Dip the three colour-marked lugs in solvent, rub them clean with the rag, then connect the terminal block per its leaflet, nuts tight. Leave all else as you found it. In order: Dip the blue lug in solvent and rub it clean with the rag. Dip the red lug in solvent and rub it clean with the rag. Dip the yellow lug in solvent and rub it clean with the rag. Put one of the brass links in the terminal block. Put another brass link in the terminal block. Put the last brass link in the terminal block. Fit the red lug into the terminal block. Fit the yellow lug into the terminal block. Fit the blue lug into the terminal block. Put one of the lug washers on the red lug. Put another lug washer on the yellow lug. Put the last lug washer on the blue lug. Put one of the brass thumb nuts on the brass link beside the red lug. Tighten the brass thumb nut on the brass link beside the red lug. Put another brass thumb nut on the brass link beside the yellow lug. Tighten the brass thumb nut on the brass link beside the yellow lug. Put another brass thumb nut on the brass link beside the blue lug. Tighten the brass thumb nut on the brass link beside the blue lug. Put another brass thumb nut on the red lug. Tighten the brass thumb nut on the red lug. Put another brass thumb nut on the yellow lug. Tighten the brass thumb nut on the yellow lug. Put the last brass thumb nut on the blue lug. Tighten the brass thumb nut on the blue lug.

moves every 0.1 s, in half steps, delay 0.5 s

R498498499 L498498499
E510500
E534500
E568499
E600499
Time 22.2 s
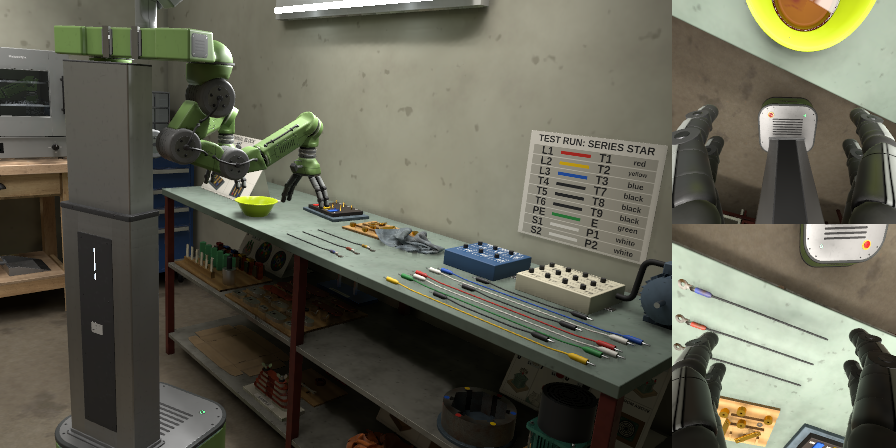C514 R477603731500600500411500546126t518426647i518574647m482574647r482426647e420568687 L399601788500600500589500454126t518574647i518426647m482426647r482574647e343563742

E621498
E623498
E607499
L497500499 E575499
hold
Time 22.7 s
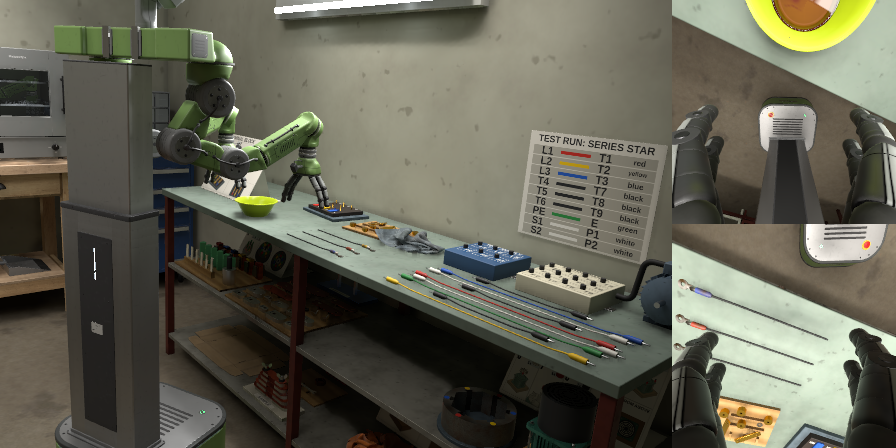C514 R477603731500600500411500546126t518426647i518574647m482574647r482426647e421567687 L399601788500600500589500454126t518574647i518426647m482426647r482574647e343563742

hold
hold
hold
hold
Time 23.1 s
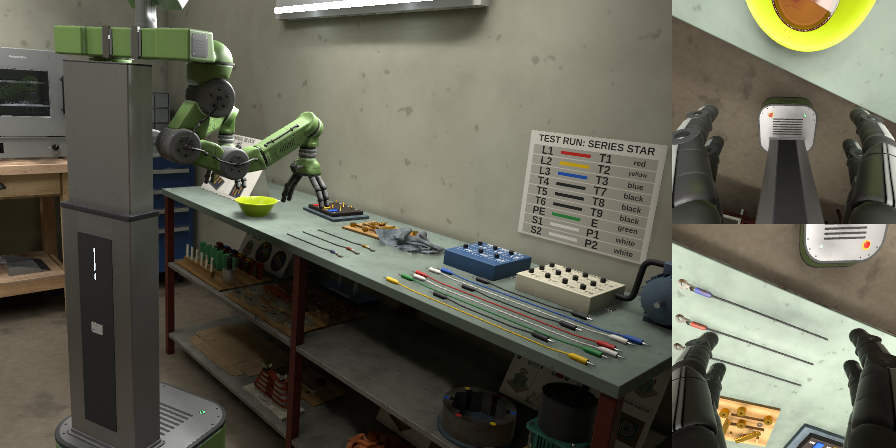C514 R477603731500600500411500546126t518426647i518574647m482574647r482426647e421567687 L399601788500600500589500454126t518574647i518426647m482426647r482574647e343563742

hold
hold
hold
hold
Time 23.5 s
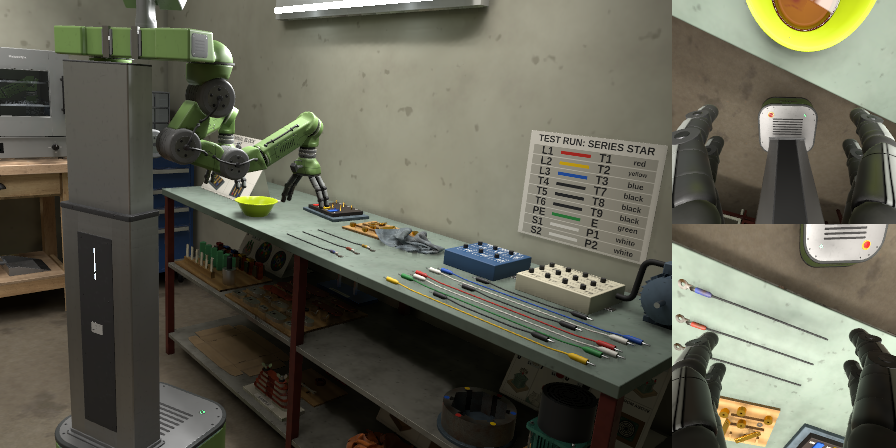C514 R477603731500600500411500546126t518426647i518574647m482574647r482426647e421567687 L399601788500600500589500454126t518574647i518426647m482426647r482574647e343563742

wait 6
L496498501500496500500t500499500i500501500m500501500r500499500
L486500512500470500500t500494500i500506500m500506500r500494500
L472504527500442500500t500488500i500512500m500512500r500488500
L460508541500414500500t500489500i500511500m500511500r500488500
L451508550500398500500t500491500i500511500m500511500r500489500
L450508553500390500500t500494500i500511500m500511500r500489500e489512520
L450508553500388500500t500495500i500511500m500511500r500489500e487504518
L449508551500388500500t500495500i500511500m500511500r500489500e489500518
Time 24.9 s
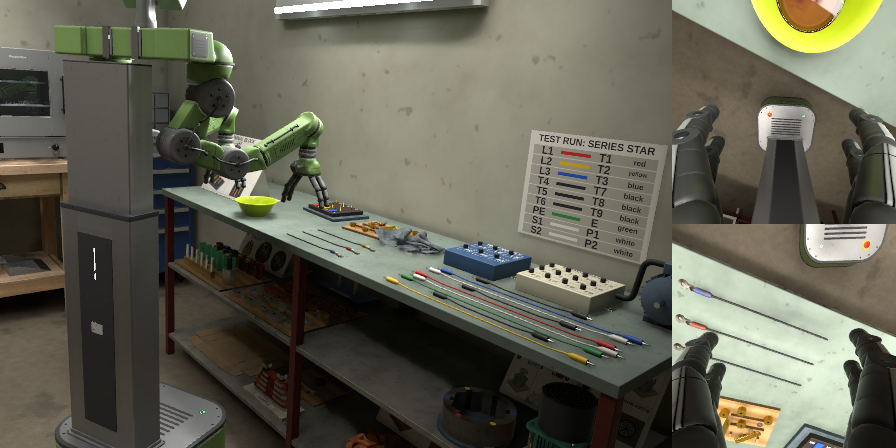C514 R477603731500600500411500546126t518426647i518574647m482574647r482426647e421567687 L398601789500600500592500461126t518572647i518428647m482428647r482572647e342563742

L450508553502388502500t500493500i500511497m500511497r500489497e489498520
L450508553502388502500t500492500i500511493m500511493r500489493e489496522
L450508553500388500500t500491500i500512487m500512487r500488487e490498526
L452508552500390500500t500491497i500512487m500512487r500488487e490498526
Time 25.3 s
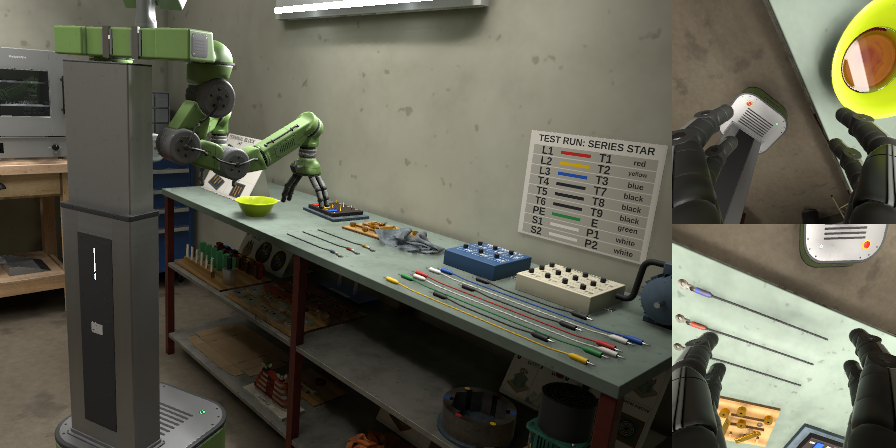C514 R477603732500600500411500546126t518426647i518574647m482574647r482426647e421567687 L389603799500600499596500530100t518559647i518443647m482443647r482557647e341567746

L452508552500390500500t500491493i500511491m500511491r500489491e492500528
L452508552502388500500t500492490i500511496m500511496r500490496e490500528
L449508551500388502500t500489487i500509499m500509499r500491499
L449506551500388502500t500489490r500494499
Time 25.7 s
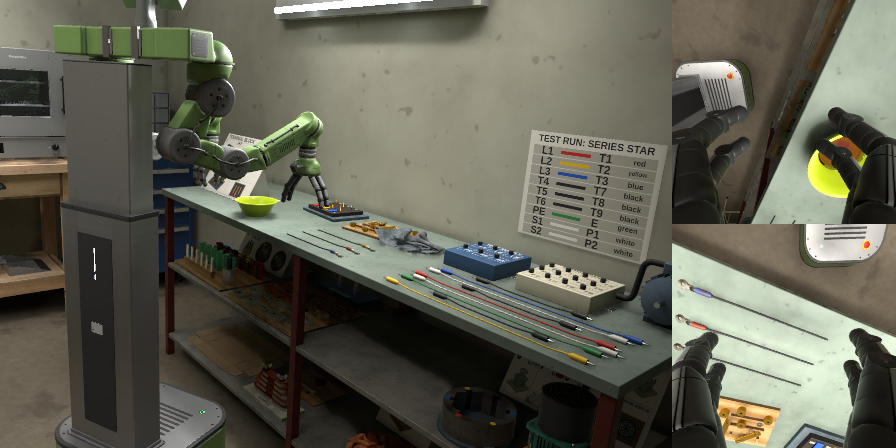C514 R477603731500600500411500546126t518426647i518574647m482574647r482426647e420567687 L379605811500600500544500590077t518550647i518458644m482458644r482542644e338566750

L450508553500388500500t500491495i500506500m500506500r500495500e492512536
L452508552502388500500t500494499i500505500m500505500r500495500
L452508552502388500500t500495500
L452506552500388500500t500495500
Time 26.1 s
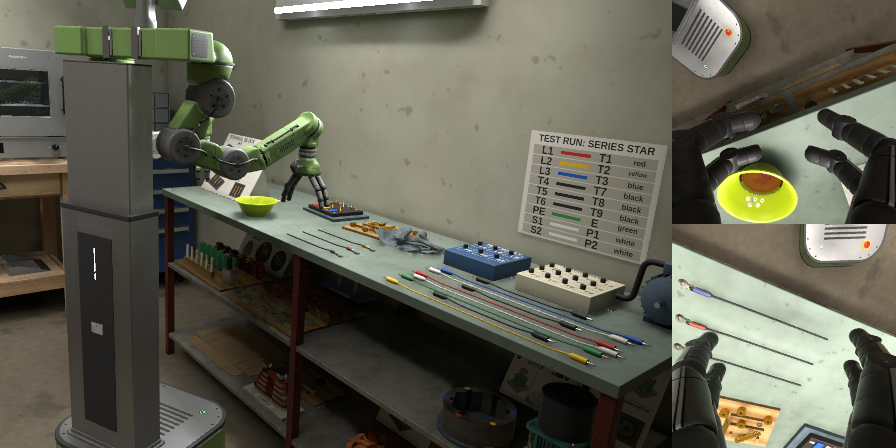C514 R477603732500600500411500546126t518426647i518574647m482574647r482426647e421568687 L369607822501600500465501594050t518538640i518472631m482472631r482528631e336566756

L449508551500388500500t500493500
L451508550500388502500
L452508552500388502500t500499499i500503499m500503499r500497499
L452506552502388500500t500498498i500506497m500506497r500494497
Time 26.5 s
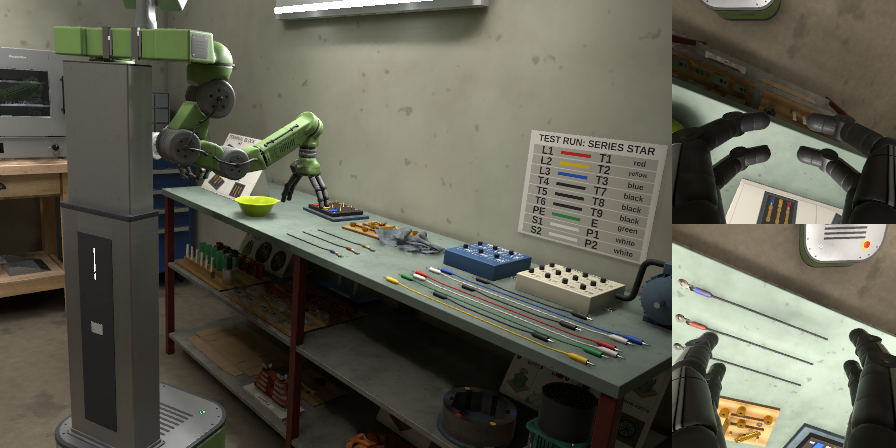C514 R477603732500600500411500546126t518426647i518574647m482574647r482426647e421568687 L359609834501600500408501539030t518526631i518480631m482480631r482520631e334568764

L451506550502390500500t500499500i500500499m500500499r500500499e482494539
L451508550502390500500i500498501m500498501r500502501
L451508548500390500500
L458506541500406500500
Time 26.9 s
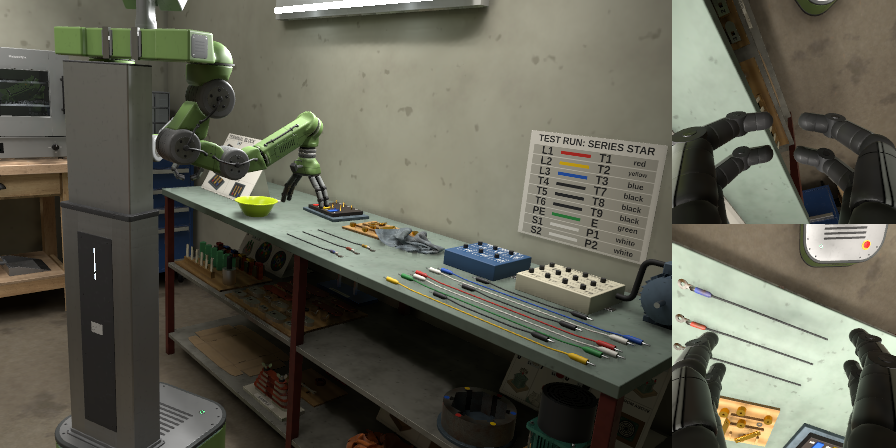C514 R477602732500600500411500546126t518426647i518574647m482574647r482426647e420568687 L349611845500600499409500459021t518519631i518482631m482482631r482518631e332571773

L469502533502426502500
L482500517502458502500
L494498503502484500500
hold
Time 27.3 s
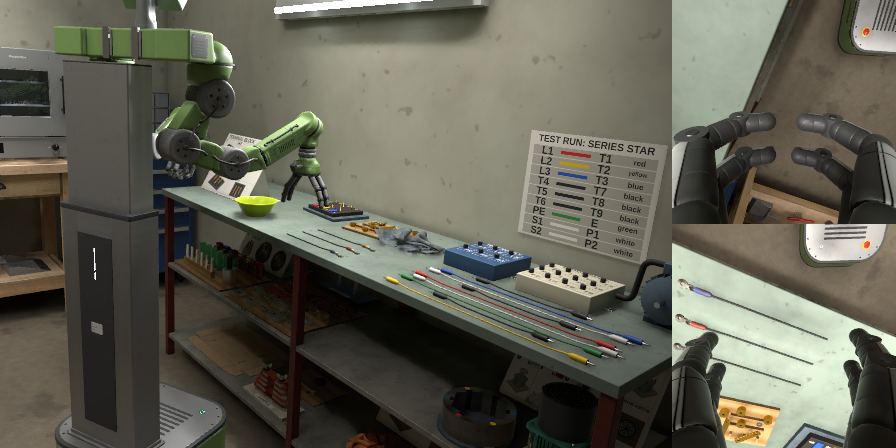C514 R477602732500600500411500546126t518426647i518574647m482574647r482426647e420567687 L339613857501600500466500406018t518518631i518484630m482484630r482516630e328570783

hold
hold
hold
hold
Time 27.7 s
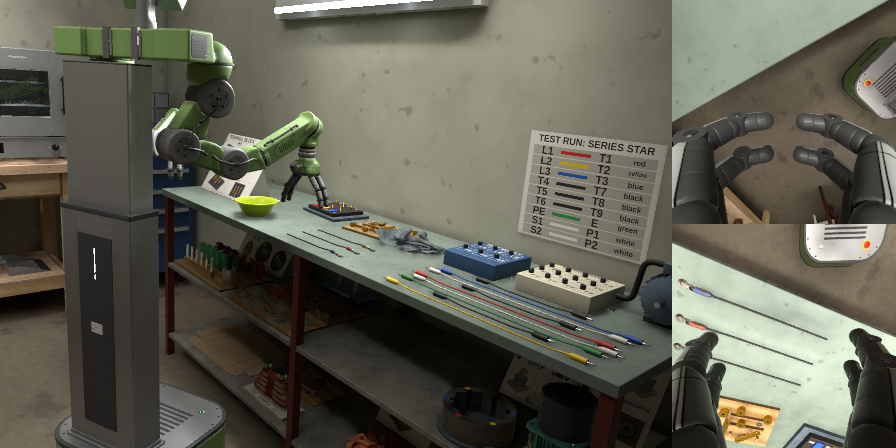C514 R477602732500600500411500546126t518426647i518574647m482574647r482426647e420567687 L332614864500600499520499402019t518518631i518483631m482483631r482517631e325568789

L499498496
hold
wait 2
B499499498
B498496492
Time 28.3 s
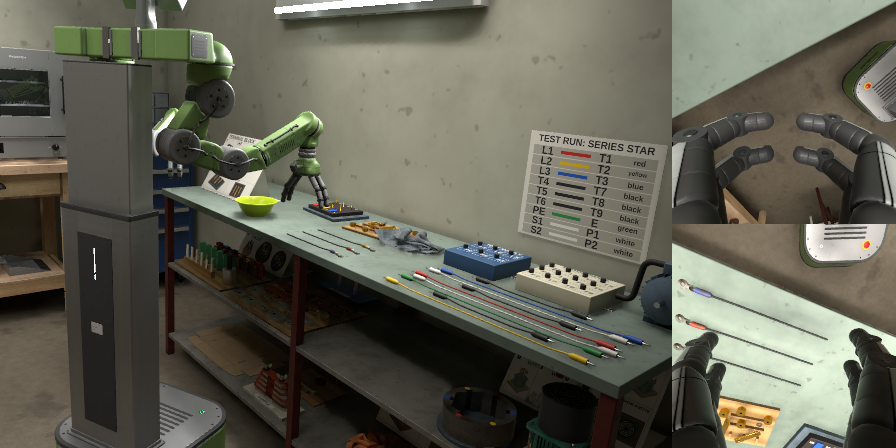C514 R477602732500600500411500546126t518426647i518574647m482574647r482426647e420567687 L332614864501600500521500402019t518518631i518483631m482483631r482517631e325568789

B495492483
B492488473
B489484464
B486480456
B483477448
B481474441
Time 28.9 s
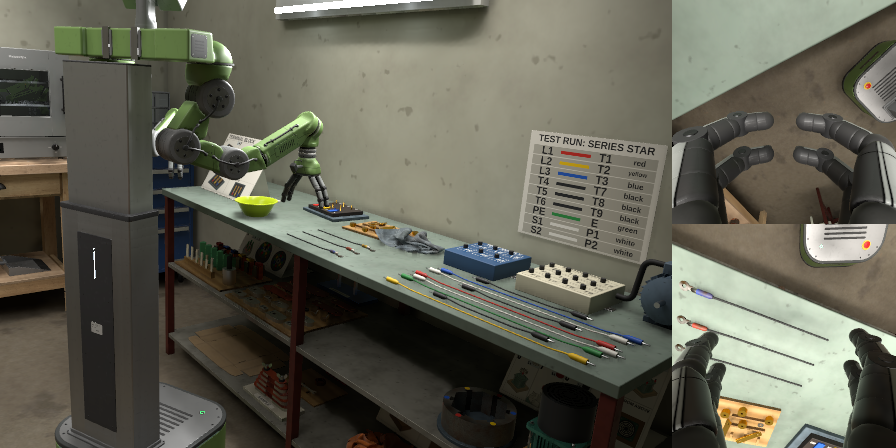C514 R478602730500600500412500547126t518426647i518574647m482574647r482426647e421567686 L334614864501600500520500402019t518518631i518483631m482483631r482517631e327568788

B479471434
B477469429
B475467424
B474466421
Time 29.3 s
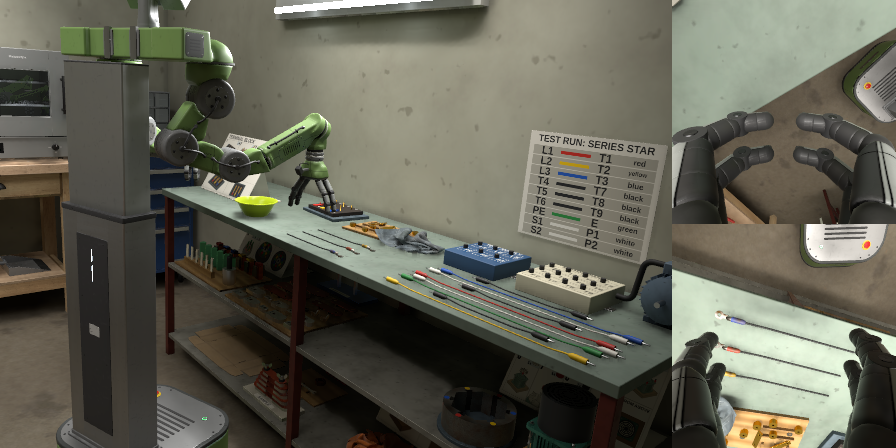C514 R486602711500600500417500556126t518426647i518574647m482574647r482426647e424567673 L355614858501600500510500401019t518518631i518483631m482483631r482517631e341568784

B473464417
B473464416
B473464416
B473464417
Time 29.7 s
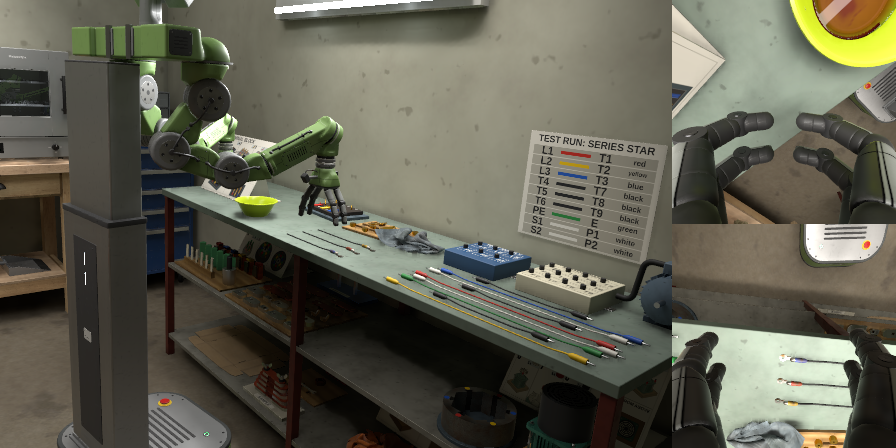C514 R495602672500600500429500570126t518426647i518574647m482574647r482426647e427567646 L394614841501600500491500400019t518518631i518483631m482483631r482517631e366568771

B473464418
B474465420
B475468424
B477469428
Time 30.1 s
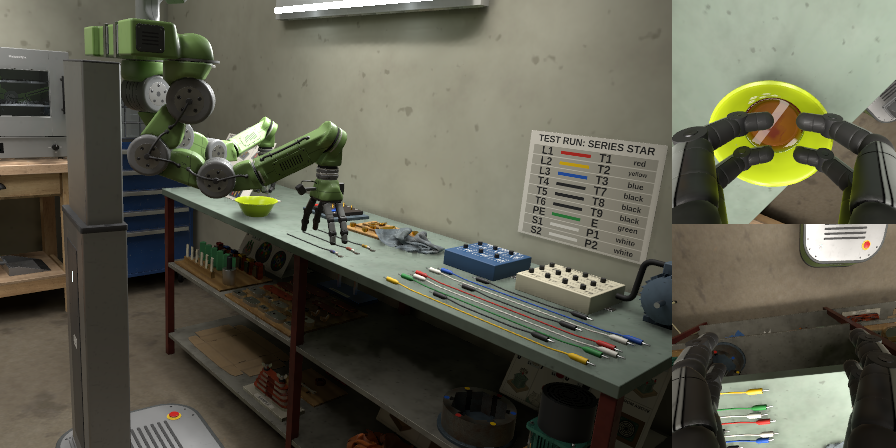C514 R495603622500600500448500585126t518426647i518574647m482574647r482426647e424567613 L438614810500600500468500405019t518518631i518483631m482483631r482517631e394568749

B479471434
B481474441
B483477447
B486480455
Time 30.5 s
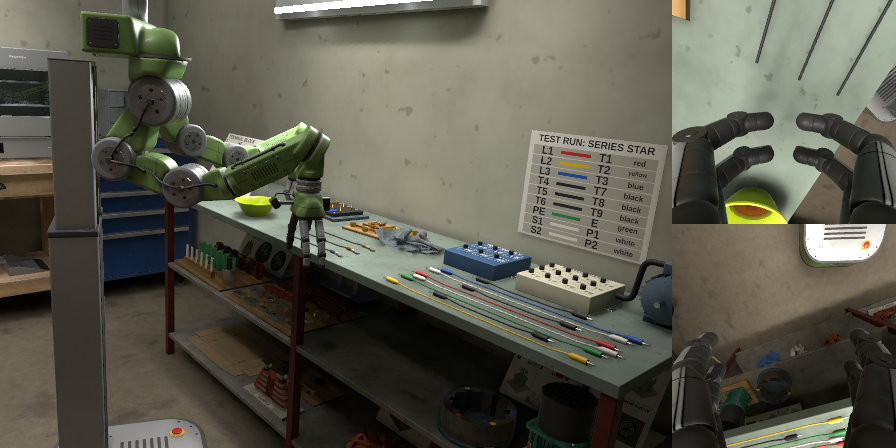C514 R484603572500600500469500595126t518426647i518574647m482574647r482426647e412567581 L474614769500600500446500416019t518518631i518483631m482483631r482517631e416568720

B489484463
B492488472
B495492482
B497496492
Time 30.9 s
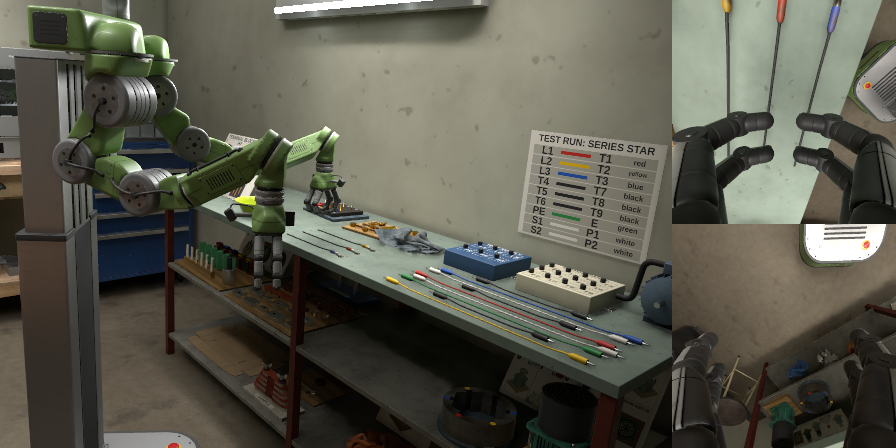C514 R466603535500600500489500599126t518426647i518574647m482574647r482426647e398567558 L494614729500600500431500428019t518518631i518483631m482483631r482517631e428568693

hold
hold
hold
hold
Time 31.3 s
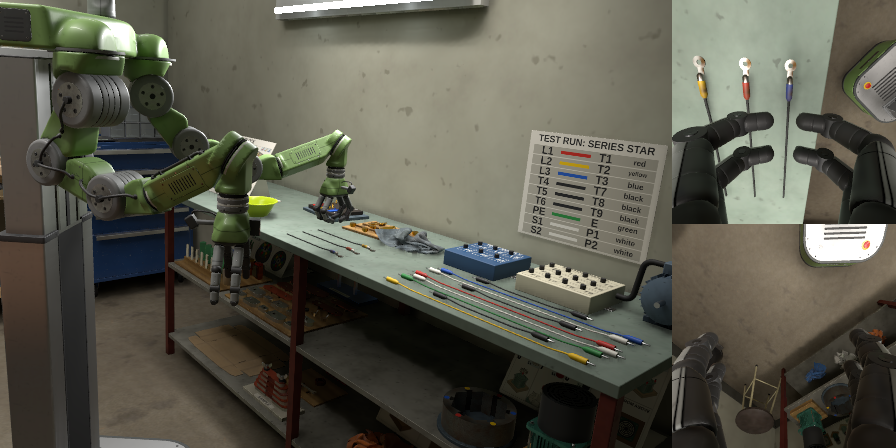C514 R452603515500600500500500600126t518426647i518574647m482574647r482426647e387568546 L503614705500600500423500436019t518518631i518483631m482483631r482517631e433568677

hold
L494520498500496500500
L492544499500494500500
L489562501500492500500
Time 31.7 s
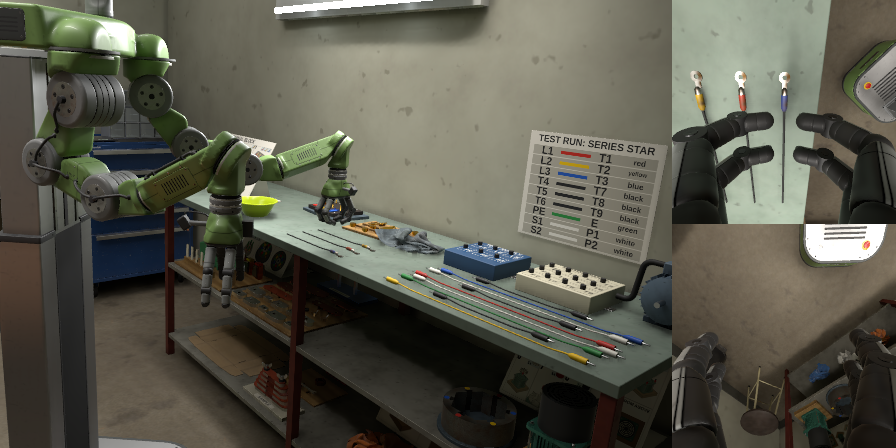C514 R451603513500600500502500600126t518426647i518574647m482574647r482426647e386568544 L504614703500600500422500438019t518518631i518483631m482483631r482517631e433568675

L489564503500490500500
L487566502501490498500
L489558501501492498500
L492546499
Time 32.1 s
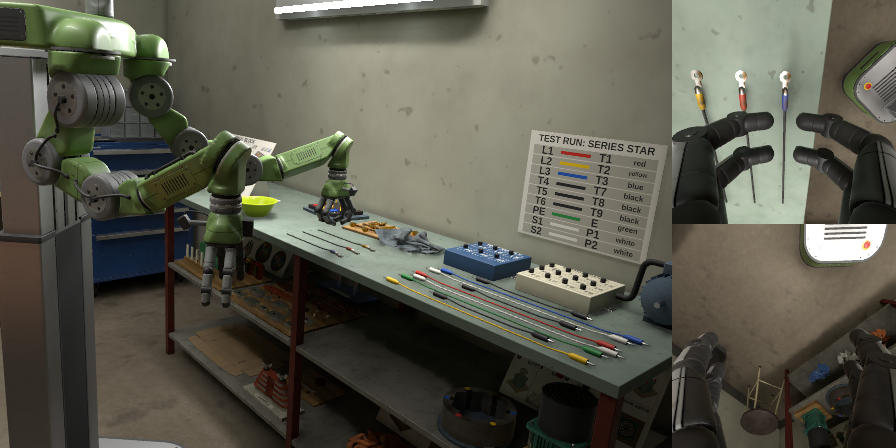C514 R451602513500600500502500600126t518426647i518574647m482574647r482426647e385567544 L503615703500600500423500437019t518518631i518483631m482483631r482517631e433569675

L496532499
L498518499
hold
L498500499
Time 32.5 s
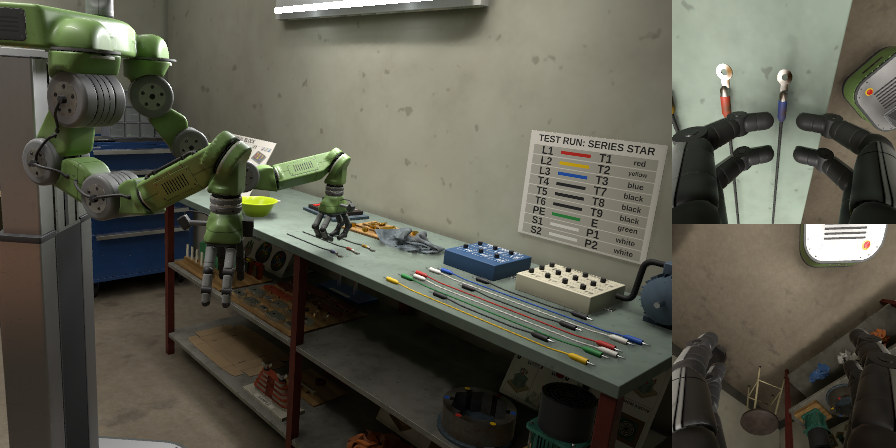C514 R451602513500600500502500600126t518426647i518574647m482574647r482426647e385567544 L501629703500600500427500432019t518518631i518483631m482483631r482517631e430574674

hold
hold
L498502499
L498504499
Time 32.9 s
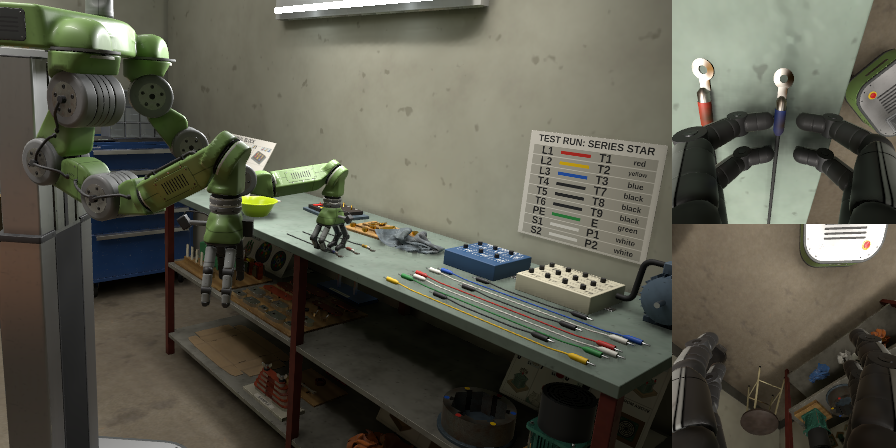C514 R451602513500600500502500600126t518426647i518574647m482574647r482426647e385567544 L501637703500600500428500430019t518518631i518483631m482483631r482517631e429576674

L496506499
L498506499
L498506499
L498504499
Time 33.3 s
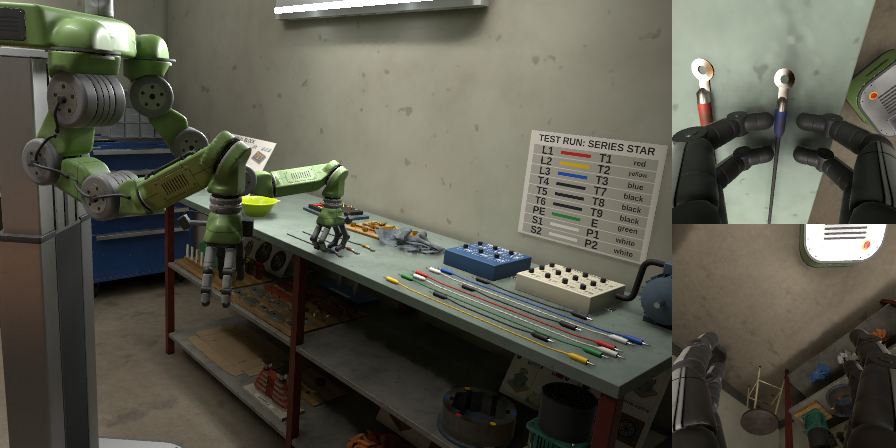C514 R451602513500600500502500600126t518426647i518574647m482574647r482426647e385567544 L501637703500600500428500431019t518518631i518483631m482483631r482517631e429576674

L496508499
L498498499
Lm500499500
hold
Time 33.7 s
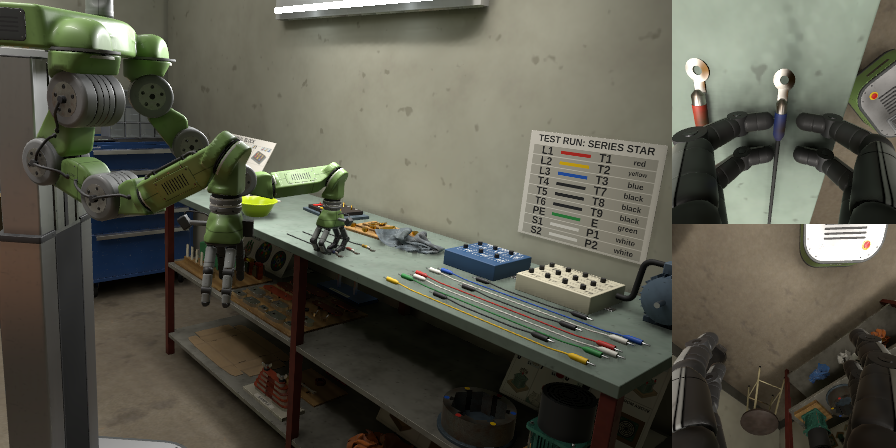C514 R451602513500600500502500600126t518426647i518574647m482574647r482426647e385567544 L501639703500600500428500430019t518518631i518483631m482483631r482517631e429577674

hold
hold
hold
hold
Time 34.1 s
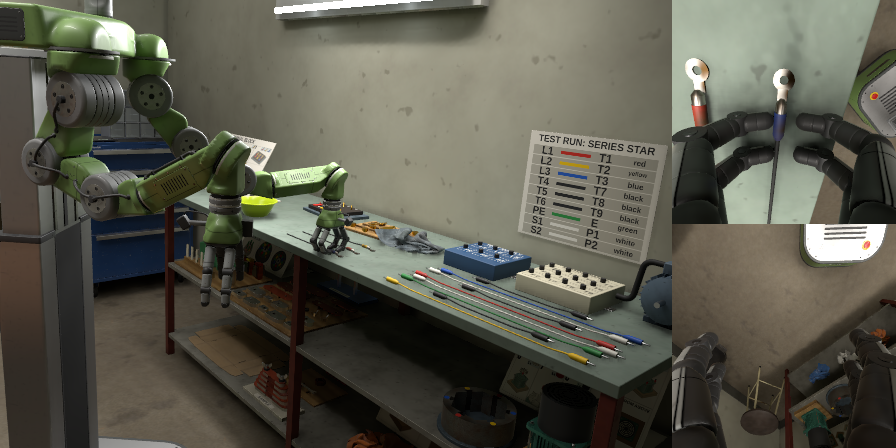C514 R450603513500600500502500600126t518426647i518574647m482574647r482426647e386568544 L501639703500600500428500430019t518518631i518483631m482483631r482517631e429576674

L499500502502508501500
L503498505502516501500
L501498504502514501500
L499500502500506500500
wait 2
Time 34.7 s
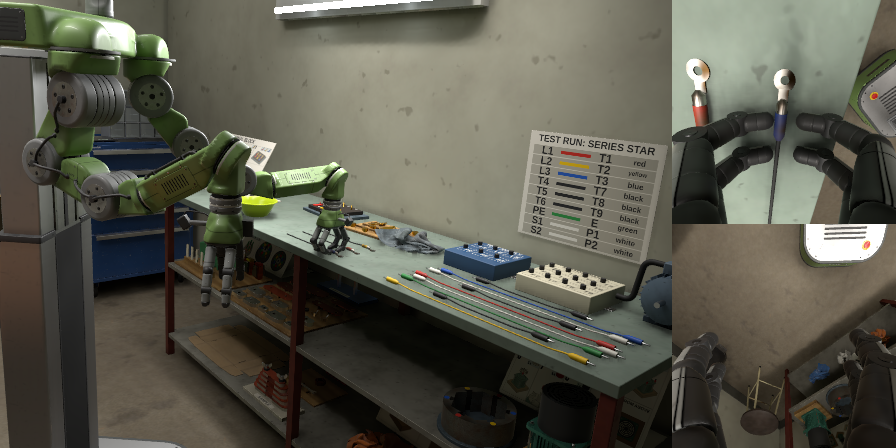C514 R451602513500600500502500600126t518426647i518574647m482574647r482426647e385567544 L501639703500600500428500431019t518518631i518483631m482482631r482517631e429577674

Lt500497500i500503500m500503500r500497500
Lt500495500i500505500m500505500r500495500
Li500505500r500495500
Lt500496500i500505500m500505500r500495500
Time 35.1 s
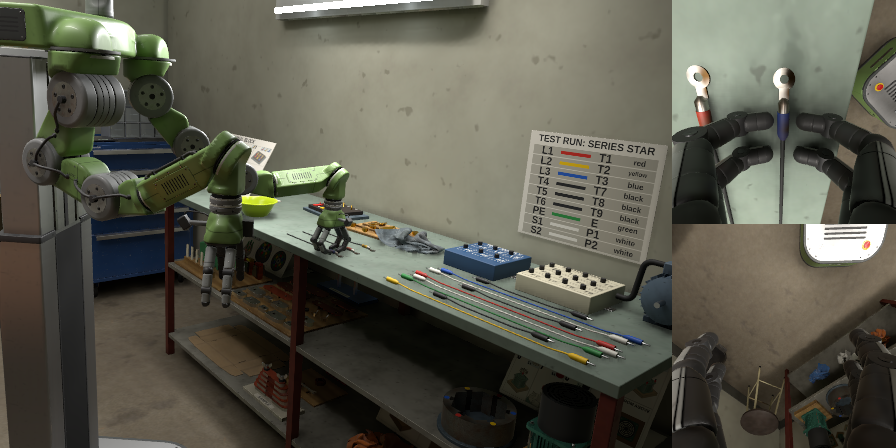C514 R451602513500600500502500600126t518426647i518574647m482574647r482426647e386567544 L501639704500600501422500437019t518518631i518483631m482482631r482517631e430576674

Lt500497500i500505500m500505500r500495500
Lt500497500i500505500m500505500r500495500
Lt500502500i500499500m500505500r500495500
Lm500505500r500495500
Lm500505500r500494500
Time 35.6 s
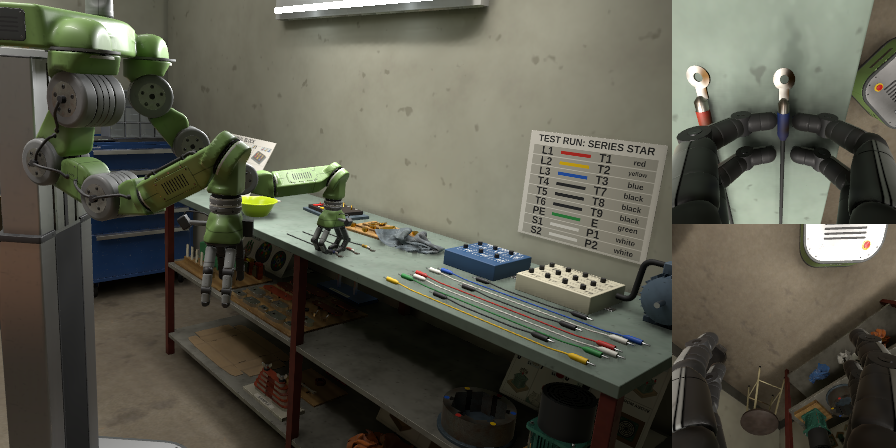C514 R451602513500600500502500600126t518426647i518574647m482574647r482426647e386567544 L501639704500600500423500437011t518513631i518487631m482486631r482514631e430576674

Lm500506500
Lt500498499i500502499m500502498r500498498
Lt500494497i500508496m500509494r500491494
Lt500490495i500514492m500515489r500485489
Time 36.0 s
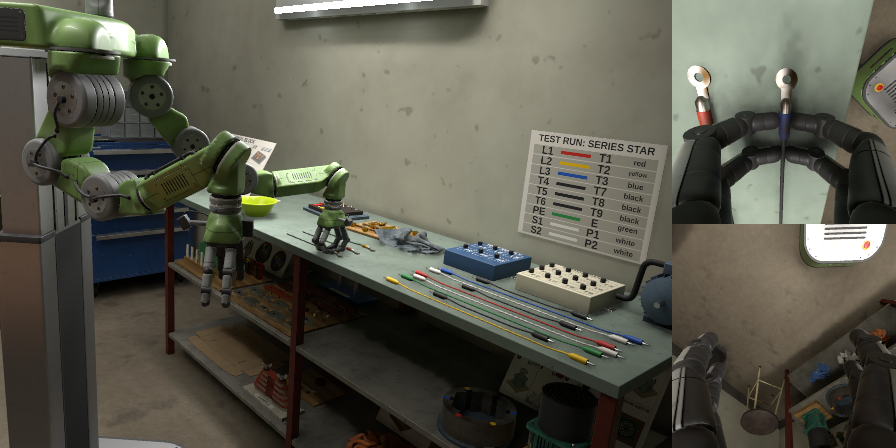C514 R450602513500600500502500600126t518426647i518574647m482574647r482426647e386567544 L501639704500600500423500437007t518512631i518489631m482491631r482509631e430576674

Lt500488494i500517490m500519487r500481487
L497496501t500489494
L498476499
L498450499502500501500
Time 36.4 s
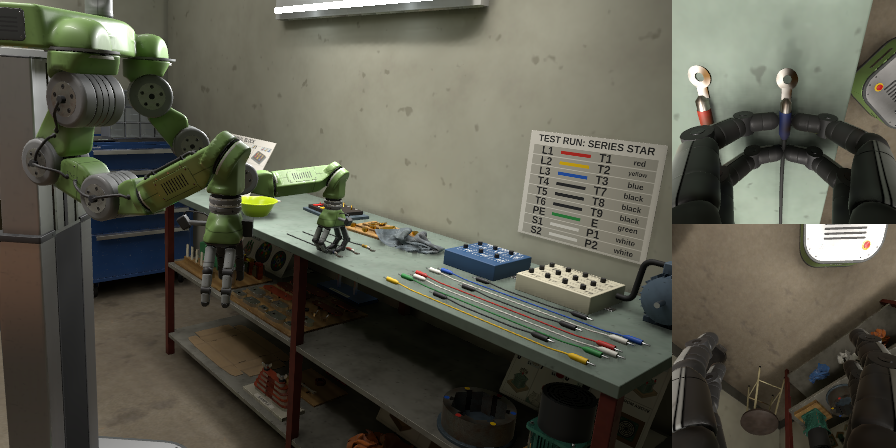C514 R450602513500600500502500600126t518426647i518574647m482574647r482426647e386567544 L501639704500600501423500437010t518514631i518488631m482492632r482508632e430575674

L501422498507500504500
L499402497512500510500
L499382496516500516500
L499372497518500516500
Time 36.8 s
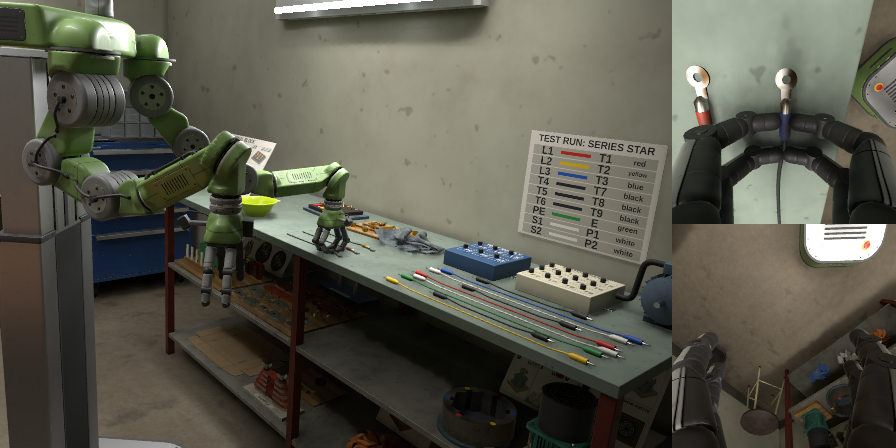C514 R451602513500600500502500600126t518426647i518574647m482574647r482426647e386567544 L501639704500600500423500437005t518511630i518490630m482493631r482507631e430576674

L489370507520498517500
L476378522519496519500
L452400546516494516500
L428430569511492512500
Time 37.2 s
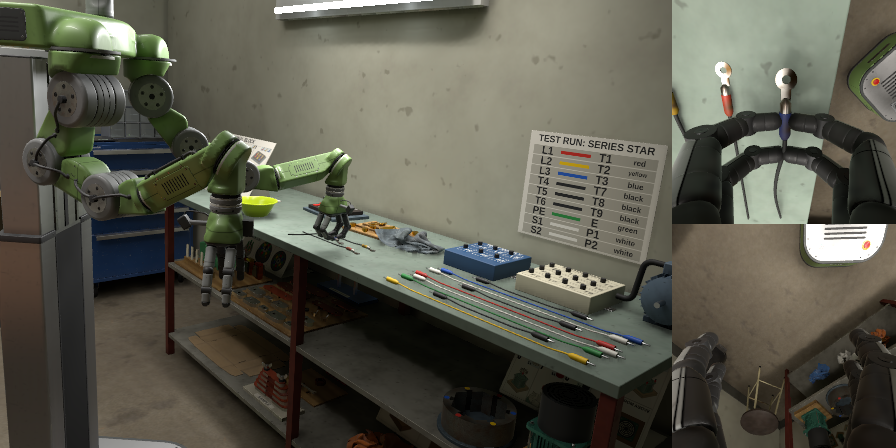C514 R451602513500600500502500600126t518426647i518574647m482574647r482426647e385567544 L501625704497600505423501437005t518511630i518490630m482493631r482507631e432572673

L408464584505488506500
L402486591501488503500
L400496590501488503500
L399498586501488503500
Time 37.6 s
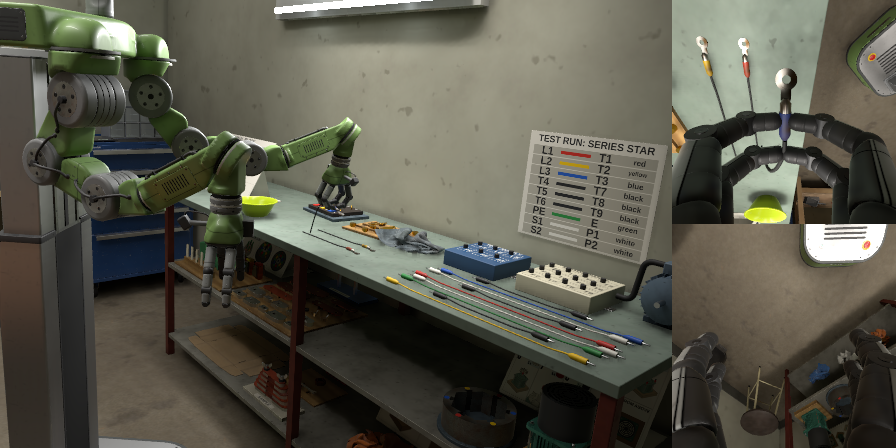C514 R451603513500600500502500600126t518426647i518574647m482574647r482426647e385567544 L499599707486597518423501436005t518511630i518490630m482493631r482507631e437558672

L399498581499488502500
L395498580499490502500
L394498577501490503500
L394498576502488501500
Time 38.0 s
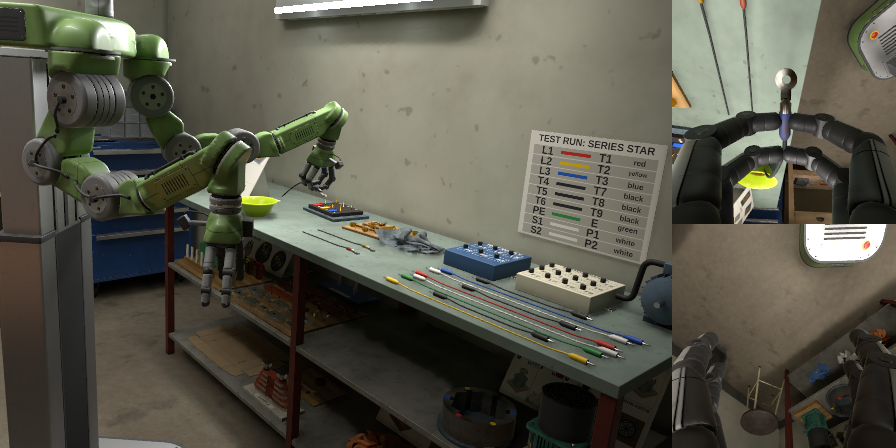C514 R450602513500600500502500600126t518426647i518574647m482574647r482426647e385567544 L483590723481596522428501431005t518511630i518490630m482493631r482507631e428553677

L393498573502488501500
L392498571499490502500
L388498569499490502500
L387496567502490501500
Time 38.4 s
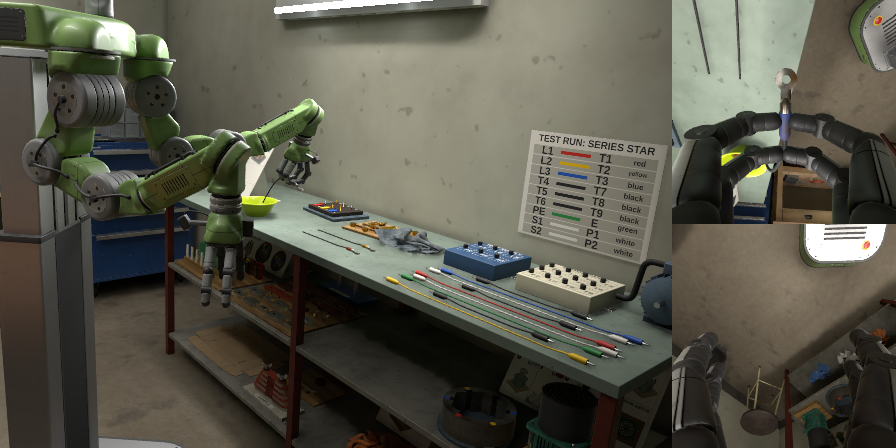C514 R451602513500600500502500600126t518426647i518574647m482574647r482426647e386567544 L462589741478596519434500425005t518511630i518490630m482493631r482507631e417555685

L386498562502490501500
L386498561502490501500
L385496558500490500500
L381496557502488501500
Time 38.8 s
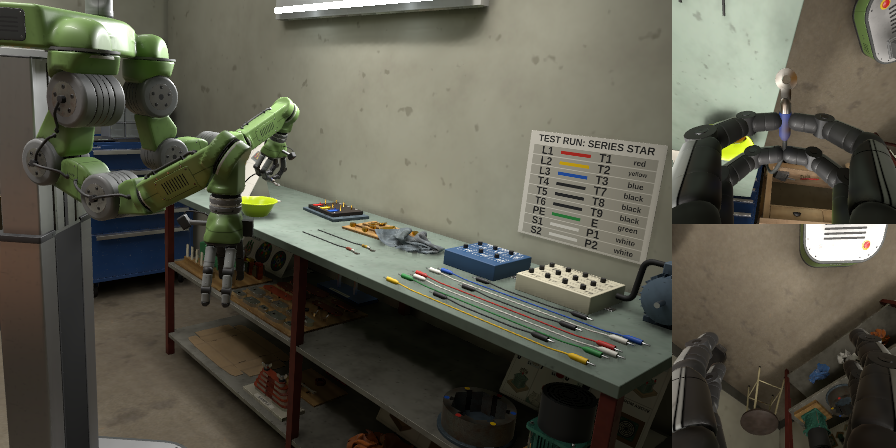C514 R450602513500600500502500600126t518426647i518574647m482574647r482426647e386567544 L439590757477596518440500420005t518511630i518490630m482493631r482507631e407557691

L382498555502488501500
L381498552502490501500
L379496550501490503500
L378498547501488503500
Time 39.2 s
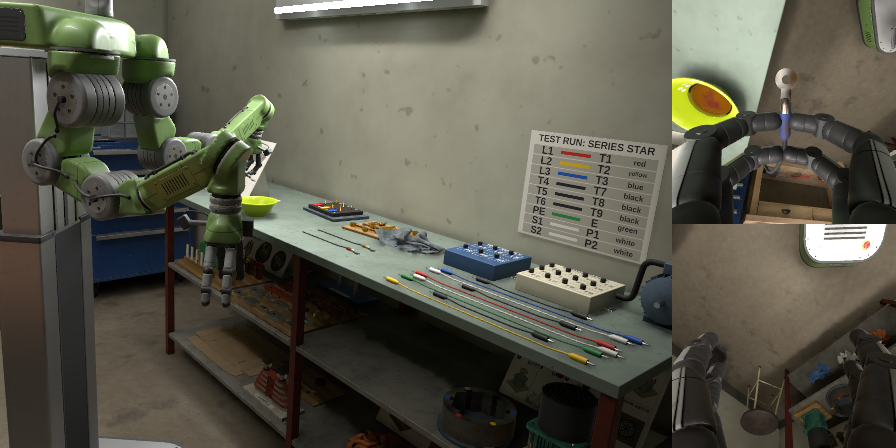C514 R450602514500600500502500600126t518426647i518574647m482574647r482426647e386567544 L416590771475596516446500416005t518511630i518490630m482493631r482507631e398559698

L379498544502488501500
L380498540501488498500
L395498534502490501500
L416498526502492501500
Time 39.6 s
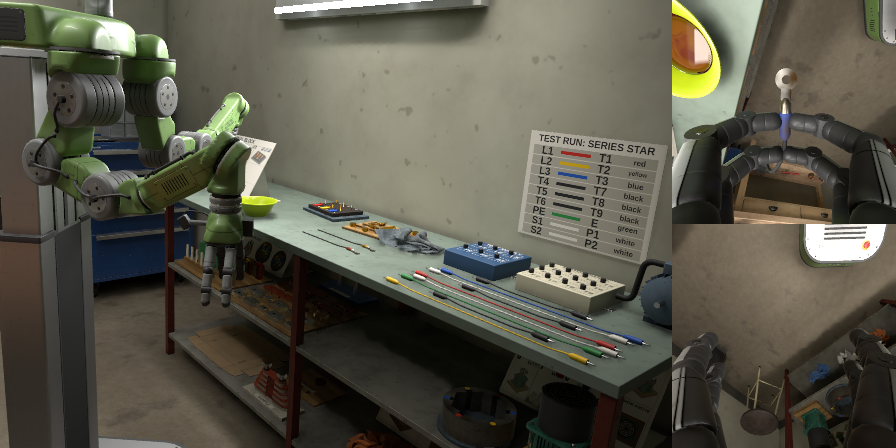C514 R450602514500600500502500600126t518426647i518574647m482574647r482426647e386567544 L391589783474596514453500412005t518511630i518490630m482493631r482507631e388560706

L454498513
L484496503
hold
hold
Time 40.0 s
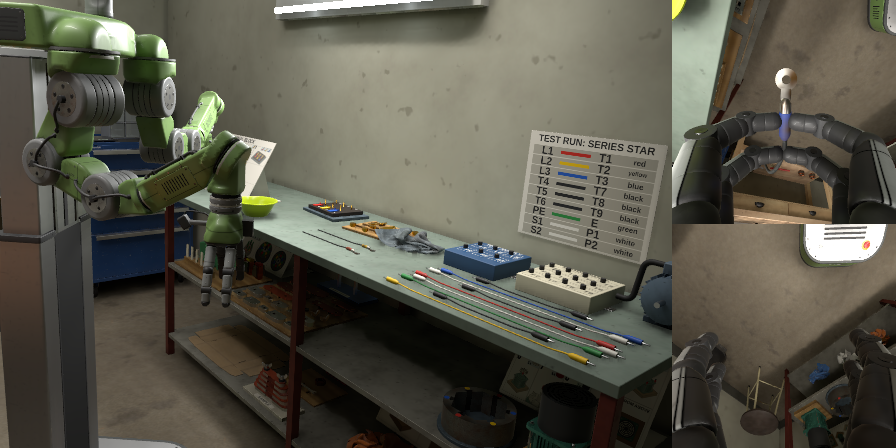C514 R450602514500600500502500600126t518426647i518574647m482574647r482426647e386568544 L366590793473596511461500408005t518511630i518490630m482493631r482507631e377558715

hold
hold
hold
B504501500
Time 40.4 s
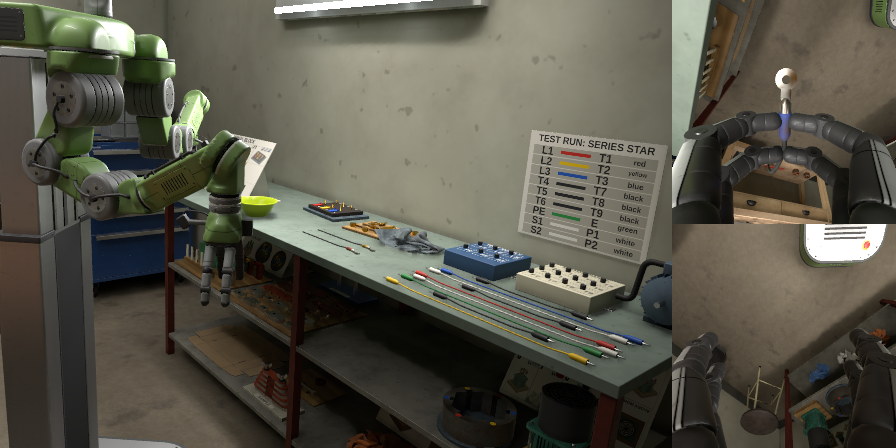C514 R450602514500600500502500600126t518426647i518574647m482574647r482426647e386568544 L354590797473596511464500407005t518511630i518490630m482493631r482507631e372556718

B511503500
B522506500
B531509500
B540511500
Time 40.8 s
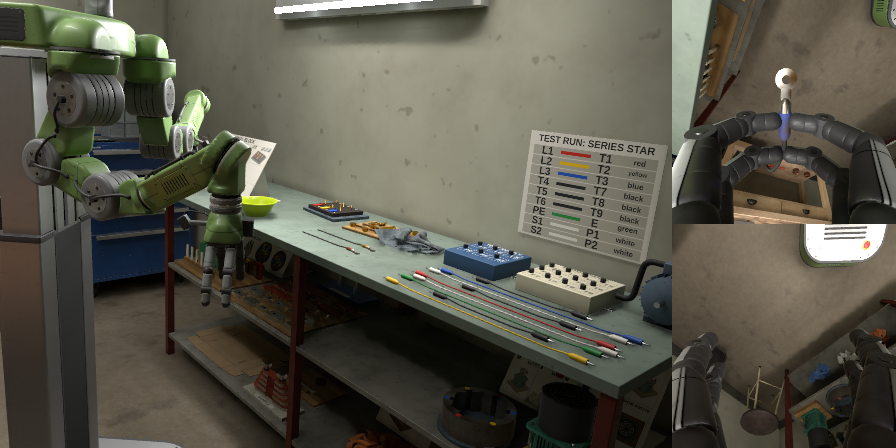C514 R450602513500600500502500600126t518426647i518574647m482574647r482426647e386568544 L355589797472595511464500407005t518511630i518490630m482493631r482507631e372556718

B547513499
L504500499 B554514499
B558515500
B559516500
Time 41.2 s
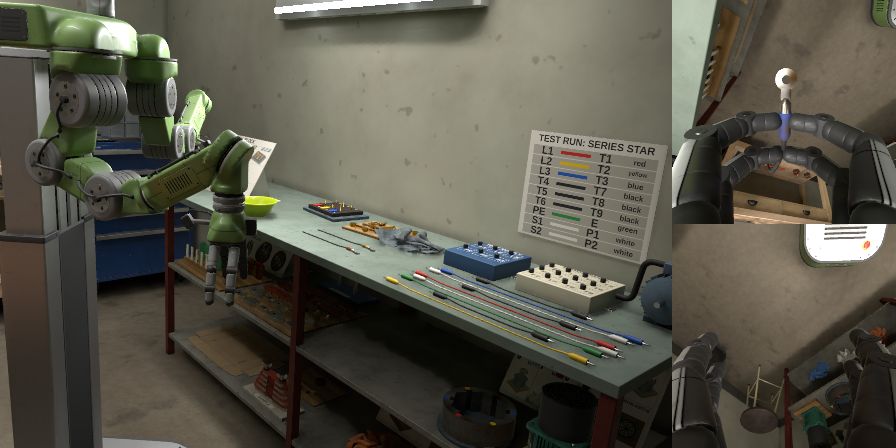C514 R453602514501600500502500600126t518426647i518574647m482574647r482426647e390568545 L357589798473596511464501407005t518511630i518490630m482493631r482507631e376556719

B560516499
B560516499
B558515500
B553514500
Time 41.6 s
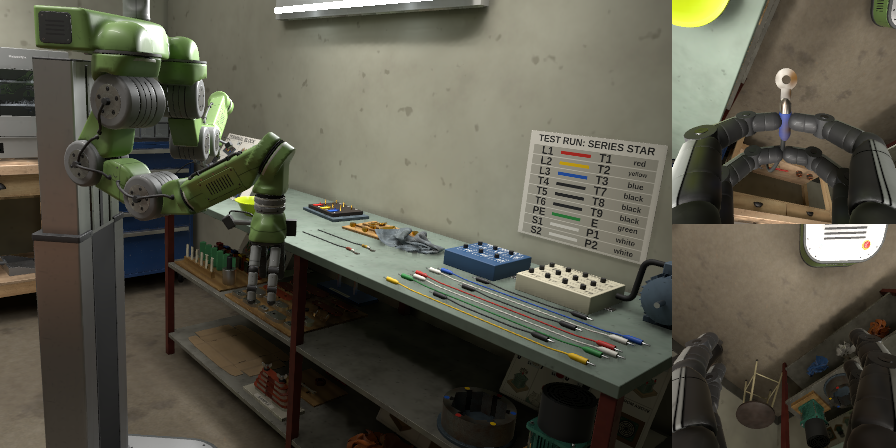C514 R474602520500600500502500600126t518426647i518574647m482574647r482426647e409568550 L378590803473596511464500407005t518511630i518490630m482493631r482506631e396556724

B547513500
B540511500
B531509500
B522506499
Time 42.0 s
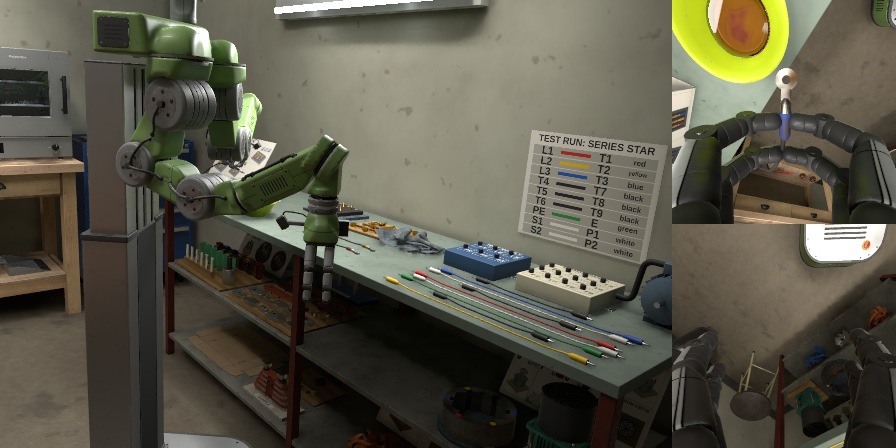C514 R499602526500600500502500600126t518426647i518574647m482574647r482426647e435568556 L404590810472595511464500407005t518511630i518490630m482493631r482506631e421556730

B512503500
hold
hold
hold
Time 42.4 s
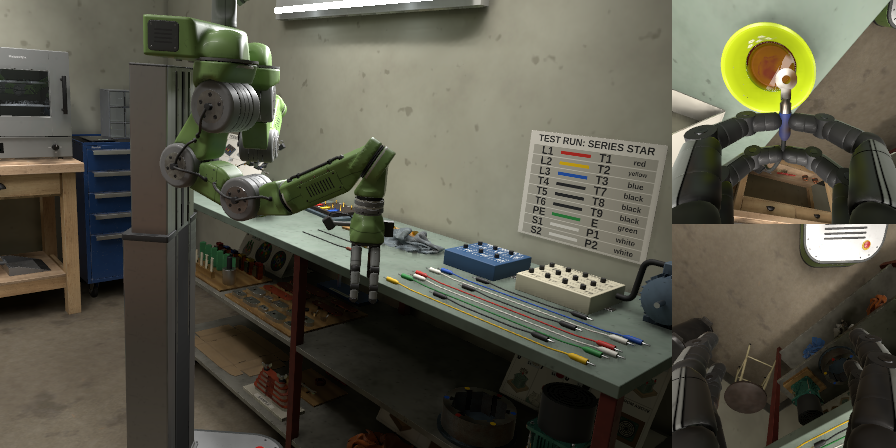C514 R520603531500600500502500600126t518426647i518574647m482574647r482426647e455567561 L425590815472595511464500407005t518511630i518490630m482493631r482506631e442556735

hold
hold
hold
hold
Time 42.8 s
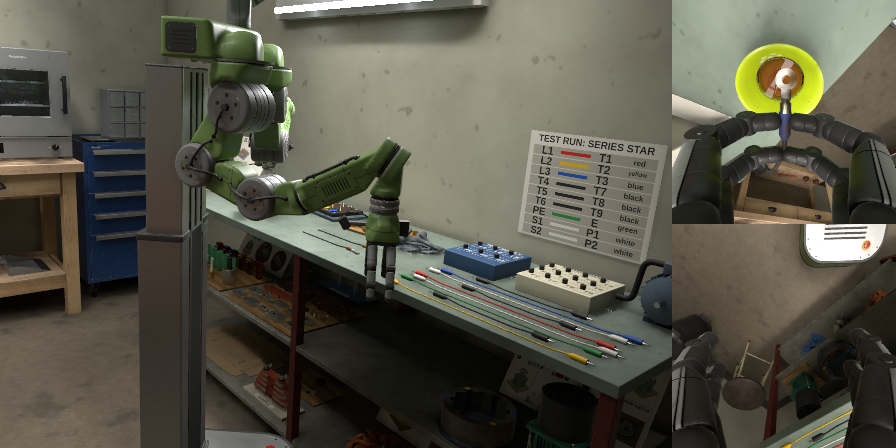C514 R526602532500600500502500600126t518426647i518574647m482574647r482426647e461567563 L431590816472595511464500407005t518511630i518490630m482493631r482506631e448556737

hold
hold
hold
hold
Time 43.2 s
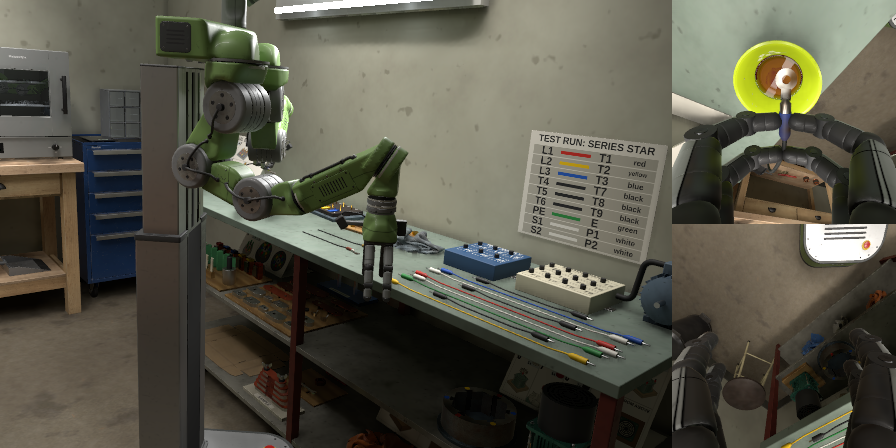C514 R525602532500600500502500600126t518426647i518574647m482574647r482426647e461568563 L430590816473596511464500407005t518511630i518490630m482493631r482506630e448556737

hold
hold
hold
hold
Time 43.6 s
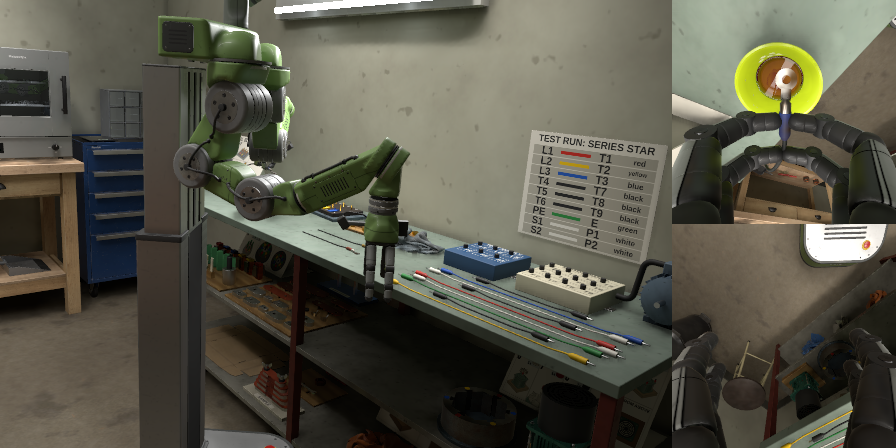C514 R526602532500600500502500600126t518426647i518574647m482574647r482426647e461568563 L431590816472595511464500407005t518511630i518490630m482493631r482506630e448556737

hold
hold
hold
hold
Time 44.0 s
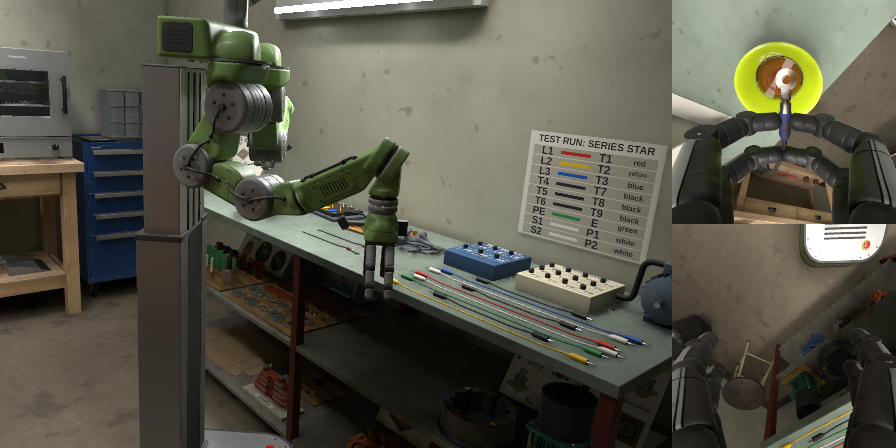C514 R526602532500600500502500600126t518426647i518574647m482574647r482426647e461568563 L431590816472595511464500407005t518511630i518490630m482493631r482506630e448556737

hold
hold
hold
hold
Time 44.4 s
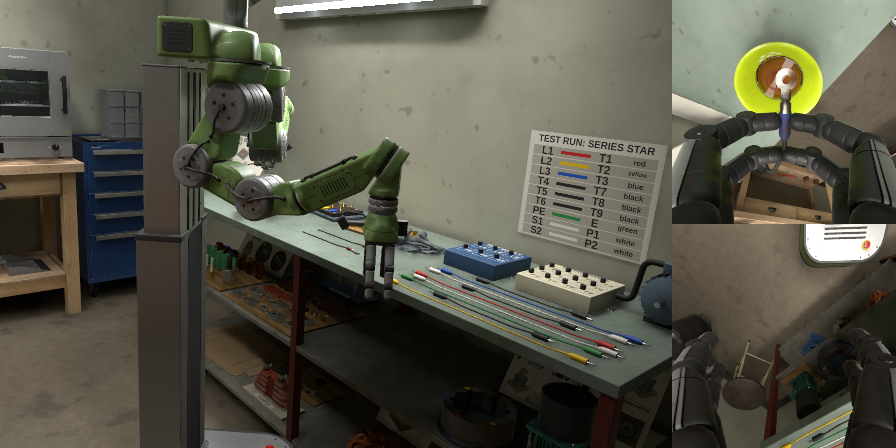C514 R526602532500600500502500600126t518426647i518574647m482574647r482426647e461568563 L431590816472595511464500407005t518511630i518490630m482493631r482506630e448556737

L481526509503500505500
L462556520503500509500
L449582528505500512500
L446594531507500513500
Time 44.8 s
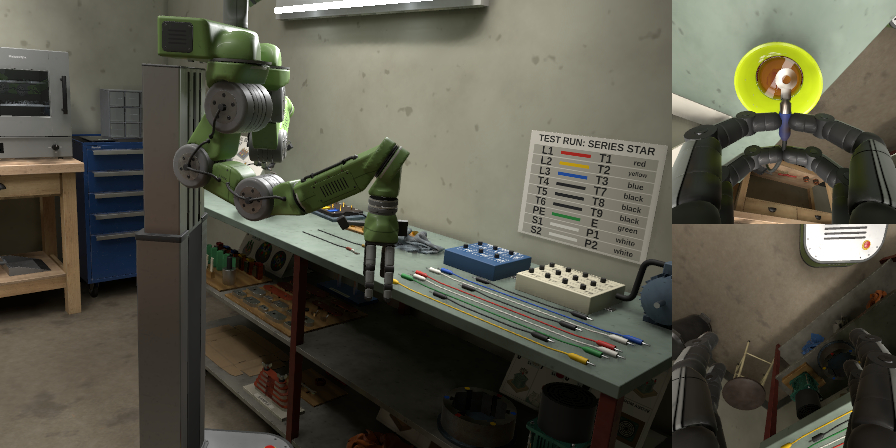C514 R526602532500600500502500600126t518426647i518574647m482574647r482426647e461568563 L431590816472595511464500407005t518511630i518490630m482493631r482506630e448556737

L459600525505500510500
L473600512504500508500
L488592505
L496582499
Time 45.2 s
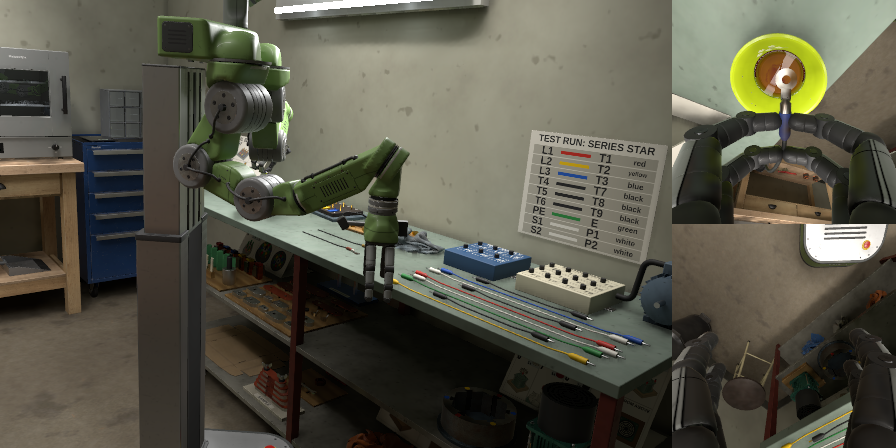C514 R526602532500600500502500600126t518426647i518574647m482574647r482426647e461568563 L427595818469594512464500407005t518511630i518490630m482493631r482506630e447559737

L501564498
L501548498
L499524502
L499506502
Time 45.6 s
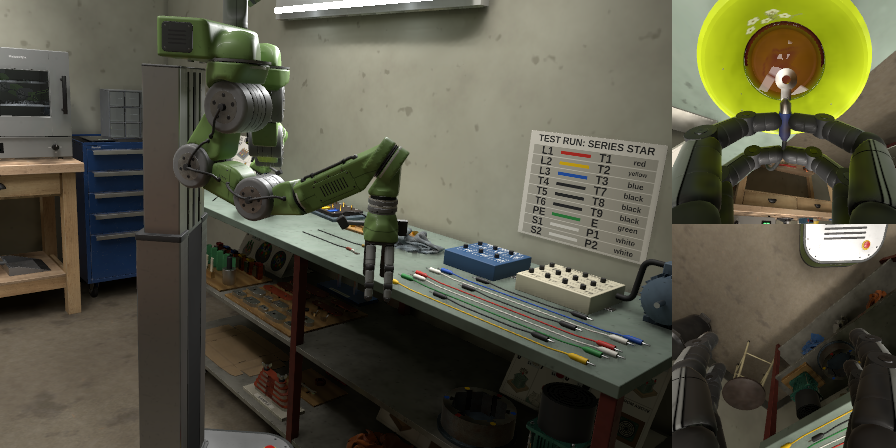C514 R526602532500600500502500600126t518426647i518574647m482574647r482426647e461568563 L418616824462592513465499406005t518511630i518490630m482493631r482506630e445565738

L498498493
L495498484
L495494490
L499486504
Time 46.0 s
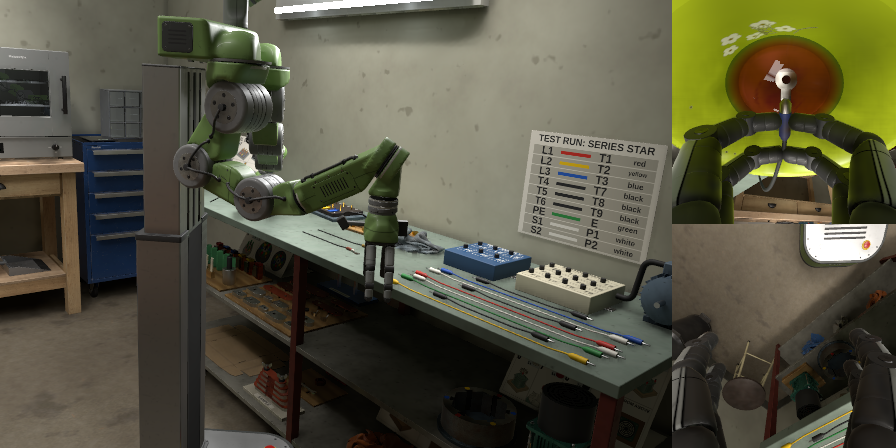C514 R526602532500600500502500600126t518426647i518574647m482574647r482426647e461568563 L418630824462591514465500406005t518511630i518490630m482493631r482506630e445567738

L502462507
L501440503
L501424498
L499416497499500497500
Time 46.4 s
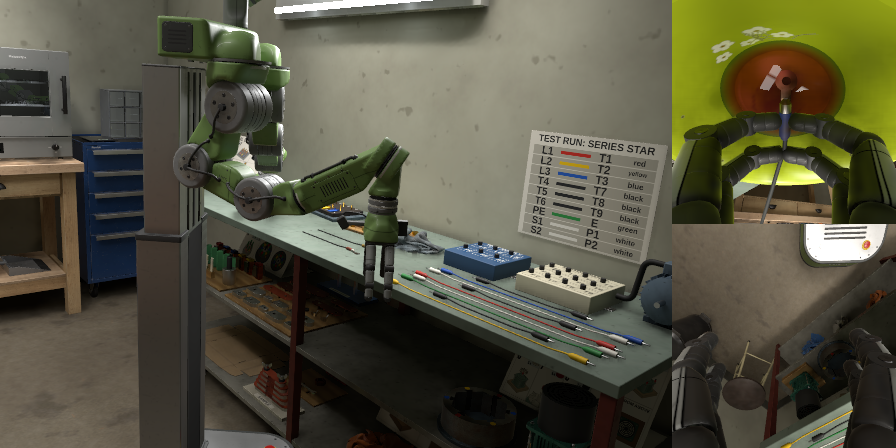C514 R526602532500600500502500600126t518426647i518574647m482574647r482426647e461568563 L418631823462591515464500407005t518511630i518490630m482492631r482506630e445569737

L497406497497500495500
L499396496497502491500
L514390488493516487500
L535394475492536487500
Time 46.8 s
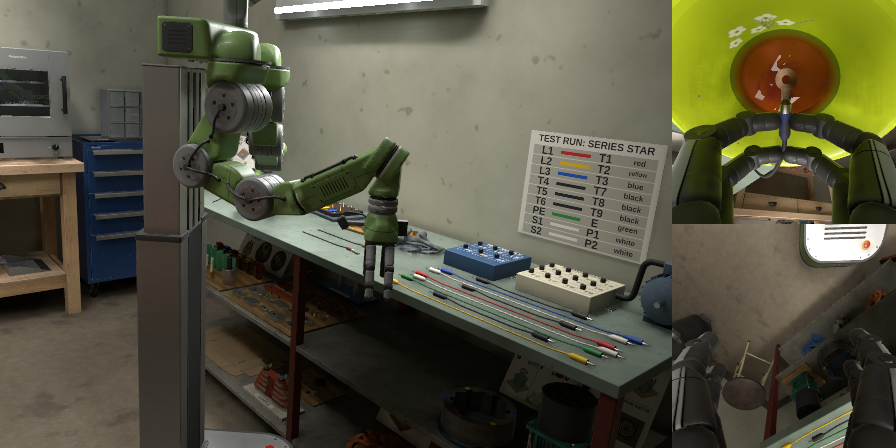C514 R526602532500600500502500600126t518426647i518574647m482574647r482426647e461568563 L418624824462591515464500407005t518511630i518490630m482493631r482506630e445567738

L564426455493564489500
L592464441495586494500
L610488436498600499500
L615496440497604501500
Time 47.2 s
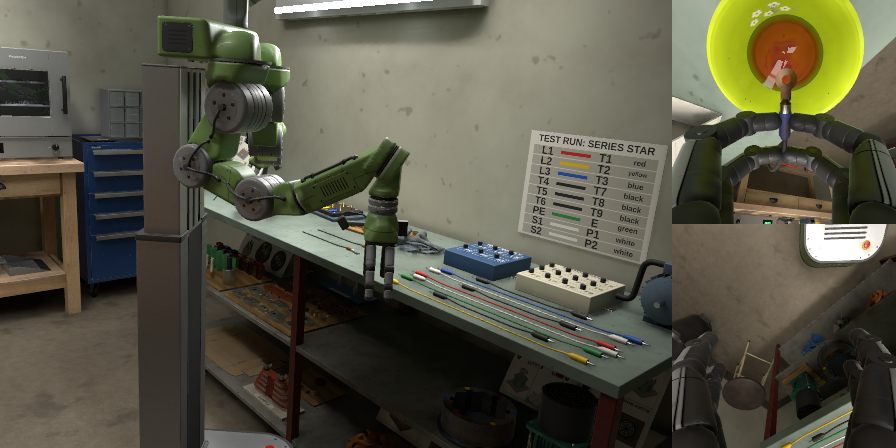C514 R526602532500600500502500600126t518426647i518574647m482574647r482426647e461568563 L418605824465593514464501407005t518511630i518490630m482493631r482506630e444562739

L618500445497608501500
L617502453498608499500
L617502455498608499500
L617502453498608499500
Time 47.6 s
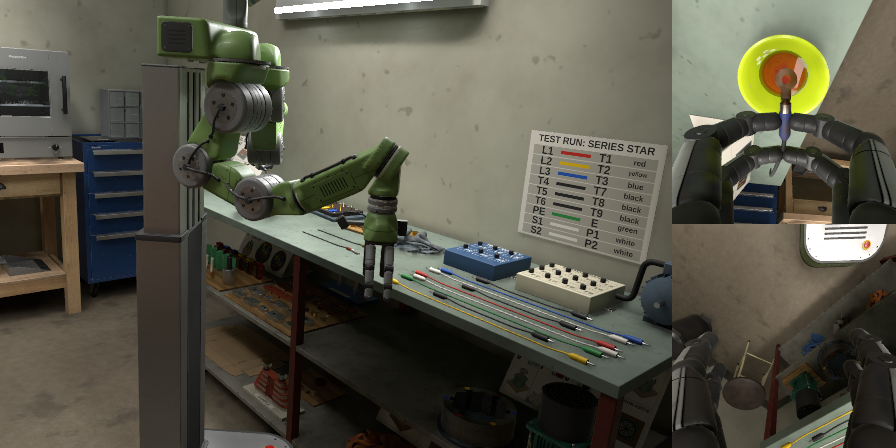C514 R526602532500600500502500600126t518426647i518574647m482574647r482426647e461568563 L431590816480595522429501430005t518511630i518490630m482492631r482506630e446562732

L615500448498606499500
L612500443499604497500
L610500438499602497500
L609498434498600499500
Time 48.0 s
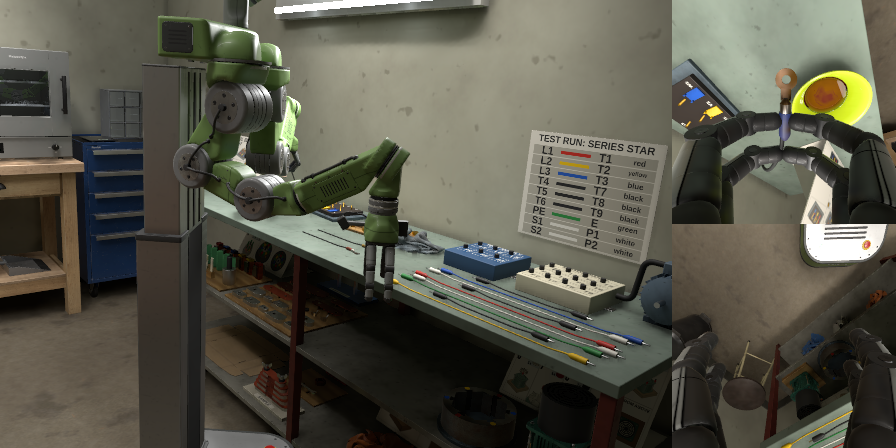C514 R526602532500600500502500600126t518426647i518574647m482574647r482426647e461568563 L456589805499595530400500498005t518511630i518490630m482492631r482506630e452569720

L606498430500598500500
L604498430501596498500
L604500430499594497500
L607498433498594499500
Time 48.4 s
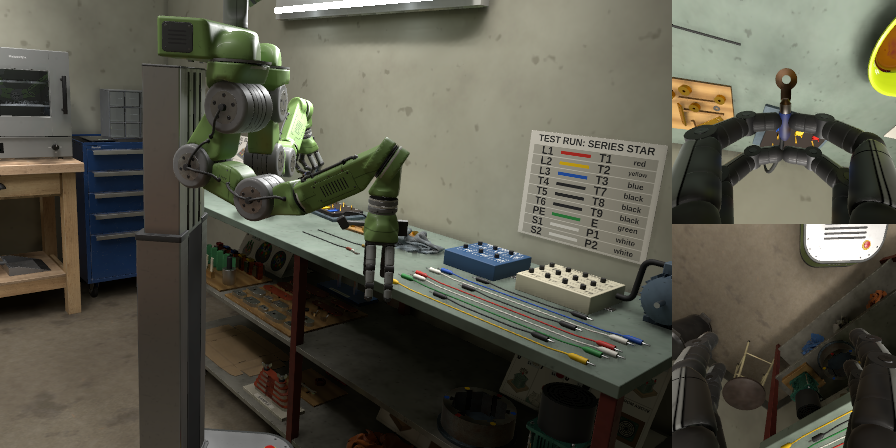C514 R526602532500600500502500600126t518426647i518574647m482574647r482426647e461568563 L481589794520596522427499568005t518511630i518490630m482492631r482506630e456568715

L612498439500592500500
L614498444501592498500
L616498451501590498500
Re500502500 L617496453501588498500e581436521
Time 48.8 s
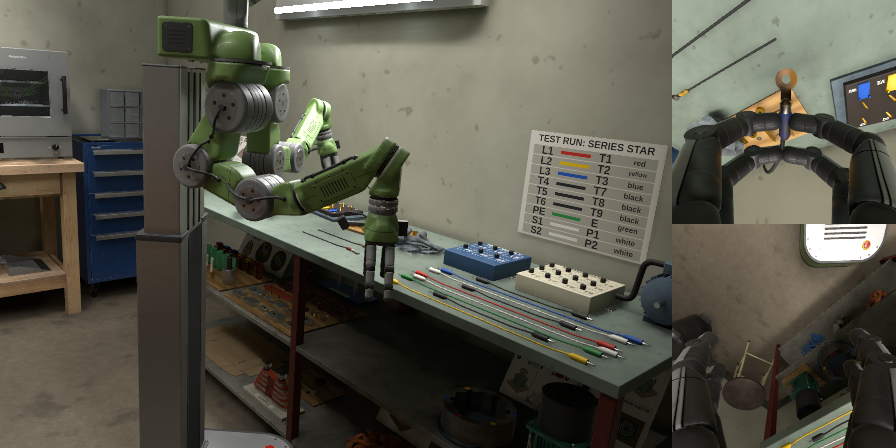C514 R526602532500600500502500600126t518426647i518574647m482574647r482426647e461568563 L504589780529596504489499599005t518511630i518490630m482492631r482506630e463563712

L617496453501588498500e591442522
L618496451501590498500e601454519
L615498442501594498500e606458510
L608496429501598496500e605454493
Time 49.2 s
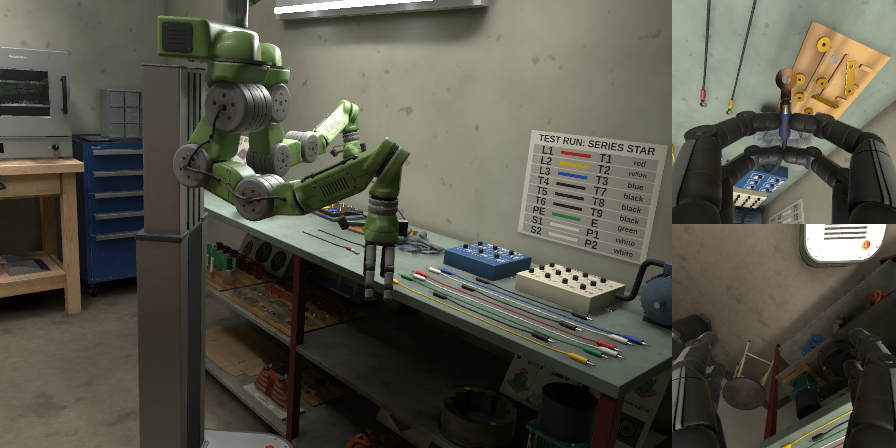C514 R526602532500600500502500600126t518426647i518574647m482574647r482426647e461568563 L527590766524596484554500584005t518511630i518490630m482492631r482506630e474554713

Re502498501 L589496411501602496500e593462471
Re502496501 L570496398503602499500e580470452
L550496402503592499500e561478446
L531496420501572498500e541484450
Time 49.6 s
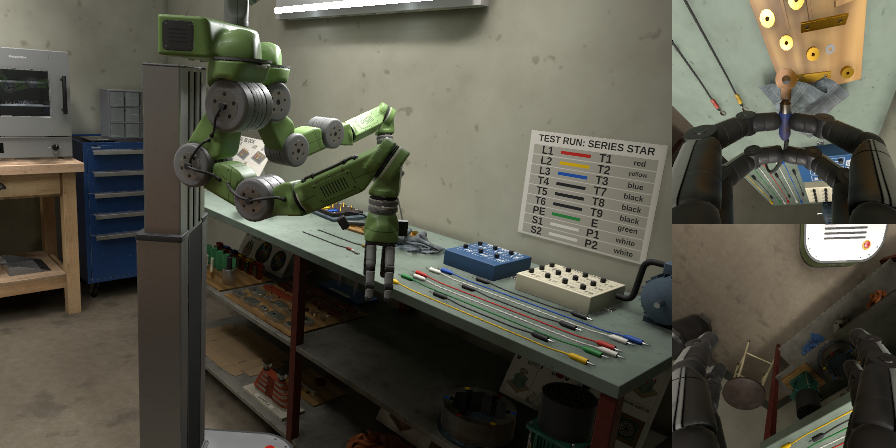C514 R526602532500600500502500600126t518426647i518574647m482574647r482426647e461568563 L552590756509595472594501534005t518511630i518490630m482492631r482506630e494542718

L512498454501542498500e520494471
Le507498490
L496498499
hold
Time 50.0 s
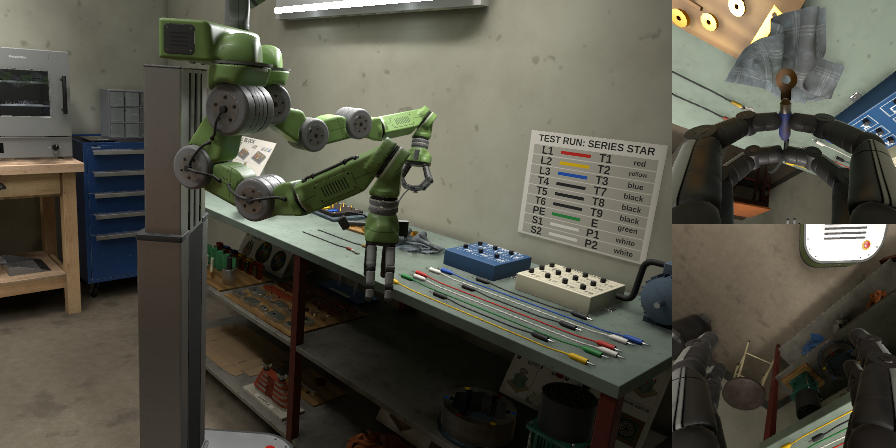C514 R526602532500600500502500600126t518426647i518574647m482574647r482426647e461567563 L571590738488595472593501462005t518511630i518490630m482492631r482506630e514533713

hold
hold
L489524496503500497500
L477554493506500494500
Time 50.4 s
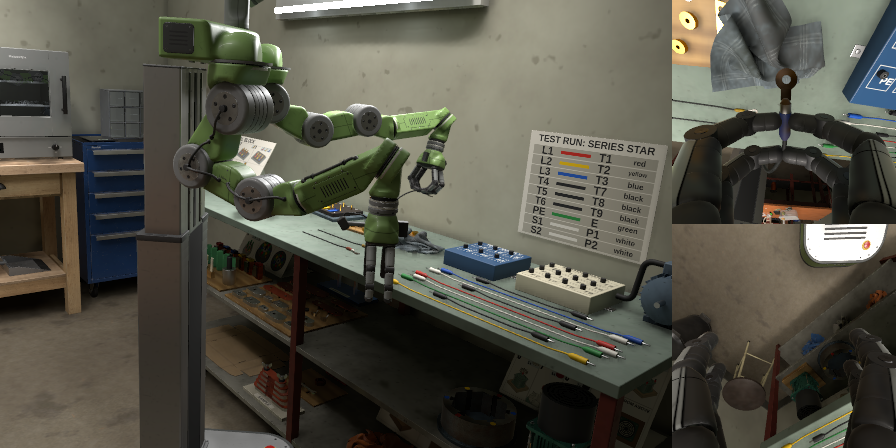C514 R526603532500600500502500600126t518426647i518574647m482574647r482426647e461567563 L576589727480596479574501433005t518511630i518490630m482492631r482506630e519530705

L468584490509500490500
L463596491512500489500
L459604489512498489500
L462602488512498489500
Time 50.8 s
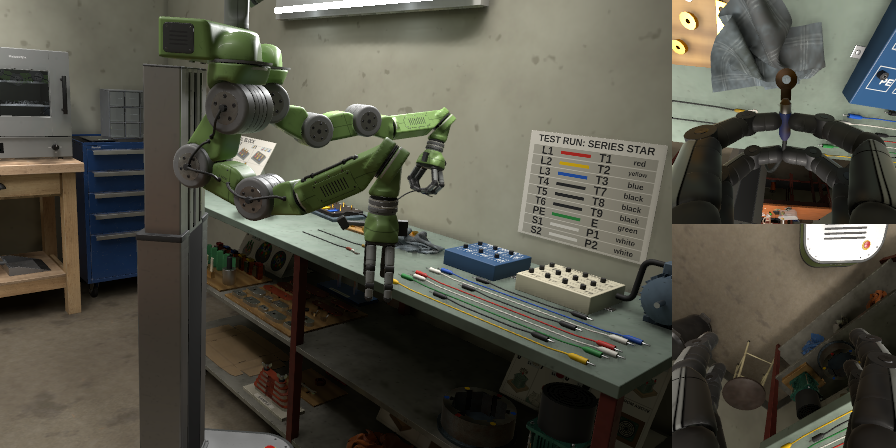C514 R526602532500600500502500600126t518426647i518574647m482574647r482426647e461567563 L576590727480596478574500433005t518511630i518490630m482492631r482506630e519530705

L469596490511500491500
L477586493509500492500
L487572496
L492558498
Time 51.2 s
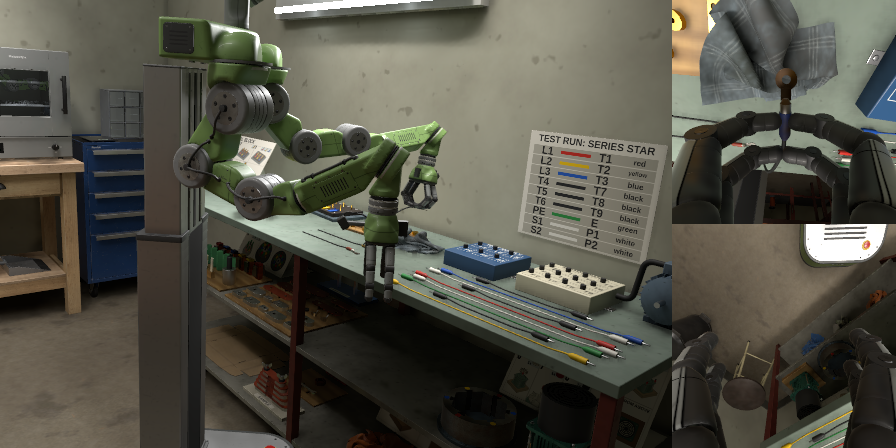C514 R526602532500600500502500600126t518426647i518574647m482574647r482426647e461567563 L571605726486598485574500433005t518511630i518490630m482492631r482506630e510549701

L498540499
L501528496
L510514488
L522506477
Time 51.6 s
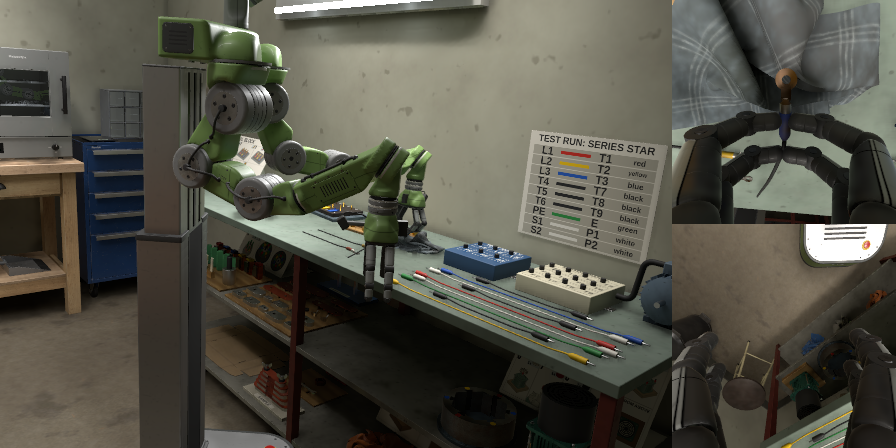C514 R526602532500600500502500600126t518426647i518574647m482574647r482426647e461567563 L565625725493599492575500433005t518511630i518490630m482492631r482506630e500568695

L528502471
L530500470
L530500472
L524500476
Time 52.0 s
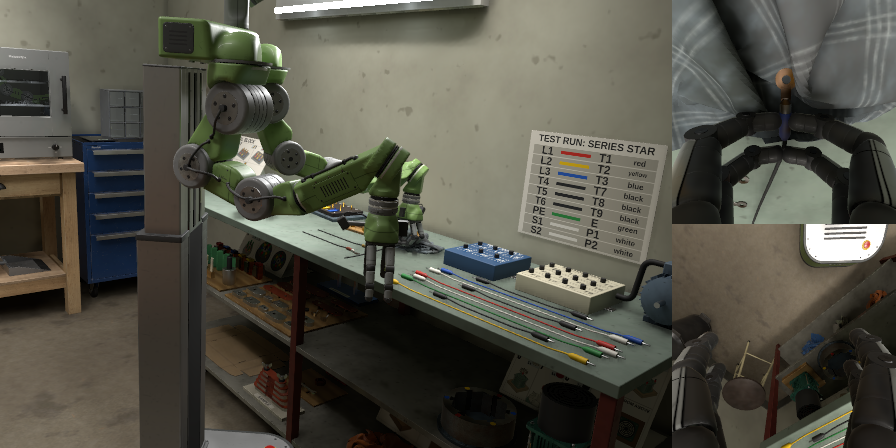C514 R526602532500600500502500600126t518426647i518574647m482574647r482426647e461567563 L564635725494599492575500434005t518511630i518490630m482492631r482506630e499572695

L504498495
L481498513
L467500525
L464498528
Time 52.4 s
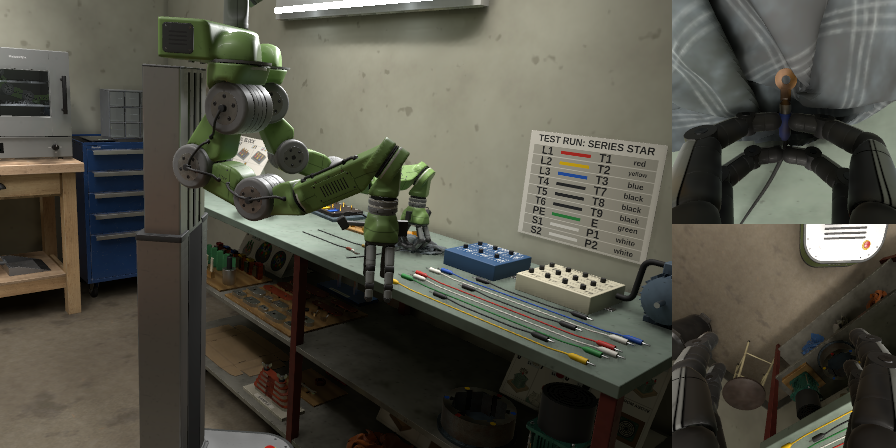C514 R526602532500600500502500600126t518426647i518574647m482574647r482426647e461567563 L570636719494600493575500434005t518511630i518490630m482492631r482506630e503571693

L464498528
L472498523
L494498505
L516498484
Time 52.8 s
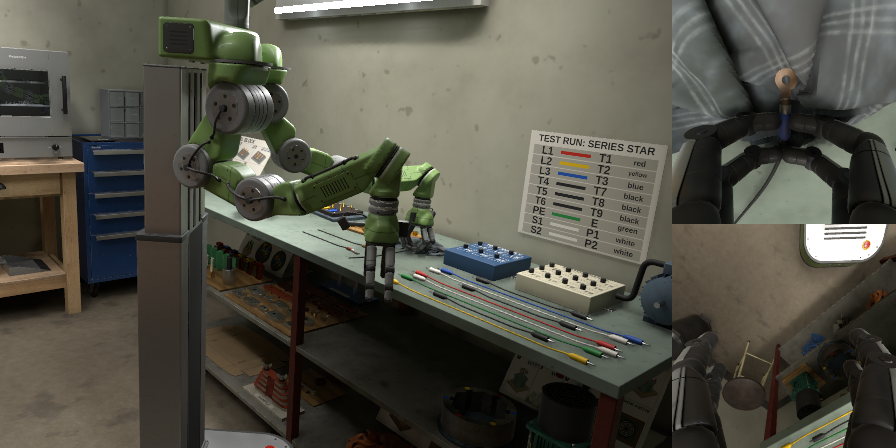C514 R526603532500600500502500600126t518426647i518574647m482574647r482426647e461567563 L571637718494600492575500434005t518511630i518490630m482492631r482506630e504571693

L527500473
L530498470
L530498470
L524498476
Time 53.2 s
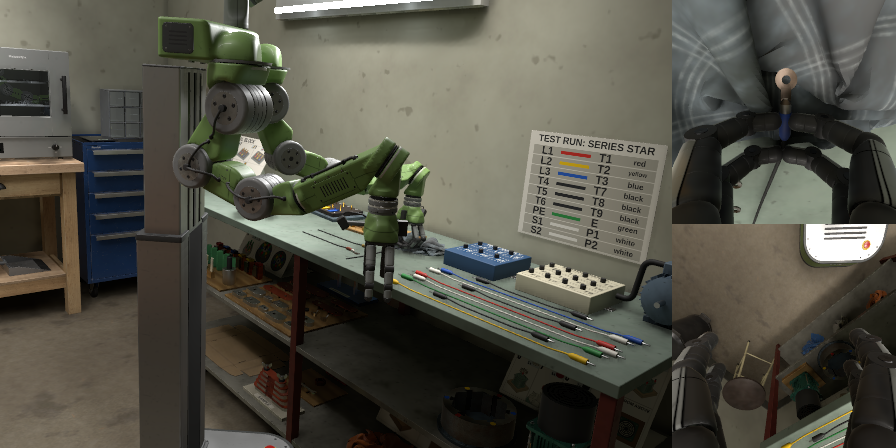C514 R526602532500600500502500600126t518426647i518574647m482574647r482426647e461567563 L565637724494600492575499434005t518511630i518490630m482492631r482506630e499573694

L504498495
L481498513
L467500525
L464498528
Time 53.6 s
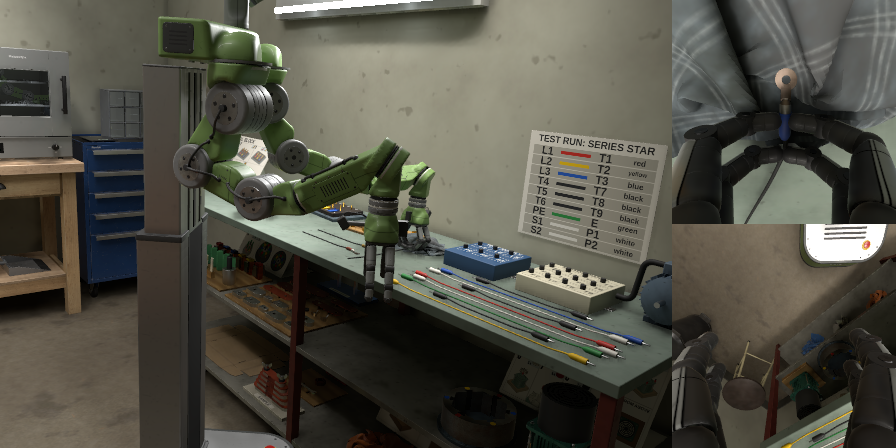C514 R526603532500600500502500600126t518426647i518574647m482574647r482426647e461567563 L570637720494600492575500433005t518511630i518490630m482492631r482506630e503571693

L464498528
L472500523
L494500505
L516498484
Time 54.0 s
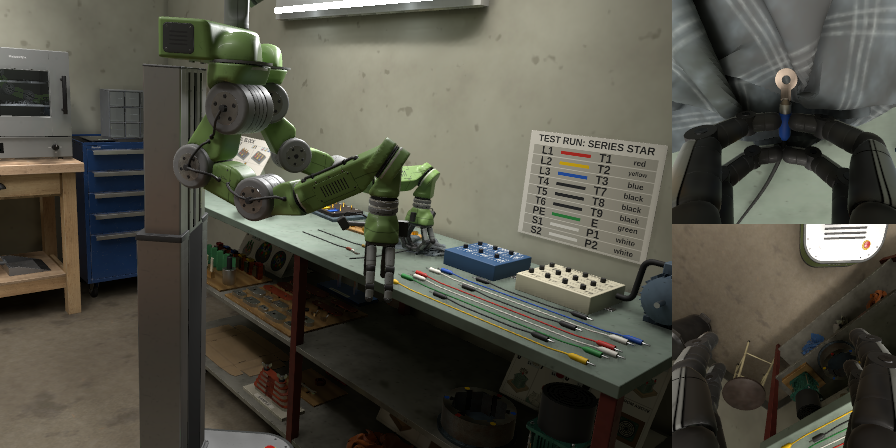C514 R526603532500600500502500600126t518426647i518574647m482574647r482426647e461567563 L571637718494600492575500434005t518511630i518490630m482492631r482506630e504571693

L527498473
L530498470
L530498470
L524498476
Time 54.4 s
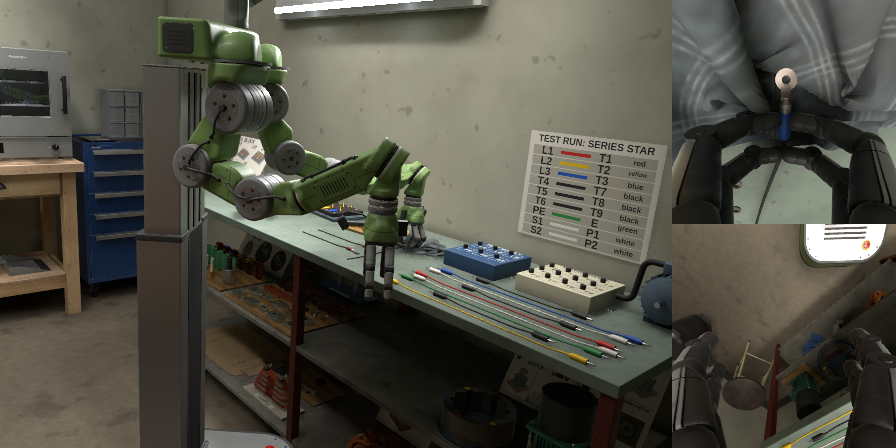C514 R526602532500600500502500600126t518426647i518574647m482574647r482426647e461567563 L565637724494600492575499434005t518511630i518490630m482492631r482506630e499573694

L502498494
L481498513
L467500525
L466498529
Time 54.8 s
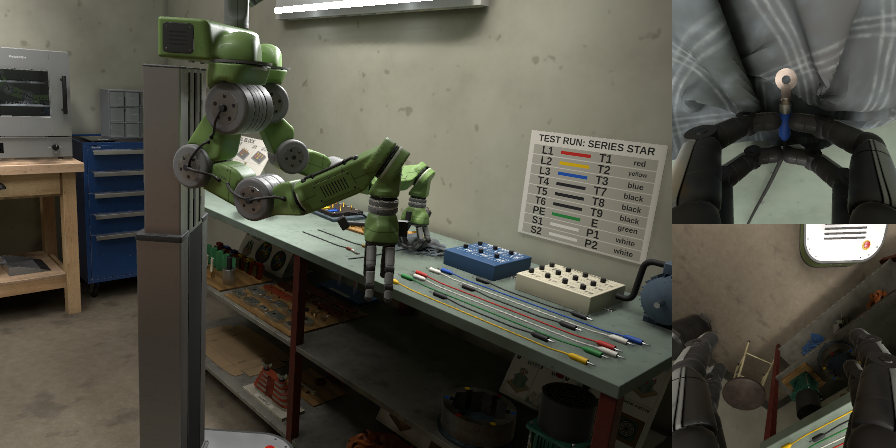C514 R526603532500600500502500600126t518426647i518574647m482574647r482426647e461567563 L570637720494600492575500433005t518511630i518490630m482492631r482506630e503571693

L466498529
L468496523
L476480511
L487460496
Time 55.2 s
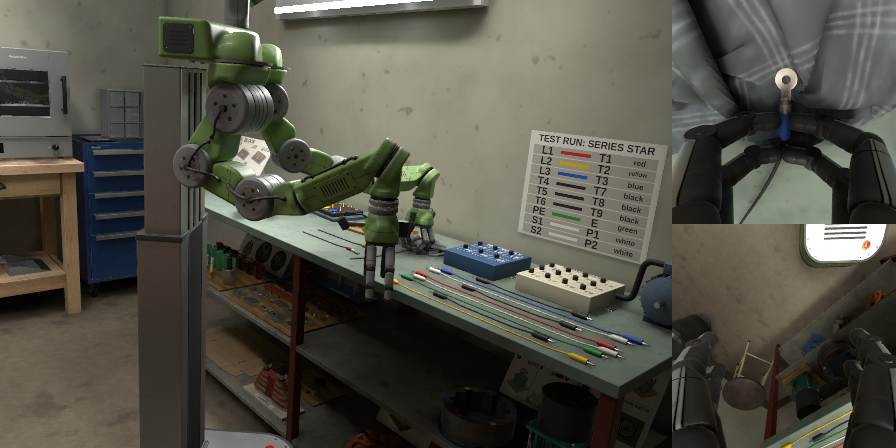C514 R526603532500600500502500600126t518426647i518574647m482574647r482426647e461567563 L571637718494600492575500434005t518511630i518490630m482492631r482506630e504571693

L497438489497500503500
L504422487491500508500
L518406489485502514500
L526400491482502517500
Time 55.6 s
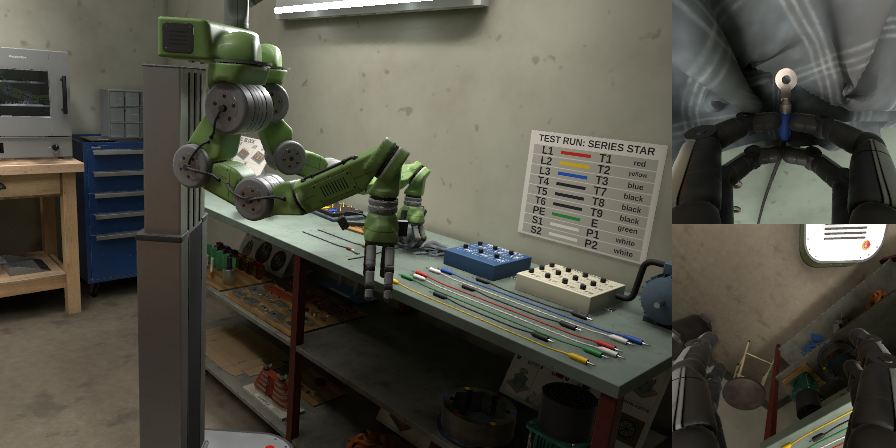C514 R526602532500600500502500600126t518426647i518574647m482574647r482426647e461567563 L565636724494600492575499434005t518511630i518490630m482492631r482506630e499573694

L525410493483500515500
L517432493488500511500
L506460494494500506500
hold
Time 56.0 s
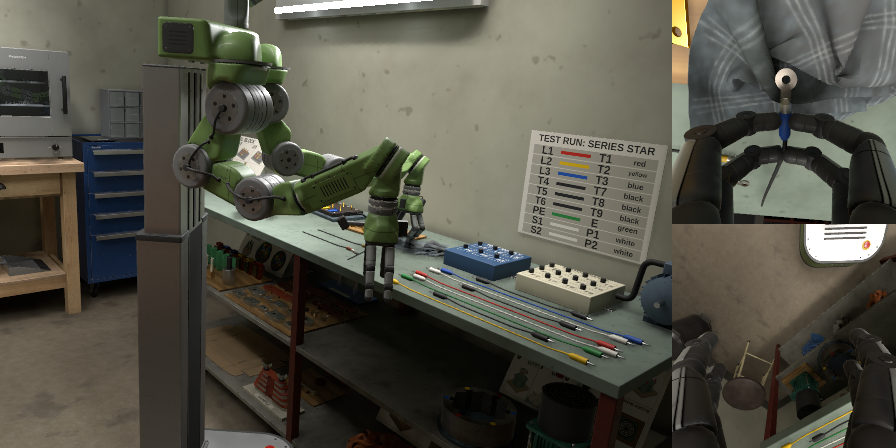C514 R526602532500600500502500600126t518426647i518574647m482574647r482426647e461567563 L564625723492599490575499434005t518511630i518490630m482492631r482506630e500568695

L496496499
hold
hold
hold
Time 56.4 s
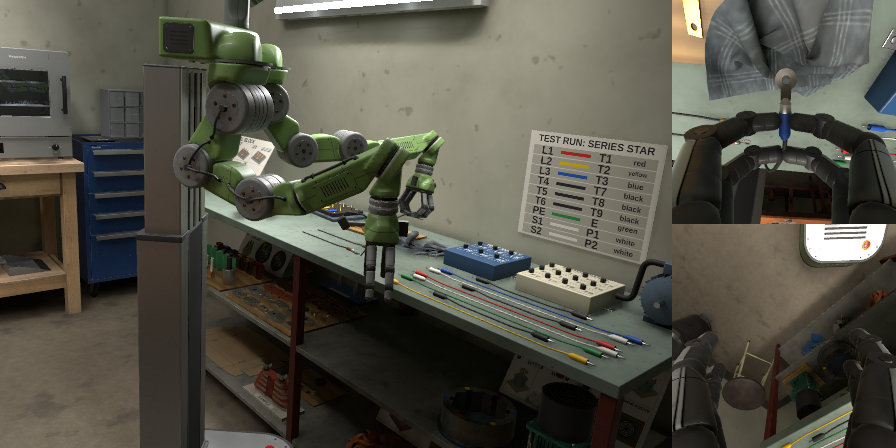C514 R526603532500600500502500600126t518426647i518574647m482574647r482426647e461567563 L569608721482596479574500433005t518511630i518490630m482492631r482506630e510549700

hold
hold
hold
hold
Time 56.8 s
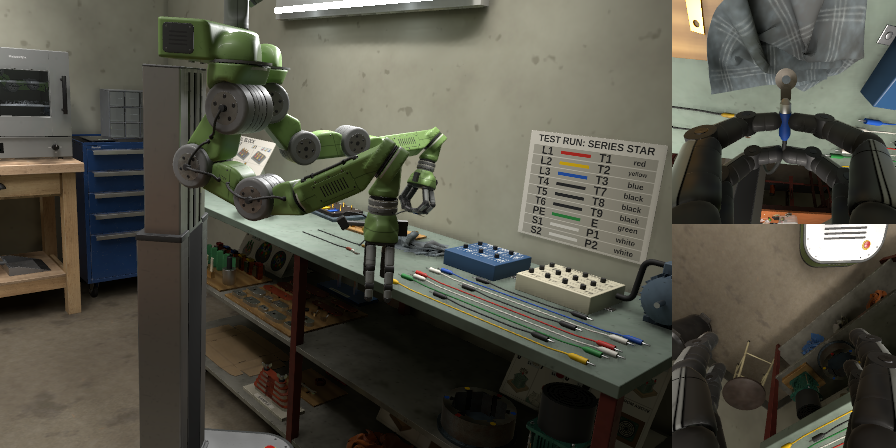C514 R526602532500600500502500600126t518426647i518574647m482574647r482426647e461567563 L569606720480596478574500433005t518511630i518490630m482492631r482506630e511547700

hold
hold
hold
hold
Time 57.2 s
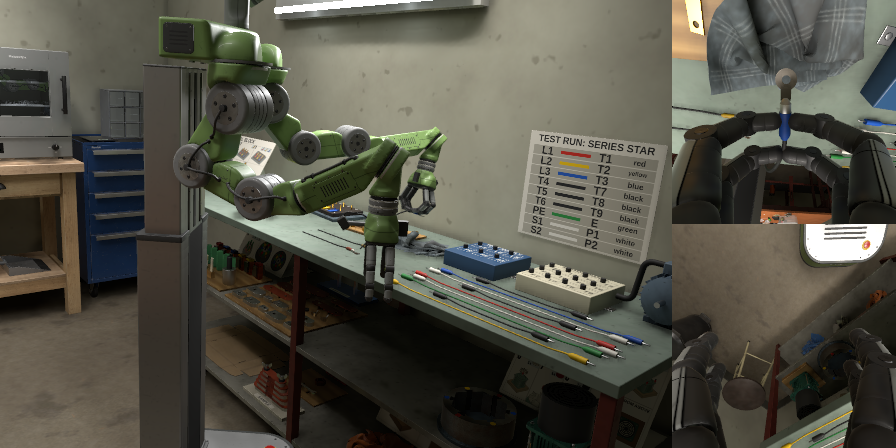C514 R526602532500600500502500600126t518426647i518574647m482574647r482426647e461567563 L569606721480596478574500433005t518511630i518490630m482492631r482506630e511547700

hold
hold
hold
hold
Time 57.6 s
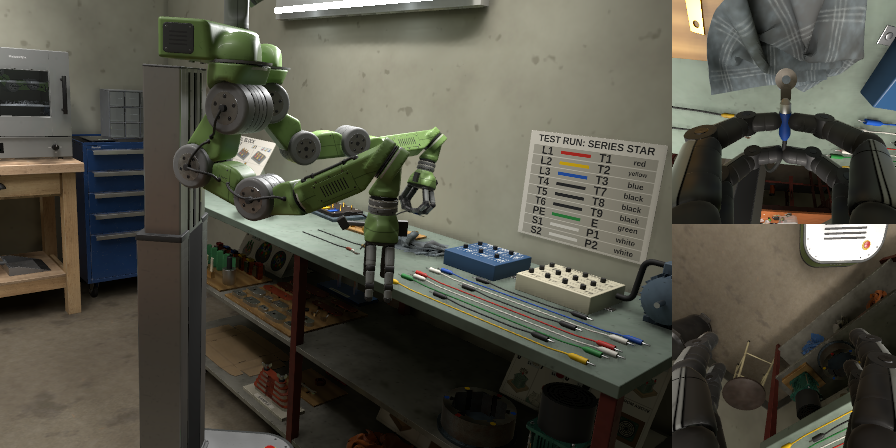C514 R526602532500600500502500600126t518426647i518574647m482574647r482426647e461567563 L569606721480596478574500433005t518511630i518490630m482492631r482506630e511547700

hold
hold
hold
hold
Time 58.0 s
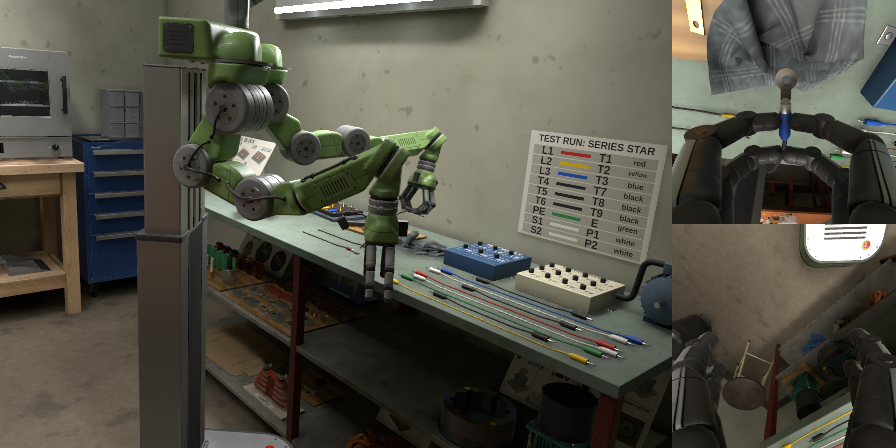C514 R526602532500600500502500600126t518426647i518574647m482574647r482426647e461567563 L569606721480596478574500433005t518511630i518490630m482492631r482506630e511547700

hold
L510466514
L525434529
L531418535
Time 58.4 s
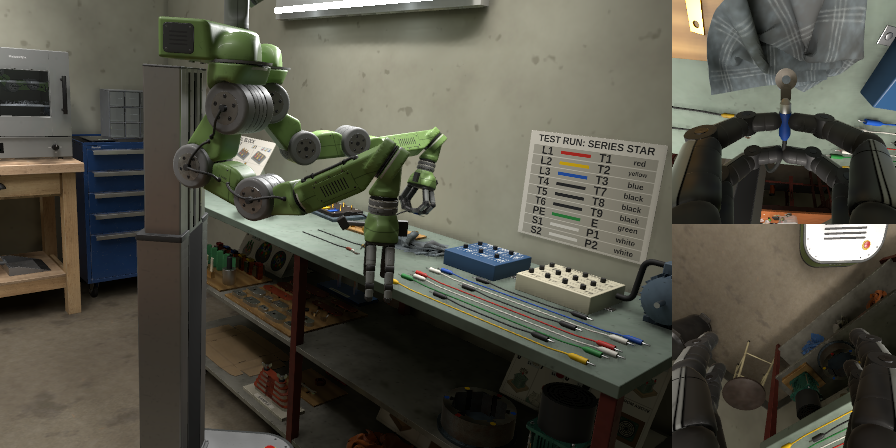C514 R526602532500600500502500600126t518426647i518574647m482574647r482426647e461567563 L569606721480596478574500433005t518511630i518490630m482492631r482506630e511547700

L526428531
L515452519
L502480507
hold
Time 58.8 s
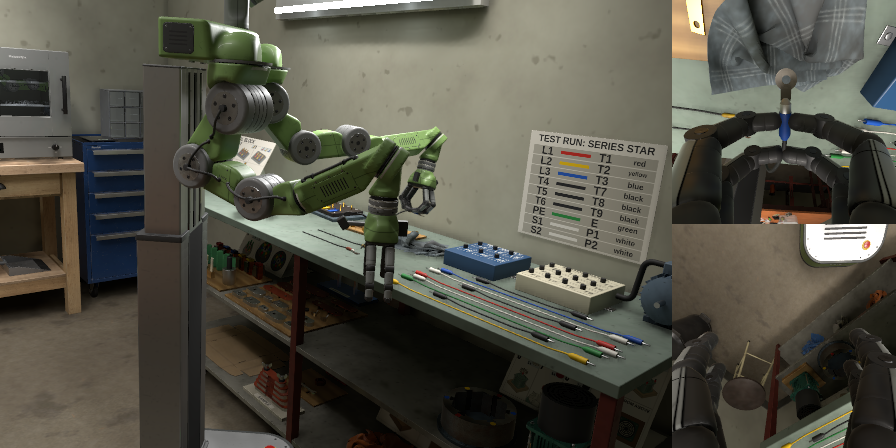C514 R526602532500600500502500600126t518426647i518574647m482574647r482426647e461567563 L570604721480596478574500433005t518511630i518490630m482492631r482506630e513545701

hold
hold
hold
L497498497
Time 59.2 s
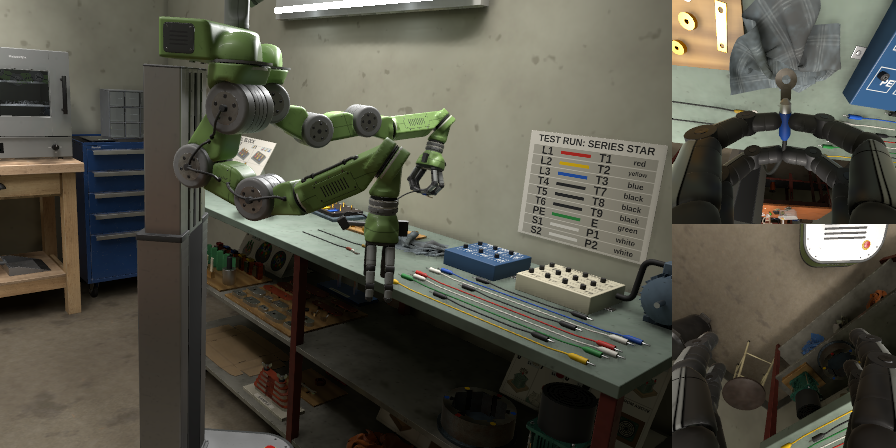C514 R526602532500600500502500600126t518426647i518574647m482574647r482426647e461567563 L576590728480596478574500433005t518511630i518490630m482492631r482506630e519530706

L495498496
hold
hold
L497496497
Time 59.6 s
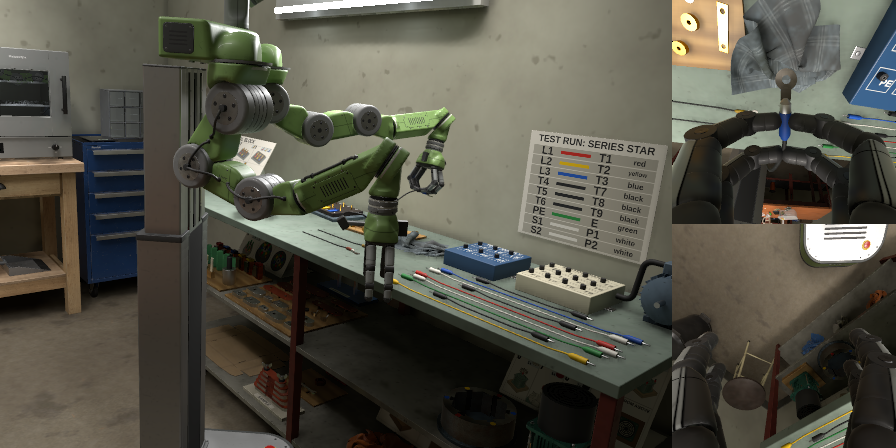C514 R526602532500600500502500600126t518426647i518574647m482574647r482426647e461567563 L576590728480596478574500433005t518511630i518490630m482492631r482506630e519530706

hold
hold
B498495500
B493486500
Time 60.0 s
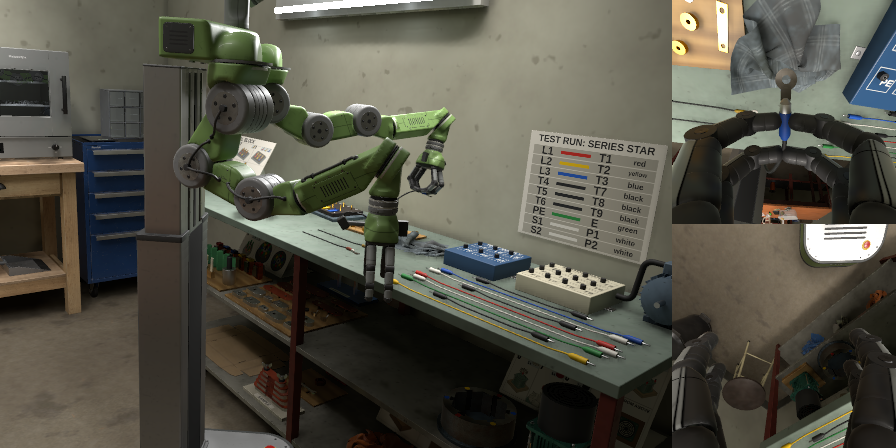C514 R526602532500600500502500600126t518426647i518574647m482574647r482426647e461567563 L575590728480596478574500433005t518511630i518490630m482492631r482506630e519530706

B486474500
B480462499
B475453499
B472447499
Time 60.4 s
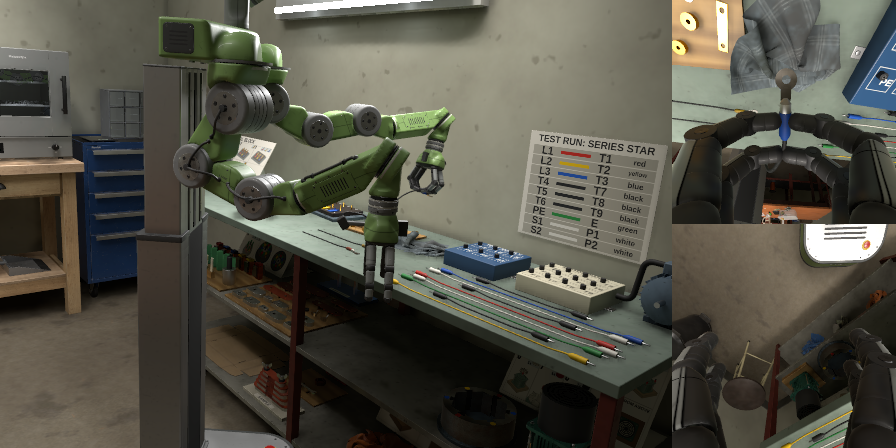C514 R526602532500600500502500600126t518426647i518574647m482574647r482426647e461567563 L575590728480596478574500433005t518511630i518490630m482492631r482506630e519530706

B470443500
B470442500
B471445499
B474451499
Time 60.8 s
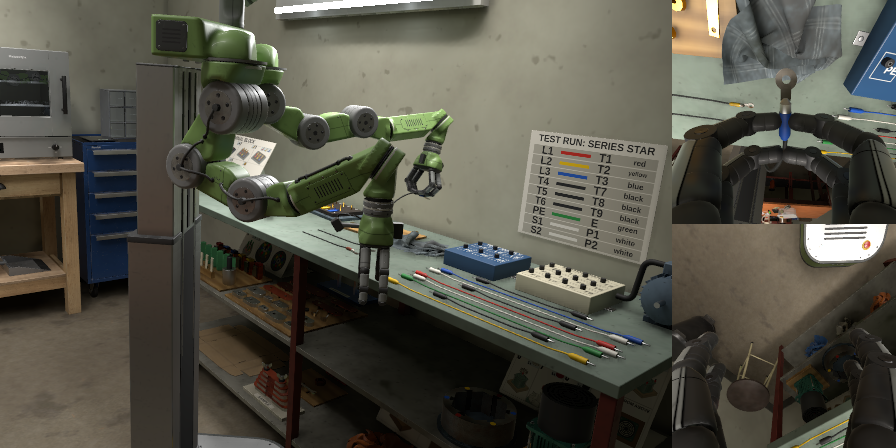C514 R521602524500600499502501600126t518426647i518574647m482574647r482426647e455567553 L571591720480595478574500433005t518511630i518490630m482492631r482506630e513530696

B477458499
B483467500
B488478500
B495490500
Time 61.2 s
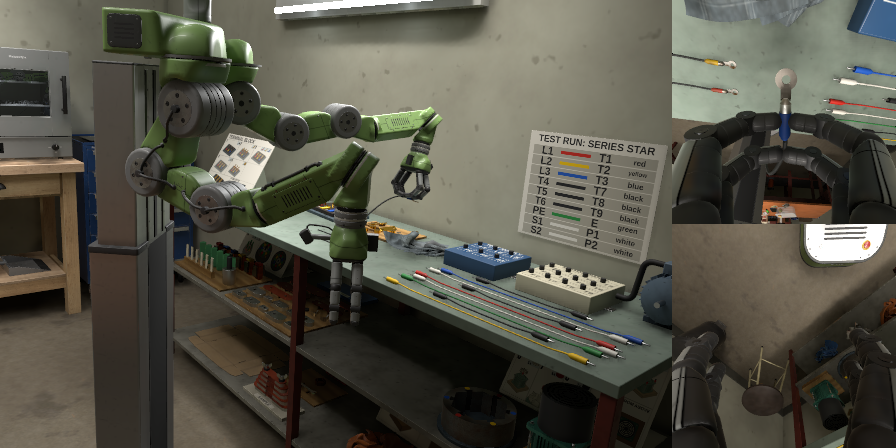C514 R507603499500600500502500600126t518426647i518574647m482574647r482426647e443567530 L557589694480596478574500433005t518511630i518490630m482492631r482506630e501530673

hold
hold
hold
hold
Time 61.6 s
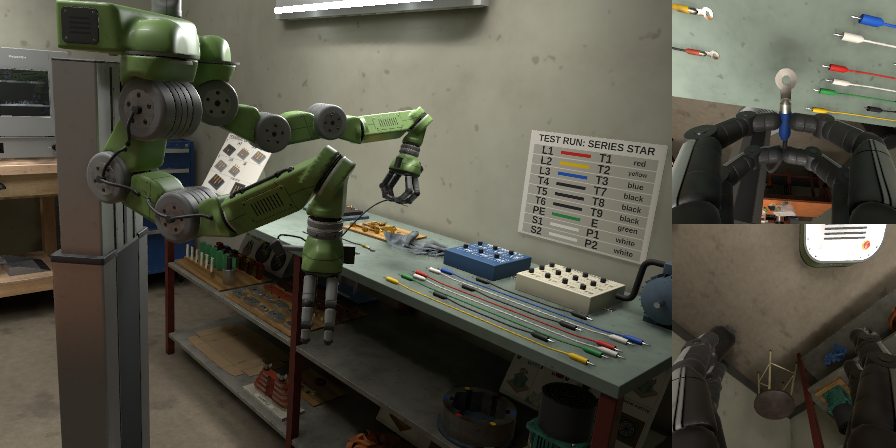C514 R497603480500600501502499600126t518426647i518574647m482574647r482426647e433567512 L547589675480596479574500433005t518511630i518490630m482492631r482506630e491530655

hold
hold
hold
hold
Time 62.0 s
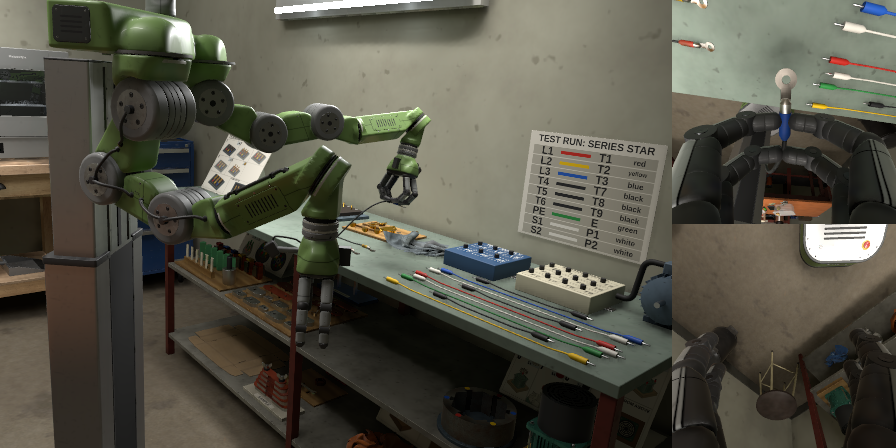C514 R496603478500600500502500600126t518426647i518574647m482574647r482426647e431567510 L547590674480596478574500433005t518511630i518490630m482492631r482506630e490530652

hold
hold
hold
hold
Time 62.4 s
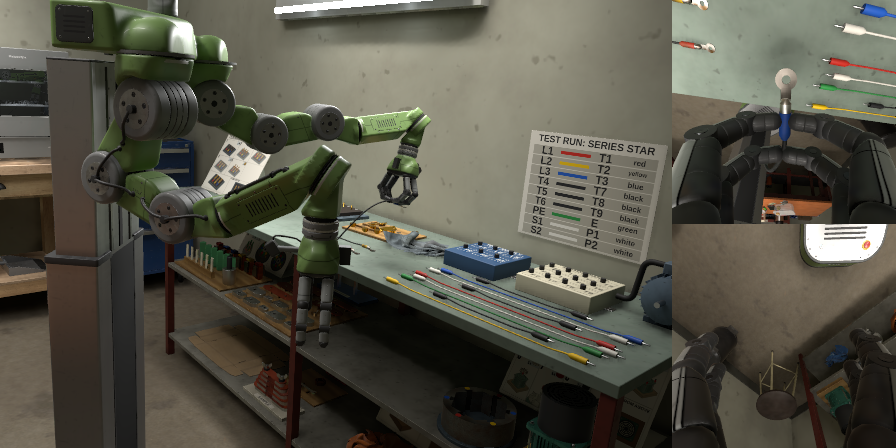C514 R496602478500600500502500600126t518426647i518574647m482574647r482426647e431567510 L546589674480596478574500433005t518511630i518490630m482492631r482506630e490530652

L487496515500470500500
L479498533500438500500
L471500552500412500500
L467500559500398500500e450554533
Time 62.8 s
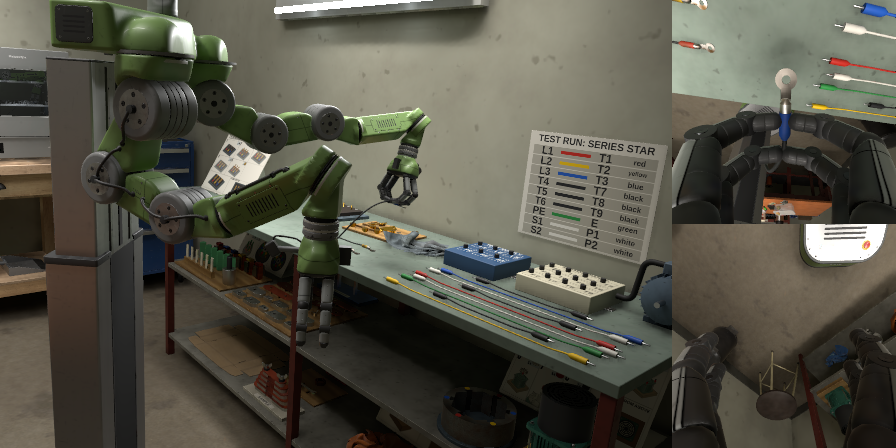C514 R496602478500600500502500600126t518426647i518574647m482574647r482426647e431567510 L547590674480596478574500433005t518511630i518490630m482492631r482506630e490530652

L462498562500390500500e442550526
L459498558500388500500e436554518
L456498555500388500500e440572513
L454498553500386500500e446580506
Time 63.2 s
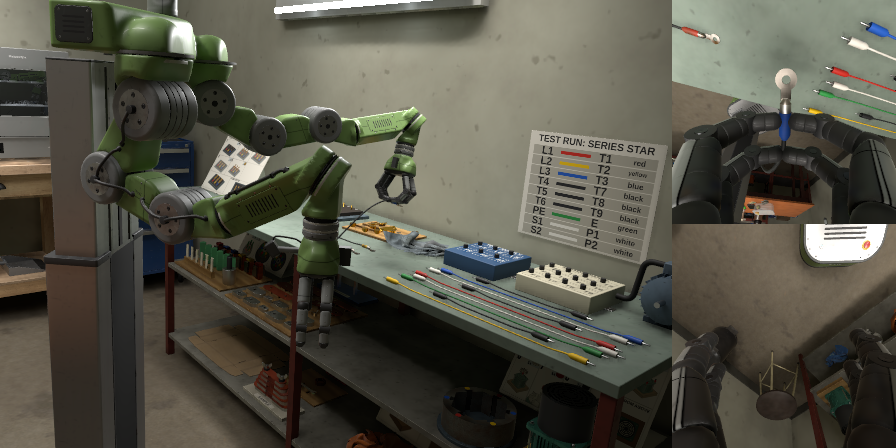C514 R496603478500600500502500600126t518426647i518574647m482574647r482426647e431567510 L545589677485596475587500450005t518511630i518490630m482492631r482506630e487533655

L451498552500386500500
L449498551498388499500
L445498550497388501500
L443498547499388502500
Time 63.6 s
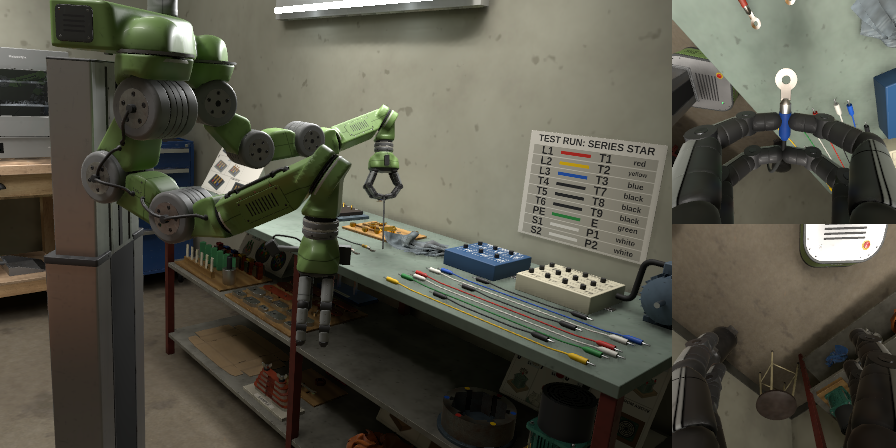C514 R496602479500600500502500600126t518426647i518574647m482574647r482426647e431567510 L539590690508596472597500525005t518511630i518490630m482492631r482506630e475545660

L440498544499388502500
L439500542500388500500
L438498537500388500500
L436498537499388502500
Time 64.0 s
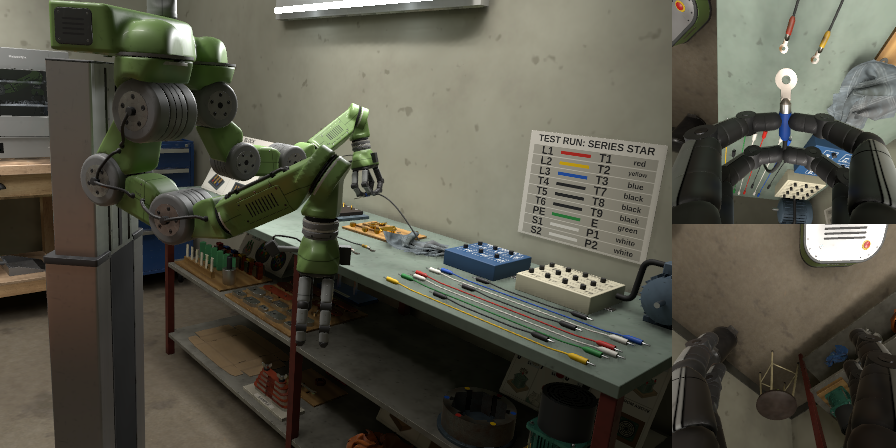C514 R496602478500600500502500600126t518426647i518574647m482574647r482426647e431568509 L529590702527595486547499588005t518511630i518490630m482492631r482506630e463562661

L433498534499388502500e490504491
L434498532500388500500
L432498529500386500500
L432500525499388502500
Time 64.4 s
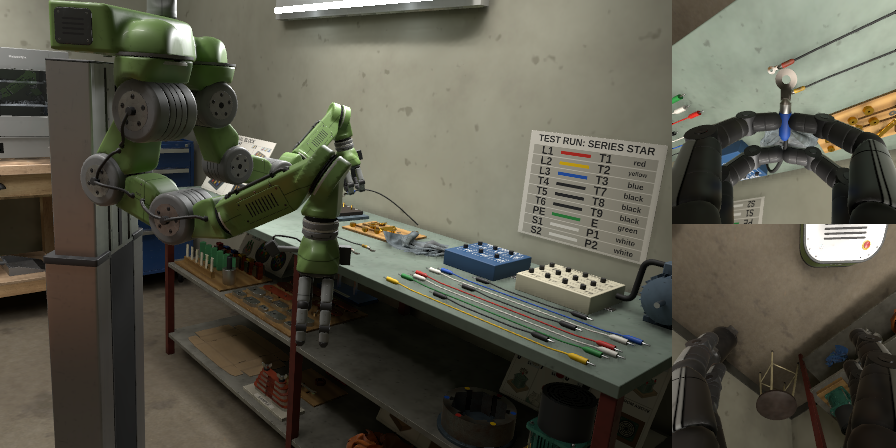C514 R496602478500600500502500600126t518426647i518574647m482574647r482426647e431568509 L517590713528595509468500595005t518511630i518490630m482492631r482506630e457572659

L433504519499388502500
L439518508497392501500
L462548488492412498500
L489574469488438492500
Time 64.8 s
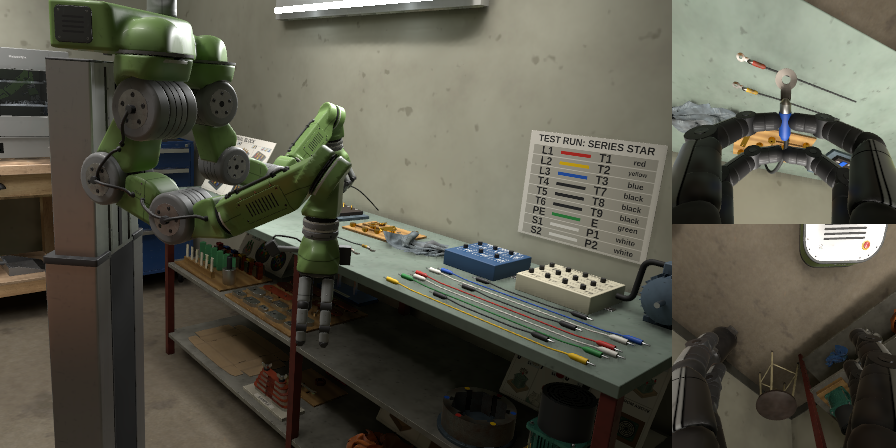C514 R496602478500600500502500600126t518426647i518574647m482574647r482426647e431568509 L503590721513596527409501542005t518511630i518490630m482492631r482506630e454574657

L512586460486466490500
L528584458486488490500
L533580456486498490500
L533578456486500490500
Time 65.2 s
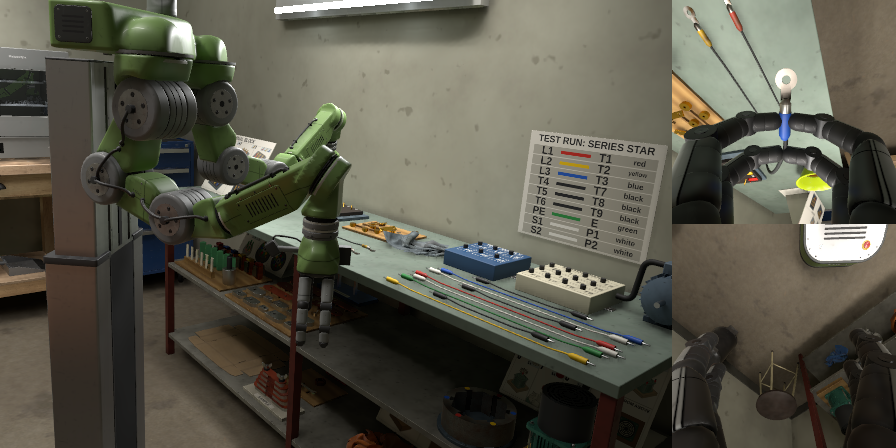C514 R496602478500600500502500600126t518426647i518574647m482574647r482426647e431568509 L489592726490596526407500462005t518511630i518490630m482492631r482506630e453570658

L533580456488502490500
L532578458489502488500
L528574463489500488500
L523568467490500491500
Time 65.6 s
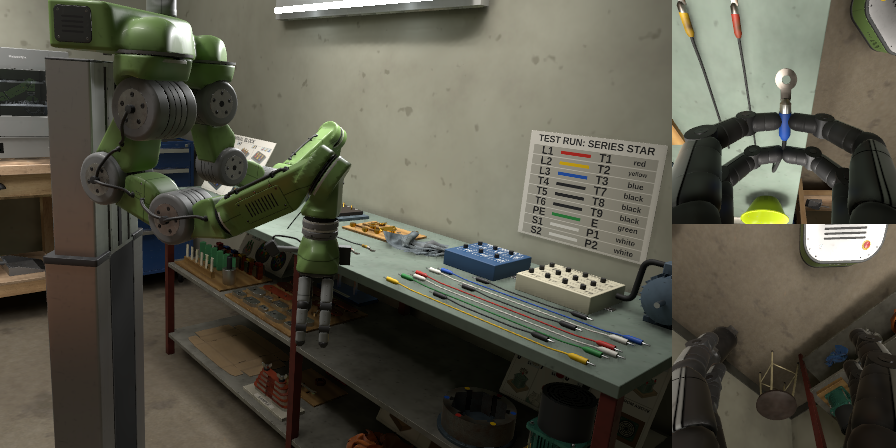C514 R496602478500600500502500600126t518426647i518574647m482574647r482426647e431568509 L491609718489598513423500437005t518511630i518490630m482492631r482506630e452578655

L513554479
L503538490
L499518497501500498500
L498504499
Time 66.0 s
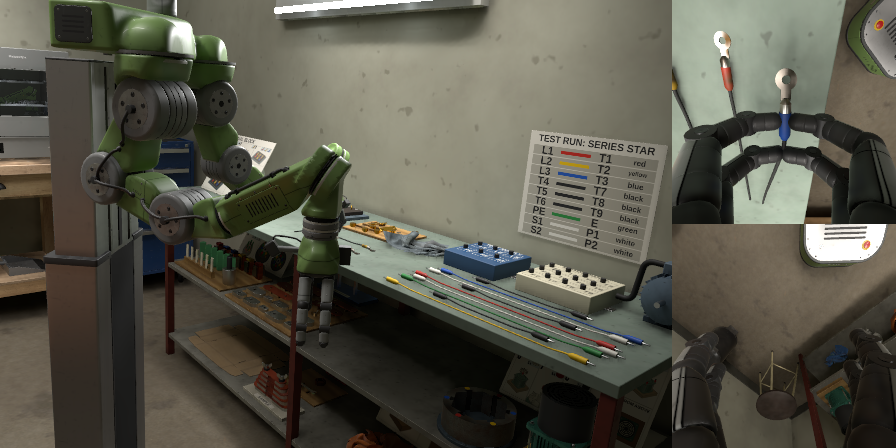C514 R496602478500600500502500600126t518426647i518574647m482574647r482426647e431568509 L498626709496600504422499437005t518511630i518490630m482492631r482506630e451587652

hold
hold
L498500499
hold
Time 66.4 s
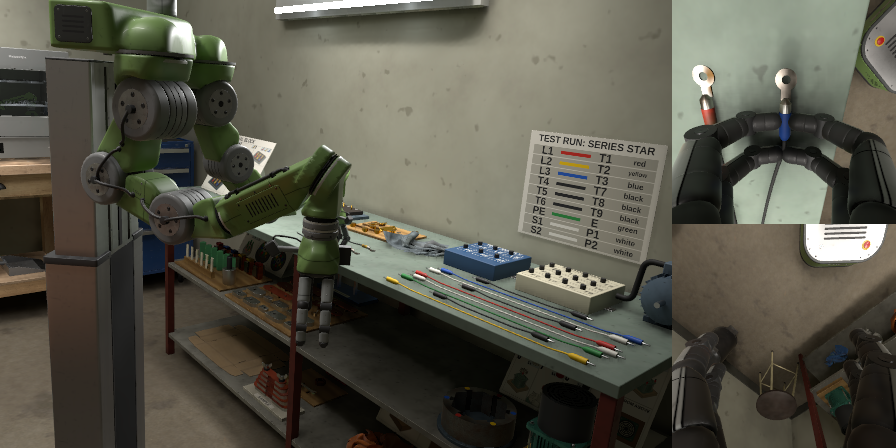C514 R496602478500600500502500600126t518426647i518574647m482574647r482426647e431568509 L502638704499600500422499437005t518511630i518490630m482492631r482506630e450590649

Lt500490494i500515491m500517489r500484490
R498500499 Lt500496497i500507495m500507494r500494495
Lt500503500i500498499m500496498r500506499
Lt500505501i500494500m500492499r500510500
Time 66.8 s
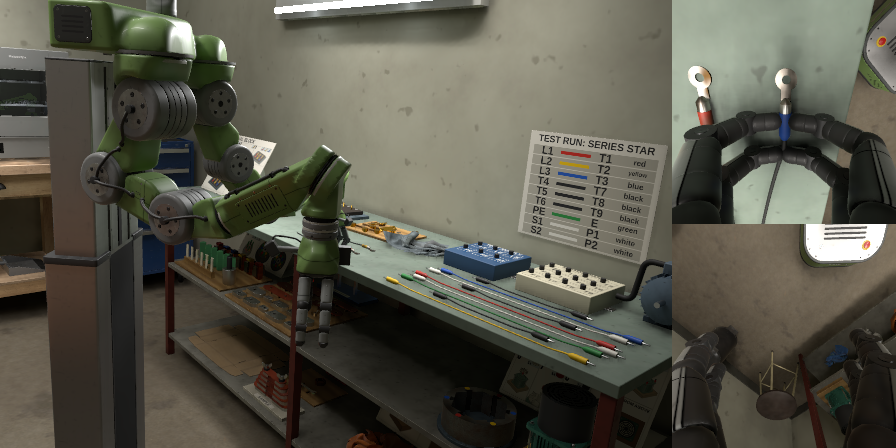C514 R496602478500600500502500600126t518426647i518574647m482574647r482426647e431568509 L502639704500600500422500437005t518511630i518490630m482492631r482506630e450590649

Lt500505501i500493501m500491500r500511501
Lt500504501r500507501
Li500498501m500498501r500502501
hold
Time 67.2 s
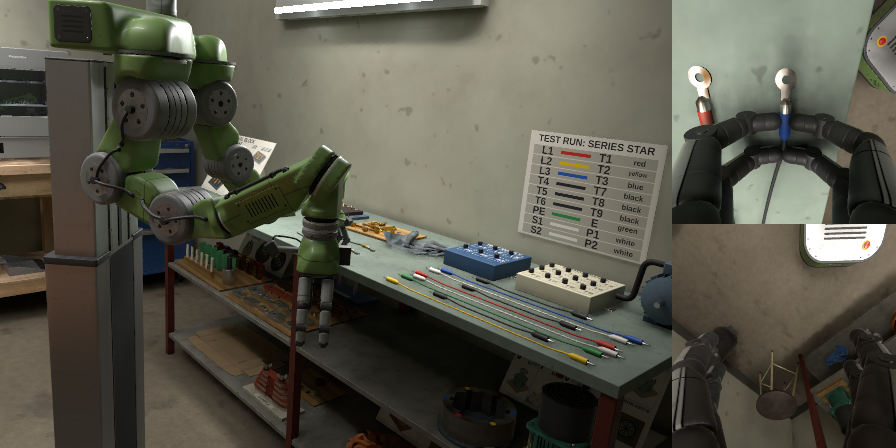C514 R496603478500600500502500600126t518426647i518574647m482574647r482426647e431568509 L502639704500600500422500437005t518511630i518490630m482492631r482506630e450590649

L498486499r500499500
L500464500
L517444514t500499500i500501500
L542438534500498500500
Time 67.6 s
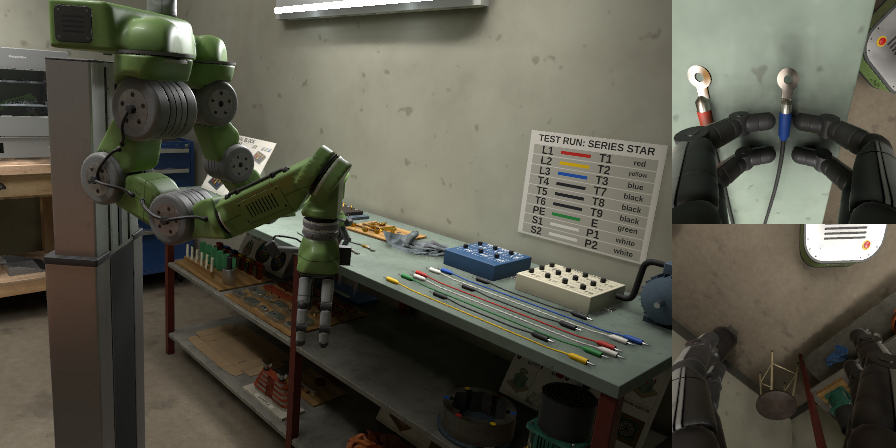C514 R496603478500600500502500600126t518426647i518574647m482574647r482426647e431568509 L502639705500600500422500437016t518516630i518484630m482484630r482516630e450590649

L558450549
L560476550500498500500
L543492536
L520496517
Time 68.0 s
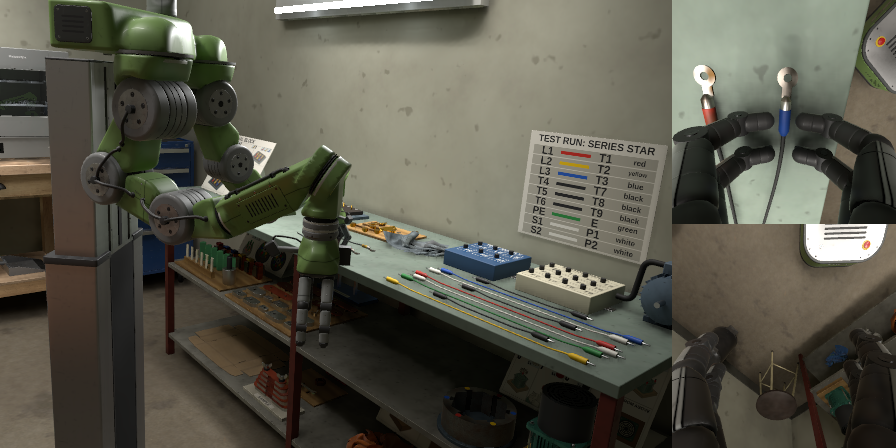C514 R496603478500600500502500600126t518426647i518574647m482574647r482426647e431568509 L502636705500600500422500437018t518517631i518483631m482484631r482516631e450590650

hold
hold
L497498497501500498500
hold
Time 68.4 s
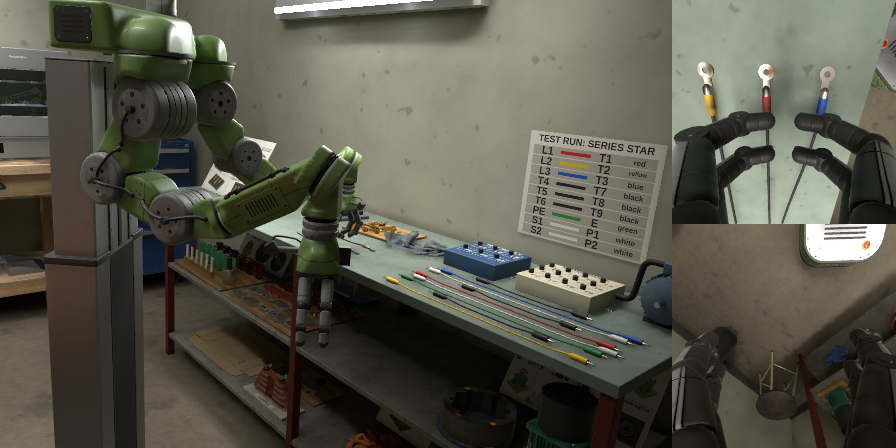C514 R496603478500600500502500600126t518426647i518574647m482574647r482426647e431568509 L512627713499600500423499436016t518516631i518484631m482484631r482516631e460579659

hold
L501520498t500501500i500498500m500499500r500502500
L499542497500502500500
L497548497r500501500
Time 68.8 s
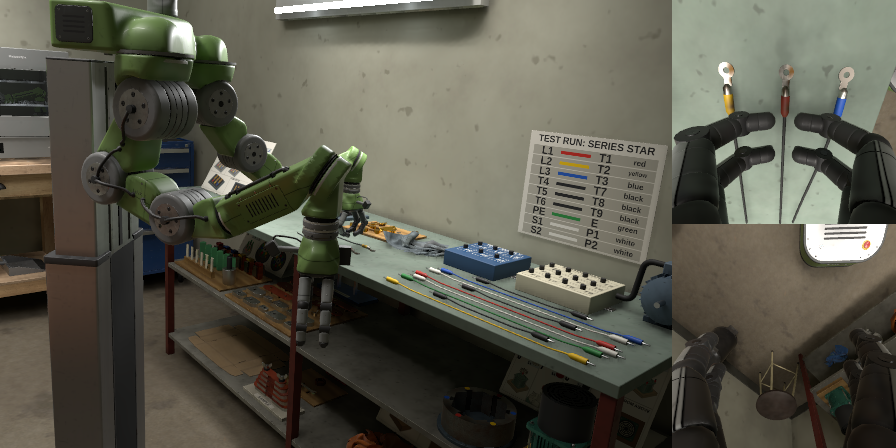C514 R496602478500600500502500600126t518426647i518574647m482574647r482426647e431568510 L515627716500600500423500436016t518516631i518484631m482484631r482516631e462576661

L496540499
L497532497
L499522497
L499510497
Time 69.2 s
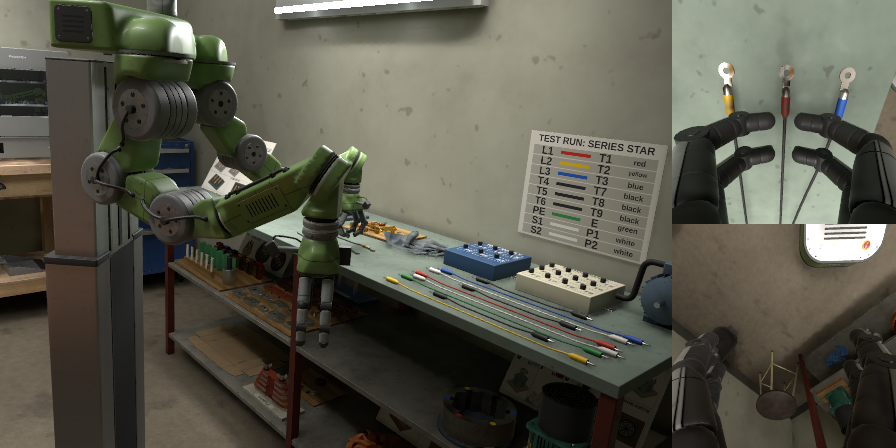C514 R496603478500600500502500600126t518426647i518574647m482574647r482426647e431568509 L515628716500600500423500436017t518516631i518484631m482484631r482516631e462576661

hold
Lm500499500
hold
Lt500497500i500503500m500503500r500497500
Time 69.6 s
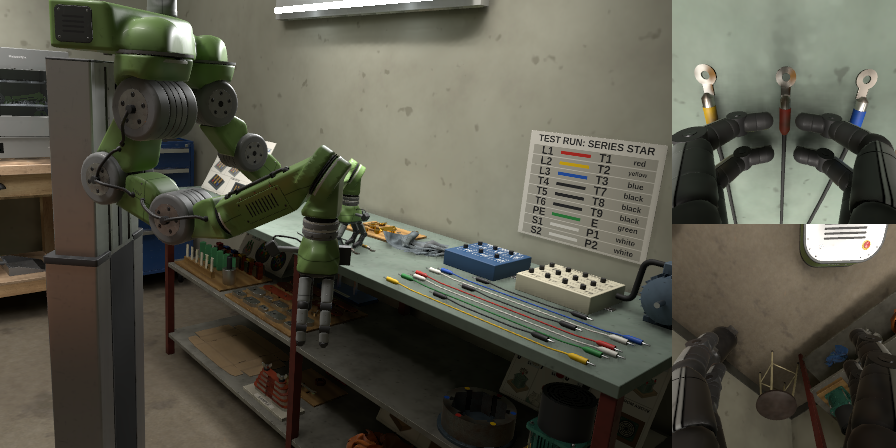C514 R496603478500600500502500600126t518426647i518574647m482574647r482426647e431568510 L515638716500600500423500437019t518517631i518482631m482483631r482517631e462578660

Lt500495500i500505500m500505500r500495500
Li500505500r500495500
Lt500496500i500505500m500505500r500495500
Lt500497500i500505500m500505500r500495500
Lt500497500i500505500m500505500r500495500
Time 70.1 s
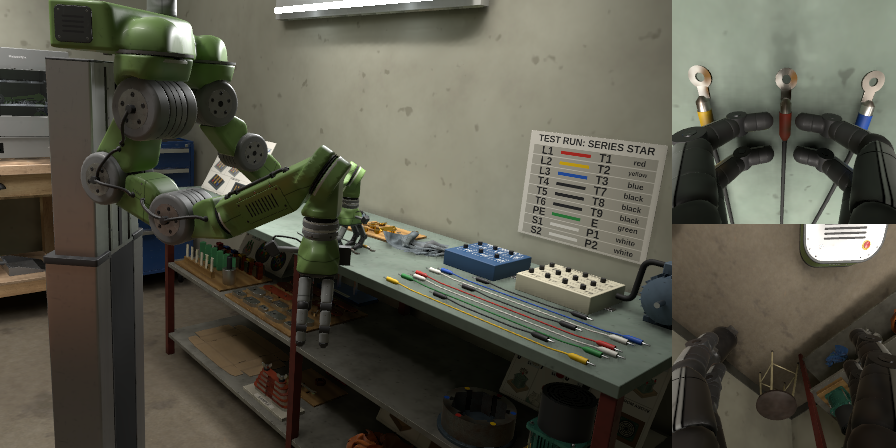C514 R496603478500600500502500600126t518426647i518574647m482574647r482426647e431568510 L515639716500600500423500437019t518517631i518482631m482483631r482517631e462578660

Lt500502500i500499500m500505500r500495500
Li500499499m500505500r500495500
Lm500506499r500494499
Lm500506499r500494499
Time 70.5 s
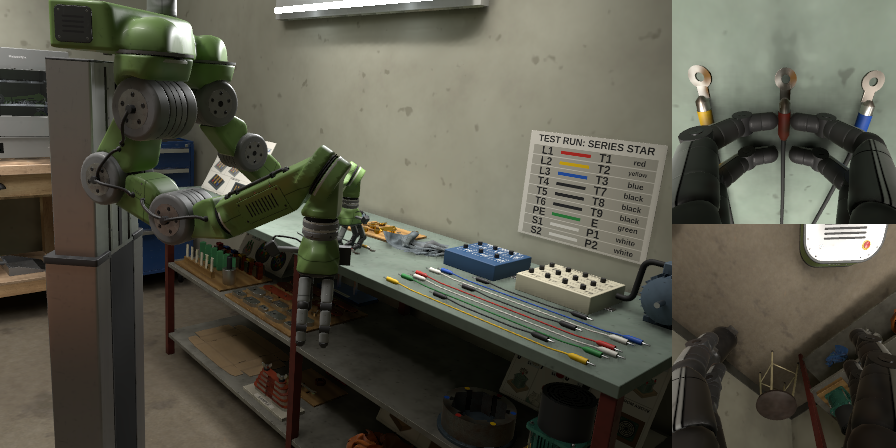C514 R496603478500600500502500600126t518426647i518574647m482574647r482426647e431568510 L515639716500600500423500437009t518512631i518487631m482488631r482512631e461578660

Lt500497499i500503499m500504497r500495497
Lt500492496i500510495m500511492r500489492
Lt500488494i500516491m500517488r500483488
Lt500489493i500516490m500519487r500481487
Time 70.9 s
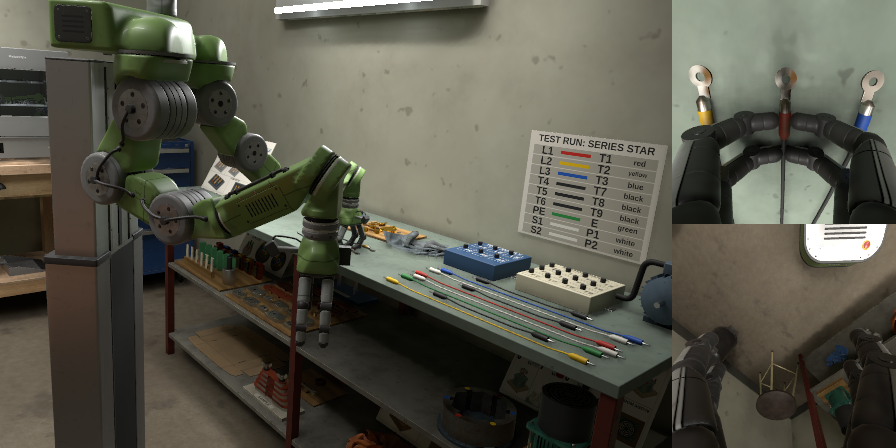C514 R496603478500600500502500600126t518426647i518574647m482574647r482426647e431568510 L515639716500600500423500437009t518513631i518488631m482492631r482508631e462578660

L498496499t500489493
L498476499
L499450497502502501500
L499420497507502504500
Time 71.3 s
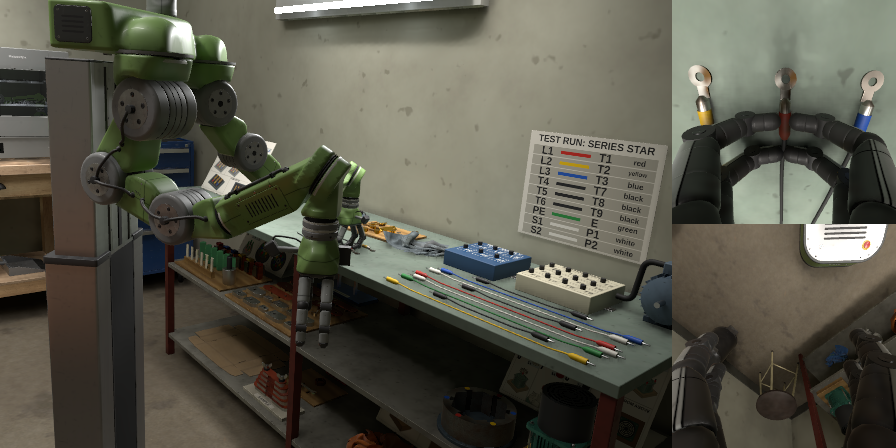C514 R496603478500600500502500600126t518426647i518574647m482574647r482426647e431568509 L515639716500600500423500437005t518511630i518490630m482492631r482507631e462578660

L499398496512500510500
L501378496516500515500
L499368497519500519500
L489370503520498517500
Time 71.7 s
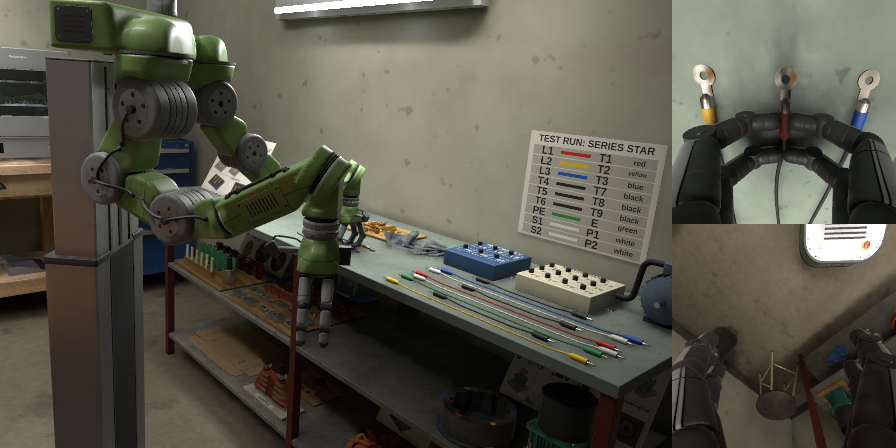C514 R496603478500600500502500600126t518426647i518574647m482574647r482426647e431568509 L515636716500600500423500437005t518511630i518490629m482493631r482507631e462578660

L475380507518496516500
L444406520514492515500
L408434532509488511500
L382464543505484506500
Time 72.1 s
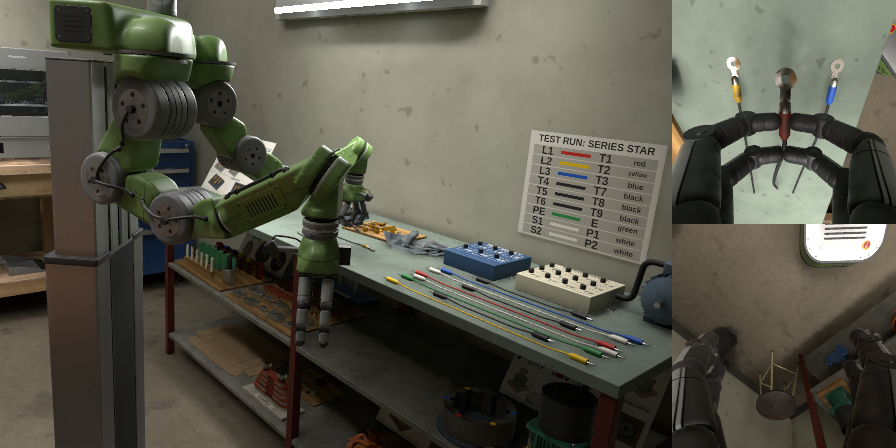C514 R496603478500600500502500600126t518426647i518574647m482574647r482426647e431568510 L515615716493599510422500437005t518511630i518490629m482493631r482507631e464575659

L375484547501484503500
L373496551499484502500
L376498550499484502500
L376498550501484503500
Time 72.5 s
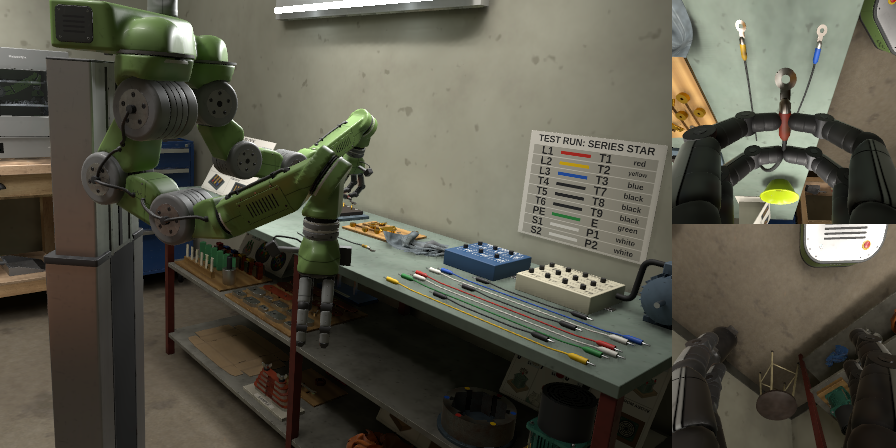C514 R496603478500600500502500600126t518426647i518574647m482574647r482426647e431568510 L507593719482596521425500434005t518510630i518490629m482493631r482507631e467564658

L375498547501484503500
L373500546499484502500
L375498547500484500500
L376498548502484501500
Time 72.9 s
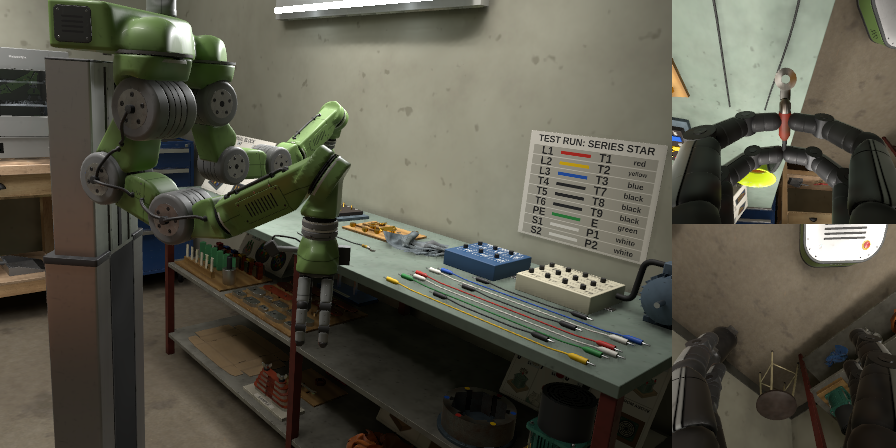C514 R496602478500600500502500600126t518426647i518574647m482574647r482426647e431568510 L481590729479596520432500426005t518510630i518490629m482493631r482507631e454561660

L376498548502484501500
R499500497 L376498548500484500500
L375498547502484501500
L375500547502484501500
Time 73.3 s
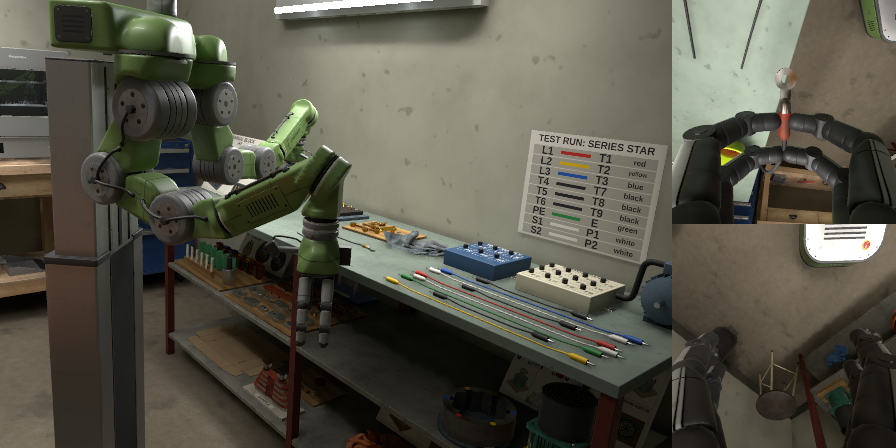C514 R496603478500600500502500600126t518426647i518574647m482574647r482426647e431568509 L455590740476596517441500419005t518510630i518490629m482493631r482507631e443563665

L377500546502484501500
L391500542502486501500
L410500533501488503500
L444500518
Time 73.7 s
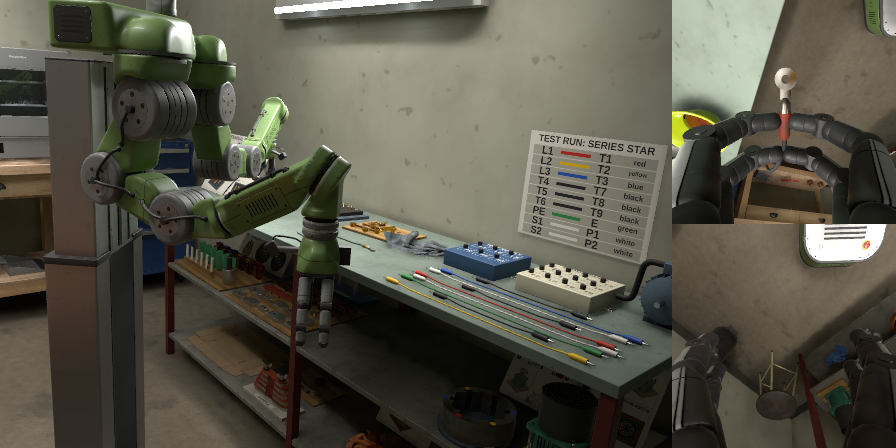C514 R496603478500600500502500600126t518426647i518574647m482574647r482426647e432568509 L429590751475596514451500413005t518510630i518490629m482493631r482507631e432563673

L479498506502498501500
hold
hold
hold
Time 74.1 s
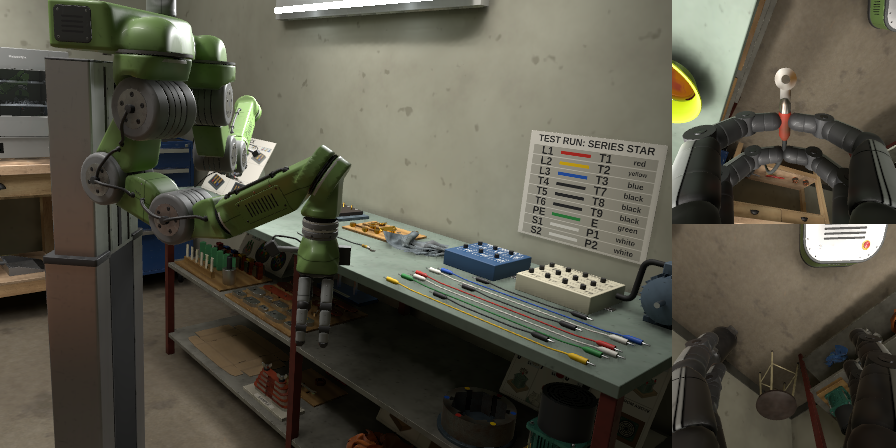C514 R496602478500600500502500600126t518426647i518574647m482574647r482426647e432568509 L405591760473596511462500408005t518510630i518490629m482493631r482507631e421562682

hold
hold
L501498498
hold
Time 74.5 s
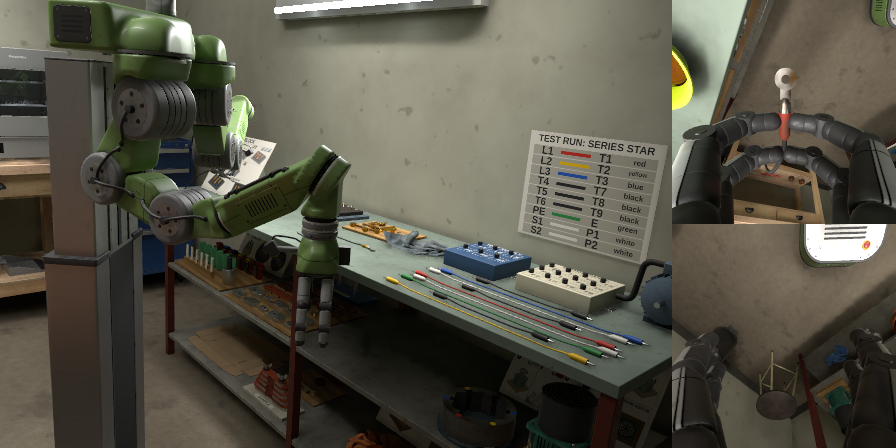C514 R496603478500600500502500600126t518426647i518574647m482574647r482426647e432568509 L400591762473596511463500407005t518510630i518490629m482493631r482507631e418560684

Le502456488
Le502456488
Le502456488
hold
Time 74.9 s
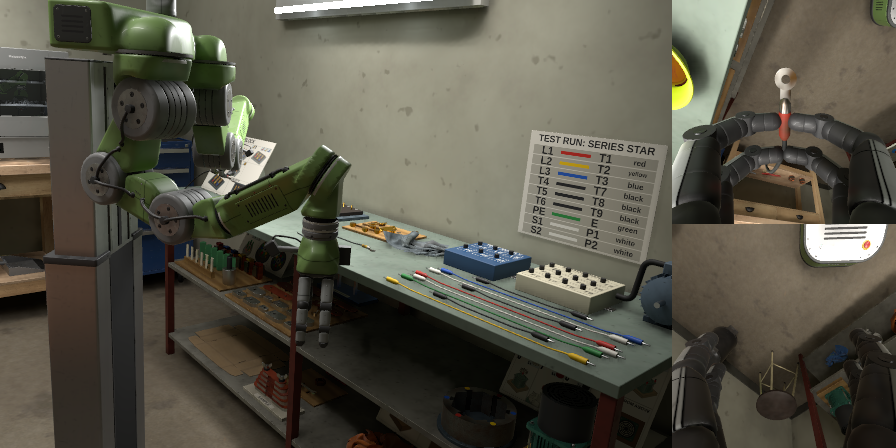C514 R496602478500600500502500600126t518426647i518574647m482574647r482426647e432568509 L401591762473596511463500407005t518510630i518490629m482493631r482507631e418560684

hold
hold
B501503500
B506510500
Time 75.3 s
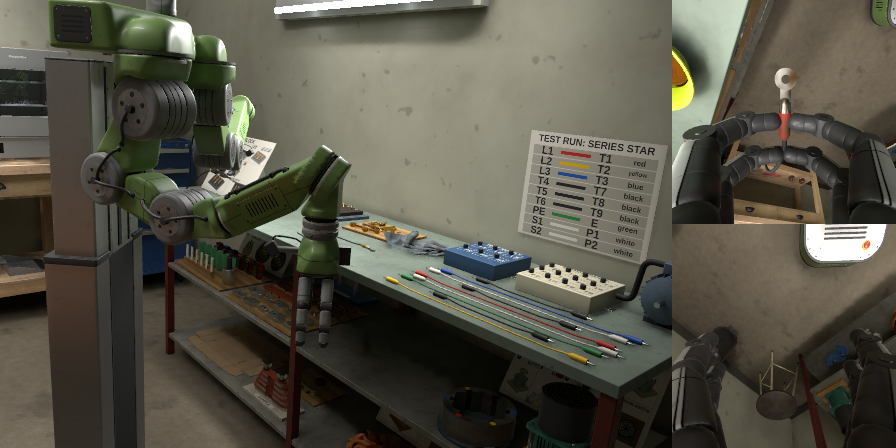C514 R496603478500600500502500600126t518426647i518574647m482574647r482426647e432568509 L401591762473596511463500407005t518510630i518490629m482493630r482507631e418560684

B512521500
B518532500
B522541500
B526548500
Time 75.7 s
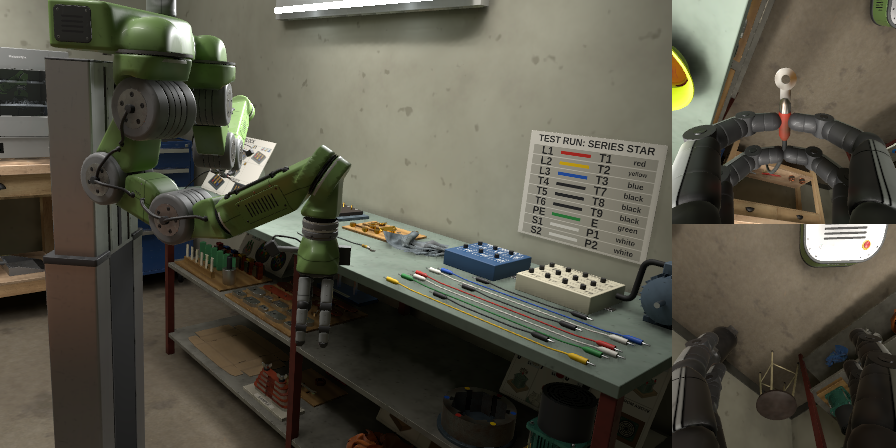C514 R496602478500600500502500600126t518426647i518574647m482574647r482426647e432568509 L401591762473596511463500407005t518510630i518490629m482493630r482507631e418560684

B529552500
B530555499
B530555499
B529552500
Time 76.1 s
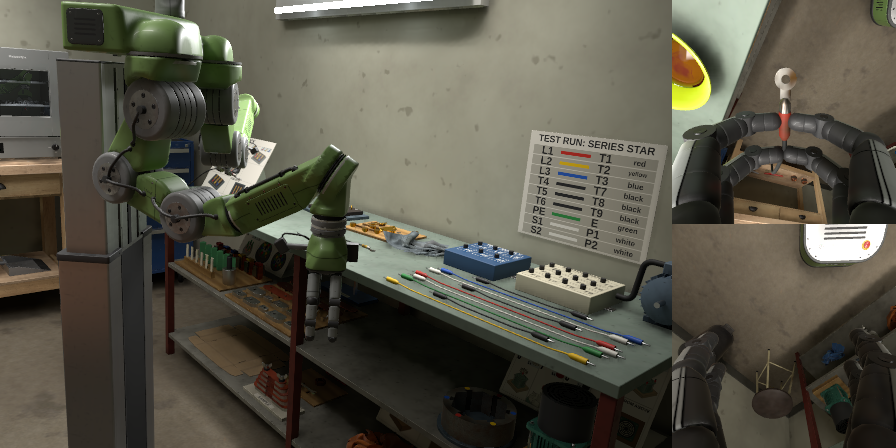C514 R501603487500600501502499600126t518426647i518574647m482574647r482426647e436568517 L406590771473596512463501407005t518510630i518490629m482493630r482507631e423560692

B527547500
L497496495 B523541500
B518533500
B513524500
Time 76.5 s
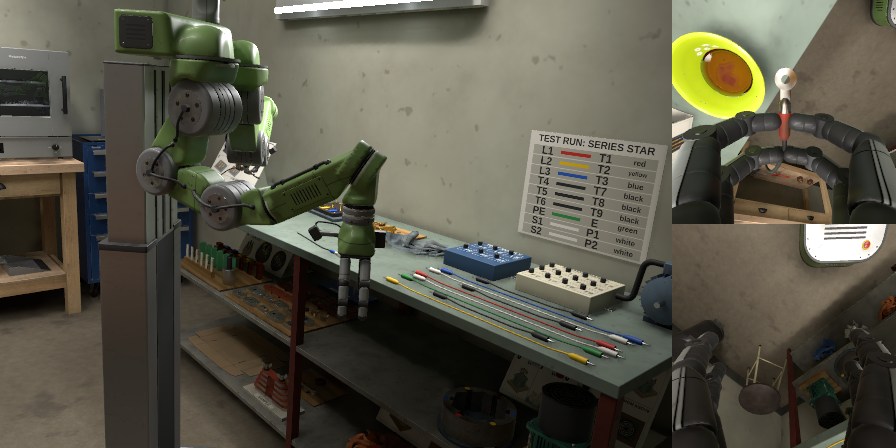C514 R514602510500600500502500600126t518426647i518574647m482574647r482426647e448568538 L420591794473596511463500407005t518510630i518490629m482493630r482507631e435560713

B507513500
hold
hold
hold
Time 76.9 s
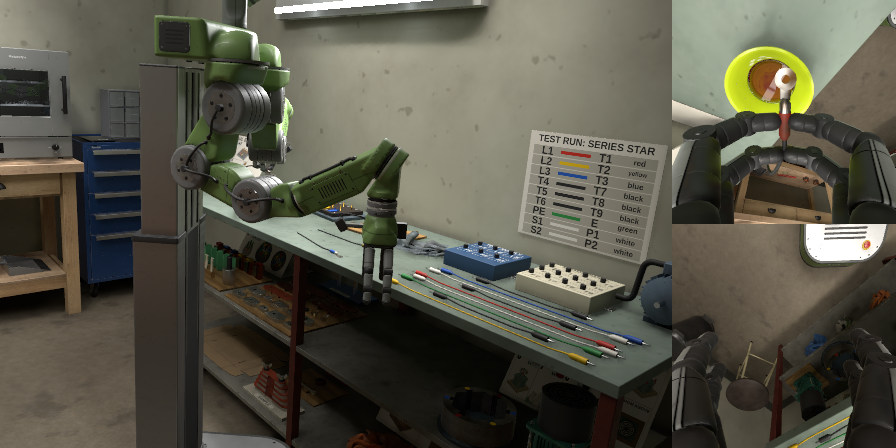C514 R526603529500600500502500600126t518426647i518574647m482574647r482426647e460568558 L431591814472595511463500407005t518510630i518490629m482493630r482507631e447560733

hold
hold
hold
hold
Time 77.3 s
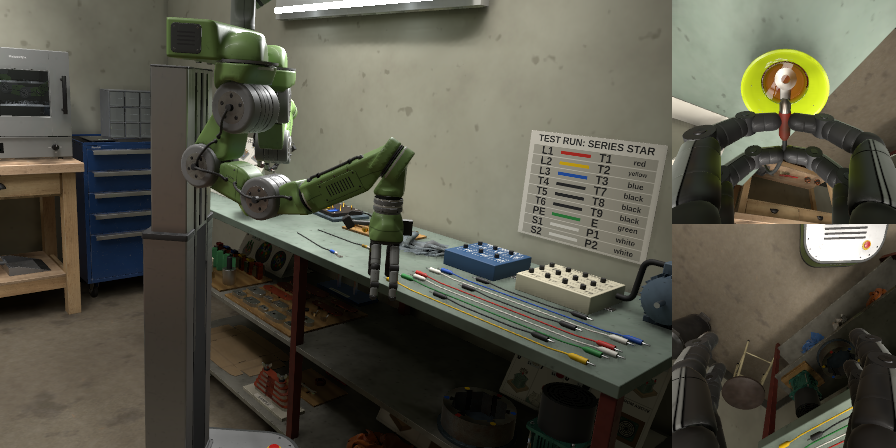C514 R528602534500600500502500600126t518426647i518574647m482574647r482426647e464568565 L433591818472596511463500407005t518510630i518490629m482493630r482507631e451560739

hold
hold
hold
hold
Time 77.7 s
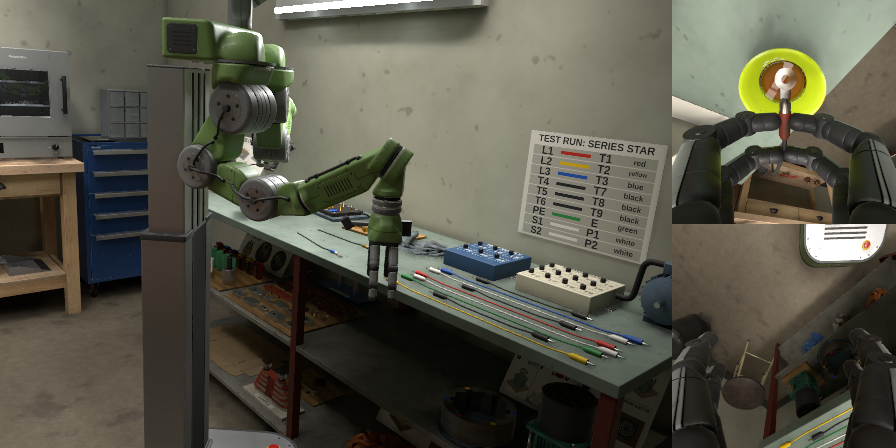C514 R528603533500600500502500600126t518426647i518574647m482574647r482426647e464568564 L433591817473596511463500407005t518510630i518490629m482493630r482507631e451560740

hold
hold
hold
hold
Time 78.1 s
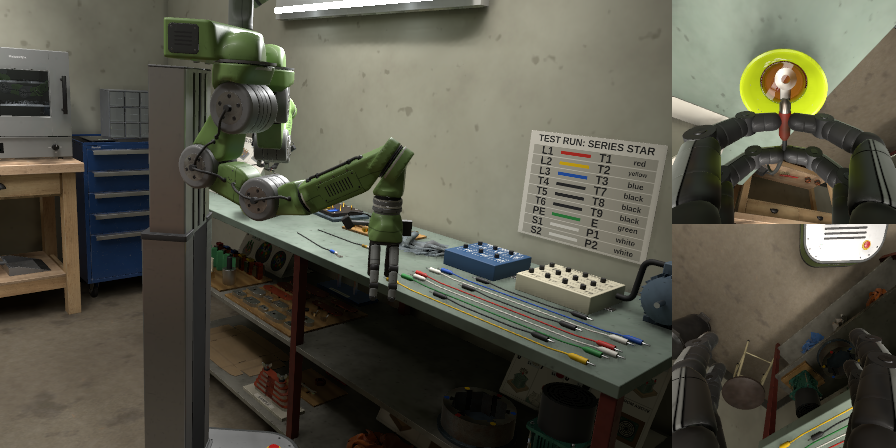C514 R528603533500600500502500600126t518426647i518574647m482574647r482426647e464568565 L433591818473596511463500407005t518510630i518490629m482493630r482507631e451560740

hold
hold
hold
hold
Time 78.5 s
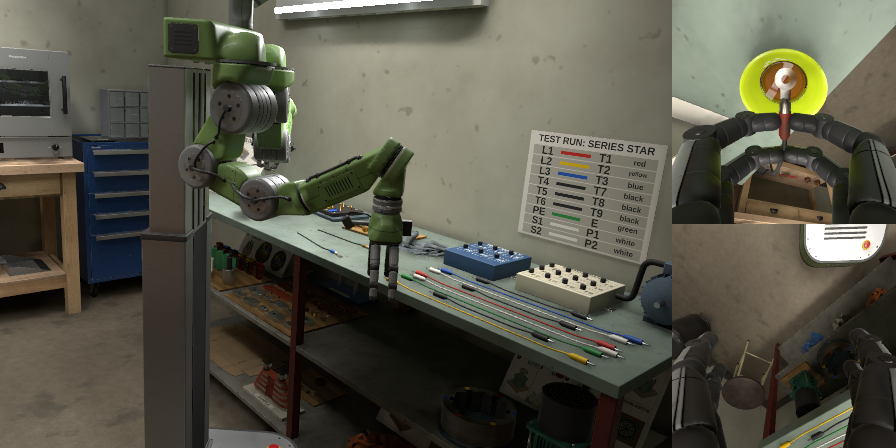C514 R528602534500600500502500600126t518426647i518574647m482574647r482426647e464568565 L433591818473596511463500407005t518510630i518490629m482493630r482507631e451560740

hold
hold
hold
hold
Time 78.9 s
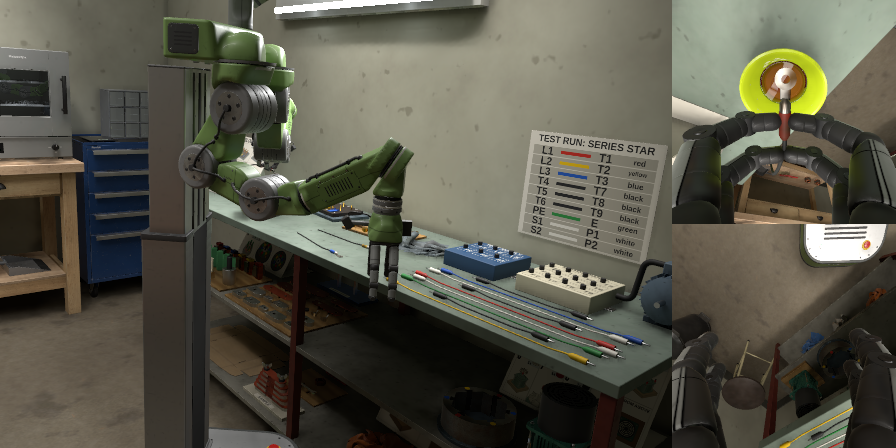C514 R528603533500600500502500600126t518426647i518574647m482574647r482426647e464568565 L433591818473596511463500407005t518510630i518490629m482494630r482507631e451560740

L477524506503500505500
L455552516503500509500
L440578524505500512500
L436590524507500512500
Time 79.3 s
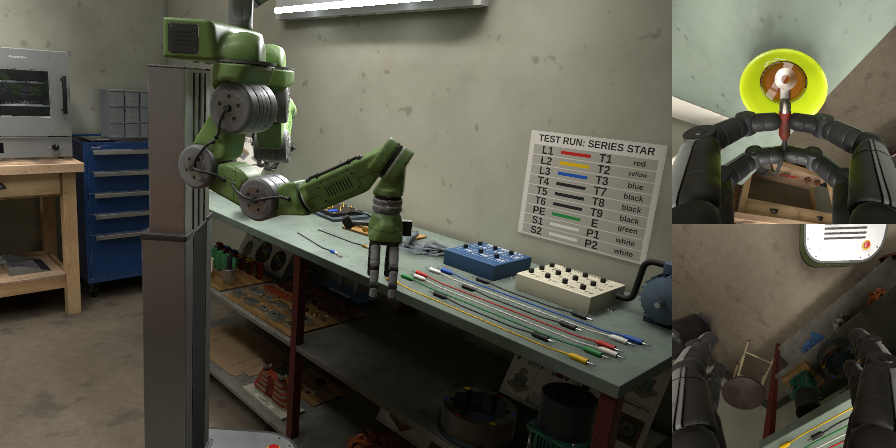C514 R528602534500600500502500600126t518426647i518574647m482574647r482426647e464568565 L433591818473596511463500407005t518510630i518490629m482494630r482507631e451560740

L449600518505500510500
L470600510504500507500
L487592502
L496580499504502501500
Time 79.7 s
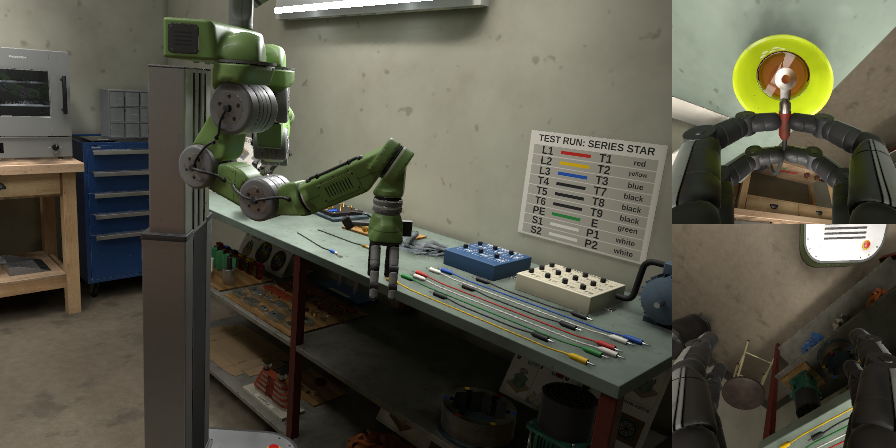C514 R528603533500600500502500600126t518426647i518574647m482574647r482426647e464568565 L428598820468594512463500407005t518510630i518490629m482494630r482507631e450563740

L501560498
L501544498
L499522502
hold
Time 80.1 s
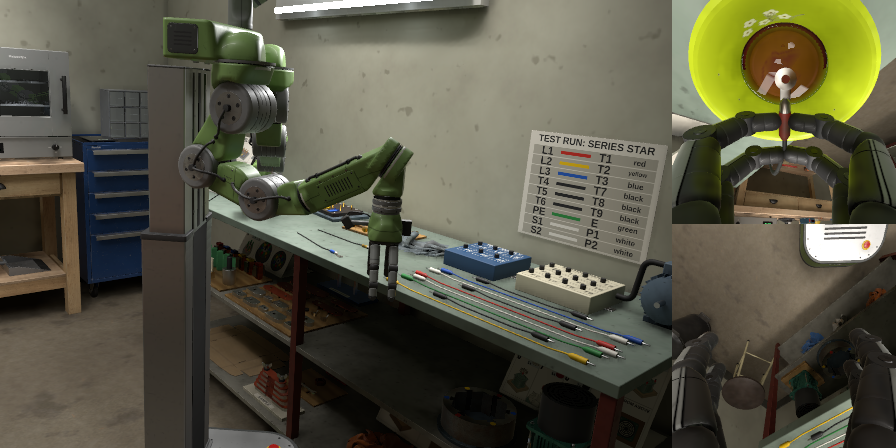C514 R528602534500600500502500600126t518426647i518574647m482574647r482426647e464568565 L418619824462592513464499407005t518510630i518490629m482494630r482507631e447569739

L498498493
L494496486
L497492491
L501482502
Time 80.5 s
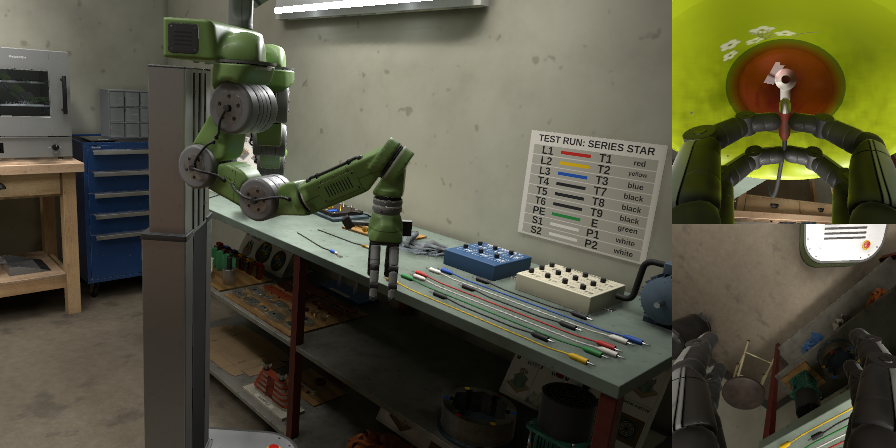C514 R528603533500600500502500600126t518426647i518574647m482574647r482426647e464568565 L418631824462591515463500407005t518510630i518490629m482494630r482507631e447571738

L503460505
L499436502
L498420499
L499414498499500498500
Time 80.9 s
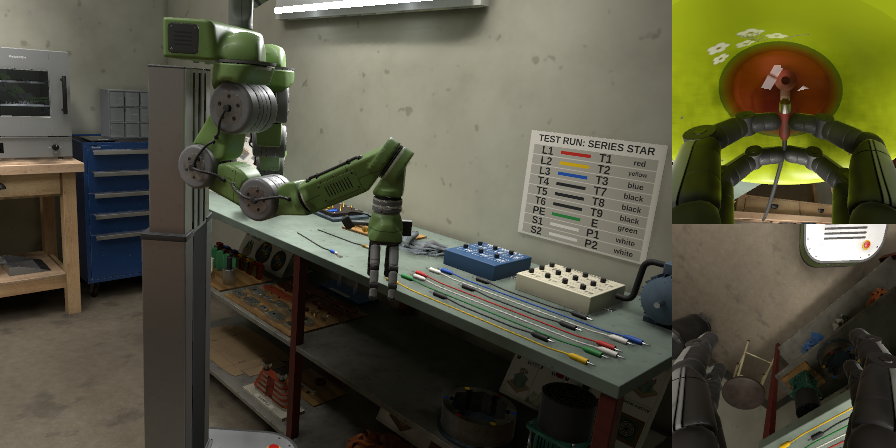C514 R528602534500600500502500600126t518426647i518574647m482574647r482426647e464568565 L418631823462591515463500407005t518511630i518490629m482494630r482507631e447573736

L499402498496498493500
L502390501495502490500
L524392503493526488500
L554404508493552488500
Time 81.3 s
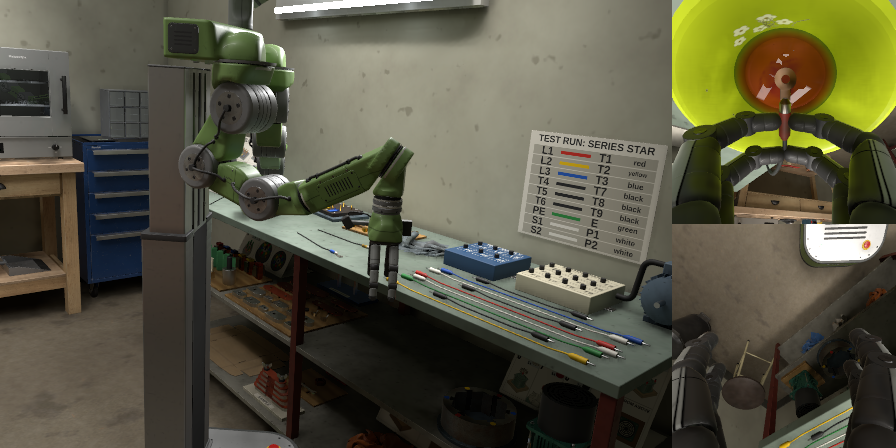C514 R528602534500600500502500600126t518426647i518574647m482574647r482426647e464568565 L418621824462591516463500407005t518511630i518490629m482494630r482507632e447571737

L588436512494582492500
L613468514495602496500
L625490509498608499500
L627496503500606500500
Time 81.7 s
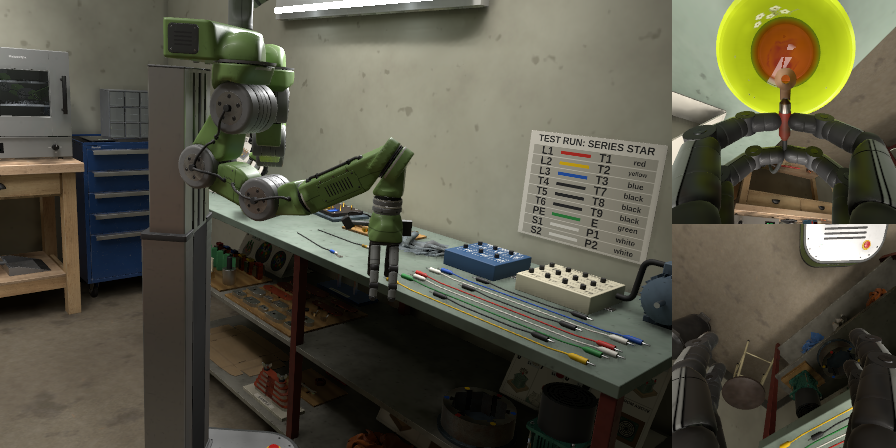C514 R528602533500600500502500600126t518426647i518574647m482574647r482426647e464568565 L419601824467593514460500408005t518511630i518490629m482494630r482507632e446564741

L624500492500602500500
L623498481500598500500
L621498474501594498500
L621498468499590498500
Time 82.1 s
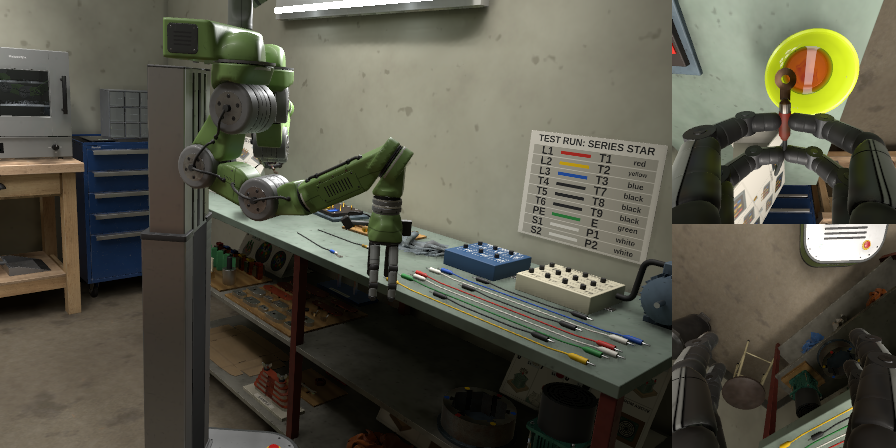C514 R528602533500600500502500600126t518426647i518574647m482574647r482426647e464568565 L439589827485596525414500448005t518511630i518490629m482494630r482507632e449560741

L620498464499586498500
L619498461500584500500
L618498457500584500500
L615496452501584498500
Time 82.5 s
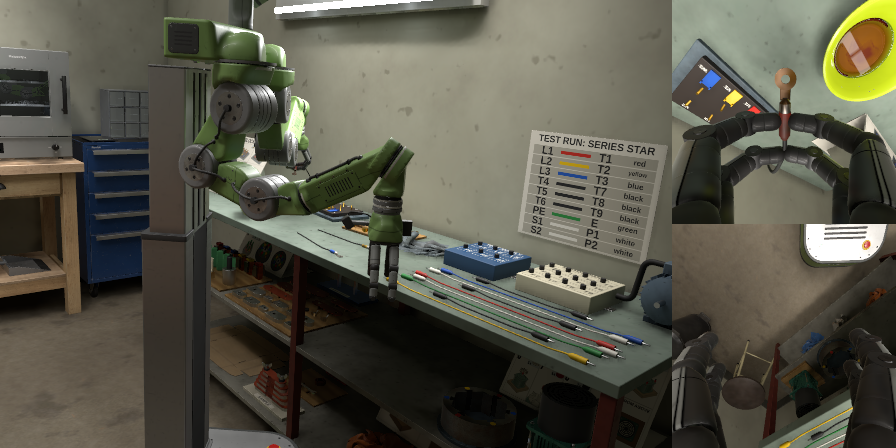C514 R528602534500600500502500600126t518426647i518574647m482574647r482426647e464568565 L467589825505595529402499519005t518511630i518490629m482494630r482507632e456562738

L613496447501582498500
L611498440501582498500
L607498432500582500500
L603496429500582500500
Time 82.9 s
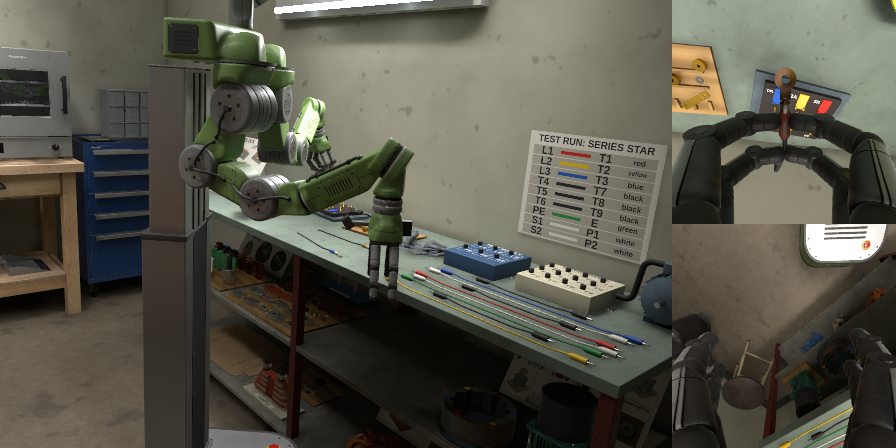C514 R528603534500600500502500600126t518426647i518574647m482574647r482426647e464568565 L493590817521596520432499573005t518511630i518490629m482494630r482507632e464562736

L601496424499580498500
L596498419499580498500
L594498414500578500500
L592496411500578500500
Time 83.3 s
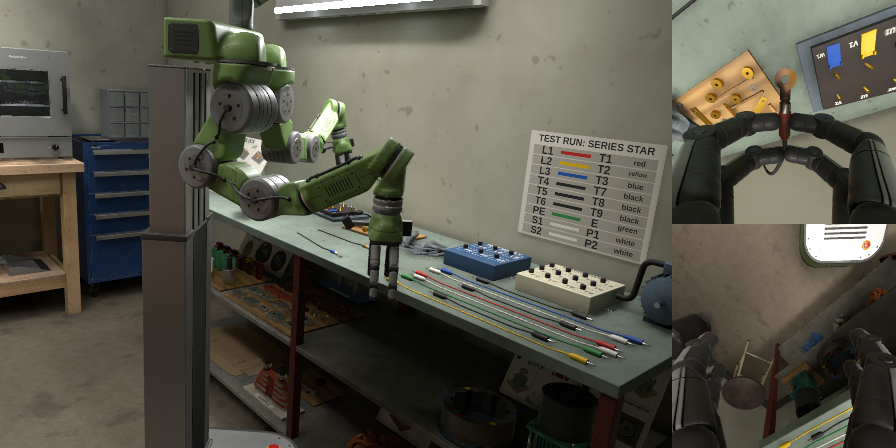C514 R528603534500600500502500600126t518426647i518574647m482574647r482426647e464568565 L518590805529596505485500599005t518511630i518490629m482494630r482507632e473558735

L591496409501580498500
L588496406501584498500
L581498399500586500500
L574496395500588500500
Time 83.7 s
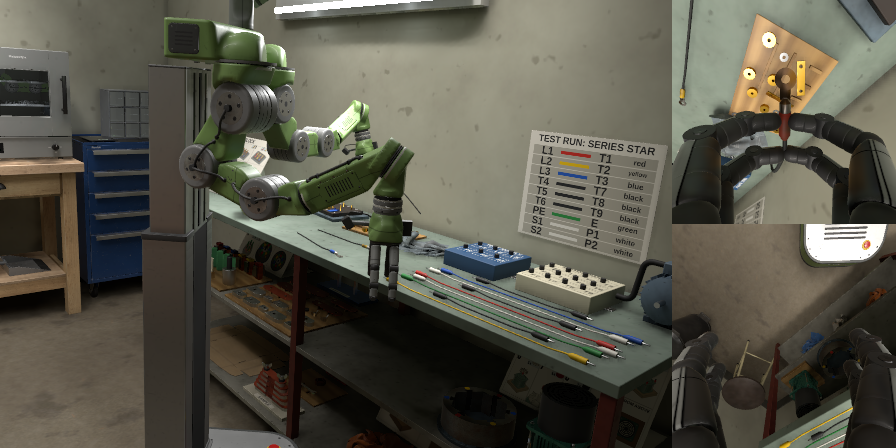C514 R528603534500600500502500600126t518426647i518574647m482574647r482426647e464568565 L539590789526596487543500590005t518511630i518490629m482494630r482507632e484552733

L568496389501592498500e565462457
L561496385501596498500e565474451
L552498380498598499500e561482444
L544496378498596499500e557482436
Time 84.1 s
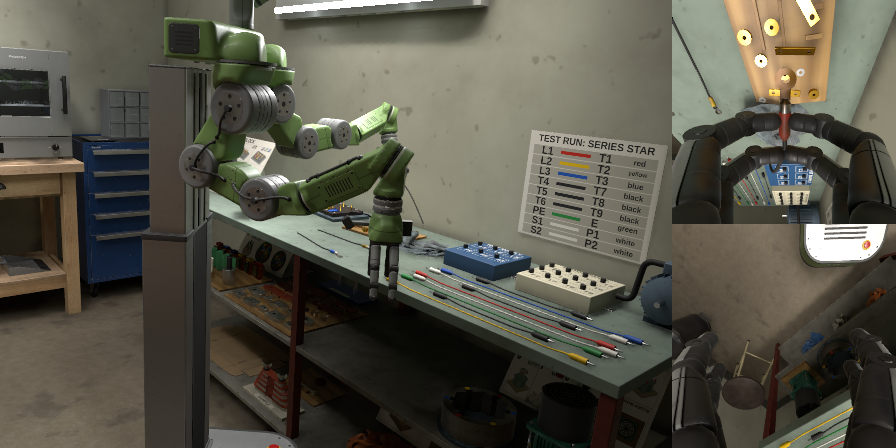C514 R528603533500600500502500600126t518426647i518574647m482574647r482426647e464568565 L558589769515596475586500551005t518511630i518490629m482494630r482507632e497544728

L535496392500584500500e546486439
L526496416500568500500e535490448
L513498452500538500500e521494471
Le507496490
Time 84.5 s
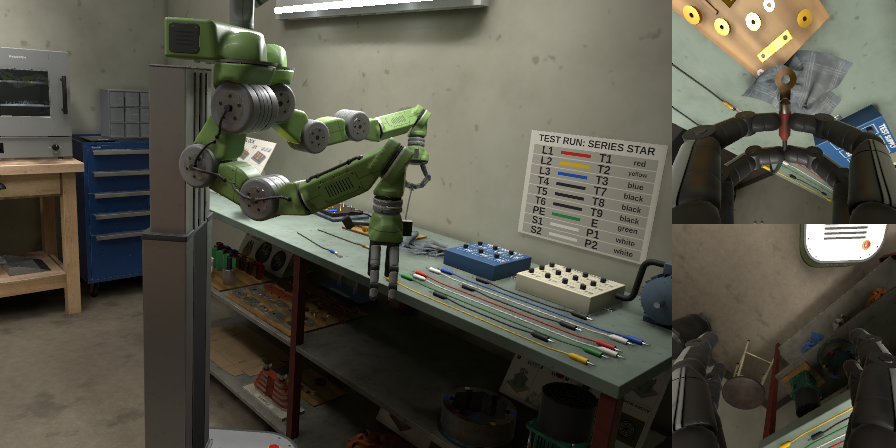C514 R528603533500600500502500600126t518426647i518574647m482574647r482426647e463568565 L572589746495596471599500485005t518511630i518490629m482494630r482507632e511536719

L496498499499502498500
hold
hold
hold
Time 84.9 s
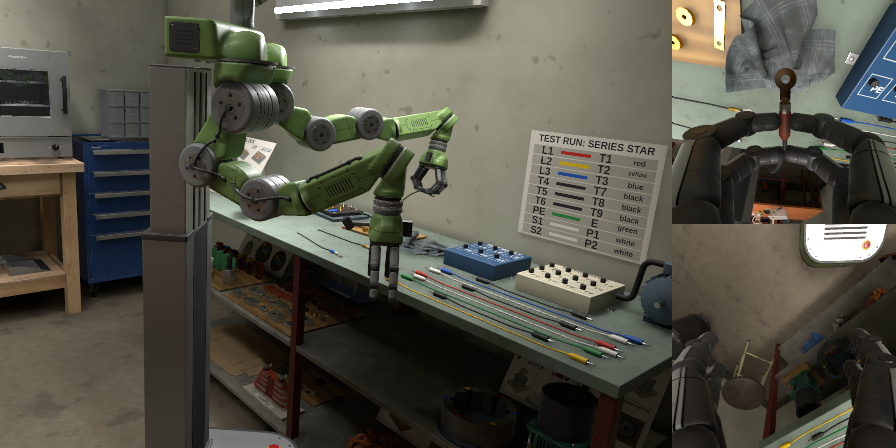C514 R528603533500600500502500600126t518426647i518574647m482574647r482426647e463568565 L579589725480596478576501435005t518511630i518490629m482494630r482507632e521533706

hold
hold
hold
L494498498
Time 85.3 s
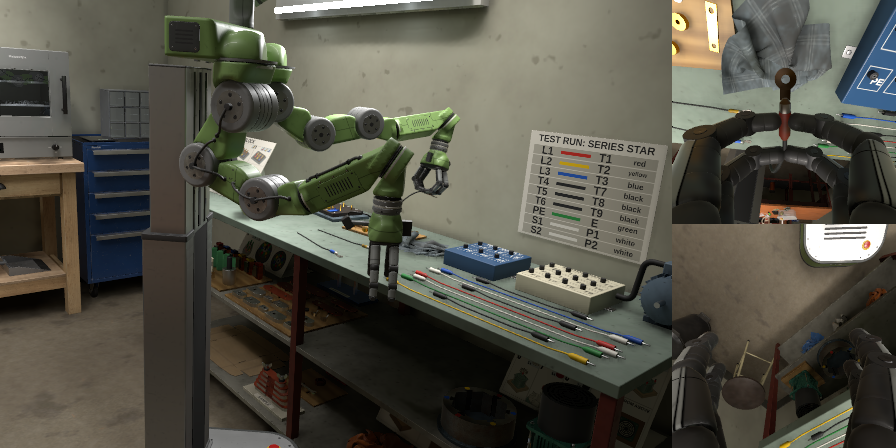C514 R528602534500600500502500600126t518426647i518574647m482574647r482426647e463568565 L579589725481596478574500433005t518511630i518490629m482494630r482507632e521532705

hold
hold
hold
hold
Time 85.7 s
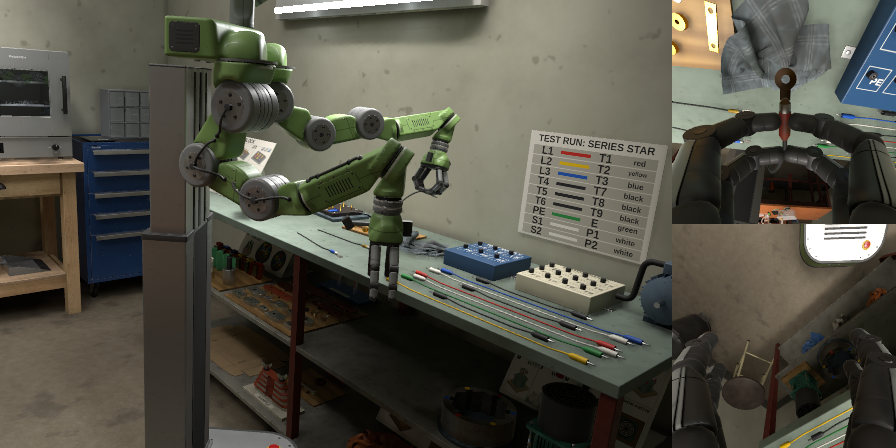C514 R528603533500600500502500600126t518426647i518574647m482574647r482426647e463568565 L579589725481596478574500433005t518511630i518490629m482494630r482507632e521532705

hold
hold
hold
hold
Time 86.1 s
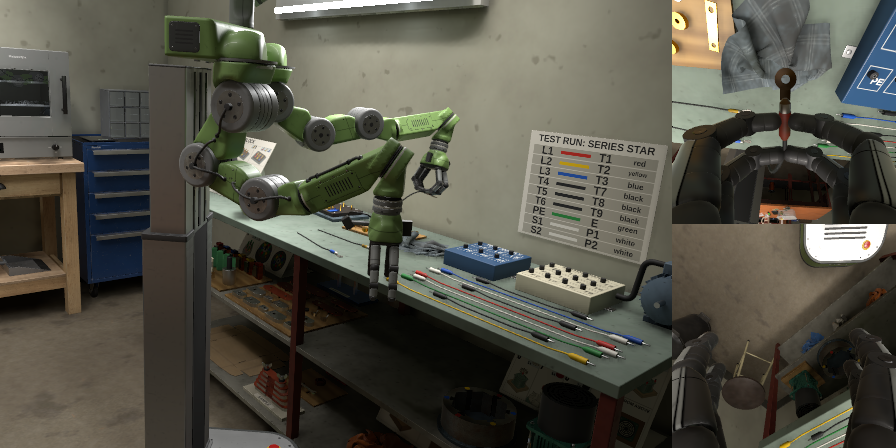C514 R528603533500600500502500600126t518426647i518574647m482574647r482426647e463568565 L579589725481596478574500433005t518511630i518490629m482494630r482507632e521533705

L487524496503500497500
L477554493508500494500
L468582490511500493500
L464594489514500490500
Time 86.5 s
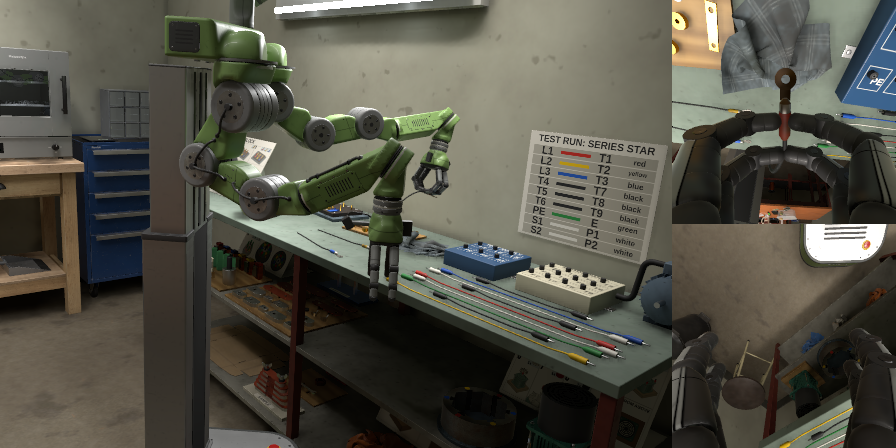C514 R528603533500600500502500600126t518426647i518574647m482574647r482426647e463568565 L579589725481596478574500433005t518511630i518490629m482494630r482507632e521532705

L460606488514500488500
L462604488512500489500
L468596490509500490500
L477586493508500494500
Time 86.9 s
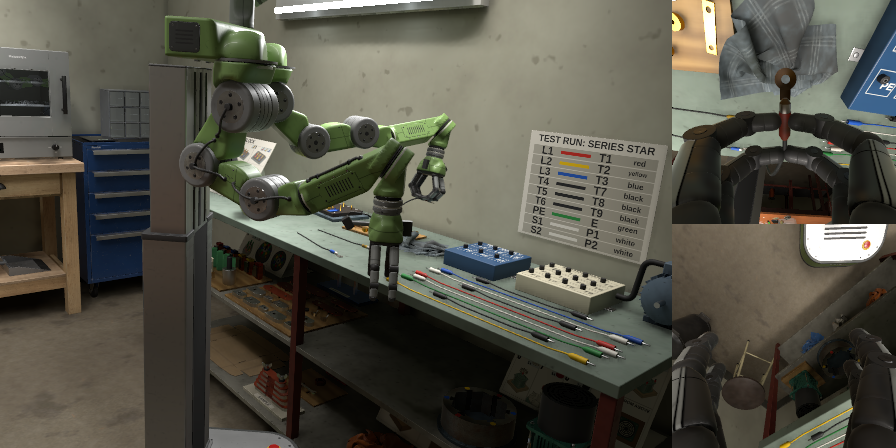C514 R528603533500600500502500600126t518426647i518574647m482574647r482426647e463568565 L576597724483597482574500433005t518511630i518490629m482494630r482507632e518539703

L487572496505500497500
L494558498
L498542499501500498500
L501526498
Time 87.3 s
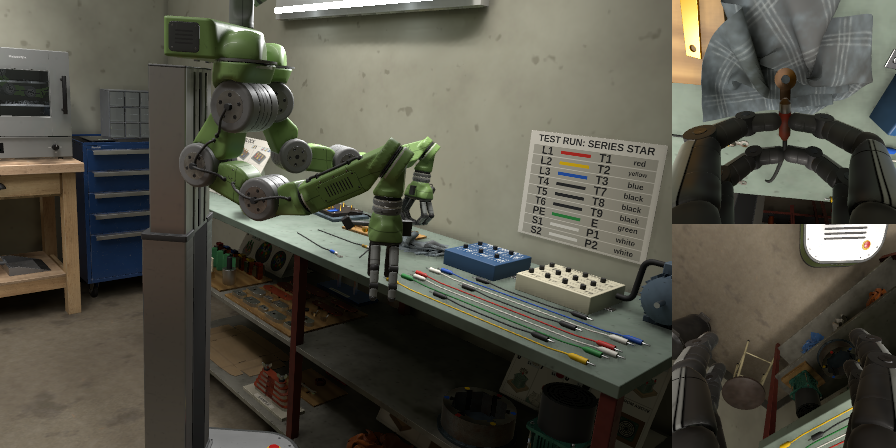C514 R528603533500600500502500600126t518426647i518574647m482574647r482426647e463568565 L569618723491599490574500433005t518511630i518490629m482494630r482507632e506562697

L510514488
L521508479
L527502473
L530500470
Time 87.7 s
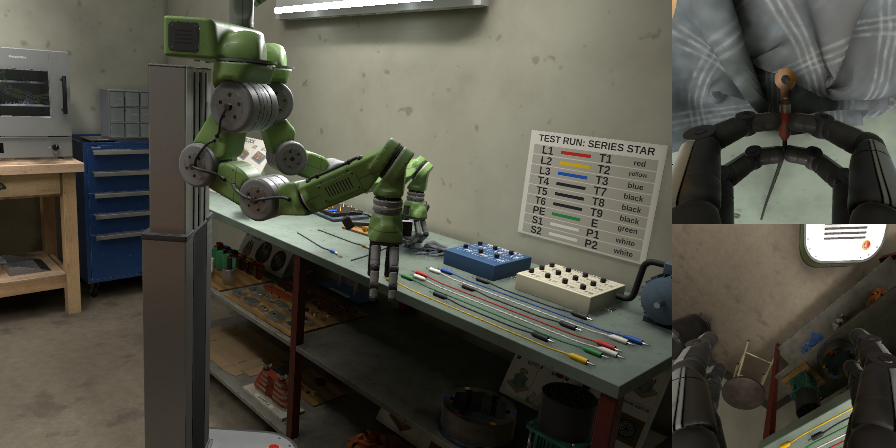C514 R528603533500600500502500600126t518426647i518574647m482574647r482426647e463568565 L567633722493600493574501433005t518511630i518490629m482494630r482507632e501573694

L530498470
L524498476
L504498495
L481498515
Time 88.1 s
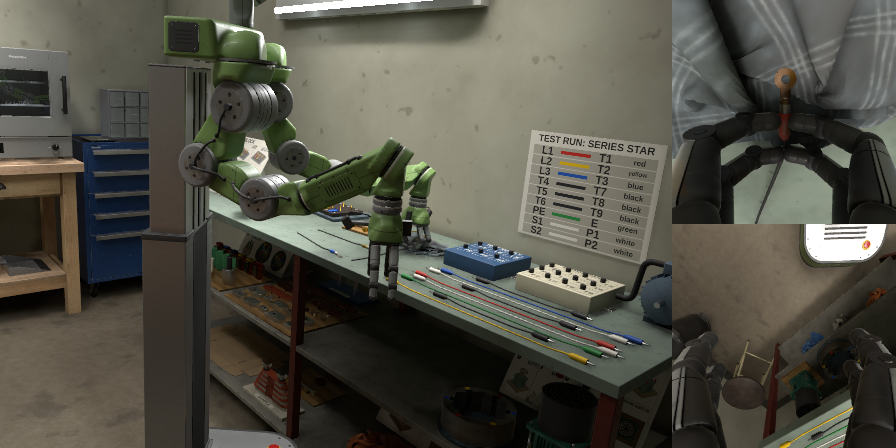C514 R528603533500600500502500600126t518426647i518574647m482574647r482426647e463568565 L570637719494600493574500433005t518511630i518490629m482494630r482507632e502574693

L467498525
L464498529
L464498529
L472498523
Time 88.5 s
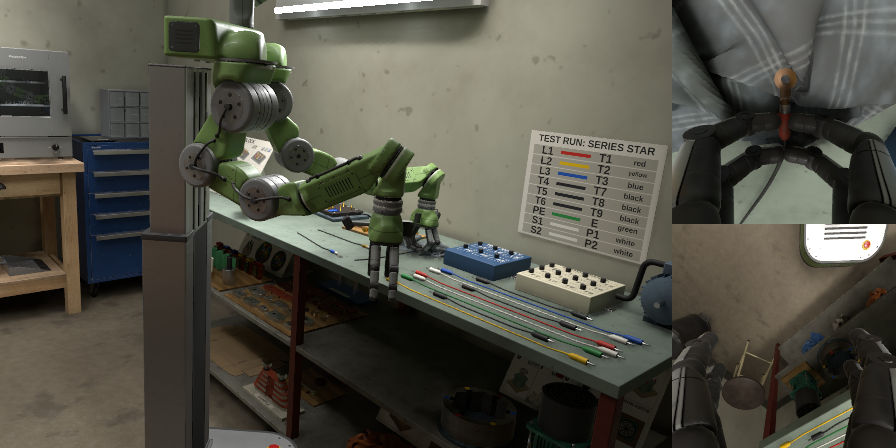C514 R528603533500600500502500600126t518426647i518574647m482574647r482426647e463568565 L576636714494600494574500433005t518511630i518490629m482494630r482507632e507572692

L493498504
L515498484
L529498473
L530500470
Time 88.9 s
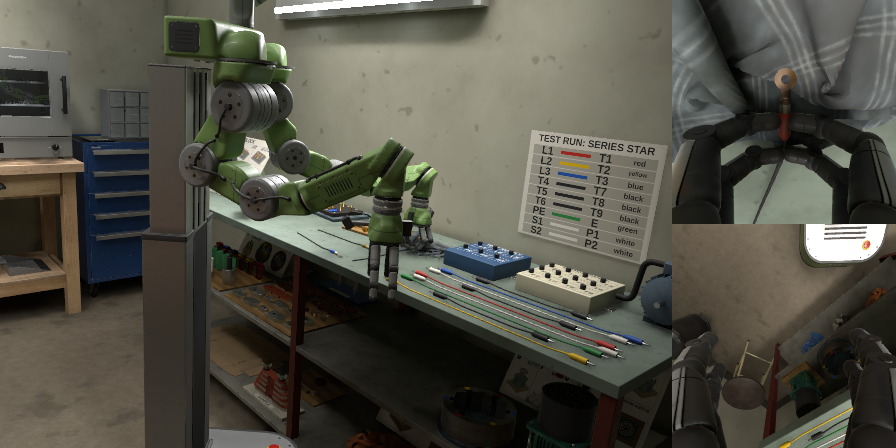C514 R528603533500600500502500600126t518426647i518574647m482574647r482426647e463568565 L570636719494600493574500433005t518511630i518490629m482494630r482507632e503574693

L530498471
L524498476
L504498495
L479498513
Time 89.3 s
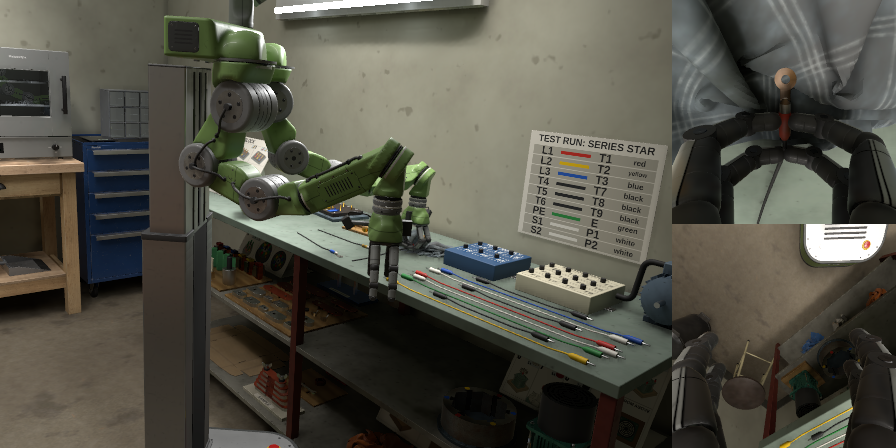C514 R528603533500600500502500600126t518426647i518574647m482574647r482426647e463568565 L570636719494600493574500433005t518511630i518490629m482494630r482507632e502574693

L467498525
L466498529
L466498529
L472498523
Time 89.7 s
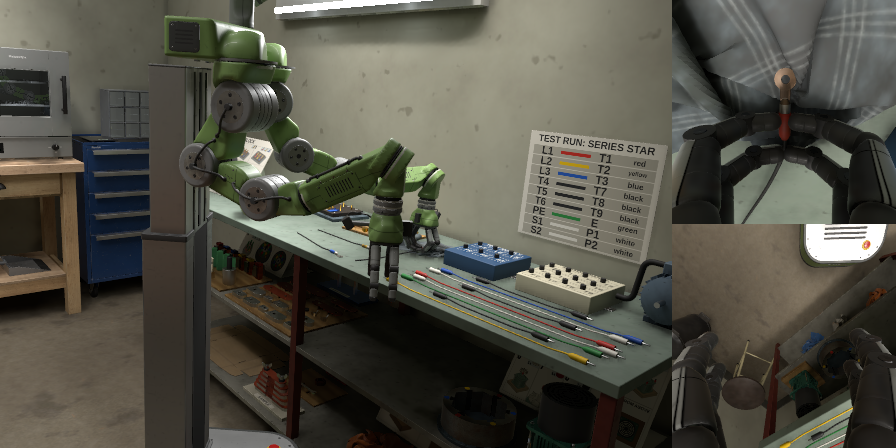C514 R528603533500600500502500600126t518426647i518574647m482574647r482426647e463568565 L576636714494600494574500433005t518511630i518490629m482494630r482507632e507572692

L493500504
L515500484
L530498471
L530498470
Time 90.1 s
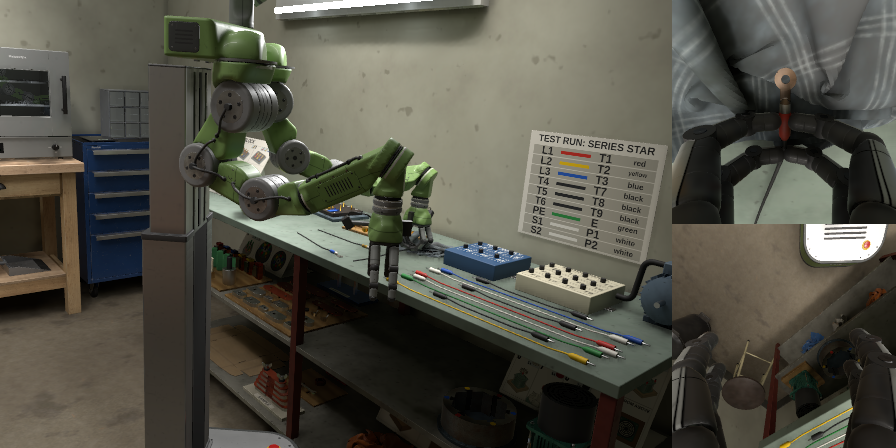C514 R528603533500600500502500600126t518426647i518574647m482574647r482426647e463568565 L570636719494600493574500433005t518511630i518490629m482494630r482507632e503574693

L530496471
L524498476
L502498494
L479498513
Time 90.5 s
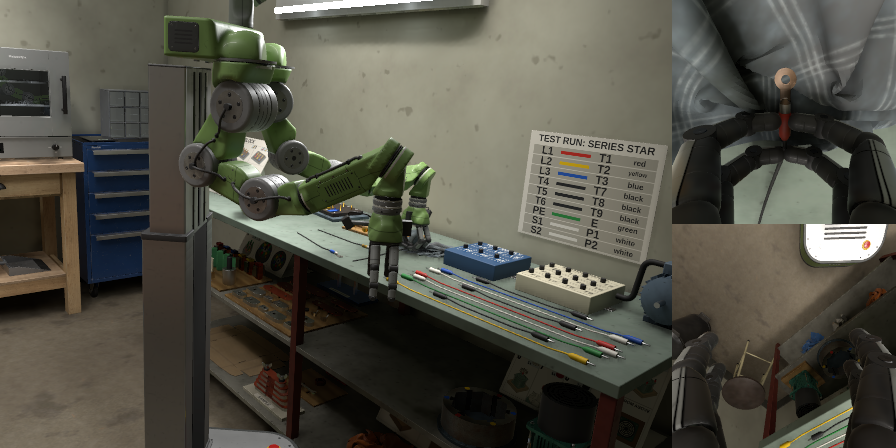C514 R528603533500600500502500600126t518426647i518574647m482574647r482426647e463568565 L570637719494600493574500433005t518511630i518490629m482494630r482507632e502574693

L467498525
L466498529
L466500529
L470496524
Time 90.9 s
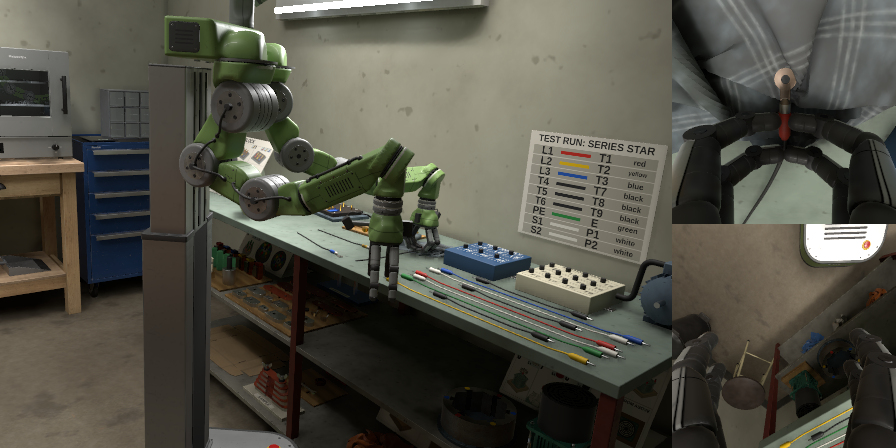C514 R528603533500600500502500600126t518426647i518574647m482574647r482426647e463568565 L576636714494600494574500433005t518511630i518490629m482494630r482507632e507572692

L478480510
L487458496499500502500
L500436494496500505500
L514420496491500510500
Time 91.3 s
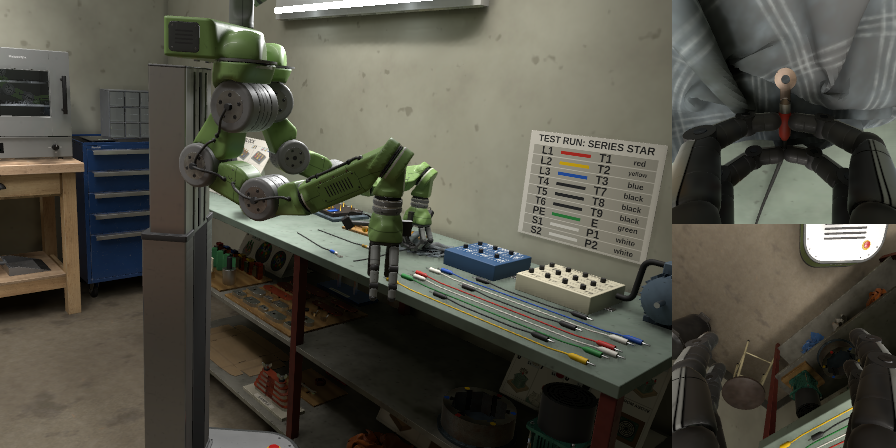C514 R528603533500600500502500600126t518426647i518574647m482574647r482426647e463568565 L570636719494600493574500433005t518511630i518490629m482494630r482507632e503574693

L529406501485500514500
L538404505483500516500
L536414507483500514500
L526432504486500510500
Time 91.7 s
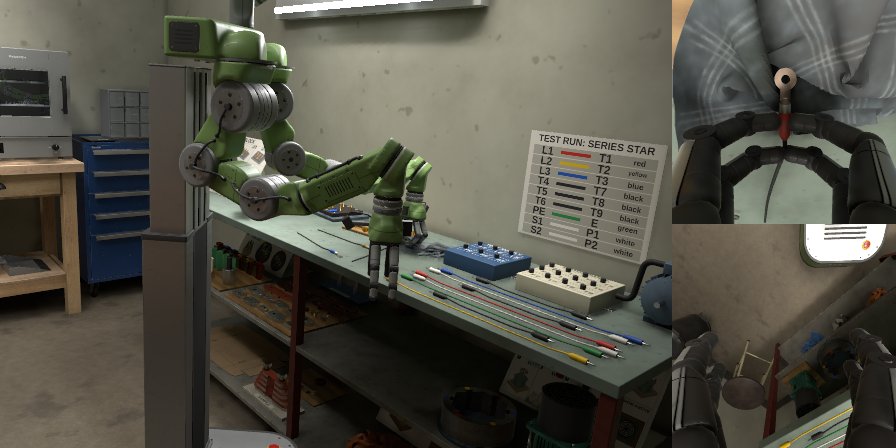C514 R528603533500600500502500600126t518426647i518574647m482574647r482426647e463568565 L566631721494600493574500433005t518511630i518490629m482494630r482507632e500574693

L510460501492500506500
L501484498
hold
hold
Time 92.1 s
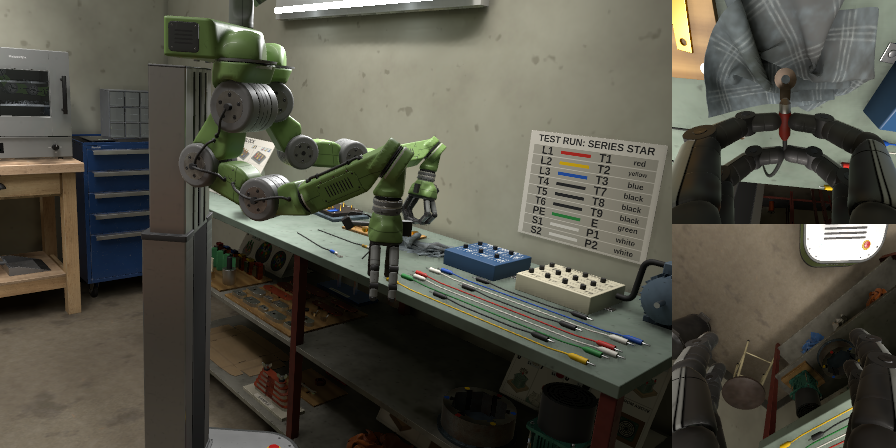C514 R528603533500600500502500600126t518426647i518574647m482574647r482426647e463568565 L573612721484597483574500433005t518511630i518490629m482494630r482507632e511557698

hold
L498498499
hold
hold
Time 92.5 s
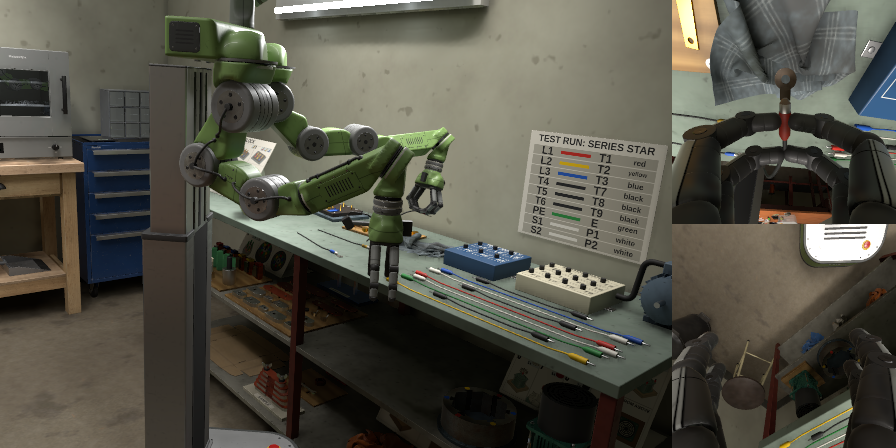C514 R528603533500600500502500600126t518426647i518574647m482574647r482426647e463568565 L575605721480595478574500433005t518511630i518490629m482494630r482507632e517546702

hold
hold
L485534500508500494500
L472572502517500486500
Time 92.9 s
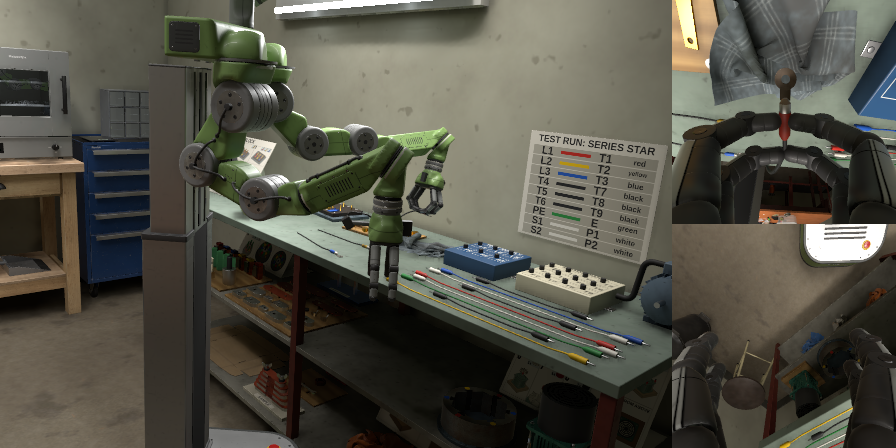C514 R528603533500600500502500600126t518426647i518574647m482574647r482426647e463568565 L575605721480596478574500433005t518511630i518490629m482494630r482507632e517546702

L464596501520500483500
L468598503518500483500
L479590500512500489500
L490574499506498495500
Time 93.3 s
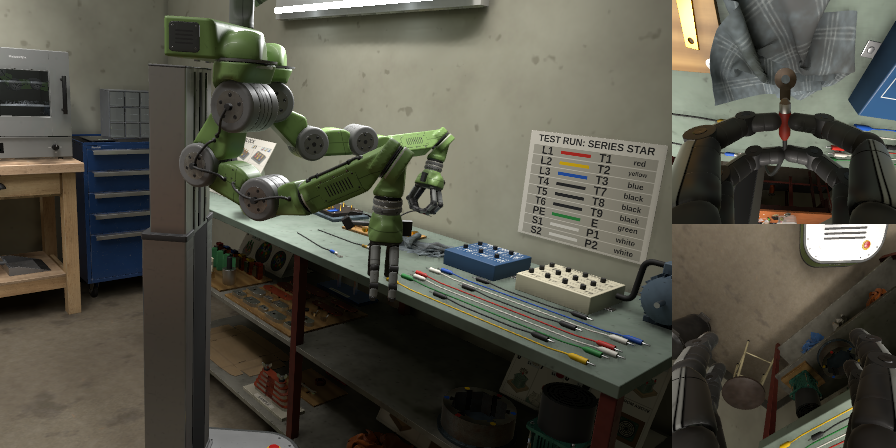C514 R528603533500600500502500600126t518426647i518574647m482574647r482426647e463568565 L575606722481596479574500433005t518511630i518490629m482494630r482507632e517546702

L498550499
L501532498501500498500
L510516488
L519506479
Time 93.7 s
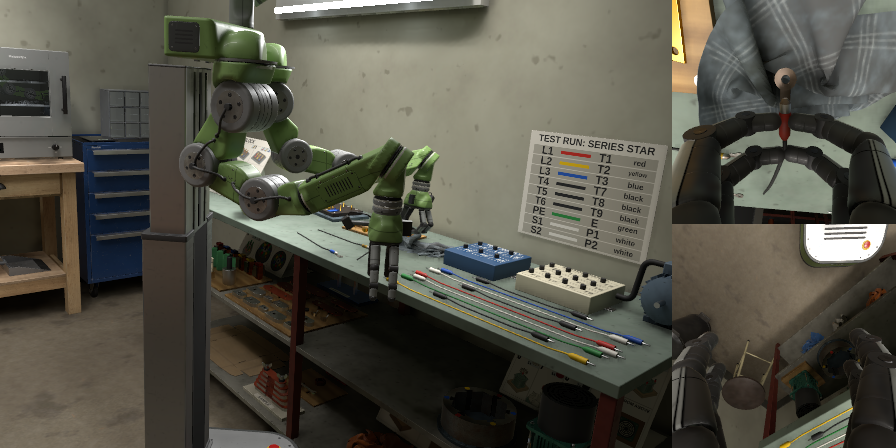C514 R528603533500600500502500600126t518426647i518574647m482574647r482426647e463568565 L569626723492599491574500433005t518511630i518490629m482494630r482507632e506566696

L527500473
L530498470
L530500471
L525500474
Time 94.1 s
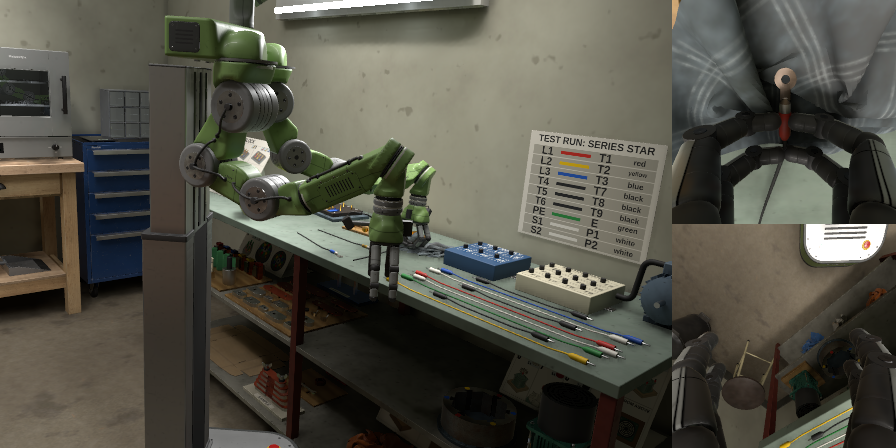C514 R528603533500600500502500600126t518426647i518574647m482574647r482426647e463568565 L569636723493599492575500433005t518511630i518490629m482494630r482507632e503572695

L504498495
L481498513500500500500
L467498525
L464498529
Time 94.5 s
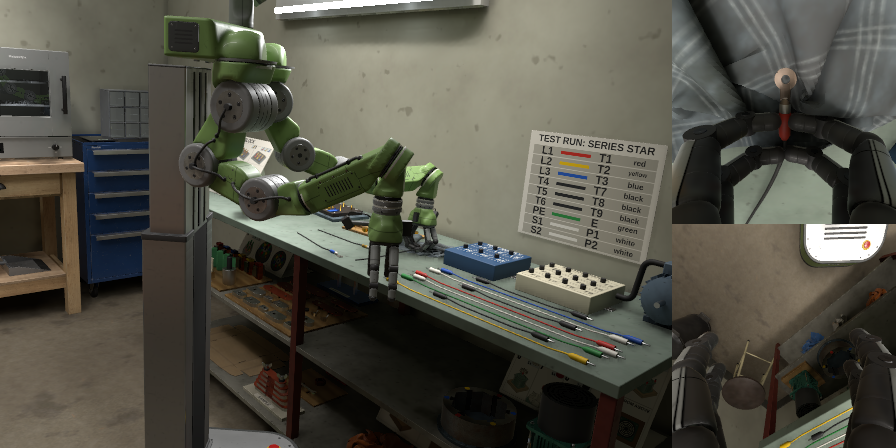C514 R528603533500600500502500600126t518426647i518574647m482574647r482426647e463568565 L575637717493599492574500433005t518511630i518490629m482494630r482507632e507571694

L466498529
L472498523
L493498504
L515500484
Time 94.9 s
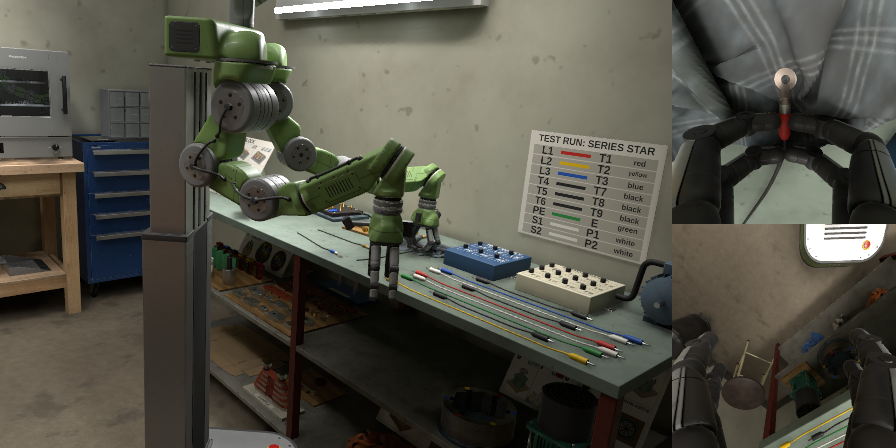C514 R528603533500600500502500600126t518426647i518574647m482574647r482426647e463568565 L576637717493599493575500433005t518511630i518490629m482494630r482507632e508570693

L527500473
L530498470
L530498471
L524498476
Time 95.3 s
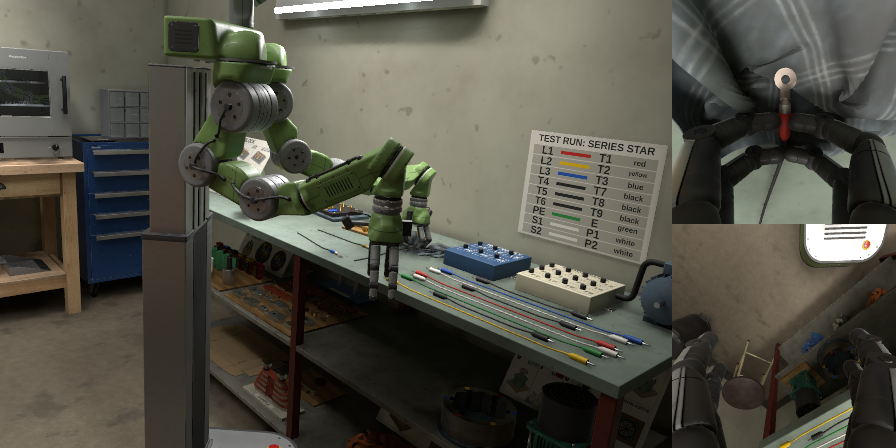C514 R528603533500600500502500600126t518426647i518574647m482574647r482426647e463568565 L570637722493599493575500433005t518510630i518490629m482494630r482507632e504573695

L504498495
L481498513
L467500525
L464498529
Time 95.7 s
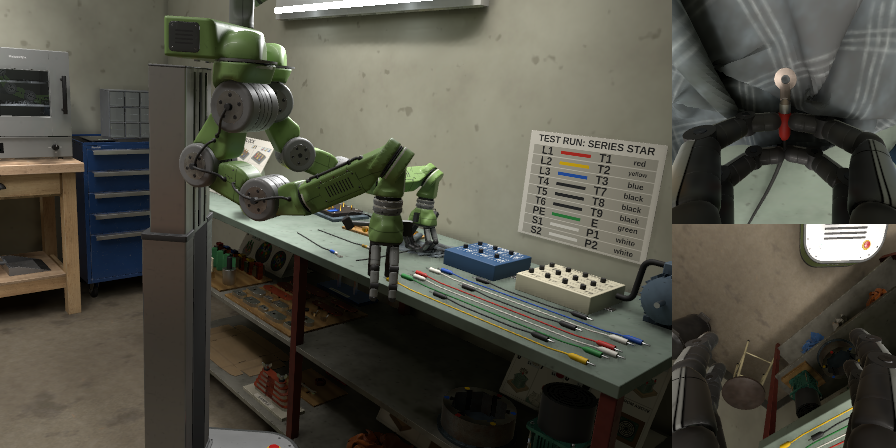C514 R528603533500600500502500600126t518426647i518574647m482574647r482426647e463568565 L576637717493599493574500433005t518510630i518490629m482494630r482507632e507571693

L466498529
L472498523
L493498504
L515498484
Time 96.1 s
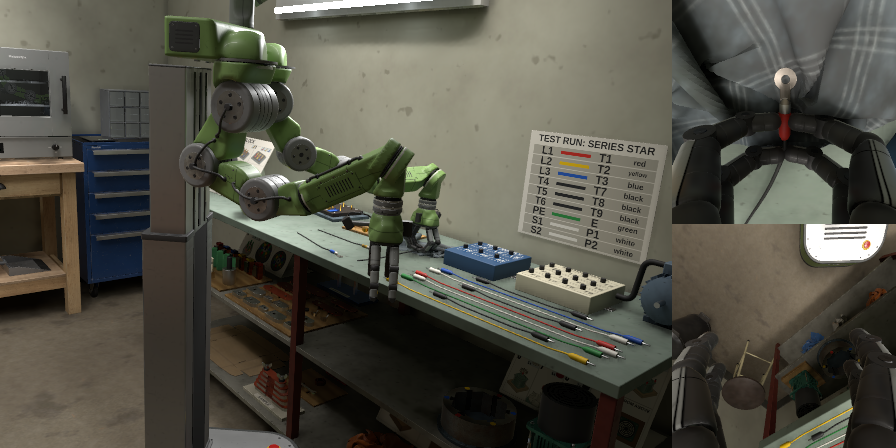C514 R528603533500600500502500600126t518426647i518574647m482574647r482426647e463568565 L576637717493599493575500433005t518510630i518490629m482494630r482507632e508570693

L527498473
L530498470
L530498471
L525498474
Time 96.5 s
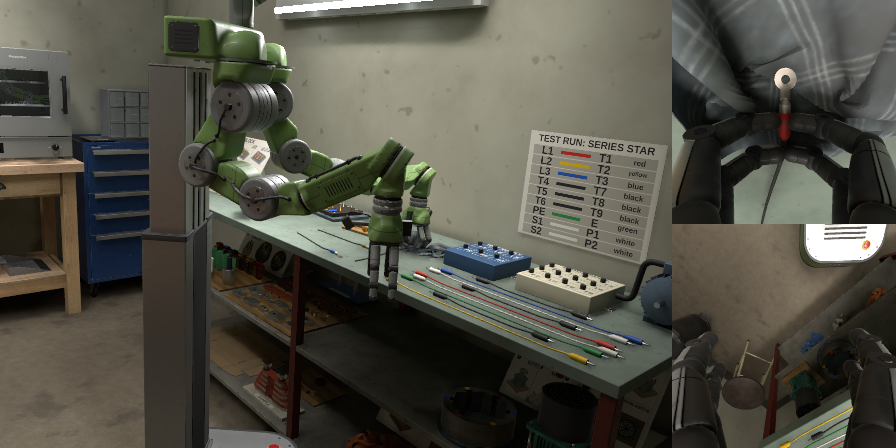C514 R528603533500600500502500600126t518426647i518574647m482574647r482426647e463568565 L570637722493599493575500433005t518510630i518490629m482494630r482507632e504573695

L504498495
L481498515
L466500527
L464498529
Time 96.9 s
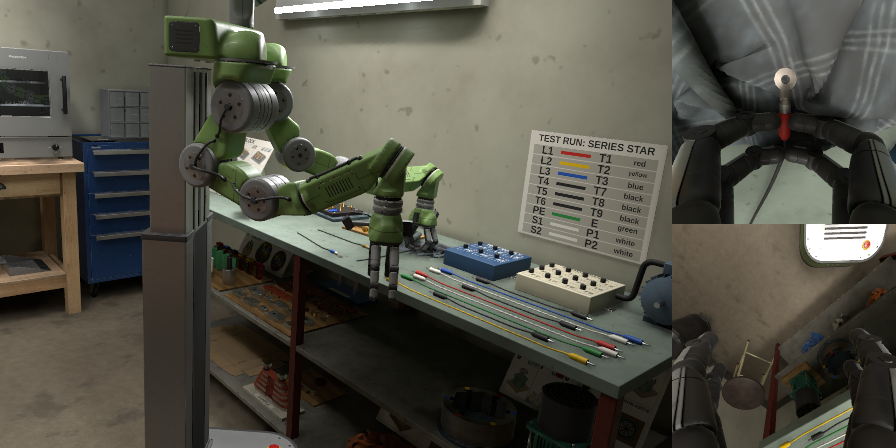C514 R528603533500600500502500600126t518426647i518574647m482574647r482426647e463568565 L576637717493599493574500433005t518510630i518490629m482494630r482507632e507571693

L466498527
L470496524
L476480509
L485460495
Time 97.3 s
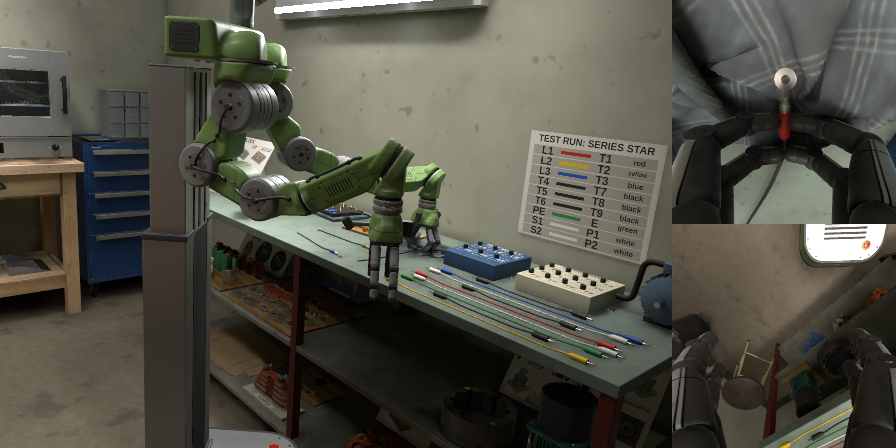C514 R528603533500600500502500600126t518426647i518574647m482574647r482426647e463568565 L575637717493599493575500433005t518510630i518490629m482494630r482507632e508570693

L497438489497500503500
L506422487491500508500
L518406489485500514500
L526398489482500518500
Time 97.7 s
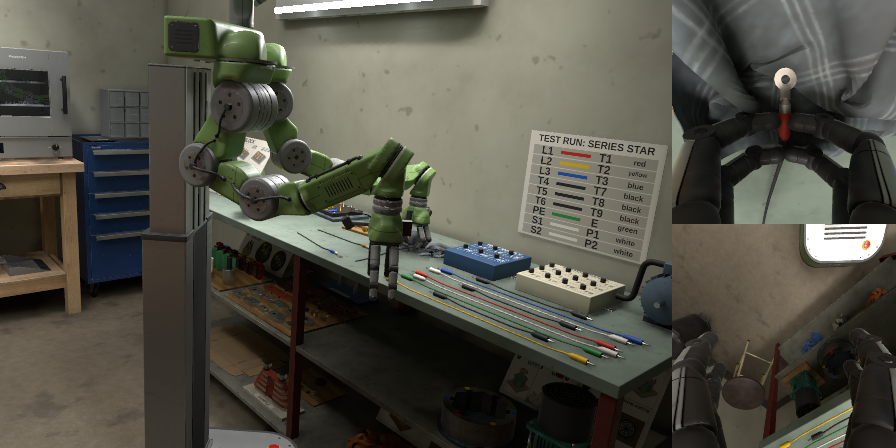C514 R528603533500600500502500600126t518426647i518574647m482574647r482426647e463568565 L569636723493599493575500433005t518510630i518490629m482494630r482507632e503573695

L526410491483500514500
L517432493488500511500
L506462495494500506500
hold
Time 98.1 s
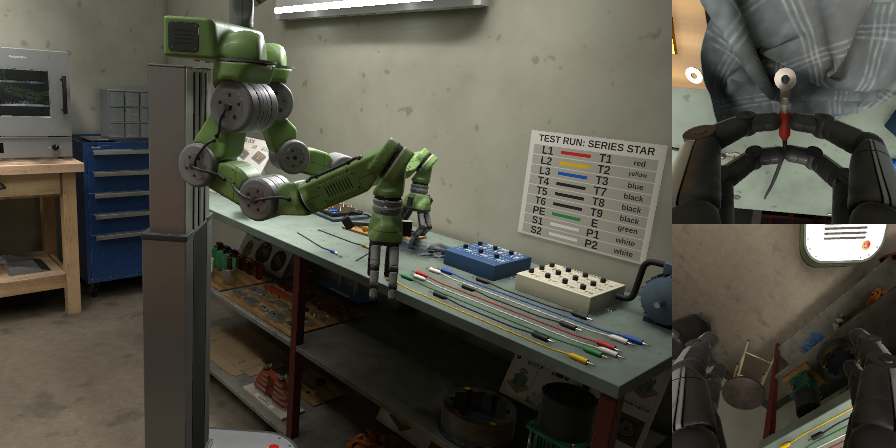C514 R528603533500600500502500600126t518426647i518574647m482574647r482426647e463568565 L569623720490599489575500433005t518510630i518490629m482494629r482507632e504568695

hold
hold
L498498499
hold
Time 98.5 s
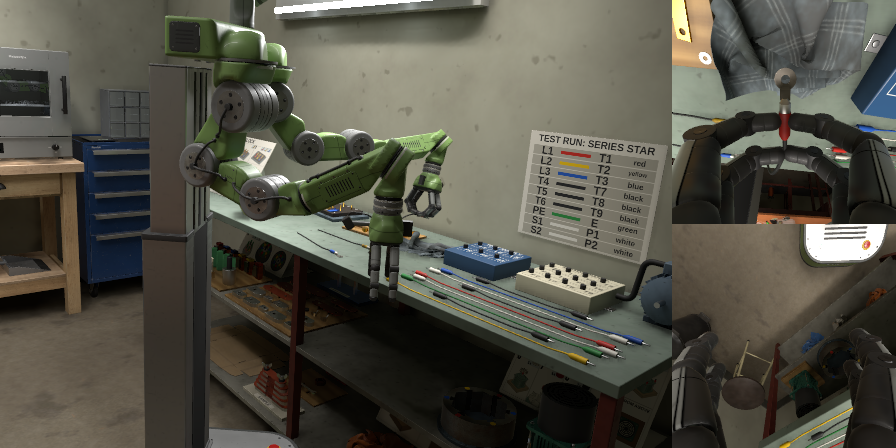C514 R528603533500600500502500600126t518426647i518574647m482574647r482426647e463568565 L574606719480596479575501433005t518510630i518490629m482494629r482507632e515550700

hold
hold
hold
hold
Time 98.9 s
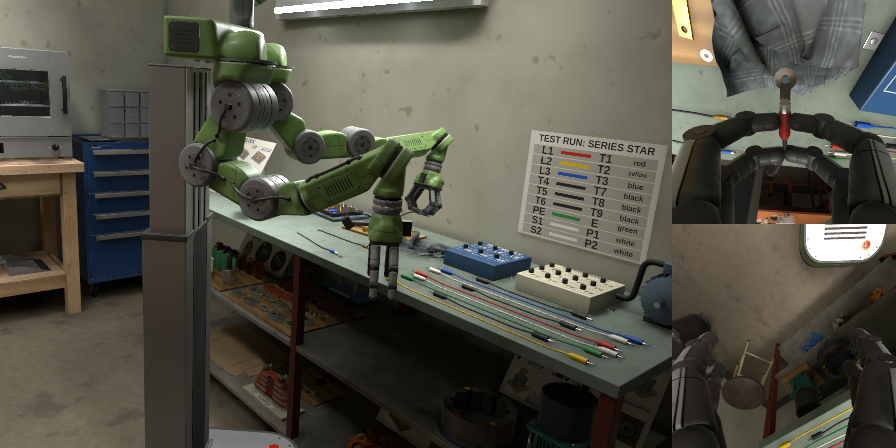C514 R528603533500600500502500600126t518426647i518574647m482574647r482426647e463568565 L574606718480596478575500433005t518510630i518490629m482494629r482507632e516548700

hold
hold
hold
L510466514
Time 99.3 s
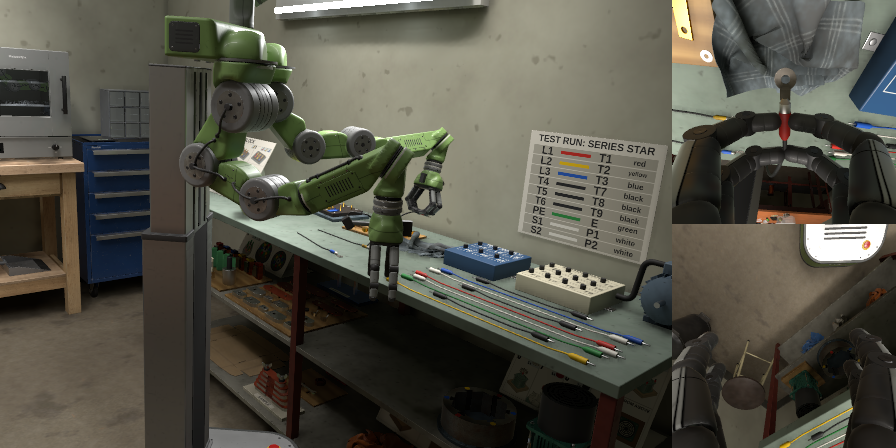C514 R528603533500600500502500600126t518426647i518574647m482574647r482426647e463568565 L574606719480596479575500433005t518510630i518490629m482494629r482507632e516548700

L523434528
L531418535
L526428531
L515452519
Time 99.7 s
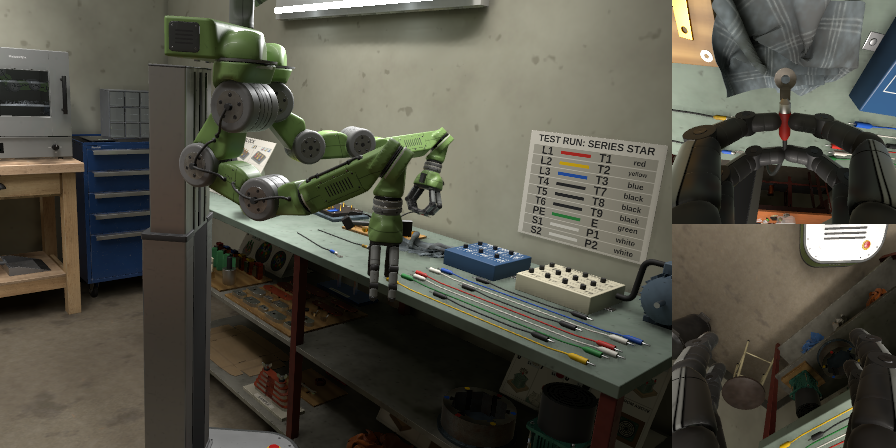C514 R528603533500600500502500600126t518426647i518574647m482574647r482426647e463568565 L574606719480596479575500433005t518510630i518490629m482494629r482507632e516548700

L502480507
hold
hold
hold
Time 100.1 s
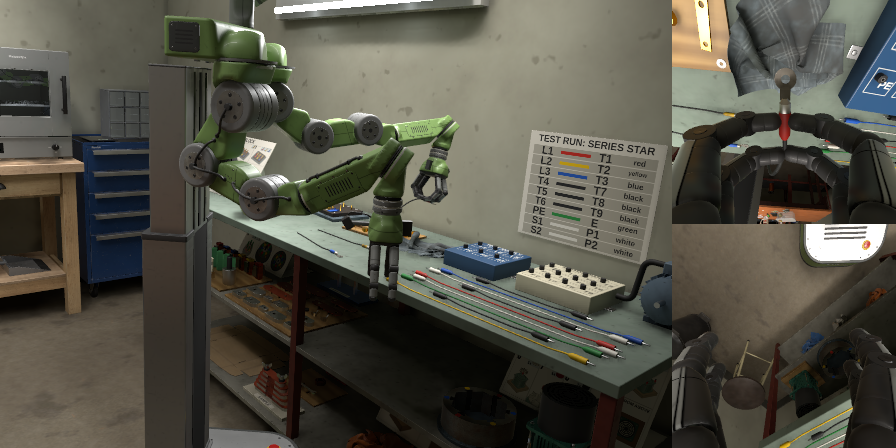C514 R528603533500600500502500600126t518426647i518574647m482574647r482426647e463568565 L579593724480596478575500433005t518510630i518490630m482494629r482508632e521537704

hold
hold
B494500500
B482498500
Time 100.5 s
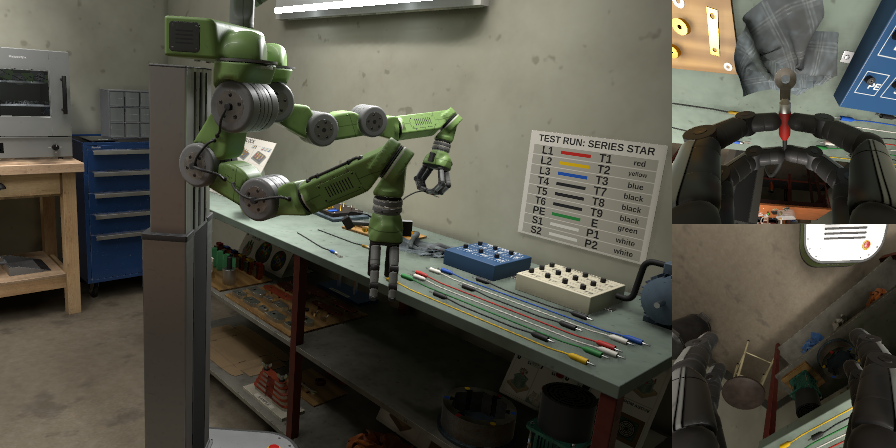C514 R528603533500600500502500600126t518426647i518574647m482574647r482426647e463568565 L581589726480596478575500433005t518510630i518490630m482494629r482508632e523530706

L492496498498500499500 B468497500
B456495501
B446495501
B439494501
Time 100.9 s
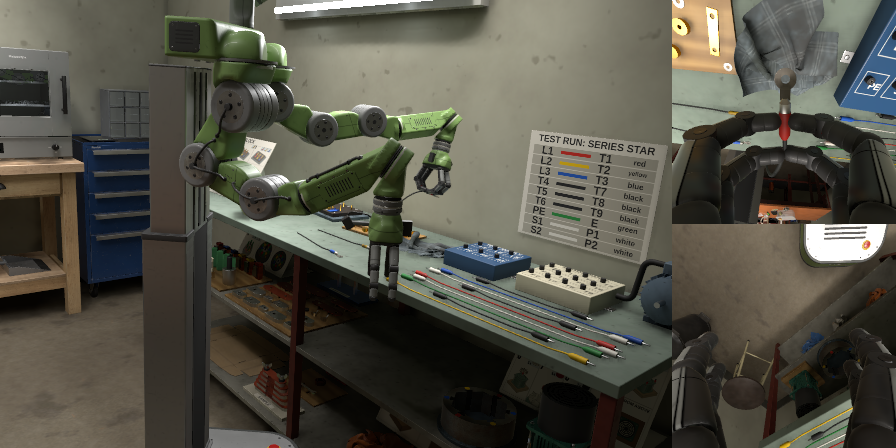C514 R528603533500600500502500600126t518426647i518574647m482574647r482426647e463568565 L581590726480596478575500433005t518510630i518490630m482494629r482508632e523531706

B436494500
B437493500
B441494501
B447494501
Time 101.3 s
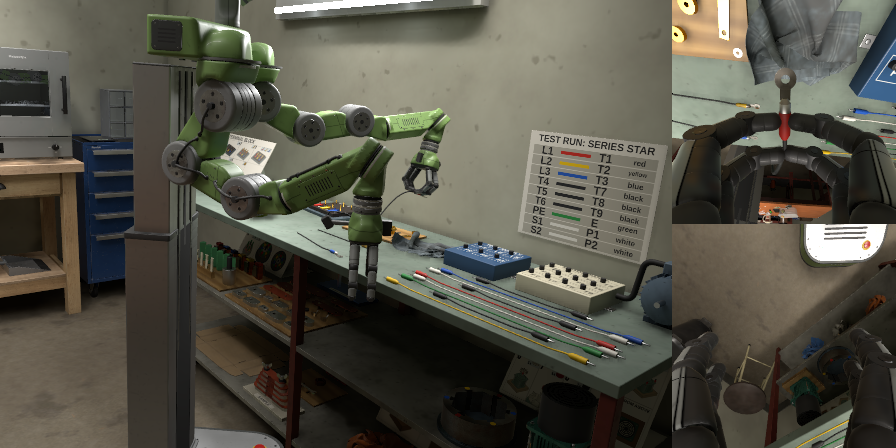C514 R514603533500600500502500600126t518426647i518574647m482574647r482426647e451567564 L567590725480595478575500433005t518510630i518490630m482494629r482508632e511530705

B457496501
B469497500
B482498500
hold
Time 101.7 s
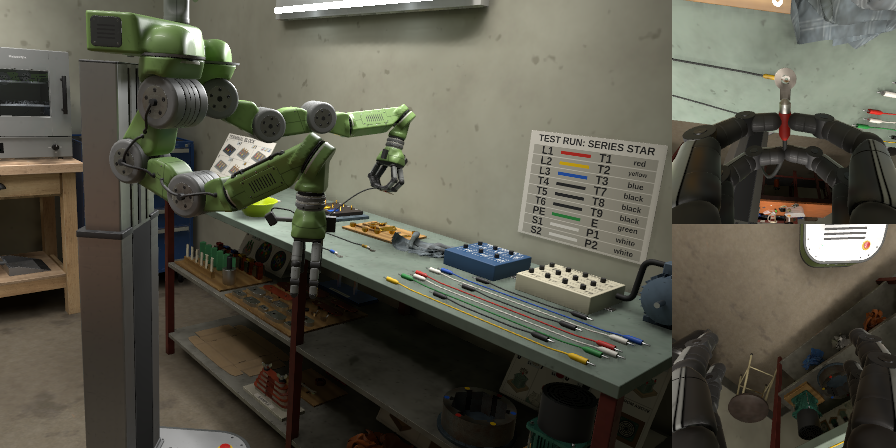C514 R487602531500600500502500600126t518426647i518574647m482574647r482426647e425568562 L539589723480595478575500434005t518510630i518490630m482494629r482508632e485530703

hold
hold
hold
hold
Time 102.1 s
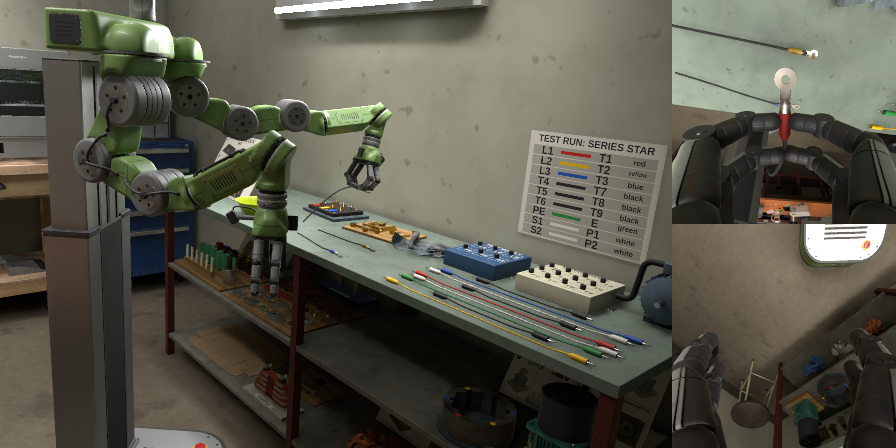C514 R470602529500600500502500600126t518426647i518574647m482574647r482426647e407568560 L521589722481596478575499434005t518510630i518490630m482494629r482508632e466530702

hold
hold
hold
hold
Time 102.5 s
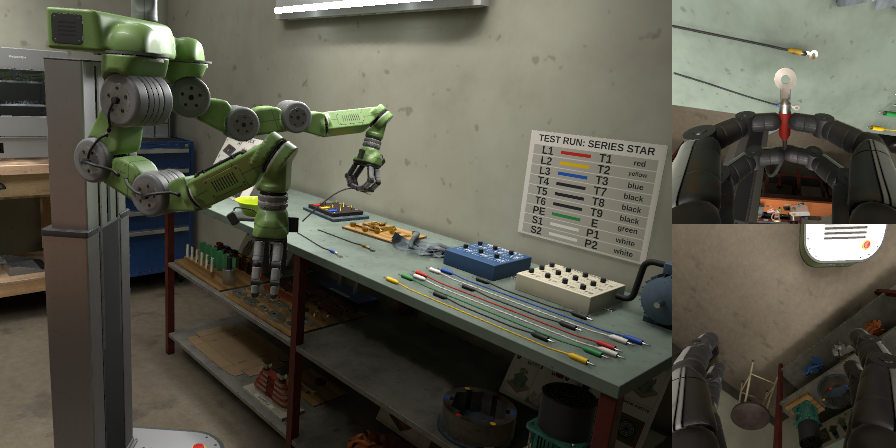C514 R471603529499600500502500600126t518426647i518574647m482574647r482426647e405568560 L523590722480595478575500434005t518510630i518490630m482494629r482508632e465530702

hold
hold
hold
hold
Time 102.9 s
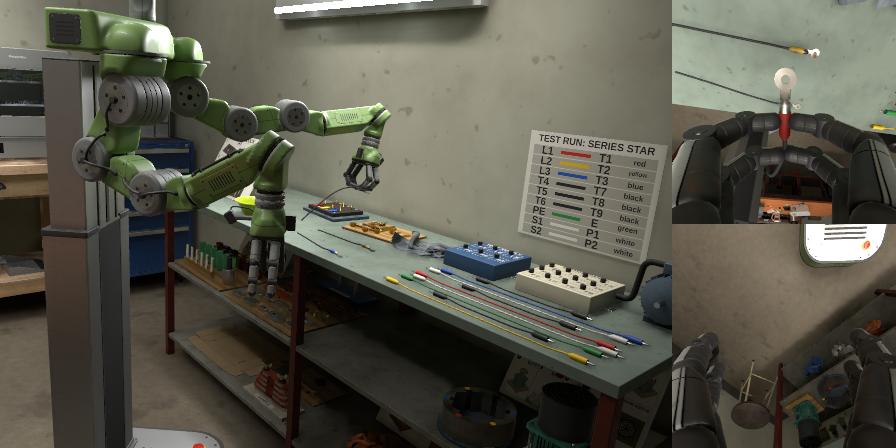C514 R469602529500600500502500600126t518426647i518574647m482574647r482426647e405568560 L521589722481595478575500434005t518510630i518490630m482494629r482508632e464530702

L492496506500468500500
L493498515500434500500
L492500520500408500500e467554519
L491500522500392500500e454556513
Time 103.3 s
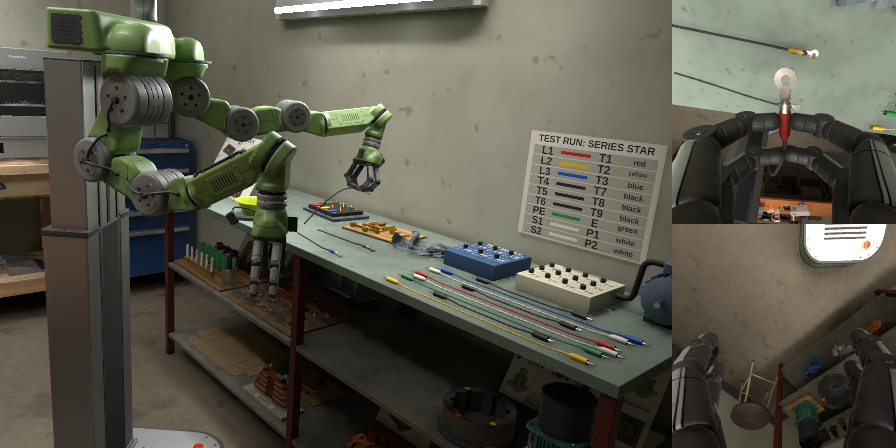C514 R470603529500600500502500600126t518426647i518574647m482574647r482426647e405568560 L522590722480595478575500434005t518510630i518490630m482494629r482508632e464530702

L488498524500384500500e448564507
L488496524500382500500
L489498522500382500500
L490498520500382500500
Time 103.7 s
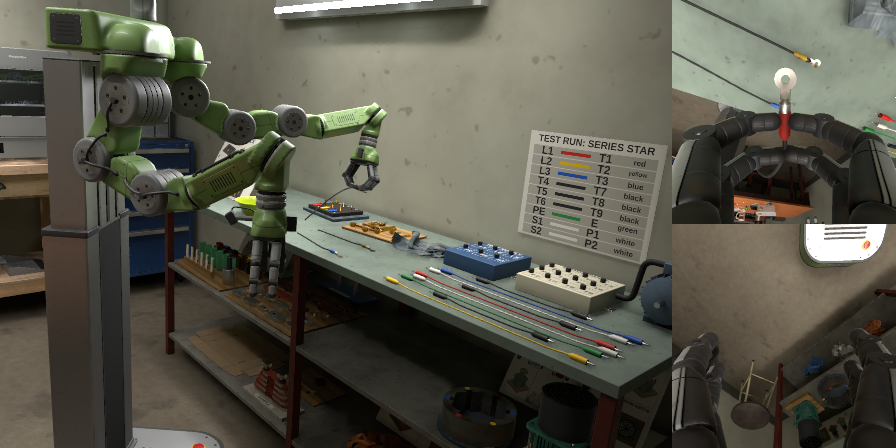C514 R470603529500600500502500600126t518426647i518574647m482574647r482426647e405568560 L522589724488596473592500460005t518510630i518490630m482494629r482508632e462534704

L486500517500382500500
L483498516500382500500
L479496512498382499500
L478496510498384499500
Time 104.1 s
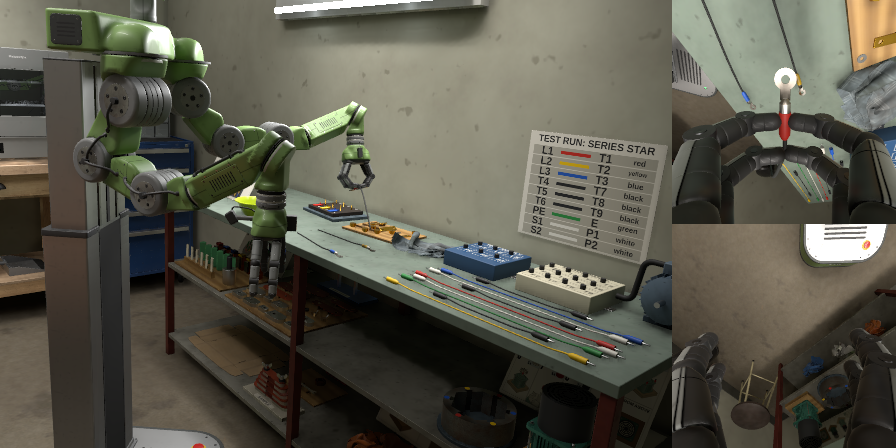C514 R470602529500600500502500600126t518426647i518574647m482574647r482426647e405568560 L521589730512596473591500541005t518510630i518490630m482494629r482508632e452548705

L475498507500384500500
L473498506499382502500
L469498505499382502500
L467498504500382500500e506498475
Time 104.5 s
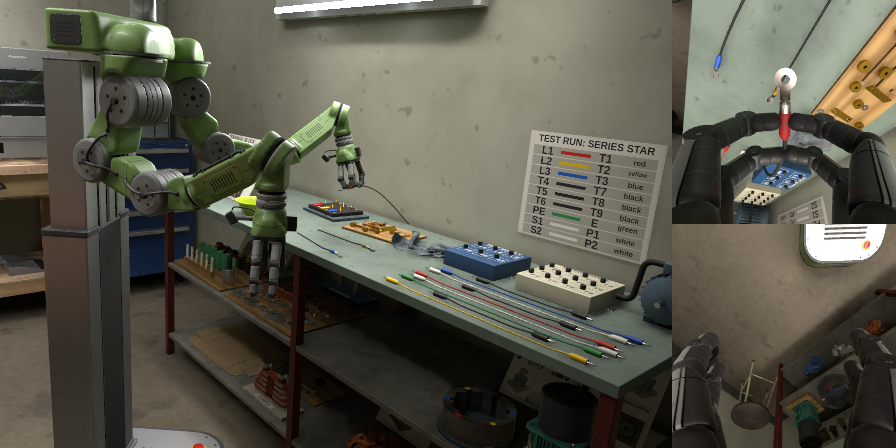C514 R470603529500600500502500600126t518426647i518574647m482574647r482426647e405568560 L518590734529596492529499596005t518510630i518490630m482494629r482508632e445565702

L466500502500382500500
L464502501500382500500
L465508499497384501500
L468516494496384501500
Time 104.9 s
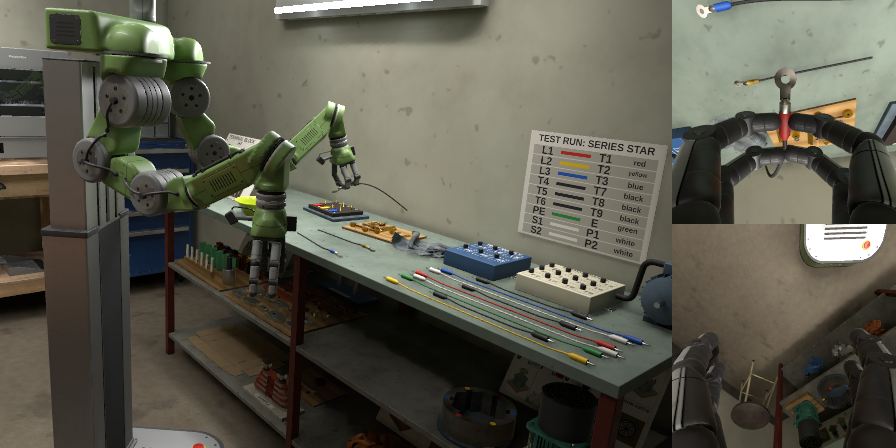C514 R470603529500600500502500600126t518426647i518574647m482574647r482426647e405568560 L513589737525596516447500585005t518511630i518490630m482494629r482508632e442573696

L476538484492388500500
L487558473491400495500
L508576463488434492500
L524584457486468491500
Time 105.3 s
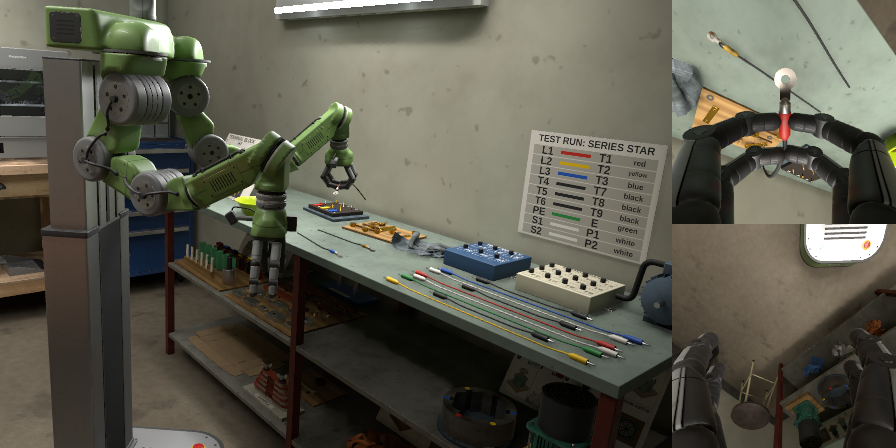C514 R470603529500600500502500600126t518426647i518574647m482574647r482426647e405568560 L505590737505596529401500515005t518511630i518490630m482494629r482508632e443572691

L533584456487490490500
L533584456487500488500
L533584454487502488500
L533582456487500488500
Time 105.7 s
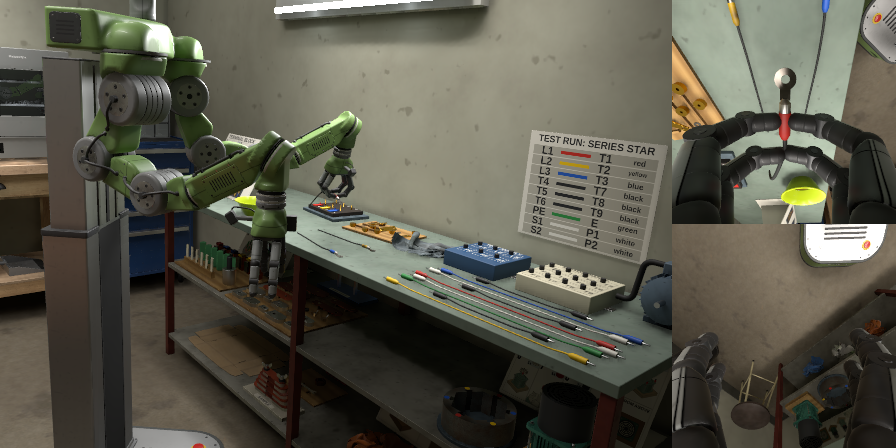C514 R470603529500600500502500600126t518426647i518574647m482574647r482426647e405568560 L501600733487597519418500443005t518510630i518490630m482494629r482508632e444564691

L530578459487500488500
L525572466489502488500
L515558479
L505542491
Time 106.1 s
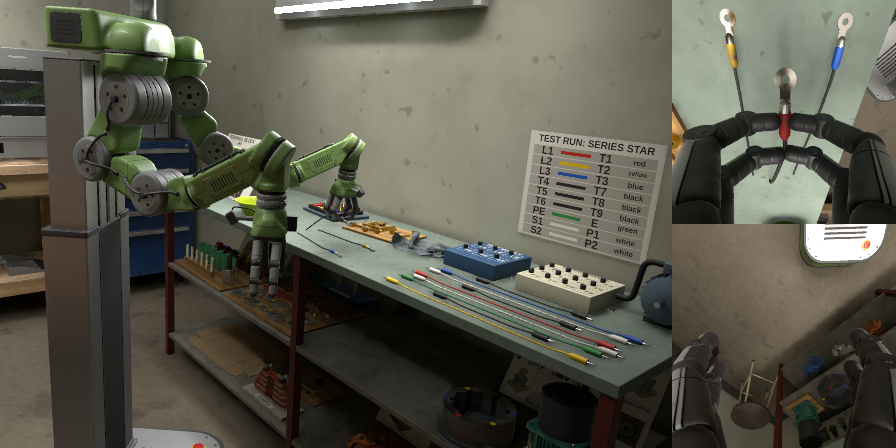C514 R470603529500600500502500600126t518426647i518574647m482574647r482426647e405568560 L509618724492599509422499437005t518510630i518490630m482494629r482508632e445576689

L501520498499500496500
hold
hold
hold
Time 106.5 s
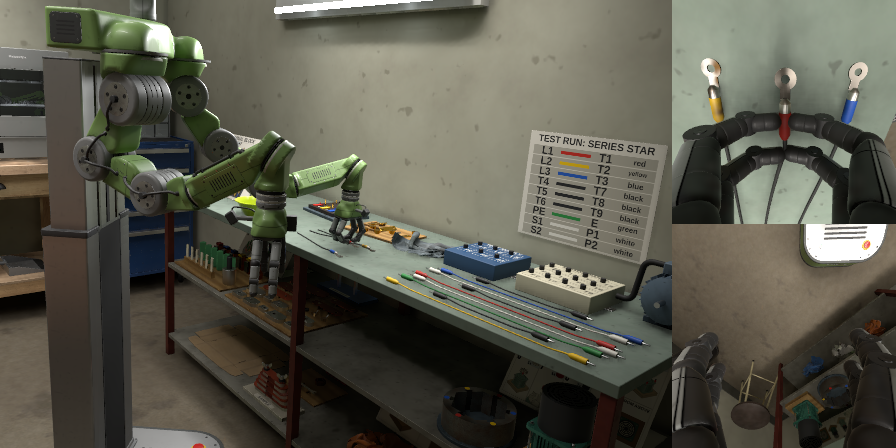C514 R470603529500600500502500600126t518426647i518574647m482574647r482426647e405568560 L515635716498600500422499437005t518510630i518490630m482494629r482508632e445581687

Li500516490m500517490
Lt500493496i500511494m500511494r500487490
Lt500500498i500502498m500499499r500499495
Lt500505501i500495501m500491501r500507498
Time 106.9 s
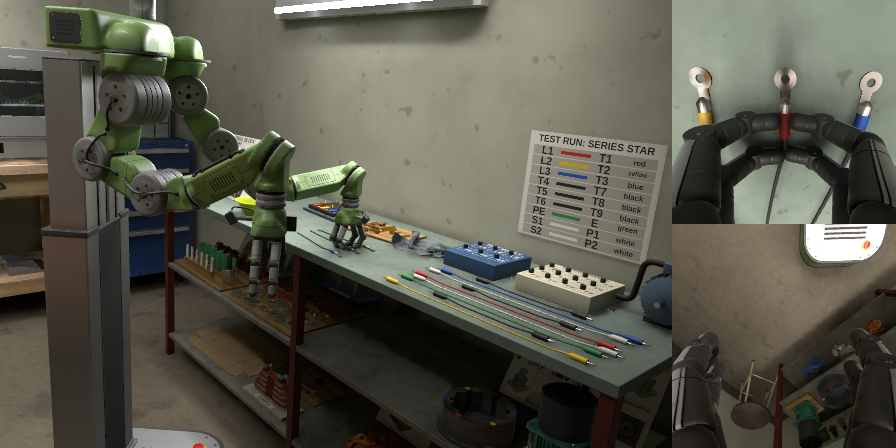C514 R470603529500600500502500600126t518426647i518574647m482574647r482426647e405568560 L515639715500600500422500437005t518510630i518490630m482494629r482508632e444582687

L498500499t500505501i500494501m500489502r500508499
Lt500505501i500494501m500489502r500508500
Lt500502500m500495501r500504500
Li500499500m500499500r500501500
L498494499m500501500
L500474500
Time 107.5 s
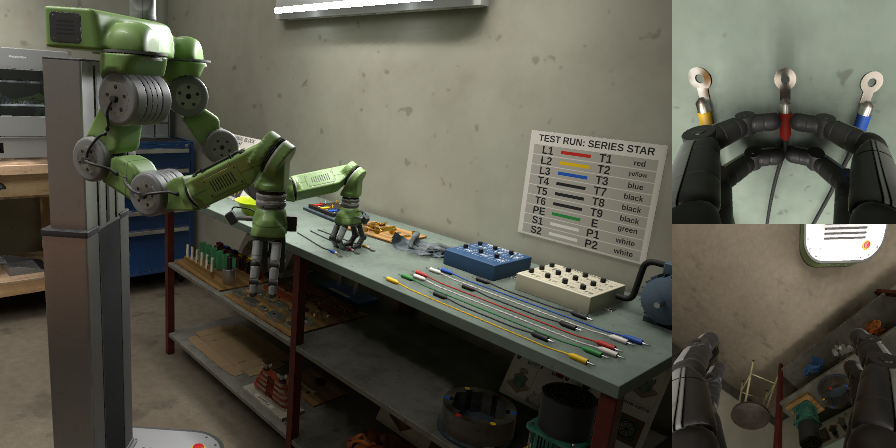C514 R470603529500600500502500600126t518426647i518574647m482574647r482426647e405568560 L515639715500600500422500437008t518513630i518489629m482492628r482510630e444582687

L505452506t500499500
L527440527
L550442549500498500500
L560462556
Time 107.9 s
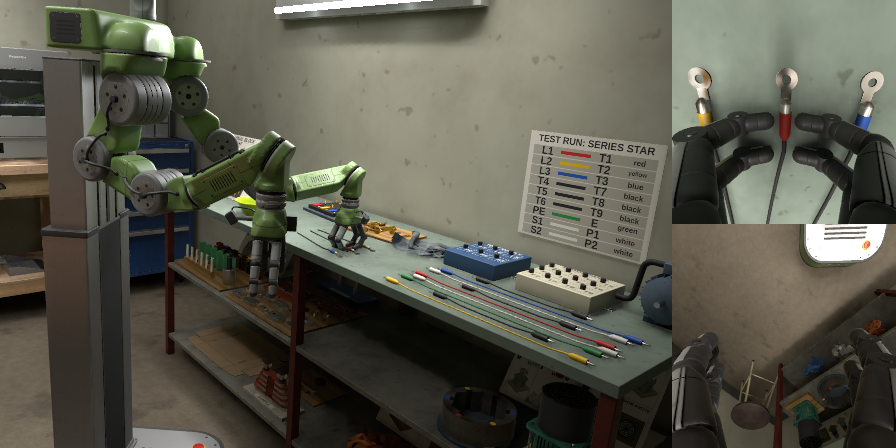C514 R470603529500600500502500600126t518426647i518574647m482574647r482426647e405568560 L515639715500600500422500437018t518517630i518483630m482483630r482517630e444582687

L552486550
L530496530
hold
hold
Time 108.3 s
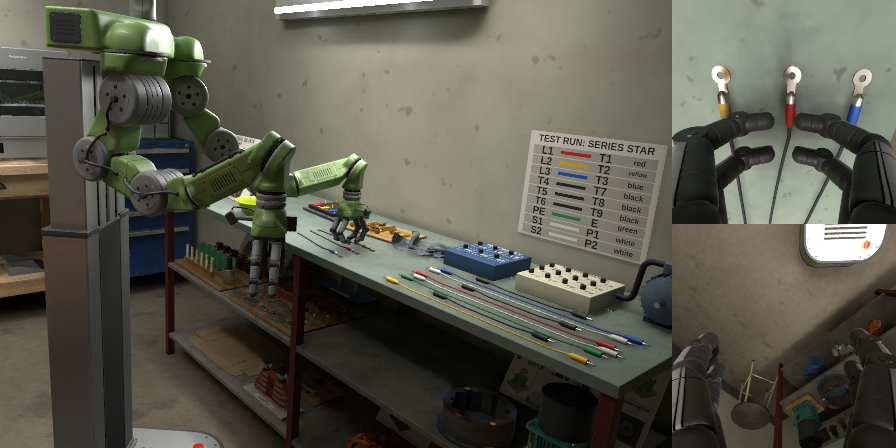C514 R470603529500600500502500600126t518426647i518574647m482574647r482426647e405568560 L518631718500600500422500437017t518516630i518483630m482484630r482516630e447579689

hold
hold
hold
L498502499
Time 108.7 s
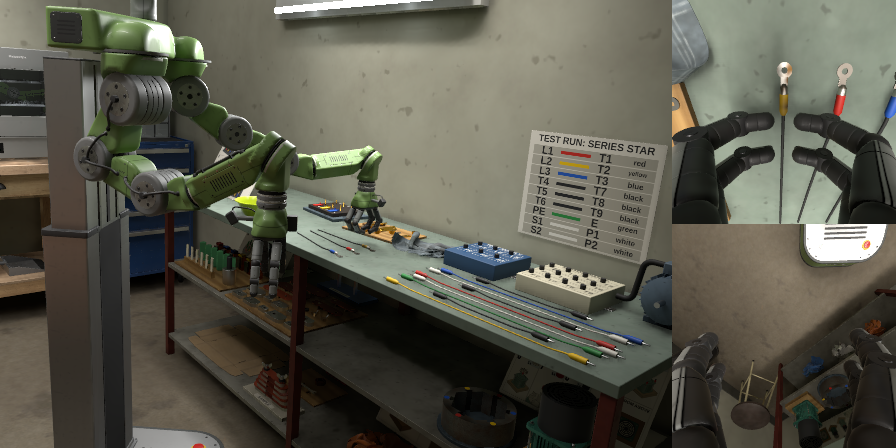C514 R470603529500600500502500600126t518426647i518574647m482574647r482426647e405568560 L529627728499600499423499436016t518516630i518483630m482484630r482516630e458563696

hold
hold
hold
L497520495t500502500i500499500m500499500r500501500
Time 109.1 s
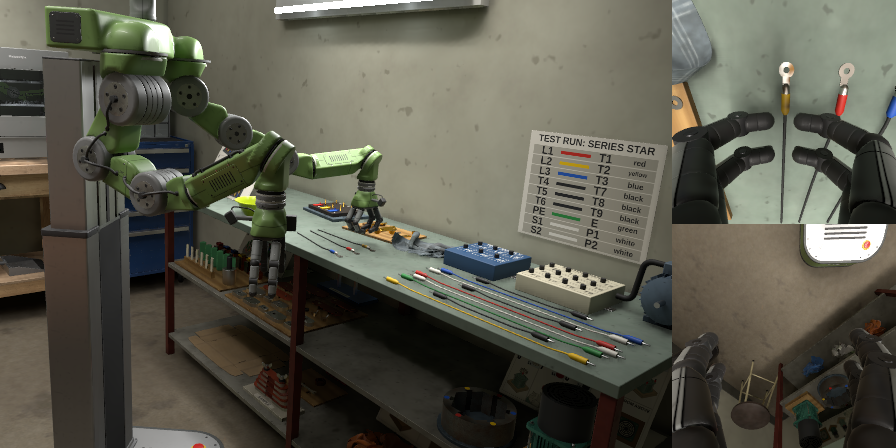C514 R470603529500600500502500600126t518426647i518574647m482574647r482426647e405568560 L528626728500600500423500436016t518516630i518483630m482484630r482516630e458563696

L498542493
L498548493
L499538496r500501500
L499530497
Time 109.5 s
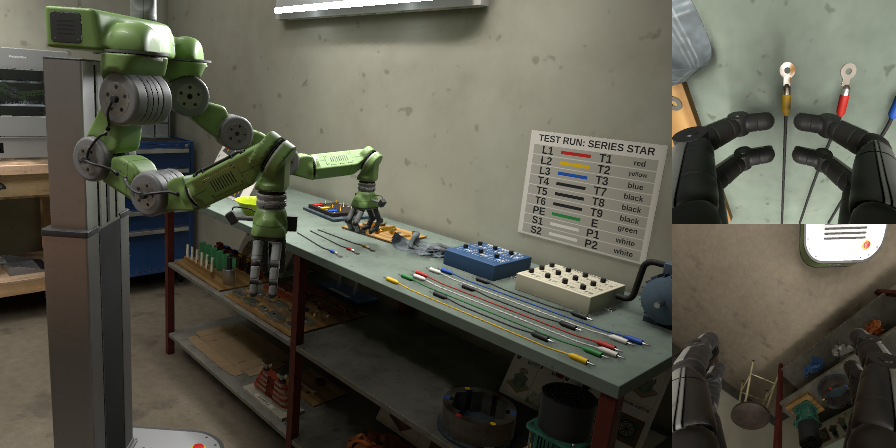C514 R470603529500600500502500600126t518426647i518574647m482574647r482426647e405568560 L529627728500600500423500436016t518516630i518483630m482484630r482516630e458563696

L498522499
L498510499
hold
hold
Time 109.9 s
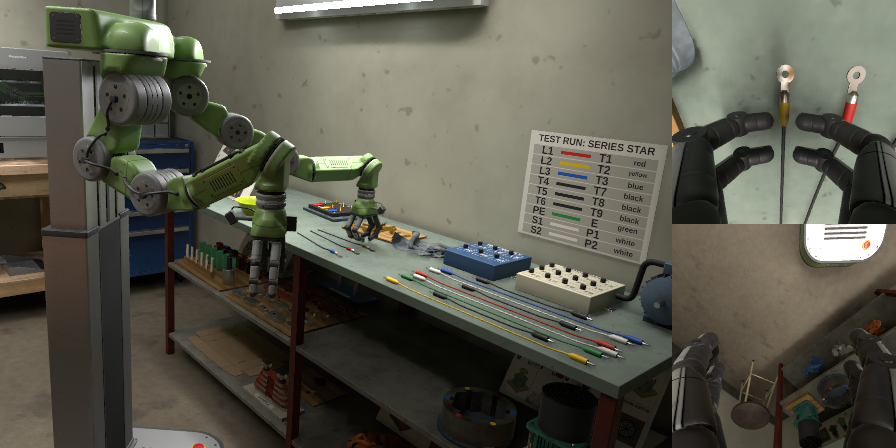C514 R470603529500600500502500600126t518426647i518574647m482574647r482426647e405568560 L529634727500600500423500436019t518518630i518483630m482483630r482517630e458563696

hold
Lt500497500i500502500m500502500r500498500
Lt500495500i500505500m500505500r500495500
hold
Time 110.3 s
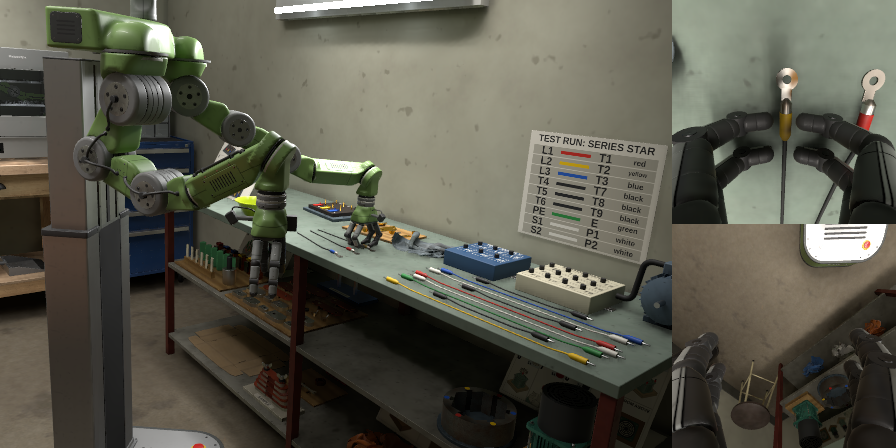C514 R470603529500600500502500600126t518426647i518574647m482574647r482426647e405568560 L529639727500600500423500436019t518518630i518483630m482483630r482518630e459561696

Lt500496500i500505500m500504500r500495500
Li500505500m500504500r500496500
Lt500497500m500504500r500496500
Lt500502500i500499500m500504500r500496500
Lm500504500r500496500
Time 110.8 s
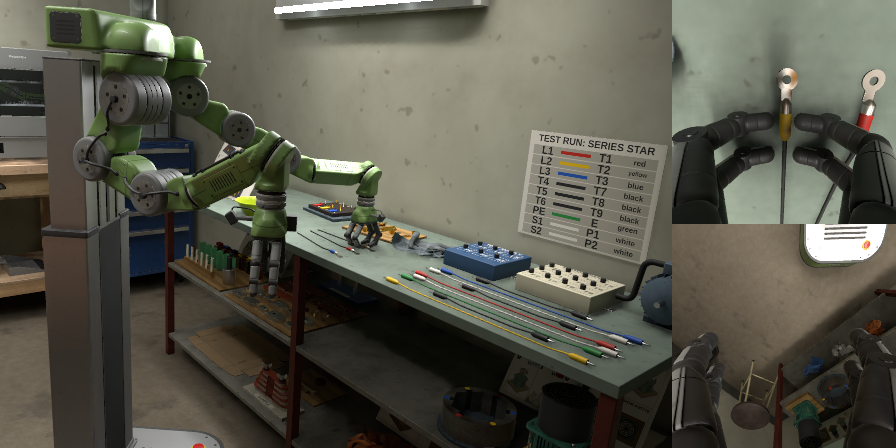C514 R470603529500600500502500600126t518426647i518574647m482574647r482426647e405568560 L529639727500600500423500436015t518515630i518484630m482484630r482516630e459561696

Lm500504500r500495500
Lm500505500
Lm500505500r500495500
Lm500503499r500497499
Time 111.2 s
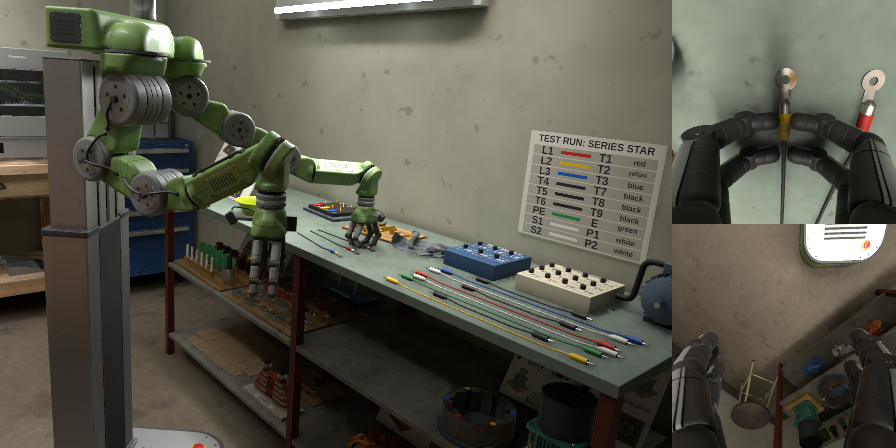C514 R470603529500600500502500600126t518426647i518574647m482574647r482426647e405568560 L529639727500600500423500436007t518512631i518489631m482490630r482510630e459561696

Lt500495498i500506497m500507495r500493495
Lt500490495i500513493m500513491r500486491
Lt500488493i500517490m500518487r500482487
Lm500518488r500482488
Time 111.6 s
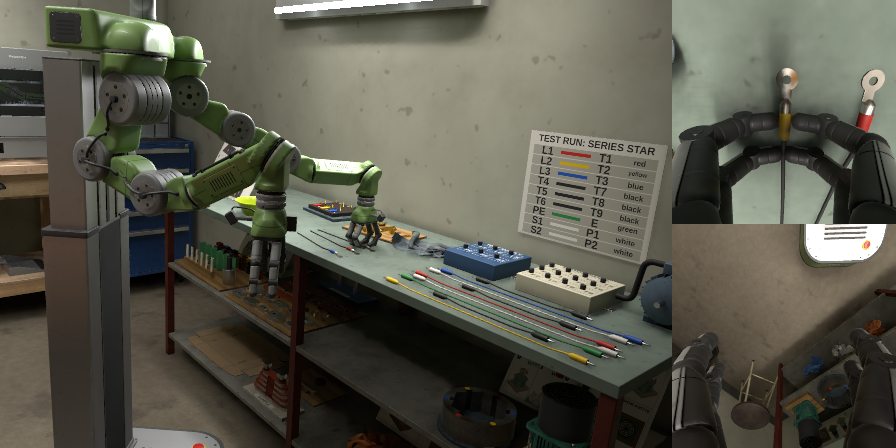C514 R470603529500600500502500600126t518426647i518574647m482574647r482426647e405568560 L529639727500600500423500436011t518514630i518487630m482492631r482508631e459561696

L496496499t500490494
L496476499
L496450499502502501500
L499422497507502504500t500489494
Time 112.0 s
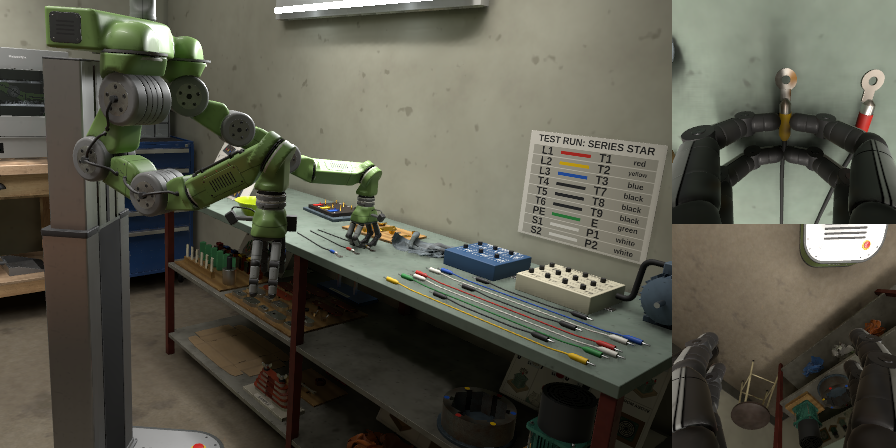C514 R470603529500600500502500600126t518426647i518574647m482574647r482426647e405568560 L529639727500600500423500436006t518511629i518490629m482492630r482508631e459561696

L499400496512500510500
L499380496516500516500
L497370497519500519500
L488368505521500519500
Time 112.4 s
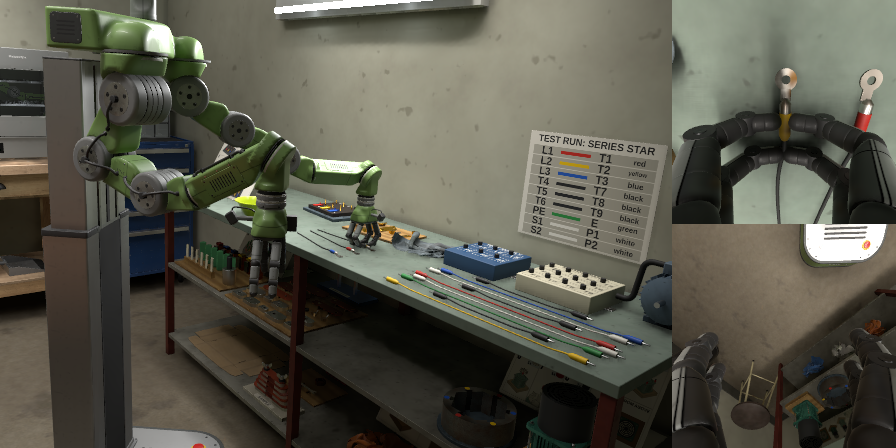C514 R470603529500600500502500600126t518426647i518574647m482574647r482426647e405568560 L529638727500600500423500436005t518511629i518490629m482493630r482507630e459563696

L476374518520500517500
L449402543515498513500
L423432564512498510500
L403466581506500508500
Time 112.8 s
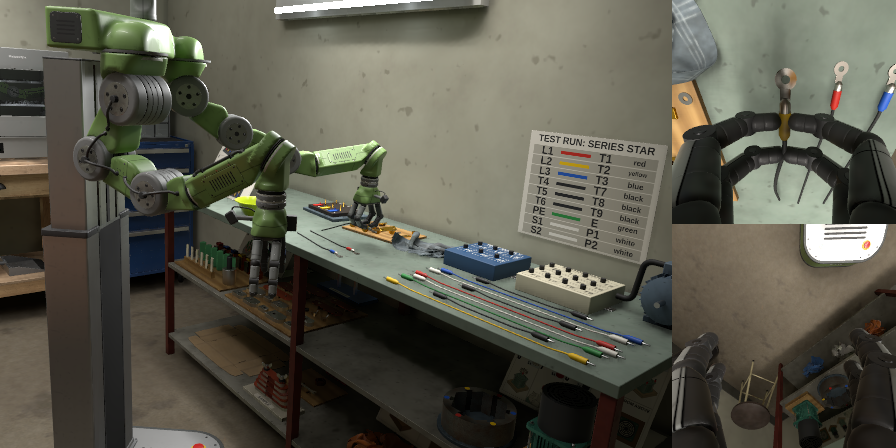C514 R470603529500600500502500600126t518426647i518574647m482574647r482426647e405568560 L529618727495600507422500437005t518510630i518490630m482493630r482507630e460561693

L399486588
L397496589
L397498587
L398500585
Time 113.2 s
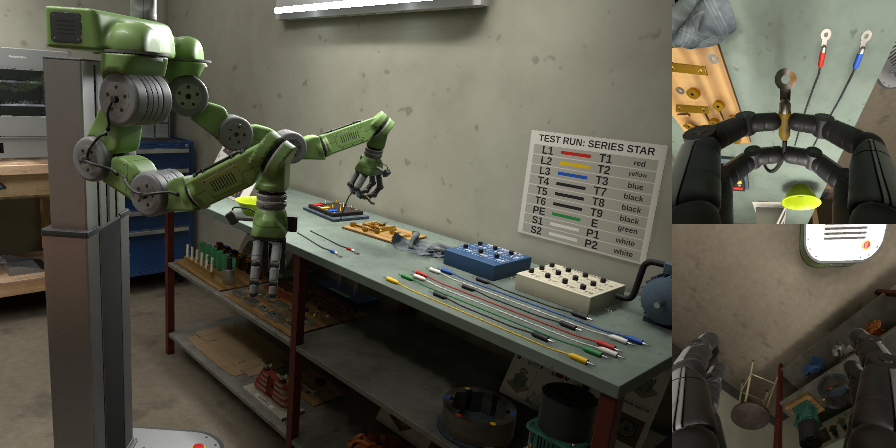C514 R470603529500600500502500600126t518426647i518574647m482574647r482426647e405568560 L524594731485597521422501437005t518510630i518490630m482493630r482507630e463552693

L400498586
L399496588
L400498586
L398498585
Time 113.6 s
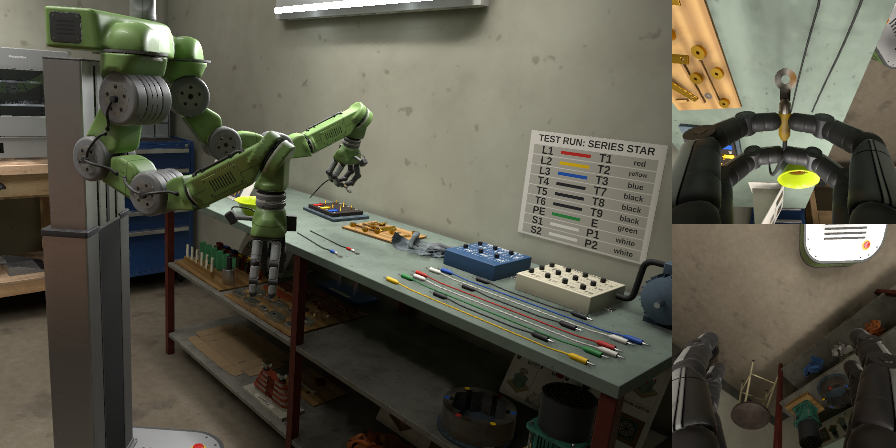C514 R470602529500600500502500600126t518426647i518574647m482574647r482426647e405568560 L504590749482596523422501437005t518510630i518490630m482493630r482507630e452555699

L400498584
L400498584
L400498584
L400498586
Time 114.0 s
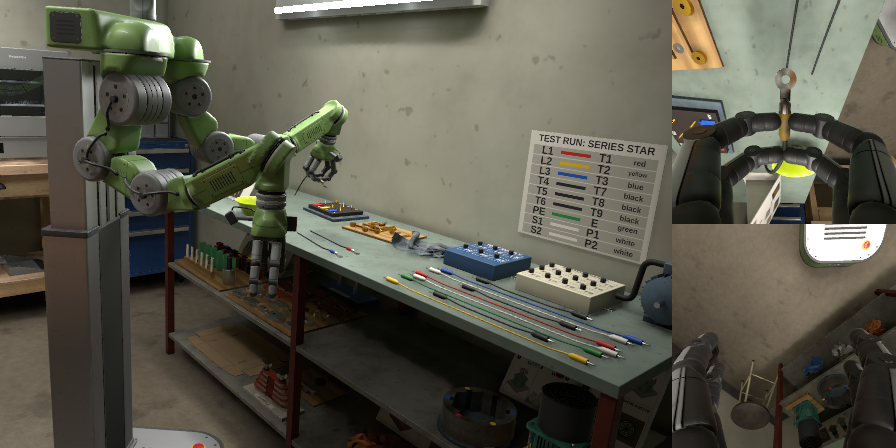C514 R470603529500600500502500600126t518426647i518574647m482574647r482426647e405568560 L484590768482596523422500437005t518510630i518490630m482493630r482507630e440559707

L400496586
L400496584
L403496581
L415496572
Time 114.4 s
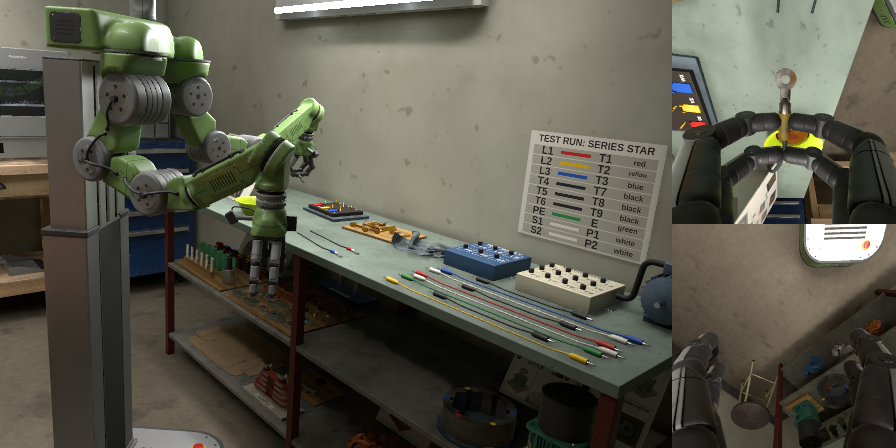C514 R470602529500600500502500600126t518426647i518574647m482574647r482426647e405568560 L463590786482596523422500437005t518510630i518490630m482493630r482507630e431561716

L435496555
L464498529
L487498508
L499498497
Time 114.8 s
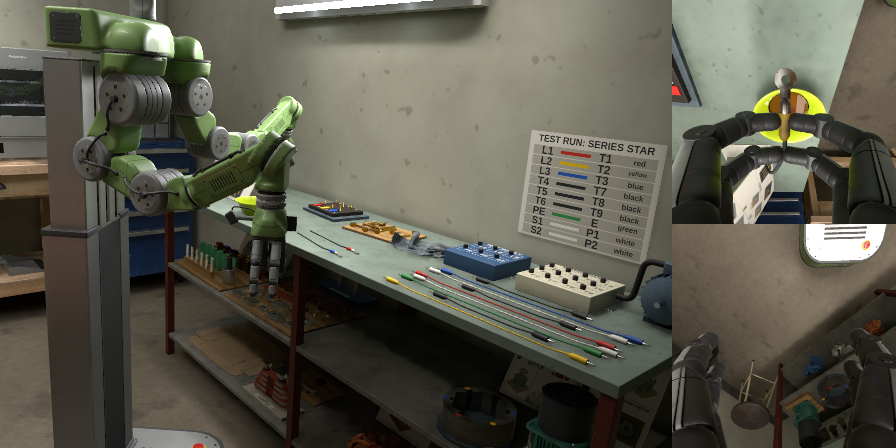C514 R470603529500600500502500600126t518426647i518574647m482574647r482426647e405568560 L442590805481596522422499437005t518510630i518490630m482493630r482507630e422559727

hold
hold
hold
hold
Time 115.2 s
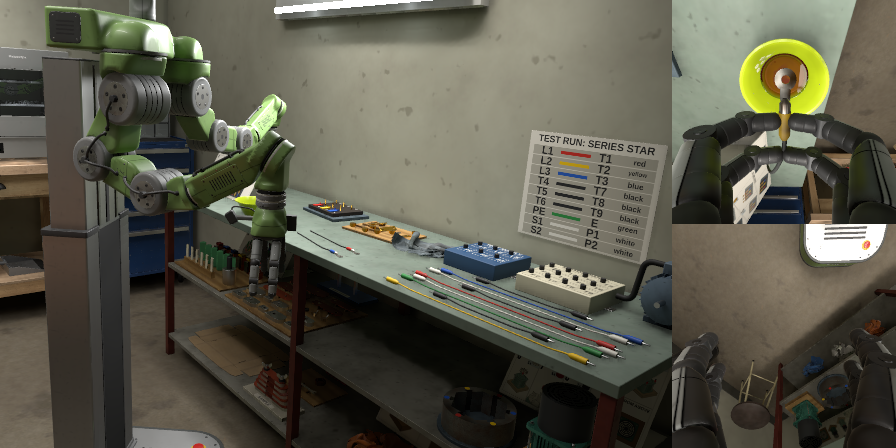C514 R470602529500600500502500600126t518426647i518574647m482574647r482426647e405568560 L428590817481596522422500437005t518510630i518490630m482493630r482507630e416555734

hold
hold
hold
hold
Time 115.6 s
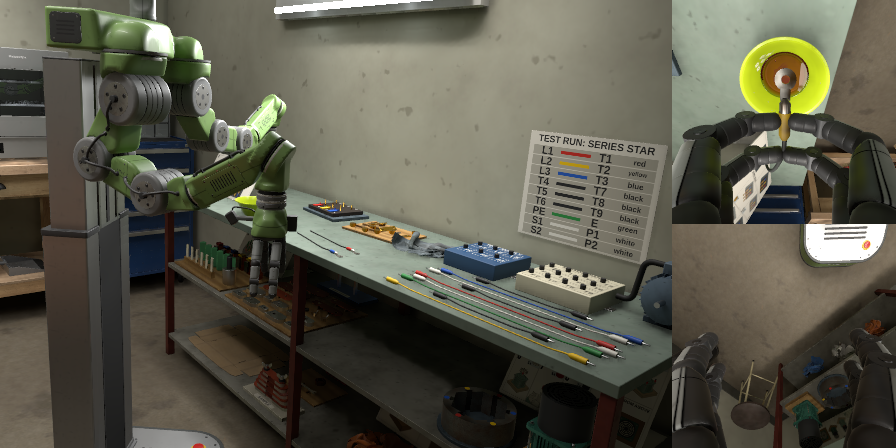C514 R470603529500600500502500600126t518426647i518574647m482574647r482426647e405568560 L428590817481595523422500437005t518510630i518490630m482492630r482506630e416556734

hold
hold
hold
hold
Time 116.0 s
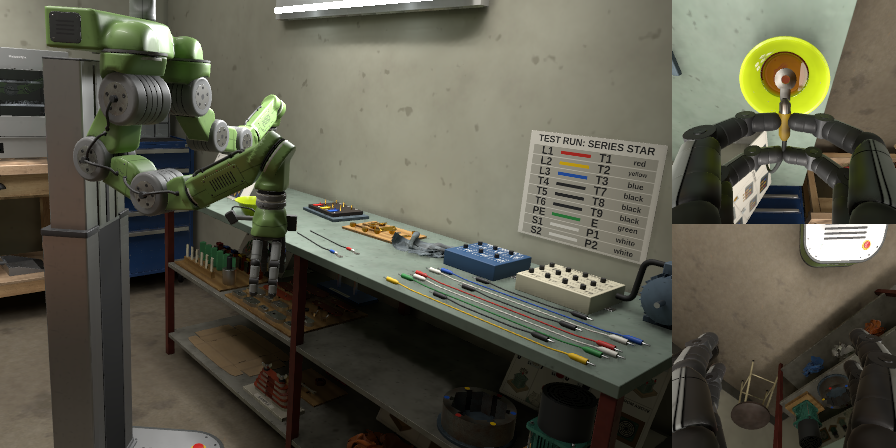C514 R470602529500600500502500600126t518426647i518574647m482574647r482426647e405568560 L428590817481595523422500437005t518510630i518490630m482492630r482506630e416556734

hold
hold
hold
hold
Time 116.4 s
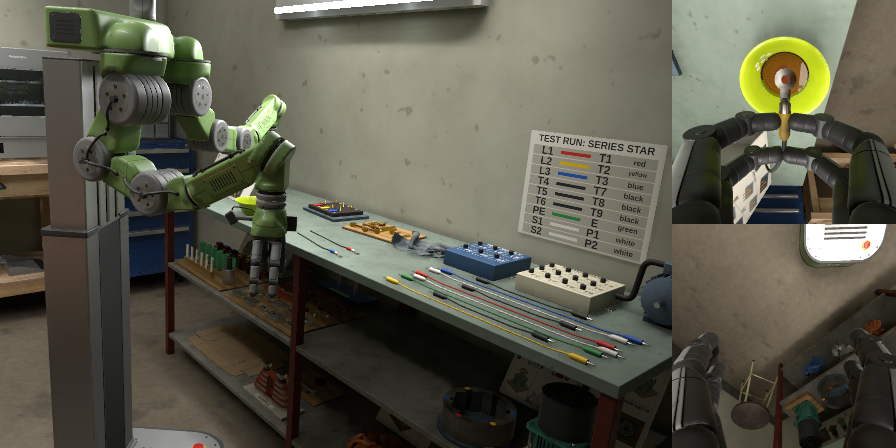C514 R470603529500600500502500600126t518426647i518574647m482574647r482426647e405568560 L428590817481595523422500437005t518510630i518490630m482492630r482506630e416556734

L486526512503500503500
L473558525508500507500
L464586535512500508500
L465596539512500508500
L472604529511500505500
L483602516507500504500
L491592503
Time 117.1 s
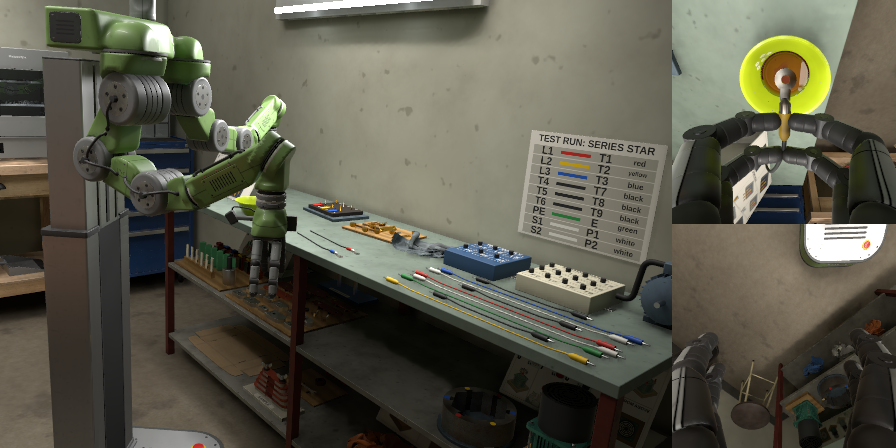C514 R470603529500600500502500600126t518426647i518574647m482574647r482426647e405568560 L428591818480595524422500437005t518510630i518490630m482492631r482506630e416556734

L496576501
L499560497
L501542498
L502522501
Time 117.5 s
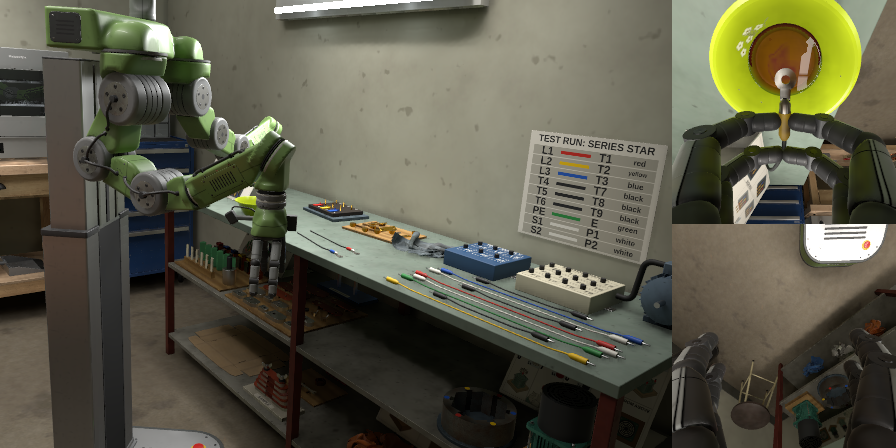C514 R470602529500600500502500600126t518426647i518574647m482574647r482426647e405568560 L421611826475592530423499437005t518510630i518490630m482492631r482506630e414563734

hold
L494498494
L487496490
L492492493
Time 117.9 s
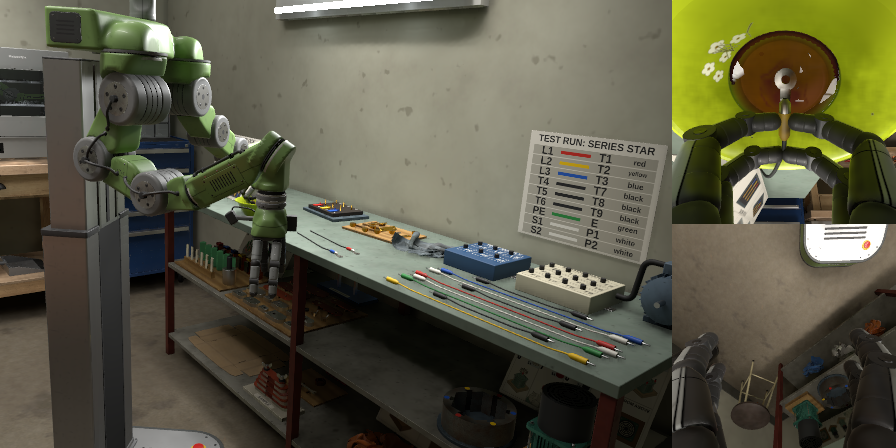C514 R470603529500600500502500600126t518426647i518574647m482574647r482426647e405568560 L420628827474591531423499437005t518510630i518490630m482492631r482506630e413564734

L502482501
L506460502
L502440501
L498424499
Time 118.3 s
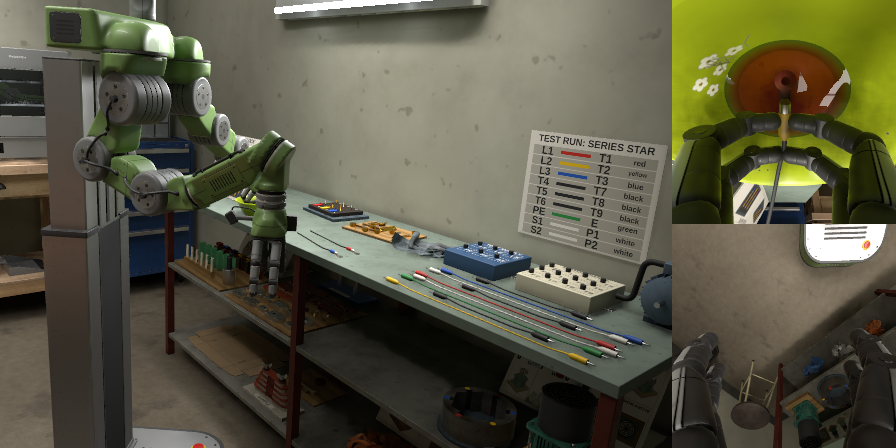C514 R470603529500600500502500600126t518426647i518574647m482574647r482426647e405568560 L420631827474591531423500437005t518510630i518490630m482492631r482506630e414564734

L497414497499500497500
L497404497495500496500
L499392497492502493500
L507386492488520492500
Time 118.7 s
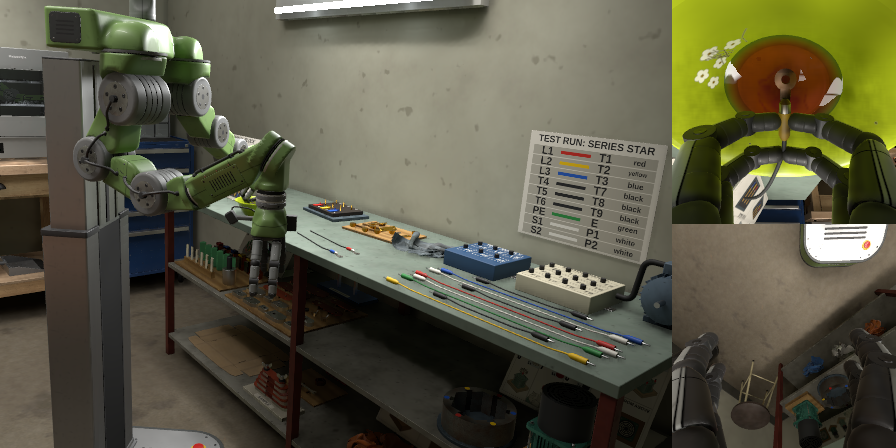C514 R470603529500600500502500600126t518426647i518574647m482574647r482426647e405568560 L420628827474591531422500437005t518510630i518490630m482492631r482506630e413565734

L517394480486544491500
L532428464489574495500
L545468451494598498500
L551492445497612501500
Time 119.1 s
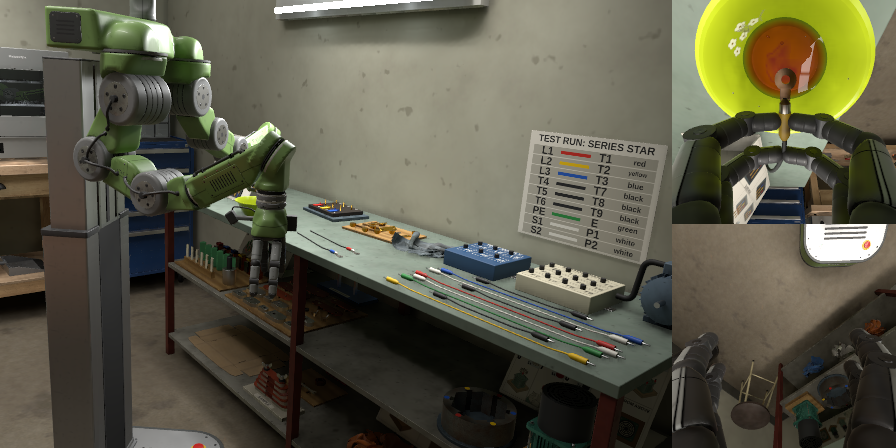C514 R470603529500600500502500600126t518426647i518574647m482574647r482426647e405568560 L420611827476592530422500437005t518510630i518490630m482492631r482506630e413562734

L552496447500616500500
L552498449498616499500
L551500451498614499500
L551500451500614500500
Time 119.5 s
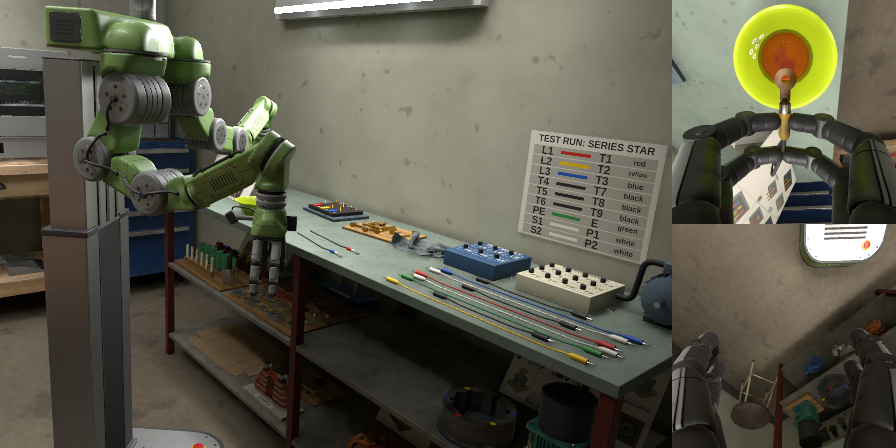C514 R470602529500600500502500600126t518426647i518574647m482574647r482426647e405568560 L425590823489595528407501463005t518510630i518490630m482492631r482506630e412557735

L553498450500614500500
L553498450500614500500
L555498450498614499500
L555498450500616500500
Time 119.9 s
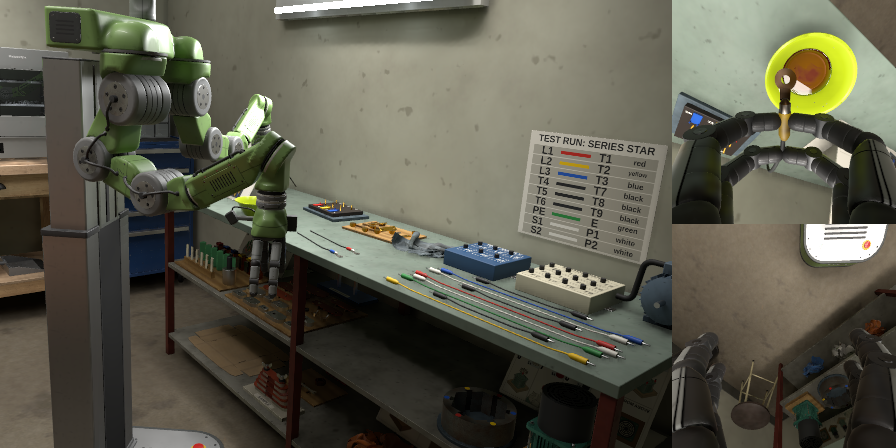C514 R470603529500600500502500600126t518426647i518574647m482574647r482426647e405568560 L436589812513595527409500542005t518510630i518490630m482492631r482506630e410563729

L557496453502616501500
L560496456503614505500
L564496457505614506500
L563496459508612507500
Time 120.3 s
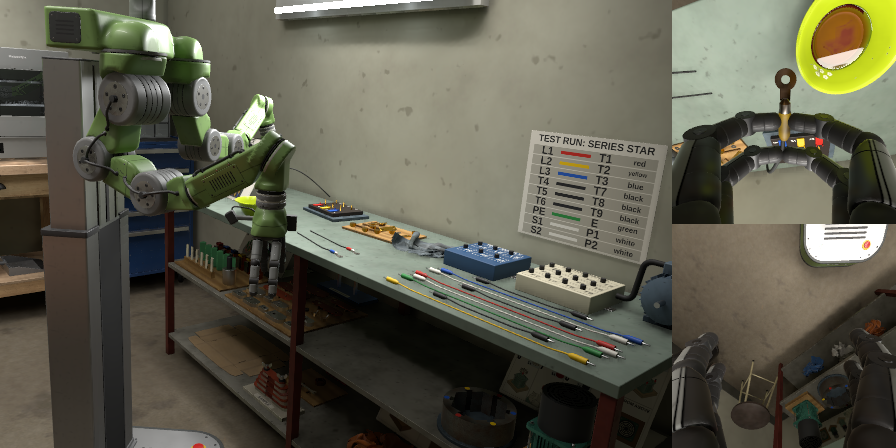C514 R470602529500600500502500600126t518426647i518574647m482574647r482426647e405568560 L448589802528596509469499595005t518510630i518490630m482492631r482506630e411560728

L563496459510614507500
L564496455509614505500e564462489
L561496452506614502500e562482484
L555498446498612499500e558484482
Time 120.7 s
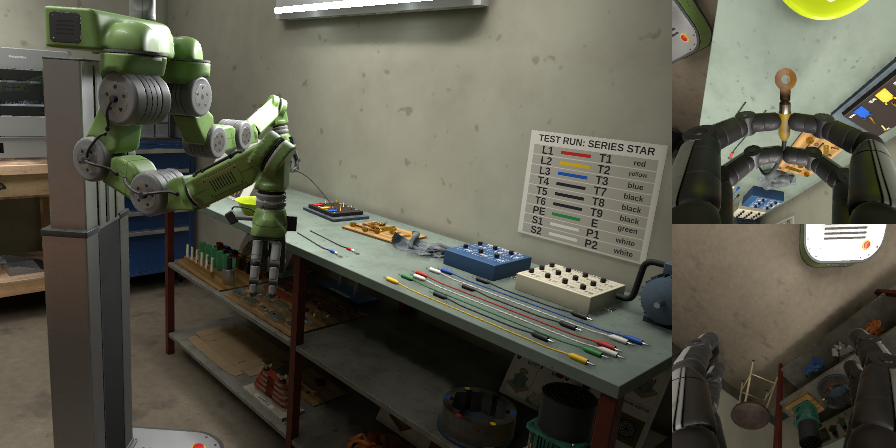C514 R470602529500600500502500600126t518426647i518574647m482574647r482426647e405568560 L461590791524596486550500587005t518510630i518490630m482492631r482506630e418548730

L548496440489608501500e556474482
L537498442486594504500e552474483
L526498451488574505500e543478484
L513498471492544504500e526486489
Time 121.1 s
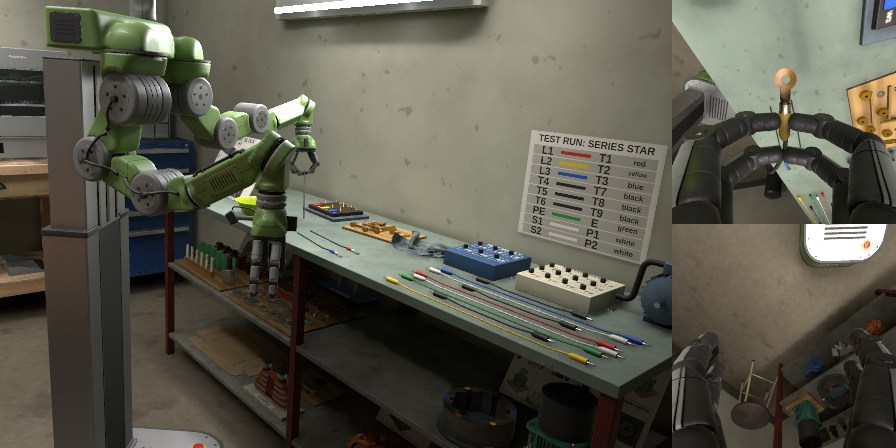C514 R470603529500600500502500600126t518426647i518574647m482574647r482426647e405568560 L474589783504598480598500522005t518510630i518490630m482492631r482506630e431536730

L502496488
hold
hold
hold
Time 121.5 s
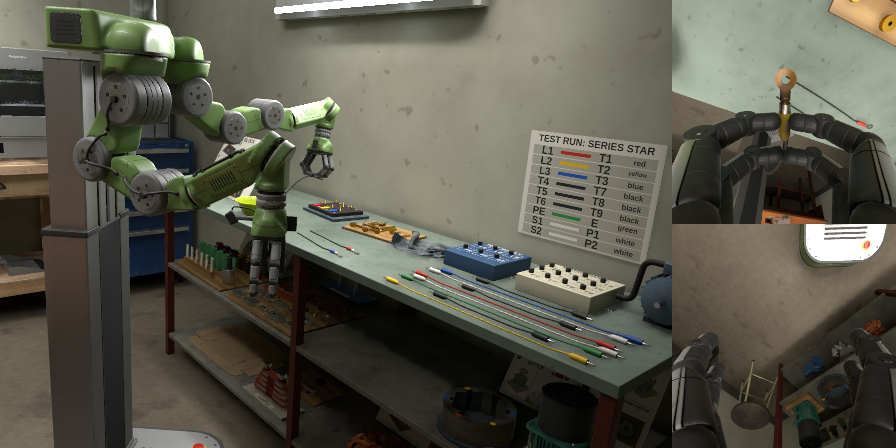C514 R470603529500600500502500600126t518426647i518574647m482574647r482426647e405568560 L484589771486597478586501448005t518510630i518490630m482492631r482506630e443531726

hold
hold
hold
hold
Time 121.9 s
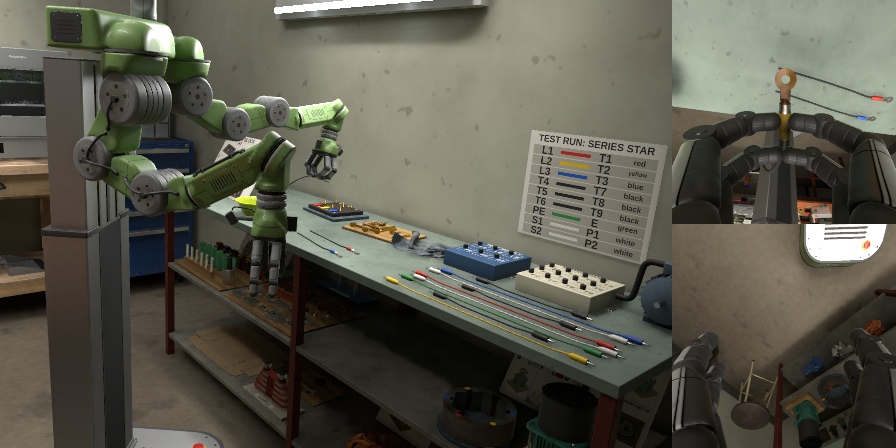C514 R470603529500600500502500600126t518426647i518574647m482574647r482426647e405568560 L486589768480596479574500433005t518510630i518490630m482492631r482506630e446529724

L497496497
hold
hold
hold
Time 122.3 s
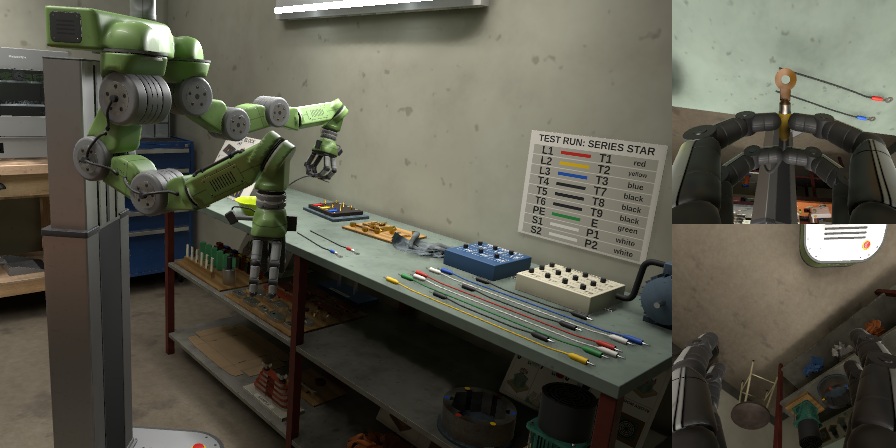C514 R470603529500600500502500600126t518426647i518574647m482574647r482426647e405568560 L486589768480596478574500433005t518510630i518490630m482492631r482506630e446529724

B502499500
B508496500
B516493500
B524489500
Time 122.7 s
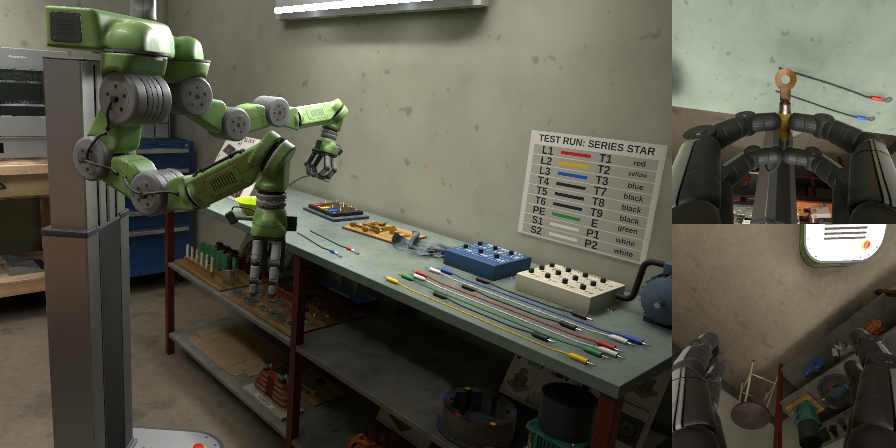C514 R470603529500600500502500600126t518426647i518574647m482574647r482426647e405568560 L486589768480596478574500433005t518510630i518490630m482492631r482506630e446529724

B530486500
B537484500
B542482500
B547479500
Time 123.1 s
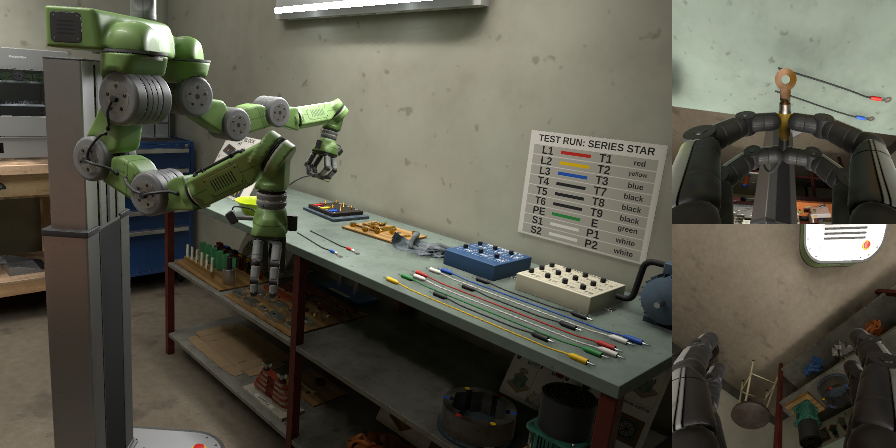C514 R471602529500600500502500600126t518426647i518574647m482574647r482426647e406568560 L487589767481596478574500433005t518510630i518490630m482492631r482506630e447529724

B550477500
B553476500
B556475500
B557474500
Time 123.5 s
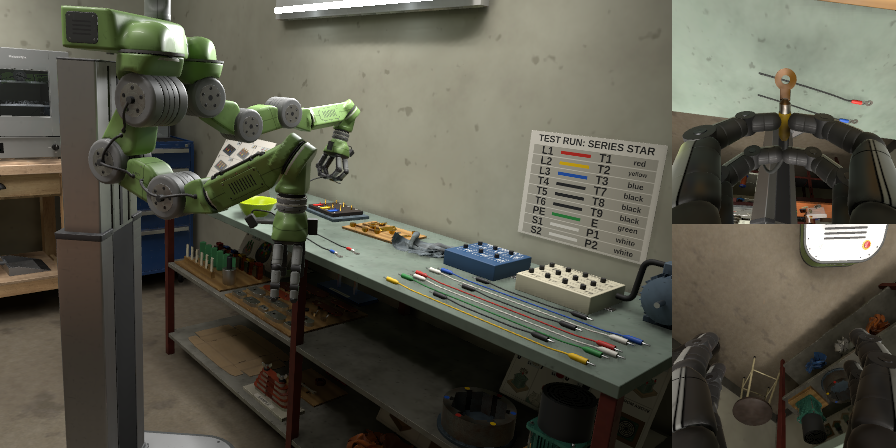C514 R483603523500600500502500600126t518426647i518574647m482574647r482426647e419568554 L499589761480596478574500433005t518510630i518490630m482492631r482506630e459529718

B558474500
B557474500
B556475500
B553476500
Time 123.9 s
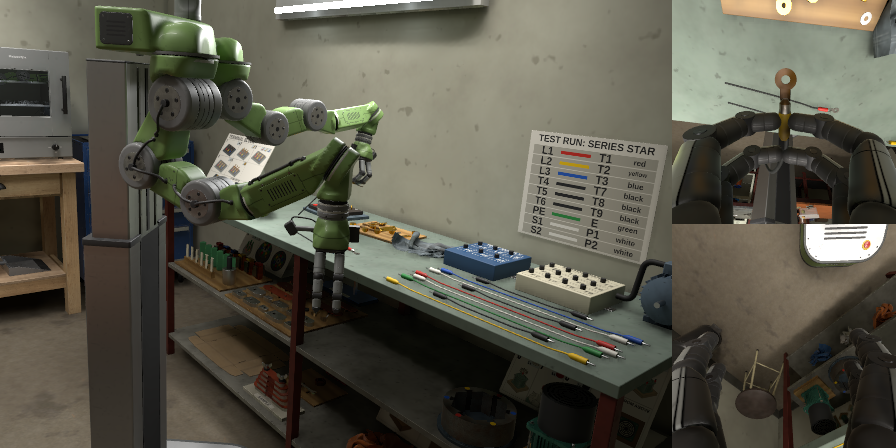C514 R504602513500600500502500600126t518426647i518574647m482574647r482426647e439568544 L520589752480596478574500433005t518510630i518490630m482492631r482506630e480529708

B550478500
B545480500
B540482500
B535484500
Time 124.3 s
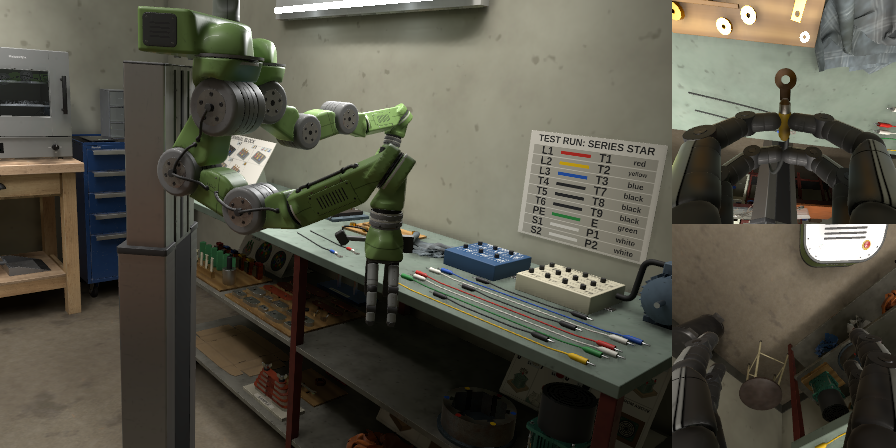C514 R528603502500600500502500600126t518426647i518574647m482574647r482426647e463568533 L544589740480596478574500433005t518510630i518490630m482492631r482506630e503529697

B529487500
B521491500
B514494500
B507497500
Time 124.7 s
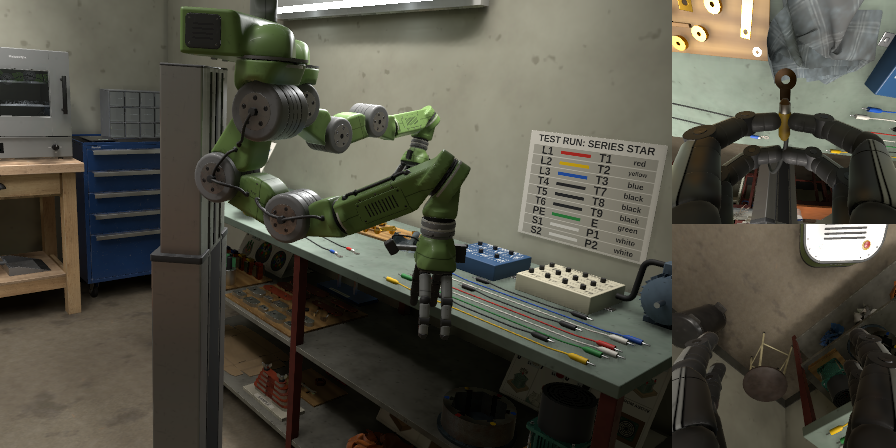C514 R549603492500600500502500600126t518426647i518574647m482574647r482426647e484568523 L565589730480596478574500433005t518510630i518490630m482492631r482506630e524529687

hold
hold
hold
hold
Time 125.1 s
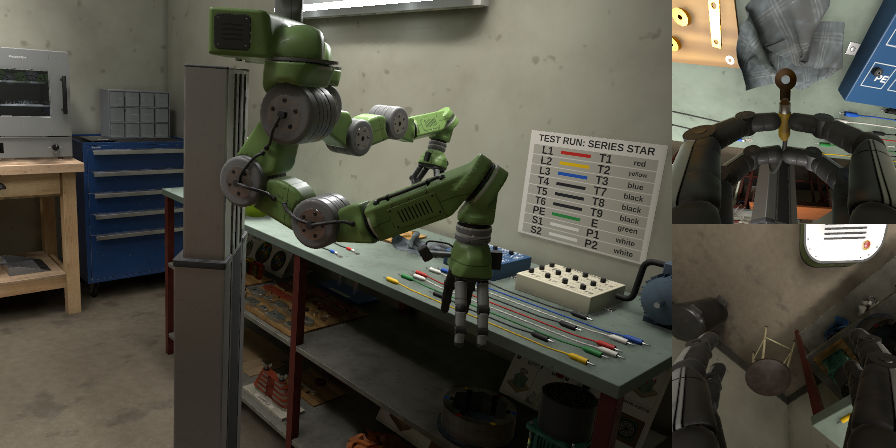C514 R562603486500600500502500600126t518426647i518574647m482574647r482426647e496567517 L578589724480596478574500433005t518510630i518490630m482492631r482506630e537529681

hold
hold
hold
hold
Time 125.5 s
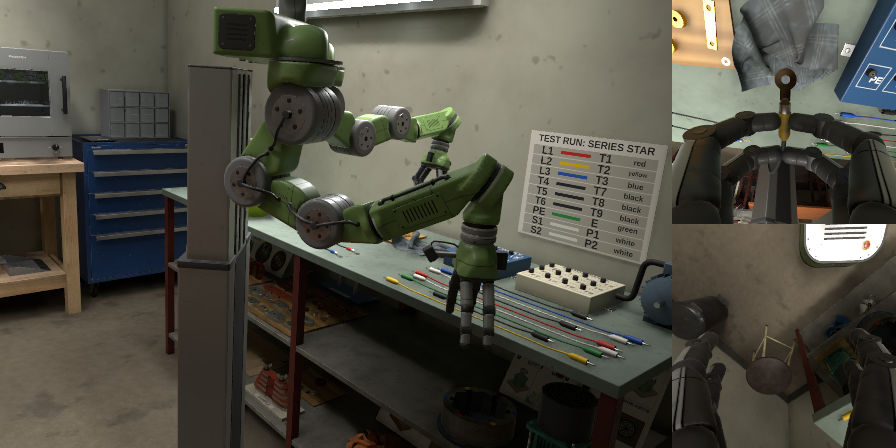C514 R563602485500600500502500600126t518426647i518574647m482574647r482426647e498567516 L579589724480596478574500433005t518510630i518490630m482492631r482506630e538529680

hold
hold
hold
hold
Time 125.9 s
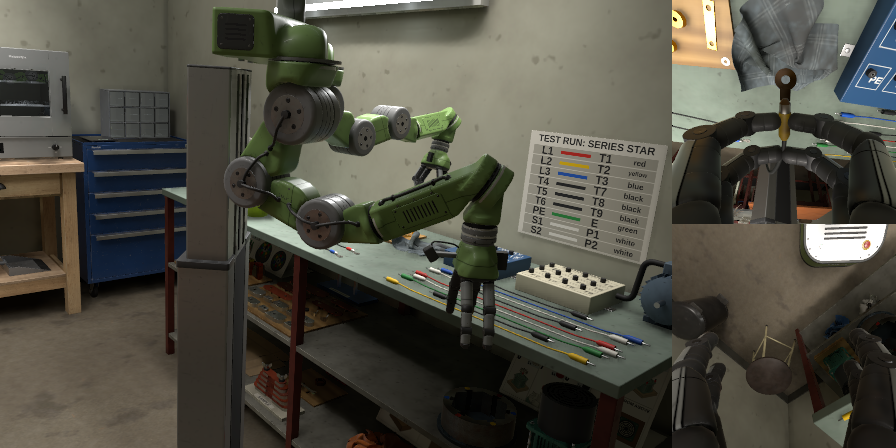C514 R563603485500600500502500600126t518426647i518574647m482574647r482426647e498568516 L579589724480596478574500433005t518510630i518490630m482492631r482506630e539529680

hold
L489524495503500497500
L482554492506500494500
L474584490511500491500
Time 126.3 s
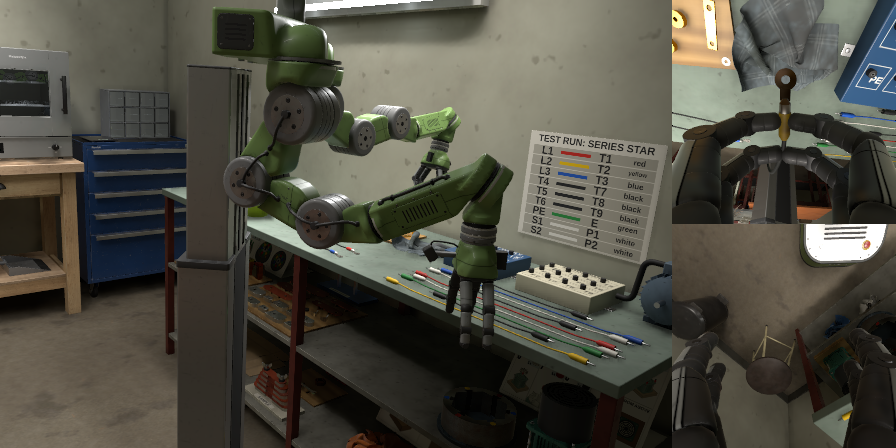C514 R563602485500600500502500600126t518426647i518574647m482574647r482426647e498568516 L579589724480596478574500433005t518510630i518490630m482492631r482506630e539529680

L470598489514500490500
L469606486512500489500e456606459
L472604489512500489500e458592462
L476596490511500491500
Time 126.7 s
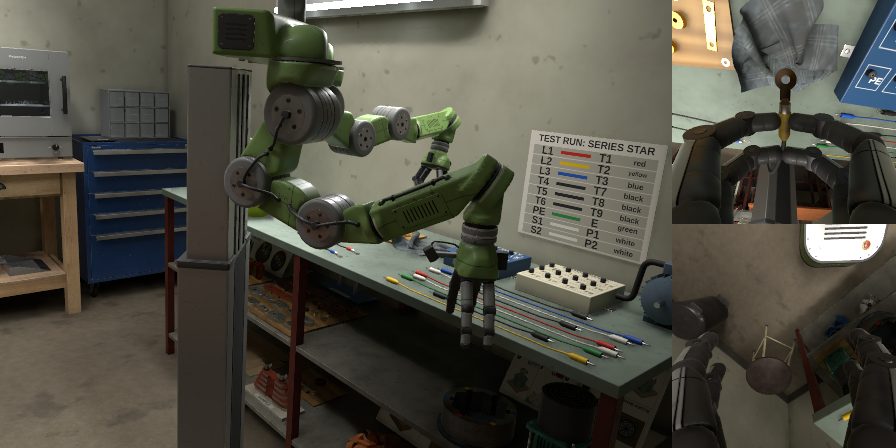C514 R563603485500600500502500600126t518426647i518574647m482574647r482426647e498568516 L579591724481596479574500433005t518510630i518490630m482492631r482506630e538531680

L482586492508500494500
L489572495506500495500
L495558496
L498540499
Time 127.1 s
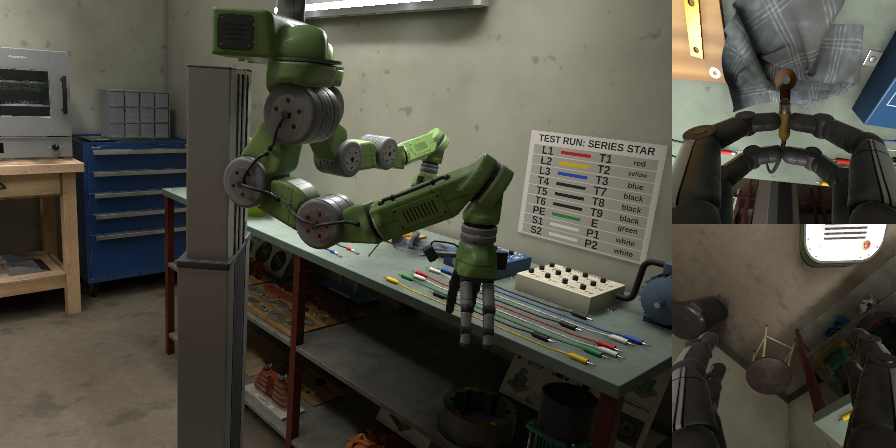C514 R563603485500600500502500600126t518426647i518574647m482574647r482426647e498568516 L573611722488598487574500433005t518510630i518490630m482492631r482506630e529553672

L501526498500500500500
L510514488
L522508476
L528502471
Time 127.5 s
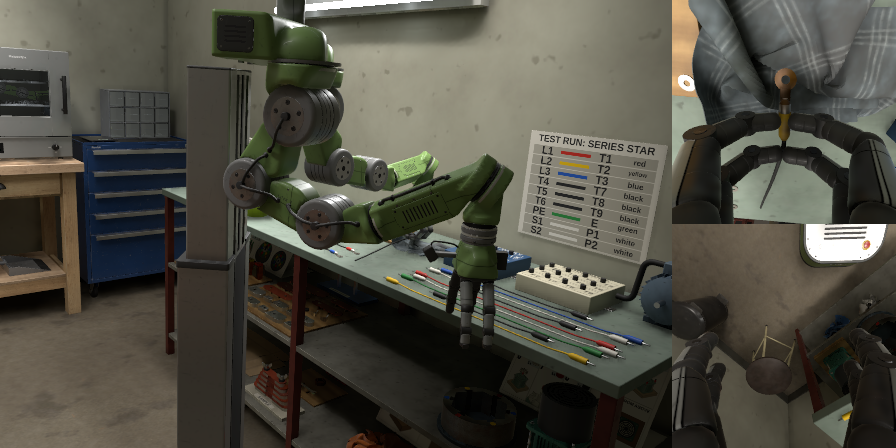C514 R563603485500600500502500600126t518426647i518574647m482574647r482426647e498568516 L570630721493599493574500433005t518510630i518490630m482492631r482506630e524567667

L530500470
L529498469
L525498474
L504500493
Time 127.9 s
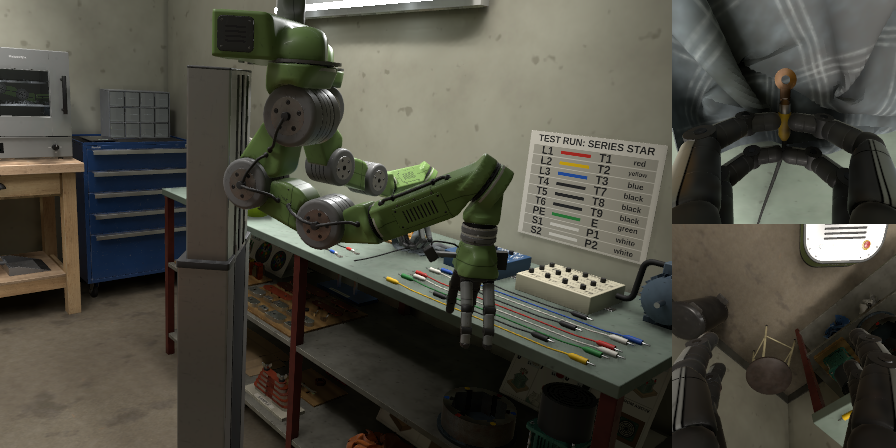C514 R563603485500600500502500600126t518426647i518574647m482574647r482426647e498568516 L571636720493599493574500433005t518510630i518490630m482492631r482506630e524569667

L481500513
L467498525
L464498529
L466498527
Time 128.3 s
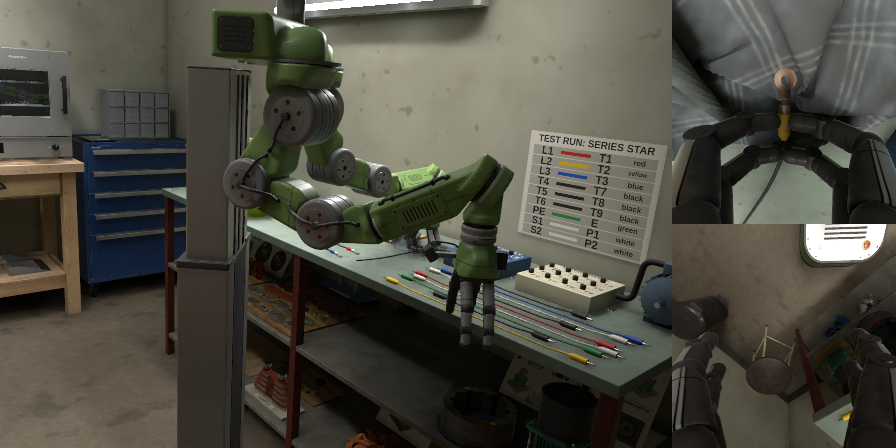C514 R563603485500600500502500600126t518426647i518574647m482574647r482426647e498568516 L577637714493600493574501433005t519510630i518489630m482492631r482506630e527570664

L472498523
L493498502
L516498482
L528498471
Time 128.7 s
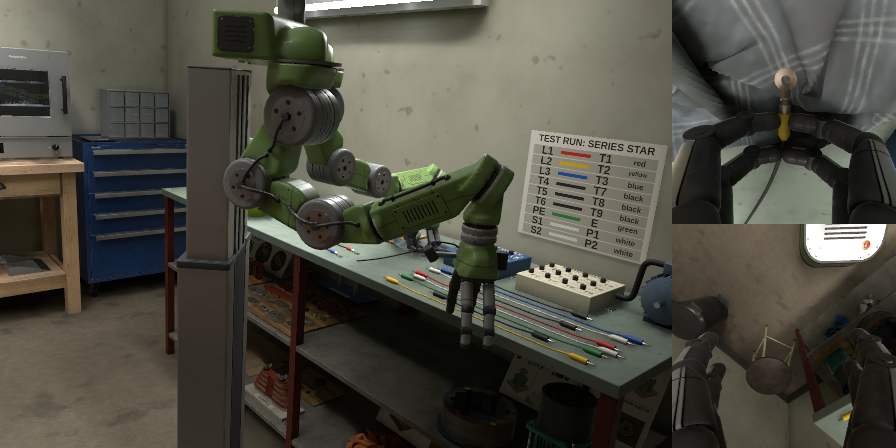C514 R563603485500600500502500600126t518426647i518574647m482574647r482426647e498568516 L576637716493600493574500433005t519510630i518489630m482492631r482506630e526570665

L530498470
L530498470
L525498474
L502498494
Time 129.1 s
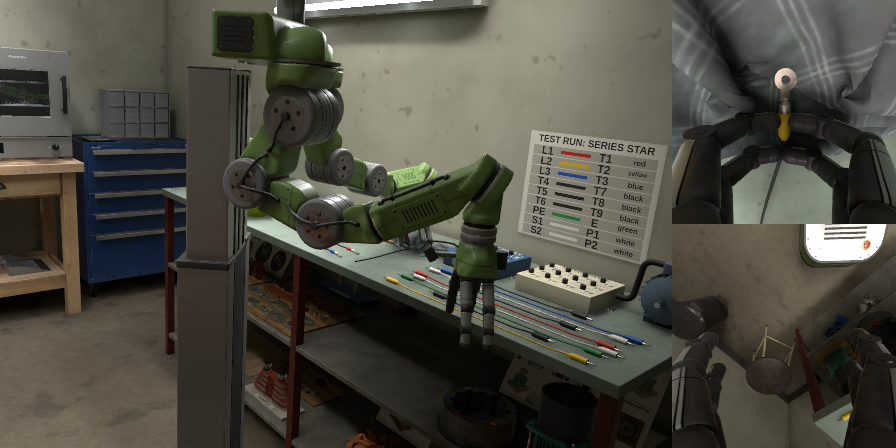C514 R563602485500600500502500600126t518426647i518574647m482574647r482426647e498568516 L571637720493600493574500433005t519510630i518489630m482492631r482506630e524570667

L481500513
L469500526
L466498527
L466498527
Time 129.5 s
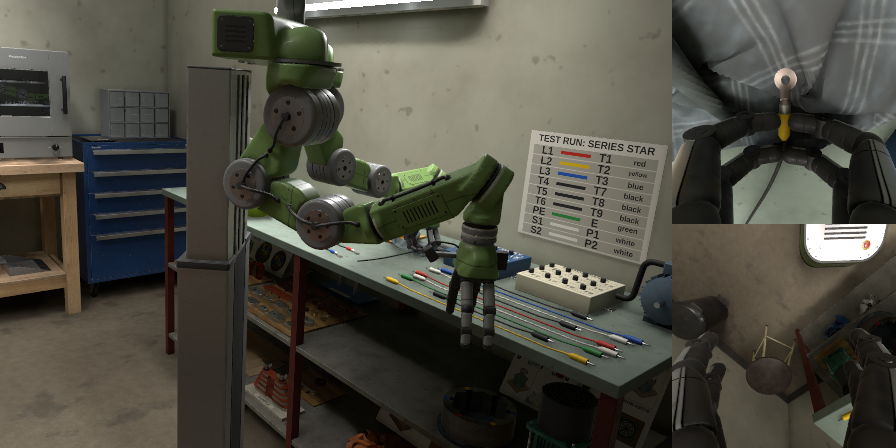C514 R563603485500600500502500600126t518426647i518574647m482574647r482426647e498568516 L577637714493600493574501433005t519510630i518489630m482492631r482506630e527570664

L470498522
L491498503
L514498483
L530498472
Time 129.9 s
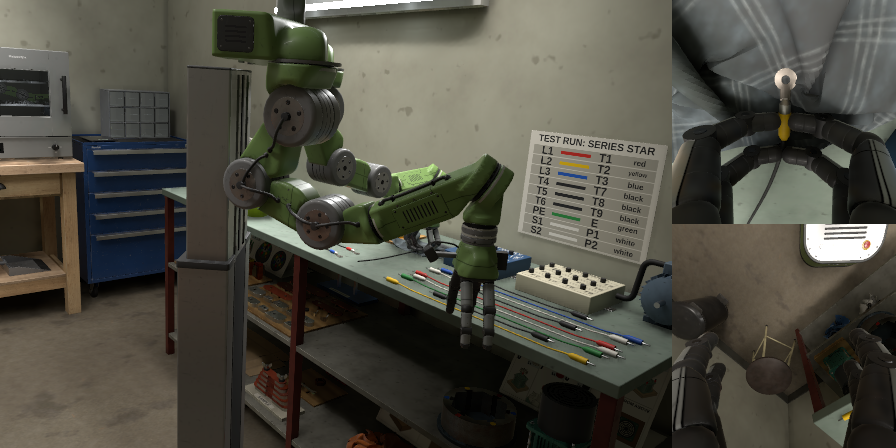C514 R563603485500600500502500600126t518426647i518574647m482574647r482426647e498568516 L576637716493600493574500433005t519510630i518490630m482492631r482506630e526570665

L533498468
L530498470
L525498474
L502498494
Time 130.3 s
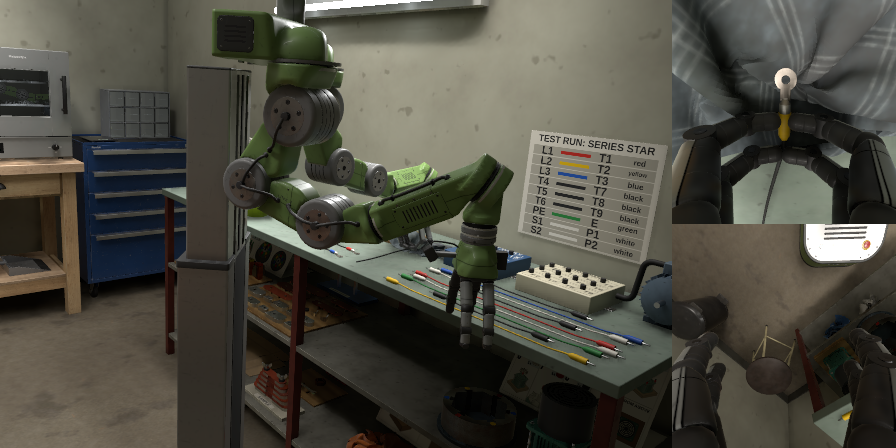C514 R563602485500600500502500600126t518426647i518574647m482574647r482426647e498568516 L571637720493600493574500433005t519510630i518489630m482492631r482506630e524570667

L481498513
L469498526
L466498527
L464498527
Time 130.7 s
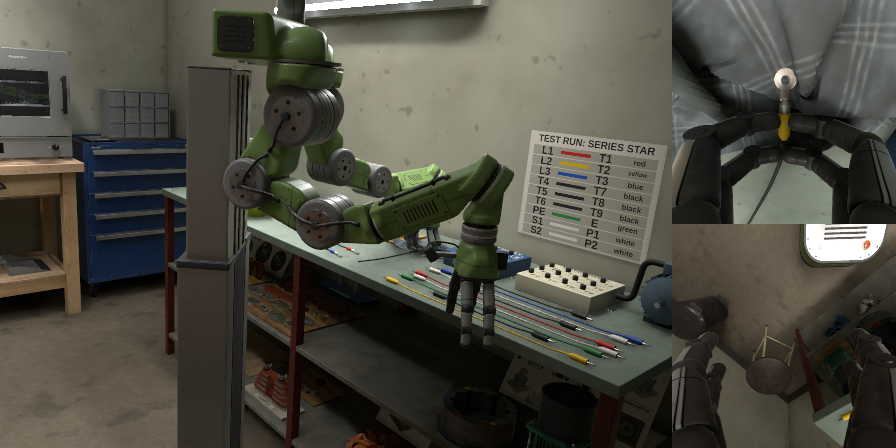C514 R563603485500600500502500600126t518426647i518574647m482574647r482426647e498568516 L577637714493599493574501433005t519510630i518489630m482492631r482506630e527570664

L468496523
L476480509
L487458496
L500436492497500503500
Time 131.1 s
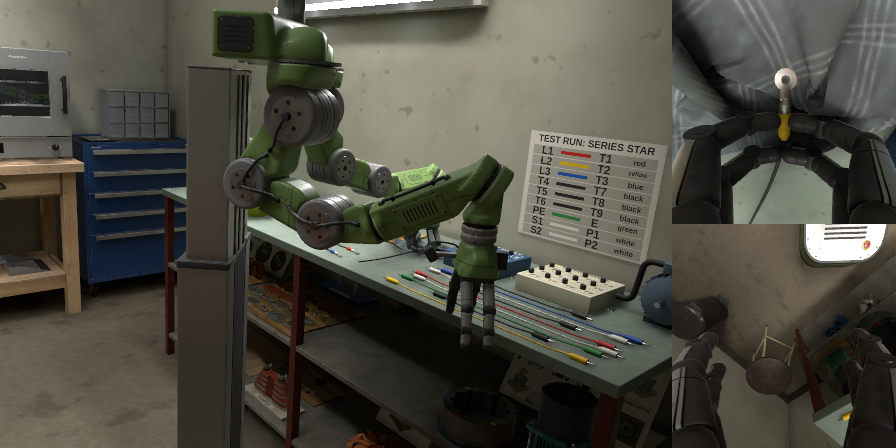C514 R563603485500600500502500600126t518426647i518574647m482574647r482426647e498568516 L576637716493600493574500433005t519510630i518490630m482492631r482506630e526570665

L514420494491500508500
L529404501485500514500
L539402504483500516500
L536410505483500514500
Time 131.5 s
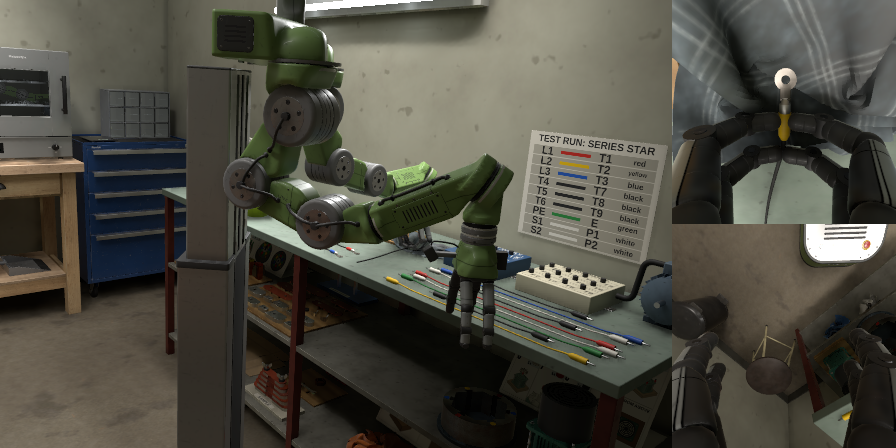C514 R563603485500600500502500600126t518426647i518574647m482574647r482426647e498568516 L570636720493600493574500433005t519510630i518490630m482492631r482506630e523570667

L527432502486500510500
L513460500494500506500
L503482499
L497496497
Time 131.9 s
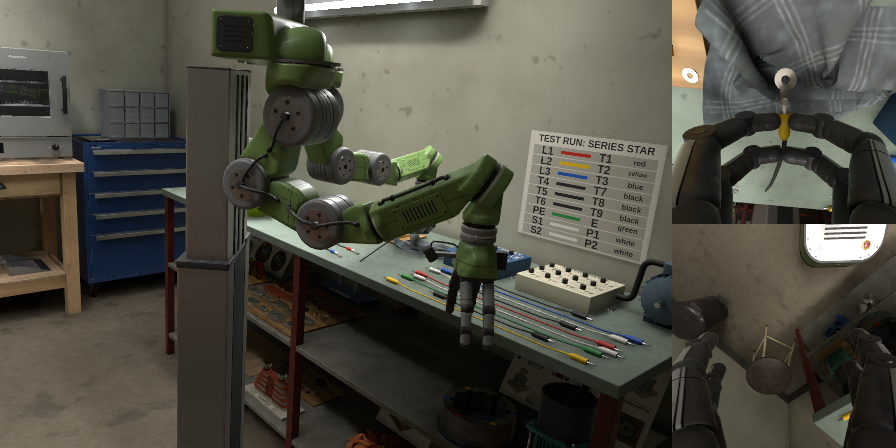C514 R563603485500600500502500600126t518426647i518574647m482574647r482426647e498568516 L572620719488598487574500433005t519510630i518490630m482492631r482506630e528559670

hold
hold
hold
hold
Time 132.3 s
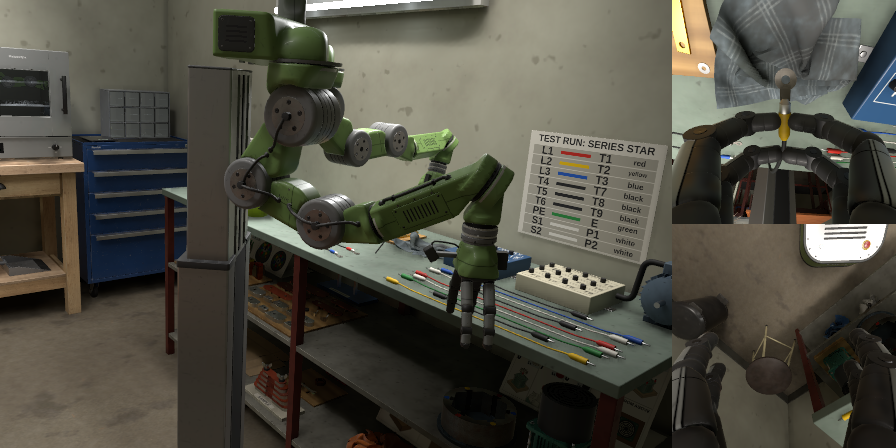C514 R563603486500600500502500600126t518426647i518574647m482574647r482426647e498568516 L578606720480596478574500433005t519510630i518490630m482492631r482506630e537541678

hold
hold
hold
hold
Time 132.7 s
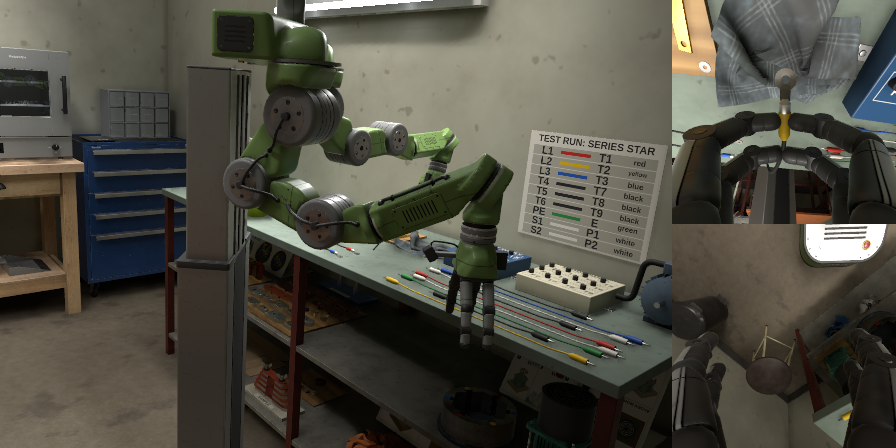C514 R563603485500600500502500600126t518426647i518574647m482574647r482426647e498568516 L578606720480596479574500433005t519510630i518490630m482492631r482506630e537541678

hold
hold
hold
hold
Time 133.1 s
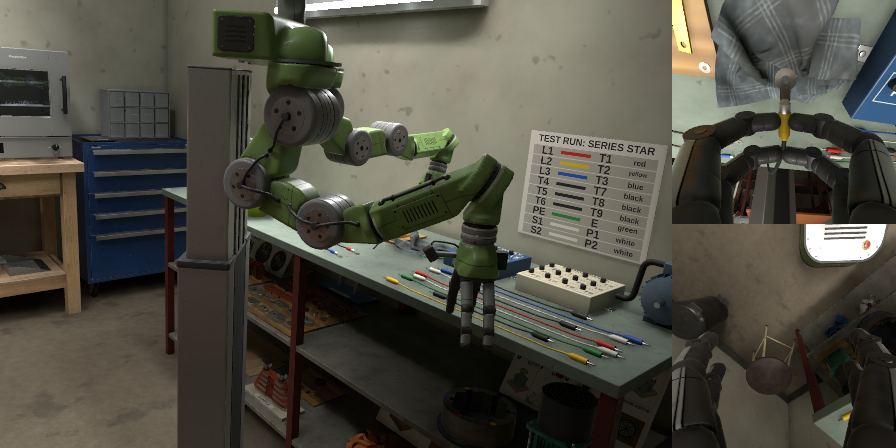C514 R563603485500600500502500600126t518426647i518574647m482574647r482426647e498568516 L578606720480596479574500433005t519510630i518490630m482492631r482506630e537541678

hold
hold
hold
hold
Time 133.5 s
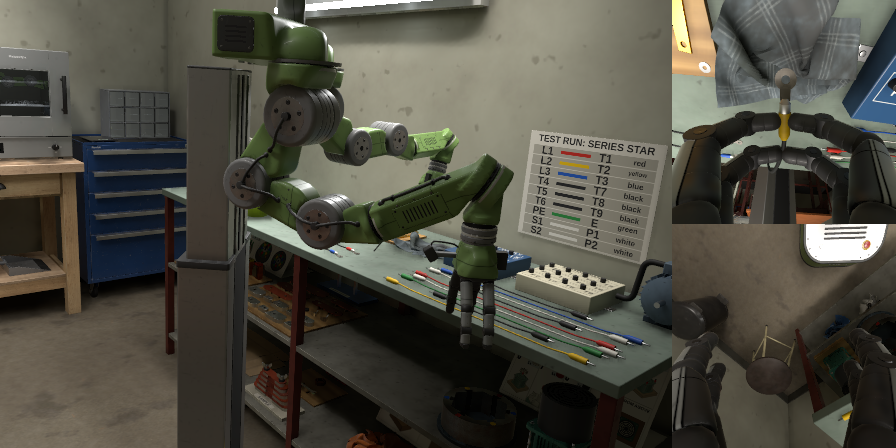C514 R563603485500600500502500600126t518426647i518574647m482574647r482426647e498568516 L578606720480596479574500433005t519510630i518490630m482492631r482506630e537541678

hold
hold
hold
hold
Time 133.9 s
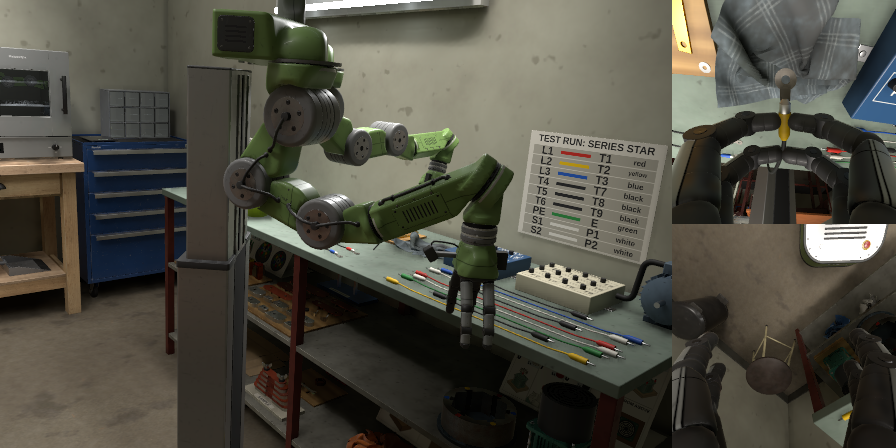C514 R563603485500600500502500600126t518426647i518574647m482574647r482426647e498568516 L578606720480596479574500433005t519510630i518490630m482492631r482506630e537541678

hold
hold
hold
hold
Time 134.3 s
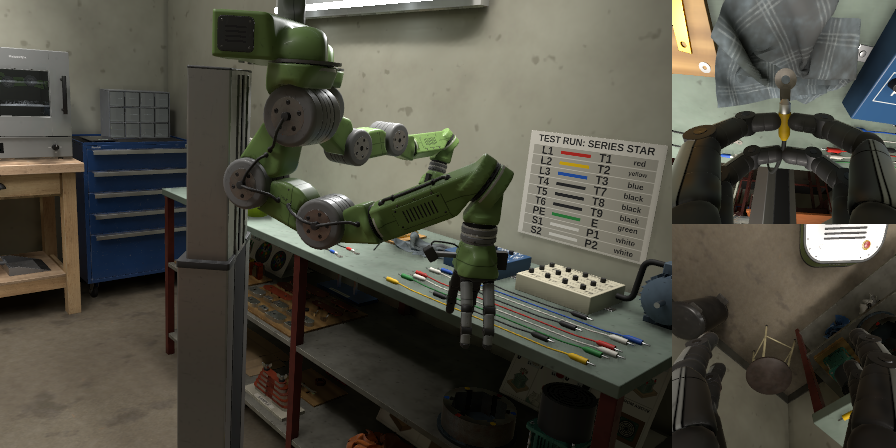C514 R563603485500600500502500600126t518426647i518574647m482574647r482426647e498568516 L578606720480596479574500433005t519510630i518490630m482492631r482506630e537541678

hold
hold
hold
hold
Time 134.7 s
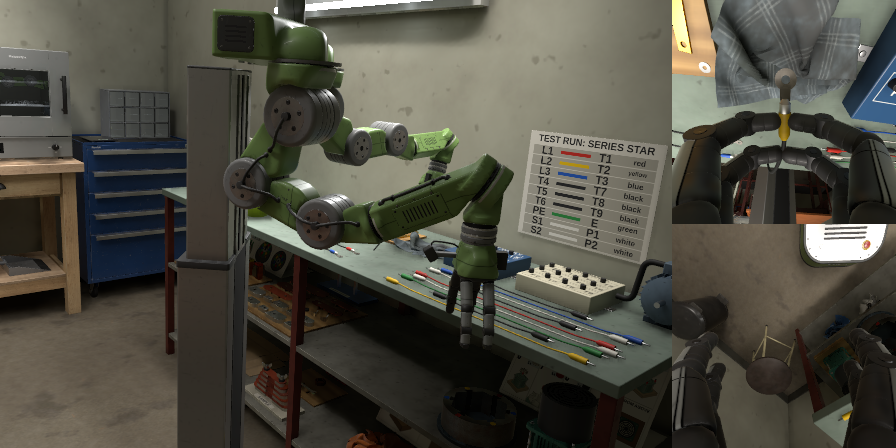C514 R563603485500600500502500600126t518426647i518574647m482574647r482426647e498568516 L578606720480596479574500433005t519510630i518490630m482492631r482506630e537541678

hold
hold
hold
hold
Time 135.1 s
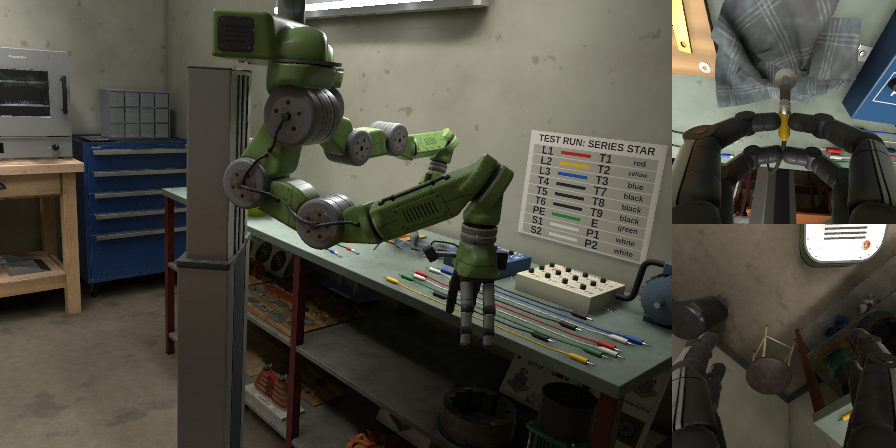C514 R563603485500600500502500600126t518426647i518574647m482574647r482426647e498568516 L578606720480596479574500433005t519510630i518490630m482492631r482506630e537541678

hold
hold
hold
hold
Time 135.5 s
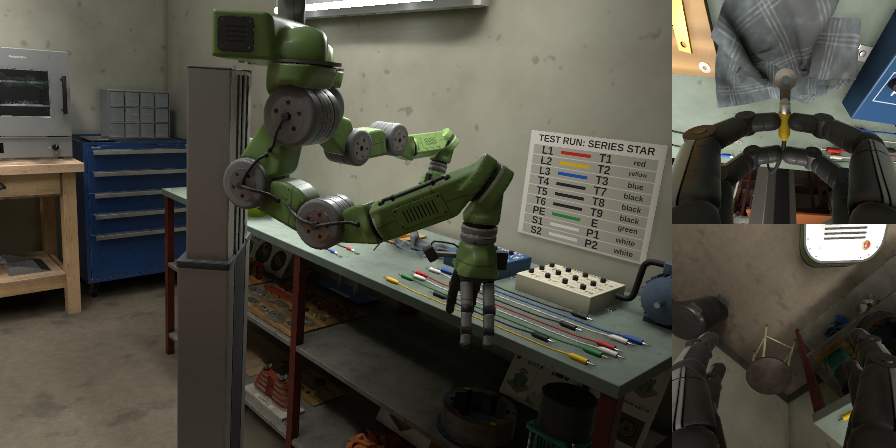C514 R563603485500600500502500600126t518426647i518574647m482574647r482426647e498568516 L578606720480596479574500433005t519510630i518490630m482492631r482506630e537541678

L505462506
L509428518500492500500
L497416535500460500500
L479432548500422500500
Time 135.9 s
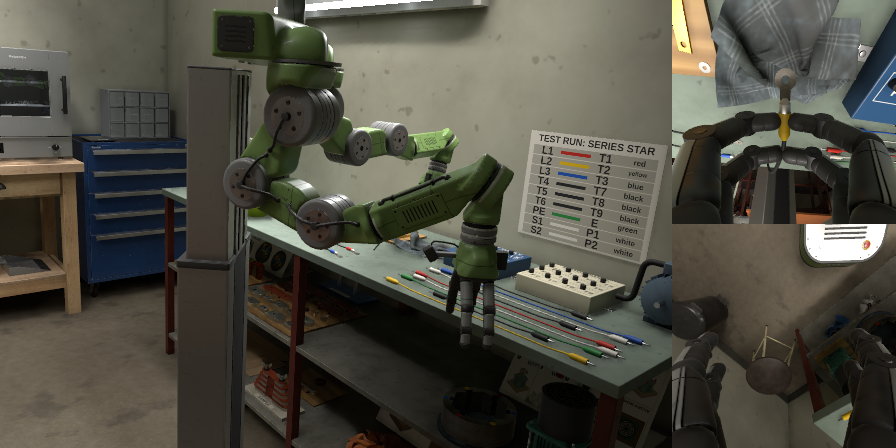C514 R563603485500600500502500600126t518426647i518574647m482574647r482426647e498568516 L578606720480596479574500433005t519510630i518490630m482492631r482506630e537541678

L462456553501396498500
L451482550501386498500
L444496545498382499500e432550516
L441498540498382499500e430546503
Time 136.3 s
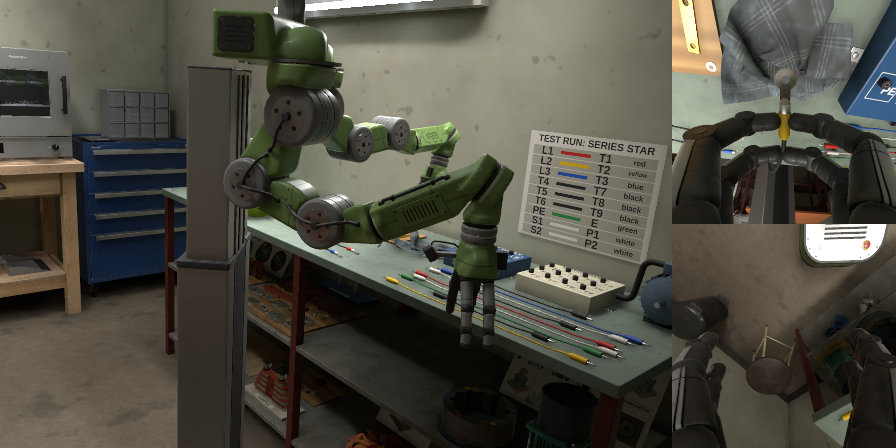C514 R563603485500600500502500600126t518426647i518574647m482574647r482426647e498568516 L580599722481596478576500434005t519510630i518490630m482492631r482506630e539535680

L439498535500382500500e432558491
L436500530500382500500
L435498528500382500500
L433498527499382502500
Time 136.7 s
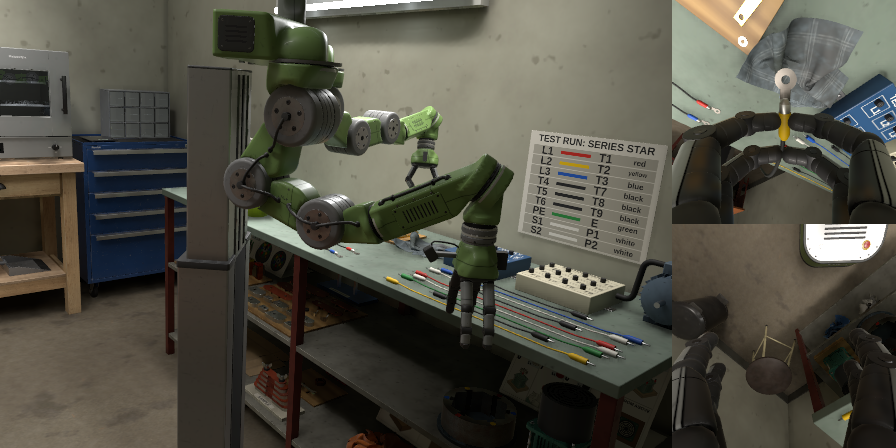C514 R563602485500600500502500600126t518426647i518574647m482574647r482426647e498568516 L574590733499596471600500497005t519510630i518490630m482492631r482506630e530535688

L432498525497382501500
L431498520498380499500
L428498515500380500500
L427498511500382500500
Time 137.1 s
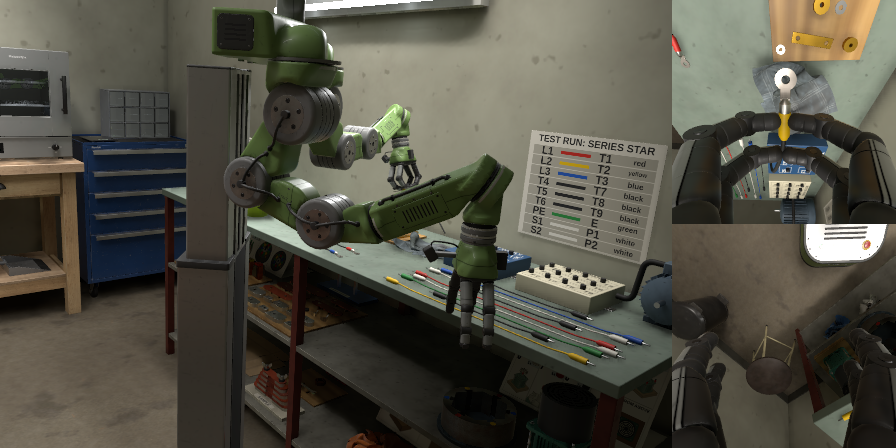C514 R563603485500600500502500600126t518426647i518574647m482574647r482426647e498568516 L562590742522596480568499573005t519510630i518490630m482492631r482506630e516548686

L428496509500382500500
L429498507499382502500
L427498505499382502500
L429498501500380500500
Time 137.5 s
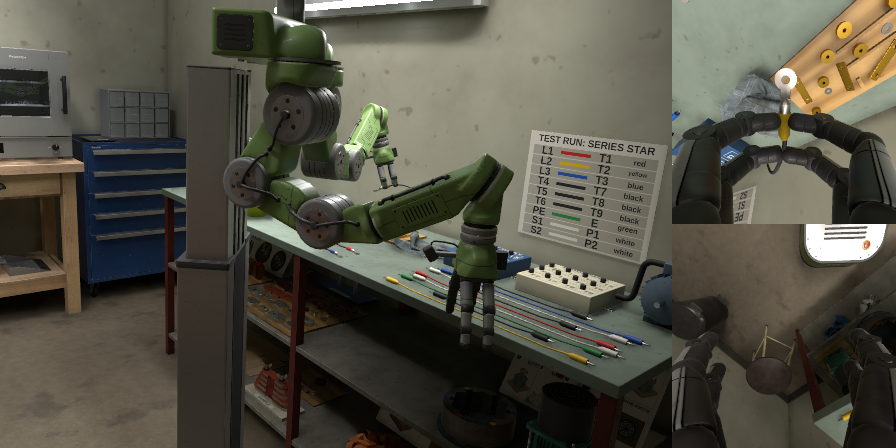C514 R563602485500600500502500600126t518426647i518574647m482574647r482426647e498568516 L549590748530595503488500599005t519510630i518490630m482492631r482506630e506564681

L430500495500382500500
L435508488497384501500
L452536472492396500500
L476564457487416494500
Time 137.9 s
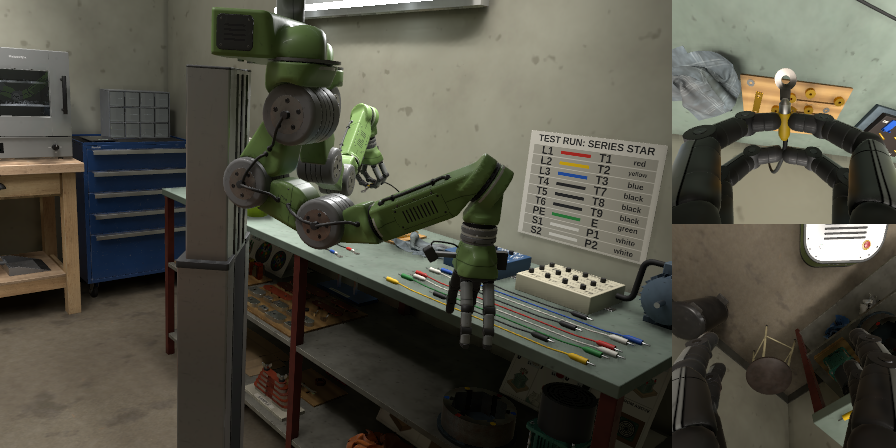C514 R563603485500600500502500600126t518426647i518574647m482574647r482426647e498568516 L533590751517595525417500556005t519510630i518490630m482492631r482506630e503573675

L503582451486450491500
L521584452486478491500
L531586453487494489500
L535584454487500490500
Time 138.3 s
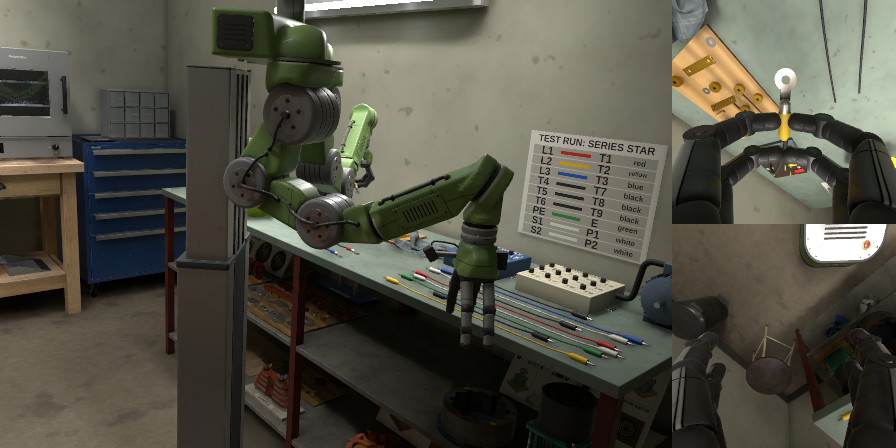C514 R563603485500600500502500600126t518426647i518574647m482574647r482426647e498568516 L518591750493596528403501474005t519510630i518490630m482492631r482506630e502575673

L535584454487502490500
L533582456487500488500
L530580459489500488500
L525574466490500491500
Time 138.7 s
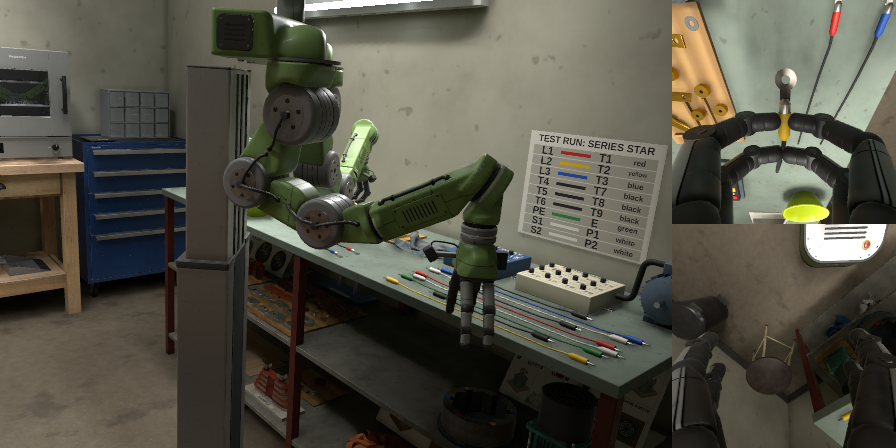C514 R563603485500600500502500600126t518426647i518574647m482574647r482426647e498568516 L517606741488598515422500437005t519510630i518490630m482492631r482506630e501580667

L515560478494500494500
L505542489
L499520497
hold
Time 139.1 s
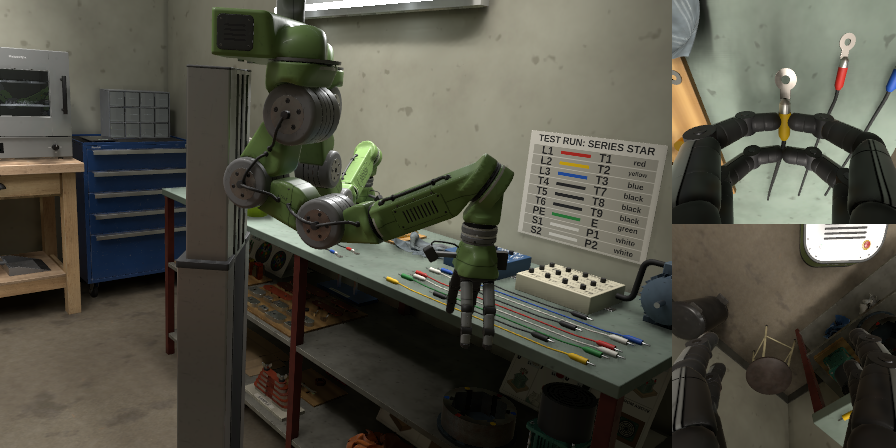C514 R563603485500600500502500600126t518426647i518574647m482574647r482426647e498568516 L525625731496600505422500437005t519510630i518489630m482492631r482506630e501590661

hold
hold
hold
hold
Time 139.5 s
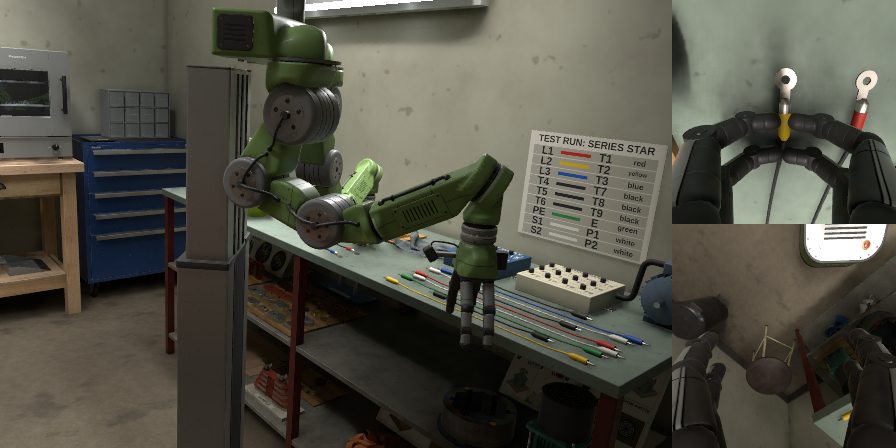C514 R563603485500600500502500600126t518426647i518574647m482574647r482426647e498568516 L529638726500600500423500437005t519510630i518489630m482492631r482506630e500594657

L498498499e500476500
Le500476500
Le500476500
Le500476500
Le500476500
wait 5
Lt500490494m500518488r500484490
L498500499t500495497i500509495m500510493r500492495
Lt500502500i500499499m500498498r500504499
Lt500506501i500495501m500492499r500509501
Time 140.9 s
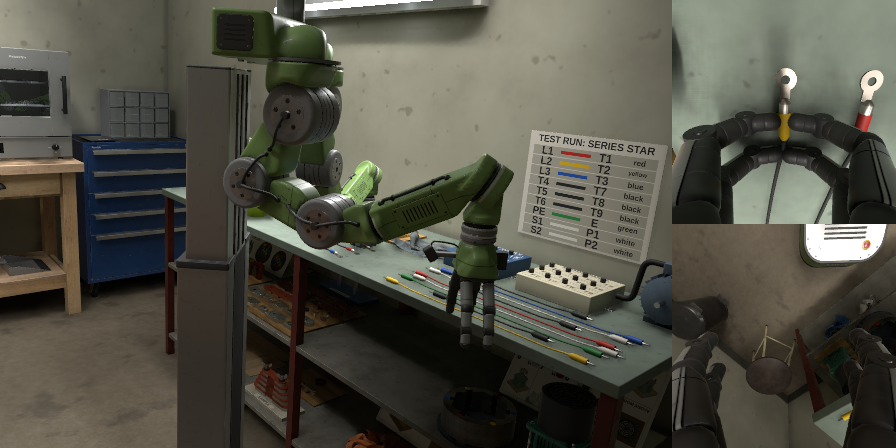C514 R563603485500600500502500600126t518426647i518574647m482574647r482426647e498568516 L529639726500600500422500437005t519510630i518490630m482492631r482506630e500594657

Li500494501m500491499r500510501
Lt500504500i500495501r500508501
Lt500502500i500498500m500497500r500503500
Lm500500501
L498488499t500500501
L498466499t500499500
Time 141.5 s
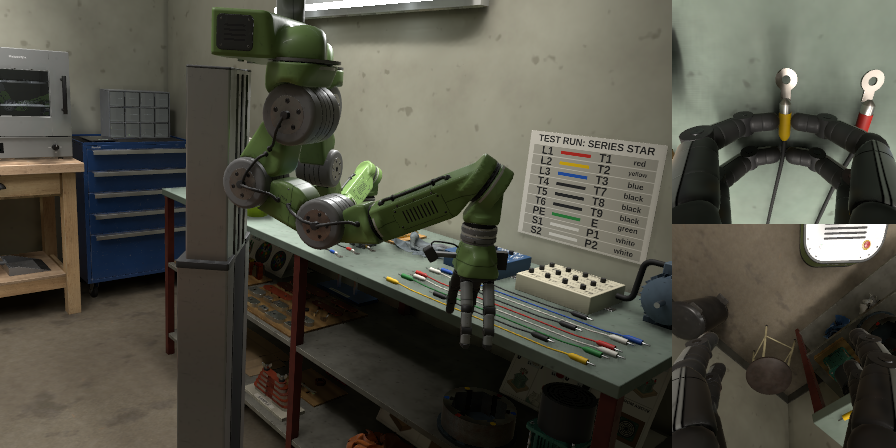C514 R563603485500600500502500600126t518426647i518574647m482574647r482426647e498568516 L529639727500600500422500437011t519514630i518487630m482488630r482511630e500594657

L498444499
L499434497
L501430498
L501428498
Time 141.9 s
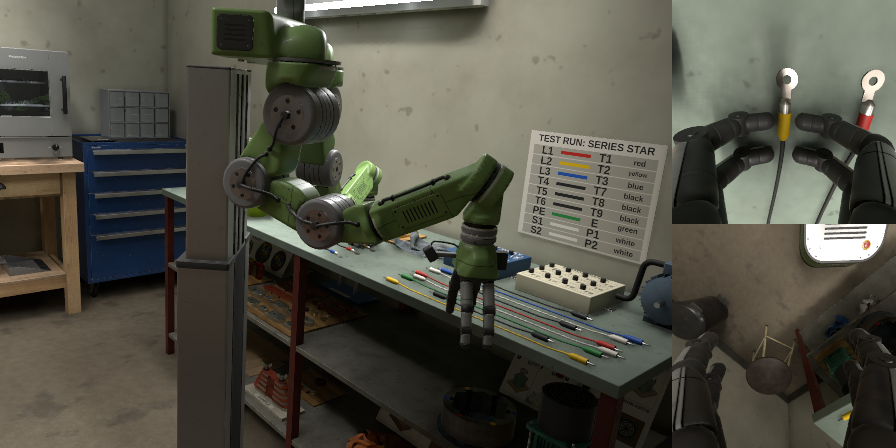C514 R563603485500600500502500600126t518426647i518574647m482574647r482426647e498568516 L529639727500600500422500437017t519517630i518484630m482483631r482516630e500594657

L498424499
L497426497
L498448499
hold
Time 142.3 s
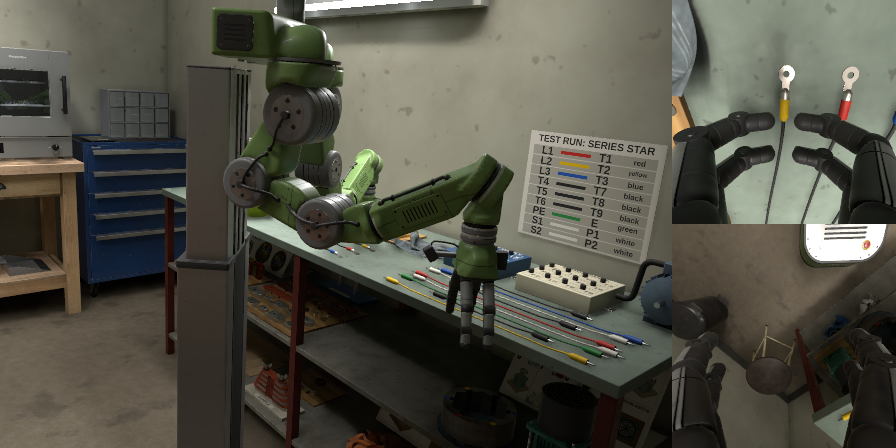C514 R563603485500600500502500600126t518426647i518574647m482574647r482426647e498568516 L529628727500600501422501437016t519516630i518484630m482484631r482516630e500592659

hold
hold
hold
L496496499
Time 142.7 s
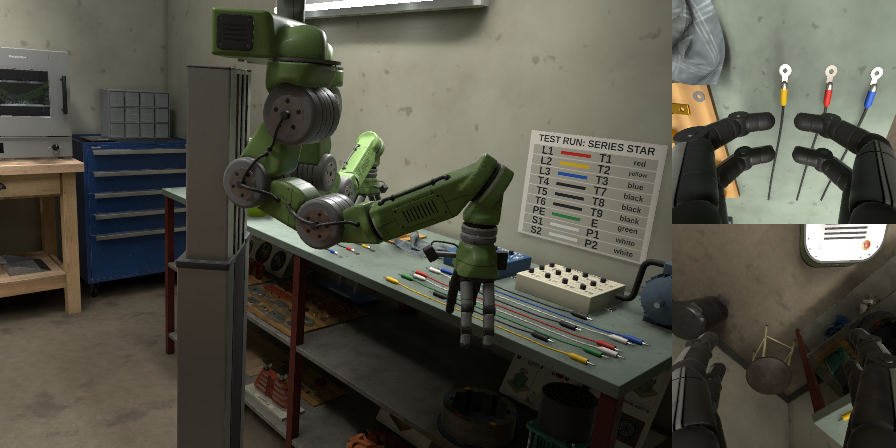C514 R563603485500600500502500600126t518426647i518574647m482574647r482426647e498568516 L529613726500600500423500437016t519516630i518484630m482484631r482516630e501580660

Lt500502503i500498503m500498502r500502503
Lt500513511i500486512m500486511r500514512
Lt500532517i500465518m500465517r500535518
Lt500545513i500453513m500453513r500547513
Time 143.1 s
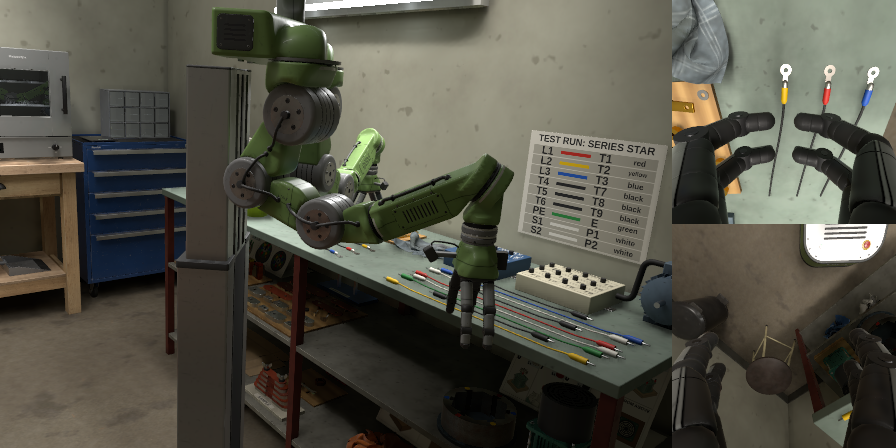C514 R563603485500600500502500600126t518426647i518574647m482574647r482426647e498568516 L529612727500600500422500437016t519516630i518484630m482484631r482516630e501578660

Lt500540505i500458504m500458504r500542504
Lt500525499i500474498m500474498r500526498
Lt500513498
Lm500496499
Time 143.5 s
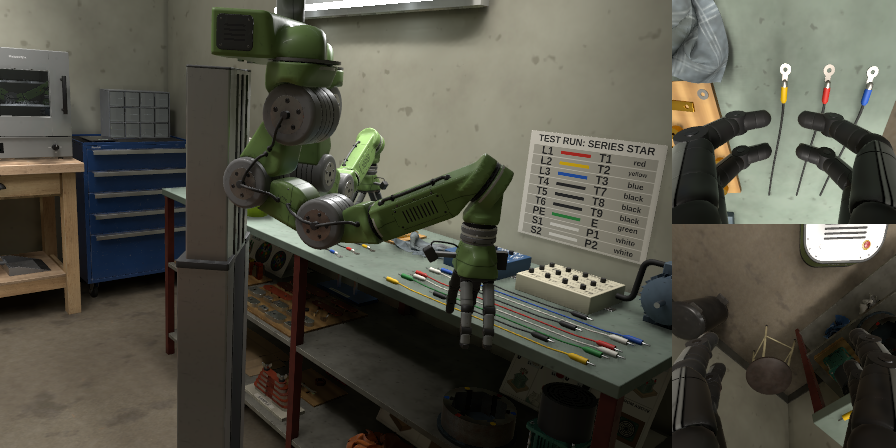C514 R563603485500600500502500600126t518426647i518574647m482574647r482426647e498568516 L529612727500600500422500437033t519524638i518476639m482476638r482525639e501578660

hold
hold
L528496496500514500500t500491500i500505500m500506500r500494500e511488504
L558494495500530500500t500487500i500511500m500512500r500489500
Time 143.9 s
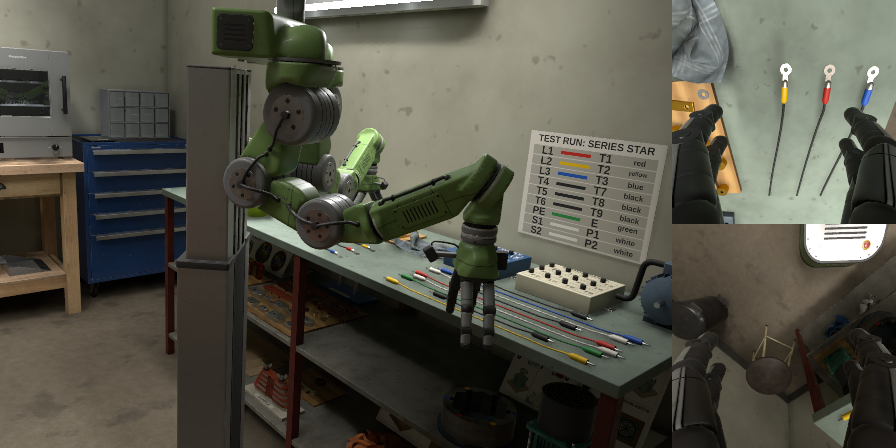C514 R563603485500600500502500600126t518426647i518574647m482574647r482426647e498568516 L529612727500600500422500437126t519570647i518428647m482428647r482572647e501578660

L586492493500544500500t500489500i500511500m500512500r500489500
L604494490500554500500t500492500i500511500m500512500r500490500
L614494492501558498500t500494500i500511500m500512500r500490500
L614496492501558498500t500495500i500511500m500512500r500490500
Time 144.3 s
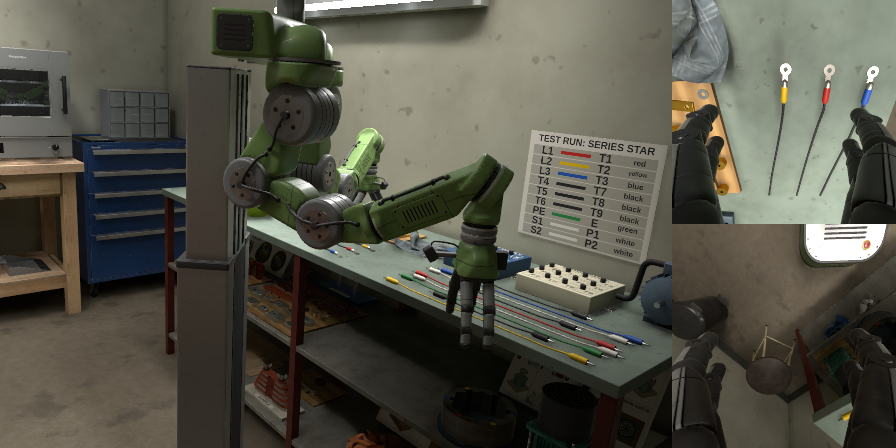C514 R563603485500600500502500600126t518426647i518574647m482574647r482426647e498568516 L529612727500600500422500437126t519574647i518426647m482426646r482574647e501578660

L612496491501558498500t500495500i500511500m500512500r500490500
L612496491501558498500t500494500i500511500m500512500r500490500
L612496491501558498500t500493500i500511500m500512500r500490500
L607496492501556498500t500492500i500511500m500512500r500489500
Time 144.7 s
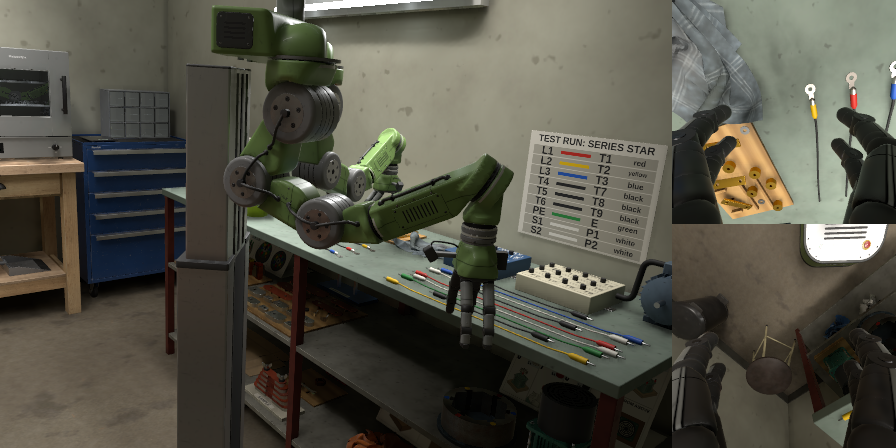C514 R563603485500600500502500600126t518426647i518574647m482574647r482426647e498568516 L549611725499600500406499467103t519559647i518441647m482442647r482560647e509574663

L592494493501548498500t500491500i500511500m500512500r500489500
L571494493501536496500t500491500i500512500m500512500r500488500
L537496495501520496500t500491500i500512500m500512500r500488500
Lt500490500i500513500m500512500r500487500
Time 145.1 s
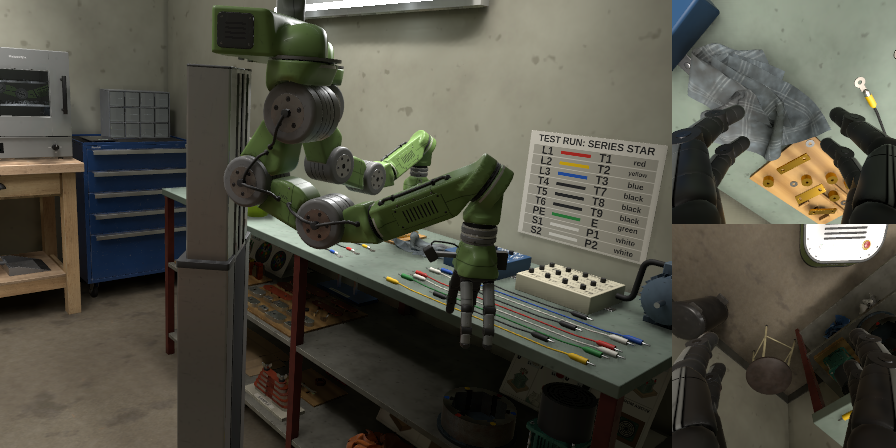C514 R563603485500600500502500600126t518426647i518574647m482574647r482426647e498568516 L573611724499600499400499509082t519552647i518454647m482457647r482547647e523569667

Lt500488500i500513500m500511500r500487500
L496496499t500488500i500508500m500505500r500487500
Lt500487499i500506499m500505499r500493499
Lt500487499i500504499m500503499r500495499 B499501499
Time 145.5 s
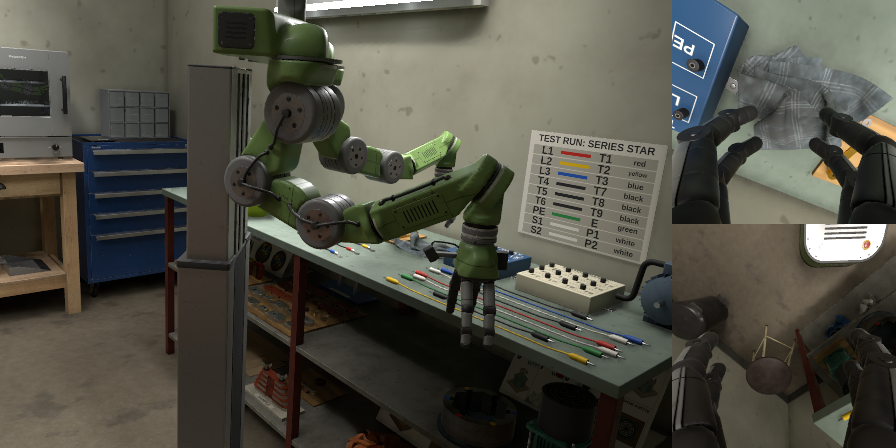C514 R563603485500600500502500600126t518426647i518574647m482574647r482426647e498568516 L591611722499600499408500539058t519541647i518468647m482471647r482534647e535560670

Lt500495498i500509497m500509497r500492497 B495504497
Lt500499500i500501500m500501500r500499500 B490508494
Lt500500501i500501500r500499500 B484512490
Lt500492498i500508497m500507497r500492497 B479517487
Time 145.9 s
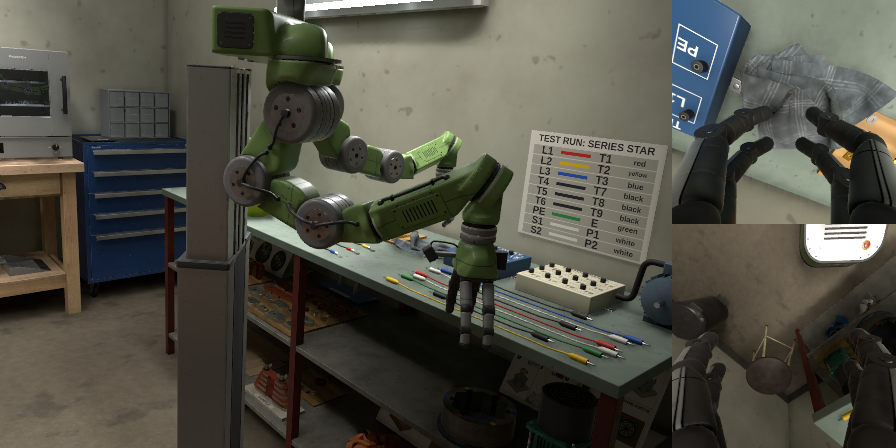C514 R563602485500600500502500600126t518426647i518574647m482574647r482426647e498567516 L592610722500600500408500540030t519527647i518481647m482482647r482519647e536560670

Lt500499501i500499501m500498501r500501501 B473521483
Lt500499500i500501500m500501500r500499500 B469525480
L498500501i500495502m500495502r500506502 B464529476
B460533474
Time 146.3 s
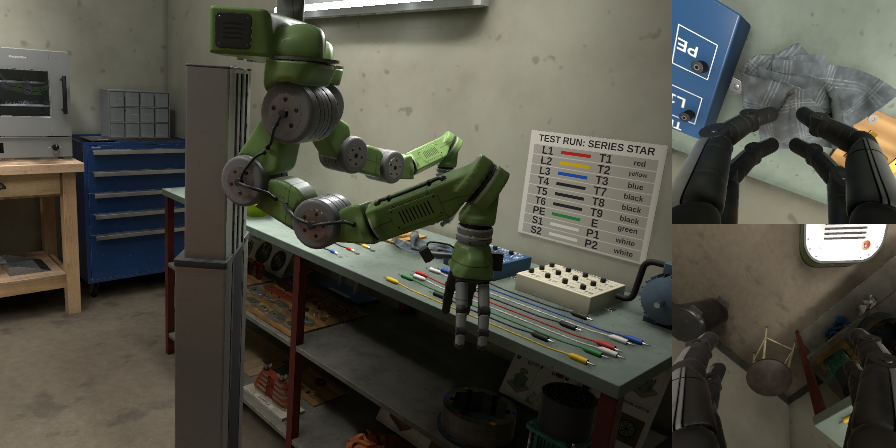C514 R560603486499600500503500600126t518426647i518574647m482574647r482426647e496567518 L591610722500600500409500541018t519519646i518486646m482487645r482514646e535560671

Li500497501r500503501 B456536471
B453539469
B450541467
B448543466
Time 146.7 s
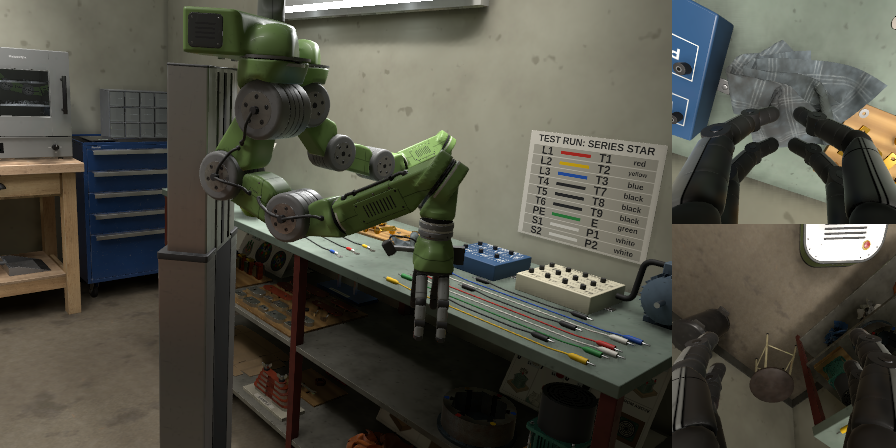C514 R543603491500600500508500600126t518426647i518574647m482574647r482426647e482567525 L587610726500600500411500546013t519516646i518487646m482487645r482512646e529560676

B445545464
B444547463
B443548463
B443548463
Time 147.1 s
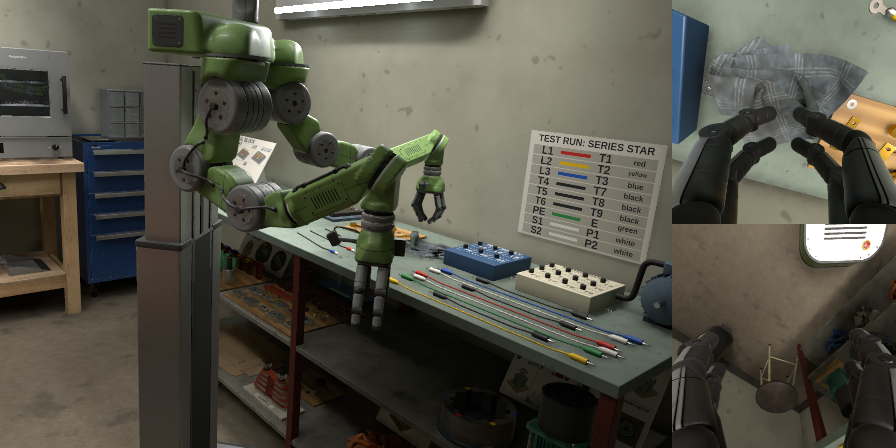C514 R517603500500600500517500599126t518426647i518574647m482574647r482426647e461567539 L582610731500600500416500553015t519516646i518485647m482485646r482516647e520560686

B443548462
B443547462
B444546463
B446544465
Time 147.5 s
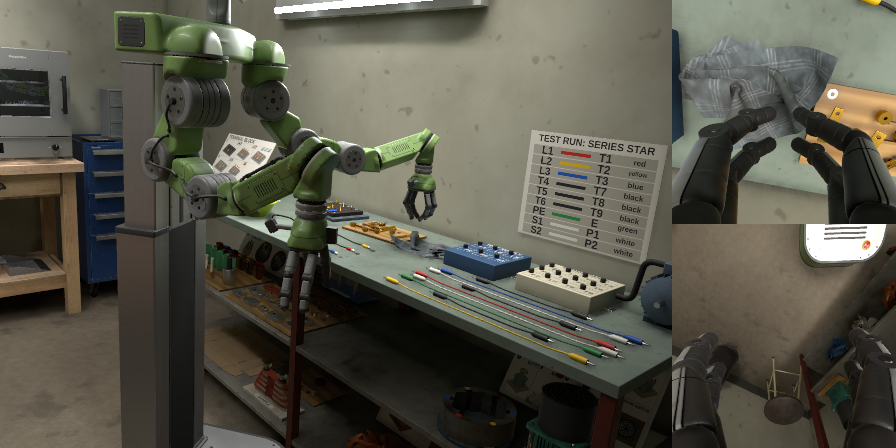C514 R487603515500600500527500596126t518426647i518574647m482574647r482426647e435567559 L575610737500600500422500562016t519516646i518484647m482484646r482516647e509560699

B448543466
B451541468
B454538470
B458535472
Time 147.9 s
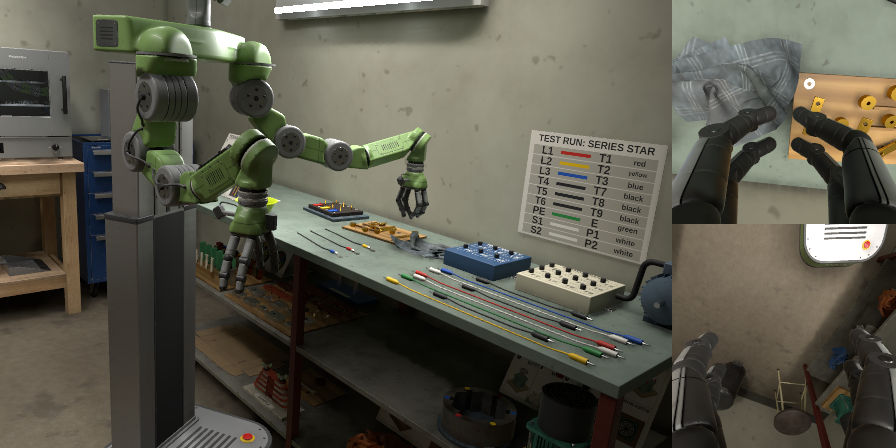C514 R457603535500600500538500593126t518426647i518574647m482574647r482426647e411567584 L569611745500600500429500570016t519516646i518484647m482484646r482516647e500560715

B462531474
B466528477
B470524481
B475520484
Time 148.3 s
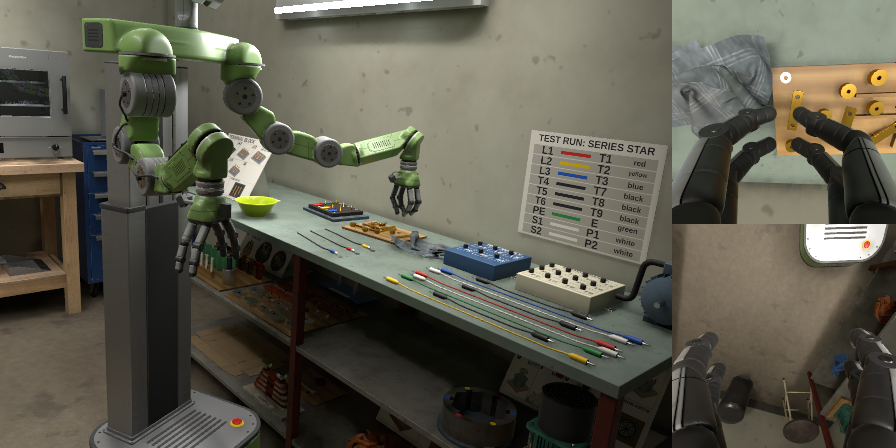C514 R432602554500600500547500588126t518426647i518574647m482574647r482426647e391568608 L565610753500600500436500577016t519516646i518484647m482484646r482516647e492560730

B480515488
B486511491
B492506495
hold
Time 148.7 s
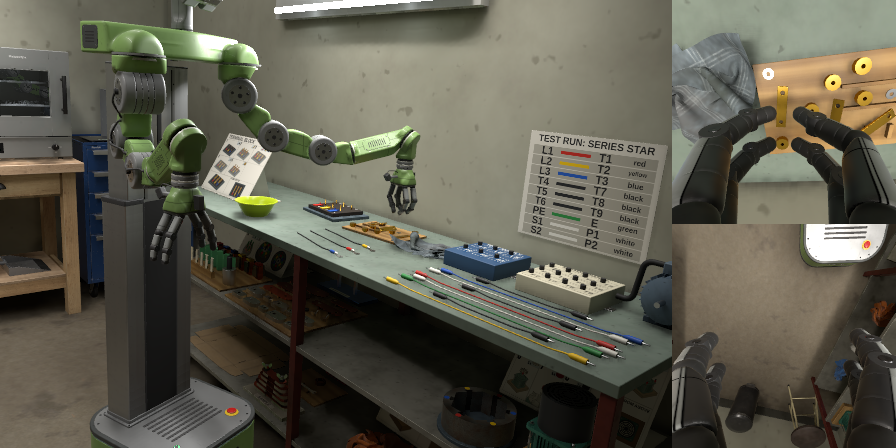C514 R416602570500600500553500585126t518426647i518574647m482574647r482426647e377568628 L562610759500600500442500581016t519516646i518484647m482484646r482516647e488560741

hold
hold
hold
hold
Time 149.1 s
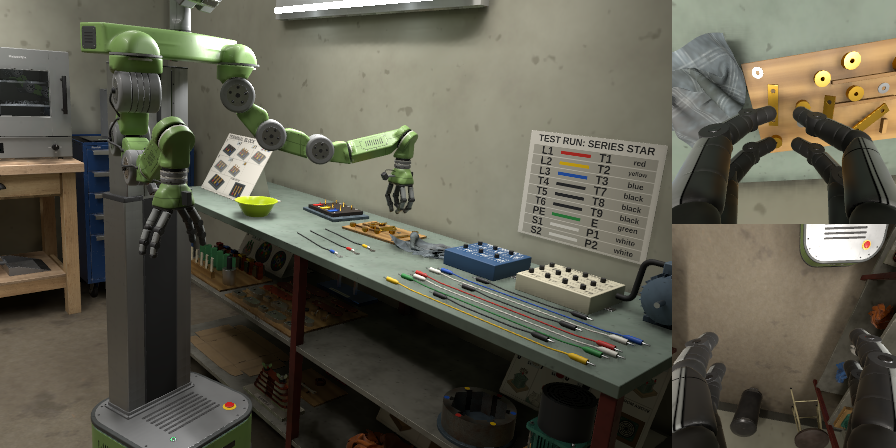C514 R408602578500600500556500583126t518426647i518574647m482574647r482426647e371568638 L561610762500600499445500583016t519516646i518484647m482484646r482516647e486560747

L501516496
L508536485500502500500
L513544478
L511538480499502498500
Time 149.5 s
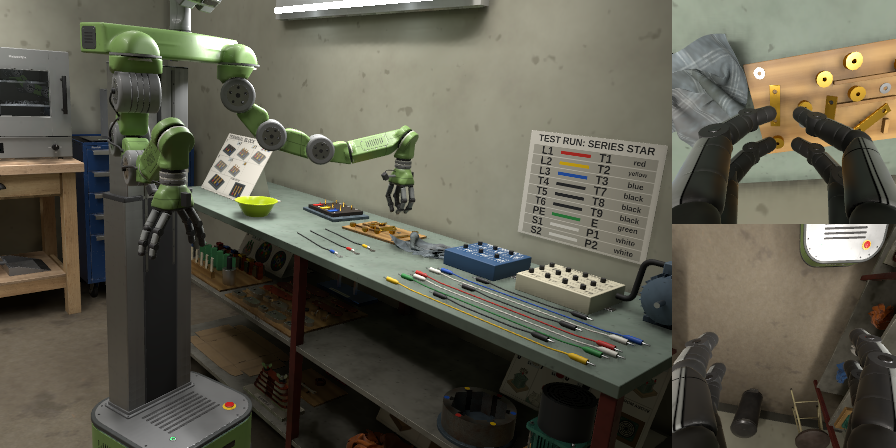C514 R408603577500600500556500583126t518426647i518574647m482574647r482426647e371568639 L561611761500600500445500583016t519516646i518484647m482484646r482516647e486560748

L505522488
L499506496
hold
hold
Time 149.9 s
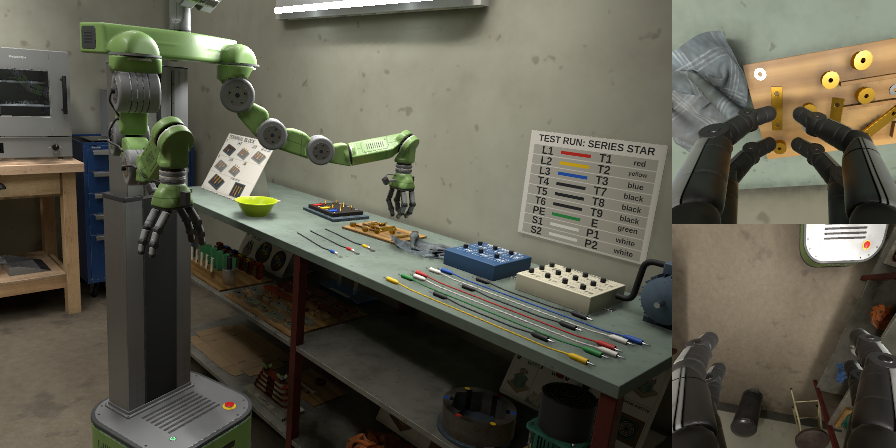C514 R408602578500600500556500583126t518426647i518574647m482574647r482426647e370567639 L562616760500600500446500584016t519516646i518484647m482484646r482516647e486560747

hold
hold
L499498498
hold
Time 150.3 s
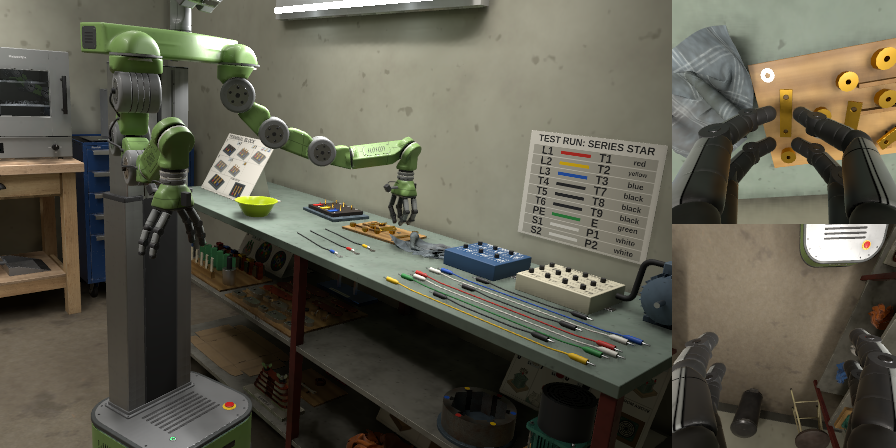C514 R408603578500600500556500583126t518426647i518574647m482574647r482426647e370567639 L564620757500600499446501584016t519516646i518484647m482484646r482516647e487561746

hold
hold
L499518504502498499500
L502540508
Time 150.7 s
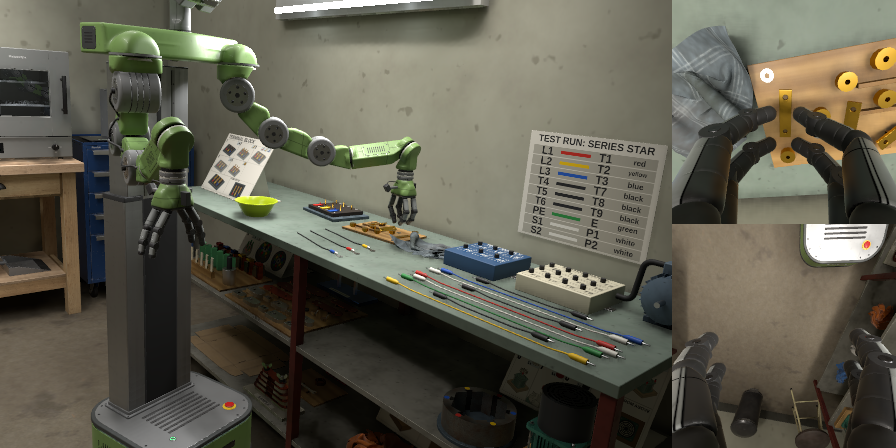C514 R408603578500600500556500583126t518426647i518574647m482574647r482426647e370567639 L564620757500600499446501584016t519516646i518484647m482484646r482516647e487561746

L502548506500498500500
L500542506500498500500
L499532502
L498522501
L496510499
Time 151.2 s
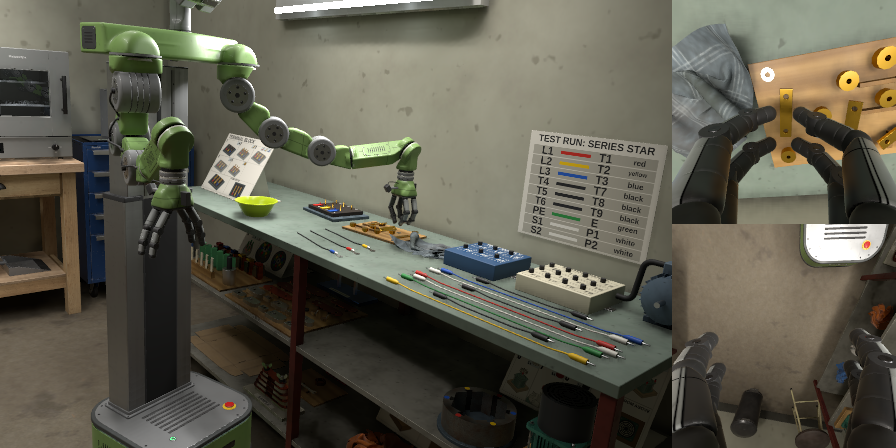C514 R408603578500600500556500583126t518426647i518574647m482574647r482426647e370567639 L564621758500600500446500584016t519516646i518484647m482484646r482516647e488561746

hold
hold
hold
L498498499
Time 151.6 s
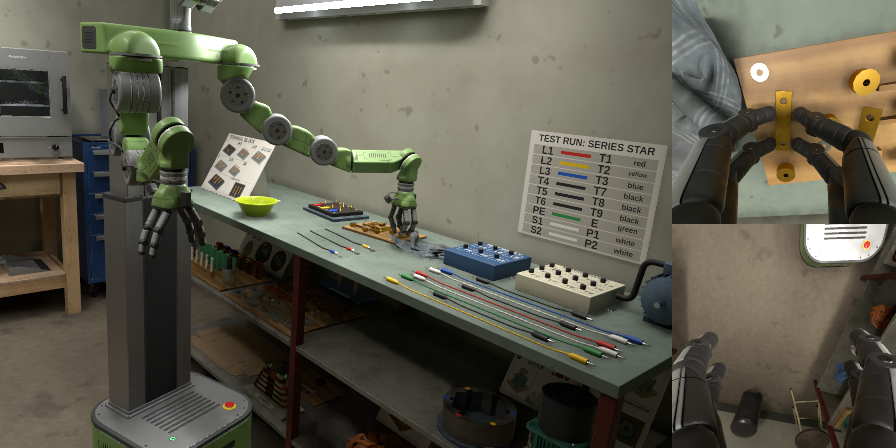C514 R408603578500600500556500583126t518426647i518574647m482574647r482426647e370567639 L565631759500600500445500583016t519516646i518484647m482484646r482516647e489560747

L498500499
L498504499
L498506499
L498498499
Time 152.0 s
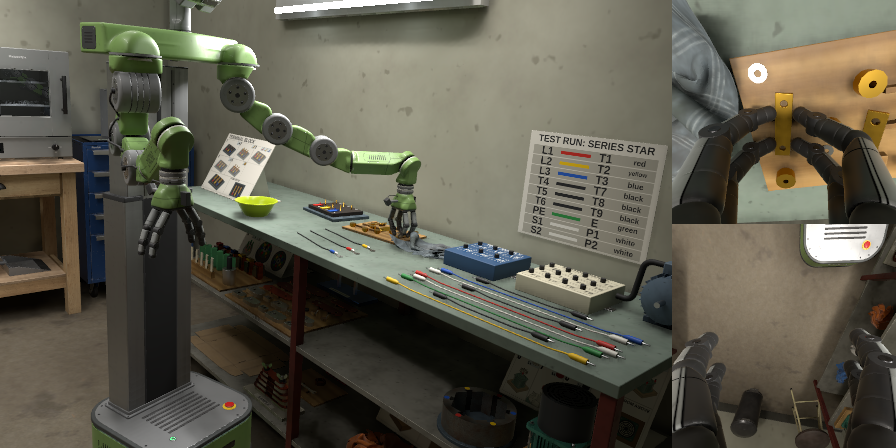C514 R408603578500600500556500583126t518426647i518574647m482574647r482426647e370567639 L565632759500600500445500583016t519516646i518484647m482484646r482516647e489560747

hold
hold
hold
hold
hold
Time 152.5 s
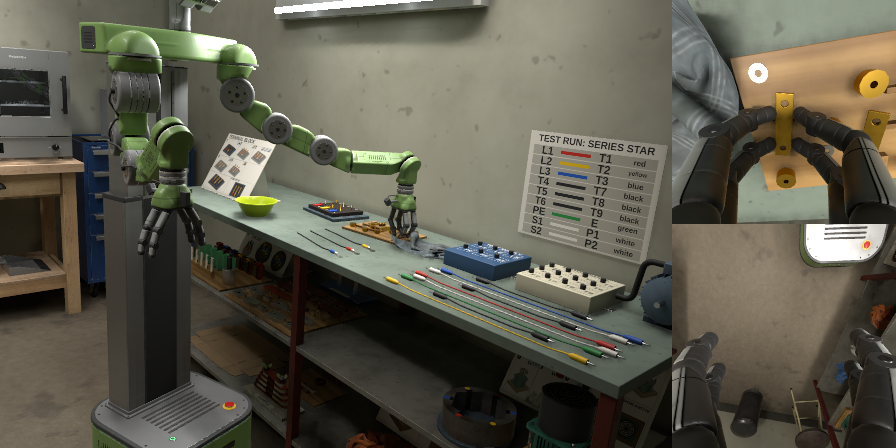C514 R408603578500600500556500583126t518426647i518574647m482574647r482426647e370567639 L565632759500600500445500583015t519516646i518485646m482484646r482516647e489560747

Li500501500r500499500
Lt500496500i500505500m500504500r500495500
hold
Lt500496501i500505500r500494500
Lt500501500i500502499m500501500r500498499
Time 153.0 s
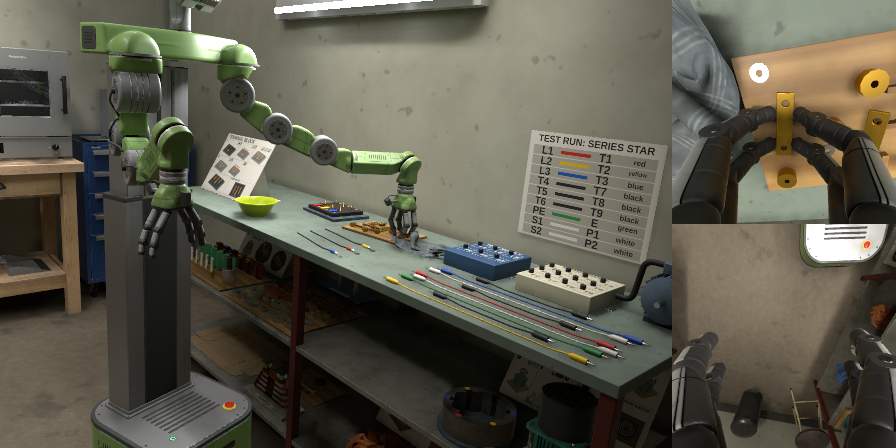C514 R408603578500600500556500583126t518426647i518574647m482574647r482426647e370567639 L565632759500600500445500583016t519516646i518484647m482484646r482516647e489560747

Lt500497498i500506497m500505498r500494497
Lt500495497i500509496m500508497r500491496
L496488499t500494498i500509497m500509497r500491497
L494472502t500496499i500509497m500508497r500490497
L486452516500498500500t500495498i500510496m500509496r500489495
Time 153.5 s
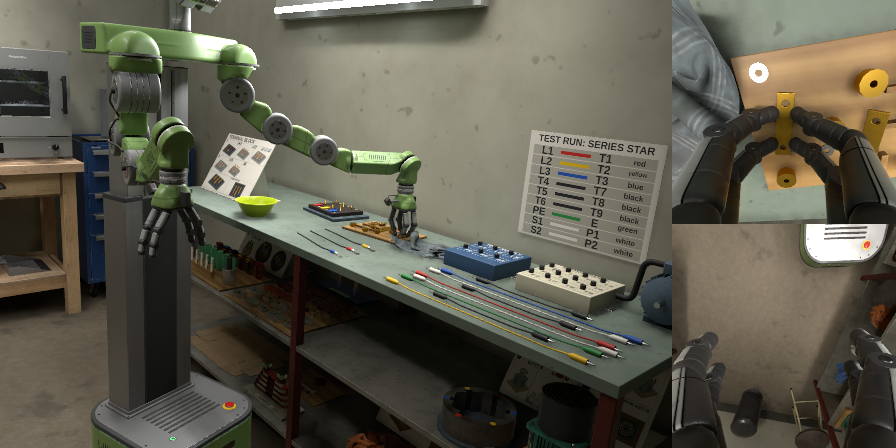C514 R408603578500600500556500583126t518426647i518574647m482574647r482426647e370567639 L565632759500600500445500583010t519513647i518488647m482487647r482513647e489560747

L470438542i500511495m500510495r500487494
L454434567t500494497
L443438584
L435448595
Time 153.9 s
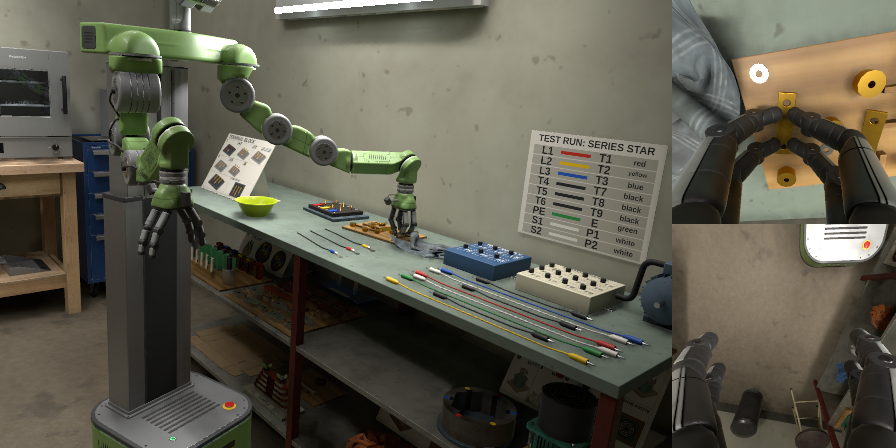C514 R408603578500600500556500583126t518426647i518574647m482574647r482426647e371568639 L565631759500600500445500583003t519510645i518491646m482490646r482511646e489560747

L432460600
L433472604
L431480604
L430486605
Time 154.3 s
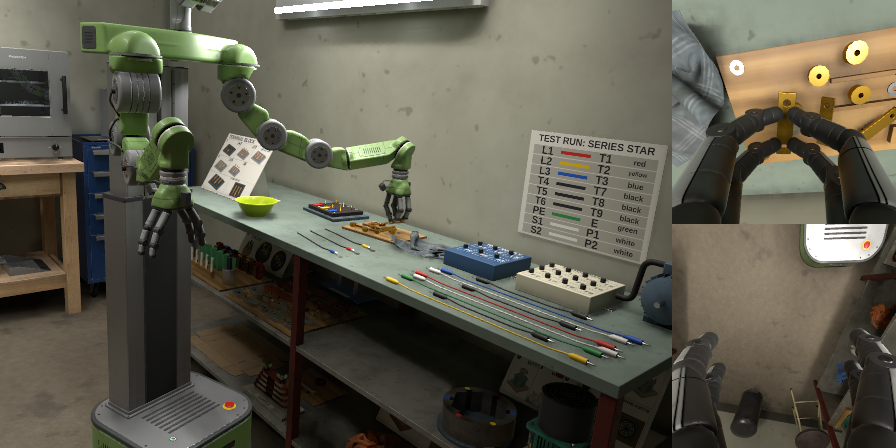C514 R408603578500600500556500583126t518426647i518574647m482574647r482426647e370567639 L559619769501600500444500583003t519510645i518491646m482490646r482511647e484564750

L430492605
L430496605
L431496604
L430498605
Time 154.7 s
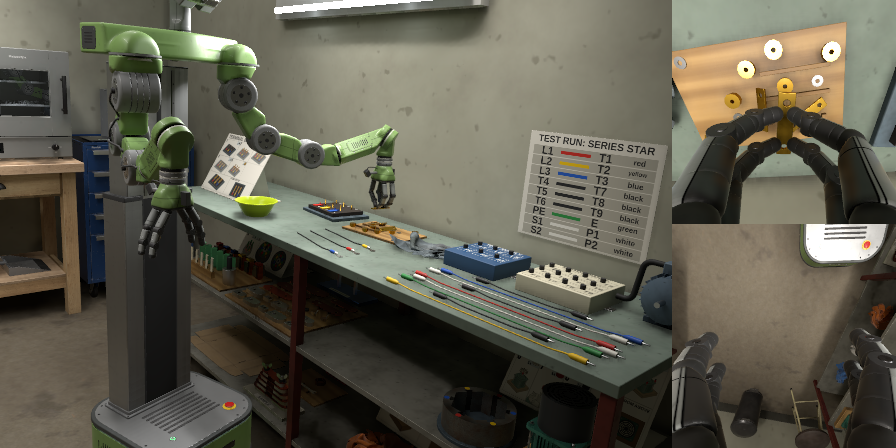C514 R408603578500600500556500583126t518426647i518574647m482574647r482426647e371567639 L545612790501600500444500583003t519510645i518491646m482490646r482511647e477566759

L430502605
L431504602
L431506602
L431512602
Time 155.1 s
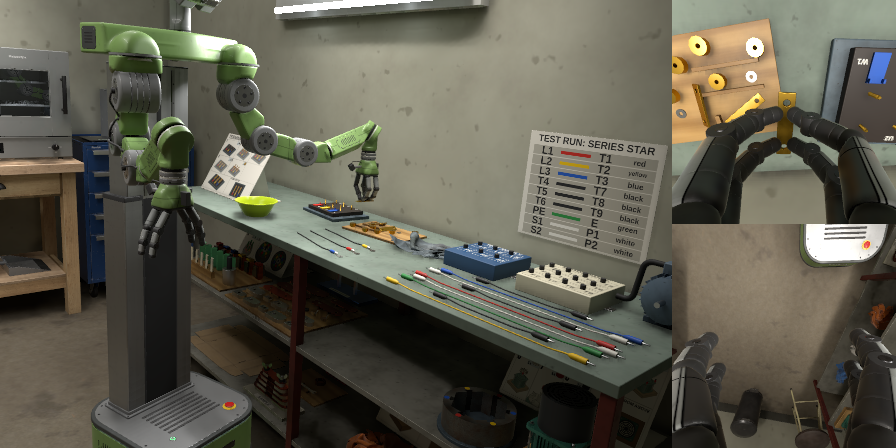C514 R408603578500600500556500583126t518426647i518574647m482574647r482426647e371567639 L531611812500600500444500583003t519510645i518491646m482490646r482511647e470566769

L431518602
L438520592
L448516575
L465510547
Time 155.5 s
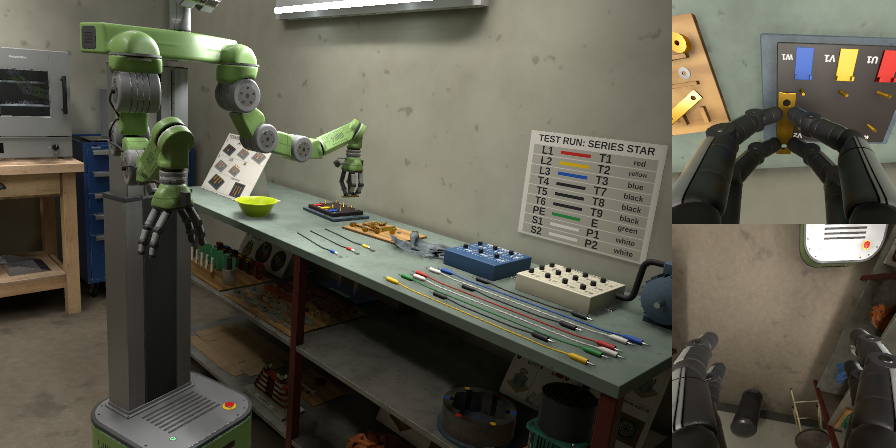C514 R408603578500600500556500583126t518426647i518574647m482574647r482426647e371567639 L517612834500600499444500583003t519510645i518491646m482490646r482511647e464564780

L484502519
hold
hold
L499498498
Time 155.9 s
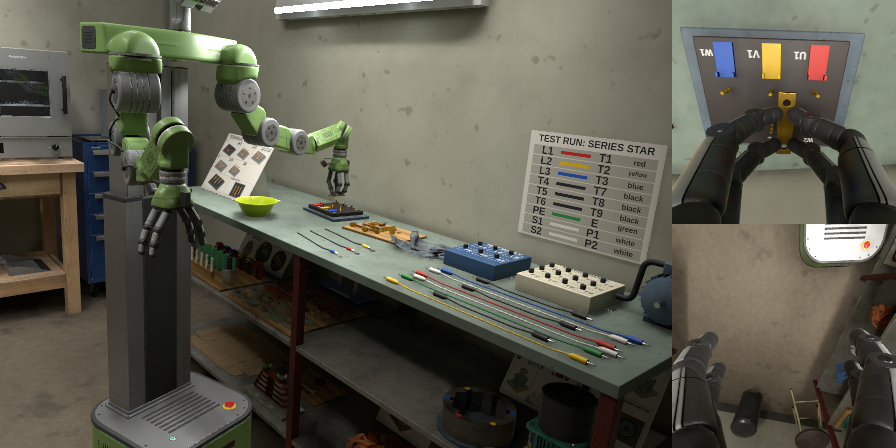C514 R408602578500600500556500583126t518426647i518574647m482574647r482426647e371568639 L504616855500600499444500583003t519510645i518491646m482490646r482511647e459559792

hold
L496500501
L489508505502498499500
L484514509504496499500
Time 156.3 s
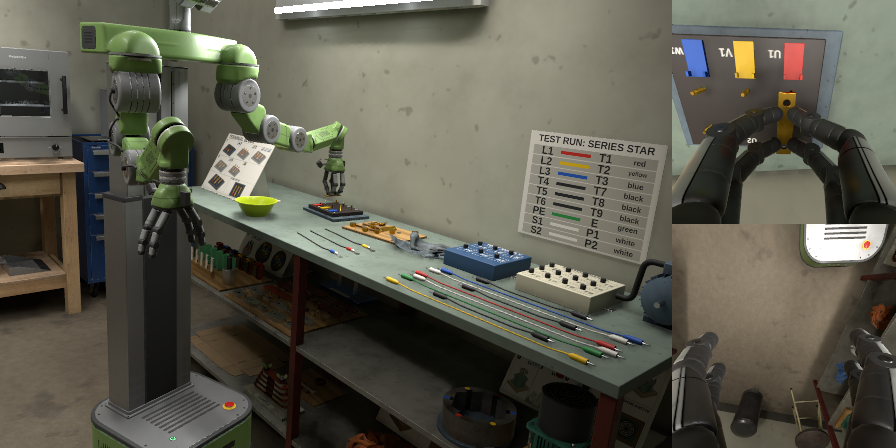C514 R408602578500600500556500583126t518426647i518574647m482574647r482426647e371568639 L501617859500600500444500583003t519510645i518491646m482490646r482511647e458557795

L487510506
hold
L498498499
hold
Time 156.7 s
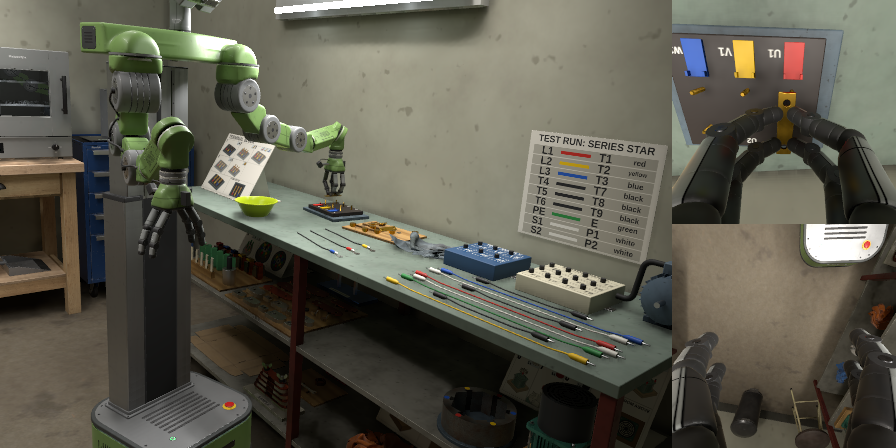C514 R408602578500600500556500583126t518426647i518574647m482574647r482426647e371568639 L501617859500600500444500583003t519510645i518491646m482490646r482511647e458557795

hold
L499500498
L499502498
L499504498
L498506499
L498510499
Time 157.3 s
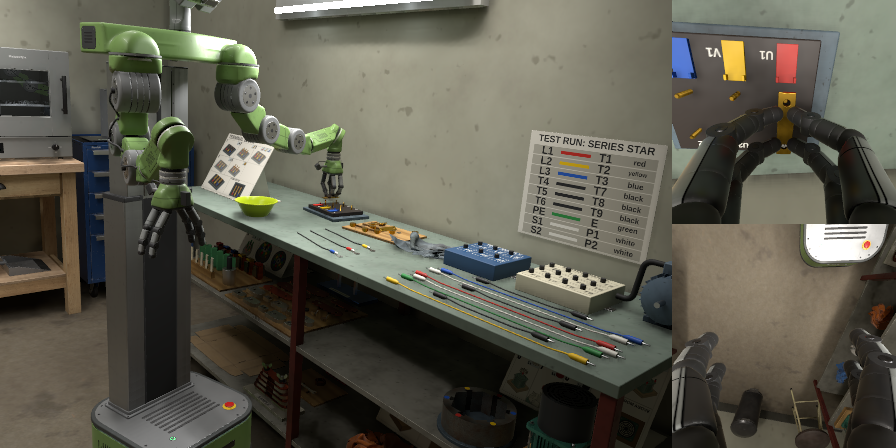C514 R408603578500600500556500583126t518426647i518574647m482574647r482426647e371568639 L499620861500600502443499582003t519510645i518491646m482490646r482511647e457559795

L498510499
L498510499
L498508499
L498510499
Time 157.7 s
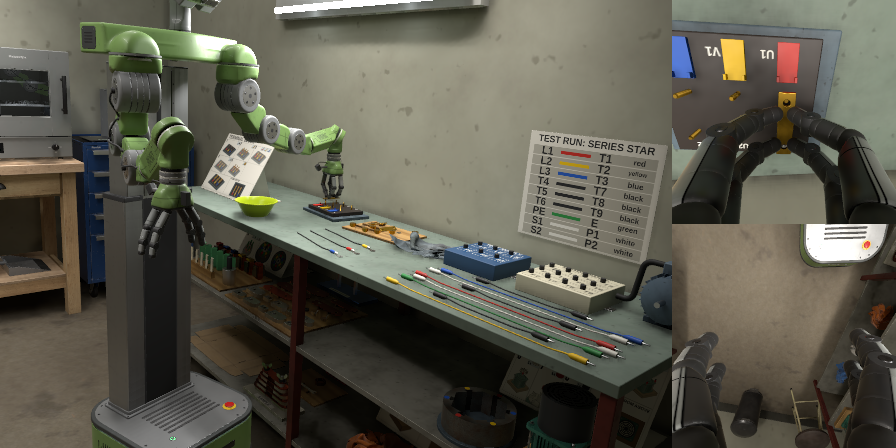C514 R408602578500600500556500583126t518426647i518574647m482574647r482426647e371568639 L500621861500600502443499582003t519510645i518491646m482490646r482511647e457559795

L498510499
L498510499
L498506499
L498502499
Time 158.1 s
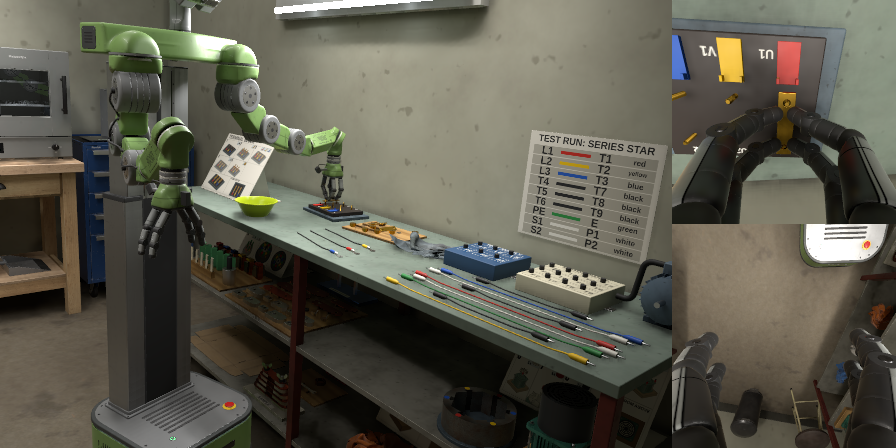C514 R408602578500600500556500583126t518426647i518574647m482574647r482426647e371568639 L500623861500600502443499582003t519510645i518491646m482490646r482511647e457559795

hold
hold
hold
Lt500496498i500508496m500508496r500490495
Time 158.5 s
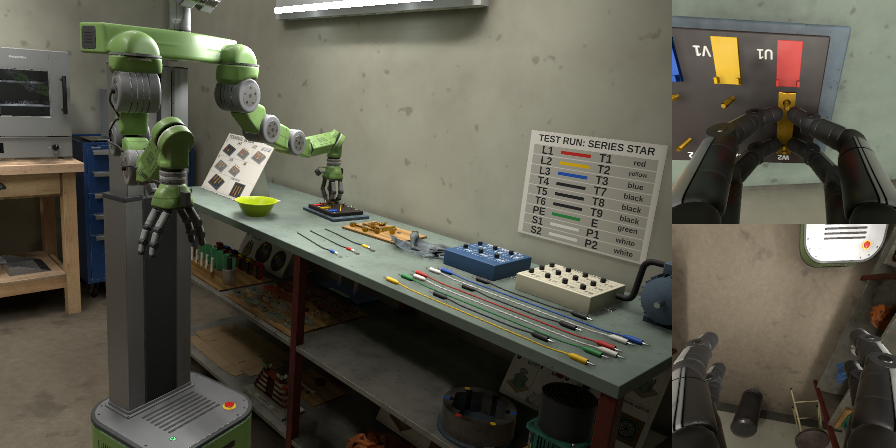C514 R408603578500600500556500583126t518426647i518574647m482574647r482426647e371568639 L500626860500600502443499582003t519510645i518491646m482490646r482511647e457560795

Lt500501500i500501499m500501499r500497498
Lt500505501i500494501m500495501r500503500
Lt500506501i500493501m500494501r500504500
Lt500505501i500493501m500494501r500505501
Lm500497501
L498480499i500499500
L499456496500502500500
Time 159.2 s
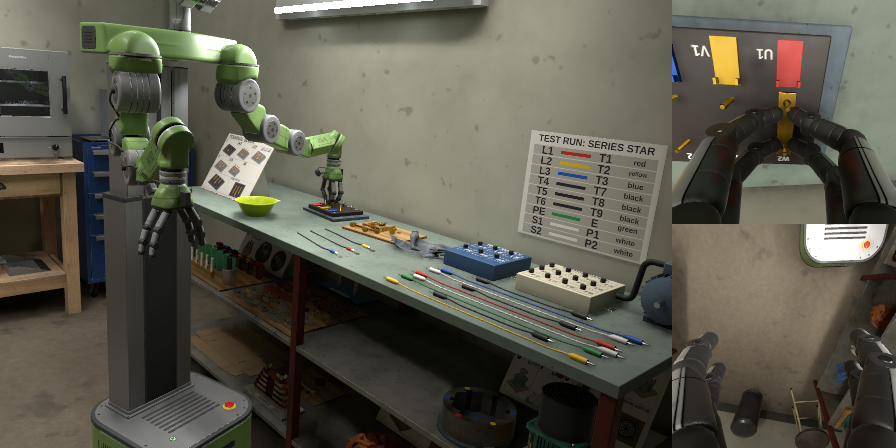C514 R408602578500600500556500583126t518426647i518574647m482574647r482426647e371568639 L500626860500600502443499582004t519511645i518491645m482490645r482512646e457560795

L516442477502510499500
L536442449501520498500
L554454425503530497500
L565466411505536495500
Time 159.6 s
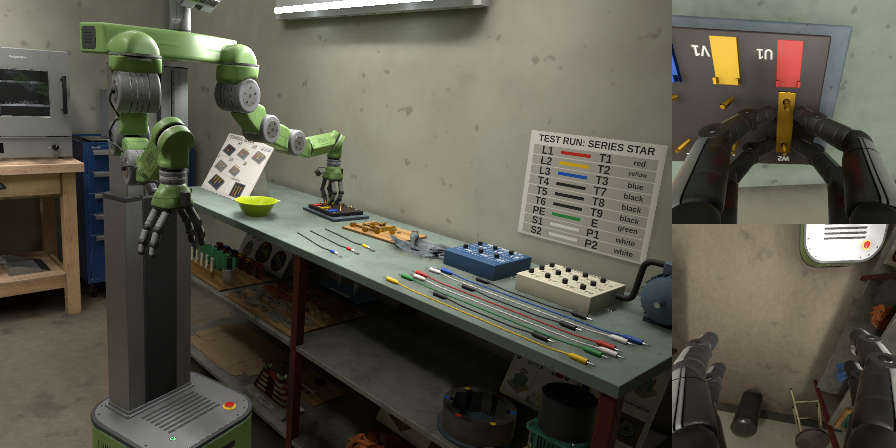C514 R408603578500600500556500583126t518426647i518574647m482574647r482426647e371568639 L500626860500600502443499582016t519516646i518484646m482484647r482516647e457560795

L571482403504538493500
L572490401504540493500
L572494401502540493500
L572496401502540491500
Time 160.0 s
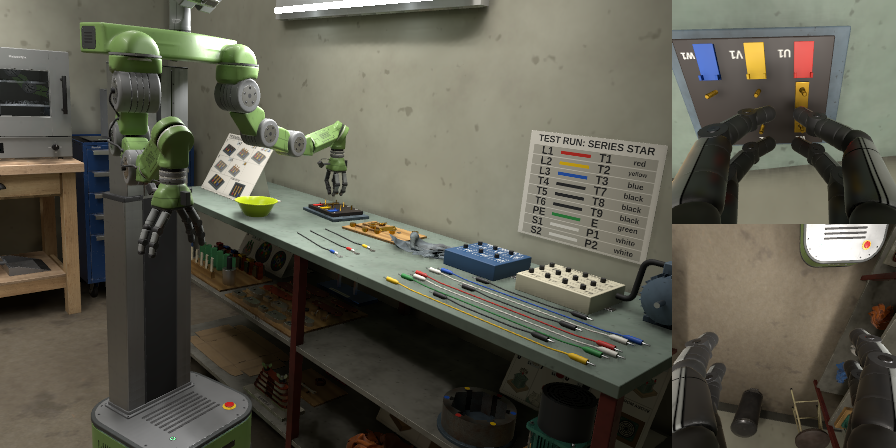C514 R408602578500600500556500583126t518426647i518574647m482574647r482426647e371568639 L505614854502600503451498587017t519516646i518484646m482484647r482516647e458561791

L571502403502540491500
L569508404502540491500
L569516406499540490500
L567524407499538490500
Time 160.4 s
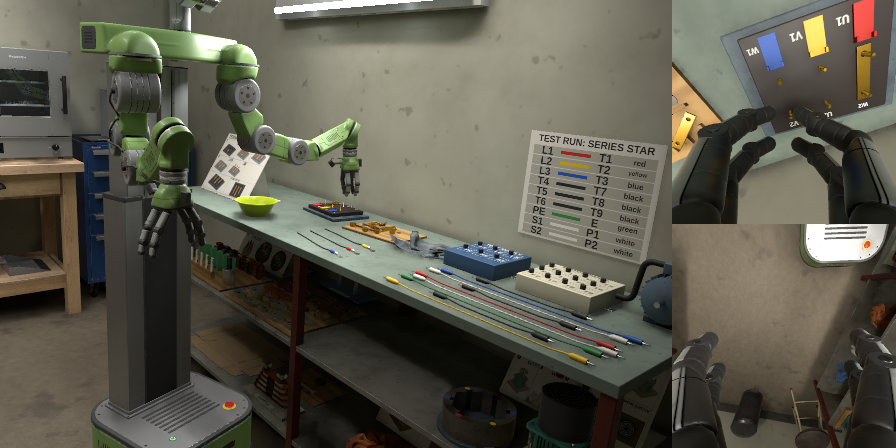C514 R408603578500600500556500583126t518426647i518574647m482574647r482426647e371568639 L520611834508600506477496597017t519516646i518484646m482484647r482516647e461566779

L559526419500532492500
L545526438500526494500
L527516463498516494500
L508506485
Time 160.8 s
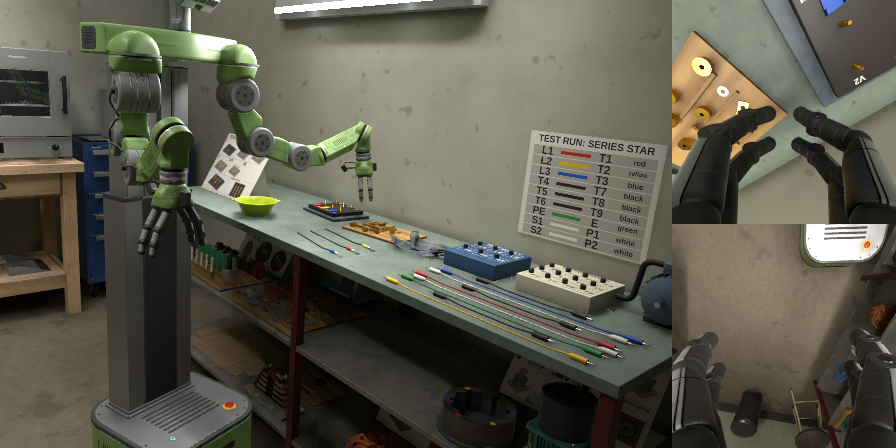C514 R408603578500600500556500583126t518426647i518574647m482574647r482426647e371568639 L536612813515599504506495600017t519516646i518484646m482484647r482516647e465570769

hold
hold
hold
hold
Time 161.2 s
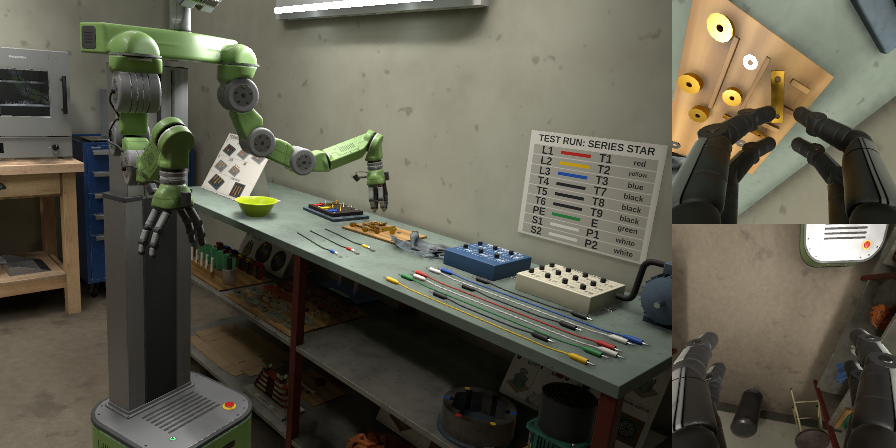C514 R408603578500600500556500583126t518426647i518574647m482574647r482426647e371568639 L548618797520598500528494596017t519516646i518484646m482484647r482516647e468572763

L496520499497500505500
L494540502494498508500
L496546501493498506500
L498540501495498504500
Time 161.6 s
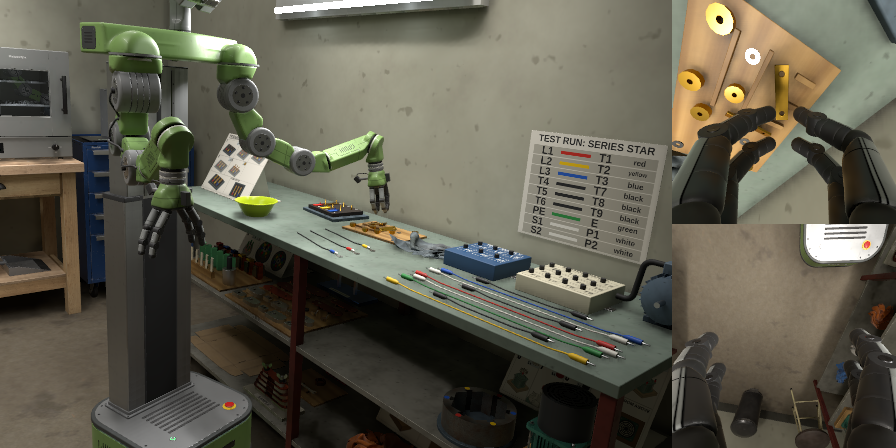C514 R408602578500600500556500583126t518426647i518574647m482574647r482426647e371567639 L548618797521598499528495596017t519516646i518484646m482484647r482516647e468573762

L499530498
L499520498
L499510498
hold
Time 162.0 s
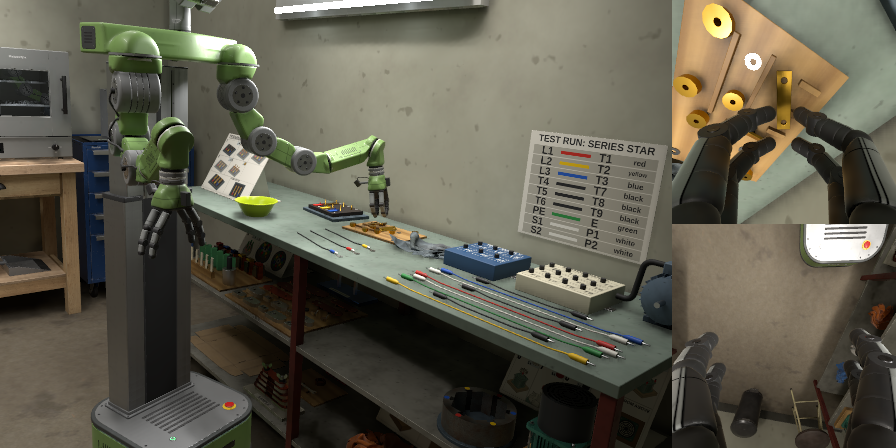C514 R408603578500600500556500583126t518426647i518574647m482574647r482426647e371568639 L548624797517598497528498596017t519516646i518484646m482484647r482516647e469573763

hold
hold
Li500501500m500502500r500498500
Lt500496500i500505500m500506500r500495500
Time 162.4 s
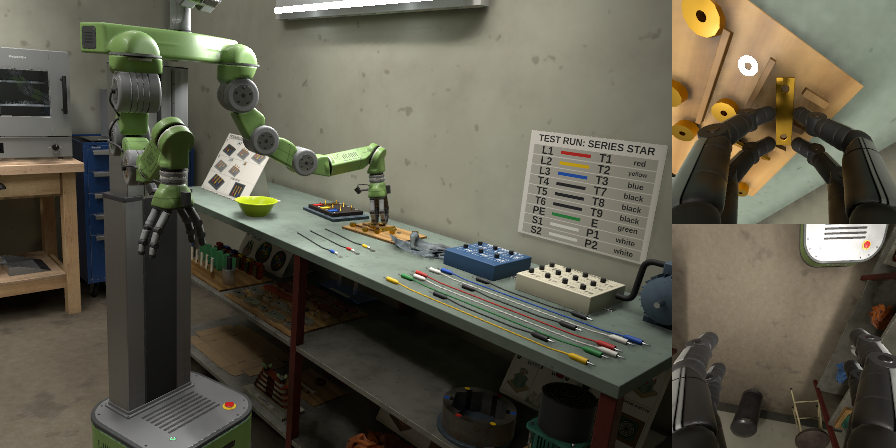C514 R408603578500600500556500583126t518426647i518574647m482574647r482426647e371568639 L548630797516599495527500596017t519516646i518484646m482484647r482516647e470573763

hold
Lt499500500i500501500m500502499r500498499
Lt500498499i500505498m500507497r500493497
Lt500495498i500508496m500510496r500490496
L498498501m500509497r500492497
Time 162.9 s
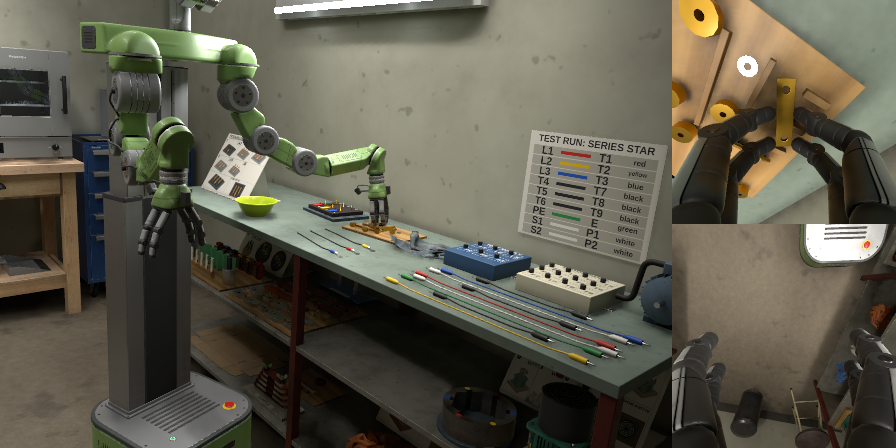C514 R408603578500600500556500583126t518426647i518574647m482574647r482426647e371568639 L548631796516599495527500596016t519516646i518484646m482484647r482516647e470573763

L496486501t500494498i500508497m500505499
L496470501m500507497r500493497
L488446516501492502500t500497499i500505499m500508497r500492497
L475426538501482504500t500498499i500504499m500509496r500491496
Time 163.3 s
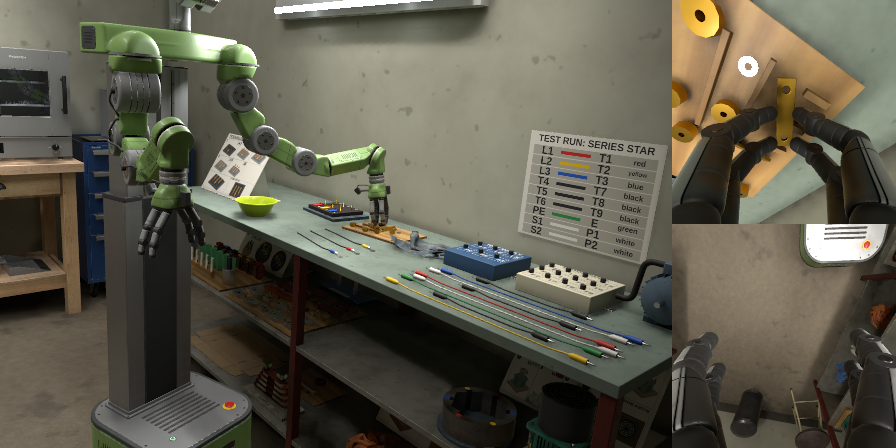C514 R408603578500600500556500583126t518426647i518574647m482574647r482426647e371568639 L548631796516599495527500596014t518515647i518486647m482486647r482514647e470573763

L461432554502476506500t500497499i500504498m500511495r500489496
L471460539501482504500i500505498r500488495
Lt500497499i500504498
L498498501
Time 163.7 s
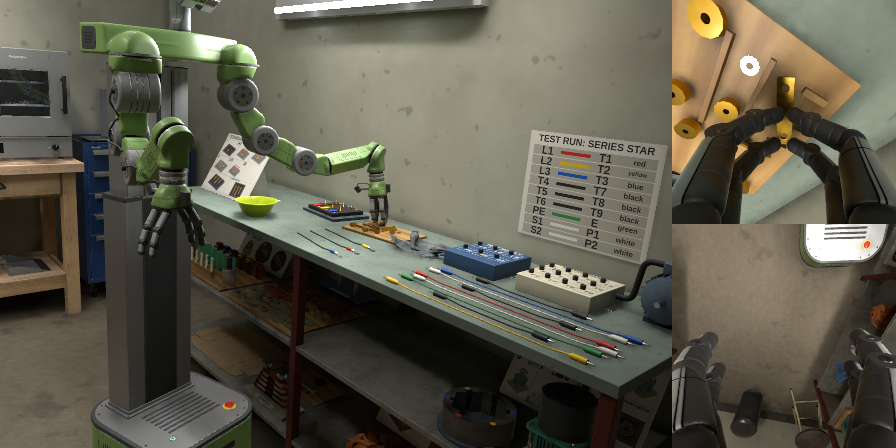C514 R408603578500600500556500583126t518426647i518574647m482574647r482426647e371568639 L548628797516599495527500596000t518510645i518493644m482490646r482511646e470573763

Lt500500499i500501499m500508496r500491496
Lt500504501i500496502m500503499r500497499
Lt500503501
Lt500501501i500498501m500504498r500495498
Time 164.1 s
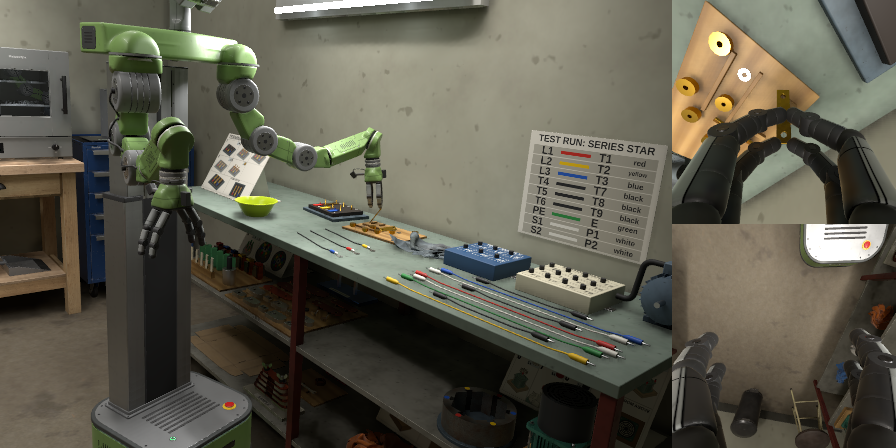C514 R408603578500600500556500583126t518426647i518574647m482574647r482426647e371567639 L543616805514599498514500599000t518508644i518495643m482490646r482511646e469569767

Lt500496499i500504498m500509496r500491496
Lt500495498i500507497m500512495r500488495
Li500506497
hold
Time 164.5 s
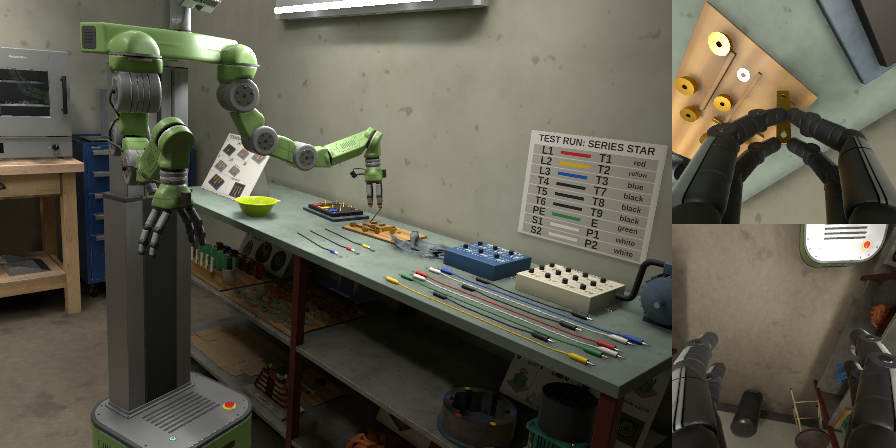C514 R408603578500600500556500583126t518426647i518574647m482574647r482426647e371568639 L543616805514599498514500599000t518510644i518495643m482490646r482511646e470569767

Lt500503501i500496501m500503498r500497498
Li500495502r500497499
hold
Lt500499499i500502499m500507497r500493497
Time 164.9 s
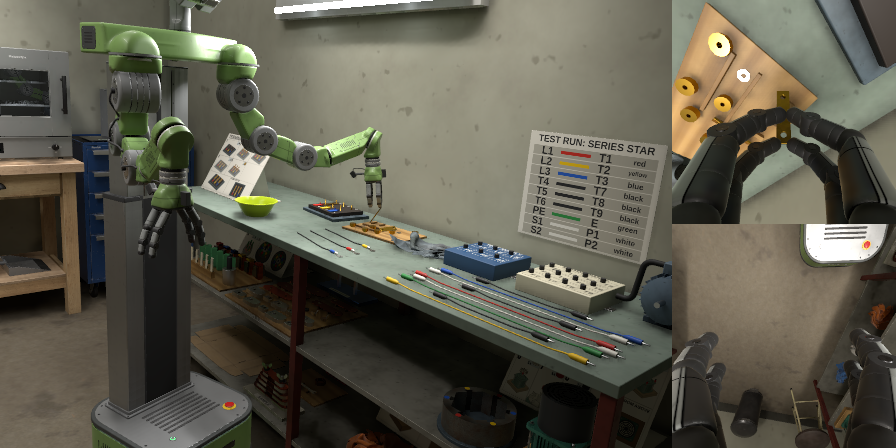C514 R408602578500600500556500583126t518426647i518574647m482574647r482426647e371568639 L543616805514599498514500599000t518509644i518495643m482490646r482511646e470569767

Lt500495498i500508497m500511495r500488495
hold
Li500505498
Lt500503501i500496502m500503499r500496499
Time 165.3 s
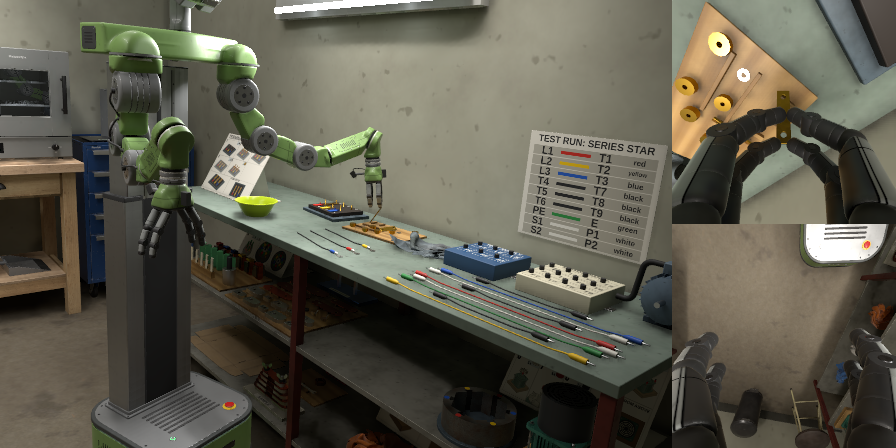C514 R408603578500600500556500583126t518426647i518574647m482574647r482426647e371568639 L543616805514599498514500599002t518510645i518493644m482489646r482511646e470569767

Li500495502r500497499
hold
Lt500499500i500502499m500507498r500493497
Lt500495498i500508496m500511495r500488495
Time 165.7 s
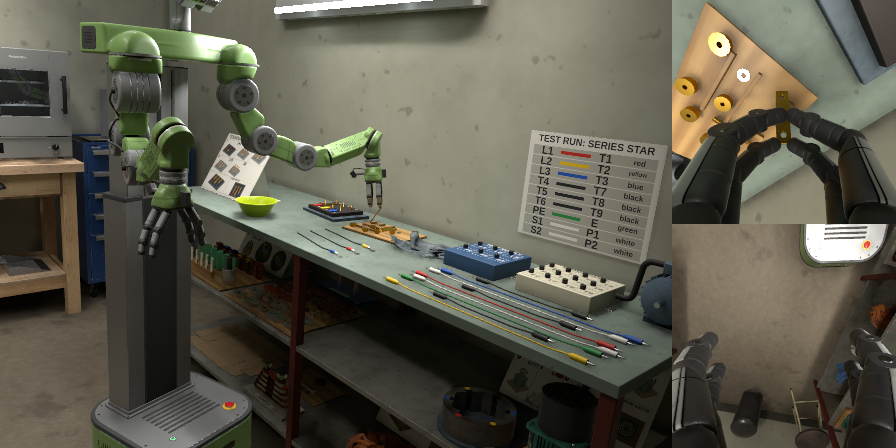C514 R408603578500600500556500583126t518426647i518574647m482574647r482426647e371568639 L543616805514599498514500599000t518509644i518496643m482490646r482511646e470569767

hold
Li500505498
Lt500503502i500496502m500503499r500497499
Li500495502
Lt500502501
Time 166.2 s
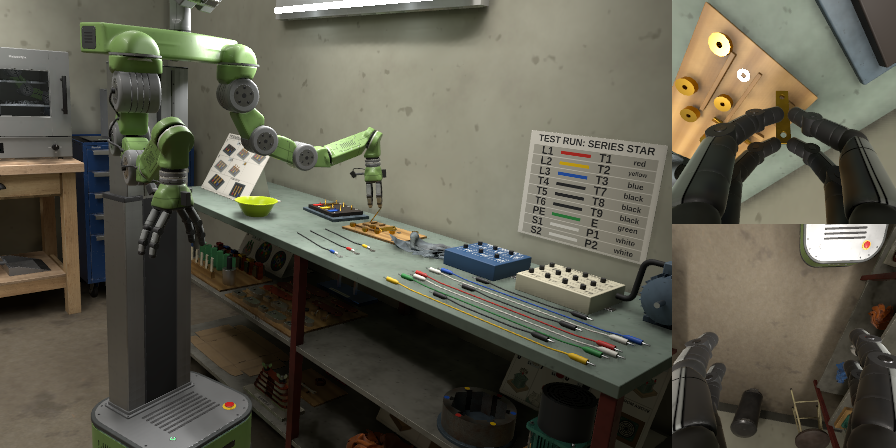C514 R408603578500600500556500583126t518426647i518574647m482574647r482426647e371568639 L543616805514599498514500599002t518510645i518493644m482490646r482511646e470569767

Lt500497498i500503498m500508496r500491496
Lt500495497i500508497m500511495r500488495
Li500507497
hold
Lt500503502i500495502m500503499r500497499
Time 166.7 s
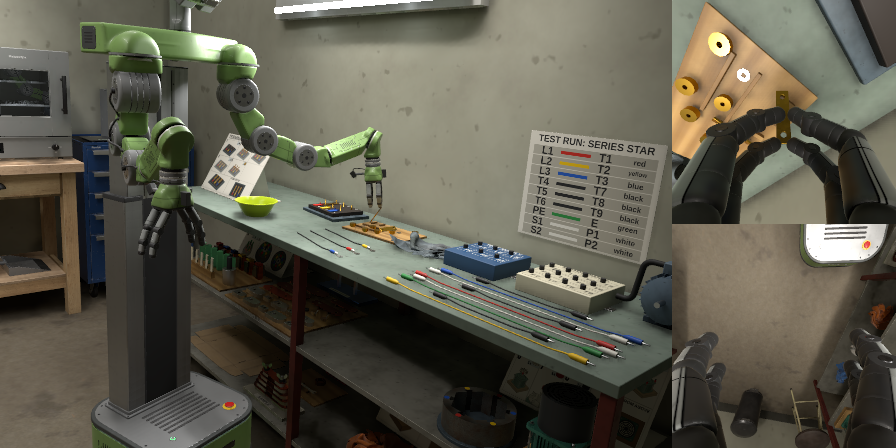C514 R408603578500600500556500583126t518426647i518574647m482574647r482426647e371568639 L543616805514599498514500599003t518511646i518492644m482490646r482511646e470569767

hold
hold
Lt500498499i500503499m500507497r500492497
Lt500495498i500508497m500511495r500488495
Lt500495498
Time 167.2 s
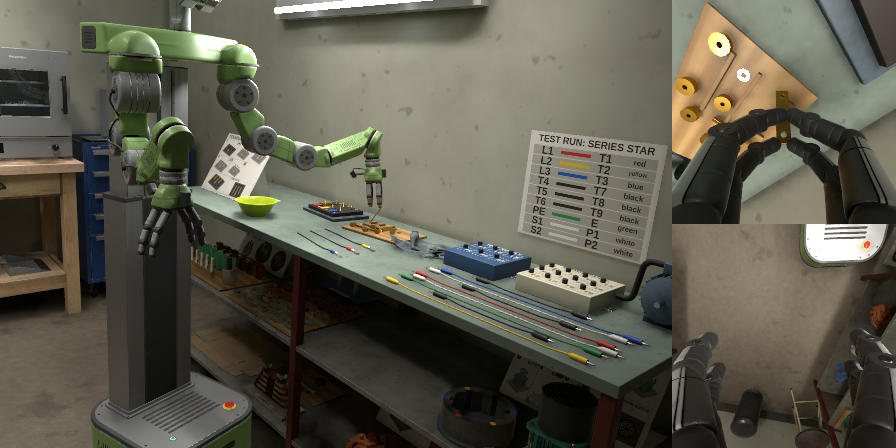C514 R408603578500600500556500583126t518426647i518574647m482574647r482426647e371568639 L543616805514599498514500599000t518509644i518495643m482490646r482511646e470569767

hold
Lt500503501i500496502m500503499r500497499
hold
Li500496501
Lt500498499i500502499m500507497r500492497
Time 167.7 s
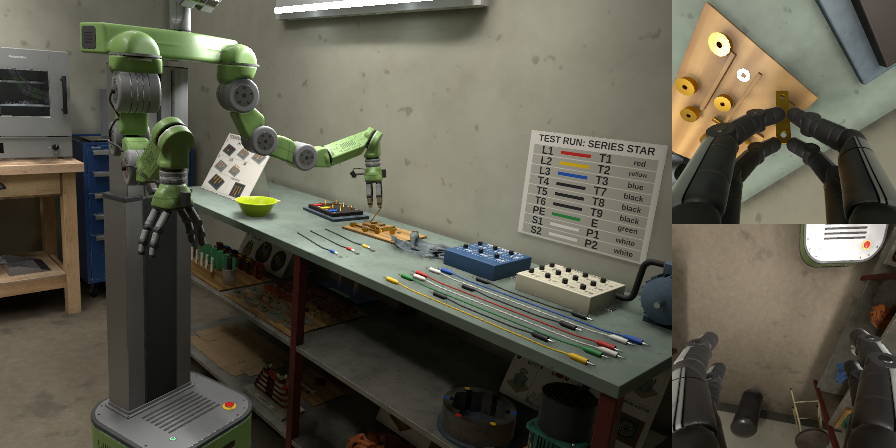C514 R408603578500600500556500583126t518426647i518574647m482574647r482426647e371568639 L543616805514599498514500599000t518509645i518494644m482490646r482511646e470569767

Lt500495498i500507496m500511495r500488495
Lt500495498
hold
Lt500504501i500496502m500503499r500497499
hold
Lt500503501
Lt500498500i500502499m500507497r500492497
Lt500494498i500507497m500512495r500488495
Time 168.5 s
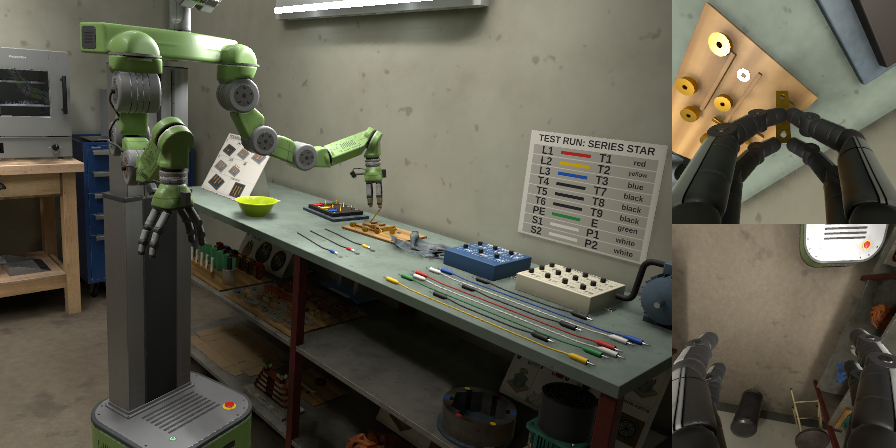C514 R408603578500600500556500583126t518426647i518574647m482574647r482426647e371568639 L543616805514599498514500599000t518508644i518495643m482490646r482511646e470569767

hold
hold
Lt500502501i500498501m500505498r500495498
Lt500503501i500496501m500503498r500497498
Lt500503501m500503499
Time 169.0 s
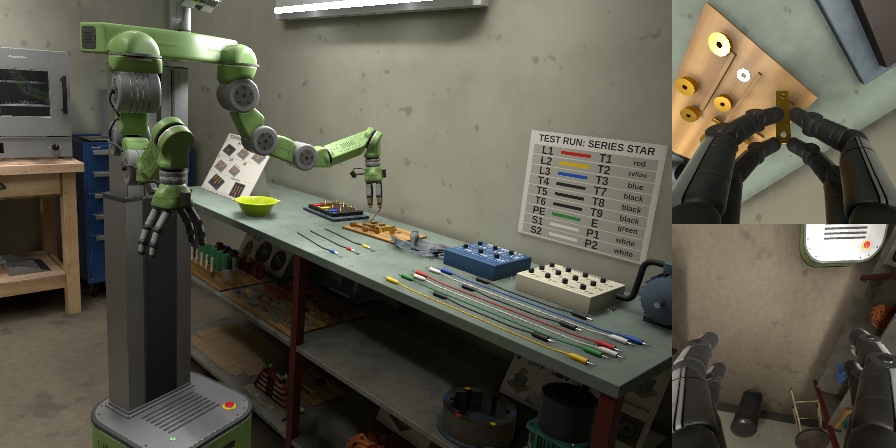C514 R408603578500600500556500583126t518426647i518574647m482574647r482426647e371568639 L543616805514599498514500599003t518511645i518492645m482490646r482511646e470569767

Lt500500499i500500499m500506498r500494498
Lt500495498i500506497m500511495r500489495
Li500507497m500512495
hold
Lt500502501i500498502m500505498r500495498
Lt500504502i500496503m500503499r500497499
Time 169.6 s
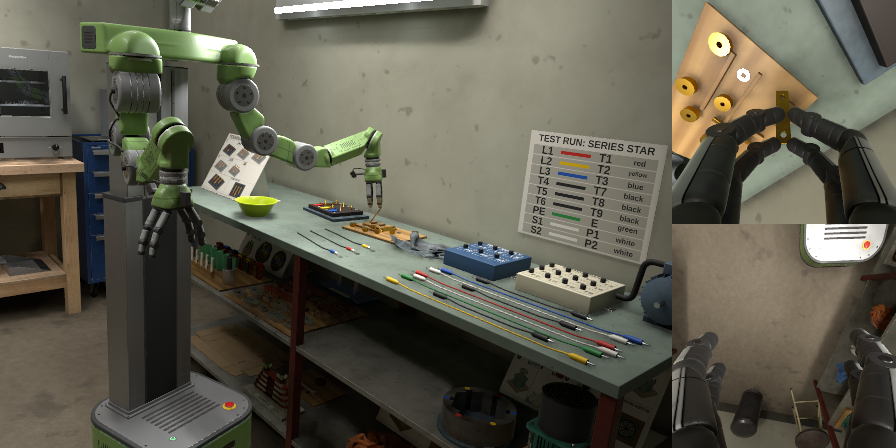C514 R408603578500600500556500583126t518426647i518574647m482574647r482426647e371568639 L543616805514599498514500599003t518511645i518492644m482489646r482511646e470569767

Lt500503501i500497502
Lt500498499i500503498m500508496r500492496
Lt500494497i500507496m500512495r500488495
Lt500495498
Lt500498499i500503499m500511495r500490495
Lt500503501i500495502m500503499r500497499
hold
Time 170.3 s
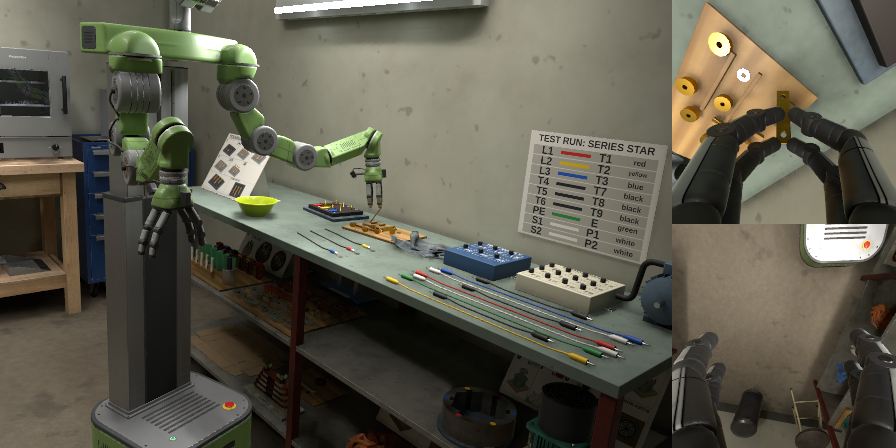C514 R408603578500600500556500583126t518426647i518574647m482574647r482426647e371568639 L543616805514599498514500599000t518510645i518494644m482490646r482511646e470569767

Li500497502
Lt500498499i500504498m500509496r500492496
Lt500495498i500508497m500512495r500488495
hold
L498494499
L496482499t500502501i500498501m500505498r500495498
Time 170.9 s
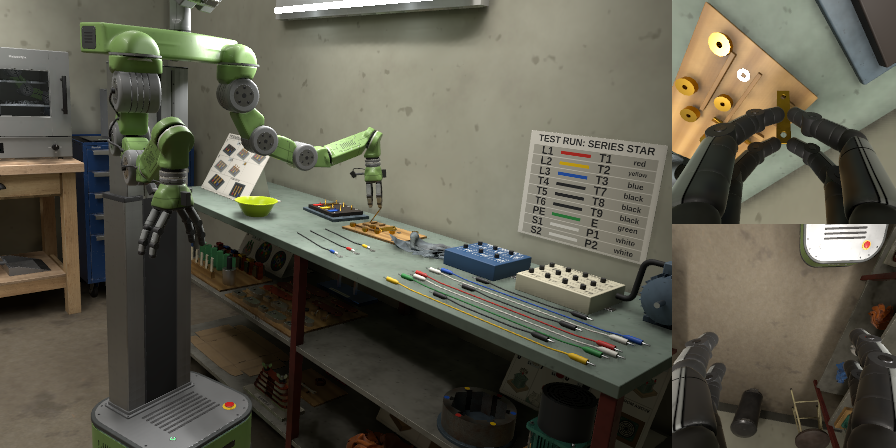C514 R408603578500600500556500583126t518426647i518574647m482574647r482426647e371568639 L543616805514599498514500599004t518511645i518491645m482490646r482511646e470569767

L489472499500496500500t500503502i500495502m500503499r500497499
L470472496501488504500t500503501
L448480494500482506500t500499500i500500499m500506498r500494498
L436488493500476508500t500495498i500507497m500511495r500489495
L431494490499474511500t500493497i500509496m500511495r500489495
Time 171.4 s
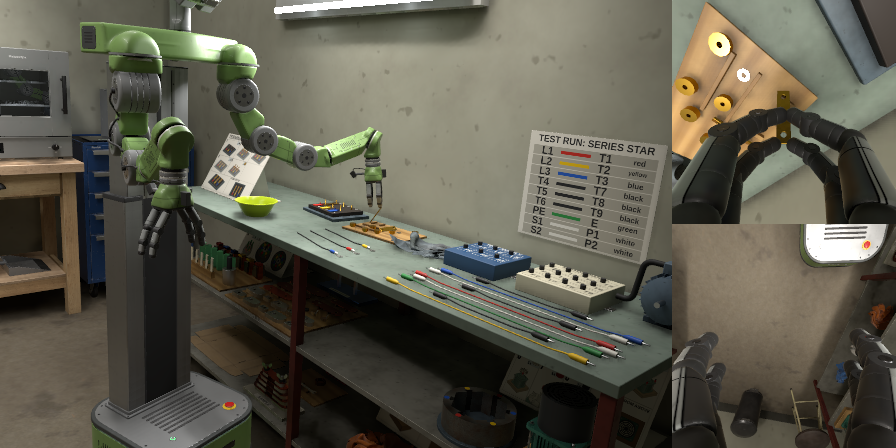C514 R408603578500600500556500583126t518426647i518574647m482574647r482426647e371568639 L543616805514599498514500599000t518509644i518496643m482490646r482511646e470569767

L428498489499472513500t500503502i500494503m500497502r500504502
L430498488499472513500t500500502i500498503m500500502r500500502
L432500488497472511500t500499502i500499503m500501502
L434500485496470509500t500496501m500504501r500497501
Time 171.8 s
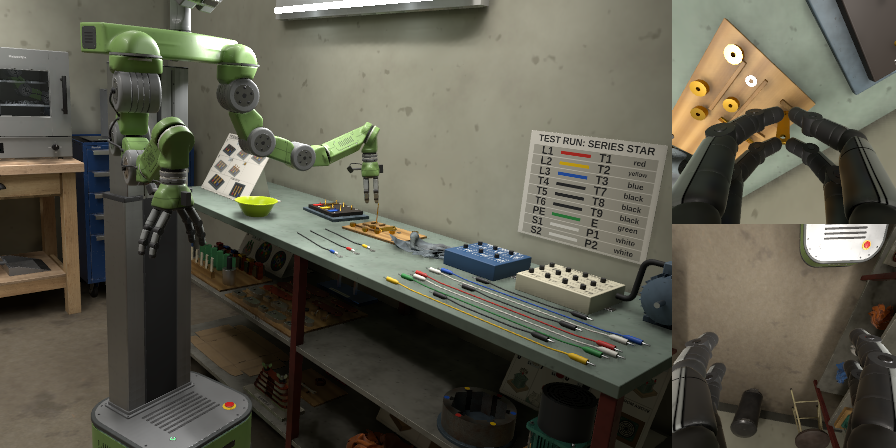C514 R408603578500600500556500583126t518426647i518574647m482574647r482426647e371568639 L537611805512599500506500600003t518511645i518492645m482492645r482509645e467570766

L434502481496468509500t500495500i500504500m500503500r500496500
L437502476496468509500t500497499i500504499m500505498r500496499
L441502473496470509500t500493497i500510496m500511495r500490496
L444504472496470509500t500496498i500507497m500508497r500493497
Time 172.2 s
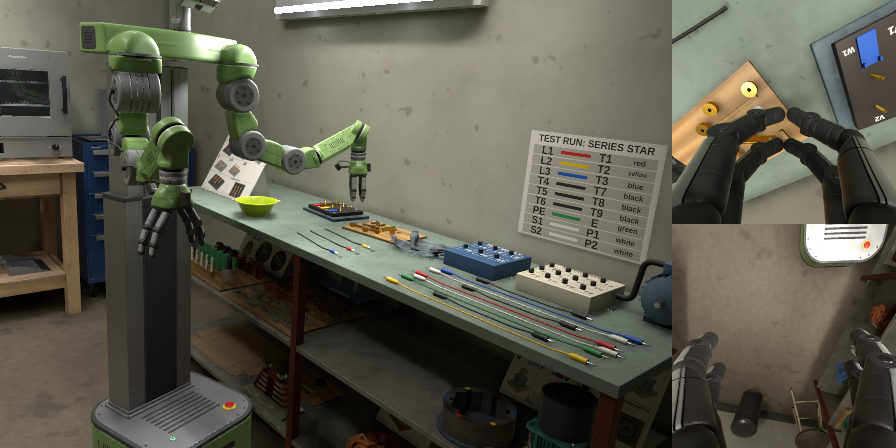C514 R408603578500600500556500583126t518426647i518574647m482574647r482426647e371568639 L523611803504600501487499599002t518510646i518492645m482492646r482508646e459573762

L447510473496470507500m500507497
L459516480496472507500
L484520496497484505500
L510522512i500505498m500506497r500494497
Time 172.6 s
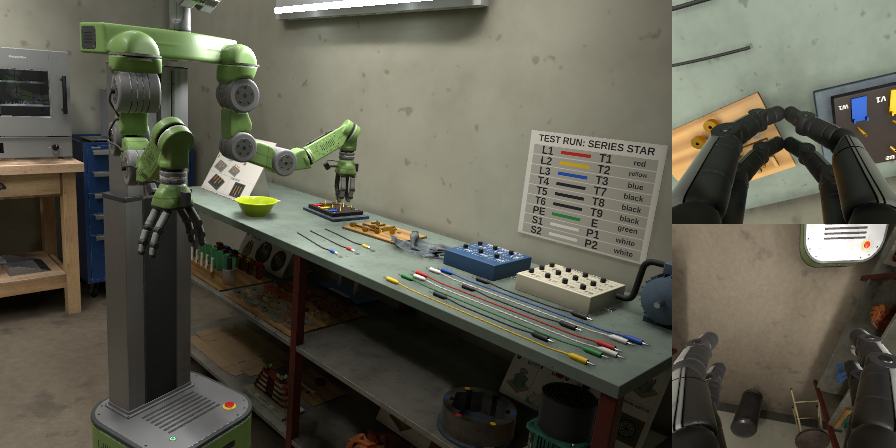C514 R408603578500600500556500583126t518426647i518574647m482574647r482426647e371567639 L510611799499600499465500594000t518507647i518493647m482494647r482507647e451574758

L526520520
L531516522t500497498
L531514522
L529516521
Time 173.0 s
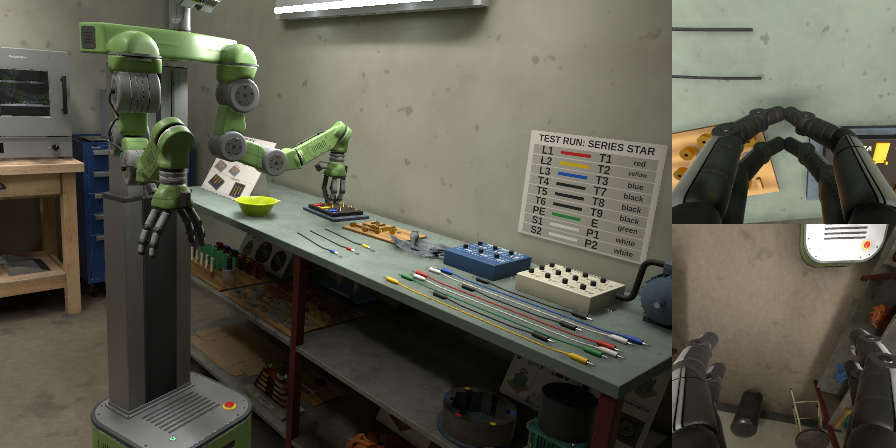C514 R408603578500600500556500583126t518426647i518574647m482574647r482426647e371568639 L500613793494600496446500584000t518506647i518494647m482495647r482507647e443573754

L526518520m500505498r500495498
L524522518
L521526517
L521528515
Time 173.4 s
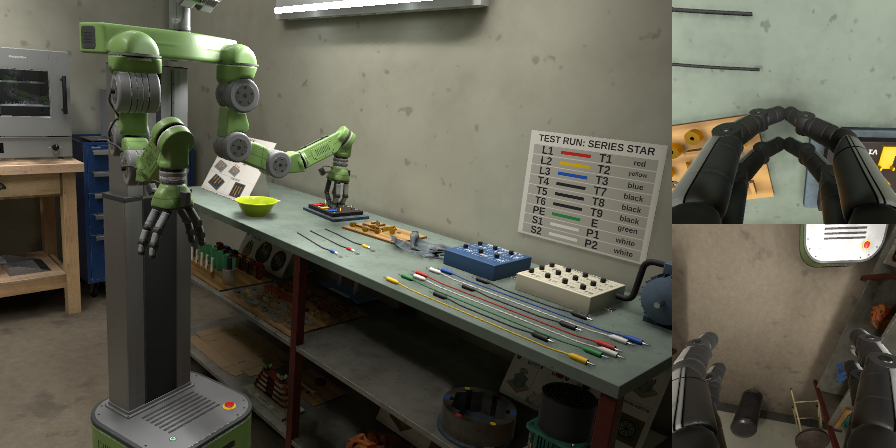C514 R408603578500600500556500583126t518426647i518574647m482574647r482426647e371568639 L504617797493600495445500583000t518506647i518494647m482494647r482507647e448576757

L518530512
L513530511t500497499i500504498
L508528508r500496498
L506526507m500504497
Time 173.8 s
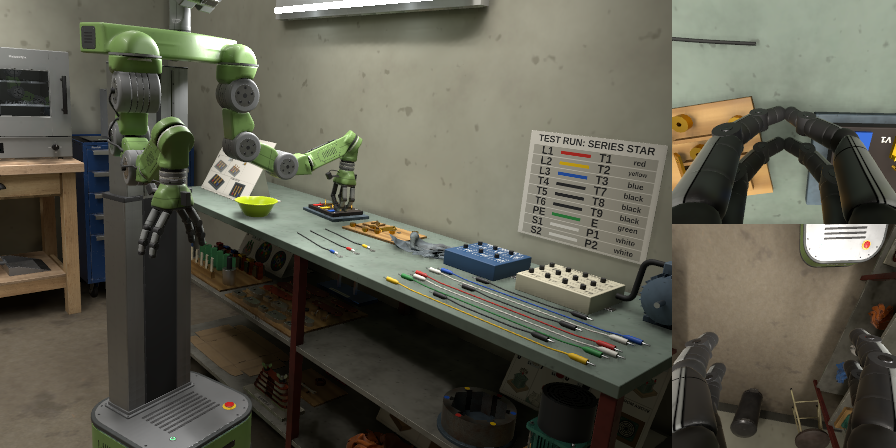C514 R408603578500600500556500583126t518426647i518574647m482574647r482426647e371568639 L510622801493600495445500583000t518507646i518494647m482494647r482507647e454577761

L503524503
L502516501
L500508500r500496498
hold
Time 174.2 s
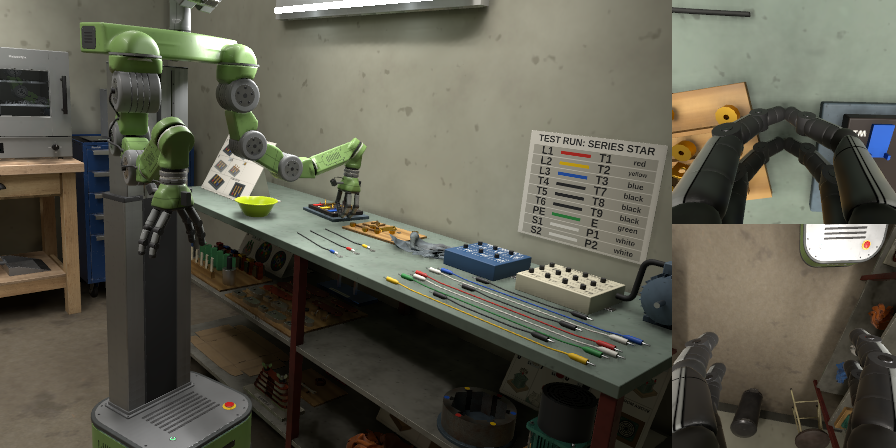C514 R408603578500600500556500583126t518426647i518574647m482574647r482426647e371568639 L515629804493600495445500583000t518507646i518494647m482494647r482507647e457579763

Lt500498498
hold
L496492499i500503498m500504498r500497498
L498474499500498500500t500502499i500498499m500499499r500502499
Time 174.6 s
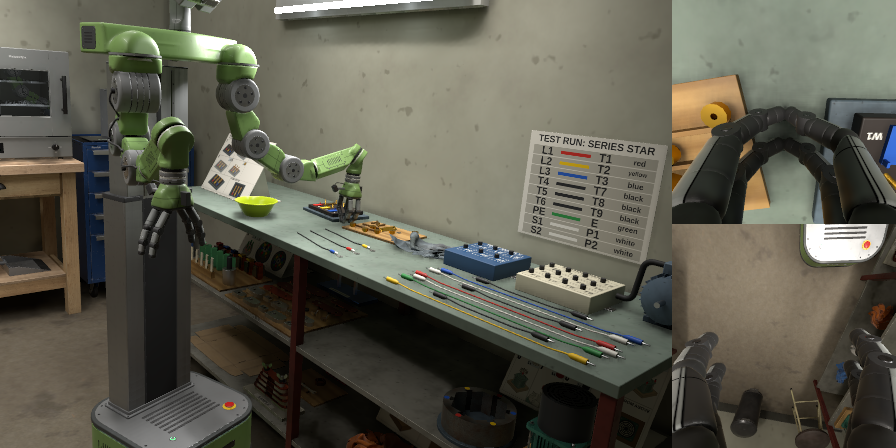C514 R408603578500600500556500583126t518426647i518574647m482574647r482426647e371568639 L516634805493600495444500583000t518507647i518494646m482494646r482507646e458580764

L504456499501492498500t500507500i500491500m500491500r500509500
L523444492506472492500t500510501i500488501m500487501r500512501
L543444484511450489500m500490501r500509501
L566452477517428487500i500495501
L580464474521414486500t500501500m500499500r500501500
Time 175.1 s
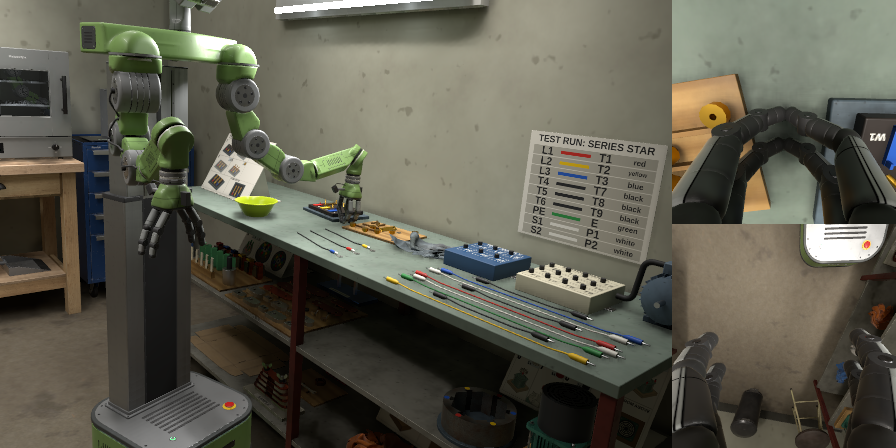C514 R408603578500600500556500583126t518426647i518574647m482574647r482426647e371568639 L516634805493600496445500583000t518507646i518495646m482494646r482507646e458581764

L586478472525408487500t500499500
L582488473526412491500i500501500r500499500
L568494477523426494500m500501500
L549498482518446497500
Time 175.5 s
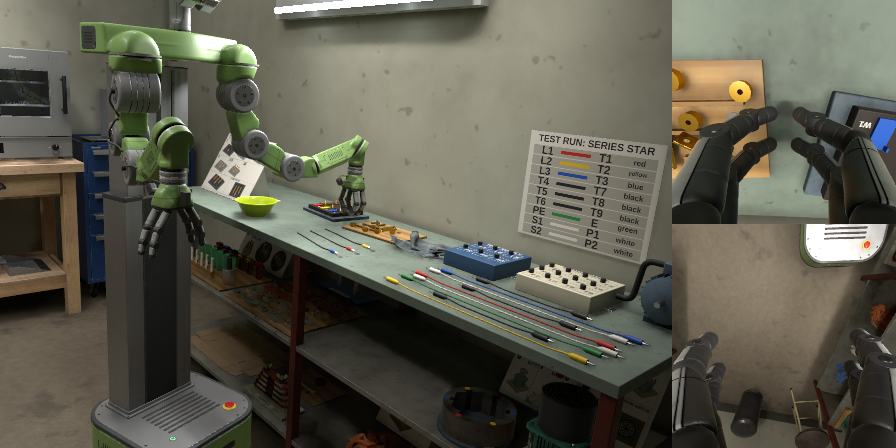C514 R408602578500600500556500583126t518426647i518574647m482574647r482426647e371568639 L521624803499600499429500571016t518517646i518484646m482484646r482517646e460579763

L523498492510472497500r500499500
Lm500501500r500499500
hold
L496498499
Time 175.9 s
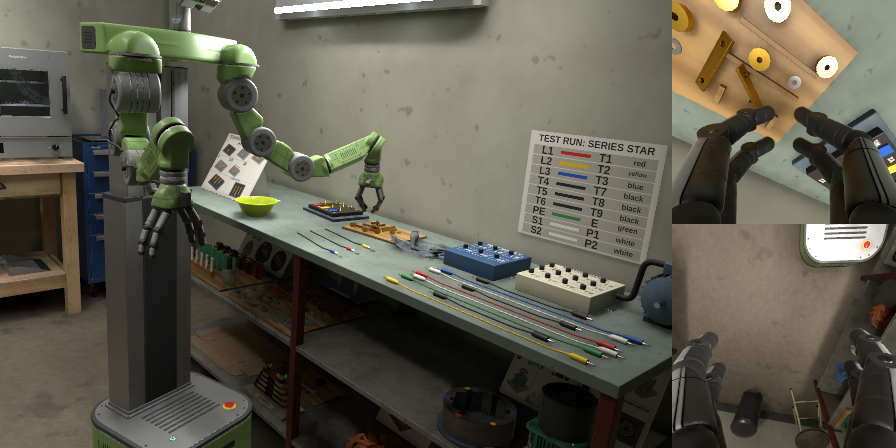C514 R408603578500600500556500583126t518426647i518574647m482574647r482426647e371568639 L539619798501599517401499515018t518517646i518483647m482482646r482518646e470577758

L498506499
L497532497498504501500
L497550497
L495548497500504500500
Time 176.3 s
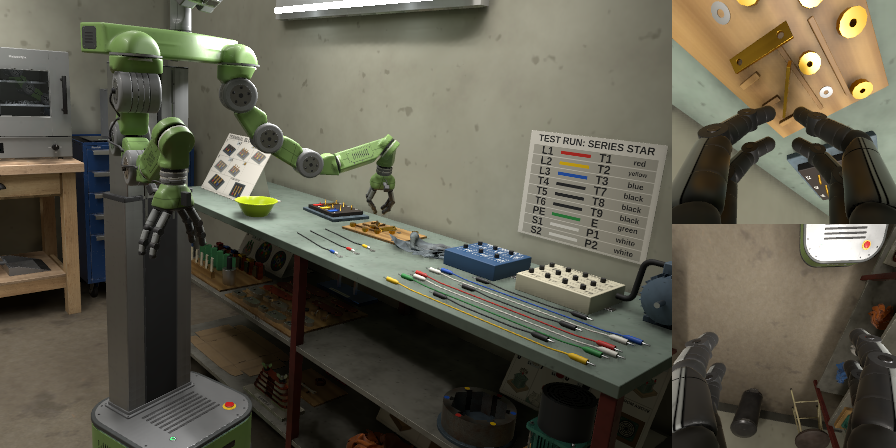C514 R408603578500600500556500583126t518426647i518574647m482574647r482426647e370568639 L546619796498597525400500490017t518516646i518484647m482483646r482517646e476573756

L496534499
L496518499
hold
hold
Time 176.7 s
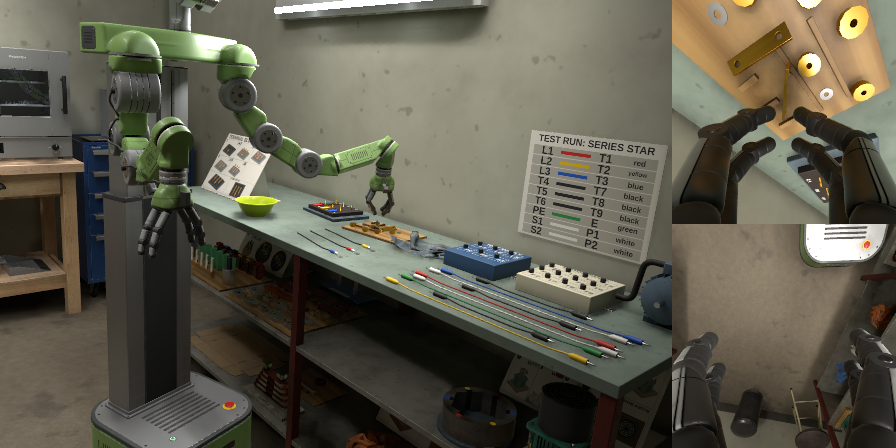C514 R408603578500600500556500583126t518426647i518574647m482574647r482426647e371567639 L546621796498597525400500491017t518516646i518484647m482484646r482516646e475574756

Lt500499500i500502500r500499500
Lt500495500i500505500m500504500r500495500
Li500505500
Lt500495500i500506500m500505500r500495500
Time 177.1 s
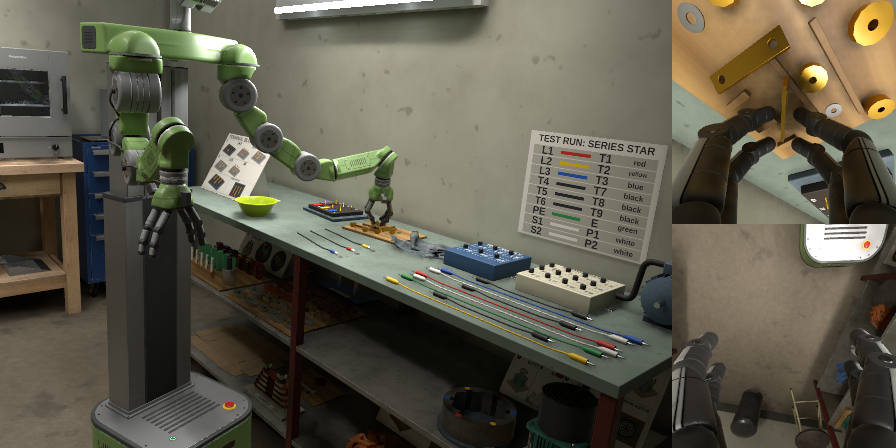C514 R408603578500600500556500583126t518426647i518574647m482574647r482426647e371567639 L546630796498597525400500493017t518516646i518484647m482484646r482516646e474576755

Lt500495500i500506500m500505500r500495500
Lt500495500i500506500m500505500r500495500
Lt500495500i500506500m500505500r500495500
L498498499t500501500i500501499m500505500r500495500
Lt500498499i500505498m500502499r500498499
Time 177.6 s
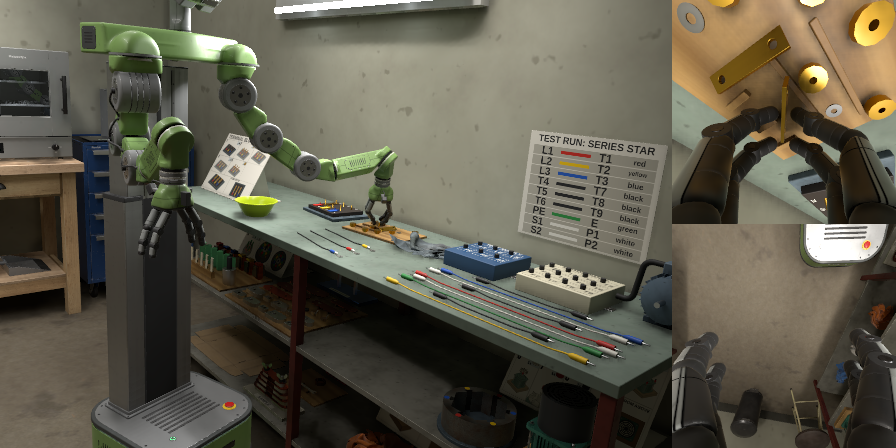C514 R408603578500600500556500583126t518426647i518574647m482574647r482426647e371567639 L546630796498597525400500493009t518513646i518487647m482486646r482513647e474576755

Lt500494497i500510496m500506497r500494497
Lt500490496i500514494m500511494r500489494
Lt500489495i500515493m500512494r500488494
hold
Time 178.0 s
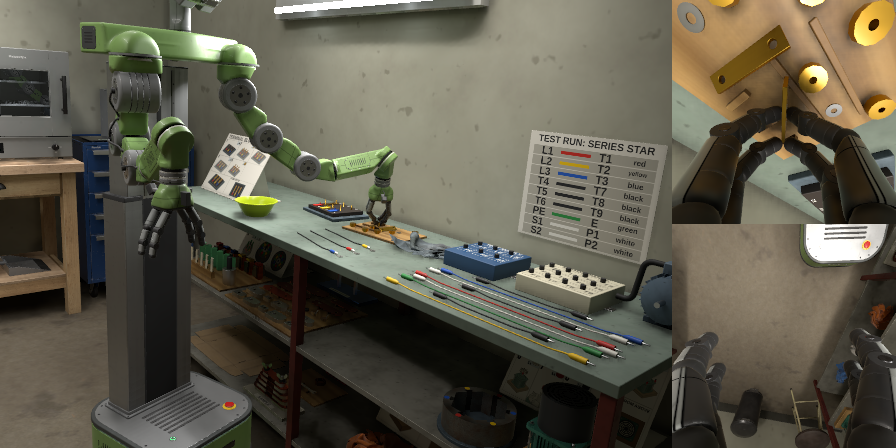C514 R408603578500600500556500583126t518426647i518574647m482574647r482426647e371567639 L546629796498597525400500493001t518508647i518491648m482492647r482508647e474576755

hold
hold
L498488499
L498474499
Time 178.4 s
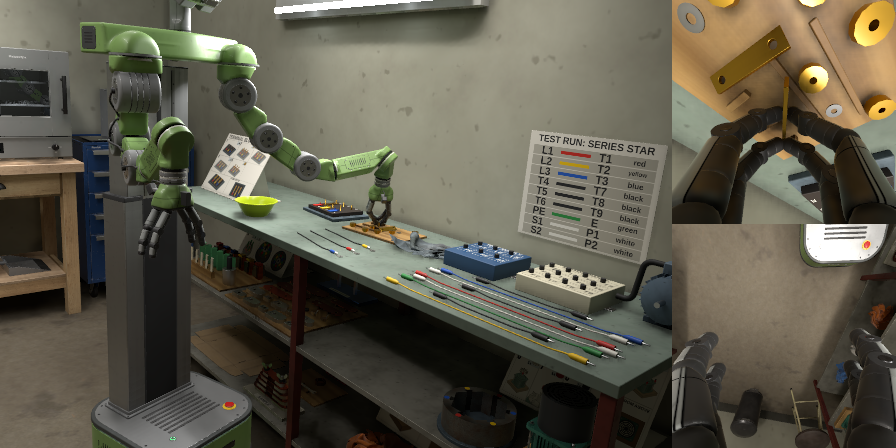C514 R408603578500600500556500583126t518426647i518574647m482574647r482426647e371567639 L546630796498597525400500493000t518508647i518493647m482494646r482506646e474576755

L498462501
L498458501
L498466501
hold
hold
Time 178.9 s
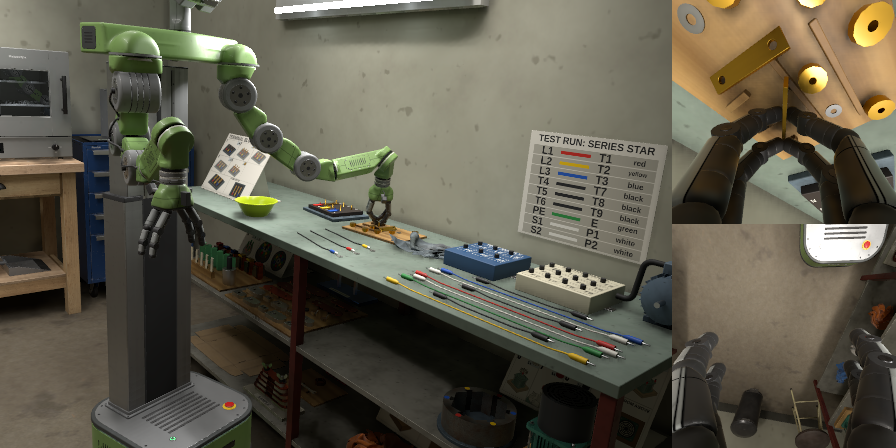C514 R408603578500600500556500583126t518426647i518574647m482574647r482426647e371567639 L546629796498597525400500493000t518508647i518493647m482494646r482505646e474576755

hold
L478486504502516506500
L454478507506534513500
L425486513512558520500
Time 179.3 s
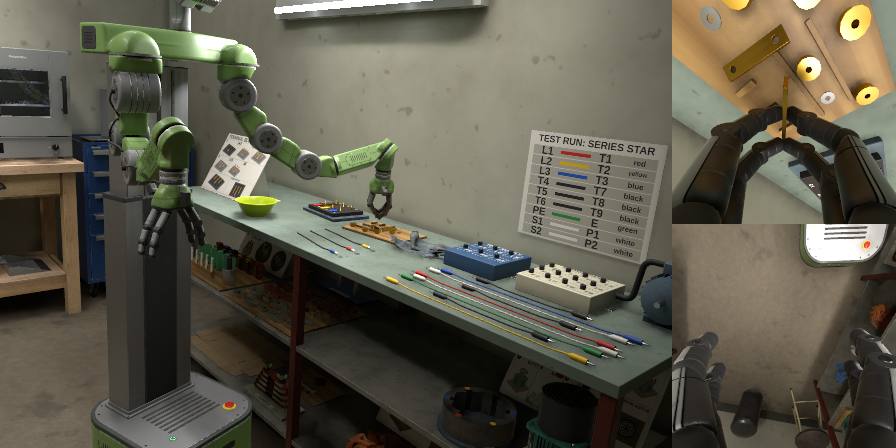C514 R408603578500600500556500583126t518426647i518574647m482574647r482426647e371567639 L546622796498597525400500493000t518508647i518493647m482494646r482505646e475575755

L403500517517574522500
L389508520523582523500
L391510520526582520500
L407522516525570516500
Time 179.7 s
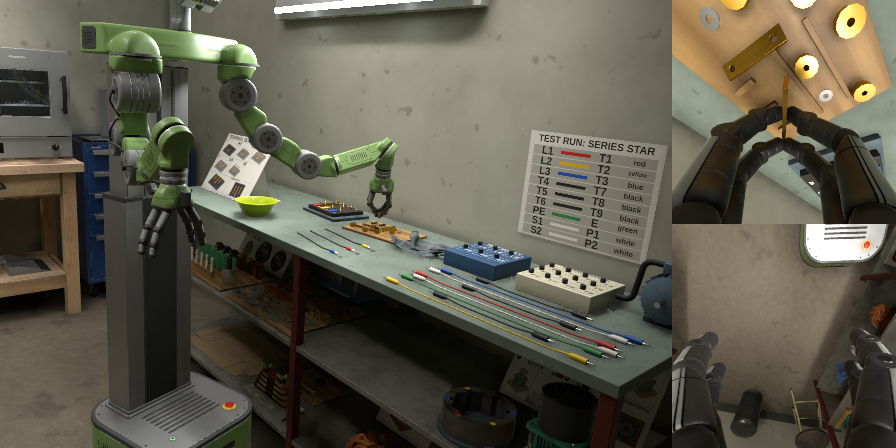C514 R408603578500600500556500583126t518426647i518574647m482574647r482426647e371567639 L545621796498597525400498497000t518508647i518493647m482494646r482505646e474575755

L428536512520554511500
L460544505512530507500
L486544502
L498536501
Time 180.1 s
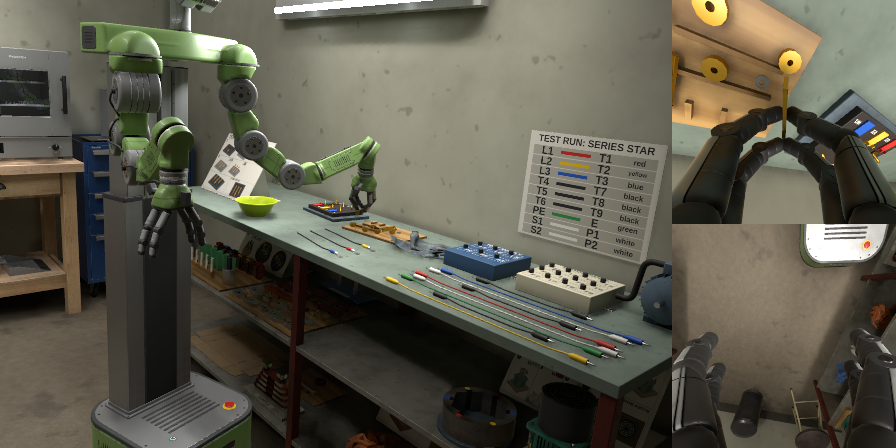C514 R408603578500600500556500583126t518426647i518574647m482574647r482426647e371567639 L527620800500593537411483543000t518508647i518493647m482494646r482505646e458585751

L498524501
L496512501
hold
hold
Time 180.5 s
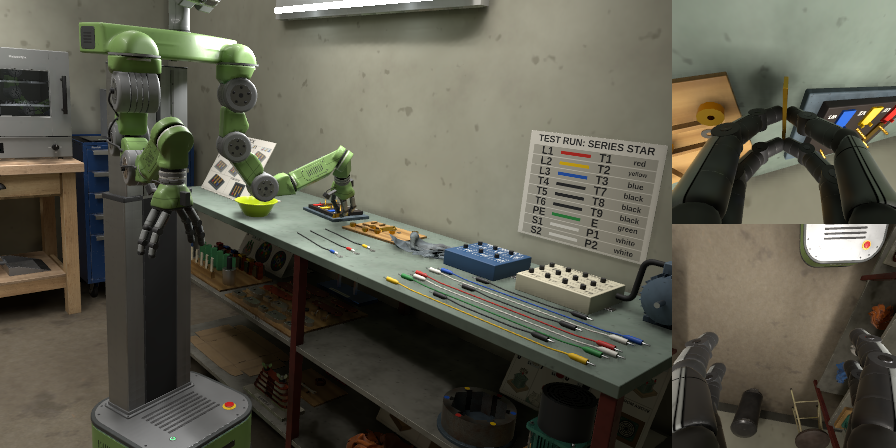C514 R408603578500600500556500583126t518426647i518574647m482574647r482426647e371567639 L512626803510587548437469571000t518508647i518493647m482494646r482505646e438595744

hold
Lt500492497i500511495m500508496r500492496
L500496500t500497499i500504499m500503499r500497499
L499494498498502499500t500501500i500499500m500499500r500501500
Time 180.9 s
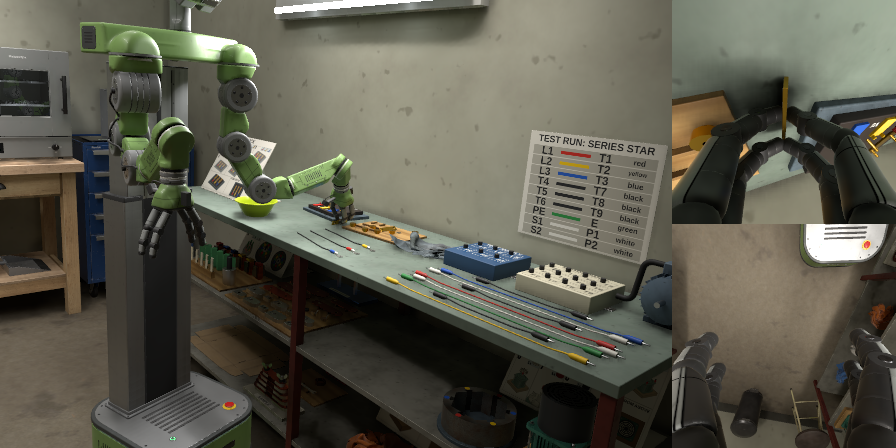C514 R408603578500600500556500583126t518426647i518574647m482574647r482426647e371568639 L512632803510587548437468571000t518508647i518493647m482494646r482505646e437596744

L499494498495502497500t500501500i500499500m500499500r500501500
L498496499489504497500t500502500i500498500m500498500r500502500
L500498500484506496500t500502500m500498500r500502500
L500500500478508496500t500505499i500493499m500494500r500506500
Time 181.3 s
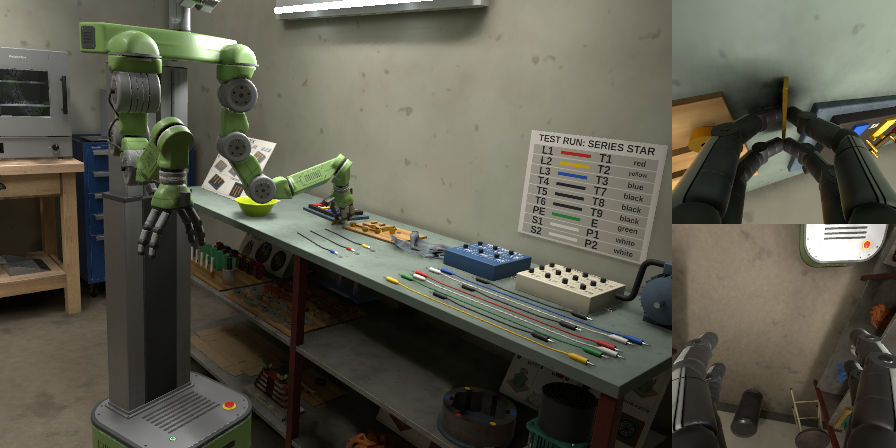C514 R408603578500600500556500583126t518426647i518574647m482574647r482426647e371568639 L512632803510587548437468570000t518508647i518493647m482494646r482506646e437596744

L501502502472508497500t500510499i500489499m500489500r500512500
L501502502470508498500i500490499m500489500r500511500
L501504502471508500500m500492501
L499504504473506499500r500504501
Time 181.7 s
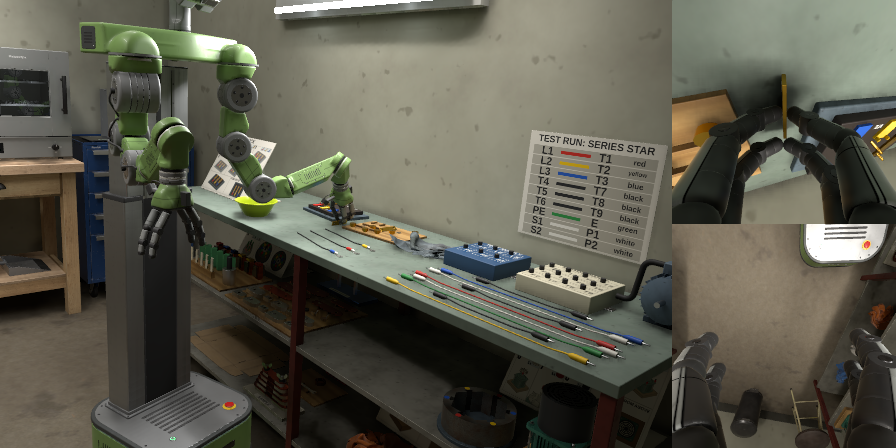C514 R408603578500600500556500583126t518426647i518574647m482574647r482426647e371568639 L512631803512589543438473574004t518510647i518490648m482492646r482508646e437596744

L499502504475504501500
L499500502
L498500501494500502500
L498498499498500501500
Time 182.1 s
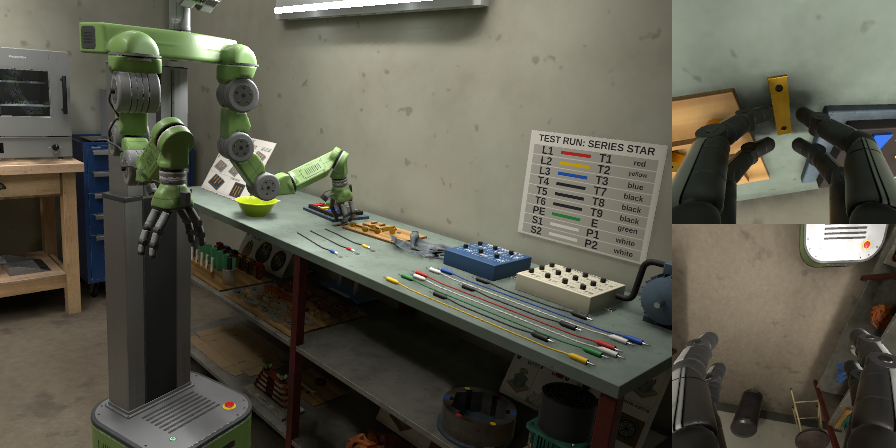C514 R408603578500600500556500583126t518426647i518574647m482574647r482426647e371568639 L513632802516596524442489581023t518520646i518481647m482482646r482518646e439594748

hold
L496498499498498501500t500498501i500503500m500503500r500496500
L490500494491488511500t500496501i500505500m500505500r500495500
L485502492485478521500t500498500i500502500m500502500r500498500
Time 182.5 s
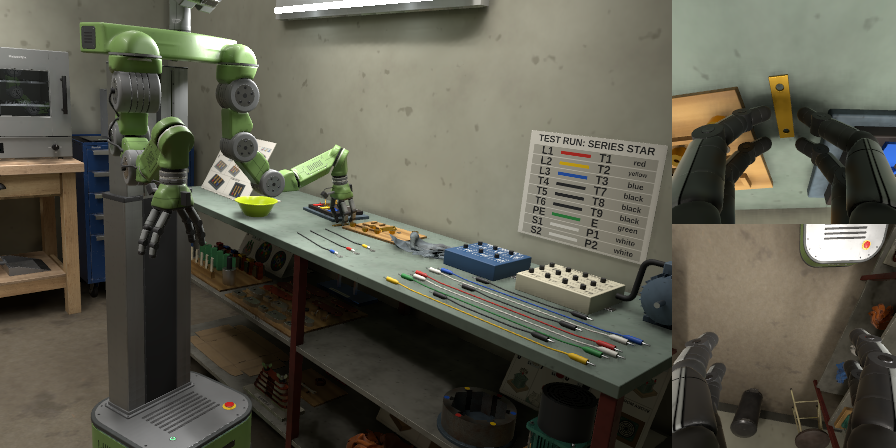C514 R408603578500600500556500583126t518426647i518574647m482574647r482426647e371567639 L513633802515598511444500583026t518520646i518479647m482479647r482521647e443592753

L487504491485480521500t500496498i500506498m500507498r500493498
L490506494488486516500t500498500i500502500m500501500r500499500
L495504495494492508500
Lt500500501i500499501
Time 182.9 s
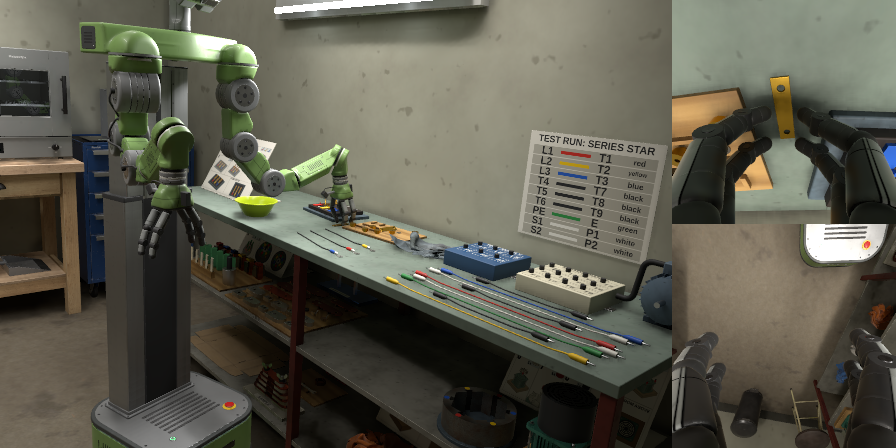C514 R408603578500600500556500583126t518426647i518574647m482574647r482426647e371568639 L513633802514599509443501582023t518520647i518480647m482480647r482519647e443592753

Lr500501500
hold
Lt500497500i500503500m500503500r500497500
Lt500495500i500505500m500505500r500495500
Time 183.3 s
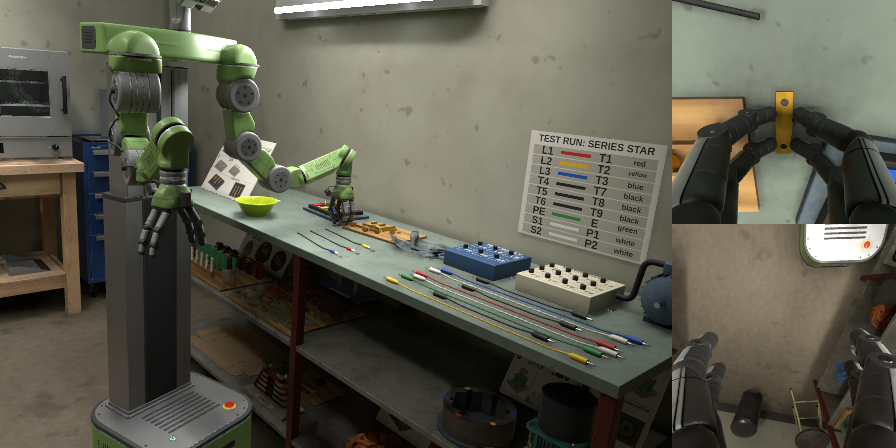C514 R408603578500600500556500583126t518426647i518574647m482574647r482426647e371568639 L510635800500600500433500574015t518516646i518485646m482485646r482515646e448588757

Lt500495500
Lt500499500i500501500m500501500r500499500
Lt500496498i500506498m500505498r500495498
Lt500494497i500509496m500508496r500492496
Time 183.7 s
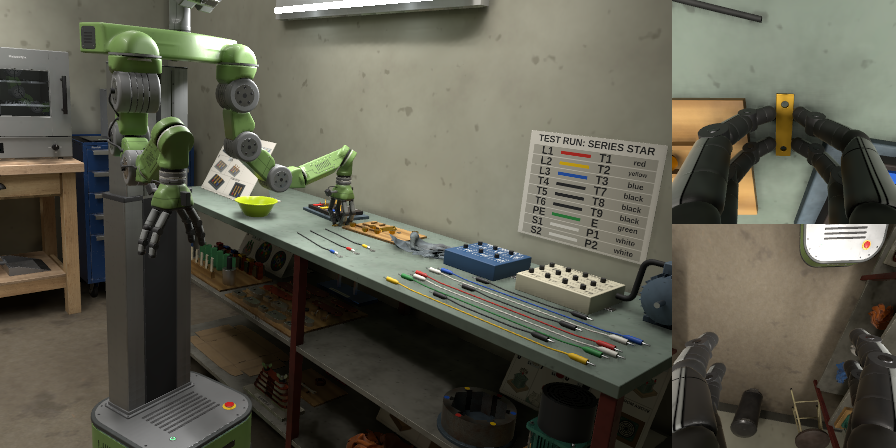C514 R408603578500600500556500583126t518426647i518574647m482574647r482426647e371568639 L510635800500600500432500573016t518516647i518484647m482484647r482516647e449588757

L498498501
L496490501t500495498i500508497m500508497r500491497
L497476503t500495498i500509496m500509496r500490496
L497456505t500494498i500510496m500511496r500488496
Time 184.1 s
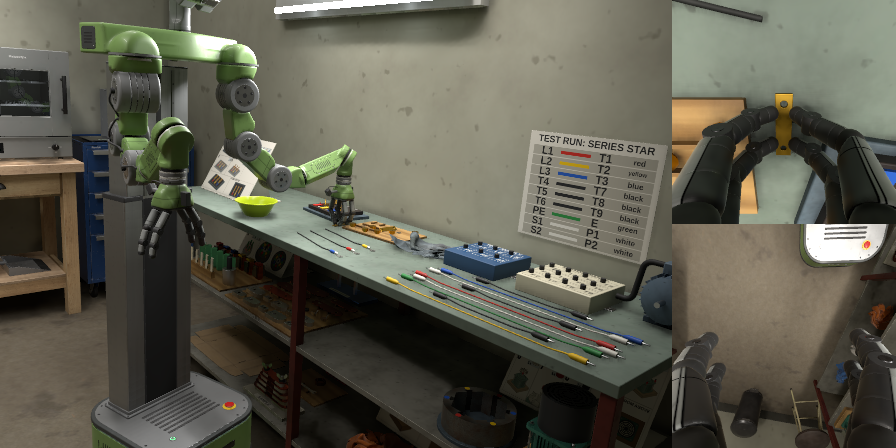C514 R408603578500600500556500583126t518426647i518574647m482574647r482426647e371568639 L510634800500600500432500574010t518513647i518486647m482487647r482513647e449588757

L497440511t500493497i500511495m500512495r500487494
L496426532500504500500
L497418555500506500500r500487494
L496426582498508501500
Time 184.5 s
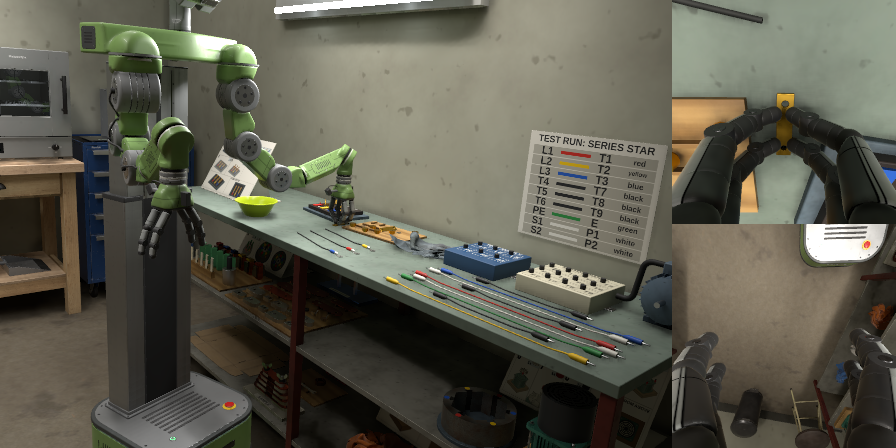C514 R408603578500600500556500583126t518426647i518574647m482574647r482426647e371568639 L510633800500600500432500574003t518509645i518490646m482490646r482511646e449588757

L494446599500508500500
L496470611500508500500e524446570
L495490616500510500500e522450571
L495506616502510499500
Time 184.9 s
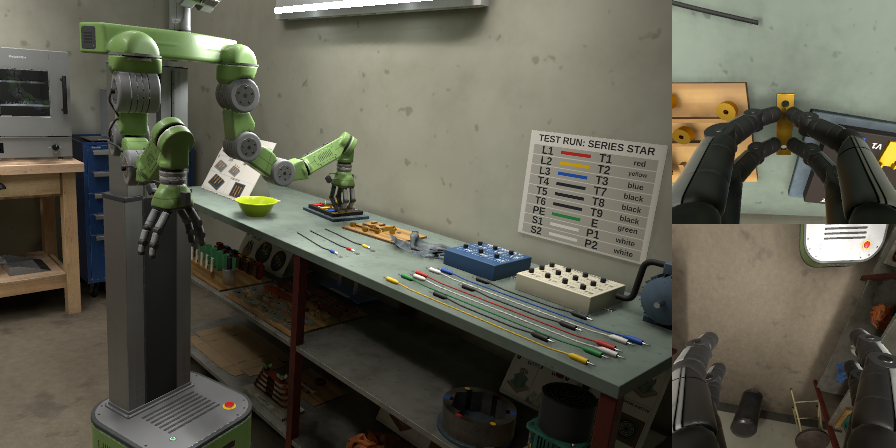C514 R408603578500600500556500583126t518426647i518574647m482574647r482426647e371568639 L510620805500600501434500575003t518509646i518490646m482490646r482511646e451583760

L493518610504510499500
L494524591503508497500
L496528568501506498500
L498520536
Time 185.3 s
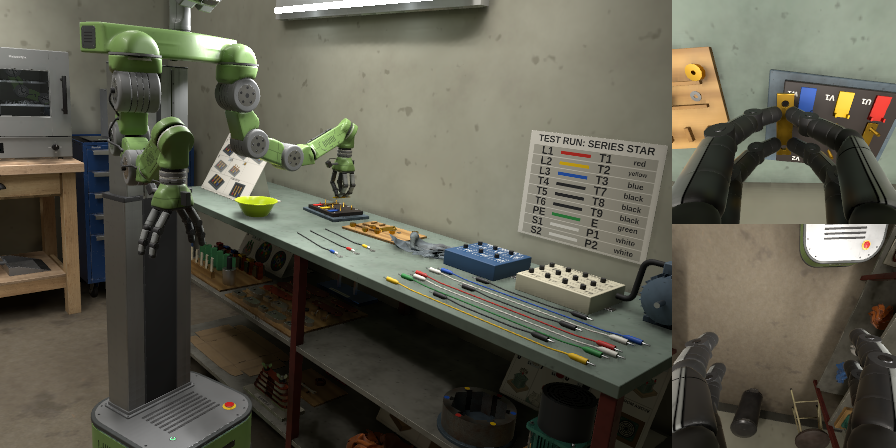C514 R408602578500600500556500583126t518426647i518574647m482574647r482426647e371567639 L510611826499600499438500579003t518509646i518490646m482490646r482511646e457571773

hold
hold
hold
L498498499502500499500
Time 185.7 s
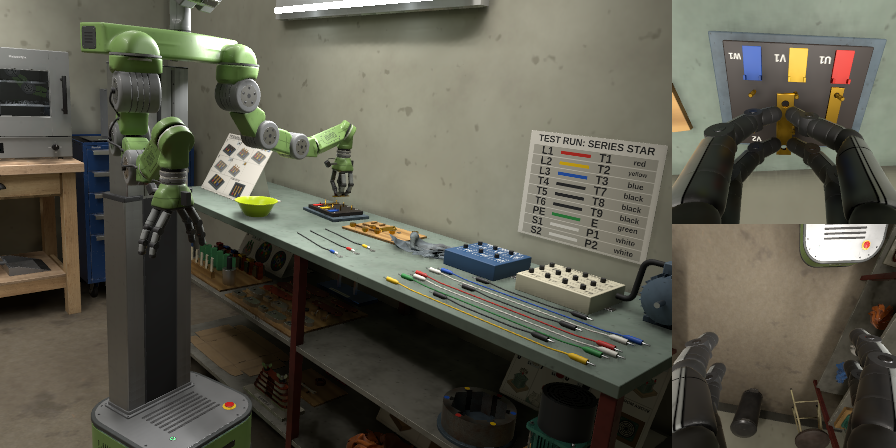C514 R408602578500600500556500583126t518426647i518574647m482574647r482426647e371567639 L509615847499600499444500583003t518509646i518490646m482490646r482511646e461562787

L495502497502500499500
L492506494502500499500
L492508492504500501500
L492504492
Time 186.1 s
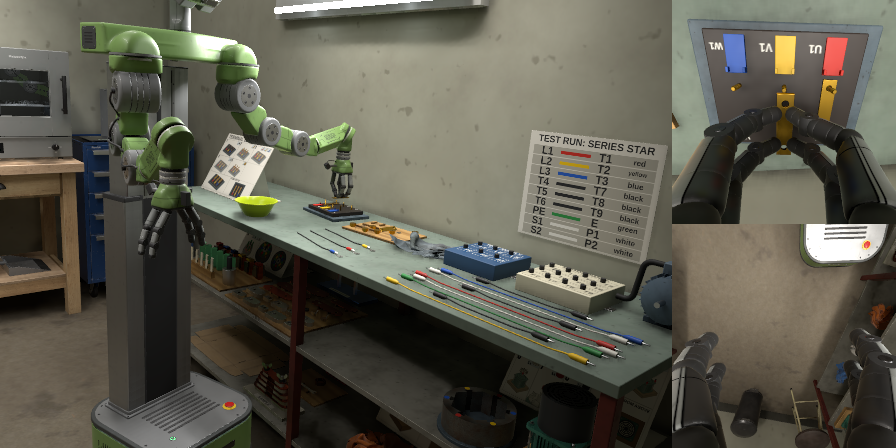C514 R408603578500600500556500583126t518426647i518574647m482574647r482426647e371568639 L509617850500600500444500583003t518509646i518490646m482490646r482511646e461560790

L492506492
L492506494502500499500
L495508497
L498508501
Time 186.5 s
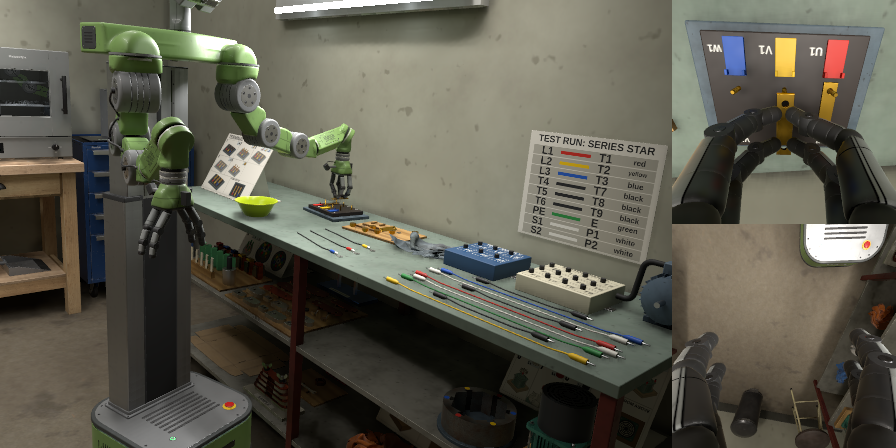C514 R408602578500600500556500583126t518426647i518574647m482574647r482426647e371568639 L509618850500600501444499583003t518509646i518490646m482490646r482511646e460562789

L498510501
L498510499
L498510499
L498510499
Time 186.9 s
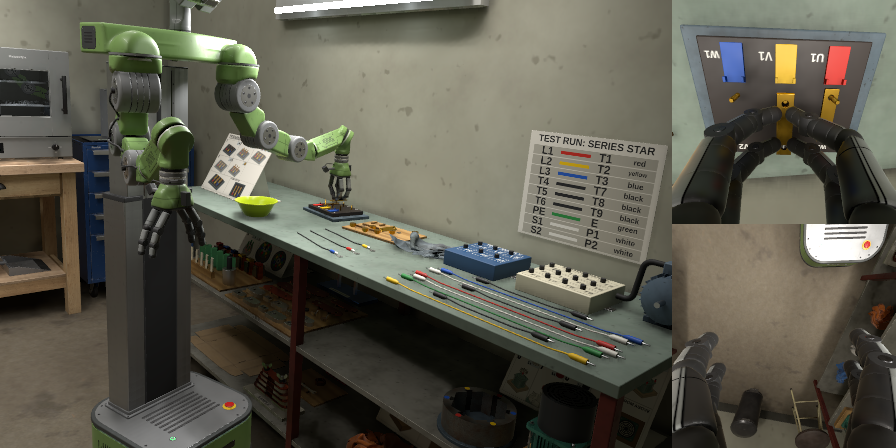C514 R408603578500600500556500583126t518426647i518574647m482574647r482426647e371568639 L507620848500600503444497583003t518509646i518490646m482490646r482511646e459565787

L498508499
L498508499
L498510501
L498508501
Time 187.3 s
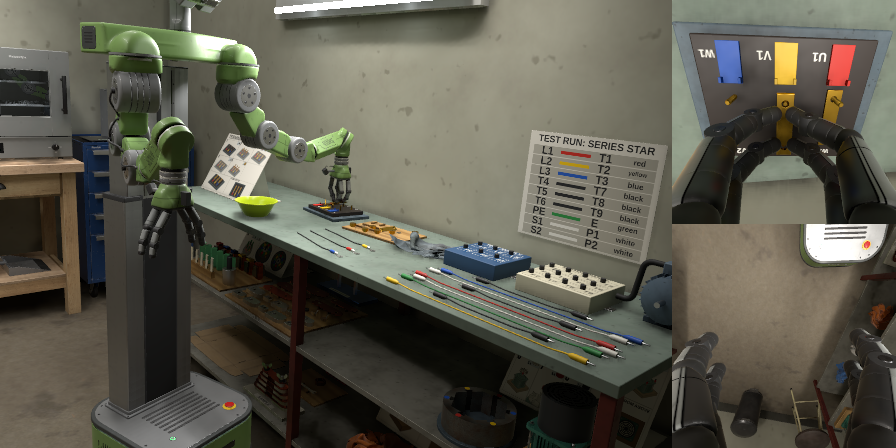C514 R408602578500600500556500583126t518426647i518574647m482574647r482426647e371568639 L507622848499600503444497583003t518509646i518490646m482490646r482511646e459566787

hold
L498500499
hold
hold
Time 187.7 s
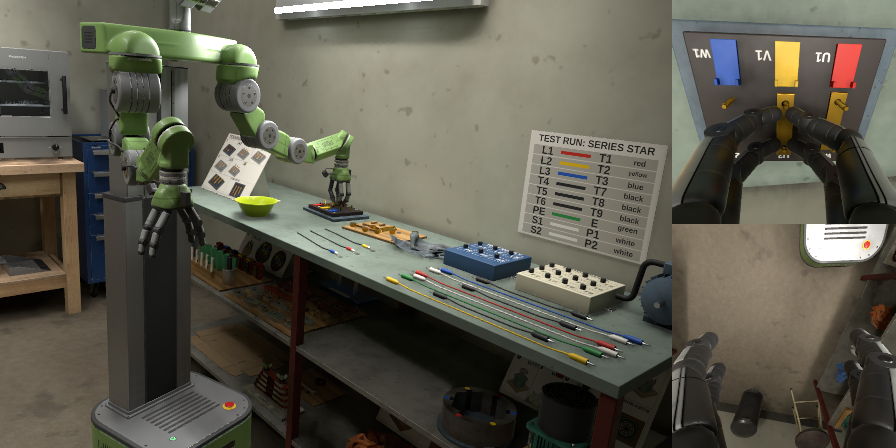C514 R408603578500600500556500583126t518426647i518574647m482574647r482426647e371568639 L508625848500600503444497583003t518509646i518490646m482490646r482511646e459566787

Lt500494497m500511495
Lt500497498i500507497m500507497r500492496
Lt500503500i500499500m500499500r500500499
Lt500507501i500495501m500495501r500504500
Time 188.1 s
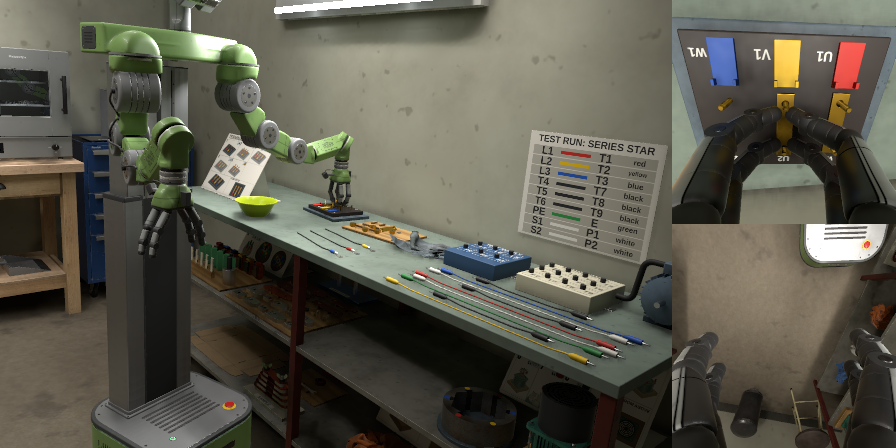C514 R408603578500600500556500583126t518426647i518574647m482574647r482426647e371568639 L508626848500600503444497583003t518509646i518490646m482490646r482511646e459567787

Lt500508502i500493501m500494501r500505501
Lt500505501i500495501
L496492499
L498472499
L504452493
L522442467503500495500
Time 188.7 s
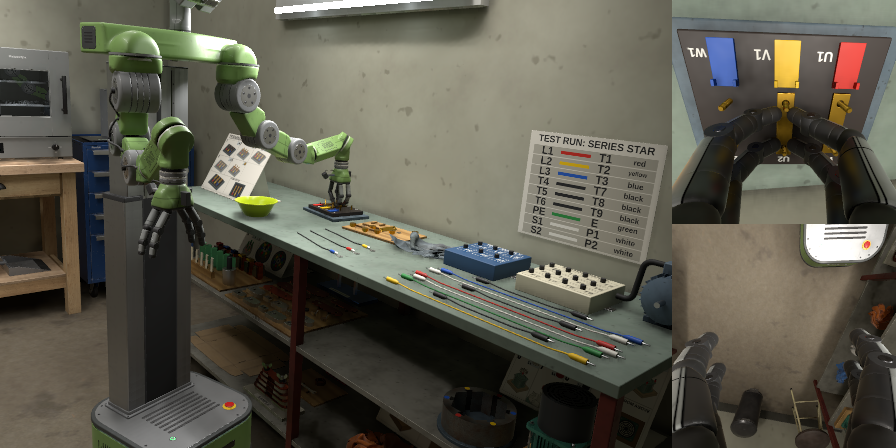C514 R408603578500600500556500583126t518426647i518574647m482574647r482426647e371568639 L508626848500600503444497583007t518511646i518489646m482489646r482512646e459567787

L539446439504498491500
L556456418507498488500
L569470406509498487500
L572484399508498485500
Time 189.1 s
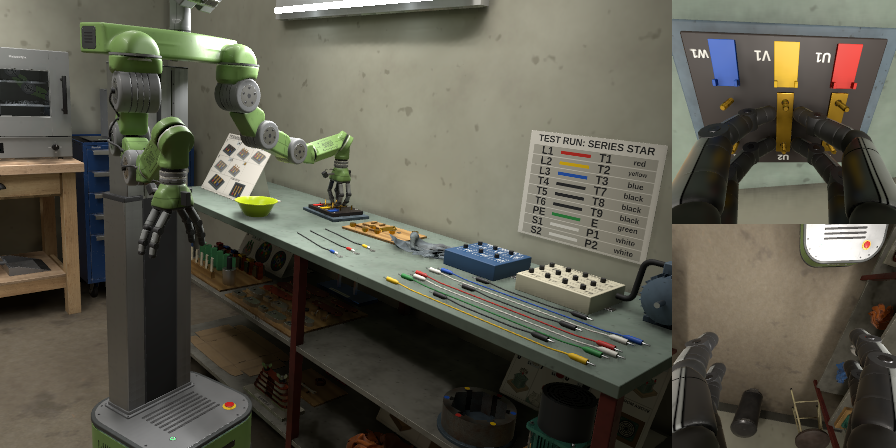C514 R408603578500600500556500583126t518426647i518574647m482574647r482426647e371568639 L508624848500600503444497583016t518516647i518484646m482484647r482516647e459566787

L572492399508498485500
L572496401508498483500
L572500401508500483500
L570504402508500483500
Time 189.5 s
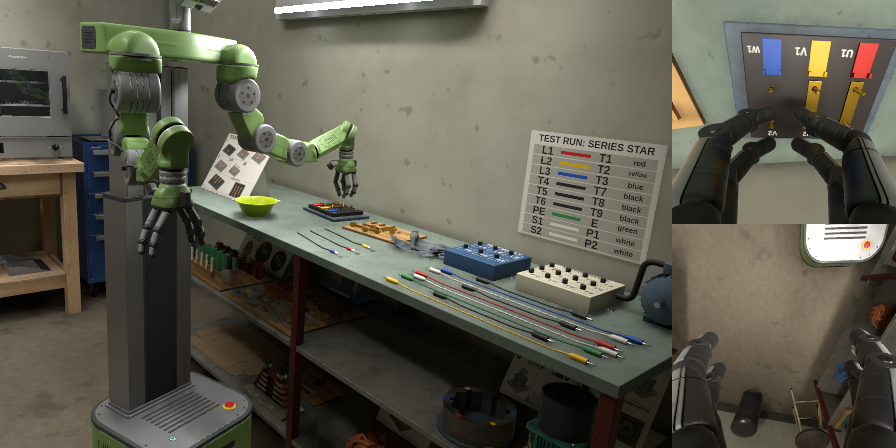C514 R408602578500600500556500583126t518426647i518574647m482574647r482426647e371568639 L516613838506600507443497582016t518516647i518484647m482484647r482516647e460569780

L572510401508498485500
L570520402510498485500
L567528407510498485500
L555532422506500486500
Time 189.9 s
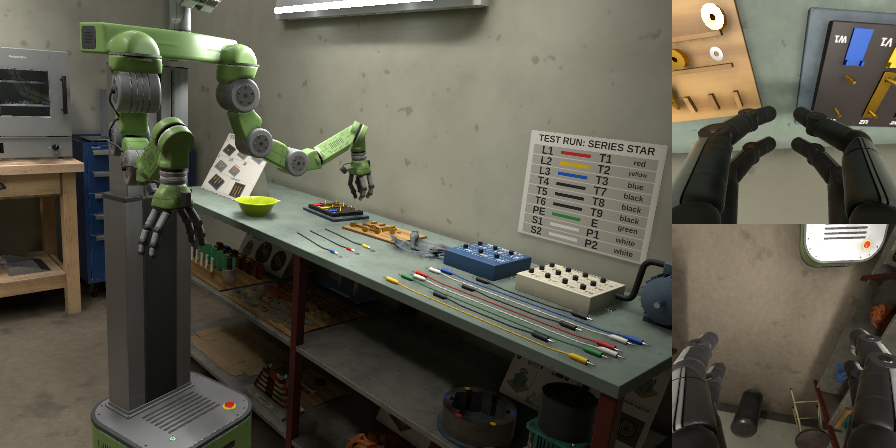C514 R408603578500600500556500583126t518426647i518574647m482574647r482426647e371568639 L532611817516598514442498581016t518516647i518484647m482484647r482516647e462575767

L540528443505500488500
L519516470
L504504491
hold
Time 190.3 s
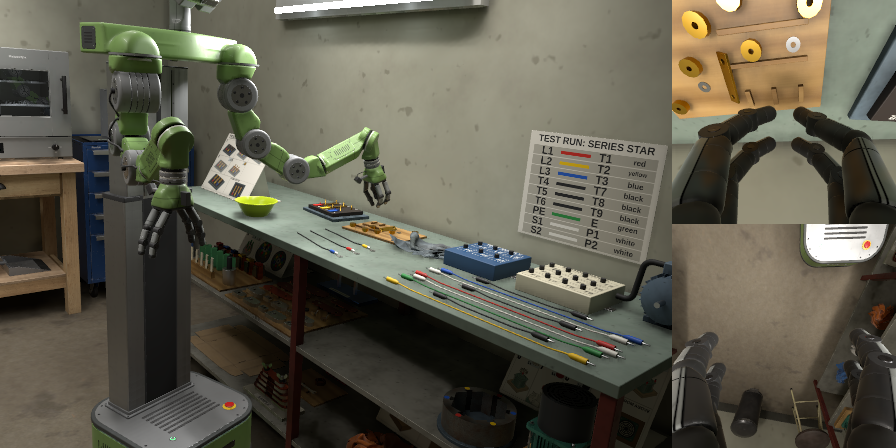C514 R408603578500600500556500583126t518426647i518574647m482574647r482426647e371568639 L547613796526594521441498581016t518516647i518484647m482484647r482516647e464580755

hold
hold
L498500501i500499500
L498518499m500499500r500501500
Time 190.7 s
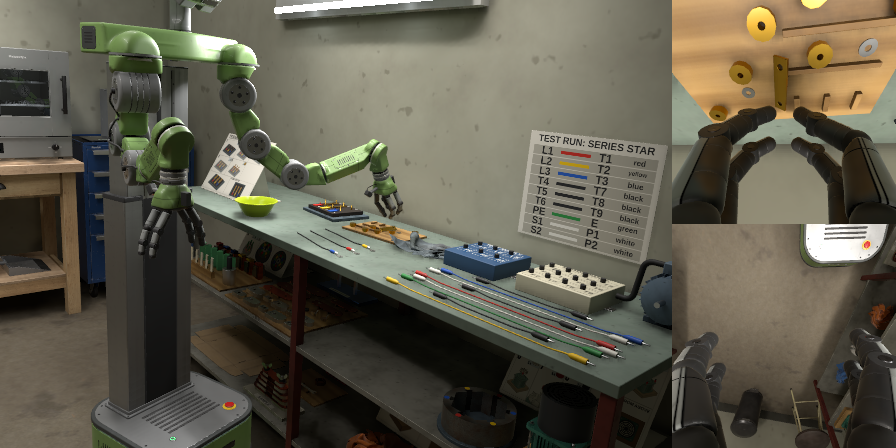C514 R408603578500600500556500583126t518426647i518574647m482574647r482426647e371567639 L557619784532591525440499580016t518516647i518484647m482484647r482516647e465583748

L498536499
L498540499
L500532500
L498526501500498500500
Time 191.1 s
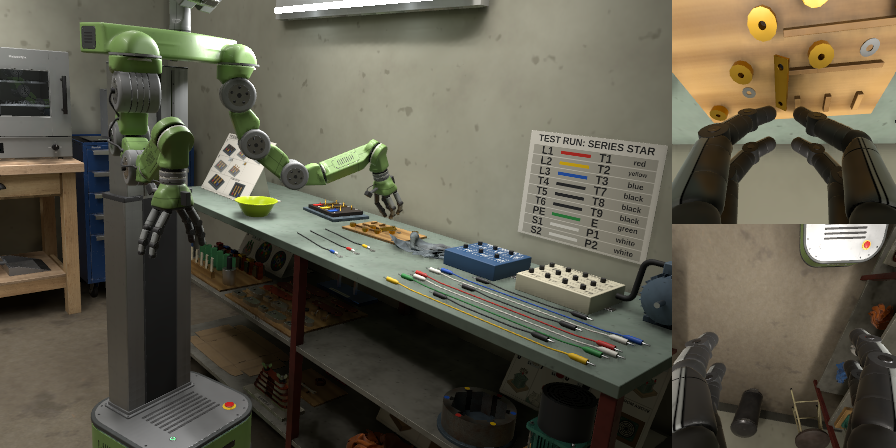C514 R408603578500600500556500583126t518426647i518574647m482574647r482426647e371567639 L557619784533591525440500580016t518516647i518484647m482484647r482516647e465583748

L498522499
L498512499
hold
hold
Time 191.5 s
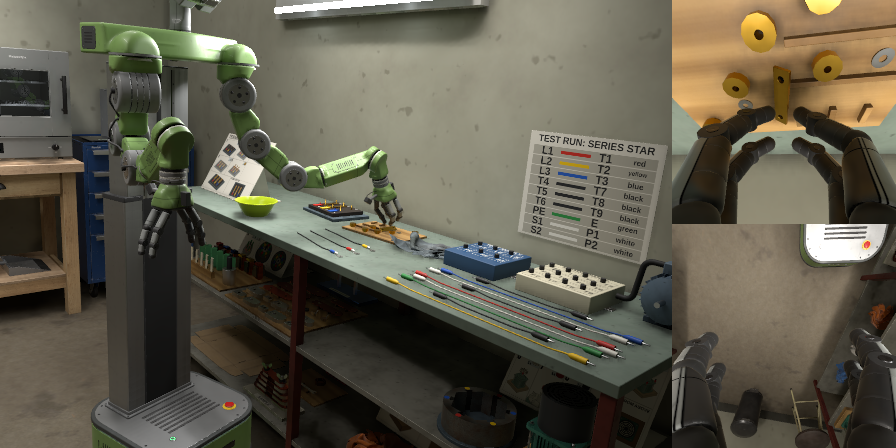C514 R408603578500600500556500583126t518426647i518574647m482574647r482426647e371567639 L557626784533591525440500580017t518516647i518483647m482483647r482517647e464584748

Lt500497500i500502500m500503500r500497500
Lt500495500i500505500m500505500r500494500
Lt500495500m500505500
Lt500495500i500505500m500505500r500494500
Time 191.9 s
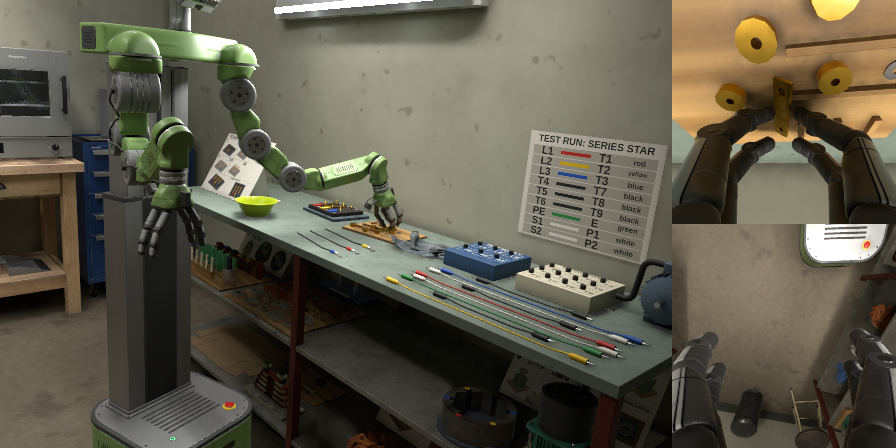C514 R408603578500600500556500583126t518426647i518574647m482574647r482426647e371567639 L557630784532591525440500580017t518516647i518484646m482483647r482517647e463585748

Lt500500499i500500499m500505500r500494500
Lt500501500i500499500m500505500r500494500
Lm500506500r500495500
Lt500498500i500502500m500502499r500497499
Lt500496498i500506498m500504497r500495497
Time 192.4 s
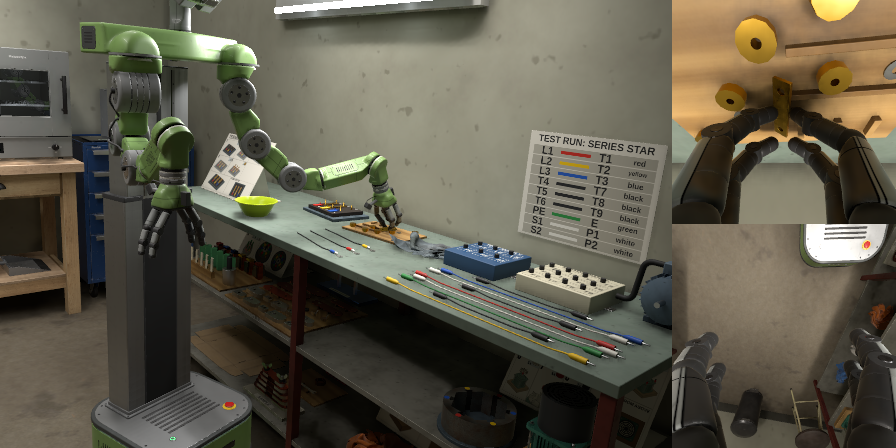C514 R408603578500600500556500583126t518426647i518574647m482574647r482426647e371567639 L557630784532591525440500580010t518512647i518486647m482487647r482512647e463585748

Lt500496498
Lt500496499i500506498m500505498r500495498
L500498500
L502498501i500506498
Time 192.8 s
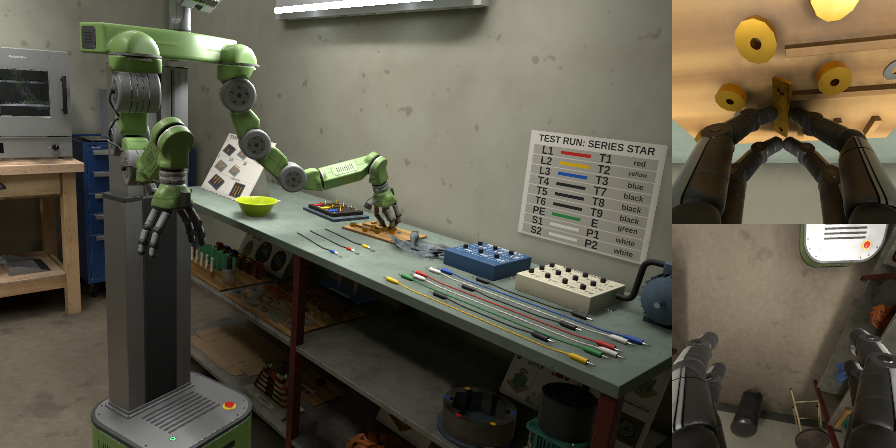C514 R408603578500600500556500583126t518426647i518574647m482574647r482426647e371567639 L557630784532591525440500580011t518513647i518486647m482492647r482507647e463585748

L509496504t500498499
L514496504t500498499m500505498r500495498
L516498504
L516496504
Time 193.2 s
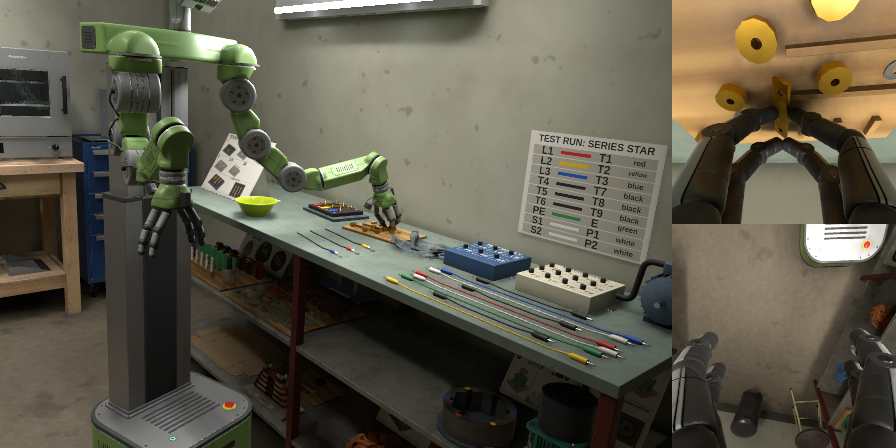C514 R408603578500600500556500583126t518426647i518574647m482574647r482426647e371567639 L557630784532591525440500580006t518510646i518488646m482493646r482505646e463585748

hold
hold
hold
hold
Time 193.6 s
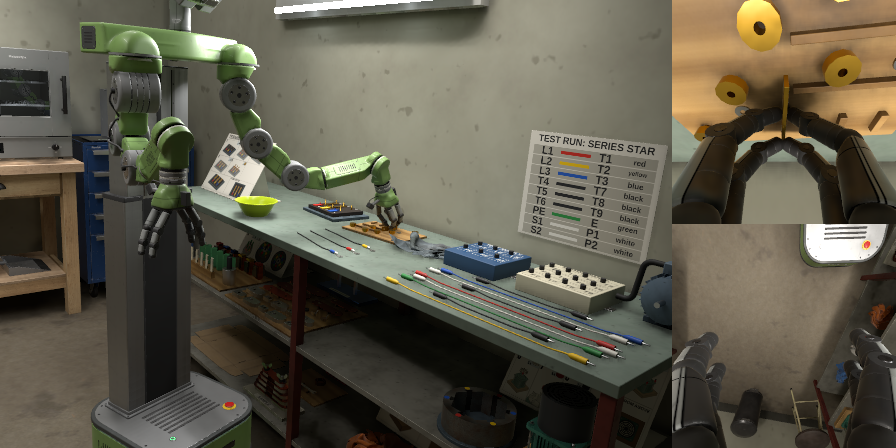C514 R408603578500600500556500583126t518426647i518574647m482574647r482426647e371567639 L560630784532591525440499580002t518509646i518491645m482493646r482505646e465584748

Lt500499500i500501500m500503499r500497499
Lt499500500i500501500m500501500r500499500
Lt500501500i500499500m500499500r500501500
Lt500502500i500498500m500498500r500502500
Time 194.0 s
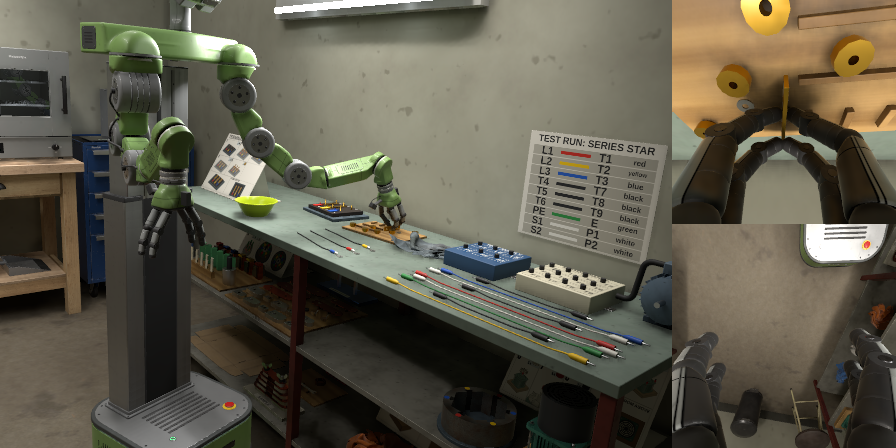C514 R408603578500600500556500583126t518426647i518574647m482574647r482426647e371567639 L561630785532591525440500580002t518509646i518491645m482493646r482505646e467583749

Lt500503500i500497500m500497500r500503500
Lt500505500i500495500m500494500r500506500
Lt500508501i500492501m500491500r500511500
Lm500492500r500510500
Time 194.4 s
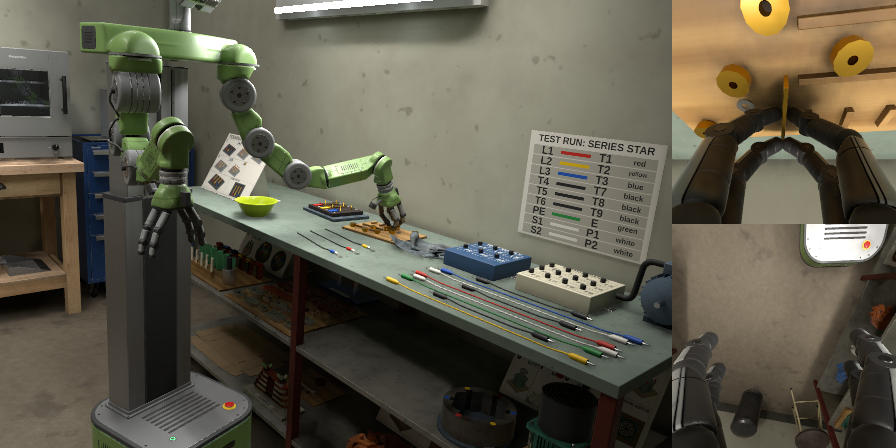C514 R408603578500600500556500583126t518426647i518574647m482574647r482426647e371567639 L561630785532591525440500580003t518509646i518491646m482492647r482506647e467583749

hold
hold
L501500502494500508500
L505500505483500521500t501502500
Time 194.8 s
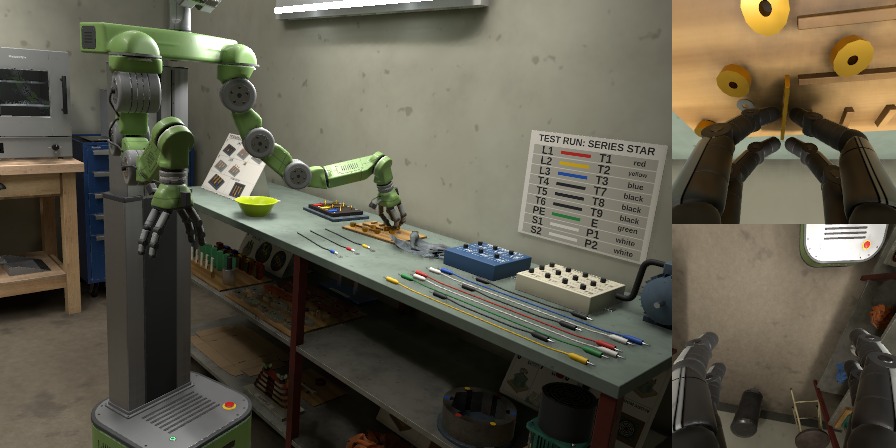C514 R408603578500600500556500583126t518426647i518574647m482574647r482426647e371567639 L561630785532591525440500580011t518514646i518487646m482488646r482510647e467583749

L506498507480500524500t501503500
hold
hold
L496498499500500500500
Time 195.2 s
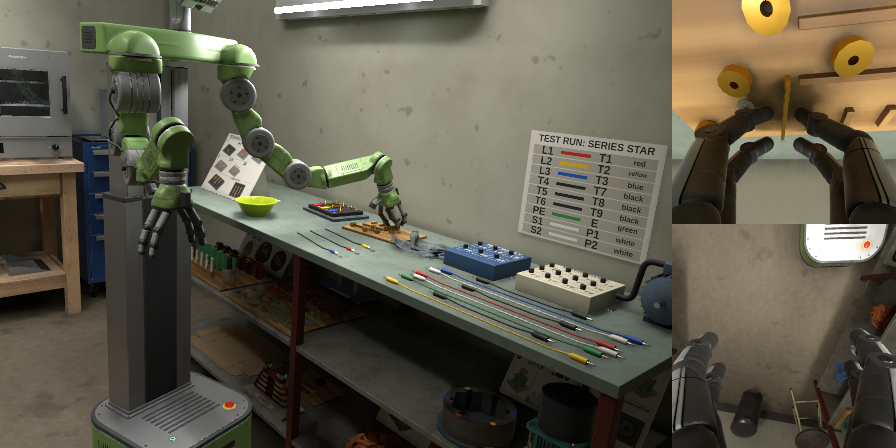C514 R408603578500600500556500583126t518426647i518574647m482574647r482426647e371567639 L561630785532592525440500580020t518517646i518481646m482481647r482519647e467583749

Lt500503501
hold
L499496498t499503502
L504494493
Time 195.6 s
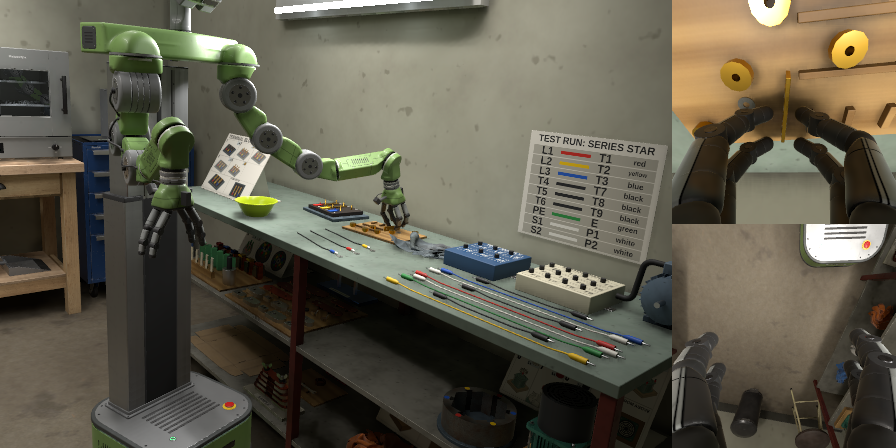C514 R408603578500600500556500583126t518426647i518574647m482574647r482426647e371567639 L562631785520597515440500580021t519518646i518481647m482481647r482519647e476574753

L507494490
L507496488
L505496488t500498499
L502496491
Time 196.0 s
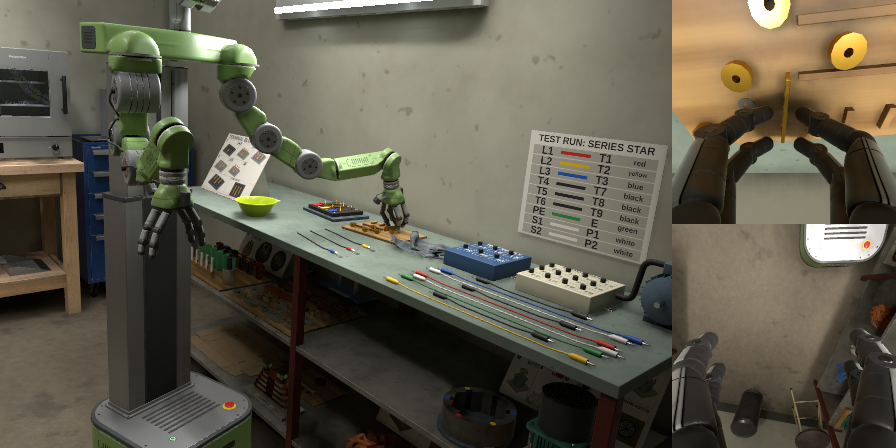C514 R408603578500600500556500583126t518426647i518574647m482574647r482426647e371567639 L562630785520597515440500580021t519518646i518481647m482481647r482519647e476574753

hold
L498498499
hold
hold
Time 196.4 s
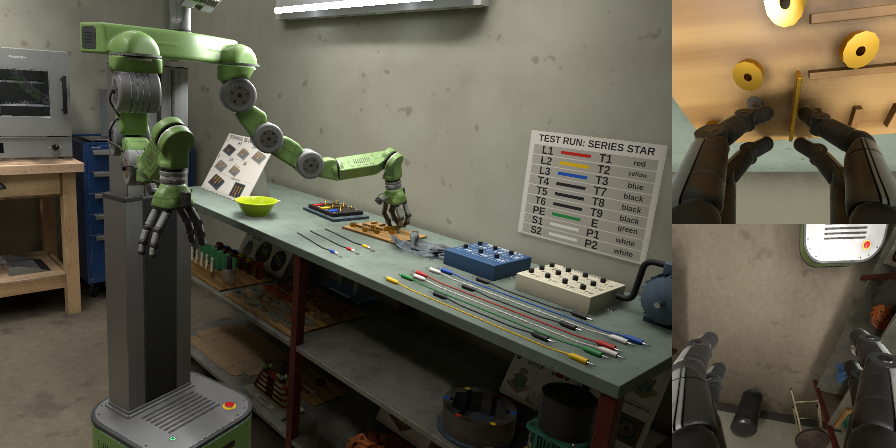C514 R408603578500600500556500583126t518426647i518574647m482574647r482426647e371567639 L564630783520597515440500580024t518521648i518481647m482481647r482519647e477573752

L491502496488504516500t500498499i500502499m500502499r500497499
L484506494476506532500t500495498i500507498m500507498r500492497
L486508496477506529500t500499500i500501500m500501500r500498500
L489510497487504520500t500497500i500504499m500505499r500495499
L491504496494502510500t500500501i500499501m500499501r500502501
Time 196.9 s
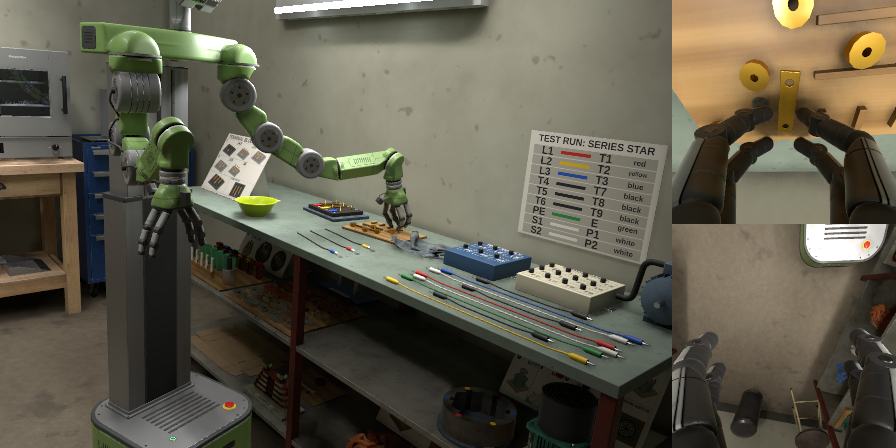C514 R408603578500600500556500583126t518426647i518574647m482574647r482426647e371567639 L564630782520597515440500580022t518519647i518481647m482481647r482519647e477573752

L493498498t500499500i500502500m500502500r500498500
Lt500501501i500499501m500498501r500502501
Li500499501
Lt500498501i500501501m500501501r500499501
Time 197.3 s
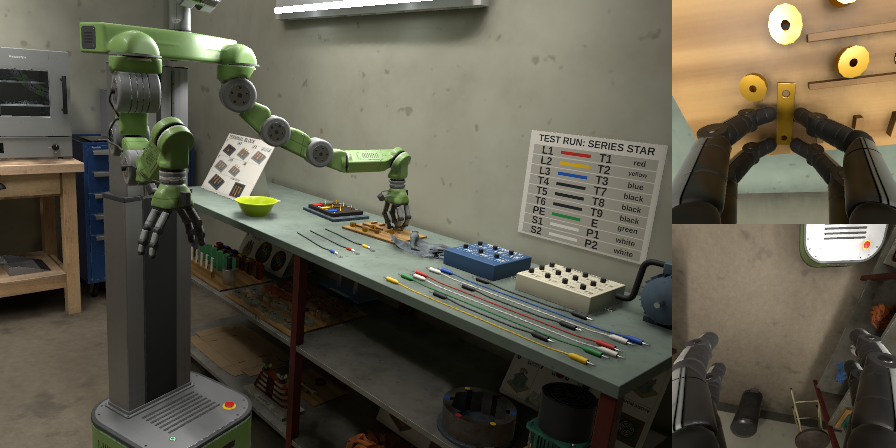C514 R408603578500600500556500583126t518426647i518574647m482574647r482426647e371567639 L562632781504600503442500582015t518516646i518485645m482485645r482514645e486562757

Lt500495500i500504500m500504500r500496500
Lt500494500i500505500m500505500r500495500
Lt500496500i500506500m500502500r500494500
L498500499t500497498i500505498m500505498r500495498
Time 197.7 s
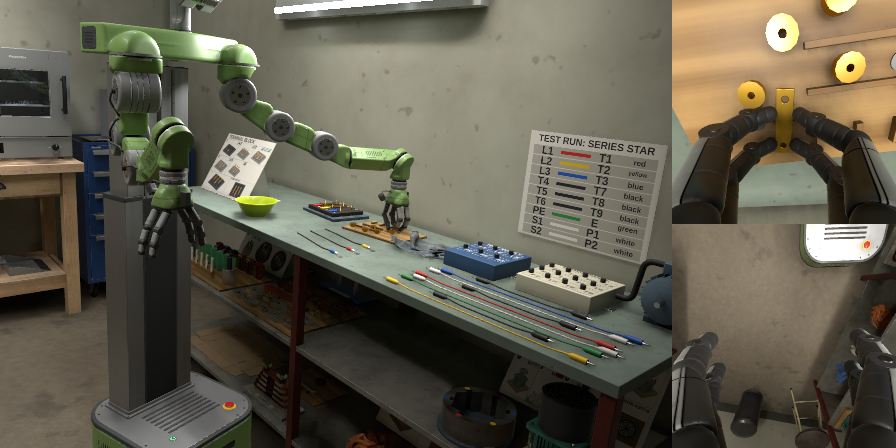C514 R408603578500600500556500583126t518426647i518574647m482574647r482426647e371568639 L561633781500600501443499582014t518516646i518485646m482485646r482514646e488557758

Lt500494497i500509496m500509496r500491496
L498500499t500492497i500511496m500511496r500490496
L496488499i500510496r500489496
L496472499t500494498i500511496m500511496r500488495
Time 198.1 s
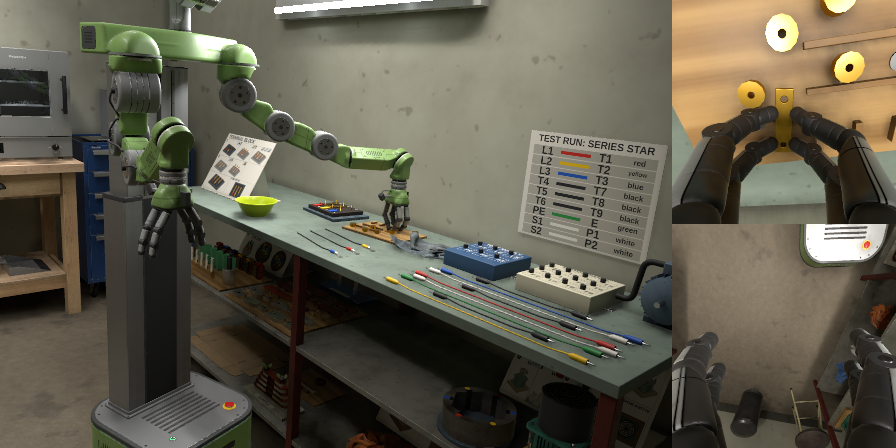C514 R408603578500600500556500583126t518426647i518574647m482574647r482426647e371567639 L561632781500600501443499582010t518512647i518487647m482487647r482513647e488557758

L491452507t500493497i500512495m500512495r500486494
L482438517m500513495
L464428543t500492496i500513494
L448426566
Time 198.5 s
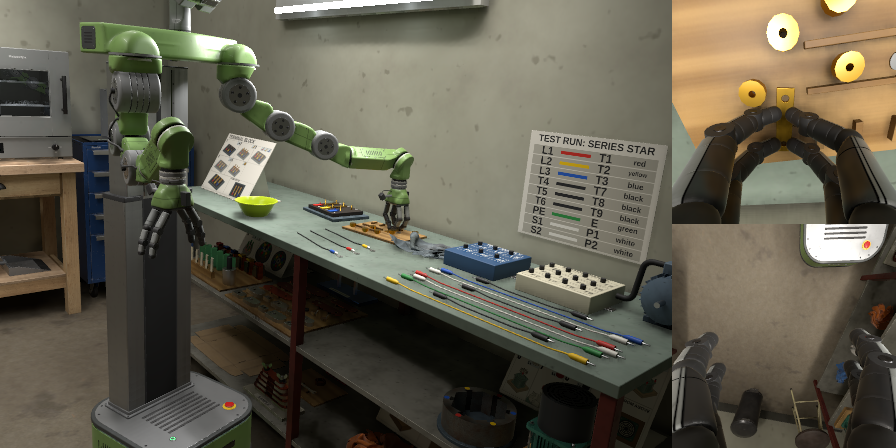C514 R408603578500600500556500583126t518426647i518574647m482574647r482426647e371568639 L561632781500600501443499582003t518508646i518490646m482490646r482511647e489557758

L432442585
L426460593
L424478598499502502500
L422488601
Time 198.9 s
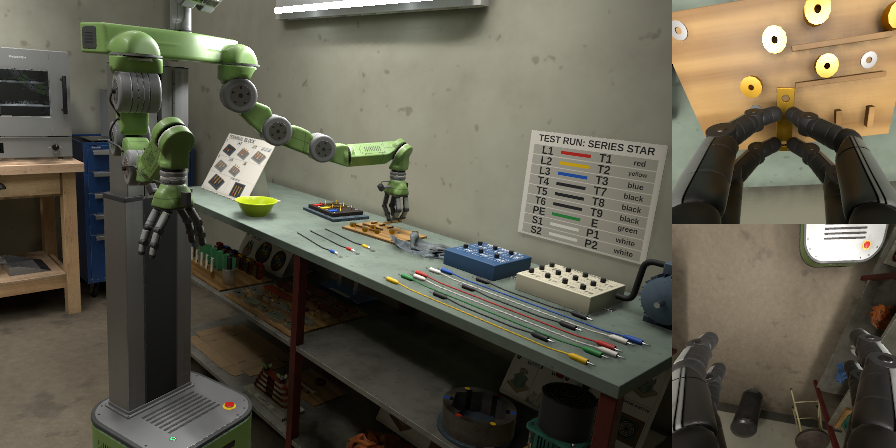C514 R408603578500600500556500583126t518426647i518574647m482574647r482426647e370567639 L559622783500600501443500582002t518508646i518490646m482490646r482511647e486559758

L422498599501502502500
L422504599
L424510598
L425520596
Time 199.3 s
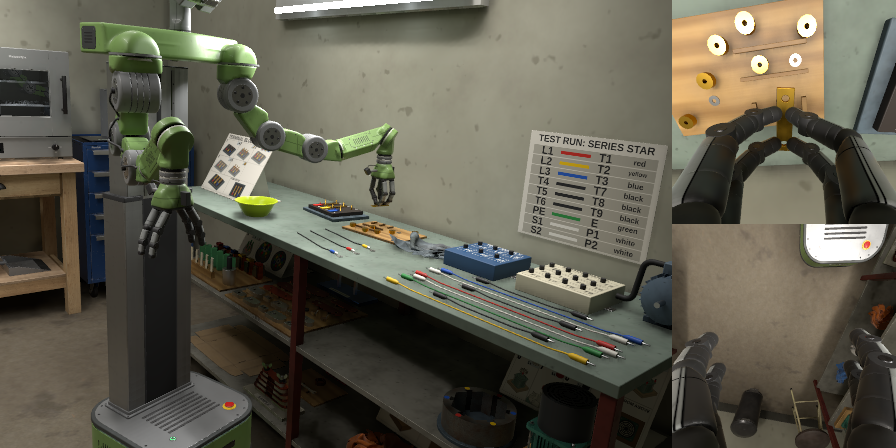C514 R408602578500600500556500583126t518426647i518574647m482574647r482426647e370567639 L546611801501600500443500582002t518508646i518490646m482490646r482511647e479561765

L435524580
L451524561502502499500
L472514533
L488504510
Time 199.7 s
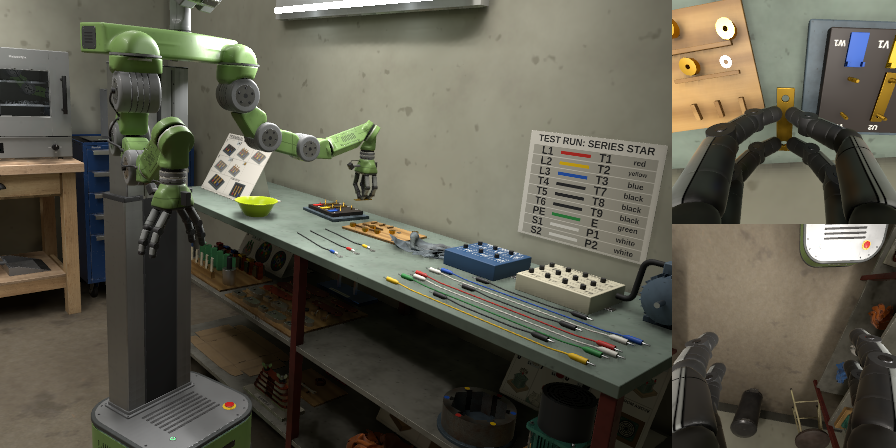C514 R408603578500600500556500583126t518426647i518574647m482574647r482426647e371567639 L530612822500600500444500583002t518508646i518490646m482490646r482511647e471562775

hold
hold
hold
L495502497
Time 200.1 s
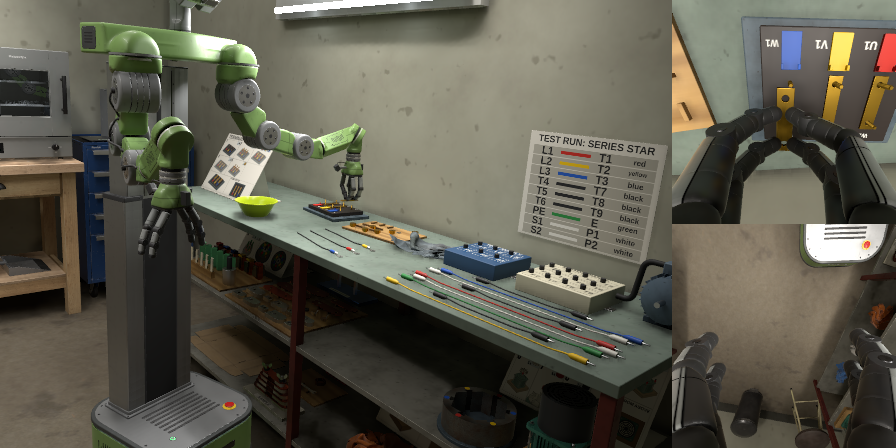C514 R408602578500600500556500583126t518426647i518574647m482574647r482426647e371567639 L519617838500600500445500583002t518508646i518490646m482490646r482511647e465562783

L493504496
L492506494501498498500
L492506494
L492506494
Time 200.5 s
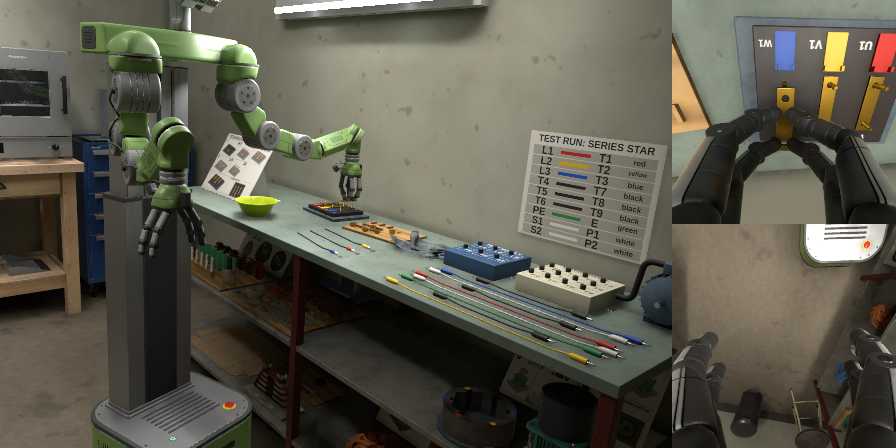C514 R408603578500600500556500583126t518426647i518574647m482574647r482426647e371568639 L518617838500600501445499584002t518508646i518490646m482490646r482511647e464563783

L493508496
L496508499
L496510499
L498508499
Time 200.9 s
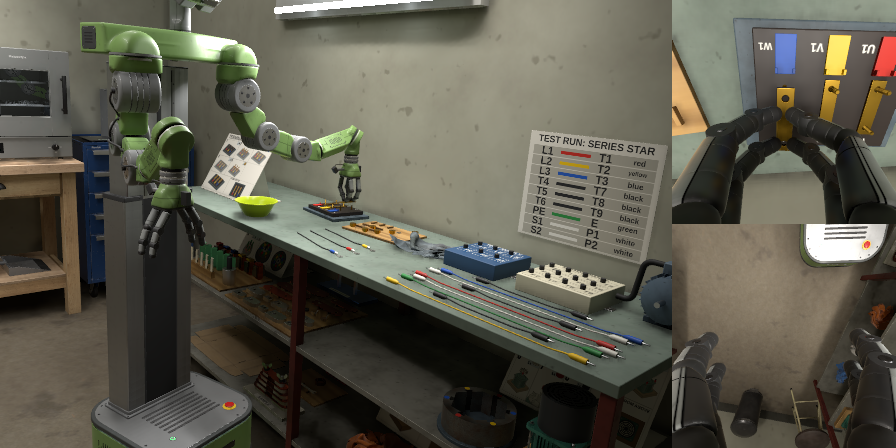C514 R408602578500600500556500583126t518426647i518574647m482574647r482426647e371568639 L517619838501600501444499583002t518508646i518490646m482490646r482511647e463564782

L498508499
L498508501
L498510499
L498510499
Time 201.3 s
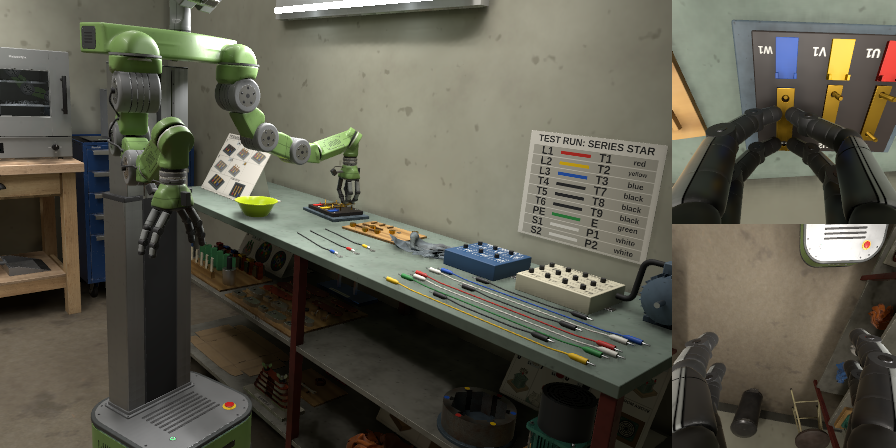C514 R408603578500600500556500583126t518426647i518574647m482574647r482426647e371568639 L517621837501600501444499583002t518508646i518490646m482490646r482511647e462566781

L498510499
L498508501
L498504501
hold
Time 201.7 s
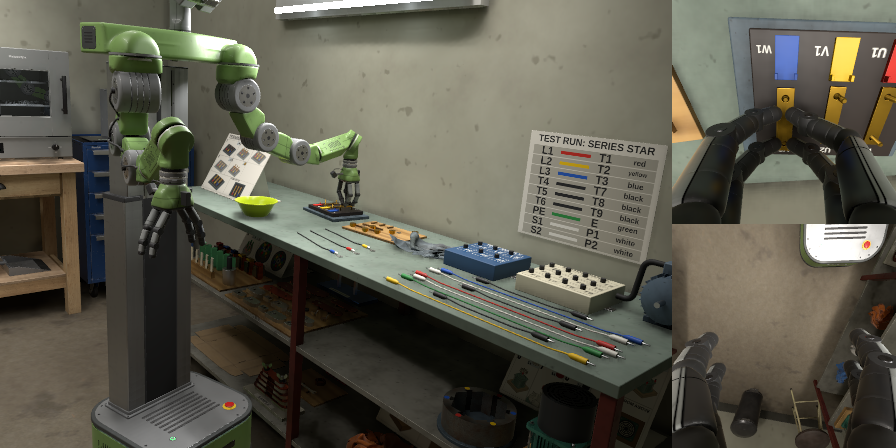C514 R408603578500600500556500583126t518426647i518574647m482574647r482426647e371568639 L517623837501600501444499583002t518508646i518490646m482490646r482511647e462567781

L496498499
hold
hold
Lt500495497i500510495m500510495r500489494
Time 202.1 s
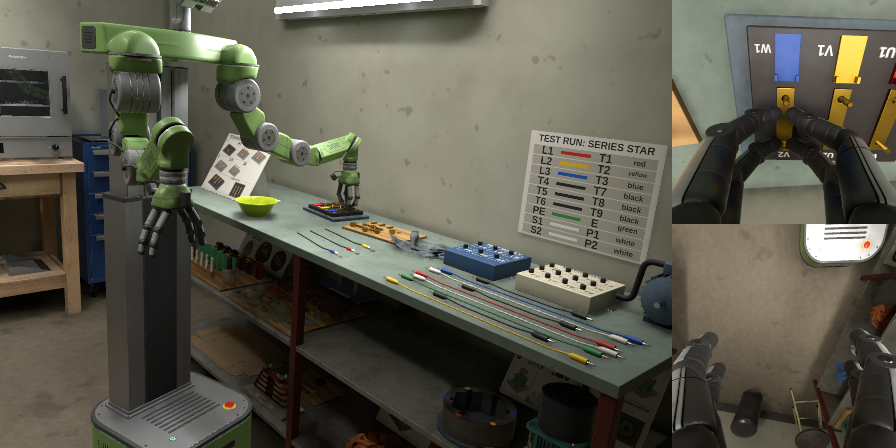C514 R408603578500600500556500583126t518426647i518574647m482574647r482426647e371568639 L517626837501600501444499583002t518508646i518490646m482490646r482511647e462568781

Lt500501499i500502498m500502498r500497497
Lt500507501i500494500m500494500r500505500
Lt500509501i500492500m500492500r500506500
L498498499i500492501m500492501r500507501
Lm500496501r500504501
Lr500501500
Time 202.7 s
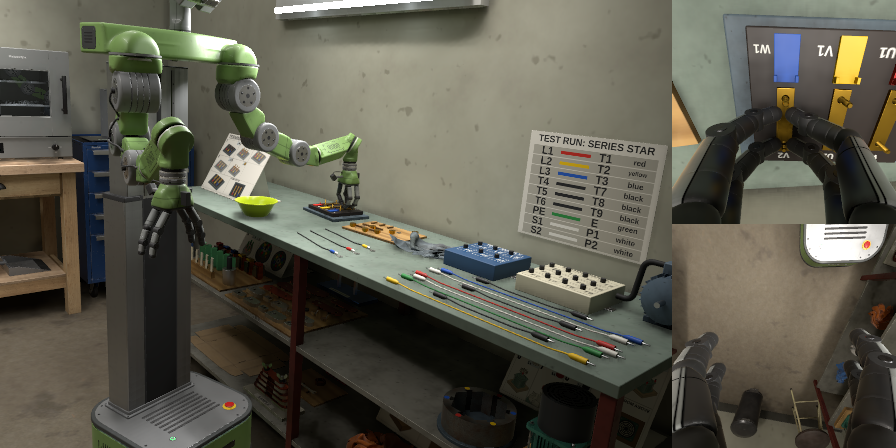C514 R408603578500600500556500583126t518426647i518574647m482574647r482426647e371568639 L517626837501600501444499583003t518509646i518490646m482490646r482511647e462568781

hold
L498480501
L498456501
L498438499
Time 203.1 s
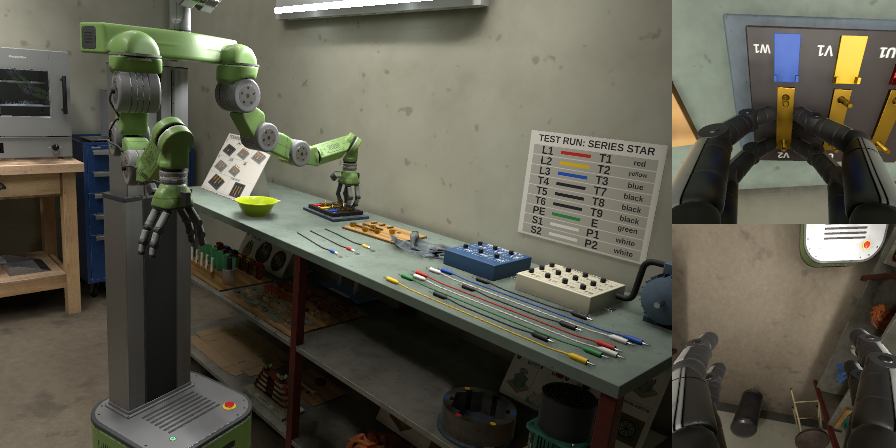C514 R408603578500600500556500583126t518426647i518574647m482574647r482426647e371568639 L517626837501600501444499583017t518517646i518484646m482484646r482516646e462568781

L498432499
L498448499
L496474499
hold
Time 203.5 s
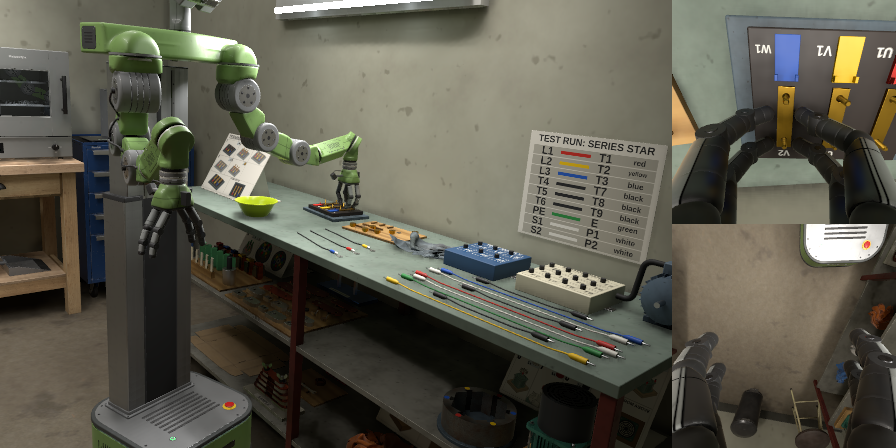C514 R408603578500600500556500583126t518426647i518574647m482574647r482426647e371568639 L517623837501600501444499583020t518518646i518482646m482482647r482517646e462568781

hold
hold
Lt500504502i500496502m500496501r500505502
L498498499t500520505i500480505m500480504r500520505
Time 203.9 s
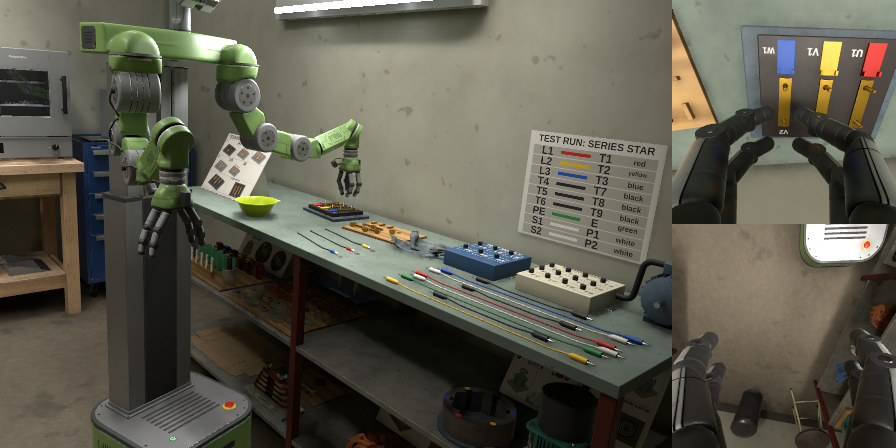C514 R408603578500600500556500583126t518426647i518574647m482574647r482426647e371568639 L517612837501600502444499583020t518518646i518482646m482482647r482517646e463563782

Lt500536505i500461504m500460504r500540504
Lt500547499i500452499m500455500r500548499
Lt500533496i500463495m500463495r500538495
Lt500521495i500479495
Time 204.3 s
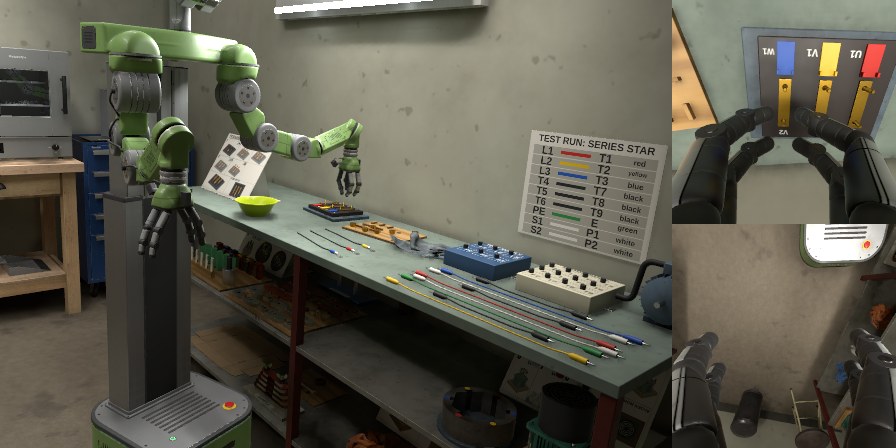C514 R408603578500600500556500583126t518426647i518574647m482574647r482426647e371568639 L517612837501600501444499583020t518518647i518482646m482482647r482517646e463563782

Lt500509497r500508497
hold
L498498499t500498500i500500499m500500499r500500499
L511498480500480500500t500492500i500506500m500507500r500494500
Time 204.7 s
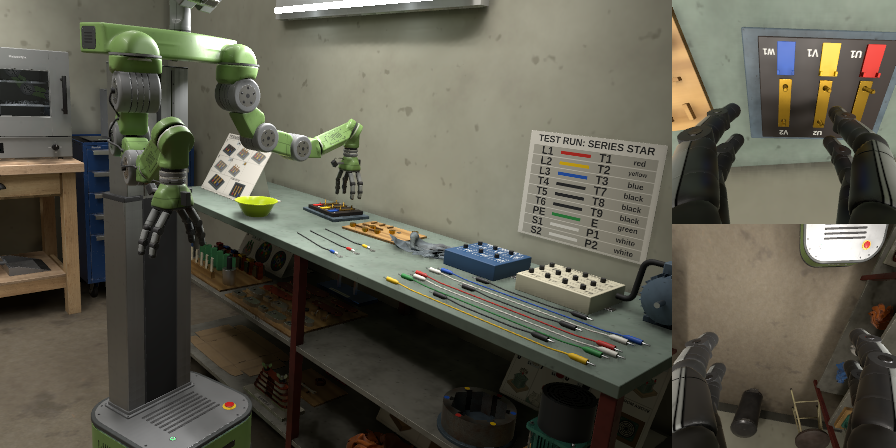C514 R408603578500600500556500583126t518426647i518574647m482574647r482426647e371568639 L517612837501600501444499583106t518562651i518439651m482441651r482561651e463563782

L530498452500452500500t500488500i500512500m500512500r500488500
L549498422500424500500t500489499i500511500m500512500r500488500
L562498402498404501500t500492500i500511500m500511500r500489500
L569498396498396501500t500494500i500511500m500511500r500489500
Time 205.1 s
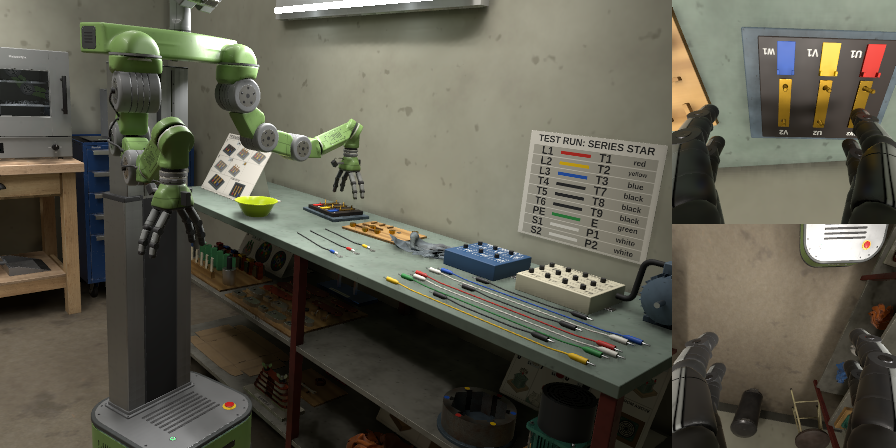C514 R408603578500600500556500583126t518426647i518574647m482574647r482426647e371568639 L517612837501600501444499583126t518575647i518426647m482427647r482574647e463563782

L569498396499394498500t500495500i500511500m500512500r500489500
L568498394499392498500t500495500i500511500m500511500r500489500
L566498394498392499500t500493500i500511498m500512495r500489497
L559496407498404499500t500492500i500511493m500512490r500489492
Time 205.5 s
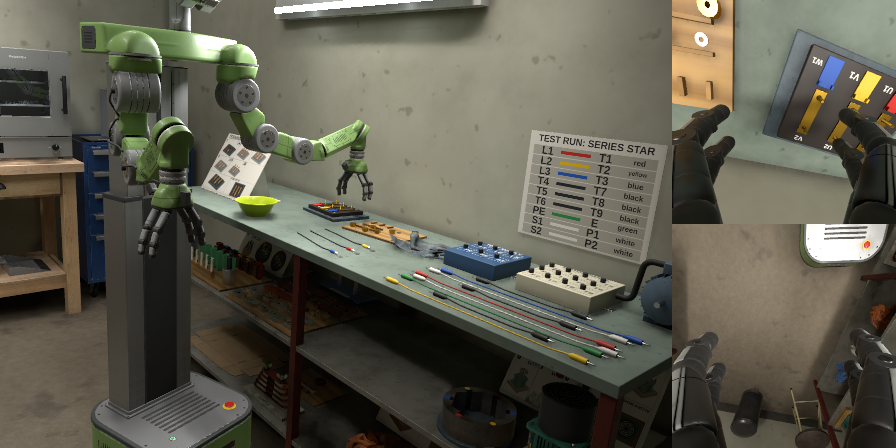C514 R408602578500600500556500583126t518426647i518574647m482574647r482426647e371568639 L524612825500600502416499554107t518561647i518439647m482440647r482561647e466565777

L547498424499420498500t500491500i500512487m500513485r500488487
L530498452499448498500t500491496i500512486m500511488r500488487
L511498478t500491492i500510490m500510493r500489491
L497496497499496498500t500491489i500510495m500510498r500490496
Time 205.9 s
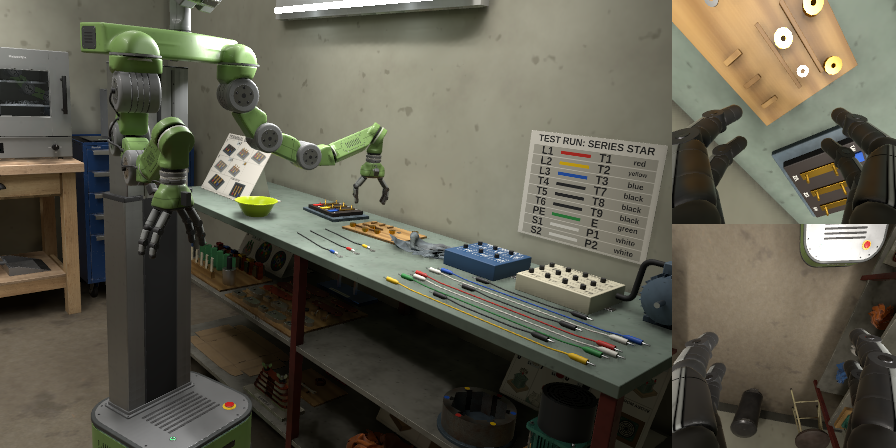C514 R408603578500600500556500583126t518426647i518574647m482574647r482426647e371568639 L539612803499600501402500480087t518554647i518452647m482453647r482548647e473568768

Lt500489488i500509499m500511500r500491499
L496498501t500489491i500510500m500505500r500495500
Lt500491495i500505500m500505500r500495500
Lt500494498i500505500r500495500 B501494500
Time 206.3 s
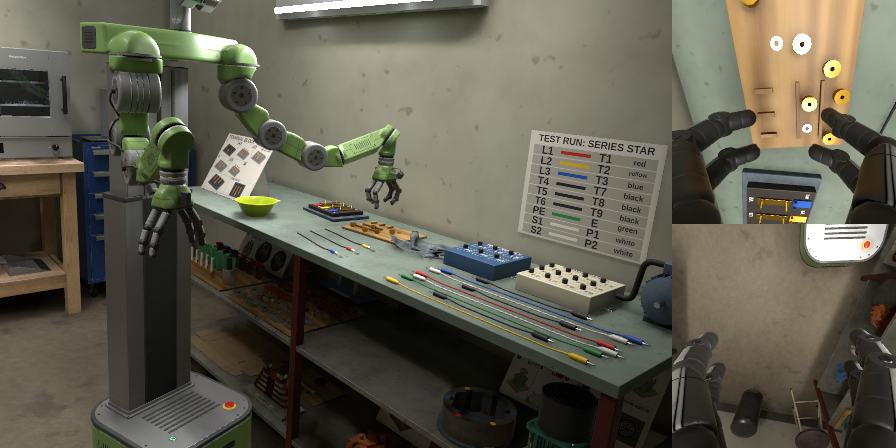C514 R408603578500600500556500583126t518426647i518574647m482574647r482426647e371568639 L549612789499600500423500436058t518543645i518468633m482470631r482531633e479567761

Lt500495500 B502484500
Lt500493500 B504471500
B506461500
Lt500498500 B507451500
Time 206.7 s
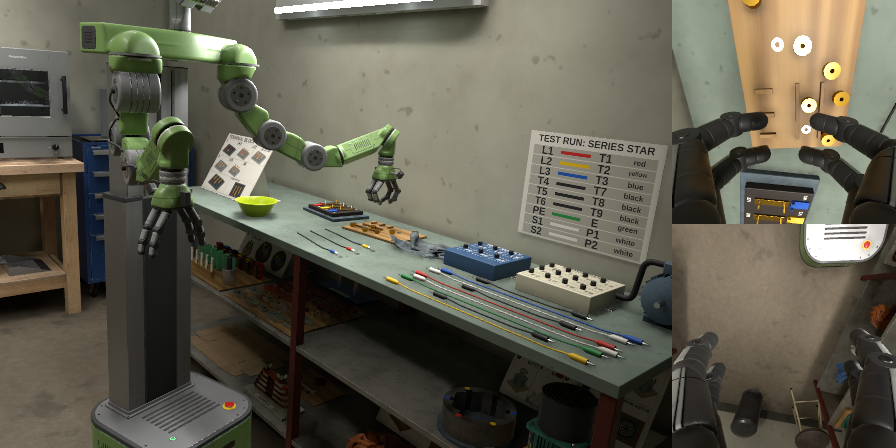C514 R408602578500600500556500583126t518426647i518574647m482574647r482426647e371567639 L548612789500600500423500436034t518529631i518479631m482480631r482522631e479568761

Lt500499499i500504498m500504498r500496498 B508443500
Lt500499500i500499500m500501500r500499500 B509437500
Li500501499m500502499r500498499 B510434500
Lt500498501i500498501m500498501r500502501 B509433501
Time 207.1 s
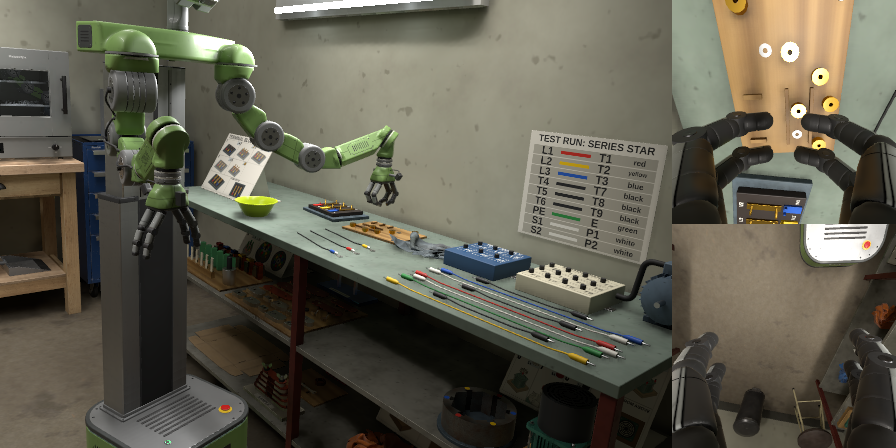C514 R405602572500600500556501583126t518426647i518574647m482574647r482426647e368568633 L545613783500600500423500436023t518521631i518482631m482482631r482518631e476568755

B509435501
Lt500499500 B509438500
B508443500
B507449500
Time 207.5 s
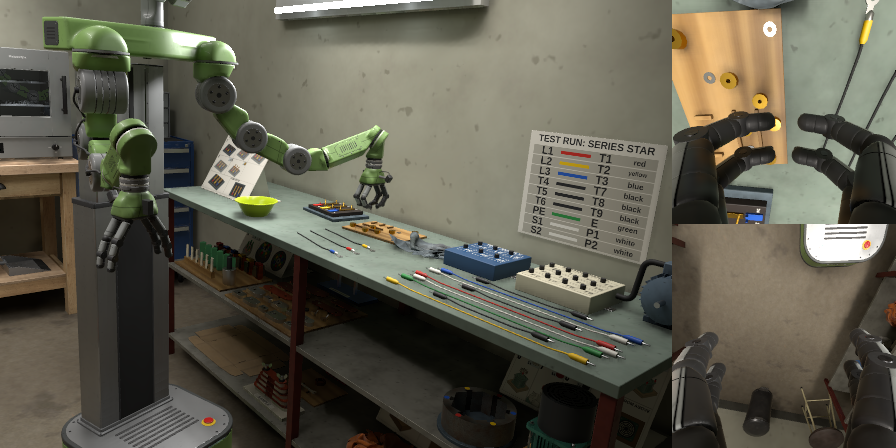C514 R394603548500600500556500583126t518426647i518574647m482574647r482426647e358568612 L534612759500600500423500436019t518519630i518484630m482484630r482516630e466568734

B506458500
B505469500
B503481500
B501492500
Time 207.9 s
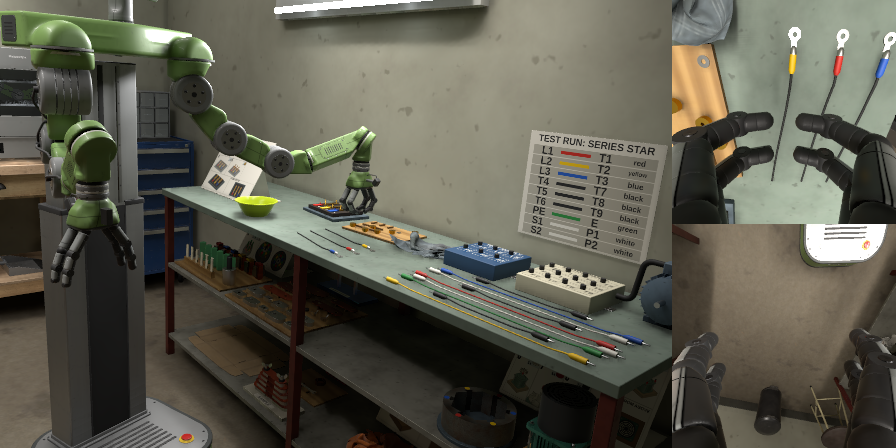C514 R382603523500600500556500583126t518426647i518574647m482574647r482426647e346567588 L522612735500600500423500436019t518517631i518483631m482483631r482517631e454568709

hold
hold
hold
hold
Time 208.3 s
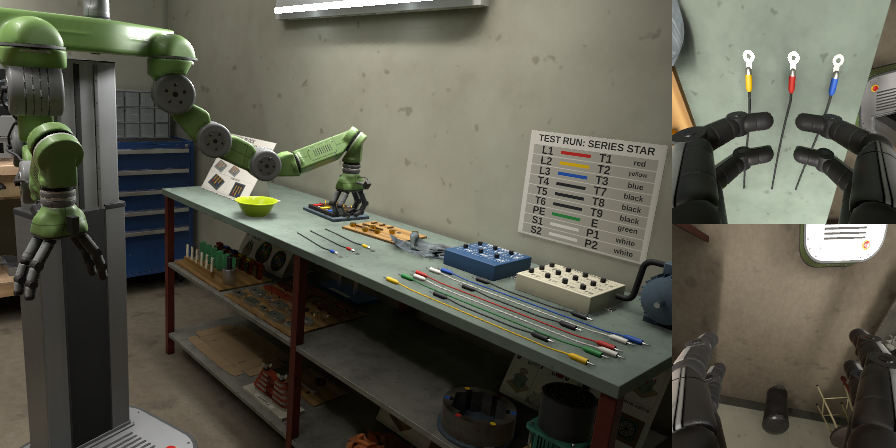C514 R374603508500600501556499583126t518426647i518574647m482574647r482426647e338567571 L514611719500600501423501436019t518517631i518483631m482483631r482518631e446568693

hold
L496522487
L499552480500502500500
L500568477
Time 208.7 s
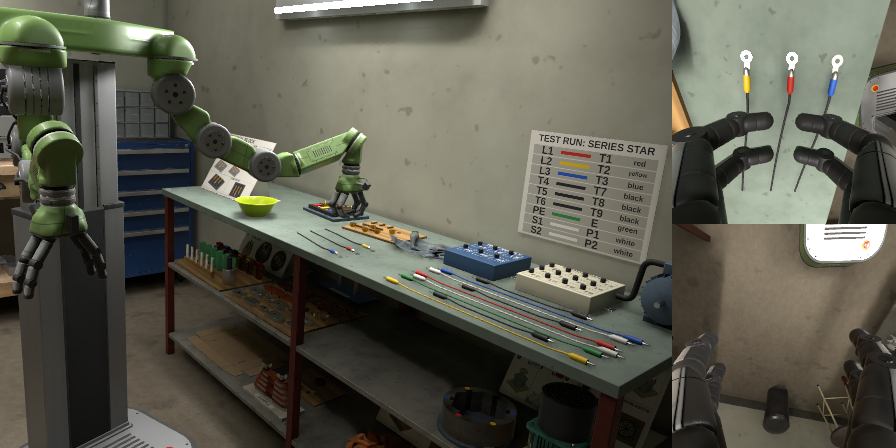C514 R375602509500600500556500583126t518426647i518574647m482574647r482426647e337567569 L514613720500600500423500436019t518517631i518483631m482483631r482518631e445568691

L502560479499502498500
L501536487
hold
hold
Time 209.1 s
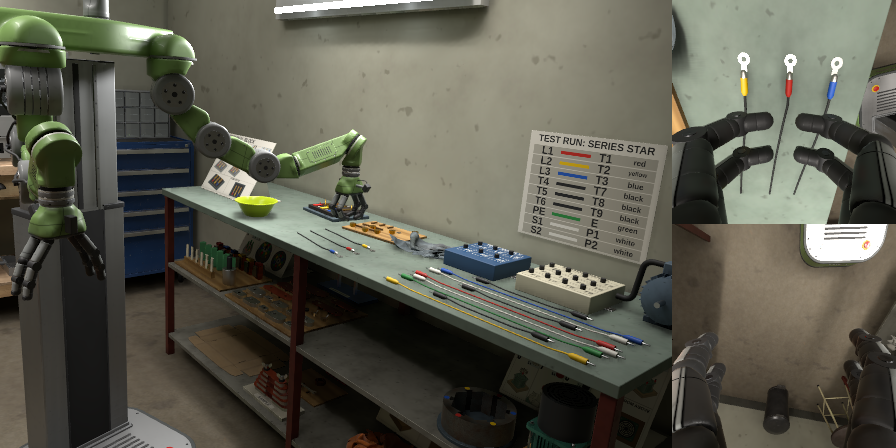C514 R374603508500600500556500583126t518426647i518574647m482574647r482426647e337568569 L514616718500600500423500436019t518517631i518483631m482482631r482518631e445568690

L496496499
hold
hold
hold
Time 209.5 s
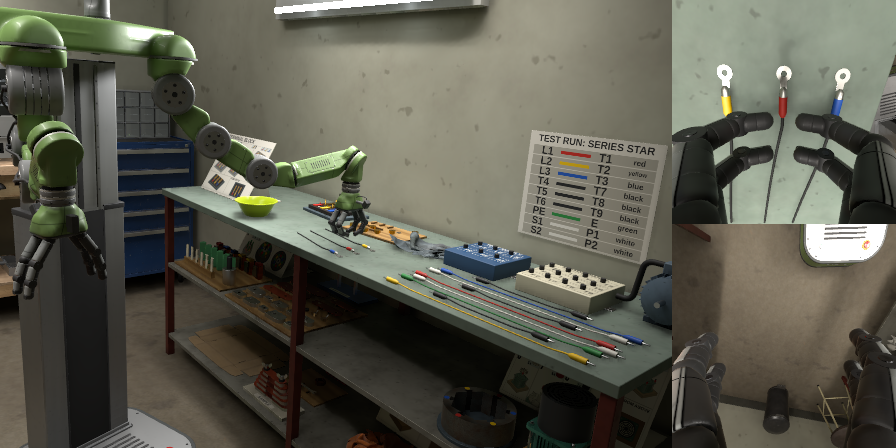C514 R375602508500600500556500583126t518426647i518574647m482574647r482426647e337567569 L515626715500600500423500437019t518517631i518483631m482482631r482518631e443573688

L497498503
hold
hold
L498496499
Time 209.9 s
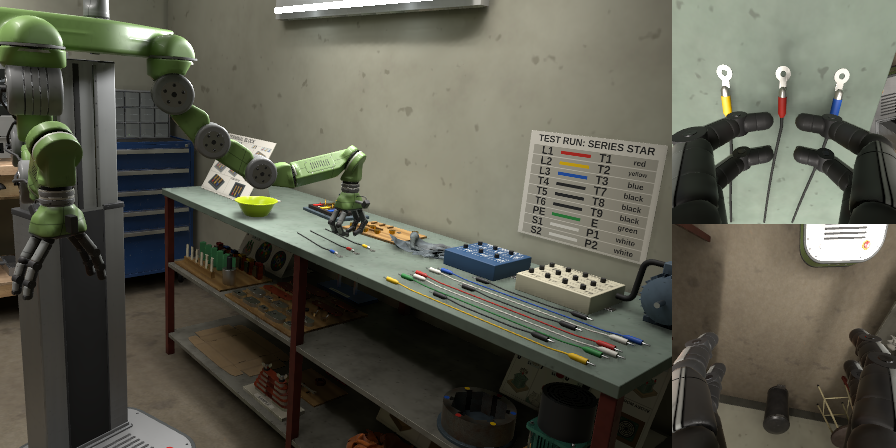C514 R374603508500600500556500583126t518426647i518574647m482574647r482426647e337567569 L515626715500600500423500437019t518517631i518483631m482482631r482518631e443573688

hold
L498510499
L499532498500502500500
L499546498
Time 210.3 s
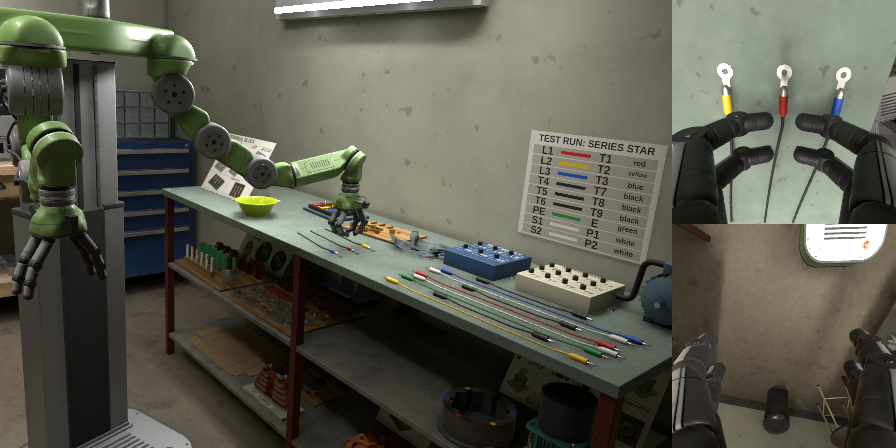C514 R374603508500600500556500583126t518426647i518574647m482574647r482426647e337567569 L515626715500600500422500437019t518517631i518483631m482482631r482518631e443573688

L498544499
L498536499
L498526499
L498516499
hold
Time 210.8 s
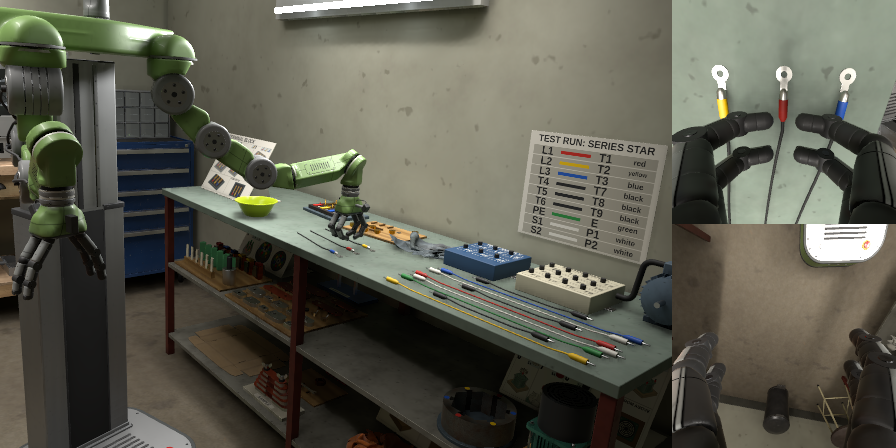C514 R374603508500600500556500583126t518426647i518574647m482574647r482426647e337568569 L515630715500600500422500437019t518517631i518483631m482482631r482518631e443573688

hold
hold
Lt500495500i500505500m500505500r500495500
hold
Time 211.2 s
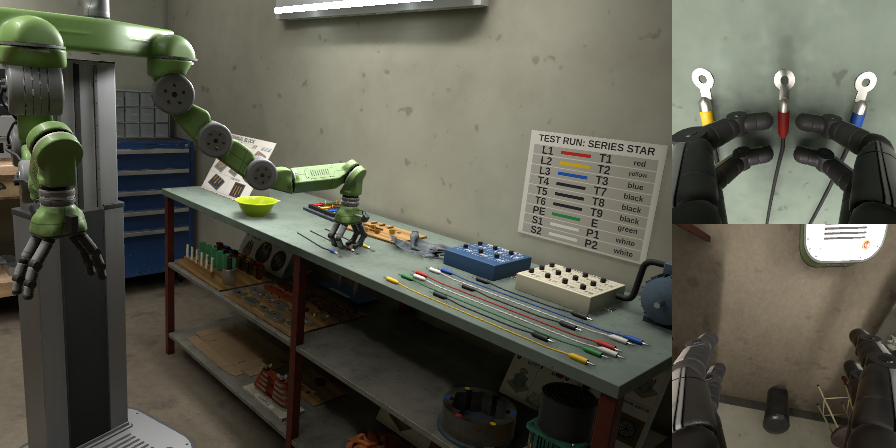C514 R374603508500600500556500583126t518426647i518574647m482574647r482426647e337567569 L515638715500600500422500437019t518517631i518483631m482482631r482518631e443574688

Lt500495500i500505500m500505500r500495500
Lt500497500i500505500m500505500r500495500
Lt500497500i500505500m500505500r500495500
Lt500502500i500500499m500505500r500495500
Lm500505500r500495500
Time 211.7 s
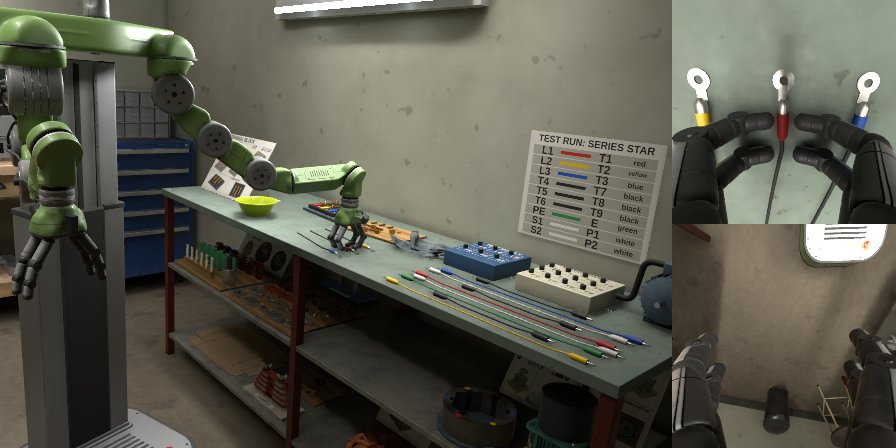C514 R374603508500600500556500583126t518426647i518574647m482574647r482426647e337567569 L515639715500600500422500437014t518515631i518485631m482484631r482516631e443574688

Lm500505500r500495500
Lm500506499r500494499
Lm500507499r500493499
Lt500497499i500503499m500505497r500495497
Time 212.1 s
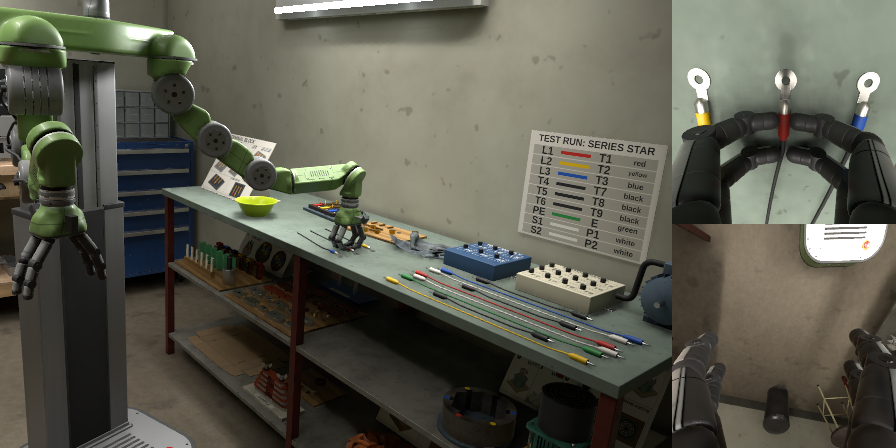C514 R374603508500600500556500583126t518426647i518574647m482574647r482426647e337567569 L515639715500600500422500437007t518511631i518488631m482490631r482510631e443574688

Lt500492496i500509496m500512492r500488492
L498490501t500488493i500515491m500518486r500482486
L498468501t500488493i500516490m500520485r500480485
L498440501505500503500
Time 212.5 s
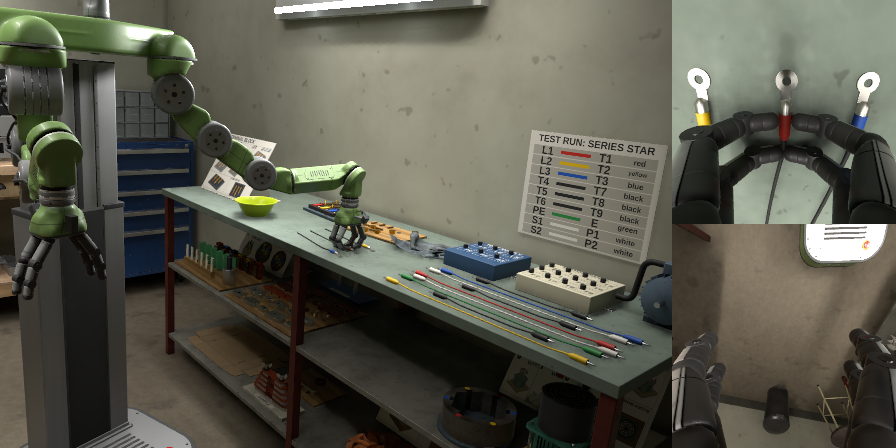C514 R374603508500600500556500583126t518426647i518574647m482574647r482426647e337567569 L515639715500600500422500437010t518514631i518488630m482492632r482508633e443574688

L498418499508500506500m500519487
L499398496511500511500
L499384496516500514500
L499376498519500516500
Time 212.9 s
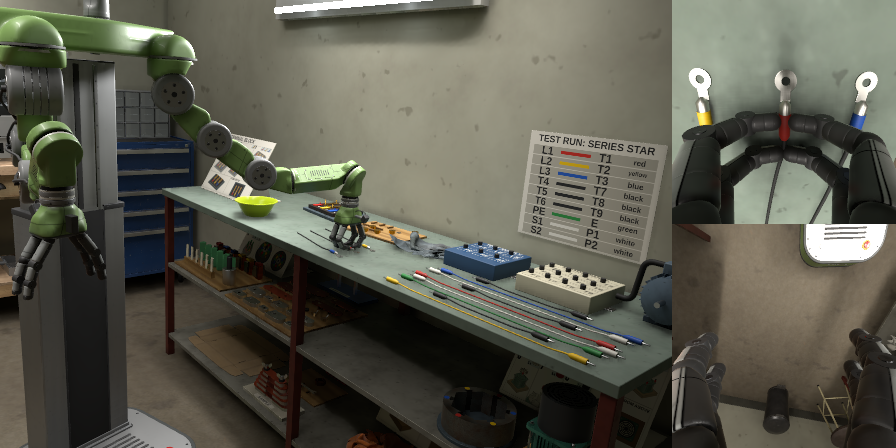C514 R374603508500600500556500583126t518426647i518574647m482574647r482426647e337568569 L515637715500600500422500438005t518511630i518490629m482493632r482507632e443574688

L499374498519500517500
L499382498519500516500
L499400496516500514500
L497432497511500511500
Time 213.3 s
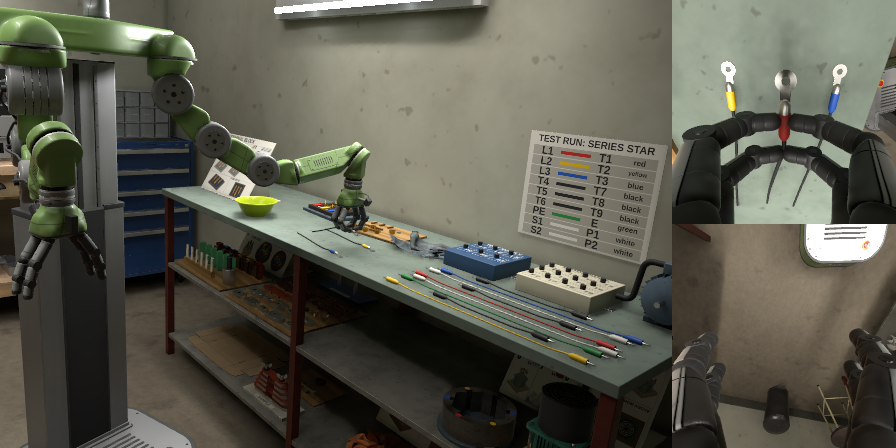C514 R374603508500600500556500583126t518426647i518574647m482574647r482426647e337568569 L515620715495600507422500438005t518510630i518489629m482493631r482507632e445571687

L498466499
L496492499
hold
hold
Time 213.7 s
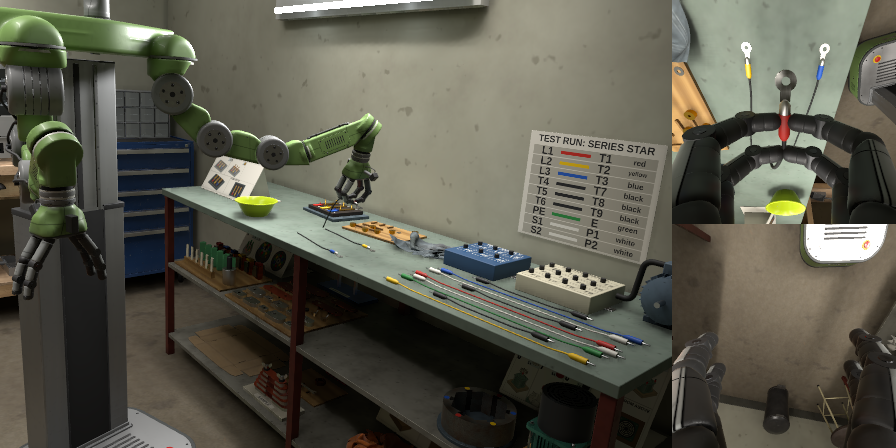C514 R374603508500600500556500583126t518426647i518574647m482574647r482426647e337567569 L515595715485597520422501438005t518510630i518489629m482493631r482507632e452557684

hold
B498504500
B493511500
B486521500
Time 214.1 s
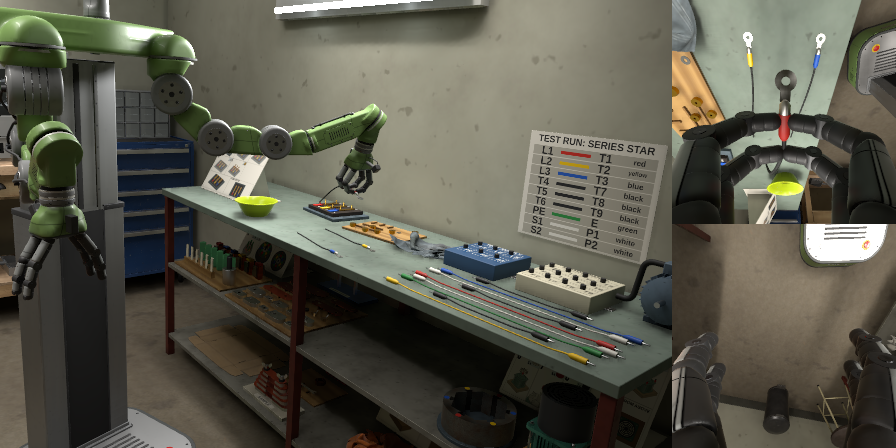C514 R374603508500600500556500583126t518426647i518574647m482574647r482426647e337567569 L515589715481595523422500438005t518510630i518489629m482493631r482507632e454549683

B480530499
B475538499
B470545499
B466550500
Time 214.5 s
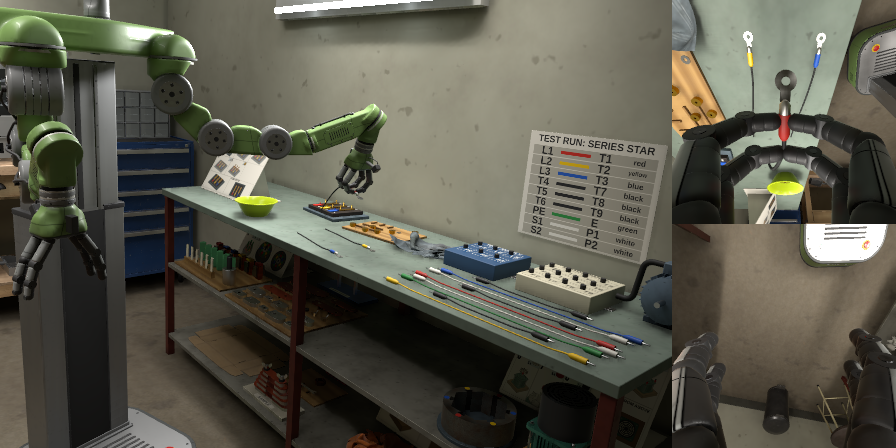C514 R374603508500600500556500583126t518426647i518574647m482574647r482426647e337567570 L515589715481595524422500438005t518510630i518489629m482493631r482507632e454549683

B464554499
B463556499
B462557499
B463556500
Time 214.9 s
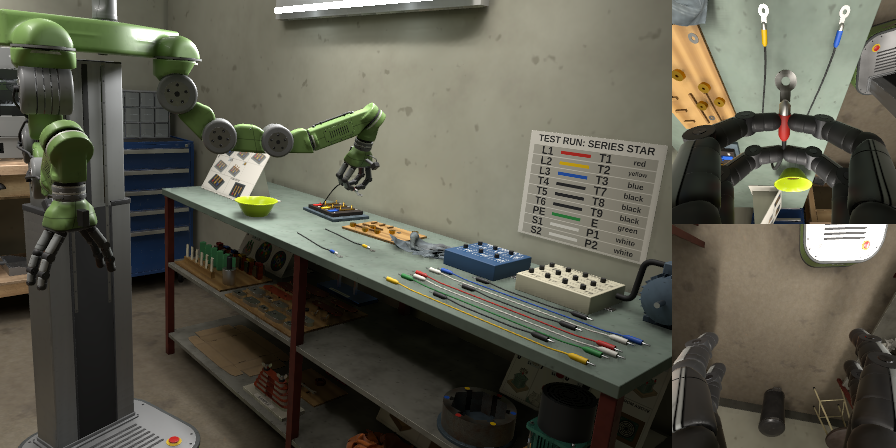C514 R374603525500600500556500583126t518426647i518574647m482574647r482426647e336567584 L515589731482595524422500438005t518510630i518489629m482493631r482507632e454549697

B464555499
B467551499
B470545499
B474538500
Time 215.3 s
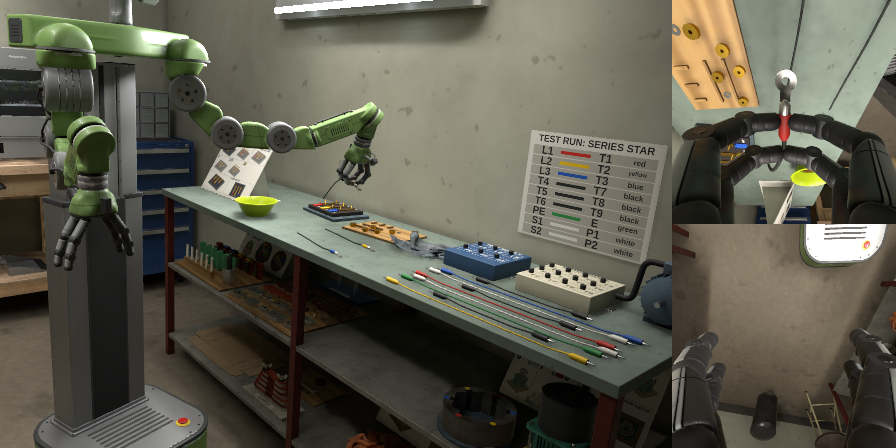C514 R374602553500600500556500583126t518426647i518574647m482574647r482426647e337567610 L516589759481595523421500438005t518510630i518489629m482493631r482507632e455549723

B479531500
B485522500
B492513499
hold
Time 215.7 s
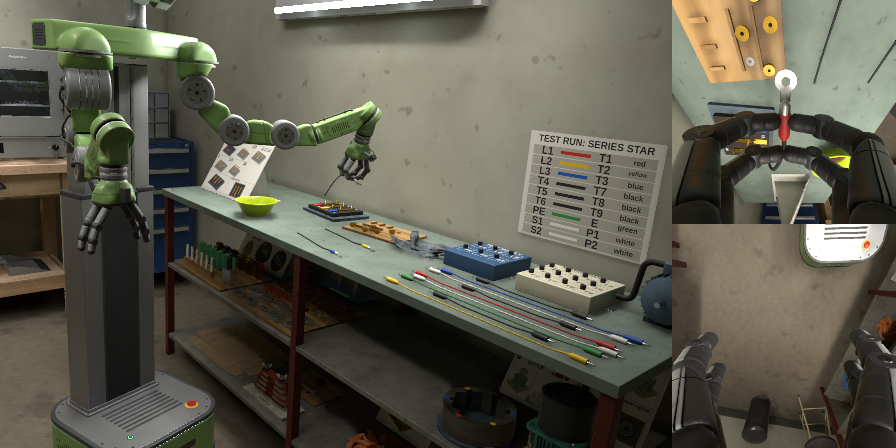C514 R374602580500600500556500583126t518426647i518574647m482574647r482426647e337568638 L517589786482596523421500438005t518510630i518489629m482493631r482507632e455549750

hold
hold
hold
hold
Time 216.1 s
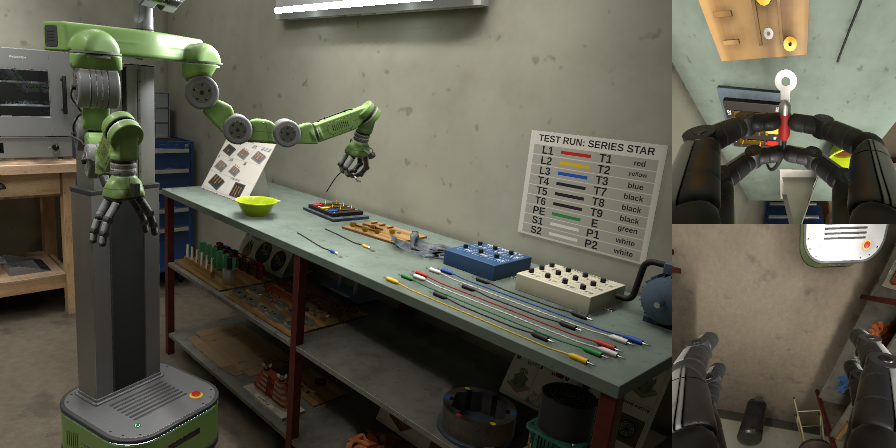C514 R374602594500600500556500583126t518426647i518574647m482574647r482426647e337568654 L517589800482596523421500438005t518510630i518489629m482493631r482507632e455549767

hold
hold
hold
hold
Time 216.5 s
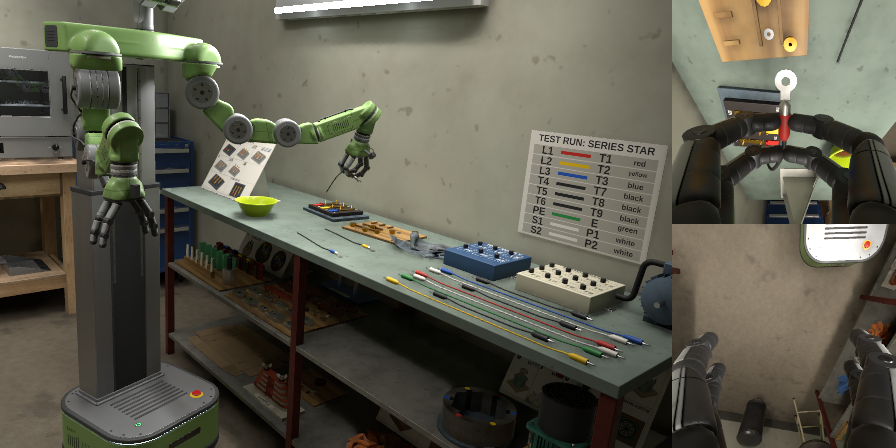C514 R374603593500600500557500582126t518426647i518574647m482574647r482426647e337568655 L517589799481595524421500438005t518510630i518489629m482493631r482507632e456549768

hold
L496498499
L494498502500502500500
L488498508498524499500
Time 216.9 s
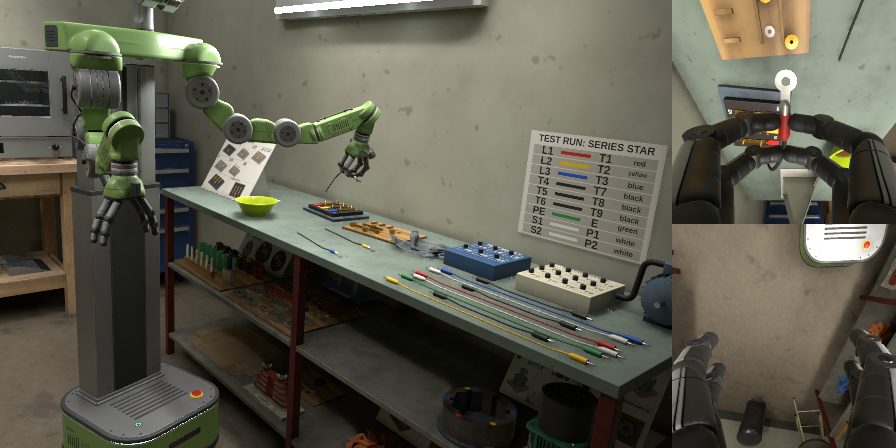C514 R374602595500600500557500582126t518426647i518574647m482574647r482426647e337567656 L517589800482595523421500438005t518510630i518489629m482493631r482507632e455549768

L480498512498556499500
L472498518495584497500
L467496522493604498500
L463498525494614500500
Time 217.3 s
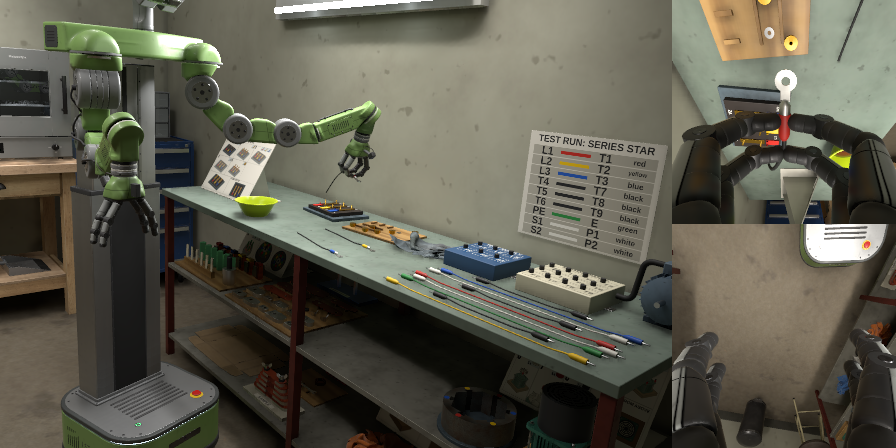C514 R374603594500600500557500582126t518426647i518574647m482574647r482426647e337567656 L517589800482595524421500439005t518510630i518489629m482493631r482507632e456549768

L466498526494616502500
L468498528493614504500
L468498528493614506500
L468500528496616507500
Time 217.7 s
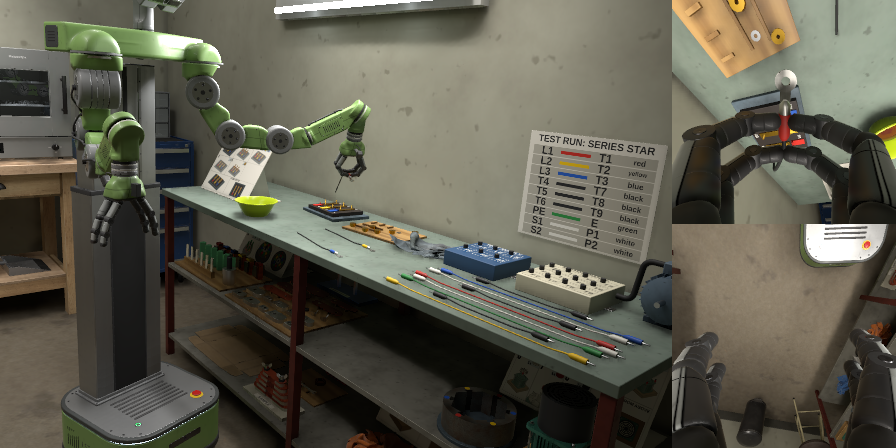C514 R374603594500600500557500582126t518426647i518574647m482574647r482426647e337567656 L513589803495596526402500479005t518510630i518489629m482493631r482507632e449556768

L468500528496616507500
L468498528496616507500
L468496528498614507500
L468498528502616508500
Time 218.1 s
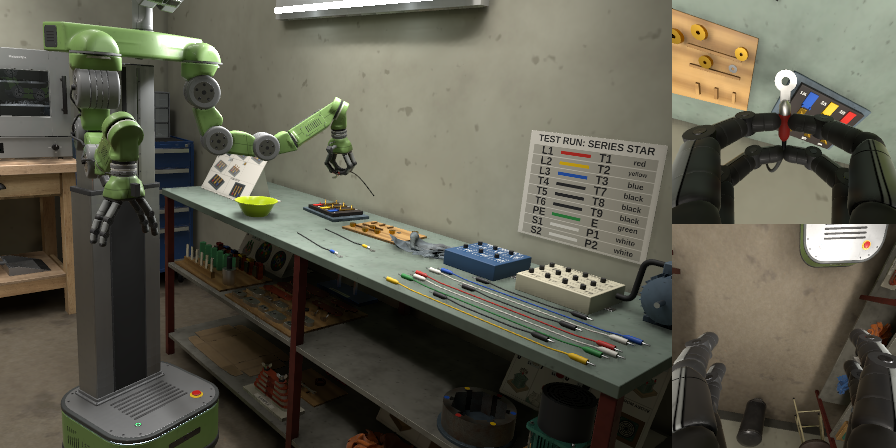C514 R374603594500600500557500582126t518426647i518574647m482574647r482426647e337567656 L507589808513598518419500559005t518510630i518489629m482493631r482507632e436563771

L470498527504616507500
L470498527504616505500
L470500525504616505500
L470500525505616505500
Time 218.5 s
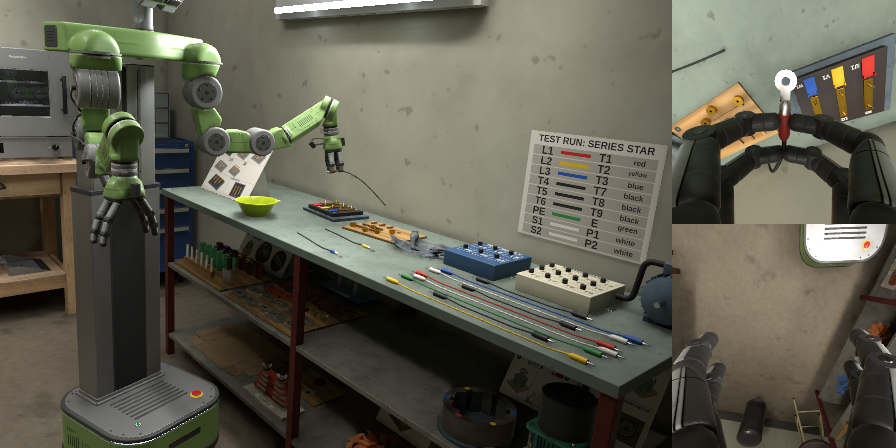C514 R374603594500600500557500582126t518426647i518574647m482574647r482426647e337567656 L501589814516599501491500600005t518510630i518489629m482493631r482507632e430560777

L470500525507616504500e498472509
L468502526509616502500e497492505
L469506523508618500500e492504502
L469512523508618498500e487508499
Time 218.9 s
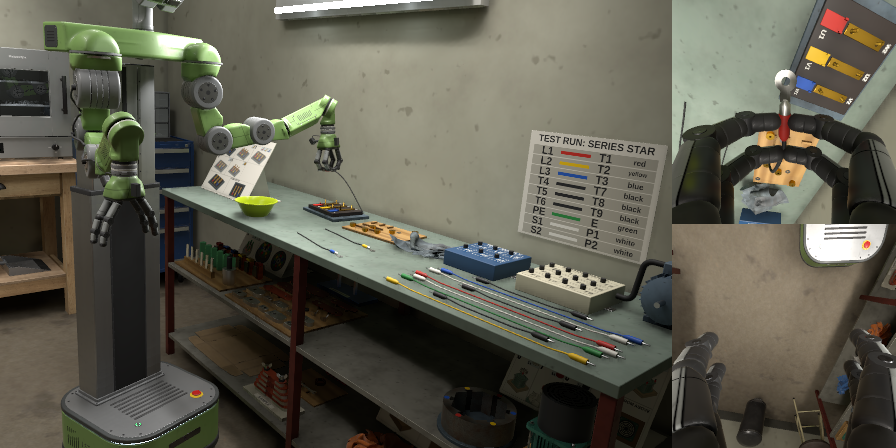C514 R374603594500600500557500582126t518426647i518574647m482574647r482426647e337567656 L495590820509599492568500573005t518510630i518489629m482493631r482507632e429550782

L471518523508616498500e485512498
L482540511504604499500e491520496
L498564501499588502500
L510580499497556505500
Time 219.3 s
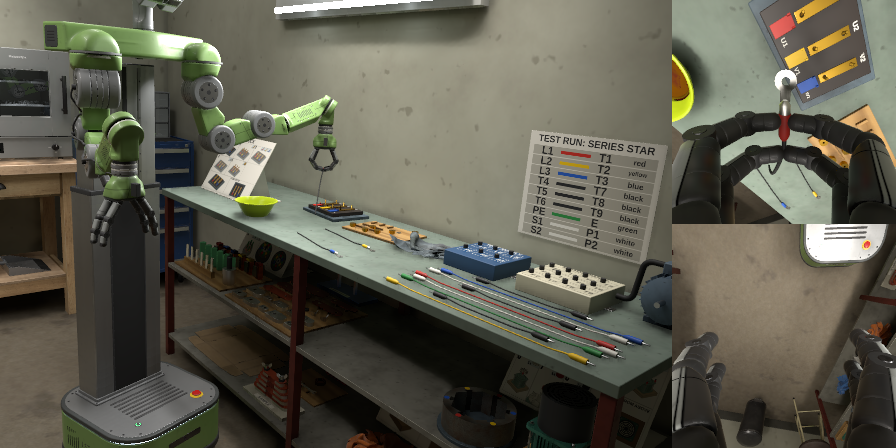C514 R374602594500600500557500582126t518426647i518574647m482574647r482426647e337567656 L489591825500600494600500498005t518510630i518489629m482493631r482507632e429544784

L515582508497522503500
L504566530
L489542555503500497500
L479526571504498493500
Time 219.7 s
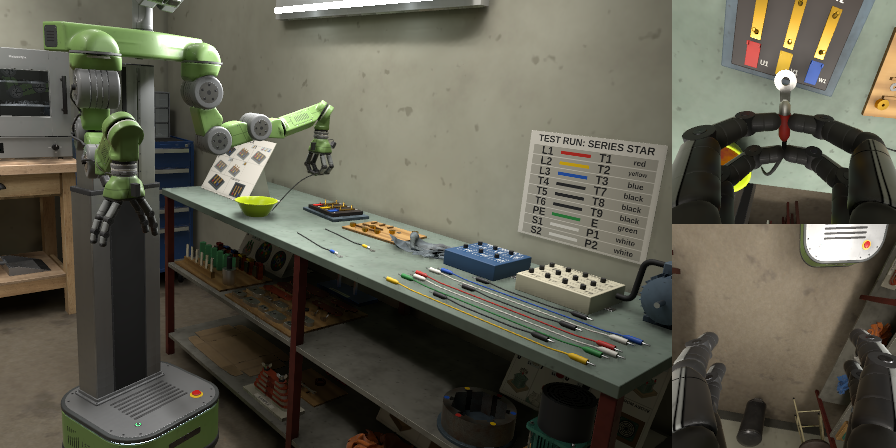C514 R374603594500600500557500582126t518426647i518574647m482574647r482426647e337568656 L485597829498600498569500428005t518510630i518489629m482493631r482507632e426547784

L475520572504498493500
L476526561505500495500
L483534549505500495500
L489528528
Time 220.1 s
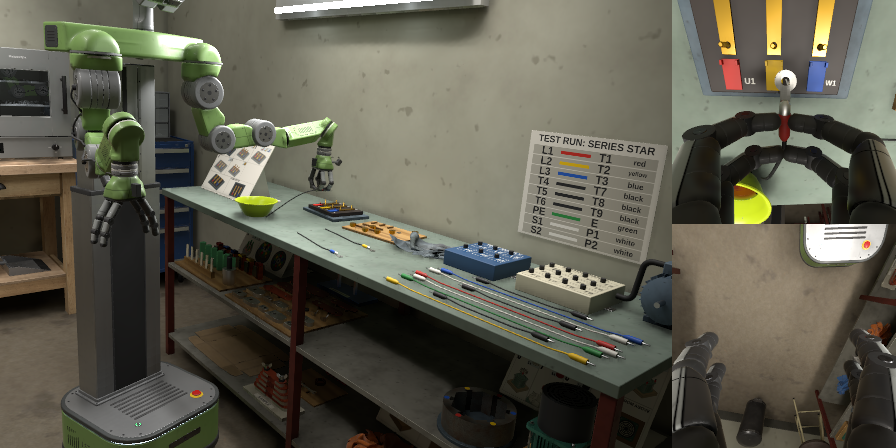C514 R375603594500600500557500582126t518426647i518574647m482574647r482426647e337568656 L487613833495600497556500417005t518510630i518489629m482493631r482507632e429552786

hold
hold
hold
L498498499
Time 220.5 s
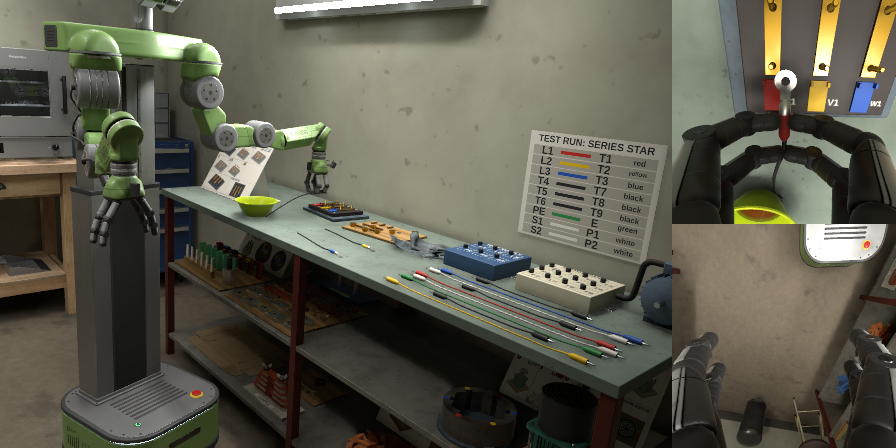C514 R374602594500600500557500582126t518426647i518574647m482574647r482426647e337567656 L483619847499600499556500417005t518510630i518489629m482493631r482507632e428554793

hold
L498500501
L500504500500502500500
L500508500498502501500
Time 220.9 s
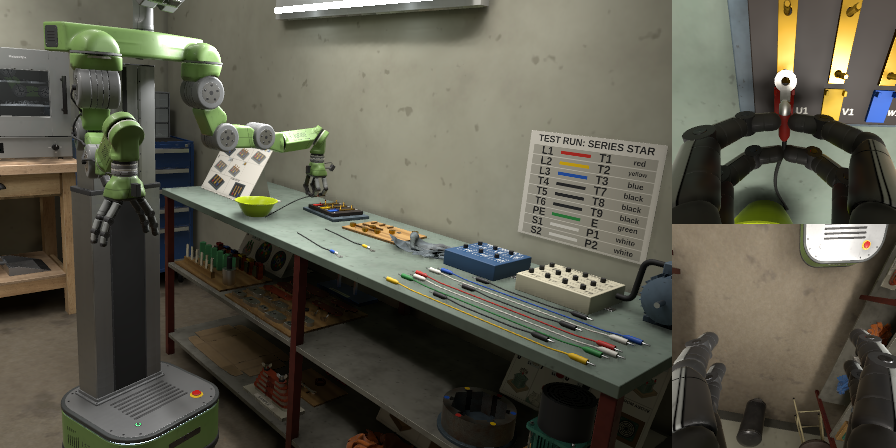C514 R374603594500600500557500582126t518426647i518574647m482574647r482426647e337568656 L482622849500600500556500417005t518510630i518489629m482493631r482507632e428556795

L500508500499502502500
L499508502
L500508500
L498510501
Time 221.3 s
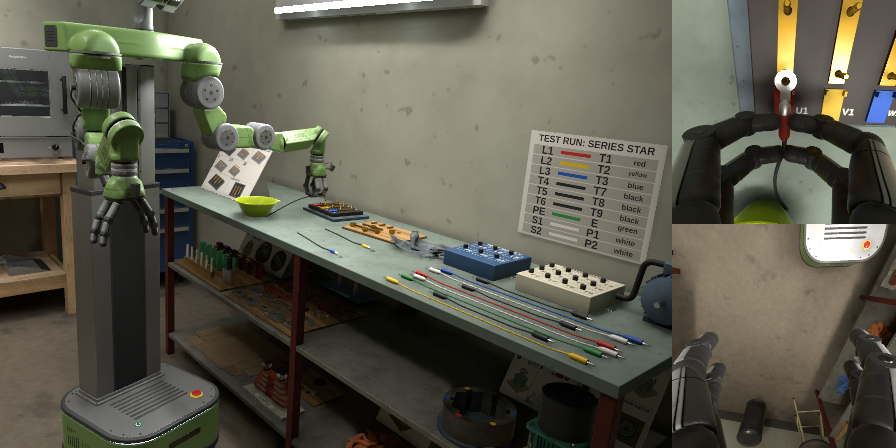C514 R374603594500600500557500582126t518426647i518574647m482574647r482426647e337568656 L482622849500600500556500417005t518510630i518489629m482493631r482507632e428556795

L498510501
L498510501
L498510499
L498510499
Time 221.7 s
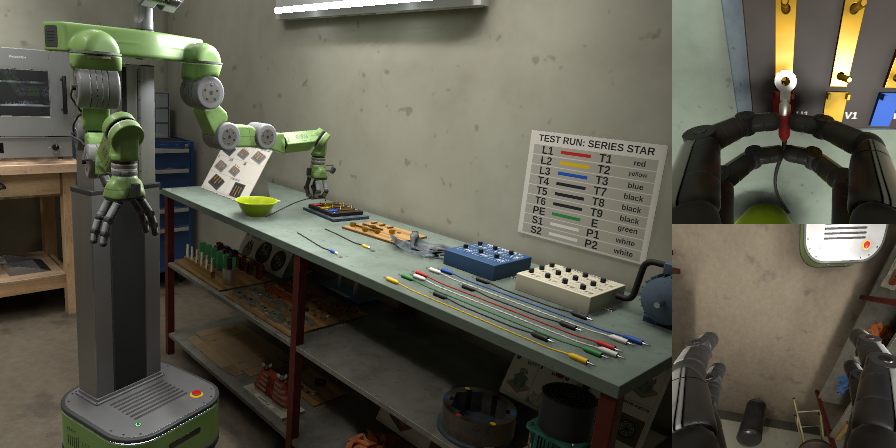C514 R374603594500600500557500582126t518426647i518574647m482574647r482426647e337568656 L483624850498600499555500416005t518510630i518489629m482493631r482507632e429556796

L498510499
L498510499
L498508499
hold
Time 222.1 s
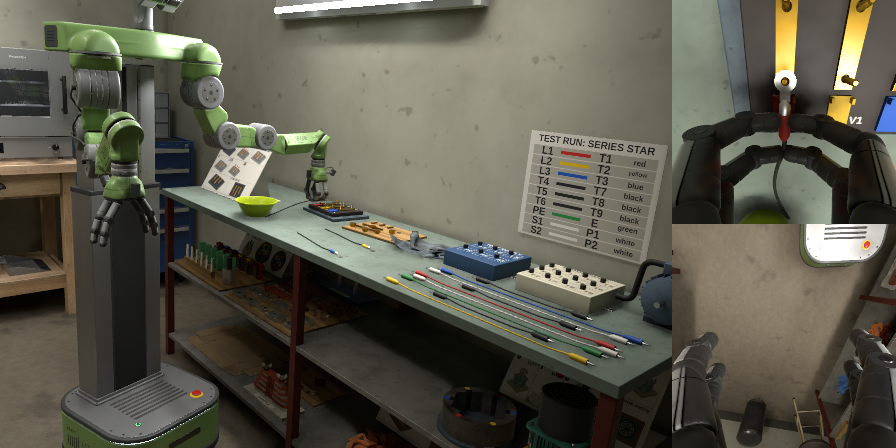C514 R374603594500600500557500582126t518426647i518574647m482574647r482426647e337568656 L483627850498600499555500416005t518510630i518489629m482493631r482507632e429557796

hold
hold
hold
hold
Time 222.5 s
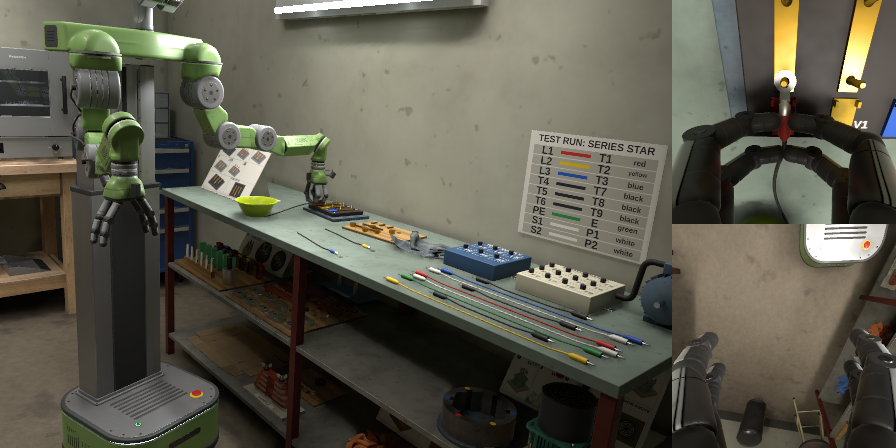C514 R374603594500600500557500582126t518426647i518574647m482574647r482426647e337568656 L483629850498600499555500416005t518510630i518489629m482493631r482507632e429558796

L497498497
hold
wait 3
Lr500481486
Lt500494496i500510494m500512492r500488491
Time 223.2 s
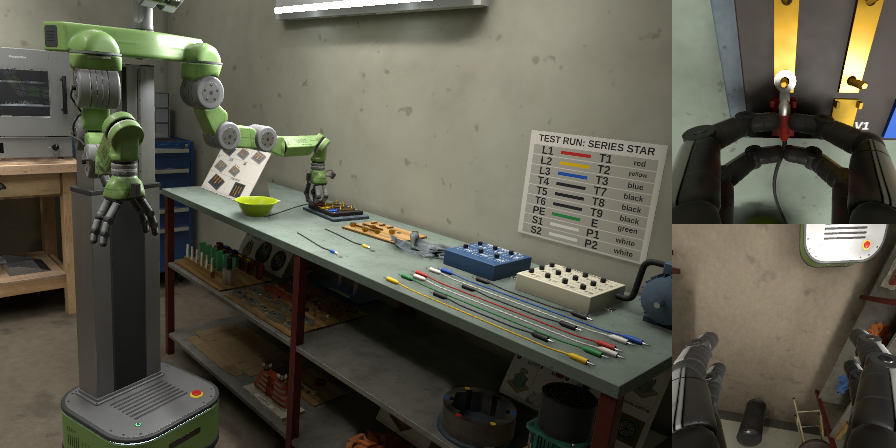C514 R374603594500600500557500582126t518426647i518574647m482574647r482426647e337568656 L483630850499600499555500416005t518510630i518489630m482493631r482507632e429558796

Lt500502499i500500499m500499497r500501496
Lt500507500i500494501m500490499r500510498
Lt500507501i500493501m500489500r500511499
Lt501506501i500493501m500490501
Lt501502501i500497501m500496501r500504501
Lm500499500
L498492501t500499500
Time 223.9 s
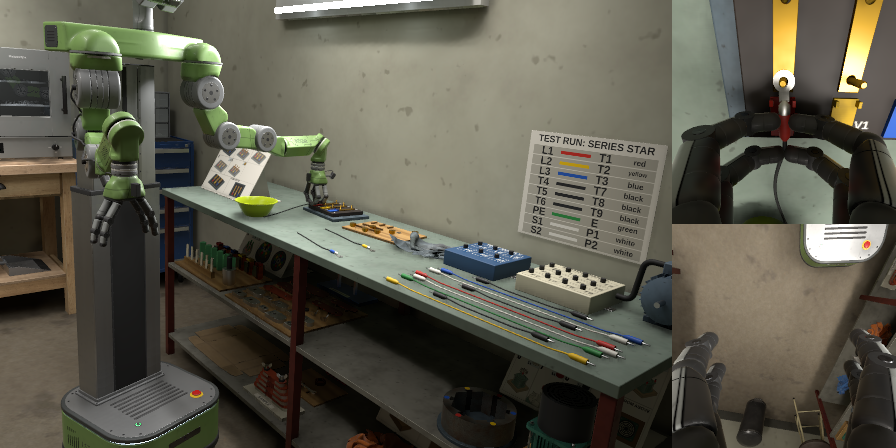C514 R374603594500600500557500582126t518426647i518574647m482574647r482426647e337568656 L483630849499600499555500416007t518512630i518489629m482492630r482509631e429558796

L498470499500498500500r500499500
L501450496500486500500
L508444485500452500500
L516448475500416500500
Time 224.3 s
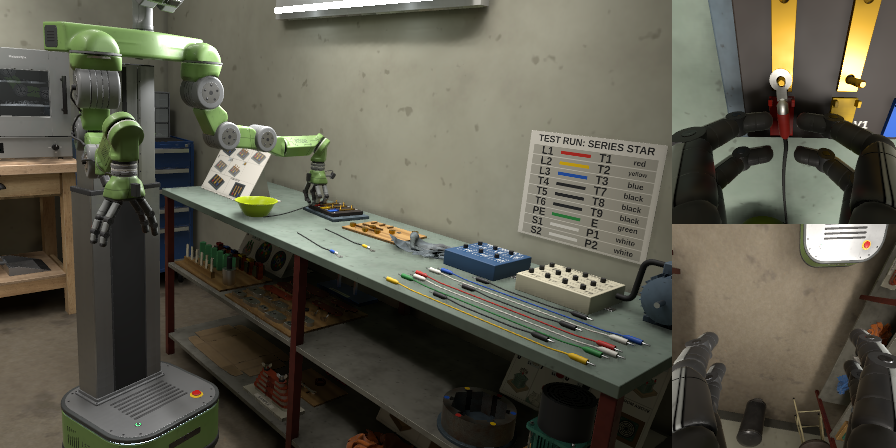C514 R374603594500600500557500582126t518426647i518574647m482574647r482426647e337568656 L483630849499600499555500416021t519518631i518482631m482482631r482518631e429558796

L522458469500394500500
L524470468500388500500
L524480468499386498500
L524486466499386498500
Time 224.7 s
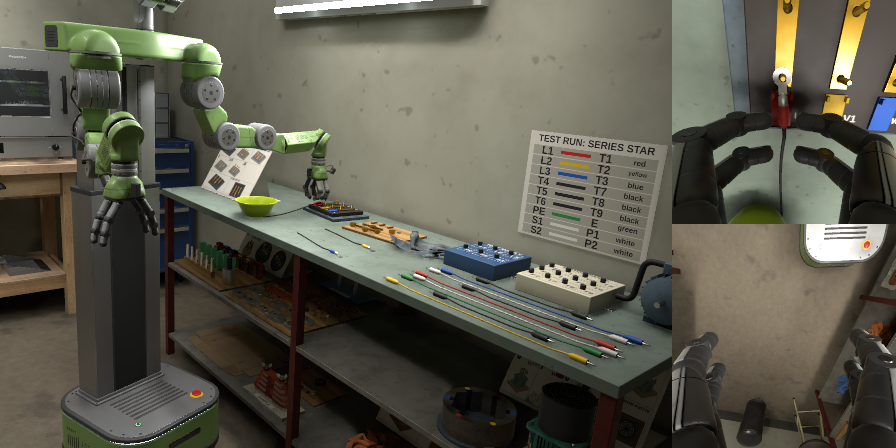C514 R374603594500600500557500582126t518426647i518574647m482574647r482426647e337568656 L484623849499600499561500421020t519517631i518482631m482482631r482517631e429557795

L522490467498386501500
L522490467498386501500
L524492468500386500500
L524496466500386500500
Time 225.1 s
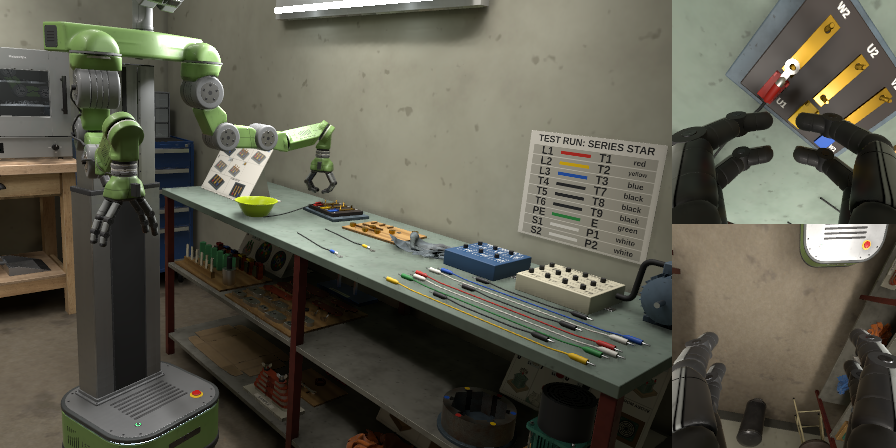C514 R374603594500600500557500582126t518426647i518574647m482574647r482426647e337568656 L489615842500600499599500485020t519517631i518482631m482482631r482517631e431557793

L524496466500384500500
L524498466500384500500
L522498469500386500500
L522496469500386500500
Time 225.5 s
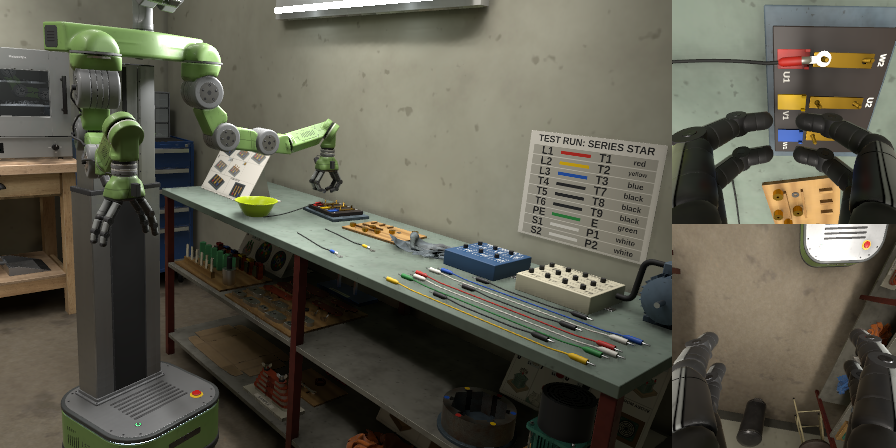C514 R374603594500600500557500582126t518426647i518574647m482574647r482426647e337568656 L494613835501600499578500563020t519517631i518482631m482482631r482517631e433561790

L522496469498386501500
L524498466498384501500
L524498466500384500500
L524496468500386500500
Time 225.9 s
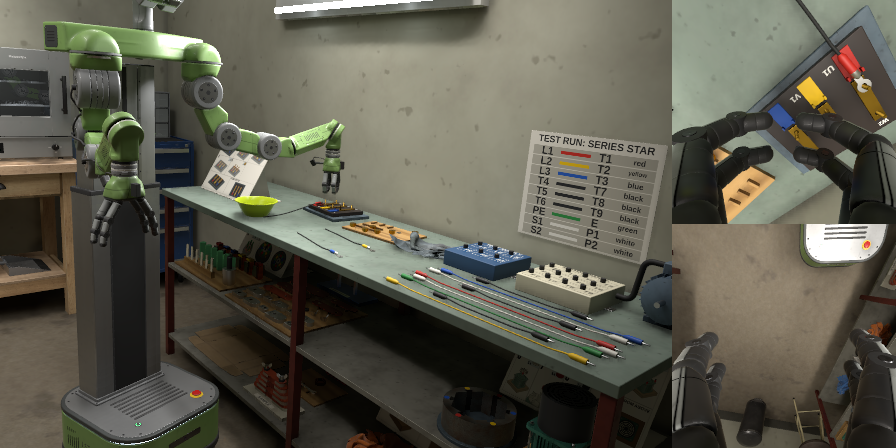C514 R374603594500600500557500582126t518426647i518574647m482574647r482426647e337568656 L500613828501600500505500600020t519517631i518482631m482482631r482517631e435564786

L524496468499386498500
L524496466499386498500
L522494467500386500500
L522492469500388500500
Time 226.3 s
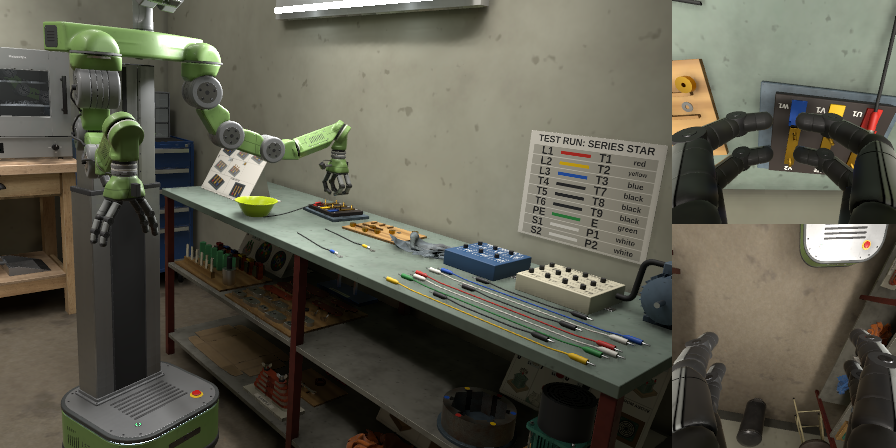C514 R374603594500600500557500582126t518426647i518574647m482574647r482426647e337568656 L505613822500600500430500571020t519517631i518482631m482482631r482517631e439566784

L520494474499404498500
L513496480499426498500
L505496488499458498500
hold
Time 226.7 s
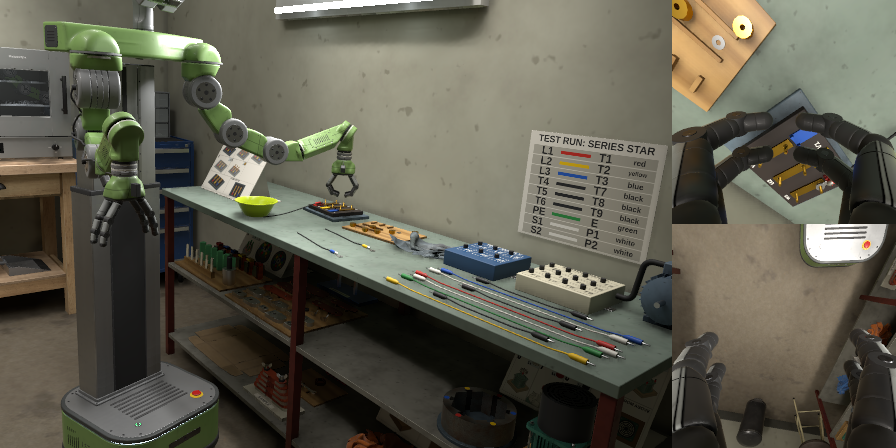C514 R374603594500600500557500582126t518426647i518574647m482574647r482426647e337568656 L511613815500600501400500496020t519517631i518482631m482482631r482517631e443567781

hold
hold
hold
B501499500
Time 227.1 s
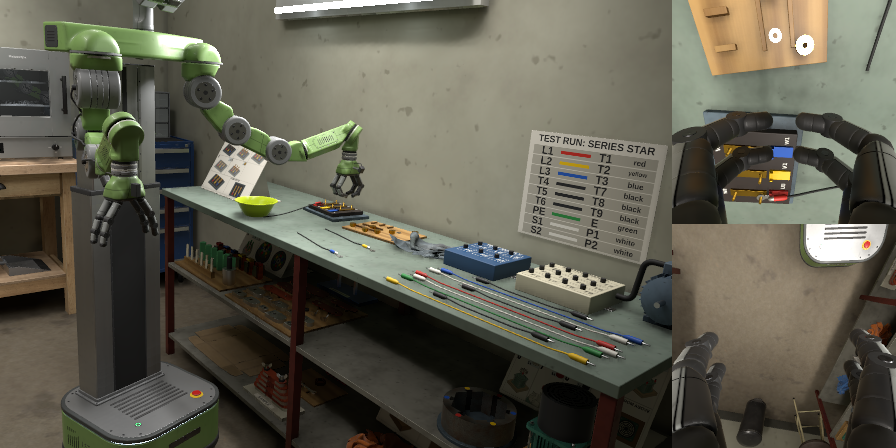C514 R374603594500600500557500582126t518426647i518574647m482574647r482426647e337568656 L515612810500600500421500438020t519517631i518482631m482482631r482517631e446567779

B505495500
B512488500
B520480500
B527471500
B534464500
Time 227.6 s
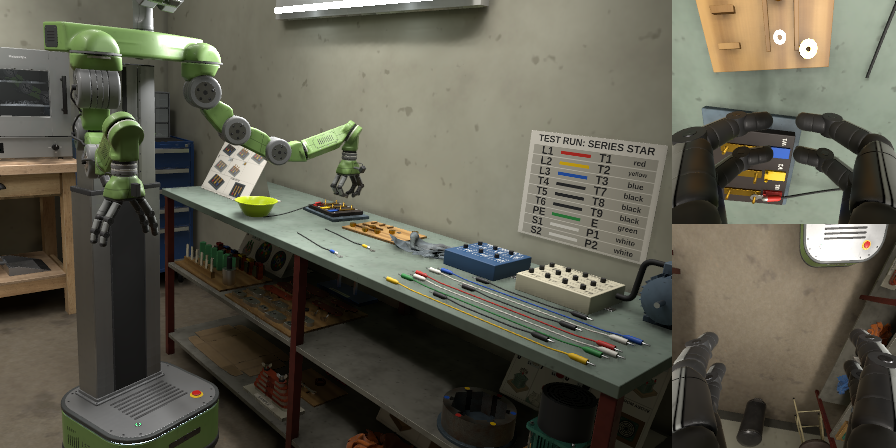C514 R374603594500600500557500582126t518426647i518574647m482574647r482426647e337567656 L515612810500600500423500436020t519517631i518482631m482482631r482517631e446567779

B540459500
B544455500
B546452500
B547451501
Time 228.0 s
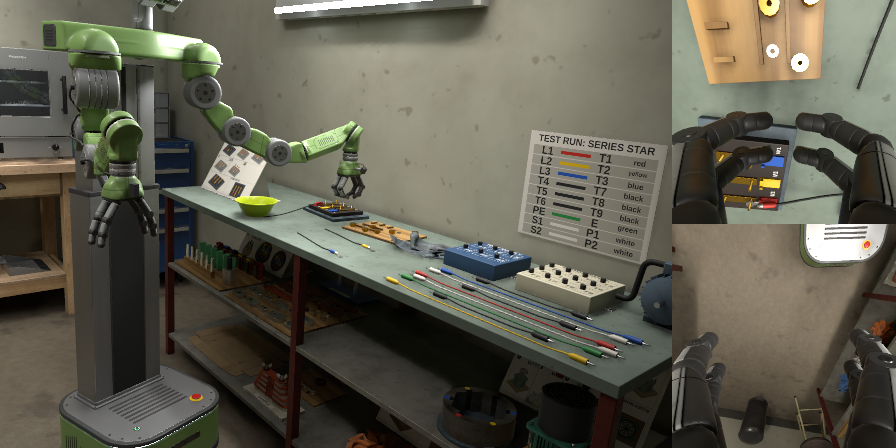C514 R375602587500600500557500582126t518426647i518574647m482574647r482426647e338568649 L516612803501600500423500436020t519517631i518482631m482482631r482517631e447567773

B547452500
B546453500
B542457500
B538461500
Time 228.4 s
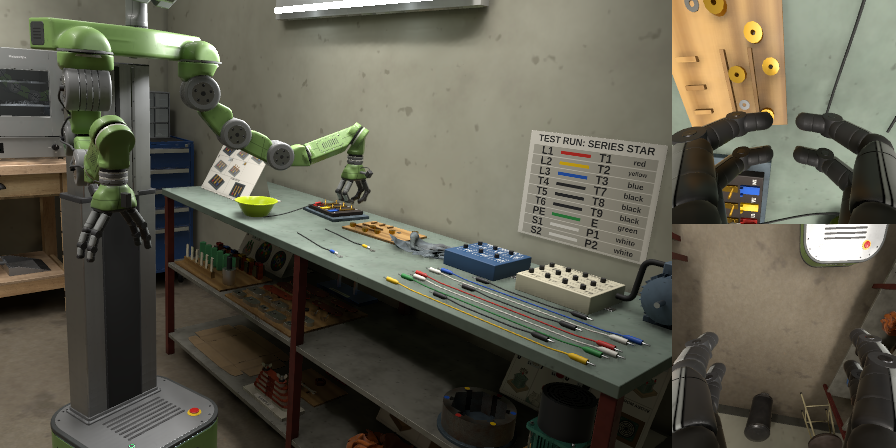C514 R380603561500600500557500582126t518426647i518574647m482574647r482426647e342568626 L520612777500600500423500436020t519517631i518482631m482482631r482517631e451567750

B532467500
B525474500
B517482500
B509490500
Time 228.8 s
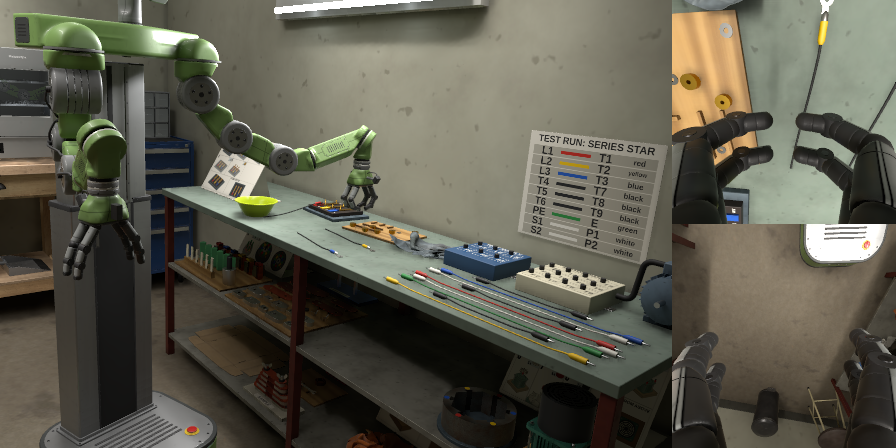C514 R385603534500600500557500583126t518426647i518574647m482574647r482426647e347568599 L525612749500600500423500436020t519517631i518482631m482482631r482517631e455567722

hold
hold
hold
hold
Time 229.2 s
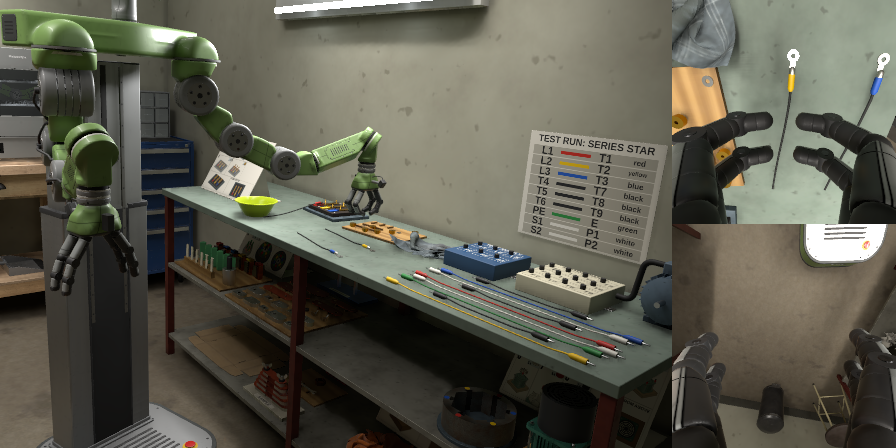C514 R388603515500600501556500583126t518426647i518574647m482574647r482426647e350567579 L528612731500600501423501436020t519517631i518482631m482482631r482517631e459567702

hold
hold
hold
hold
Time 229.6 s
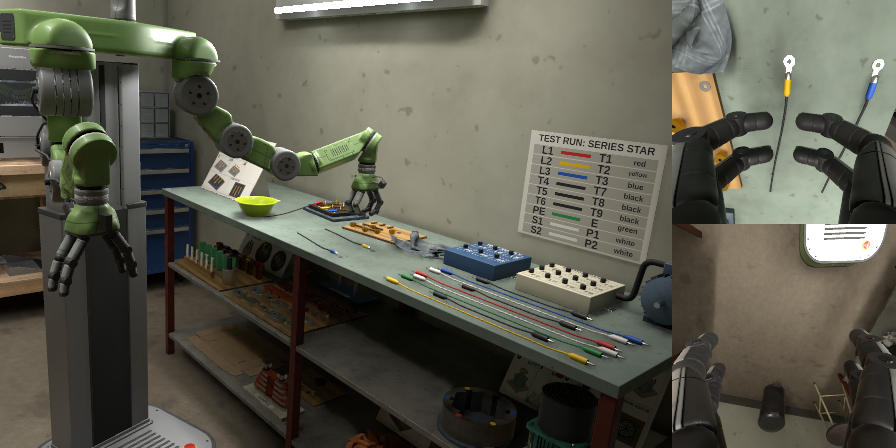C514 R388602515500600500557500583126t518426647i518574647m482574647r482426647e350567576 L528612730500600500423500436020t519517631i518482631m482482631r482517631e459567699

hold
hold
L498528494500502500500
L501558489
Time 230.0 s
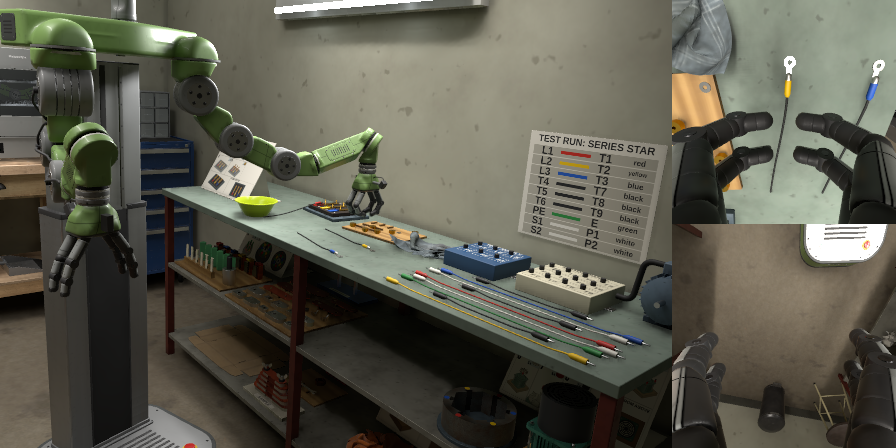C514 R388603514500600500556500583126t518426647i518574647m482574647r482426647e351568575 L528612729500600500423500436020t519517631i518482631m482482631r482517631e459567699

L501578487500504500500
L501578489
L499576490500504500500
L500566492
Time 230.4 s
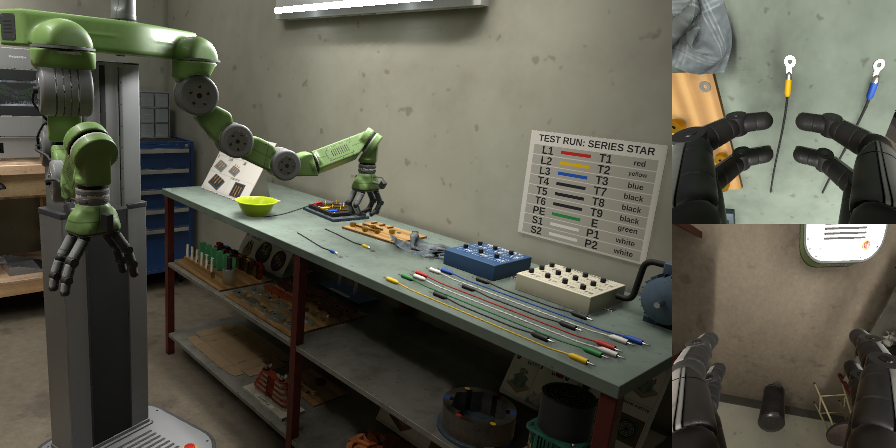C514 R388602514500600500556500583126t518426647i518574647m482574647r482426647e351567576 L528612730500600500423501436020t519517631i518482631m482482631r482517631e459567699

L498548494499502498500
L498532499
L496516499
hold
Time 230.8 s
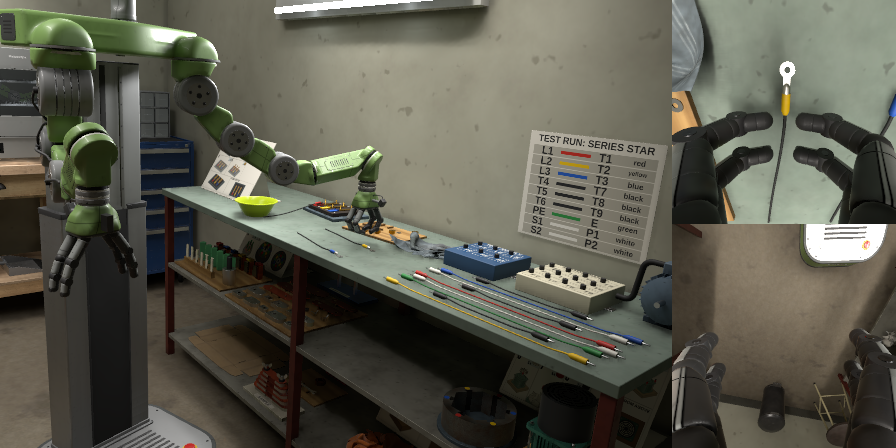C514 R388603514500600500556500583126t518426647i518574647m482574647r482426647e351568576 L529629727500600500422500438019t519517631i518482631m482482631r482517631e458571697

hold
hold
L498498501t500497500i500503500m500503500r500497500
Lt500495500i500505500m500505500r500495500
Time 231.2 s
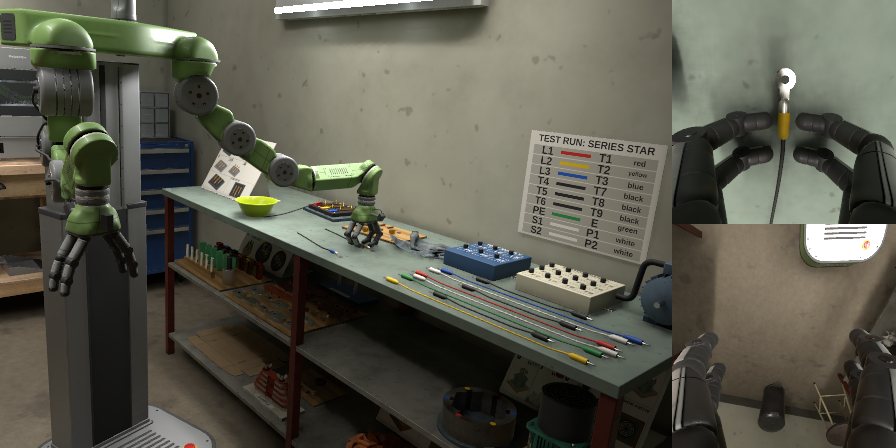C514 R388603514500600500556500583126t518426647i518574647m482574647r482426647e351568576 L529639727500600499421499439019t519517631i518482631m482482631r482517631e458572697

Li500505500m500505500r500495500
Lt500496500i500505500m500505500r500495500
Lt500497500i500505500m500505500r500495500
Lt500497500i500505500m500505500r500495500
Lt500502500i500500499m500505500r500495500
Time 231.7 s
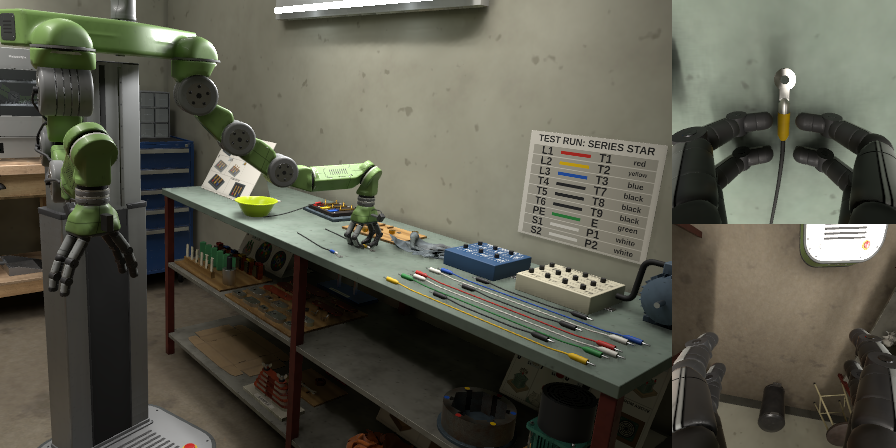C514 R388603514500600500556500583126t518426647i518574647m482574647r482426647e351567576 L529639727500600500421500439018t519517631i518483631m482483630r482517631e458572697

Lm500505500r500495500
Lm500506499r500494499
Lm500506499r500494499
Lt500497499i500503499m500504497r500495497
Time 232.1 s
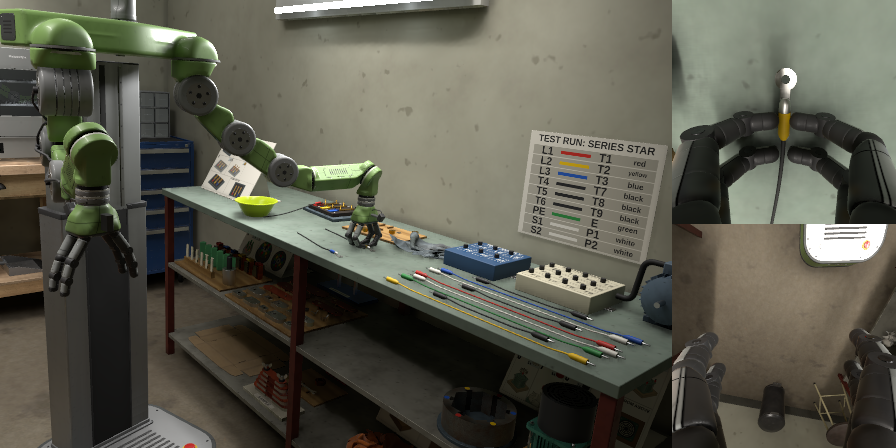C514 R388603514500600500556500583126t518426647i518574647m482574647r482426647e351567576 L529639727500600500421500439008t519512631i518488631m482489631r482511631e458572697

Lt500492496i500510495m500511492r500489492
Lt500488493i500515491m500517488r500483487
Lt500488493i500516490m500519487r500481486
L498496499r500481487
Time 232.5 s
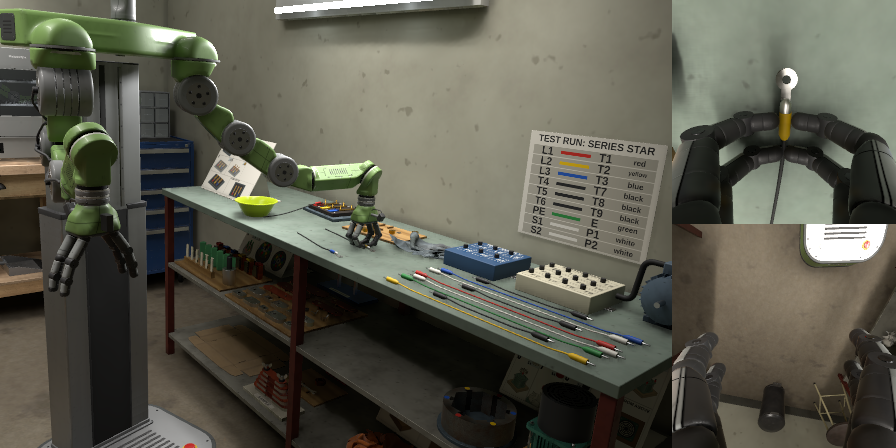C514 R388603514500600500556500583126t518426647i518574647m482574647r482426647e351567576 L529639727500600500421500439010t519514631i518488630m482492632r482508632e458572697

L498476499
L498450499502500501500
L498420501507500504500i500516490
L498400499513500509500
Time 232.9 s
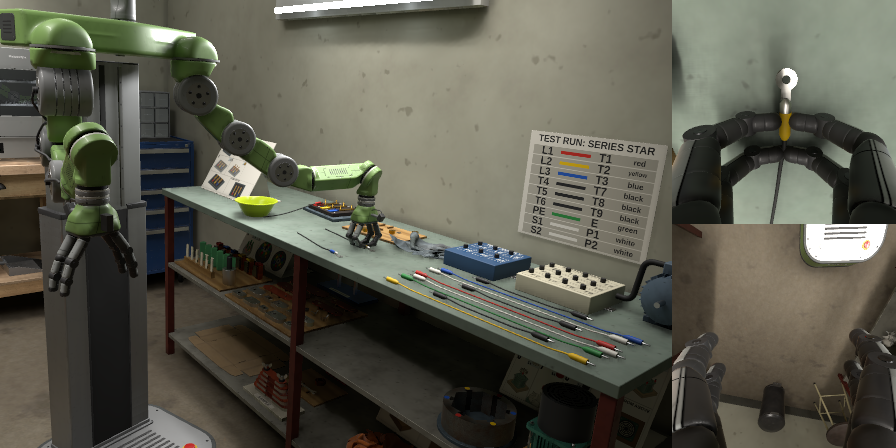C514 R388603514500600500556500583126t518426647i518574647m482574647r482426647e351568576 L529639727500600500421500439005t519511630i518490629m482492631r482507631e458572697

L499382498516502514500
L499370496519506515500
L495370497520530513500
L491378498518558512500
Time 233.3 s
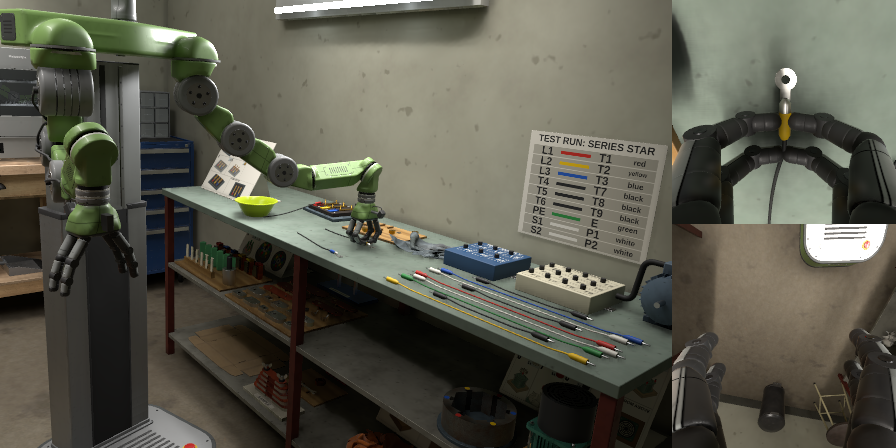C514 R388603514500600500556500583126t518426647i518574647m482574647r482426647e351567576 L529634727500600500421500439005t519511630i518490630m482493631r482507631e458572697

L485406500513586509500
L480436502507606504500
L476464505501616502500
L479478506497618503500
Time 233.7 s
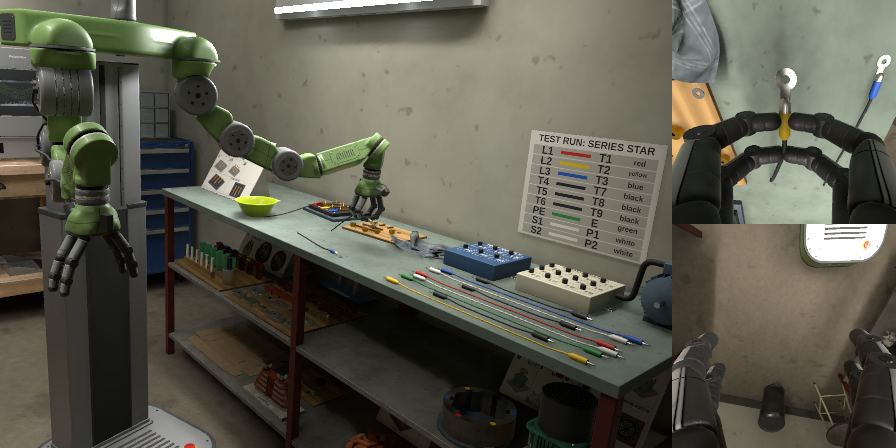C514 R388603514500600500556500583126t518426647i518574647m482574647r482426647e351567576 L529611727492599511420501441005t519511630i518490630m482493631r482507631e462565694

L481490507495616504500
L481494507495616505500
L481498505495618505500
L483498505496616507500
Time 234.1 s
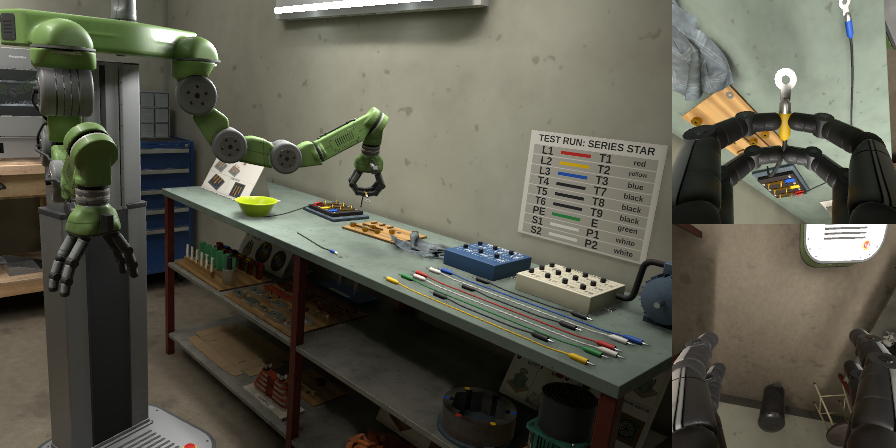C514 R388603514500600500556500583126t518426647i518574647m482574647r482426647e351567576 L527592727499597524400501494005t519511630i518490630m482493631r482507631e459561691

L483498505498616507500
L483494507500616506500
L483496507500616508500
L483496505502616508500
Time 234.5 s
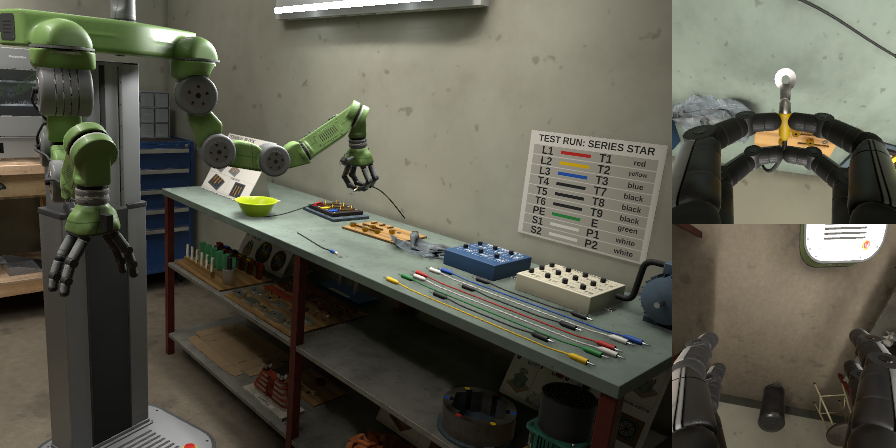C514 R388603514500600500556500583126t518426647i518574647m482574647r482426647e351567576 L524589728515598515429500571005t519511630i518490630m482493631r482506631e451563693

L483496505504616505500
L482496503505616505500
L484496502507618502500
L484498502507616502500
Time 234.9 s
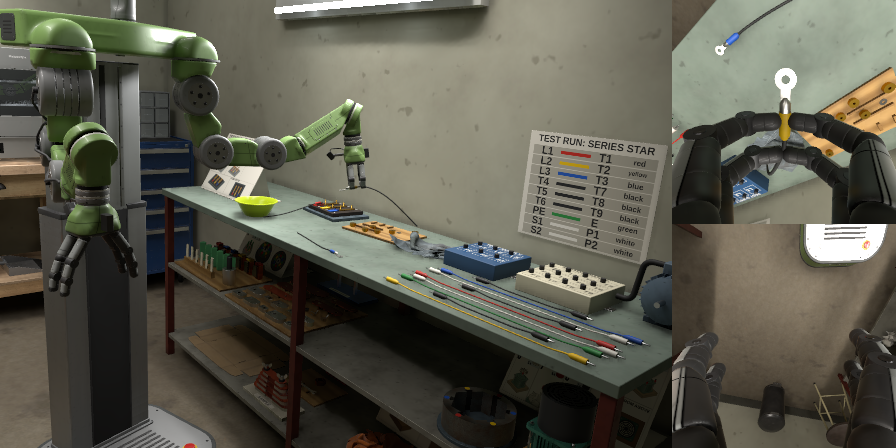C514 R388603514500600500556500583126t518426647i518574647m482574647r482426647e351567576 L521589729516599499506500600005t519511630i518490630m482493631r482506631e448558697

L484496502507616502500e501476496
L482496503508616500500e498492492
L482498503508616498500e491502490
L482496503507614496500e487506491
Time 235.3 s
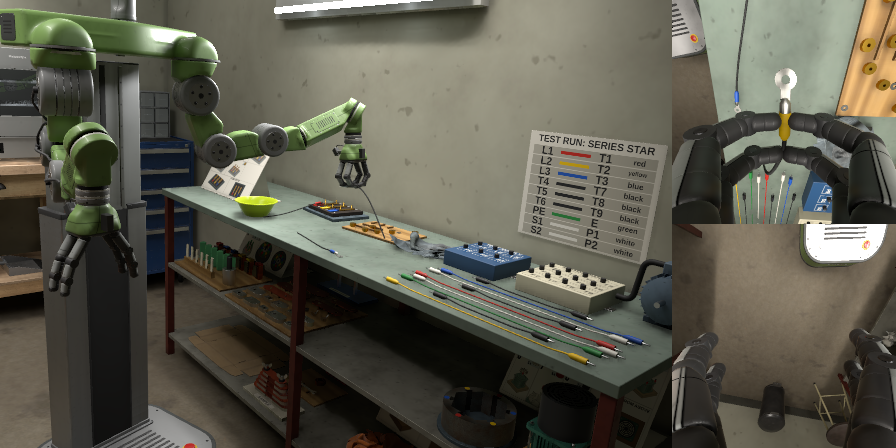C514 R388603514500600500556500583126t518426647i518574647m482574647r482426647e351567576 L517589730506599492579500562005t519511630i518490630m482493631r482506631e448548699

L484496502505600496500e487504491
L486496502503578497500
L492498500502544499500
L494500500500516500500
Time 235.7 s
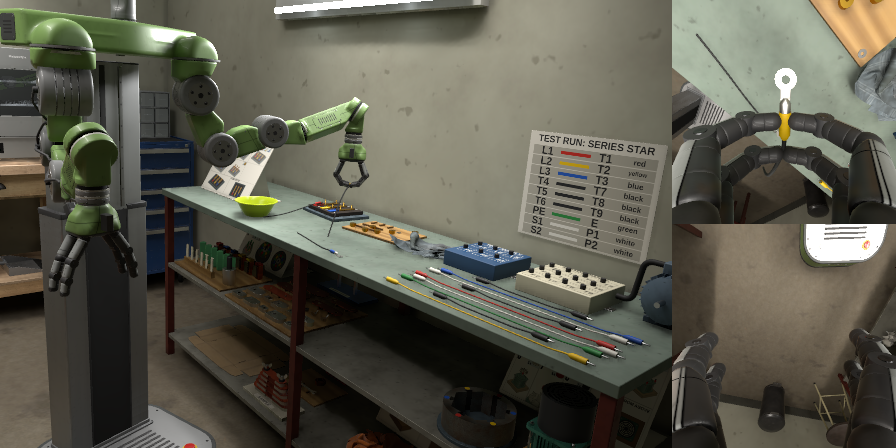C514 R388602514500600500556500583126t518426647i518574647m482574647r482426647e351567576 L514589731499600495598500482005t519511630i518490630m482493631r482506631e448543698

hold
L498496501500500500500
hold
hold
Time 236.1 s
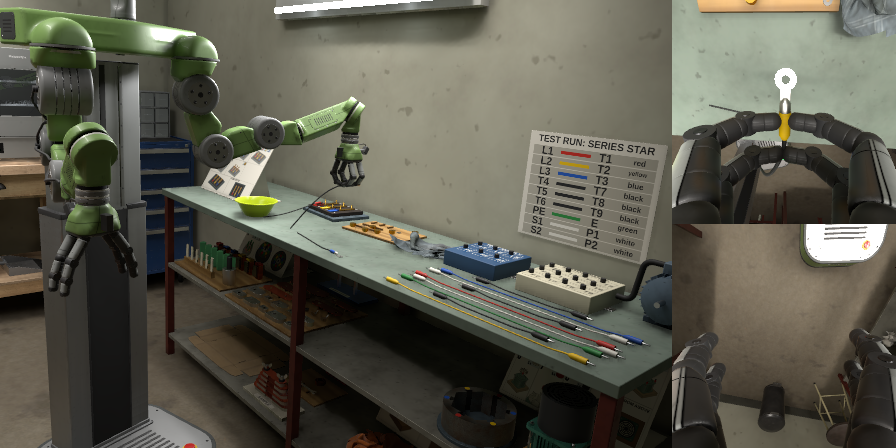C514 R388603514500600500556500583126t518426647i518574647m482574647r482426647e351567576 L512588731500600500563500422005t519511630i518490630m482493631r482506631e445544697

hold
B499501500
B495505500
B487511500
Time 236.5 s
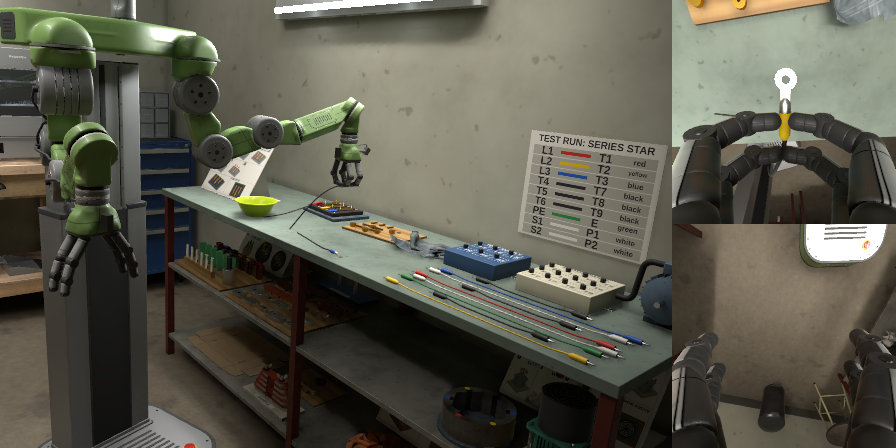C514 R388603514500600500556500583126t518426647i518574647m482574647r482426647e351567576 L511588732500600500557500418005t519511630i518490630m482493631r482506631e445543696

B479518500
B471524500
B464530500
B458535500
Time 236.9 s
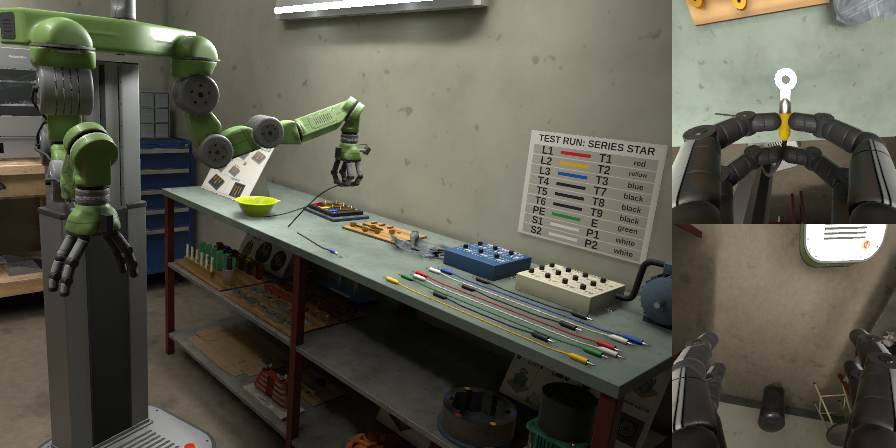C514 R388603514500600500556500583126t518426647i518574647m482574647r482426647e351567576 L511588732500600500557500418005t519511630i518490630m482493631r482506631e445543697

L499500502 B454539500
B451542499
B448544499
B447545500
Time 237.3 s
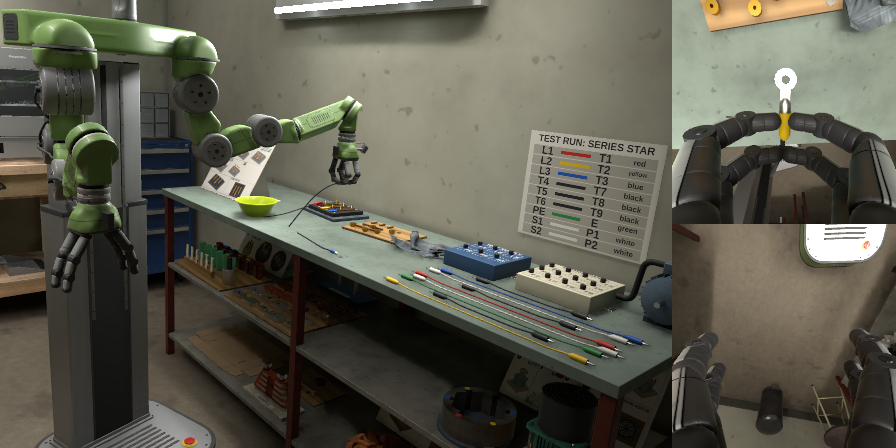C514 R385603523500600501556500583126t518426647i518574647m482574647r482426647e348567586 L509588741500600500557501418005t519511630i518490630m482492631r482506631e442543707

B446545500
B447545500
B449544500
B453540500
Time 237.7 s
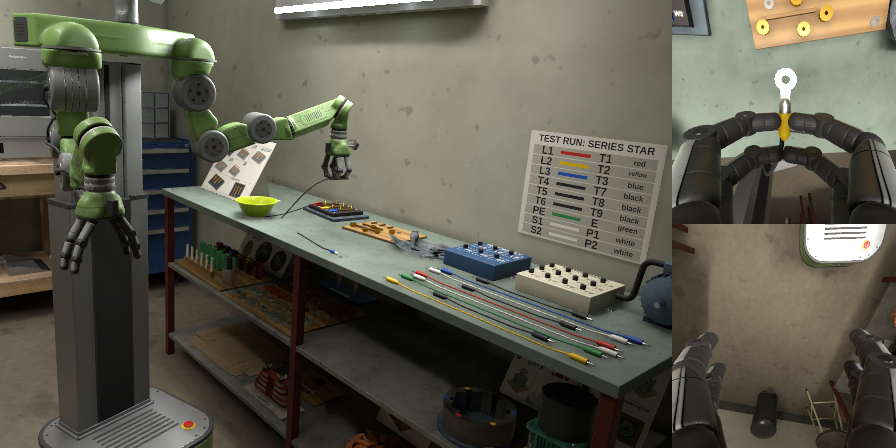C514 R378602548500600500557500582126t518426647i518574647m482574647r482426647e341567610 L502588765500600500557500418005t519511630i518490630m482492631r482506631e436543730

B456537500
B462532500
B469527500
B476520500
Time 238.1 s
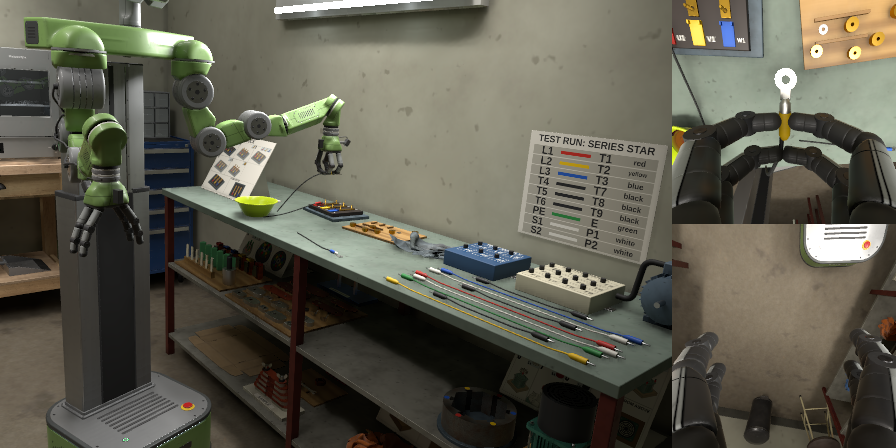C514 R370603577500600500557500582126t518426647i518574647m482574647r482426647e333567638 L494588794500600500557500418005t519511630i518490630m482492631r482506631e428543759

B483514500
B490508500
hold
hold
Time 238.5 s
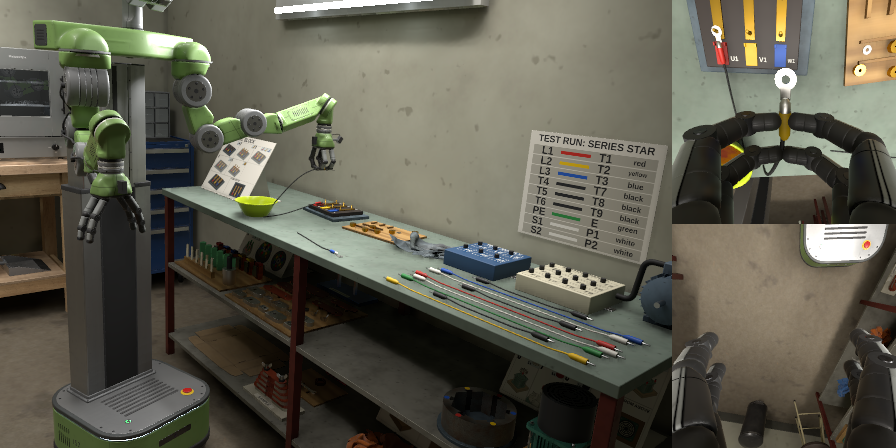C514 R364602601500600500557500582126t518426647i518574647m482574647r482426647e327567661 L488588818500600500557500418005t519511630i518490630m482492631r482506631e422543782

hold
hold
hold
hold
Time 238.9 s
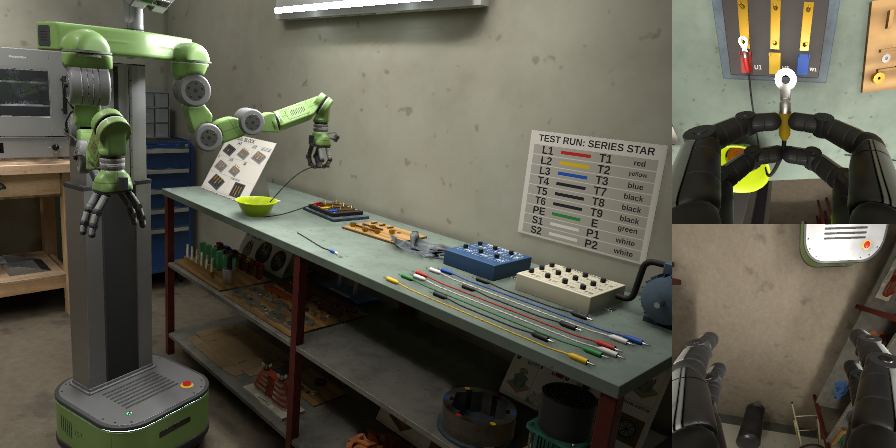C514 R361602611500600500557500582126t518426647i518574647m482574647r482426647e324568671 L485588828500600500557500418005t519511630i518490630m482492631r482506631e419543792

hold
hold
hold
L509524487500502500500
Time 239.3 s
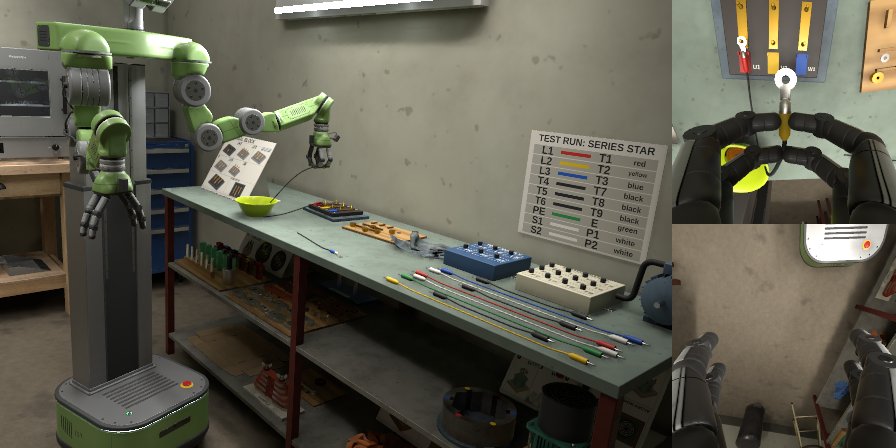C514 R362603609500600500557500582126t518426647i518574647m482574647r482426647e324567671 L485588826499600500557500418005t519511630i518490630m482492631r482506631e419543792

L517554479
L523578477497502505500
L525586485495502505500
L520584505495500505500
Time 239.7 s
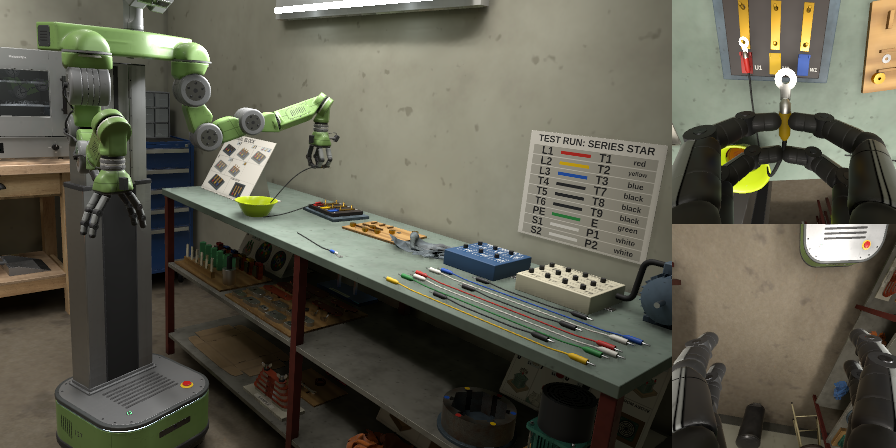C514 R361602610500600500557500582126t518426647i518574647m482574647r482426647e324567672 L485588828500600500557500418005t519511630i518490630m482492631r482506631e419543792

L512574528498500501500
L502554549503500495500
L492540560506500492500
L490534553505500490500
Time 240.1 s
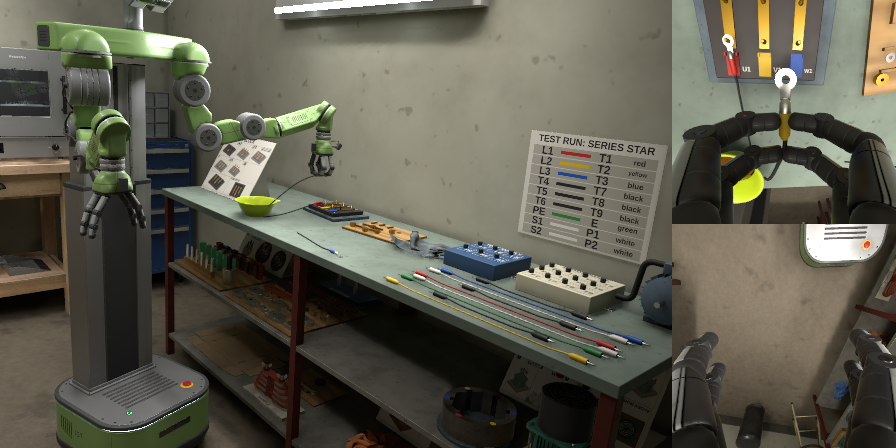C514 R361603610500600500557500582126t518426647i518574647m482574647r482426647e324567672 L488598824498600499556500417005t519511630i518490630m482492631r482506631e421548791

L492538538
L495528520
hold
hold
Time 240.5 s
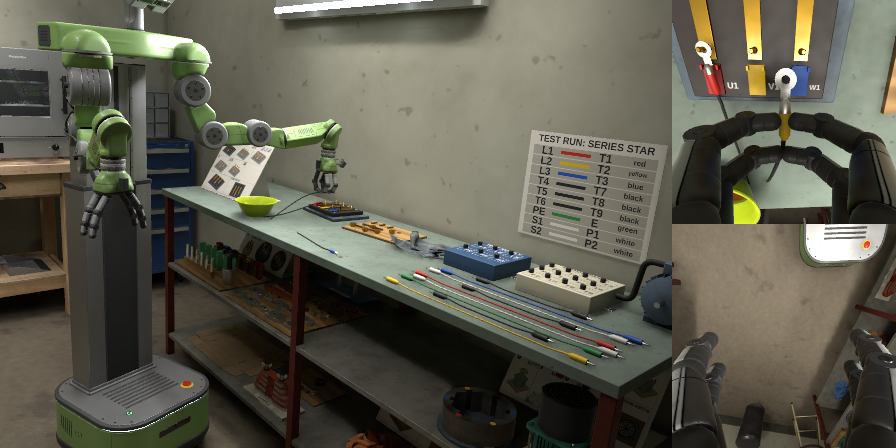C514 R362603610500600500557500582126t518426647i518574647m482574647r482426647e324567672 L492614829495600497555500417005t519511630i518490630m482492631r482506631e426554795

L498496499501500498500
hold
hold
hold
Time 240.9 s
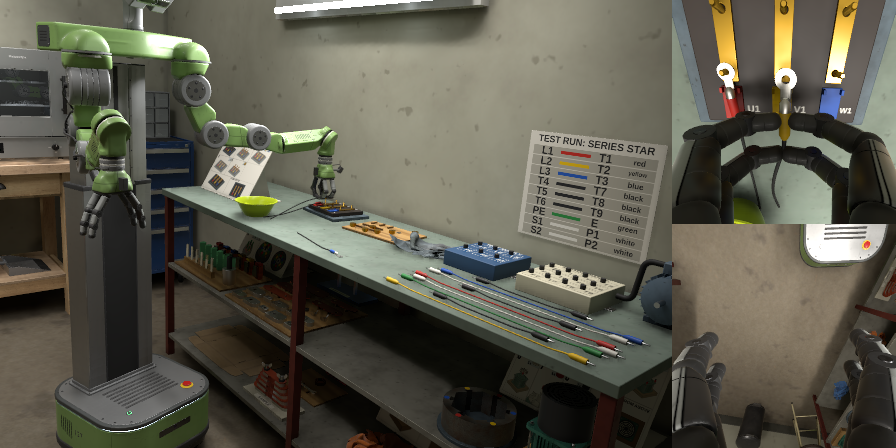C514 R361602610500600500557500582126t518426647i518574647m482574647r482426647e324567672 L491622837499600499555500417005t519511630i518490630m482492631r482506631e425558798

L498504499
L498508499499498502500
L496510501
L496508501
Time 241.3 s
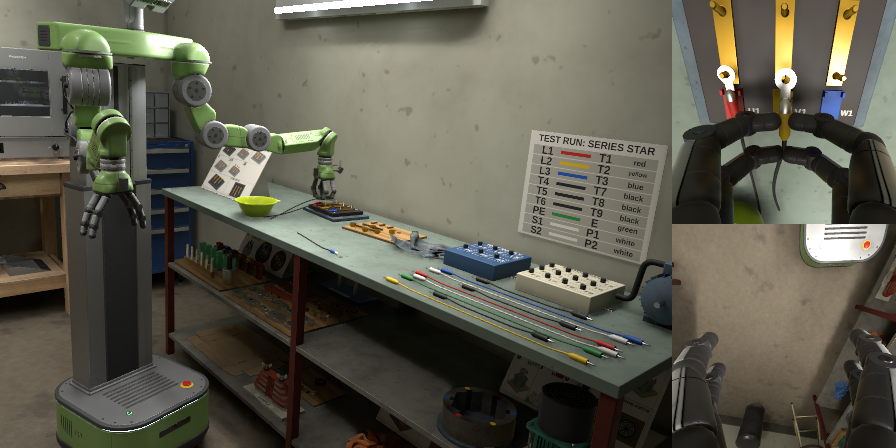C514 R361603610500600500557500582126t518426647i518574647m482574647r482426647e324567672 L491622837500600500555500417005t519511630i518490630m482492631r482506631e424558798

L496508501500500500500
L498508499
L498508499
L498510499
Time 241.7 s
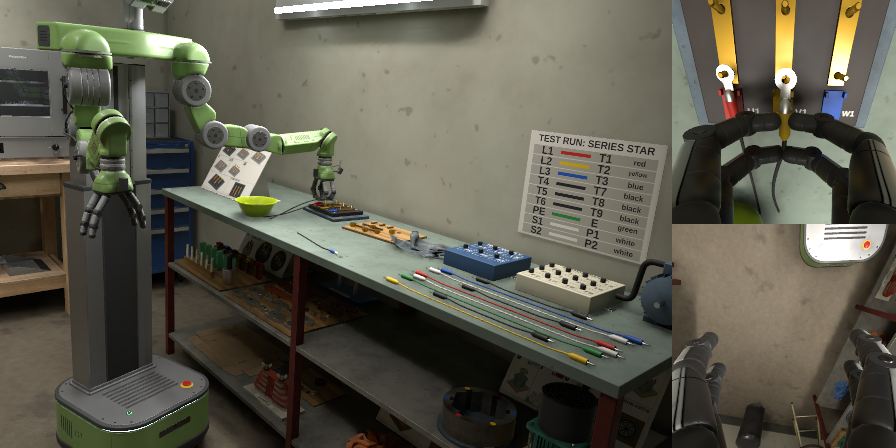C514 R361603610500600500557500582126t518426647i518574647m482574647r482426647e324567672 L491623837500600500556500417005t519511630i518490630m482492631r482506631e424558798

L498510499
L498510501
L498510501
L498510499
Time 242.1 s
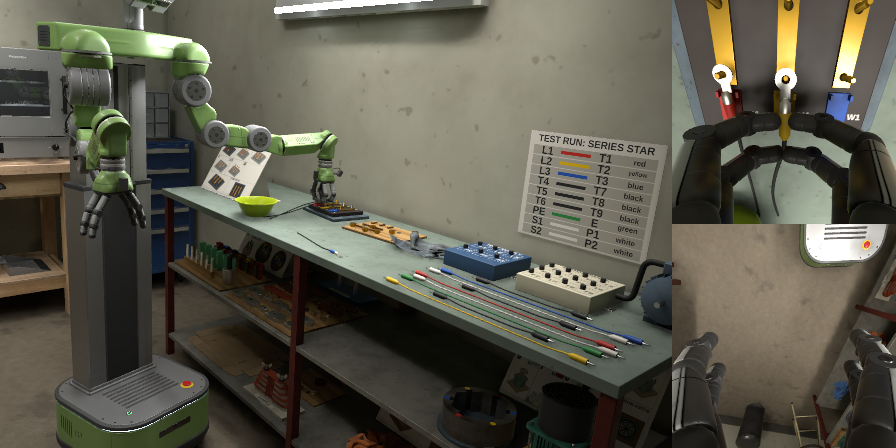C514 R361603610500600500557500582126t518426647i518574647m482574647r482426647e324567672 L491625837499600499556500417005t519511630i518490630m482492631r482506631e425559799

L498506499
hold
hold
Lm500519487
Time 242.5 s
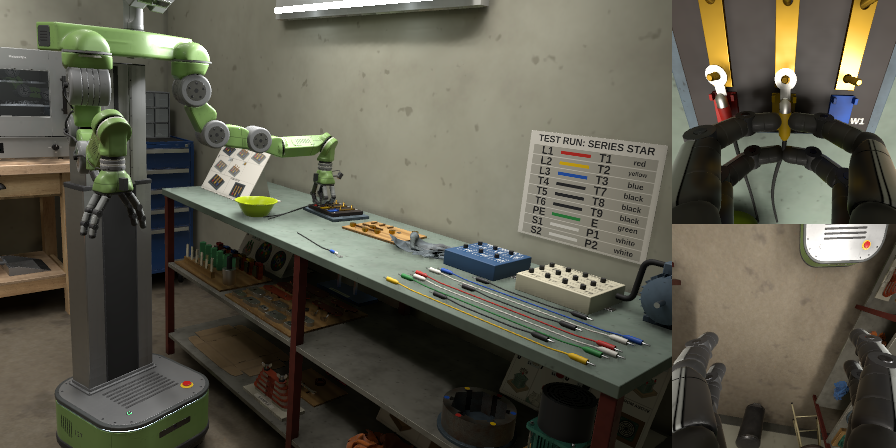C514 R361603610500600500557500582126t518426647i518574647m482574647r482426647e324567672 L491628837499600499556500417005t519510630i518490630m482492631r482506631e425560799

Lt500491494i500514492m500516489r500485490
Lt500498498i500505497m500505495r500496496
Lt500505500i500496500m500494498r500508499
Lt500507501i500493501m500491499r500511500
Lt500507501i500492501m500490500r500512501
Lt500503500r500507501
Li500498501m500498501r500502501
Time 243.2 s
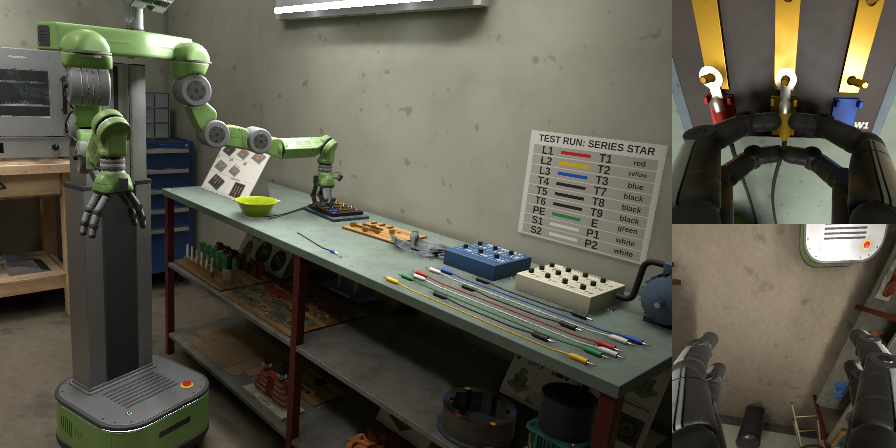C514 R361603610500600500557500582126t518426647i518574647m482574647r482426647e324567672 L491630837499600499556500417005t519511630i518490630m482492631r482506631e425561799

hold
L498482499i500501500r500499500
L497458497
L500444471500510500500
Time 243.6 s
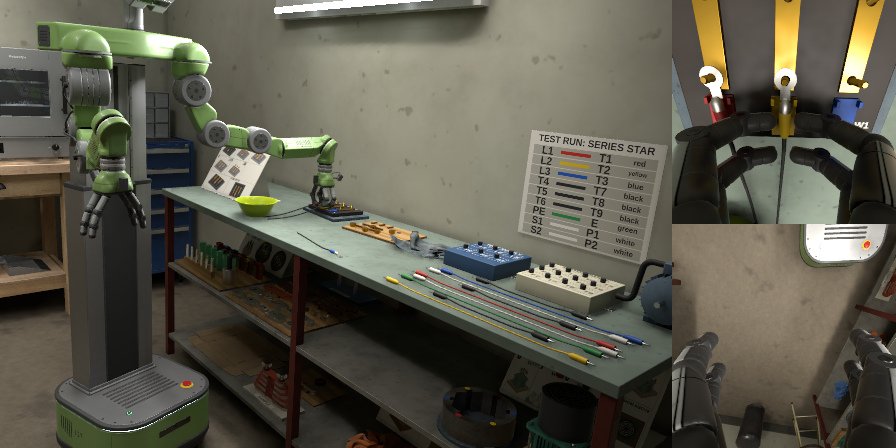C514 R361603610500600500557500582126t518426647i518574647m482574647r482426647e324567672 L491629837499600499556500417017t519517631i518484630m482485630r482515630e425561799

L501444431500524500500
L506452396500534500500
L507464377501538502500
L508474369499540502500
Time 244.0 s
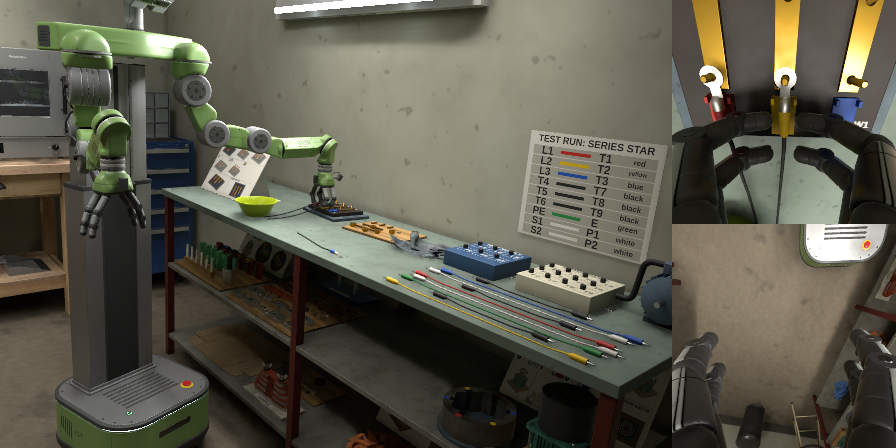C514 R361603610500600500557500582126t518426647i518574647m482574647r482426647e324567672 L491628837499600499556500417020t519518630i518482631m482482631r482518631e425560799

L508482369498542501500
L508488369498544501500
L508494367498544501500
L508496367498542501500
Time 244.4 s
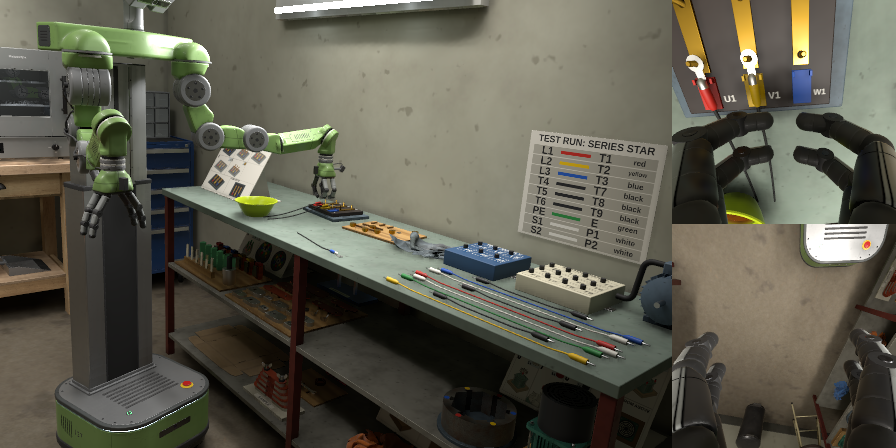C514 R361602610500600500557500582126t518426647i518574647m482574647r482426647e324567672 L492618825500600500544500410019t519518630i518483631m482482631r482517631e422559792

L508496369500542500500
L508498369500542500500
L509500371498542501500
L509498371498544499500
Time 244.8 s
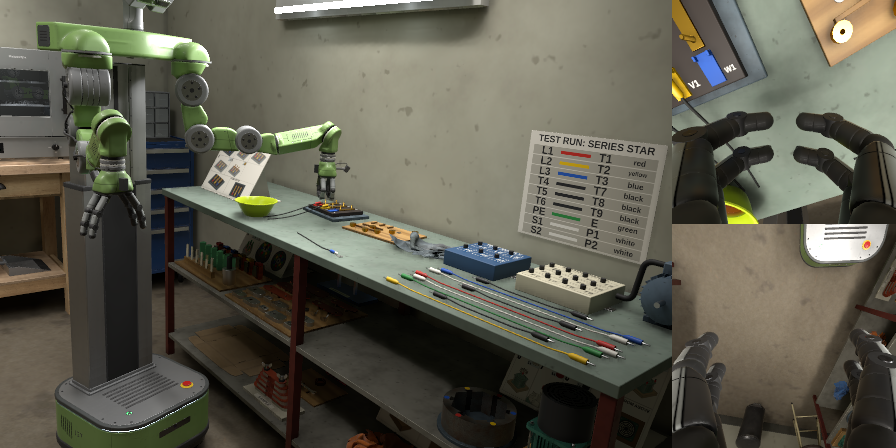C514 R361603610500600500557500582126t518426647i518574647m482574647r482426647e324567672 L494614798499600500515501401019t519518630i518483631m482483631r482517631e420559779

L508496369498544499500
L508496369498542499500
L508496369498542499500
L509494371498542499500
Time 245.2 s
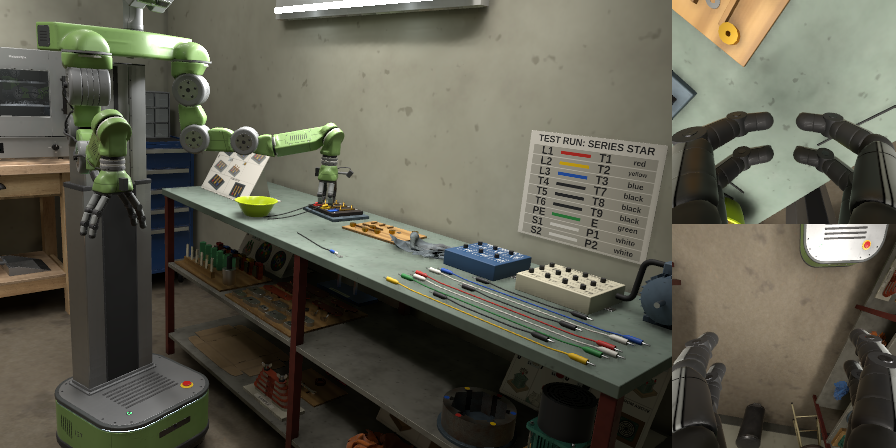C514 R361603610500600500557500582126t518426647i518574647m482574647r482426647e324567672 L496613770499600501484501401019t519518630i518483631m482483631r482517631e420559768

L509492371498542501500
L508492381498538499500
L505492403498532499500
L503494437498520499500
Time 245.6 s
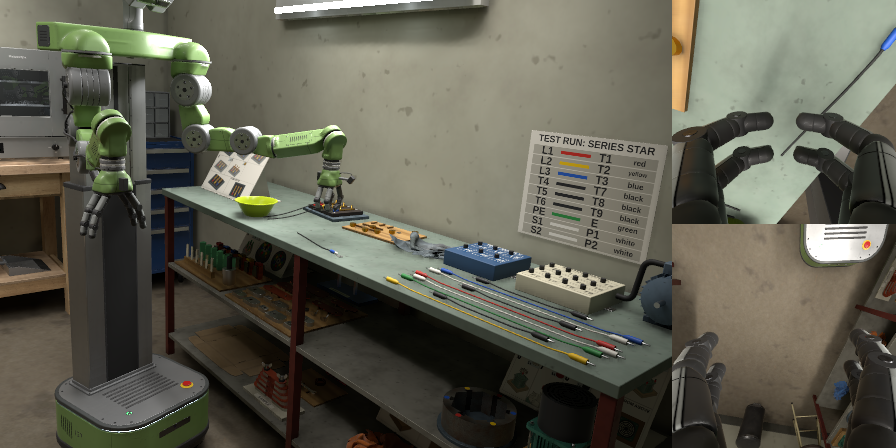C514 R361603610500600500557500582126t518426647i518574647m482574647r482426647e324567672 L498613742499600501454501411019t519518630i518483631m482483631r482517631e423557757

L501494475
L499498498499502498500
hold
hold
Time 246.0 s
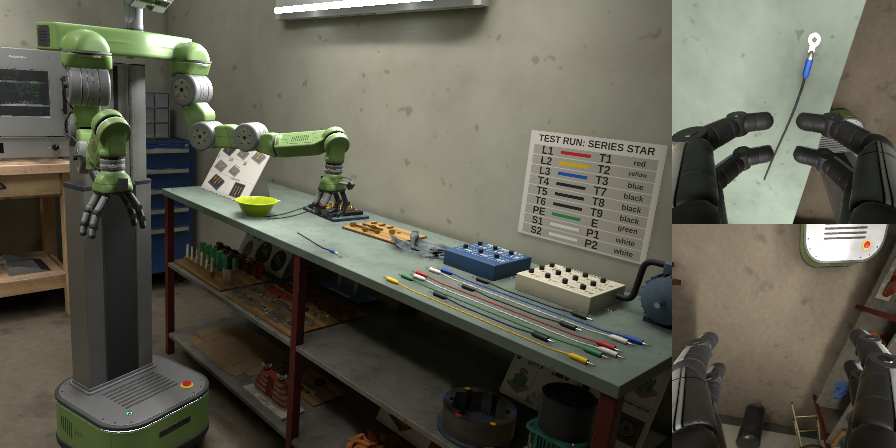C514 R361603610500600500557500582126t518426647i518574647m482574647r482426647e324567672 L500612715499600501429500429019t519518630i518483631m482483631r482517631e429552744

B501501500
B503502500
B504502500
hold
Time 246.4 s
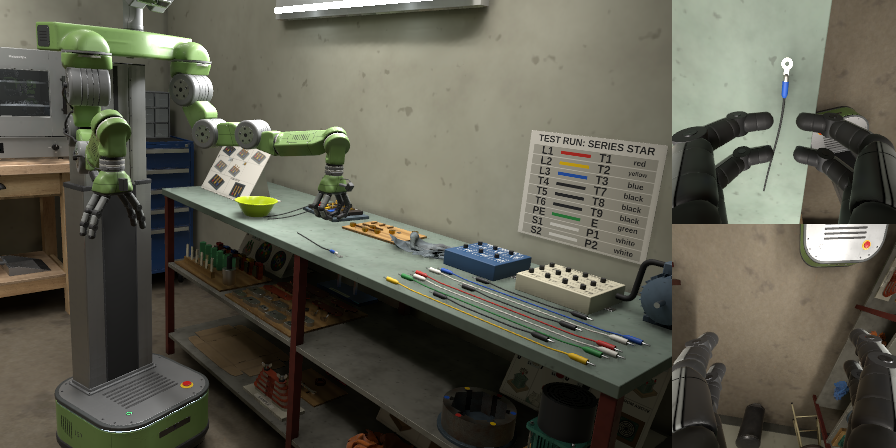C514 R361603610500600500557500582126t518426647i518574647m482574647r482426647e324567672 L501611706500600501423500436019t519518630i518483631m482483631r482517631e431550739

hold
hold
hold
L496526499500502500500
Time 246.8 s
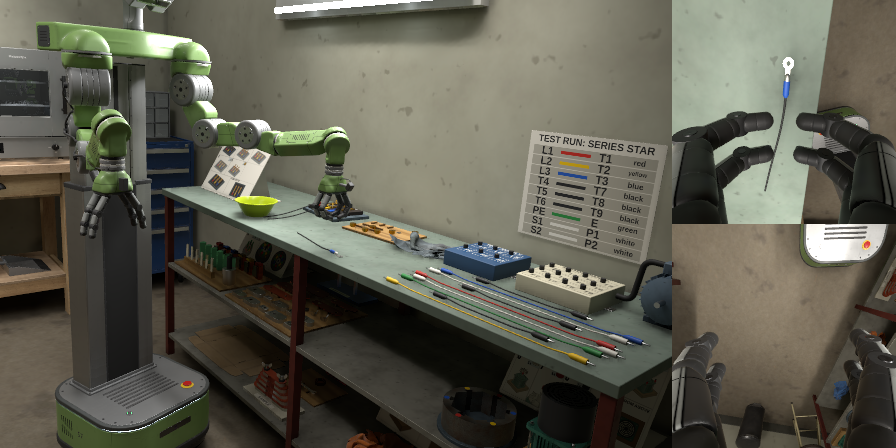C514 R362603610500600500557500582126t518426647i518574647m482574647r482426647e325567672 L501611707500600501423501436019t519518630i518483631m482483631r482517631e431550740

L496560495500504500500
L498582492500506500500
L498582492
L496576495498504499500
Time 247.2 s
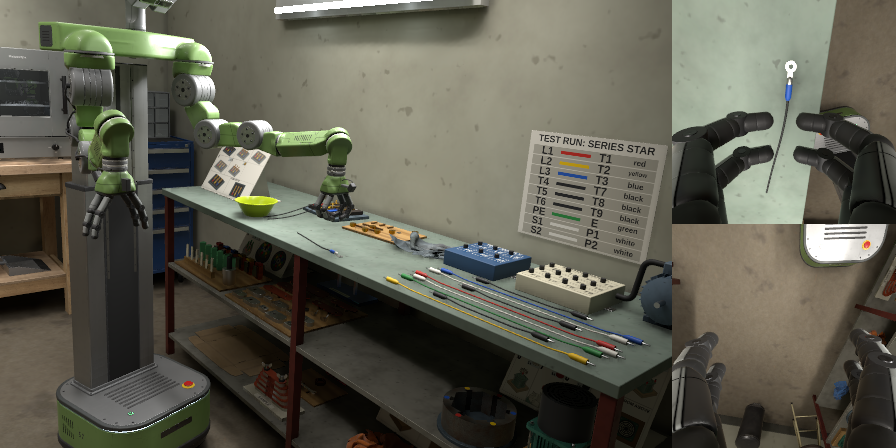C514 R363603610500600500557500582126t518426647i518574647m482574647r482426647e325567672 L502612706500600500423500436019t519518630i518483631m482483631r482517631e432550739

L497564497498504499500
L496548501
L496534501
L498516501
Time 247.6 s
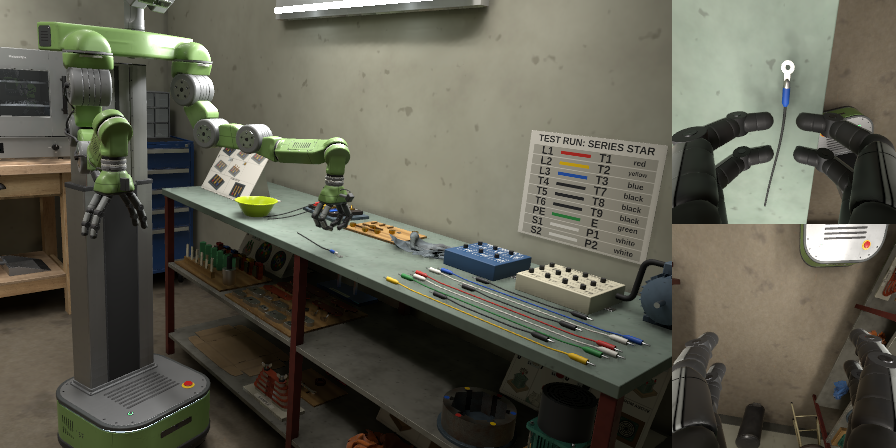C514 R362603610500600500557500582126t518426647i518574647m482574647r482426647e325567672 L502622705500600501421500438019t519518630i518483631m482483631r482517631e432554739

L498504501
hold
hold
hold
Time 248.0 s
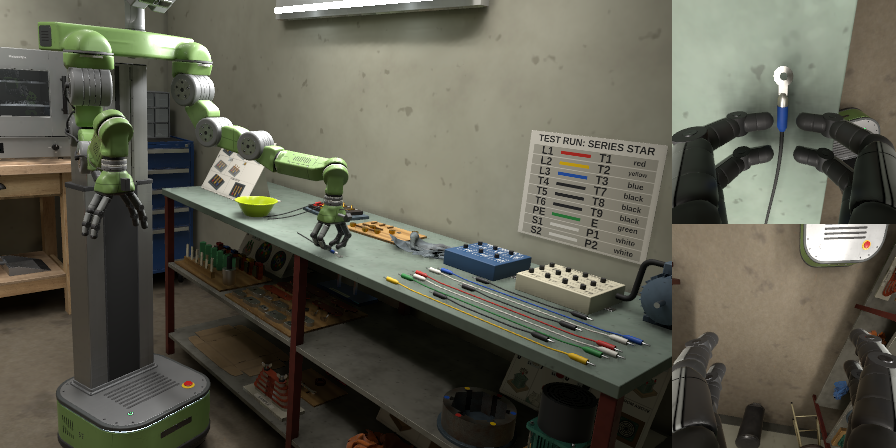C514 R363603610500600500557500582126t518426647i518574647m482574647r482426647e325567672 L501636704500600500420500440019t519518630i518483631m482483631r482517631e433559738

hold
L499498502
hold
L499500502
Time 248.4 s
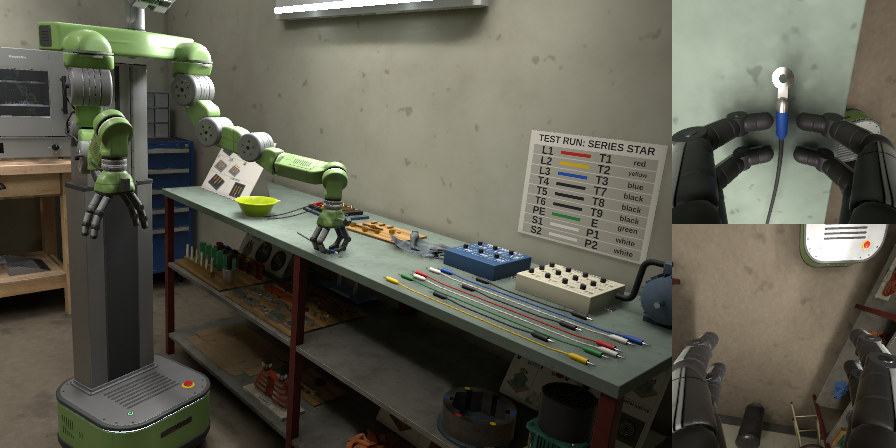C514 R363603610500600500557500582126t518426647i518574647m482574647r482426647e325567672 L501639704500600500420500440019t519518630i518483631m482483631r482517631e433560738

hold
L499498502
hold
Lt500495500i500505500m500505500r500495500
hold
Li500505500m500506500r500495500
Lt500497501i500505500m500506500r500495500
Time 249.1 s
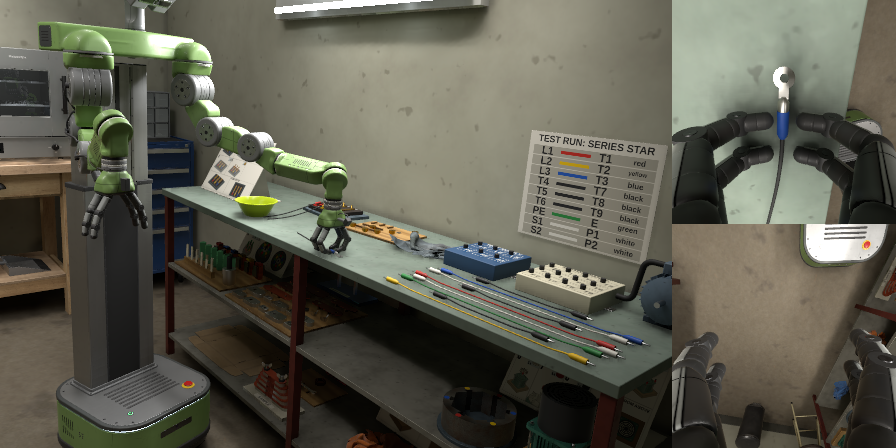C514 R363603610500600500557500582126t518426647i518574647m482574647r482426647e325567672 L501639705500600500420500440019t519518630i518483631m482483631r482517631e433560738

Lt500497501i500505500m500506500r500495500
Lt500499500i500501500m500506500r500495500
Lt500502499m500506499r500495499
Lm500506499r500494499
Li500500499m500507499r500494499
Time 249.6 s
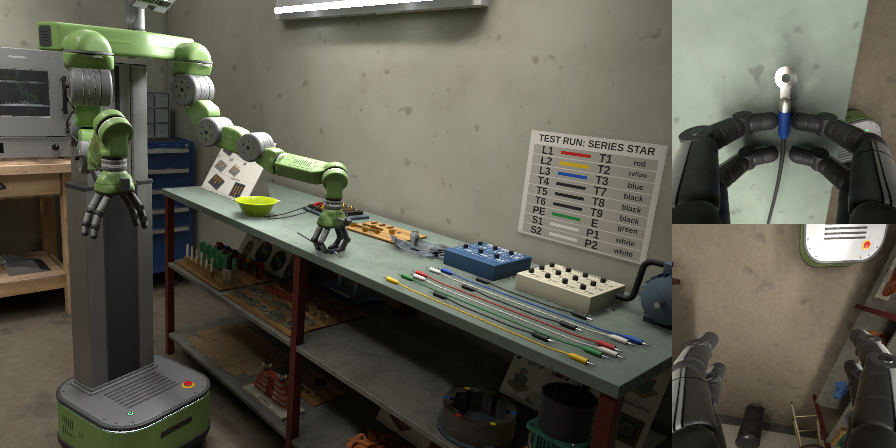C514 R363603610500600500557500582126t518426647i518574647m482574647r482426647e325567672 L501639705500600500420500440010t519513630i518488631m482488631r482512631e433560738

Lt500497499i500504498m500505497r500495497
Lt500492497i500511494m500511492r500489492
Lt500488494i500516490m500517487r500483487
L498486501t500488493i500517489m500519486r500481486
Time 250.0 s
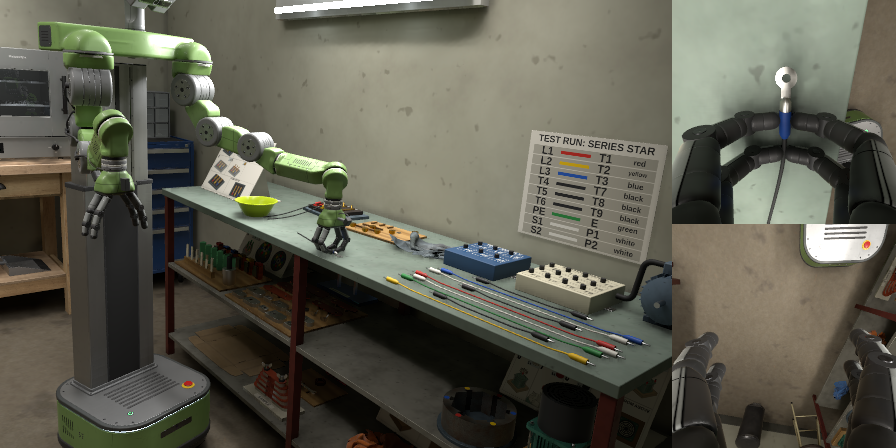C514 R363603610500600500557500582126t518426647i518574647m482574647r482426647e325567672 L502639705500600500420500440009t519513631i518489631m482493632r482509632e433560738

L496464501r500482487
L496436501502500501500
L498412501510500505500
L500390500515500510500e528432475
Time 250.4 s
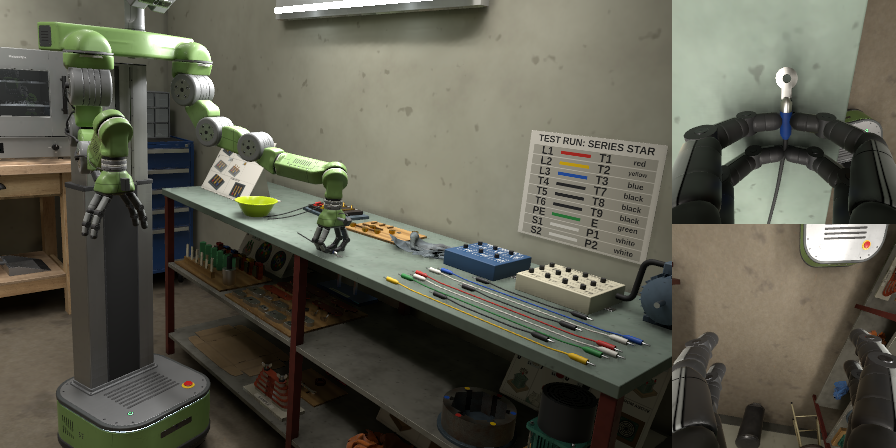C514 R363603610500600500557500582126t518426647i518574647m482574647r482426647e325567672 L501639705500600500420500440005t519512630i518491630m482493632r482508631e433560738

L500376500519500515500e539420468
L502370501520498517500e541412469
L510368505516496514500e542400473
L526382526505486505500e537418498
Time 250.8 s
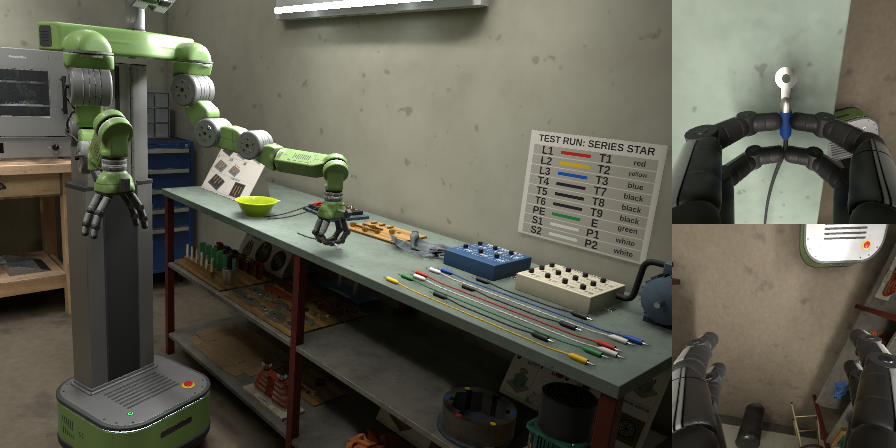C514 R363603610500600500557500582126t518426647i518574647m482574647r482426647e325567672 L501630705499600501420500440005t519511630i518491630m482494631r482508631e432558738

L551412554489472491500e525466537
L546452582480462481500e504526563
L516478606482458480500e470554577
L479494616488458487500e449550577
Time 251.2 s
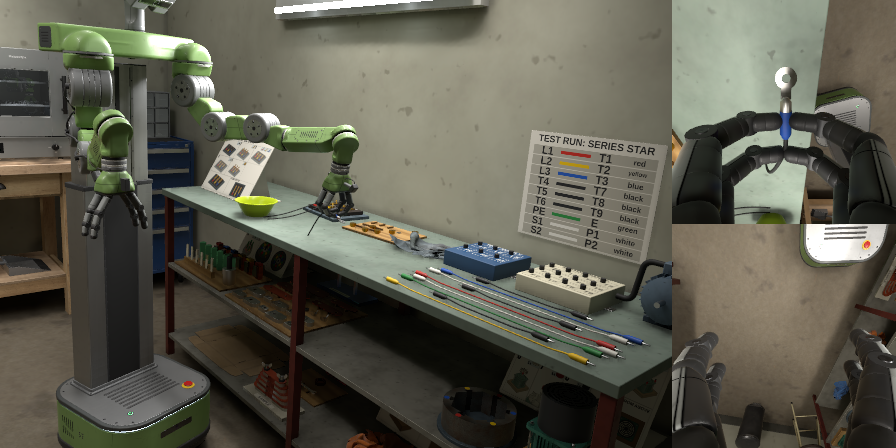C514 R363603610500600500557500582126t518426647i518574647m482574647r482426647e325568672 L502605705490599513421500439005t519511630i518491630m482494631r482508631e439543733

L454498617496460493500
L442500617499462498500
L442502618502460501500
L453500620504458505500
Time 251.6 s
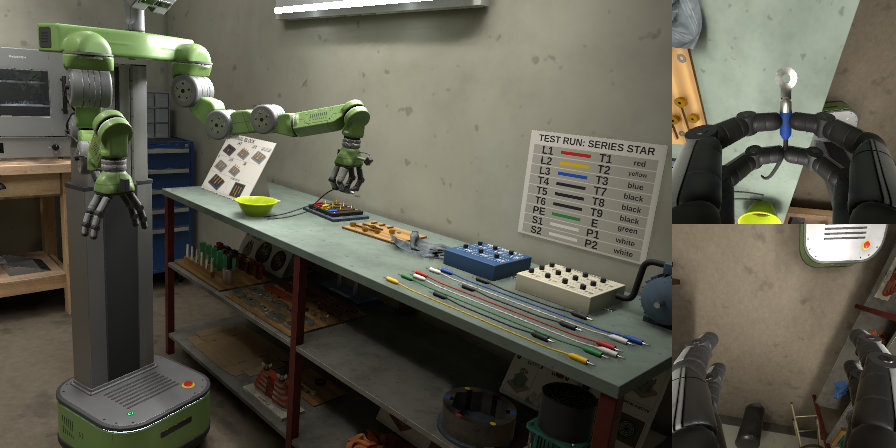C514 R363603610500600500557500582126t518426647i518574647m482574647r482426647e325568672 L511589717496600504435500424005t519511630i518491630m482494631r482508631e443536739

L465502626502454508500
L477502629502452508500
L484502632502450508500
L486500631502450506500
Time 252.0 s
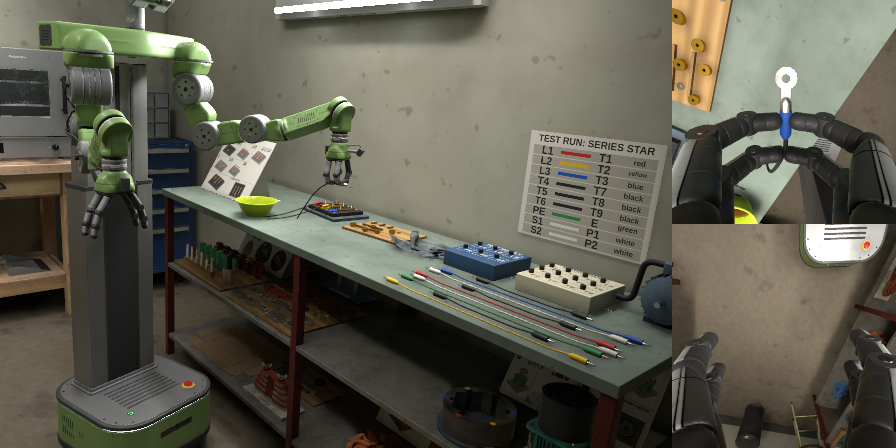C514 R363603610500600500557500582126t518426647i518574647m482574647r482426647e325567672 L502589742501600499460500409005t519511630i518491630m482494631r482508631e430546755

L486500631501450504500
L486502631500450500500
L485506629501450498500
L487520622503452497500
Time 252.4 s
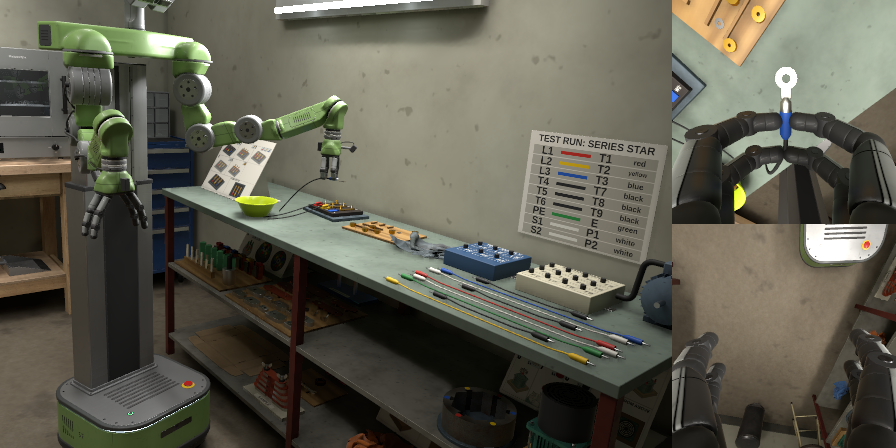C514 R363603610500600500557500582126t518426647i518574647m482574647r482426647e325567672 L496589768498600500492499400005t519511630i518491630m482494631r482508631e424548766

Re502502499 L492542610503456497500e501514546
L499562585502466499500
L510580549501482502500
L516588527499494502500
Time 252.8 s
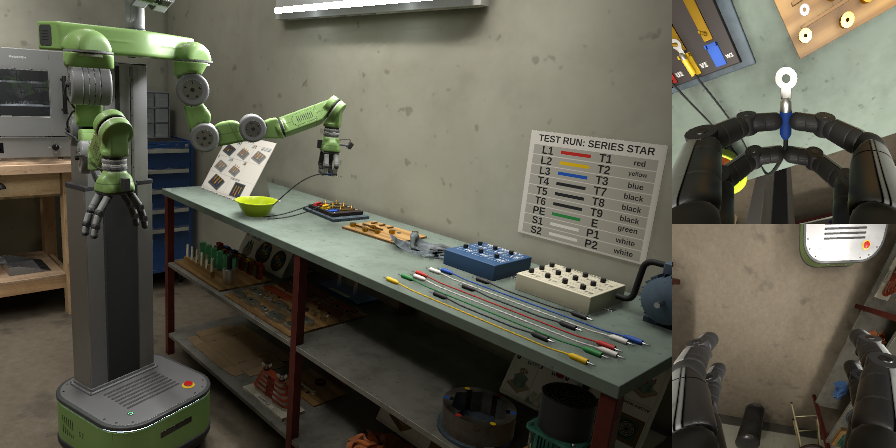C514 R363603610500600500557500582126t518426647i518574647m482574647r482426647e325567672 L494590796496600498529499404005t519511630i518491630m482494631r482508631e424548778

L518580528502500499500
L516568535505500495500
L512560534505500490500
L507548525505502490500
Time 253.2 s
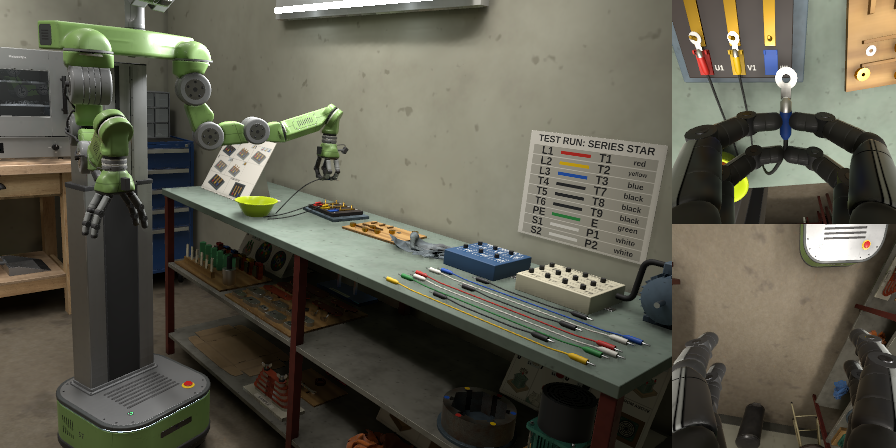C514 R363602610500600500557500582126t518426647i518574647m482574647r482426647e326567671 L493600817497600497555499416005t519511630i518491630m482494631r482508631e425551788

L503526512
hold
hold
hold
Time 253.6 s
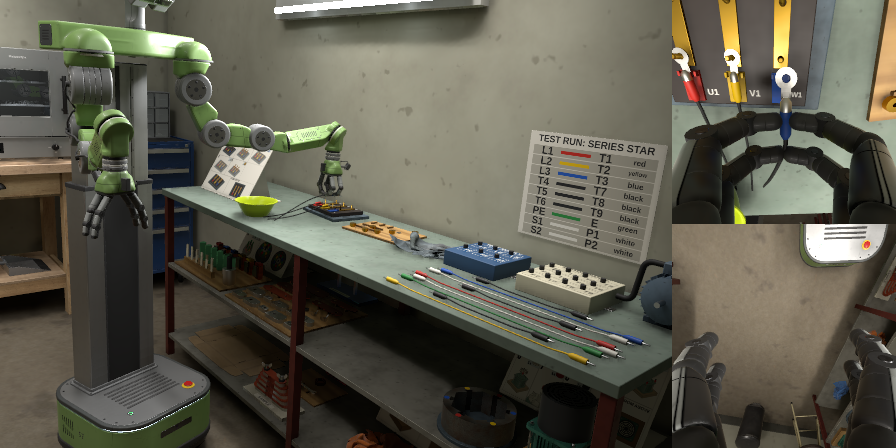C514 R363603610500600500557500582126t518426647i518574647m482574647r482426647e326568671 L497617824497600498556500417005t519511630i518491630m482494631r482508631e429557793

hold
hold
L497498497
hold
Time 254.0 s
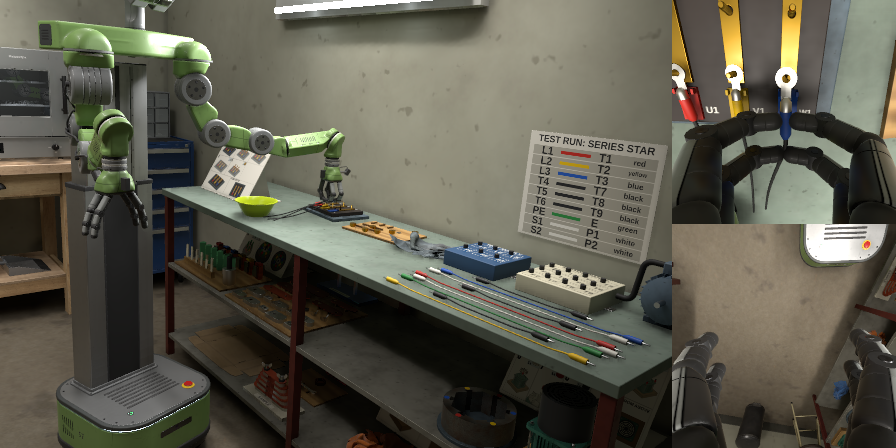C514 R363603610500600500557500582126t518426647i518574647m482574647r482426647e326568671 L498622826500600500556500417005t519511630i518490630m482493631r482508631e428561793

hold
hold
hold
L499502498499498502500
L499508498499496502500
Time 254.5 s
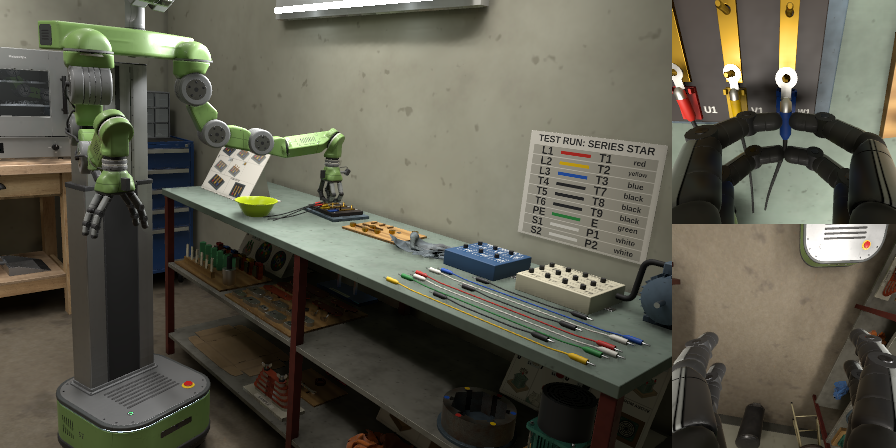C514 R363602610500600500557500582126t518426647i518574647m482574647r482426647e326568671 L498622826500600500556500417005t519511630i518490630m482493631r482508631e428561793

L499510498499496502500
L498510499
L498508499
L496510499
L498508499
L498508501
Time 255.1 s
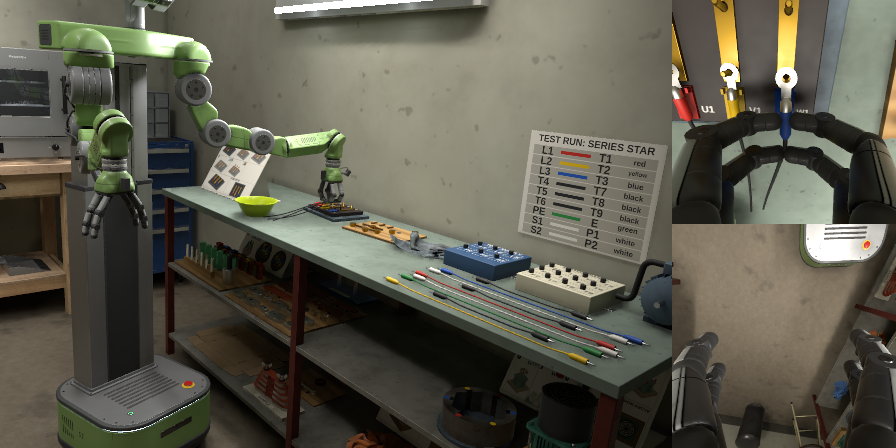C514 R363603610500600500557500582126t518426647i518574647m482574647r482426647e326568671 L499623825499600499557500418005t519511630i518490630m482493631r482508631e429561793

L498510501
L496510499
L498510499
L498508499
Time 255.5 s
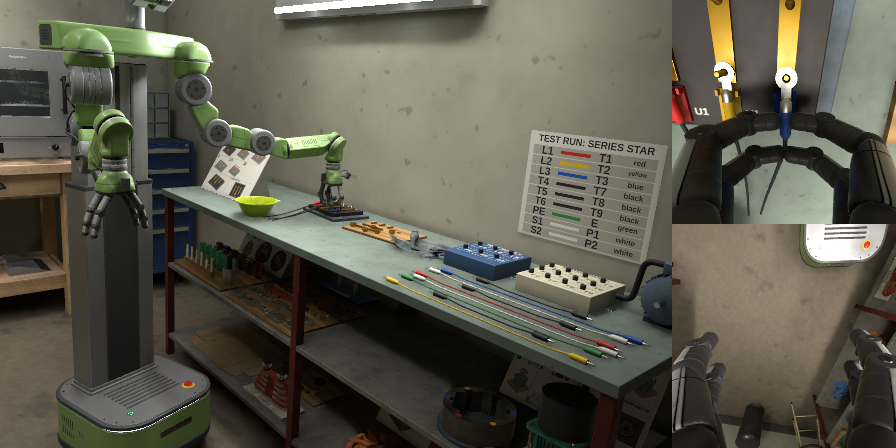C514 R363603610500600500557500582126t518426647i518574647m482574647r482426647e326568671 L499625825498600499557500418005t519511630i518490630m482493631r482508631e429561793

hold
hold
hold
Li500516490r500482489
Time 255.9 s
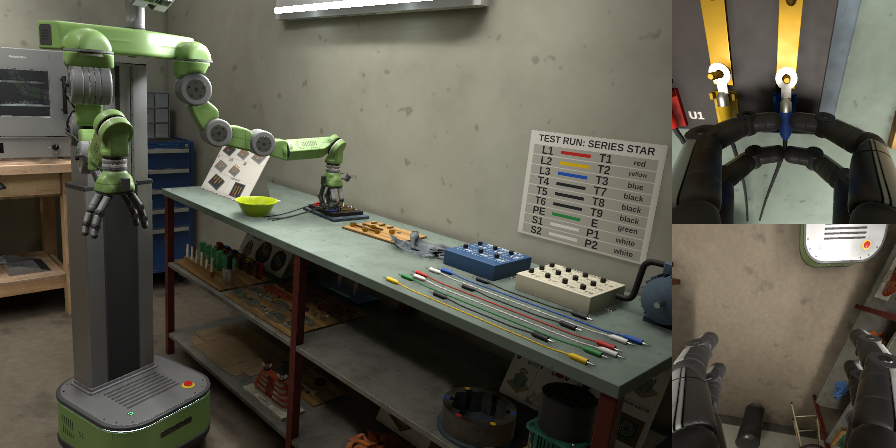C514 R363603610500600500557500582126t518426647i518574647m482574647r482426647e326568671 L499628825498600499557500418005t519511630i518490630m482493631r482508631e430562794

Lt500493496i500510494m500511492r500489493
Lt500501499i500500498m500498497r500501498
Lt500506501i500493500m500490499r500509500
Lt500507501i500492500m500489499r500511500
Lt499505501i500492501r500509501
Lt499502500i500497501m500496500r500504500
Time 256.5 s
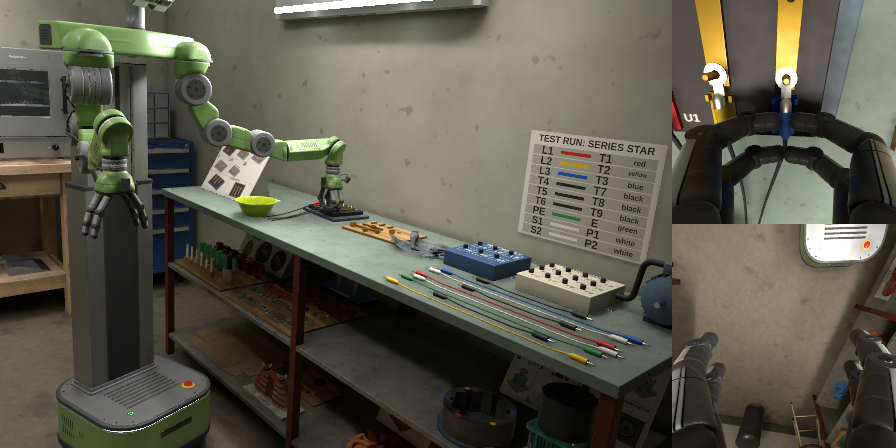C514 R363603610500600500557500582126t518426647i518574647m482574647r482426647e326568671 L499629825499600499557500418005t519511630i518490630m482493631r482508631e430563793

hold
L498494501t500499500
L498480501m500501500
L498460501
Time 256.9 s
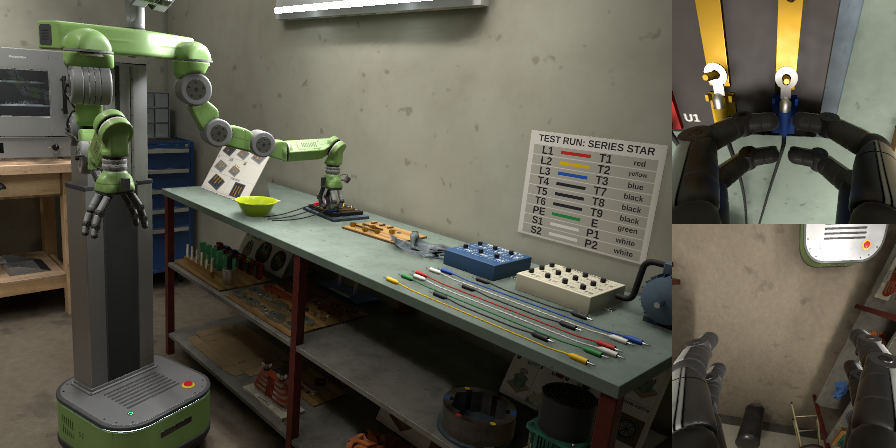C514 R363603610500600500557500582126t518426647i518574647m482574647r482426647e326568671 L499629825499600499557500418015t519516631i518485630m482486630r482514630e430563793

L496442499
L496432499
L498436499
L498448499
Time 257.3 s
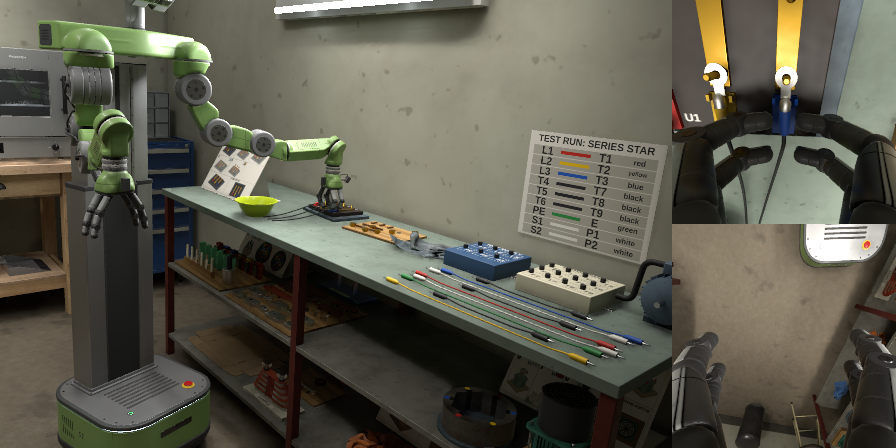C514 R363603610500600500557500582126t518426647i518574647m482574647r482426647e326568671 L499629825499600499557500418020t518518631i518482631m482482630r482518630e430563794

L498472499
L498488501
hold
hold
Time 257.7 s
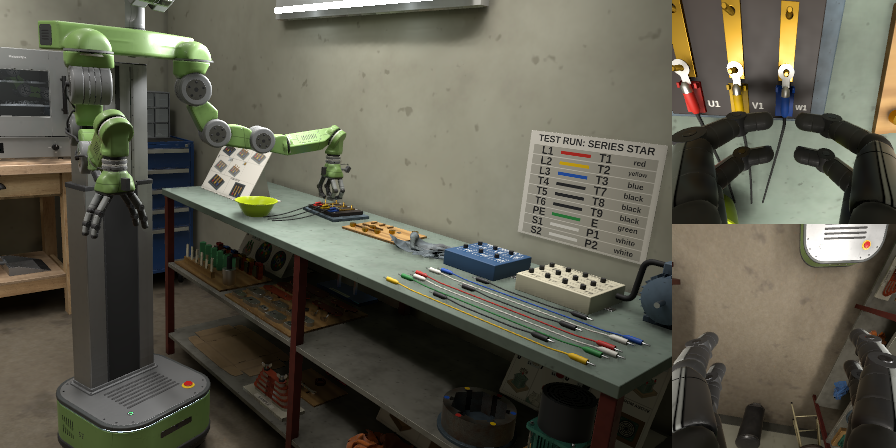C514 R363603610500600500557500582126t518426647i518574647m482574647r482426647e326568671 L499617825499600499557500418019t518517631i518482631m482483630r482518630e429559793

Lt500501500m500499501r500500501
Lt500508507i500492507m500492508r500507508
Lt500525515i500474516m500474516r500525516
Lt500541516i500460516m500461516r500539516
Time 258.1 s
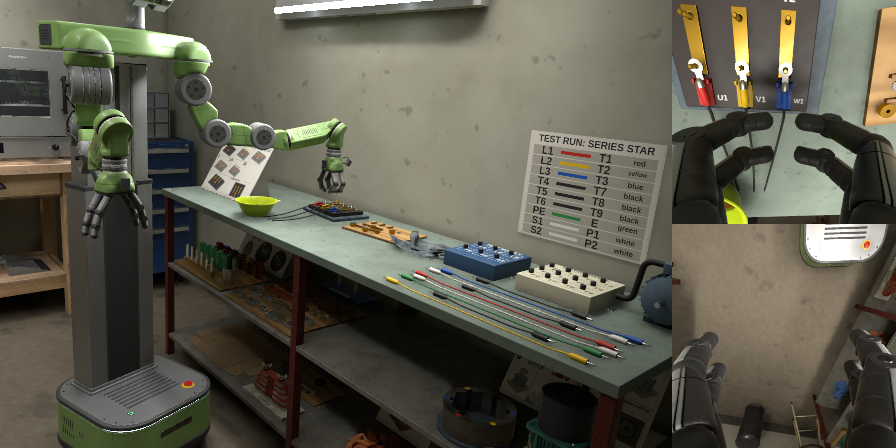C514 R363603610500600500557500582126t518426647i518574647m482574647r482426647e326568671 L499612825499600499557500418019t518517631i518482631m482483630r482518630e430556794

Lt500542508i500457508m500457508r500543508
Lt500528501
Lt500517498i500482498m500481498r500518498
hold
Lr500505499
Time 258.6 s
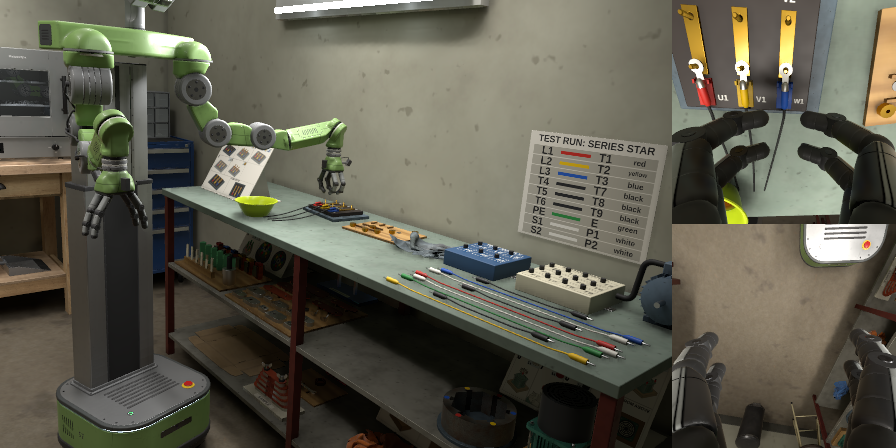C514 R363603610500600500557500582126t518426647i518574647m482574647r482426647e326568671 L499612825499600499557500418038t518527639i518473639m482473639r482527639e430556794

hold
L496498499500494500500t500493500i500504500m500504500r500496500
L495498497500470500500t500486500i500510500m500509500r500490500
L493496498500442500500i500512500m500511500r500488500
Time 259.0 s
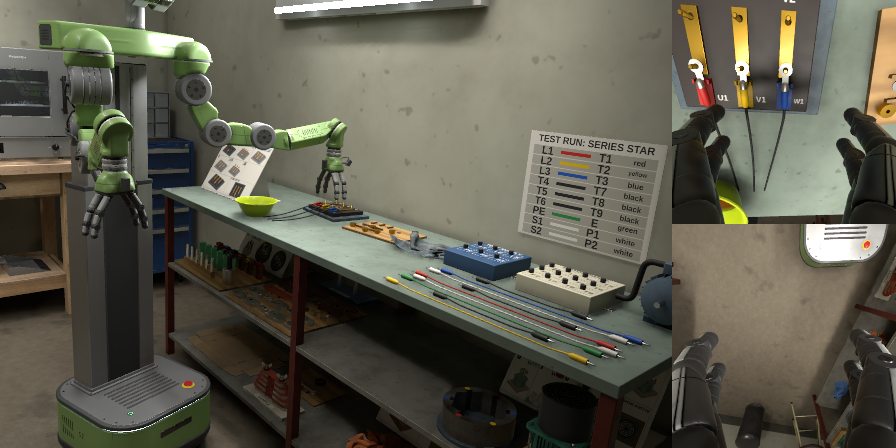C514 R363603610500600500557500582126t518426647i518574647m482574647r482426647e326568671 L499612825499600499557500418124t518570647i518430647m482430647r482569647e430556794

L491494496500418500500t500491500i500511500m500511500r500489500
L489494497500402500500t500495500i500512500m500511500r500489500
L488494495500392500500t500496500i500512500m500511500r500489500
L490494495500390500500t500496500i500512500m500511500r500489500
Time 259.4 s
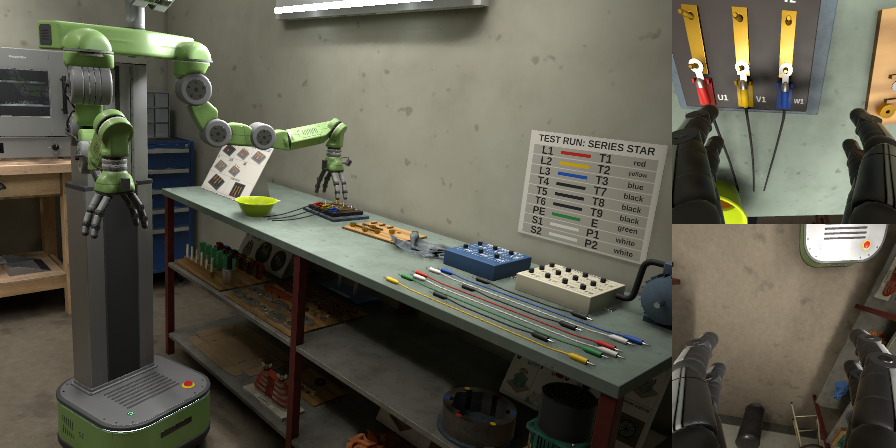C514 R363603610500600500557500582126t518426647i518574647m482574647r482426647e326568671 L499612825499600499559500419126t518573647i518427647m482427647r482573647e430556794

L490492495500390500500t500494500i500512500m500511500r500489500
L488494495498388501500t500493500i500512500m500511500r500488500
L488494495498388501500t500492500i500512500m500511500r500488500
L490496495500390500500t500491500i500512500m500511500r500488500
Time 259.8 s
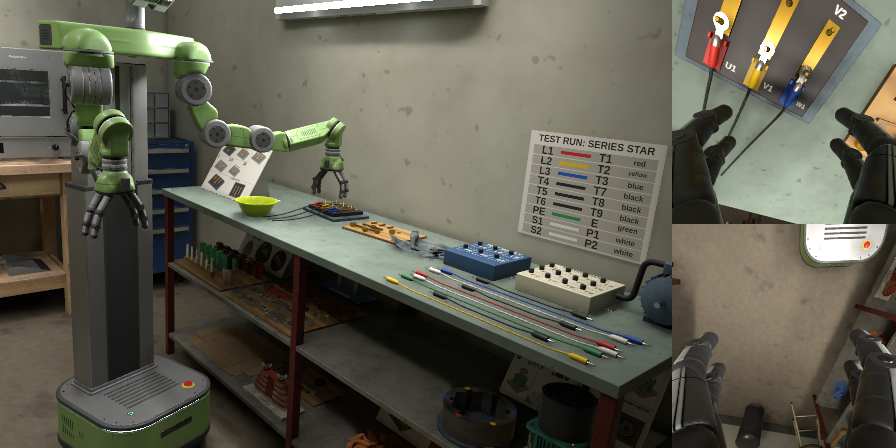C514 R363603610500600500557500582126t518426647i518574647m482574647r482426647e326568671 L498611825499600498592500461100t518558647i518442647m482441647r482558647e429559793

L490494495500390500500t500491500i500512500m500512500r500488500
L488494495500388500500t500491500i500512500m500512500r500488500
L488494495500388500500t500490500i500512500m500512500r500488500
L490494495500390500500t500488500i500512500m500513500r500487500
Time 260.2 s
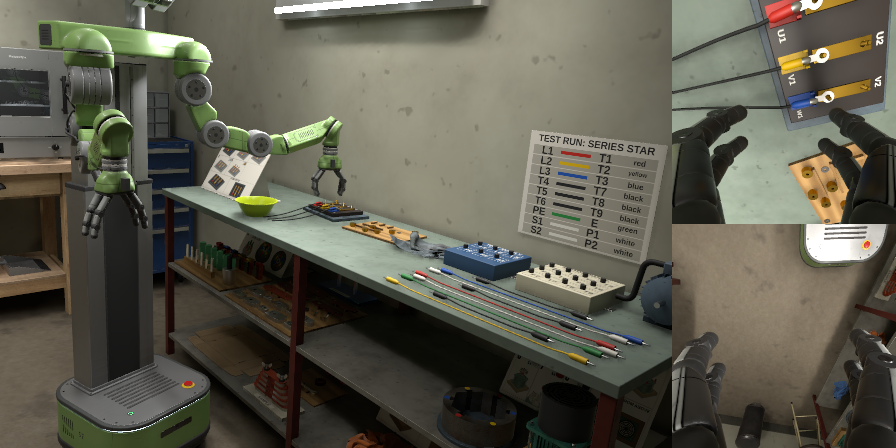C514 R363603610500600500557500582126t518426647i518574647m482574647r482426647e326568671 L496610824501600498592500540079t518551647i518457647m482454647r482544647e427564793

L490494495500392500500t500488500i500507500m500513500r500488500
L490494495500398500500t500487500i500506500m500506500r500494500
L490494495500414500500t500487500i500504500m500506500r500496500
L493494496500434500500t500498499i500505498m500505498r500495498
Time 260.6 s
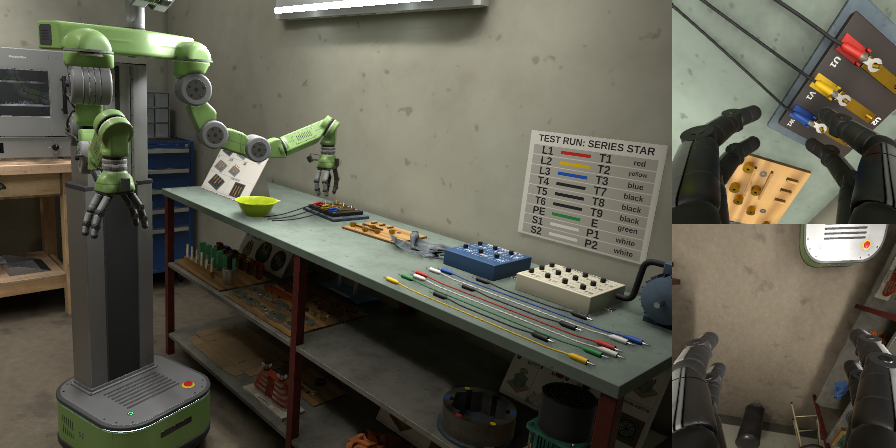C514 R363603610500600500557500582126t518426647i518574647m482574647r482426647e326568671 L494609823502600499534500594053t518540647i518471647m482468647r482530647e425568792

L496496499500462500500t500493497i500514495m500515495r500486495
Lt500498500i500501500m500501500r500499500
Lt500492499i500507498m500507498r500494498
Lt500488496i500512494m500513494r500488494
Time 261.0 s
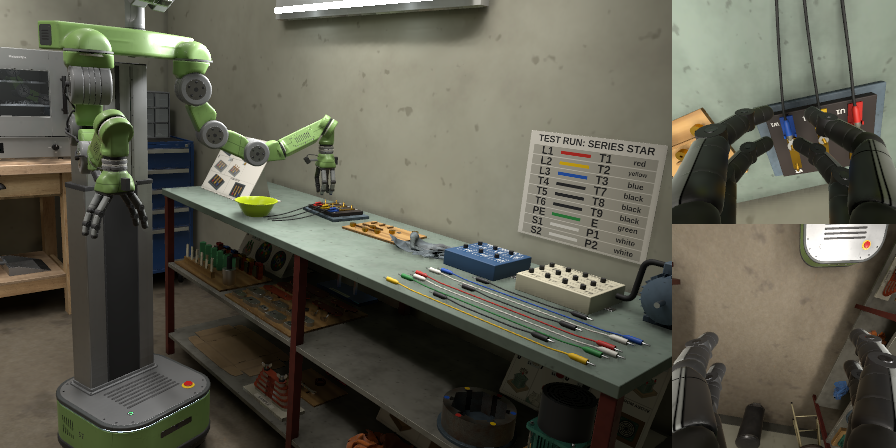C514 R363603610500600500557500582126t518426647i518574647m482574647r482426647e326568671 L492609822502600501458500591028t518525647i518482647m482482647r482517647e425571791

Lt500501500i500496501m500496501r500504501 B501500500
Lt500504502i500491504m500491503r500509503 B507501500
B517502500
Li500495502 B528502500
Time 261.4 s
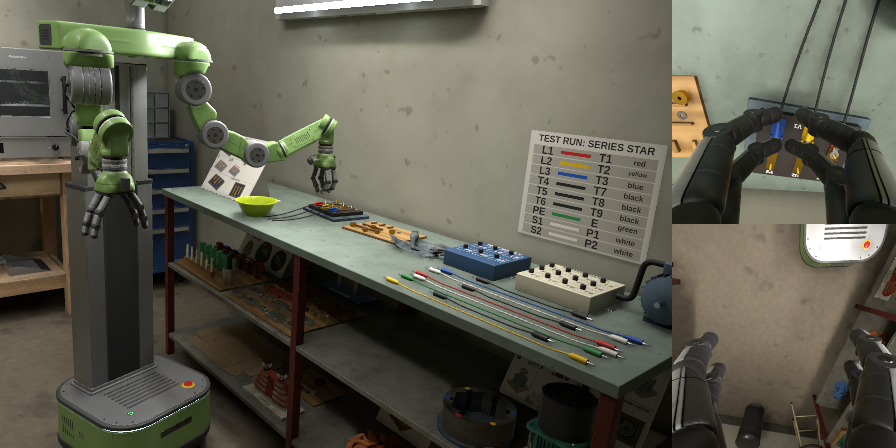C514 R363603610500600500557500582126t518426647i518574647m482574647r482426647e326568671 L492608822502600502432500573010t518517645i518491644m482491644r482508644e425572791

L507502494500500500500 B538503500
B546504500
B552505500
B553504500
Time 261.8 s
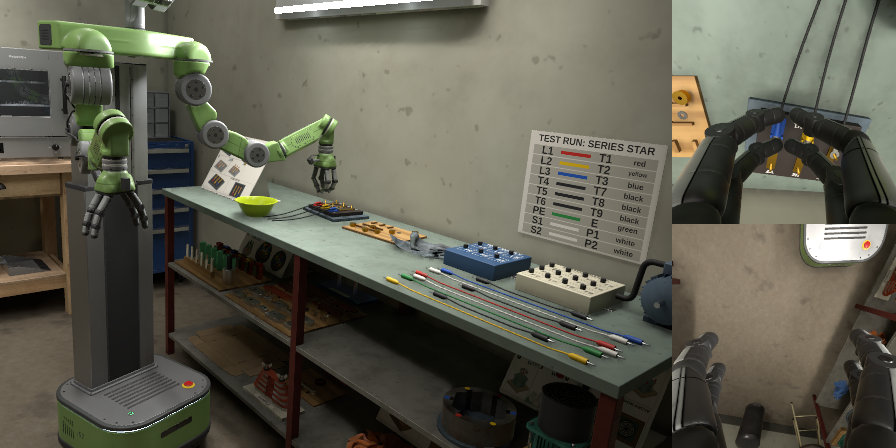C514 R363602610500600500557500582126t518426647i518574647m482574647r482426647e326568671 L492608821502600502432500574008t518514645i518490645m482489645r482511645e425572790

B552504500
B549504500
B543504500
L492496502 B535503500
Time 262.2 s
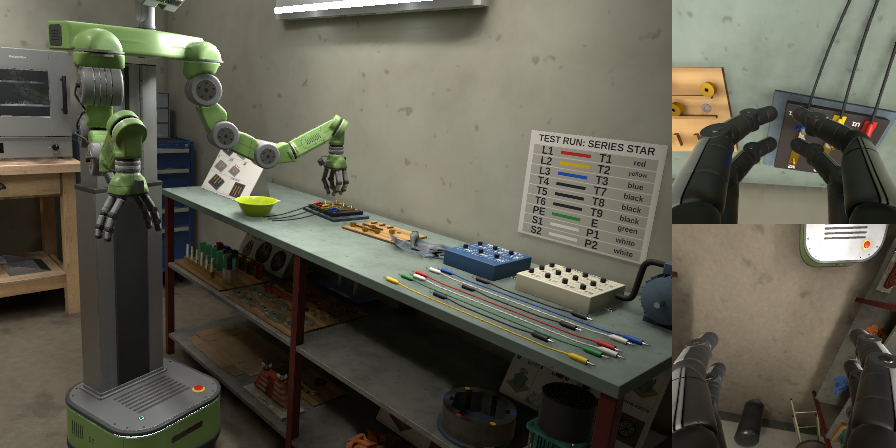C514 R376602603500600500557500582126t518426647i518574647m482574647r482426647e339568664 L505608814503600502432501574014t518516646i518485647m482485647r482515646e438572783

B525502500
B514501500
hold
hold
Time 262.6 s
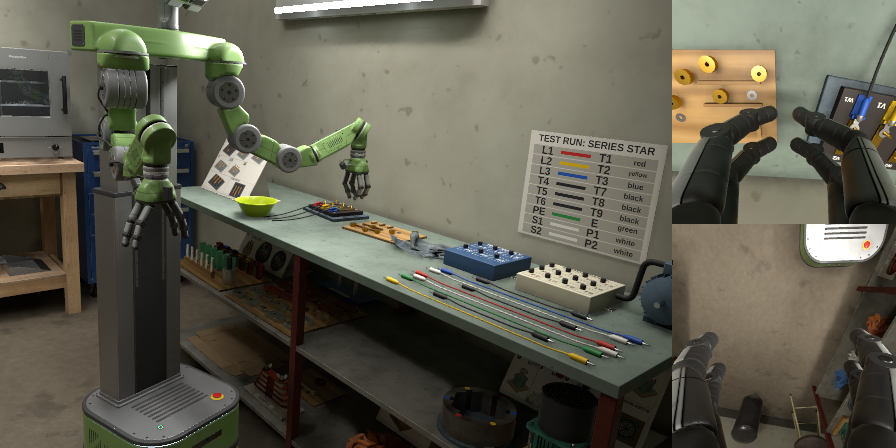C514 R396603591500600500557500582126t518426647i518574647m482574647r482426647e358567653 L525608802502600502432500574014t518516646i518485647m482485647r482515646e457572772

hold
hold
hold
hold
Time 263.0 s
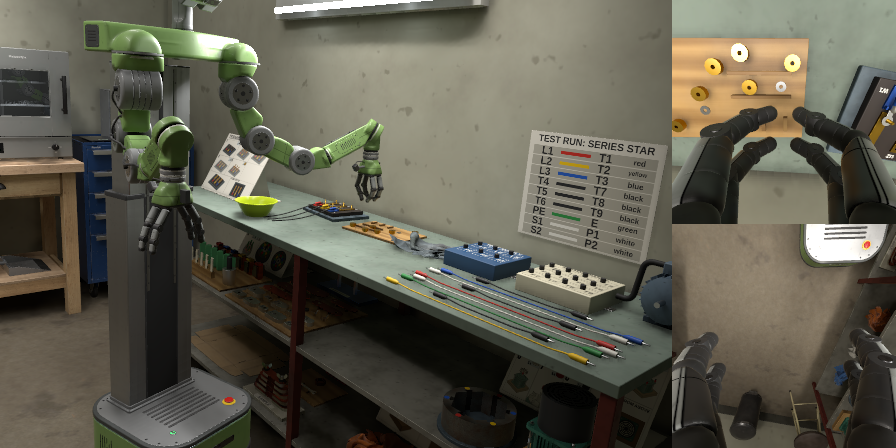C514 R406603585500600500557500582126t518426647i518574647m482574647r482426647e368567647 L535609797502600502432500574014t518516646i518485647m482485647r482515646e467572766

hold
hold
hold
hold
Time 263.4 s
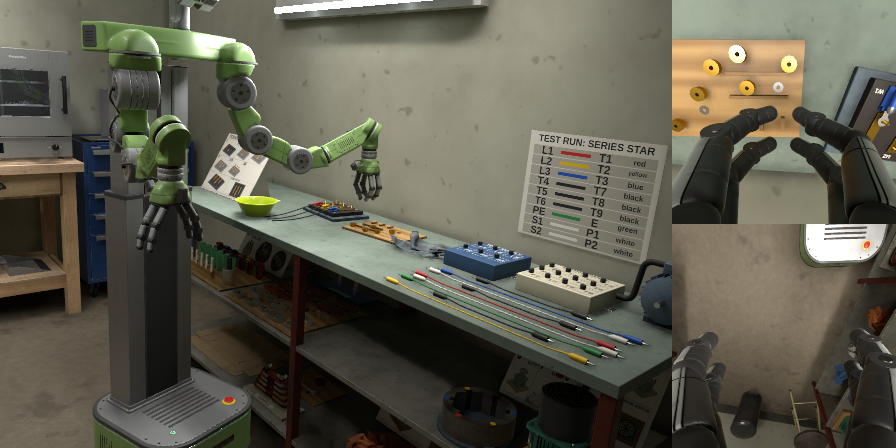C514 R405602586500600500557500582126t518426647i518574647m482574647r482426647e368567647 L534608798503600502432501574014t518516646i518485647m482485647r482515646e467572766

L497520497
L500544492500502500500
L499554490
L498548492
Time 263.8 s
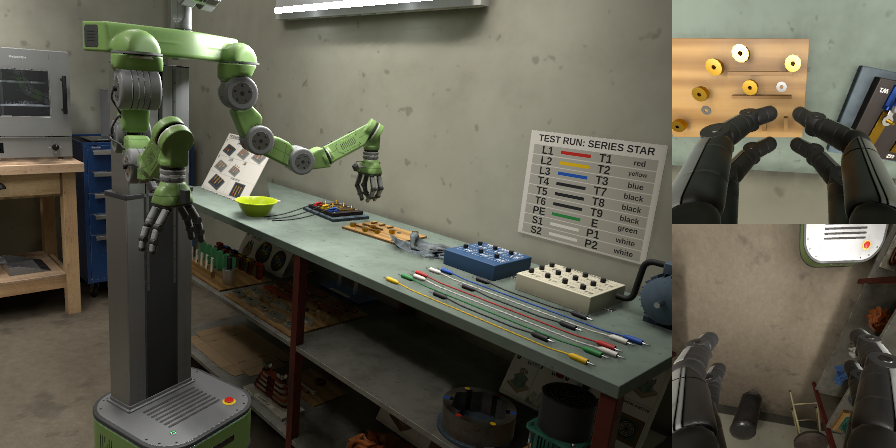C514 R406603585500600500557500582126t518426647i518574647m482574647r482426647e368568647 L535608797502600502432500574014t518516646i518485647m482485647r482515646e467572766

L496530495
hold
hold
hold
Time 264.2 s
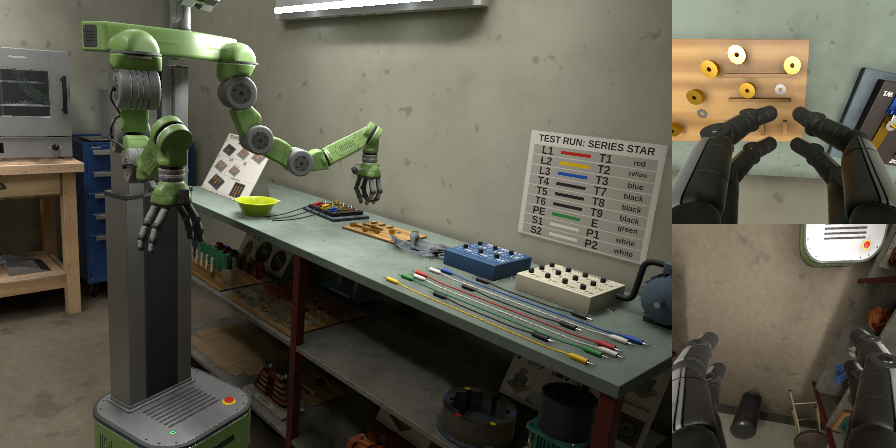C514 R405603586500600500557500582126t518426647i518574647m482574647r482426647e368568647 L535613797502600502433500574014t518516646i518485647m482485647r482515646e467575766

L498522499
L499546498
L499552498
L498540499
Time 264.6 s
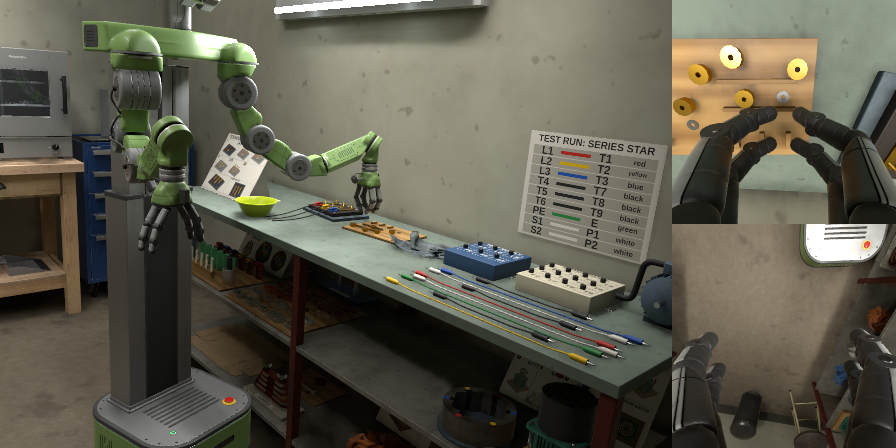C514 R406603586500600500557500582126t518426647i518574647m482574647r482426647e368568647 L535620796502600502433500574014t518516646i518485647m482485647r482515646e465578765

L496530499
L496520499
L498510499
hold
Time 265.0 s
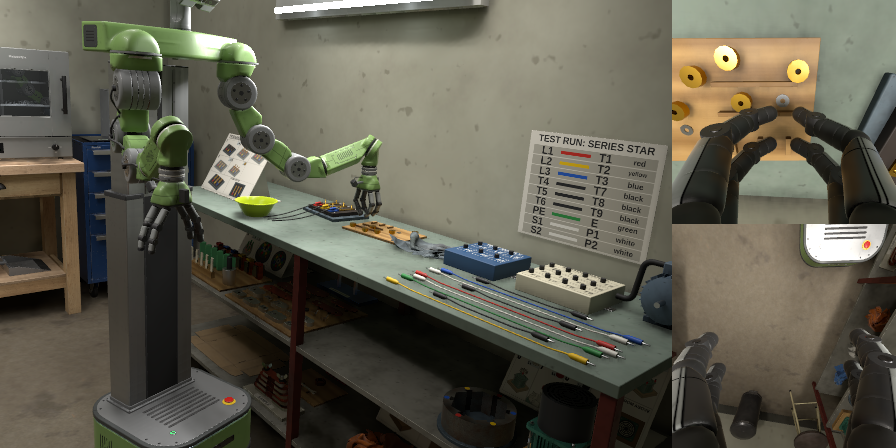C514 R405603586500600500557500582126t518426647i518574647m482574647r482426647e368568647 L535625795502600502433500574014t518516646i518485647m482485647r482515646e465579764

hold
Li500499500
Lt500497500i500502500m500503500r500498500
Lt500495500i500505500m500505500r500496500
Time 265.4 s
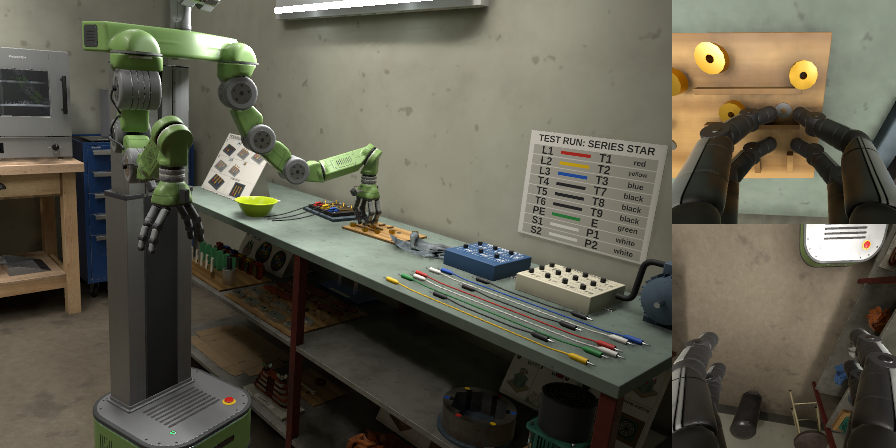C514 R405603586500600500557500582126t518426647i518574647m482574647r482426647e368568647 L535632795502600502433500574014t518516646i518485647m482485647r482515646e464581764

hold
Lt500495500i500505500m500505500r500495500
L496496501t500495500i500505500m500505500r500495500
Lt500495500i500505500m500505500
L498498501t501500500i500501500m500505500r500495500
Lt500498499i500504498m500502499r500498499
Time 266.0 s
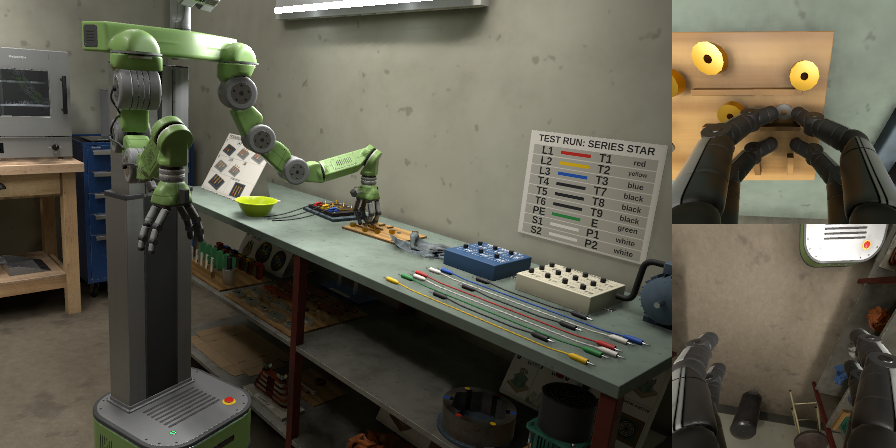C514 R405603586500600500557500582126t518426647i518574647m482574647r482426647e368568647 L535632795502600502433500574010t518513647i518487647m482487647r482514646e464581764

L498498499t500494497i500509496m500507496r500493497
Lt500493497i500510496m500508496r500493496
hold
hold
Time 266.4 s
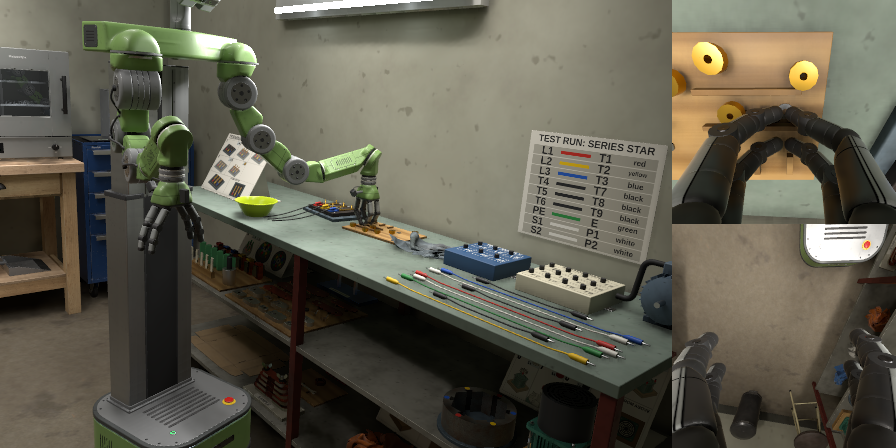C514 R405603586500600500557500582126t518426647i518574647m482574647r482426647e368568647 L535632795502600502433500574002t518508647i518491647m482493647r482508646e463581764

L498486501502498499500
L498474501
L493456506502498499500
L485444519500494500500
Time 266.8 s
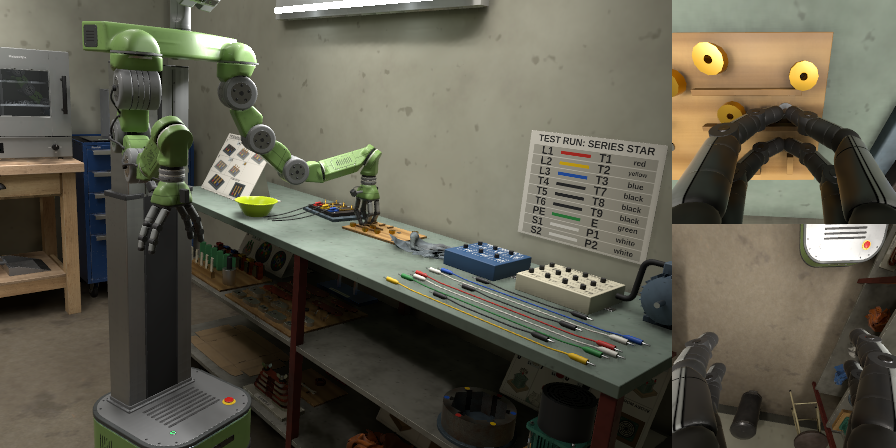C514 R405603586500600500557500582126t518426647i518574647m482574647r482426647e368568647 L535632795502600502433500574001t519509647i518491647m482494646r482507646e463581764

L468430549499486498500
L451426576500478500500
L438438597498474501500
L430458605498470501500
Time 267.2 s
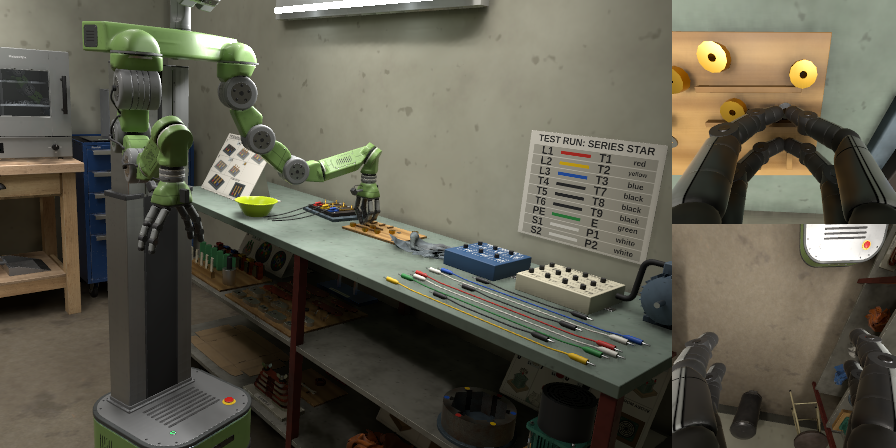C514 R405603586500600500557500582126t518426647i518574647m482574647r482426647e368568647 L535630795502600503432500574001t519508647i518491647m482495646r482507646e464581764

L428478610501468502500
L428488612501468502500
L428496612500468500500
L426502613500468500500
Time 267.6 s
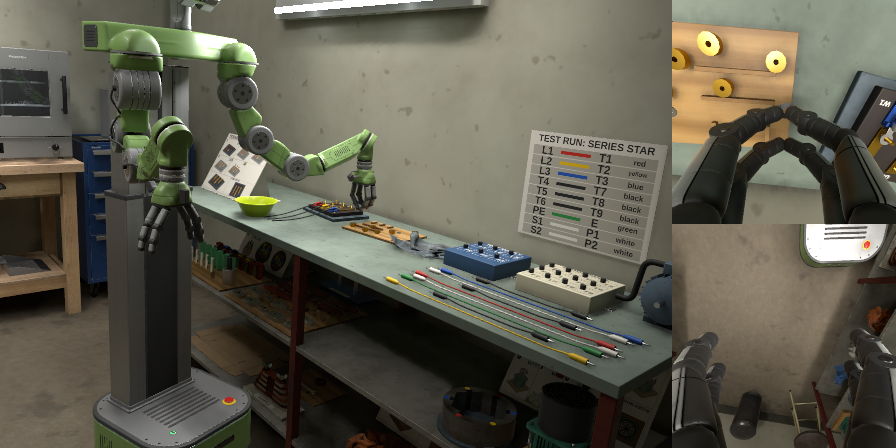C514 R406603586500600500557500582126t518426647i518574647m482574647r482426647e368568647 L529617805503600503426500567001t519508647i518491647m482495646r482507646e463578768

L428512610502470499500
L429518608502470499500
L439526590502474499500
L453524570502480499500
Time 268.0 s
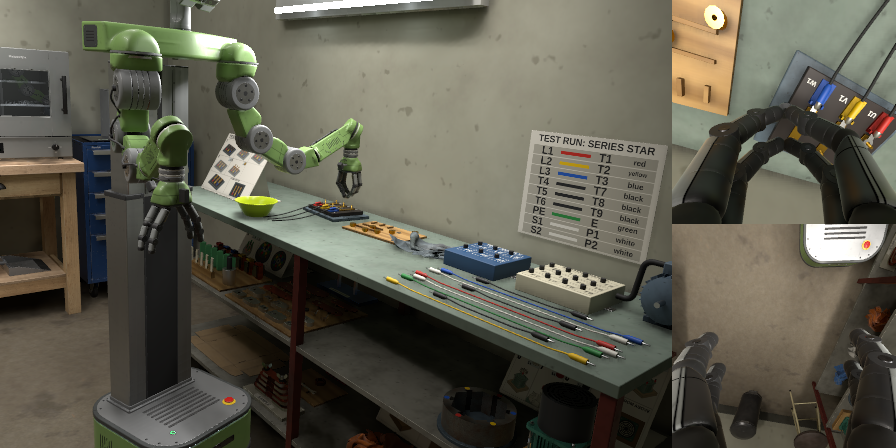C514 R405602586500600500557500582126t518426647i518574647m482574647r482426647e368568647 L515611828502600502413500549001t519508647i518491647m482495646r482507646e459574779

L474516539502488499500
hold
L498498499
hold
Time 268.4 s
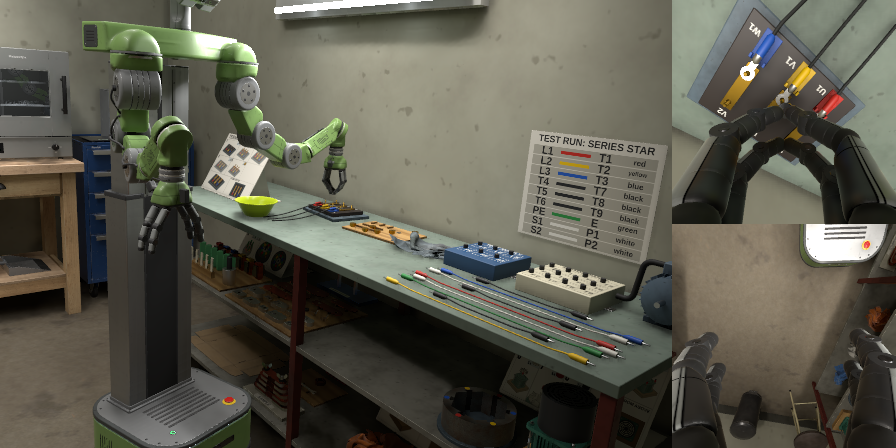C514 R405603586500600500557500582126t518426647i518574647m482574647r482426647e368568647 L500613851501600502404501528001t519508647i518491647m482495646r482507646e454572791

L498500499
L500504500
L500508500
L500510500502500499500
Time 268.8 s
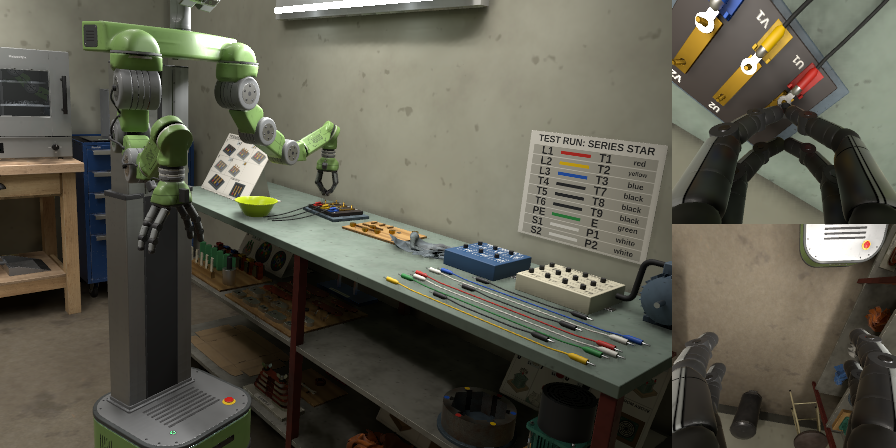C514 R405602586500600500557500582126t518426647i518574647m482574647r482426647e368568647 L494617861501600503402501518001t519508647i518491647m482495646r482507646e451570797

L500510500
L498510499
L498508499
L498510499
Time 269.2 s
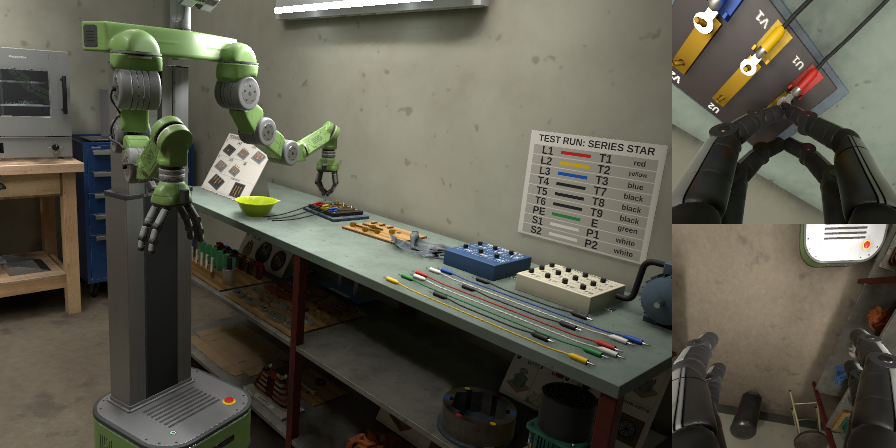C514 R405603586500600500557500582126t518426647i518574647m482574647r482426647e368568647 L494617861501600503402501519001t519508647i518491647m482495646r482507646e451570796

L498510499
L498510499
hold
hold
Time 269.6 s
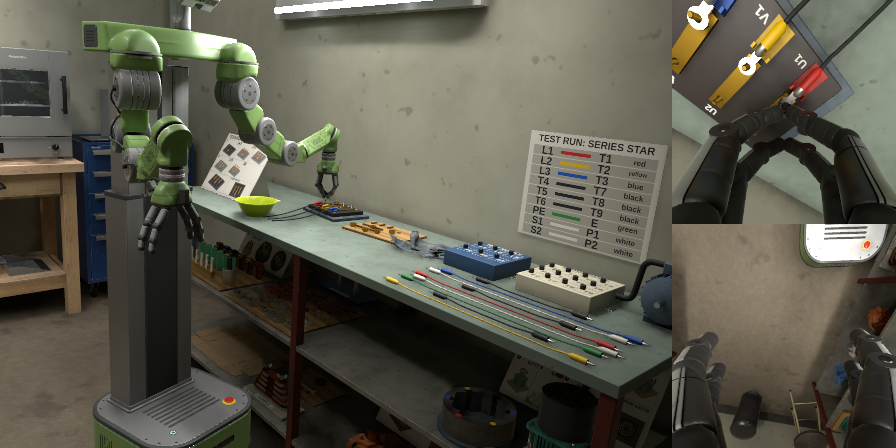C514 R405603586500600500557500582126t518426647i518574647m482574647r482426647e368568647 L495620861501600504402501519001t519508647i518491647m482495646r482507646e451571796

hold
Lt500495498i500508496m500505498r500495498
Lt500500499i500502498m500499499r500501499
Lt500506500i500496499m500492501r500506501
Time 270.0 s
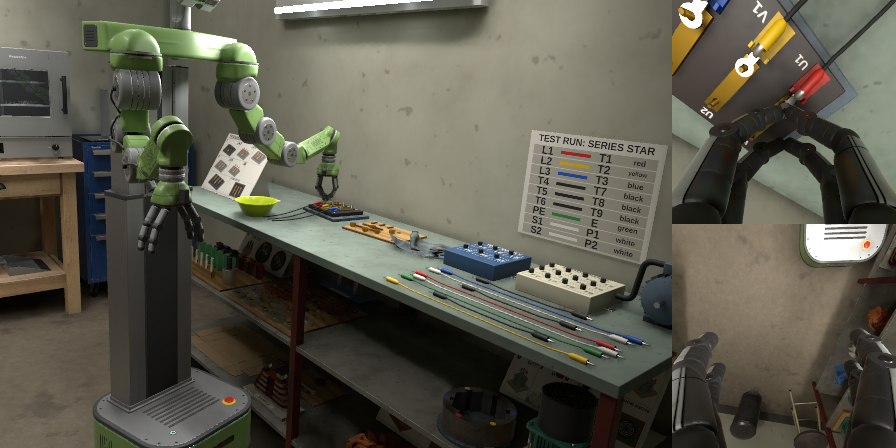C514 R405602586500600500557500582126t518426647i518574647m482574647r482426647e368568647 L495622861501600504402501519001t519508647i518491647m482495646r482507646e451571795

Lt500507500i500494500m500491501r500508501
Lt499507500i500493500
Lt500503500i500496500m500496500
hold
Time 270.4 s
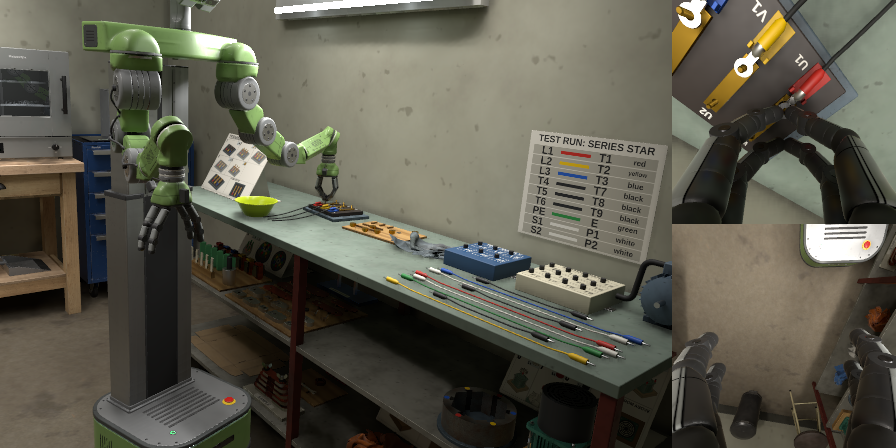C514 R405603586500600500557500582126t518426647i518574647m482574647r482426647e368568647 L495623861501600504402501519001t519508647i518491647m482495646r482507646e451571795

hold
L499482498
L501460496
L520450476502506499500
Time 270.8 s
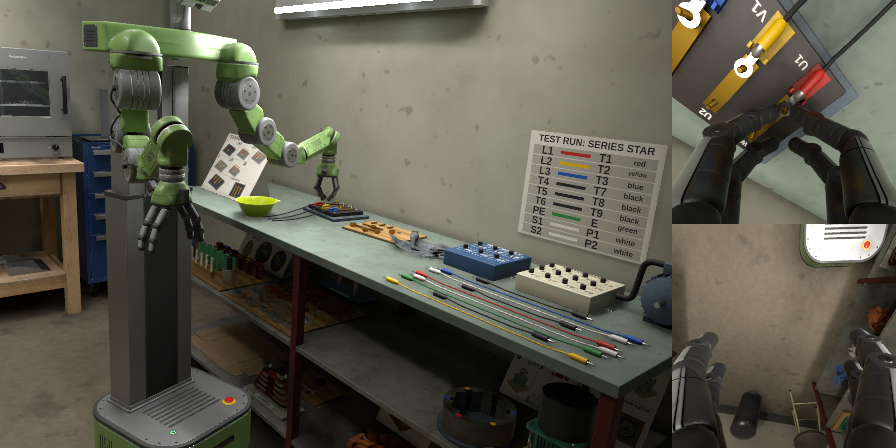C514 R405603586500600500557500582126t518426647i518574647m482574647r482426647e368568647 L495623861501600504402501519012t519514647i518486647m482487647r482514647e451571795

L546456443502516499500
L568468418502522499500
L578478409500526500500
L581484406500526500500
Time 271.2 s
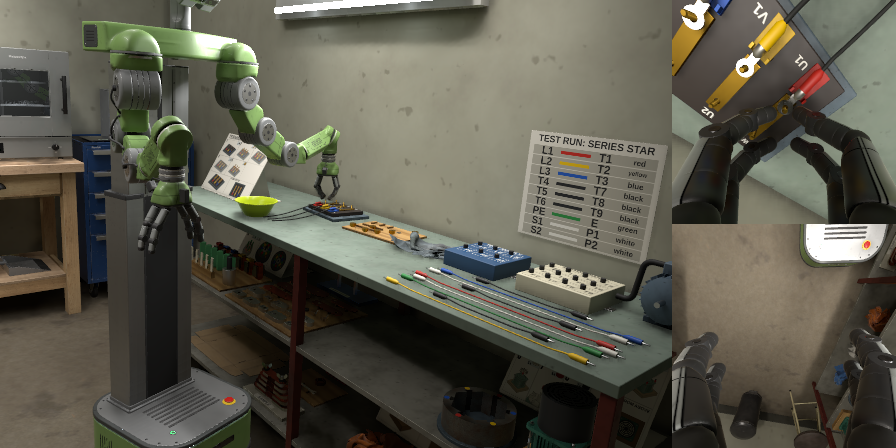C514 R405602586500600500557500582126t518426647i518574647m482574647r482426647e368568647 L495620861501600504402501518015t519516646i518485646m482485647r482515647e451571795

L579490405500526500500
L579494405502526499500
L579496405502528499500
L579496407500526500500
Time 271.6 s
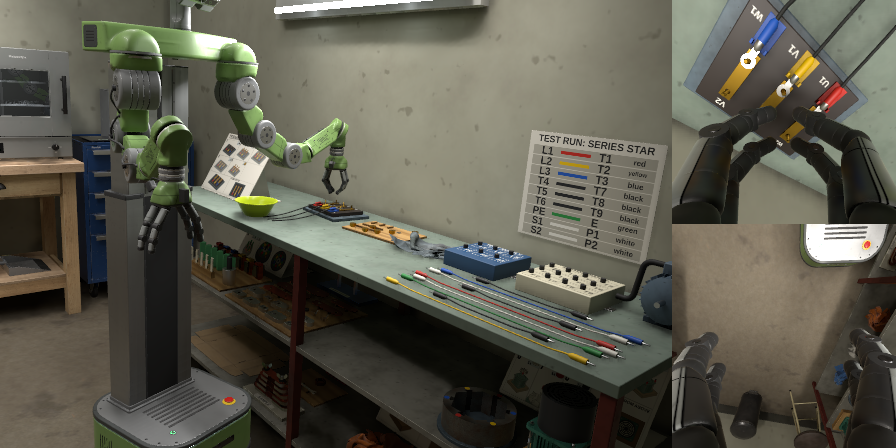C514 R405602586500600500557500582126t518426647i518574647m482574647r482426647e368568647 L505612849503600506405501530015t519516646i518485646m482485647r482515647e455572790

L579498407499526498500
L579500407499526498500
L577502405499526498500
L577506405501528498500
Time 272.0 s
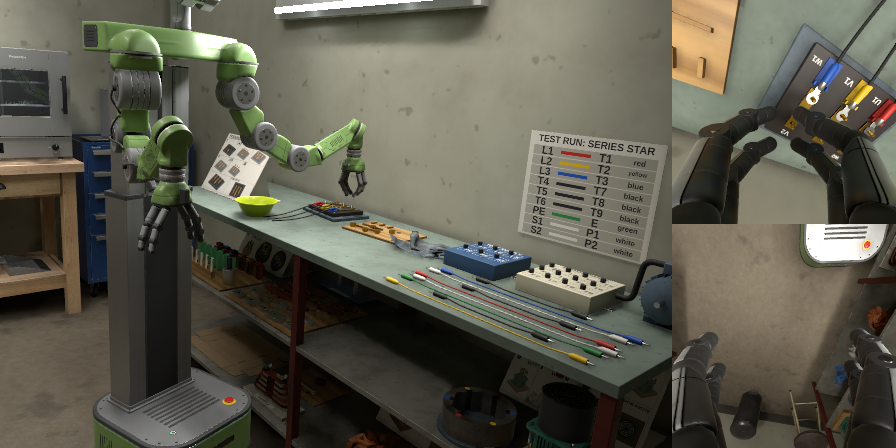C514 R406603586500600500557500582126t518426647i518574647m482574647r482426647e368568647 L523611829503600506412500548015t519516646i518485646m482485647r482515647e462573781

L577510407501526498500
L579516407501526498500
L578524409501526498500
L567528421501524498500
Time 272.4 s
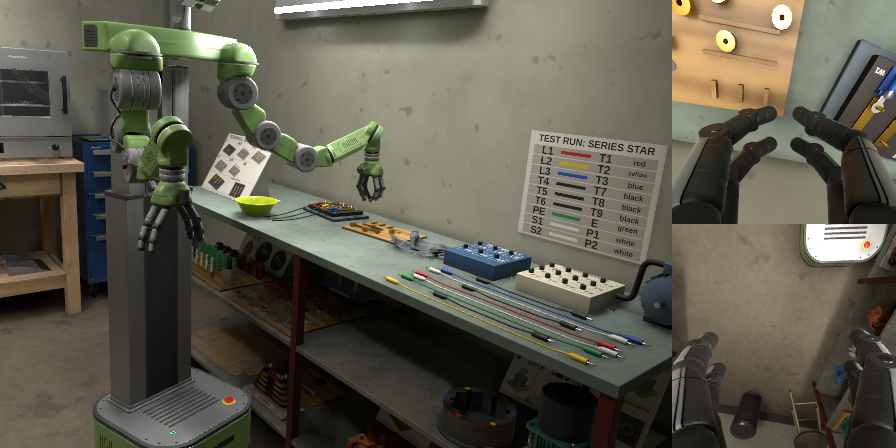C514 R405603586500600500557500582126t518426647i518574647m482574647r482426647e368568647 L540611809504600506423499564015t519516646i518485646m482485647r482515647e470571772

L554526435499518496500
L533518457499512496500
L513506482
hold
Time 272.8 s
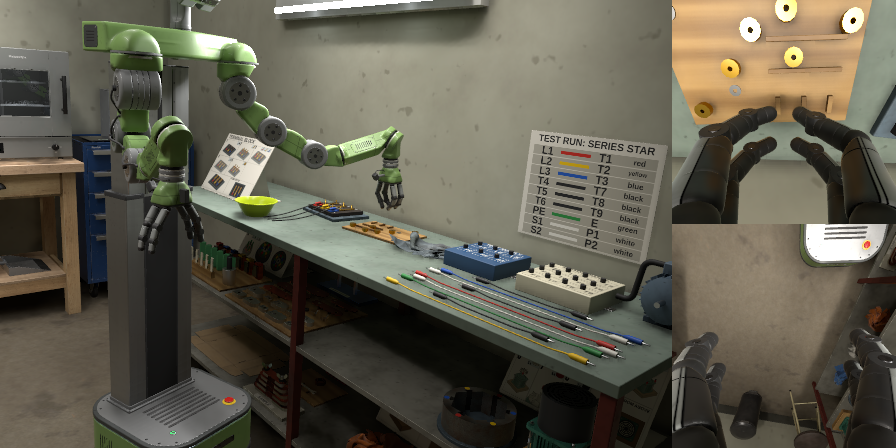C514 R405603586500600500557500582126t518426647i518574647m482574647r482426647e368568647 L557615789506600506437499577015t519515646i518485646m482485647r482515647e480566764

hold
hold
hold
hold
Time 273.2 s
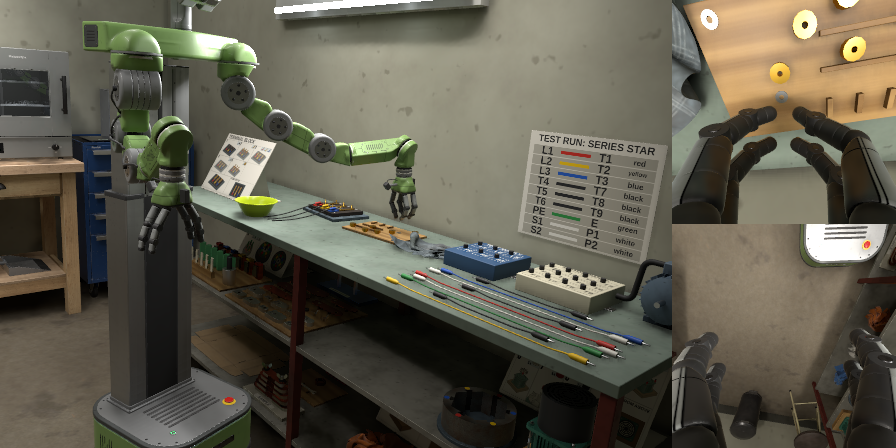C514 R406603586500600500557500582126t518426647i518574647m482574647r482426647e368568647 L567620776507600505446499584015t519515646i518485646m482485647r482515647e487559758

hold
L496498501
hold
L496496501
hold
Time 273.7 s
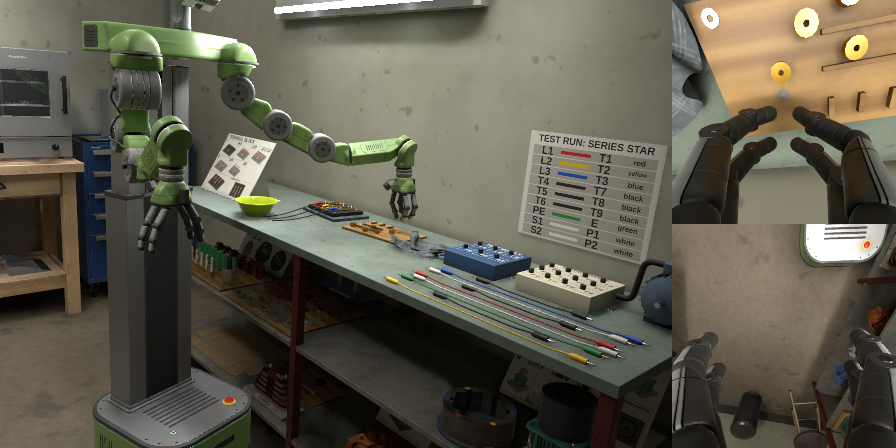C514 R405603586500600500557500582126t518426647i518574647m482574647r482426647e368568647 L567620777508600505446500584015t519515646i518485646m482485647r482515647e487559758

L498502501
L499524498
L499544498
L499548498
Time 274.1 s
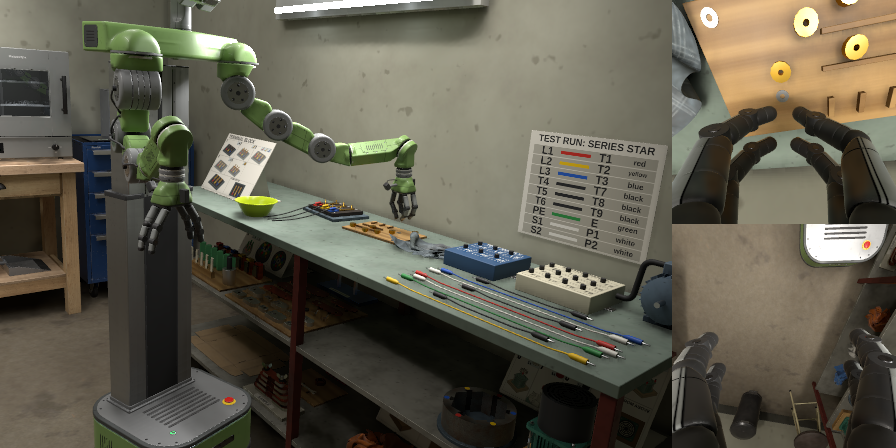C514 R405603586500600500557500582126t518426647i518574647m482574647r482426647e368568647 L567620777508600505446500584015t519515646i518485646m482485647r482515647e487560758

L499538498
L498528499
L496518499
L496508499
hold
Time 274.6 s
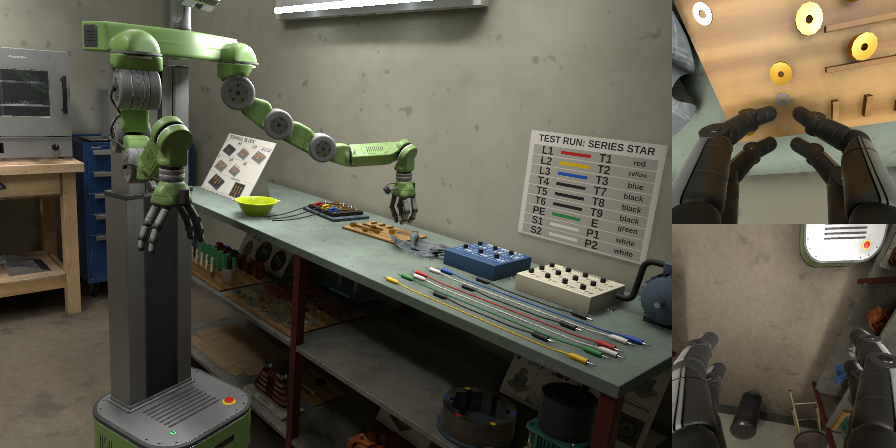C514 R405603586500600500557500582126t518426647i518574647m482574647r482426647e368568647 L568625777507600505446500584015t519515646i518485646m482485647r482515647e487559758

hold
Lm500501500r500499500
Lt500495500i500504500m500505500r500494500
hold
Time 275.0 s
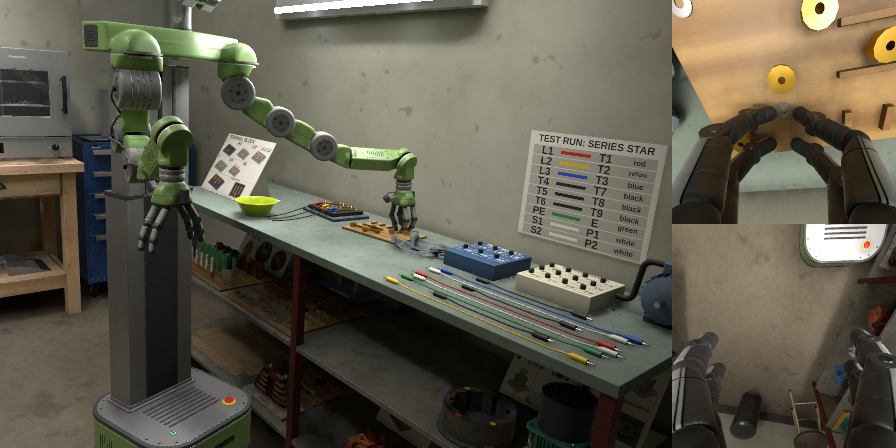C514 R406603586500600500557500582126t518426647i518574647m482574647r482426647e368568647 L568632777507600505446500584015t519515646i518485646m482485647r482515647e488558758

Lt500495500i500505500m500505500r500494500
Lt500495500i500505500m500505500r500494500
Lt500495500i500505500m500505500r500494500
L498496499t500494500i500505500m500505500
Lt500495500i500505500
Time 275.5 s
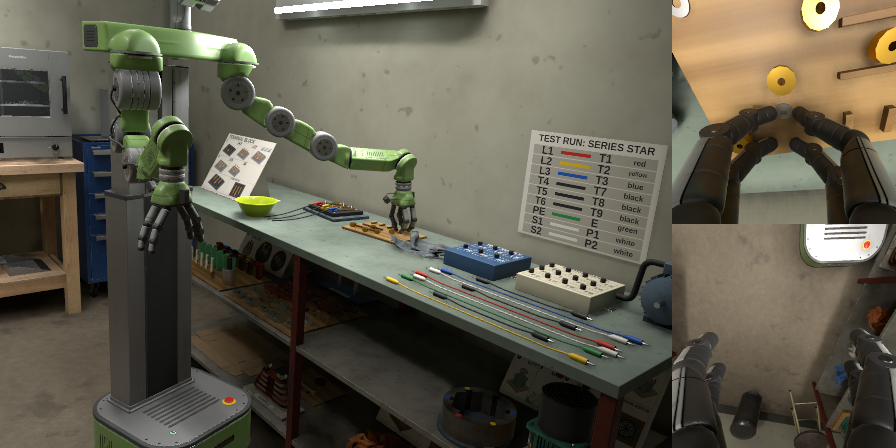C514 R405603586500600500557500582126t518426647i518574647m482574647r482426647e368568647 L568632777508600505446500584012t519513647i518486646m482487647r482512647e488558758

L498498499t500497498i500505498m500505498r500494497
Lt499494496i500509495m500509495r500490495
hold
hold
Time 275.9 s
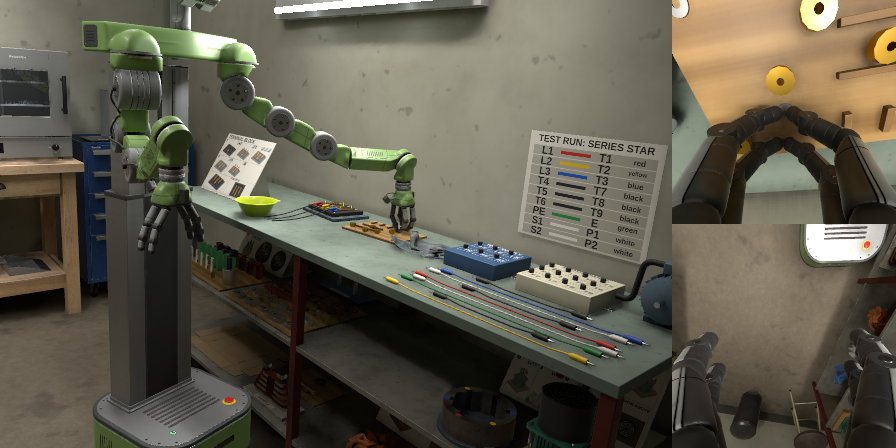C514 R405603586500600500557500582126t518426647i518574647m482574647r482426647e368568647 L568632777508600505446500584002t519508647i518491647m482492647r482506647e488558758

hold
L496486499
L494474500
L493460504500498500500
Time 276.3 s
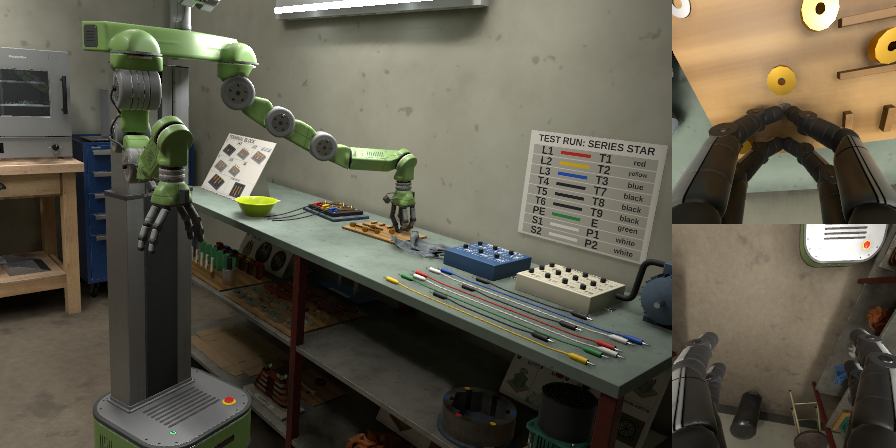C514 R405603586500600500557500582126t518426647i518574647m482574647r482426647e368568647 L568632777508600505446500584001t519508647i518491647m482494647r482505647e488558758

L485450513500496500500
L463440538500488500500
L440438561500480500500
L424444578498474501500
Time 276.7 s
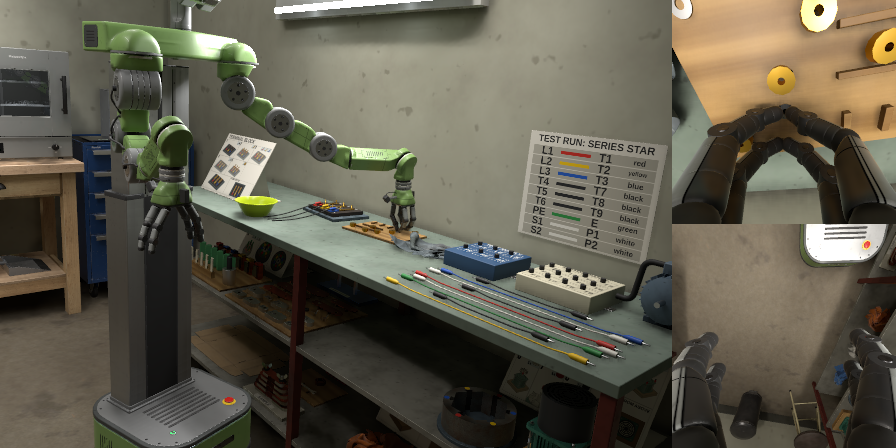C514 R405603586500600500557500582126t518426647i518574647m482574647r482426647e368568647 L568630777508600505446500584002t518508647i518491647m482493646r482505647e488558758

L418454586498472501500
L415468589501472502500
L414478591501470502500
L414488591501470502500
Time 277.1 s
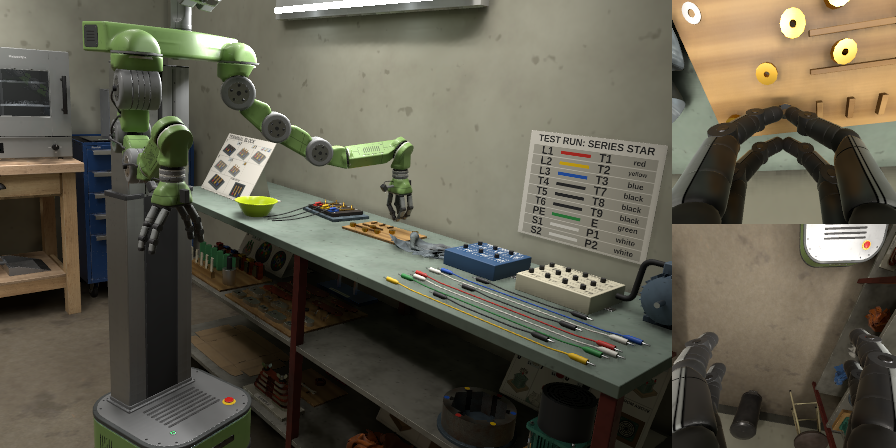C514 R406603586500600500557500582126t518426647i518574647m482574647r482426647e368567647 L563620782508600506441500581002t518508647i518491647m482493646r482505647e484563759

L412494594501470502500
L412498594501470502500
L412502594501470502500
L414504591501470502500
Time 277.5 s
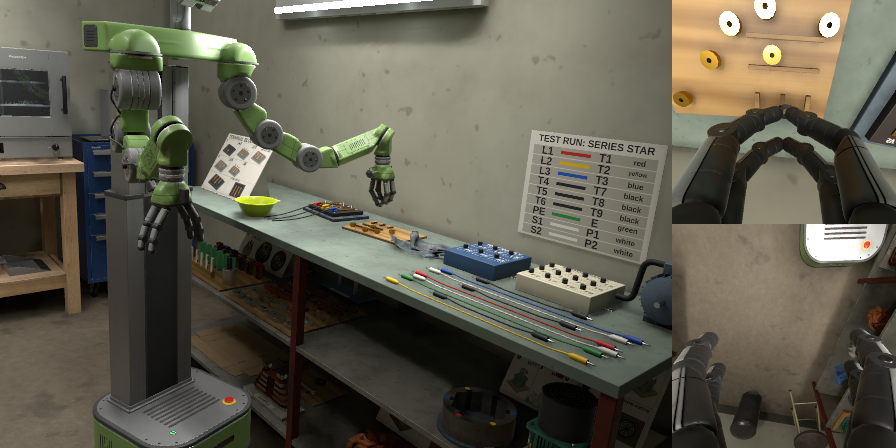C514 R405602586500600500557500582126t518426647i518574647m482574647r482426647e368567647 L547612800507600507427501568002t518508647i518491647m482493646r482505647e475570766

L414508591501470502500
L415514589501470502500
L418520586501472502500
L430522574502476499500
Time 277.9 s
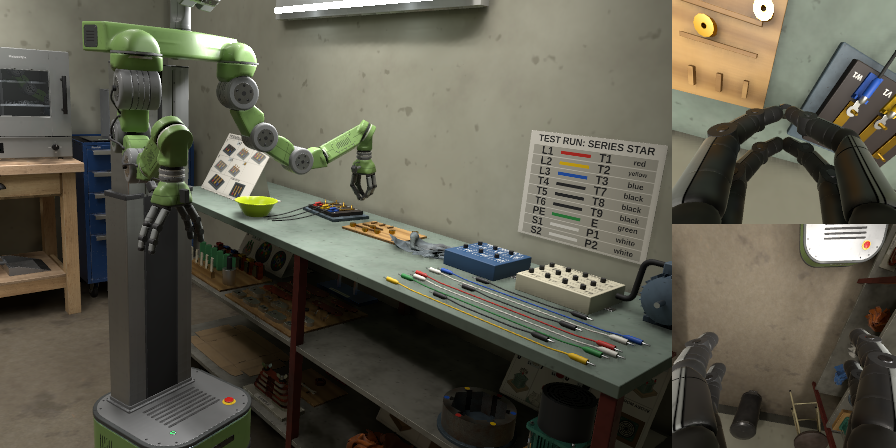C514 R405603586500600500557500582126t518426647i518574647m482574647r482426647e368568647 L529611820506600508414501550002t518508647i518491647m482493646r482505647e466574774

L446518557502480499500
L467512530
L486502510
hold
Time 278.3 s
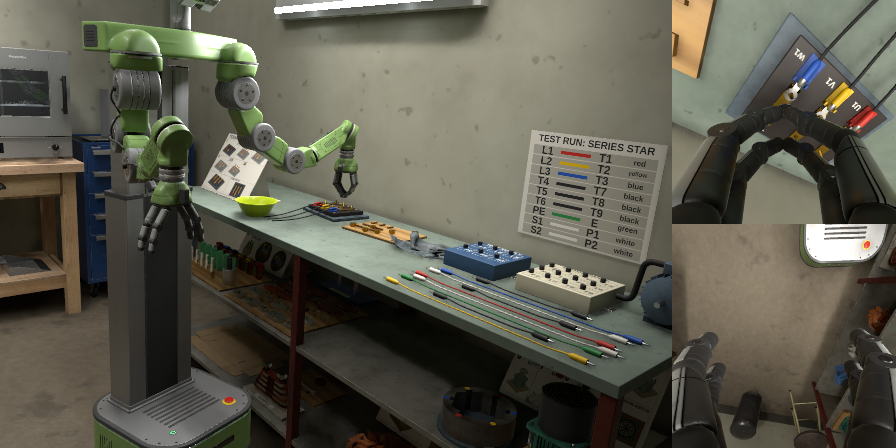C514 R405603586500600500557500582126t518426647i518574647m482574647r482426647e368568647 L511613839503600508405500530002t518508647i518491647m482493646r482505647e458575782

hold
hold
hold
L498502499
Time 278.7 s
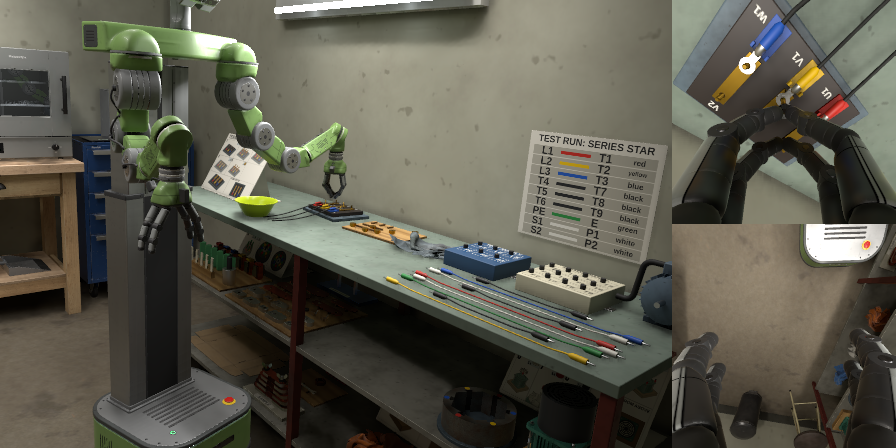C514 R405602586500600500557500582126t518426647i518574647m482574647r482426647e368568647 L502617849502600509402500520002t518508647i518491647m482493646r482505647e453576787

L499506498
L499508498502500499500
L499508498
L499510496501500498500
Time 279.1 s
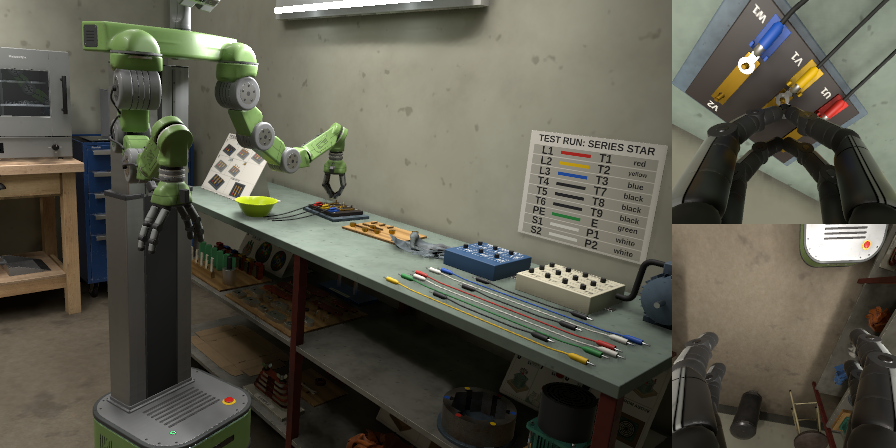C514 R405603586500600500557500582126t518426647i518574647m482574647r482426647e368568647 L502617849502600509402500520002t518508647i518491647m482493646r482505647e453576787

L498510499
L498510499
L498510499
L498510499
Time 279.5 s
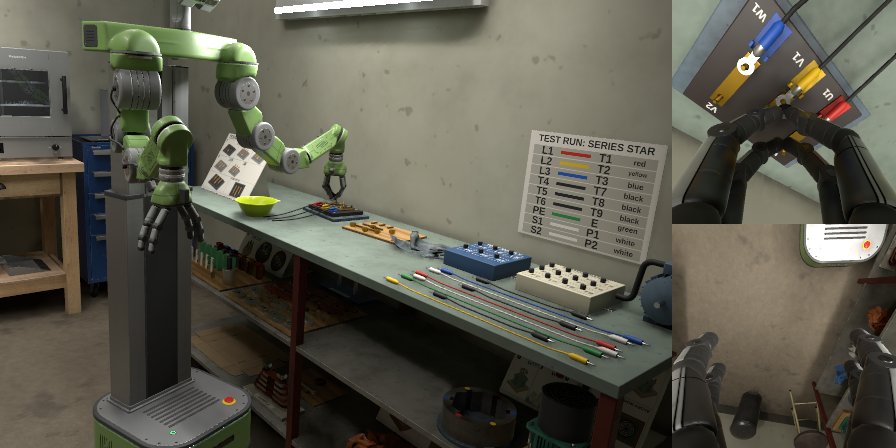C514 R405603586500600500557500582126t518426647i518574647m482574647r482426647e368568647 L503618849502599510402500520002t518508647i518491647m482493646r482505647e453576787

L498506501
hold
hold
hold
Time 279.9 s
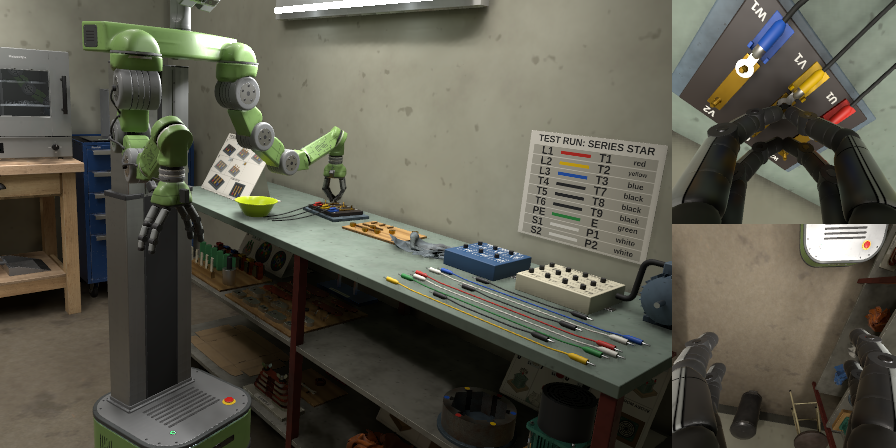C514 R405603586500600500557500582126t518426647i518574647m482574647r482426647e368568647 L503621849503599510402501520002t518508647i518491647m482493646r482505647e452577786

Lt500495498i500507497m500506497r500493497
Lt500500498i500502498m500500498r500500498
Lt500505500i500496500m500494500r500508500
Lt500506500i500494500m500492500r500510500
Lt500506501
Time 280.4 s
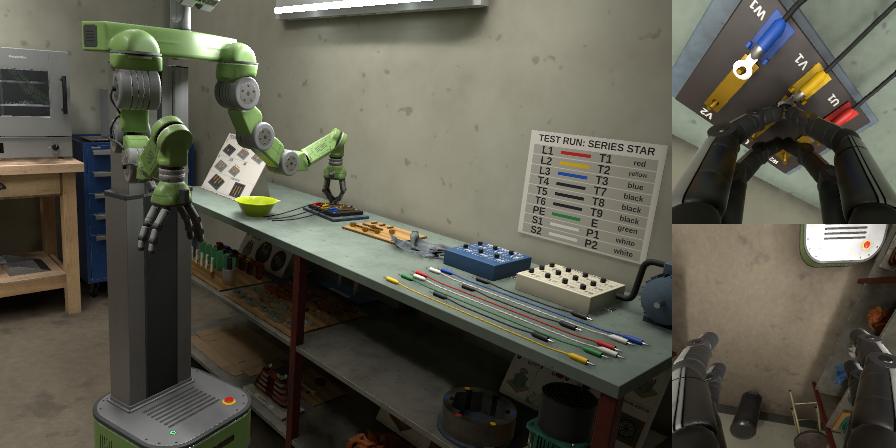C514 R405603586500600500557500582126t518426647i518574647m482574647r482426647e368568647 L503622849503599510402501520002t518508647i518491647m482493646r482505647e452578786

L496498499
Lt500501500
hold
L499482498
L502458493
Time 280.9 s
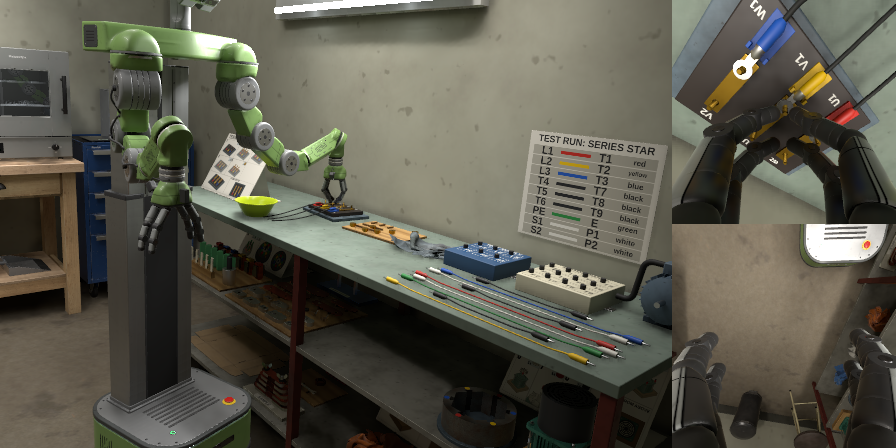C514 R405603586500600500557500582126t518426647i518574647m482574647r482426647e368568647 L503622849503599510402501520010t518513646i518487646m482487646r482512646e452578786

L516448468500508500500
L536456431498516501500
L555470401499522502500
L562480391498526501500
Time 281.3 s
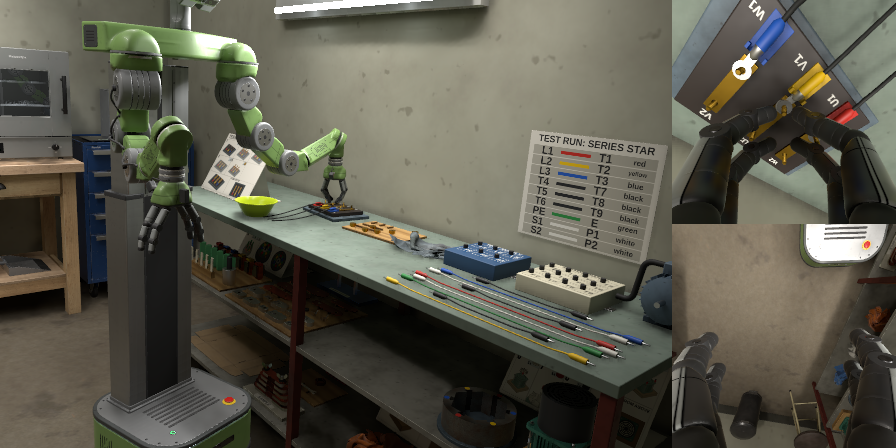C514 R405603586500600500557500582126t518426647i518574647m482574647r482426647e368568647 L503622849502599510402500520014t518515647i518485647m482485646r482515647e452578785

L564488388496526501500
L562492391496526501500
L562494389496526501500
L562494389496526501500
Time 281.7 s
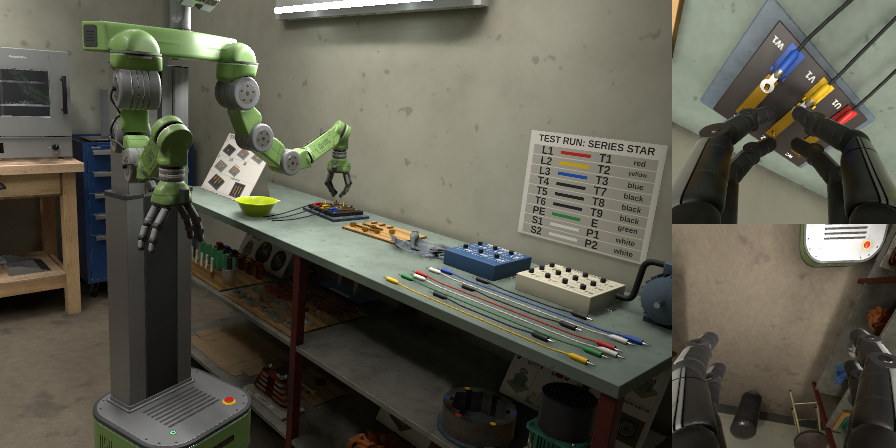C514 R405602586500600500557500582126t518426647i518574647m482574647r482426647e368568647 L508613839503599510404501527014t518515647i518485647m482485646r482515647e454577783

L562496389496526501500
L564498388496526501500
L564500388498526501500
L564502388498526501500
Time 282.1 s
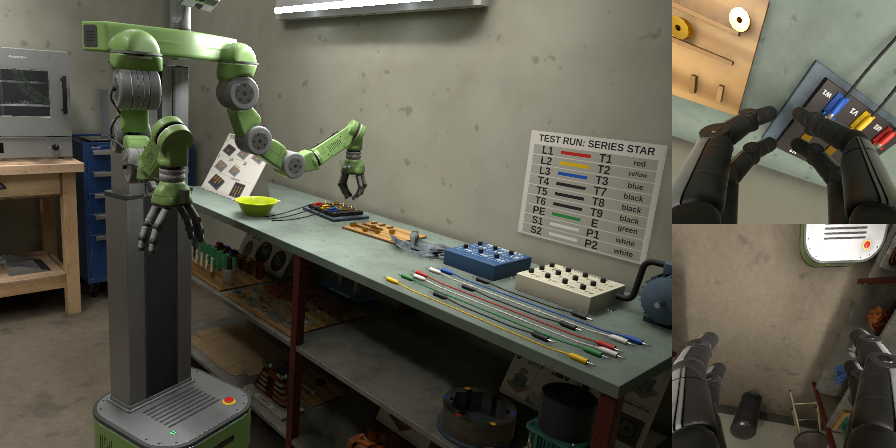C514 R406603586500600500557500582126t518426647i518574647m482574647r482426647e368568647 L522611816504600508411500545014t518515647i518485647m482485646r482515647e459578773

L562506389498526501500
L560510389496526501500
L560516391496526501500
L559524394498526499500
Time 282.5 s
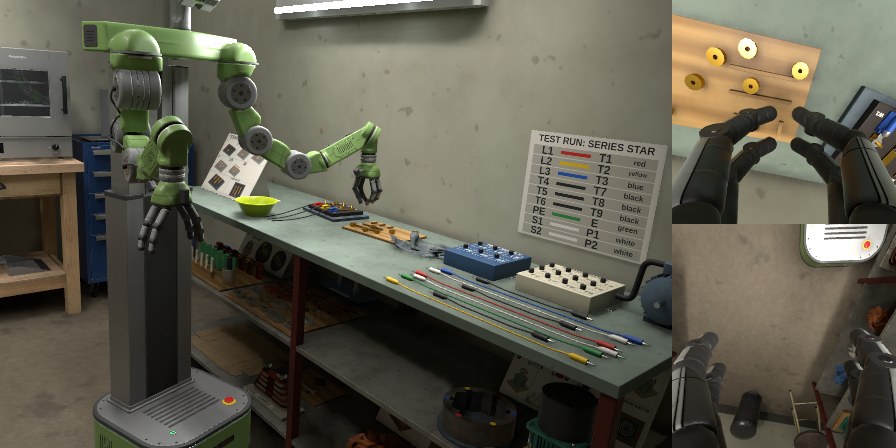C514 R405603586500600500557500582126t518426647i518574647m482574647r482426647e368568647 L535611792503600505421499561014t518515647i518485647m482485646r482515647e465577764

L554528405498522499500
L544528421498518499500
L527518449498512499500
L510508478
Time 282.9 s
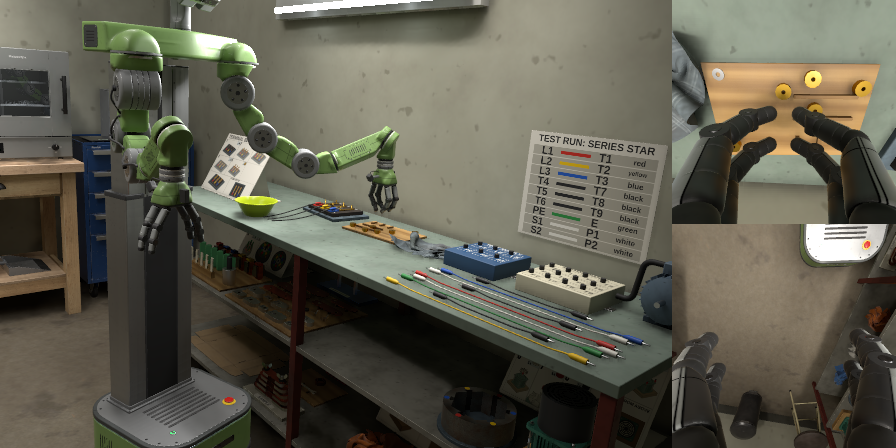C514 R405603586500600500557500582126t518426647i518574647m482574647r482426647e368568647 L549613768502600503434499575014t518515647i518485647m482485646r482515647e474574754

hold
L497496503
hold
L498512501
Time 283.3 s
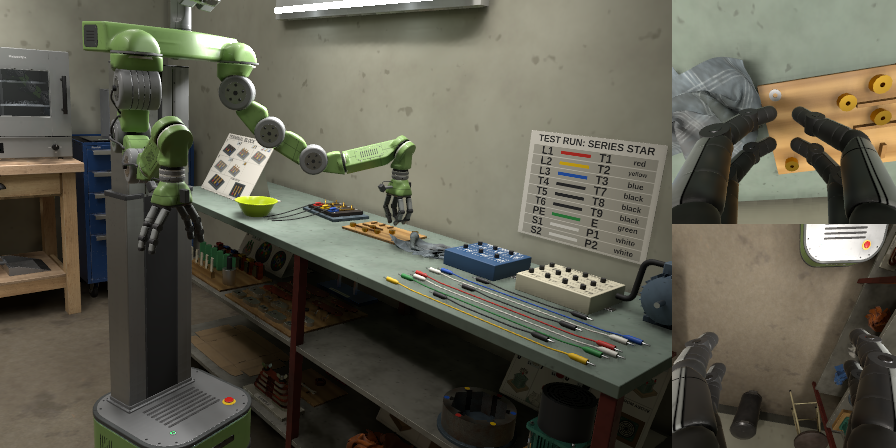C514 R406603586500600500557500582126t518426647i518574647m482574647r482426647e368568647 L560619749502600502446499584014t518515647i518485647m482485646r482515647e482568746

L498538501
L496548501
L497544503
L497532503
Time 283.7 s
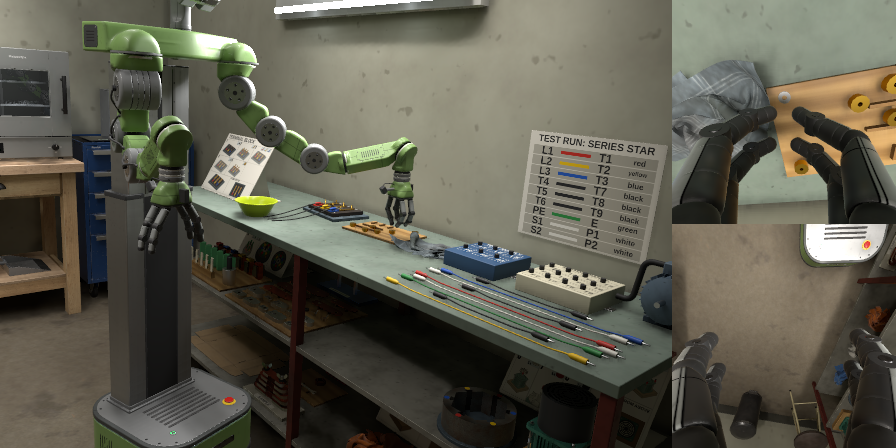C514 R405602586500600500557500582126t518426647i518574647m482574647r482426647e368567647 L560620748502600501447500585014t518515647i518485647m482485646r482515647e482568745

L496524501
L498514499
hold
hold
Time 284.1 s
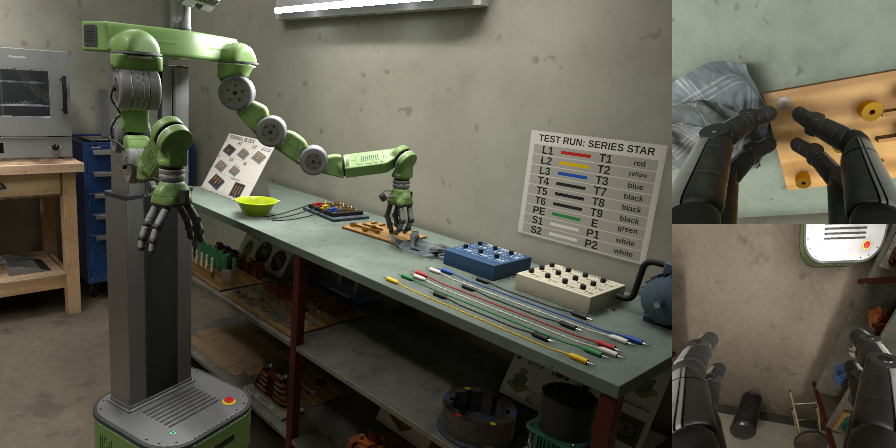C514 R406603586500600500557500582126t518426647i518574647m482574647r482426647e368568647 L561627748502600501447500585014t518515647i518485647m482485646r482515647e482569745

Lt500499500
Lt500495500i500505500m500504500r500495500
L496498501
Lt500495500i500505500m500504500r500495500
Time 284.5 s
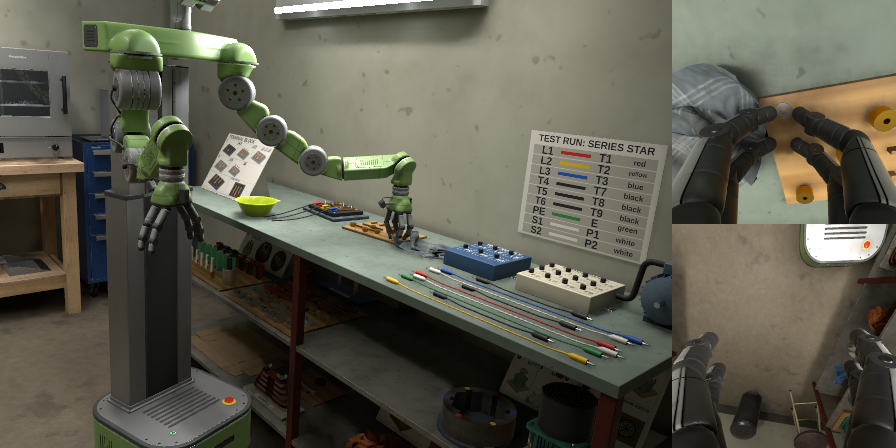C514 R405603586500600500557500582126t518426647i518574647m482574647r482426647e368567647 L561632748502600501447500585014t518515647i518485647m482485646r482515647e482569745

Lt500495500i500505500m500504500r500495500
Lt500495500i500505500m500504500r500495500
Lt500495500i500505500m500504500r500495500
Lt500500499i500501500m500505501r500495500
Lt500500499i500501499m500505500r500495500
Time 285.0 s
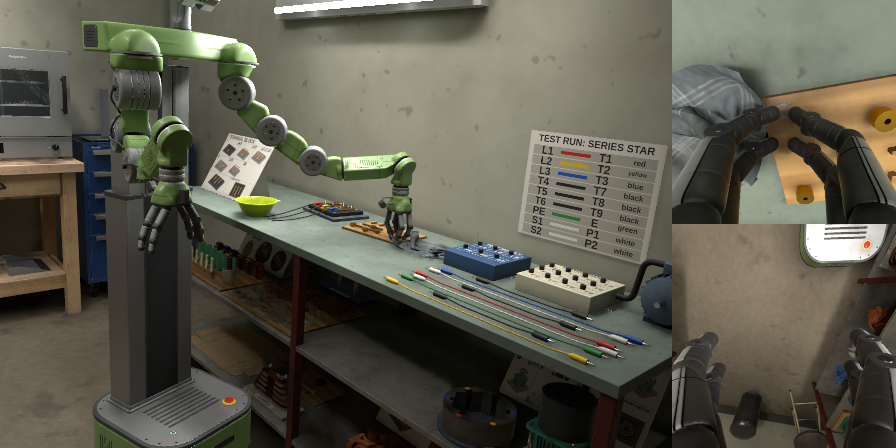C514 R405603586500600500557500582126t518426647i518574647m482574647r482426647e368568647 L561632748502600501447500585006t518511647i518489647m482488646r482511647e482569745

Lm500506500r500494500
Li500503499r500496499
Lt500495498i500508497m500508496r500492496
Lt500493497i500511496m500512494r500489494
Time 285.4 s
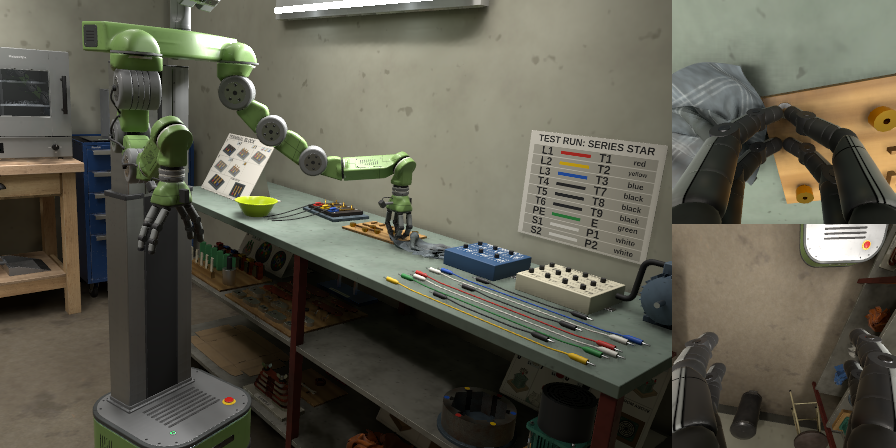C514 R405603586500600500557500582126t518426647i518574647m482574647r482426647e368567647 L561632748503600501447500585000t518507648i518491648m482492647r482506647e482569745

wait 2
L498488499502498499500
L496476499
L493460506
L487448518500496500500
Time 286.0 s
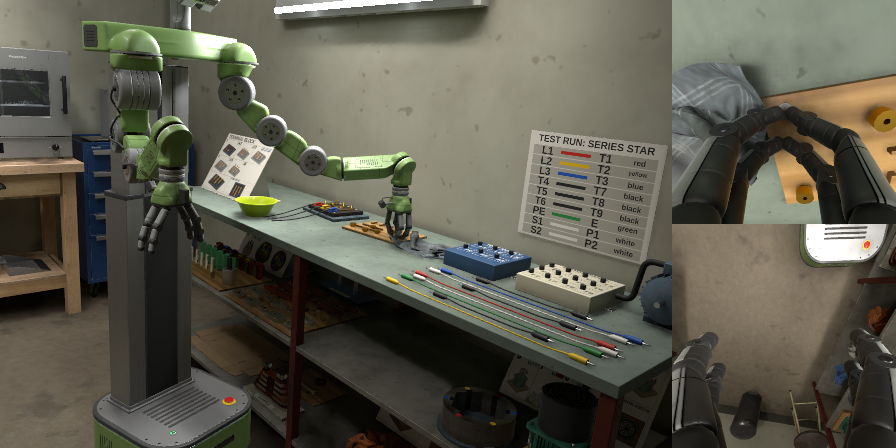C514 R405603586500600500557500582126t518426647i518574647m482574647r482426647e368568647 L561632748503600501447500585001t518508647i518492647m482494648r482505648e482569745

L470436548500486500500
L452436578500478500500
L441444598500474500500
L437454606500472500500
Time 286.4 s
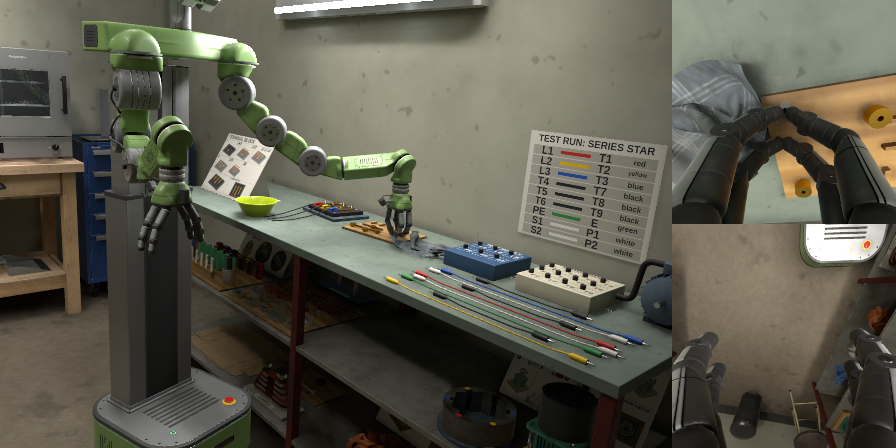C514 R406603586500600500557500582126t518426647i518574647m482574647r482426647e368568647 L560629748503600502446500584000t518508647i518492647m482494648r482505648e481570745

L436468610499470502500
L434480612499470502500
L434490612501470502500
L432496613501470502500
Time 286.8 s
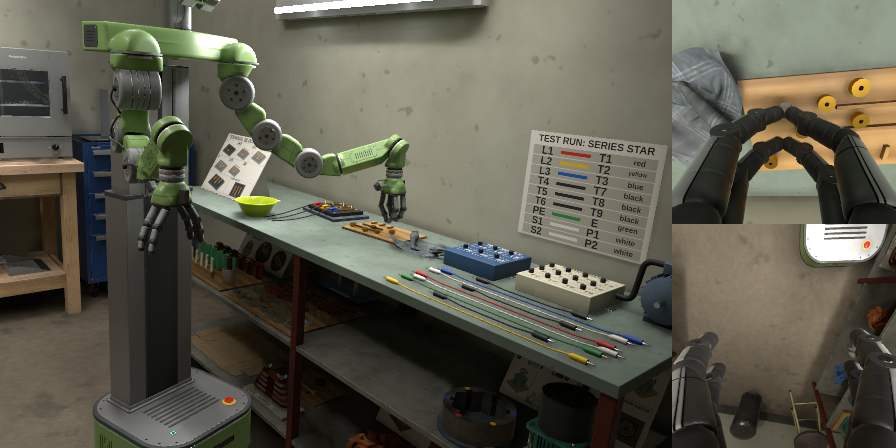C514 R405603586500600500557500582126t518426647i518574647m482574647r482426647e368567647 L554617760503600502437500578000t518508647i518492648m482494648r482505648e478572749

L432498613501470502500
L432500613501470502500
L434504610501470502500
L434508610500470500500
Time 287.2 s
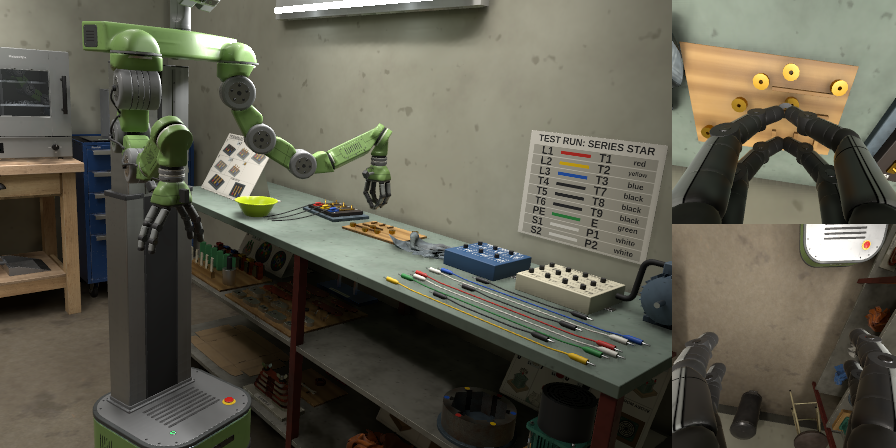C514 R405603586500600500557500582126t518426647i518574647m482574647r482426647e368567647 L541611783503600502422501563000t518508647i518492648m482494648r482505648e471575759

L436514610502470499500
L437520606502472499500
L445522591502476499500
L456520571500482500500
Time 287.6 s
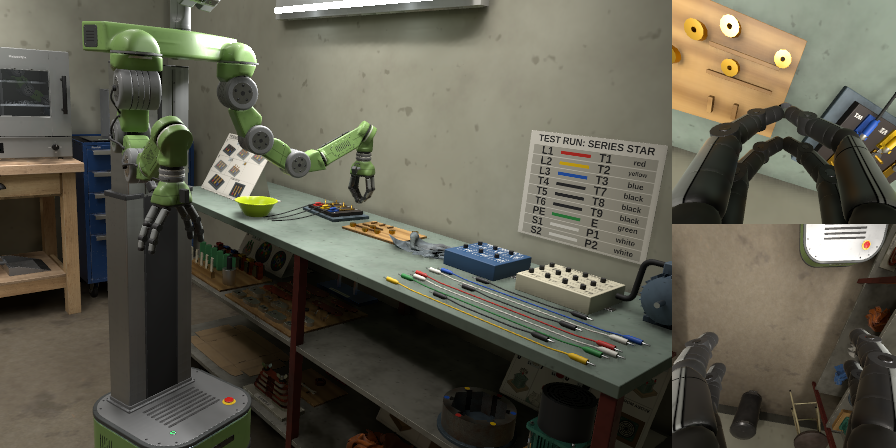C514 R405603586500600500557500582126t518426647i518574647m482574647r482426647e368568647 L527611807502600502410501544000t518508647i518492648m482494648r482505648e464576769

L474510539500490500500
L489502513502496499500
hold
hold
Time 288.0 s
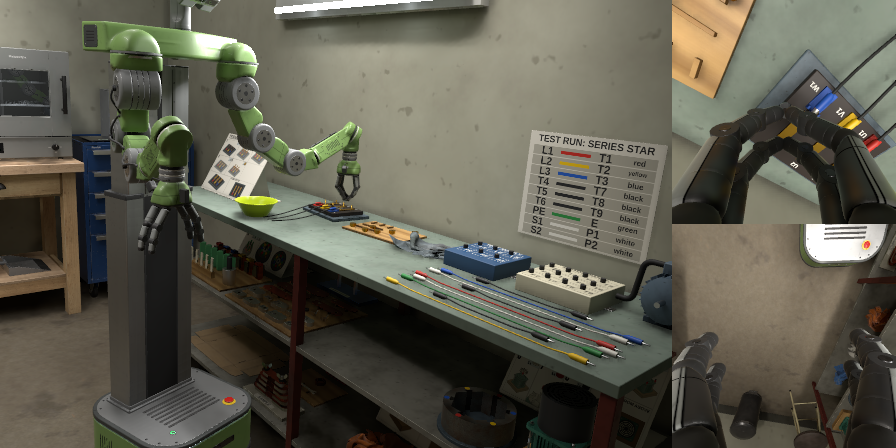C514 R405603586500600500557500582126t518426647i518574647m482574647r482426647e368568647 L514615830501600502403501525000t518508647i518492648m482494648r482505648e459576779

hold
hold
L499506498502500499500
L501514498504500499500
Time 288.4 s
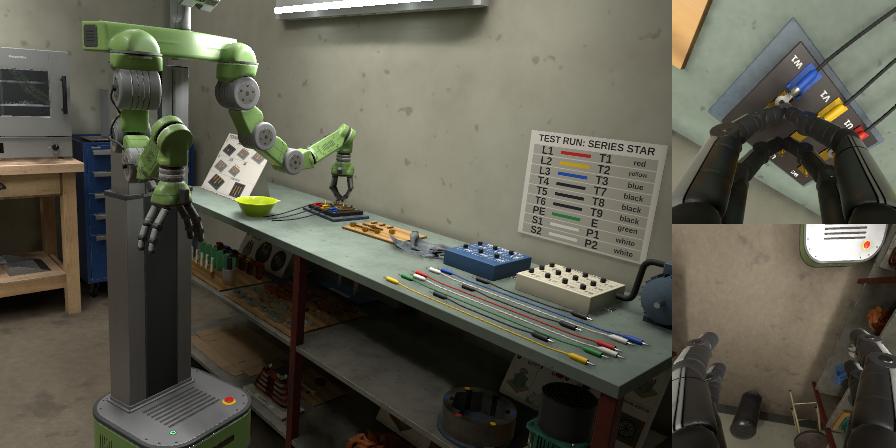C514 R405602586500600500557500582126t518426647i518574647m482574647r482426647e368568647 L510617837501600502402501518000t518508647i518492648m482494648r482505648e457576784

L499512498
hold
hold
hold
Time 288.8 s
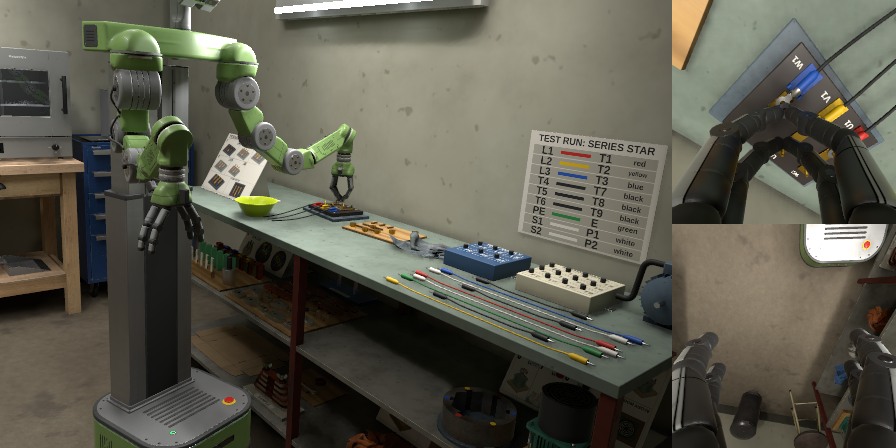C514 R405603586500600500557500582126t518426647i518574647m482574647r482426647e368568647 L510617837501600503402501518000t518508647i518492648m482494648r482505648e457576783

hold
hold
L500500500
L500502500
L498506501
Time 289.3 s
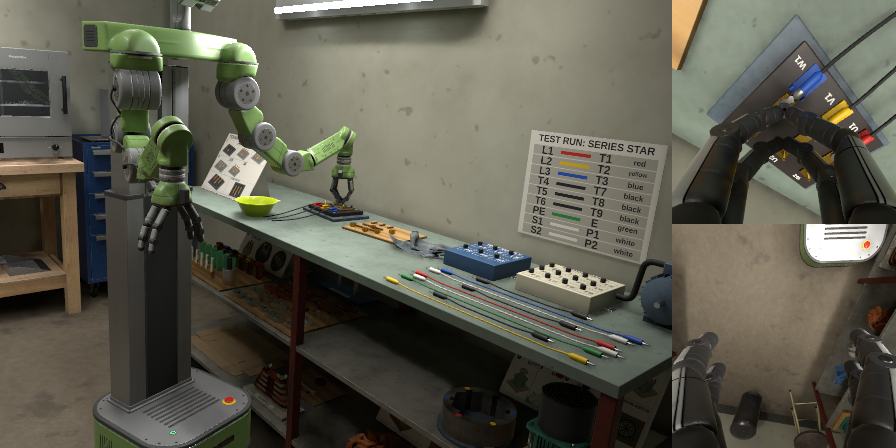C514 R405603586500600500557500582126t518426647i518574647m482574647r482426647e368568647 L511620837502600505402501518000t518508647i518492648m482494648r482505648e456578782

L498508501
L498510501
L498508499
L496504499
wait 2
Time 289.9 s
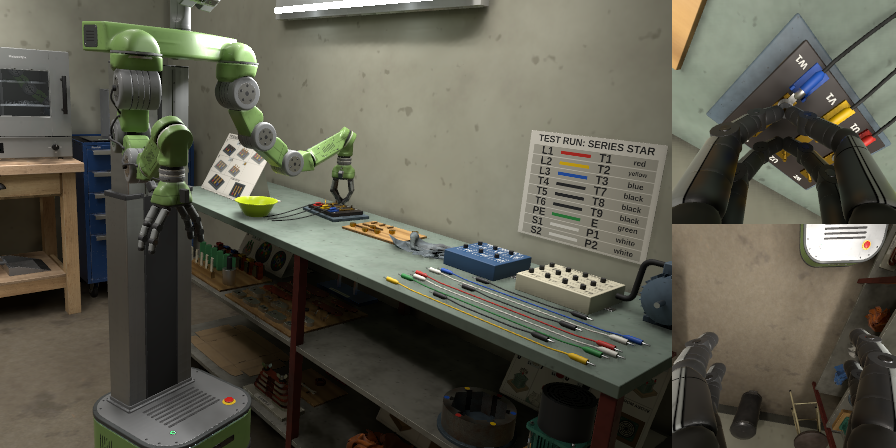C514 R405603586500600500557500582126t518426647i518574647m482574647r482426647e368568647 L511621837502600505402501518000t518508647i518492648m482494648r482505648e456578782

hold
hold
Li500511495m500510495
Lt500496498i500507496m500506496r500494496
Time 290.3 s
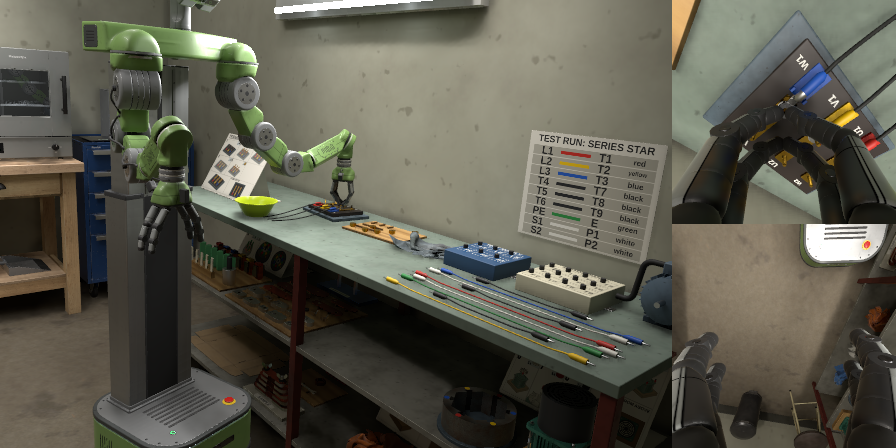C514 R405603586500600500557500582126t518426647i518574647m482574647r482426647e368568647 L511622837502600505402501518000t518508647i518492648m482494648r482505648e456578782

Lt500502499i500499498m500498498r500503498
Lt500506500i500494499m500492499r500509499
Lt500507500i500493500m500492500r500509500
hold
L498498501
Li500499500
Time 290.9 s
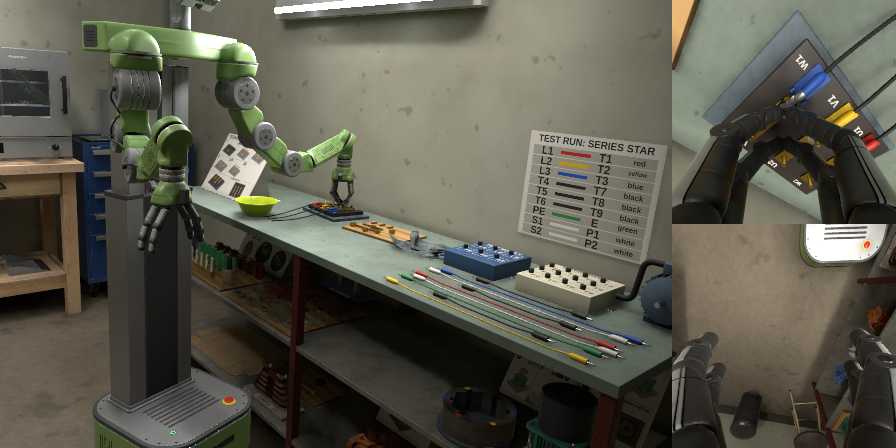C514 R405603586500600500557500582126t518426647i518574647m482574647r482426647e368568647 L511622837502600504402501518000t518508647i518492647m482493647r482505647e456578782

L498494499
L499472496
L502448487502506499500
L515442450504526501500
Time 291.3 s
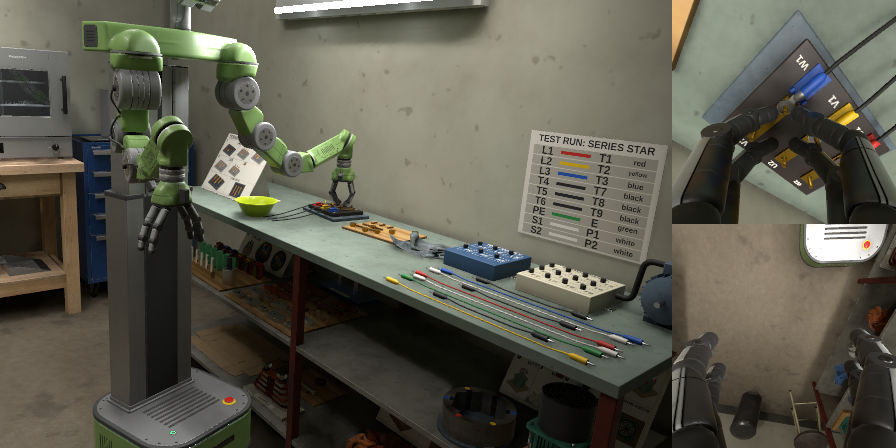C514 R405603586500600500557500582126t518426647i518574647m482574647r482426647e368568647 L511623837502600504402501518013t518515646i518486647m482486646r482514646e456578782

L526454409504546501500
L535472384504558499500
L538488377506564498500
L539506374506566498500
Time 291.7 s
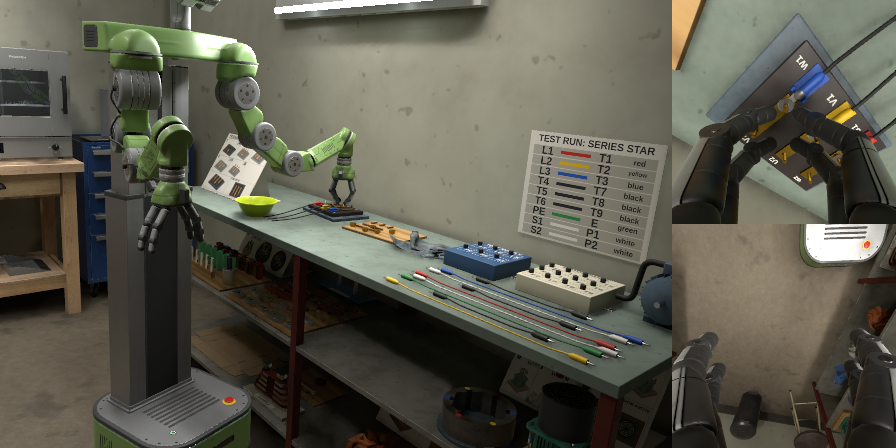C514 R405602586500600500557500582126t518426647i518574647m482574647r482426647e368568647 L511619837502600505402501519015t518515646i518485647m482485647r482515647e456578782

L537520381503564497500
L530534402501554498500e486520452
L521540427501540498500e485518463
L509528460499520498500e490514480
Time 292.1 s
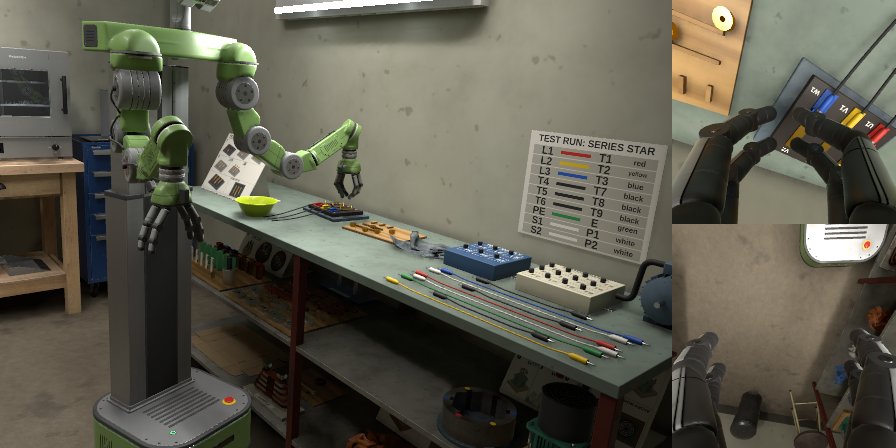C514 R405603586500600500557500582126t518426647i518574647m482574647r482426647e368568647 L517611818505600508413500550015t518515646i518485647m482485647r482515647e457579774

Le498508492
hold
L498498501
L498502501t500503500i500497500m500497500r500503500
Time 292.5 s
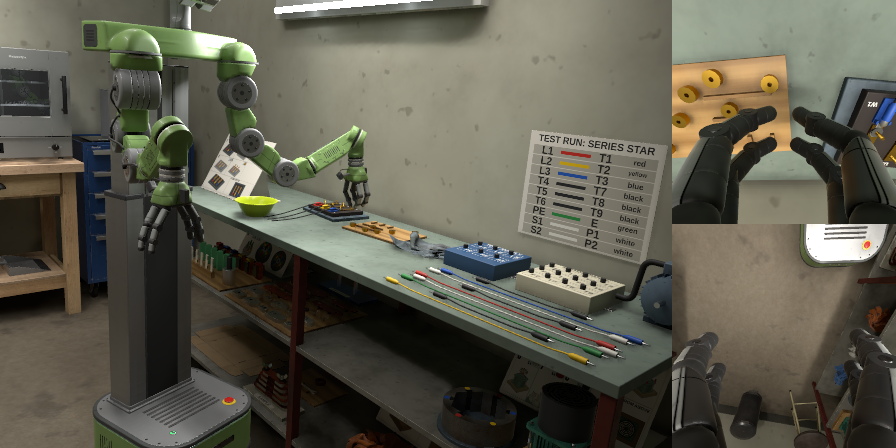C514 R405603586500600500557500582126t518426647i518574647m482574647r482426647e368567647 L525616795509599508442499581015t518515646i518485647m482485647r482515647e455584762

L498522499t500508500i500492500m500491500r500509500
L495540497499502498500m500492500r500508500
L495546495
L495540497
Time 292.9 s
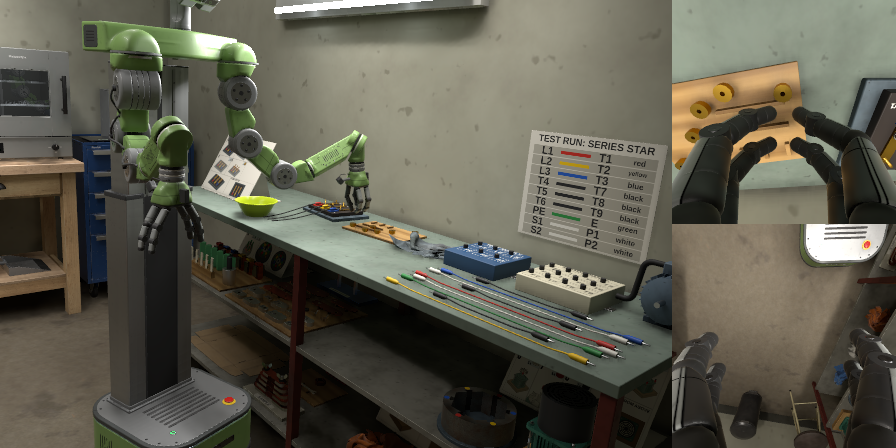C514 R405603586500600500557500582126t518426647i518574647m482574647r482426647e368568647 L526619792510599507446499584015t518515646i518485647m482485647r482515647e453585759

L498532499
L498522501
L498512501
hold
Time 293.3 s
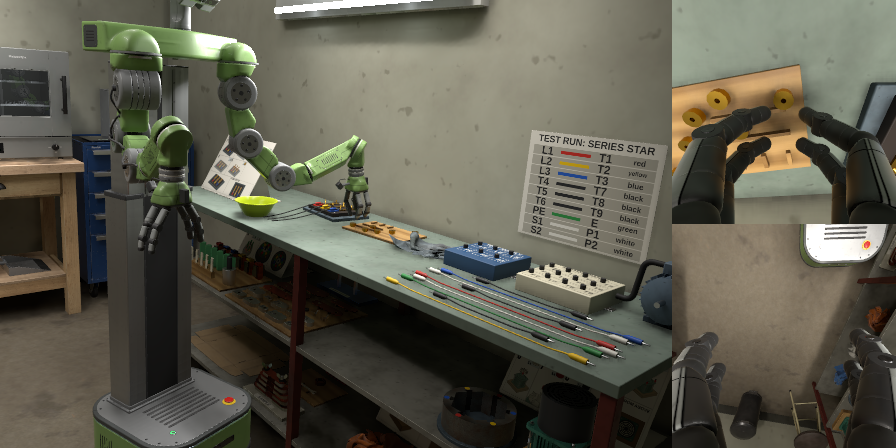C514 R405603586500600500557500582126t518426647i518574647m482574647r482426647e368568647 L526625791511599507447500585029t518522646i518478647m482478647r482522647e452587759

hold
hold
Lt500496500i500505500m500505500r500495500
hold
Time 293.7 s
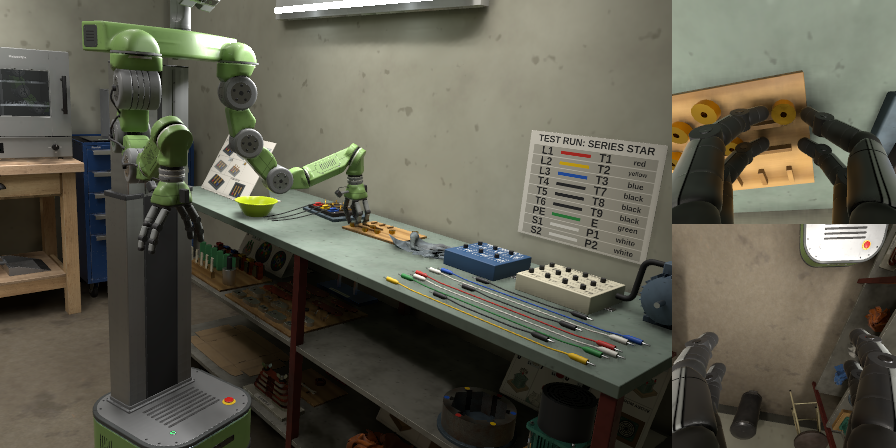C514 R405603586500600500557500582126t518426647i518574647m482574647r482426647e368568647 L525631791511599507447500585031t518523646i518477647m482477647r482523647e450589758

Lt500496500i500505500m500505500r500495500
Lt500496500i500505500m500505500r500495500
Lt500496500i500506500m500505500r500495500
Lt500501500i500501500m500505500r500495500
Lt500501500i500500499m500505500r500495500
Lm500505500r500495500
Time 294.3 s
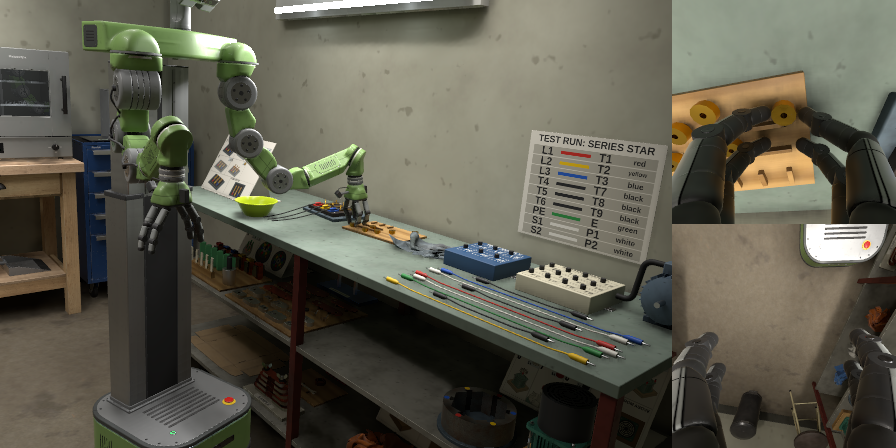C514 R405603586500600500557500582126t518426647i518574647m482574647r482426647e368568647 L525631791511599507447500585025t518520646i518480647m482480647r482520647e450589758

Lm500505500r500495500
Lm500505500r500494500
L498498499m500505500r500494500
Lt500499499m500501499r500499499
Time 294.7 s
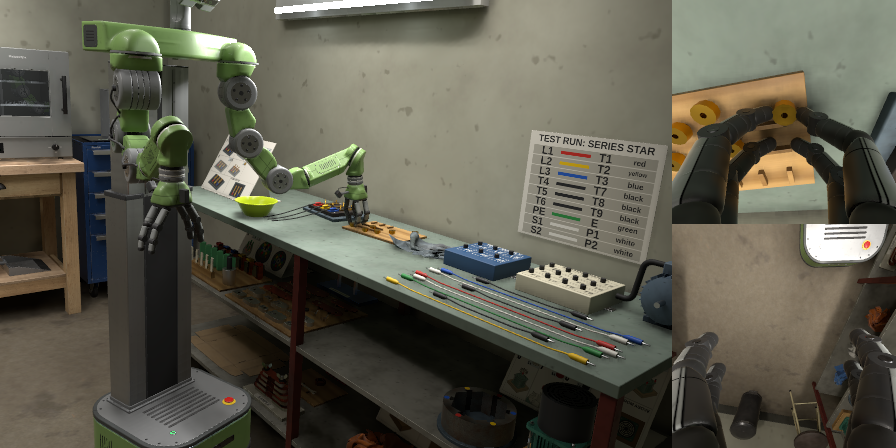C514 R405603586500600500557500582126t518426647i518574647m482574647r482426647e368568647 L525631791511599507447500585021t518519647i518482648m482485647r482515647e450589758

Lt500493498i500509497m500508496r500492496
Lt500488496i500517494m500515492r500485492
Lt500485494i500521491m500519490r500481490
Lt500486495i500520492
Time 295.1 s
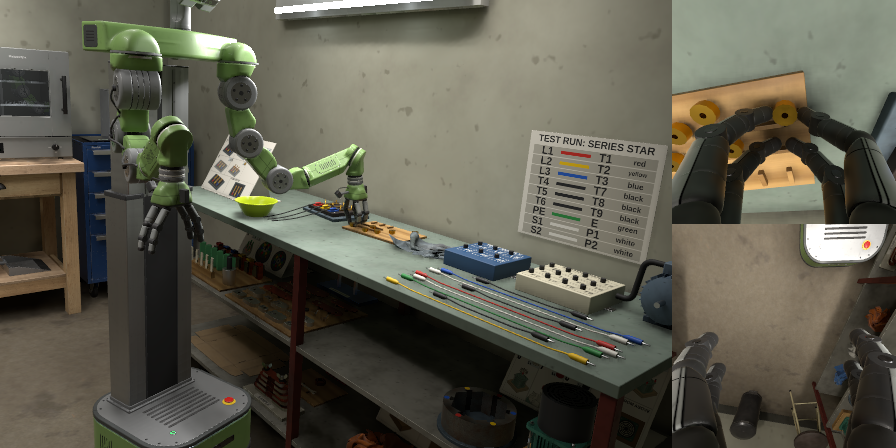C514 R405603586500600500557500582126t518426647i518574647m482574647r482426647e368568647 L525631791511599507447500585022t518520647i518481647m482491647r482509647e450589758

L498488501
L498470501
L494452514
L488436539
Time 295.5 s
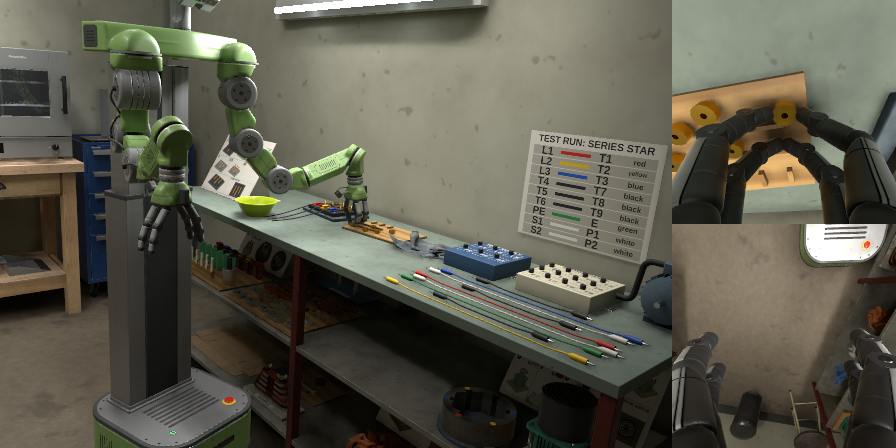C514 R405603586500600500557500582126t518426647i518574647m482574647r482426647e368568647 L525631791511599507447500585019t518517646i518483646m482494646r482506646e450590758

L483430565500498500500
L478434590
L475448607
L473466616
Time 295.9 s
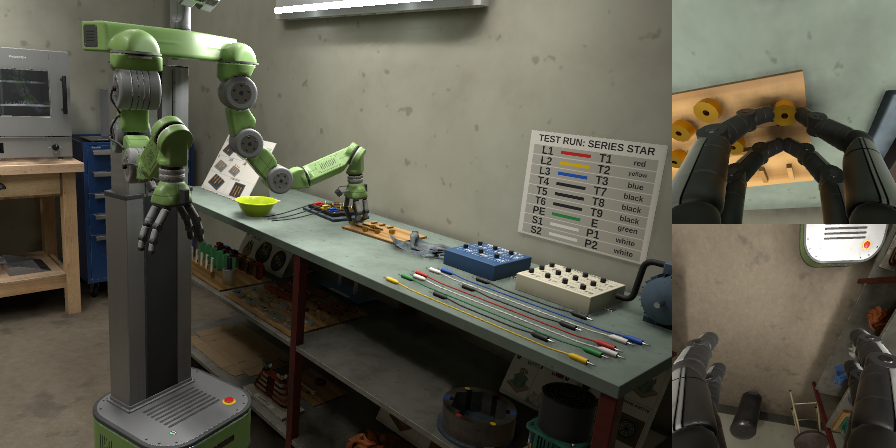C514 R405603586500600500557500582126t518426647i518574647m482574647r482426647e368568647 L526629791511599507447500585018t518517646i518483646m482494645r482505646e451589758

L471480618500498500500
L470490619
L470496621
L470502619
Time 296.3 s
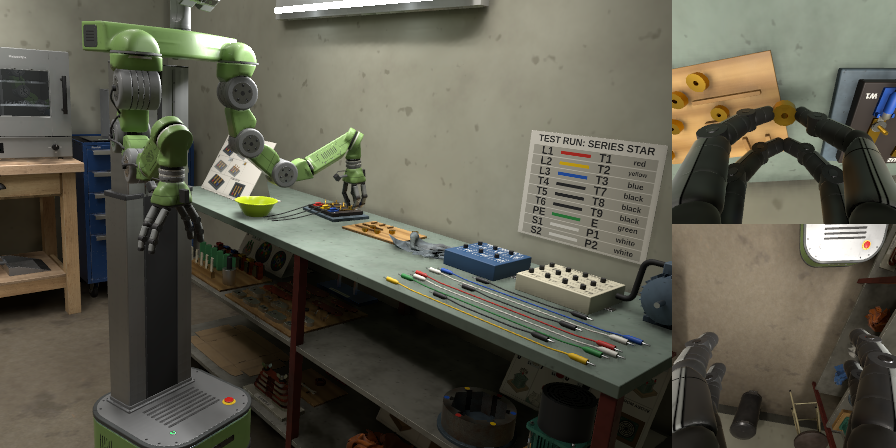C514 R405603586500600500557500582126t518426647i518574647m482574647r482426647e368568647 L523616804511599507446500584018t518517646i518483646m482494645r482505646e454584764

L469508617502498499500
L470516619
L474522605
L479524587
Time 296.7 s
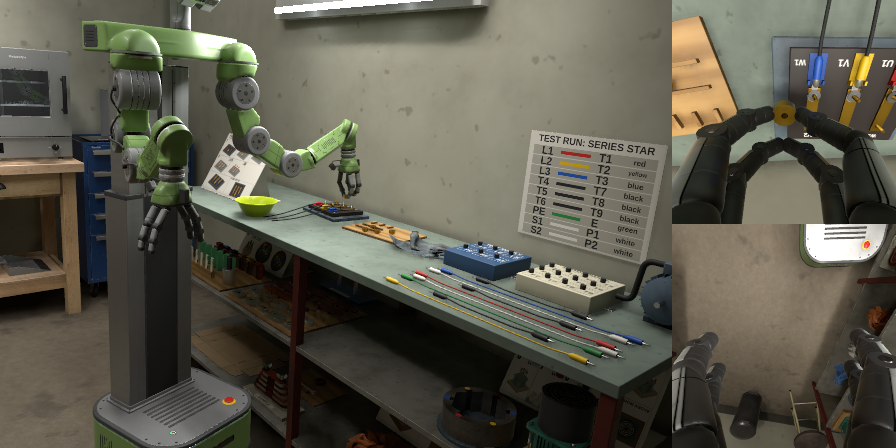C514 R405603586500600500557500582126t518426647i518574647m482574647r482426647e368568647 L517611829511599506446501584018t518517646i518483646m482494645r482505646e456577778

L485520556
L493508525
hold
L499498496502498499500
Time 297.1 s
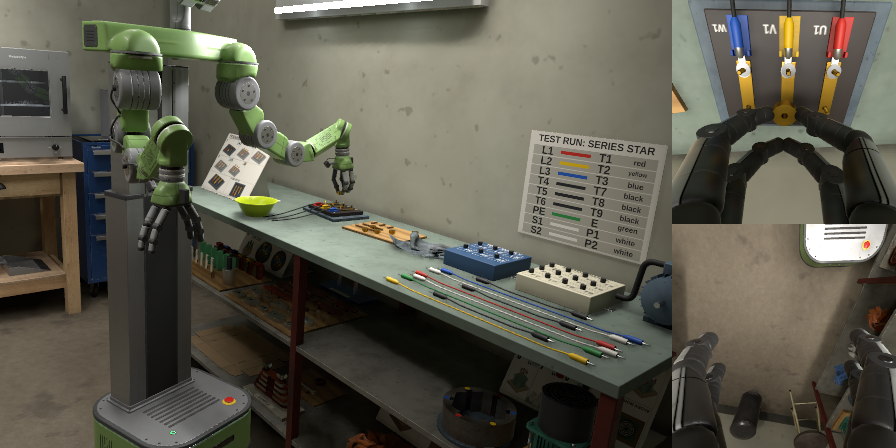C514 R405603586500600500557500582126t518426647i518574647m482574647r482426647e368568647 L512613854511599506445501584018t518517646i518483646m482494645r482505646e457568792

L499498496
L499498498
L500500500
L498506499502500499500
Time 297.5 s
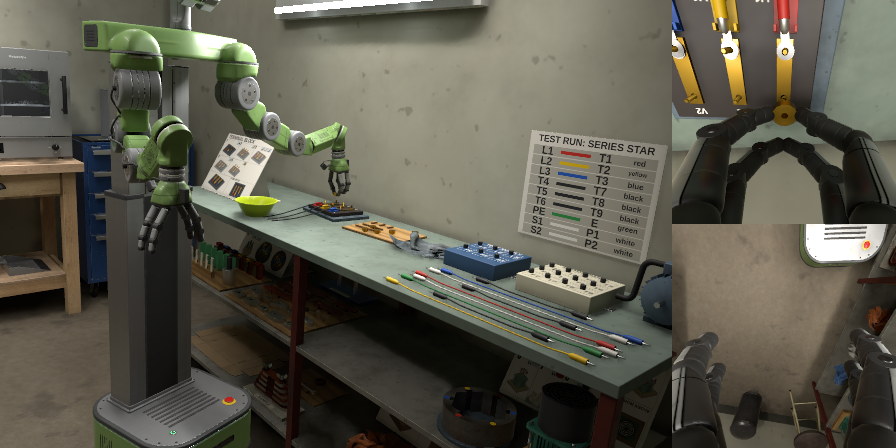C514 R405602586500600500557500582126t518426647i518574647m482574647r482426647e368568647 L509617867511599506445501584018t518517646i518483646m482494645r482505646e457561801

L498508499504500499500
L498510499
L498508499502500499500
L498510499
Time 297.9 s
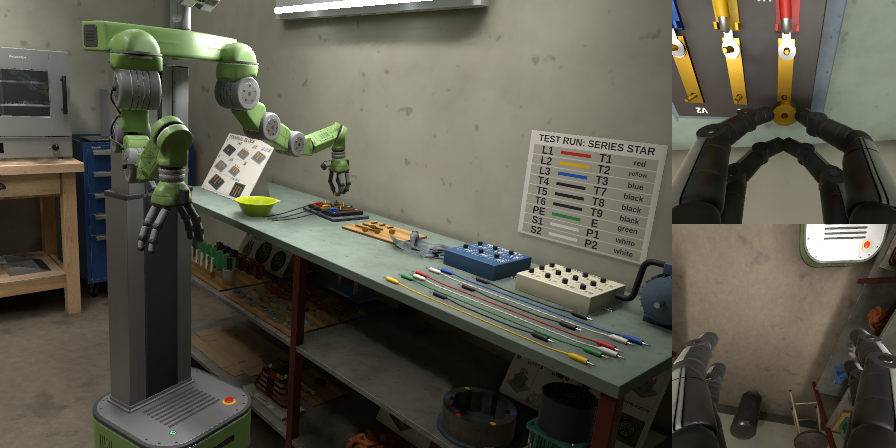C514 R405603586500600500557500582126t518426647i518574647m482574647r482426647e368568647 L509617867511599507444500583018t518517646i518483646m482494645r482505646e457562800

L498510499
L498510499
L498510499
L498510499
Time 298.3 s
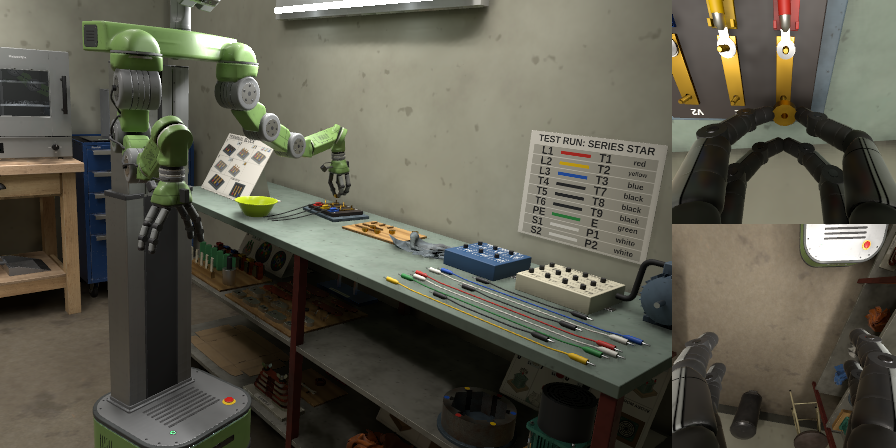C514 R405602586500600500557500582126t518426647i518574647m482574647r482426647e368568647 L509619867511599509444499583018t518517646i518483646m482494645r482505646e457563799

L498510499
L498508499
L498504499
hold
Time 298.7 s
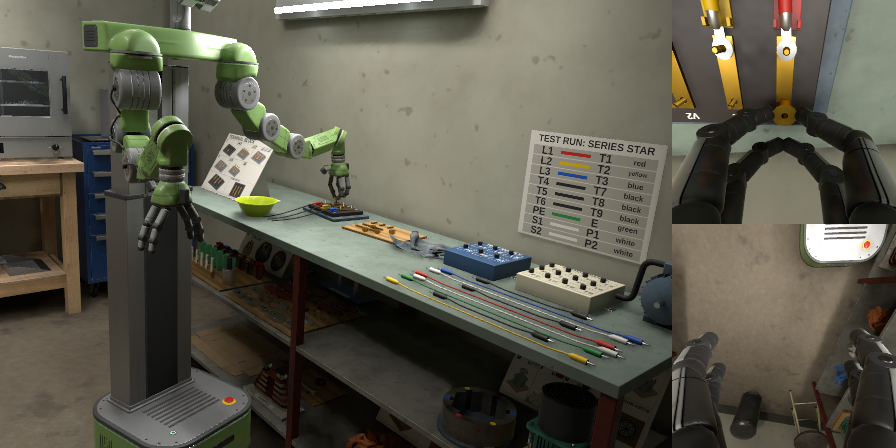C514 R405602586500600500557500582126t518426647i518574647m482574647r482426647e368568647 L509622867511599509444499583018t518517646i518483646m482494645r482505646e456564799

hold
Lt500493497i500510497m500509496r500491496
Lt500499500i500501500m500501500r500499500
Lt500501500i500499500m500499500r500501500
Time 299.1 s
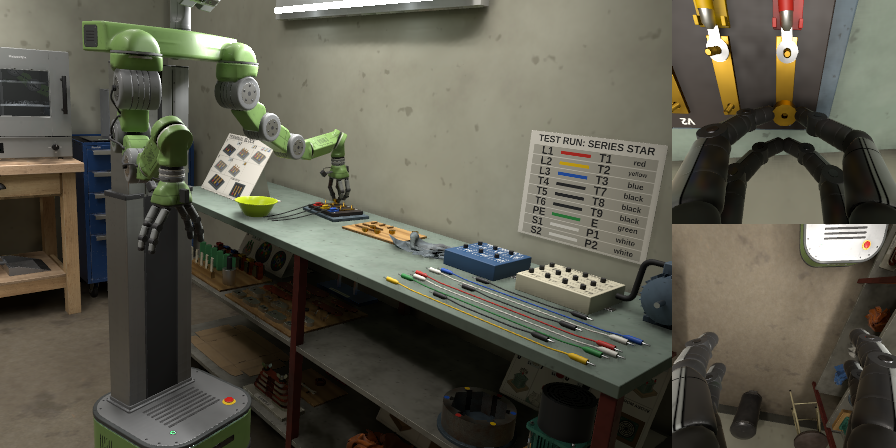C514 R405603586500600500557500582126t518426647i518574647m482574647r482426647e368568647 L509624867511599509444499583018t518517646i518483646m482494645r482505646e456564799

Lt500501500i500498500m500499500r500501500
Lt500502499m500498499r500502499
Lt500502500i500497500m500498500r500502500
Lt500505500i500495500m500490500r500510500
Lt500504500i500497500m500488501r500512501
Lt500501500i500499500r500511501
Lt500498500i500501500
L500496506t500497500r500503500
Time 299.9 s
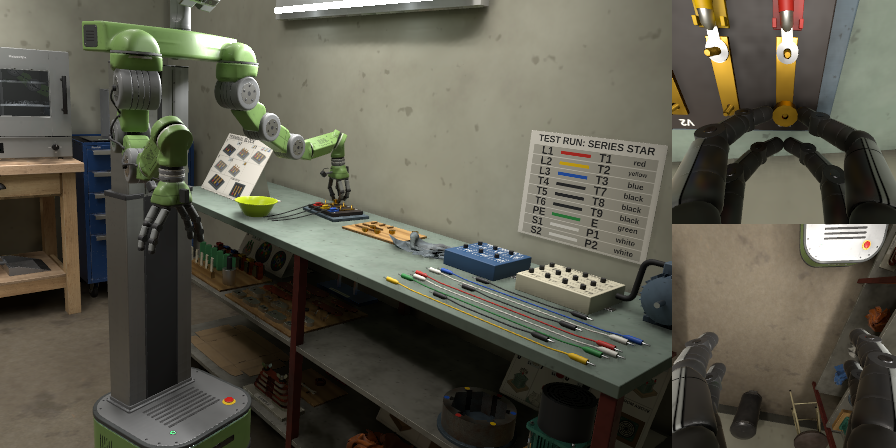C514 R405603586500600500557500582126t518426647i518574647m482574647r482426647e368568647 L509625867511599509444499583023t518520646i518481646m482492646r482507646e456564799

L507494519498500501500i500501500m500499500
L506494527496498501500
L498494528
L490498515
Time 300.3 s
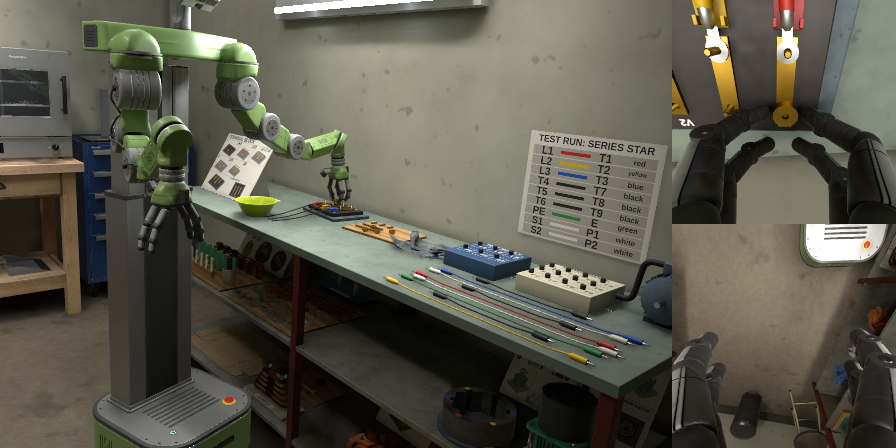C514 R405603586500600500557500582126t518426647i518574647m482574647r482426647e368568647 L509625867511599509444499583030t518524646i518478646m482482646r482518647e456564799

L491498498i500502500
L489498484i500504499
L486498479i500505499
L477500479
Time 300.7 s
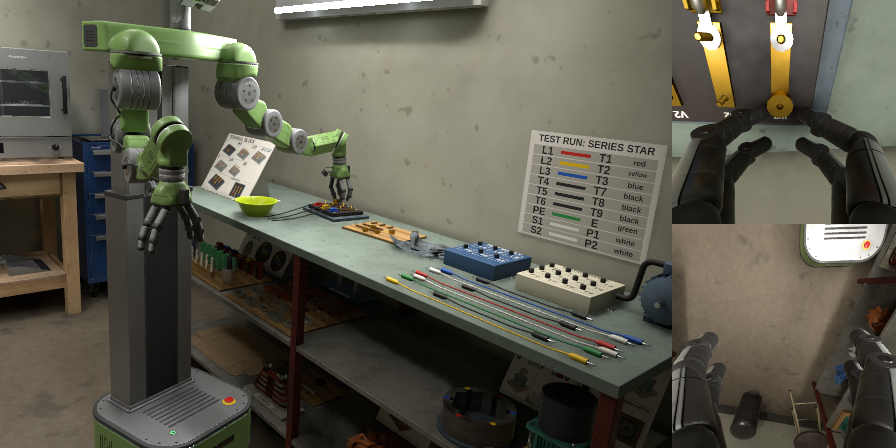C514 R405603586500600500557500582126t518426647i518574647m482574647r482426647e368568647 L510624870510599508444500583027t518521646i518478647m482480647r482521647e459558803

L471498485i500506499
L471498494i500507498
L473498501i500508498
L491498490i500509498
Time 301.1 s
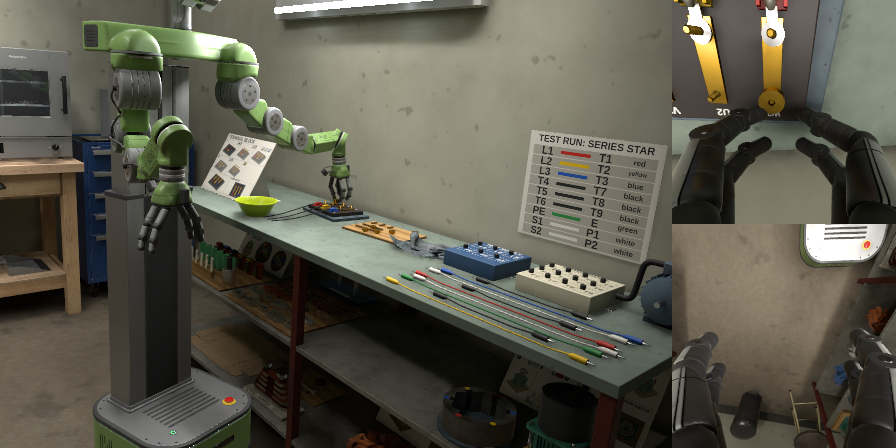C514 R405602586500600500557500582126t518426647i518574647m482574647r482426647e368568647 L510624871511599508443500582029t518521646i518476647m482479647r482521647e458558803

L518498462i500510497
L529498456
L518498482i500500501
L509498508i500496501
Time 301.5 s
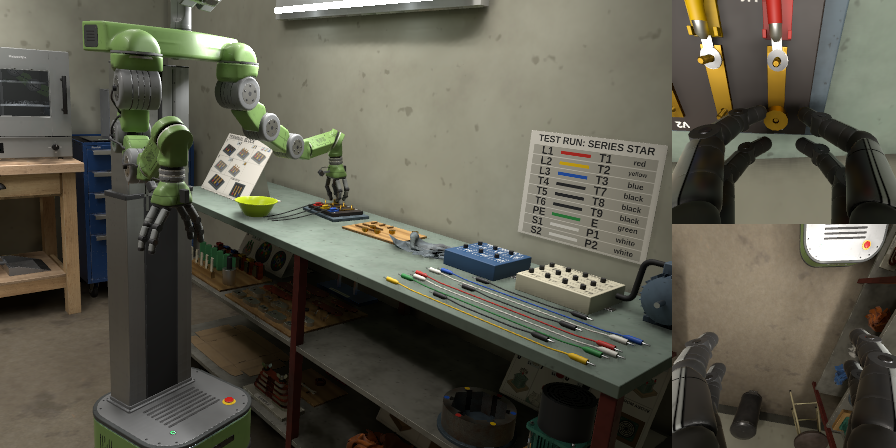C514 R405603585500600500557500582126t518426647i518574647m482574647r482426647e368568647 L506624868511599508443500582030t518521646i518475648m482479647r482521647e455564800

L509498518i500495501
L516498518
L523498514t499496499
L524498505t499495499
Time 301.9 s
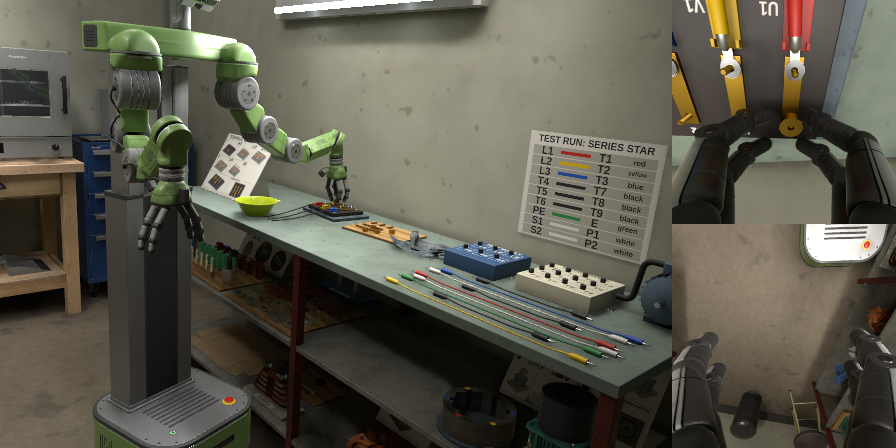C514 R405602586500600500557500582126t518426647i518574647m482574647r482426647e368568647 L507624863510599508443500582022t518521647i518484645m482479647r482521647e455568796

L524498495t499494499
L506496507t500494499
L476496534t500493498
L463498540
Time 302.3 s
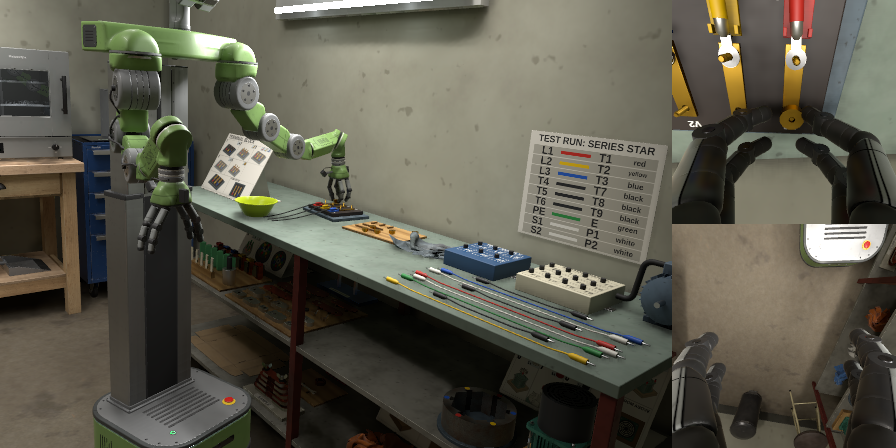C514 R405602586500600500557500582126t518426647i518574647m482574647r482426647e368568647 L509624865510599508443499582029t519524647i518480646m482479647r482521647e457564799

L476498517t500501500
L487500491t500503501
L486500481i500504500
L479500479
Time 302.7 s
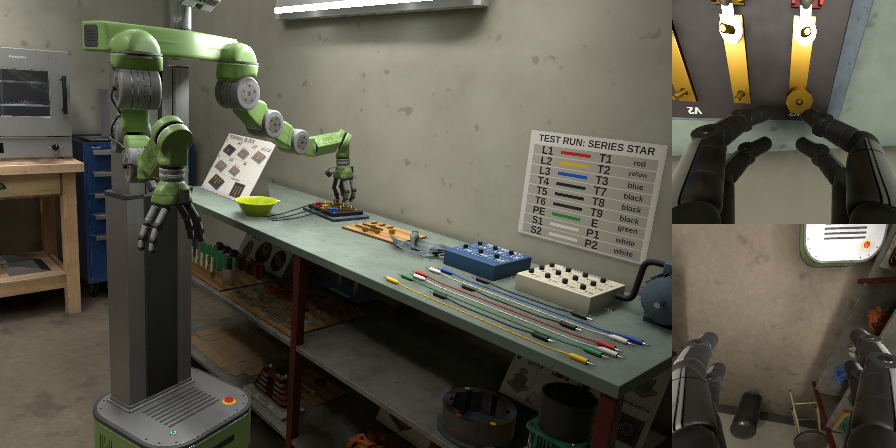C514 R405602586500600500557500582126t518426647i518574647m482574647r482426647e368568647 L514624867510599508444499583027t518522647i518479646m482479647r482521647e460559801

L473498485i500506499
L471498492i500507499
L471498502i500508498
L488498489i500509498
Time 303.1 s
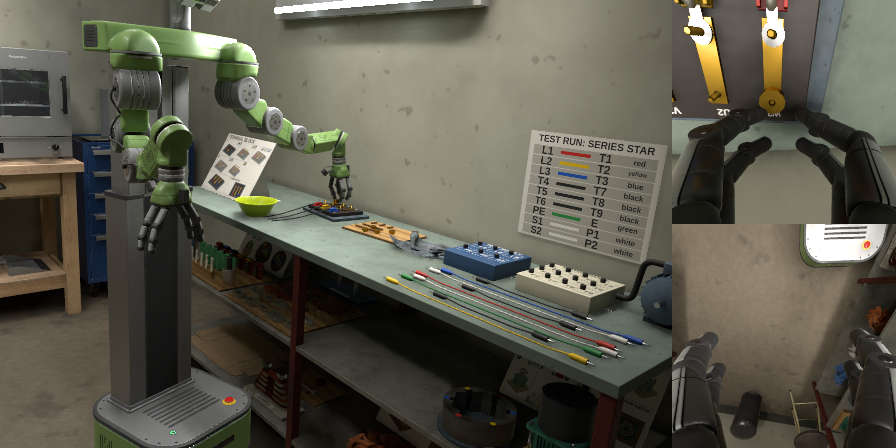C514 R405602586500600500557500582126t518426647i518574647m482574647r482426647e368568647 L510624871511599508443500582028t518519646i518476647m482479647r482521647e458557803

L518498462i500510498
L531498456i500508498
L518498482i500499500
L509496508i500496501
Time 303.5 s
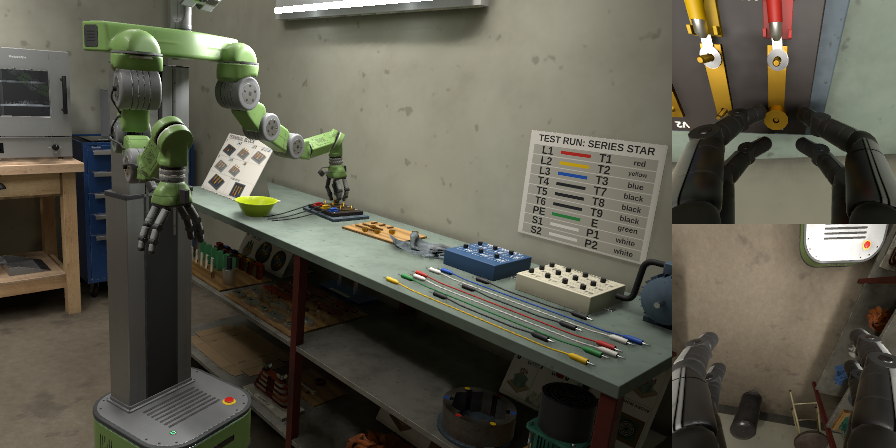C514 R405603585500600500557500582126t518426647i518574647m482574647r482426647e368568647 L506624868511599508443500582030t518521647i518474648m482479647r482521647e455564800

L510498520
L516498520t500497499
L523498514
L524498504t499495499
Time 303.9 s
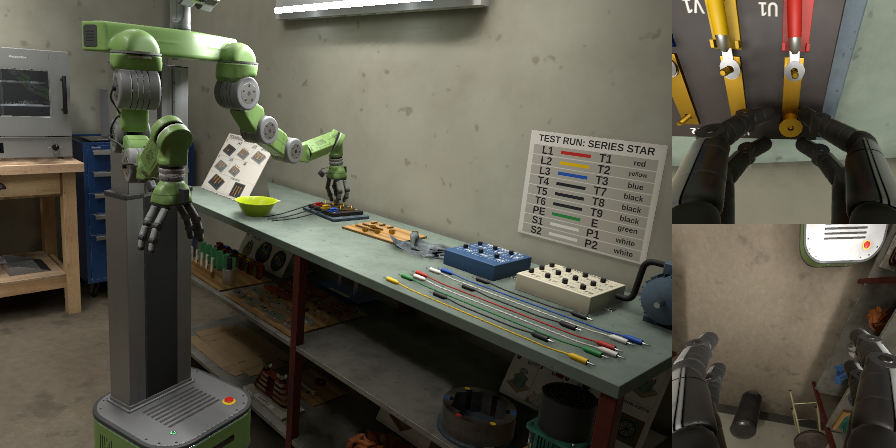C514 R405602586500600500557500582126t518426647i518574647m482574647r482426647e368568647 L507624863510599508443500582022t518521647i518483646m482479647r482521647e455568796

L524498495
L505498505t499493498
L477496536t500493498
L464498542
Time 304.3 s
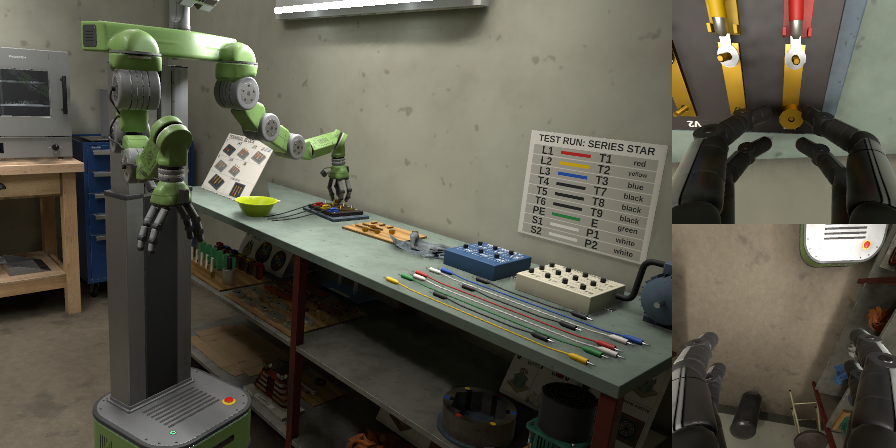C514 R405602586500600500557500582126t518426647i518574647m482574647r482426647e368568647 L509624866510599508443500582028t519524647i518480647m482479647r482521647e457563799

L476496517t501500500
L487500489t500503501
L486500479t500503501i500503499
L479500479
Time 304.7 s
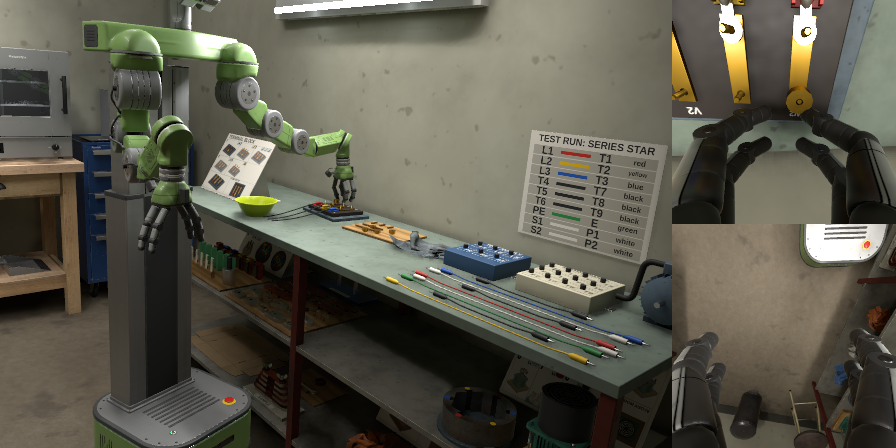C514 R405602586500600500557500582126t518426647i518574647m482574647r482426647e368568647 L514624867510599508444499583027t518522647i518480647m482479647r482521647e460559801

L473498485i500505498
L469498492i500506498
L471498502i500507498
L489498491i500508498
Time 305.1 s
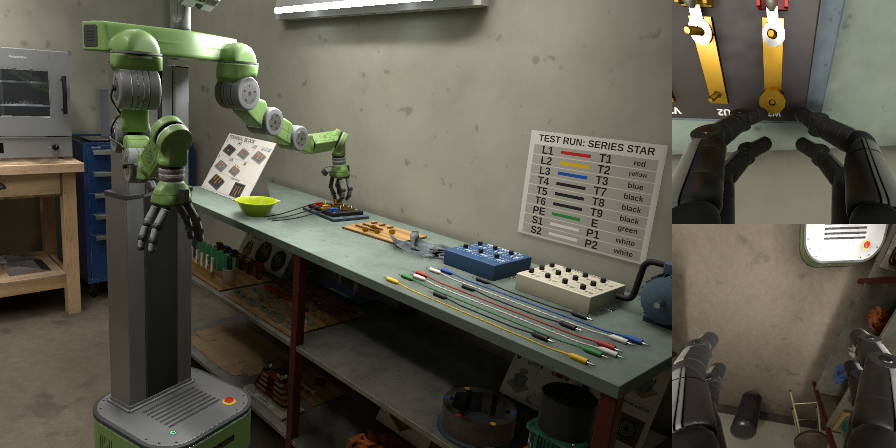C514 R405602586500600500557500582126t518426647i518574647m482574647r482426647e368568647 L510624871511599508443500583027t518519646i518476648m482479647r482521647e458557803

L518498462i500509498
L531498456i500508498
L520500482i500501500
L509496508i500497501
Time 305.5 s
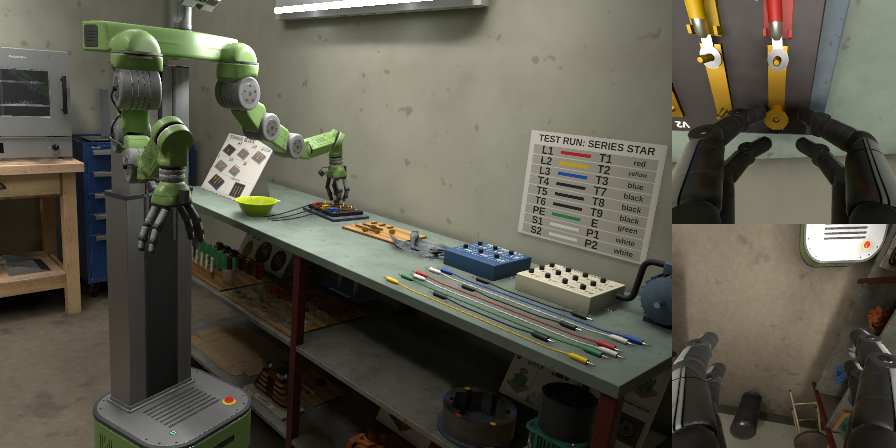C514 R405603585500600500557500582126t518426647i518574647m482574647r482426647e368568647 L506624868511599508443500582030t518521647i518474647m482479647r482521647e455564800

L509498518i500496501
L516498520
L523498514t499496499
L524498505t499495499
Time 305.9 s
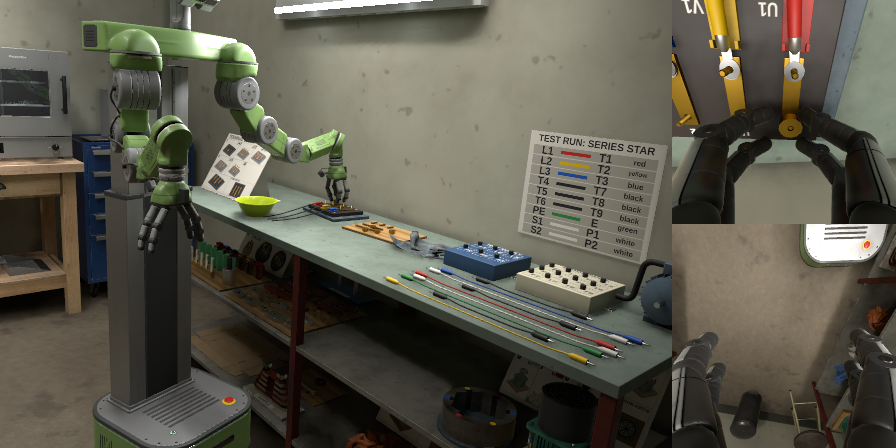C514 R405602586500600500557500582126t518426647i518574647m482574647r482426647e368568647 L507625863510599508443500582023t518521647i518483646m482479647r482521647e455568796

L524496495
L505496505t500494498
L477496536t500493498
L464498542
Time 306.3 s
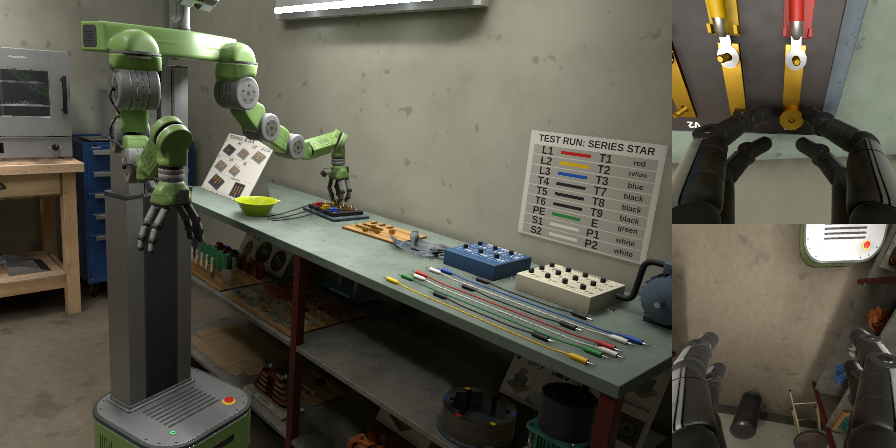C514 R405602586500600500557500582126t518426647i518574647m482574647r482426647e368568647 L509625865510599507443500582028t519524647i518480646m482479647r482521647e457563799

L476496517t501500500
L487500489t500503501
L486502479t500503501
L479500479i500504499
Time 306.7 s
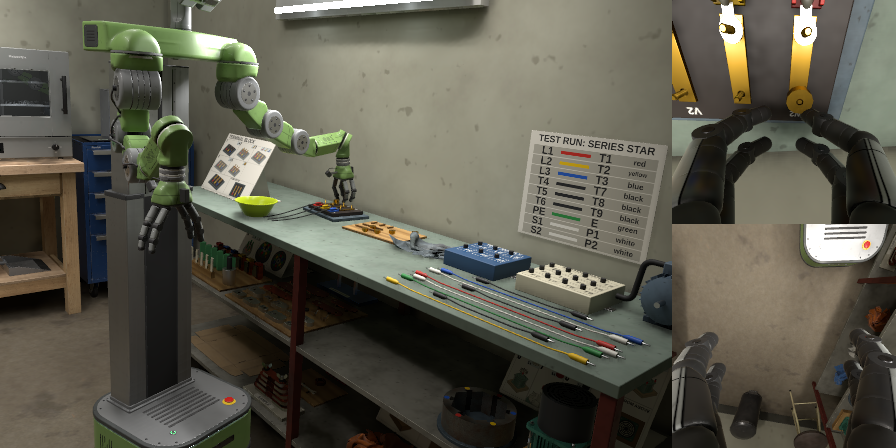C514 R405602586500600500557500582126t518426647i518574647m482574647r482426647e368568647 L514625867510599508444499583027t518522647i518479646m482479647r482521647e460559801

L473498485i500505499
L469498492i500506499
L471498502i500507499
L489498491i500508498
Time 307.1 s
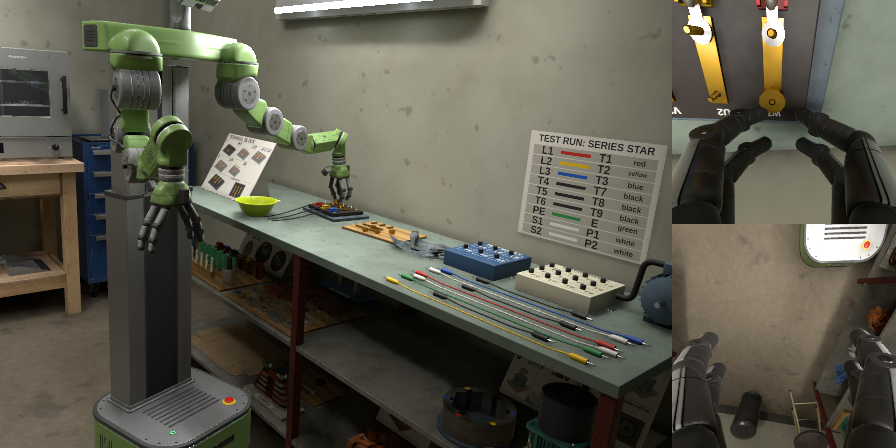C514 R405602586500600500557500582126t518426647i518574647m482574647r482426647e368568647 L510624871511599507443500583027t518519646i518476647m482479647r482521647e458557803

L518498462i500509498
L530500452i500508498
L518498470i500500501
Li500497501
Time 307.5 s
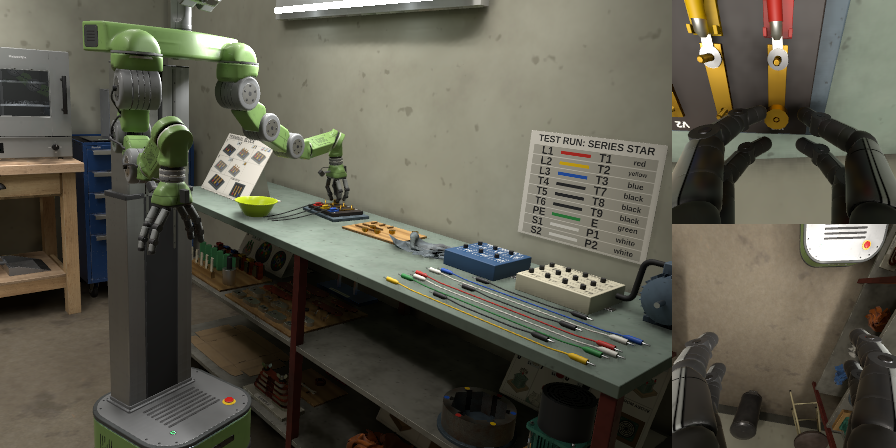C514 R405603585500600500557500582126t518426647i518574647m482574647r482426647e368568647 L506624868511599508443500582030t518521647i518475647m482479647r482521647e455564800

hold
Lt500496499
Lt500495499
L501498504i500499500
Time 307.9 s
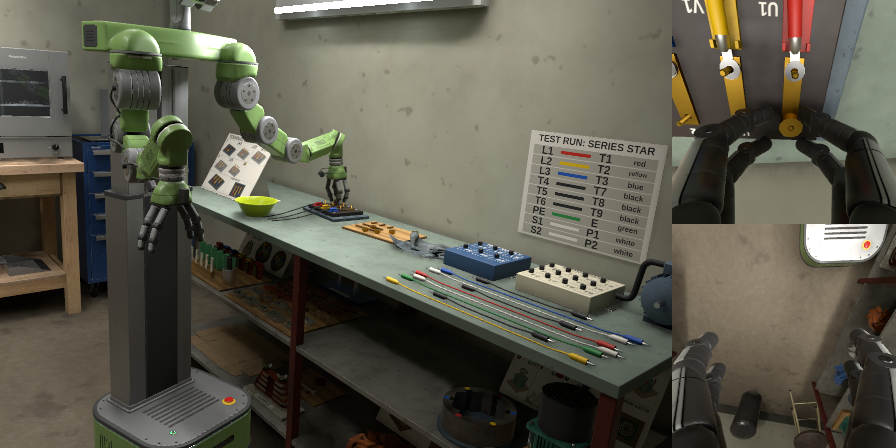C514 R405602586500600500557500582126t518426647i518574647m482574647r482426647e368568647 L507625863510599508443499582023t518521647i518483646m482479647r482521647e455568796

L501498512t500494498
L507498519
L515498523
L523496521
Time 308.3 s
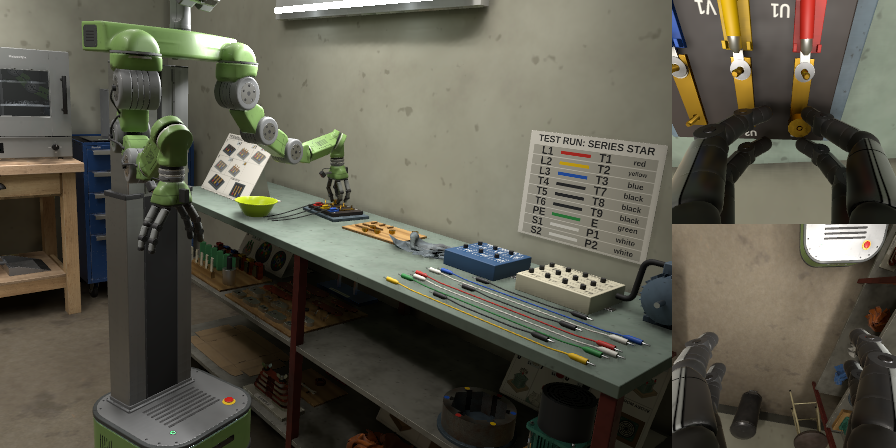C514 R405602586500600500557500582126t518426647i518574647m482574647r482426647e368568647 L508624861510599508443499582028t518524647i518480647m482479647r482521647e455568795

L526498511t498495499
L525498501t499494499
L521498494t499493498
L498496513
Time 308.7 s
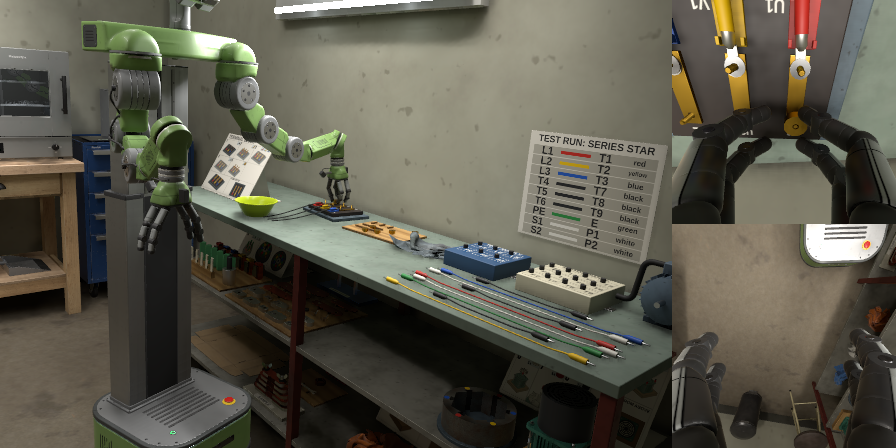C514 R405603586500600500557500582126t518426647i518574647m482574647r482426647e368568647 L508625863510599507443500582026t520521646i518479647m482479647r482521647e456566797

L470496540t500494498
L464496535
L479498508t501503501
L488500487t501504501
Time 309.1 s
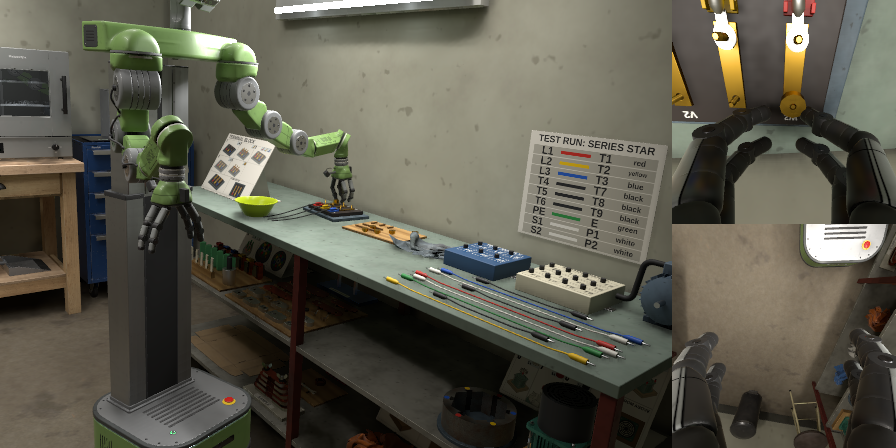C514 R405602586500600500557500582126t518426647i518574647m482574647r482426647e368568647 L513625867510599507444500583028t518523647i518479647m482479647r482521647e459560800

L484500480t500504501i500504499
L478498481t500502501
L471498487i500506499
L470498496i500507498
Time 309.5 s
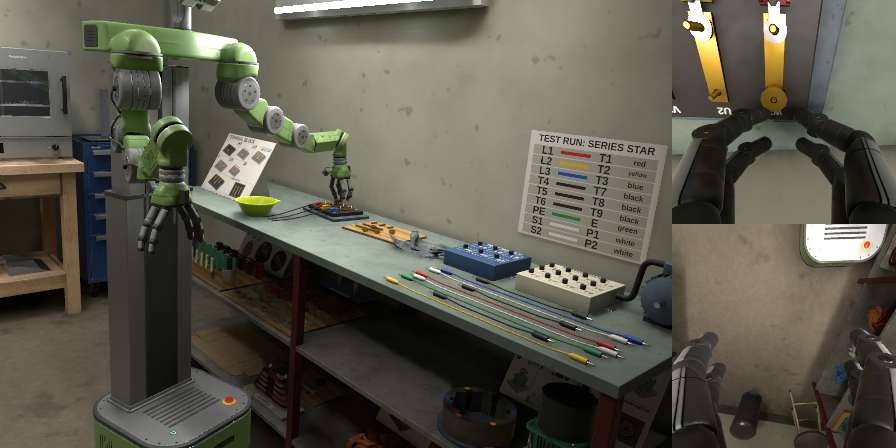C514 R405603585500600500557500582126t518426647i518574647m482574647r482426647e368568647 L510624872511599507444500583024t518516645i518477647m482479647r482521647e459555804

L473498501i500508498
L497498482i500509497
L525498455i500510497
L529500463
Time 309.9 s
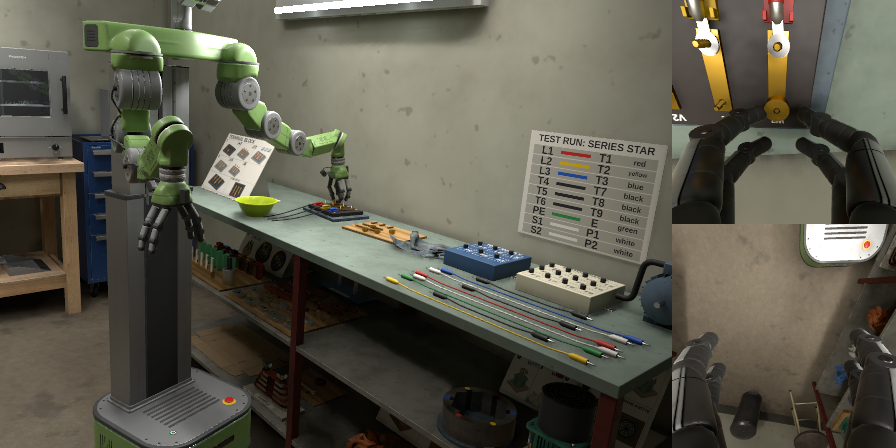C514 R406603586500600500557500582126t518426647i518574647m482574647r482426647e368568647 L508625869511599508443500582030t518521646i518475648m482479647r482521647e457562801

L514498492i500499501
L508498512i500496501
L512498520i500496501
L519498517t499497499
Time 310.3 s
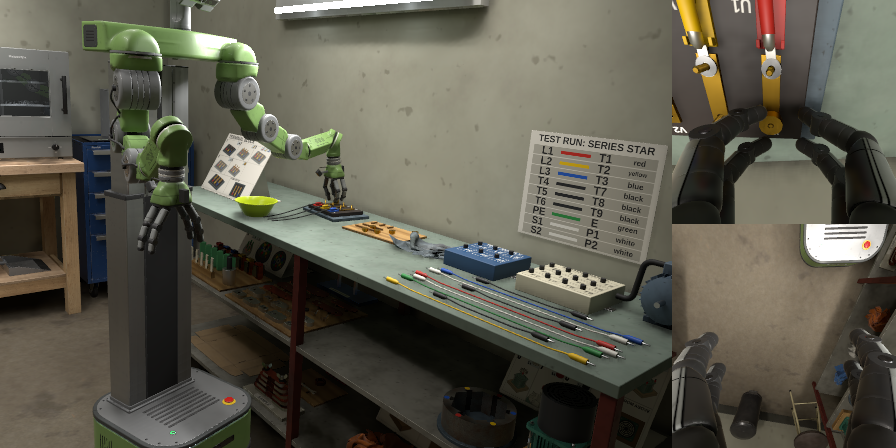C514 R405602586500600500557500582126t518426647i518574647m482574647r482426647e368568647 L504624867511599508443500582028t518521647i518478647m482479647r482521647e454565799

L524498510t499496499
L523498502t499495498
L519498495t499494498
L496498514t500493498
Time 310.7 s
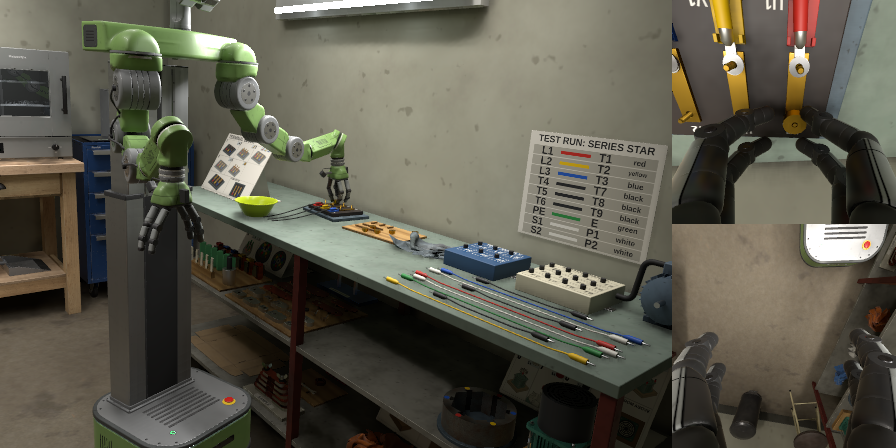C514 R405603586500600500557500582126t518426647i518574647m482574647r482426647e368568647 L508625864510599508443499582026t519523647i518482646m482479647r482521647e456566797

L470496542
L467496537
L481498507t500502501
L487500485t500503501i500501500
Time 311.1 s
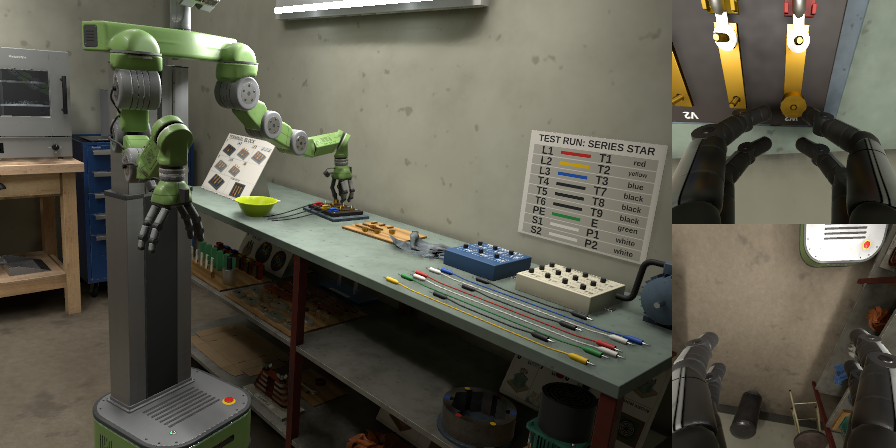C514 R405602586500600500557500582126t518426647i518574647m482574647r482426647e368568647 L513625867510599508444499583029t518524647i518480646m482479647r482521647e459560800

L483500478i500502500
L476500480i500503500
L471498487i500505499
L470498496i500506499
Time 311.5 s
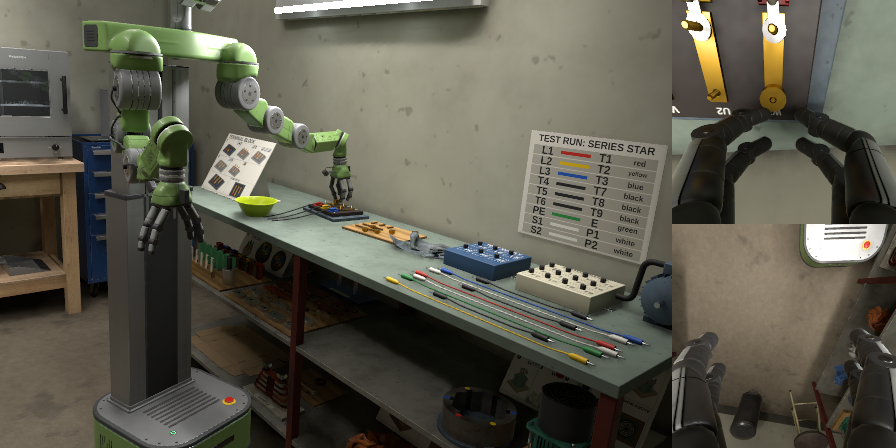C514 R405603586500600500557500582126t518426647i518574647m482574647r482426647e368568647 L510624872510599507444500583024t518518645i518478647m482479647r482521647e459554805

L473498501i500508498
L497498482
L525498455i500509498
L529498463
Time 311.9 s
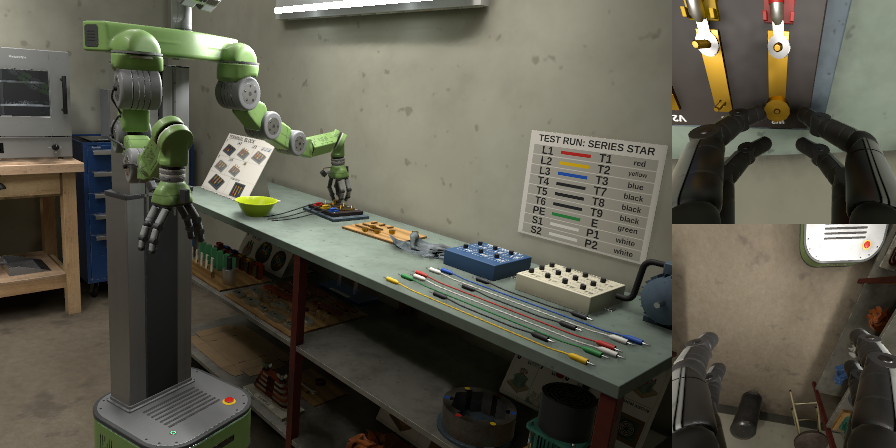C514 R406603586500600500557500582126t518426647i518574647m482574647r482426647e368568647 L508625869511599508443500582030t518520646i518475648m482479647r482521647e456562801

L514498492i500499500
L508498512
L512498520i500497501
L519498517
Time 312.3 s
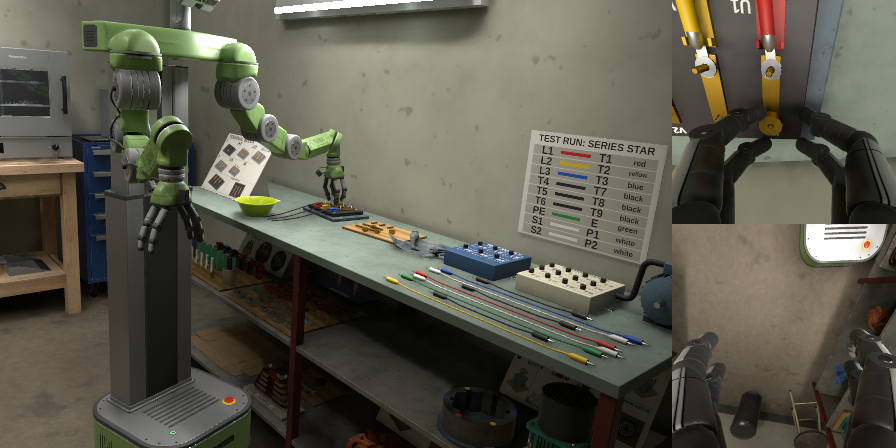C514 R405602586500600500557500582126t518426647i518574647m482574647r482426647e368568647 L504625867511599508443500582027t518520646i518478647m482479647r482521647e454566799

L526498511t499496499
L525498501
L519498495t500494499
L496498514
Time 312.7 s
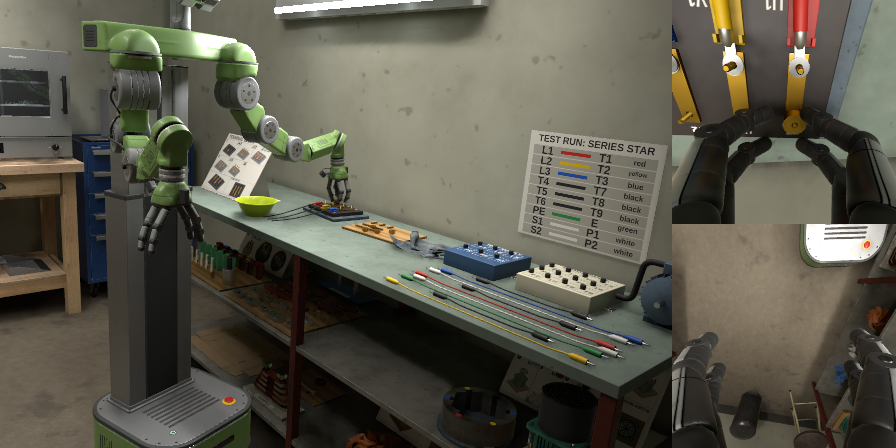C514 R405603586500600500557500582126t518426647i518574647m482574647r482426647e368568647 L508625864510599508443499582026t519523647i518481646m482479647r482521647e456566797

L470496542t500493498
L465496537
L479498508t500501500
L487502485t500503501i500501499
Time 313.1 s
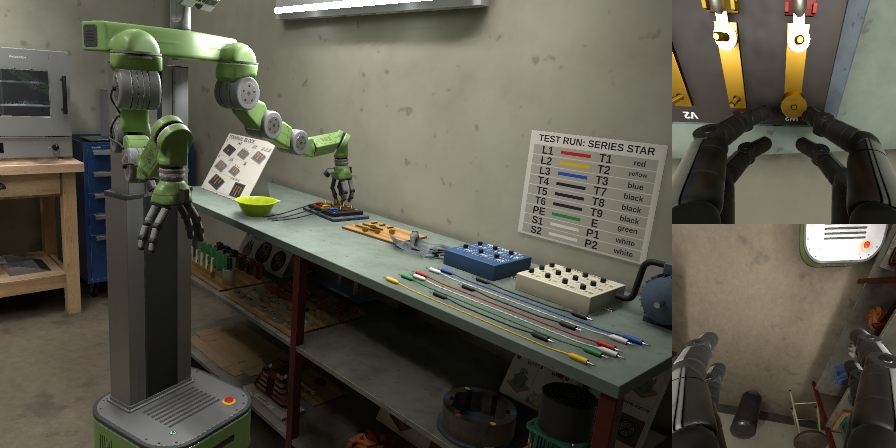C514 R405602586500600500557500582126t518426647i518574647m482574647r482426647e368568647 L513625867510599508444500583029t518524647i518479647m482479647r482521647e459560800

L483500478
L476500480i500503499
L471498485t500501500
L470498496i500507498
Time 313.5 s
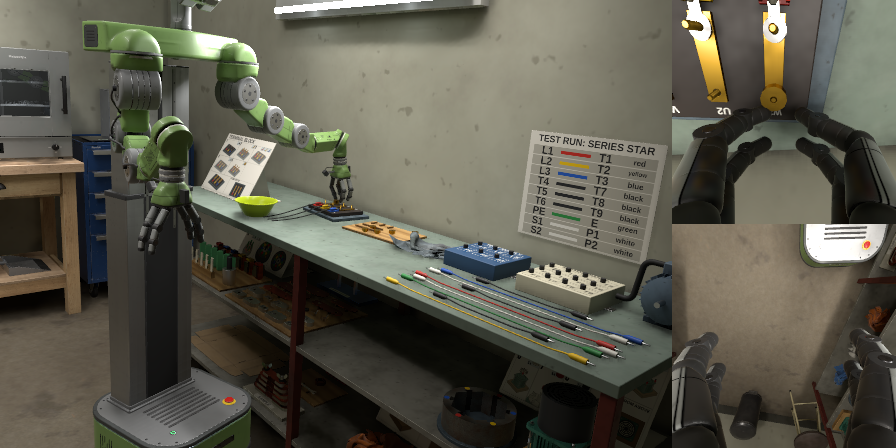C514 R405603586500600500557500582126t518426647i518574647m482574647r482426647e368568647 L510625872511599507444500583023t518517646i518478647m482479647r482521647e459554805

L476498503i500507498
L498498484i500509498
L527498455i500509498
L530498460
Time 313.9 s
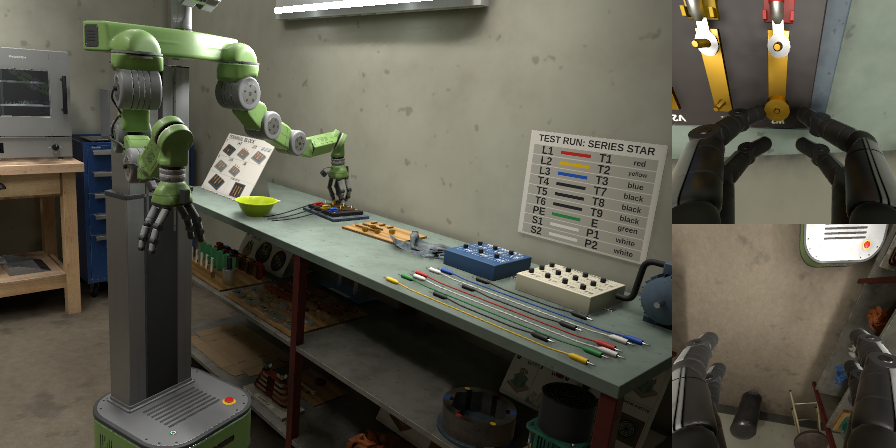C514 R406603586500600500557500582126t518426647i518574647m482574647r482426647e368568647 L508625869511599508443500582030t518520647i518474648m482479647r482521647e456562801

L514498490i500499500
L508498512i500497501
L512498520t500496499
L518498518t500495499i500498501
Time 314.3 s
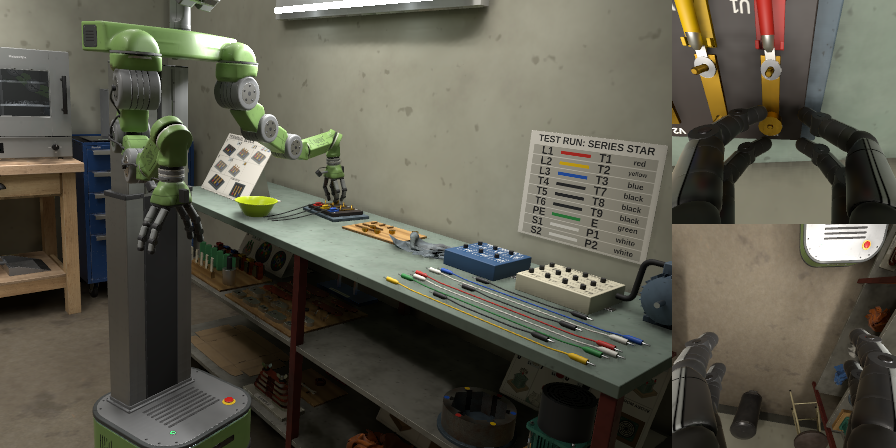C514 R405602586500600500557500582126t518426647i518574647m482574647r482426647e368568647 L504625867511599508443500582027t518521646i518478647m482479647r482521647e454565799

L524498512
L525498501t499494499
L521498494t499494499
L502496506499482498500t500493498
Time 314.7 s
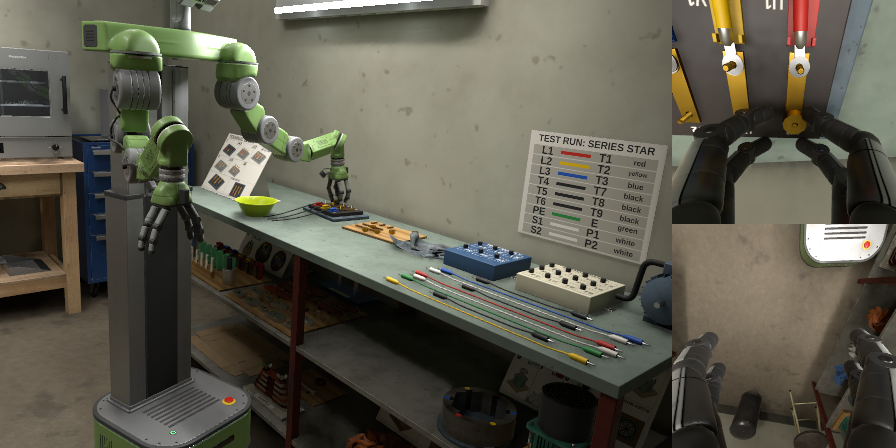C514 R405603586500600500557500582126t518426647i518574647m482574647r482426647e368568647 L508625864510599508443499582027t519524647i518481646m482479647r482521647e456566797

L478496525499460498500t500494498
L465498523500444500500
L464498504500436500500
L473502493500444500500t501501500
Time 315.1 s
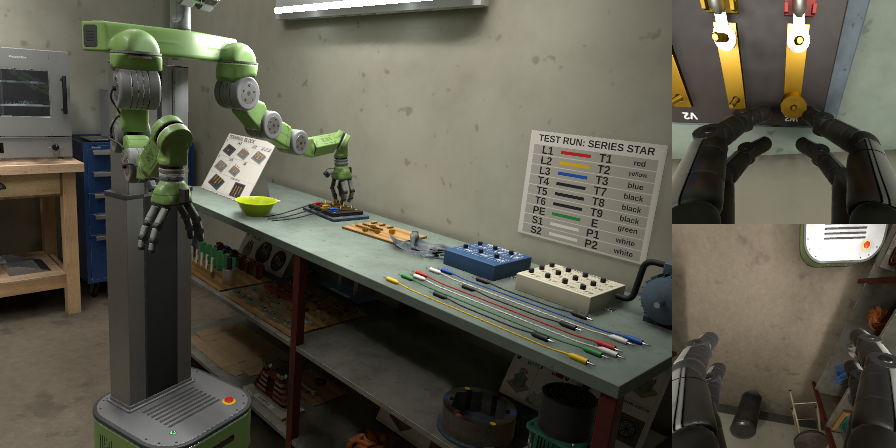C514 R405602586500600500557500582126t518426647i518574647m482574647r482426647e368568647 L513625867510599508444499583029t519524647i518480647m482479647r482521647e459560800

L485502492500458500500t501502501
L495500495500478500500t501502501
L497500497500492500500t500502501
hold
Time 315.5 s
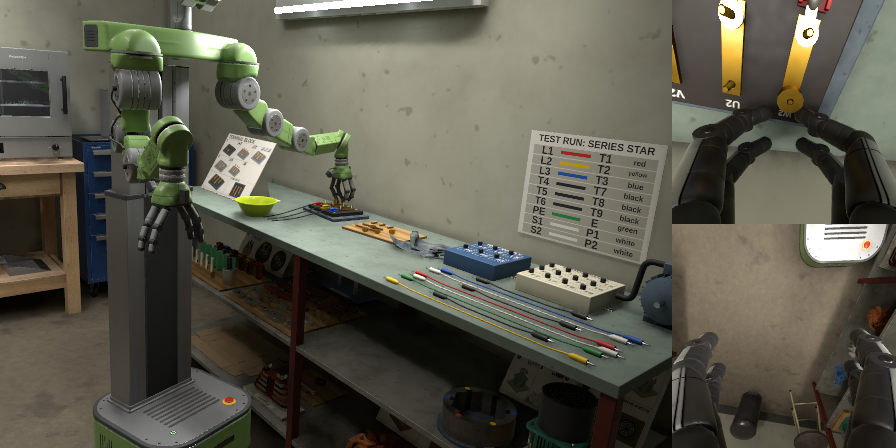C514 R405603586500600500557500582126t518426647i518574647m482574647r482426647e368568647 L511625870509599510426500567022t518518646i518480647m482479647r482521647e459558802

hold
Lt500498500i500502500m500501500r500498500
Lt500494500i500505500m500505500r500495500
Li500505500r500495500
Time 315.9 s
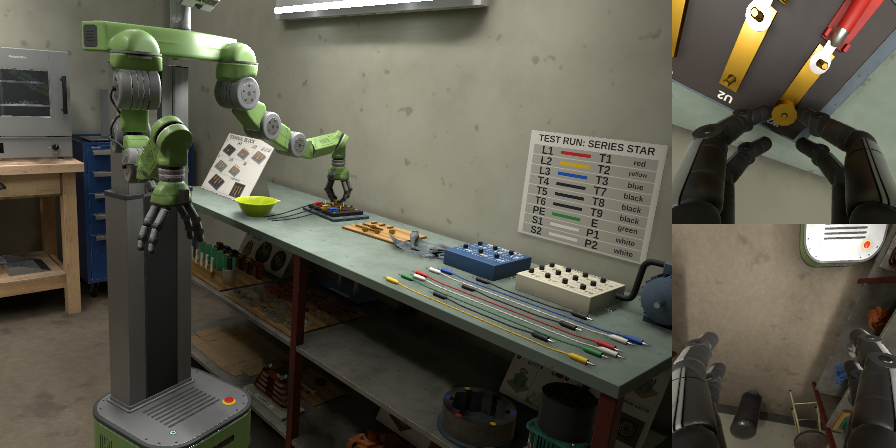C514 R405603586500600500557500582126t518426647i518574647m482574647r482426647e368568647 L507626869505599512409500541024t519520646i518480647m482479647r482521647e458562800

Lt500499500i500501500m500505500r500495500
Lm500505500r500495500
Lt500500499m500505500r500495500
Lt500489496i500513495m500510496r500490496
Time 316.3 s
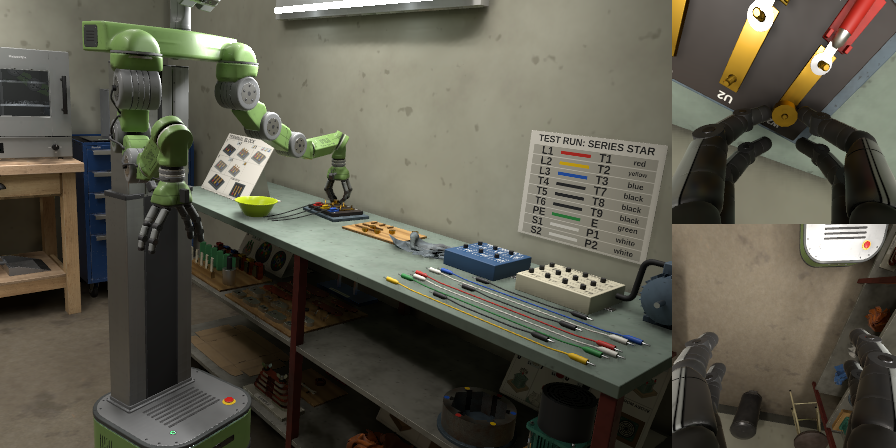C514 R405602586500600500557500582126t518426647i518574647m482574647r482426647e368568647 L507626869505599512408500540024t519520647i518480647m482479647r482521647e458562799

Lt500479491i500527488m500522488r500477488
Lt500471485i500538478m500531479r500469479
L499496498500518500500t500473486i500537479m500525484r500475483
L503496497500542500500r500476485
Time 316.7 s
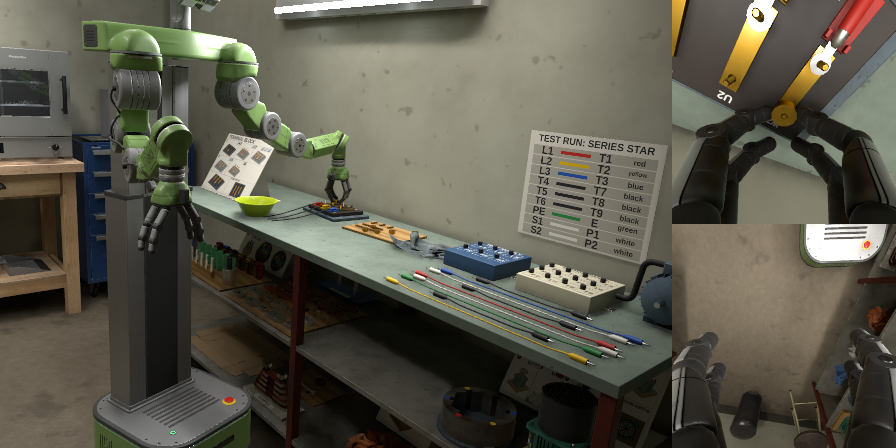C514 R405603586500600500557500582126t518426647i518574647m482574647r482426647e368568647 L507626869505599512408500540022t519518647i518481647m482485647r482515647e458562800

L505496495500560500500
L504494493502566499500
L504496491499568498500
L502496491500564500500
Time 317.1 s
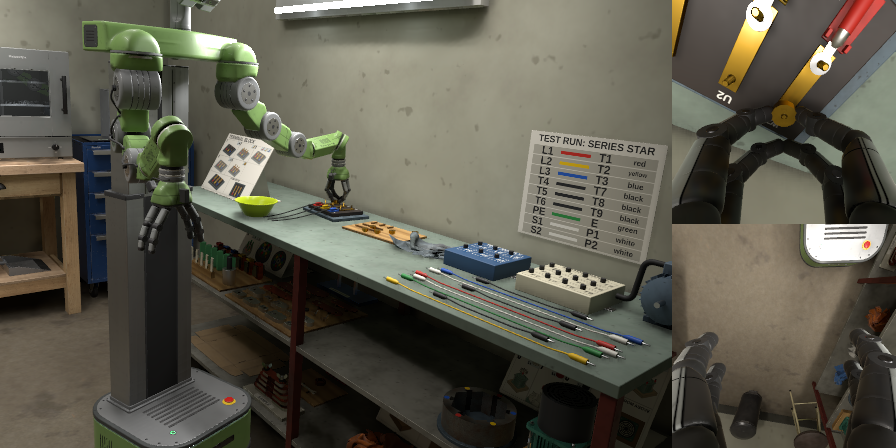C514 R405602586500600500557500582126t518426647i518574647m482574647r482426647e368568647 L507626869505599512409500540017t519516646i518483646m482495642r482505643e458562799

L500496494500544500500
L499496496500520500500
hold
hold
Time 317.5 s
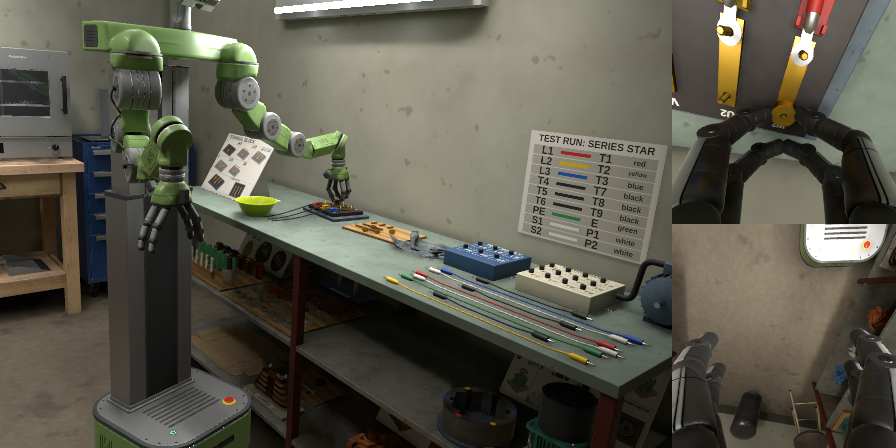C514 R405602586500600500557500582126t518426647i518574647m482574647r482426647e368568647 L508626868509599509430500571017t519516646i518483646m482495642r482505642e457563800

hold
hold
L497494497
hold
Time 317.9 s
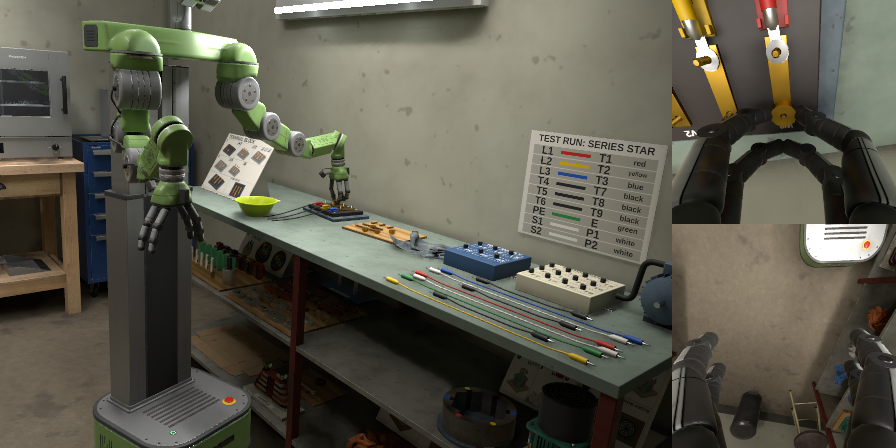C514 R405602586500600500557500582126t518426647i518574647m482574647r482426647e368568647 L509626867512599506456500590017t520516646i518483646m482495642r482505642e457562800

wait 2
L498494494500518500500
L500494494500536500500
L500494492500542500500
L500494492500538500500
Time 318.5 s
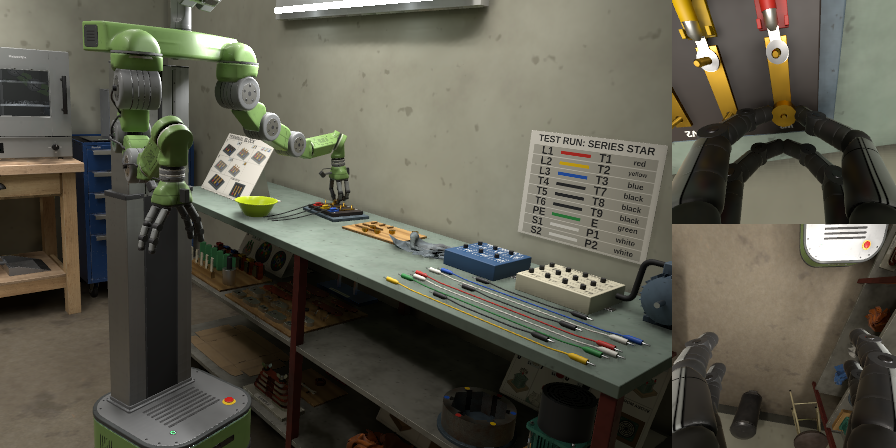C514 R406602586500600500557500582126t518426647i518574647m482574647r482426647e368568647 L509626867512599506456500590017t520516646i518483646m482495642r482505642e457562800

L498494494500524500500i501537479
Li501537479
Lt498474487i502537479
L498494499500502500500i502537479
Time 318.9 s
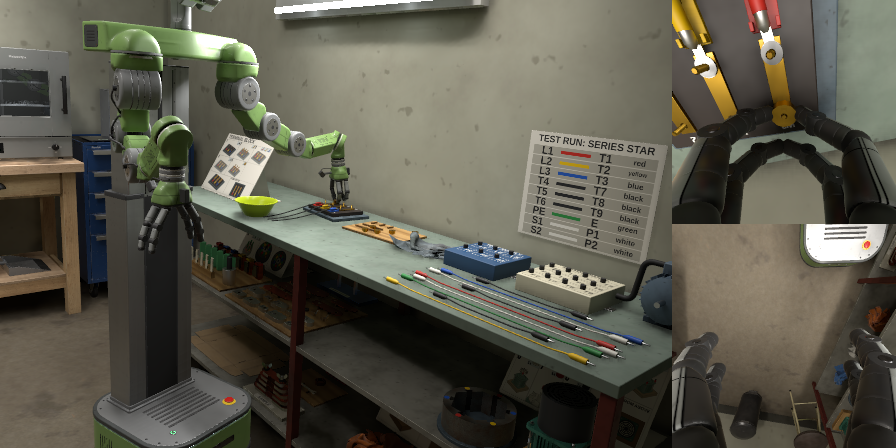C514 R405602586500600500557500582126t518426647i518574647m482574647r482426647e368568647 L509626866512599504467500594017t520516646i518483646m482495642r482505642e457561800

Li502537479
Lt499480491i502529486m500519490r500481490
Lt500493497i501511496m500507497r500493497
Lt500501500i500499500m500499500r500501500
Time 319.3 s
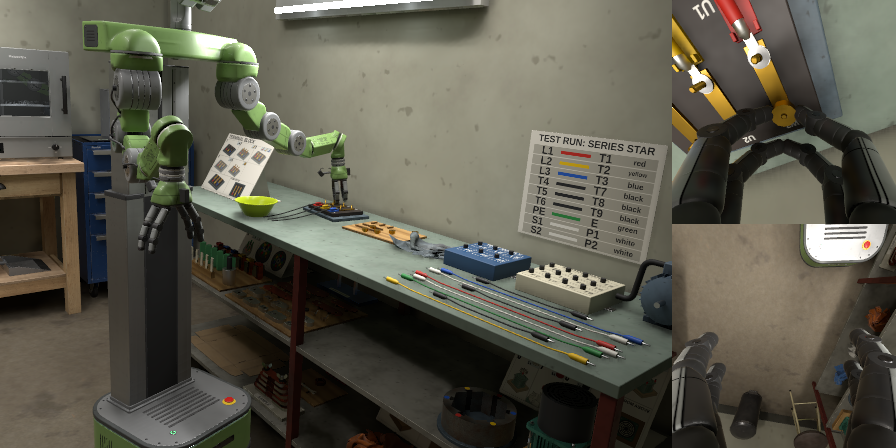C514 R405602586500600500557500582126t518426647i518574647m482574647r482426647e368568647 L510626866513599502484500599017t520516646i518483646m482495642r482505642e457561801

Lt500501500
Lt500501500i500499500m500499500r500501500
Lt500502500i500499500m500498500r500502500
L498500499t499505500i500495500m500493501r500507501
Lm500489502r500511502
Lt499502500i500497500m500489503r500511503
Li500500499m500492502r500509502
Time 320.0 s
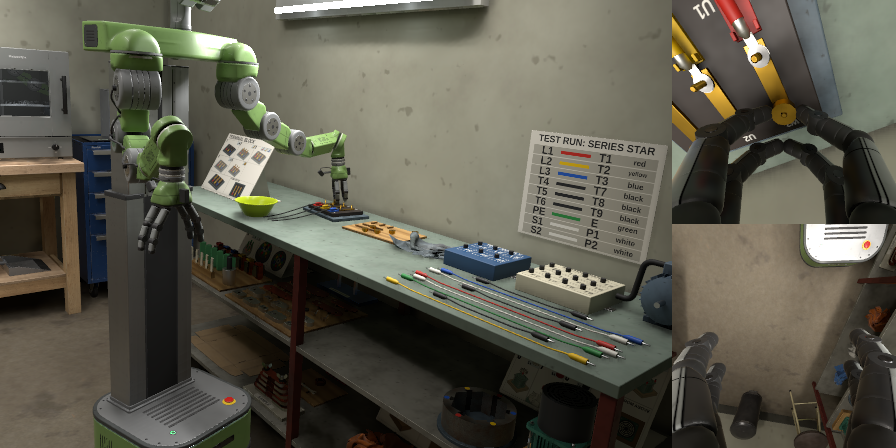C514 R405602586500600500557500582126t518426647i518574647m482574647r482426647e368568647 L510625866513599502484500599021t520518647i518481647m482493643r482507643e457560801

L498498499500496500500t499499500i500501500m500495502
L496498501500474500500t499500500m500497501
L493498504500446500500
L490498509500418500500r500501501
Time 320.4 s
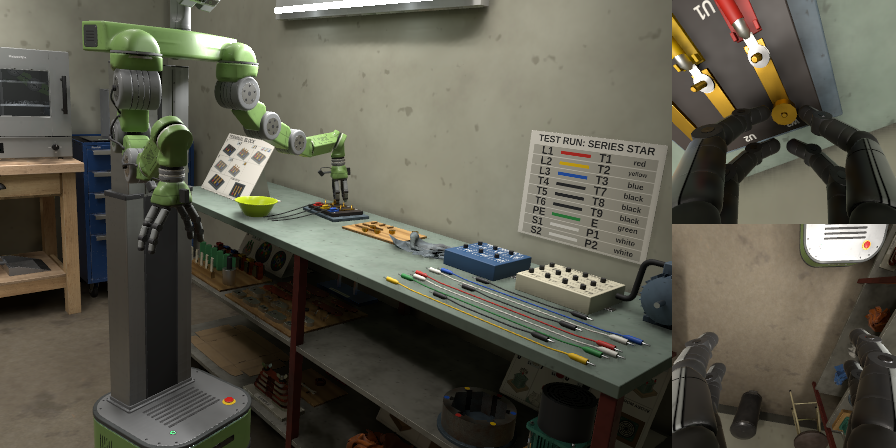C514 R405603586500600500557500582126t518426647i518574647m482574647r482426647e368568647 L510625865513599502485500599029t520523647i518477647m482487644r482513644e457560801

L491498511500400500500m500499500
L488498510502398499500
L490496507502406499500
L490498503499440498500
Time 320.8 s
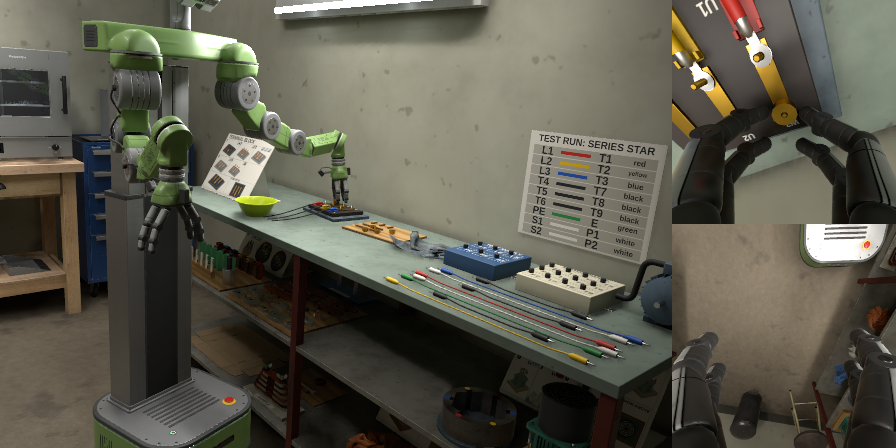C514 R405603586500600500557500582126t518426647i518574647m482574647r482426647e368568647 L510625866512599503477500597029t519522647i518477647m482479646r482521646e457561801

L496496501499476498500
L496498499
hold
Lt500497500i500504500m500503500r500496500
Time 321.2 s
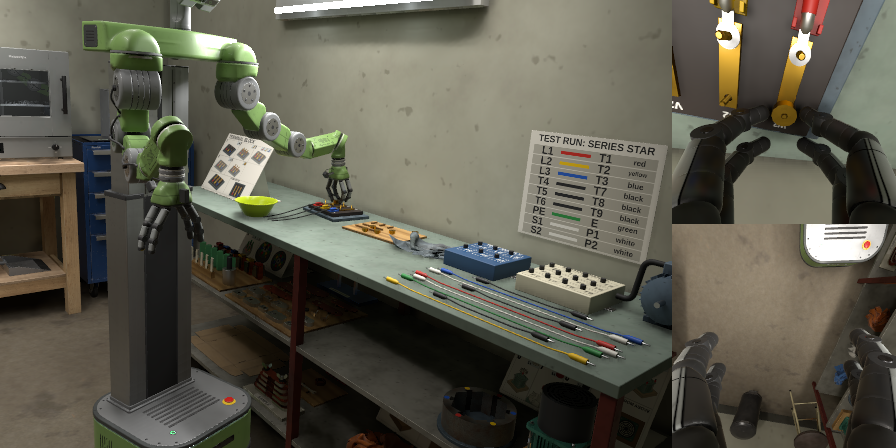C514 R405603586500600500557500582126t518426647i518574647m482574647r482426647e368568647 L508625868508599510423500563030t518523647i518477647m482478647r482522647e457563799

Lt500491500i500509500m500508500r500491500
Lt500495499i500503499m500503499r500497499
Lt500492497i500512496m500512496r500488496
Lt500483492i500525488m500523489r500476488
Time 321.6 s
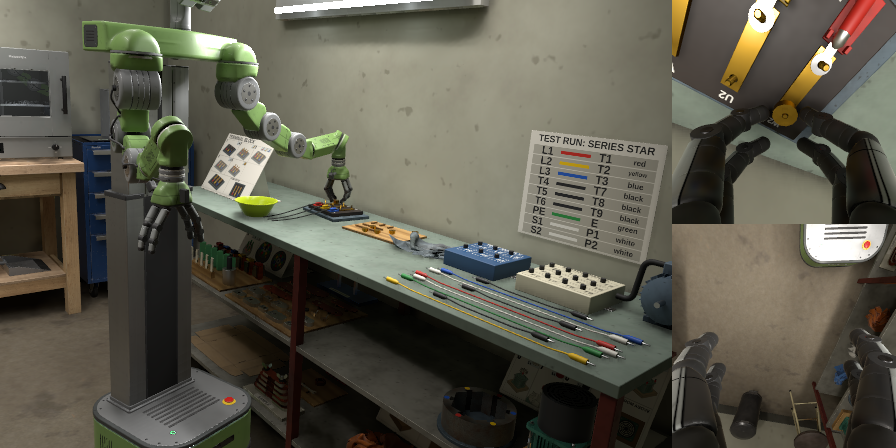C514 R405603586500600500557500582126t518426647i518574647m482574647r482426647e368568647 L507625869506599512408500540030t518523647i518477647m482478647r482522647e457563799

Lt500474487i500537479m500533481r500466480
L498496499500504500500m500525485r500474484
L501496498500524500500t500474487i500537479m500524487
L503496495500546500500r500477486
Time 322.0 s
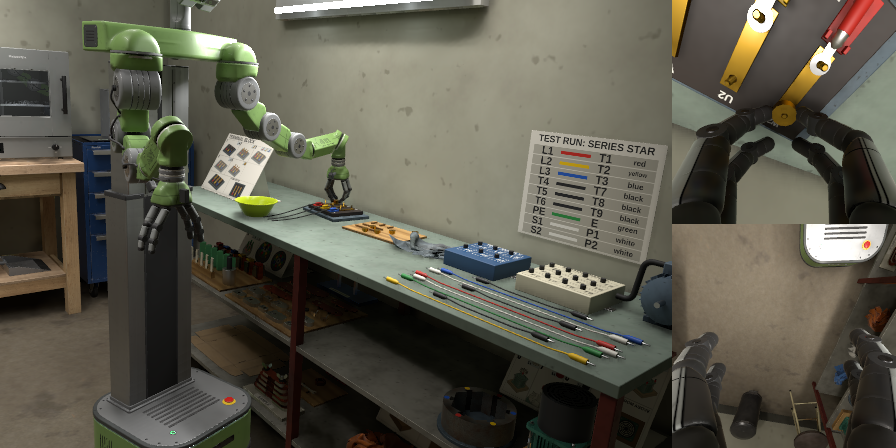C514 R405603586500600500557500582126t518426647i518574647m482574647r482426647e368568647 L507625869506599512409500540021t518518647i518481647m482483646r482517646e457563799

L504496493500560500500
L504496493500566500500m500523486
L504496493500568500500
L502496491500564500500
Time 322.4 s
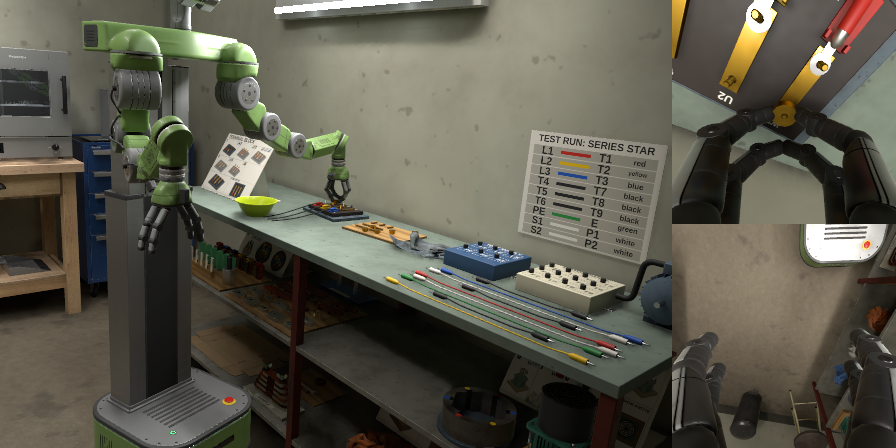C514 R405602586500600500557500582126t518426647i518574647m482574647r482426647e368568647 L507626869506599512410500543017t518516646i518484646m482494641r482504641e457563799

L500496494500542500500
hold
hold
hold
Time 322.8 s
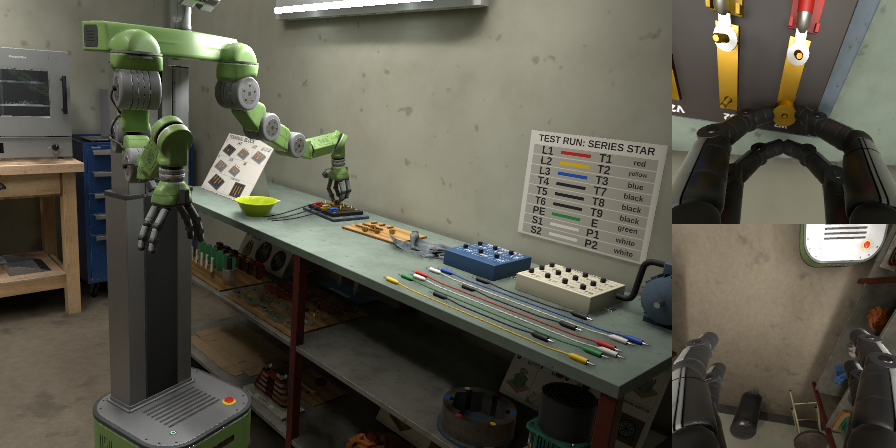C514 R405602586500600500557500582126t518426647i518574647m482574647r482426647e368568647 L509625868510599508436500577017t520516646i518483646m482495642r482505642e457563800

L500500500500500500500
hold
hold
hold
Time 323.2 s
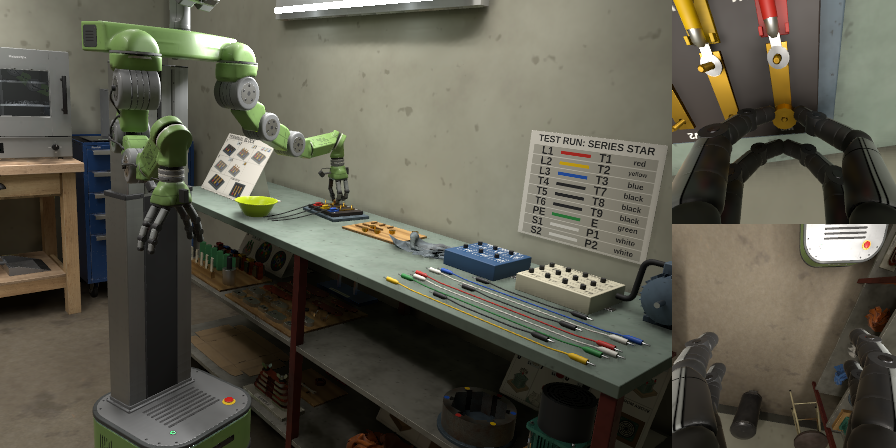C514 R405603586500600500557500582126t518426647i518574647m482574647r482426647e368568647 L508625866511599506456500590016t519516646i518484646m482495642r482505642e457562800

Lt499478489i501532483m500520488r500479488
Lt500491497i501514495m500509496r500491496
Lt500501500i500500501m500499500r500501500
Lt500501500i500499500m500498500r500502500
Lt500501500i500499500m500497500r500502500
Lt500501500i500499499r500502500
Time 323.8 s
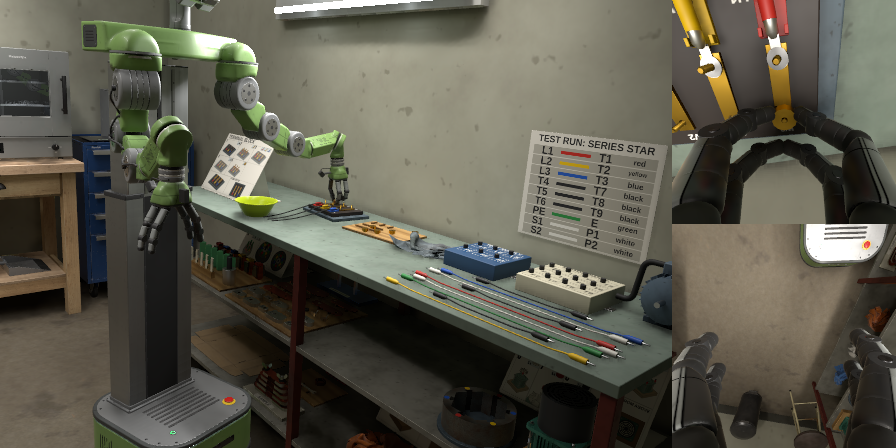C514 R405603586500600500557500582126t518426647i518574647m482574647r482426647e368568647 L508626866511599505456500590016t519516646i518484646m482495642r482505642e456562800

Lt500504499i500496499m500495500r500505500
Lt499506499i500495499m500489502r500511502
Lt499506500i500495500m500488503r500512503
Lt499502501i500497501m500490503r500510503
L498496499t500499501i500499501m500494502r500506502
L499476498
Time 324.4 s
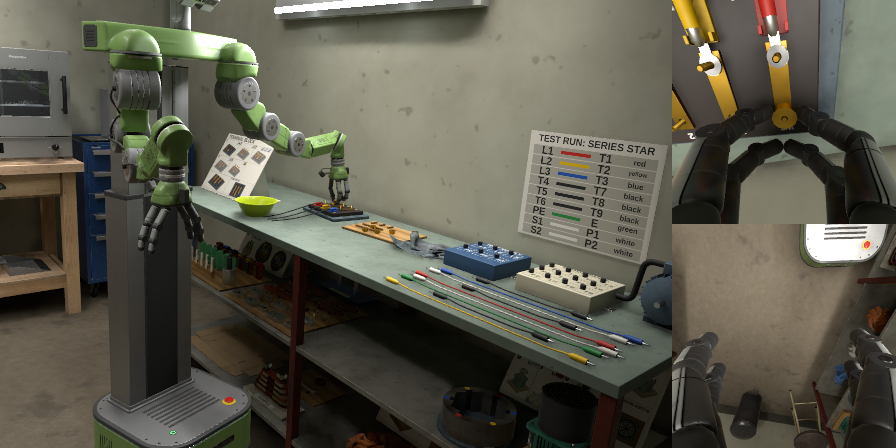C514 R405602586500600500557500582126t518426647i518574647m482574647r482426647e368568647 L509626866511599505457500590022t519519646i518481647m482492642r482508643e457562800

L505450495m500498501r500502501
L517438464502496499500
L529444427500492500500
L541458397500490500500
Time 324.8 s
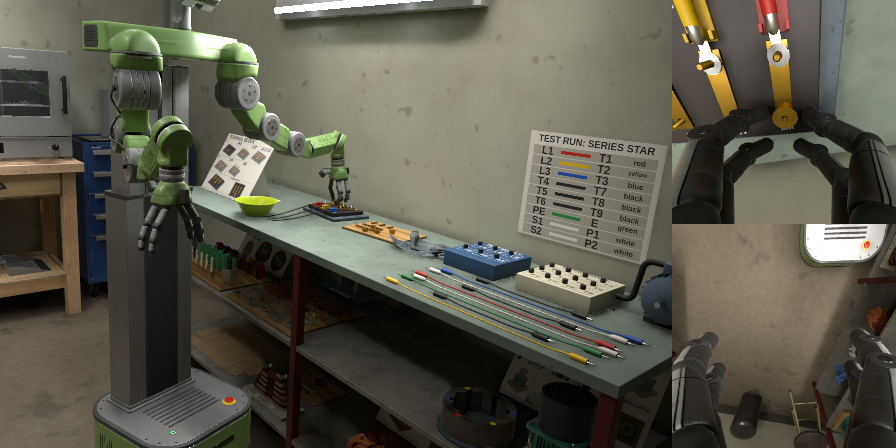C514 R405603586500600500557500582126t518426647i518574647m482574647r482426647e368568647 L509626866511599505456500590033t518525646i518476646m482480645r482520645e457562800

L548470384500490500500
L550484377498488501500
L550490377498488501500
L548496378498488501500
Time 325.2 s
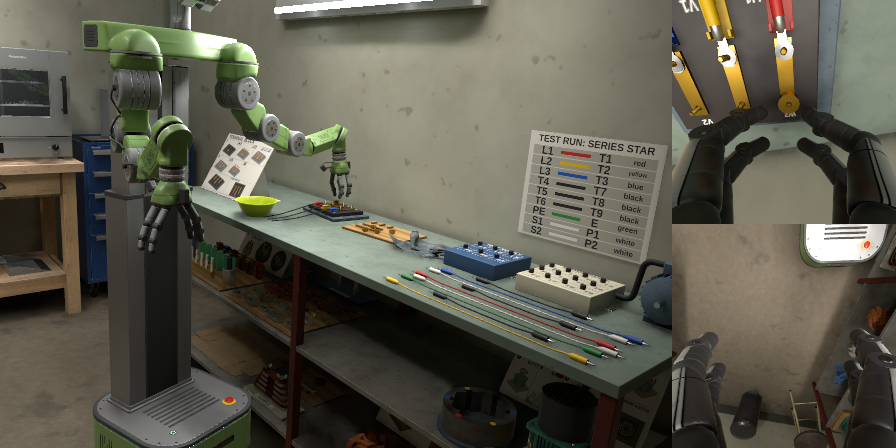C514 R405602586500600500557500582126t518426647i518574647m482574647r482426647e368568647 L511618864512599506455499589031t519523647i518476647m482477646r482523647e457562798

L548500378498488501500
L549502380498488501500
L549506380498488499500
L549516380498488499500
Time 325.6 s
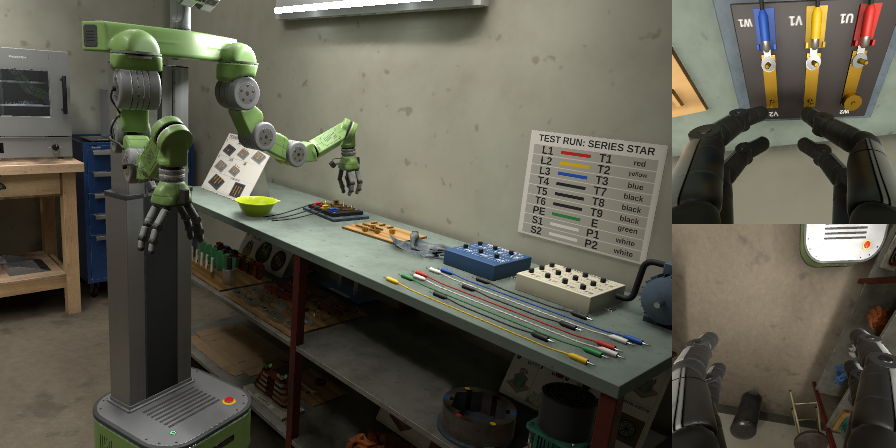C514 R405603586500600500557500582126t518426647i518574647m482574647r482426647e368568647 L520611841511599508449499586031t519523647i518476647m482477646r482523647e459570785

L547526382498488501500
L542530399500490500500
L531528420499492498500
L517518451
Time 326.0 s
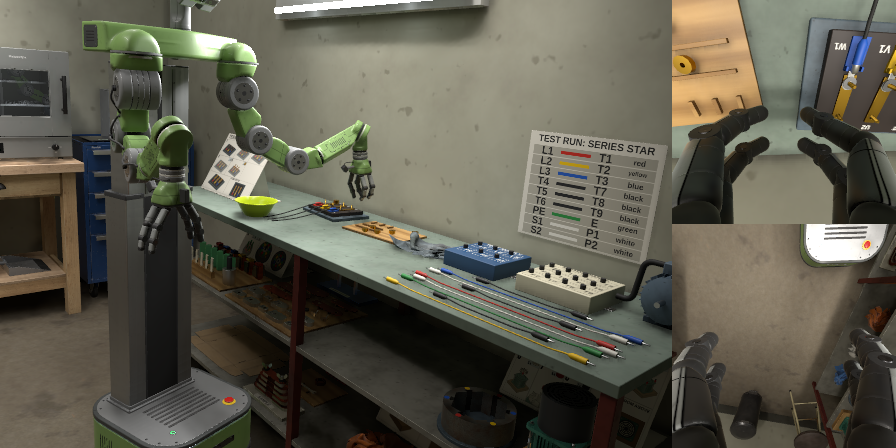C514 R405603586500600500557500582126t518426647i518574647m482574647r482426647e368568647 L531611816510599509441499581031t519523647i518476647m482477646r482523647e462574772

hold
L498498499
hold
hold
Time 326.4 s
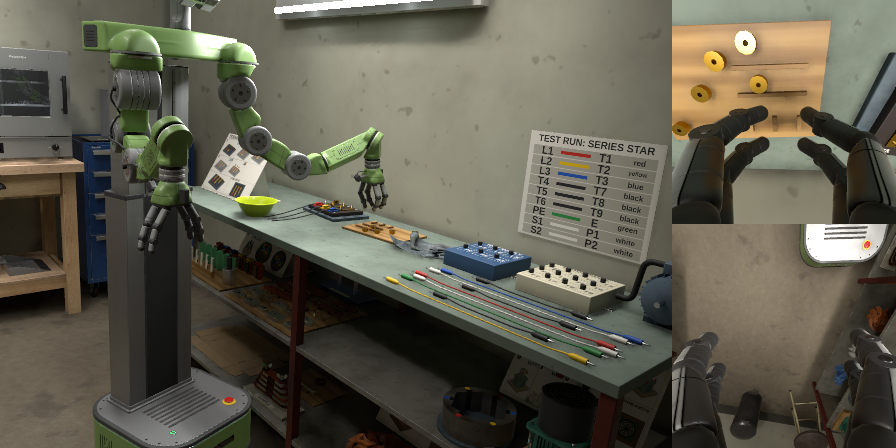C514 R405603586500600500557500582126t518426647i518574647m482574647r482426647e368568647 L541616792509599509434499575031t519523647i518476647m482477646r482523647e466577761

hold
L498500501
hold
hold
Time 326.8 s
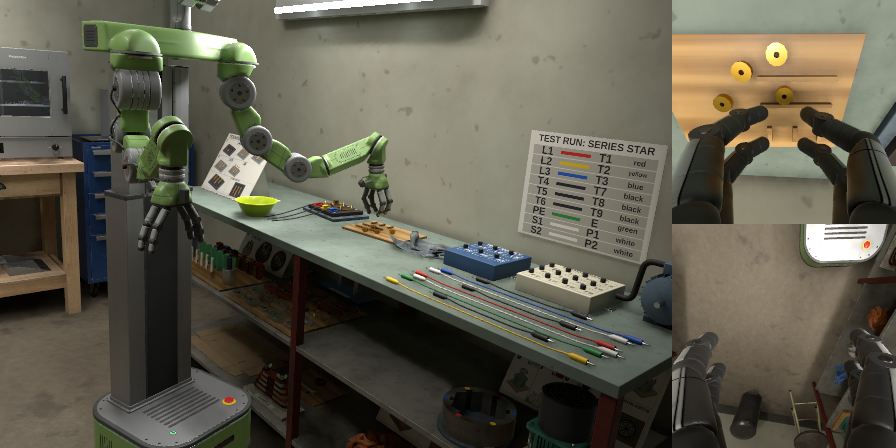C514 R405603586500600500557500582126t518426647i518574647m482574647r482426647e368568647 L543618785510599509433500574031t519523647i518476647m482477646r482523647e466578758

hold
L498520501
L498542501
L498548501
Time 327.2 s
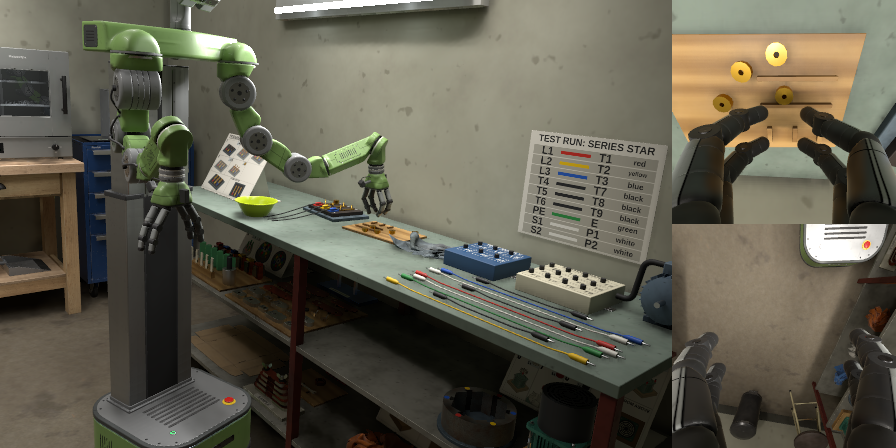C514 R405603586500600500557500582126t518426647i518574647m482574647r482426647e368568647 L543619785510599509433500574031t519523647i518476647m482477646r482523647e466578758

L498542501
L498532499
L498522499
hold
L498500501
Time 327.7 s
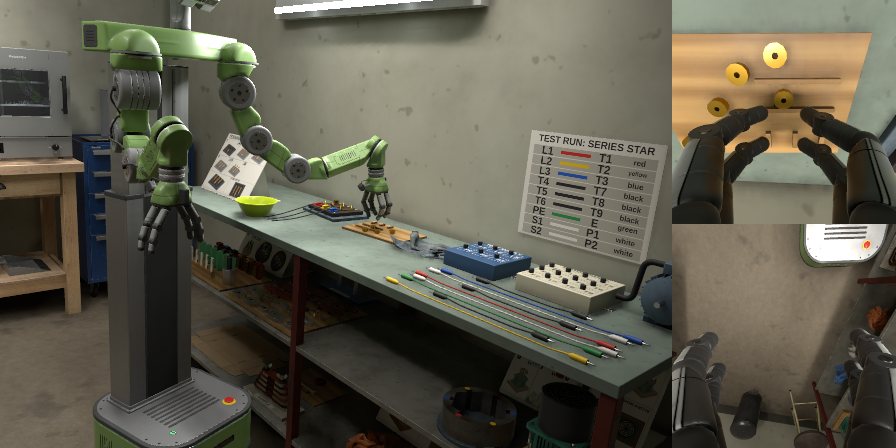C514 R405603586500600500557500582126t518426647i518574647m482574647r482426647e368568647 L543623786510599509433500574031t519523647i518476647m482477646r482523647e466579758

L498498501
hold
Lt500497500i500503500m500503500r500497500
Lt500495500i500506500m500505500r500495500
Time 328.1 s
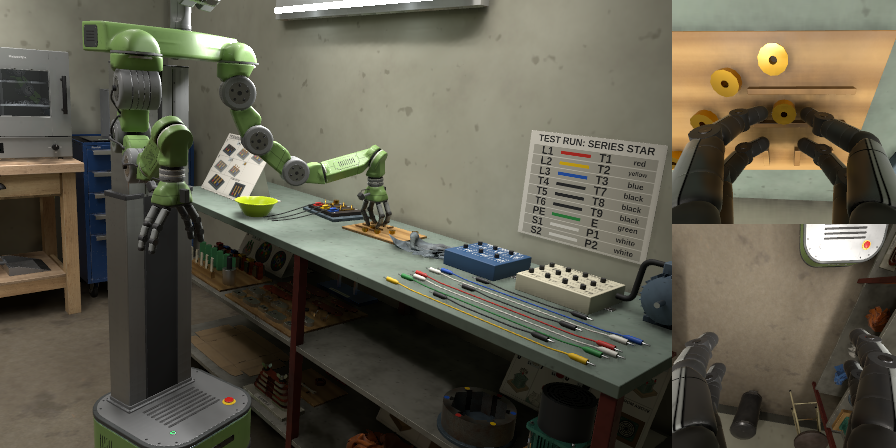C514 R406603586500600500557500582126t518426647i518574647m482574647r482426647e368568647 L544631786510599509433500574031t519523647i518476647m482477646r482523647e465581758

Lt500495500r500495500
Lt500495500i500506500m500505500r500495500
Lt499500500i500501500m500505500r500495500
Lm500505500r500495500
Lm500505500r500495500
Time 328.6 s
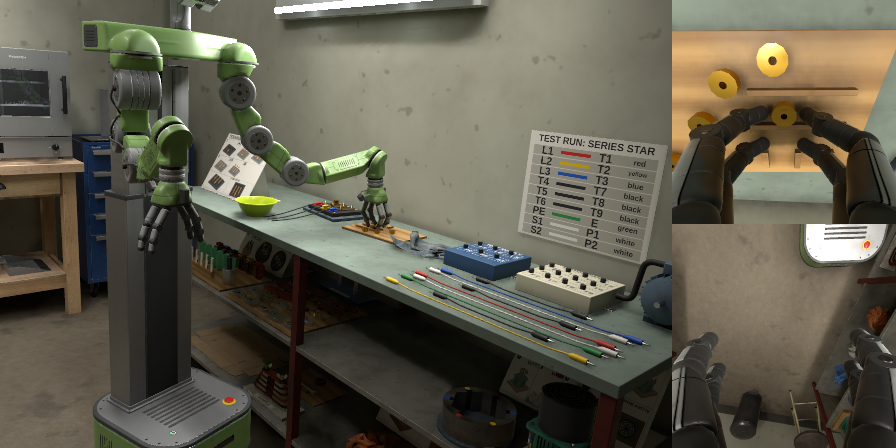C514 R405603586500600500557500582126t518426647i518574647m482574647r482426647e368568647 L544631786510599509433500574028t519522647i518477647m482478646r482522647e464582758

Lt501500500m500505500r500495500
Lm500505500r500495500
Lm500505500r500495500
Lm500505500r500495500
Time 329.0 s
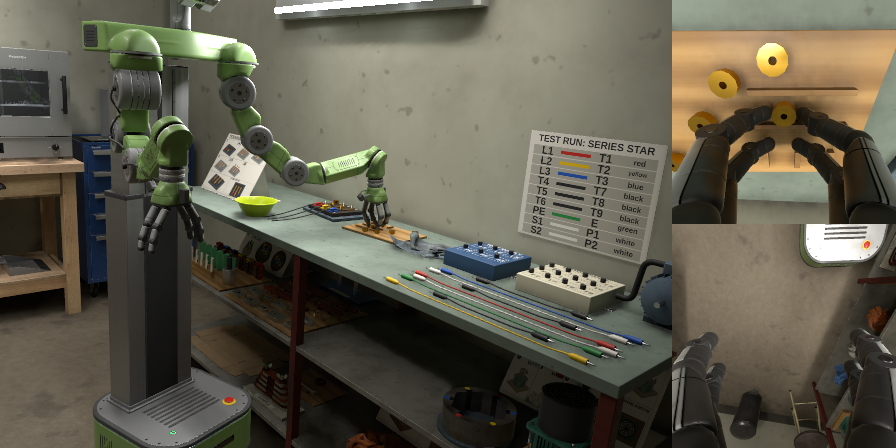C514 R405603586500600500557500582126t518426647i518574647m482574647r482426647e368568647 L544631786510599509433500574023t518519647i518480647m482484647r482516647e464582758

Lm500505500r500495500
Lt500496498i500506498m500503498r500496498
Lt500491497i500512496m500509495r500491495
L498494501t500492497i500511496m500508495
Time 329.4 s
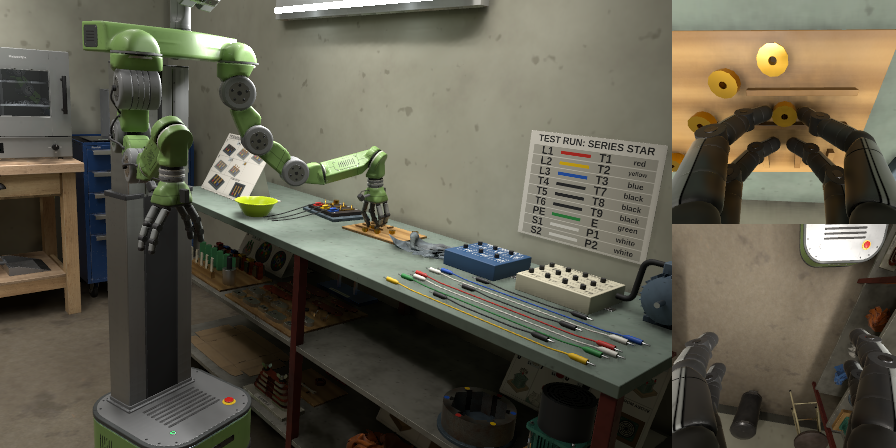C514 R405603586500600500557500582126t518426647i518574647m482574647r482426647e368568647 L544631786510599509433500574024t519520647i518480647m482490647r482510647e464582758

L498480501t500493498
L495462504m500507497
L487444520500502500500r500493497
L479432543
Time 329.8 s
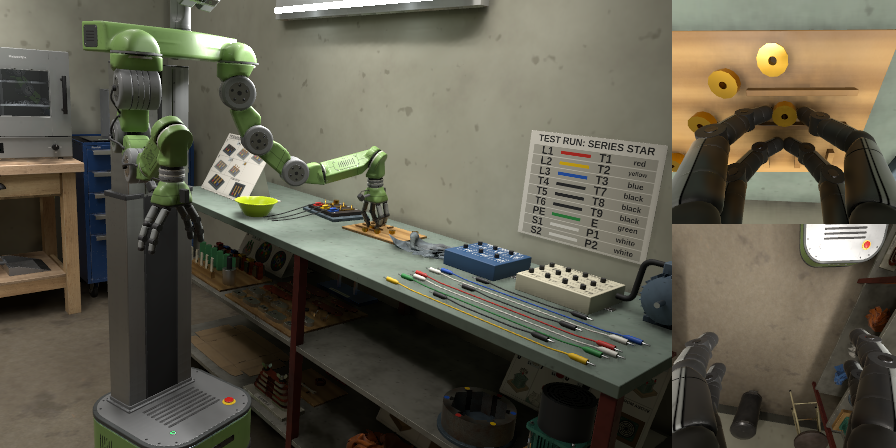C514 R405603586500600500557500582126t518426647i518574647m482574647r482426647e368568647 L544631786510599509433500574022t519519646i518481647m482493646r482506647e464582758

L470432569500504500500i500511497m500508497r500492497
L463440590500506500500t500492497i500513495m500510495r500490495
L458456601500506500500t500490496i500515494m500512494r500488494
L456470608500506500500t500489496i500516494m500514493r500486493
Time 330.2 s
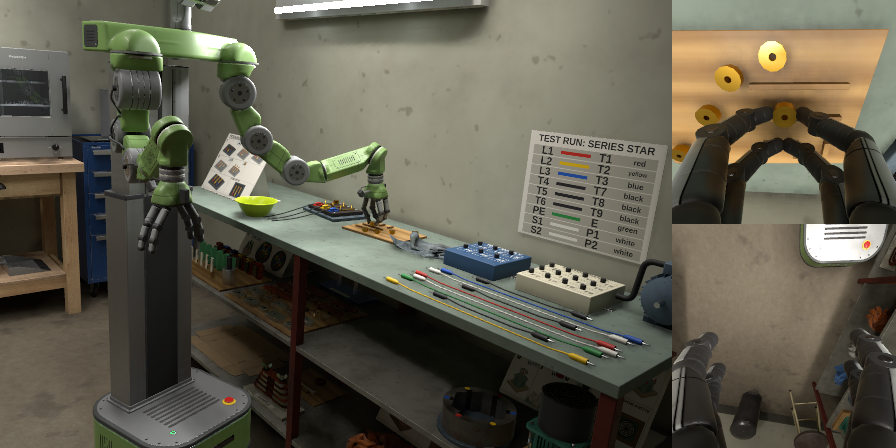C514 R406603586500600500557500582126t518426647i518574647m482574647r482426647e368568647 L543626786510599509433500574020t519518646i518482646m482494645r482505646e465581758

L453486611501506502500t500490497i500514495m500512495r500489495
L453492611502506499500t500494498i500509497m500507497r500494497
L453498611502506499500t500493498i500510497r500493497
L452506609502506499500t500494498i500509497
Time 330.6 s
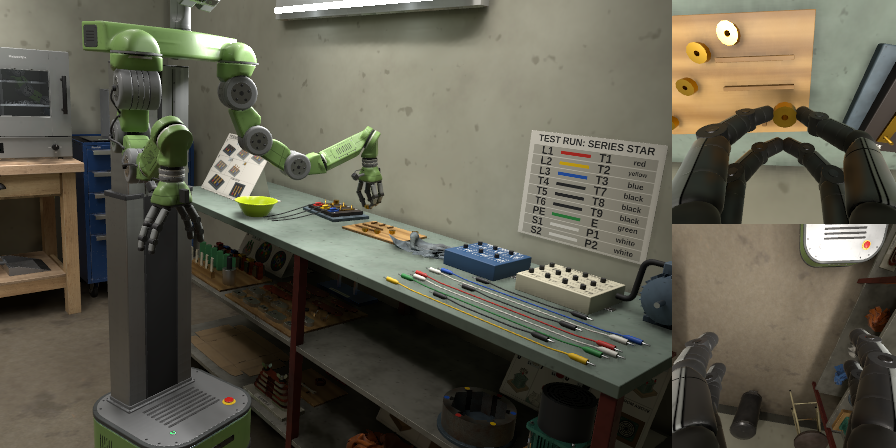C514 R405603586500600500557500582126t518426647i518574647m482574647r482426647e368568647 L537613802511599509436501577020t519518646i518483646m482494645r482505646e464577764

L454514609502506499500t500492497i500511496m500509496r500491496
L456520606502506499500t500491497i500513495m500511495r500489495
L461524590502504499500t500489496i500515494m500513494r500487494
L471522566502504499500t500488495i500517493m500514493r500485492
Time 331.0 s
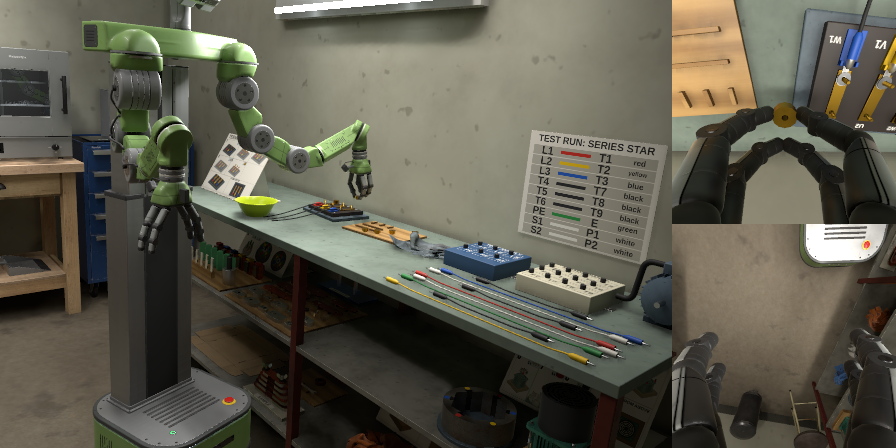C514 R405603586500600500557500582126t518426647i518574647m482574647r482426647e368568647 L528611826511599508439501579020t519518646i518483646m482494645r482506646e462573776

L483514536t500487495i500519493m500516492r500484492
Lt499486495i500520492m500517491r500483491
Lt499489496i500517494m500514493r500486493
Lt500493497i500510496m500508496r500492496
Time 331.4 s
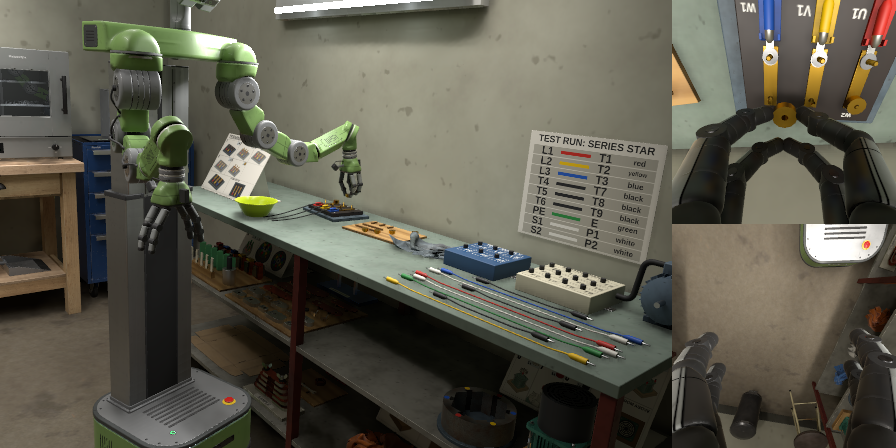C514 R405603586500600500557500582126t518426647i518574647m482574647r482426647e368568647 L519615848511599508443500582019t519518646i518483646m482494645r482505646e460569788

Lt500494498i500508497m500506497r500494497
hold
L498502499t500494498i500509497r500493497
L496504499
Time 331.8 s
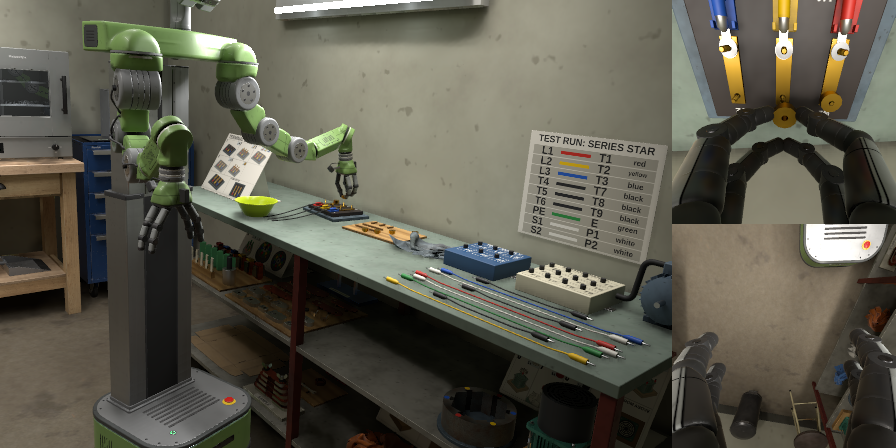C514 R405603586500600500557500582126t518426647i518574647m482574647r482426647e368568647 L517617855512599508444500583018t518517646i518483646m482494645r482505645e459566793

L495508497
L495508497
L497510497
L498508499
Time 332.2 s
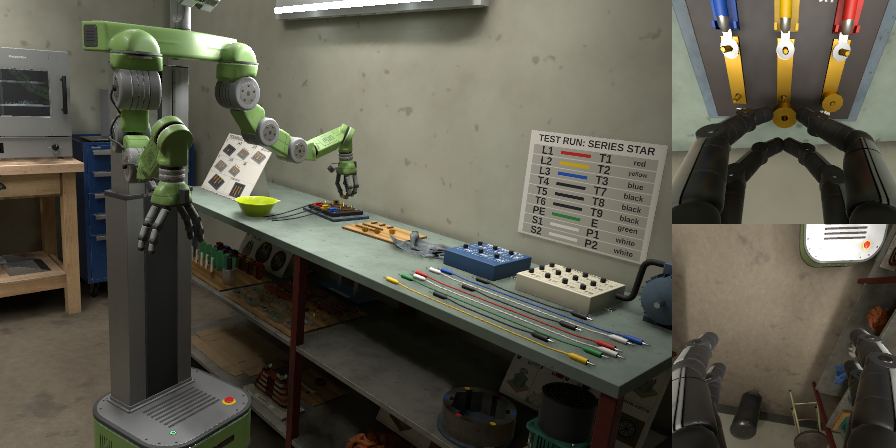C514 R405603586500600500557500582126t518426647i518574647m482574647r482426647e368568647 L517617855512599508444500583020t518518646i518482646m482494645r482506646e459567792

L498510499
L498508501
L498510501
L498510499
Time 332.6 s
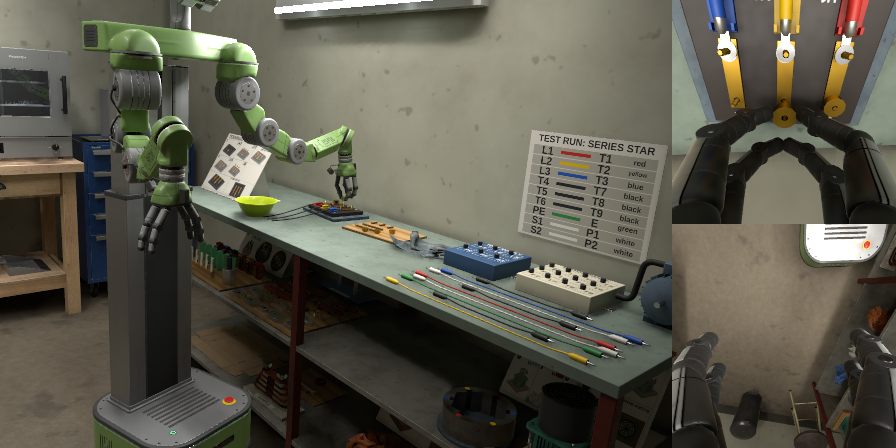C514 R405603586500600500557500582126t518426647i518574647m482574647r482426647e368568647 L516620855512599508444500583020t518518646i518482646m482494645r482506646e459567792

L496510499
L496508499
hold
hold
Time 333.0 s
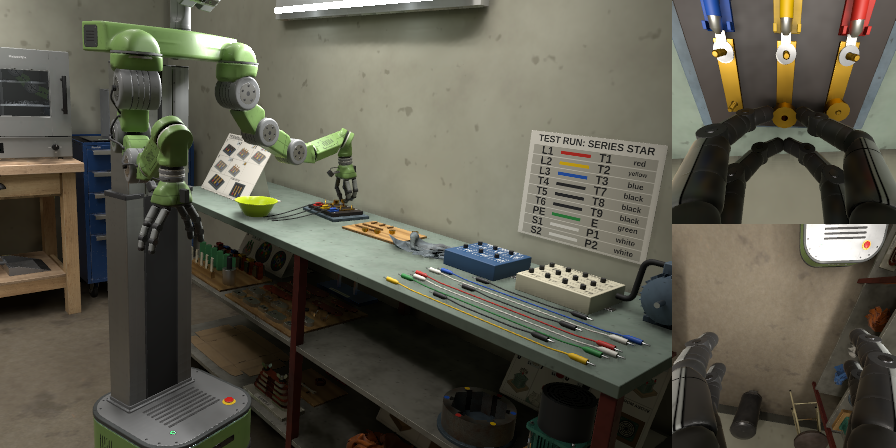C514 R405603586500600500557500582126t518426647i518574647m482574647r482426647e368568647 L516622855512599508444500583020t518518646i518482646m482494645r482506646e458568792

hold
Lt500496499i500507498m500505498r500495498
Lt500499499i500502499m500502499r500498499
Lt500501500i500499500m500499500r500501500
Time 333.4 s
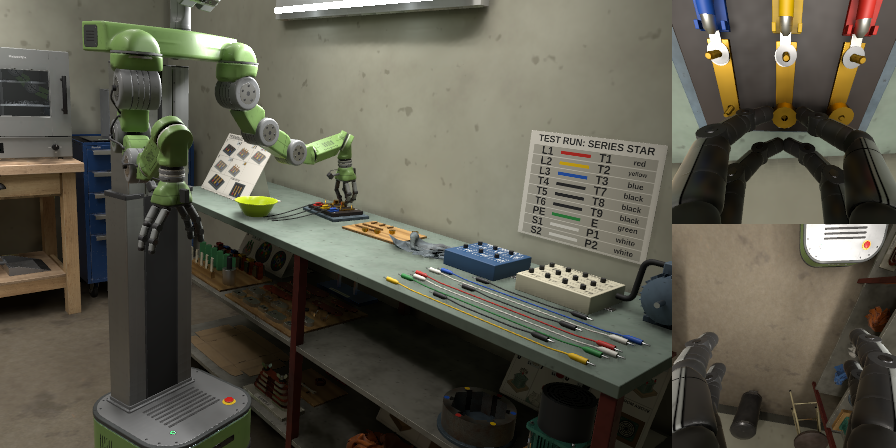C514 R405603586500600500557500582126t518426647i518574647m482574647r482426647e368568647 L516625855512599508444500583020t518518646i518482646m482494645r482506646e458569792

Lt500501500i500499500m500499500r500501500
Lt500502500i500498500m500498500r500502500
Lt500503500i500498500m500498500r500502500
Lt500504500i500496500m500494500r500506500
Lt500502500i500497500m500489501r500512501
Lt500499500i500499500m500490501
Li500502500m500493501
L501498502i500502500m500496500r500504500
L506496513498500501500
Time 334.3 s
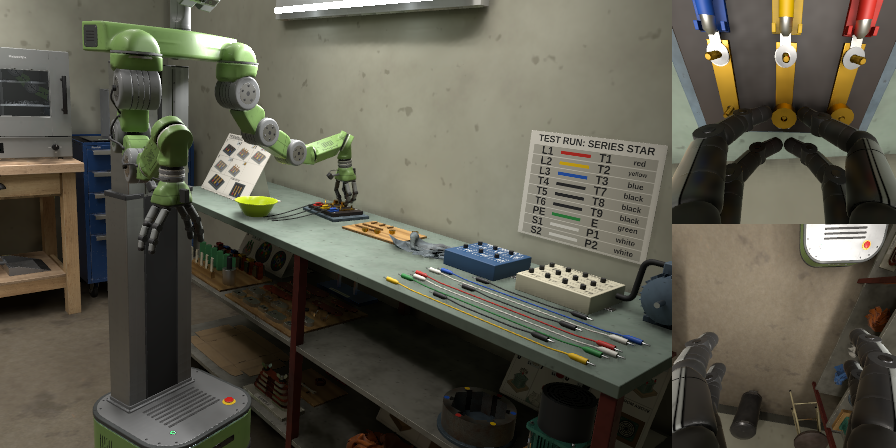C514 R405603586500600500557500582126t518426647i518574647m482574647r482426647e368568647 L516625855512599508444500583026t518521646i518479647m482491646r482509646e458569792

L511492524
L504492528
L495496524
L490498509
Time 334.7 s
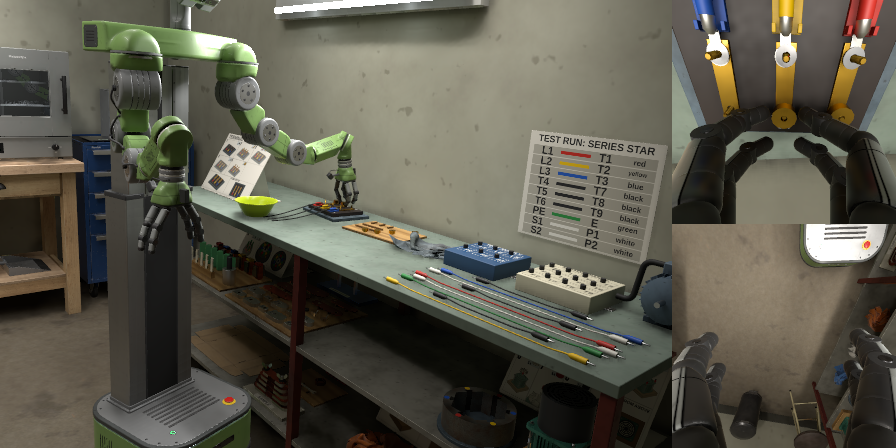C514 R405603586500600500557500582126t518426647i518574647m482574647r482426647e368568647 L516625855512599508444500583027t518521646i518478647m482481647r482520647e458569792

L490498493i500504499
L486498481
L481500478i500505498
L474500482i500506498
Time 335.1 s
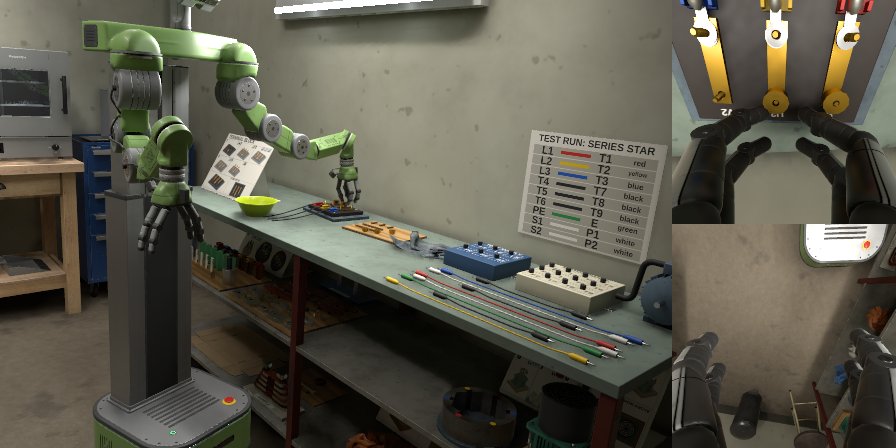C514 R406603586500600500557500582126t518426647i518574647m482574647r482426647e368568647 L518624859511599507444501583029t518521646i518476647m482479646r482521647e461563796

L470498490i500507498
L470498498i500508498
L479498500i500510498
L504498476i500510497
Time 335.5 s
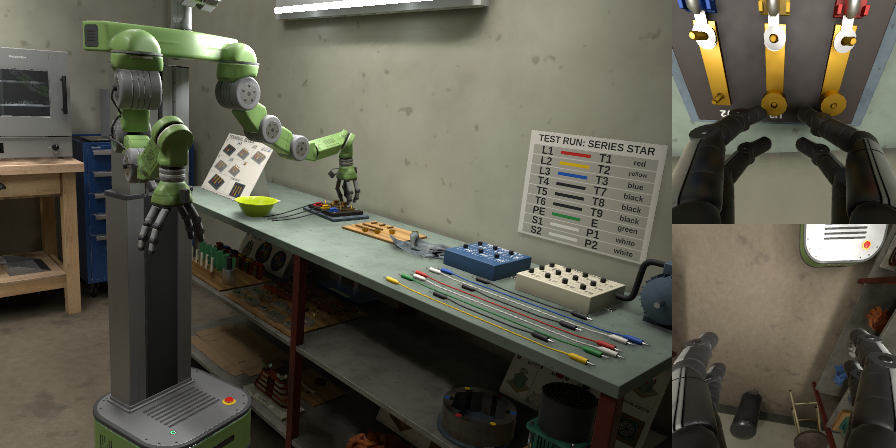C514 R406603586500600500557500582126t518426647i518574647m482574647r482426647e368568647 L517624858512599507444500583030t518521646i518475648m482479646r482521647e460565795

L527498455i500510497
L526498468i500504499
L511500495i500497501
L506498515i500495502
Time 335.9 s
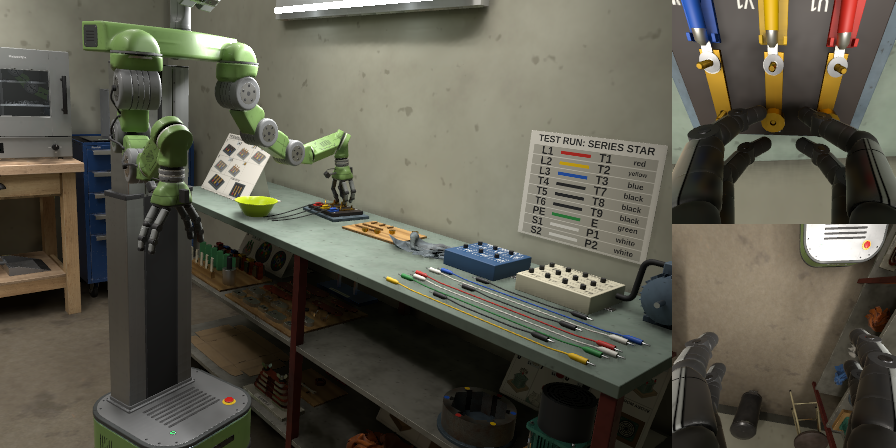C514 R405603586500600500557500582126t518426647i518574647m482574647r482426647e368568647 L512624856512599507444500583030t518521646i518475647m482479646r482521647e457569792

L512498520
L519498517t499497500
L524498510500500500500
L523498500t499494499
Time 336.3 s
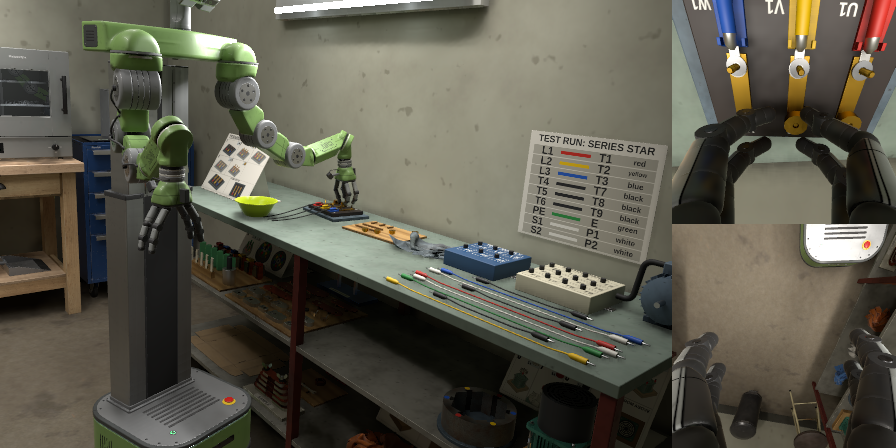C514 R406603586500600500557500583126t518426647i518574647m482574647r482426647e368568647 L516624851511599508444500583023t519523647i518484645m482479646r482521647e457571789

L516498498
L491498519t500493498
L468498542t500493498
L468496532t500498499
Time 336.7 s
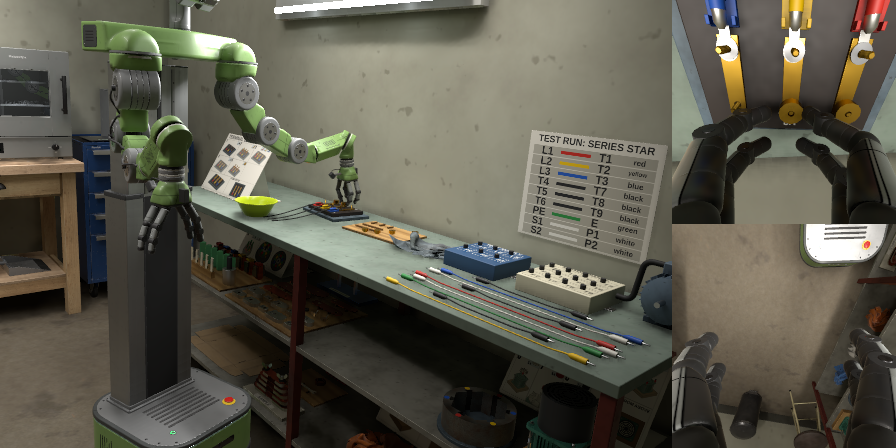C514 R405602586500600500557500582126t518426647i518574647m482574647r482426647e368568647 L519624854511599507444500583029t519525648i518480647m482479646r482521647e460567792

L482498503t500502500
L487500483t500503501
L483500478i500504499
L476498482i500505498
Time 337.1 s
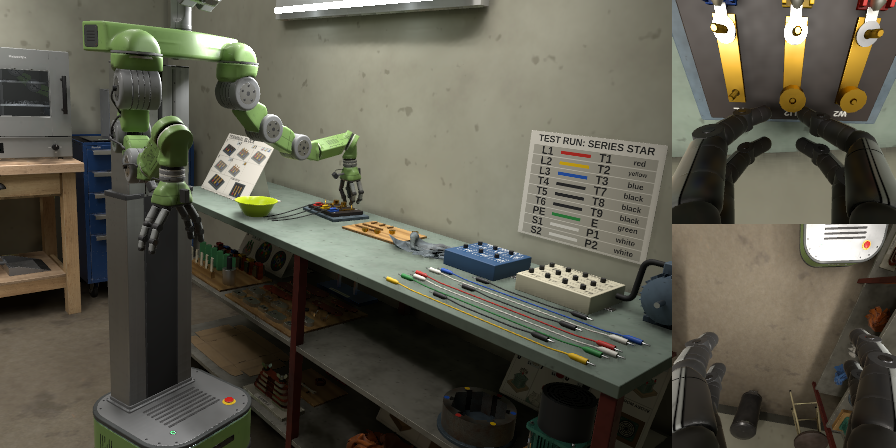C514 R406603586500600500557500582126t518426647i518574647m482574647r482426647e368568647 L520624857511599507444500583024t518519646i518479647m482479646r482521647e462564794

L470498490i500506498
L470498498i500507498
L479498500i500508498
L504498478i500509498
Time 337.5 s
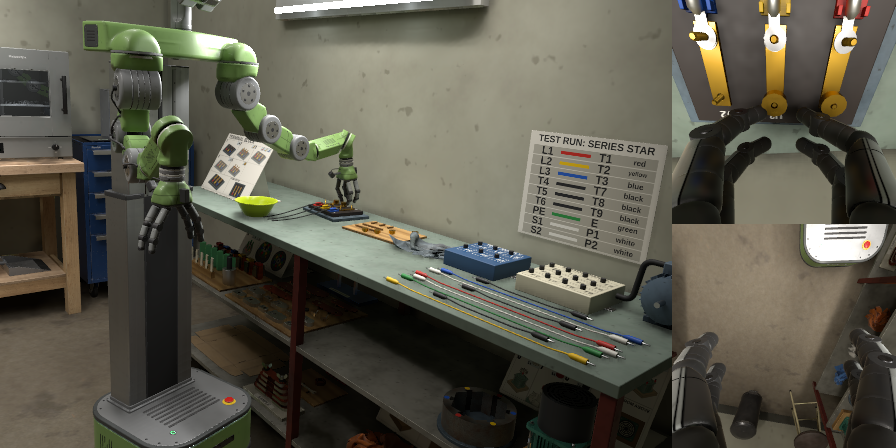C514 R406602586500600500557500582126t518426647i518574647m482574647r482426647e368568647 L517624858511599507444500583029t518520646i518475648m482479646r482521647e460564795

L527500455i500509498
L526498468i500504499
L511500495i500498501
L508498514t500498499i500496501
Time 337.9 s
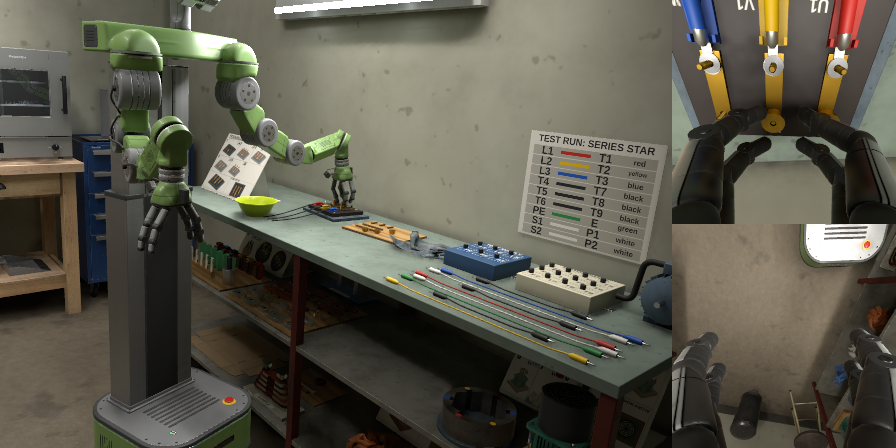C514 R405603585500600500557500582126t518426647i518574647m482574647r482426647e368568647 L512624856511599507444500583030t518521647i518475647m482479646r482521647e457569792

L512498520
L519496517
L524498510t500496499
L525498501t500495499
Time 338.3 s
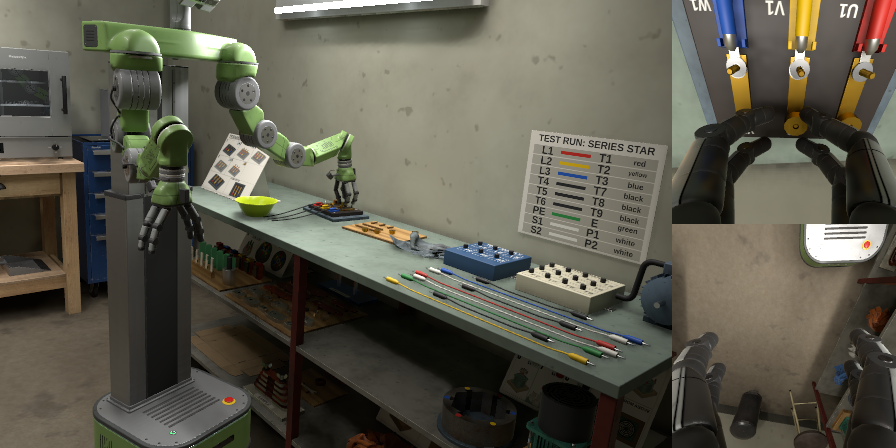C514 R406603586500600500557500582126t518426647i518574647m482574647r482426647e368568647 L516624851511599508444500583024t518523647i518483645m482479646r482521647e457571789

L518498499t500494498
L491498521t499493498
L467496543t499493498
L467496530t500497500
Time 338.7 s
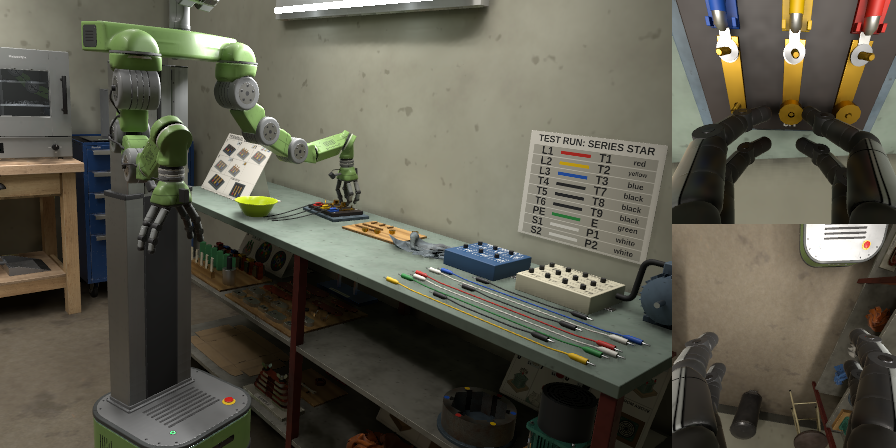C514 R405602586500600500557500582126t518426647i518574647m482574647r482426647e368568647 L518624854510599507444500583029t519525647i518480646m482479646r482521647e460567792

L484498502t500502501
L487500485
L481500478i500504499
L474500481
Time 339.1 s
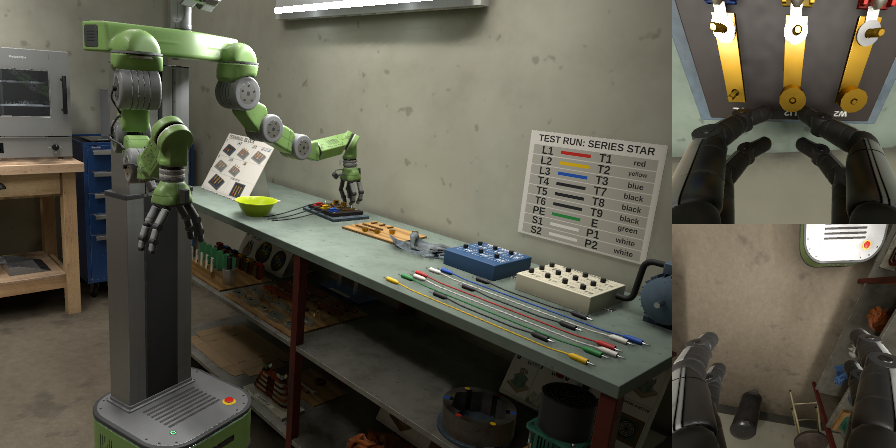C514 R406603586500600500557500582126t518426647i518574647m482574647r482426647e368568647 L520624857510599507444500583024t518519646i518479646m482479646r482521647e462563794

L470498490i500506499
L473498499i500507499
L479498500i500508498
L504498478i500509498
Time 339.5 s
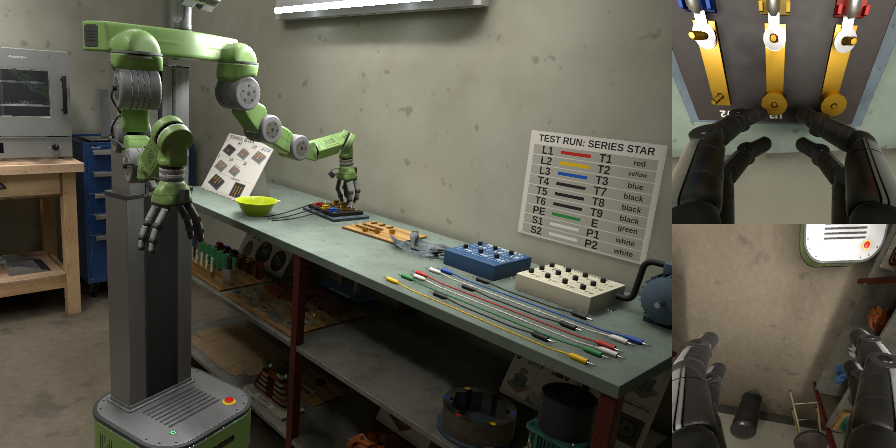C514 R406602586500600500557500582126t518426647i518574647m482574647r482426647e368568647 L517624858511599507444500583029t518520646i518475647m482479646r482521647e460564795

L527500455i500509498
L528498467i500504499
L511500495i500498500
L506498515i500496501
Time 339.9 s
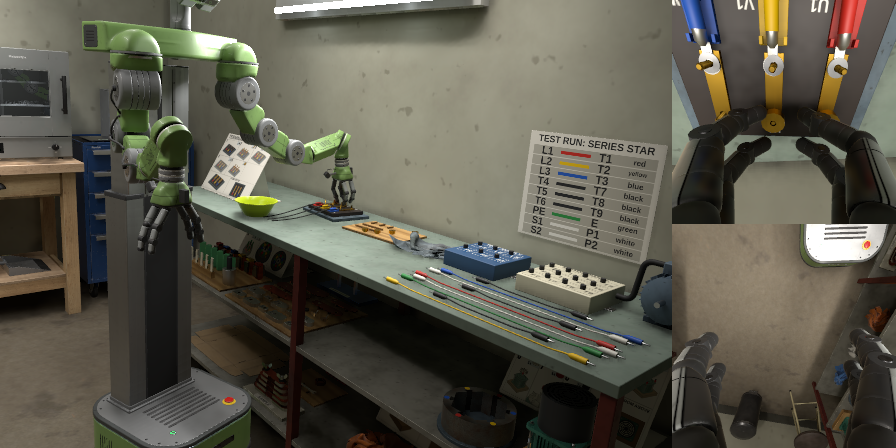C514 R405603585500600500557500582126t518426647i518574647m482574647r482426647e368568647 L512624856511599507444500583030t518520647i518475648m482479646r482521647e457569792

L512498521
L522496519
L526498509t500496499
L525498499t500495499
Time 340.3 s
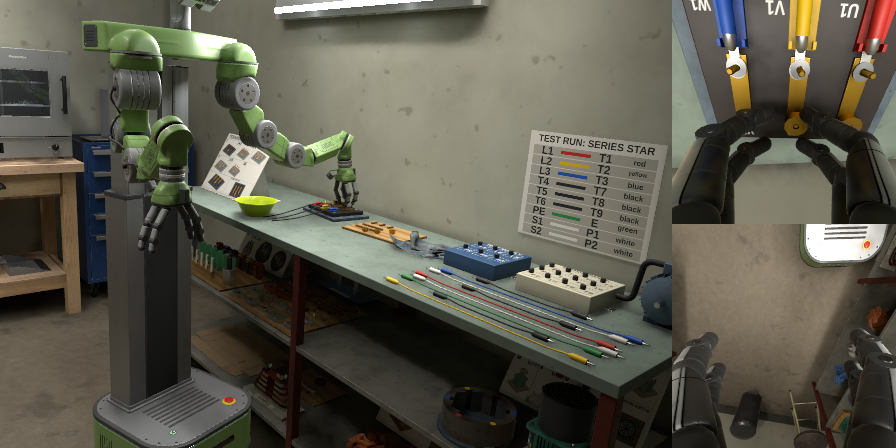C514 R406603586500600500557500582126t518426647i518574647m482574647r482426647e368568647 L516624851511599508444500583024t518523647i518483646m482479646r482521647e457571789

L516498498t500494498
L490498522t500493498
L467496543t500493498
L470496532t500497499
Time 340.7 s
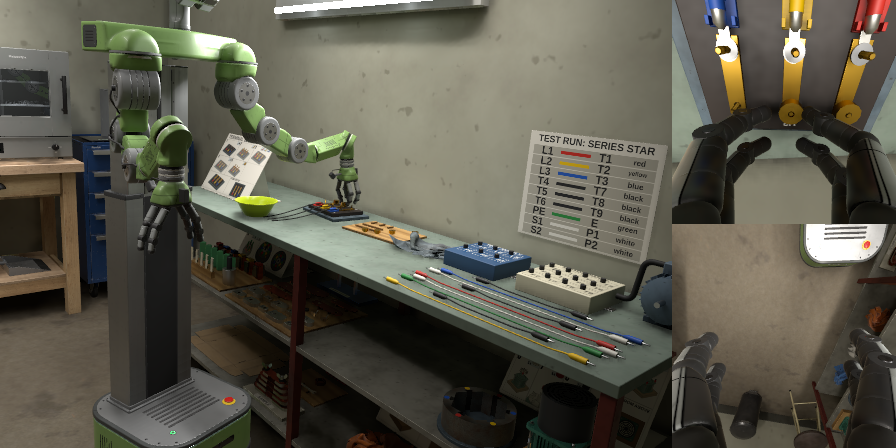C514 R405602586500600500557500582126t518426647i518574647m482574647r482426647e368568647 L519624854510599507444500583029t518525647i518479647m482479646r482521647e460567792

L484498502t500502501
L487500485t500503501
L481500478i500504499
L474500481
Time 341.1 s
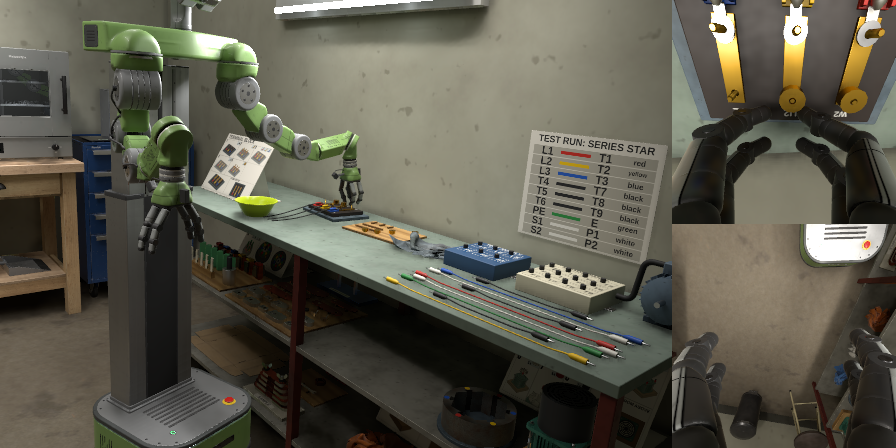C514 R406603586500600500557500582126t518426647i518574647m482574647r482426647e368568647 L520624857510599507444500583024t518519646i518479647m482479646r482521647e462564794

L470498490i500506498
L473496499i500507498
L479498500i500508498
L504498478i500509498
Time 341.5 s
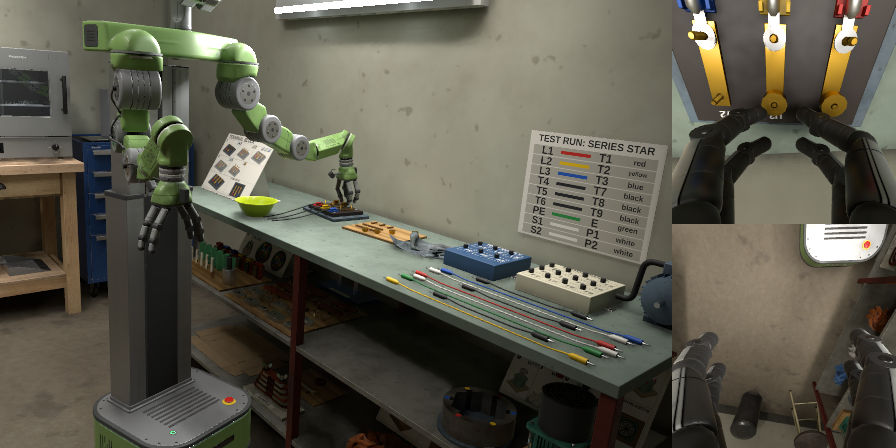C514 R406602586500600500557500582126t518426647i518574647m482574647r482426647e368568647 L517624858511599507444500583029t518520646i518475648m482479646r482521647e460564795

L526498453
L526498459i500504499
Li500498500
L501496496i500496501
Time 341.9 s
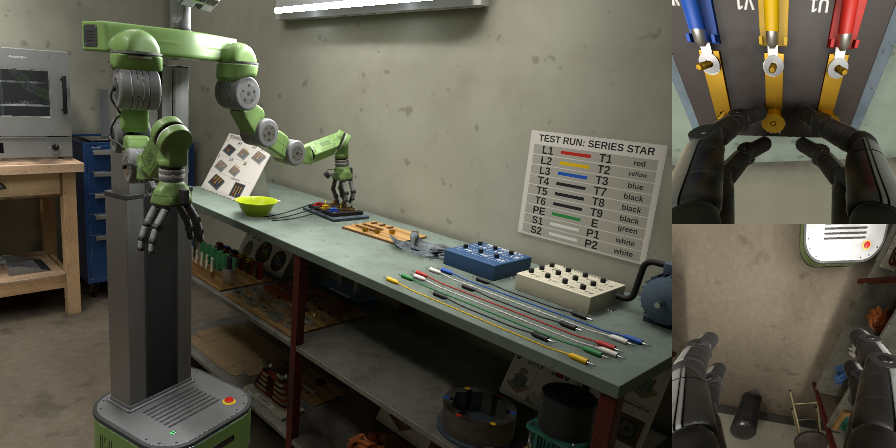C514 R405603585500600500557500582126t518426647i518574647m482574647r482426647e368568647 L512624856511599507444500583030t518521646i518475647m482479646r482521647e457569792

L499498498
Lt500496499
hold
L501498502
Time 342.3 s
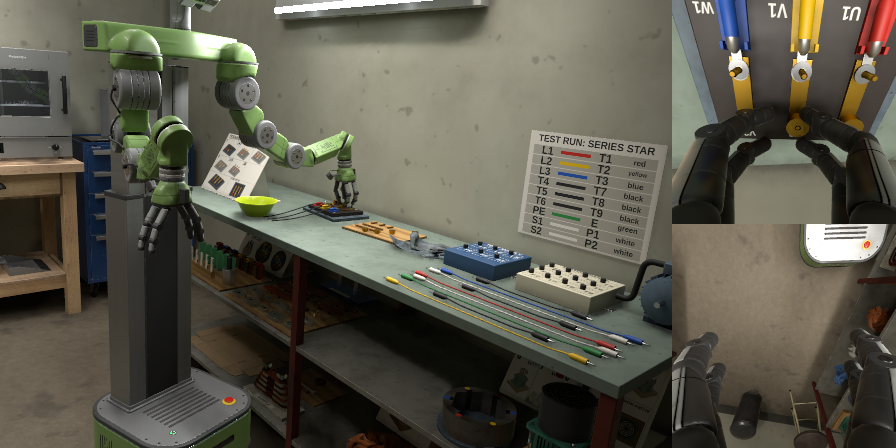C514 R406603586500600500557500582126t518426647i518574647m482574647r482426647e368568647 L516624850511599508444500583024t519523647i518483646m482479646r482521647e457572788

L501498510t499495499
L502498516
L508498521t499496499
L516498520
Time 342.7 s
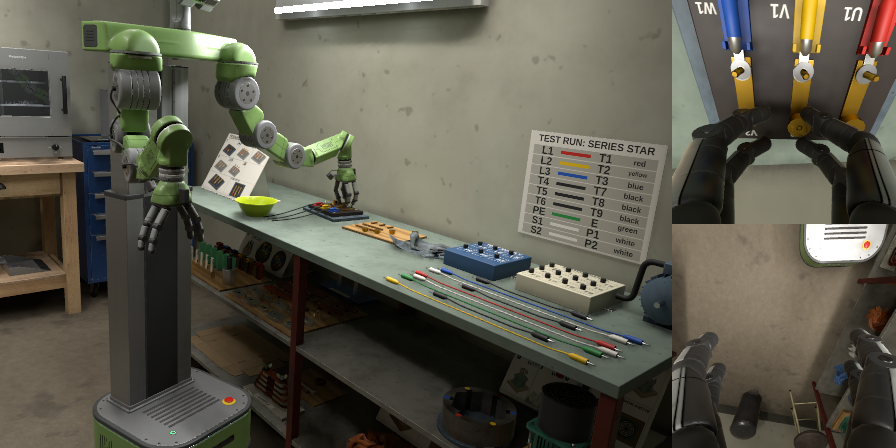C514 R405602586500600500557500582126t518426647i518574647m482574647r482426647e368568647 L516624849511599507444500583028t519523647i518479647m482479646r482521647e457571788

L525496516t499496499
L529498506
L526498497
L507498504t499493498
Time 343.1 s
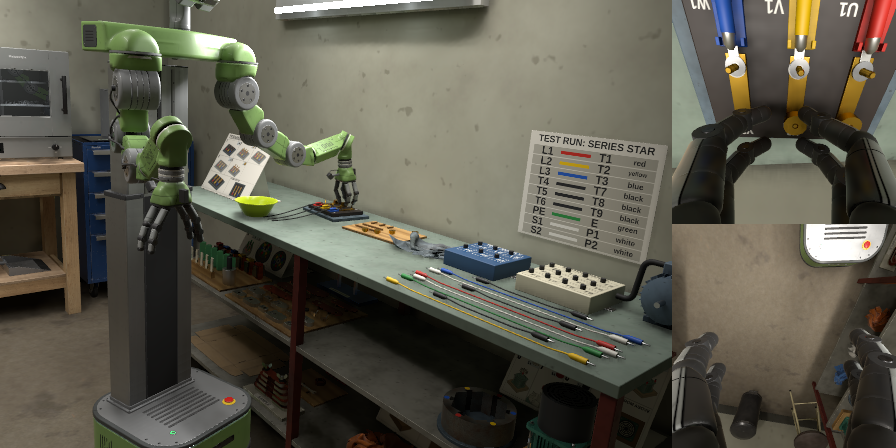C514 R405603586500600500557500582126t518426647i518574647m482574647r482426647e368568647 L516624851510599507444500583026t519521647i518479647m482479646r482521647e458570790

L478496531t500493498
L464496542t500494498
L474496520t501501500
L486498494t501504501
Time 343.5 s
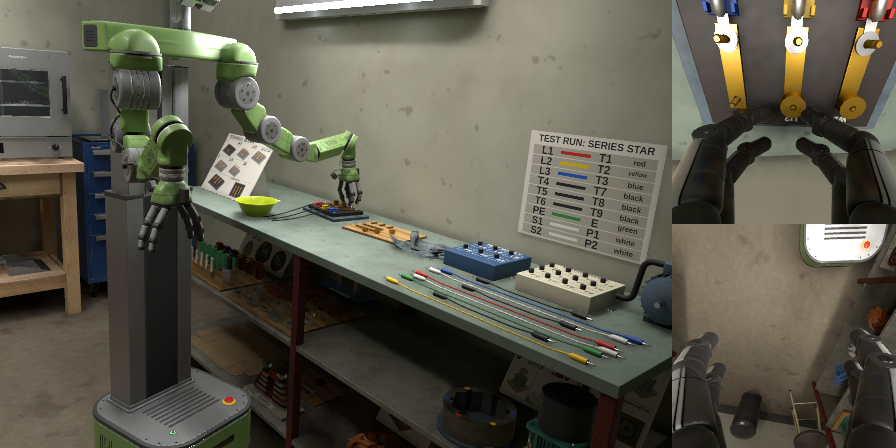C514 R405602586500600500557500582126t518426647i518574647m482574647r482426647e368568647 L521624855510599507444500583028t518523647i518479647m482479646r482521647e461565793

L486500481i500505499
L480500481
L473498485i500507498
L471498494
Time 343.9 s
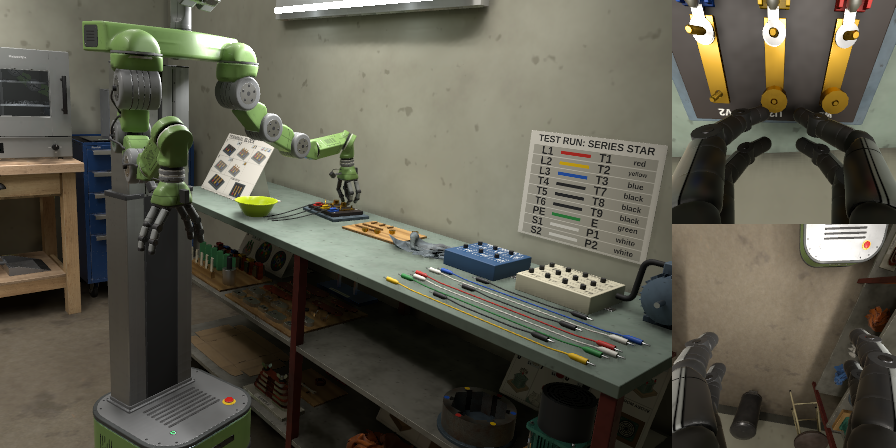C514 R405603585500600500557500582126t518426647i518574647m482574647r482426647e368568647 L518624860511599507444500583025t518516645i518476647m482479646r482521647e461562796

L473498501i500508498
L488500493i500509498
L515498466
L529498456i500508498
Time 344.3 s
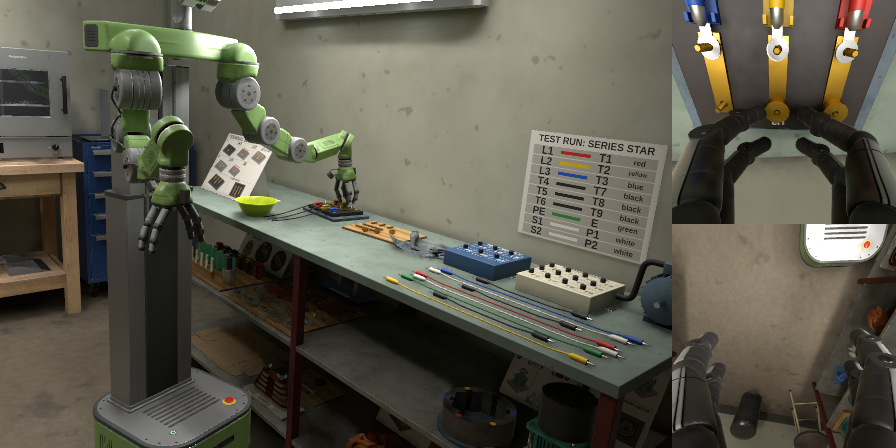C514 R406603586500600500557500582126t518426647i518574647m482574647r482426647e368568647 L516624856511599507444500583030t519520646i518475648m482479646r482521647e459566794

L519500478i500501500
L508498506i500497501
L509498518i500496501
L514498519t499498500i500496501
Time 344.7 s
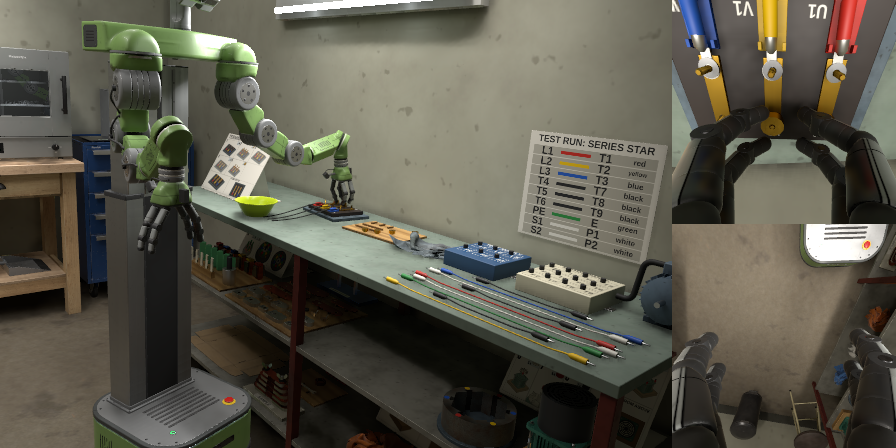C514 R405602586500600500557500582126t518426647i518574647m482574647r482426647e368568647 L512624855511599507444500583025t519520646i518479647m482479646r482521647e456570792

L521496515
L524498505t499496499
L524498497t499495499
L508498506t499494498
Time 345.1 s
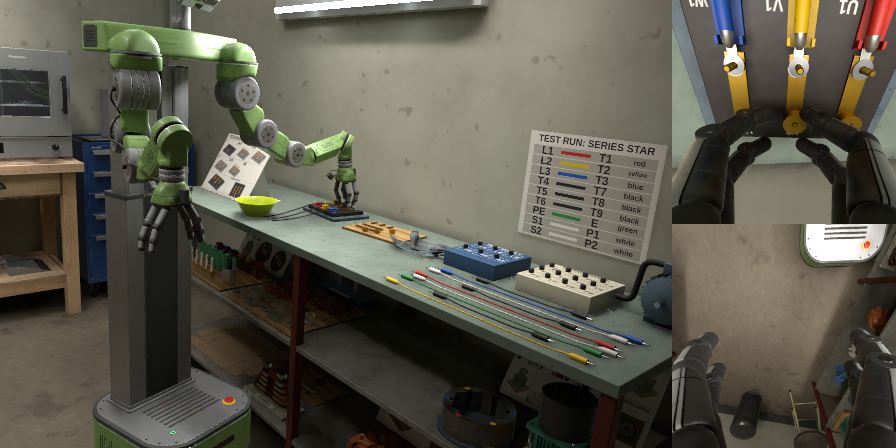C514 R405603585500600500557500582126t518426647i518574647m482574647r482426647e368568647 L516624852510599507444500583025t519522647i518482646m482479646r482521647e458570790

L480498533t499493498
L467496543t500494498
L474496520t501500500
L486498494t501502501
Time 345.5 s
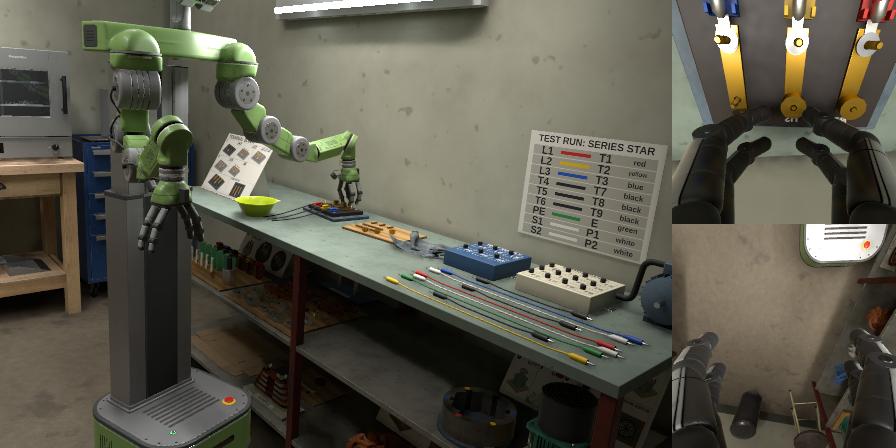C514 R405602586500600500557500582126t518426647i518574647m482574647r482426647e368568647 L520625854510599507444500583030t518525648i518479647m482479646r482521647e461565793

L486500481i500504499
L479500479
L472500483t500501500i500506498
L469498492i500507498
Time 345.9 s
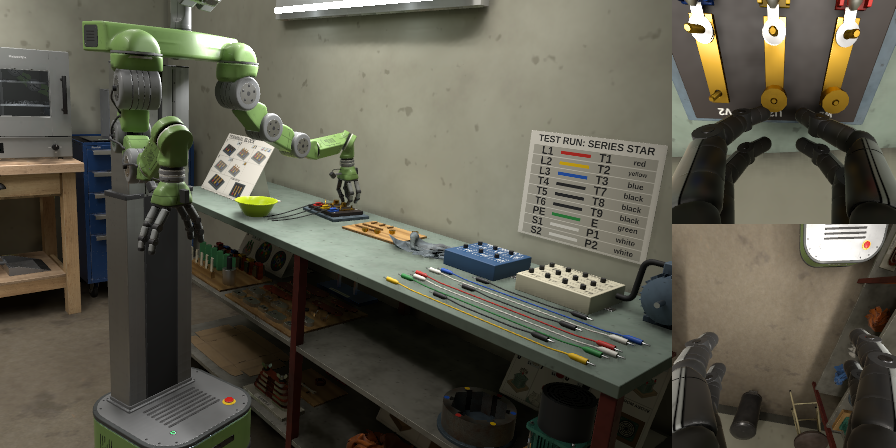C514 R405603586500600500557500582126t518426647i518574647m482574647r482426647e368568647 L518624860511599507444500583026t518518645i518476647m482479646r482521647e461562796

L471498502i500508498
L488498493
L517498466i500509497
L531498456i500508498
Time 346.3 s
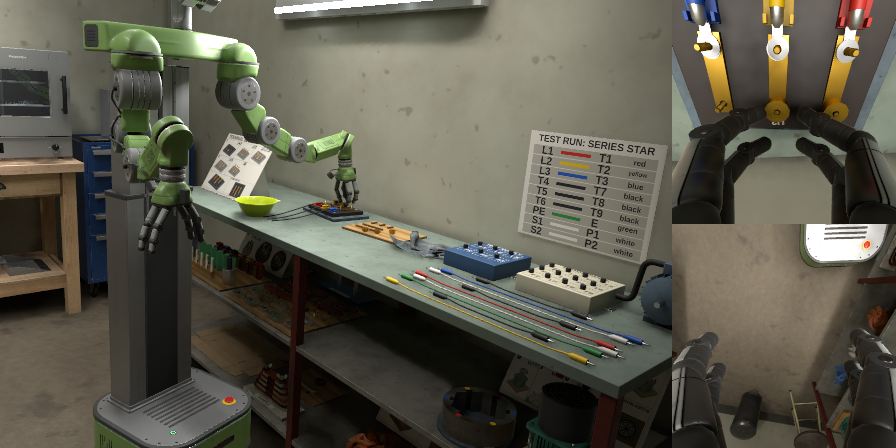C514 R406603586500600500557500582126t518426647i518574647m482574647r482426647e368568647 L516625856511599507444500583029t518520647i518475648m482479646r482521647e459566794

L521500477i500501500
L508496506i500497501
L507496519i500496501
L514498521t499497500
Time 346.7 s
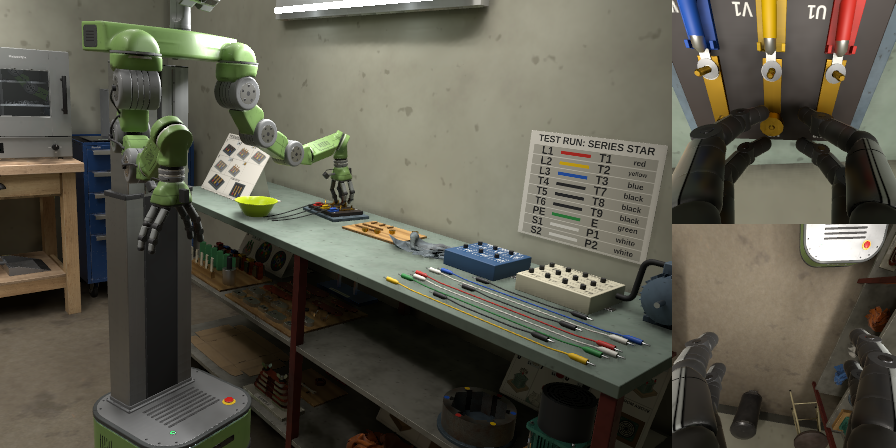C514 R405602586500600500557500582126t518426647i518574647m482574647r482426647e368568647 L512624855511599507444500583026t518521646i518479647m482479646r482521647e456570792

L523498514i500498501
L524498505t499495499
L522498498
L508498506t500493498
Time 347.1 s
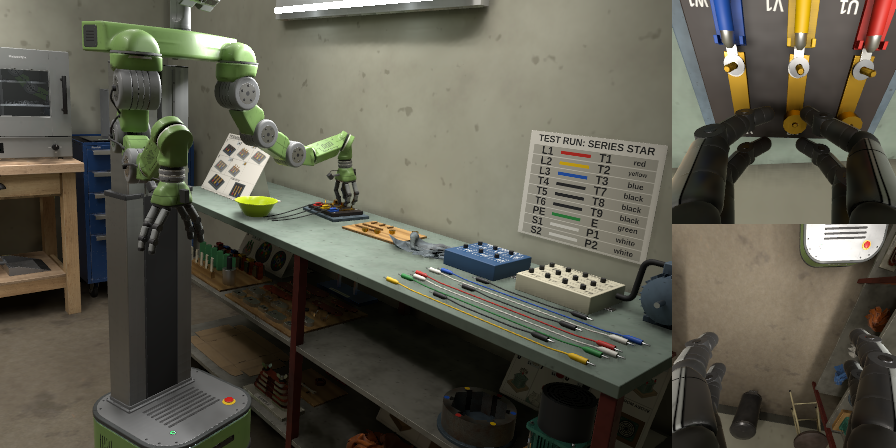C514 R405603586500600500557500582126t518426647i518574647m482574647r482426647e368568647 L516624852510599507444500583025t519523647i518482646m482479646r482521647e458570790

L480498533
L466496541t500494498
L474496520t500499500
L486498494t500502500
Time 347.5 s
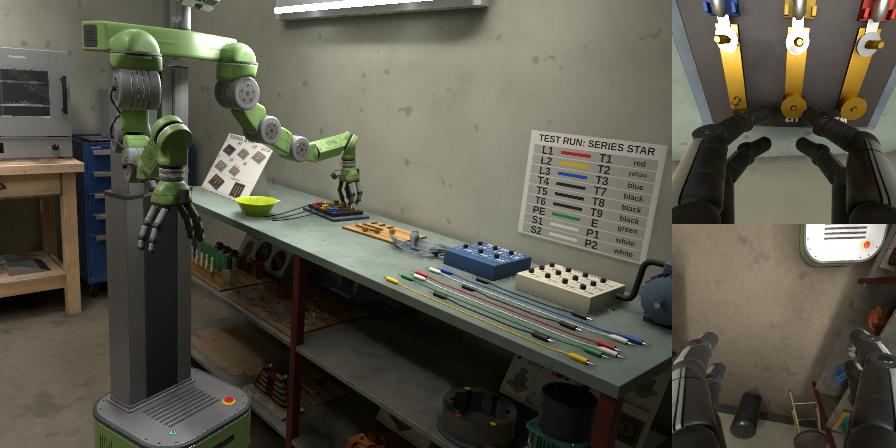C514 R405602586500600500557500582126t518426647i518574647m482574647r482426647e368568647 L520625854510599507444500583030t518525648i518479647m482479646r482521647e461565793

L484500482t500503501i500504499
L477500479i500504498
L472500481i500506498
L469498492i500507498
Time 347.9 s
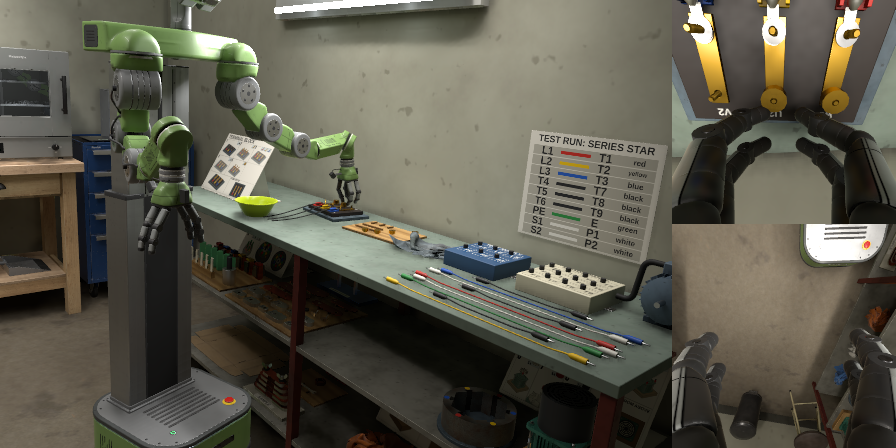C514 R405603586500600500557500582126t518426647i518574647m482574647r482426647e368568647 L518624860511599507444500583025t518518646i518476648m482479646r482521647e461562796

L473496501i500508498
L488498493
L517498466i500508498
L531500456i500507498
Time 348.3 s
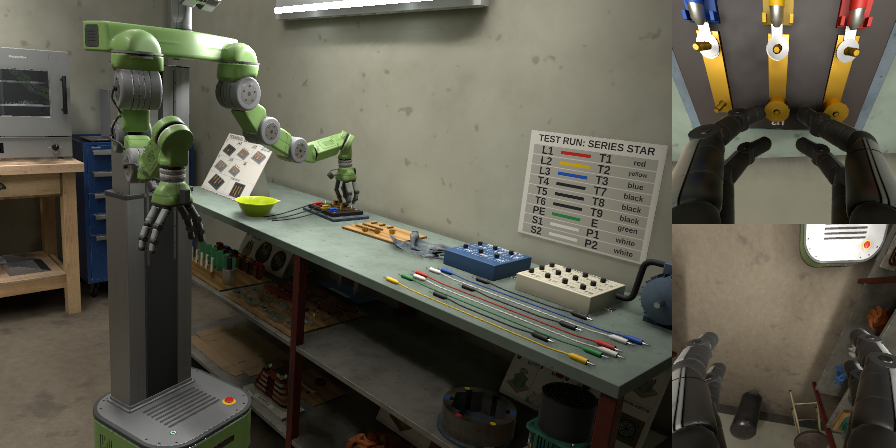C514 R406603586500600500557500582126t518426647i518574647m482574647r482426647e368568647 L516625857511599507444500583030t518520647i518475648m482479646r482521647e459566794

L521500477i500500501
L508496506i500497501
L507496519t500497499i500496501
L514498521
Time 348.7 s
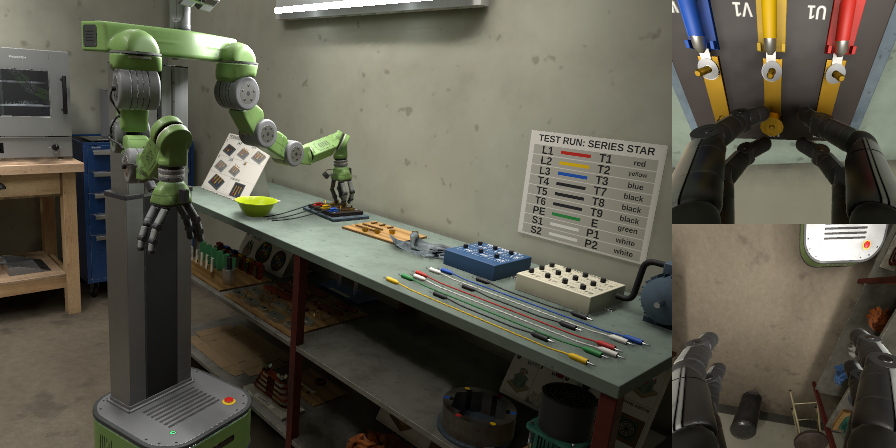C514 R405602586500600500557500582126t518426647i518574647m482574647r482426647e368568647 L512624855511599507444500583025t518521647i518480646m482479646r482521647e456570792

L523498514t500496499
L526498505t499495499
L522498496t499494498
L511496501499490498500
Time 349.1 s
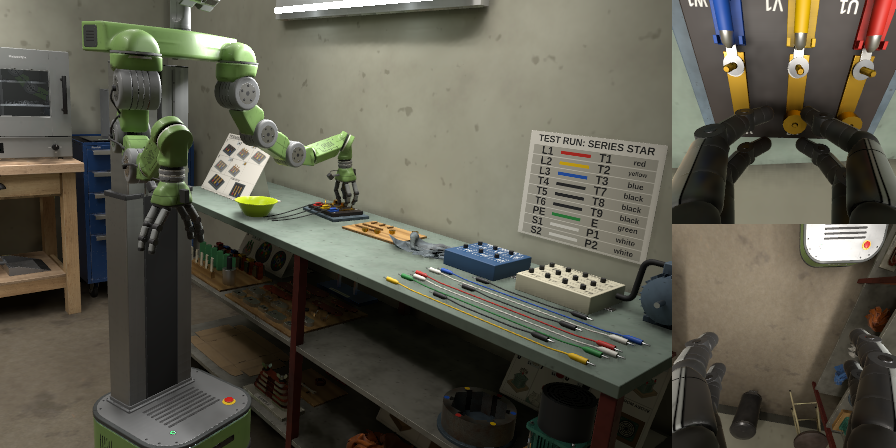C514 R405603586500600500557500582126t518426647i518574647m482574647r482426647e368568647 L516625852510599507444500583026t519523647i518481646m482479646r482521647e458570790

L487496518500470500500t500493498
L470496525500450500500
L463498510500438500500t501496499
L470502496500440500500
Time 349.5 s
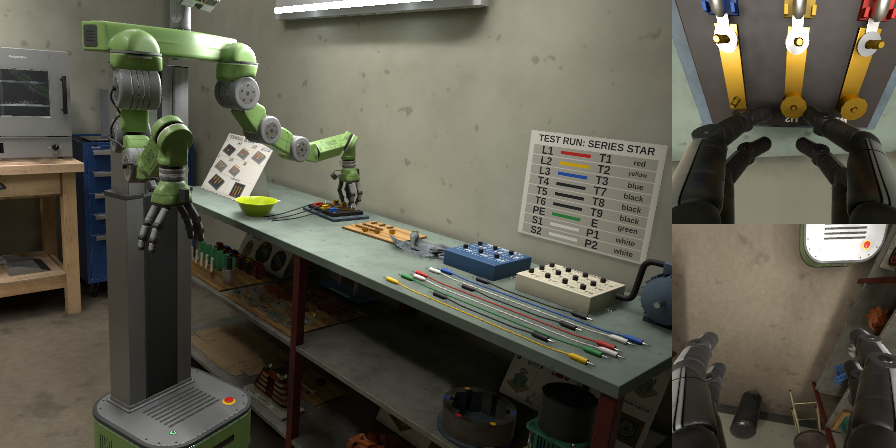C514 R405602586500600500557500582126t518426647i518574647m482574647r482426647e368568647 L520625855511599507444500583030t518525648i518479646m482479646r482521647e461565793

L481502493500452500500t500502501
L492502494500470500500t500502501
L497500497500486500500t500503501
hold
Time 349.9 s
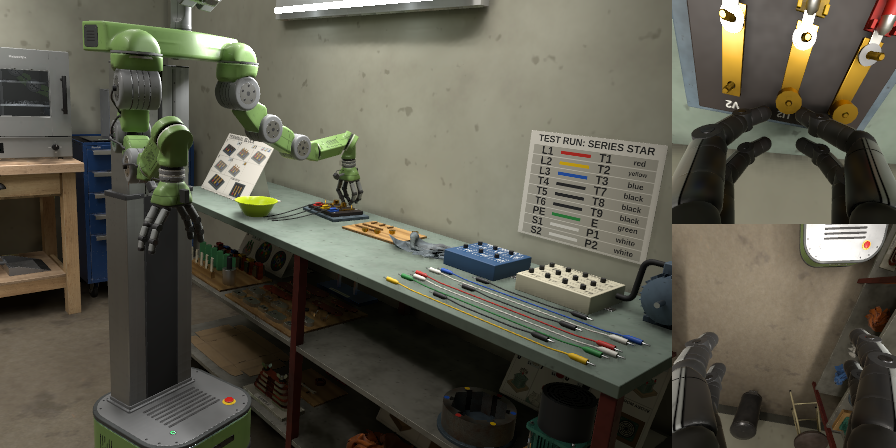C514 R405603586500600500557500582126t518426647i518574647m482574647r482426647e368568647 L518625858508599510425500566023t518518646i518479646m482479646r482521647e462564794

hold
hold
hold
Lt500498500i500502500m500502500r500498500
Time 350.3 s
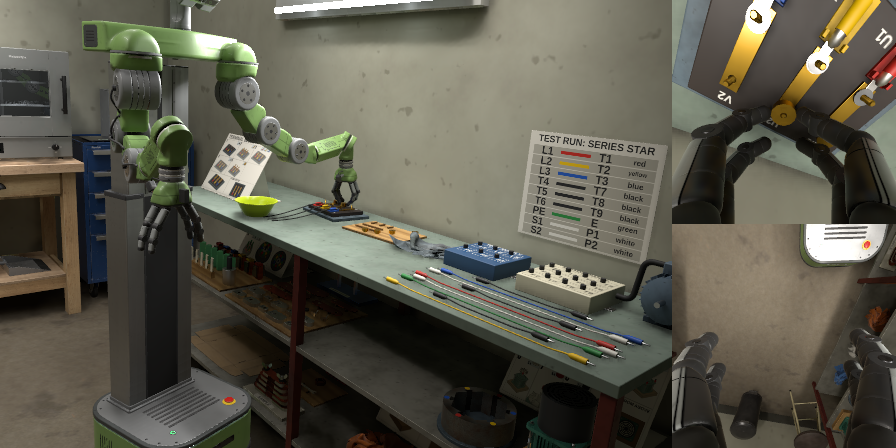C514 R405603586500600500557500582126t518426647i518574647m482574647r482426647e368568647 L515625857505599512409500541024t518519646i518479646m482479646r482521647e460567792

Lt500495500i500507500m500507500r500492500
Lt500495500i500510500m500510500r500495500
Lt500498500i500499500m500505500r500495500
Lt500500499i500499499m500505500r500495500
Lt500489496i500515494m500511495r500487495
Lt500480491i500530486m500524487r500475487
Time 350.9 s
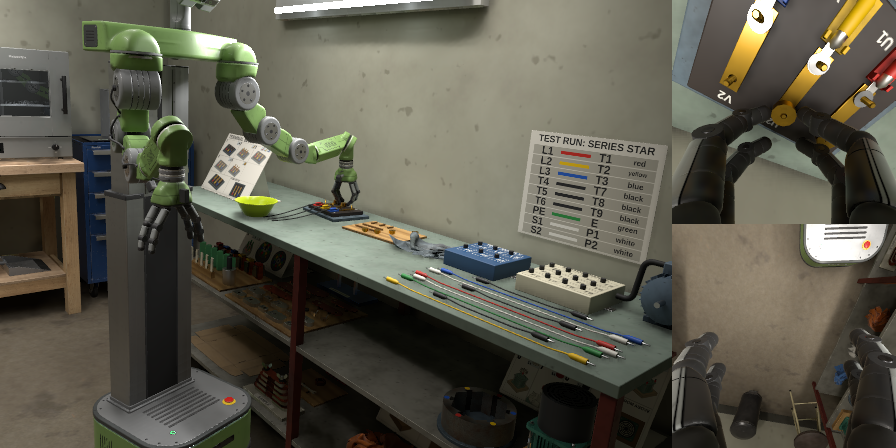C514 R405603586500600500557500582126t518426647i518574647m482574647r482426647e368568647 L515625857505599512408500540024t518520647i518480646m482480646r482520647e460567792

Lt500473486i500540477m500532479r500468478
L498498499502504499500i500539478m500526483r500474483
L499498498502522499500t500473486
L501496496500544500500
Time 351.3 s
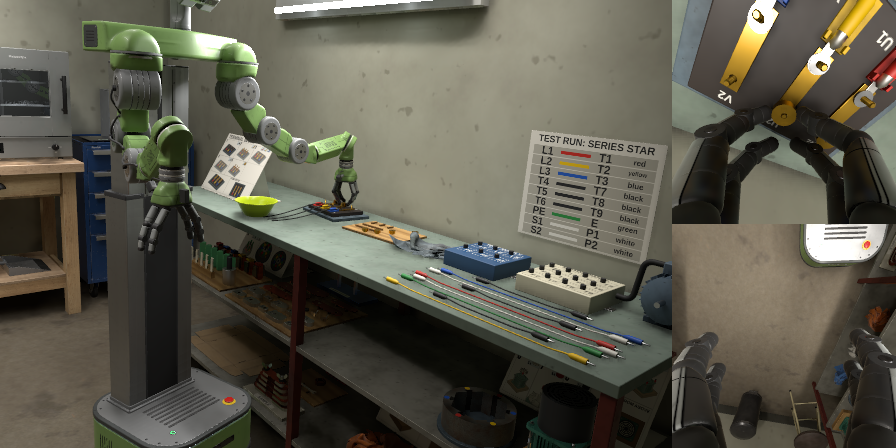C514 R405603586500600500557500582126t518426647i518574647m482574647r482426647e368568647 L515625857505599512408500540022t518518647i518481647m482488646r482513647e460567792

L503498495500560500500t500474487
L504498493500566500500
L504496491500568500500
L502498491500564500500
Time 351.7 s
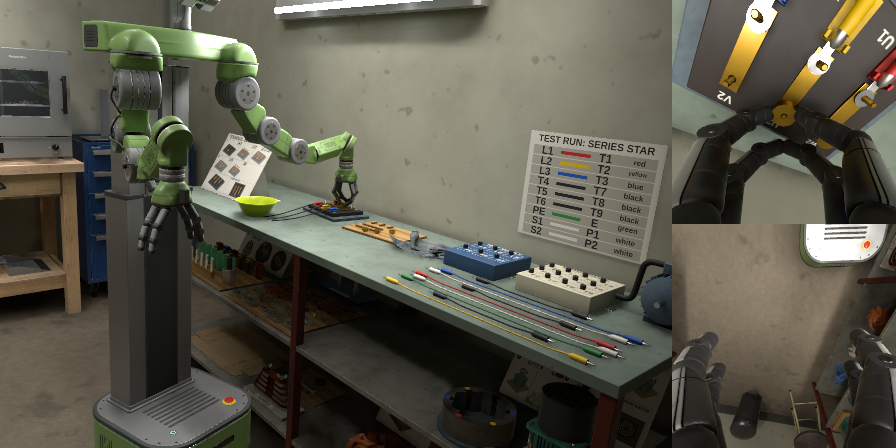C514 R406603586500600500557500582126t518426647i518574647m482574647r482426647e368568647 L515625857505599512410500543017t519516646i518483646m482495642r482505642e460567792

L500498494500542500500
L497498497500518500500
hold
hold
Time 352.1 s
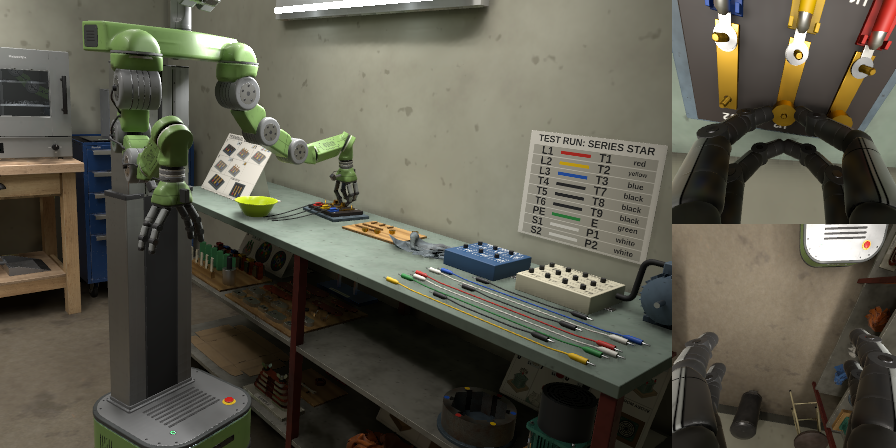C514 R406603586500600500557500582126t518426647i518574647m482574647r482426647e368568647 L517625856510599509435499576017t519516646i518483646m482495642r482505642e459568792

L497498497500518500500
L498498494500536500500
L498498492500542500500
L498498492500538500500
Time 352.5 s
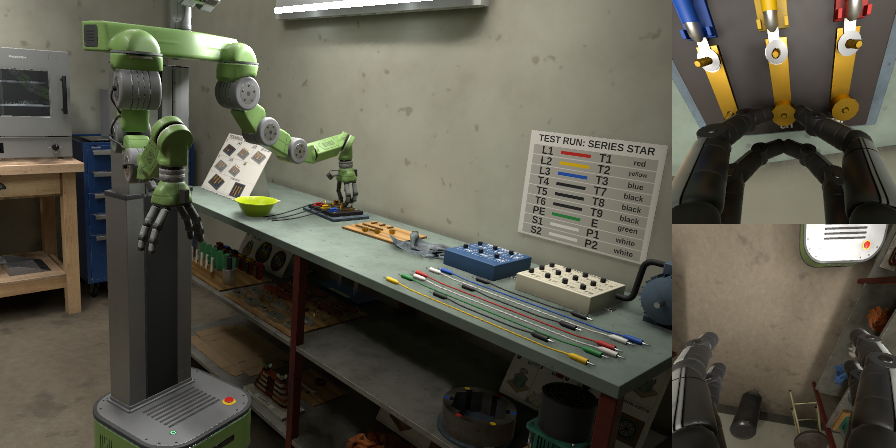C514 R405603586500600500557500582126t518426647i518574647m482574647r482426647e368568647 L517625855512599506456499590017t520516646i518483646m482495642r482505642e459567793

L496498495500524500500
Li501539478
Lt498473487i501539478
Li502539478
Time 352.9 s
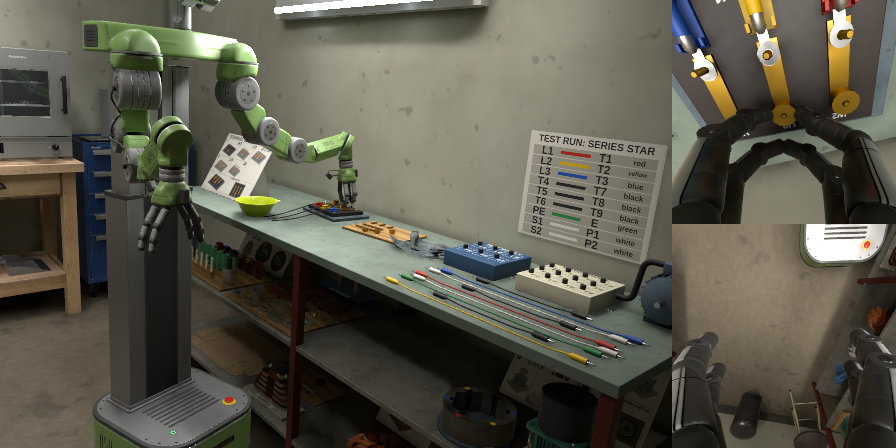C514 R405603586500600500557500582126t518426647i518574647m482574647r482426647e368568647 L518625854512599505471499596017t520516646i518483646m482495642r482505642e459567793

Lt498479491i501531485m500520489r500480489
Lt499493498i501511497m500507497r500493497
Lt500501500i500499500m500499500r500501500
Li500499500
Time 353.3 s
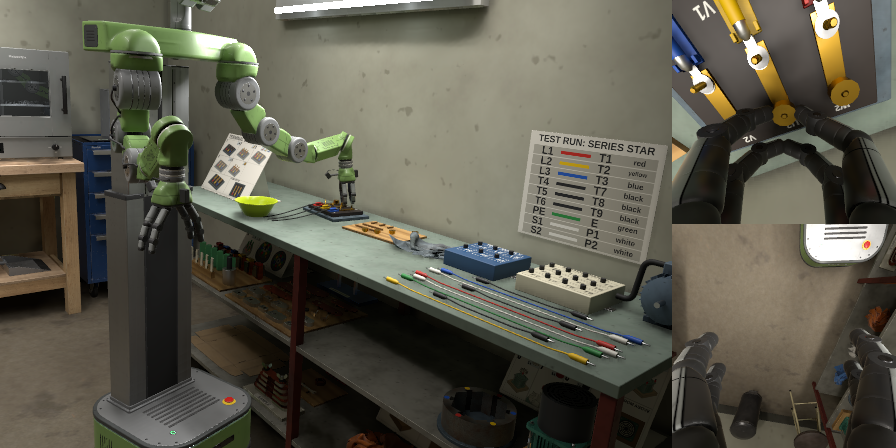C514 R405603586500600500557500582126t518426647i518574647m482574647r482426647e368568647 L518625853513599503484499599018t520516646i518483646m482495642r482505642e459566793

L498498501t500501499i500499499m500499499r500501499
Lt500502500i500498500m500498500r500501500
Lt500505500i500496500m500493501r500507501
Lt499505500i500496500m500489503r500511503
Lt499502500i500498500m500489503r500511503
Lm500491502r500508502
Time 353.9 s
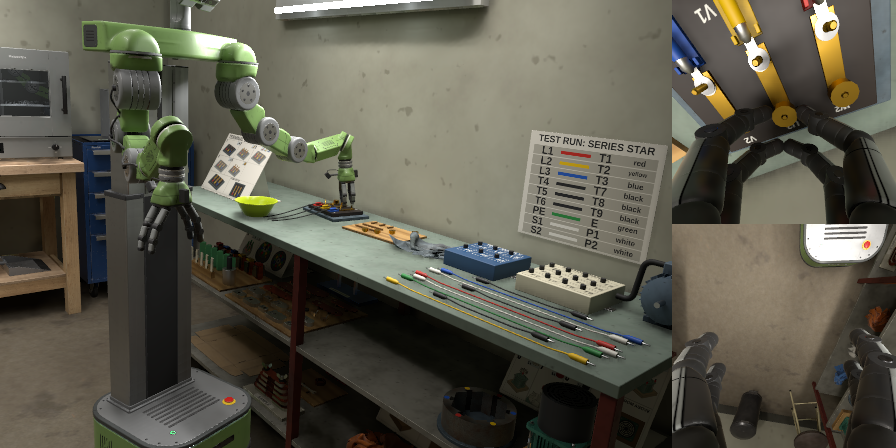C514 R405603586500600500557500582126t518426647i518574647m482574647r482426647e368568647 L517625853513599503485499599022t520519647i518481647m482493643r482507643e459566793

L498498499500496500500t499499500i500501500r500505501
L497498503499474498500m500497501
L493498506499446498500m500498501r500502501
L490498509500418500500
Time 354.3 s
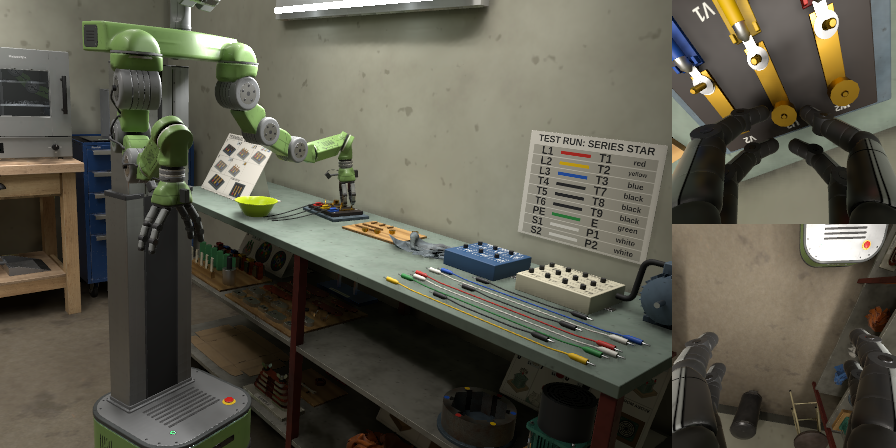C514 R406603586500600500557500582126t518426647i518574647m482574647r482426647e368568647 L518625853513599503485499599031t520523646i518477647m482485645r482515645e459566793

L490498509498402501500r500501500
L488498510500398500500
L488498508500406500500
L491498505500440500500
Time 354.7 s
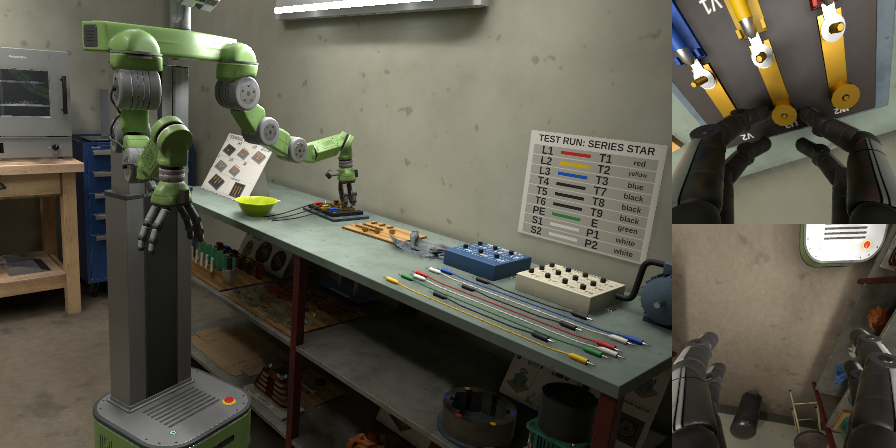C514 R405603586500600500557500582126t518426647i518574647m482574647r482426647e368568647 L517625854513599504472500596029t519523646i518477647m482479646r482521646e459566793

hold
L498498499
hold
hold
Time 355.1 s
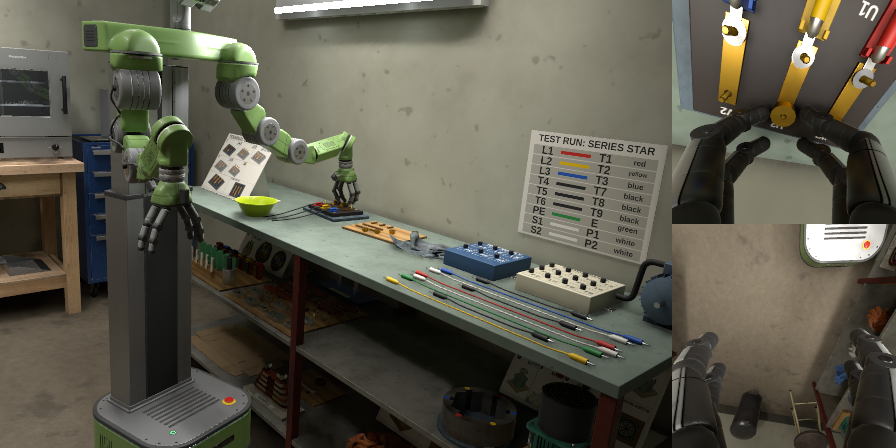C514 R405603586500600500557500582126t518426647i518574647m482574647r482426647e368568647 L515625856507599511418500557029t519523646i518478647m482478647r482522646e459568792

hold
Lt500495500i500506500m500506500r500495500
Lt500489500i500512500m500511500r500489500
Lt500497499i500506498m500506498r500495499
Lt500490496i500517493m500516493r500484494
Lt500481490i500530483m500526485r500474486
Lt500476487i500536479m500530482r500470482
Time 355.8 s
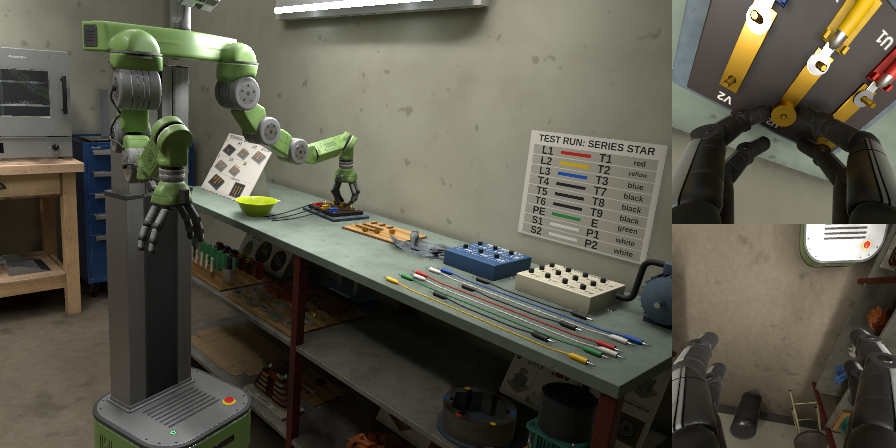C514 R405603586500600500557500582126t518426647i518574647m482574647r482426647e368568647 L515625857505599512409500541029t519523646i518478647m482478647r482522646e460567792

L498496499499512498500m500522487r500478486
L501496498499534498500t500475488i500537480m500523487r500476486
L503496495500554500500i500537479
L504496493500564500500t499475488m500523486
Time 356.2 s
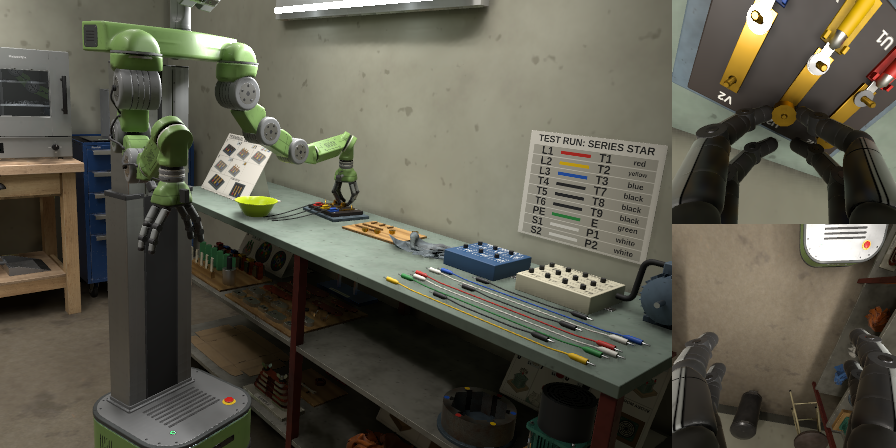C514 R405603586500600500557500582126t518426647i518574647m482574647r482426647e368568647 L515625857505599512409500541020t519518646i518482647m482488645r482513645e460567792

L504496493500568500500
L505494496502568499500
L506496498502554499500
L507496502502528499500
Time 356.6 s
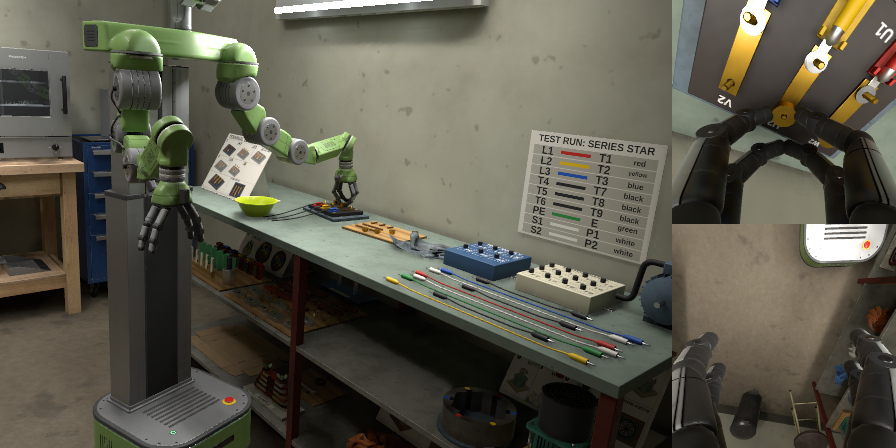C514 R406602586500600500557500582126t518426647i518574647m482574647r482426647e368568647 L515626857507599511414500550017t519516645i518483646m482496641r482506642e459568792

hold
L510494505501502498500
hold
hold
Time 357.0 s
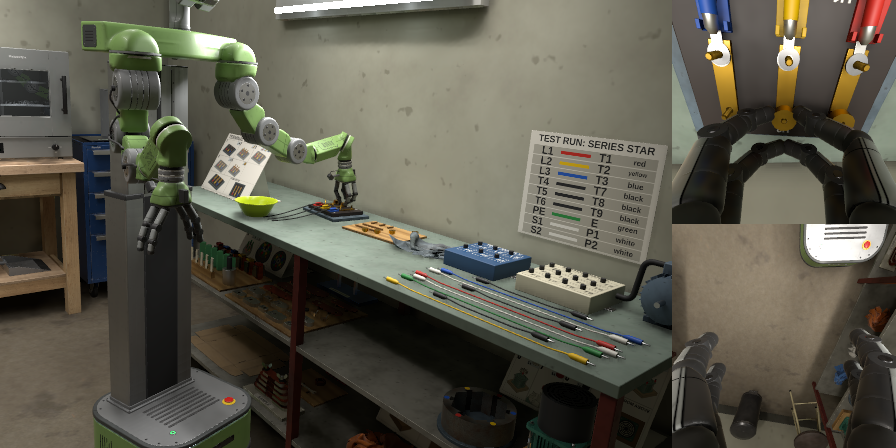C514 R405603585500600500557500582126t518426647i518574647m482574647r482426647e368568647 L516626854511599507446500584015t520515645i518484646m482496642r482506642e459567792

L502502501500500500500
hold
Lt499482490i500529483
hold
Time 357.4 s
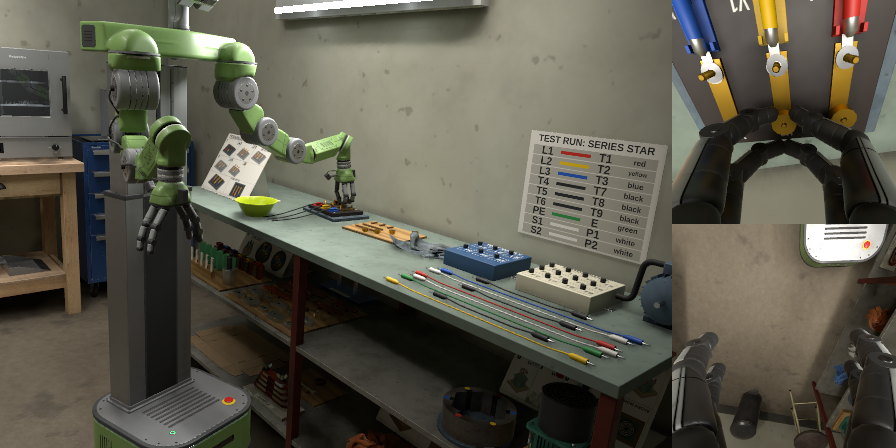C514 R405603585500600500557500582126t518426647i518574647m482574647r482426647e368568647 L515626853511599505456500590008t520511644i518487645m482496642r482506642e458568792

Lt499485492i500524486m500521487r500478487
Lt499493497i500512495m500510495r500490495
Lt499500500i500501500m500499500r500501500
Lt500501500i500499500m500498500r500502500
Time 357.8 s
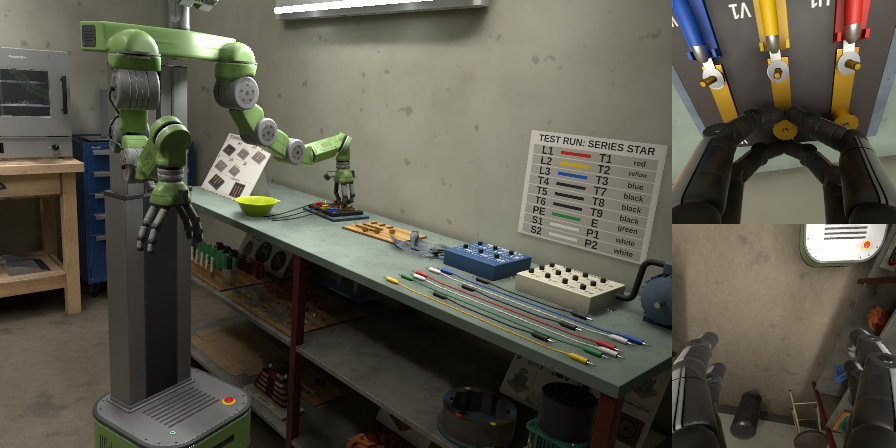C514 R405603585500600500557500582126t518426647i518574647m482574647r482426647e368568647 L514627853511599505456501590000t520508643i518492643m482496642r482506642e458568792

Lt500501500m500497500r500502500
Lt500501500i500499500r500502500
Lt499503500i500498500m500497500r500504500
Lt499510501i500491501m500489502r500511502
Lt498513502i500488503m500487504r500512503
Lt498513502i500488503m500489504r500510503
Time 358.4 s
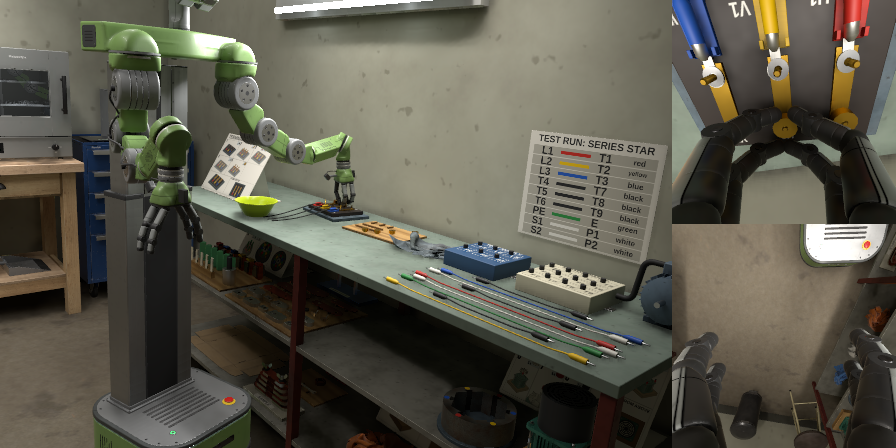C514 R405603585500600500557500582126t518426647i518574647m482574647r482426647e368568647 L515626853511599505456501590005t520511644i518489644m482494642r482508643e458568792

Lt499505502i500493502m500493503r500506502
L500478500502500499500t500499501i500499500
L504450499
L512436476501496498500i500501500m500499500
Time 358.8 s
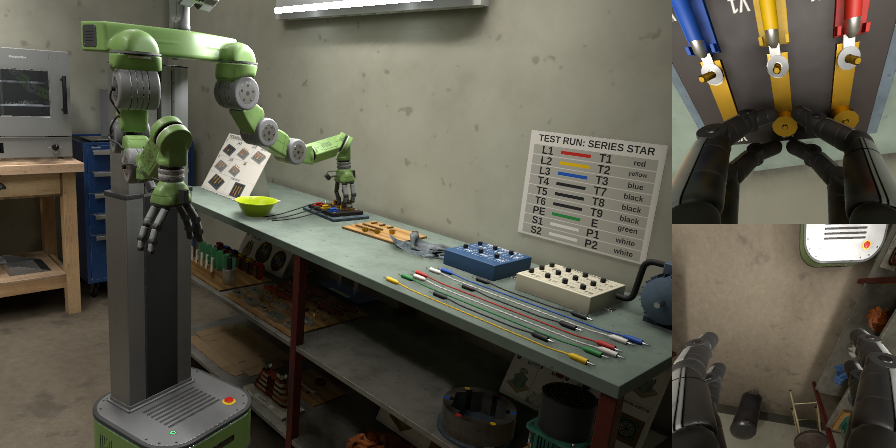C514 R405603586500600500557500582126t518426647i518574647m482574647r482426647e368568647 L515626853511599505457500590015t520516644i518485644m482489642r482512643e458568792

L517440437499492498500t500499500i500501500m500499500r500501500
L521456405500490500500
L524468387500490500500
L526482380498488501500
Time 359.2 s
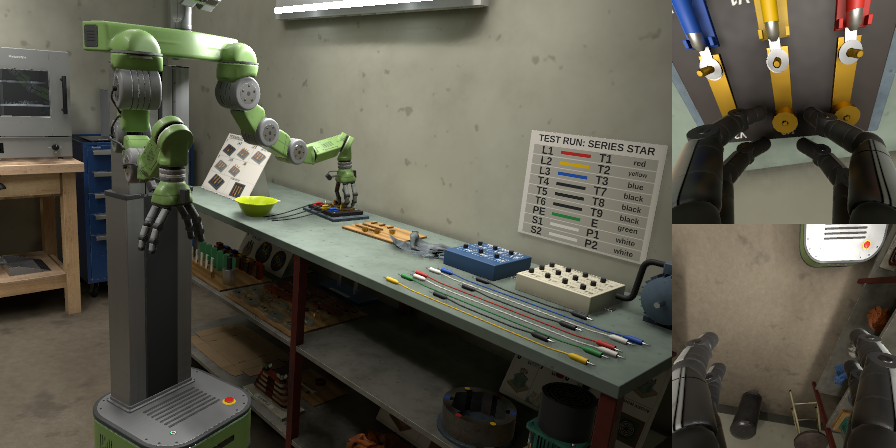C514 R406603586500600500557500582126t518426647i518574647m482574647r482426647e368568647 L516625854511599505457500590035t518526647i518475647m482478647r482522646e458568792

L527490378498488501500
L528496380498488501500
L528500380498488501500
L525502378498486501500
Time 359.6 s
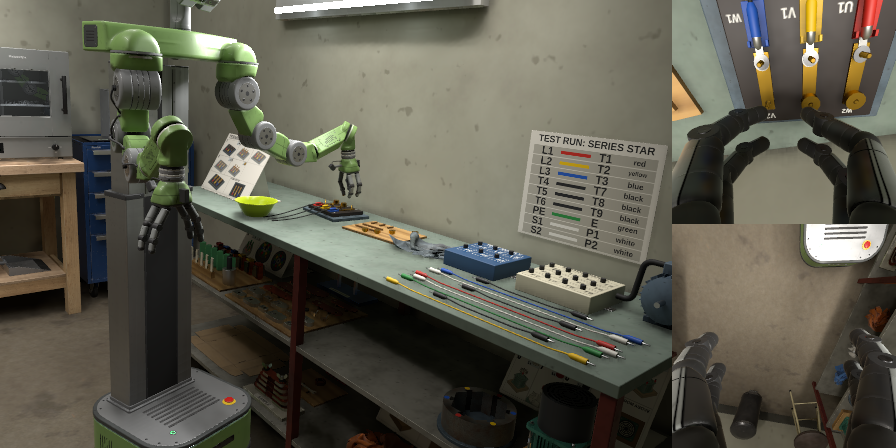C514 R405602586500600500557500582126t518426647i518574647m482574647r482426647e368568647 L520613843512599507452500588032t518524647i518476646m482477647r482523646e459570786

L525508378498488501500
L526516380498488501500
L525526383498488501500
L521530400498490501500
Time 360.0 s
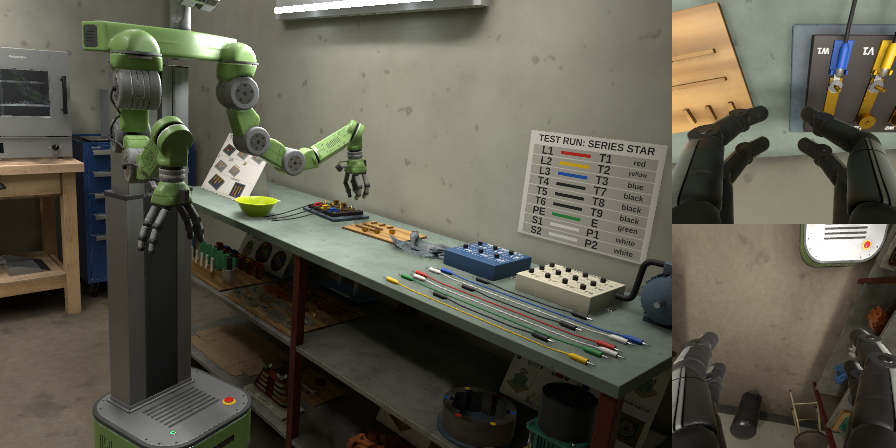C514 R405603586500600500557500582126t518426647i518574647m482574647r482426647e368568647 L526611818512599508445499584031t518523647i518476646m482477647r482523646e459576772

L517530420498492501500
L511520451
L503508480
hold
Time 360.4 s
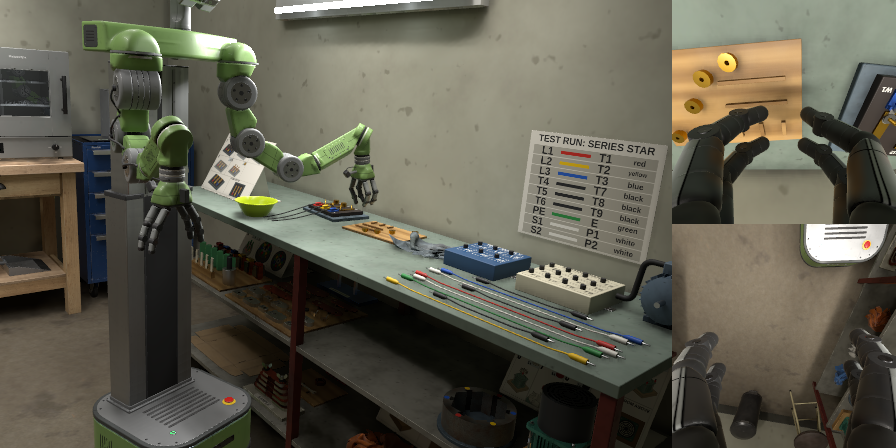C514 R405603586500600500557500582126t518426647i518574647m482574647r482426647e368568647 L532613793511599509438500578031t518523647i518476646m482477647r482523646e459580760

hold
hold
L496518499506484492500
L494540500513472486500
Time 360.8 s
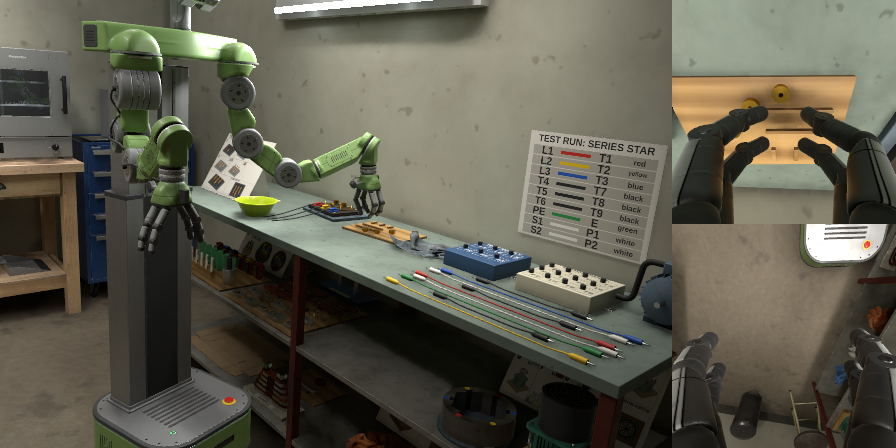C514 R405603586500600500557500582126t518426647i518574647m482574647r482426647e368568647 L536619775509599509433499574031t518523647i518476646m482477647r482523646e459583753

L494546500513474488500
L496538499510484491500
L496530501505492495500
L496522499
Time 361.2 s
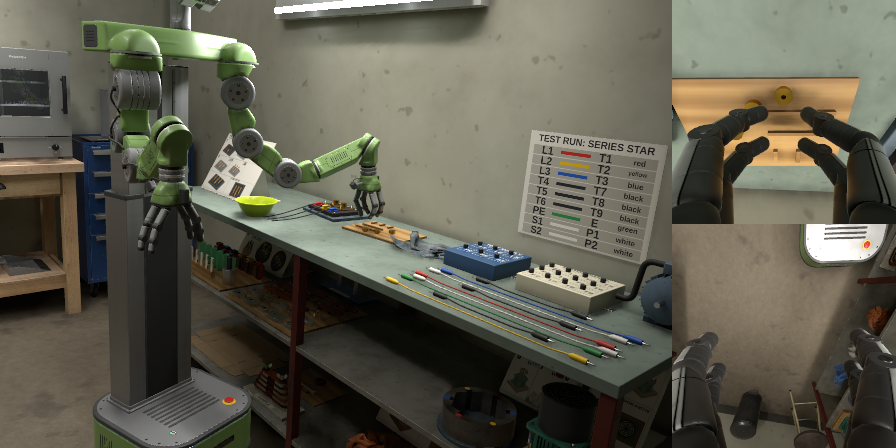C514 R405602586500600500557500582126t518426647i518574647m482574647r482426647e368568647 L536619775510599509433500574031t518523647i518476646m482477647r482523646e459583753

L496512501
L498504501500500500500
hold
hold
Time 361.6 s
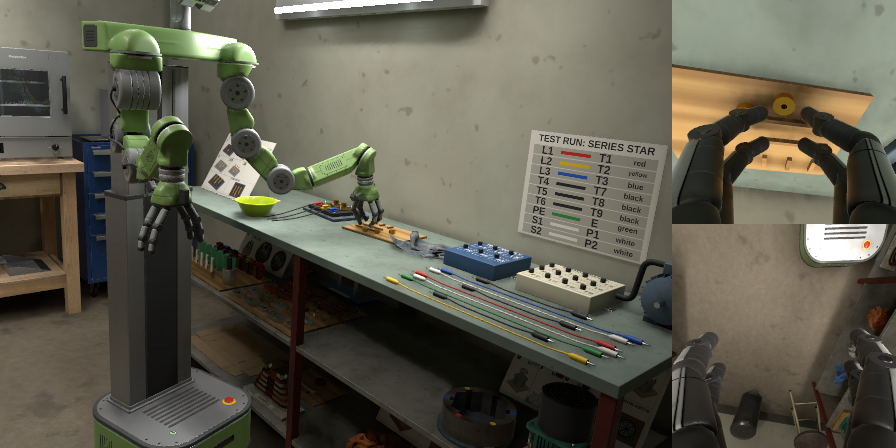C514 R405603586500600500557500582126t518426647i518574647m482574647r482426647e368567647 L535627775515597519422500562031t518523647i518476646m482477647r482523646e453589750

Lt500497500i500502500m500503500r500498500
Lt500495500i500505500m500505500r500496500
Lt500495500m500505500
Lt500495500i500505500m500505500r500496500
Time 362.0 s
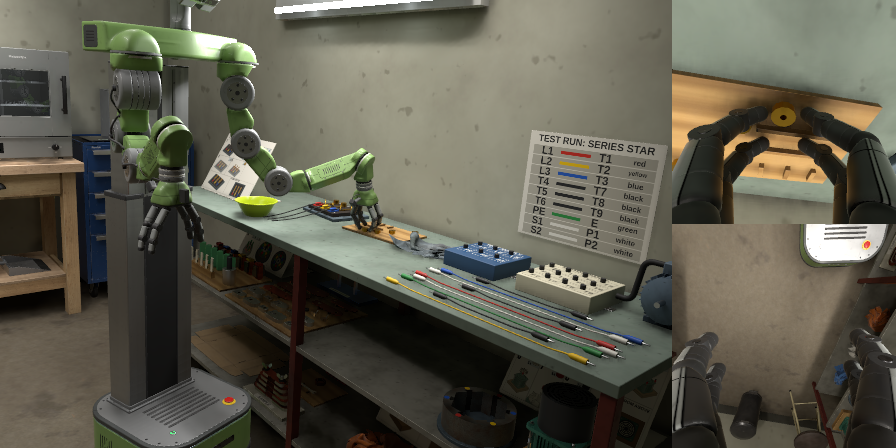C514 R405603586500600500557500582126t518426647i518574647m482574647r482426647e368568647 L535631775516597519421500561031t518523647i518476646m482477647r482523646e452590750

Lt500495500i500505500m500505500r500496500
Lt500499500i500499500m500505500r500496500
Li500499500m500505500r500496501
Lm500505500r500496501
Lm500505500r500495500
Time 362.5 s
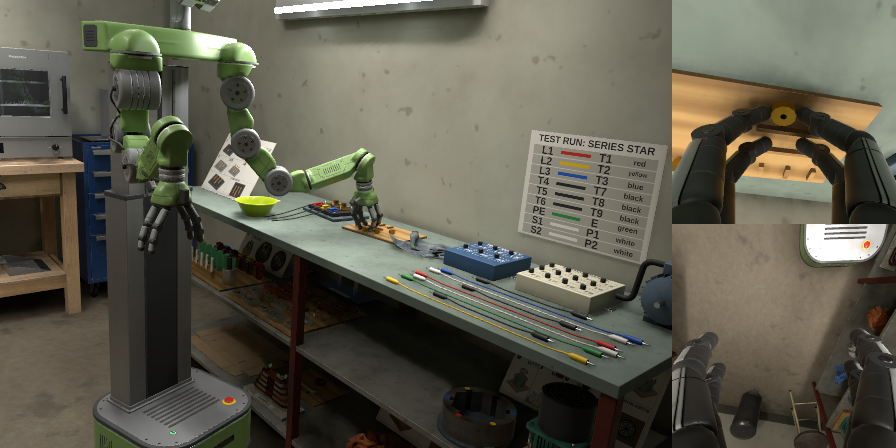C514 R405603586500600500557500582126t518426647i518574647m482574647r482426647e368568647 L535631775516597520421500561023t518519647i518480646m482481647r482520646e452590750

Lm500506500r500494500
Lm500506500r500494500
Lm500505500r500494500
Lr500494500
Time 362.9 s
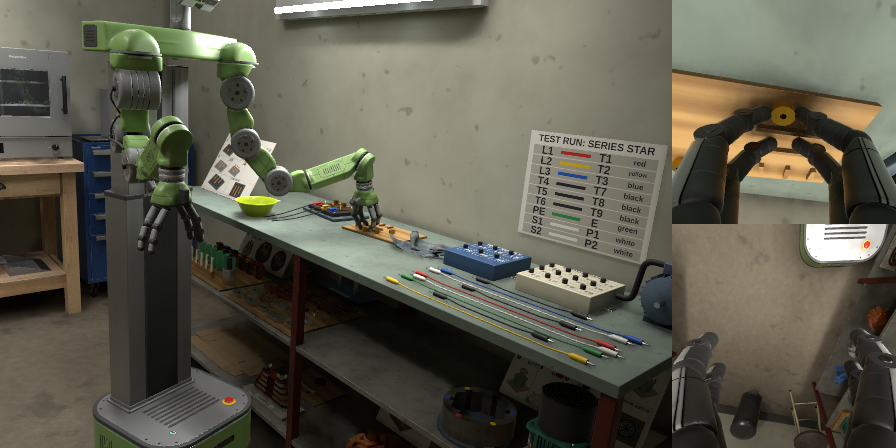C514 R405603586500600500557500582126t518426647i518574647m482574647r482426647e368568647 L535631775516597520421500561022t518518647i518480647m482486647r482516647e452590750

Lt500494498i500508497m500507496r500493496
Lt500489496i500516494m500514492r500486492
Lt500485494i500521492m500520489r500481489
L498494499m500518490r500482490
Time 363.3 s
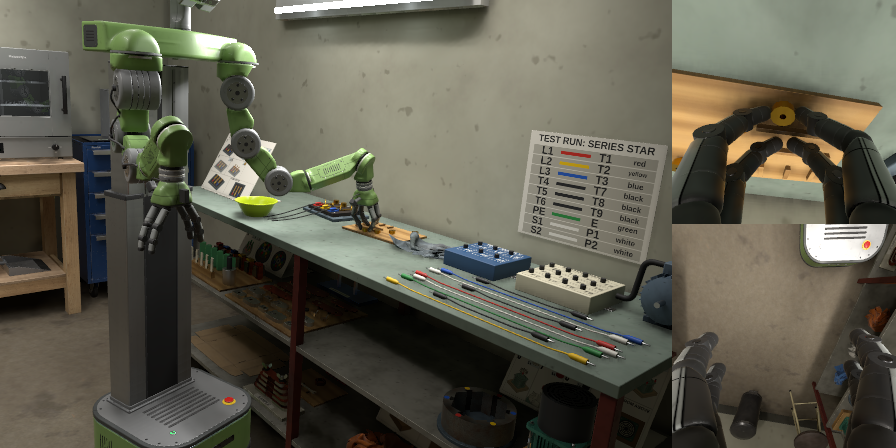C514 R405603586500600500557500582126t518426647i518574647m482574647r482426647e368568647 L535631775516597520421500561022t518517647i518480647m482493647r482510647e452590750

L498478501m500518490
L497460505
L492440529500504500500
L487428556500508500500
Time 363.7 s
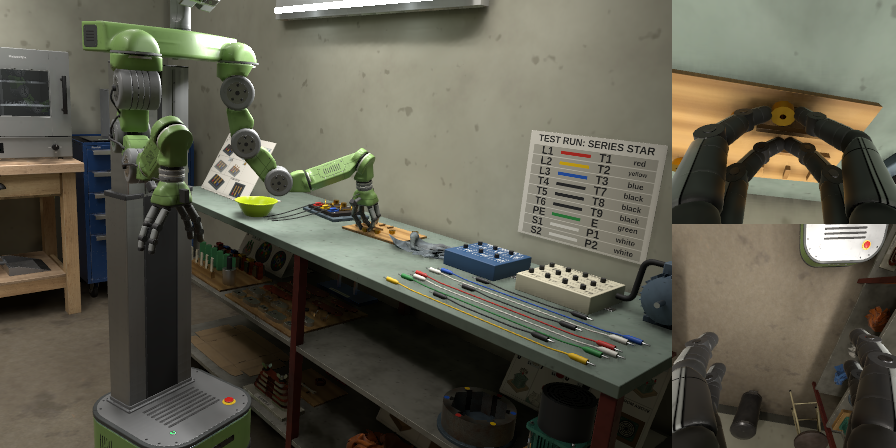C514 R405603586500600500557500582126t518426647i518574647m482574647r482426647e368568647 L535631775515597520421500561019t518516646i518481646m482495646r482507646e452590750

L483430586500512500500
L481442607500514500500
L478462621500516500500
L478478625501516502500
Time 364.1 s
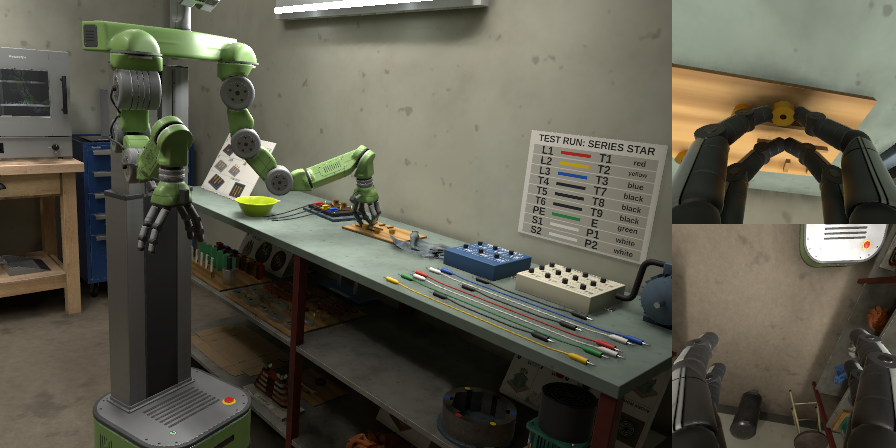C514 R405603586500600500557500582126t518426647i518574647m482574647r482426647e368568647 L535627776516597520421500561018t518516646i518482646m482496646r482506646e453589750

L478492627502516501500
L476500627502518499500
L476510626502518499500
L477516623502516499500
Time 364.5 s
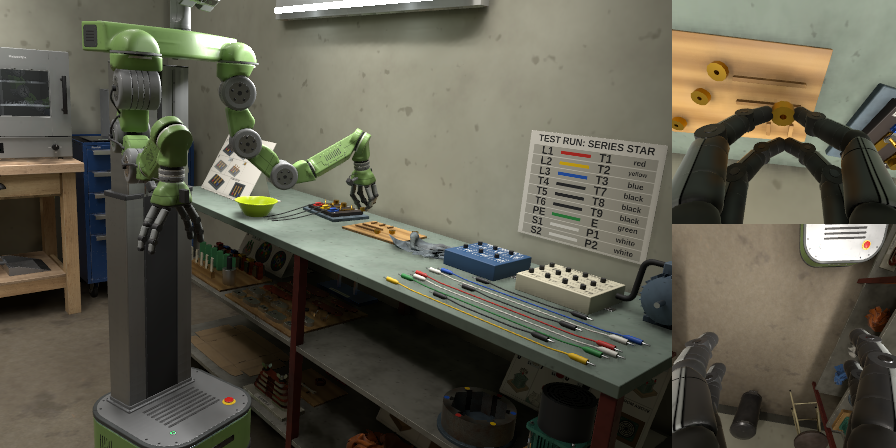C514 R405603586500600500557500582126t518426647i518574647m482574647r482426647e368568647 L532613792517597518426501567018t518516646i518482646m482496646r482506646e455584757

L480522604501514498500
L485524579499510498500
L491516542502506499500
L496504514502502499500
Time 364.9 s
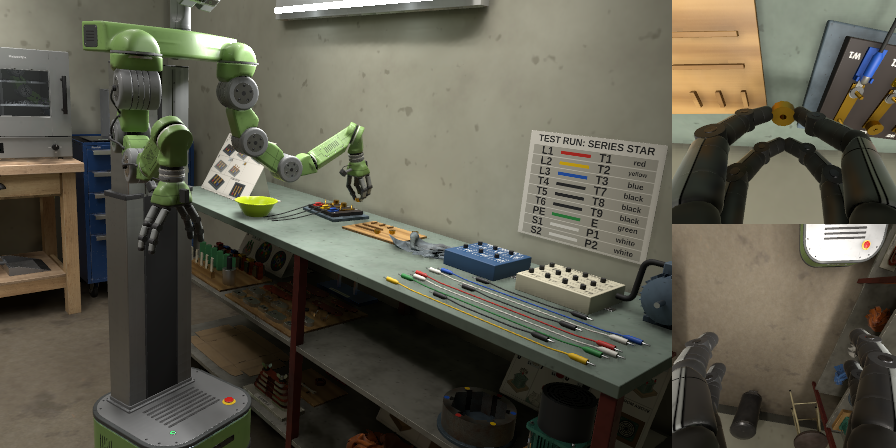C514 R405603586500600500557500582126t518426647i518574647m482574647r482426647e368568647 L528611819519597516435500576018t518516646i518482646m482496646r482506646e457580770

hold
hold
hold
hold
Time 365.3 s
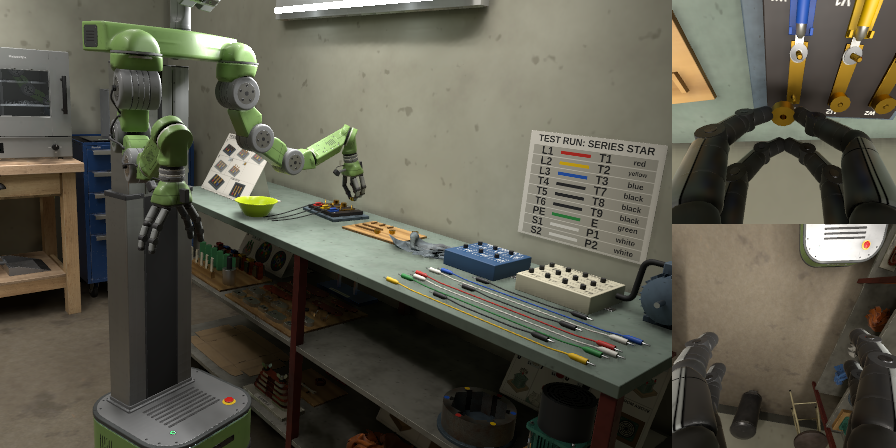C514 R405602586500600500557500582126t518426647i518574647m482574647r482426647e368568647 L525616841521597513443501582018t519516646i518482646m482496646r482506646e457575782

L498502499502500499500
L498506499504500499500
L498508499503500497500
L498508499503500497500
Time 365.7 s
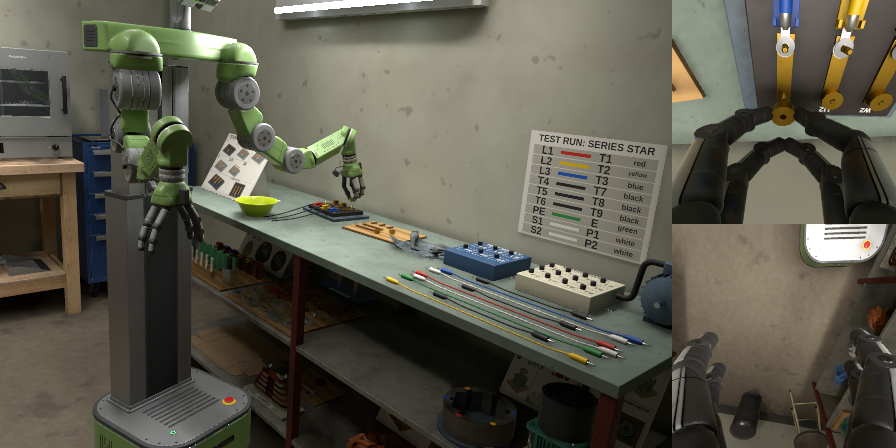C514 R405603586500600500557500582126t518426647i518574647m482574647r482426647e368568647 L524617843521597514444500583018t519516646i518482646m482496646r482506646e457575783

L496508499
L496510499
L498510499
L498510499
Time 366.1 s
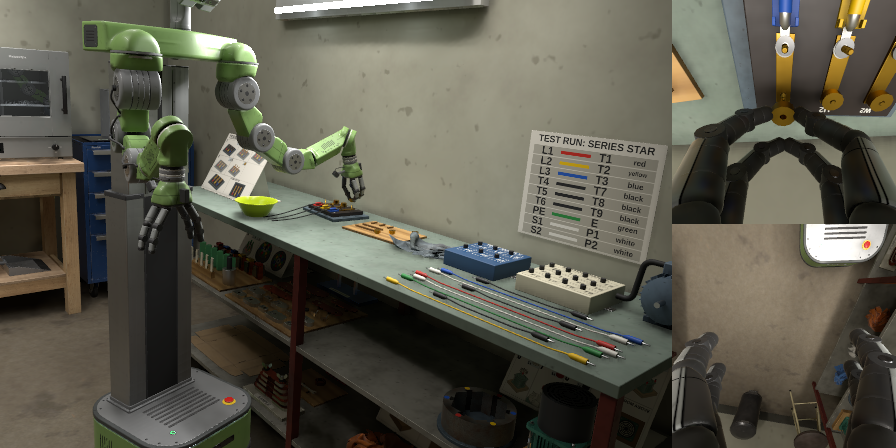C514 R405602586500600500557500582126t518426647i518574647m482574647r482426647e368568647 L524618843521597515444499583018t519516646i518482646m482496646r482506646e457576782

L498510499
L498510501
L498508501
L498506499
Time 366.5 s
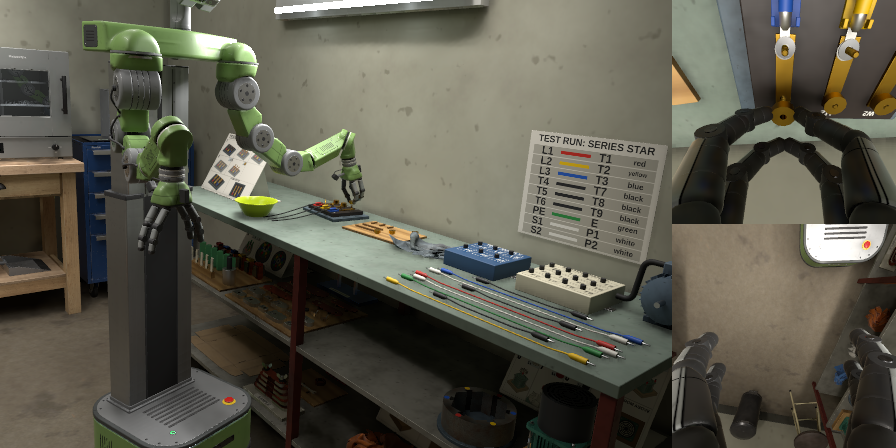C514 R405603586500600500557500582126t518426647i518574647m482574647r482426647e368568647 L524620843522596516444499583018t518516646i518482646m482496646r482506646e456577781

hold
hold
hold
hold
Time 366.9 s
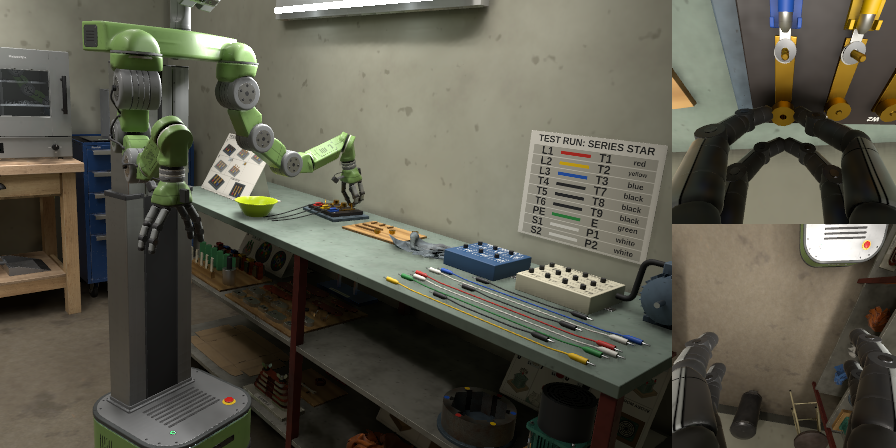C514 R405603586500600500557500582126t518426647i518574647m482574647r482426647e368568647 L524623843522596516444499583018t518516646i518482646m482496646r482506646e455578781

hold
L496496499
hold
hold
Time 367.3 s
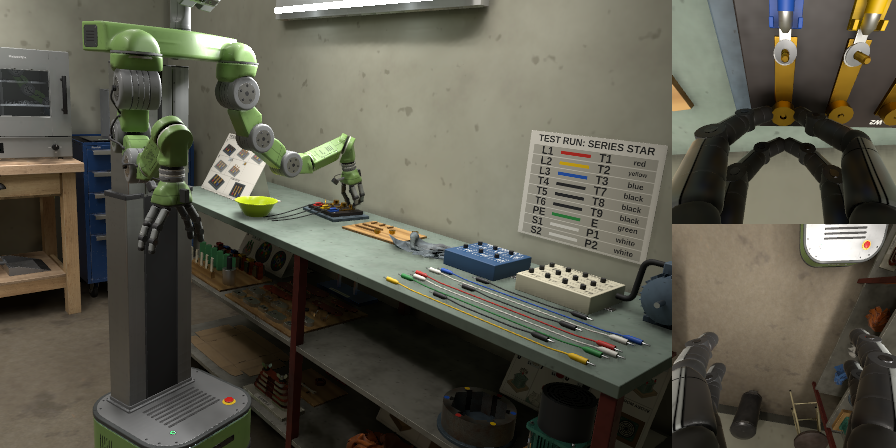C514 R405603586500600500557500582126t518426647i518574647m482574647r482426647e368568647 L524624843522596516444499583018t518516646i518482646m482496646r482506646e455578781

Lt500492497i500511497m500510495r500490495
Lt500499500i500501500m500501500r500499500
Lt500501500i500499500m500499500r500501500
Lt500502500i500499500m500499500r500501500
Lt500502499i500499499m500498499r500502499
Lt500502499i500498499m500498499r500502499
Lt500505500i500494500m500490500r500509500
Lt500503500m500487501r500511501
Lt500501500i500498500m500488501
Lt500499500i500501500
L502498506495500505500i500503500r500503500
L511498518486500516500i500504500
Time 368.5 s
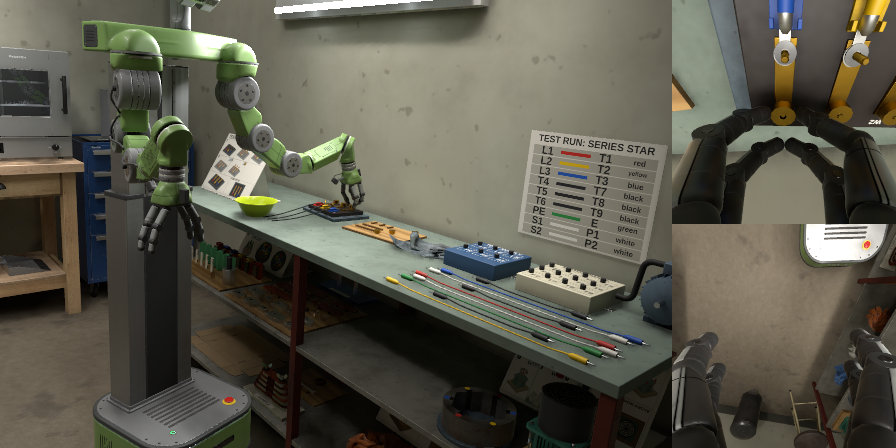C514 R405603586500600500557500582126t518426647i518574647m482574647r482426647e368568647 L524624843522596516444499583024t518519646i518479646m482493646r482509646e455578780

L514494527483500521500r500501500
L504494528489500513500
L491496519
L489496499i500503500
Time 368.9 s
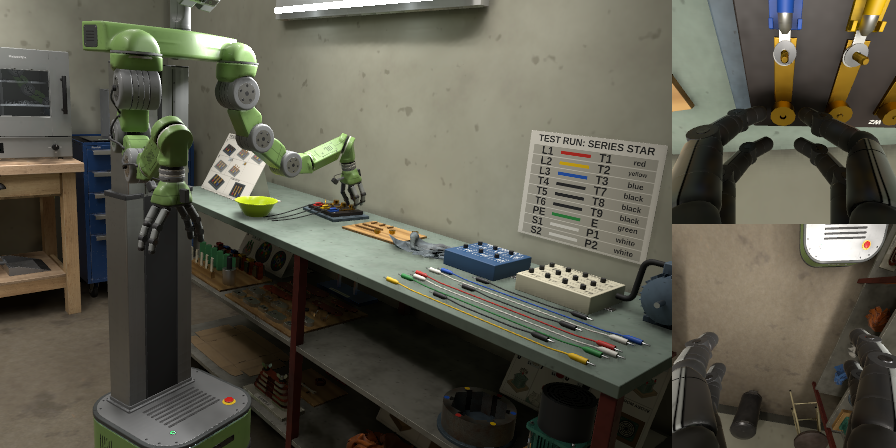C514 R405603586500600500557500582126t518426647i518574647m482574647r482426647e368568647 L524624843522596516444499583030t518521646i518475646m482480646r482520647e455578780

L487496485
L483498478i500506499
L478498481i500507498
L475500486i500508498
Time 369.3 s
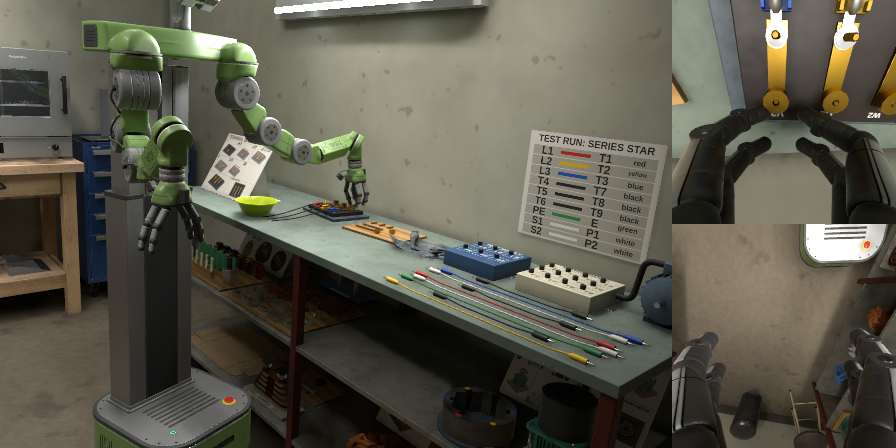C514 R406603586500600500557500582126t518426647i518574647m482574647r482426647e368568647 L526624847511599507444500583028t518521646i518477647m482479647r482521647e464566789

L474498495i500509498
L473498501
L488498493i500510497
L515498465
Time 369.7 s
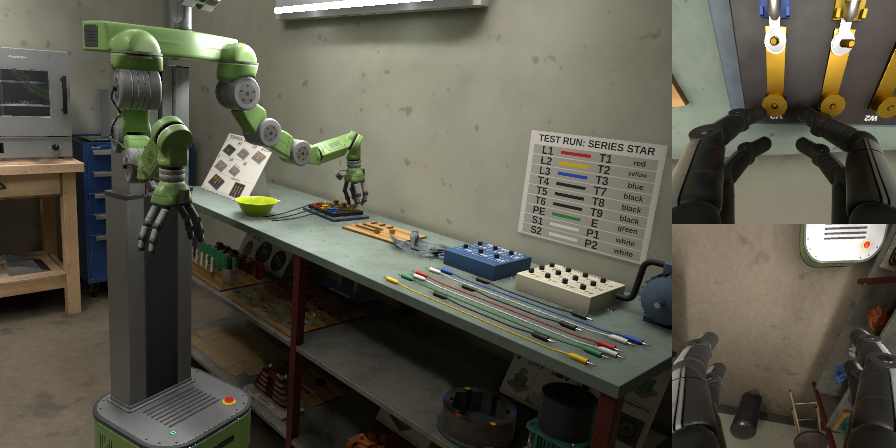C514 R405603586500600500557500582126t518426647i518574647m482574647r482426647e368568647 L525623846511599508444500583030t518521646i518475648m482479647r482521647e462569788

L529498454i500508497
L519498478i500499500
L509498508i500495502
L509498518
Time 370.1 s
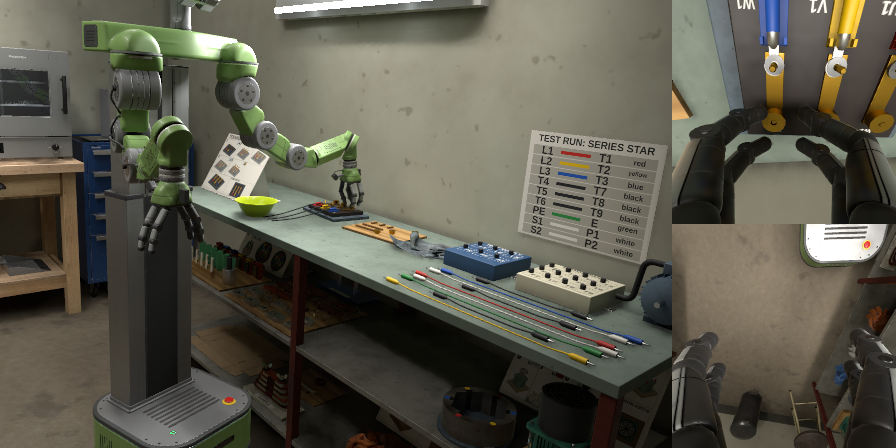C514 R405603586500600500557500582126t518426647i518574647m482574647r482426647e368568647 L520623844511599507444500583029t518521646i518476648m482479647r482521647e459572786

L514498519
L521496515t499497499i500498500
L524496505t499495499i500499500
L524496497
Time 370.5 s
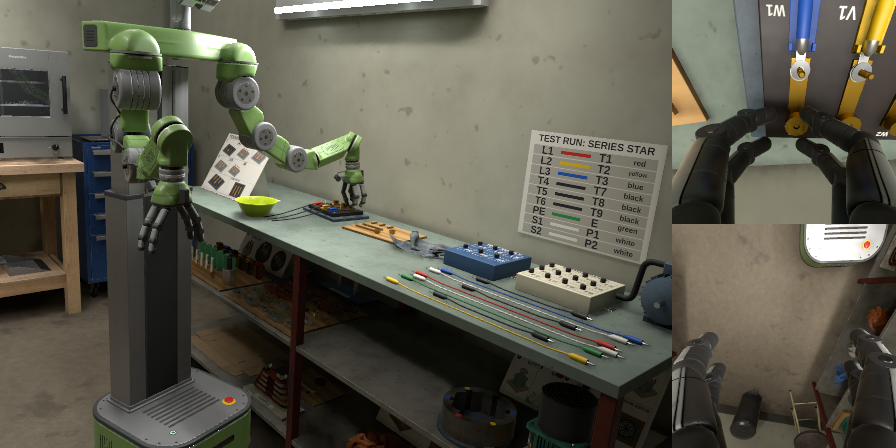C514 R406603586500600500557500582126t518426647i518574647m482574647r482426647e368568647 L524624838511599508444500583022t519523647i518485645m482479647r482521647e460573783

L507498504t499493499
L480498533
L466498541t500494498
L474496520t501500499
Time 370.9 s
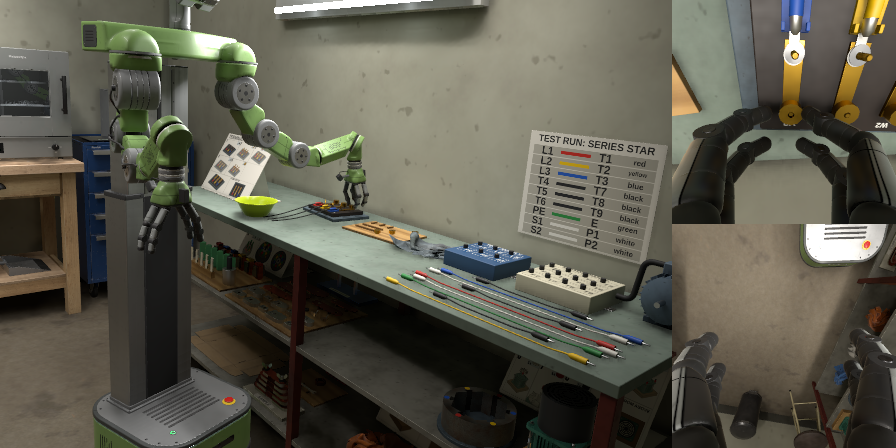C514 R405602586500600500557500582126t518426647i518574647m482574647r482426647e368568647 L526624842511599507444500583029t519525647i518480647m482479647r482521647e463570786

L485500492t501502500
L484500482t500503501
L477500479t500502501i500504499
L473500485i500506499
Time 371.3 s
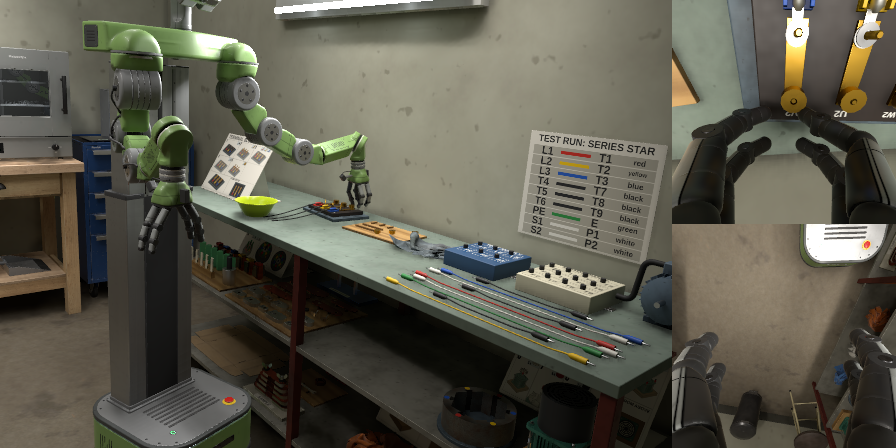C514 R406603586500600500557500582126t518426647i518574647m482574647r482426647e368568647 L528624844511599507445500583024t518519647i518479646m482479647r482521647e464567788

L471498494
L474498503i500508498
L490500493
L517500464i500508498
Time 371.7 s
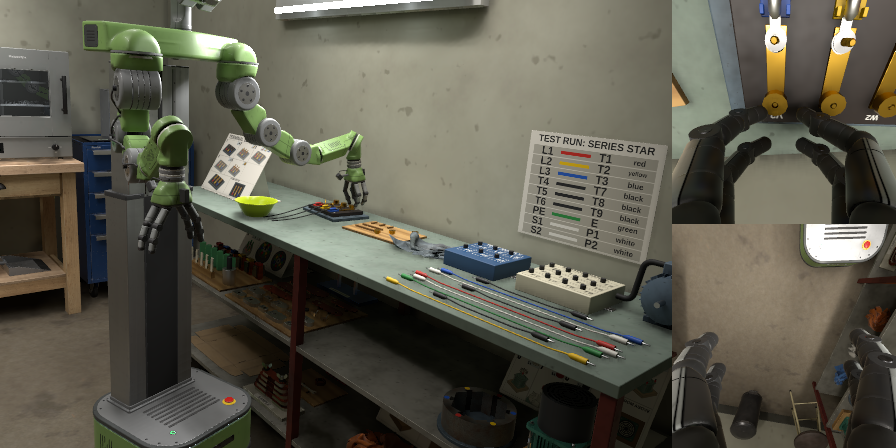C514 R406602586500600500557500582126t518426647i518574647m482574647r482426647e368568647 L525623846511599508444500583029t518520646i518475647m482479647r482521647e462569788

L531500456
L519498480i500499500
L508496506i500497501
L509496518
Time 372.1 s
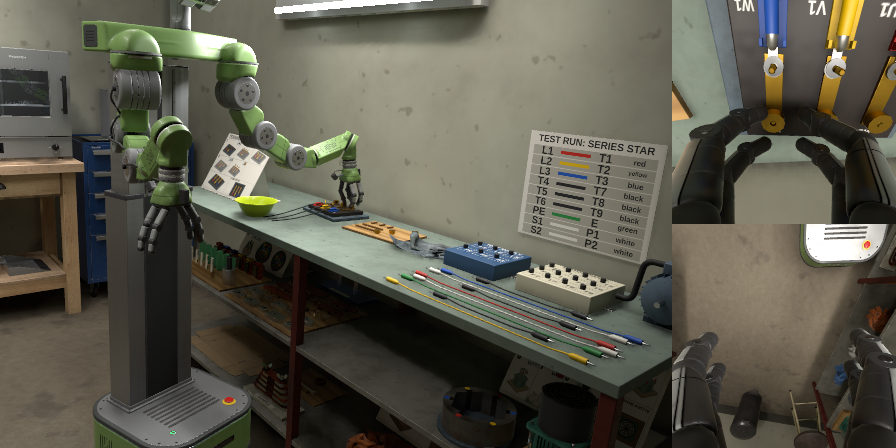C514 R405603585500600500557500582126t518426647i518574647m482574647r482426647e368568647 L520623844511599508444500583029t518521647i518476647m482479647r482521647e459572786

L514496519t499497499i500498501
L521496515t499496499
L524498505i500499500
L524498497t499494498
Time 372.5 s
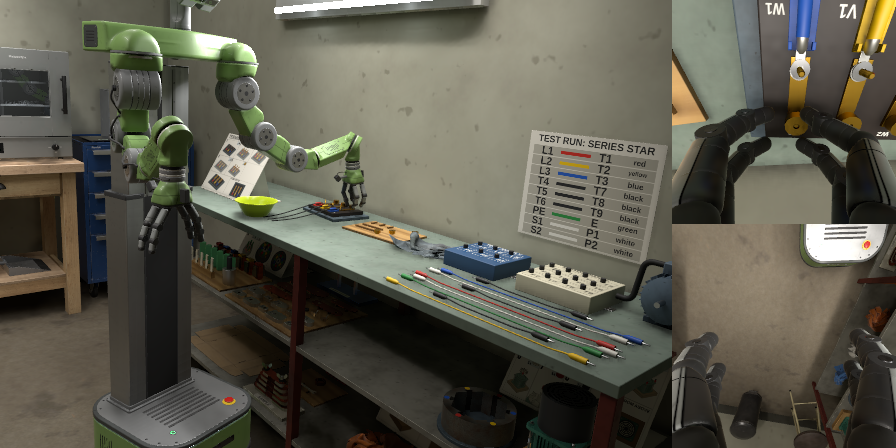C514 R406603586500600500557500582126t518426647i518574647m482574647r482426647e368568647 L524624838511599508444500583025t519523647i518483646m482479647r482521647e460573783

L507498504t500493498
L480498531
L466496541t500494498
L475496522t500499500
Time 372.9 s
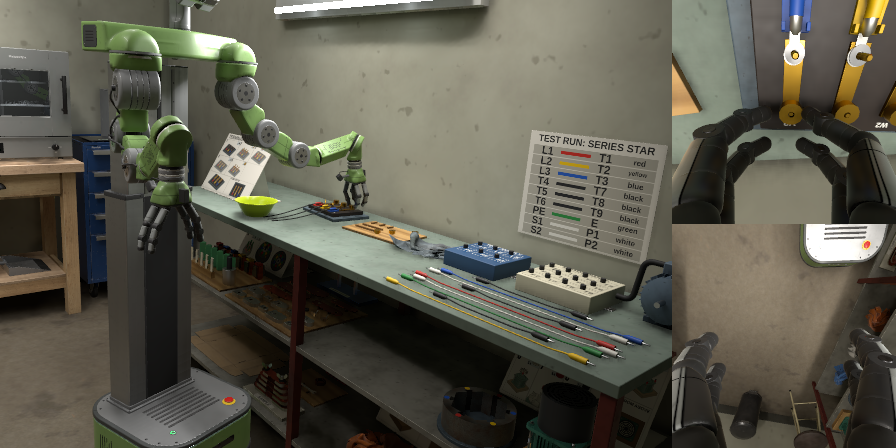C514 R405602586500600500557500582126t518426647i518574647m482574647r482426647e368568647 L526624842511599507444500583029t519525647i518480647m482479647r482521647e463570786

L486500494t500502501
L484500482t500503501i500504499
L479500479i500505499
L473500485i500506499
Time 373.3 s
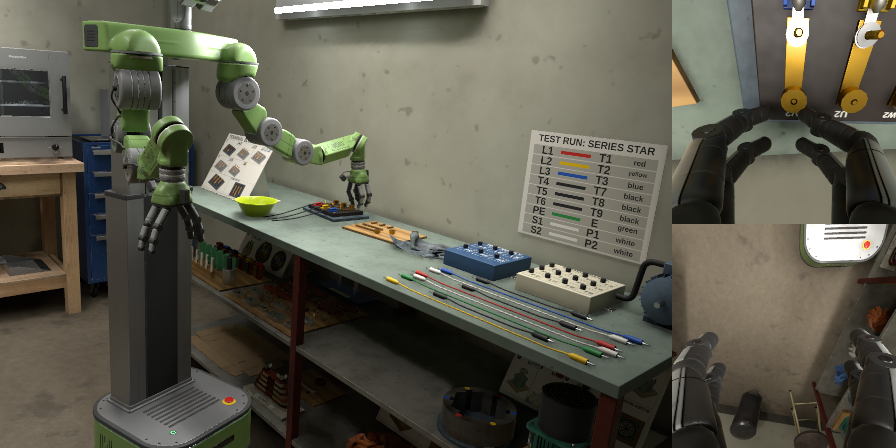C514 R406603586500600500557500582126t518426647i518574647m482574647r482426647e368568647 L528624844511599507444500583024t518519646i518479647m482479647r482521647e464567788

L471498494i500507498
L473498501i500508498
L490498493
L515500466i500508498
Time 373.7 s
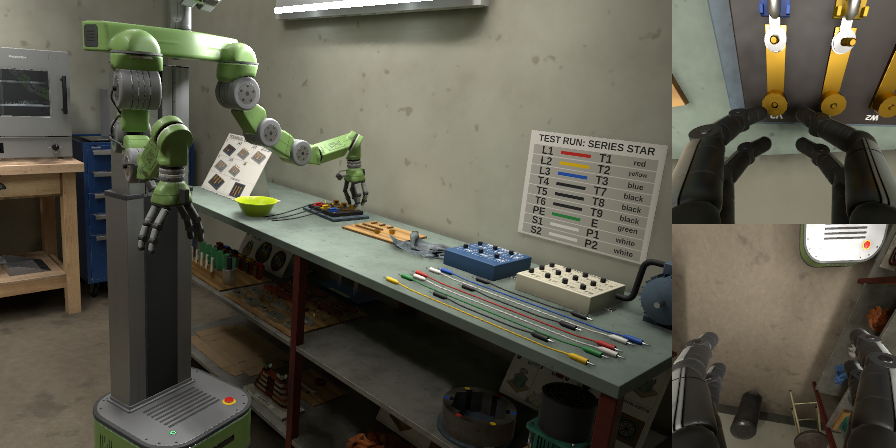C514 R406602586500600500557500582126t518426647i518574647m482574647r482426647e368568647 L525623846511599508444500583029t518519646i518475647m482479647r482521647e462569788

L529500456
L519498478i500499500
L508496506i500497501
L509498518i500496501
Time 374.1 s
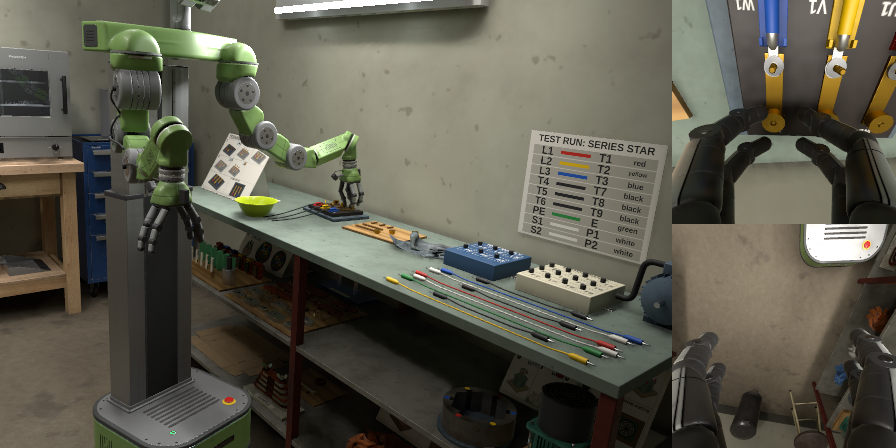C514 R405603585500600500557500582126t518426647i518574647m482574647r482426647e368568647 L520623844511599508444500583029t518521646i518476647m482479647r482521647e459572785

L514498519
L523498514t500496499
L524498505
L524498497t500494499
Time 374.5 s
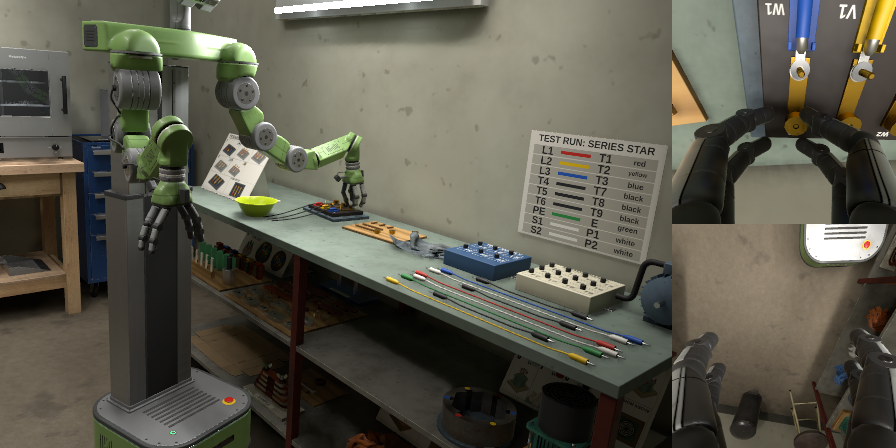C514 R406603586500600500557500582126t518426647i518574647m482574647r482426647e368568647 L524624838511599508444500583024t518523647i518483645m482479647r482521647e460573783

L507498504t499493499
L480496531
L466496541t500494498
L475496522t500499499
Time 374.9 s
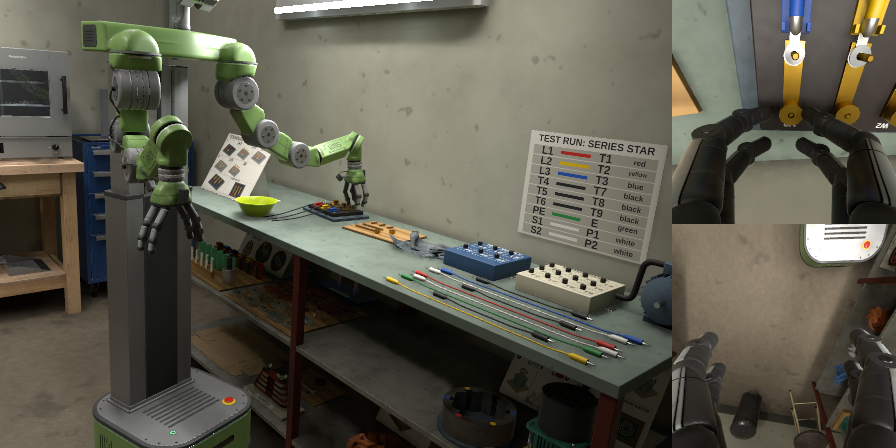C514 R405602586500600500557500582126t518426647i518574647m482574647r482426647e368568647 L526624842511599508444500583029t519525647i518479646m482479647r482521647e463570786

L486500494t500502500
L484502482t500503501i500504499
L479500479i500505499
L473500485i500506499
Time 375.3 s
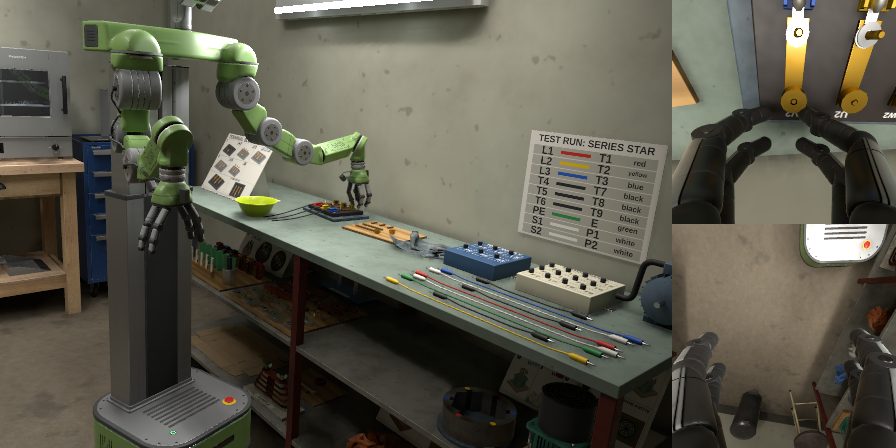C514 R406603586500600500557500582126t518426647i518574647m482574647r482426647e368568647 L528624844511599507444500583024t518519647i518479646m482479647r482521647e464567788

L471498494i500507499
L471500502i500508499
L490498493
L517500464i500508498
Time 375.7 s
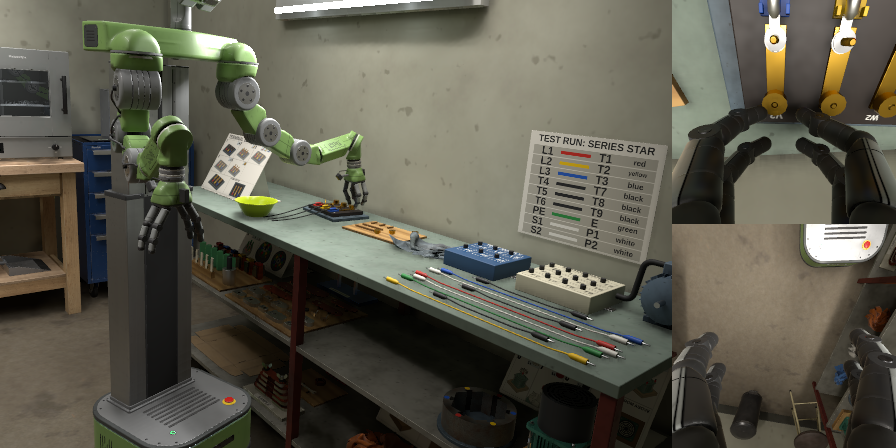C514 R406602586500600500557500582126t518426647i518574647m482574647r482426647e368568647 L525624846512599508444500583029t518520646i518475647m482479647r482521647e462569788

L530500452i500507498
L518498468i500500499
Li500497501
Li500496501
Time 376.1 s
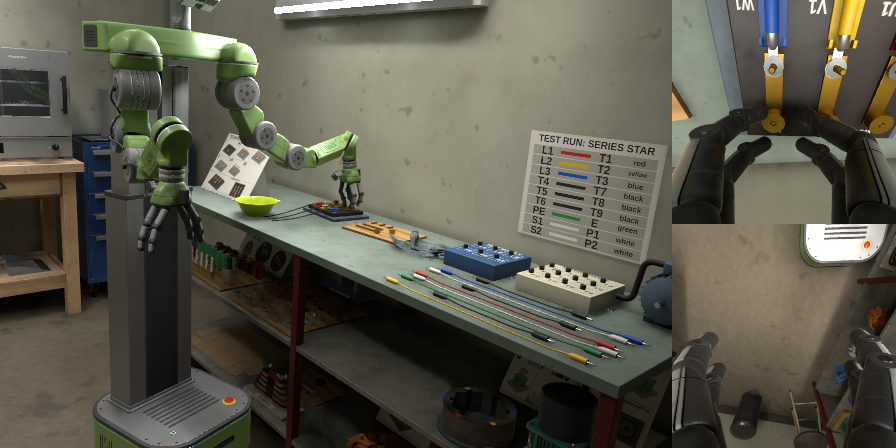C514 R405603585500600500557500582126t518426647i518574647m482574647r482426647e368568647 L520624844511599508444500583029t518520647i518476647m482479647r482521647e459572785

L499498498
L501498502t500496499
L500498508
L502498516t500495498
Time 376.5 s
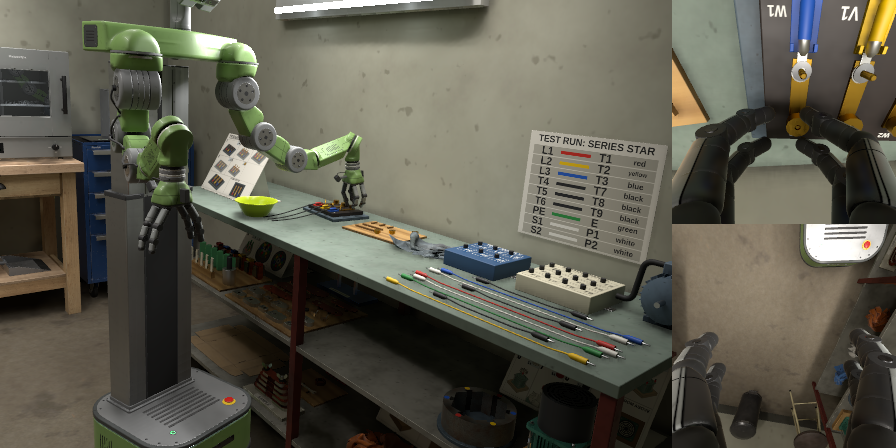C514 R406603586500600500557500582126t518426647i518574647m482574647r482426647e368568647 L524624837511599508444500583024t518523647i518483646m482479647r482521647e460574782

L508496521
L516496520
L523496514
L526498505t498495499
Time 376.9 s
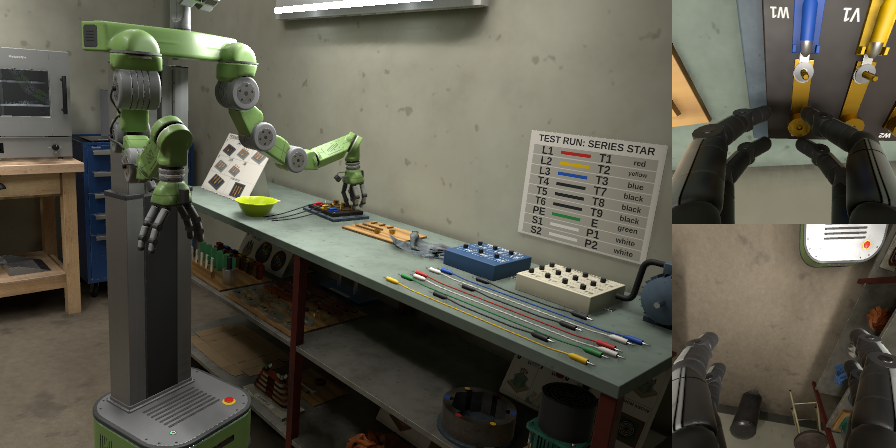C514 R405602586500600500557500582126t518426647i518574647m482574647r482426647e368568647 L524624837511599508444500583028t519523647i518480646m482479647r482521647e460574782

L524498497t499493499
L510498505t499492498
L482498530t500491498
L465498539
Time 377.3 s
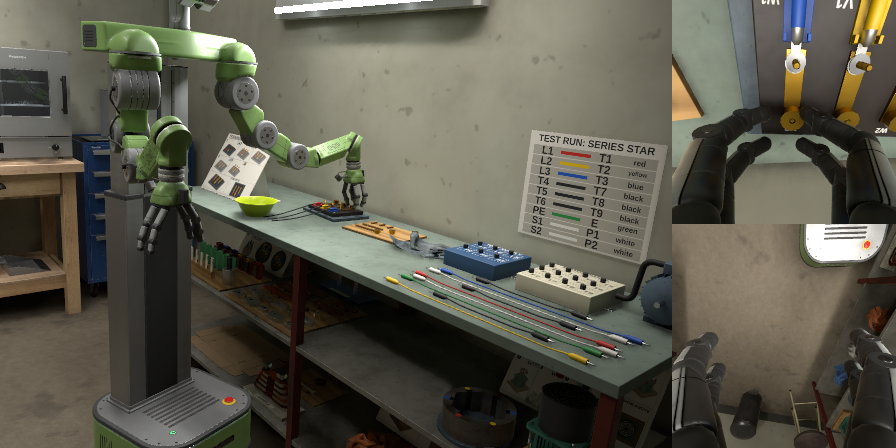C514 R405603586500600500557500582126t518426647i518574647m482574647r482426647e368568647 L525624841511599508444500583028t519523647i518480647m482479647r482521647e462571785

L473496520t500499500
L486498494t500504501
L484500482
L480500481i500505499
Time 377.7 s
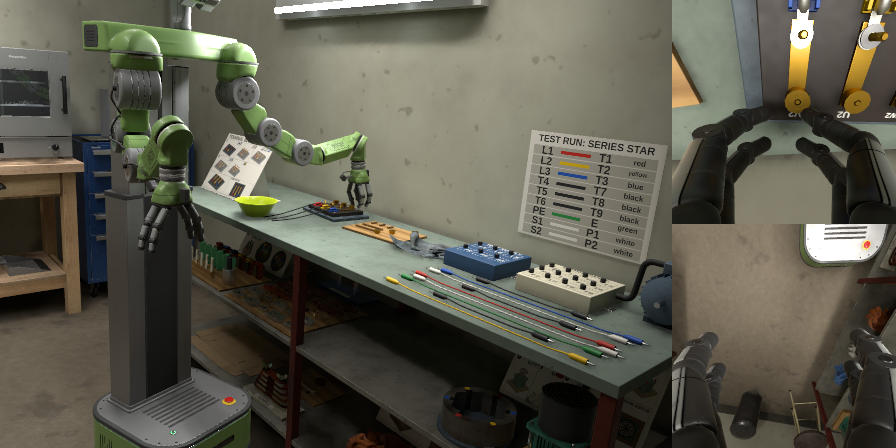C514 R406602586500600500557500582126t518426647i518574647m482574647r482426647e368568647 L529624843511599508445500583027t518522647i518480647m482479647r482521647e465567787

L473498487
L471498494i500507498
L473500501i500508498
L490500493
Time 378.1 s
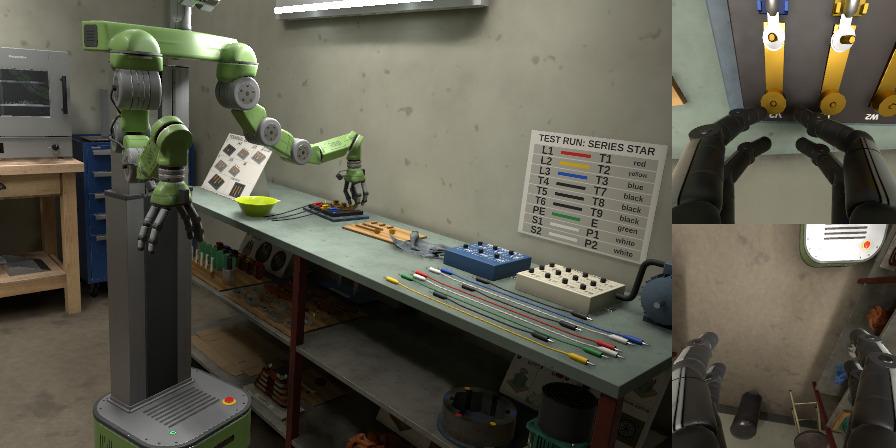C514 R405602586500600500557500582126t518426647i518574647m482574647r482426647e368568647 L526624846512599508444500583026t518518646i518475647m482479647r482521647e463568788

L517500464i500507498
L529500454i500506498
L519498480i500499500
L508496506t501500500i500497501
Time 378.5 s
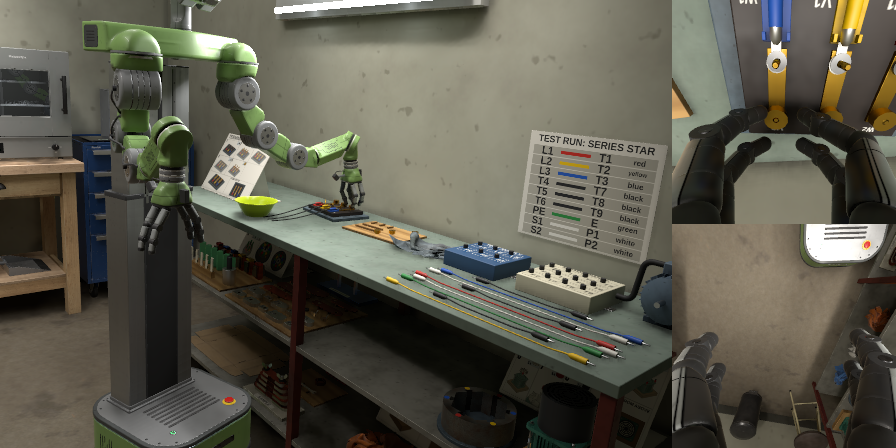C514 R405603585500600500557500582126t518426647i518574647m482574647r482426647e368568647 L521624844511599508444500583028t518520646i518476647m482479647r482521647e459572785

L509496518
L514496521i500498501
L521498515t499497499
L524500505
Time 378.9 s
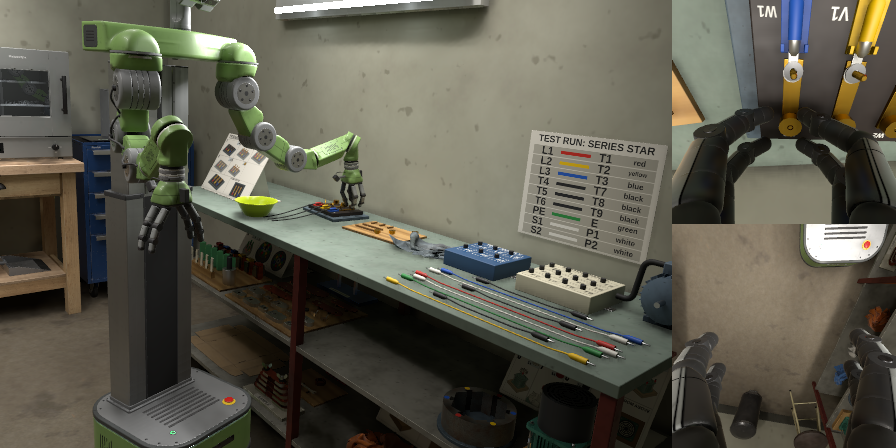C514 R405602586500600500557500582126t518426647i518574647m482574647r482426647e368568647 L523624838511599508444500583022t518521646i518483645m482479647r482521647e459574782

L524500497t499494499i500499500
L510498505t499493499
L480498531t499492498
L466498541t500493498
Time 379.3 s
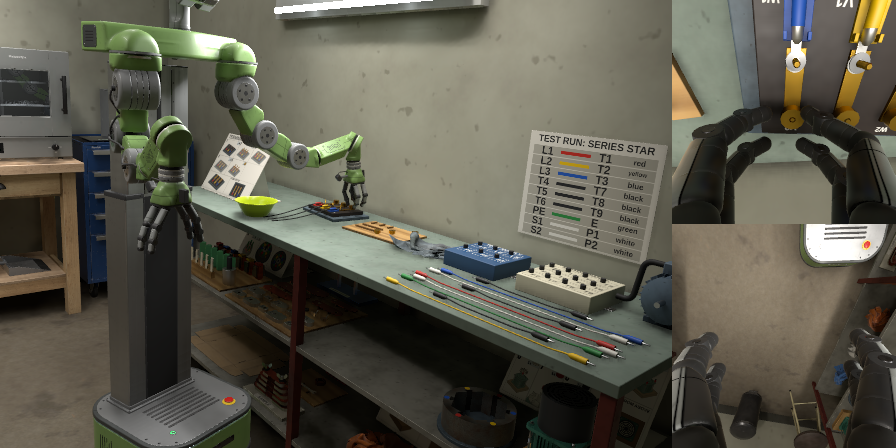C514 R405603586500600500557500582126t518426647i518574647m482574647r482426647e368568647 L525624841511599508444500583028t519524647i518480646m482479647r482521647e462571785

L474496520t500499500
L486498494t501502501
L484500482t500503501i500505499
L480500481
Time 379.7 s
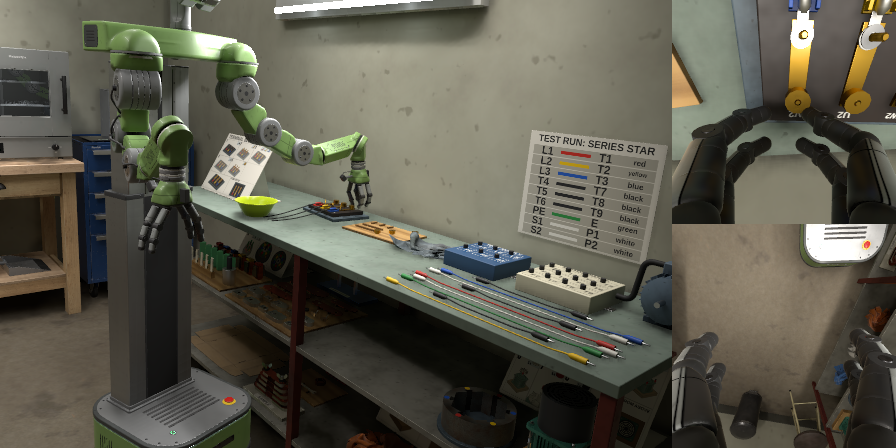C514 R406602586500600500557500582126t518426647i518574647m482574647r482426647e368568647 L529624843511599508444500583028t518523647i518479647m482479647r482521647e465567786

L473498485i500506499
L471498494t500501500i500507499
L473498501i500508498
L490500493
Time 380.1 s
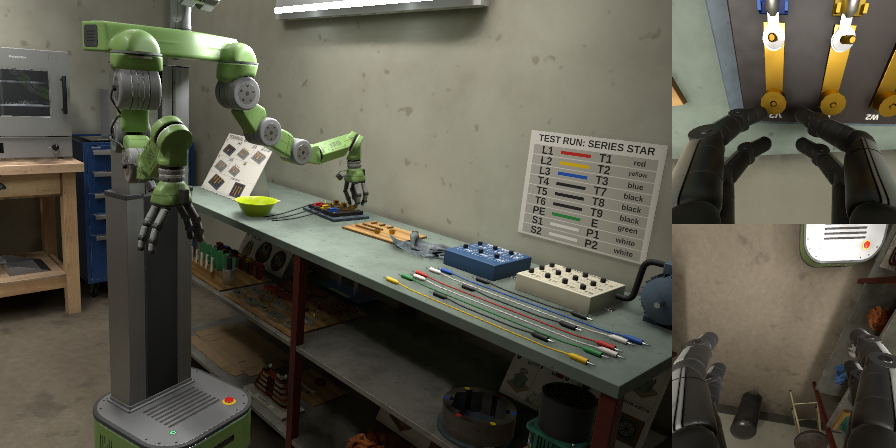C514 R405602586500600500557500582126t518426647i518574647m482574647r482426647e368568647 L526624846511599508444500583028t518518646i518475647m482479647r482521647e463568788

L517500464i500508498
L531498456
L521498479i500499500
L508498506i500496501
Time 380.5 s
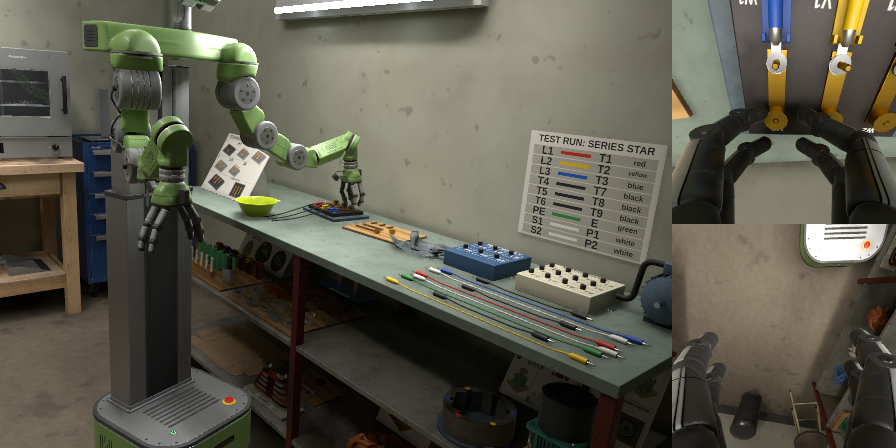C514 R405603585500600500557500582126t518426647i518574647m482574647r482426647e368568647 L521624843511599508444500583028t518520647i518476647m482479647r482521647e459572785

L507498519
L514498521
L523498514t499497499
L524498505t499496499
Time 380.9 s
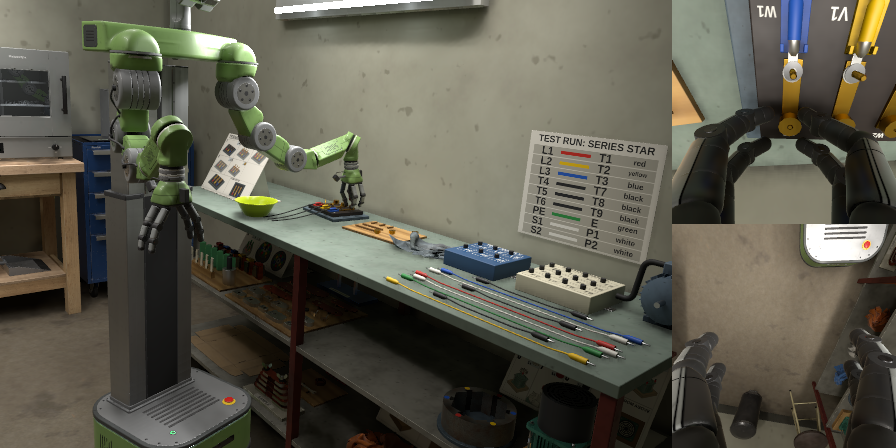C514 R405602586500600500557500582126t518426647i518574647m482574647r482426647e368568647 L523624838511599508444500583022t518521647i518483646m482479647r482521647e460574782

L524500495t499494499
L507498504t500493498
L480498533t500492498
L464498541
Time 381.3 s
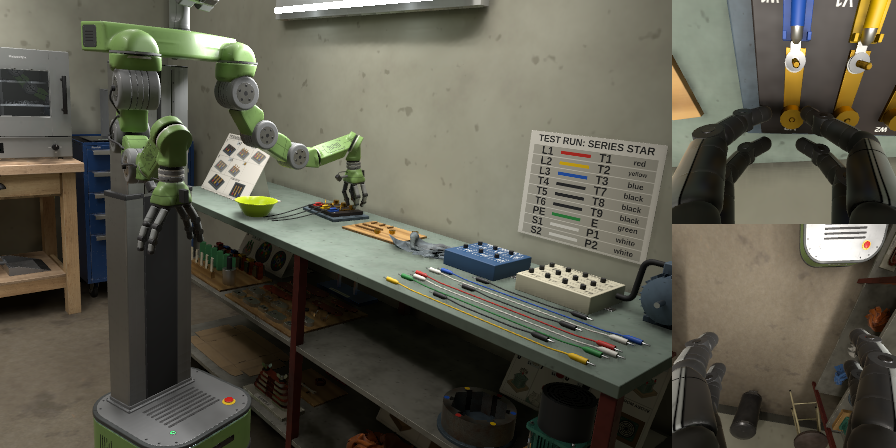C514 R405603586500600500557500582126t518426647i518574647m482574647r482426647e368568647 L525624841511599508444500583028t519524647i518480646m482479647r482521647e462571785

L474496520t500499500
L486498494t500502501
L486500481t500503501i500504499
L479500479i500505499
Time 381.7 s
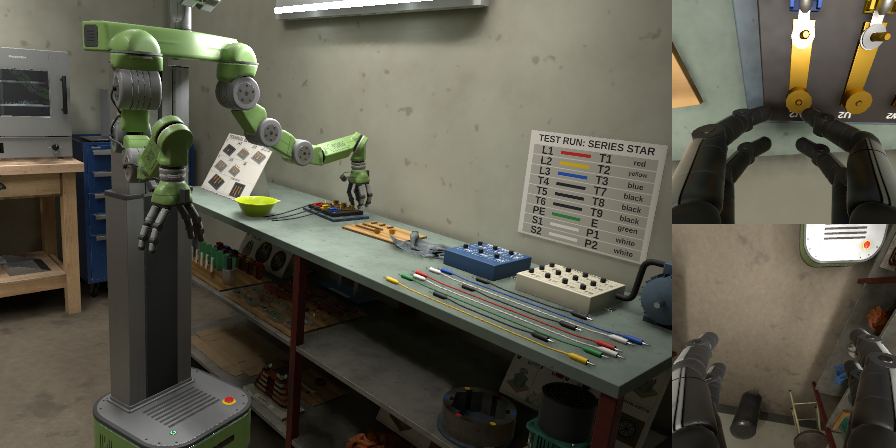C514 R406602586500600500557500582126t518426647i518574647m482574647r482426647e368568647 L529624842511599508444500583028t518523647i518479646m482479647r482521647e465568786

L473500485i500506498
L471500494i500507498
L473498501i500507498
L490498493i500507499
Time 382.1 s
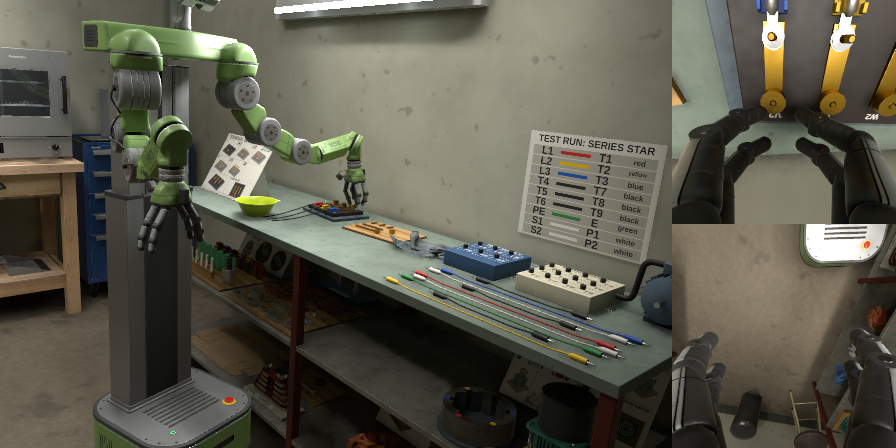C514 R405602586500600500557500582126t518426647i518574647m482574647r482426647e368568647 L526624847511599508444500583027t518518646i518475647m482479647r482521647e463568788

L517500464
L531500456i500505499
L519498480i500499500
L508498506i500497501
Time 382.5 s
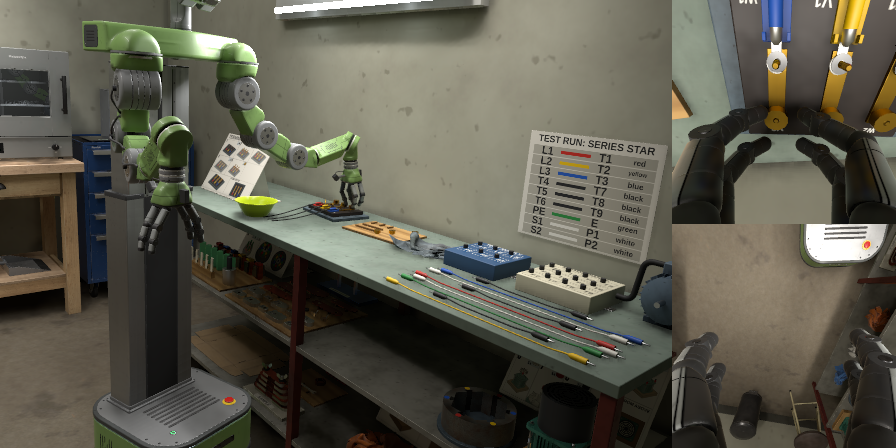C514 R405603585500600500557500582126t518426647i518574647m482574647r482426647e368568647 L521624843511599508444500583028t518520647i518476647m482479647r482521647e459572785

L507498517i500496501
L514496521
L523498514t500497499
L527498507
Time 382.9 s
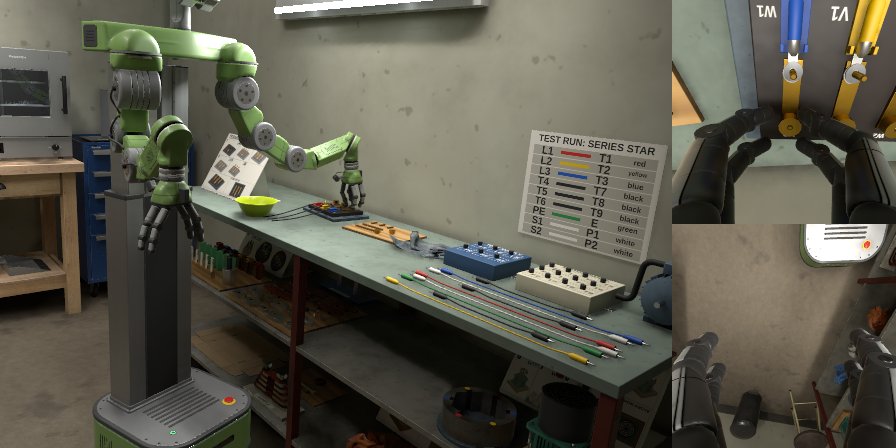C514 R405602586500600500557500582126t518426647i518574647m482574647r482426647e368568647 L523624838511599508444500583022t518521647i518483646m482479647r482521647e460574782

L524498497t500494498
L507498504t499493498
L480498531t499492498
L465496545t500493498
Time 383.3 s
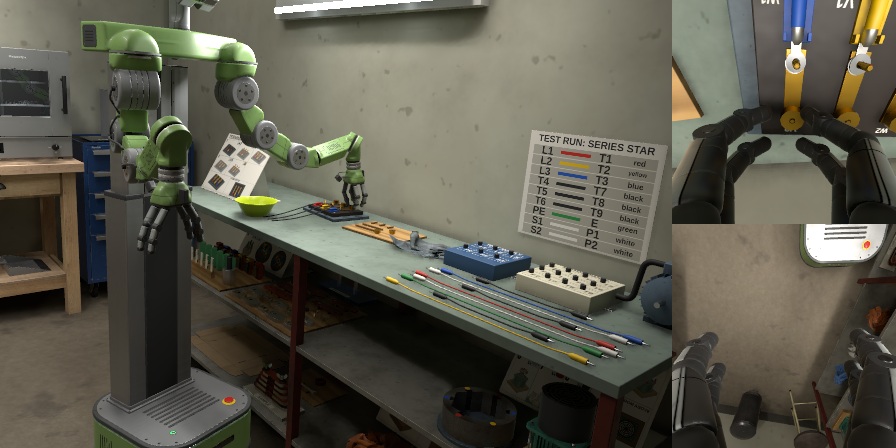C514 R405603586500600500557500582126t518426647i518574647m482574647r482426647e368568647 L525624841511599508444500583028t519524647i518480647m482479647r482521647e462571785

L474496532t500499500
Lt500502501
L494500502t500503501i500506499
Li500507499
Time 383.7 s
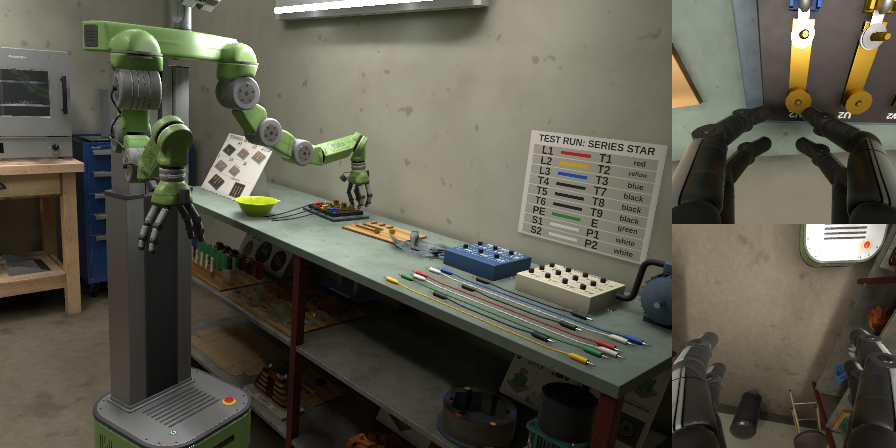C514 R406602586500600500557500582126t518426647i518574647m482574647r482426647e368568647 L529624842511599508444500583029t518524647i518479647m482479647r482521647e465568786

L495500497i500509498
L493500491
L491500484i500510497
L486500479i500510497
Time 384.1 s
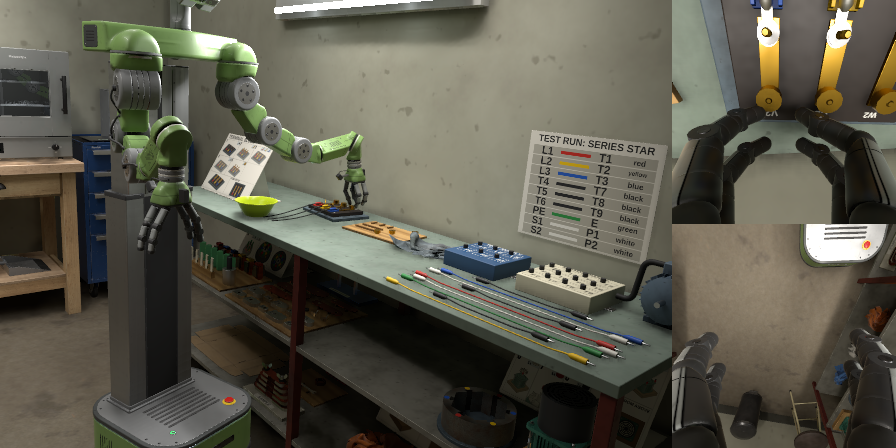C514 R405602586500600500557500582126t518426647i518574647m482574647r482426647e368568647 L526624848511599507444500583029t518519646i518473648m482479647r482521647e463566790

L477500479i500510497
L471498485
L469498494i500511497
L472498504
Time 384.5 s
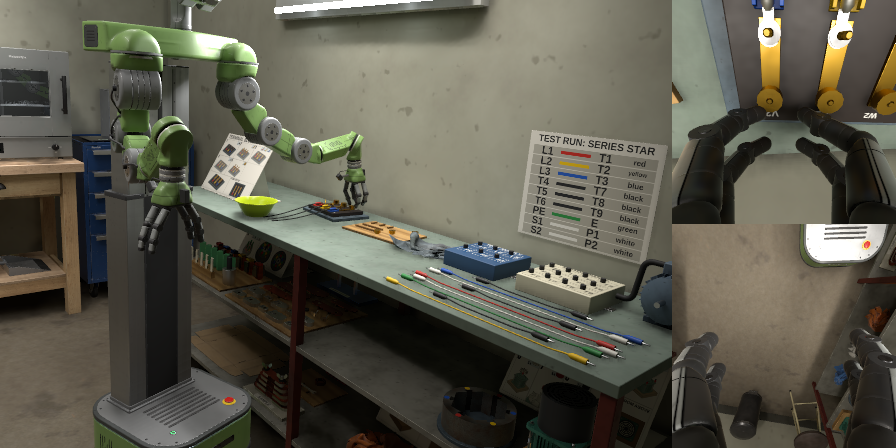C514 R406603586500600500557500582126t518426647i518574647m482574647r482426647e368568647 L526624848511599508444500583030t518521646i518475648m482479647r482521647e463567789

L488500495
L515502466i500510498
L529502456
L521498479i500498501
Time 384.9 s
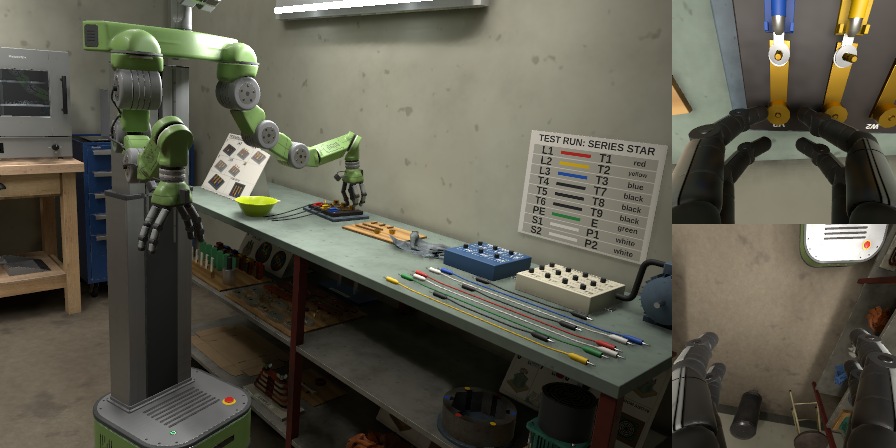C514 R406603586500600500557500582126t518426647i518574647m482574647r482426647e368568647 L523624844511599508444500583028t518521646i518476647m482479647r482521647e460571786

L508496506i500493502
L509496516i500492502
L514496519
L521498515t499496499
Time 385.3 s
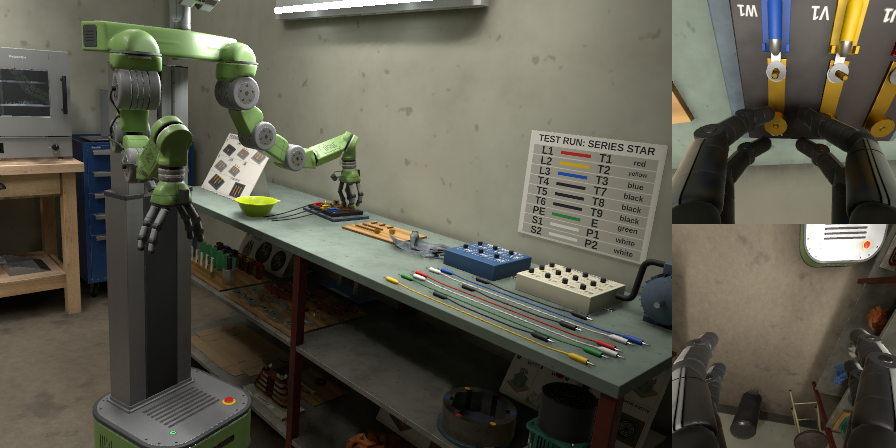C514 R405602586500600500557500582126t518426647i518574647m482574647r482426647e368568647 L521624841511599507444500583020t518521646i518485645m482479647r482521647e459573784

L524498505
L524498497t499494499
L508498506t500493499
L480498531t500492498
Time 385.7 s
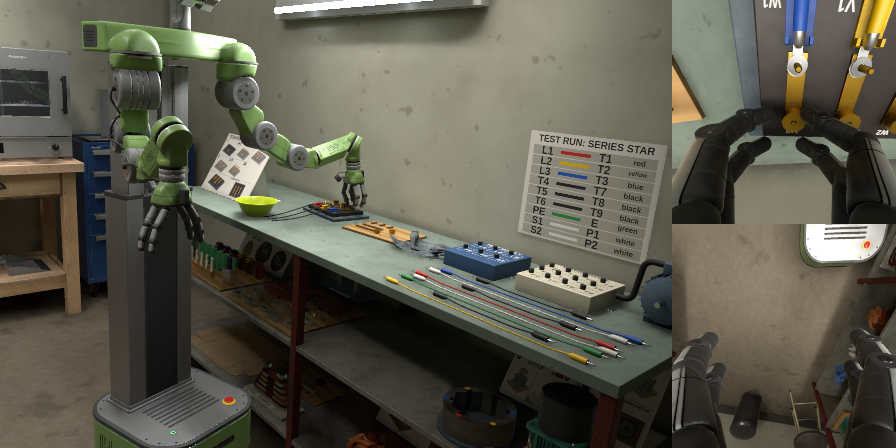C514 R405603586500600500557500582126t518426647i518574647m482574647r482426647e368568647 L524624840511599508444500583026t519523647i518481646m482479647r482521647e461572784

L464498541
L474496520t501500500
L486498494t501503501
L486500481i500506499
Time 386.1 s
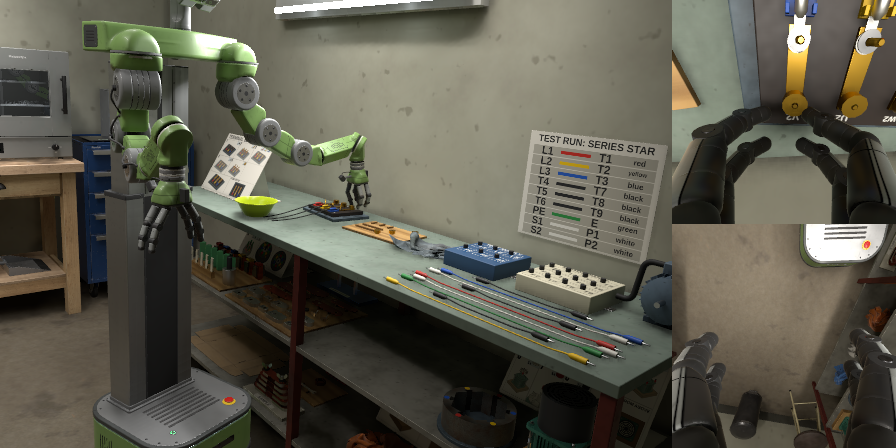C514 R406602586500600500557500582126t518426647i518574647m482574647r482426647e368568647 L529624842511599508444500583030t518525647i518479647m482479647r482521647e464568786

L480498481i500507498
L475498486i500508498
L471498494
L473498501i500508498
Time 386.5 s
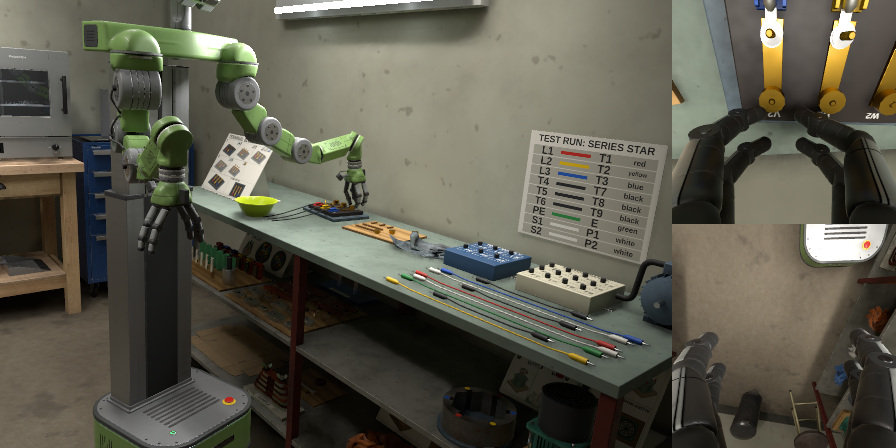C514 R405603586500600500557500582126t518426647i518574647m482574647r482426647e368568647 L526624847511599507444500583028t518518646i518474648m482479647r482521647e463567789

L488500493i500509498
L517498466
L531498456
L519498480i500499500
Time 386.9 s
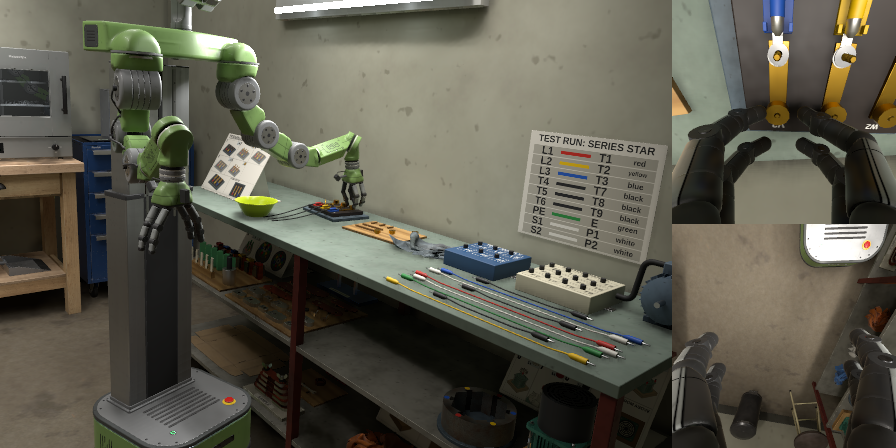C514 R406603586500600500557500582126t518426647i518574647m482574647r482426647e368568647 L523624844511599508444500583029t519520647i518475647m482479647r482521647e460571786

L506498507i500496501
L507496519t499499499
L516496520i500497501
L523496516
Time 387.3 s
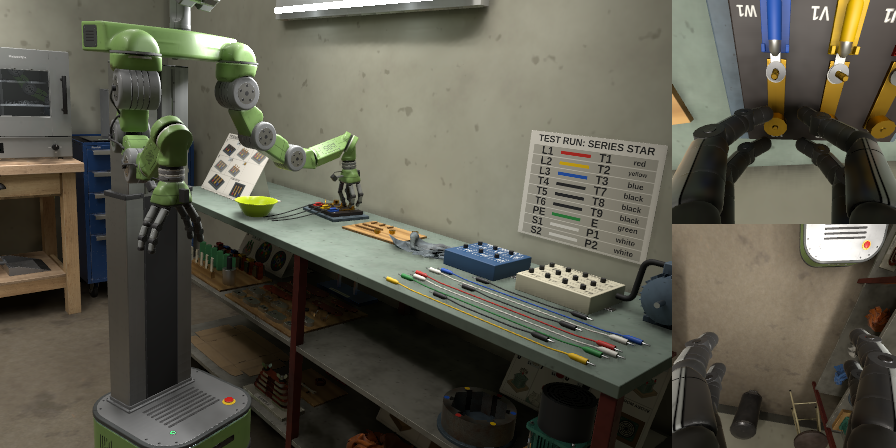C514 R405602586500600500557500582126t518426647i518574647m482574647r482426647e368568647 L521624841511599508444500583022t519520647i518483646m482479647r482521647e459573784

L527498509t498496499
L522502498t499495499
L511500501500490500500t499493499
L486498516499468498500
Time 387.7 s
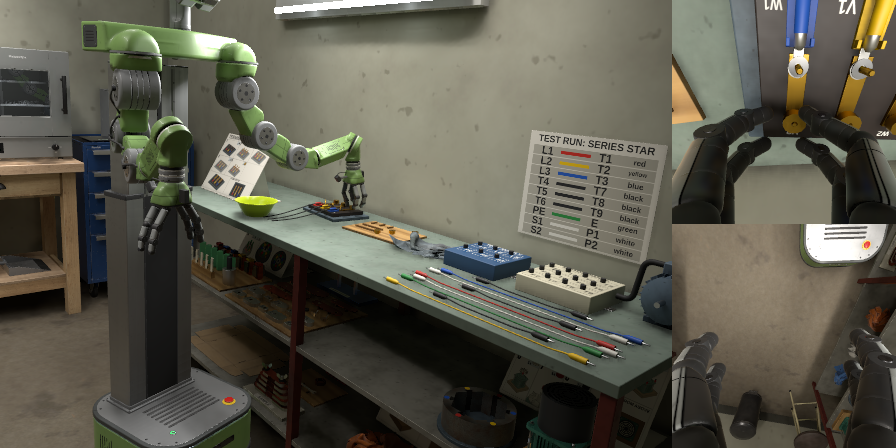C514 R405603585500600500557500582126t518426647i518574647m482574647r482426647e368568647 L524624839510599507444500583025t520522647i518481646m482479647r482521647e461572784

L469496523499450498500t500493499
L466498512499438498500
L472500498500440500500t501498499
L481504493500452500500
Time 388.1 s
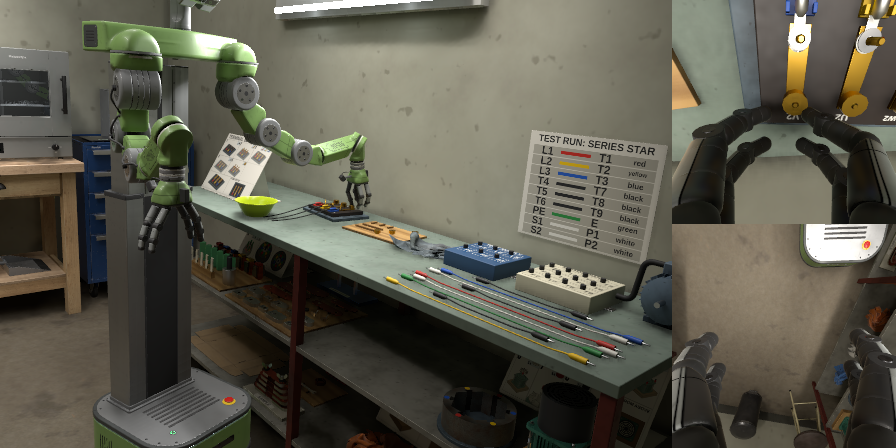C514 R406602586500600500557500582126t518426647i518574647m482574647r482426647e368568647 L529624842511599508444500583029t518524647i518480647m482479647r482521647e465568786

L490502495500470500500t501500500
Lt501500500
Lt501501500
L498498501500500500500
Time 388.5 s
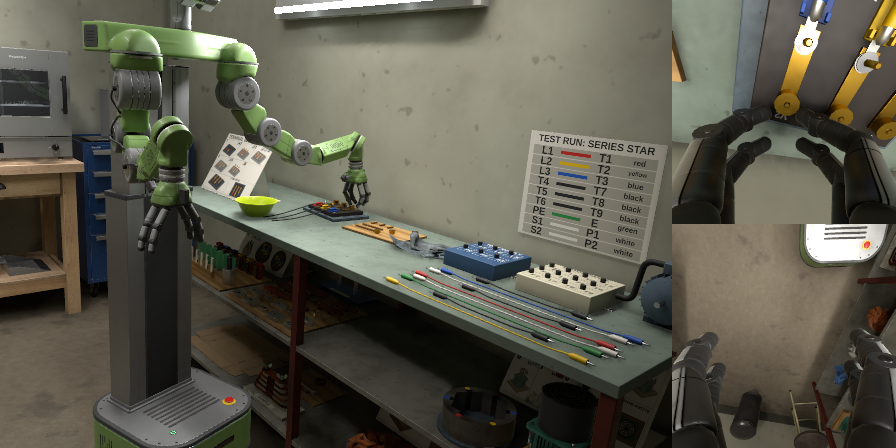C514 R405603586500600500557500582126t518426647i518574647m482574647r482426647e368568647 L525624845509599510421500561023t517518646i518480647m482479647r482521647e463569787

hold
Lt500501500
hold
Lt499499500i500502500m500502500r500498500
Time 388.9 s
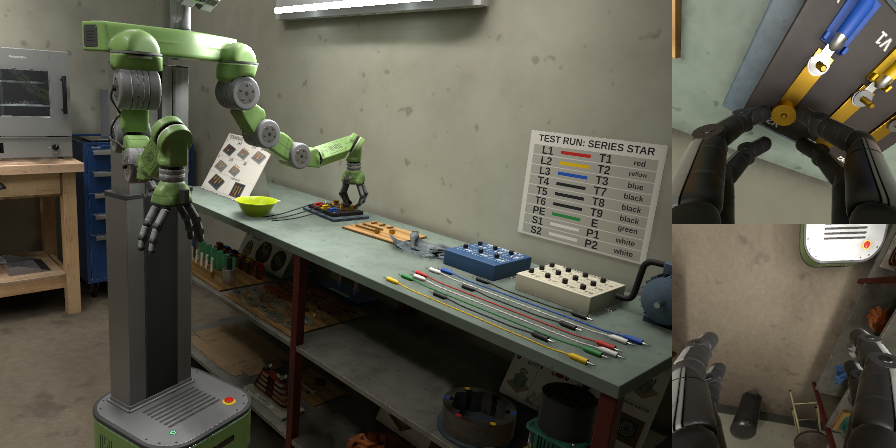C514 R405603586500600500557500582126t518426647i518574647m482574647r482426647e368568647 L523625844506599512409500541024t518519646i518479647m482479647r482521647e462571785

Lt499493500i500505500m500508500r500492500
L496498499t500491500i500505500m500507500r500495500
Lt500501500i500501500r500495500
Lt500500499i500503499
Lt500489496i500517494m500512495r500487495
Lt500478491i500530486m500526487r500474487
Lt500471486i500539478m500533479r500467479
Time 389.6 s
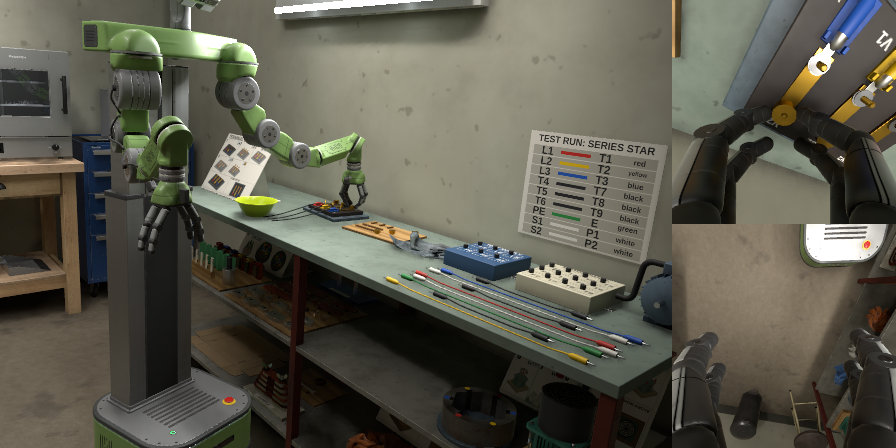C514 R405603586500600500557500582126t518426647i518574647m482574647r482426647e368568647 L523625845506599512409500541022t518518647i518480647m482483647r482517647e462570785

L498498501500502500500m500526483r500474483
L502498499500520500500
L506498498500544500500t500475487i500538479m500524485r500476485
L508498498500560500500i500536480
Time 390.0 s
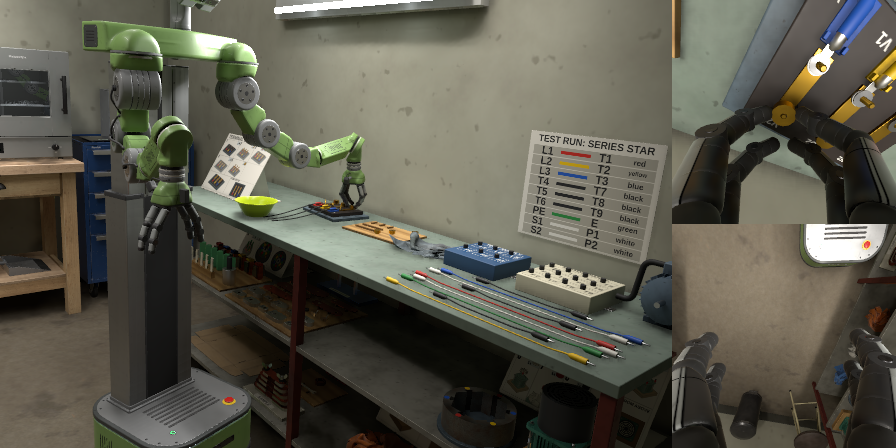C514 R406603586500600500557500582126t518426647i518574647m482574647r482426647e368568647 L523625844506599512409500541020t519517647i518481647m482492644r482508644e462570785

L507498496502566499500i500535481m500523486r500477486
L507498496502568499500
L507498496499566498500t498476488i500534482
L505498496499544498500m500522487r500477487
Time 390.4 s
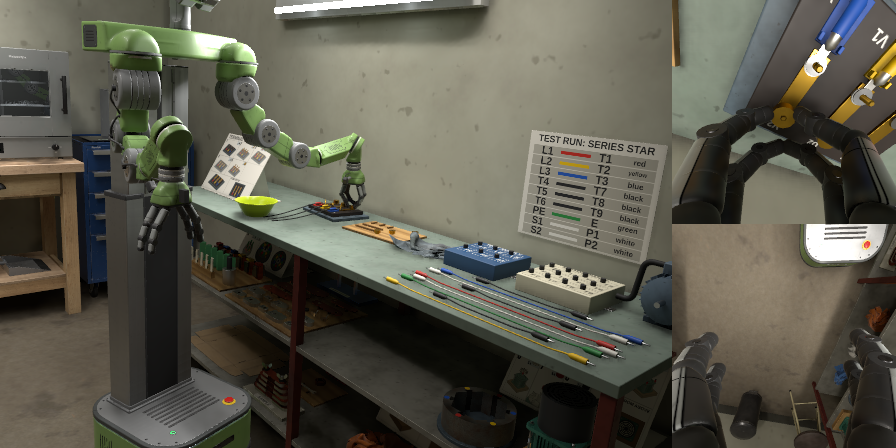C514 R405603586500600500557500582126t518426647i518574647m482574647r482426647e368568647 L523625844506599511413500549016t519515646i518483646m482495642r482505642e462570785

Li501534482
hold
L501498498500502500500
hold
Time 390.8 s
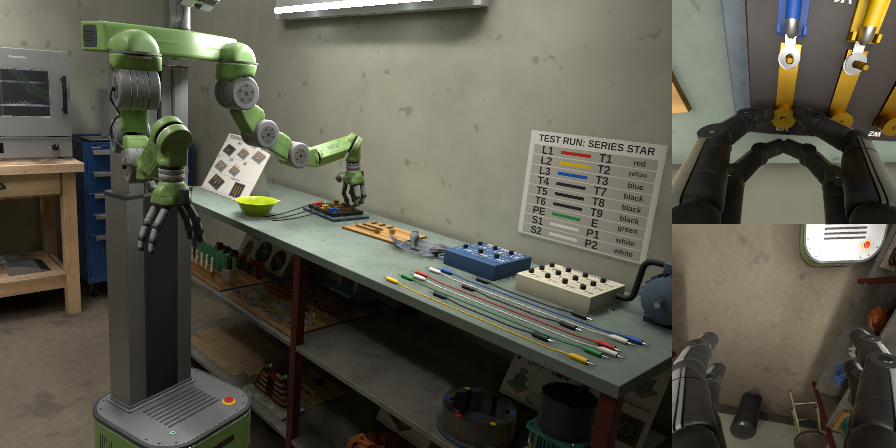C514 R405603586500600500557500582126t518426647i518574647m482574647r482426647e368568647 L524625843510599507444499583016t520515646i518483646m482495642r482505643e462570786

L501498498500504500500
L503498497500518500500t500476488i501533482r500478487
L505498496499534498500
L505498495499540498500
L504498493500538500500i501533482
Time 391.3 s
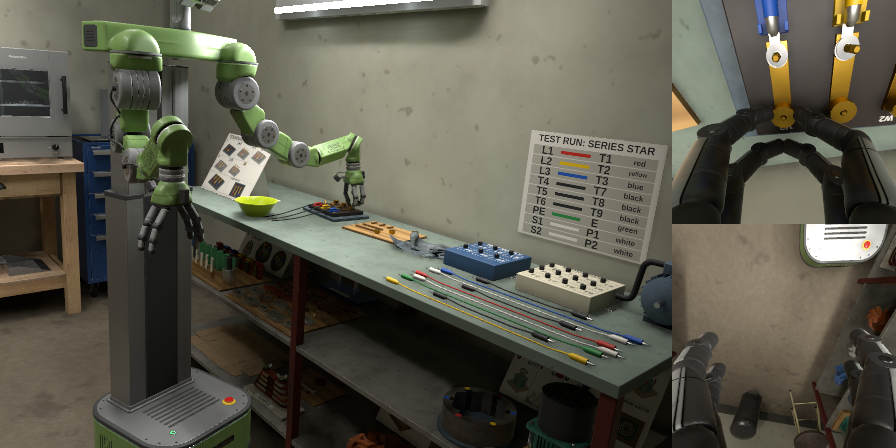C514 R405603586500600500557500582126t518426647i518574647m482574647r482426647e368568647 L525625842511599506455500590017t519515646i518483646m482495643r482505643e462570786

L503498495502526499500i501533482
Li501533482
L501498498499504498500i502533482
Lt498477488i502533482
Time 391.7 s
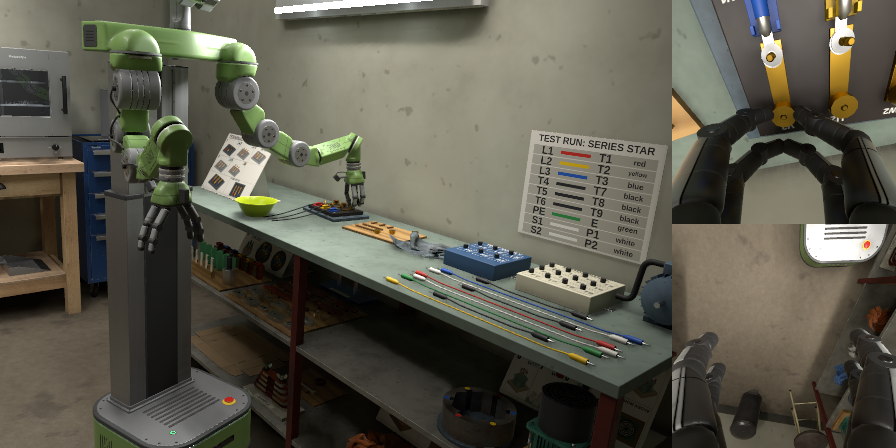C514 R405602586500600500557500582126t518426647i518574647m482574647r482426647e368568647 L525625842512599504466500594017t520515646i518483646m482495643r482505643e462569787

Li502533482
L498498499500500500500i502533482
Li502533482
Li502534482
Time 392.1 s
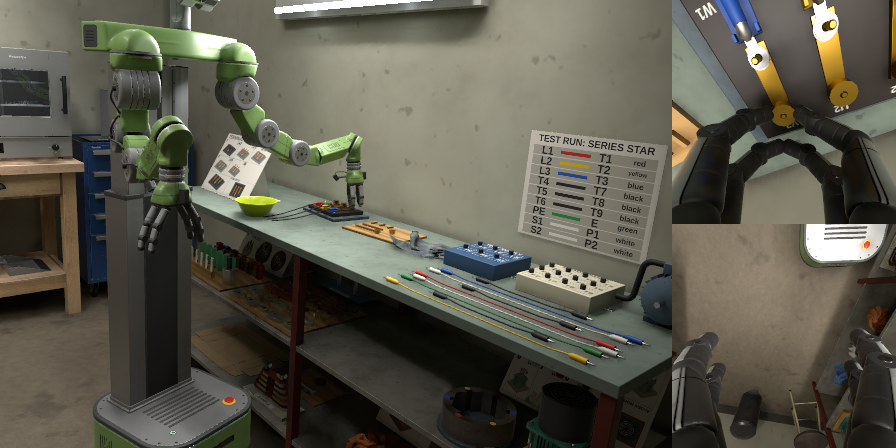C514 R405602586500600500557500582126t518426647i518574647m482574647r482426647e368568647 L526625841512599503483499599017t520515646i518483647m482495643r482505643e462569787

Li503533482
L498498499500500500500i503533482
Li503533482
Lm500521487r500479487
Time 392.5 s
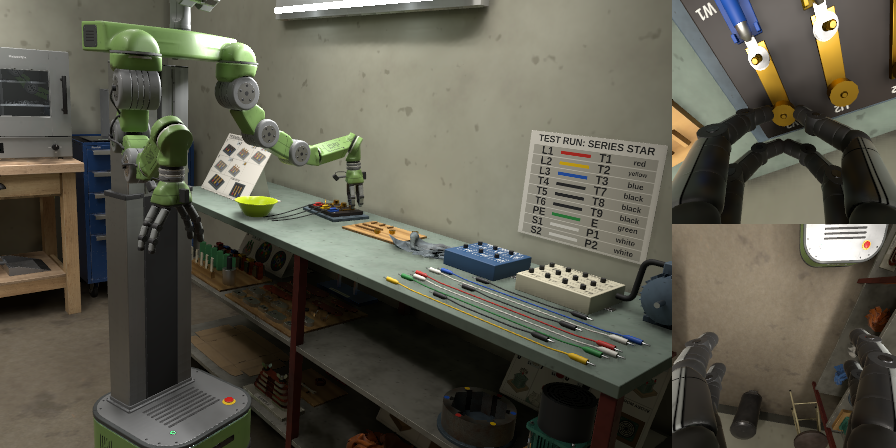C514 R405602586500600500557500582126t518426647i518574647m482574647r482426647e368568647 L526625841513599502483500599017t520515646i518483647m482495643r482505643e462569787

Li500533483
Lm500520487r500480487
Lt499488495i500518493m500509494r500491494
Lt500499500i500501500m500497500r500503500
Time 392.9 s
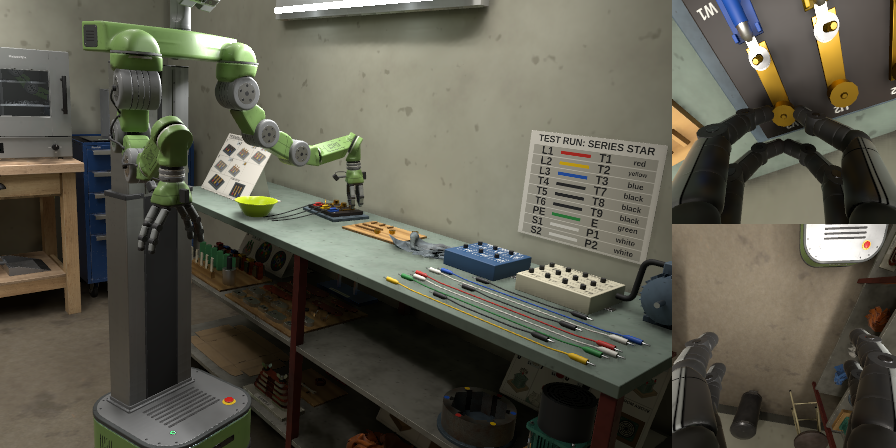C514 R405603586500600500557500582126t518426647i518574647m482574647r482426647e368568647 L525625841512599502482500598017t520515646i518483647m482495643r482505643e462569787

Lt500501500i500499500m500496500r500504500
Lt500501500i500499500m500496501r500505501
Lt500501499i500499499m500497500
Lt500502500i500498500m500497501
Lt499507500i500493500m500489502r500511502
Li500494500m500488503r500512503
Lt499503500i500498500m500489503r500511503
hold
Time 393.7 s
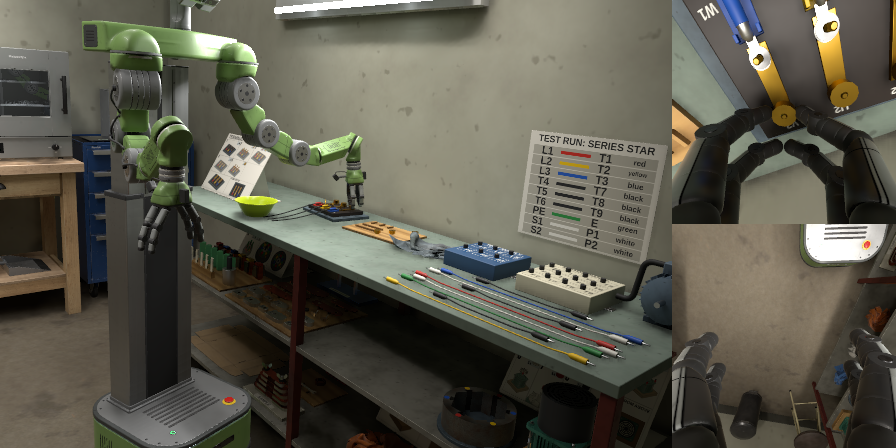C514 R405603586500600500557500582126t518426647i518574647m482574647r482426647e368568647 L525625841512599502483500598022t520518647i518481647m482491643r482509643e462569787

L498482499500504500500
L501458496499506498500
L508442471501514498500
L518442430500530500500
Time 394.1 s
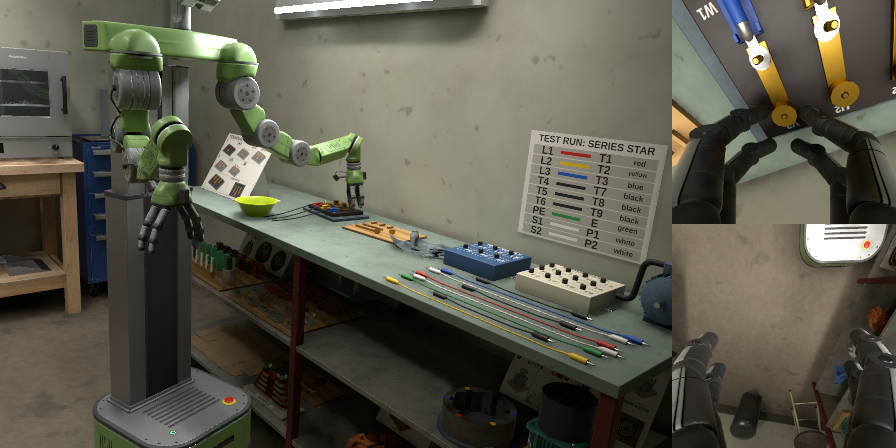C514 R405603586500600500557500582126t518426647i518574647m482574647r482426647e368568647 L526625841512599502483500599032t519524647i518476647m482483645r482518645e462569787

L526452395501546502500
L530466379500556500500
L532482370498558501500
L533492368498560501500
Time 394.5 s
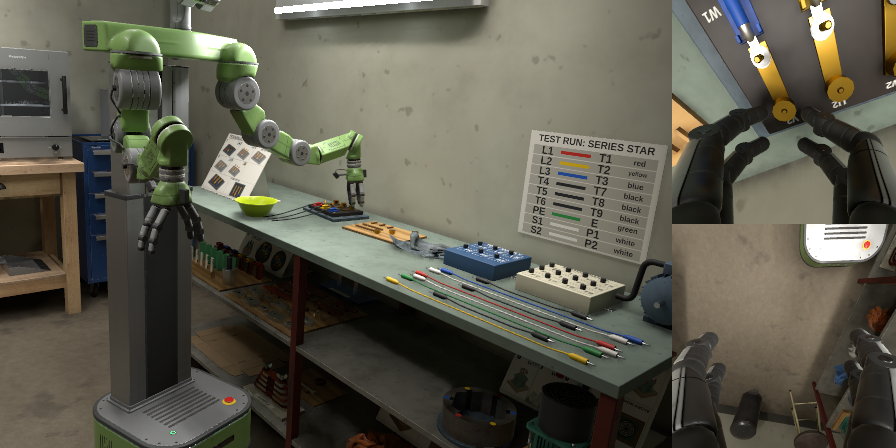C514 R405603586500600500557500582126t518426647i518574647m482574647r482426647e368568647 L526622841513599502485500599032t519524647i518476647m482477646r482523647e462568787

L533498370498560501500
L534502372498558501500
L532510372498558501500
L532520372498558501500
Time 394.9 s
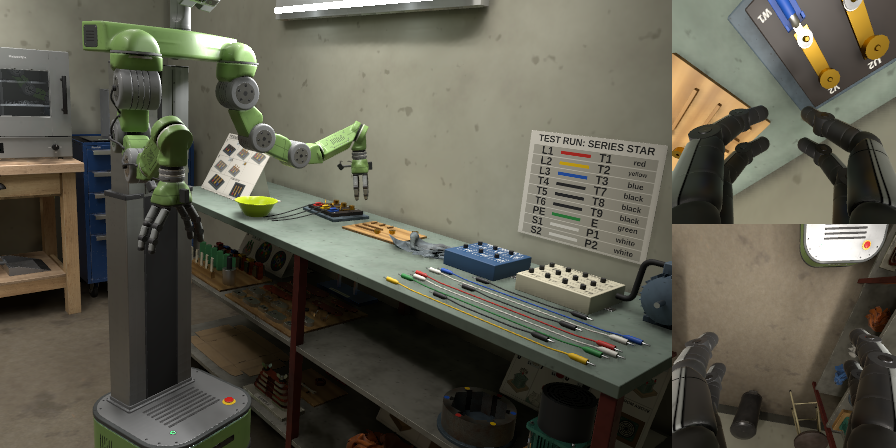C514 R405603586500600500557500582126t518426647i518574647m482574647r482426647e368568647 L531612822513599499514499599032t519524647i518476647m482477646r482523647e463570778

L529530384498552501500
L523532406500542500500
L515526435499528498500
L504514470499514498500
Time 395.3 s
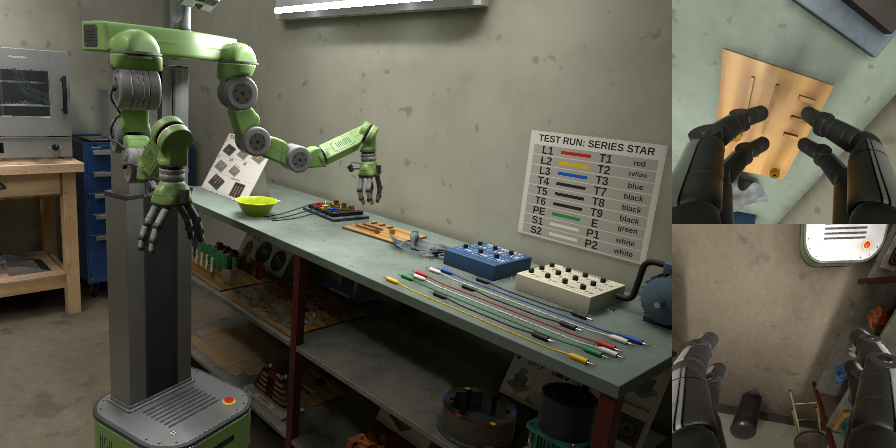C514 R405603586500600500557500582126t518426647i518574647m482574647r482426647e368568647 L538611795511599494554499584032t519524647i518476647m482477646r482523647e465571767

hold
hold
hold
hold
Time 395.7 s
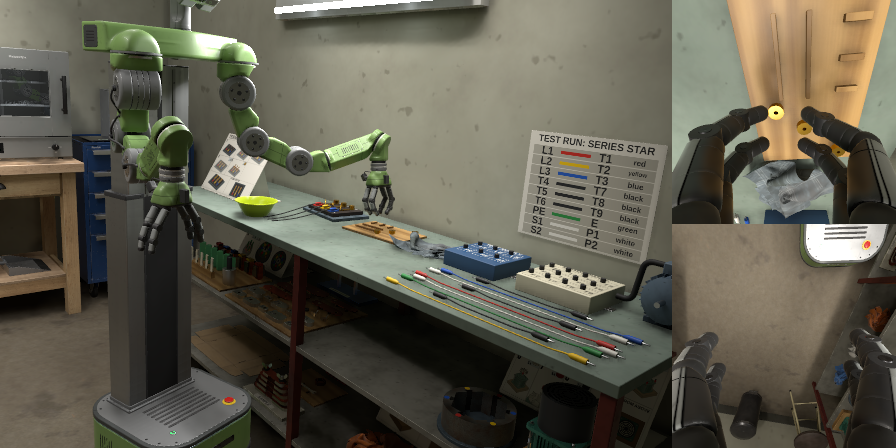C514 R406603586500600500557500582126t518426647i518574647m482574647r482426647e368568647 L545617771507599490581500559032t519524647i518476647m482477646r482523647e468572757

hold
L500498500
hold
hold
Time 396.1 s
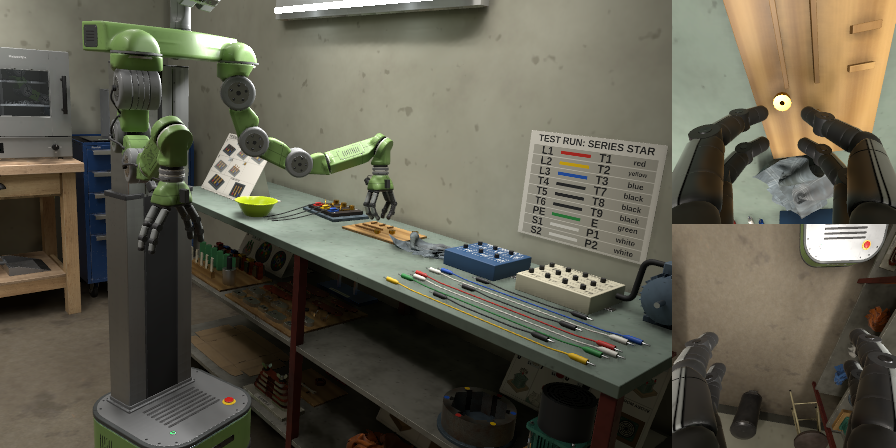C514 R405602586500600500557500582126t518426647i518574647m482574647r482426647e368567647 L545619767507599490585500553032t519524647i518476647m482477646r482523647e468573756

L496500501
hold
L498502499
L500518494
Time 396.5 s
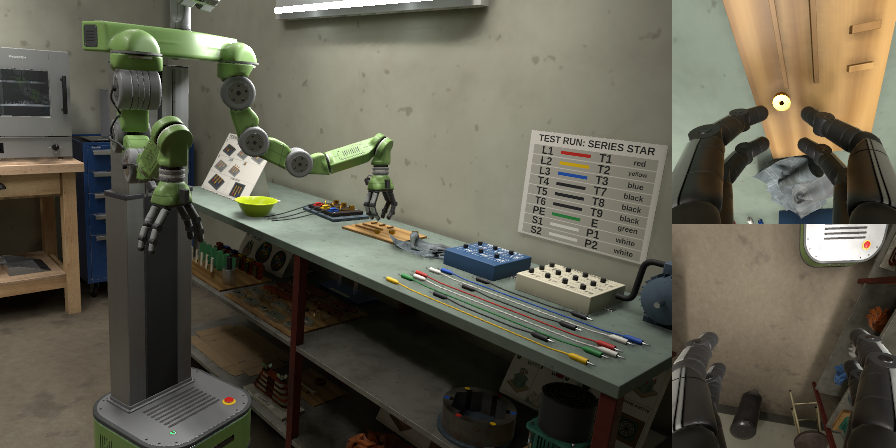C514 R405603586500600500557500582126t518426647i518574647m482574647r482426647e368568647 L546619767507599489584500554032t519524647i518476647m482477646r482523647e468573756

L501538487
L501546487
L499540490
L498530494
L498522499
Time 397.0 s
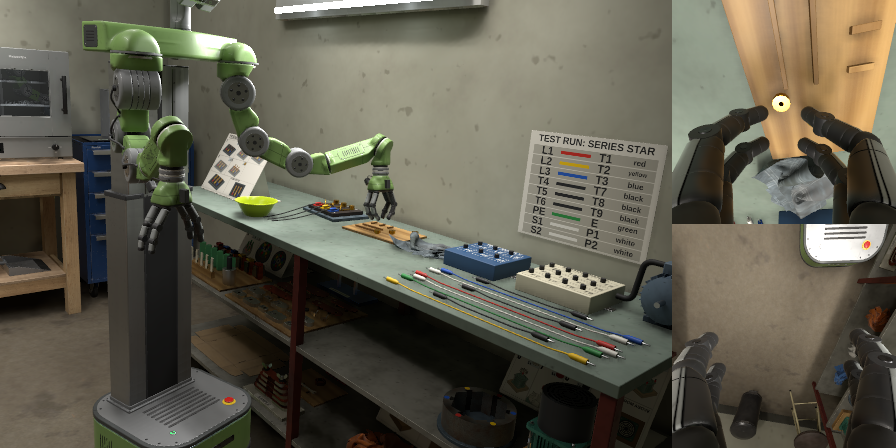C514 R405603586500600500557500582126t518426647i518574647m482574647r482426647e368568647 L546619767507599489584500554032t519524647i518476647m482477646r482523647e468573756

L498512501
hold
hold
hold
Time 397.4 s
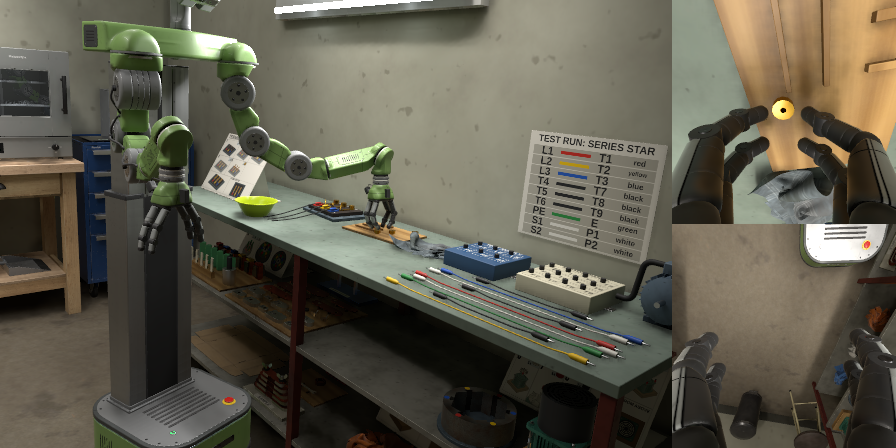C514 R406603586500600500557500582126t518426647i518574647m482574647r482426647e368568647 L546628765507599489584500554032t519524647i518476647m482477646r482523647e467576755

Lt500495500i500505500m500505500r500495500
hold
Lt500495500i500505500m500505500r500495500
Lt500495500i500505500m500505500r500495500
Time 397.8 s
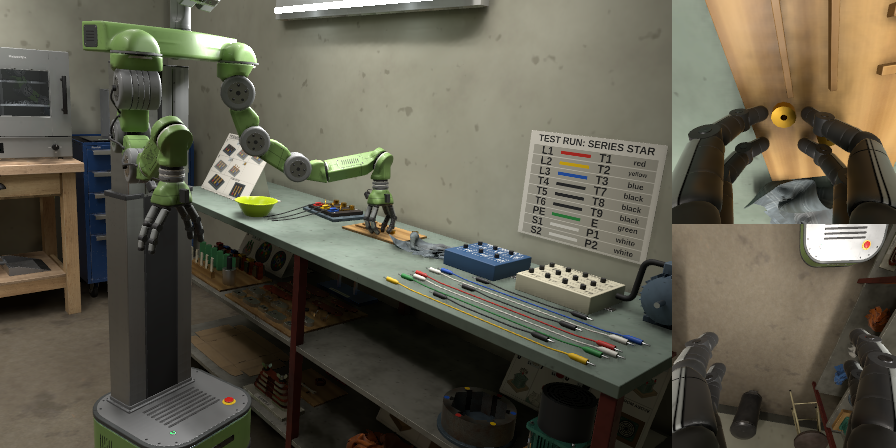C514 R405603586500600500557500582126t518426647i518574647m482574647r482426647e368568647 L546632765507599489584500554032t519524647i518476647m482477646r482523647e467577754

Lt500495500i500506500m500505500r500495500
Lt499500500i500501500m500505500r500495500
Lm500505500r500495500
Lm500505500r500495500
Lm500505500r500495500
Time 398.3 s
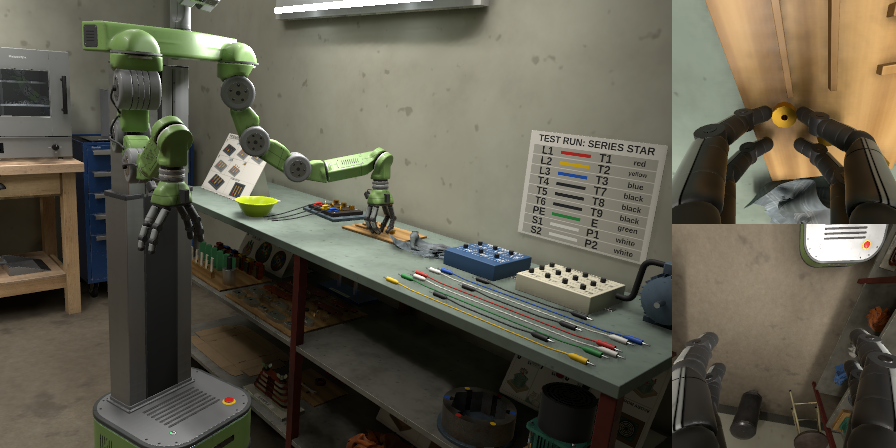C514 R405603586500600500557500582126t518426647i518574647m482574647r482426647e368568647 L546632765507599489584500554022t519519647i518481647m482482646r482518647e467577754

Lm500505500r500495500
Lm500505500r500495500
Lt500499500i500502499m500503500r500497500
Lt500493498i500510497m500507497r500493497
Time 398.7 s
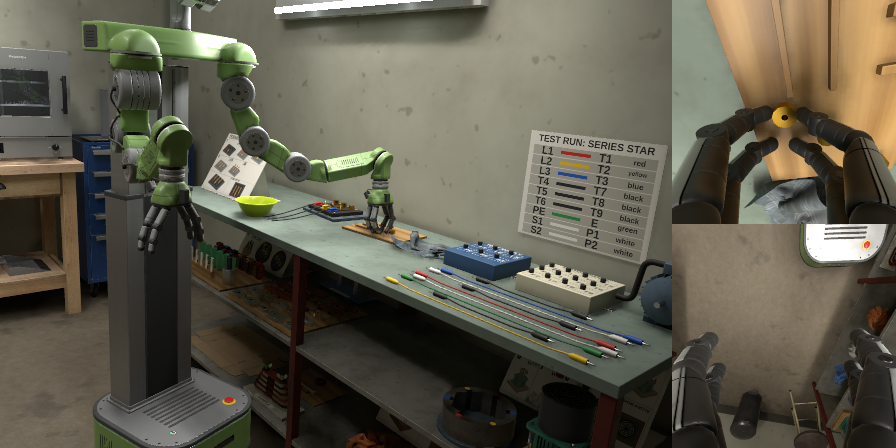C514 R405603586500600500557500582126t518426647i518574647m482574647r482426647e368568647 L546631765507599489584500554022t518519647i518481647m482487647r482513647e467577754

Lt500488496i500517494m500513493r500486493
Lt501485494i500522491m500518490r500482490
hold
L498488499t500485494i500521491m500518491r500482490
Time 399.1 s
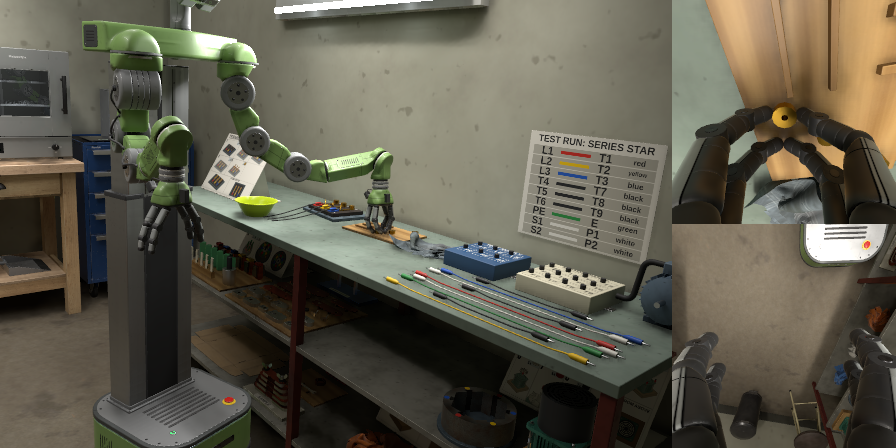C514 R405603586500600500557500582126t518426647i518574647m482574647r482426647e368568647 L546632765507599489584500554022t518519647i518481647m482493647r482507647e467577754

L498470501
L490452515500492500500
L476438540498480501500
L461436567498468501500
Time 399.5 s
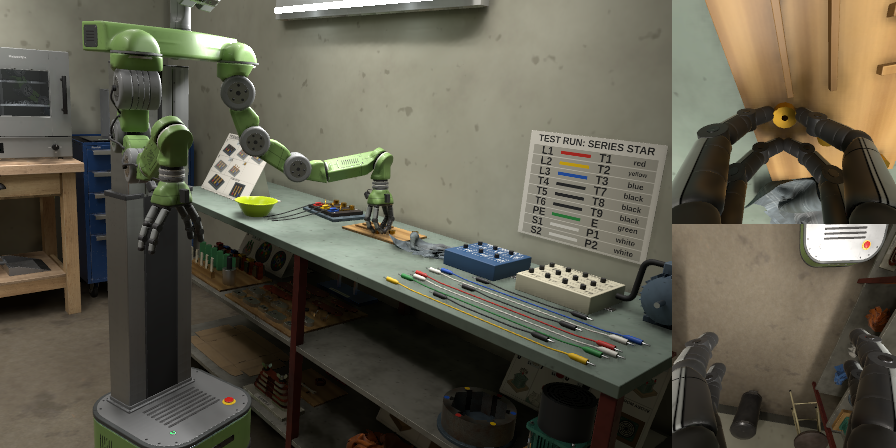C514 R405603586500600500557500582126t518426647i518574647m482574647r482426647e368568647 L546632765507599489584500554018t518517647i518483647m482495646r482505646e467577754

L450440587500458500500
L443452599500450500500
L441464606501448502500
L440476609501446502500
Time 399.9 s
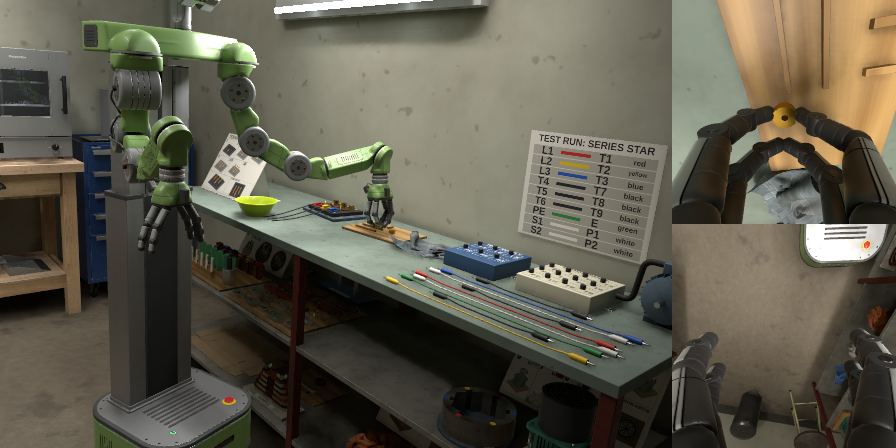C514 R406603586500600500557500582126t518426647i518574647m482574647r482426647e368567647 L545625767507599490582500557018t518517647i518483647m482495646r482505646e467576755

L440484611501446502500
L438492611501446502500
L438494611501446502500
L438498609501446502500
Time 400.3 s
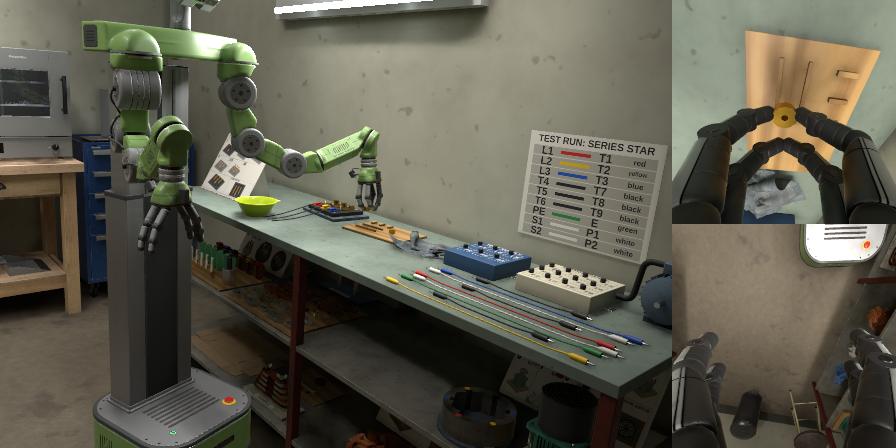C514 R405602586500600500557500582126t518426647i518574647m482574647r482426647e368567647 L535614785511599492561500580018t518517647i518483647m482495646r482505646e461575761

L438500609502446499500
L440502609502446499500
L440504609502446501500
L440510609501446502500
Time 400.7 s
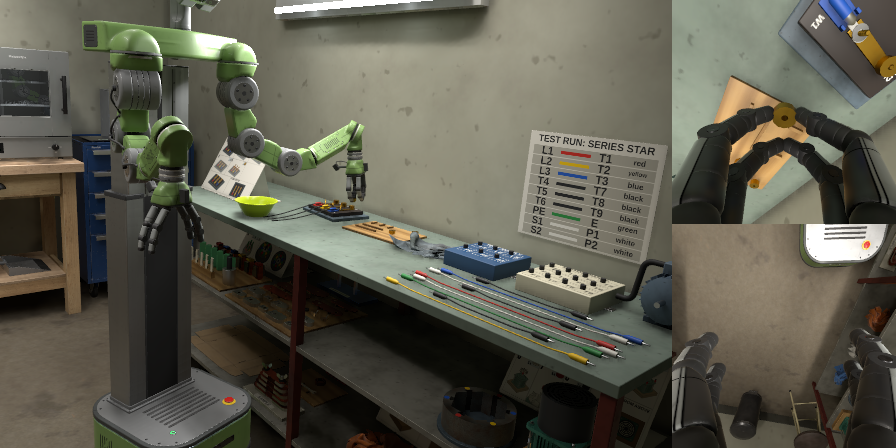C514 R405603586500600500557500582126t518426647i518574647m482574647r482426647e368568647 L523611809513599496526500597018t518517647i518483647m482495646r482505646e456575769

L440516609502446499500
L445518599502452499500
L454516580502460499500
L467512553502472499500
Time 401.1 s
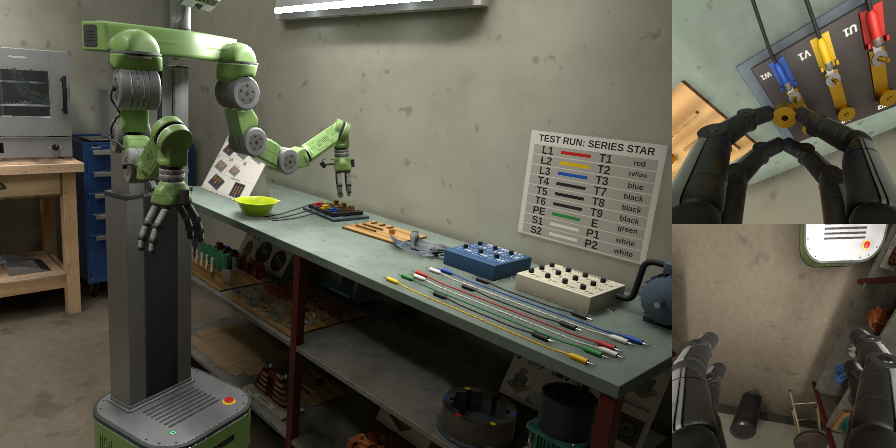C514 R405603586500600500557500582126t518426647i518574647m482574647r482426647e368568647 L511612832513599501486501599018t518517647i518483647m482495646r482505646e452575778

L484504523
hold
hold
hold
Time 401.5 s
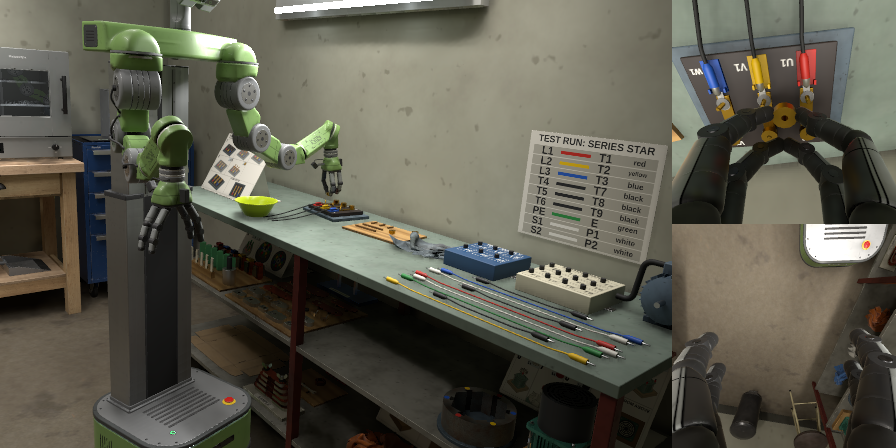C514 R405602586500600500557500582126t518426647i518574647m482574647r482426647e368568647 L500615854511599506452500587018t518517647i518483647m482495646r482505646e450573789

hold
hold
L498504499
L498508499
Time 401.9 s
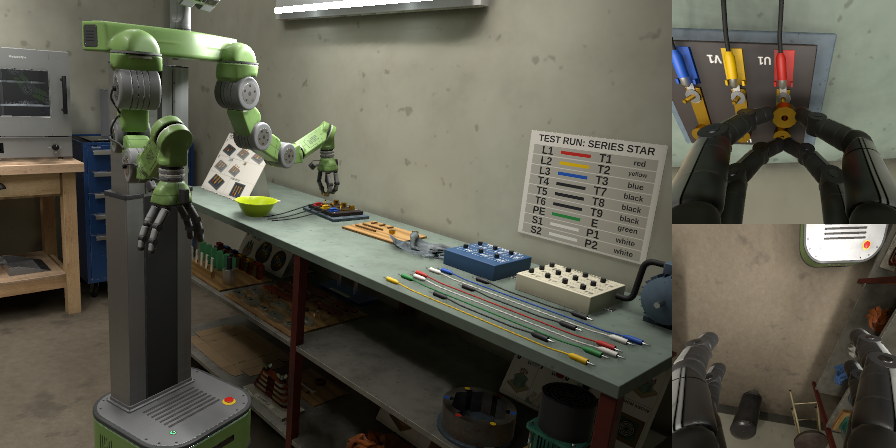C514 R405603586500600500557500582126t518426647i518574647m482574647r482426647e368568647 L497617859511599507444500583018t518517647i518483647m482495646r482505646e448572792

L498510499499500498500
L498508499
L498510499
L498510499
L498510499
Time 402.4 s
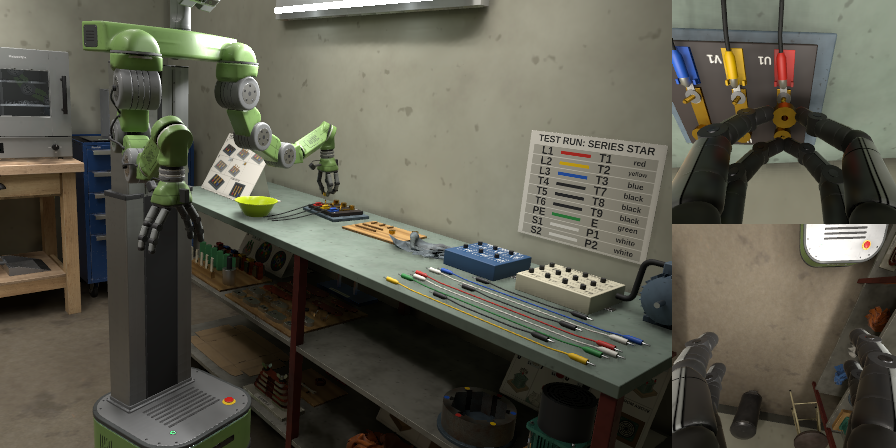C514 R405602586500600500557500582126t518426647i518574647m482574647r482426647e368568647 L497617859511599507444500583018t518517647i518483647m482495646r482505646e448572792

L498510499
L498510499
L498510501
L498508501
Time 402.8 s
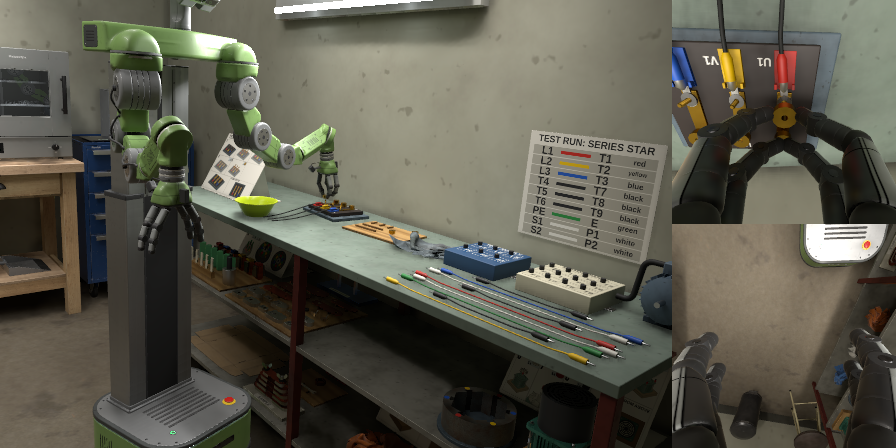C514 R405603586500600500557500582126t518426647i518574647m482574647r482426647e368568647 L497620859511599507444500583018t518517647i518483647m482495646r482505646e448573792

L498506499
L498504499
hold
hold
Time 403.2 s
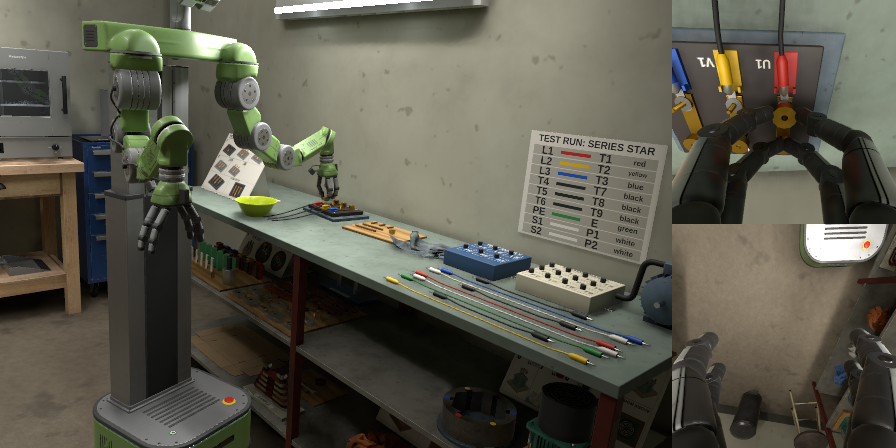C514 R405603586500600500557500582126t518426647i518574647m482574647r482426647e368568647 L497622859511599507444500583018t518517647i518483647m482495646r482505646e448574791

Lt500491497i500513496m500511495r500489495
Lt500498499i500502499m500502499r500498499
Lt500501500i500499500m500499500r500501500
Lt500502500i500499500m500499500r500501500
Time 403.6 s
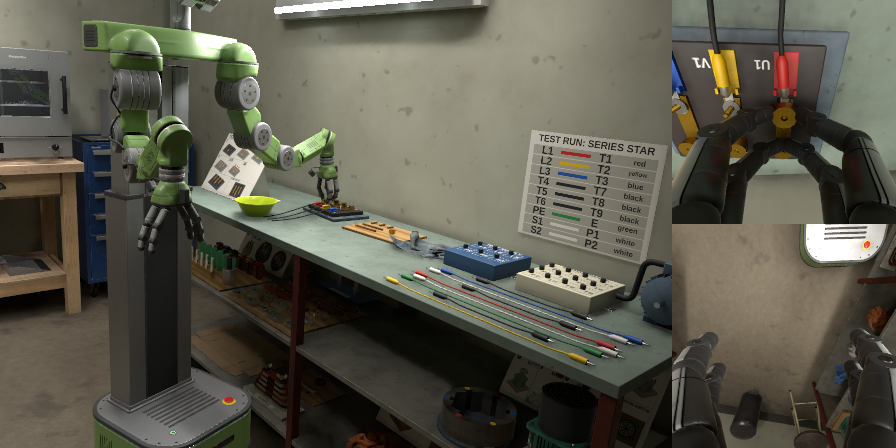C514 R405603586500600500557500582126t518426647i518574647m482574647r482426647e368568647 L497624859511599507444500583018t518517647i518483647m482495646r482505646e448574791

Lt500502500i500499500m500498500r500502500
Lt500503500i500498500m500498500r500502500
Lt500505500i500495500m500491500r500509500
Lt500503500m500488500r500512500
Lt501500500i500498500
Li500502500
L499496504505500495500t500498500m500497501
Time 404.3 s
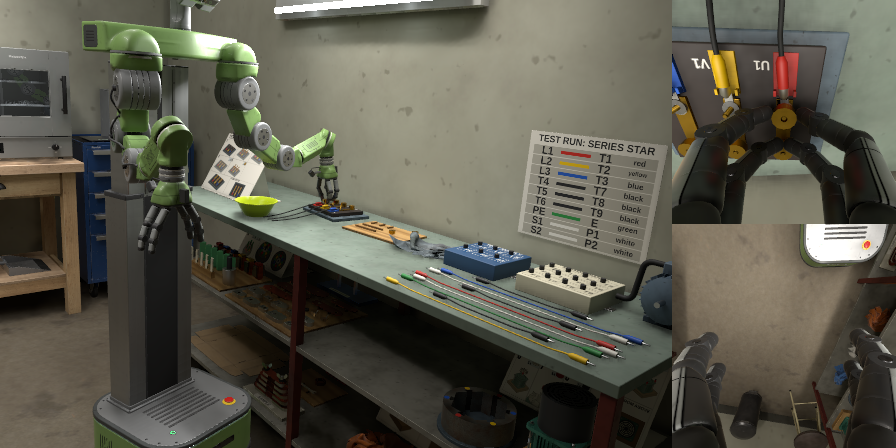C514 R405603586500600500557500582126t518426647i518574647m482574647r482426647e368568647 L497624859511599507444500583023t518519647i518481647m482492646r482508646e448574791

L504490513512500484500t500499500
L506486521515500479500
L499490525
L491494521503500495500i500502499
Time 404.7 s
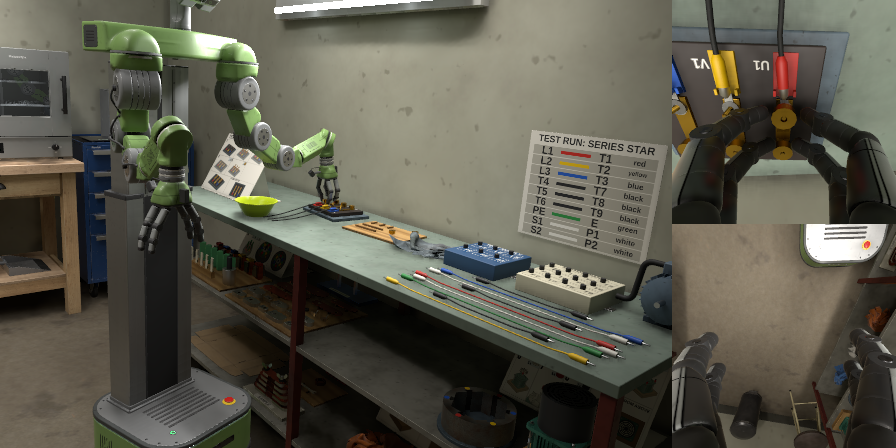C514 R405603586500600500557500582126t518426647i518574647m482574647r482426647e368568647 L497624859511599507444500583030t518523647i518476647m482482646r482518646e448575791

L491498505i500503499
L490498488i500506498r500501500
L486498479i500507498
L479498479i500507498
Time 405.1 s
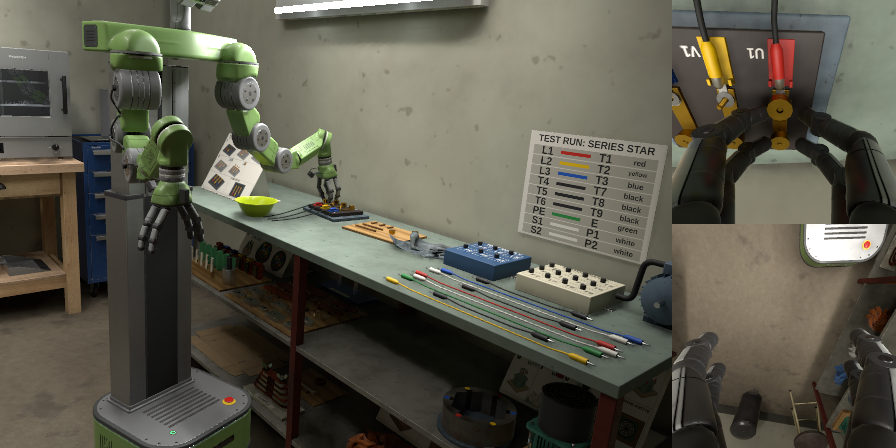C514 R405603586500600500557500582126t518426647i518574647m482574647r482426647e368568647 L498623862520597513444500583028t518521647i518477647m482479647r482520646e445577790

L473498485i500508498
L471498494i500509498
L473500499i500510497
L486498496i500511497
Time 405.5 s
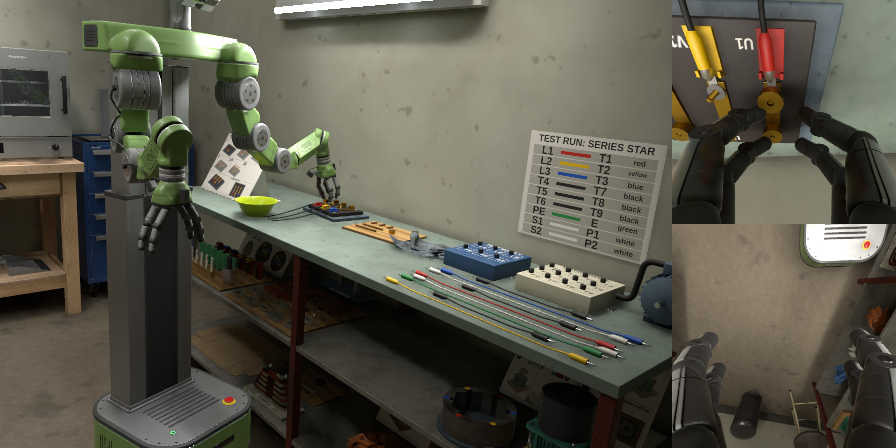C514 R406602586500600500557500582126t518426647i518574647m482574647r482426647e368568647 L498622863522596515444500583030t519521647i518475648m482479647r482520646e444577790

L512498469
L529498456i500509497
L522500475i500502500
L509498504i500496502
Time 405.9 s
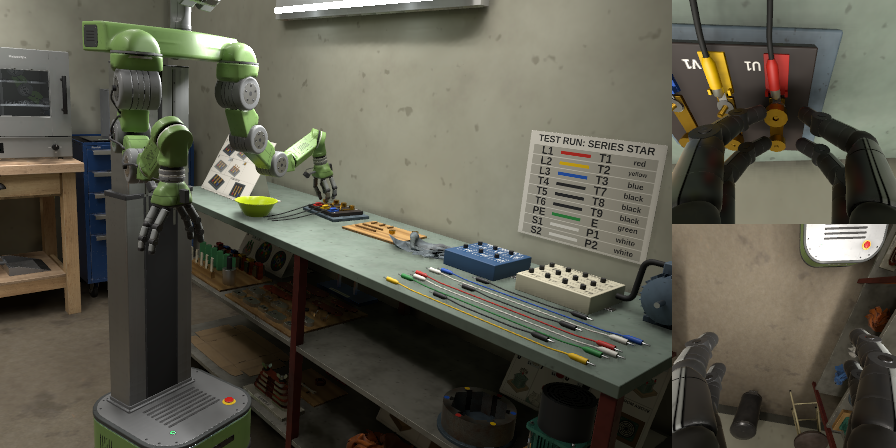C514 R405603585500600500557500582126t518426647i518574647m482574647r482426647e368568647 L494622860522596515444500583030t519521647i518475648m482479647r482521646e442580787

L509498516i500494502
L514498519
L520498513t499497499
L524500505t499496499
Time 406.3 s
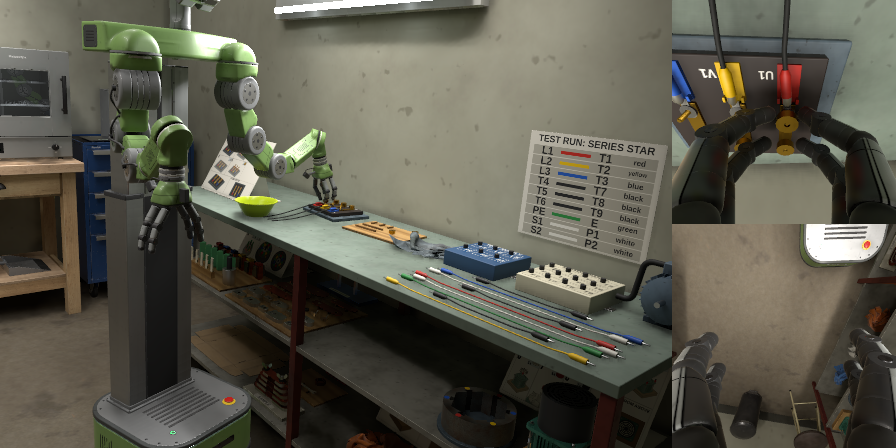C514 R405602586500600500557500582126t518426647i518574647m482574647r482426647e368568647 L495622855522596515444500583021t519521647i518485645m482479647r482521646e441582783

L524500497
L511498503t499494498
L484496530
L467498543t500494498
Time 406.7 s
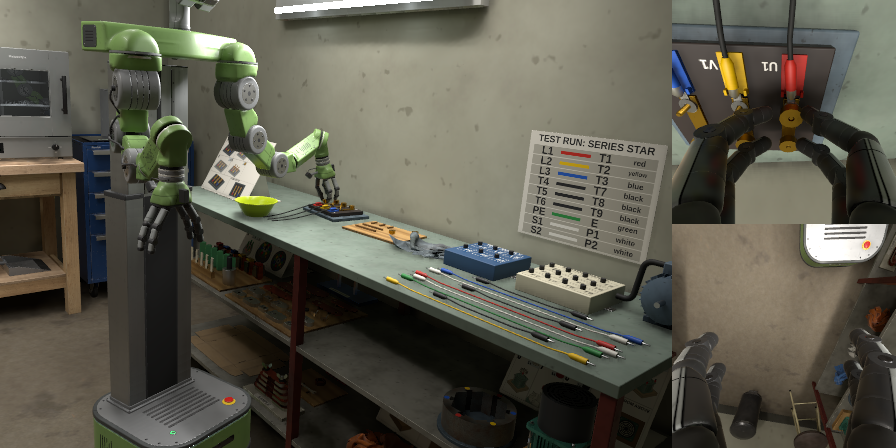C514 R405603586500600500557500582126t518426647i518574647m482574647r482426647e368568647 L497622857522597515444500583027t519524647i518480646m482479647r482521646e443580786

L473498522t501499500
L486500494t501502501
L486500481
L479500479i500505499
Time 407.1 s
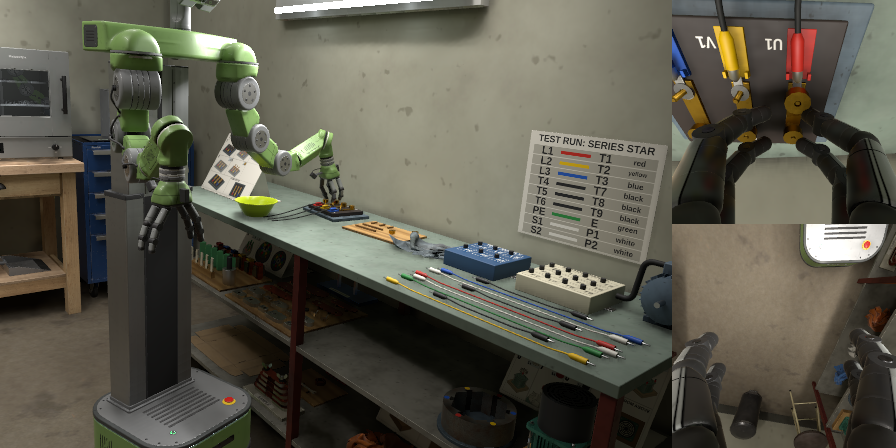C514 R405602586500600500557500582126t518426647i518574647m482574647r482426647e368568647 L502622859522597515444500583028t518523647i518479646m482479647r482521646e446579787

L473498485
L471498494t500501500i500507498
L473498501i500508498
L486498496i500509497
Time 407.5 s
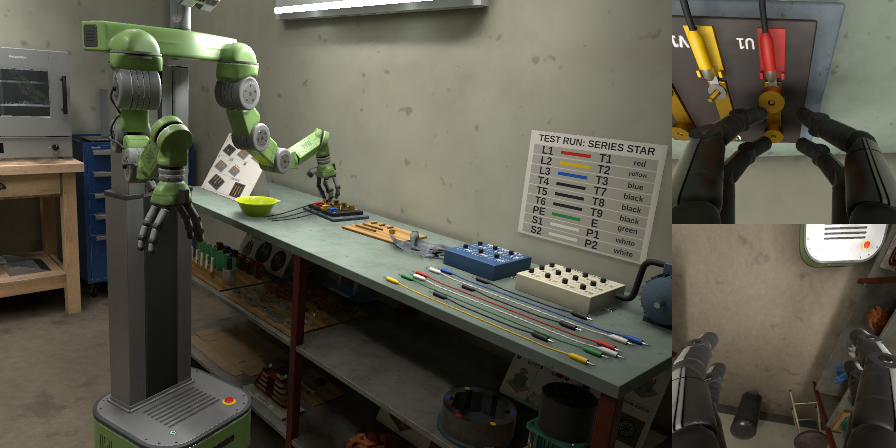C514 R405602586500600500557500582126t518426647i518574647m482574647r482426647e368568647 L498622863522596515444500583027t518519646i518476647m482479647r482521646e444577790

L512498468
L529498454i500509498
L522500475i500501500
L509498504i500497501
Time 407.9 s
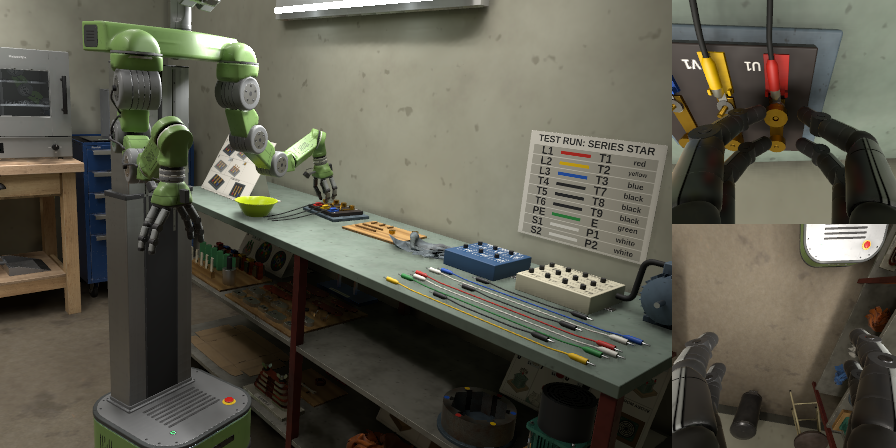C514 R405603585500600500557500582126t518426647i518574647m482574647r482426647e368568647 L494622860522596515444500583030t519521646i518474648m482479647r482521646e442580787

L509498518
L514498521t499498500i500497501
L521498515t499497500
L524498505
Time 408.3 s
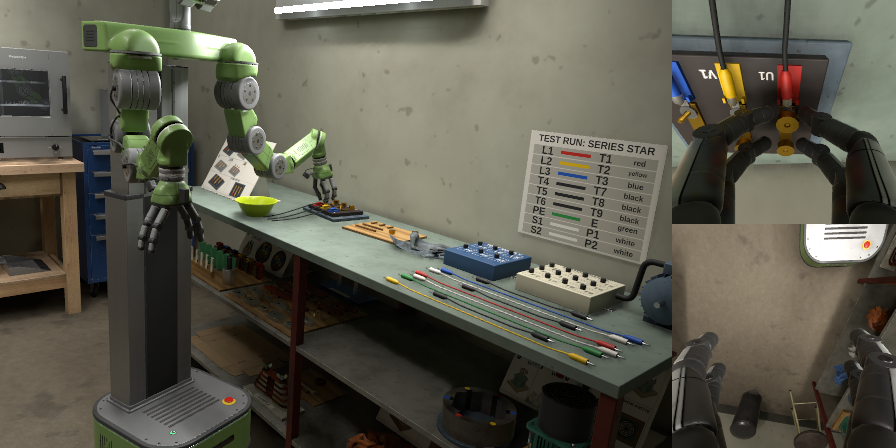C514 R405602586500600500557500582126t518426647i518574647m482574647r482426647e368568647 L495622855522596515444500583023t519521646i518483645m482479647r482521646e441582783

L524498497t499495499
L511498503t499494498
L484498530t500493498
L467498543
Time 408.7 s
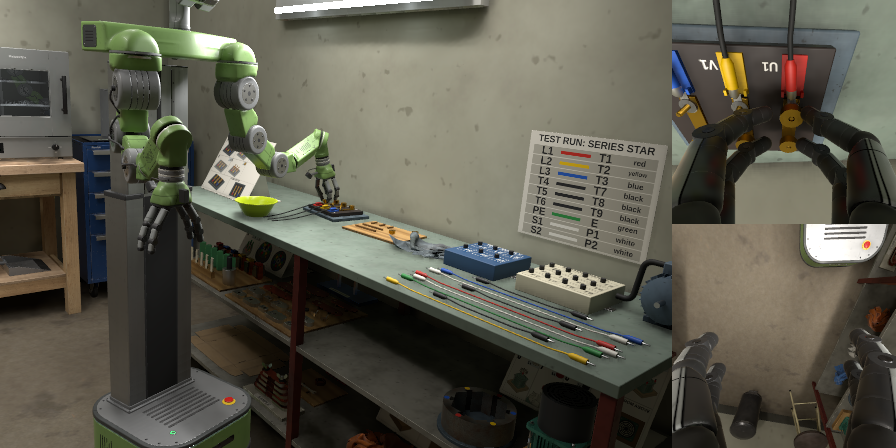C514 R405603586500600500557500582126t518426647i518574647m482574647r482426647e368568647 L497622857522597515444500583028t519524647i518480646m482479647r482521646e443580786

L473498522t501499500
L486500494t500502500
L484500482
L479500479i500504499
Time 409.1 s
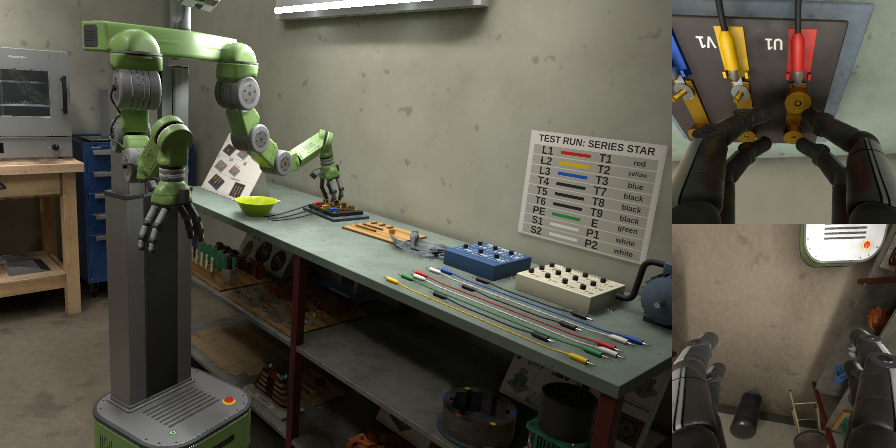C514 R405602586500600500557500582126t518426647i518574647m482574647r482426647e368568647 L502622859522597515444500583027t518523647i518480646m482479647r482521646e446578787

L473498485t500501501i500506499
L471498494
L473498501i500508498
L486498496i500509498
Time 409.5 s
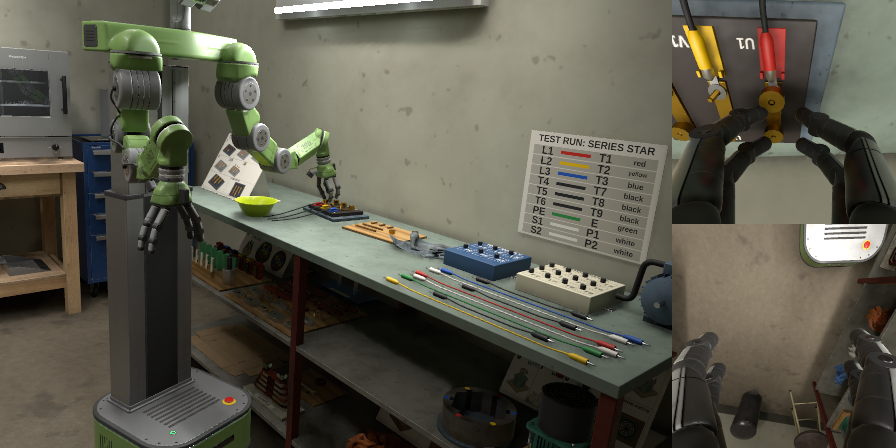C514 R405602586500600500557500582126t518426647i518574647m482574647r482426647e368568647 L498622863522596515444500583027t518519646i518476647m482479647r482521646e444577790

L512500468i500510497
L529498454i500509498
L522498475i500502500
L509498504i500497501
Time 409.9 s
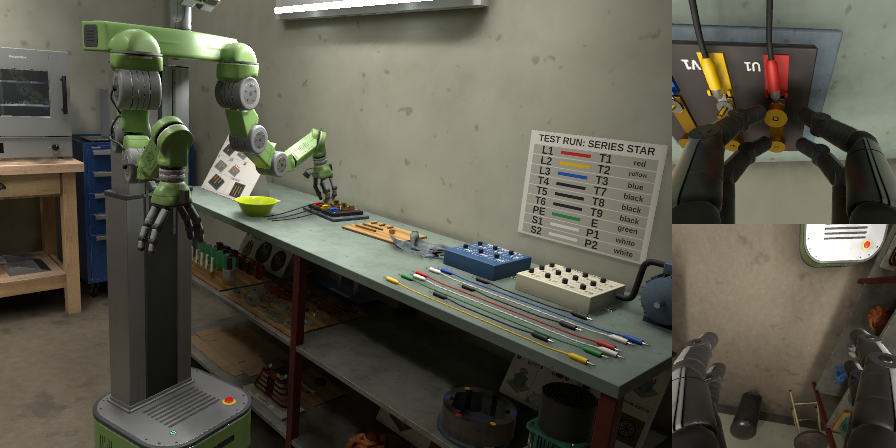C514 R405603585500600500557500582126t518426647i518574647m482574647r482426647e368568647 L494622860522596515444500583031t518521647i518474648m482479647r482521646e442580787

L509498518t500498499i500496501
L516498520
L523498514
L524498505t499496498i500499500
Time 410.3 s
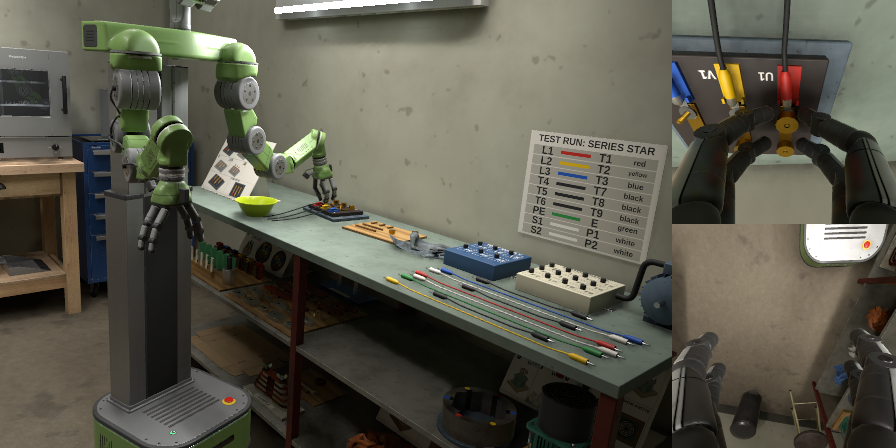C514 R405602586500600500557500582126t518426647i518574647m482574647r482426647e368568647 L495623855522596515444500583022t518521647i518483645m482479647r482521646e441582783

L522498498i500499500
L509500504t500494498
L484498530t500493499
L467498543
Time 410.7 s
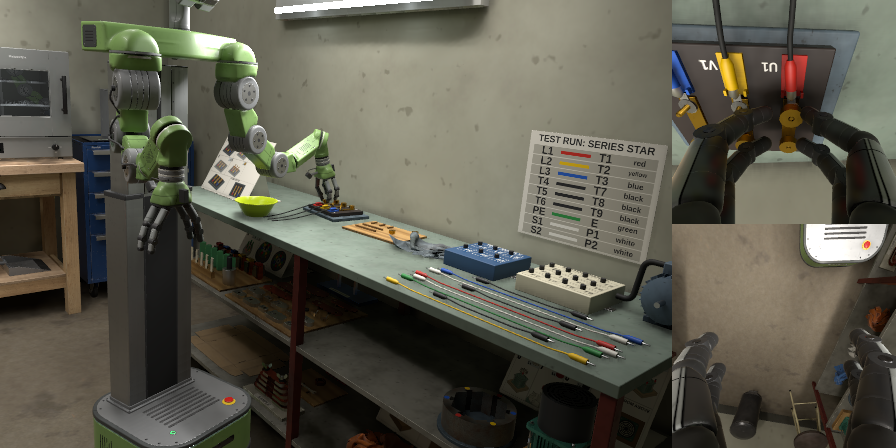C514 R405603586500600500557500582126t518426647i518574647m482574647r482426647e368568647 L497622857522597515444500583028t519524647i518480646m482479647r482521646e443580786

L473498522t500499500
L486500494t500502501
L486500481i500504499
L479500479t500502500i500505499
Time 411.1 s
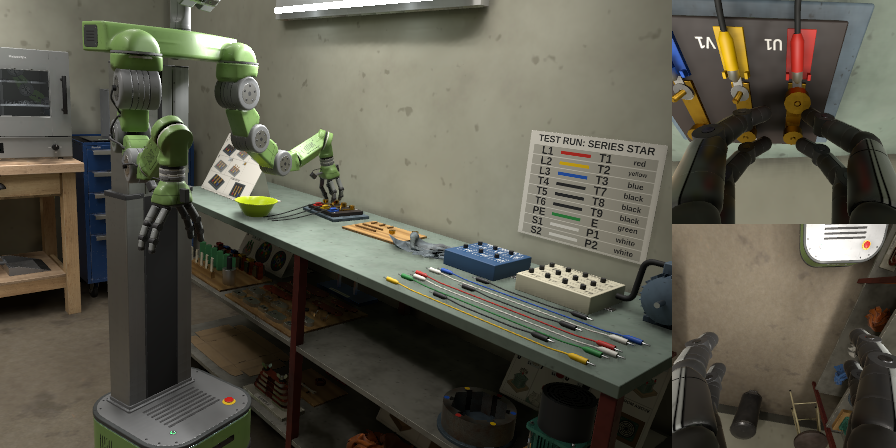C514 R405602586500600500557500582126t518426647i518574647m482574647r482426647e368568647 L502623859522597515444500583028t518523646i518479647m482479647r482521646e446578787

L473498485t500501500i500506499
L471498494i500507498
L473498501i500508498
L486498496i500509497
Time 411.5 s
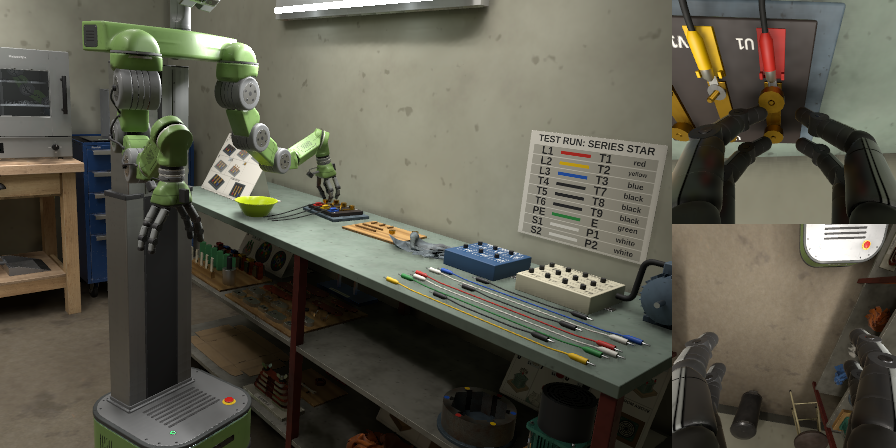C514 R405602586500600500557500582126t518426647i518574647m482574647r482426647e368568647 L498622863522596514444500583028t518519646i518475647m482479647r482521646e444577790

L512498468i500510497
L528498452i500509498
L521498465i500501500
Li500497501
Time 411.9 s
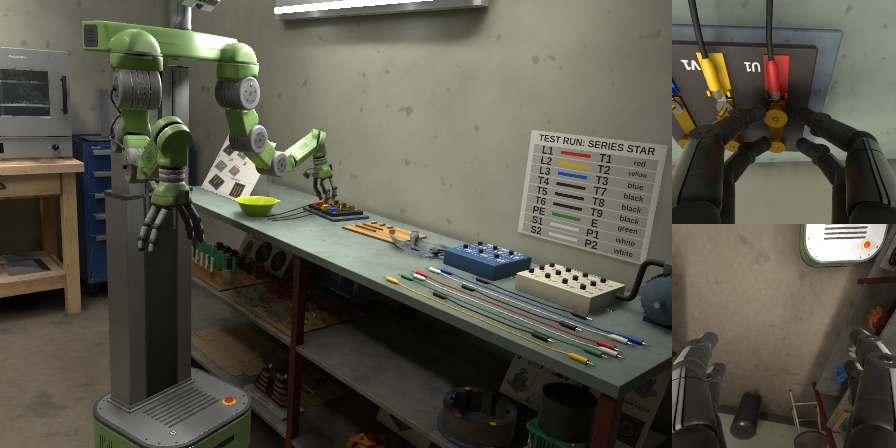C514 R405603585500600500557500582126t518426647i518574647m482574647r482426647e368568647 L494623860522596515444500583030t518521646i518474648m482479647r482521646e442580787

Li500495501
hold
L501500502t500496499i500498501
L502500508
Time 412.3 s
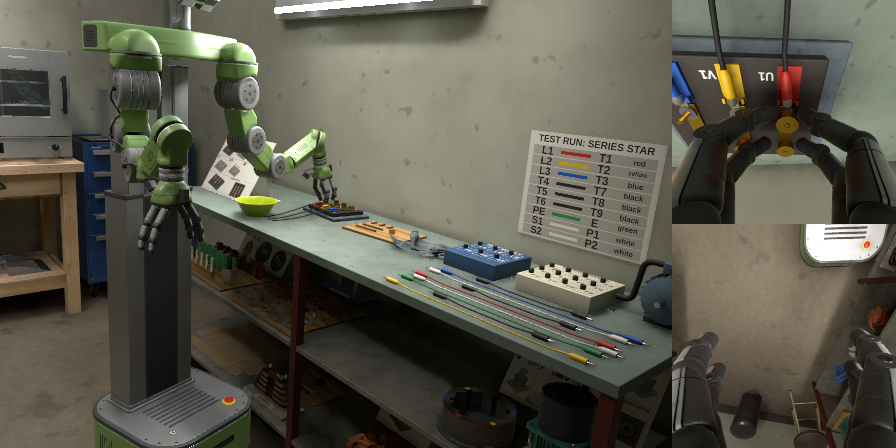C514 R405602586500600500557500582126t518426647i518574647m482574647r482426647e368568647 L495623855522596515444500583022t518521646i518483645m482479647r482521646e441582783

L504500515t500495499
L510498520
L516498520
L525500514
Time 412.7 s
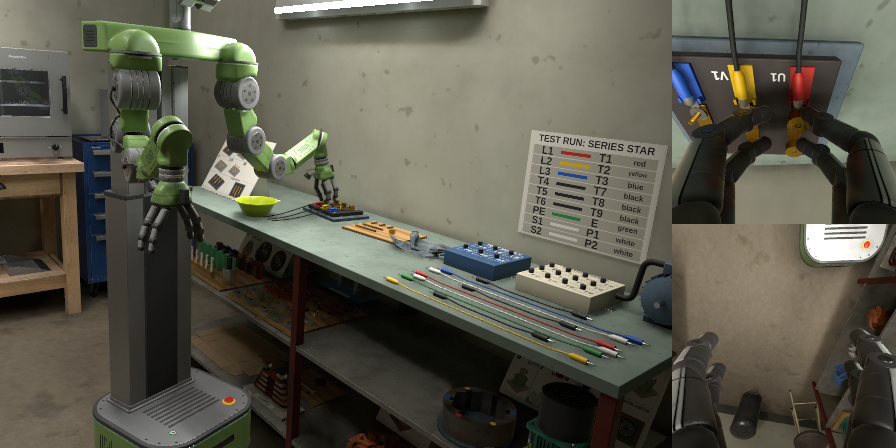C514 R405602586500600500557500582126t518426647i518574647m482574647r482426647e368568647 L496622854522596515444500583028t518524647i518480646m482479647r482521646e442582782

L526500505
L526498497
L511498503t499493498
L484498530
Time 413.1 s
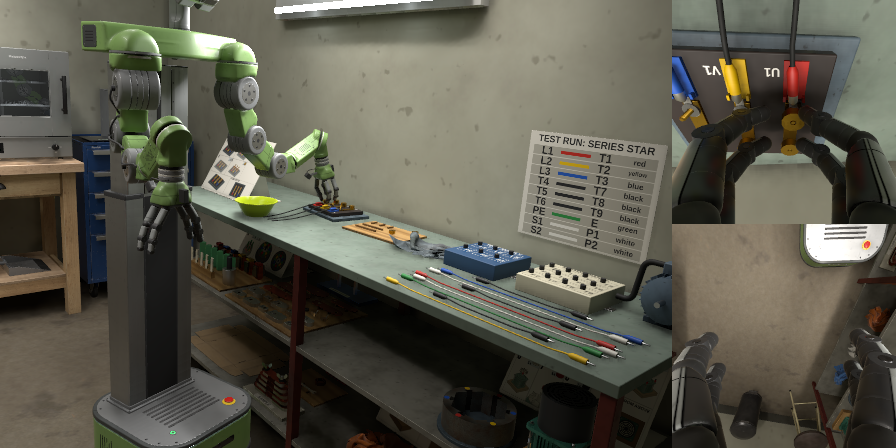C514 R405603586500600500557500582126t518426647i518574647m482574647r482426647e368568647 L496623856521597515444500583027t519522647i518479647m482479647r482521646e443581785

L467498543t500494498
L473498522t500501500
L486500494t501503501
L486500481t500504501
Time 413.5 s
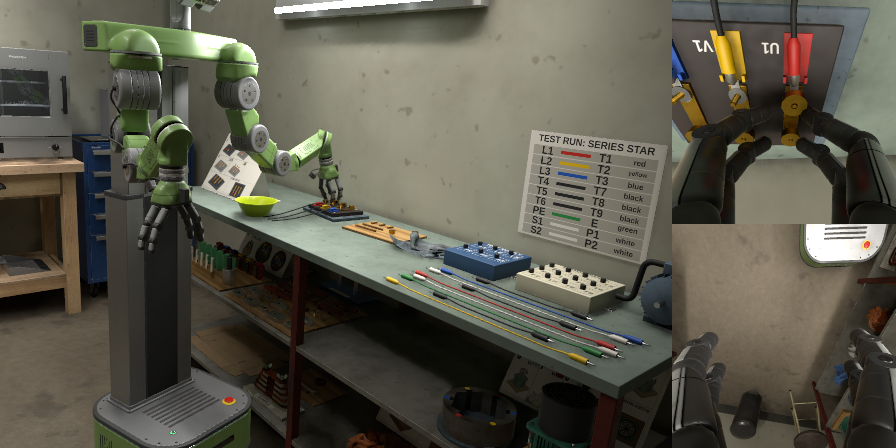C514 R405602586500600500557500582126t518426647i518574647m482574647r482426647e368568647 L501623859521597515444500583029t518524647i518479647m482479647r482521646e445579787

L479500479i500504499
L473498485t500501500i500505498
L471498492i500507498
L473498499i500508498
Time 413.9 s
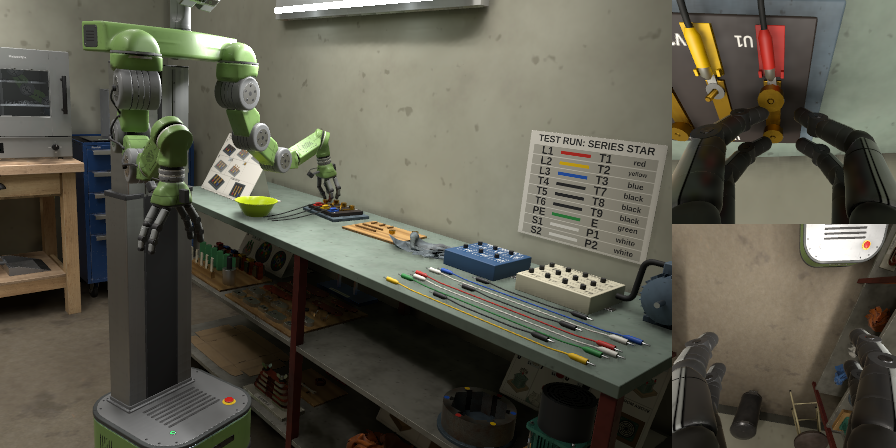C514 R405603586500600500557500582126t518426647i518574647m482574647r482426647e368568647 L498623864522596514444500583025t518517645i518476647m482479647r482521646e445577790

L486498496i500509498
L512498469i500510497
L529498456
L522498475i500502499
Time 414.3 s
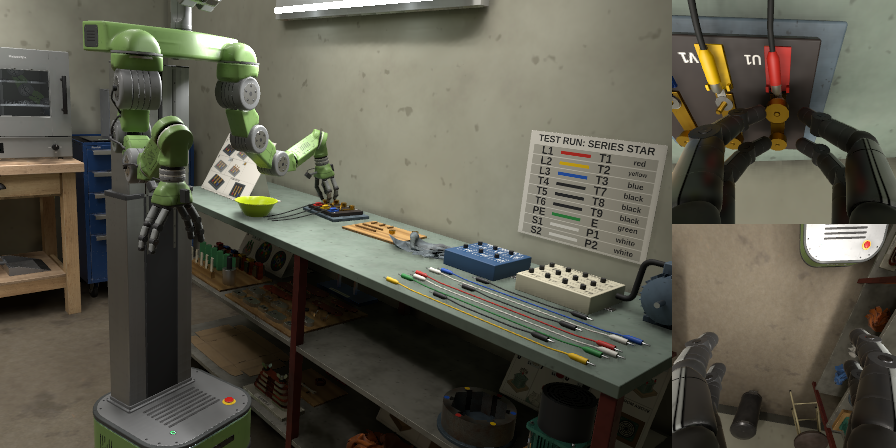C514 R406603586500600500557500582126t518426647i518574647m482574647r482426647e368568647 L495623861522596515444500583031t518521646i518474648m482479647r482521646e442580787

L509498504i500497501
L509498516i500496502
L516498518
L523498514t499497500i500498501
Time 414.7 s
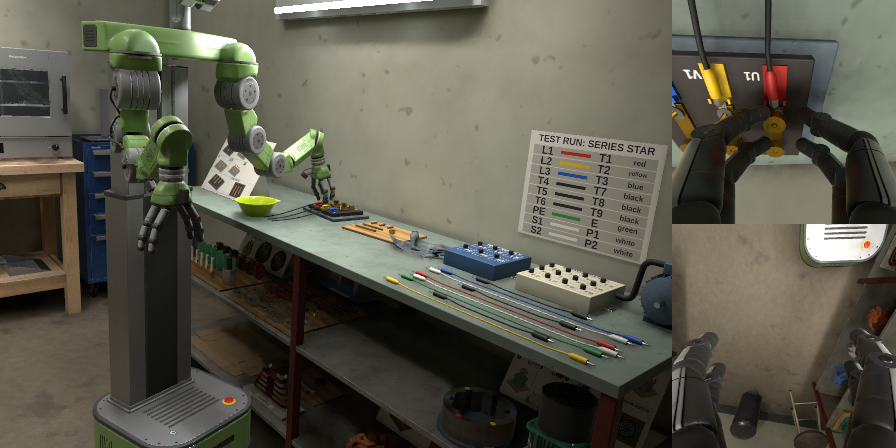C514 R405602586500600500557500582126t518426647i518574647m482574647r482426647e368568647 L493623858522596515444500583024t518521646i518481646m482479647r482521646e441581785

L525500507
L524498497t499494499
L509498504
L484498530t500493498
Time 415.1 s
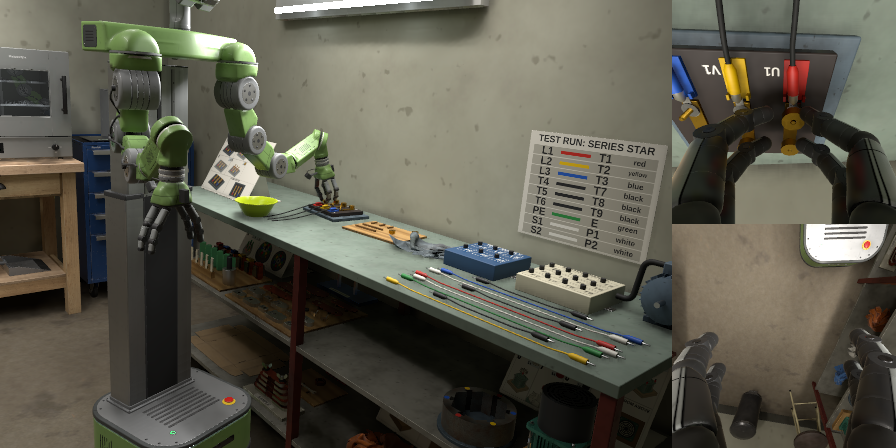C514 R405603586500600500557500582126t518426647i518574647m482574647r482426647e368568647 L497623856522597515444500583026t519523647i518481646m482479647r482521646e443581785

L467498543
L473498522t501500500
L486500494t500503501
L486500481t500503501
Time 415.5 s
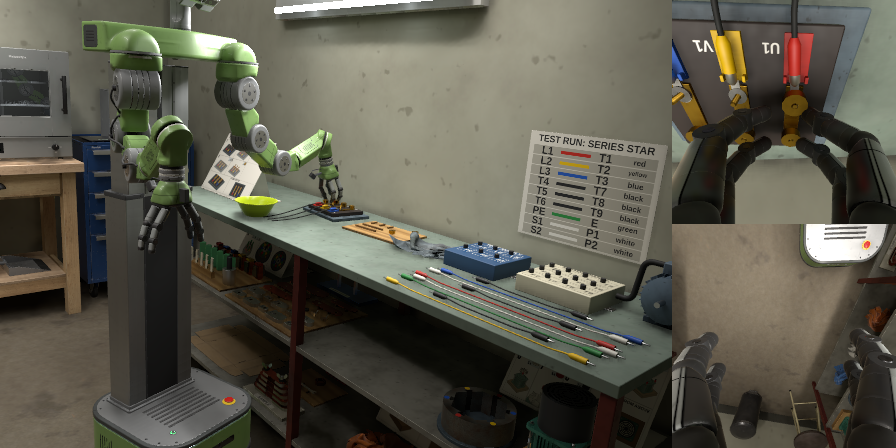C514 R405602586500600500557500582126t518426647i518574647m482574647r482426647e368568647 L501623859522597515444500583029t518524648i518479647m482479647r482521646e445579787

L479500479i500504498
L473498485i500505499
L471498492i500507498
L473498501i500508498
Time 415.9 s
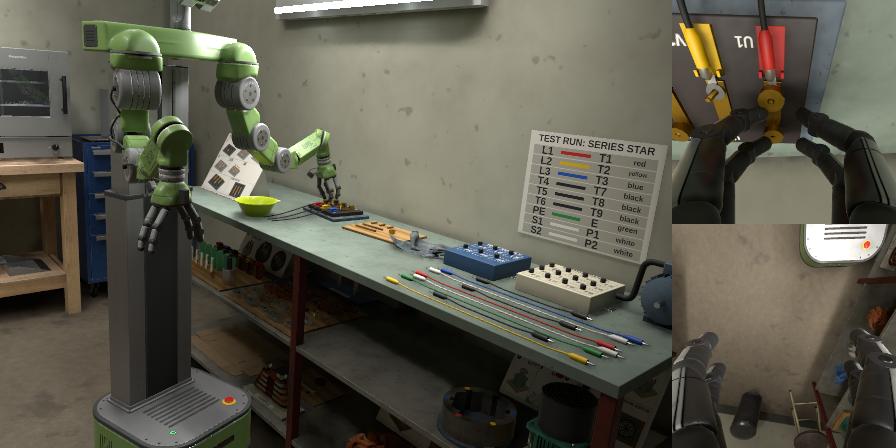C514 R405603586500600500557500582126t518426647i518574647m482574647r482426647e368568647 L498623864522596514444500583026t518518646i518476647m482479647r482521646e445577790

L486498496i500509498
L513498467i500510498
L529498454i500509498
L522498475i500501500
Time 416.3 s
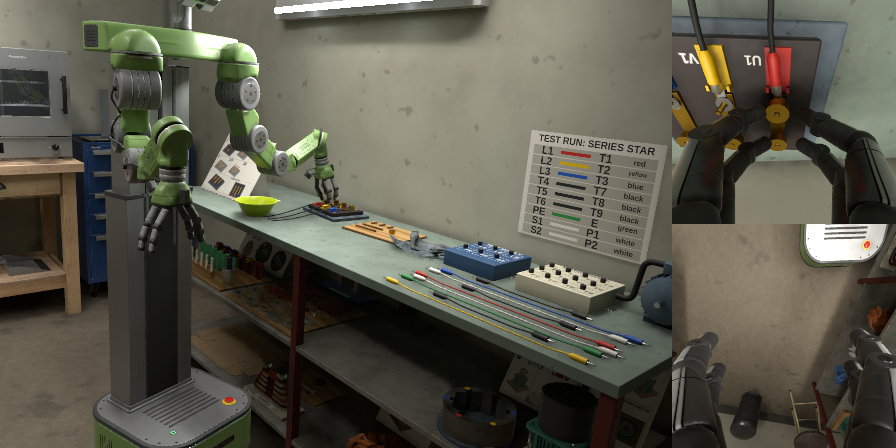C514 R406603586500600500557500582126t518426647i518574647m482574647r482426647e368568647 L495623860522596515444500583030t518521647i518474647m482479647r482521646e442580787

L509498504i500497501
L509498518i500496501
L514498521t500498499
L521500517t499497499i500498500
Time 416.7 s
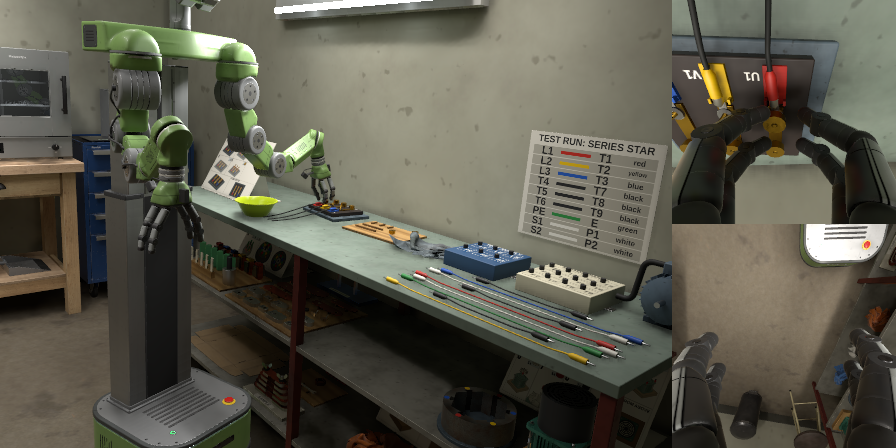C514 R405602586500600500557500582126t518426647i518574647m482574647r482426647e368568647 L493623858522596515444500583024t518521647i518481646m482479647r482521646e441581785

L525500507t499496498
L524498497t499495498
L511498501t500494498
L484496530
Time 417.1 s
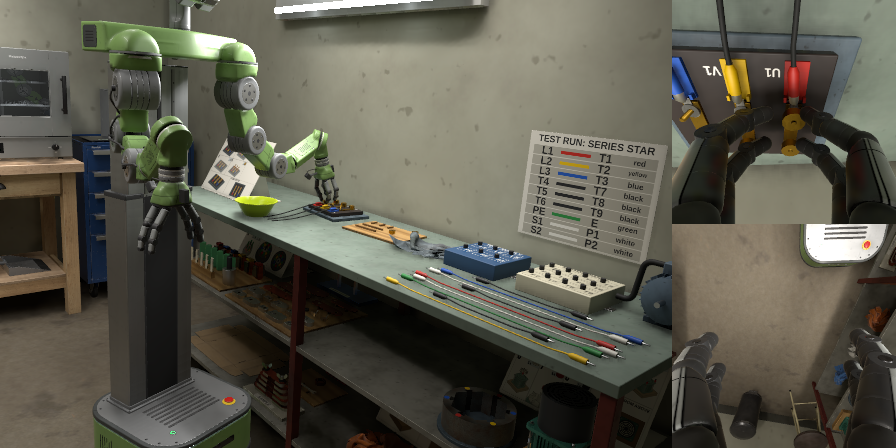C514 R405603586500600500557500582126t518426647i518574647m482574647r482426647e368568647 L497623856522597515444500583027t519523647i518481646m482479647r482521646e443581785

L467496543t500494499
L473498522t500499500
L486500494t500502501
L486500481
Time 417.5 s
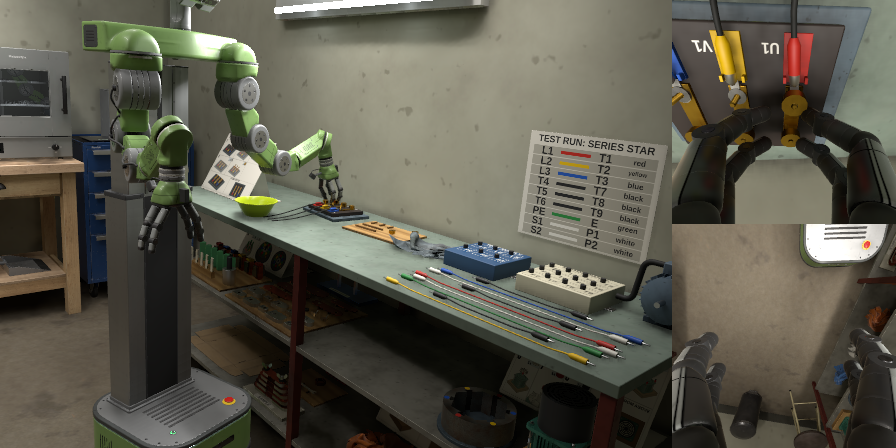C514 R405602586500600500557500582126t518426647i518574647m482574647r482426647e368568647 L501623859522597515444500583029t518524647i518479646m482479647r482521646e445579787

L479500479i500504499
L473498485i500506499
L471498492t500501500
L473498501i500508498
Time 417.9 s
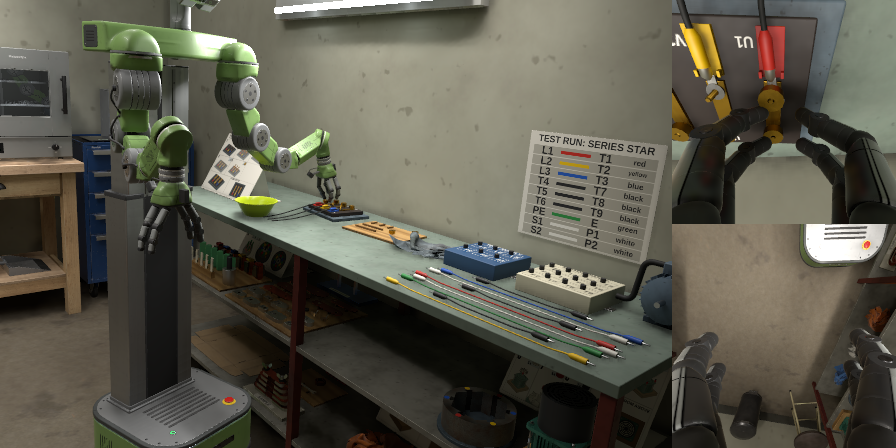C514 R405603586500600500557500582126t518426647i518574647m482574647r482426647e368568647 L498623864522596514444500583026t518518645i518476647m482479647r482521646e445577790

L484500501500492500500i500509498
L501500487500472500500i500510497
L516500483501452502500i500509497
L520500496502438501500i500506498
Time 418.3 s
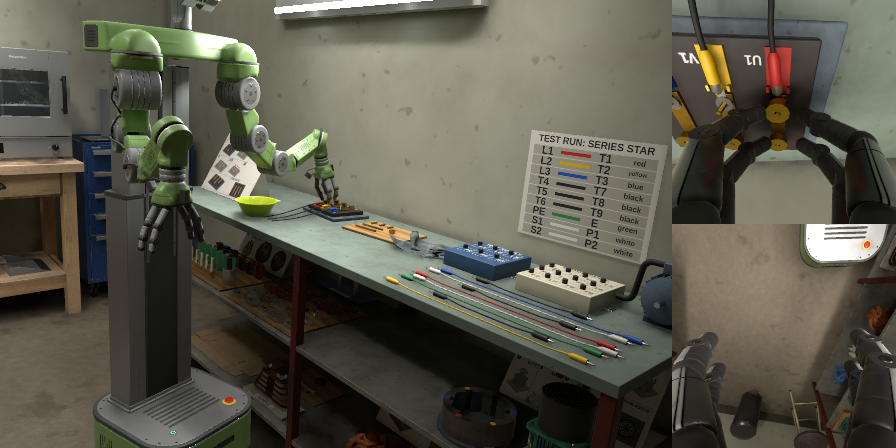C514 R406603586500600500557500582126t518426647i518574647m482574647r482426647e368568647 L495623860522596515444500583030t518520646i518475647m482479647r482521646e442580787

L515502510502438499500i500502500
L506504515500450500500
L501504512500468500500i500501500
Li500501500
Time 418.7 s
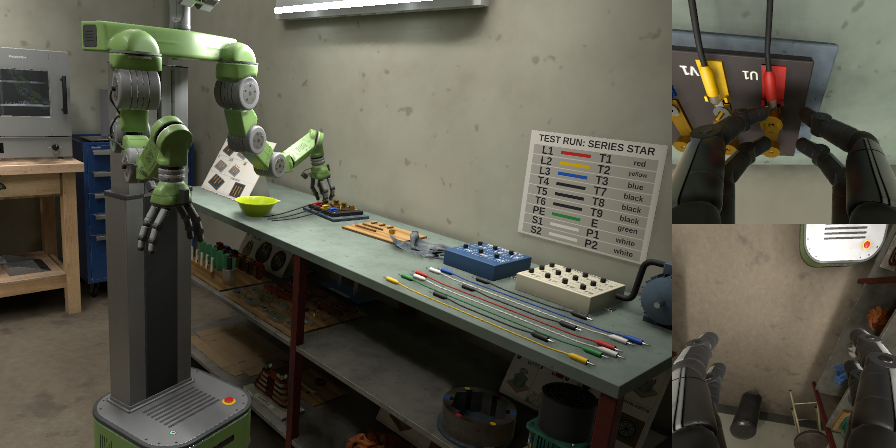C514 R405602586500600500557500582126t518426647i518574647m482574647r482426647e368568647 L492623859521596516437501578026t518521646i518479646m482479647r482521646e441581785

L496500501500496500500i500500501m500499500
hold
Li500500501
Li500499500
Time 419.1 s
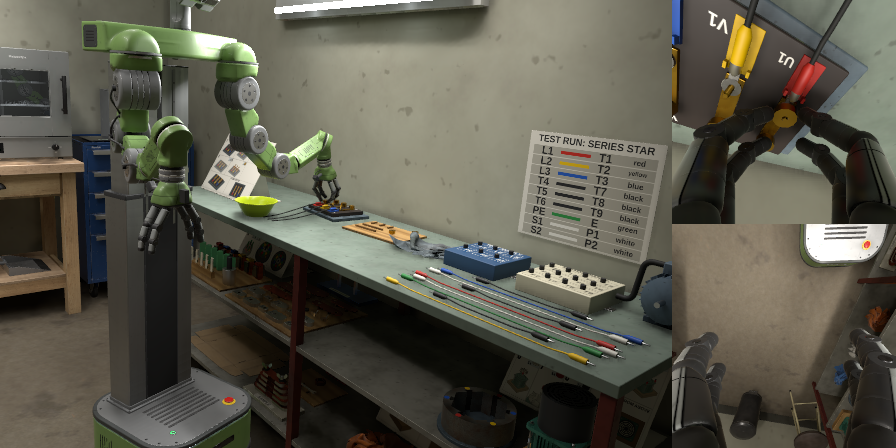C514 R406603585500600500557500582126t518426647i518574647m482574647r482426647e368568647 L496624860512596523411500547023t518521646i518482646m482479647r482521646e445581784

hold
hold
L497500497i500499500
Lm500499500
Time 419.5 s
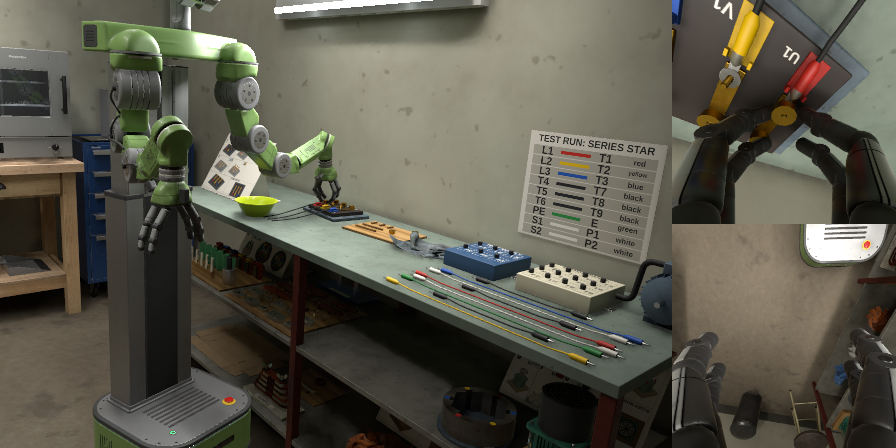C514 R405603586500600500557500582126t518426647i518574647m482574647r482426647e368568647 L495624861510597524409500540025t518521646i518481647m482480647r482521646e445581785

Lm500498500
hold
Lt500499500i500502500m500500501r500499500
Lt500493500i500505500m500506500r500493500
Lt500490500i500505500m500509500r500490500
Lt500496500i500502500m500505500r500496500
Lt500502499i500500499m500505500r500495500
Lt500491496i500514495m500509496r500491496
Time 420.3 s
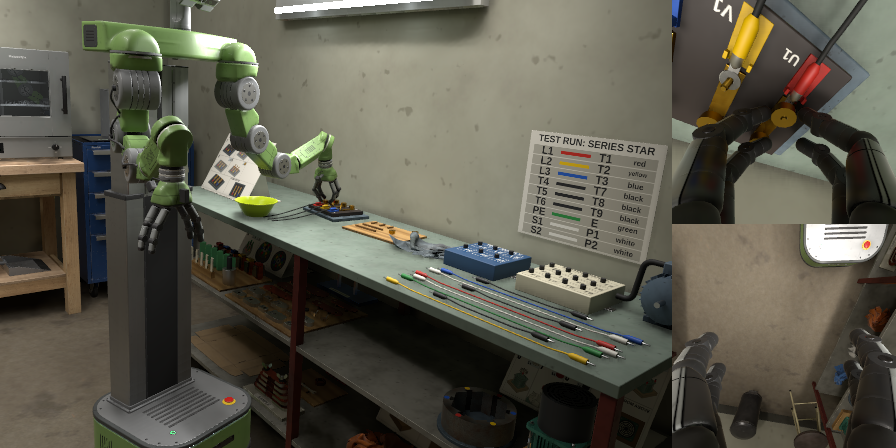C514 R405602586500600500557500582126t518426647i518574647m482574647r482426647e368568647 L495624861510597524409500540026t518521646i518480647m482480646r482521646e445581784

Lt500481492i500527488m500522489r500477489
Lt500472486i500537479m500531480r500469480
Lt500472486i500538479r500473483
L499496498501518498500i500537479m500525484r500475484
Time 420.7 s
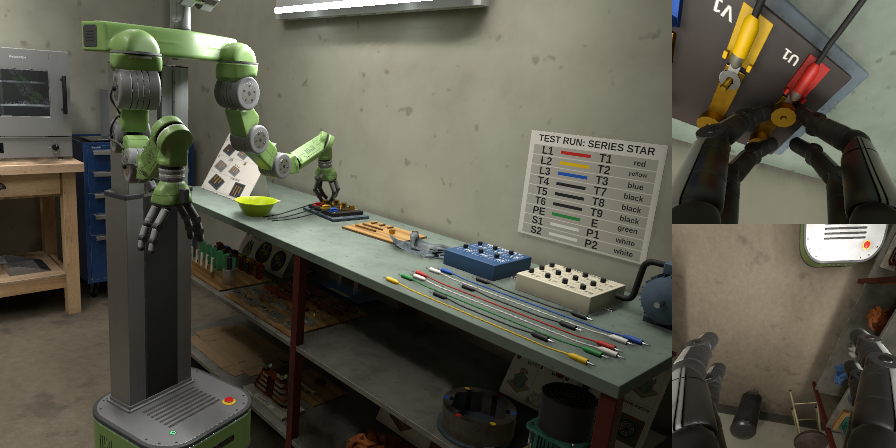C514 R405602586500600500557500582126t518426647i518574647m482574647r482426647e368568647 L495624861510597524409500541020t518517647i518481647m482486646r482514646e445581784

L503494497501542498500
L505494496501558498500t500474487r500476485
L505494496500566500500i500536480m500524485
L505494495500568500500
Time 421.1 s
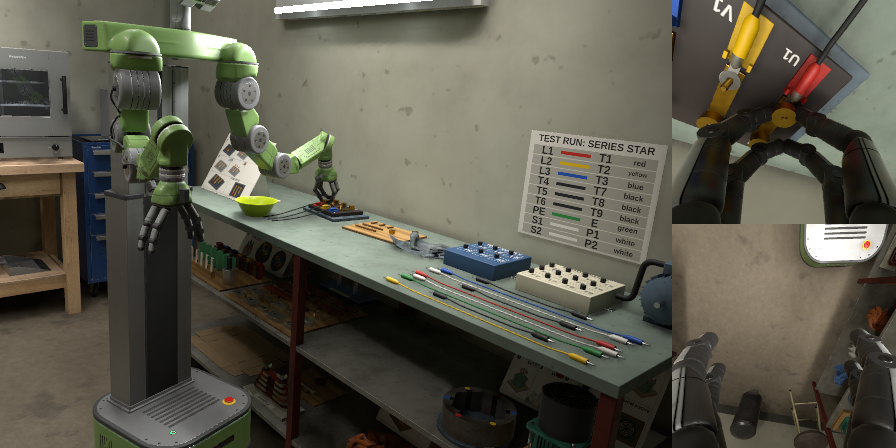C514 R405602586500600500557500582126t518426647i518574647m482574647r482426647e368568647 L495625861510597524409500541017t518516646i518483646m482495643r482505642e445581784

L505496495500566500500
L503494495500544500500
L499494498500518500500
hold
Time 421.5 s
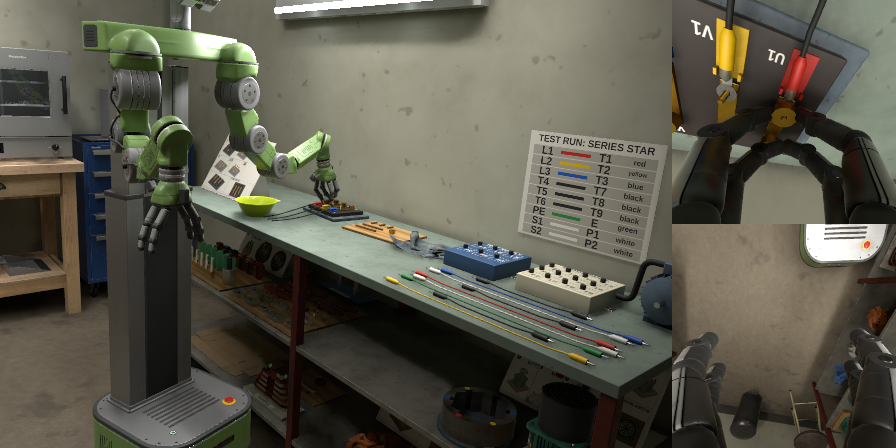C514 R405602586500600500557500582126t518426647i518574647m482574647r482426647e368568647 L496624860518596520425500567017t518516646i518483646m482495642r482505642e444581785

hold
L501496498500518500500i500536480m500523486r500477486
L503496495500536500500
L503494495499540498500
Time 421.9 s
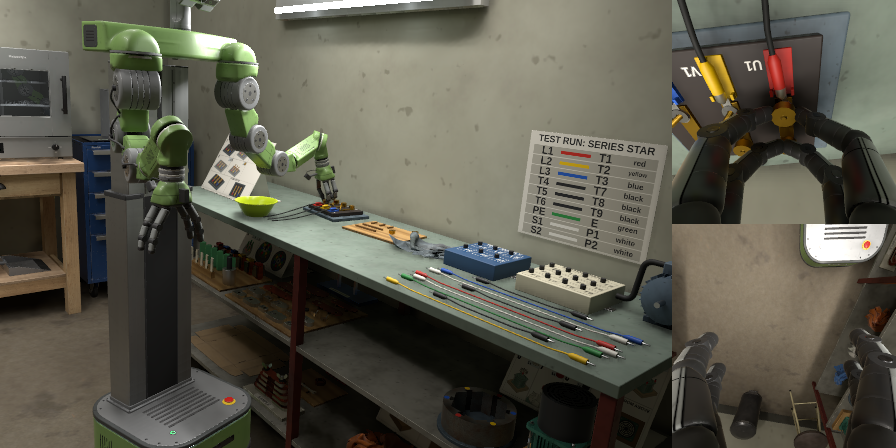C514 R405602586500600500557500582126t518426647i518574647m482574647r482426647e368568647 L497624859524596512456500590017t519516646i518483646m482495642r482505642e443579787

L503494495499536498500
L503496497502524499500
Lt499475488
hold
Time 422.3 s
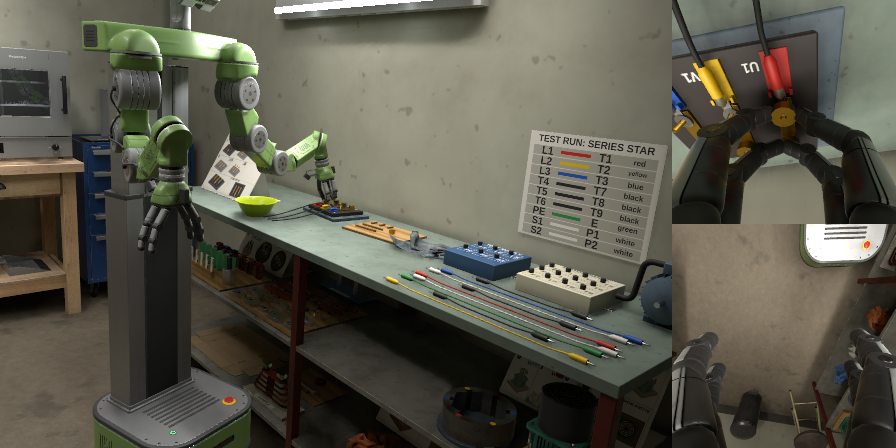C514 R405602586500600500557500582126t518426647i518574647m482574647r482426647e368568647 L498624859525596510464500593017t519516646i518483646m482495642r482505642e443579788

hold
L499498498t499476488i501535481
hold
hold
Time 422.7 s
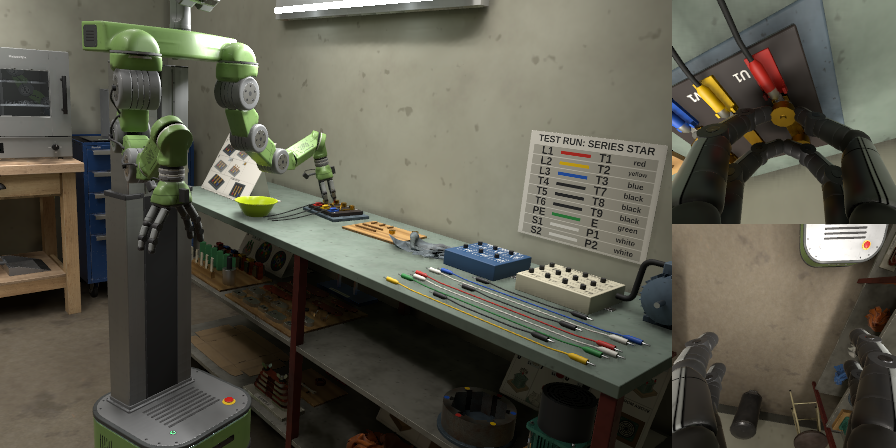C514 R405602586500600500557500582126t518426647i518574647m482574647r482426647e368568647 L498624858527596504485500599017t519515646i518483647m482495642r482505642e443578790

hold
L498498499
hold
Lm500522486r500478486
L499498498m500521486r500479486
Lt499477489i500534482m500520487r500480487
Lt500488496i500517494m500508495r500492495
Lt500501500i500500501m500497500r500503500
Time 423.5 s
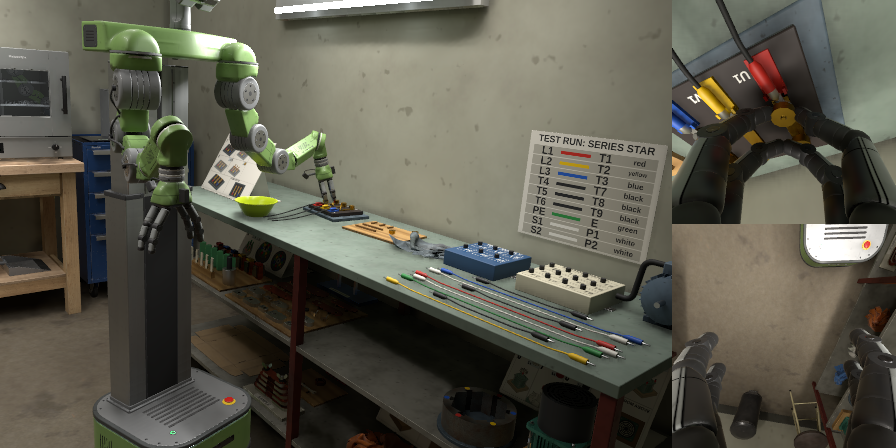C514 R405602586500600500557500582126t518426647i518574647m482574647r482426647e368568647 L498624858527596505485499599017t519515646i518483647m482495642r482505642e443578789

Li500499500m500496501r500504501
Lt500501499i500499499m500495500r500505500
Lt500501499i500498499
Lt500502499i500497499m500497500r500503500
Lt500506500i500495500m500491502r500510502
Li500497500m500489503r500511503
Lt499502501i500499500m500490503r500510503
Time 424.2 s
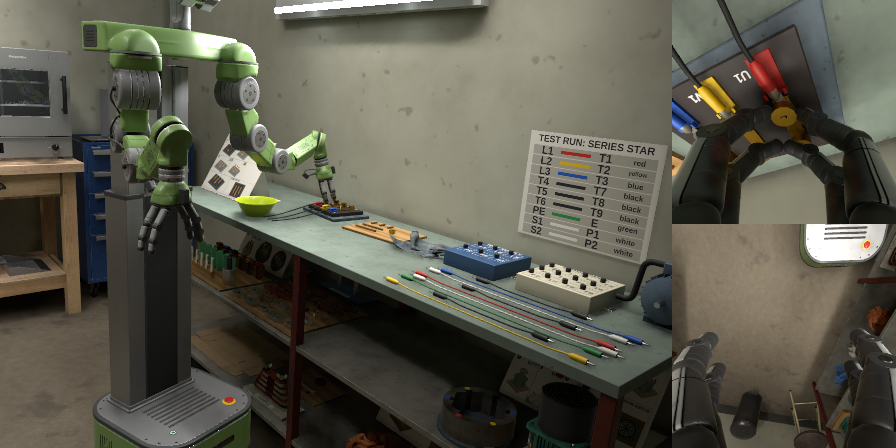C514 R405603586500600500557500582126t518426647i518574647m482574647r482426647e368568647 L498624858527596505485499599021t519518647i518481647m482492643r482508643e443578789

Lm500494502
L498498501500484500500i500501500r500503501
L497496505500458500500m500499501r500502501
L495496505498428501500r500501501
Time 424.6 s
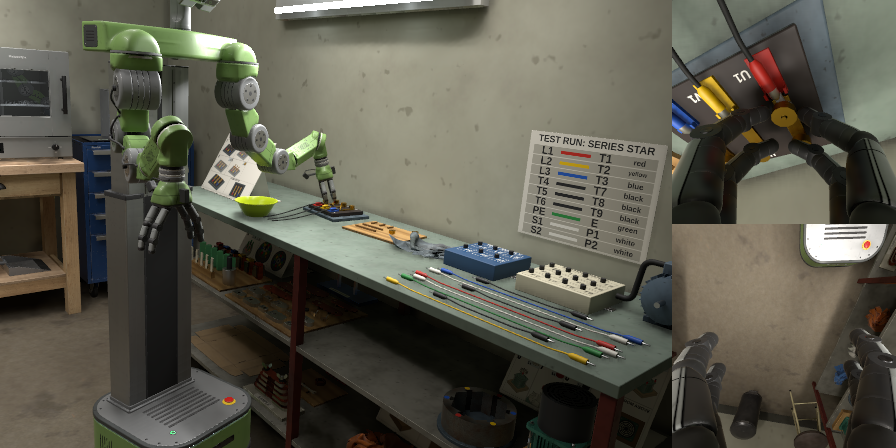C514 R405602586500600500557500582126t518426647i518574647m482574647r482426647e368568647 L498625858527596505485499599029t519522646i518477646m482485643r482515643e443578789

L492496509500406500500r500500501
L490498507500398500500
L491498507499398498500
L491500505499424498500
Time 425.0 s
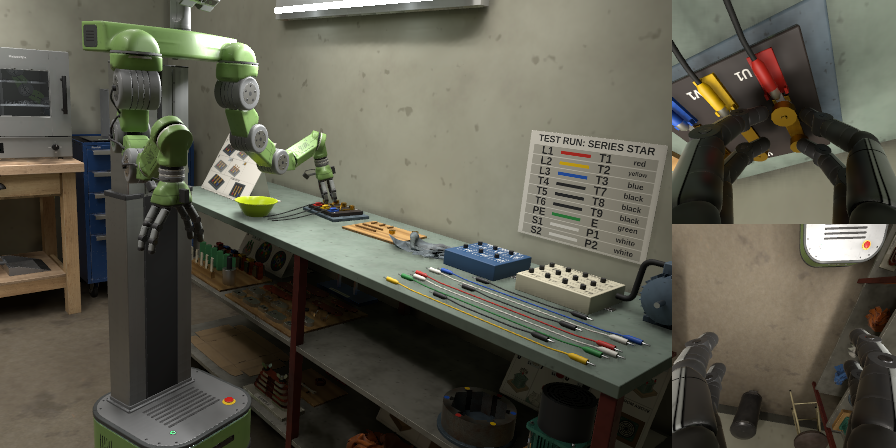C514 R405602586500600500557500582126t518426647i518574647m482574647r482426647e368568647 L498624858526596507477499597030t518523647i518477646m482478646r482522646e443578789

L494500502500464500500
L496498501
hold
hold
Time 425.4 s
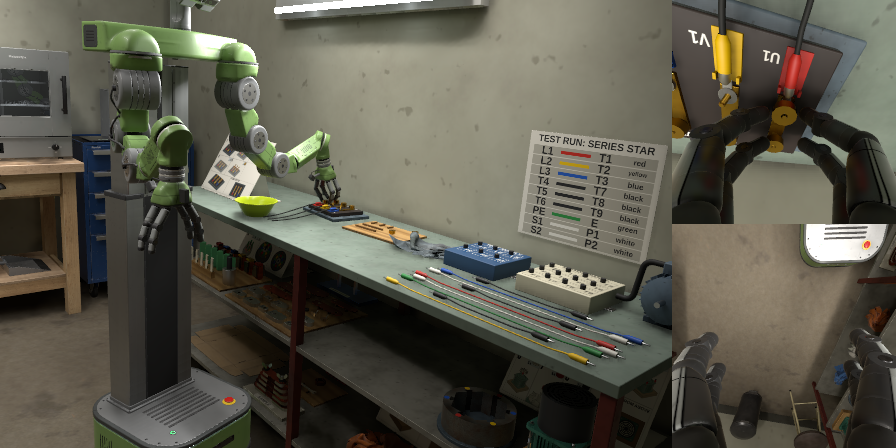C514 R405603586500600500557500582126t518426647i518574647m482574647r482426647e368568647 L496624860517596521422500562029t518523647i518478646m482477647r482523647e444581785

Lm500501500
Lt500496500i500503500m500503500r500496500
Lt500491500i500509500m500509500r500490500
Lt500496500i500503500m500504500r500497500
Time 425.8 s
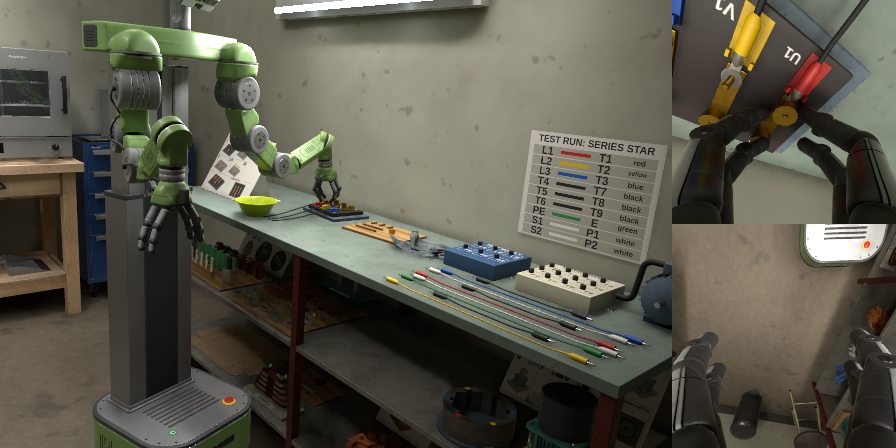C514 R405603586500600500557500582126t518426647i518574647m482574647r482426647e368568647 L496624861511596525409500541029t518523647i518478646m482477647r482523647e445581784

Lt500492497i500511496m500511496r500488496
Lt500483492i500524489m500523489r500477488
Lt500474487i500536480m500533481r500466480
L499496498500504500500t500475487m500525485r500475485
L501496496500524500500t501473486i500537479m500524486r500476486
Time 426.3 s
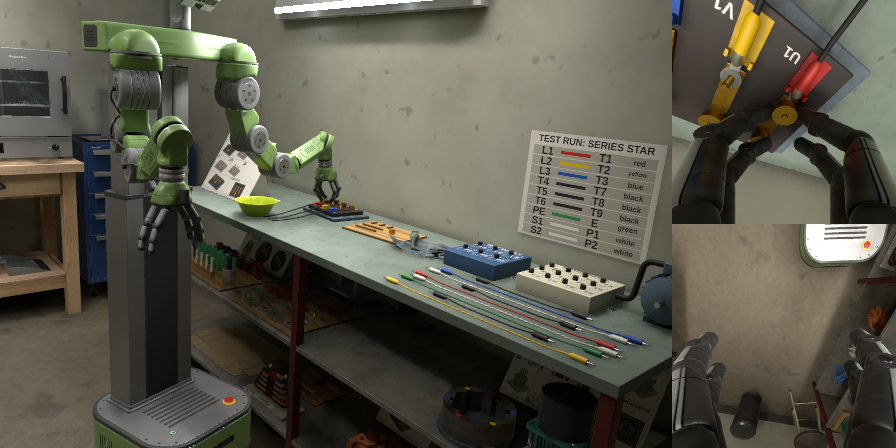C514 R405603586500600500557500582126t518426647i518574647m482574647r482426647e368568647 L496624861511596524409500541021t518518647i518482647m482482647r482517647e445581784

L503496495500546500500r500477486
L503496495500562500500t500473486i500536480
L502496493500568500500
L502496491499568498500
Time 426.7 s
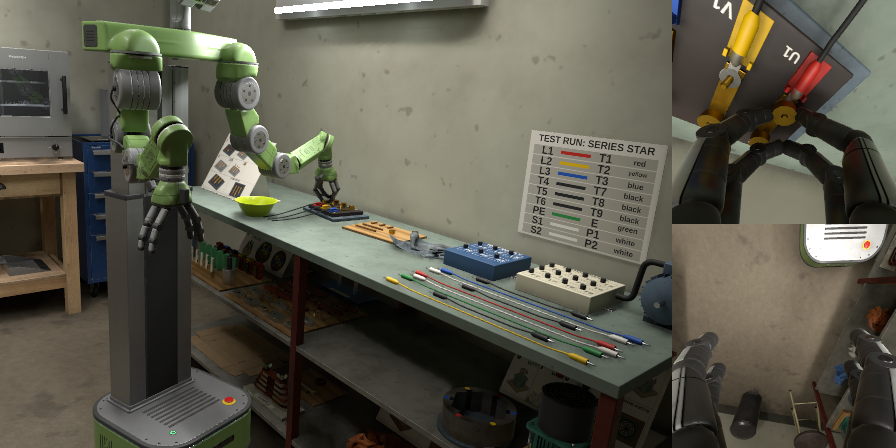C514 R405602586500600500557500582126t518426647i518574647m482574647r482426647e368568647 L496624861511596524409500541017t518516646i518484646m482494641r482505641e445581784

L502498491499560498500
L500498494500538500500
hold
hold
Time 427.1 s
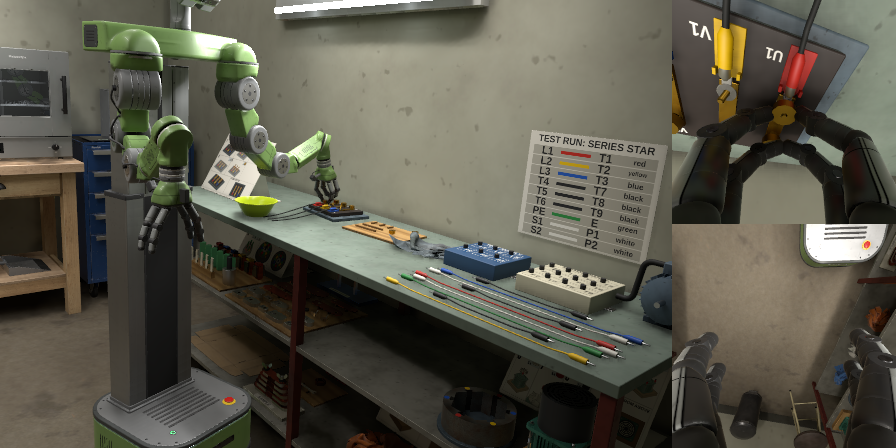C514 R405602586500600500557500582126t518426647i518574647m482574647r482426647e368568647 L497624860518596519428500570017t519516646i518483646m482495642r482505642e444581785

L498496499500504500500
L499496496500518500500t499474487i501537479
L501498496500534500500
L500498494500540500500
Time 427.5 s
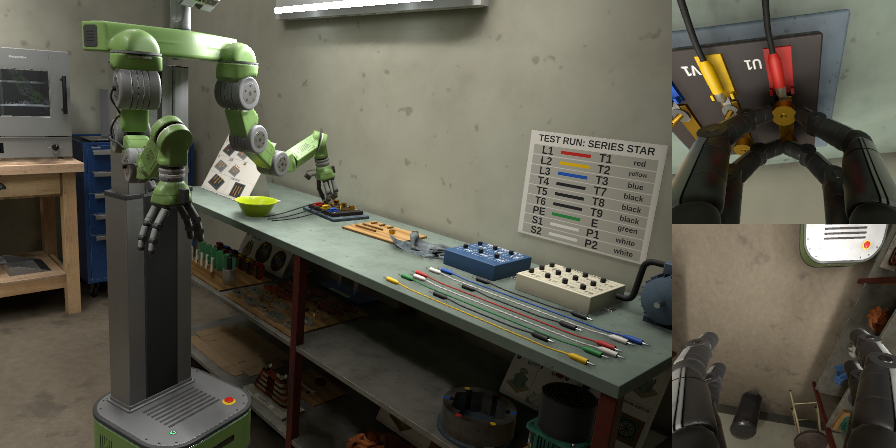C514 R405602586500600500557500582126t518426647i518574647m482574647r482426647e368568647 L498624859524596512456500590017t519516646i518483646m482495642r482505642e443579787

L500496494500538500500i501537479
L501496496500524500500i501537479
Lt498474487i502537478
Li502537478
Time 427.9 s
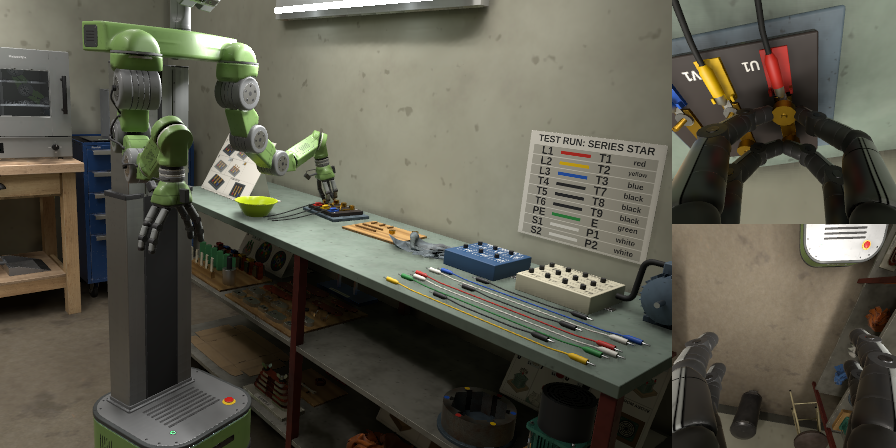C514 R405602586500600500557500582126t518426647i518574647m482574647r482426647e368568647 L498624859525596510464500593017t520516646i518483646m482495642r482505642e443579788

Li502537478
Lt499480491i502529485m500518490r500482490
Lt500493497i501511496m500507497r500493497
Lt500501500i500499500m500499500r500501500
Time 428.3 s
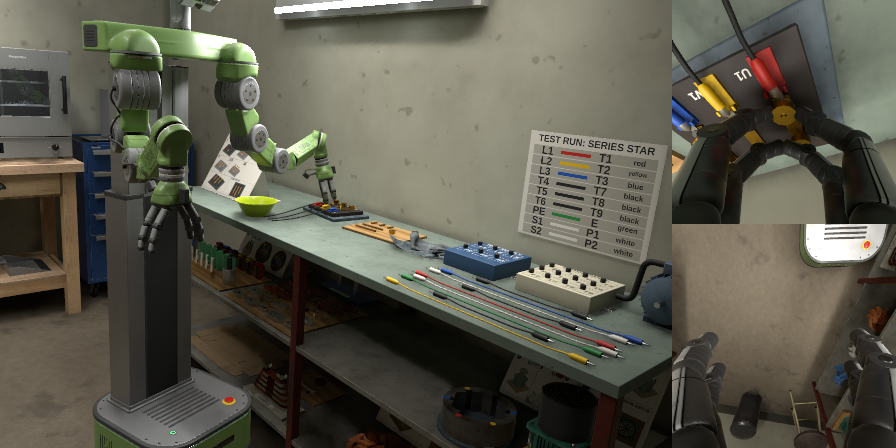C514 R405602586500600500557500582126t518426647i518574647m482574647r482426647e368568647 L498624858526596504484500599017t520516646i518483646m482495642r482505642e443577790

Lt500501500i500499500
L498498499500502500500t499501500i500498500m500499500r500501500
Lt500501500i500498500m500498500r500502500
Lt499504500i500496500m500493501r500507501
Lt499505500m500490503r500511503
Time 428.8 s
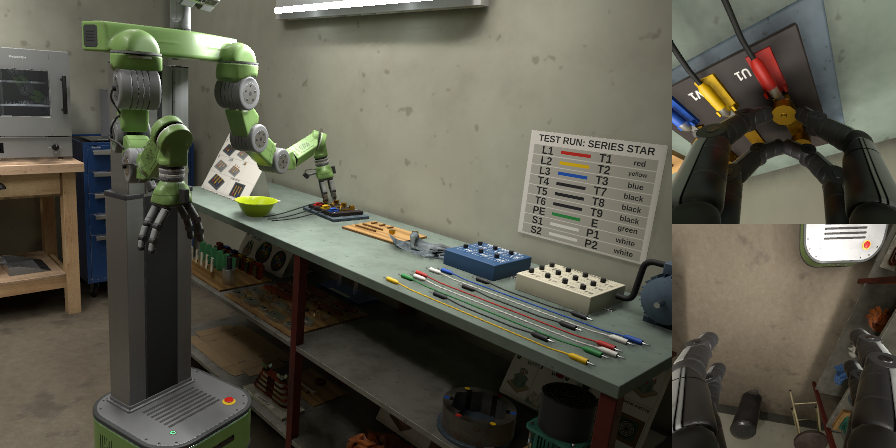C514 R405602586500600500557500582126t518426647i518574647m482574647r482426647e368568647 L498624858526596504484500599018t520517646i518483646m482494642r482505642e443577790

Lt499503500i500498500m500490503r500511503
Lt499500500m500492503r500509503
L498498501500496500500m500495502
L496498501500474500500m500497501r500503501
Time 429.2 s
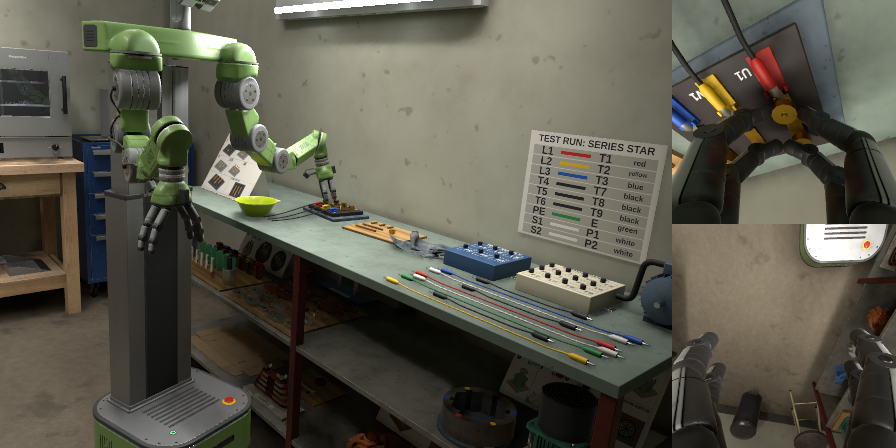C514 R405602586500600500557500582126t518426647i518574647m482574647r482426647e368568647 L498624858526596504485500599024t520520646i518480647m482491642r482508642e443577790

L495498504500446500500m500498500r500502500
L491500507500418500500
L492498509500402500500m500499500r500501500
L490498507502396499500
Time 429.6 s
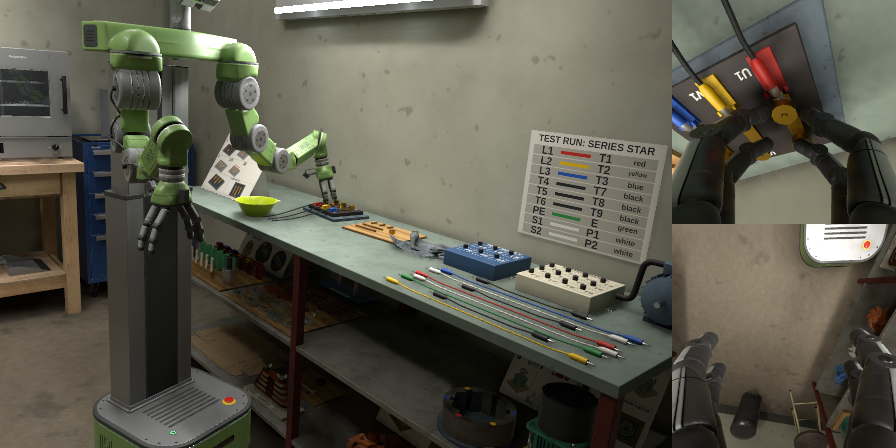C514 R405603586500600500557500582126t518426647i518574647m482574647r482426647e368568647 L498624858526596504484500599030t519523646i518477647m482480646r482520646e443577790

L491498507502404499500
L493500504499440498500
L496498501499478498500
L496498499500496500500
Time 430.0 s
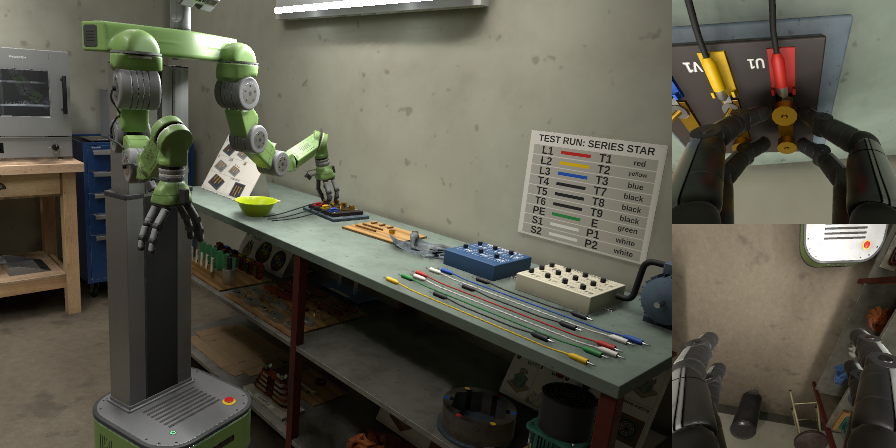C514 R405602586500600500557500582126t518426647i518574647m482574647r482426647e368568647 L497624859522596515443500582029t518522647i518477647m482478646r482522646e443579787

hold
hold
Lt500497500i500503500m500502500r500498500
Lt500492500i500509500m500508500r500492500
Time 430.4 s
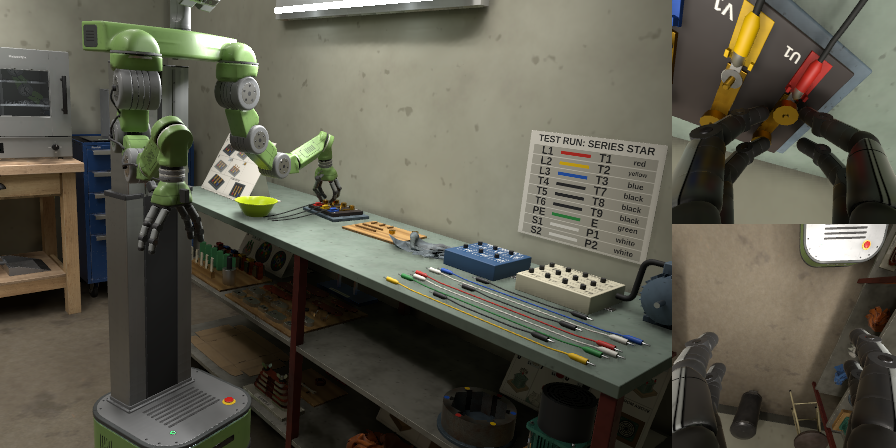C514 R406603586500600500557500582126t518426647i518574647m482574647r482426647e368568647 L496624861512596524409501541029t518522647i518477647m482478646r482522646e445581784

Lt500494500i500506500m500506500r500494500
Lt500494498i500510497m500510497r500490497
Lt500485493i500523489m500521490r500479490
Lt500476487i500535480m500531482r500469482
L499498498500504500500t500475487i500535480
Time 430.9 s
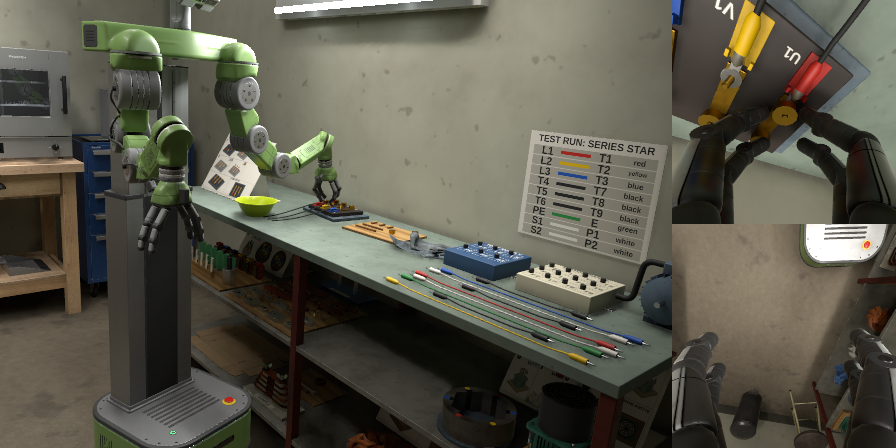C514 R405602586500600500557500582126t518426647i518574647m482574647r482426647e368568647 L496624861511596525409500541028t518522646i518478647m482478646r482522646e445581784

L501496498500524500500t500473487i500536480m500523487r500477487
L503496497500546500500t500474487i500536479
L503496495500560500500
L504496493500566500500i500537479m500523486
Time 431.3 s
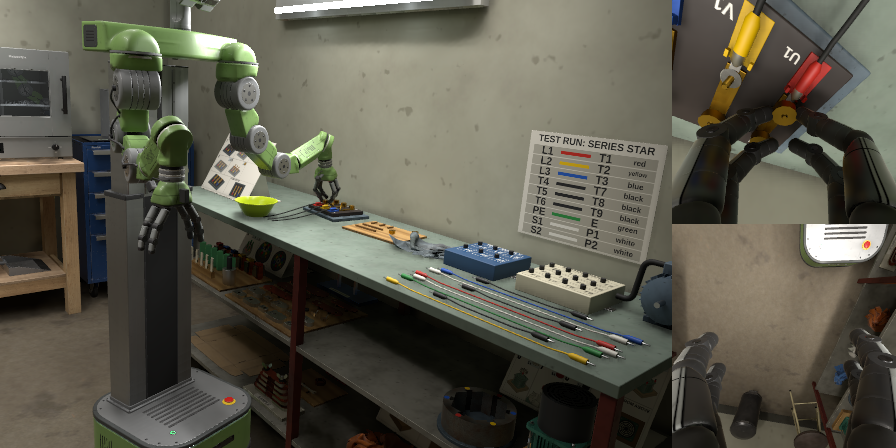C514 R405602586500600500557500582126t518426647i518574647m482574647r482426647e368568647 L496624861511596525409500541018t518517646i518483646m482491643r482509643e445581784

L504496493499568498500
L502496493499562498500
L501498496500542500500
hold
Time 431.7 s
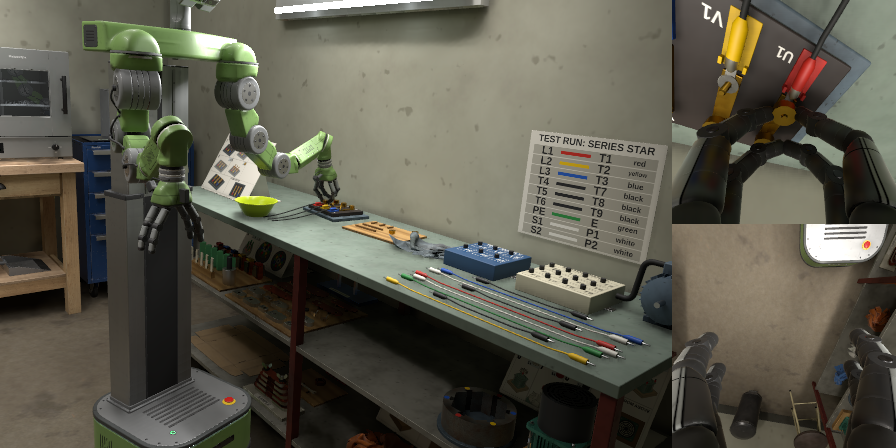C514 R405602586500600500557500582126t518426647i518574647m482574647r482426647e368568647 L496624861515596522417500555017t519516646i518483646m482495641r482505641e444581785

hold
hold
L500500500500500500500
Li501537478
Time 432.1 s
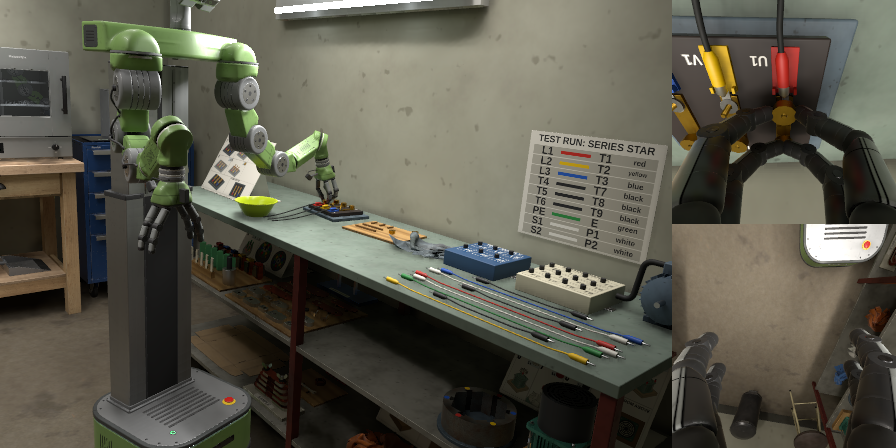C514 R405602586500600500557500582126t518426647i518574647m482574647r482426647e368568647 L497624859524596513449500586018t520516646i518483646m482495642r482505642e443580787

Li501537478
L502500501i501536479
Lt499478490i501532483m500520489r500480489
Lt500491497i501514495m500509496r500491496
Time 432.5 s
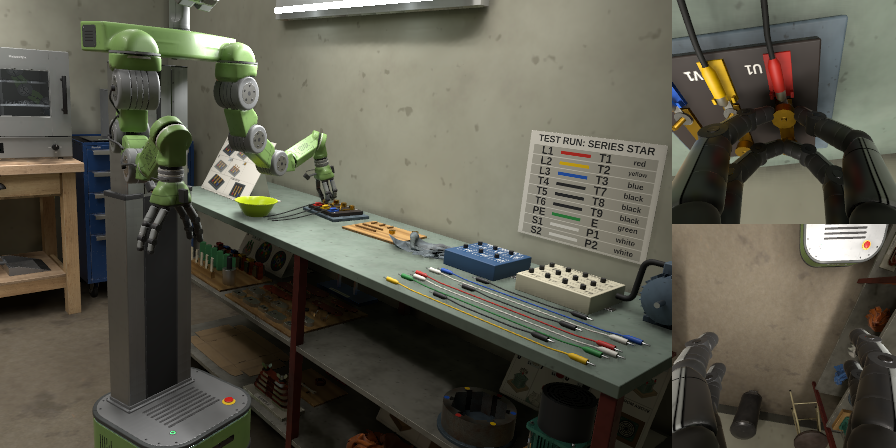C514 R405603586500600500557500582126t518426647i518574647m482574647r482426647e368568647 L497624859524596511456500590016t520516646i518484646m482495642r482505642e443579787

Lt500501500i500500501m500499500r500501500
Lt500501500i500499500m500498500r500502500
Lt500501500i500499500m500498500r500503500
Lt500501499i500499499m500498499
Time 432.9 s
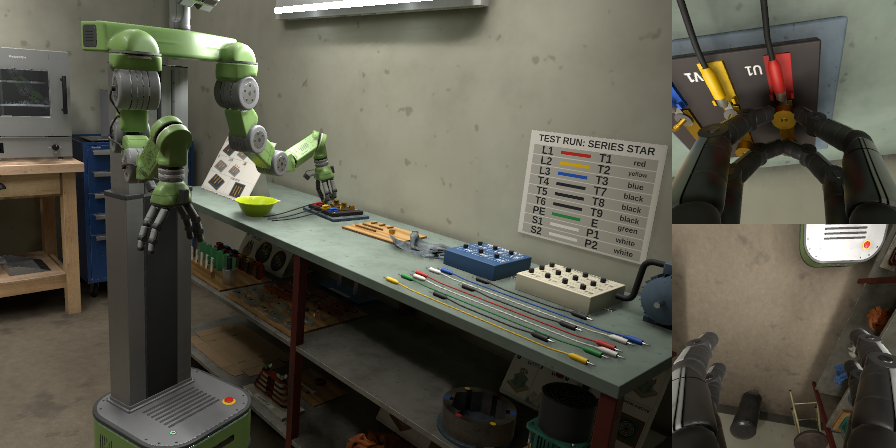C514 R405603586500600500557500582126t518426647i518574647m482574647r482426647e368568647 L497624858524596511457500590016t519516646i518484646m482495642r482505642e443579787

Lt500503499i500497499m500495500r500505500
Lt499506500i500495500m500489503r500511503
Lt499506501i500495500m500488504r500512503
Lt499502501i500497500m500490503r500510503
L498496499i500499500m500494502r500506502
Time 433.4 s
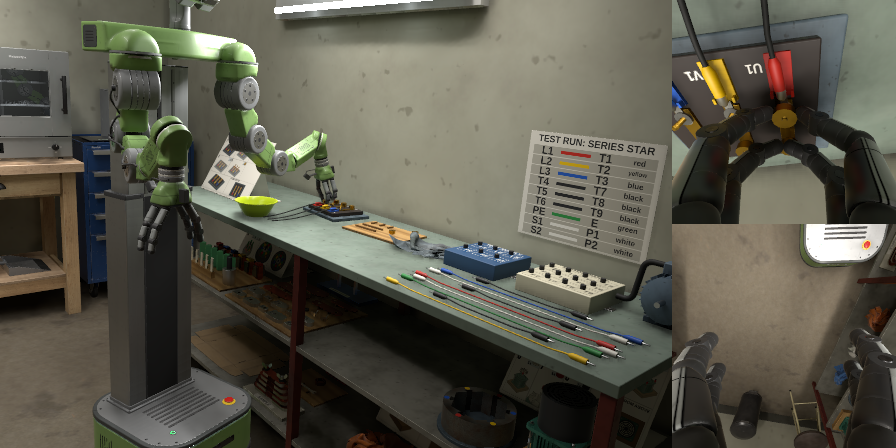C514 R405603586500600500557500582126t518426647i518574647m482574647r482426647e368568647 L497624859524596511457500590021t520519646i518481647m482492642r482508642e443579787

L499476498
L505452495m500498501r500502501
L523444471500508500500
L545452439501516502500
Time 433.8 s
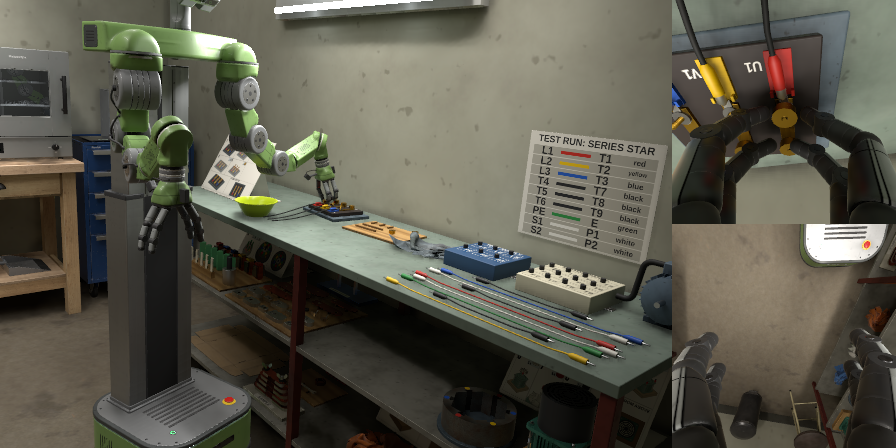C514 R405602586500600500557500582126t518426647i518574647m482574647r482426647e368568647 L497625859524596511456500590031t519524646i518477646m482483645r482517644e443579787

L561464414499522504500
L570476403497524505500
L573484400497524505500
L573488400499524502500
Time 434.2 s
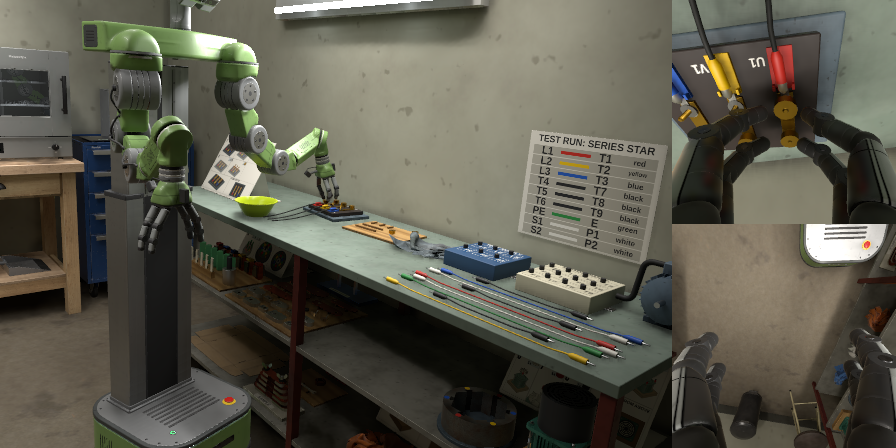C514 R405602586500600500557500582126t518426647i518574647m482574647r482426647e368568647 L498620858524596512456500590032t518524647i518476646m482477646r482522646e443578788

L571492401499526502500
L571494401499526504500
L571496399497524505500
L571498399497524505500
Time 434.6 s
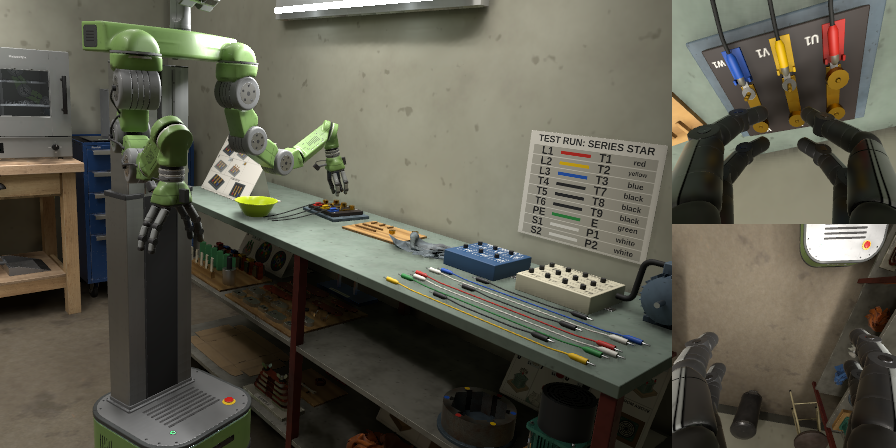C514 R405603586500600500557500582126t518426647i518574647m482574647r482426647e368568647 L509612842523597508469499595032t518524647i518476646m482477647r482523647e448577782

L571500401499526502500
L573502400499526502500
L571504401499524504500
L571508401501524504500
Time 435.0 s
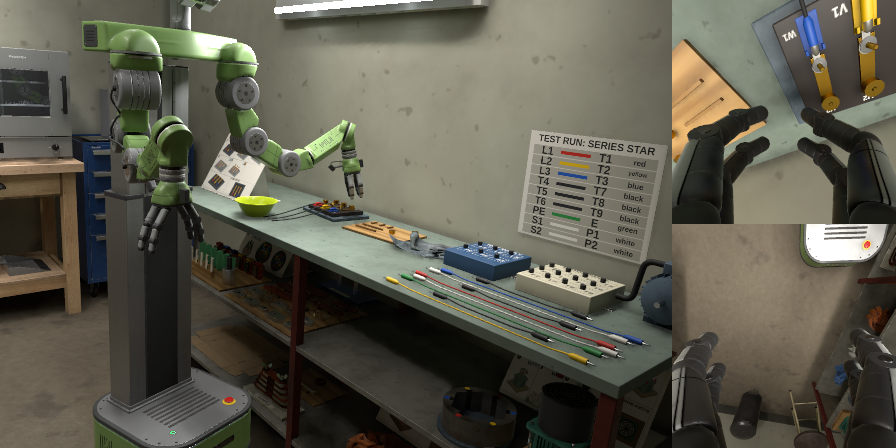C514 R406603586500600500557500582126t518426647i518574647m482574647r482426647e368568647 L525611821521598504487499599032t518524647i518476646m482477647r482523647e455577774

L571516401501524502500
L569524401501524502500
L559526415501522502500
L545522433500518500500
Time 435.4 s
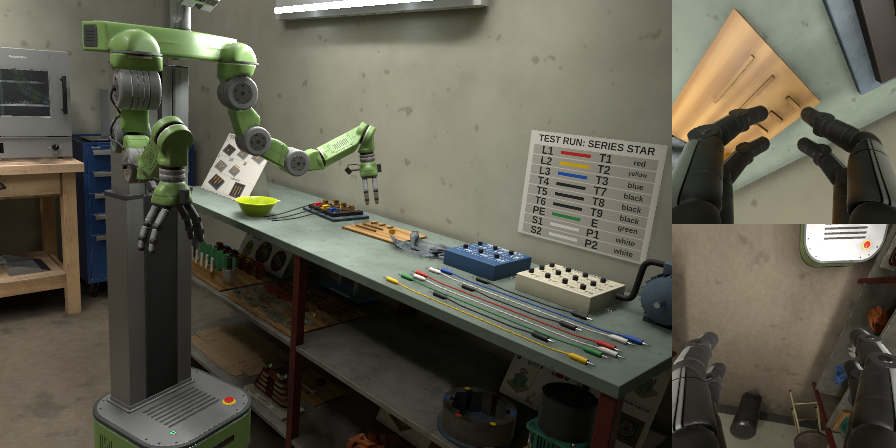C514 R406603586500600500557500582126t518426647i518574647m482574647r482426647e368568647 L541611800518598499505500600032t518524647i518476646m482477647r482523647e464574767

L526512461
L508504485499504498500
hold
hold
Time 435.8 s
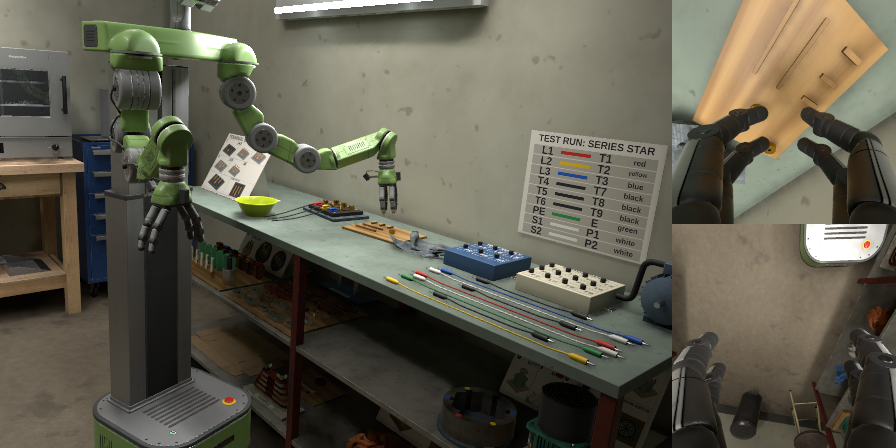C514 R405603586500600500557500582126t518426647i518574647m482574647r482426647e368568647 L556615778514599497523500597032t518524647i518476646m482477647r482523647e475569760

hold
hold
L498498501
L498496501
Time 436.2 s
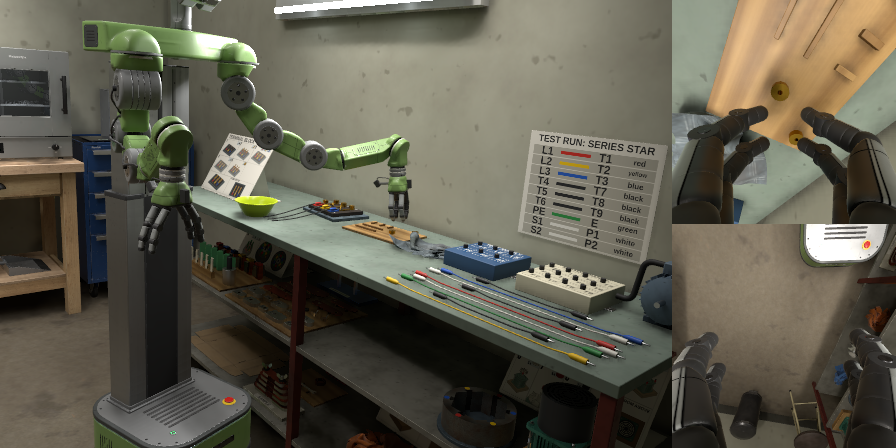C514 R406603586500600500557500582126t518426647i518574647m482574647r482426647e368568647 L563619769512599496531500595032t518524647i518476646m482477647r482523647e480566756

hold
L496496501
hold
hold
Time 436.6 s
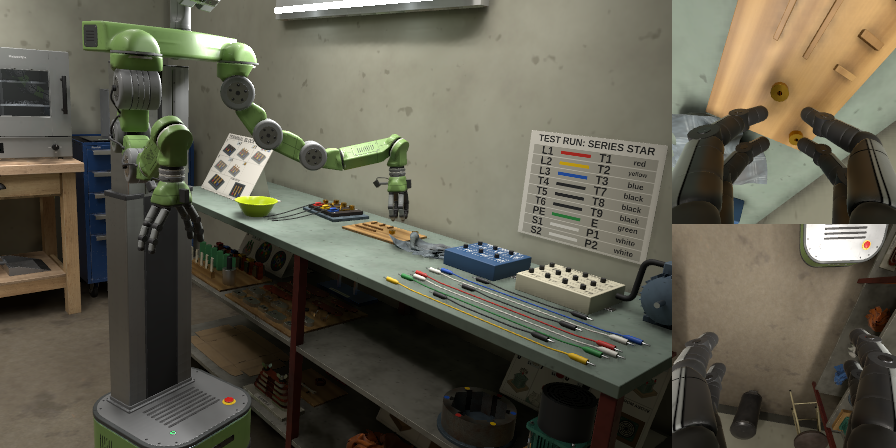C514 R405603586500600500557500582126t518426647i518574647m482574647r482426647e368568647 L563619769513599496531500595032t518524647i518476646m482477647r482523647e480566756

L493520496500498500500
L490542495
L490548495
L495540495
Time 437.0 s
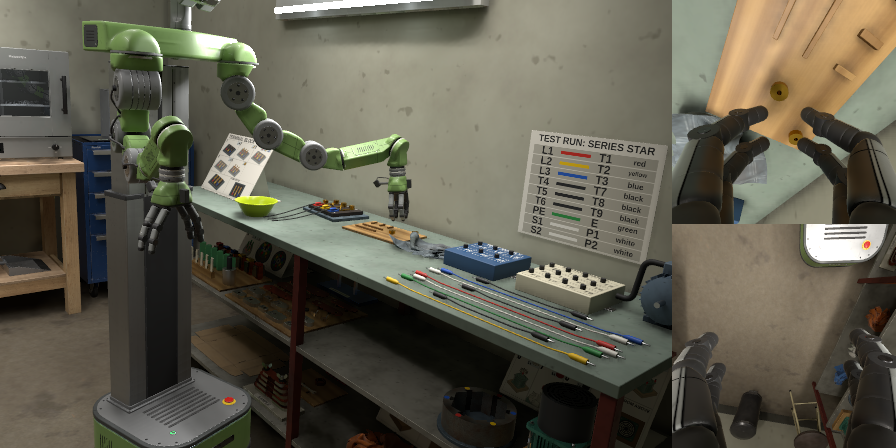C514 R405603586500600500557500582126t518426647i518574647m482574647r482426647e368567647 L563619769513599496531500595032t518524647i518476646m482477647r482523647e480566756

L495532497
L496522499
L498510499
L498502499
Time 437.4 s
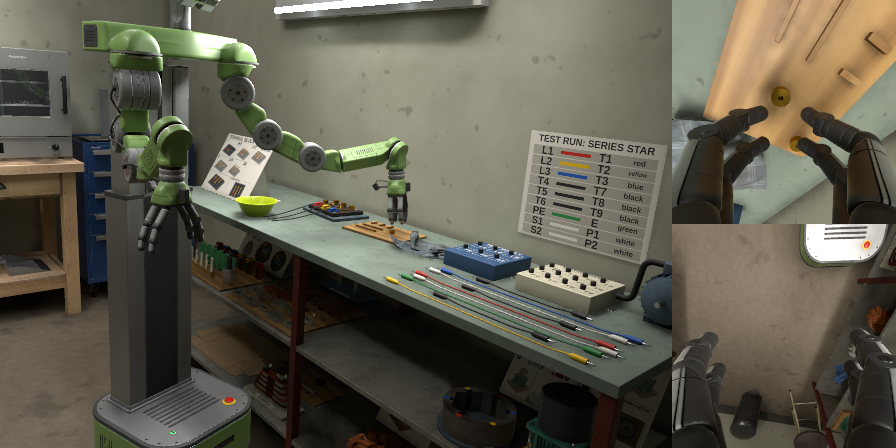C514 R405603586500600500557500582126t518426647i518574647m482574647r482426647e368568647 L562623769513599496530500595032t518524647i518476646m482477647r482523647e479568756

hold
hold
Lt500495500i500505500m500505500r500495500
hold
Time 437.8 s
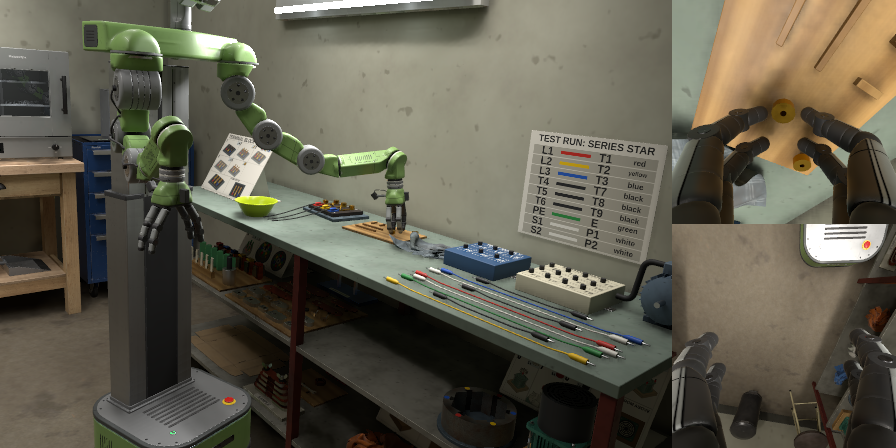C514 R406603586500600500557500582126t518426647i518574647m482574647r482426647e368567647 L562631768513599496530500595032t518524647i518476646m482477647r482523647e478570755

Lt500495500m500505500r500495500
Lt500495500i500505500m500505500r500495500
Lt500495500i500505500m500505500r500495500
Lt500501500i500499500m500505500r500495500
Lt500501500i500499500m500505500r500495500
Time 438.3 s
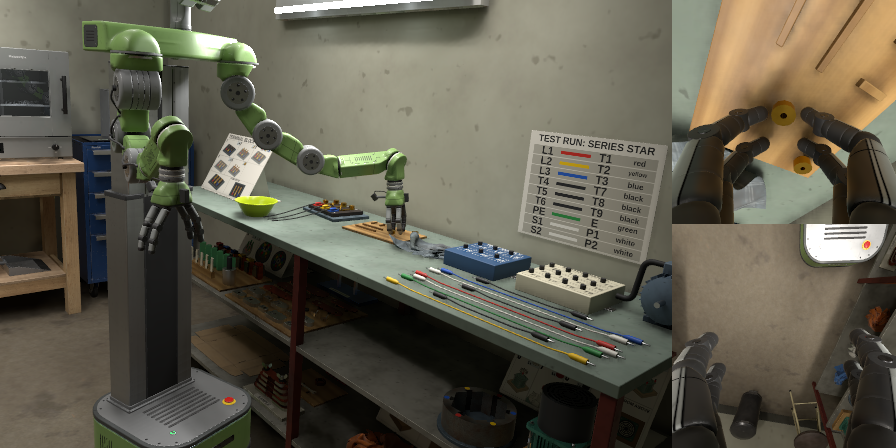C514 R405603586500600500557500582126t518426647i518574647m482574647r482426647e368568647 L562631768513599496530500595030t518523647i518477646m482478647r482522647e478570755

Lm500505500r500495500
Lm500505500r500495500
Lm500506500r500494500
Lm500506500r500494500
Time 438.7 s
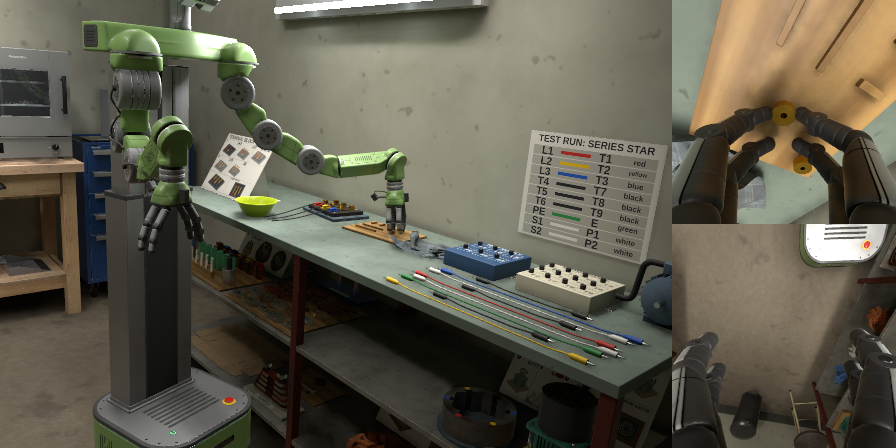C514 R405603586500600500557500582126t518426647i518574647m482574647r482426647e368568647 L562631768513599496530500595020t518517647i518481647m482484647r482516647e478570755

Lt500496498i500505498m500504498r500496498
Lt500490496i500514495m500511494r500489494
Lt500485494i500521492m500518490r500482490
L496488501t500485495i500521492m500518490r500482490
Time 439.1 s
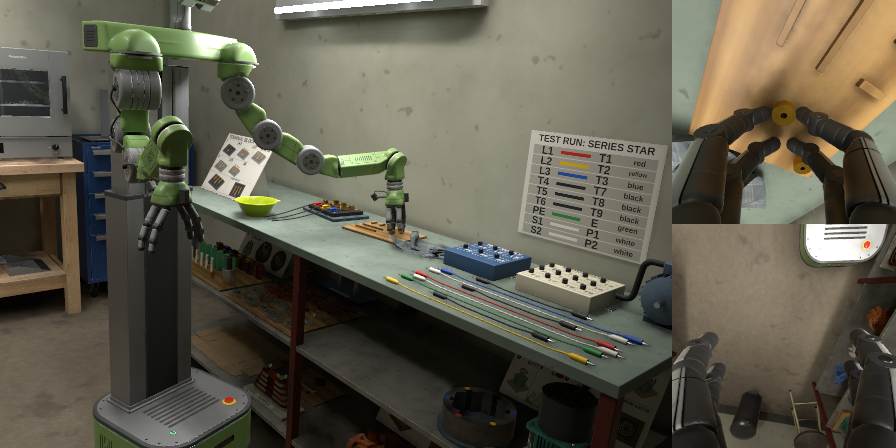C514 R405603586500600500557500582126t518426647i518574647m482574647r482426647e368568647 L562631768513599496530500595023t518519647i518480647m482490647r482510647e478570755

L496468501
L487448514500494500500
L470434540500486500500
L450434566500478500500t500486494
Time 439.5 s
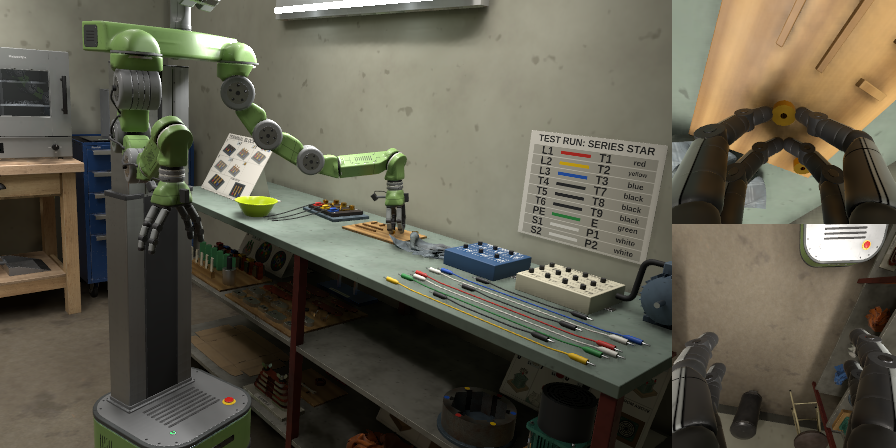C514 R405603586500600500557500582126t518426647i518574647m482574647r482426647e368568647 L562631768513599496530500595019t518517646i518482646m482494646r482506646e478570755

L436440583500474500500
L428452596501470502500
L423466601501466502500
L421478604499464502500
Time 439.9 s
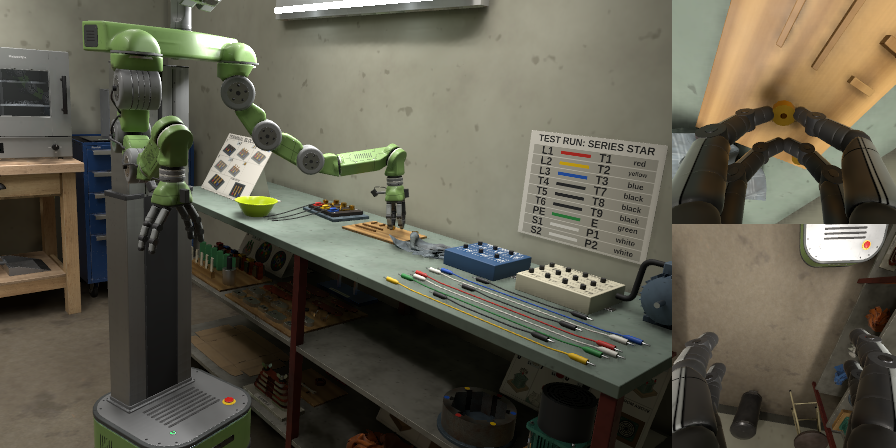C514 R406603586500600500557500582126t518426647i518574647m482574647r482426647e368567647 L561626769513599496529500596018t518516647i518482646m482495645r482505645e477570756

L422488606499466502500
L422494606501466502500
L420498606501464502500
L420500606500464500500
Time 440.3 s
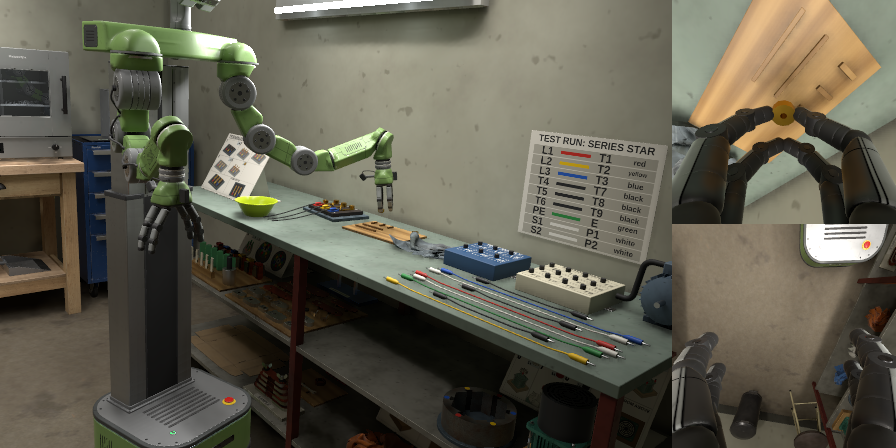C514 R405602586500600500557500582126t518426647i518574647m482574647r482426647e368567647 L549614786514599499511499599018t518516646i518482646m482495645r482505645e470572762

L422504606502466499500
L421510604502466501500
L423514603501466502500
L429518593500468500500
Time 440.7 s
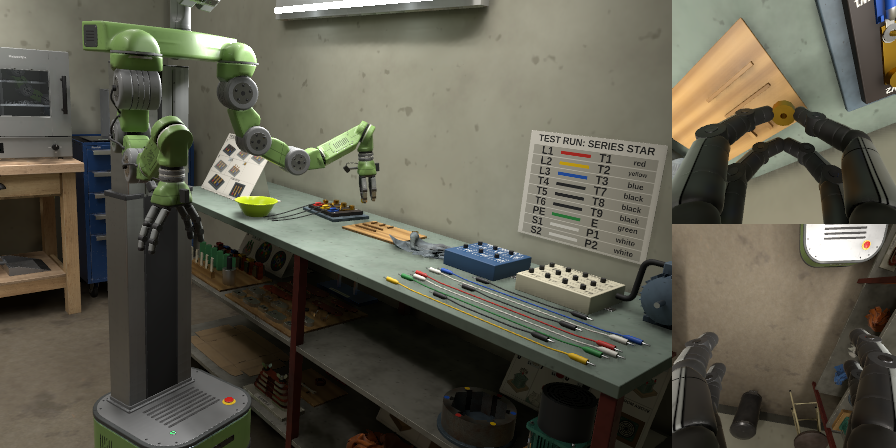C514 R405603586500600500557500582126t518426647i518574647m482574647r482426647e368568647 L534611808513599502486500599018t518516646i518482646m482495645r482505645e462574770

L441518577502474499500
L459514551502482499500
L479506523
hold
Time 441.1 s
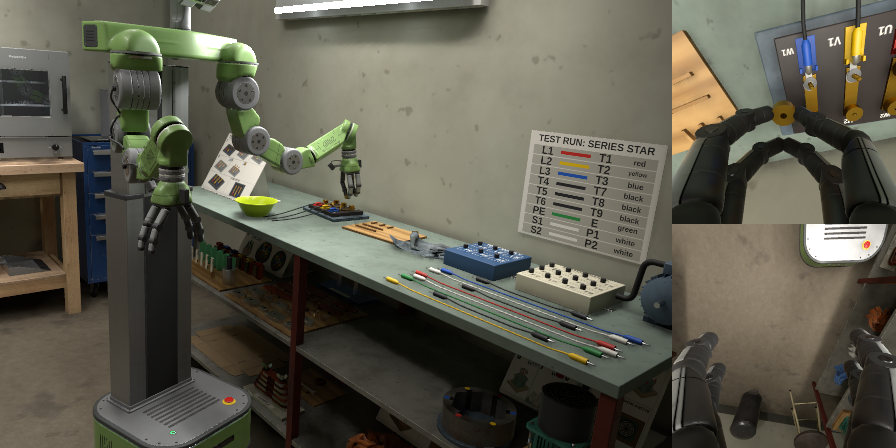C514 R405603586500600500557500582126t518426647i518574647m482574647r482426647e368568647 L518612830513599505461500592018t518516646i518482646m482495645r482505645e455575778

hold
hold
hold
hold
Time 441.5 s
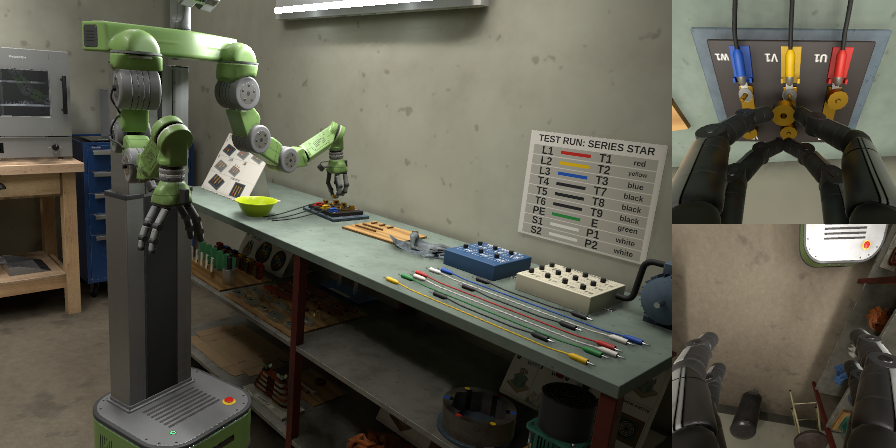C514 R405602586500600500557500582126t518426647i518574647m482574647r482426647e368568647 L506616847511599507445500583018t518516646i518482646m482495645r482505645e451575785

L498502499502500499500
L496506499501500498500
L496510499503500495500
L496510499
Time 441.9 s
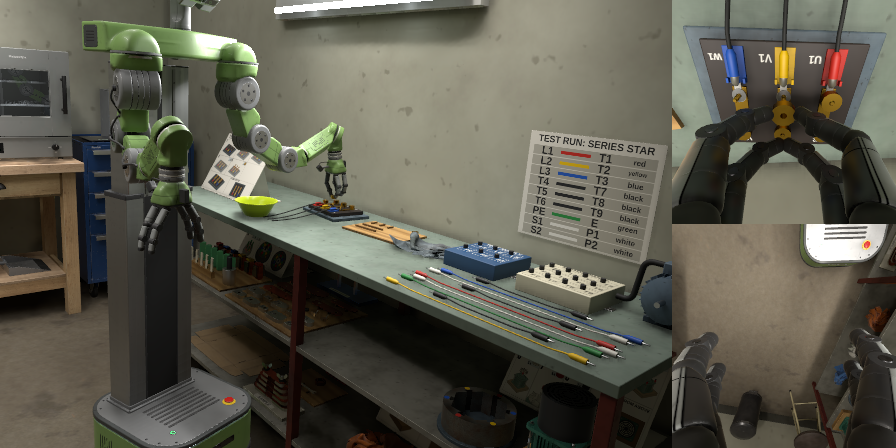C514 R405603586500600500557500582126t518426647i518574647m482574647r482426647e368568647 L505616848511599508444500583018t518516646i518482646m482495645r482505645e451575786

L496510499
L498508501
L498510501
L498510499
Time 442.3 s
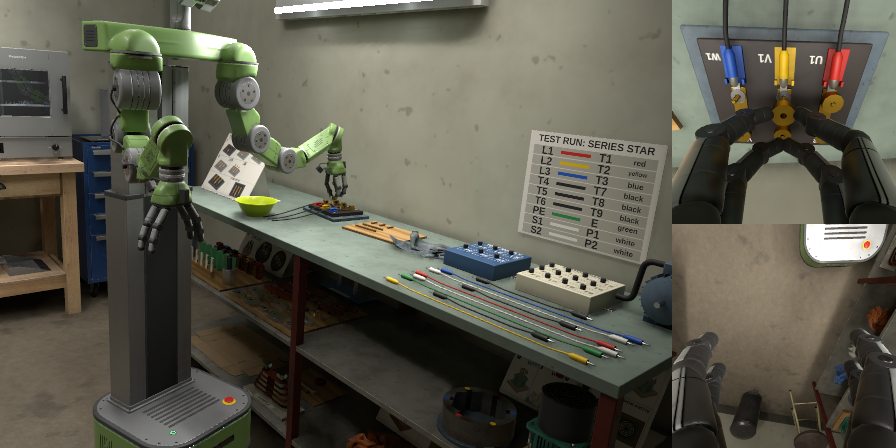C514 R405603586500600500557500582126t518426647i518574647m482574647r482426647e368568647 L505617848512599509444500583018t518516646i518482646m482495645r482505645e450576785

L498510499
L498510499
L498508499
L498504499
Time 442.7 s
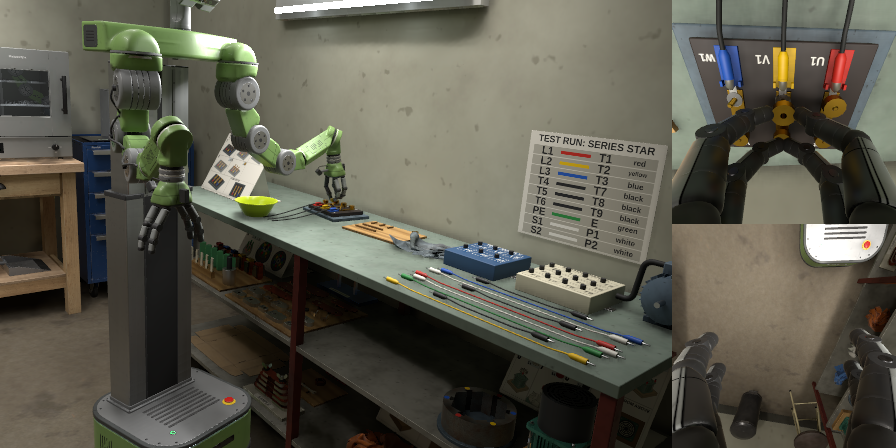C514 R405603586500600500557500582126t518426647i518574647m482574647r482426647e368568647 L505620848513599509444500583018t518516646i518482646m482495645r482505645e449577784

hold
hold
hold
hold
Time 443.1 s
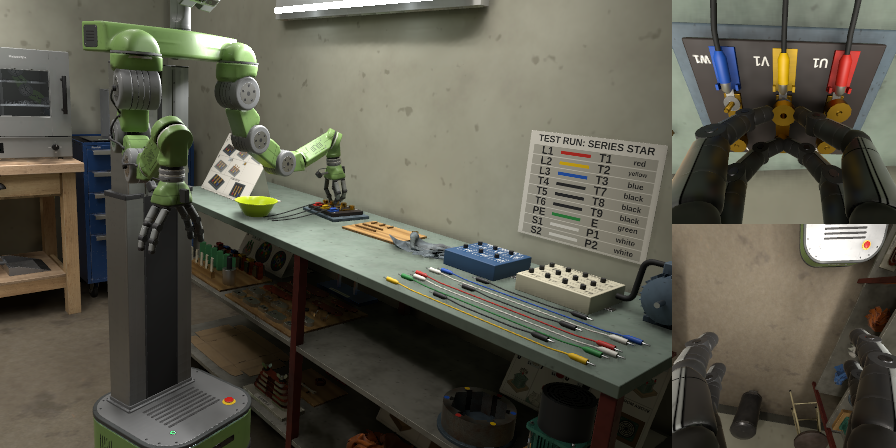C514 R405603586500600500557500582126t518426647i518574647m482574647r482426647e368568647 L505622848513599509444500583018t518516646i518482646m482495645r482505645e449578784

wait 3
L496496499
hold
hold
Lt500488495i500518493m500515492r500485492
Lt500495498i500508498m500506497r500494497
Lt500501500i500499500m500499500r500501500
Lt500501500
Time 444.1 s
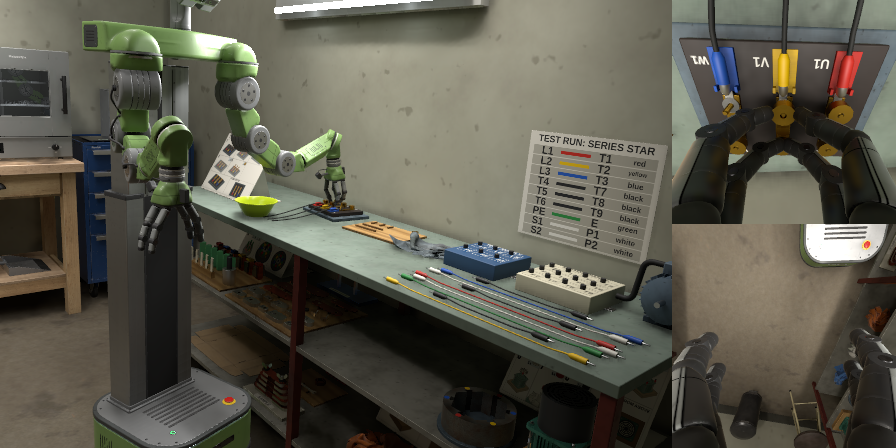C514 R405603586500600500557500582126t518426647i518574647m482574647r482426647e368568647 L505623847514599509444500583018t518516646i518482646m482495645r482505645e449579783

Lt500502500i500499500m500499500r500501500
Lt500502500i500498500m500498500r500502500
Lt500504500i500496500m500495500r500505500
Lt500504500i500495499m500488500r500512500
Lt500501500i500497500
Li500501500m500491501r500509501
L498498501i500503500
L502494508506500492500
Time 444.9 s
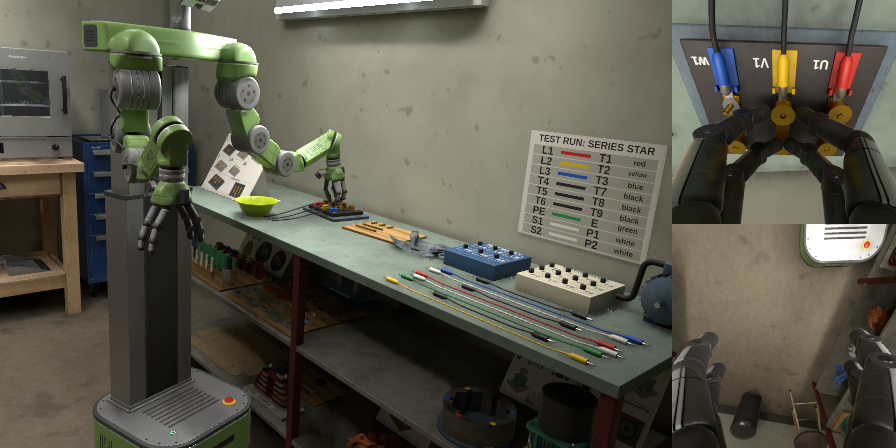C514 R405603586500600500557500582126t518426647i518574647m482574647r482426647e368568647 L505623847514599509444500583024t518519647i518479647m482492646r482508646e449579783

L507490517512500482500i500502500r500501500
L502490522510500485500
L493494525
L491498511i500502500
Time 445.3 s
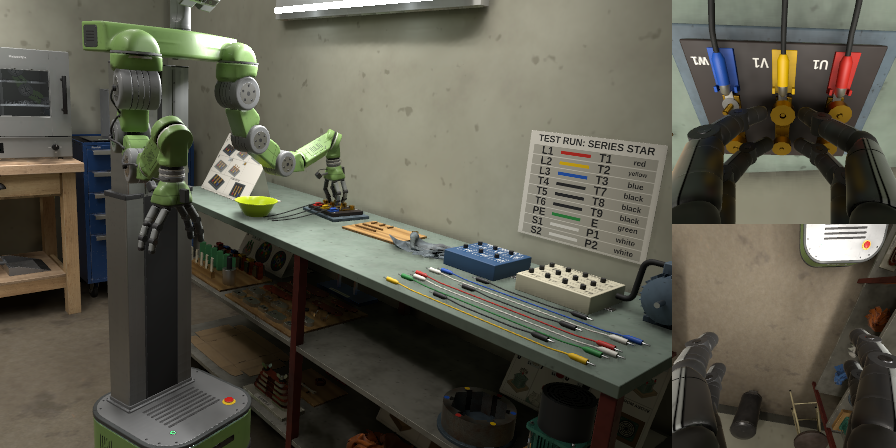C514 R405603586500600500557500582126t518426647i518574647m482574647r482426647e368568647 L505623848513599509444500583029t518521647i518476647m482480646r482520646e449578784

L492500494i500504499
L489500482i500506499
L483502478
L476502480i500506499
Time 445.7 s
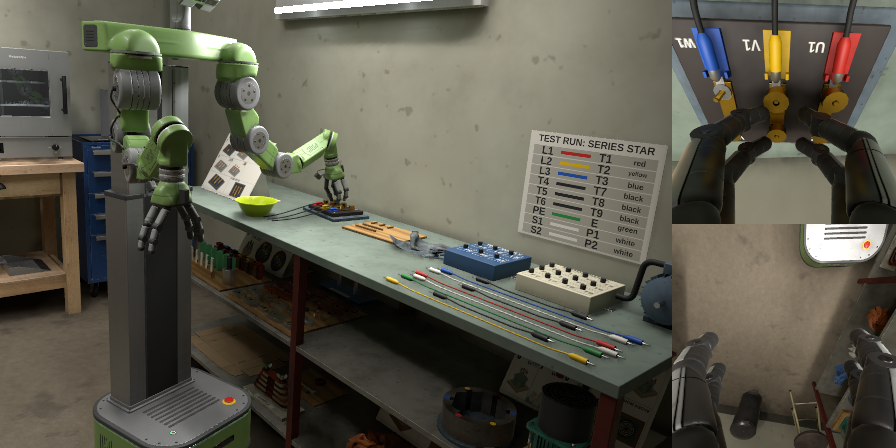C514 R405603586500600500557500582126t518426647i518574647m482574647r482426647e368568647 L506621851522596515444500583028t518521647i518477647m482479647r482521647e447580783

L471502487
L472502498i500507498
L476502503i500508498
L497502482
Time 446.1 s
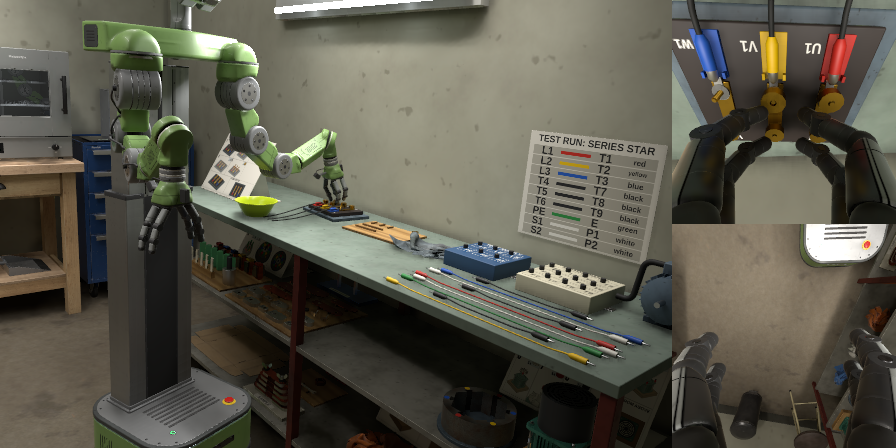C514 R406603586500600500557500582126t518426647i518574647m482574647r482426647e368568647 L505621850522596515444500583029t518521647i518476647m482479647r482521647e446581782

L523502456i500508498
L529500463i500504499
L514498490i500498501
L508498512i500496501
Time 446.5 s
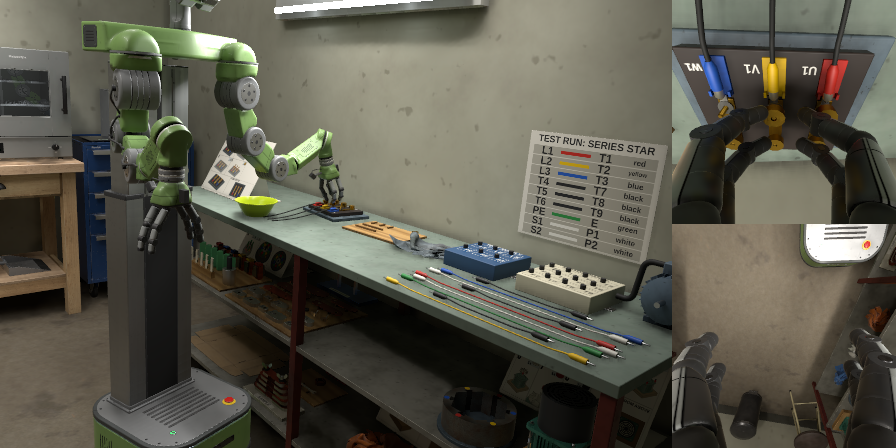C514 R405603585500600500557500582126t518426647i518574647m482574647r482426647e368568647 L501621848522596515444500583028t518521647i518476647m482479647r482521647e443583780

L510498520i500496501
L518500518
L524502510
L525502501
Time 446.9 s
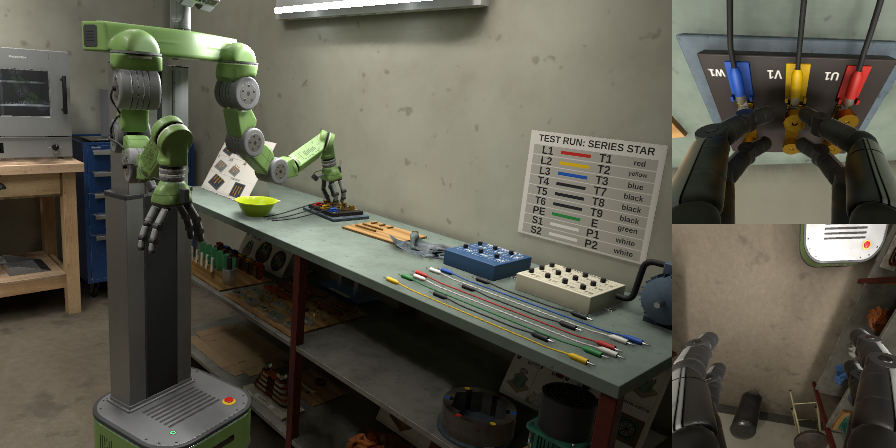C514 R406602586500600500557500582126t518426647i518574647m482574647r482426647e368568647 L504622843522596515444499583023t519522647i518483645m482479647r482521647e443584776

L520504496t500498499
L497504518t500497499
L471502544
L467500537
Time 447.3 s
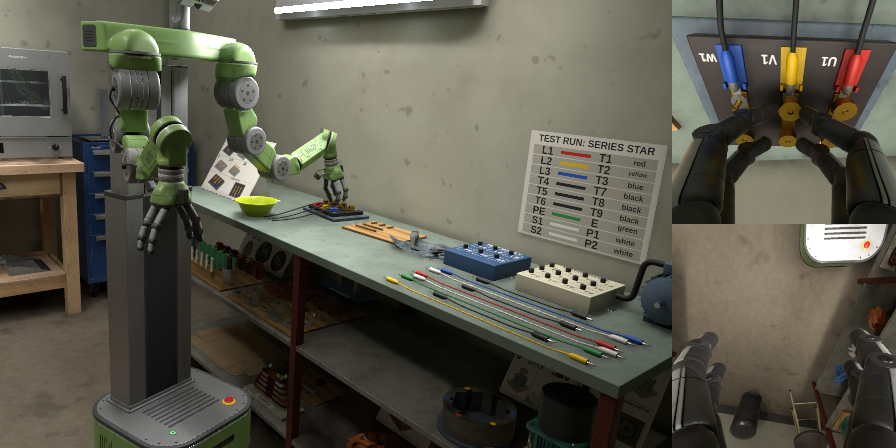C514 R405602586500600500557500582126t518426647i518574647m482574647r482426647e368568647 L507621846522596515444499583027t519522647i518480646m482479647r482521647e446582779

L481498507t500500501
L485500485t500501501
L483500476
L476500480i500504499
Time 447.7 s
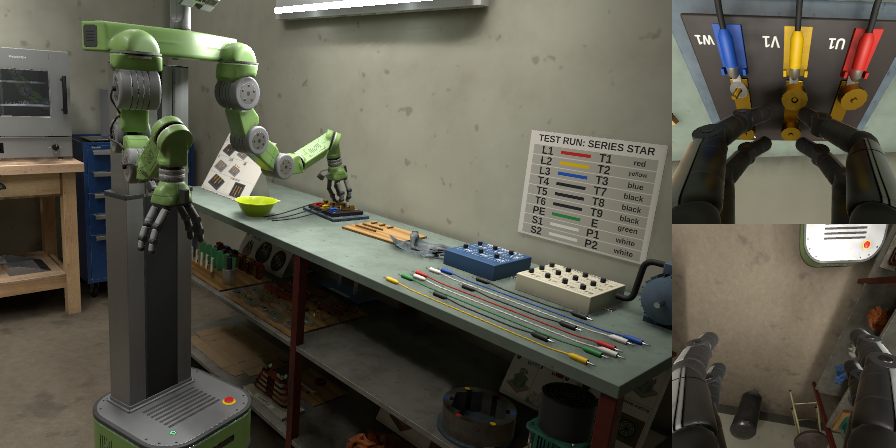C514 R406603586500600500557500582126t518426647i518574647m482574647r482426647e368568647 L509622849521597515444499583025t518520646i518480646m482479647r482521647e448581781

L471500487i500505499
L472500498i500506499
L478502502i500507499
L499502482
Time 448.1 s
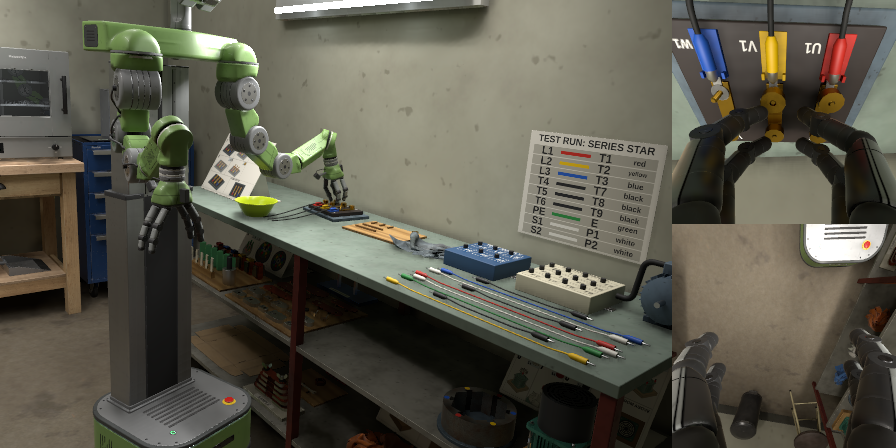C514 R406602586500600500557500582126t518426647i518574647m482574647r482426647e368568647 L505621850522596515444500583029t518520647i518475647m482479647r482521647e446581782

L525502455i500508498
L529498463i500503499
L514498492i500499500
L508498512t500499499i500497501
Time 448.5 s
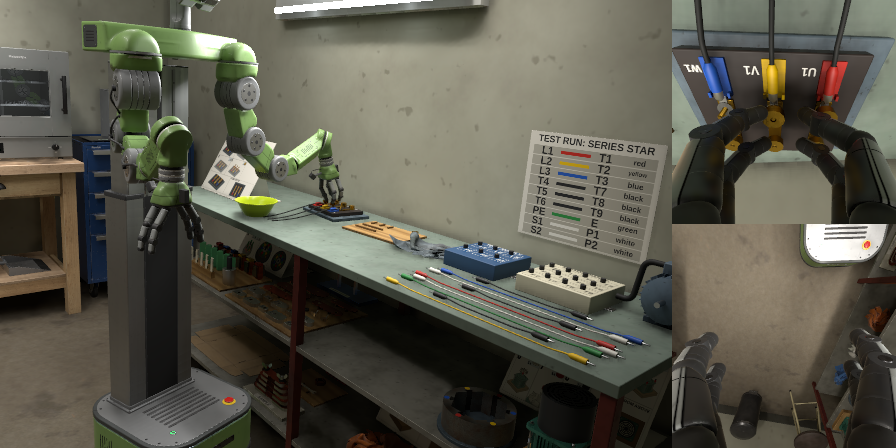C514 R405603585500600500557500582126t518426647i518574647m482574647r482426647e368568647 L501621848522596515444500583029t518521647i518476647m482479647r482521647e443583780

L512498520
L518498518t499498499
L524500512t499497499i500499500
L526500503t499496499
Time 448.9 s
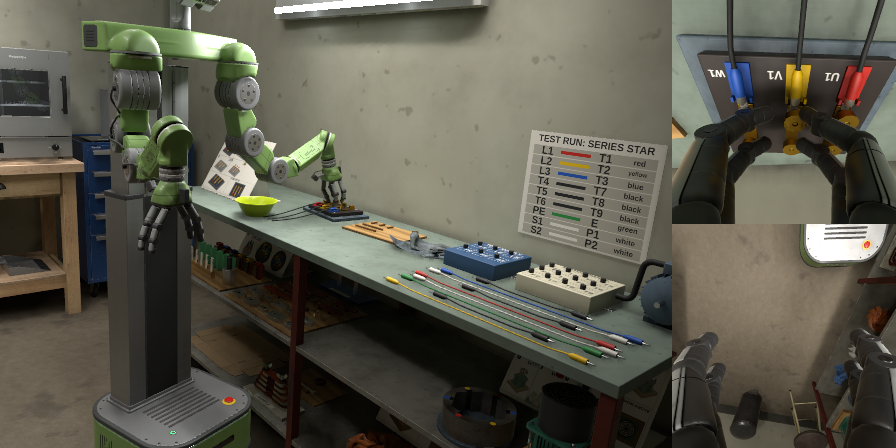C514 R406603586500600500557500582126t518426647i518574647m482574647r482426647e368568647 L504622843522596515444499583025t519523647i518482646m482479647r482521647e443584776

L520500496
L496500516t500495499
L470500542t500495499
L467500537
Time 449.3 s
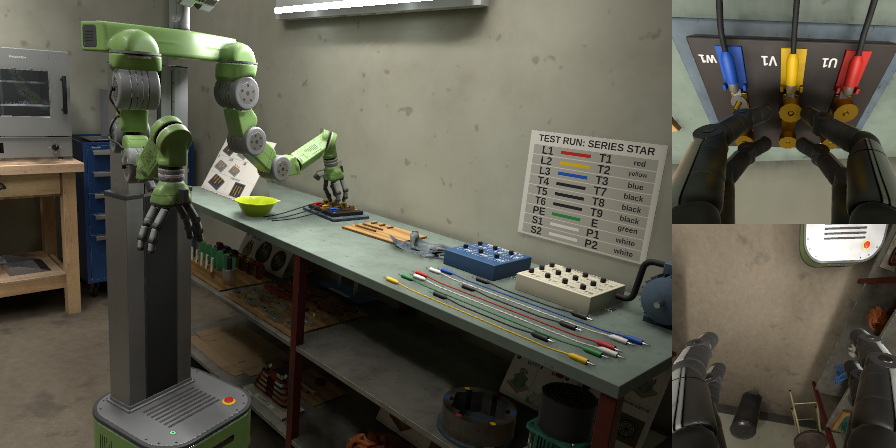C514 R405602586500600500557500582126t518426647i518574647m482574647r482426647e368568647 L506621846521596515444500583028t519523647i518480647m482479647r482521647e445583779

L481498507t500501501
L487500485
L483500478t500502501i500504499
L478500481i500505499
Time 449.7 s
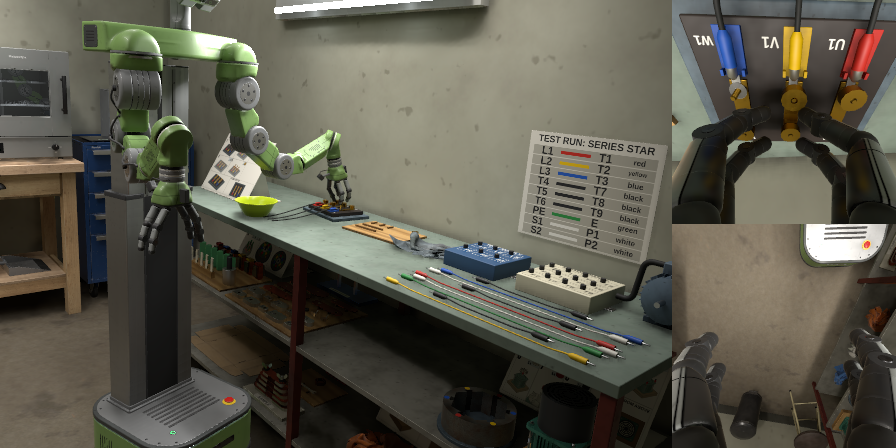C514 R406603586500600500557500582126t518426647i518574647m482574647r482426647e368568647 L508622849521597515444500583025t518520646i518479647m482479647r482521647e448581781

L471500487i500506499
L472500498i500507498
L476500503i500508498
L499500482
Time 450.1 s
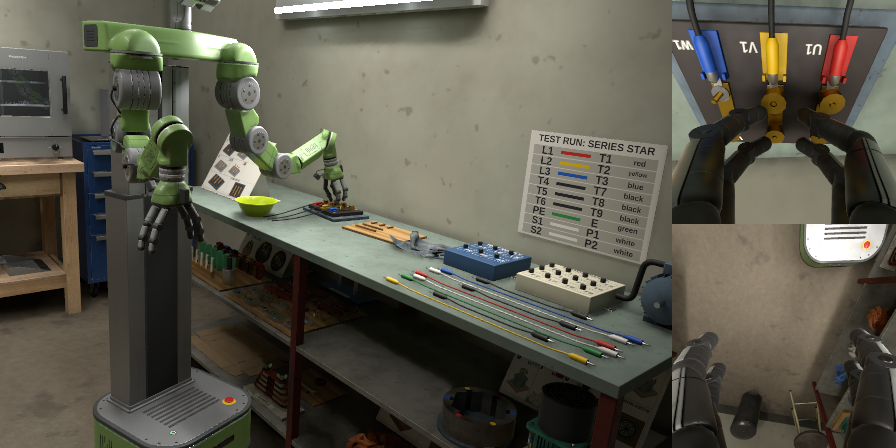C514 R406602586500600500557500582126t518426647i518574647m482574647r482426647e368568647 L505622850522596515444500583029t518520647i518475647m482479647r482521647e446581782

L525500455i500508498
L529500463i500503500
L514498492i500498501
L508498512i500497501
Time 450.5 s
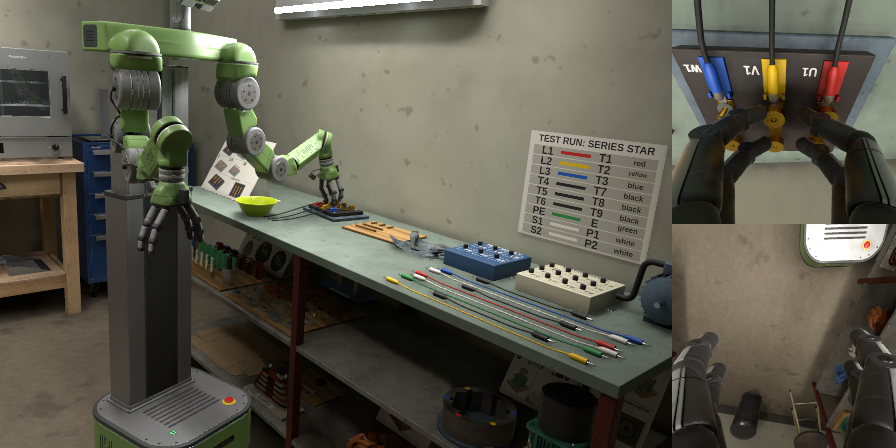C514 R405603585500600500557500582126t518426647i518574647m482574647r482426647e368568647 L501622848522596515444500583030t518521647i518475647m482479647r482521647e443583780

L510498520t500498499
L518500518i500498500
L524502512
L525502501t500498499
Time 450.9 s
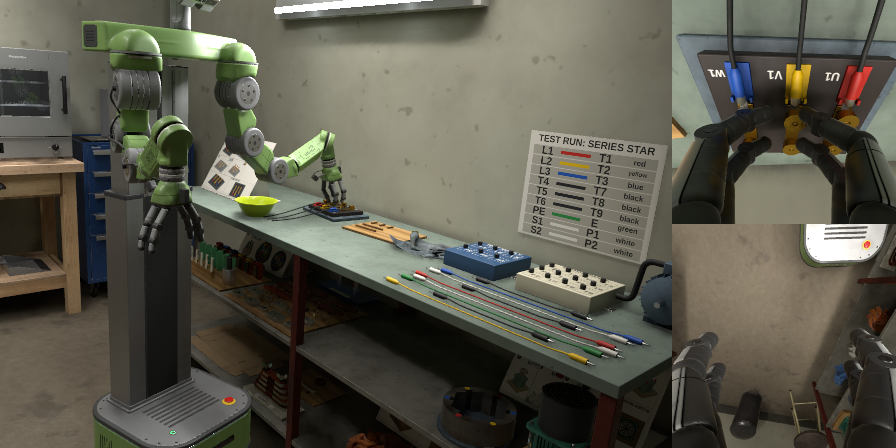C514 R405603586500600500557500582126t518426647i518574647m482574647r482426647e368568647 L504622843522596515444499583024t518523647i518482646m482479647r482521647e443584776

L520502496t500497499
L496502516
L471502544t500496500
L467500538
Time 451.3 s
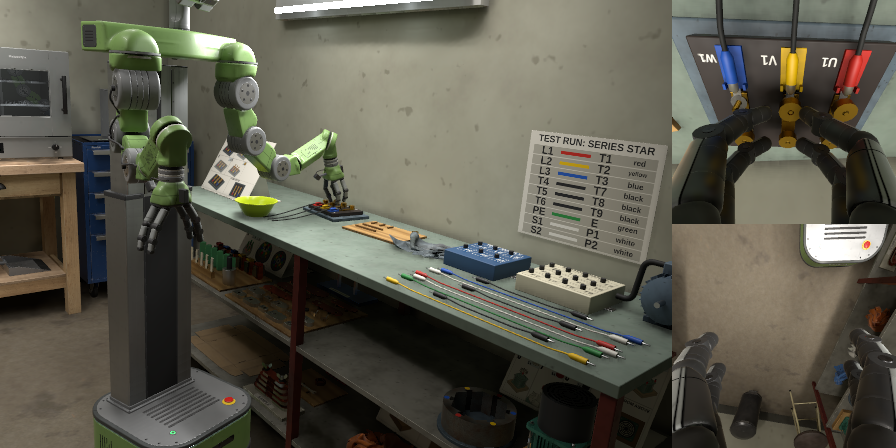C514 R405602586500600500557500582126t518426647i518574647m482574647r482426647e368568647 L506621846521596515444499583027t519522647i518480646m482479647r482521647e446582779

L481498507t500501501
L487500483
L483500476i500504500
L476500480i500505499
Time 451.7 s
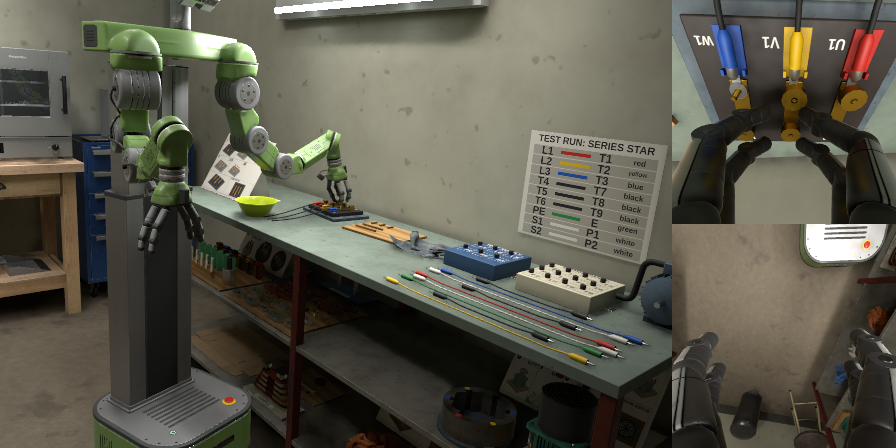C514 R406603586500600500557500582126t518426647i518574647m482574647r482426647e368568647 L508622848521597515444499583026t519520646i518479646m482479647r482521647e448581781

L472500489i500506499
L472500498i500507499
L478500502i500508498
L499500484i500508498
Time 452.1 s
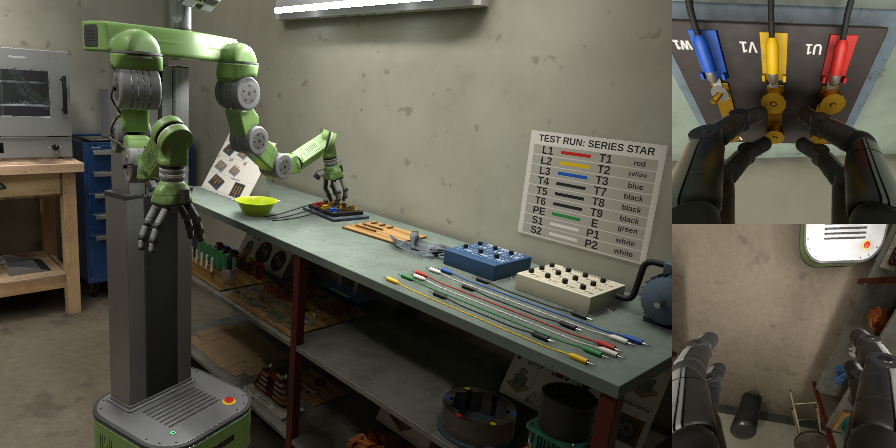C514 R406602586500600500557500582126t518426647i518574647m482574647r482426647e368568647 L505622850522596515444500583029t519520647i518475647m482479647r482521647e446581782

L525500455i500507498
L527498457i500503500
L514498475i500498501
Li500497501
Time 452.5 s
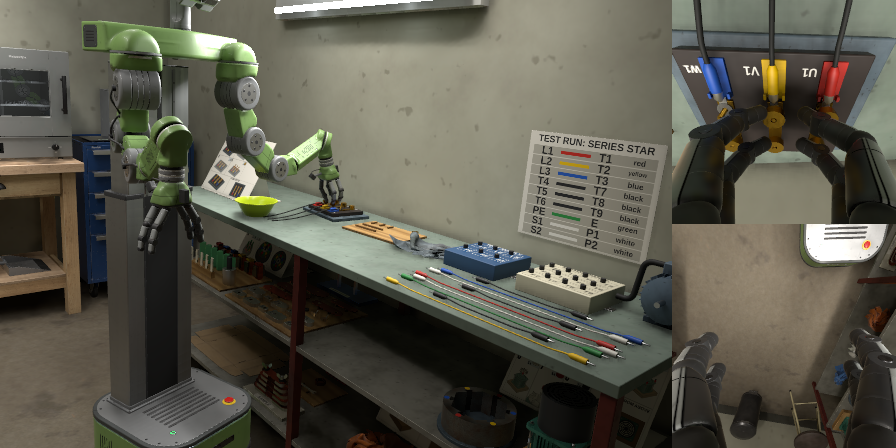C514 R405603585500600500557500582126t518426647i518574647m482574647r482426647e368568647 L501622848522596515444500583029t519521647i518476647m482479647r482521647e443583780

Li500497500
Lt499498499i500498500
L498500507
L500498515
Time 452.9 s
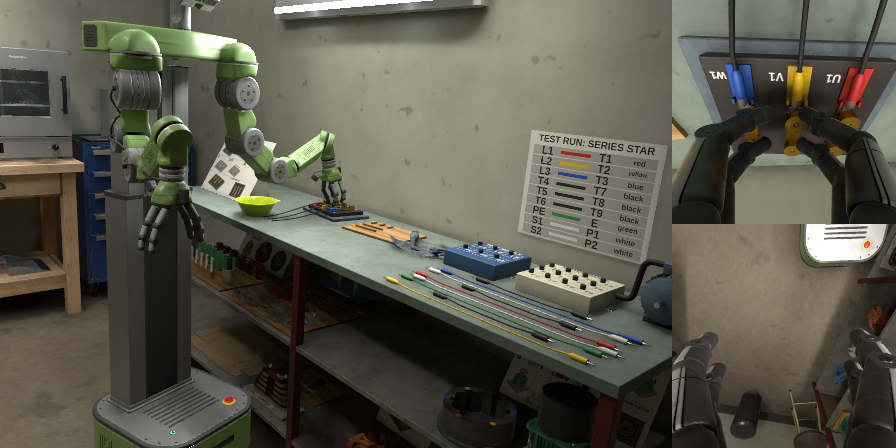C514 R406602586500600500557500582126t518426647i518574647m482574647r482426647e368568647 L504622842522596515444499583023t519522647i518483646m482479647r482521647e443585776

L506498519
L512498521
L520500517
L526502511
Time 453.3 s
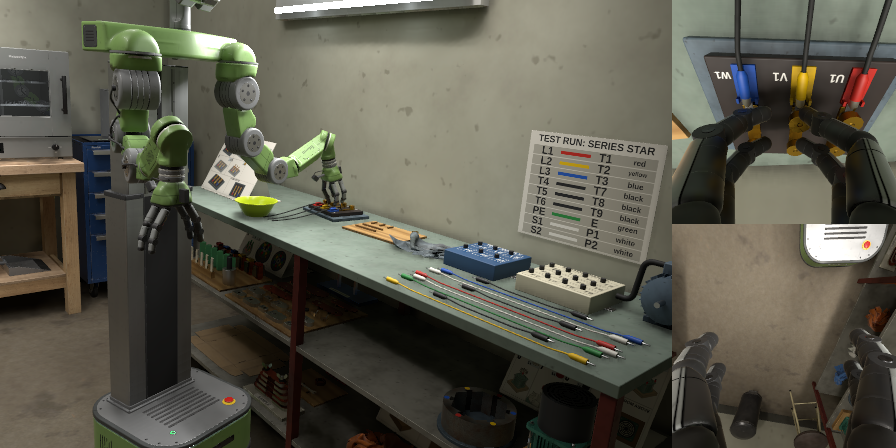C514 R405602586500600500557500582126t518426647i518574647m482574647r482426647e368568647 L504622841522596515444500583026t519522647i518480646m482479647r482521647e443585776

L526504503
L518506499
L497504518
L471504544t500501501
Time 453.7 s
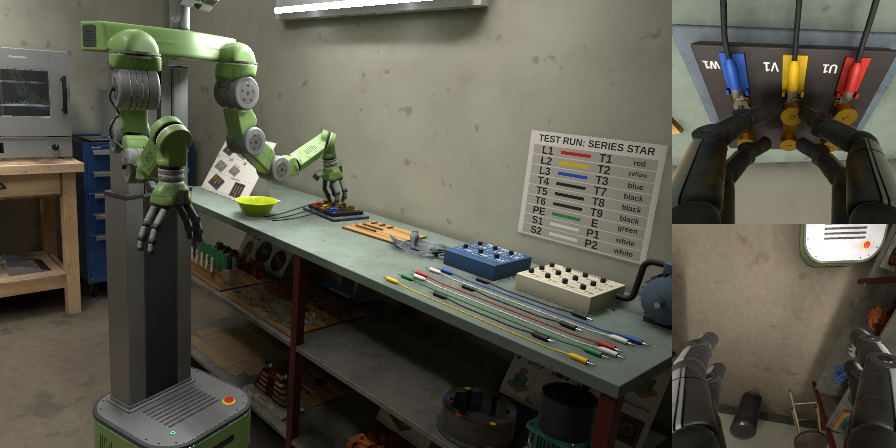C514 R405603585500600500557500582126t518426647i518574647m482574647r482426647e368568647 L505621845522596515444500583025t518521646i518479646m482479647r482521647e445583778

L467502538
L481498507
L487498485
L483500476
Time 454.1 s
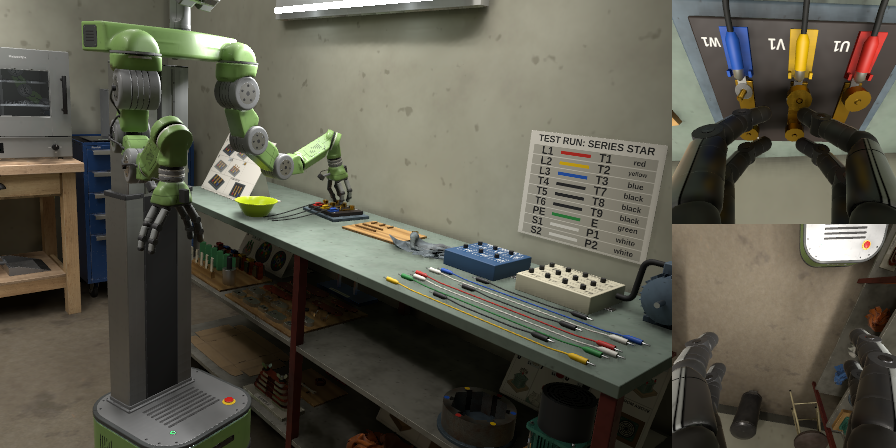C514 R405603586500600500557500582126t518426647i518574647m482574647r482426647e368568647 L510621846521596515444499583025t518520646i518479646m482479647r482521647e448581780

L477500479i500504499
L473502487i500505499
L472502498
L476500503i500506499
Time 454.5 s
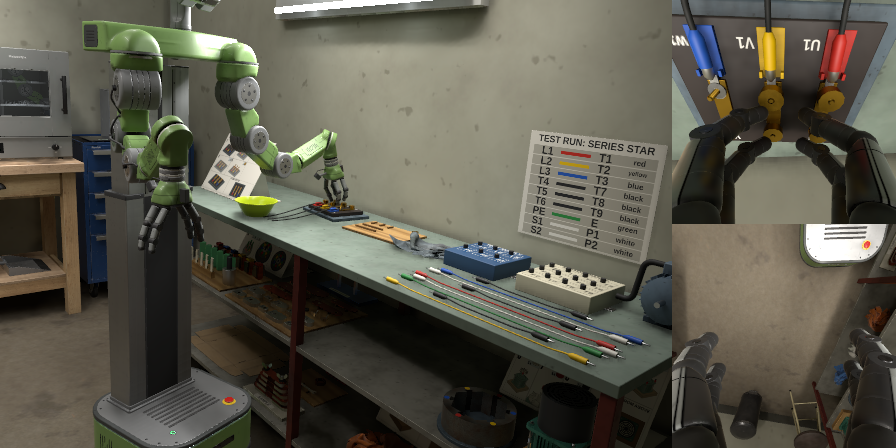C514 R405602586500600500557500582126t518426647i518574647m482574647r482426647e368568647 L506622851522596515444500583029t518521647i518476647m482479647r482521647e447580783

L499500484
L527500455
L529498463
L514498492i500499500
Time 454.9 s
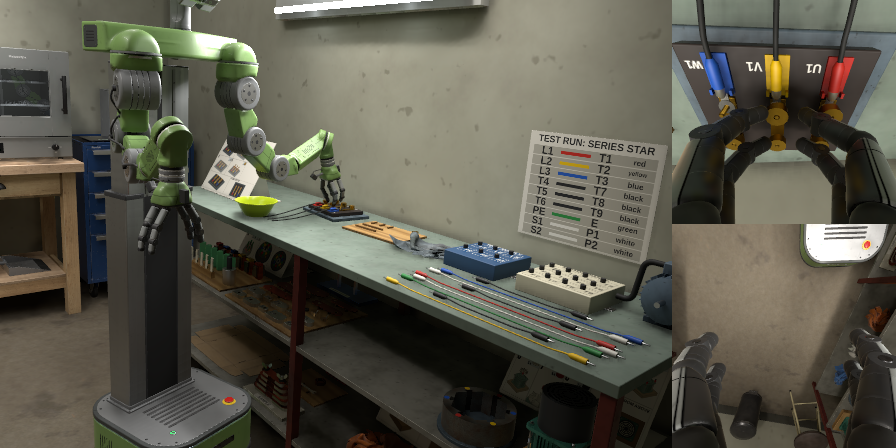C514 R405603585500600500557500582126t518426647i518574647m482574647r482426647e368568647 L502622848522596515444500583029t518521647i518477647m482479647r482521647e444583780

L508498512i500498501
L512498520t500498499i500497500
L520498517i500498500
L524500512t500497499i500499500
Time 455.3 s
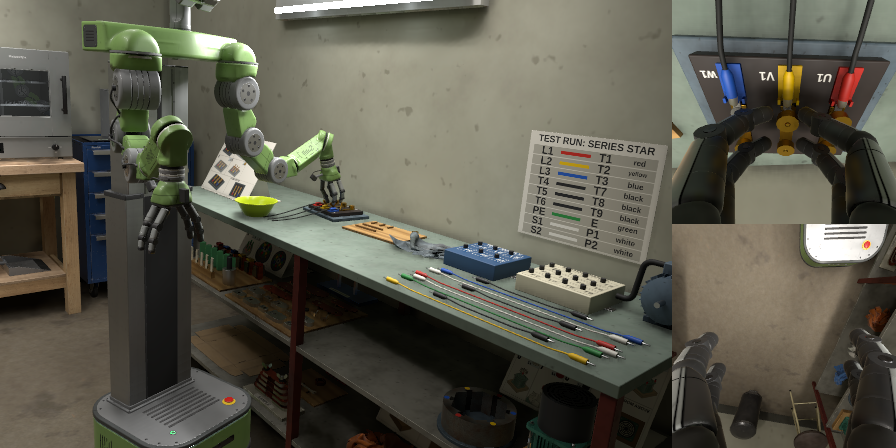C514 R405602586500600500557500582126t518426647i518574647m482574647r482426647e368568647 L504622843522596515444500583024t518521647i518482646m482479647r482521647e443584777

L526502503
L520504496t500496499
L498502515
L471502544
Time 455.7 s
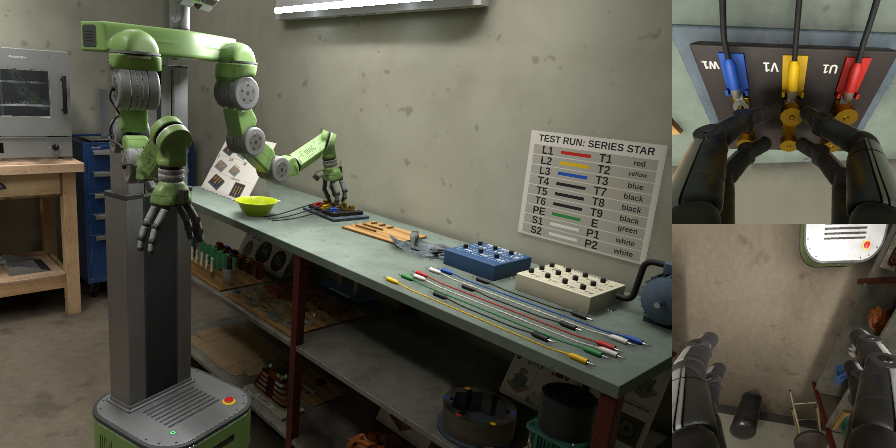C514 R405603586500600500557500582126t518426647i518574647m482574647r482426647e368568647 L505622845522596515444499583027t519523647i518480646m482479647r482521647e445583778

L467502538t500498500
L481498507t500501501
L487498483
L483500476
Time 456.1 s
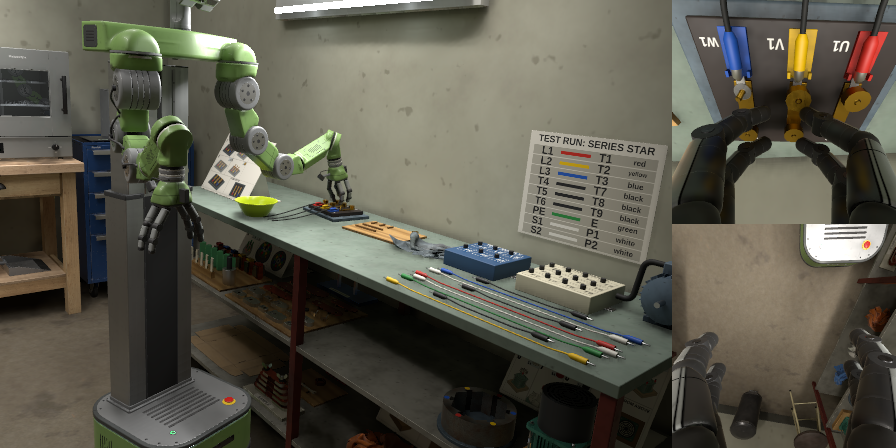C514 R405603586500600500557500582126t518426647i518574647m482574647r482426647e368568647 L510622846521596515444499583027t519522646i518479647m482479647r482521647e448581780

L477500479t500501500i500504499
L474500489i500505499
L472502498
L476500503i500506499
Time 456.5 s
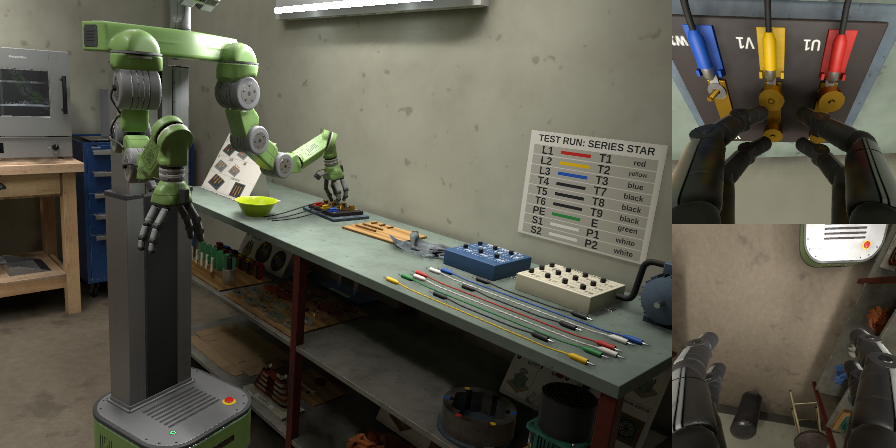C514 R405602586500600500557500582126t518426647i518574647m482574647r482426647e368568647 L506622851522596515444500583027t519520646i518476647m482479647r482521647e447580783

L499500484
L527500455i500506499
L531500462
L514498492i500499500
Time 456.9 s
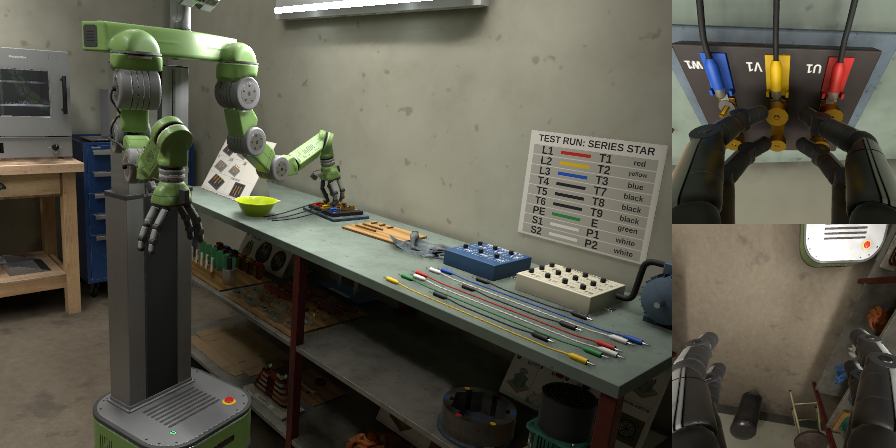C514 R405603585500600500557500582126t518426647i518574647m482574647r482426647e368568647 L502622848522596515444500583029t519521647i518476647m482479647r482521647e444583780

L508496512i500497500
L510498520
L518500518t499498500
L524500512
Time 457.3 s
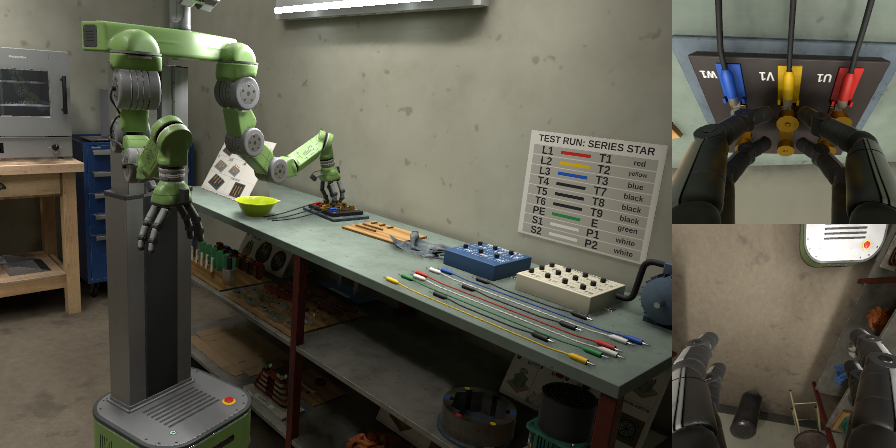C514 R405602586500600500557500582126t518426647i518574647m482574647r482426647e368568647 L504622843522596515444500583024t519521647i518482646m482479647r482521647e443584777

L526502503
L522502496t499496499
L498502515
L470502542t500495499
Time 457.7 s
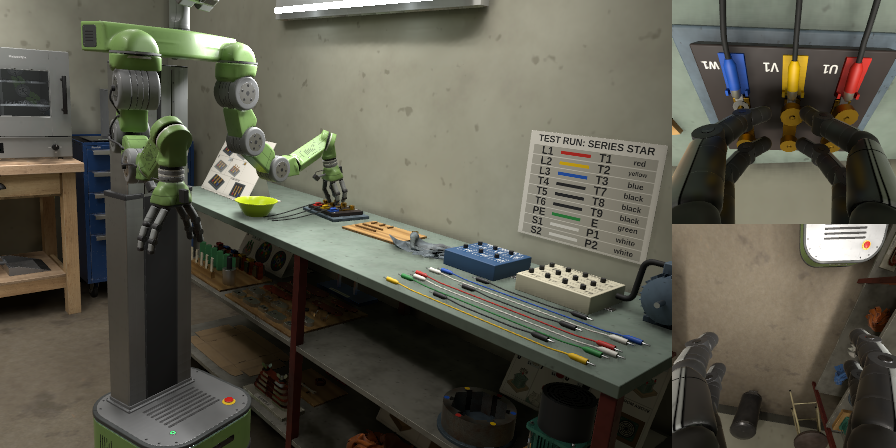C514 R405603586500600500557500582126t518426647i518574647m482574647r482426647e368568647 L505622845521596515444499583027t519523647i518479646m482479647r482521647e445583778

L467500537
L481496507t501501500
L487498485
L483500478i500504500
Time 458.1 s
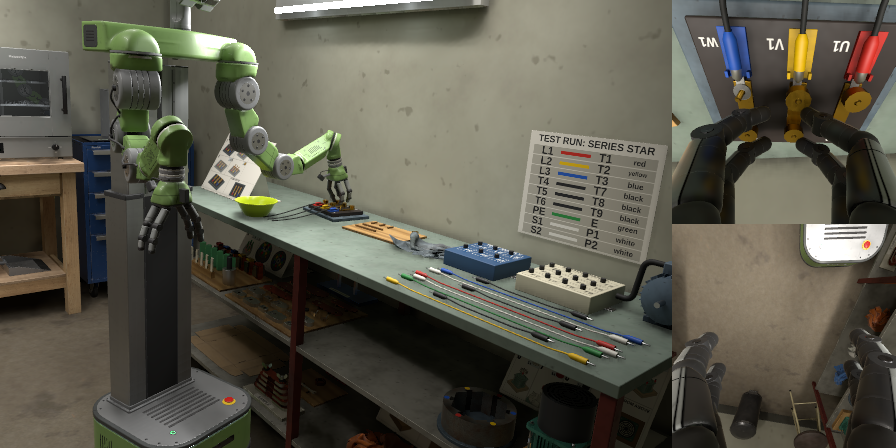C514 R405602586500600500557500582126t518426647i518574647m482574647r482426647e368568647 L510622846521596515444499583028t518523647i518479646m482479647r482521647e448581780

L478500481i500505500
L473500487
L472500498i500507499
L476500503
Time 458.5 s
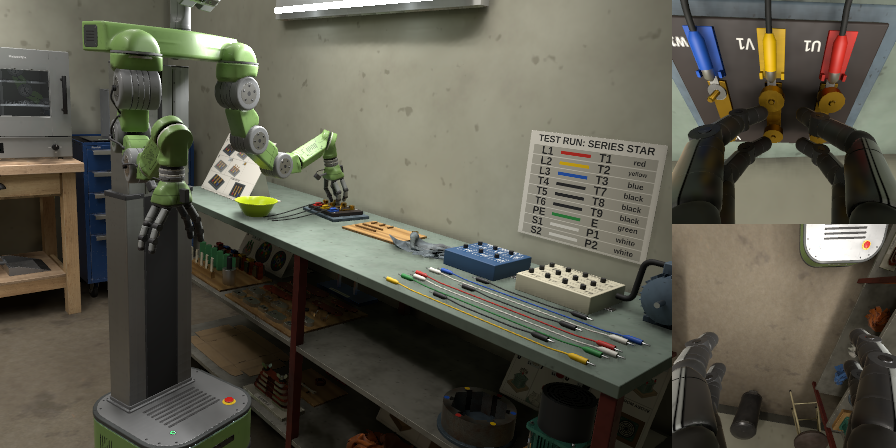C514 R405602586500600500557500582126t518426647i518574647m482574647r482426647e368568647 L506622851522596515444500583028t518520646i518476647m482479647r482521647e446580783

L499500484i500507498
L525500455
L529498463i500503499
L514498492i500498500
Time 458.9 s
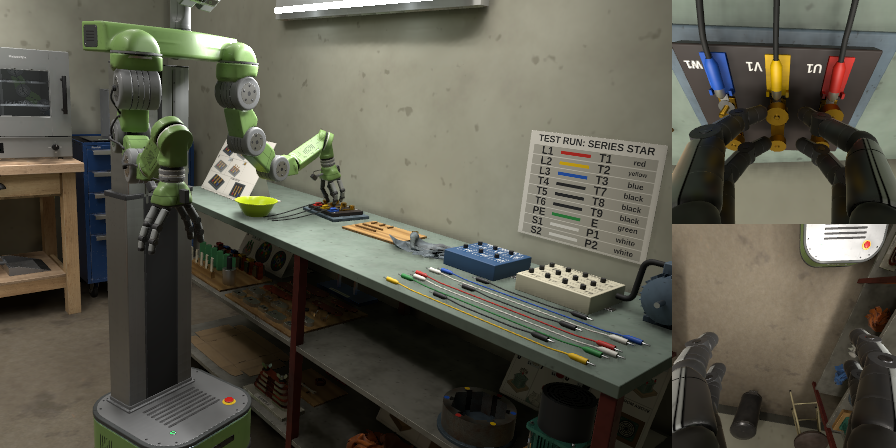C514 R405603585500600500557500582126t518426647i518574647m482574647r482426647e368568647 L502622848522596515444500583029t519521646i518476648m482479647r482521647e444583780

L508498512
L512498520i500497501
L518498518t499498500
L524500512
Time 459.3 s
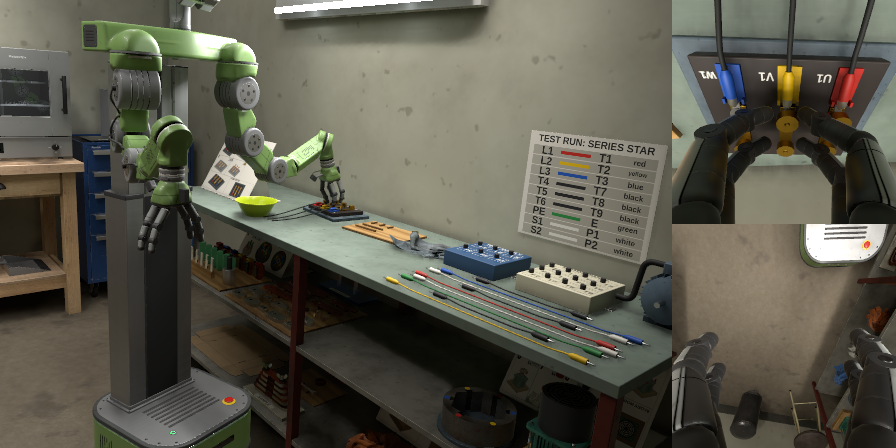C514 R405602586500600500557500582126t518426647i518574647m482574647r482426647e368568647 L503622843522596515444500583023t519521646i518482646m482479647r482521647e443584777

L525502501
L522502496
L498502515t499495499
L471502544
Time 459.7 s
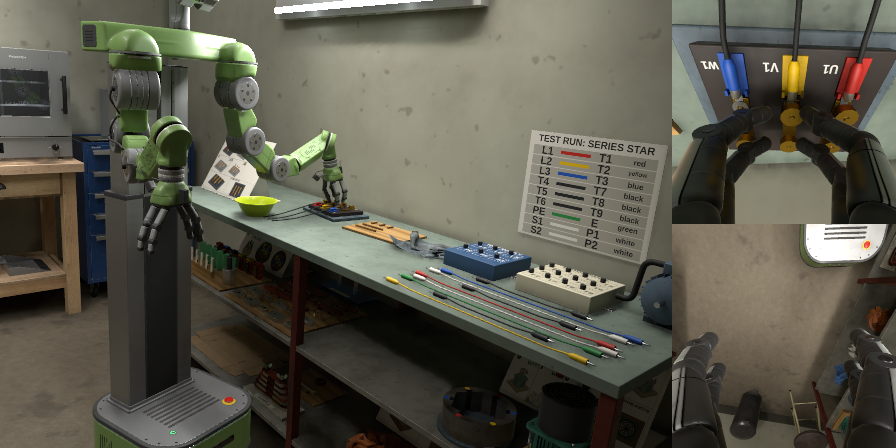C514 R405603586500600500557500582126t518426647i518574647m482574647r482426647e368568647 L505622845521596515444500583027t519523647i518480647m482479647r482521647e445583778

L467500543t500497499
L483496521t501501500
L493498504
Li500505499
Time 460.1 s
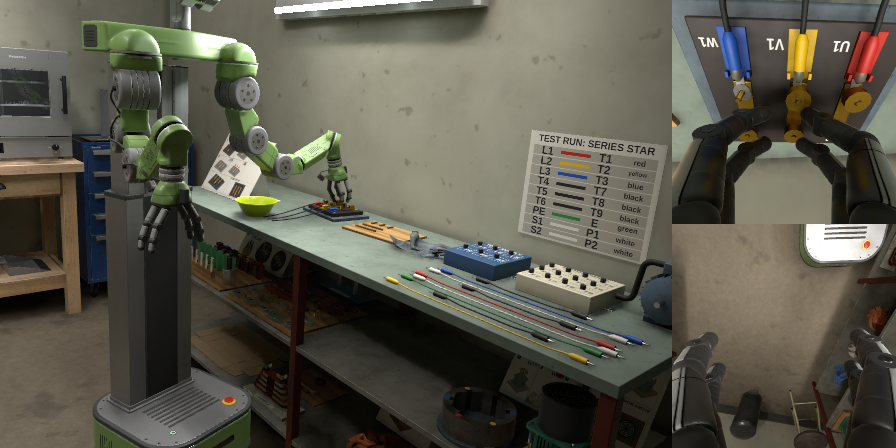C514 R405602586500600500557500582126t518426647i518574647m482574647r482426647e368568647 L510622846521596515444499583029t518523647i518479647m482479647r482521647e448581780

Li500506498
L495498495t500501500i500507498
L494498487i500507498
L489498482i500508498
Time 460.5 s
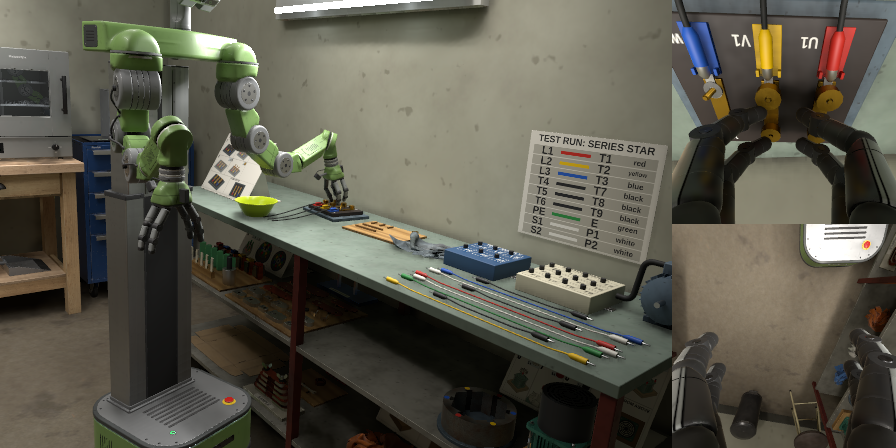C514 R405602586500600500557500582126t518426647i518574647m482574647r482426647e368568647 L506622853522596515444500583029t518520646i518475648m482479647r482521647e447580784

L483500478
L476500480i500507498
L471502485i500507498
L470506496
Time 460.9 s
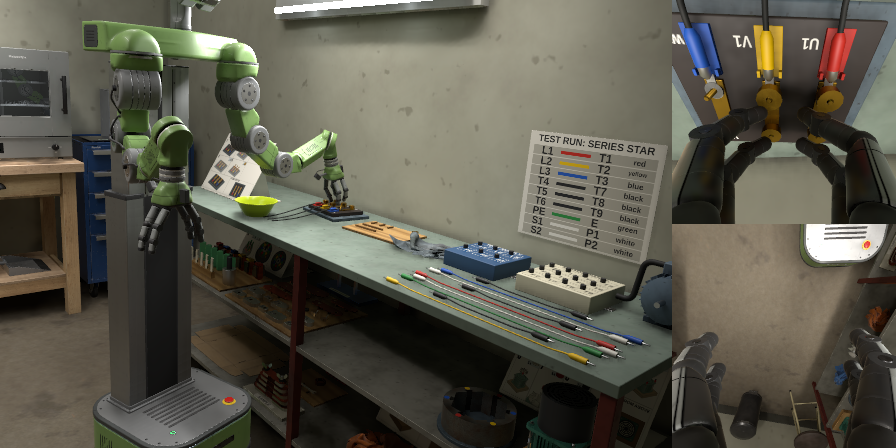C514 R406603586500600500557500582126t518426647i518574647m482574647r482426647e368568647 L506622852522596515444500583029t519521646i518476647m482479647r482521647e447580784

L476504503
L499502484i500507499
L525502457
L527500463i500501500
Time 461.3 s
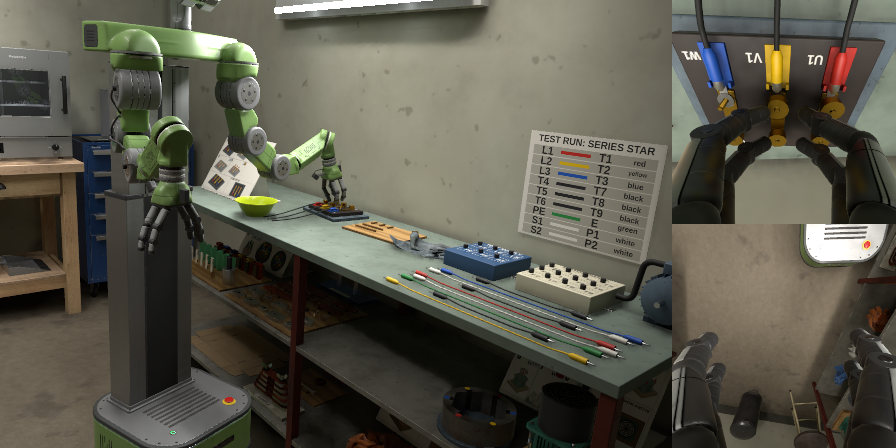C514 R405603585500600500557500582126t518426647i518574647m482574647r482426647e368568647 L503621848522596515444500583027t519521646i518479646m482479647r482521647e445582781

L514498490i500496501
L508496512
L510498520
L518498520t499498500
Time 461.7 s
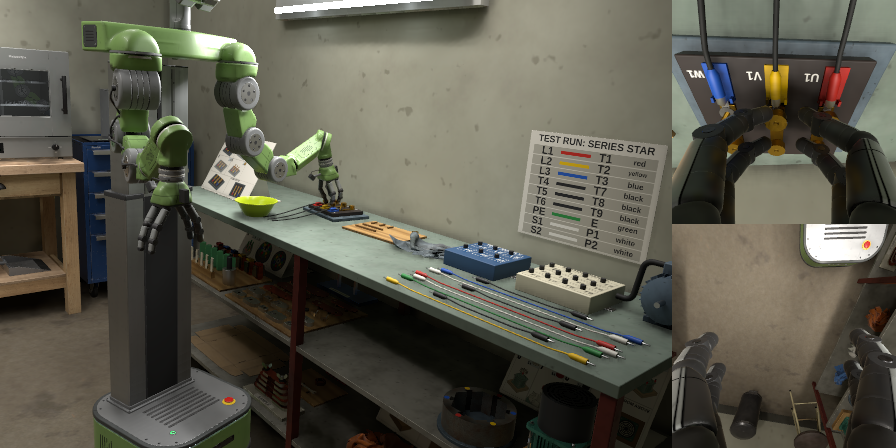C514 R405602586500600500557500582126t518426647i518574647m482574647r482426647e368568647 L501622846522596515444500583023t519521646i518483645m482479647r482521647e442584779

L525500514
L526504503
L520504496t499498500
L500502508499482498500
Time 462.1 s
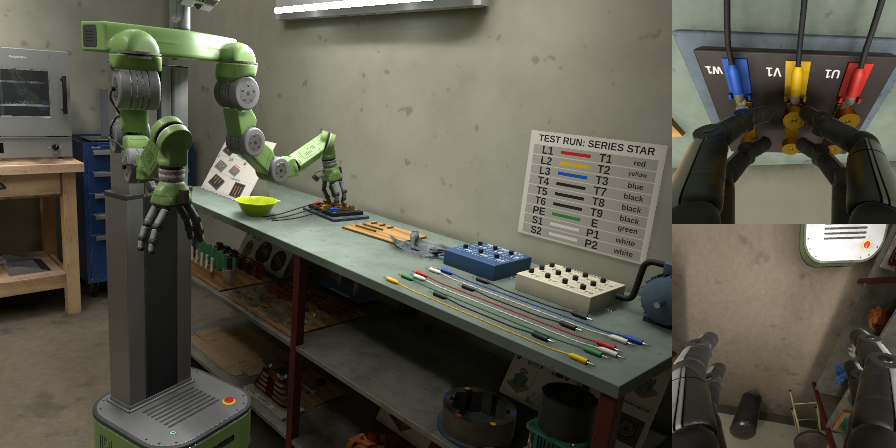C514 R405603585500600500557500582126t518426647i518574647m482574647r482426647e368568647 L505622844521596515444500583026t519522646i518480646m482479647r482521647e444584777

L480502524499460498500
L468504520499444498500
L468502503500436500500t501500500
L477504492500444500500t501501500
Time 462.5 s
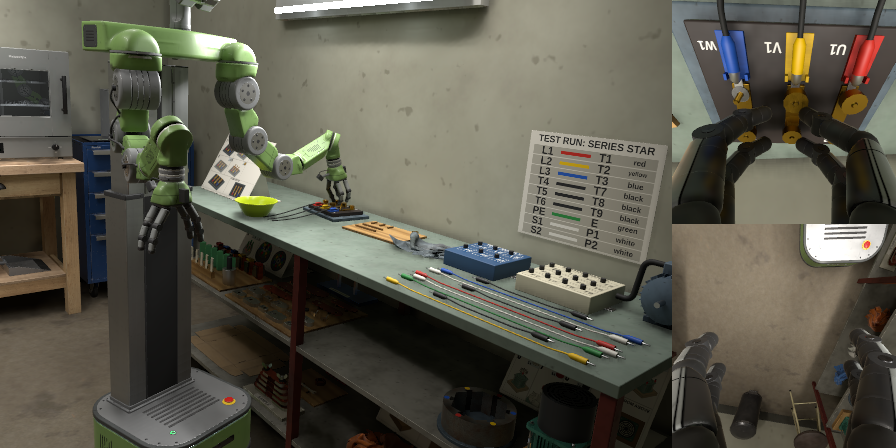C514 R405602586500600500557500582126t518426647i518574647m482574647r482426647e368568647 L509622846521596515444499583027t518522647i518480646m482479647r482521647e447581780

L486502494502460499500
L493502496502478499500
hold
hold
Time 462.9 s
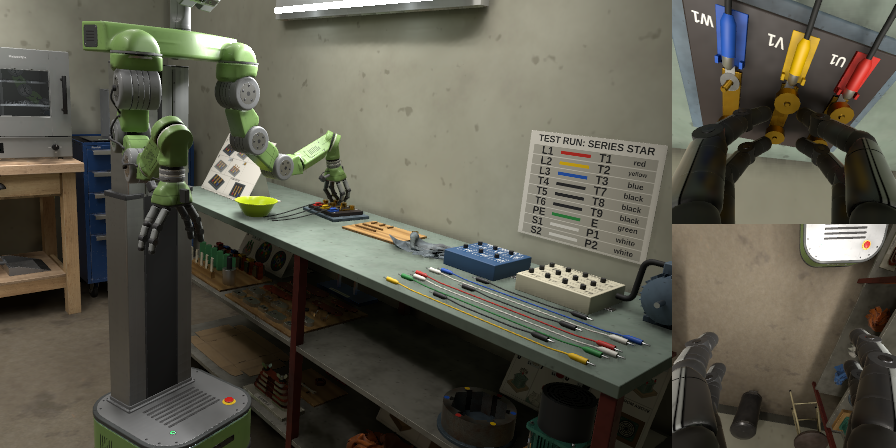C514 R405602586500600500557500582126t518426647i518574647m482574647r482426647e368568647 L506623850517596521422500563024t518520646i518480646m482479647r482521647e447581780

hold
hold
Lt500499500i500501500m500502500r500498500
Lt500493500i500507500m500505500r500495500
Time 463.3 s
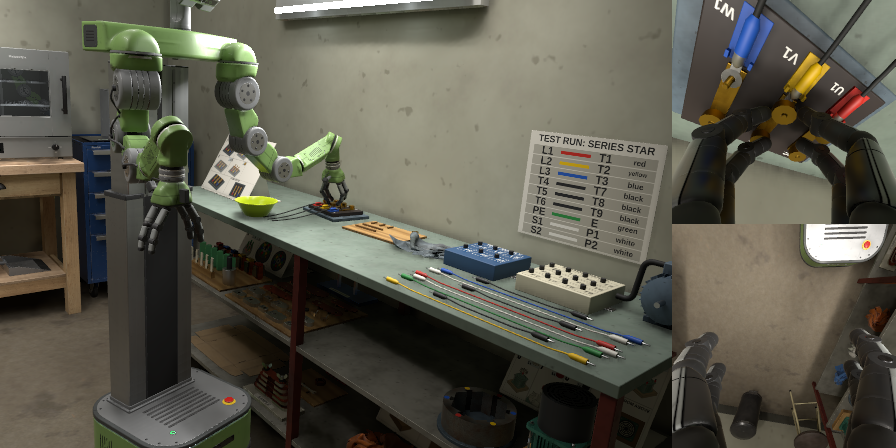C514 R405603586500600500557500582126t518426647i518574647m482574647r482426647e368568647 L503624849511596525409500541025t519521646i518479646m482479647r482521647e447583778

Li500510500m500506500
Lt500501500i500499500m500506500r500495500
Lt500501499m500506500r500495500
Li500499499r500495500
Lt500490497i500515496m500510496r500490496
Lt500480492i500529488m500523487r500478488
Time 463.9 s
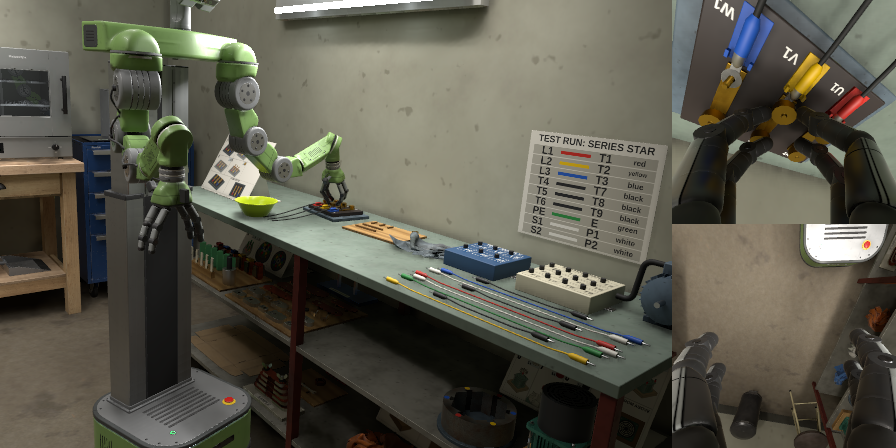C514 R405603586500600500557500582126t518426647i518574647m482574647r482426647e368568647 L503624849511596525409500541022t519518647i518481647m482482647r482518647e447583778

Lt500472486i500540478m500532478r500469479
L499498498498518501500m500527482r500473483
L501500498498542501500t500473486r500474484
L503498497499558498500t500474487i500537479m500524485r500476485
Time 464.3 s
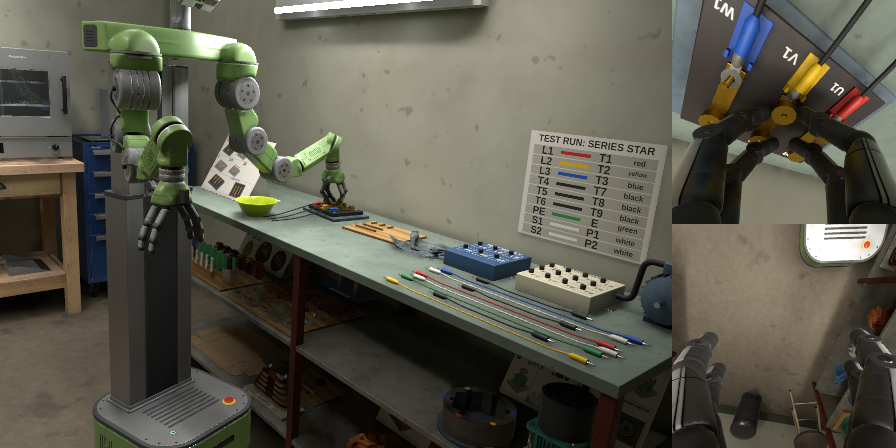C514 R405603586500600500557500582126t518426647i518574647m482574647r482426647e368568647 L503624849511596525409500541024t519519646i518480647m482488647r482512647e447583778

L503498495499566498500
L502498493500568500500t499474487i500538478m500526484r500475484
L502498493500564500500
L501498496500544500500
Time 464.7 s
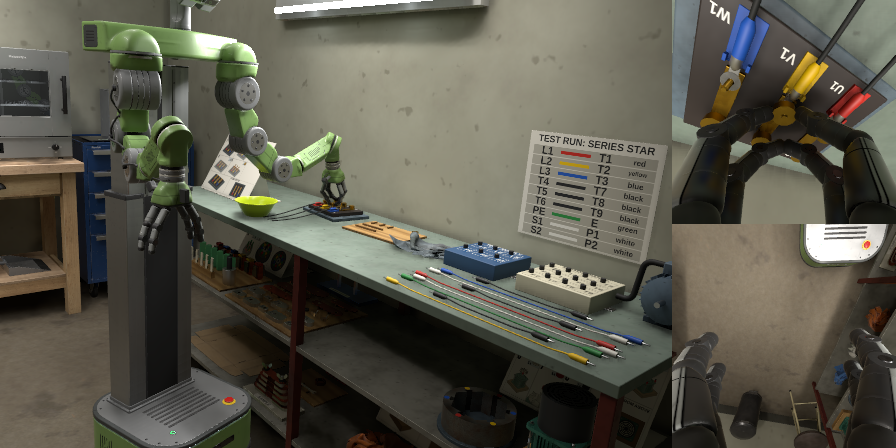C514 R405603586500600500557500582126t518426647i518574647m482574647r482426647e368568647 L504624848513597523413500549018t519517646i518483646m482496642r482505642e447583778

hold
L499498498500504500500
hold
hold
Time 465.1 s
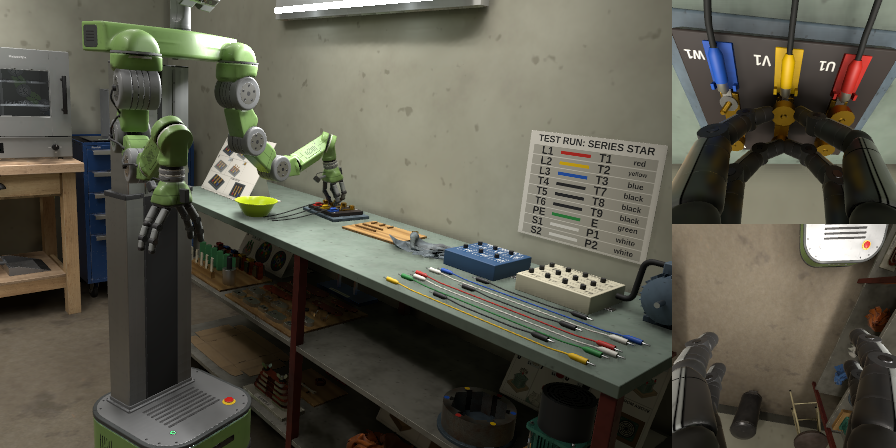C514 R405602586500600500557500582126t518426647i518574647m482574647r482426647e368568647 L505624847522596515444500583017t519516646i518483646m482496643r482505642e445583779

L498498499
hold
L497500497
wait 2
L499500496500518500500
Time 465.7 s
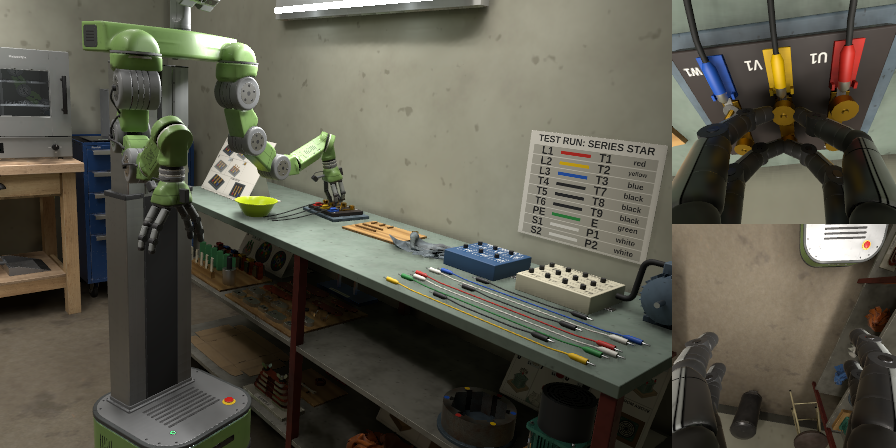C514 R405602586500600500557500582126t518426647i518574647m482574647r482426647e368568647 L505624847524597511456500590017t518516646i518483646m482496643r482506642e445582781

L500500494500536500500
L502498493499542498500
L502500493499538498500
L501498496500524500500
L499498498500510500500
hold
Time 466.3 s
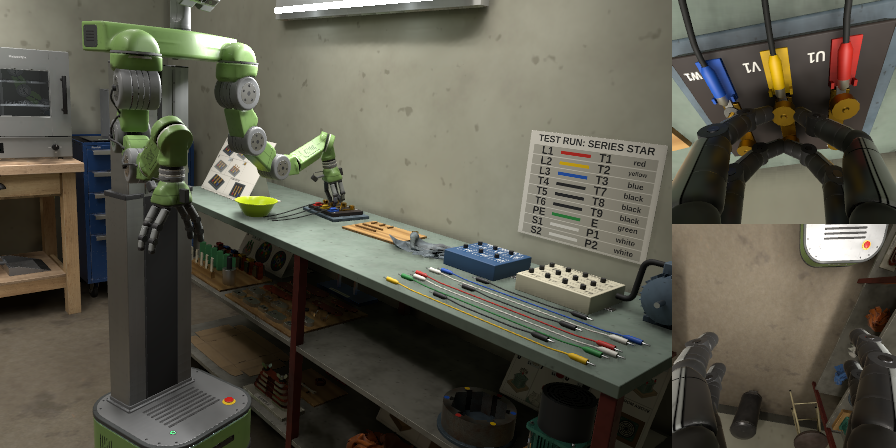C514 R405603586500600500557500582126t518426647i518574647m482574647r482426647e368568647 L506624847524597509463500593017t518516646i518483646m482496643r482506642e445582781

hold
Lt500480491i500530485m500520488r500480489
Lt500493498i500511497m500507497r500493497
Lt500501500i500499500m500499500r500501500
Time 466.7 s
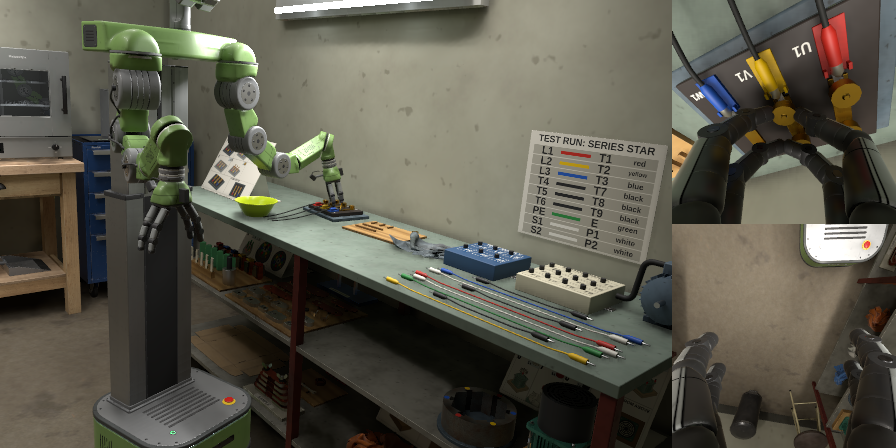C514 R405602586500600500557500582126t518426647i518574647m482574647r482426647e368568647 L506624846526596504484500599017t519516646i518483646m482496643r482506642e445580783

L499500498i500499500m500499500
Lt500501500i500498500m500499500r500501500
Lt500501500i500498500m500498500r500502500
Lt500504500i500496500m500493501r500507501
Lt499506500m500488502r500510502
Lm500488502r500511502
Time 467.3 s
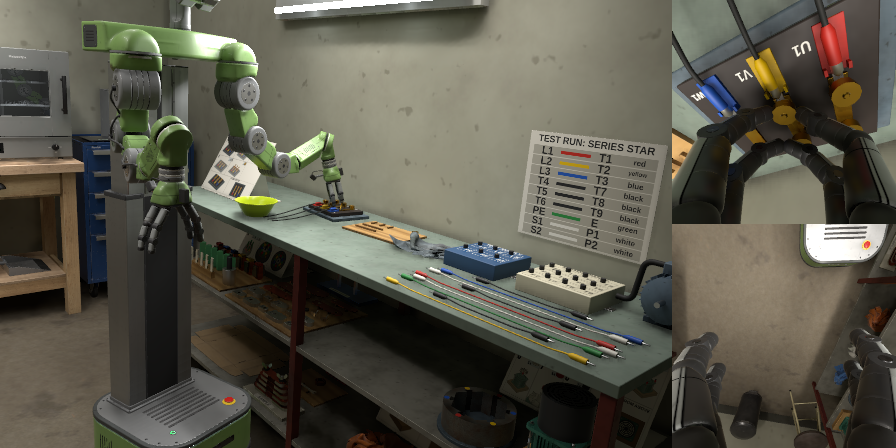C514 R405602586500600500557500582126t518426647i518574647m482574647r482426647e368568647 L506624846526596503485501599020t519518646i518482647m482494643r482507643e445580783

Lt500501500m500491502r500508502
L498498499500496500500t500498500
L496498501500474500500m500497501r500503501
L493498506500446500500
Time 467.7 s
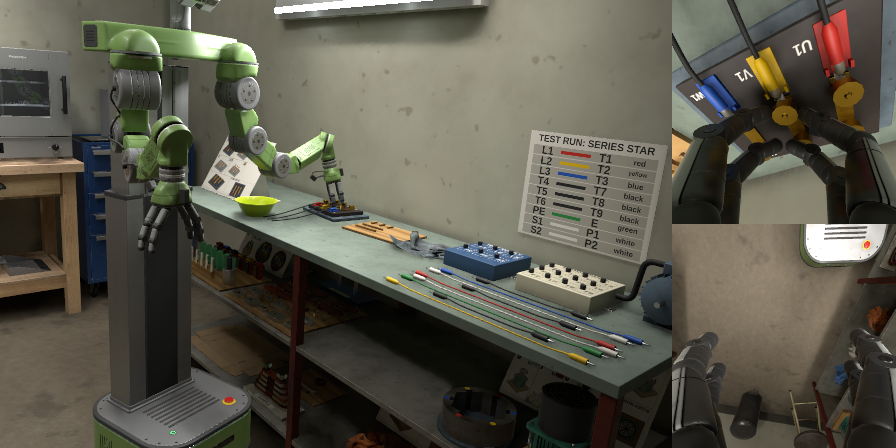C514 R405602586500600500557500582126t518426647i518574647m482574647r482426647e368568647 L506624846526596503485501599026t519521646i518479647m482490644r482512644e445580783

L492498509500418500500
L490498507500400500500m500499500
L490498507501396502500
L490498507501406502500
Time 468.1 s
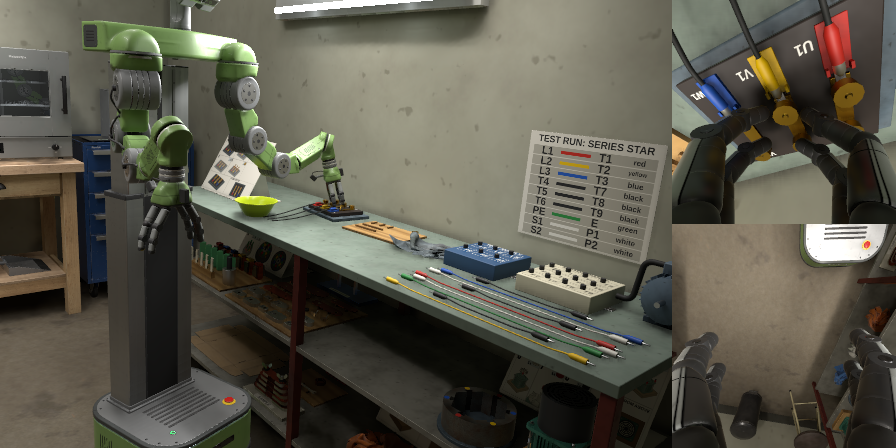C514 R405603586500600500557500582126t518426647i518574647m482574647r482426647e368568647 L506624846526596504482501598030t518523646i518477647m482479646r482521646e445580783

L495496504502440499500
hold
L498498499500496500500
hold
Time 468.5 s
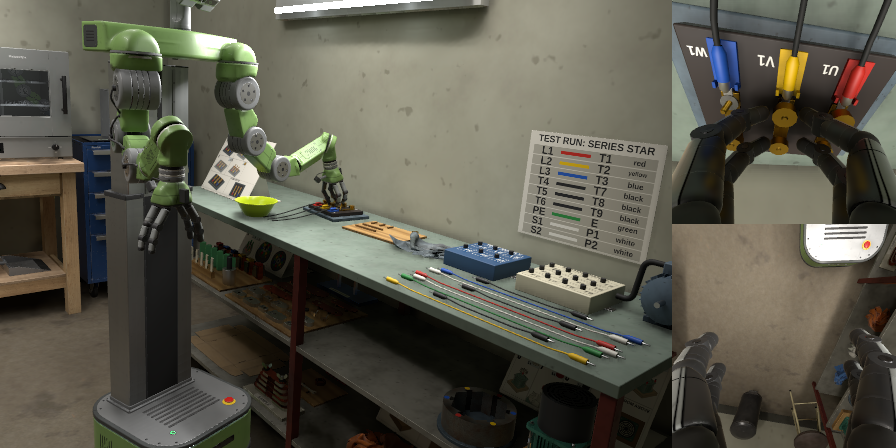C514 R405603586500600500557500582126t518426647i518574647m482574647r482426647e368568647 L504624848519597518429501570029t518522646i518477647m482478647r482522646e445583779

Lt500498500i500504499m500503500r500498500
Lt500492500i500509499m500508500r500492500
Lt500496500i500503499m500503500r500497500
Lt500493498i500511497m500510497r500490497
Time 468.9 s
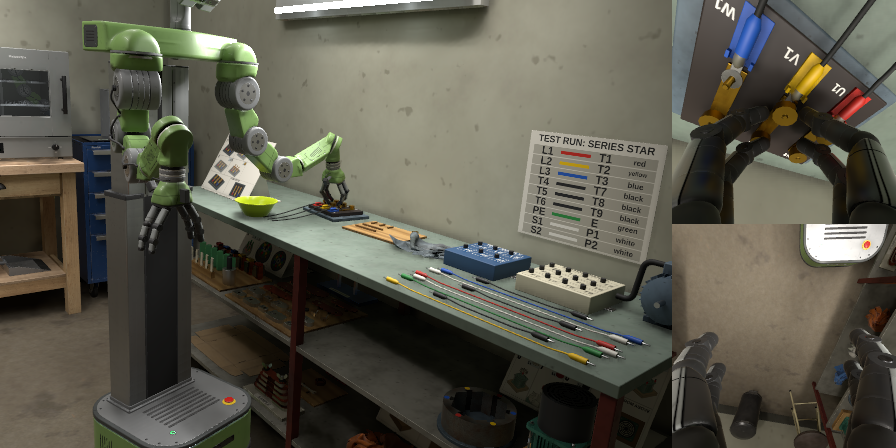C514 R406603586500600500557500582126t518426647i518574647m482574647r482426647e368568647 L504624849511596524409500541029t518522646i518477647m482478646r482522646e447583778

Lt500484493i500524490m500522490r500479490
Lt500475487i500535480m500533481r500468481
L498498499500504500500i500535480m500526484r500475485
L499498498500522500500t500473486i500537479m500523486r500477487
L501496498499544498500m500523487
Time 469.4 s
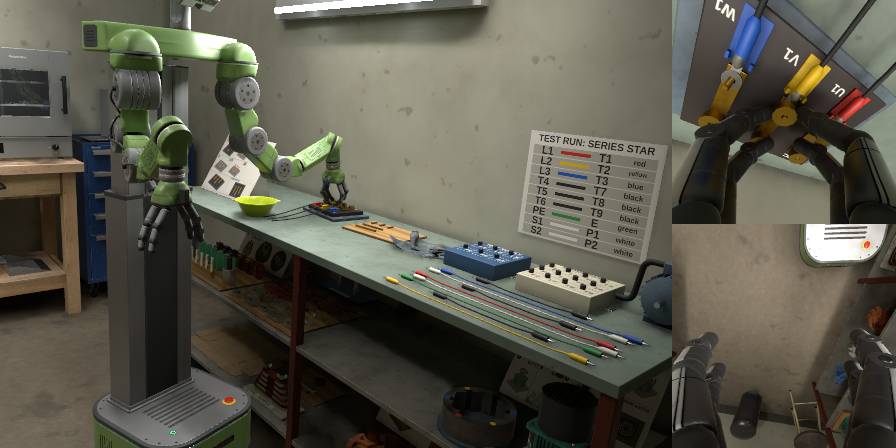C514 R405603586500600500557500582126t518426647i518574647m482574647r482426647e368568647 L504624849511597524409500541021t518519647i518482647m482482647r482517646e447583778

L503496495499560498500t500474487
L503496495499566498500
L502498493500568500500
L502498493500564500500
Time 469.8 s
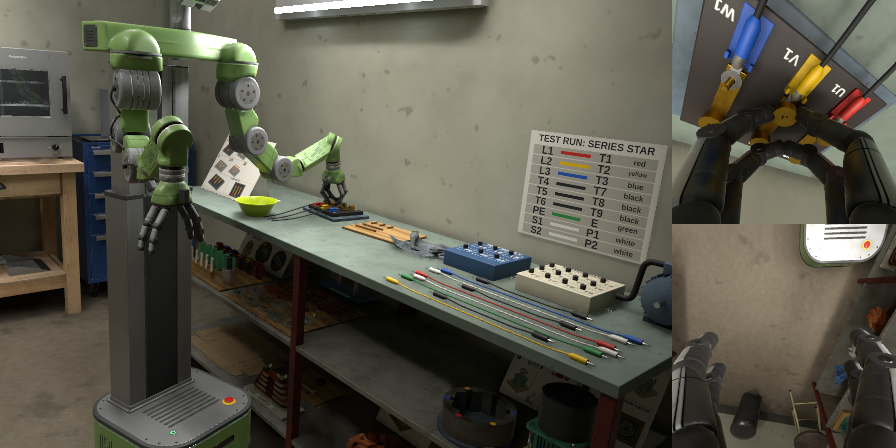C514 R406602586500600500557500582126t518426647i518574647m482574647r482426647e368568647 L504624849511597524409500542017t518517646i518484645m482495641r482505640e447583778

L501498496500540500500
hold
hold
hold
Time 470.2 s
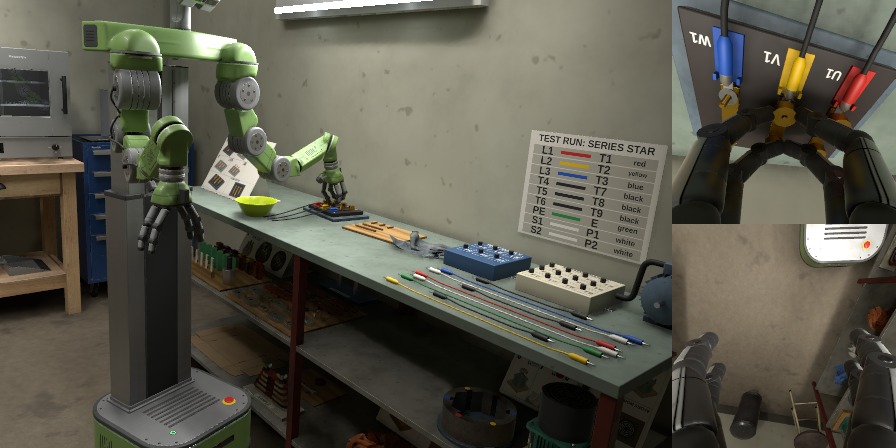C514 R405603586500600500557500582126t518426647i518574647m482574647r482426647e368568647 L505624848519597518431501573017t519516646i518484646m482495642r482505641e445583779

L499498496499520498500
L501498496499538498500
L503498495500542500500
L503498495500538500500
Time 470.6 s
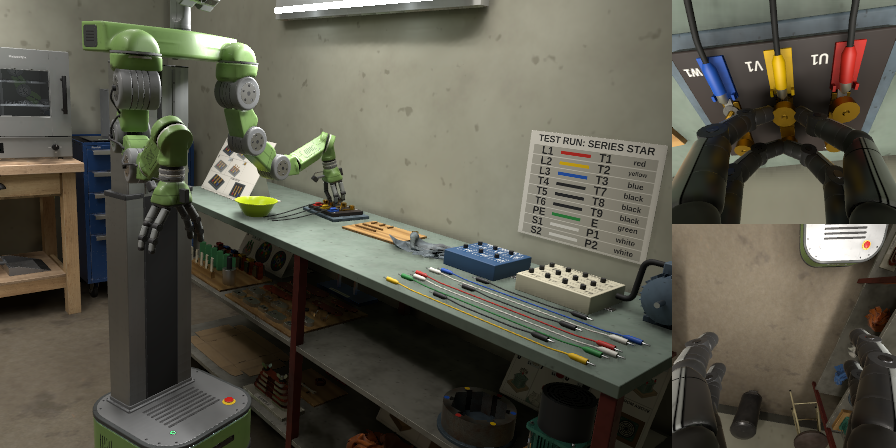C514 R405602586500600500557500582126t518426647i518574647m482574647r482426647e368568647 L505624847524597511456500590017t519516645i518484646m482495642r482505641e445582781

L501498496500524500500
hold
hold
Lt499481491i501530485m500518490r500482490
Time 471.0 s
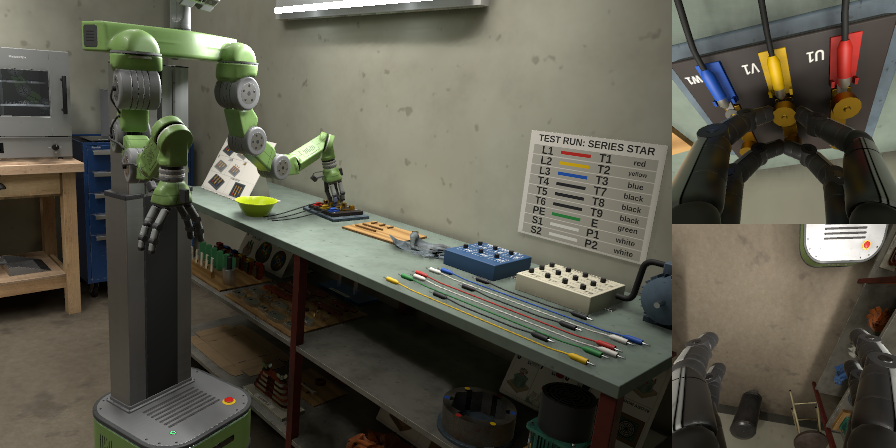C514 R405602586500600500557500582126t518426647i518574647m482574647r482426647e368568647 L506624846525596508467501594017t519516645i518483646m482495642r482505641e445581781

Lt500493497i500511496m500506497r500494497
Lt500501500i500499500m500499500r500501500
hold
Lt499501500i500498500m500499500r500501500
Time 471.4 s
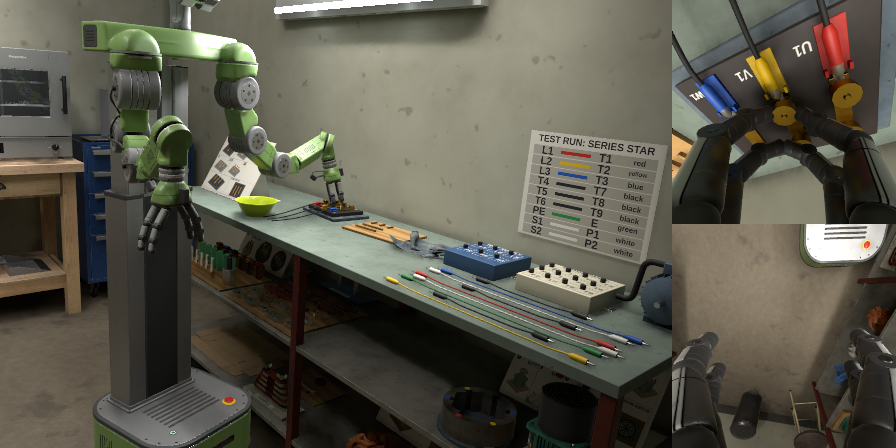C514 R405602586500600500557500582126t518426647i518574647m482574647r482426647e368568647 L506624846526597504484501599017t520516646i518483646m482495642r482505641e445580783

Lt499501500i500498500m500498500r500502500
Lt500503500i500497500m500497500r500503500
hold
hold
Lt499500500i500499500m500493502r500506502
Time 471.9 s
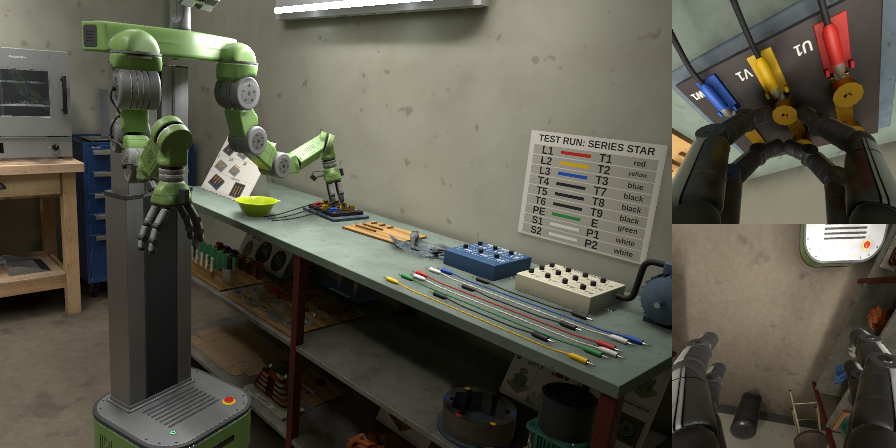C514 R405602586500600500557500582126t518426647i518574647m482574647r482426647e368568647 L506624846526597504484501599021t520519646i518482646m482493642r482507642e445580783

L496498501502496499500m500491503r500509503
L495498504502474499500i500499500m500490503r500509503
L493498504500448500500m500493502r500507502
L491498507500420500500t500501501r500505502
L491498507500400500500m500497501
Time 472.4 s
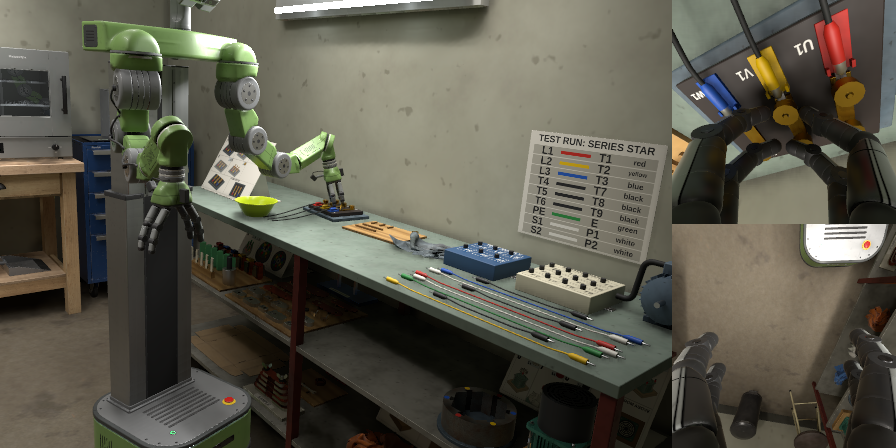C514 R405603586500600500557500582126t518426647i518574647m482574647r482426647e368568647 L506624845526597503484501599028t520522646i518479647m482490643r482510642e445580783

L491498507500396500500
L490498507500406500500
L493498504500440500500
hold
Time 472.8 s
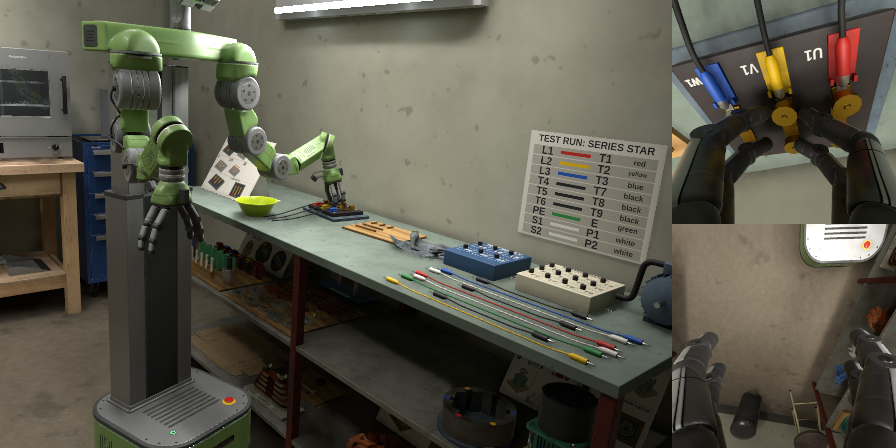C514 R405602586500600500557500582126t518426647i518574647m482574647r482426647e368568647 L506624847524596510460500591028t519522646i518478647m482480646r482520645e445581781

hold
hold
Lt500493500i500506500m500505500r500494500
Lt500488500i500511500m500511500r500489500
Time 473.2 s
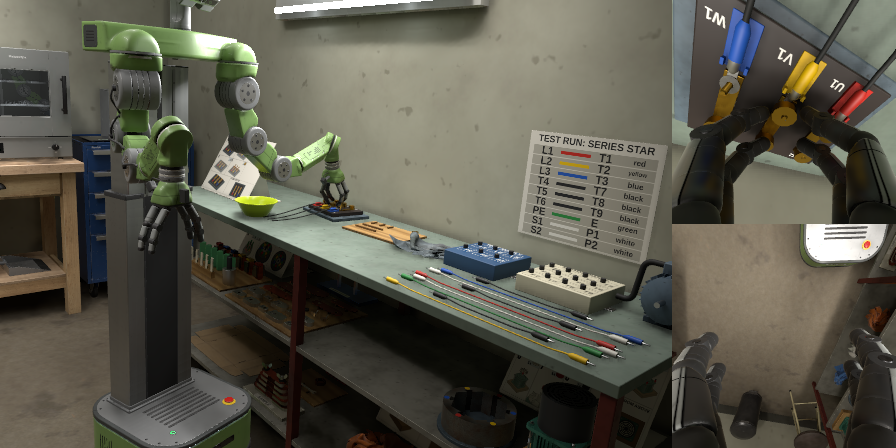C514 R405603586500600500557500582126t518426647i518574647m482574647r482426647e368568647 L504624849512596523411500545029t519523647i518478647m482478646r482522647e446583778

Lt500495498i500506498m500506498r500494498
Lt500488494i500517493m500517493r500484493
Lt500479489i500530484m500526486r500474485
Lt500475487i500535480m500529483r500471483
L499496498500512500500i500535480m500522487r500478487
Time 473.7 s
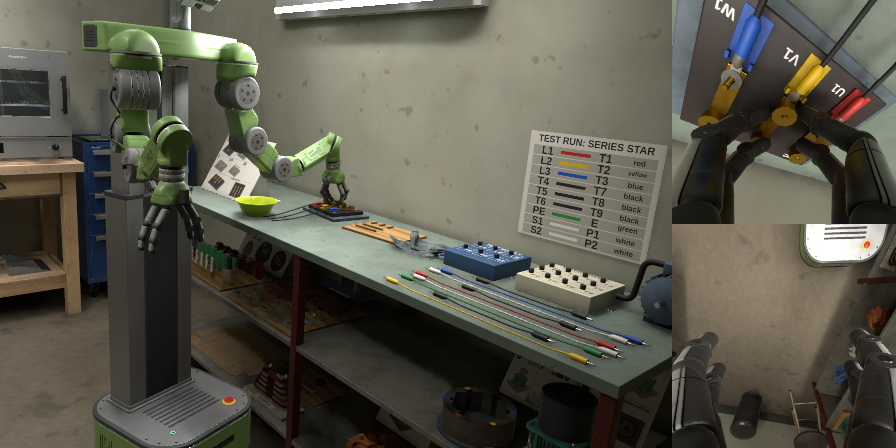C514 R405603586500600500557500582126t518426647i518574647m482574647r482426647e368568647 L504624849511597524409500541023t519519647i518480647m482480647r482519647e447583778

L501496496500534500500t499473487i500536480m500523487r500477487
L503496495499554498500t499474487
L503496495499564498500m500523486r500477486
L502496493499568498500
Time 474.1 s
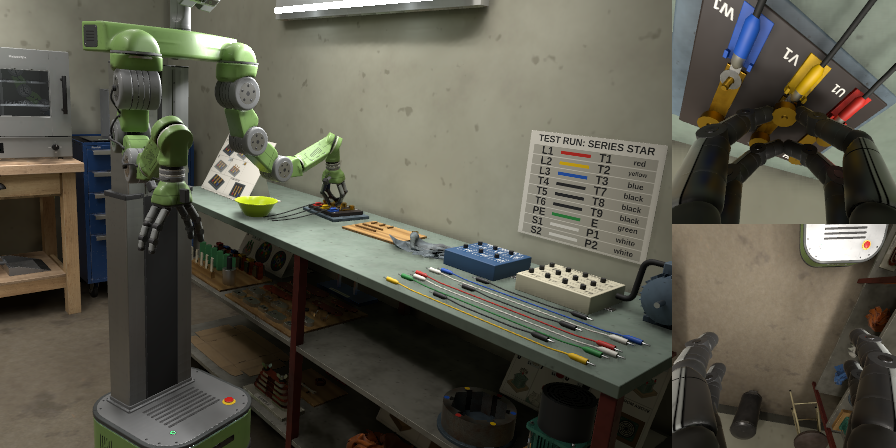C514 R406602586500600500557500582126t518426647i518574647m482574647r482426647e368568647 L504624849511597524409500541017t519516646i518483646m482495641r482505641e447583778

L502496493500568500500
L502496493502554499500i500538478
L506496500501528498500
hold
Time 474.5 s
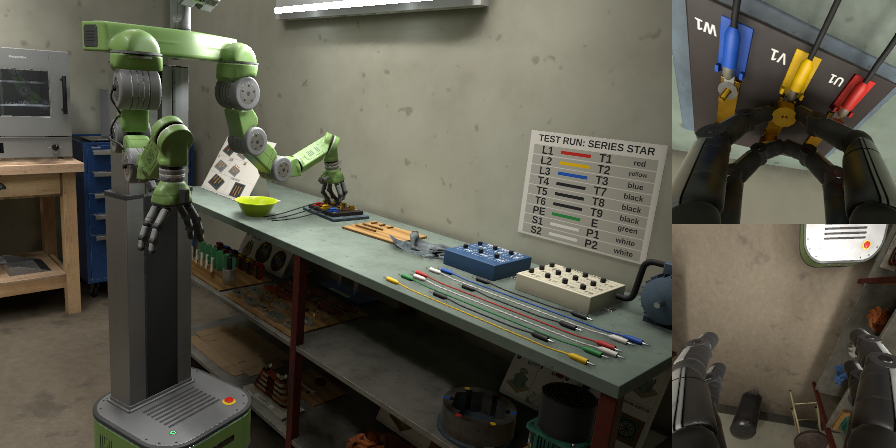C514 R405602586500600500557500582126t518426647i518574647m482574647r482426647e368568647 L504624848517597520423500564017t519516646i518483646m482495642r482505642e446583778

hold
L500500500500500500500
hold
L502500501i501535480
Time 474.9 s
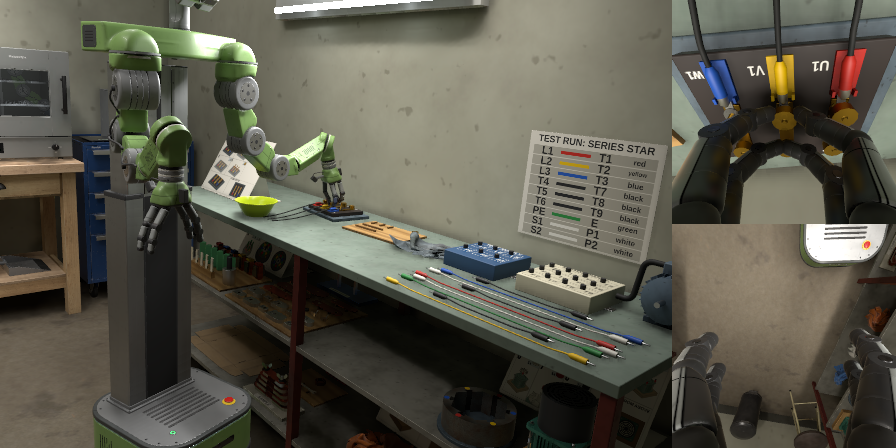C514 R405603586500600500557500582126t518426647i518574647m482574647r482426647e368568647 L504624846524597511455500589014t519515646i518485646m482495642r482505642e444582780

hold
Lt499479490i501530484m500520488r500480488
Lt500491497i500514495m500509496r500491496
Lt500501500i500500501m500499500r500501500
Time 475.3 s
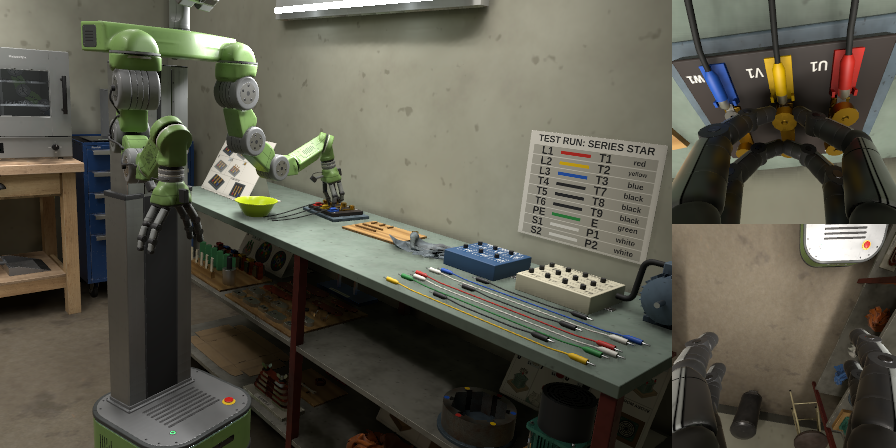C514 R405603586500600500557500582126t518426647i518574647m482574647r482426647e368568647 L504625846524597511456501590014t519515645i518485646m482495642r482505642e444582780

Lt500501500i500499500m500498500r500502500
Lt500501500i500499500m500497500r500503500
Lt500501500i500499500
Lt499504499i500496499m500495500r500505500
Lt499506500i500494500m500489503r500511503
Lt499507500i500494500m500488503r500512503
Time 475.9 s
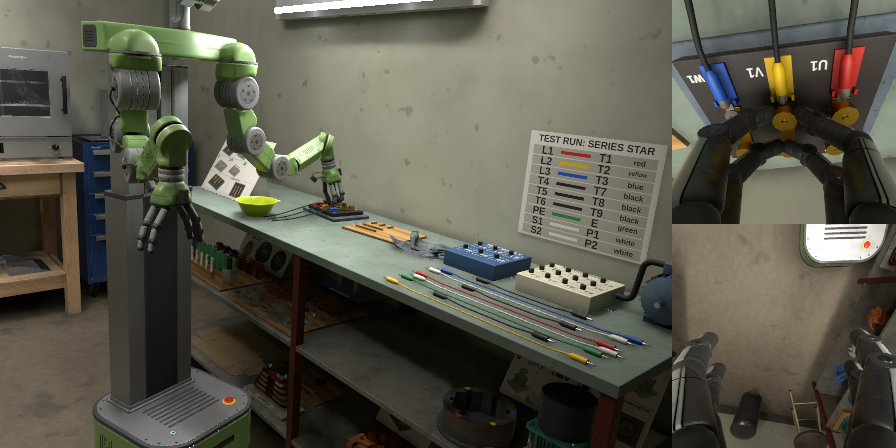C514 R405603586500600500557500582126t518426647i518574647m482574647r482426647e368568647 L504624846524597511456501590018t520517646i518484647m482493643r482506642e444582780

Lt499503501i500497501m500490503r500510503
L498496499t500500501r500506502
L500476500m500497501
L506450498r500502501
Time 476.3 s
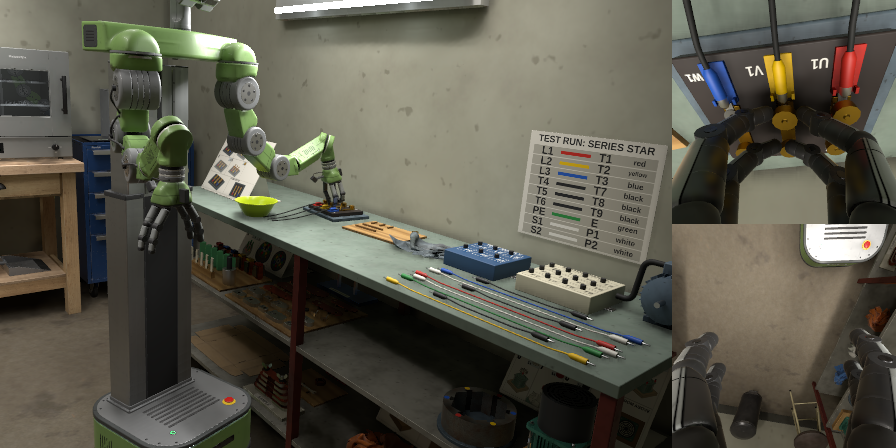C514 R405602586500600500557500582126t518426647i518574647m482574647r482426647e368568647 L505625846524597510457501590024t519520646i518481646m482489642r482510642e444582780

L529438479501506502500
L557446451499512504500
L578460430497516505500
L588474421497518505500
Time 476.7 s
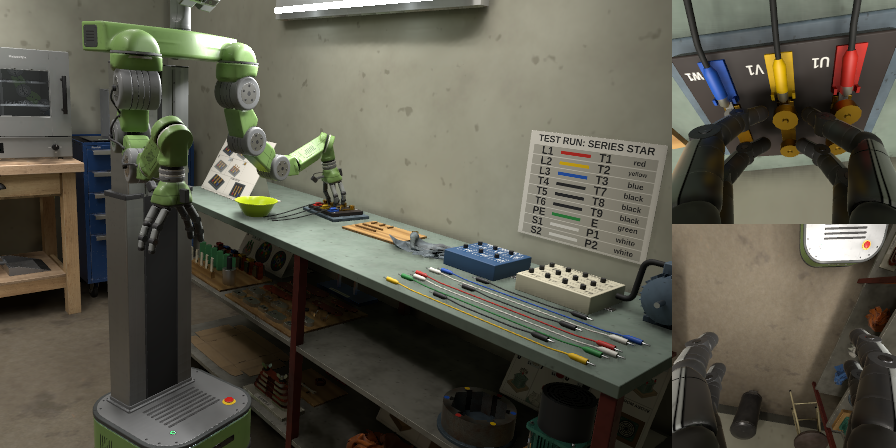C514 R405603586500600500557500582126t518426647i518574647m482574647r482426647e368568647 L505624846524597511456501590032t519524647i518476647m482478646r482522646e444582780

L593484417498520507500
L593488417498520507500
L593490417497520505500
L591492418497520505500
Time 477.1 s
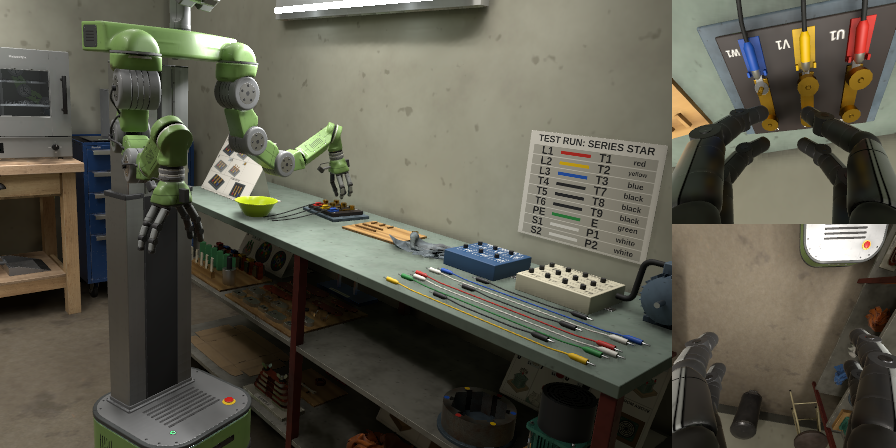C514 R405602586500600500557500582126t518426647i518574647m482574647r482426647e368568647 L513613840523597509461500592031t519524647i518477647m482477646r482523647e449578781

L591490418497520505500
L591490420499520504500
L581488427499518504500
L565488442499514504500
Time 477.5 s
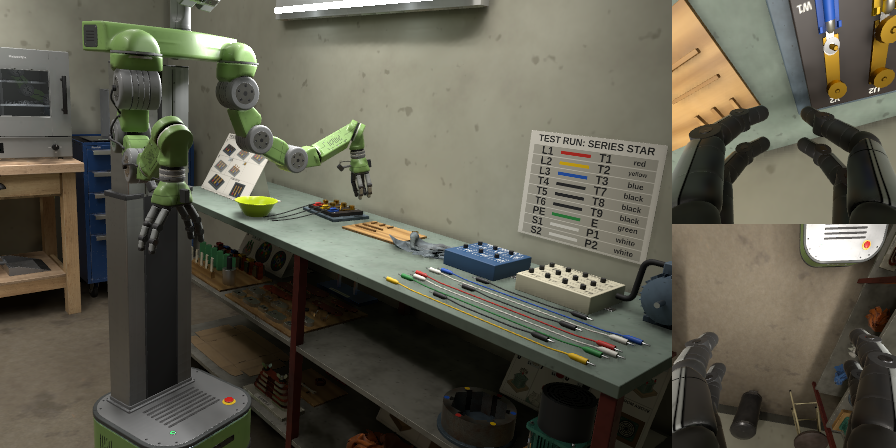C514 R406603586500600500557500582126t518426647i518574647m482574647r482426647e368568647 L533610822518598505475500597031t519524647i518477647m482477646r482523647e460573777

L538490464500510500500
L513494486499504498500
hold
hold
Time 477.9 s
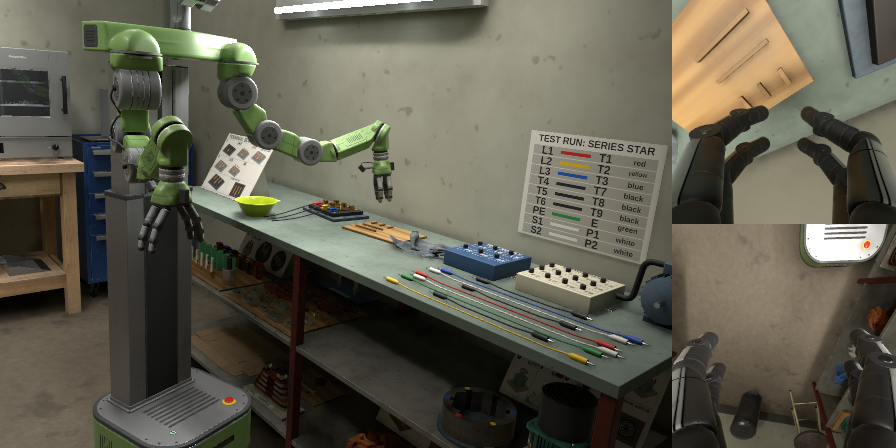C514 R405603586500600500557500582126t518426647i518574647m482574647r482426647e368568647 L553609805514599501489500599031t519524647i518477647m482477646r482523647e474565772

hold
hold
B502499500
B510497500
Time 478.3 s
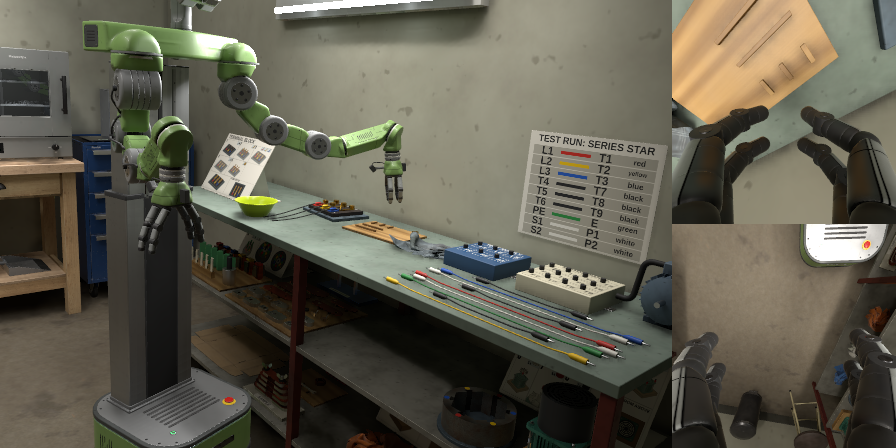C514 R406603586500600500557500582126t518426647i518574647m482574647r482426647e368568647 L560608799513599500495500600031t519524647i518477647m482477646r482523647e481558770

B522494500
B534490500
B543487499
B548486499
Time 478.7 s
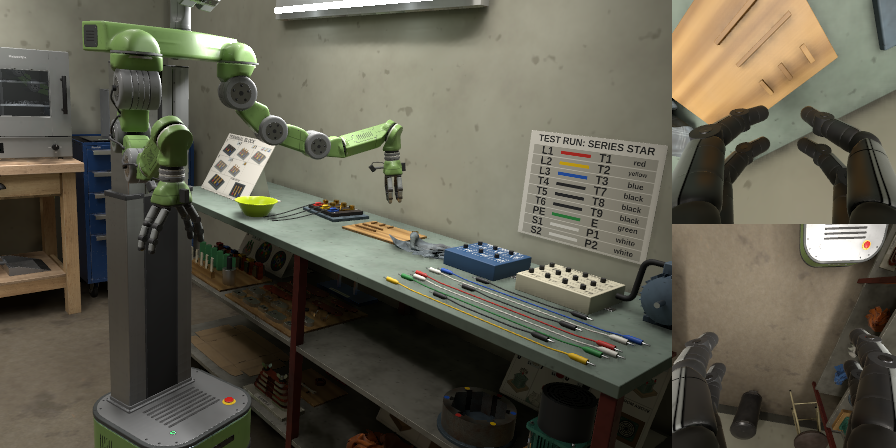C514 R405603586500600500557500582126t518426647i518574647m482574647r482426647e368568647 L560608799513599500494501600031t519524647i518477647m482477646r482523647e481558770

B548486499
B543487500
B534490500
B522494500
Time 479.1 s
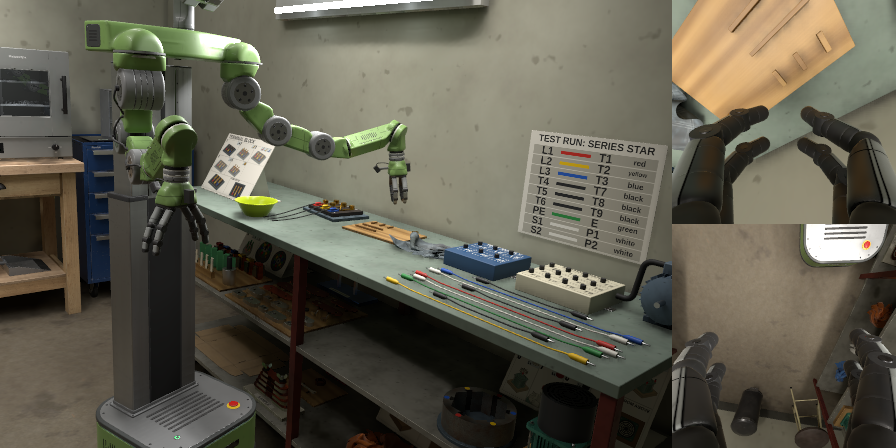C514 R411602578500600500557500582126t518426647i518574647m482574647r482426647e374568641 L566608792513599500494501600031t519524647i518477647m482477646r482523647e486559763

hold
L492496507
hold
hold
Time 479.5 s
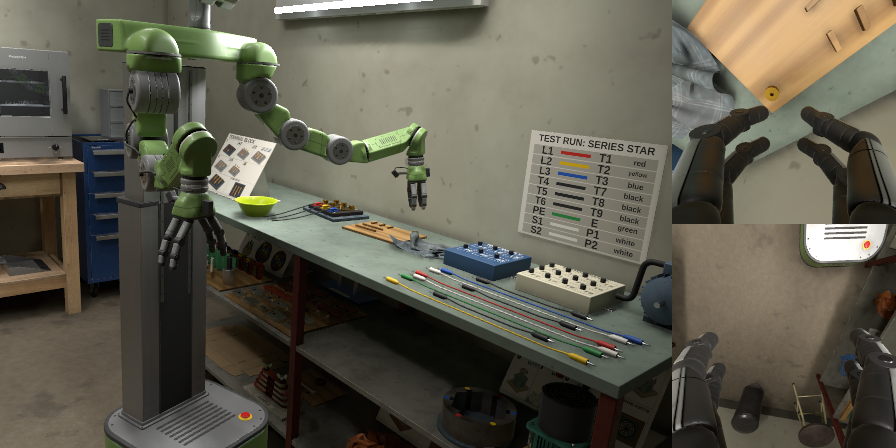C514 R426603560500600501557500582126t518426647i518574647m482574647r482426647e386568625 L580608773513599501495500600031t519524647i518477647m482477646r482523647e500558747

hold
hold
hold
hold
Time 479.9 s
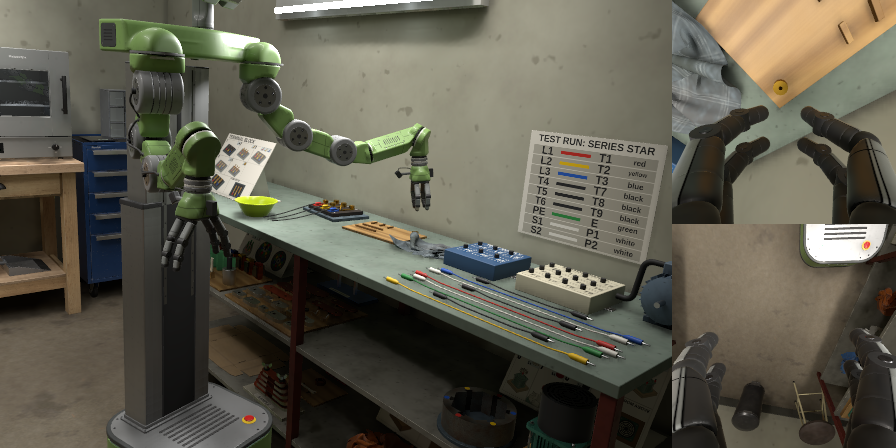C514 R427602559500600500557500582126t518426647i518574647m482574647r482426647e390567621 L582608772513599500495501600031t519524647i518477647m482477646r482523647e503559743

hold
hold
hold
L500520494
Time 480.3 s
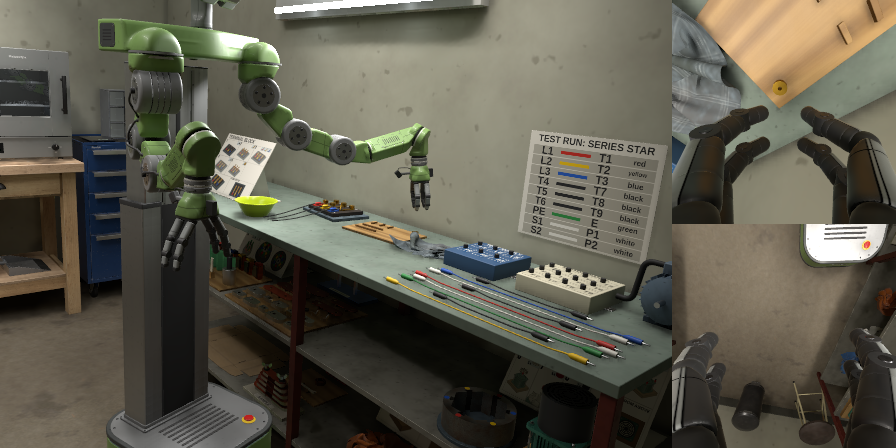C514 R427603559500600500557500582126t518426647i518574647m482574647r482426647e390568620 L582608771513599500495500600031t519524647i518477647m482477646r482523647e503559743

L504540491
L504550491500502500500
L502544493
L501528496
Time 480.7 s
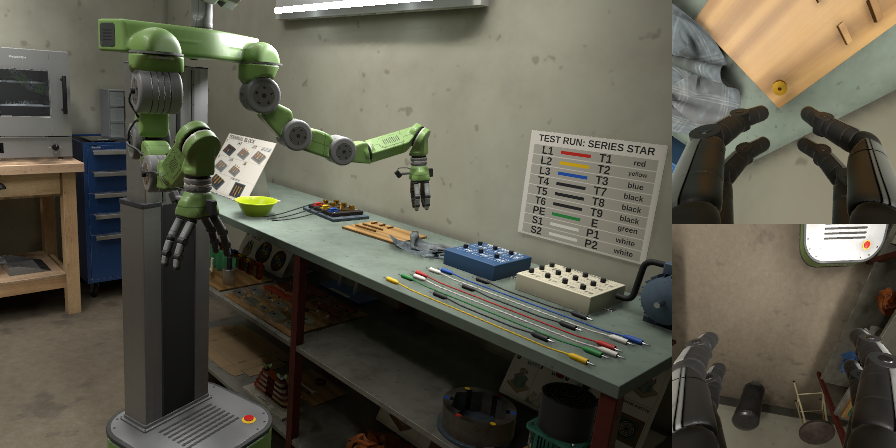C514 R427602559500600500557500582126t518426647i518574647m482574647r482426647e390567620 L582608772513599500495501600031t519524647i518477647m482477646r482523647e503559743

hold
hold
hold
L496520499502502499500
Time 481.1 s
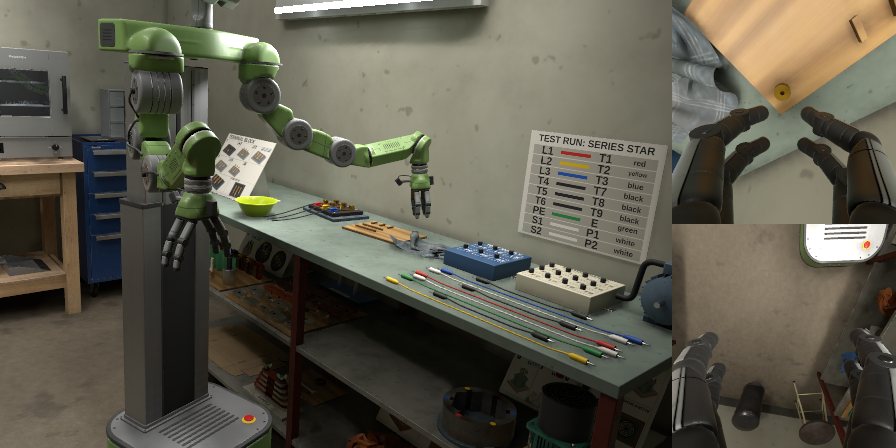C514 R427603559500600500557500582126t518426647i518574647m482574647r482426647e390568620 L583616770513599500495501600031t519524647i518477647m482477646r482523647e503560742

L498542499
L497548497
L498538499
L496532499
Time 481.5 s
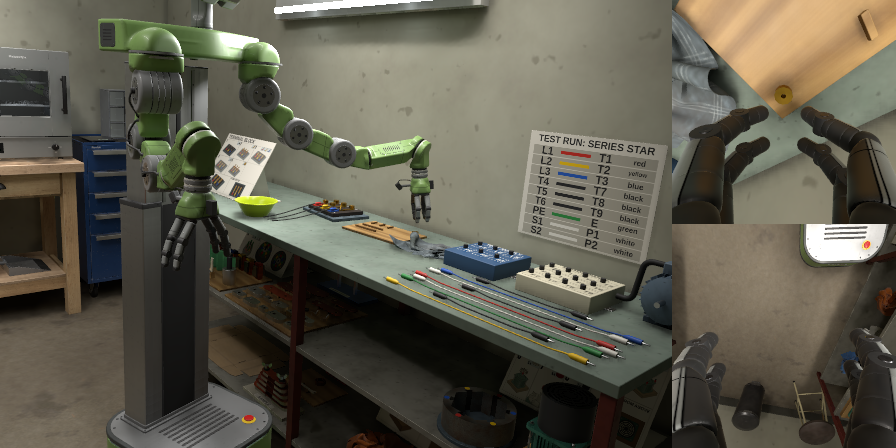C514 R427602559500600500557500582126t518426647i518574647m482574647r482426647e390568620 L583619770513599500496501600031t519524647i518477647m482477646r482523647e503561742

L496522499
L498510499
hold
hold
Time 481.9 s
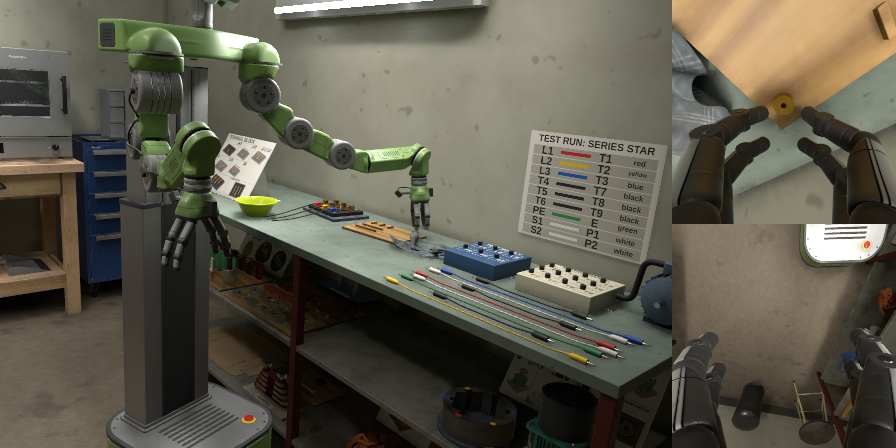C514 R427603559500600500557500582126t518426647i518574647m482574647r482426647e390568620 L583627770513599501496500600031t519524647i518477647m482477646r482523647e503562741

hold
Lt500494500i500506500m500504501r500495500
hold
Lt500494500i500506500m500505500r500495500
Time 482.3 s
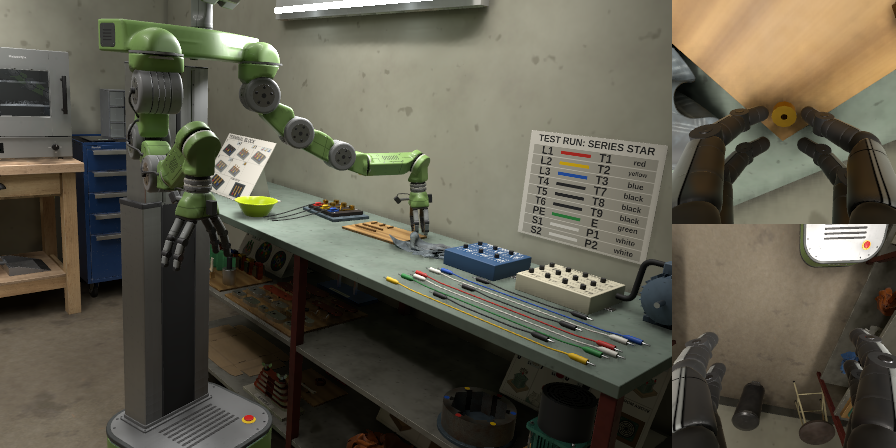C514 R427603559500600500557500582126t518426647i518574647m482574647r482426647e390568620 L583631770513599501496500600031t519524647i518477647m482477646r482523647e503563741

Li500503500m500506500r500495500
Lt500500499i500501500m500506500r500495500
Li500501499m500506500r500495500
Lm500506500r500495500
Lm500506500r500495500
Lm500506500r500495500
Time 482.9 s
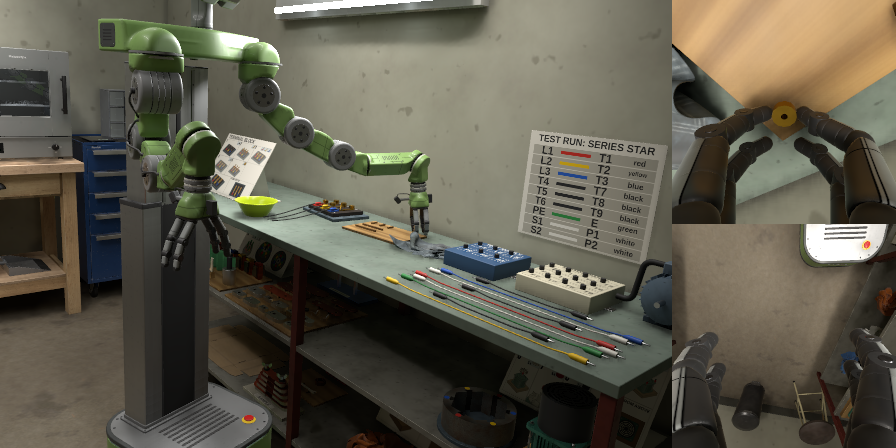C514 R427603559500600500557500582126t518426647i518574647m482574647r482426647e390568620 L583631770513599501496500600022t519519647i518481647m482481647r482519647e503563741

Lt500500501m500506500r500494500
Lr500494500
Lt500497499i500505499m500504498r500496498
Lt500493497i500510497m500509495r500492495
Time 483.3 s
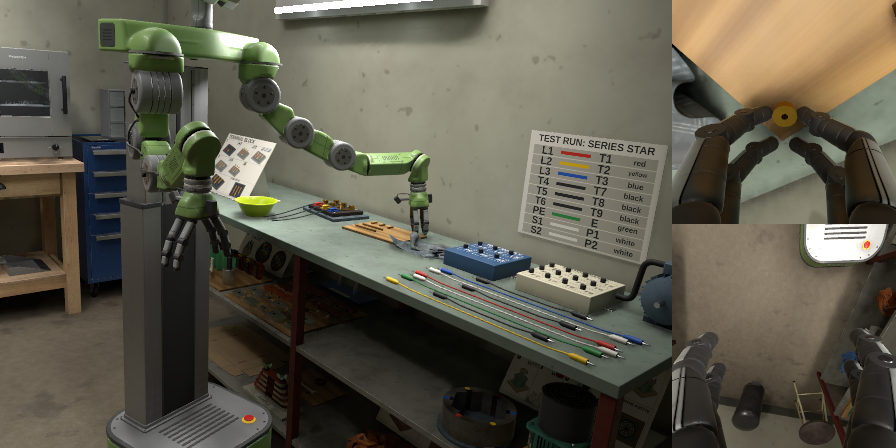C514 R427603559500600500557500582126t518426647i518574647m482574647r482426647e390568620 L583631770513599501496500600023t519520646i518481647m482488647r482513647e503563741

hold
L496486501t500493498i500510497m500510496r500491496
L496468501i500511496
L485450513500496500500m500510496
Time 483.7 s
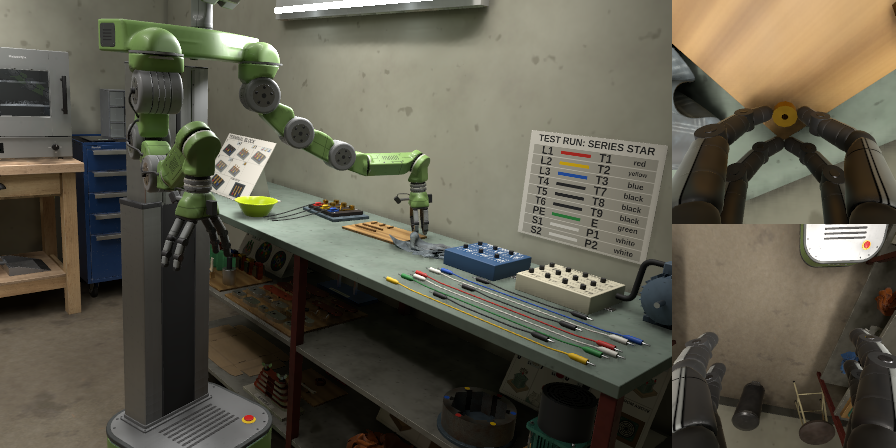C514 R427603559500600500557500582126t518426647i518574647m482574647r482426647e390568620 L583631770513599501496500600024t519520647i518481647m482493648r482508647e503563741

L463438530500492500500t500493498i500511496m500510495r500490496
L440434551500488500500t500492497i500512496m500511495r500489495
L422438568500484500500t500490497i500514495m500513494r500487494
L411450580500480500500t500489496i500516494m500515492r500485493
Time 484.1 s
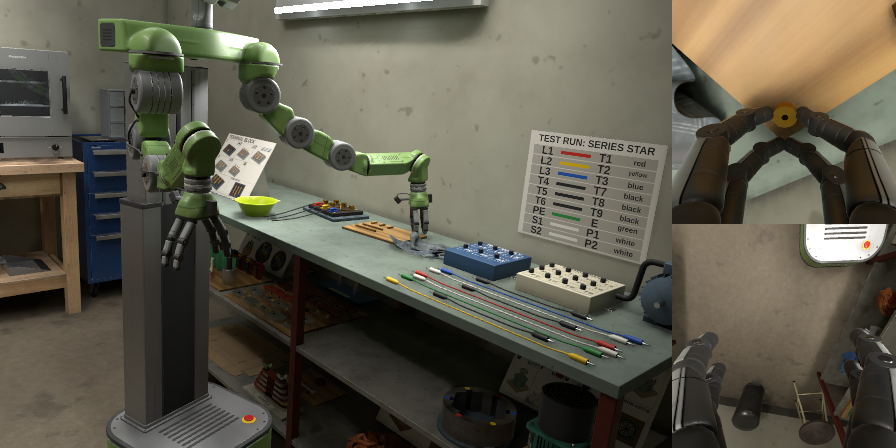C514 R427603559500600500557500582126t518426647i518574647m482574647r482426647e390568620 L583631770513599501496500600020t519518646i518482647m482495646r482507646e503563741

L406466585498478501500t500488495i500518493m500516491r500483492
L404478586499478502500t500487495i500520492m500518490r500481491
L402488587501480502500r500481490
L403494588501480502500
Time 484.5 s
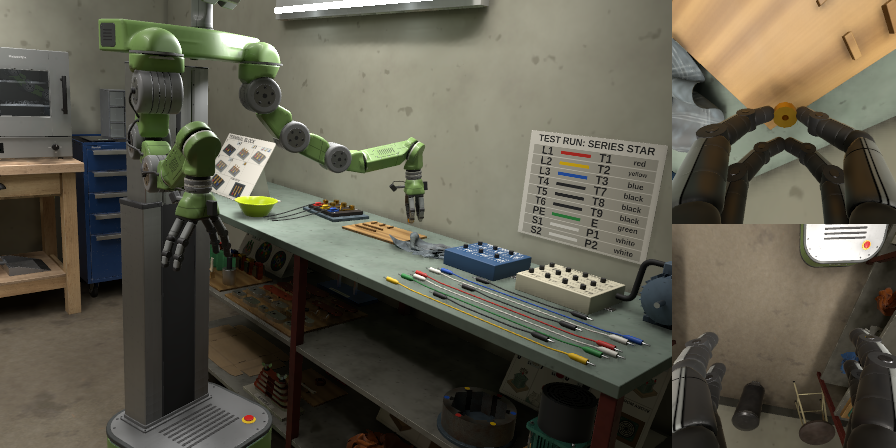C514 R427603559500600500557500582126t518426647i518574647m482574647r482426647e390568620 L577619776514599502491500600020t519518647i518483646m482495646r482507646e498566743

L403498588501478502500
L403500588501478502500
L402504587501478502500t499491497i500514495m500513494r500487494
L404510586500478500500t499492497i500512496m500511495r500489495
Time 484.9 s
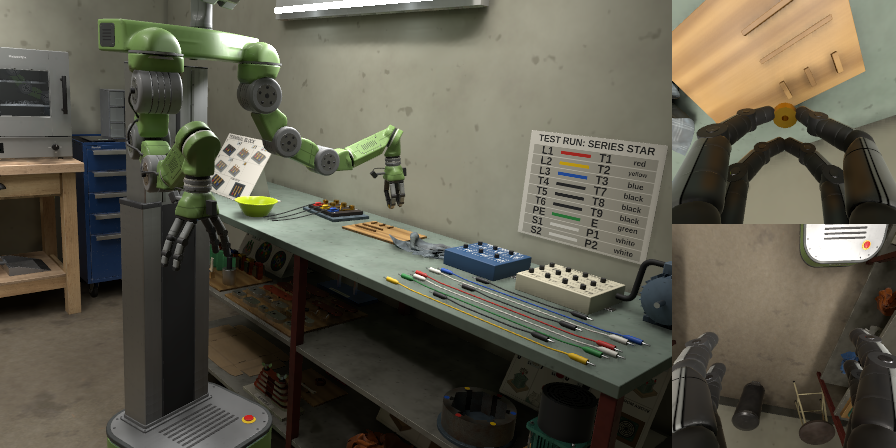C514 R427602559500600500557500582126t518426647i518574647m482574647r482426647e390568620 L558611793514599503477500597018t519518646i518484646m482496646r482506646e488570750

L405516584500480500500t500494498i500509497m500508496r500492496
L414518577501482502500
L427518565501484502500
L450514544502488499500i500510496m500510495r500490496
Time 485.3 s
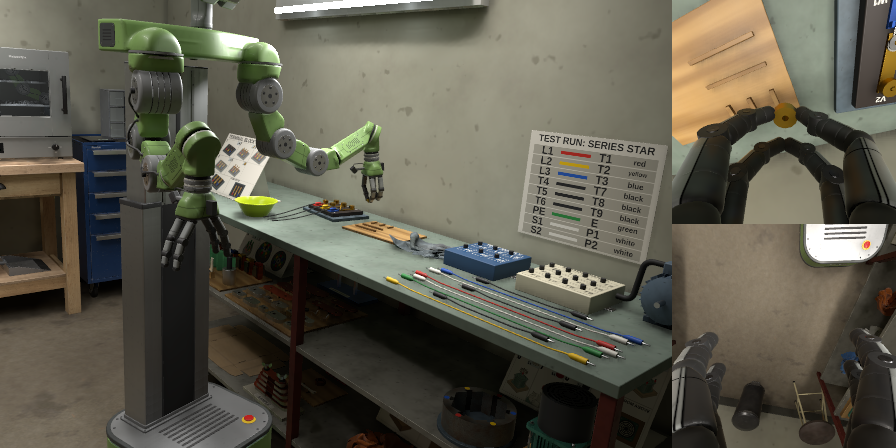C514 R427603559500600500557500582126t518426647i518574647m482574647r482426647e390568620 L539611812513599505462500593018t519518646i518484646m482496646r482506646e478572757

L476506519502494499500i500509497m500509496r500491497
hold
hold
hold
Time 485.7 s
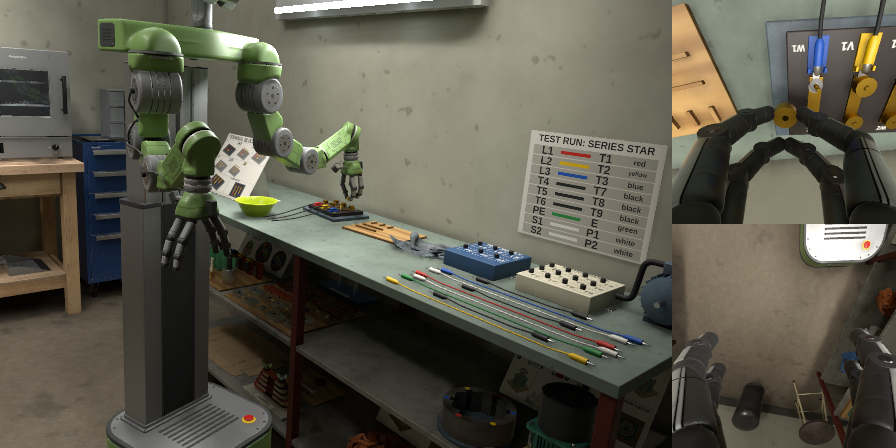C514 R427603559500600500557500582126t518426647i518574647m482574647r482426647e390568620 L519614830512599507449500586019t519518647i518483646m482495646r482507646e470572764

hold
hold
L500498500
hold
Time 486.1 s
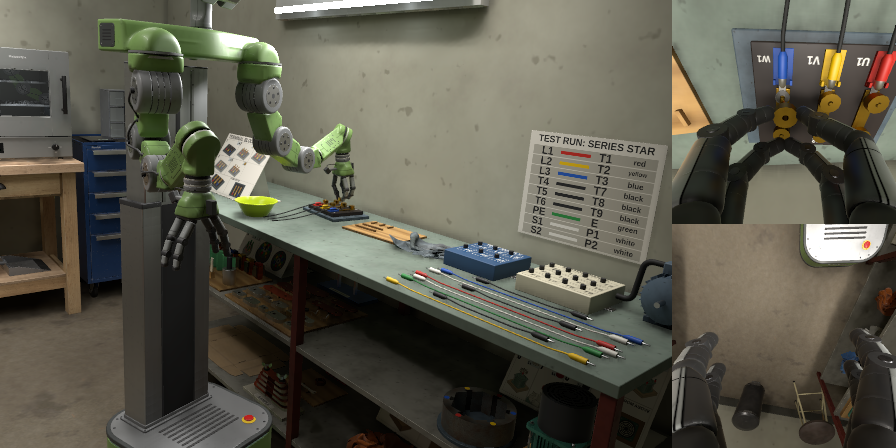C514 R427602559500600500557500582126t518426647i518574647m482574647r482426647e390568620 L513616836511599507444500583019t519518647i518483646m482495646r482507646e468572766

hold
hold
L497500497
L495504497
L495508497
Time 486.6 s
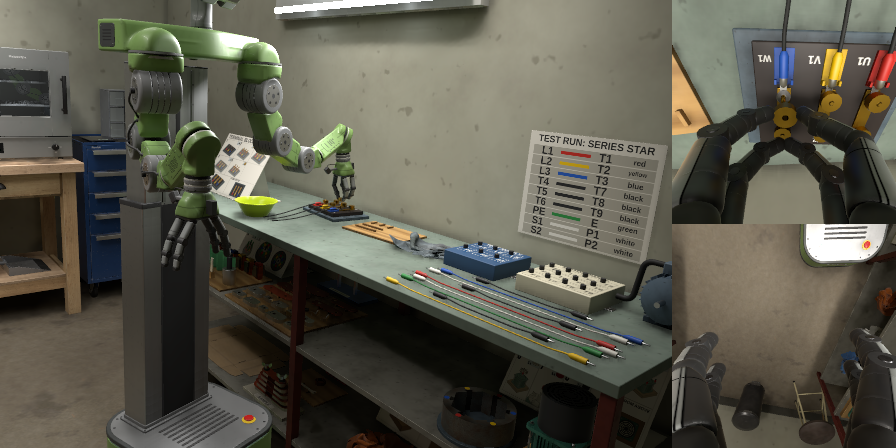C514 R427602559500600500557500582126t518426647i518574647m482574647r482426647e390568620 L513616836511599508444500583019t519518647i518483647m482495646r482507647e468572766

L495508497501500498500
L496510495
L497510497
L498510499
L498510499
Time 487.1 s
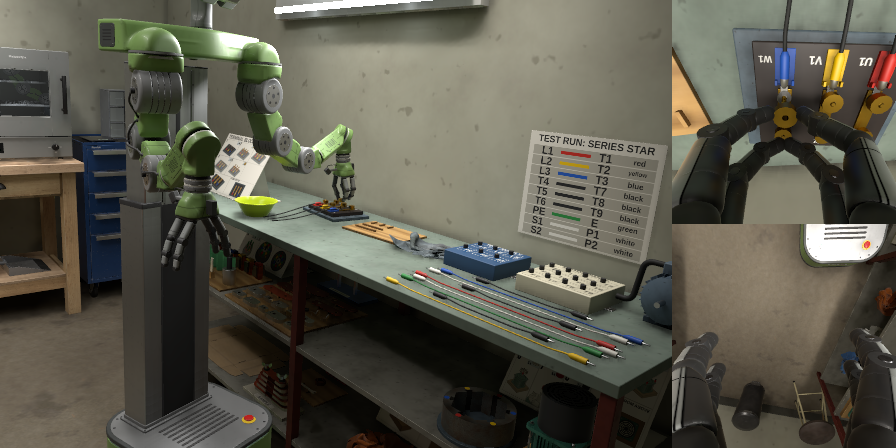C514 R427603559500600500557500582126t518426647i518574647m482574647r482426647e390568620 L513617835511599508444500583019t519518647i518483647m482495646r482507647e468572766

L498510499
L498510499
L498510499
L498510499
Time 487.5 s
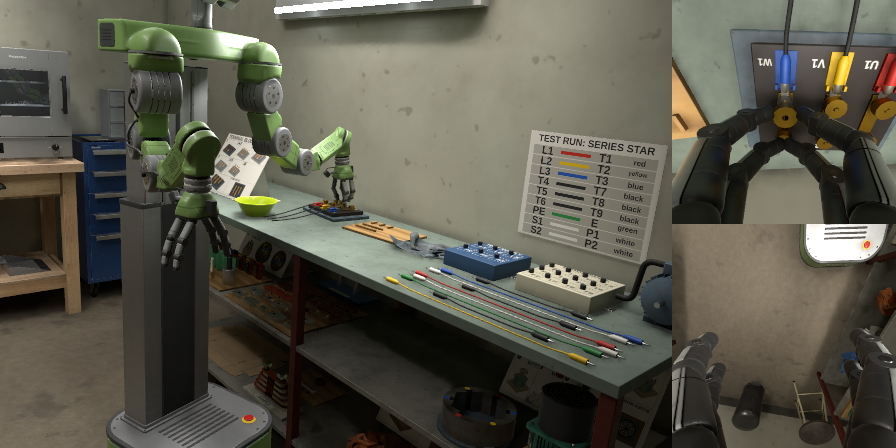C514 R427603559500600500557500582126t518426647i518574647m482574647r482426647e390568620 L513620835512599508444500583019t519518647i518483647m482495646r482507647e467574765

hold
hold
hold
hold
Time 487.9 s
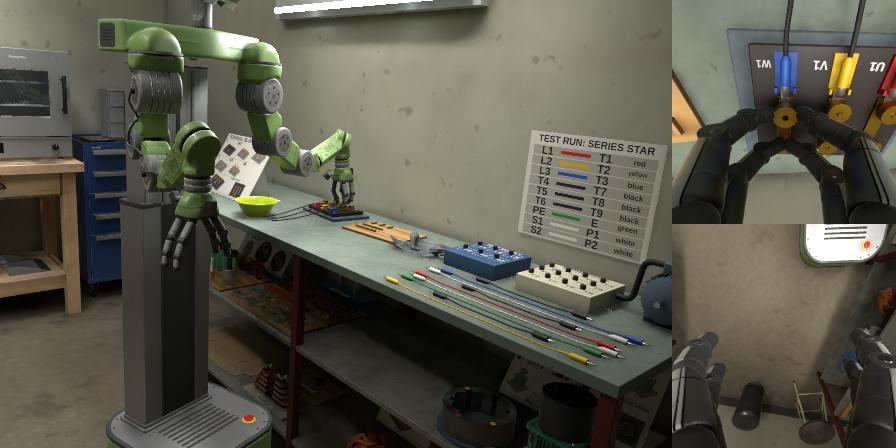C514 R427602559500600500557500582126t518426647i518574647m482574647r482426647e390568620 L513622835512599508444500583019t519518647i518483647m482495646r482507647e467575765

L498498501
Lt500497499i500505498m500504498r500496498
Lt500501500i500501500m500501500r500499500
Li500499500m500499500r500501500
Lt500502500i500499500m500499500r500502500
Lt500502500i500498500m500498500r500502500
Lt500503500i500498500m500497500r500503500
Lt500504500i500495500m500490500r500509500
Lt500502500m500487500r500511500
Lt500499500i500499500
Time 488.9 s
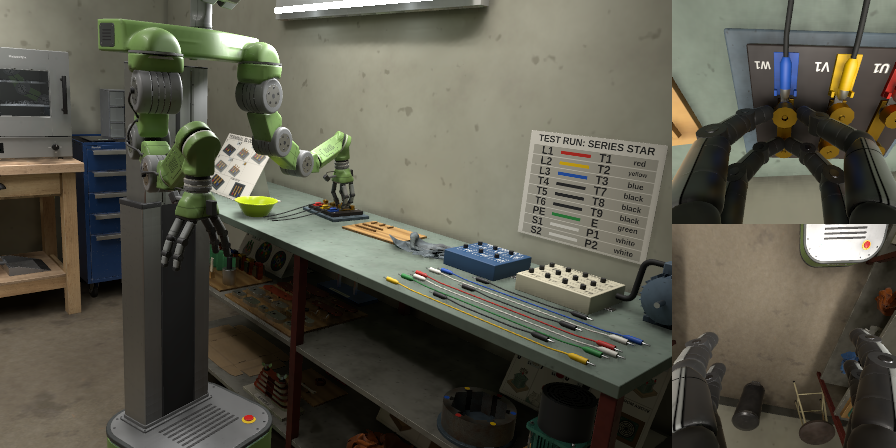C514 R427603559500600500557500582126t518426647i518574647m482574647r482426647e390568620 L513623835512599508444500583022t519519647i518481647m482494647r482508647e467575765

Li500502500
L501496504504500493500t500498500
L507490517511502482500r500501500
L503488526513502480500
L496490528
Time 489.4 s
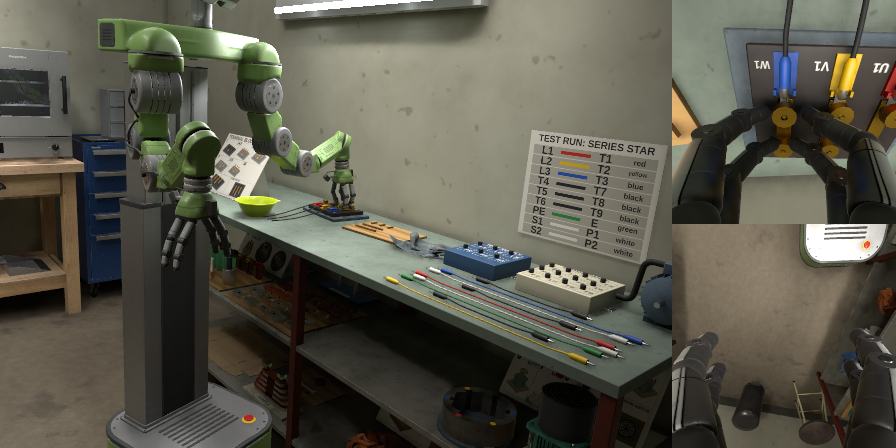C514 R427602559500600500557500582126t518426647i518574647m482574647r482426647e390568620 L513623835512599508444500583031t519524647i518477647m482485647r482516647e467575765

L490496517
L492498500
L490500486i500506498
L486500479i500507498
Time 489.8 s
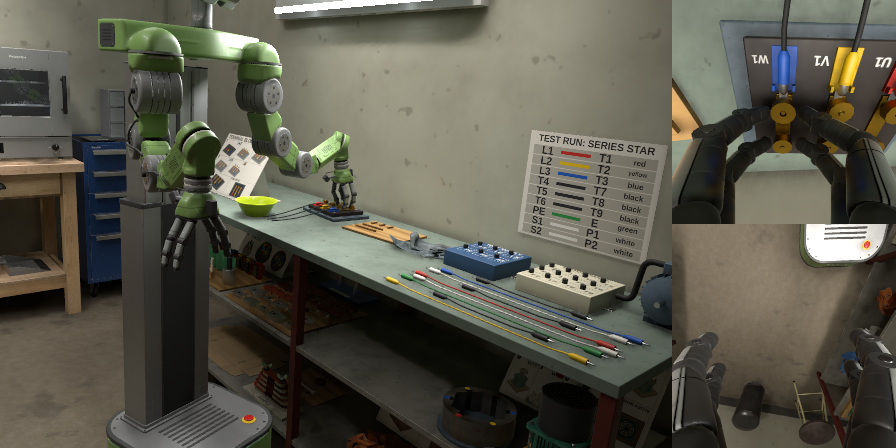C514 R427603559500600500557500582126t518426647i518574647m482574647r482426647e390568620 L514623837517598512445500583027t519521647i518479647m482479647r482520647e465576764

L477500479i500507498
L471498486i500508498
L469500494i500509497
L472500504
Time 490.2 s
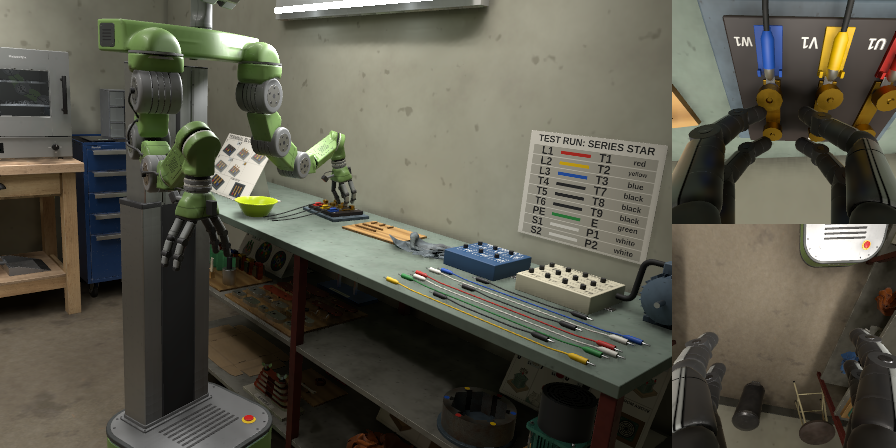C514 R427602559500600500557500582126t518426647i518574647m482574647r482426647e390568620 L514622840523596514445501584031t519521647i518475648m482479647r482521647e464577765

L491500490i500510497
L518500461
L529502456i500507498
L518498482i500498501
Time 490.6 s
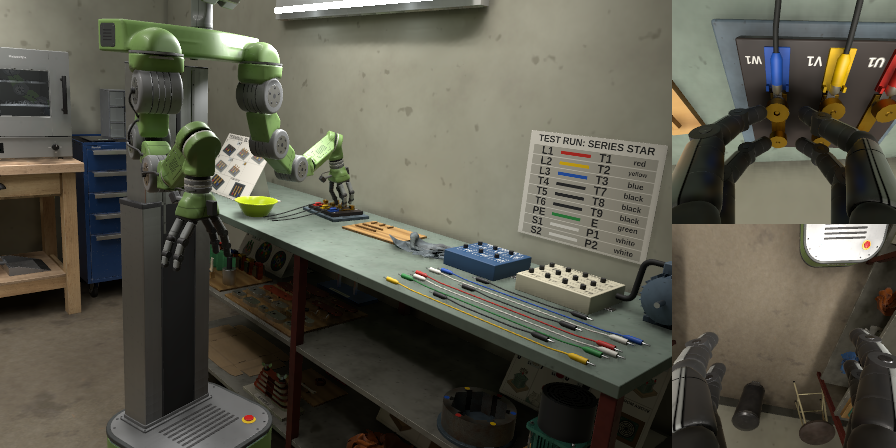C514 R427603559500600500557500582126t518426647i518574647m482574647r482426647e390568620 L511622836523596515445500583030t519521647i518475648m482479647r482521647e462579761

L509496508i500495502
L509498518
L516500518t499497499i500497501
L522500512
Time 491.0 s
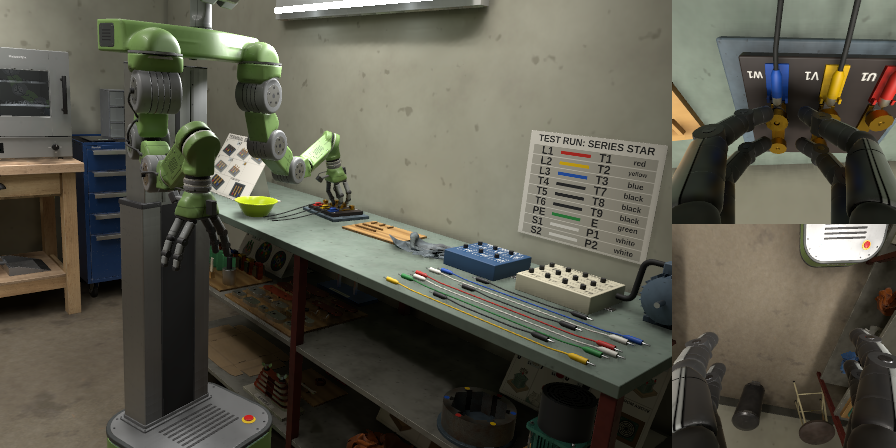C514 R427602559500600500557500582126t518426647i518574647m482574647r482426647e390568620 L510622833523596514445500584022t519521647i518483645m482479647r482521647e460581758

L524500504i500499500
L524500495t499495499
L507500508t499494499
L479500535
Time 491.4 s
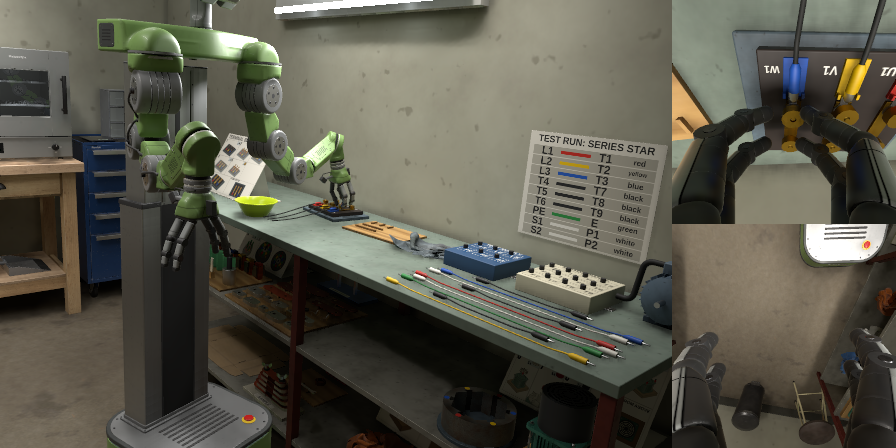C514 R427603559500600500557500582126t518426647i518574647m482574647r482426647e390568620 L513622832522596515445500583026t519523647i518481646m482479647r482521647e462581759

L466500541t500495499
L478496517t501501500
L487498491
L484500480t500503501
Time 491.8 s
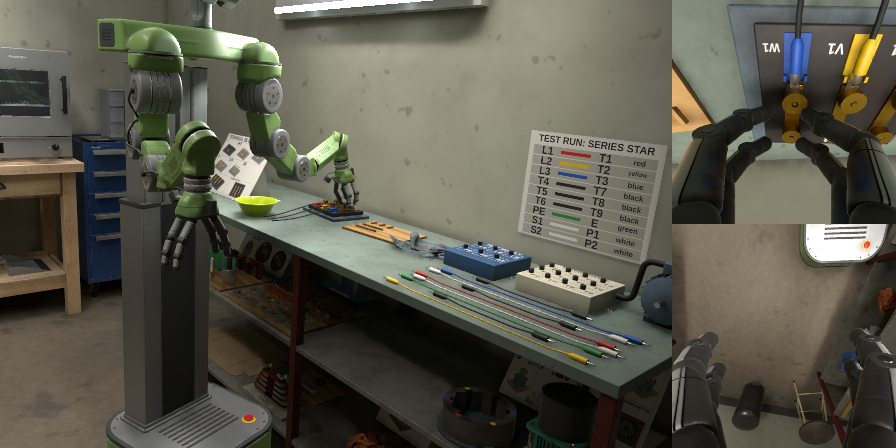C514 R427602559500600500557500582126t518426647i518574647m482574647r482426647e390568620 L517622834522596515445500584029t518524647i518480646m482479647r482521647e465579761

L479500479i500504500
L473500485t500501500i500505499
L471500494i500507499
L472502504
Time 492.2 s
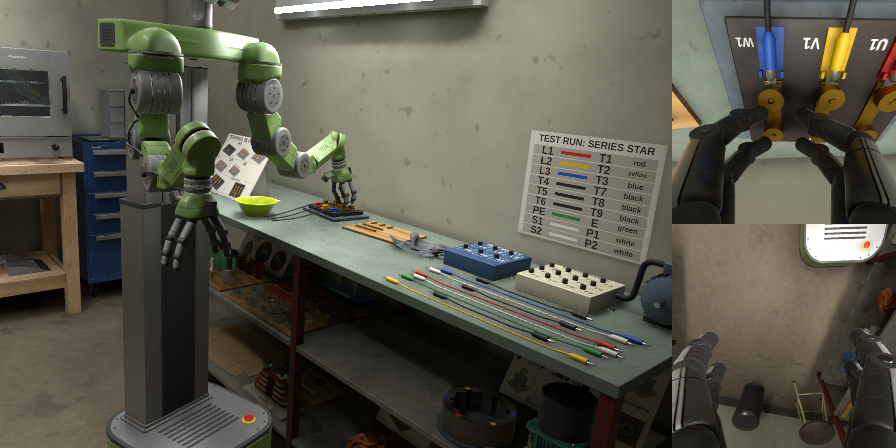C514 R427602559500600500557500582126t518426647i518574647m482574647r482426647e390568620 L514622840523596514445501584026t518518646i518476647m482479647r482521647e464577764

L491500492i500508498
L518500461
L531500456i500507498
L520498482i500499500
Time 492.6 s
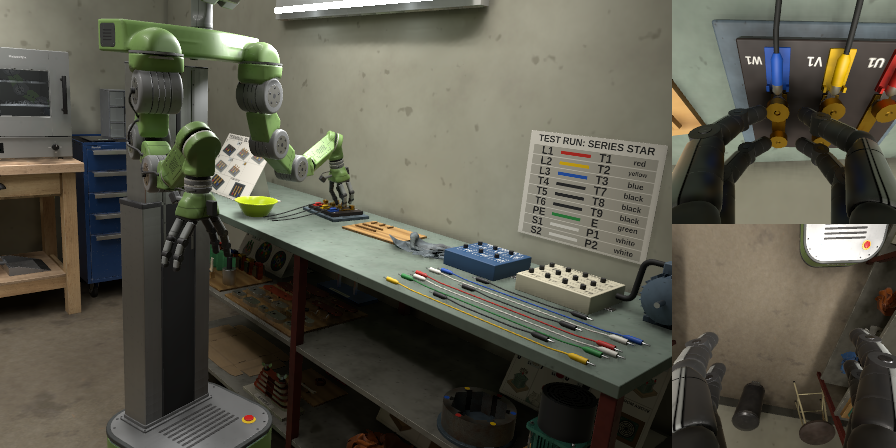C514 R427603559500600500557500582126t518426647i518574647m482574647r482426647e390568620 L511622836523596514445500584030t518521647i518475648m482479647r482521647e462579761

L509496508i500497501
L509498518i500496501
L516500518t499497500
L522500512t499496500
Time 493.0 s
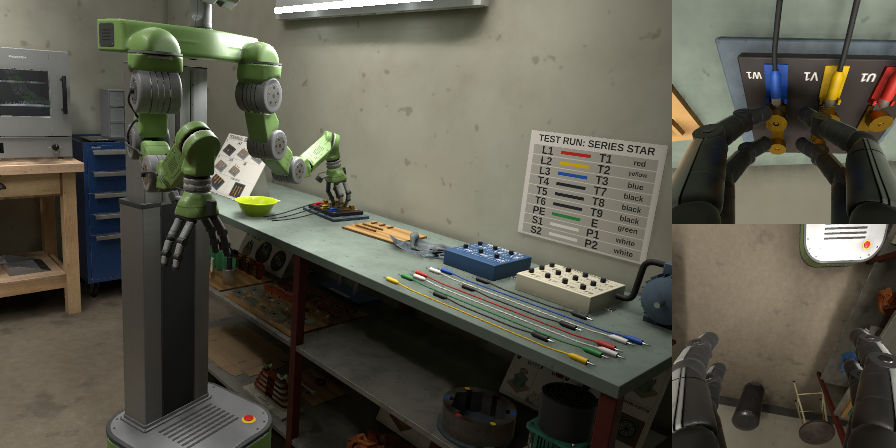C514 R427602559500600500557500582126t518426647i518574647m482574647r482426647e390568620 L510622833523596514445500584024t518521647i518481646m482479647r482521647e460581758

L524500505t499496499
L524500495t500495499
L506500507t500494498
L479498535
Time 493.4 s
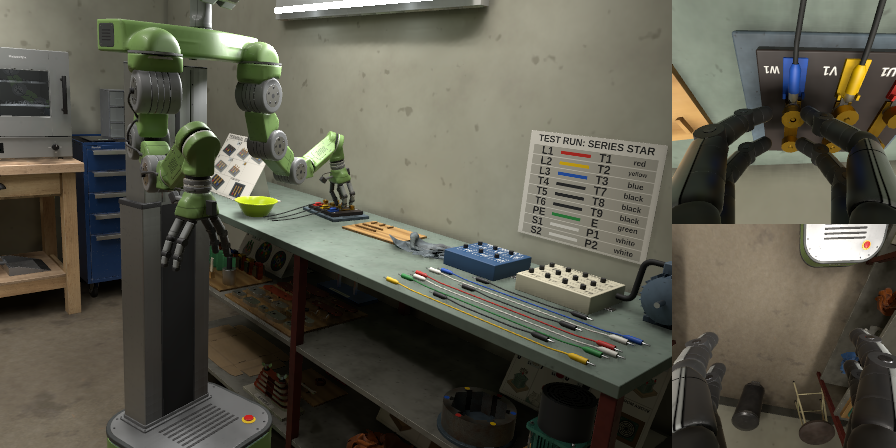C514 R427603559500600500557500582126t518426647i518574647m482574647r482426647e390568620 L513622832522596515445500583027t519523647i518480646m482479647r482521647e462581759

L466498541t500495498
L476496517t500501500
L485500492
L486500479t500503501
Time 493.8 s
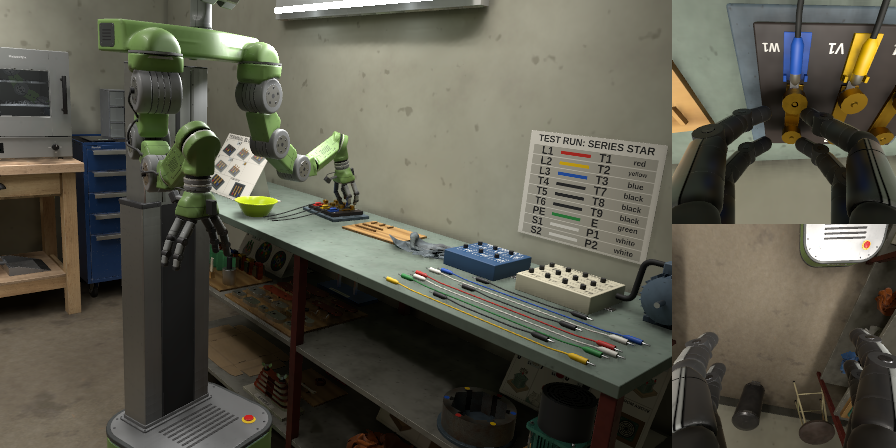C514 R427602559500600500557500582126t518426647i518574647m482574647r482426647e390568620 L517622834522596515445500584029t518524648i518479646m482479647r482521647e465579761

L479502479i500505499
L473500487
L471500494i500506499
L473500501i500507499
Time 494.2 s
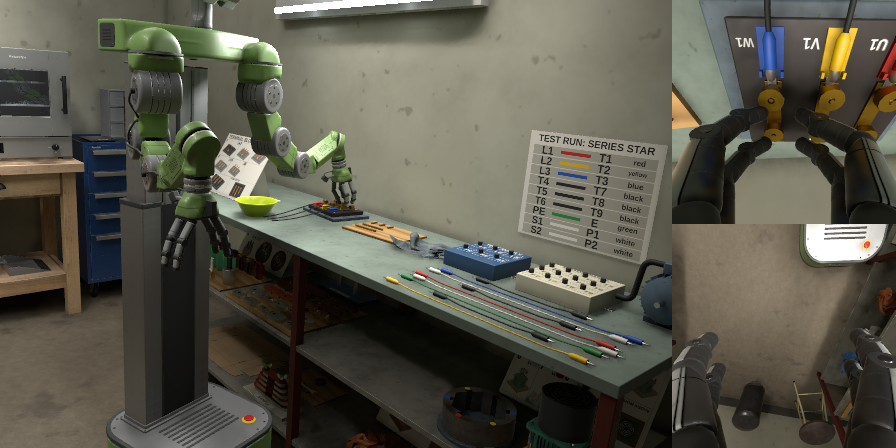C514 R427602559500600500557500582126t518426647i518574647m482574647r482426647e390568620 L514622840523596514445501584026t518518646i518476647m482479647r482521647e464577764

L489500491i500508498
L518500461i500509498
L529500456i500507498
L520498482i500499500
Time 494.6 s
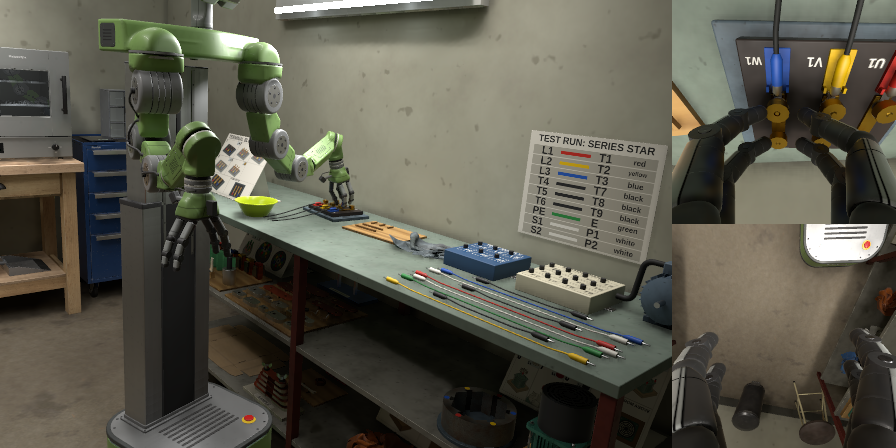C514 R427603559500600500557500582126t518426647i518574647m482574647r482426647e390568620 L511622836523596514445500584030t518521646i518475647m482479647r482521647e462579761

L509498510i500497501
L510498520i500496501
L516498518t500498500
L522500512t500497500
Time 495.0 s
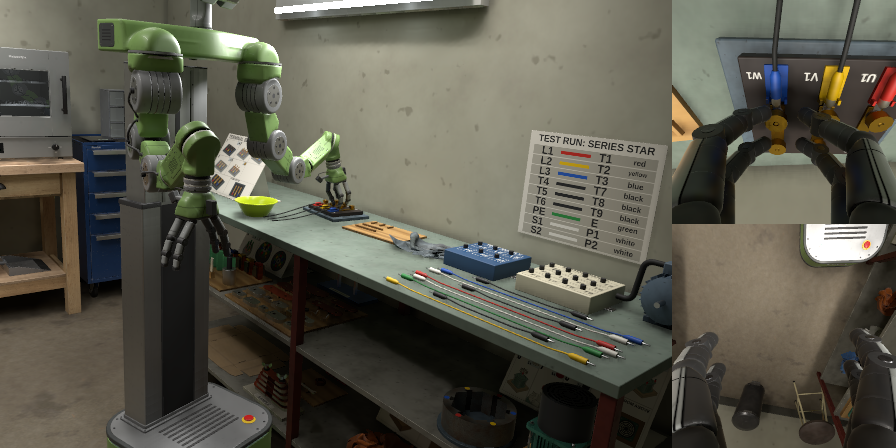C514 R427602559500600500557500582126t518426647i518574647m482574647r482426647e390568620 L510622833523596514445500584024t518521646i518481646m482479647r482521647e460581758

L526502503t500496499
L524500495
L507500508t499494499
L478500538t500493498
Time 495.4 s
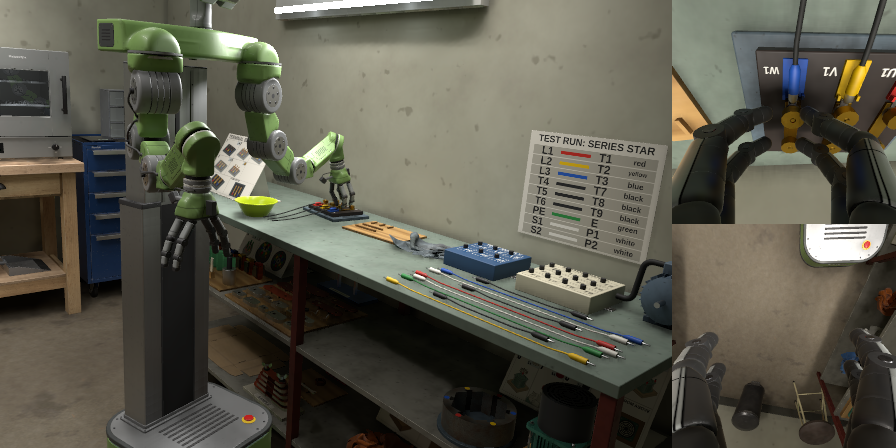C514 R427603559500600500557500582126t518426647i518574647m482574647r482426647e390568620 L513622832522596515445500583027t519523647i518480646m482479647r482521647e462581759

L466498541
L477496515t500501500
L487500489t500503501
L486500479i500504499
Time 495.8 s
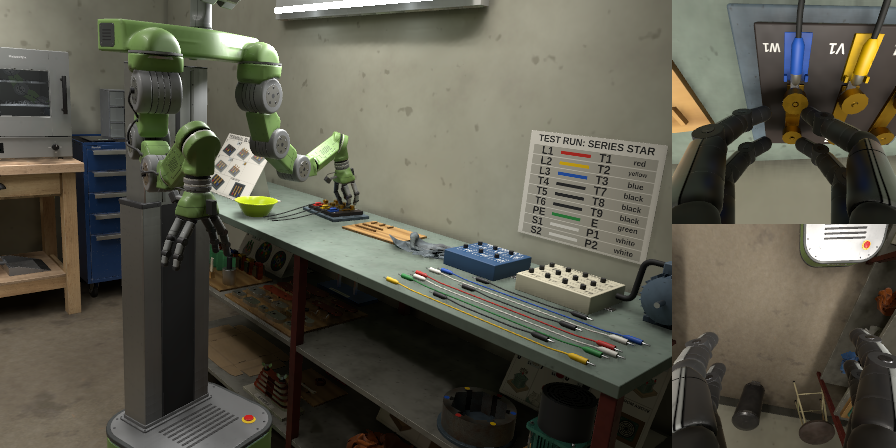C514 R427602559500600500557500582126t518426647i518574647m482574647r482426647e390568620 L517622834522596515445500584029t519524647i518479646m482479647r482521647e465579761

L479500479
L473500487i500506499
L472500496
L472500504i500507499
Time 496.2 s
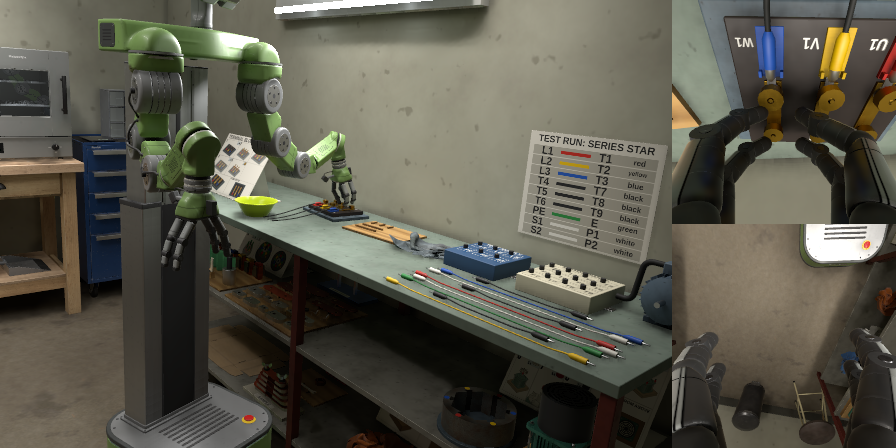C514 R427602559500600500557500582126t518426647i518574647m482574647r482426647e390568620 L514622840523596514445501584026t518518646i518476647m482479647r482521647e464577764

L489500491i500508498
L518500461i500509498
L530500452i500508498
L518498470i500499500
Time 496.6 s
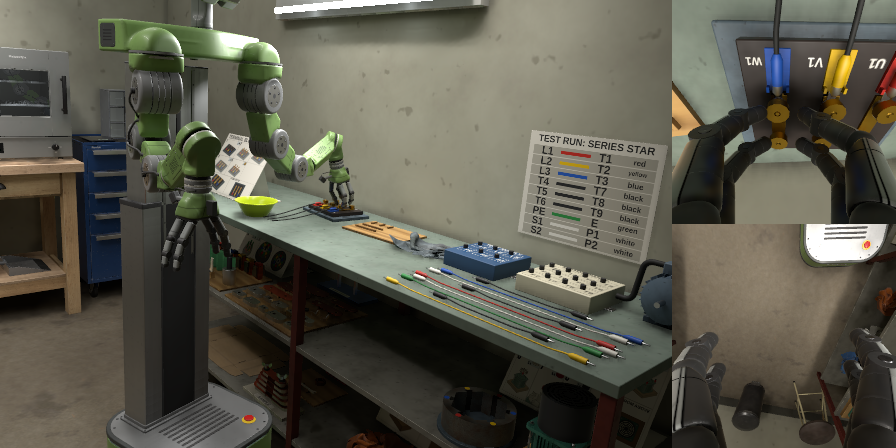C514 R427603559500600500557500582126t518426647i518574647m482574647r482426647e390568620 L511622836523596515445500584030t518521647i518475647m482479647r482521647e462579761

Li500497501
Li500496501
Lt500496499
hold
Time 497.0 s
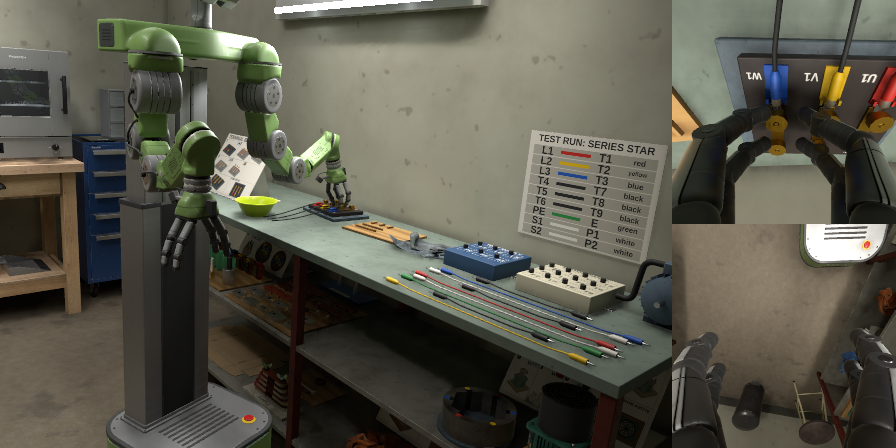C514 R427602559500600500557500582126t518426647i518574647m482574647r482426647e390568620 L510622833523596514445500584024t518521647i518481646m482479647r482521647e460581758

L501498504t500495499
L503498512t499495498
L507498519t499495498
L514498521t499496499
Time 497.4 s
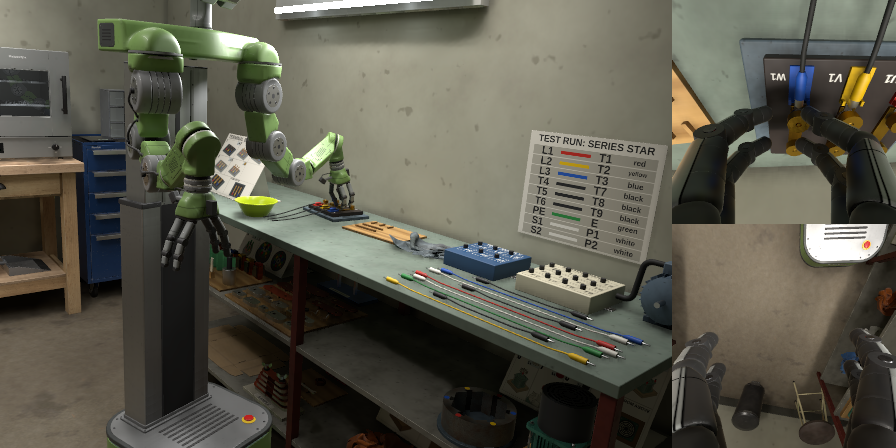C514 R427603559500600500557500582126t518426647i518574647m482574647r482426647e390568620 L512622830522596515445500584028t519524647i518480646m482479647r482521647e461582756

L521498517t499496499
L527502509
L527504500
L520504496
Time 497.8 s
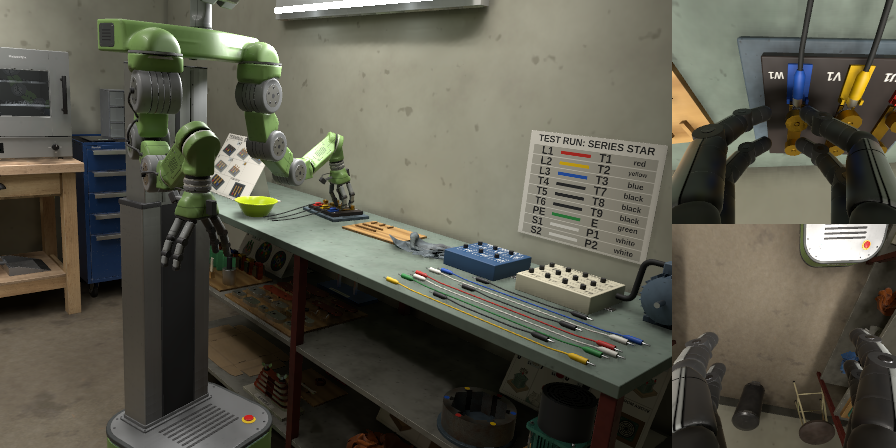C514 R427602559500600500557500582126t518426647i518574647m482574647r482426647e390568620 L512622831522596514445500583027t519522647i518479647m482479647r482521647e461582757

L495504518
L469502544t500497500
L468500534t500500501
L483496505t500502501
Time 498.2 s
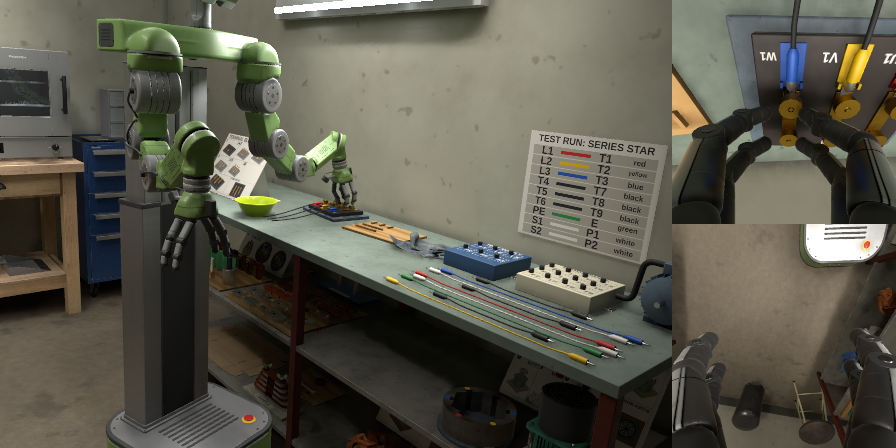C514 R427602559500600500557500582126t518426647i518574647m482574647r482426647e390568620 L516622834522596515445500584026t518521646i518479647m482479647r482521647e464579761

L487498483t500503501
L483500478i500504499
L476500482
L472500489i500506499
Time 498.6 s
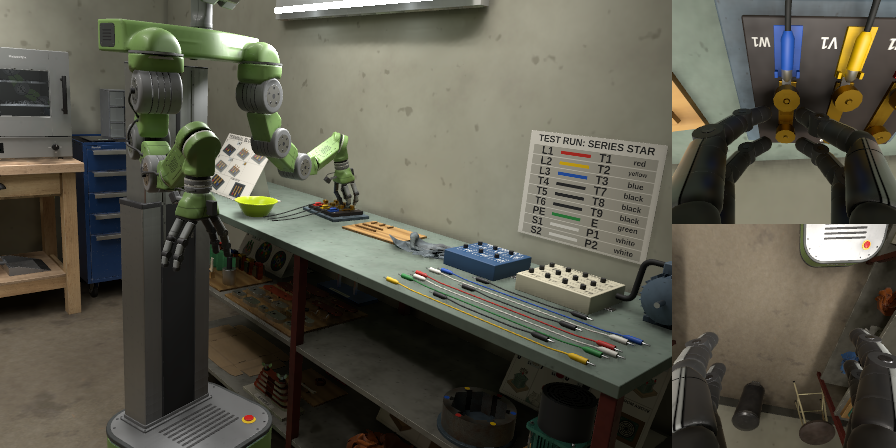C514 R427603559500600500557500582126t518426647i518574647m482574647r482426647e390568620 L516622838522597514445500584022t518518645i518479647m482479647r482521647e465577764

L472498498
L477500500i500508498
L501500481i500509498
L527498455
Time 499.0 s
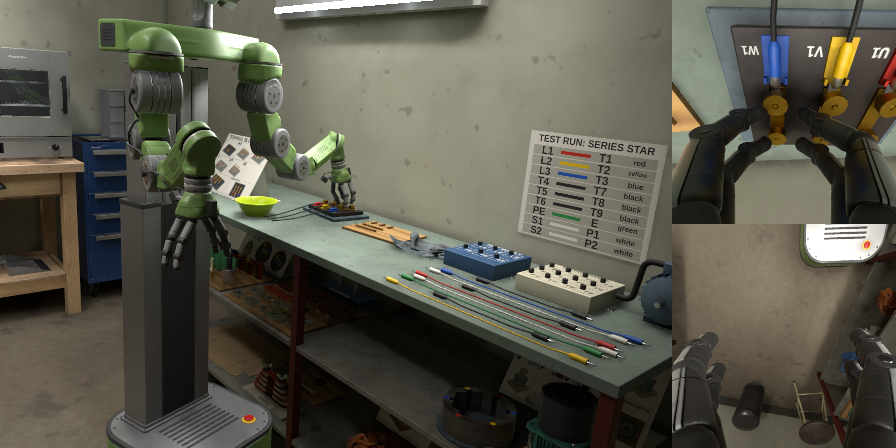C514 R427603559500600500557500582126t518426647i518574647m482574647r482426647e390568620 L513622838523596514445500583029t518520647i518475647m482479647r482521647e463578762

L527498463
L513498494i500498500
L508498514t500498499
L514498519t500497499i500496501
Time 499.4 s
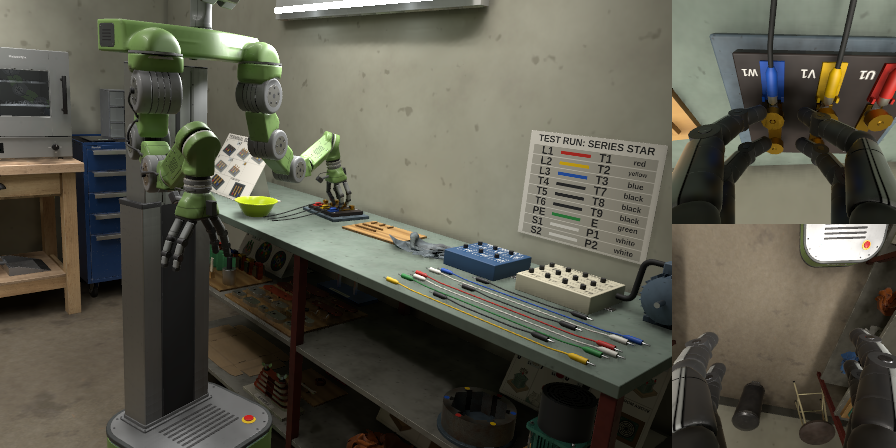C514 R427603559500600500557500582126t518426647i518574647m482574647r482426647e390568620 L509622836523596514445501584030t518521647i518475648m482479647r482521647e460580761

L521500517
L526502509
L525500501t500496499
L520500496t500495499
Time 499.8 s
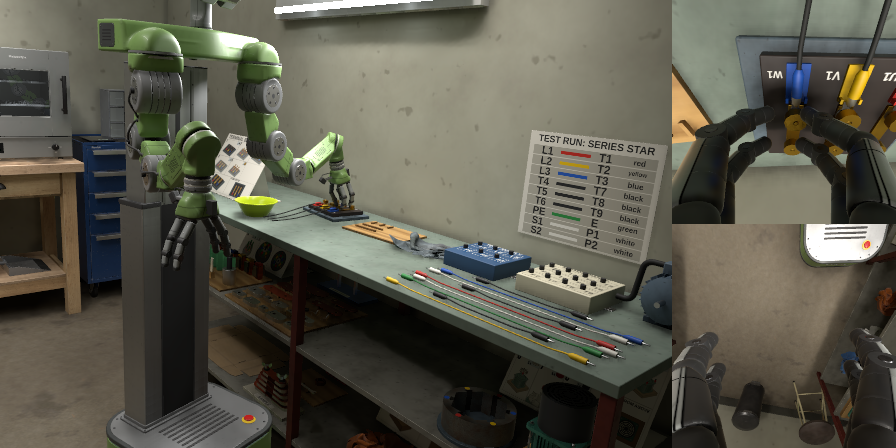C514 R427603559500600500557500582126t518426647i518574647m482574647r482426647e390568620 L512622831522596515445500583025t518523647i518483646m482479647r482521647e461582757

L495500518t500494499
L469500542t500494499
L468498534t500497499
L483498505t500501500
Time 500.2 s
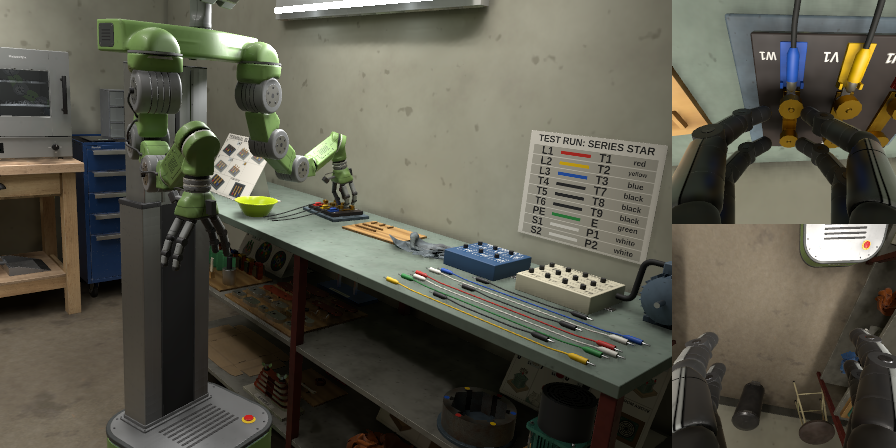C514 R427602559500600500557500582126t518426647i518574647m482574647r482426647e390568620 L516622834522596515445500584029t519524647i518479647m482479647r482521647e464579760

L487498485t500503501
L483498478i500504499
L476500482t500501500
L472500489i500506499
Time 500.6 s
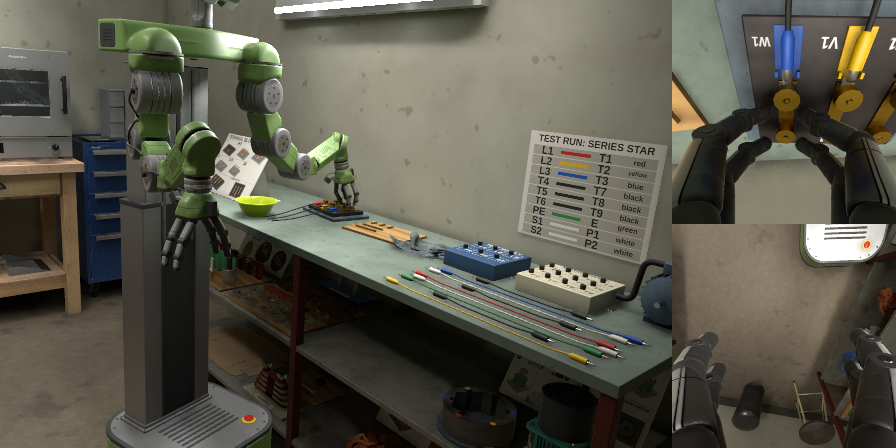C514 R427603559500600500557500582126t518426647i518574647m482574647r482426647e390568620 L516623838522596514445500584024t519519646i518479647m482479647r482521647e464577764

L472498498i500507498
L477500500i500508498
L501500481i500509498
L525500455i500509498
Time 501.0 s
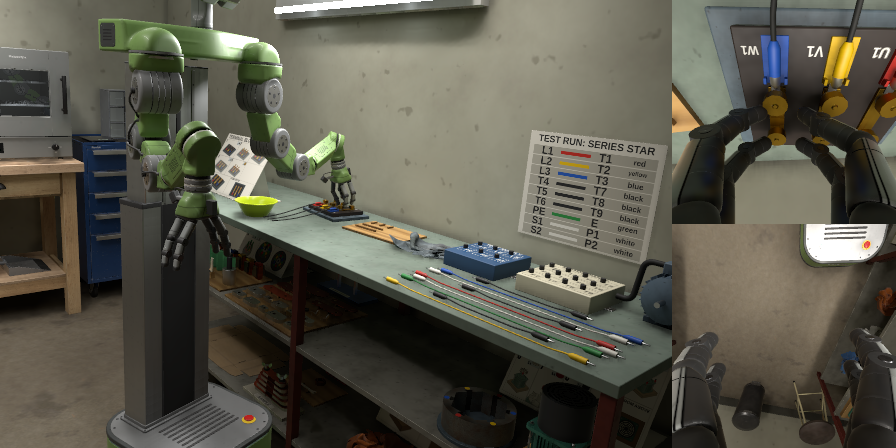C514 R427602559500600500557500582126t518426647i518574647m482574647r482426647e390568620 L513622838523596514445500584030t519521647i518475648m482479647r482521647e463578762

L527498463i500505499
L515496494i500498500
L508498514i500496501
L512498519
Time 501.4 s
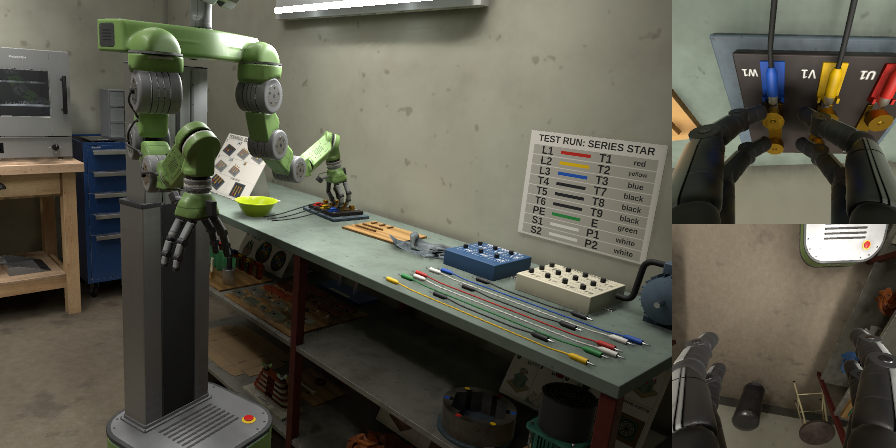C514 R427603559500600500557500582126t518426647i518574647m482574647r482426647e390568620 L509622836523596514445501584029t519521646i518475647m482479647r482521647e460580761

L520498517
L526500509t499497500
L525500501t499496499
L520500496t499495499
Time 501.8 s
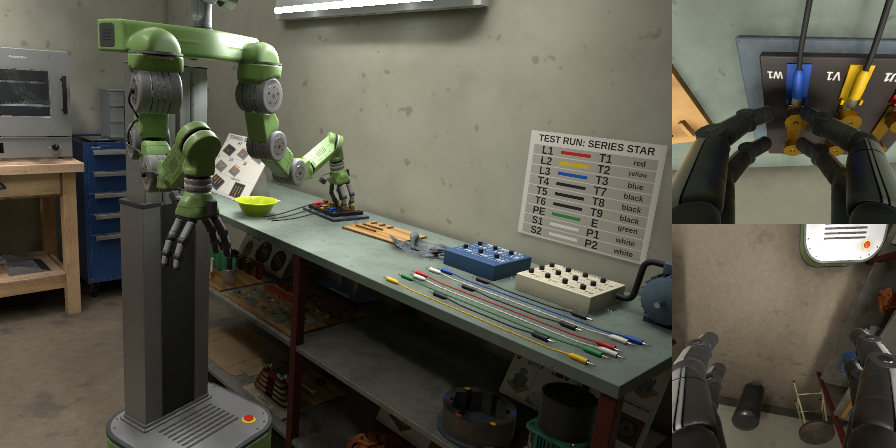C514 R427603559500600500557500582126t518426647i518574647m482574647r482426647e390568620 L512622831522596515445500583024t519523647i518483646m482479647r482521647e461582757

L497500518t499494499
L471500544t500494499
L468498534t500498499
L481498506t501501500
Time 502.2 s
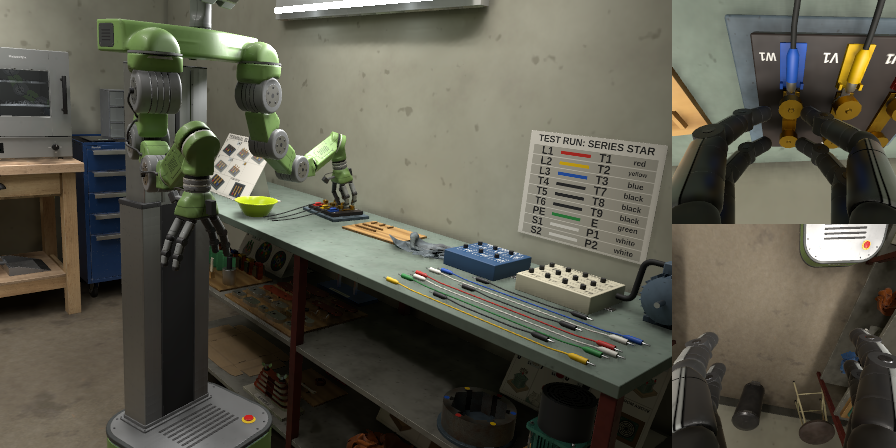C514 R427602559500600500557500582126t518426647i518574647m482574647r482426647e390568620 L516622834522596515445500584028t519524647i518480647m482479647r482521647e464579760

L487500483
L483500478t500502501i500503499
L476500482i500504499
L472498489t500501500i500505499
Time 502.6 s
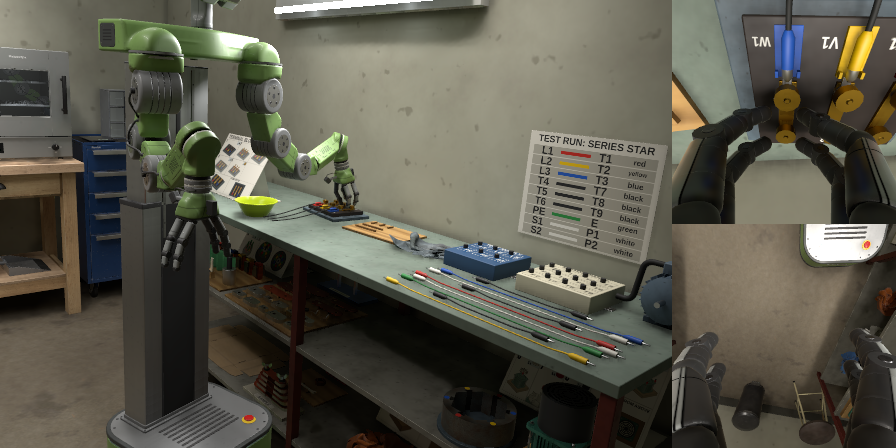C514 R427603559500600500557500582126t518426647i518574647m482574647r482426647e390568620 L516623838522596514445500584024t518519647i518480647m482479647r482521647e465577764

L472498498i500507499
L477500500i500508498
L503500480i500508498
L527500455i500509497
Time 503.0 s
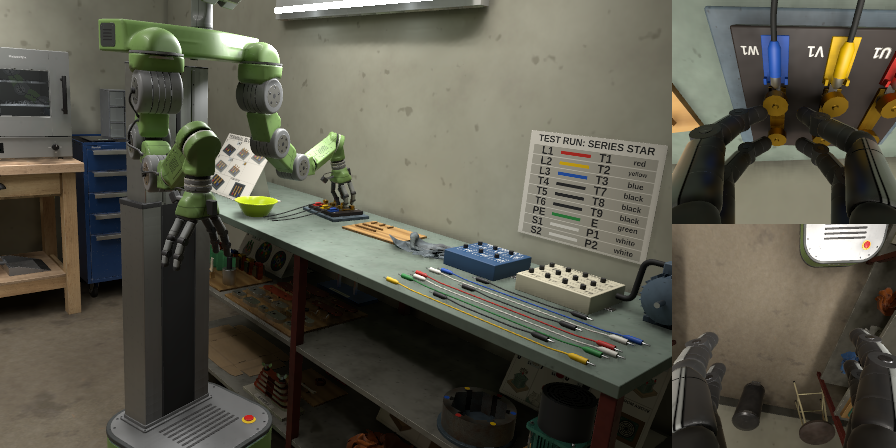C514 R427603559500600500557500582126t518426647i518574647m482574647r482426647e390568620 L513622838523596514445500584029t518520647i518475648m482479647r482521647e463578762

L527498463
L513496494i500499501
L508498514i500496502
L512498519
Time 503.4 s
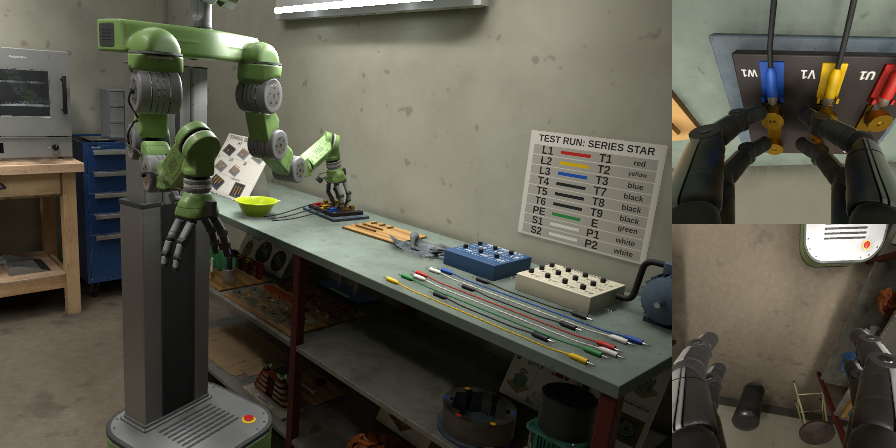C514 R427603559500600500557500582126t518426647i518574647m482574647r482426647e390568620 L509622836523596514445501584030t518521647i518475648m482479647r482521647e460580761

L520498517t499497500
L526500511i500499500
L527502500t499495499
L522500496500498500500
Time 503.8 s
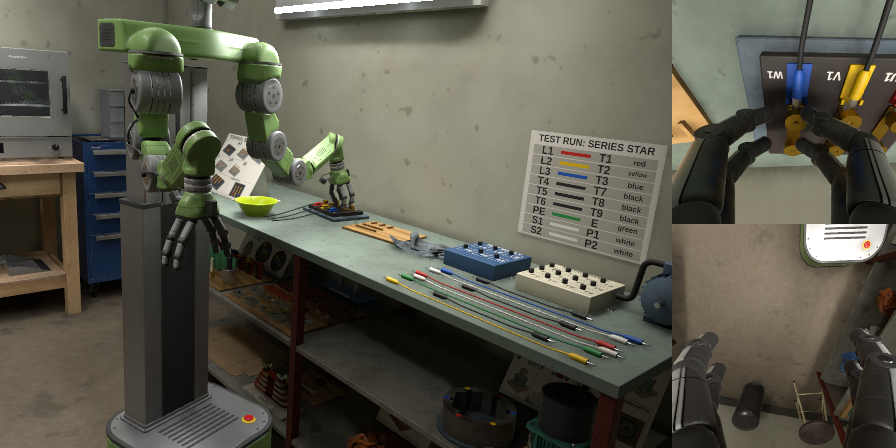C514 R427603559500600500557500582126t518426647i518574647m482574647r482426647e390568620 L512623831522596515445500583024t519523647i518483645m482479647r482521647e461582757

L500498508500480500500t500493498
L476498524501458498500
L466500518501442498500
L469502501500436500500t500499499
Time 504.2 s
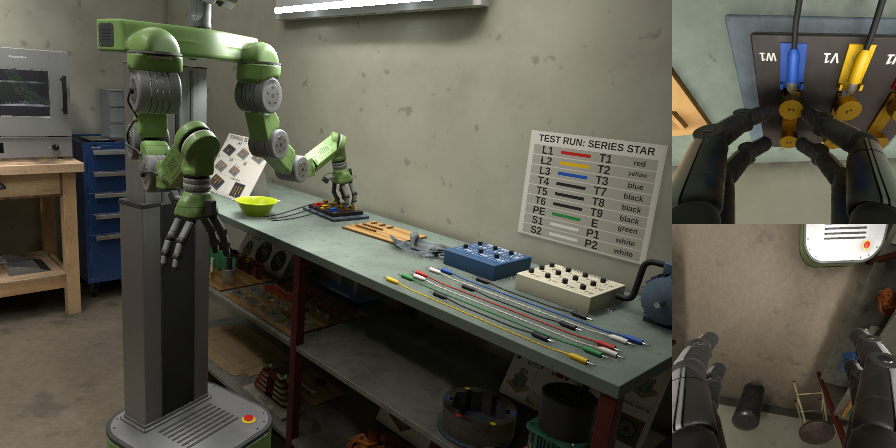C514 R427602559500600500557500582126t518426647i518574647m482574647r482426647e390568620 L516622834522596515445500583029t519524648i518479647m482479647r482521647e464579760

L479502493500446500500t500501500
L488504495500462500500t500502501
L494504495500478500500
hold
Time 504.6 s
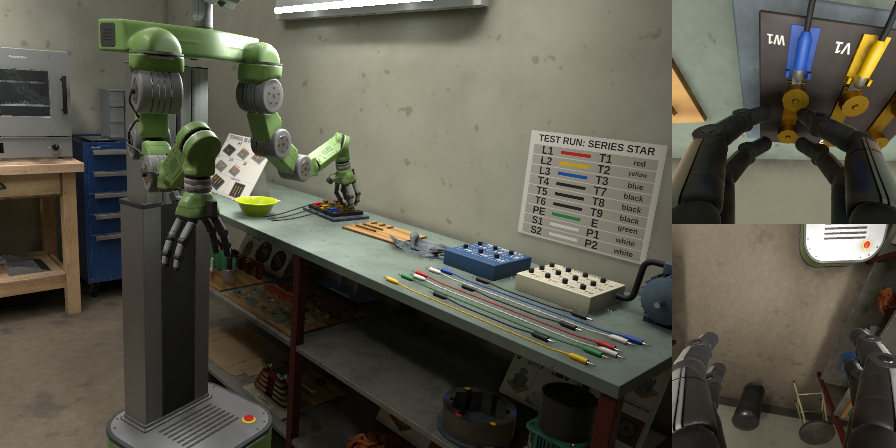C514 R427603559500600500557500582126t518426647i518574647m482574647r482426647e390568620 L517623837520596518434500575024t518519646i518479647m482479647r482521647e465579761

Lt500501500
hold
hold
hold
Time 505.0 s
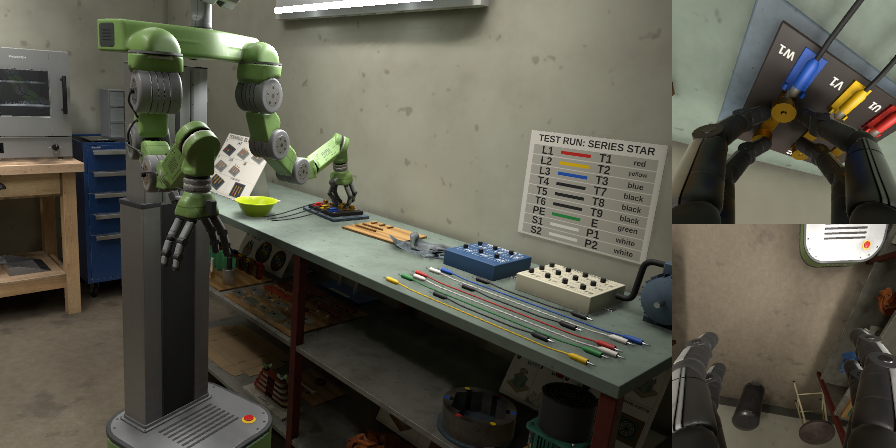C514 R427602559500600500557500582126t518426647i518574647m482574647r482426647e390568620 L512624837512596524411500545025t518519646i518479647m482479647r482521647e464581758

Lt500495500i500506500m500506500r500494500
hold
Lt500494500i500506500m500506500r500494500
Lt500500499i500501500m500506500r500494500
Lt500490496i500514494m500512495r500488495
Lt500480491i500528486m500524487r500476487
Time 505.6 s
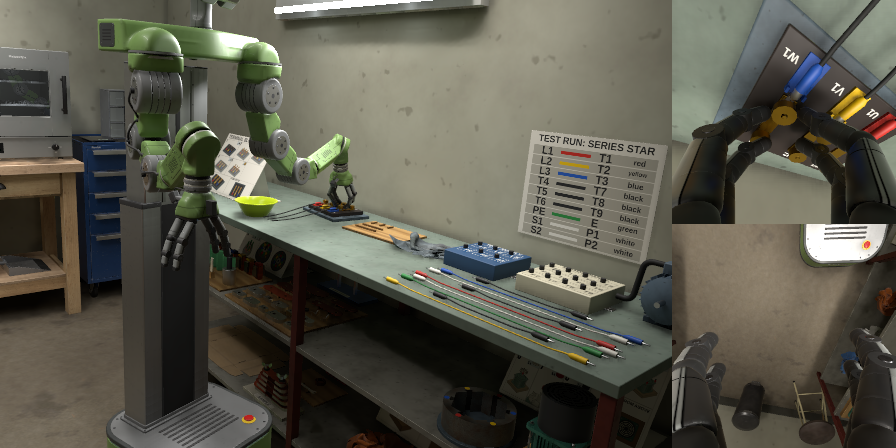C514 R427602559500600500557500582126t518426647i518574647m482574647r482426647e390568620 L512624837511596524409500541026t518521647i518479647m482479647r482521647e464581758

Lt500473487i500537478m500531480r500469480
Li500536479m500525484r500475484
L499496498500510500500t500474487i500537479
L501496498500534500500
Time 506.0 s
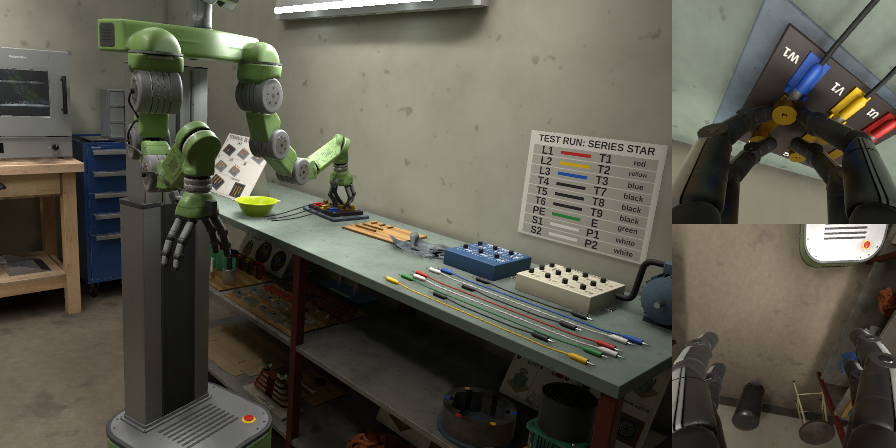C514 R427602559500600500557500582126t518426647i518574647m482574647r482426647e390568620 L512624837511596524409500541021t518518647i518482648m482486647r482514647e464581758

L503496495500554500500
L502496493500564500500
L502496493500566500500
L502496493500566500500
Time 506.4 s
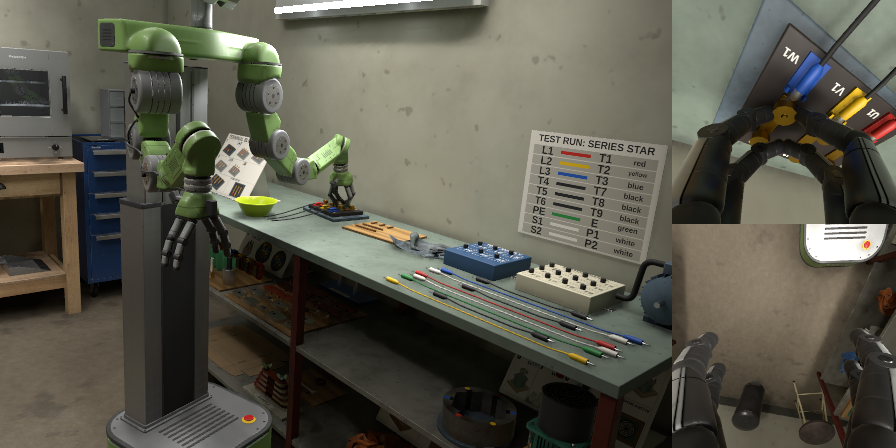C514 R427602559500600500557500582126t518426647i518574647m482574647r482426647e390568620 L512624837511596524409500541017t518516646i518484646m482495642r482505642e464581758

L500496494500554500500
L499496496500530500500
hold
hold
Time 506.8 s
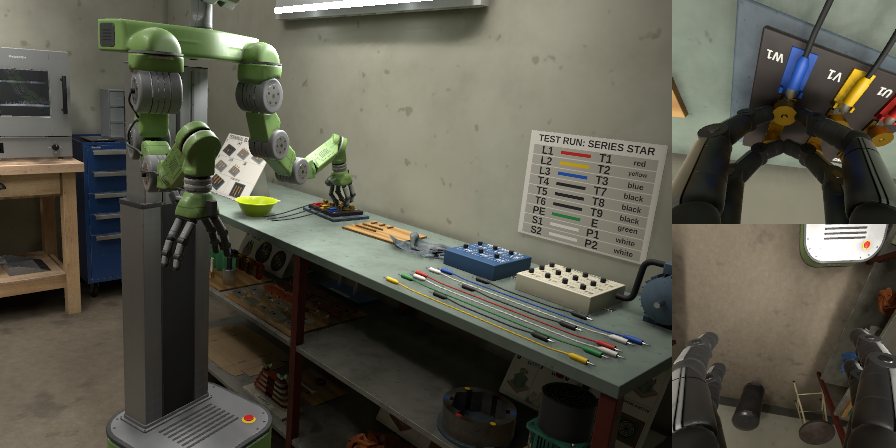C514 R427602559500600500557500582126t518426647i518574647m482574647r482426647e390568620 L513624836518596519428500569017t518516646i518484646m482495642r482505642e463581759

hold
hold
L496496499
hold
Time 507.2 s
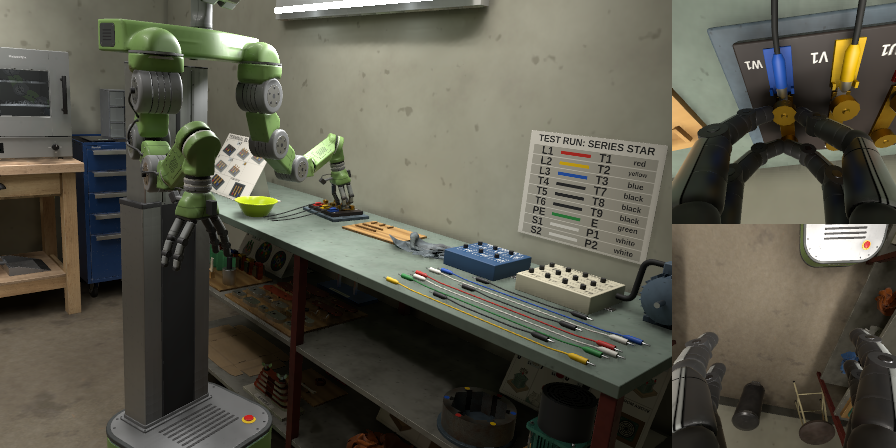C514 R427602559500600500557500582126t518426647i518574647m482574647r482426647e390568620 L514624835524596512457500590017t518516646i518484646m482495642r482505642e462579761

Li500536480m500524486r500476486
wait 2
L497496497500518500500
L496496495500536500500t500476488m500523486r500477486
L498496494500542500500i500535481
L498496494500538500500
L497496497500526500500
hold
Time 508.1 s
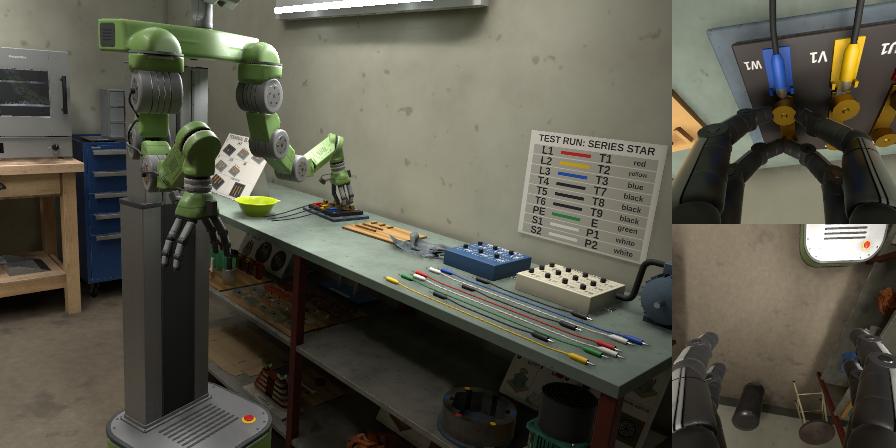C514 R427602559500600500557500582126t518426647i518574647m482574647r482426647e390568620 L514624835524596512457500590017t518516646i518483647m482495643r482505643e462579761

hold
Li501535481m500522487r500478487
Lt499482492i501527487m500517490r500483490
Lt500494498i500510497m500506497r500494497
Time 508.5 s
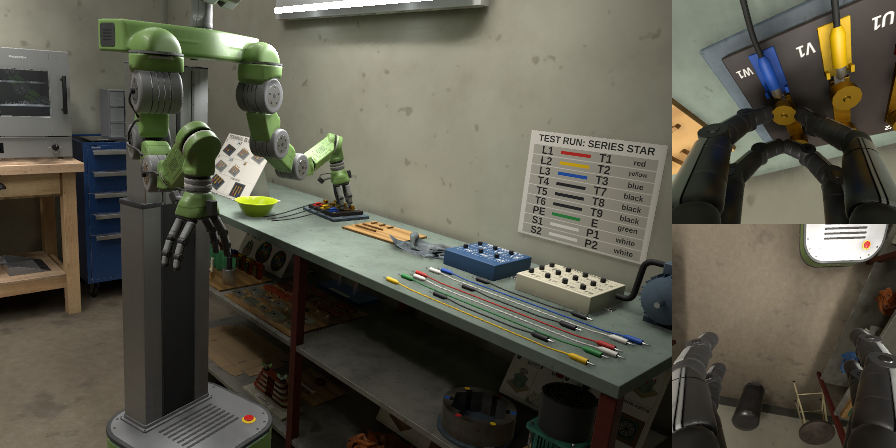C514 R427602559500600500557500582126t518426647i518574647m482574647r482426647e390568620 L514624834526596505481500598017t519516646i518483647m482495643r482505643e462577763

Lt500501500i500499500m500499500r500501500
Lt500501500i500499500m500499500r500501500
Lt500502500i500499500m500499500r500501500
Lt500502500i500499500m500498500r500502500
L498498499t500505500i500496499m500492501r500507501
Li500496499m500489502r500511502
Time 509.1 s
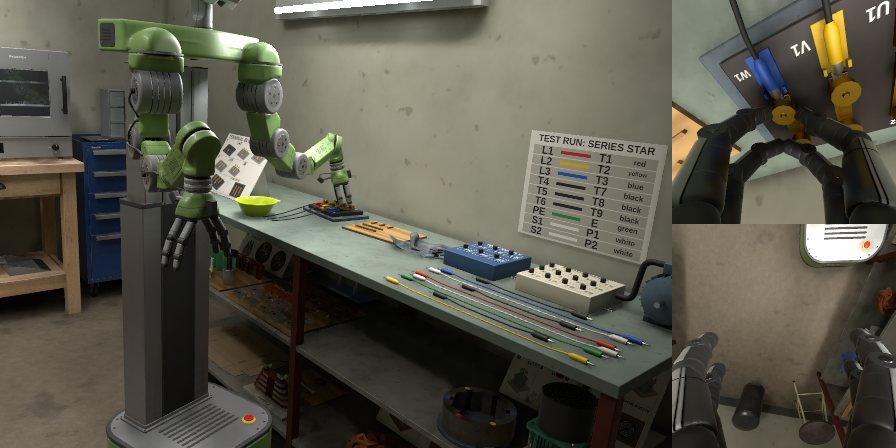C514 R427602559500600500557500582126t518426647i518574647m482574647r482426647e390568620 L514624834526596504486500599019t519517647i518482647m482494643r482506643e462577764

Lt499502500i500497499m500489502r500511502
Li500499500m500492502r500508502
L498498499500496500500i500501500r500505501
L496498501500474500500m500497501r500503501
L495498506500446500500
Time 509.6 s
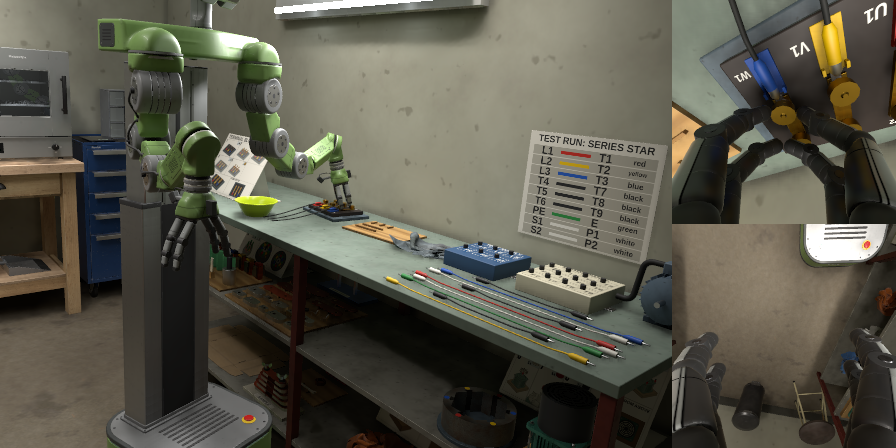C514 R427603559500600500557500582126t518426647i518574647m482574647r482426647e390568620 L514624834526596504486500599026t519520647i518479647m482491644r482509644e462577764

L493500506500418500500
L492498509500400500500r500501500
L492498507500396500500
L492496507500406500500
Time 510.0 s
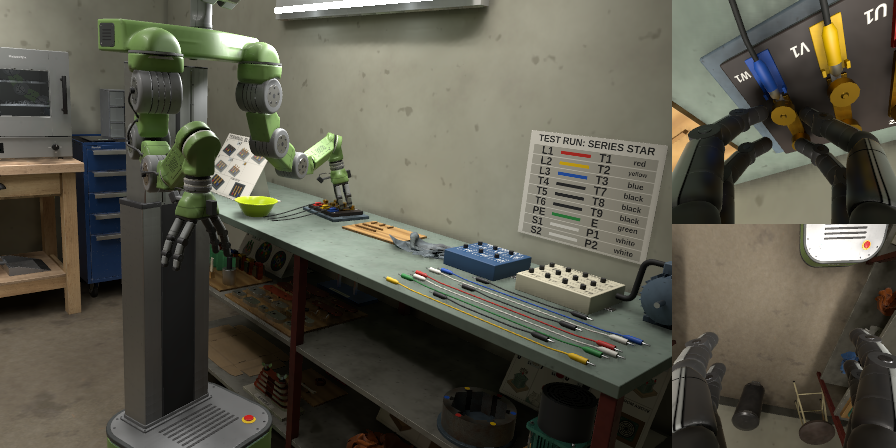C514 R427602559500600500557500582126t518426647i518574647m482574647r482426647e390568620 L514624834526596504485500599030t518523647i518477647m482480646r482520646e462577764

L493498504500440500500
hold
hold
hold
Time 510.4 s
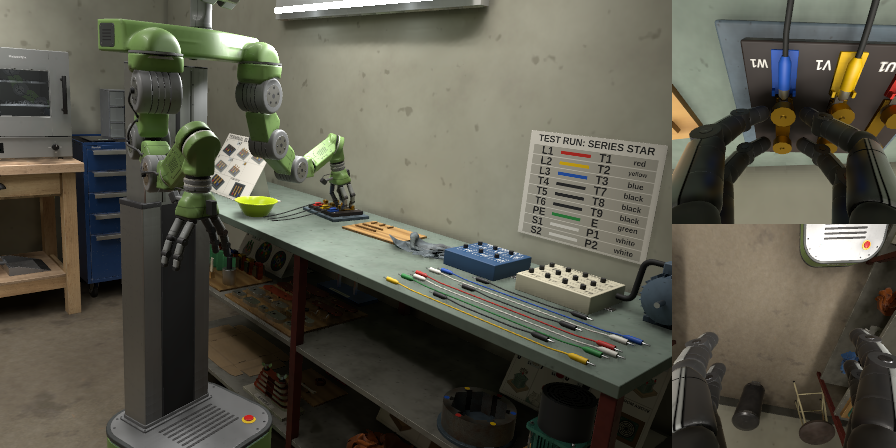C514 R427602559500600500557500582126t518426647i518574647m482574647r482426647e390568620 L513624835520596517436500577029t518523647i518477647m482478646r482522646e463580760

hold
hold
L499500498
hold
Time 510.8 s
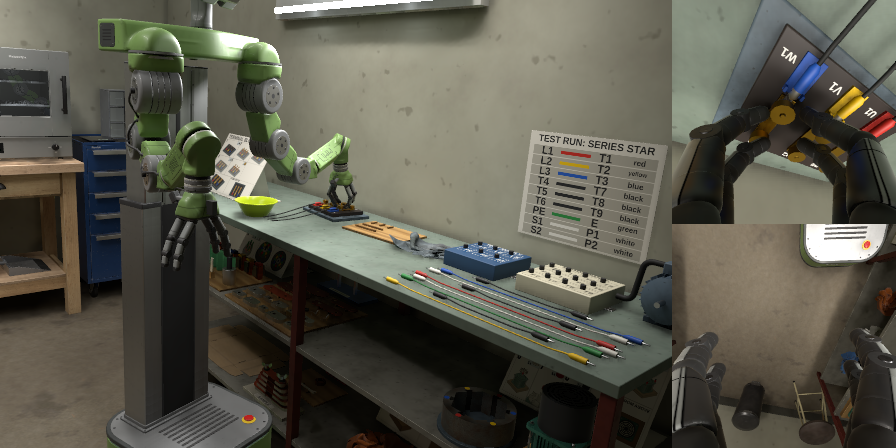C514 R427603559500600500557500582126t518426647i518574647m482574647r482426647e390568620 L511624837511596524409500541029t518523647i518477647m482478646r482522646e464581758

hold
hold
Lt500494500i500505500m500505500r500495500
Lt500488500i500511500m500511500r500489500
Lt500496499i500506499m500506499r500494499
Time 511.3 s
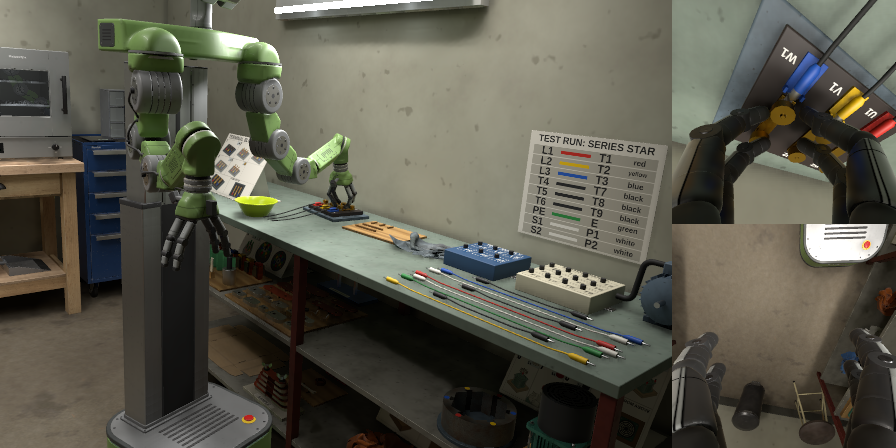C514 R427603559500600500557500582126t518426647i518574647m482574647r482426647e390568620 L511624837511597524409500542029t518523647i518477647m482478646r482522646e464581758

Lt500489495i500518493m500517493r500483493
Lt500480489i500531483m500526485r500474485
Lt500475487i500536479m500529482r500471482
L499496498502512499500m500522487r500478487
L501496498502534499500t500474487i500537480m500523487r500477487
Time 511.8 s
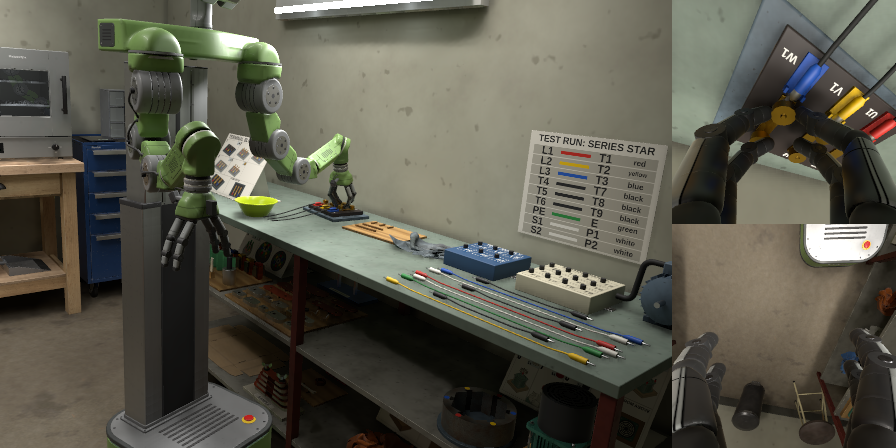C514 R427603559500600500557500582126t518426647i518574647m482574647r482426647e390568620 L511624837511596524409500542020t518517647i518481647m482484647r482516647e464581758

L503496495499554498500
L503496495499564498500i500537479m500523486
L502498493500566500500
L502498491500566500500
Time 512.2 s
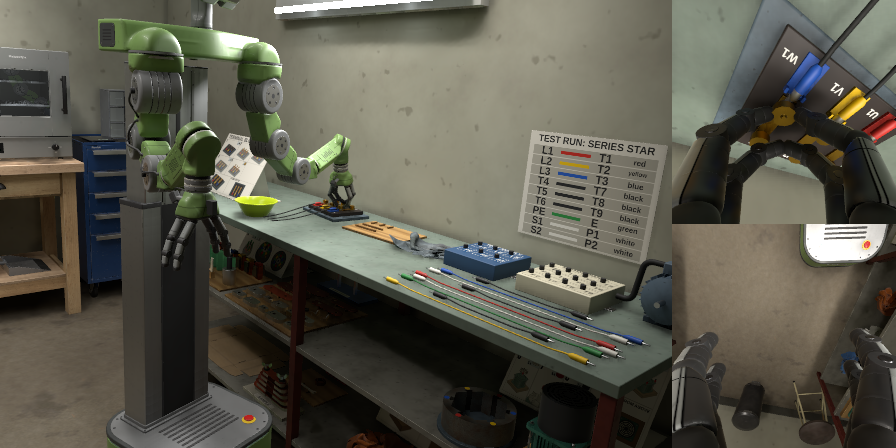C514 R427602559500600500557500582126t518426647i518574647m482574647r482426647e390568620 L512624837511597524410500543017t518516646i518483646m482495641r482505641e464581758

L500498494500554500500
L499496496500528500500
hold
hold
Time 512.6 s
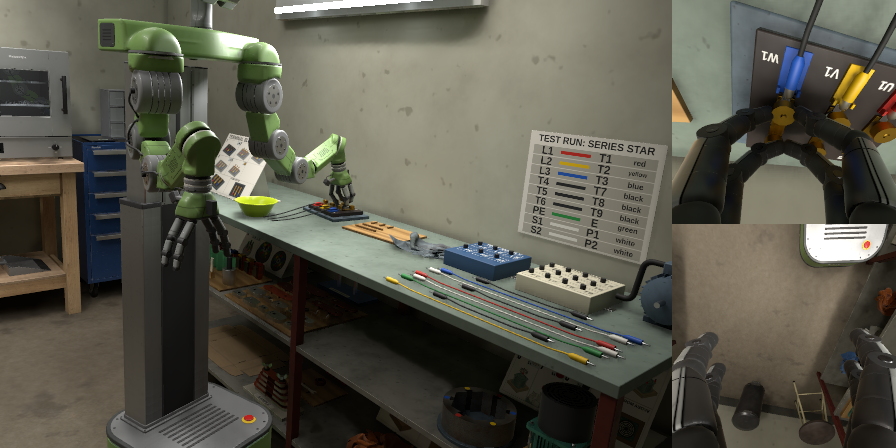C514 R427602559500600500557500582126t518426647i518574647m482574647r482426647e390568620 L513624836520596518432500574017t519515646i518483646m482495642r482505642e463581759

L499498496500520500500
L500498494500538500500
L500498494500544500500i501538478r500476486
L500498494500540500500
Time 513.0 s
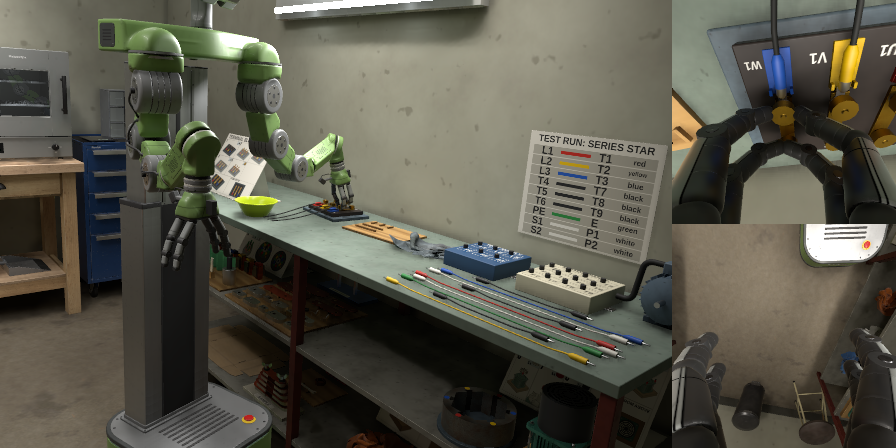C514 R427602559500600500557500582126t518426647i518574647m482574647r482426647e390568620 L513624835524596512456500590017t520515646i518482646m482495642r482505642e462579761

L501498496500524500500
Lt498475487i501538477
Li502539477
Li502538478
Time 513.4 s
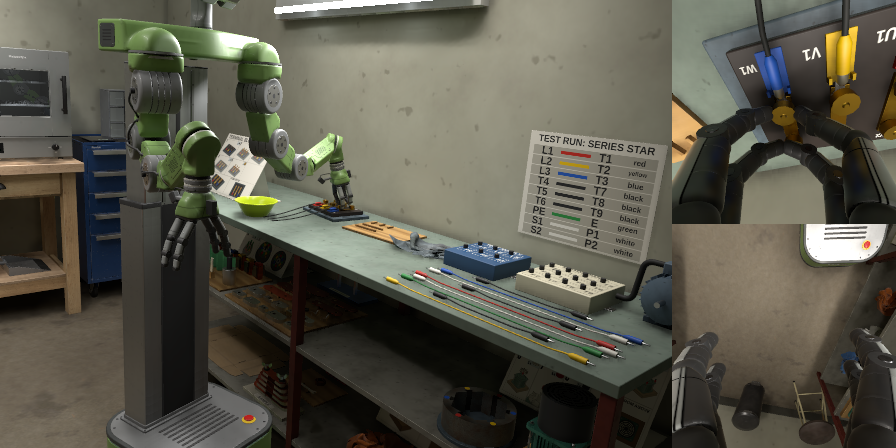C514 R427602559500600500557500582126t518426647i518574647m482574647r482426647e390568620 L514624834526596508471500596017t520515646i518483646m482495642r482505642e462578762

L500500500500500500500i502537479
Li502537479
Li502537479
L504498499i502537479
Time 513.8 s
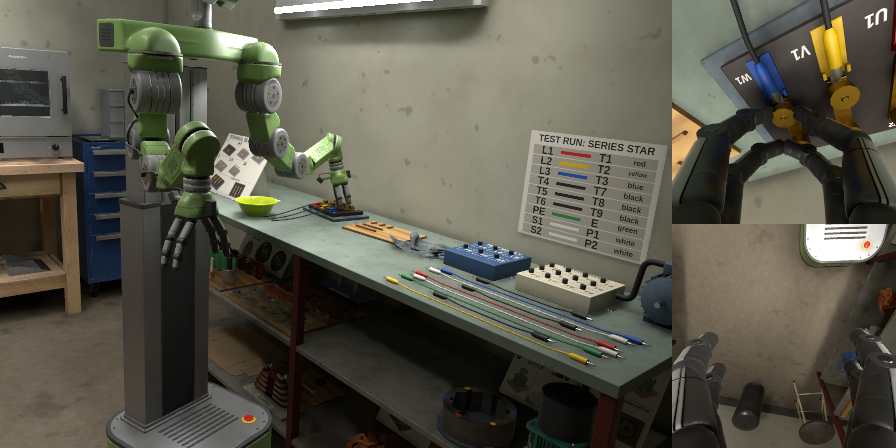C514 R427603559500600500557500582126t518426647i518574647m482574647r482426647e390568620 L513624834526596504485500599016t519515646i518483646m482495642r482505642e462577764

Lt499479490i502532483m500520488r500480488
Lt500491497i501514495m500509496r500491496
Lt500501500i500500501m500499500r500501500
Li500499500m500498500r500502500
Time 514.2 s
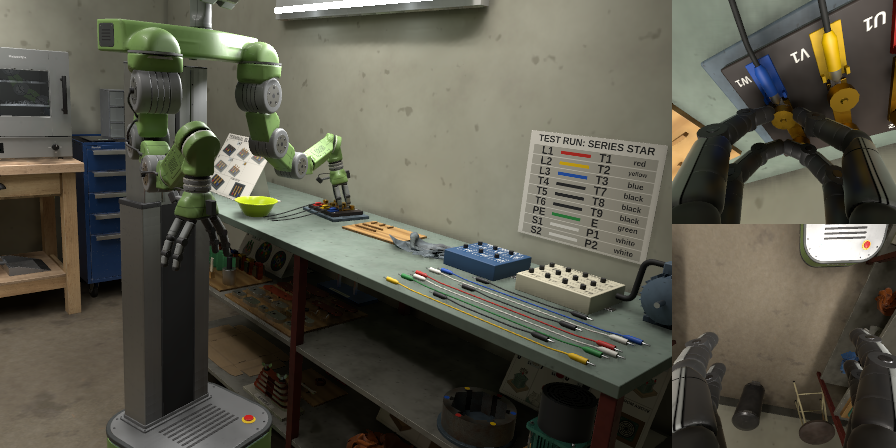C514 R427602559500600500557500582126t518426647i518574647m482574647r482426647e390568620 L513624834526597504485500599015t519515645i518484646m482495642r482505642e462577764

Lt500501500i500499500m500498500r500503500
Lt500501500i500499500m500498500
Lt500504499i500497499m500495500r500505500
Lt500505499i500496499m500490502r500510502
Lt500506500i500496499m500489503r500511503
Lt500502501i500499500m500491503r500509503
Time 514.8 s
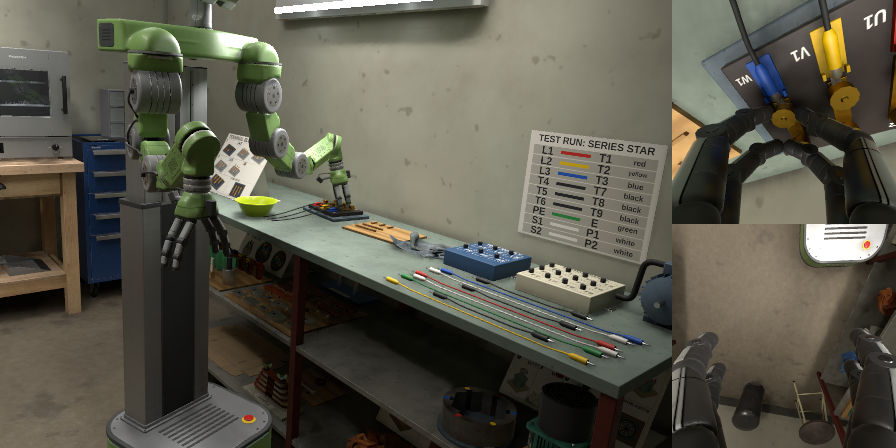C514 R427602559500600500557500582126t518426647i518574647m482574647r482426647e390568620 L513624834526597504486500599020t519517646i518481647m482493642r482507642e462577764

L498498499500498500500i500500501m500494502
L498498501500480500500r500503502
L499496504500454500500m500498501r500502501
L498496507500424500500
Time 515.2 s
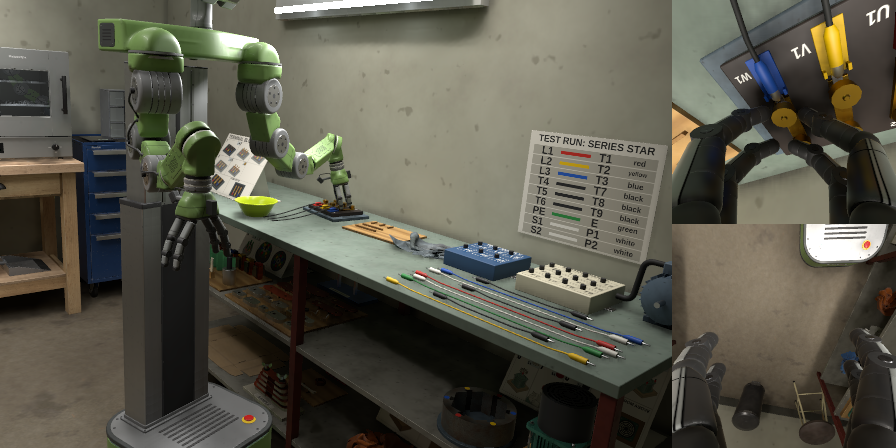C514 R427602559500600500557500582126t518426647i518574647m482574647r482426647e390568620 L514624834526597504485500599028t519522645i518478646m482486643r482514643e462577764

L494496508502402499500
L492498507502396499500
L489498505500400500500
L493498504499432498500
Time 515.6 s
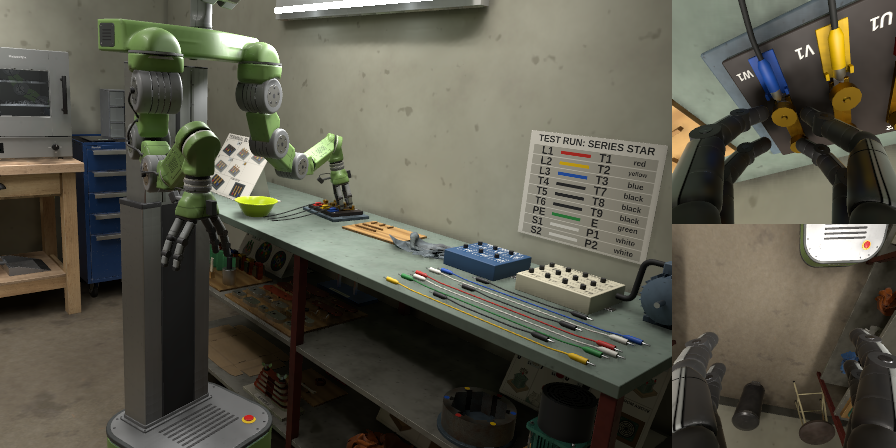C514 R427602559500600500557500582126t518426647i518574647m482574647r482426647e390568620 L514624834525597506476500597030t519523646i518477647m482479646r482522646e462577763

hold
L496498501500494500500
hold
L498498499
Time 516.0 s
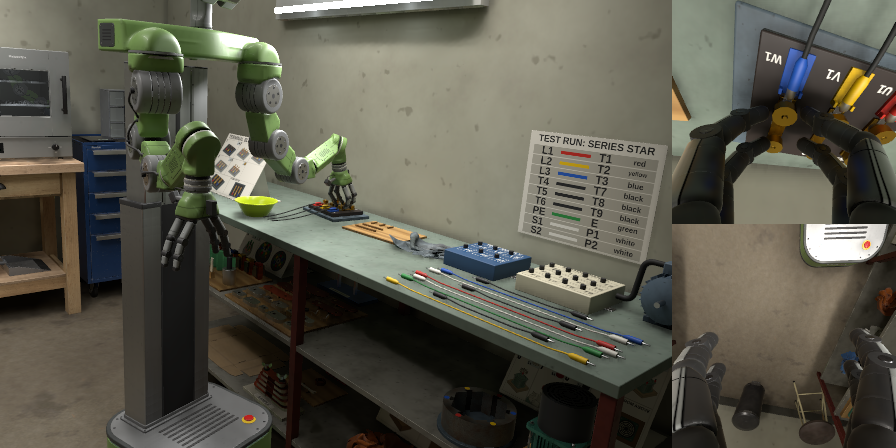C514 R427603559500600500557500582126t518426647i518574647m482574647r482426647e390568620 L512624836516596521420500560030t519523646i518477647m482478647r482522647e463581759

hold
hold
hold
hold
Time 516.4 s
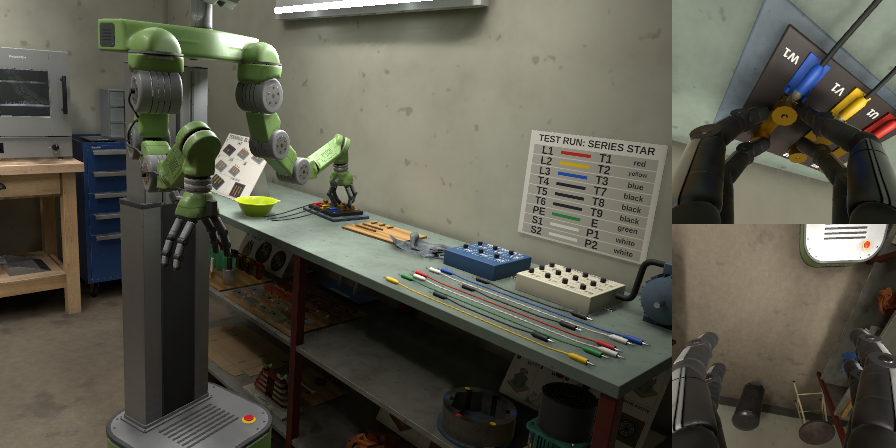C514 R427602559500600500557500582126t518426647i518574647m482574647r482426647e390568620 L512624837511596524409500541030t519523646i518477647m482478647r482522647e464581758

hold
Lt500496500i500505500m500504500r500495500
Lt500491500i500510500m500510500r500490500
Lt500489500i500511500m500511500r500490500
Lt500495498i500509497m500509497r500492497
L498500501t500486493i500523488m500519490r500481490
Lt500477487i500535479m500528482r500472482
L498498499500510500500t499476488i500535480m500524485r500475485
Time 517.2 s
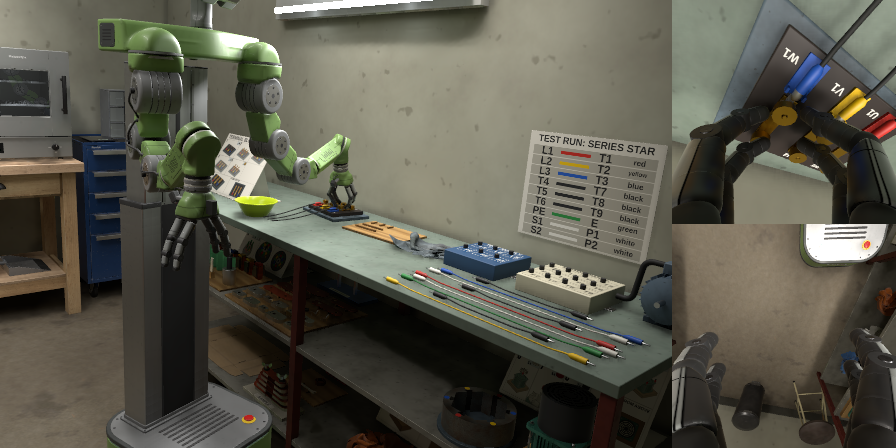C514 R427602559500600500557500582126t518426647i518574647m482574647r482426647e390568620 L512624837511596524409500541028t519522646i518478647m482478647r482521647e464581758

L499496498500530500500t499474487i500537479m500524486r500475486
L501496496500550500500r500476486
L503496495500564500500i500538478
L503498495502568499500
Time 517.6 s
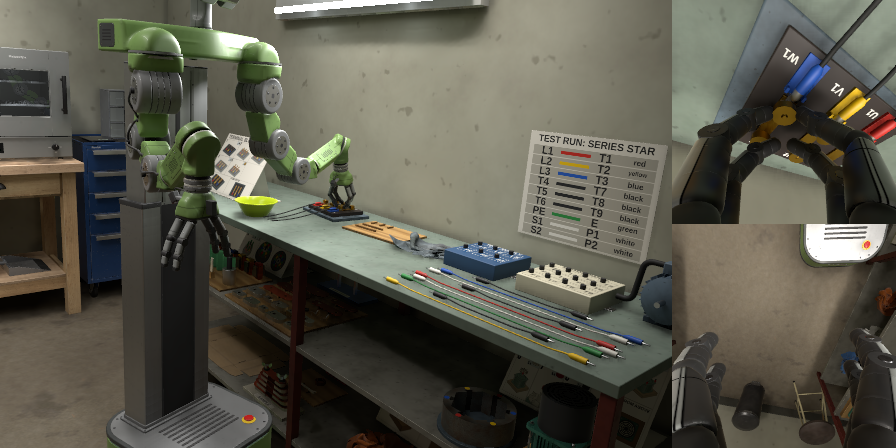C514 R427603559500600500557500582126t518426647i518574647m482574647r482426647e390568620 L512624837511596524409500541019t519517646i518483647m482493643r482508643e464581758

L506496498501568498500
L508496500499558498500
L507496502500534500500
L507496504502512499500
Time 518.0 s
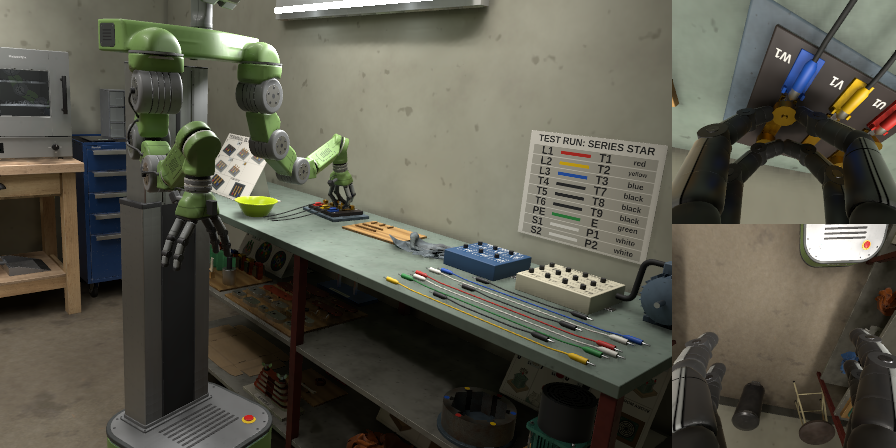C514 R427602559500600500557500582126t518426647i518574647m482574647r482426647e390568620 L512624836515597521418500558018t519517646i518483647m482495642r482505642e464581759

hold
hold
L502502501500500500500i500533480m500524485r500476485
hold
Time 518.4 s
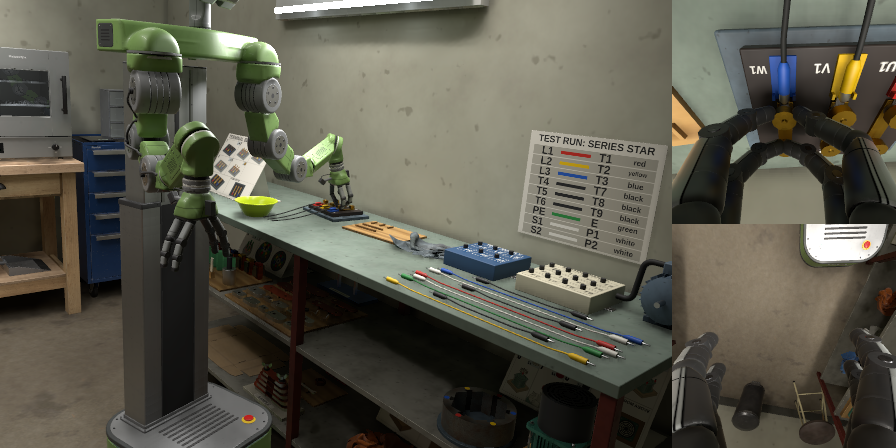C514 R426603558500600500557500582126t518426647i518574647m482574647r482426647e390568620 L512624834523597512452501588015t520515645i518484646m482495642r482505642e462579761

hold
hold
hold
L500500500500500500500
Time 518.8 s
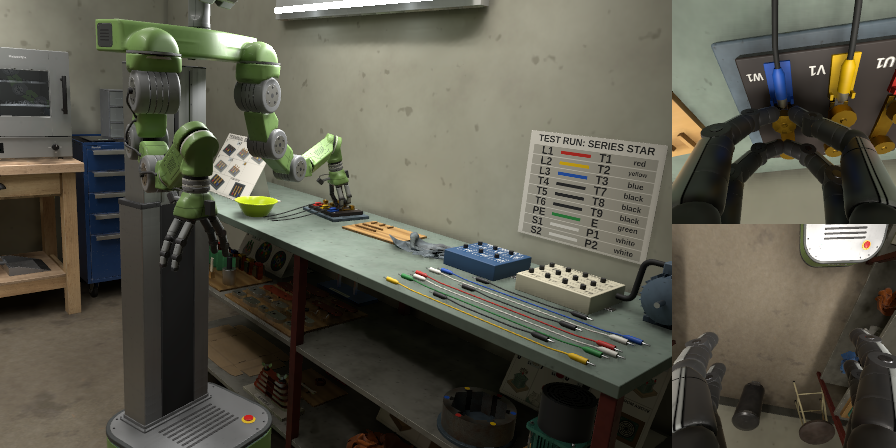C514 R426603558500600500557500582126t518426647i518574647m482574647r482426647e390568620 L511624834523597511457500590007t520511644i518488645m482495642r482505642e462579761

Lm500523485r500477485
Lm500522485r500478485
Lt499482490i500530482
L498498499500500500500
Lm500521485r500479485
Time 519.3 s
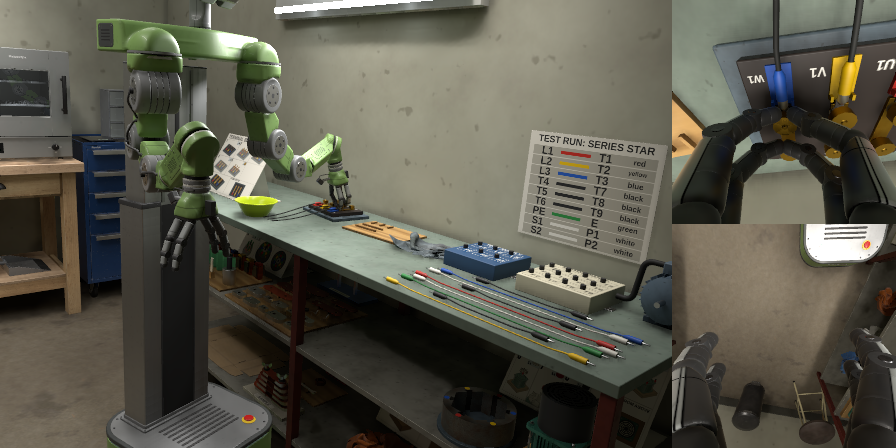C514 R426603559500600500557500582126t518426647i518574647m482574647r482426647e390568620 L511625833523597510457501590004t520510643i518490644m482495642r482505642e461580761

Lm500520486r500480485
Lm500519486
Lt499487493i500522488m500512491r500488491
Lt500496499i500507498m500500499r500500499
Lt500501500i500499500m500494501r500506501
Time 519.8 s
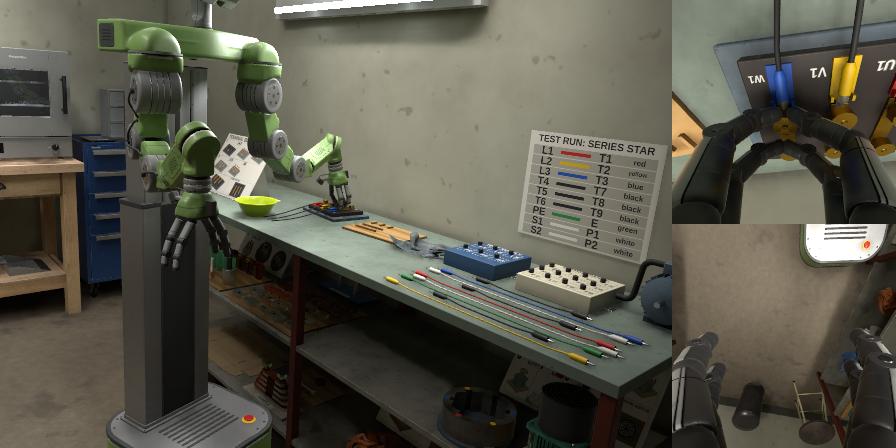C514 R427603559500600500557500582126t518426647i518574647m482574647r482426647e390568620 L511625833523597510456501590004t520510643i518490644m482495642r482505642e461580760

Lt500501500i500499500m500493502r500507502
Lt500502499i500499499m500493501r500506501
Lt500502500i500498500m500496501r500504501
Lt499507501i500492500m500493502r500508502
Lt499511502i500489501m500491503r500510503
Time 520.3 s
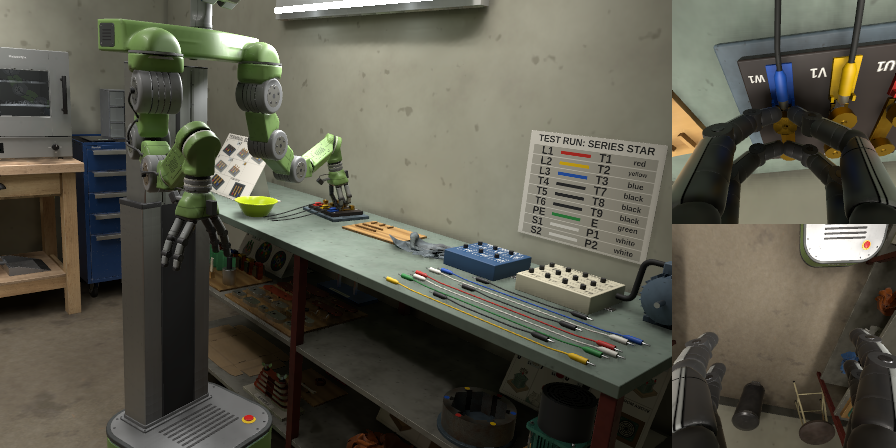C514 R427602559500600500557500582126t518426647i518574647m482574647r482426647e390568620 L511624833523597510456501590005t520511644i518490645m482494640r482506640e461580760

Lt499509502i500487502m500491504r500509504
L500498500i500493502m500493503r500506503
L502492501t499501501i500498501r500504502
L508468506503502497500m500498501r500502501
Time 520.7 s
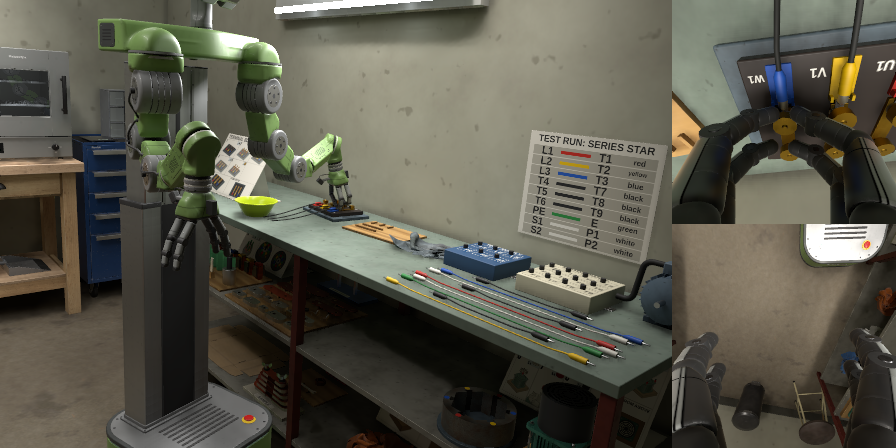C514 R427602559500600500557500582126t518426647i518574647m482574647r482426647e390568620 L511625833523597510456501590010t520513644i518487644m482487642r482513642e461580760

L513442509
L506424500499500502500i500501500
L495412489495500512500
L485400475490500522500
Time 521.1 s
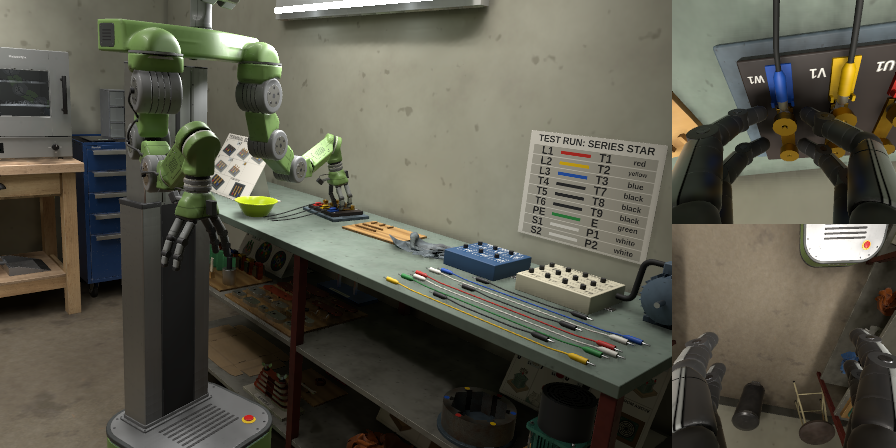C514 R427603559500600500557500582126t518426647i518574647m482574647r482426647e390568620 L511625833523597510456501590032t519523646i518475646m482477646r482523646e461580760

L480392468485500527500m500501500r500499500
L480398468485500527500
L483418471488500524500
L489454482492500515500
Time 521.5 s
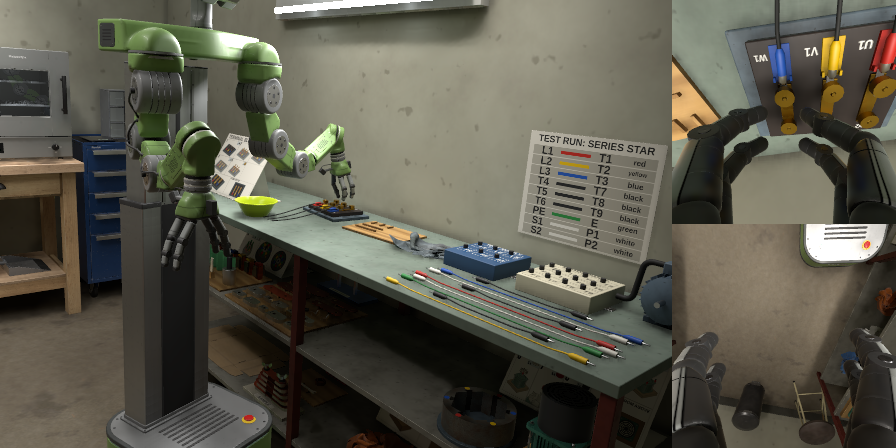C514 R427602559500600500557500582126t518426647i518574647m482574647r482426647e390568620 L513612834522597511457500590031t518523646i518476646m482475646r482524646e463576763

L493484492
Re500502500 L498498499e499482496
hold
hold
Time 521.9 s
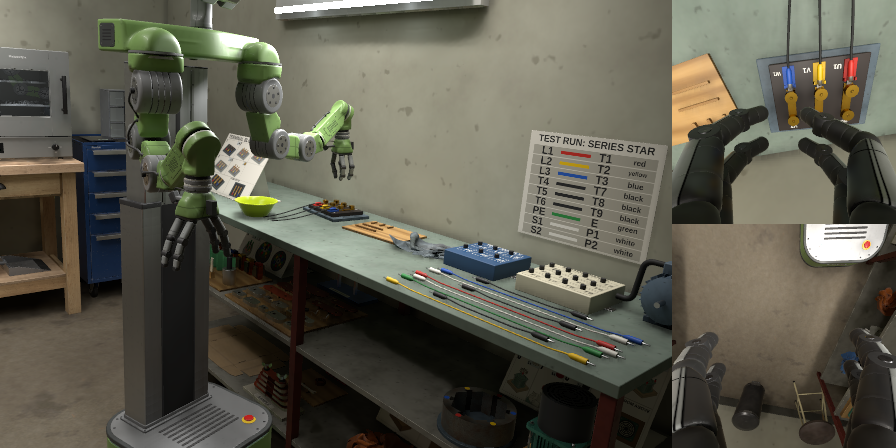C514 R427603559500600500557500582126t518426647i518574647m482574647r482426647e390568620 L509592828505600502457500590031t518523646i518476646m482476646r482524646e468561766

hold
hold
hold
hold
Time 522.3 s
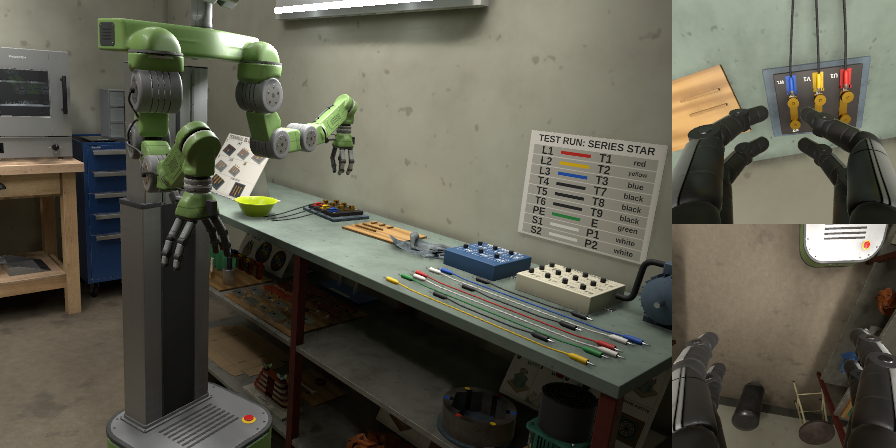C514 R427602559500600500557500582126t518426647i518574647m482574647r482426647e390568620 L508588827500600500457500590031t518523646i518476646m482476646r482524646e469552766

hold
L498498499
hold
hold
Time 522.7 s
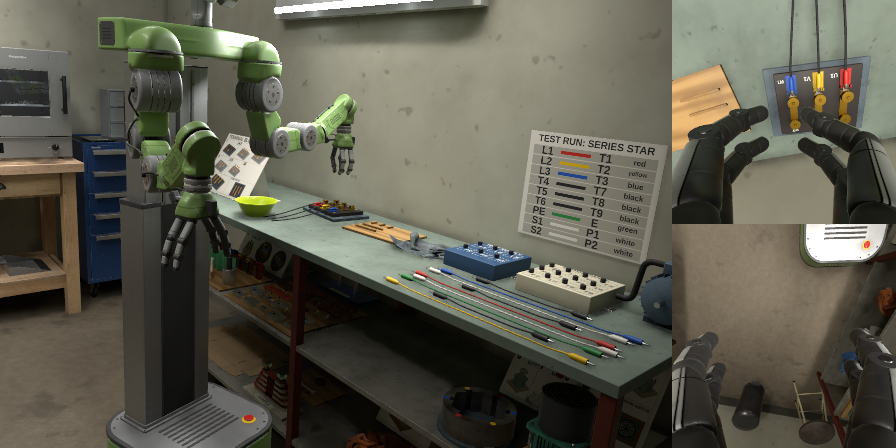C514 R427603559500600500557500582126t518426647i518574647m482574647r482426647e390568620 L508588826500600500457500590031t518523646i518476646m482476646r482524646e469552765

hold
hold
hold
hold
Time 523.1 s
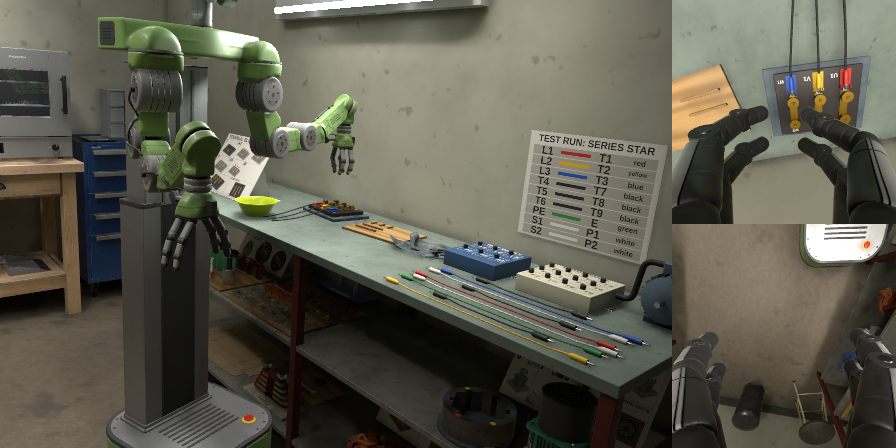C514 R427602559500600500557500582126t518426647i518574647m482574647r482426647e390568620 L508588826500600500457500590031t518523646i518476646m482476646r482524646e469552765

done
